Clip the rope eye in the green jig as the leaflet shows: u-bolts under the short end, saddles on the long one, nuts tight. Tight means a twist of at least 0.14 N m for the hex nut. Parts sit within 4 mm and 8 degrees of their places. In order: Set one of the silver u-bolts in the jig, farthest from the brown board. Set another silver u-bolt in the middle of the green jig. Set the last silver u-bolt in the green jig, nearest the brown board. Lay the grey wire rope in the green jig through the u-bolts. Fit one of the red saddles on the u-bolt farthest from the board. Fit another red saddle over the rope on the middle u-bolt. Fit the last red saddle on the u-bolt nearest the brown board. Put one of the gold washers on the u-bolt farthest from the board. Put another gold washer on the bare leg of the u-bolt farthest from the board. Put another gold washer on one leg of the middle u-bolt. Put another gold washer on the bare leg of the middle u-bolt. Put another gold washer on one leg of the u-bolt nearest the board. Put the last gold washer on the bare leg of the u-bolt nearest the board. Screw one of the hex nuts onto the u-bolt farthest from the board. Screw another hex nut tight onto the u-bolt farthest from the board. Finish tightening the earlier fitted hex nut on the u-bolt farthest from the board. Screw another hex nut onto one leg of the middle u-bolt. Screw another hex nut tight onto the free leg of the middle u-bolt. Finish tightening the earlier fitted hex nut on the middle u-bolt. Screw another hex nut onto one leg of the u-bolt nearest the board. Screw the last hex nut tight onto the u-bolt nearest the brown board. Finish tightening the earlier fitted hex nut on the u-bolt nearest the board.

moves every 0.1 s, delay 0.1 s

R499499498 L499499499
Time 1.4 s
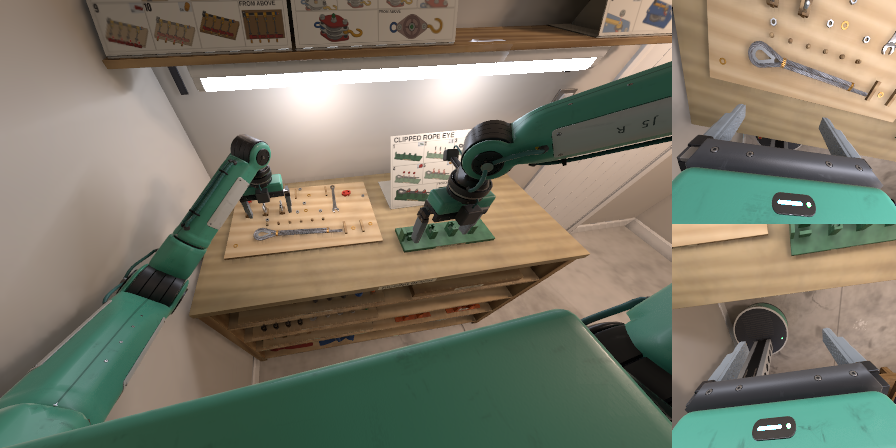C550 R559603329500600500598500522110e626495291 L448631370500600499598500522110e404612296 E488550

B502498497
B505493488
B511486475
B516479463
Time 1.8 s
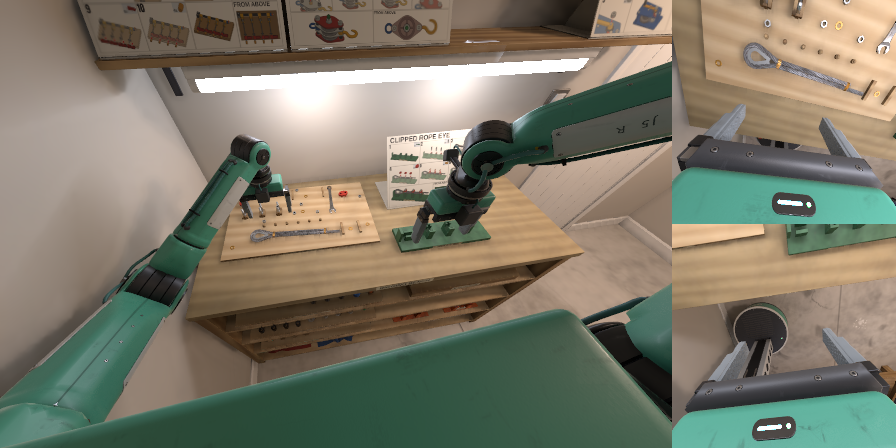C549 R559603329500600500598500522110e626495293 L448631371501600500598500522110e404612296 E488550

B521473452
B524467443
B527462435
R502499498 B529459429
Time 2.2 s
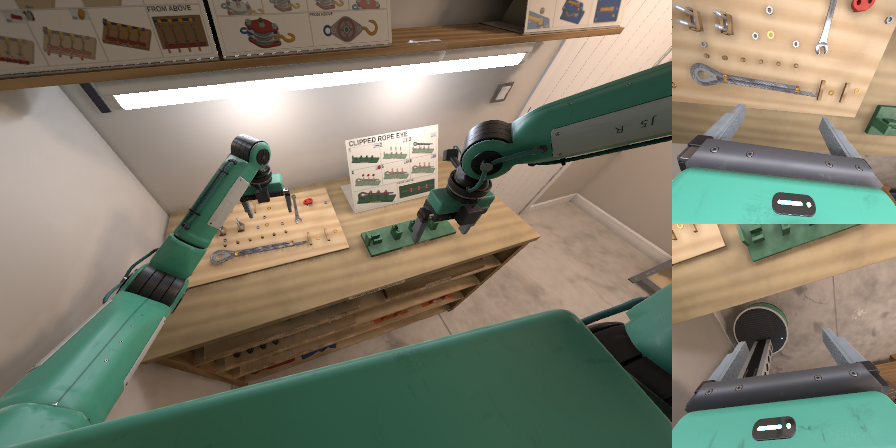C550 R559603329500600500598500522110e626495292 L448632371500600499598500522110e405612296 E488550

B530457424
B531455422
B531455423
B531457425
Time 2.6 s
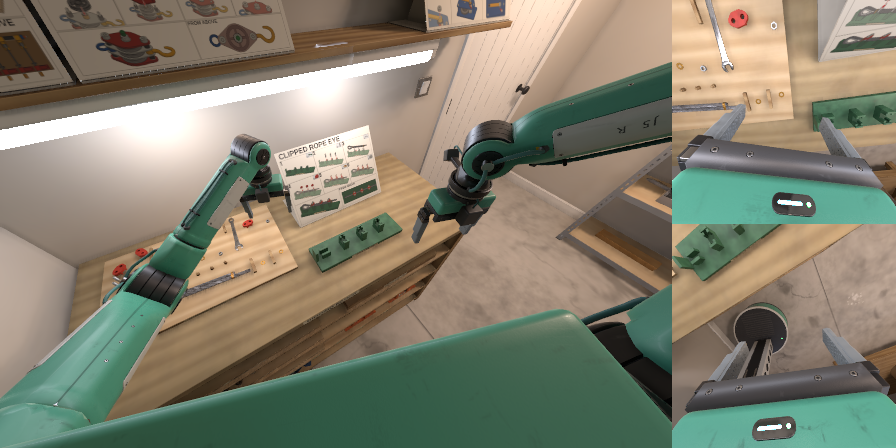C550 R559603329500600500598500522110e622495292 L448632370500600499598500522110e400612291 E488550

B530459428
B527462435
B523467443
B520473452
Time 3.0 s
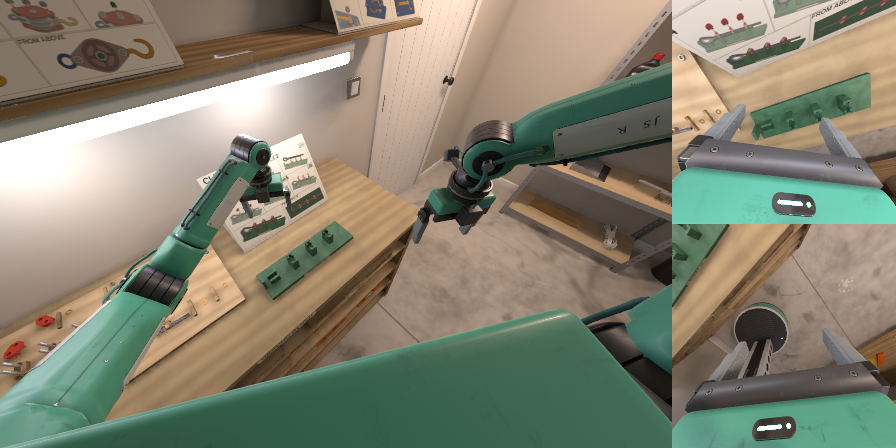C550 R558603329499600500598501522110e622495291 L447632370500600499598500522110e400612291 E488550

B515480464
B510487477
B505494489
hold
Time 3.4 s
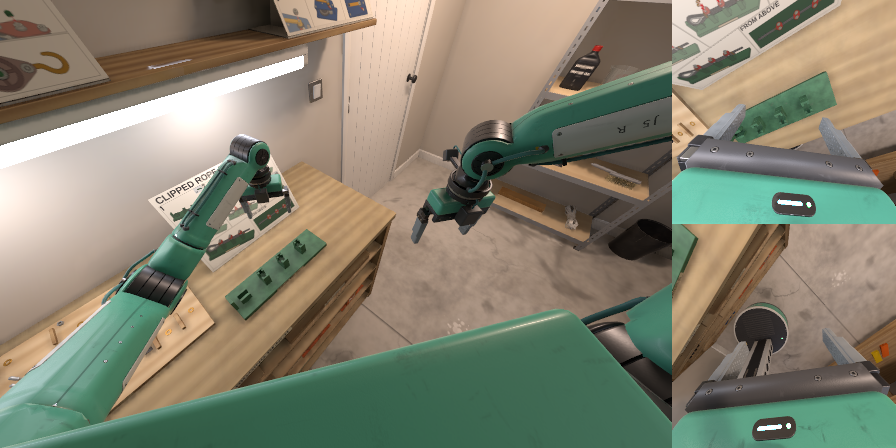C550 R558603329499600500598501522110e624495291 L447631370500600499598500522110e402612294 E488550

hold
hold
hold
hold
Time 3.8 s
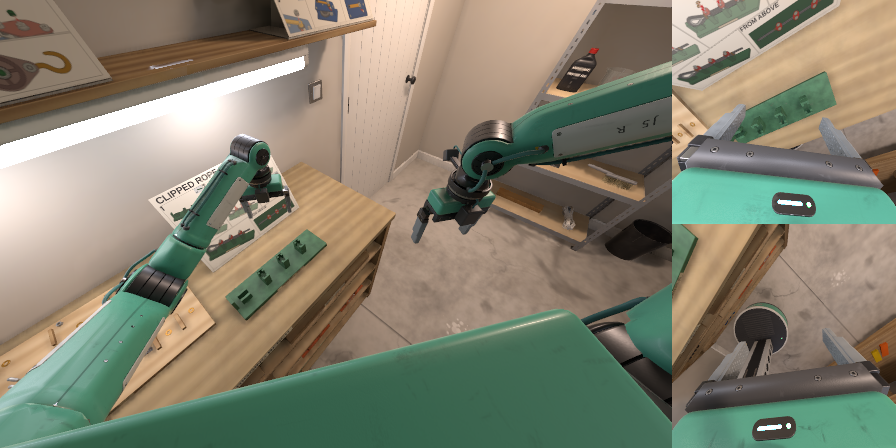C549 R559603329500600500598500522110e626495292 L448631371500600499598500522110e404612297 E488550

hold
L499499498
hold
hold
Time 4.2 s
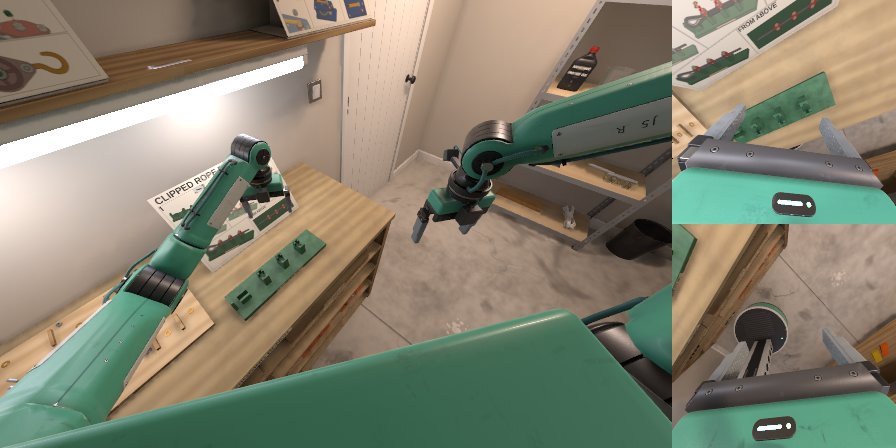C550 R558603329500600500598500522110e625495291 L448631371500600499598500522110e404612296 E488550

hold
hold
hold
Re500505499 L499498499e497499504
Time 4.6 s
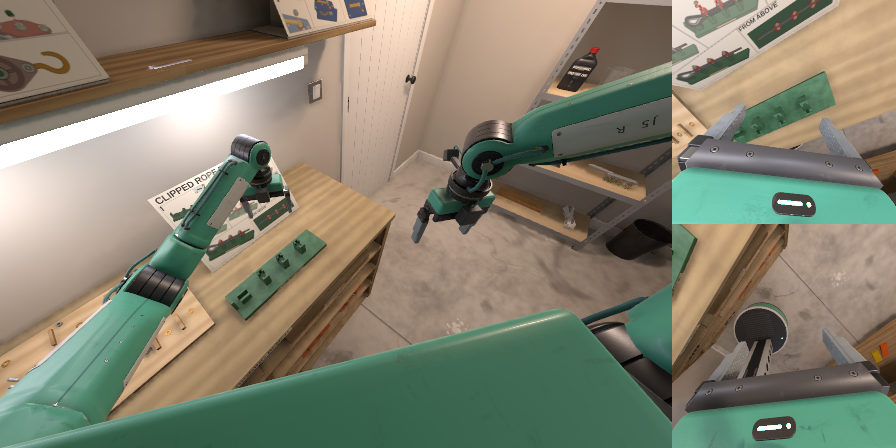C550 R559603329500600500598500522110e626495291 L448631371500600499598500522110e404612296 E488550

R499498498e501508496 Le495499505
Re502509495 Le494499505
Re501509495 Le494499505
Re501511495 Le493500506
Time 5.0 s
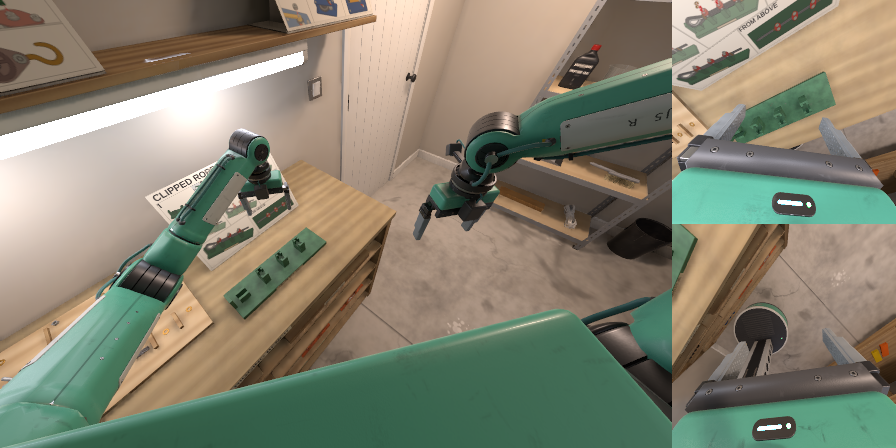C550 R559600329500600500598500522110e627494289 L448628371500600499598500522110e402609298 E488550

Re501513493 L500499498e493500507
Re502514493 Le493499507
Re502515493 Le493500507
Re501516492 L499498499e493500507
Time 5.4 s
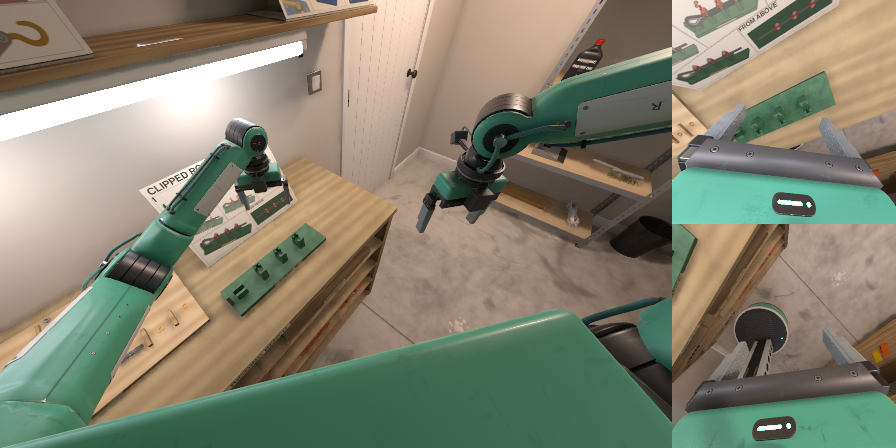C550 R559593329500600500598500522110e628493285 L448621371500600499598500522110e399602300 E488550

Re501517492 Le493500507
Re501517493 Le493499507
Re500517493 Le493499506
Re499517493 Le494500506
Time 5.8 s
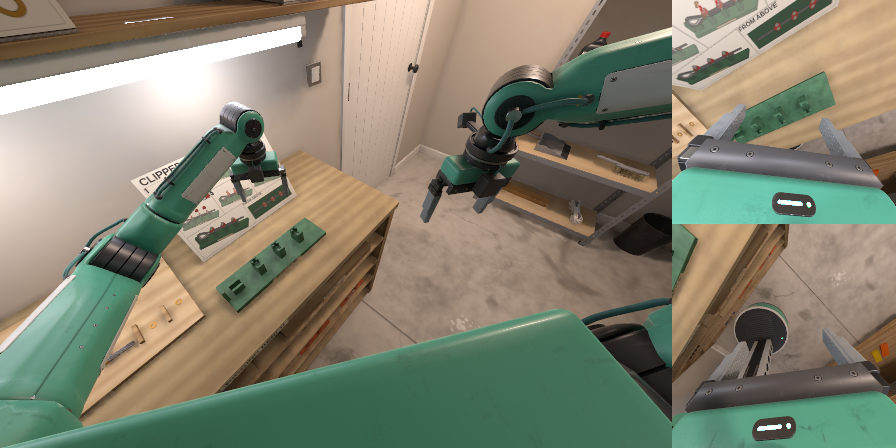C550 R559585329499600500598501522110e629493281 L448614371500600499598500522110e395595303 E488550

R499499499e499518493 Le495500506
Re499518494 Le495500506
Re499518494 Le496500505
Re499518495 Le497501505
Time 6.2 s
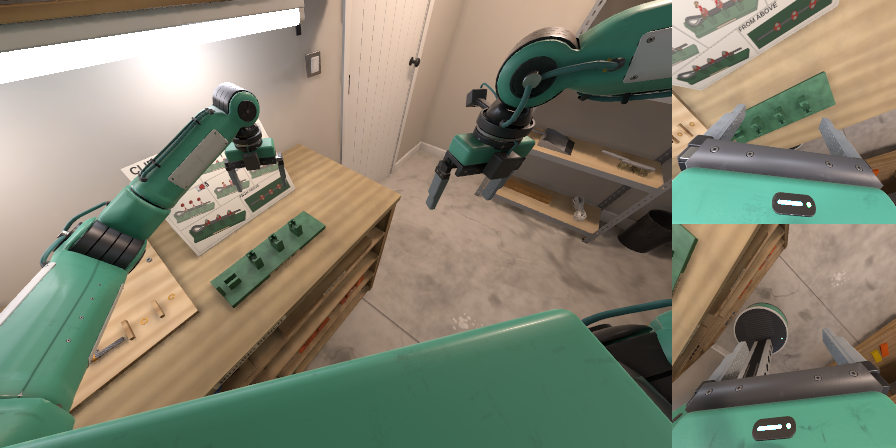C550 R559575329499600500598501522110e630490277 L448603371500600499598500522110e393584305 E488550

Re498517495 Le497501504
Re498517495 Le498501504
Re497517496 Le498502504
R499500499e497517496 L500499498e499503503
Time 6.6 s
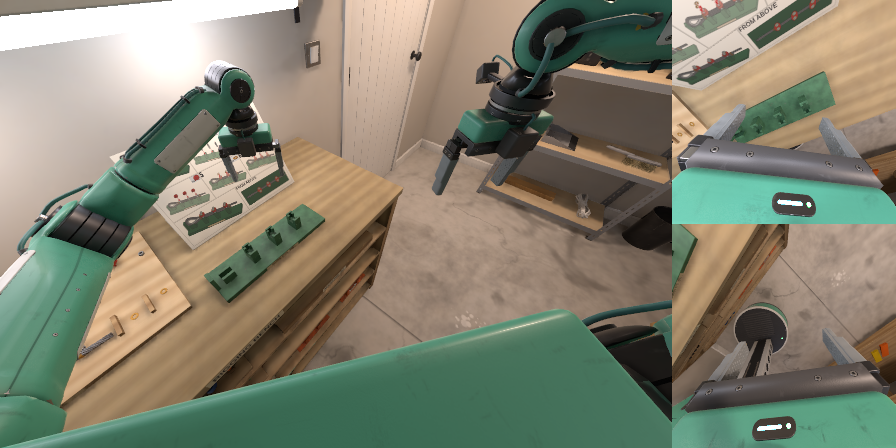C550 R559566329499600500598501522110e630489273 L448594371500600499598500522110e391576306 E488550

Re497516496 Le500503503
Re497514497 Le500502502
Re497511499 Le500501502
Re498508500 Le500501501
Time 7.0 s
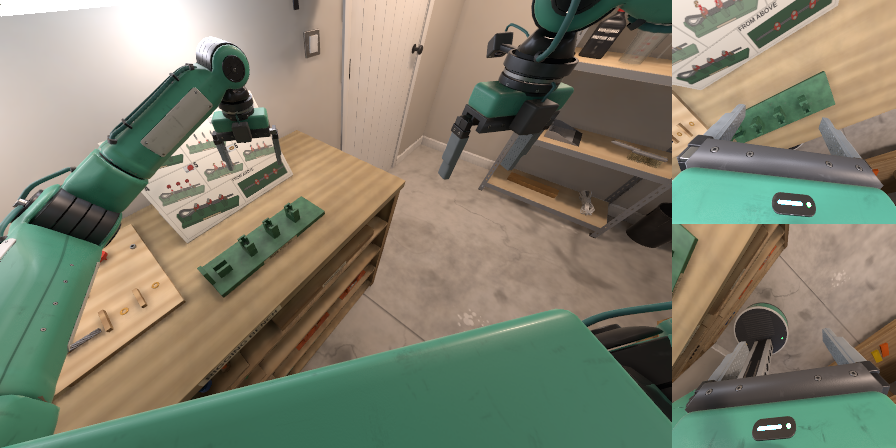C550 R559558330499600500598501522110e630488270 L448586371500600499598500522110e390568308 E488550

Re498506501 L499500499e500501501
hold
R500500498e498502501 Le500501500
Re498502502
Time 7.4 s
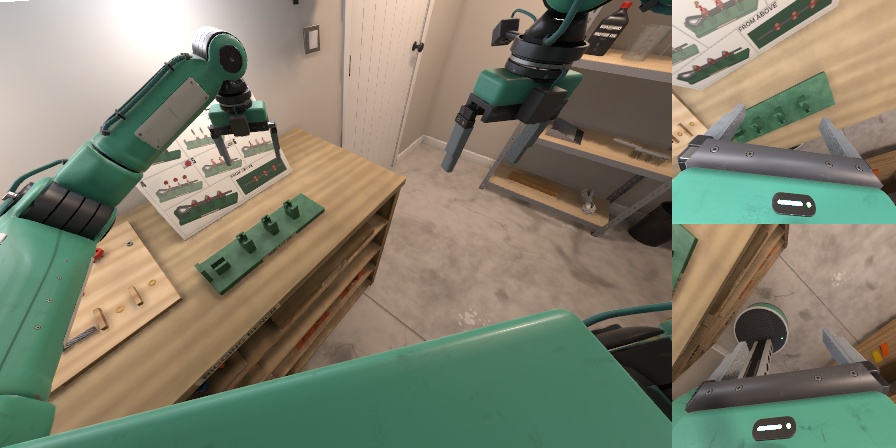C550 R559555330499600500598501522110e629488269 L448583371500600499598500522110e390566308 E488550

hold
hold
R499500499
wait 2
E513497
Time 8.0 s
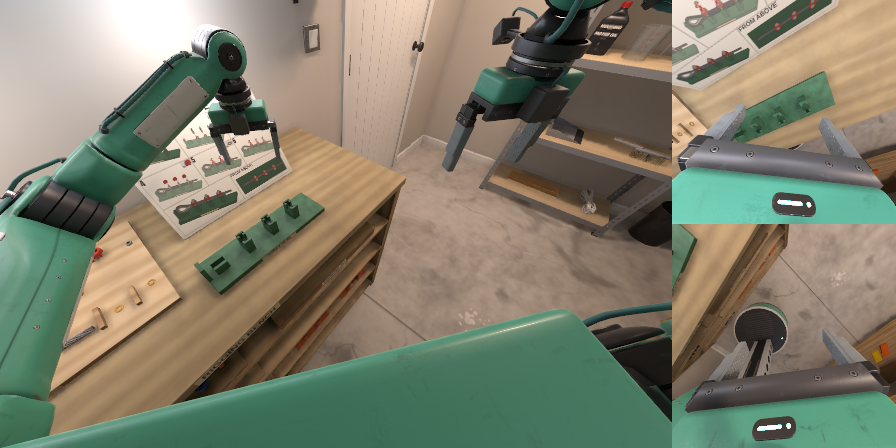C550 R559554330499600500598501522110e629488269 L448582371500600499598500522110e390565308 E488550

E540492
E575485
E606478
E624474
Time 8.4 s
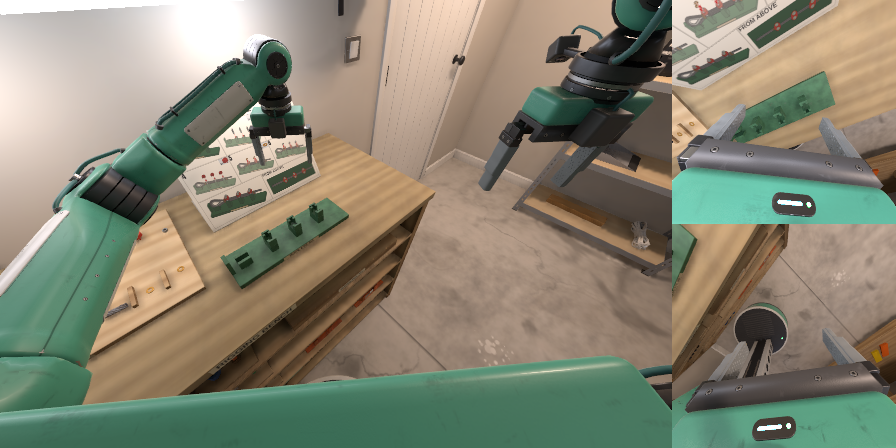C547 R576555316499600500600501503110e634489244 L475583378500600499600500503110e407566327 E499547

E627474
E612477
E580484
hold
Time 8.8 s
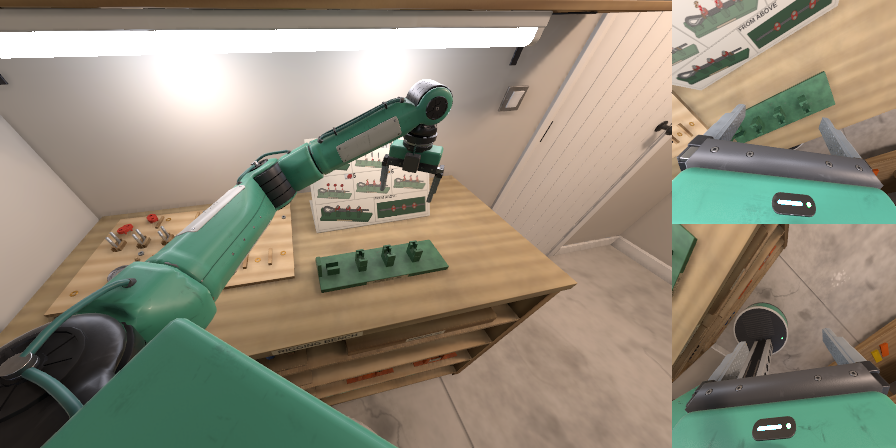C541 R609557266499600500588501453110e624491174 L551585369499600499588500453110e467568359 E528541

hold
hold
hold
hold
hold
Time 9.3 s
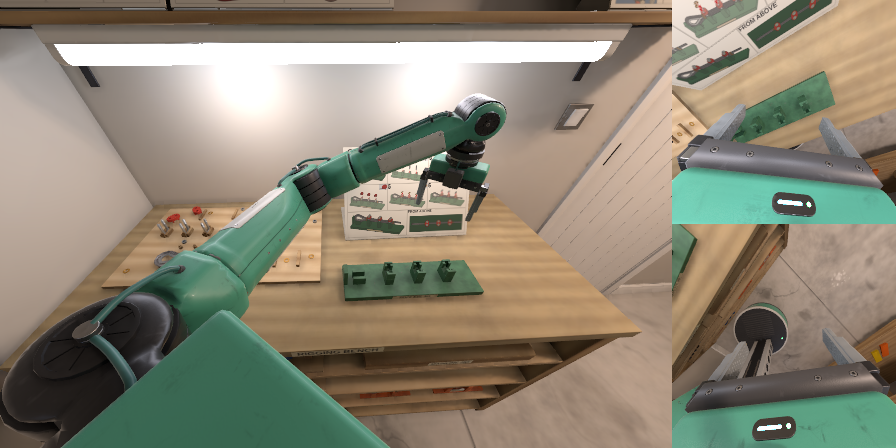C540 R612558254500600500583501444110e617492161 L566586363499600500583500444110e481569361 E534540

hold
L489501501e488497504
L477503503500499499500e473491509
L463505506500497499500e457486512
L452507508500495500460e445480512
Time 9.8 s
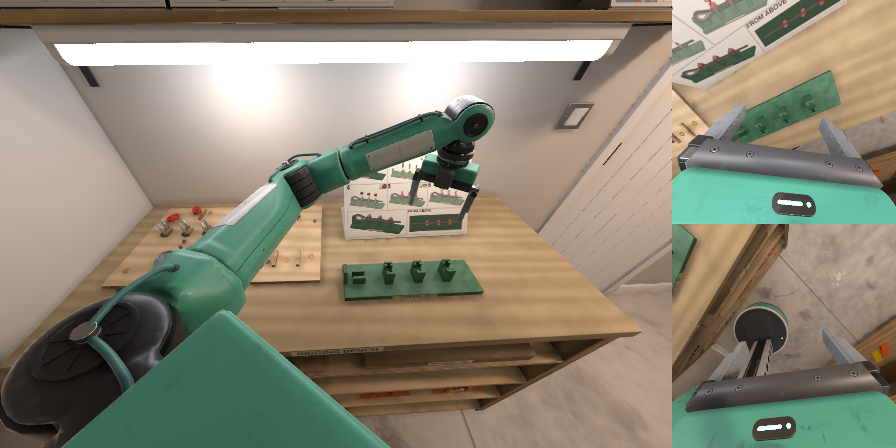C540 R612558254499600500583501444110e617492161 L559587364500600500584500445110e475567363 E534540

Re500499503 L443509509500494500460e435475509
L438510510500494500460e431479504
L435510511499494500460e432491499
L434512511499493500460e435505495
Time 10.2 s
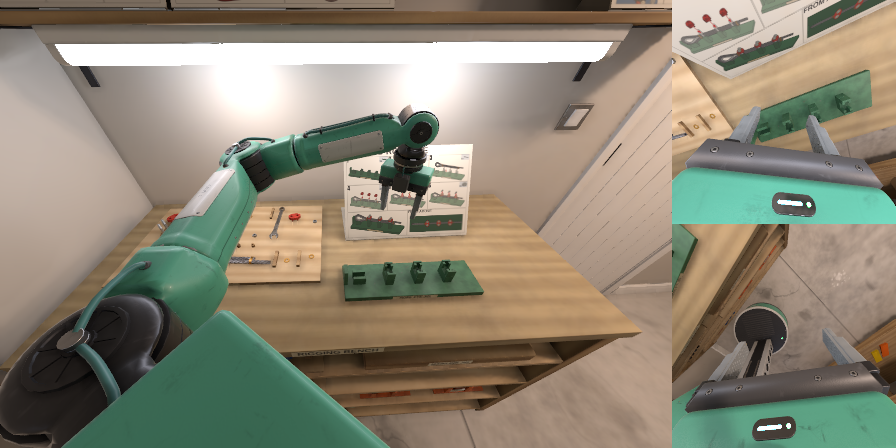C540 R612558254500600500583501444110e617492161 L536592368500600500588500452058e448558367 E534540

L435511511500493500500e437507489
L436510511500493500500
L436510510500494500500
L436509511500494501500
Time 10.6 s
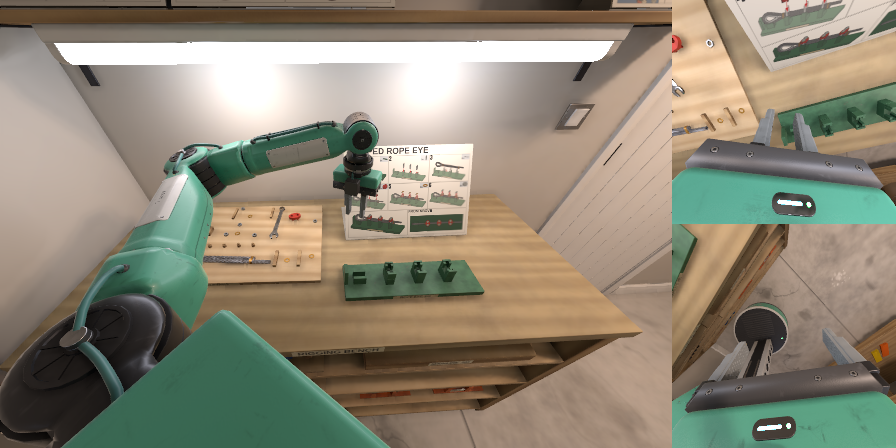C540 R612558254499600500583501444110e618491161 L512596372500600500592500461029e421560362 E534540

L436510511500493501500
L435509511500493500500
L435508510500494500500
L436506510500494501500
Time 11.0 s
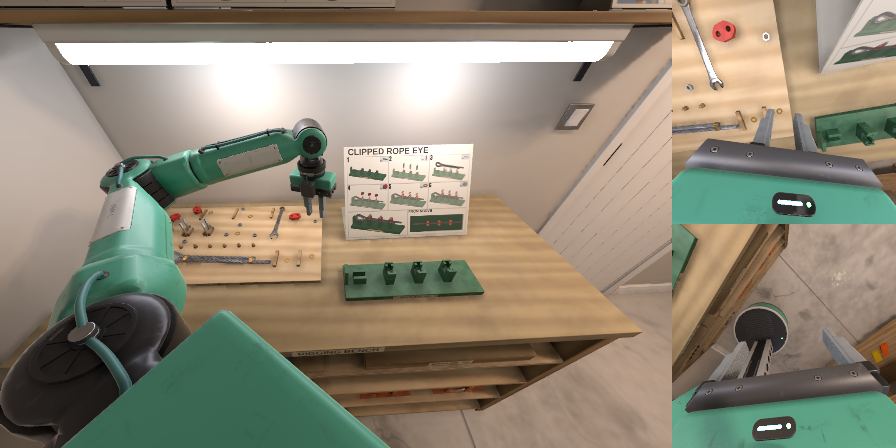C540 R612558254500600500583501444110e618491161 L481601377501600500596499471029e396562350 E534540

L436505510500493501500
L436504510500493500500
L436503510500493500500
L436501510500494501500
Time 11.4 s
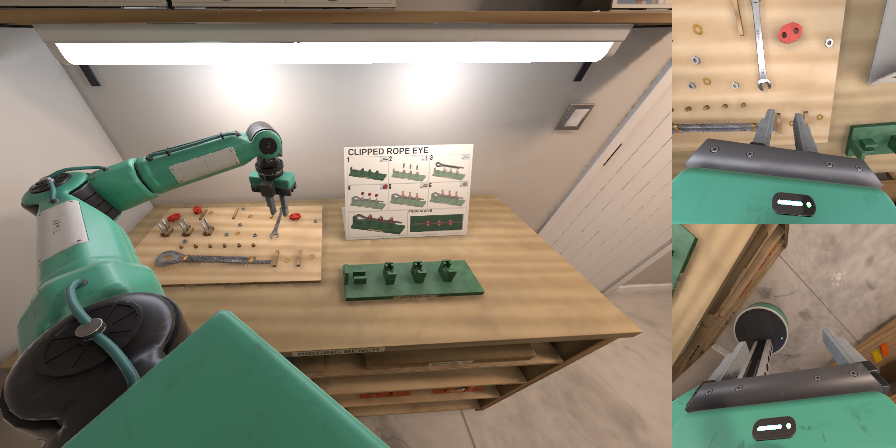C540 R613558254500600500583501444110e618491161 L454603382501600500598499480029e377561334 E534540

L436501510500494501500
L435500510500493500500
L436499510500493500500
L435499510500493501500e484496473
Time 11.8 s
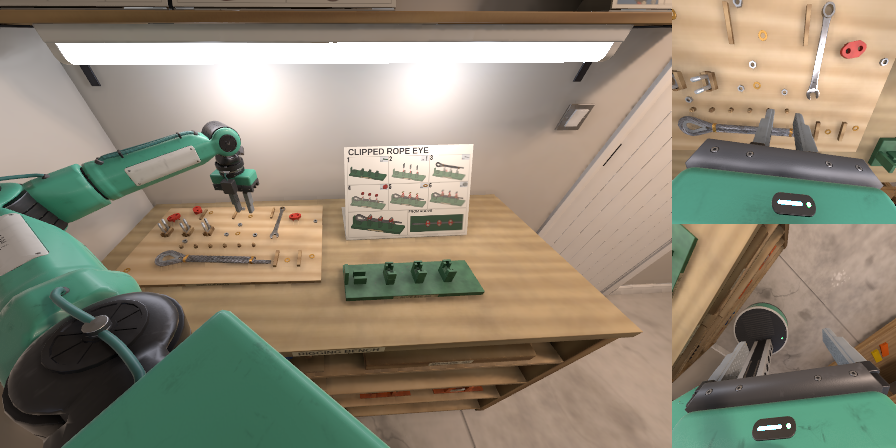C540 R613558254500600500583500444110e618491162 L430604386501600500599499489029e365558319 E534540

L435500510500494501500e488497477
L437503510501494500500e490498480
L446510508501494500500
L458517506501495501500
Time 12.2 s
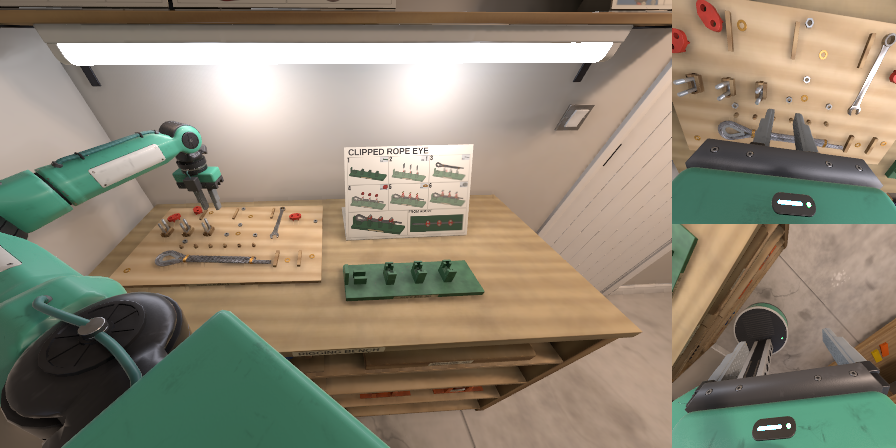C540 R613558254500600500583500444110e618491162 L399606391501600500600499499029e359556308 E534540

L476520503500497501500
L490518501
L498510500
L501502499
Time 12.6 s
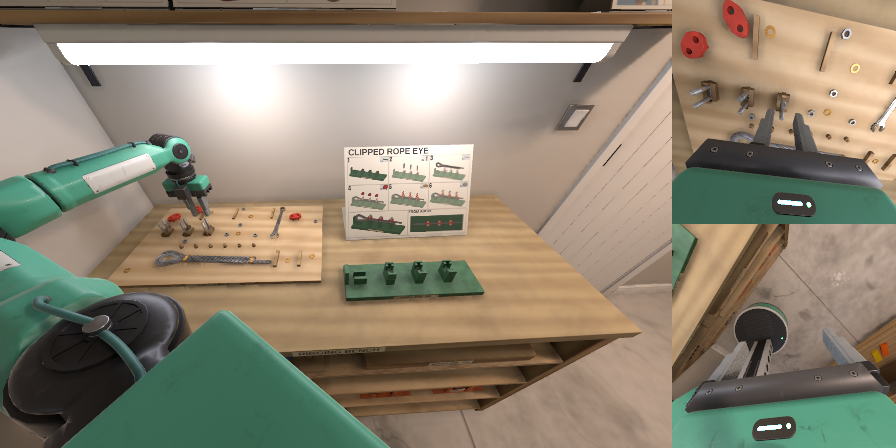C540 R613558254500600500583500444110e618491162 L390614393501600500600499503029e358555305 E534540

L501499498
hold
L500499499
hold
hold
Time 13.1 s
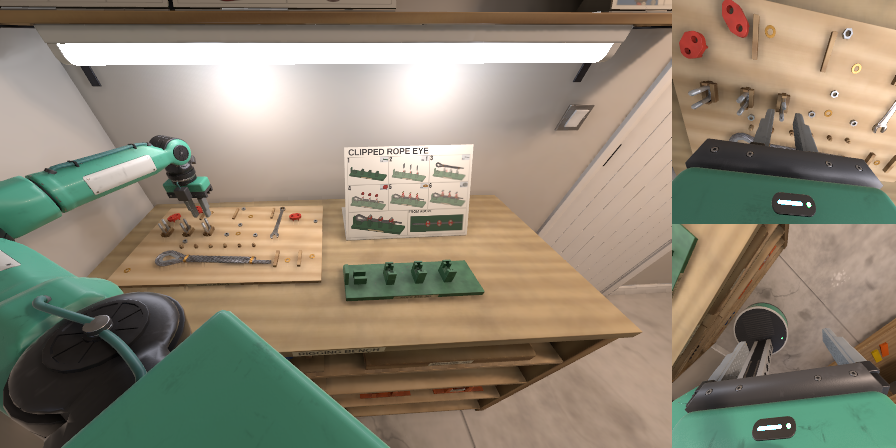C540 R613558254500600500583500444110e618491162 L390614393501600500600499503029e358555305 E534540

hold
L501498498
L501497497
hold
hold
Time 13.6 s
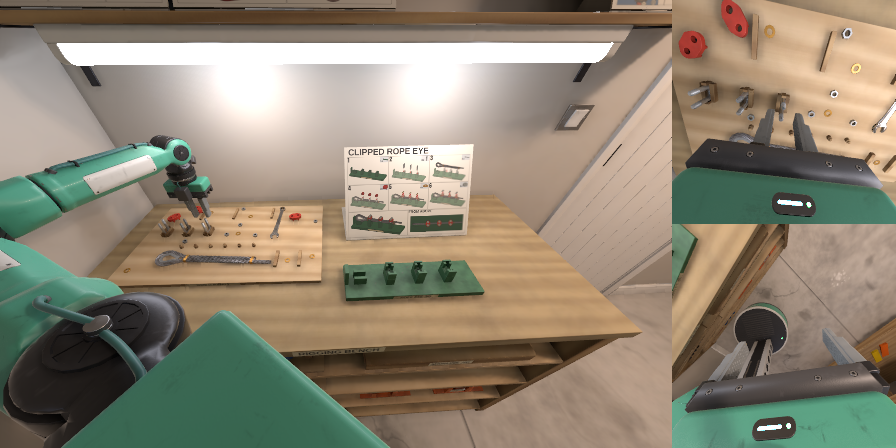C540 R613558254500600500583500444110e618491162 L390614393501600500600499503029e358555305 E534540

hold
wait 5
L500507496500499500500
L499515494500498501500
L499518495
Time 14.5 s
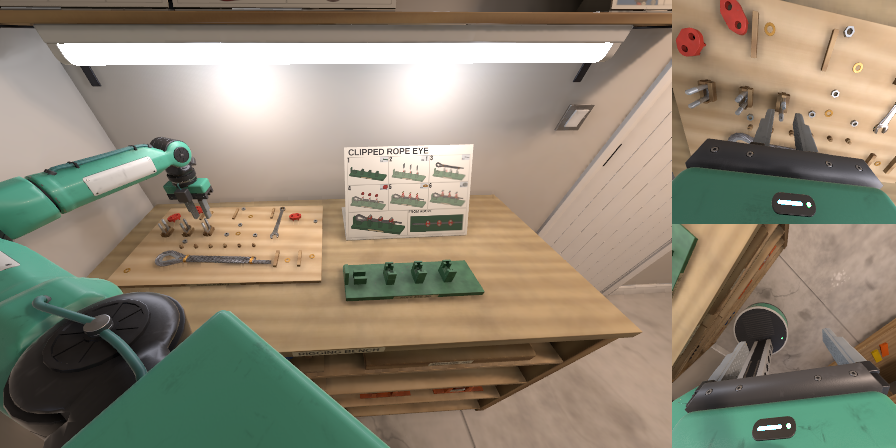C540 R613558254500600500583500444110e618491162 L390616392501600500600499504029e358555305 E534540

L500516497
L501512499
L501507499
L500503499
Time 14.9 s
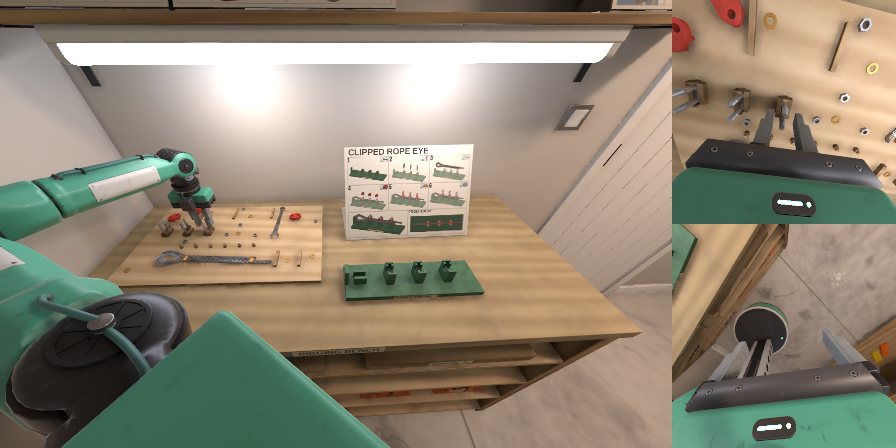C540 R613558254500600500583500444110e618491162 L390623391500600500600500505029e358555304 E534540

L500500498501500500471
hold
hold
hold
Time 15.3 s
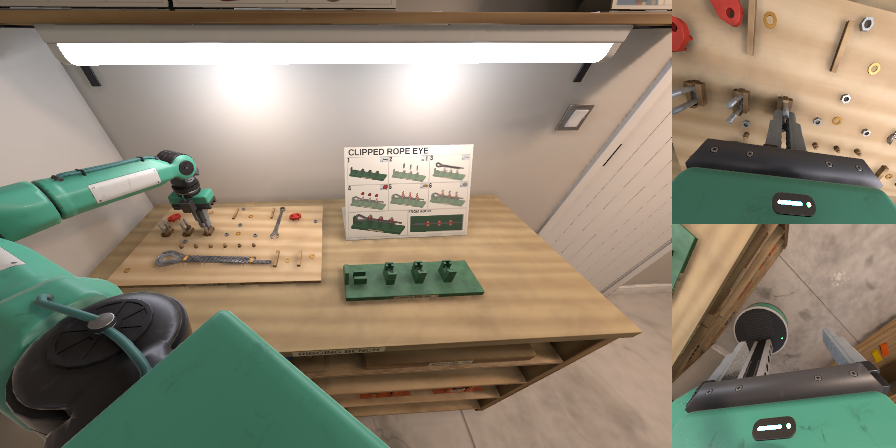C540 R613558254500600500583500444110e618491162 L390623391500600500600500505007e358555304 E534540

hold
hold
L500493499
L500487499
L501481498
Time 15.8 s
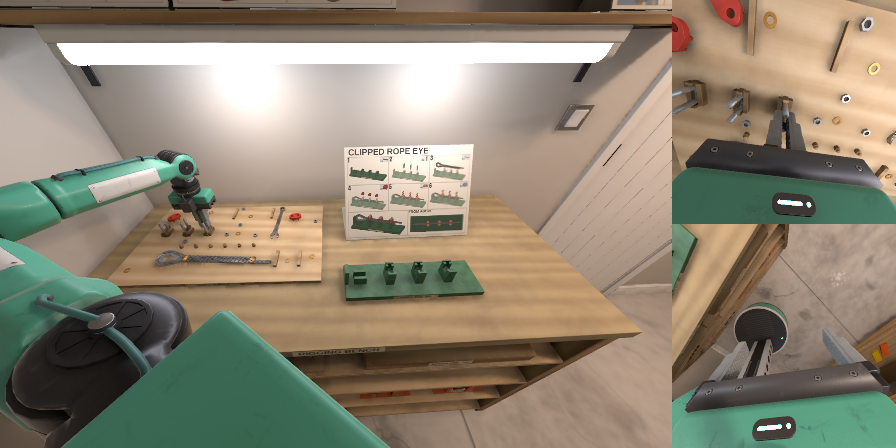C540 R613558254500600500583500444110e618491162 L390623391500600500600500505006e358554304 E534540

L503476498e499504498
L514470495
L527466492
L544470488
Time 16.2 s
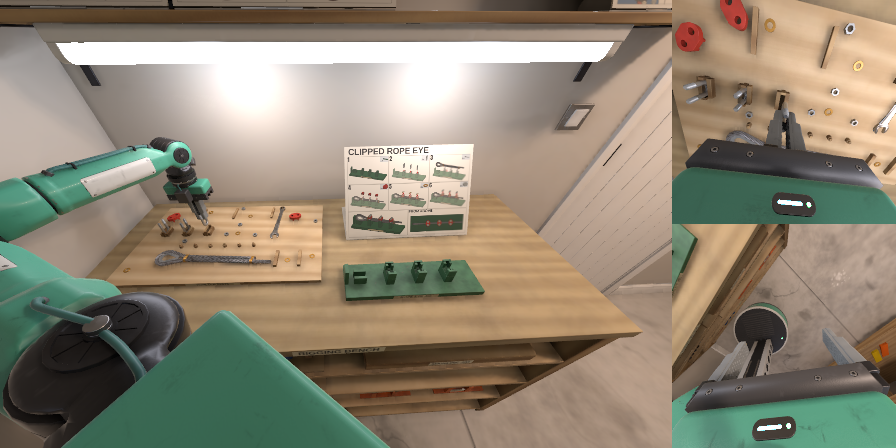C540 R613557254500600500583500444110e618491162 L392613391500600501600500505006e358555304 E534540

L557478485
L563488484
L563494484
L563497483
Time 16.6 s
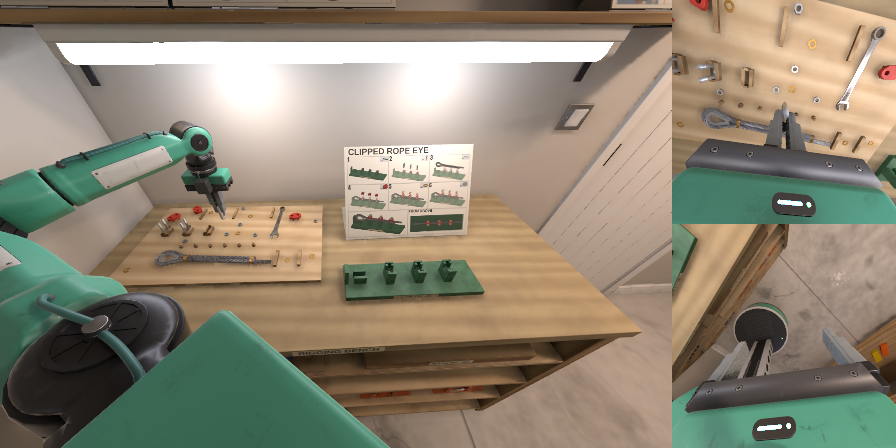C540 R613557254500600500583500444110e618491162 L414603386499600501600501505006e360556310 E534540

L564498483
L564499483500500499500
L564500483
L563500484e531508540
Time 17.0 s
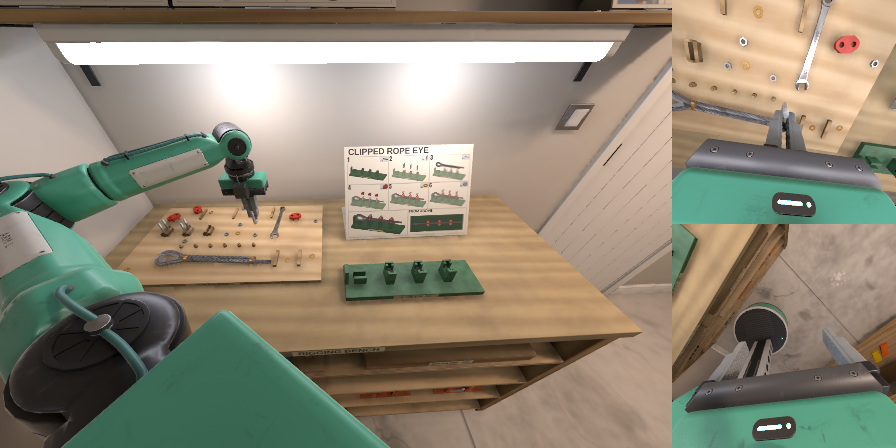C540 R613557254500600500583500444110e618491162 L438603380499600501600501505006e368558323 E534540

L564499484e535506541
L564499483e540505541
L563500483500500499500e544506539
L564499483e551505539
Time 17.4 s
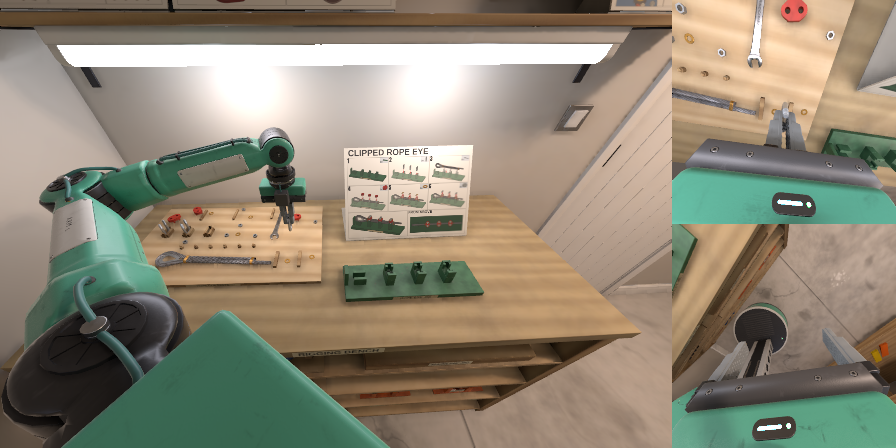C540 R613558254500600500583500444110e618492162 L465604373499600500600501505006e382562340 E534540

L563499483
L564499483
L564499484
L564499483
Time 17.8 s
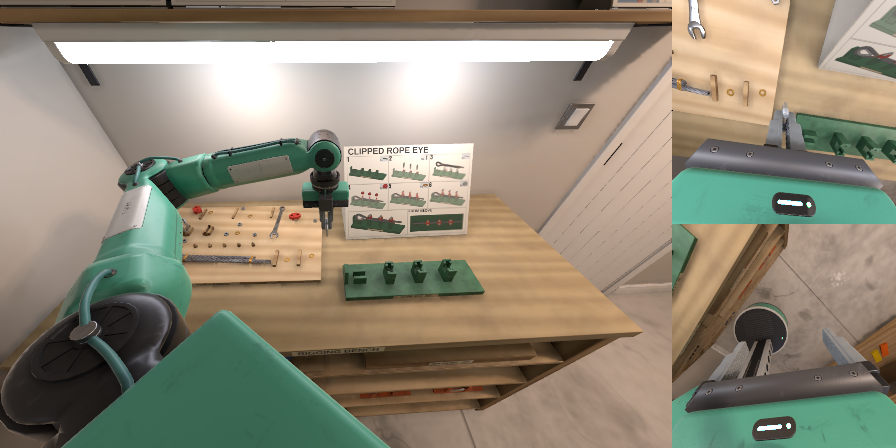C540 R612557254500600500583500444110e618491161 L492603367499600500600501505006e404563355 E534540

L563500483500500499500
L563500483e565501515
L563499484e563497511
L563499484
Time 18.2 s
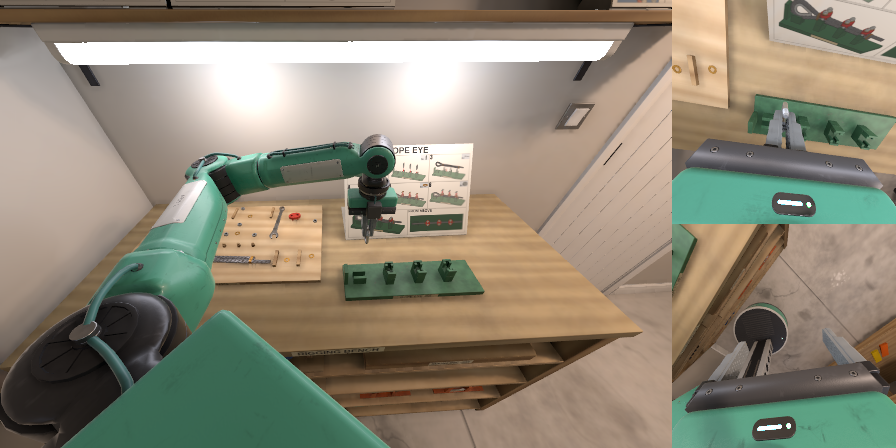C540 R612558254500600500583500444110e617491161 L523604359499600500600501505006e432565365 E534540

L563500483
L563499483
L562499484500500499500
L555499486
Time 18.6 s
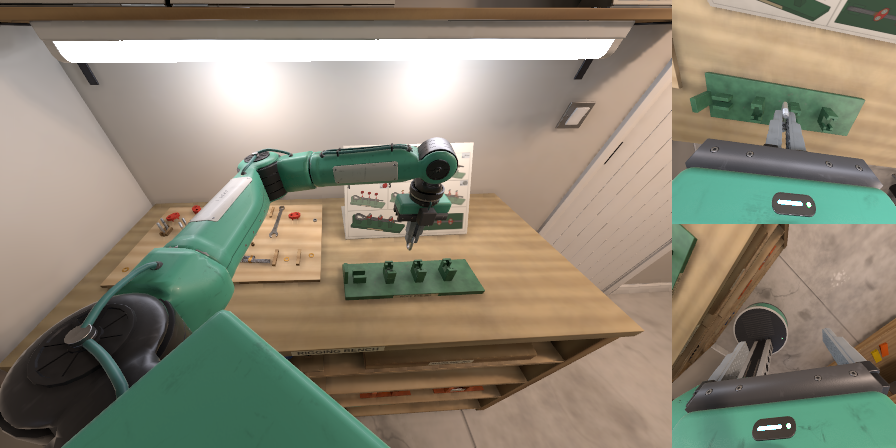C540 R612557254500600500583500444110e617491161 L551603352499600500600501505006e460563366 E534540

L548499488
L534499492e534497490
L521499495e522495493
L509499498
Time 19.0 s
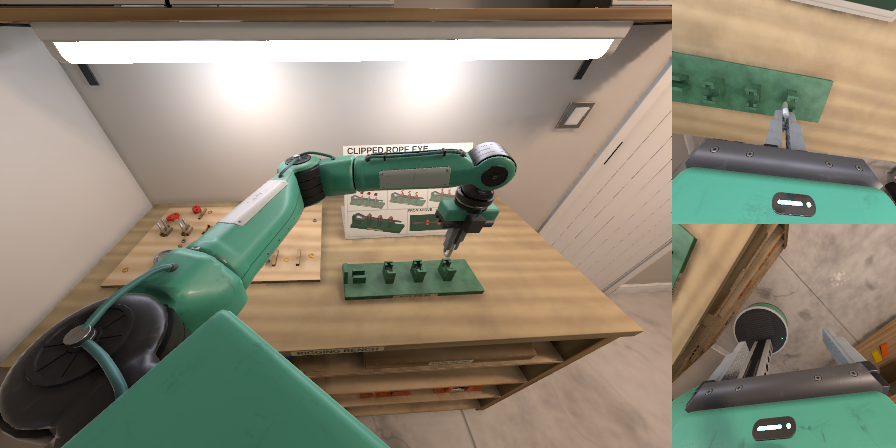C540 R612557254500600500583501444110e617491161 L571604347499600500600501505006e480563362 E534540

hold
hold
hold
L499499500
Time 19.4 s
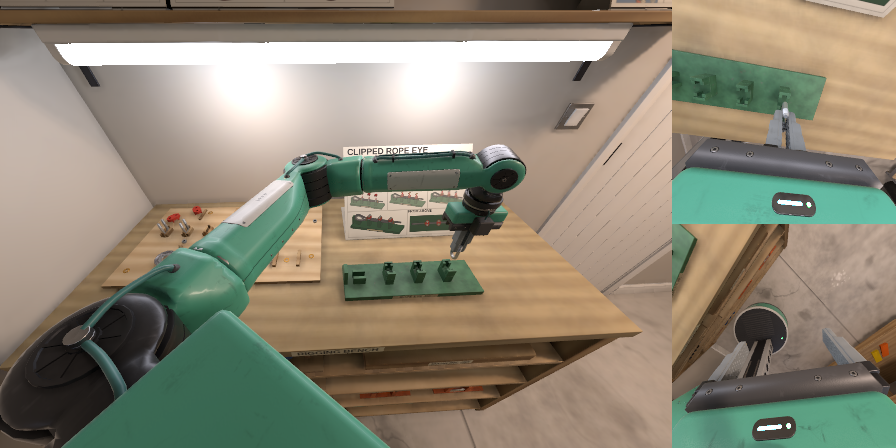C540 R612558254500600500583501444110e617491161 L574604347500600500600500505006e483563361 E534540

hold
hold
hold
L497499500
L496500501
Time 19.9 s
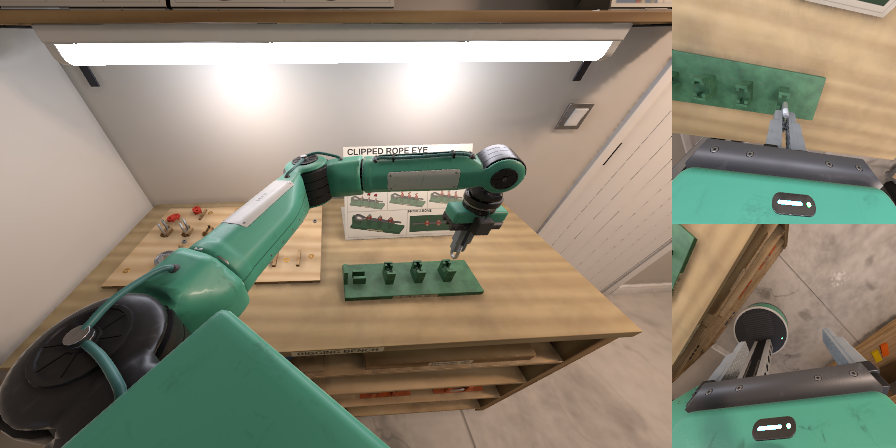C540 R612558254499600500583501444110e617491161 L574604347500600500600500505006e483563361 E534540

hold
hold
hold
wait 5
L499507498
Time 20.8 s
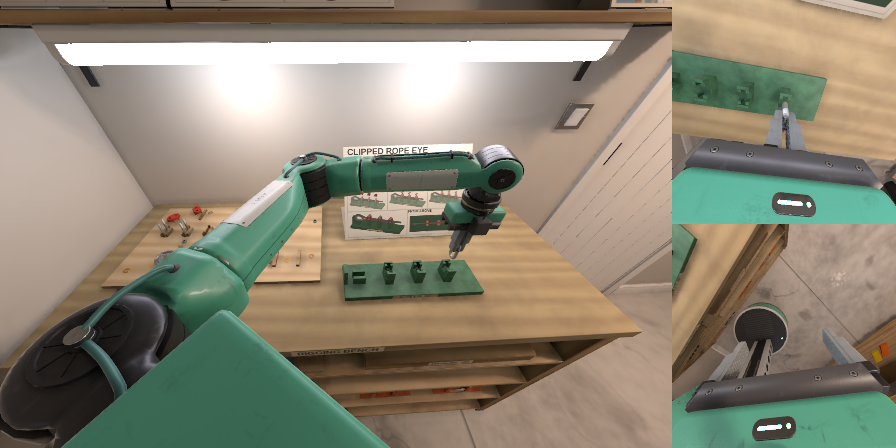C540 R612558254499600500583501444110e617491161 L574604347500600500600500505006e482563361 E534540

L499515496500499500500
L499517496
L499514498
L499512499
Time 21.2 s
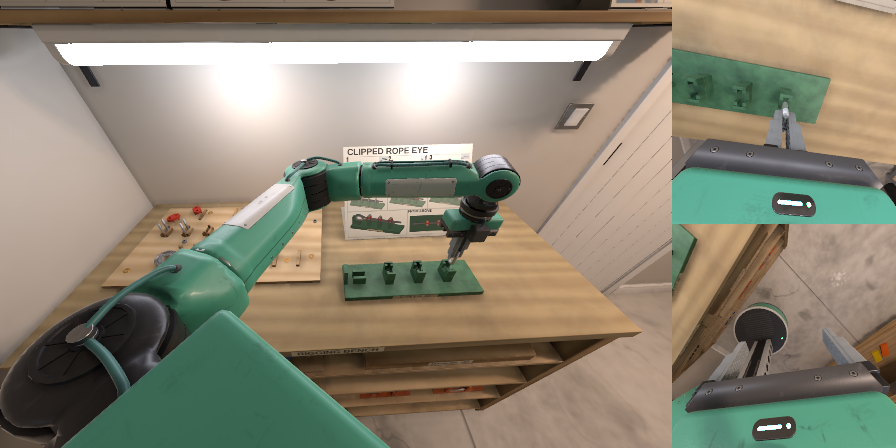C540 R612558254499600500583501444110e617491161 L574609346500600500600500506006e482566361 E534540

L499511499
L498510500
L498509500
L498505500
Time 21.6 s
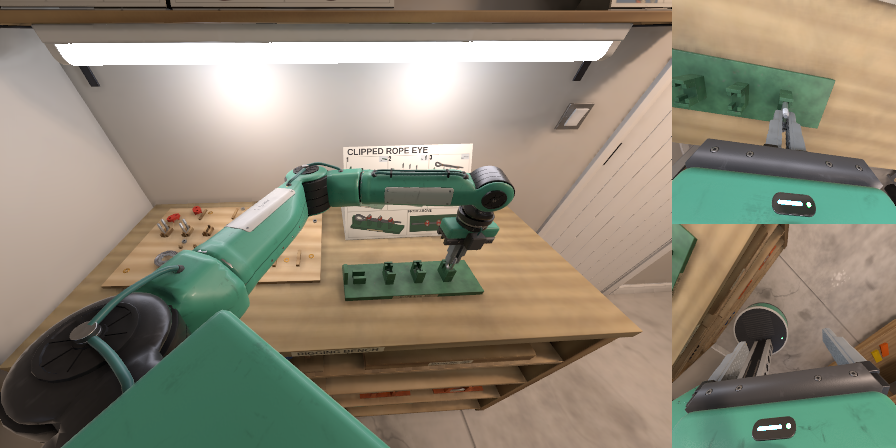C540 R612558254499600500583501444110e617491161 L574615346500600500600500506006e482569361 E534540

hold
L498500500
hold
hold
L498500500500500500522
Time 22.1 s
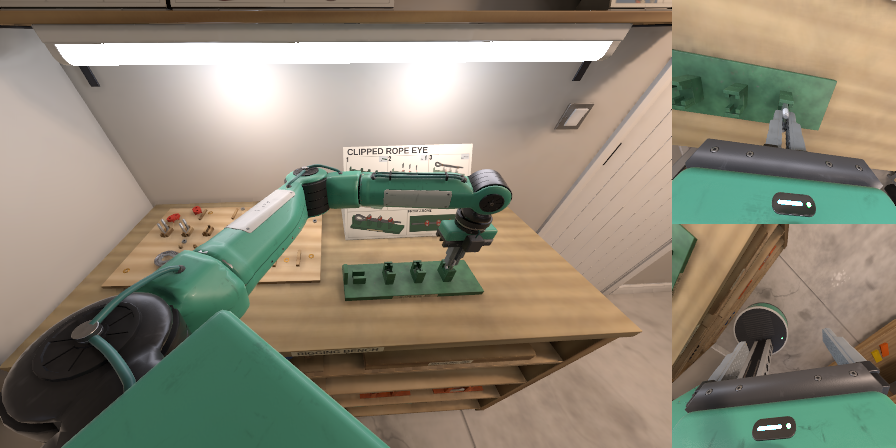C540 R612558254499600500583501444110e617491161 L574616346500600500600500506006e482570361 E534540

hold
L499500500
hold
hold
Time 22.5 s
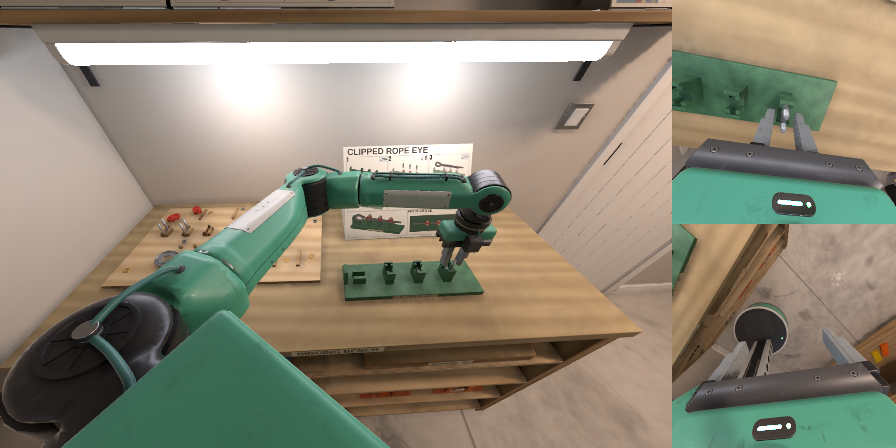C540 R612558254500600500583501444110e617491161 L574616346500600500600500506028e482570361 E534540

hold
L498493499
L498487500
L498483500
L496481500
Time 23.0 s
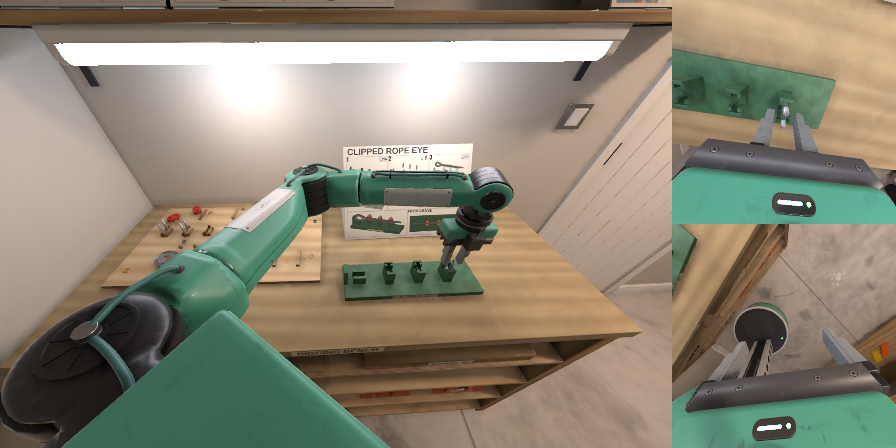C540 R612558254499600500583501444110e617491161 L574614346500600500600500506028e482569361 E534540

L485477503
L470476507e474487509
L453481510
L442488513
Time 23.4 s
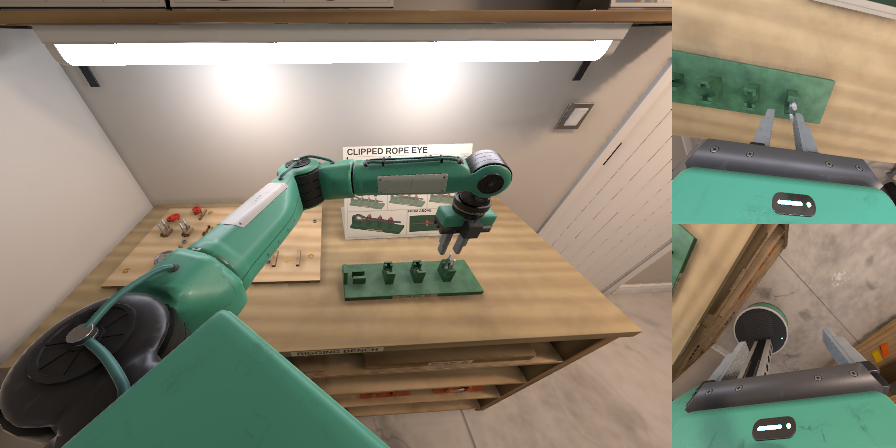C540 R612557254499600500583501444110e617491161 L568605347500600500600500506028e476564363 E534540

L437494514
L435497514
L436499514e437499501
L436500515
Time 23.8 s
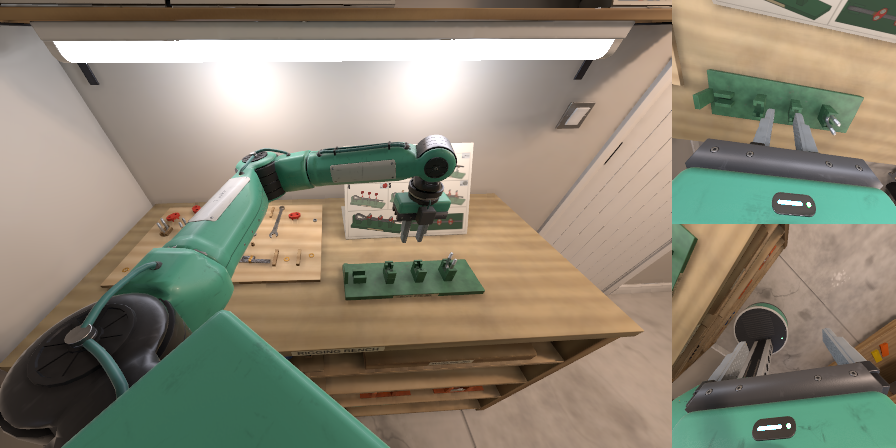C540 R612557254499600500583501444110e617491161 L543601353501600500600499506028e452564366 E534540

L437500514
L436501514500500501500
L436500514
L435500514
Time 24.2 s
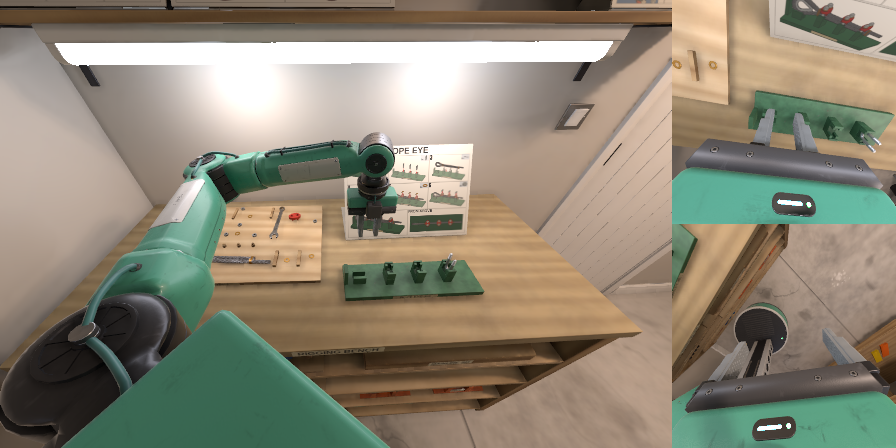C540 R612558254499600500583501444110e618491161 L516602359501600500600499506028e424564363 E534540

L437499513
L436499514
L436499514
L437499514
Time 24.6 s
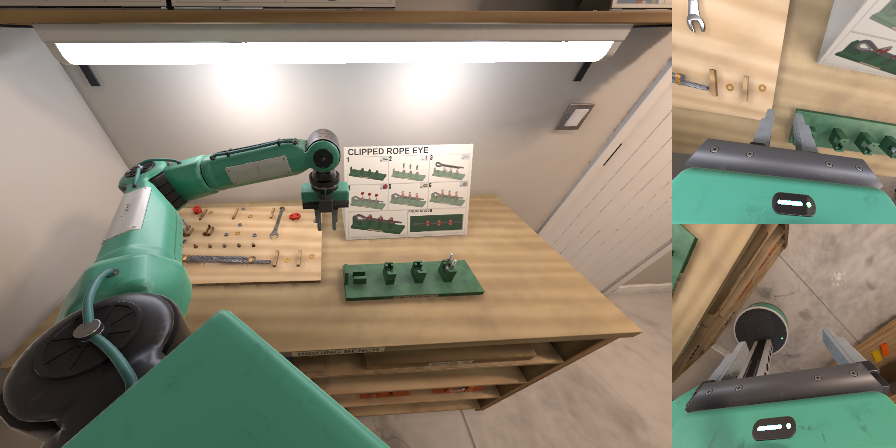C540 R612558254500600500583501444110e618491161 L489602365501600500600499506028e398564352 E534540

L438499513
L437499514500500501500
L438499513
L438499513
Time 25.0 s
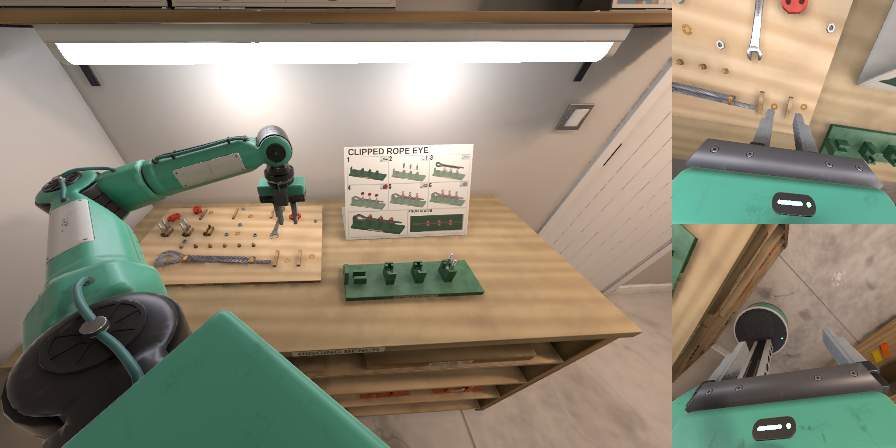C540 R612558254500600500583501444110e618491161 L465602370501600500600499506028e377561335 E534540

L438499513
L438499513
L436499513500501501500e479495466
L438499513e484498471
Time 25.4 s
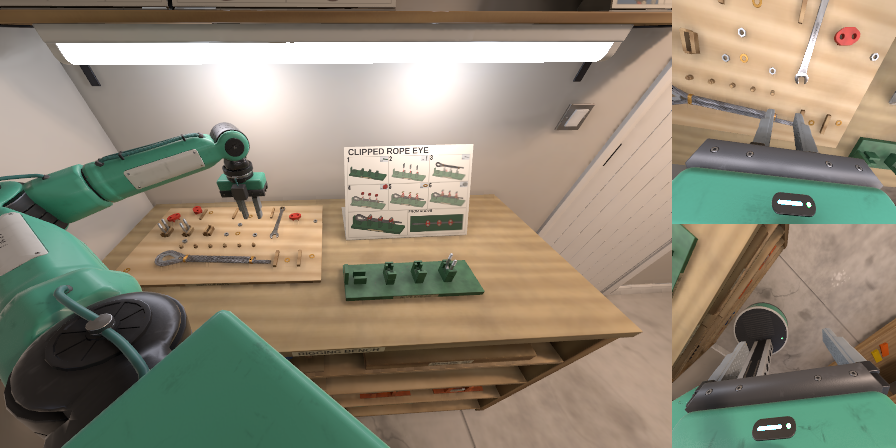C540 R613558254500600500583501444110e618491162 L439602377501600500600499506028e364557317 E534540

L438499514e487498474
L438499513e489496476
L438499513e492497481
L438499513e494498485
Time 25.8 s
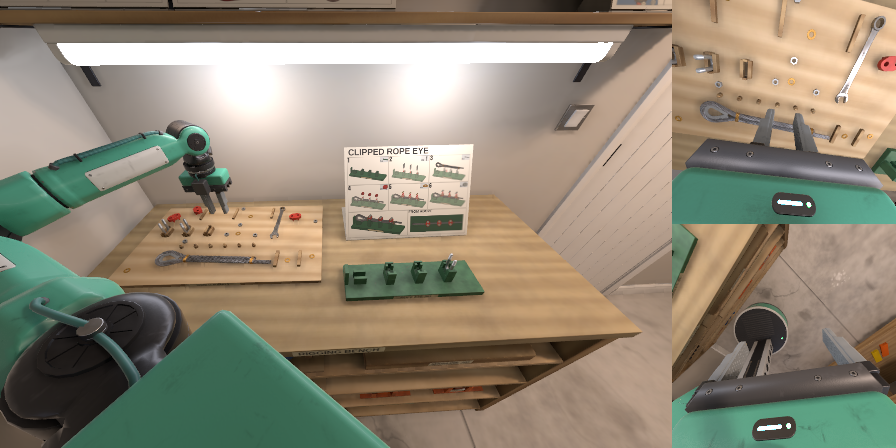C540 R613558254500600500583500444110e618491162 L409603384501600500600499505028e358556305 E534540

L438502513
L440507513
L450516510
L463523508
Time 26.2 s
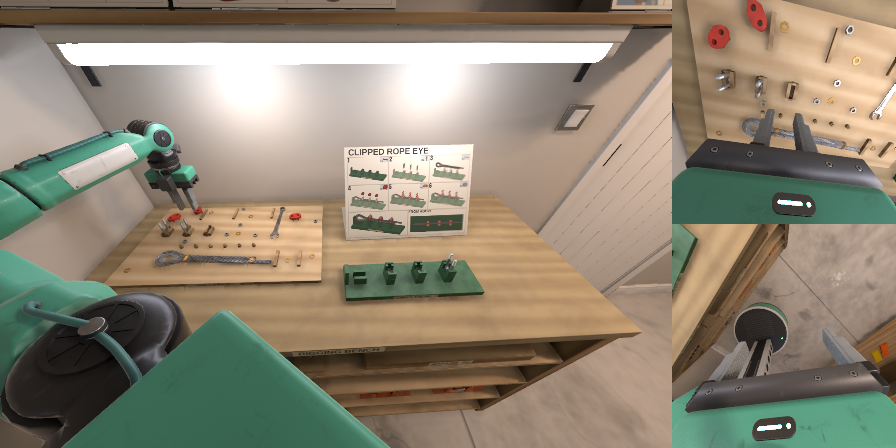C540 R613558254500600500583500444110e618491162 L382604389501600499600499505028e356555300 E534540

L480523504
L493519501
L499510499
L500503499
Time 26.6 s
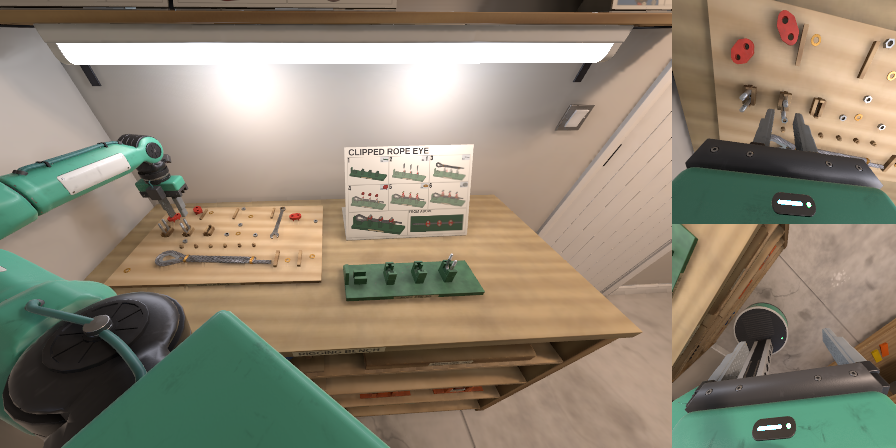C540 R613558254500600500583500444110e618491162 L372614392501600500600499505028e356554300 E534540

hold
L501499499
hold
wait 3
L501498498
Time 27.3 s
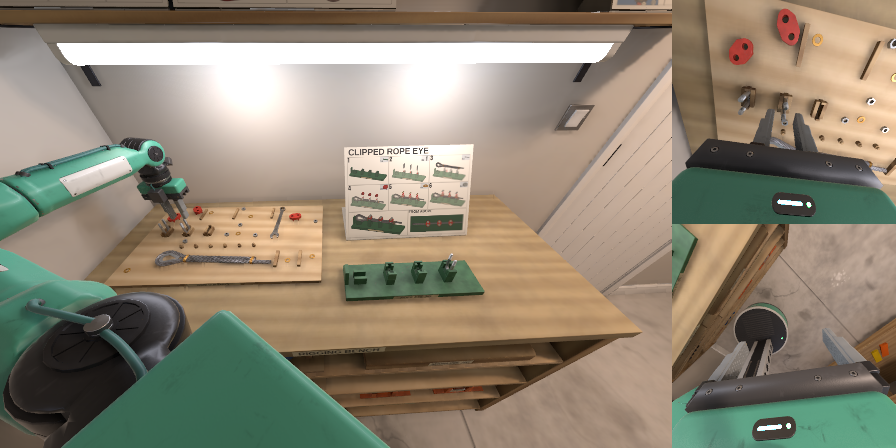C540 R613558254500600500583500444110e618491162 L372615392500600500600500505028e356554300 E534540

L502498498
L502498498
hold
hold
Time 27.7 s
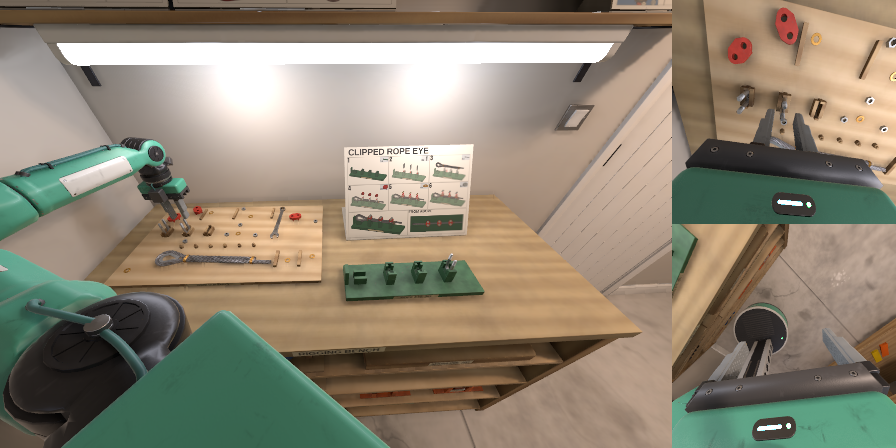C540 R613558254500600500583500444110e618491162 L372615392500600500600500505028e356554300 E534540

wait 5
L500500498
L501506497
L501513495500501500500
L501515496
L500513498e500504501
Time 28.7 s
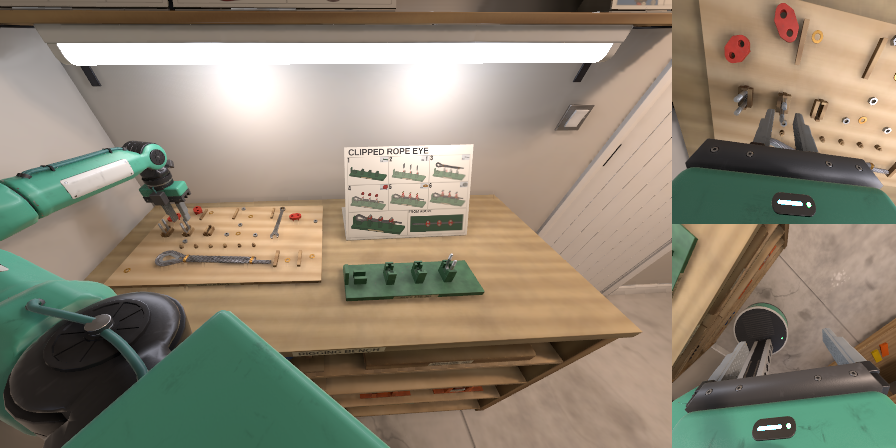C540 R613558254500600500583500444110e618491162 L372618391500600500600500504028e356554299 E534540

L500510499
L501507499
L501503498
L500500498500500500471
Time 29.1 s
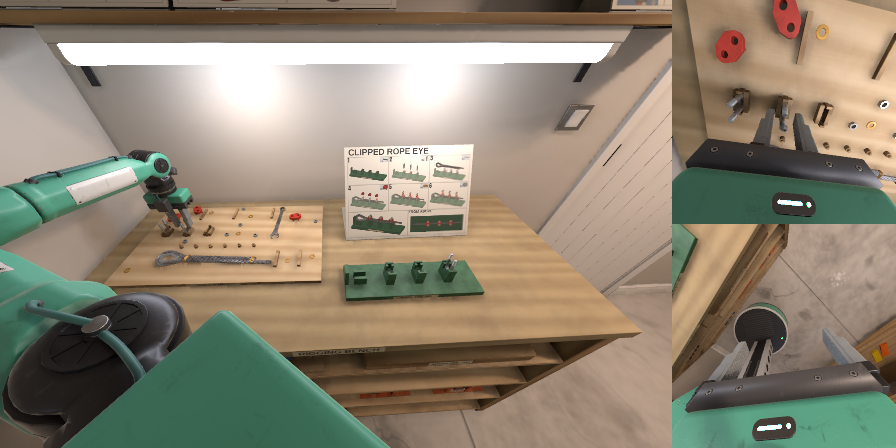C540 R613558254500600500583500444110e618491162 L372623391500600500600500504028e356555300 E534540

L500499499
hold
hold
hold
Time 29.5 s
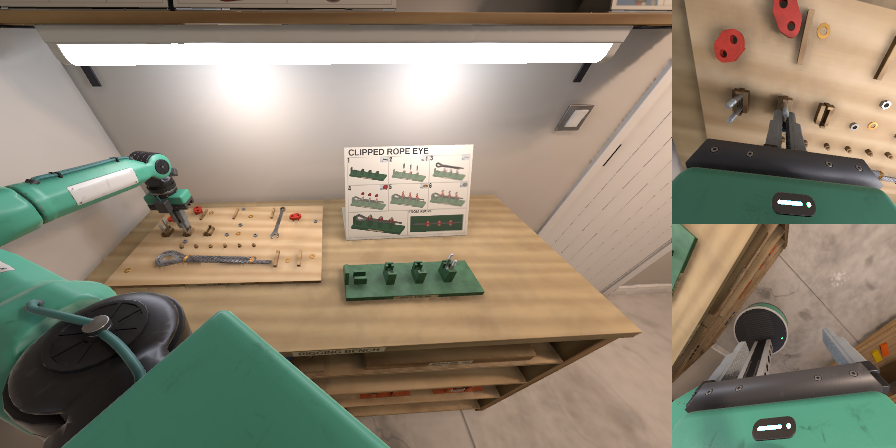C540 R613558254500600500583500444110e618491162 L372624391500600500600500504007e356555300 E534540

hold
L501493499501500500500
L501487499
L501480498
L503476498
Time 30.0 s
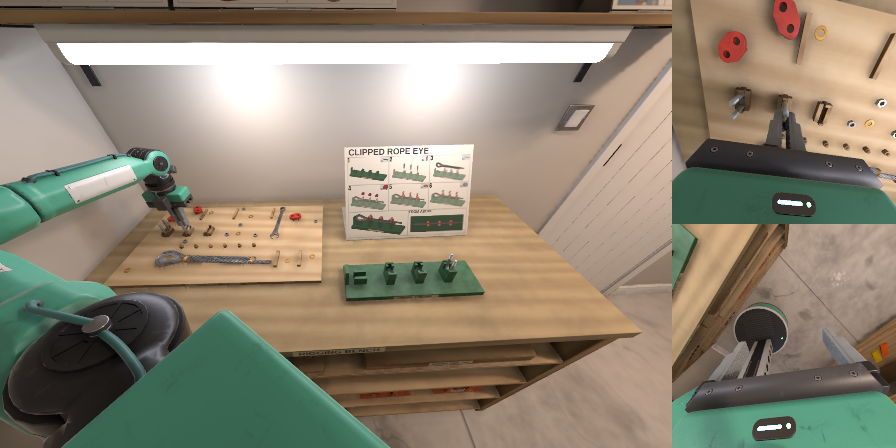C540 R613558254500600500583500444110e618491162 L373620391500600500600500504006e356555299 E534540

L513469495
L526465492
L543469488
L556477484e502503506
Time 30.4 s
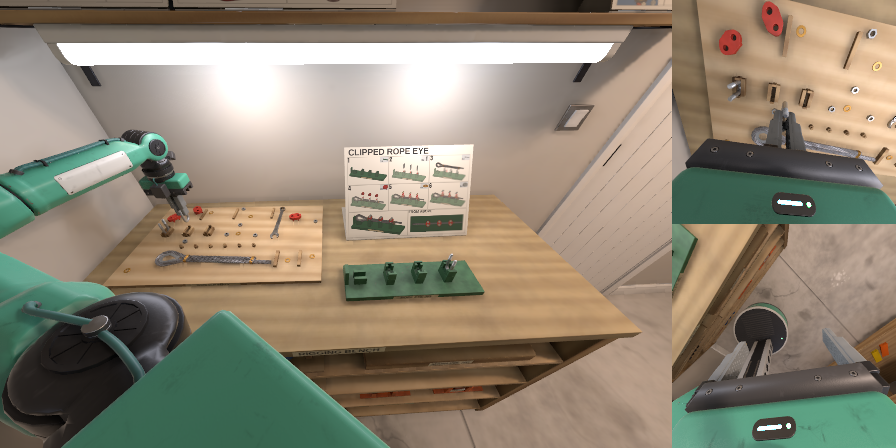C540 R613558254500600500583500444110e618491162 L380608389500600501600500504006e356554298 E534540

L563486483e504506512
L563492483
L564496483
L565499482500499499500
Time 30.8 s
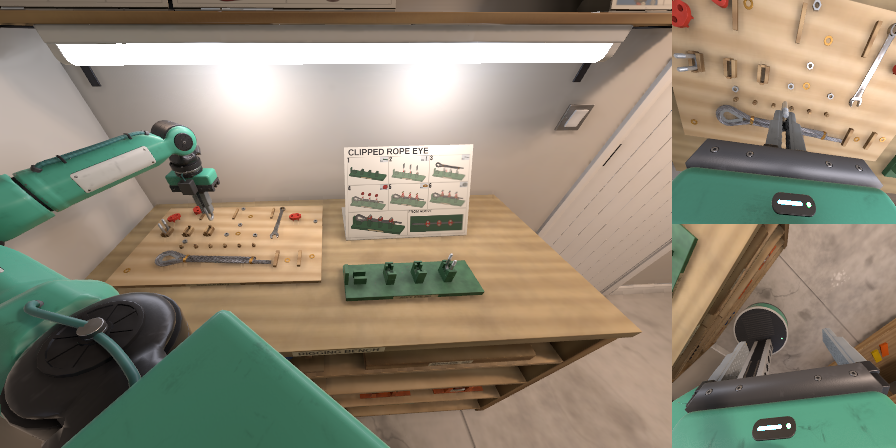C540 R613558254500600500583500444110e618491162 L406602382499600500600501504006e357555302 E534540

L565499482
L565499482
L565499483
L565499483
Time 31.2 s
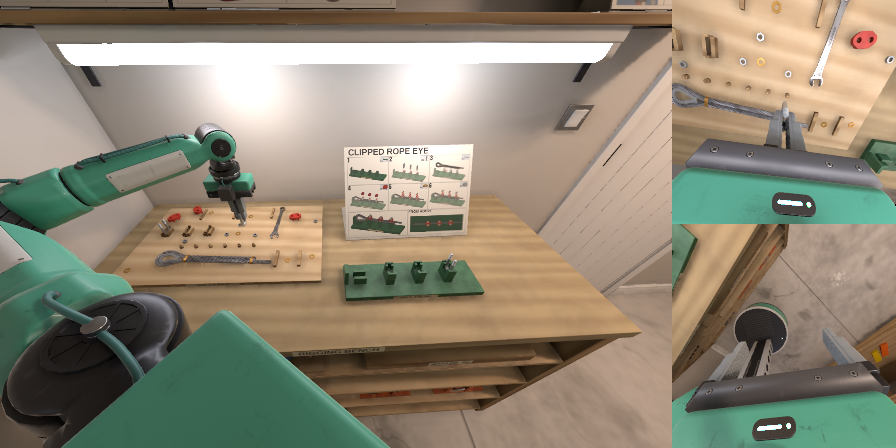C540 R613558254500600500583500444110e618491162 L434602375500600501600500505006e362557313 E534540

L565499482
L564499482
L564499482e539508545
L565499482e545507545
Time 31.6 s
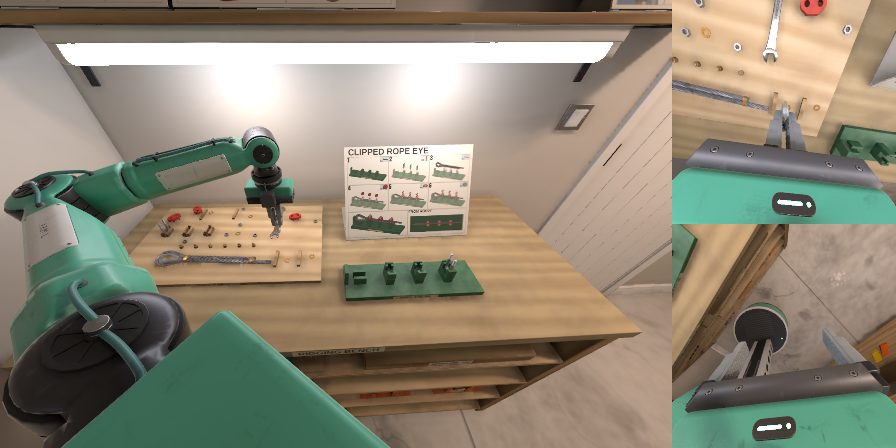C540 R613558254500600500583500444110e618491162 L461602368500600500600500505006e374560331 E534540

L564499483500499499500e550506543
L564499483e553506540
L563498483e559506537
L563499483e562505533
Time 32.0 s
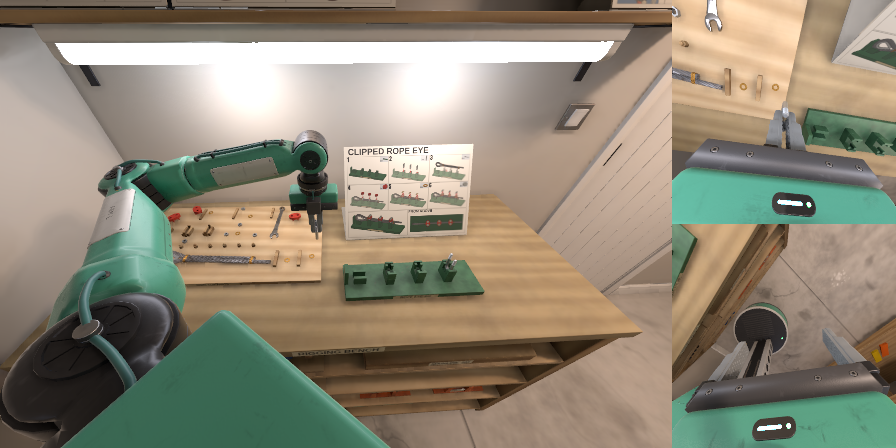C540 R612558254500600500583500444110e618491162 L489602361500600500600500506006e395563350 E534540

L563500482e563502528
L563499482
L564499482
L564500483
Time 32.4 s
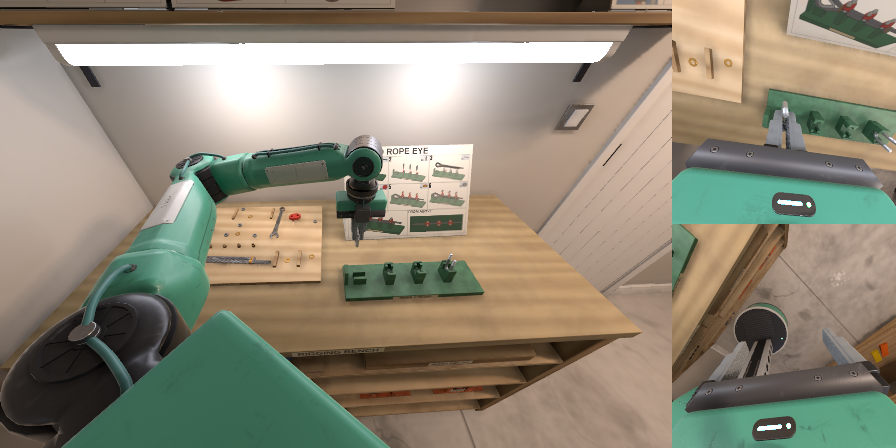C540 R612558254500600500583500444110e618491161 L516602354499600500600501506006e422564362 E534540

L564499483500500499500
L562499483
L555500485e558497499
L547502487500500499500
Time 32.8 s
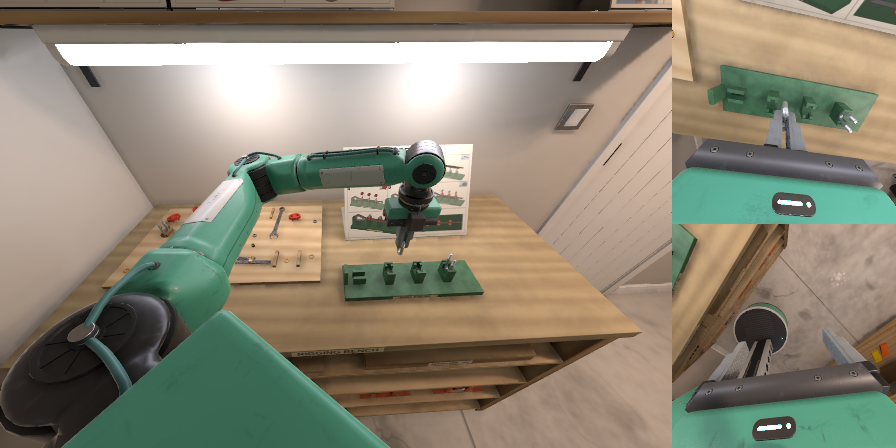C540 R612558254500600500583500444110e617491161 L540602348499600500600501506006e450565366 E534540

L531507492
L515511496
L504509499
hold
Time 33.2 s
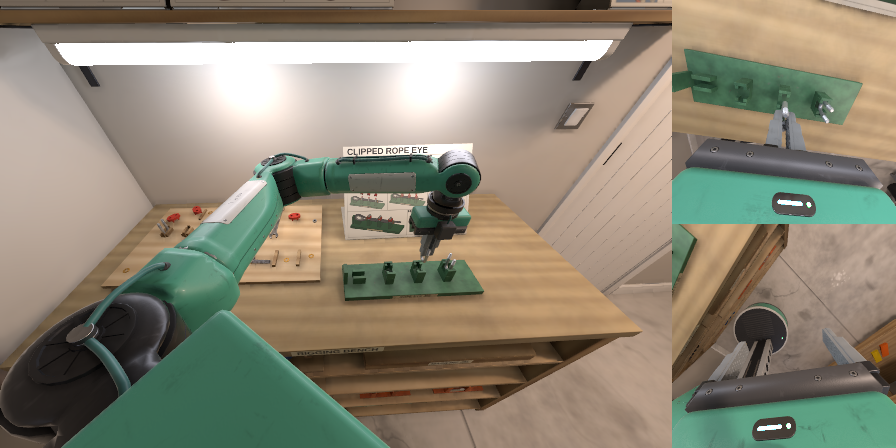C540 R612558254499600500583501444110e617491161 L555606344500600500600500506006e465565365 E534540

L498500500
hold
hold
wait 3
L497499500
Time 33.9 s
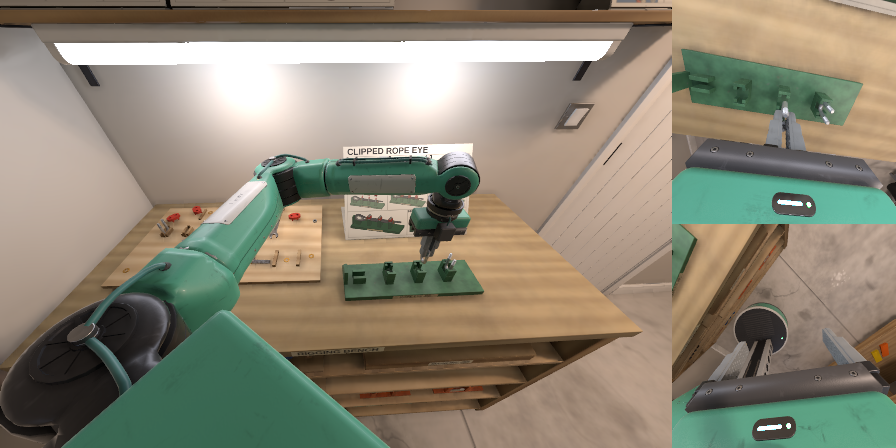C540 R612558254500600500583501444110e617491161 L555606345500600500600500506006e465566365 E534540

hold
hold
L498499500
hold
hold
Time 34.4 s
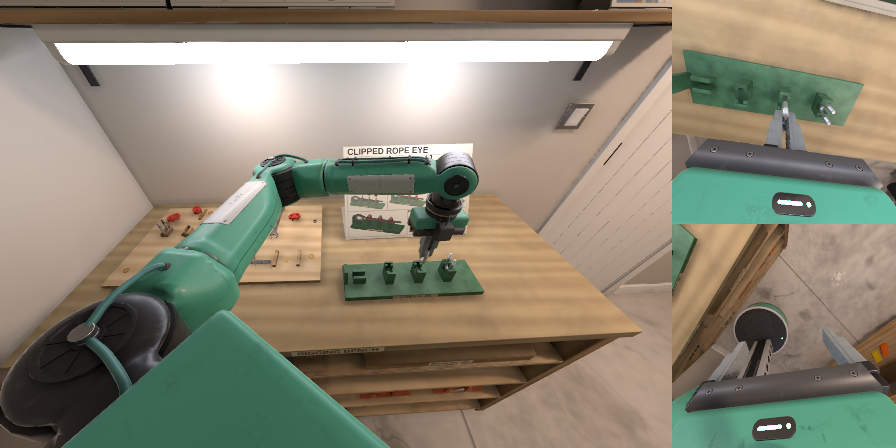C540 R612558254500600500583501444110e617491161 L554606345500600500600500506006e464566365 E534540

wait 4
L499501500
L499506500
L499512499
L498513499
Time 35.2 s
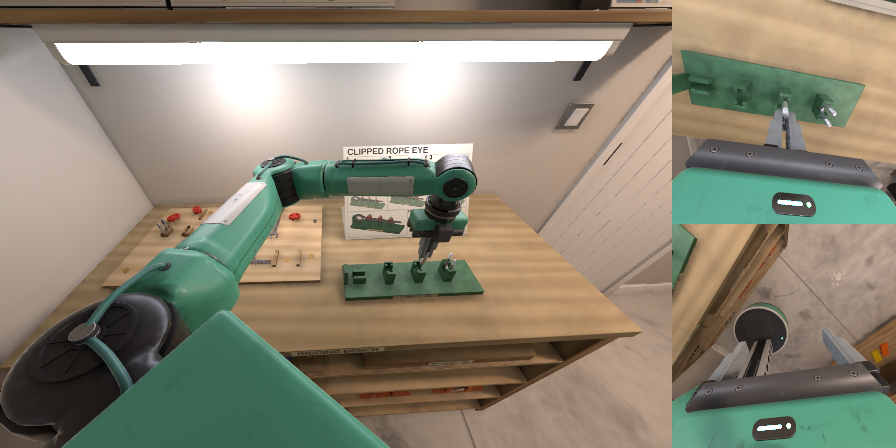C540 R612558254500600500583501444110e617491161 L554608345500600500600500506006e464566365 E534540

L498511499
L499509500
L499509500
L499512501
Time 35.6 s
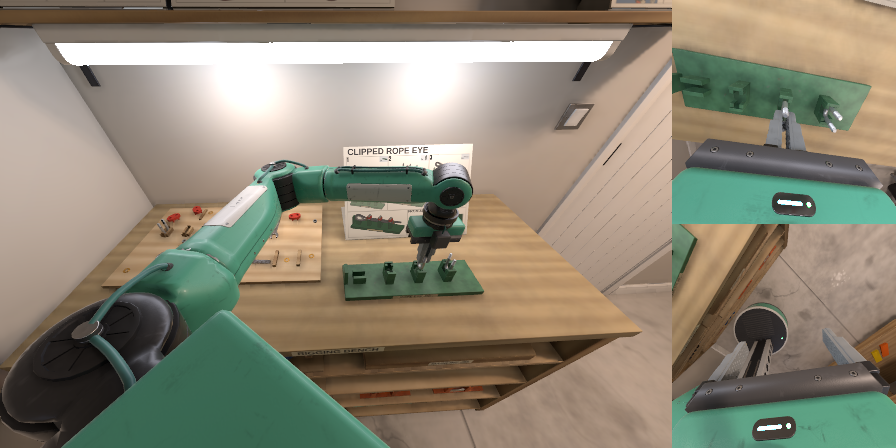C540 R612557254500600500583501444110e617491162 L554612345500600500600500506006e464569366 E534540

L498510501
L498505501
hold
L499501501
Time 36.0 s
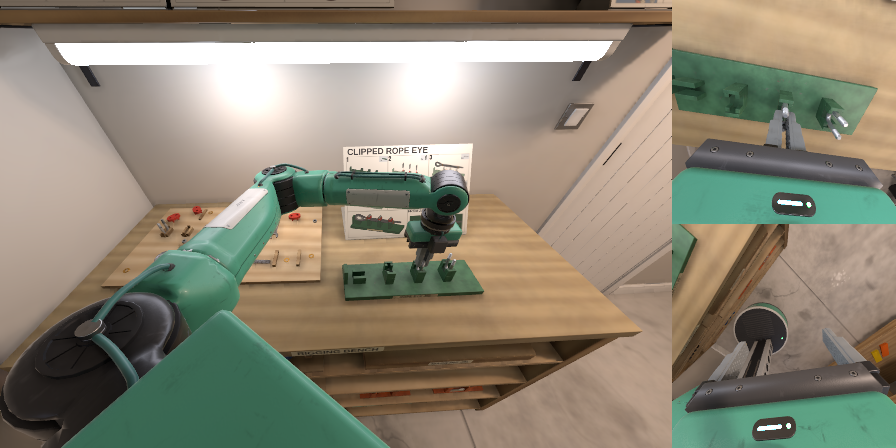C540 R612558254500600500583501444110e617491162 L554616345500600500600500506006e463571365 E534540

hold
hold
L498501501500500500522
hold
hold
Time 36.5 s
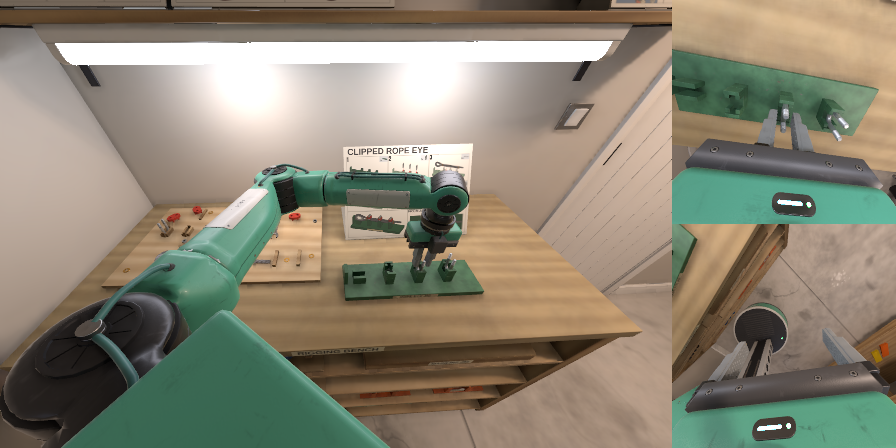C540 R612558254499600500583501444110e617491162 L554616345500600499600500506028e464571365 E534540

hold
hold
hold
hold
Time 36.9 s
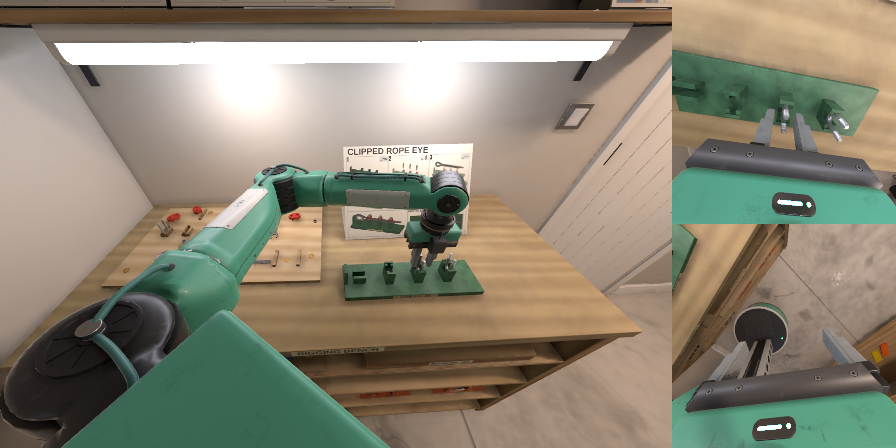C540 R612557254500600500583501444110e617491161 L554616345500600500600500506028e463571365 E534540

L499494500
L499487499
L499481499
L495479500
L481477504e485485503
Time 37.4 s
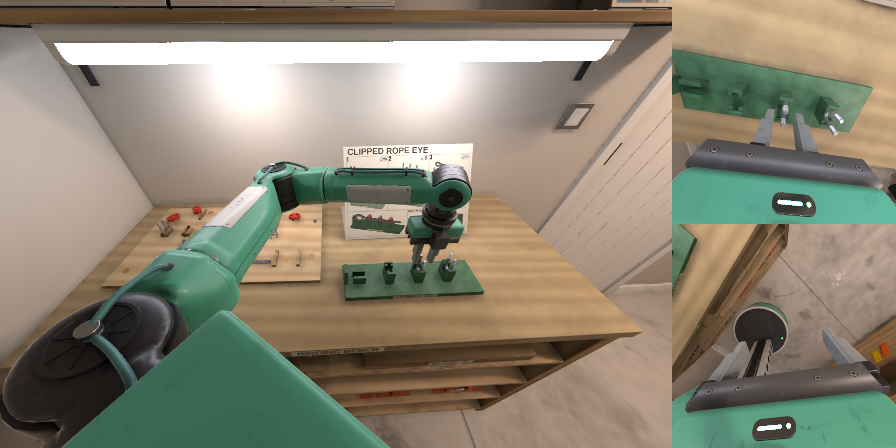C540 R612558254500600500583501444110e617491161 L554612345500600500600500506028e464569365 E534540

L464477508e468488504
L447482512e450494503
Re501500503 L437491514500500500500e439497500
L433496515
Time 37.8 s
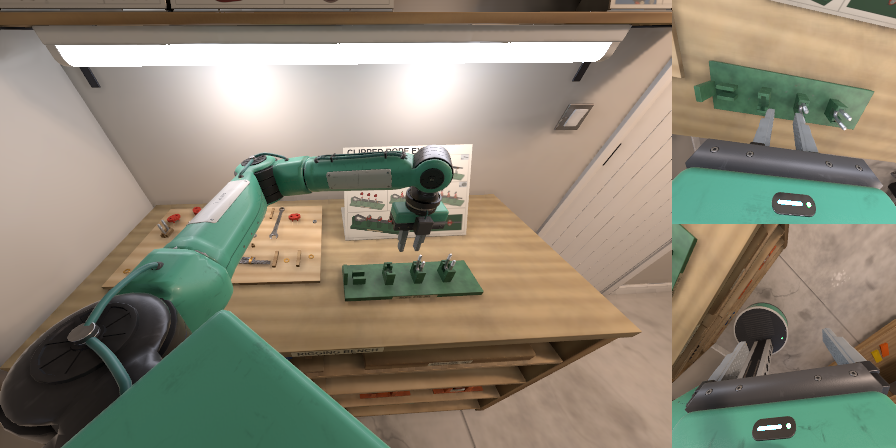C540 R612559254499600500583501444110e617492161 L541604348500600500600500506028e450566367 E534540

L433499515
L433499515
L433500515
L433500515
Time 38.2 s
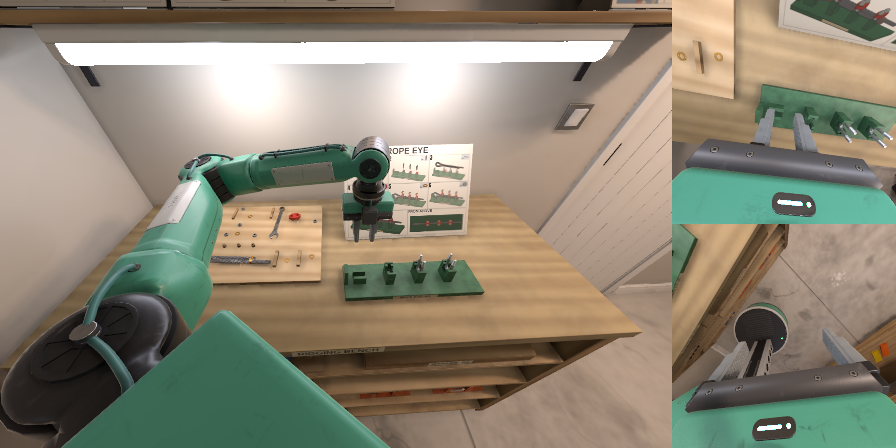C540 R612558254499600500583501444110e618492161 L513602354501600500600499506028e421565362 E534540

L433500515
L433500515500500501500
L435499515
L435499515
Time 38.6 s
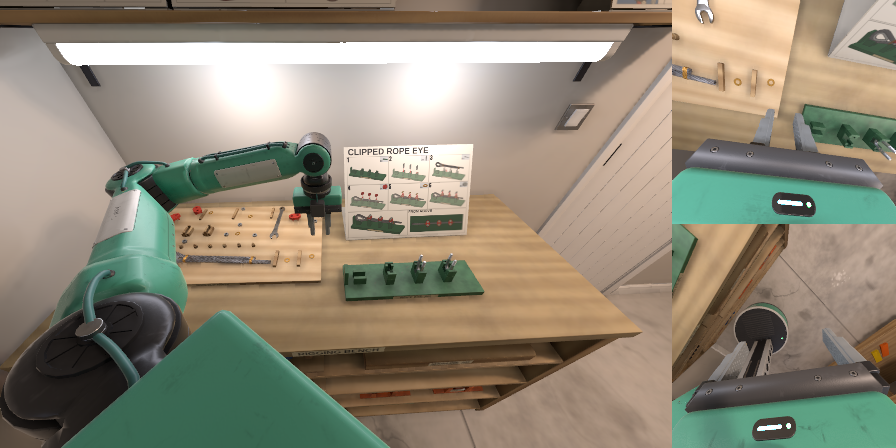C540 R612558254500600500583501444110e618492161 L485603361501600500600499506028e393564349 E534540

L434499515
L435499514
L435499514501501501500
L434499514
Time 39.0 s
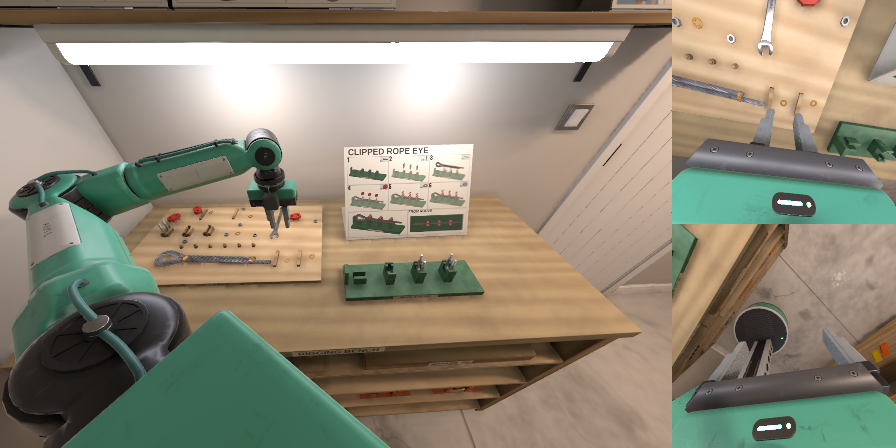C540 R613558254500600500583501444110e618492162 L457603368501600499600499506028e372560329 E534540

L434499514500500501500e474493460
L434499515e479495462
L436499515e483495466
L436499514e487497471
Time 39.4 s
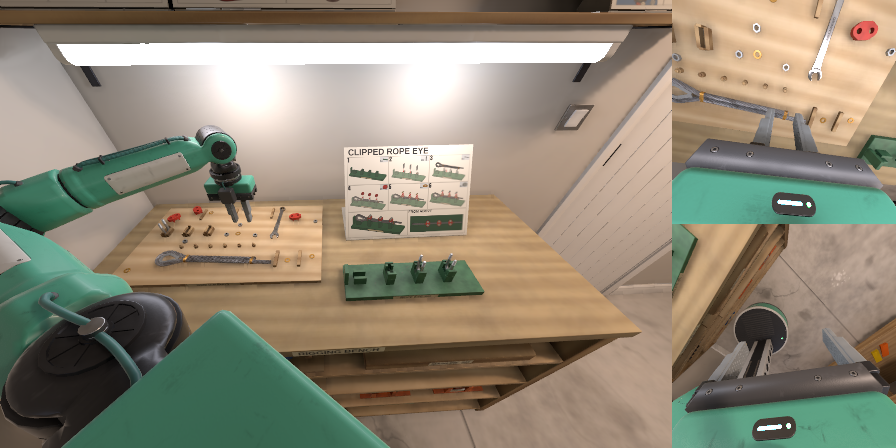C540 R613558254500600500583501444110e618491162 L429603374501600500600499505028e361556311 E534540

L435499514
L434499514
L434499514
L435499514
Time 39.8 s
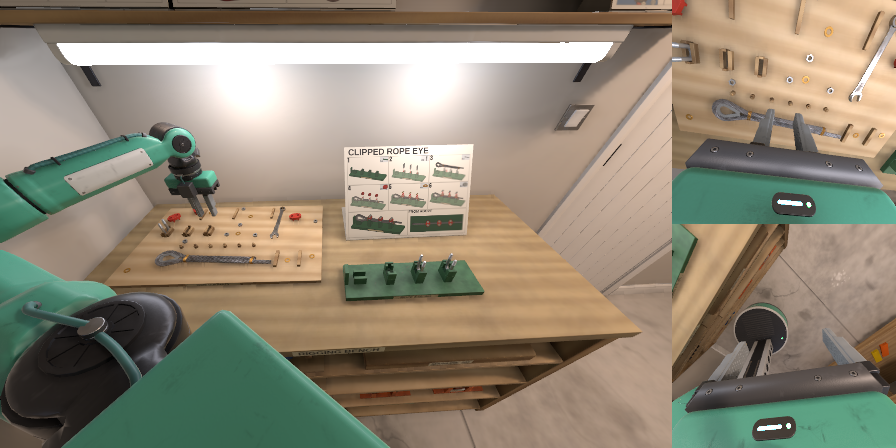C540 R613558254500600500583500444110e618491162 L401603381501600500600499505028e356554299 E534540

L437499514500501501500e498501494
L436501514e500503501
L438505514
L447515512
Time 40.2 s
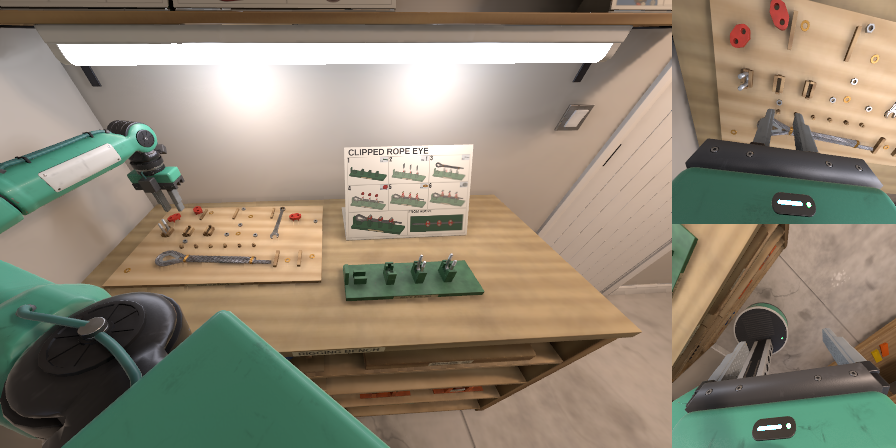C540 R613558254500600500583500444110e618491162 L373603387501600499600499504028e355554296 E534540

L460523510
L478524506
L492520502
L499511500
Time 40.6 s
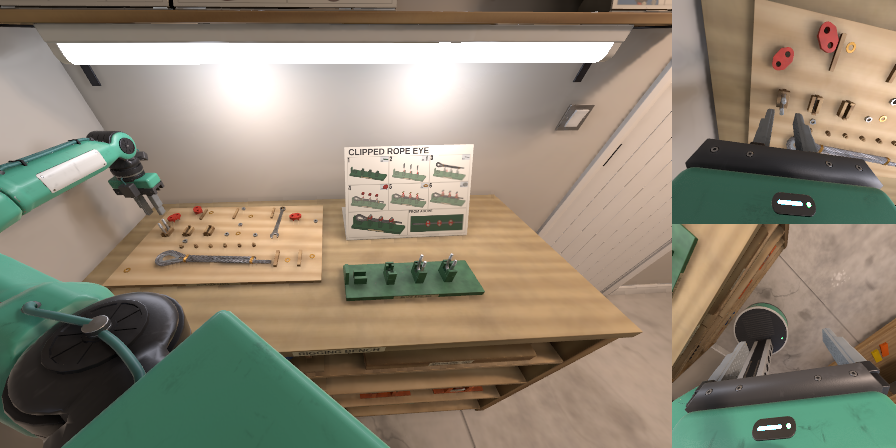C540 R613558254500600500583500444110e619491162 L355611391501600500600499504028e356554298 E534540

L501503499
hold
hold
hold
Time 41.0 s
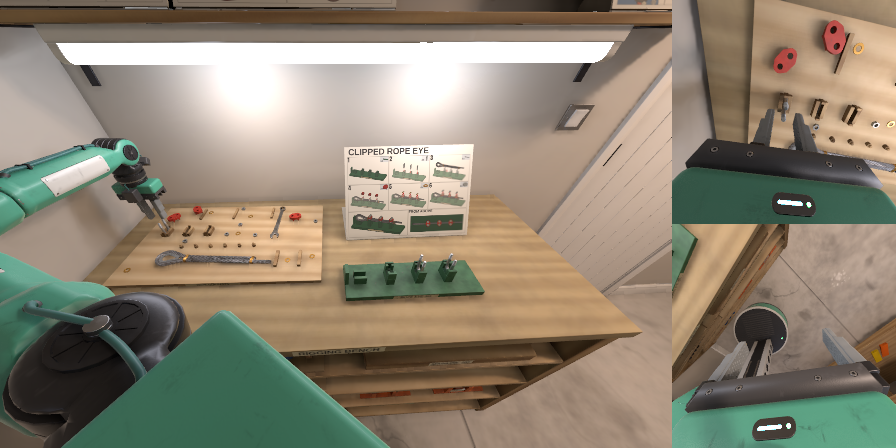C540 R613558254500600500583500444110e618491162 L354615391500600500600500504028e356554298 E534540

hold
hold
L502498499
L503498498
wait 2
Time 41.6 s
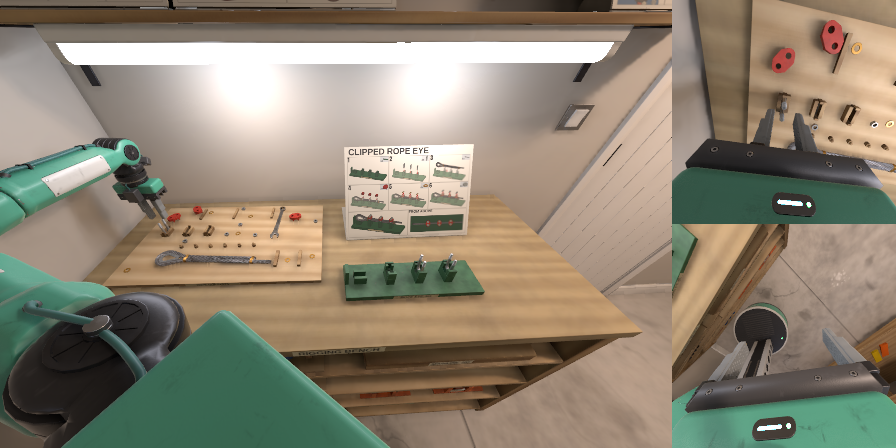C540 R613558254500600500583500444110e618491162 L355615391500600500600500504028e356554298 E534540

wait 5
L500500499
L500506497
L501513495
L500515495
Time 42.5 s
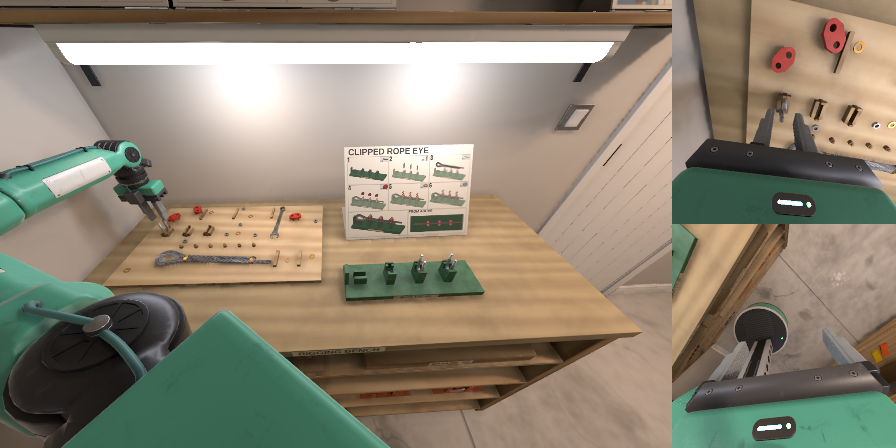C540 R613558254500600500583500444110e618491162 L355617391500600500600500504028e356554298 E534540

L500513497
L500510499
L501507499
L501503499
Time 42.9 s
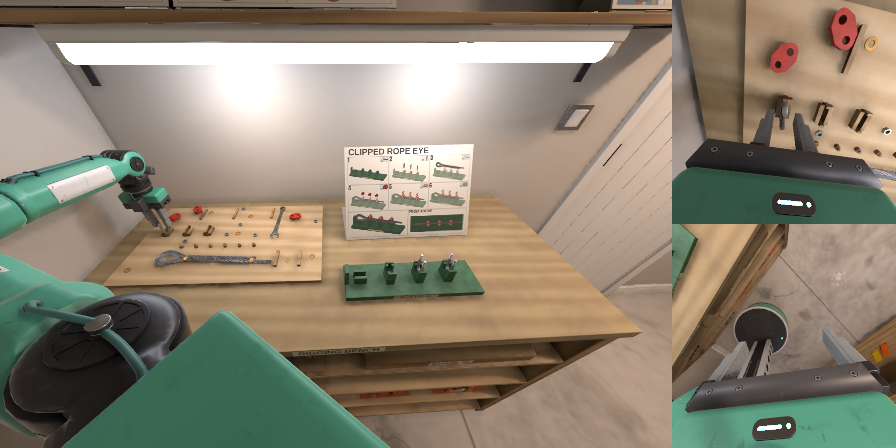C540 R613558254500600500583500444110e618491162 L355623390500600500600500504028e356554298 E534540

L500500498500500500471
L500499498
hold
hold
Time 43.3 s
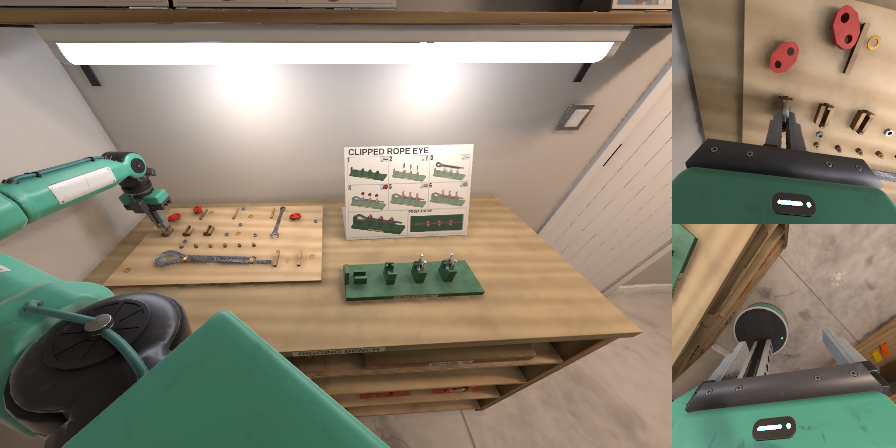C540 R613558254500600500583500444110e618491162 L355623390500600500600500504007e356554298 E534540

hold
hold
L501493499
L501487499
L501481499e499504497
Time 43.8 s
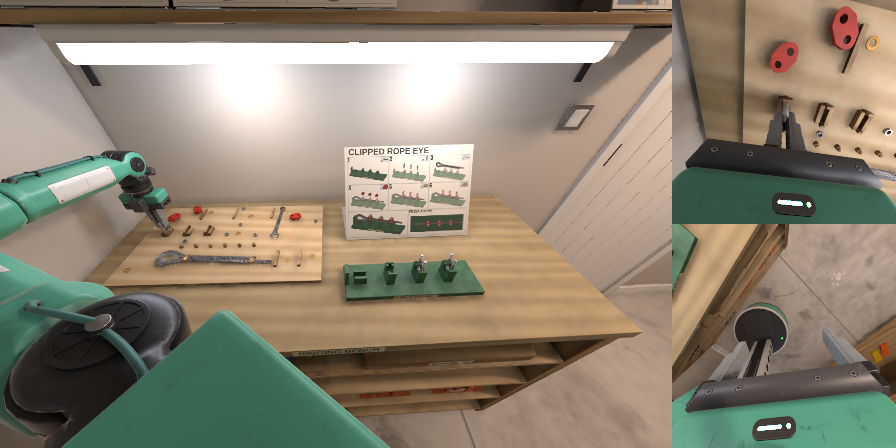C540 R613558254500600500583500444110e619491162 L355622390500600500600500504006e356554298 E534540

L503476498e499503496
L513469495
L526466491
L542469488
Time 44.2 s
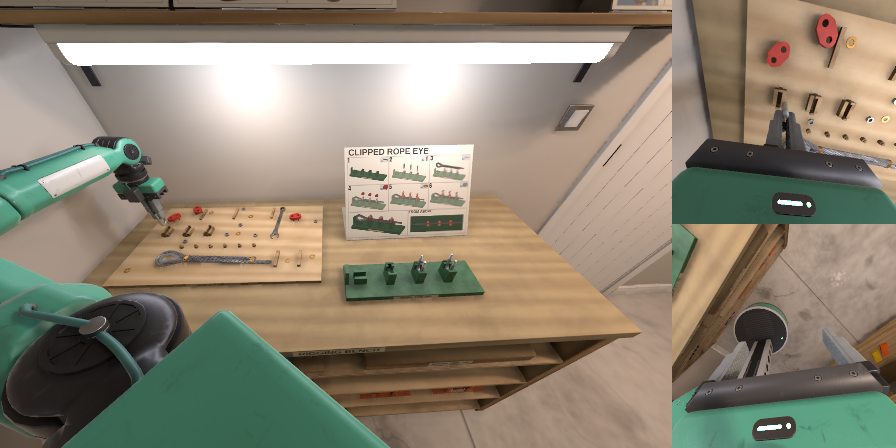C540 R613558254500600500583500444110e619492162 L359611389500600500600500504006e355554296 E534540

L555477485
L561486483
L563492482500499499500e500504501
L564496482
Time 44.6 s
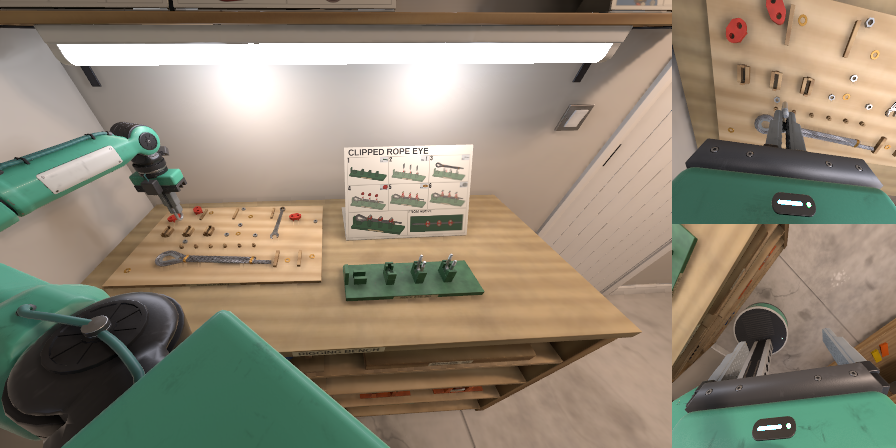C540 R613558254500600500583500444110e618491162 L381603383499600500600501504006e354553294 E534540

L565498482
L565499482
L564499482
L564499482
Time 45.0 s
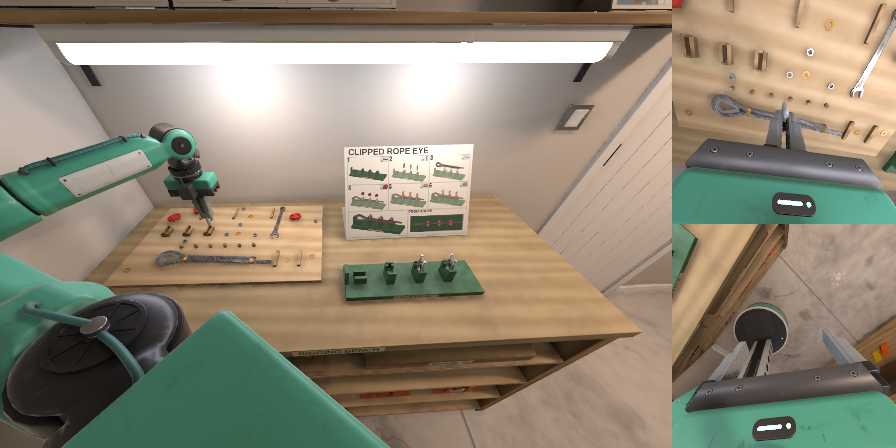C540 R613558254500600500583500444110e618491162 L405602377500600500600500505006e356554298 E534540

L564500483
L565500483
L565500482
L563499482
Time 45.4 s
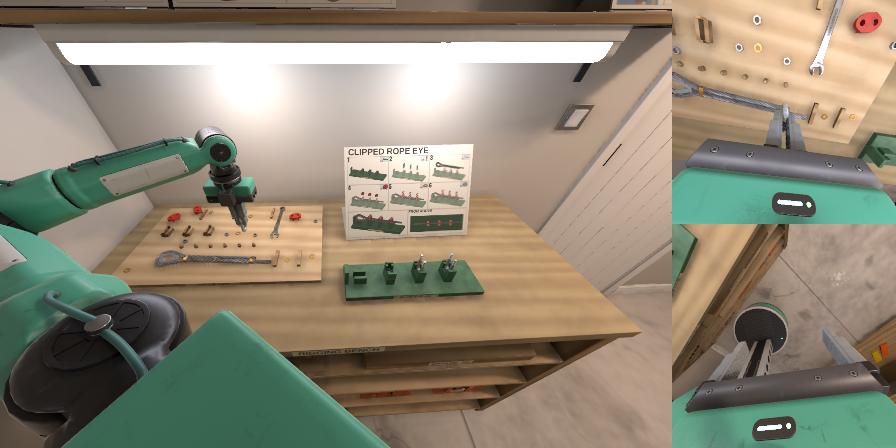C540 R613558254500600500583500444110e618491162 L436602369499600500600501505006e361556312 E534540

L563499482
L564499482500500499500
L564499483e541509548
L563499483e546507547
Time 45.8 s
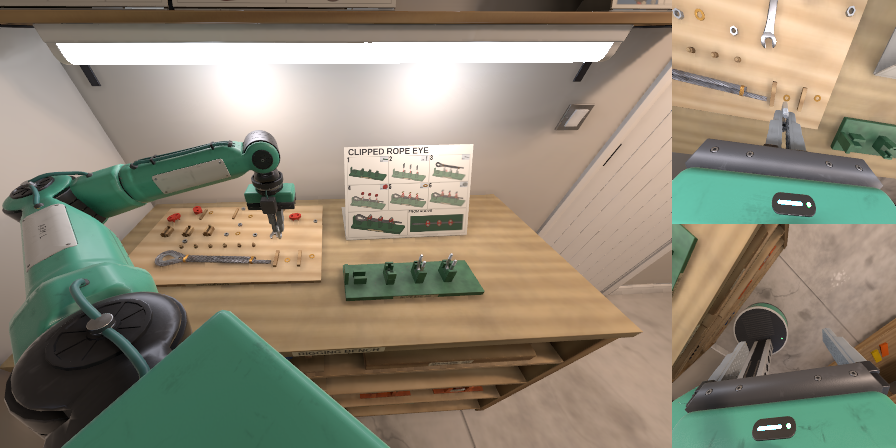C540 R613558254500600500583500444110e618491162 L463603362500600500600500505006e374561331 E534540

L563499482e553506545
L563499482500499499500e558508542
L564498482e560504538
L564499482
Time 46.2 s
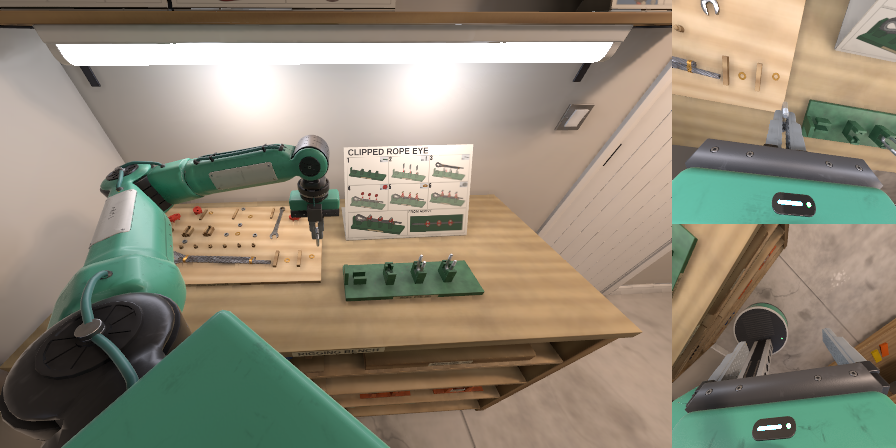C540 R612558254500600500583500444110e618491162 L490603355500600500600500506006e395563350 E534540

L562499482
L562500482
L561499483
L556500484
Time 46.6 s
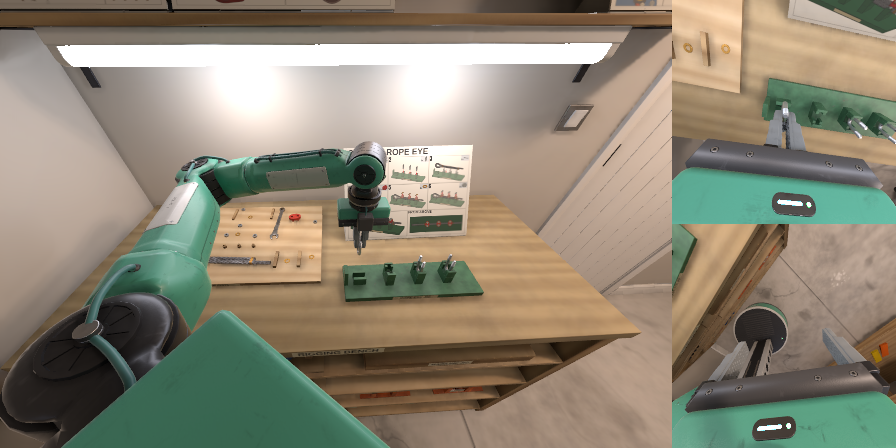C540 R612559254500600500583500444110e618492162 L517603348500600500600500506006e423566363 E534540

L546502487e551499506
L530507491
L515510495
L504508498
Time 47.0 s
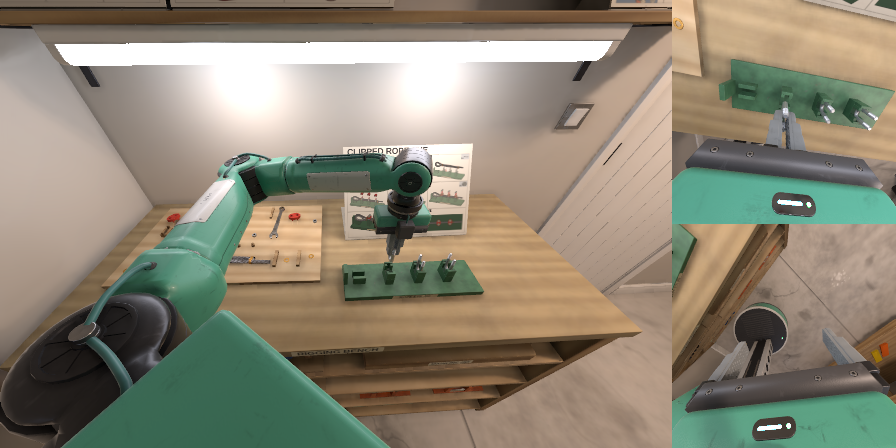C540 R612558254499600500583501444110e617491161 L534605344499600500600501506006e445566366 E534540

hold
L498500501
hold
hold
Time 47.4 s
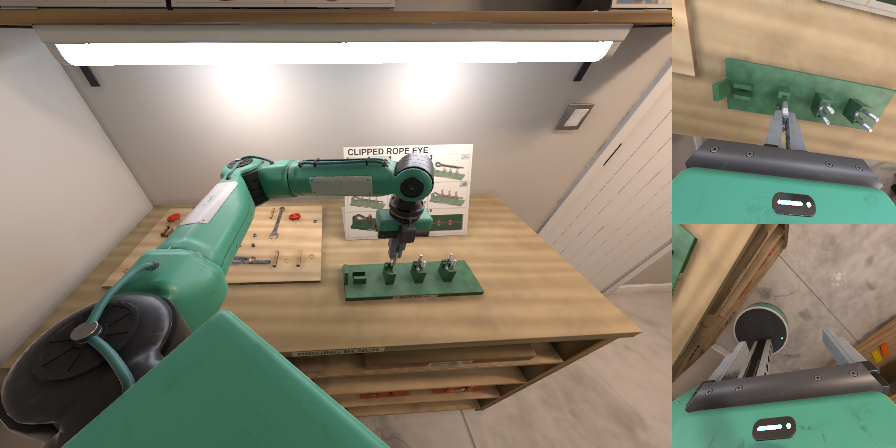C540 R612558254500600500583501444110e618491161 L535606344500600500600500506006e446567366 E534540

L499499499
hold
hold
L498499500
L497500500
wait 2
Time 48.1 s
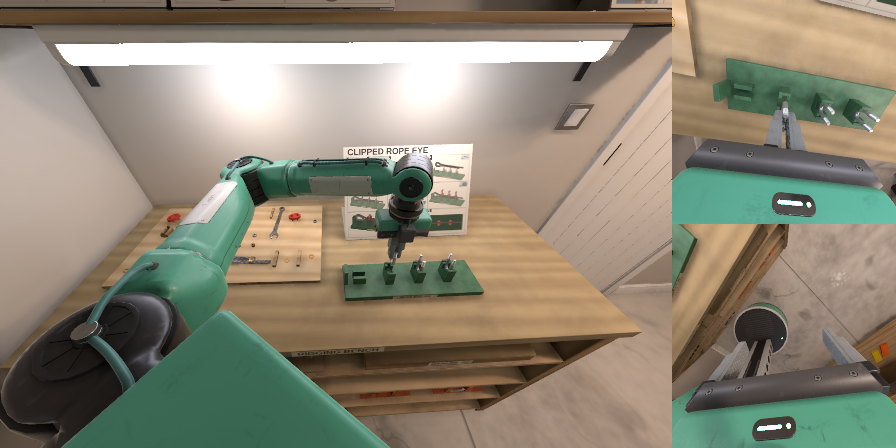C540 R612558254500600500583501444110e617491161 L535607344500600500600500506006e445567366 E534540

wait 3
L499499499
hold
hold
L499505499
L499512499
L498513499
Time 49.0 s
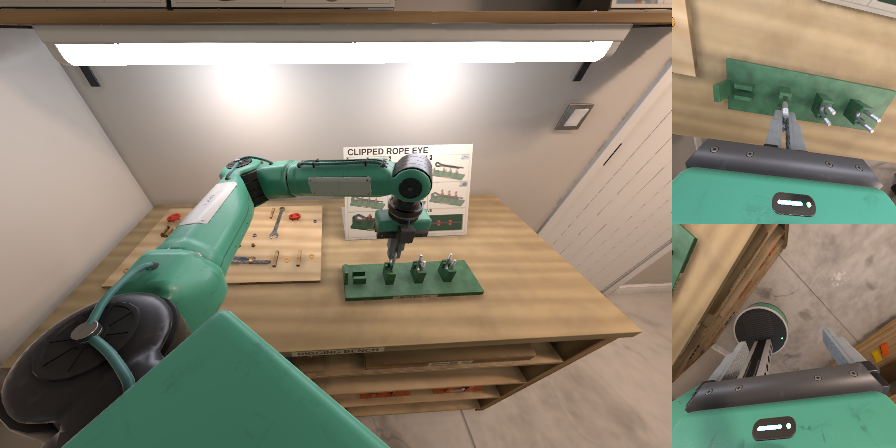C540 R612558254500600500583501444110e618492161 L534608344500600500600500506006e445568366 E534540

L499511499
L499509499
L499509499
L499511501
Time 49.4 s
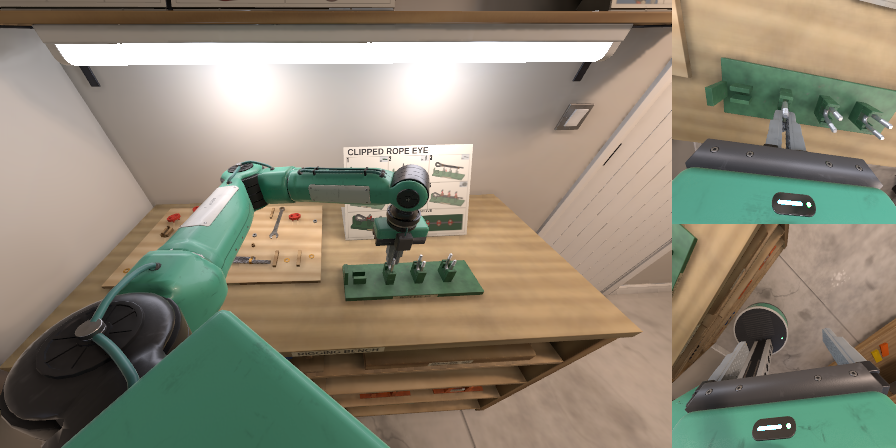C540 R612558254500600500583501444110e618491161 L534612343500600500600500506006e445570366 E534540

L499509501
L499505500
hold
hold
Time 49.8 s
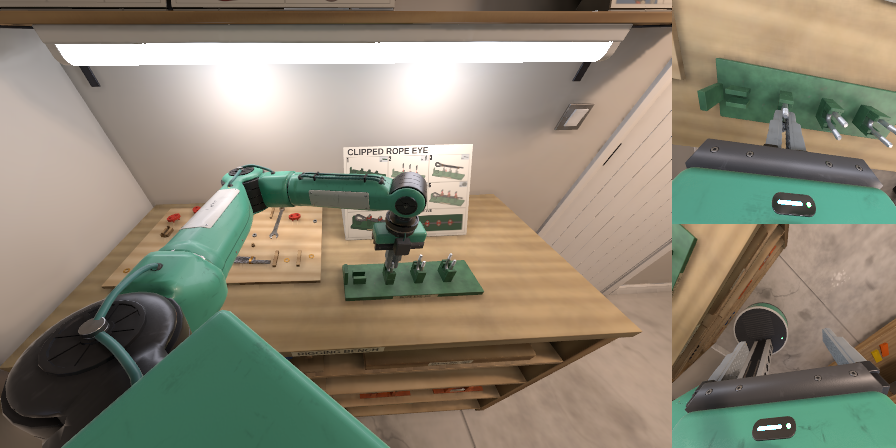C540 R612558254500600500583501444110e618492162 L534616344500600500600500506006e444572366 E534540

hold
L499501500500500500522
hold
hold
hold
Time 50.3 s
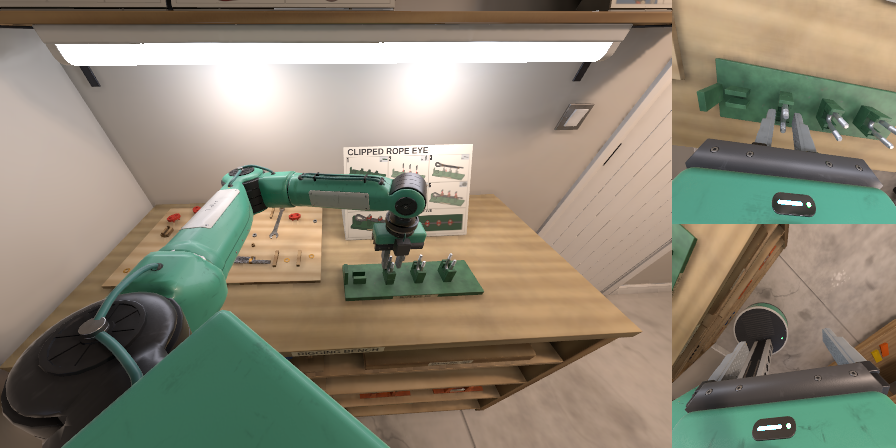C540 R612558254500600500583501444110e618491161 L534617344500600500600500506028e444572366 E534540

hold
hold
hold
L499493500
L499487499
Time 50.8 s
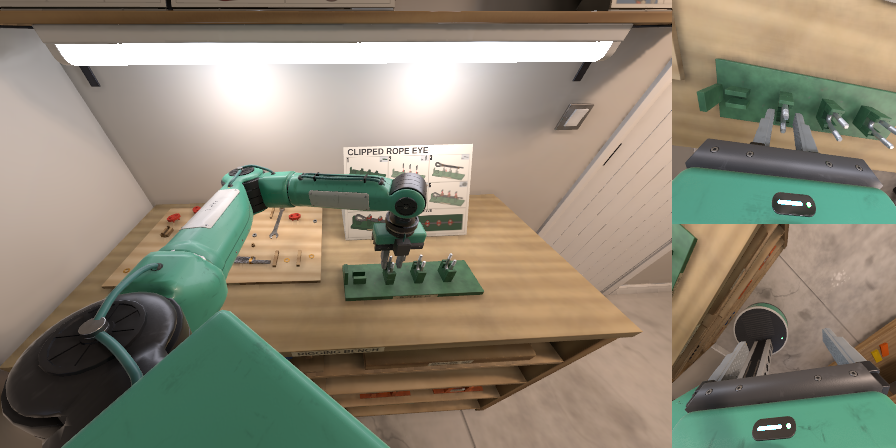C540 R612558254500600500583501444110e617491161 L534616344500600500600500506028e444572366 E534540

L498482499
L495479500500501500512
L481477502500506500500
L464477504500513500500
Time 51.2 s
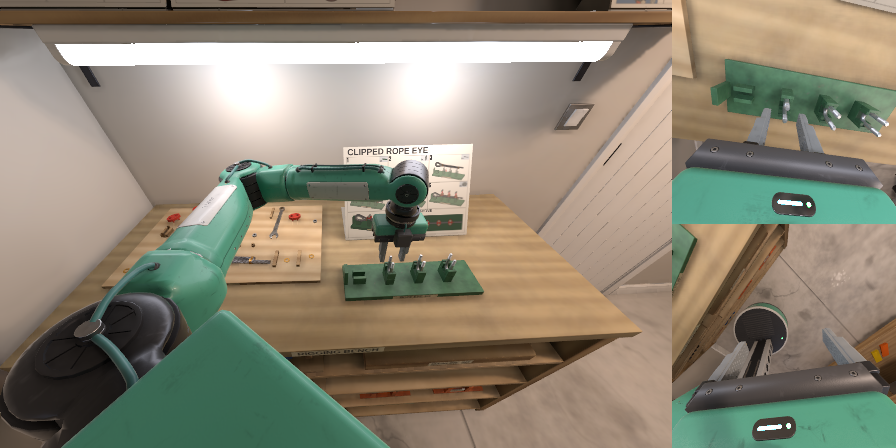C540 R612558254499600500583501444110e617491161 L533609344500600500600500505040e444569366 E534540

L447483507500519500500e449489493
L438491508500522500500
L433496509500523501500
L433499508500523501500
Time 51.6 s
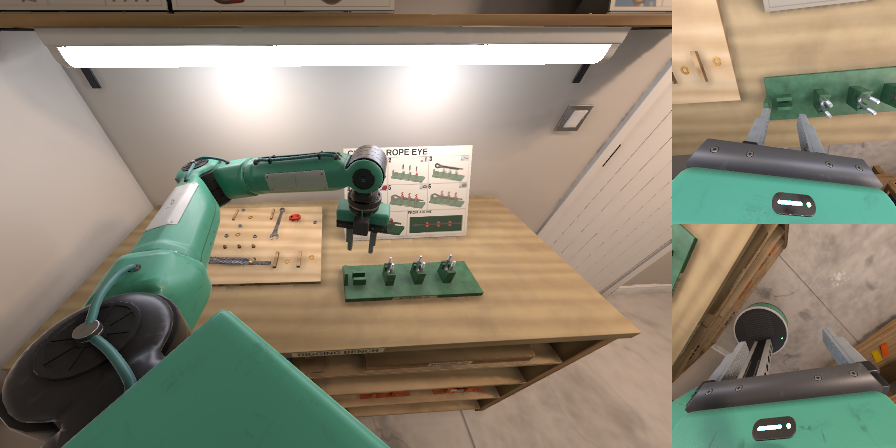C540 R612559254500600500583501444110e618492161 L511604347501600500597499476040e423566363 E534540

L432500509500523501500
L433500509501523501500
L432500508500523501500
L433499508500523501500
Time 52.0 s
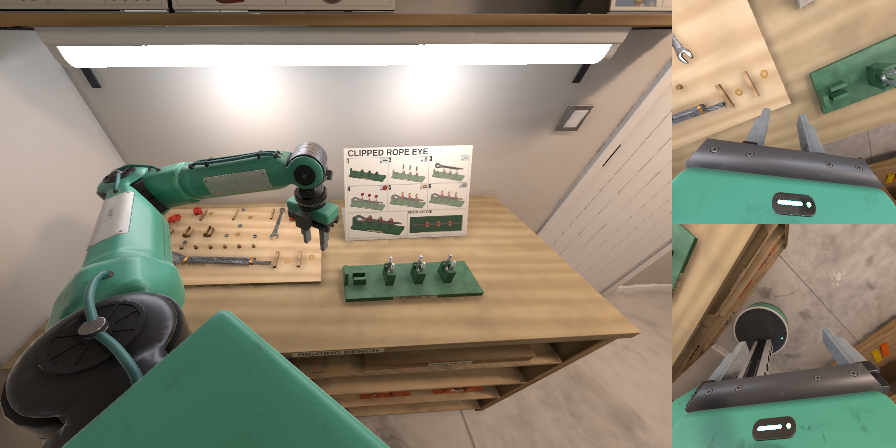C540 R612559254500600500583501444110e618492161 L482604351501600500584500445040e394564349 E534540

L433499508500523501500
L433499508500523501500e451489443
L433499508500524501500e456489440
L435499508501523501500e465491442
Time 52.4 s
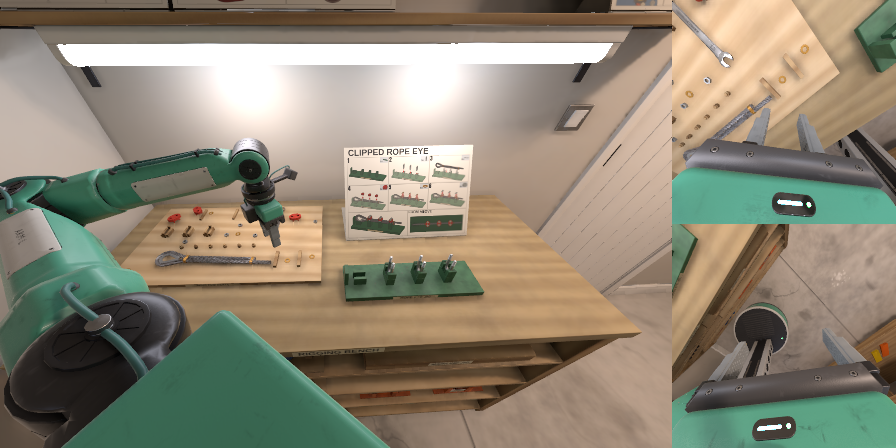C540 R613558254500600500583501444110e618492162 L457603354501600500564499423040e369559325 E534540

L434500509501523501500e471492443
L434504508500523501500e477493446
L436511508500524501500
L440518507500523501500
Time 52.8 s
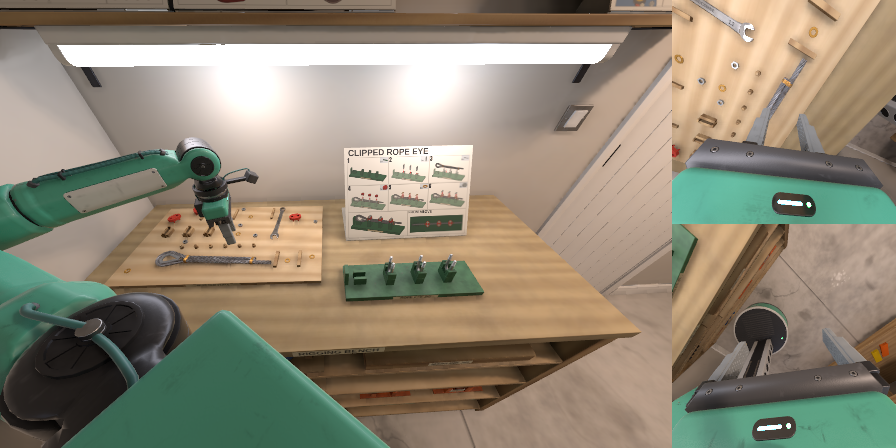C540 R613558254500600500583500444110e618492162 L426605358501600500530499405040e356555300 E534540

L453527505500521501500
L467534504501518501500
L483531502501512501500
L493523500501506501500
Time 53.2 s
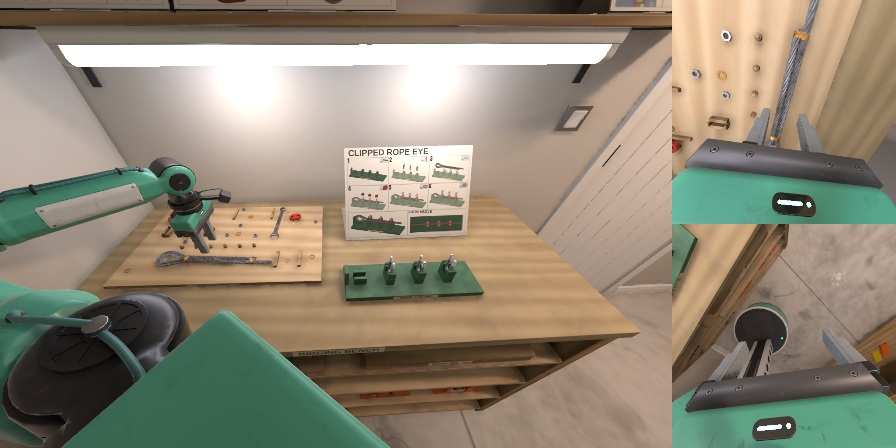C540 R613558255500600500583500444110e619492162 L408617361501600500502500400040e353552286 E534540

L499511499e500502500
hold
L501499499500500500500
hold
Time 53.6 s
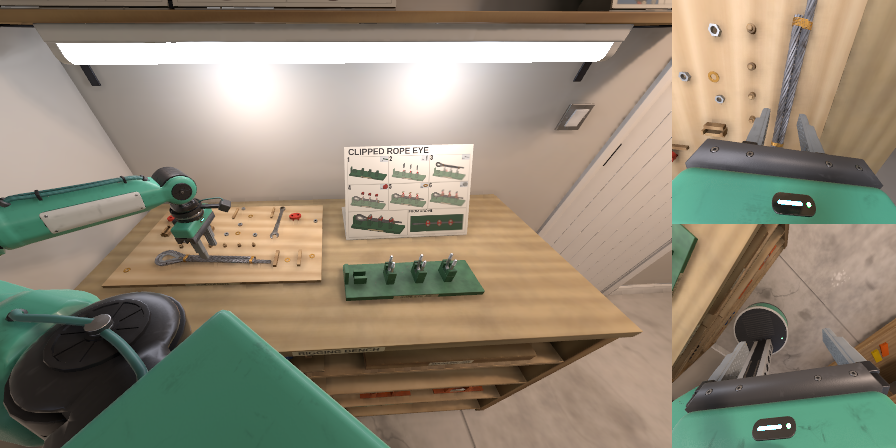C540 R613558254500600500583500444110e618491162 L407621361500600500499500400040e353551286 E534540

hold
hold
L500499498
hold
hold
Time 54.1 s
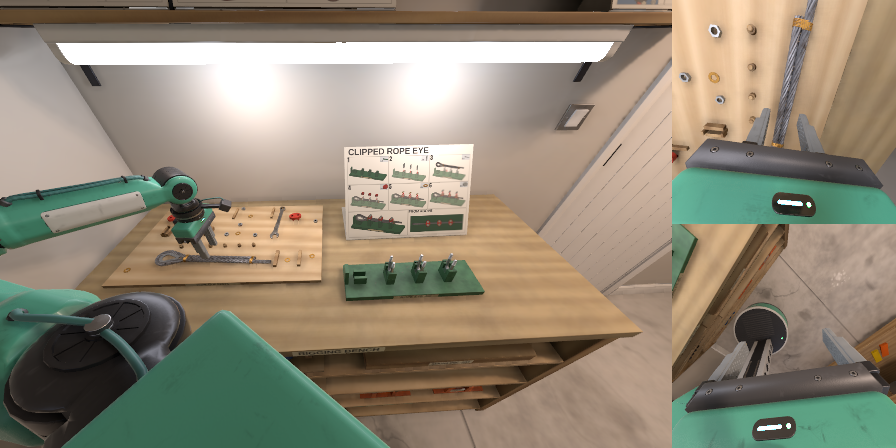C540 R613558255500600500583500444110e618491162 L407621361500600500499500400040e353551286 E534540

hold
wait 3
L497507499
L494515498
L495518498
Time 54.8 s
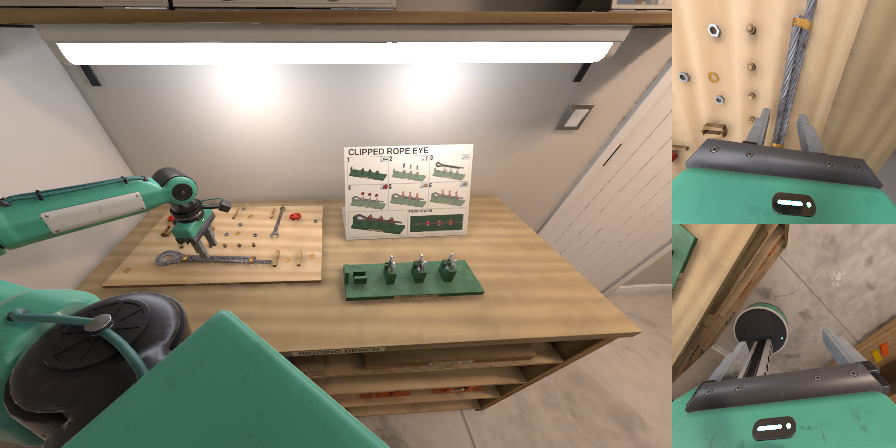C540 R613558255500600500583500444110e618491162 L407623361500600500499500400040e353551286 E534540

L497516499
L499512499
L500508499
L500503499
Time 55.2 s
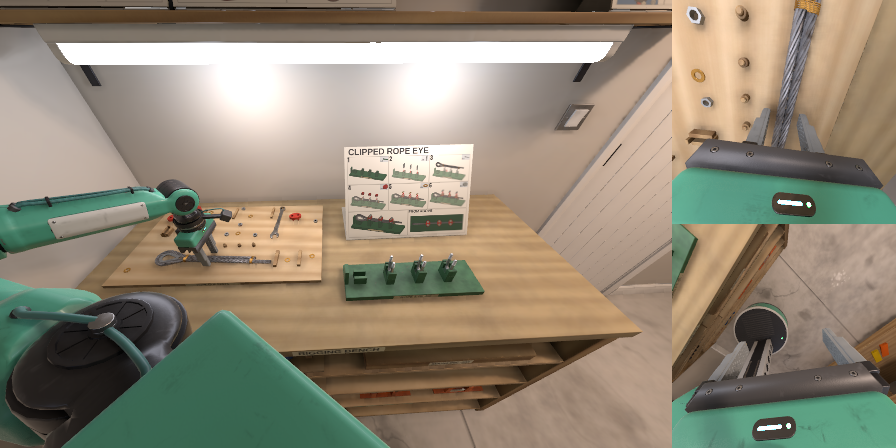C540 R613558255500600500583500444110e618491162 L405630360500600500499500400040e353551287 E534540

L500500499500500500460
hold
hold
L500499499
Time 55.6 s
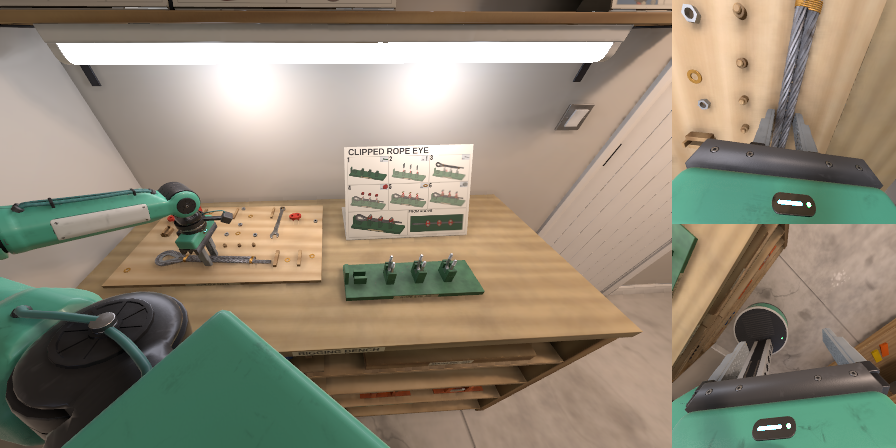C540 R613558255500600500583500444110e618491162 L405631360500600500499500400024e353551287 E534540

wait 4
L501499499
hold
hold
hold
R501499498501501500500
R503497497
R506495496503502501500
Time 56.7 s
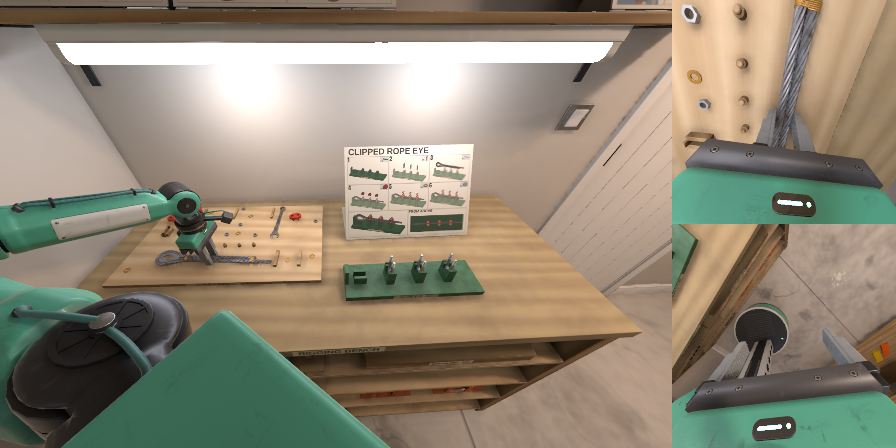C540 R613557254500600501582501443110e618492162 L405631360500600500499500400024e353551287 E534540

R508494496505503502500
R510493495506504502500e501510485
R511492494506505502500e500511483
R512491493507505503500e502516480
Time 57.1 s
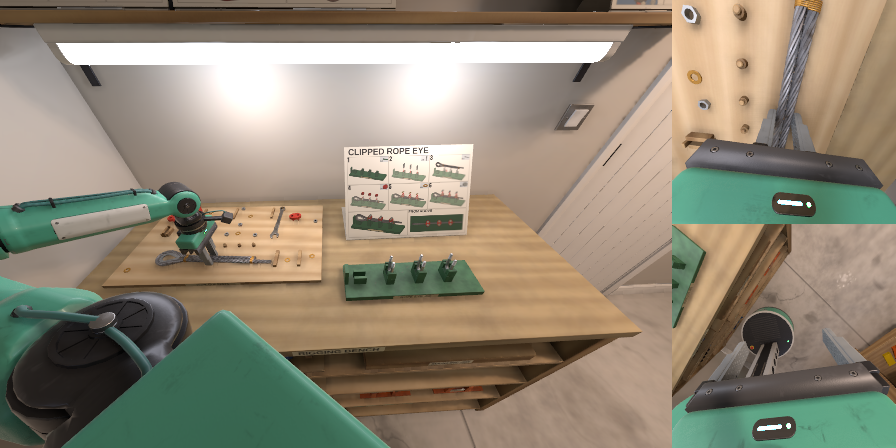C540 R617555253497600508580507440110e619495157 L405631361500600500499500400024e353551287 E534540

R514492492509505504500e504520478
R516491492510506504500e505524476 Le500503500
R516491492510506505500e505527477
R516492492511506506500e506531478
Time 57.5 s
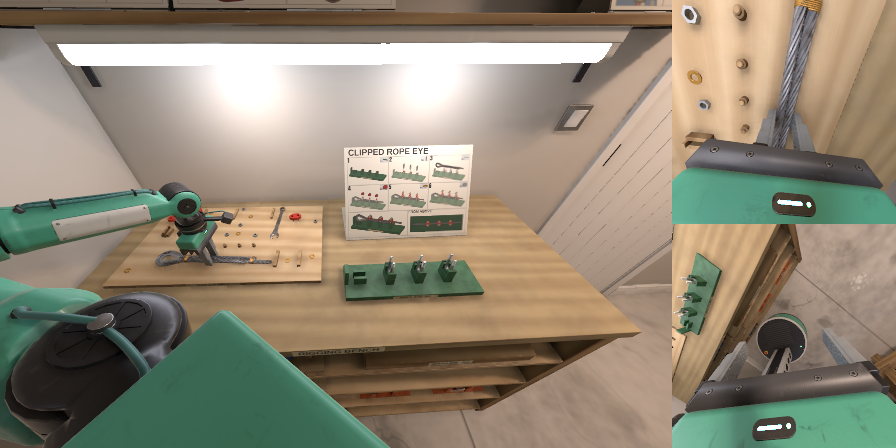C540 R623551250492597521574520435110e621504147 L405631361500600500499500400024e353551287 E534540

R516492493512505506500e508535479
R517493494512505506500e509537482
R517494496512504507500e510539485
R515495498513503508500e512542489
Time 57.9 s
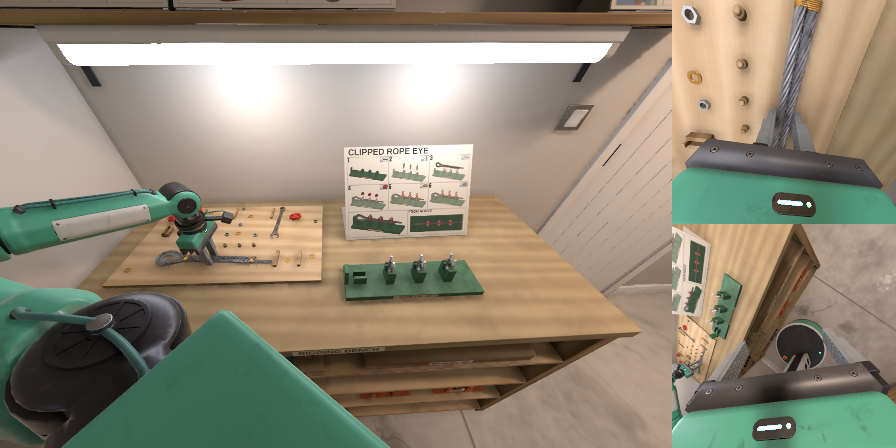C540 R630548248485591539566538435110e624519138 L405631361500600500499500400024e353552287 E534540

R514496501513502508500e514544494
R512497505512501508500e516545499
R510497509512500509500e517543506
R507496513512499509500e519544512
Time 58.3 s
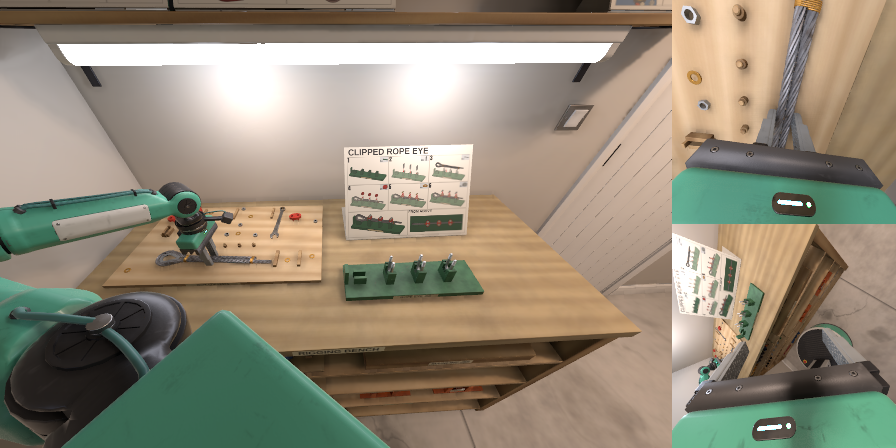C540 R636547250476580555558558443110e630538136 L405631361500600500499500400024e353552288 E534540

R505495517512497508500e521543518
R501494522510496507500
R498493526510495507500e521532530
R494491529509493506500e520526533 Le501499500
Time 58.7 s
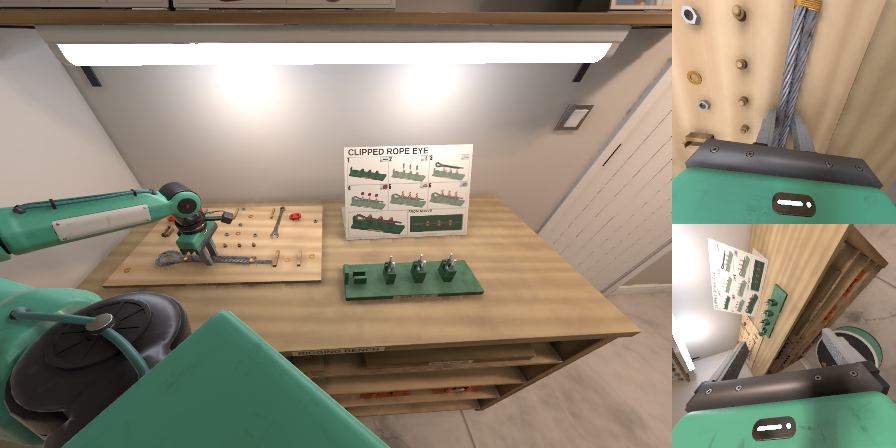C540 R637545257465568565553571454110e638555144 L405631361500600500499500400024e353552288 E534540

R490488531508492505500e520519537
R485485534507492504500e520515544
R481488538505491504500e519511548
R474494544503489504500e517505550
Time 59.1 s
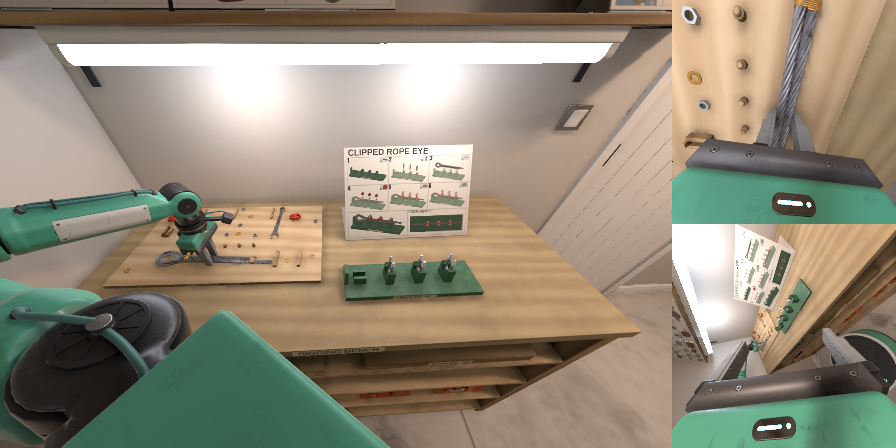C540 R632540273451556567551581470110e647565160 L405631360500600500499500400024e353552287 E534540

R467501550501487505500e515501555
R461508551498487504500e512497558
R457513549496487503500e508493557
R454515545495487502500e505489555 Le501501502
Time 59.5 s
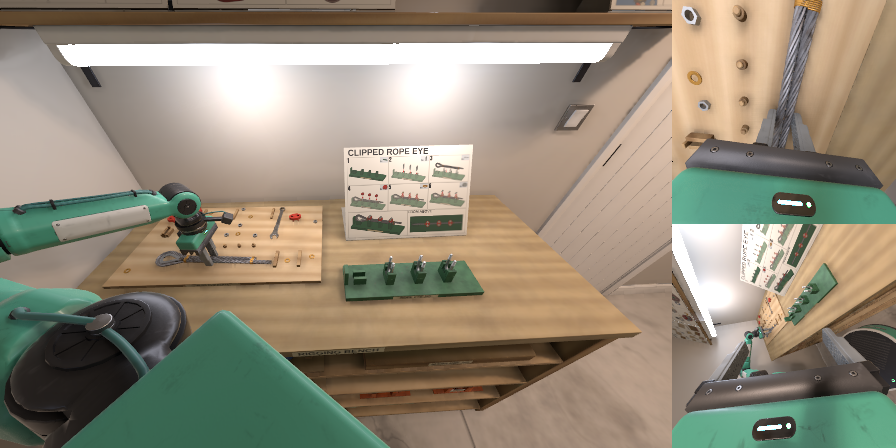C540 R620541291438553558551584478110e653566183 L405631360500600500499500400024e353552287 E534540

R454515541495488500500e502485552
R455514535494490498500e499484548 Le500503500
R457513531494491497500e496481544
R460514526495492497500e494480540
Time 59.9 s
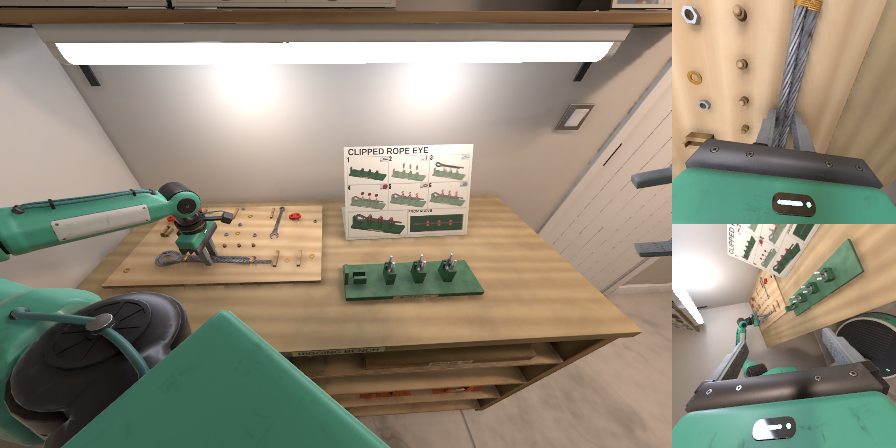C540 R598548311428558539555581481110e654559206 L405631360500600500499500400024e353552287 E534540

R464514521495493496500e493482535
R468513517495494495500e492482532
R473512514496496495500e492482526
R476510512497496496500e492484523
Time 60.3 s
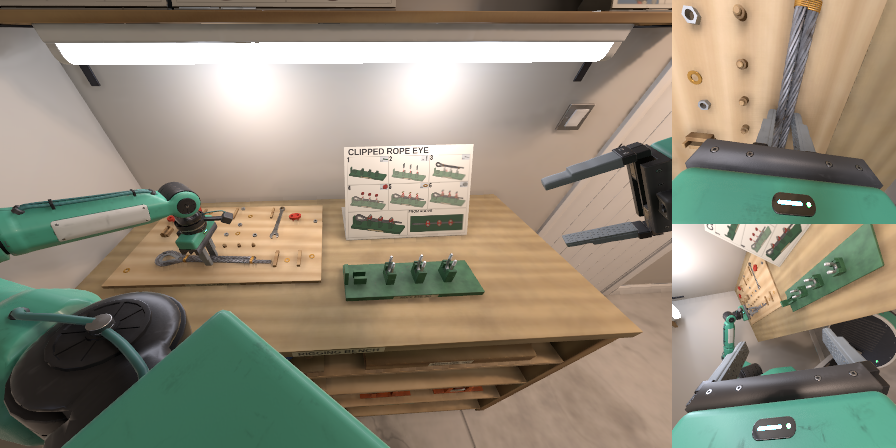C540 R583555321429565527562576480110e651551221 L405631360500600500499500400024e353552287 E534540

R481509508497497496500e492486520
R486508506498498497500e493489516
R490505504498498498500e495493511
R493503502499499498500e496495509
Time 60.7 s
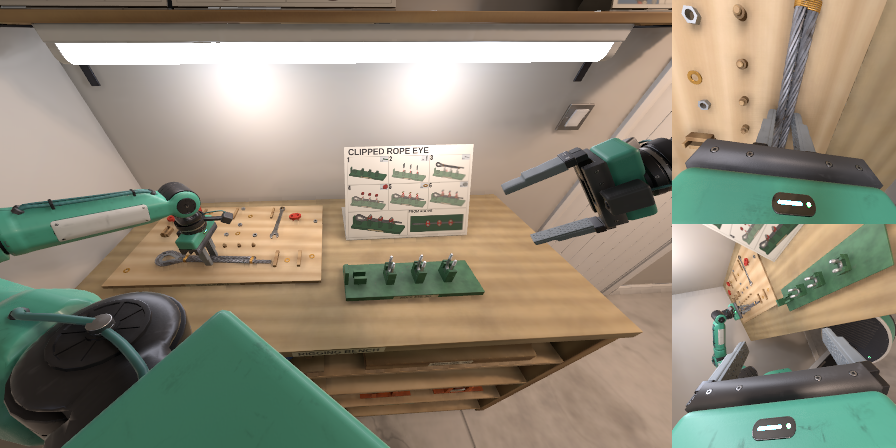C540 R575559325431570521567572480110e648545229 L405631360500600500499500400024e353552286 E534540

Re498497504
hold
hold
hold
hold
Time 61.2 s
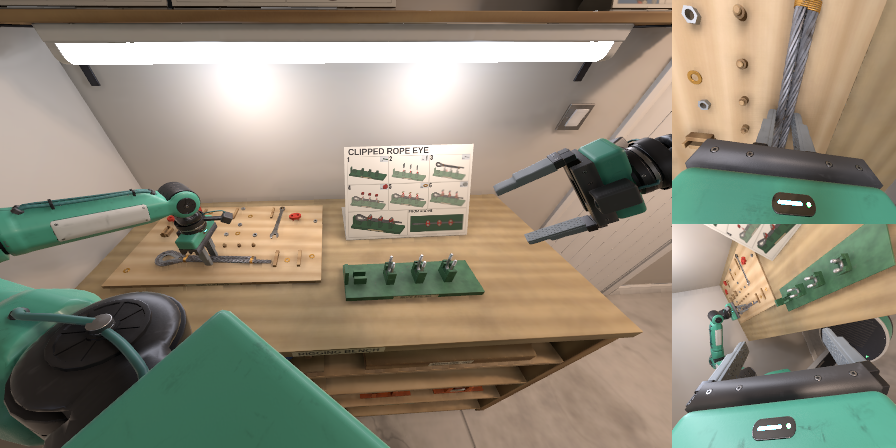C540 R574559325432571520568571480110e647543231 L405631360500600500499500400024e353552286 E534540

hold
R500499497
hold
R501499497
hold
R500499498
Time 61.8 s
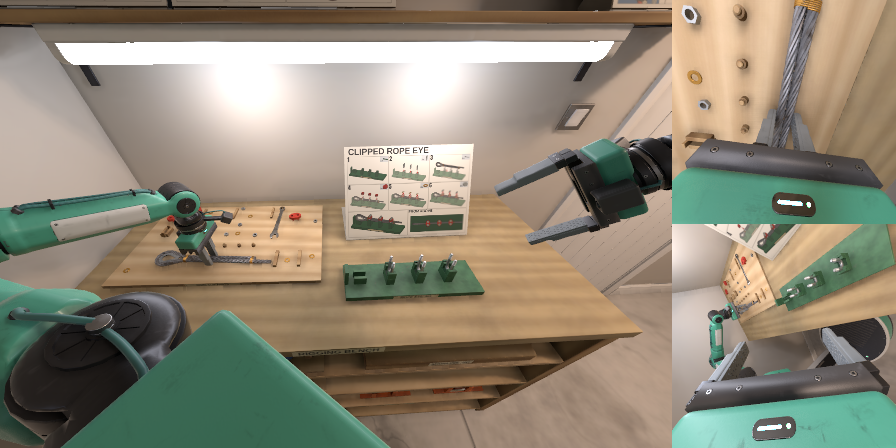C540 R574559325432571520568571480110e647543231 L405631360500600500499500400024e353552286 E534540

hold
L500494498
L500488498
L501478499500499500500
L503468498500498499500
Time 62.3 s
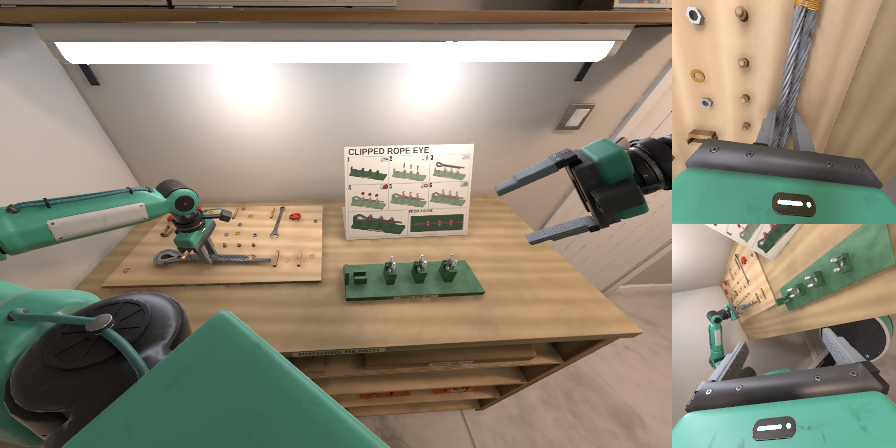C540 R574559325432571520568571480110e647543230 L405628360500600500499500400024e353551285 E534540

L509460497499494496500
R501499498 L515455496498490494500
L523455495497488494500e500507506
L531458494497488493500
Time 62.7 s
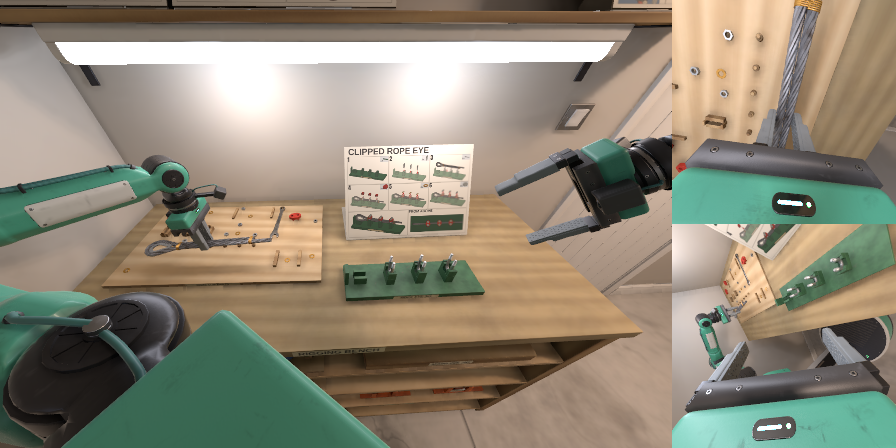C540 R574559325432571520568571480110e647543231 L409612359507600498510497401024e352551284 E534540

L539463494497488493500
L543469492496489493500
L547474492496489493500
L549478491496489493500
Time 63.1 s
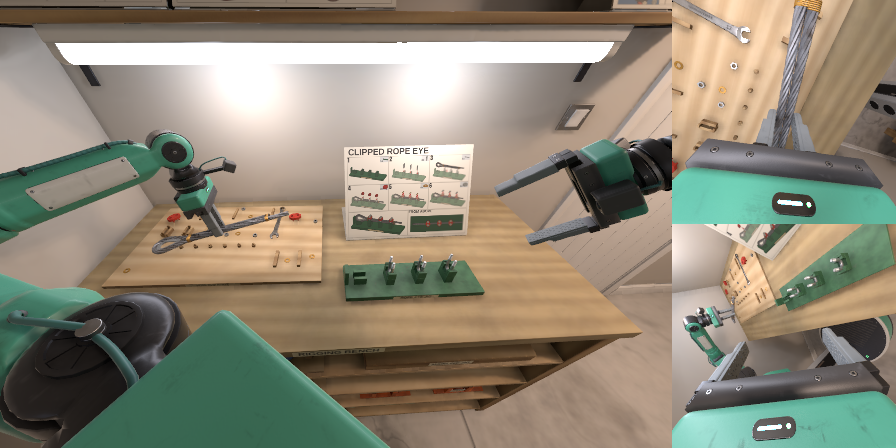C540 R574559325432571520568571480110e647543230 L426598357517598495527490404024e353554290 E534540

L551482491496488493500
L551485491495489493500e513506535
L553487491494489493500e515508538
L554489491494489493500
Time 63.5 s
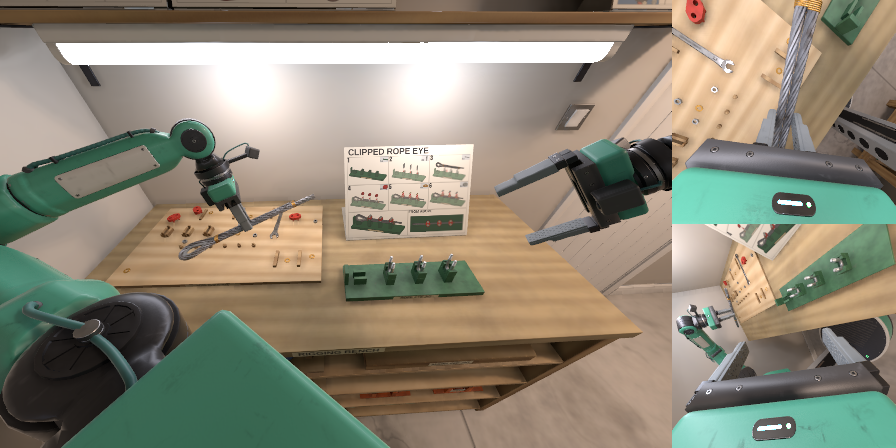C540 R574559325432571520568571480110e647543231 L447591354527596492542481411024e357555302 E534540

L553492491494489494500
L553493491494489494500
L554494490494489493500
L553496490494489493500
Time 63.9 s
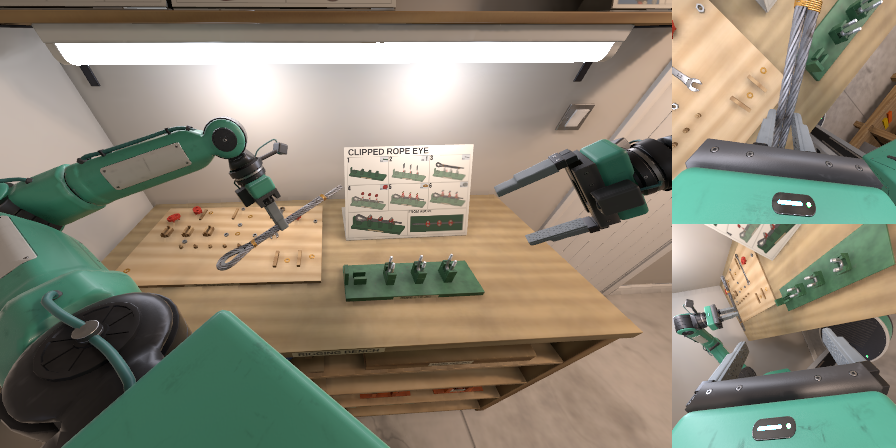C540 R574559325432571520568571480110e647543230 L470589351537592489555469422024e365557318 E534540

L553497491493489494500
L554497491492490494500
L554496491492490494500
L554496490492490493500
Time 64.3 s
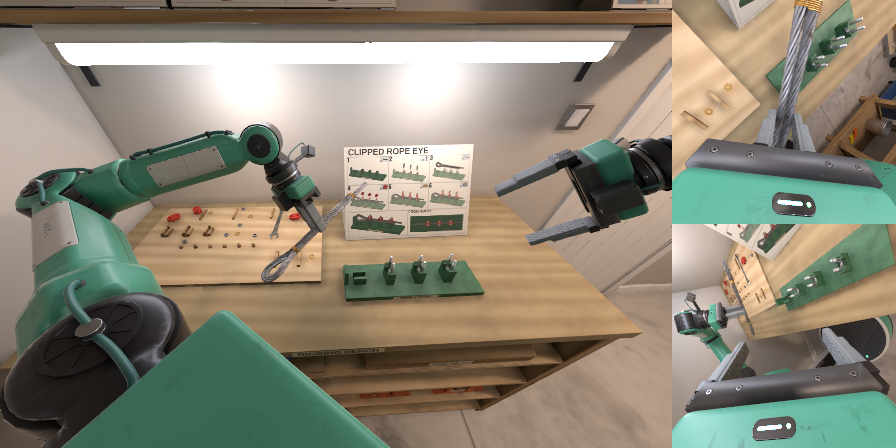C540 R574559325432571520568571480110e647543230 L492588347546588486563457436024e376560333 E534540

Re500501500 L553497490492490494500e536505531
L553497491492490494500e537504530
L553496491491490494500e539504528
R499500499500500500460 L552496491491491494500
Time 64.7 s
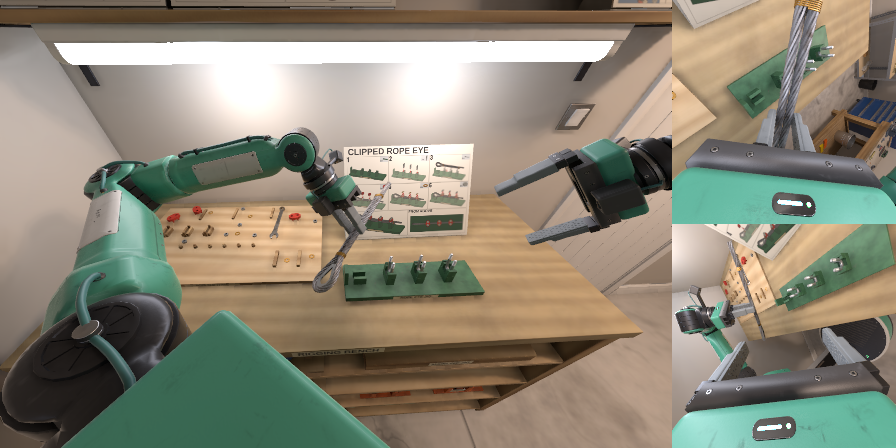C540 R574559325432571520568571480110e647543230 L514588344555582484568445452024e391562347 E534540

R494505500500499500460 L553496491491491494500
R487512501500499500460 L553497491490491494500
R478521504500500500470 L551497491490491495500
R472528507 L546497491491492495500
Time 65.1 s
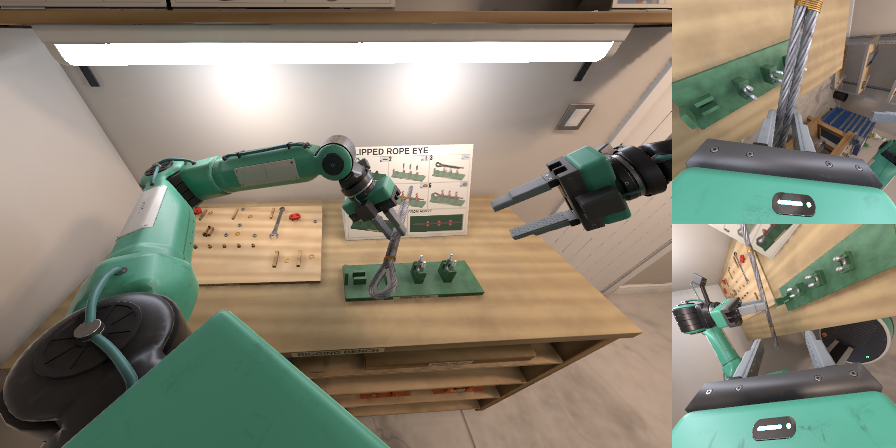C540 R570563325432571519568571480052e646544232 L536587341563575481569434470024e408565357 E534540

R469531507 L536497493494495496500e532504511
R469530507e493510519 L524497495497498497500e523500507
R475523505e494507515 L513497497
R483515503e495506512
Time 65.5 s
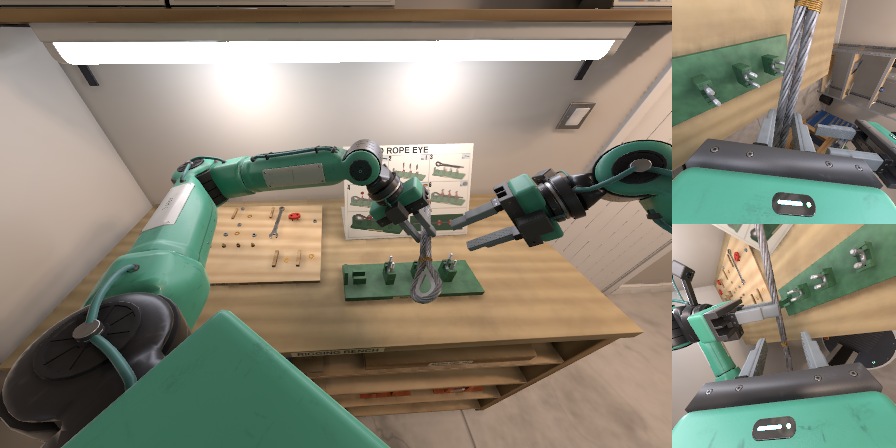C540 R557576329432571519568571480051e643548239 L550587339568571480568429480024e421566362 E534540

R492508501e498506506 L501498498
R497502499e499503503
Re499501502
R500499499
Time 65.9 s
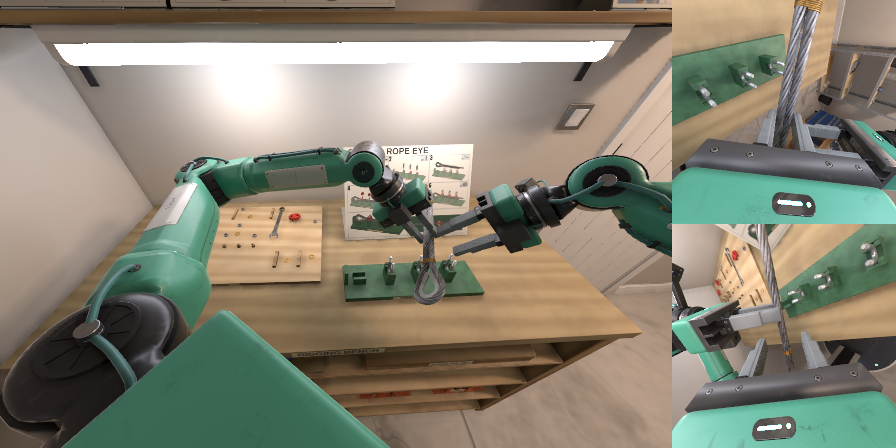C540 R554580330432571519568571480051e642550242 L551587339568571480568429480024e423566362 E534540

hold
hold
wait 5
R495504501501499500500
R490509504
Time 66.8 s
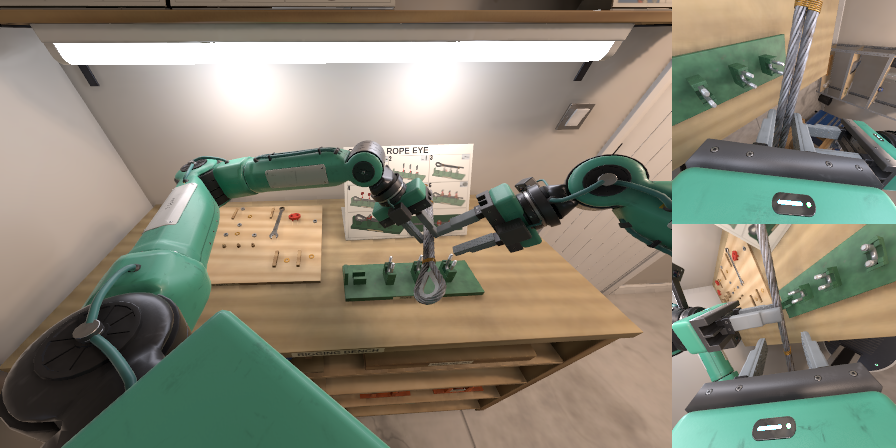C540 R554579330432571519568571480051e642550242 L551587339568571480568429480024e423566362 E534540

R485513505
R483515505 L499498499
R486513503
R491509502501500500500
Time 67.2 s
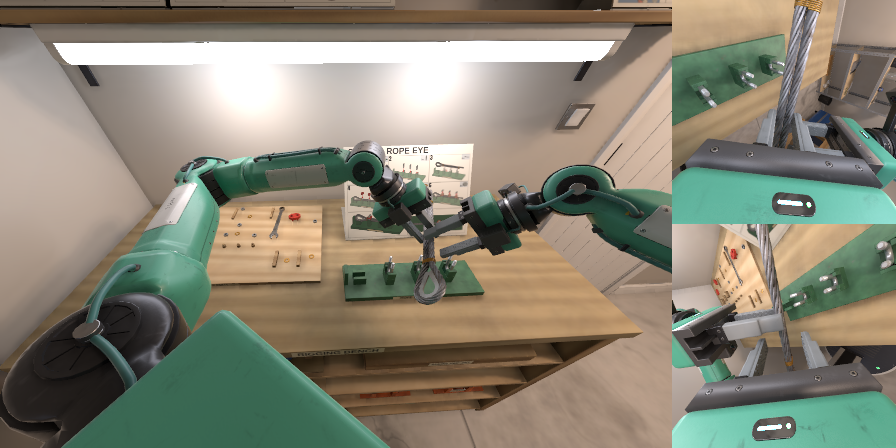C540 R548585332432571519568571481051e640552246 L551587339568571480568429480024e423566362 E534540

R494506500
R495505499e497501505
R497502499e498499503
R498500499500500500460
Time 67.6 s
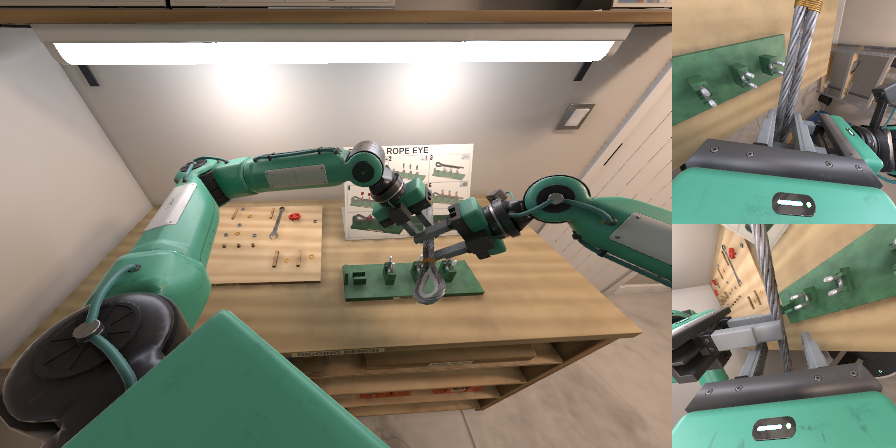C540 R545588333432571520568571482051e639553248 L551587339568571480568429480024e423566362 E534540

R499499499500500500460
R500499499500500500460
R500499498500500500473
R500499498
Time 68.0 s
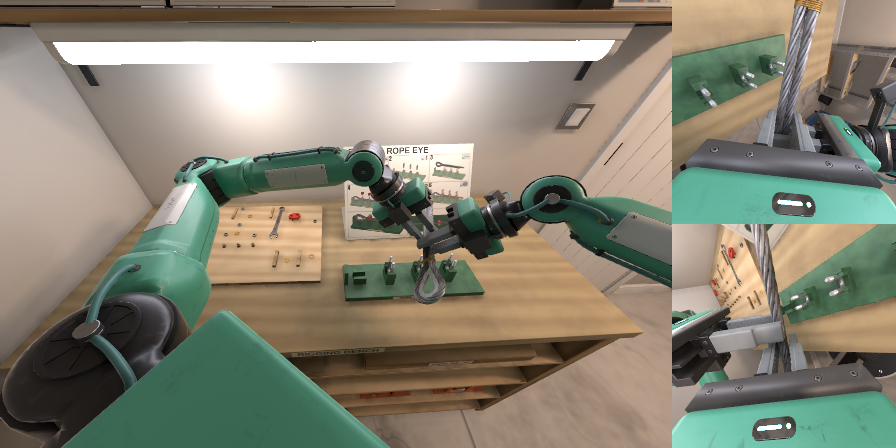C540 R545588334432571520568571482012e639553249 L551587339568571480568429480024e423566362 E534540

hold
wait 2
L500499498500500500520
hold
hold
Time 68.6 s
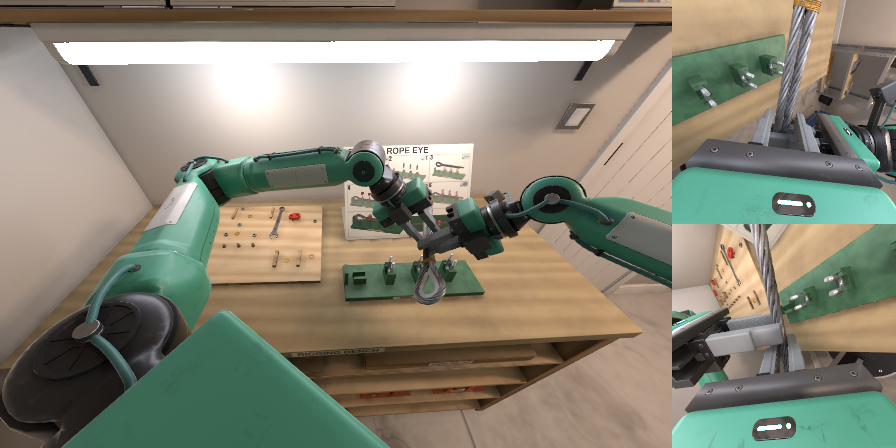C540 R545589333432571519568571481012e639553249 L551587339568571480568429480042e423566362 E534540

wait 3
L500499499
L499498499
L495494500
L490489501
L486485502
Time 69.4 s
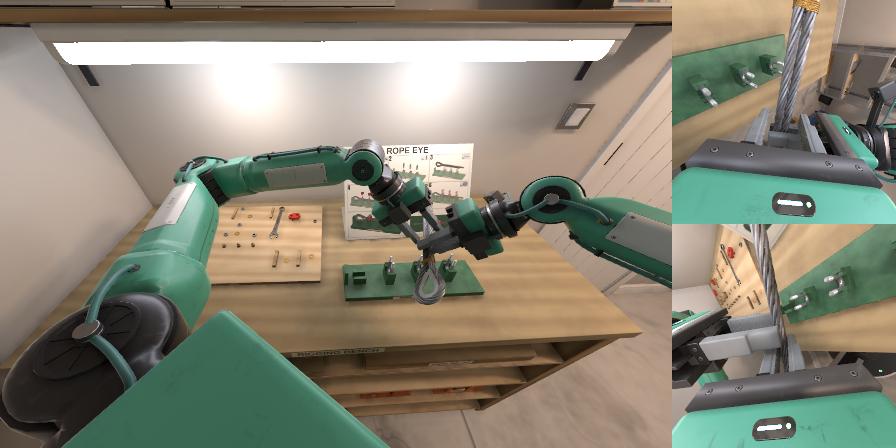C540 R545589334432571519568571481012e639553249 L550586339568571480568429480044e422566362 E534540

L482484504
L472485508
L460489512500500501500
L449499516501500504500
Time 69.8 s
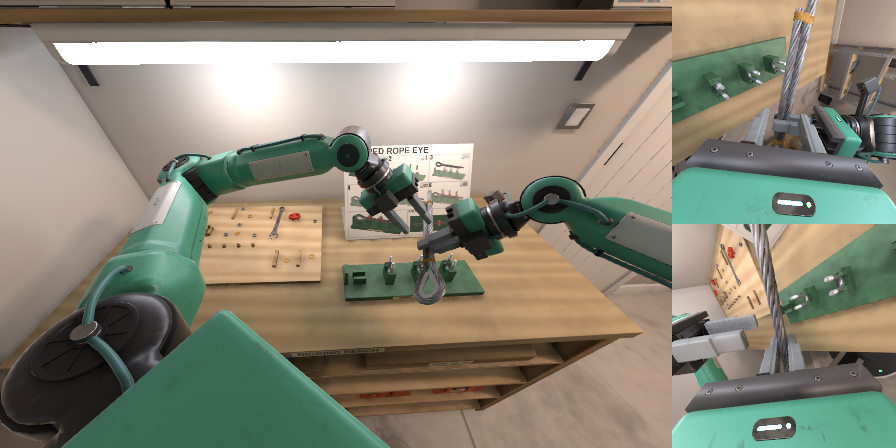C540 R545589334432571519568571481012e639553249 L541580342568571480568429480044e414564359 E534540

R500498499500501500500 L443507520502500506500
R499501501495506497500 L442511520502500507500e456495474
R499504503489510494500 L440512521502500508500
R497505504487512493500 L440512521502500508500
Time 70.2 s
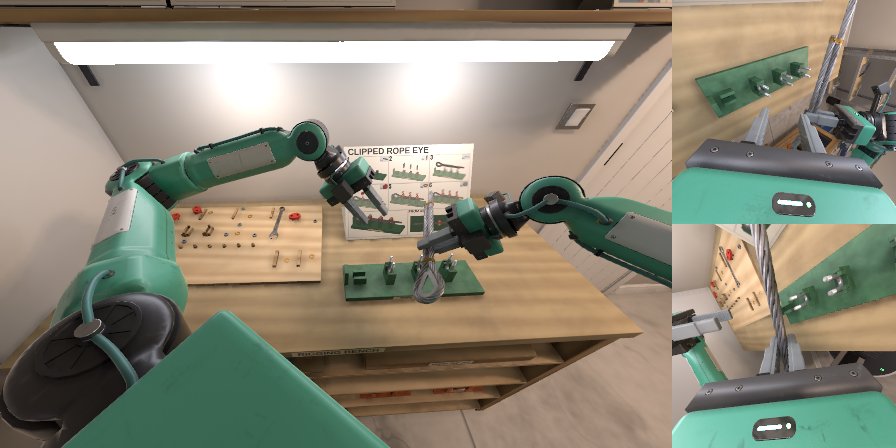C540 R545589334434572519568569477012e638551249 L519582350563576482573434479044e394563349 E534540

R498506504487514492500 L440513521502499507500
R498506504487514492500 L441512521502499507500
R499505504488514492500 L441511520502500508500
R499505504489515492500 L441511521502500508500
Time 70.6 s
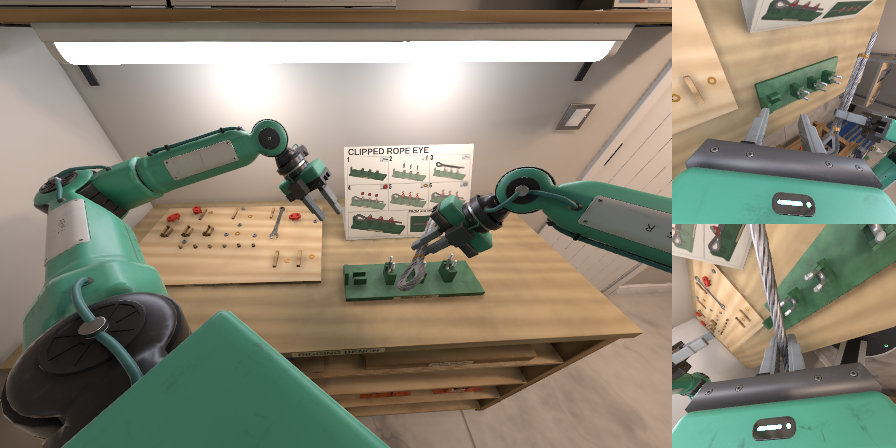C540 R544593336446583515568554450012e633542256 L493587359555582484579442478044e377561334 E534540

R499504504490515491500e481476514 L441512521502500508500
R498504504490515491500e478475515 L440512521502500508500
R497504503491515491500 L440511521502500507500
R498505504491516491500 L440511521502500507500
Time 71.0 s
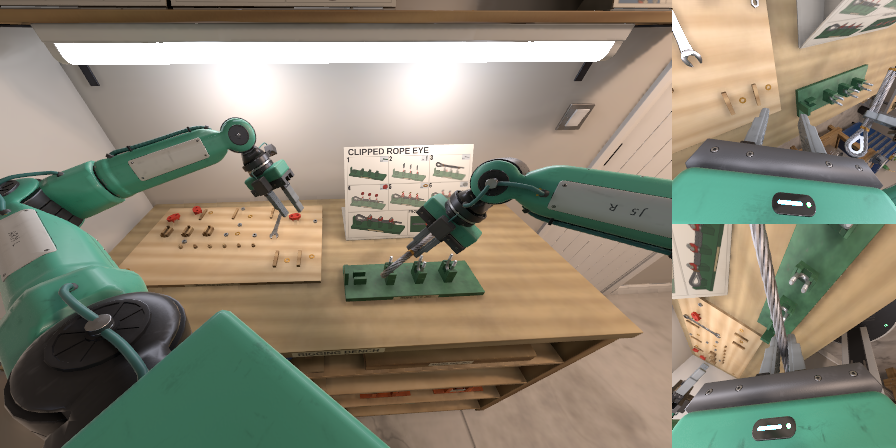C540 R543596339460591511559535428012e625532262 L468592369546588487584452476044e367558322 E534540

R499505504492516491500 L440511521502499508500
R499504504493516491500 L442510520502499508500e492499487
R499505503493516490500 L441508521502500508500
R499505502494516490500 L441506521503500507500
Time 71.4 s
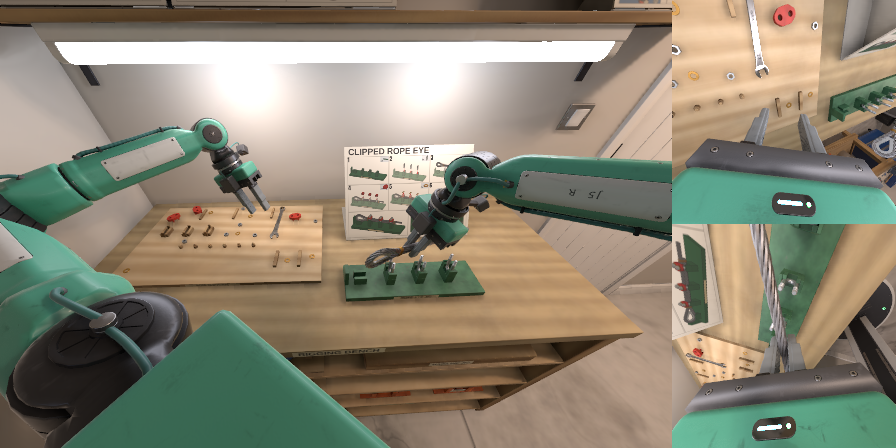C540 R542599341475597507543518411012e615524268 L442598378537592489589461476044e362556312 E534540

R500506502495517490500 L439505521503499507500
R501506502495517490500 L440503521502499508500
R501506501496516490500 L439502522502500508500
R500508500497513492500 L440501522502500508500
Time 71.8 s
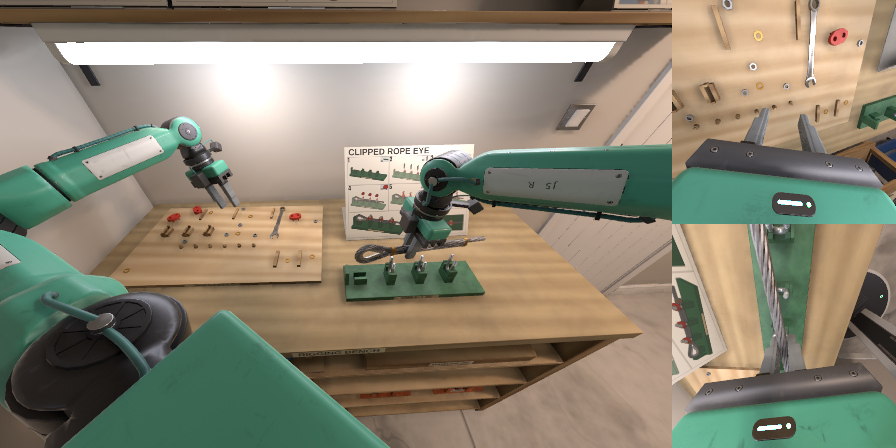C540 R542602343491600503520504402012e605519273 L416600388528596492592471475044e360554308 E534540

R500510500498509494500 L439500521502500508500
R500512499 L441499521503500507500e503504507
R501513499 L441499522503499507500e505506511
R501508498 L442502521502499508500
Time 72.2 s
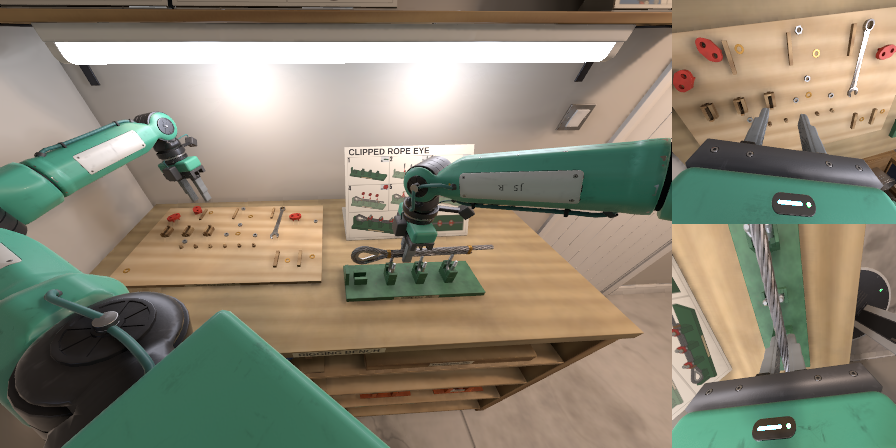C540 R542607343500600500507500400012e599518276 L390601397519598494595481474044e360554308 E534540

R500502498 L441506522502500508500
L443515521503500508500
L447523519503500508500
L460531514502500507500
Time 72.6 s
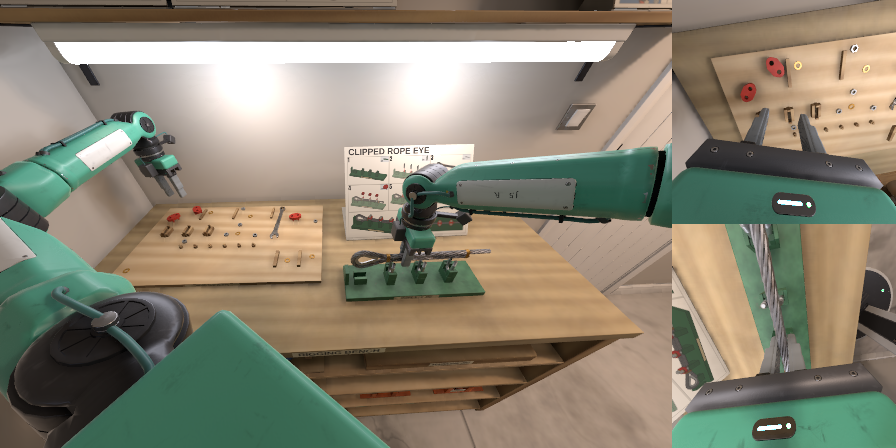C540 R542610343500600500507500400012e598520277 L367603405510599497596489474044e363556314 E534540

L475534510502500506500
L487529505
L496521502502500502500
L500511500
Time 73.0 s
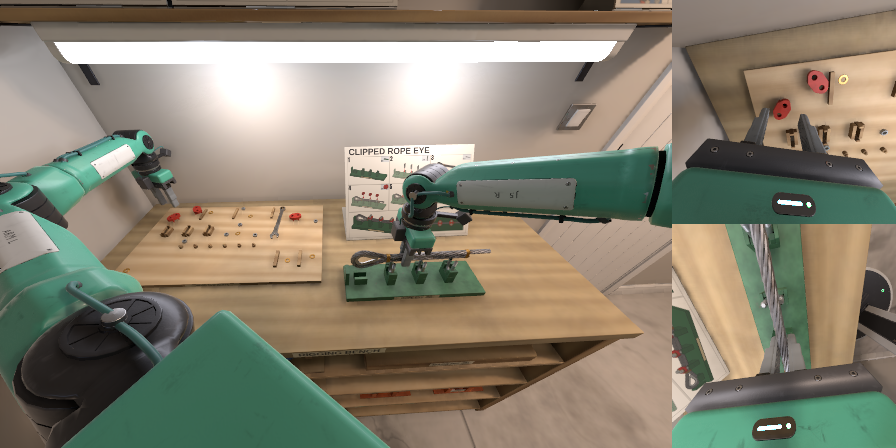C540 R542610343500600500507500400012e599520276 L352618411501600499597498474044e366557318 E534540

hold
hold
hold
hold
hold
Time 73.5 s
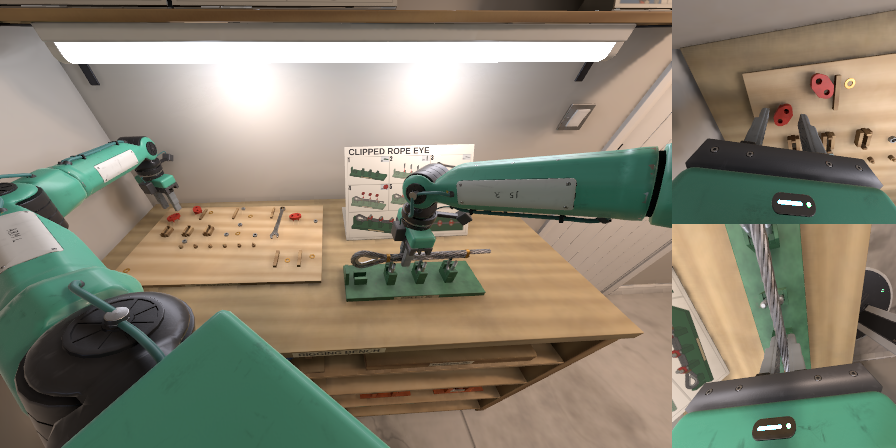C540 R542610343499600500507500400012e599520277 L351621411500600500597500474044e366557319 E534540

hold
R500496499 L501498498
hold
hold
R501498498
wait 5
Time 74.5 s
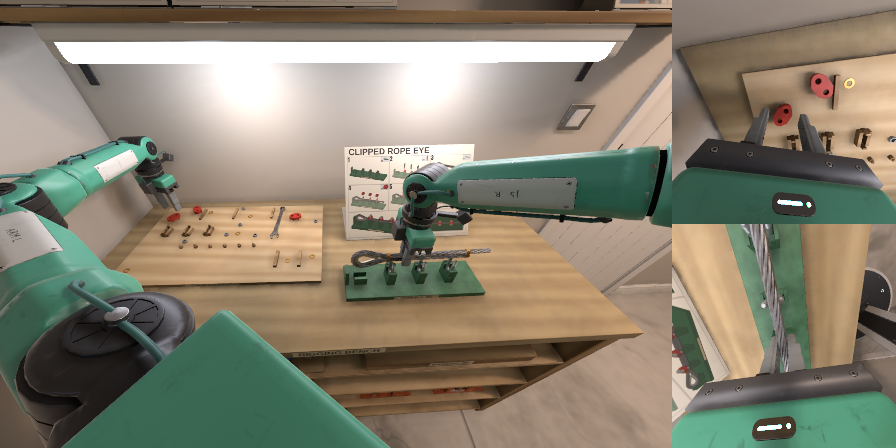C540 R542610343499600500507500400012e599520277 L352621411500600500597500474044e366557319 E534540

hold
R503502501
R505507503500501500500e496505505
R504510502
R501511500
R500511499
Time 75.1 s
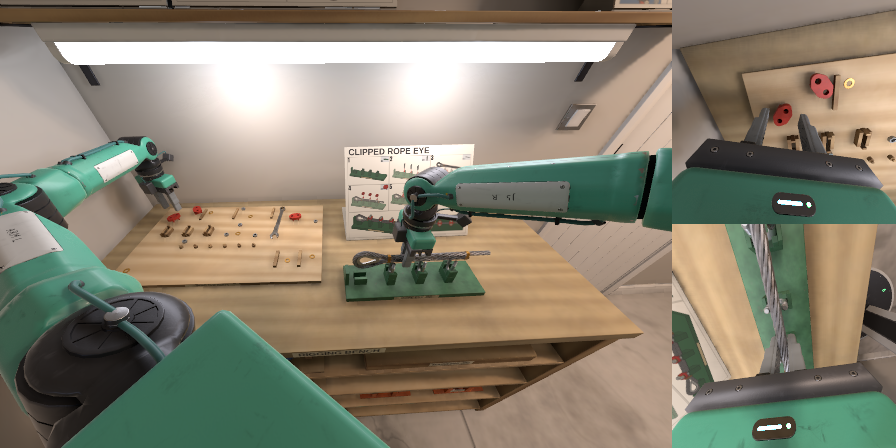C540 R543613344499600500506500400012e598521277 L352621411500600500597500474044e366557319 E534540

R500511498500501499500
R501511498
R501511498
R500510499
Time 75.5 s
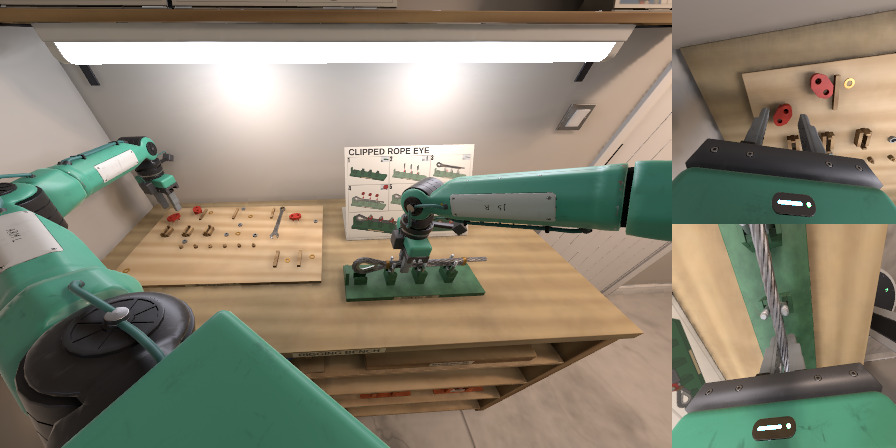C540 R543619344500600500505500400012e598524279 L352621411500600500597500474044e366557319 E534540

R500509498
R500505498
hold
R499501498
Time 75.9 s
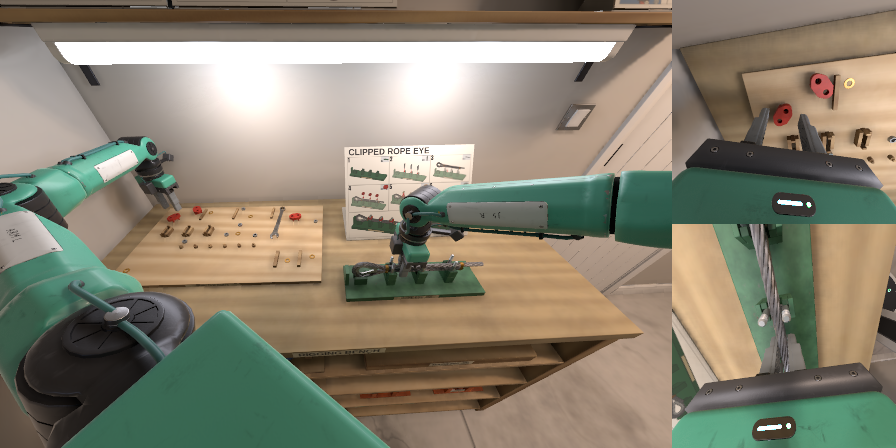C540 R543623345500600500505500400012e598527280 L352621411500600500597500474044e366557319 E534540

R498501498
R497501498
R496501498
hold
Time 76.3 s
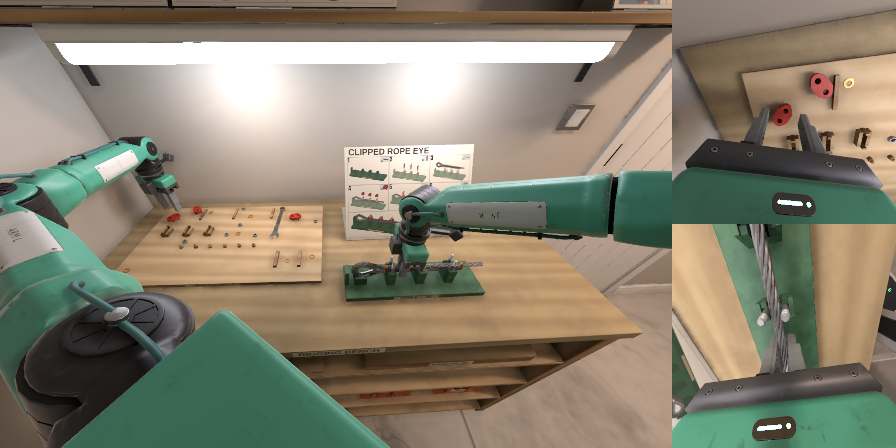C540 R543623345500600500505500400012e597527281 L352621411500600500597500474044e366557319 E534540

hold
hold
R500501498500500500522
hold
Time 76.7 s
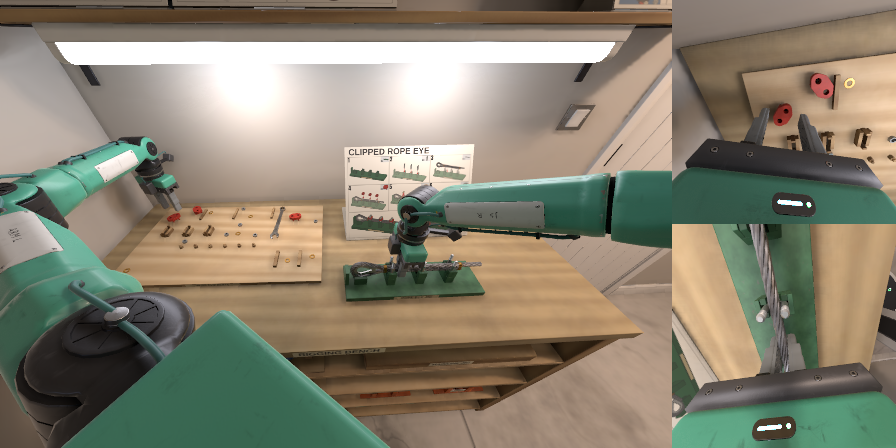C540 R542623345500600500505500400012e597527281 L352621411500600500597500474044e366557319 E534540

hold
hold
hold
hold
hold
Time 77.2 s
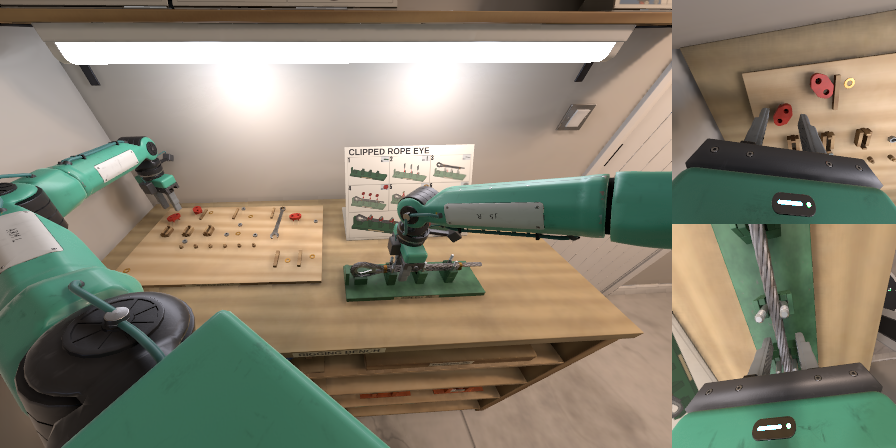C540 R542624344500600500505500400034e597527281 L352621411500600500597500474044e366557319 E534540

R500499499
R500500499
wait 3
R500493499
R500488499
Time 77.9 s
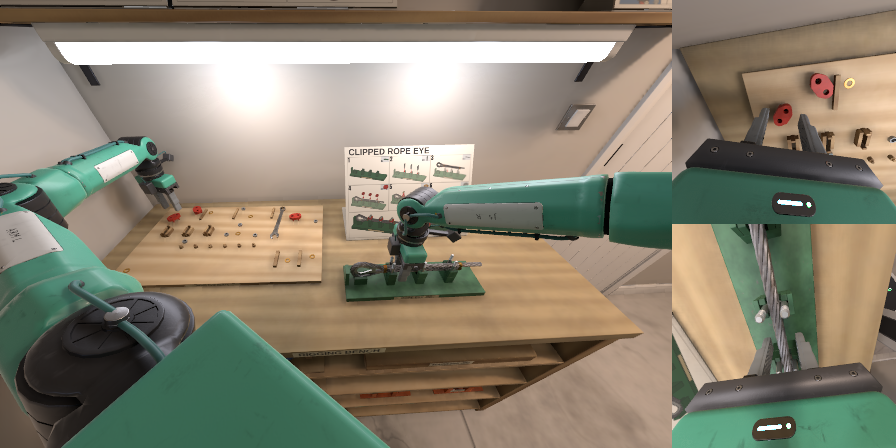C540 R542624345500600500505500400034e597527281 L352621411500600500597500474044e366557319 E534540

R501484498
R501482498
R501474497500498500500
R503465495500496500500e501482491
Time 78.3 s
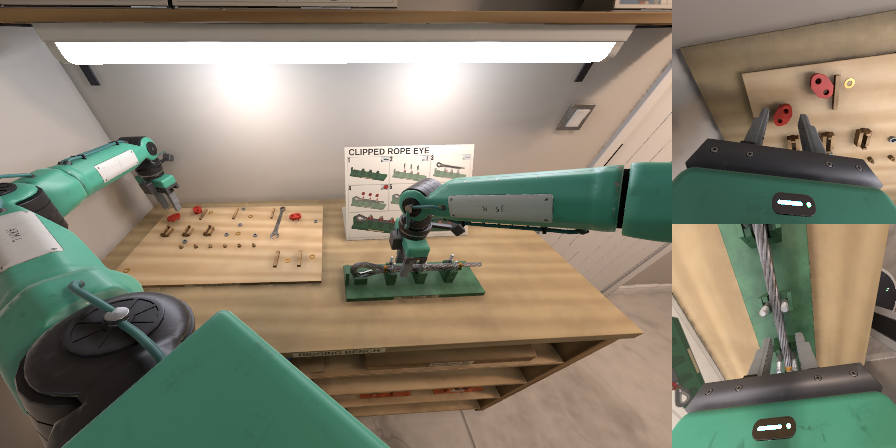C540 R542618345500600500505500400034e598524279 L352621411500600500597500474044e366557319 E534540

R509455488501492500500
R516448479500488500500
R525450469500487500500
R532459461500487500500e531478461
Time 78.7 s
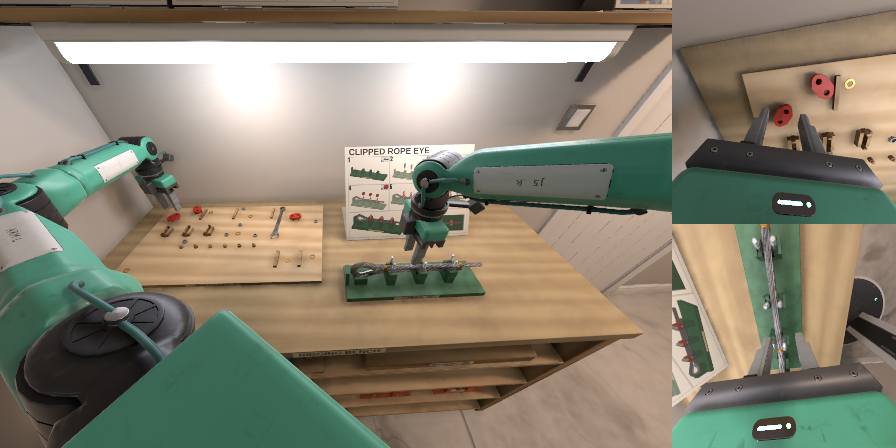C540 R546600340500600500517500401034e603514271 L352621411501600500597499474044e366557319 E534540

R537467454500486500500
R539474451499486500500
R541481449499486500500e537495451
R542486449499486500500e536499448
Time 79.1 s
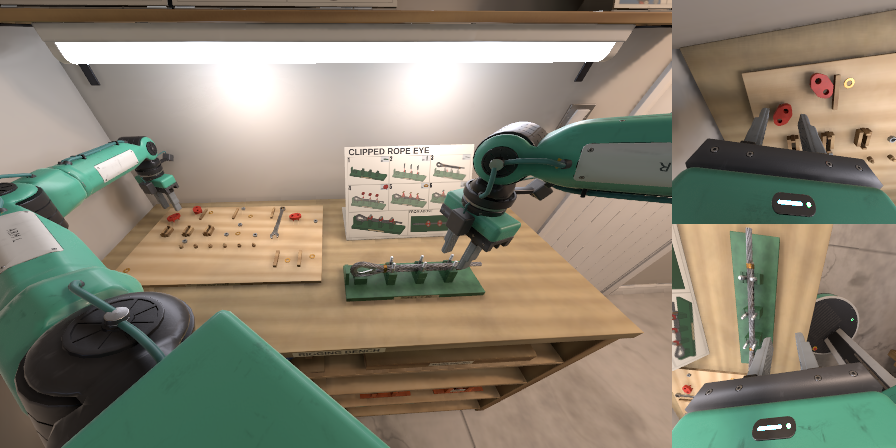C540 R561585323500600501536501407034e619507252 L352621411501600500597500474044e366557319 E534540

R542490448499486499500e535504446
R542493448499486499500e533510444
R543495447499486500500e531514440
R544497446499487500500e528518437
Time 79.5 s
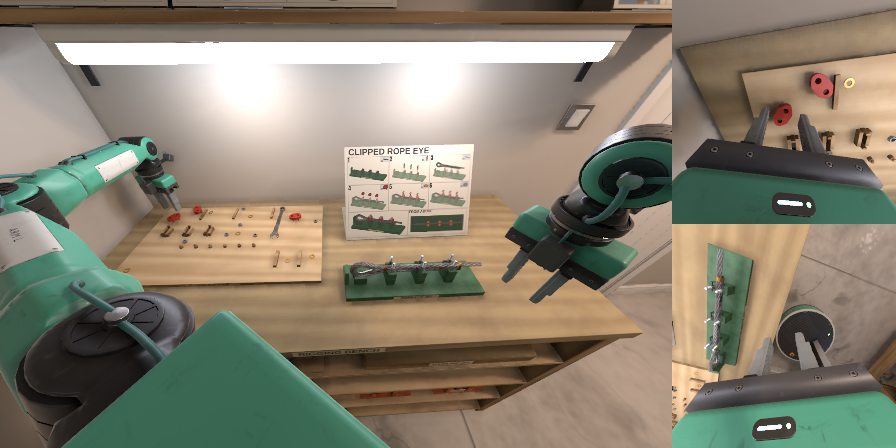C540 R578580302500600501554501416034e634508228 L351621412501600500597499474044e366557319 E534540

R543499447500487500500e524522436
R543500448500486500500e519526436
R543501447499486500500e515530435
R542500448499487499500e510533436
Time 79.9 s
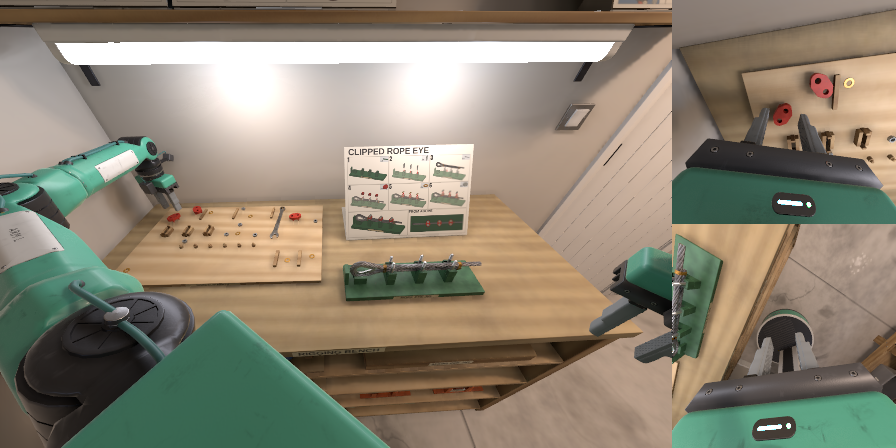C540 R596579280499600501570501429034e645517199 L351621412501600500597500474044e366557320 E534540

R539500452499488499500e505534442
R534501459499489499500e501531451
R525501469499493500500e498523466
R516501480499497500500
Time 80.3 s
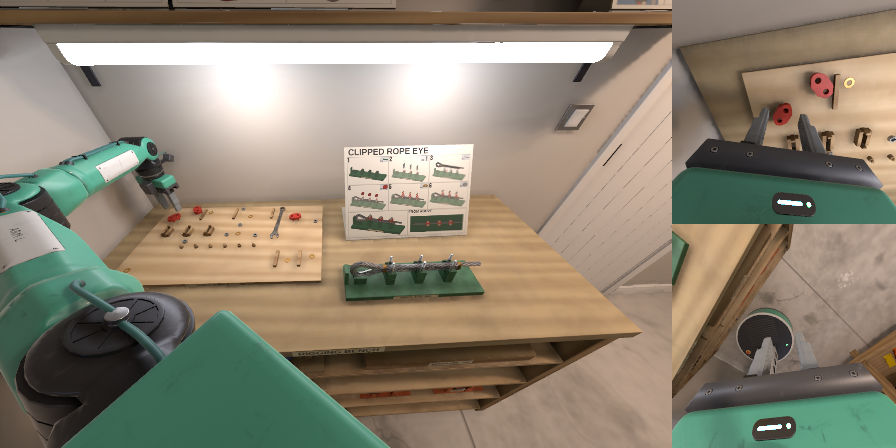C540 R611579263500600501581501441034e647532174 L351621412500600500597500474044e366558320 E534540

R509500489
hold
hold
hold
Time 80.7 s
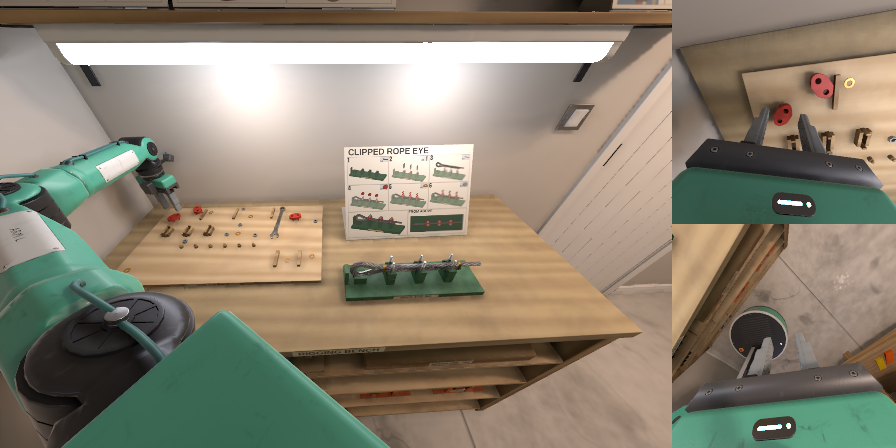C540 R617580256500600500584500445034e647536168 L351621412500600500597500474044e366558320 E534540

hold
hold
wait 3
L499504494500513501500
L498509489500526501500
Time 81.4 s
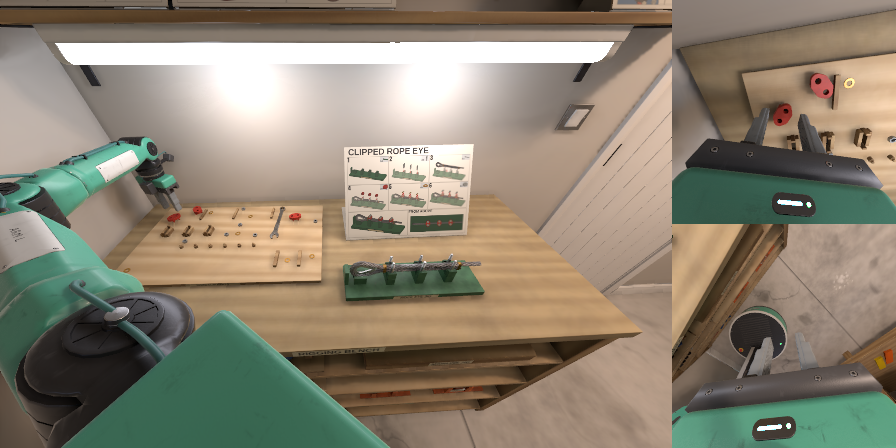C540 R617580256500600500583500445034e647536168 L351621412500600500596500472044e366558320 E534540

L498512490500525500500
L499512494500518500500
L500511497500509500500
L501507499
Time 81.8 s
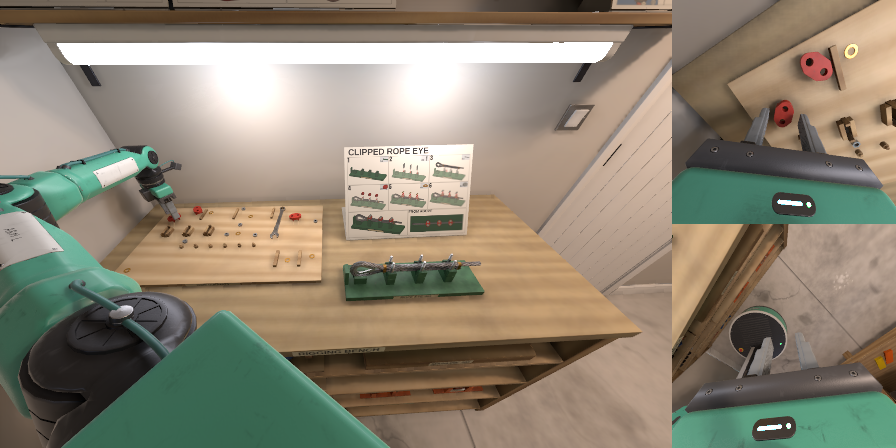C540 R617580256500600500583500445034e647536168 L351626409500600500583500445044e365557318 E534540

L501503499
L500500498500500500460
L500499498500500500460
L500498499500500500469
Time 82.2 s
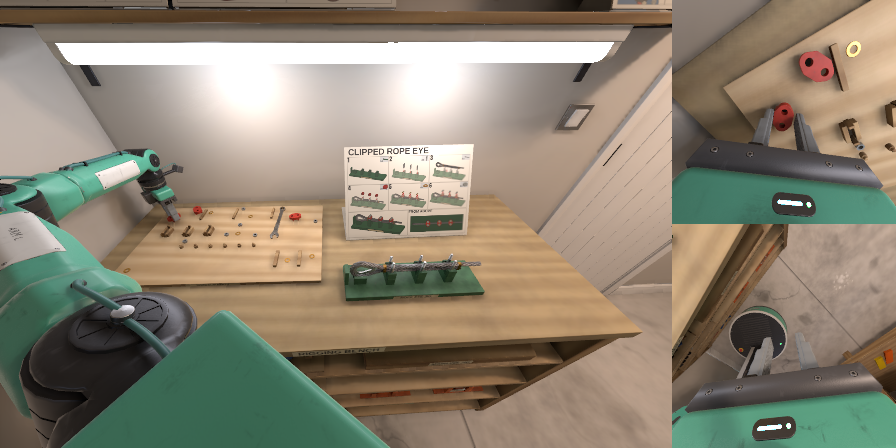C540 R617580256500600500583500445034e647536168 L351629409500600500582500443031e365557318 E534540

hold
hold
hold
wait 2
L500493498
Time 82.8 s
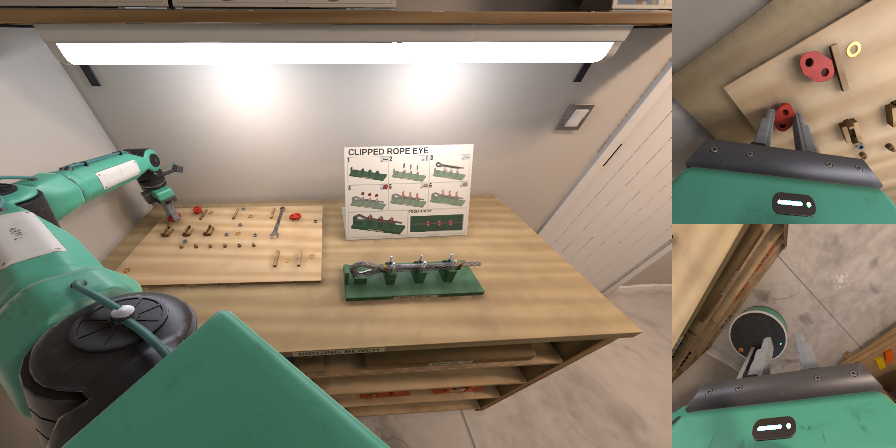C540 R617580256500600500583500445034e647536168 L351629409500600500582500443027e365557318 E534540

L500486498
L502476498500499500500
L507467497500498500500
L519461493500497500500
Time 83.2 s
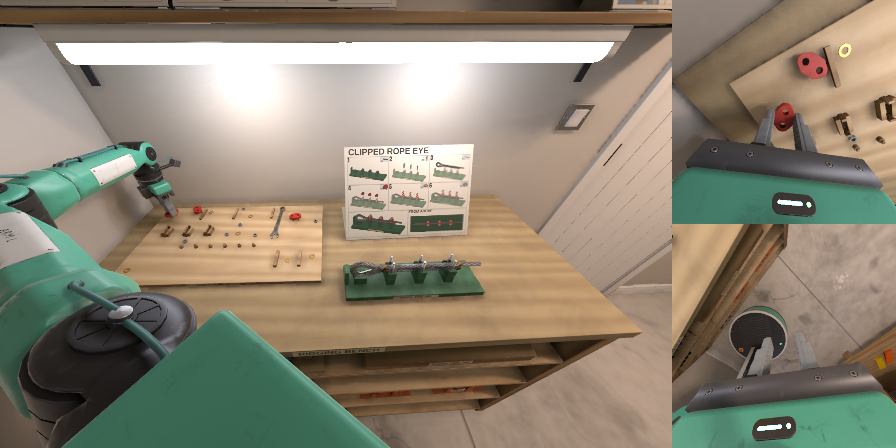C540 R617580256500600500583500445034e647536168 L351622409500600500582500443027e364556317 E534540

L533459490500496500500e493499487
L546465487500495500500
L556474485500495500500
L561484484500495499500
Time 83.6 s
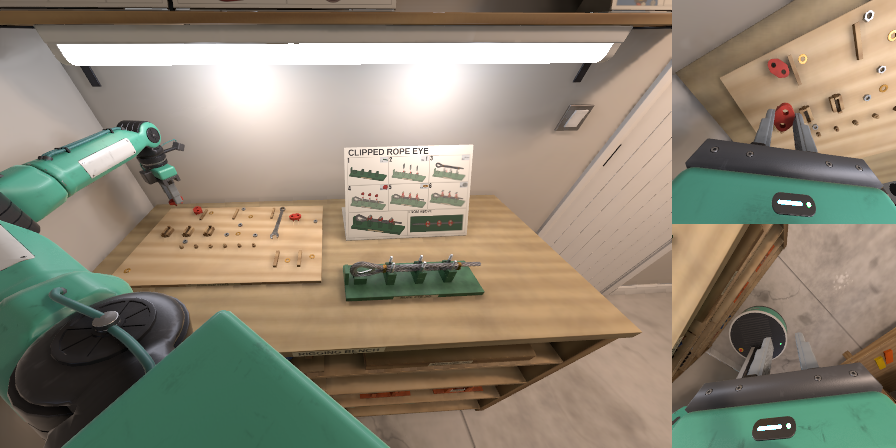C540 R617580256500600500583500445034e647536168 L367607405499600500586501449027e361555312 E534540

L563489483500495499500
L563494483500495499500
L564497483500494499500
L565499483499494499500
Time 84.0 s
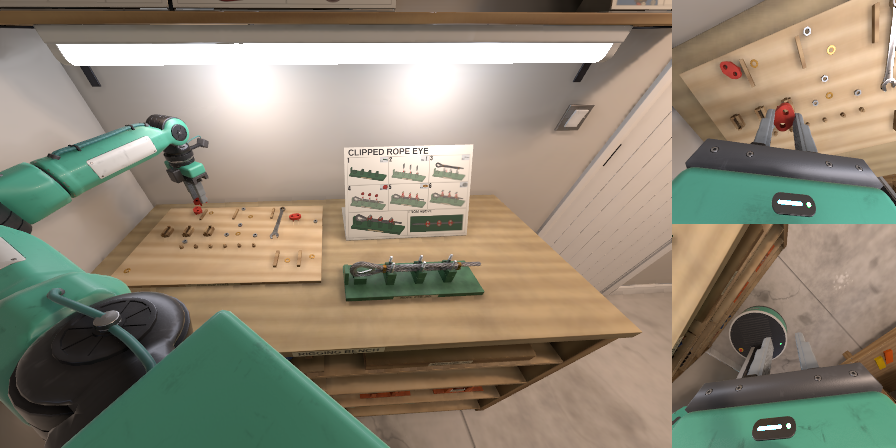C540 R617580256500600500583500445034e647536168 L393603398499600501590501455027e360554310 E534540

L564500483499495499500
L565500483500495499500
L563500483500495499500
L564500482500495499500
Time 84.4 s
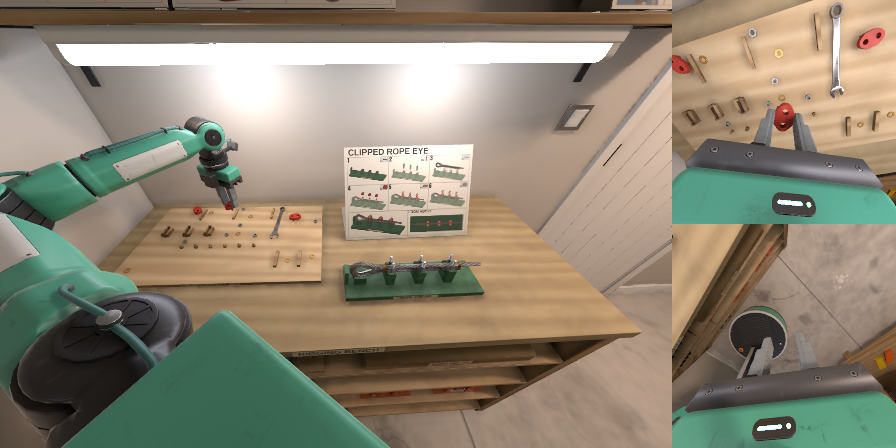C540 R617580256500600500583500445034e647536168 L420603392500600501593501463027e363556316 E534540

L563500483499495499500
L563500483499495499500
L562500483500495500500
L563499483500495500500
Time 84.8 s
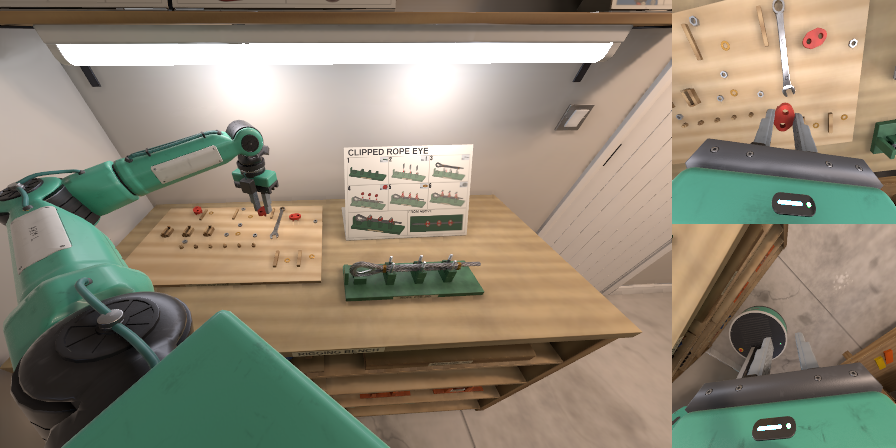C540 R617580256500600500583500445034e647536168 L447604385500600500595500470027e371560328 E534540

L563499483500495499500e537511537
L563499483500495499500e541509536
L562499483500495499500e545509535
L563500483500494499500e550511534
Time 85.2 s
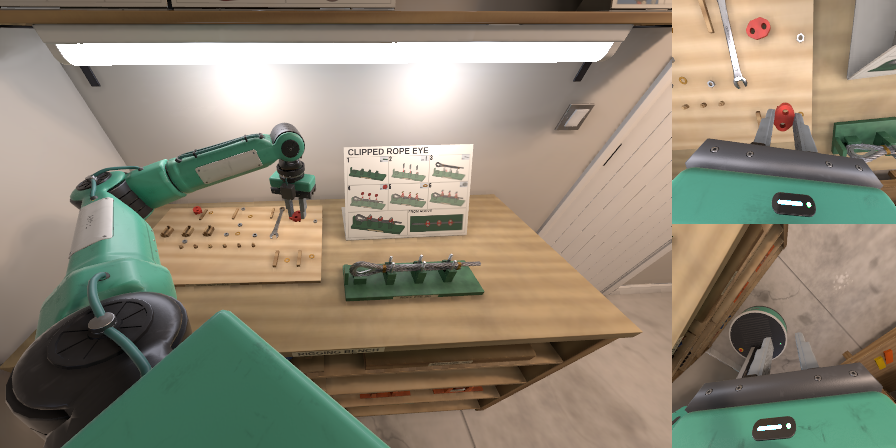C540 R617580256500600500583500445034e647536168 L474603378500600500597500478027e386565343 E534540

L561500484500494499500e550509530
L562499483500495500500e556507529
L562499483500495500500e559506526
L562499483500495499500e559506521
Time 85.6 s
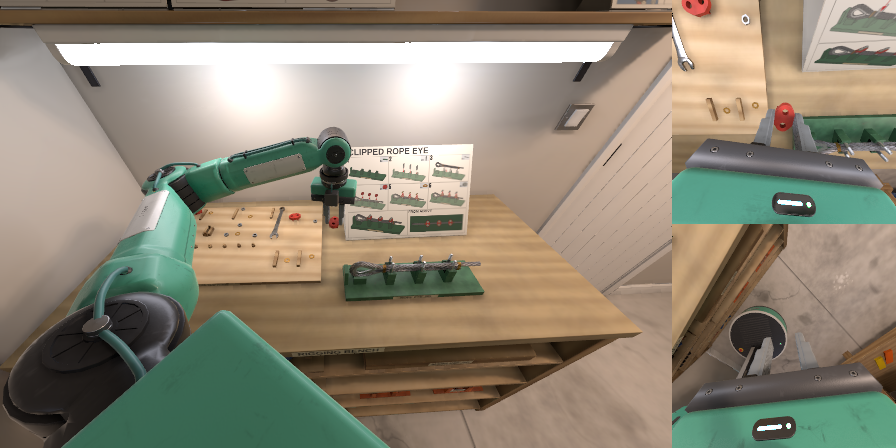C540 R617579255500600500583500445034e647535168 L501603371499600500599501486027e408568357 E534540

L562499483500495499500e561504517
L561500483500495499500e558495513
L561500484500495499500e558488510
L562499483501495499500
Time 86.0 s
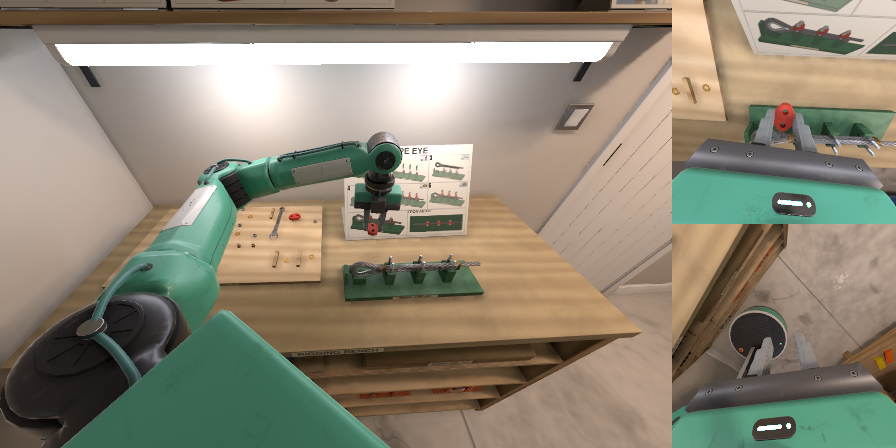C540 R617580255500600500583500445034e646536167 L524604366499600499600501493027e433569365 E534540

L561499483501495499500
L562498484500495499500
L559500485500495499500
L553500486500495499500
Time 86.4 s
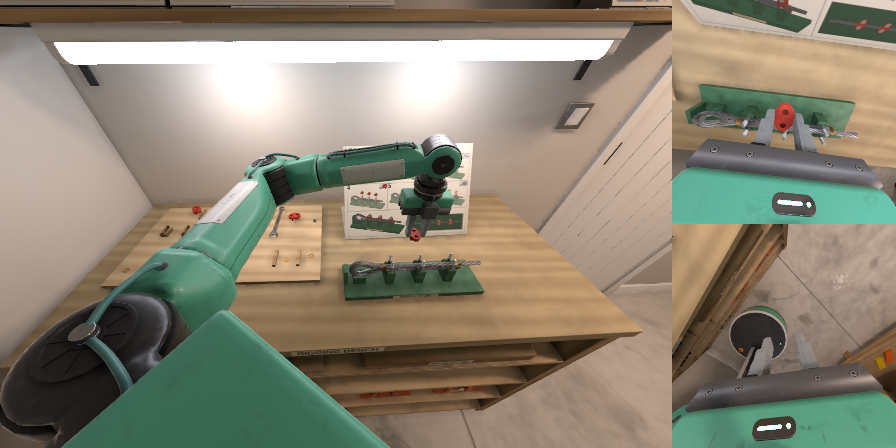C540 R617579255500600500583500445034e646536167 L551603359500600500600500500027e460566366 E534540

L545500488500496499500e547497489
L533499491e533494491
L521499494e522498493
L509499498e512501496
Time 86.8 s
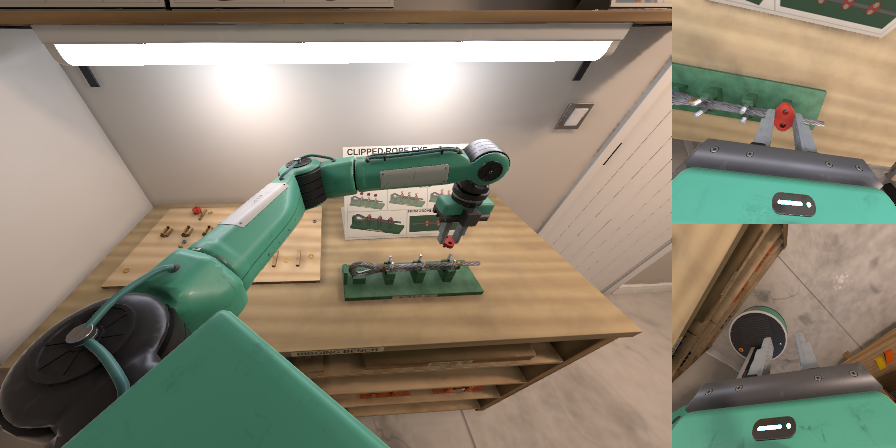C540 R617580255500600500583500445034e646536167 L571604354500600500600500506027e479565362 E534540

L502499500500500500500
hold
hold
hold
hold
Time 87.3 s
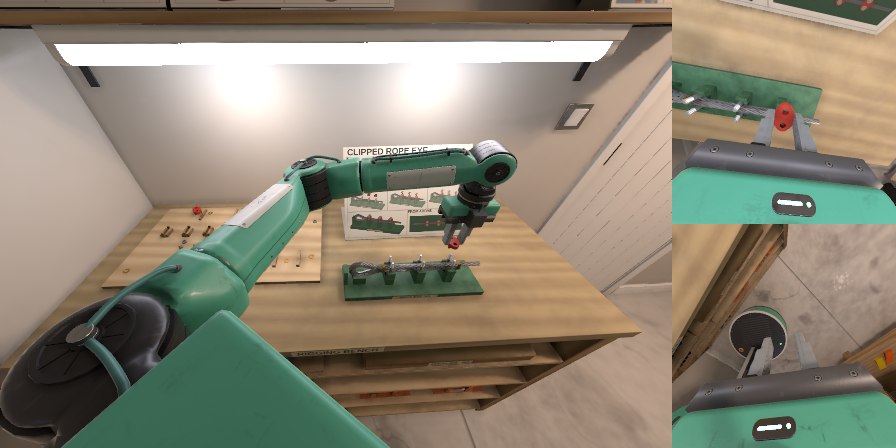C540 R617580255500600500583500445034e646536167 L574604353500600500600500506027e482565361 E534540

hold
L497499500
L496499501
hold
hold
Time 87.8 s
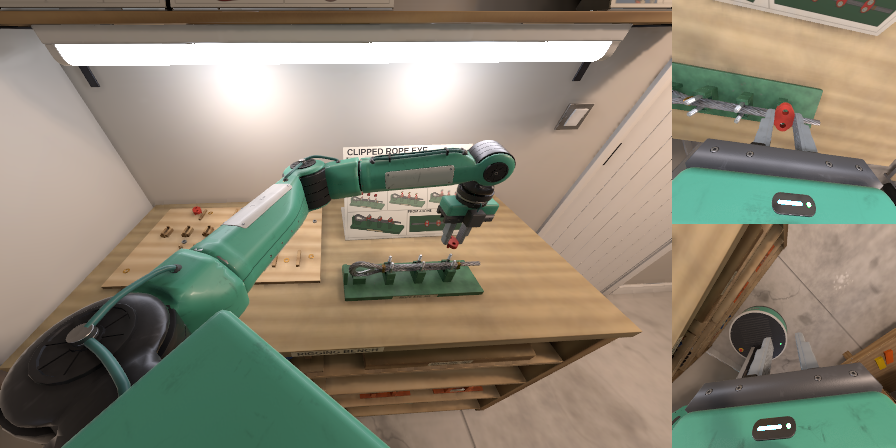C540 R617580255500600500583500445034e646536167 L573604354500600500600500506027e482565361 E534540

hold
hold
L498499499
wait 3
L499501491
L500504483
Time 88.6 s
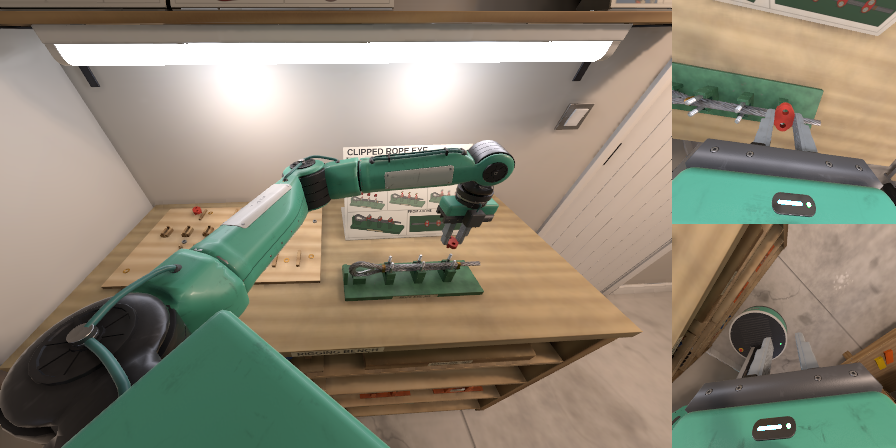C540 R617580255500600500583500445034e646536167 L573604353500600500600500506027e482565361 E534540

L500508481
L499510485
L499511491
L499511497
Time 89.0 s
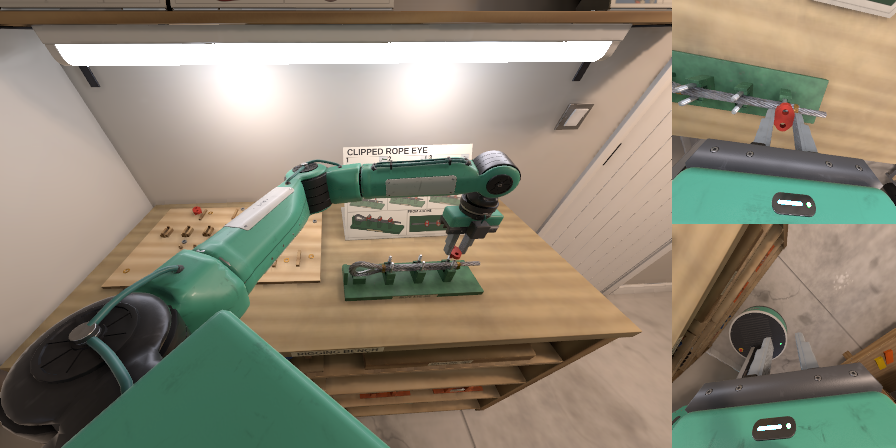C540 R617580255500600500583500445034e646536168 L574608347500600500600500506027e483568361 E534540

L498511500
L498511500
L498510500
L499509500
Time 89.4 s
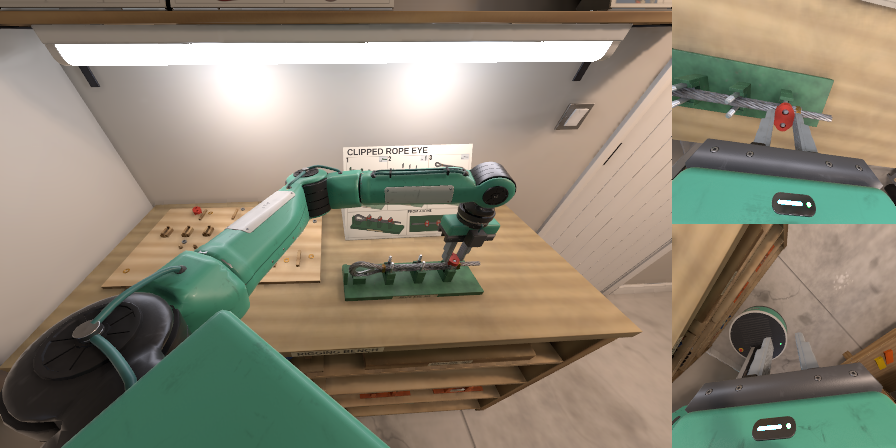C540 R617580255500600500583500445034e646536167 L574613346500600500600500506027e482571360 E534540

L499505500
hold
hold
L498501500500500500510
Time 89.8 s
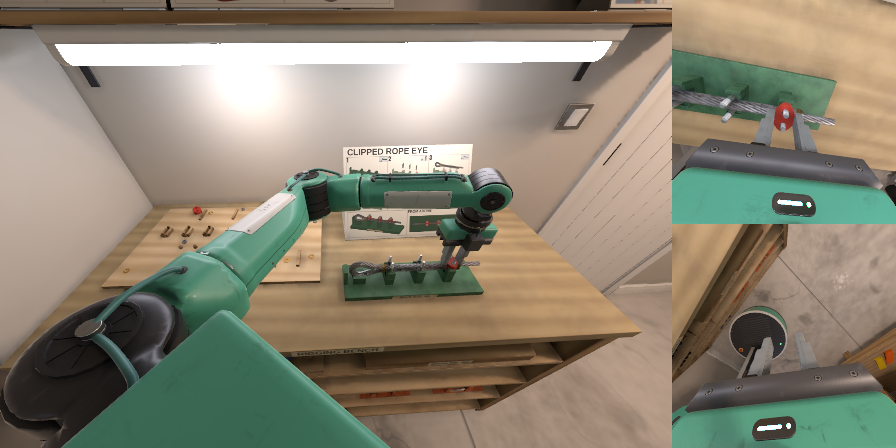C540 R617580255500600500583500445034e646536168 L574615346500600500600500506027e482572360 E534540

L498501500500500500507
hold
hold
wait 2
L499493499
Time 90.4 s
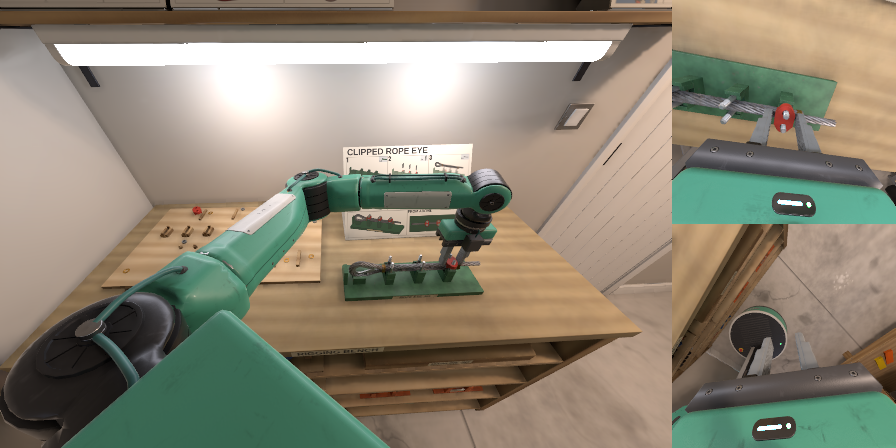C540 R617580255500600500583500445034e646536167 L574616346499600500600501506034e482572360 E534540

L499487499500500499508
L497481500e501489501
L493477503500502500500e496485503
L479477511500507500500
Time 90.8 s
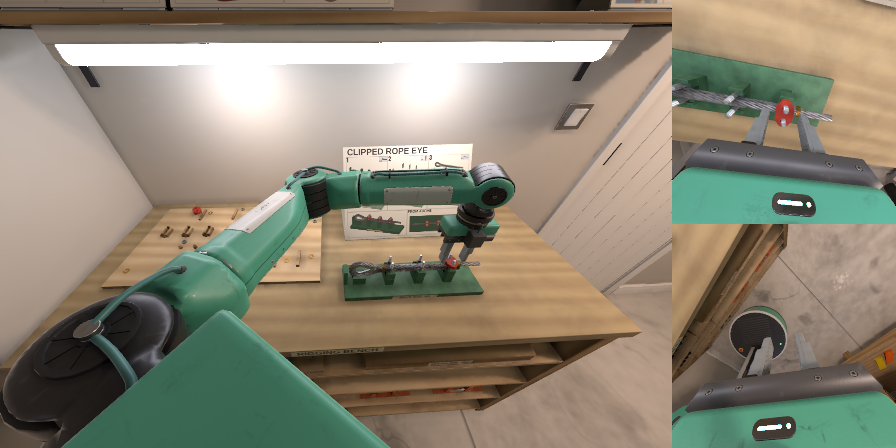C540 R617580255500600500583500445034e646536167 L574612346500600500600500506042e482570361 E534540

L463480520500511500500
L449485527500514500500
L442492530500516500500
L440497531500517501500
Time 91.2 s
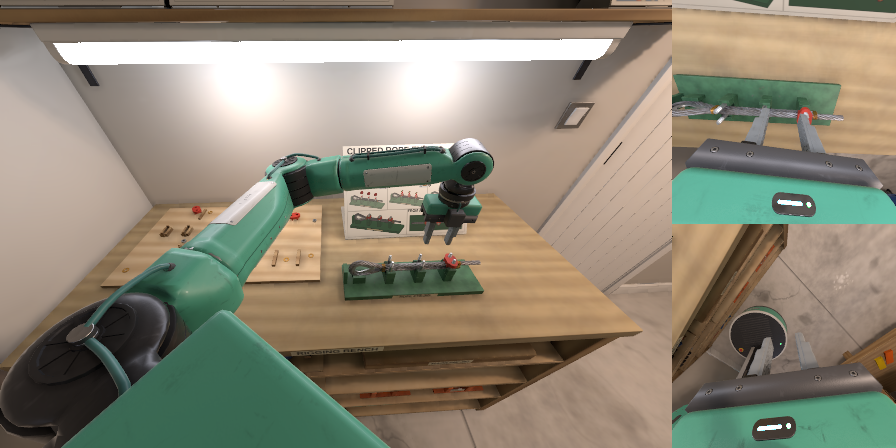C540 R616579255500600500583500445034e646536168 L560602354500600500600500491042e468565365 E534540

L440499531500517501500e442497504
L441499531500516501500
L440499532500516500500
L440499532500517500500
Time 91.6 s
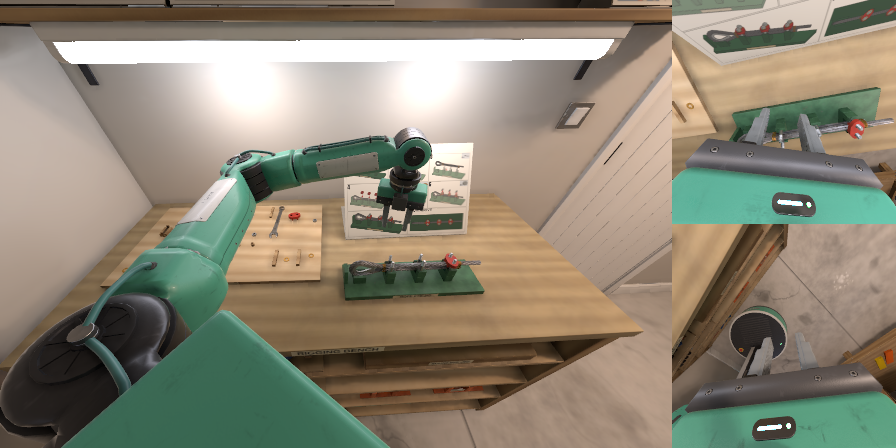C540 R617579255500600500583500445034e646536167 L535602367500600500594500467042e443565366 E534540

L440500531500517501500
L442500531500516501500e452497488
L442499532500516501500e454495486
L443499534501517501500
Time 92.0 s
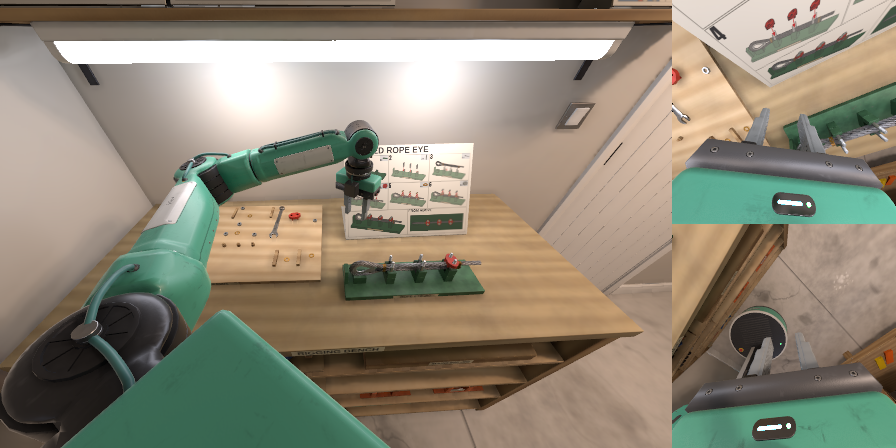C540 R617579255500600500583500445034e646536167 L510602380500600500583499445042e420565362 E534540

L443500535501517501500
L444499537500517500500
L445500538500517500500
L449508537501516501500
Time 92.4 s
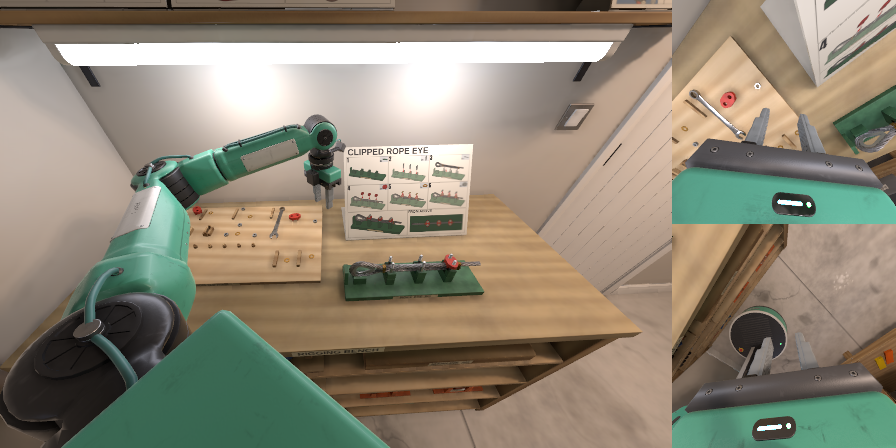C540 R617580255500600500583500445034e646536167 L486603396500600500567499426042e403565355 E534540

L452518535501516501500e483500490
L464530526500515501500
L477536516500513500500
L489533507501508500500
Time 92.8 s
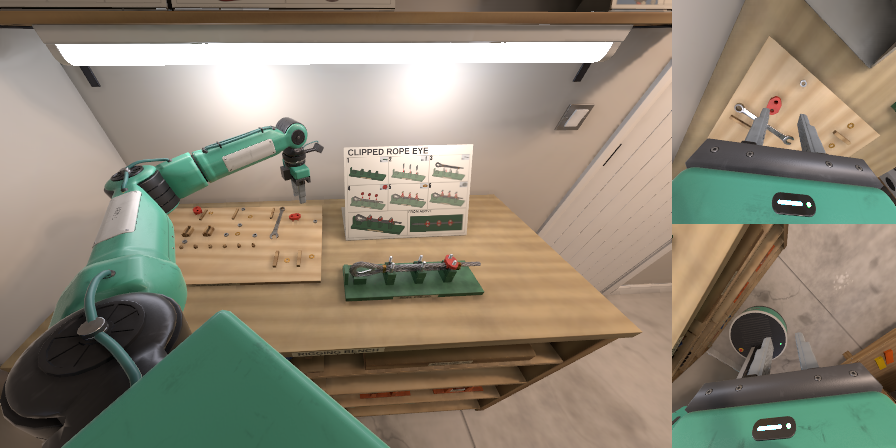C540 R617580255500600500583500445034e647536167 L466610410500600499548499412042e396565350 E534540

L496523502501504500500
L500511499
L501503499
hold
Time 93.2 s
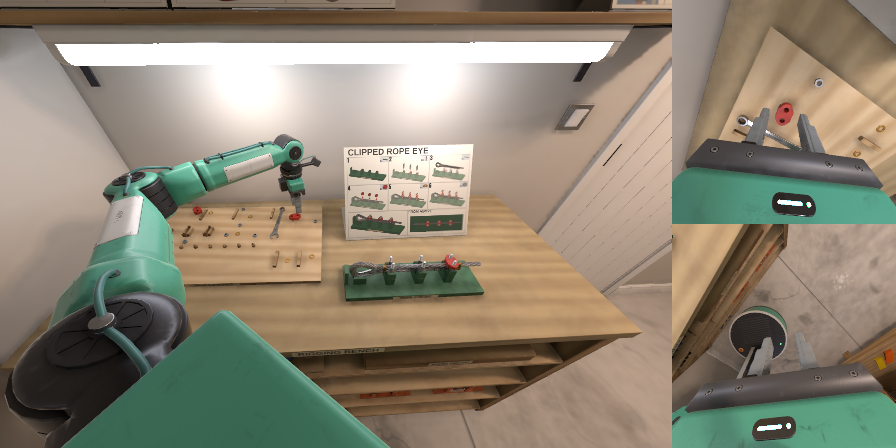C540 R617580255500600500583500445034e647536167 L463621412500600500541499409042e394568349 E534540

hold
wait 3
L501499498
L502499498
L501499498
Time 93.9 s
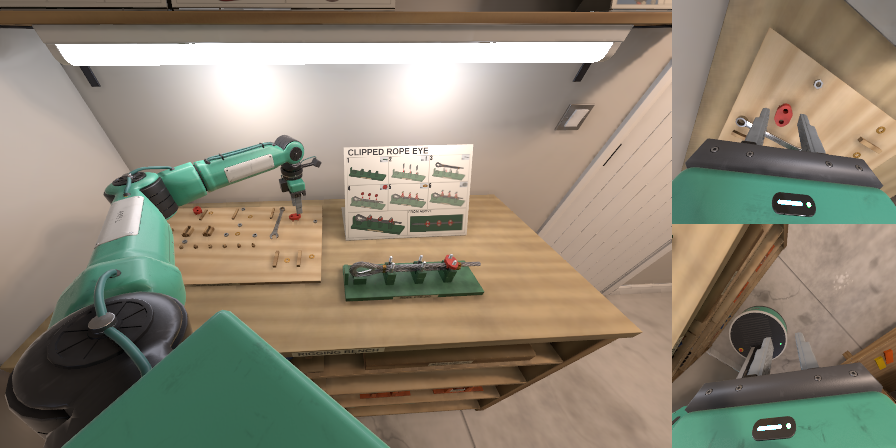C540 R617580255500600500583500445034e647536167 L464621412500600500541500409042e394568349 E534540

hold
hold
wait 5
L494504496500507500500
L489510494500514501500
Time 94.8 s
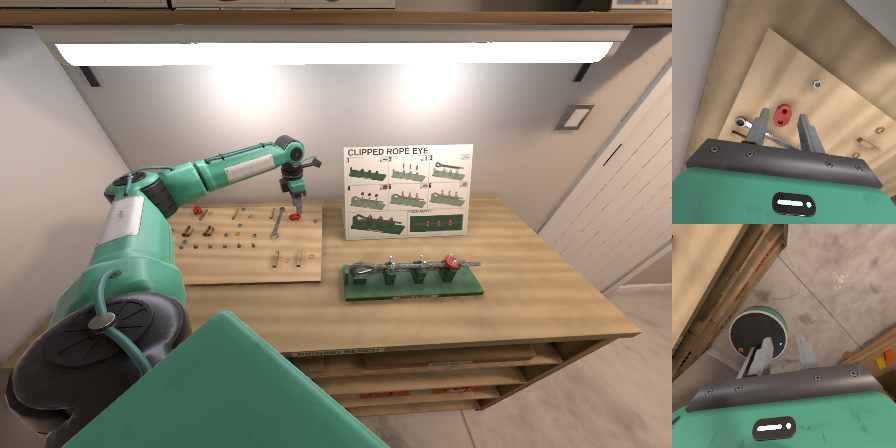C540 R617580255500600500583500445034e647536167 L464621412500600500541500409042e394568349 E534540

L490514495500513501500
L495513497501508500500
L499511498
L500507499500501500500
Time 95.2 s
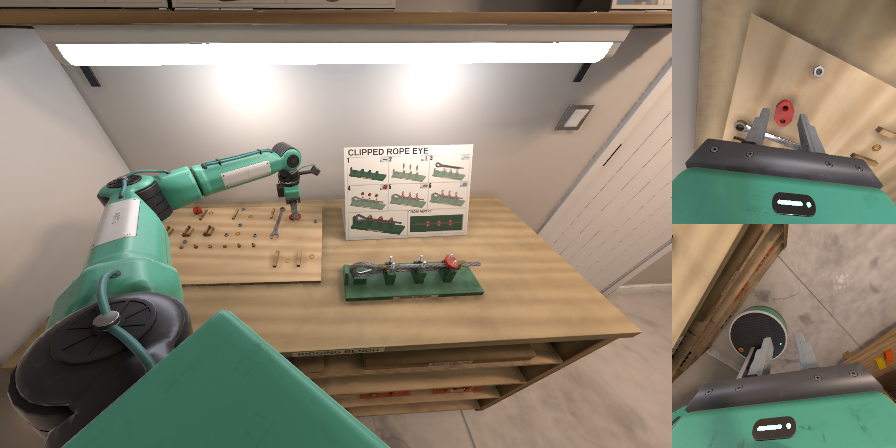C540 R617580255500600500583500445034e647536167 L461627410500600500525500403042e392569347 E534540

L500503499
L500501499500500500460
L500499499500500500460
L500499499500500500468
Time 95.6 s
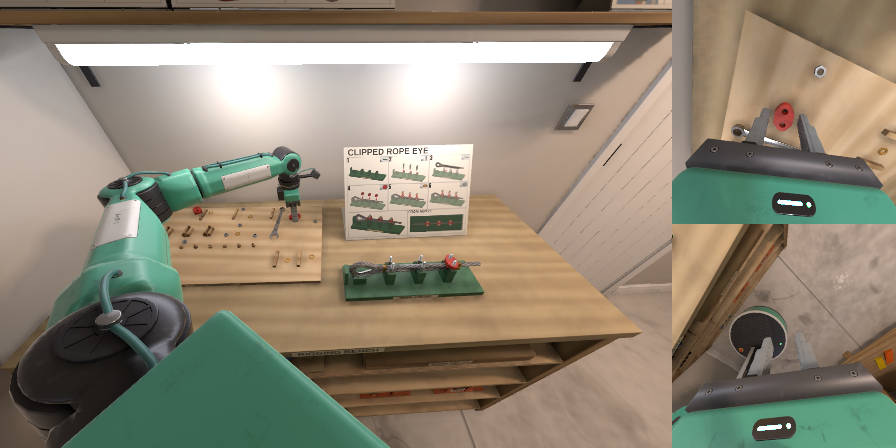C540 R617580255500600500583500445034e647536167 L461629410500600500525500403032e392569347 E534540

hold
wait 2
L499493499
L500486498
L502476497500497500500
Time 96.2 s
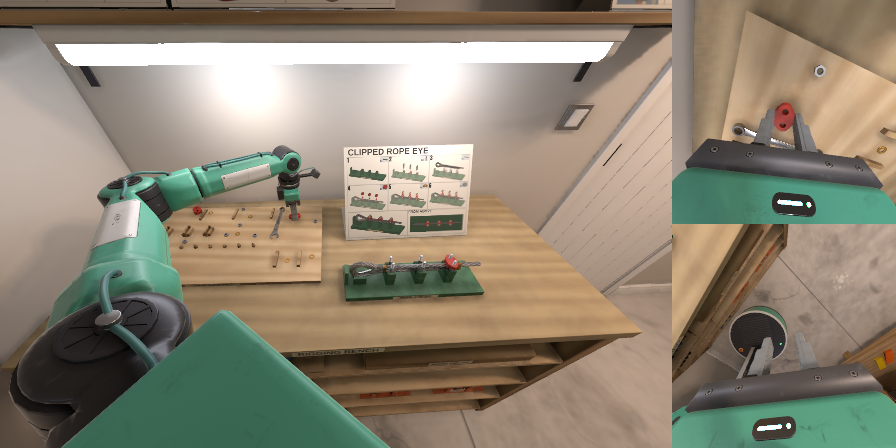C540 R617580255500600500583500445034e647536167 L461628410500600500525500403027e392569347 E534540

L505467495500493500500
L517460488500487500500e507489506
L531459480500482500500
L543464473500479500500
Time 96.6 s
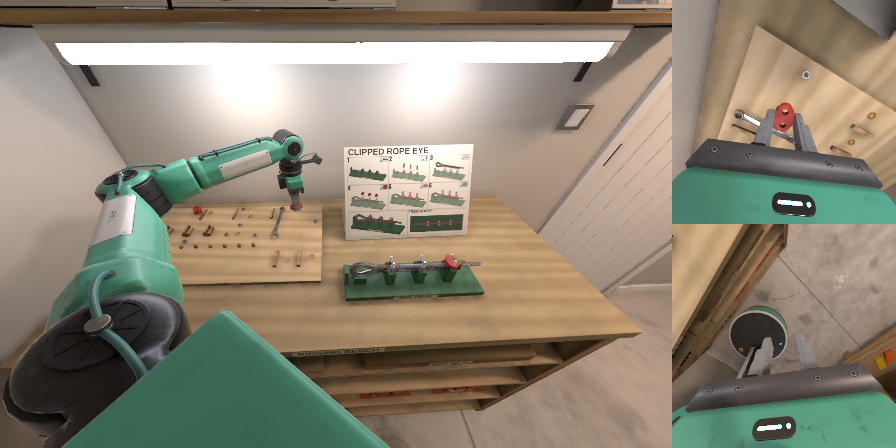C540 R617580255500600500583500445034e647536167 L466613407500600500538500407027e393566348 E534540

L550474467500478499500
L554484464500477499500
L555490464500477499500
L556495464499477500500e538502518
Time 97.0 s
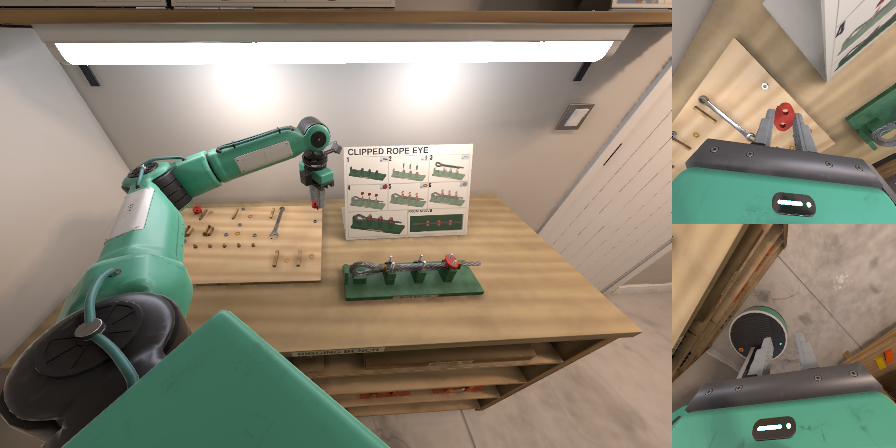C540 R617580255500600500583500445034e647536168 L484604395500600501563500422027e402565354 E534540

L556498464499477500500e543500518
L557499463500476499500e544501516
L557500463500476499500
L555500463500477499500
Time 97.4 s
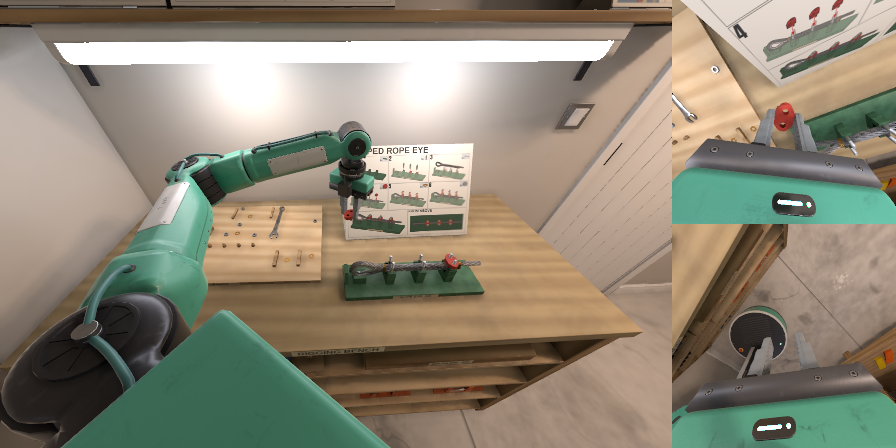C540 R617580255500600500583500445034e646536167 L512603378499600500588501452027e419565361 E534540

L556501463500477499500
L556500463500477499500e556501507
L554500465499477499500e555499504
L549499468500479499500
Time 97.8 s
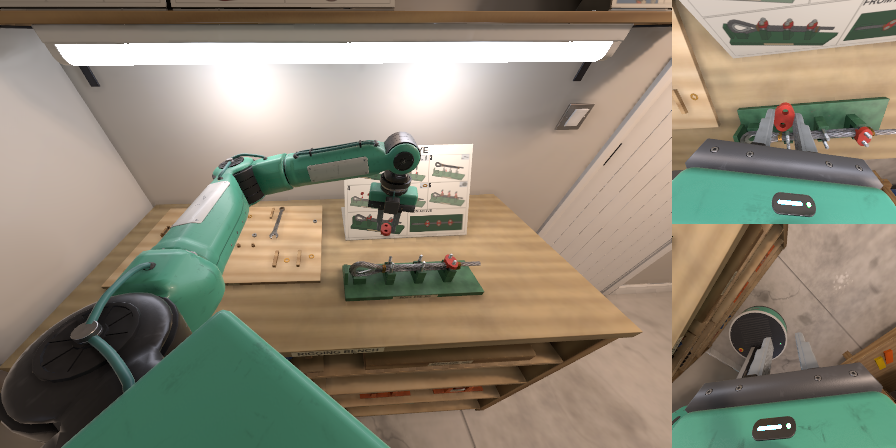C540 R617580255500600500583500445034e646536167 L536604363499600500599501484027e441567366 E534540

L542499472500483499500
L531499479500489499500
L519500486500494499500
L509499493
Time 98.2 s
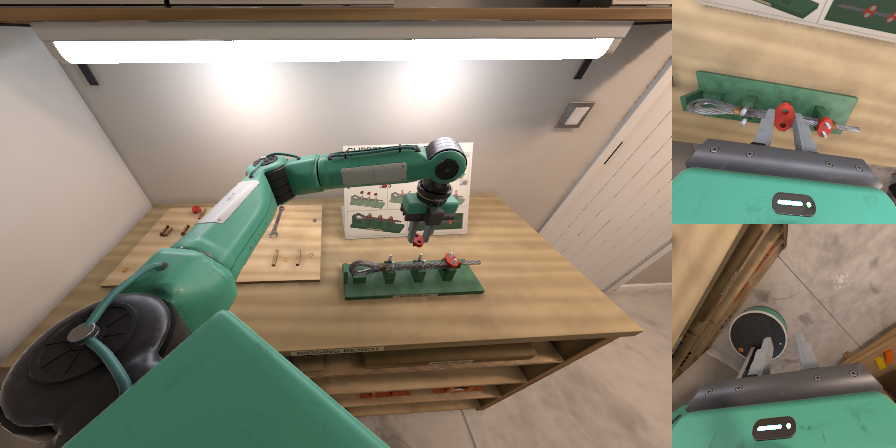C540 R617579255500600500583500445034e646535168 L552603353500600500600500506027e460566366 E534540

L502499497
hold
hold
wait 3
L497499501
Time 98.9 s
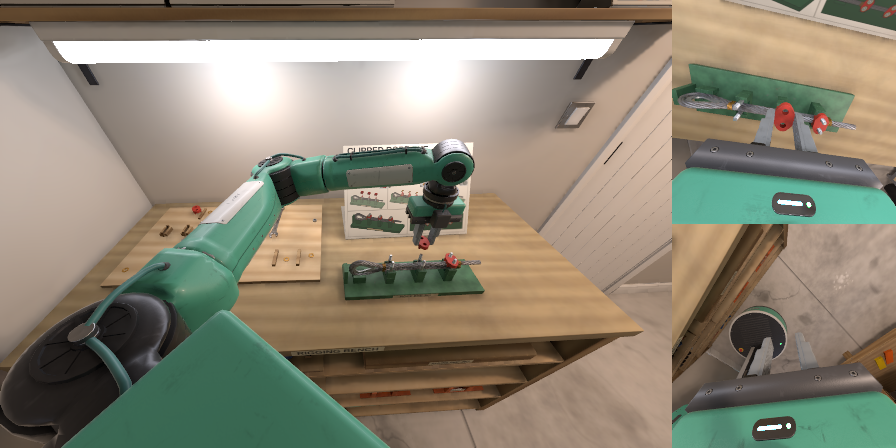C540 R617579255500600500583500445034e646536167 L554603351500600500600500507027e463566365 E534540

hold
hold
hold
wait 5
L499502491500501500500
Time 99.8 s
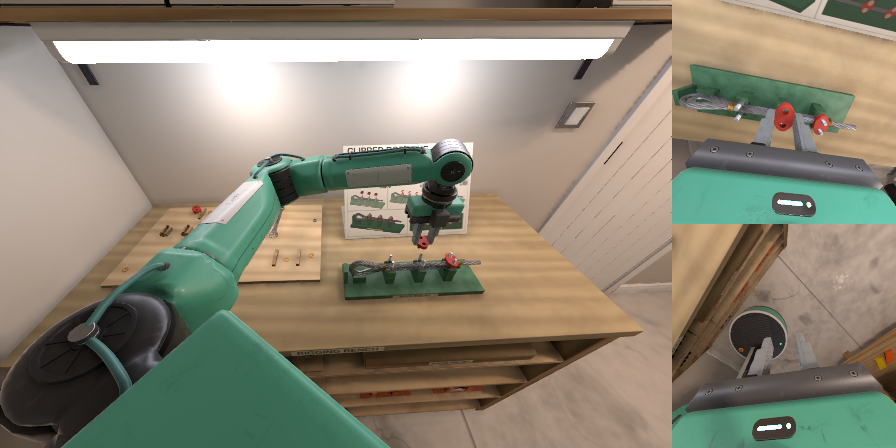C540 R617579255500600500583500445034e646536167 L554603352500600500600500507027e463566365 E534540

L499505484
L500508482500501500500
L500510486
L499511492
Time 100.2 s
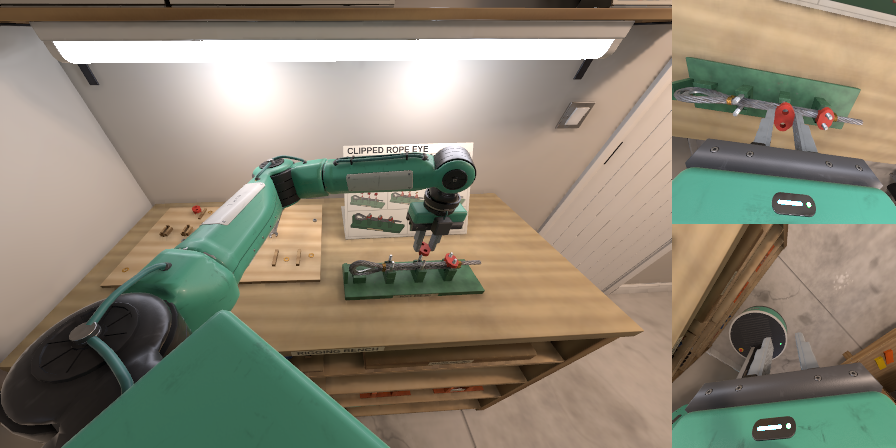C540 R617579255500600500583500445034e646536167 L554605347500600500600500506027e464567365 E534540

L498511498
L498511500
L498511500
L499511500
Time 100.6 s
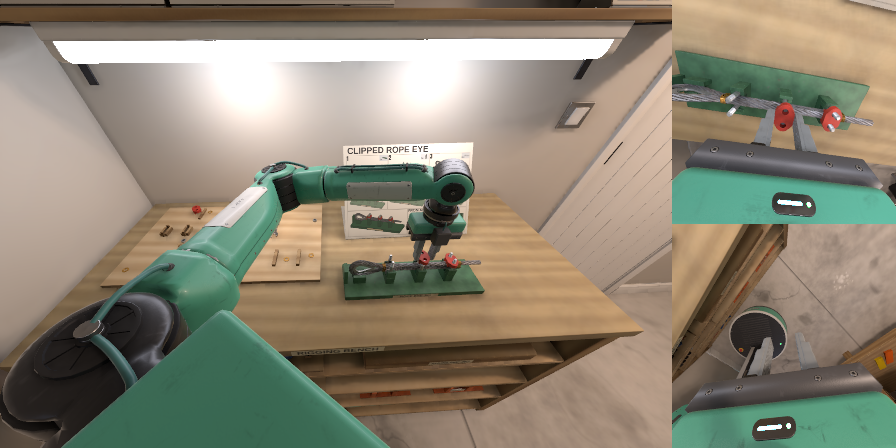C540 R617579255500600500583500445034e646535167 L554610345500600500600500505027e464570365 E534540

L499509500
L499505500
L499502499
hold
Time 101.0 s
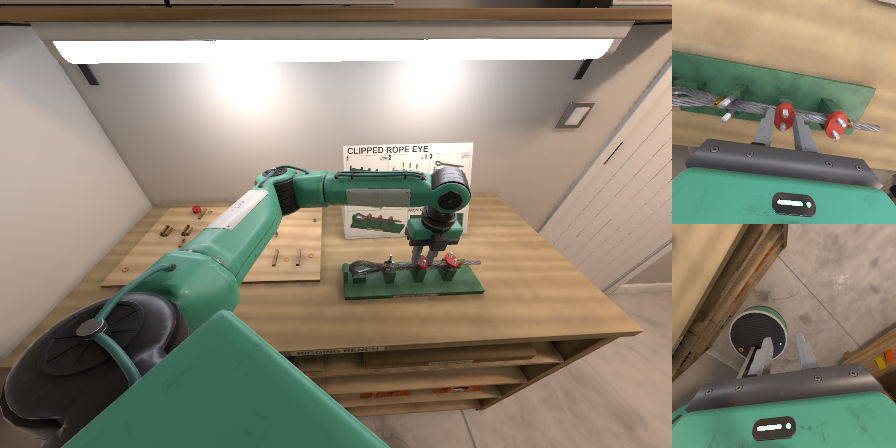C540 R617579255500600500583500445034e646536168 L554614345500600500600500505027e464572365 E534540

hold
L499501500500500500510
L499501500500500500507
hold
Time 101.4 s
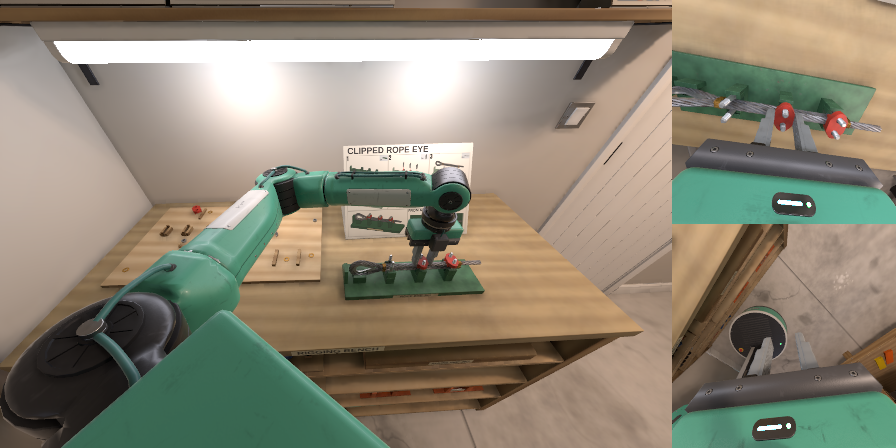C540 R617579255500600500583500445034e646536168 L554614345500600500600500505029e464572365 E534540

hold
L498499499
hold
hold
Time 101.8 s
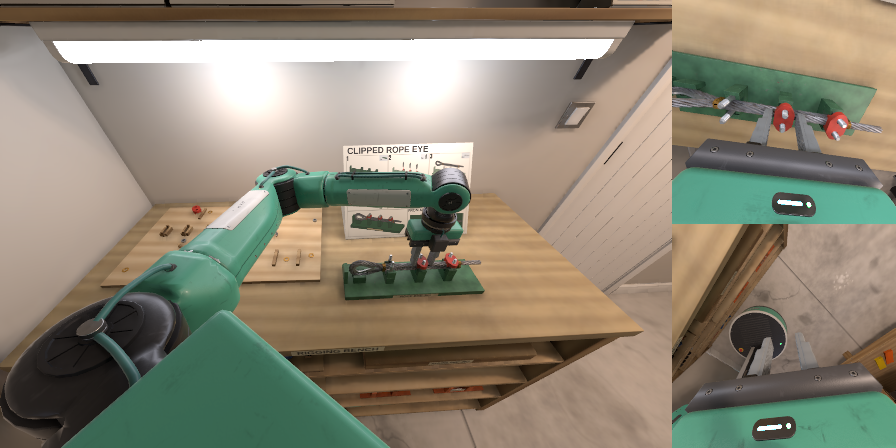C540 R617579255500600500583500445034e646535167 L554615345500600500600500505034e464573365 E534540

hold
L499493500
L498487500500500500508
L496480500
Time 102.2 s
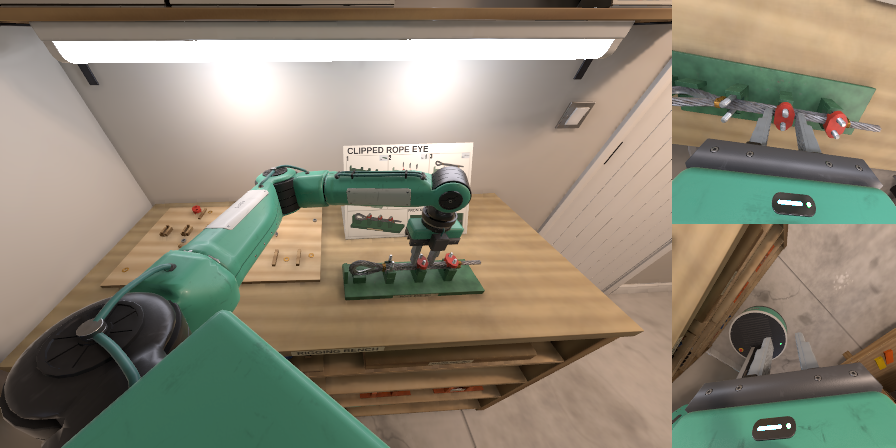C540 R617579255500600500583500445034e646536167 L554613345500600500600500505036e464572365 E534540

L491476502
L475475510500498500500e478487504
L458480517500496500500e458489505
L445487522500495500500
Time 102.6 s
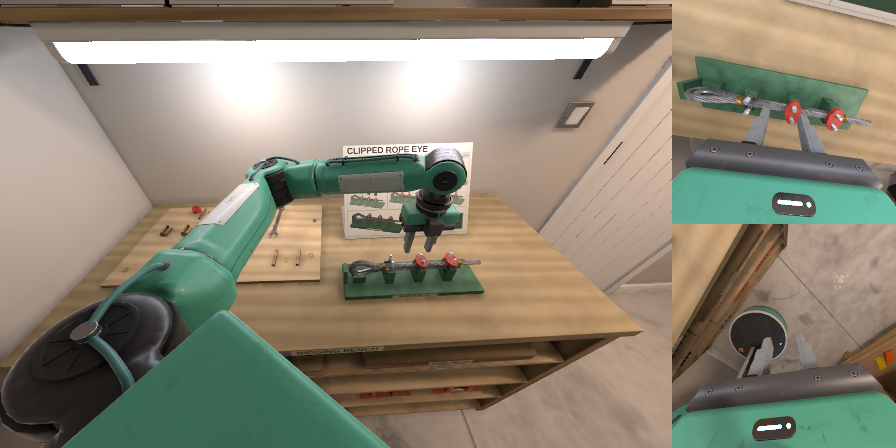C540 R617579255500600500583500445034e646536168 L549605347500600500600500507042e459568366 E534540

L439493525500494500500
L437498525499494500500
L437499525500494500500
L438499525500495500500
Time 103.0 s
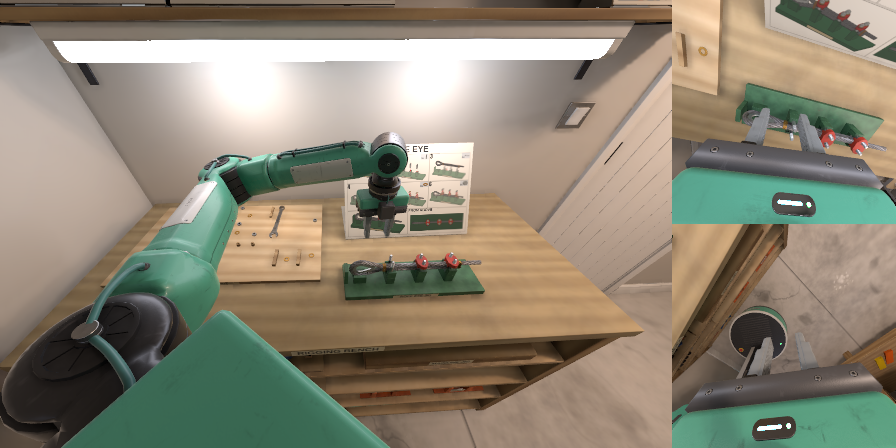C540 R617579255500600500583500445034e646536167 L522601358500600500599500516042e434566365 E534540

L437499525500495501500e440496482
L437500525500494501500e441494478
L438499525500494500500
L438499525500494500500
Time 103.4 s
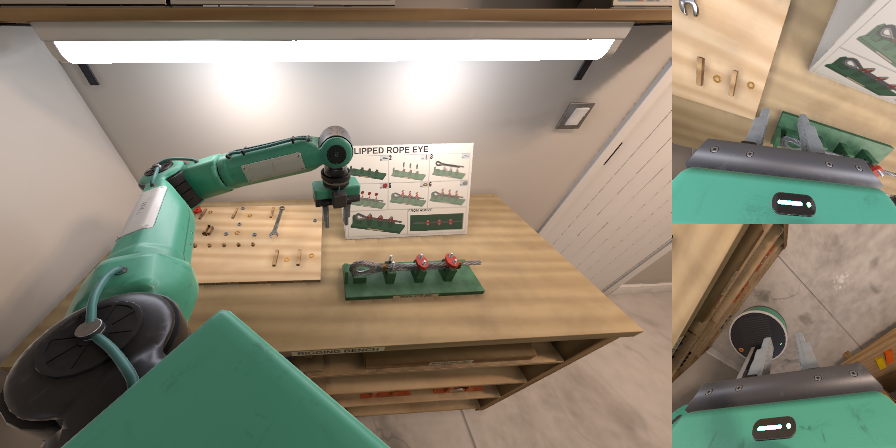C540 R617579255500600500583500445034e646536167 L496602369500600500597500524042e408566357 E534540

L437499525500494501500
L438499525500494501500
L437499525500494501500
L439500524500495501500
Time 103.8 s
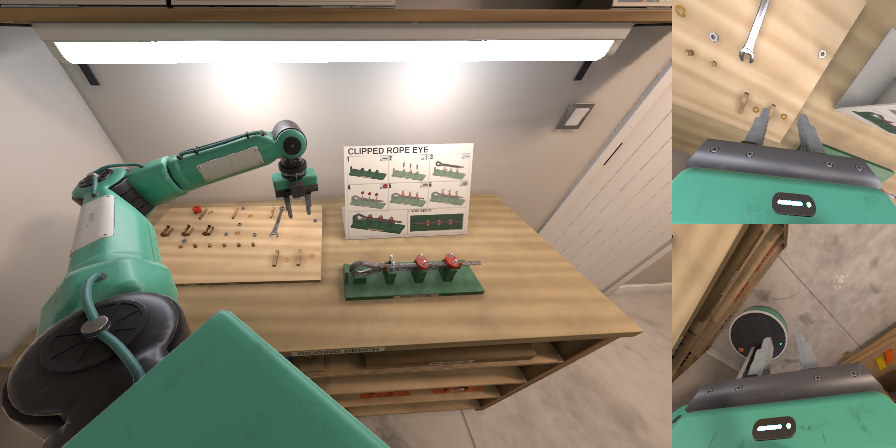C540 R617579255500600500583500445034e647536168 L469602380500600500595500532042e387564344 E534540

L439499524500495500500
L438499525501494500500
L437499525501494501500
L439499524500494501500
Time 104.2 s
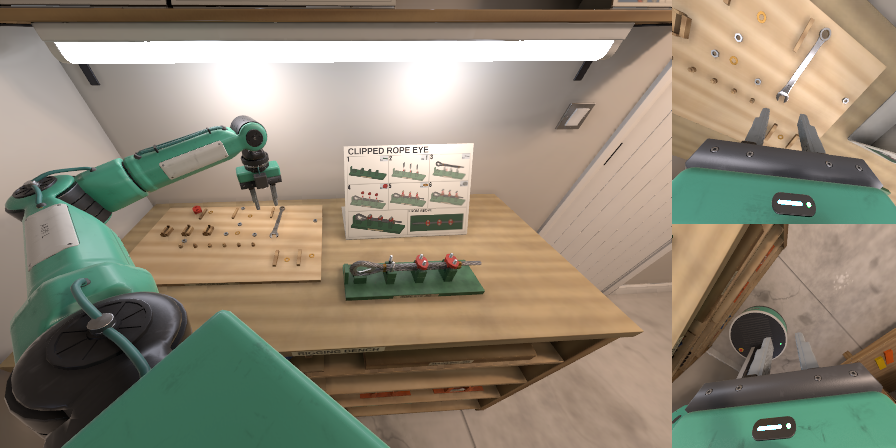C540 R617579256500600500583500445034e647536168 L442602391501600500592500540042e374561331 E534540

L439499524500494500500
L438499525500494500500
L439499524501495501500
L439499524501495501500e496501495
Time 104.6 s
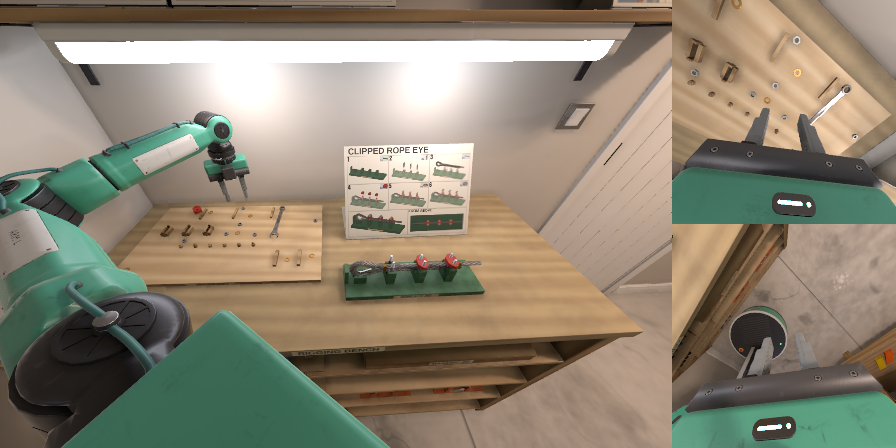C540 R617579256500600500583500445034e647536168 L419602400501600499588500547042e368558323 E534540

L439499524501494501500e499503500
L439500525500494500500
L439503525500494500500
L441510524501494501500
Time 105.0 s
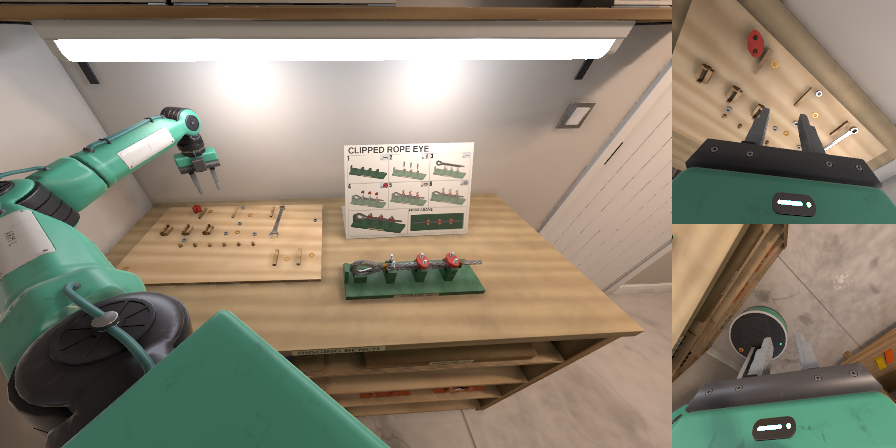C540 R617578256500600500583500445034e647535168 L389602413501600499584499555042e367558322 E534540

L445518522501495501500
L457528518500495501500
L470534513500496501500
L486531507501497501500
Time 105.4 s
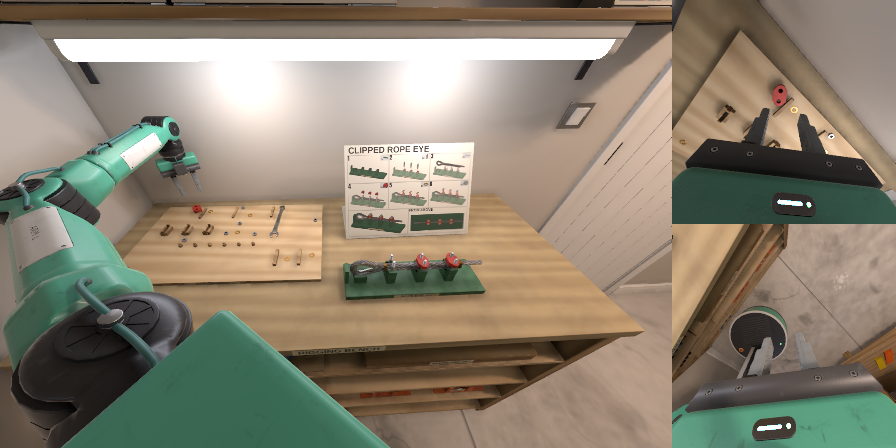C540 R617578256500600500583500445034e647535168 L368611421501600499579500561042e371560328 E534540

L496522502
L500511499
L501503499
L501500499
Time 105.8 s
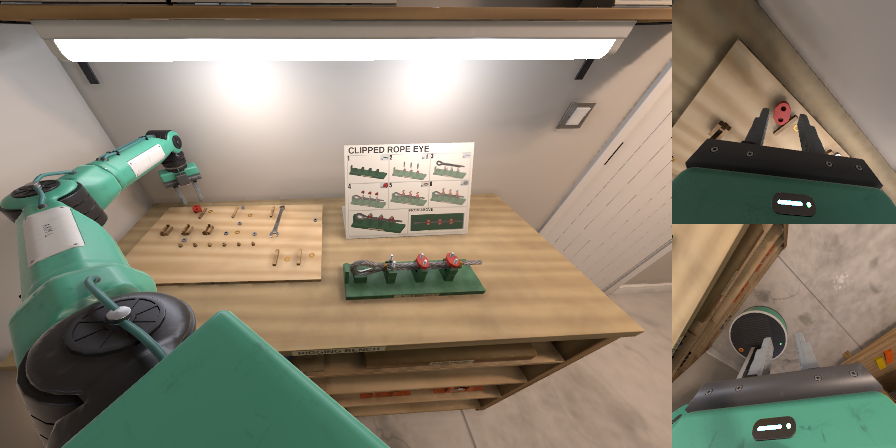C540 R617578255500600500583500445034e647535168 L365620422500600500578500563042e373562329 E534540

hold
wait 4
L501498498
L502497498
L502497498
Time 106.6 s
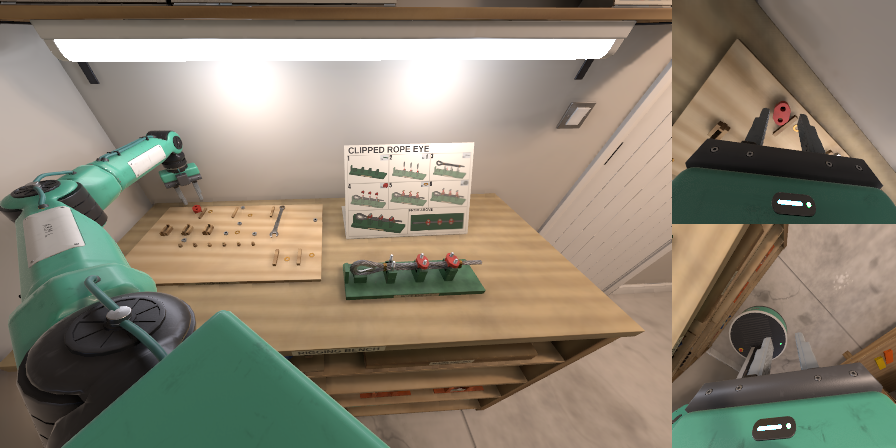C540 R617578256500600500583500445034e647535168 L365620422500600500578500563042e372562329 E534540

hold
hold
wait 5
L501500498
L502505495500502500500
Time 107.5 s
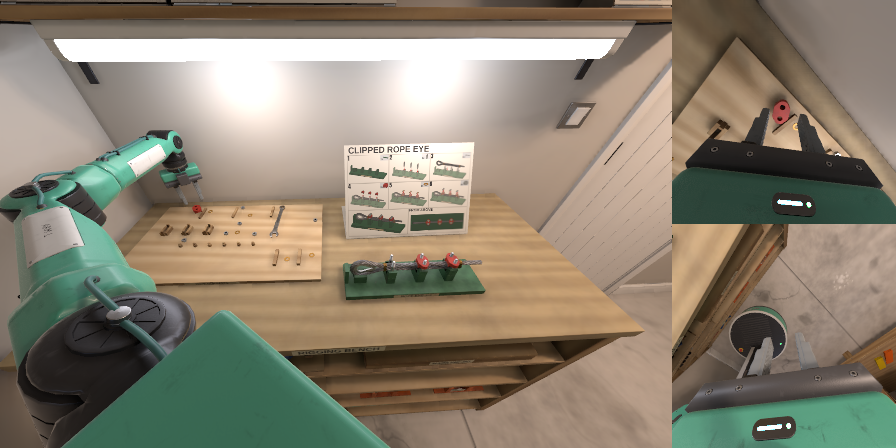C540 R617578256500600500583500445034e647535168 L366620422500600500578500563042e372561329 E534540

L502511492500504500500
L502513493500503500500
L501511496500502500500
L500509498
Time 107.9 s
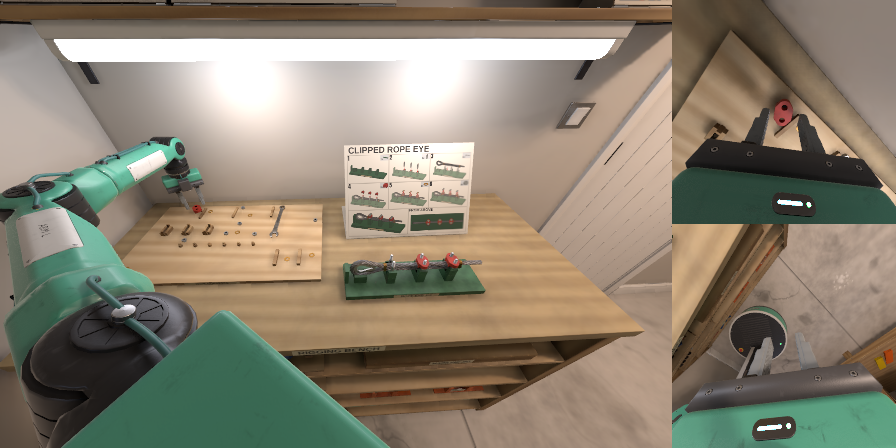C540 R617578256500600500583500445034e647535168 L367625420500600500580500560042e371561327 E534540

L500506499
L500503499
L500500498501500500460
L501499498501500500460
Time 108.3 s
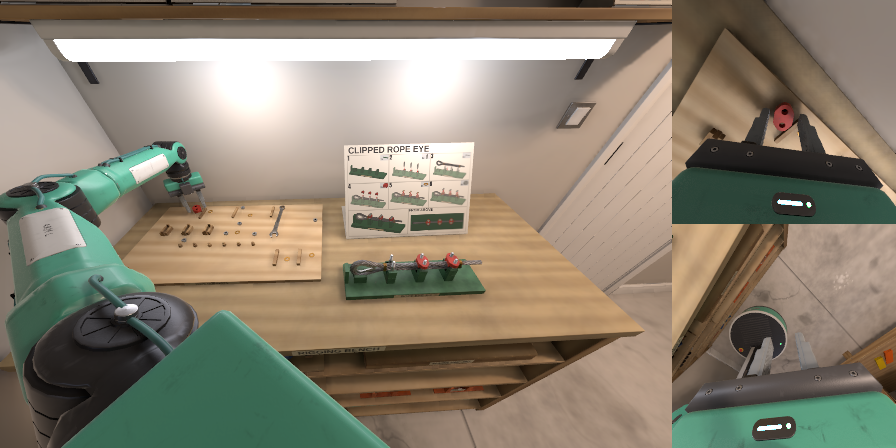C540 R617578256500600500583500445034e647535168 L367628420500600500581500559042e371561328 E534540

L500498498500500500461
hold
hold
hold
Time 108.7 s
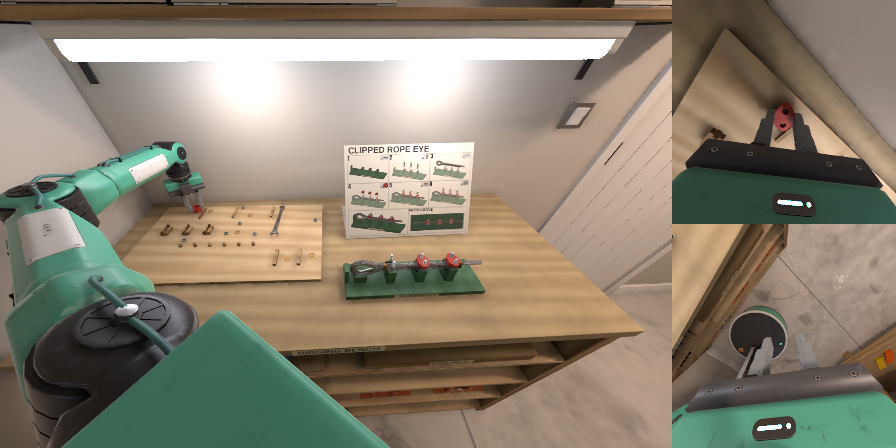C540 R617578256500600500583500445034e647535168 L367628420500600500581500559027e371561327 E534540

L501493499
L501485499
L502475498500501500500
L506467496500502500500
L519461490500503500500
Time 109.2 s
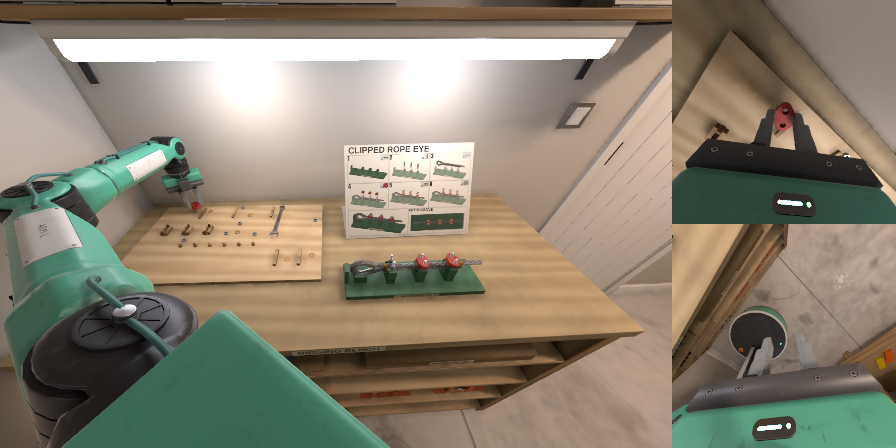C540 R617578255500600500583500445034e647535168 L367622420500600500581500559027e371561327 E534540

L533458485500504500500
L546464479500505500500
L554473476500506500500
L560482474500506500500
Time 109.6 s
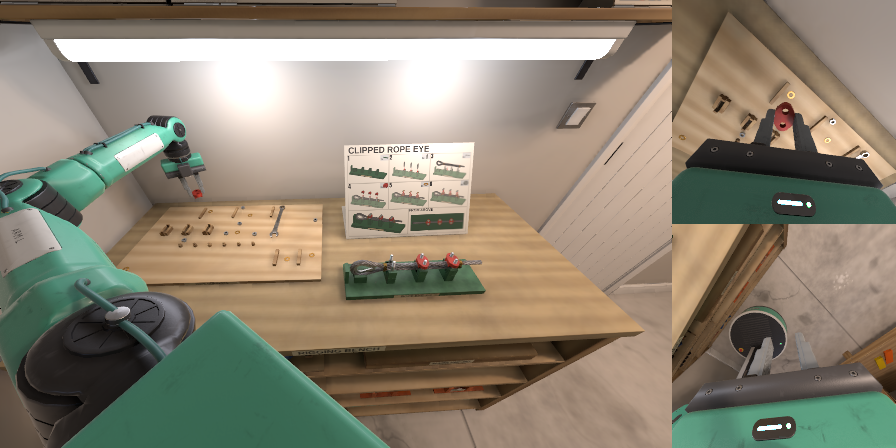C540 R617578255500600500583500445034e647535168 L377608416500600500584500555027e367558322 E534540

L562489474500506499500
L563494473500506499500
L562497472499506499500
L563499472499506499500
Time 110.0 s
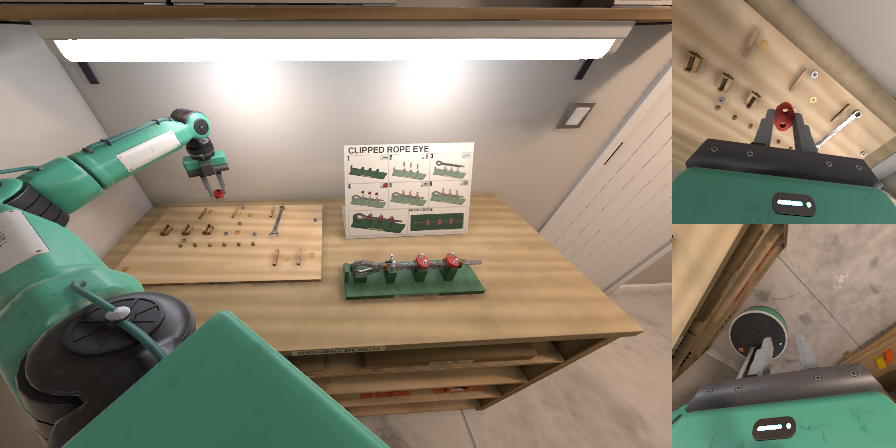C540 R617578256500600500583500445034e647535168 L405601404499600501589500546027e366556320 E534540

L563500473499506499500
L563500473500506500500
L563501473500506500500
L563500473500506499500
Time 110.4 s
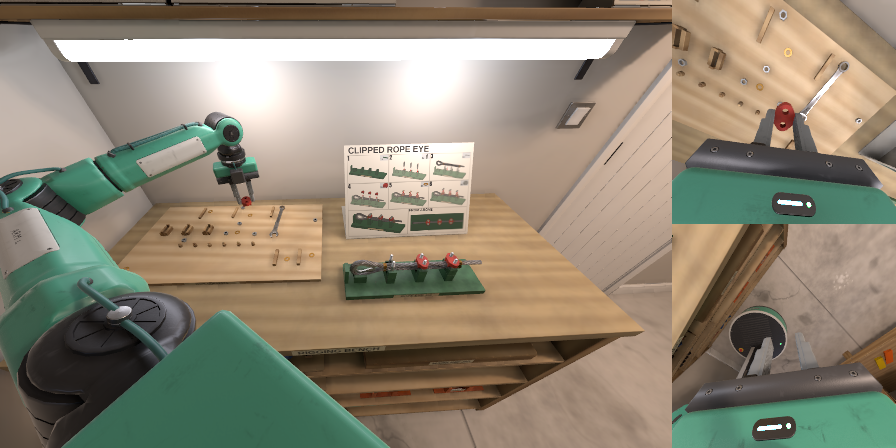C540 R617578256500600500583500445034e647535168 L428601395500600500592500539027e369559325 E534540

L564500472499506499500e524511529
L563500473499506499500e528510531
L562500473500506500500
L562500473500506500500
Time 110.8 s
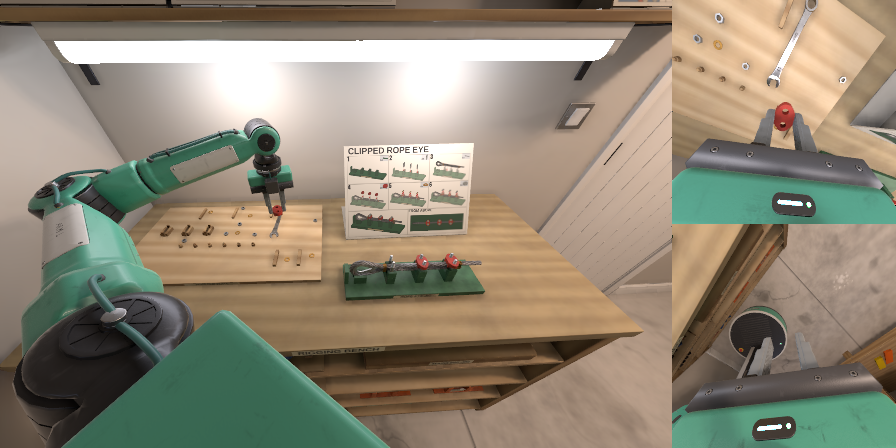C540 R617579256500600500583500445034e647535168 L458602382500600500595500530027e379563336 E534540

L563499473500506499500
L561499473500506499500
L561500473500506499500e551509530
L562500473500506500500e557507529
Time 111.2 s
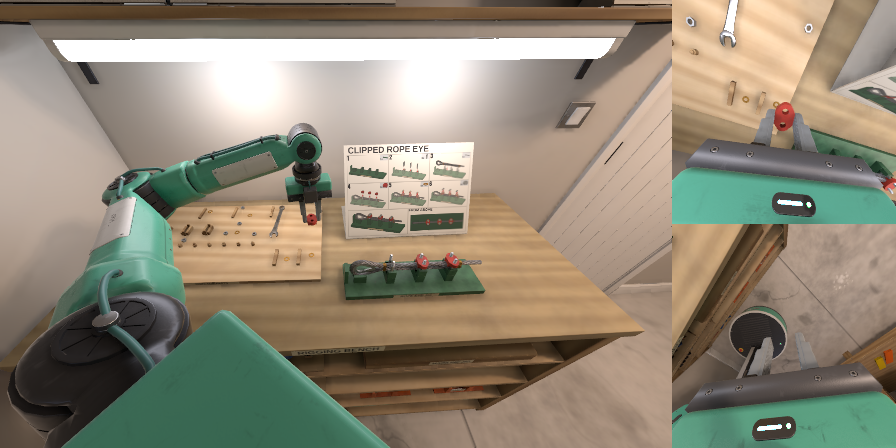C540 R617578255500600500583500445034e647535168 L485602371500600500598500521027e396569351 E534540

L562499473500506500500e558502526
L562499473500506499500e559496522
L560499474500505499500e558487518
L553500476500505499500e552487513
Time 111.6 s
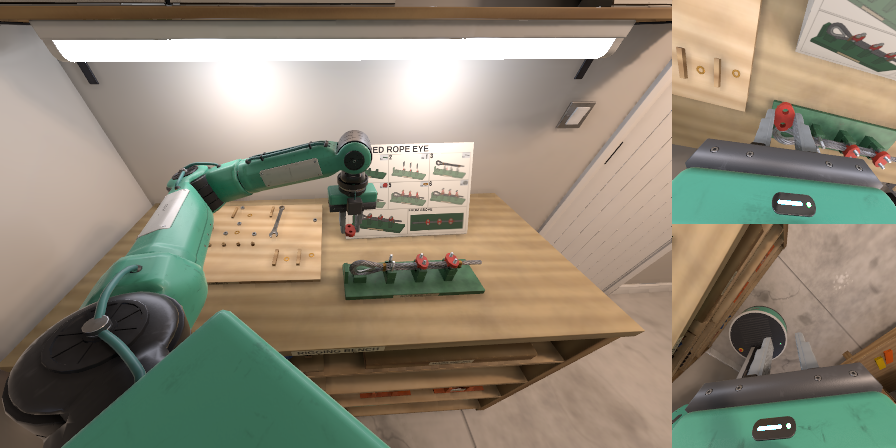C540 R617578255500600500583500445034e646535168 L511602360500600500599500513027e421569362 E534540

L546499479499505499500e548492508
L534499484
L522499489500501499500
L510500495
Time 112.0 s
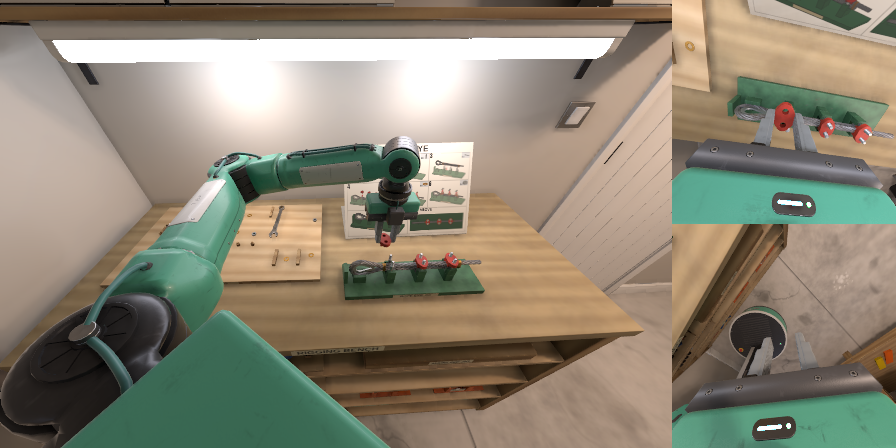C540 R617579255500600500583500445034e646535168 L531602352500600500600500507027e441566366 E534540

hold
hold
hold
L499499499
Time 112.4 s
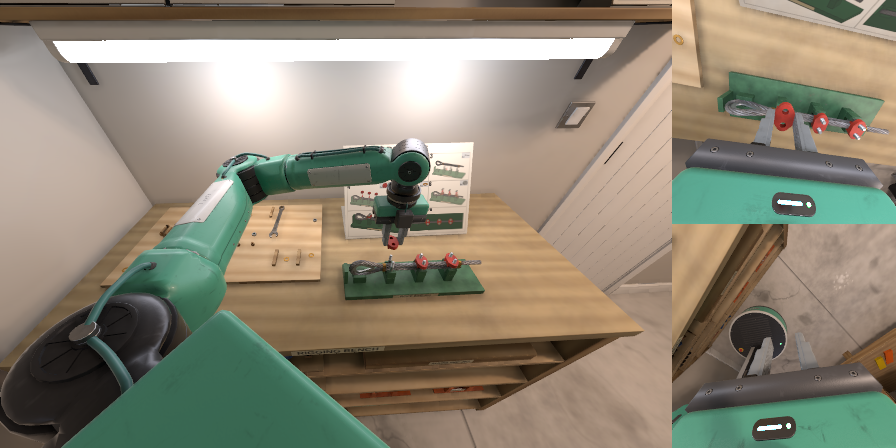C540 R617579255500600500583500445034e646535167 L534602351500600500600500506027e444566366 E534540

hold
L498500499
hold
hold
hold
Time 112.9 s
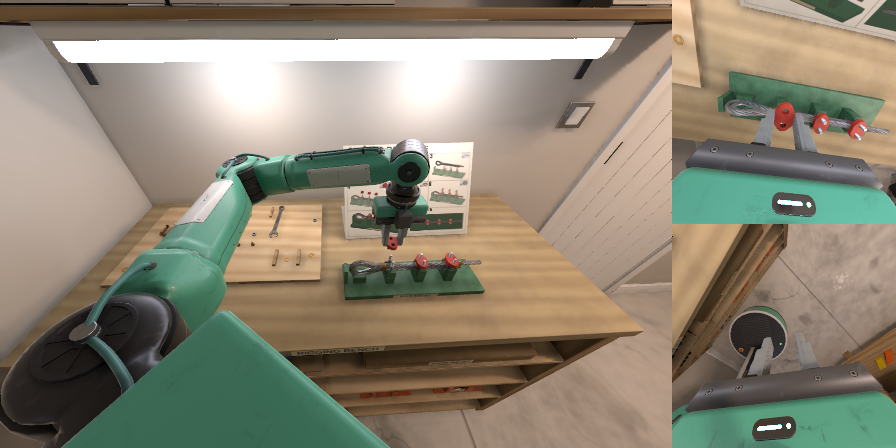C540 R617579255500600500583500445034e646535167 L534603350500600500600500506027e444566366 E534540

L499499500
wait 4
L499502491
L499505484500501500500
L500508482
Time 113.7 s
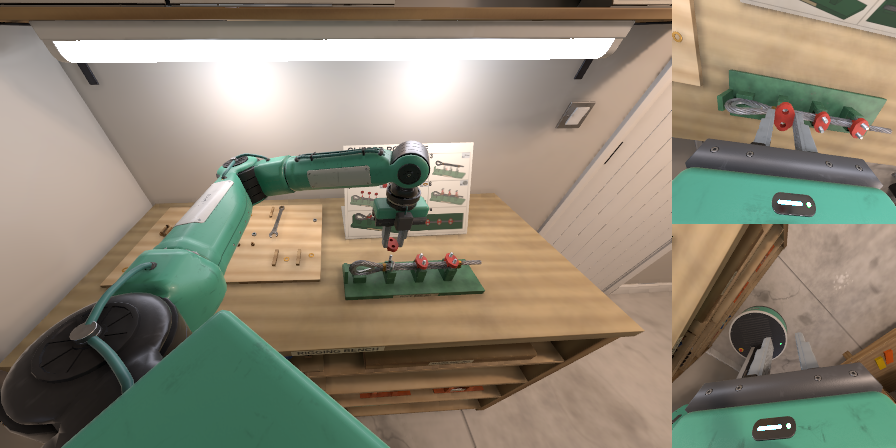C540 R617579255500600500583500445034e646535167 L534603348500600500600500506027e444566366 E534540

L500510486
L499511492
L499512497
L499511500
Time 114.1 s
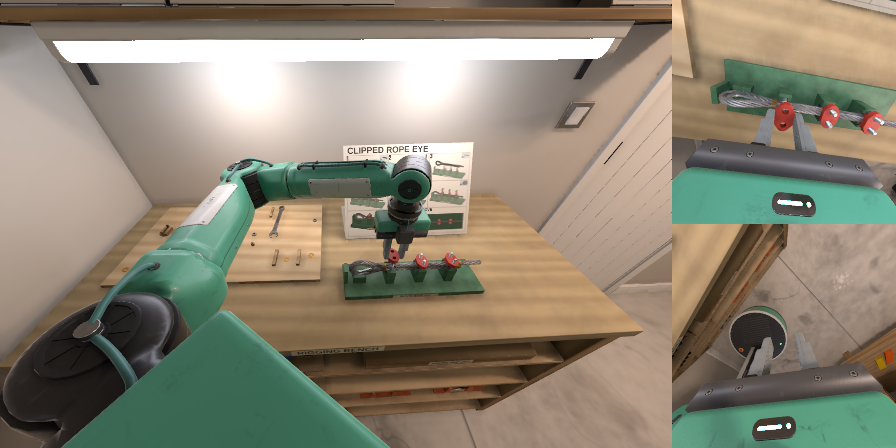C540 R617579255500600500583500445034e646535168 L534608344500600500600500506027e445569366 E534540

L499511500
L499510500
L499509499
L499506499
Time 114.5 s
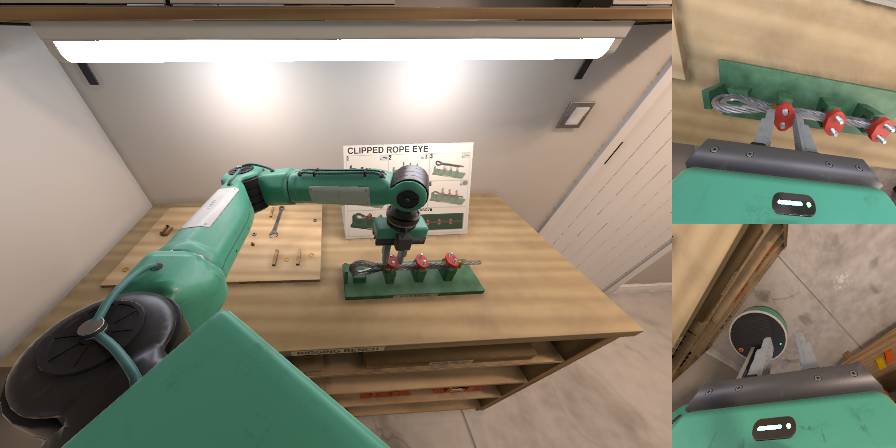C540 R617579255500600500583500445034e646535168 L534613344500600500600500506027e445571366 E534540

hold
hold
L499500500500500500510
L499500500500500500507
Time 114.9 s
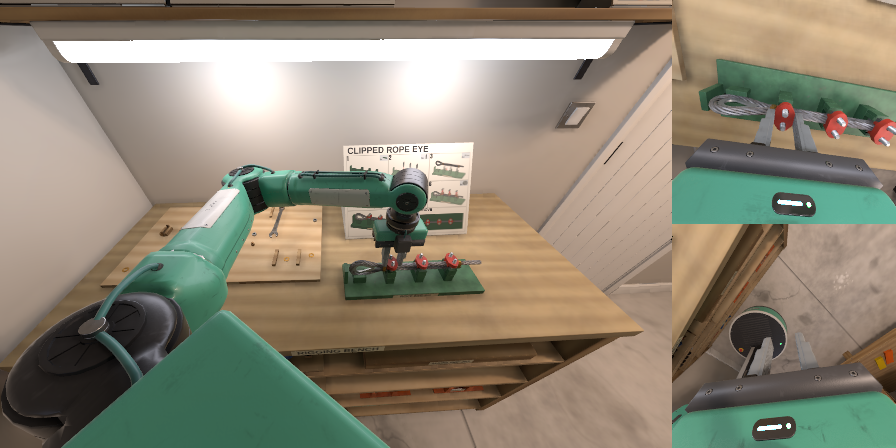C540 R617579255500600500583500445034e646535168 L534614344500600500600500506027e445572366 E534540

hold
hold
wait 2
L498494499
L498488499
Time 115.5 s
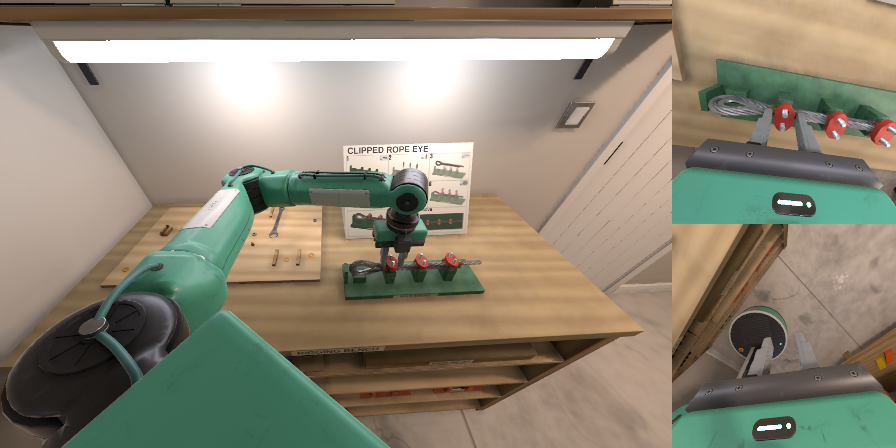C540 R617579255500600500583500445034e646535168 L535614344500600500600500506034e445572366 E534540

L498483500
L496481501
L485479506
L471480512500499500500e471488499
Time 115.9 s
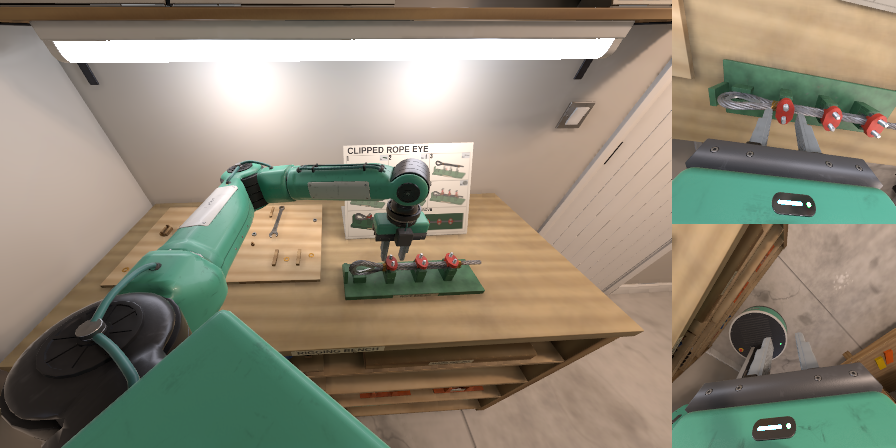C540 R617579255500600500583500445034e646535168 L534608344500600500600500506034e444570366 E534540

L457485519500498500500e456491495
L448490523500498500491e446494491
L444495525
L444500524500499501500
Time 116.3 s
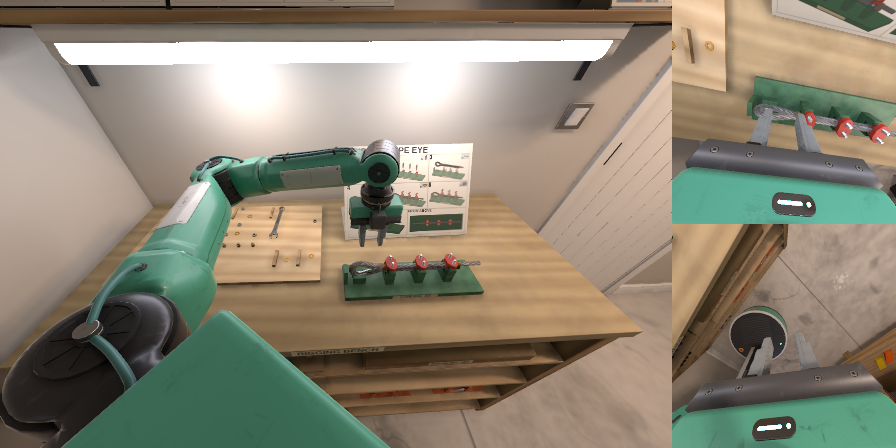C540 R617579255500600500583500445034e646536167 L518602351500600500600500508028e427566364 E534540

L444503525500498501500
L445510524500498501500
L450520522500498500500
L456529519
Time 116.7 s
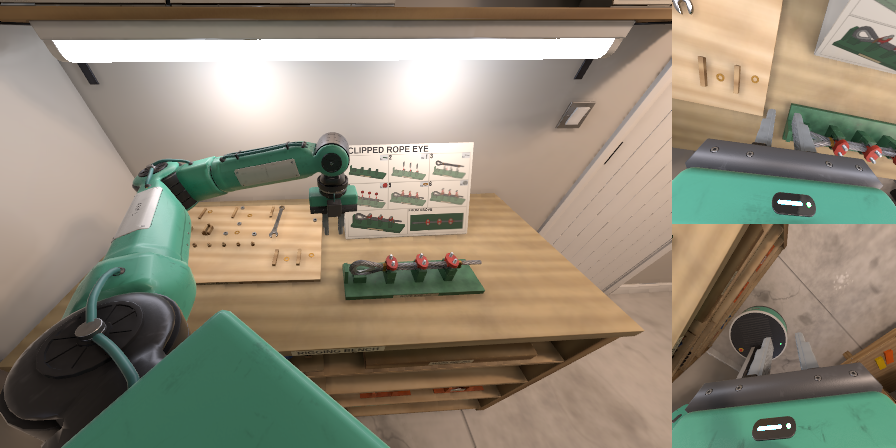C540 R617578255500600500583500445034e646535168 L494604362500600500600500510025e403565355 E534540

L469536514
L482536508501499501500
L492529503
L498519500500499500500
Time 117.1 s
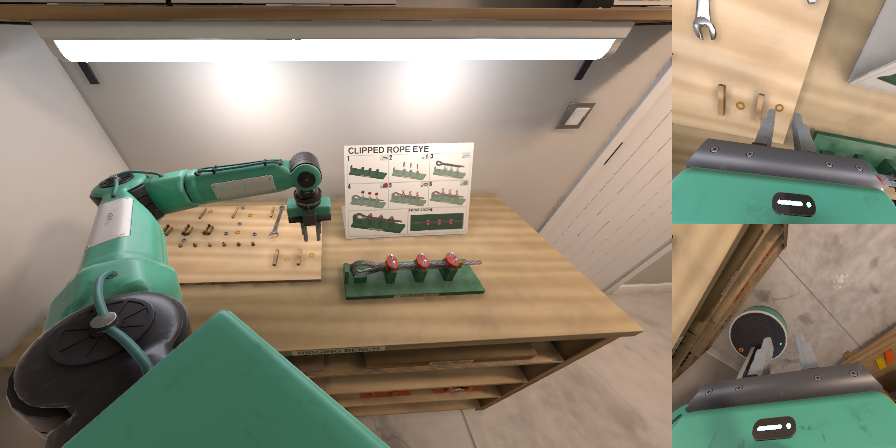C540 R617578256500600500583500445034e647535168 L481618368500600500599500511025e390568346 E534540

L500510499
L500503499
L499500499
hold
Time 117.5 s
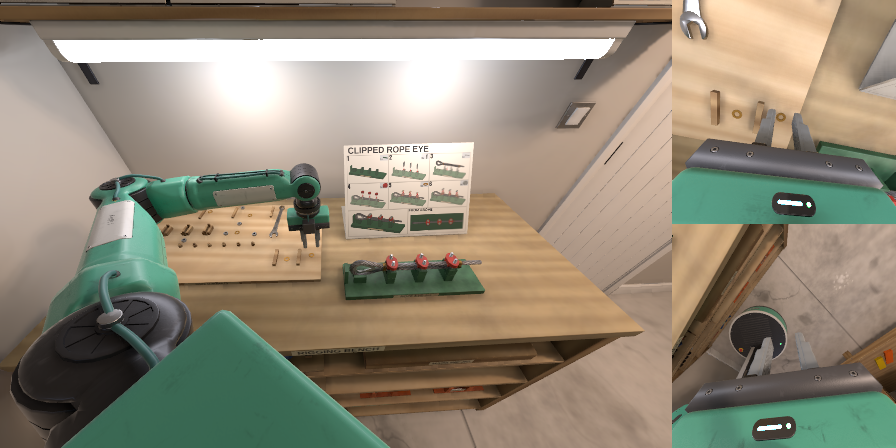C540 R617578255500600500583500445034e646535168 L480624369500600500599500512025e389569346 E534540

hold
L500499499
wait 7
L499504493
L499508487
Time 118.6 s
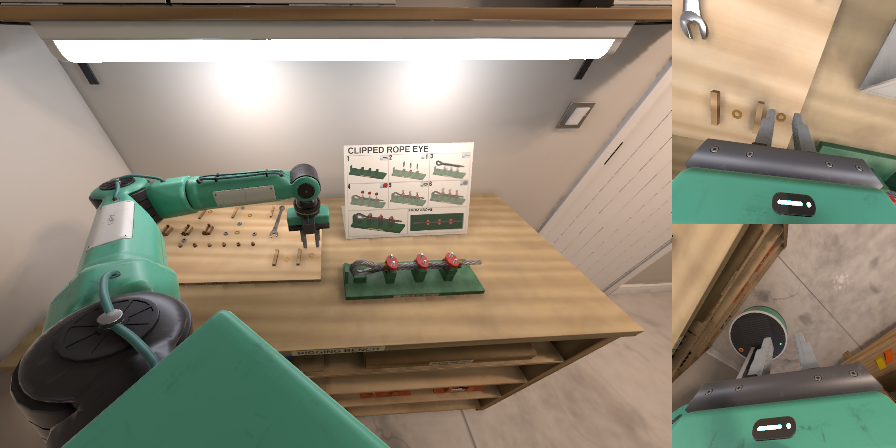C540 R617578255500600500583500445034e646535168 L480624368500600500599500512025e389569346 E534540

L499511488e498499499
L500511494
L500510497
L500508498
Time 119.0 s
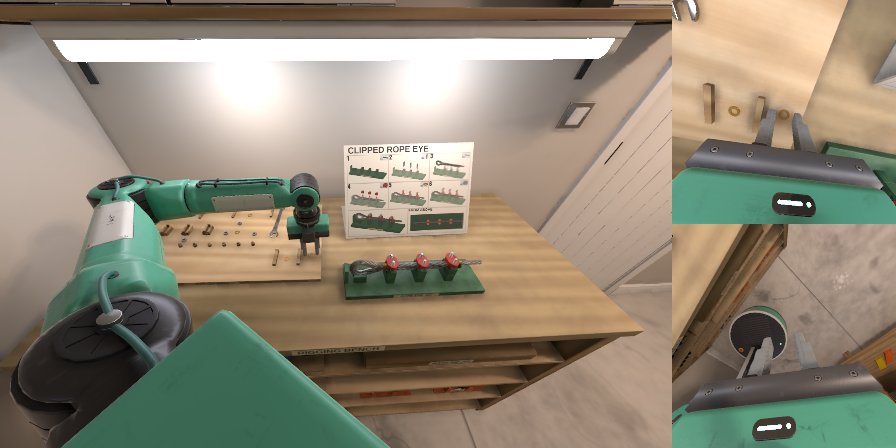C540 R617578256500600500583500445034e647535168 L480629365500600500599500512025e389569345 E534540

L499504499
L499501500501500500475
hold
hold
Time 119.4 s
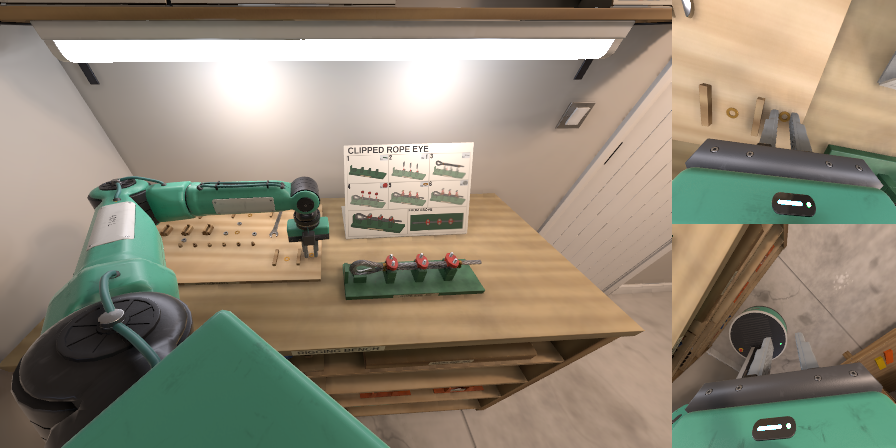C540 R617578256500600500583500445034e647535168 L480630365500600500599500512015e389569345 E534540

hold
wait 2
L500494499
L501484499
L505471499
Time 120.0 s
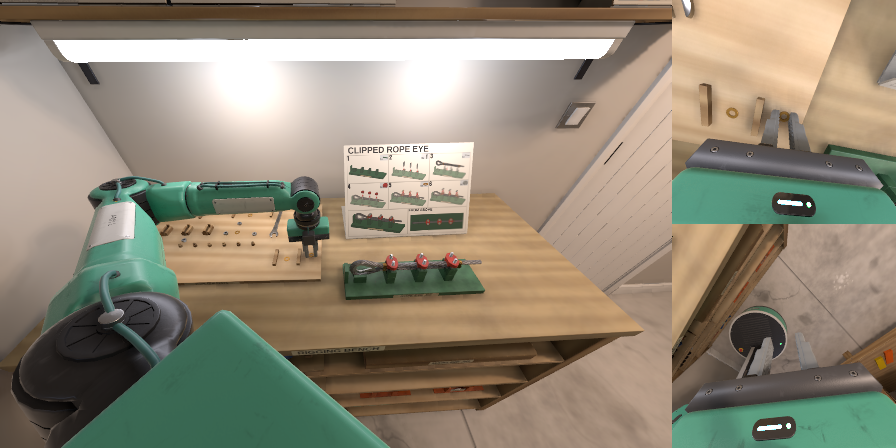C540 R617578256500600500583500445034e647535168 L480629364500600500599500512015e389569345 E534540

L511462497
L525458495500501500500
L540459493
L552466491499501500500e554496531
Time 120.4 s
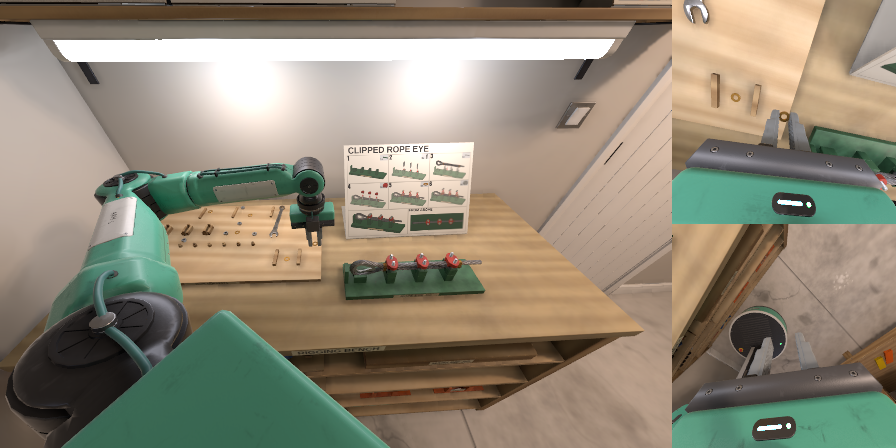C540 R617578256500600500583500445034e647535168 L486615364500600501599500512015e394567349 E534540

L559475490499502500500e561496530
L560484490e563498525
L562489489e566500521
L562495489501501499500e566501515
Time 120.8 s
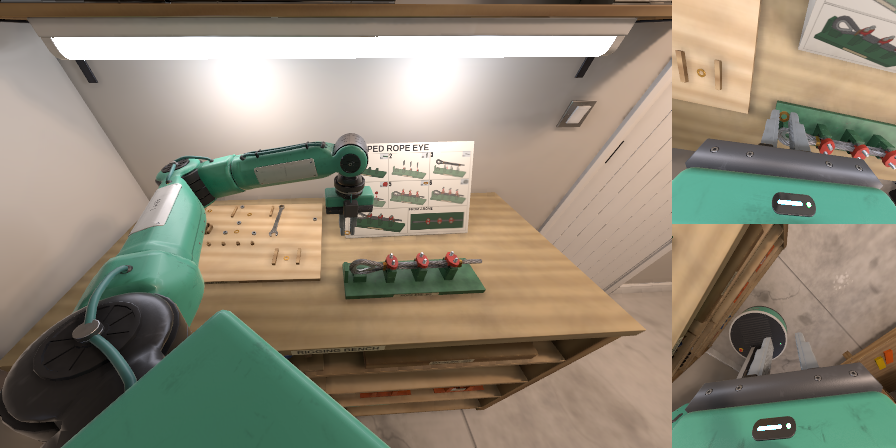C540 R617578255500600500583500445034e646535168 L509603360499600499600501510015e418566361 E534540

L563498489e566501510
L562499489500501499500e564498506
L562502489500501499500e565501501
L564501490500502499500e564500497
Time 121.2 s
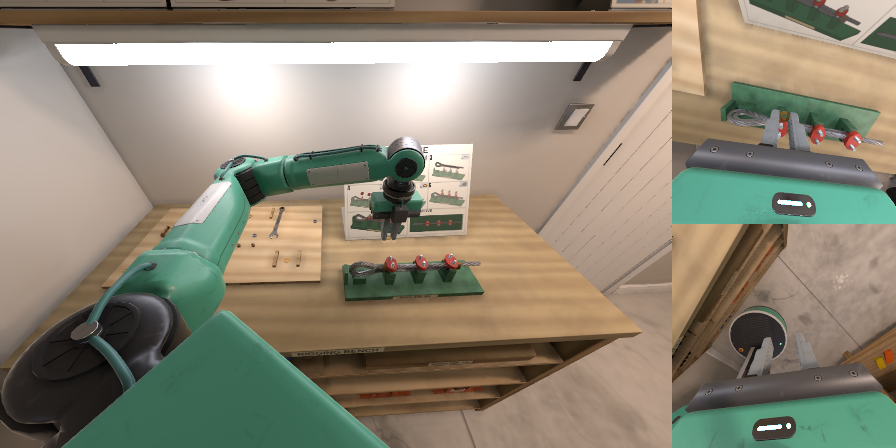C540 R617579255500600500583500445034e646536168 L536603356499600500600501509015e446566366 E534540

L562500490e561497493
L554502491e555500490
L548500493501501499500e547497489
L534500495
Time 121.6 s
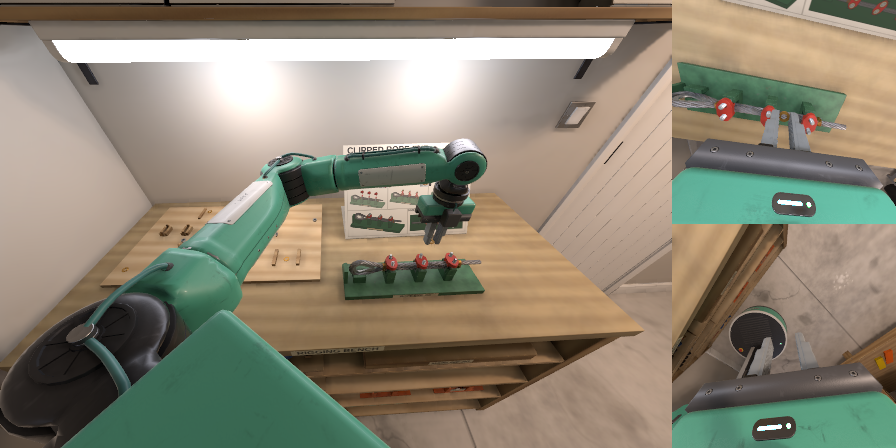C540 R617579255500600500583500445034e646535167 L560603352499600499600501507015e472565364 E534540

L522500497
L510499499
hold
hold
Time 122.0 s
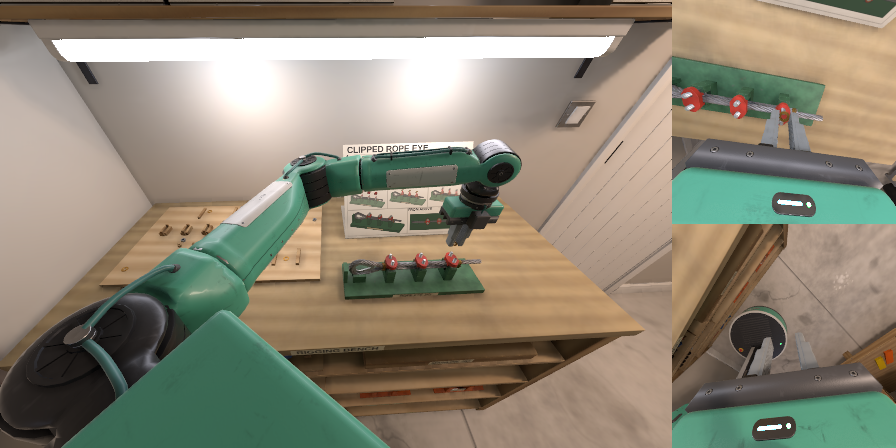C540 R617578255500600500583500445034e646535168 L574603350499600500600501506015e482563361 E534540

hold
hold
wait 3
L498499501
hold
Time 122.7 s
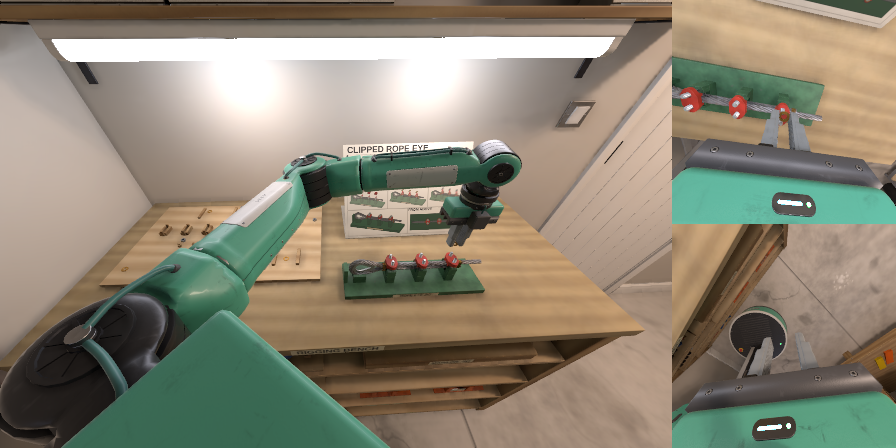C540 R617578255500600500583500445034e646535168 L574603351500600500600500506015e482564361 E534540

L498499500
hold
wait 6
L499505496
L499511493
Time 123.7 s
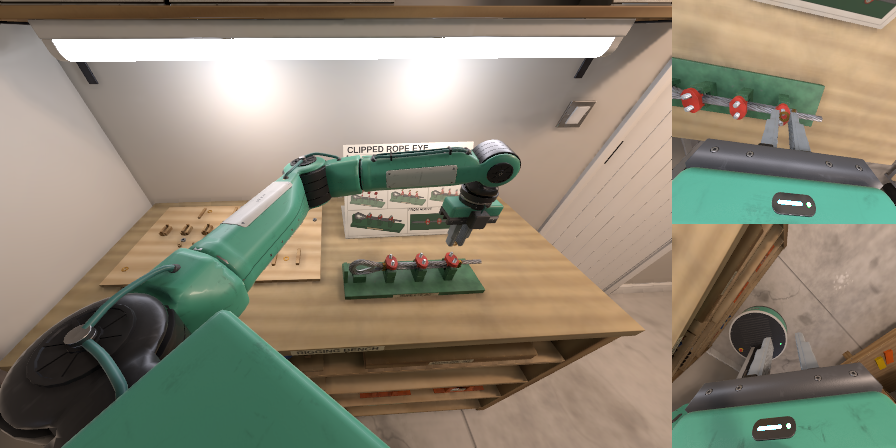C540 R617578255500600500583500445034e646535168 L574603351500600500600500506015e482564361 E534540

L499513493
L499511496
L499509498
L498508499
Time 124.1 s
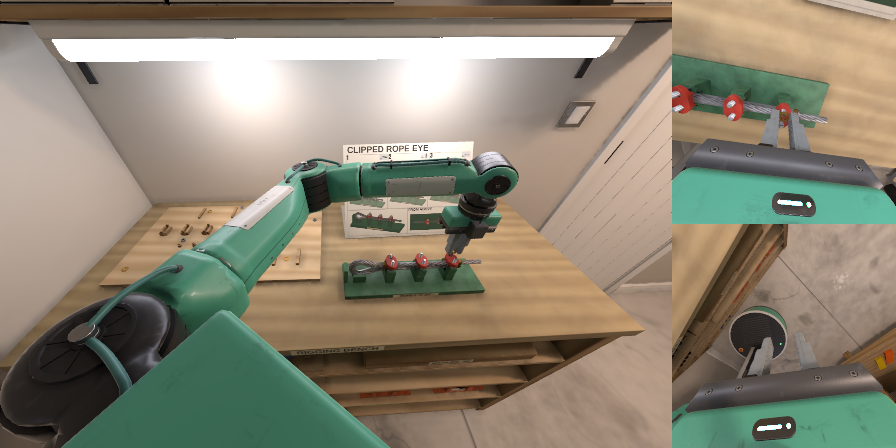C540 R617578255500600500583500445034e646535168 L574609348500600500600500506015e482567361 E534540

L498507500
L498506500
L499503500
L499501500
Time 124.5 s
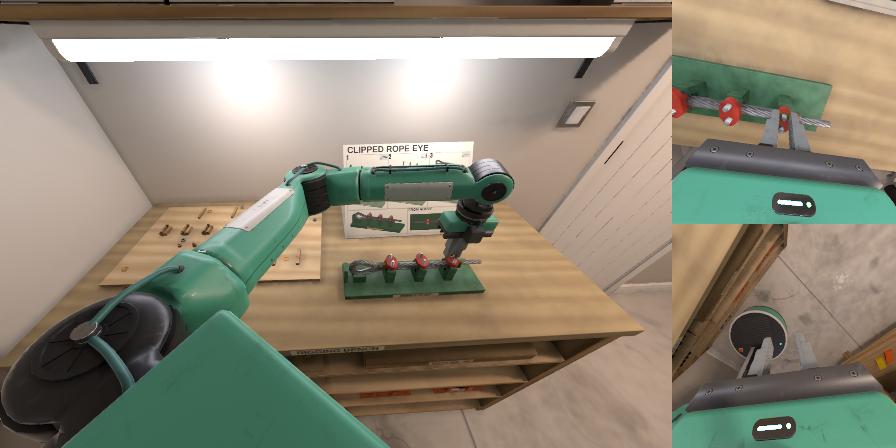C540 R617578255500600500583500445034e646535168 L574612348500600500600500506015e482568361 E534540

hold
hold
L498499499500500500510
hold
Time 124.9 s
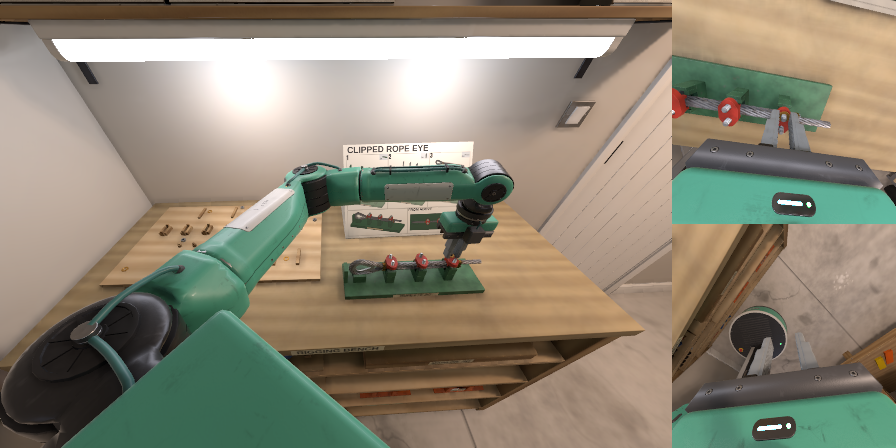C540 R617578255500600500583500445034e646535168 L574612349500600500600500506015e482569361 E534540

hold
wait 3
L499494500
L498487500
L491479501
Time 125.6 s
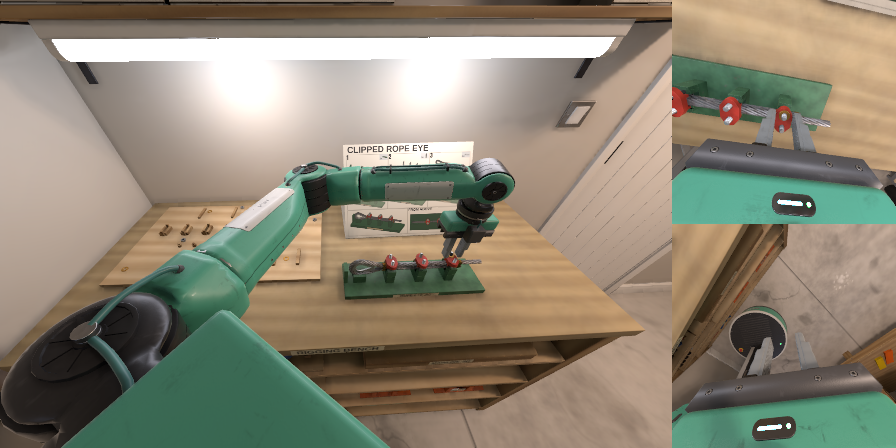C540 R617578255500600500583500445034e646535168 L574610348500600500600500506025e482568361 E534540

L481476502
L464479505e471492509
L449485507500499500500e454494512
L439492509e445500511
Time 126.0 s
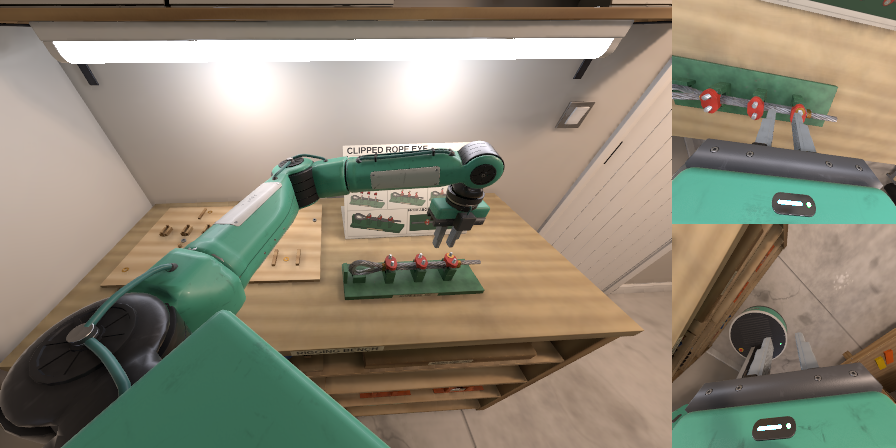C540 R616579255500600500583500445034e646536168 L563603350500600500600500506025e475566363 E534540

L436497508499499500500e440503508
L436498508499499500500
L435499509
L435500509500499501500
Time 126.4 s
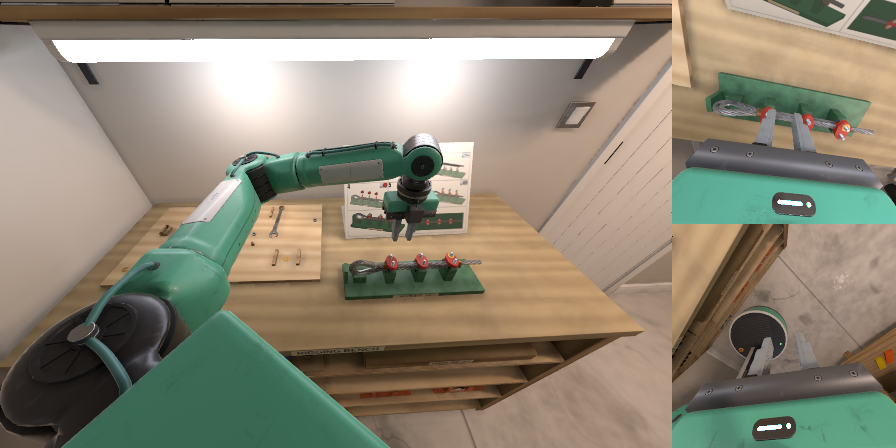C540 R617578255500600500583500445034e646535167 L537601353501600500600499508025e450565366 E534540

L434500509
L435500508500499501500
L435500509
L435501509500499500500e437494476
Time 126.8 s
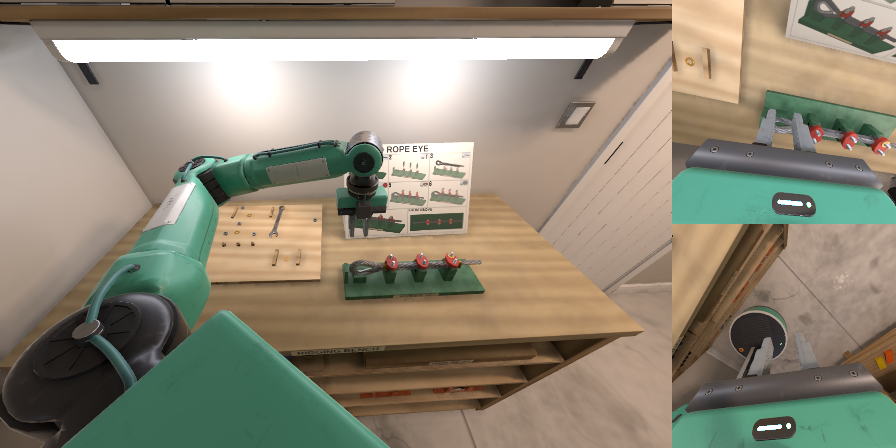C540 R617578255500600500583500445034e646535167 L510601357500600500600500509025e422566362 E534540

L435502509
L436504508500499501500
L438510508
L440519508499499501500
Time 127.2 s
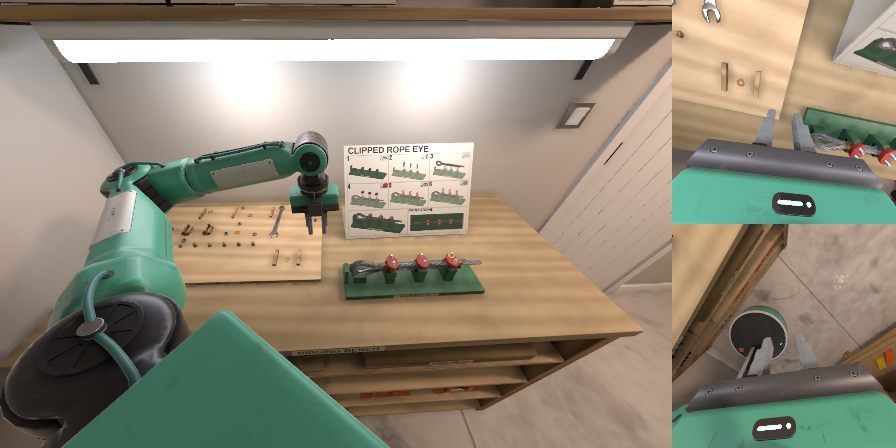C540 R617578255500600500583500445034e647535168 L483603361500600501599500510025e395564350 E534540

L446527507
L459534505500499500500
L475536503501499500500
L488531501
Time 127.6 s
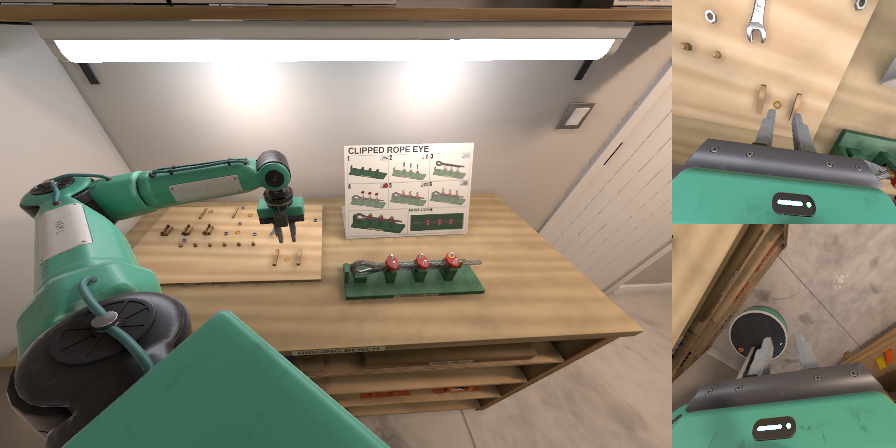C540 R617578256500600500583500445034e647535168 L464613364501600500599499511025e376562334 E534540

L496521500
L499511499
hold
L500499499
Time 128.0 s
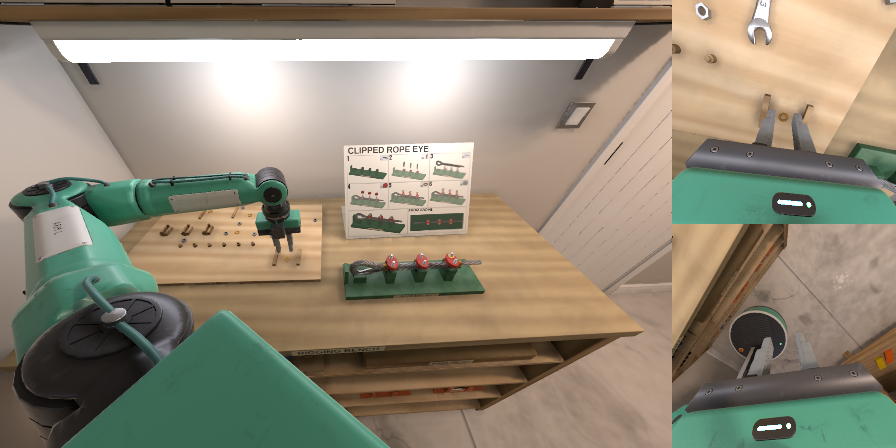C540 R617579256500600500583500445034e647535168 L461624364500600500599500512025e373562331 E534540

hold
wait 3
L501499498
hold
L501499499
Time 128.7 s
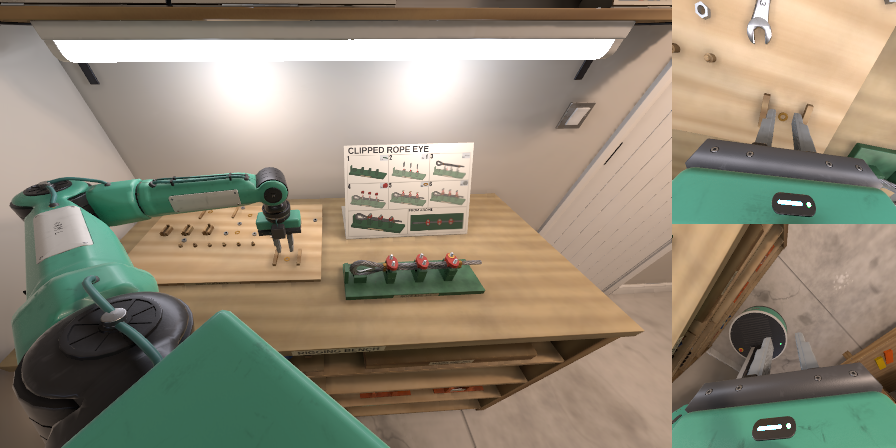C540 R617578256500600500583500445034e647535168 L461624364500600500599500512025e374563331 E534540

hold
hold
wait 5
L500504493
L500509488
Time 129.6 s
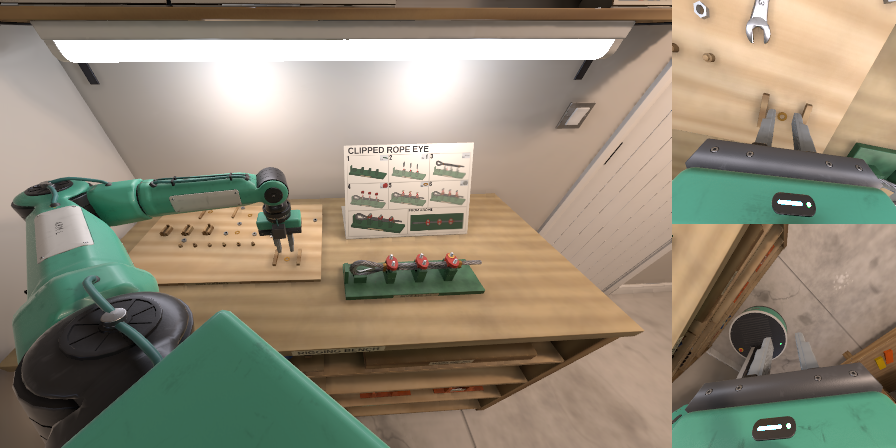C540 R617578256500600500583500445034e647535168 L461624364500600500599500512025e374563331 E534540

L500511490
L500511494
L500510498
L500507499
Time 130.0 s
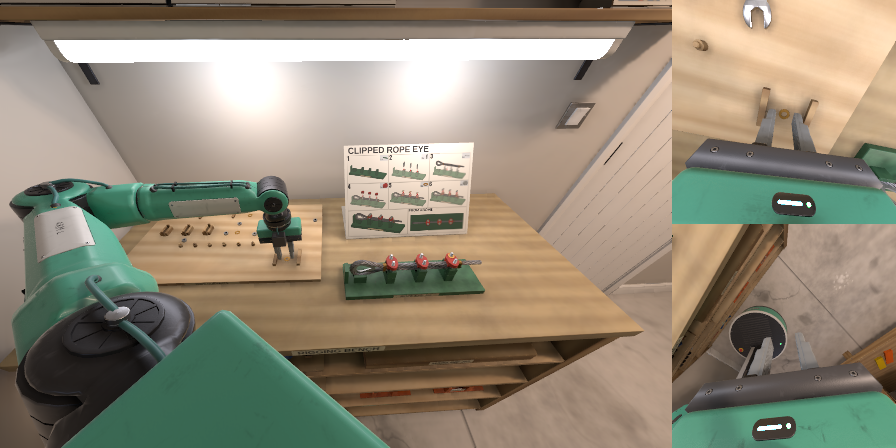C540 R617578256500600500583500445034e647535168 L462628361500600500599500512025e373563331 E534540

L500504499
L500501499500500500475
hold
hold
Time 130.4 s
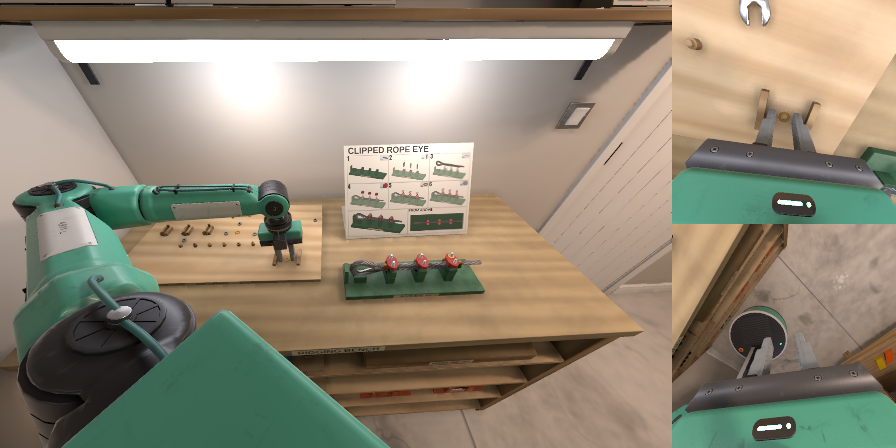C540 R617578256500600500583500445034e647535168 L462630361500600500599500512016e374563331 E534540

hold
hold
hold
L500493499
L501483499
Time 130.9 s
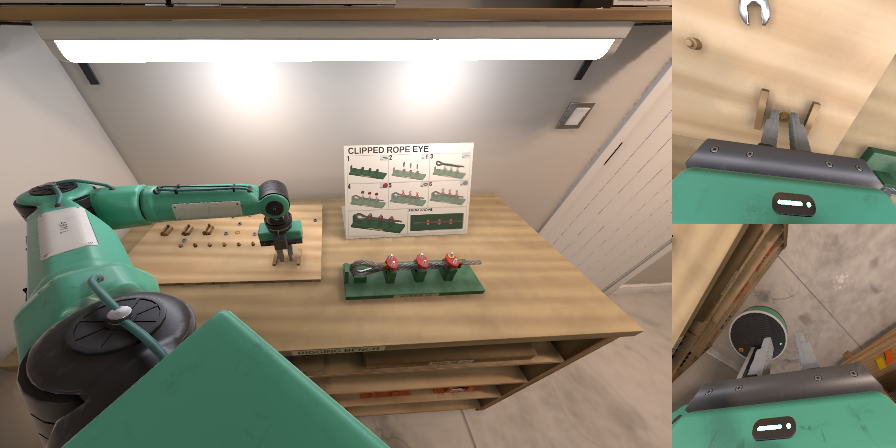C540 R617579256500600500583500445034e647535168 L462630361500600500599500512014e374563331 E534540

L505470498
L513460497
L529456495
L543458493500501500500e539505537
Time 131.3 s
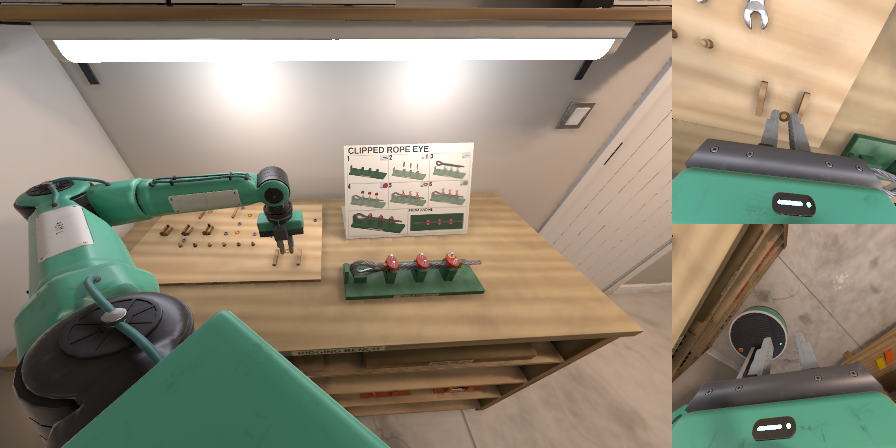C540 R617578256500600500583500445034e647535168 L464619360500600500599500512015e375563333 E534540

L554468492e549503543
L561476490500501500500
L565484489
L565490489500501500500
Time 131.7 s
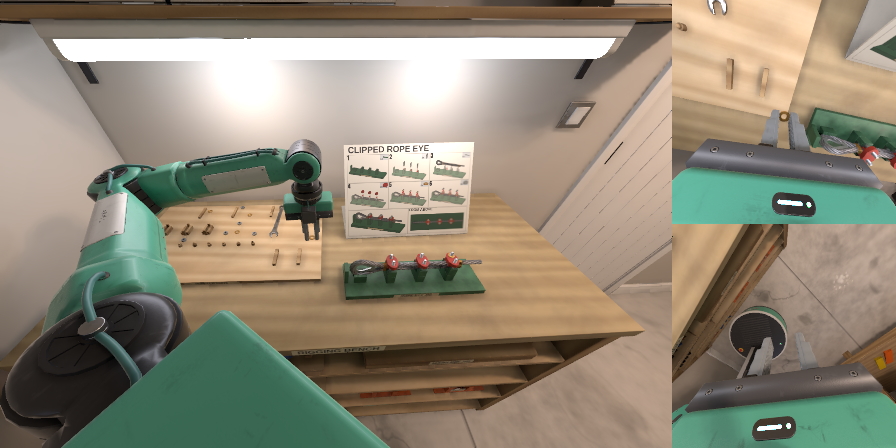C540 R617578256500600500583500445034e647535168 L486604357500600500599500511015e395564350 E534540

L566495489500501499500
L565498490500501499500
L566500489500501499500e571501517
L566500489500501499500e567497512
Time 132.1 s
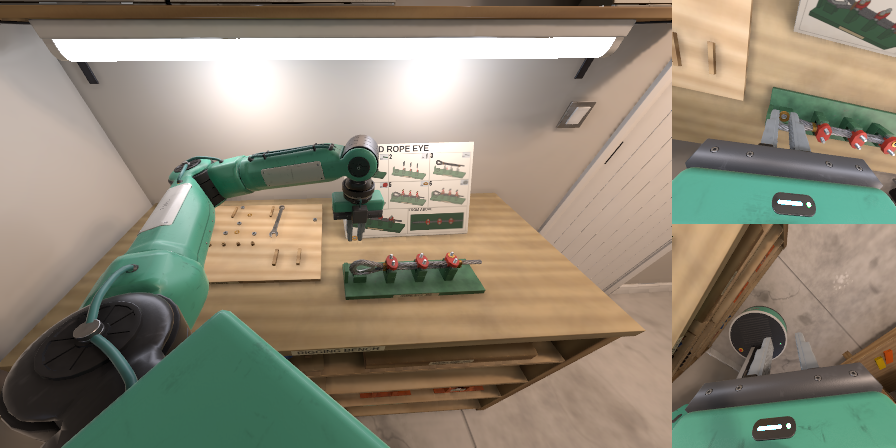C540 R617578255500600500583500445034e646535168 L514602353499600500600501509015e424566363 E534540

L566501490500501499500e567498507
L564501490500501499500
L566500490
L564500490501501499500
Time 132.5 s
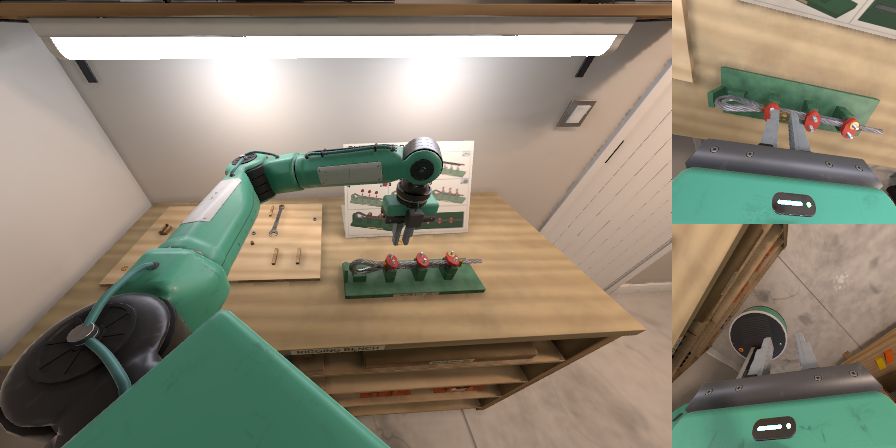C540 R617577255500600500583500445034e646535168 L542601349499600499600501508015e453565366 E534540

L558501491
L549501493500501499500
L537500496
L523500498
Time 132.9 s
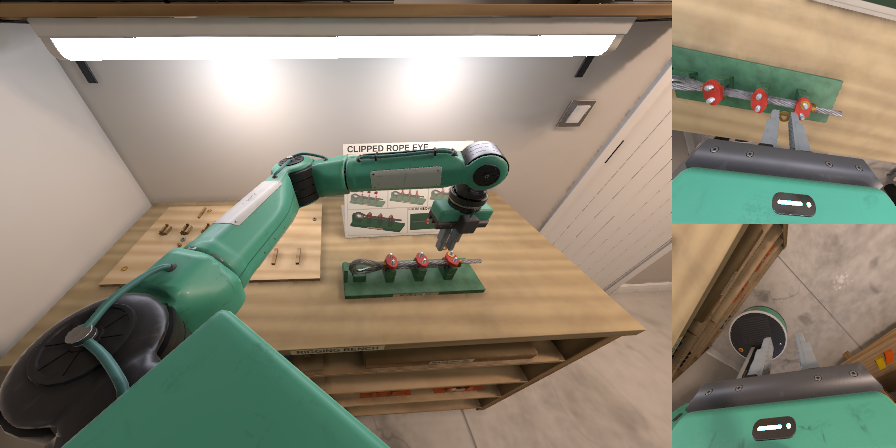C540 R617577255500600500583500445034e646535168 L568602345499600500600501507015e478564362 E534540

L510500499
L502500500
L499499500
hold
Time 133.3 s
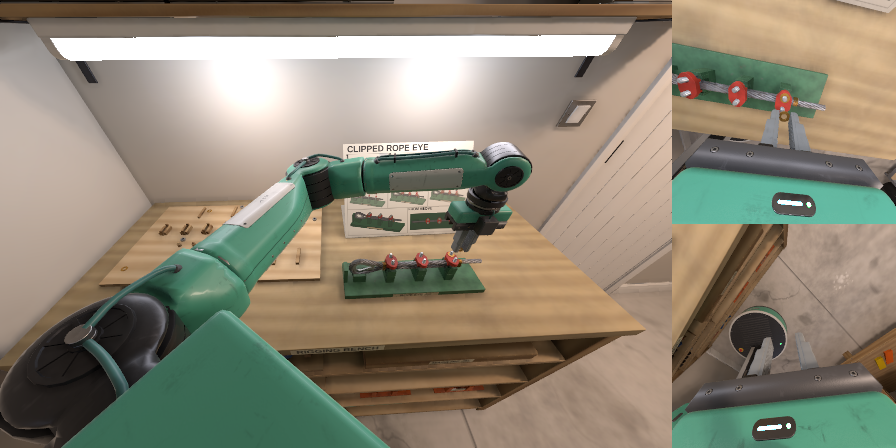C540 R616577255500600500583500445034e646535168 L575602345500600500600500507015e484564360 E534540

hold
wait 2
L497500500
hold
hold
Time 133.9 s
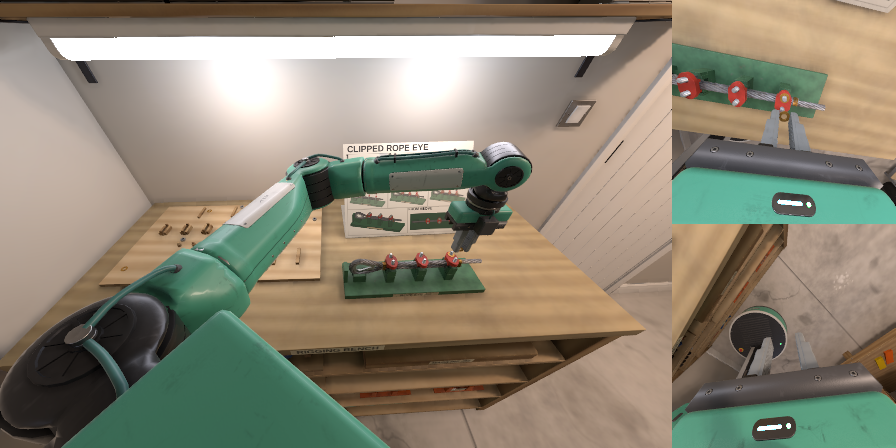C540 R617577255500600500583500445034e646535168 L574602345500600500600500507015e484564360 E534540

L498499500
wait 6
L499505497
L499511494
L499513494
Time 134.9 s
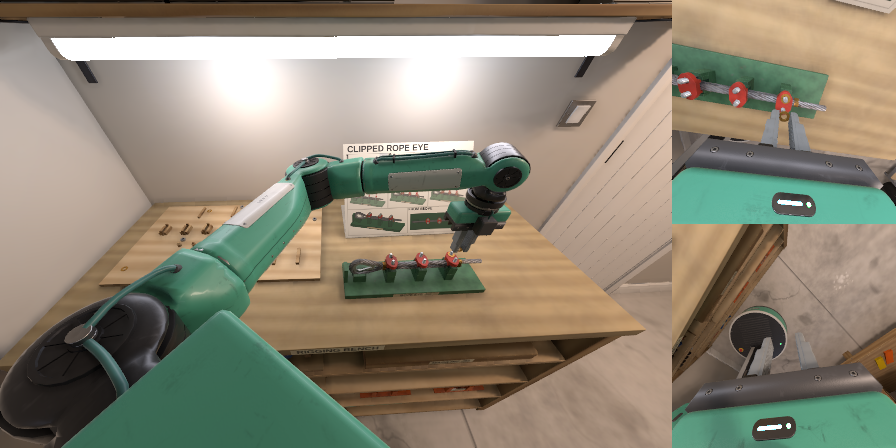C540 R617577255500600500583500445034e646535168 L574603345500600500600500507015e484565361 E534540

L499511497
L498509499
L498508499
L498507500
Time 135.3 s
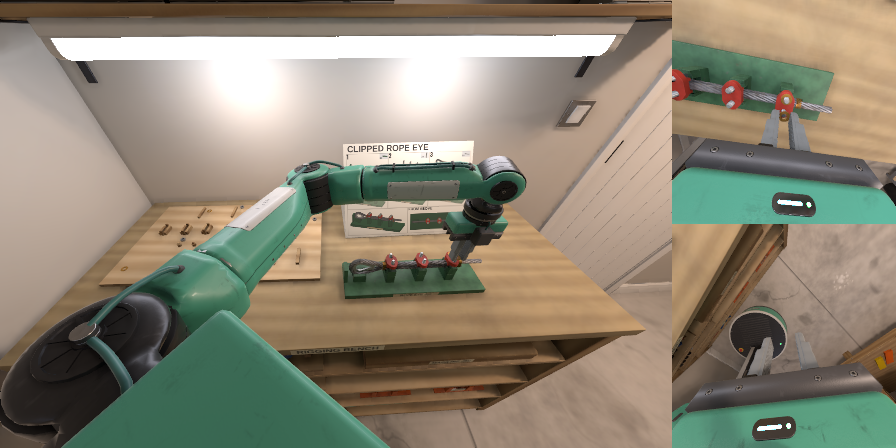C540 R617577255500600500583500445034e646535168 L574608343500600500600500507015e483568360 E534540

L499506500
L499503500
hold
hold
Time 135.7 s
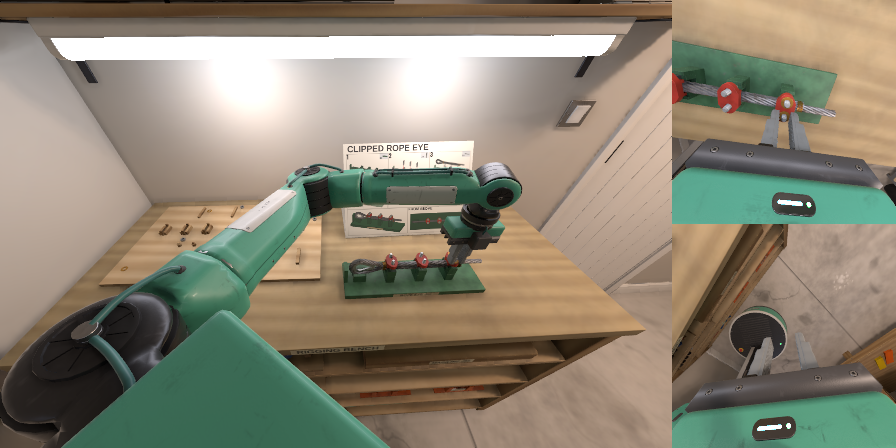C540 R617577255500600500583500445034e646535168 L574611343500600500600500507015e483569360 E534540

L498499499500500500510
hold
L499499500
hold
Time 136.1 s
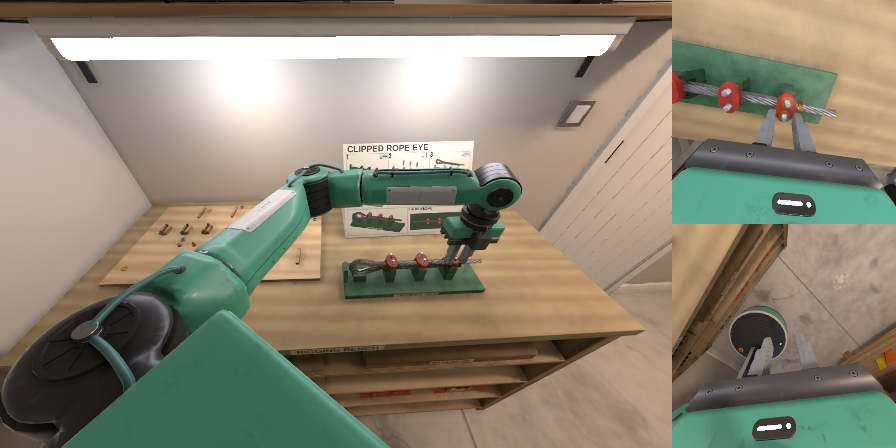C540 R617577255500600500583500445034e646535168 L574611343500600500600500507025e483569360 E534540

hold
hold
L498493499
L497486500
L491479504
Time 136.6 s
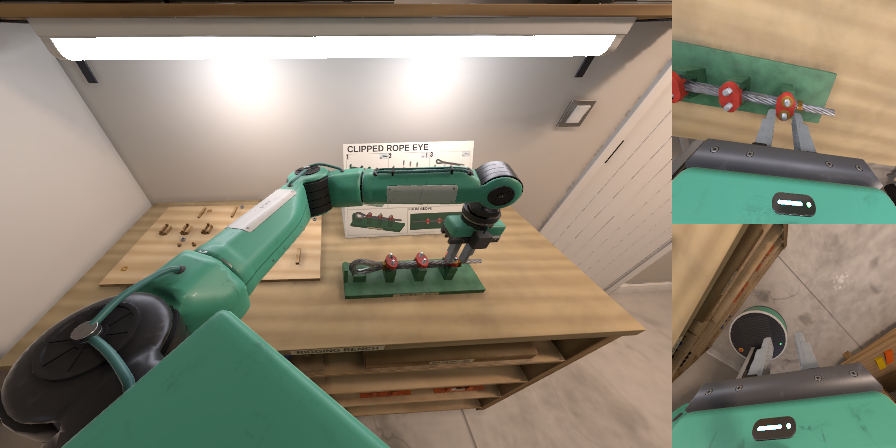C540 R617577255500600500583500445034e646535168 L574610343500600500600500507025e483569360 E534540

L481476508
L464479516e467489511
L450486523e450484514
L441492527e440484513
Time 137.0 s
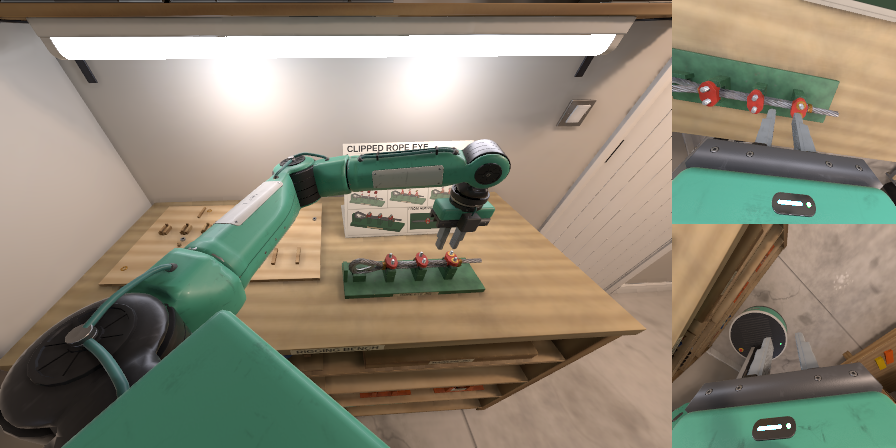C540 R616577255500600500583500445034e645534168 L563600348500600500600500507025e476564363 E534540

L440496527500499500500e439493508
L439499527e440500504
L439500528e441503500
L440500528e442501497
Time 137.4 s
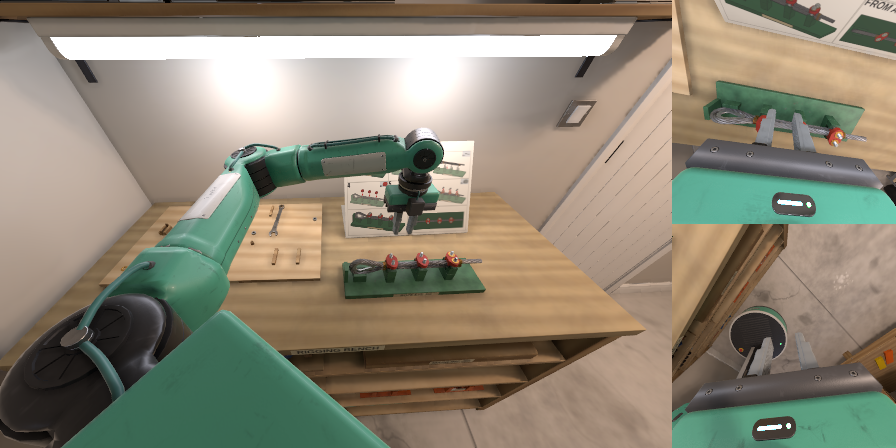C540 R617578255500600500583500445034e646535168 L539600360500600500600500508025e450561367 E534540

L440500528
L440499528500499501500
L441498527
L440500527500499500500
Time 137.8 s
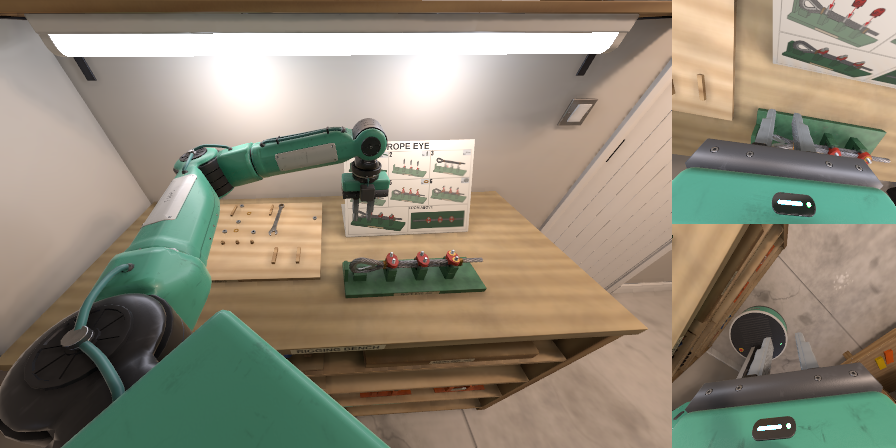C540 R617576255500600500583500445034e646535168 L516599370500600500600500508025e425560363 E534540

L440499527e452497481
L440499528
L441499527500499501500
L440500527
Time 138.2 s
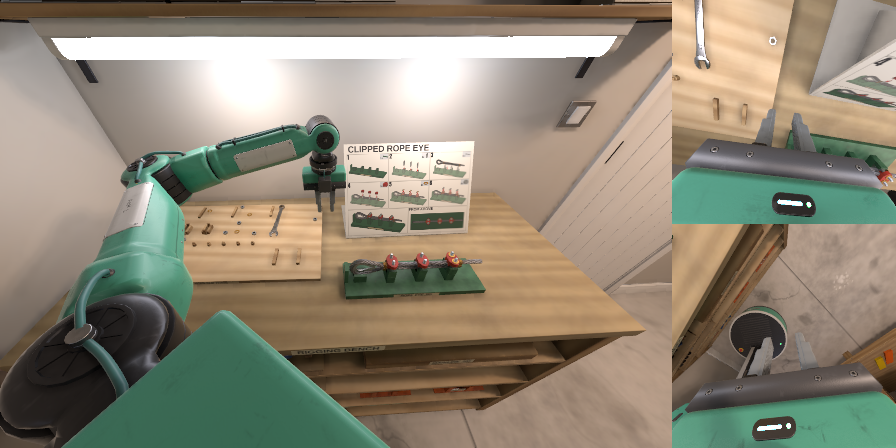C540 R617577255500600500583500445034e646535168 L488600384501600500600499509025e403561355 E534540

L441499527
L440499527
L440499527501499501500
L440500527
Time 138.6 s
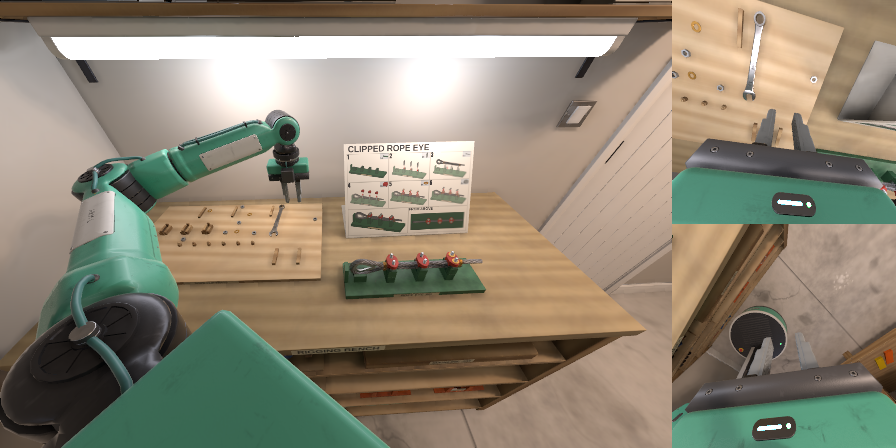C540 R617577255500600500583500445034e646535168 L462600396500600499600500510025e388561345 E534540

L440500527
L441503527500499500500
L442508526
L444518526
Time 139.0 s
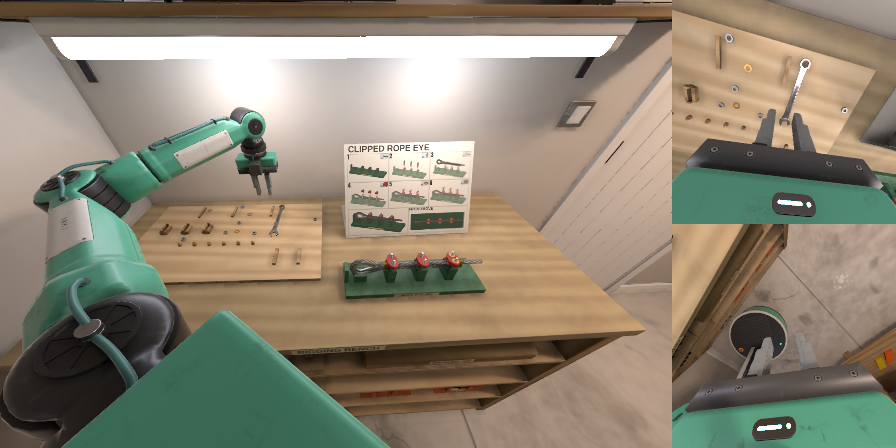C540 R617577256500600500583500445034e647535168 L437601407501600499599500511025e379561337 E534540

L450526524
L462535517501499501500
L476538511
L488532505
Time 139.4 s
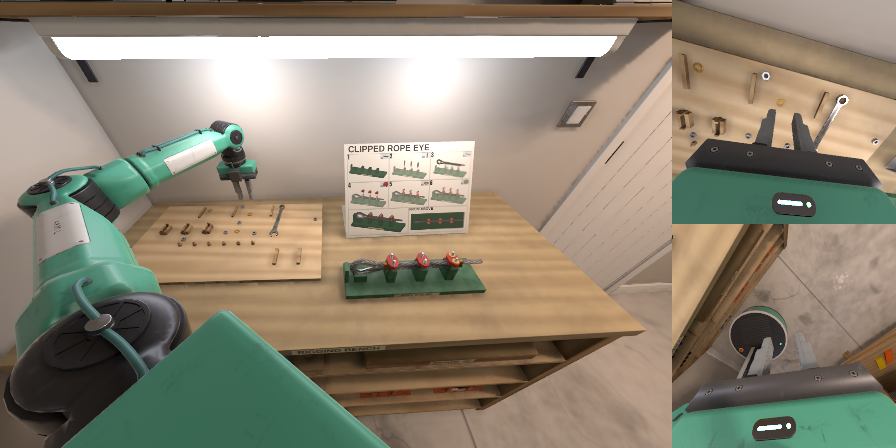C540 R617577256500600500583500445034e647535168 L418614416500600500599500512025e376562333 E534540

L497522501
L500511499
hold
hold
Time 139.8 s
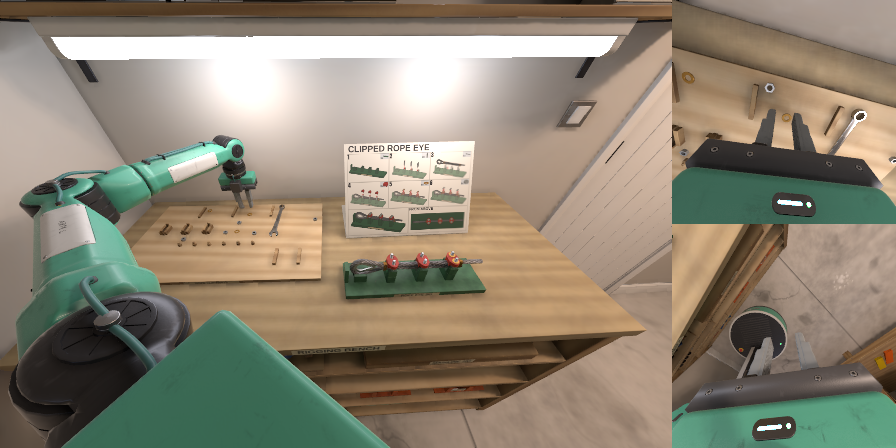C540 R617577255500600500583500445034e647535168 L416623417500600500599500512025e376563333 E534540

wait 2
L501499499
L502498498
L502498498
hold
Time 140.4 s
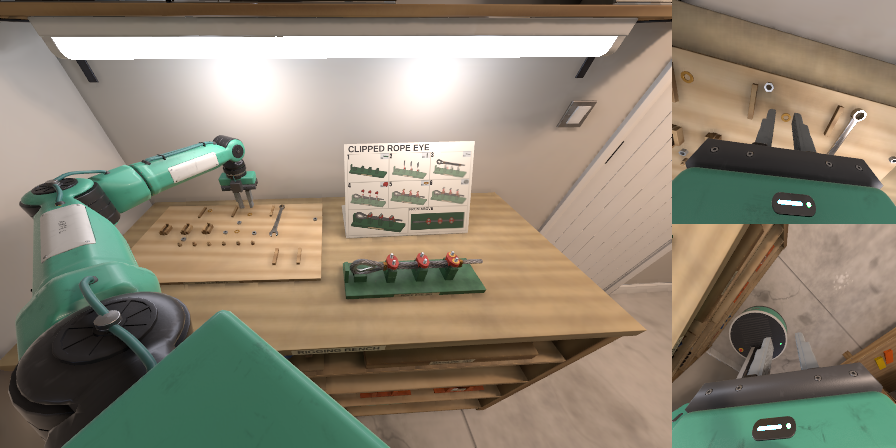C540 R617577255500600500583500445034e647535168 L416623417500600500599500512025e376563333 E534540

hold
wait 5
L504503493
L506508488
L504511489
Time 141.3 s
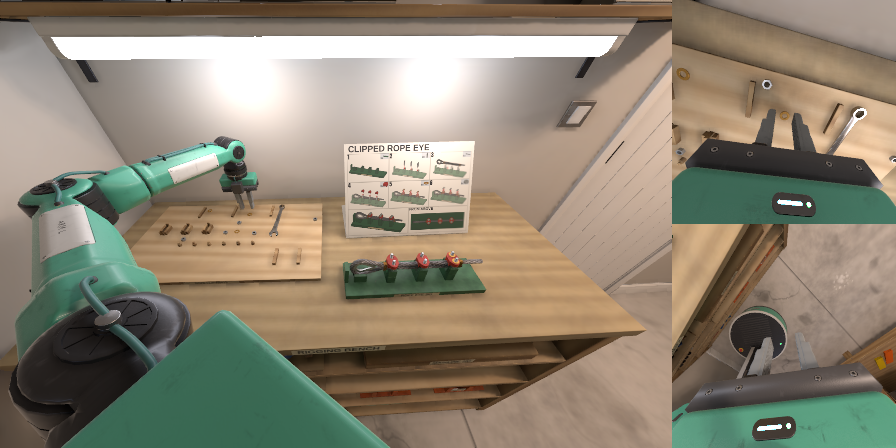C540 R617577255500600500583500445034e647535168 L418624416500600500599500512025e375563333 E534540

L502512494
L501510497
L501506499
L500503499
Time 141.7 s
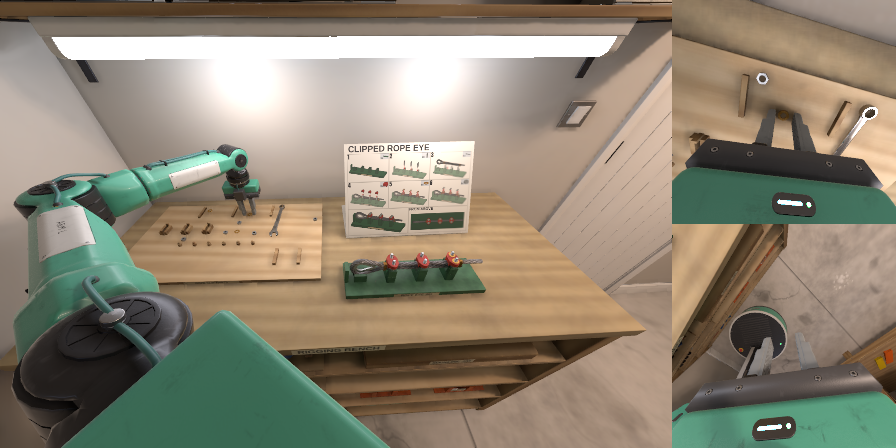C540 R617577256500600500583500445034e647535168 L418629414500600500599500512025e374563332 E534540

L500501499500500500475
hold
hold
hold
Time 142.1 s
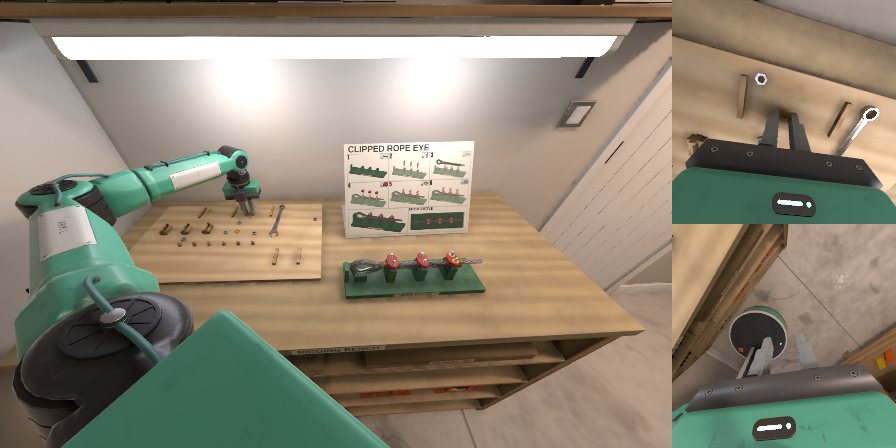C540 R617577256500600500583500445034e647535168 L418629414500600500599500512015e374563332 E534540

hold
hold
L499492499
L500483498
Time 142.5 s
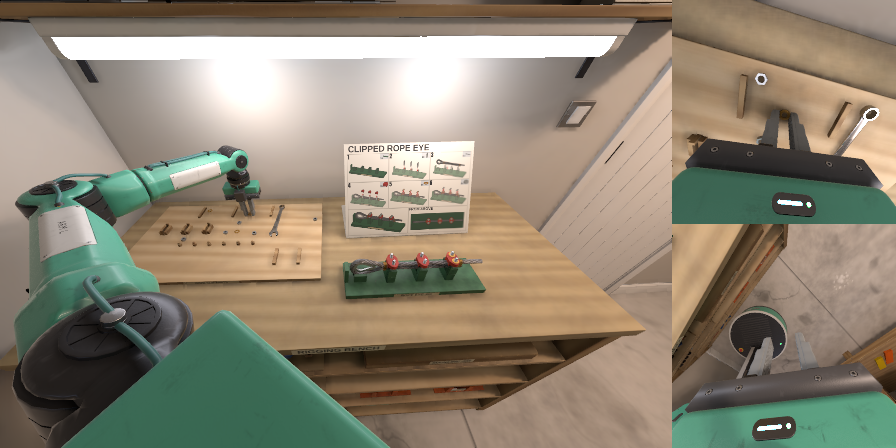C540 R617577256500600500583500445034e647535168 L418629414500600500599500512015e374563332 E534540

L504471496
L511462493
L524456488
L537457482500501500500
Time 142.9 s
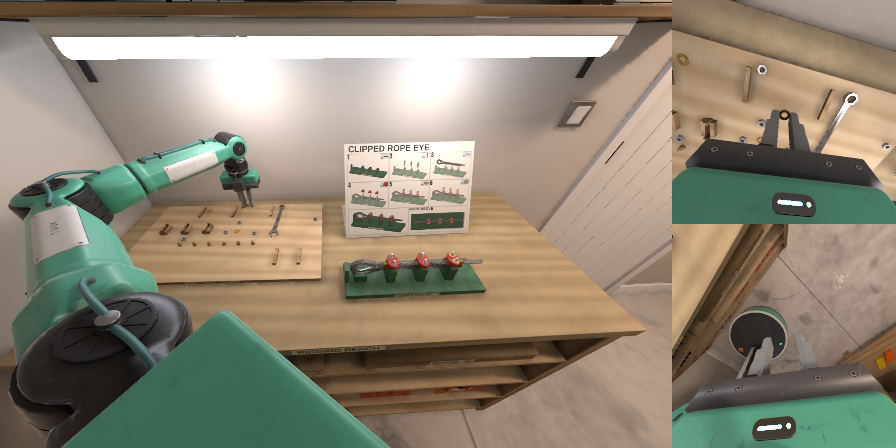C540 R617577256500600500583500445034e647535168 L422616412500600500599500512015e374562331 E534540

L547465477e510497511
Re500497501 L552474474e513497513
L556483472499501500500e515499517
L558488471
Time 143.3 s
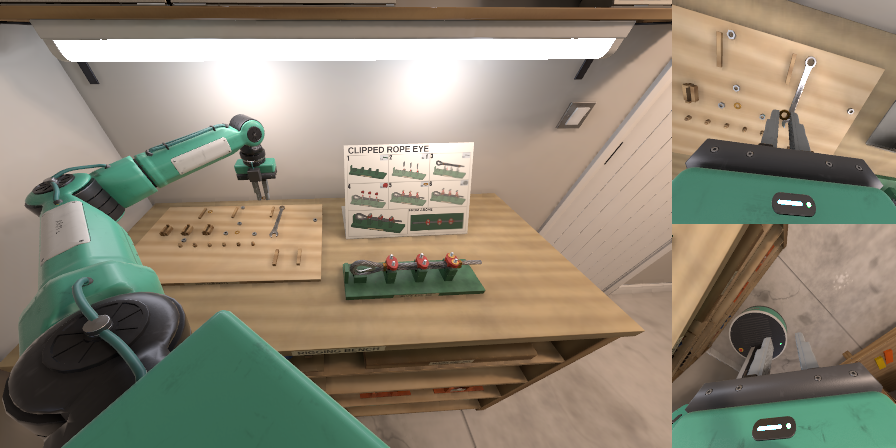C540 R617578255500600500583500445034e647535168 L442604403499600501599500511015e377561335 E534540

L559493471500501499500
L558497471500501499500
L558499471
L559499471e533502525
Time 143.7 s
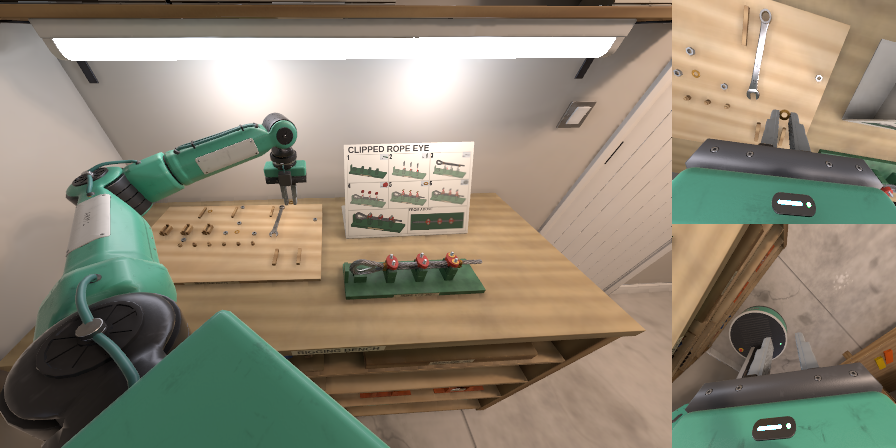C540 R617578256500600500583500445034e646535168 L464601392500600500600500510015e386562343 E534540

L559500471500501499500e537499525
L559500471
L558500471
L558500471499501499500
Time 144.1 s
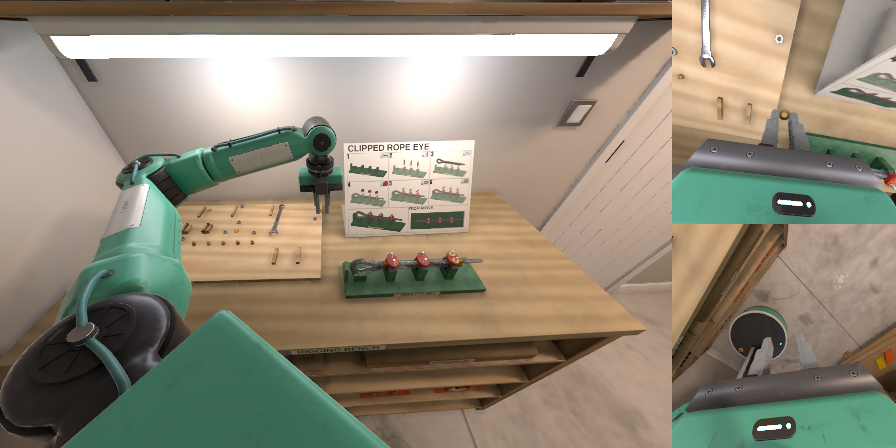C540 R617577255500600500583500445034e646535168 L492600379500600500600500509015e401562354 E534540

L558500471
L558500471500501500500
L558500471e556501515
L557500472500501499500e557498511
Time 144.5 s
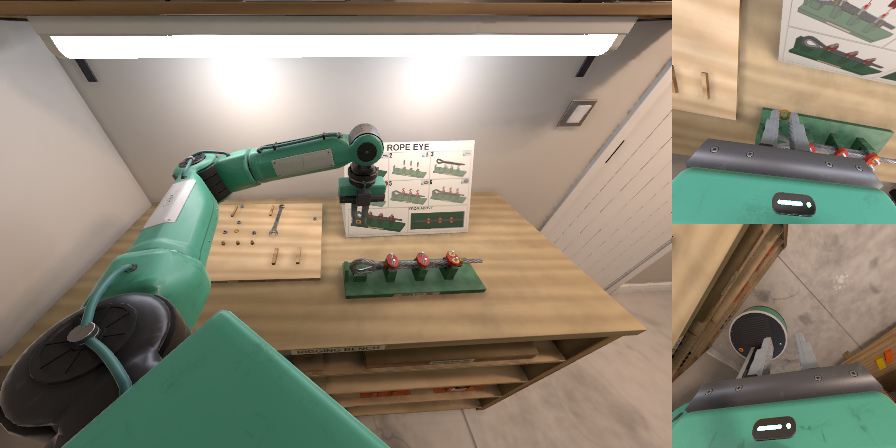C540 R617577255500600500583500445034e646535168 L517601367499600500600501507015e423564363 E534540

L557500471500501499500e557498508
Re500500502 L556500471
L551499475e556502500
L544499478500501499500e546501498
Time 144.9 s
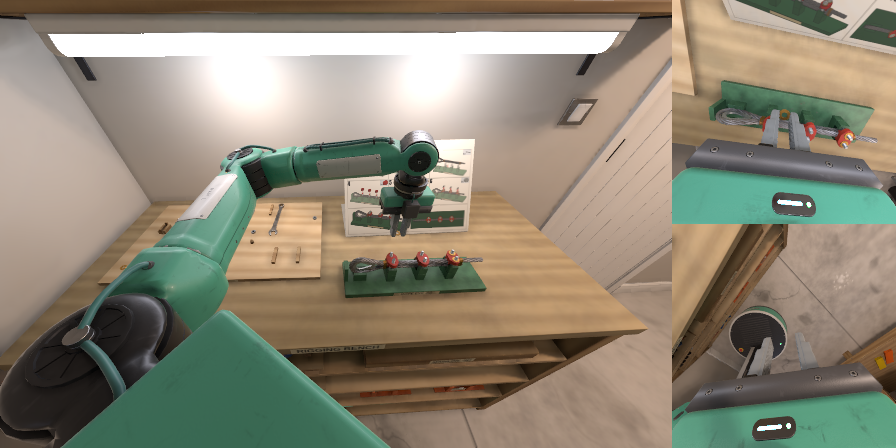C540 R617576255500600500583500445034e646534168 L539601357499600500600501507015e447562366 E534540

L531502483e534504497
L520499490e523502497
L509499495e513501498
L501500498e505501499
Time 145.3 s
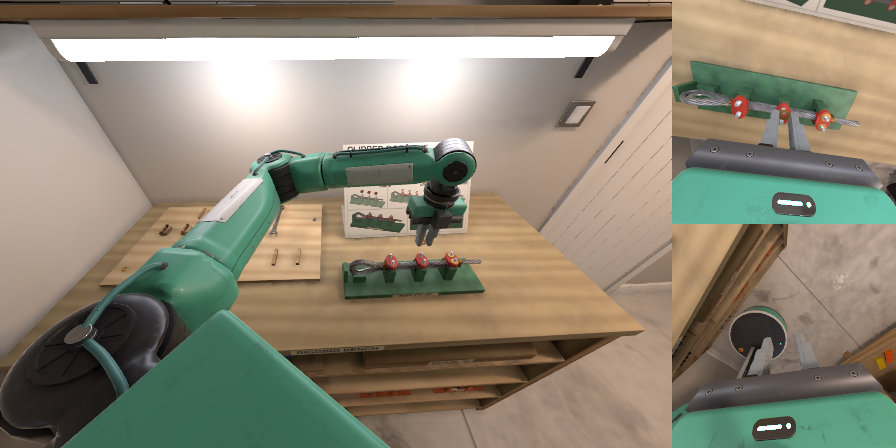C540 R617578255500600500583500445034e646535168 L554602349500600500600500506015e463564366 E534540

Re501503502 Le501500501
L499499500
hold
hold
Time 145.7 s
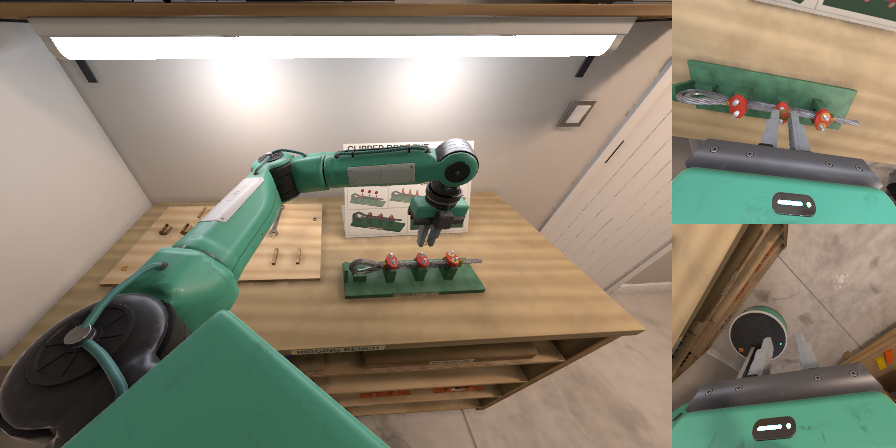C540 R617577255500600500583500445034e646535168 L555602349500600500600500506015e464563366 E534540

hold
hold
L497500500
L496500500
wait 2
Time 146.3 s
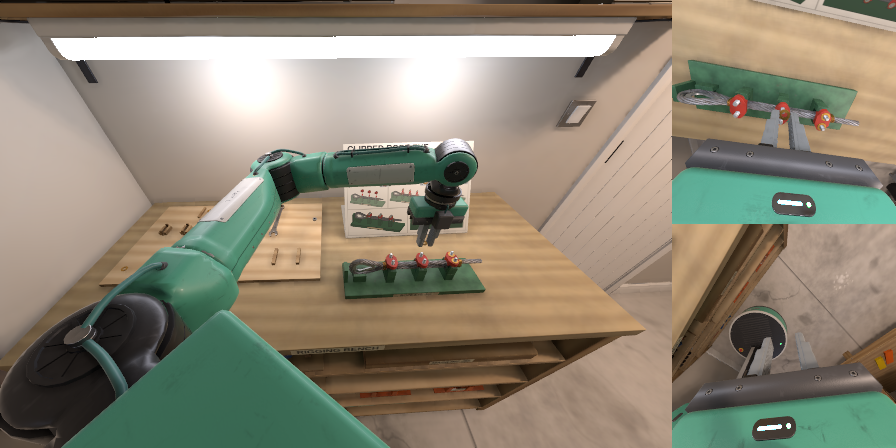C540 R617577255500600500583500445034e646535168 L554602349500600500600500506015e463563366 E534540

hold
hold
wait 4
L499506496
L499512492
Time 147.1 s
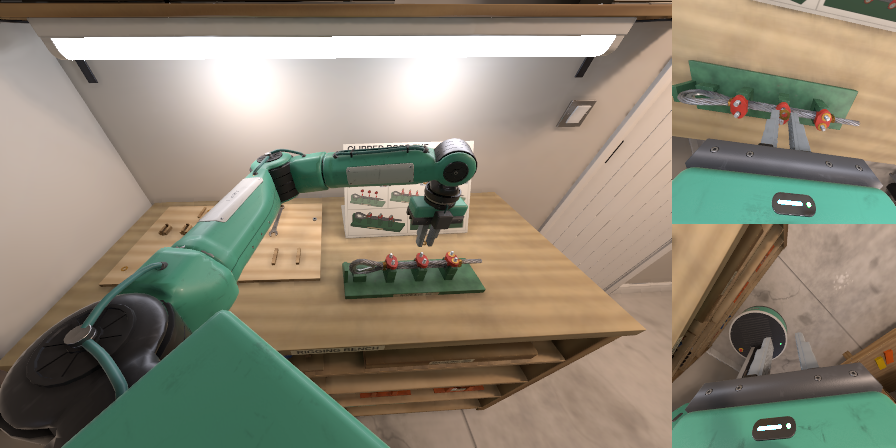C540 R617577255500600500583500445034e646535168 L554602349500600500600500506015e463563366 E534540

L499514493
L499511496
L499509498
L498508499
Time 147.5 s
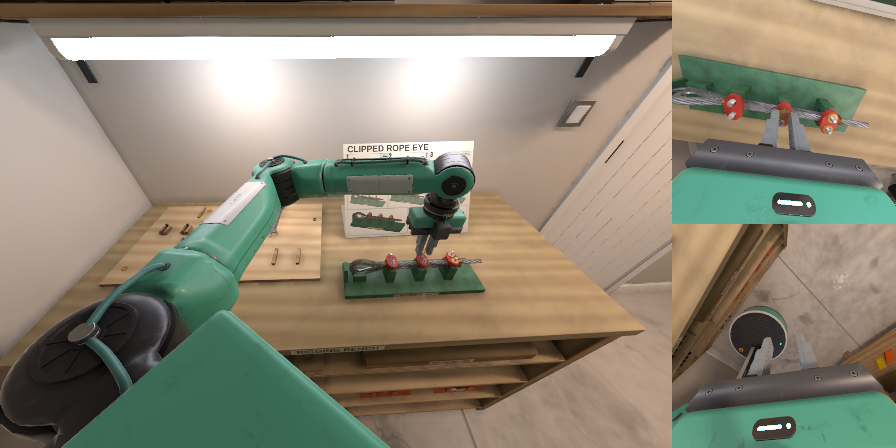C540 R617577255500600500583500445034e646535168 L554608347500600500600500506015e464566365 E534540

L498507500
L498506500
L499504500
hold
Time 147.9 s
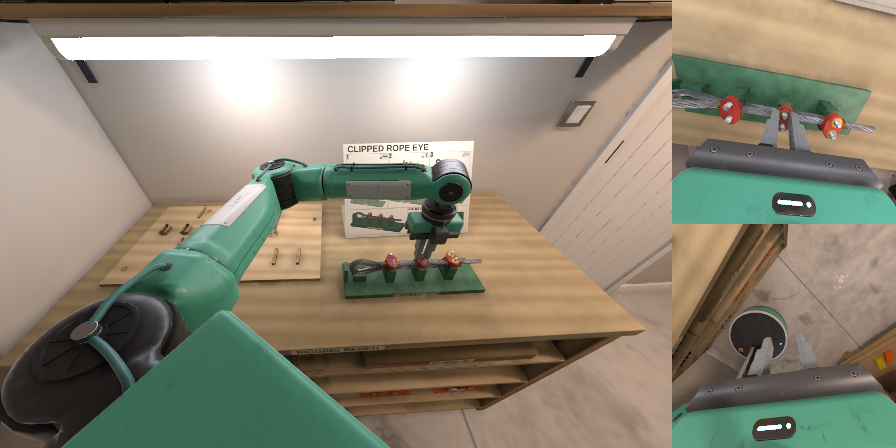C540 R617577255500600500583500445034e646535168 L554611347500600500600500506015e463568365 E534540

hold
hold
L498499499500500500510
hold
hold
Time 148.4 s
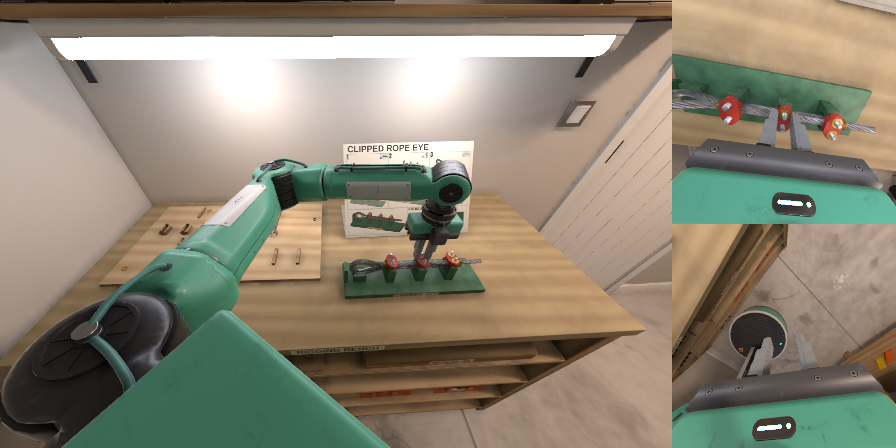C540 R617577255500600500583500445034e646535168 L554611347500600500600500506025e463568365 E534540

L499499500
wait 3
L499493500
L497486500
L490479502
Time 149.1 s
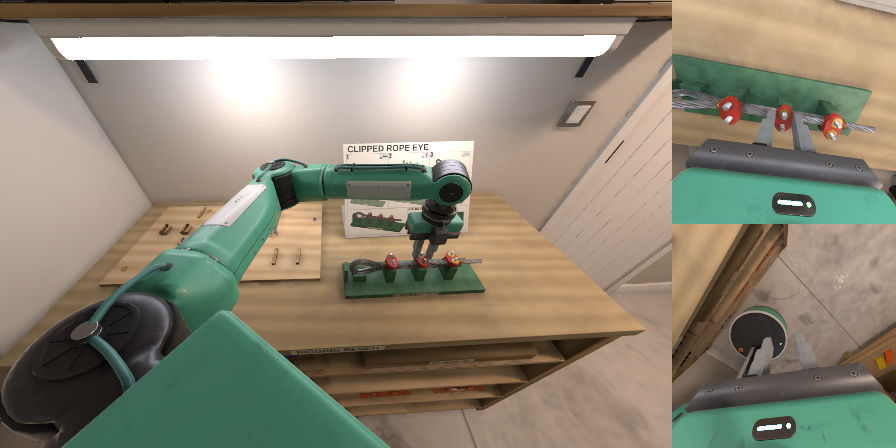C540 R617577255500600500583500445034e646535168 L554610347500600500600500506025e463568365 E534540

L479476506
L462480512e464489504
L448487517500499500500
L440493520
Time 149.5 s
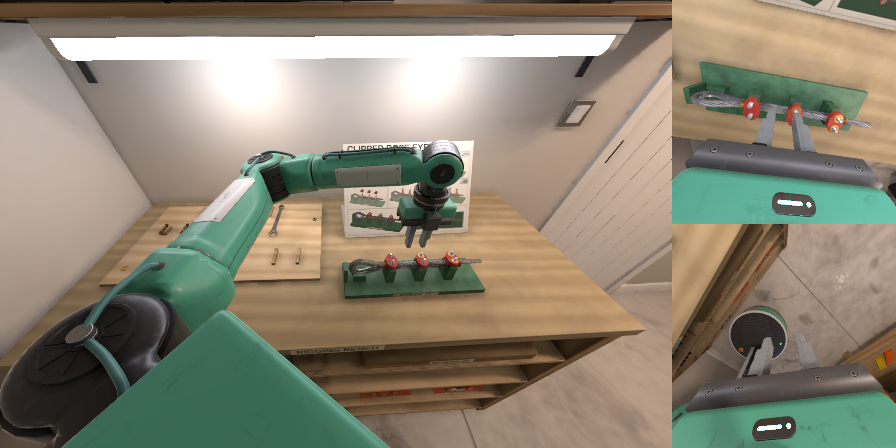C540 R617577255500600500583500445034e646535168 L545601350500600500600500506025e455563367 E534540

L436496521500499500500
L436499521
L436500521e438500486
L437500521500499501500e439498482
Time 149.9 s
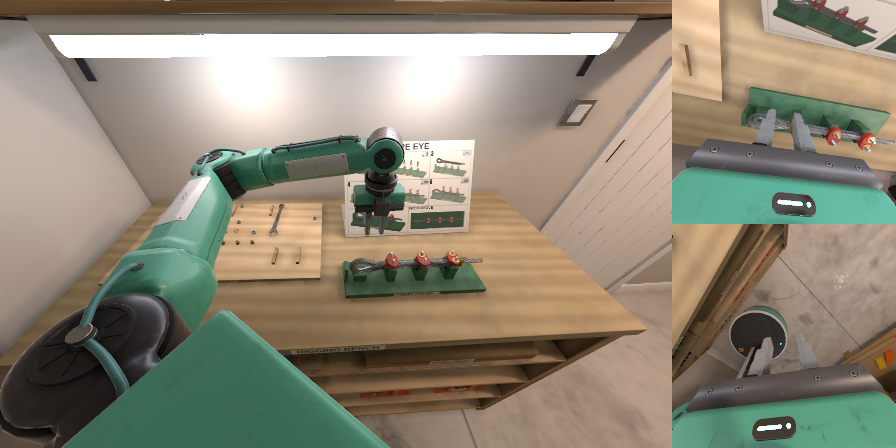C540 R617576255500600500583500445034e646535168 L520599358501600500600499507025e428563364 E534540

L436499520e441497478
Re500497502 L437499520e444497474
L437499521500499500500e448498471
L437499521e449495468
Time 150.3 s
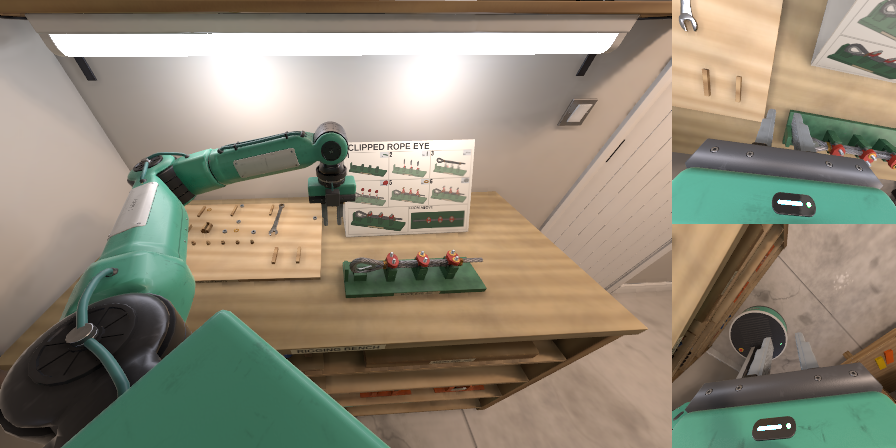C540 R617576255500600500583500445034e646535168 L493599367500600500600500508025e402562354 E534540

L436501520500499501500
L437499520500499501500
L438499520
L438499520500499501500
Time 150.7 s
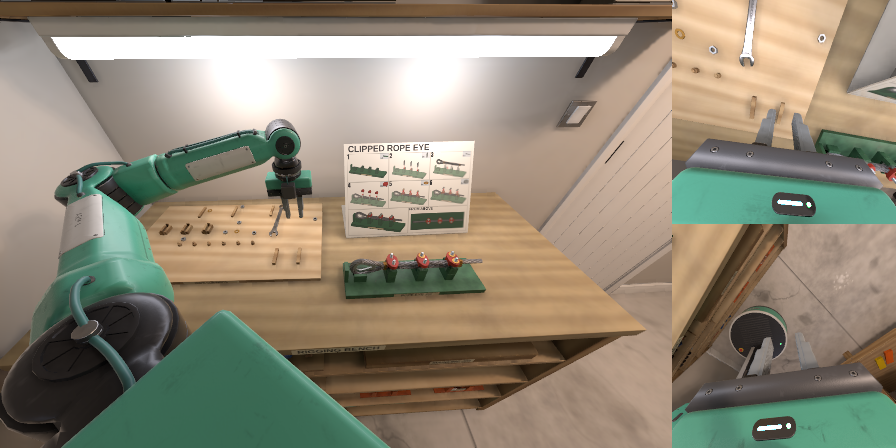C540 R617577255500600500583500445034e646535168 L469600375500600500600500509025e382561339 E534540

L437500521
L437504521
L439509520501499500500
L442517518
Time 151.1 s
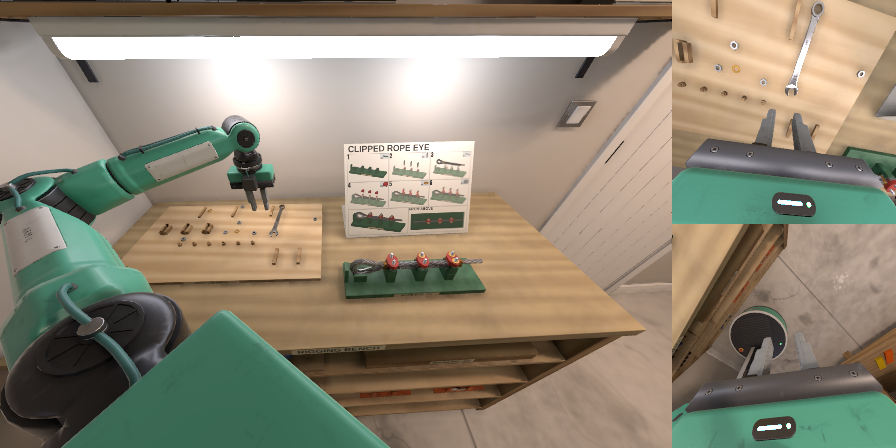C540 R617577256500600500583500445034e647535168 L443600384500600499599500510025e369559325 E534540

L446525517500499501500
L459534513500499501500
L475538508
L487533504
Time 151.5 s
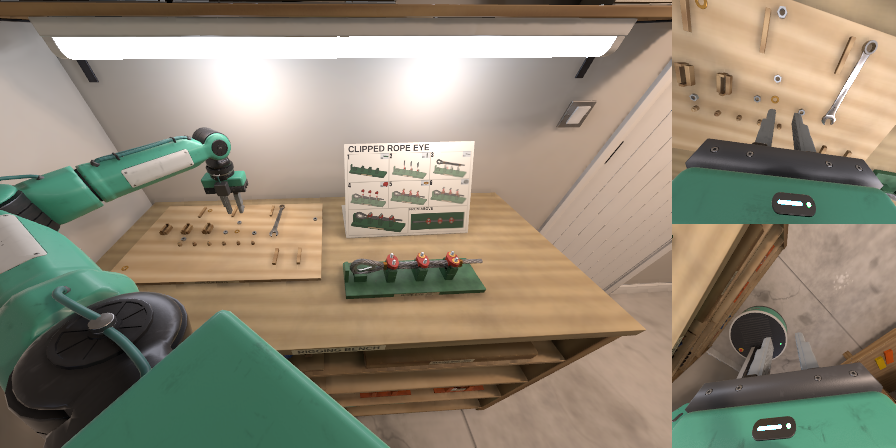C540 R617577256500600500583500445034e647535168 L417612393500600499599500512025e364557316 E534540

L495522501
L500510499
L501503498
hold
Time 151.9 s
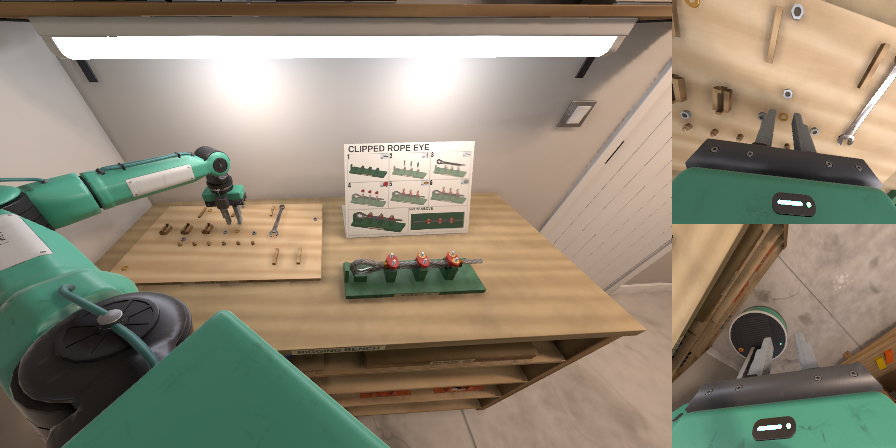C540 R617577256500600500583500445034e647535168 L414623394500600500599500512025e363556316 E534540

L500499499
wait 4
L501498498
L502498498
hold
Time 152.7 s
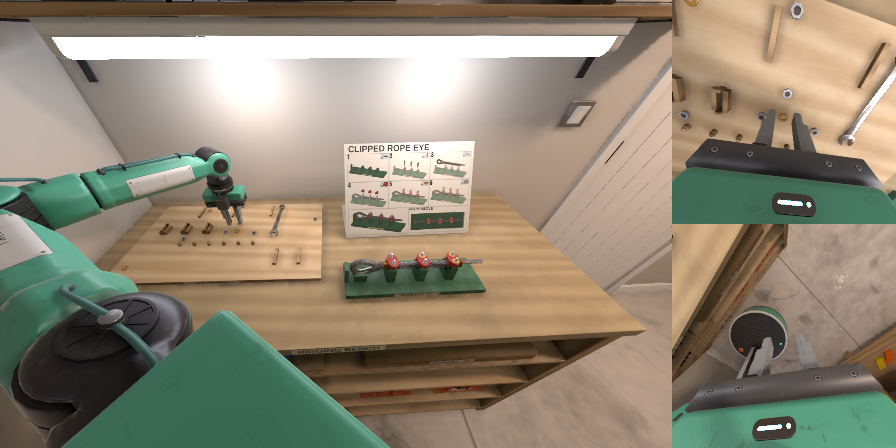C540 R617577256500600500583500445034e647535168 L414623394500600500599500512025e363556316 E534540

L501499499
hold
hold
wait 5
L500503493
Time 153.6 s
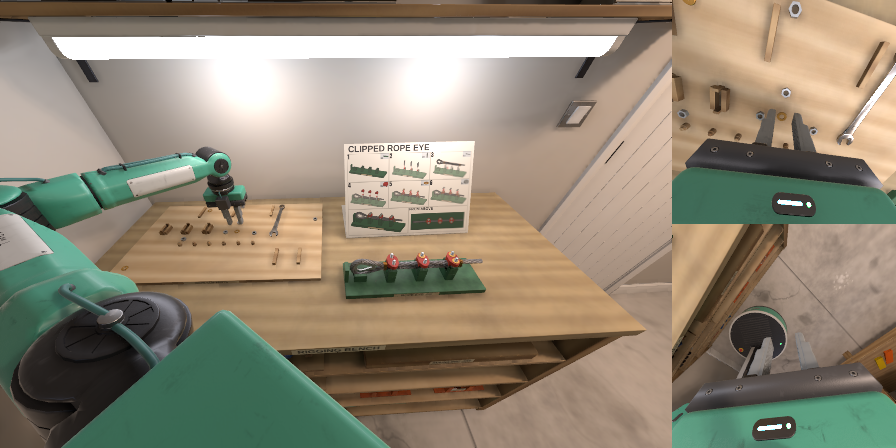C540 R617577256500600500583500445034e647535168 L414623394500600500599500512025e363557316 E534540

L501508487e496502495
L500511489
L500511494
L500510497
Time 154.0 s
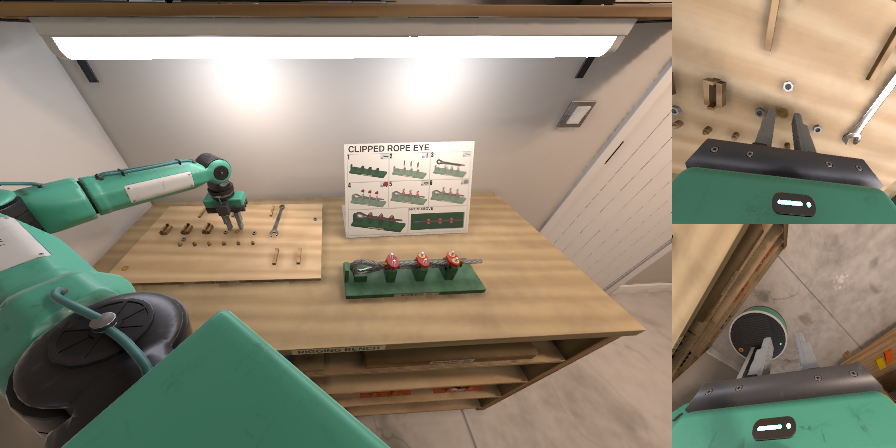C540 R617577256500600500583500445034e647535168 L414626390500600500599500512025e362557314 E534540

L501507499
L500503499
L499500499500500500475
L499500499
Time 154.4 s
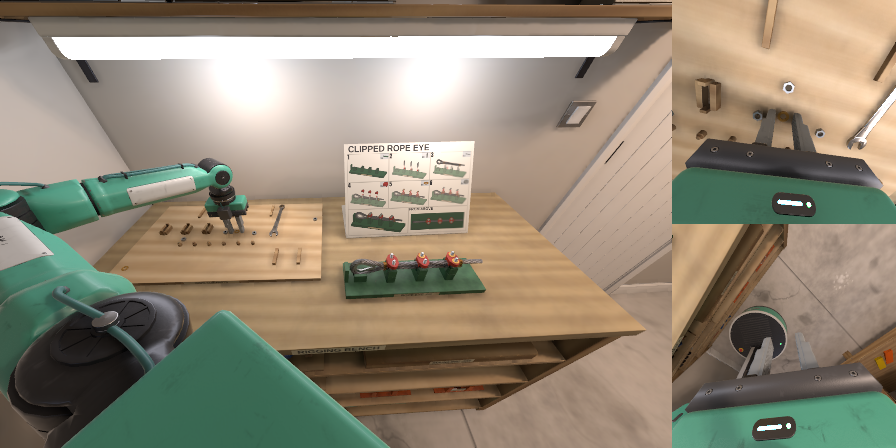C540 R617577256500600500583500445034e647535168 L415629390500600500599500512025e362557314 E534540

hold
hold
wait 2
L500493499
L501484498
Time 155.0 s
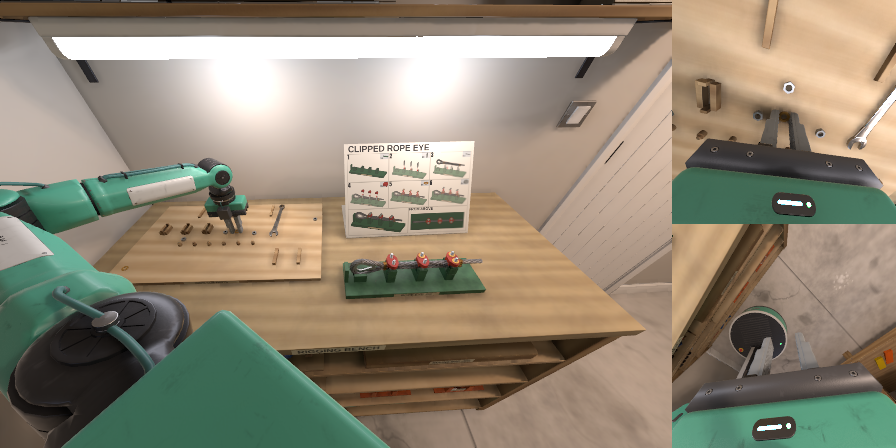C540 R617577256500600500583500445034e647535168 L415629390500600500599500512016e362557314 E534540

L504471497
L510462495
L524457491
L537459487500501500500
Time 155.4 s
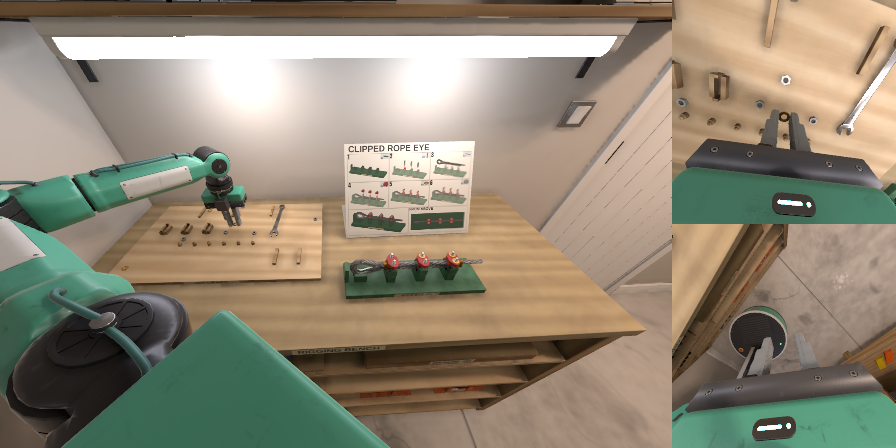C540 R617577256500600500583500445034e647535168 L417618389500600500599500512016e362557313 E534540

L548465484
L554474481
L558483479500501500500
L559489479
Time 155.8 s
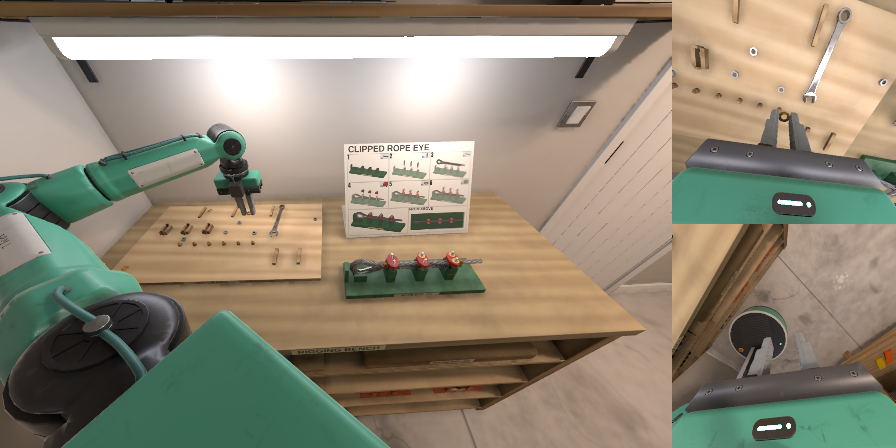C540 R617577256500600500583500445034e647535168 L436604383500600500599500511016e366558321 E534540

L561493479500501499500
L561496479e532505537
L560498479e537502538
L560500479
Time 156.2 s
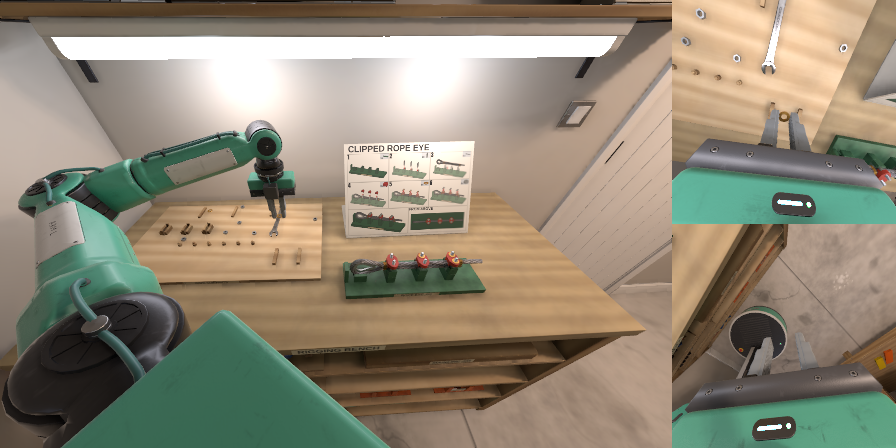C540 R617577256500600500583500445034e647535168 L461601375500600500599500510016e378561336 E534540

L560500479500501499500
L560500478
L561500478
L560500479500501499500
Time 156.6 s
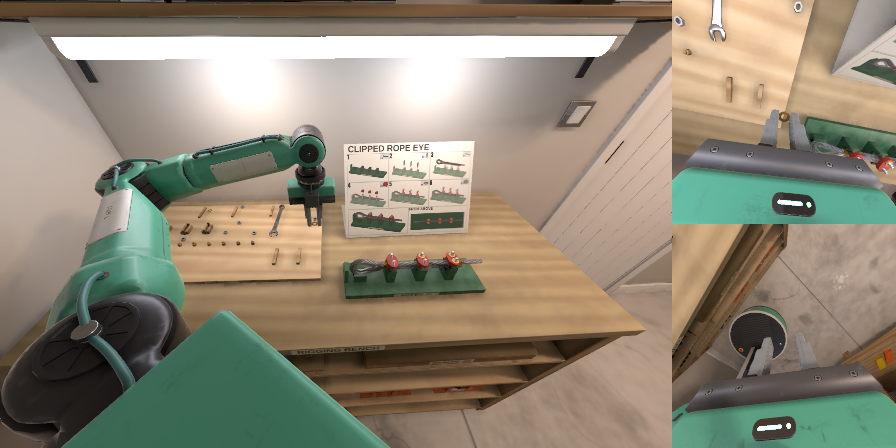C540 R617577256500600500583500445034e646535168 L487601366500600500600500509016e397563351 E534540

L560500479e558502525
L559500479500501500500e561500522
L559500479500501500500e563500517
L559500479e564502513
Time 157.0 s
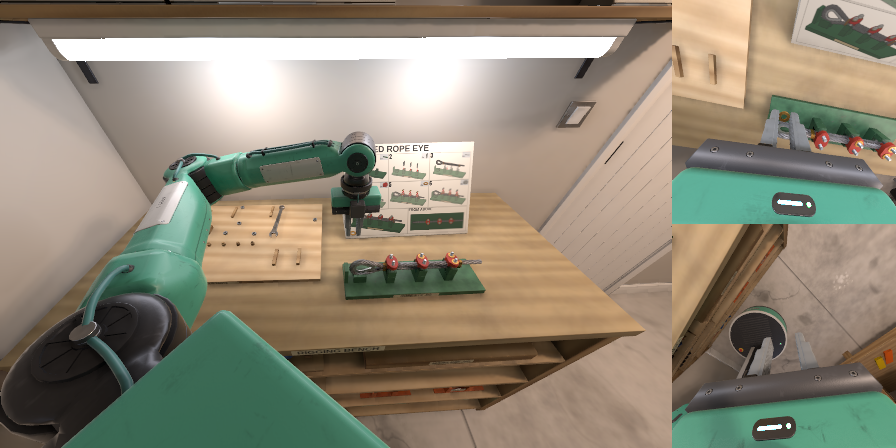C540 R617577255500600500583500445034e646535168 L513601357499600500600500508016e422563362 E534540

L560499479500501499500e564500508
L558502479e563503503
Re501496502 L552499482500501499500e555499501
L543501484e547501497
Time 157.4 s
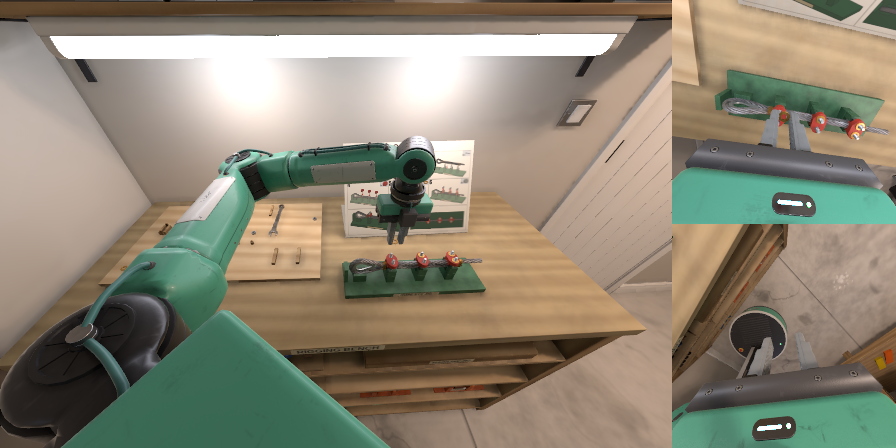C540 R617578255500600500583500445034e646535168 L539602349499600500600501507016e449565366 E534540

L531500489e532501497
L520499493e522500497
L509500496e512501498
Le505501499
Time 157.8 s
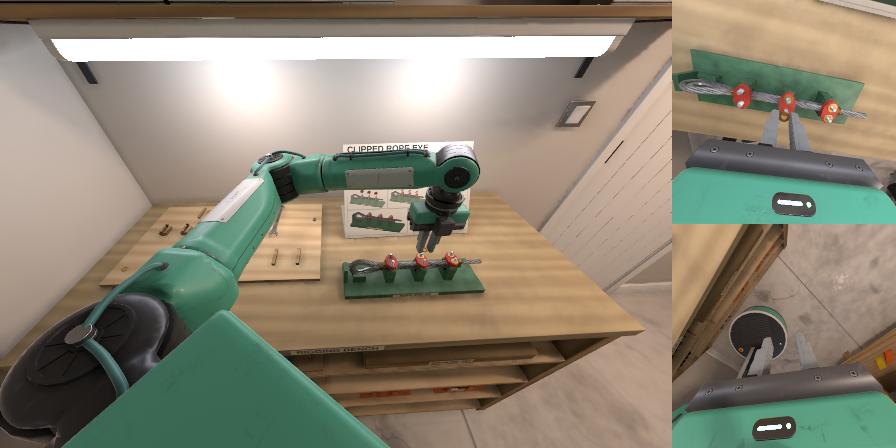C540 R617578255500600500583500445034e646535168 L554602344499600500600501506016e464564365 E534540

L499500500
hold
hold
hold
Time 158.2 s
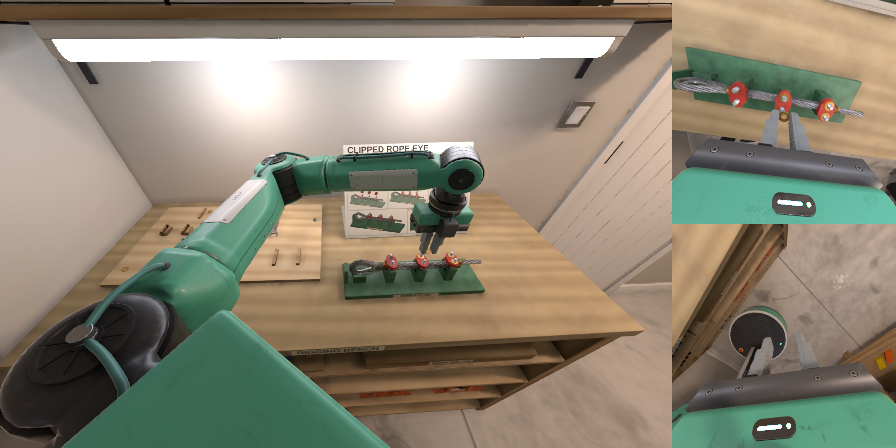C540 R617578255500600500583500445034e646535168 L555603344500600500600500506016e466565365 E534540

hold
hold
L497500500
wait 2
L498499500
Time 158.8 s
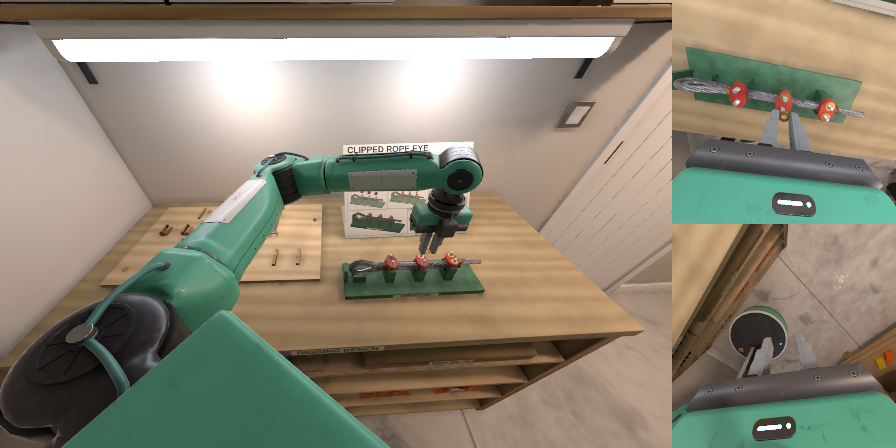C540 R617578255500600500583500445034e646535168 L554603344500600500600500506016e465565365 E534540

hold
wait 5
L499505496
L499512494
L499514494
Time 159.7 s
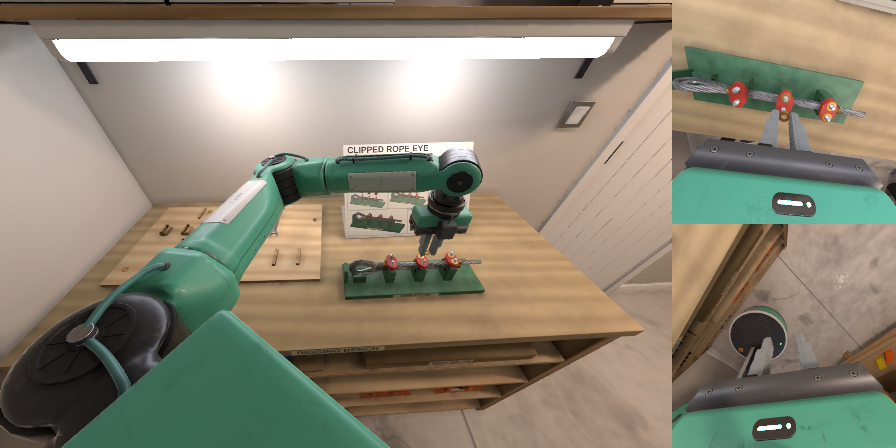C540 R617578255500600500583500445034e646535168 L554604343500600500600500506016e465565365 E534540

L499511497
L498509498
L498507499
L499507500
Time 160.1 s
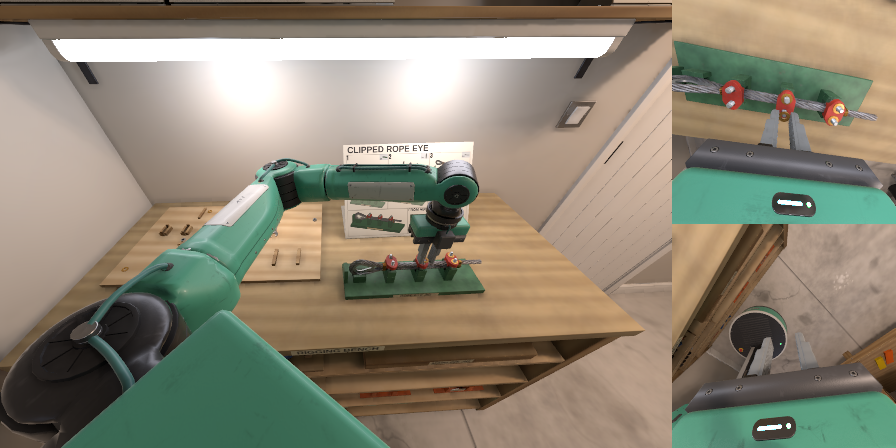C540 R617578255500600500583500445034e646535168 L554610342500600500600500506016e465568365 E534540

L499506500
L499504500
hold
hold
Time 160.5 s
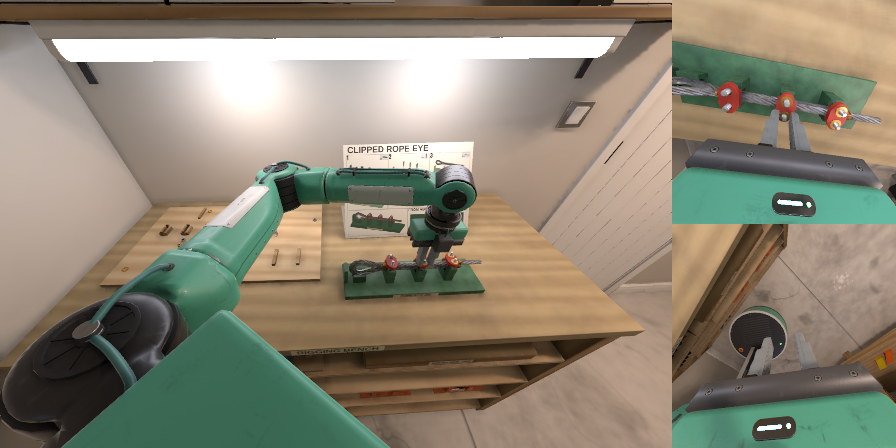C540 R617578255500600500583500445034e646535168 L554612342500600500600500506016e465570365 E534540

hold
L498500499500500500510
L498500499500500500509
hold
L499499500
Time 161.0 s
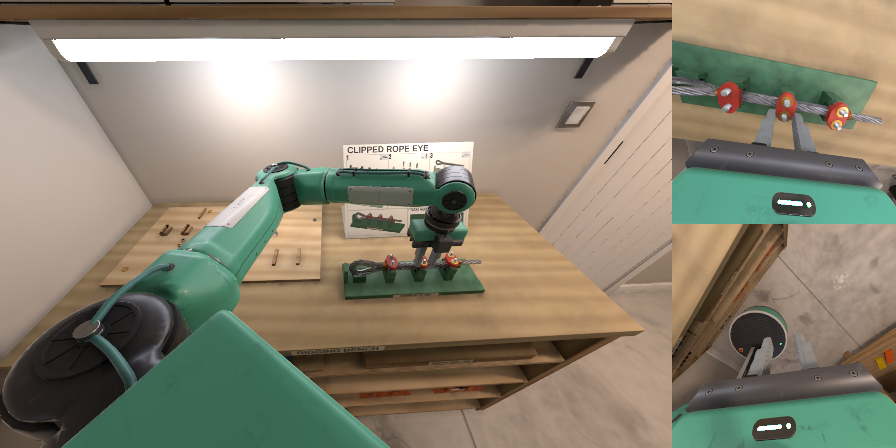C540 R617578255500600500583500445034e646535168 L554612342500600500600500506025e465570365 E534540

hold
hold
L498492500
L497485500
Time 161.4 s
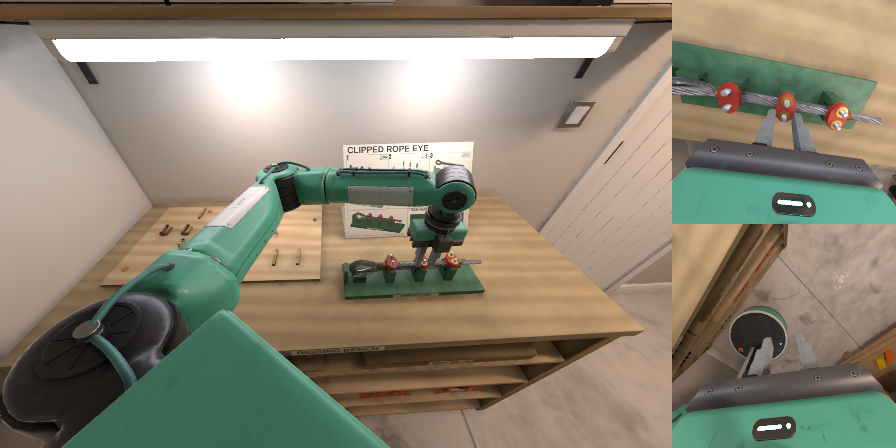C540 R617578255500600500583500445034e646535168 L554612342500600500600500506025e465570365 E534540

L489478504500498499500e492487502
L477476509500494499500
L460480517500490500500
L446487523500488500500
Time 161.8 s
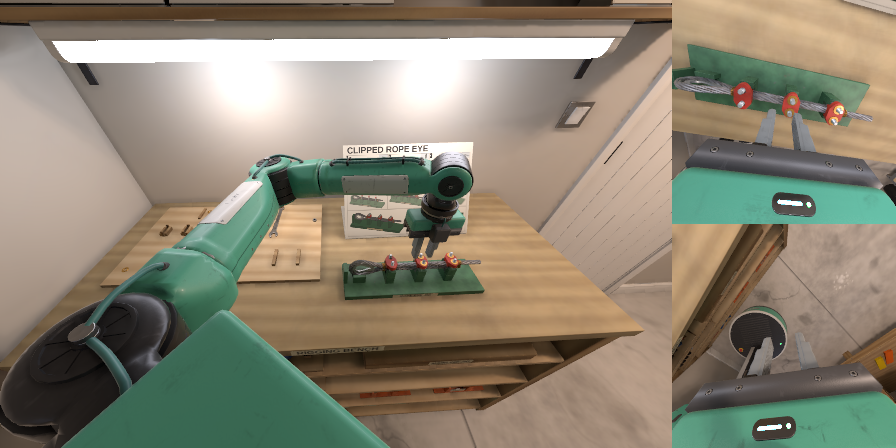C540 R617578255500600500583500445034e646535168 L551606343500600500600500509025e460566366 E534540

L439493526500487500500
L437498526500486500500
L437499526500486500500e436498491
L437499526500486501500e436497486
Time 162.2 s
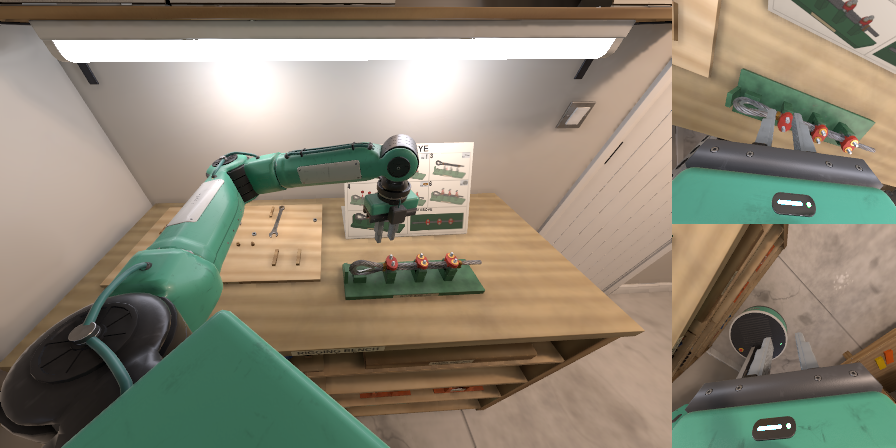C540 R617578255500600500583500445034e646535167 L526601354501600500596499529025e435565365 E534540

L438499526499486501500e439498482
L437499527500486500500
L436501526500486501500
L438498526500486501500
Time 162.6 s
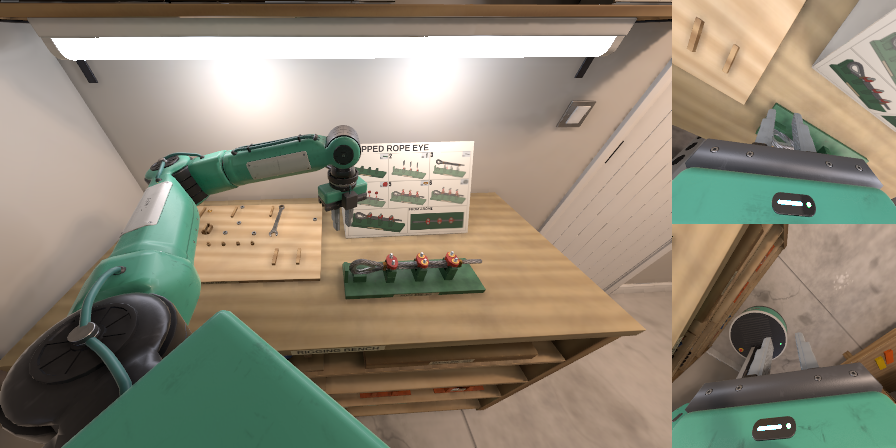C540 R617577255500600500583500445034e646535168 L503600364500600500589500546025e408563357 E534540

L438500526500486500500
L438499526500486500500
L437499527500485501500
L439499526500486501500
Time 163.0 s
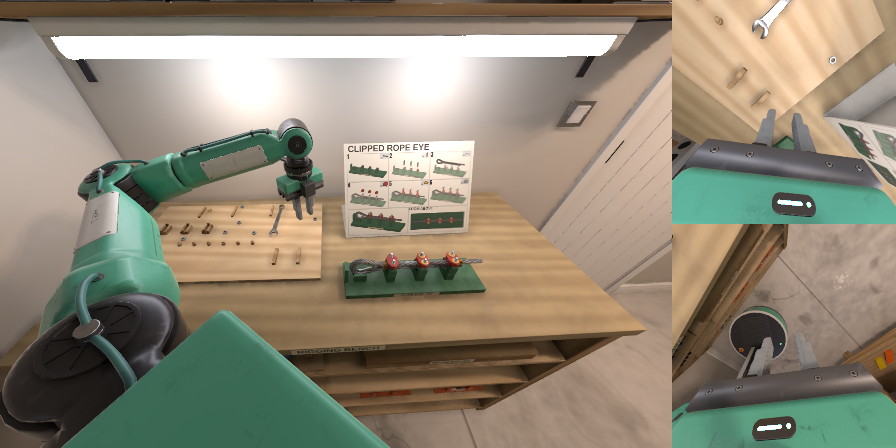C540 R617577255500600500583500445034e646535168 L473600377501600500576500566025e387562344 E534540

L438499526501486500500
L438499525501486500500
L438499525500486501500
L439499526500486501500
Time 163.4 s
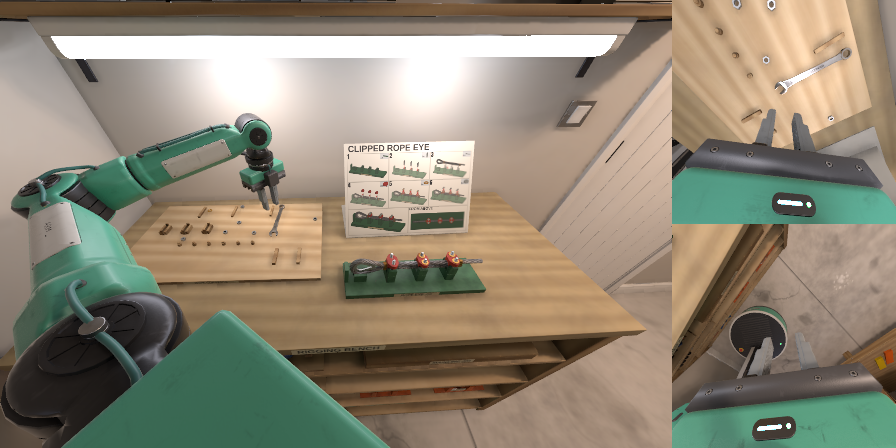C540 R617577256500600500583500445034e647535168 L446600388501600500560500580025e374560331 E534540

L439499526500486500500
L438499526500486500500
L439499525501486501500
L438500525501486501500
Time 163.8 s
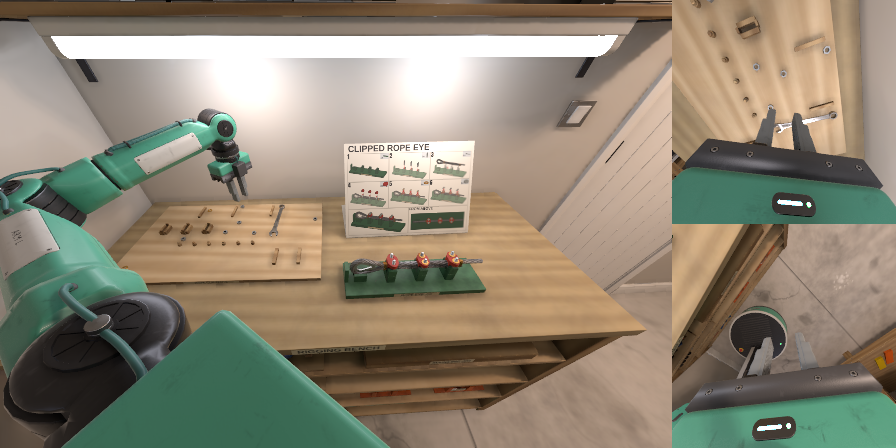C540 R617577256500600500583500445034e647535168 L424600398501600499544500590025e368558323 E534540

L438503526500486500500
L440508526500486500500
L442517525501486501500
L448525522501487501500
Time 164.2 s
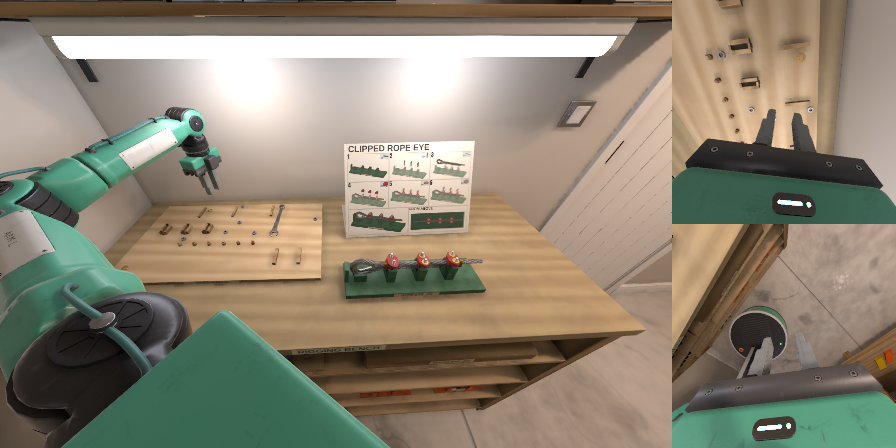C540 R617577256500600500583500445034e647535168 L394602411501600499522501598025e367558322 E534540

L459534517501487501500
L474539512500489501500
L488534506500493501500
L497523501
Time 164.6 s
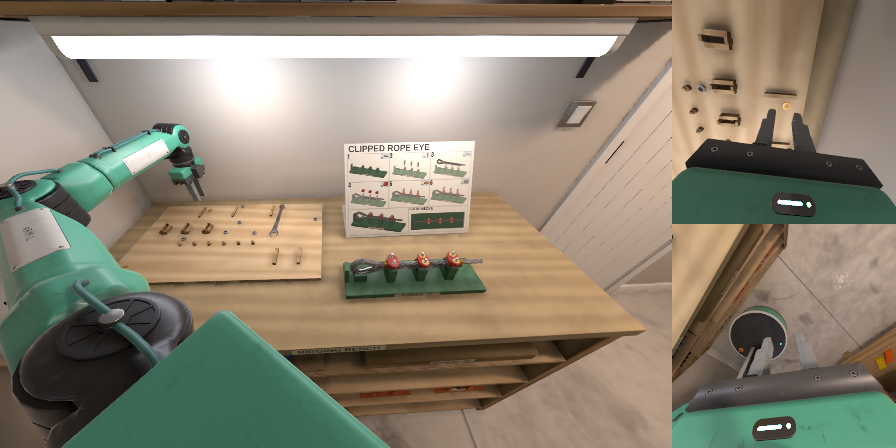C540 R617577256500600500583500445034e647535168 L375616419500600499503501600025e370560326 E534540

L501512499501499500500
hold
hold
hold
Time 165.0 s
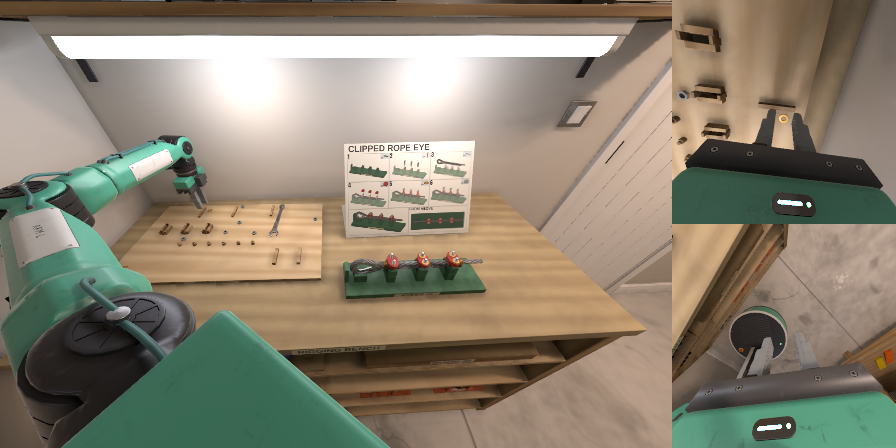C540 R617577256500600500583500445034e647535168 L374623419500600500501500600025e370560326 E534540

hold
L500499499
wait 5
L508502499
L514507500
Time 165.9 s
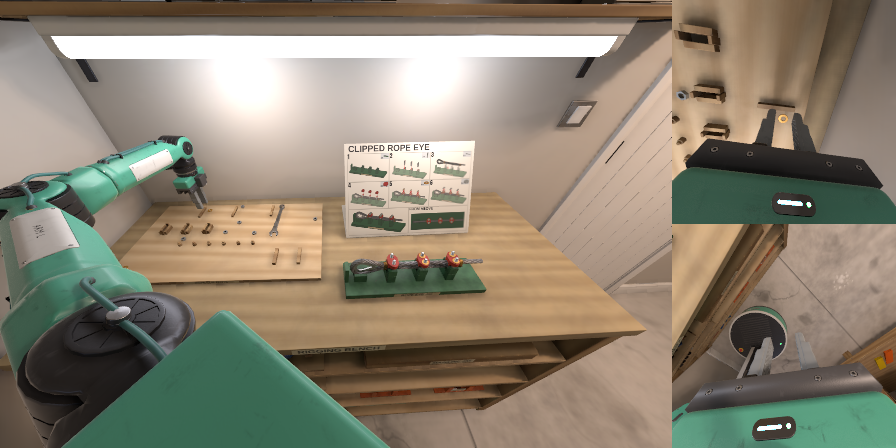C540 R617577256500600500583500445034e647535168 L375623419500600500501500600025e370560326 E534540

L512510500
L506511499
L502509499
L500506499
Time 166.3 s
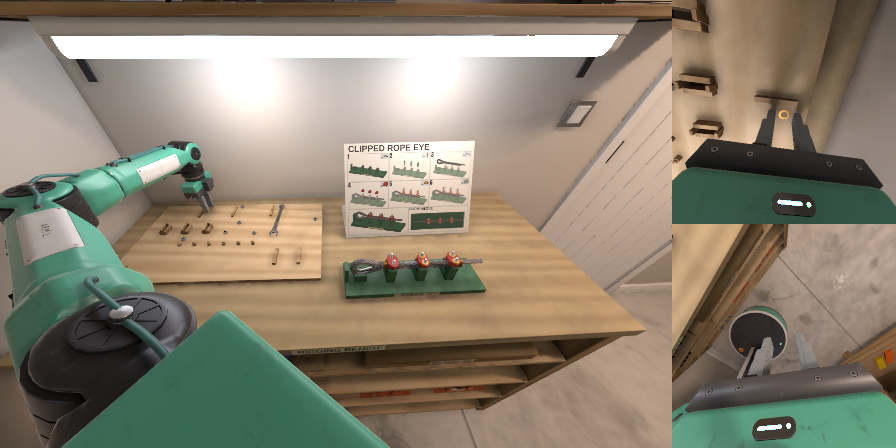C540 R617577256500600500583500445034e647535168 L379628419500600499501501600025e371561327 E534540

L500502499
L500500499501500500475
hold
hold
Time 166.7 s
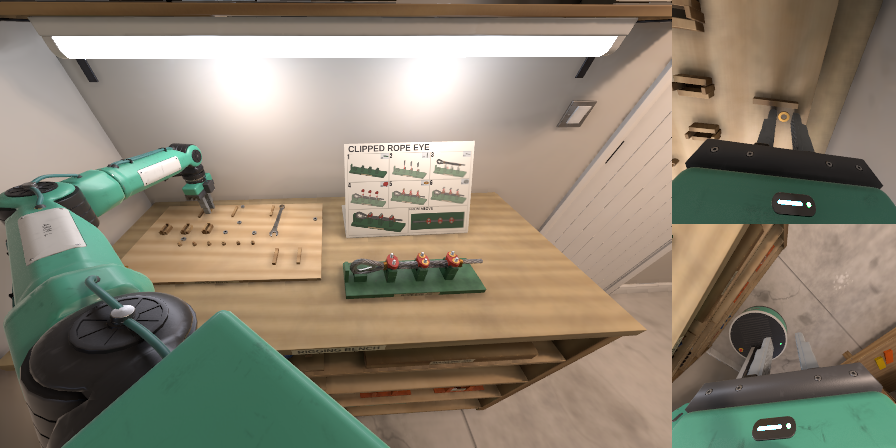C540 R617577256500600500583500445034e647535168 L379629420500600500501500600016e371561327 E534540

hold
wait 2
L501492498
L502482498500501500500
L506468496500505500500
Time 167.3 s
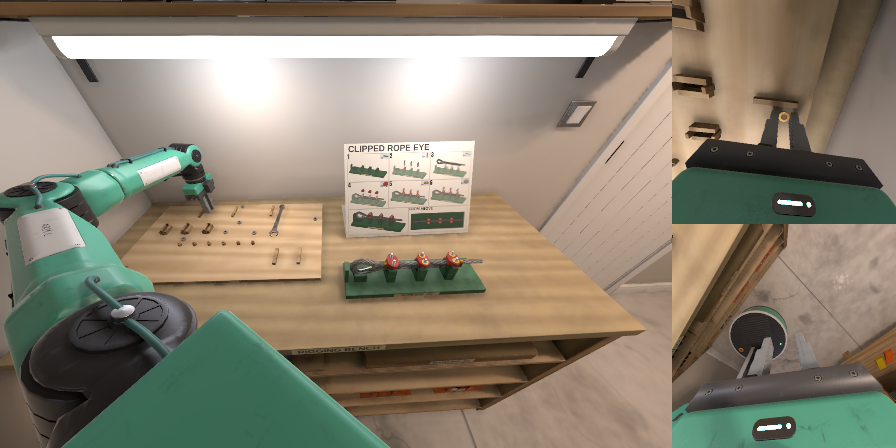C540 R617577256500600500583500445034e647535168 L379628420500600500501500600016e371561327 E534540

L513458492500510500500
L526455486500513501500
L540457480500515501500
L550467476499515500500
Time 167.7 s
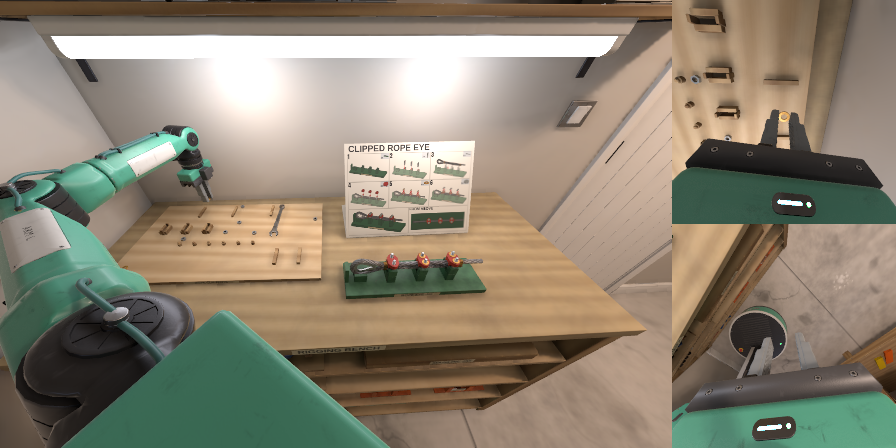C540 R617577256500600500583500445034e647535168 L385613417500600501514499599016e369559324 E534540

L555476473499516499500
L559485472499516499500
L561490471500516500500
L561495470499516500500
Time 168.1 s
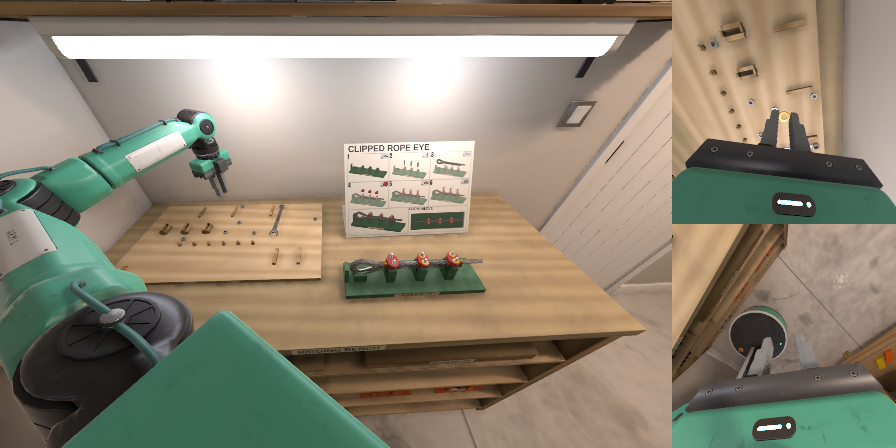C540 R617577256500600500583500445034e647535168 L408602406500600500536500593016e367558323 E534540

L561498470499516499500
L562500470499516499500
L561501471500516500500
L561501471500516500500
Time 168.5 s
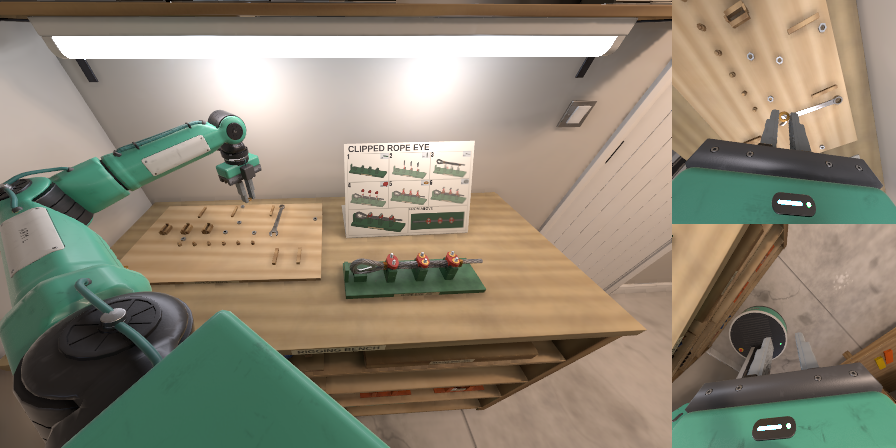C540 R617577256500600500583500445034e647535168 L434600394500600500557500582016e370559327 E534540

L561501471499516499500e523508527
L561501471499516499500e526506528
L562500471500516499500
L561500471500516500500
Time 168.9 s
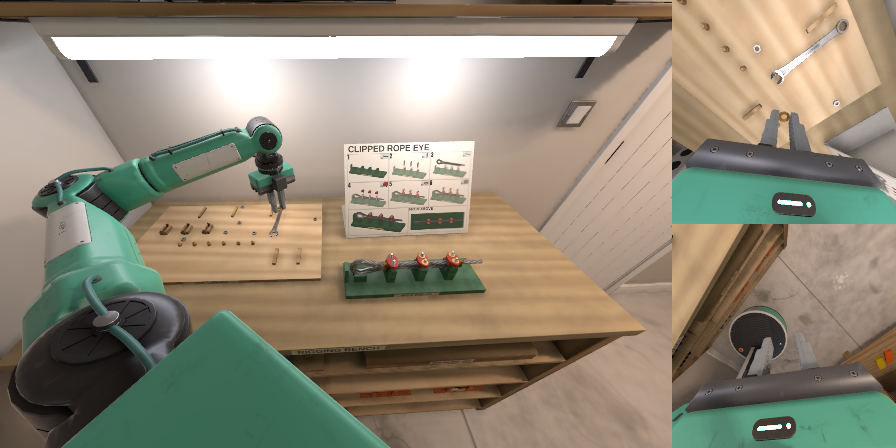C540 R617577256500600500583500445034e647535168 L460601383500600500575500566016e380563337 E534540

L561500471499516500500
L560500471499516500500
L560500471500516499500
L560500470500516499500
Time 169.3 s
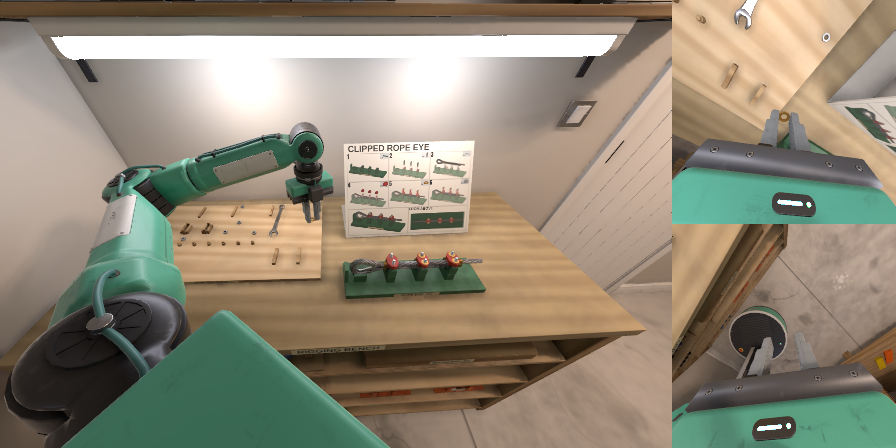C540 R617577256500600500583500445034e646535168 L485601371499600500588501547016e397567351 E534540

L560500471500516499500e556503524
L559500471500516500500e558493521
L559500471500516500500e561492518
L553500474500514499500e555496513
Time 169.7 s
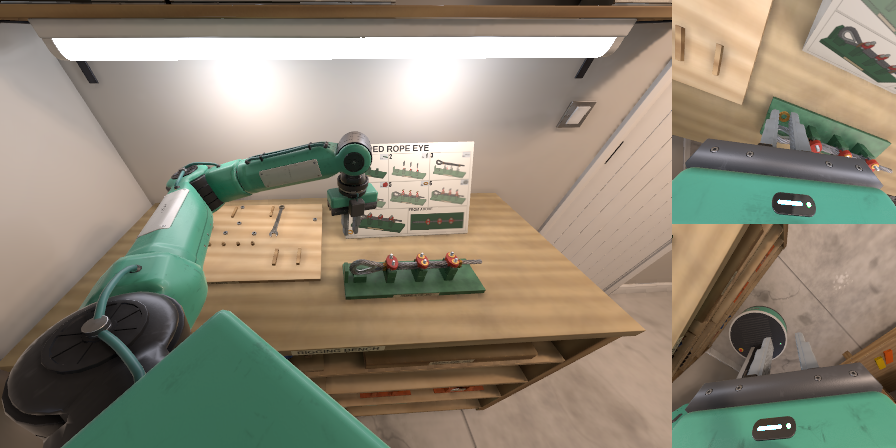C540 R617578255500600500583500445034e646535168 L508602360500600500596500527016e421569362 E534540

L545499478500512499500e549494508
L533499483500508499500e534488505
Re500496502 L521499489500504499500e523489503
L510500494
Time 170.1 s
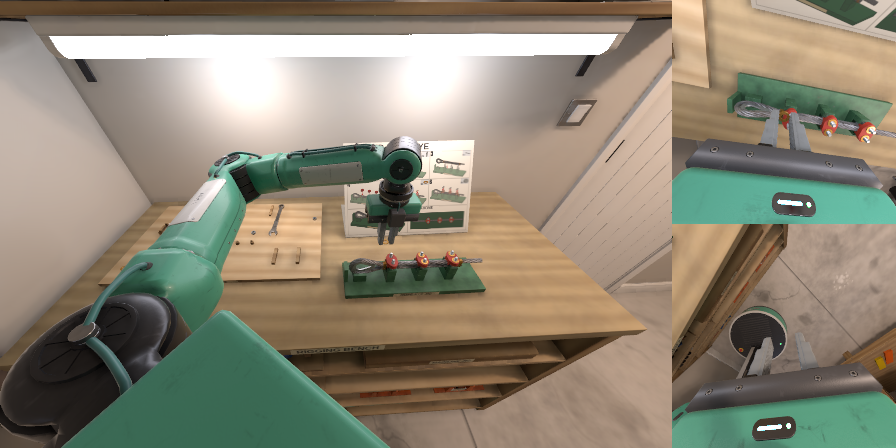C540 R617576255500600500583500445034e646535168 L531601349500600500600500507016e441564366 E534540

L503499498
hold
hold
hold
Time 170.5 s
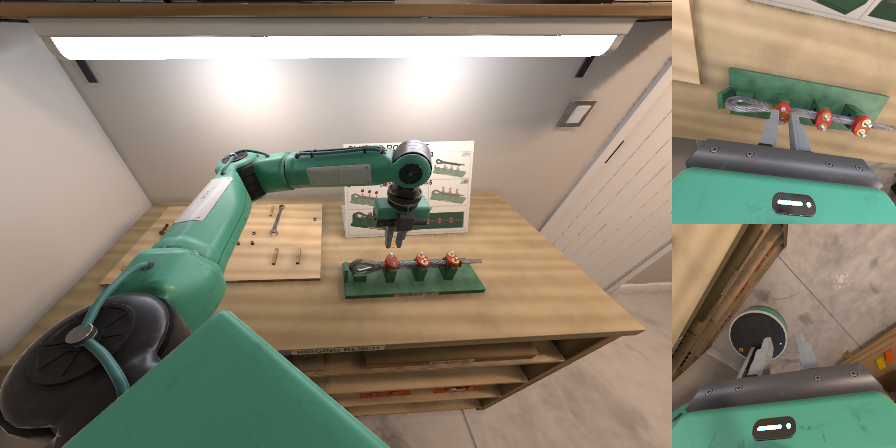C540 R617577255500600500583500445034e646535168 L534602348500600500600500506016e444564366 E534540

hold
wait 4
L499505497
L499512494
L499514494
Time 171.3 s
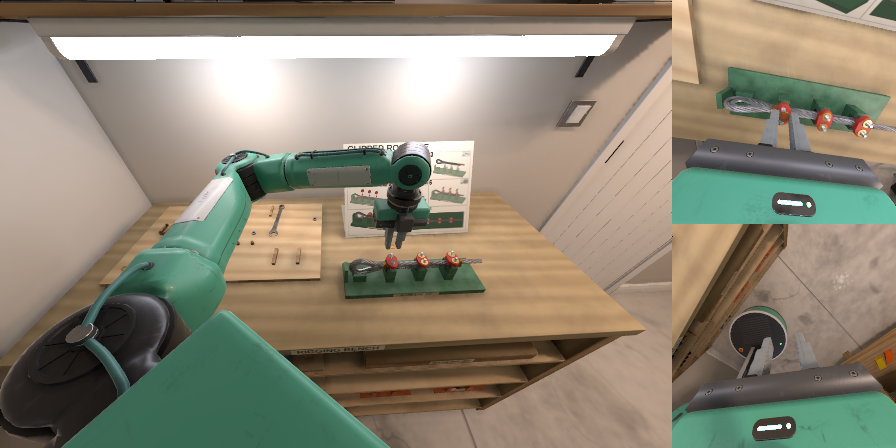C540 R617577255500600500583500445034e646535168 L534604347500600500600500506016e444564366 E534540

L499511497
L499509498
L499508499
L499507500
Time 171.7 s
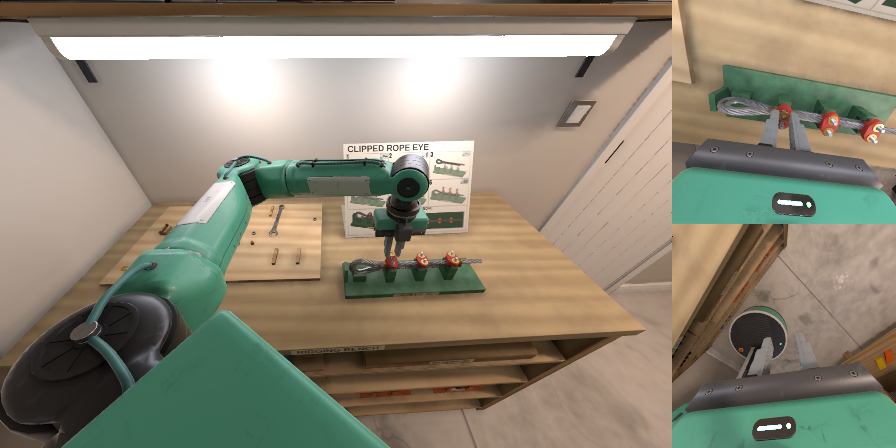C540 R617577255500600500583500445034e646535168 L534609346500600500600500506016e444567366 E534540

L499506500
L499504500
hold
hold
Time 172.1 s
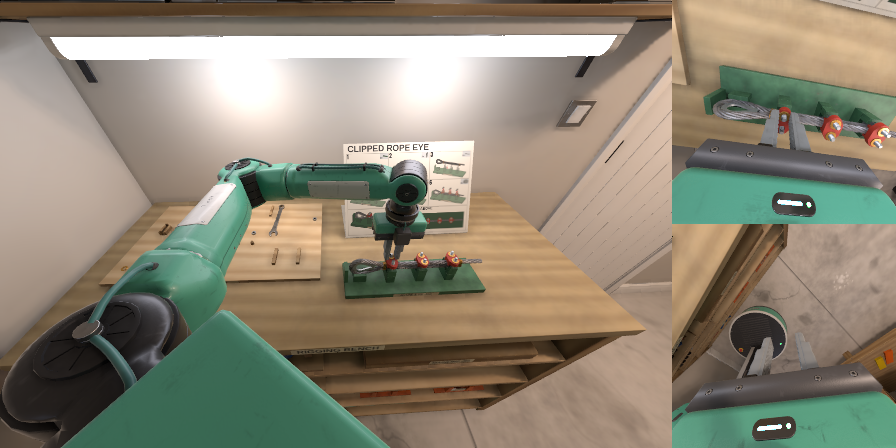C540 R617577255500600500583500445034e646535168 L534611346500600500600500506016e444568366 E534540

hold
L499499499500500500510
L499499499500500500509
hold
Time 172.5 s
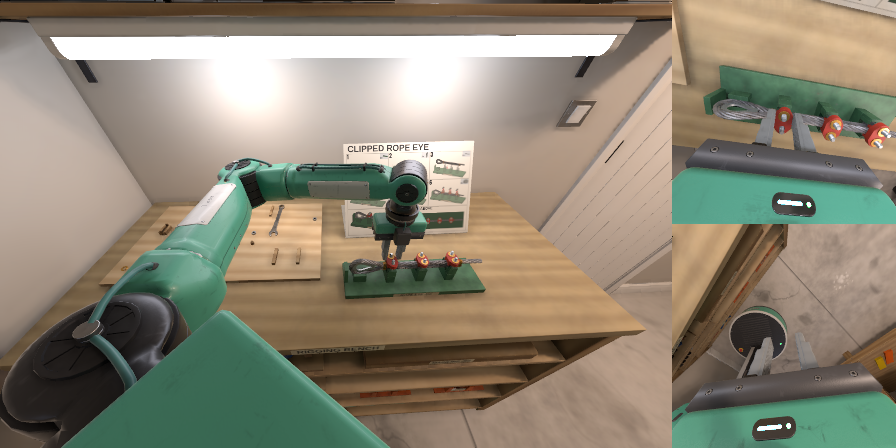C540 R617577255500600500583500445034e646535168 L534611346500600500600500506025e444568366 E534540

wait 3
L499494500
L497487500
L491480500
L481476500
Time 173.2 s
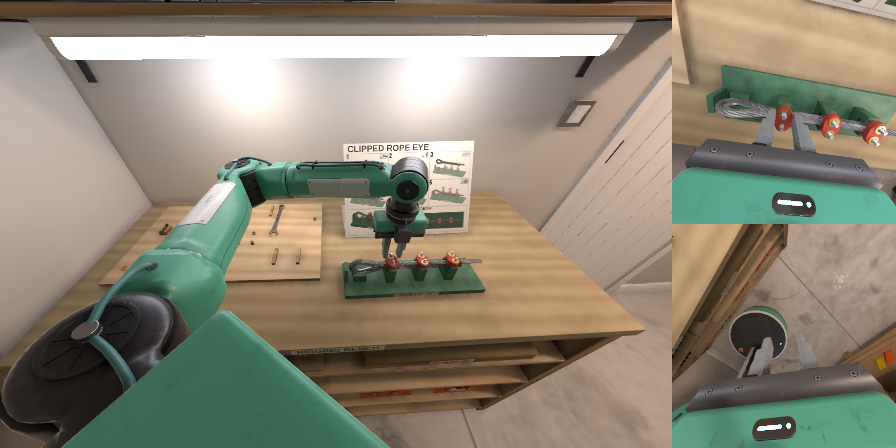C540 R617577255500600500583500445034e646535168 L534609346500600500600500506025e444567366 E534540

L463480501500499500500
L446486502
L436492503e436495487
L434497502e433495481
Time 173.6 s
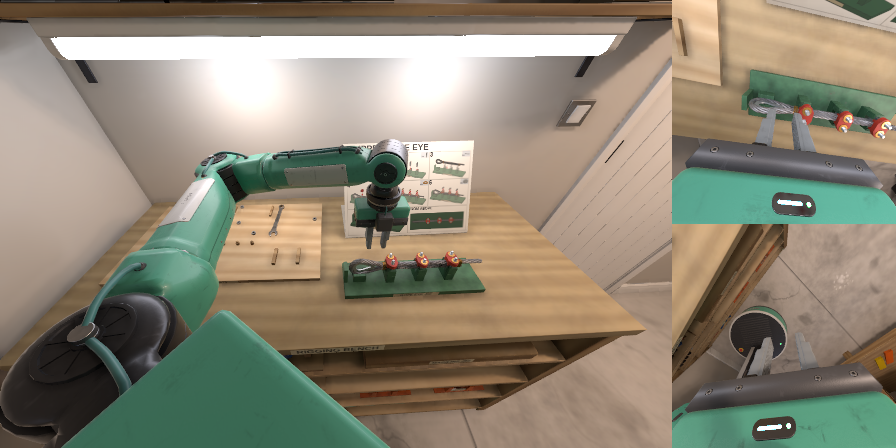C540 R617577255500600500583500445034e646535168 L520601347500600500600500506025e430564365 E534540

L434499502500499501500
L435500502
L434500502
L433500503
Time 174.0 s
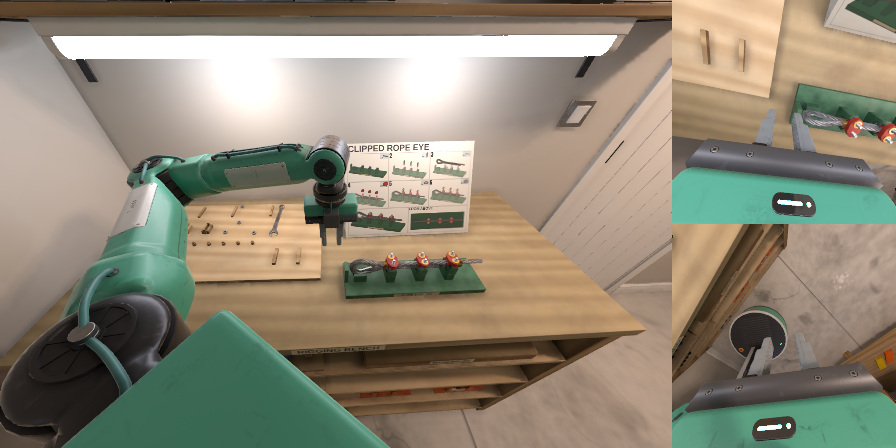C540 R617577255500600500583500445034e646535168 L493600348500600500600500507025e401562354 E534540

L434500502
L434499502500499501500
L434499502
L434499502
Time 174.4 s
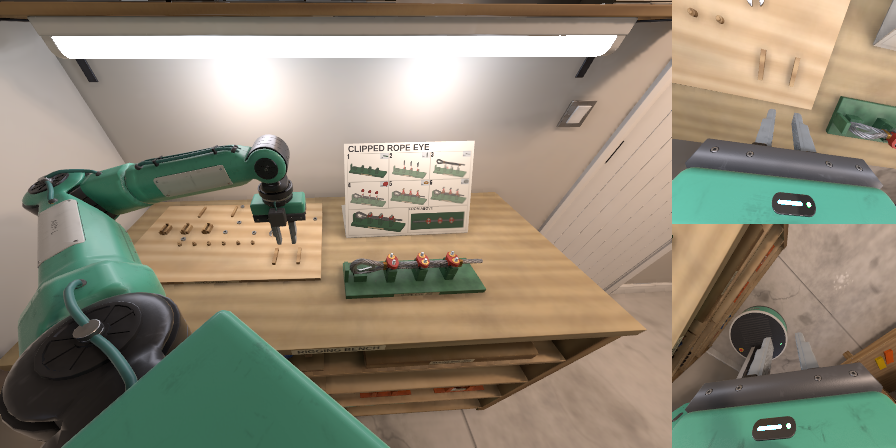C540 R617577255500600500583500445034e646535168 L468600349500600500600500507025e374560332 E534540

L434499502500499501500e461493435
L434499503
L435500503
L434500502500499501500
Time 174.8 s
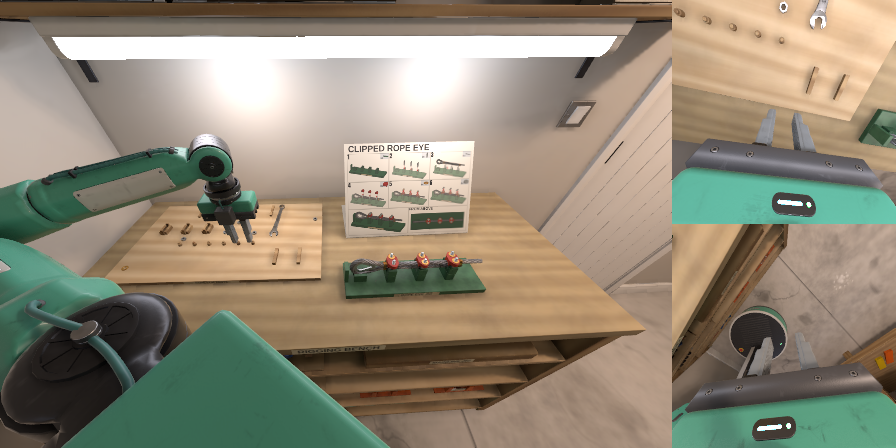C540 R617577256500600500583500445034e647535168 L437600351500600500600500509025e357556303 E534540

L436499501e487499447
L434499502e491500451
L434499502e495500458
L435499502500499501500e497498464
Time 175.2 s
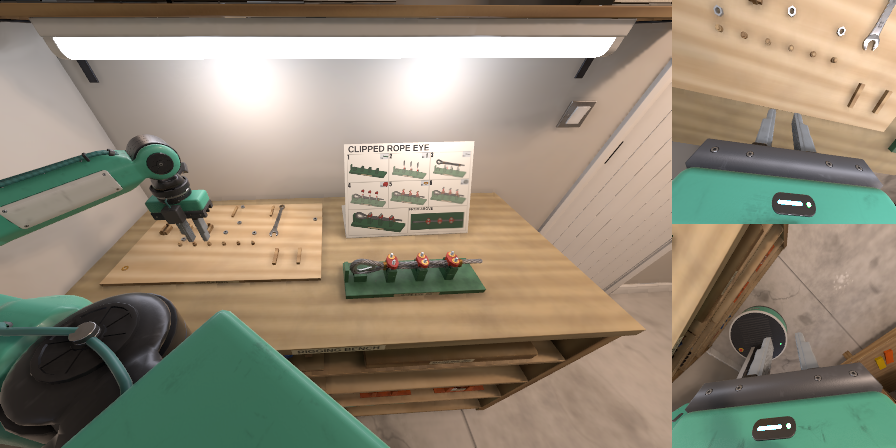C540 R617577256500600500583500445034e647535168 L409600352500600500600500510025e351555279 E534540

L435499502e499499471
L435501502e500500477
L436504502500499500500e500501481
L437508503e500502486
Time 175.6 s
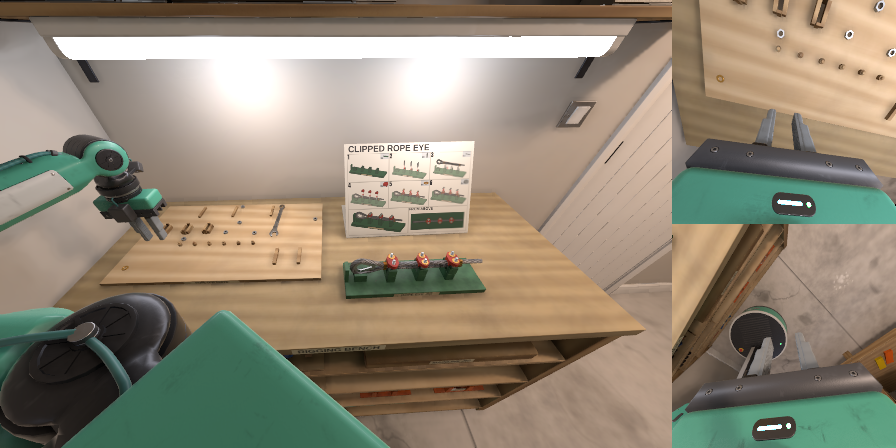C540 R617577256500600500583500445034e647535168 L381600353500600500599500510025e351555265 E534540

L440517503e500503491
L444527503e500504497
L458535502500499501500e500505499
Re501503500 L473538501e500508502
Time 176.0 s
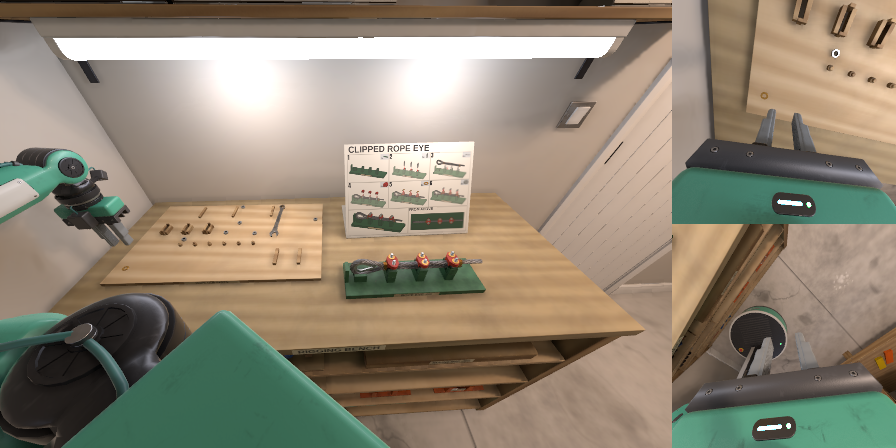C540 R617577256500600500583500445034e647535168 L355608354501600500599499511025e351556261 E534540

L487531501
L495522501
L500512500
L501503499
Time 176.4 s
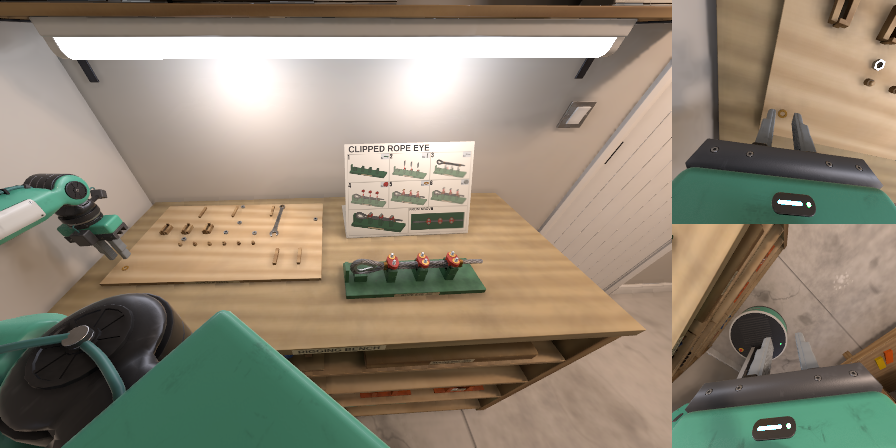C540 R617577256500600500583500445034e647535168 L347621354501600500599499512025e351559261 E534540

hold
hold
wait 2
L502499499
hold
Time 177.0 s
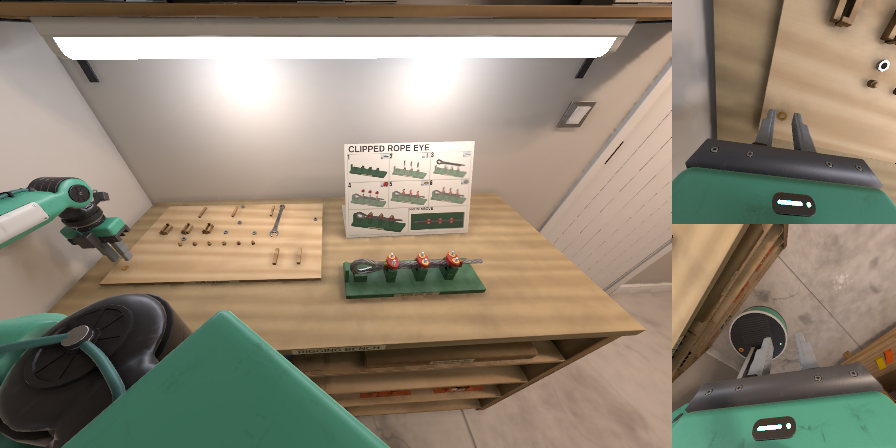C540 R617577256500600500583500445034e647535169 L347622354500600500599500512025e351559261 E534540

hold
hold
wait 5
L500504493
L499509488
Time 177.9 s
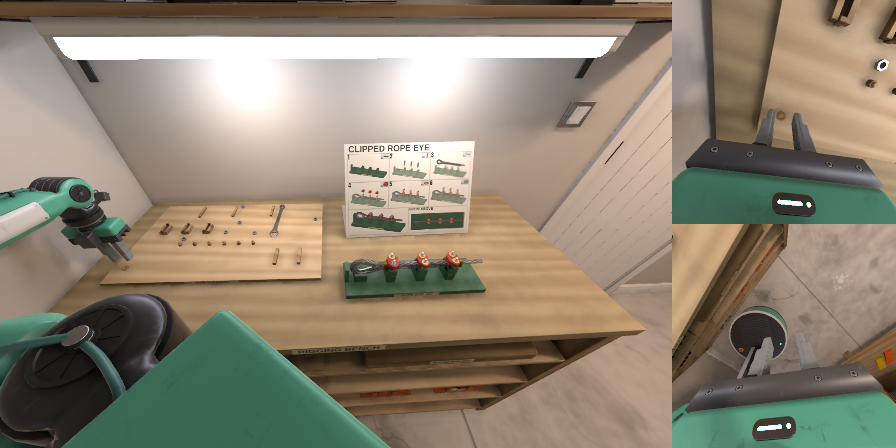C540 R617577256500600500583500445034e647535169 L348622354500600500599500512025e351559261 E534540

L499511489
L499510494
L500509498
L500507499
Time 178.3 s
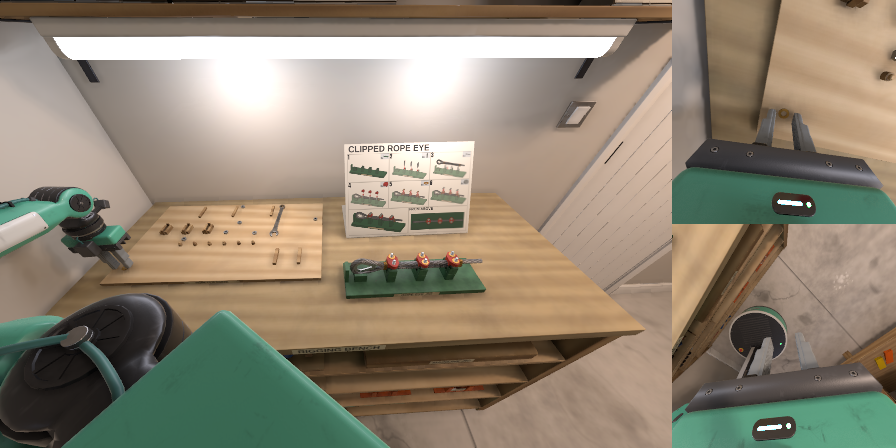C540 R617577256500600500583500445034e647535169 L348627351500600500599500512025e351559259 E534540

L500504499
L500501499500500500475
hold
hold
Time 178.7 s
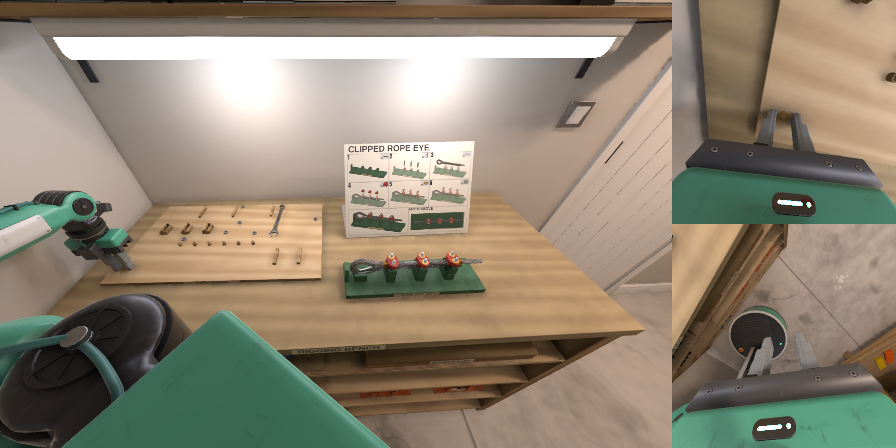C540 R617577256500600500583500445034e647535169 L348629351500600500599500512015e351560259 E534540

hold
hold
hold
L499492499e499502498
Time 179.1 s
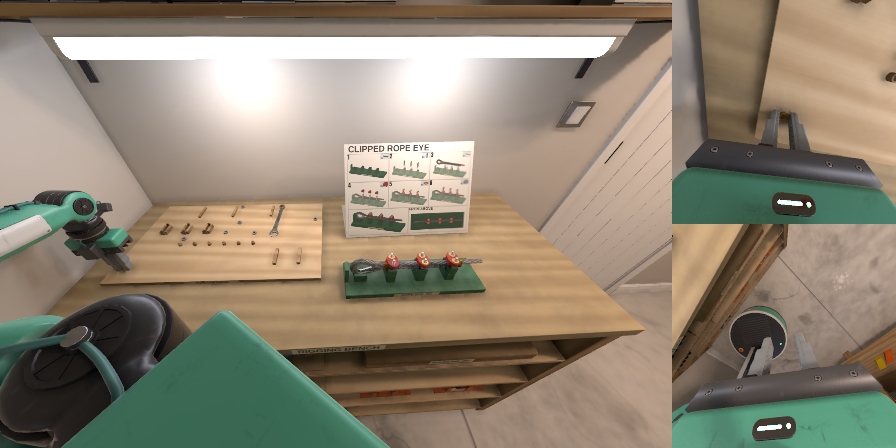C540 R617577256500600500583500445034e647535169 L348629351500600500599500512015e351560259 E534540

L501482499
L506469498
L514459498
L530455497e500492497
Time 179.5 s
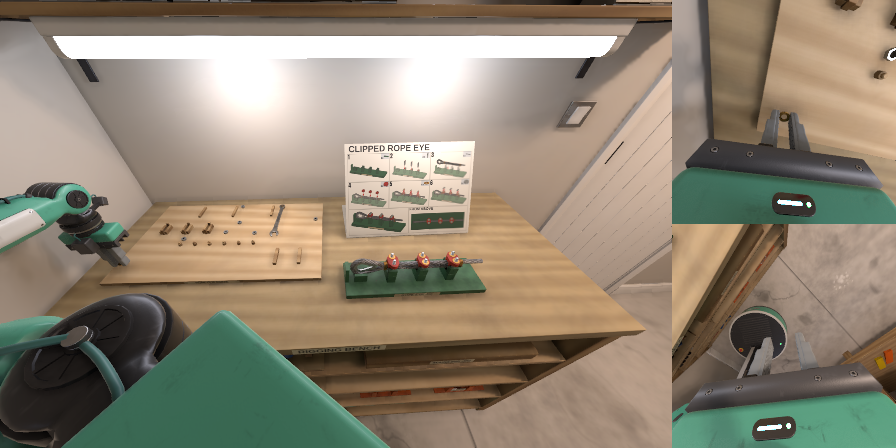C540 R617577256500600500583500445034e647535168 L349622351500600500599500512015e351558258 E534540

Re500500499 L545458497500501500500
R500500499 L556467497e500493506
L563477496e500491511
L567484496500501500500e499494515
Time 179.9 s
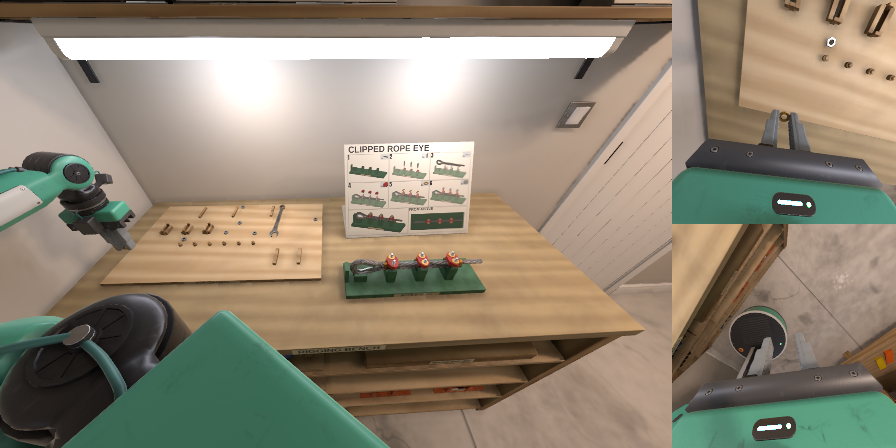C540 R617578256500600500583500445034e647536169 L363607350500600500599500512015e351556258 E534540

L568491496e499499522
L568495496e499500528
L567499496e500501534
L569500496500501498500e503501542
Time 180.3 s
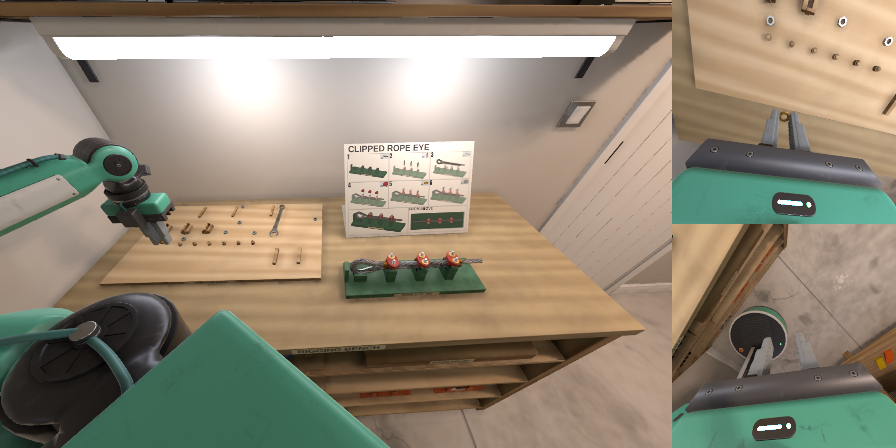C540 R617577256500600500583500445034e647535169 L390600349499600500599501511015e350554267 E534540

L569500496e505502548
L569500496e509504556
L569500496500501499500e515506564
L567500496
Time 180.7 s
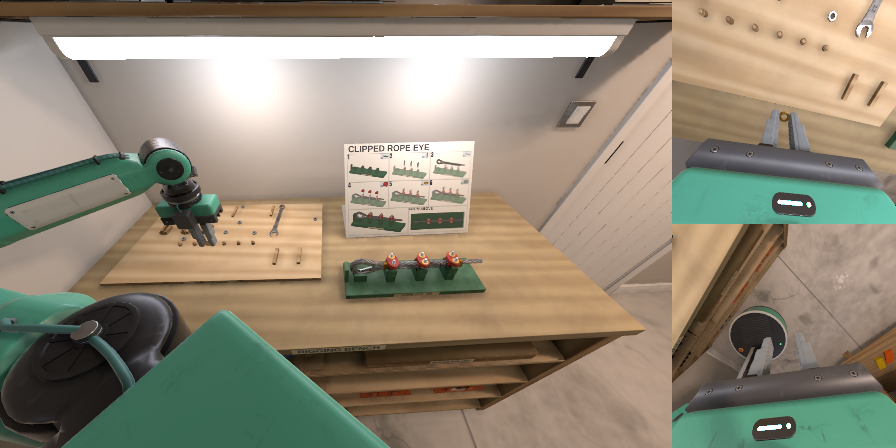C540 R617577256500600500583500445034e647535169 L423601348499600500600501510015e353555288 E534540

L568501496
L568501496
L568500496500501499500
L568499496
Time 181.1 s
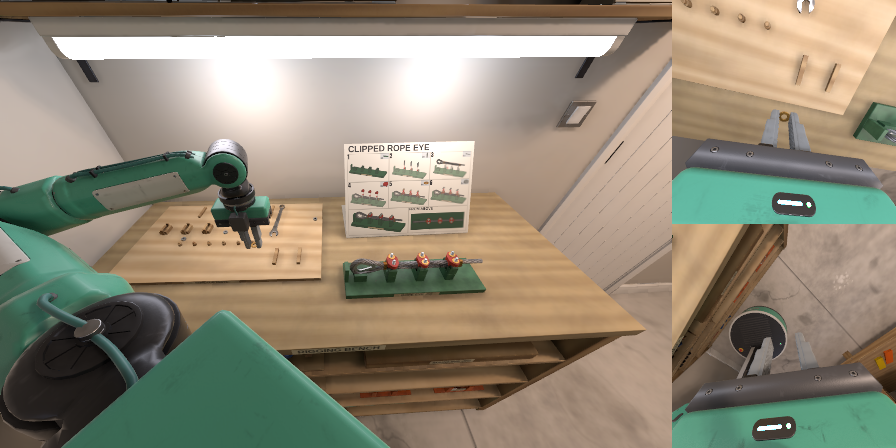C540 R617577256500600500583500445034e647535168 L452601346499600500600501509015e364558318 E534540

L567500495
L568500495500501499500e566509559
L566500496e567504549
L567499496
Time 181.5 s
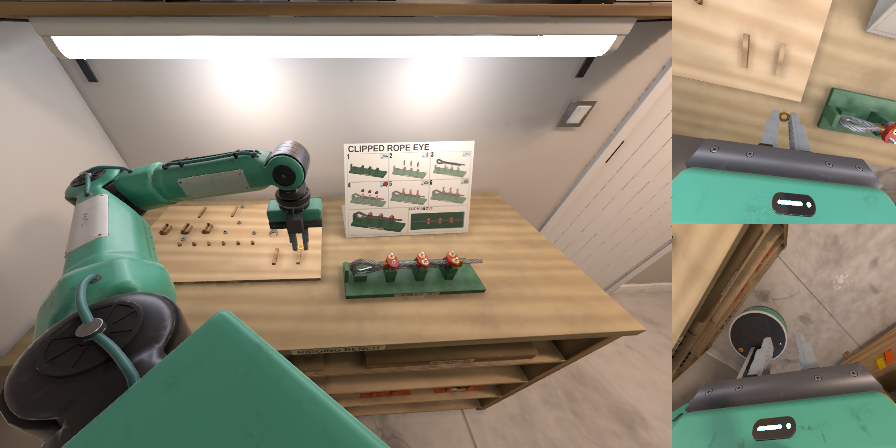C540 R617577256500600500583500445034e647535168 L481601345499600500600501508015e389562346 E534540

L567500495
L567501496500501499500
L566500496
L560500496e564498514
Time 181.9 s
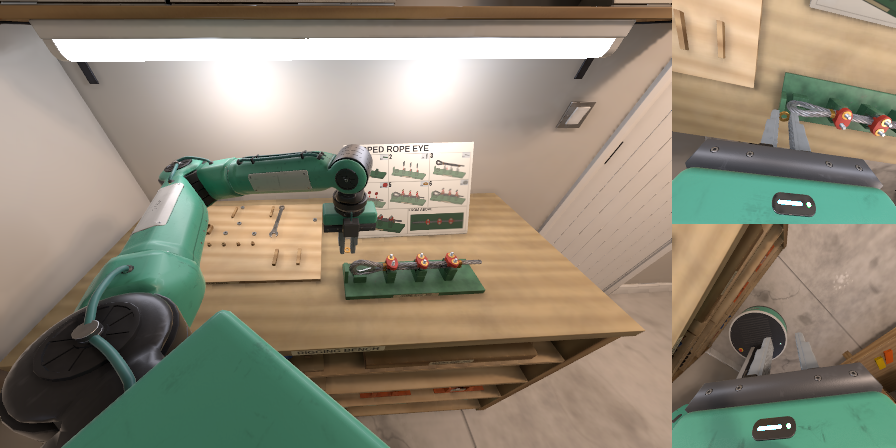C540 R617578255500600500583500445034e646535168 L509602344499600500600501507015e420565362 E534540

L551500497e554497508
L537499498
L524499499
L511499500
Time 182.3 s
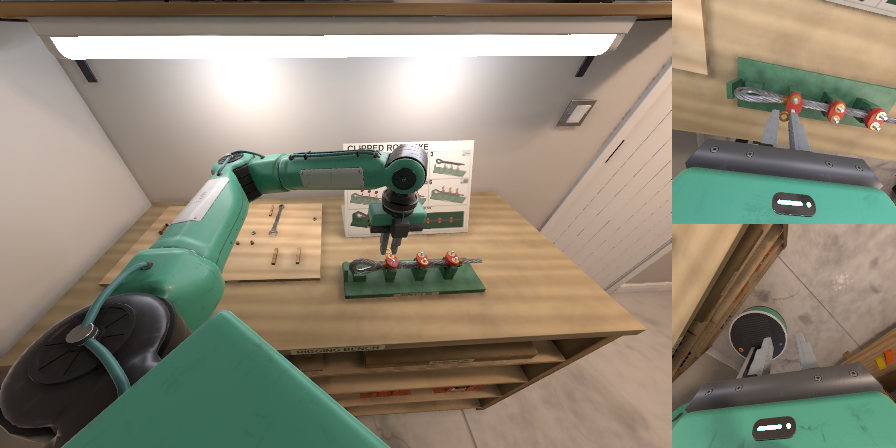C540 R617577255500600500583500445034e646535168 L531602342499600500600501507015e443564366 E534540

hold
hold
L499499500
hold
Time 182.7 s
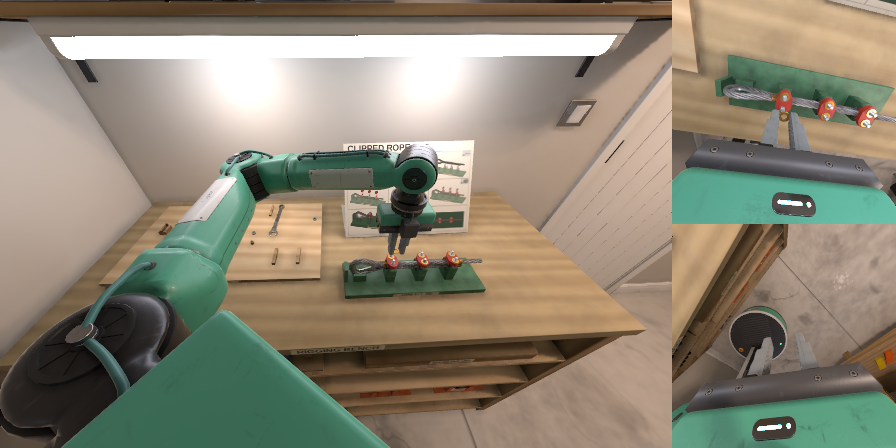C540 R617577255500600500583500445034e646535168 L535602342500600500600500507015e446564366 E534540

hold
hold
hold
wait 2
L498506497
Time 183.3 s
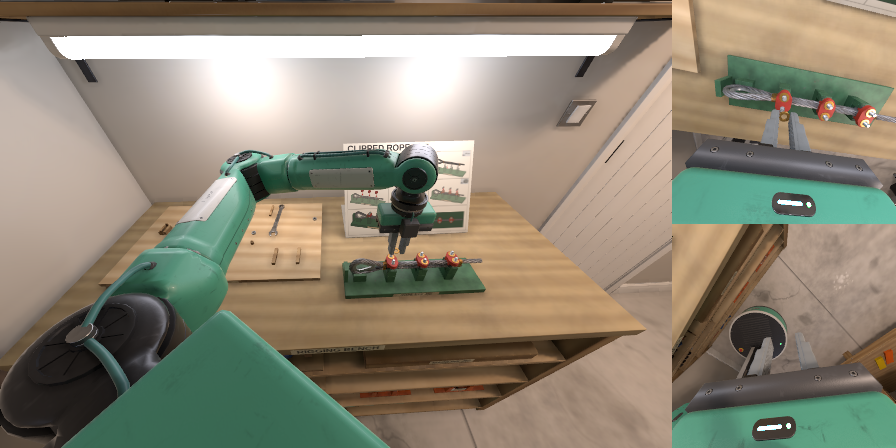C540 R617577255500600500583500445034e646535168 L535602342500600500600500507015e447564366 E534540

L497512494
L498514494
L498511496
L498510498
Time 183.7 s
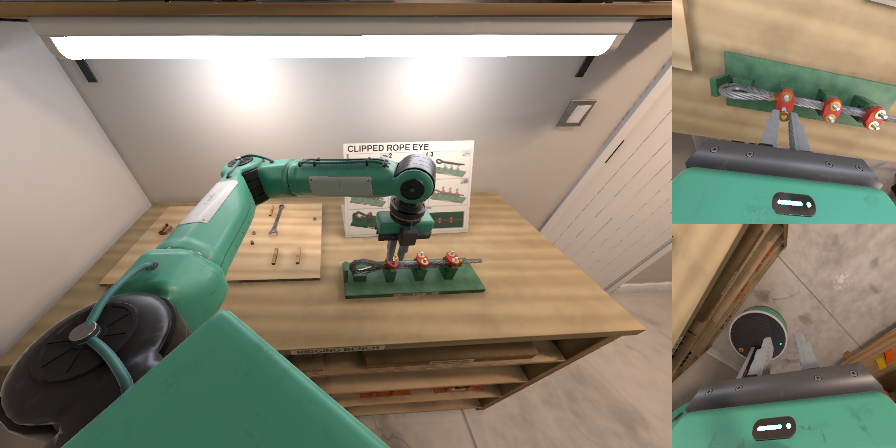C540 R617577255500600500583500445034e646535168 L535606341500600500600500507015e446566366 E534540

L499508499
L499507500
L499506500
L499504499
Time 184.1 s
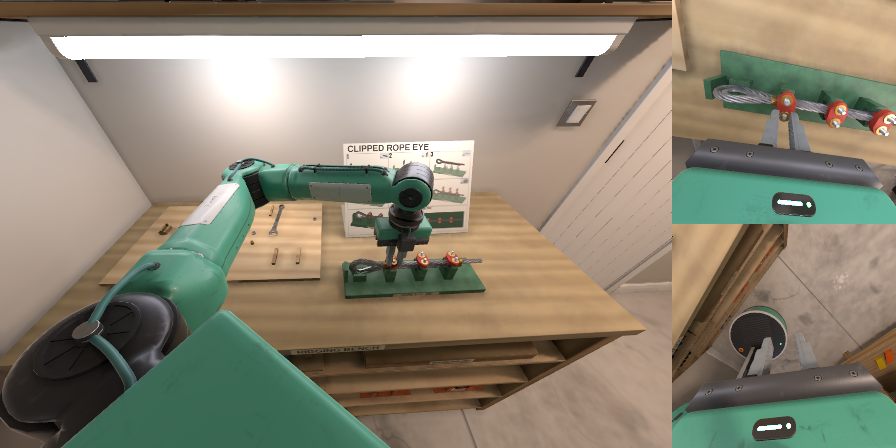C540 R617577255500600500583500445034e646535168 L534610340500600500600500507015e446568366 E534540

hold
hold
hold
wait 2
L498499500
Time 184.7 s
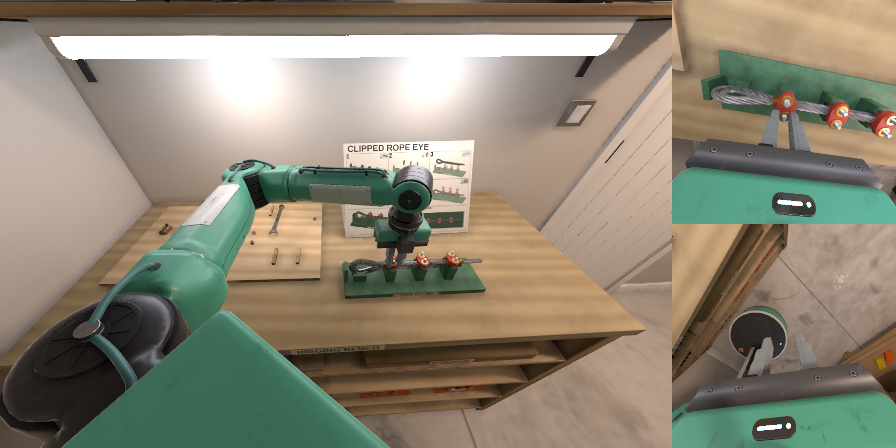C540 R617577255500600500583500445034e646535168 L535611340500600500600500507015e446569366 E534540

hold
hold
hold
L498500499500500500510
hold
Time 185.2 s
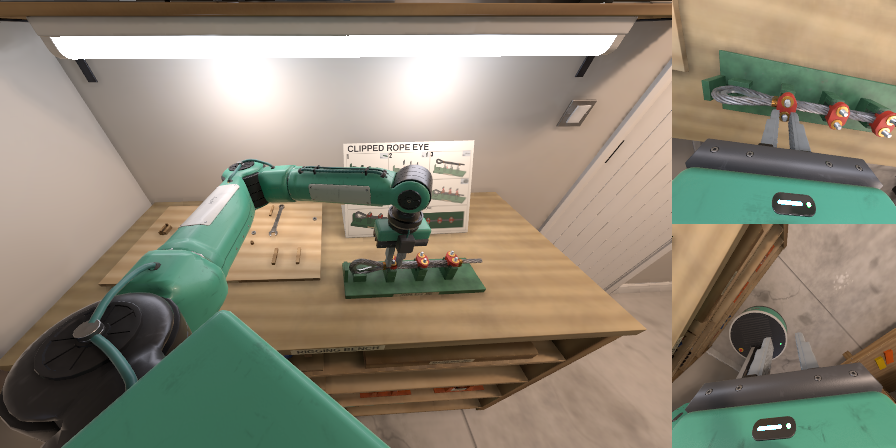C540 R617577255500600500583500445034e646535168 L534611340500600500600500507015e446569366 E534540

hold
L499499500
hold
hold
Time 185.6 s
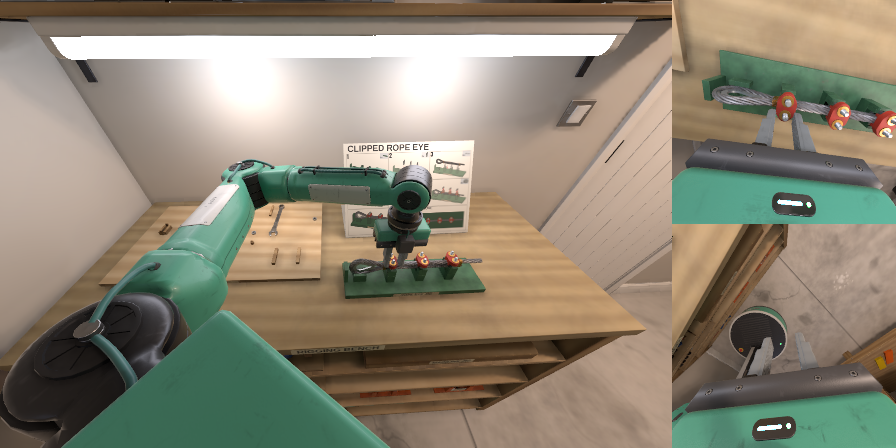C540 R617577255500600500583500445034e646535168 L534611340500600500600500507025e446569366 E534540

hold
L499494499
L498487500
L494480505
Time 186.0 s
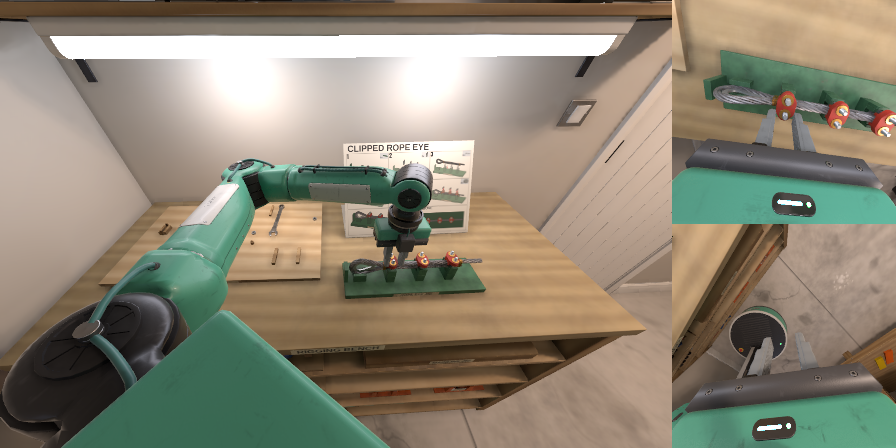C540 R617577255500600500583500445034e646535168 L534609340500600500600500507025e446569366 E534540

L487477512500498500500
L476480524500496500500
L466486535500495500496
L460493542500495500500e455493493
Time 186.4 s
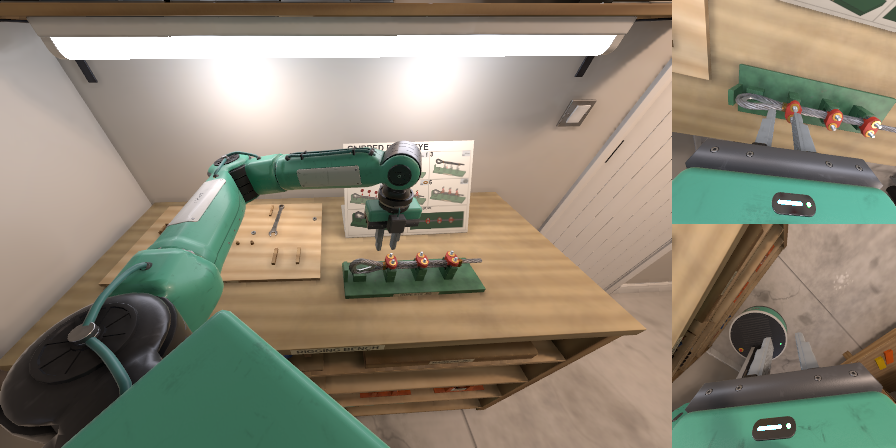C540 R617577255500600500583500445034e646535168 L529602346500600500600500509025e439565366 E534540

Re500498502 L458496544500494500500e455495491
L457498545500494500500
L457500545500494500500
L458498545501494500500
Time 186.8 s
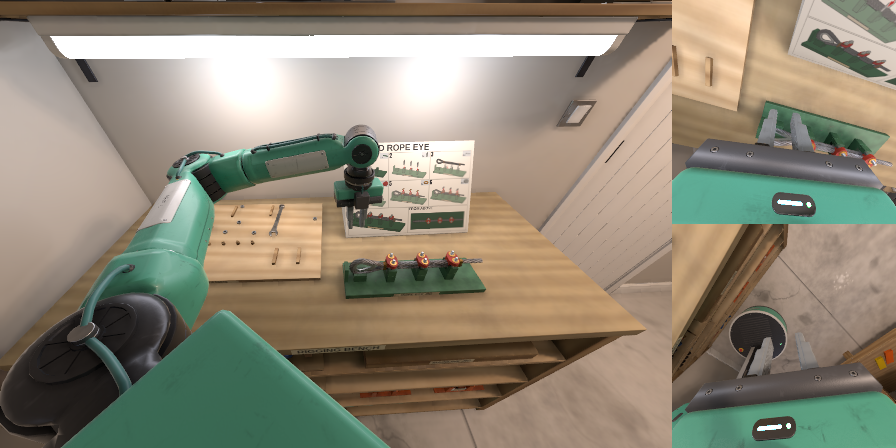C540 R617577255500600500583500445034e646535168 L510600367500600499598500519021e420563362 E534540

L457500544501494501500
L457500545500493501500
L459499546500493500500e478495490
L462499548501494500500
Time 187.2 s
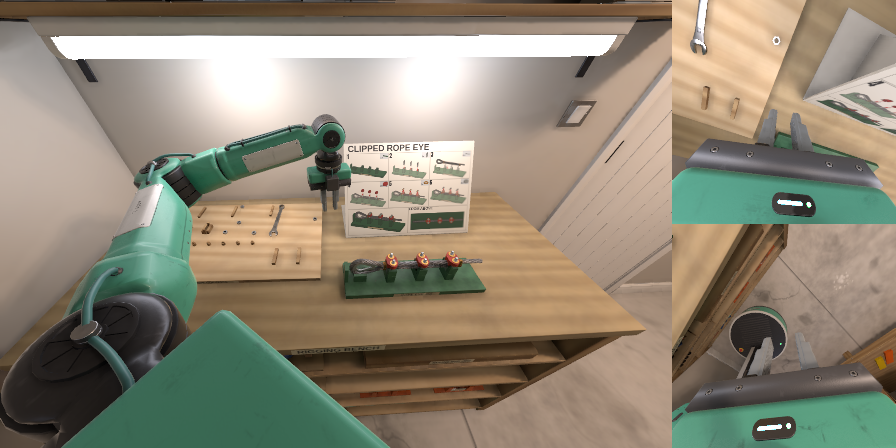C540 R617577255500600500583500445034e646535168 L494600384500600500596500527021e407564357 E534540

L466501548501494500500
L475514545500495500500
L485528538500496500500
L494538523501497501500
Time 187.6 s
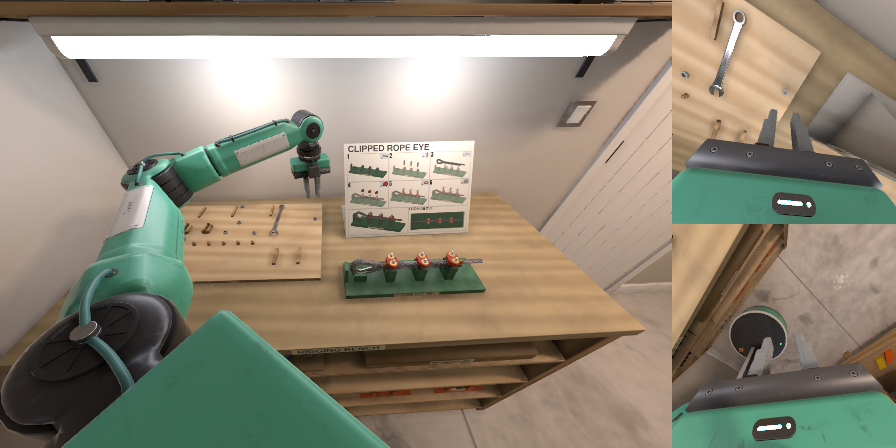C540 R617577255500600500583500445034e646535168 L479604407501600499593500536021e402563354 E534540

L499539510
L500532502
L500521499
L500511498
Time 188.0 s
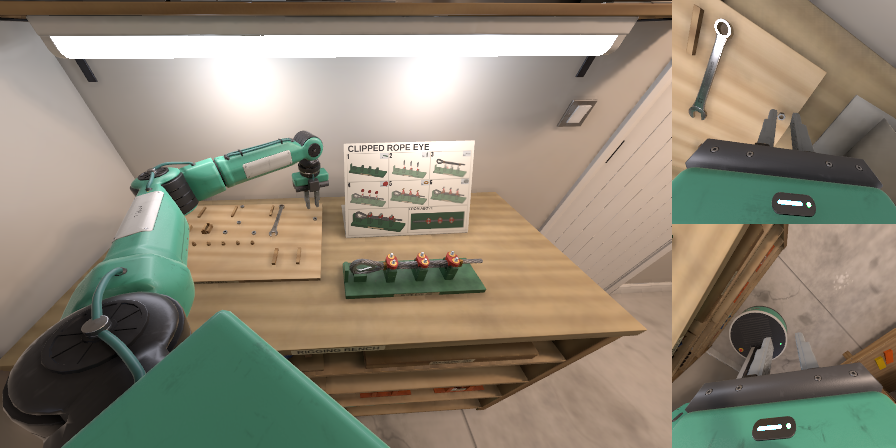C540 R617577255500600500583500445034e646535168 L478619411500600500593500538021e403568355 E534540

L501503499
hold
hold
hold
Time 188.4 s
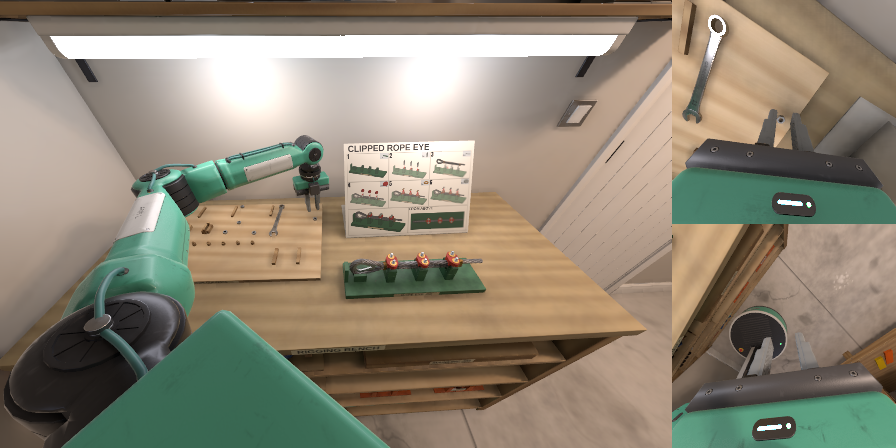C540 R617577255500600500583500445034e646535168 L478621411500600500593500538021e403569355 E534540

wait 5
L500499499
hold
hold
hold
L501502494500513500500
L503505489500526500500e498498499
L503507487500531500500
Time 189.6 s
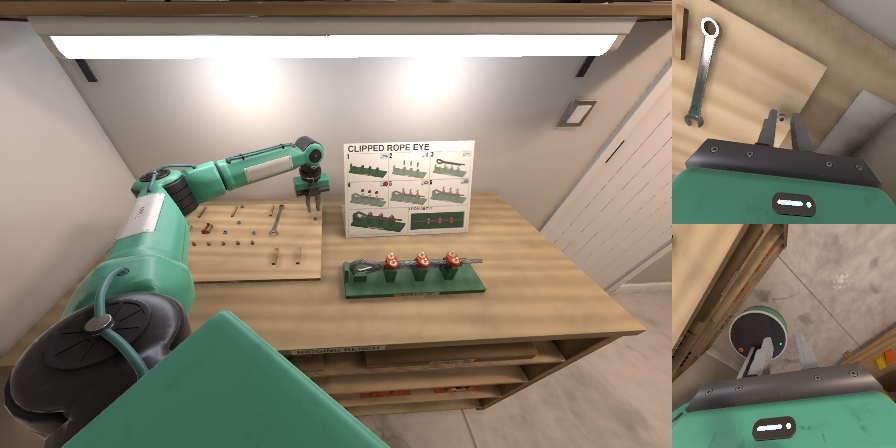C540 R617577255500600500583500445034e646535168 L479622410500600500597500525021e403569354 E534540

L503508489500531500500
L502510492500522500500
L501510497500511500500
L500509499
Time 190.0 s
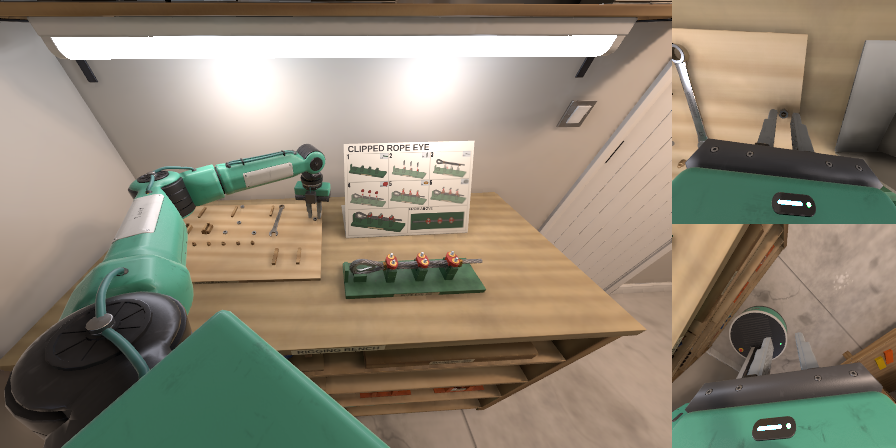C540 R617577255500600500583500445034e646535168 L480626406500600500599500488021e402569354 E534540

L500506499
L500503499
L500501499500500500479
hold
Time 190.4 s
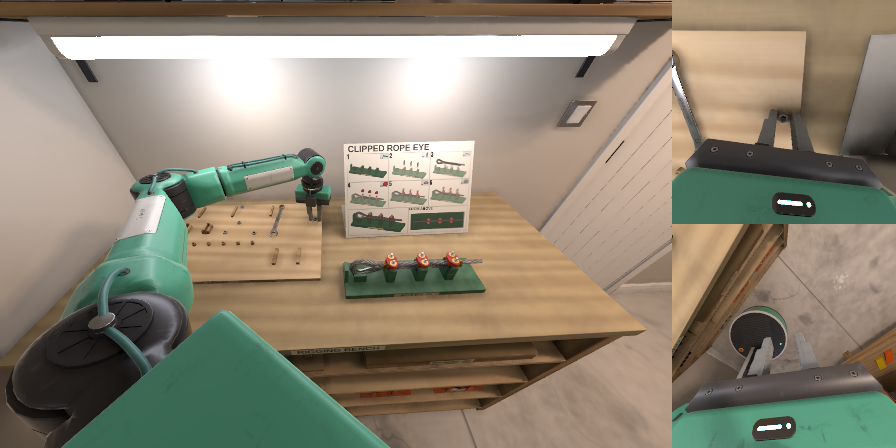C540 R617577255500600500583500445034e646535168 L480629406500600500599500487021e402570354 E534540

hold
hold
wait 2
L499493499
L499484499
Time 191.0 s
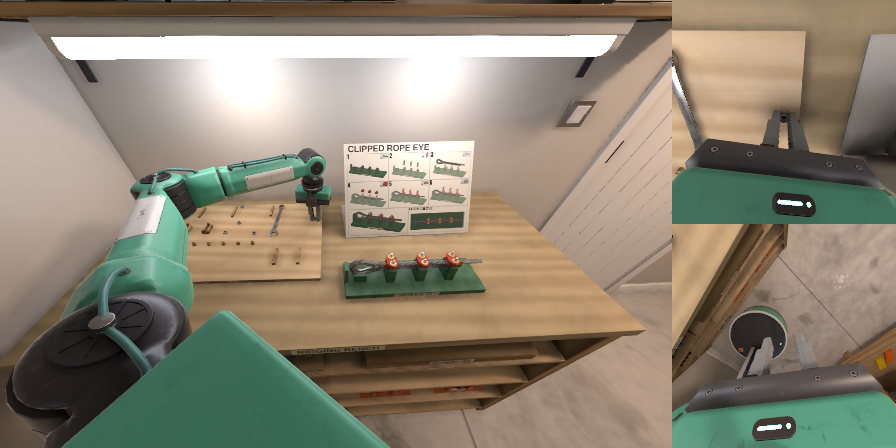C540 R617577255500600500583500445034e646535168 L480629406500600500599500486012e402570354 E534540

L500472499
L500461497
L500450494500497500500
L503444489500495500500e503482503
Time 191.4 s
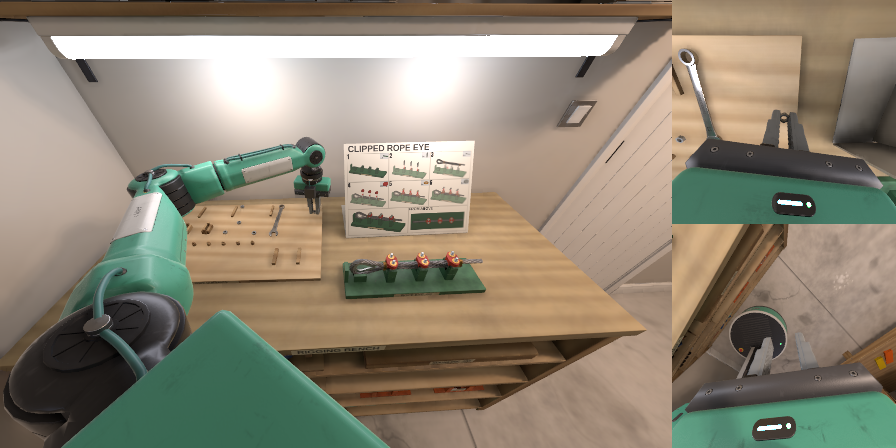C540 R617577255500600500583500445034e646535168 L480618406500600500599500486012e402568354 E534540

L513458476500492500500
L526475463500490500500
L540490460500489500500
L551498464499488500500
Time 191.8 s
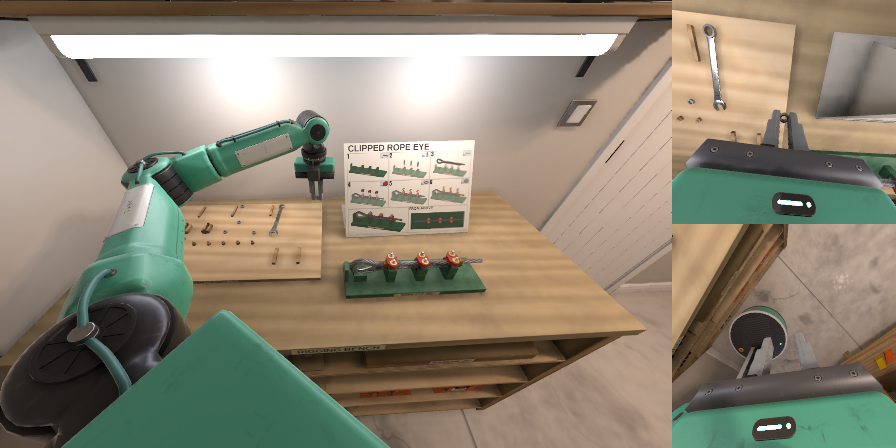C540 R617577255500600500583500445034e646535168 L486600397500600501600500498012e403562355 E534540

L556501469499488500500
L558501469500489499500e544499516
L557501469500489499500
L557500469500488499500
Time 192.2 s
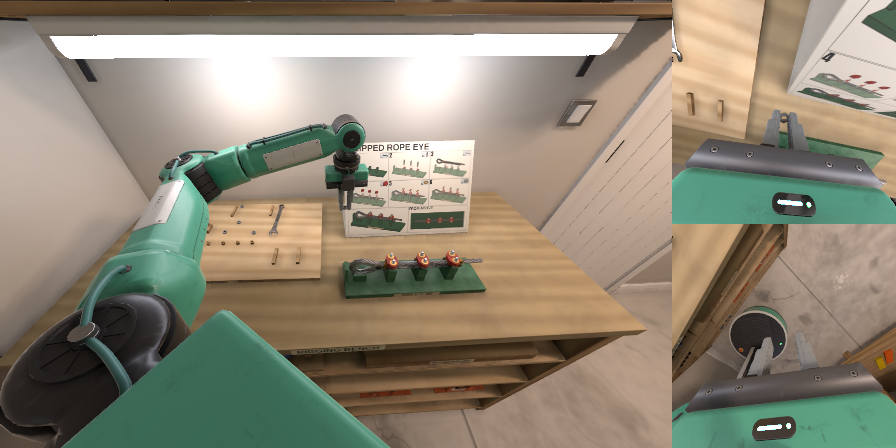C540 R617577255500600500583500445034e646535168 L508601383499600500599501515012e419563361 E534540

L557501470500488499500
L557501471500489499500
L557501470500489499500e556499504
L557501469500489500500
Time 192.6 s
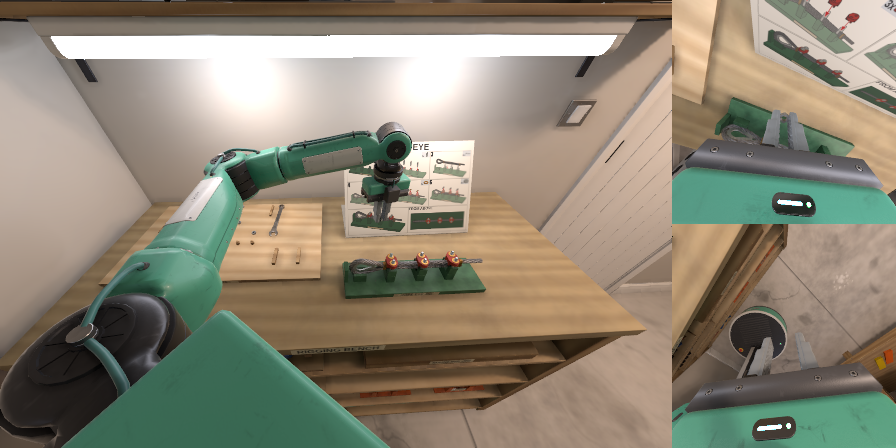C540 R617577255500600500583500445034e646535168 L533601371500600500595500532012e441564366 E534540

L555500470500489500500
L555500470500489499500
L549500474500490499500
L542500478500491499500
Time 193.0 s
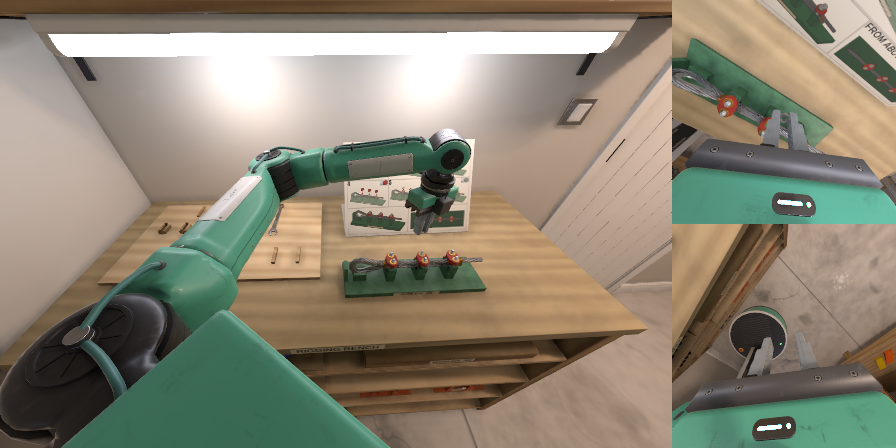C540 R617576255500600500583500445034e646534168 L557601358499600500588501547012e466562365 E534540

L530500484500494499500e532498491
L519500489e519496494
L509500494e512498496
Re500502502
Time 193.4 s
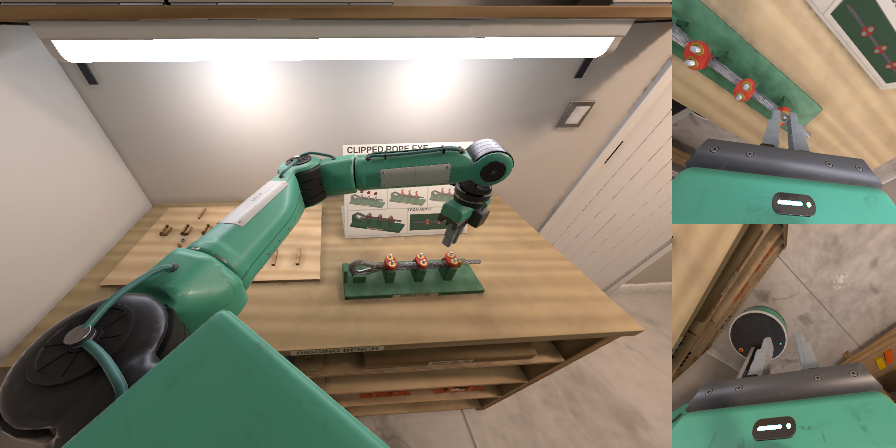C540 R617578255500600500583500445034e646535168 L572603351500600500584500555012e480563362 E534540

hold
hold
hold
L499499499
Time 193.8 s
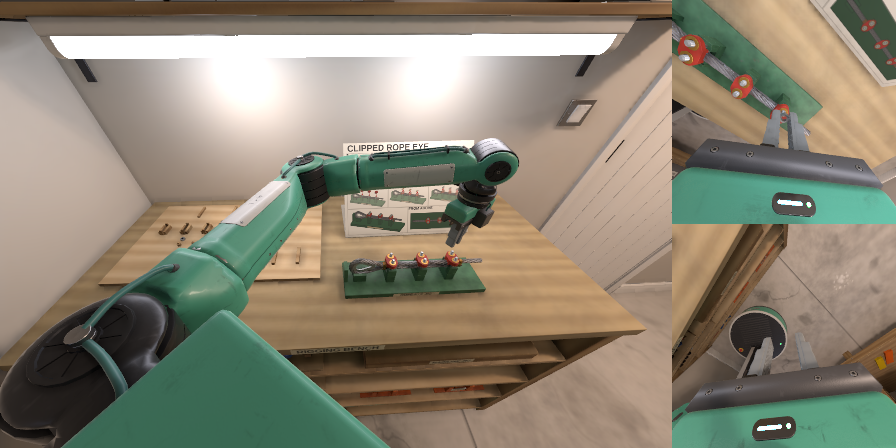C540 R617577255500600500583500445034e646535168 L573602350500600500584500555012e481563361 E534540

hold
hold
L498499500
L497499500
hold
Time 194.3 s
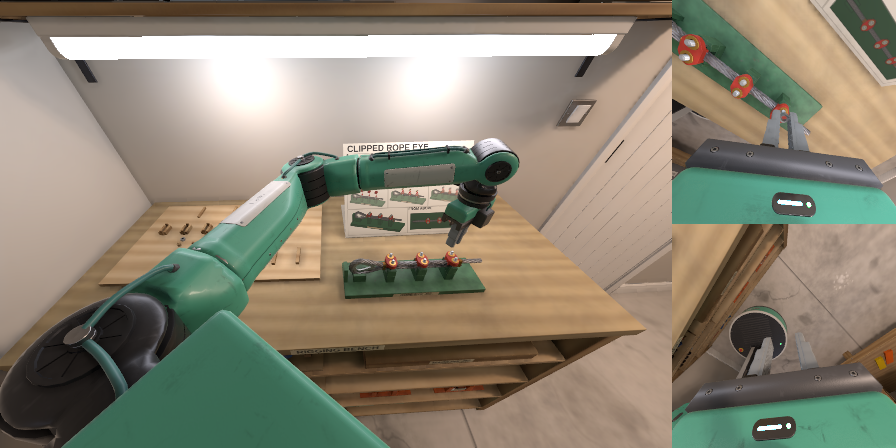C540 R617577255500600500583500445034e646535168 L573602350500600500584500555012e481563361 E534540

hold
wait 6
L502506497
L504512494500499500500e505503498
L503513495
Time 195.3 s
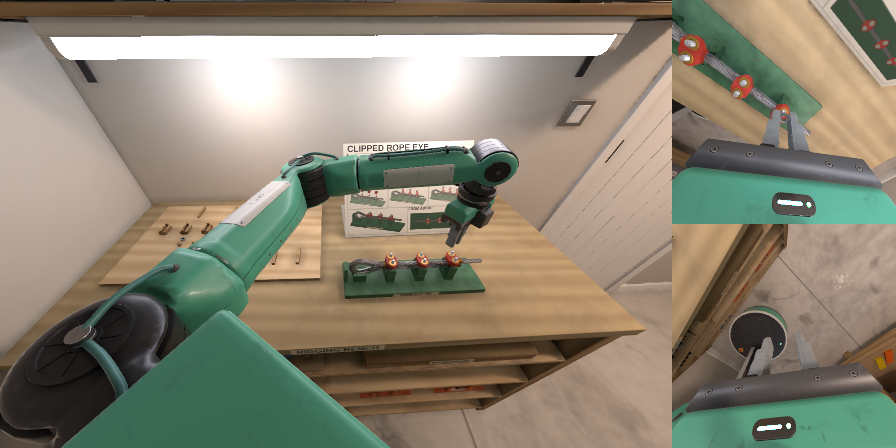C540 R617577255500600500583500445034e646535168 L573603350500600500584500555012e481564361 E534540

L501509497
L499508499
L498507500
L498504500
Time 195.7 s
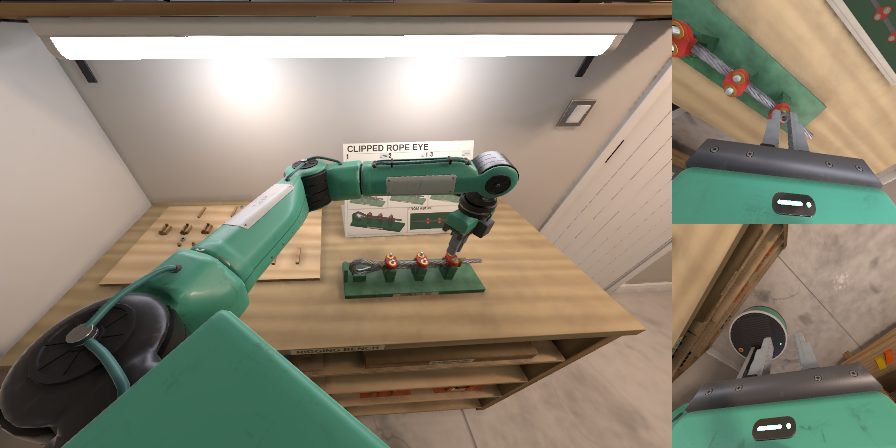C540 R617577255500600500583500445034e646535168 L574608349500600500583501555012e482565361 E534540

hold
hold
L499501500500525500500
L499501499500550500500
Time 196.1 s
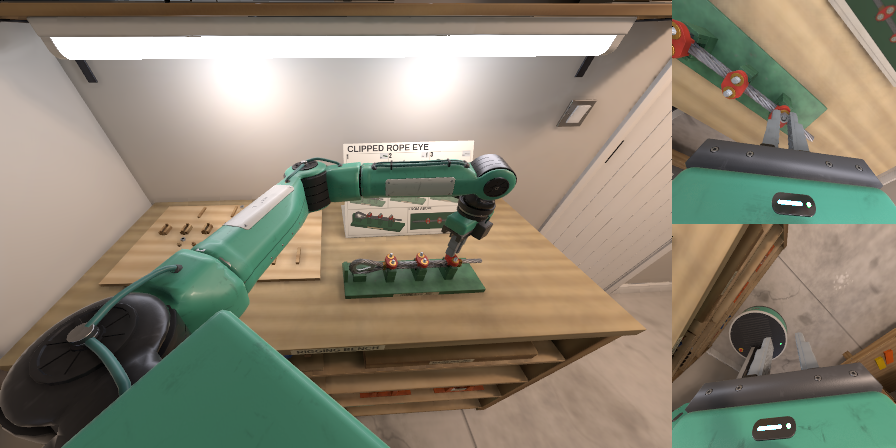C540 R617577255500600500583500445034e646535168 L574609349500600500583500555012e482566361 E534540

L498501499500560500500e501497500
L498501500500561500500
L498501500500561500500
L498501500500561500500
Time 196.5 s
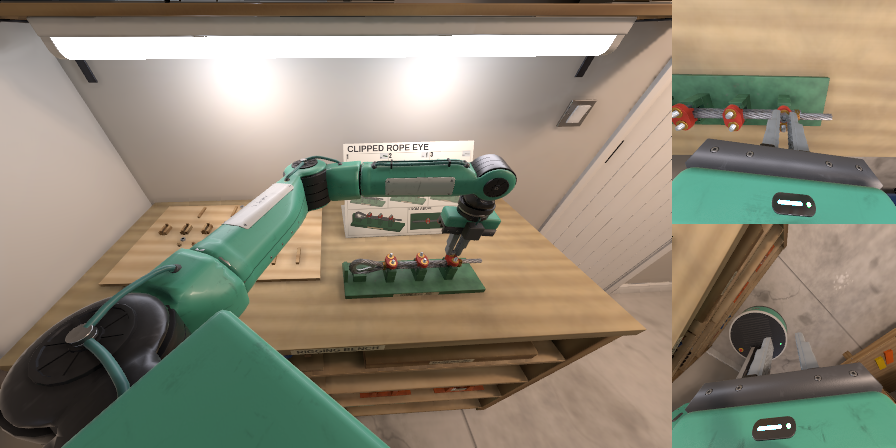C540 R617577255500600500583500445034e646535168 L574609349500600500598500479012e482565361 E534540

L498501500500561500500e501496500
L499501500501561500500
L499501500501561500500
L498500499501561501500
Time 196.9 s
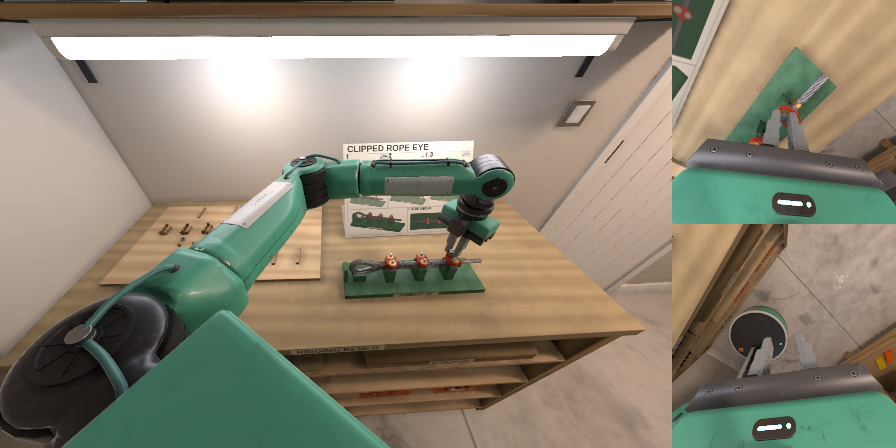C540 R617577255500600500583500445034e646535168 L574610349501600500544500410012e481564361 E534540

L498500500501561501500
L498501500501561501500e503497499
Re500499502 L498501500500562501500
L498501500500561500500e501497500
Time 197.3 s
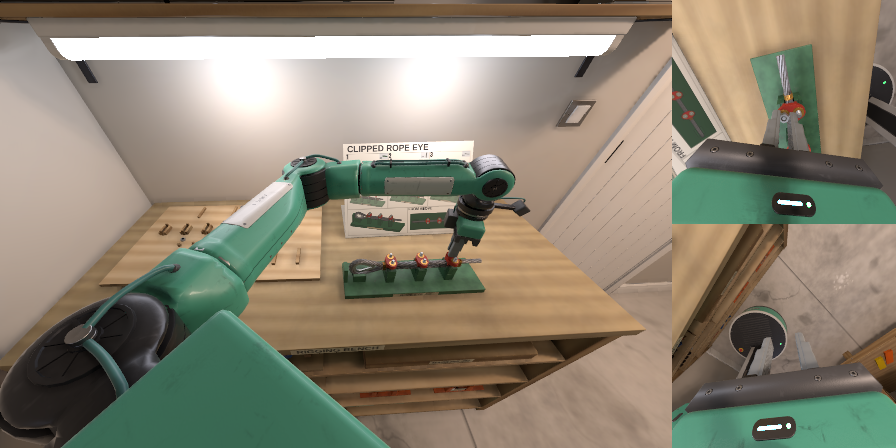C540 R617578255500600500583500445034e646535168 L574610349500600500458500409012e481564361 E534540

L498501500501561500500
L499501500501561500500
L499501500501561501500
L499501500501558500500
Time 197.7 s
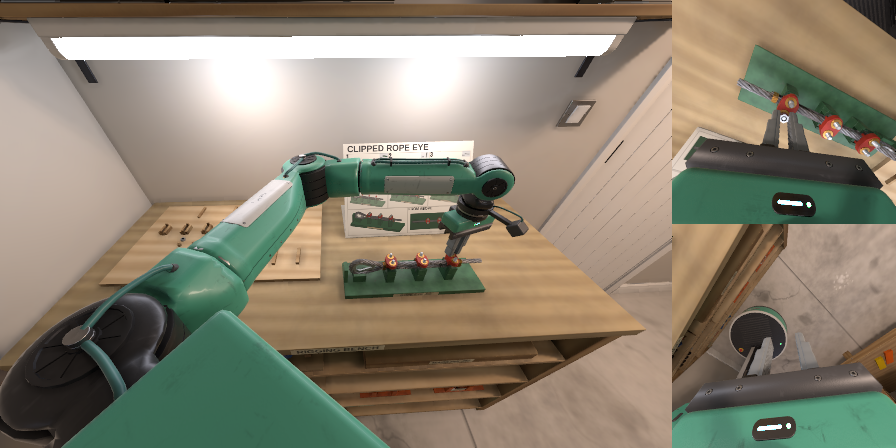C540 R617577255500600500583500445034e646535168 L574610349500600500403500477012e481563362 E534540

L499500500501543500500e500497500
L498500500500527500510
L499500500500513500509
L499500500
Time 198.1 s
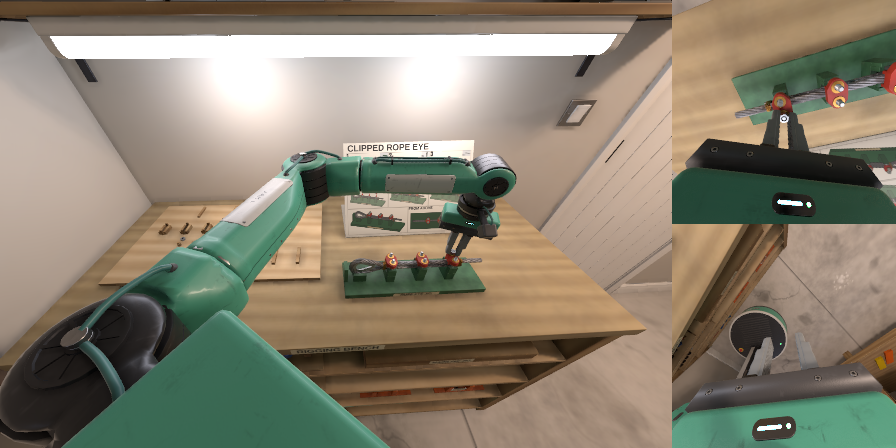C540 R617577255500600500583500445034e646535168 L574609349500600500409500541018e482562362 E534540

hold
L498499499
hold
hold
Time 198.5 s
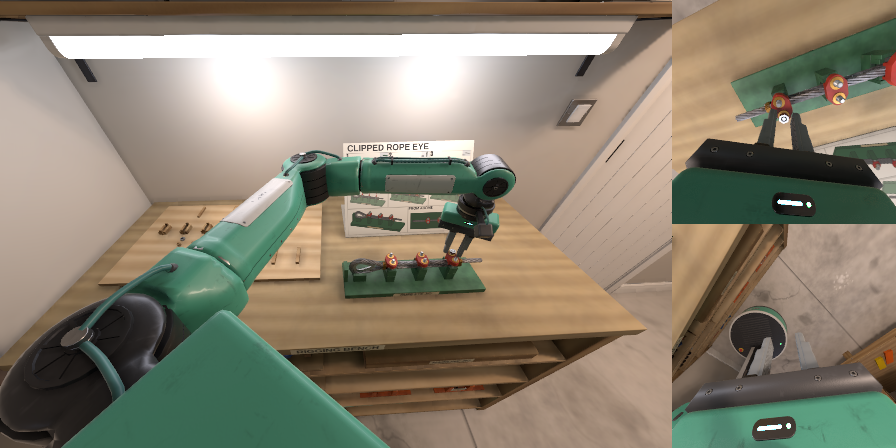C540 R617577255500600500583500445034e646534168 L574610349500600500410500544021e481562361 E534540

L499495500500475500500
L499492500500450500500
L498492499500440499500e501497500
L498495499500439499500e500496500
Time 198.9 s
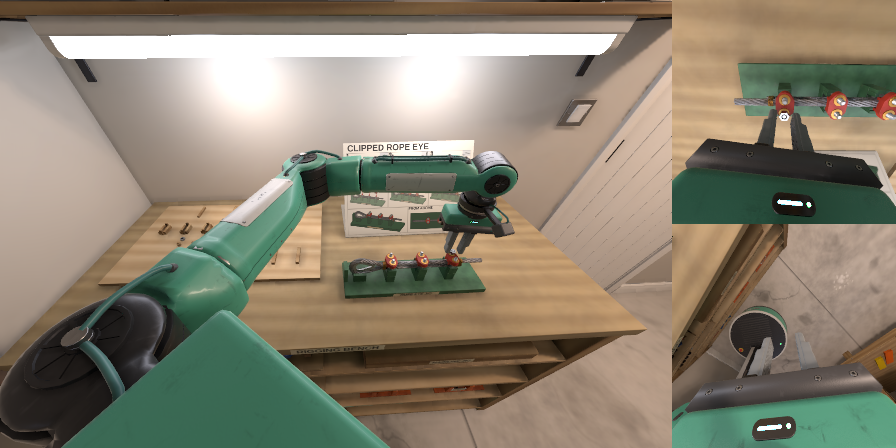C540 R617577255500600500583500445034e646534168 L574608349500600500400500499021e482562361 E534540

L498497500499439500500
L499498500499439500500
L499499499500439500500
L498499499500439500500e503502499
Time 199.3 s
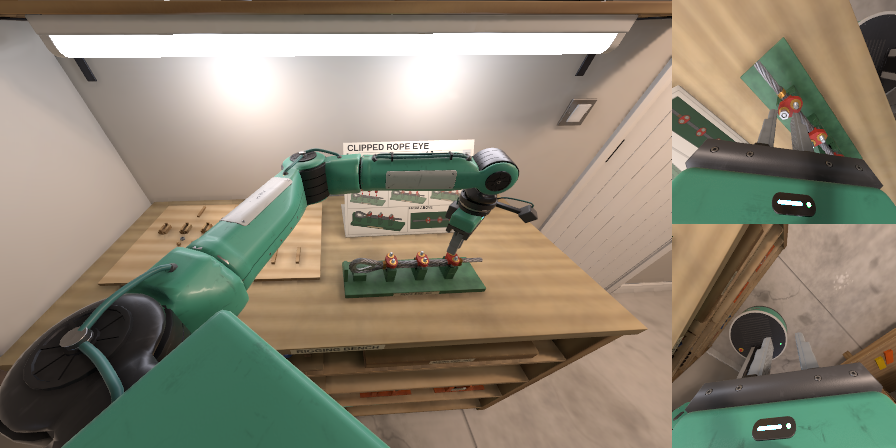C540 R617576255500600500583500445034e646534168 L574606349500600500430500429021e482561361 E534540

L498499499500439499500
L498499500500440499500e500499500
L499500500499440500500
L499499500499439500500
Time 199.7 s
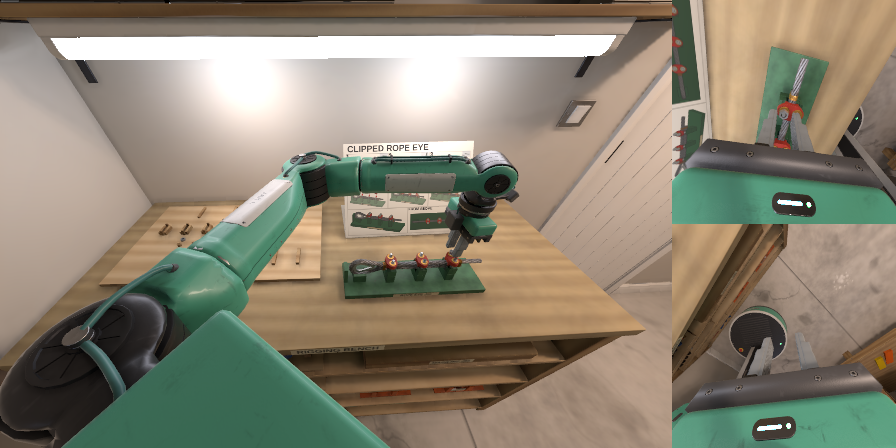C540 R617577255500600500583500445034e646535168 L574607349500600500523500403021e482562361 E534540

L499500499500439499500e500503500
L499499500500439499500
L498499500499439499500
L499499499499439499500e501502499
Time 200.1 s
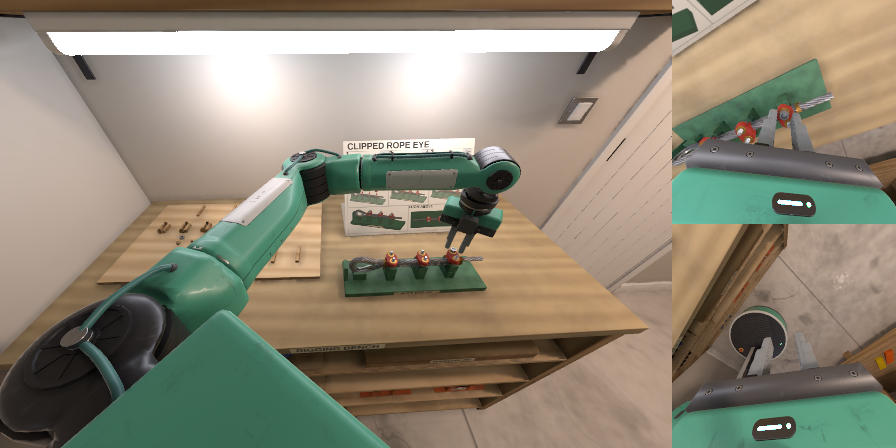C540 R617575255500600500583500445034e646534168 L574605349500600500590500457021e482561361 E534540

L498502499500439500500
L499502499500441500500
L498505500500452500500e500504500
L499503501500466499479
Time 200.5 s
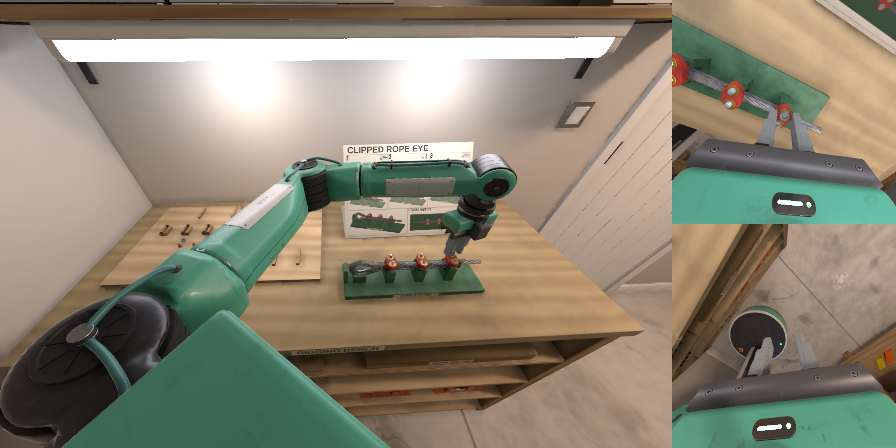C540 R617578255500600500583500445034e646535168 L574609349500600500591500541021e482565361 E534540

L498501500500482499500
L498499499
L499499499500499500500
L499499499500504500500
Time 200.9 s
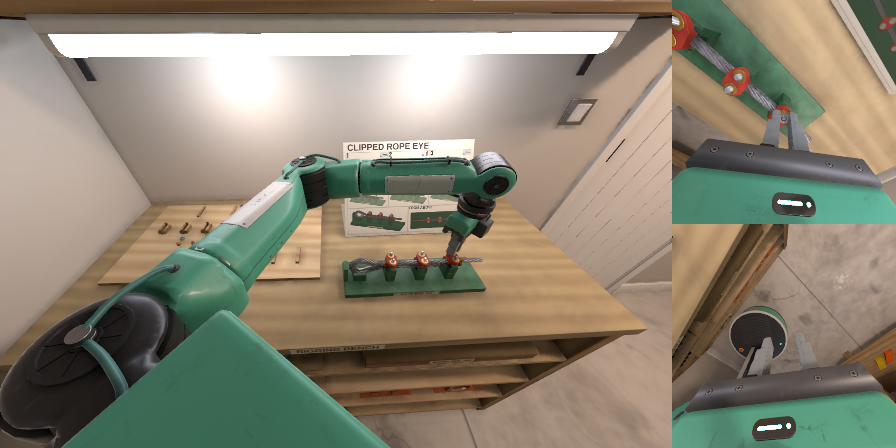C540 R617576255500600500583500445034e646534168 L574608349500600500579500561012e482564361 E534540

L499499499500525500500
L499499500500548500500
L499499500500558500500e500498500
L498499499500560500500
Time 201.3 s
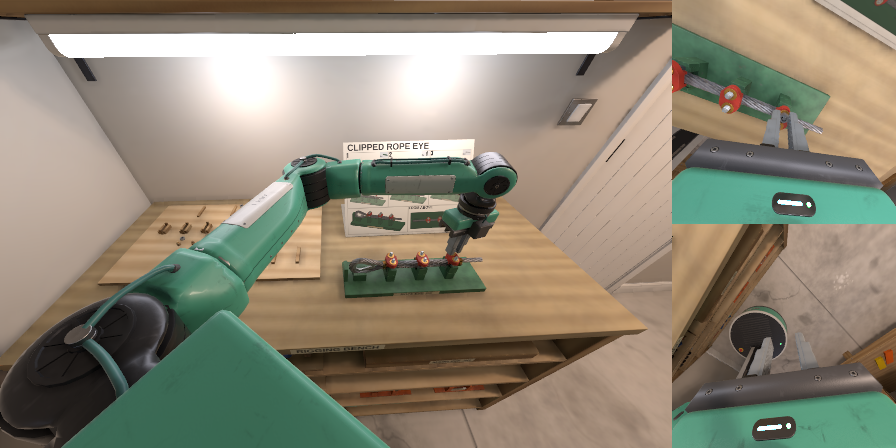C540 R617576255500600500583500445034e646534168 L574608349500600500598500519012e482564361 E534540

L498499499500561501500
L498499499501560501500e503497499
L499499499500561500500
L498499500500560500500
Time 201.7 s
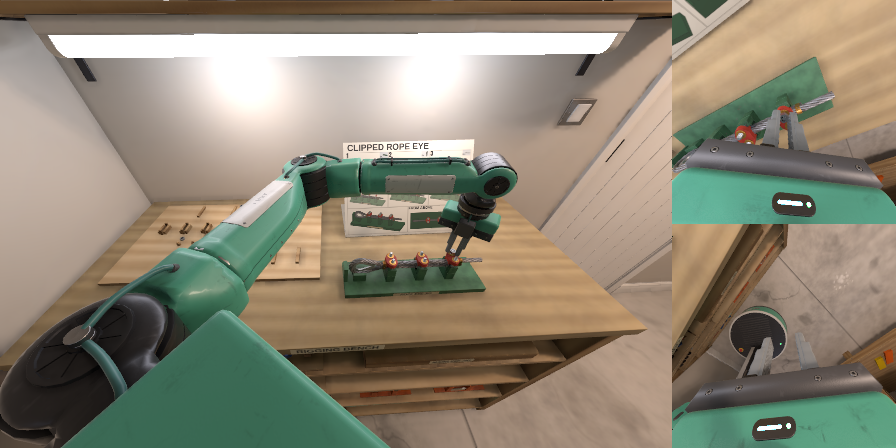C540 R617577255500600500583500445034e645535168 L574609349500600500576500435012e482564361 E534540

L498499500500561500500e500498500
L498499500501560501500
L498499499501560501500
L499499499500561500500
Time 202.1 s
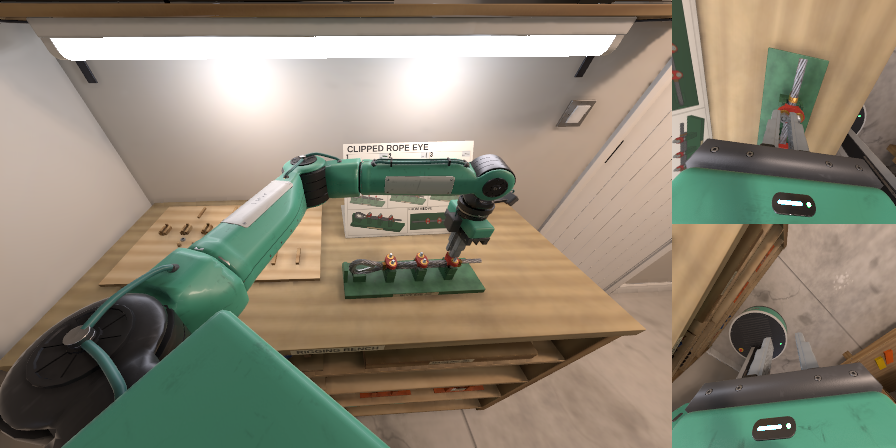C540 R617577255500600500583500445034e646535168 L574610349500600500497500400012e481563361 E534540

L498499500500561500500e500499500
L498499500501561500500
L498499500501560500500e501496500
L499499500501560500500
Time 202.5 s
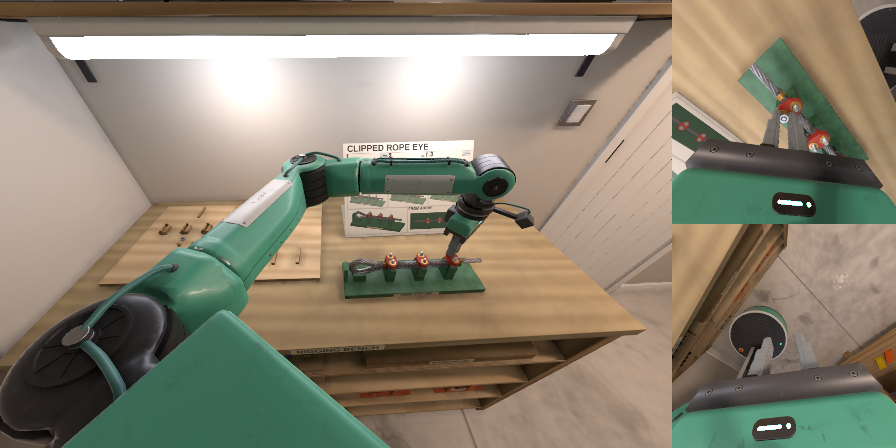C540 R617577255500600500583500445034e646535168 L574609349500600500420500441012e481562361 E534540

L499499500500561500500
L499499500500559500500
L499499499501547500500e503499499
L498499499501534500510
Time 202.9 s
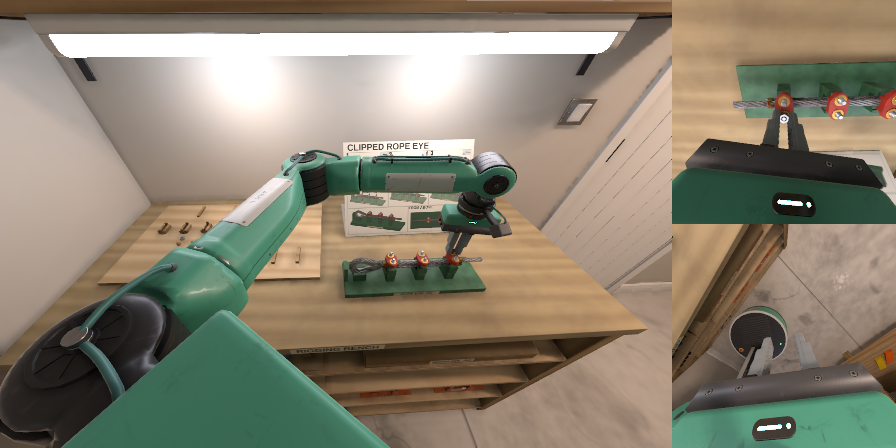C540 R617576255500600500583500445034e646534168 L574609349500600499403500523012e481562361 E534540

L498499499500518500509
L499499500500506500500
L499499500
hold
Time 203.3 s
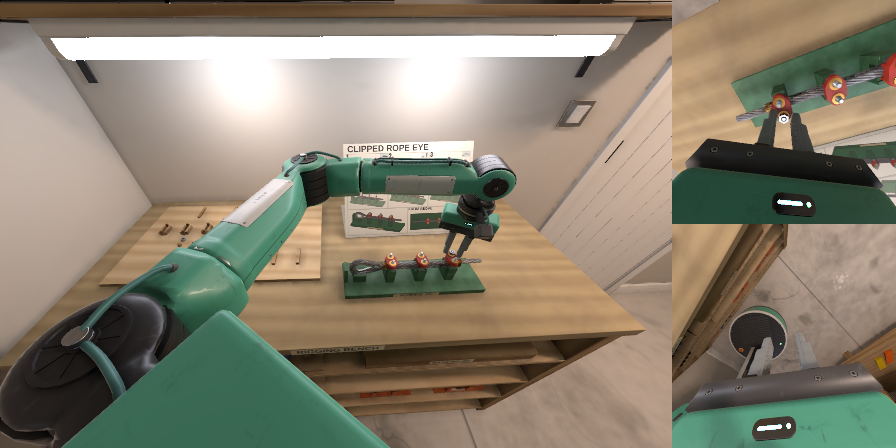C540 R617577255500600500583500445034e646535168 L574610349500600500410500544021e482562361 E534540

hold
hold
L499496500500475499500e500498500
L499493500500450499500e500495500
L499493500499441500500
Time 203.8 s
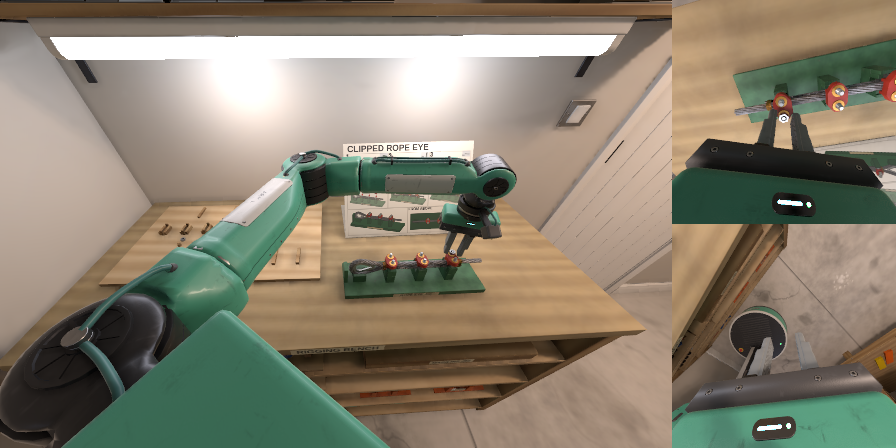C540 R617577255500600500583500445034e646535168 L574609349500600500402500521021e481562361 E534540

L498495499499439500500
L498498499500440500500
L498499500500439500500e500499500
L499499500500439500500
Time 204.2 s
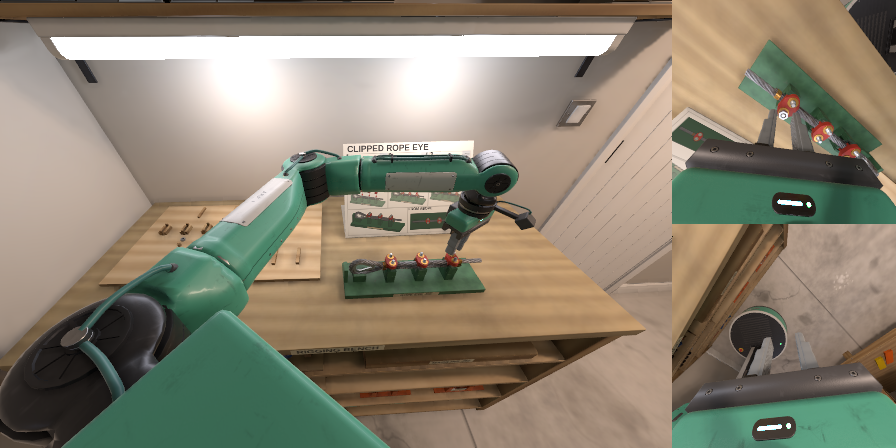C540 R617577255500600500583500445034e646535168 L574607349500600500416500446021e482562361 E534540

L499498500500440499500
L499499499500440499500
L498500500499439500500e500500500
L498499500499439500500
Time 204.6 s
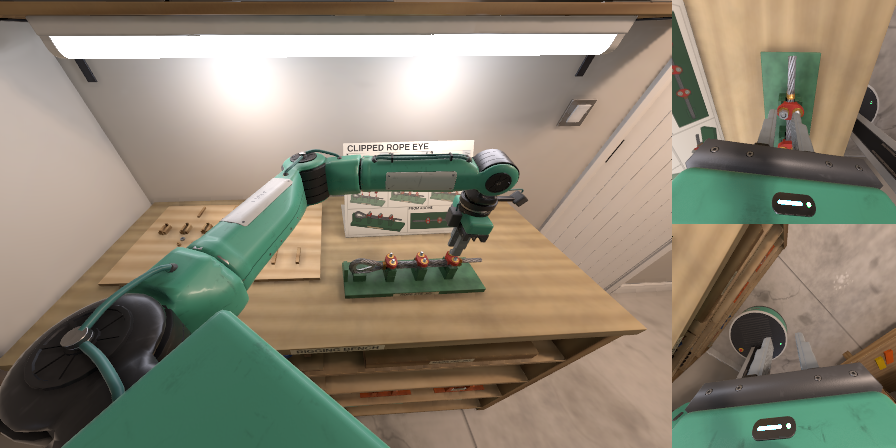C540 R617577255500600500583500445034e646534168 L574607349500600500501500400021e482561361 E534540

L498498500500439499500
L499499499500440499500
L499500499499440500500e502503499
L499500500499439500500
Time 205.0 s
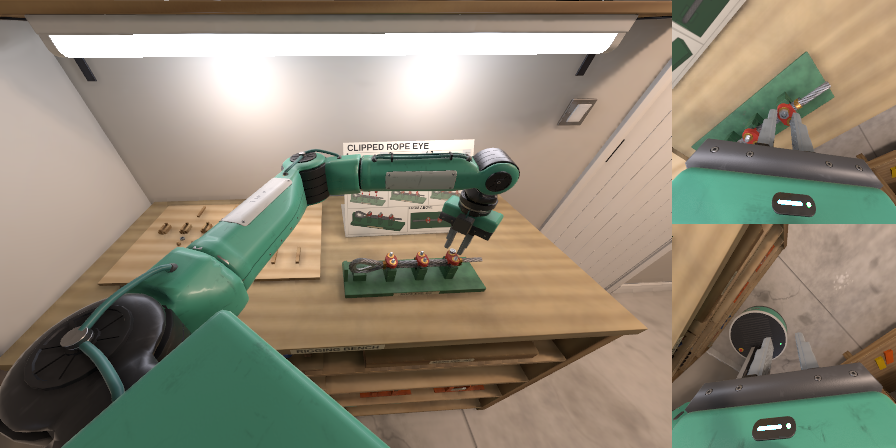C540 R617576255500600500583500445034e646534168 L574607349500600500579500438021e482561361 E534540

L499500500500439499500e500500500
L498502499500440499500
L498501500500442500500
L498503500500457500500
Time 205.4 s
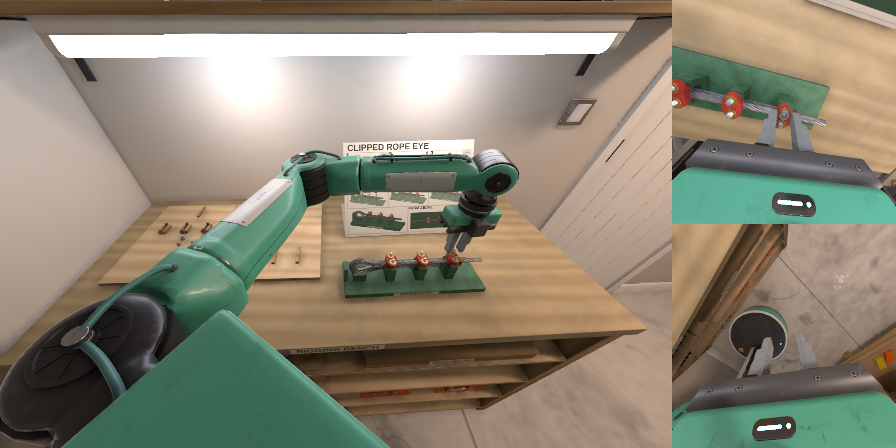C540 R617576255500600500583500445034e646534168 L574607349500600500597500523021e482562361 E534540

L499504500500473499479
L499503499500487499500
hold
hold
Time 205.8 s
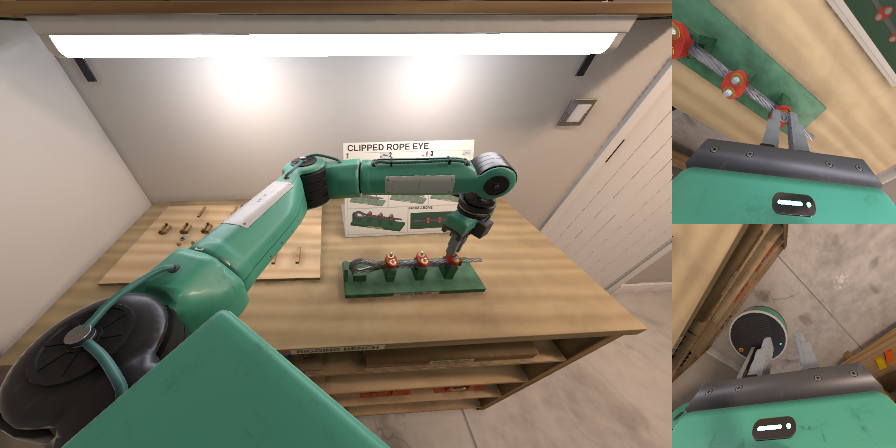C540 R617576255500600500583500445034e646534168 L574608349500600500583500556012e482564361 E534540

L499501499500505500500
L499501499500525500500e500497500
L498501500500548501500
L498501500500559501500
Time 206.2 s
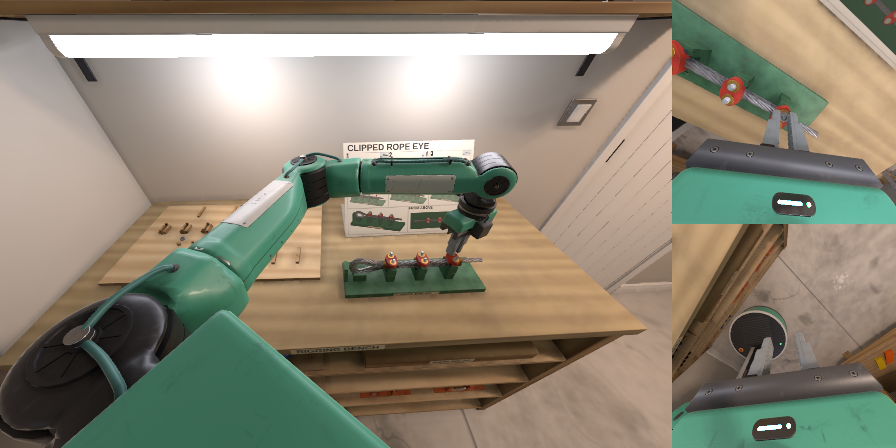C540 R617576255500600500583500445034e646534168 L574608349500600500594500535012e482563361 E534540

L498501499500562501500
L498501499500562500500e500497500
L498501499500563500500
L498501500500562501500
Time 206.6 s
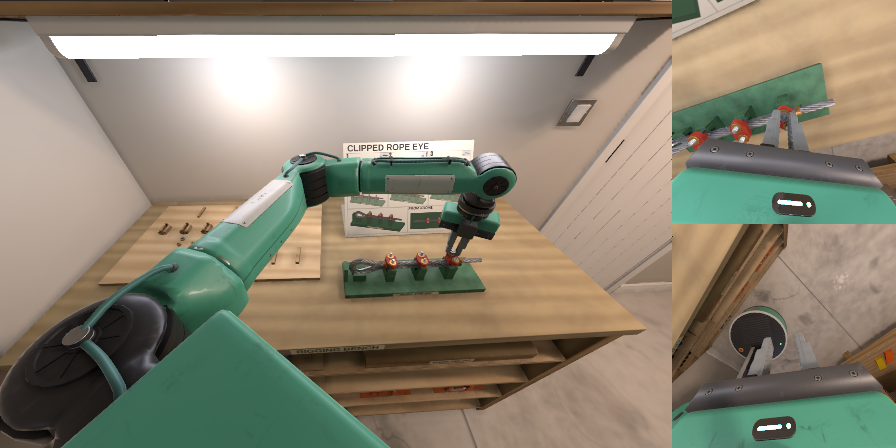C540 R617577255500600500583500445034e646535168 L574609349500600500585500448012e481563361 E534540

L499501500501561501500
L499501499501562501500e503500499
L498501499500562500500
L498501499500561500500e500499500
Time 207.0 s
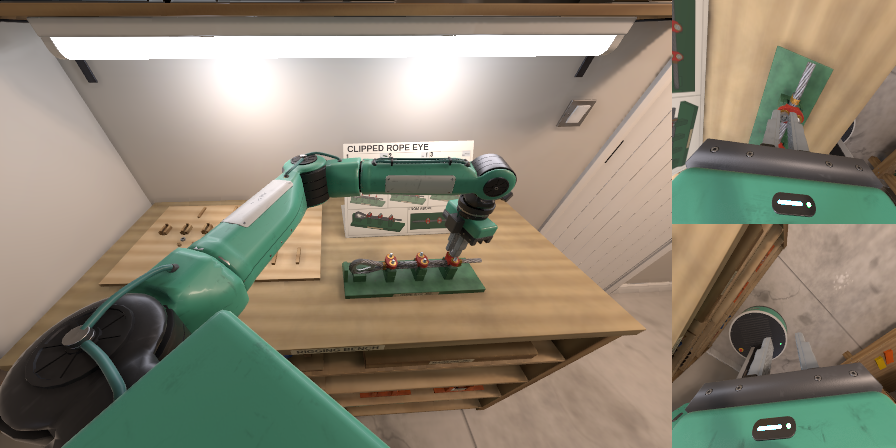C540 R617577255500600500583500445034e646535168 L574609349500600500512500401012e482563361 E534540

L498501499500562500500
L499501499501561501500
L499501500501562501500e503499499
L498501500501562500500
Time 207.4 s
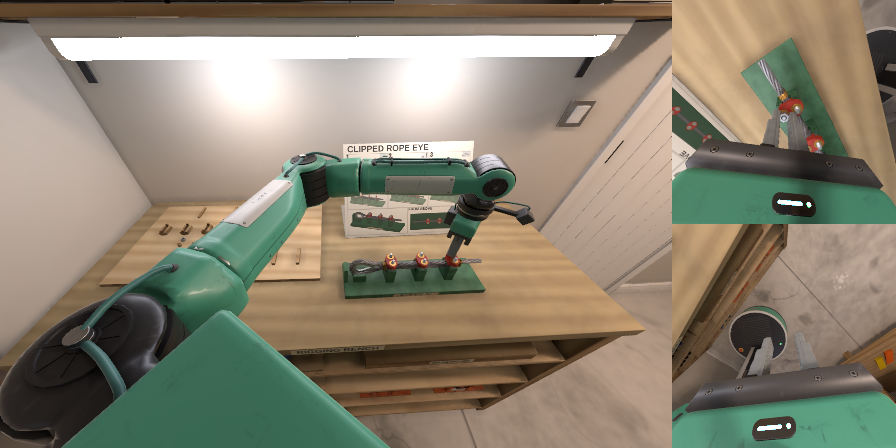C540 R617577255500600500583500445034e646535168 L574610349500600500430500429012e482563361 E534540

L498501500500561500500
L498501500500562500500e500499500
L499501499501558500500
L499501499501545500500
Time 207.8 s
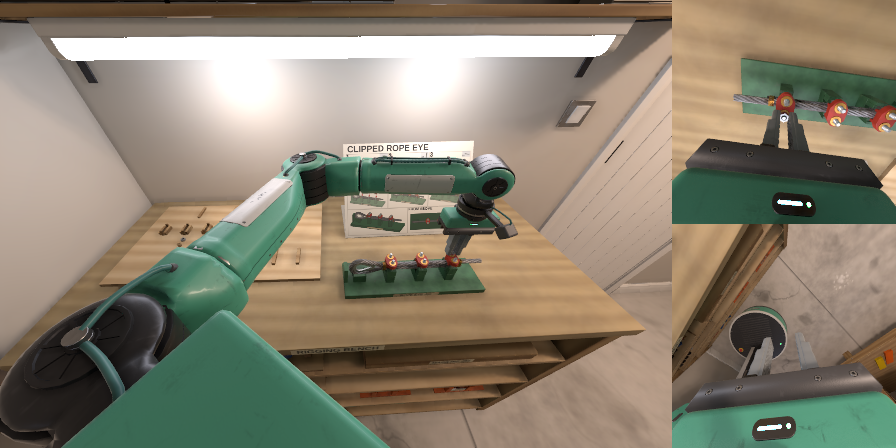C540 R617577255500600500583500445034e646535168 L574610349500600499400500510012e481562361 E534540

L498501499501528500510
L498501500500514500509
hold
hold
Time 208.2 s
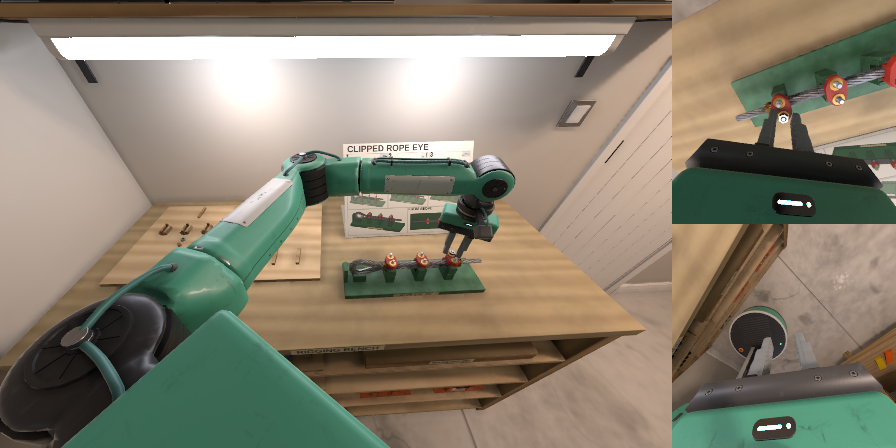C540 R617577255500600500583500445034e646535168 L574610349500600500410500544021e481562361 E534540

hold
hold
L499495499500475500500
L499492499500450500500e502495500
L499493500500441500500e502494500
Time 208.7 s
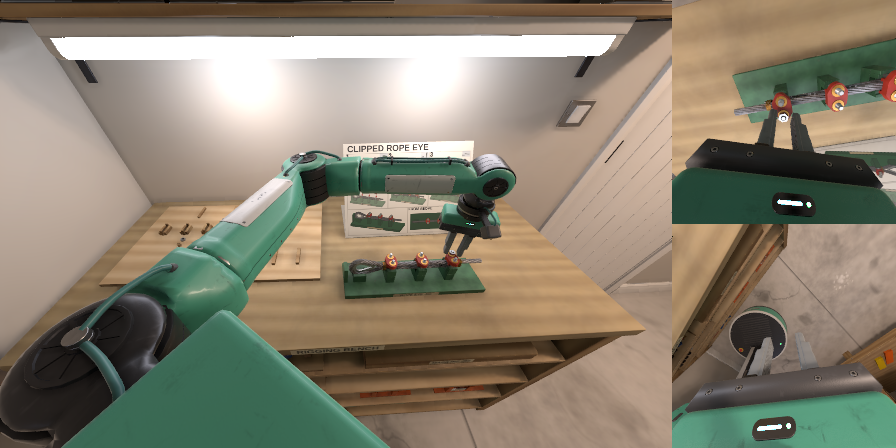C540 R617577255500600500583500445034e646535168 L574609349500600500405500531021e481562361 E534540

L499495500500440499500e501497500
L499497500500438499500
L498499500499439500500
L498499499499440500500
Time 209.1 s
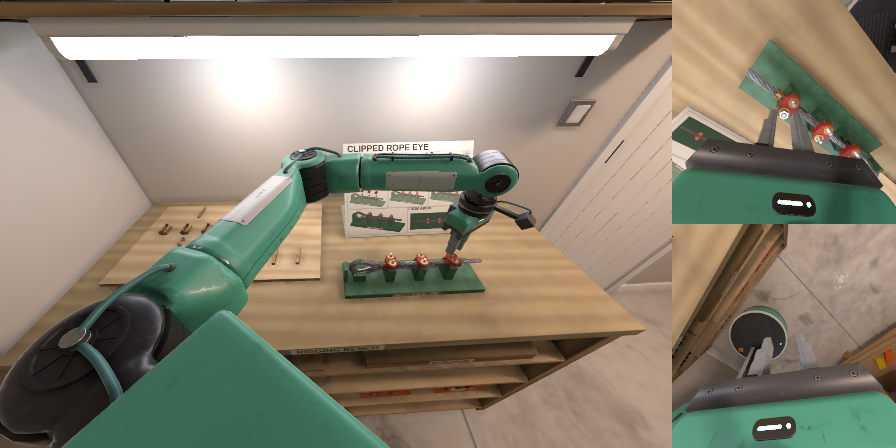C540 R617577255500600500583500445034e646535168 L574607349500600500422500437021e482560361 E534540

L499499499500439499500e500499500
L499499499500439499500
L498499500499439500500
L498499500499440500500
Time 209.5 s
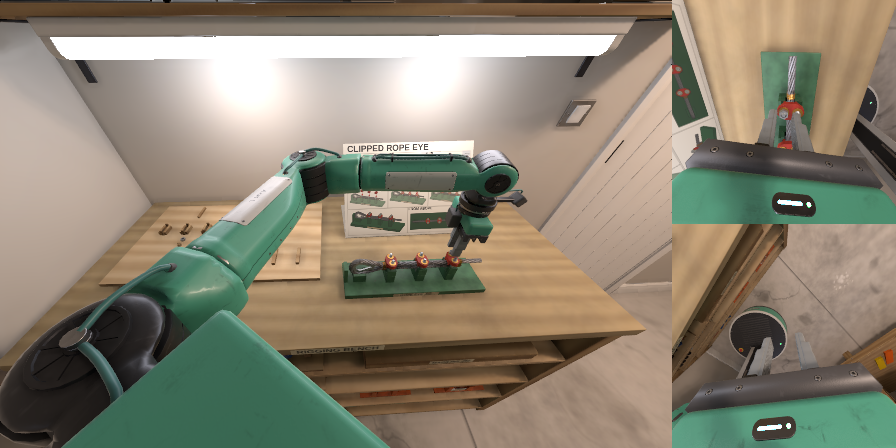C540 R617577255500600500583500445034e646535168 L574607349500600500501500400021e481560361 E534540

L499499500500440500500e503501499
L499499499500440500500
L498499499500439499500e500501500
L498500500500440499500
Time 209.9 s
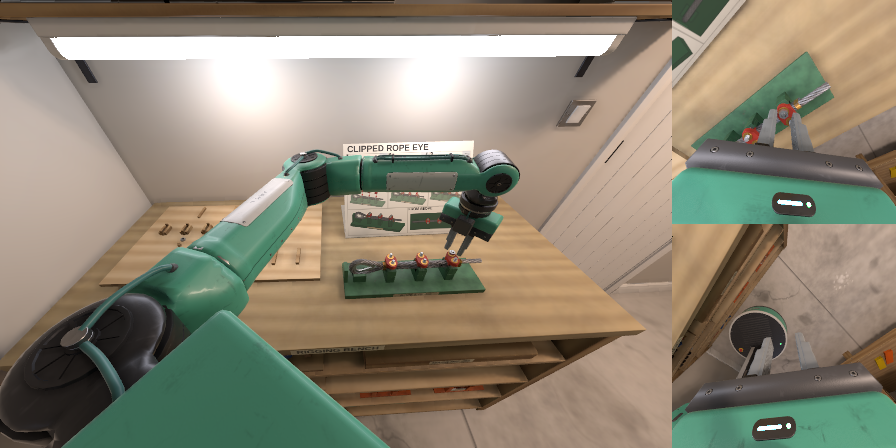C540 R617577255500600500583500445034e646535168 L574607349499600500579500438021e482561361 E534540

L498501501500439499500e500501500
L499502500499440499500
L499503499499442499500
L499504499500451500500e503502499
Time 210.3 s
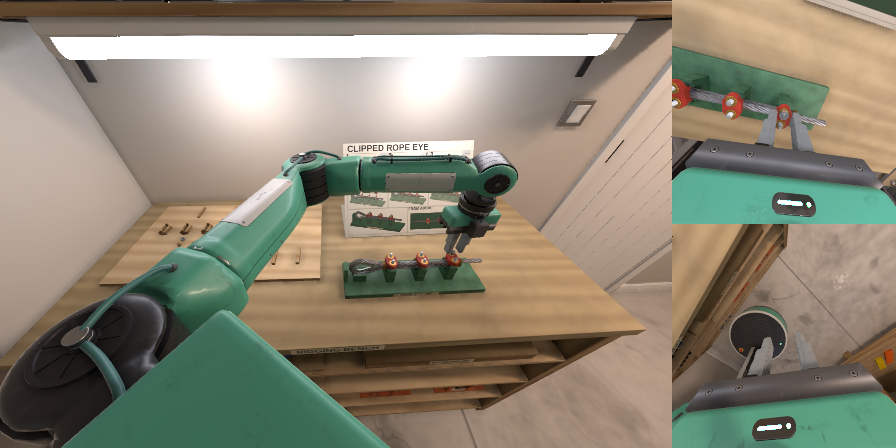C540 R617577255500600500583500445034e646535168 L574608349500600500597500523021e482562361 E534540

L498504500500463500479
L498502500500480500500
L498501500500493500500
hold
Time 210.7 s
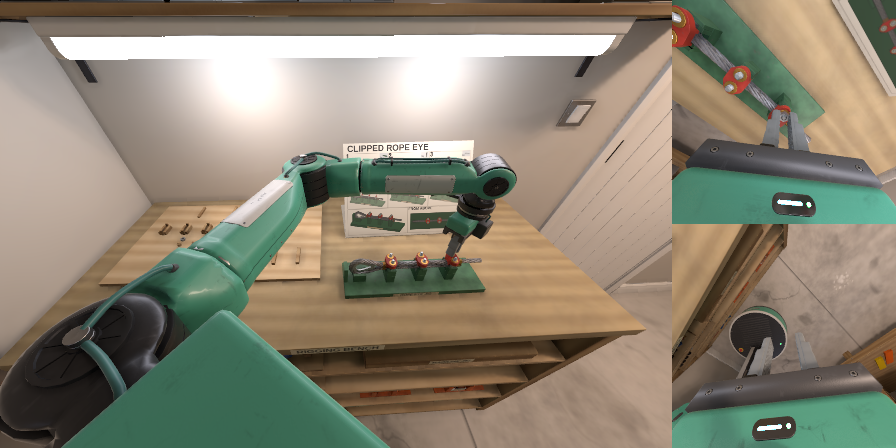C540 R617577255500600500583500445034e646535168 L574609349500600500577500564012e482563361 E534540

L499501499500505500500
L499501499500526500500
L498501499500548500500
L498501500500560500500e500500500
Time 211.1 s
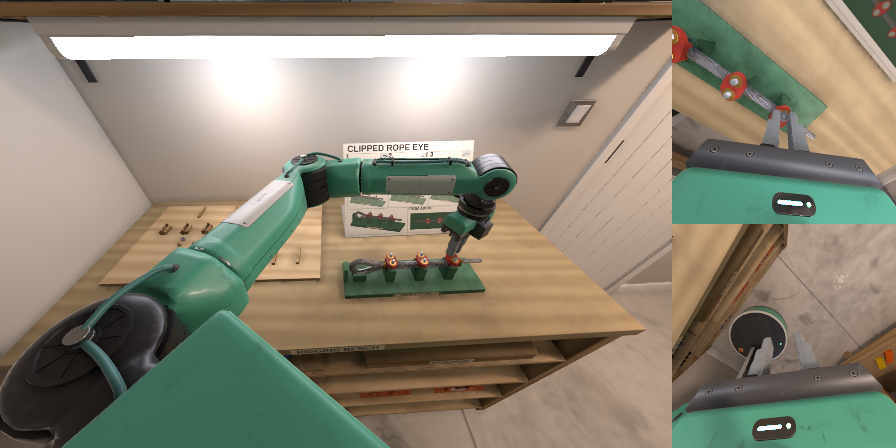C540 R617577255500600500583500445034e646535168 L574609349500600500585500552012e482563361 E534540

L498501500500561500500
L498501500500561501500
L499501499500562501500e503499499
L499501499500561501500
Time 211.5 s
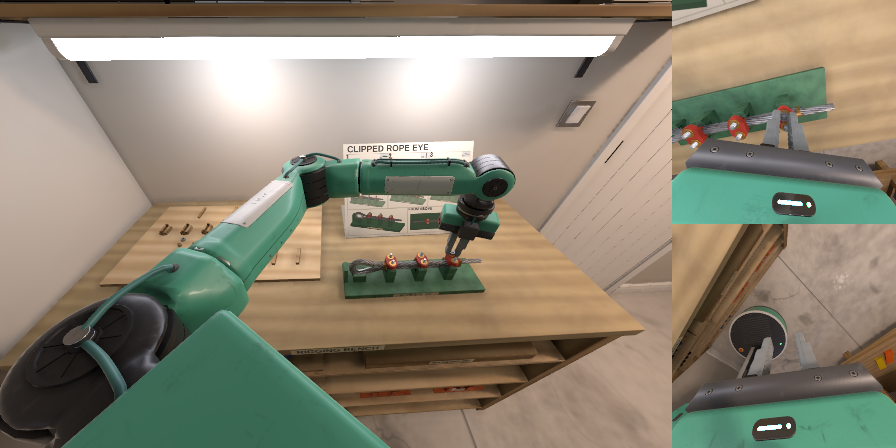C540 R617577255500600500583500445034e646535168 L574610349500600500590500457012e481563361 E534540

L498501500501562500500
L498501500501562500500e500500500
L498501500500562500500
L499501499500562501500e503499499
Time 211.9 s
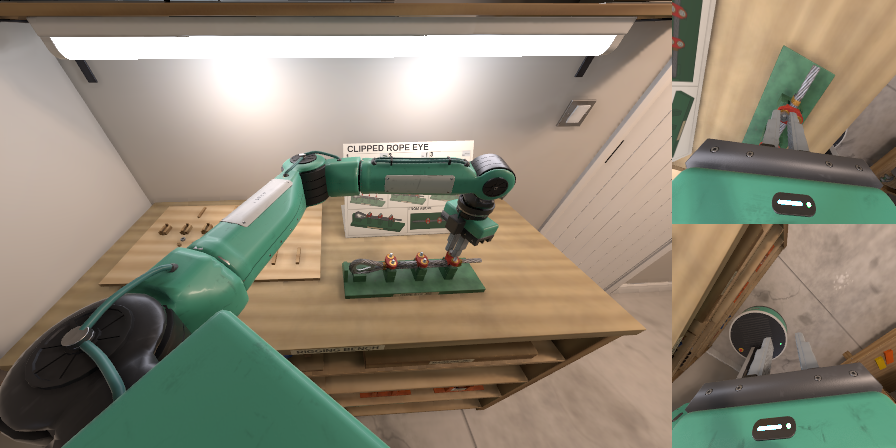C540 R617577255500600500583500445034e646535168 L574609349500600500534500406012e481562362 E534540

L499501499501562501500
L498501499501563500500e500498500
L498501499500562500500
L498501500500561501500
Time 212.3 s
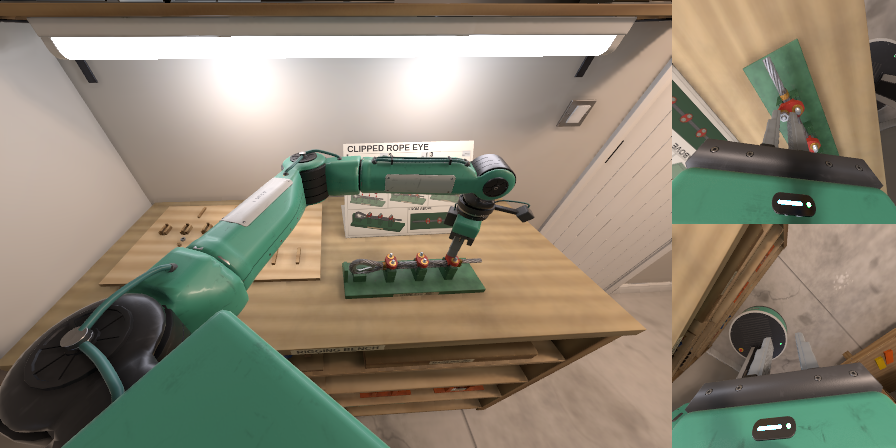C540 R617577255500600500583500445034e646535168 L574609349500600500438500422012e481561362 E534540

L498501500501562501500e503501499
L498501499501562500500
L498501499500560500500e500499500
L499501500500550500500
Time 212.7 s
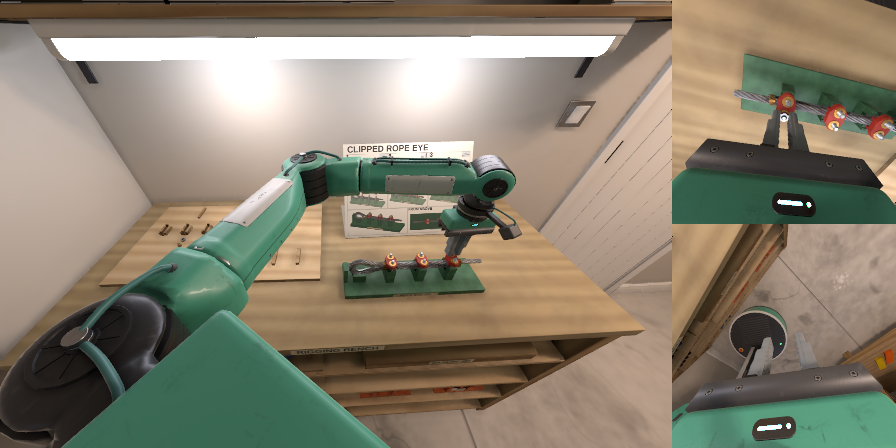C540 R617578255500600500583500445034e646535168 L574610349500600500400500499012e481562361 E534540

L499501500500538500510
L498501499500521500509
L498501499500508500500
hold
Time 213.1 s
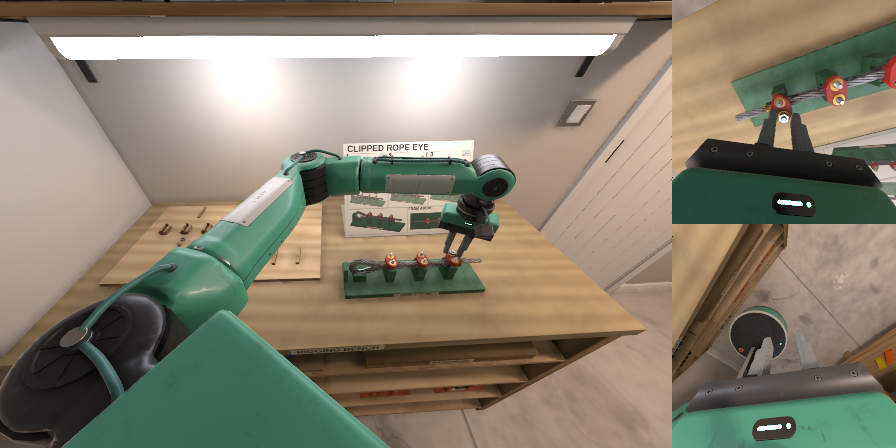C540 R617577255500600500583500445034e646535168 L574610349500600500410500544021e481561361 E534540

hold
hold
L499495500500475500500
L499492500500450500500e502495500
L499492500500440499500e501495500
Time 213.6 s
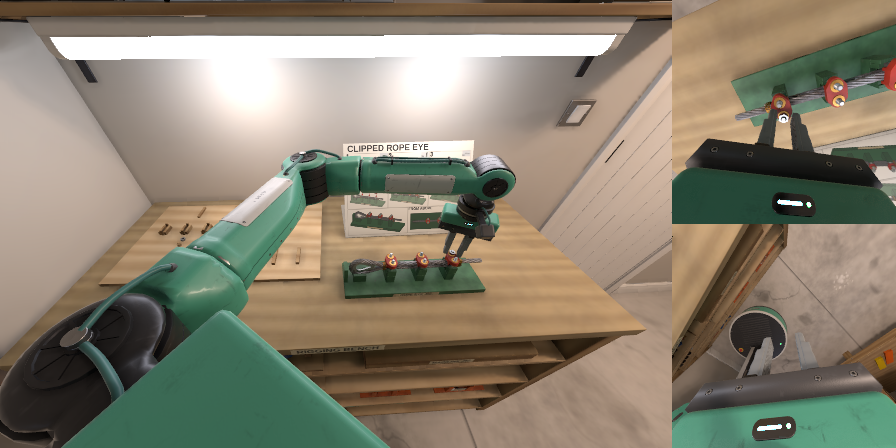C540 R617577255500600500583500445034e646535168 L574610349500600500409500541021e481561361 E534540

L498495500500440499500e501498500
L498497500500439500500e503500499
L499498499500440500500
L499499499499440500500
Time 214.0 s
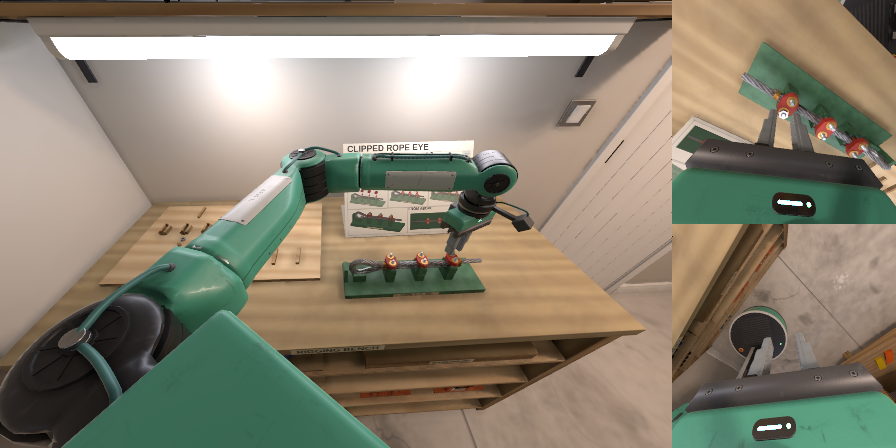C540 R617577255500600500583500445034e646535168 L574607349500600500410500456021e481560361 E534540

L499500499499439499500e501500500
L498499500500439499500
L498498500500440500500
L498499500499439500500e502501500
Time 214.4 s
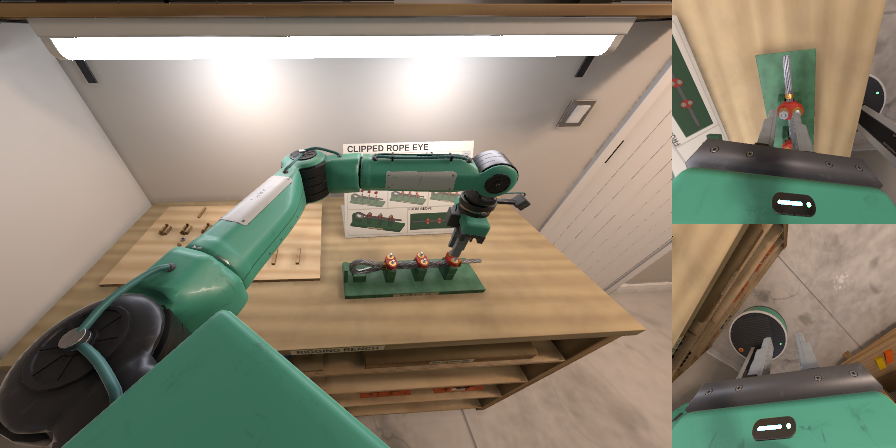C540 R617577255500600500583500445034e646535168 L574607349500600500490500401021e481560361 E534540

L499499500499439499500
L499499500500440499500
L499500499500440500500e502500500
L499500499499439500500
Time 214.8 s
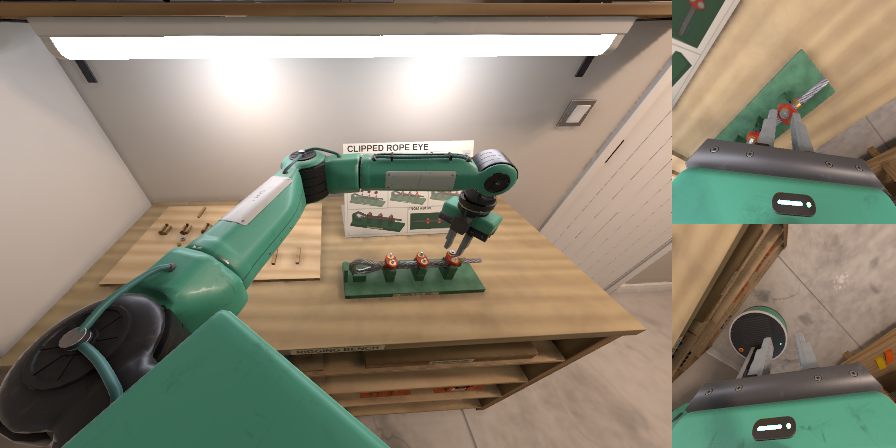C540 R617577255500600500583500445034e646535168 L574607349500600500571500430021e481560361 E534540

L499500500500440499500
L498502500500440499500
L498503499500442499500e500502500
L498504500499453500500
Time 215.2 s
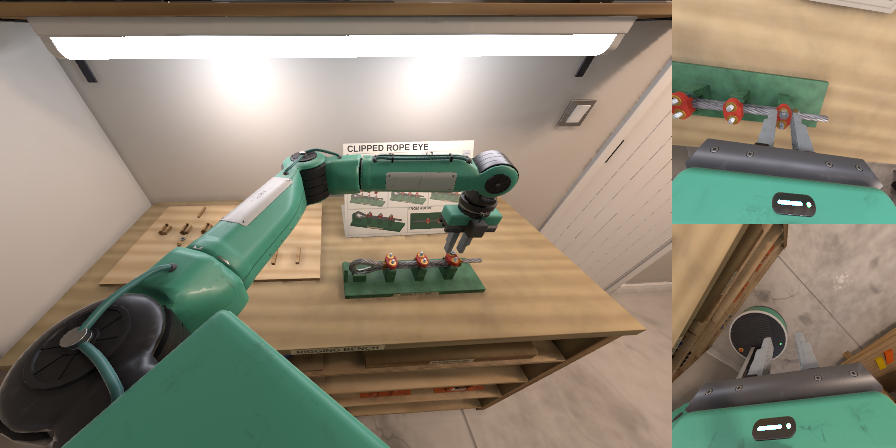C540 R617577255500600500583500445034e646535168 L574608349500600500599500512021e481561361 E534540

L499505500499468500479
L499503499500484500500
L499501499
hold
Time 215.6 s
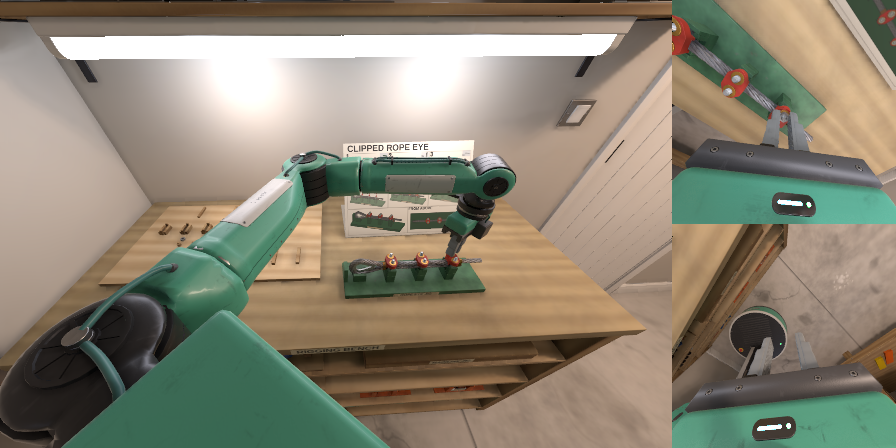C540 R617577255500600500583500445034e646535168 L574609349500600500581500559012e482562361 E534540

L498501499500505500500
L498501499500525500500
L498501499500548500500e500499500
L499501499500559500500
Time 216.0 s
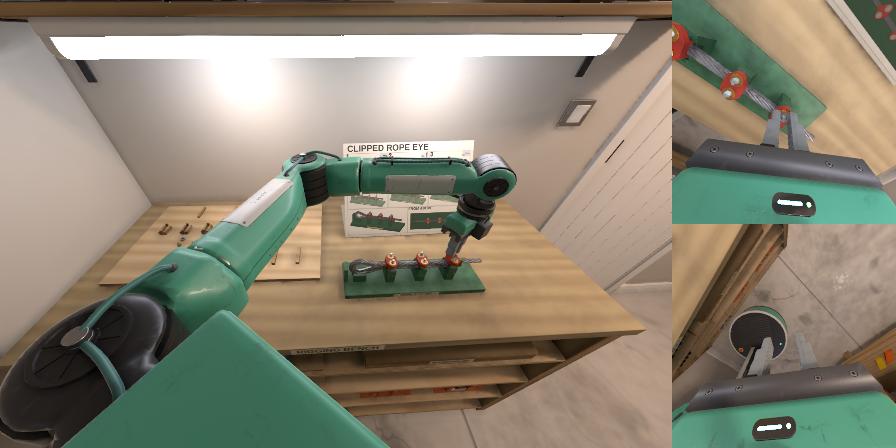C540 R617577255500600500583500445034e646535168 L574609349500600500588500547012e482562361 E534540

L499501499500562500500
L498501499500562501500e503501499
L498501499500562501500
L498501499500562500500e500500500
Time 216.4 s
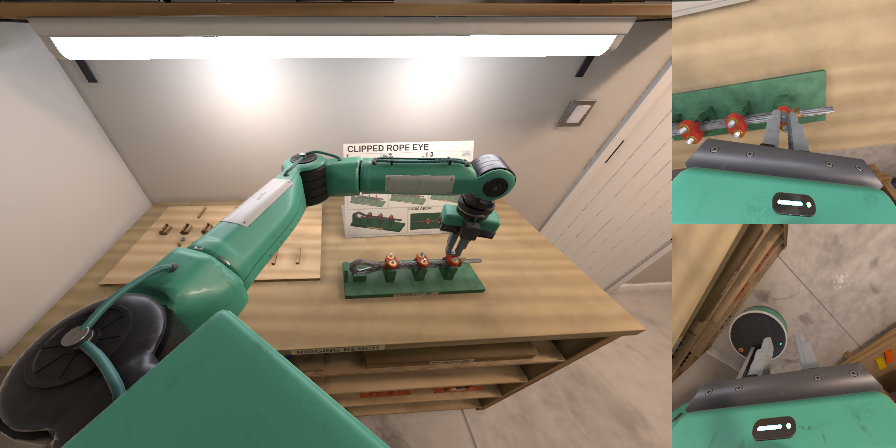C540 R617577255500600500583500445034e646535168 L574610349500600500593500463012e482562361 E534540

L498501499500561500500
L498501500501561500500
L498501500501561501500e502497500
L498501499501561501500
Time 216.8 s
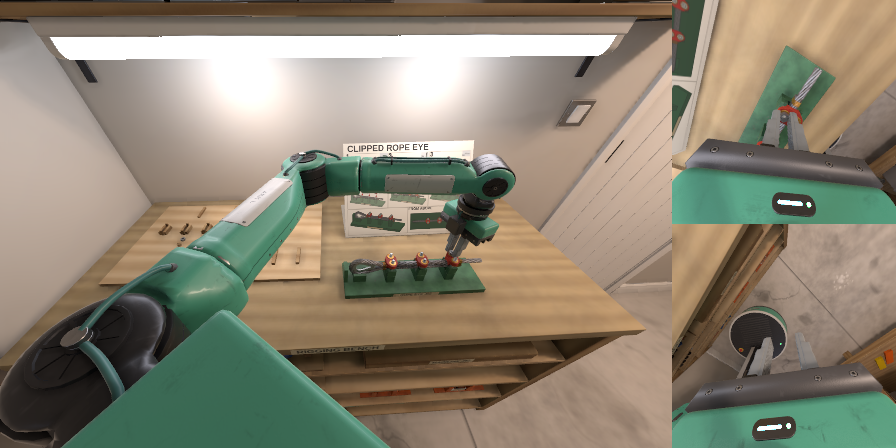C540 R617577255500600500583500445034e646535168 L574610349500600500539500408012e481562362 E534540

L498501499501561501500
L498501500500561500500
L498501500500562500500e500499500
L498501500501561500500
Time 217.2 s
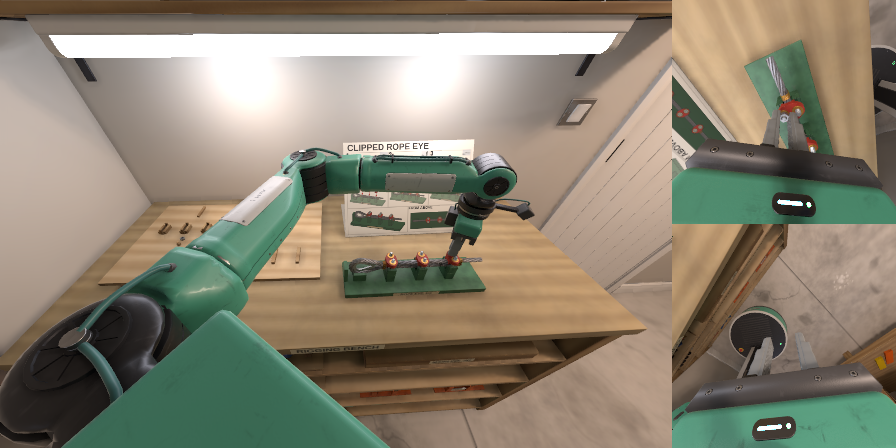C540 R617576255500600500583500445034e646534168 L574609349500600500442500418012e481561362 E534540

L498501499501562501500
L498501500501560501500
L499501500500558501500e502498500
L498501500500547500500
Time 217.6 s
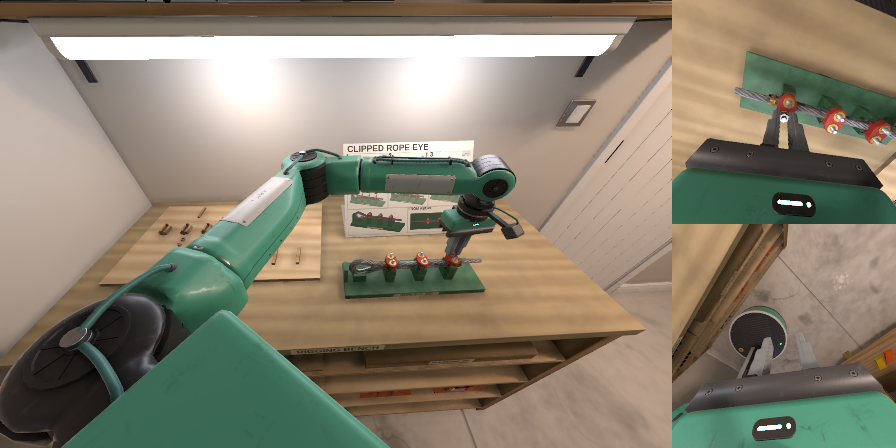C540 R617577255500600500583500445034e646535168 L574610349500600500400500494012e481561362 E534540

L498501500500533500510
L498501500500517500509
L499501499500506500500
L499498499
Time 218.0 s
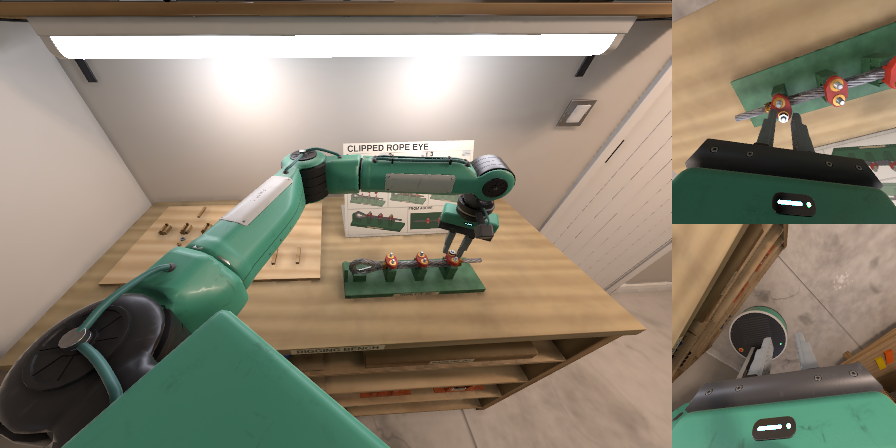C540 R617577255500600500583500445034e646535168 L574610349500600500410500544022e481560361 E534540

hold
hold
hold
L499495500500475500500
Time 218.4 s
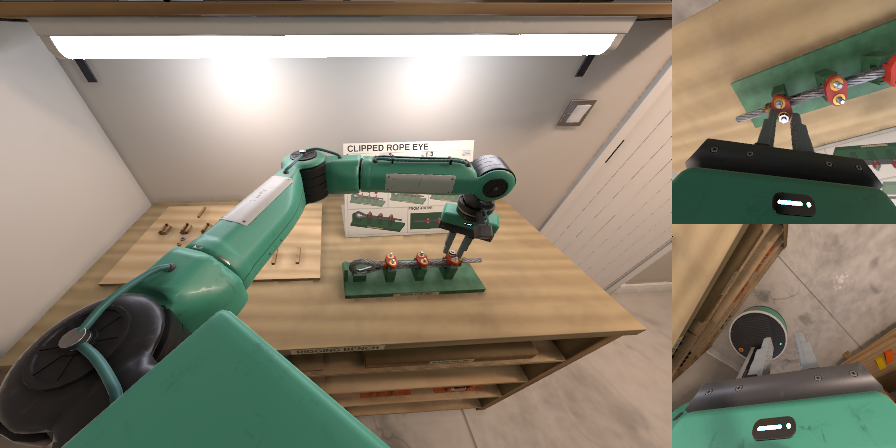C540 R617577255500600500583500445034e646535168 L574610349500600500410500545021e481560361 E534540

L499492500500450500500
L498492500500440499500e501497500
L498495500500440500500e502496499
L498497500500439500500e503496499
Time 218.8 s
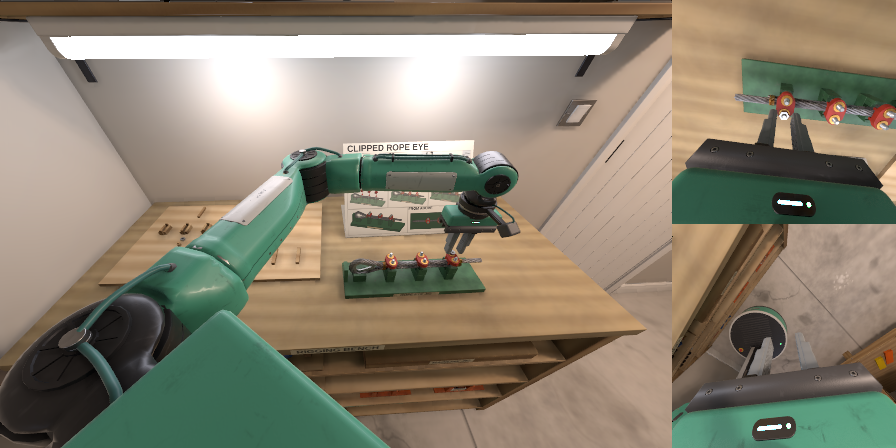C540 R617577255500600500583500445034e646535168 L574608349500600500401500488021e481560361 E534540

L499499499500439500500
L499499499499440499500
L498499500499440499500e500500500
L498499500500439500500
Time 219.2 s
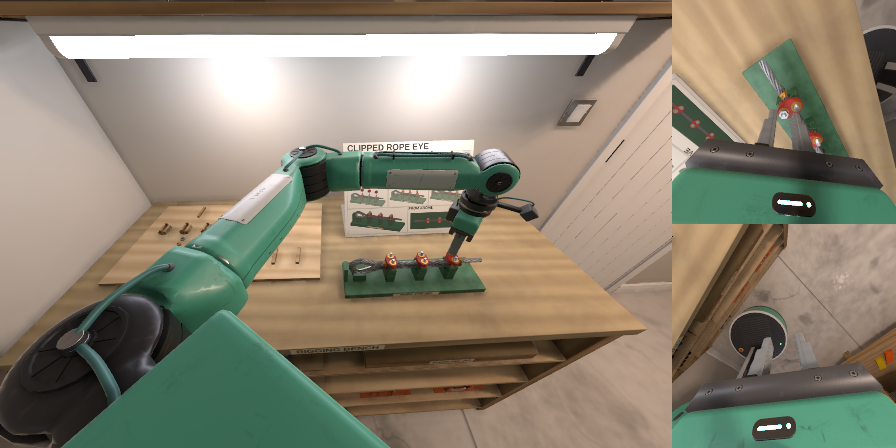C540 R617577255500600500583500445034e646534168 L574607349500600500447500415021e482559361 E534540

L498499500500440500500
L499500499499440499500
L499499500499440499500e501501500
L498499500500439500500
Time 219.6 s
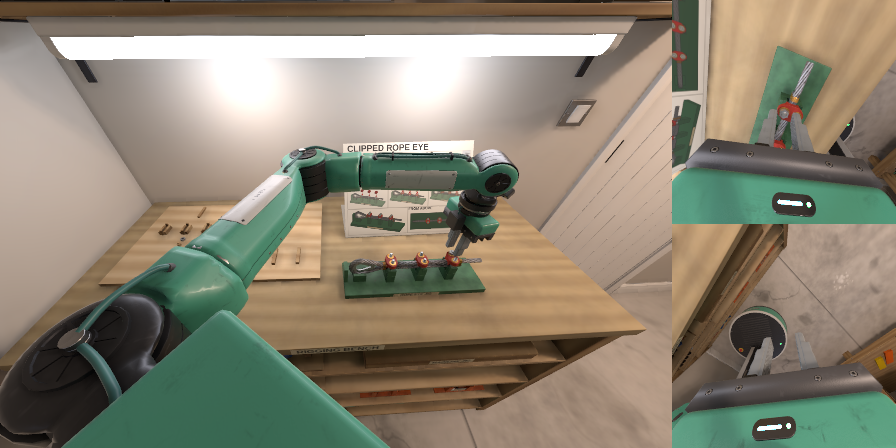C540 R617577255500600500583500445034e646535168 L574607349500600500534500406021e481560361 E534540

L498499500500438500500
L499500499500439500500e502501500
L499500499500440499500
L499501499500440499500e500501501
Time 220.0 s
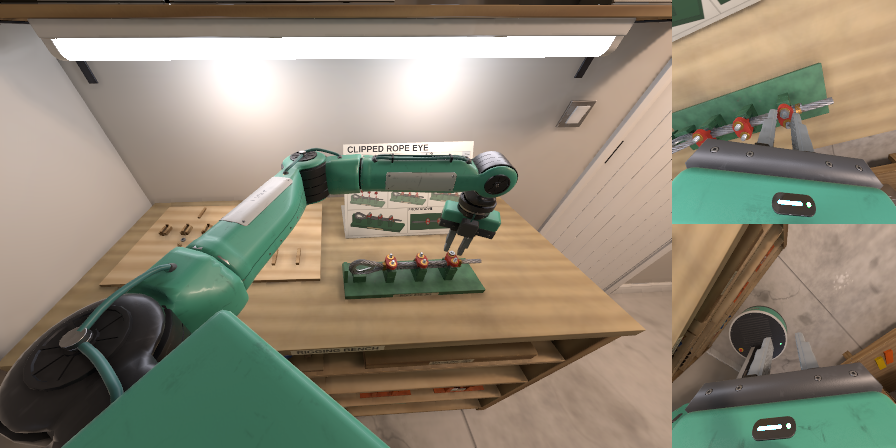C540 R617578255500600500583500445034e646535168 L574608349499600500595501468021e482560361 E534540

L498503500499442499500
L498504500499452499500
L498506500500464500479e500501500
L499504500500481500500e503501499
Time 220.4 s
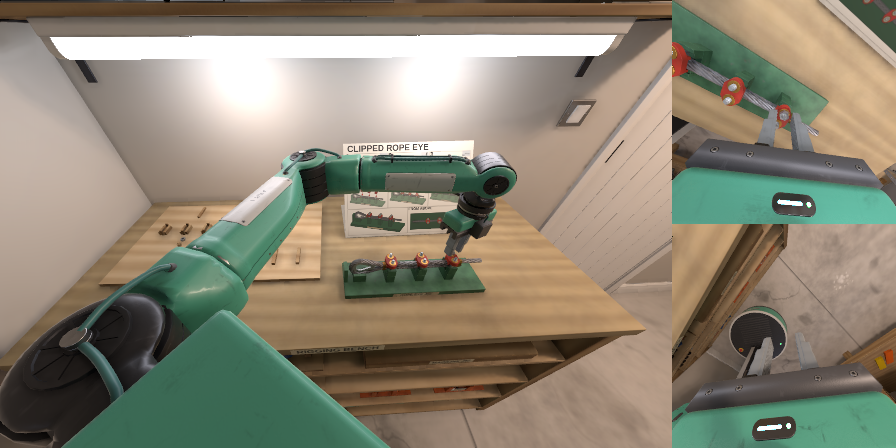C540 R617577255500600500583500445034e646535168 L574609349500600500588500548021e481561361 E534540

L499500499500493500500e503502499
L499499499
L499499499500505500500
L499499499500526500500
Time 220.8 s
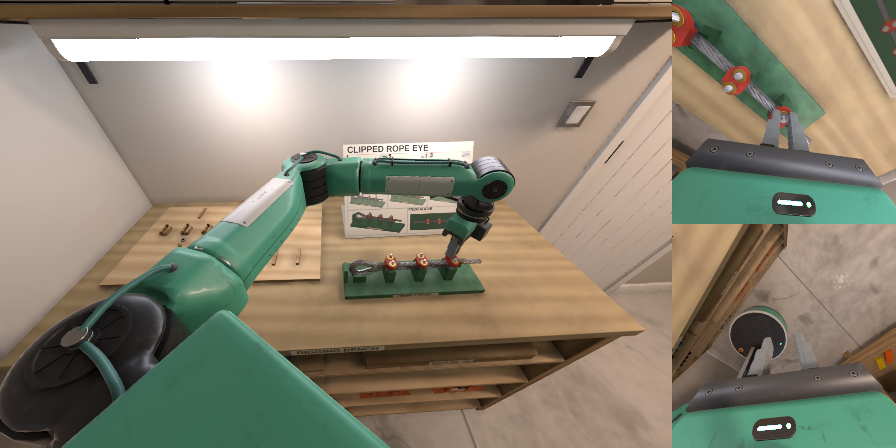C540 R617578255500600500583500445034e646535168 L574611349500600500577500563012e481562361 E534540

L499499499500548500500e500499500
L499499499500558500500
L498499499500560500500
L498499499500560500500e500500500
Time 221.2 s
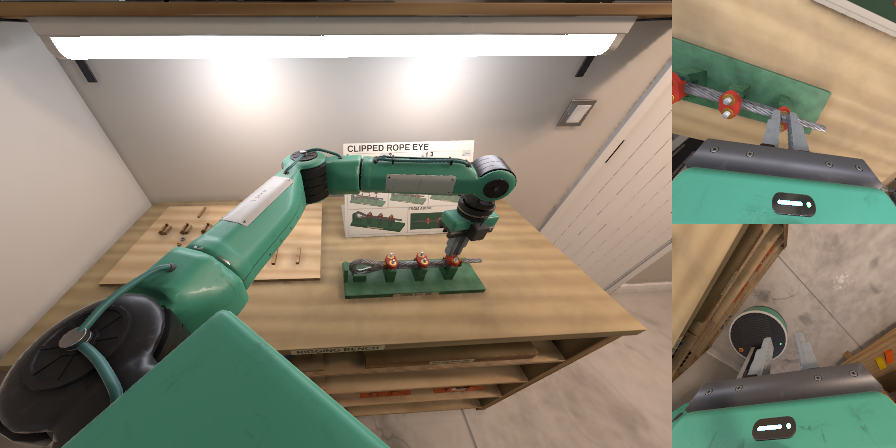C540 R617577255500600500583500445034e646535168 L574610349500600500600500510012e482560361 E534540

L498499499500561500500
L498499499500561501500
L499499499500562501500e502498500
L499499499500561501500
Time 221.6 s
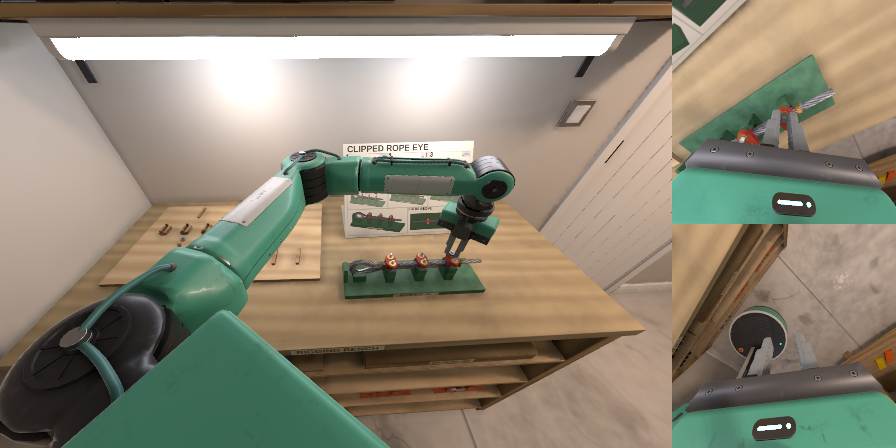C540 R617577255500600500583500445034e646535168 L574610349500600501570500429012e481561361 E534540

L499499499500560500500
L498499500500561500500
L498499500500561500500e501499500
L498499500500560500500
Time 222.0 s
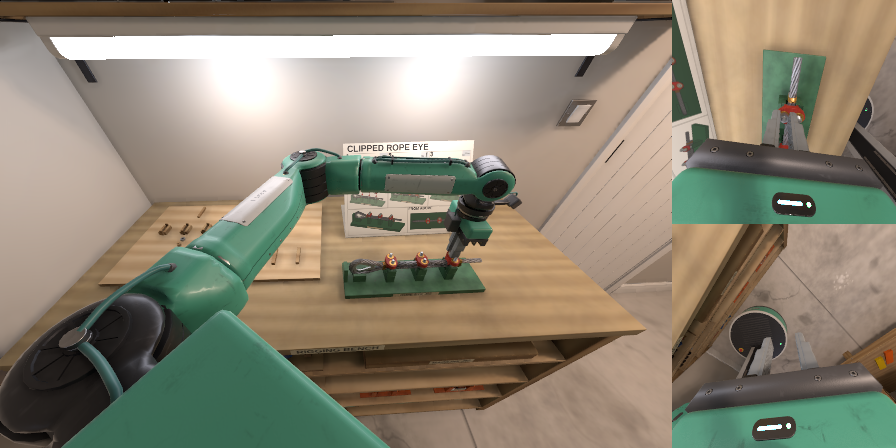C540 R617577255500600500583500445034e646535168 L574610349500600500487500401012e481561361 E534540

L498499500501560500500
L498499500501561501500e502499500
L498499500501561501500
L499499500501562500500
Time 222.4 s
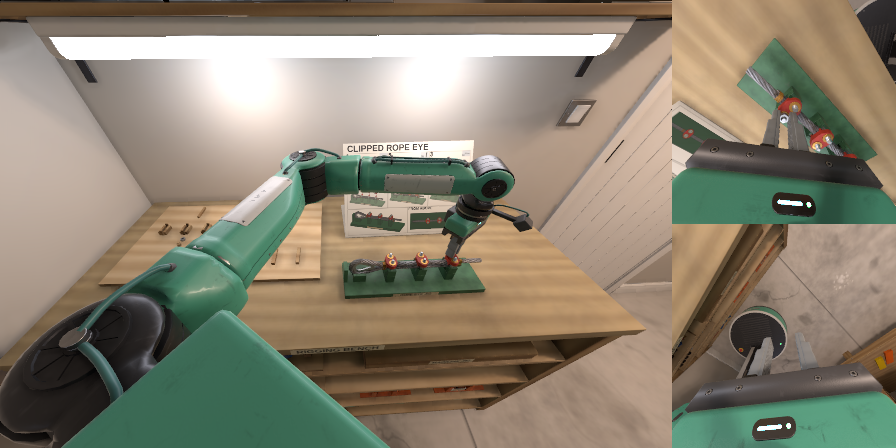C540 R617577255500600500583500445034e646535168 L574610349500600500415500448012e481560361 E534540

L499499500500558500500e501499500
L498499500500549500500
L499499500501535500510
L499499499501519500509
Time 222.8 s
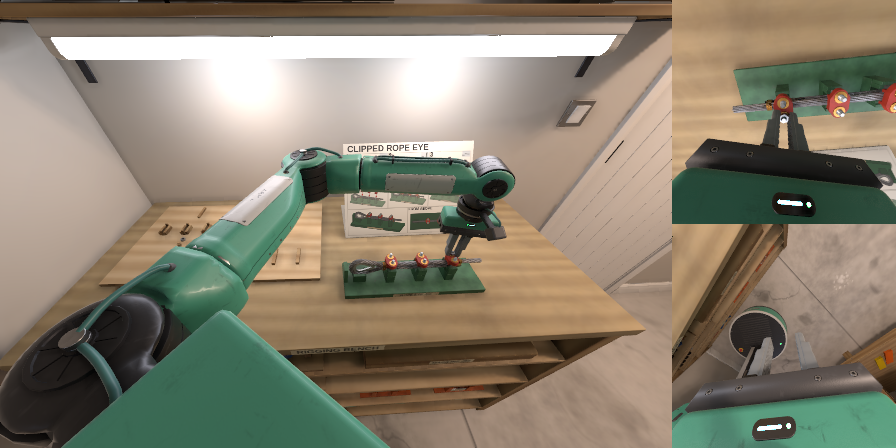C540 R617577255500600500583500445034e646535168 L574610349500600500404500528012e481560361 E534540

L499499499500507500500
hold
L498499500
hold
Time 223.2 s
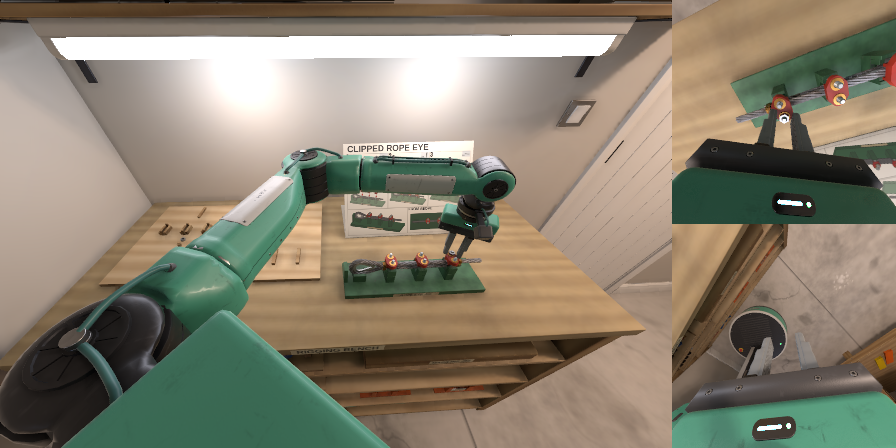C540 R617577255500600500583500445034e646535168 L574610349500600500410500544021e482560361 E534540

hold
hold
L499492500
L497485500
L488479502500498499500
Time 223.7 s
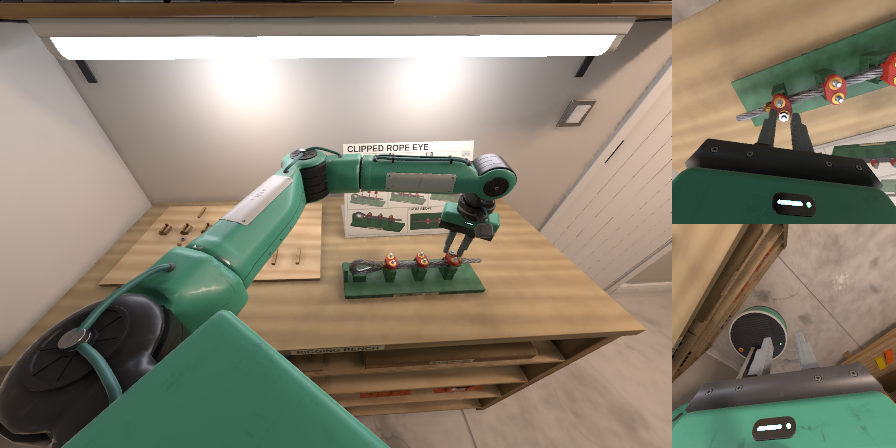C540 R617577255500600500583500445034e646535168 L574609349499600500410500544021e481560361 E534540

L475478505500496500500
L458481510500493500500e462491510
L445488514500491500500e450495511
L437494516500490500500e440501510
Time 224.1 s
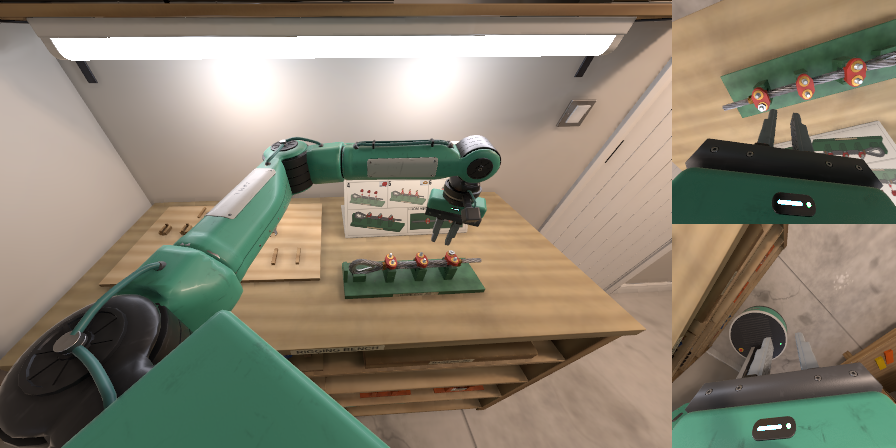C540 R616577255500600500583500445034e645535168 L561600352500600500407500538021e472556364 E534540

Re501501502 L436498516499490500500e439502505
L435500516499490500500e436503502
L436501515500490501500e438504497
L435499516500490501500e437501493
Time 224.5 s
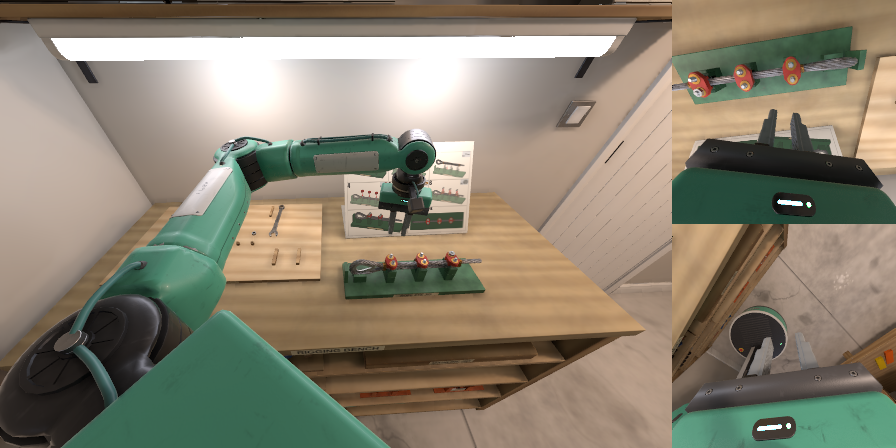C540 R617578255500600500583500445034e646536167 L535600358501600500403501523021e445557366 E534540

L435500516500490501500
L436498516500490500500
L434501515499490501500
L436500515499490501500
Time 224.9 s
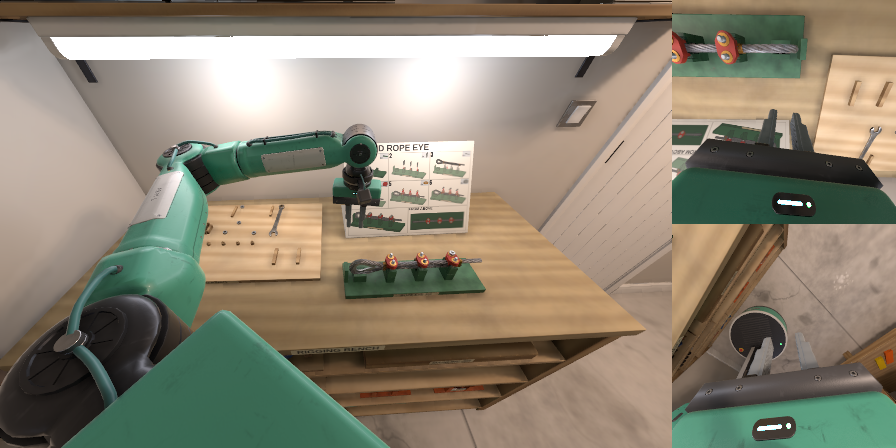C540 R617577255500600500583500445034e646535168 L508600365501600500400501509021e418557361 E534540

L436499516500490500500
L436499516500490500500
L435499515500490501500
L437500515500490501500
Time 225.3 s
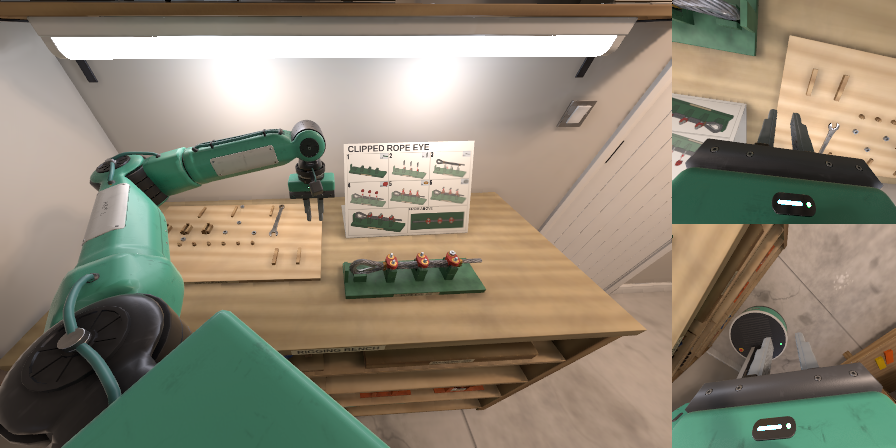C540 R617577255500600500583500445034e646535168 L481600372501600500400501494021e394559349 E534540

L437501515500490501500
L437503515500490500500
L438507515500490500500
L440516514500490501500
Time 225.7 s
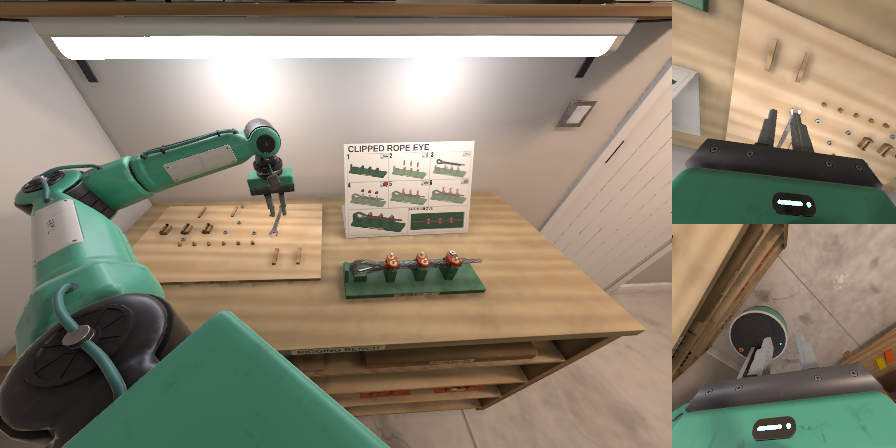C540 R617577256500600500583500445034e647535168 L457601378501600500402501481021e376559334 E534540

L445525513501490501500
L459533510501491501500
L473536506500493500500
L486531503500495500500e496502496
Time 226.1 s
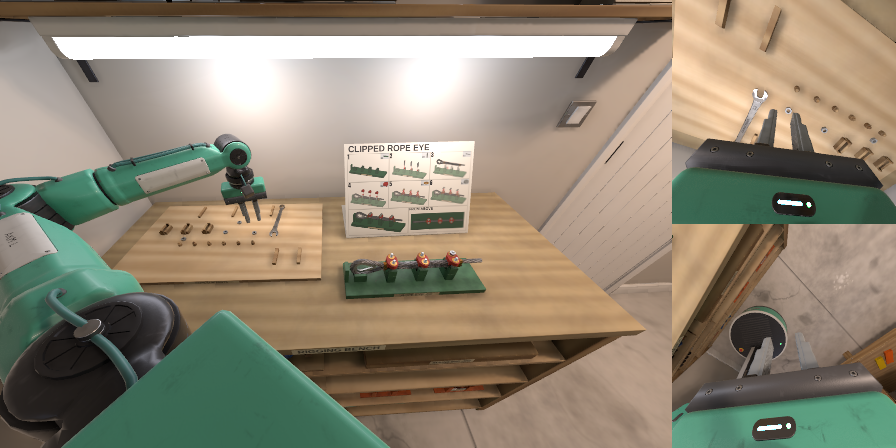C540 R617577256500600500583500445034e647535168 L434613384500600500406500466021e366559321 E534540

L495522500e499503500
L500511499e500502502
Le501500502
hold
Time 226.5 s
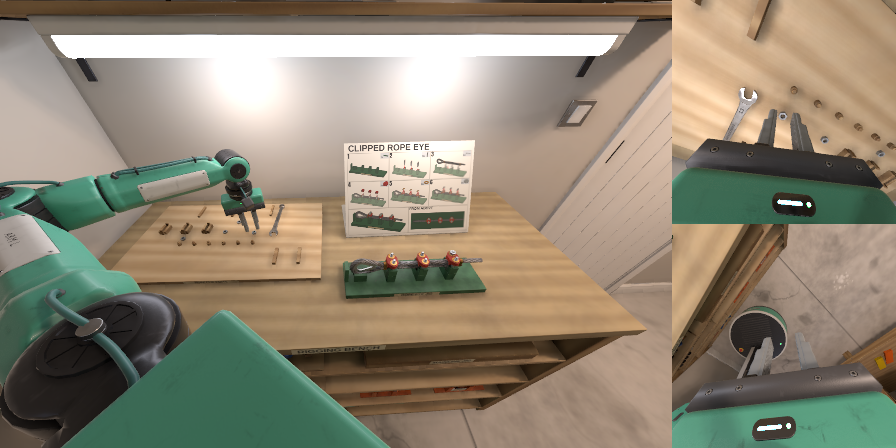C540 R617577256500600500583500445034e647535168 L431621384500600499407500463021e365559319 E534540

L500499499
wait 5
L501498498
hold
hold
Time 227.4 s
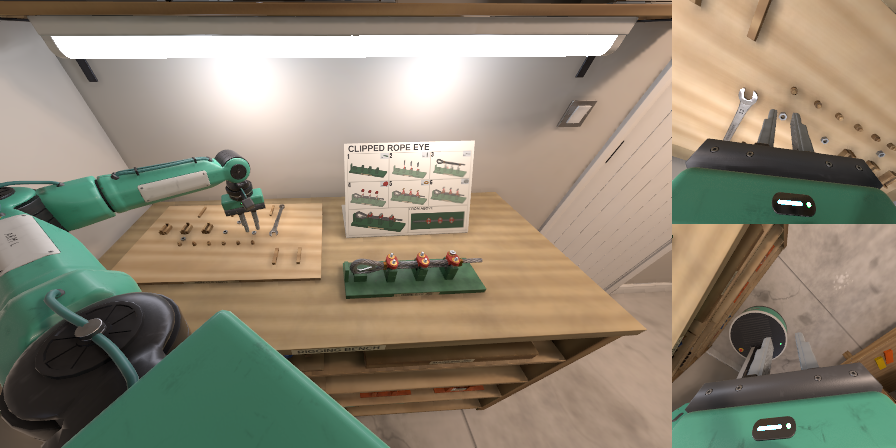C540 R617577256500600500583500445034e647535168 L431621384500600500407500463021e365559319 E534540

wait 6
L498505502500512500500
L496511504500524500500
L496514503500522500500
L497513501501514500500
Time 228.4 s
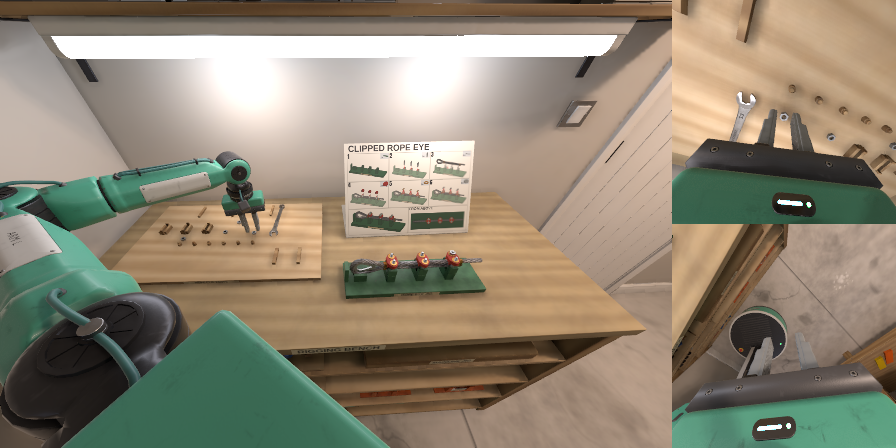C540 R617577256500600500583500445034e647535168 L431623385500600500402500479021e365559319 E534540

L499510500501506500500
L500507499500502500500
L500504499
L500501499500500500479
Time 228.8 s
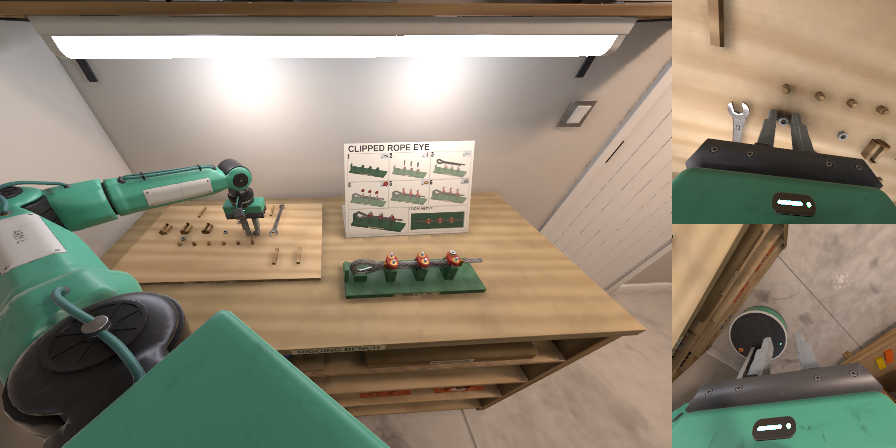C540 R617577256500600500583500445034e647535168 L430628386500600500400500492021e366559320 E534540

hold
hold
hold
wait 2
L500493499
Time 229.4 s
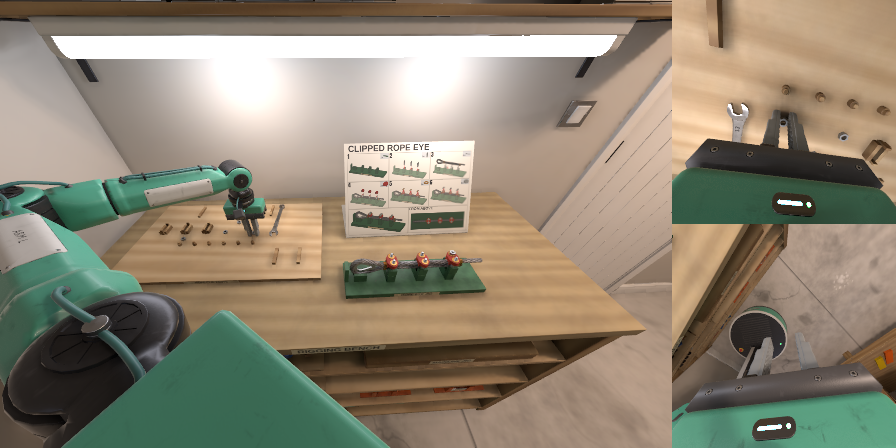C540 R617577256500600500583500445034e647535168 L430629386500600500400500492012e366559320 E534540

L500484499500499500500
L504472498500497500500
L510463495500494500500
L524456491500491500500
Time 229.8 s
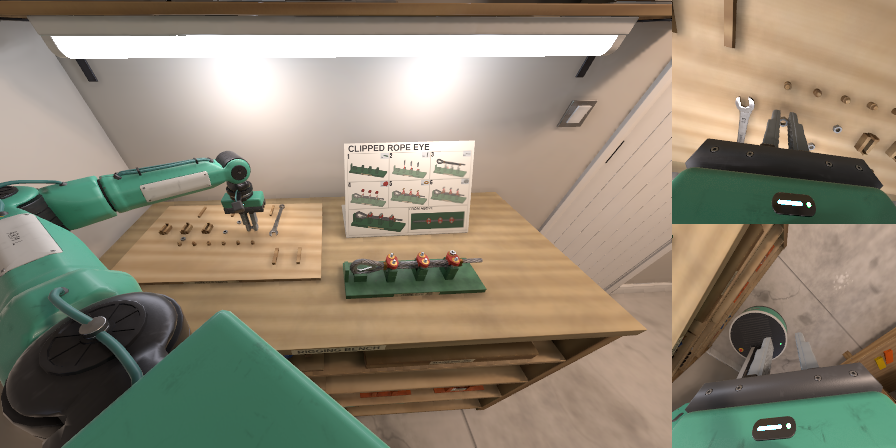C540 R617577256500600500583500445034e647535168 L432620386500600500401500489012e365559319 E534540

L538457487500489500500
L551464484500488500500
L557474482500488500500e527500534
Re500499500 L562483480500488500500e532497538
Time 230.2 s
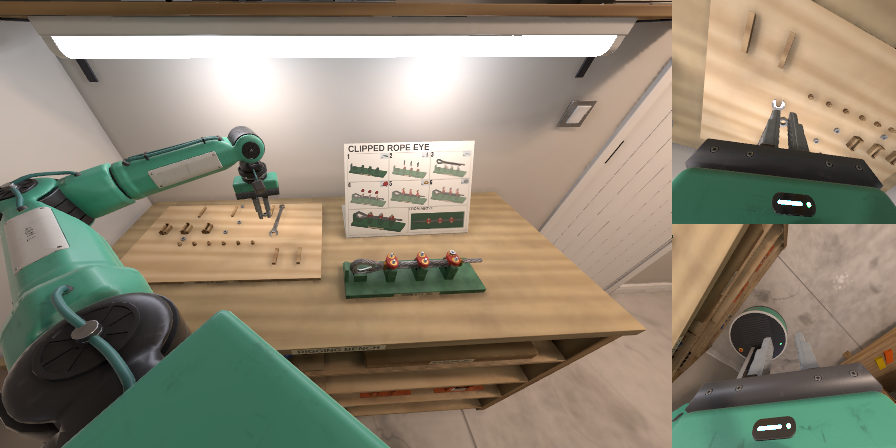C540 R617577256500600500583500445034e647535168 L449604380500600500404500473012e370559327 E534540

L563489480500488499500
L564493480500488499500
L562497479499488499500
L563499479499488499500
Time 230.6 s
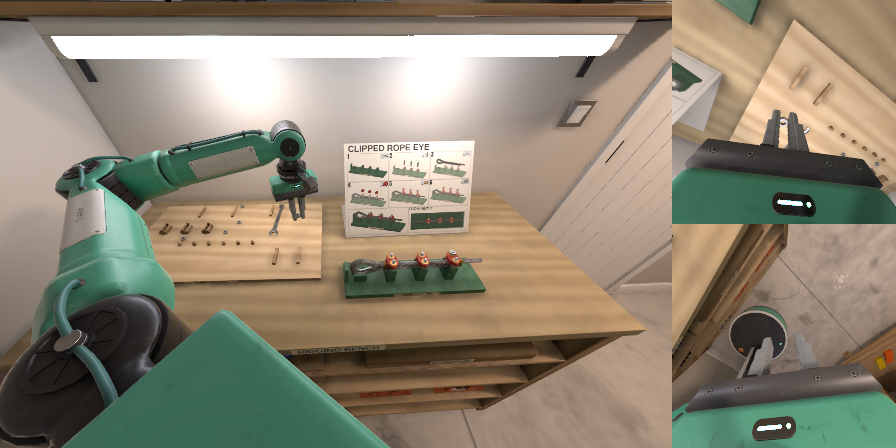C540 R617577256500600500583500445034e646535168 L475600372500600500410500456012e385558343 E534540

L564500480500488500500e554497534
L564501480500488500500e559494531
L564500480500488499500
L563500479500488499500
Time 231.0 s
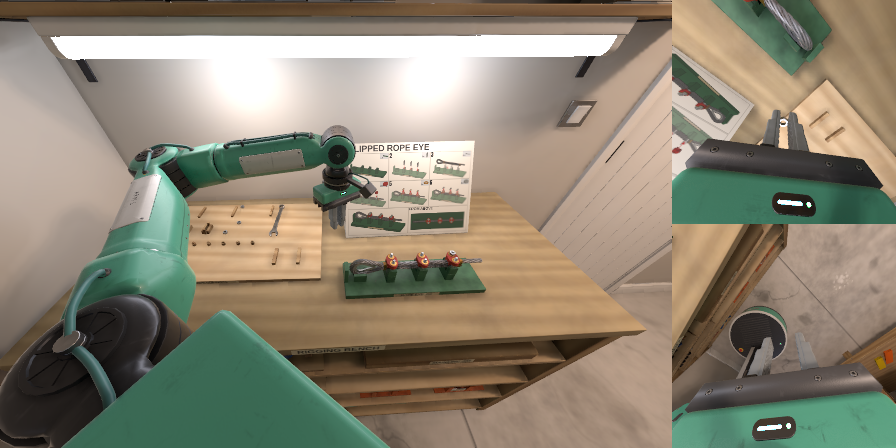C540 R617577256500600500583500445034e646535168 L503601364499600500419499441012e407557357 E534540

L563500479500488499500
L563500480500488499500e564498514
Re501501502 L563500480500488499500e566496508
L562500480500488499500e565496504
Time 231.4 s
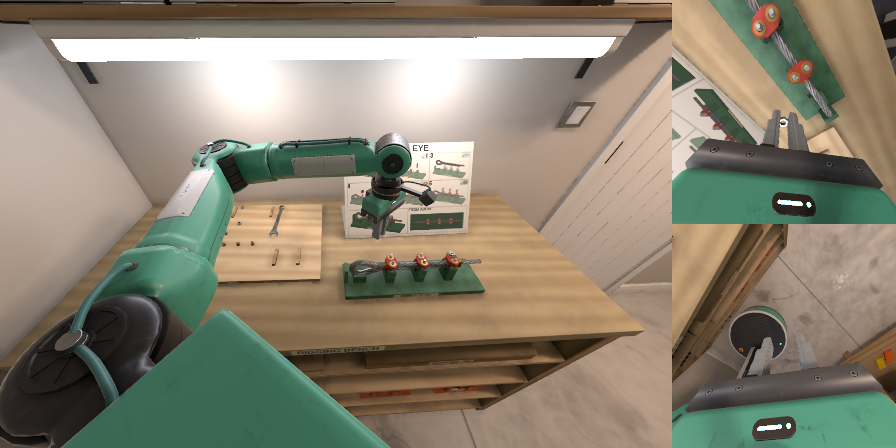C540 R617579255500600500583500445034e646536168 L530603356499600500431499427012e434558365 E534540

L562501480500488499500e566498499
L563499480500488499500
L561500480500488499500
L555500482500489499500
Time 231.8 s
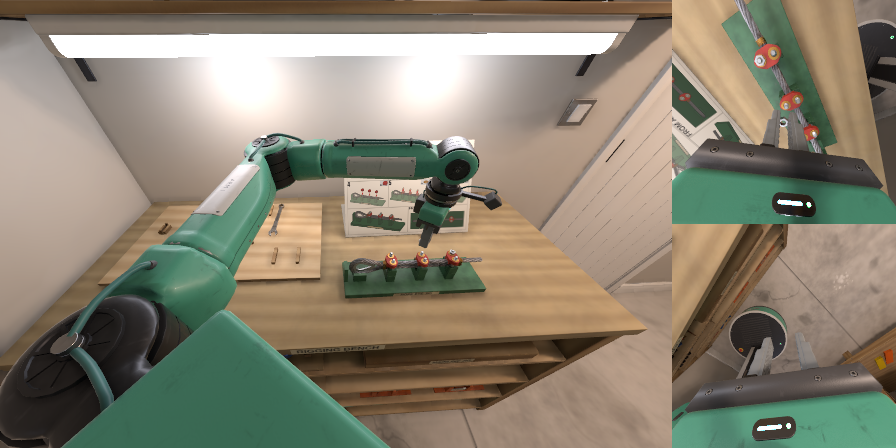C540 R617577255500600500583500445034e646535168 L557601348499600500445499416012e462554366 E534540

L547500485501491499500
L534499490501494499500
L522499494
L510499497500499499500
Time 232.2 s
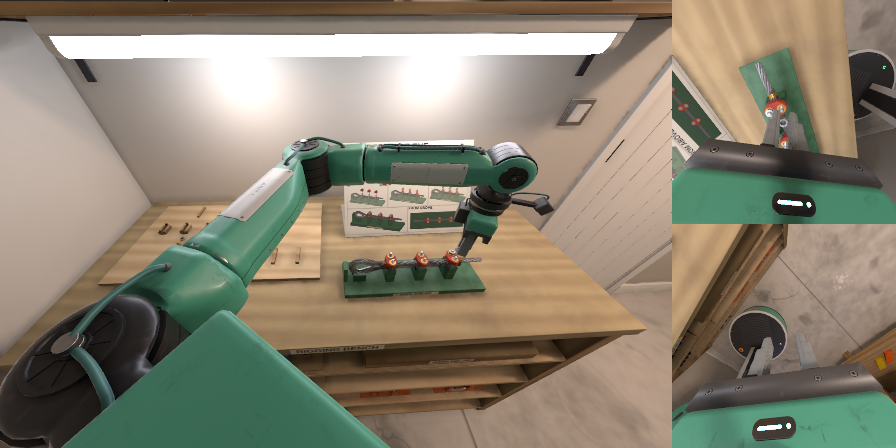C540 R617577255500600500583500445034e646535168 L574601342499600500455500411012e483554361 E534540

hold
hold
hold
L499499500
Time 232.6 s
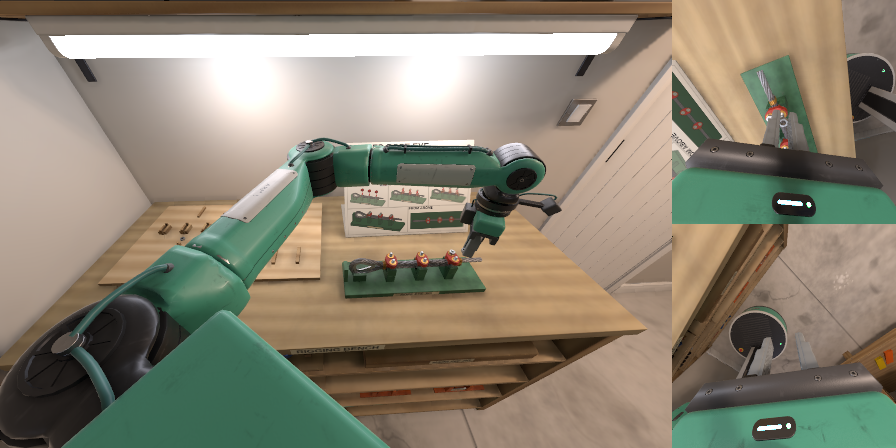C540 R617577255500600500583500445034e646535168 L577601342500600500456500410012e486554360 E534540

hold
hold
hold
L497499500
L497500501
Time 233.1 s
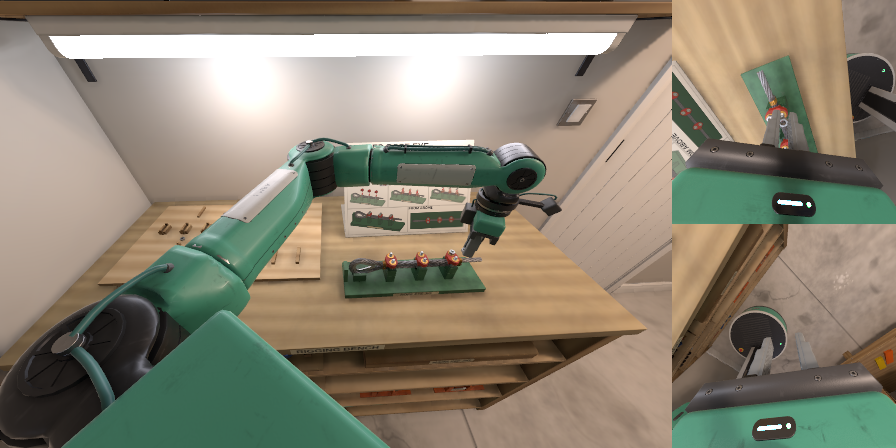C540 R617577255500600500583500445034e646535168 L578601342500600500456500410012e486554360 E534540

hold
L498499500
hold
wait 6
L496507501e498502501
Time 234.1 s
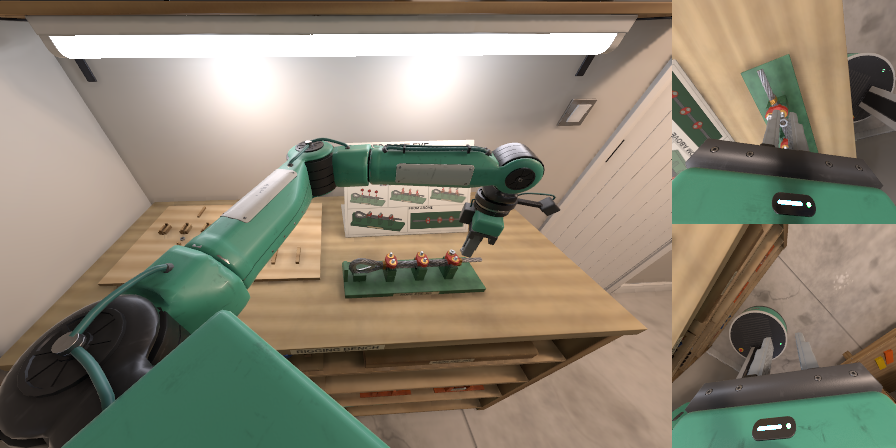C540 R617577255500600500583500445034e646535168 L577601342500600500456500410012e486554360 E534540

L494514503e496506502
L494514503e495506502
L496511501
L498508500
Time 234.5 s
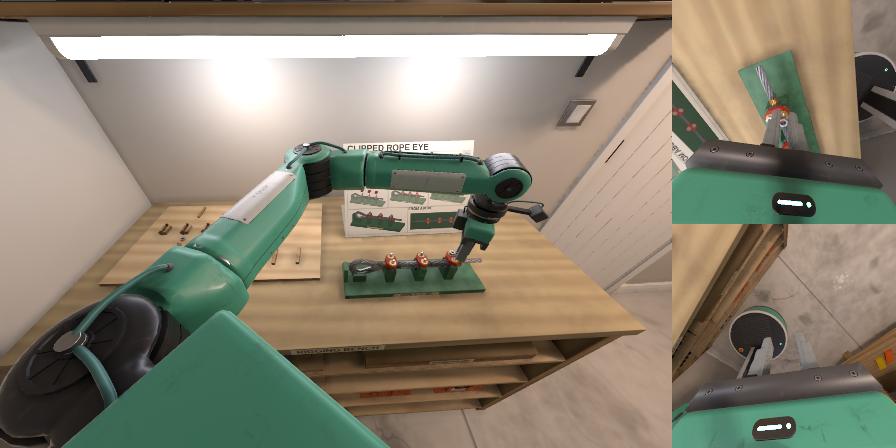C540 R617577255500600500583500445034e646535168 L576607343500600500456500410012e484556360 E534540

L499506499
L499504499
hold
hold
L498500499500525500500
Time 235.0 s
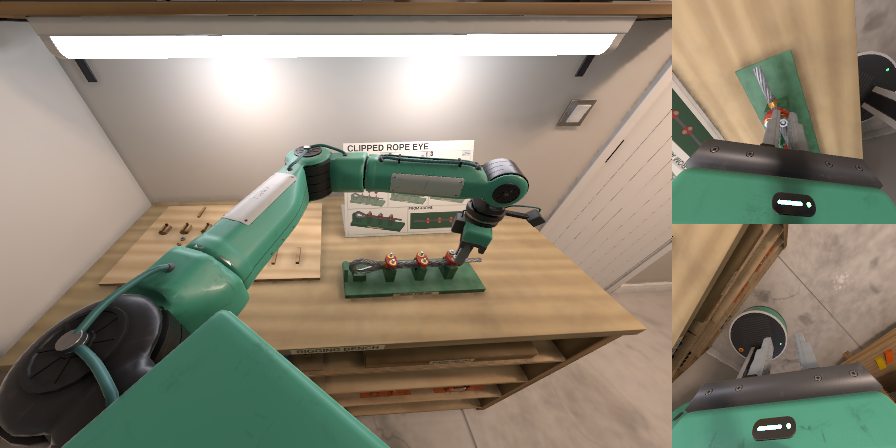C540 R617577255500600500583500445034e646535168 L576609343500600500456500410012e484558361 E534540

L496500498500550500500
L495501498500561500500e497500501
L495501498500560500500
L495501499501560500500
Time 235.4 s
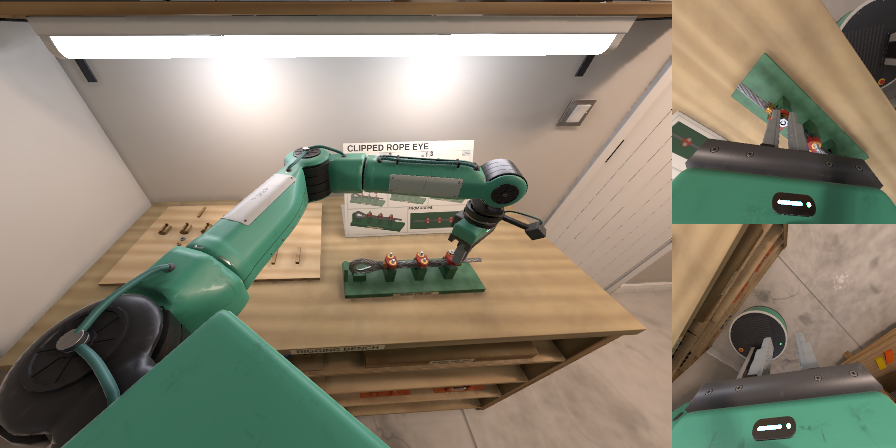C540 R617577255500600500583500445034e646535168 L575609342500600500414500450012e483558361 E534540

L495501500501561500500
L495500501500561500500e497502501
L495500502500559501500e497500501
L496501502501552500500e500499500
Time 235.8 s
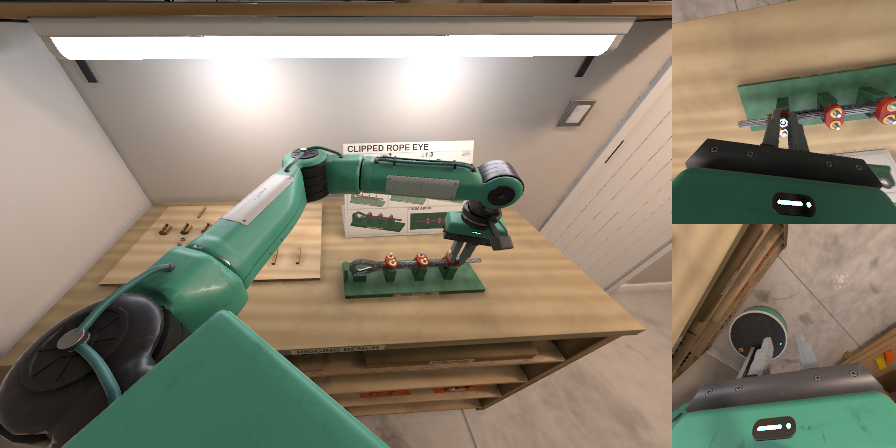C540 R617577255500600500583500445034e646535168 L573609342500600500407500536012e482559361 E534540

L497501502501542500510
L497500501500525500509
hold
L499499500500501500500
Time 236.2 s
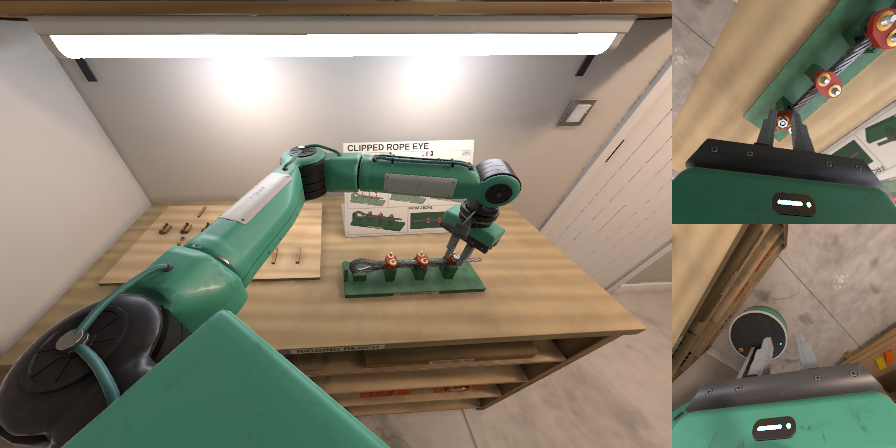C540 R617576255500600500583500445034e646535168 L573609343500600500444500583022e481558362 E534540

L499499499500496500500
L500499498500475500500
L501498497500452500500
L501498498500442500500e503499499
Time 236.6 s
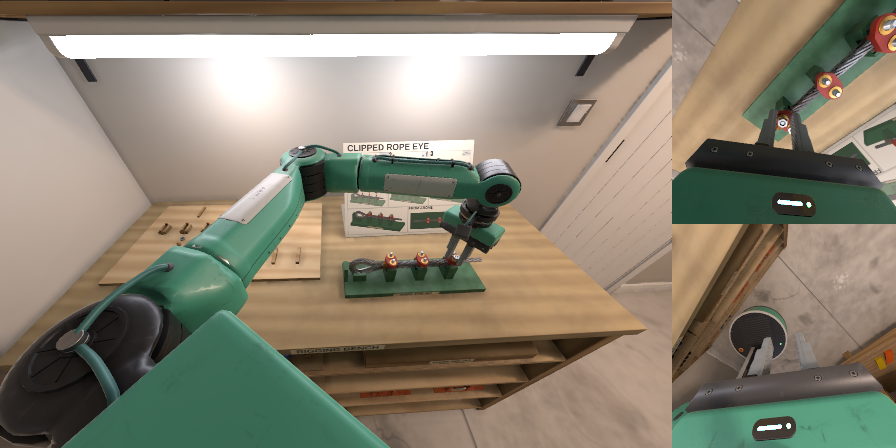C540 R617577255500600500583500445034e646535168 L573609343500600500433500574021e481558362 E534540

L502499499500439499500
L502499499500440499500e505498498
L502499500499440500500
L502497501500439500500
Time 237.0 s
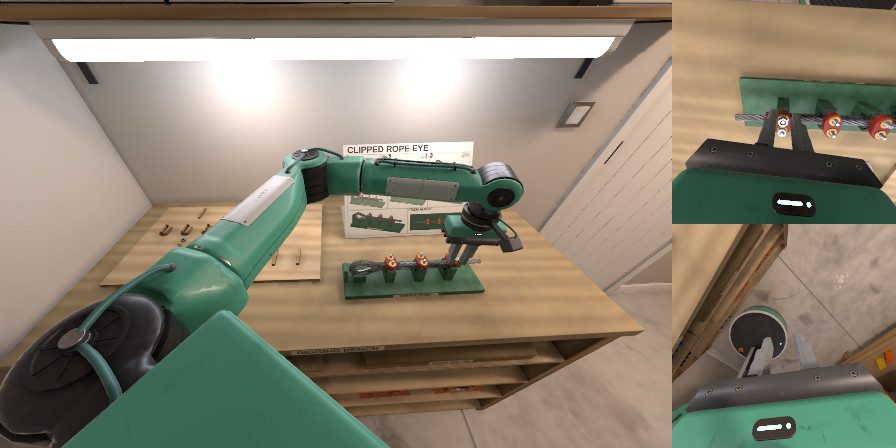C540 R617578255500600500583500445034e646535168 L574610342500600500400500496021e483559361 E534540

L501498501500440500500e502500499
L501499501500448499500
Re500500502 L500499502500458499479e502498499
L499500501500476500500
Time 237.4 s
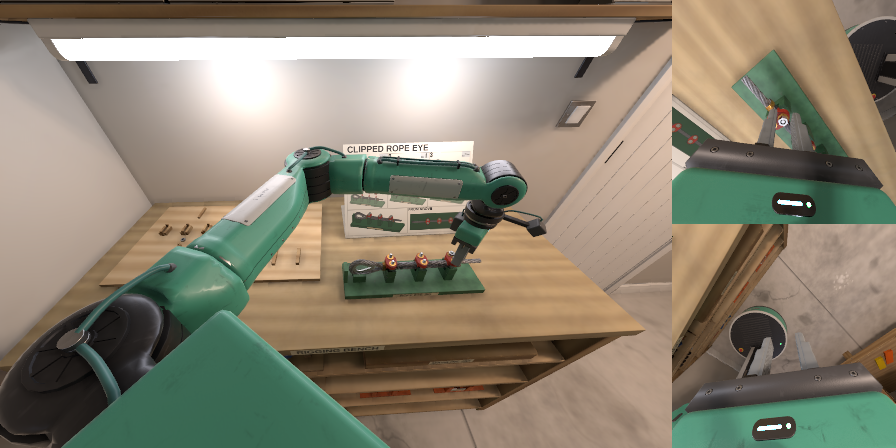C540 R617578255500600500583500445034e646535168 L575610342500600500431500428021e483559361 E534540

L499499500500492500500
hold
hold
hold
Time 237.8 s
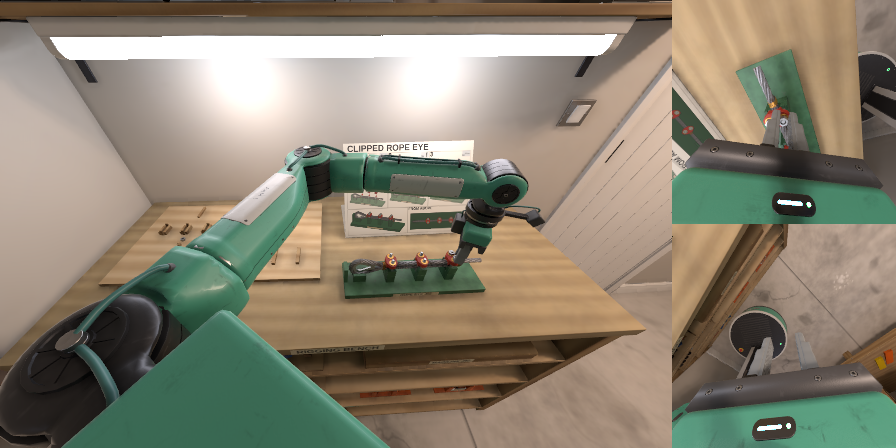C540 R617577255500600500583500445034e646535168 L576609343500600500456500410012e484558361 E534540

L498499499500525500500
L496499498500550500500
L496499497500560500500e500500500
L495499498500561500500e498499501
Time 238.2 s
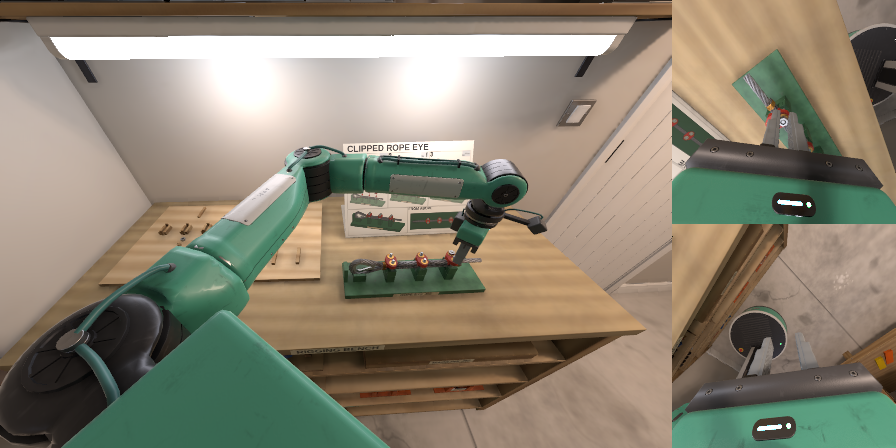C540 R617577255500600500583500445034e646535168 L575609342500600500427500432012e483559361 E534540

L495499499500560500500e500500500
L495499500501560500500e497500501
L495499500501561500500
L495499501501559501500
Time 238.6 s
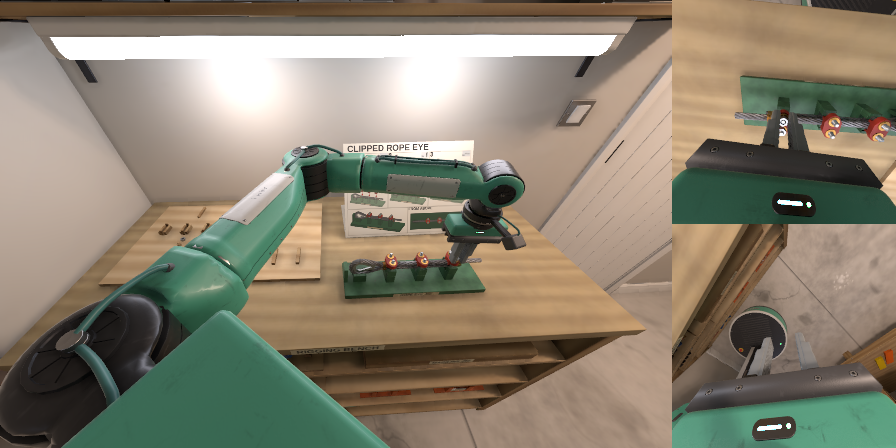C540 R617577255500600500583500445034e646535168 L574609342500600500401500515012e482558361 E534540

L496499502500551500500
L496499502500542500510
L497499501501524500509e500499500
hold
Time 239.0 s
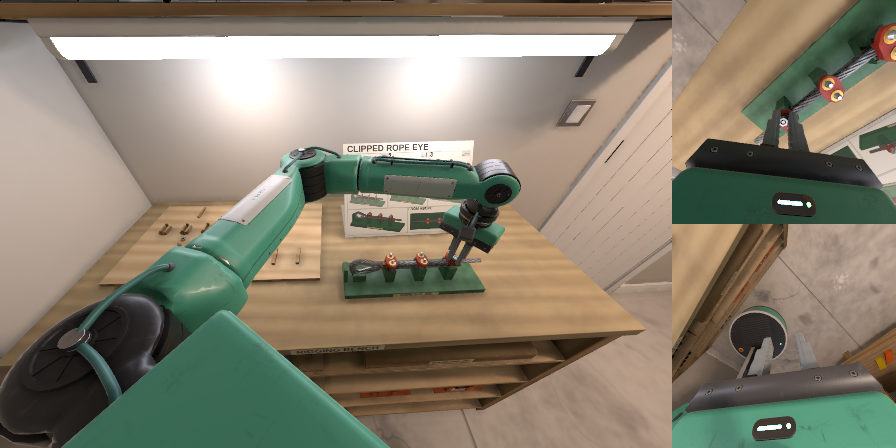C540 R617577255500600500583500445034e646535168 L573609343500600499439501579018e481560362 E534540

L499499499500501500500
L499499499500496500500
L500499499500475500500
L501499498500452500500e505499498
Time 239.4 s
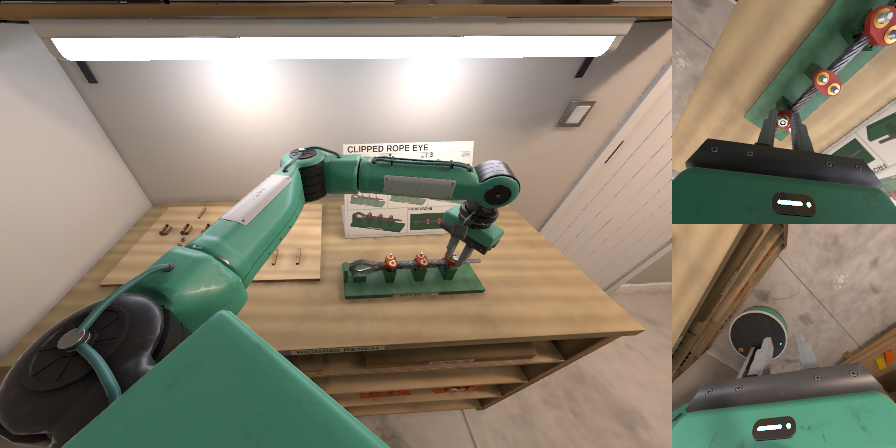C540 R617578255500600500583500445034e646535168 L573610343500600500443500582021e481559362 E534540

L501499498499442500500
L502499498500440499500
L502499499500439499500e503499499
L502499500499440500500
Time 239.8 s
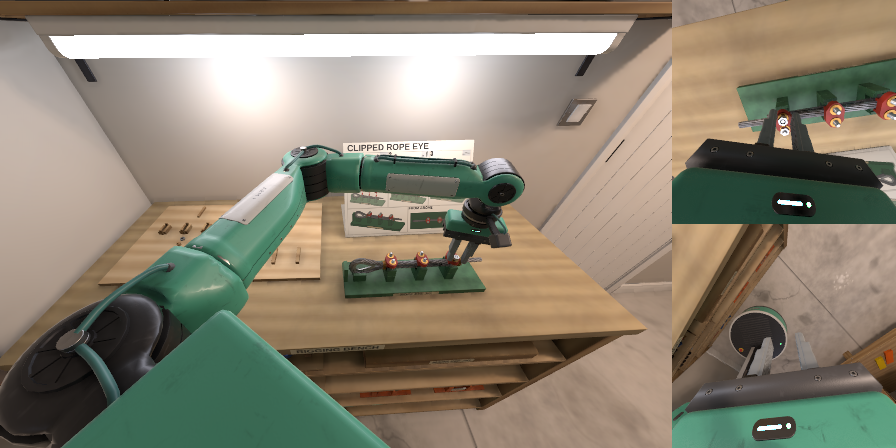C540 R617577255500600500583500445034e646535168 L574609342500600500402500518021e482558361 E534540

L501499501499440500500e505498498
L501500501500441500500
L501498502500447500500
L501497502500458499479
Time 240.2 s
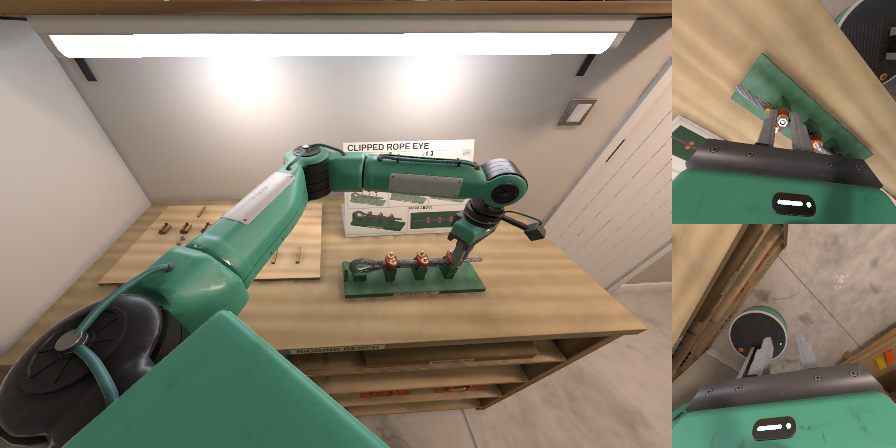C540 R617576255500600500583500445034e646535168 L575608342500600500424500435021e483557361 E534540

L499500500500476499500
L499500500500491500500
hold
L498499499500504500500
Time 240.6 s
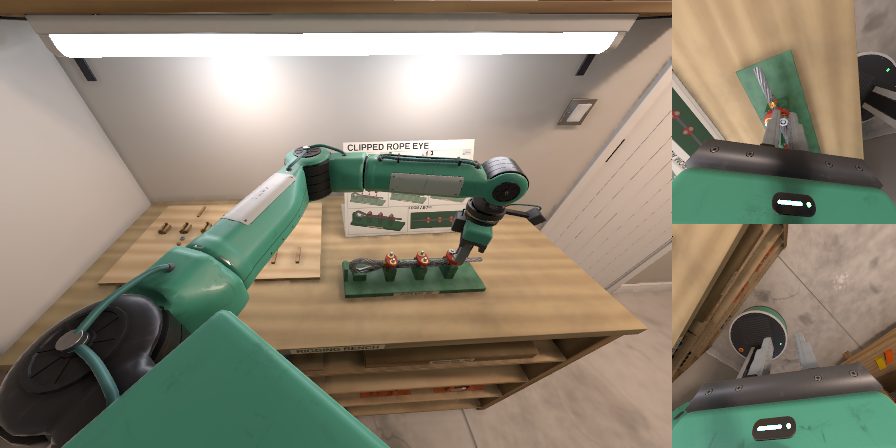C540 R617576255500600500583500445034e646535168 L576608343500600500456500410012e484558361 E534540

L497500498500525500500e500497500
L496500498500548500500
L496500498500558500500
L496500498500560500500
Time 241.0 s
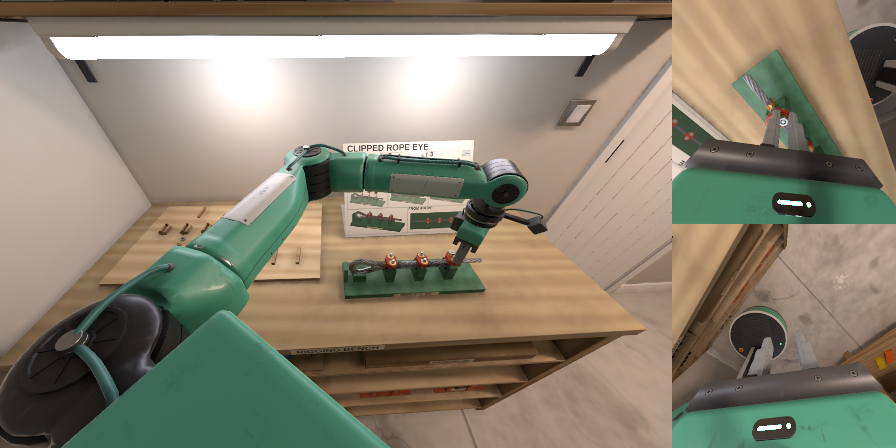C540 R617577255500600500583500445034e646535168 L575609342500600500427500432012e483558361 E534540

L495500499501561500500e497501501
L495500500501561500500e497499501
L495500501500560500500e497500501
L495499501500559501500e500501500
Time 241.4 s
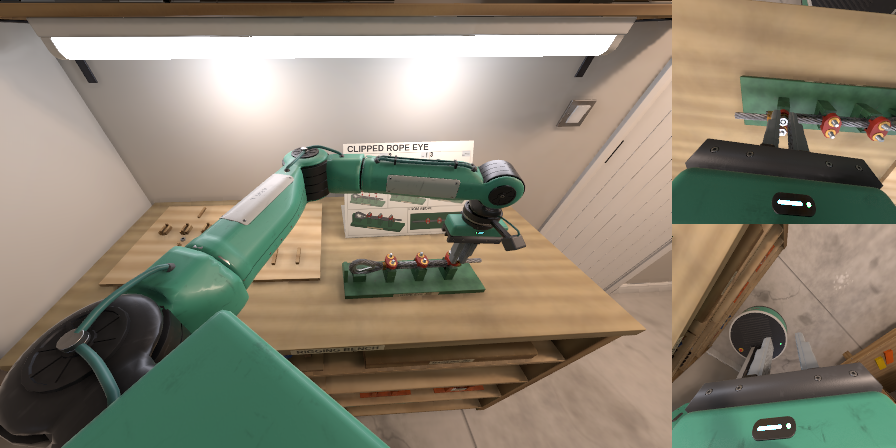C540 R617577255500600500583500445034e646535168 L574609342500600500401500515012e482559361 E534540

L496499502501552500500e499502501
L496499502501542500510e499500500
L497499501500524500509
hold
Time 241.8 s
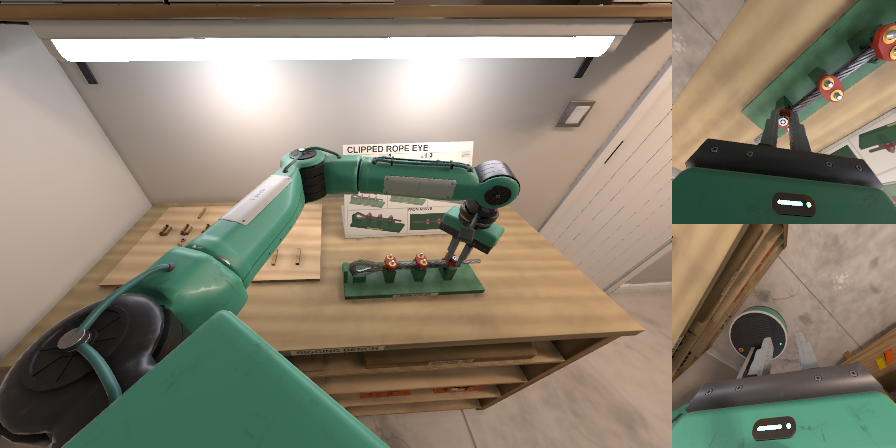C540 R617578255500600500583500445034e646535168 L573610343500600500439500579022e481559362 E534540

hold
L499500499501500500500
hold
hold
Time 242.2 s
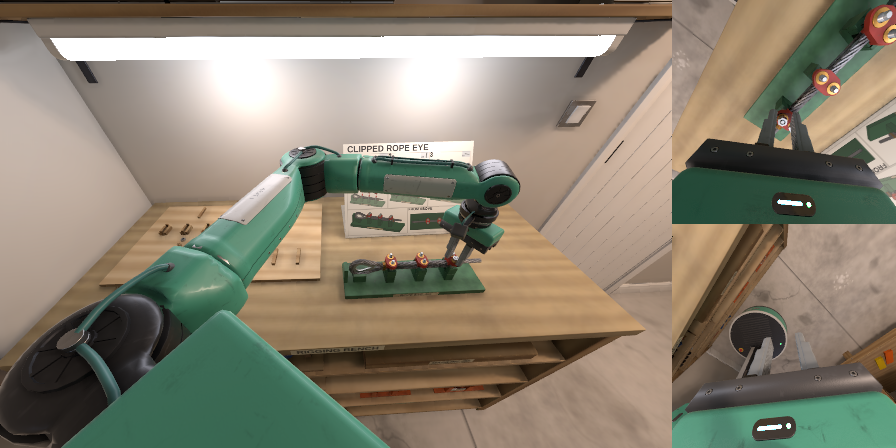C540 R617577255500600500583500445034e646535168 L573610343500600500445500583021e481559362 E534540

hold
hold
L500499499499475500500
L501499498499450499500
Re500499501 L502499498500440499500e504499499
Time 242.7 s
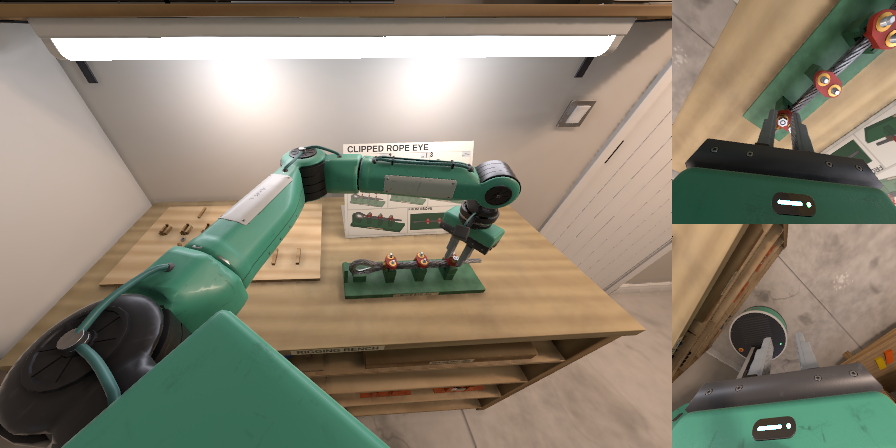C540 R617577255500600500583500445034e646535168 L573610343500600500434500575021e481559361 E534540

L502499498500440500500
L502498499500440500500
L501499500499440500500e503500499
L501499501499439499500
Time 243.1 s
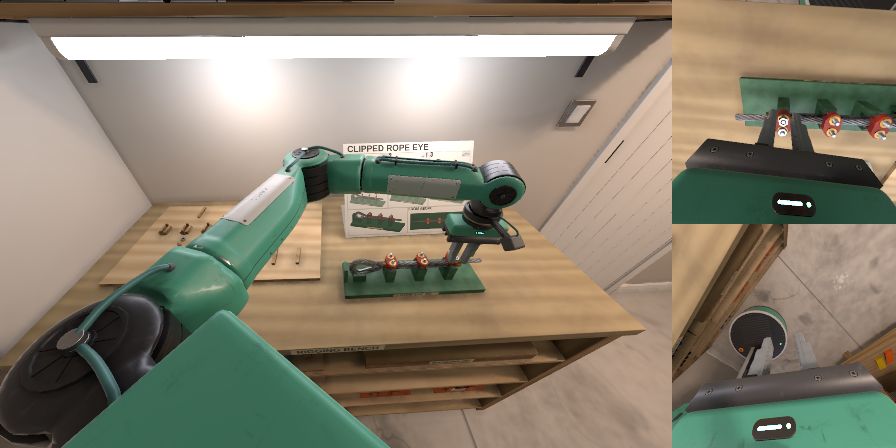C540 R617577255500600500583500445034e646535168 L574609342500600500400500496021e483559361 E534540

L501500501500440499500
Re499500502 L501500501500448500500e504499499
L501499502500458500479
L500498501500476500500
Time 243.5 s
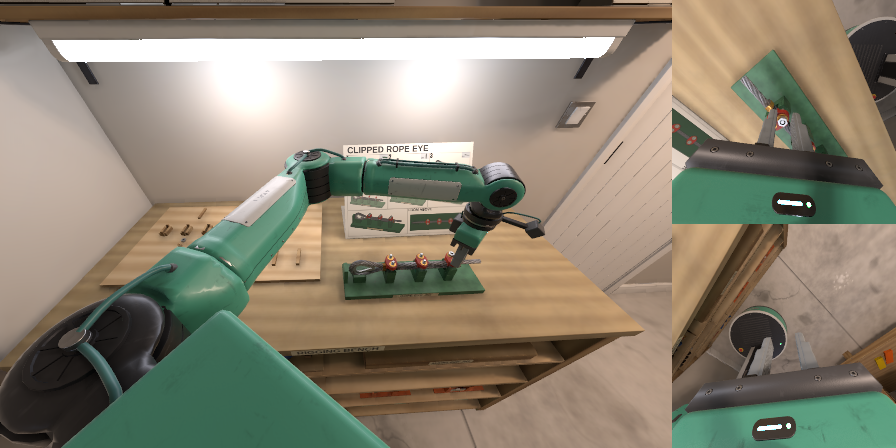C540 R617578255500600500583500445034e646535168 L575610342500600500437500422021e484559361 E534540

L499498500500492500500
hold
L498498499500504500500
L497498498500525500500
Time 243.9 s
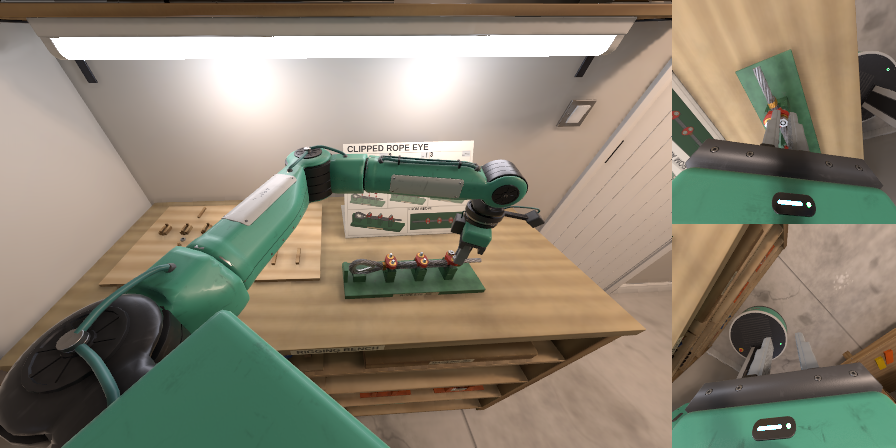C540 R617577255500600500583500445034e645534167 L576610343500600500455500411012e484558360 E534540

L496499498500547500500
L496499498500558500500e500500500
L495499498501560500500e500497500
L495499499501561500500e497500501
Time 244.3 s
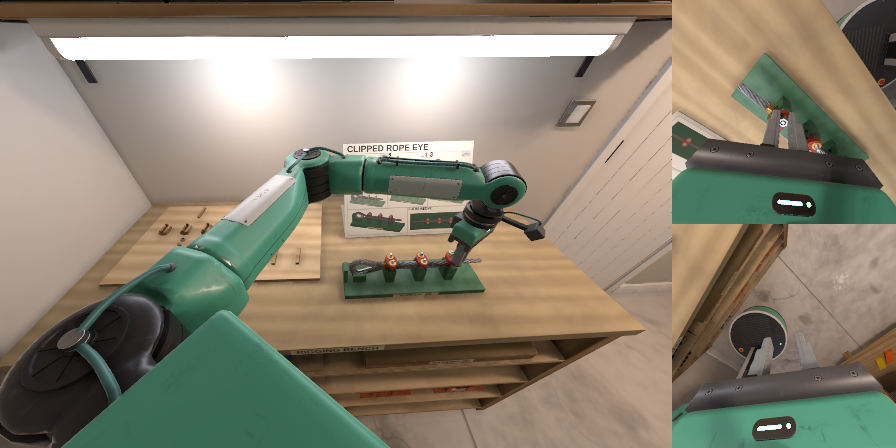C540 R617577255500600500583500445034e645534167 L575610342500600500420500440012e483559361 E534540

L495498500501561500500e497500501
L495498501500561501500
L495499501501559501500
L496499501501552500500
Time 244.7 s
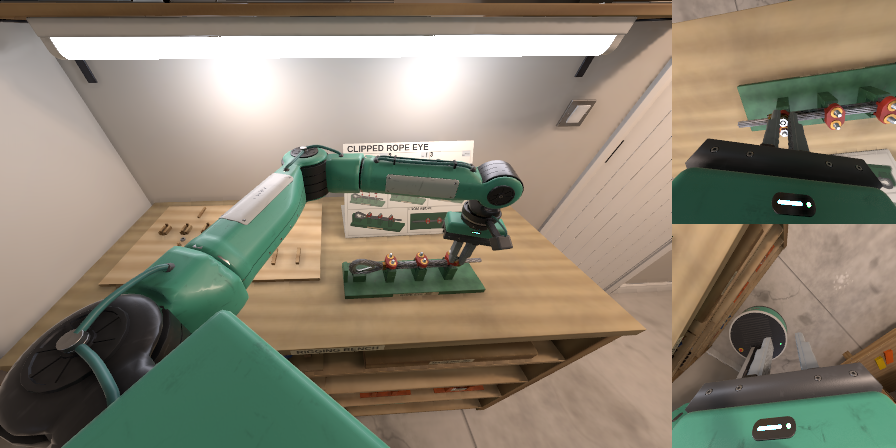C540 R617577255500600500583500445034e645534168 L573610342500600500407500536012e482558361 E534540

L496498501500542500510
L497498501500524500509
L499499500500504500500e500498500
Re501502504 L500500499500476500500e503497499
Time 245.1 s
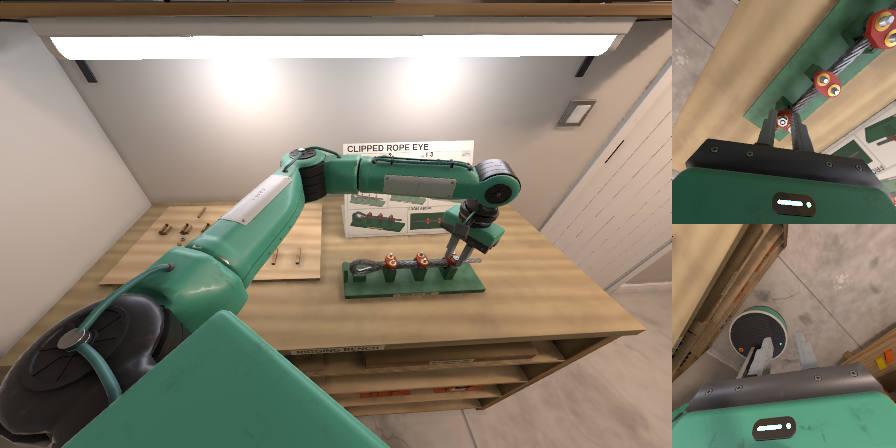C540 R617577255500600500583500445034e646534168 L573609343500600500444500583021e481559362 E534540

L501500498500453500500
L501500498500442500500
L502498498500440499500e503499499
L502499499500438499500
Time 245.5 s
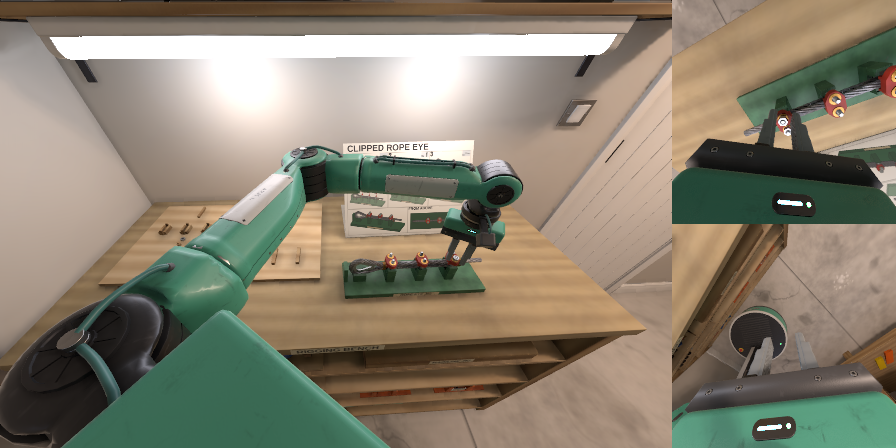C540 R617577255500600500583500445034e646535168 L573609342500600500408500540021e482559361 E534540

L502499500499439500500e504498498
L502500501499439500500
L502499501500441500500
L500499501500449500500
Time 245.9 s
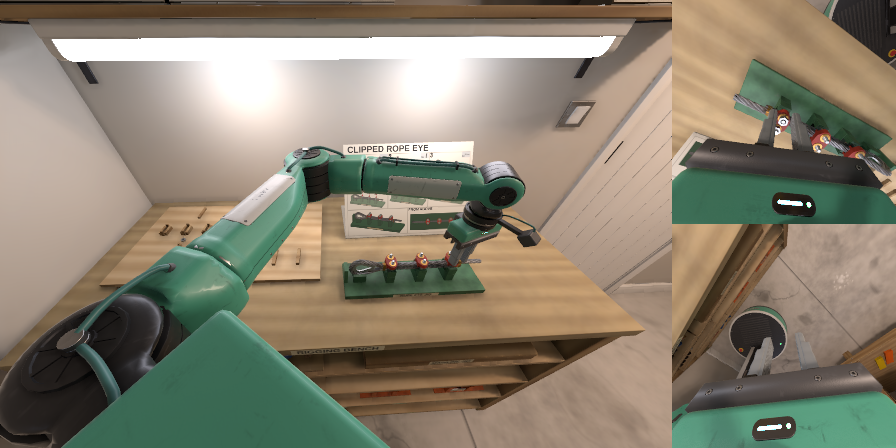C540 R617578255500600500583500445034e646535168 L575610342500600500407500462021e483559361 E534540

L500499501500458499479e502499499
L499499501500476499500
L499499500500491500500
L499498500
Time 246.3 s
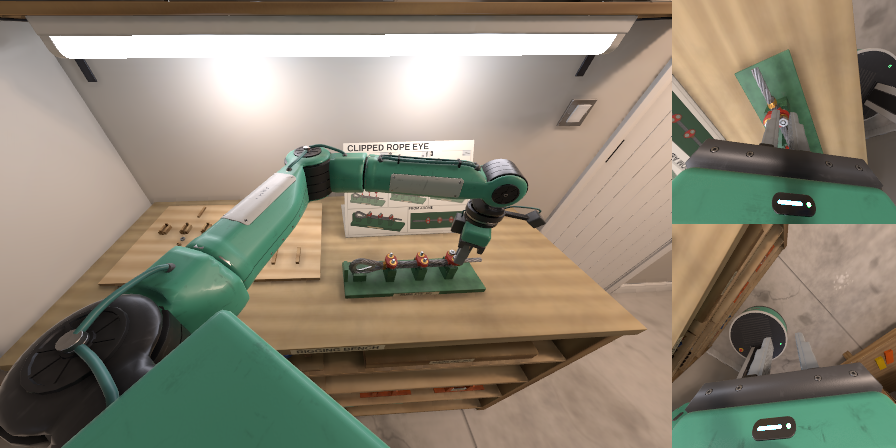C540 R617577255500600500583500445034e646535168 L576609343500600500454500411013e484558361 E534540

L498498500500504500500
L498498499500525500500
L497499497500548500500
L496499497501558500500e500499500
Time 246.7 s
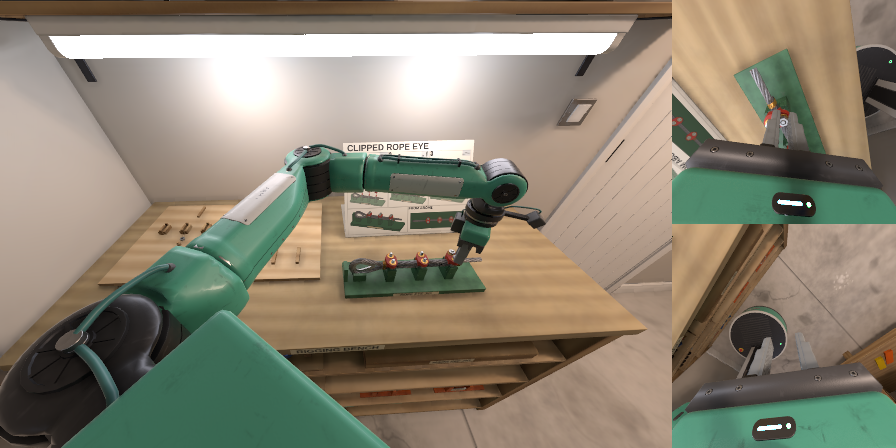C540 R617577255500600500583500445034e646535168 L575609343500600500442500418012e484558361 E534540

L495499498501561500500e497498501
L495498499500560500500e497499501
L495498500500561500500
L495499500501561500500
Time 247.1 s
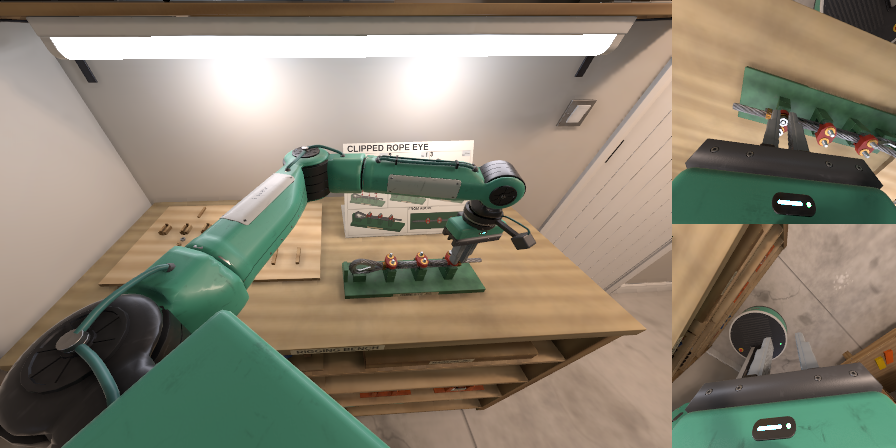C540 R617577255500600500583500445034e646535168 L574610342500600500402500481012e482558361 E534540

L495499501501559500500
L496498501501552501500e500500500
L496498502500542501510e499496500
L497498501500525500509e500497500
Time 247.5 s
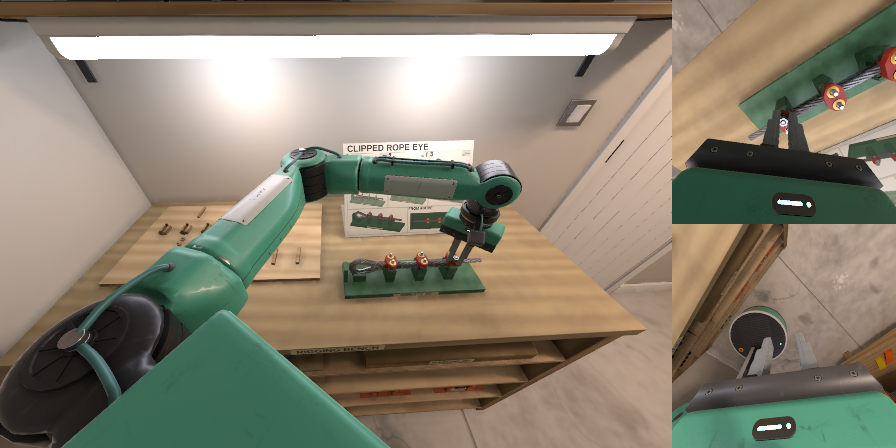C540 R617577255500600500583500445034e646535168 L573610342500600500428500569012e481559361 E534540

hold
hold
hold
hold
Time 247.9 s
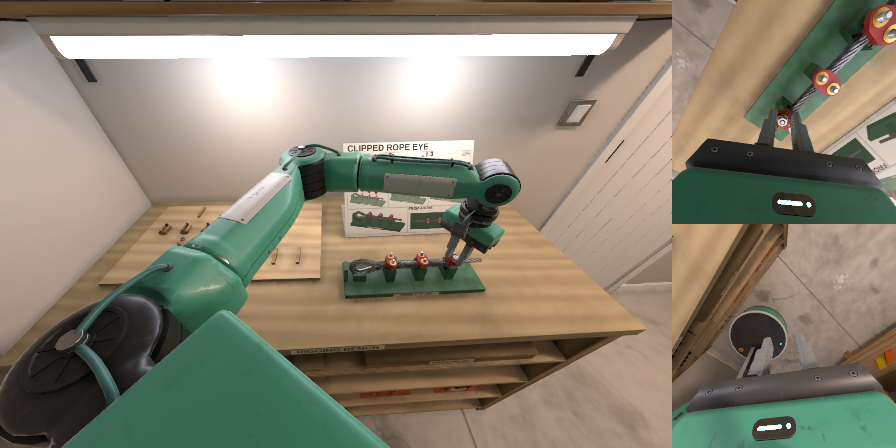C540 R617577255500600500583500445034e646535168 L573609343500600500445500583021e481558362 E534540

hold
L500499499500475500500
L501499498500450500500
L502500497500441500500e503502499
L502500498500440499500
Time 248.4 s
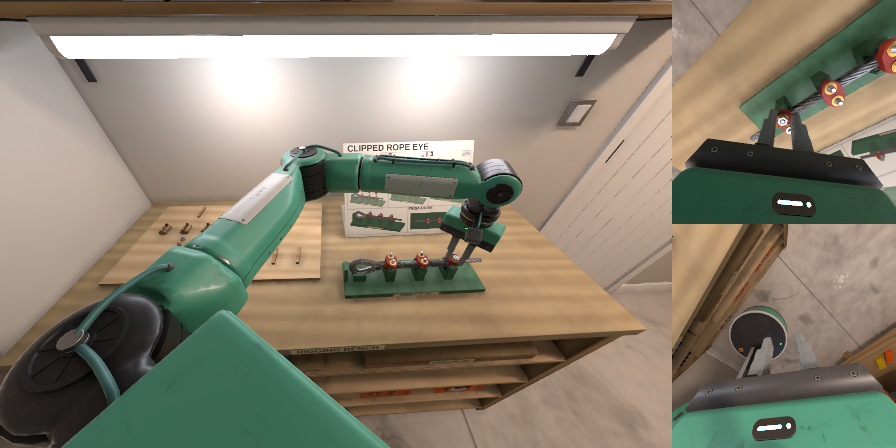C540 R617577255500600500583500445034e646535168 L573609343500600500426500567021e482558361 E534540

L502499499500440499500e504498498
L501500500499439500500
L502498501499439500500
L501499501500441500500e505499498
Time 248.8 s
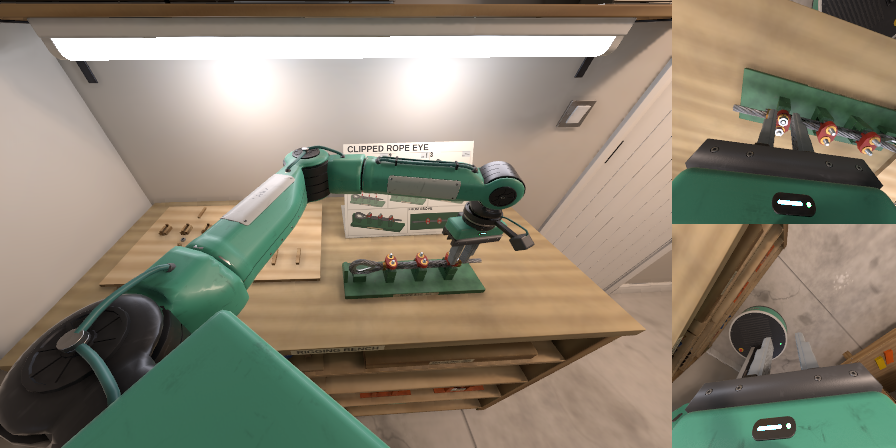C540 R617578255500600500583500445034e646535168 L574610342500600500401500485021e483559361 E534540

L500499502500449500500
L500499502500458499479
L500498501500475499500
L499499500500491500500
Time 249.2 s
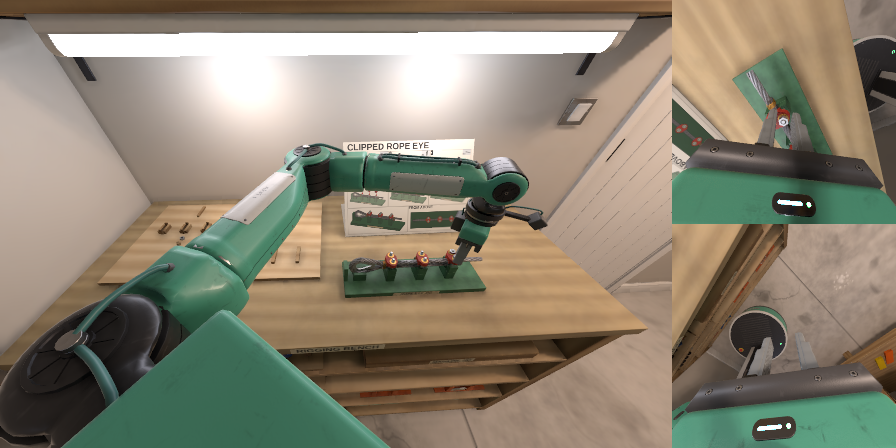C540 R617576255500600500583500445034e646534168 L575608343500600500443500418021e483557361 E534540

hold
L498499499500504500500
L497499498500525500500
L497499497500548500500e500498500
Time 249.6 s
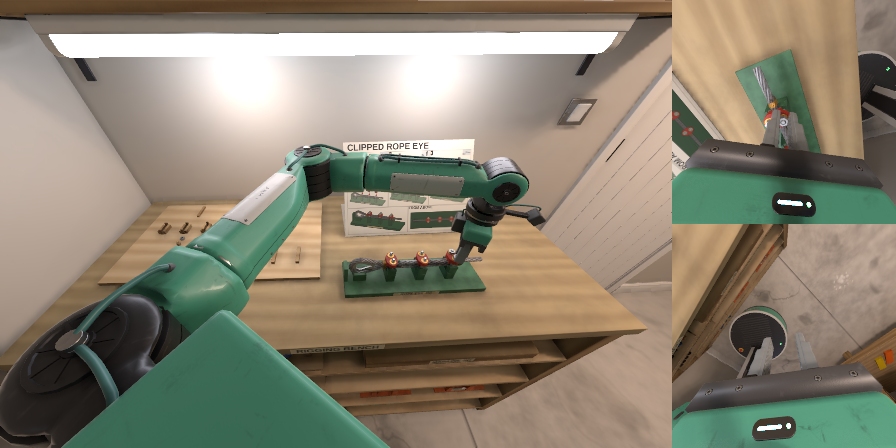C540 R617576255500600500583500445034e646534168 L576609343500600500455500411012e484558361 E534540

L496499498500559500500
L496499498500560500500
L495499499501560500500
L495499500501561500500e497500501
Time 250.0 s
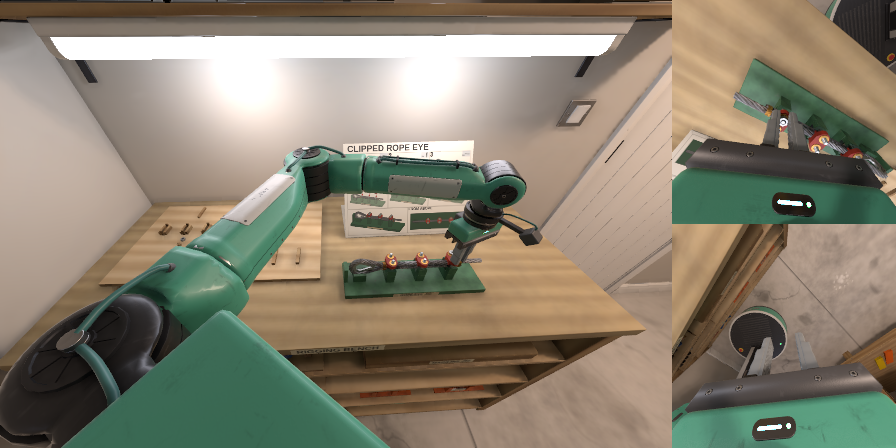C540 R617577255500600500583500445034e646535168 L575610342500600500405500470012e483559361 E534540

L495499501500560500500e497499501
L495499501500559500500e497500501
L496499501501552500500e500500500
L496499501501542500510
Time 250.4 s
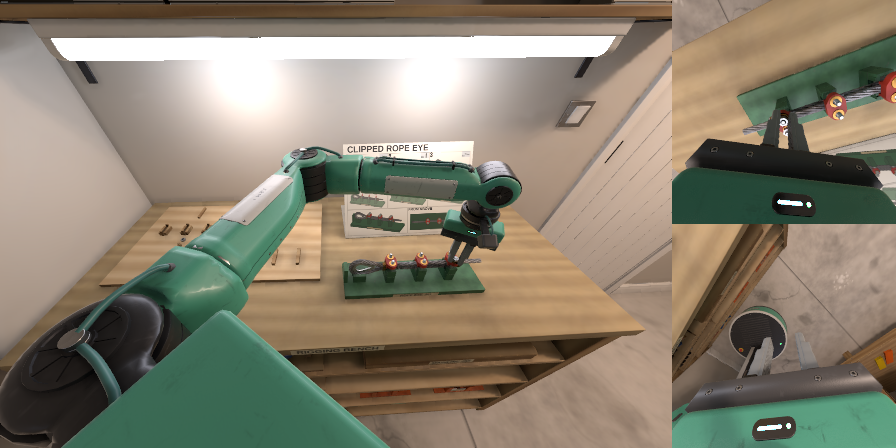C540 R617578255500600500583500445034e646535168 L573610342500600499417501555012e481559361 E534540

L497499501500524500509
L498499500500509500500
hold
L499499499500495500500
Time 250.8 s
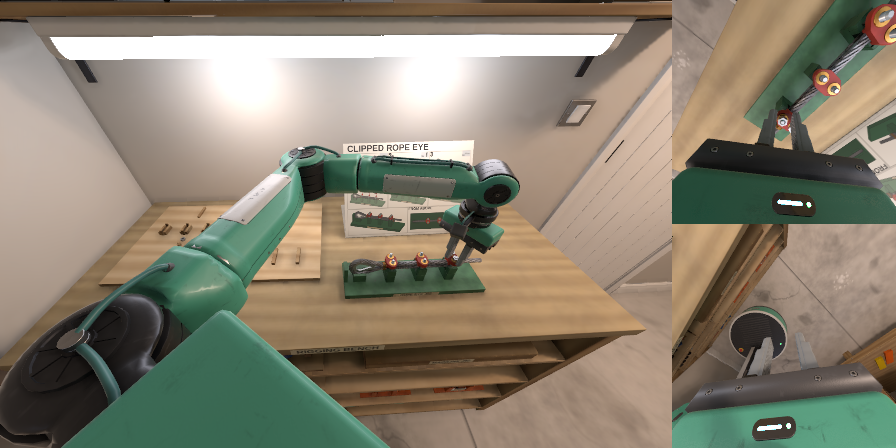C540 R617577255500600500583500445034e646535168 L573610343500600500445500584021e481559362 E534540

L500499499500474500500
L501499498500453500500e503500499
L501499498500442500500
L502499498500439500500e504498498
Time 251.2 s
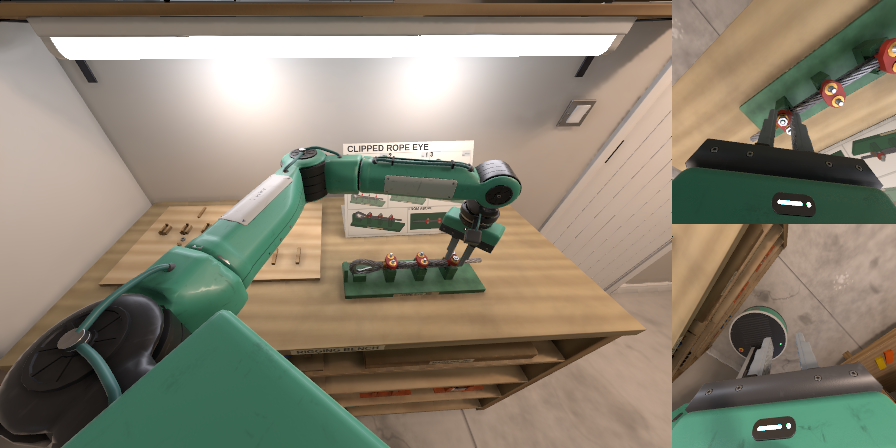C540 R617577255500600500583500445034e646535168 L573610342500600500420500559021e481559361 E534540

L502500499499439500500
L502499500500440499500
Re500500502 L501499501500440499500e503499499
L501499501500441500500
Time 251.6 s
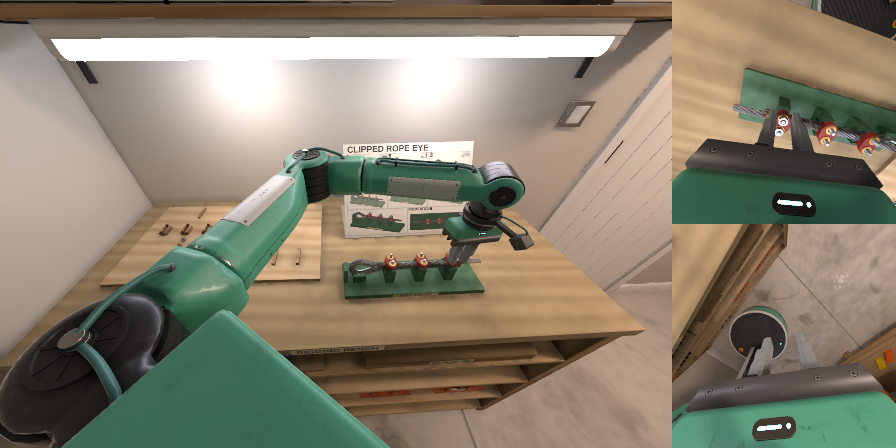C540 R617578255500600500583500445034e646535168 L574610342500600500404500473021e483560361 E534540

L501499502499447500500
L501499501499458499479e503501499
L499499501500476500500
L498499500500492500500
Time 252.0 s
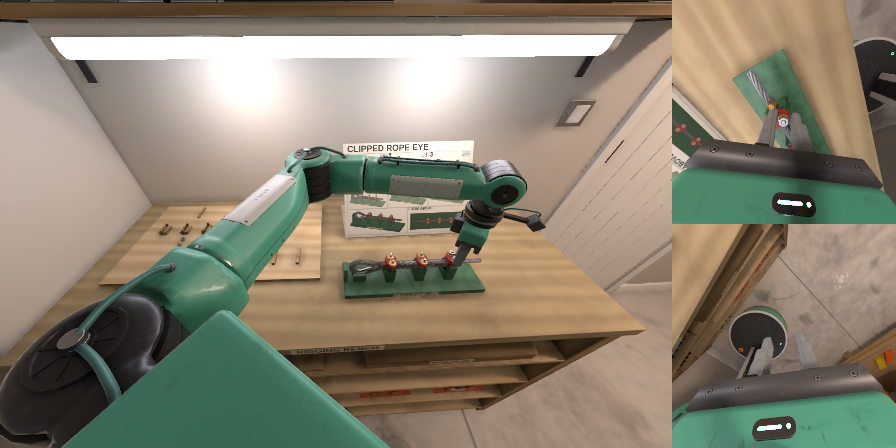C540 R617577255500600500583500445034e646535168 L576610343500600500449500414013e484559361 E534540

hold
L498499500500504500500
L498499499500525500500
L497499498501548500500e500501500
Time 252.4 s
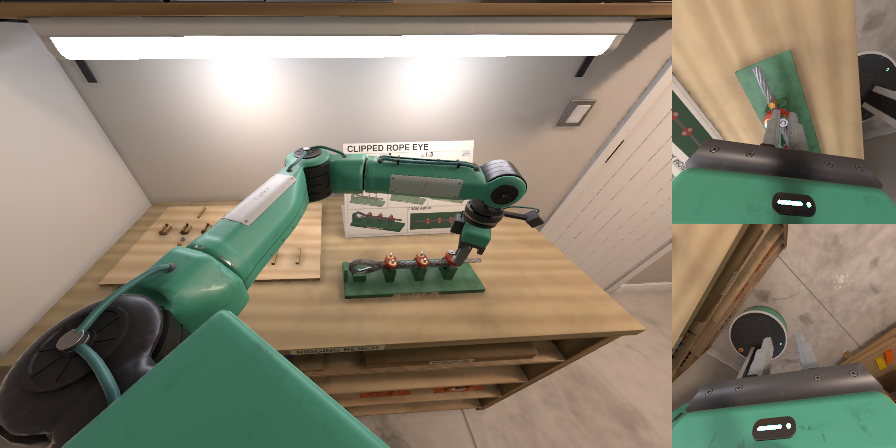C540 R617577255500600500583500445034e646535168 L575610343500600500455500411012e484558361 E534540

L496499498501559500500
L495499498501560500500e500498500
L495499499501560500500e497498501
L495499500500560500500e497501501
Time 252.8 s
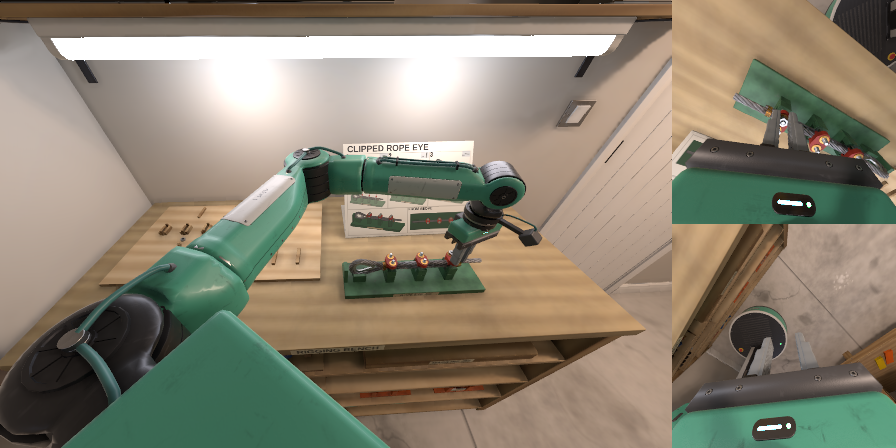C540 R617577255500600500583500445034e646535168 L575610342500600500404500471012e483558361 E534540

L495499501500560500500e497501501
L495499501501560500500
L496499502501553500500
L497499502501542501510
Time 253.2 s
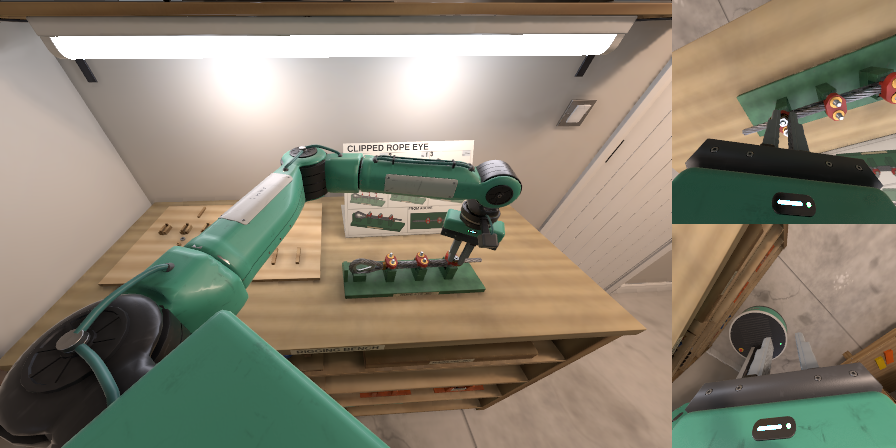C540 R617577255500600500583500445034e646535168 L573610342500600499411501546012e481558362 E534540

L498499501501524500509
L498499500500508500500
L498499499500501500500
hold
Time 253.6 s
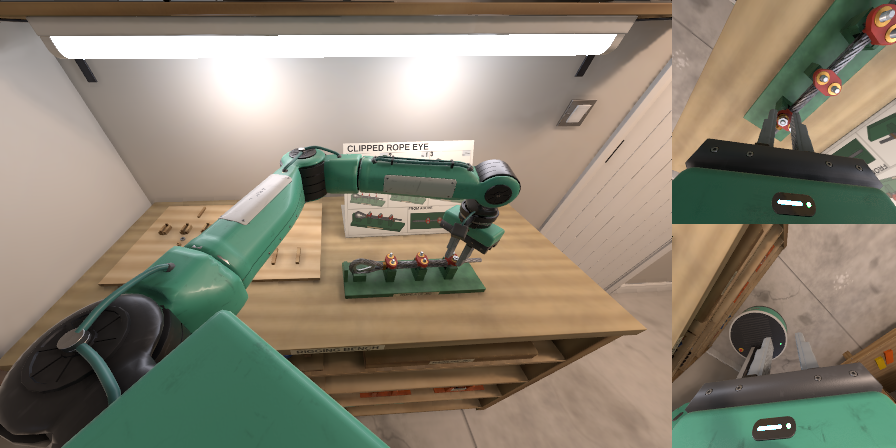C540 R617577255500600500583500445034e646535168 L573610343500600500445500583021e481559362 E534540

hold
L499499500
hold
hold
L500499499500475500500e503499499
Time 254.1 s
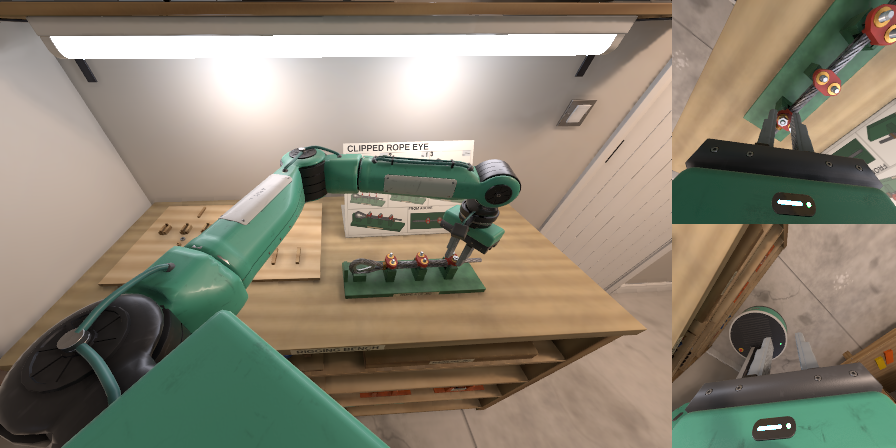C540 R617577255500600500583500445034e646535168 L573609343500600500445500583021e481559362 E534540

L501499498500450499500
L501499497500441499500e503500499
L501500498499440500500
Re500500502 L502499499499439500500e505498498
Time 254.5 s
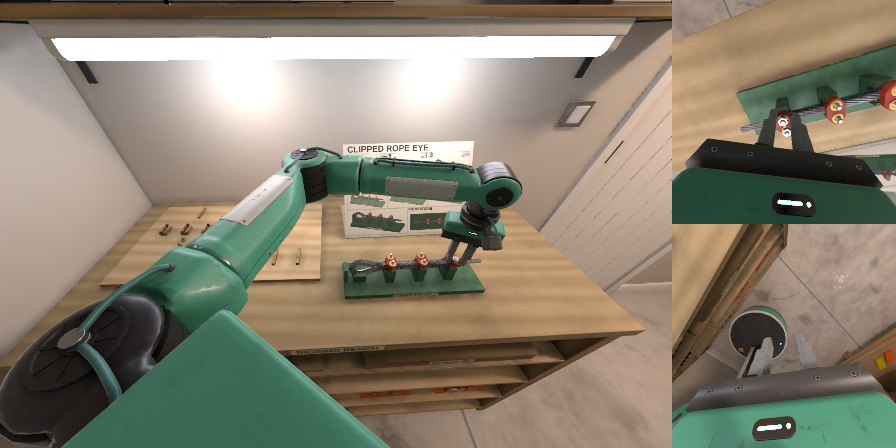C540 R617578255500600500583500445034e646535168 L574610342500600500404500529021e482560361 E534540

L502500500500439500500
L502498501500440500500
L501498501500441499500e503501499
L500499502500448499500
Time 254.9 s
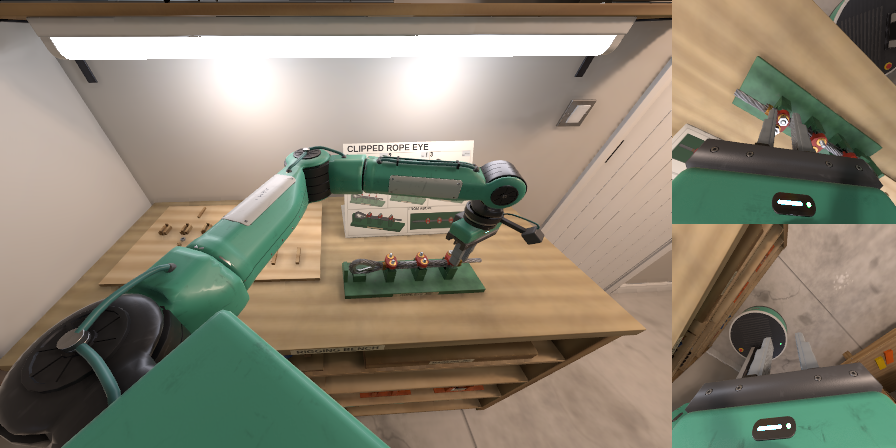C540 R617577255500600500583500445034e646535168 L575610342500600500417500444021e483559361 E534540

L500500502500458500479e502500499
L500500501499476500500
hold
L499499499500499500500
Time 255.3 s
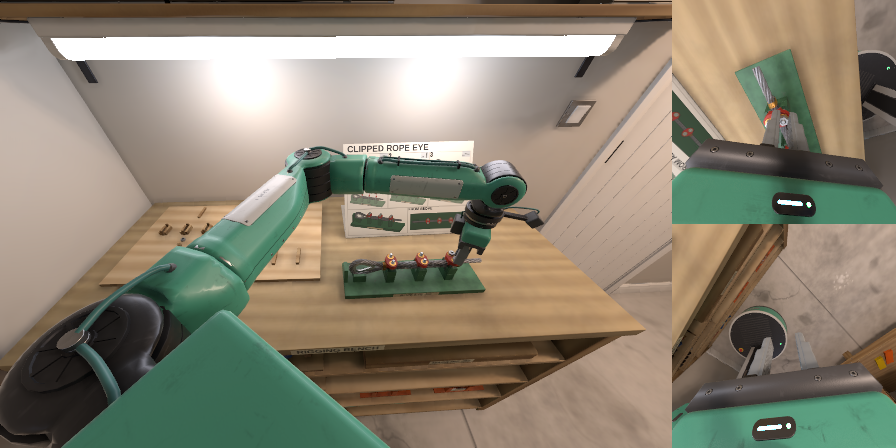C540 R617577255500600500583500445034e646535168 L576610343500600500455500411012e484559361 E534540

L498499499500504500500
L497499498500525500500
L497499497500548500500e499498500
L496499498501558500500
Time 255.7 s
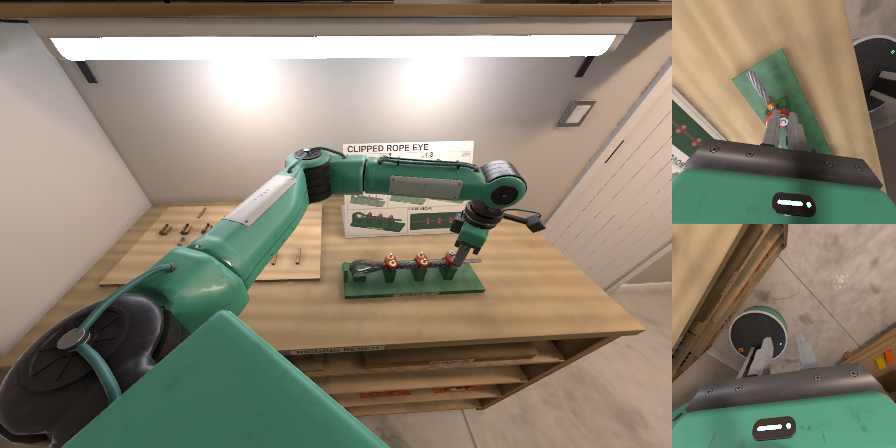C540 R617577255500600500583500445034e646535168 L575610342500600500435500424012e484559361 E534540

L496499498500560500500
L495499499500560500500
L495499500500561500500e497501501
L495499500501561500500e497499501
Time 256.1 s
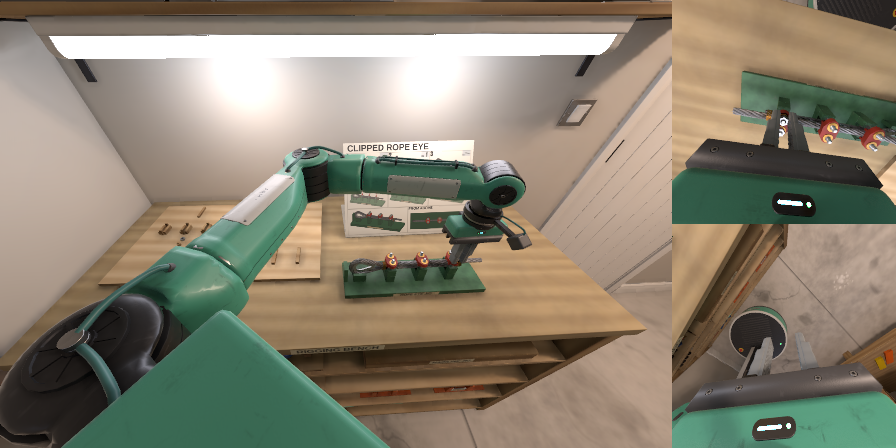C540 R617577255500600500583500445034e646534168 L574610342500600500400500503012e483559361 E534540

L495499501501559500500e497500501
L496499501501553500500e500499500
L496499502500542501510
L497499501500524500509
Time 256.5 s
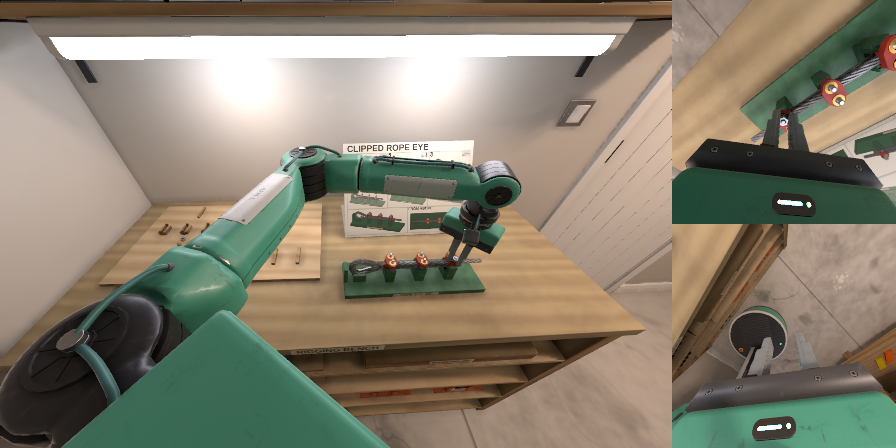C540 R617577255500600500583500445034e646534168 L573610342500600500434500575013e481558362 E534540

L498499500500509500500
hold
L499499500500496500500
L500499499500475500500
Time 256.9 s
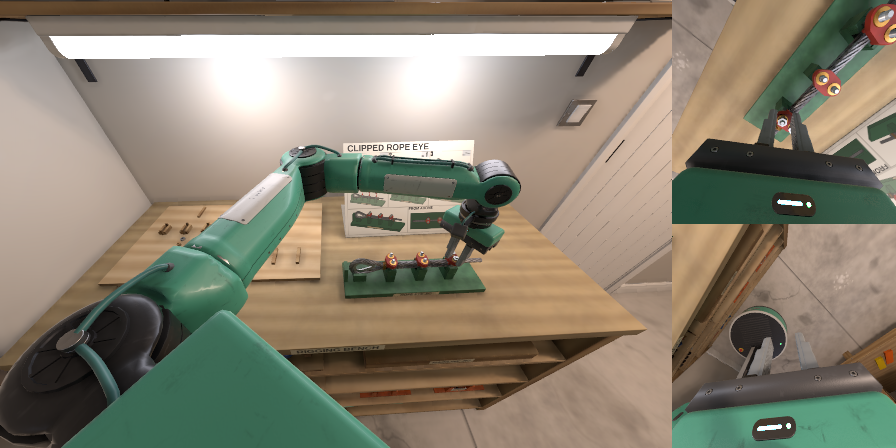C540 R617577255500600500583500445034e646534168 L573610343500600500445500584021e481558362 E534540

L501499498500452500500
L502499497500441499500e503500499
L502499498500440499500
L501499499500439500500e505498498
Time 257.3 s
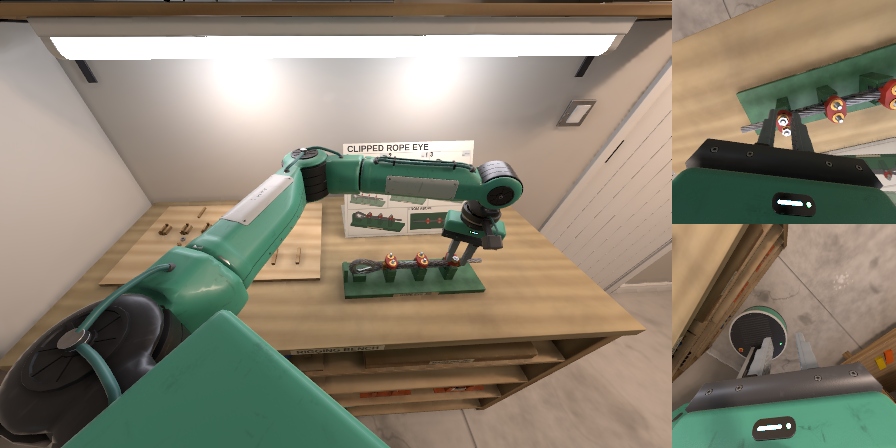C540 R617578255500600500583500445034e646535168 L574610342500600500404500529021e482560361 E534540

L501500500499439500500
L502499501500439499500
L502499502500441499500e503500499
Re501502502 L501499502500449500500
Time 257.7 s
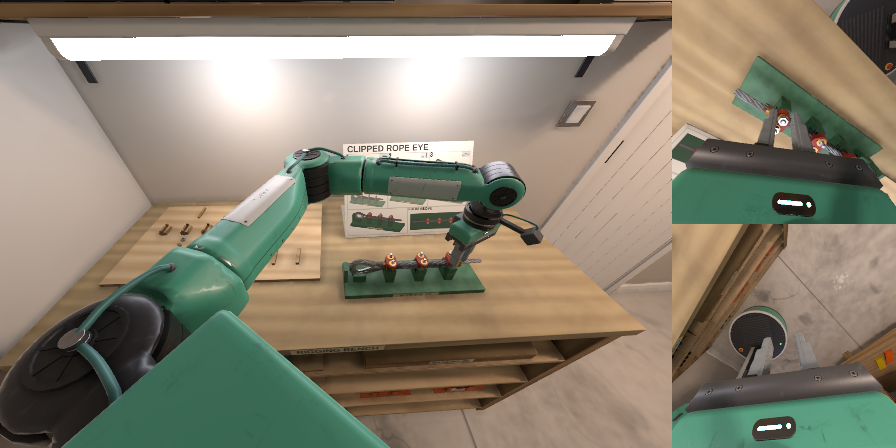C540 R617578255500600500583500445034e646535168 L575610342500600500418500443021e483560361 E534540

L500499501499459500479e502497499
L499499500499476500500
L499498500500491500500
hold
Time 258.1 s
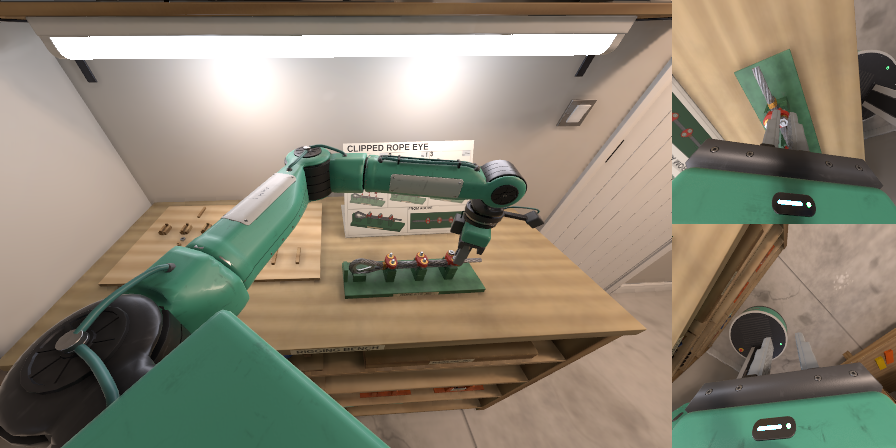C540 R617577255500600500583500445034e646535168 L575610343500600500455499411012e483558361 E534540

L498498500500505499500
L498498499500526500500
L497498498501547500500
L496498497501558500500
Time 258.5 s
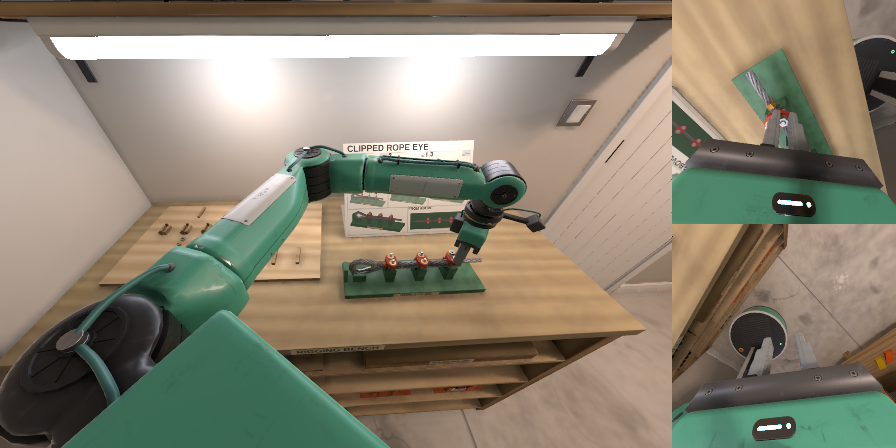C540 R617577255500600500583500445034e646535168 L575610343500600500434499425012e484558361 E534540

L495498498501560500500e497501501
L495499499500561500500e497499501
L495499500500561500500e497500501
L495499500501560500500e500500500
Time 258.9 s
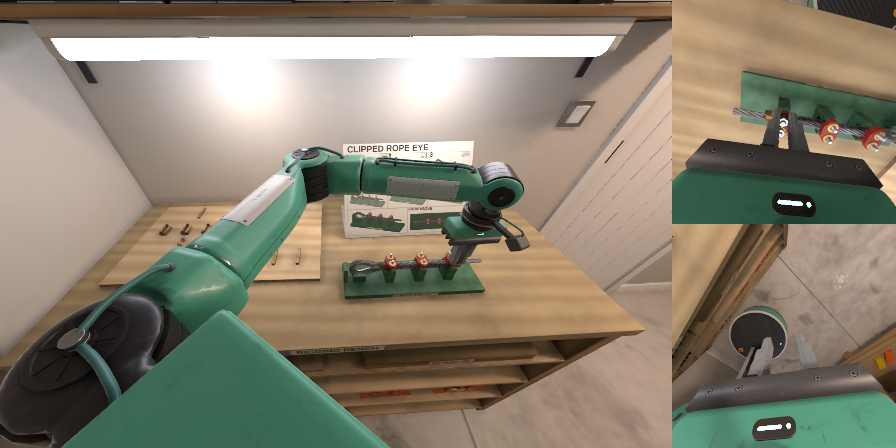C540 R617578255500600500583500445034e646535168 L574611342500600500400500503012e482559361 E534540

L495498501501560500500e499501501
L496498501501552501500e499500500
L496498501500542500510e500499500
L497499501500524500509
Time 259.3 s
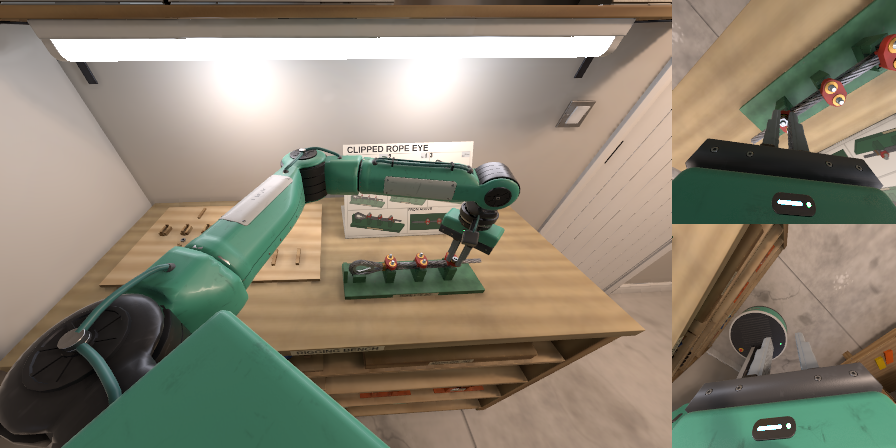C540 R617578255500600500583500445034e646535168 L573611342500600500434500575013e481559361 E534540

L498498501500508500500
hold
L499500499
hold
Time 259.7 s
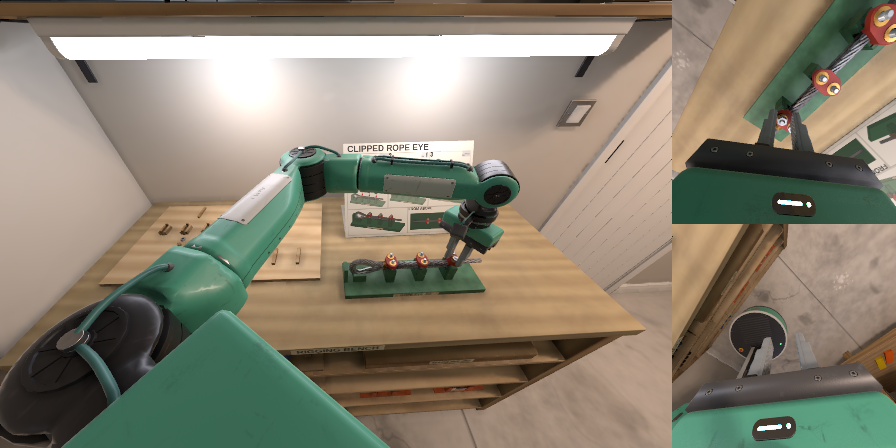C540 R617577255500600500583500445034e646535168 L573610343500600500445500583021e481559362 E534540

hold
hold
L500499499500475500500
L501499498500450500500
L501499498500441500500e503501499
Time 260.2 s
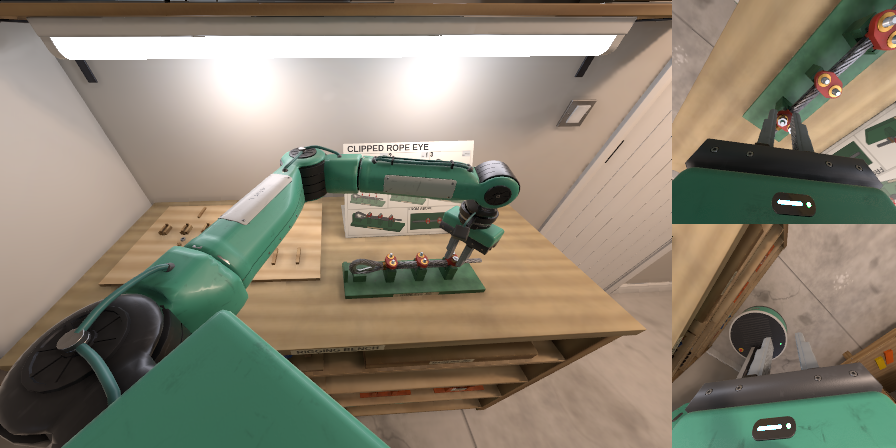C540 R617577255500600500583500445034e646535168 L573610343500600500434500575021e481559361 E534540

L502499498500440499500
Re500499502 L502499499500440499500e504498498
L502500500500440500500
L502498501499440500500
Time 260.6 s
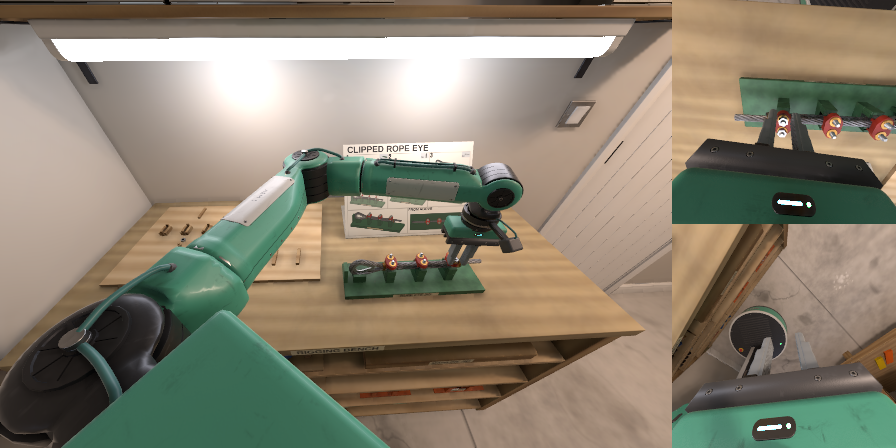C540 R617578255500600500583500445034e646535168 L574611342500600500400500496021e482559361 E534540

L501499501499440499500e503501499
L500499502500447500500
L500499502500458500479
L500499501500476500500
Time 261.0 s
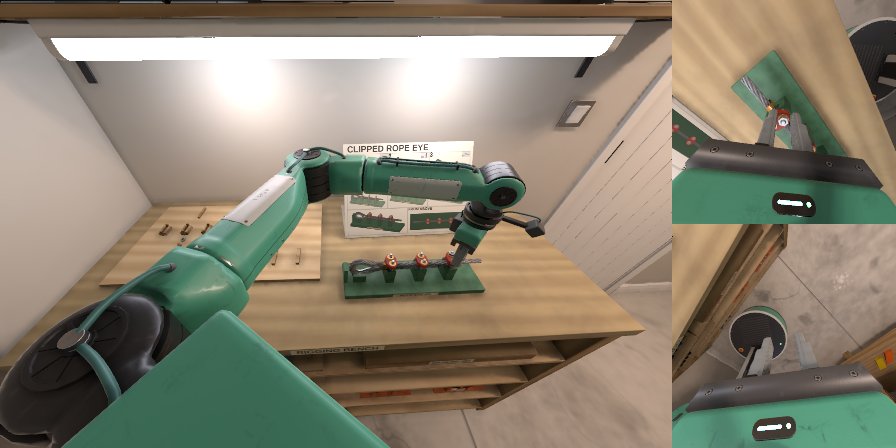C540 R617578255500600500583500445034e646535168 L575610343500600500438500422021e483559361 E534540

hold
hold
L498499499500505499500
L497499498500525500500e499498500
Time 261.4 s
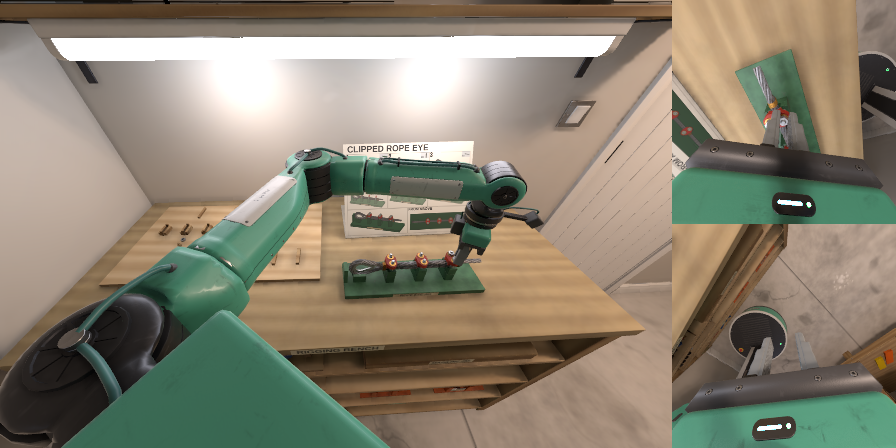C540 R617578255500600500583500445034e646535168 L576610343500600500456500410012e484560361 E534540

L497499497500547500500
L496500498500558500500
L496499498500561500500e498500500
L495499499501560500500e497498501
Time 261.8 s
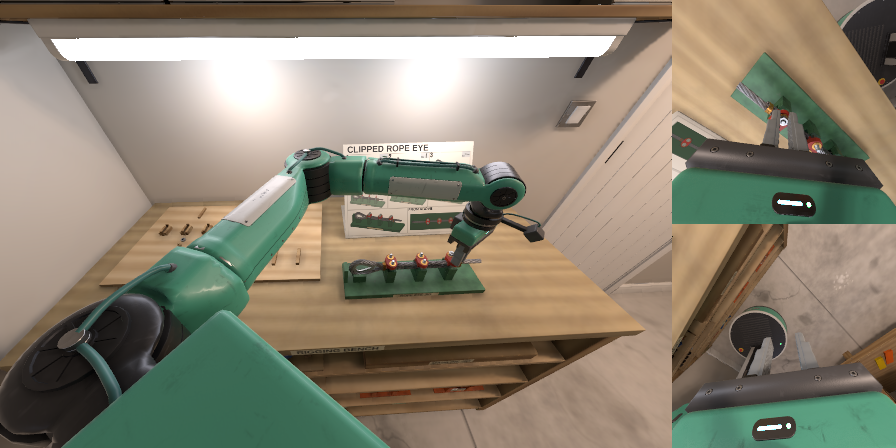C540 R617578255500600500583500445034e646535168 L575610342500600500414500450012e483560361 E534540

L495499500501560500500e497500501
L495499500500561500500e497500501
L495499501500560500500
L496499501501552500500
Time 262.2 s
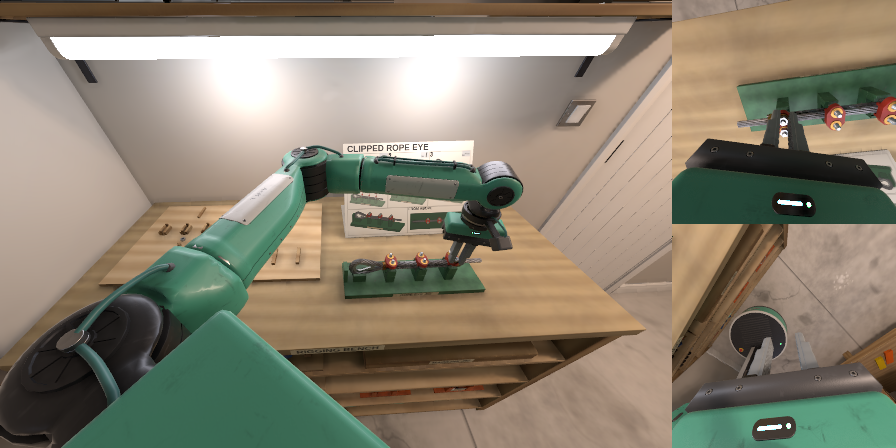C540 R617577255500600500583500445034e646535168 L573610342500600500407500536012e482558361 E534540

L496499501501542501510
L497499501500525501509
hold
L498499500500501500500
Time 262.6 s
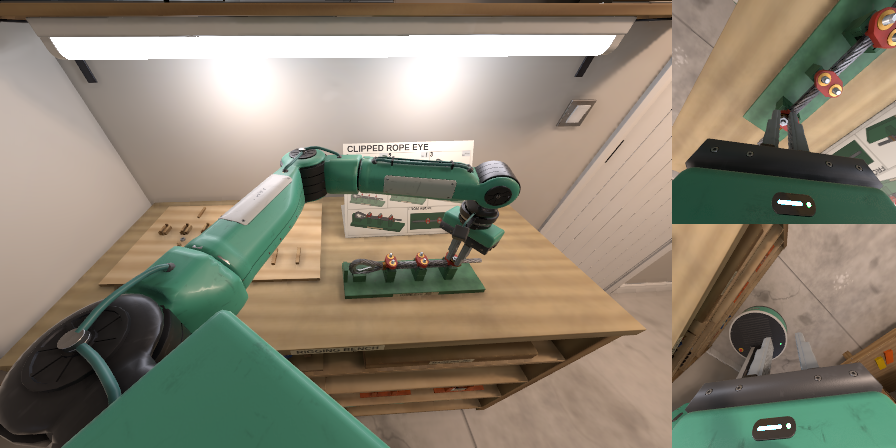C540 R617577255500600500583500445034e646535168 L573610343500600500444500583012e481559362 E534540

hold
hold
L499499499500496500500
L500499499500475500500
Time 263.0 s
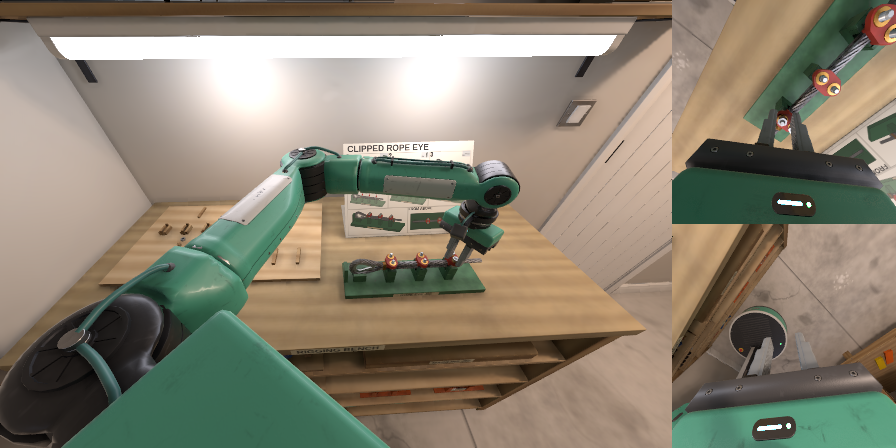C540 R617577255500600500583500445034e646535168 L573610343500600500445500584021e481559362 E534540

L501499498500452500500e502499499
L501500498500442499500
L502499498500440499500e505498498
L502499499500440500500
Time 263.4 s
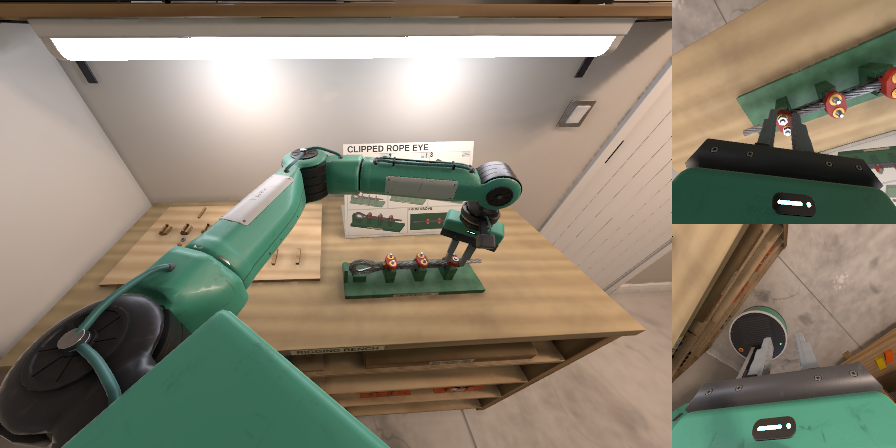C540 R617578255500600500583500445034e646535168 L573610342500600500408500539021e482559361 E534540

L502498500499439500500
L502499501499439499500e503500499
L501500501500441499500
L500499501500448500500
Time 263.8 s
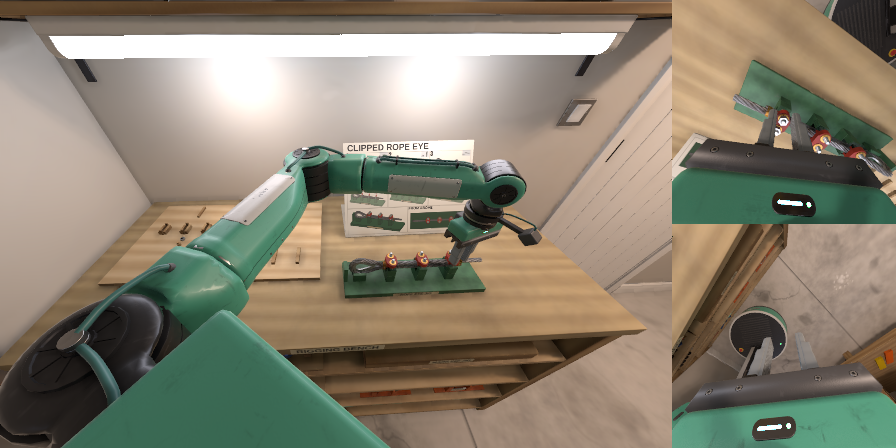C540 R617577255500600500583500445034e646535168 L575610342500600500412500453021e483559361 E534540

L500499501499458500479
L500499501500476500500
L499499500500491500500
hold
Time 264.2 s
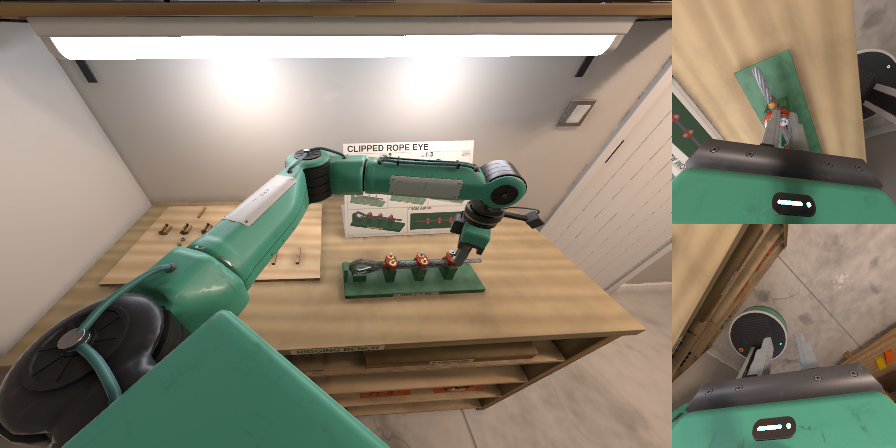C540 R617577255500600500583500445034e646535168 L575610343500600500453500412013e484559361 E534540

L498499500500505500500e500498500
L498499499500526500500e499498500
L497499498501547500500
L496499498501558500500
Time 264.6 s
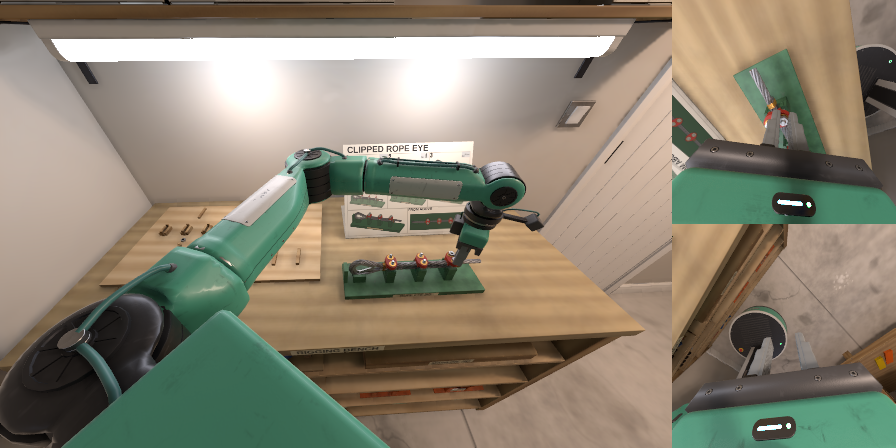C540 R617578255500600500583500445034e646535168 L575611343500600500442500419012e484559361 E534540

Re500500502 L495499498500560500500e498500501
L495499499500560500500e497499501
L495499500501561500500e497500501
L495499500501561500500e500500500
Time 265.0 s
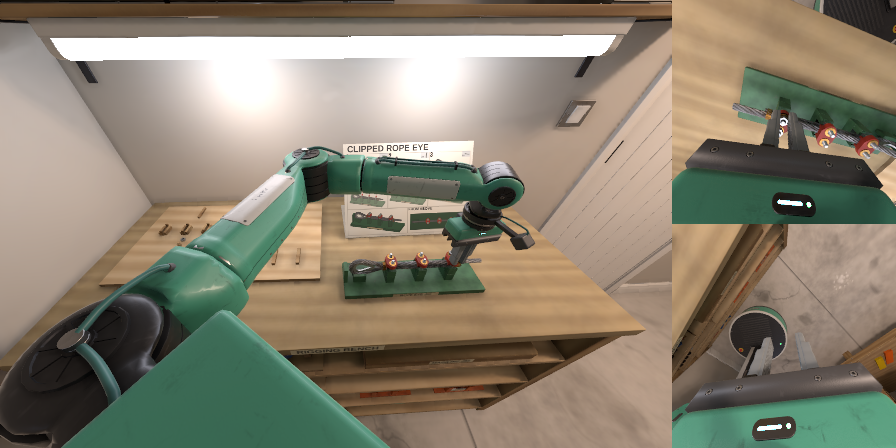C540 R617577255500600500583500445034e646535168 L574610342500600500400500492012e482559361 E534540

L495499501501560500500e499501501
L496499502501551500500e499501500
L496499502500542500510
L497499501500525500509
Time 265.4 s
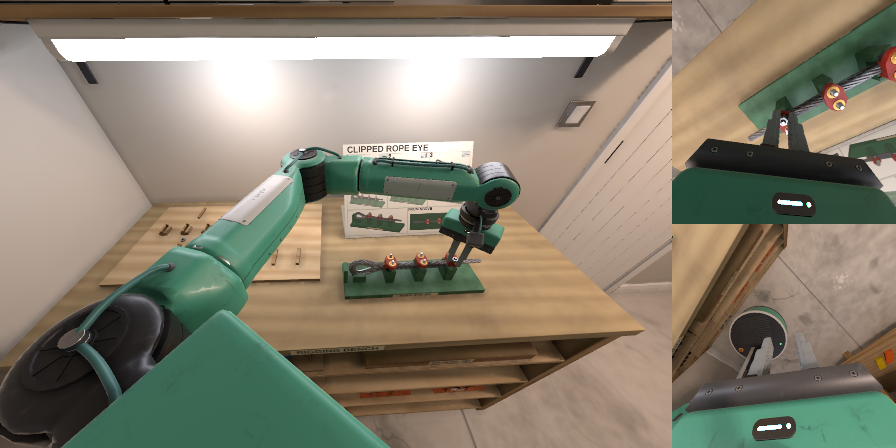C540 R617578255500600500583500445034e646535168 L573611342500600500428500569012e481559361 E534540

hold
L499499500501501500500
hold
L499499499
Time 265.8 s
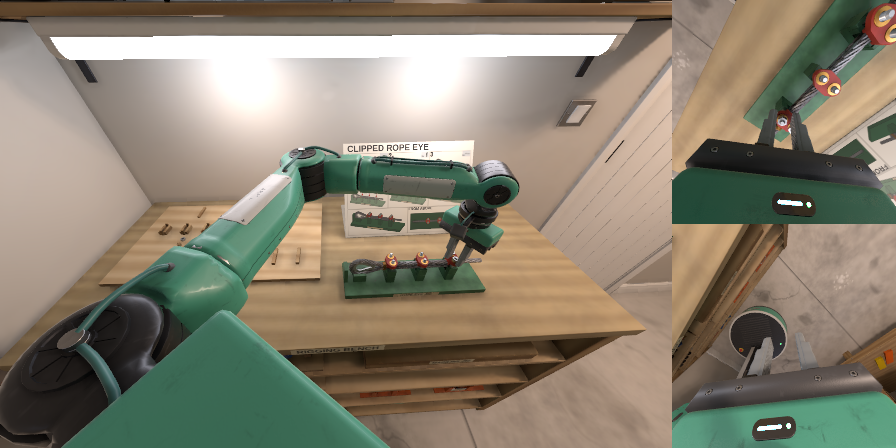C540 R617577255500600500583500445034e646535168 L573610343500600500445500583021e481559362 E534540

hold
hold
hold
L499499499499475500500
L501499498499450500500e503500499
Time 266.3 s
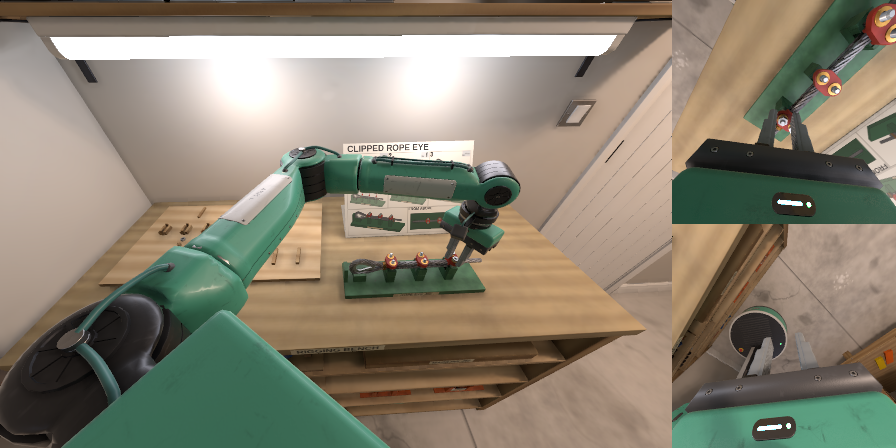C540 R617577255500600500583500445034e646535168 L573610343500600500445500583021e481559362 E534540

L502499498500440500500
L502499498500439500500e504498498
L502500499500439499500
L502499500500439499500
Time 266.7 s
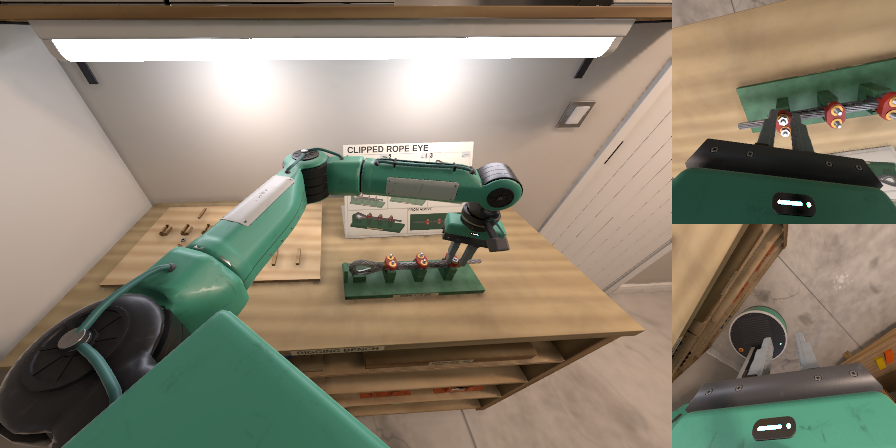C540 R617578255500600500583500445034e646535168 L574611342500600500402500518021e482560361 E534540

Re500500502 L501499501500438500500e504500498
L501499501499440500500
L501498501500448499500
L500499501500458500479e502500499
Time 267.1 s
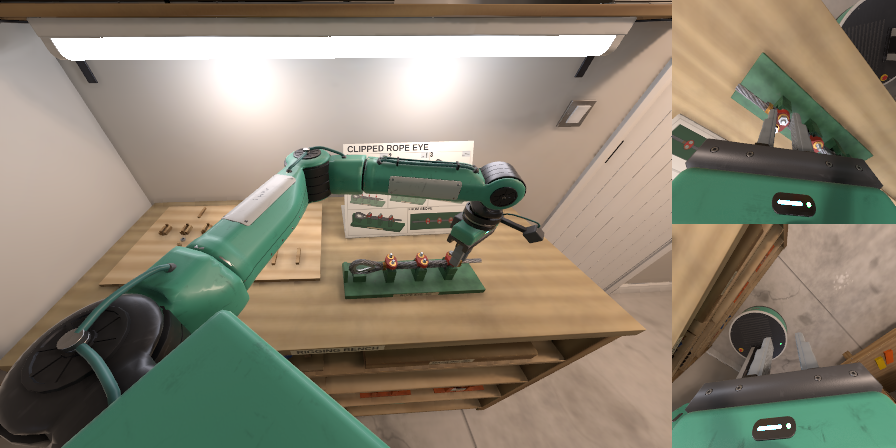C540 R617577255500600500583500445034e646535168 L575610342500600500424500435021e483559361 E534540

L499499501500476500500
hold
L499499500500499500500
L499499500500504500500
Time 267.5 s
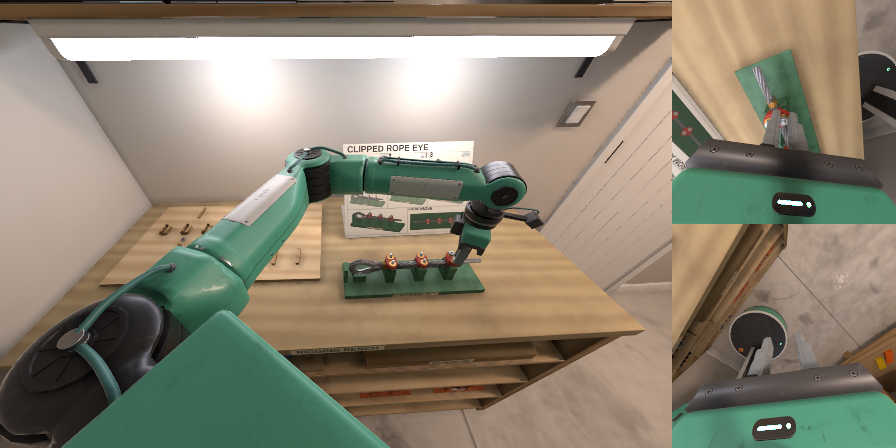C540 R617578255500600500583500445034e646535168 L575610343500600500455500411012e484559361 E534540

L498499499500525500500
L497499498500547500500e499500500
L496499498500558500500
L495499498501559500500
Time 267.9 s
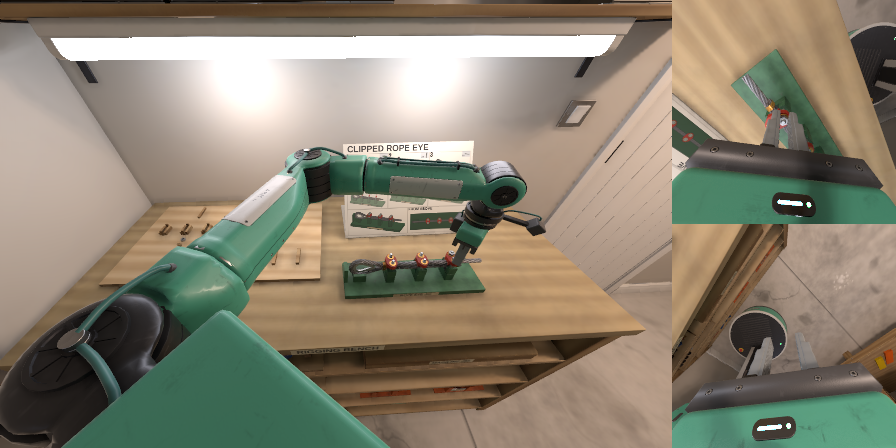C540 R617577255500600500583500445034e646535168 L575610342500600500427500432012e484559361 E534540

L495499499501554500500e497500501
L496499499500544500500e497499501
L497499499500526500500e500500500
hold
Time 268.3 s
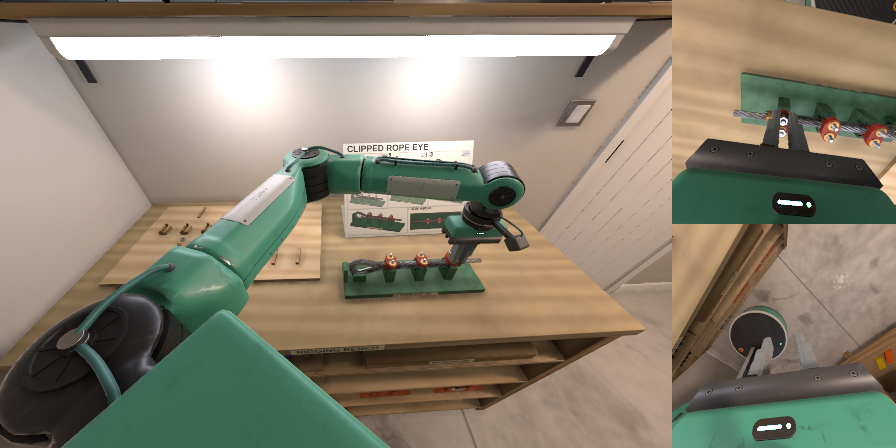C540 R617577255500600500583500445034e646534168 L574610342500600500400500496012e482559361 E534540

L498499500
hold
L498499500500500500510
L498499500500500500509
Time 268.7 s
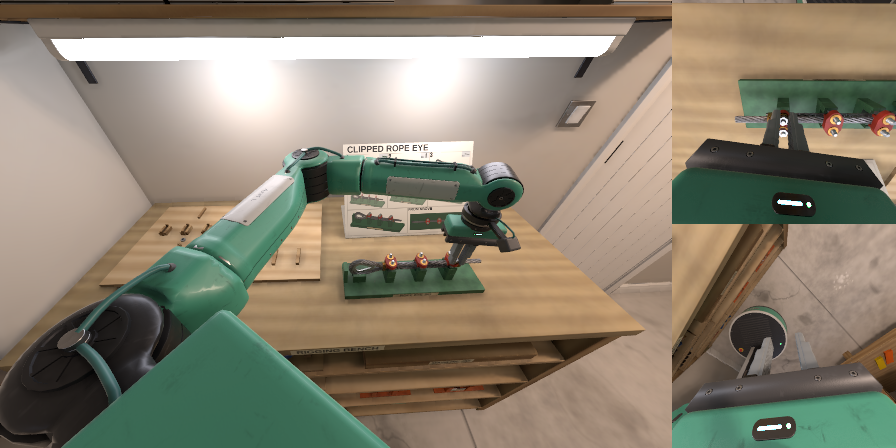C540 R617578255500600500583500445034e646535168 L574610342500600500401500511012e482559361 E534540

hold
hold
L499499499500496500500
L500499500500475499500
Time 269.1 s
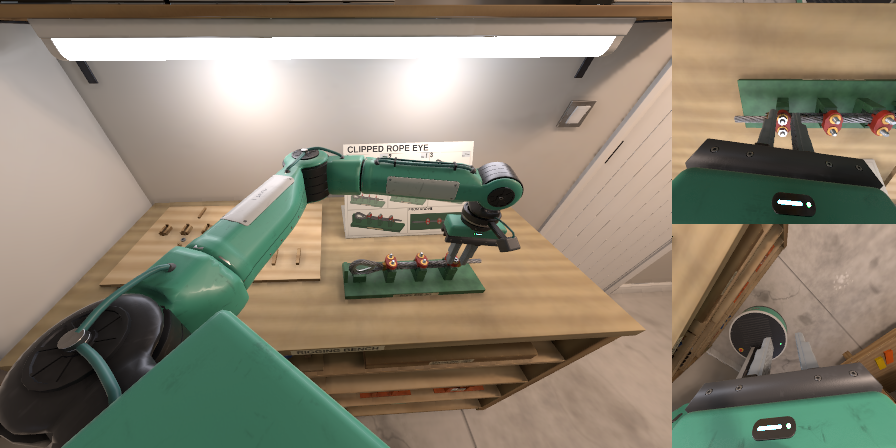C540 R617578255500600500583500445034e646535168 L574610342500600500401500511021e482559361 E534540

L501499501500453499500e502499499
L501499502500442500500
L501499502500442500500
L500499501500455499500
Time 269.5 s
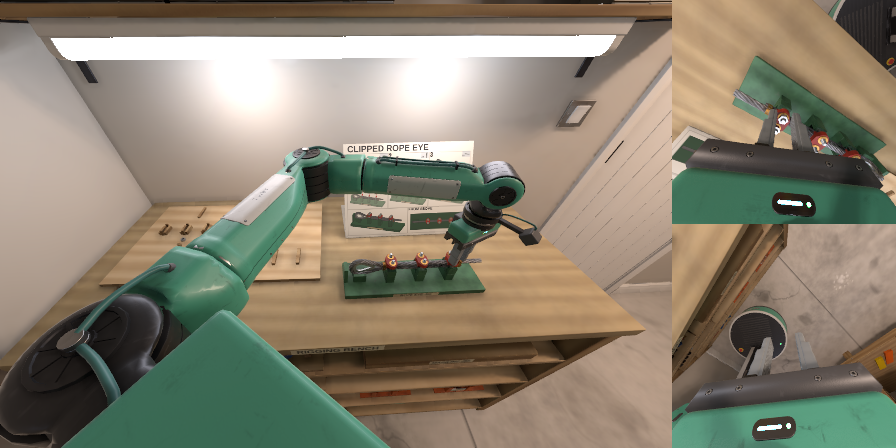C540 R617577255500600500583500445034e646535168 L575610343500600500416500446021e483559361 E534540

L499499501500473499479e500500500
L498499501499487500500
hold
hold
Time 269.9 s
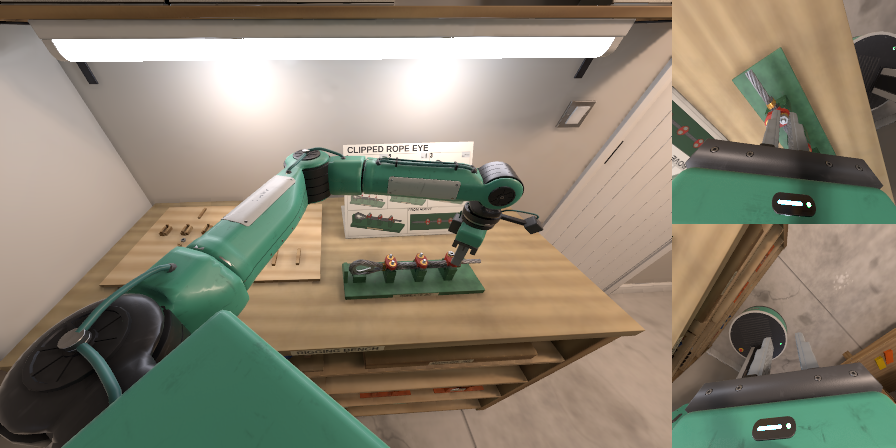C540 R617578255500600500583500445034e646535168 L575611343500600500440500420012e483560361 E534540

L498499500501504500500
L498499499501525500500
L497499499500548500500e500499499
L497499499500558500500
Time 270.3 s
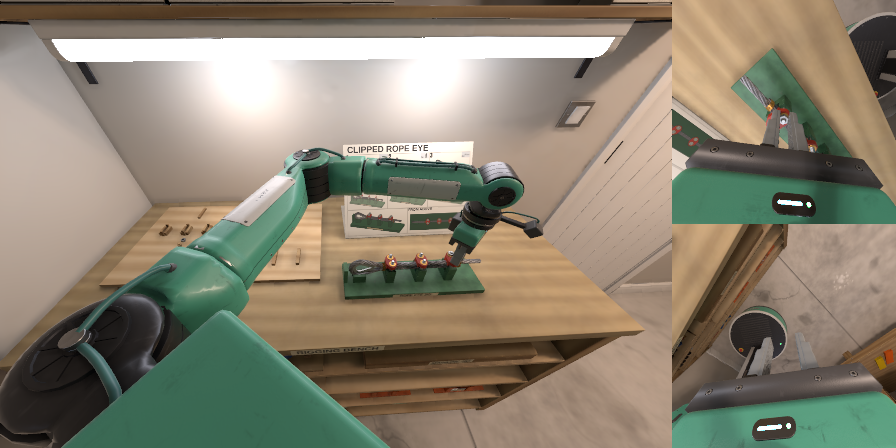C540 R617578255500600500583500445034e646535168 L575611343500600500423500437012e483560361 E534540

L496499499501559500500
L496499499501552500500
L497499500500541500500e500499500
L497499500500524500500
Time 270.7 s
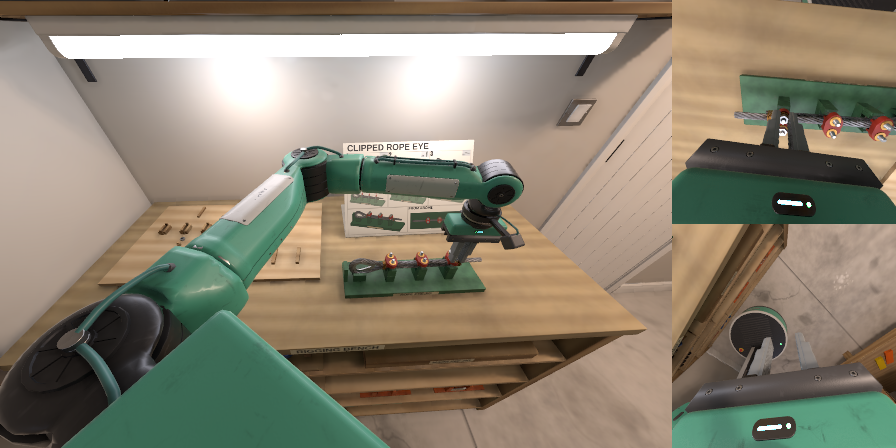C540 R617577255500600500583500445034e646534168 L574609343500600500401500511012e482559361 E534540

L498499500501510500500
hold
hold
L498499500500524500500
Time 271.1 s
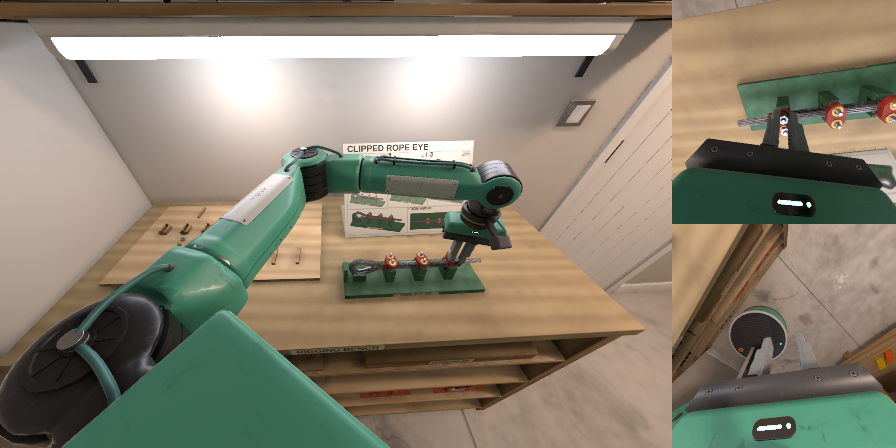C540 R617577255500600500583500445034e646535168 L574610343500600500403500525012e482559361 E534540

L497499500500545501500
L497499501501540501500
L498500500501525500500
L498500500500513500500
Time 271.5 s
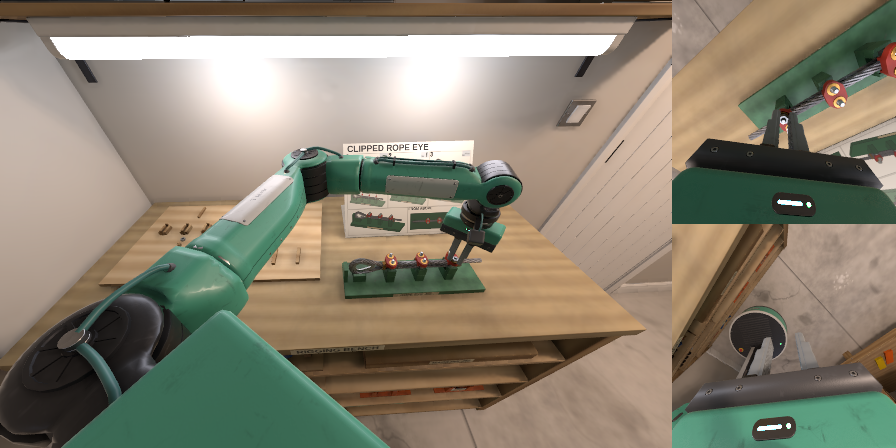C540 R617577255500600500583500445034e646534168 L573610343500600500426500567012e482559361 E534540

hold
hold
L498500500500501500510
L498500500500500500509
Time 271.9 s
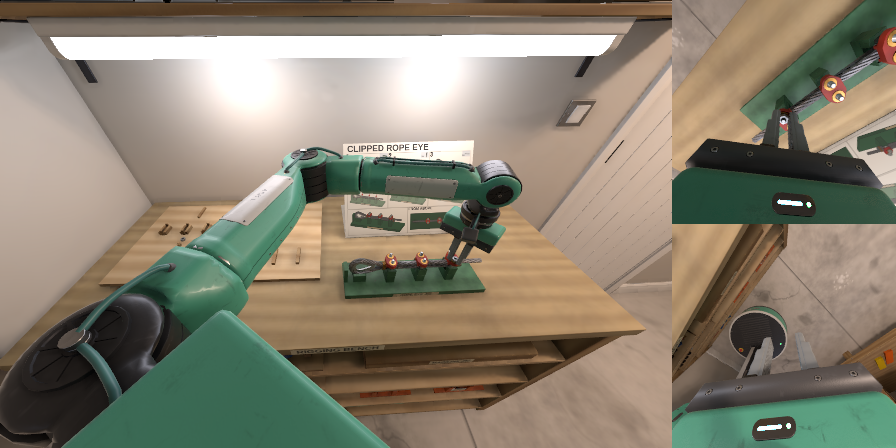C540 R617577255500600500583500445034e646534168 L573610343500600500431500572012e482560361 E534540

hold
hold
L499497499500499499500e500497500
L499493500500492499500e500495500
Re500498502 L498490501500482500500e501494500
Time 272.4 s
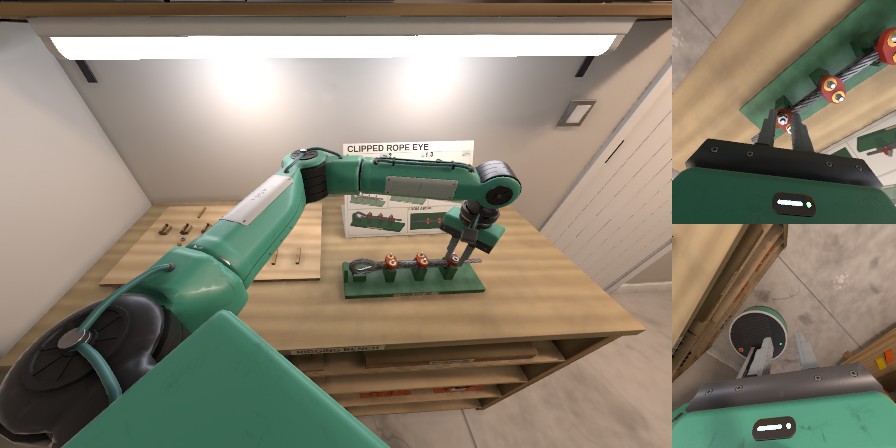C540 R617577255500600500583500445034e646535168 L573610343500600500430500572021e482559361 E534540

L498492504500466500500e500497500
Re501503503 L499495508500452500500e500498500
L499497510499446500500e499498500
L498499510499445500500e500500500
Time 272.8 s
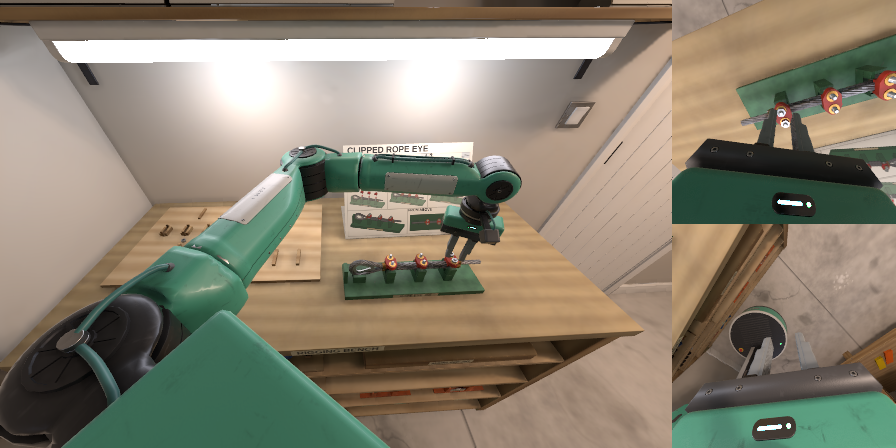C540 R617578255500600500583500445034e646535168 L573608344500600500409500542021e481558362 E534540

L498499510500444499500e500499500
Re500498502 L498502509500446499500
L498505506500460500500e501504500
L499507503500475500500
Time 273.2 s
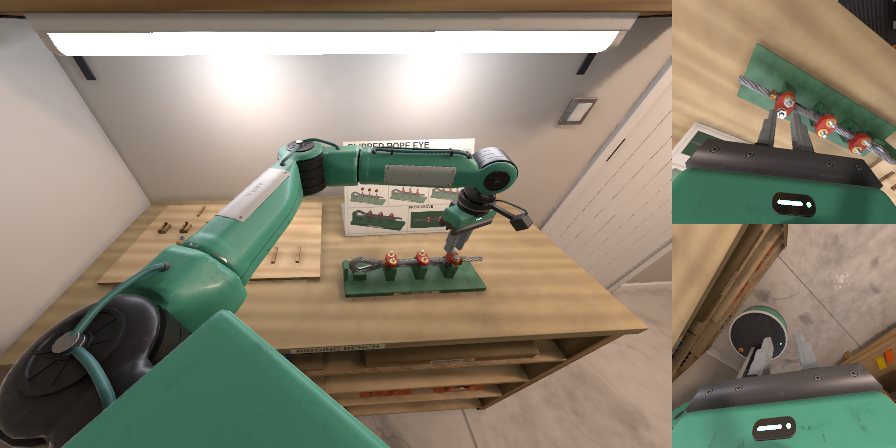C540 R617576255500600500583500445034e646534168 L573606349500600500411500454021e480555362 E534540

L498508500500488500500
L499501500500496500479
hold
hold
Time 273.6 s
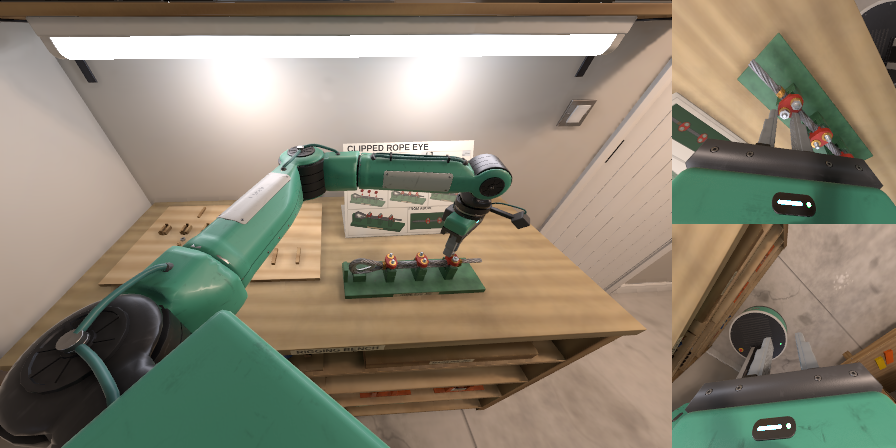C540 R617577255500600500583500445034e646535168 L573610350500600500425500434013e480558362 E534540

hold
L499499499500505500500
L499499500500525500500
L500499500500546500500
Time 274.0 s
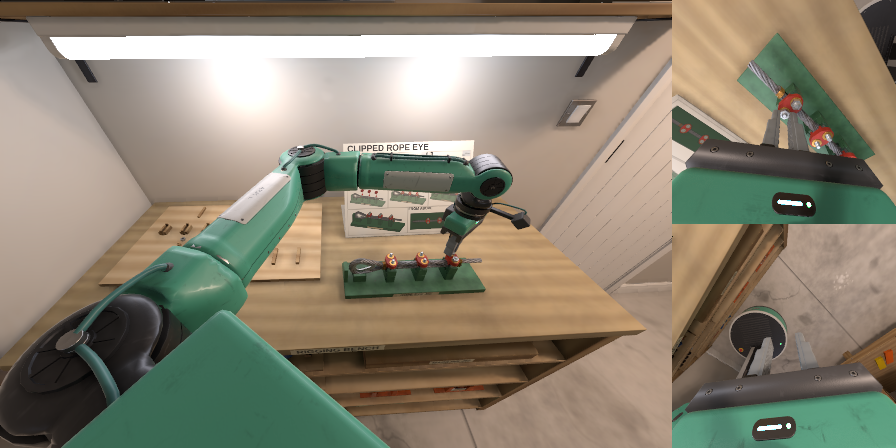C540 R617577255500600500583500445034e646535168 L573610350500600500420500439012e480558362 E534540

L500499500500548500500e503501499
L499499500501539500500
L499499500501522500500
L498499499500508500500
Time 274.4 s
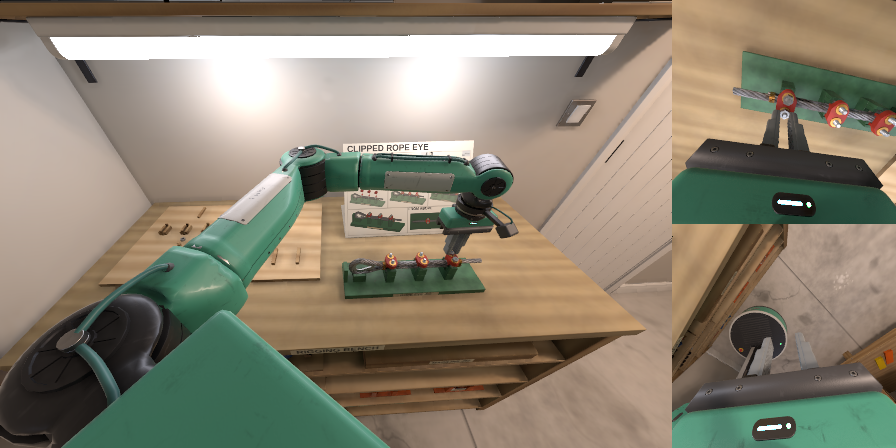C540 R617577255500600500583500445034e646535168 L574610350500600500400500495013e481558362 E534540

hold
hold
L498499499500501500510
L498499499500501500508
hold
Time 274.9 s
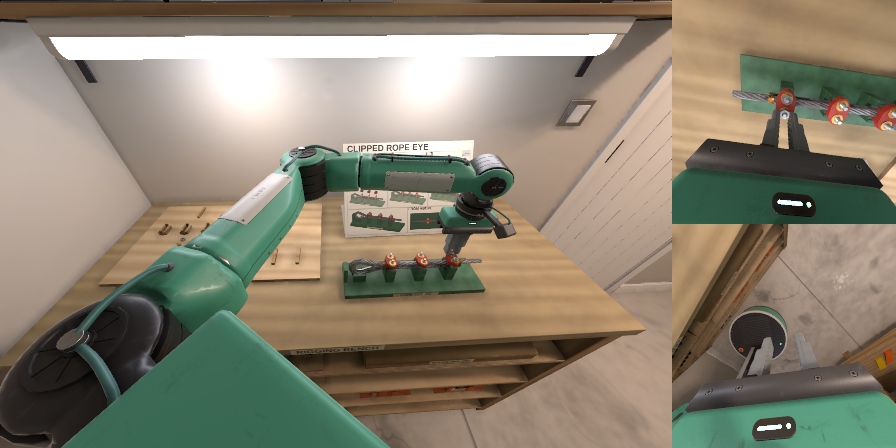C540 R616577255500600500583500445034e646535168 L574610350500600500400500498016e481559361 E534540

hold
hold
hold
L498492500
L496485500500499499500
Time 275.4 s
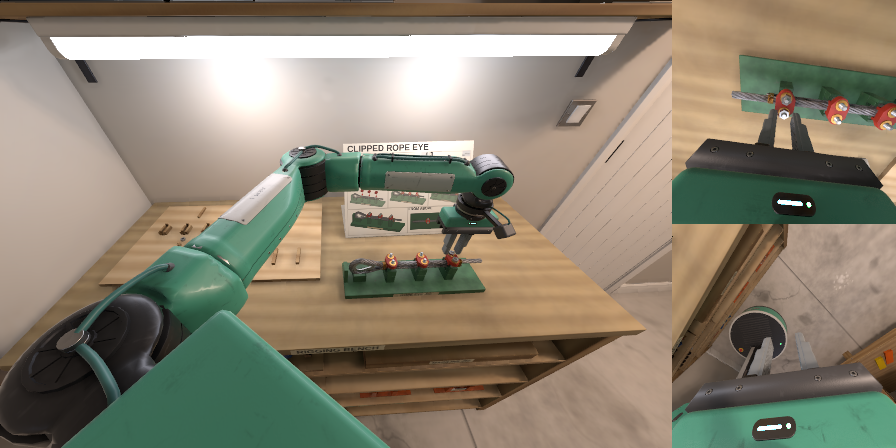C540 R617577255500600500583500445034e646535168 L574610350500600500400500499021e481559362 E534540

L486479504500495499500
L473477508500491500500e478487506
L457481515500486500500e460491510
L443489518500483500500e446497511
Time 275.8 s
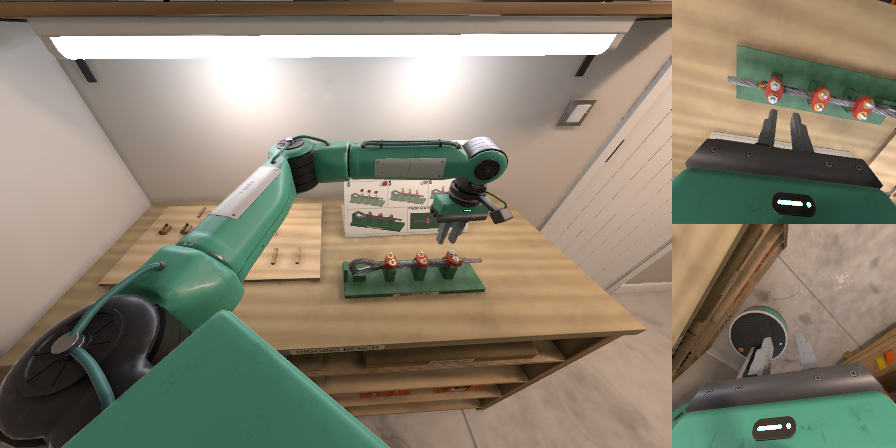C540 R616577255500600500583500445034e646535168 L566601353500600500401500489021e475554363 E534540

L437496520499481500500e442499508
L436499521499481500500
L436498521500480500500
L436498520500480500500
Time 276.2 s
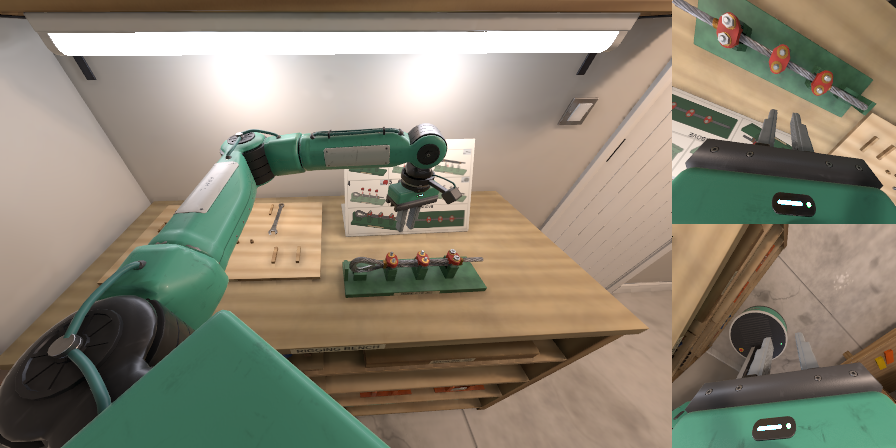C540 R617576255500600500583500445034e646534168 L543598360501600500406501466021e450553366 E534540

L435500521499480501500e438500492
L435500521499480501500
L435500521500480501500
L436500520500481500500
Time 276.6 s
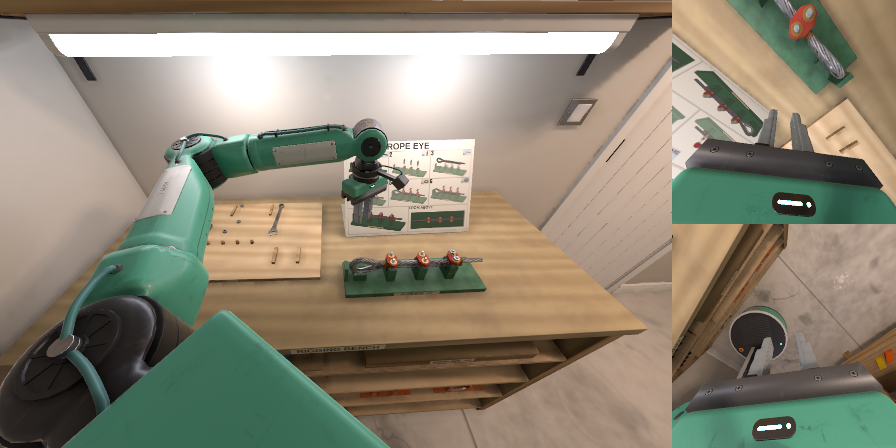C540 R617576255500600500583500445034e646534168 L516598369500600500420500440021e423554363 E534540

L436499521500481500500
L436499521500481501500e451501476
L437500520500481501500e454501474
L436500520500480500500e458501472
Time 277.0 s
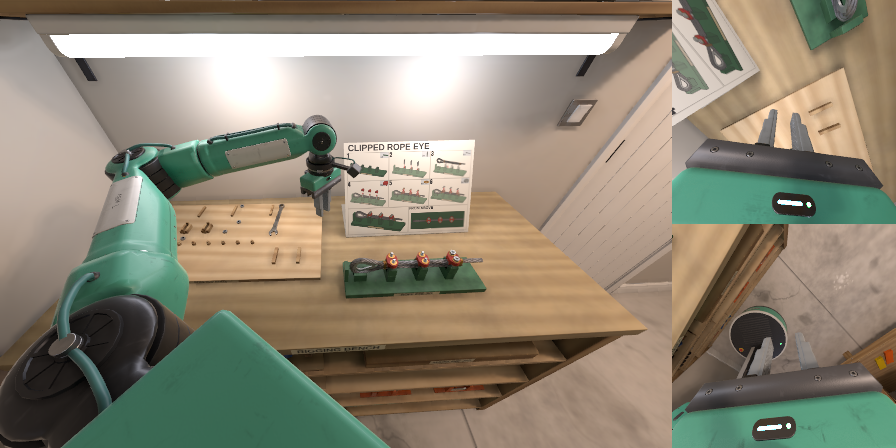C540 R617576255500600500583500445034e646535168 L489599378500600500441500420021e400556353 E534540

L437500519500480500500
L437499520500481500500
L436499520500480501500
L437500520500480501500
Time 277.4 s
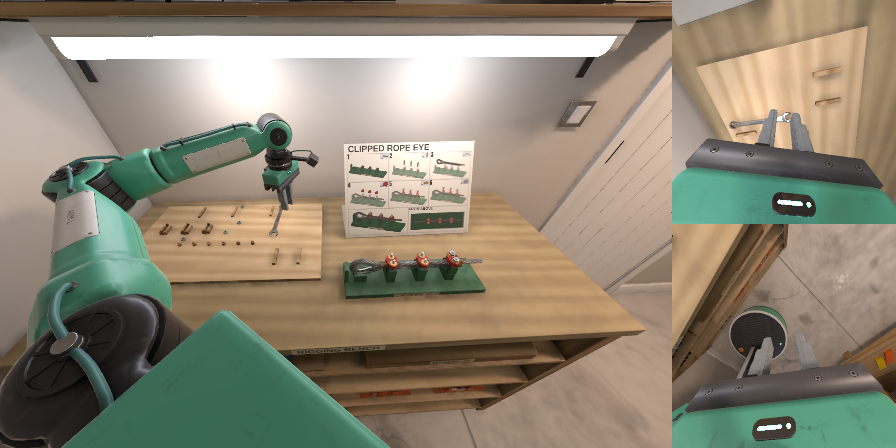C540 R617577256500600500583500445034e646535168 L459600388501600500470500405021e382558340 E534540

L436502520500480501500
L437506519500481500500
L440515519500481500500
L445524518501481501500
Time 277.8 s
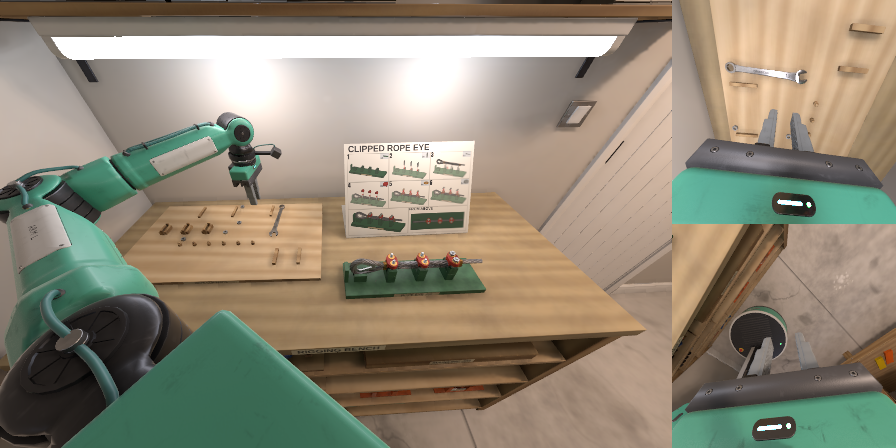C540 R617577256500600500583500445034e647535168 L432602396501600499499499400021e372559328 E534540

L458533513501483501500
L472537508501485500500
L486531504500490500500
L495523501
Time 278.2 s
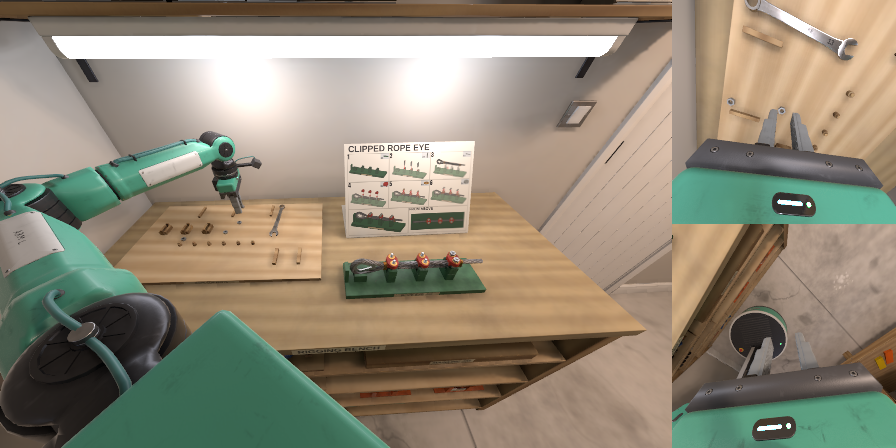C540 R617577256500600500583500445034e647535168 L416617402500600500523500403021e367560322 E534540

L500511499501499500500
L500503498
hold
L500499499
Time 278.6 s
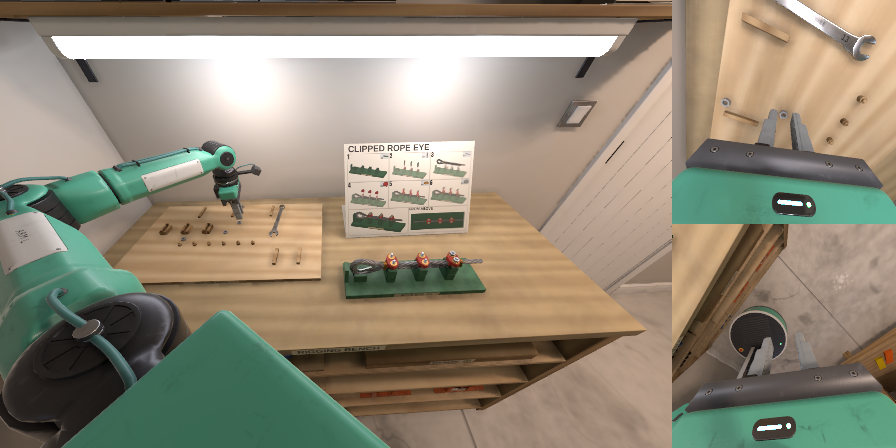C540 R617577256500600500583500445034e647535168 L415621402500600500525500403021e367560322 E534540

hold
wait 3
L501498498
L502498498
hold
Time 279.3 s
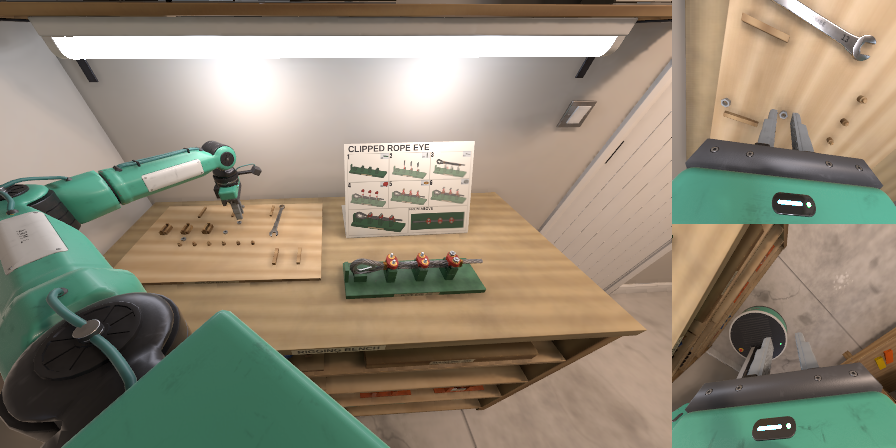C540 R617577256500600500583500445034e647535168 L415621402500600500525500403021e367560322 E534540

hold
hold
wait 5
L495505497500487500500
L491510496500476500500
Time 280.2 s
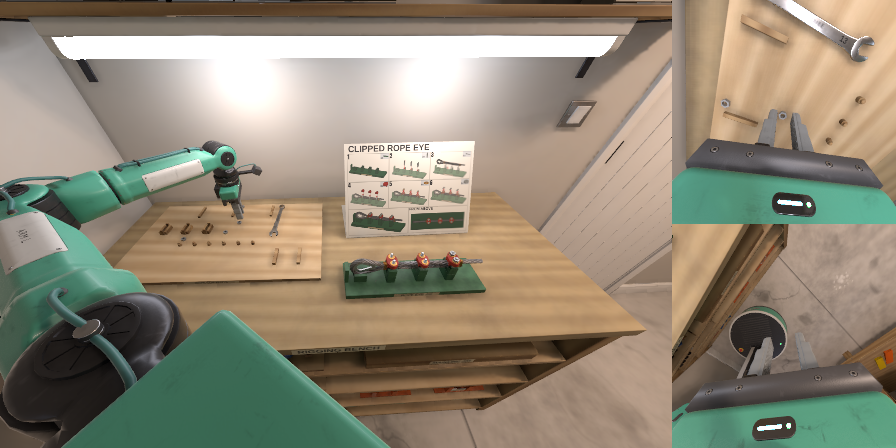C540 R617577256500600500583500445034e647535168 L416621402500600500527500404021e367560322 E534540

L492513497500477500500
L496513499500485500500
L499511499500492500500
L500507499
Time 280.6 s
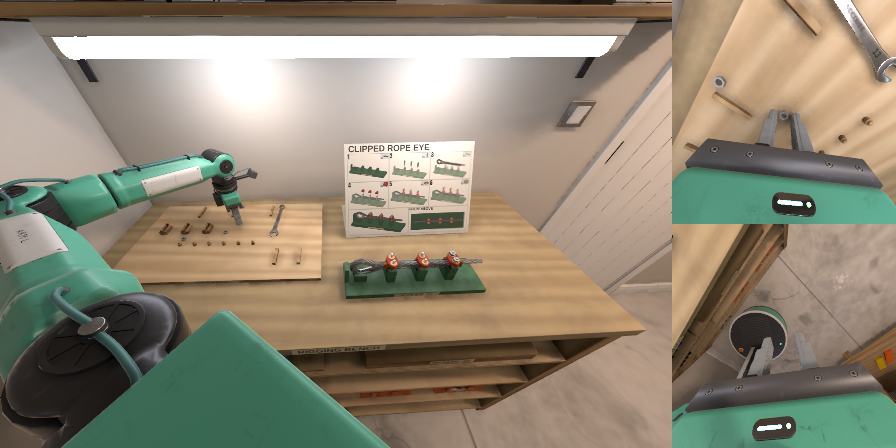C540 R617577256500600500583500445034e647535168 L413628401500600500554500416021e366560321 E534540

L500503498
L500500498500501500479
hold
L500500499500500500500
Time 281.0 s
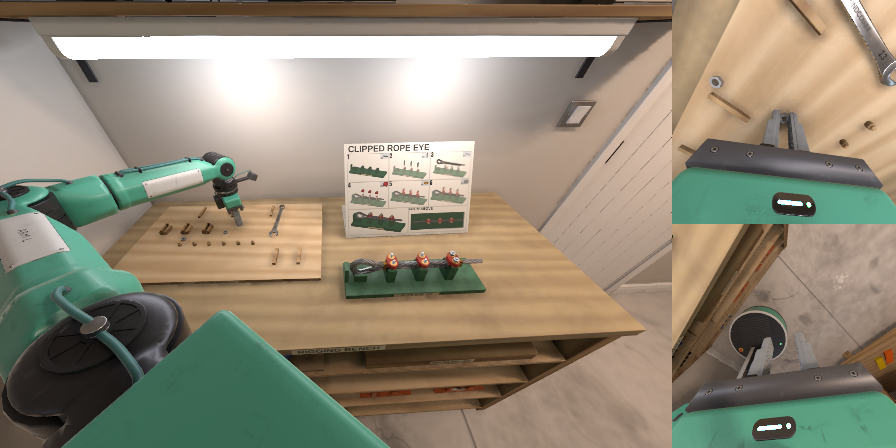C540 R617577256500600500583500445034e647535168 L413629401500600500554500416012e366560321 E534540

hold
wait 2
L500493499
L501484499500499500500
L504472498500496500500
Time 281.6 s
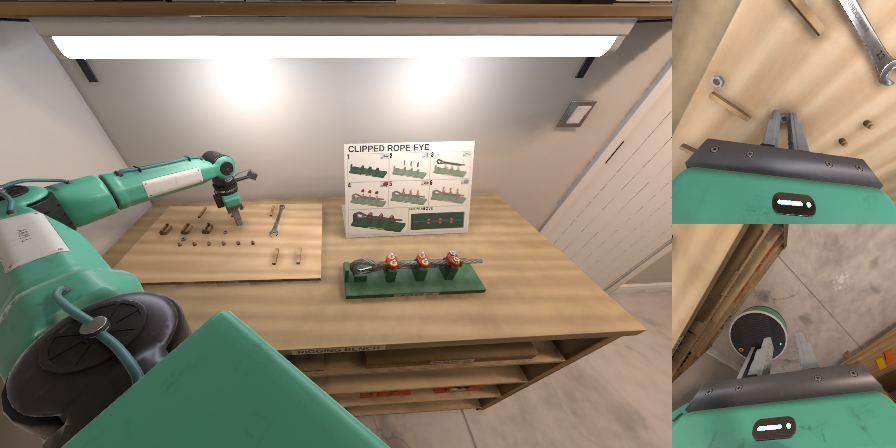C540 R617577256500600500583500445034e647535168 L413628401500600500554500416012e366559321 E534540

L509463495500491500500
L522458490500487500500
L536457485500484500500
L547464482500482500500
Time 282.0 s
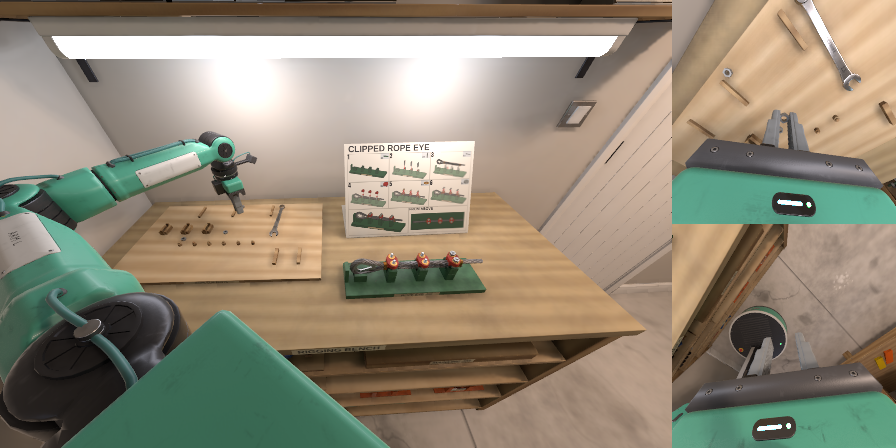C540 R617577256500600500583500445034e647535168 L420612398500600500566500425012e366559321 E534540

L554474479500481500500
L559482477500481499500
Re500500500 L560488477500481499500e521498525
L560493477500482499500
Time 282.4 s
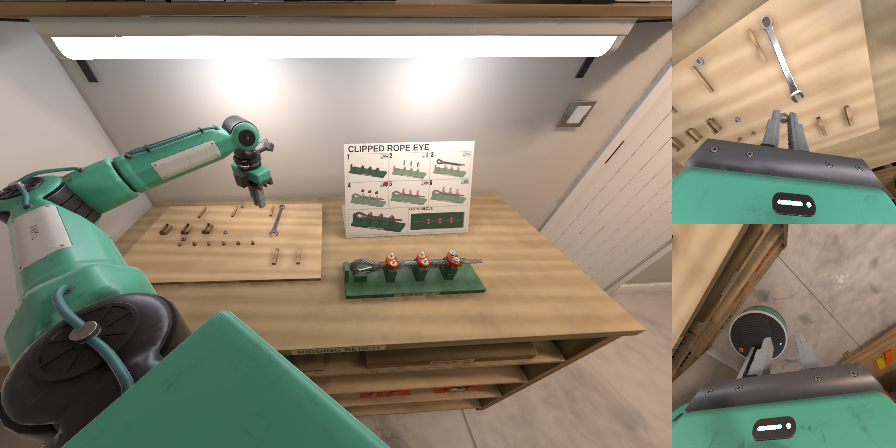C540 R617577256500600500583500445034e647535168 L443602390500600500584500446012e372559328 E534540

L561495476500482499500
L560500476499481499500
L560500477499481499500
L561500476500481499500e540495531
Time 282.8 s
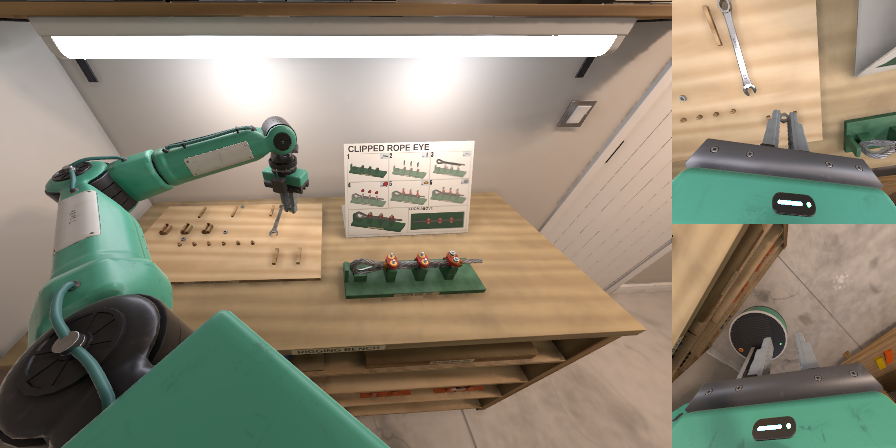C540 R617577256500600500583500445034e646535168 L469600381500600500596500471012e383558340 E534540

L562500475500481499500e545494531
L560500476500481499500e548495529
L561501476499481499500e553497528
L561500477500481499500e554496525
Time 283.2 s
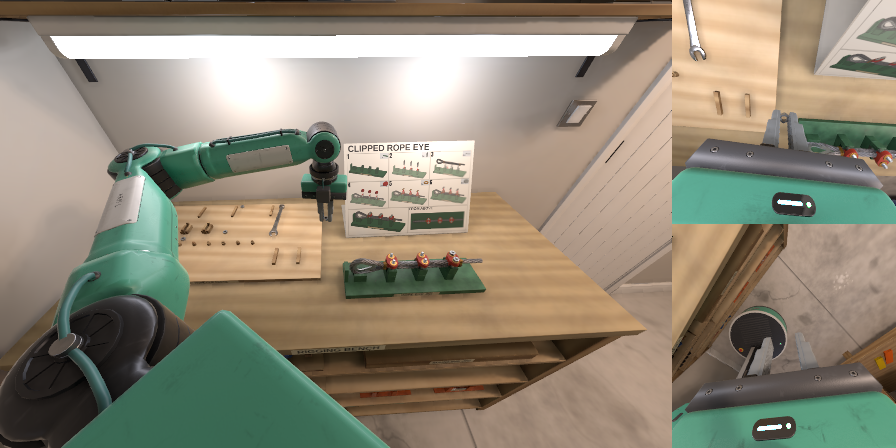C540 R617577256500600500583500445034e646535168 L495601371499600500600501499012e401556354 E534540

L560500477500481499500
L560500476500482499500
L560500476500482499500
L559500477500481499500e562496510
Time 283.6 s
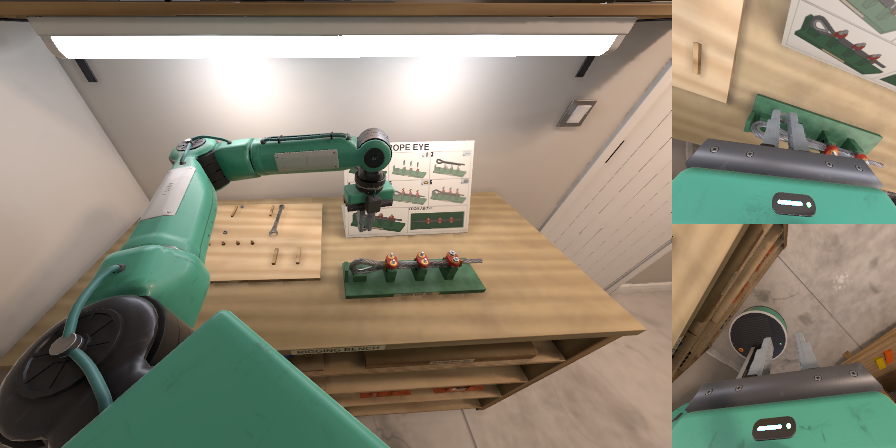C540 R617577255500600500583500445034e646535168 L521601361499600500597501526012e425555363 E534540

L558500477500482499500e560496506
L553500479500484499500e556496502
L545500482500486499500
L533499487500491499500
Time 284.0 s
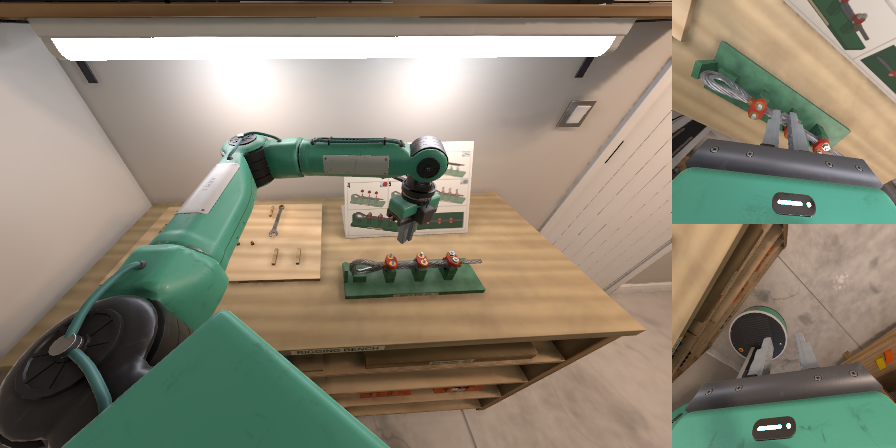C540 R617578255500600500583500445034e646535168 L545602352499600500587501550012e450553366 E534540

L521499492500496499500
L509499496
hold
hold
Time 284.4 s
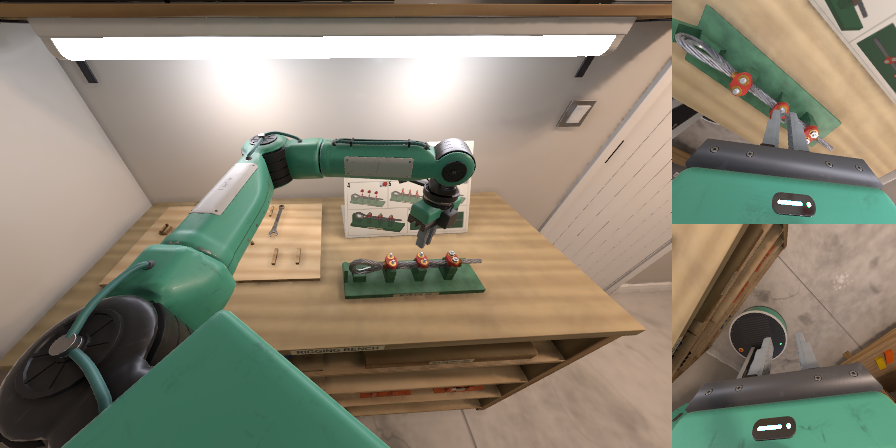C540 R617577255500600500583500445034e646535168 L553602349500600500584500555012e461553366 E534540

hold
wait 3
L498500500
L497500500
hold
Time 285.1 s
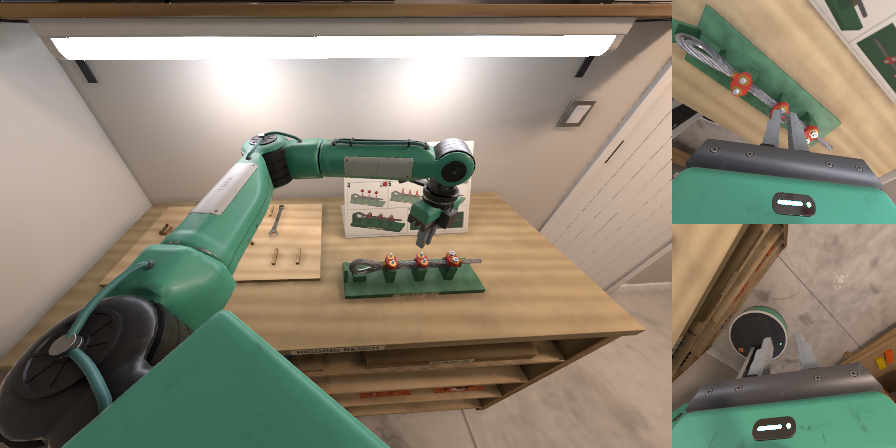C540 R617577255500600500583500445034e646535168 L553602349500600500584500555012e461553366 E534540

hold
hold
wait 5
L501507497500499500500
L503514494
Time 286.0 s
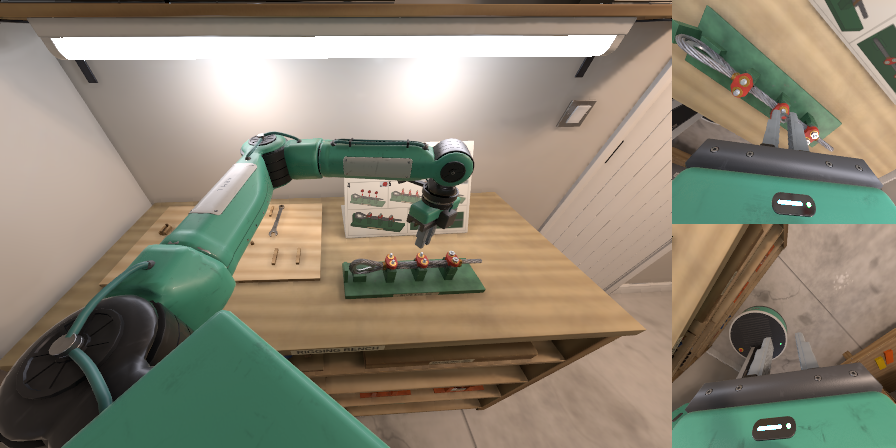C540 R617577255500600500583500445034e646535168 L553602349500600500584500555012e461553366 E534540

L502514495
L501510498
L499508499
L498507499
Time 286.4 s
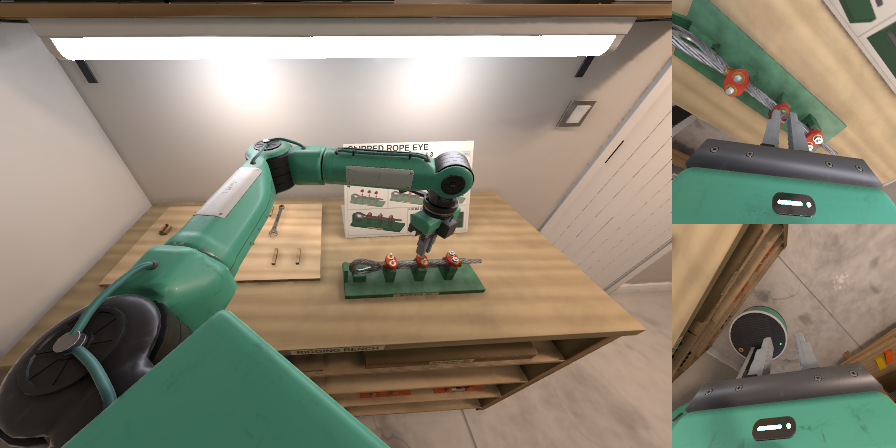C540 R617577255500600500583500445034e646535168 L554608348500600500583500556012e462556366 E534540

L498505500
hold
hold
L499500500501525500500
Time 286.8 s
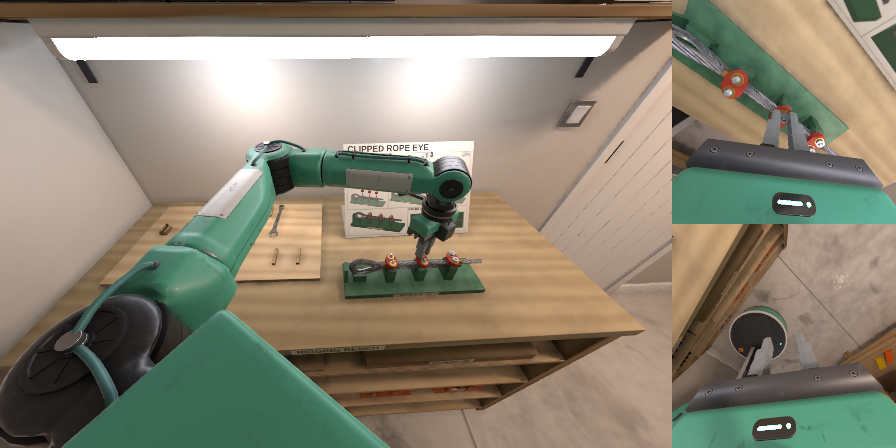C540 R617577255500600500583500445034e646535168 L554610348500600500583500555012e462557366 E534540

L499501500501550500500e500500500
L499501500501560500500
L499501500500560500500
L499501500500562500500e500500500
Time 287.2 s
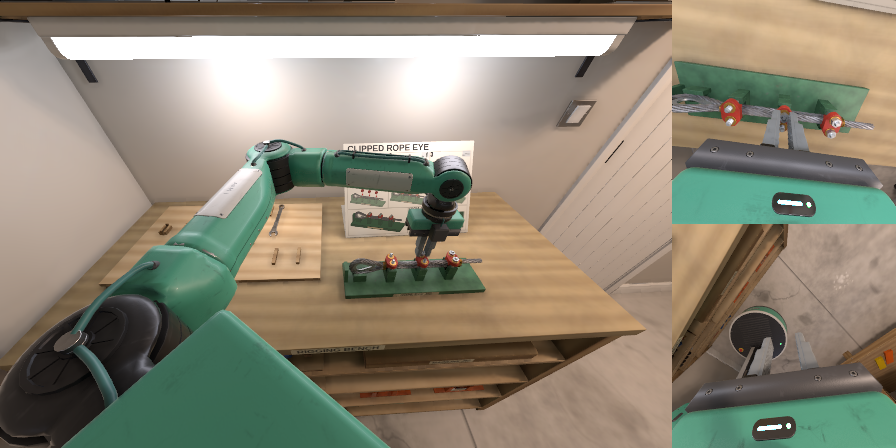C540 R617577255500600500583500445034e646535168 L554609348500600500600500491012e462557366 E534540

L499501500501562500500
L499501500501561500500
L499501500501561500500
L499501500501562500500
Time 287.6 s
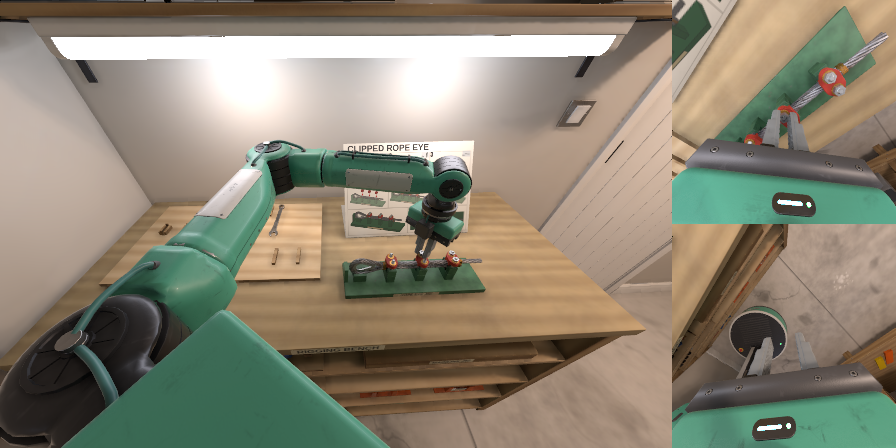C540 R617577255500600500583500445034e646535168 L554610348500600500555500416012e462557366 E534540

L498500500501562501500e500499500
L498500500500562501500
L498501500501560501500
L498501500501560500500
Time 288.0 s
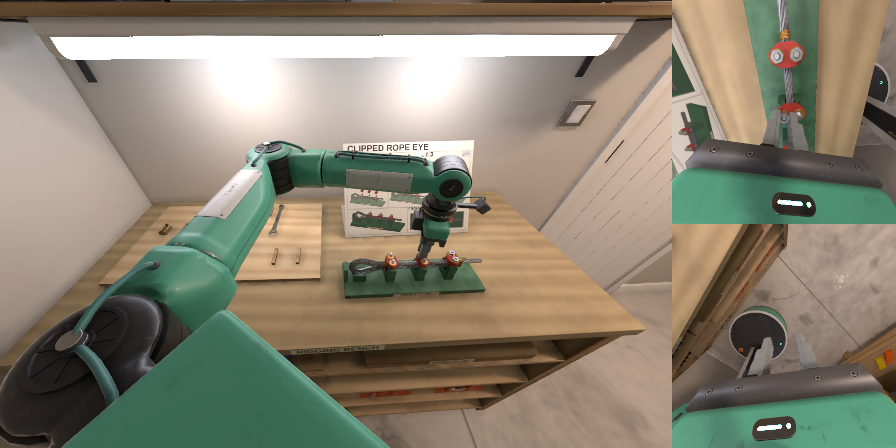C540 R617577255500600500583500445034e646535168 L554609348500600500468500405012e462558366 E534540

L498501500501561500500e500501500
L498501501500561501500
L499501500501561501500
L499501500501561500500e500501500
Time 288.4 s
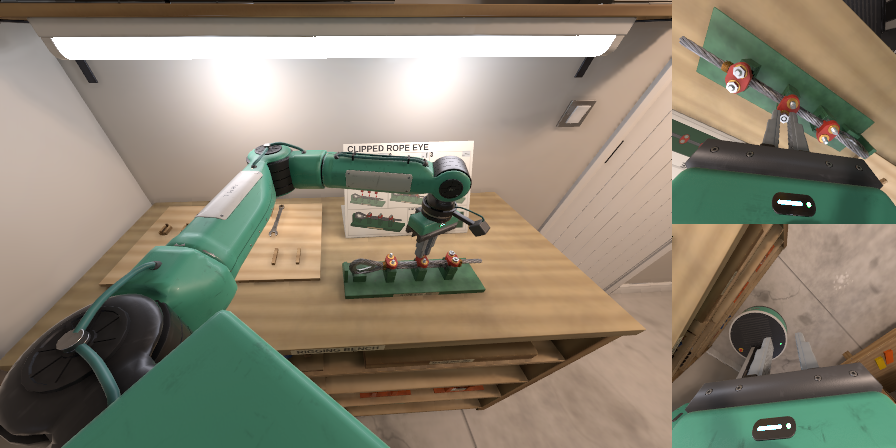C540 R617577255500600500583500445034e646535168 L554610348500600499406500466012e462559366 E534540

L498500500501558500500
L498500500501543500500
L499500500500526500510
L498500500500513500509
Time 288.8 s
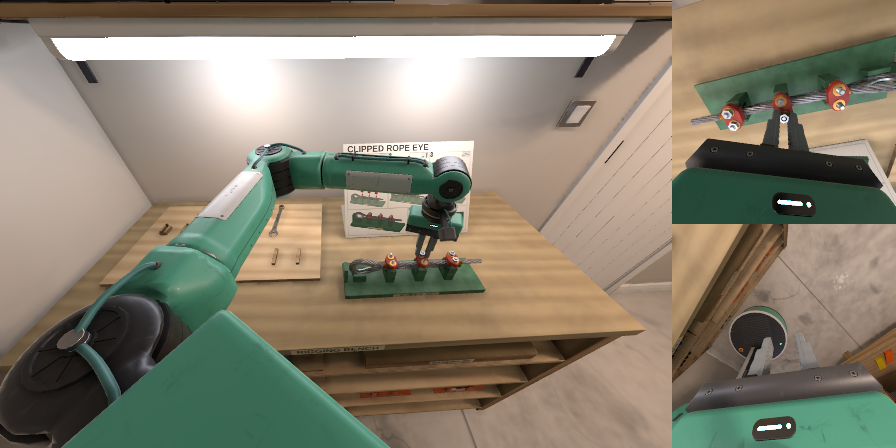C540 R617577255500600500583500445034e646535168 L554610348500600500407500538012e462559366 E534540

hold
hold
L499499500
hold
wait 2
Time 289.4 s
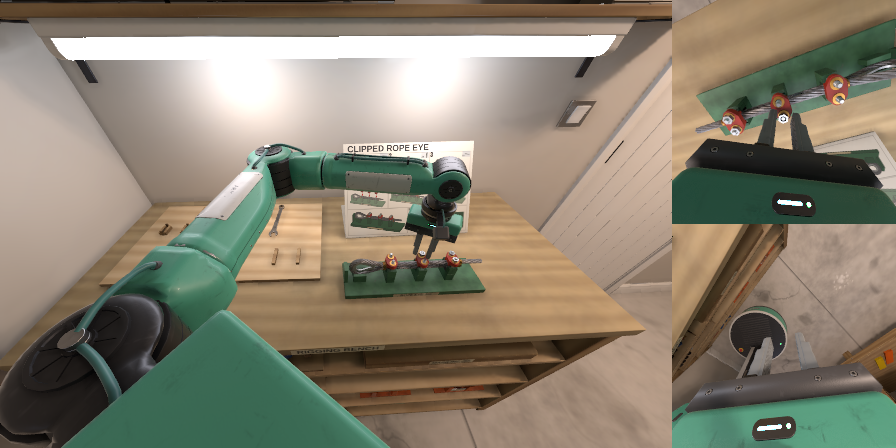C540 R617577255500600500583500445034e646535168 L554610348500600500410500544021e462559366 E534540

L499496499500475500500e501497500
Re500497502 L498492499500450500500e501494500
L498492499500440500500e500496500
L498495500500440499500e500499500
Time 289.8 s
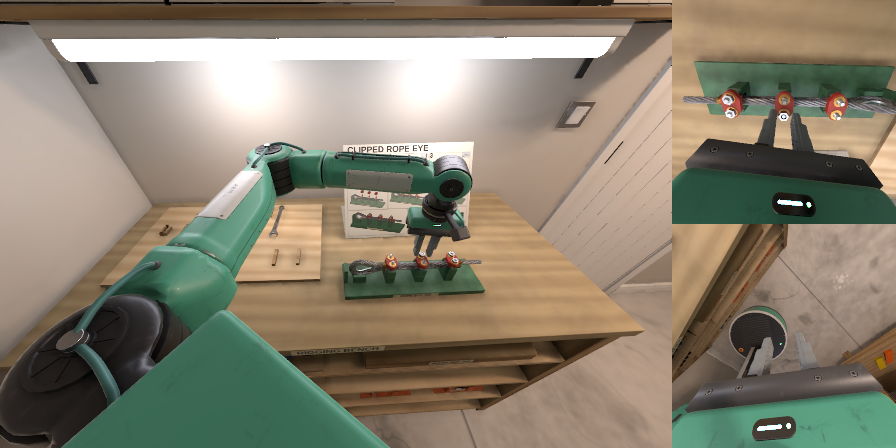C540 R617578255500600500583500445034e646535167 L554609348500600500400500509021e462559366 E534540

L499497500500439499500e500498500
L499498500499439499500
L499499500499439500500e501499500
Re501503503 L499499500499439500500
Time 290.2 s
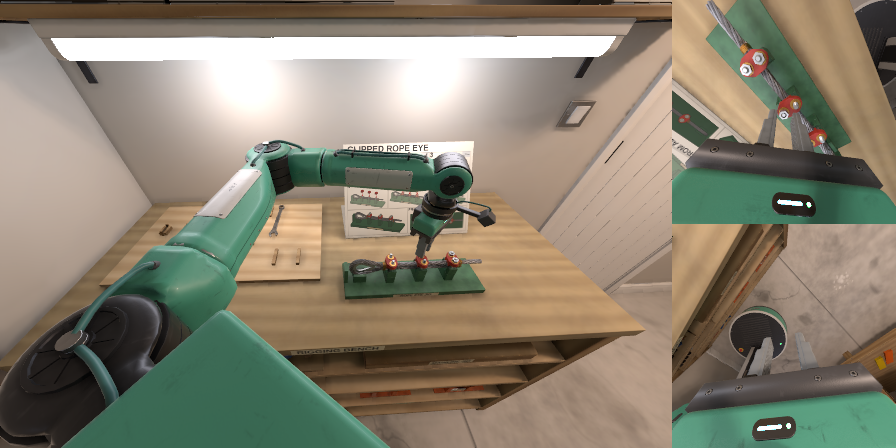C540 R617578255500600500583500445034e646535168 L554608348500600500439500421021e462558366 E534540

L499499499500440500500e500499500
L499500499500440500500
L499498499500440499500e500497500
L498500499499440499500
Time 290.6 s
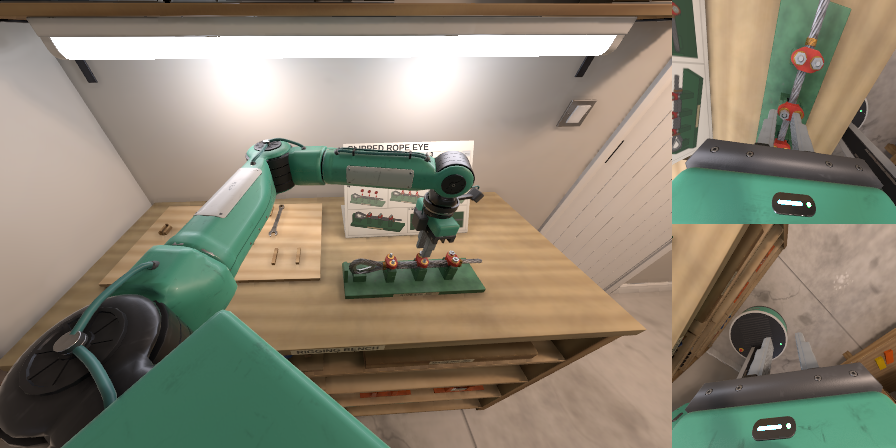C540 R617577255500600500583500445034e646535168 L554607348500600500513500401021e462556366 E534540

L498499500499439499500e499497500
L499500500499439500500
L499499500500439500500
L499500499500440499500e500499500
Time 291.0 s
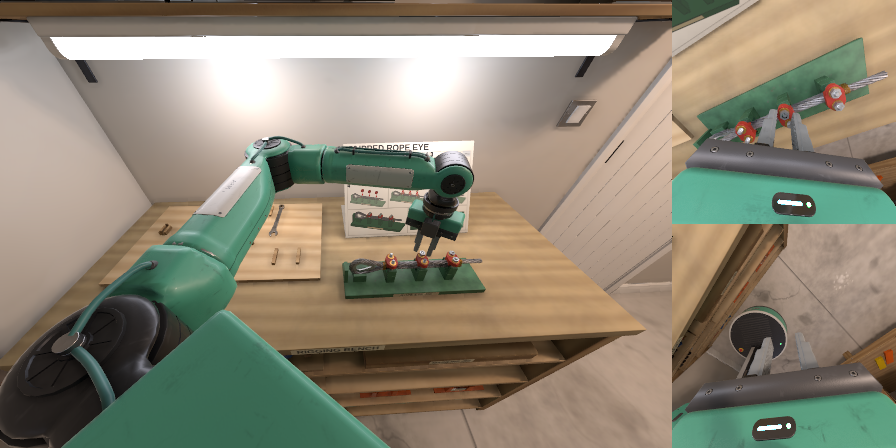C540 R617577255500600500583500445034e646535168 L554607348500600500591500458021e462555366 E534540

L499501499500440499500
L499502500499442499500e500500500
L499504500499452500500
L498504500500466500479
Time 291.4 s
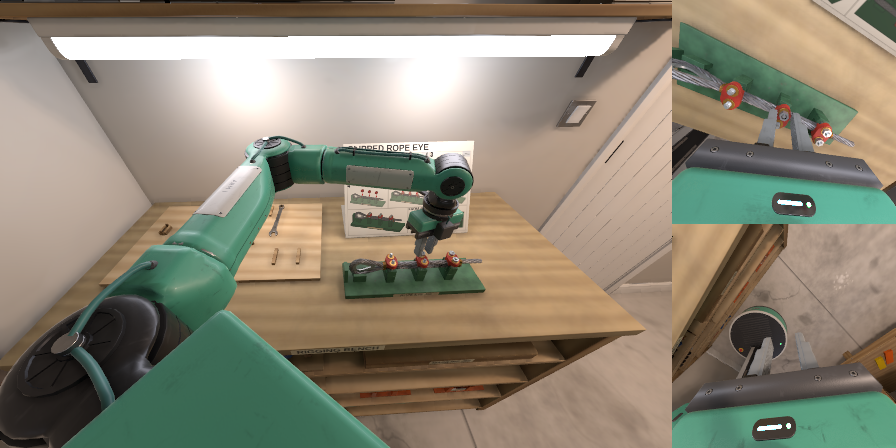C540 R617577255500600500583500445034e646535168 L554608348500600500594500533021e462555366 E534540

L498502499500482500500
hold
L499500500500499500500
L499500500500504500500
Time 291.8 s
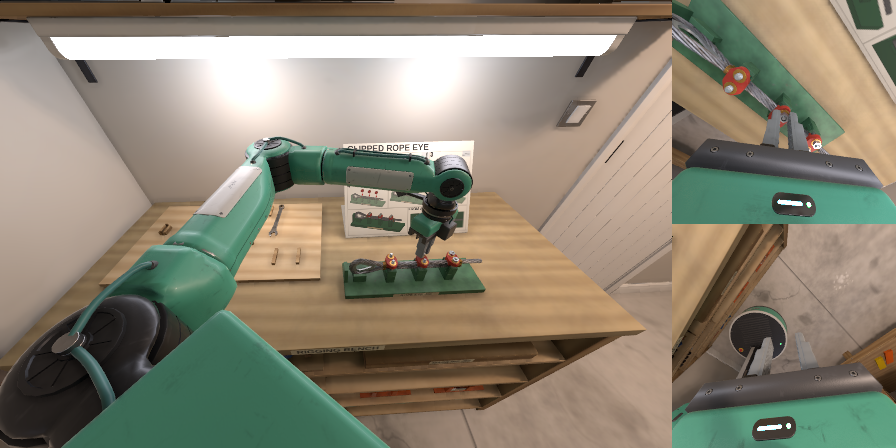C540 R617577255500600500583500445034e646535168 L554609348500600500579500561012e462555366 E534540

L499500499500525500500e500499500
L498500499501548500500
L498500500501558500500
L498500500500560500500
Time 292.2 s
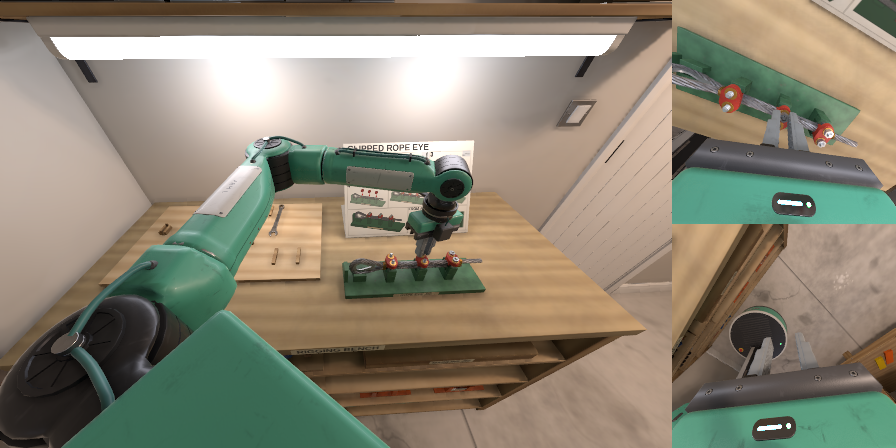C540 R617577255500600500583500445034e646535168 L554609348500600501598500519012e462555366 E534540

L498500500500561501500e501502500
L498500500500561501500
L498500500500561501500
L498500500501560500500e501502500
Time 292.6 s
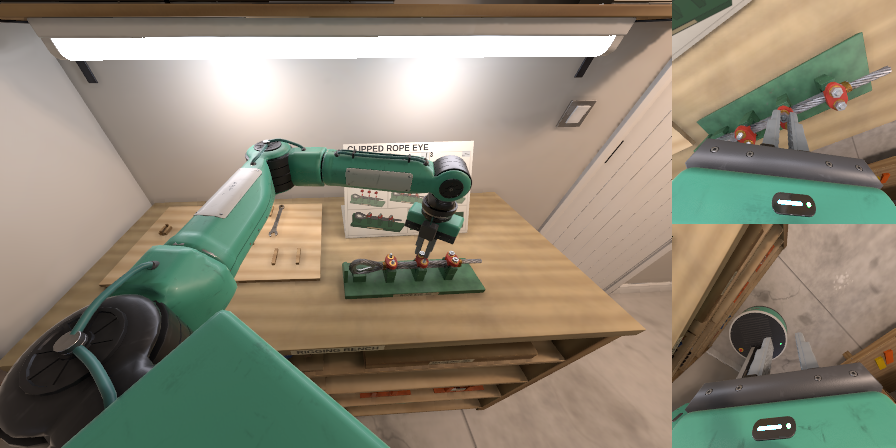C540 R617577255500600500583500445034e646535168 L554610348500600500576500435012e462557366 E534540

L498500500501560500500
L498500500501561501500
L498500500501560501500e504500499
L498500500501561501500
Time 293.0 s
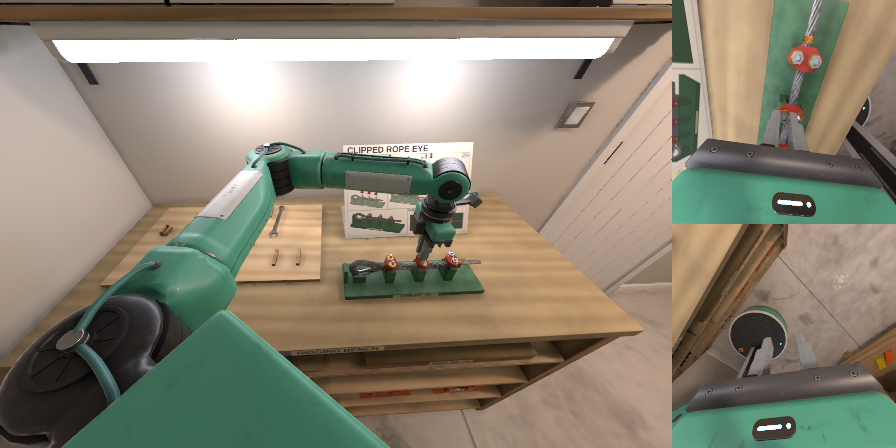C540 R617578255500600500583500445034e646535168 L554610348500600500496500400012e462558366 E534540

L498500500501560501500
L498500500501561501500e502499500
L498500500500560500500
L498500500500561500500
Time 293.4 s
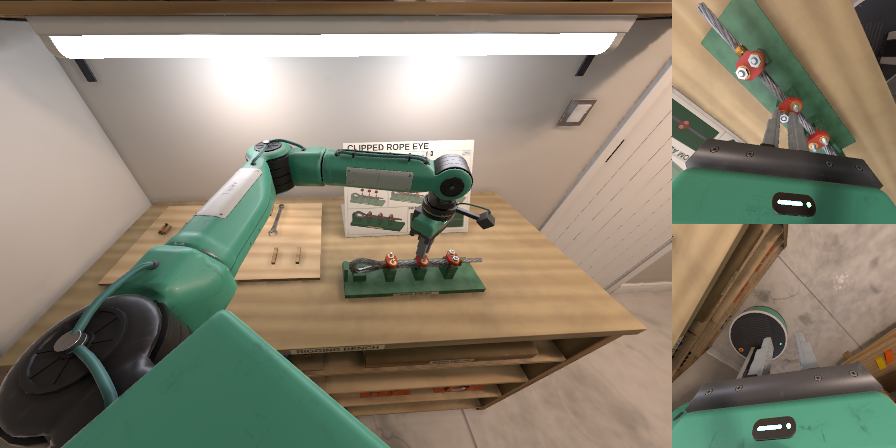C540 R617577255500600500583500445034e646535168 L554609348500600500419500441012e462557366 E534540

L498500500501560500500
L499500500501559500500e501501500
L498500500501548501500
L498500500501535500510
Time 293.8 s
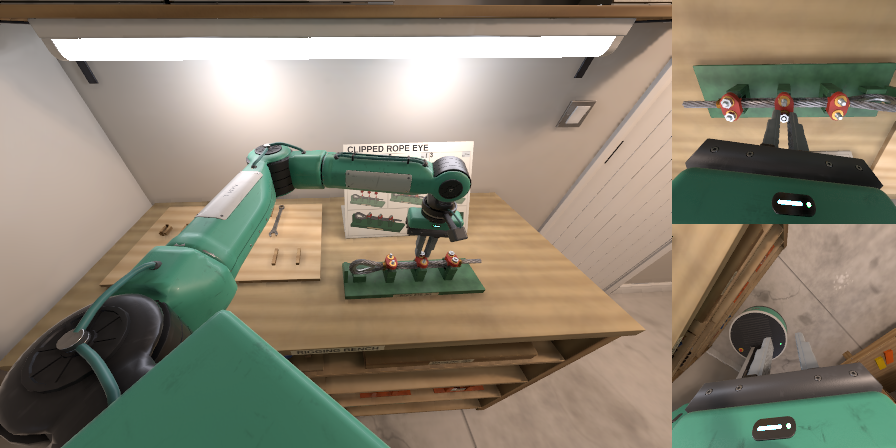C540 R617578255500600500583500445034e646536168 L554610348500600500402500522012e462559366 E534540

L498500500500518500509
L499500500500506500500
hold
hold
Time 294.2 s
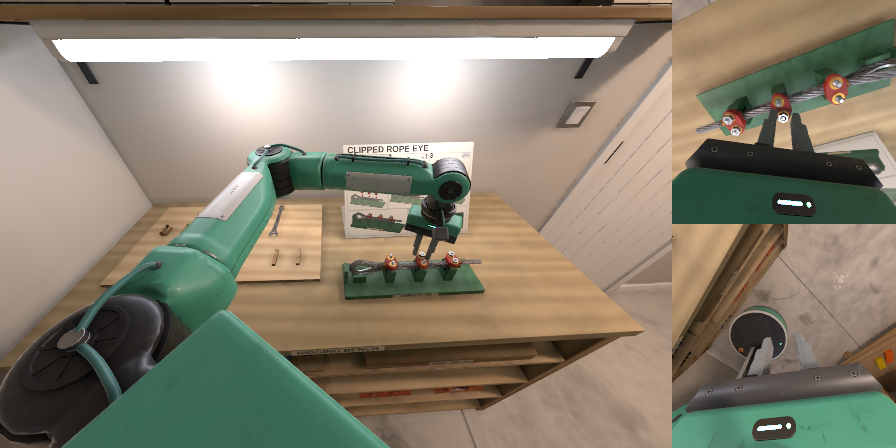C540 R617578255500600500583500445034e646535168 L554611348500600500411500545021e462559366 E534540

hold
L498496499500475500500
L498493499500450500500
L499493500500440499500e500497500
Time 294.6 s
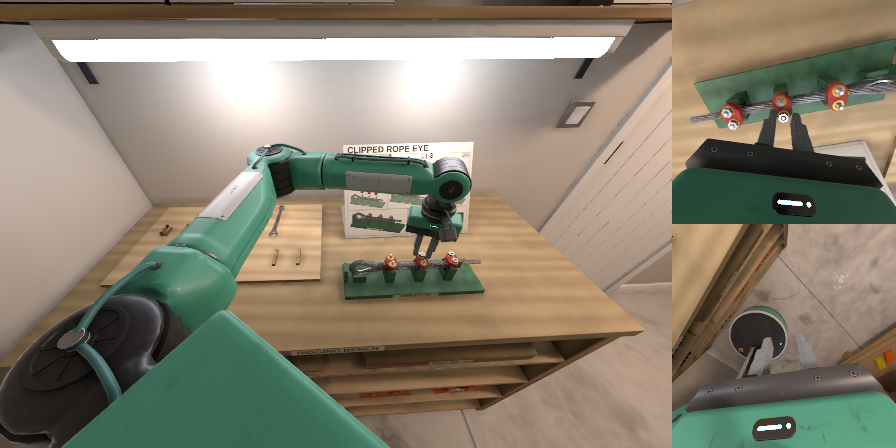C540 R617578255500600500583500445034e646535168 L554610348500600500402500521021e462559366 E534540

L499495500500440499500e500496500
L499497500499440500500e500497500
L499499499499440500500
L499499500500439500500
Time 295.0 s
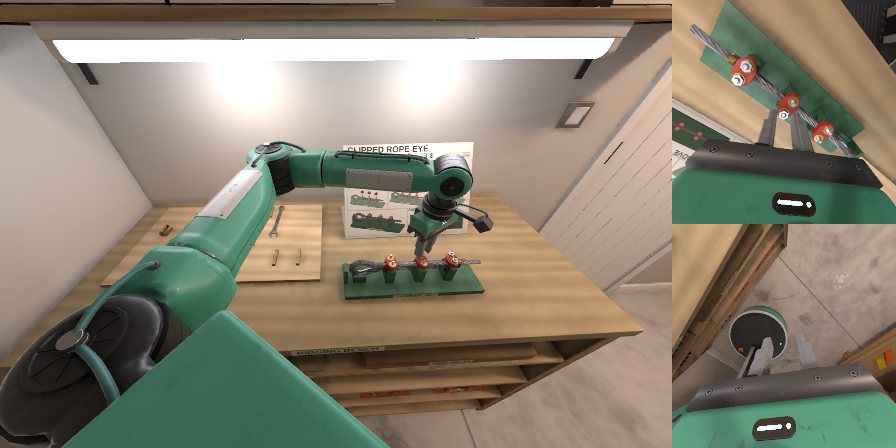C540 R617578255500600500583500445034e646535168 L554608348500600500422500437021e462558366 E534540

L498499500500439499500e500500500
L498499499500439499500
L499499499500440499500e500499500
L499500500499439500500
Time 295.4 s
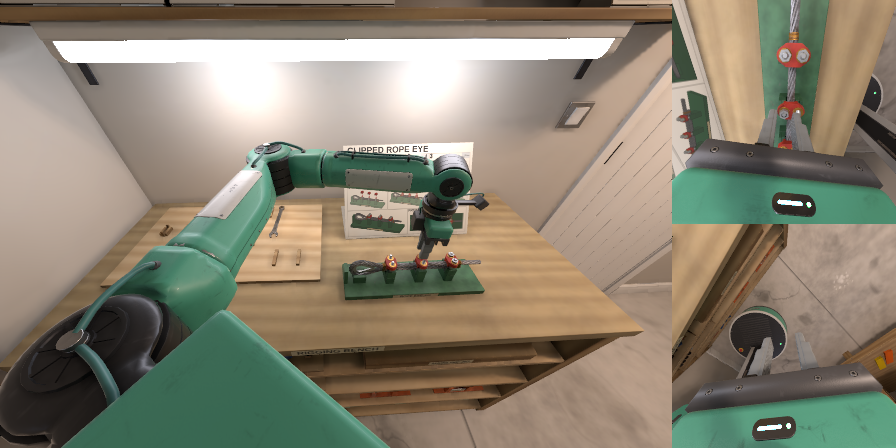C540 R617579255500600500583500445034e646536168 L554609348500600500501500400021e462558366 E534540

L499499500499439500500e500498500
L499499500500439499500
L499499499500439499500
L498500499499439499500e500500500
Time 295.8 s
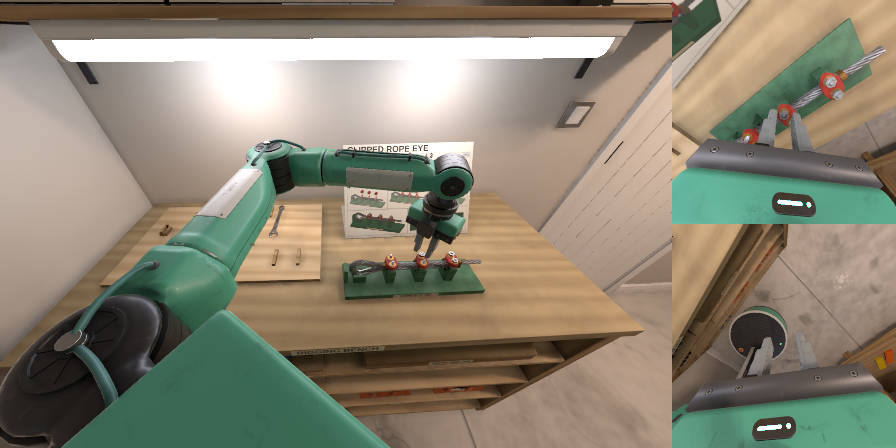C540 R617578255500600500583500445034e646535168 L554608348500600500579500439021e462557366 E534540

L498500500499439499500
L499501500500439500500e500497500
L499503500500442500500
L499503500500451499500
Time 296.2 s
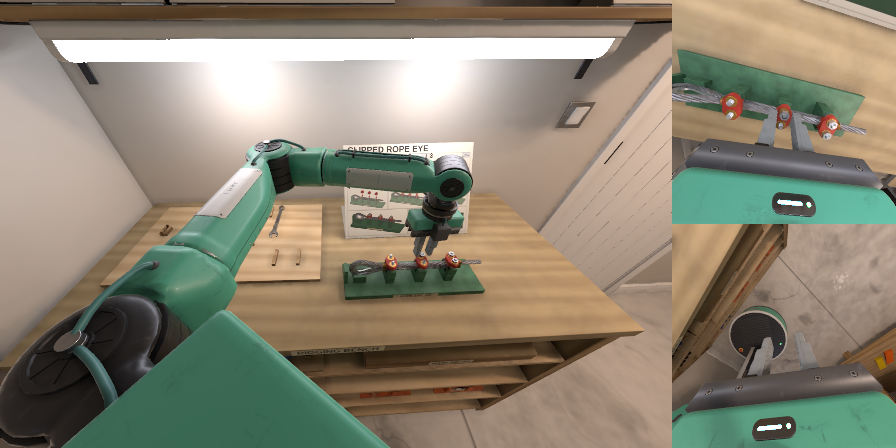C540 R617578255500600500583500445034e646535168 L554609348500600500599500512021e462557366 E534540

L498504499499464499479
L498503499500480500500
L499501500500493500500
hold
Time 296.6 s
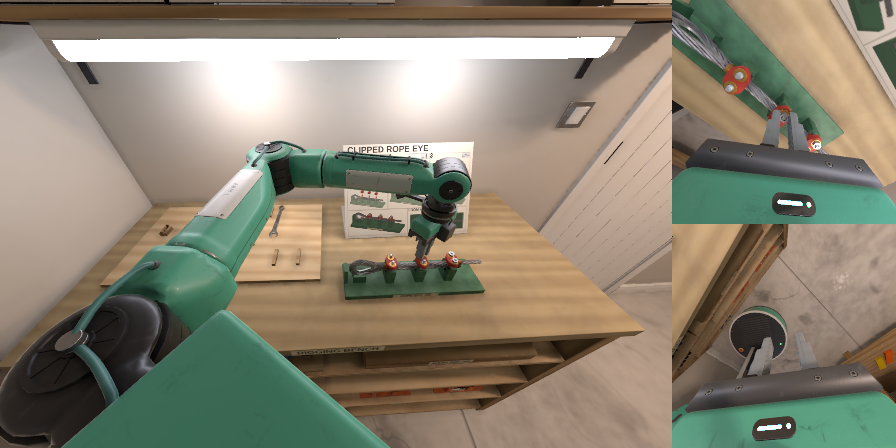C540 R617578255500600500583500445034e646535168 L554610348500600500578500563012e462558366 E534540

L498500500500505500500
L498500500500525500500e500500500
L499500500500548500500
L499500500501559500500e500499500
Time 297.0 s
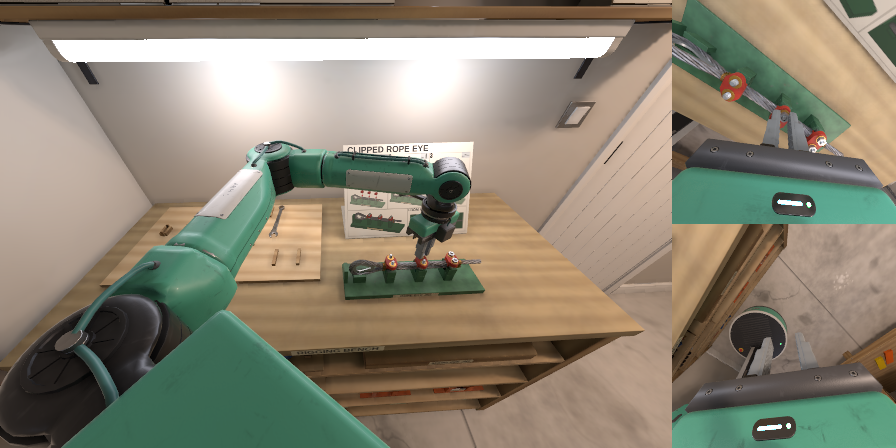C540 R617578255500600500583500445034e646535168 L554610348500600500591500542012e462558366 E534540

L498500500501560500500
L498500500501561500500
L499500500500561501500
L499500500500561501500e502501500
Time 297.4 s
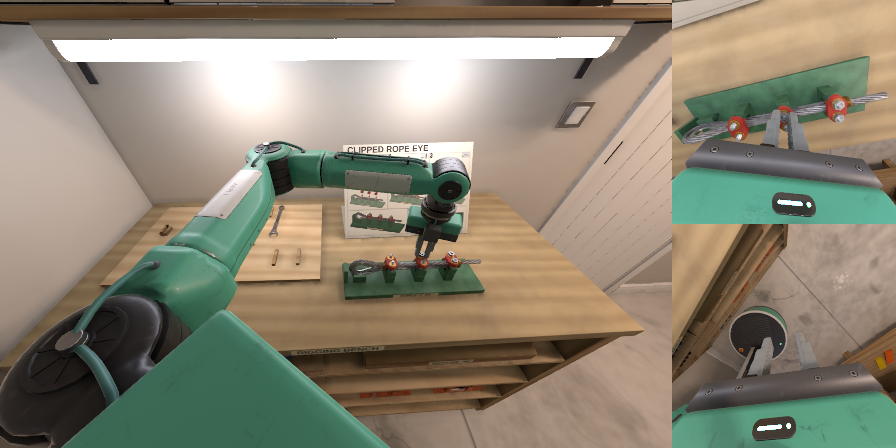C540 R617578255500600500583500445034e646535168 L554610348500600500589500455012e462558366 E534540

L498500500501560500500
L498500499501560500500
L498500499501560501500e502500499
L499500500501561501500
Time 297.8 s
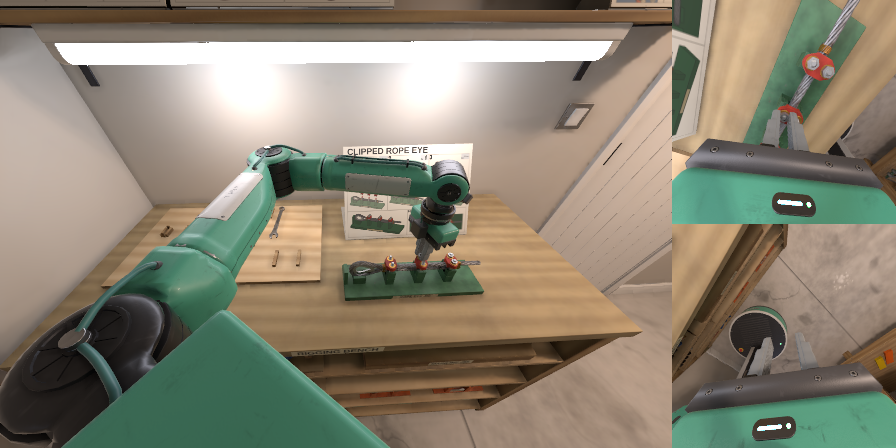C540 R617579255500600500583500445034e646536168 L554612348500600500521500402012e462560366 E534540

L498500500500560501500
L498500500500561500500e500501500
L498500500501561500500
L498500499501561500500
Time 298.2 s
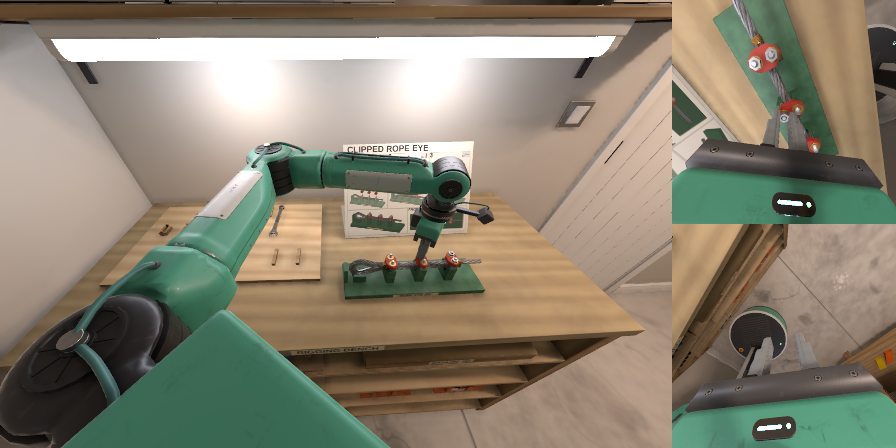C540 R617578255500600500583500445034e646535168 L554610348500600499437500423012e462559366 E534540

L498500500501560501500e501501500
L499501500501561501500
L499501500501558500500
Re500500502 L498500499500549500500e501500500
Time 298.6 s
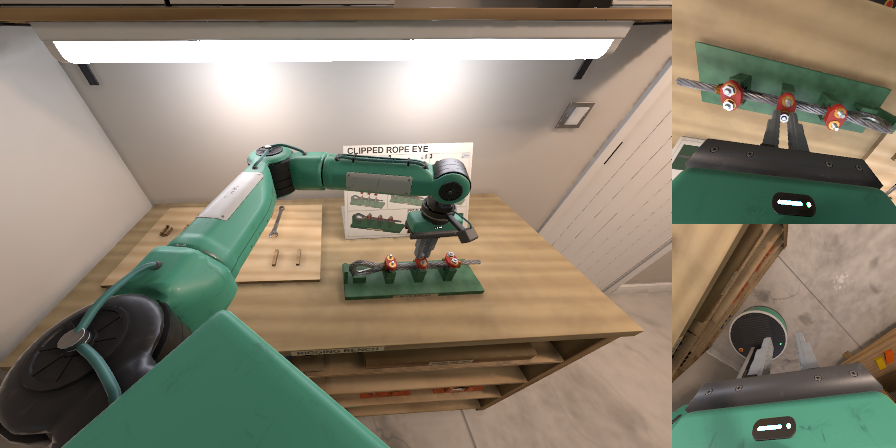C540 R617579255500600500583500445034e646536168 L554611348500600500400500500012e462559366 E534540

L498500500500537500510
L498500500500520500509
L499500499500507500500
L499499499
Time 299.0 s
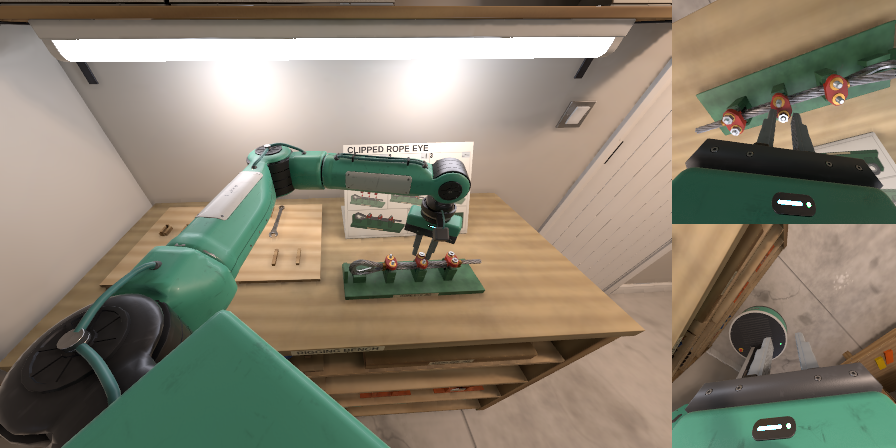C540 R617578255500600500583500445034e646535168 L554611348500600500410500544022e462559366 E534540

hold
hold
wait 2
L499496500500475500500
L499493500500450499500e500497500
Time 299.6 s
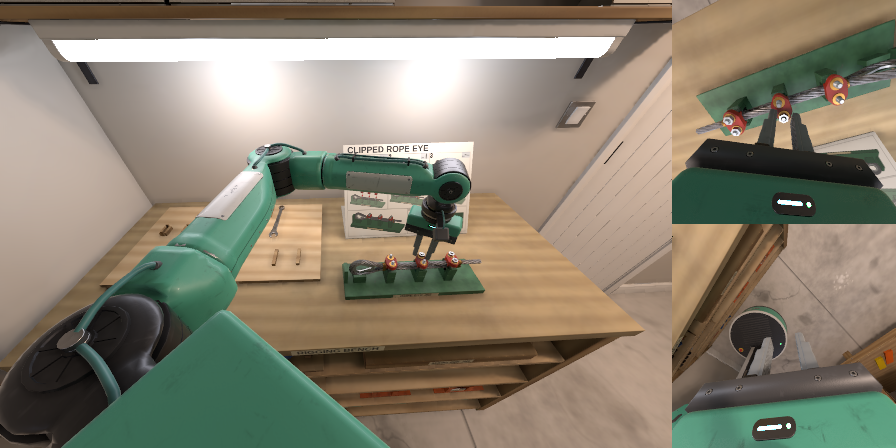C540 R617578255500600500583500445034e646535168 L554611348500600500409500541021e462559366 E534540

L498493499500440499500e499494500
L498495499500439500500e500496500
L499497500499439500500e501500500
L499498500499439499500
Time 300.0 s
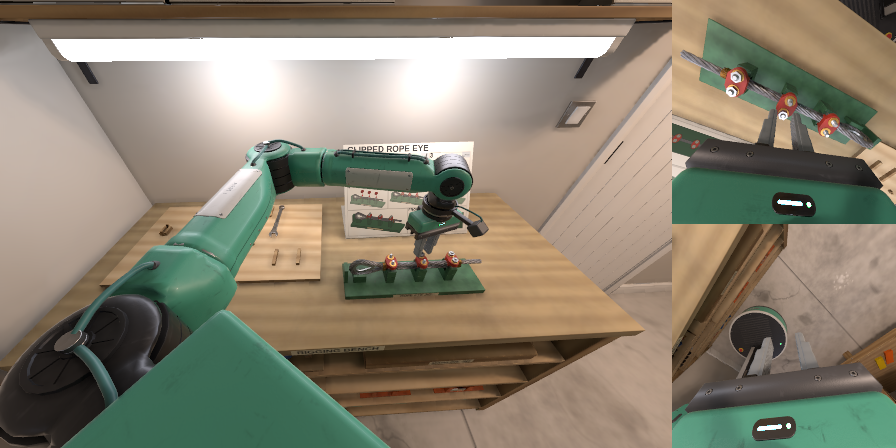C540 R617578255500600500583500445034e646535168 L554608348500600500410500456021e462557366 E534540

L499499500500439500500e500498500
L498499500500440500500
L499498500500440500500
L499499499499439499500e500500500
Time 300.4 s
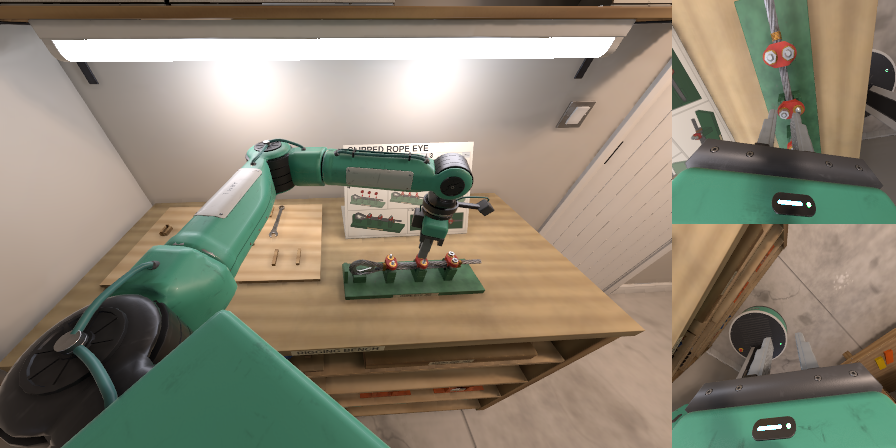C540 R617578255500600500583500445034e646535168 L554608348500600500479500402021e462557366 E534540

L499500499499439499500
L498499500500440500500e500498500
L498500500500440500500
L499499499500440499500e500498500
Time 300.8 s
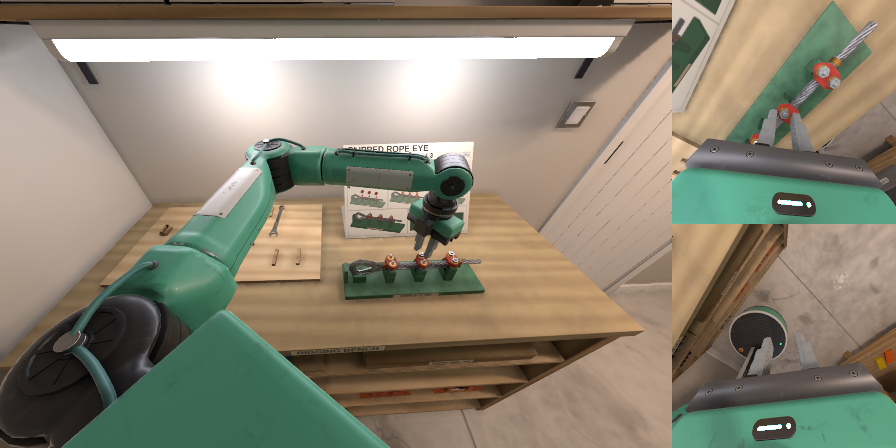C540 R617578255500600500583500445034e646535168 L554608348500600500564501423021e462556366 E534540

L499500499499440499500
L499500500499439499500e500500500
L499502500499439499500
L499503500500441500500e500498500
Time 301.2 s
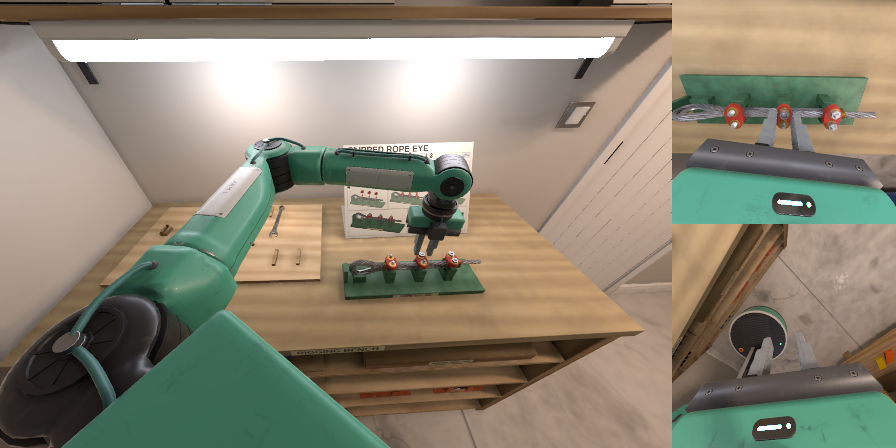C540 R617578255500600500583500445034e646535168 L554609348500600500600500502021e462556366 E534540

L498504499500450500500
L498504499500460500479
L498503500500478499500
L499501500500492499500
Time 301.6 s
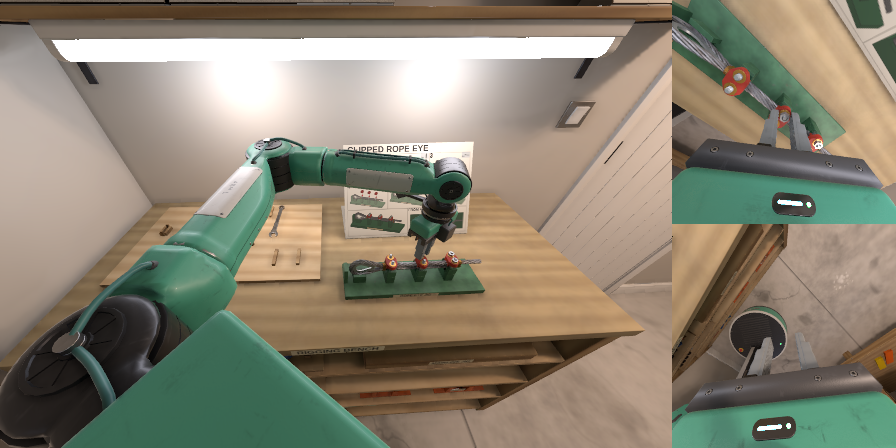C540 R617578255500600500583500445034e646535168 L554611348500600500577500564013e462556366 E534540

L499500500500499500500
L499500500500505500500
L499500500500525500500
L499500499500548500500e501502500
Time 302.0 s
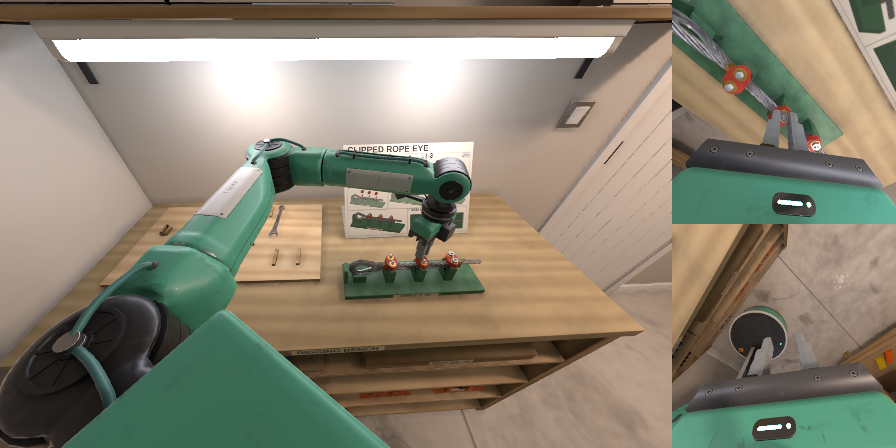C540 R617578255500600500583500445034e646535168 L554611348500600500580500561012e462556366 E534540

L499500499501559500500
L499500499501561500500
L499500500500560500500e500502500
L499500500500561500500
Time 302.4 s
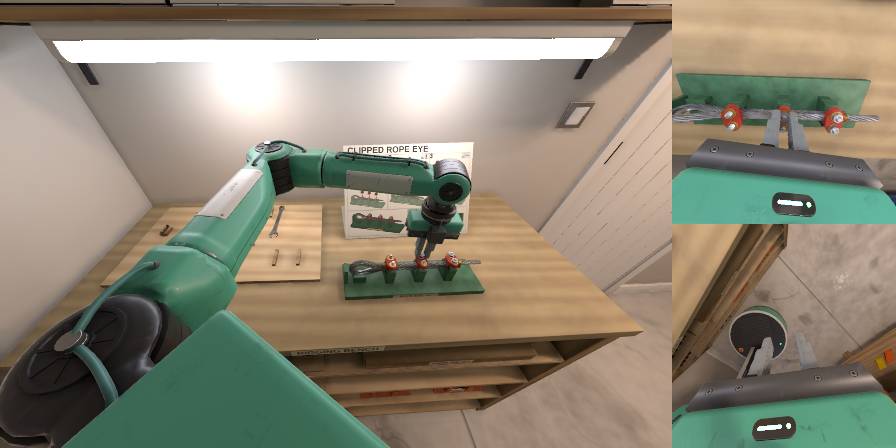C540 R617579255500600500583500445034e646535168 L554611348500600500598500480012e462557366 E534540

L498500500500560500500
L498500499500560500500e500502500
L499500499501561501500
L499500500501561501500e501501500
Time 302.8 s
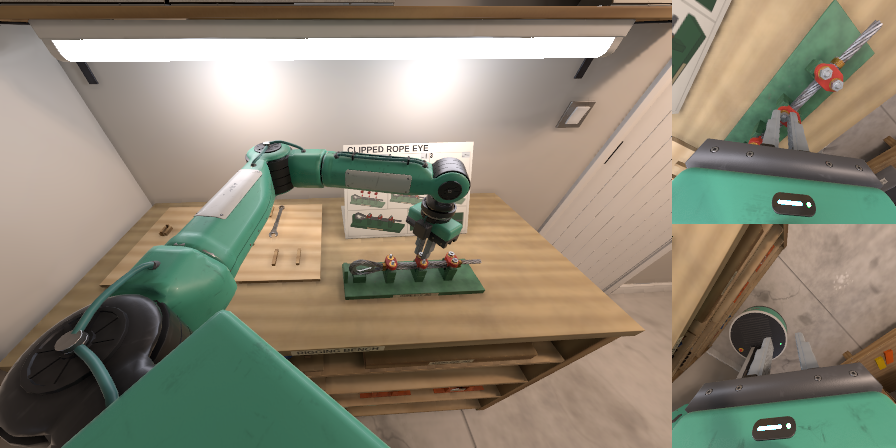C540 R617578255500600500583500445034e646535168 L554611348500600500546500411012e462558366 E534540

L498500500500561501500
L498500500500560500500e500501500
L498500500501561500500
L498500500501561500500
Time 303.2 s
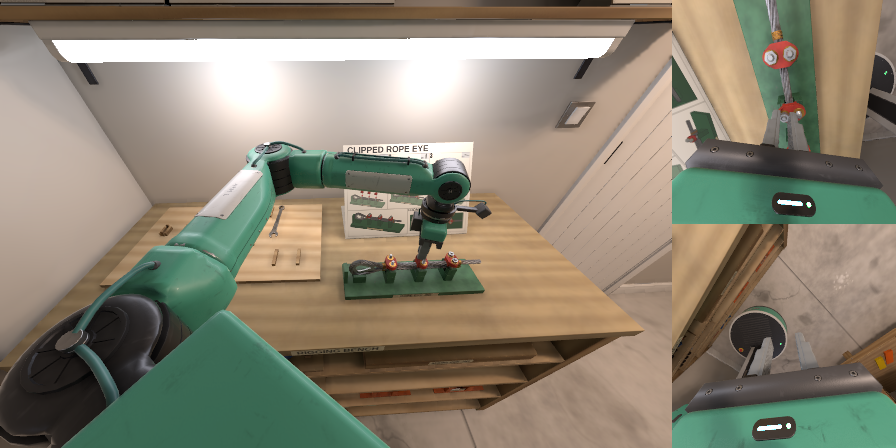C540 R617578255500600500583500445034e646535168 L554611348500600500469500405012e462558366 E534540

L498500500501560501500e501501500
L498500500501561501500
L498500500501561501500
Re500501502 L498500500500560500500e501500500
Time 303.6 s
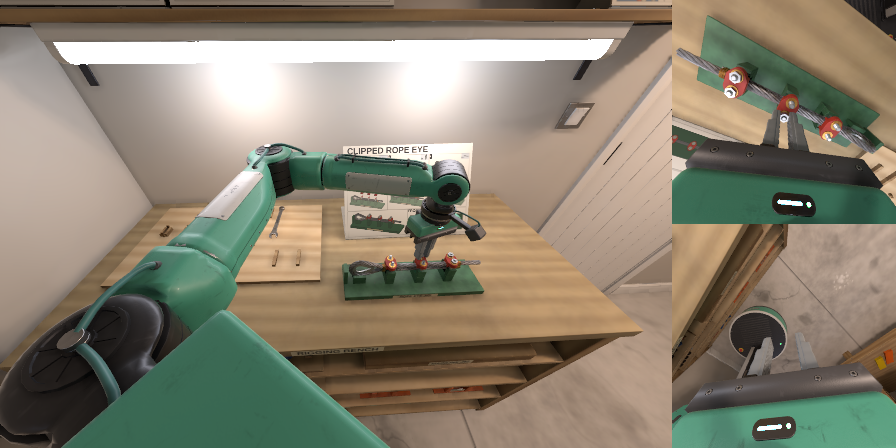C540 R617579255500600500583500445034e646536168 L554612348500600500403500476012e462559366 E534540

L499500500500551500500
L498500499501539500510
L498500499501522500509
hold
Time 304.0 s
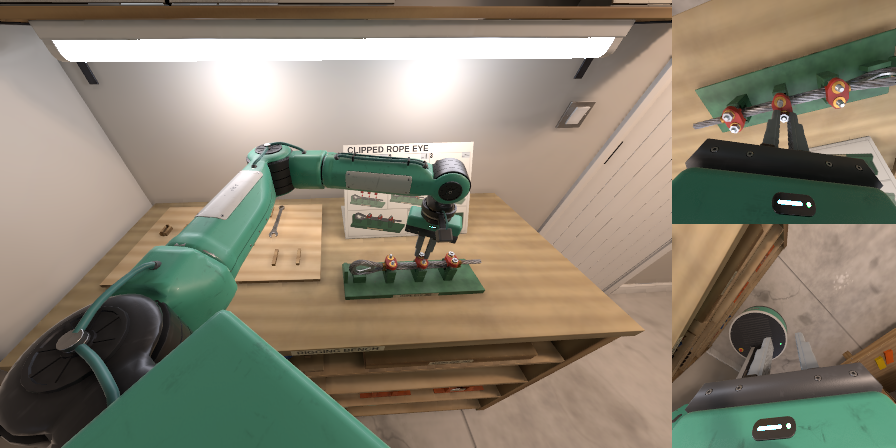C540 R617578255500600500583500445034e646535168 L554611348500600500409500542021e462558366 E534540

L499499500
hold
hold
L499495500500475500500
L499492500499450500500e501496500
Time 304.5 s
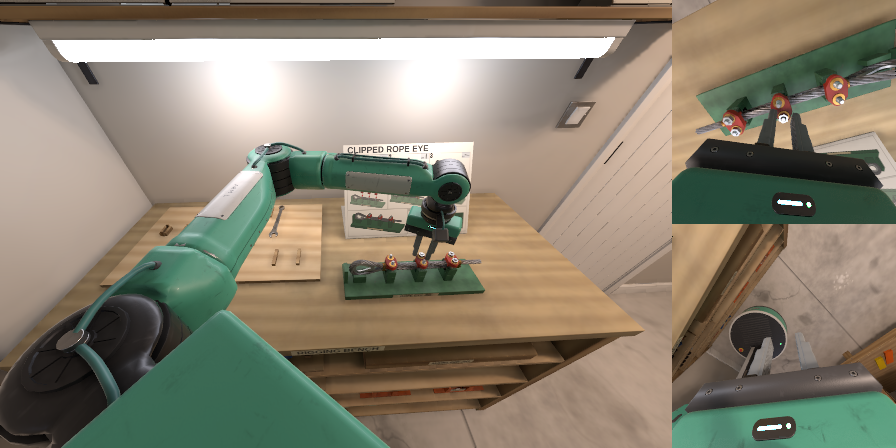C540 R617578255500600500583500445034e646535168 L554611348500600500410500544021e462559366 E534540

Re501501502 L499492499499440499500e501494499
L498495499500439499500e500496500
L498498500500440500500e500500500
L499498500500439500500
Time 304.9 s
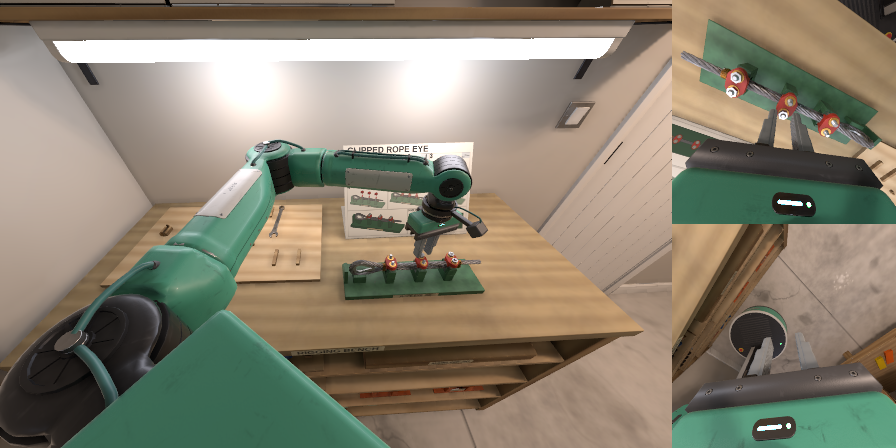C540 R617579255500600500583500445034e646536168 L554609348500600500410500456021e462558366 E534540

L499500500499439500500e501500500
L499498500499439499500
L498499500500439499500e501497499
L498500499500440500500
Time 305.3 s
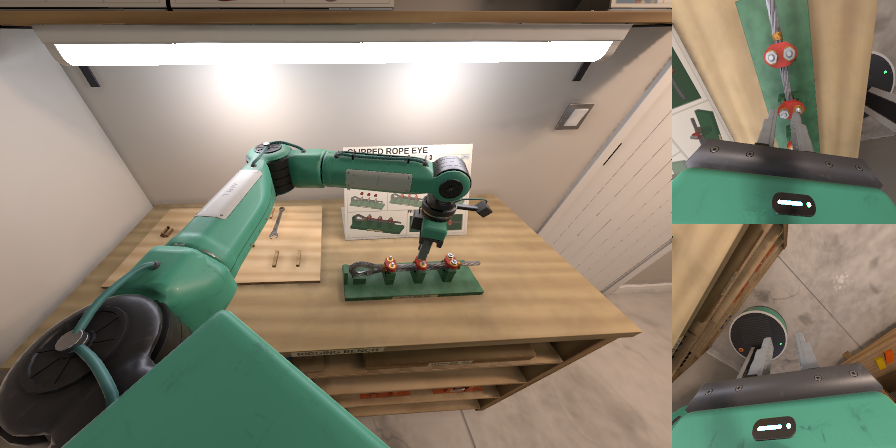C540 R617580255500600500583500445034e646536168 L554610348500600500479500402021e462558366 E534540

L499499499499439500500
L500497500499439499500e501496500
L499500500500439499500
L498499500500439500500
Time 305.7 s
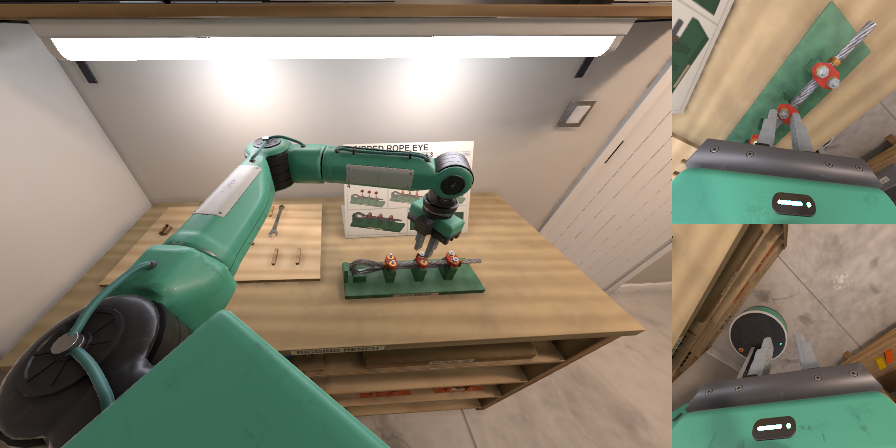C540 R617578255500600500583500445034e646536168 L554608348500600500564500423021e462555366 E534540

L498501499499440500500e500499500
L499500499499439499500
L499501500500439499500
L498503500500442500500e501502500
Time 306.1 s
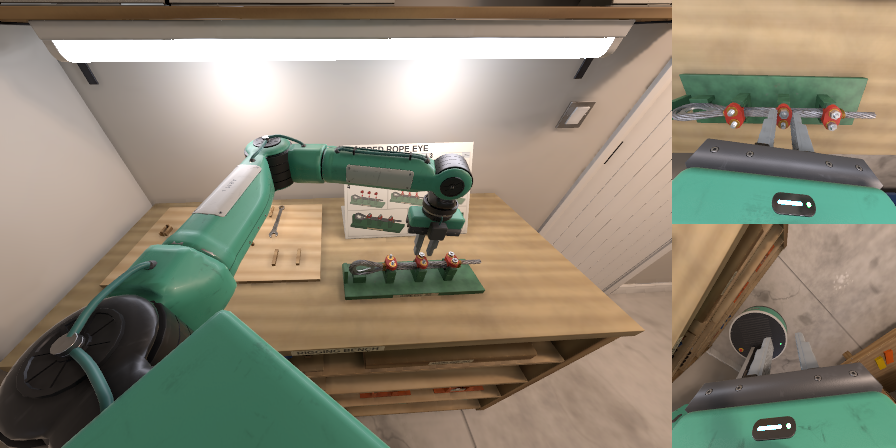C540 R617578255500600500583500445034e646536168 L554609348500600500600500490021e462554366 E534540

L498505500500453500500
L499505499500467499479
L499504499500482499500
hold
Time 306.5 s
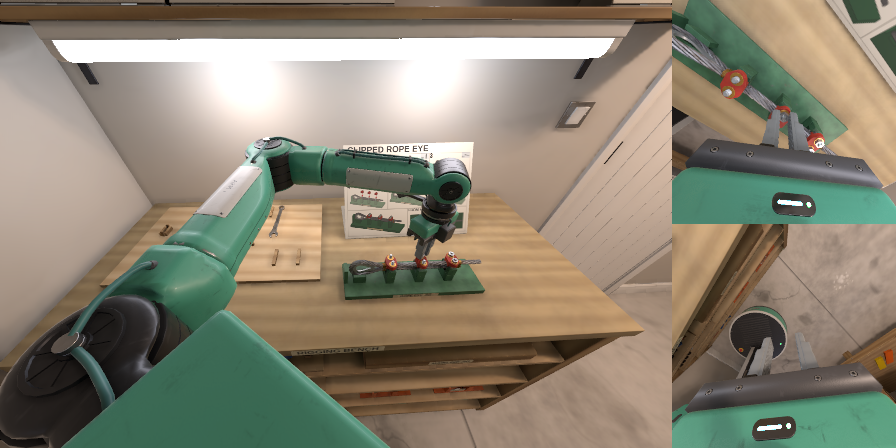C540 R617578255500600500583500445034e646536168 L554611348500600500581500559012e462555366 E534540

hold
L499501500500504500500
L499501499500525500500e500499500
L499501499500548500500
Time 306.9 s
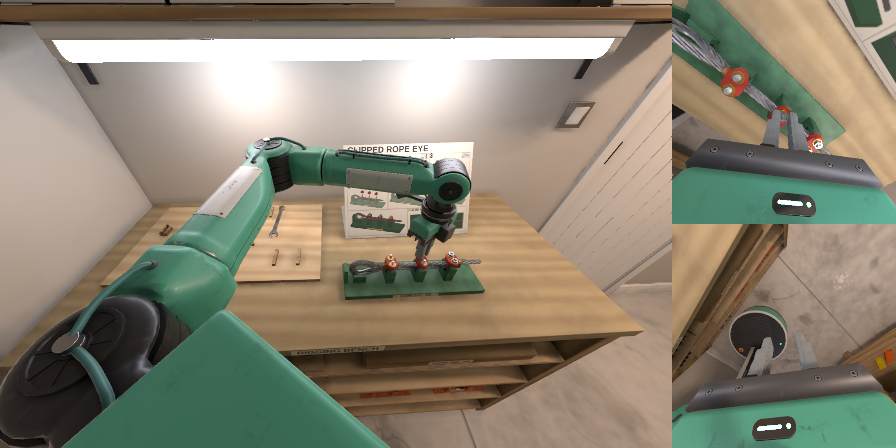C540 R617578255500600500583500445034e646536168 L554611348500600500583500556012e462555366 E534540

L499501499500559501500
L498501500500561501500e501503500
L498501500500563500500
L498501499500563500500
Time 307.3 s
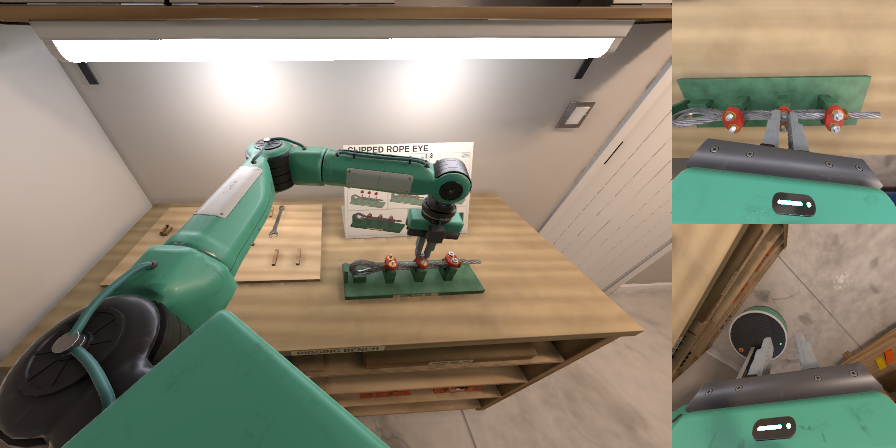C540 R617578255500600500583500445034e646536168 L554611348500600500597500476012e462556366 E534540

L498501499501562501500e501502500
L499501499501562501500
L498501500500563501500e501502500
L498501500500562501500
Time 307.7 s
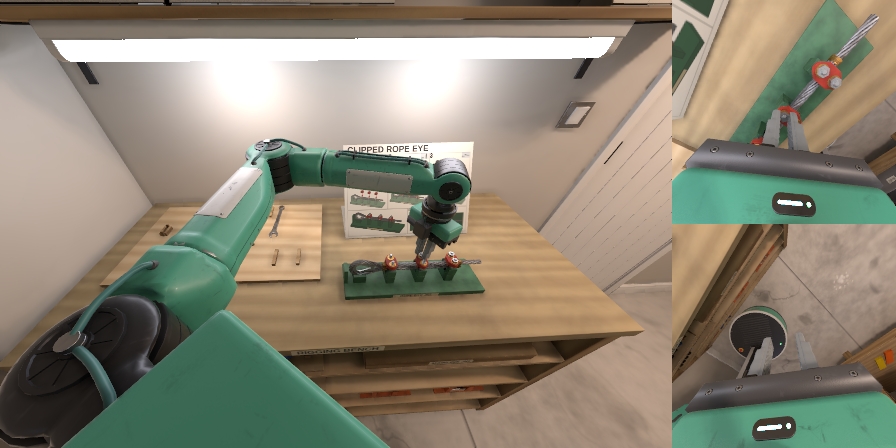C540 R617578255500600500583500445034e646536168 L554611348500600500541500409012e462556366 E534540

L498501500500562500500
L498501500501562500500e500502500
L498501500501562500500
L498501500501561501500
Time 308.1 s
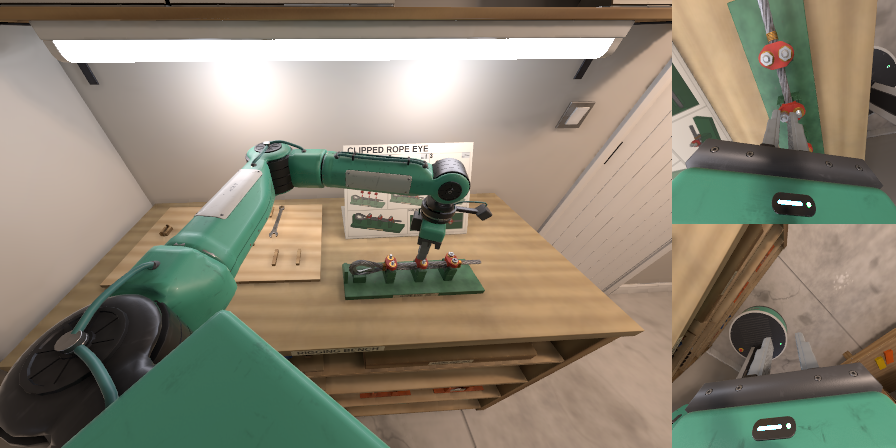C540 R617578255500600500583500445034e646535168 L554611348501600500453500412012e462557366 E534540

L498501500501561501500e501501500
L498501500501562500500
L498501500501562500500
Re500501502 L498501500501559501500e502500500
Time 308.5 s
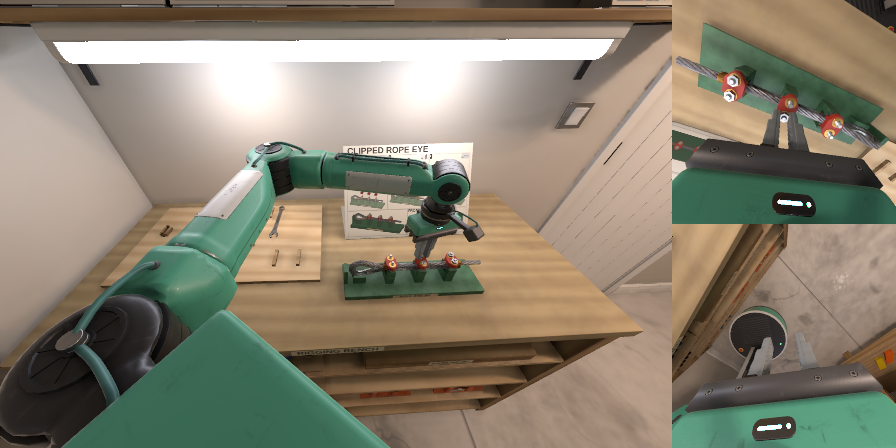C540 R617579255500600500583500445034e646536168 L554611348500600500404500471012e462558366 E534540

L498501500501547501500
L498501500500533500510
L498501500500518500509
hold
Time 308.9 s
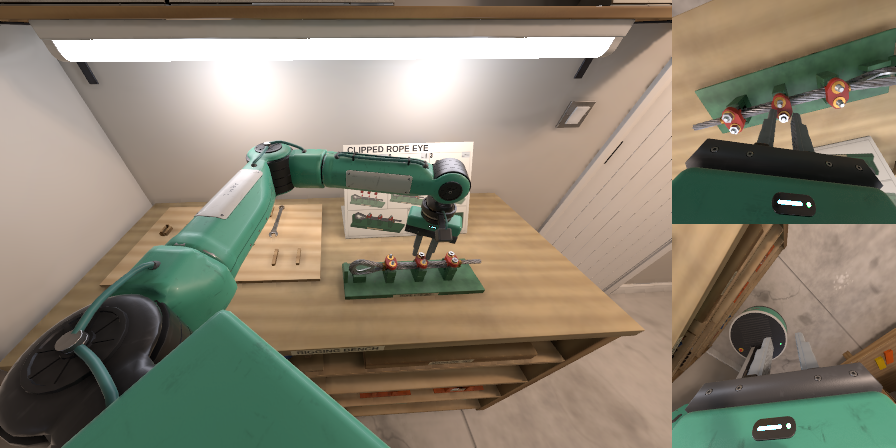C540 R617578255500600500583500445034e646535168 L554611348500600500409500542022e462558366 E534540

hold
hold
hold
hold
L499495500500476499500
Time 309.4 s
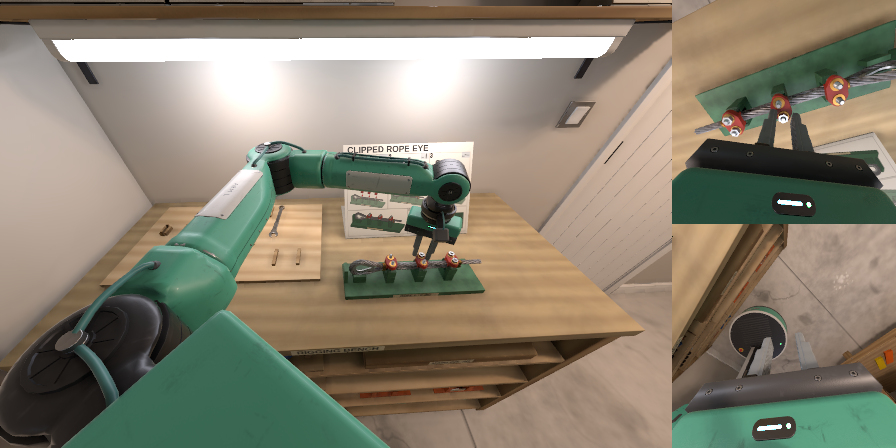C540 R617578255500600500583500445034e646535168 L554611348500600500410500544021e462558366 E534540

L499492500500451499500e500496500
L499492499500440500500e500494500
L499494499499439500500e501496500
Re500500502 L499497500499439500500e501497500
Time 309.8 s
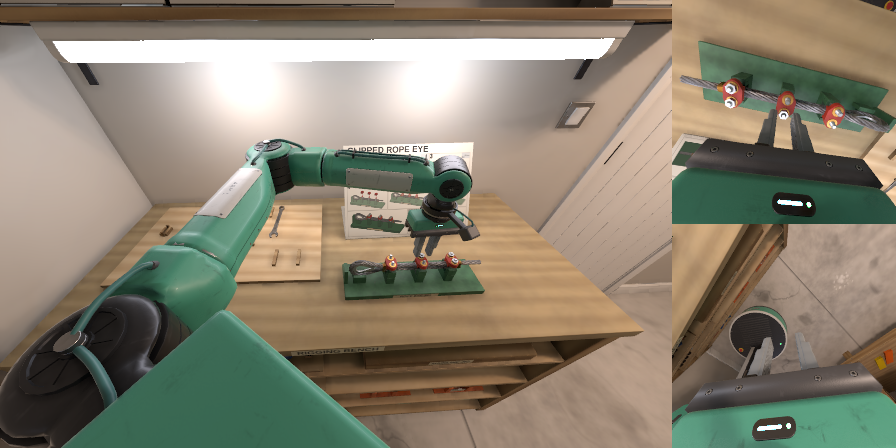C540 R617579255500600500583500445034e646536168 L554609348500600500403500477021e462557366 E534540

L499499500500440499500
L498500499500439500500
L498498499499440500500e500498500
L499499500499440499500
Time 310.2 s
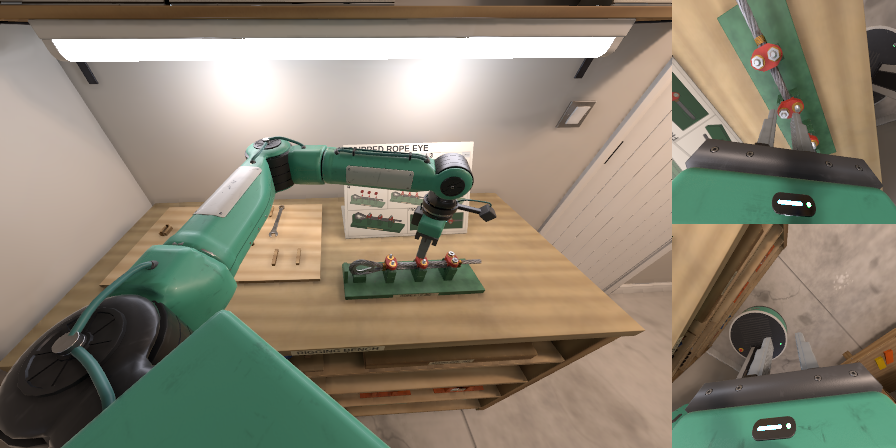C540 R617578255500600500583500445034e646535168 L554608348500600500448500414021e462555366 E534540

L499499500500440499500
L499499500500439500500e500498500
L499499499499439500500
L499499499500439499500e500498500
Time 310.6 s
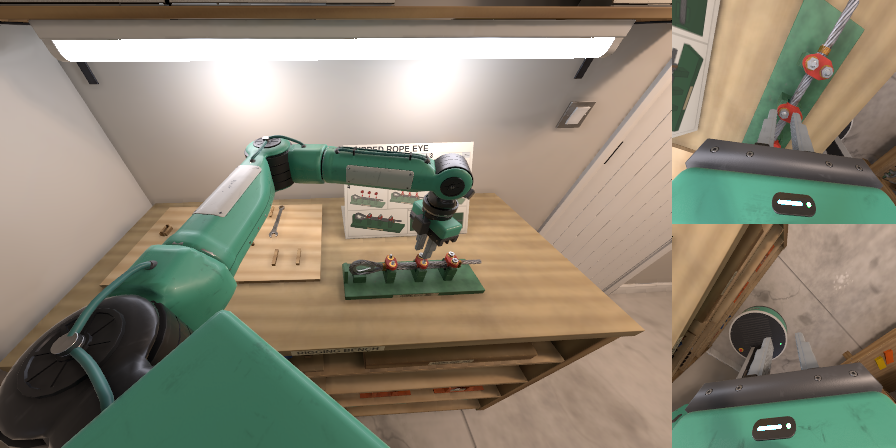C540 R617578255500600500583500445034e646535168 L554608348500600500534500406021e462555366 E534540

L498500500500439499500
L498500500499440500500e500498500
L498501500499439500500
L499501500500439499500e500498500
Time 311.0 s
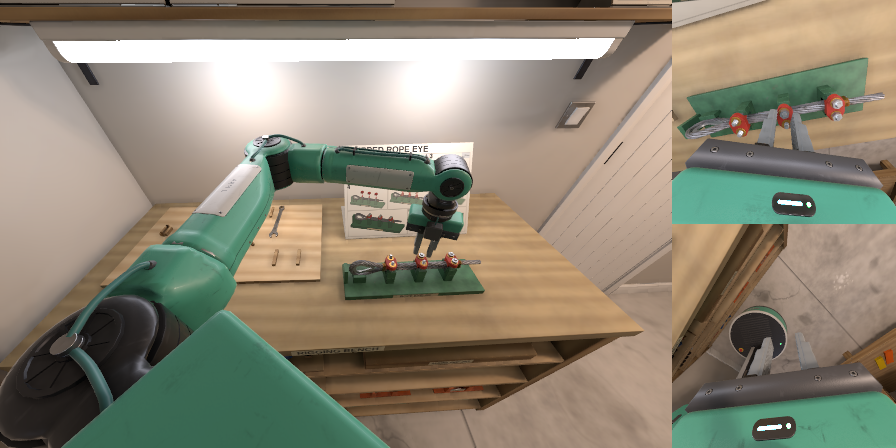C540 R617579255500600500583500445034e646535168 L554609348500600500598500479021e462554366 E534540

L499503499500441499500
L499505499500451499500e500501500
L499506500500463500479e500501500
L499503500500480500500e500500500
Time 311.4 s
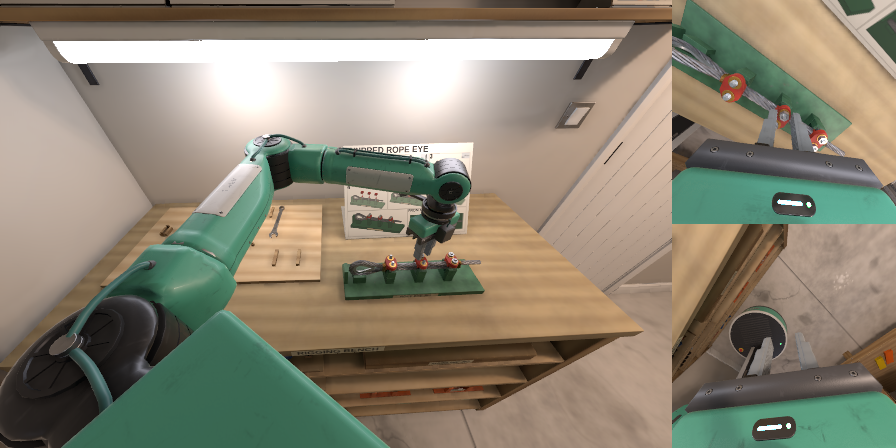C540 R617579255500600500583500445034e646535168 L554611348500600500584500554021e462554366 E534540

hold
hold
L498500499500504500500
L499500499500525500500
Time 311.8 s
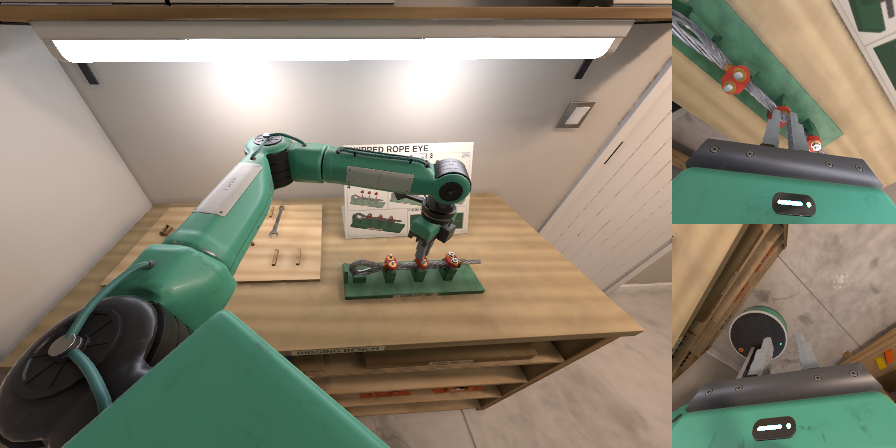C540 R617578255500600500583500445034e646535168 L554611348500600500578500563012e462553366 E534540

L499500500500548500500
L498500500500559500500e501503500
L498500499500561500500
L498500499500560501500
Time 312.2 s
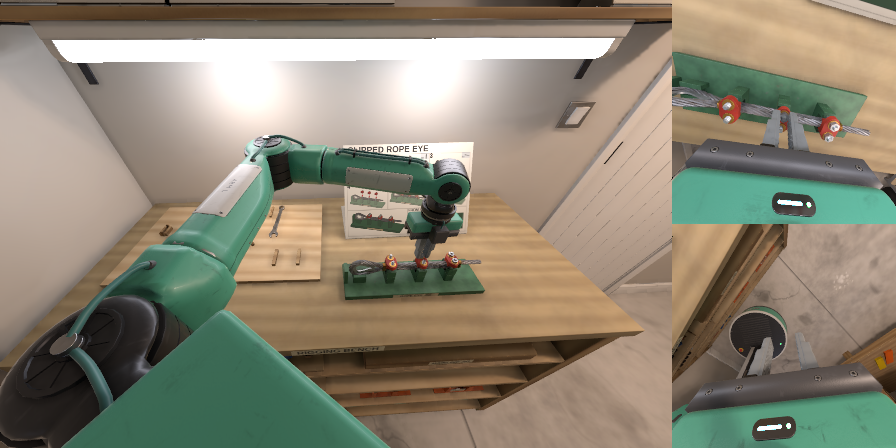C540 R617578255500600500583500445034e646535168 L554611348500600500599500510012e462554366 E534540

L498500500500560501500e501503500
L498500500500561501500
L498500499501561500500
L498500500501561500500e501502500
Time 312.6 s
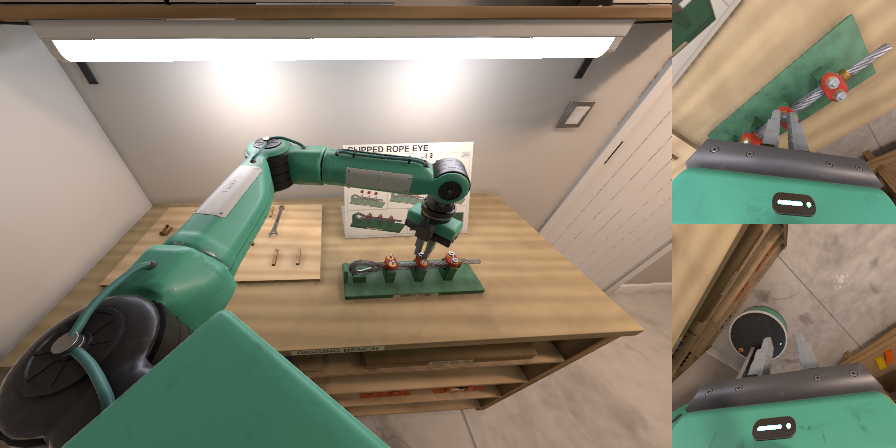C540 R617578255500600500583500445034e646535168 L554611348500600500562500421012e462555366 E534540

L498500500501561501500
L498500500501561501500
L498500500501561501500e501502500
L498500500501561501500
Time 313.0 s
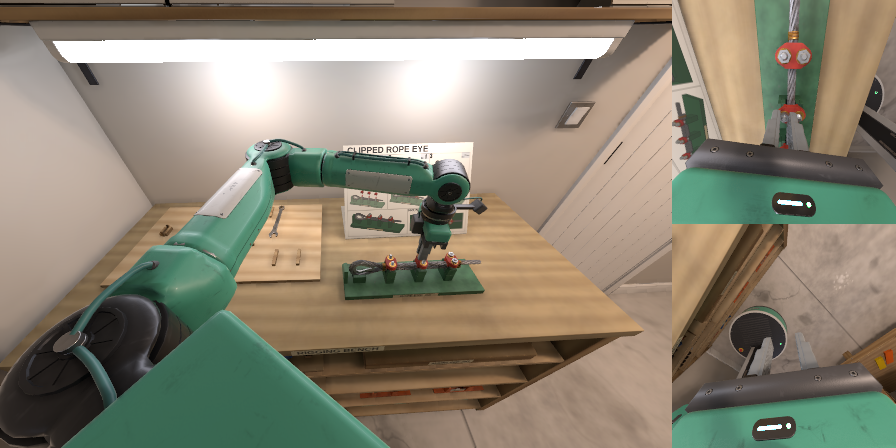C540 R617579255500600500583500445034e646535168 L554611348500600500478500403012e462557366 E534540

L499500500501561500500e501501500
L498500500500562500500
L498500500500560500500
L498500500501561500500e502500499
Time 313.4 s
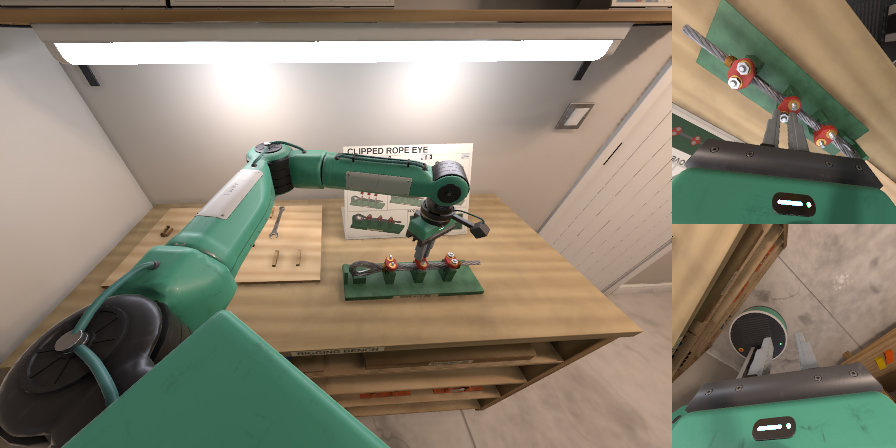C540 R617579255500600500583500445034e646536168 L554612348500600500410500457012e462558366 E534540

L498500500501559501500
L499500500501550501500
L499500500500536500510
L498499500500520500509
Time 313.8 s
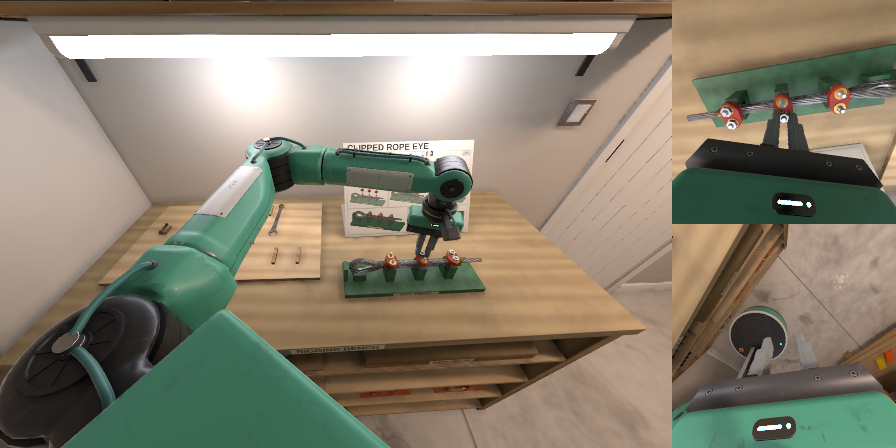C540 R617576255500600500583500445034e646535168 L554610348499600500404499527012e462556366 E534540

hold
L499499499
L499499499500500499500
L499499499
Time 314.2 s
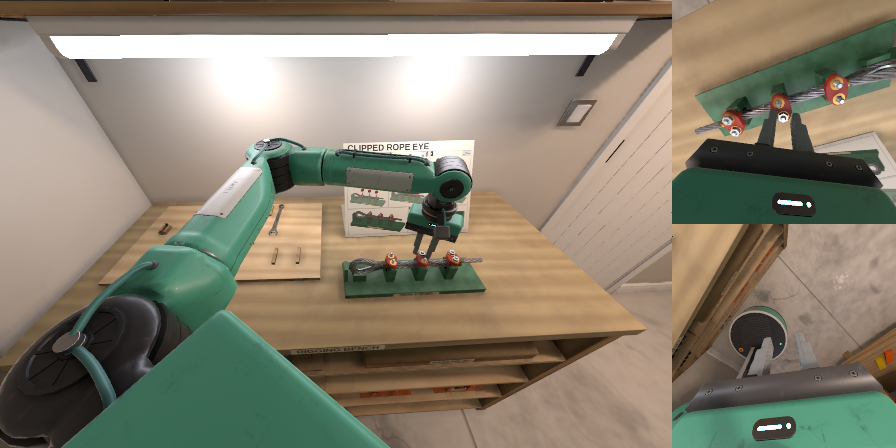C540 R617577255500600500583500445034e646535168 L554610348499600500410499544021e462556366 E534540

hold
hold
L499493500
L497485501500499500500
L488479505500495500500
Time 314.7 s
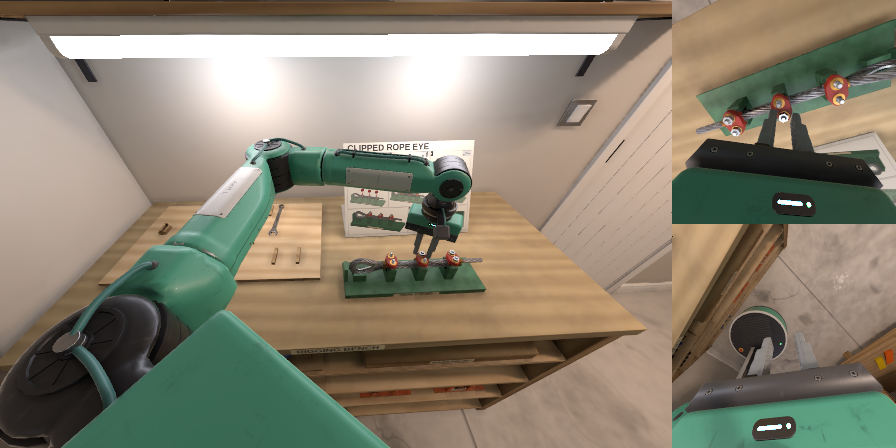C540 R617577255500600500583500445034e646535168 L554610348500600500410500544021e462556366 E534540

L476477512500490500500
L460482521500485500500
L448489526500481500500e449497501
L441495531500478500500e440499498
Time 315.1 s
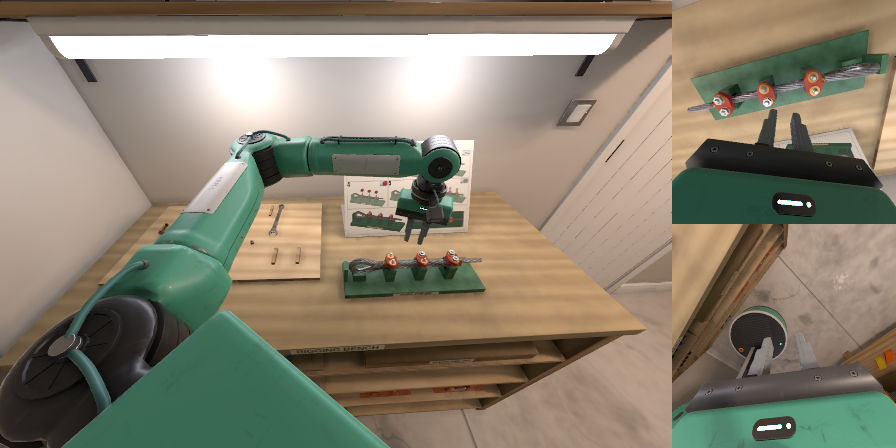C540 R617577255500600500583500445034e646535168 L545601353500600500405500532021e452553366 E534540

L441498531500479500500e443499494
L442500531500478500500
L442499530500478500500
L442499531500478501500
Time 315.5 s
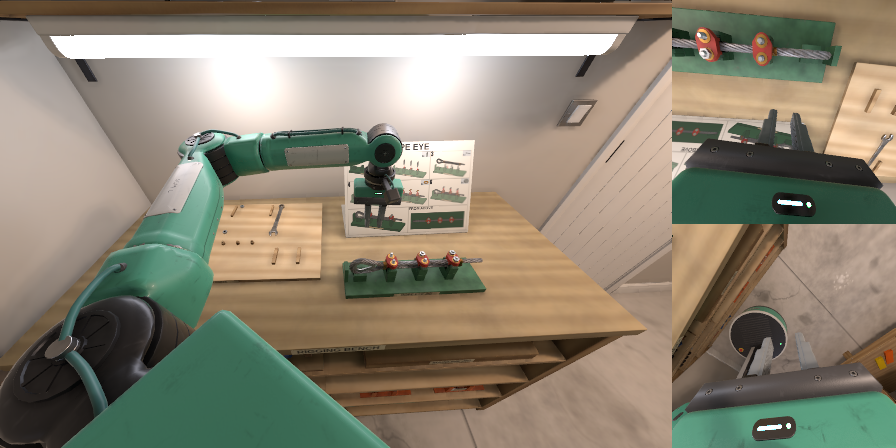C540 R617577255500600500583500445034e646535168 L523599364500600500400500504021e427553364 E534540

L442499531501478501500
L441500531501478500500e453502480
L442500530500479500500e457500479
L442499530500479500500
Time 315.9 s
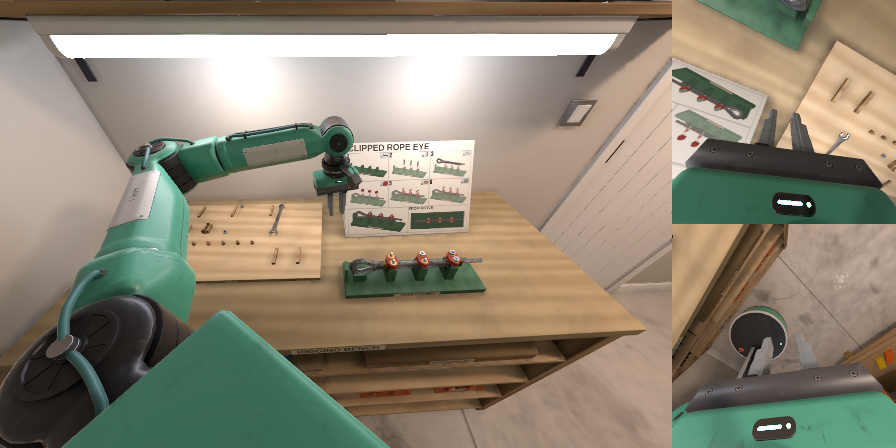C540 R617577255500600500583500445034e646535168 L496599379500600501405501467021e405554356 E534540

L442498531500478500500
L442499530500478500500
L442499530501478501500
L441499530501478501500
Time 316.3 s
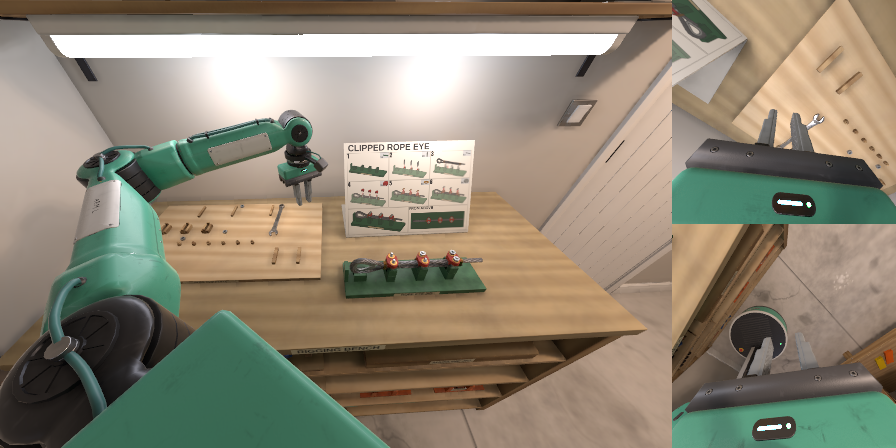C540 R617576255500600500583500445034e646535168 L471599393501600500421501439021e390556346 E534540

L442499530500478500500
L441500531500478500500
L443500530501479500500
L443502530501478500500e492499492
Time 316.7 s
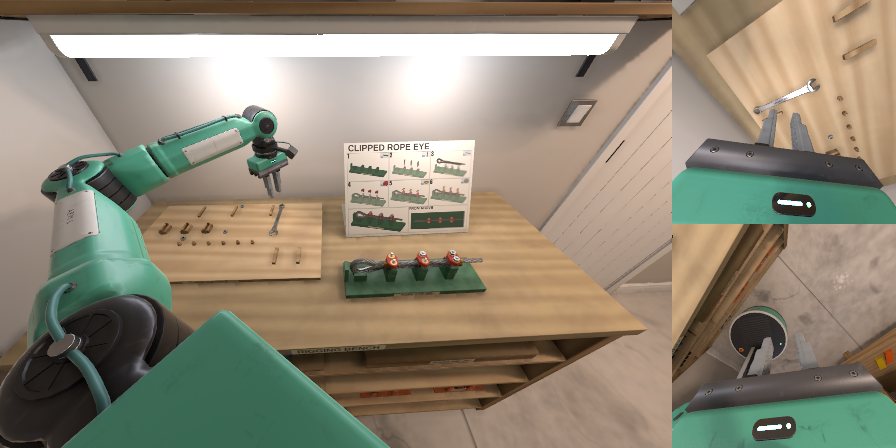C540 R617576256500600500583500445034e647535168 L446599406500600500445501417021e381558339 E534540

L444507529501478500500e496498494
L446516529501478500500
L449524527501479500500
L462532521501481500500
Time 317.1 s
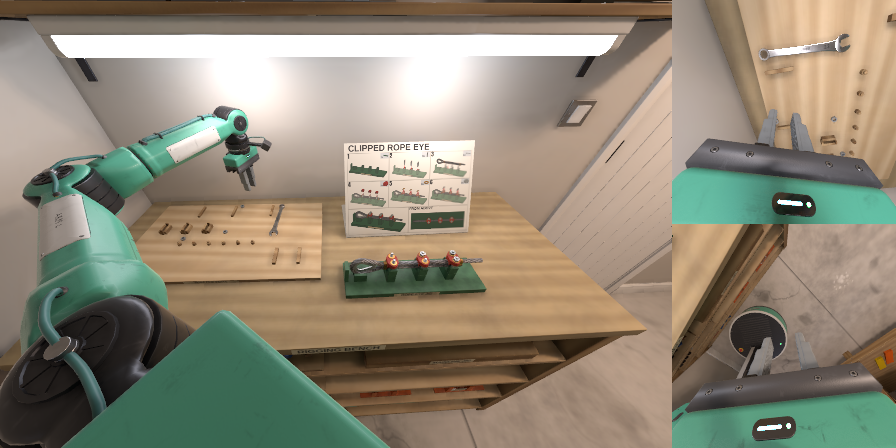C540 R617577256500600500583500445034e647535168 L425602417501600501470501404021e378558336 E534540

L476537513501484501500
L489532506501489501500
L497522502
L500510500501499500500
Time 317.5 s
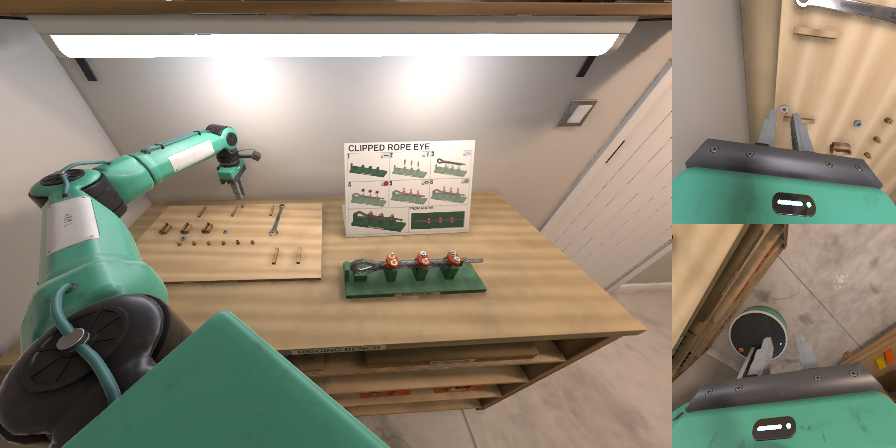C540 R617576256500600500583500445034e647535168 L410618425500600501498501400021e379560336 E534540

L501503499
hold
L500499498500500500500
hold
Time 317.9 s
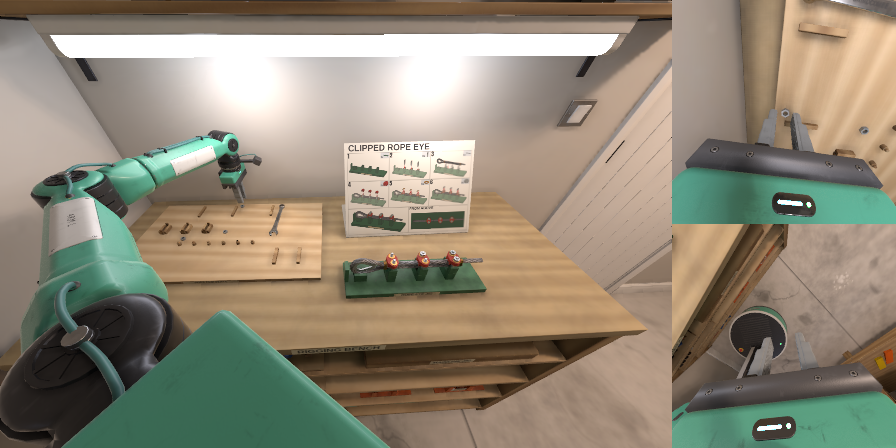C540 R617577256500600500583500445034e647535168 L410621426500600502499502400021e379561336 E534540

hold
L501498499
hold
L501498499
L502497498
hold
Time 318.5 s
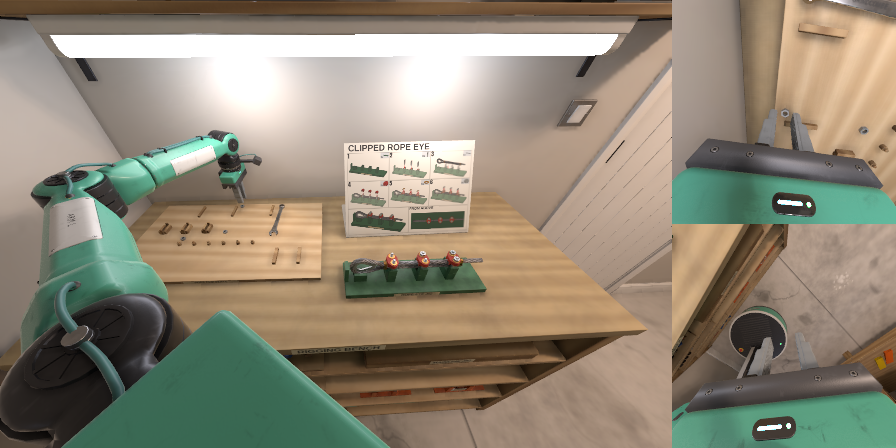C540 R617577256500600500583500445034e647535168 L410621426500600502499502400021e379561336 E534540

hold
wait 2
L501499499
hold
hold
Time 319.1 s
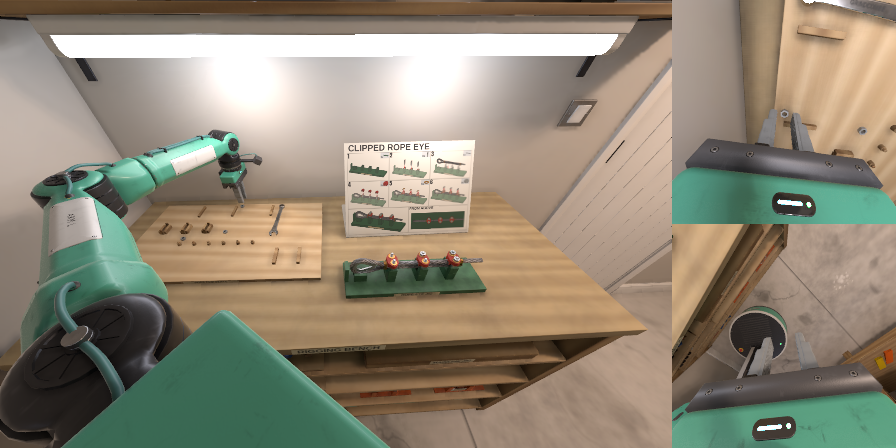C540 R617577256500600500583500445034e647535168 L410621425500600502499502400021e379560336 E534540

hold
L499506498499490500500
L498513498498482500500
L499514499499485500500
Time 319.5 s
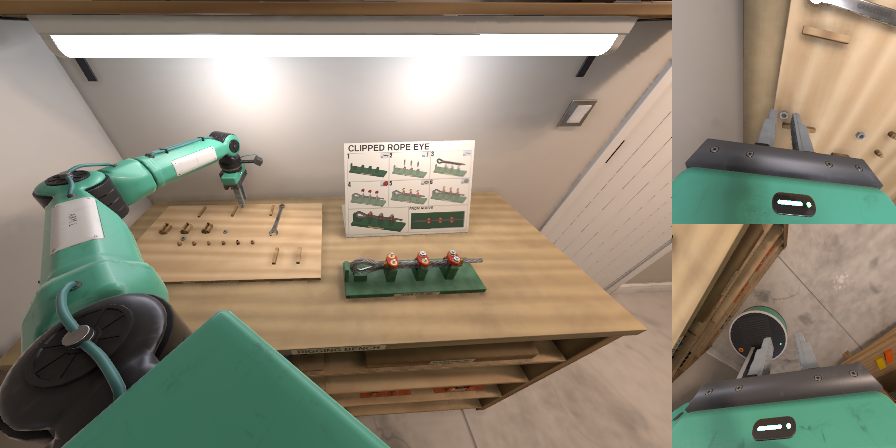C540 R617577256500600500583500445034e647535168 L410623425500600501509501400021e379561337 E534540

L500511499500492500500
L500508499
L500506499
L500503498
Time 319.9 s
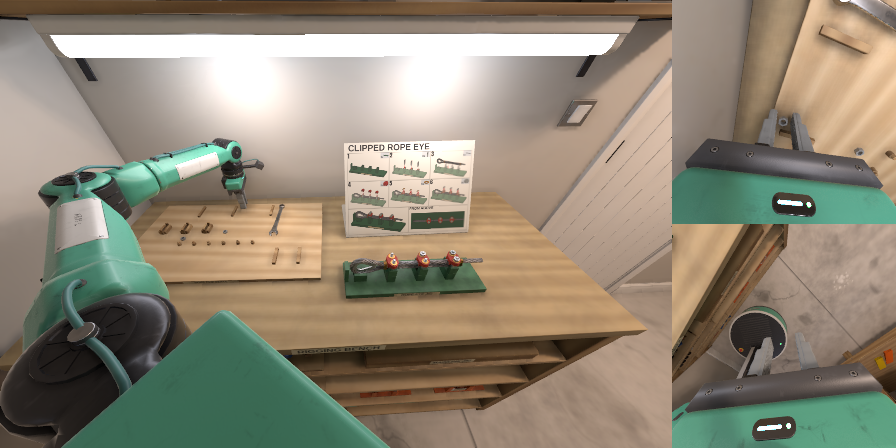C540 R617577256500600500583500445034e647535168 L410628425500600500519500402021e380562337 E534540

L500500498500500500479
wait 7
L499500499
hold
hold
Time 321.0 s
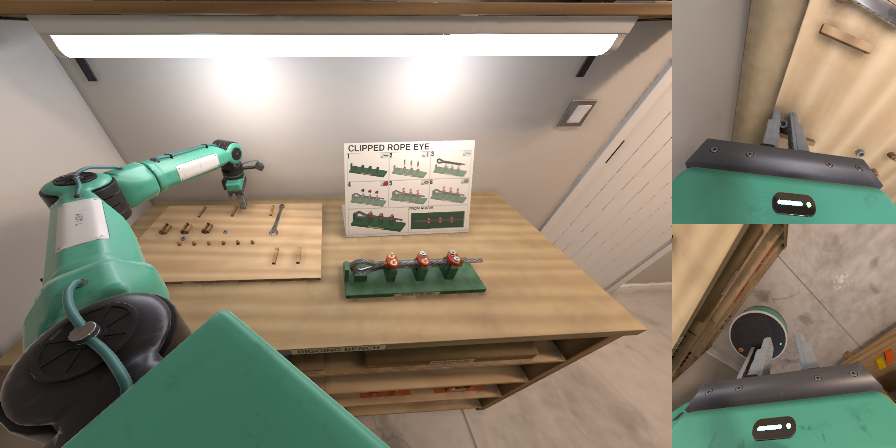C540 R617577256500600500583500445034e647535168 L410628425500600500519500402012e380562337 E534540

hold
L499493499
L500483498
L504470496500502500500
L511460493500504500500
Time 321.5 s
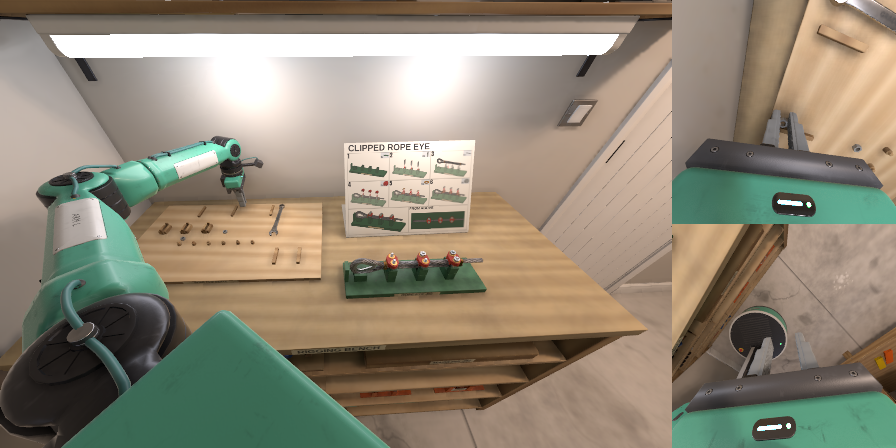C540 R617577256500600500583500445034e647535168 L410624425500600500519500402012e379561337 E534540

L524455485500505500500
L537456478500506500500
L547465472500507500500e501493501
L553475468499507500500e504494503
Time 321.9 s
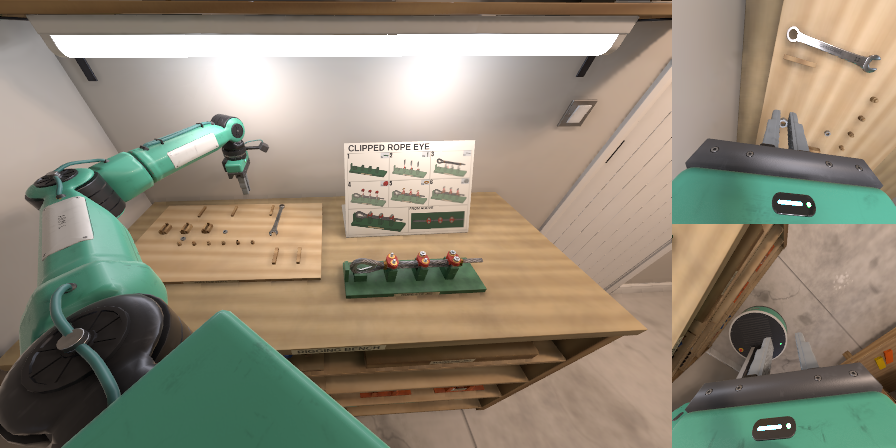C540 R617577256500600500583500445034e647535168 L421607419500600501511501401012e378560336 E534540

L557483466499507499500e507496506
L559490465499507499500e511498509
L559494466500507500500e513497512
L559497465500507500500
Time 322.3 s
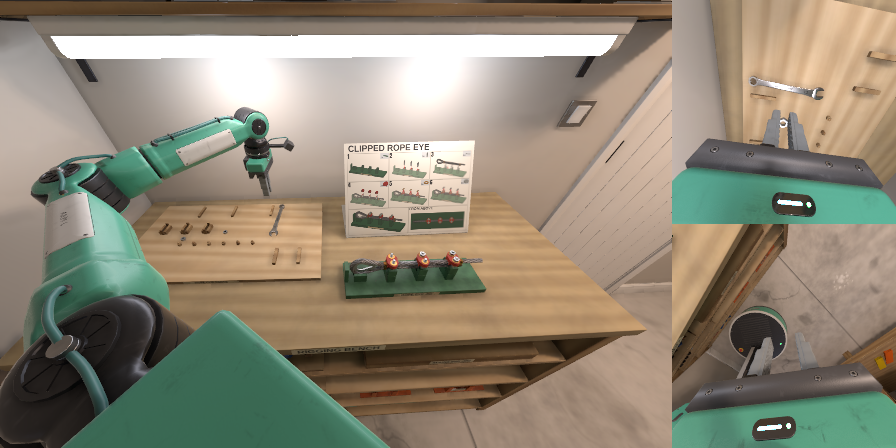C540 R617577256500600500583500445034e647534168 L446600405500600500501500400012e380557338 E534540

L558499465499507499500
L559501465499507499500
L559501466500507499500
L560500465500507500500e532496523
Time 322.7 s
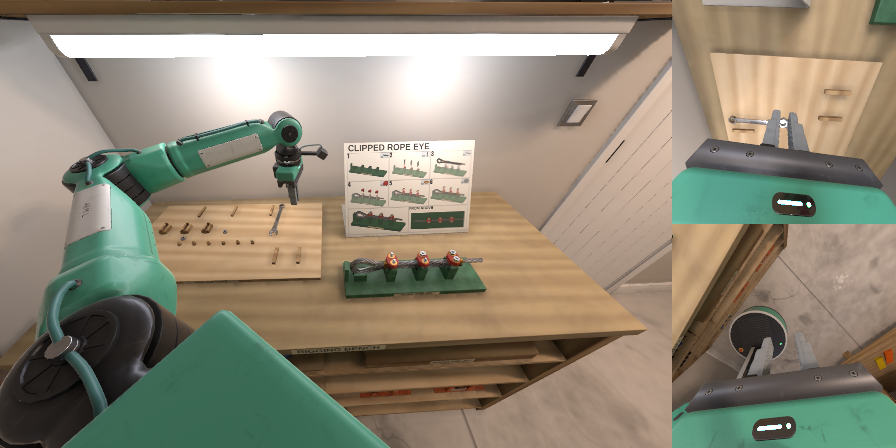C540 R617576256500600500583500445034e646535168 L470600391500600500490500400012e388556345 E534540

L559500465499508500500e538492524
L557500466499507499500
L558500465500507499500
L558500465500507499500
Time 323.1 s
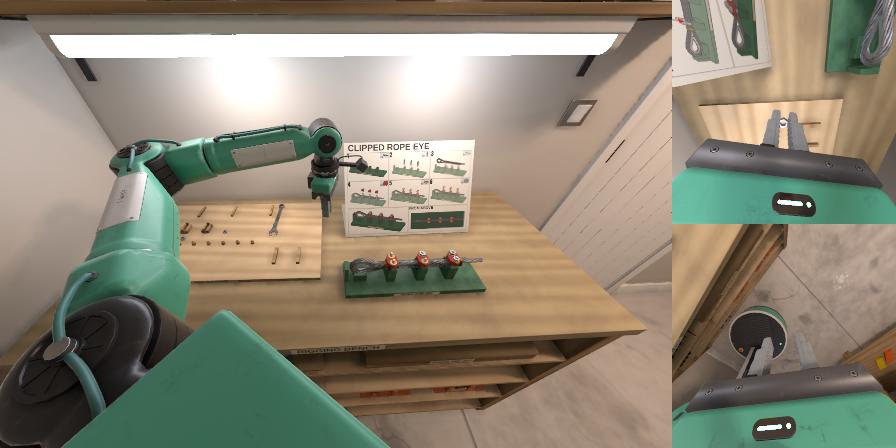C540 R617577255500600500583500445034e646535168 L492600378499600500481500402012e402554354 E534540

L558500465500507500500
L557500466500507500500e554494517
L558500466500507499500
L557500466500507499500
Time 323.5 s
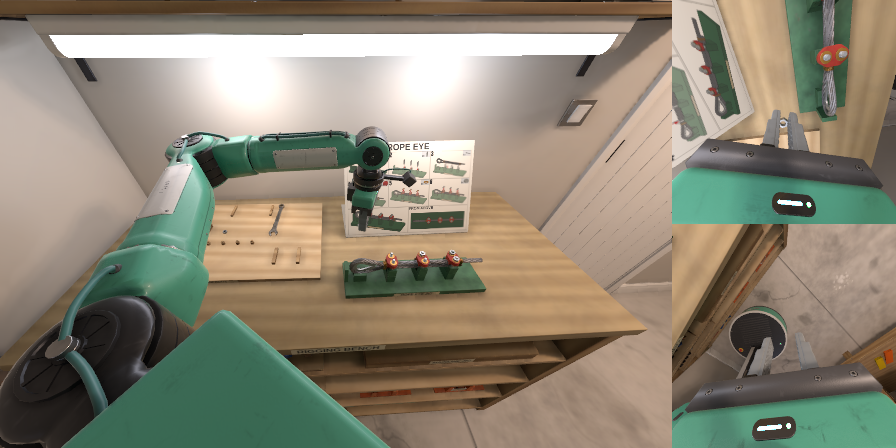C540 R617577255500600500583500445034e646535168 L520601362499600500470500405012e424553363 E534540

L557500466500507499500
L555500467500507499500e562496502
L550500469500506499500
L543500473500505499500
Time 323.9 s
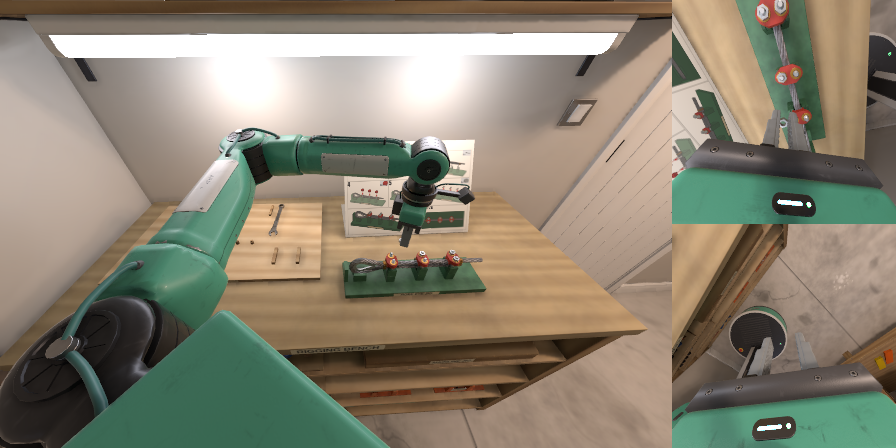C540 R617576255500600500583500445034e646534168 L544601348500600500460500408012e450551366 E534540

L532499480500504500500
L519500488
L509499494
hold
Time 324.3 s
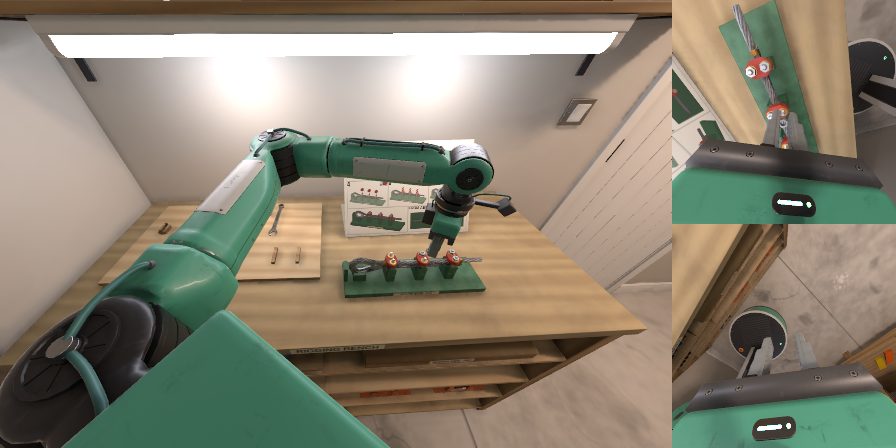C540 R617576255500600500583500445034e646535168 L557601341499600500456500410012e466551365 E534540

L499499500
hold
hold
hold
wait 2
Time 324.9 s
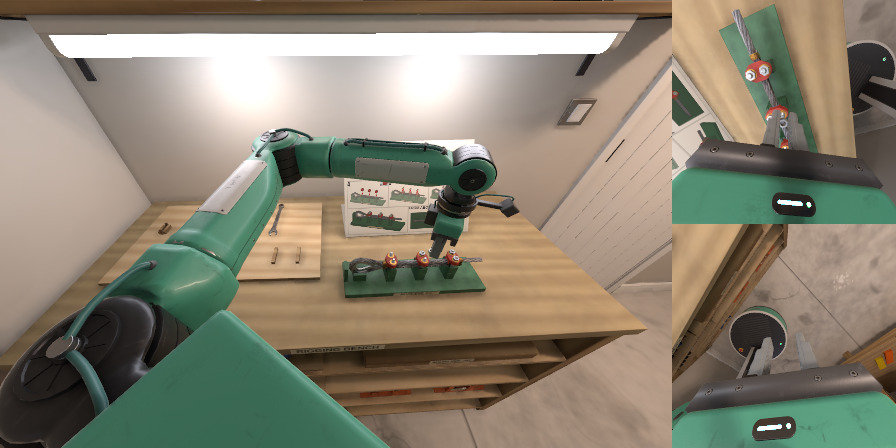C540 R617576255500600500583500445034e646535168 L557601341500600500456500410012e467551365 E534540

L497499500
hold
hold
L498500500
hold
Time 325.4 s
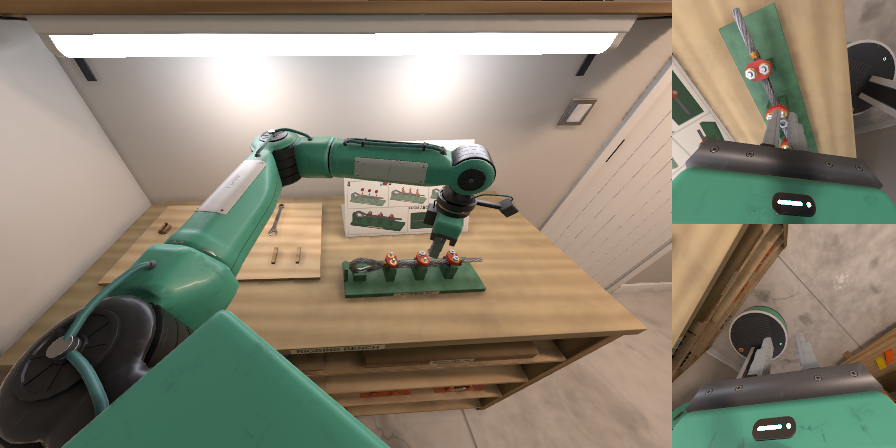C540 R617576255500600500583500445034e646535168 L557601341500600500456500410012e467551365 E534540

hold
hold
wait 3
L497506501
L495513502
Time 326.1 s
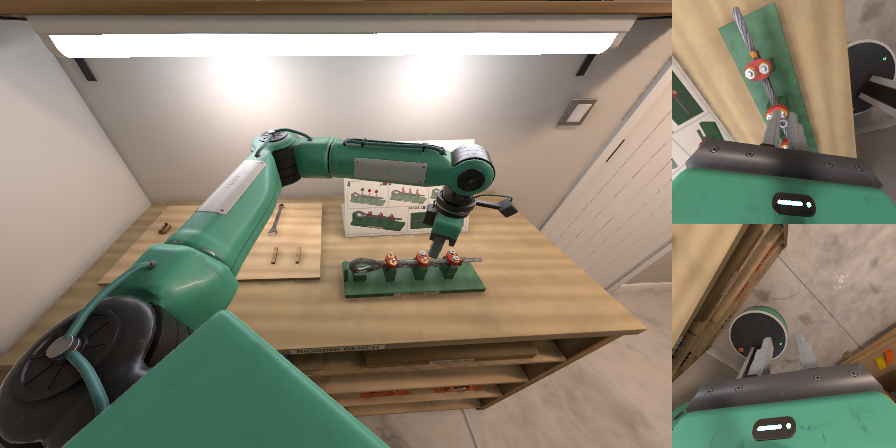C540 R617576255500600500583500445034e646535168 L557601341500600500456500410012e467551365 E534540

L496514502500501499500
L497510500
L498508499e501503500
L499507500e501501500
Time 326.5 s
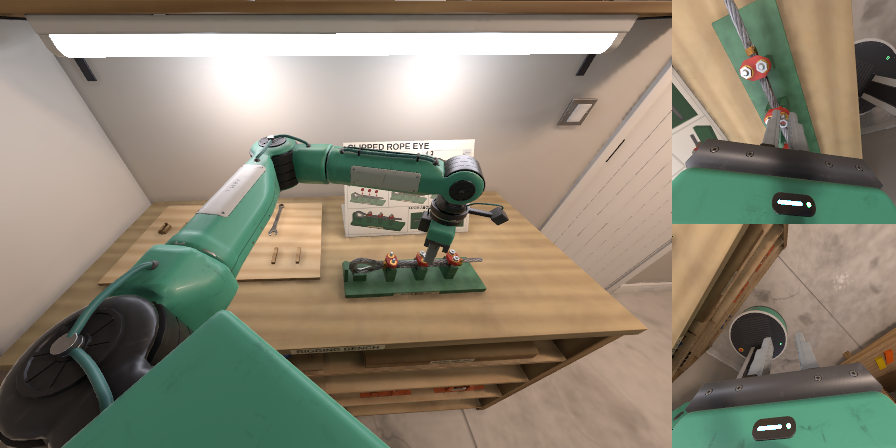C540 R617576255500600500583500445034e646535168 L556607341500600500455500411012e465554365 E534540

L499504500
hold
hold
L498500499500525500500
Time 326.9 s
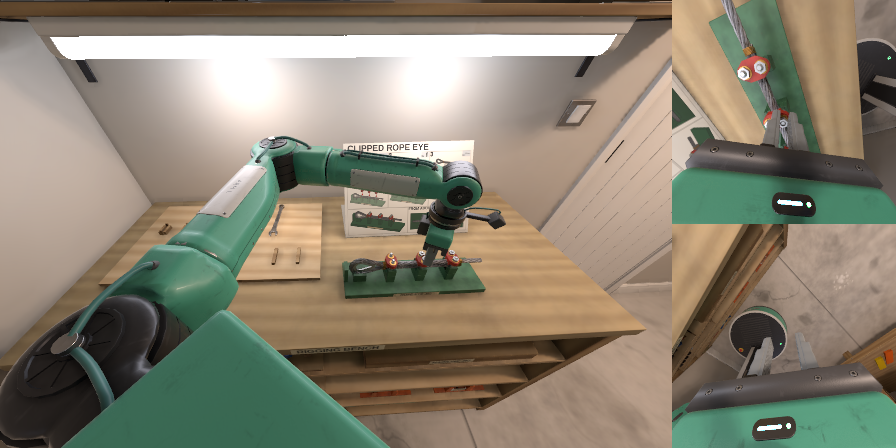C540 R617577255500600500583500445034e646535168 L556609342500600500455500411012e465555365 E534540

L497500498500550501500
L496501498500560500500e500504500
L495501498500560500500e496501501
L494501499501562500500e497502500
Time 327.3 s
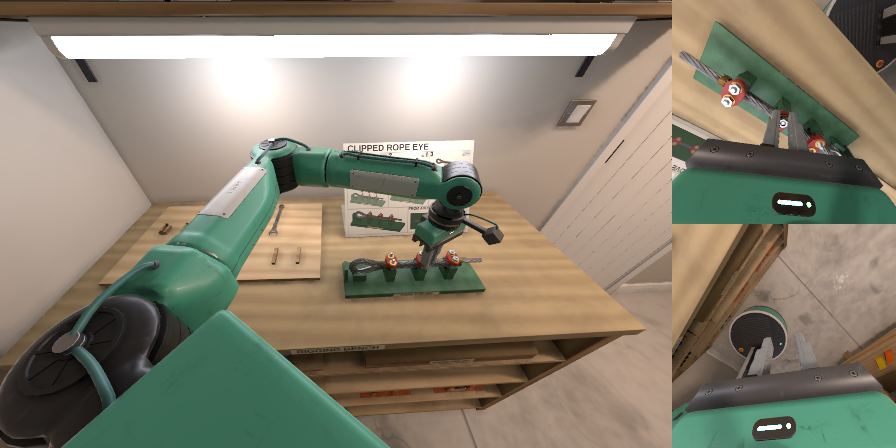C540 R617577255500600500583500445034e646535168 L555609341500600500409500459012e465556366 E534540

L495501500501561500500e496504501
L495500501500560500500e496505501
L495500502500559500500e498501500
L496500502501552500500e499502500
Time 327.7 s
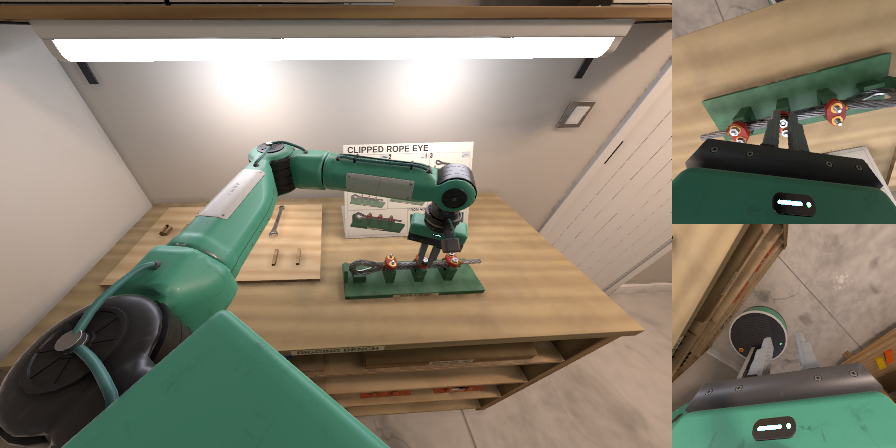C540 R617578255500600500583500445034e646535168 L553610341500600499411500546012e464557366 E534540

L497500502501542500510e499501500
L498500501500524500509
L498500500500509500500
hold
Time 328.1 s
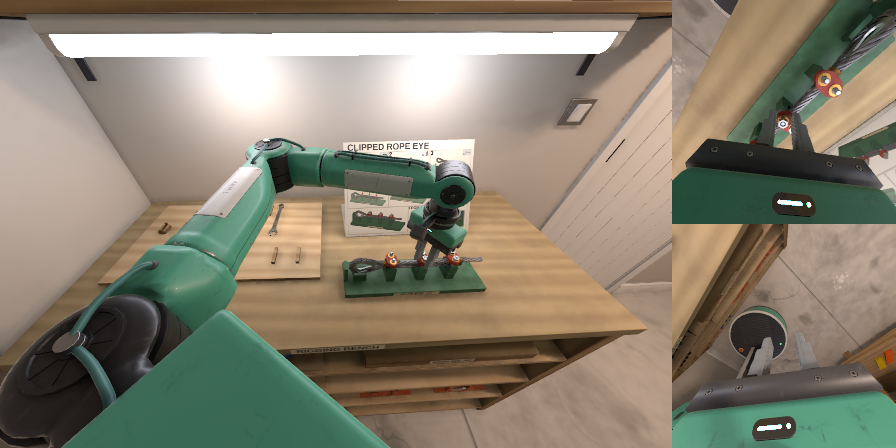C540 R617576255500600500583500445034e646535168 L553609341500600500444500583021e462556366 E534540

L499499499500496500500
L500499498500475500500
L501499498500452499500
L502498498500442499500e502500500
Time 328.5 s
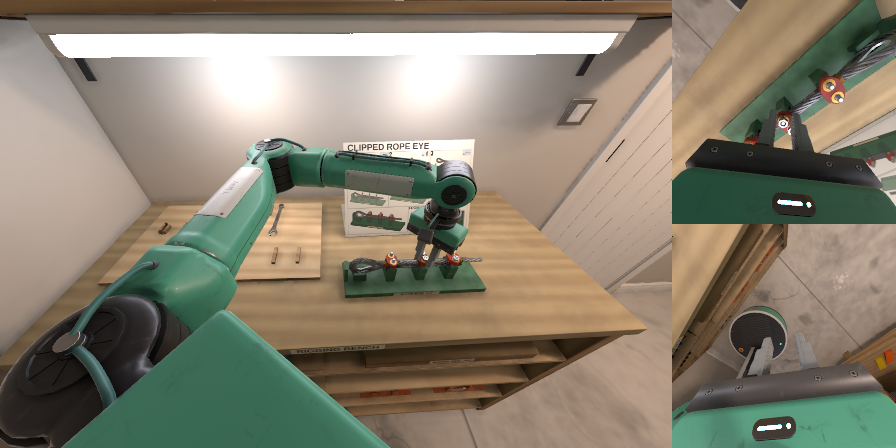C540 R617576255500600500583500445034e646535168 L553609341500600500426500567021e463556366 E534540

L502498498499440500500
L502499499499440500500e505496499
L502500500500439500500
L502498501500439500500
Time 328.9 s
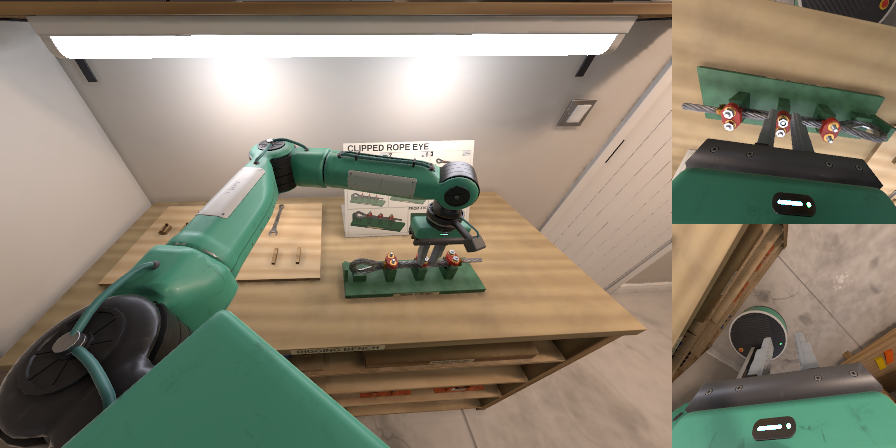C540 R617577255500600500583500445034e646535168 L555609341500600500401500485021e464556365 E534540

L502498502500440499500e504497499
L501498502500448499500
L500498502500459500479
L499499501499476500500
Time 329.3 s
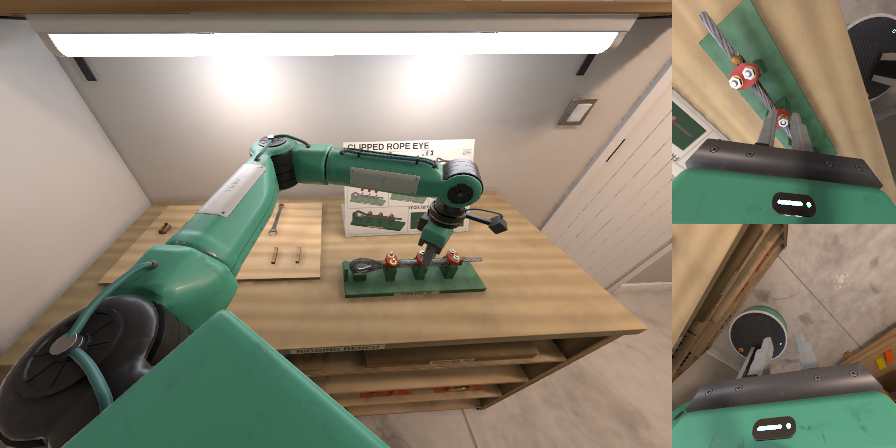C540 R617576255500600500583500445034e646535168 L556608341500600500437500422021e465554365 E534540

hold
L498500500500499500500
hold
hold
L497500499500525500500
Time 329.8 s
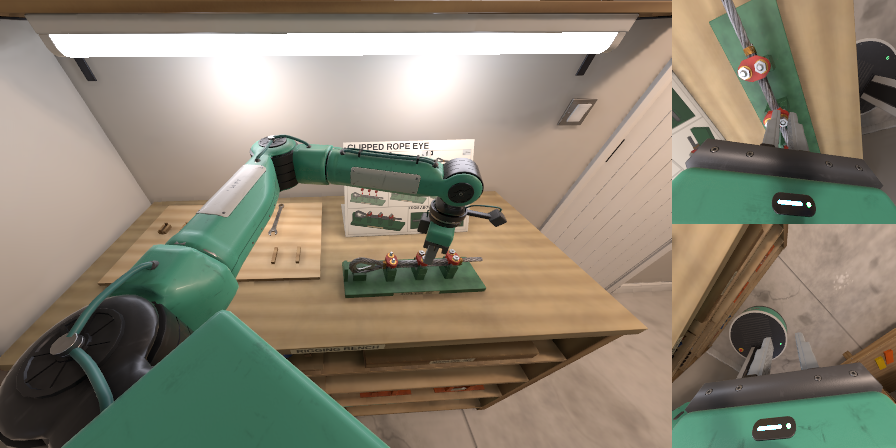C540 R617576255500600500583500445034e646535168 L556608342500600500455500410012e465554365 E534540

L496500498500550500500e500500500
L495500498501560500500
L495500498501560500500
L495500499501560500500
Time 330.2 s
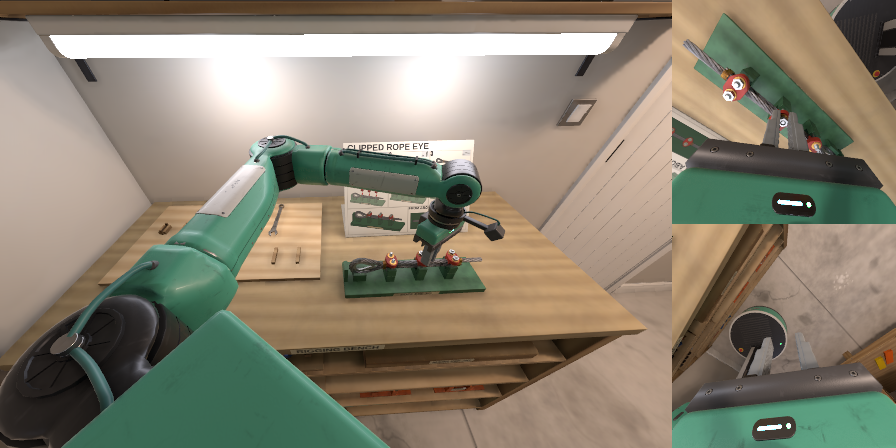C540 R617577255500600500583500445034e646535168 L555609341500600500413500450012e465555365 E534540

L495500500500561501500e499501500
L495500501500561501500e499499500
L496500502501560500500
L496500502501553500500
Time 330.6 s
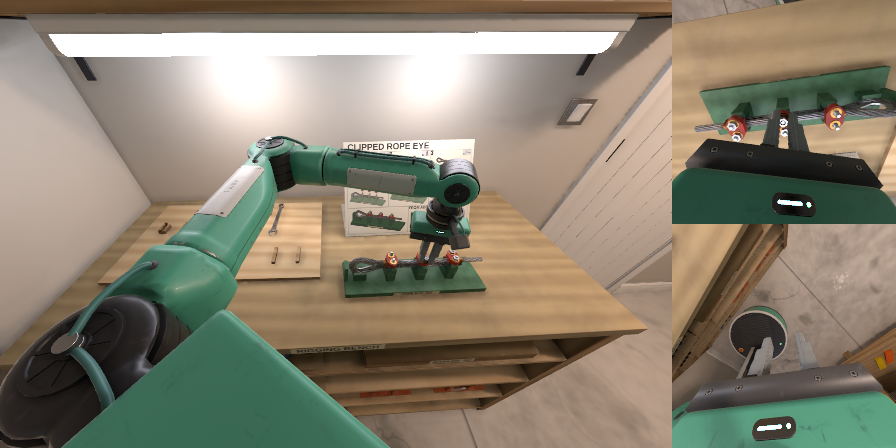C540 R617576255500600500583500445034e646534168 L554608341499600500406500535012e464555366 E534540

L497500502500541500510
L498500501500525500509
hold
hold
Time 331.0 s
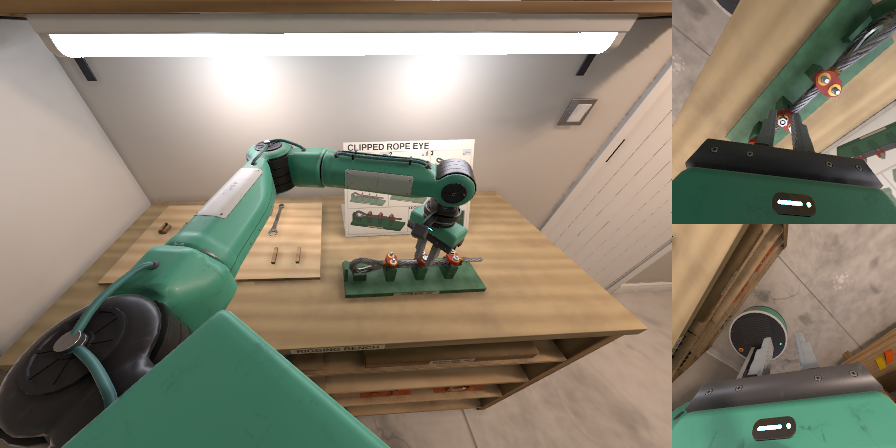C540 R617576255500600500583500445034e646535168 L553608342500600500444500583022e463557366 E534540

L499499499500496500500
L500499499500475500500e501497500
L501499498500452499500
L501499497500441499500
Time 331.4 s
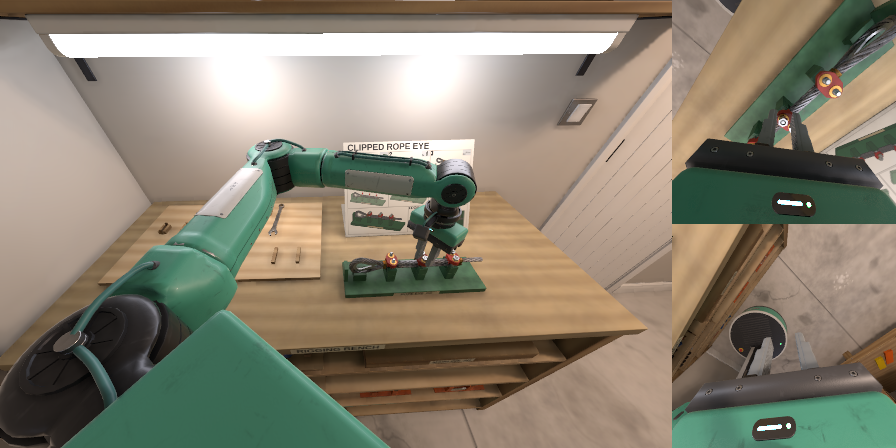C540 R617576255500600500583500445034e646535168 L553609341500600500434500575021e463556366 E534540

L502500498499440500500e505497499
L502499499499440500500
L502499500500439500500
L502499501500440500500
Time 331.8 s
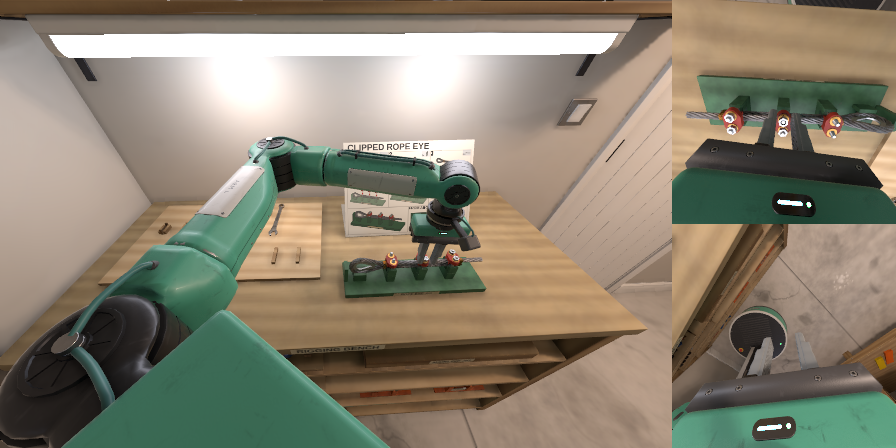C540 R617576255500600500583500445034e646535168 L554609341500600499400500495021e464555365 E534540

L502499502500441499500e504497499
L501499502500447499500
L500498502500458500479
L499499501500476500500
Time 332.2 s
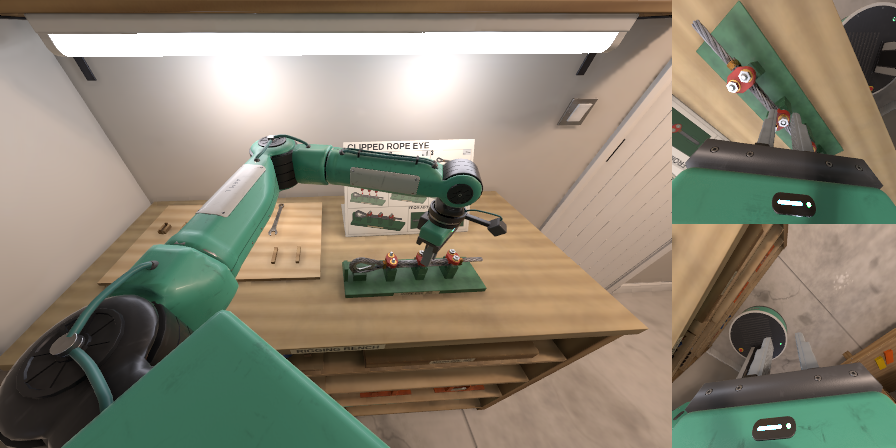C540 R617576255500600500583500445034e646534168 L556608341500600500437500422021e465554365 E534540

L499500500500491500500
hold
L498500499500504500500
L497500498500525500500
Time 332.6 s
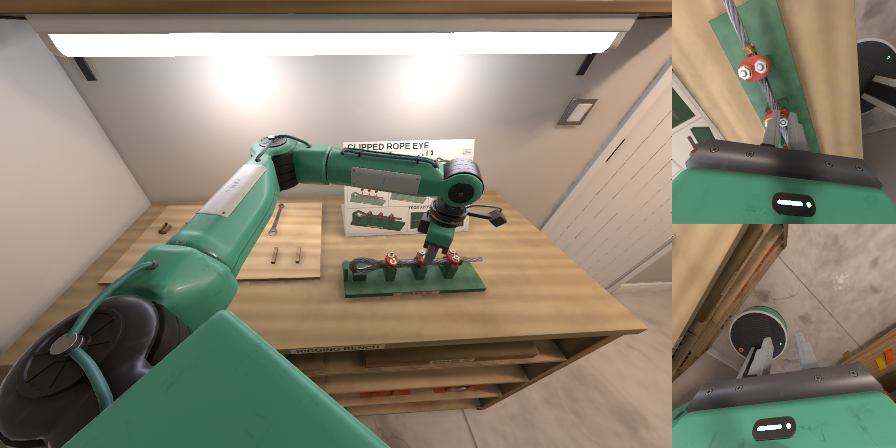C540 R617576255500600500583500445034e646534168 L556608342500600500456500410012e465554365 E534540

L496500498500548500500e500500500
L496500498500559500500
L495500498500561500500
L495500499500561500500
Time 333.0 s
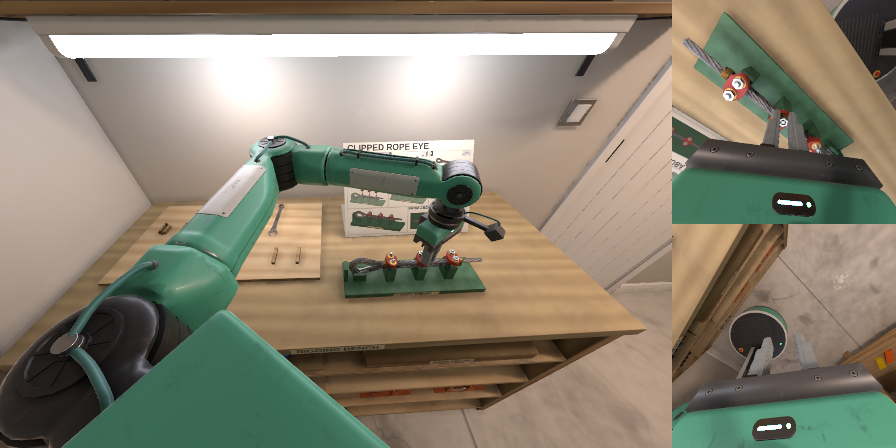C540 R617577255500600500583500445034e646535168 L555609341500600500414500449012e465555365 E534540

L495500500500561500500e496502501
L495500500501561500500e499500500
L495500501501559500500e499502500
L496500502501551501500e499502500
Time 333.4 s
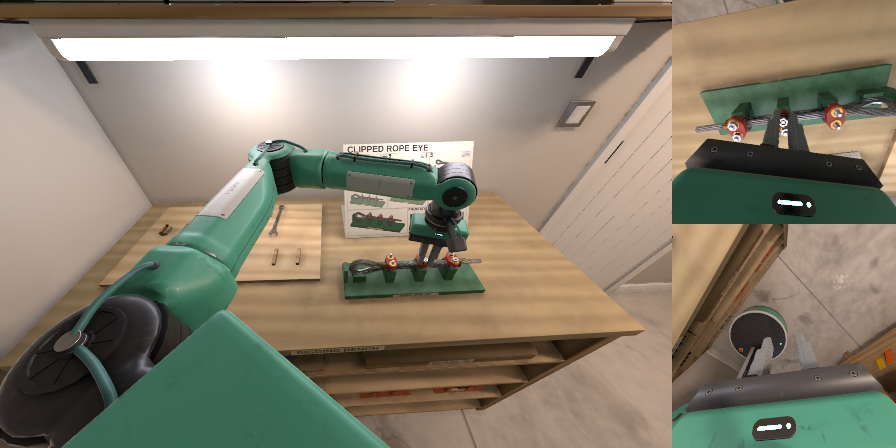C540 R617577255500600500583500445034e646535168 L554610341500600500407500537012e463557366 E534540

L496499502500542501510e500502500
L497499501500524500509e500501500
L498500500500509500500
hold
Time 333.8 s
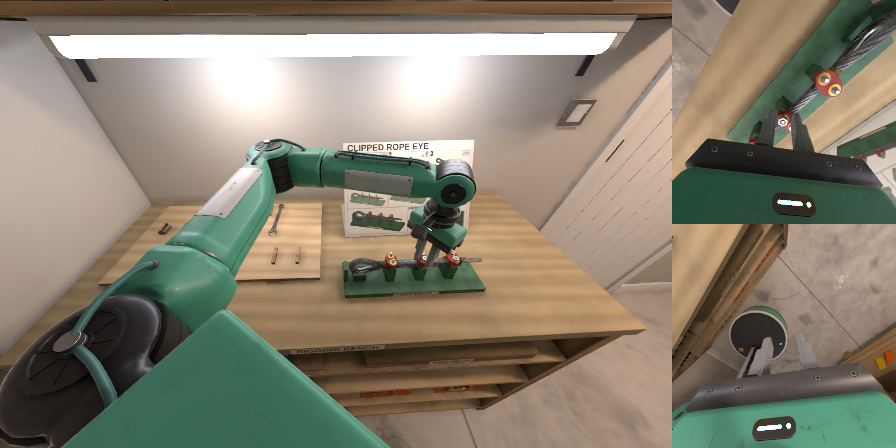C540 R617577255500600500583500445034e646535168 L553609342500600500444500583021e462556366 E534540

hold
hold
hold
L500499499500475499500
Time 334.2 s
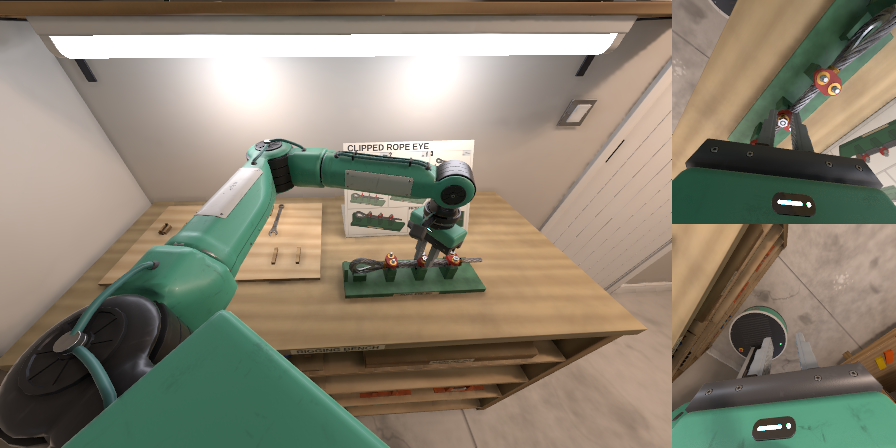C540 R617577255500600500583500445034e646535168 L553609341500600500445500584021e463556366 E534540

L501499498500450499500
L502499497500440500500e505497499
L502499498500439500500
L502499499500439499500
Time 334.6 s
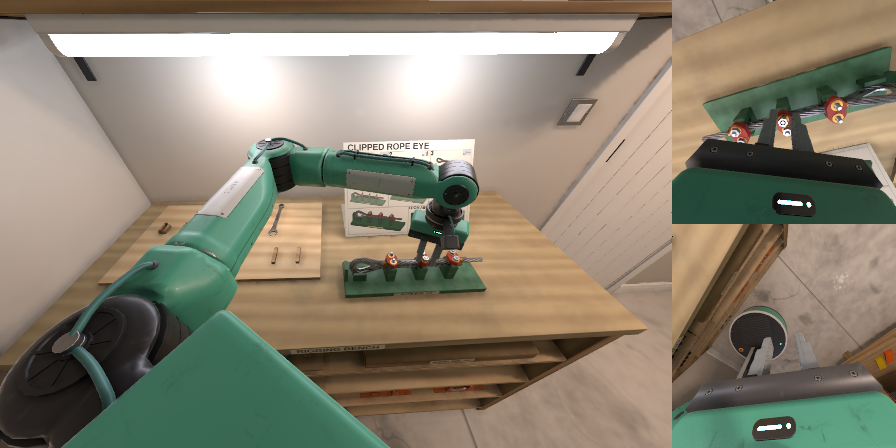C540 R617576255500600500583500445034e646534168 L554608341500600500404500529021e464555366 E534540

L502498500499440499500e502499500
L501499501499440499500
L501499502500441500500e505497499
L501500501500448500500
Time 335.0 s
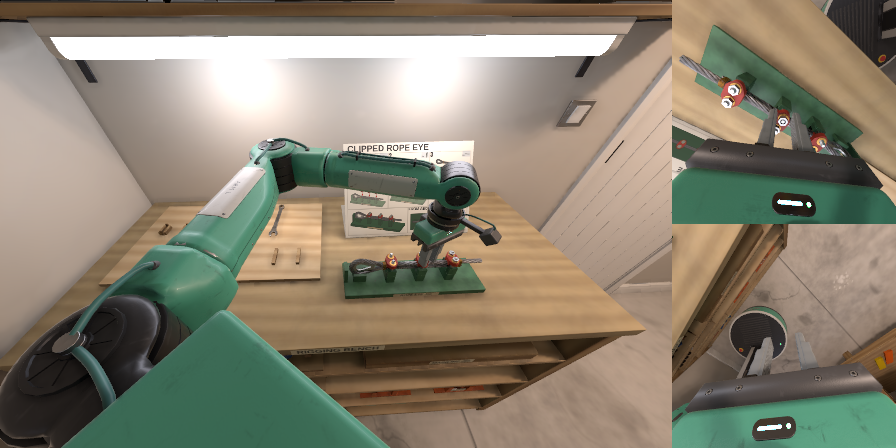C540 R617577255500600500583500445034e646535168 L555609341500600500412500453021e465556365 E534540

L501499501500457500479
L500499501499475500500
hold
L498499500
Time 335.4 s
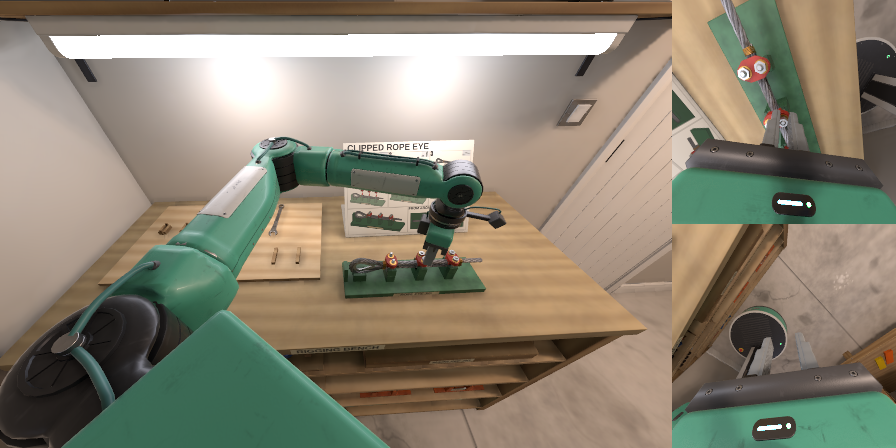C540 R617577255500600500583500445034e646535168 L556609342500600499456499410012e465555365 E534540

L498499500501504499500
L497499499501525500500e500499500
L496499498500548500500
L496499498500559500500e500502500
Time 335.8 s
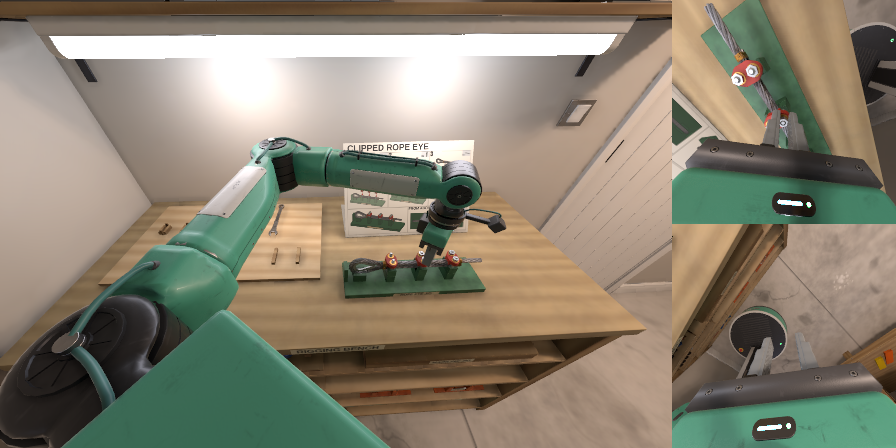C540 R617577255500600500583500445034e646535168 L555609341500600500435500424012e465556365 E534540

L495499498501560500500e499500500
L495499499501561500500e499499500
L495499500501560500500
L495499501501560500500
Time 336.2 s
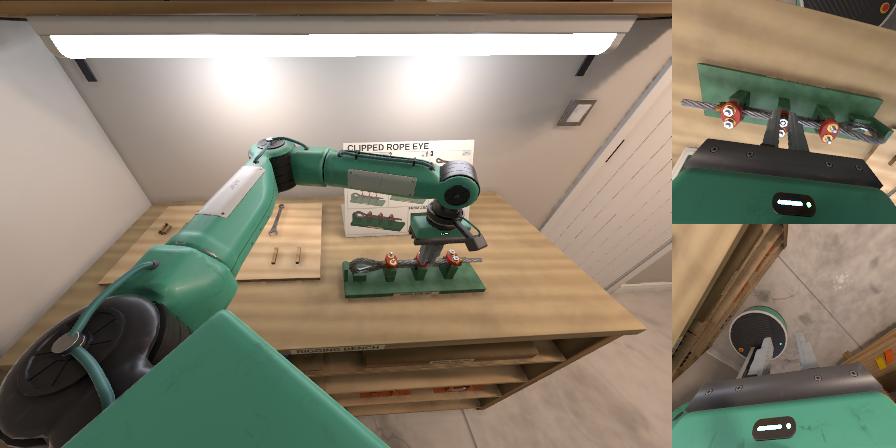C540 R617577255500600500583500445034e646535168 L554609341500600500400500503012e464555366 E534540

L496499501501559500500
L496499501501553500500e499500500
L497499501500541500510
L498499501500524500509
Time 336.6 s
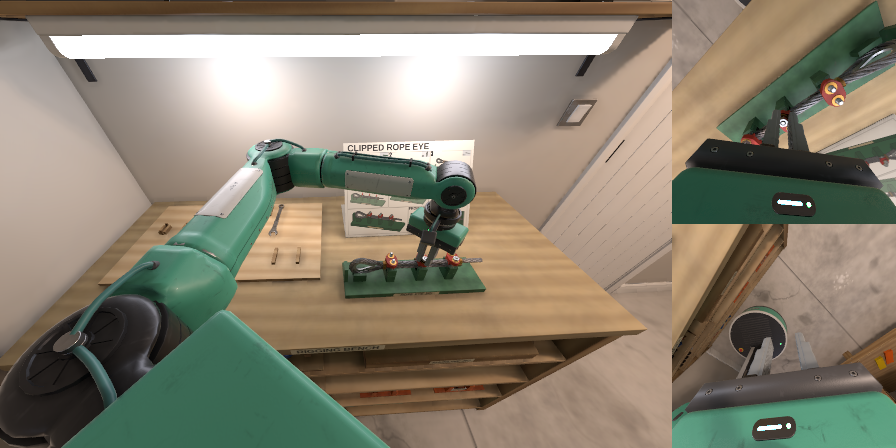C540 R617577255500600500583500445034e646535168 L553609341500600500434500575013e463556366 E534540

L498499500500509500500
hold
L499500500500496500500
L500500499500474500500
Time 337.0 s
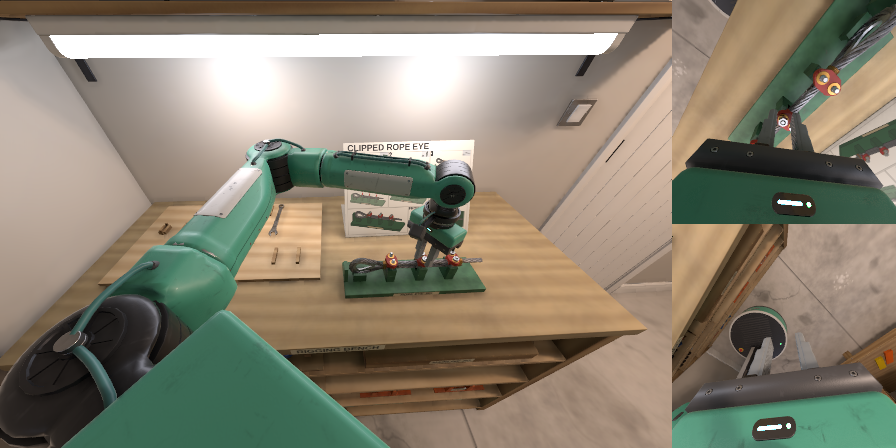C540 R617577255500600500583500445034e646535168 L553609341500600500445500583021e462556366 E534540

L501499498500452500500
L502499497500442499500e505496499
L502499498500439499500
L502499499499439499500
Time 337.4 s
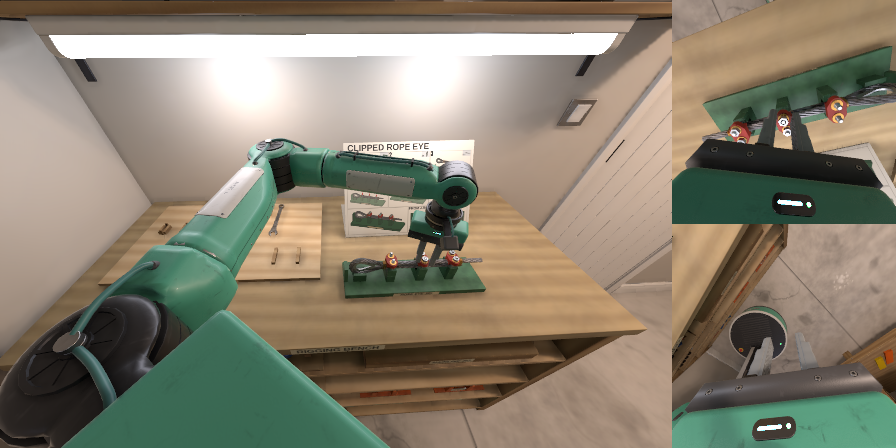C540 R617577255500600500583500445034e646535168 L554609341500600500404500529021e464556366 E534540

L502499500499439500500e505498499
L502499501499440500500
L501499501500441500500
L501499502500447500500
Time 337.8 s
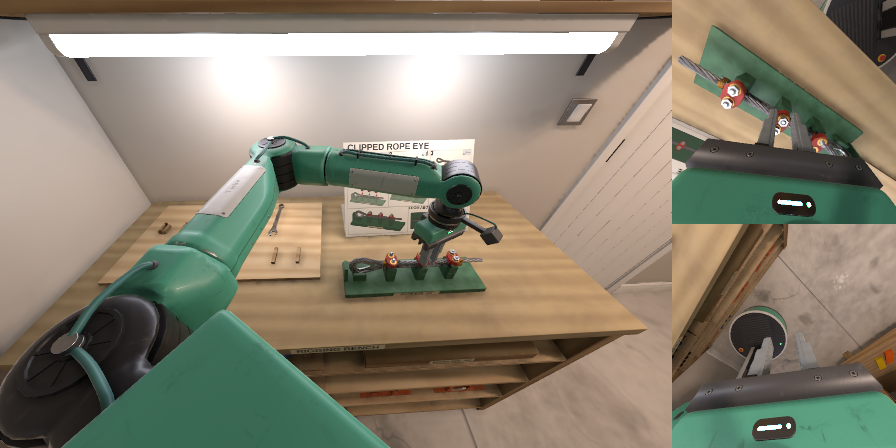C540 R617576255500600500583500445034e646535168 L555609341500600500417500444021e465555365 E534540

L500499502500458500479e501499500
L499499501500476499500
L499499500
L499499500500499500500
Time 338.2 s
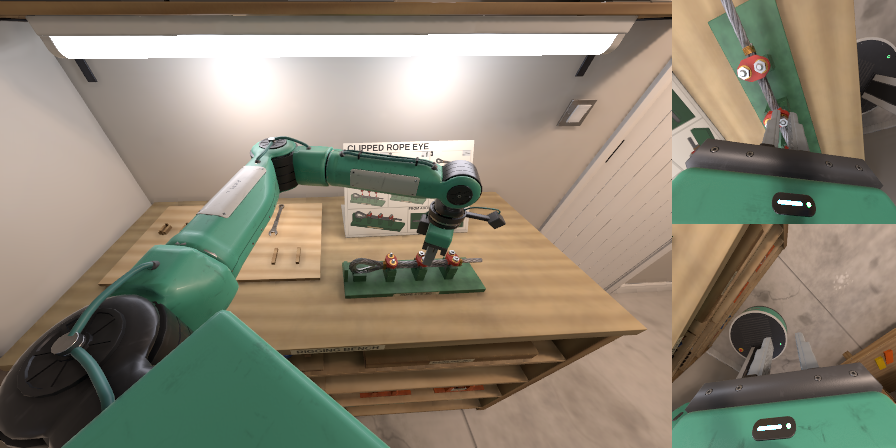C540 R617577255500600500583500445034e646535168 L556609342500600500455500411012e465555365 E534540

L498499499500504500500
L497499498500525500500
L497499498500548500500e500501500
L496499498500559500500
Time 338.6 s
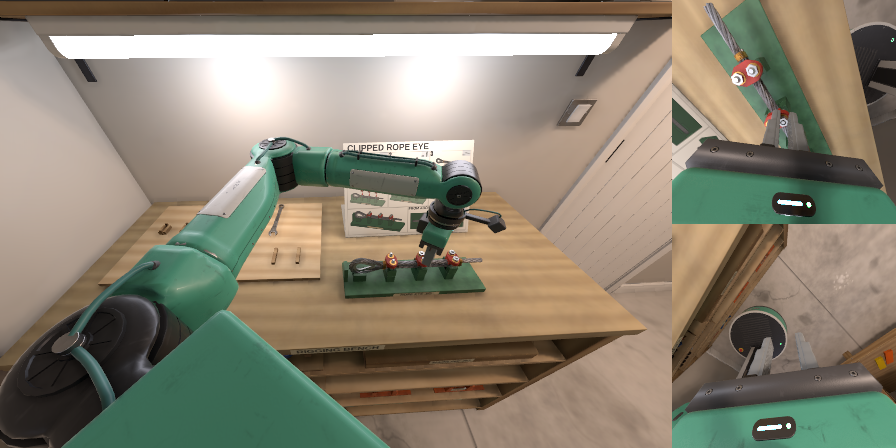C540 R617577255500600500583500445034e646535168 L555609341500600500434500424012e465555365 E534540

L495499498501560500500
L495499499501560500500e499500500
L495499499501560500500
L495499500501561500500
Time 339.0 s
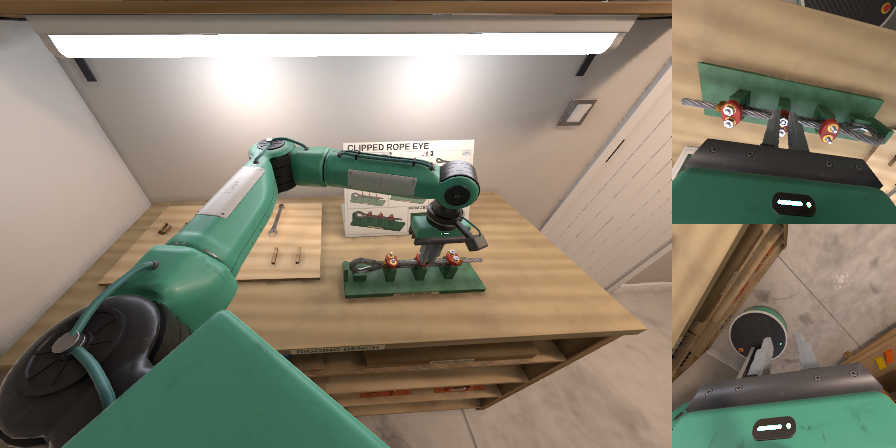C540 R617576255500600500583500445034e646535168 L554609341500600500400500503012e464555365 E534540

L495499501500559501500
L496499501500552501500e500500500
L497499501500541500510
L497499501500525500509
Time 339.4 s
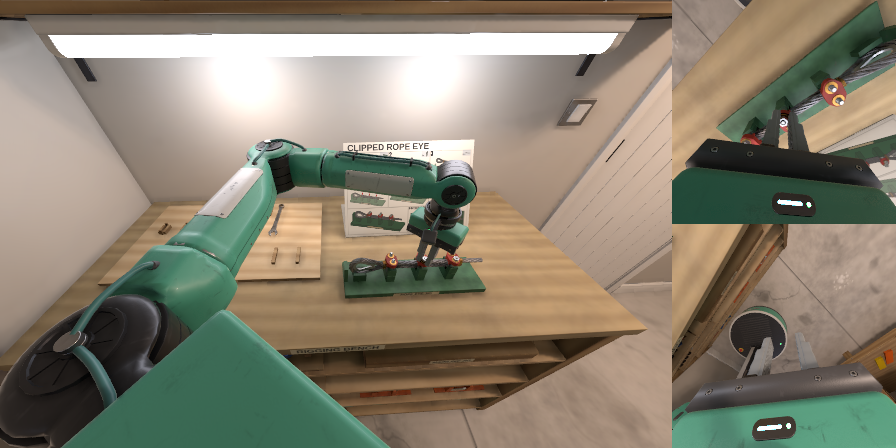C540 R617577255500600500583500445034e646535168 L553609341500600500433500575016e463557366 E534540

hold
hold
hold
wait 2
L500499498500475499500
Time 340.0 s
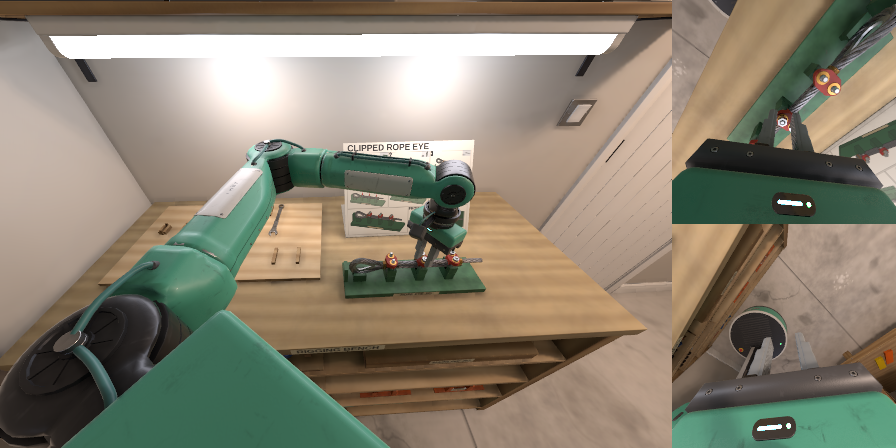C540 R617577255500600500583500445034e646535168 L553609342500600500445500583021e463557366 E534540

L501499497500450499500e504498499
L502500498500441500500
L502499499500439500500
L502498499500439499500e505498499
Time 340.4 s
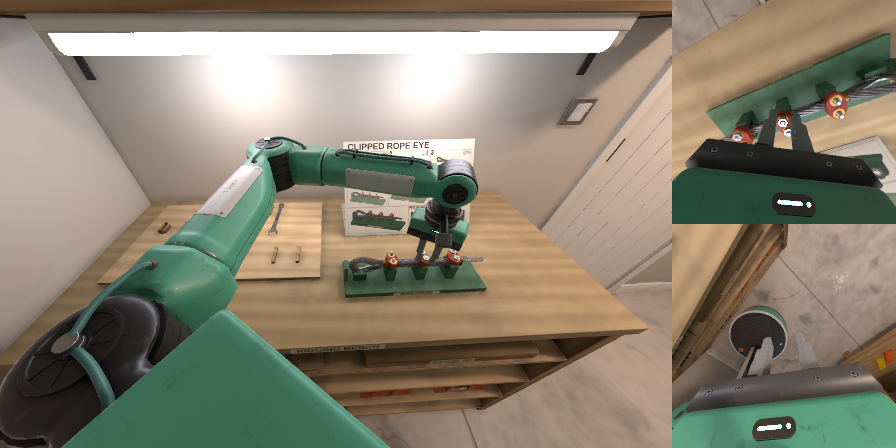C540 R617576255500600500583500445034e646535168 L553608341500600500413500549021e464555366 E534540

L502499500500439499500
L502499501499439500500
L501499501499440500500e502499500
L501499502500448500500
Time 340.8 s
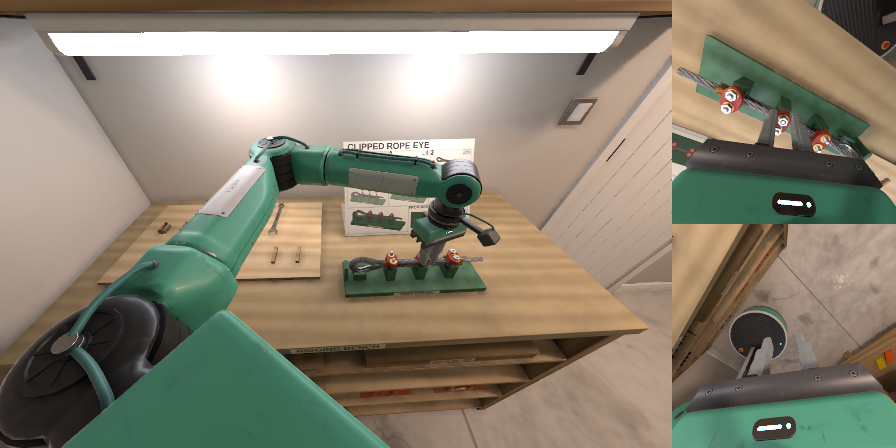C540 R617576255500600500583500445034e646534168 L555608341500600500407500463021e465555365 E534540

L500499502500458499479
L499500500500476500500
L499499500
L499499500500499500500
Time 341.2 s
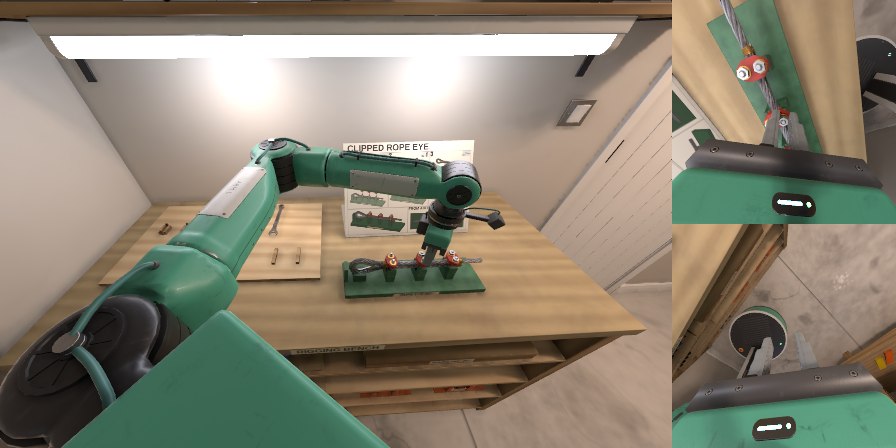C540 R617577255500600500583500445034e646535168 L556609342500600500455500411013e465556365 E534540

L498499499500504499500
L498499498500525500500e500499500
L497499497500548500500
L496499497500558500500e500502500
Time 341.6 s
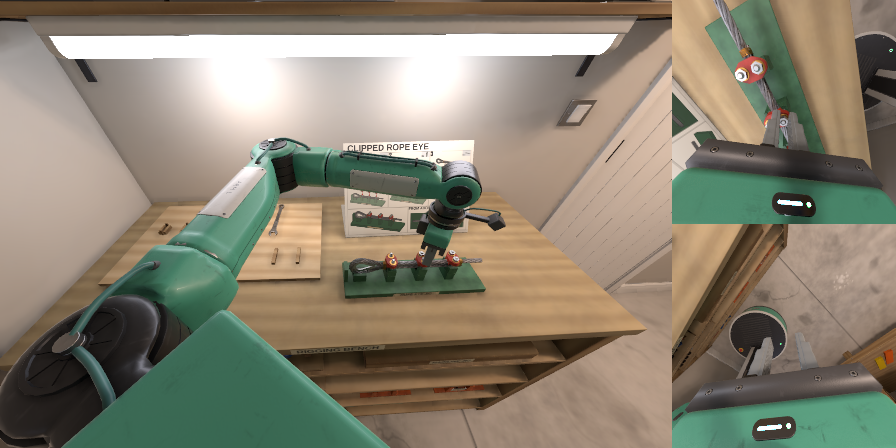C540 R617577255500600500583500445034e646535168 L556609341500600500442500418012e465555365 E534540

L495499498500560500500e499500500
L495499499500561500500
L495499499501561500500
L495499500501561500500
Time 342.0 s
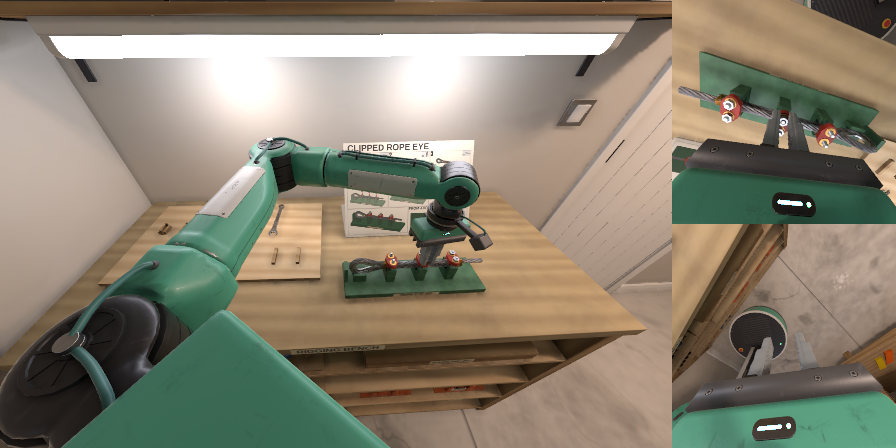C540 R617577255500600500583500445034e646535168 L554609341500600500400500492012e464556365 E534540

L495499501501560501500e499500500
L496499501500552501500e499498500
L496499501500542500510
L497499501500524500509
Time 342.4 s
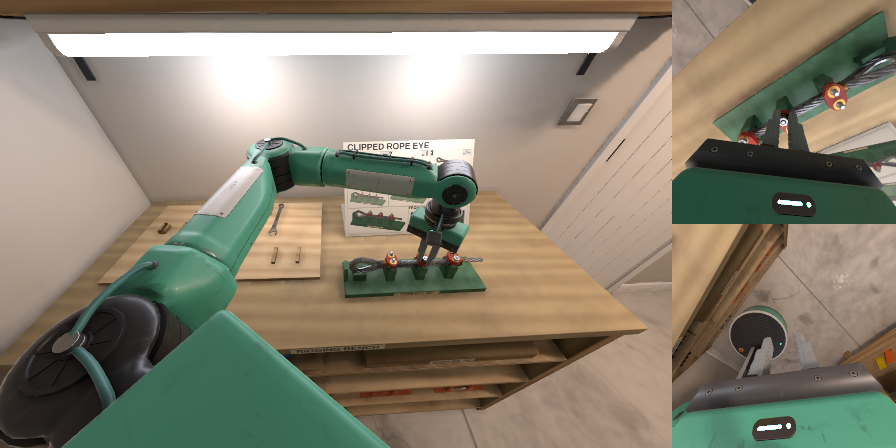C540 R617576255500600500583500445034e646534168 L553608341500600500428500570012e463555366 E534540

L498499500500508500500
hold
L499500500500496500500
L500500499500475500500
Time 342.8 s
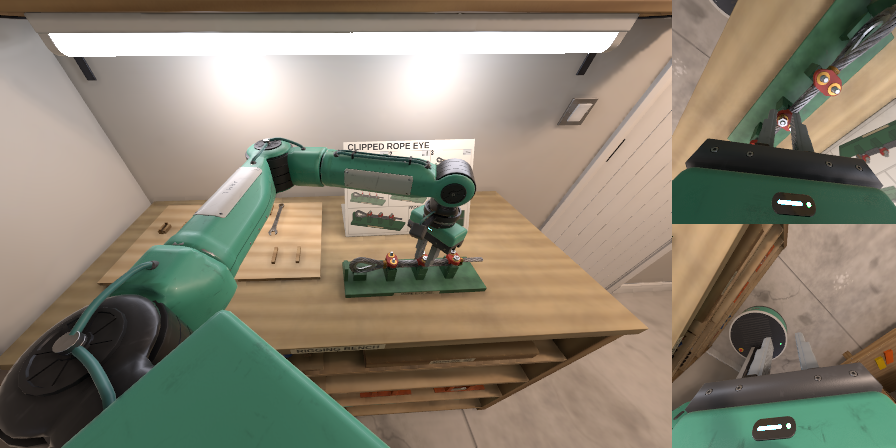C540 R617576255500600500583500445034e646534168 L553608341500600500445500583021e463556366 E534540

L501499498500453500500
L502499497500441499500e505496499
L502499498500439499500
L502499499499439500500
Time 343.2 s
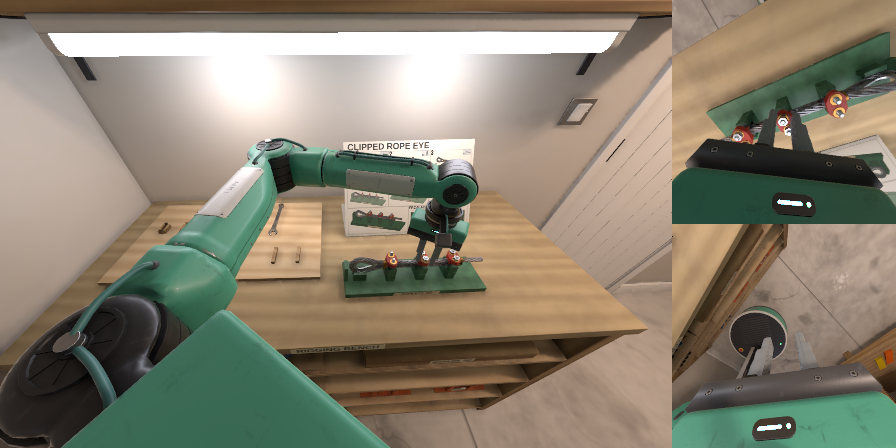C540 R617576255500600500583500445034e646534168 L554609341500600500408500540021e464556366 E534540

L502499500499439500500
L502499501500439500500e502497500
L501499502500442500500
L500499502500448499500
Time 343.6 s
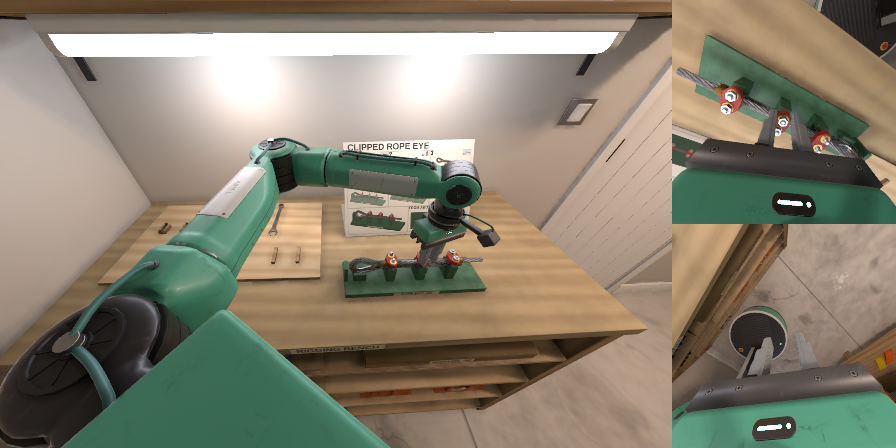C540 R617577255500600500583500445034e646535168 L555609341500600500412500453021e465556365 E534540

L500500501500458499479
L500499501500476500500e501499500
L499499500500491500500
hold
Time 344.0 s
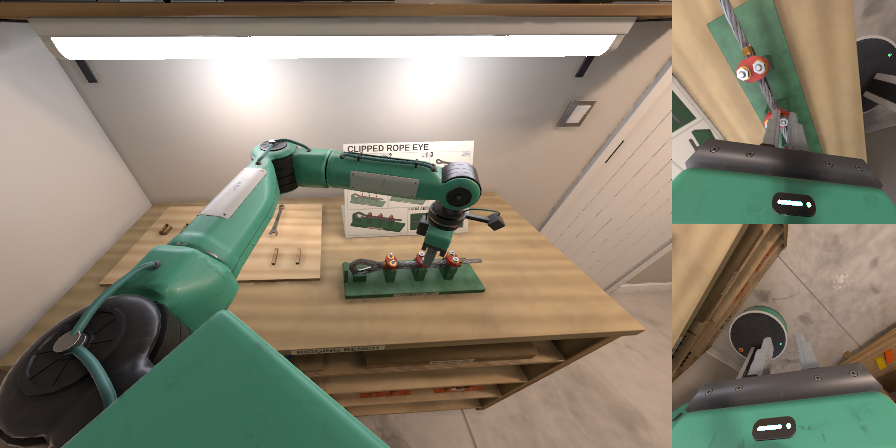C540 R617577255500600500583500445034e646535168 L556610342500600500454500411012e465556365 E534540

L498499500500504500500
L497499499500525500500
L497499498500548500500e499500500
L496499497501559500500
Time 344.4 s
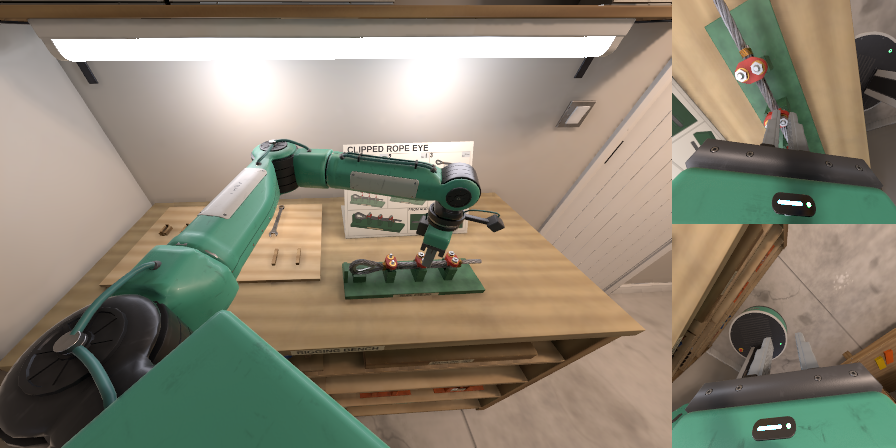C540 R617578255500600500583500445034e646535168 L556610342500600500450500413012e465557365 E534540

L495499498501560500500
L495499499501561500500
L495499500500560501500e499500500
L495499500501561501500e499498500
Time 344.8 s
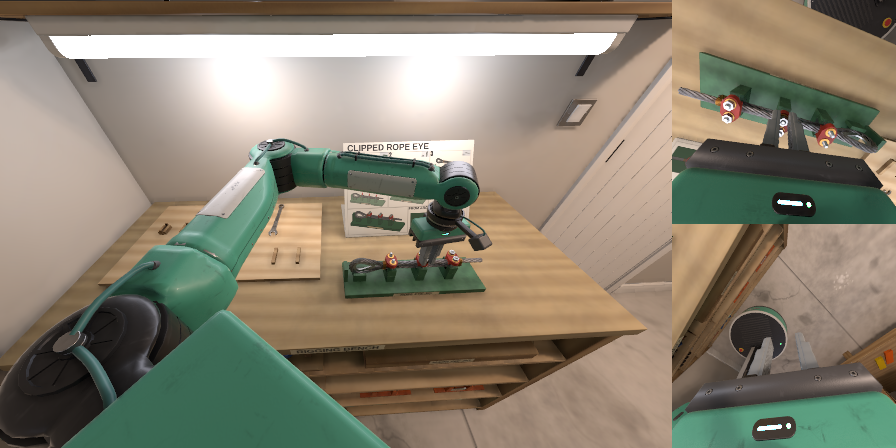C540 R617577255500600500583500445034e646535168 L554609341500600500400500492012e464557365 E534540

L495499501501559500500e496502501
L496499502500552500500e499503500
L497499501500541500510e500502500
L497499501501524500509
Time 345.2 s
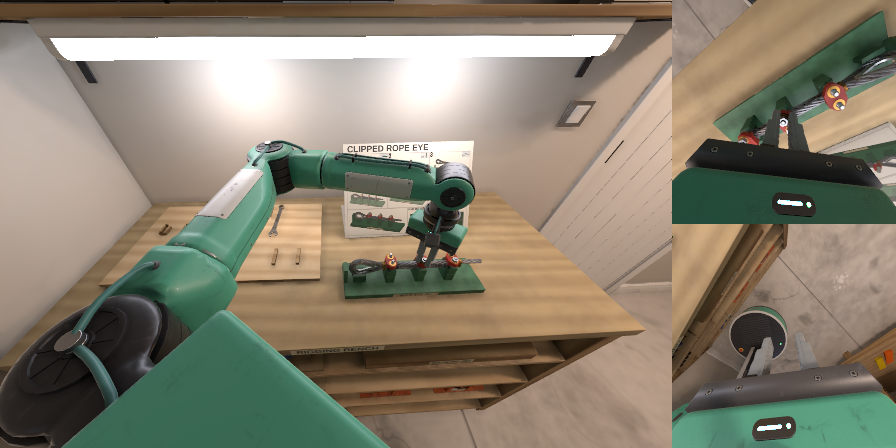C540 R617577255500600500583500445034e646535168 L553609341500600499428500570012e463556366 E534540

hold
L498501500500501500500
hold
L499499499
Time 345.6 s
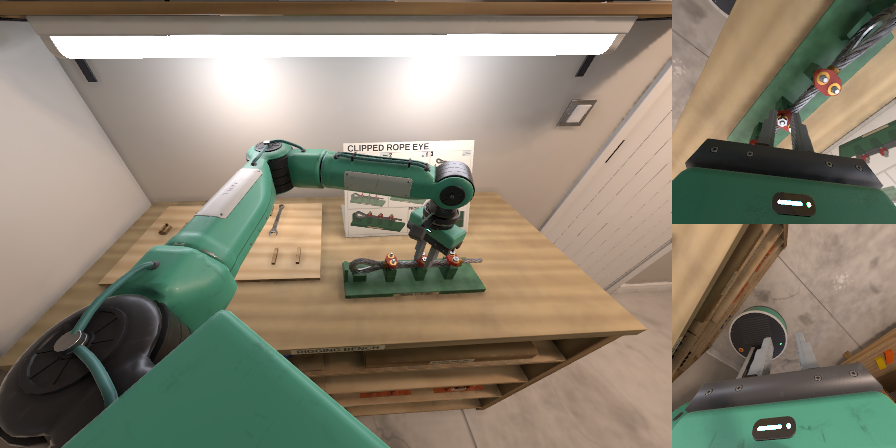C540 R617577255500600500583500445034e646535168 L553609341500600500445500583021e462557366 E534540

L499499499
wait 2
L500499499500475500500
L501499498500450500500e505498499
L502499497500440499500
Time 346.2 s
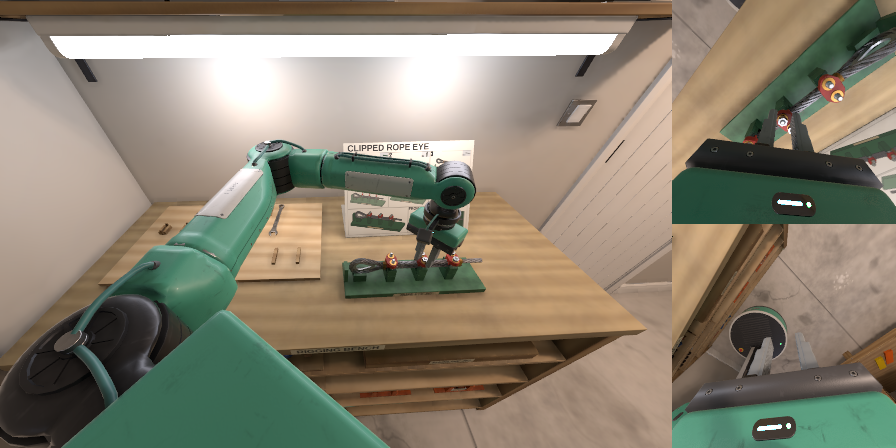C540 R617577255500600500583500445034e646535168 L553609341500600500426500568021e463557366 E534540

L502499498500439499500
L502499499499440499500e505497499
L502500500499439500500
L502499501499439500500
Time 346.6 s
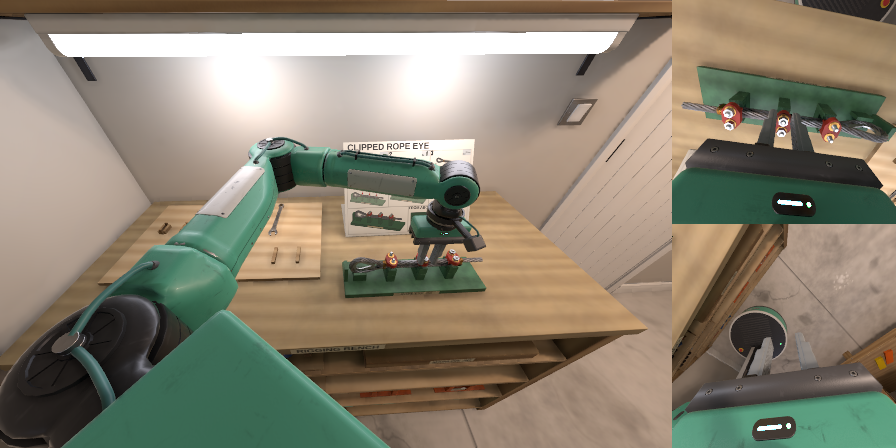C540 R617576255500600500583500445034e646535168 L555609341500600500401500485021e464556365 E534540

L501499501500440500500
L500499502500448500500e501499500
L500499502500458499479
L500499501500476499500
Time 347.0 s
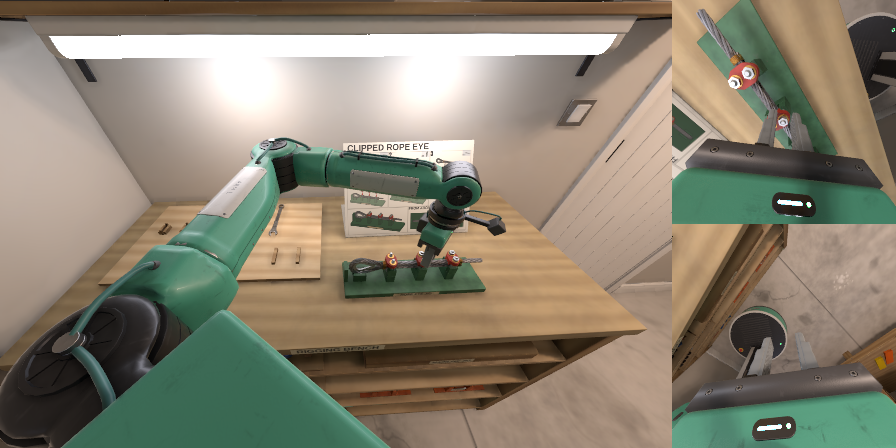C540 R617577255500600500583500445034e646535168 L556610341500600500443500418021e465556365 E534540

L499500500500491500500
hold
L498500499500504500500
L497500498500525500500e499498500
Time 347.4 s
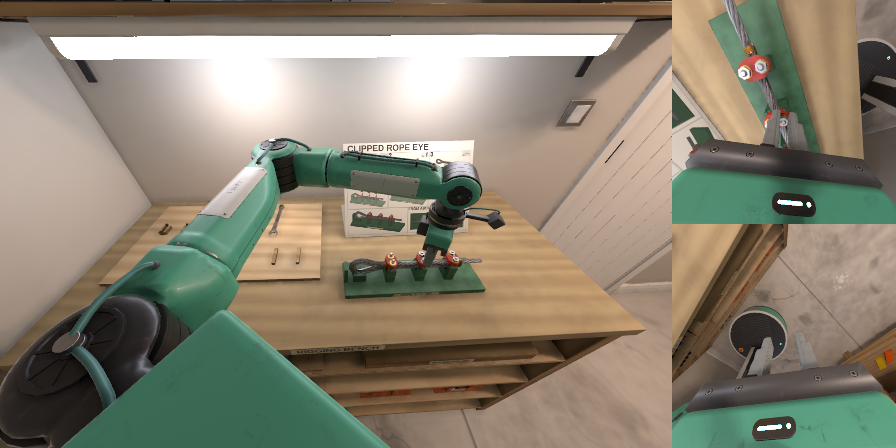C540 R617577255500600500583500445034e646535168 L556610342500600500455500411012e465556365 E534540

L497500498500548500500
L496500498500559500500
L495500498500561500500
L495500499501561500500e499501500
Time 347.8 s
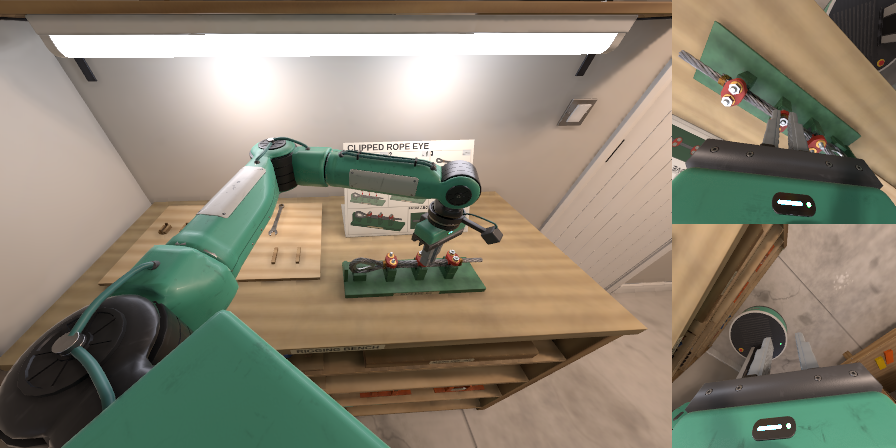C540 R617576255500600500583500445034e646535168 L555609341500600500409500460012e465555365 E534540

L495500499501560500500e499499500
L495500500501560501500e497502501
L495500501500560501500e498503500
L496500502500553500500e499502500
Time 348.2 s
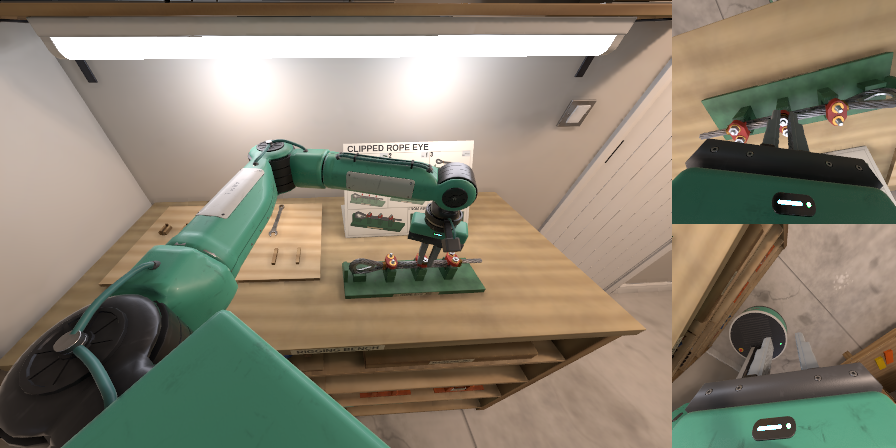C540 R617577255500600500583500445034e646535168 L554610341500600500411500546012e463557366 E534540

L496500502500542500510
L497500501500524500509
hold
hold
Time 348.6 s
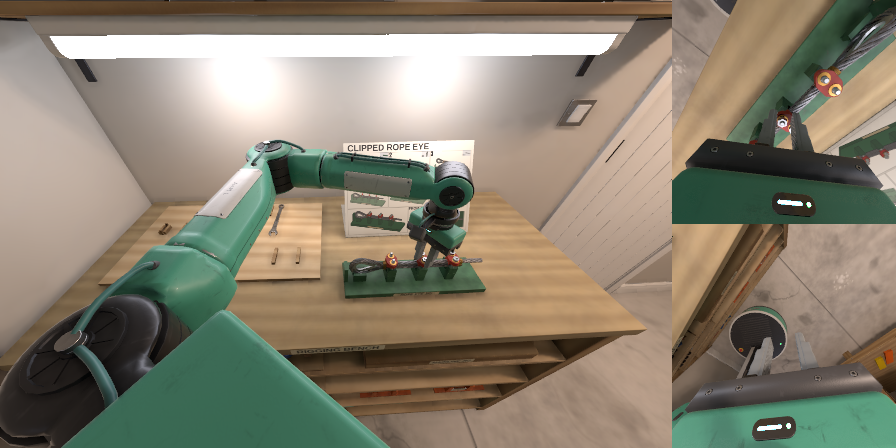C540 R617577255500600500583500445034e646535168 L553610341500600500444500583021e462557366 E534540

L499498499500496500500
L500498499500475500500
L501499498500453500500
L502500498500442500500e506498499
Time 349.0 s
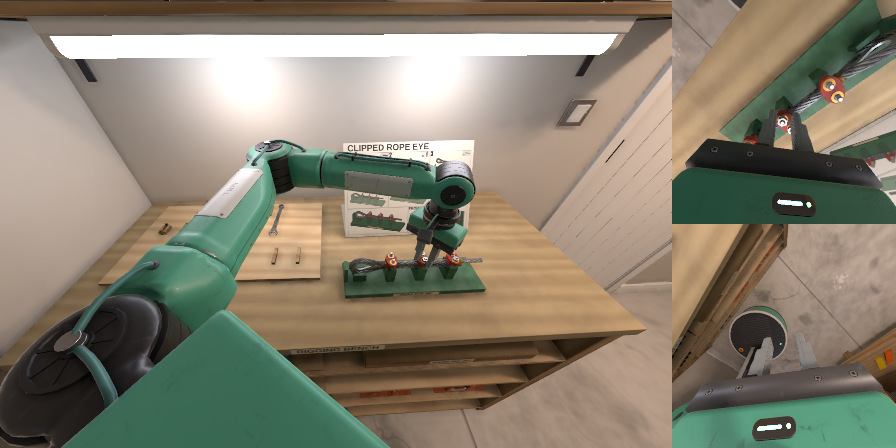C540 R617577255500600500583500445034e646535168 L553609341500600500426500567021e463557366 E534540

L502499498500439499500
L502499499500438499500e505498499
L502500499499440500500
L502499501499440500500e505497499
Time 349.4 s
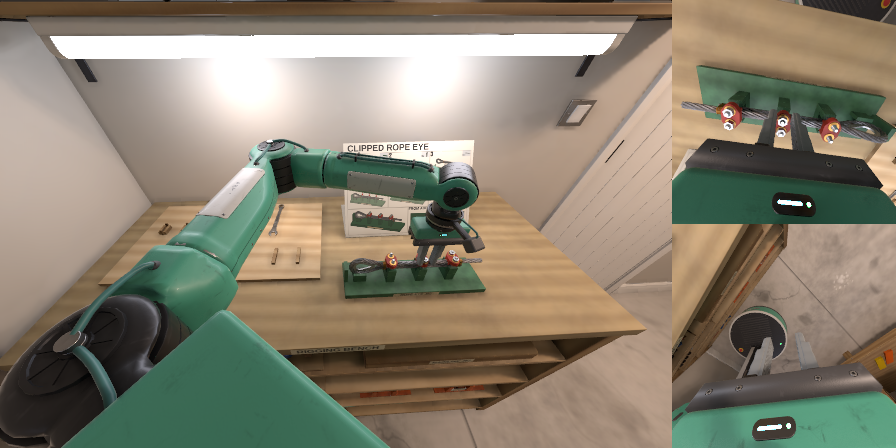C540 R617577255500600500583500445034e646535168 L554610341500600500400500496021e464556366 E534540

L501499501500441500500
L501499502500448499500
L500499502500458499479
L499499501500475500500
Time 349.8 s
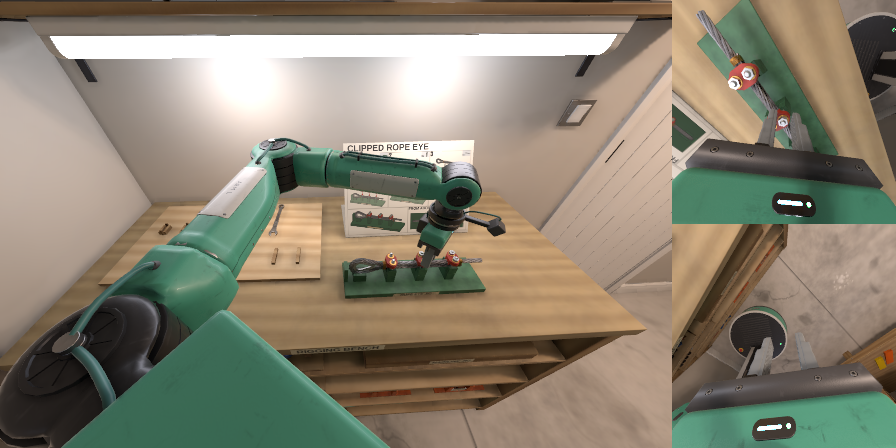C540 R617577255500600500583500445034e646535168 L556610341500600500443500418021e465556365 E534540

Le501498500
hold
hold
hold
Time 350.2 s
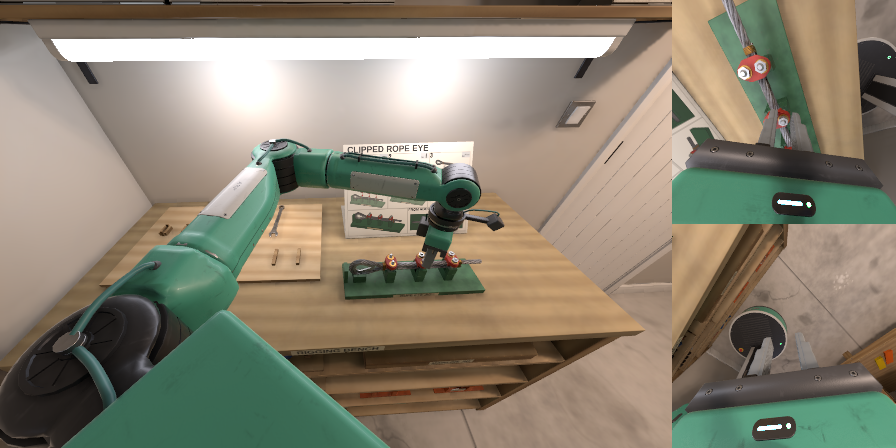C540 R617578255500600500583500445034e646535168 L556611342500600500455500411013e465556365 E534540

hold
hold
L499499500500504500500
L498499499500524500500
L497500498500547500500
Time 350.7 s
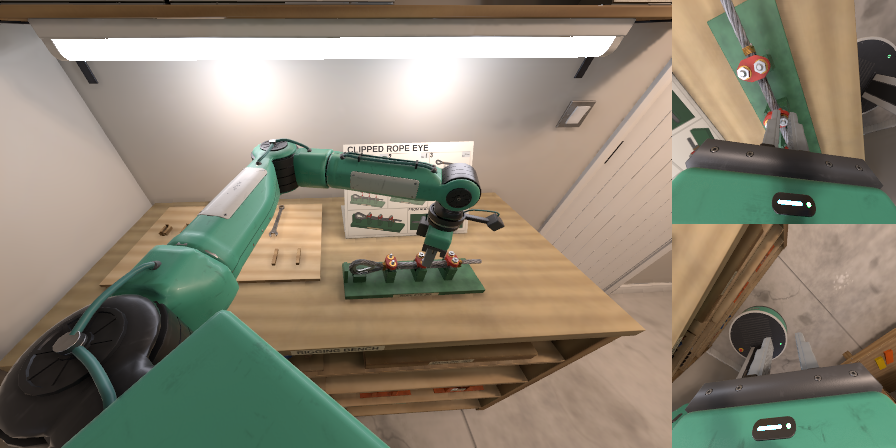C540 R617578255500600500583500445034e646535168 L556611342500600500453500412012e465556365 E534540

L496500498500559500500e499501500
L495500498501560500500e499501500
L495500499501561500500e498501500
L495500500500560500500e496503501
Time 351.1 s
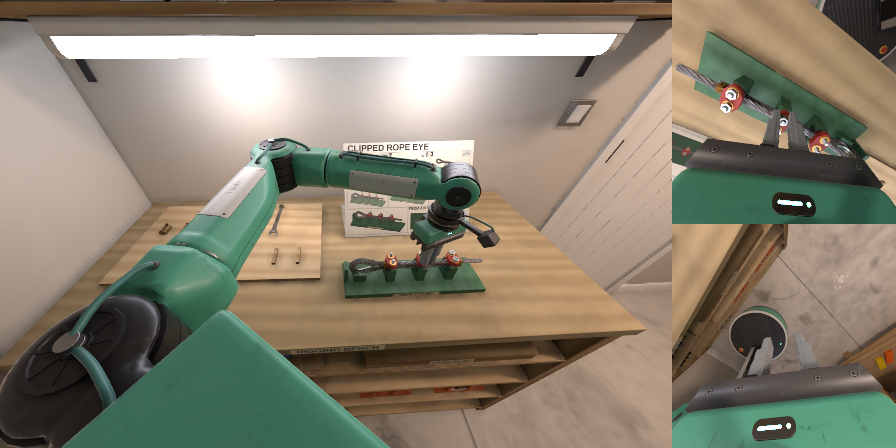C540 R617577255500600500583500445034e646535168 L555610341500600500404500470012e465556366 E534540

L495500500500561500500e496504501
L495500501501559500500e496503501
L496500501501552500500e499502500
L497499501500542500510e499501500
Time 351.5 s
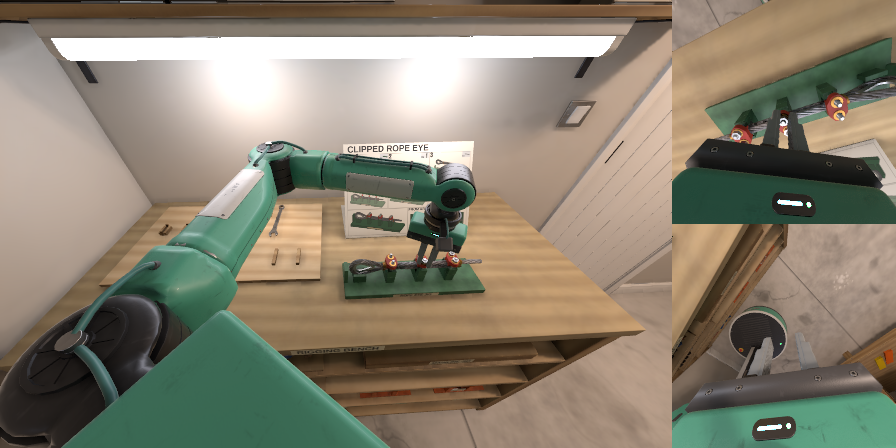C540 R617578255500600500583500445034e646535168 L554610341500600500411500546012e463558366 E534540

L497499501500524500509
L498499500500509500500
hold
hold
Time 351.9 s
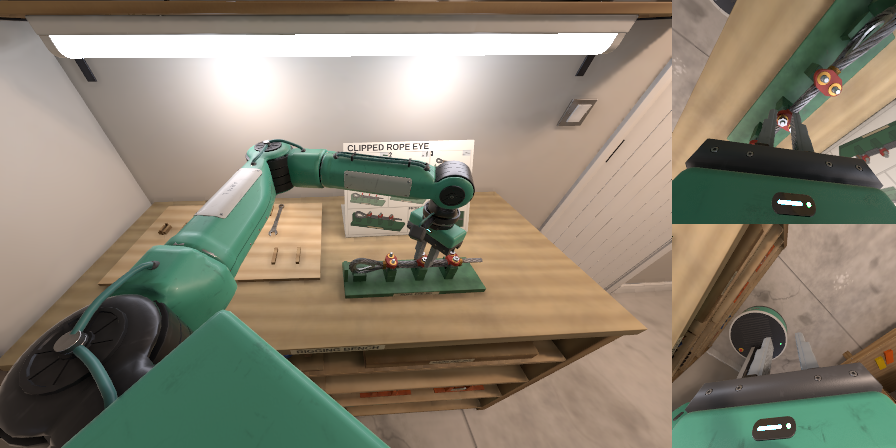C540 R617577255500600500583500445034e646535168 L553609341500600500445500583021e462557366 E534540

hold
hold
L500500499500475500500
L501500498500450500500
L502499498500440500500e505497499
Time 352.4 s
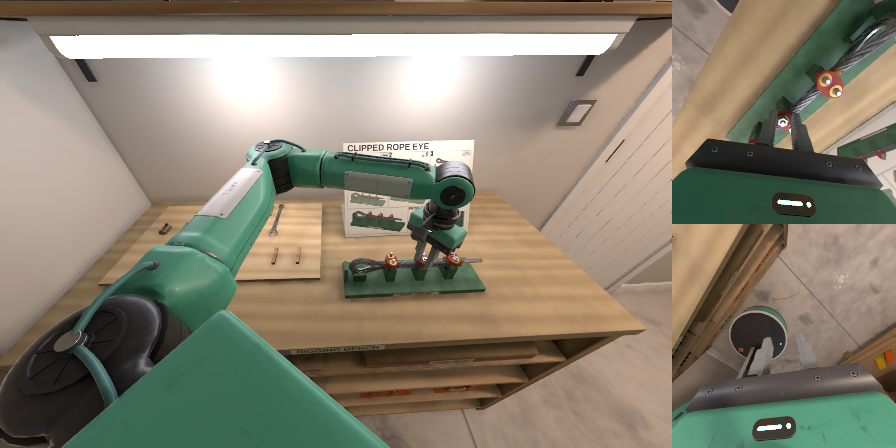C540 R617577255500600500583500445034e646535168 L553610341500600500434500575021e463557366 E534540

L502499498500439499500
L502499499500439499500
L502498500499440499500e502499500
L501499501499439500500
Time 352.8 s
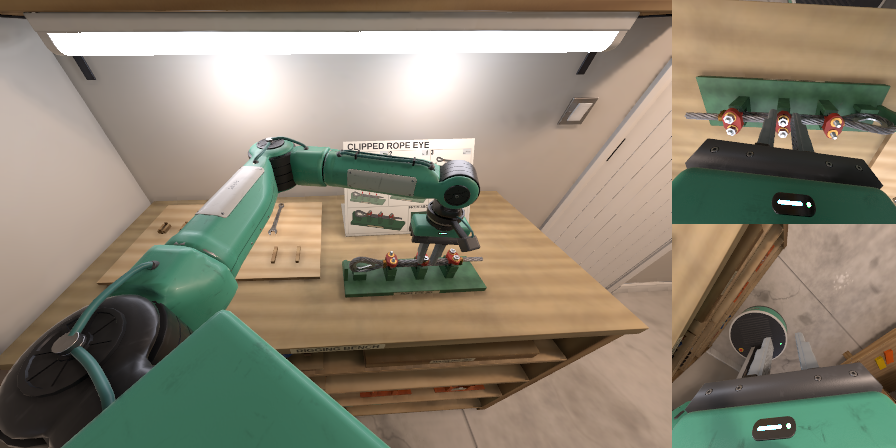C540 R617576255500600500583500445034e646534168 L554609341500600500400500496021e464555365 E534540

L501499501499440500500e504496499
L501500501500447500500
L501498502500459500479
L500499501500475500500
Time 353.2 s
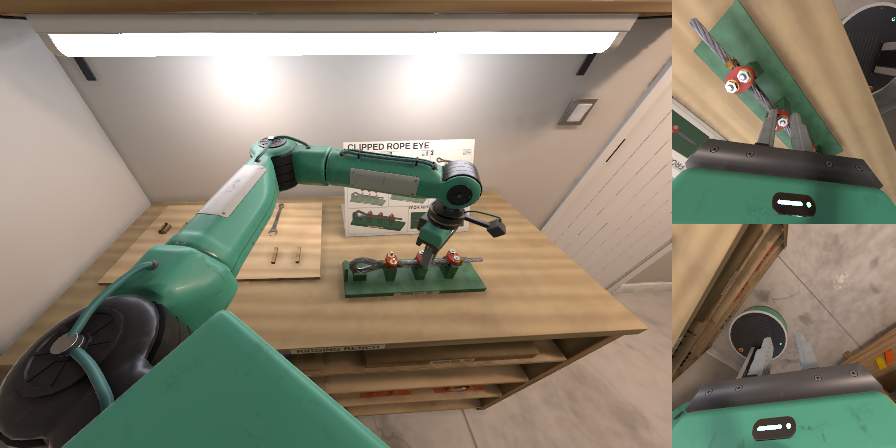C540 R617576255500600500583500445034e646535168 L555609341500600500431500428021e465554365 E534540

L498500500
hold
L498500500500505500500
L497500499500525500500
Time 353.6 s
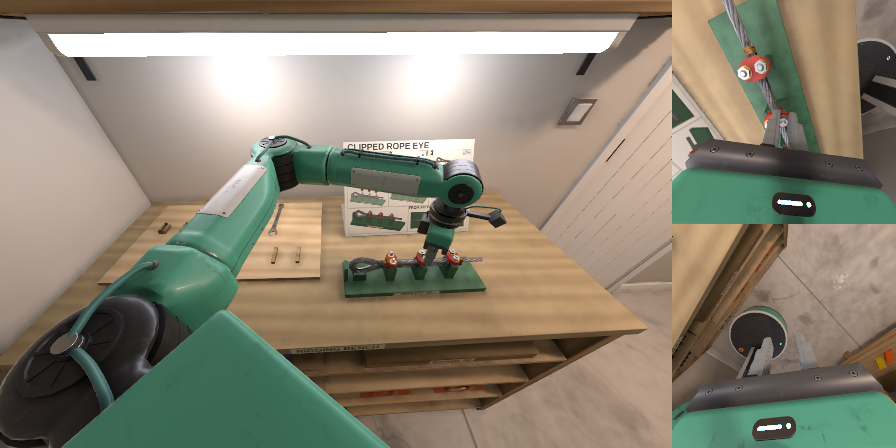C540 R617576255500600500583500445034e646534168 L556609342500600500456500410012e465554365 E534540

L496500498500547500500e500501500
L496500498500558500500e500500500
L495500498501561500500e497503501
L495500499501561500500e497505501
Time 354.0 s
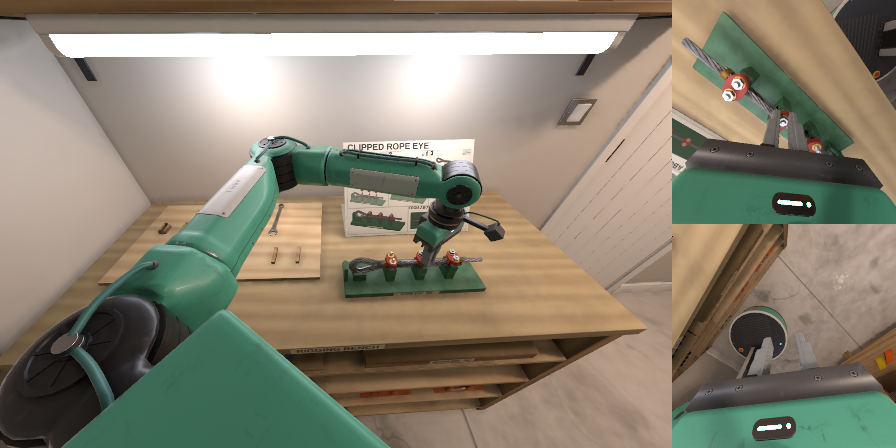C540 R617576255500600500583500445034e646535168 L555609341500600500414500449012e465555365 E534540

L495500500500560500500e498501500
L495500501500560500500
L495500501501559500500
L496500502501553500500
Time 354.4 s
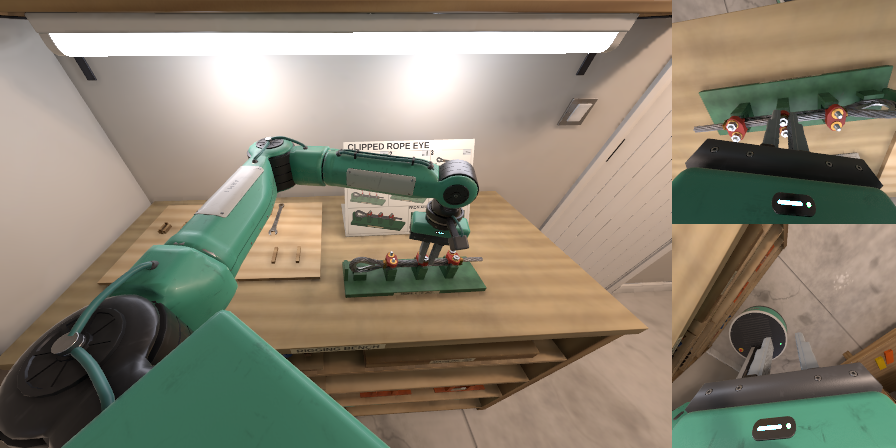C540 R617576255500600500583500445034e646534168 L554608341500600500407500536012e463555366 E534540

L497500501500542500510e500499500
L498500501500523500509
L498499500501509500500
hold
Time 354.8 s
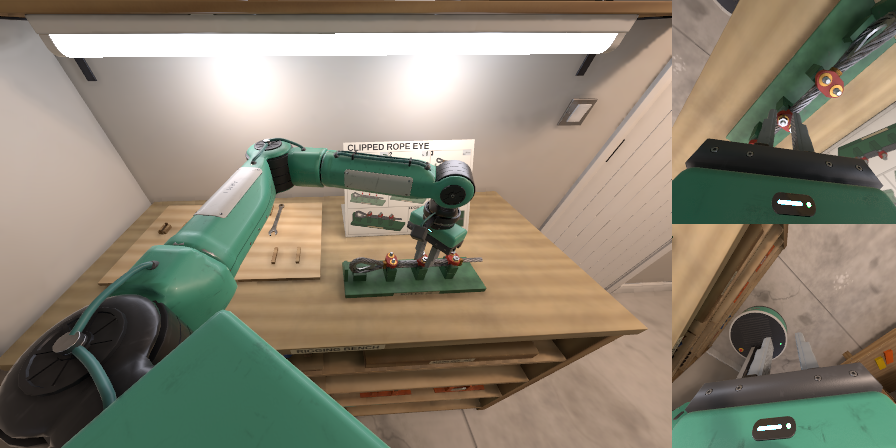C540 R617576255500600500583500445034e646535168 L553609341500600500444500583021e463556366 E534540

L499499499500496500500
L500499499499475500500
L501499498499452500500
L502499498500441499500
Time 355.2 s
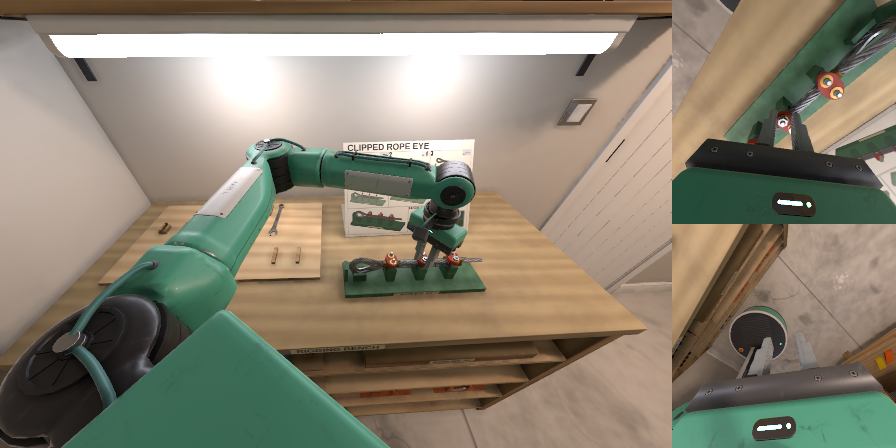C540 R617576255500600500583500445034e646535168 L553609341500600500433500574021e463556366 E534540

L502499498500440499500e505497499
L502499499500440500500
L502499500499438500500
L502500500499439500500e502499500
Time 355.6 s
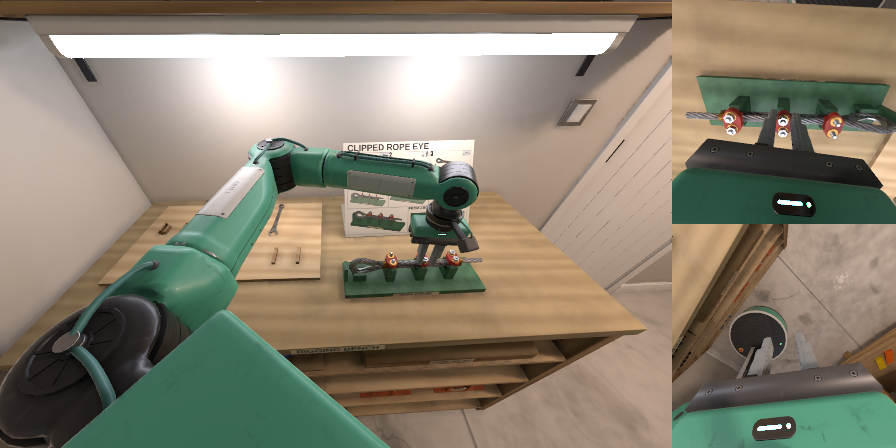C540 R617577255500600500583500445034e646535168 L554609341500600500400500496021e464556365 E534540

L501499501500441500500
L501499502500448500500
L500500502500459499479
L499499501500476499500
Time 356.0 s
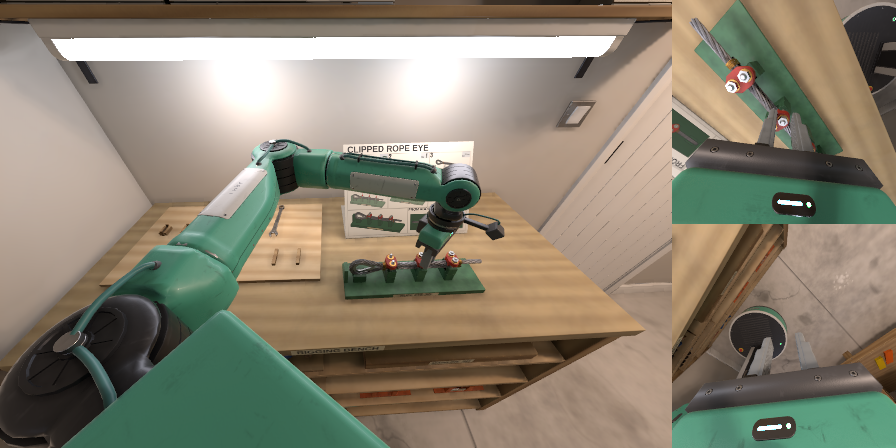C540 R617578255500600500583500445034e646535168 L556611341500600500437500422021e465557365 E534540

hold
L499499500500499500500
L498499499500504500500
L497499498500525500500e502498499
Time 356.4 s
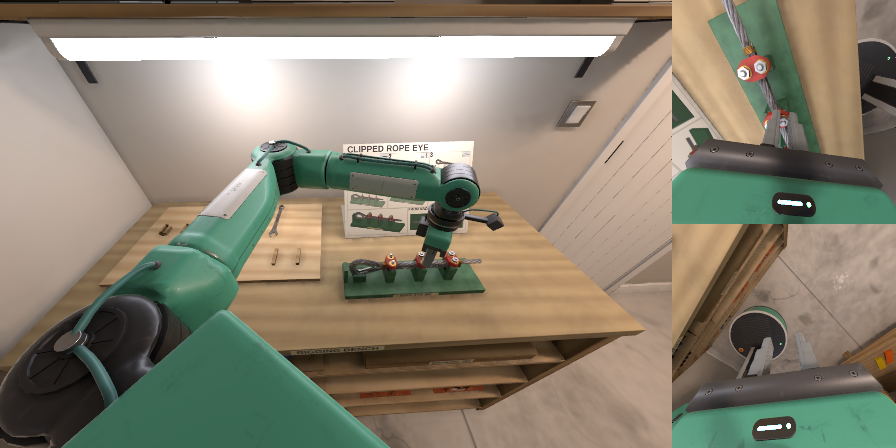C540 R617578255500600500583500445034e646535168 L556611342500600500455500410012e465557365 E534540

L497499498500548500500
L496499498500558501500
L495499498501561500500e500499500
L495499499501561500500
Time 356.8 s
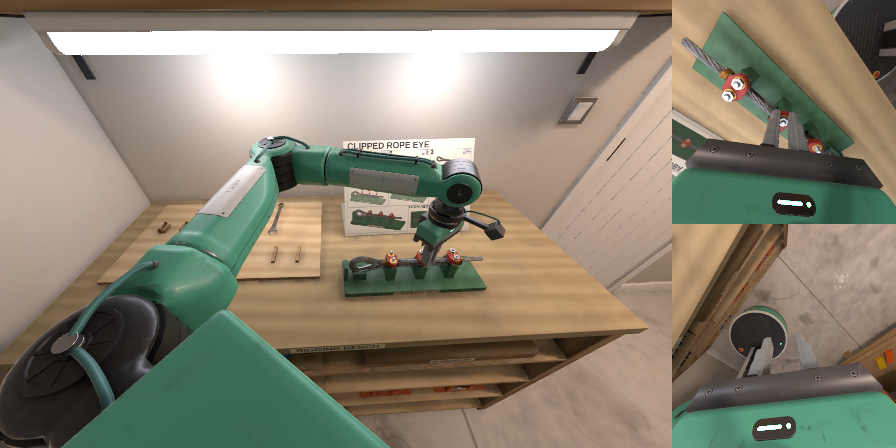C540 R617575255500600500583500445034e646534168 L555608341500600499414499449012e465555365 E534540

L495499500501560500500
L495499500501561500500
L495499501501560500500e498500500
L496499501500552500500
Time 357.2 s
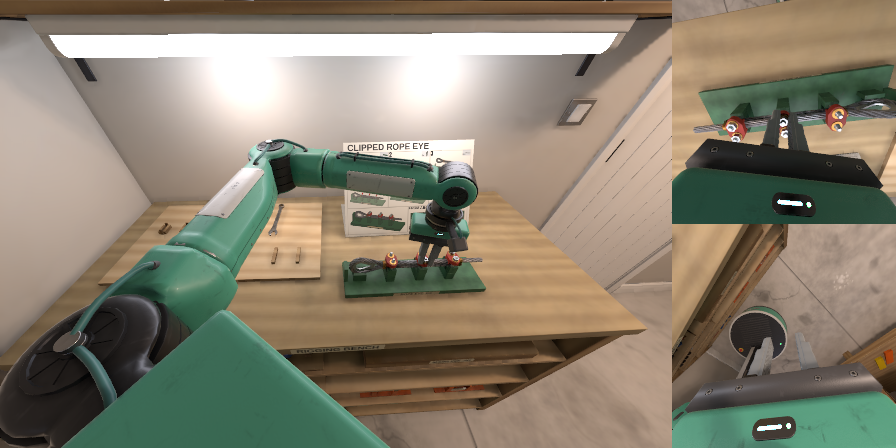C540 R617576255500600500583500445034e646535168 L554609341500600500407500536012e463557366 E534540

L496498501500541500510
L497498501500524500509
L498499500500508500500
hold
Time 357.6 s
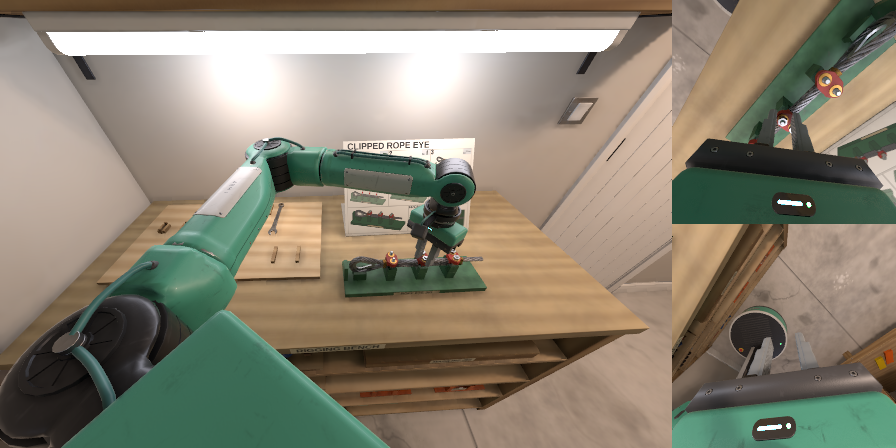C540 R617575255500600500583500445034e646534168 L553608341500600500444500583021e462556366 E534540

L499500500500500500500
hold
hold
hold
L500499498500475500500
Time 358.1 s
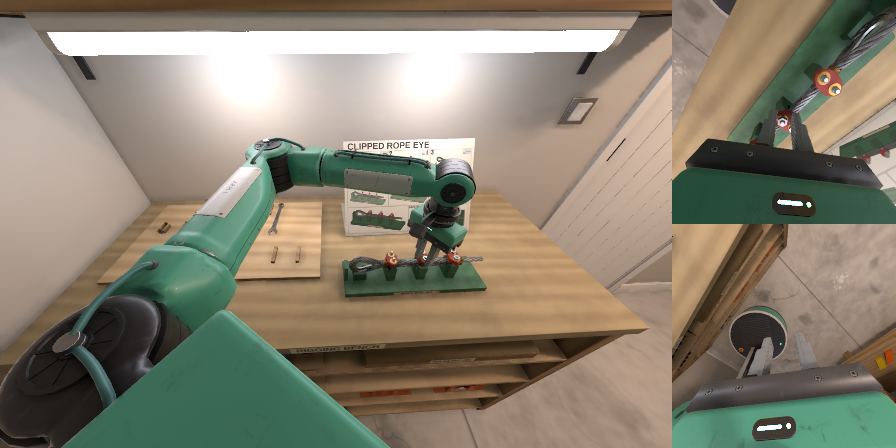C540 R617575255500600500583500445034e646534168 L553608342500600499445500583021e462556366 E534540

L501499497500450500500
L502499498500440500500e505496499
L502499498500440500500
L502499499500439499500
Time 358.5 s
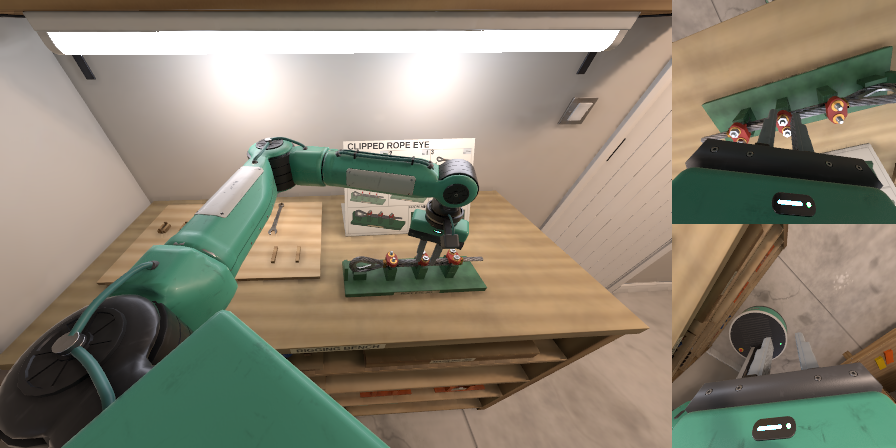C540 R617575255500600500583500445034e646534168 L554608341500600500404500529021e464555366 E534540

L502499500500439499500e504498499
L502499501500440500500
L502498501499441500500
L501499502499447499500
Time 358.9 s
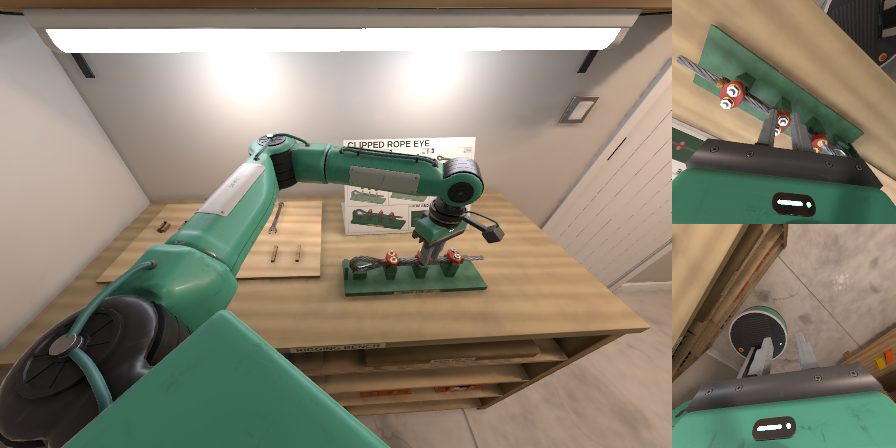C540 R617574255500600500583500445034e646534168 L555607341500600500417500444021e465553365 E534540

L500500502500457499479e501498500
L499499501500475500500
hold
hold
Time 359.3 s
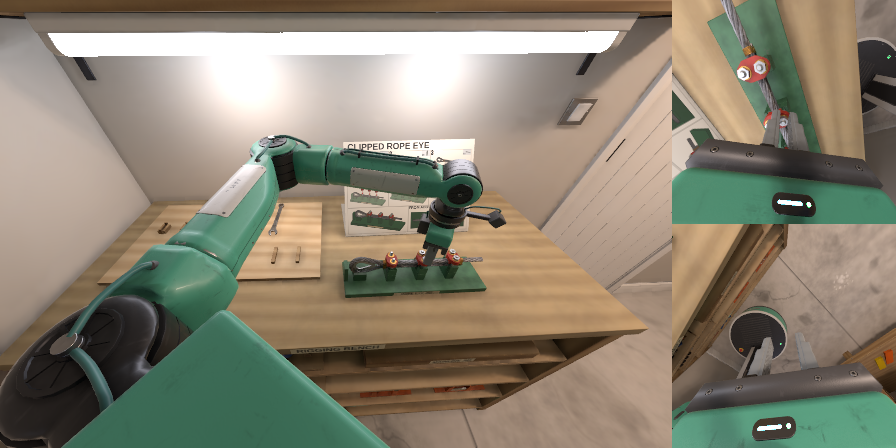C540 R617576255500600500583500445034e646534168 L556609342500600500456500410012e465554365 E534540

L498499499500504500500
L497499498500525500500
L496499497500548500500
L496499498500559500500e500503500
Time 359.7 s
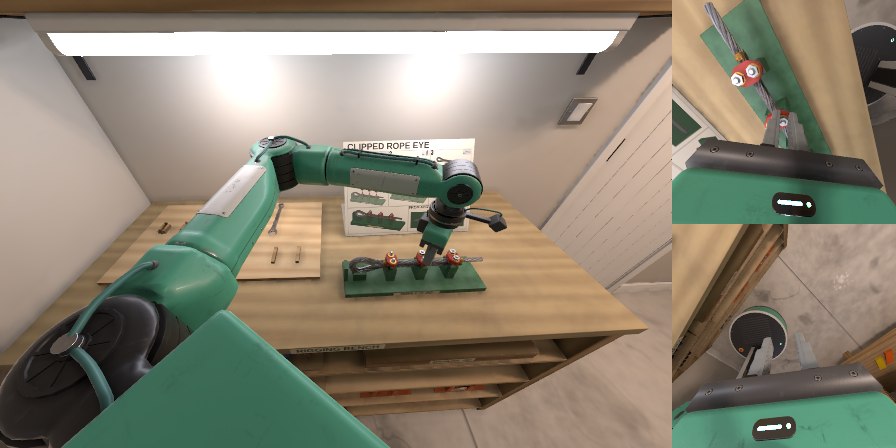C540 R617576255500600500583500445034e646534168 L556609341500600500435500424012e465554365 E534540

L495499498501559500500e499500500
L495499499501553500500e499500500
L496499499500544500500
L496499500500527500500
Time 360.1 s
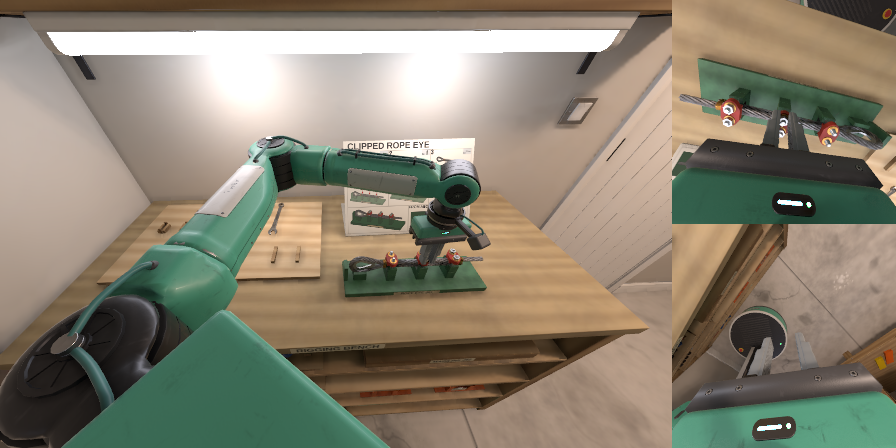C540 R617575255500600500583500445034e646534168 L554608341500600500400500496012e464555365 E534540

hold
hold
hold
L498499500500500500510
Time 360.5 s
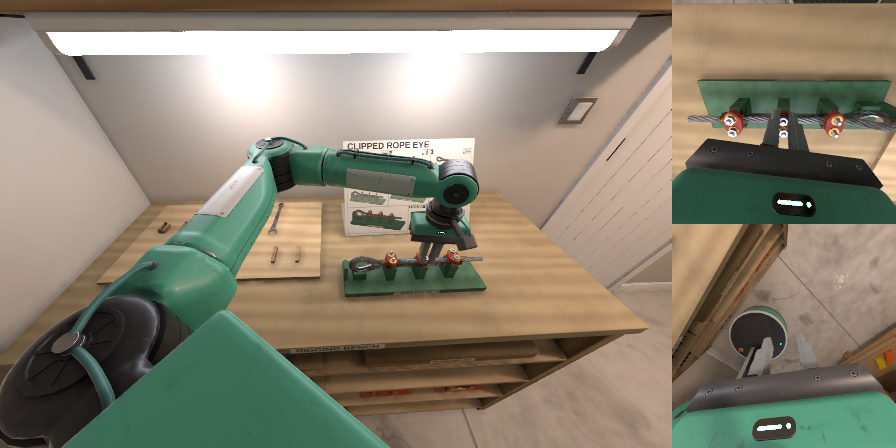C540 R617575255500600500583500445034e646534168 L554608341500600500401500512012e463555366 E534540

L498499500500500500509
hold
hold
L500499500500486500500
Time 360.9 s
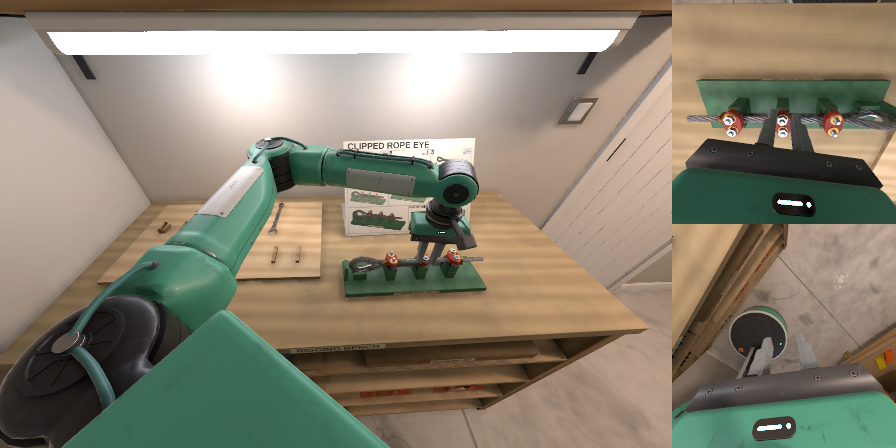C540 R617575255500600500583500445034e646534168 L554608341500600499401500512021e464555366 E534540

L501499500500462500500
L501499501500446500500e505498499
L501499502500440500500
L500499502500448500500e501497500
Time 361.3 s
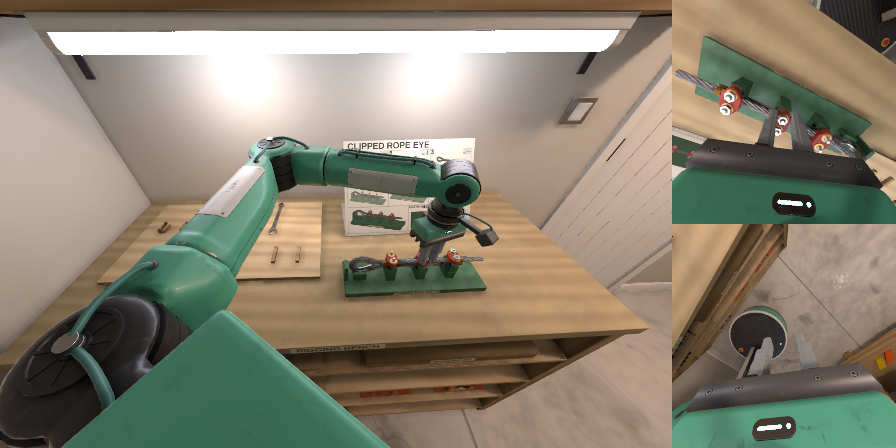C540 R617575255500600500583500445034e646534168 L555608341500600500410500456021e464555365 E534540

L499499501500463500500
L499499501500480499479
L499500500500492499500
hold
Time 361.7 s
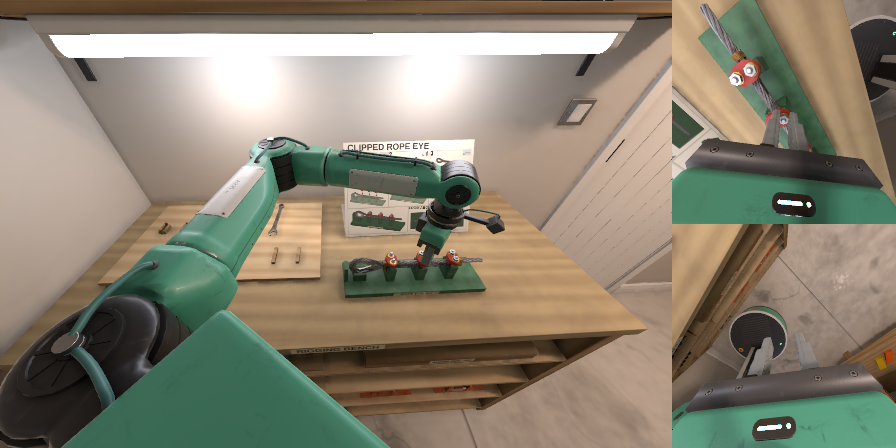C540 R617576255500600500583500445034e646535168 L555609342500600500440500420012e465555365 E534540

hold
L498499499500514500500
L497499499500538500500
L497499499500554500500e499501500
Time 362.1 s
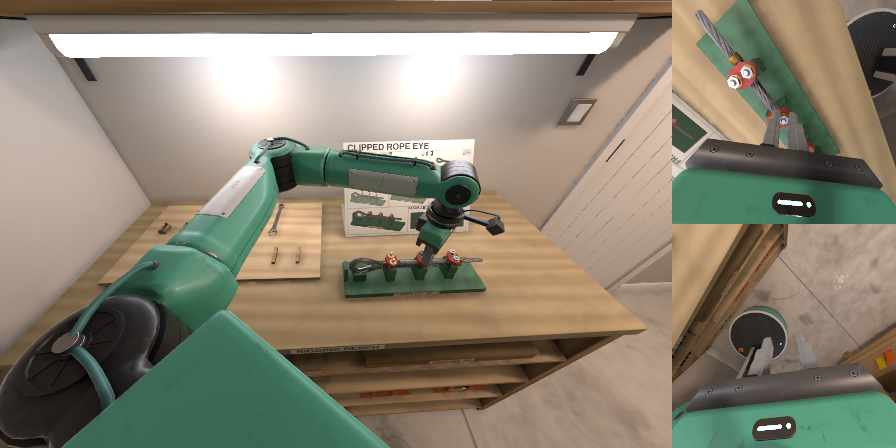C540 R617576255500600500583500445034e646535168 L555609342500600500429500429012e465555365 E534540

L496499499500559500500
L496500499501556500500
L496500500501551500500e500502500
L497499500501537500500e500500500
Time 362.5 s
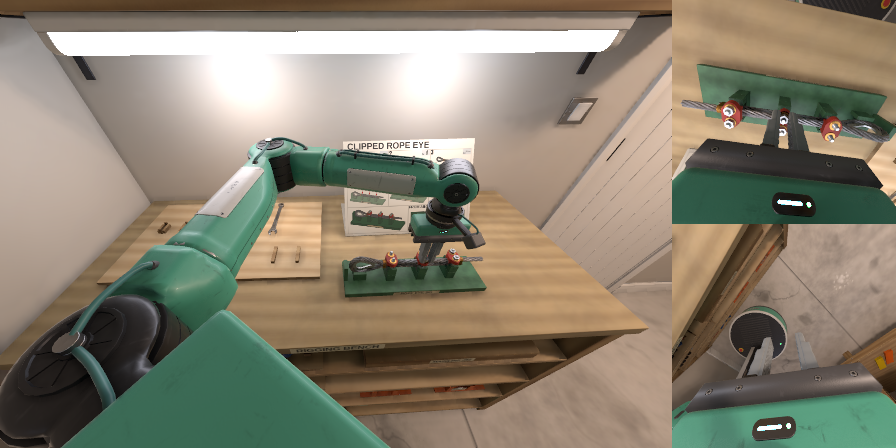C540 R617575255500600500583500445034e646534168 L554608341500600500400500504012e464556366 E534540

L497499500500518500500
hold
hold
L498500500501516500500
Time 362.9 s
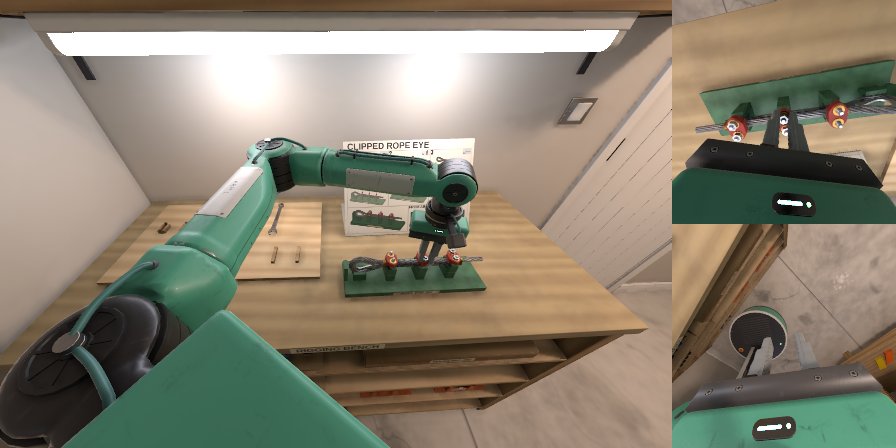C540 R617576255500600500583500445034e646534168 L554608341500600499404501528012e463556366 E534540

L497500500501529501500
L497500500501522501500
hold
L498500500500502500500
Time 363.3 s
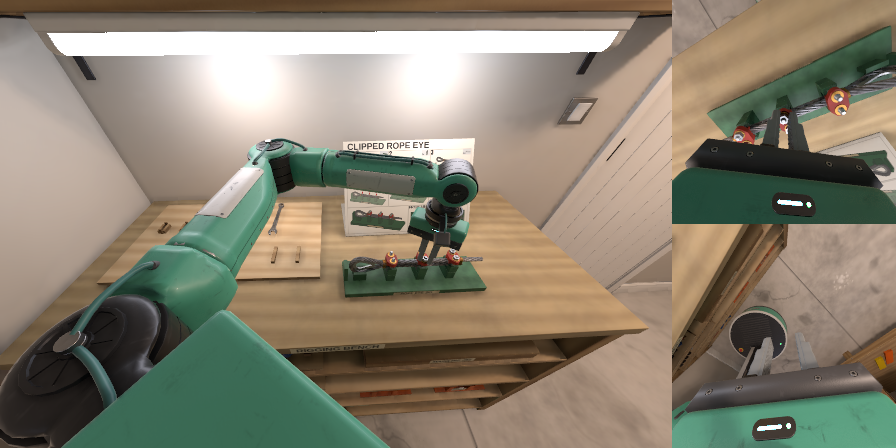C540 R617576255500600500583500445034e646534168 L554608342500600500415500553012e463556366 E534540

hold
hold
L498500500500514500500
L497500500500525500500e500500500
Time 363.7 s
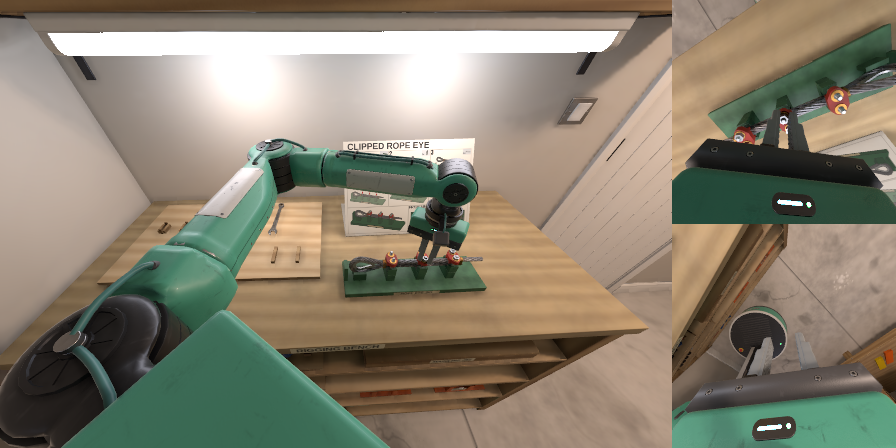C540 R617575255500600500583500445034e646534168 L554608342500600500417500555012e463556366 E534540

L497500500500519500500
L498500500500507500500
hold
hold
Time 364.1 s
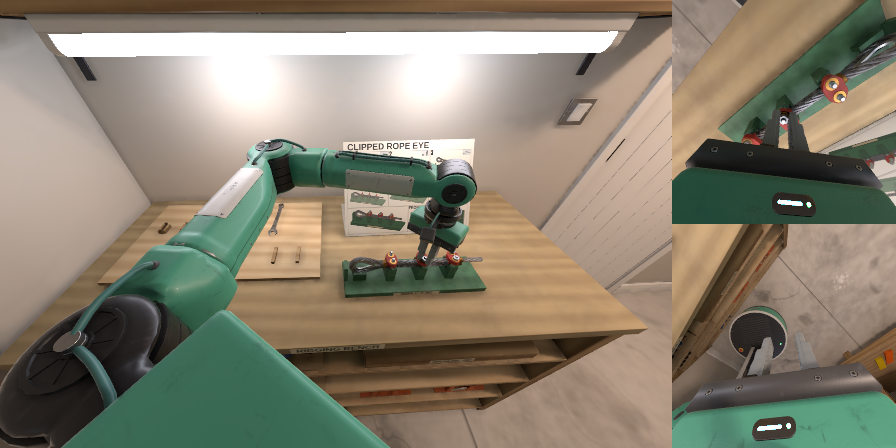C540 R617576255500600500583500445034e646534168 L554609342500600500430500572012e463557366 E534540

L498500500500501500510
L498500500500501500509
hold
hold
L499496499500495500500
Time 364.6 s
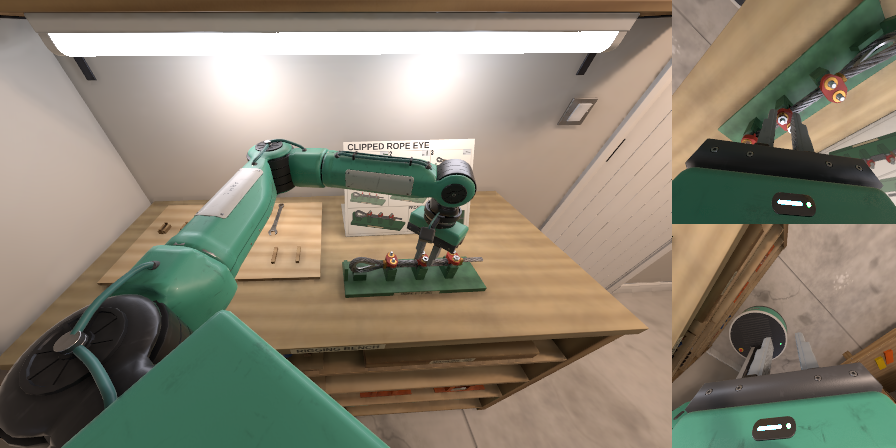C540 R617576255500600500583500445034e646534168 L554609342500600499431500573021e463557366 E534540

L499491500500487500500
L499489503500474500500
L498493506500458500500e498494500
L498497509500447500500e498495500
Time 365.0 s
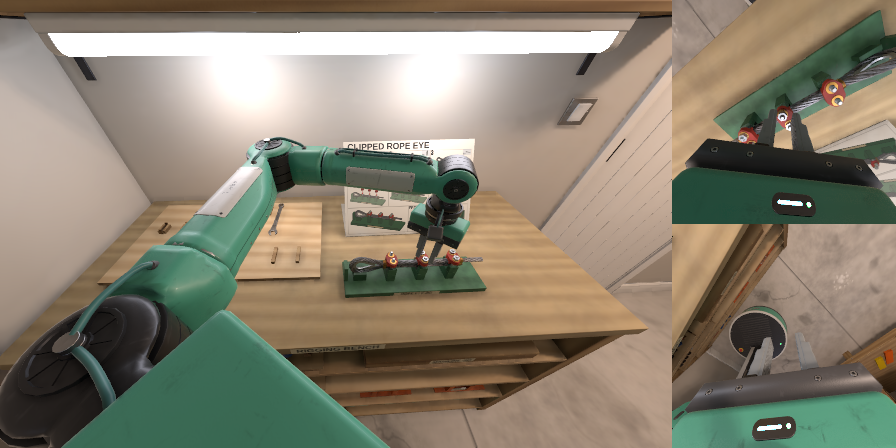C540 R617576255500600500583500445034e646534168 L554606342500600500418500558021e463555366 E534540

L498498510500443500500e498496500
L498499510500442500500e499498500
L498501509500443499500e499499500
L499503508500451499500e499500500
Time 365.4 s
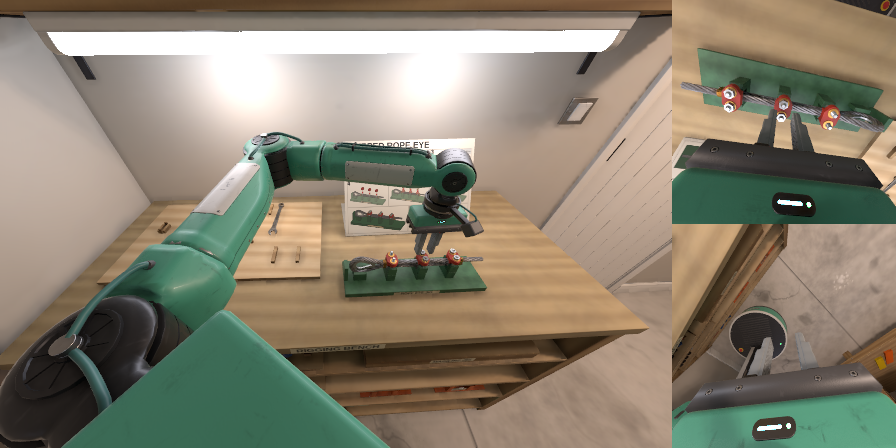C540 R617575255500600500583500445034e646534168 L553605346500600500400500491021e462553366 E534540

L498507505500466500500
L498507502500482500500
L499504500
L499501499500499500479
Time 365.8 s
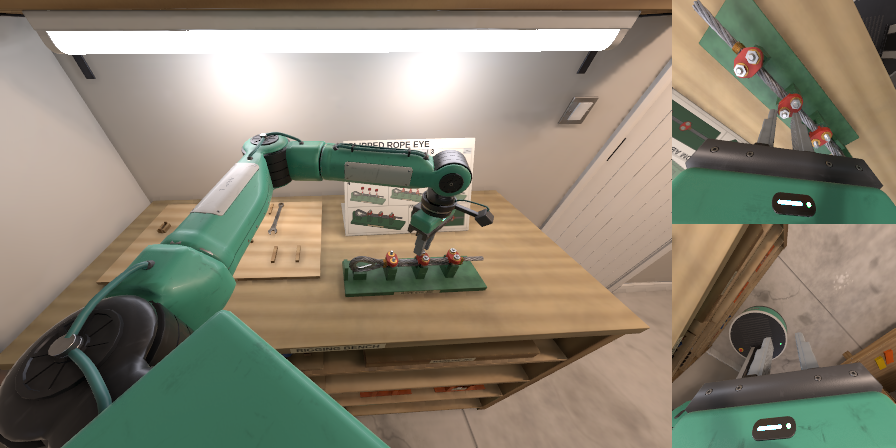C540 R617575255500600500583500445034e646534168 L553607349500600500425500433021e461553366 E534540

hold
hold
hold
L499499500500513500500
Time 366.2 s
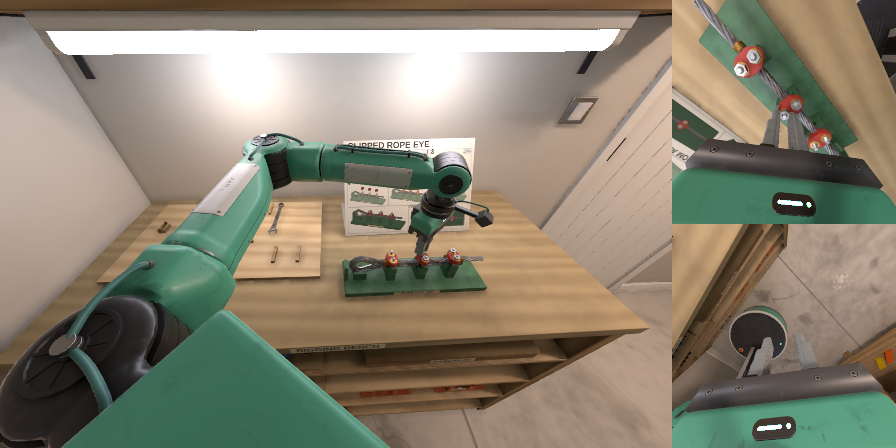C540 R617575255500600500583500445034e646534168 L553608349500600500426500433012e461553366 E534540

L500499500500537500500
L500499501500549500500
L500499500500545500500e501500500
L500499500501530500500
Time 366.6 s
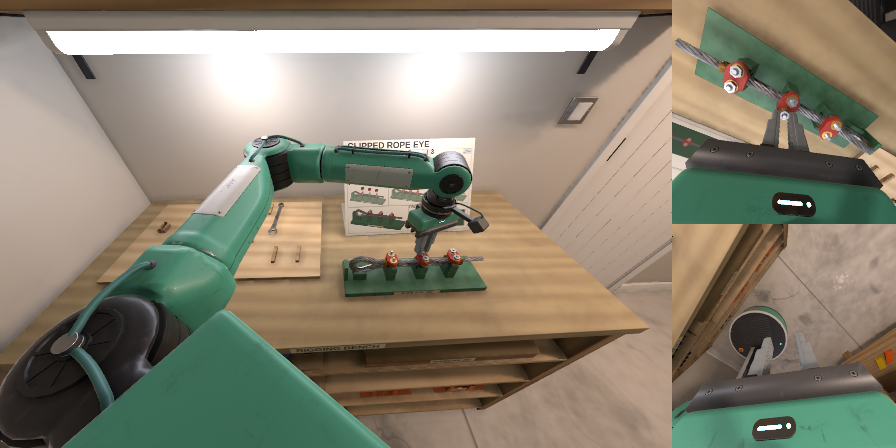C540 R617575255500600500583500445034e646534168 L554608349500600500405499469012e462555366 E534540

L499499500501515499500
hold
hold
L499499499500516500500
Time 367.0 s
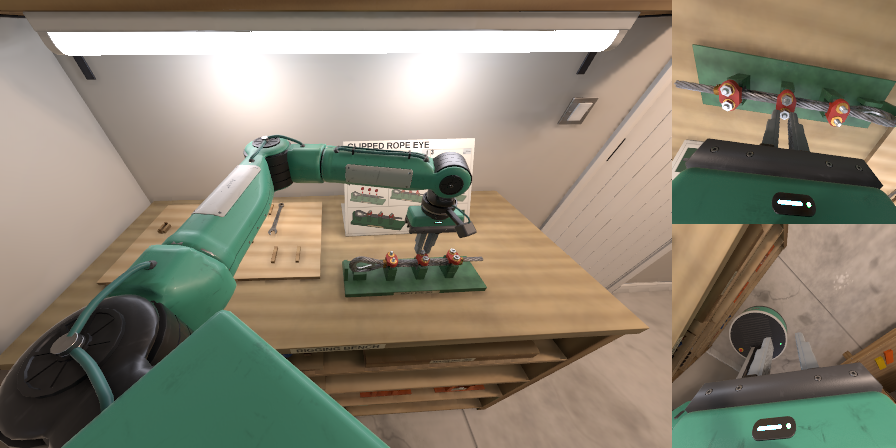C540 R617575255500600500583500445034e646534168 L554608349500600500400500495013e462555366 E534540

L499499499500529500500
L499499499500523500500
hold
hold
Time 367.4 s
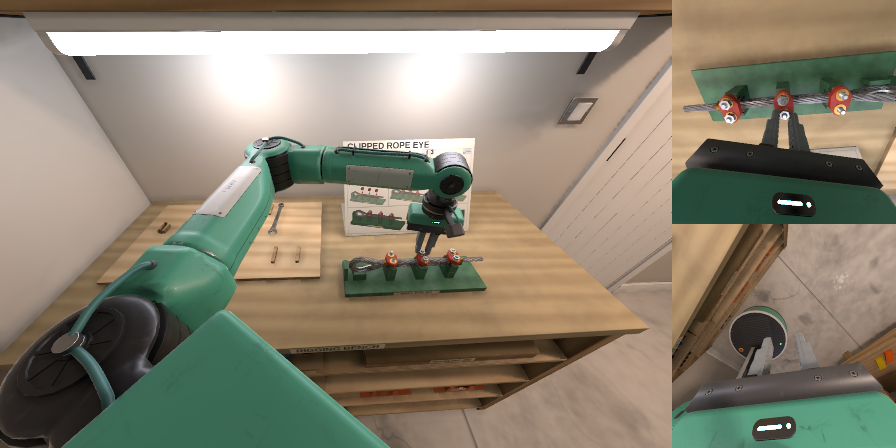C540 R617575255500600500583500445034e646534168 L554608349500600500402500520014e462555366 E534540

hold
L499500500500516500500
L499500499500529500500
L499500499500522500500
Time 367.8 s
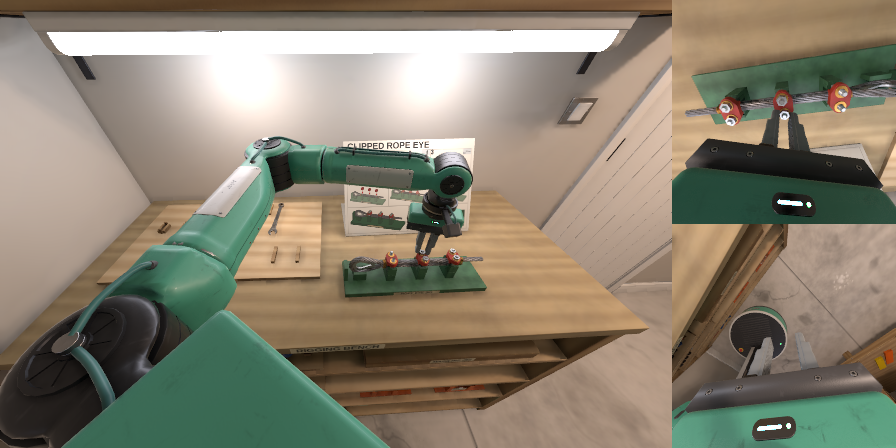C540 R617575255500600500583500445034e646534168 L554608349500600500405500531014e462556366 E534540

hold
hold
hold
hold
L499499500500516500500e500498500
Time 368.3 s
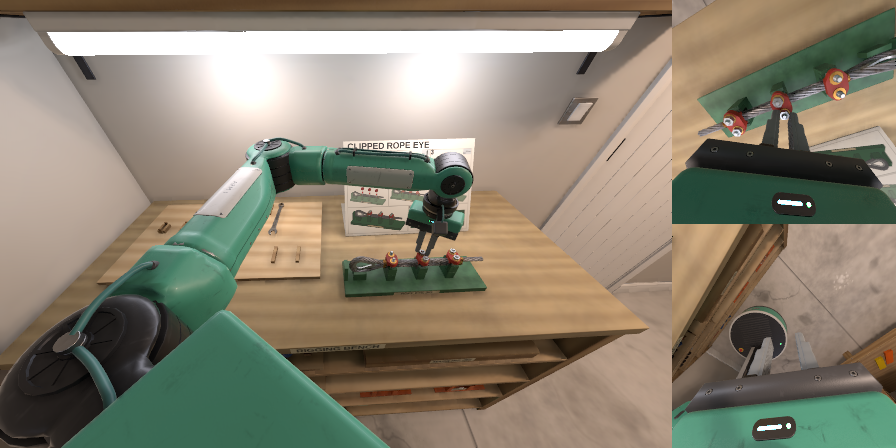C540 R617575255500600500583500445034e646534168 L554608349500600500413500549013e462556366 E534540

L499499499500529500500
L499499499500522500500
hold
hold
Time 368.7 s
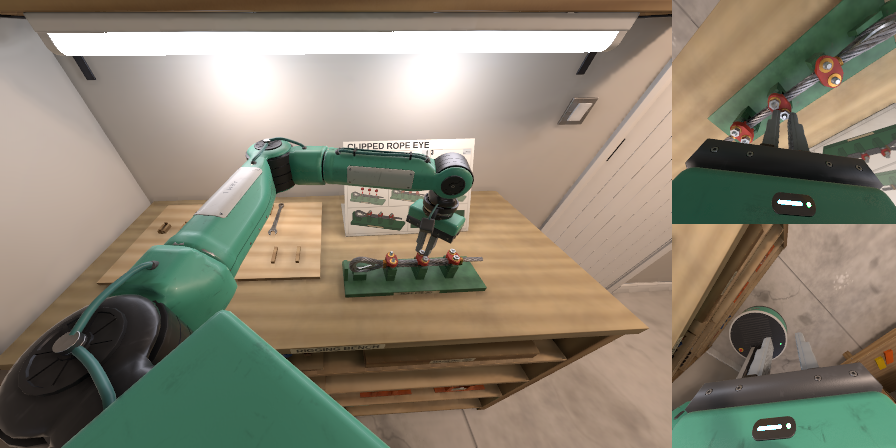C540 R617576255500600500583500445034e646534168 L555608348500600500428500570012e463556366 E534540

hold
L499499500500500500510
L499499500500500500509
hold
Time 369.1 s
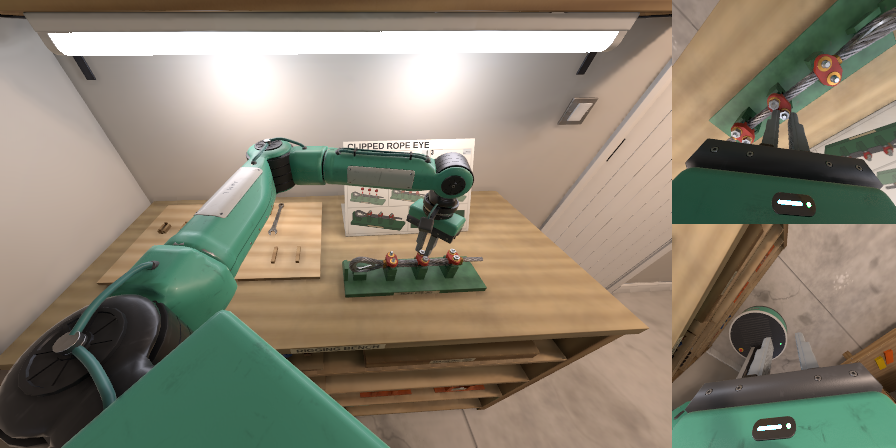C540 R617576255500600500583500445034e646534168 L555608349500600499430500572021e463556366 E534540

hold
L498499500501486499500
L497499500500462499500e499498500
L497499500499446500500
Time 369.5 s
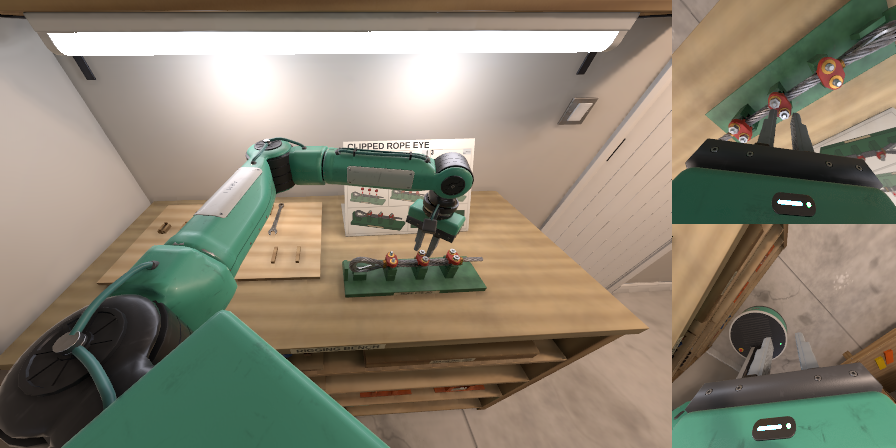C540 R617576255500600500583500445034e646534168 L555608349500600500420500560021e463556366 E534540

L497499500500440500500
L497499500500448500500e499498500
L497499500500465500500
L498499500500480500479
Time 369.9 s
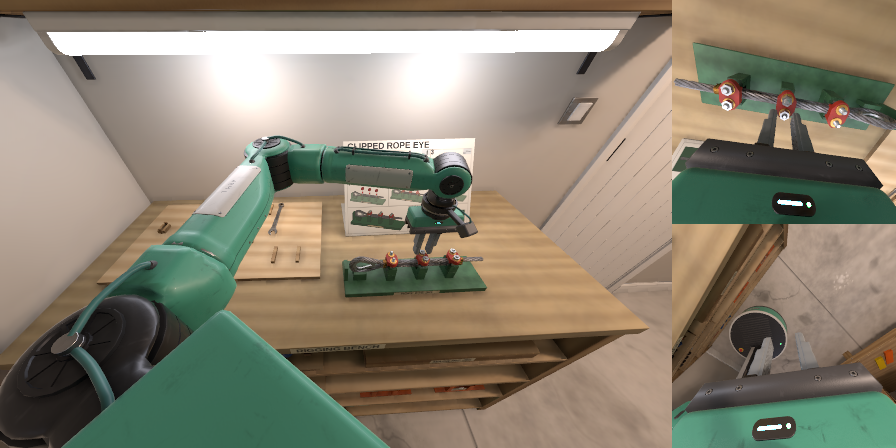C540 R617575255500600500583500445034e646534168 L554608349500600500401500487021e462555366 E534540

L498499500500492500500
hold
hold
L499499500500513500500
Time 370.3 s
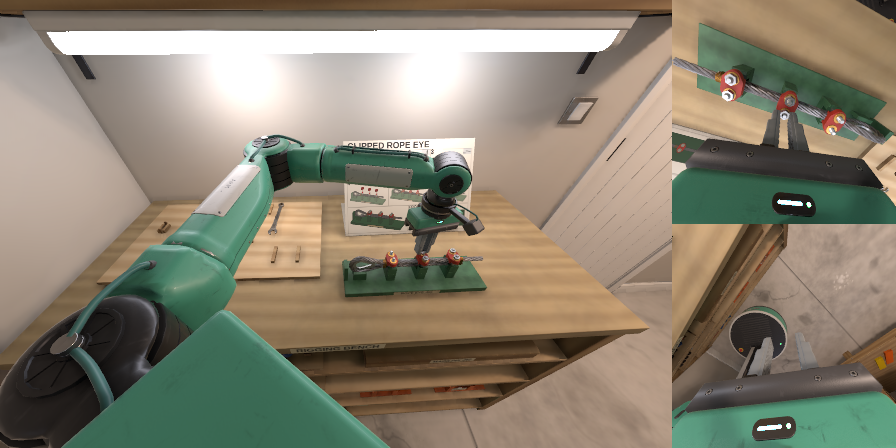C540 R617575255500600500583500445034e646534168 L554608349500600500403500475012e462554366 E534540

L500499500500537500500
L501499499500555500500e502502500
L501500499501561500500
L500500498501553499500
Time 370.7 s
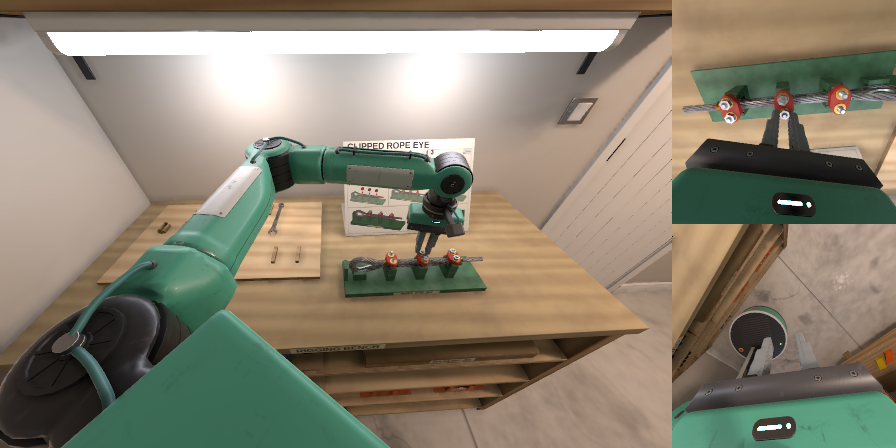C540 R617576255500600500583500445034e646535168 L554609349499600500405499532014e462556366 E534540

L499500498500538499500e500502500
L499500499500522500500
hold
hold
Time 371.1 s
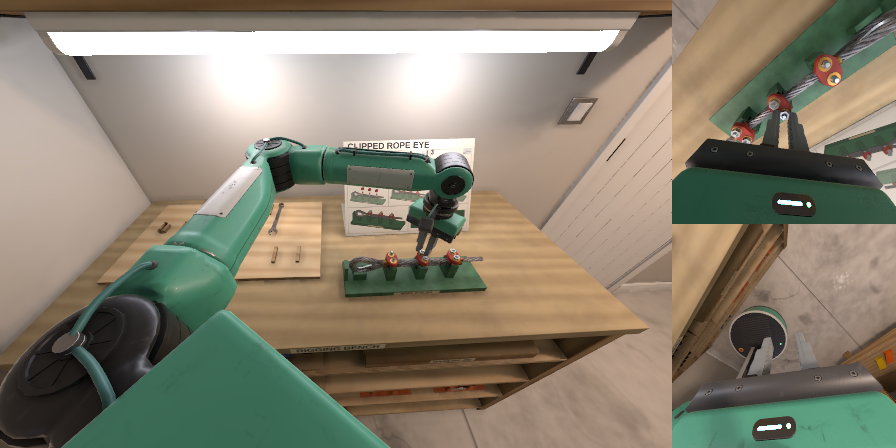C540 R617575255500600500583500445034e646534168 L555608348500600500431500573012e463556366 E534540

hold
L499499500500500500510
L499499500500500500509
hold
hold
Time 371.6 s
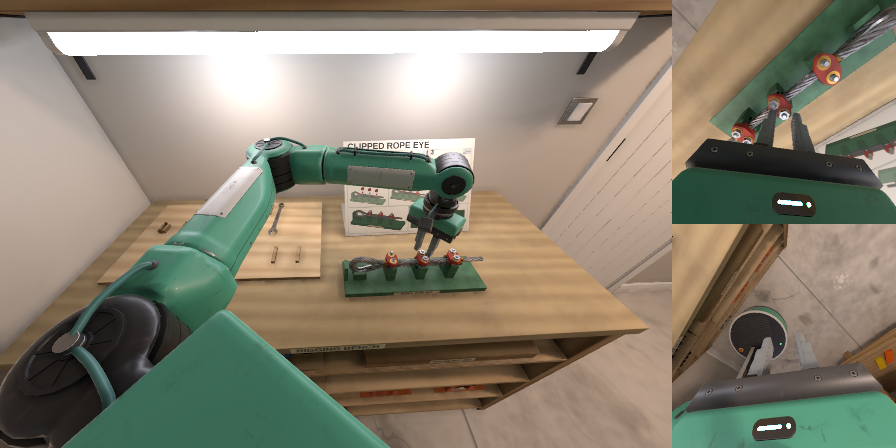C540 R617575255500600500583500445034e646534168 L555608349500600500432500573022e463556366 E534540

hold
hold
L498499500500477500500
L497499501500455499500e499498500
L497500501500446499500
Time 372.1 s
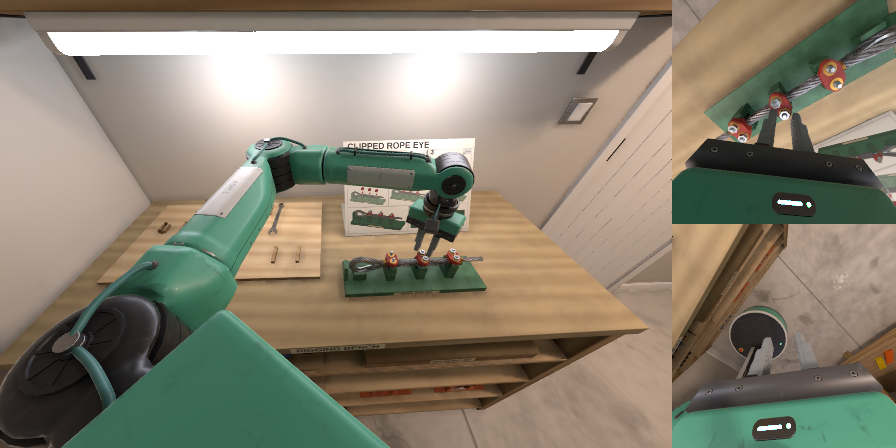C540 R617575255500600500583500445034e646534168 L555608349500600500423500564021e463556366 E534540

L497499500499448499500
L497499500499462500500
L497499500500477500479e500498500
L498499499500489500500
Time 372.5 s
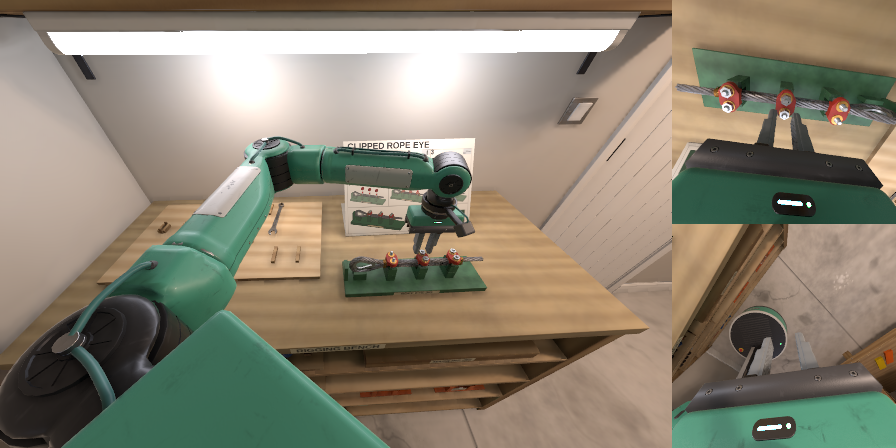C540 R617575255500600500583500445034e646534168 L554608349500600500400500498021e462555366 E534540

hold
hold
L499499500500503500500
L499499500500516500500
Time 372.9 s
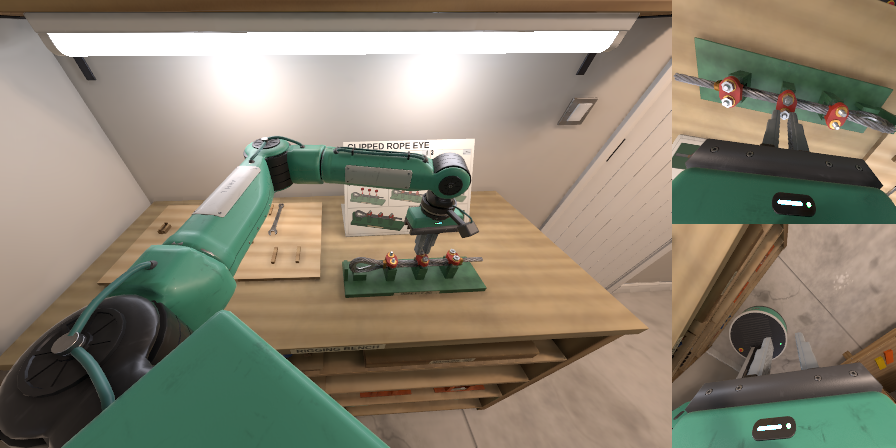C540 R617576255500600500583500445034e646534168 L554609349500600500401500489012e462555366 E534540

L500499499500527500500
L499499499501521500500
L499499500501509500500
hold
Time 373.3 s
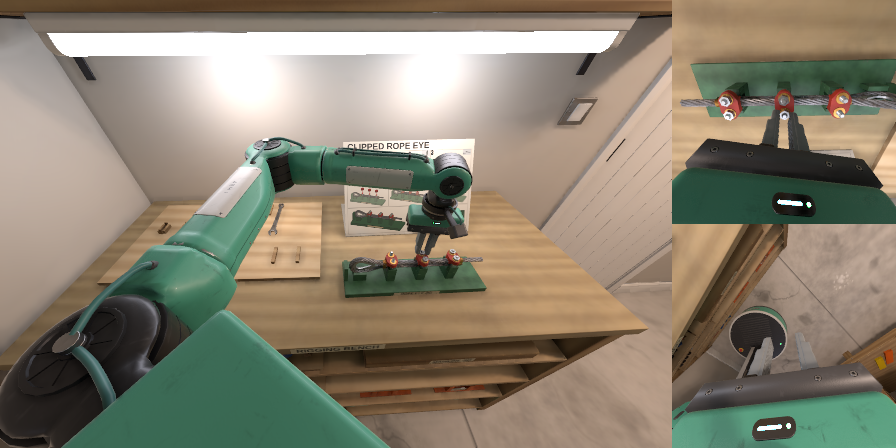C540 R617576255500600500583500445034e646534168 L554609349500600500401500515013e462556366 E534540

hold
L499499499500516500500
L499499499500529500500e500500500
L499499499500523500500
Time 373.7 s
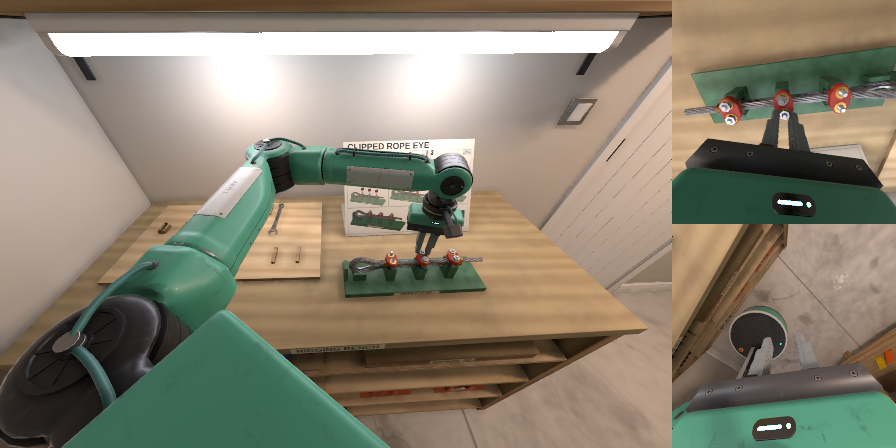C540 R617576255500600500583500445034e646534168 L554609349500600500403500524014e462556366 E534540

hold
hold
hold
L499499500500516500500
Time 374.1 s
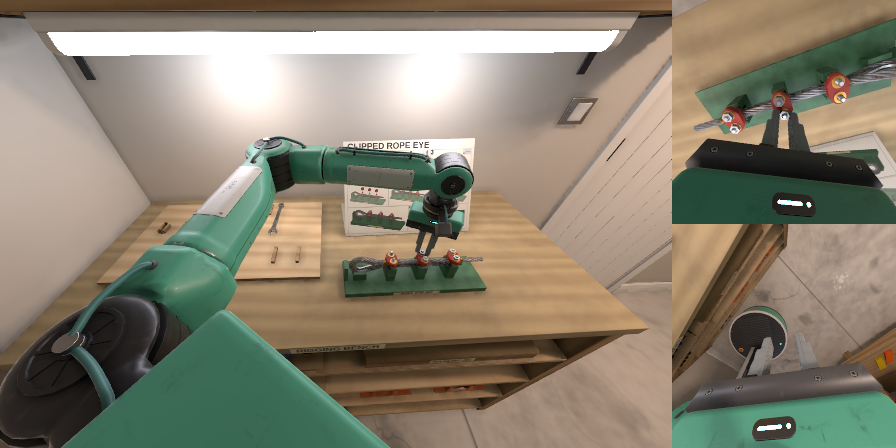C540 R617575255500600500583500445034e646534168 L554608349500600500410500543014e462555366 E534540

L499499499500529500500
L499500499500522500500
hold
hold
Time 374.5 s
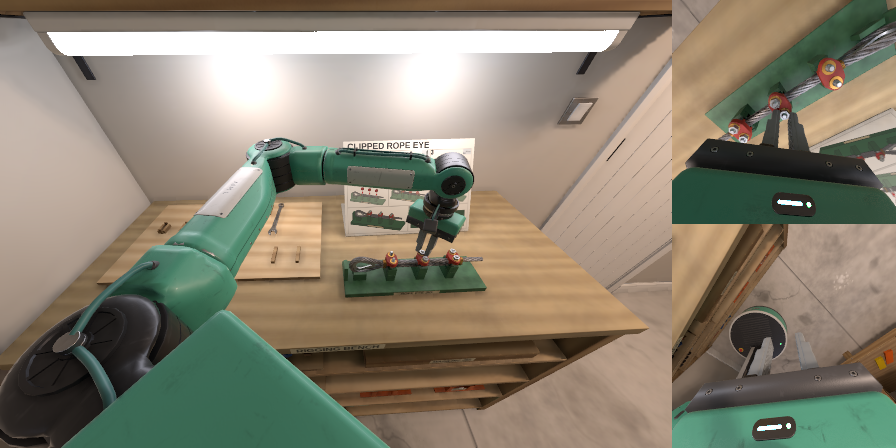C540 R617575255500600500583500445034e646534168 L555608349500600500425500566013e463556366 E534540

hold
L498500500500500500510
L498500500500500500508
hold
L499499499
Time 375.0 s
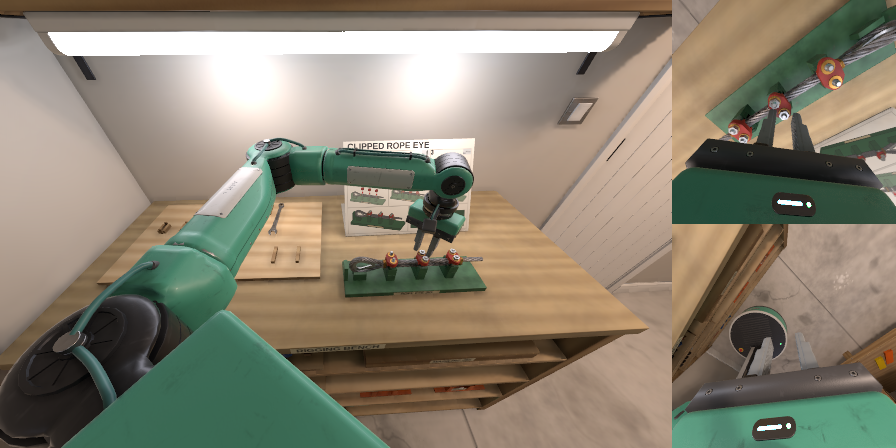C540 R617575255500600500583500445034e646534168 L554608349500600500425500566022e463556366 E534540

hold
hold
hold
L498499500500475499500e499498500
L497499501500450499500
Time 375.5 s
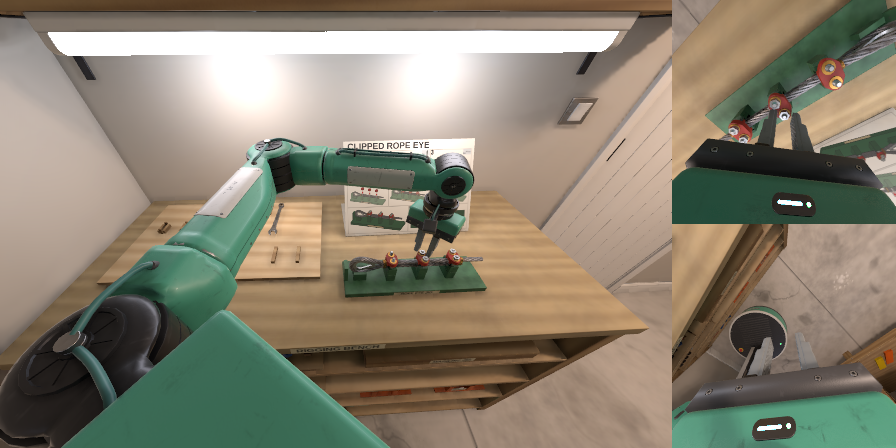C540 R617575255500600500583500445034e646534168 L555608348500600500425500566021e463556366 E534540

L497499501500444500500e499497500
L497499500499449500479
L498498500500469499500
L498499500500489500500
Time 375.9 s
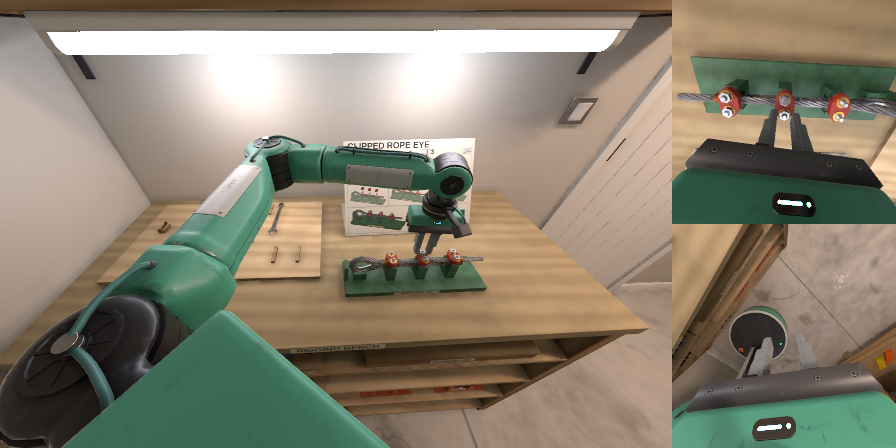C540 R617575255500600500583500445034e646534168 L554608349500600500400500498013e462555366 E534540

L498499500500498500500
L499499500500503500500
L499499500500516500500
L500499499500528500500
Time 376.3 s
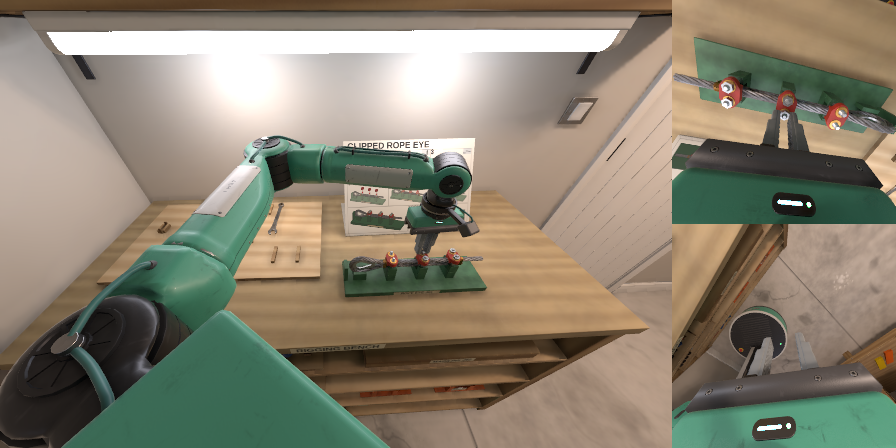C540 R617575255500600500583500445034e646534168 L554608349500600500401500489012e462555366 E534540

L499499499500522500500
hold
L499499500500502499500
hold
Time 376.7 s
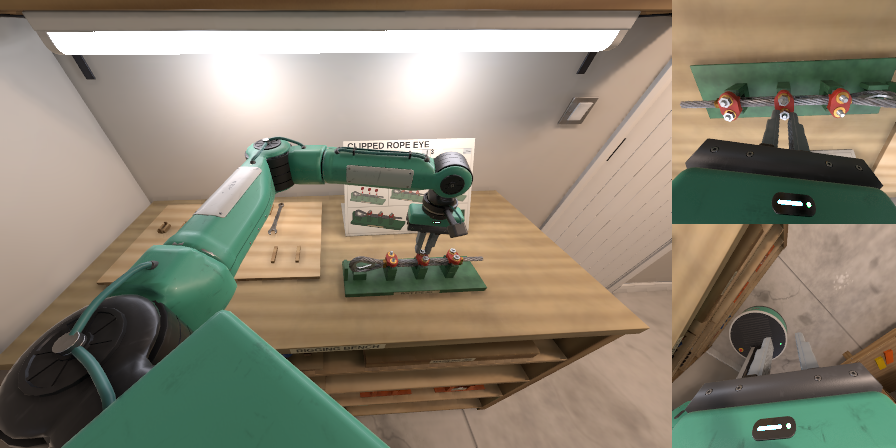C540 R617575255500600500583500445034e646534168 L554608349499600500401500515013e462556366 E534540

L499499499500503500500
L499499499501516500500e500497500
L499499499501528500500
L499499499500522500500
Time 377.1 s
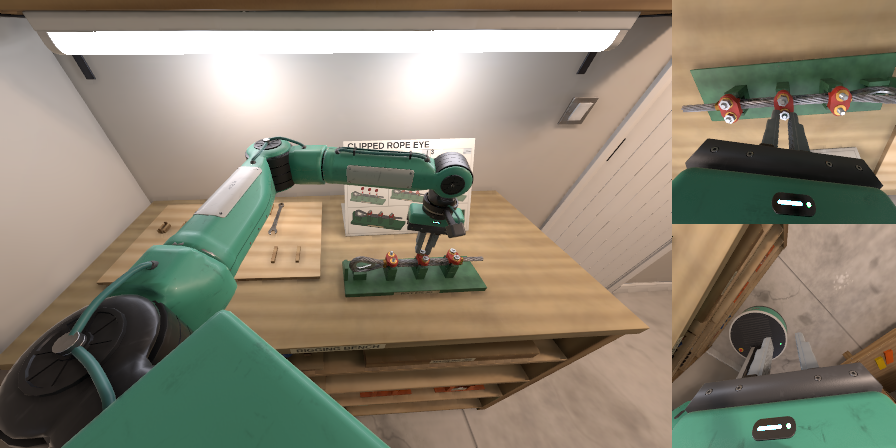C540 R617575255500600500583500445034e646534168 L554608349500600500403500525014e462555366 E534540

hold
L499499500
hold
L499499500500503499500
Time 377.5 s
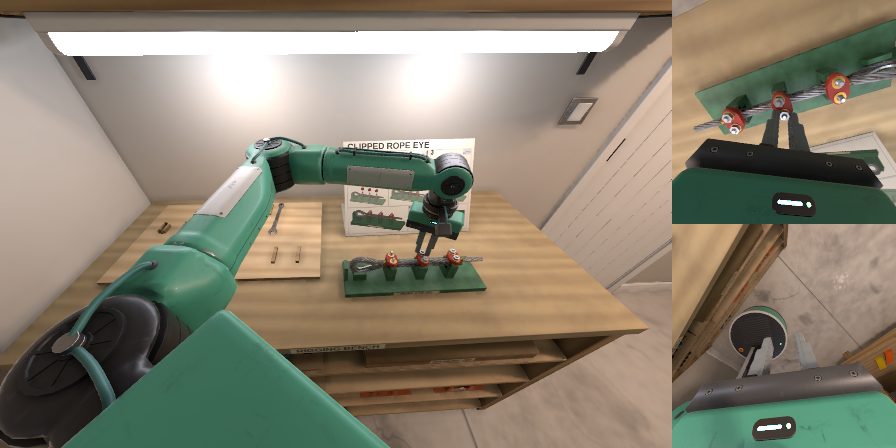C540 R617576255500600500583500445034e646534168 L554609349499600500410500543014e463556366 E534540

L499499500500516499500
L499499499500527500500
L499499499500521500500
hold
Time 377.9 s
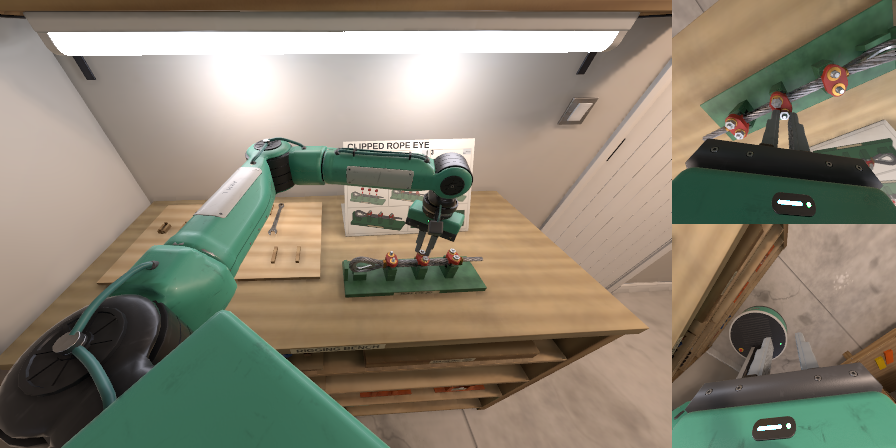C540 R617576255500600500583500445034e646534168 L554608349500600500420500561013e462556366 E534540

hold
hold
L499499500500500500510
L499499500500500500508
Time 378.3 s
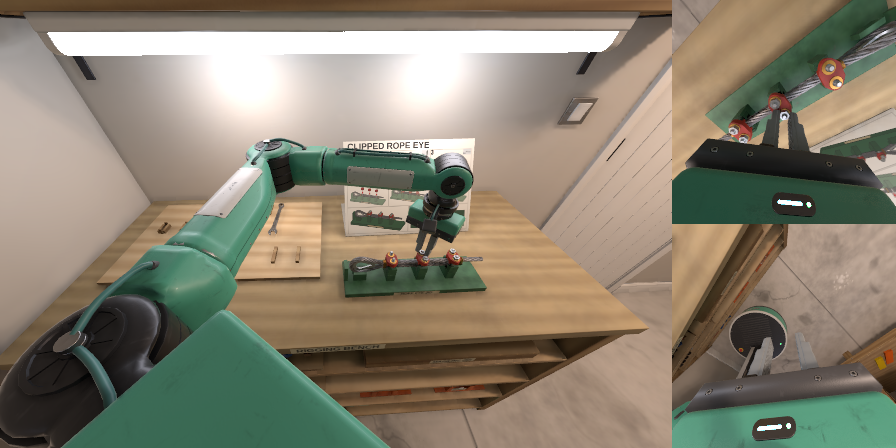C540 R617575255500600500583500445034e646534168 L555609349500600500425500566013e463556366 E534540

hold
hold
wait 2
L497499500500475500500e499497500
L497499500500451500500
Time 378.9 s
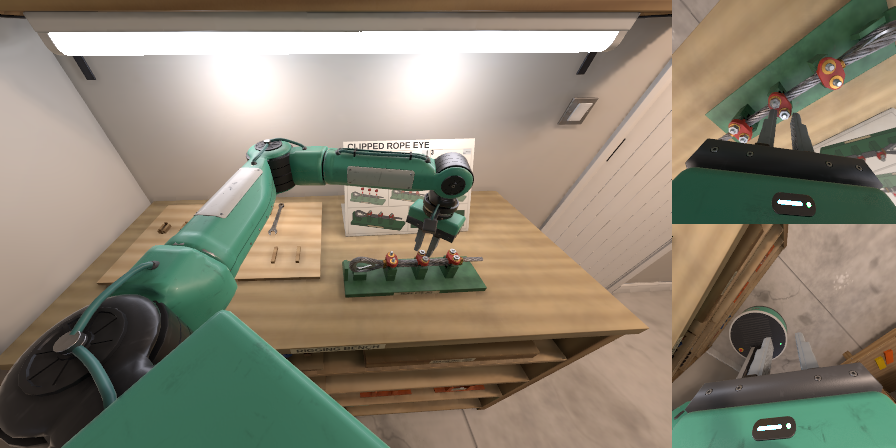C540 R617575255500600500583500445034e646534168 L555608349500600500422500563021e463556366 E534540

L497499500500446499500
L497499500500452499479e499498500
L497499500500471500500
L498499500500490500500
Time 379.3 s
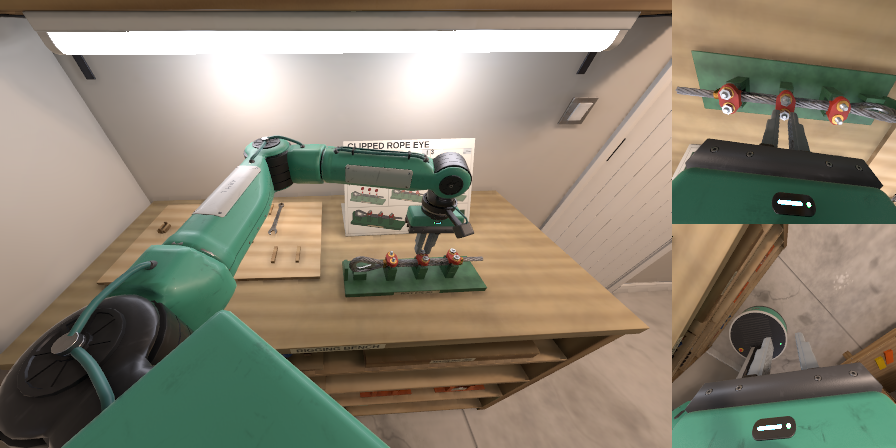C540 R617575255500600500583500445034e646534168 L554608349500600500400500495013e462555366 E534540

L499499500500498500500
L499499500500502500500
L499499500500516500500
L500499499500528500500
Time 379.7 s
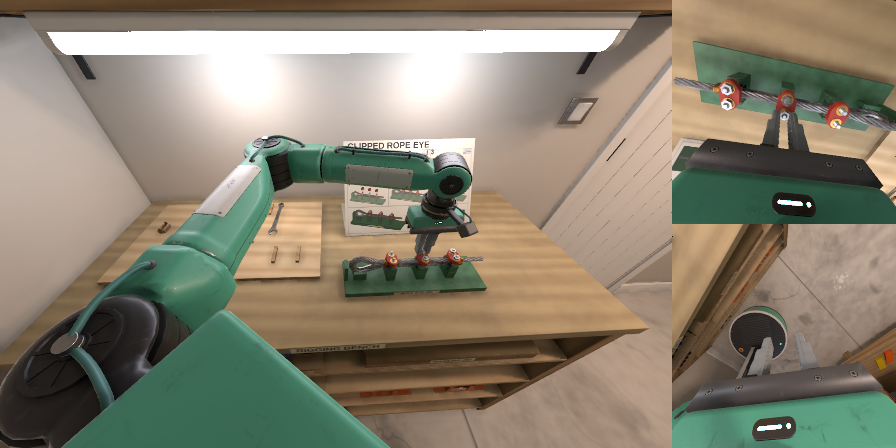C540 R617575255500600500583500445034e646534168 L554608349500600500400500494012e462555366 E534540

L499499499500522500500
hold
hold
hold
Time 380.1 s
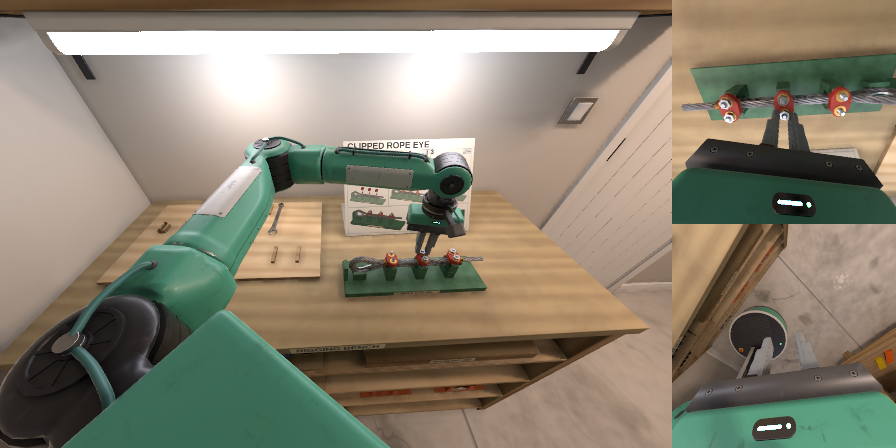C540 R617575255500600500583500445034e646534168 L554608349500600500402500518013e462555366 E534540

L499499499500517500500
L500499499500530500500e501500500
L499499500500522500500
L499499500
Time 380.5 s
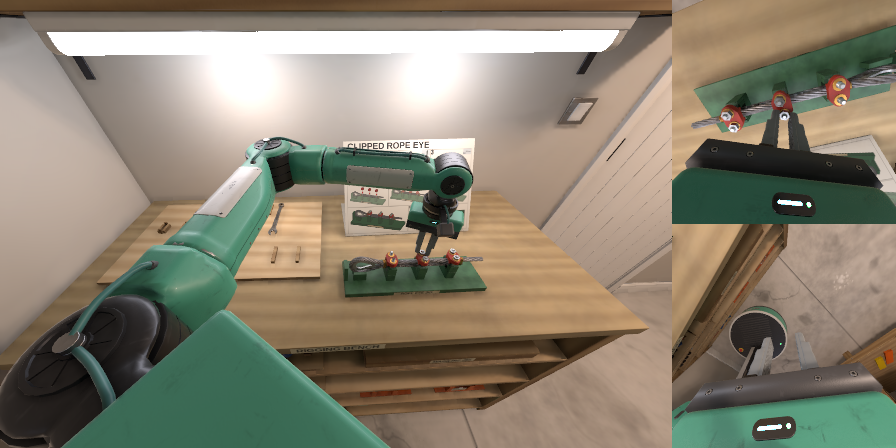C540 R617575255500600500583500445034e646534168 L554609349500600500410500543014e462556366 E534540

hold
hold
L499499499500516500500
L499499499501529500500
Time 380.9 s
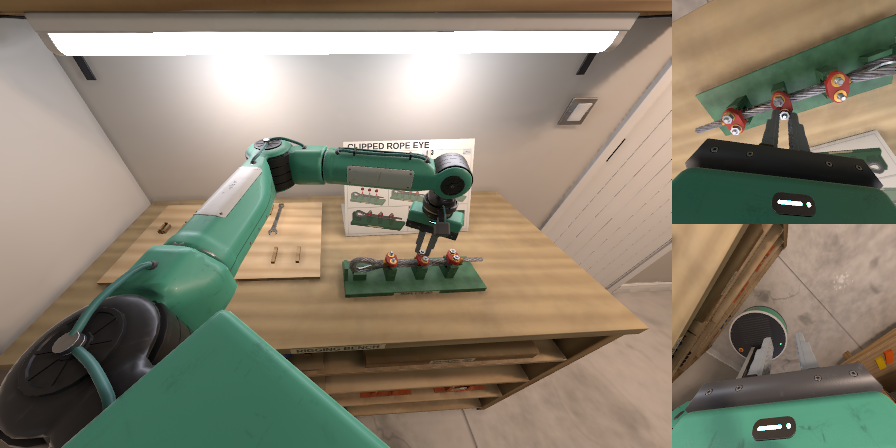C540 R617576255500600500583500445034e646534168 L554609349500600500411500545014e462556366 E534540

L499499499501522500500
hold
hold
hold
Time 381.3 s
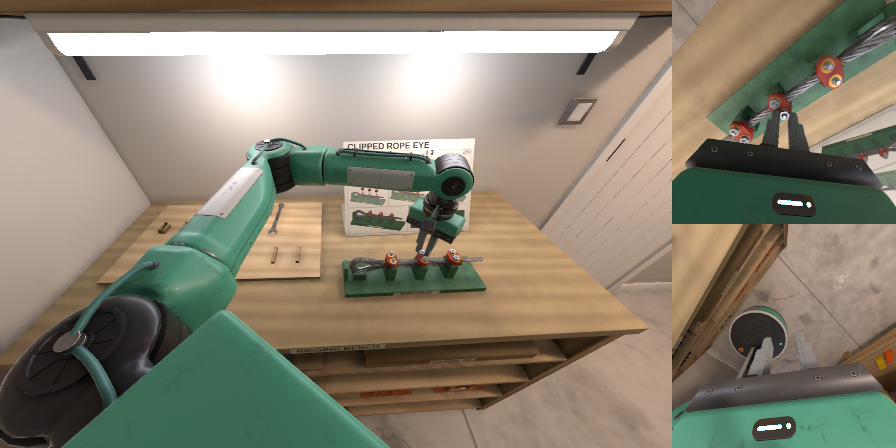C540 R617576255500600500583500445034e646534168 L555609348500600500427500568013e463556366 E534540

L498499500500500500510
L498499500500500500508
hold
L499499499
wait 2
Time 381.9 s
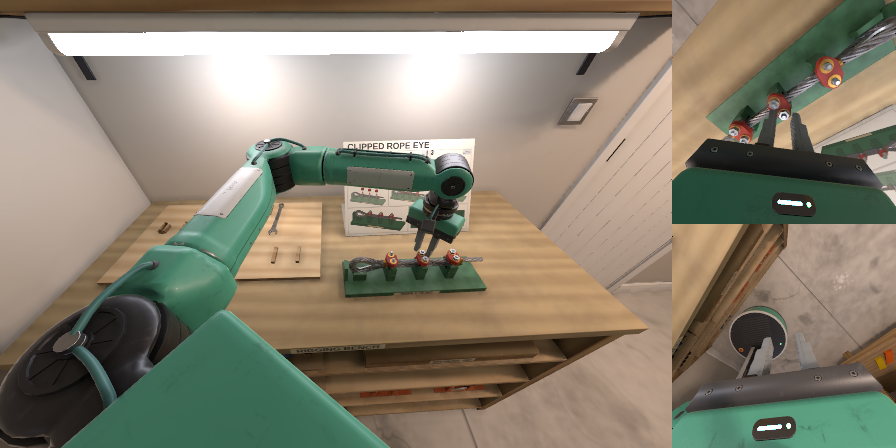C540 R617576255500600500583500445034e646534168 L555609348500600500427500568021e463556366 E534540

hold
L498499500499475499500e499498500
L497499501499450499500
L496499501500442500500
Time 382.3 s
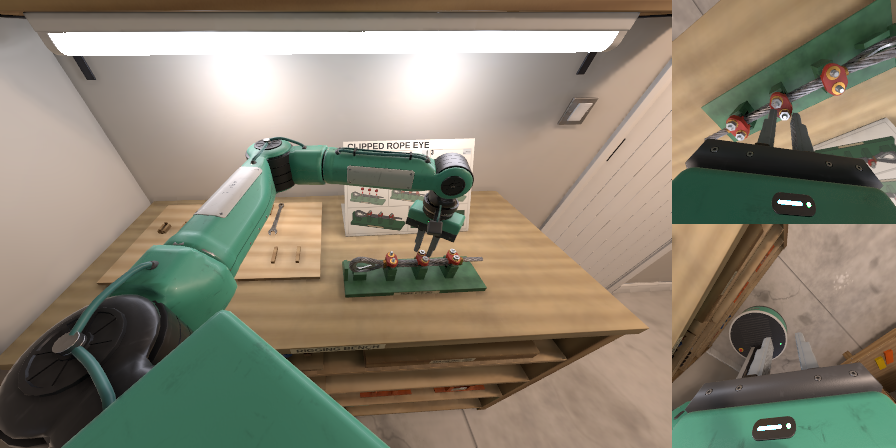C540 R617575255500600500583500445034e646534168 L554608349500600500413500549021e463556366 E534540

L497499500500447500479e500499500
L498499500500468499500
hold
hold
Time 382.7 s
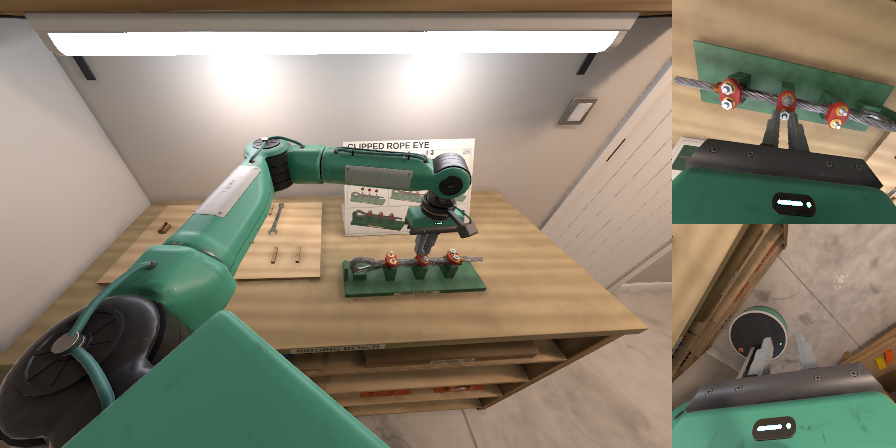C540 R617576255500600500583500445034e646534168 L554609349500600500401500490012e462555366 E534540

L499499499500502500500
L499499499500515500500
L499499500500528500500
L499499500500523500500
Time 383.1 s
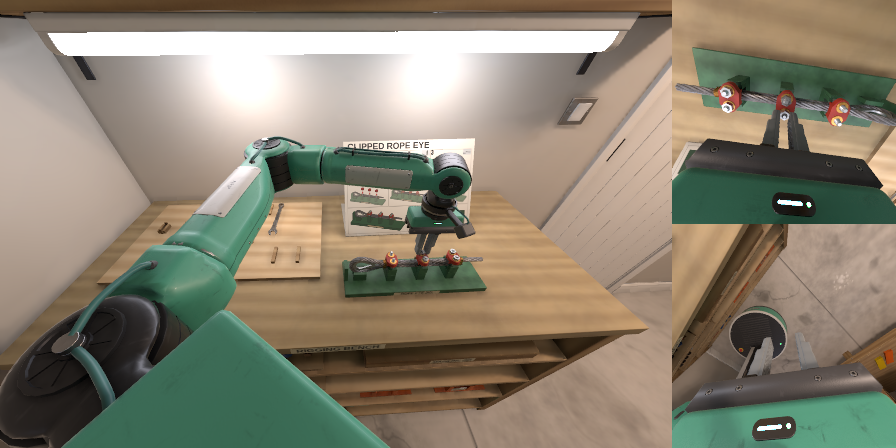C540 R617576255500600500583500445034e646534168 L554609349500600500400500498012e462555366 E534540

hold
hold
hold
L499499499500516500500e501499500
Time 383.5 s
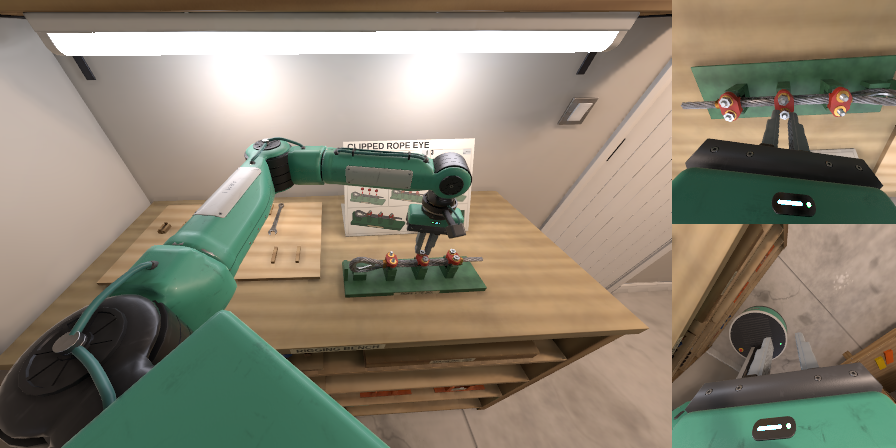C540 R617576255500600500583500445034e646534168 L554609349500600500401500517013e462556366 E534540

L499499499500529500500
L499499499500523500500
hold
hold
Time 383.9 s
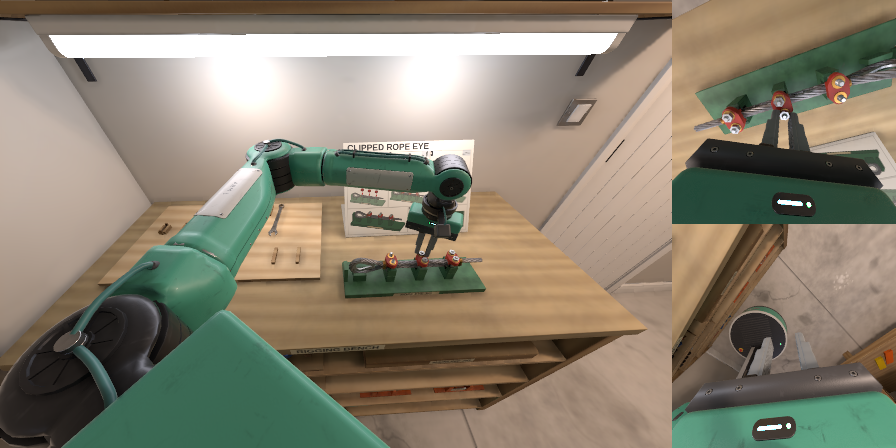C540 R617577255500600500583500445034e646535168 L554609349500600500410500544014e462557366 E534540

hold
L499499500500516500500
L499499499501529500500
L499499499501522500500
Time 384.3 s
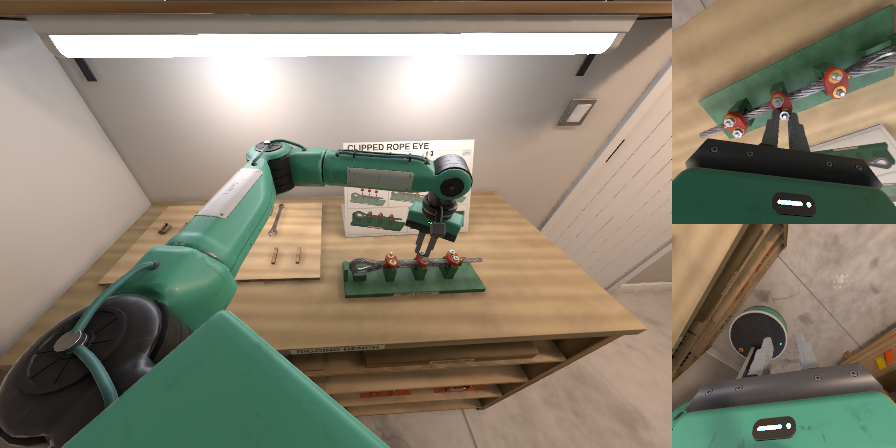C540 R617576255500600500583500445034e646535168 L554609349500600500418500557014e462557366 E534540

hold
hold
hold
L499499500500500500510
L499499500500500500508
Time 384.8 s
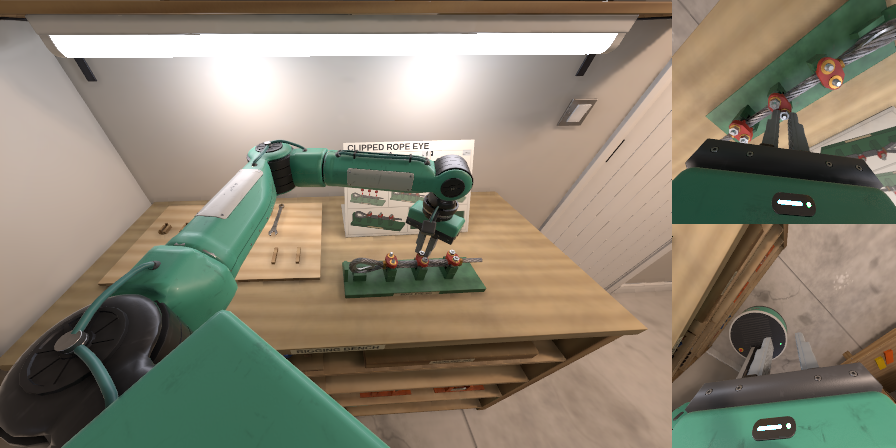C540 R617576255500600500583500445034e646535168 L555609348500600500426500567013e463557366 E534540

hold
hold
hold
hold
L498500500500475499500
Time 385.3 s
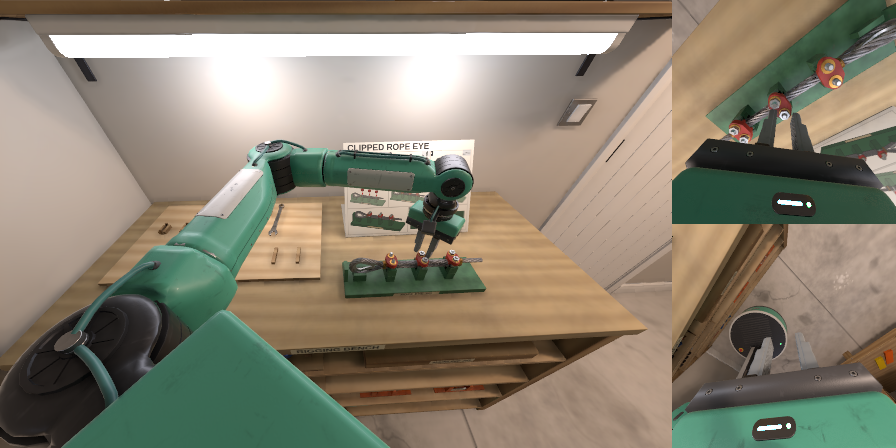C540 R617576255500600500583500445034e646535168 L555609349500600500426500567021e463557366 E534540

L497500500500451499500e499497500
L496499500499446499500
L497498500499454500479
L498499500500472500500
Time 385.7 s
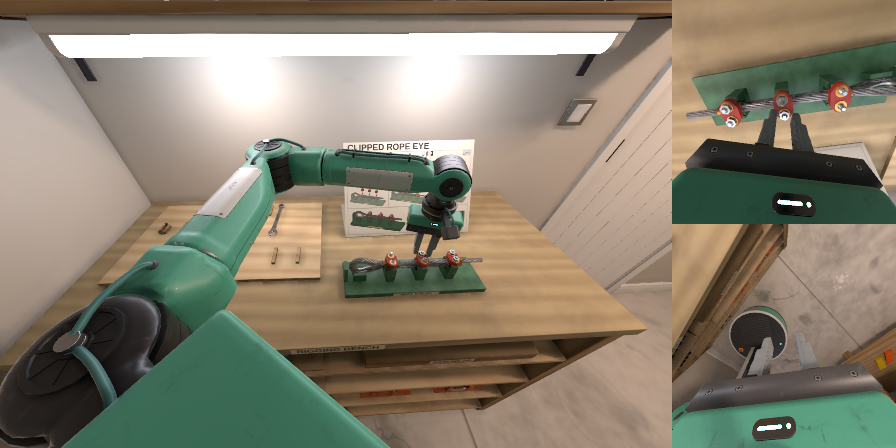C540 R617576255500600500583500445034e646535168 L554609349500600500402500519021e462556366 E534540

L498500500500490500500
hold
L499500500500503500500
L499500500500516500500
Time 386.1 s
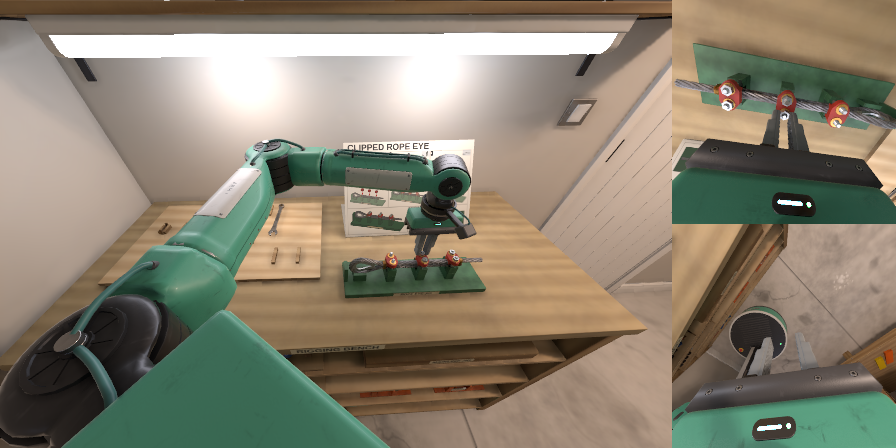C540 R617576255500600500583500445034e646535168 L554609349500600500400500494012e462557366 E534540

L499500499500527500500
L499500499500522500500
hold
hold
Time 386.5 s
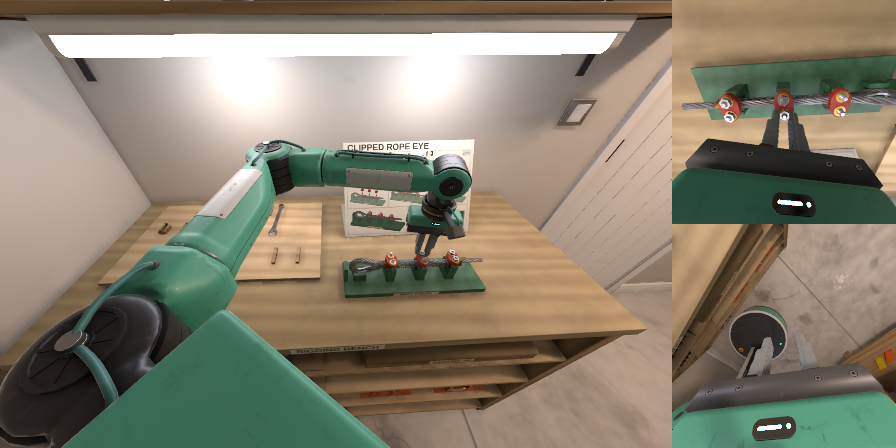C540 R617576255500600500583500445034e646535168 L554609349500600500402500519013e462557366 E534540

hold
L499500500500517500500e500498500
L499500499500530500500
L499500499501523500500
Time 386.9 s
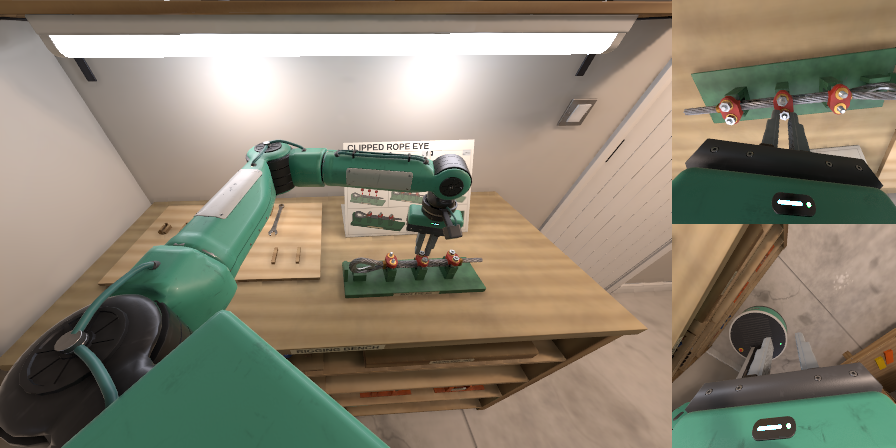C540 R617576255500600500583500445034e646535168 L554609349500600500404500529014e462557366 E534540

hold
hold
hold
L499500500500515500500
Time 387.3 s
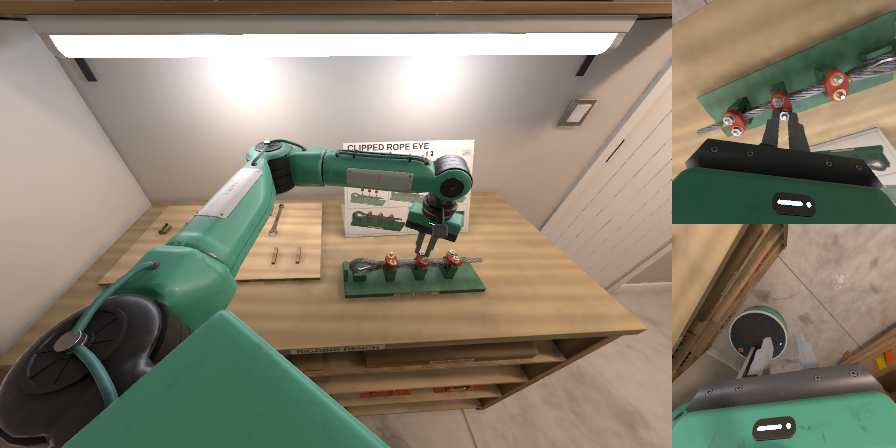C540 R617576255500600500583500445034e646535168 L554609349500600500412500548014e463557366 E534540

L499500499500529500500
L499500499500522500500
hold
hold
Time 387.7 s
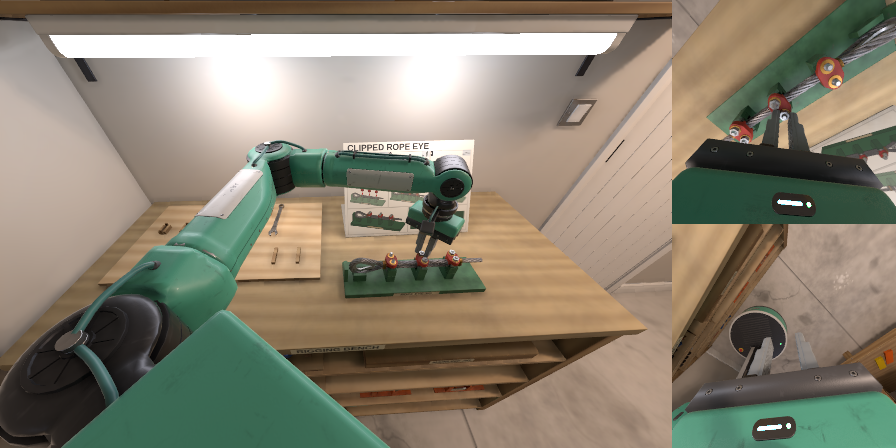C540 R617576255500600500583500445034e646535168 L554609348500600500427500568013e463558366 E534540

hold
L499499500500500500510
L499499500500500500508
hold
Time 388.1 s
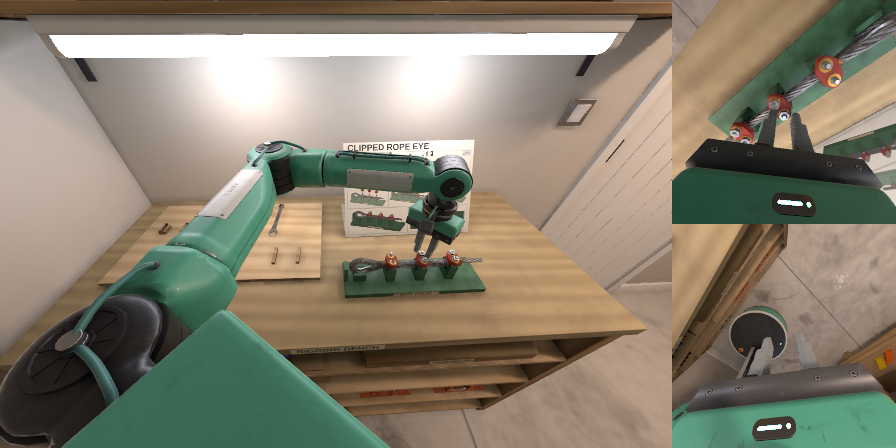C540 R617576255500600500583500445034e646535168 L555609348500600500429500571023e463558366 E534540

hold
hold
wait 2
L498499500500475500500e500499500
L497499501500450499500
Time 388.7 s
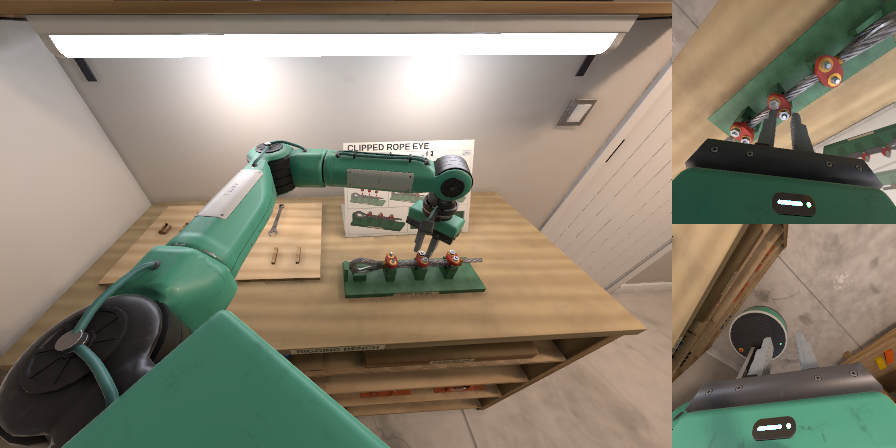C540 R617576255500600500583500445034e646535168 L555609348500600500429500570021e463558366 E534540

L497499501500442499500e499497500
L497500500499448500479
L498499500499468500500
L498500499500488500500
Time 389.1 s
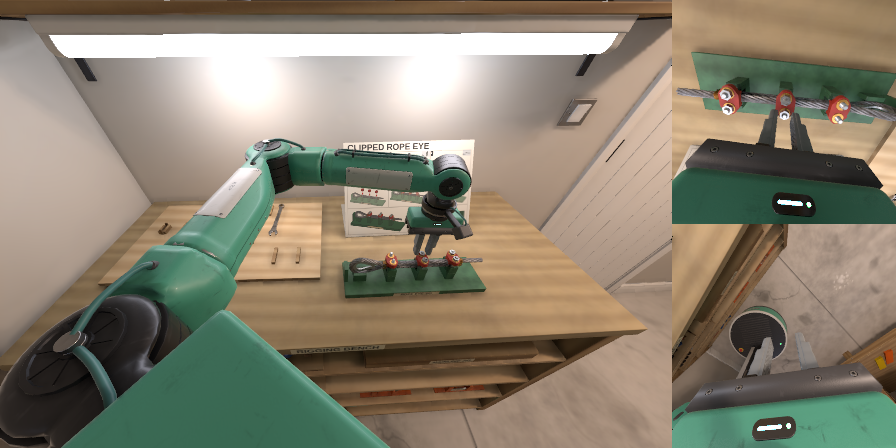C540 R617576255500600500583500445034e646535168 L554609349500600500400500496013e462556366 E534540

hold
L498499499500503500500
L499500499500516500500
L499500500500527500500
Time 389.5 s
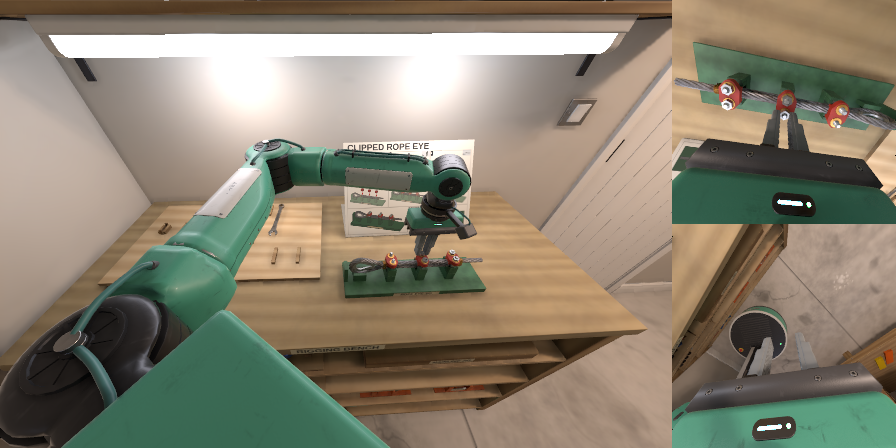C540 R617576255500600500583500445034e646535168 L554609349500600500400500495012e462557366 E534540

L499500500500522500500
hold
hold
hold
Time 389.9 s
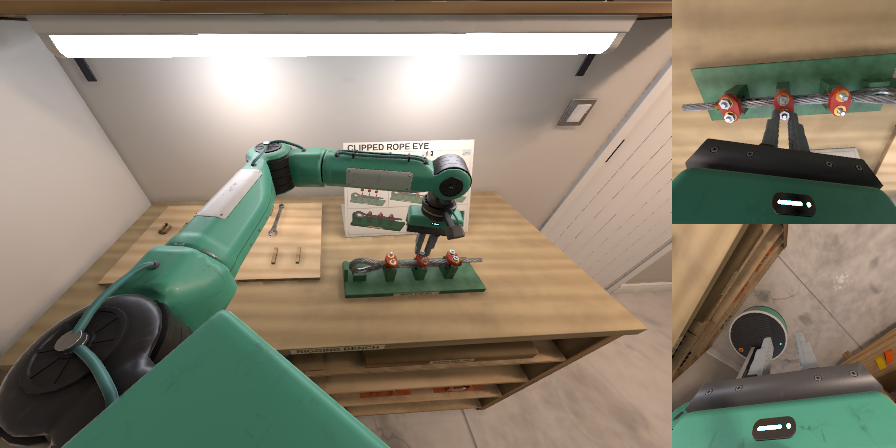C540 R617576255500600500583500445034e646535168 L554609349500600500402500519013e462557366 E534540

L499499499500516500500e500498500
L499500499500529500500
L499500499500523500500
hold
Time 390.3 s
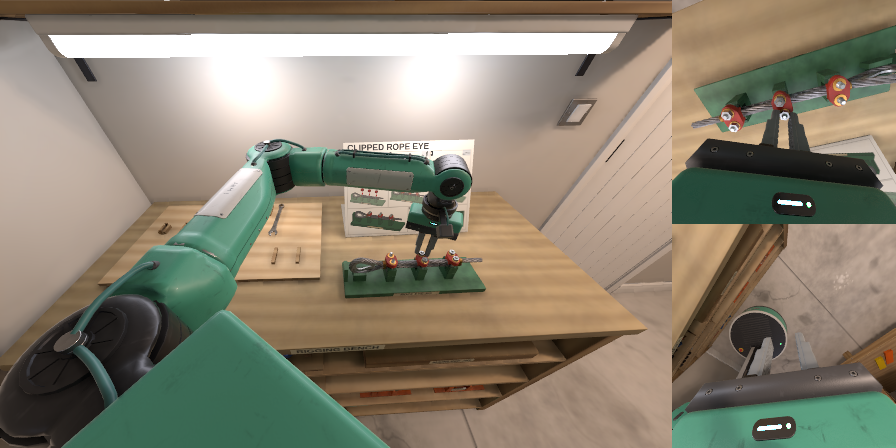C540 R617576255500600500583500445034e646535168 L554609349500600500409500543014e462557366 E534540

hold
hold
L499499500500516500500
L499499499501529500500
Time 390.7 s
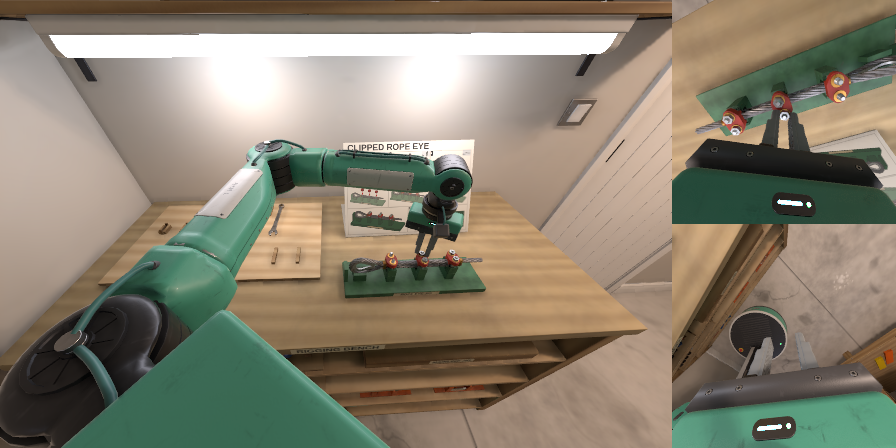C540 R617576255500600500583500445034e646535168 L554609349500600500412500548014e463557366 E534540

L499499499501522499500
hold
hold
hold
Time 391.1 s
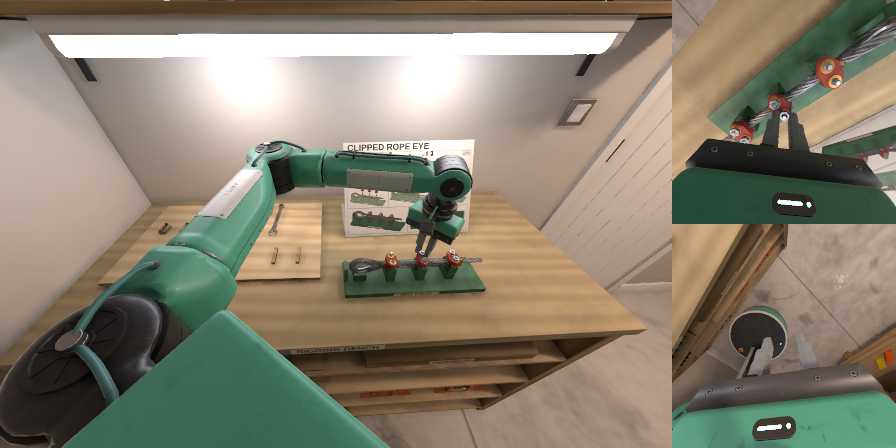C540 R617576255500600500583500445034e646535168 L555609348500600500427500569013e462558366 E534540

L499500500500500500510
L499500500500500500508
hold
hold
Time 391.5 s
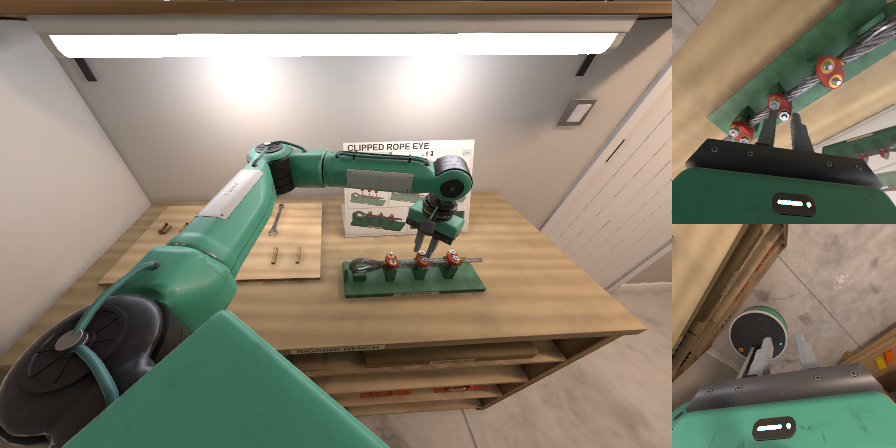C540 R617576255500600500583500445034e646535168 L555610348500600500427500569021e463558366 E534540

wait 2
L498499500499475500500e500498500
L497499500499450500500
L497498501500442500500e499496500
L497499500500448500479
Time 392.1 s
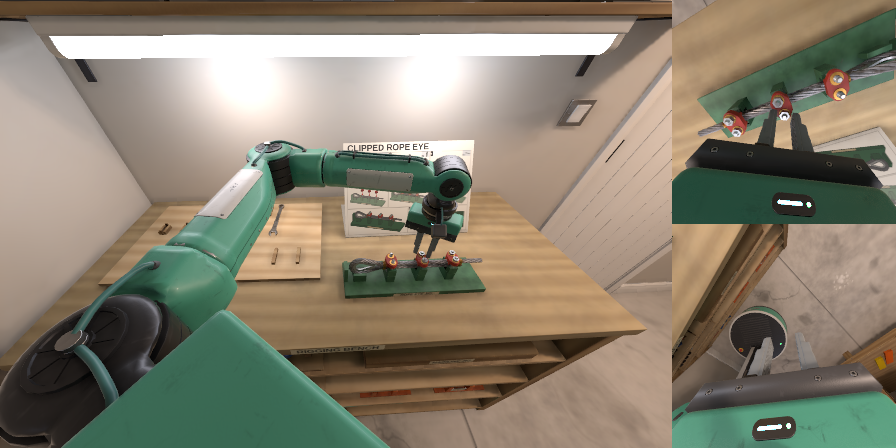C540 R617577255500600500583500445034e646535168 L554610349500600500408500539021e462558366 E534540

L497499500500468500500
hold
L498499500500498500500
L499499499500502500500
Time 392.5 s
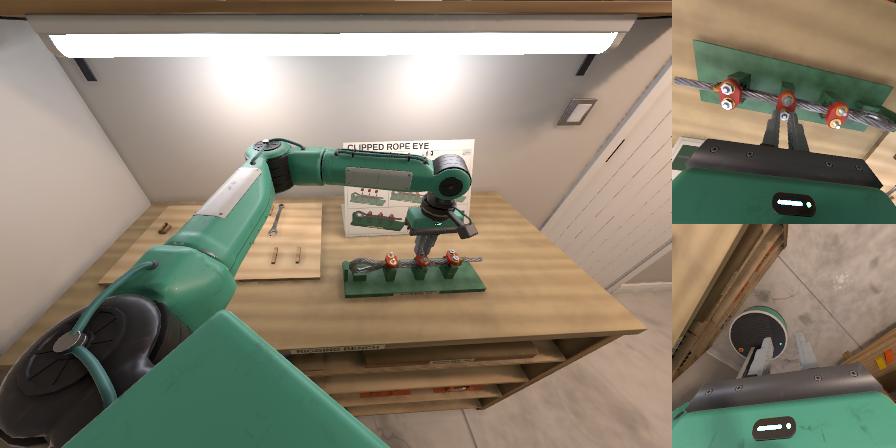C540 R617576255500600500583500445034e646535168 L554609349500600500400500490012e462556366 E534540

L499500499500515500500
L499500500500528500500
L499500500500522500500
L499500499500509499500
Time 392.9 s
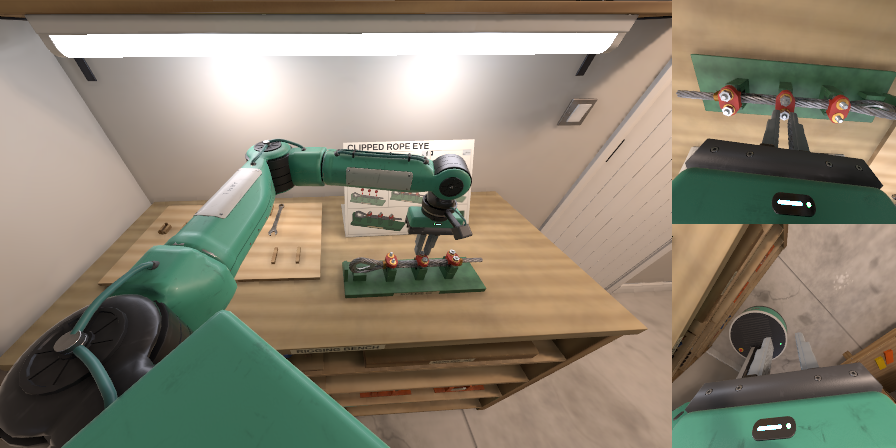C540 R617576255500600500583500445034e646535168 L554609349500600500400500510013e462557366 E534540

hold
hold
L498499499500501500510
L498499499500501500508
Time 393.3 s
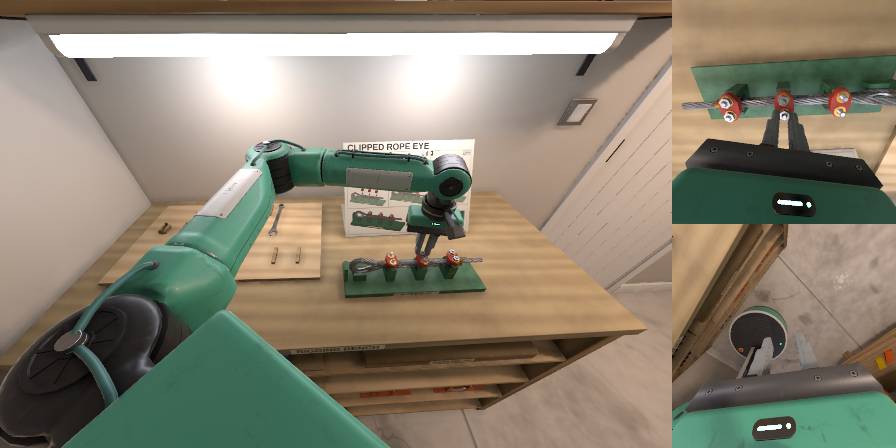C540 R617576255500600500583500445034e646535168 L554609349500600500401500517013e462557366 E534540

hold
L499499500
hold
hold
hold
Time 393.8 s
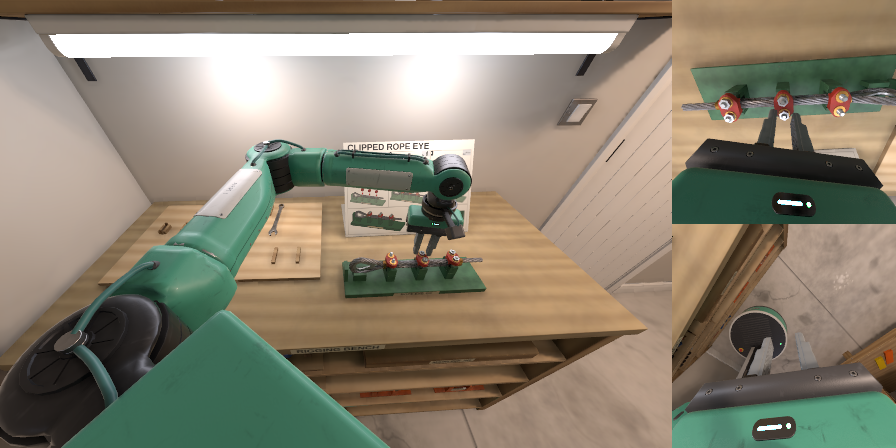C540 R617576255500600500583500445034e646535168 L554609349500600500402500518021e462557366 E534540

hold
L498493500
L496486500500499500500
L487479503500495500500e489489501
L475478506500490500500e476488502
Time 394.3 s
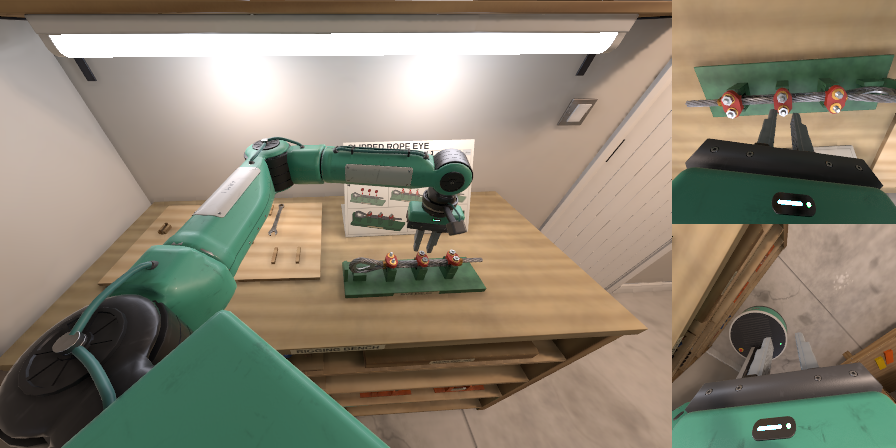C540 R617576255500600500583500445034e646535168 L553606349500600500401500517021e462556366 E534540

L458482512500484500500e460491502
L444489515500480500500e447496500
L436494518500477500500e437499497
L435498518499476500500
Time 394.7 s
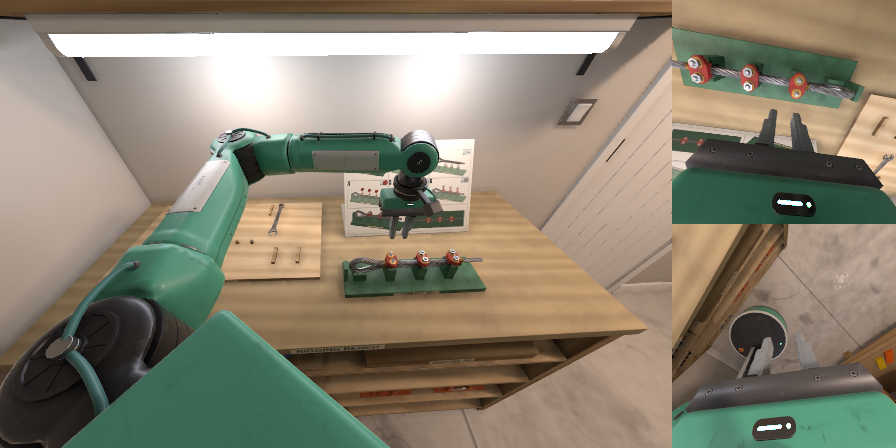C540 R617576255500600500583500445034e646534168 L535599354500600501400500492021e445551366 E534540

L434499517499476500500
L435501517500476500500
L436500517500476501500
L436500517500477501500e441501475
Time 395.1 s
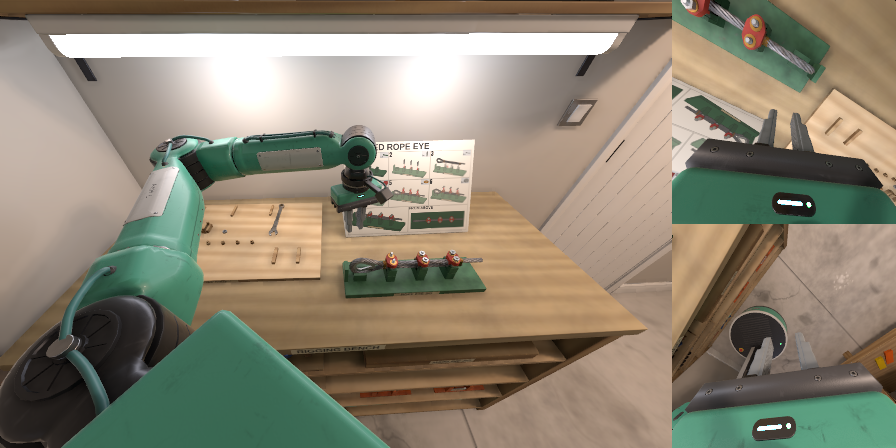C540 R617576255500600500583500445034e646535168 L507599362501600500410501457021e417554361 E534540

L436499517500477500500
L435499518500476500500
L435499517499476501500
L436500517499476501500
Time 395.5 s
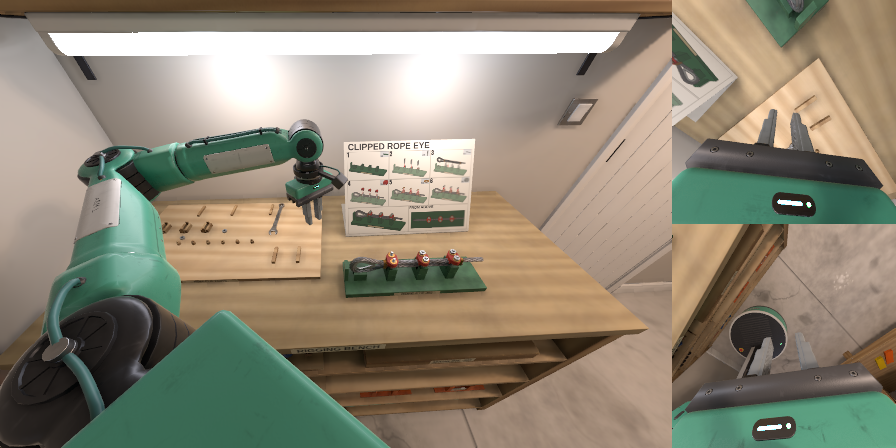C540 R617576255500600500583500445034e646534168 L480599369501600500430501429021e392555348 E534540

L436500517500476501500
L437499517501477501500
L436499517500477500500
L435500517500476500500
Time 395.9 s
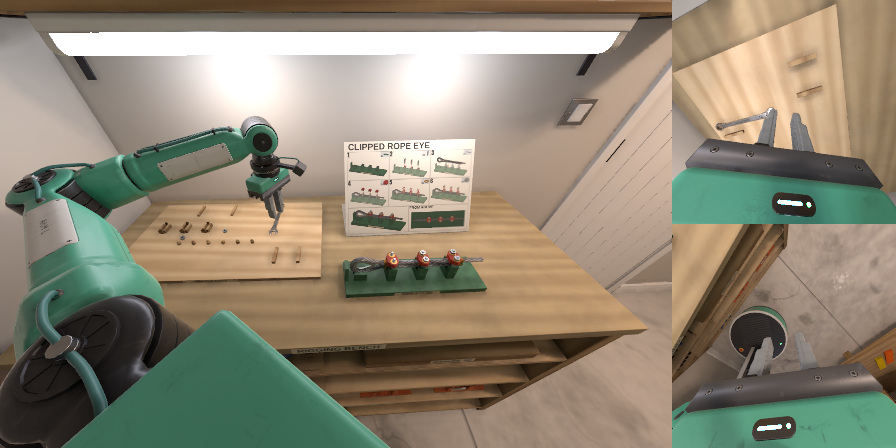C540 R617576256500600500583500445034e646534168 L453599377500600500459500409021e375558332 E534540

L436503517500476501500
L438507517500477501500
L439515516500476500500
L444523514501477500500
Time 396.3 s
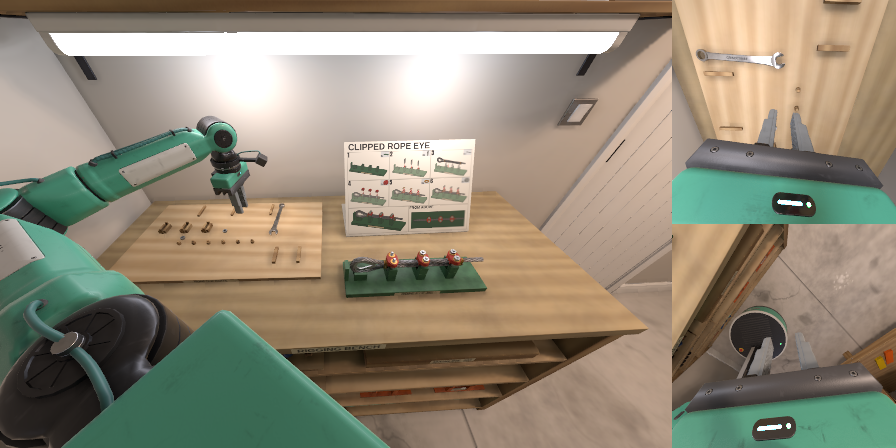C540 R617576256500600500583500445034e647534168 L426601384500600499493499400021e364560318 E534540

L457532511501479501500
Re501500501 L472537507500482501500e496503491
L486532503500489501500
L496522501501495500500
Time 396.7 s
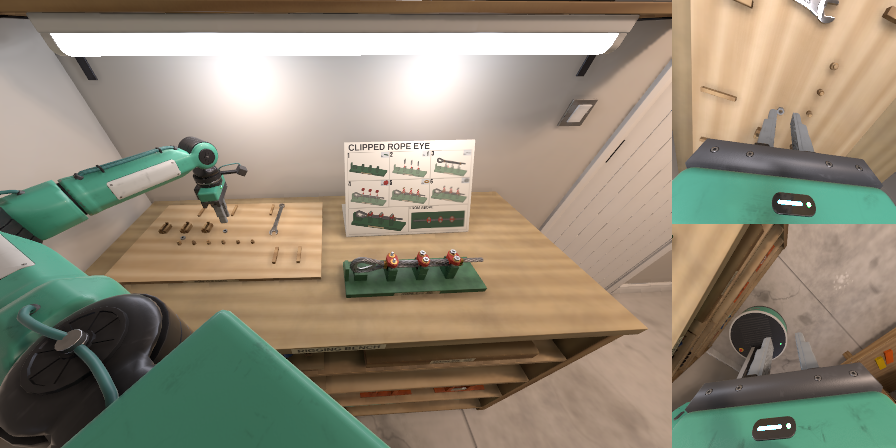C540 R617576256500600500583500445034e647535168 L409616389500600499523499403021e360561310 E534540

L500511499501498500500
L500503499
hold
L500499499
hold
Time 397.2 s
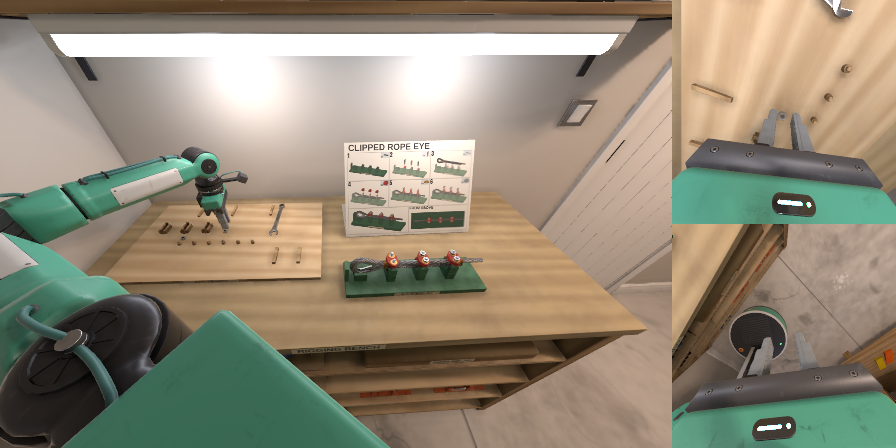C540 R617576256500600500583500445034e647535168 L409621389500600500525500403021e360561309 E534540

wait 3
L502498498
hold
L501499498
hold
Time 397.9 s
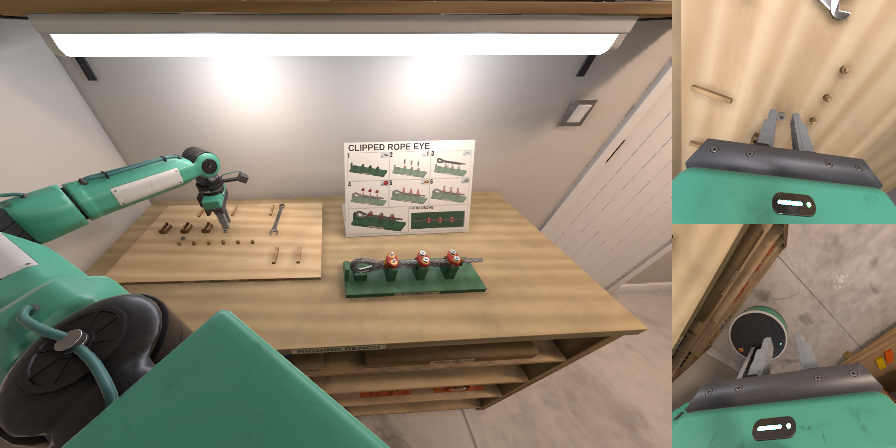C540 R617576256500600500583500445034e647535168 L409621389500600500525500403021e360561309 E534540

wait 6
L496502499500488500500
L492505498500475500500
L491508498500469500500
L492509498500470500500
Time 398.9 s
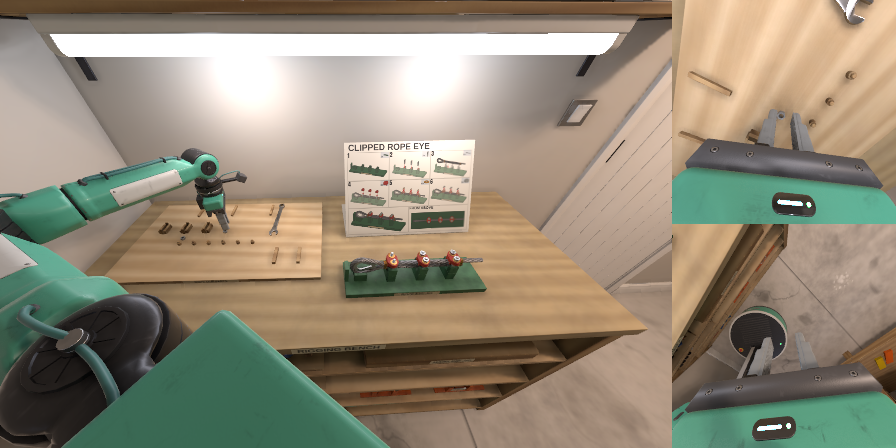C540 R617576256500600500583500445034e647535168 L408622388500600500542500409021e359560309 E534540

L495509499500480500500
L499509499
L501508499501498500500
L500505499
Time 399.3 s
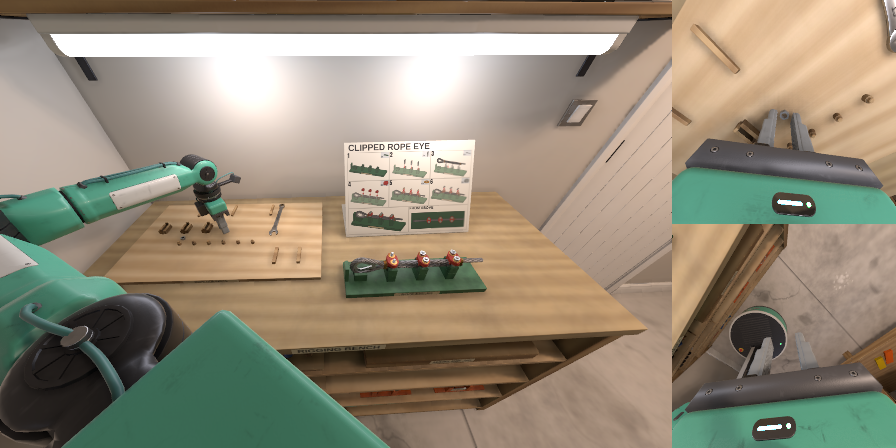C540 R617576256500600500583500445034e647535168 L406626388500600500567500426021e359560308 E534540

L500503499
L500501499500500500479
hold
L500500499
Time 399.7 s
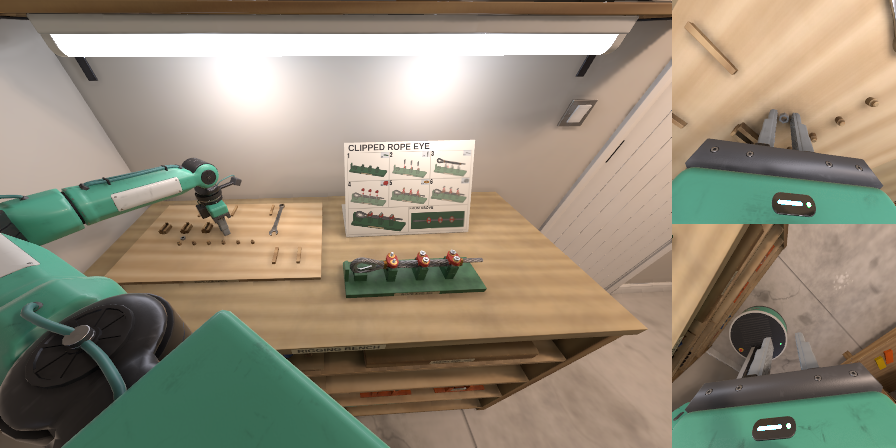C540 R617576256500600500583500445034e647535168 L406628389500600500567500426012e359560308 E534540

hold
hold
hold
L500493499
L500485498
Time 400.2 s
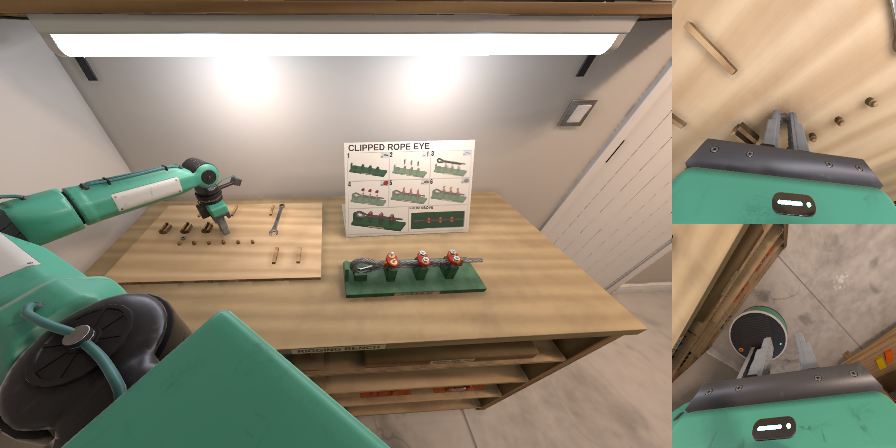C540 R617576256500600500583500445034e647535168 L406628388500600500567500426012e359560308 E534540

L503474497500496500500e501503499
L509464496500492500500e501504500
L522458492500487500500e503503507
L535457488500484500500
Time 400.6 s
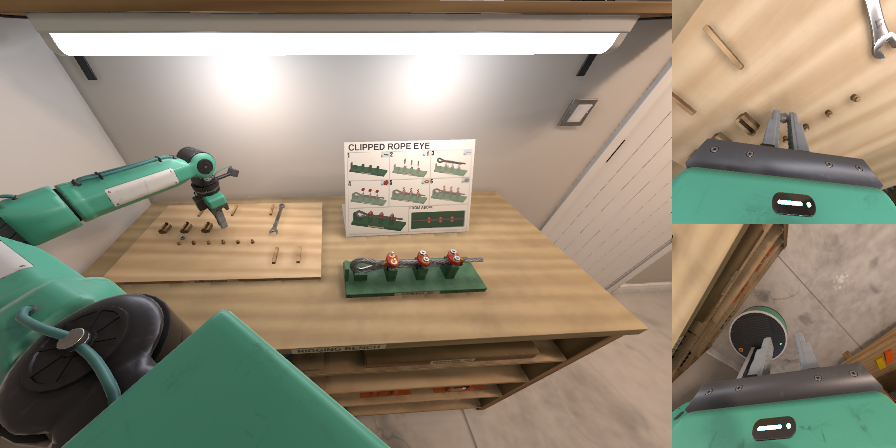C540 R617576256500600500583500445034e647535168 L407618388500600500571500430012e359561308 E534540

L546465484500483500500
L554474482500482499500
L558482481499482499500
L561488480499481499500
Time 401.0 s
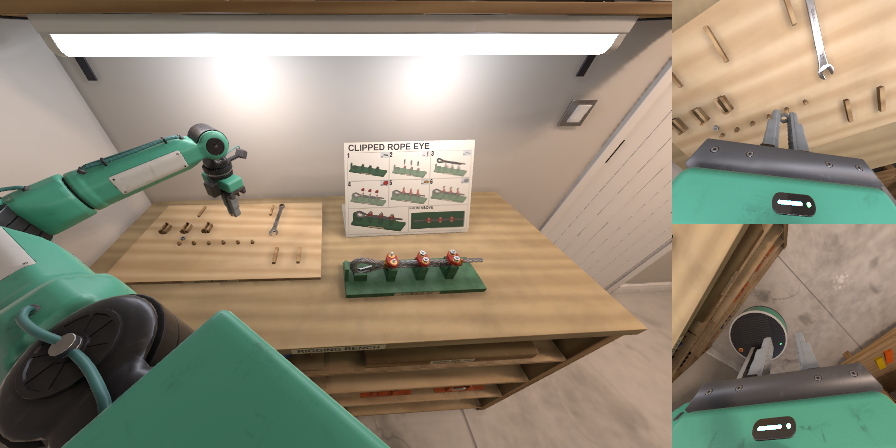C540 R617576256500600500583500445034e647535168 L426603382500600501587501450012e362560314 E534540

L561493479500481499500
L562496479500481499500
L562498479500482499500
Re500499501 L561500480500482499500e535493538
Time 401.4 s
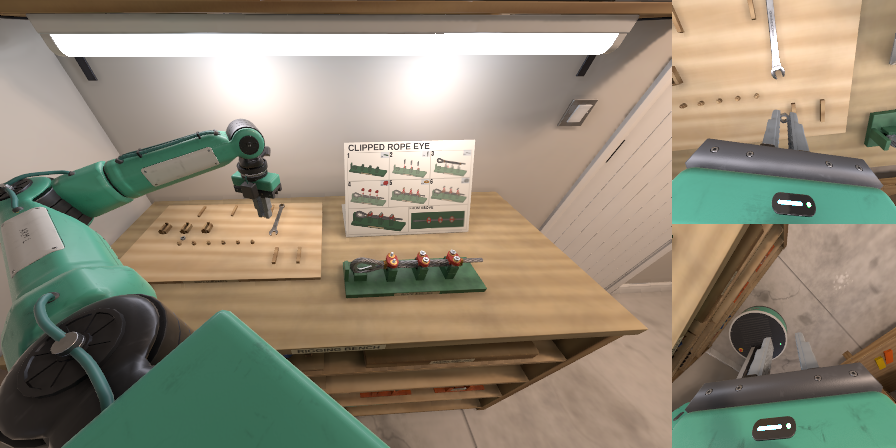C540 R617576256500600500583500445034e647535168 L452600374500600500597500476012e372559328 E534540

L562501480500482499500e540492539
L561500480500481499500e544493538
L561501478499481499500e550494537
L562500479499481499500e553493535
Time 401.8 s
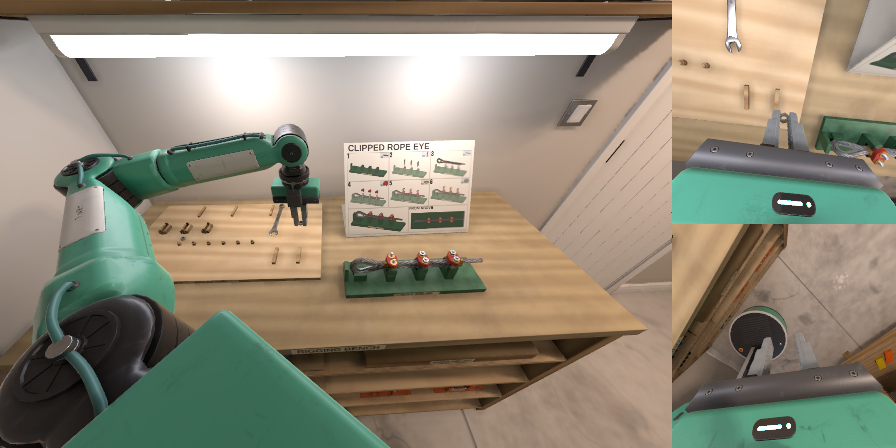C540 R617576256500600500583500445034e647535168 L475600367499600500600501499012e388556345 E534540

L561500479500482499500e556492531
L561500479500482499500
L561500480500481499500
L560500480500481499500
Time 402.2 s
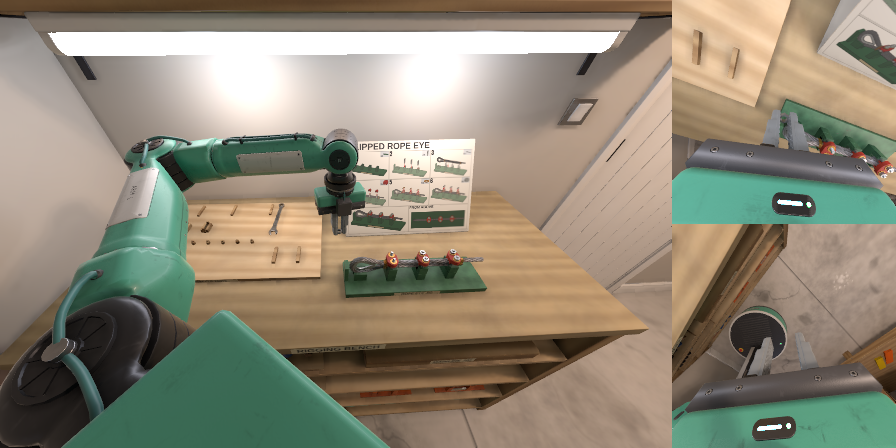C540 R617576255500600500583500445034e646535168 L504600357499600500596501530012e411552359 E534540

L553500482500484499500
L545500484500487499500
L533500488500491499500
L521500493
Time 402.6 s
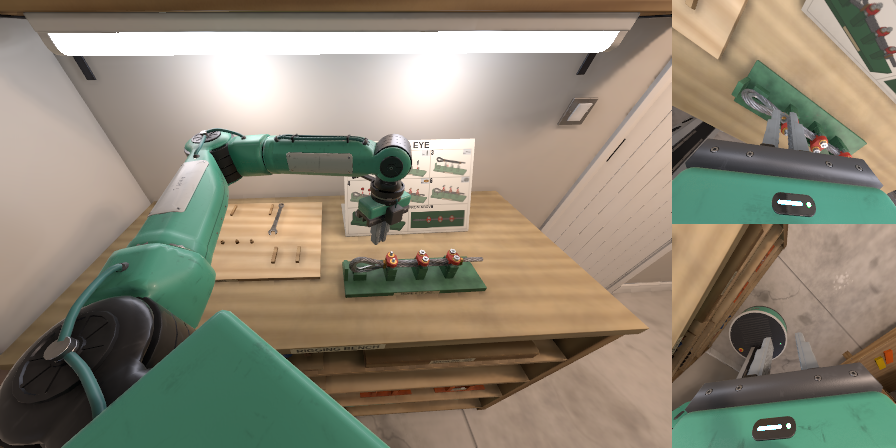C540 R617576255500600500583500445034e646535168 L527600350499600499586501552012e435551365 E534540

L510499497500499499500
hold
hold
hold
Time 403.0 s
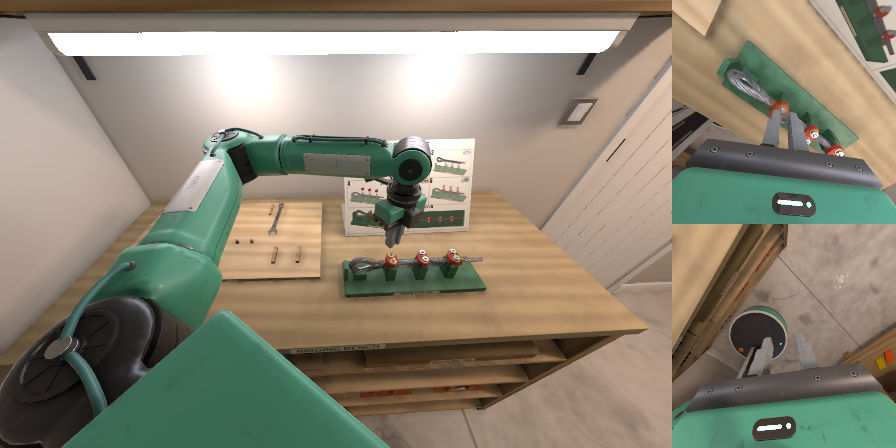C540 R617576255500600500583500445034e646535168 L533600348500600500584500555012e442551366 E534540

hold
hold
L498500500
hold
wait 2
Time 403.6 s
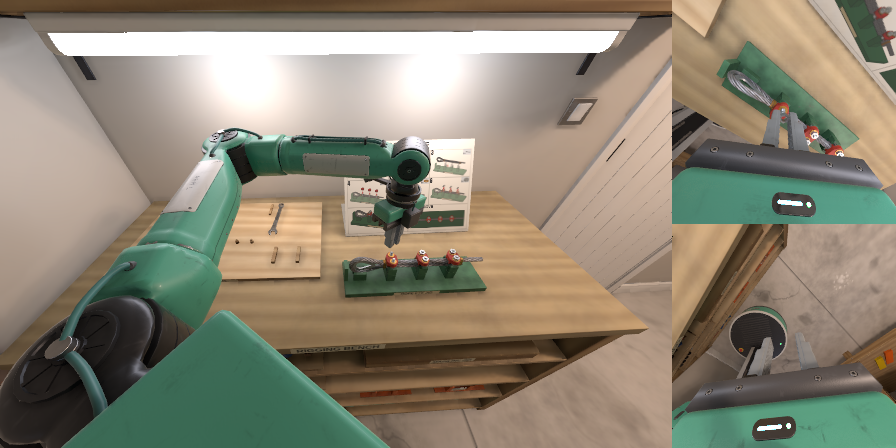C540 R617576255500600500583500445034e646535168 L533601348500600500584500555012e442551366 E534540

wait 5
L500506497501499500500e504499500
L502513495
L502514495
L500511497
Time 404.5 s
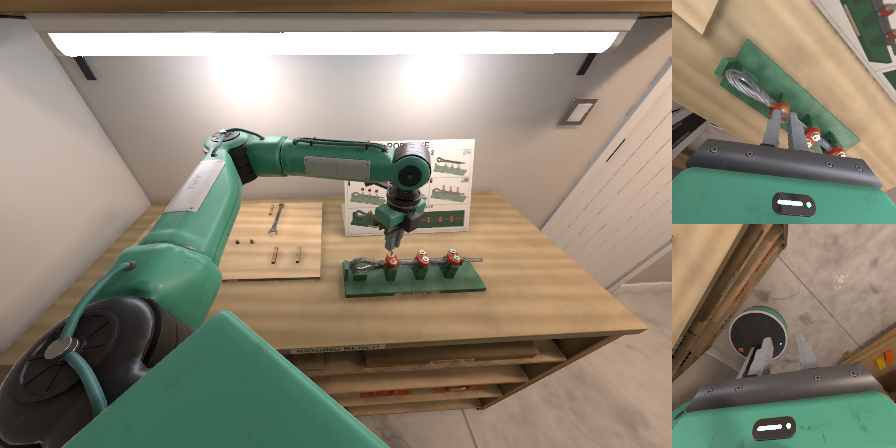C540 R617576255500600500583500445034e646535168 L534603347500600500583500555012e443552366 E534540

L499508499
L499507500
L499504500
hold
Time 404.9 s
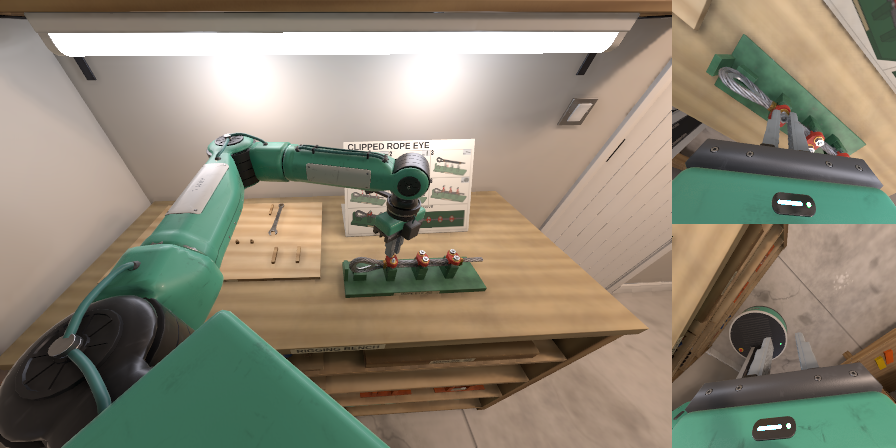C540 R617576255500600500583500445034e646535168 L534608347500600500583500556012e443554366 E534540

hold
L499501499500525500500
L499501499500550500500
L498501499500560500500e500501500
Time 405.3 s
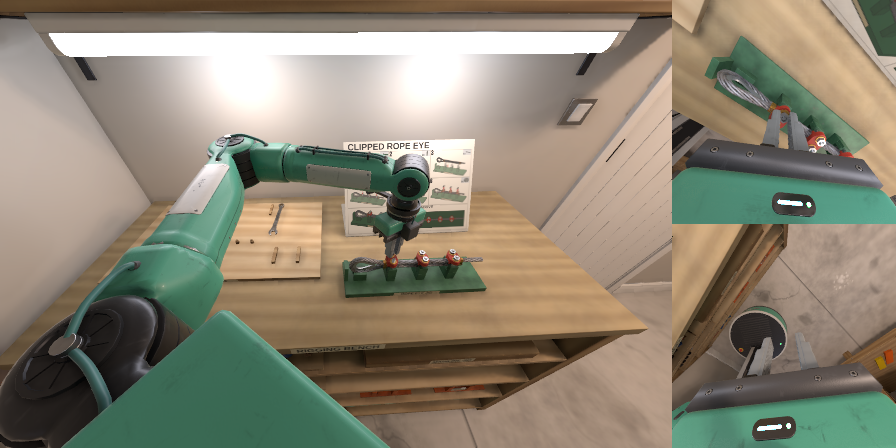C540 R617576255500600500583500445034e646535168 L534608347500600500590500544012e443554366 E534540

L498501500500561500500
L499501500501562500500
L499501499501561501500
L499501499501561501500e503500500
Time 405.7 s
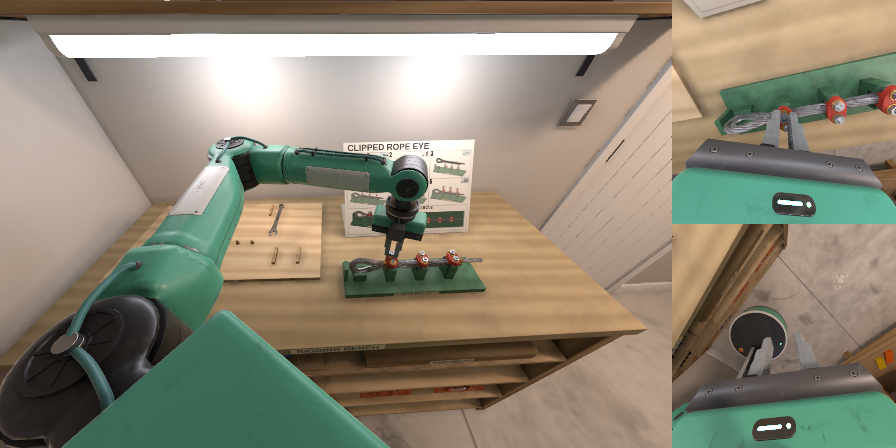C540 R617576255500600500583500445034e646535168 L534609347501600500591500458012e442556366 E534540

L499501500500561501500
L498501500500561501500
L498501500501560500500
L498501500501560500500e500500500
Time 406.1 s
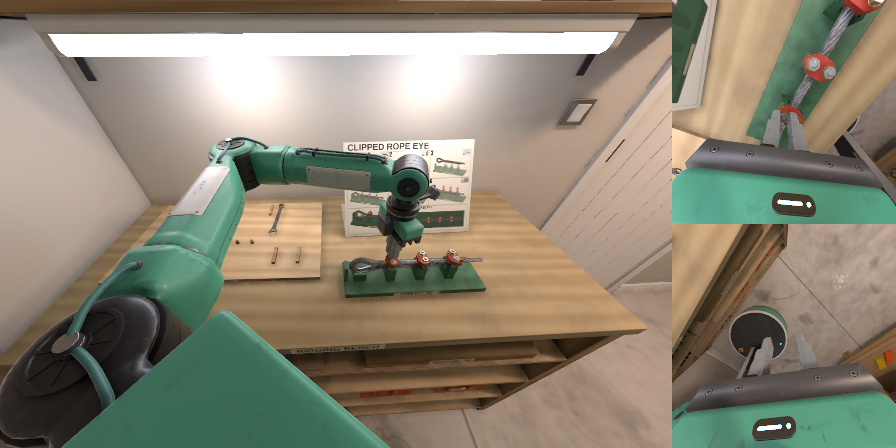C540 R617576255500600500583500445034e646535168 L534608347500600500523500403012e443556366 E534540

L498501500501561501500
L498501500501562501500
L498501500501561501500
L498501500501560501500e502501500
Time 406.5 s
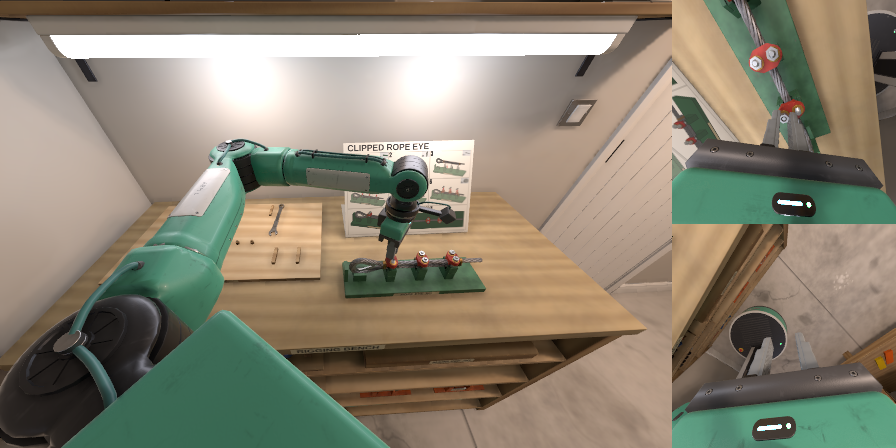C540 R617577255500600500583500445034e646535168 L534609347500600500438500421012e443557367 E534540

L498501500501560501500
L498501500501561501500
L498501500500557501500
L498501500500544500500e500501500
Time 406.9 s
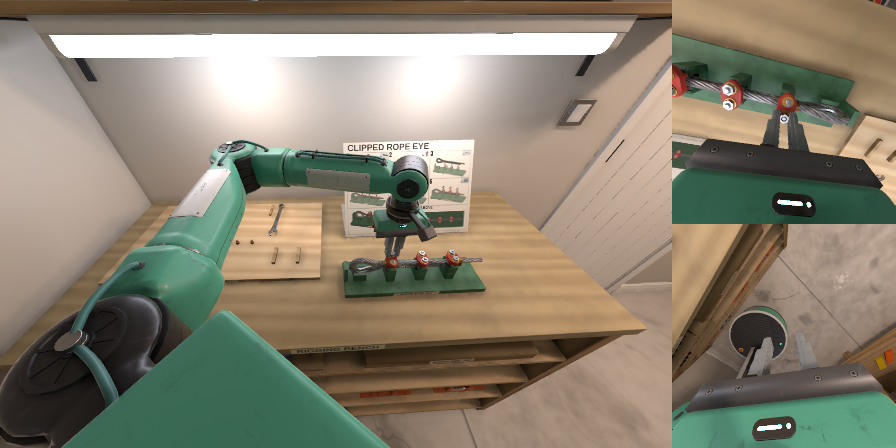C540 R617576255500600500583500445034e646535168 L534609347500600500400500499012e443558367 E534540

L498501500500527500510
L498501500501513500509
hold
hold
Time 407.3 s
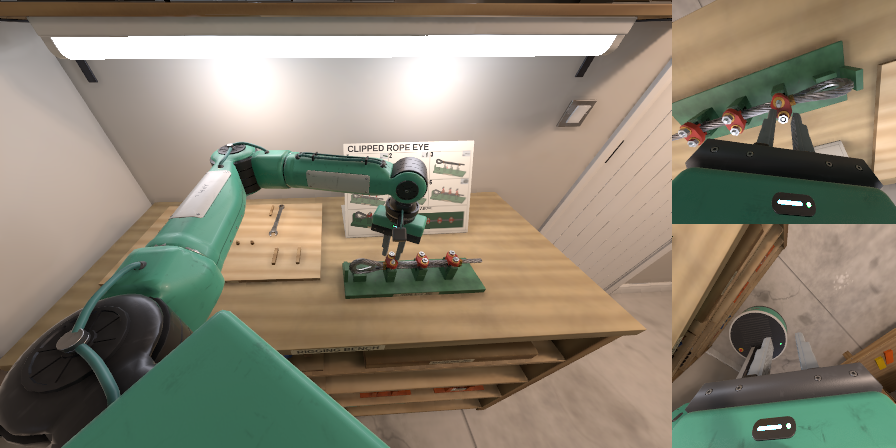C540 R617577255500600500583500445034e646535168 L534610347500600500410500544021e443559366 E534540

hold
hold
L499495499500475500500
L499492499499450500500e501494500
L499492500499440499500
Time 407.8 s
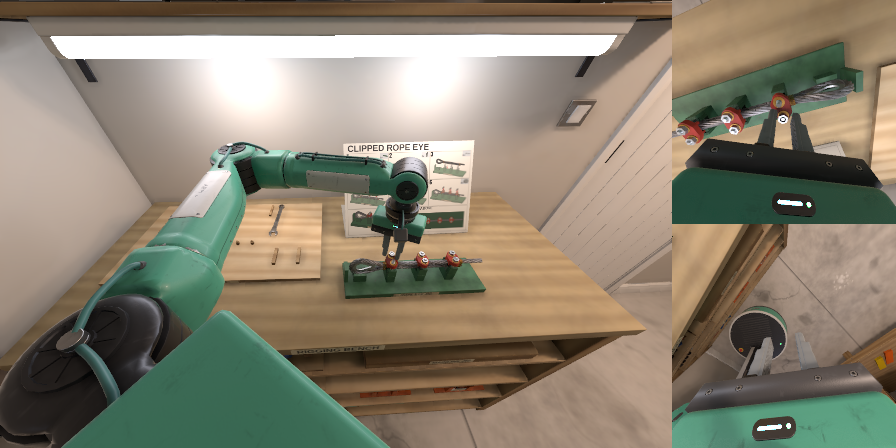C540 R617577255500600500583500445034e646535168 L534610347500600500409500541021e443559366 E534540

L499494500500439499500
L499497499500440500500
L499499499499440500500e502498500
L499500499499440499500
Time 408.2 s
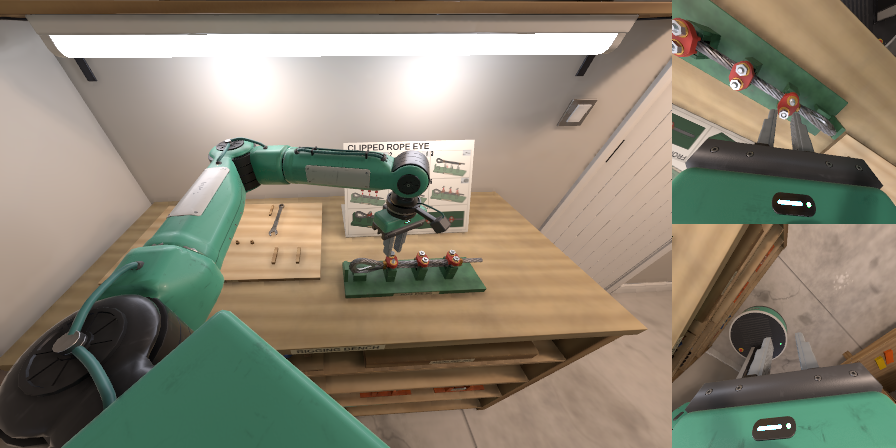C540 R617576255500600500583500445034e646535168 L534607347500600500411500455021e443556366 E534540

L499499500500439499500e499496500
L498499500500440500500
L499499499499440500500
L499500499499440499500e500499500
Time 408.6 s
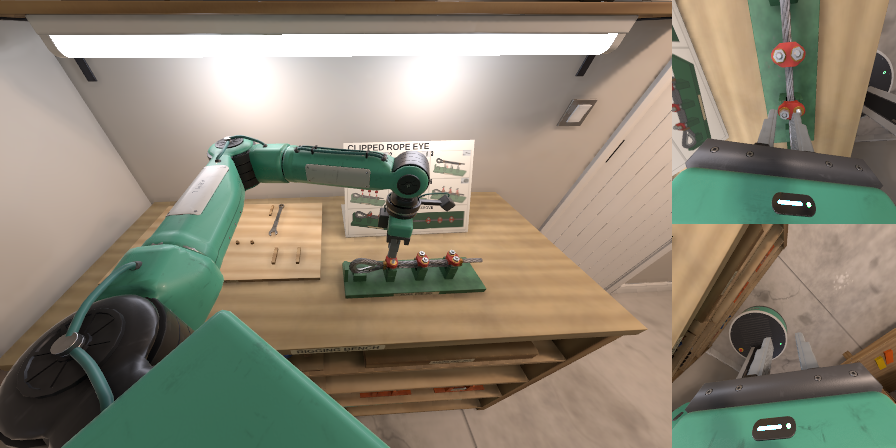C540 R617577255500600500583500445034e646535168 L534607347500600500491500400021e443555366 E534540

L499499500500439499500
L499499500500440500500e501496500
L499499499499440499500
L499499499499439499500
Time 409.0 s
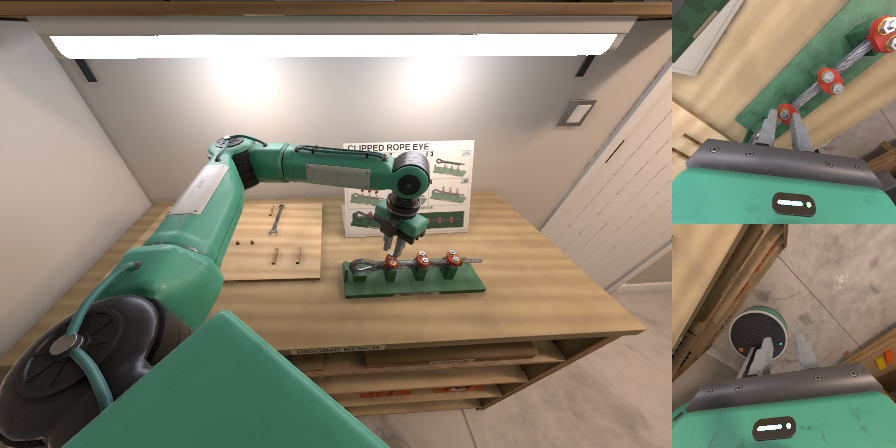C540 R617577255500600500583500445034e646535168 L534607347500600500572500430021e443554366 E534540

L499500499500440499500e500497500
L499502499500439500500
L499502499499441500500
L499504500499455499500e500501500
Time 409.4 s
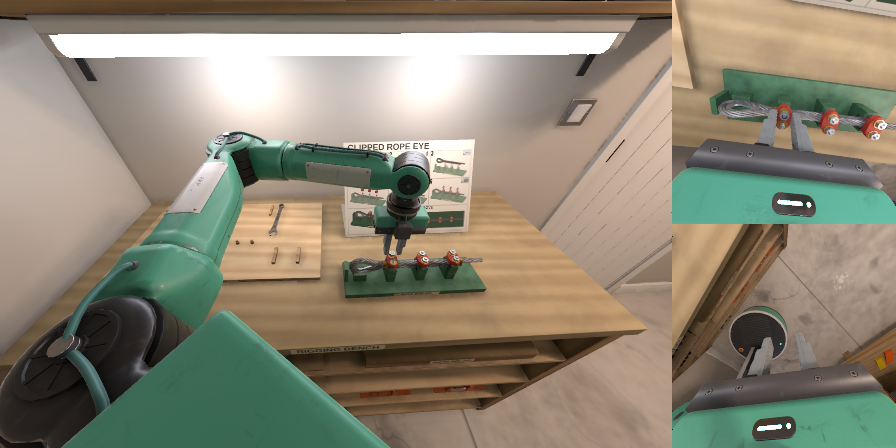C540 R617576255500600500583500445034e646535168 L534607347500600500599500513021e443553366 E534540

L499504500500471499479e500500500
L499502499500486500500e502499500
L499500499
hold
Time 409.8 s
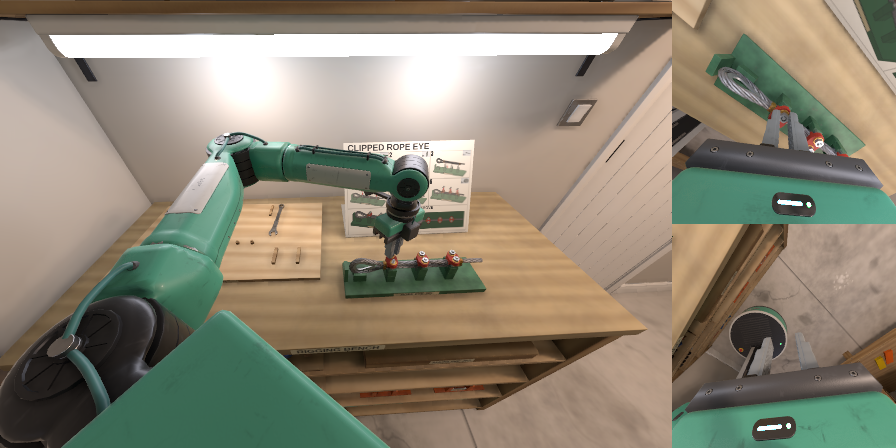C540 R617576255500600500583500445034e646535168 L534609347500600500582500557012e443553366 E534540

L498500499500504500500
L498500499500525500500
L499500499500548500500
L499500499500558500500e502502500
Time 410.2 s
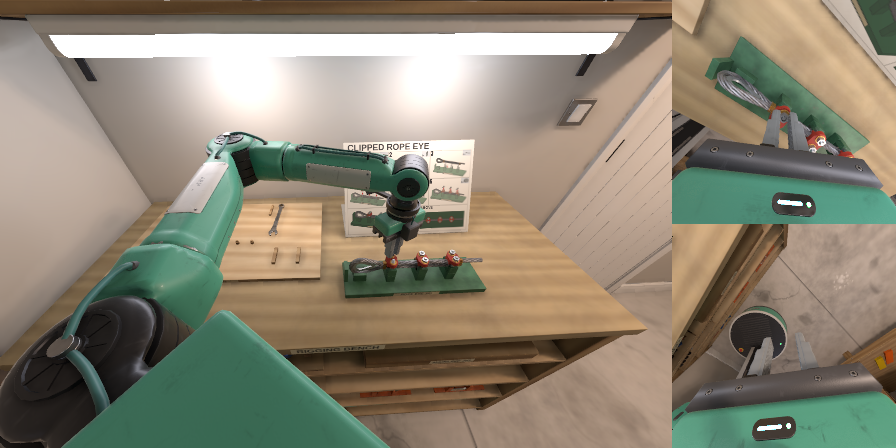C540 R617576255500600500583500445034e646535168 L534608347500600500590500544012e443553366 E534540

L499500499501561500500
L498500499501561500500
L498500500500561501500
L498500500500560501500e502501500
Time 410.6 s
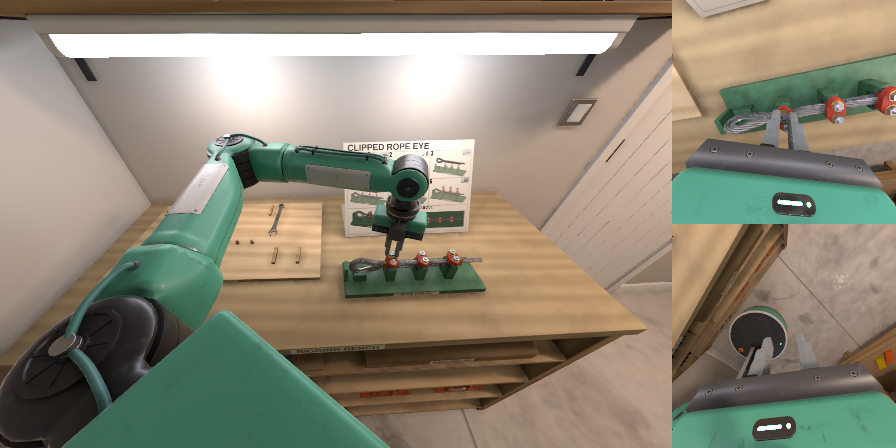C540 R617576255500600500583500445034e646535168 L534608347501600501591500459012e442554366 E534540

L498500499501560501500
L498500499501561501500
L498500500501560501500
L498500500500562501500e502500500
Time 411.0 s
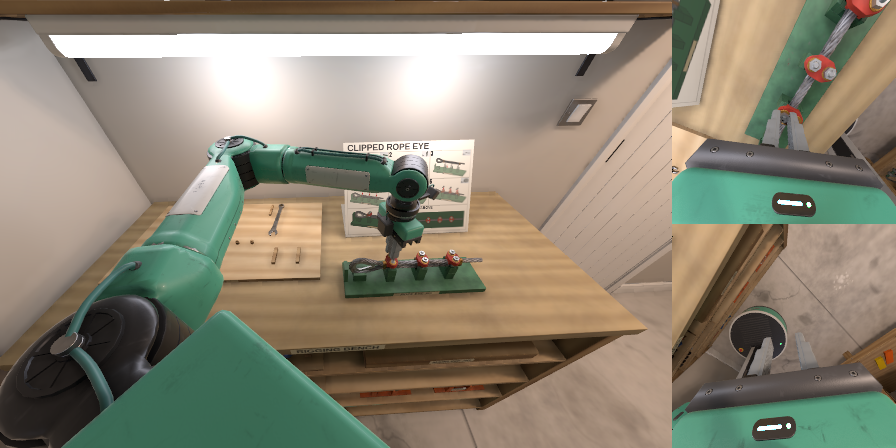C540 R617576255500600500583500445034e646535168 L534608347500600500526500403012e443555366 E534540

L498500500500561501500
L498500500501560501500
L498500500501560500500
L498500500501562500500e500502500
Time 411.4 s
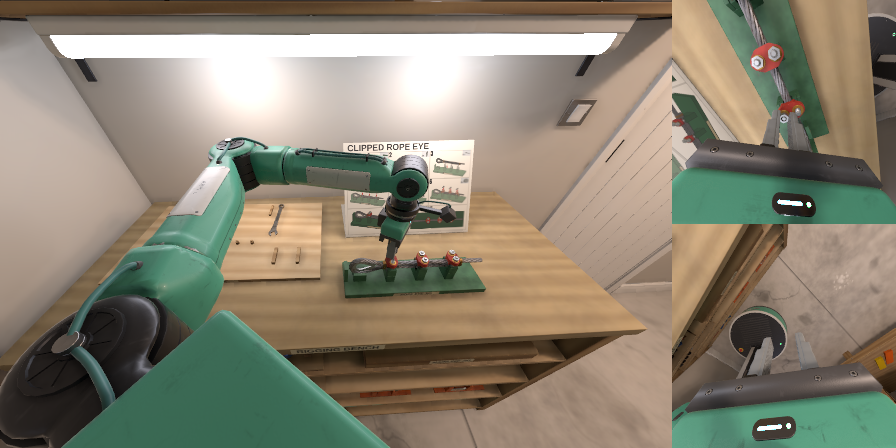C540 R617577255500600500583500445034e646535168 L534609347500600500450500413012e443556366 E534540

L498500500501561501500
L498500500501561501500
L499500500500557501500e503501500
L498500500500545501500
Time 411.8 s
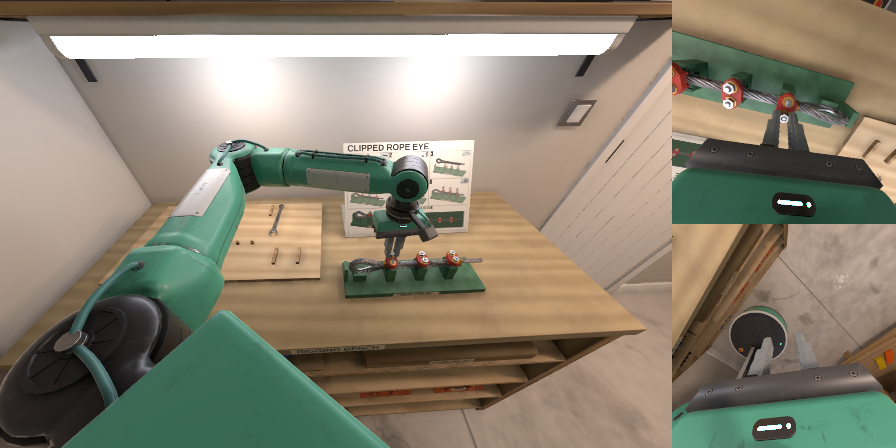C540 R617577255500600500583500445034e646535168 L534609347500600500400500497012e443557366 E534540

L498500500501529500510
L498500500501515500509
L499499499500505500500
L499499499
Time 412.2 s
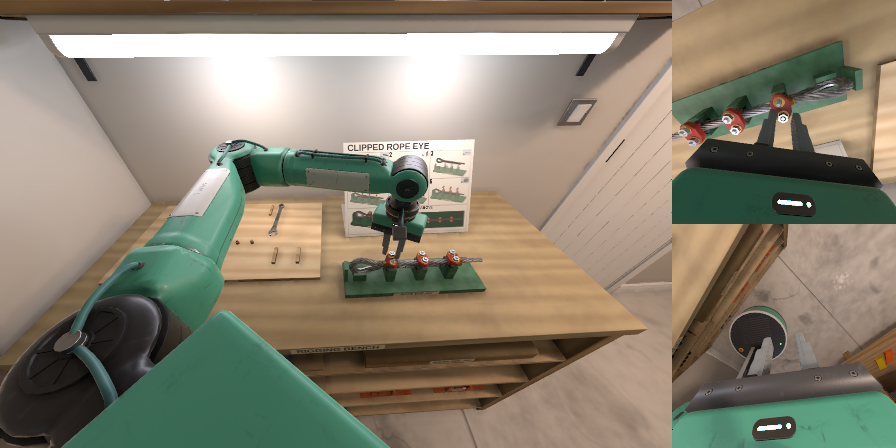C540 R617576255500600500583500445034e646535168 L534609347500600500410500544021e443557366 E534540

hold
hold
hold
L499496500500475500500
L499493500500450500500e502496500
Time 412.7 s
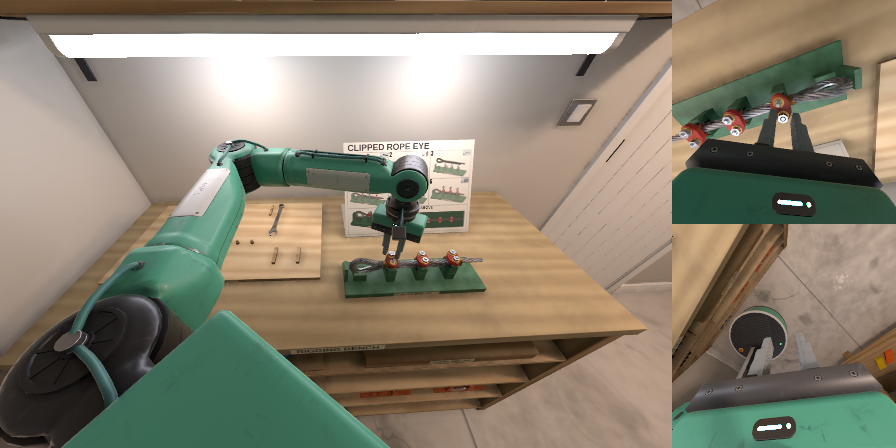C540 R617576255500600500583500445034e646535168 L534609347500600500410500544021e443557366 E534540

L499493499500440499500e500494500
L499495499500440499500e500496500
L499498500499439499500e500498500
L499499500499439500500
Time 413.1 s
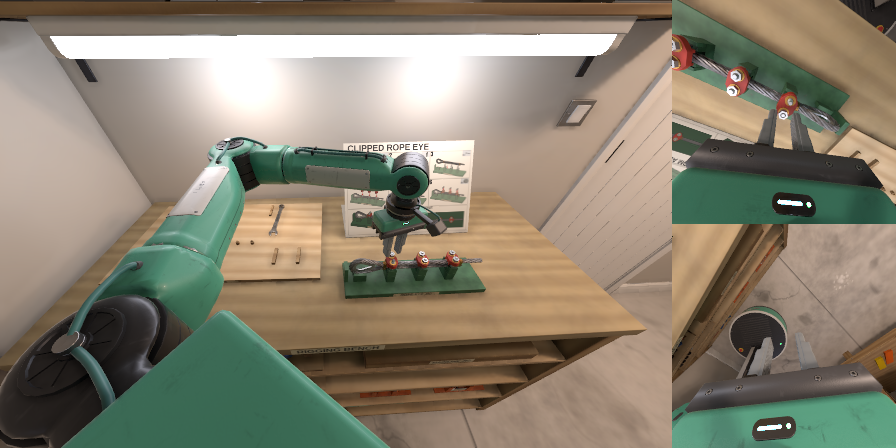C540 R617577255500600500583500445034e646535168 L534607347500600500410500456021e443556366 E534540

L499499500500439500500e502497500
L499499499500440500500
L499499499500440499500e500498500
L499499499499440499500
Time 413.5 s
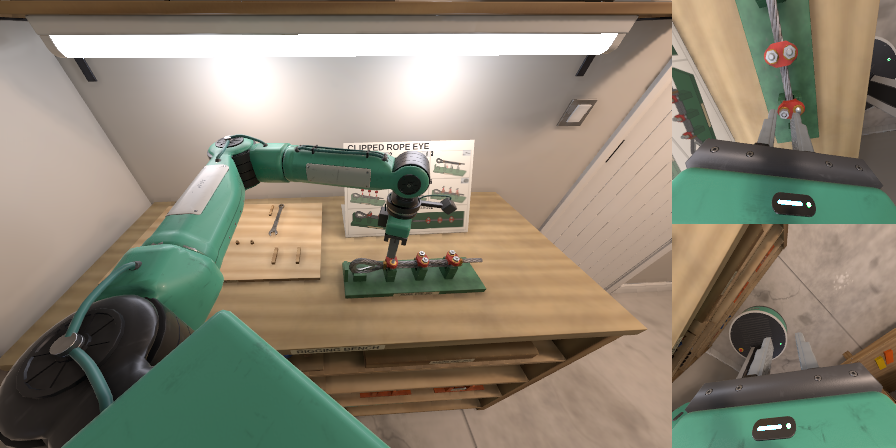C540 R617577255500600500583500445034e646535168 L534607347500600500479500402021e443555366 E534540

L499499500499439499500e500498500
L499500500499439499500
L499500499500439500500e501497500
L499500499500439500500
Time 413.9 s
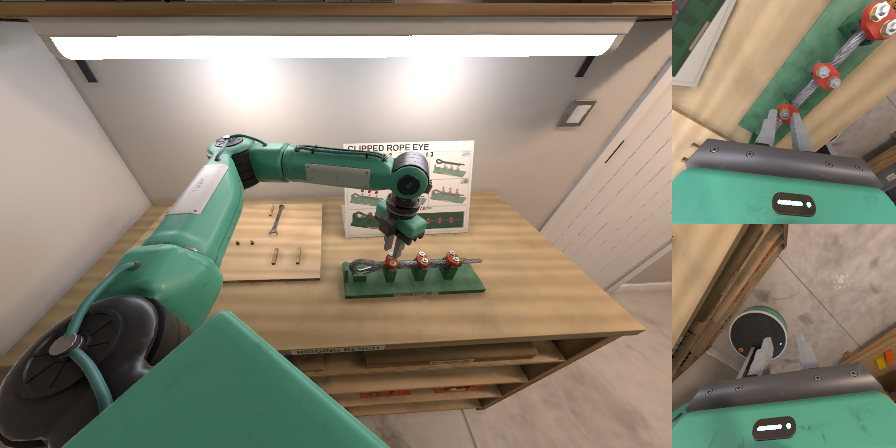C540 R617577255500600500583500445034e646535168 L534607347500600500554500416021e443554366 E534540

L499499499500439499500e500497500
L499499500499440499500
L498501500499440499500e502497499
L499503499500441499500
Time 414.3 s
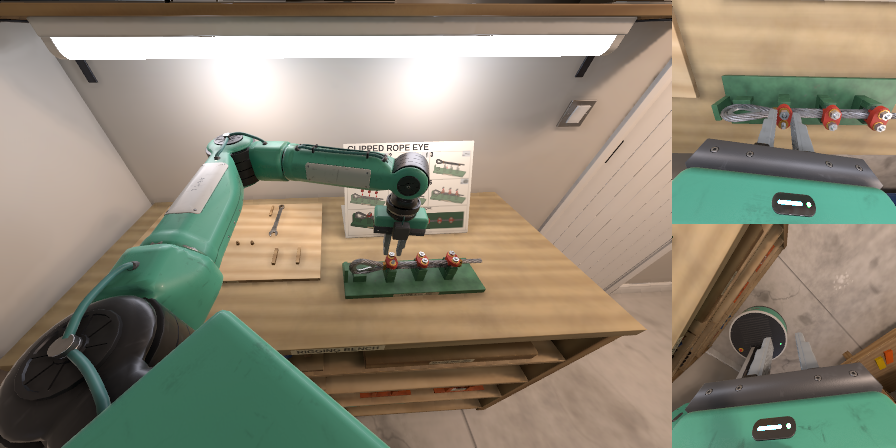C540 R617577255500600500583500445034e646535168 L534607347500600500600500502021e443553366 E534540

L499504499500450499500
L499504500499462500479
L499503500500478500500e502498500
L499501499500492500500
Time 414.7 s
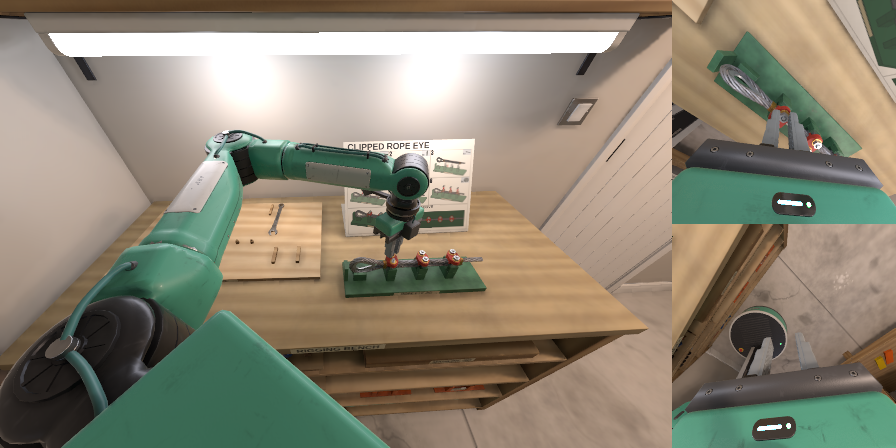C540 R617576255500600500583500445034e646535168 L534608347500600500577500564012e443552366 E534540

hold
L499500499500505500500
L499501499500526500500
L499501499500548500500
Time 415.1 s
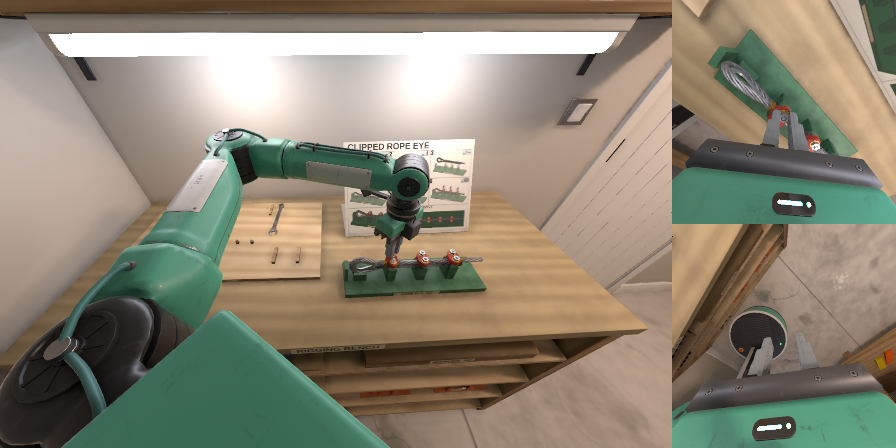C540 R617576255500600500583500445034e646535168 L534608347500600500579500561012e443551366 E534540

L498501499500558500500e501502500
L498501499500561500500
L498501499500562501500
L498501499501562501500
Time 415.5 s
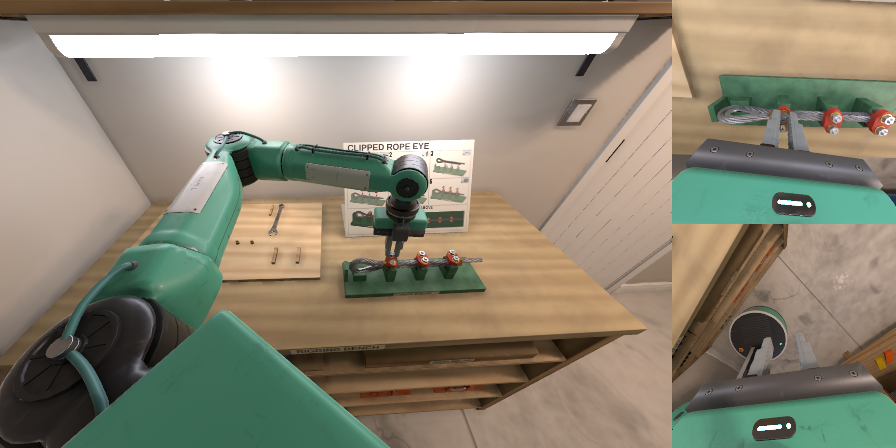C540 R617576255500600500583500445034e646535168 L534609347501600500598499481012e442552366 E534540

L498501499501561501500e503501500
L498501499500562501500
L498501500500561501500
L498501500501561501500
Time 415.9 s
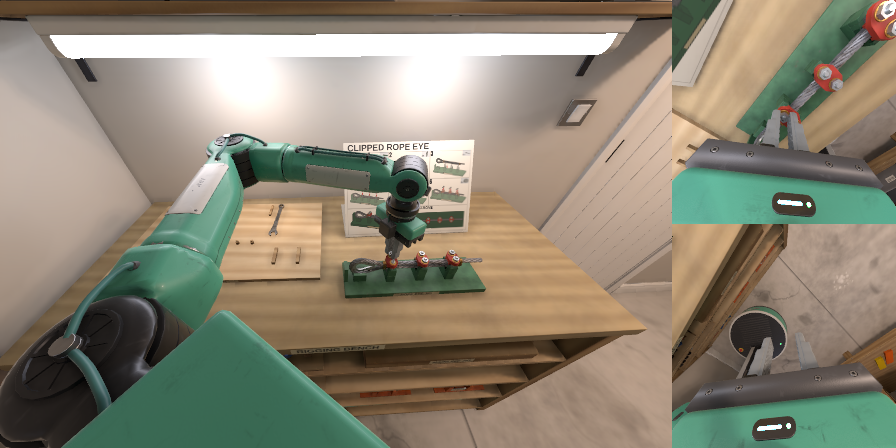C540 R617577255500600500583500445034e646535168 L534609347500600500555500417012e442554366 E534540

L498501500501562501500e503501500
L498501500501561501500
L498501500501561501500
L498501500501561501500
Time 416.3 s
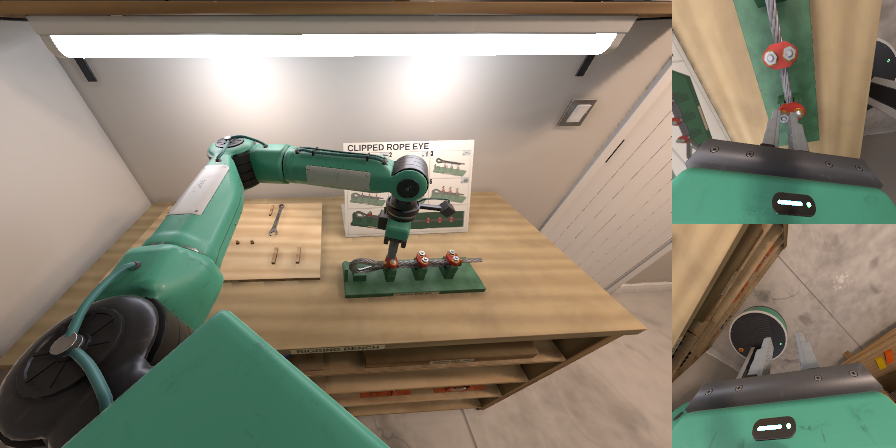C540 R617577255500600500583500445034e646535168 L534609347500600500458500409012e443555366 E534540

L498501500501561501500e502500500
L498501500501561501500
L498501500501560500500
L498500500500559500500
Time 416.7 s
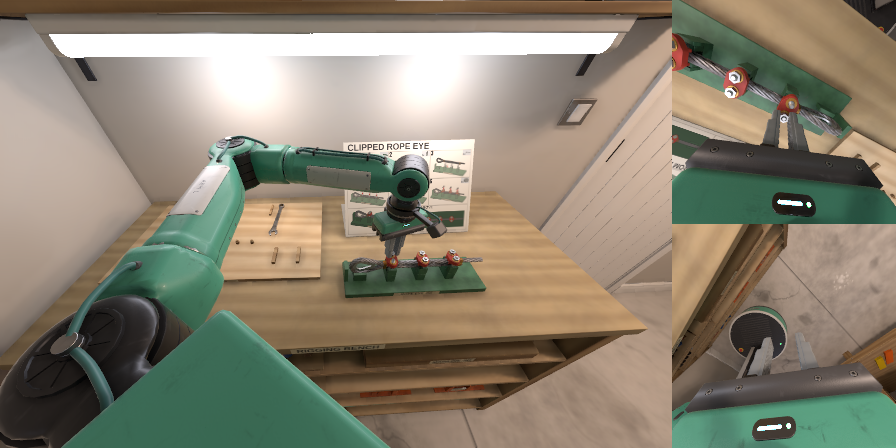C540 R617576255500600500583500445034e646535168 L534608347500600500403500475012e443555366 E534540

L498500500500552501500e502500500
L498500500501539500510
L498500500501522500509
hold
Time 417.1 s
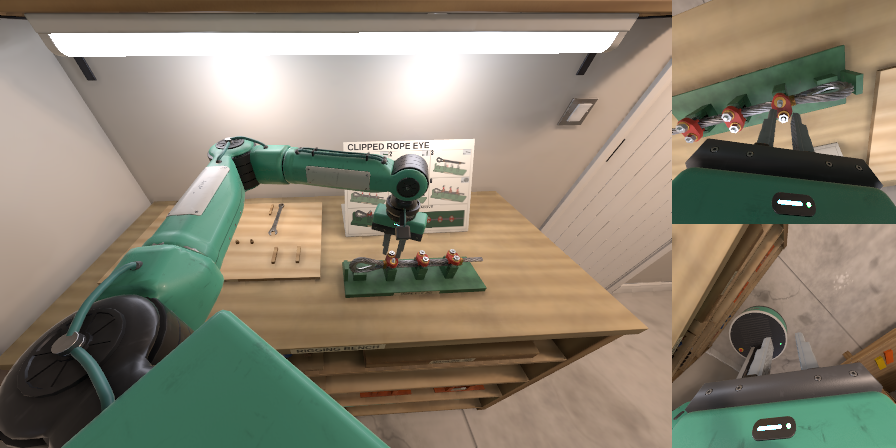C540 R617576255500600500583500445034e646535168 L534608347500600500409500542022e443556366 E534540

L499499500500501500500
hold
hold
L499496499500475500500
L499493499500450500500
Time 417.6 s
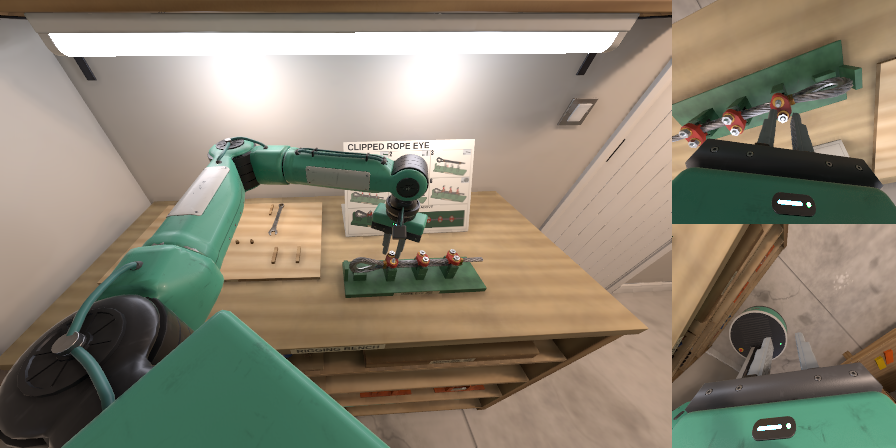C540 R617576255500600500583500445034e646535168 L534608347500600500410500544021e443556366 E534540

L499493500500440499500e500495500
L499495500500439499500e500495500
L499497499500440500500e502495500
L499499499499440500500
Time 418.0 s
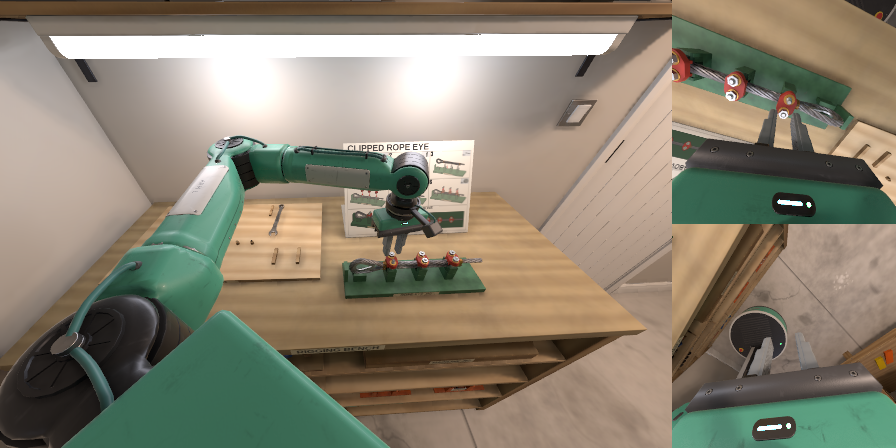C540 R617577255500600500583500445034e646535168 L534607347500600500403500477021e442555366 E534540

L500499500499440499500
L499499500500439499500e499497500
L498499499500439500500
L499499499499440500500
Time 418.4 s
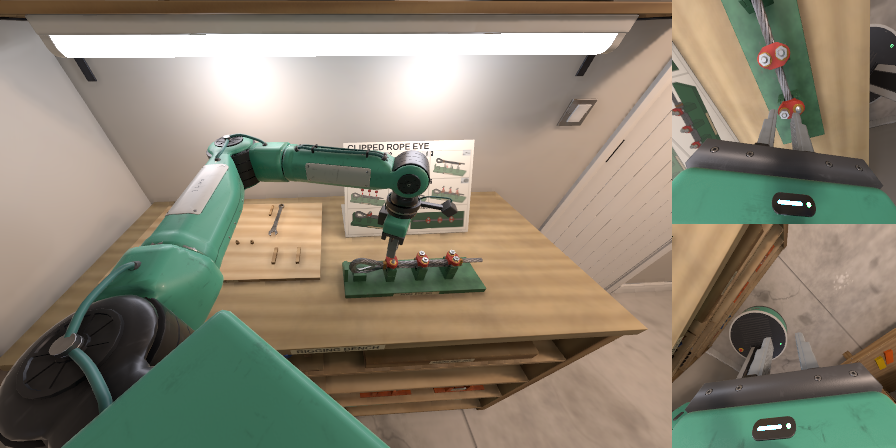C540 R617576255500600500583500445034e646535168 L534607347500600500468500405021e443554366 E534540

L499500499499439499500e500498500
L499500500500439499500
L498499500500439500500e500496500
L499499499499439500500
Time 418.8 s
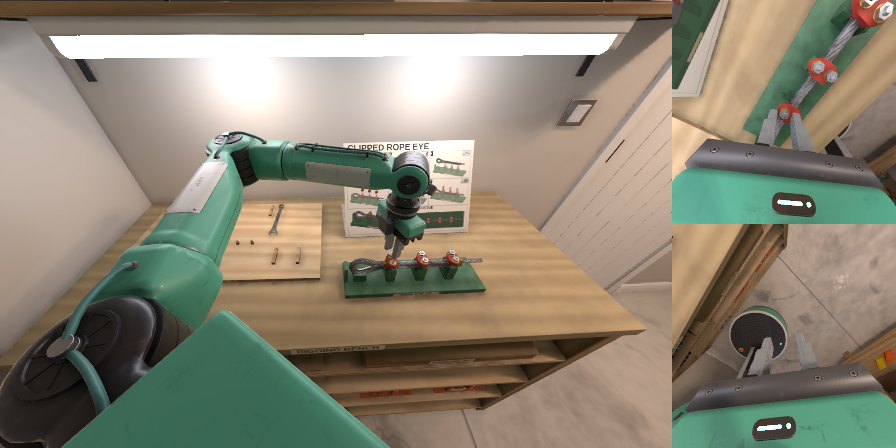C540 R617577255500600500583500445034e646535168 L534607347500600500554500416021e443553366 E534540

L499499499500439499500e500497500
L499501499500439499500
L499502500500439499500e499498500
L499503500499441499500
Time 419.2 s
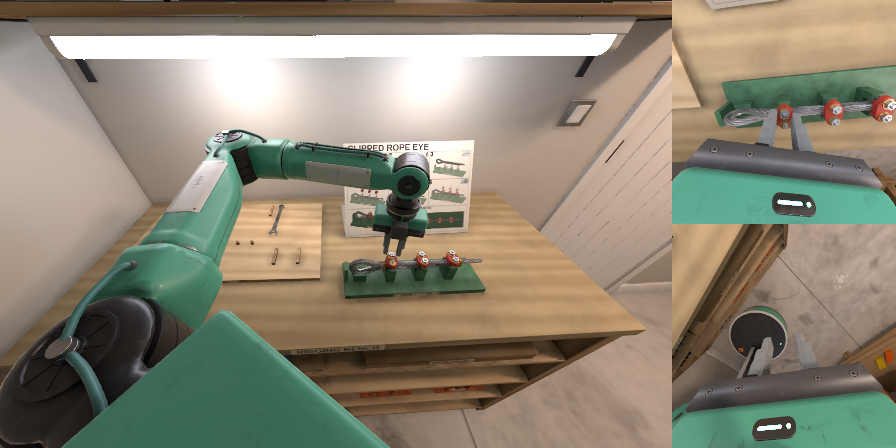C540 R617577255500600500583500445034e646535168 L534607347500600500600500490021e443552366 E534540

L499504499499450499500e500499500
L499504499500461500479e502498500
L499503500500479500500
L499501500500492500500
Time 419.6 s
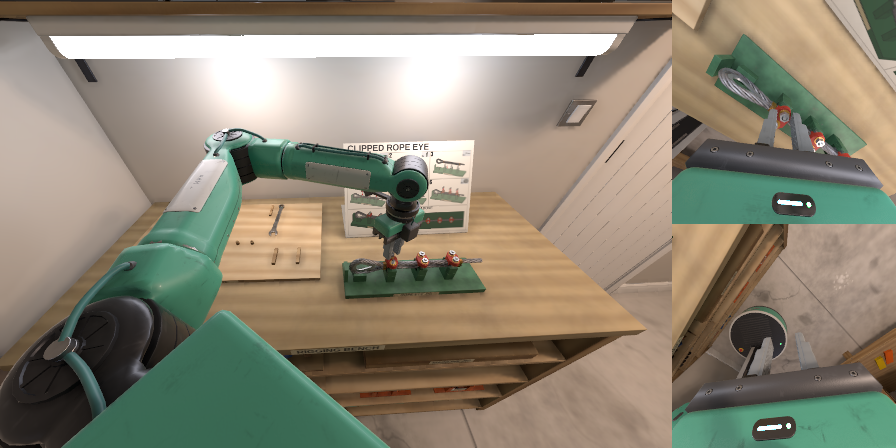C540 R617577255500600500583500445034e646535168 L534609347500600500580500560013e443551366 E534540

hold
L499501499500505500500
L499501499500526500500
L499501499500548500500
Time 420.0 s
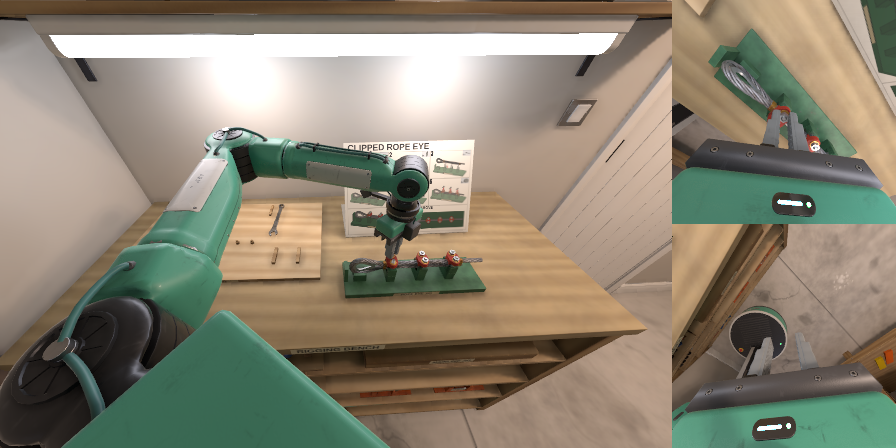C540 R617576255500600500583500445034e646535168 L534609347500600500577500564012e443550366 E534540

L499501499500560500500e501502500
L499501499500561500500
L498501499501561500500
L498501499501561500500
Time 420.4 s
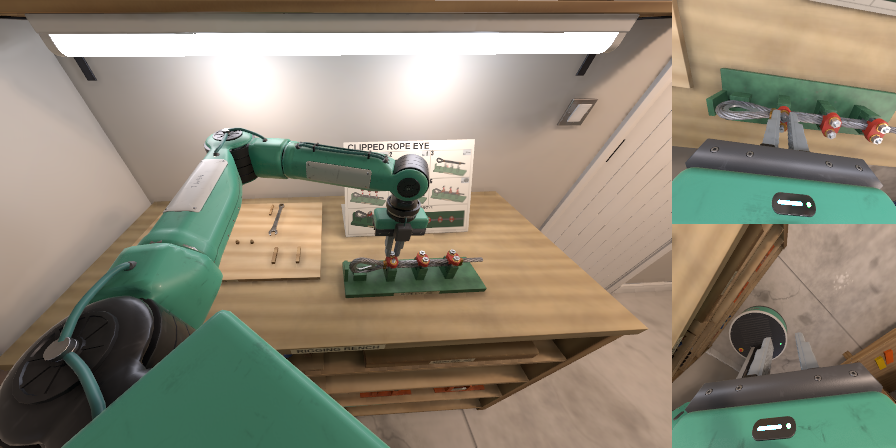C540 R617576255500600500583500445034e646535168 L534608347500600500600500491012e443551366 E534540

L498501499500562501500e503502500
L498501500500563501500
L498501500501562501500
L498501500501562501500
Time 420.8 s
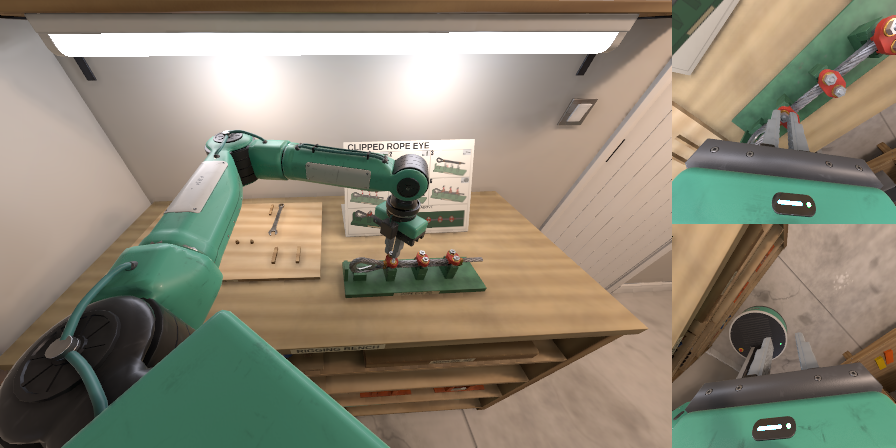C540 R617576255500600500583500445034e646535168 L534608347500600500556500417012e442552366 E534540

L498501500501562501500e503501500
L498501500501561501500
L498501500501563501500
L498501500501562501500e502502500
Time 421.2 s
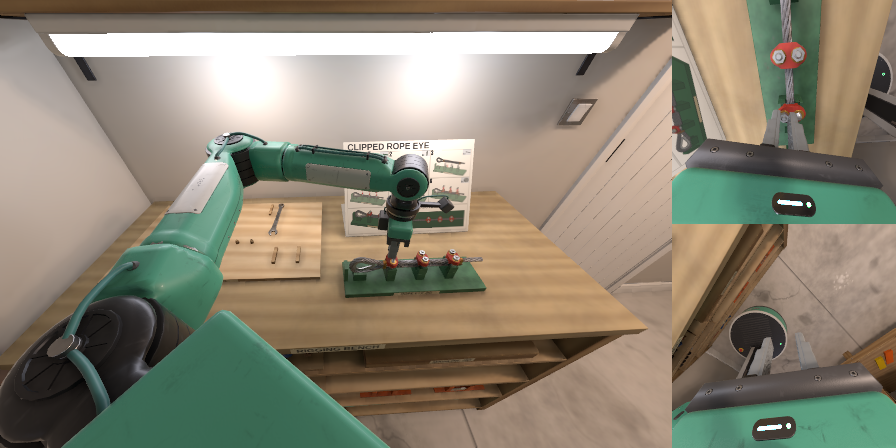C540 R617576255500600500583500445034e646535168 L534608347500600500481500402012e443553366 E534540

Re500496501 L498501500501563501500
L498501500501563500500
L498501500501562500500
L498501500501560501500
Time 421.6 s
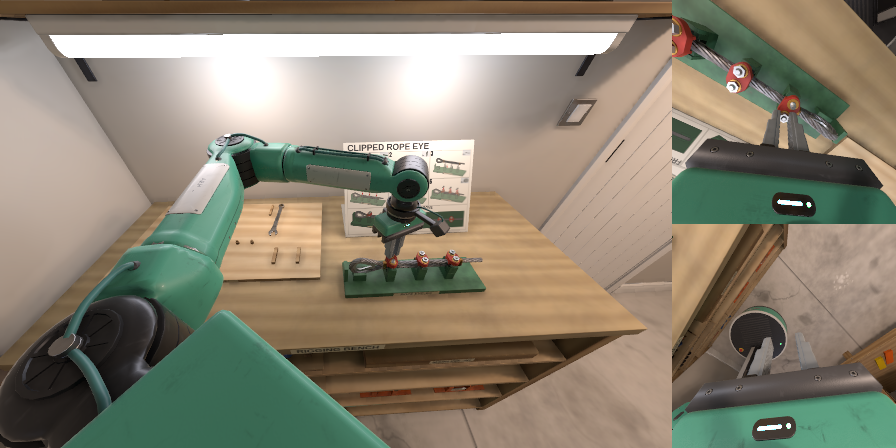C540 R617576256500600500583500445034e646535168 L534609347500600500406500465012e443554366 E534540

L498501500501552501500
L498500500500540501510
L498500500500522500509
hold
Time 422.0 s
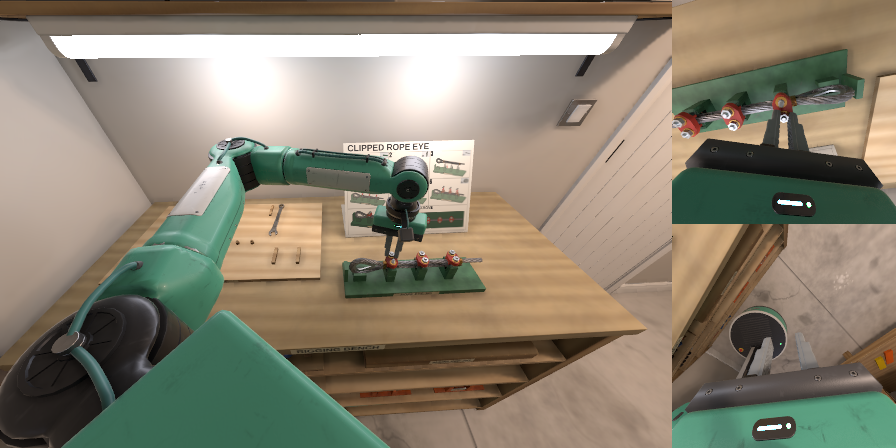C540 R617577255500600500583500445034e646535168 L534609347500600500407500537016e443556366 E534540

hold
hold
hold
L499496500500475500500e501496500
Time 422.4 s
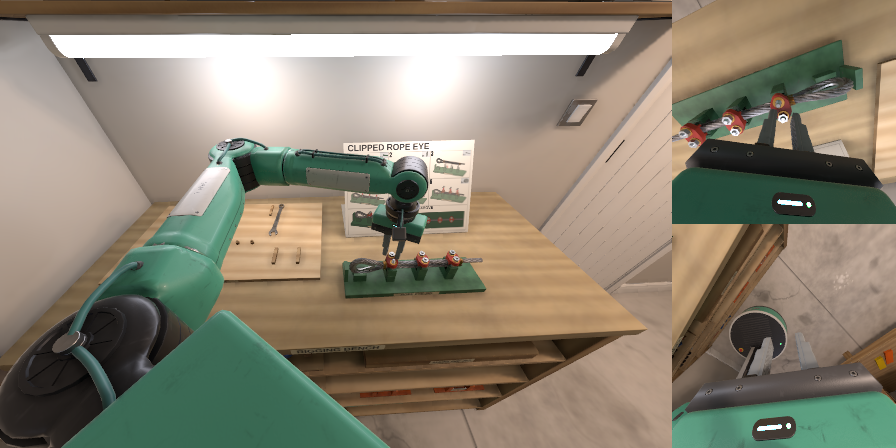C540 R617577255500600500583500445034e646535168 L534609347500600500410500544021e443556366 E534540

L499493500500450500500e501493500
L499492499500440499500e500495500
L499494499500440499500e500497500
L499497499499440499500e500497500
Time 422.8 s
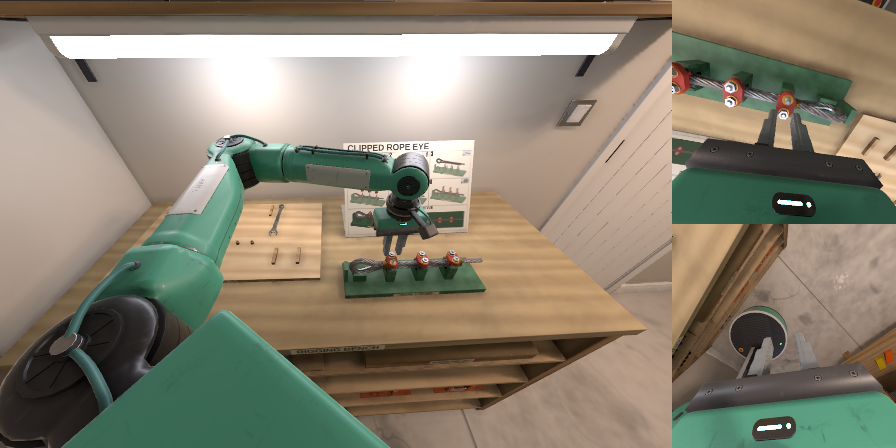C540 R617577255500600500583500445034e646535168 L534607347500600500401500487021e443554366 E534540

L499499500499439500500
L499499500499440500500e501498500
L499500499499439500500
L499499499500439499500e500497500
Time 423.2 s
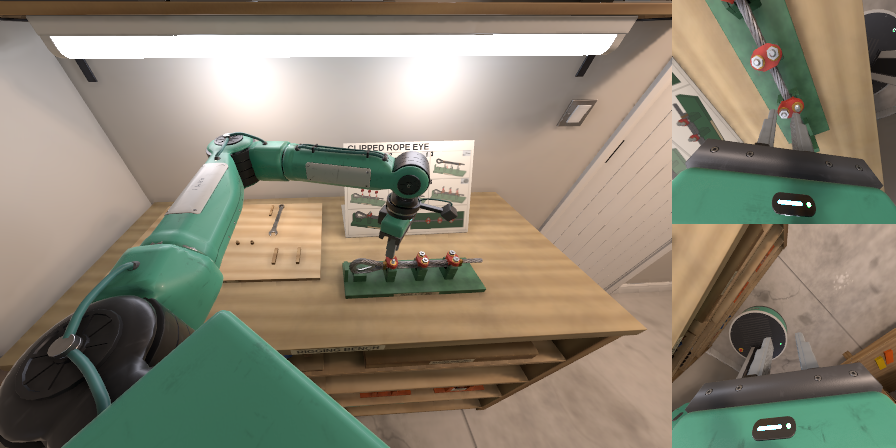C540 R617577255500600500583500445034e646534168 L534607347500600500458500409021e443553366 E534540

L499499499500440499500
L498499500500439500500e500496500
L499500500499438500500
L500499499499440499500e502495499
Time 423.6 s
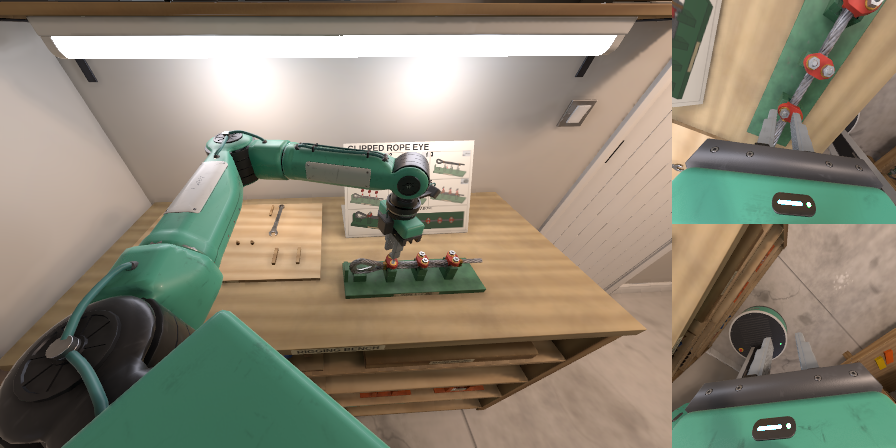C540 R617577255500600500583500445034e646535168 L534607347500600500545501411021e443552366 E534540

L499499499500440499500
L498499500500440499500
L499500499499440499500e501498500
L499503499499439499500
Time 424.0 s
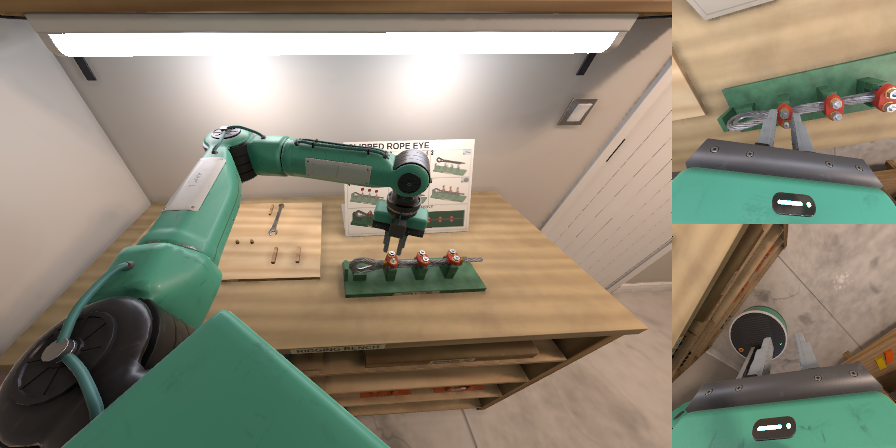C540 R617576255500600500583500445034e646534168 L534606347500600500598500479021e443550366 E534540

L499504500500441500500
L499505500500450500500e502499500
L499505500500462499479e500499500
L499503499500479499500
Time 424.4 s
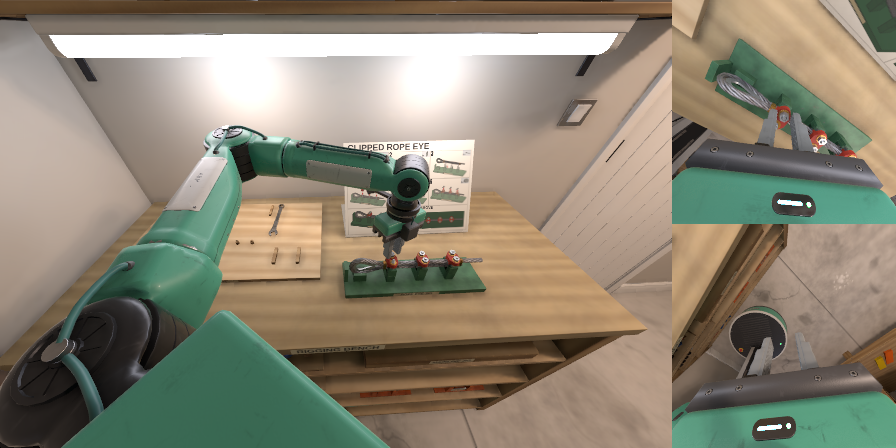C540 R617577255500600500583500445034e646535168 L534609347500600500584500555021e443549366 E534540

hold
hold
L499500499500504500500
L499500499500525500500
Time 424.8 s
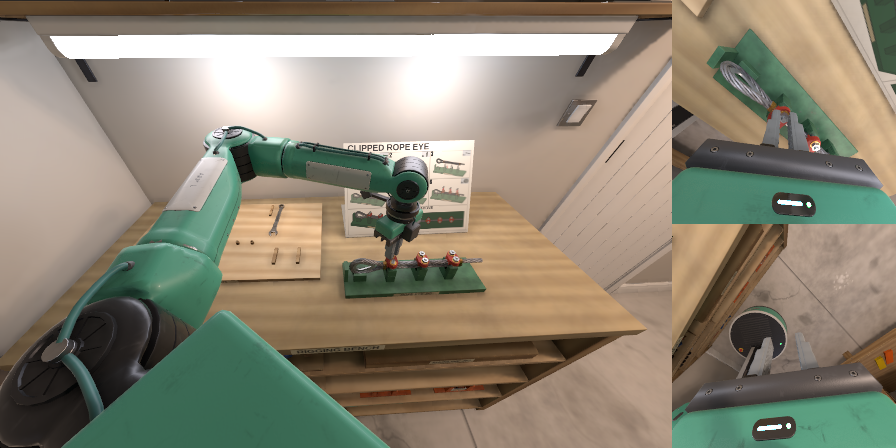C540 R617577255500600500583500445034e646535168 L534609347500600500577500564012e443550366 E534540

L499500499500548500500
L498500499500558501500e502502500
L498500499500560501500
L498500499500561501500
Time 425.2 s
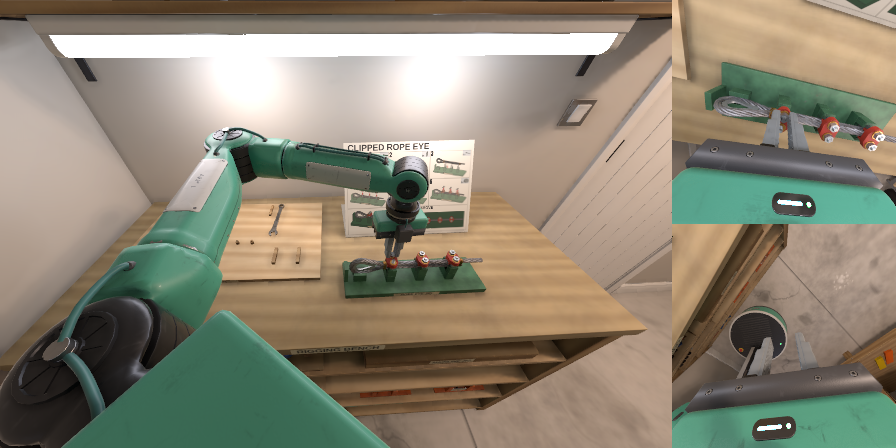C540 R617576255500600500583500445034e646535168 L534609347500600500600500501012e443550366 E534540

L498500499500561501500e502502500
L498500499500561501500
L498500500501561501500
L498500500501561501500
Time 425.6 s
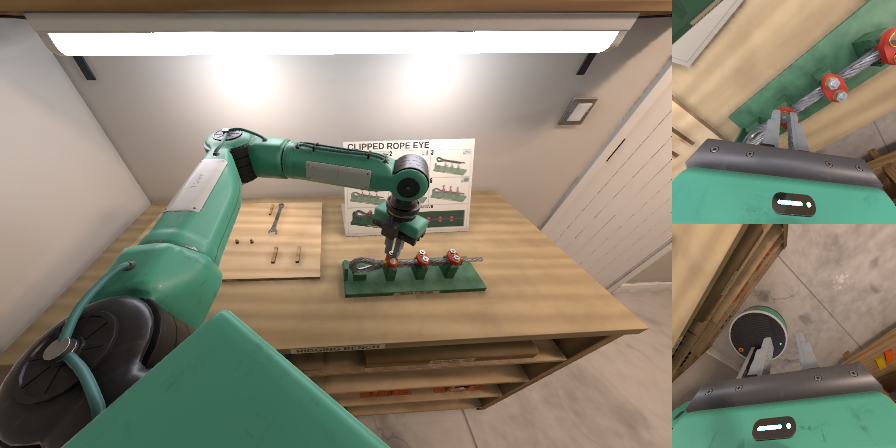C540 R617576255500600500583500445034e646534168 L534608347500600500563500422012e443551366 E534540

L498500500500561501500e500502501
L498500500500560501500
L498500500501561501500
L498500500501561500500e500503500
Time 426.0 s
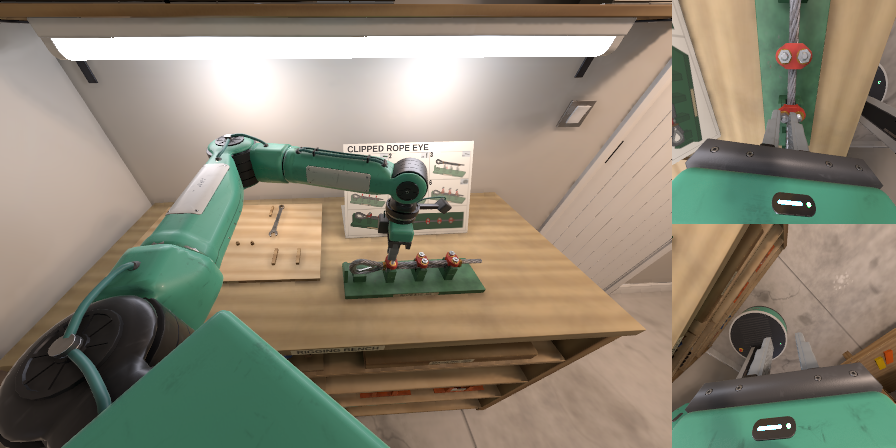C540 R617577255500600500583500445034e646535168 L534610347500600500478500402012e443554366 E534540

L498500500501561500500
L498500500501560501500
L498500500501560501500e503500500
L498500500501560501500
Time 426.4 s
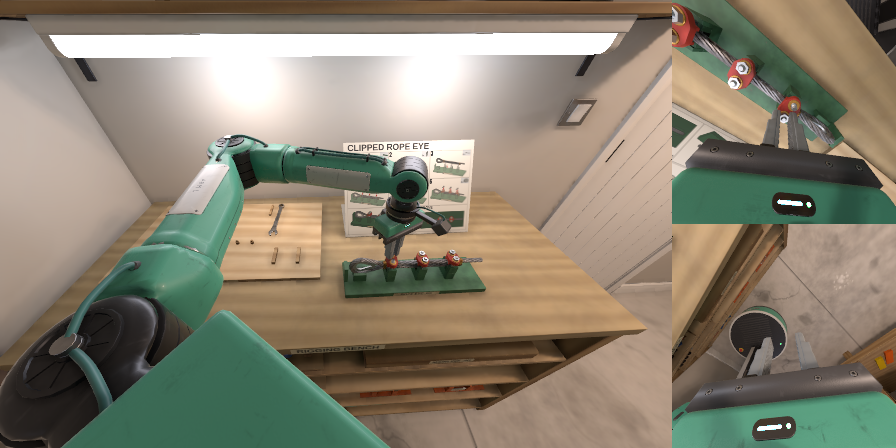C540 R617576255500600500583500445034e646535168 L534609347500600500410500457012e443554366 E534540

L498500500501558500500
L498500500500549500500
L498500500500538500510
L499500500501521500509e501497500
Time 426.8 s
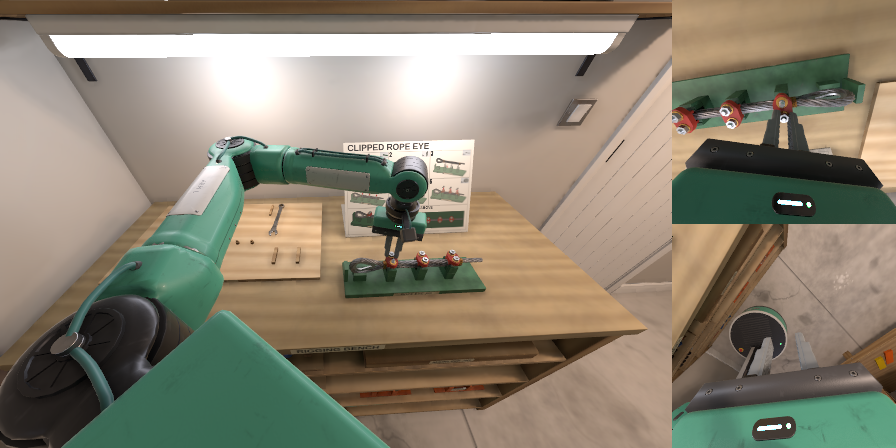C540 R617576255500600500583500445034e646535168 L534609347500600499406500533013e443555366 E534540

L499499500501507500500
hold
hold
hold
L499495499500475500500
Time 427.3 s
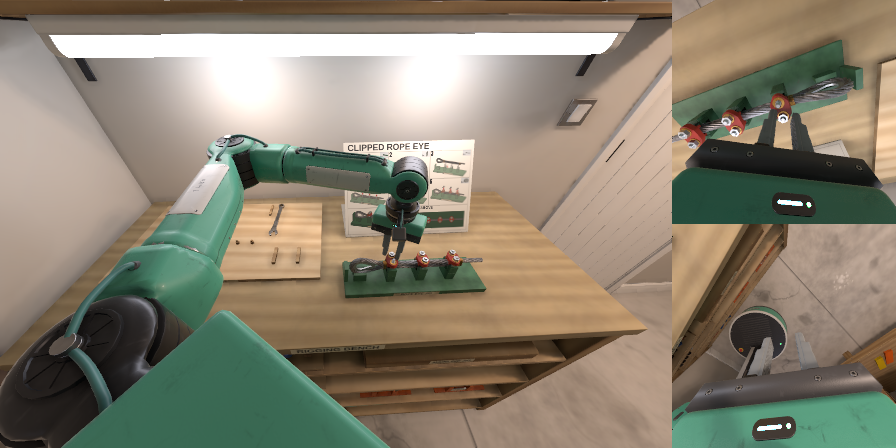C540 R617576255500600500583500445034e646535168 L534609347500600500410500544021e443554366 E534540

L499492499499450499500
L499492500499441499500e502495499
L498495500500440500500e500495500
L499496499500439500500e502496500
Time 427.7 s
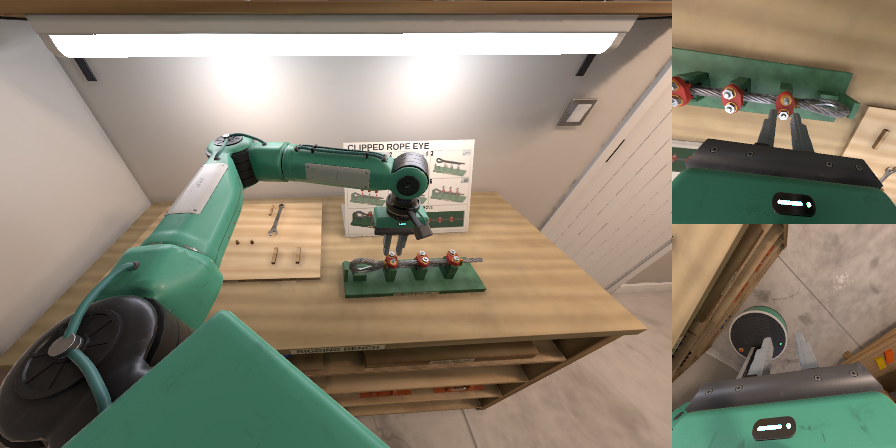C540 R617576255500600500583500445034e646534168 L534607347500600500401500488021e442553366 E534540

L499498499499440499500e501498500
L499500499499439499500
L499500500500439500500e501496500
L499500499500439500500
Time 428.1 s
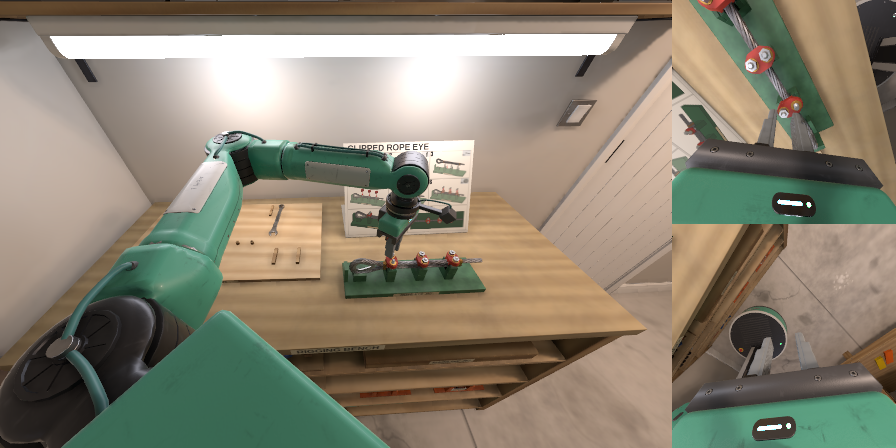C540 R617577255500600500583500445034e646535168 L534607347500600500448500415021e442552366 E534540

L499499499500439499500
L499498499499439499500e499497500
L499499500499439499500
L499499500500440500500e500495500
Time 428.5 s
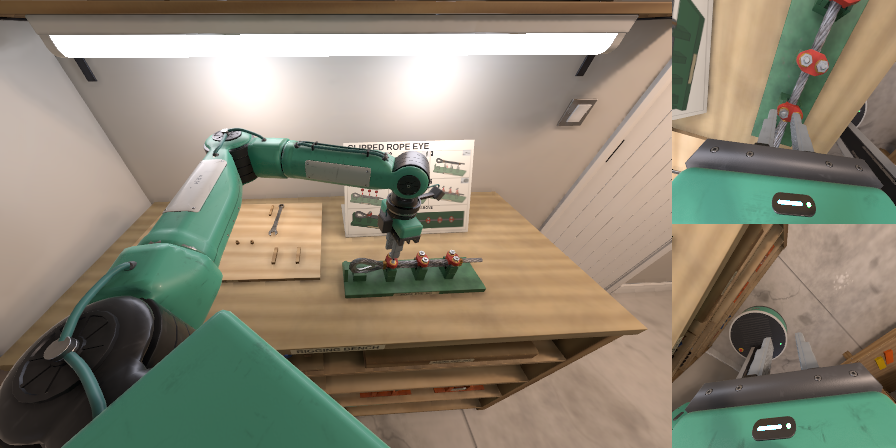C540 R617577255500600500583500445034e646535168 L534607346500600500535500406021e442551366 E534540

L499500500499439500500
L499500500499439499500
L499501499500439499500e500497500
L499502499500439499500
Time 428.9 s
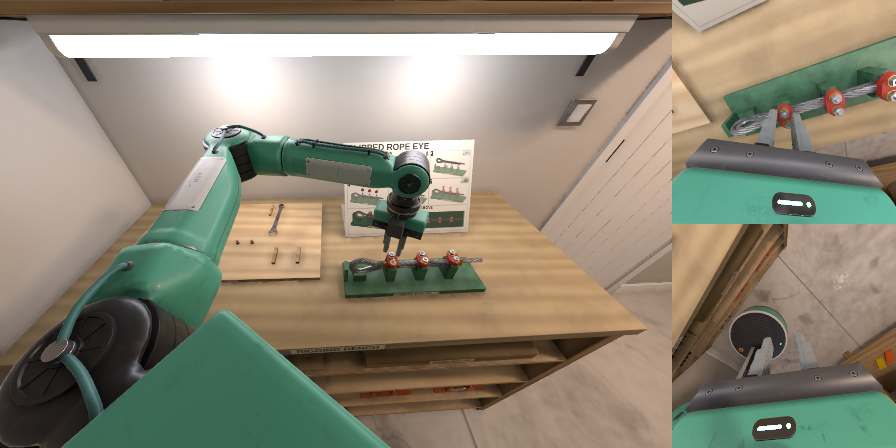C540 R617576255500600500583500445034e646535168 L534607347500600500595500468021e442549366 E534540

L499502499500441499500e500497500
L499505499499451500500
L499505500499465500479
L499504500500480500500
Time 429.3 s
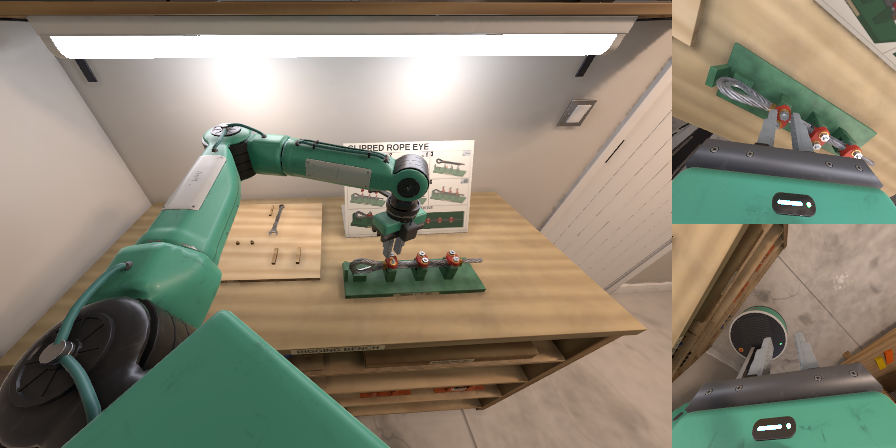C540 R617577255500600500583500445034e646535168 L534609347500600500588500548021e443548366 E534540

hold
hold
L499500499500505499500
L499500499500525500500e500500500
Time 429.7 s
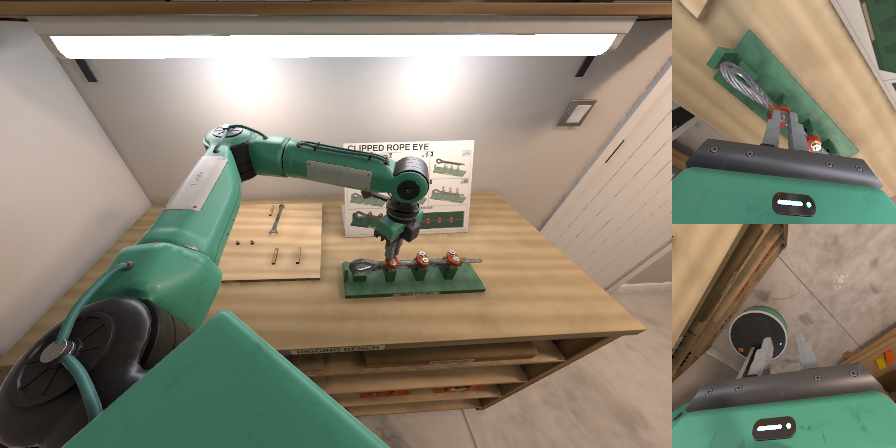C540 R617577255500600500583500445034e646535168 L534610347500600500577500563012e443549366 E534540

L499500499500548500500
L499500499500558500500
L498500499500561500500e502503500
L498500499500561501500
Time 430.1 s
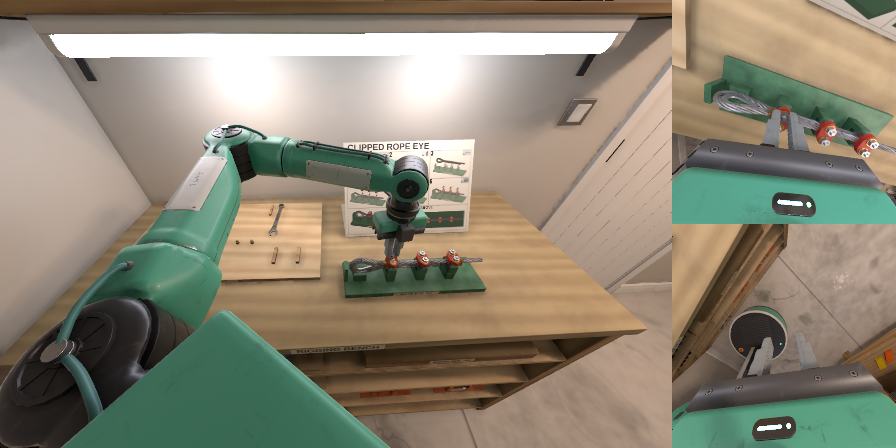C540 R617576255500600500583500445034e646535168 L534609347500600500599500511012e443549366 E534540

L498500499501561501500
L498500499501561501500e500504501
L498500500500561501500
L498500500500560501500
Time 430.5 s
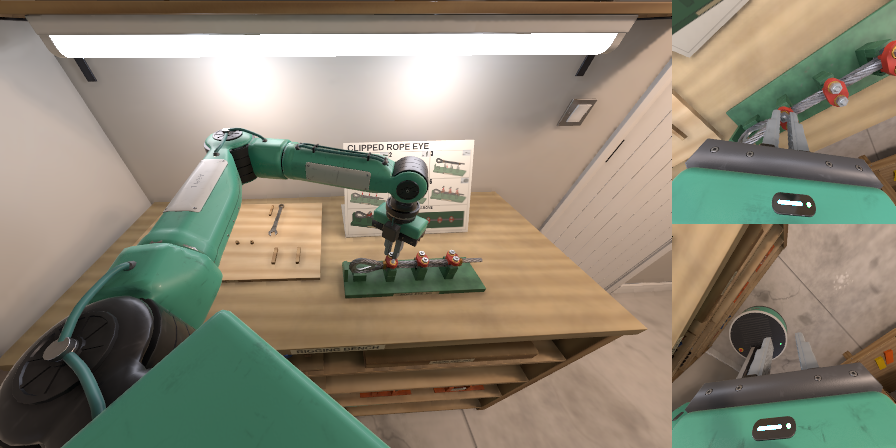C540 R617577255500600500583500445034e646535168 L534610347500600501570500428012e442551366 E534540

L498500500500561501500e501502500
L498500500501561501500
L498500500501560501500
L498500500501561501500e503501500
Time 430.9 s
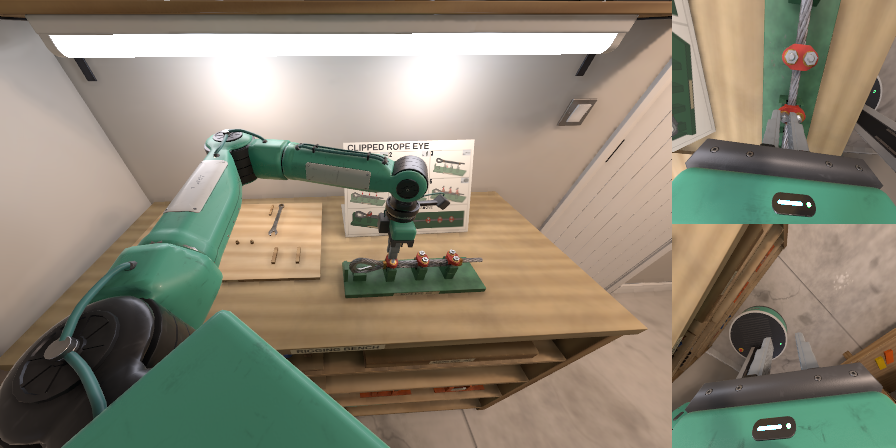C540 R617576255500600500583500445034e646535168 L534609347500600500488500401012e442551366 E534540

L498500500501561501500
L498500500501561500500
L498500500500560500500
L498500500501561501500e502500500
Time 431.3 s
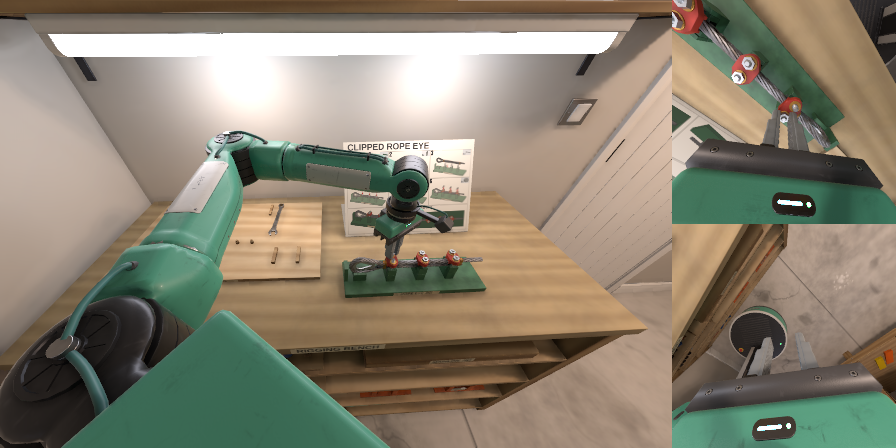C540 R617576255500600500583500445034e646534168 L534609347500600500421500438012e442553366 E534540

L498500500501559501500
L498500500501549500500
L498500500500536500510
L499500500500520500509
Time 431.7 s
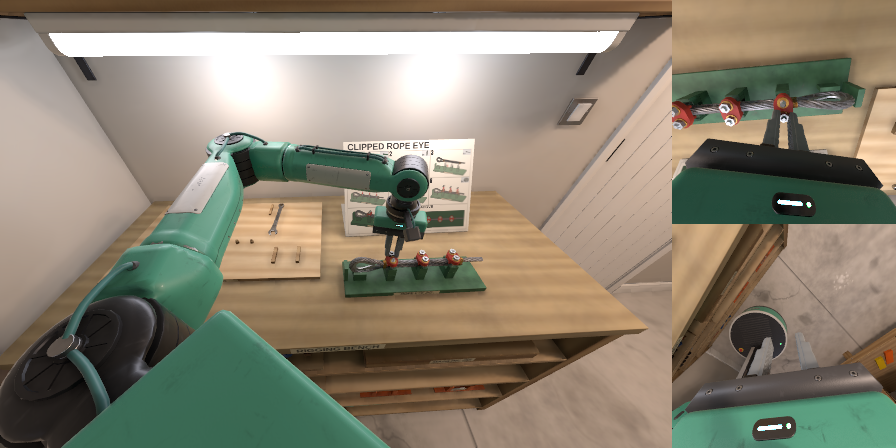C540 R617576255500600500583500445034e646534168 L534609347500600500404500528012e442553366 E534540

hold
hold
L499498499
hold
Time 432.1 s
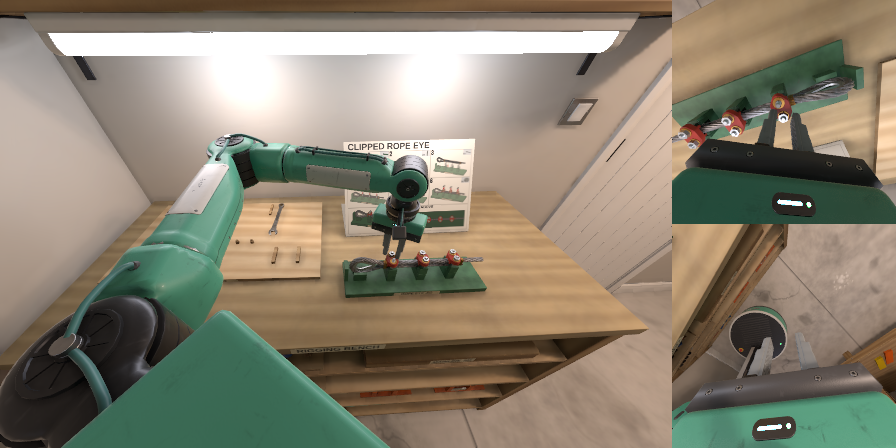C540 R617576255500600500583500445034e646534168 L534609347500600500410500544021e443554366 E534540

hold
hold
L499493500
L497486500500499500500
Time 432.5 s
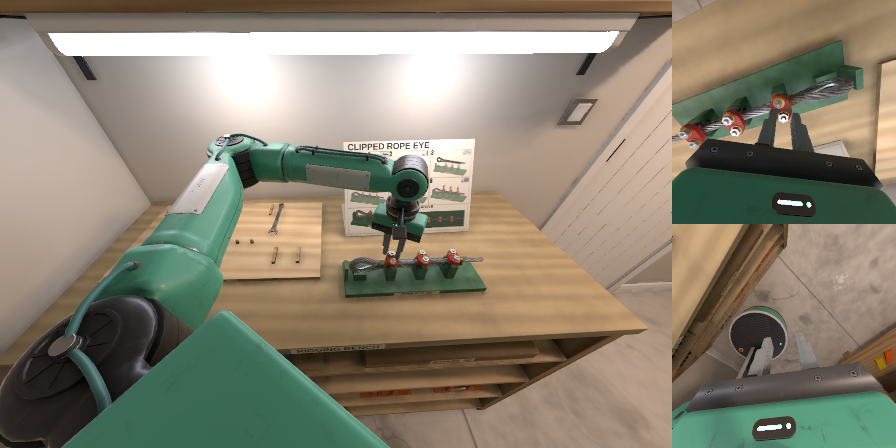C540 R617576255500600500583500445034e646534168 L534608347500600500410500544021e443554366 E534540

L487479502500492500500
L473477505500484500500e475486496
L456482509500475500500
L444490512500469500500
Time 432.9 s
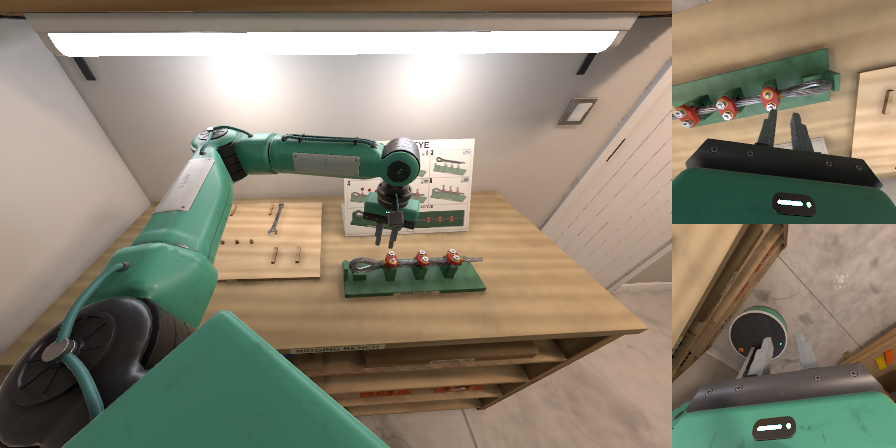C540 R617576255500600500583500445034e646534168 L529601348500600500406500533021e436550365 E534540

L436495514500465500500
L434498515500464500500
L435500514500464500500e436504473
L435500514500463500500
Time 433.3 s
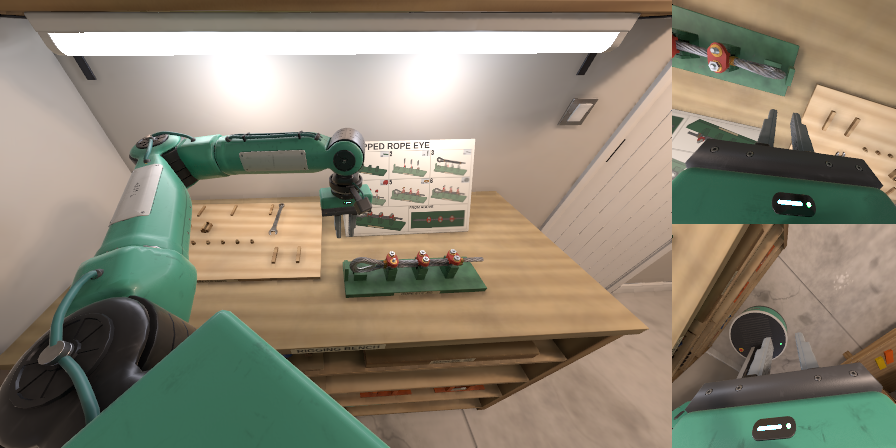C540 R617576255500600500583500445034e646534168 L501598354501600500402501478021e411551358 E534540

L435499514499463500500
L435499514499464501500
L435500514500464501500
L436500514500464501500
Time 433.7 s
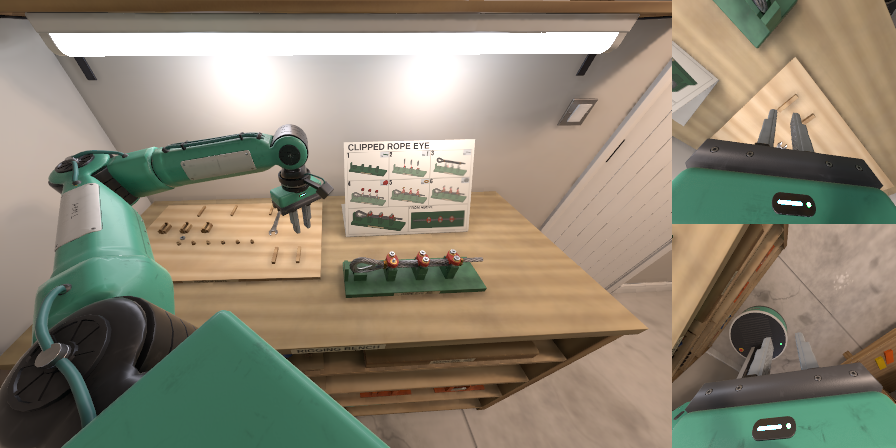C540 R617576256500600500583500445034e646534168 L473598360501600500428500431021e385555342 E534540

L435500514500463500500
L436499514500464500500
L436499514500464501500
L436499514500464501500
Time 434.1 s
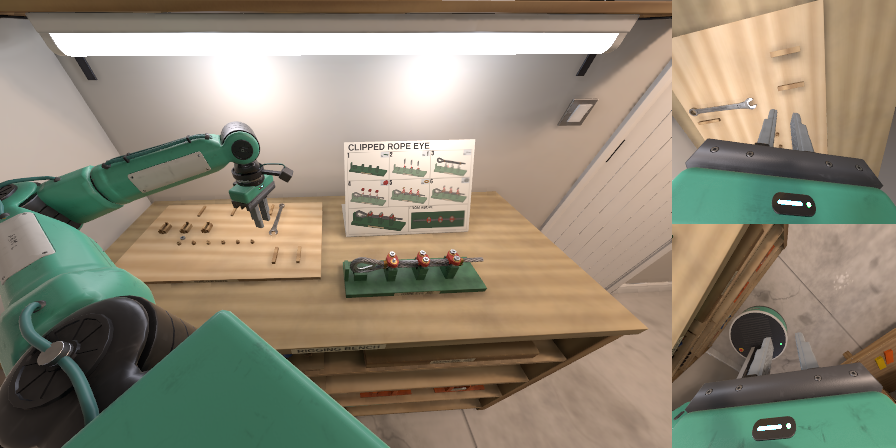C540 R617576256500600500583500445034e647534168 L446599367501600500474500403021e368560323 E534540

L437499514500465500500e481508463
L436499514500464500500e485510468
L436500513500464501500
L437501513500464501500
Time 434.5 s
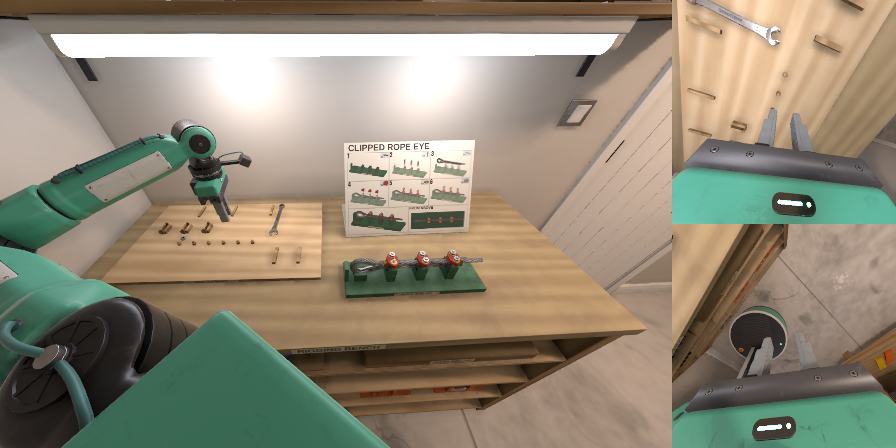C540 R617576256500600500583500445034e647534168 L418599373501600500528499404021e359564306 E534540

L438502514501465500500
L438507514501465500500e494505481
L440515513500464501500e496506486
L445524512500464501500
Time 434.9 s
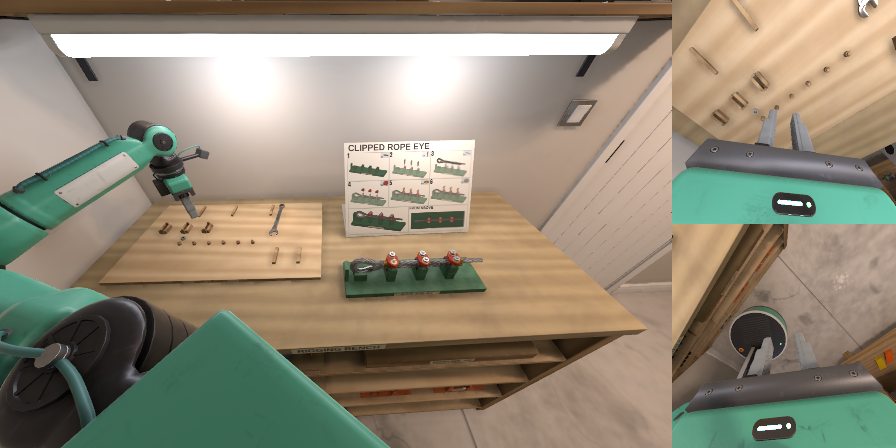C540 R617576256500600500583500445034e647535168 L392602379501600500573499432021e355566296 E534540

L458533510500468501500
L473536507501474501500
L487531503501484500500
L496521500501492500500
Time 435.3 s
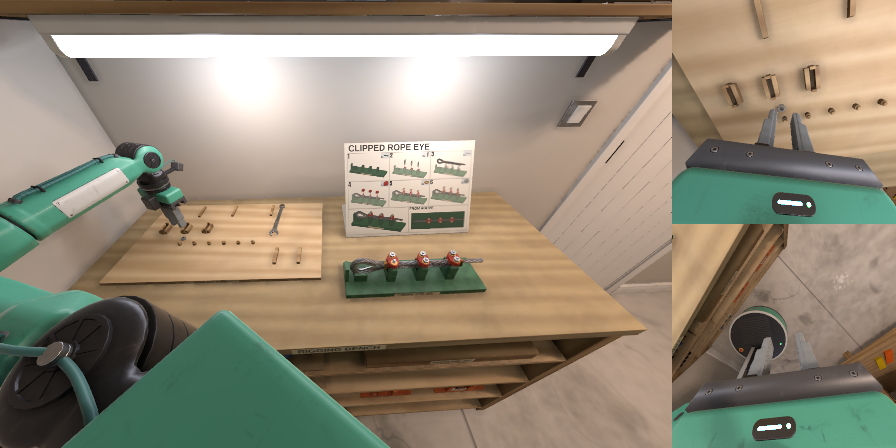C540 R617577256500600500583500445034e647535168 L376616382500600500595500469021e354566292 E534540

L500511499
hold
hold
hold
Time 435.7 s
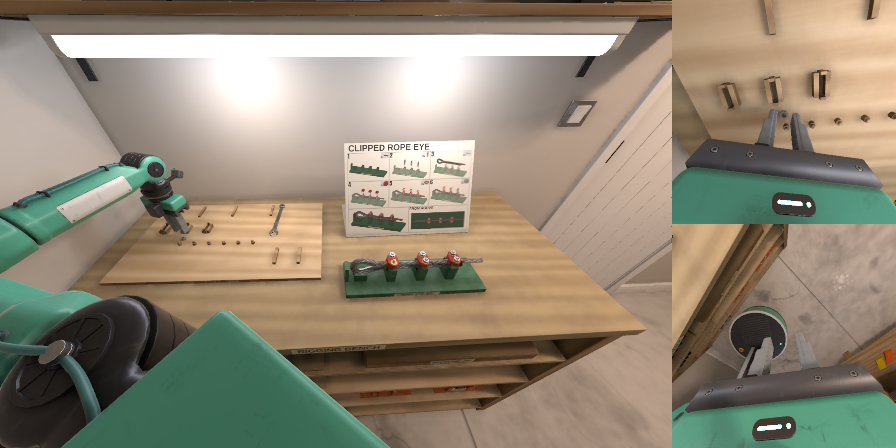C540 R617577256500600500583500445034e647535168 L375621383500600500596500473021e354566292 E534540

hold
hold
L502498499e501504503
hold
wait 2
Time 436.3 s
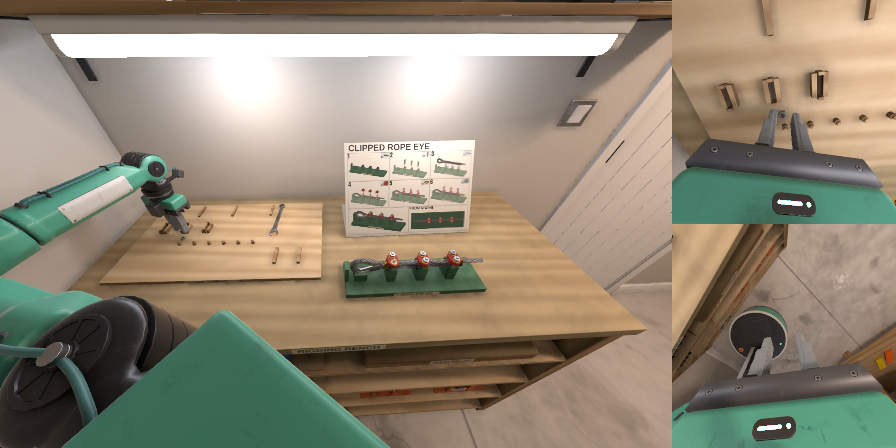C540 R617576256500600500583500445034e647535168 L376621383500600500596500473021e354567292 E534540

hold
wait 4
L499502498500485500500
L497506497500469500500
L496508496500463500500
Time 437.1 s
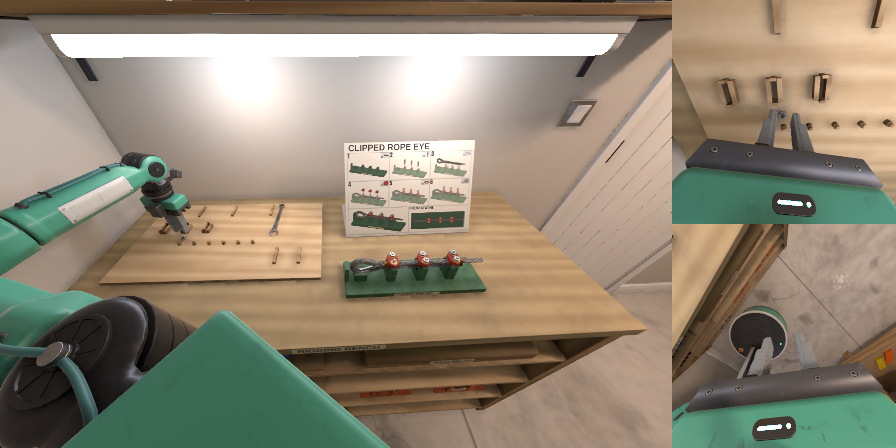C540 R617576256500600500583500445034e647535168 L375621382500600500599500488021e354567292 E534540

L497509497500465500500e500503499
L499509498500475500500
L500508499501487500500
L500508499
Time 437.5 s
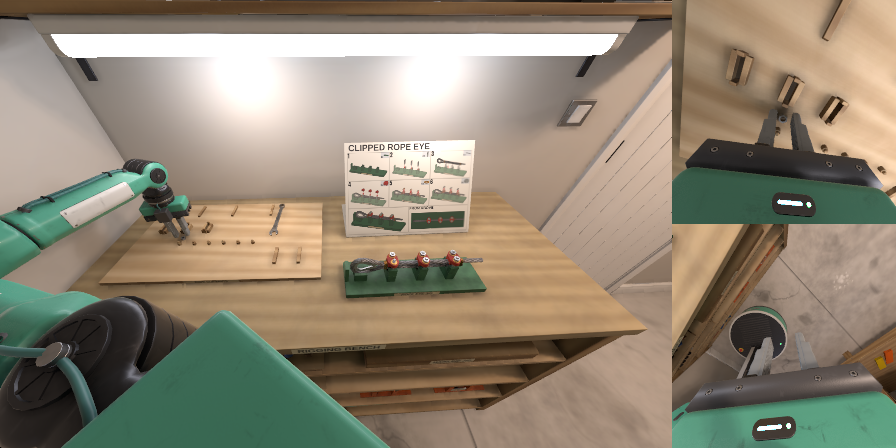C540 R617576256500600500583500445034e647535168 L374626382500600500595500531021e354567291 E534540

L500506499500499500500
L500503499
L500501499500500500479
hold
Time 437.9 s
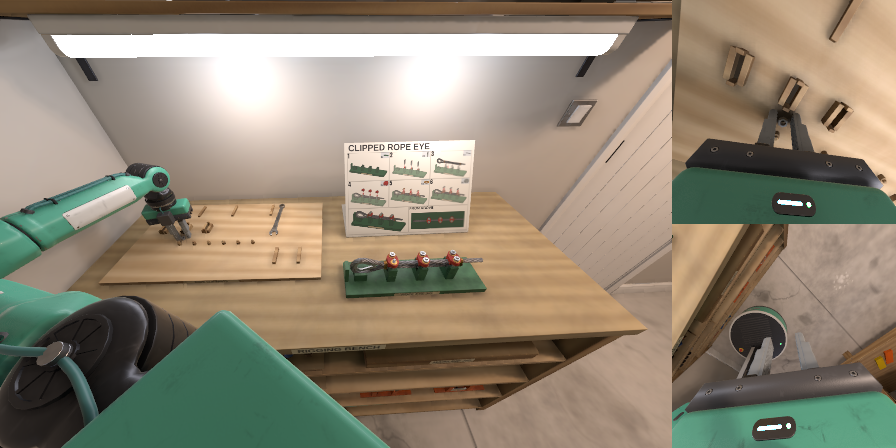C540 R617576256500600500583500445034e647535168 L374628382500600500594500533021e354567291 E534540

hold
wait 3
L500493498
L501483498500501500500
L505470497500507500500
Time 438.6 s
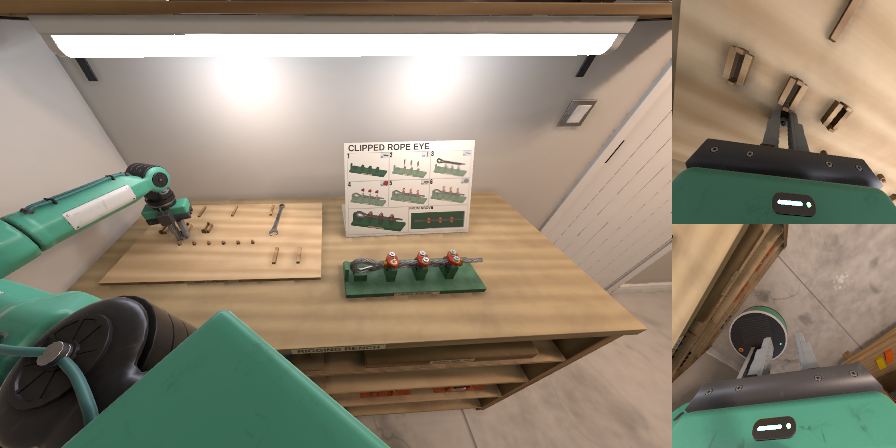C540 R617576256500600500583500445034e647535168 L374627382500600500594500533012e354567291 E534540

L511461496500514500500e500500500
L526456492500519500500e501503503
L541457488500523500500
L551466486500525500500
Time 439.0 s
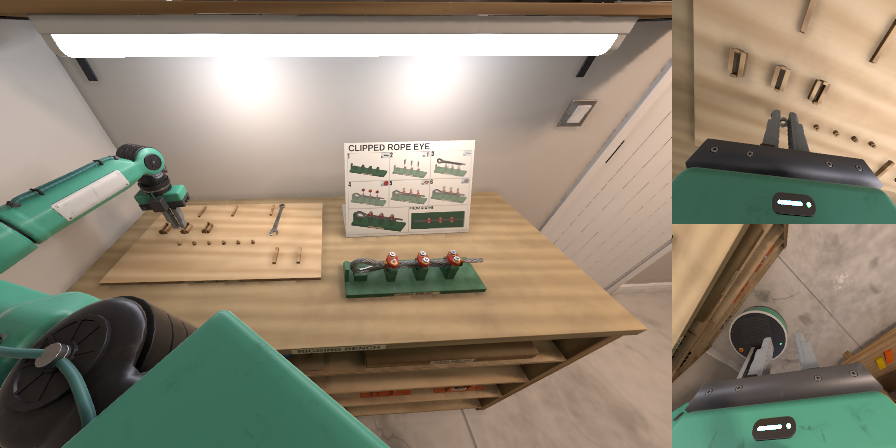C540 R617576256500600500583500445034e647535168 L380612380500600500599500515012e354567291 E534540

L558475484499525500500
L563483483499525500500e505498519
L565490482500526500500e509498525
L565494482500526499500e510496527
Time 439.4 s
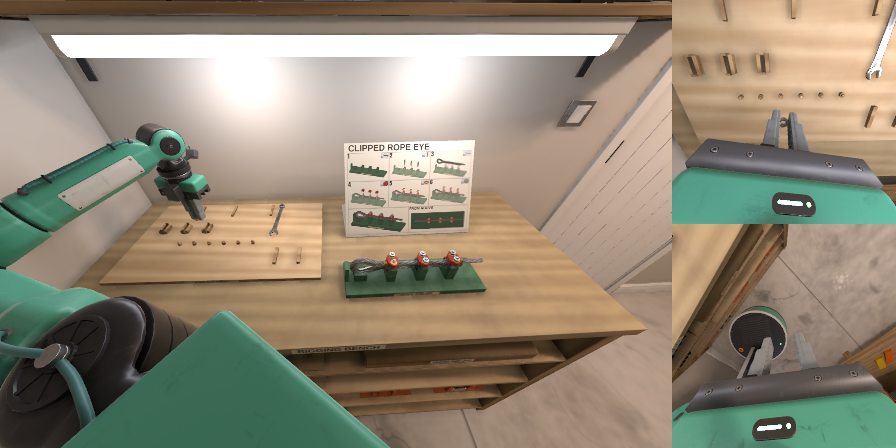C540 R617577256500600500583500445034e647535168 L400602375500600500599500483012e355566297 E534540

L566497482499526499500e512493531
L565500482499525500500e515492536
L565500482500525500500
L566501482500526499500
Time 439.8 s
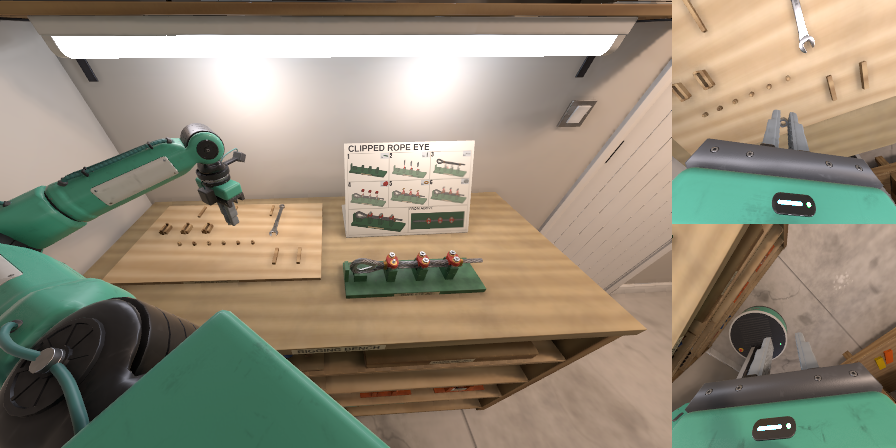C540 R617577256500600500583500445034e647535168 L431600367499600500583501444012e360564310 E534540

L564500482500525499500
L564500482500525499500
L565500482499526499500
L565500482499526499500e547487548
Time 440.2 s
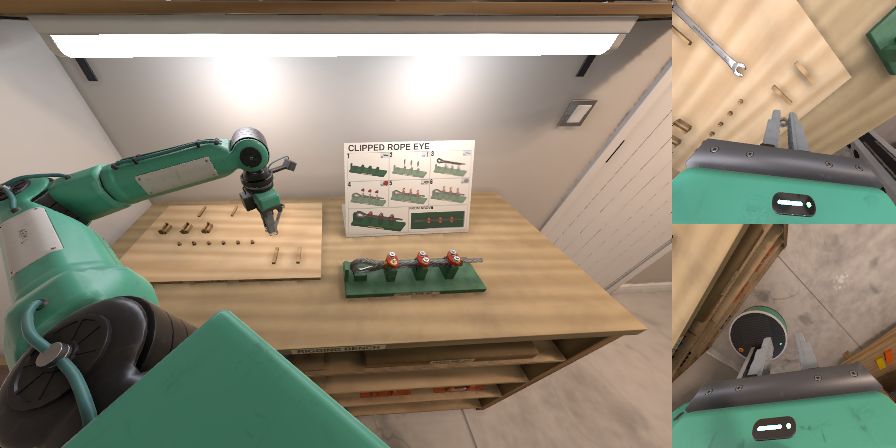C540 R617576256500600500583500445034e647535168 L458600360499600501556501417012e372558329 E534540

L565500482500525500500e552487547
L565500482500525500500e557485544
L565500482500525499500
L564500482500525499500
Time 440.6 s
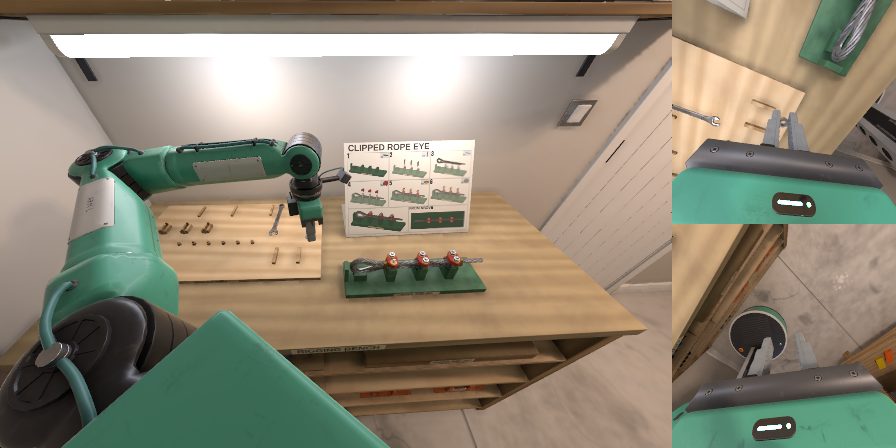C540 R617576256500600500583500445034e646535168 L486600353499600500521500402012e394553349 E534540

L564500482500525499500
L564500482500525499500
L562500483500525499500e568495518
L557500484500523499500e563496512
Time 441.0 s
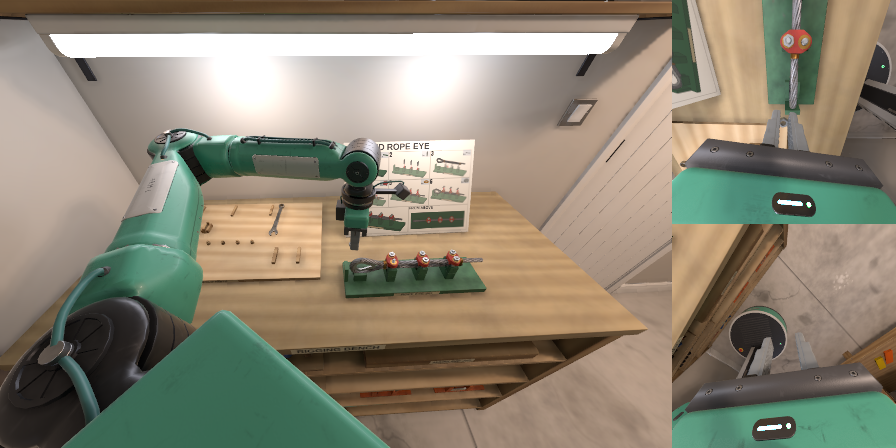C540 R617576255500600500583500445034e646534168 L513601346499600500484500401012e422550362 E534540

L549500486500519499500e554497507
L536500490501512499500
L524499494501506499500
L511499497
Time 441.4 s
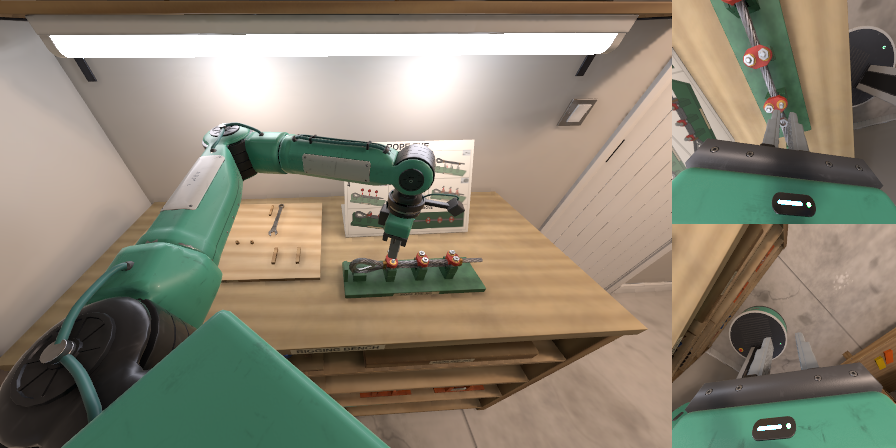C540 R617577255500600500583500445034e646535168 L534601340500600500458500409012e444548366 E534540

L503499499
L499499500500500500500
hold
hold
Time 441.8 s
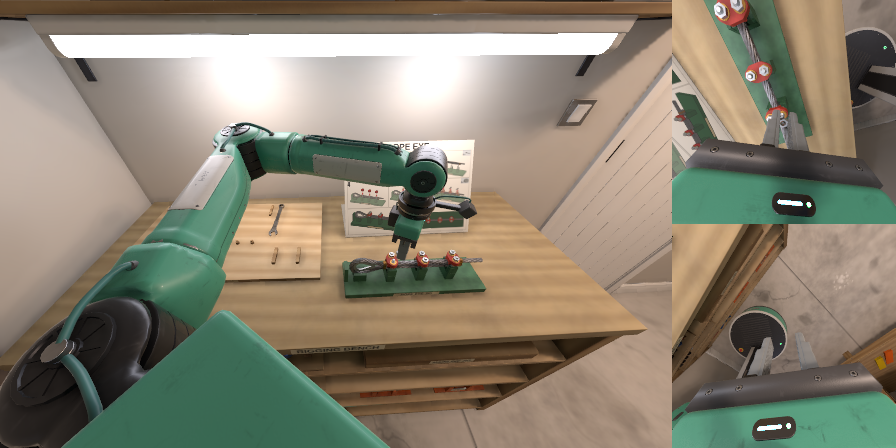C540 R617576255500600500583500445034e646535168 L538601339500600500456500410012e448548366 E534540

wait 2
L498500500
L497500500
L497500500
hold
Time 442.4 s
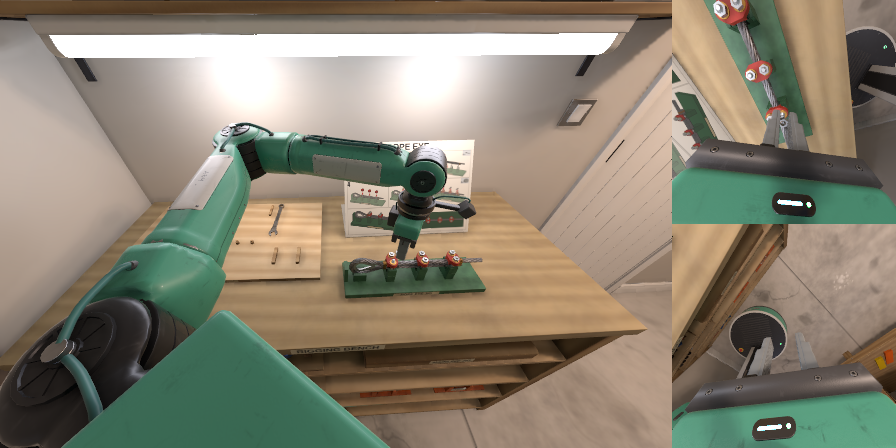C540 R617576255500600500583500445034e646535168 L537601340500600500456500410012e448548366 E534540

hold
hold
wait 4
L496507501
L494514502
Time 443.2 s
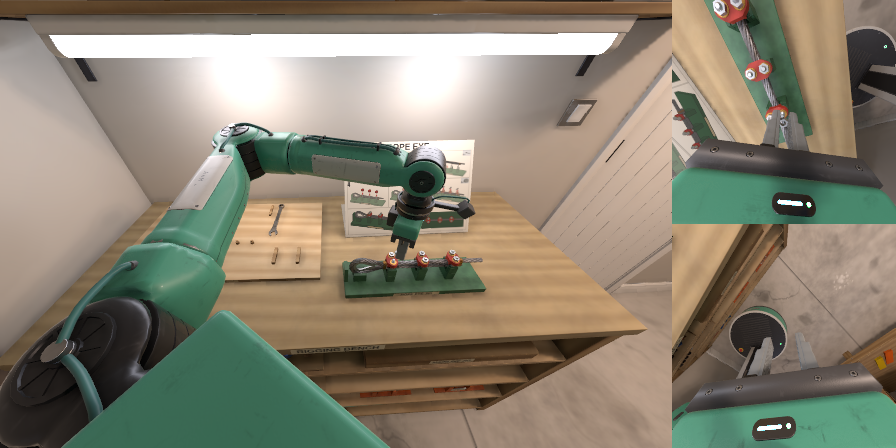C540 R617576255500600500583500445034e646535168 L537602340500600500456500410012e448548366 E534540

L495514502
L497510500
L498508500
L499507500
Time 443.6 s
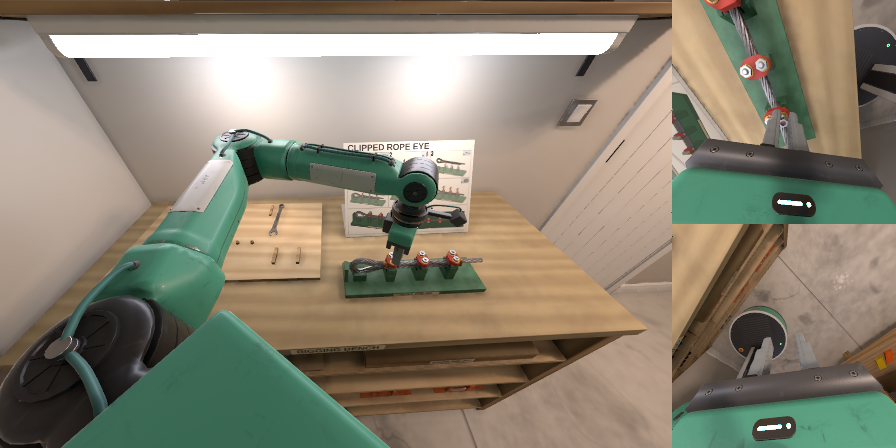C540 R617576255500600500583500445034e646535168 L536607340500600500456500410012e446551366 E534540

L499504500
hold
hold
L497500498500525500500
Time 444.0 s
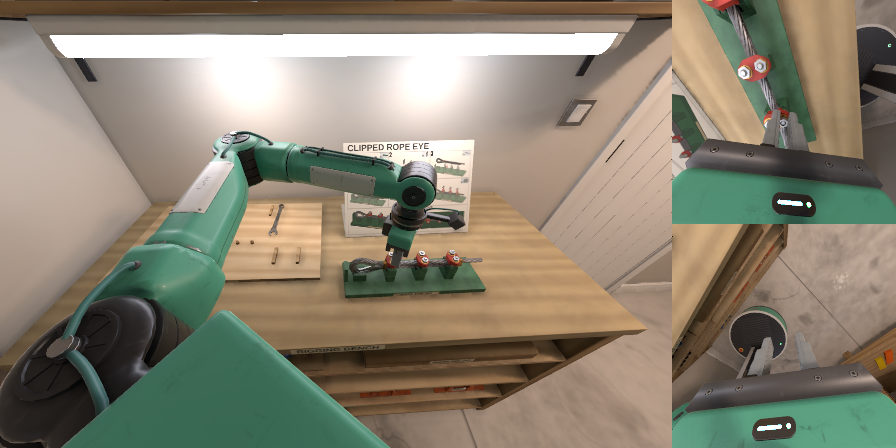C540 R617577255500600500583500445034e646535168 L536609340500600500456500410012e446552366 E534540

L496500497500550501500e500500500
L496500498500561501500e500500500
L495500498501562501500e499502500
L495500499501561500500e498503500
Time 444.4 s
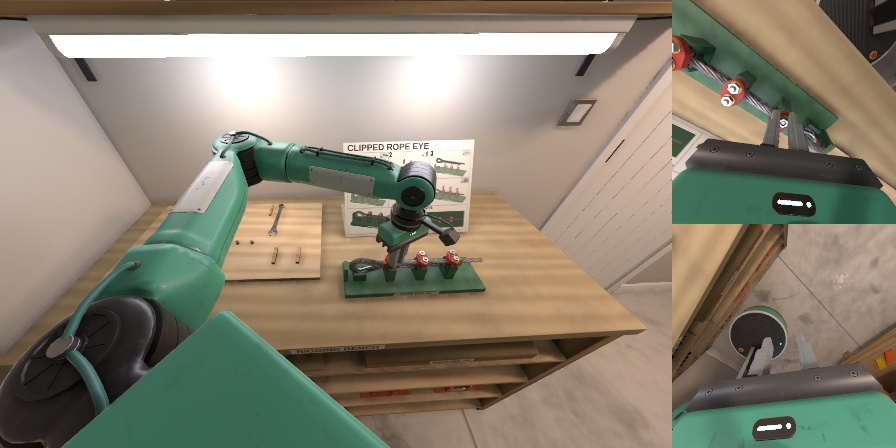C540 R617576255500600500583500445034e646535168 L535609340500600500409499459012e446552366 E534540

L495500500500561500500
L495500501500560500500
L496500501501558500500
L496500502501553500500e497501500
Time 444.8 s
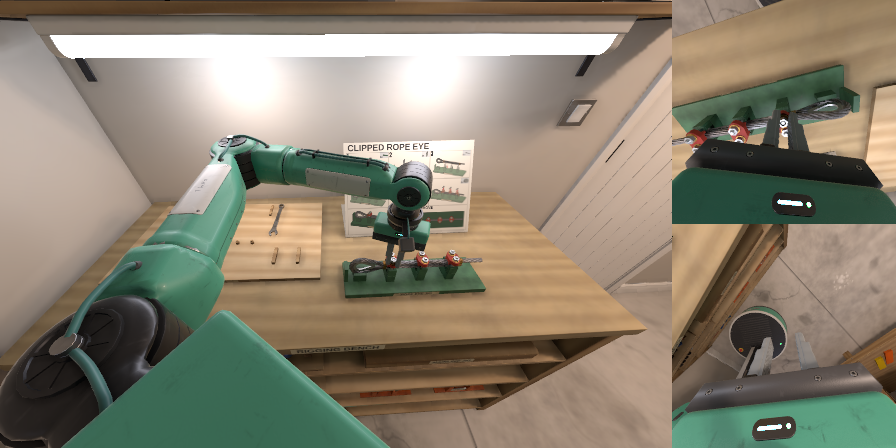C540 R617577255500600500583500445034e646535168 L533609340500600499411500546012e444554366 E534540

L497500502501542500510
L498500501501525500509
L499500500500509500500
hold
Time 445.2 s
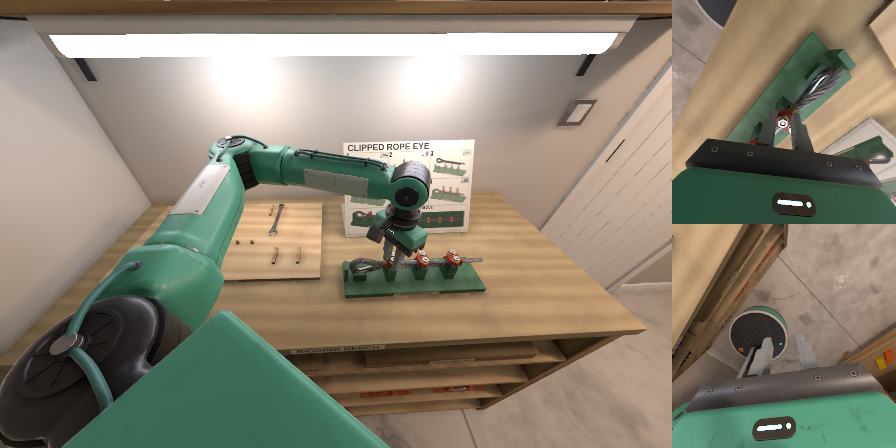C540 R617576255500600500583500445034e646535168 L533609340500600500445500583021e443555366 E534540

L499499499500495500500
L500499498500475500500
L501499497500453500500e504496500
L502499498500442499500
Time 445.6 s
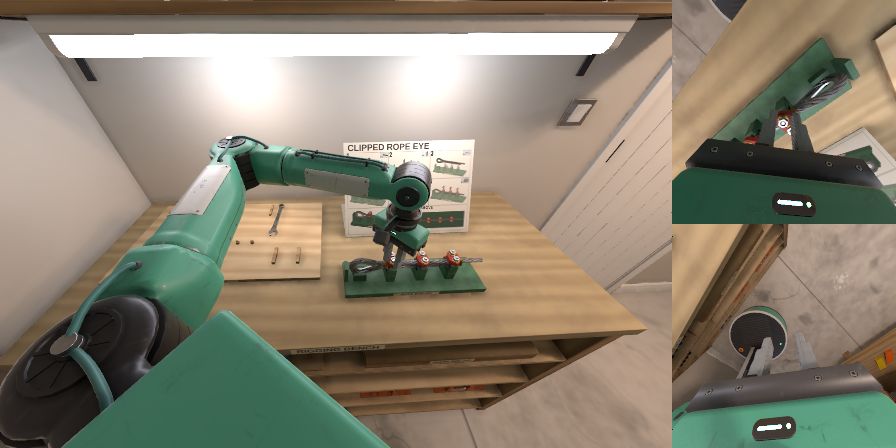C540 R617576255500600500583500445034e646535168 L533609340500600500426500567021e444555366 E534540

L502498498500440499500
L502498499500439499500e505499500
L502499500499440500500
L503499501499439500500e505497500
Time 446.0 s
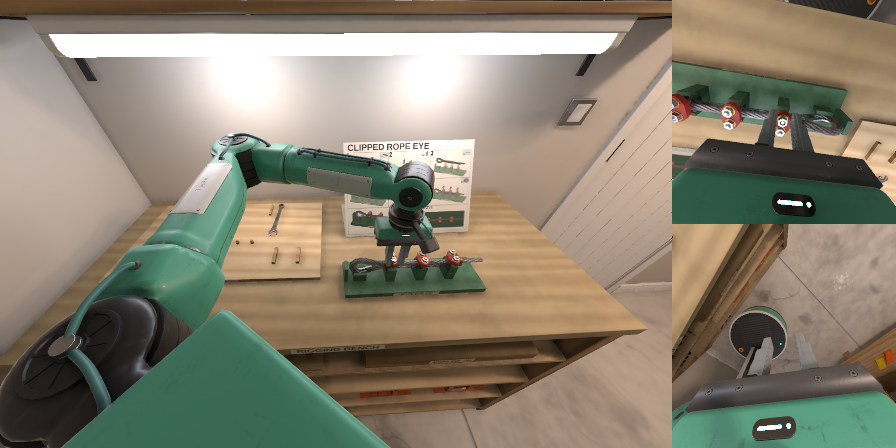C540 R617576255500600500583500445034e646535168 L534609340500600500401500485021e445554366 E534540

L502499501500440499500
L501498501500448499500e503495499
L500498501500458500479
L499499501500476500500
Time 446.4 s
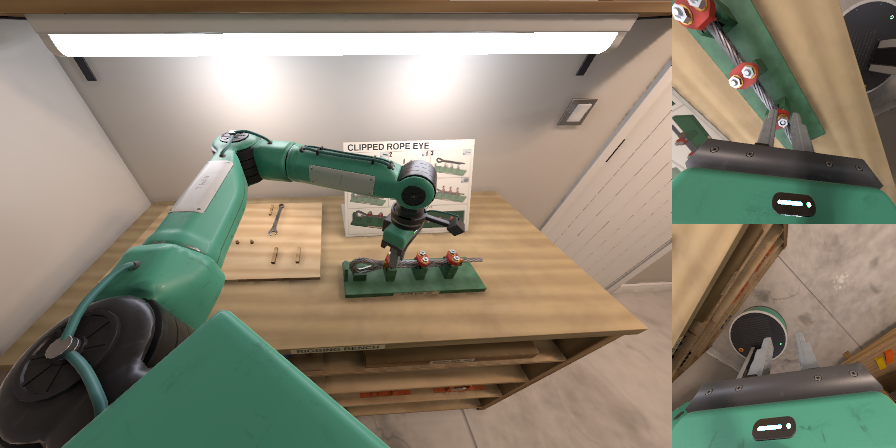C540 R617576255500600500583500445034e646534168 L536608340500600500443500418021e446551366 E534540

hold
hold
hold
hold
L498499498500525500500
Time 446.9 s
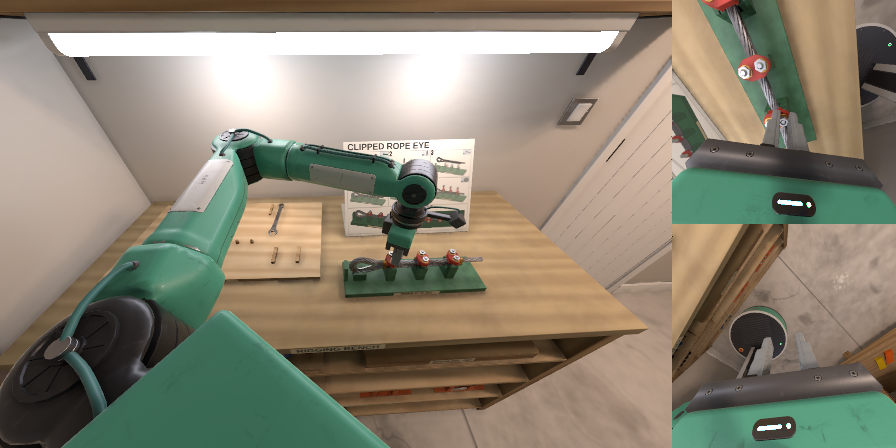C540 R617576255500600500583500445034e646534168 L536608340500600500455500411012e446551366 E534540

L497500497500550501500
L496500497500559501500e498502501
L495500498500560500500e497500500
L495500499500560500500
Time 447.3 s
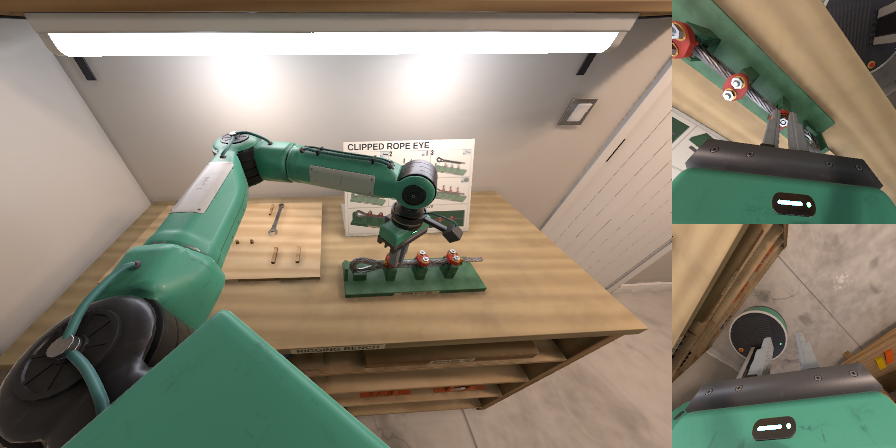C540 R617576255500600500583500445034e646535168 L535608340500600500414500450012e446553366 E534540

L495500499501560500500
L495500500501561501500
L495499501501560501500e498501500
L496499501500553501500e499501500
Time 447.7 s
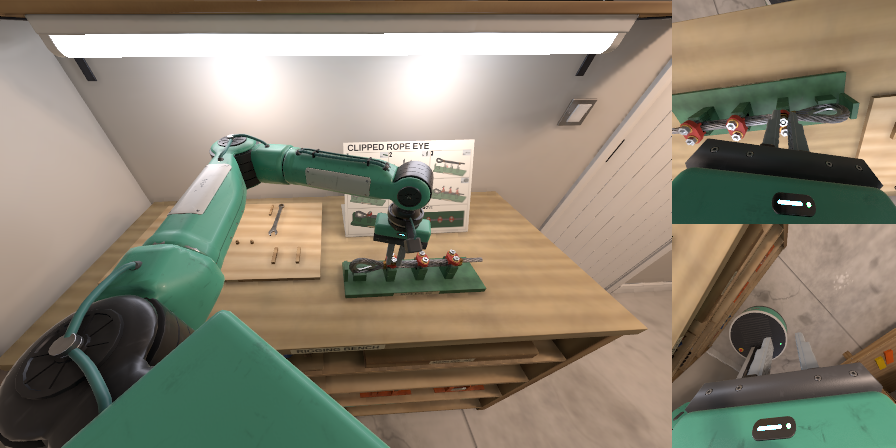C540 R617576255500600500583500445034e646535168 L534608339500600500407500536012e444554366 E534540

L497499501500542500510e498501500
L498499501500524500509
L498499500500508500500
hold
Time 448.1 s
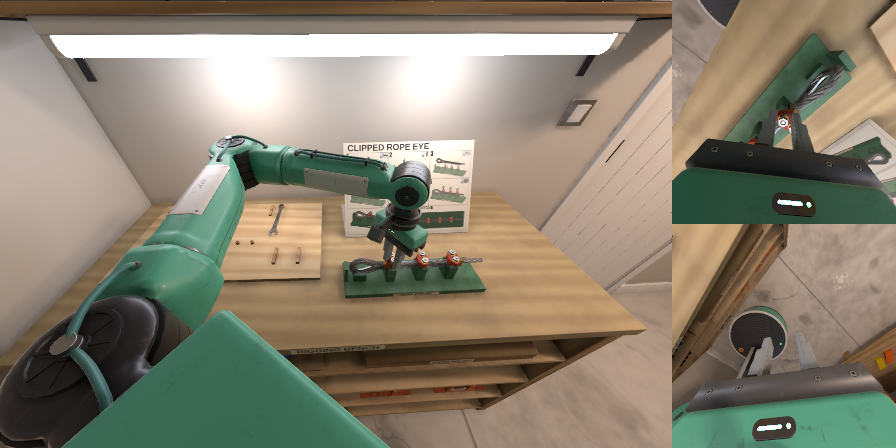C540 R617577255500600500583500445034e646535168 L533609340500600500442500582021e443555366 E534540

L499500499500496500500
L500500499500475500500
L501499498500453500500
L502499498500441499500e503496500
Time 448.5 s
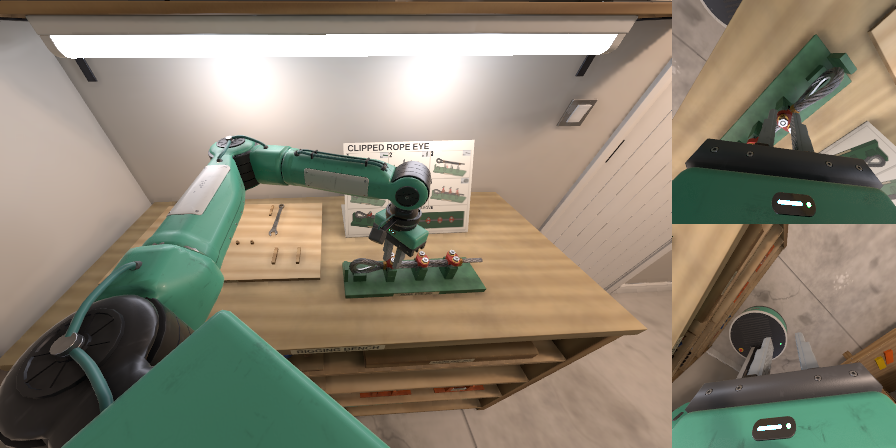C540 R617577255500600500583500445034e646535168 L533609340500600500433500574021e443555366 E534540

L503499498500439499500
L502499498500440500500
L502499499499440500500e505498500
L502499501499439499500
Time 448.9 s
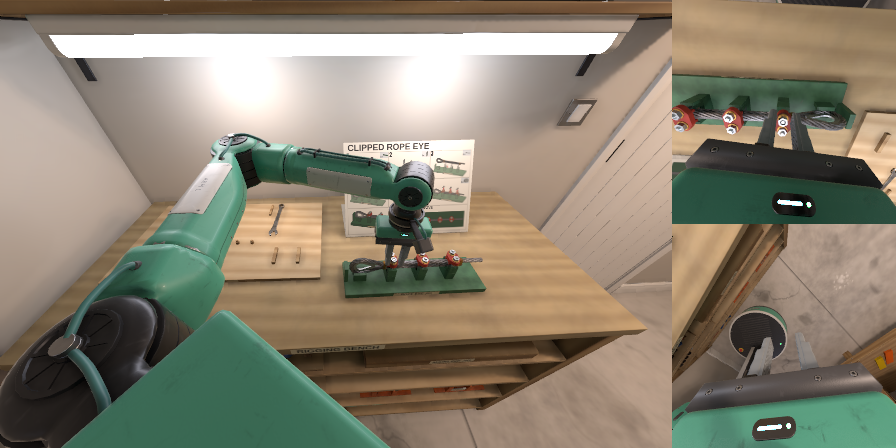C540 R617576255500600500583500445034e646535168 L534609339500600500400500496021e445554366 E534540

L502499502500440499500e502497500
L501499501500448500500
L501499501500459500479
L500500501500476500500
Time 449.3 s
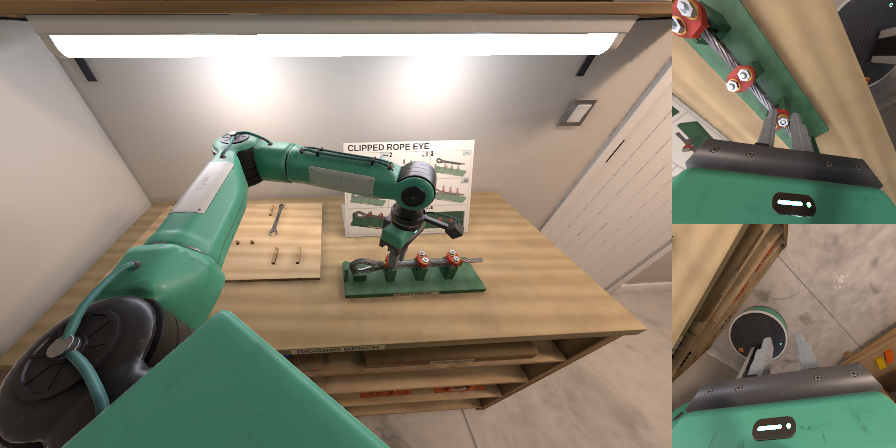C540 R617577255500600500583500445034e646535168 L536609340500600500437500422021e446552366 E534540

hold
hold
L498500499500504500500
L497500498500525500500e499499500
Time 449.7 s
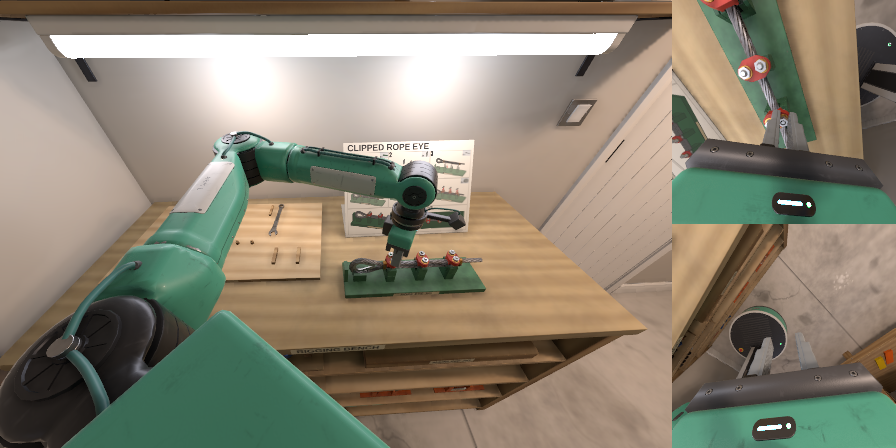C540 R617577255500600500583500445034e646535168 L536609340500600500455500411012e446553366 E534540

L496500498500547500500
L496500498500559500500
L495500498500560500500e498504500
L495500499501560500500e497502500
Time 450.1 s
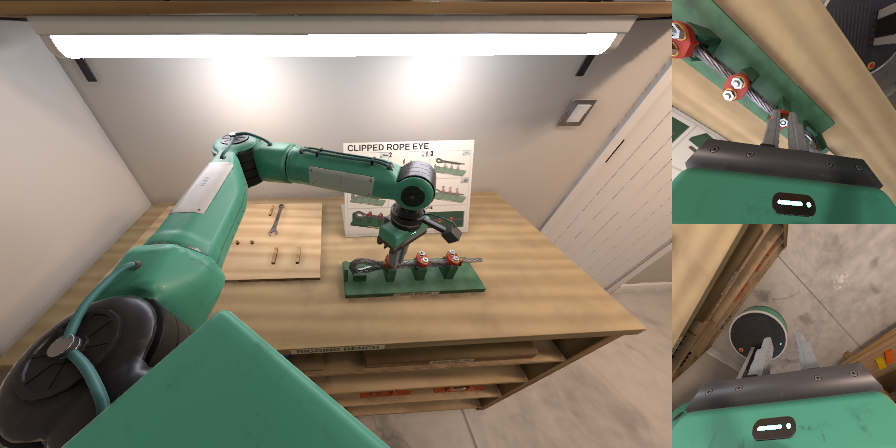C540 R617577255500600500583500445034e646535168 L535609340500600500420500440012e445553366 E534540

L495500500501561501500e499502500
L495500500501561501500e499502500
L495500501500559500500e496503500
L496500502500552500500e497503500
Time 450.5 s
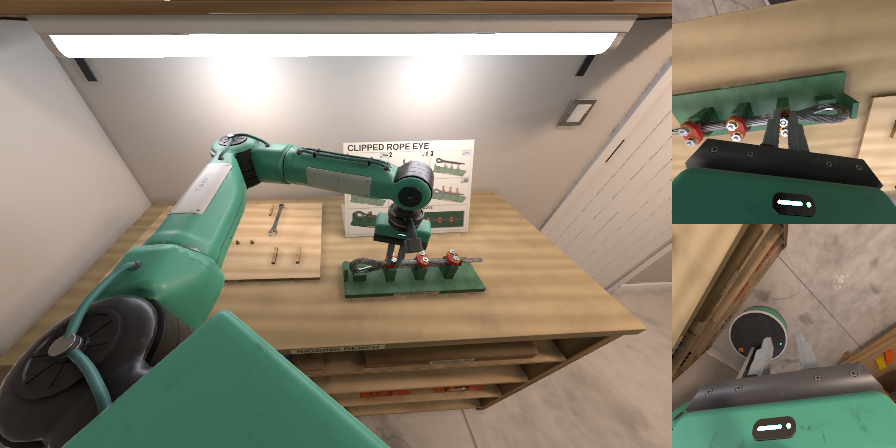C540 R617576255500600500583500445034e646535168 L534609340500600500407500536012e444554366 E534540

L497500501501542500510
L498500501501525500509
hold
hold
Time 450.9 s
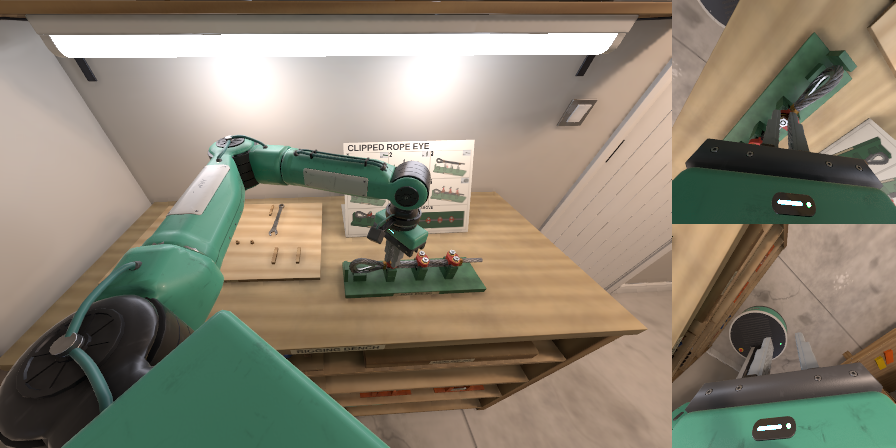C540 R617576255500600500583500445034e646535168 L533609340500600500444500583012e443555366 E534540

hold
hold
hold
hold
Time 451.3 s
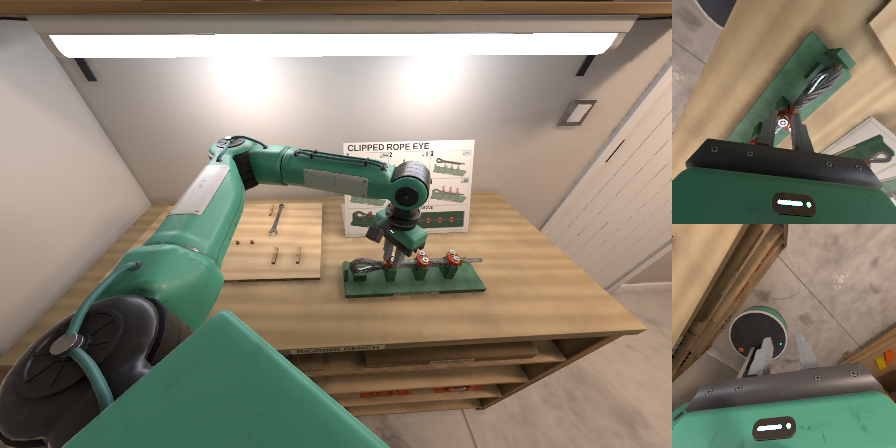C540 R617576255500600500583500445034e646535168 L533609340500600500445500583021e443555366 E534540

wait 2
L500499498500475500500
L501499497499450500500e504497500
L502499498499441500500
L502499498500440500500
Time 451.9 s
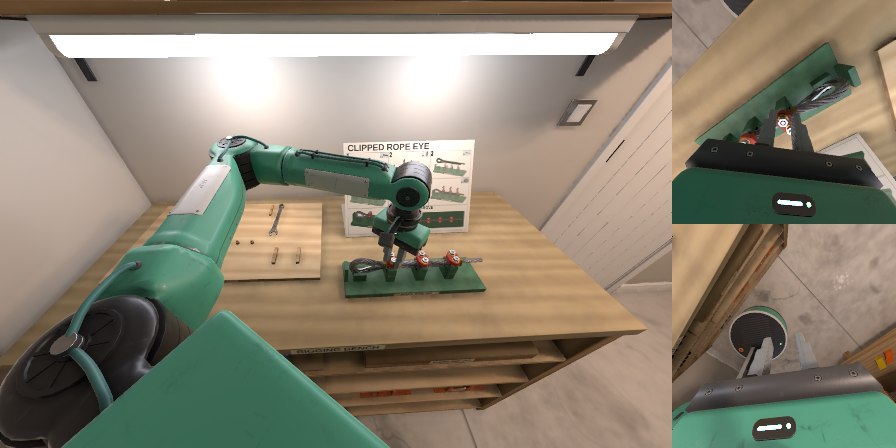C540 R617576255500600500583500445034e646535168 L533609340500600500419500559021e444554366 E534540

L502499498500440499500e504498500
L502499499500439499500
L502499501500440499500e503498500
L502499502499440500500
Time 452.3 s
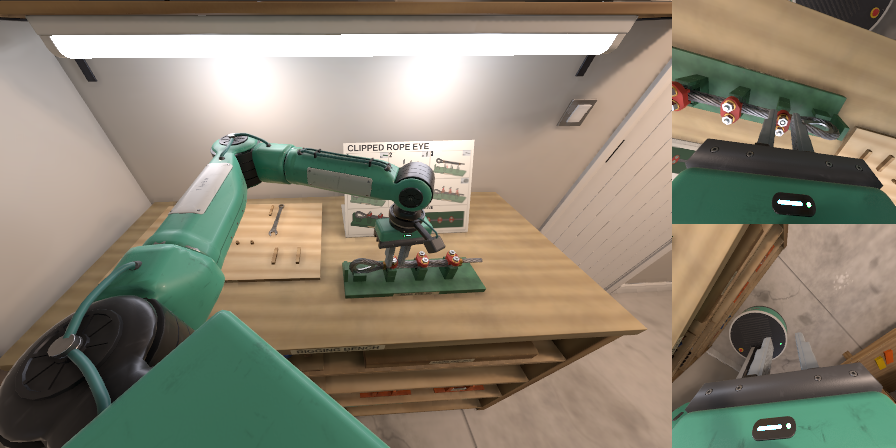C540 R617577255500600500583500445034e646535168 L535609339500600500403500474021e445553366 E534540

L501499502499447500500e502497500
L501499501500458500479
L500499500500476500500
L499500500500491500500
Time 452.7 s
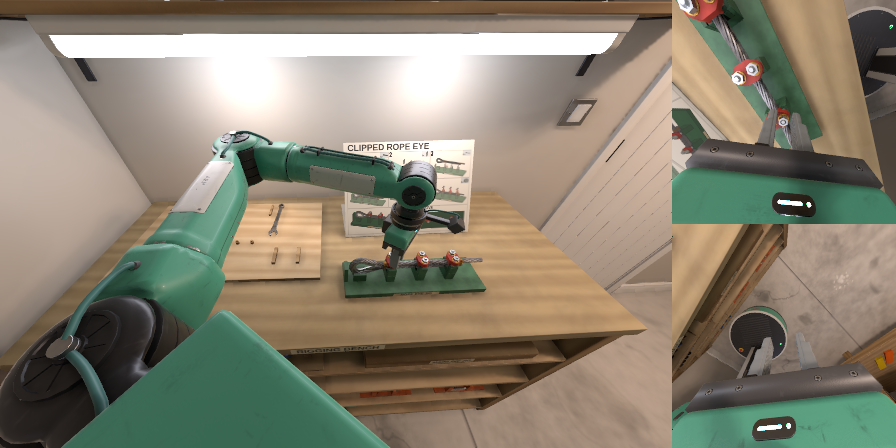C540 R617576255500600500583500445034e646535168 L536609340500600500449500414017e446552366 E534540

hold
L498500499500504500500
L497500498500525500500
L497500498500548500500e500503500
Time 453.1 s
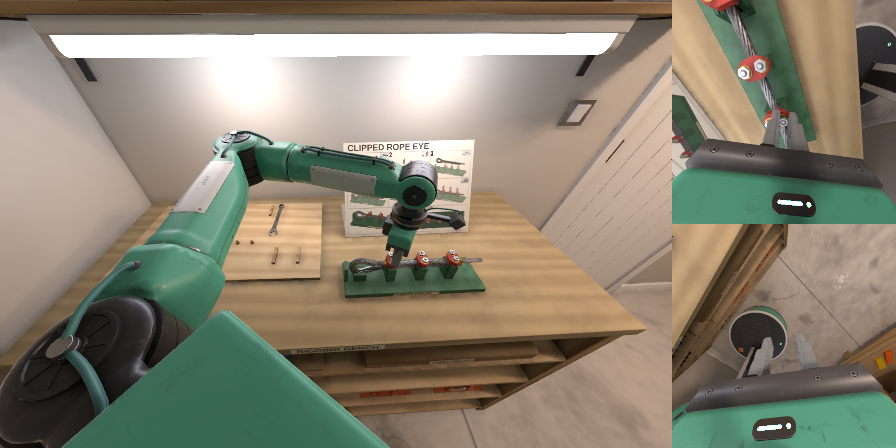C540 R617576255500600500583500445034e646535168 L536609340500600500454500411012e446552366 E534540

L496500498500559500500
L495500498500560500500e497502500
L495500499501560500500e497501500
L495500500501560500500e497502500
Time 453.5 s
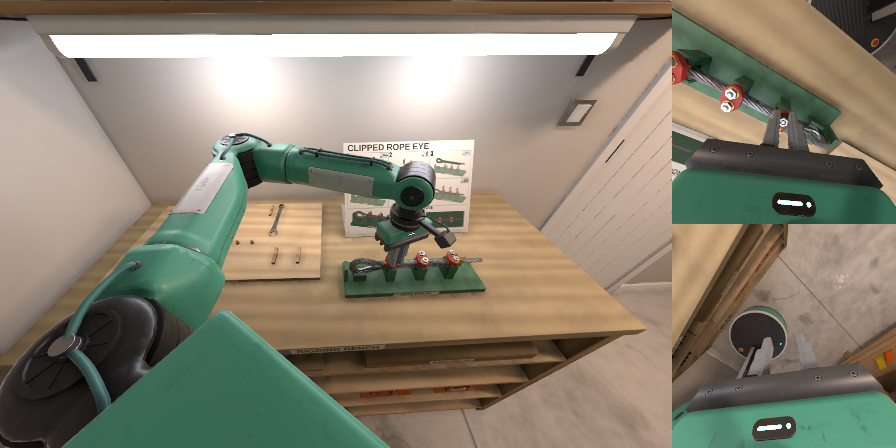C540 R617576255500600500583500445034e646535168 L535609340500600500405500470012e445553366 E534540

L495500500501561500500e497503500
L496500501501559501500e499502500
L496500501501552501500
L497500501500541500510
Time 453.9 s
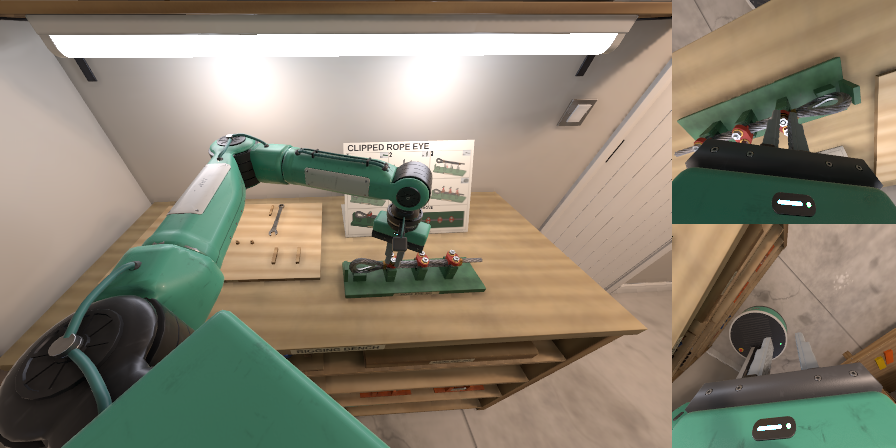C540 R617576255500600500583500445034e646535168 L533609340500600500417500556012e444553366 E534540

L498500501500524500509
L498500500500508500500
hold
L499499499500496500500
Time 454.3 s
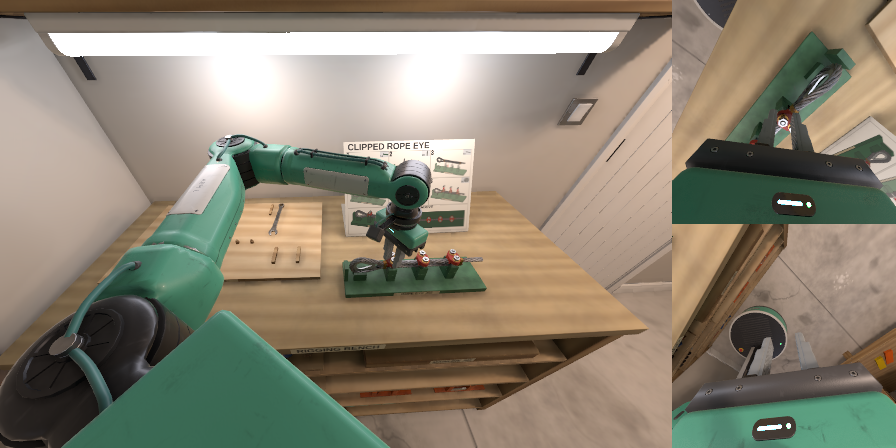C540 R617576255500600500583500445034e646534168 L533608340500600500445500583021e443554366 E534540

L500499499500475500500
L501499498500452500500e505496500
L502499498499441499500
L503499498500440499500
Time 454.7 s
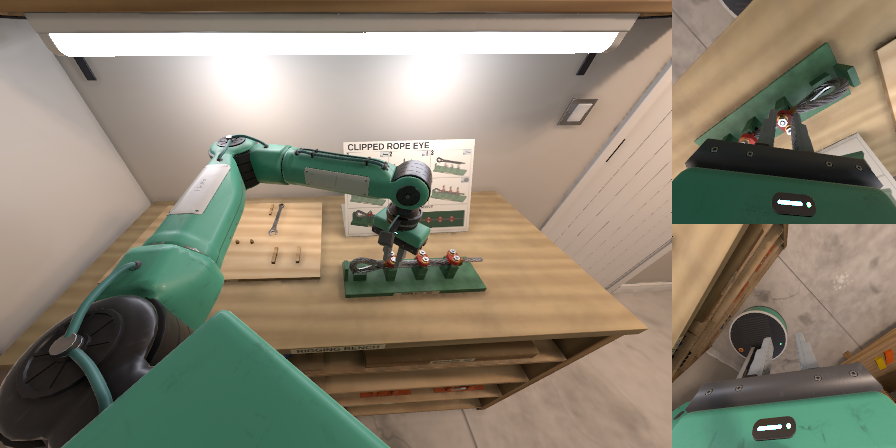C540 R617576255500600500583500445034e646534168 L533608340500600500426500567021e444554366 E534540

L503500499500439499500e505498500
L503499500500439500500
L502499500499439500500
L502499501499440499500e502497500
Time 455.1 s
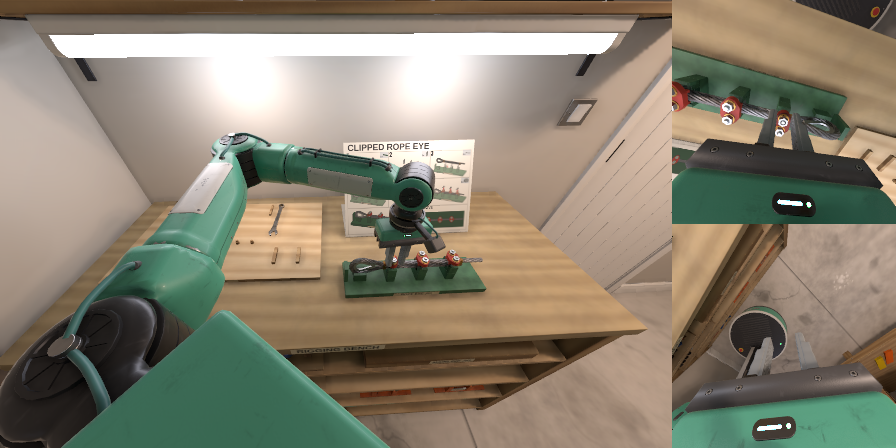C540 R617576255500600500583500445034e646535168 L535609340500600500403500474021e445553366 E534540

L501499502500447499500
L500499502500458500479
L499500500500476500500
hold
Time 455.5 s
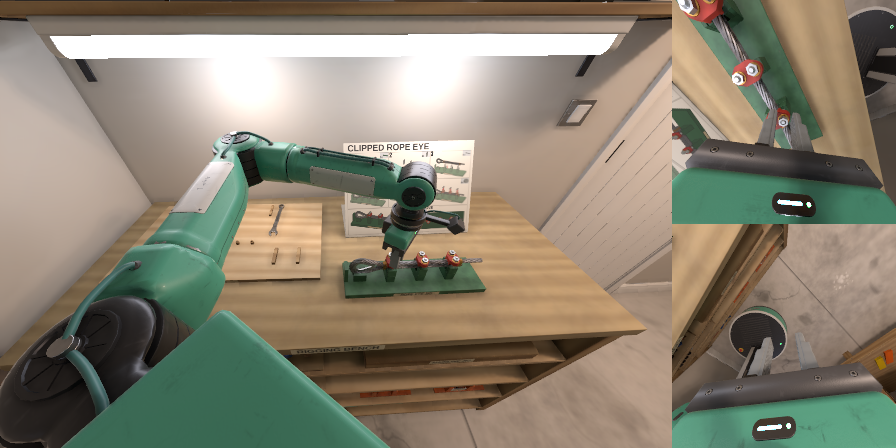C540 R617577255500600500583500445034e646535168 L536609340500600500449500414015e446553366 E534540

L499499499500499500500
L499499499500504500500
L498499498500525500500
L497499497500548500500e499502500
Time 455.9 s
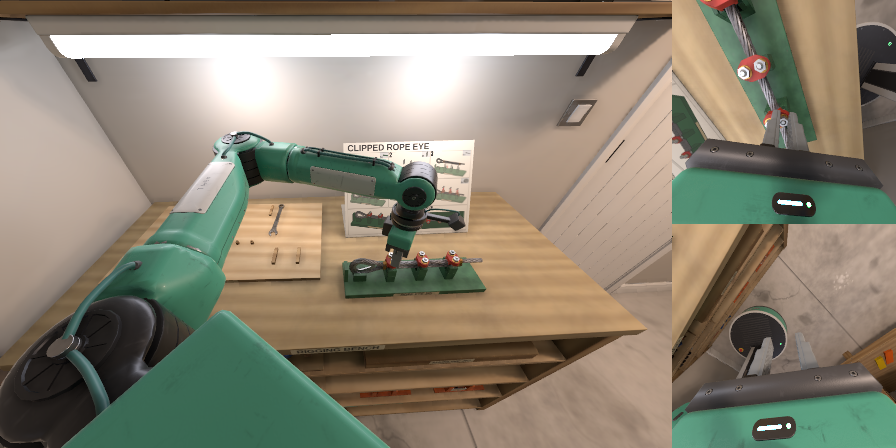C540 R617577255500600500583500445034e646535168 L536609340500600500454500411012e446553366 E534540

L496499497500559500500
L495499498500561500500e497502500
L495499499500561500500e496501500
L495499499501560500500e497503500
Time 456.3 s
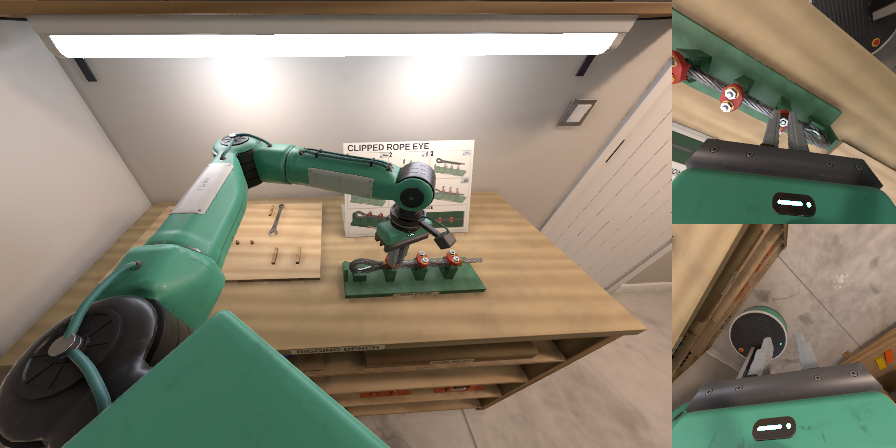C540 R617577255500600500583500445034e646535168 L535609340500600500409500460012e445553366 E534540

L495499500501560501500e499503500
L496499501501560501500e499501500
L496499501500551501500
L497499501500541500510
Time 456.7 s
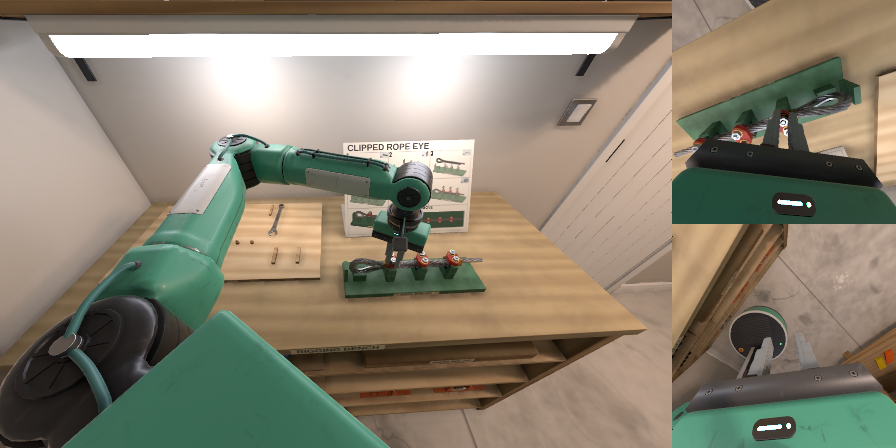C540 R617576255500600500583500445034e646535168 L533609340500600500417500556012e444554366 E534540

L498499501500524500509
L498499500
hold
L499500499500500500500
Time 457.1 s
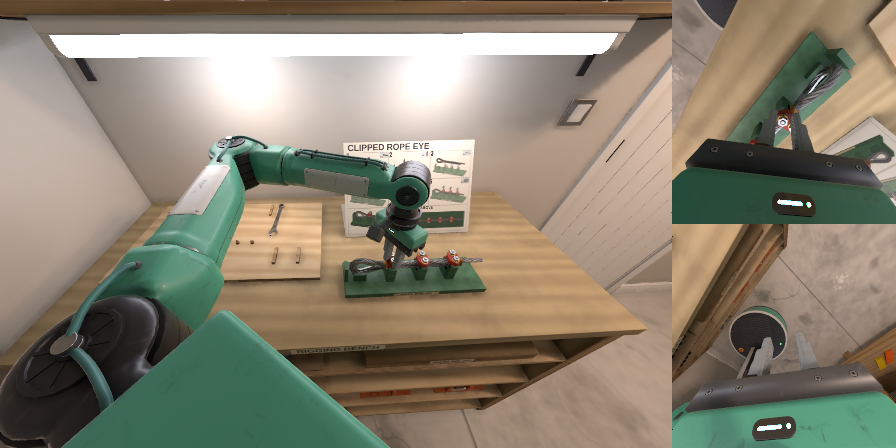C540 R617576255500600500583500445034e646535168 L533609340500600500445500583021e443555366 E534540

hold
hold
hold
L500499499500475500500
L501499498500450499500e502497500
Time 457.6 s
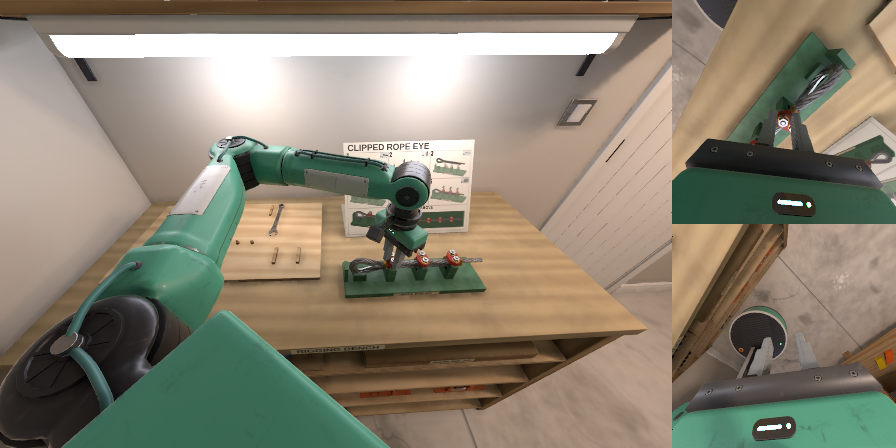C540 R617576255500600500583500445034e646535168 L533609340500600500445500583021e443555366 E534540

L502499498500440499500
L502499498500440500500
L502499499499440500500e505497500
L502499499500439499500
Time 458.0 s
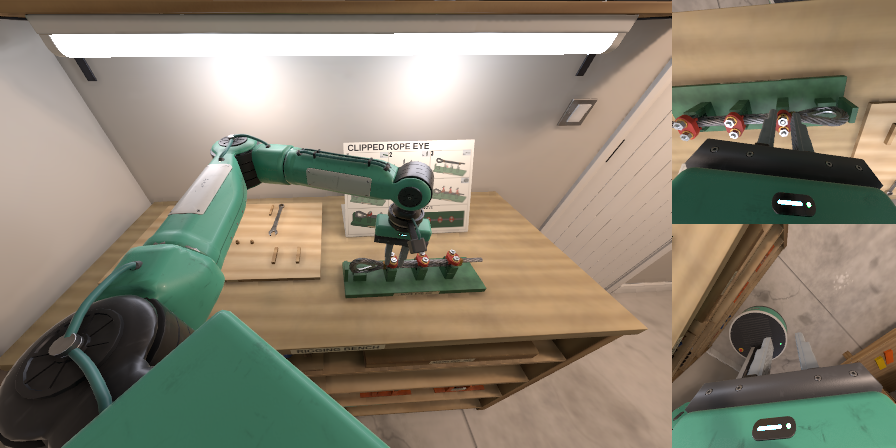C540 R617576255500600500583500445034e646535168 L534609340500600500402500518021e445554366 E534540

L502499500500439499500
L502500501499440500500e503496500
L502499502499448500500
L501499502500459500479
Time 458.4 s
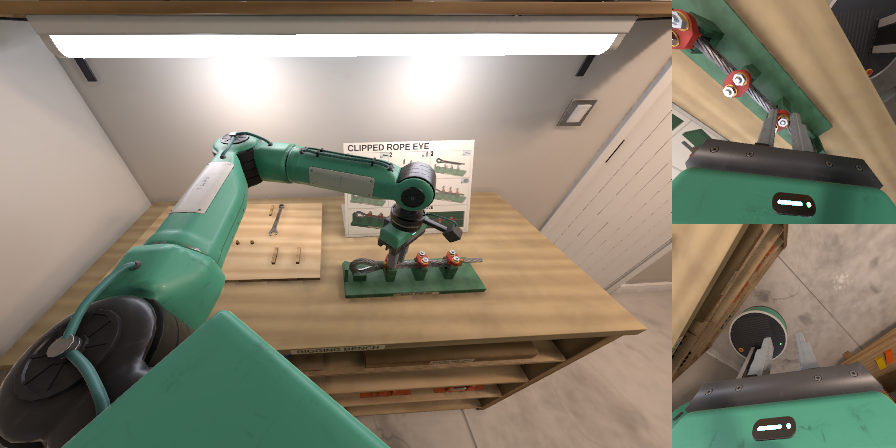C540 R617577255500600500583500445034e646535168 L536609340500600500431500427021e446553366 E534540

L499499500500476500500
hold
hold
L498499499500504500500
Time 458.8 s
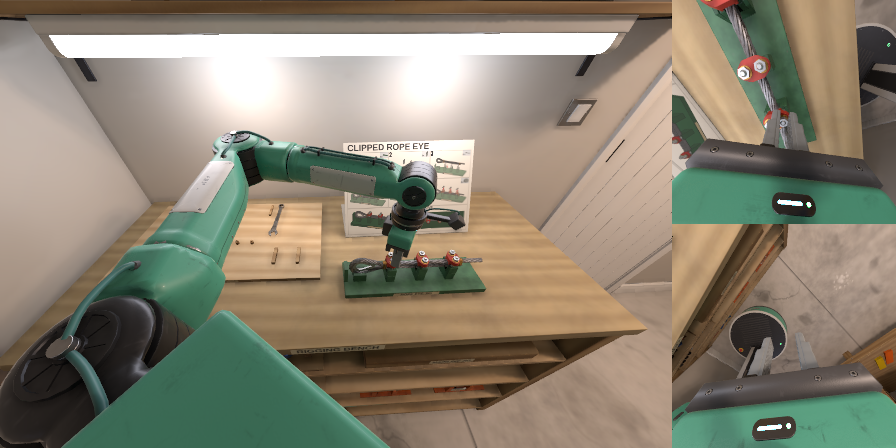C540 R617576255500600500583500445034e646535168 L536609340500600500456500410012e446552366 E534540

L498499498500525500500
L497499498500547500500
L496499498501558500500e499503500
L495499498501560500500e497500500
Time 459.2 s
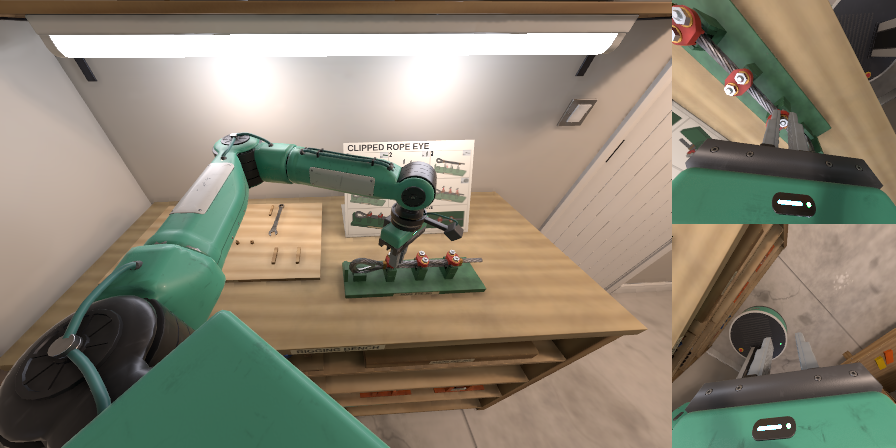C540 R617576255500600500583500445034e646535168 L535609340500600500420500440012e446553366 E534540

L495499499501561500500e497502500
L495499500500561500500e497504500
L495499500501561501500e499502500
L496500501501559500500e498502500
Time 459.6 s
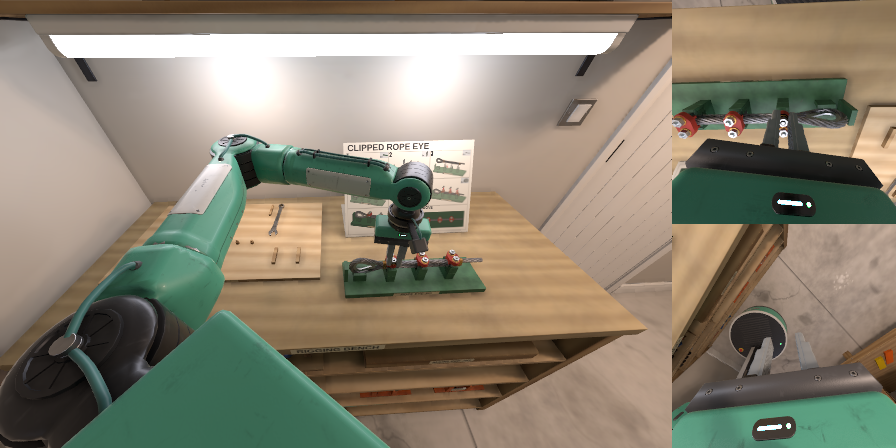C540 R617576255500600500583500445034e646535168 L534609340500600499403500525012e444554366 E534540

L497499501501553500500e498501500
L497499501500542500510
L498499501500524500509
hold
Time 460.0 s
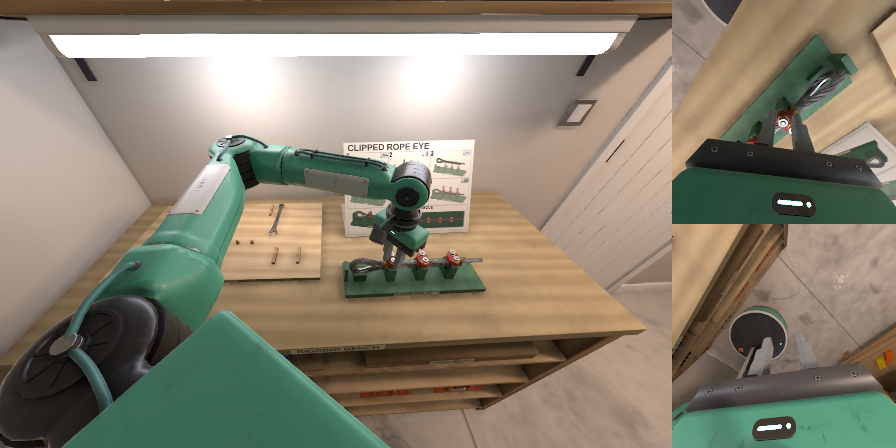C540 R617576255500600500583500445034e646535168 L533609340500600500442500582021e443554366 E534540

L499500500500501500500
L499500499500496500500
L500499498500475500500
L501499497500452500500
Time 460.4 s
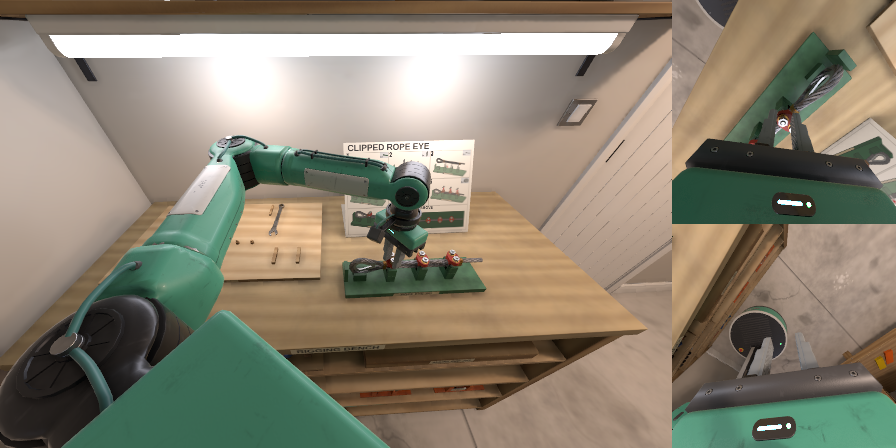C540 R617576255500600500583500445034e646535168 L533609340500600500443500582021e443555366 E534540

L502499498500442499500e504498500
L502499498500440499500
L502499499500440499500e503495500
L502500500499439500500
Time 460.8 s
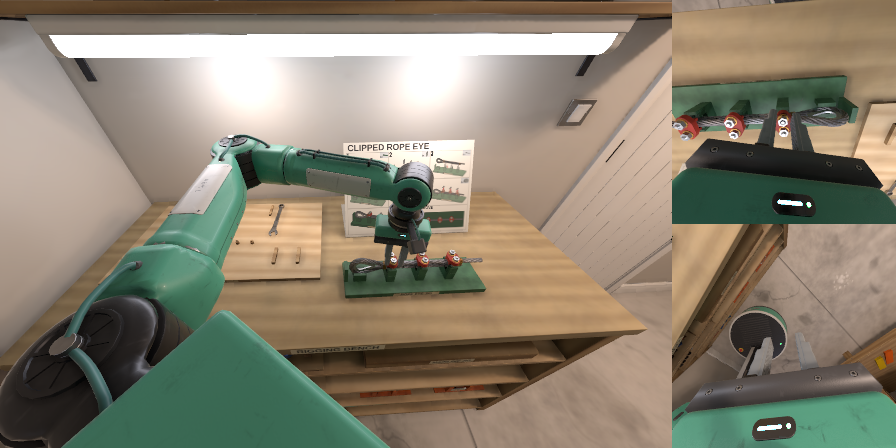C540 R617576255500600500583500445034e646535168 L534609339500600500400500507021e444554366 E534540

L502499501499439500500
L502499501500441499500e503498500
L502499501500448499500
L500499501500458500479
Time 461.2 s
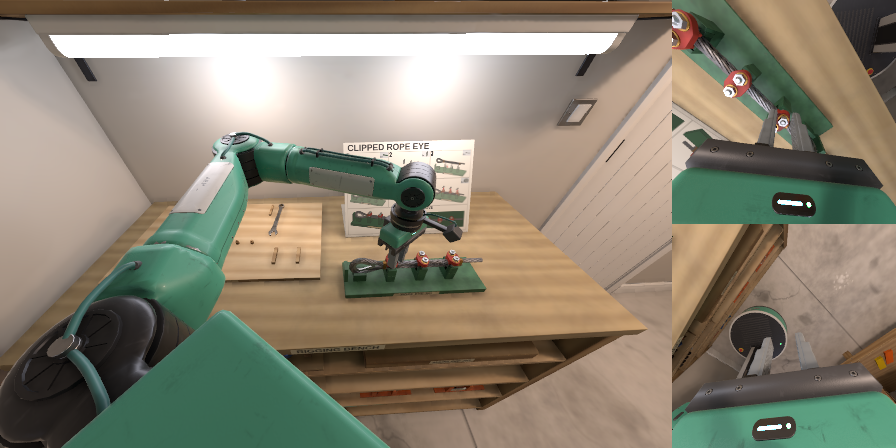C540 R617576255500600500583500445034e646535168 L535609340500600500430500428021e446553366 E534540

L499500501500475500500
hold
hold
L498499499500504500500
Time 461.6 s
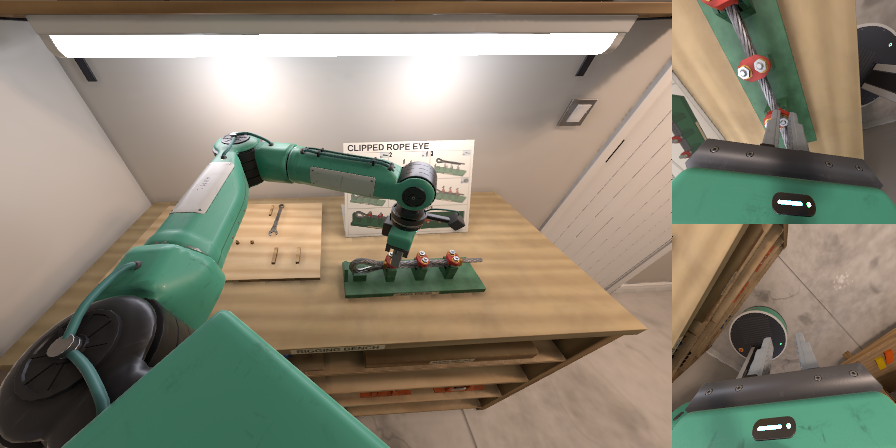C540 R617576255500600500583500445034e646535168 L536609340500600500456500410012e446553366 E534540

L498499498500525500500e500499500
L497499497500547500500
L496499497500558500500
L495499498500561501500e499502500
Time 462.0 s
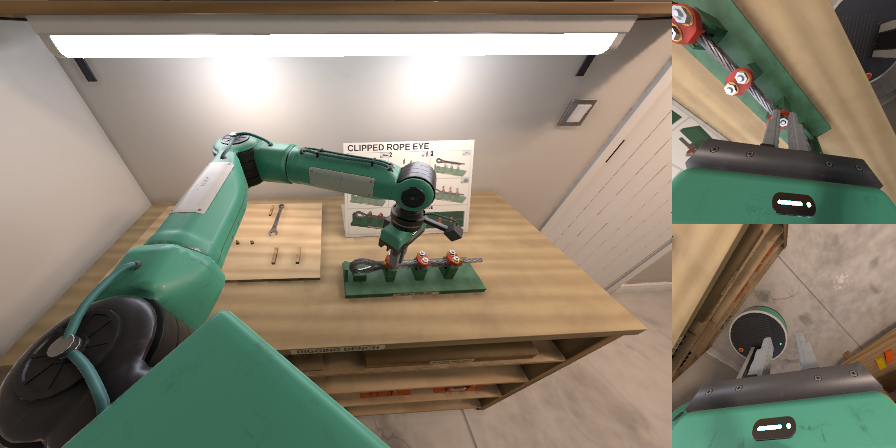C540 R617577255500600500583500445034e646535168 L535609340500600500420500440012e446553366 E534540

L495499499501560501500e498499500
L495500499501560500500e497502500
L495499500500561500500e497504500
L496499501500559501500e499503500
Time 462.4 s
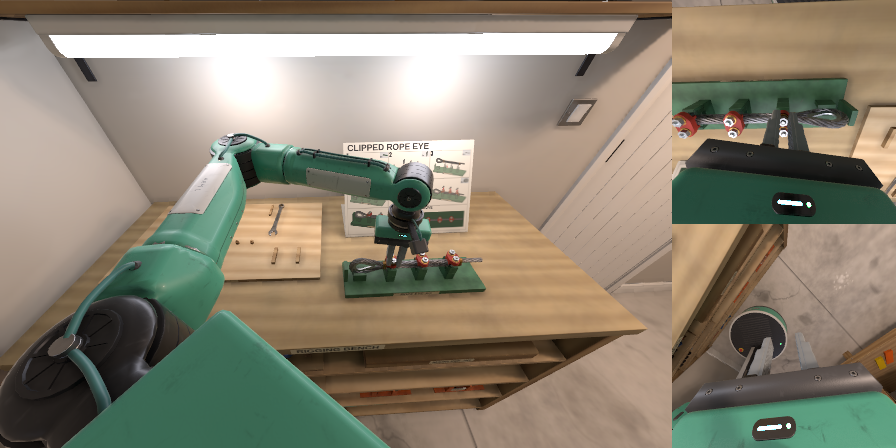C540 R617576255500600500583500445034e646535168 L534609340500600500403500525012e444554366 E534540

L496499501500552501500e500503500
L497499501501542500510e499502500
L497499501501525500509
L498499500500509500500
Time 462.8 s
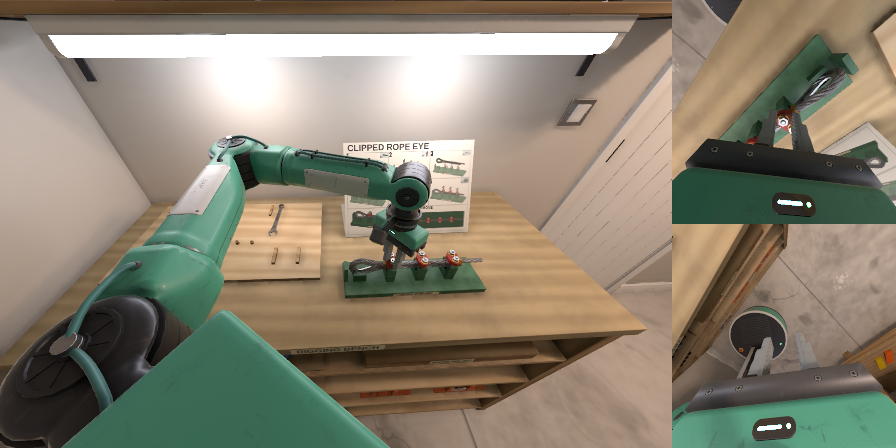C540 R617576255500600500583500445034e646534168 L533609340500600500442500582022e443554366 E534540

hold
hold
hold
L500500498500475500500
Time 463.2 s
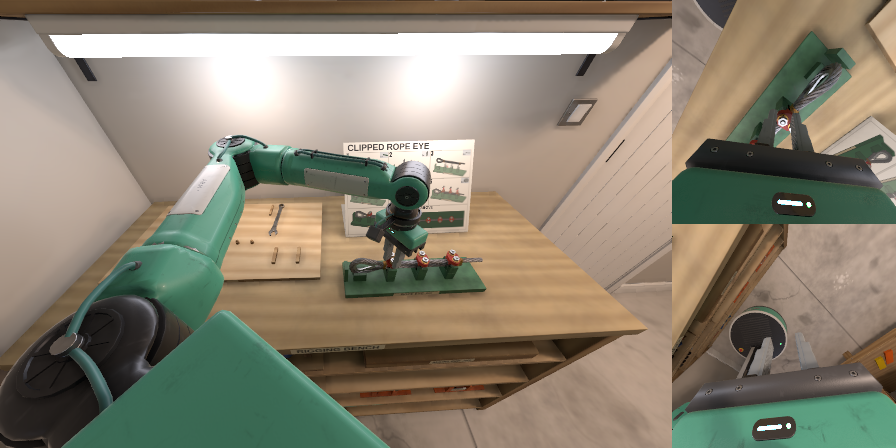C540 R617576255500600500583500445034e646535168 L533609340500600500445500583021e443555366 E534540

L501500497500450500500
L502499498500439499500e504498500
L502499499500439499500
L502499499500440499500e503495500
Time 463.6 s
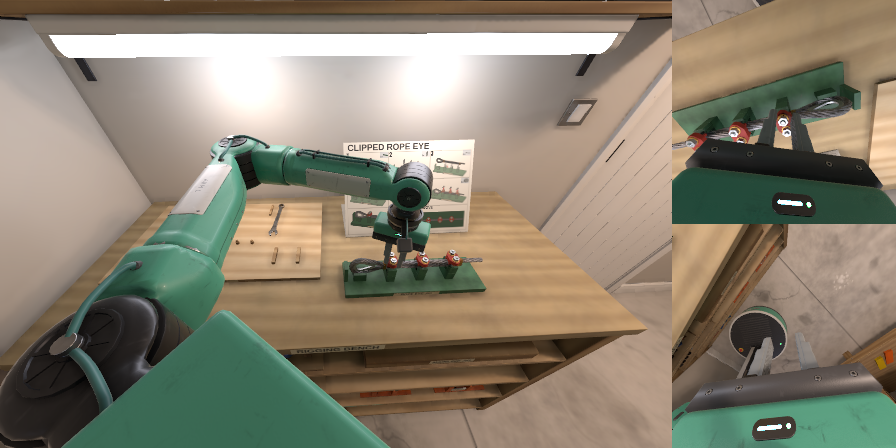C540 R617576255500600500583500445034e646535168 L534609340500600500404500529021e444555366 E534540

L502500499499439500500
L503499500499439500500
L502499501500440500500e504496500
L501499502500447499500
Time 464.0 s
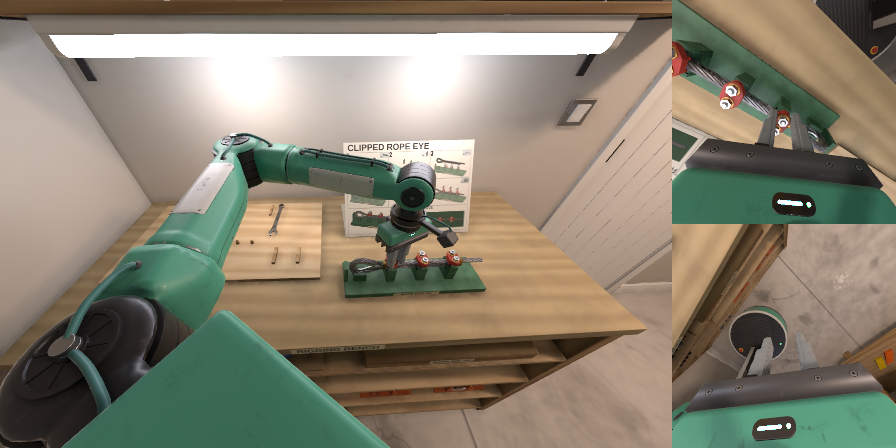C540 R617576255500600500583500445034e646535168 L535609340500600500418500443021e446553366 E534540

L500499501500459499479
L499499501500476500500
L499499500500491500500
hold
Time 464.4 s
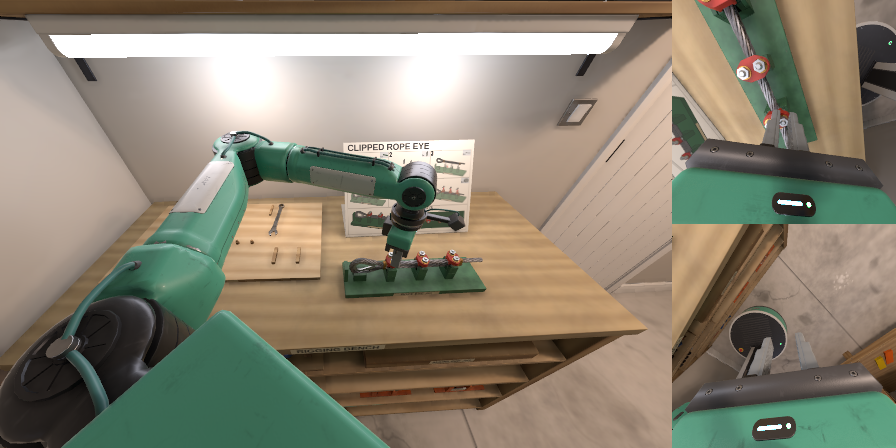C540 R617576255500600500583500445034e646535168 L536609340500600500455500411012e446552366 E534540

L498499499500504500500
L498499498500526500500
L497499498500548500500e499501500
L496499498500558500500
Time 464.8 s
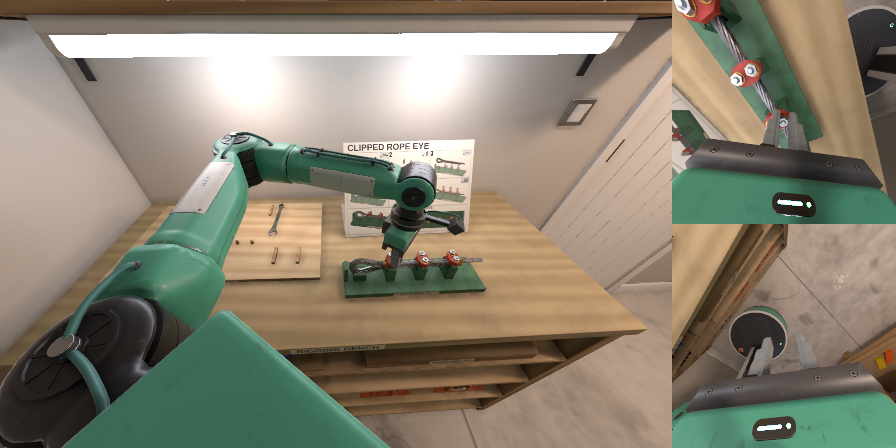C540 R617576255500600500583500445034e646535168 L536609340500600500435500424012e446553366 E534540

L495499498501560500500
L495499499501560500500e498503500
L495499499501561501500e499501500
L495499500501561501500e499502500
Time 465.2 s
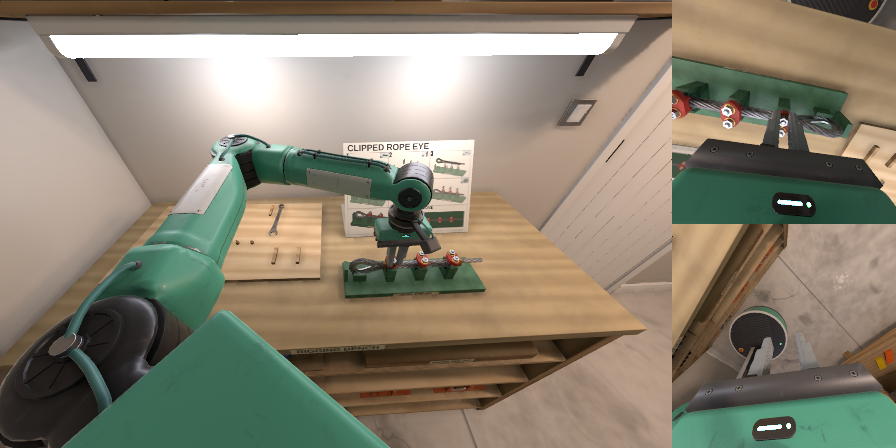C540 R617577255500600500583500445034e646535168 L534609339500600500400500503012e445554366 E534540

L496499501501559500500e497502500
L496499501500551500500
L497499501500542500510
L498499501500525500509
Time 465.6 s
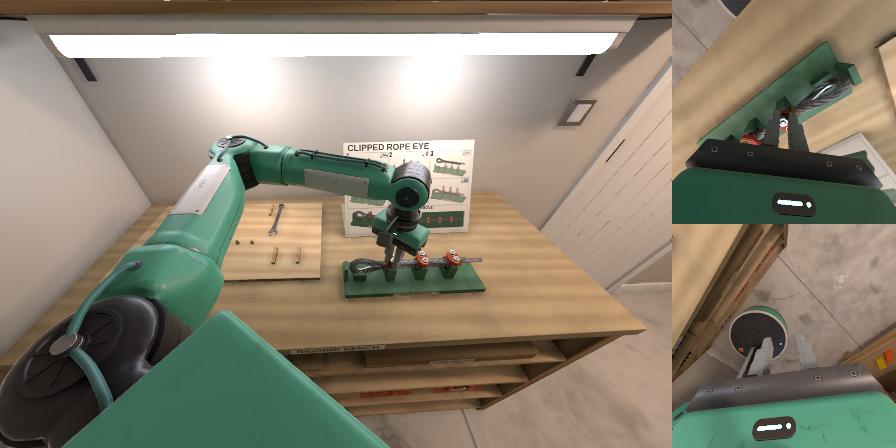C540 R617576255500600500583500445034e646535168 L533609340500600500433500574012e443555366 E534540

L498499500
L498499500501501500500
hold
hold
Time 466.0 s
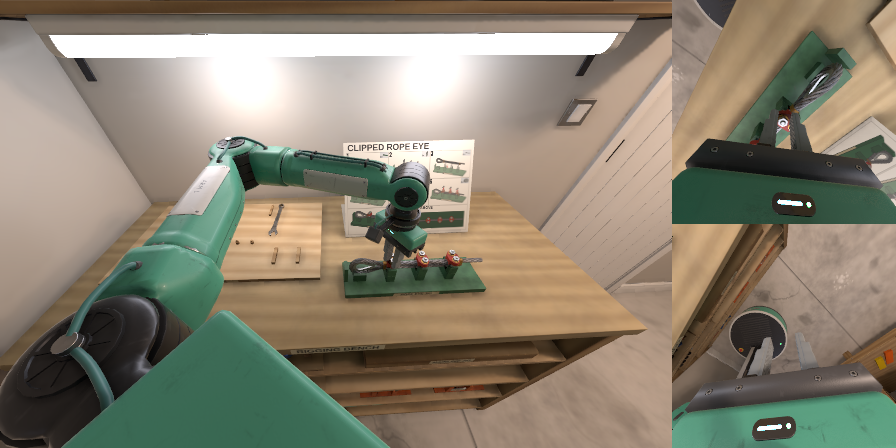C540 R617576255500600500583500445034e646535168 L533609340500600500445500583018e443555366 E534540

L499499499500496500500
L500499498499475500500
L502499497499452500500e505497500
L502500498500442500500
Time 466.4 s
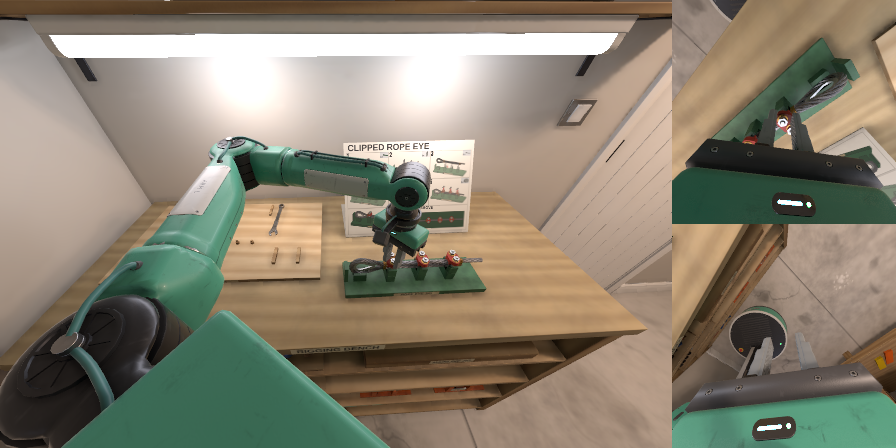C540 R617576255500600500583500445034e646535168 L533609340500600500433500574021e443555366 E534540

L502499498500439500500
L502500499500439499500e503496500
L503500500500440499500
L502499500499440499500
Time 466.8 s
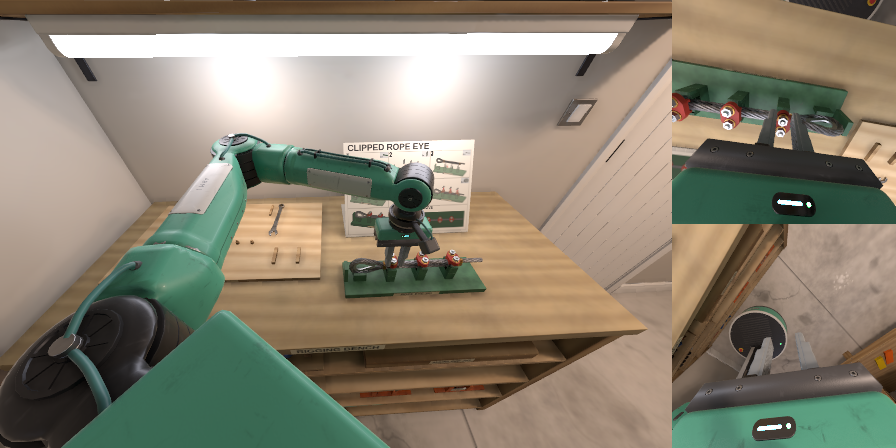C540 R617576255500600500583500445034e646535168 L534609340500600500401500484021e445554366 E534540

L502499501499441500500e504498500
L501499502500447500500
L500499501500458500479
L499499500500476500500
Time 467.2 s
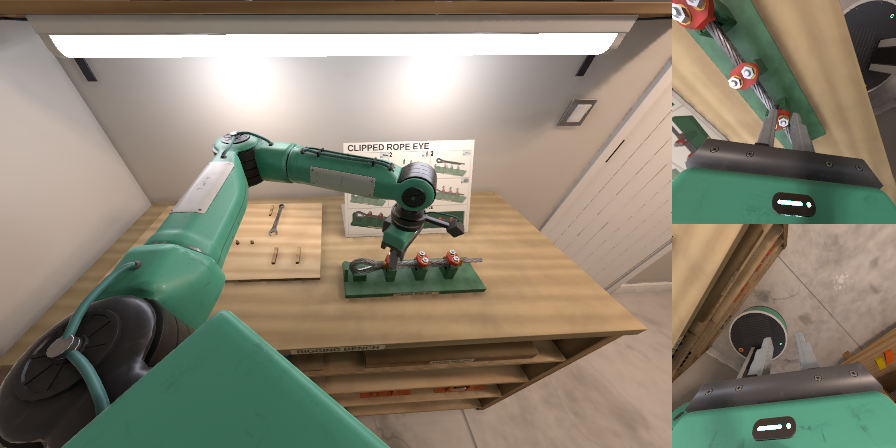C540 R617576255500600500583500445034e646535168 L536609340500600500444500417020e446553366 E534540

L499499500500492500500
hold
L499499499500504500500
L498499499500525500500
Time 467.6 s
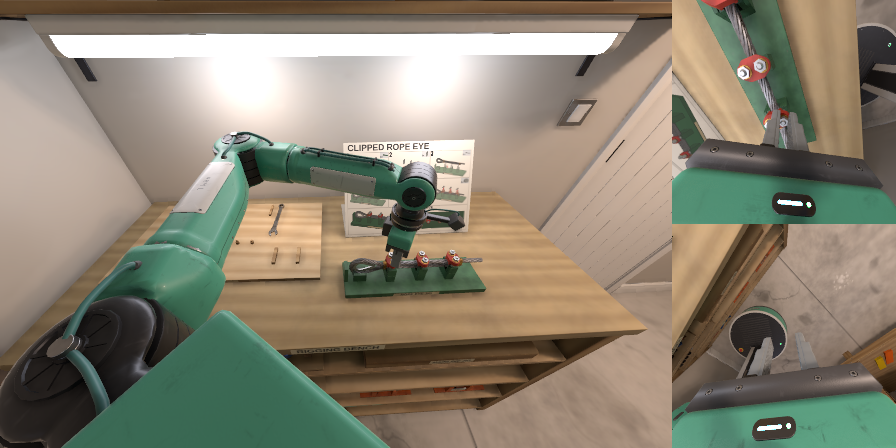C540 R617576255500600500583500445034e646535168 L536609340500600500455500411012e446553366 E534540

L497499498500548500500e499501500
L496499497500559500500
L496499498501560500500
L495499499501561500500e497503500
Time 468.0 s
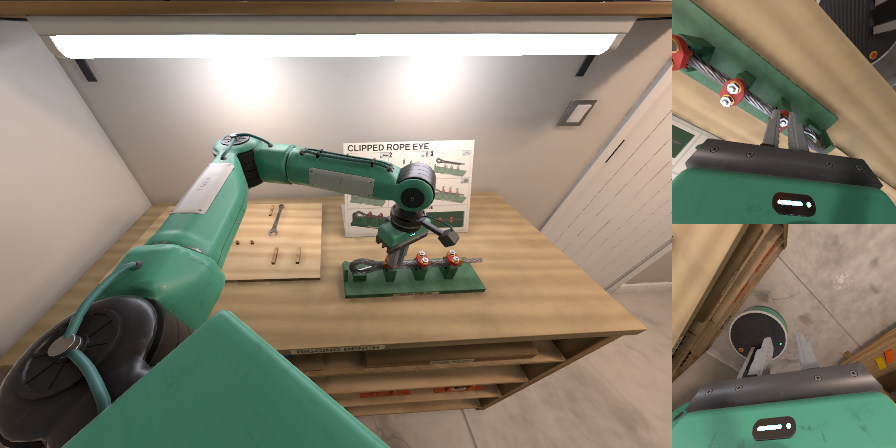C540 R617577255500600500583500445034e646535168 L535610340500600500414500449012e446553366 E534540

L495499499501561500500e496500500
L495499500501561500500e496501500
L496499501500560501500e499502500
L496499501500553501500e499502500
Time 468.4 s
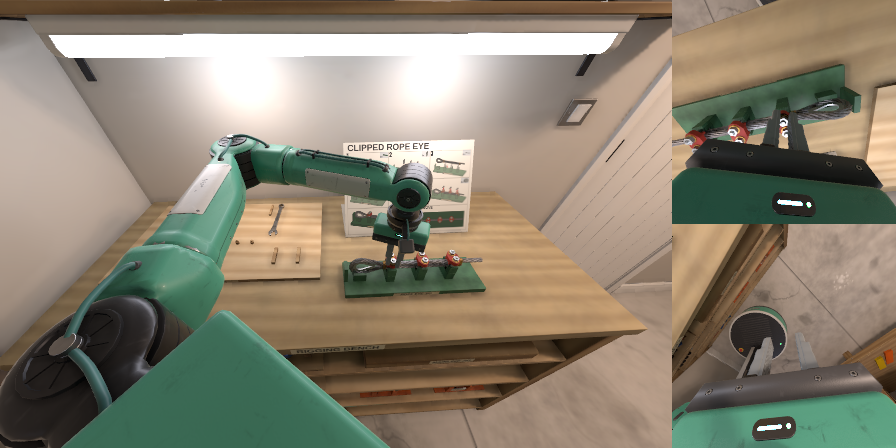C540 R617576255500600500583500445034e646535168 L534609339500600500407500536012e444554366 E534540

L497499501500542500510
L498499501500524500509
L498499500501509500500
hold
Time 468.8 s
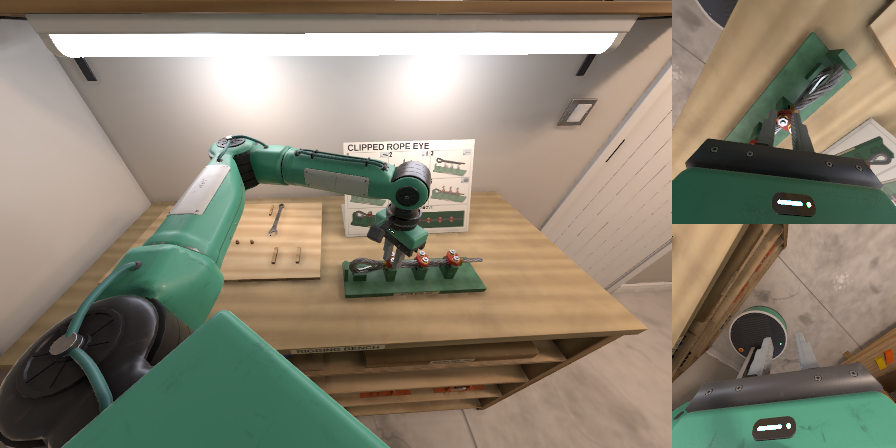C540 R617576255500600500583500445034e646535168 L533609340500600500444500583021e443555366 E534540

hold
hold
L500500499499475500500
L501500498499450499500
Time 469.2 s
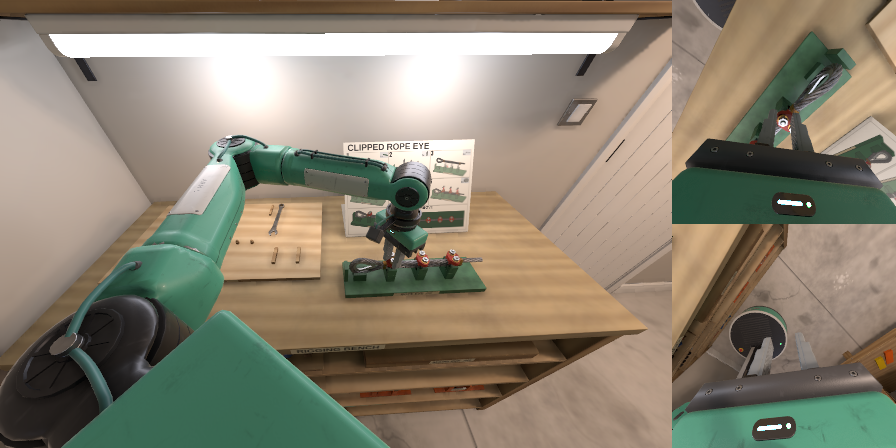C540 R617576255500600500583500445034e646535168 L533609340500600500445500583021e443555366 E534540

L502499498500440499500e504497500
L502499498500440500500
L503499498500439500500e506495500
L503500499500439499500
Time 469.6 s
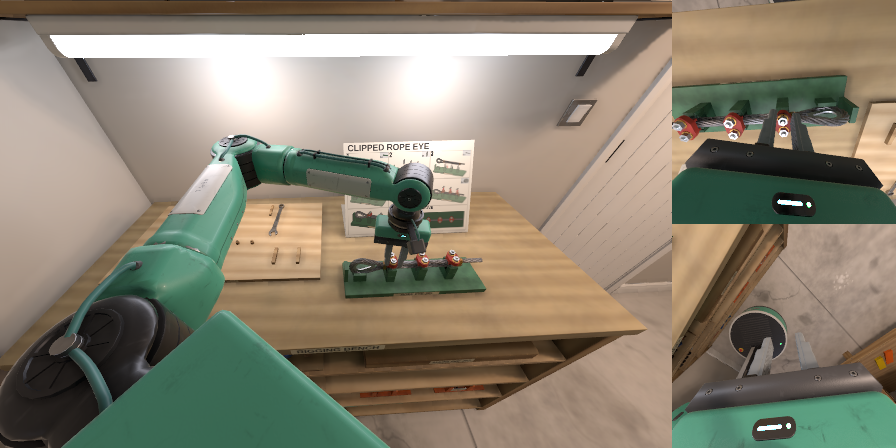C540 R617576255500600500583500445034e646535168 L534610340500600500400500507021e445554366 E534540

L502499501500440499500
L501499501499441499500e502498500
L501499501499448500500
L500499502500458500479
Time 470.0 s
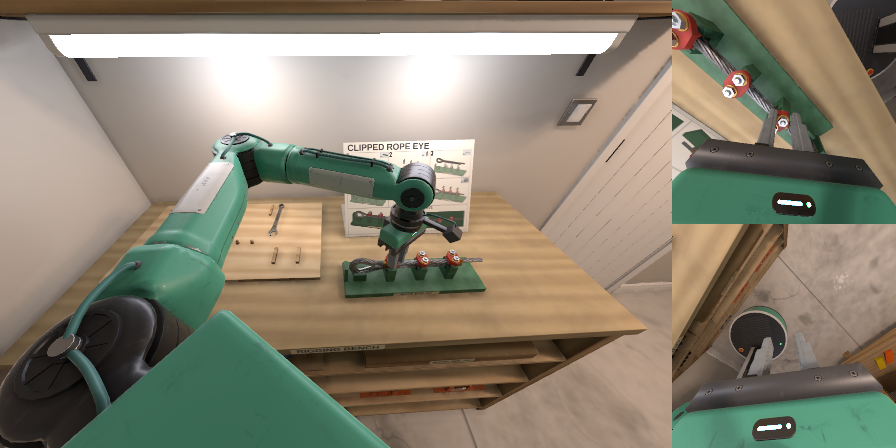C540 R617576255500600500583500445034e646535168 L535609340500600500424500435021e446553366 E534540

L500499501500475500500
L499499500
hold
L499499499500505500500
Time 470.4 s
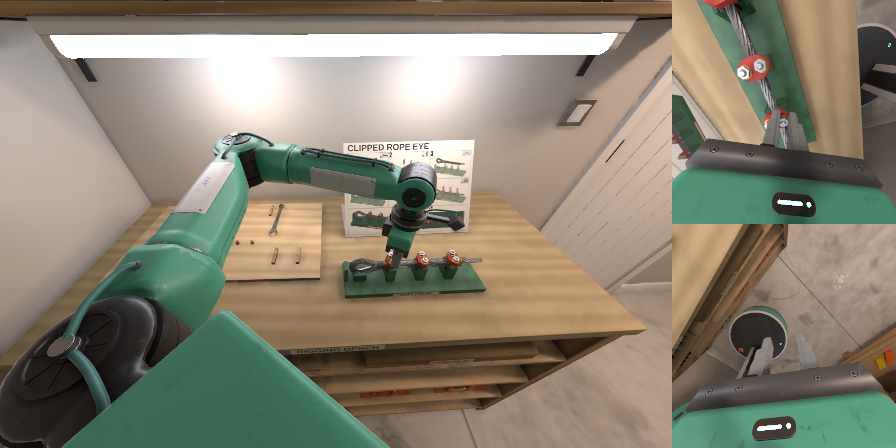C540 R617577255500600500583500445034e646535168 L536610340500600500456500410012e446553366 E534540

L498499498500525500500e500499500
L497499497500547500500
L496499497500558500500
L495499498501561500500e497503500
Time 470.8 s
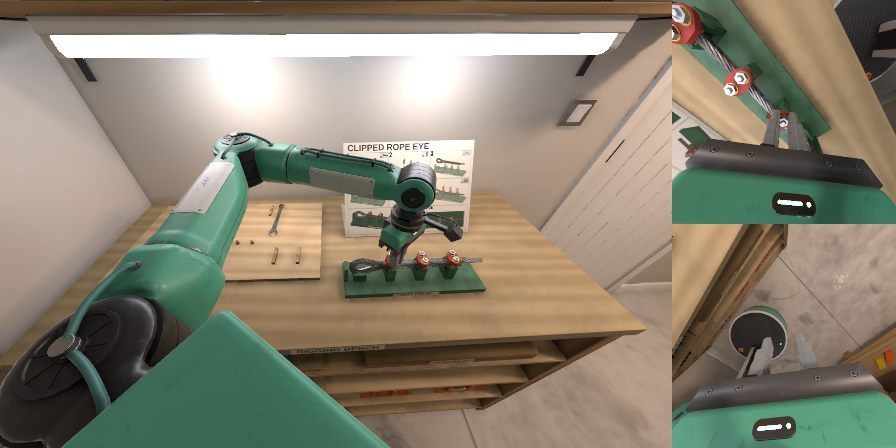C540 R617577255500600500583500445034e646535168 L535610340500600500420500440012e446553366 E534540

L495499499501561500500e497502500
L495499499501561501500e499502500
L495499500500560501500e498501500
L496499501500559500500
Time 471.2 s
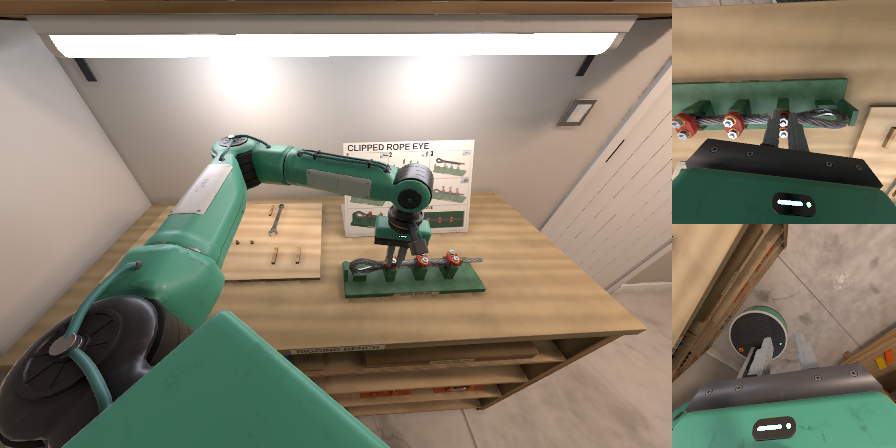C540 R617576255500600500583500445034e646535168 L534610339500600500403500526012e445554366 E534540

L496499501500551500500
L497499501501542500510
L498499501501524500509
L498499500500509500500
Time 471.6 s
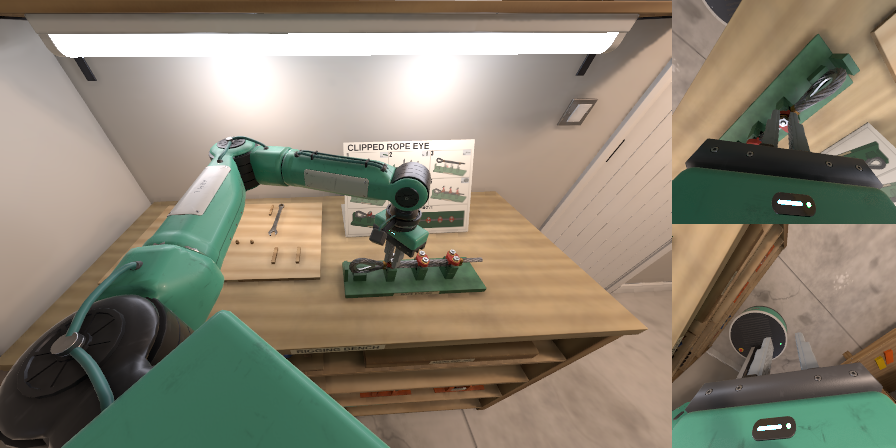C540 R617576255500600500583500445034e646535168 L533609340500600500442500582022e443555366 E534540

hold
L499499500500496500500
L500499499500475500500e502495500
L501499498500452500500
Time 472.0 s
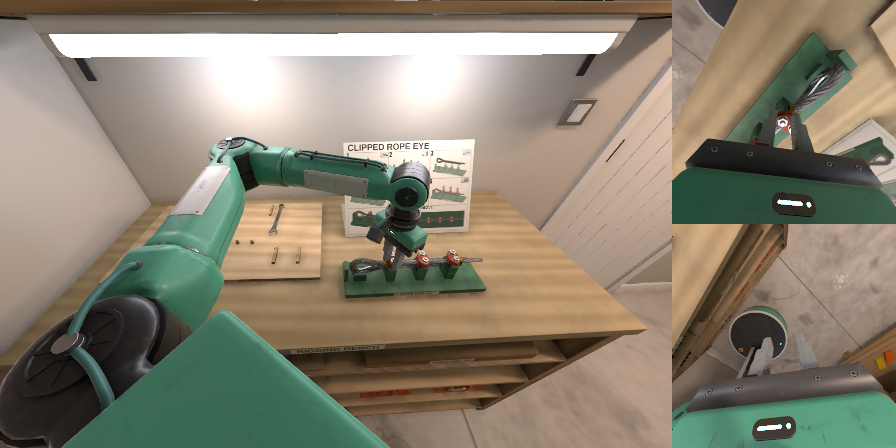C540 R617576255500600500583500445034e646535168 L533609340500600500440500580021e443555366 E534540

L502499497500441500500
L503499498500440499500
L503499499500439499500e505498500
L502500500499438499500
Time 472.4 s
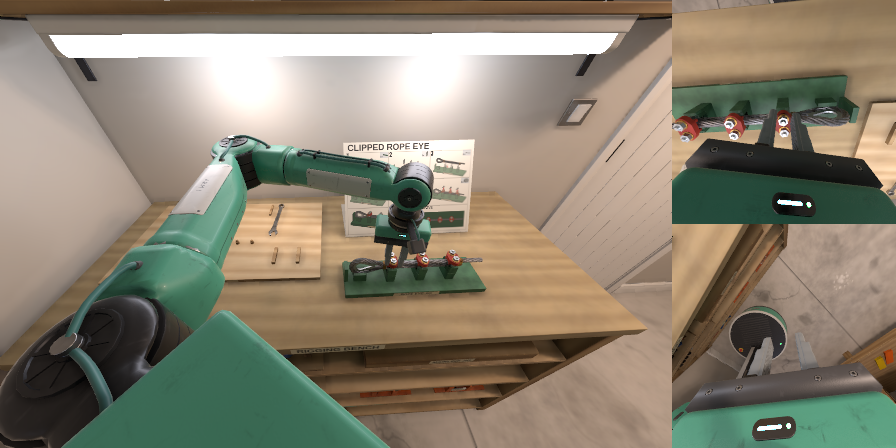C540 R617576255500600500583500445034e646535168 L534609340500600500400500507021e445554366 E534540

L502499500499440500500e504496500
L501499501500441500500
L501499501500447500500
L500500501500459499479e500498500
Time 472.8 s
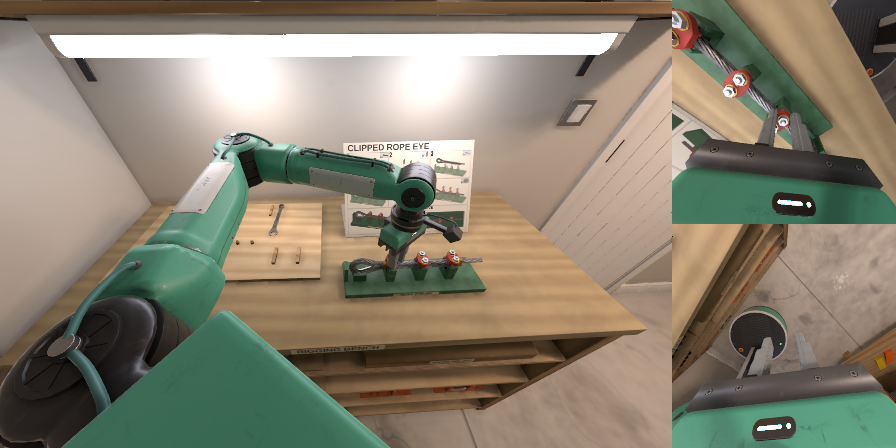C540 R617577255500600500583500445034e646535168 L535609340500600500424500434021e446553366 E534540

L500499501500475499500
hold
hold
L498499500500505500500
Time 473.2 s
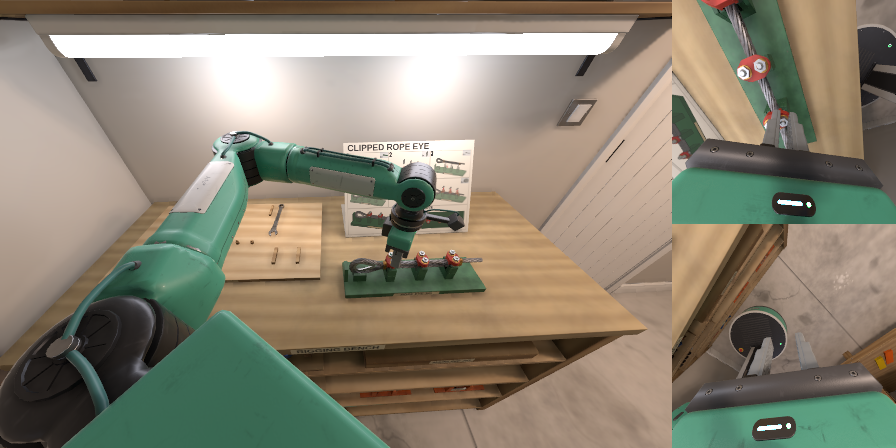C540 R617576255500600500583500445034e646535168 L536610340500600500456500410012e446552366 E534540

L498499499500525500500
L497499498500547501500
L496499497501558501500e501500500
L495499498501561500500
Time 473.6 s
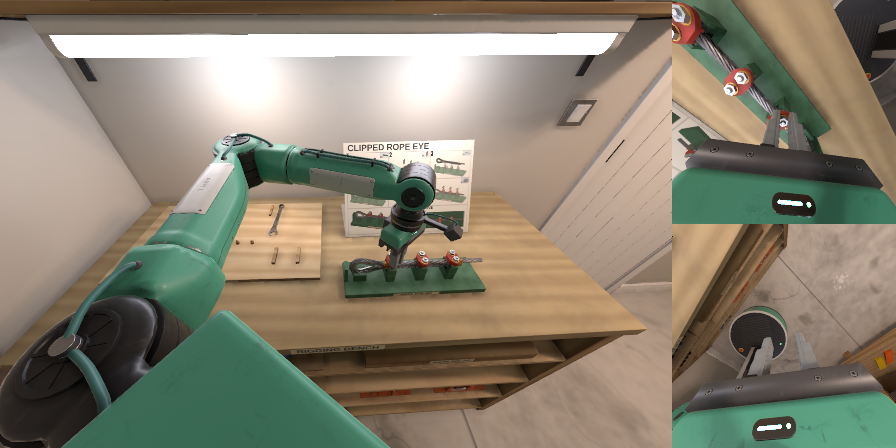C540 R617576255500600500583500445034e646535168 L535610340500600500427500431012e446554366 E534540

L495499499501561500500
L495499499500560500500
L495499500500560500500e497502500
L496499501501559500500e497500500
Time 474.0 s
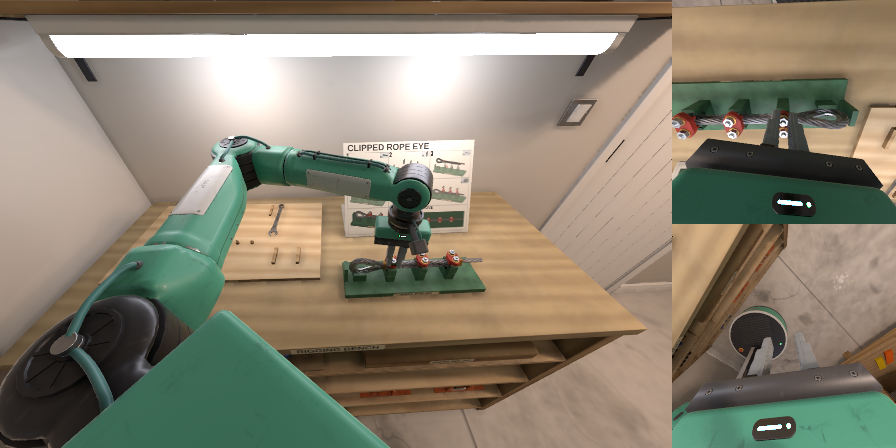C540 R617577255500600500583500445034e646535168 L534610339500600500403500525012e444555366 E534540

L496499501501553500500e500500499
L497499501501542501510
L498499501500524501509
L498499500500508500500
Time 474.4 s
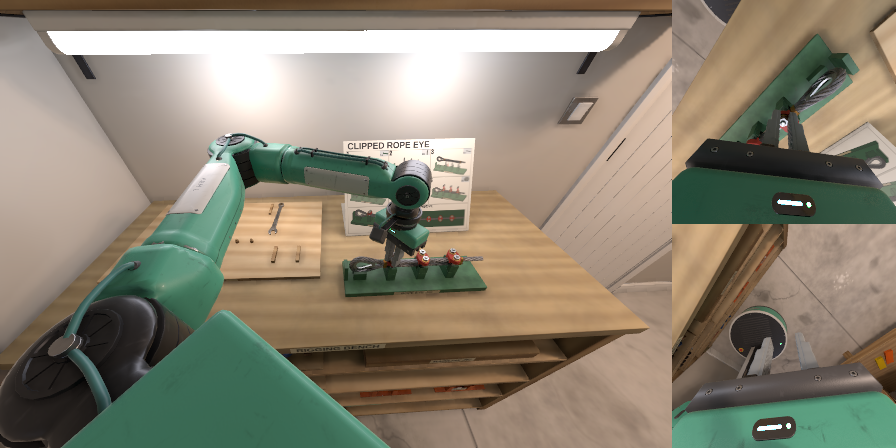C540 R617575255500600500583500445034e646534168 L533608340500600500442500582012e443554366 E534540

hold
hold
hold
hold
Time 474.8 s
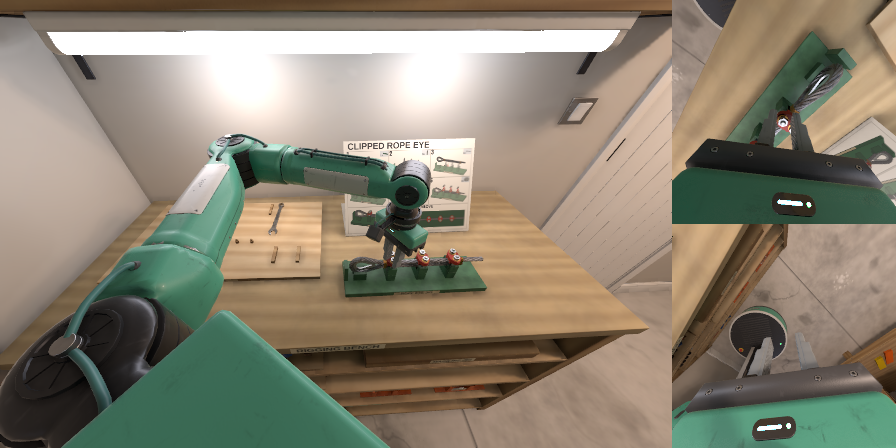C540 R617575255500600500583500445034e646534168 L533608340500600500445500583021e443554366 E534540

L499499500
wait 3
L500499498500475500500
L501499497500450499500
L502499497500440499500e504497500
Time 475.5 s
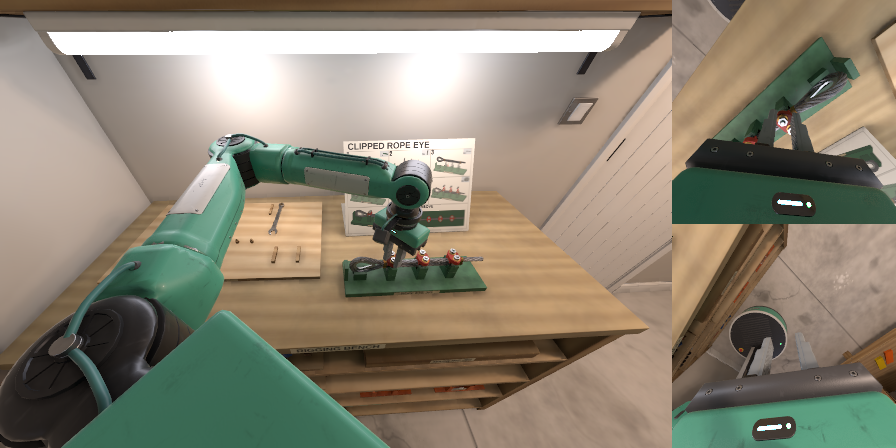C540 R617575255500600500583500445034e646534168 L533608340500600500434500575021e444554366 E534540

L502500498499440499500
L503499499499440500500e505496500
L503499500499439500500
L502499501500440500500
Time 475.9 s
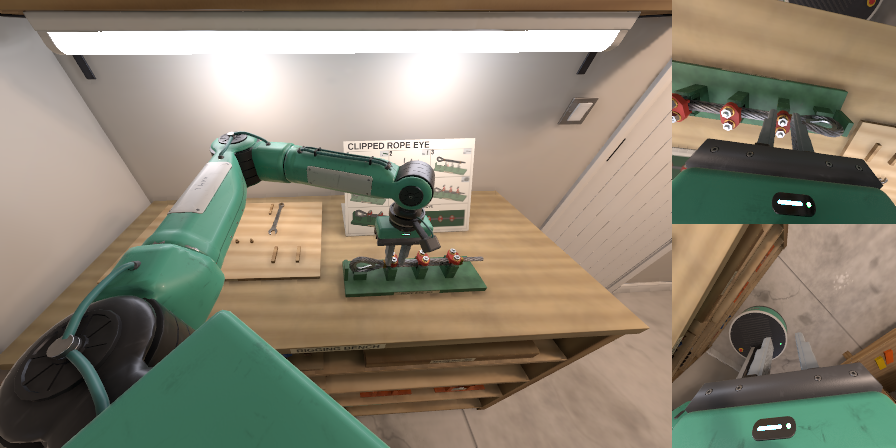C540 R617575255500600500583500445034e646534168 L535608339500600500401500484021e445552366 E534540

L501499501500441499500e502498500
L501499501500448499500
L500499501500458500479
L500500501500476500500e501498500
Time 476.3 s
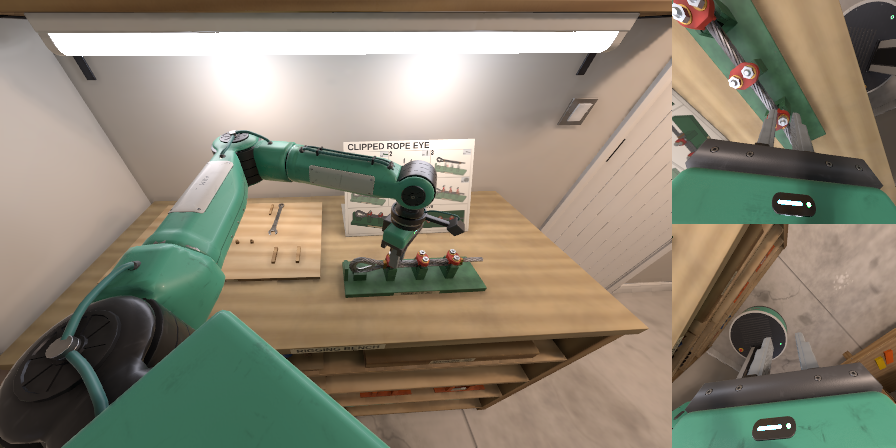C540 R617576255500600500583500445034e646534168 L536609340500600500444500417021e446552366 E534540

hold
L499499500500499500500
L499499500500504500500
L498500498500525500500
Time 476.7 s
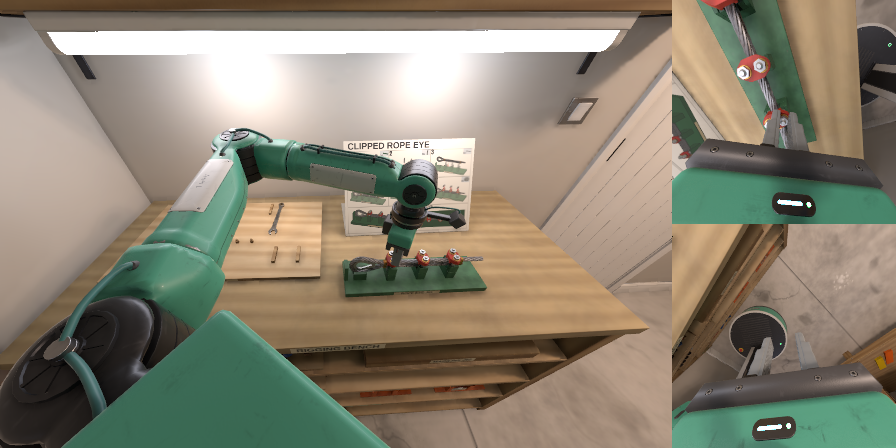C540 R617575255500600500583500445034e646534168 L536608340500600500455500411012e446551366 E534540

L497500497500548500500
L496500498500559500500e498502500
L496500498500559500500
L496500499501554500500
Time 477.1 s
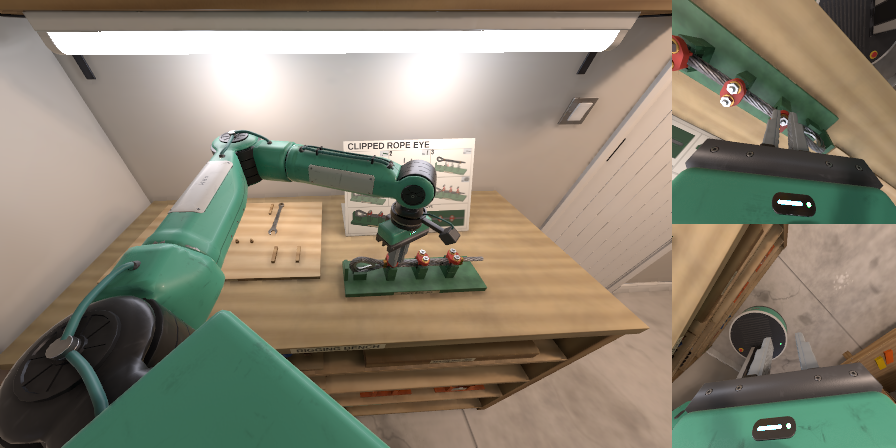C540 R617575255500600500583500445034e646534168 L535608340500600499409500459012e446552366 E534540

L496500499501544500500
L497499499500526500500
L498499499500509500500
hold
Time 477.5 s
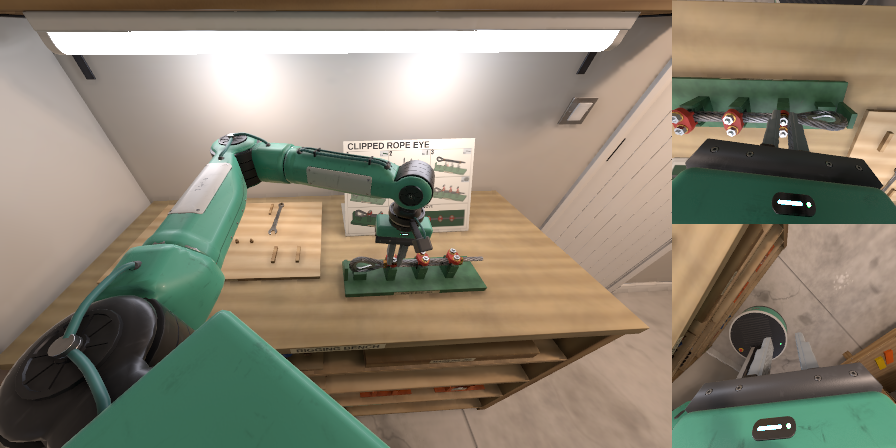C540 R617575255500600500583500445034e646534168 L534608339500600500401500511012e445553366 E534540

hold
L499499499500500500510
L499499499500500500509
hold
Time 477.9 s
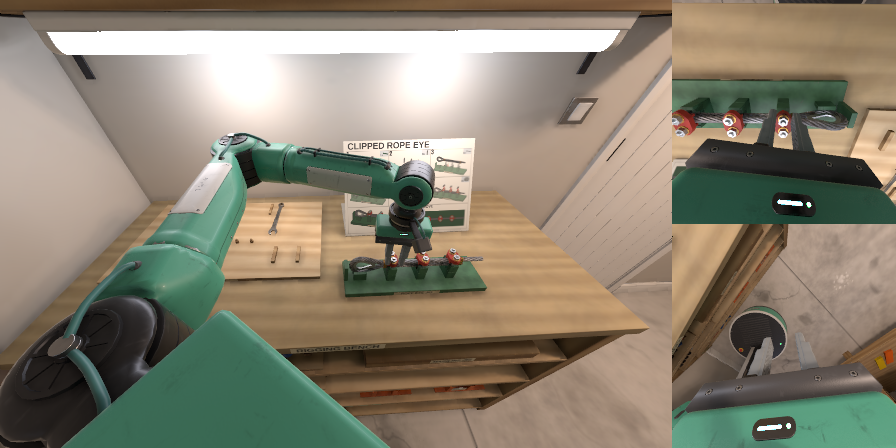C540 R617575255500600500583500445034e646534168 L534608339500600500401500511022e445553366 E534540

hold
L499500500500487500500e500496500
L500500501500463499500
L501499502500445499500
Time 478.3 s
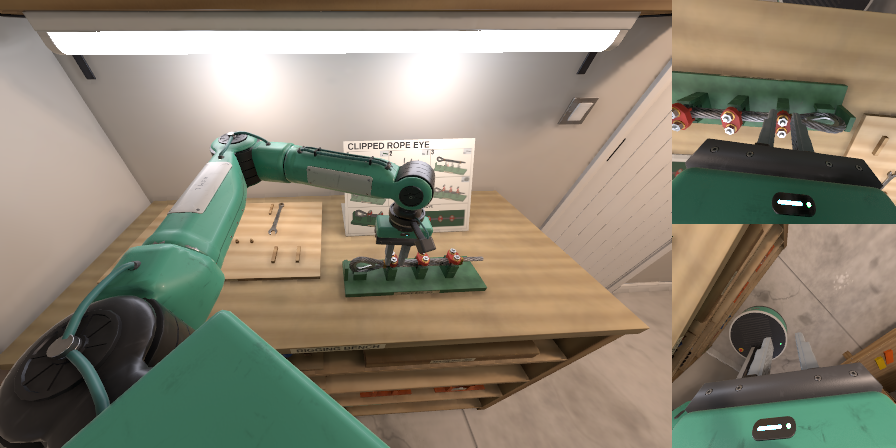C540 R617575255500600500583500445034e646534168 L534608339500600500400500497021e445553366 E534540

L501499502499440500500e502497500
L501499501499448500500
L500499501500465500500
L499499501500480500479
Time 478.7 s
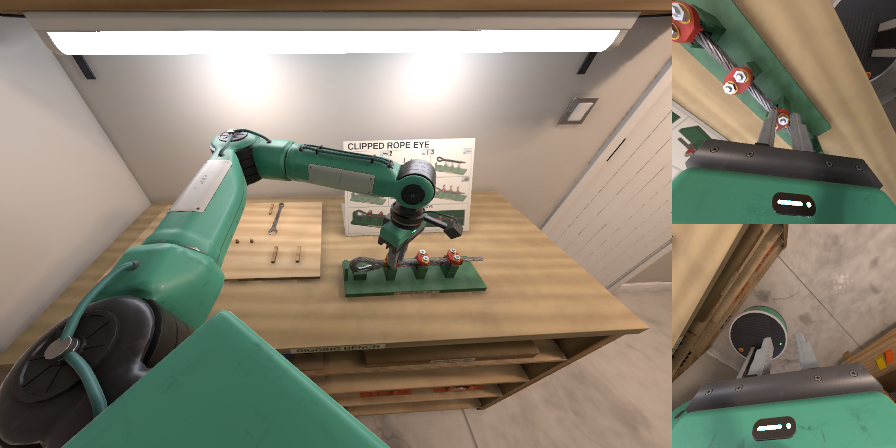C540 R617575255500600500583500445034e646534168 L535608340500600500432500427021e445551366 E534540

L499499500500492500500
hold
hold
L498499499500514500500
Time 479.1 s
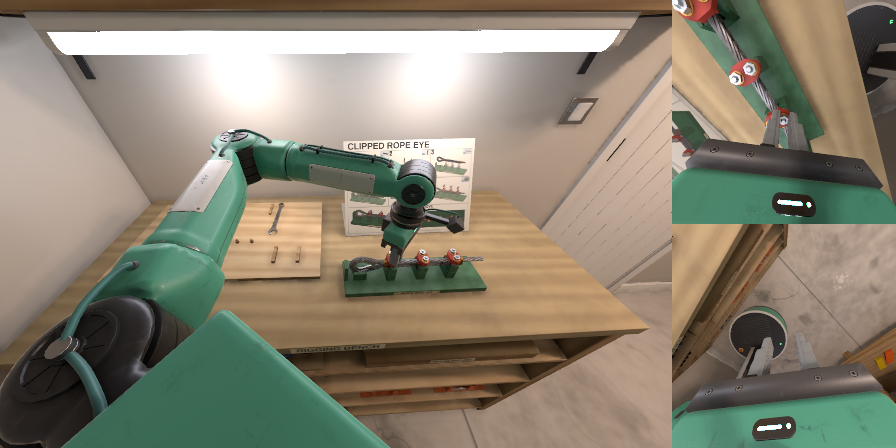C540 R617575255500600500583500445034e646534168 L535608340499600500441499419012e446551366 E534540

L497499499500537500500
L497499499501554500500e500502500
L497499499501560500500
L497499499501553500500
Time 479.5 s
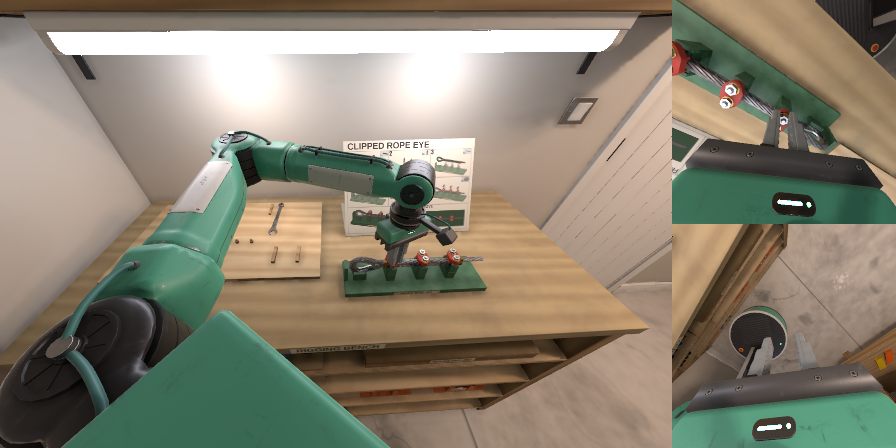C540 R617575255500600500583500445034e646534168 L535608340499600500406500465012e445552366 E534540

L497499499500539500500
L498499499500524500500e500501500
L498499499500511500500
hold
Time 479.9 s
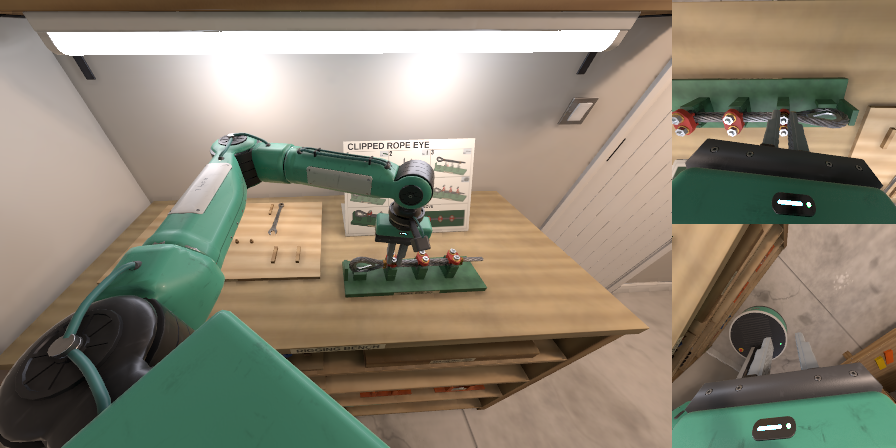C540 R617575255500600500583500445034e646534168 L534608340500600500401500514012e445553366 E534540

hold
L498499500500525500500
L497500500500548500500e498500500
L497500500500547500500
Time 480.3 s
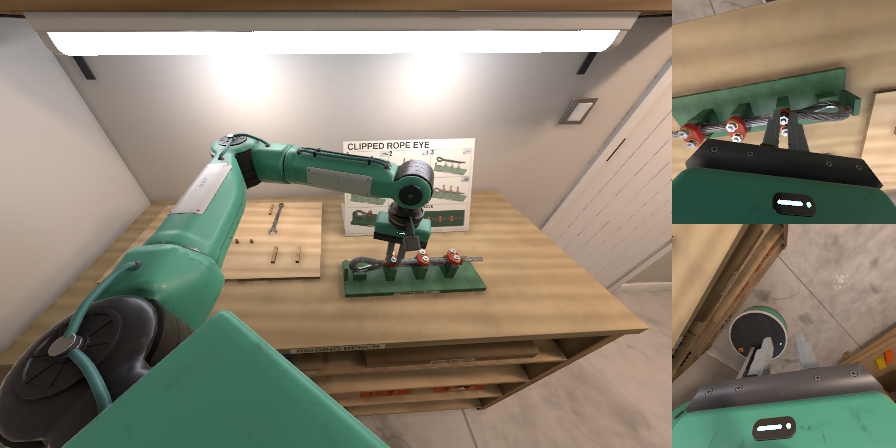C540 R617575255500600500583500445034e646534168 L534608340500600500408500538012e444554366 E534540

L498500500500533500500
L498499500500518500500
L499499500500507500500
hold
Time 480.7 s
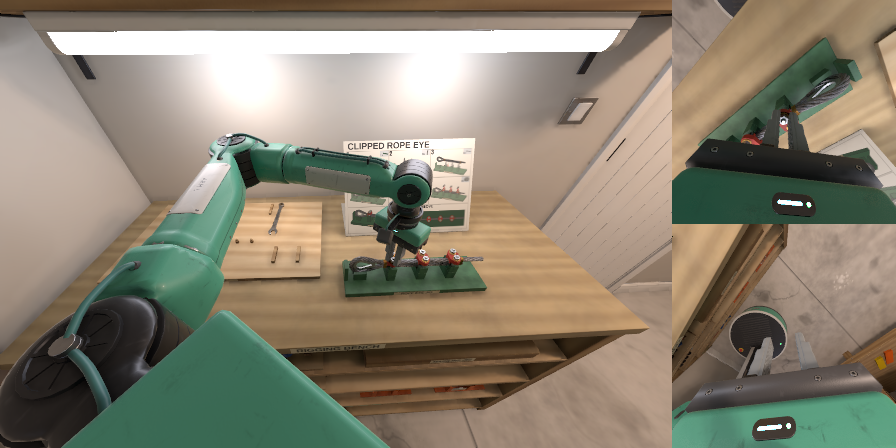C540 R617575255500600500583500445034e646534168 L534608340500600500430500572012e444554366 E534540

L499500499
hold
hold
L499499499500501500510
L499499499500501500509
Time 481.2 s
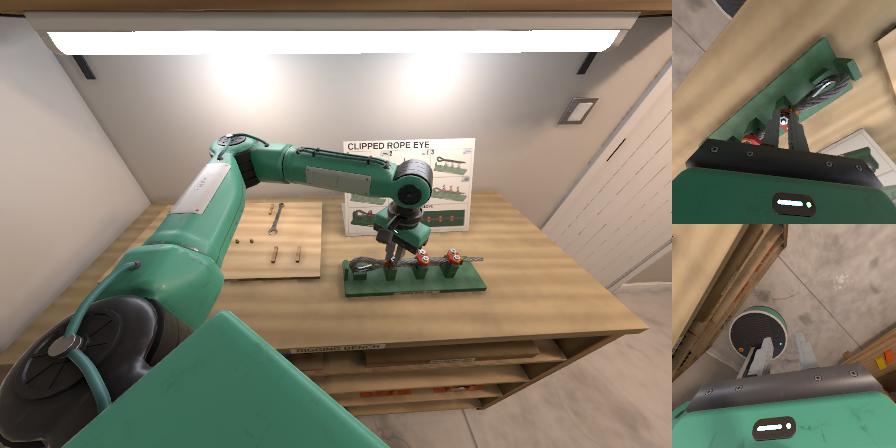C540 R617575255500600500583500445034e646534168 L534608340500600500431500572012e444554366 E534540

hold
hold
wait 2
L499500500500475499500
L500500499500450499500
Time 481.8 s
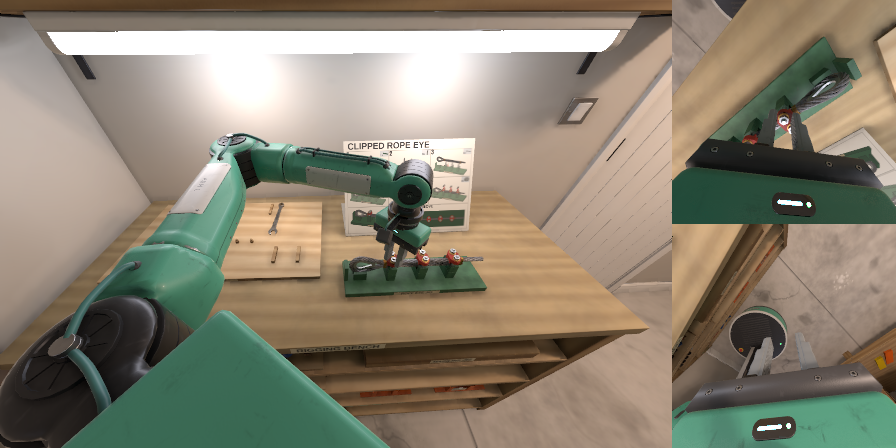C540 R617575255500600500583500445034e646534168 L534608340499600500431500573021e444554366 E534540

L501499499500440499500e503498500
L501499499500442500500
L501499499499452500500e503497500
L500499499499465499479
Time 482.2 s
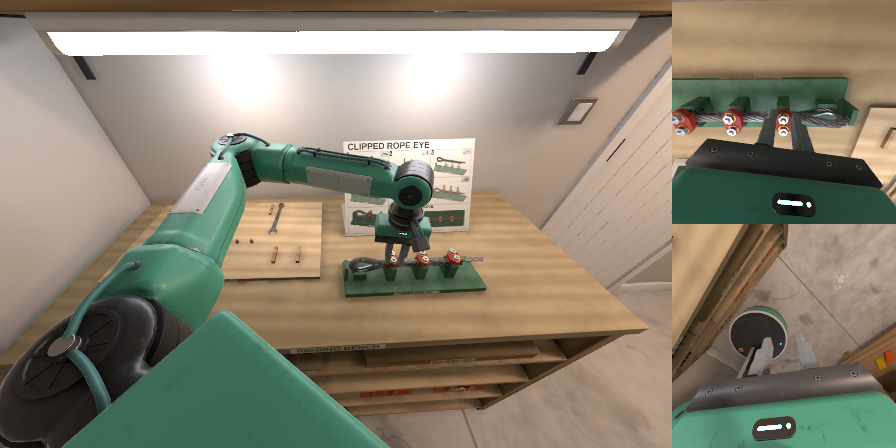C540 R617575255500600500583500445034e646534168 L534608340500600500401500512021e445553366 E534540

L499499500500481499500
hold
hold
L498499500500503501500
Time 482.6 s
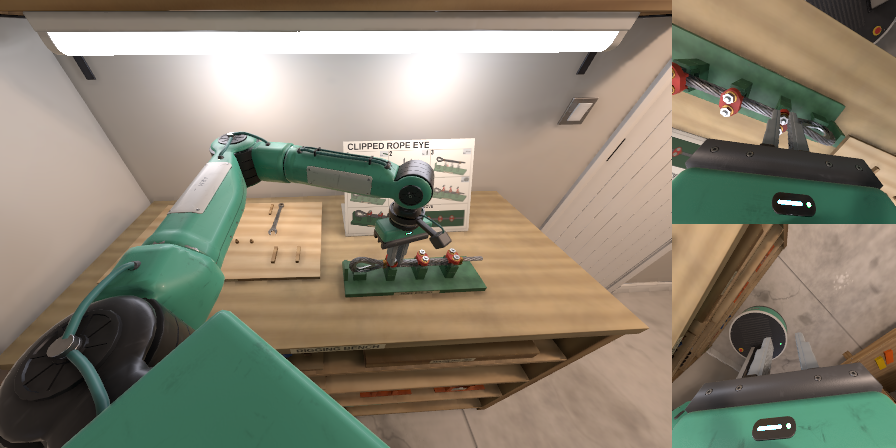C540 R617575255500600500583500445034e646534168 L535608340500600500405500469012e445553366 E534540

L498499500500516501500
L498499499500527500500
L498499499501522499500e499500500
hold
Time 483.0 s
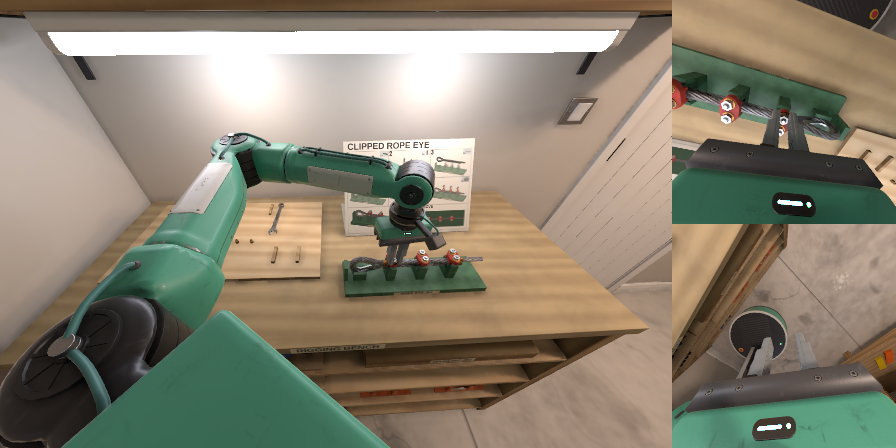C540 R617575255500600500583500445034e646534168 L534608340499600500401499483012e445553366 E534540

hold
L498499499500501500500
L498499499500501500510
L498499499500501500509
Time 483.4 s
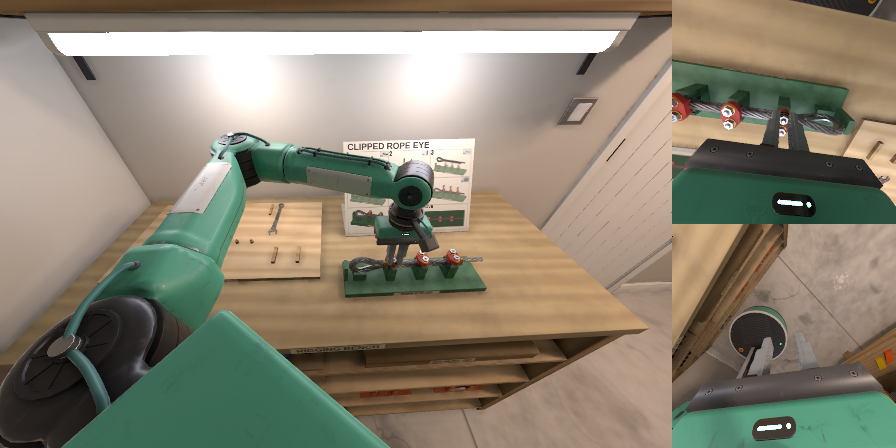C540 R617576255500600500583500445034e646534168 L534609340500600500400500496012e444553366 E534540

L499499500
hold
L499499500500498500500
L498494502500490500500
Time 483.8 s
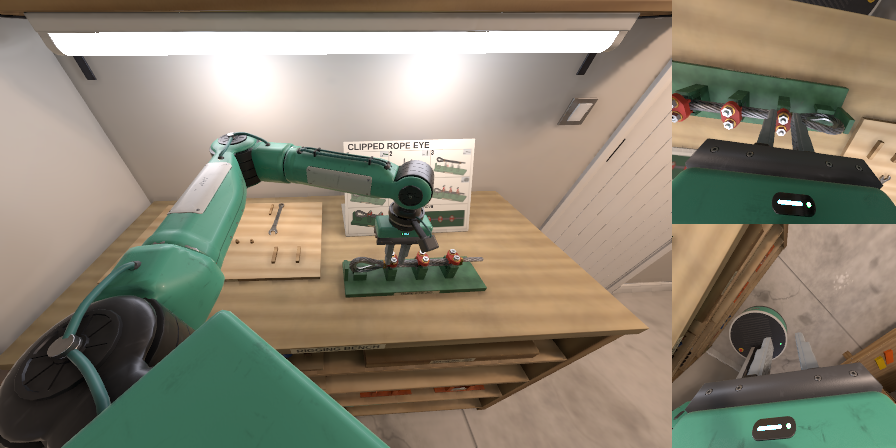C540 R617576255500600500583500445034e646534168 L534608340500600500400500497021e445553366 E534540

L498489506500480500500
L497491512499467500500e496493499
L497497517499458500500
L497505514500463499500
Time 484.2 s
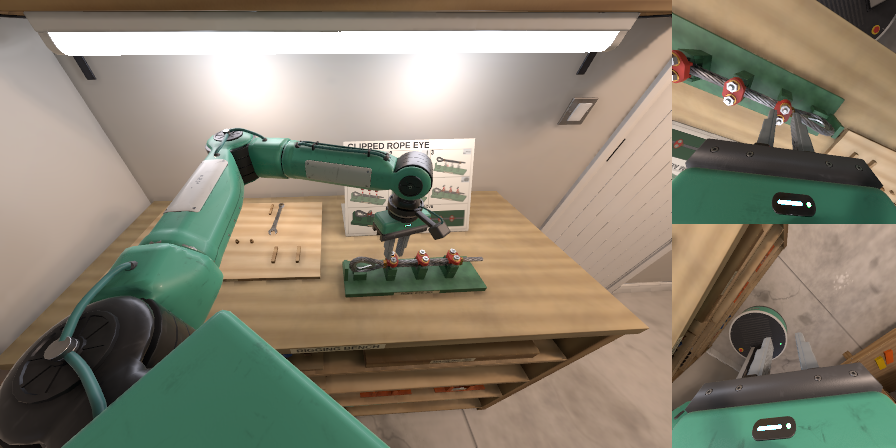C540 R617575255500600500583500445034e646534168 L534605343500600500405500468021e443551366 E534540

L497509509500474500500
L498507503500487500500
L499503500500496500478
L499500499
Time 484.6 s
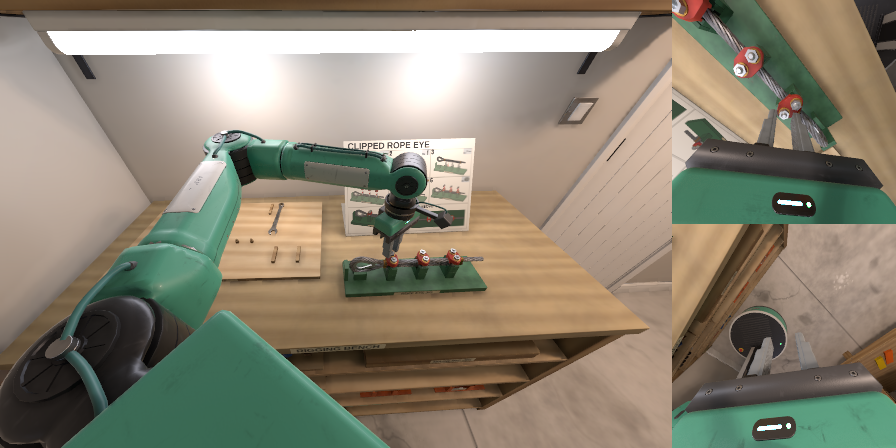C540 R617575255500600500583500445034e646534168 L533608347500600500426500433021e442552366 E534540

hold
hold
L499499500501504500500
L499499500501525500500
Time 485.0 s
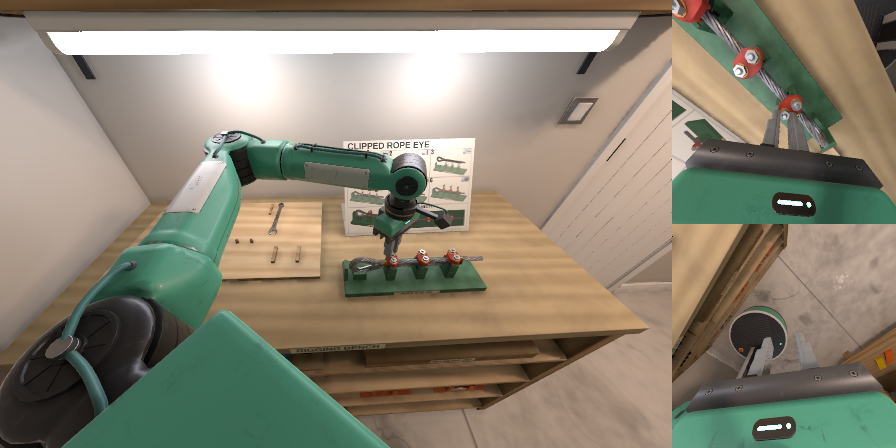C540 R617575255500600500583500445034e646534168 L533608347500600500425500434012e442552366 E534540

L500499500500546500500e503501500
L500499500500548500500
L500499499500538500500
L499499499500522500500
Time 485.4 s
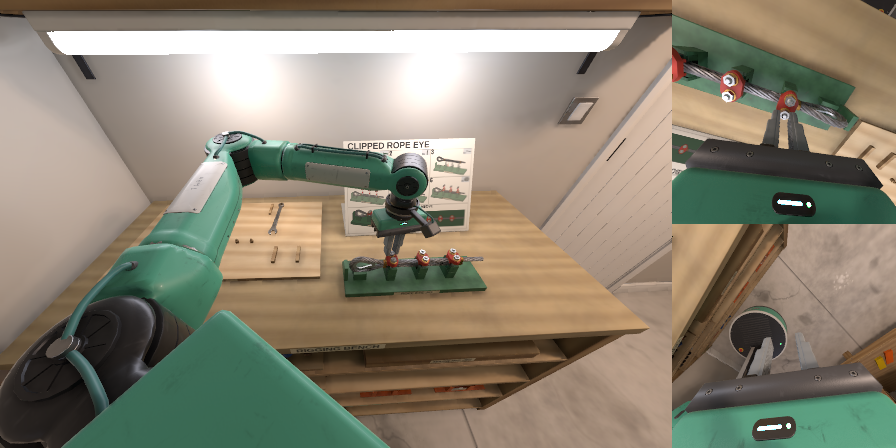C540 R617575255500600500583500445034e646534168 L534608348500600500401500484012e442552366 E534540

hold
hold
hold
L498499499500501500510
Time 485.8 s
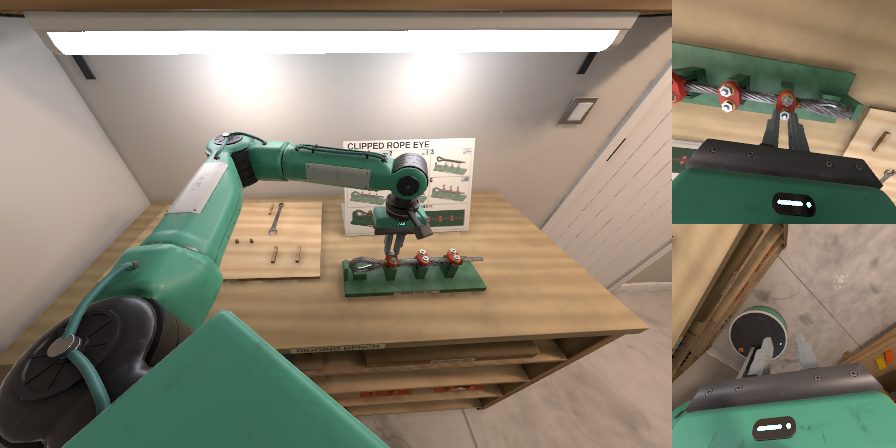C540 R617575255500600500583500445034e646534168 L534608348500600500400500496013e442553366 E534540

L498499499500501500508
hold
hold
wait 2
L499494500
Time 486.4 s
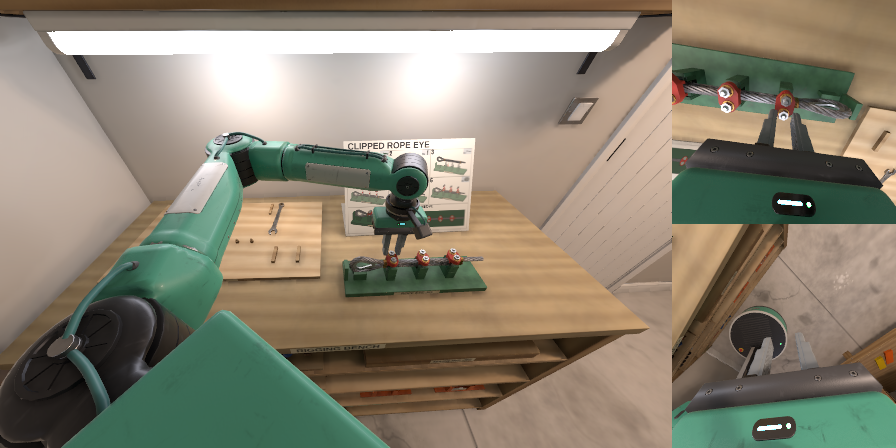C540 R617575255500600500583500445034e646534168 L534608348500600500400500497021e442553366 E534540

L499487499
L499479499
L499471499e500486499
L499461500e501480498
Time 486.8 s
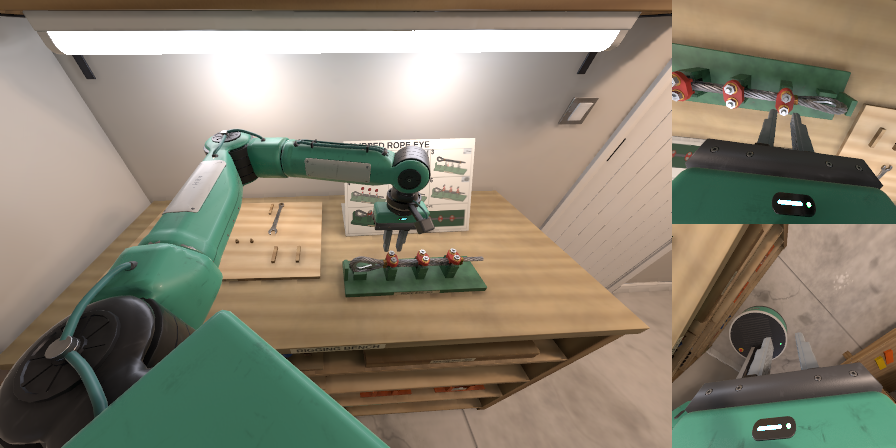C540 R617575255500600500583500445034e646534168 L534603347500600500400500497021e442551366 E534540

L499453500e503477497
L499453499
L499459499
L499469500
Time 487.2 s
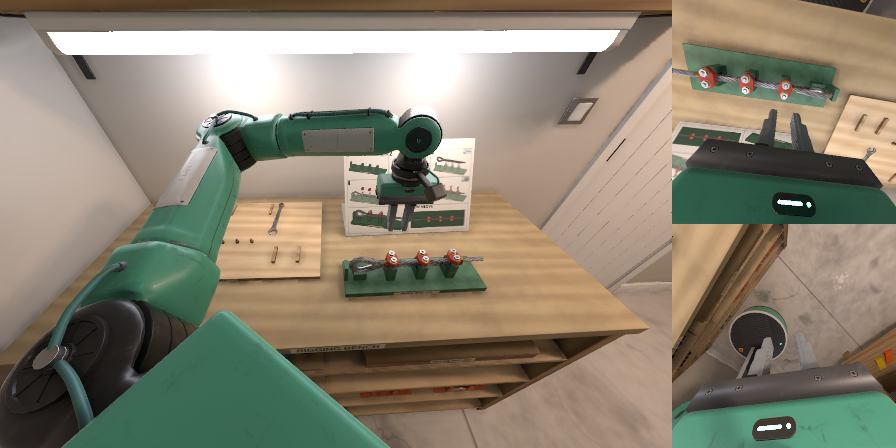C540 R617575255500600500583500445034e646534168 L534587348500600500400500497021e443542365 E534540

L499480499
L499490499
hold
hold
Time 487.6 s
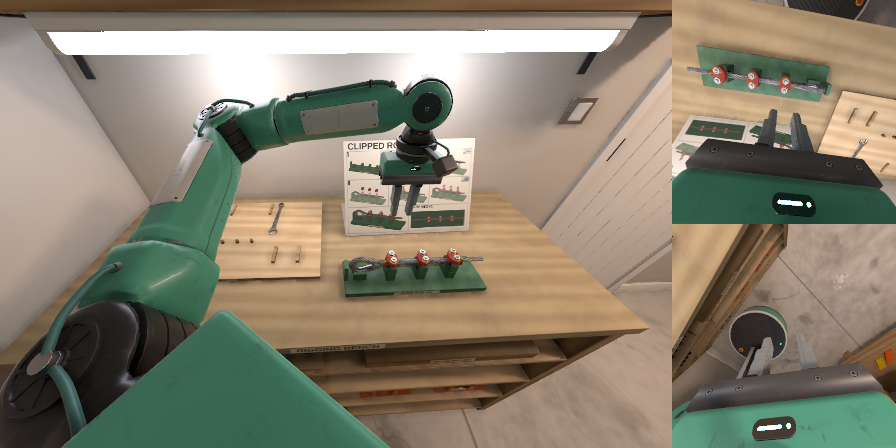C540 R617575255500600500583500445034e646534168 L534576347500600500400500497021e444538364 E534540

hold
hold
hold
hold
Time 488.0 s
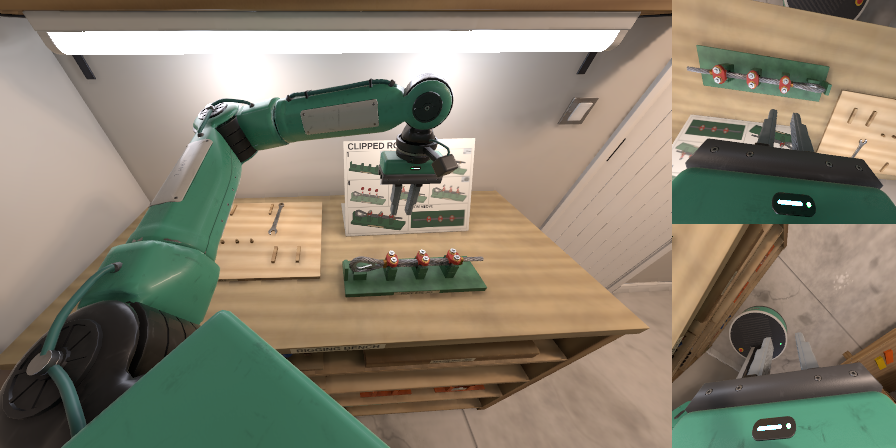C540 R617575255500600500583500445034e646534168 L534576348500600500400500497021e444538364 E534540

hold
hold
hold
hold
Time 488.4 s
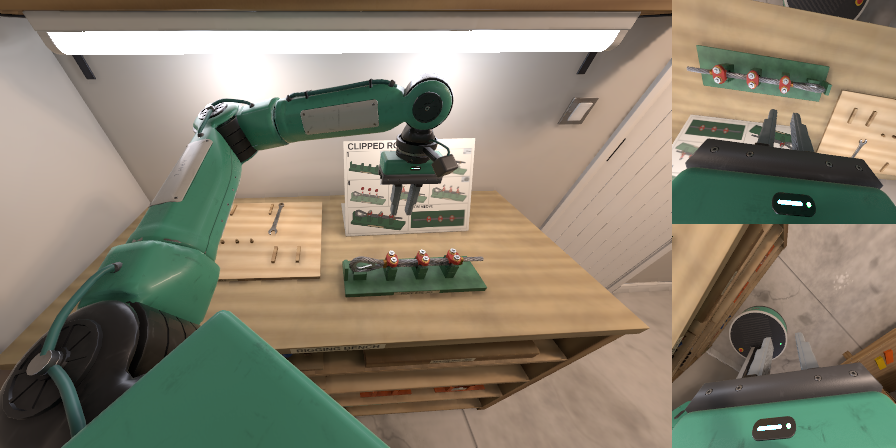C540 R617575255500600500583500445034e646534168 L534576348500600500400500497021e444538364 E534540

done
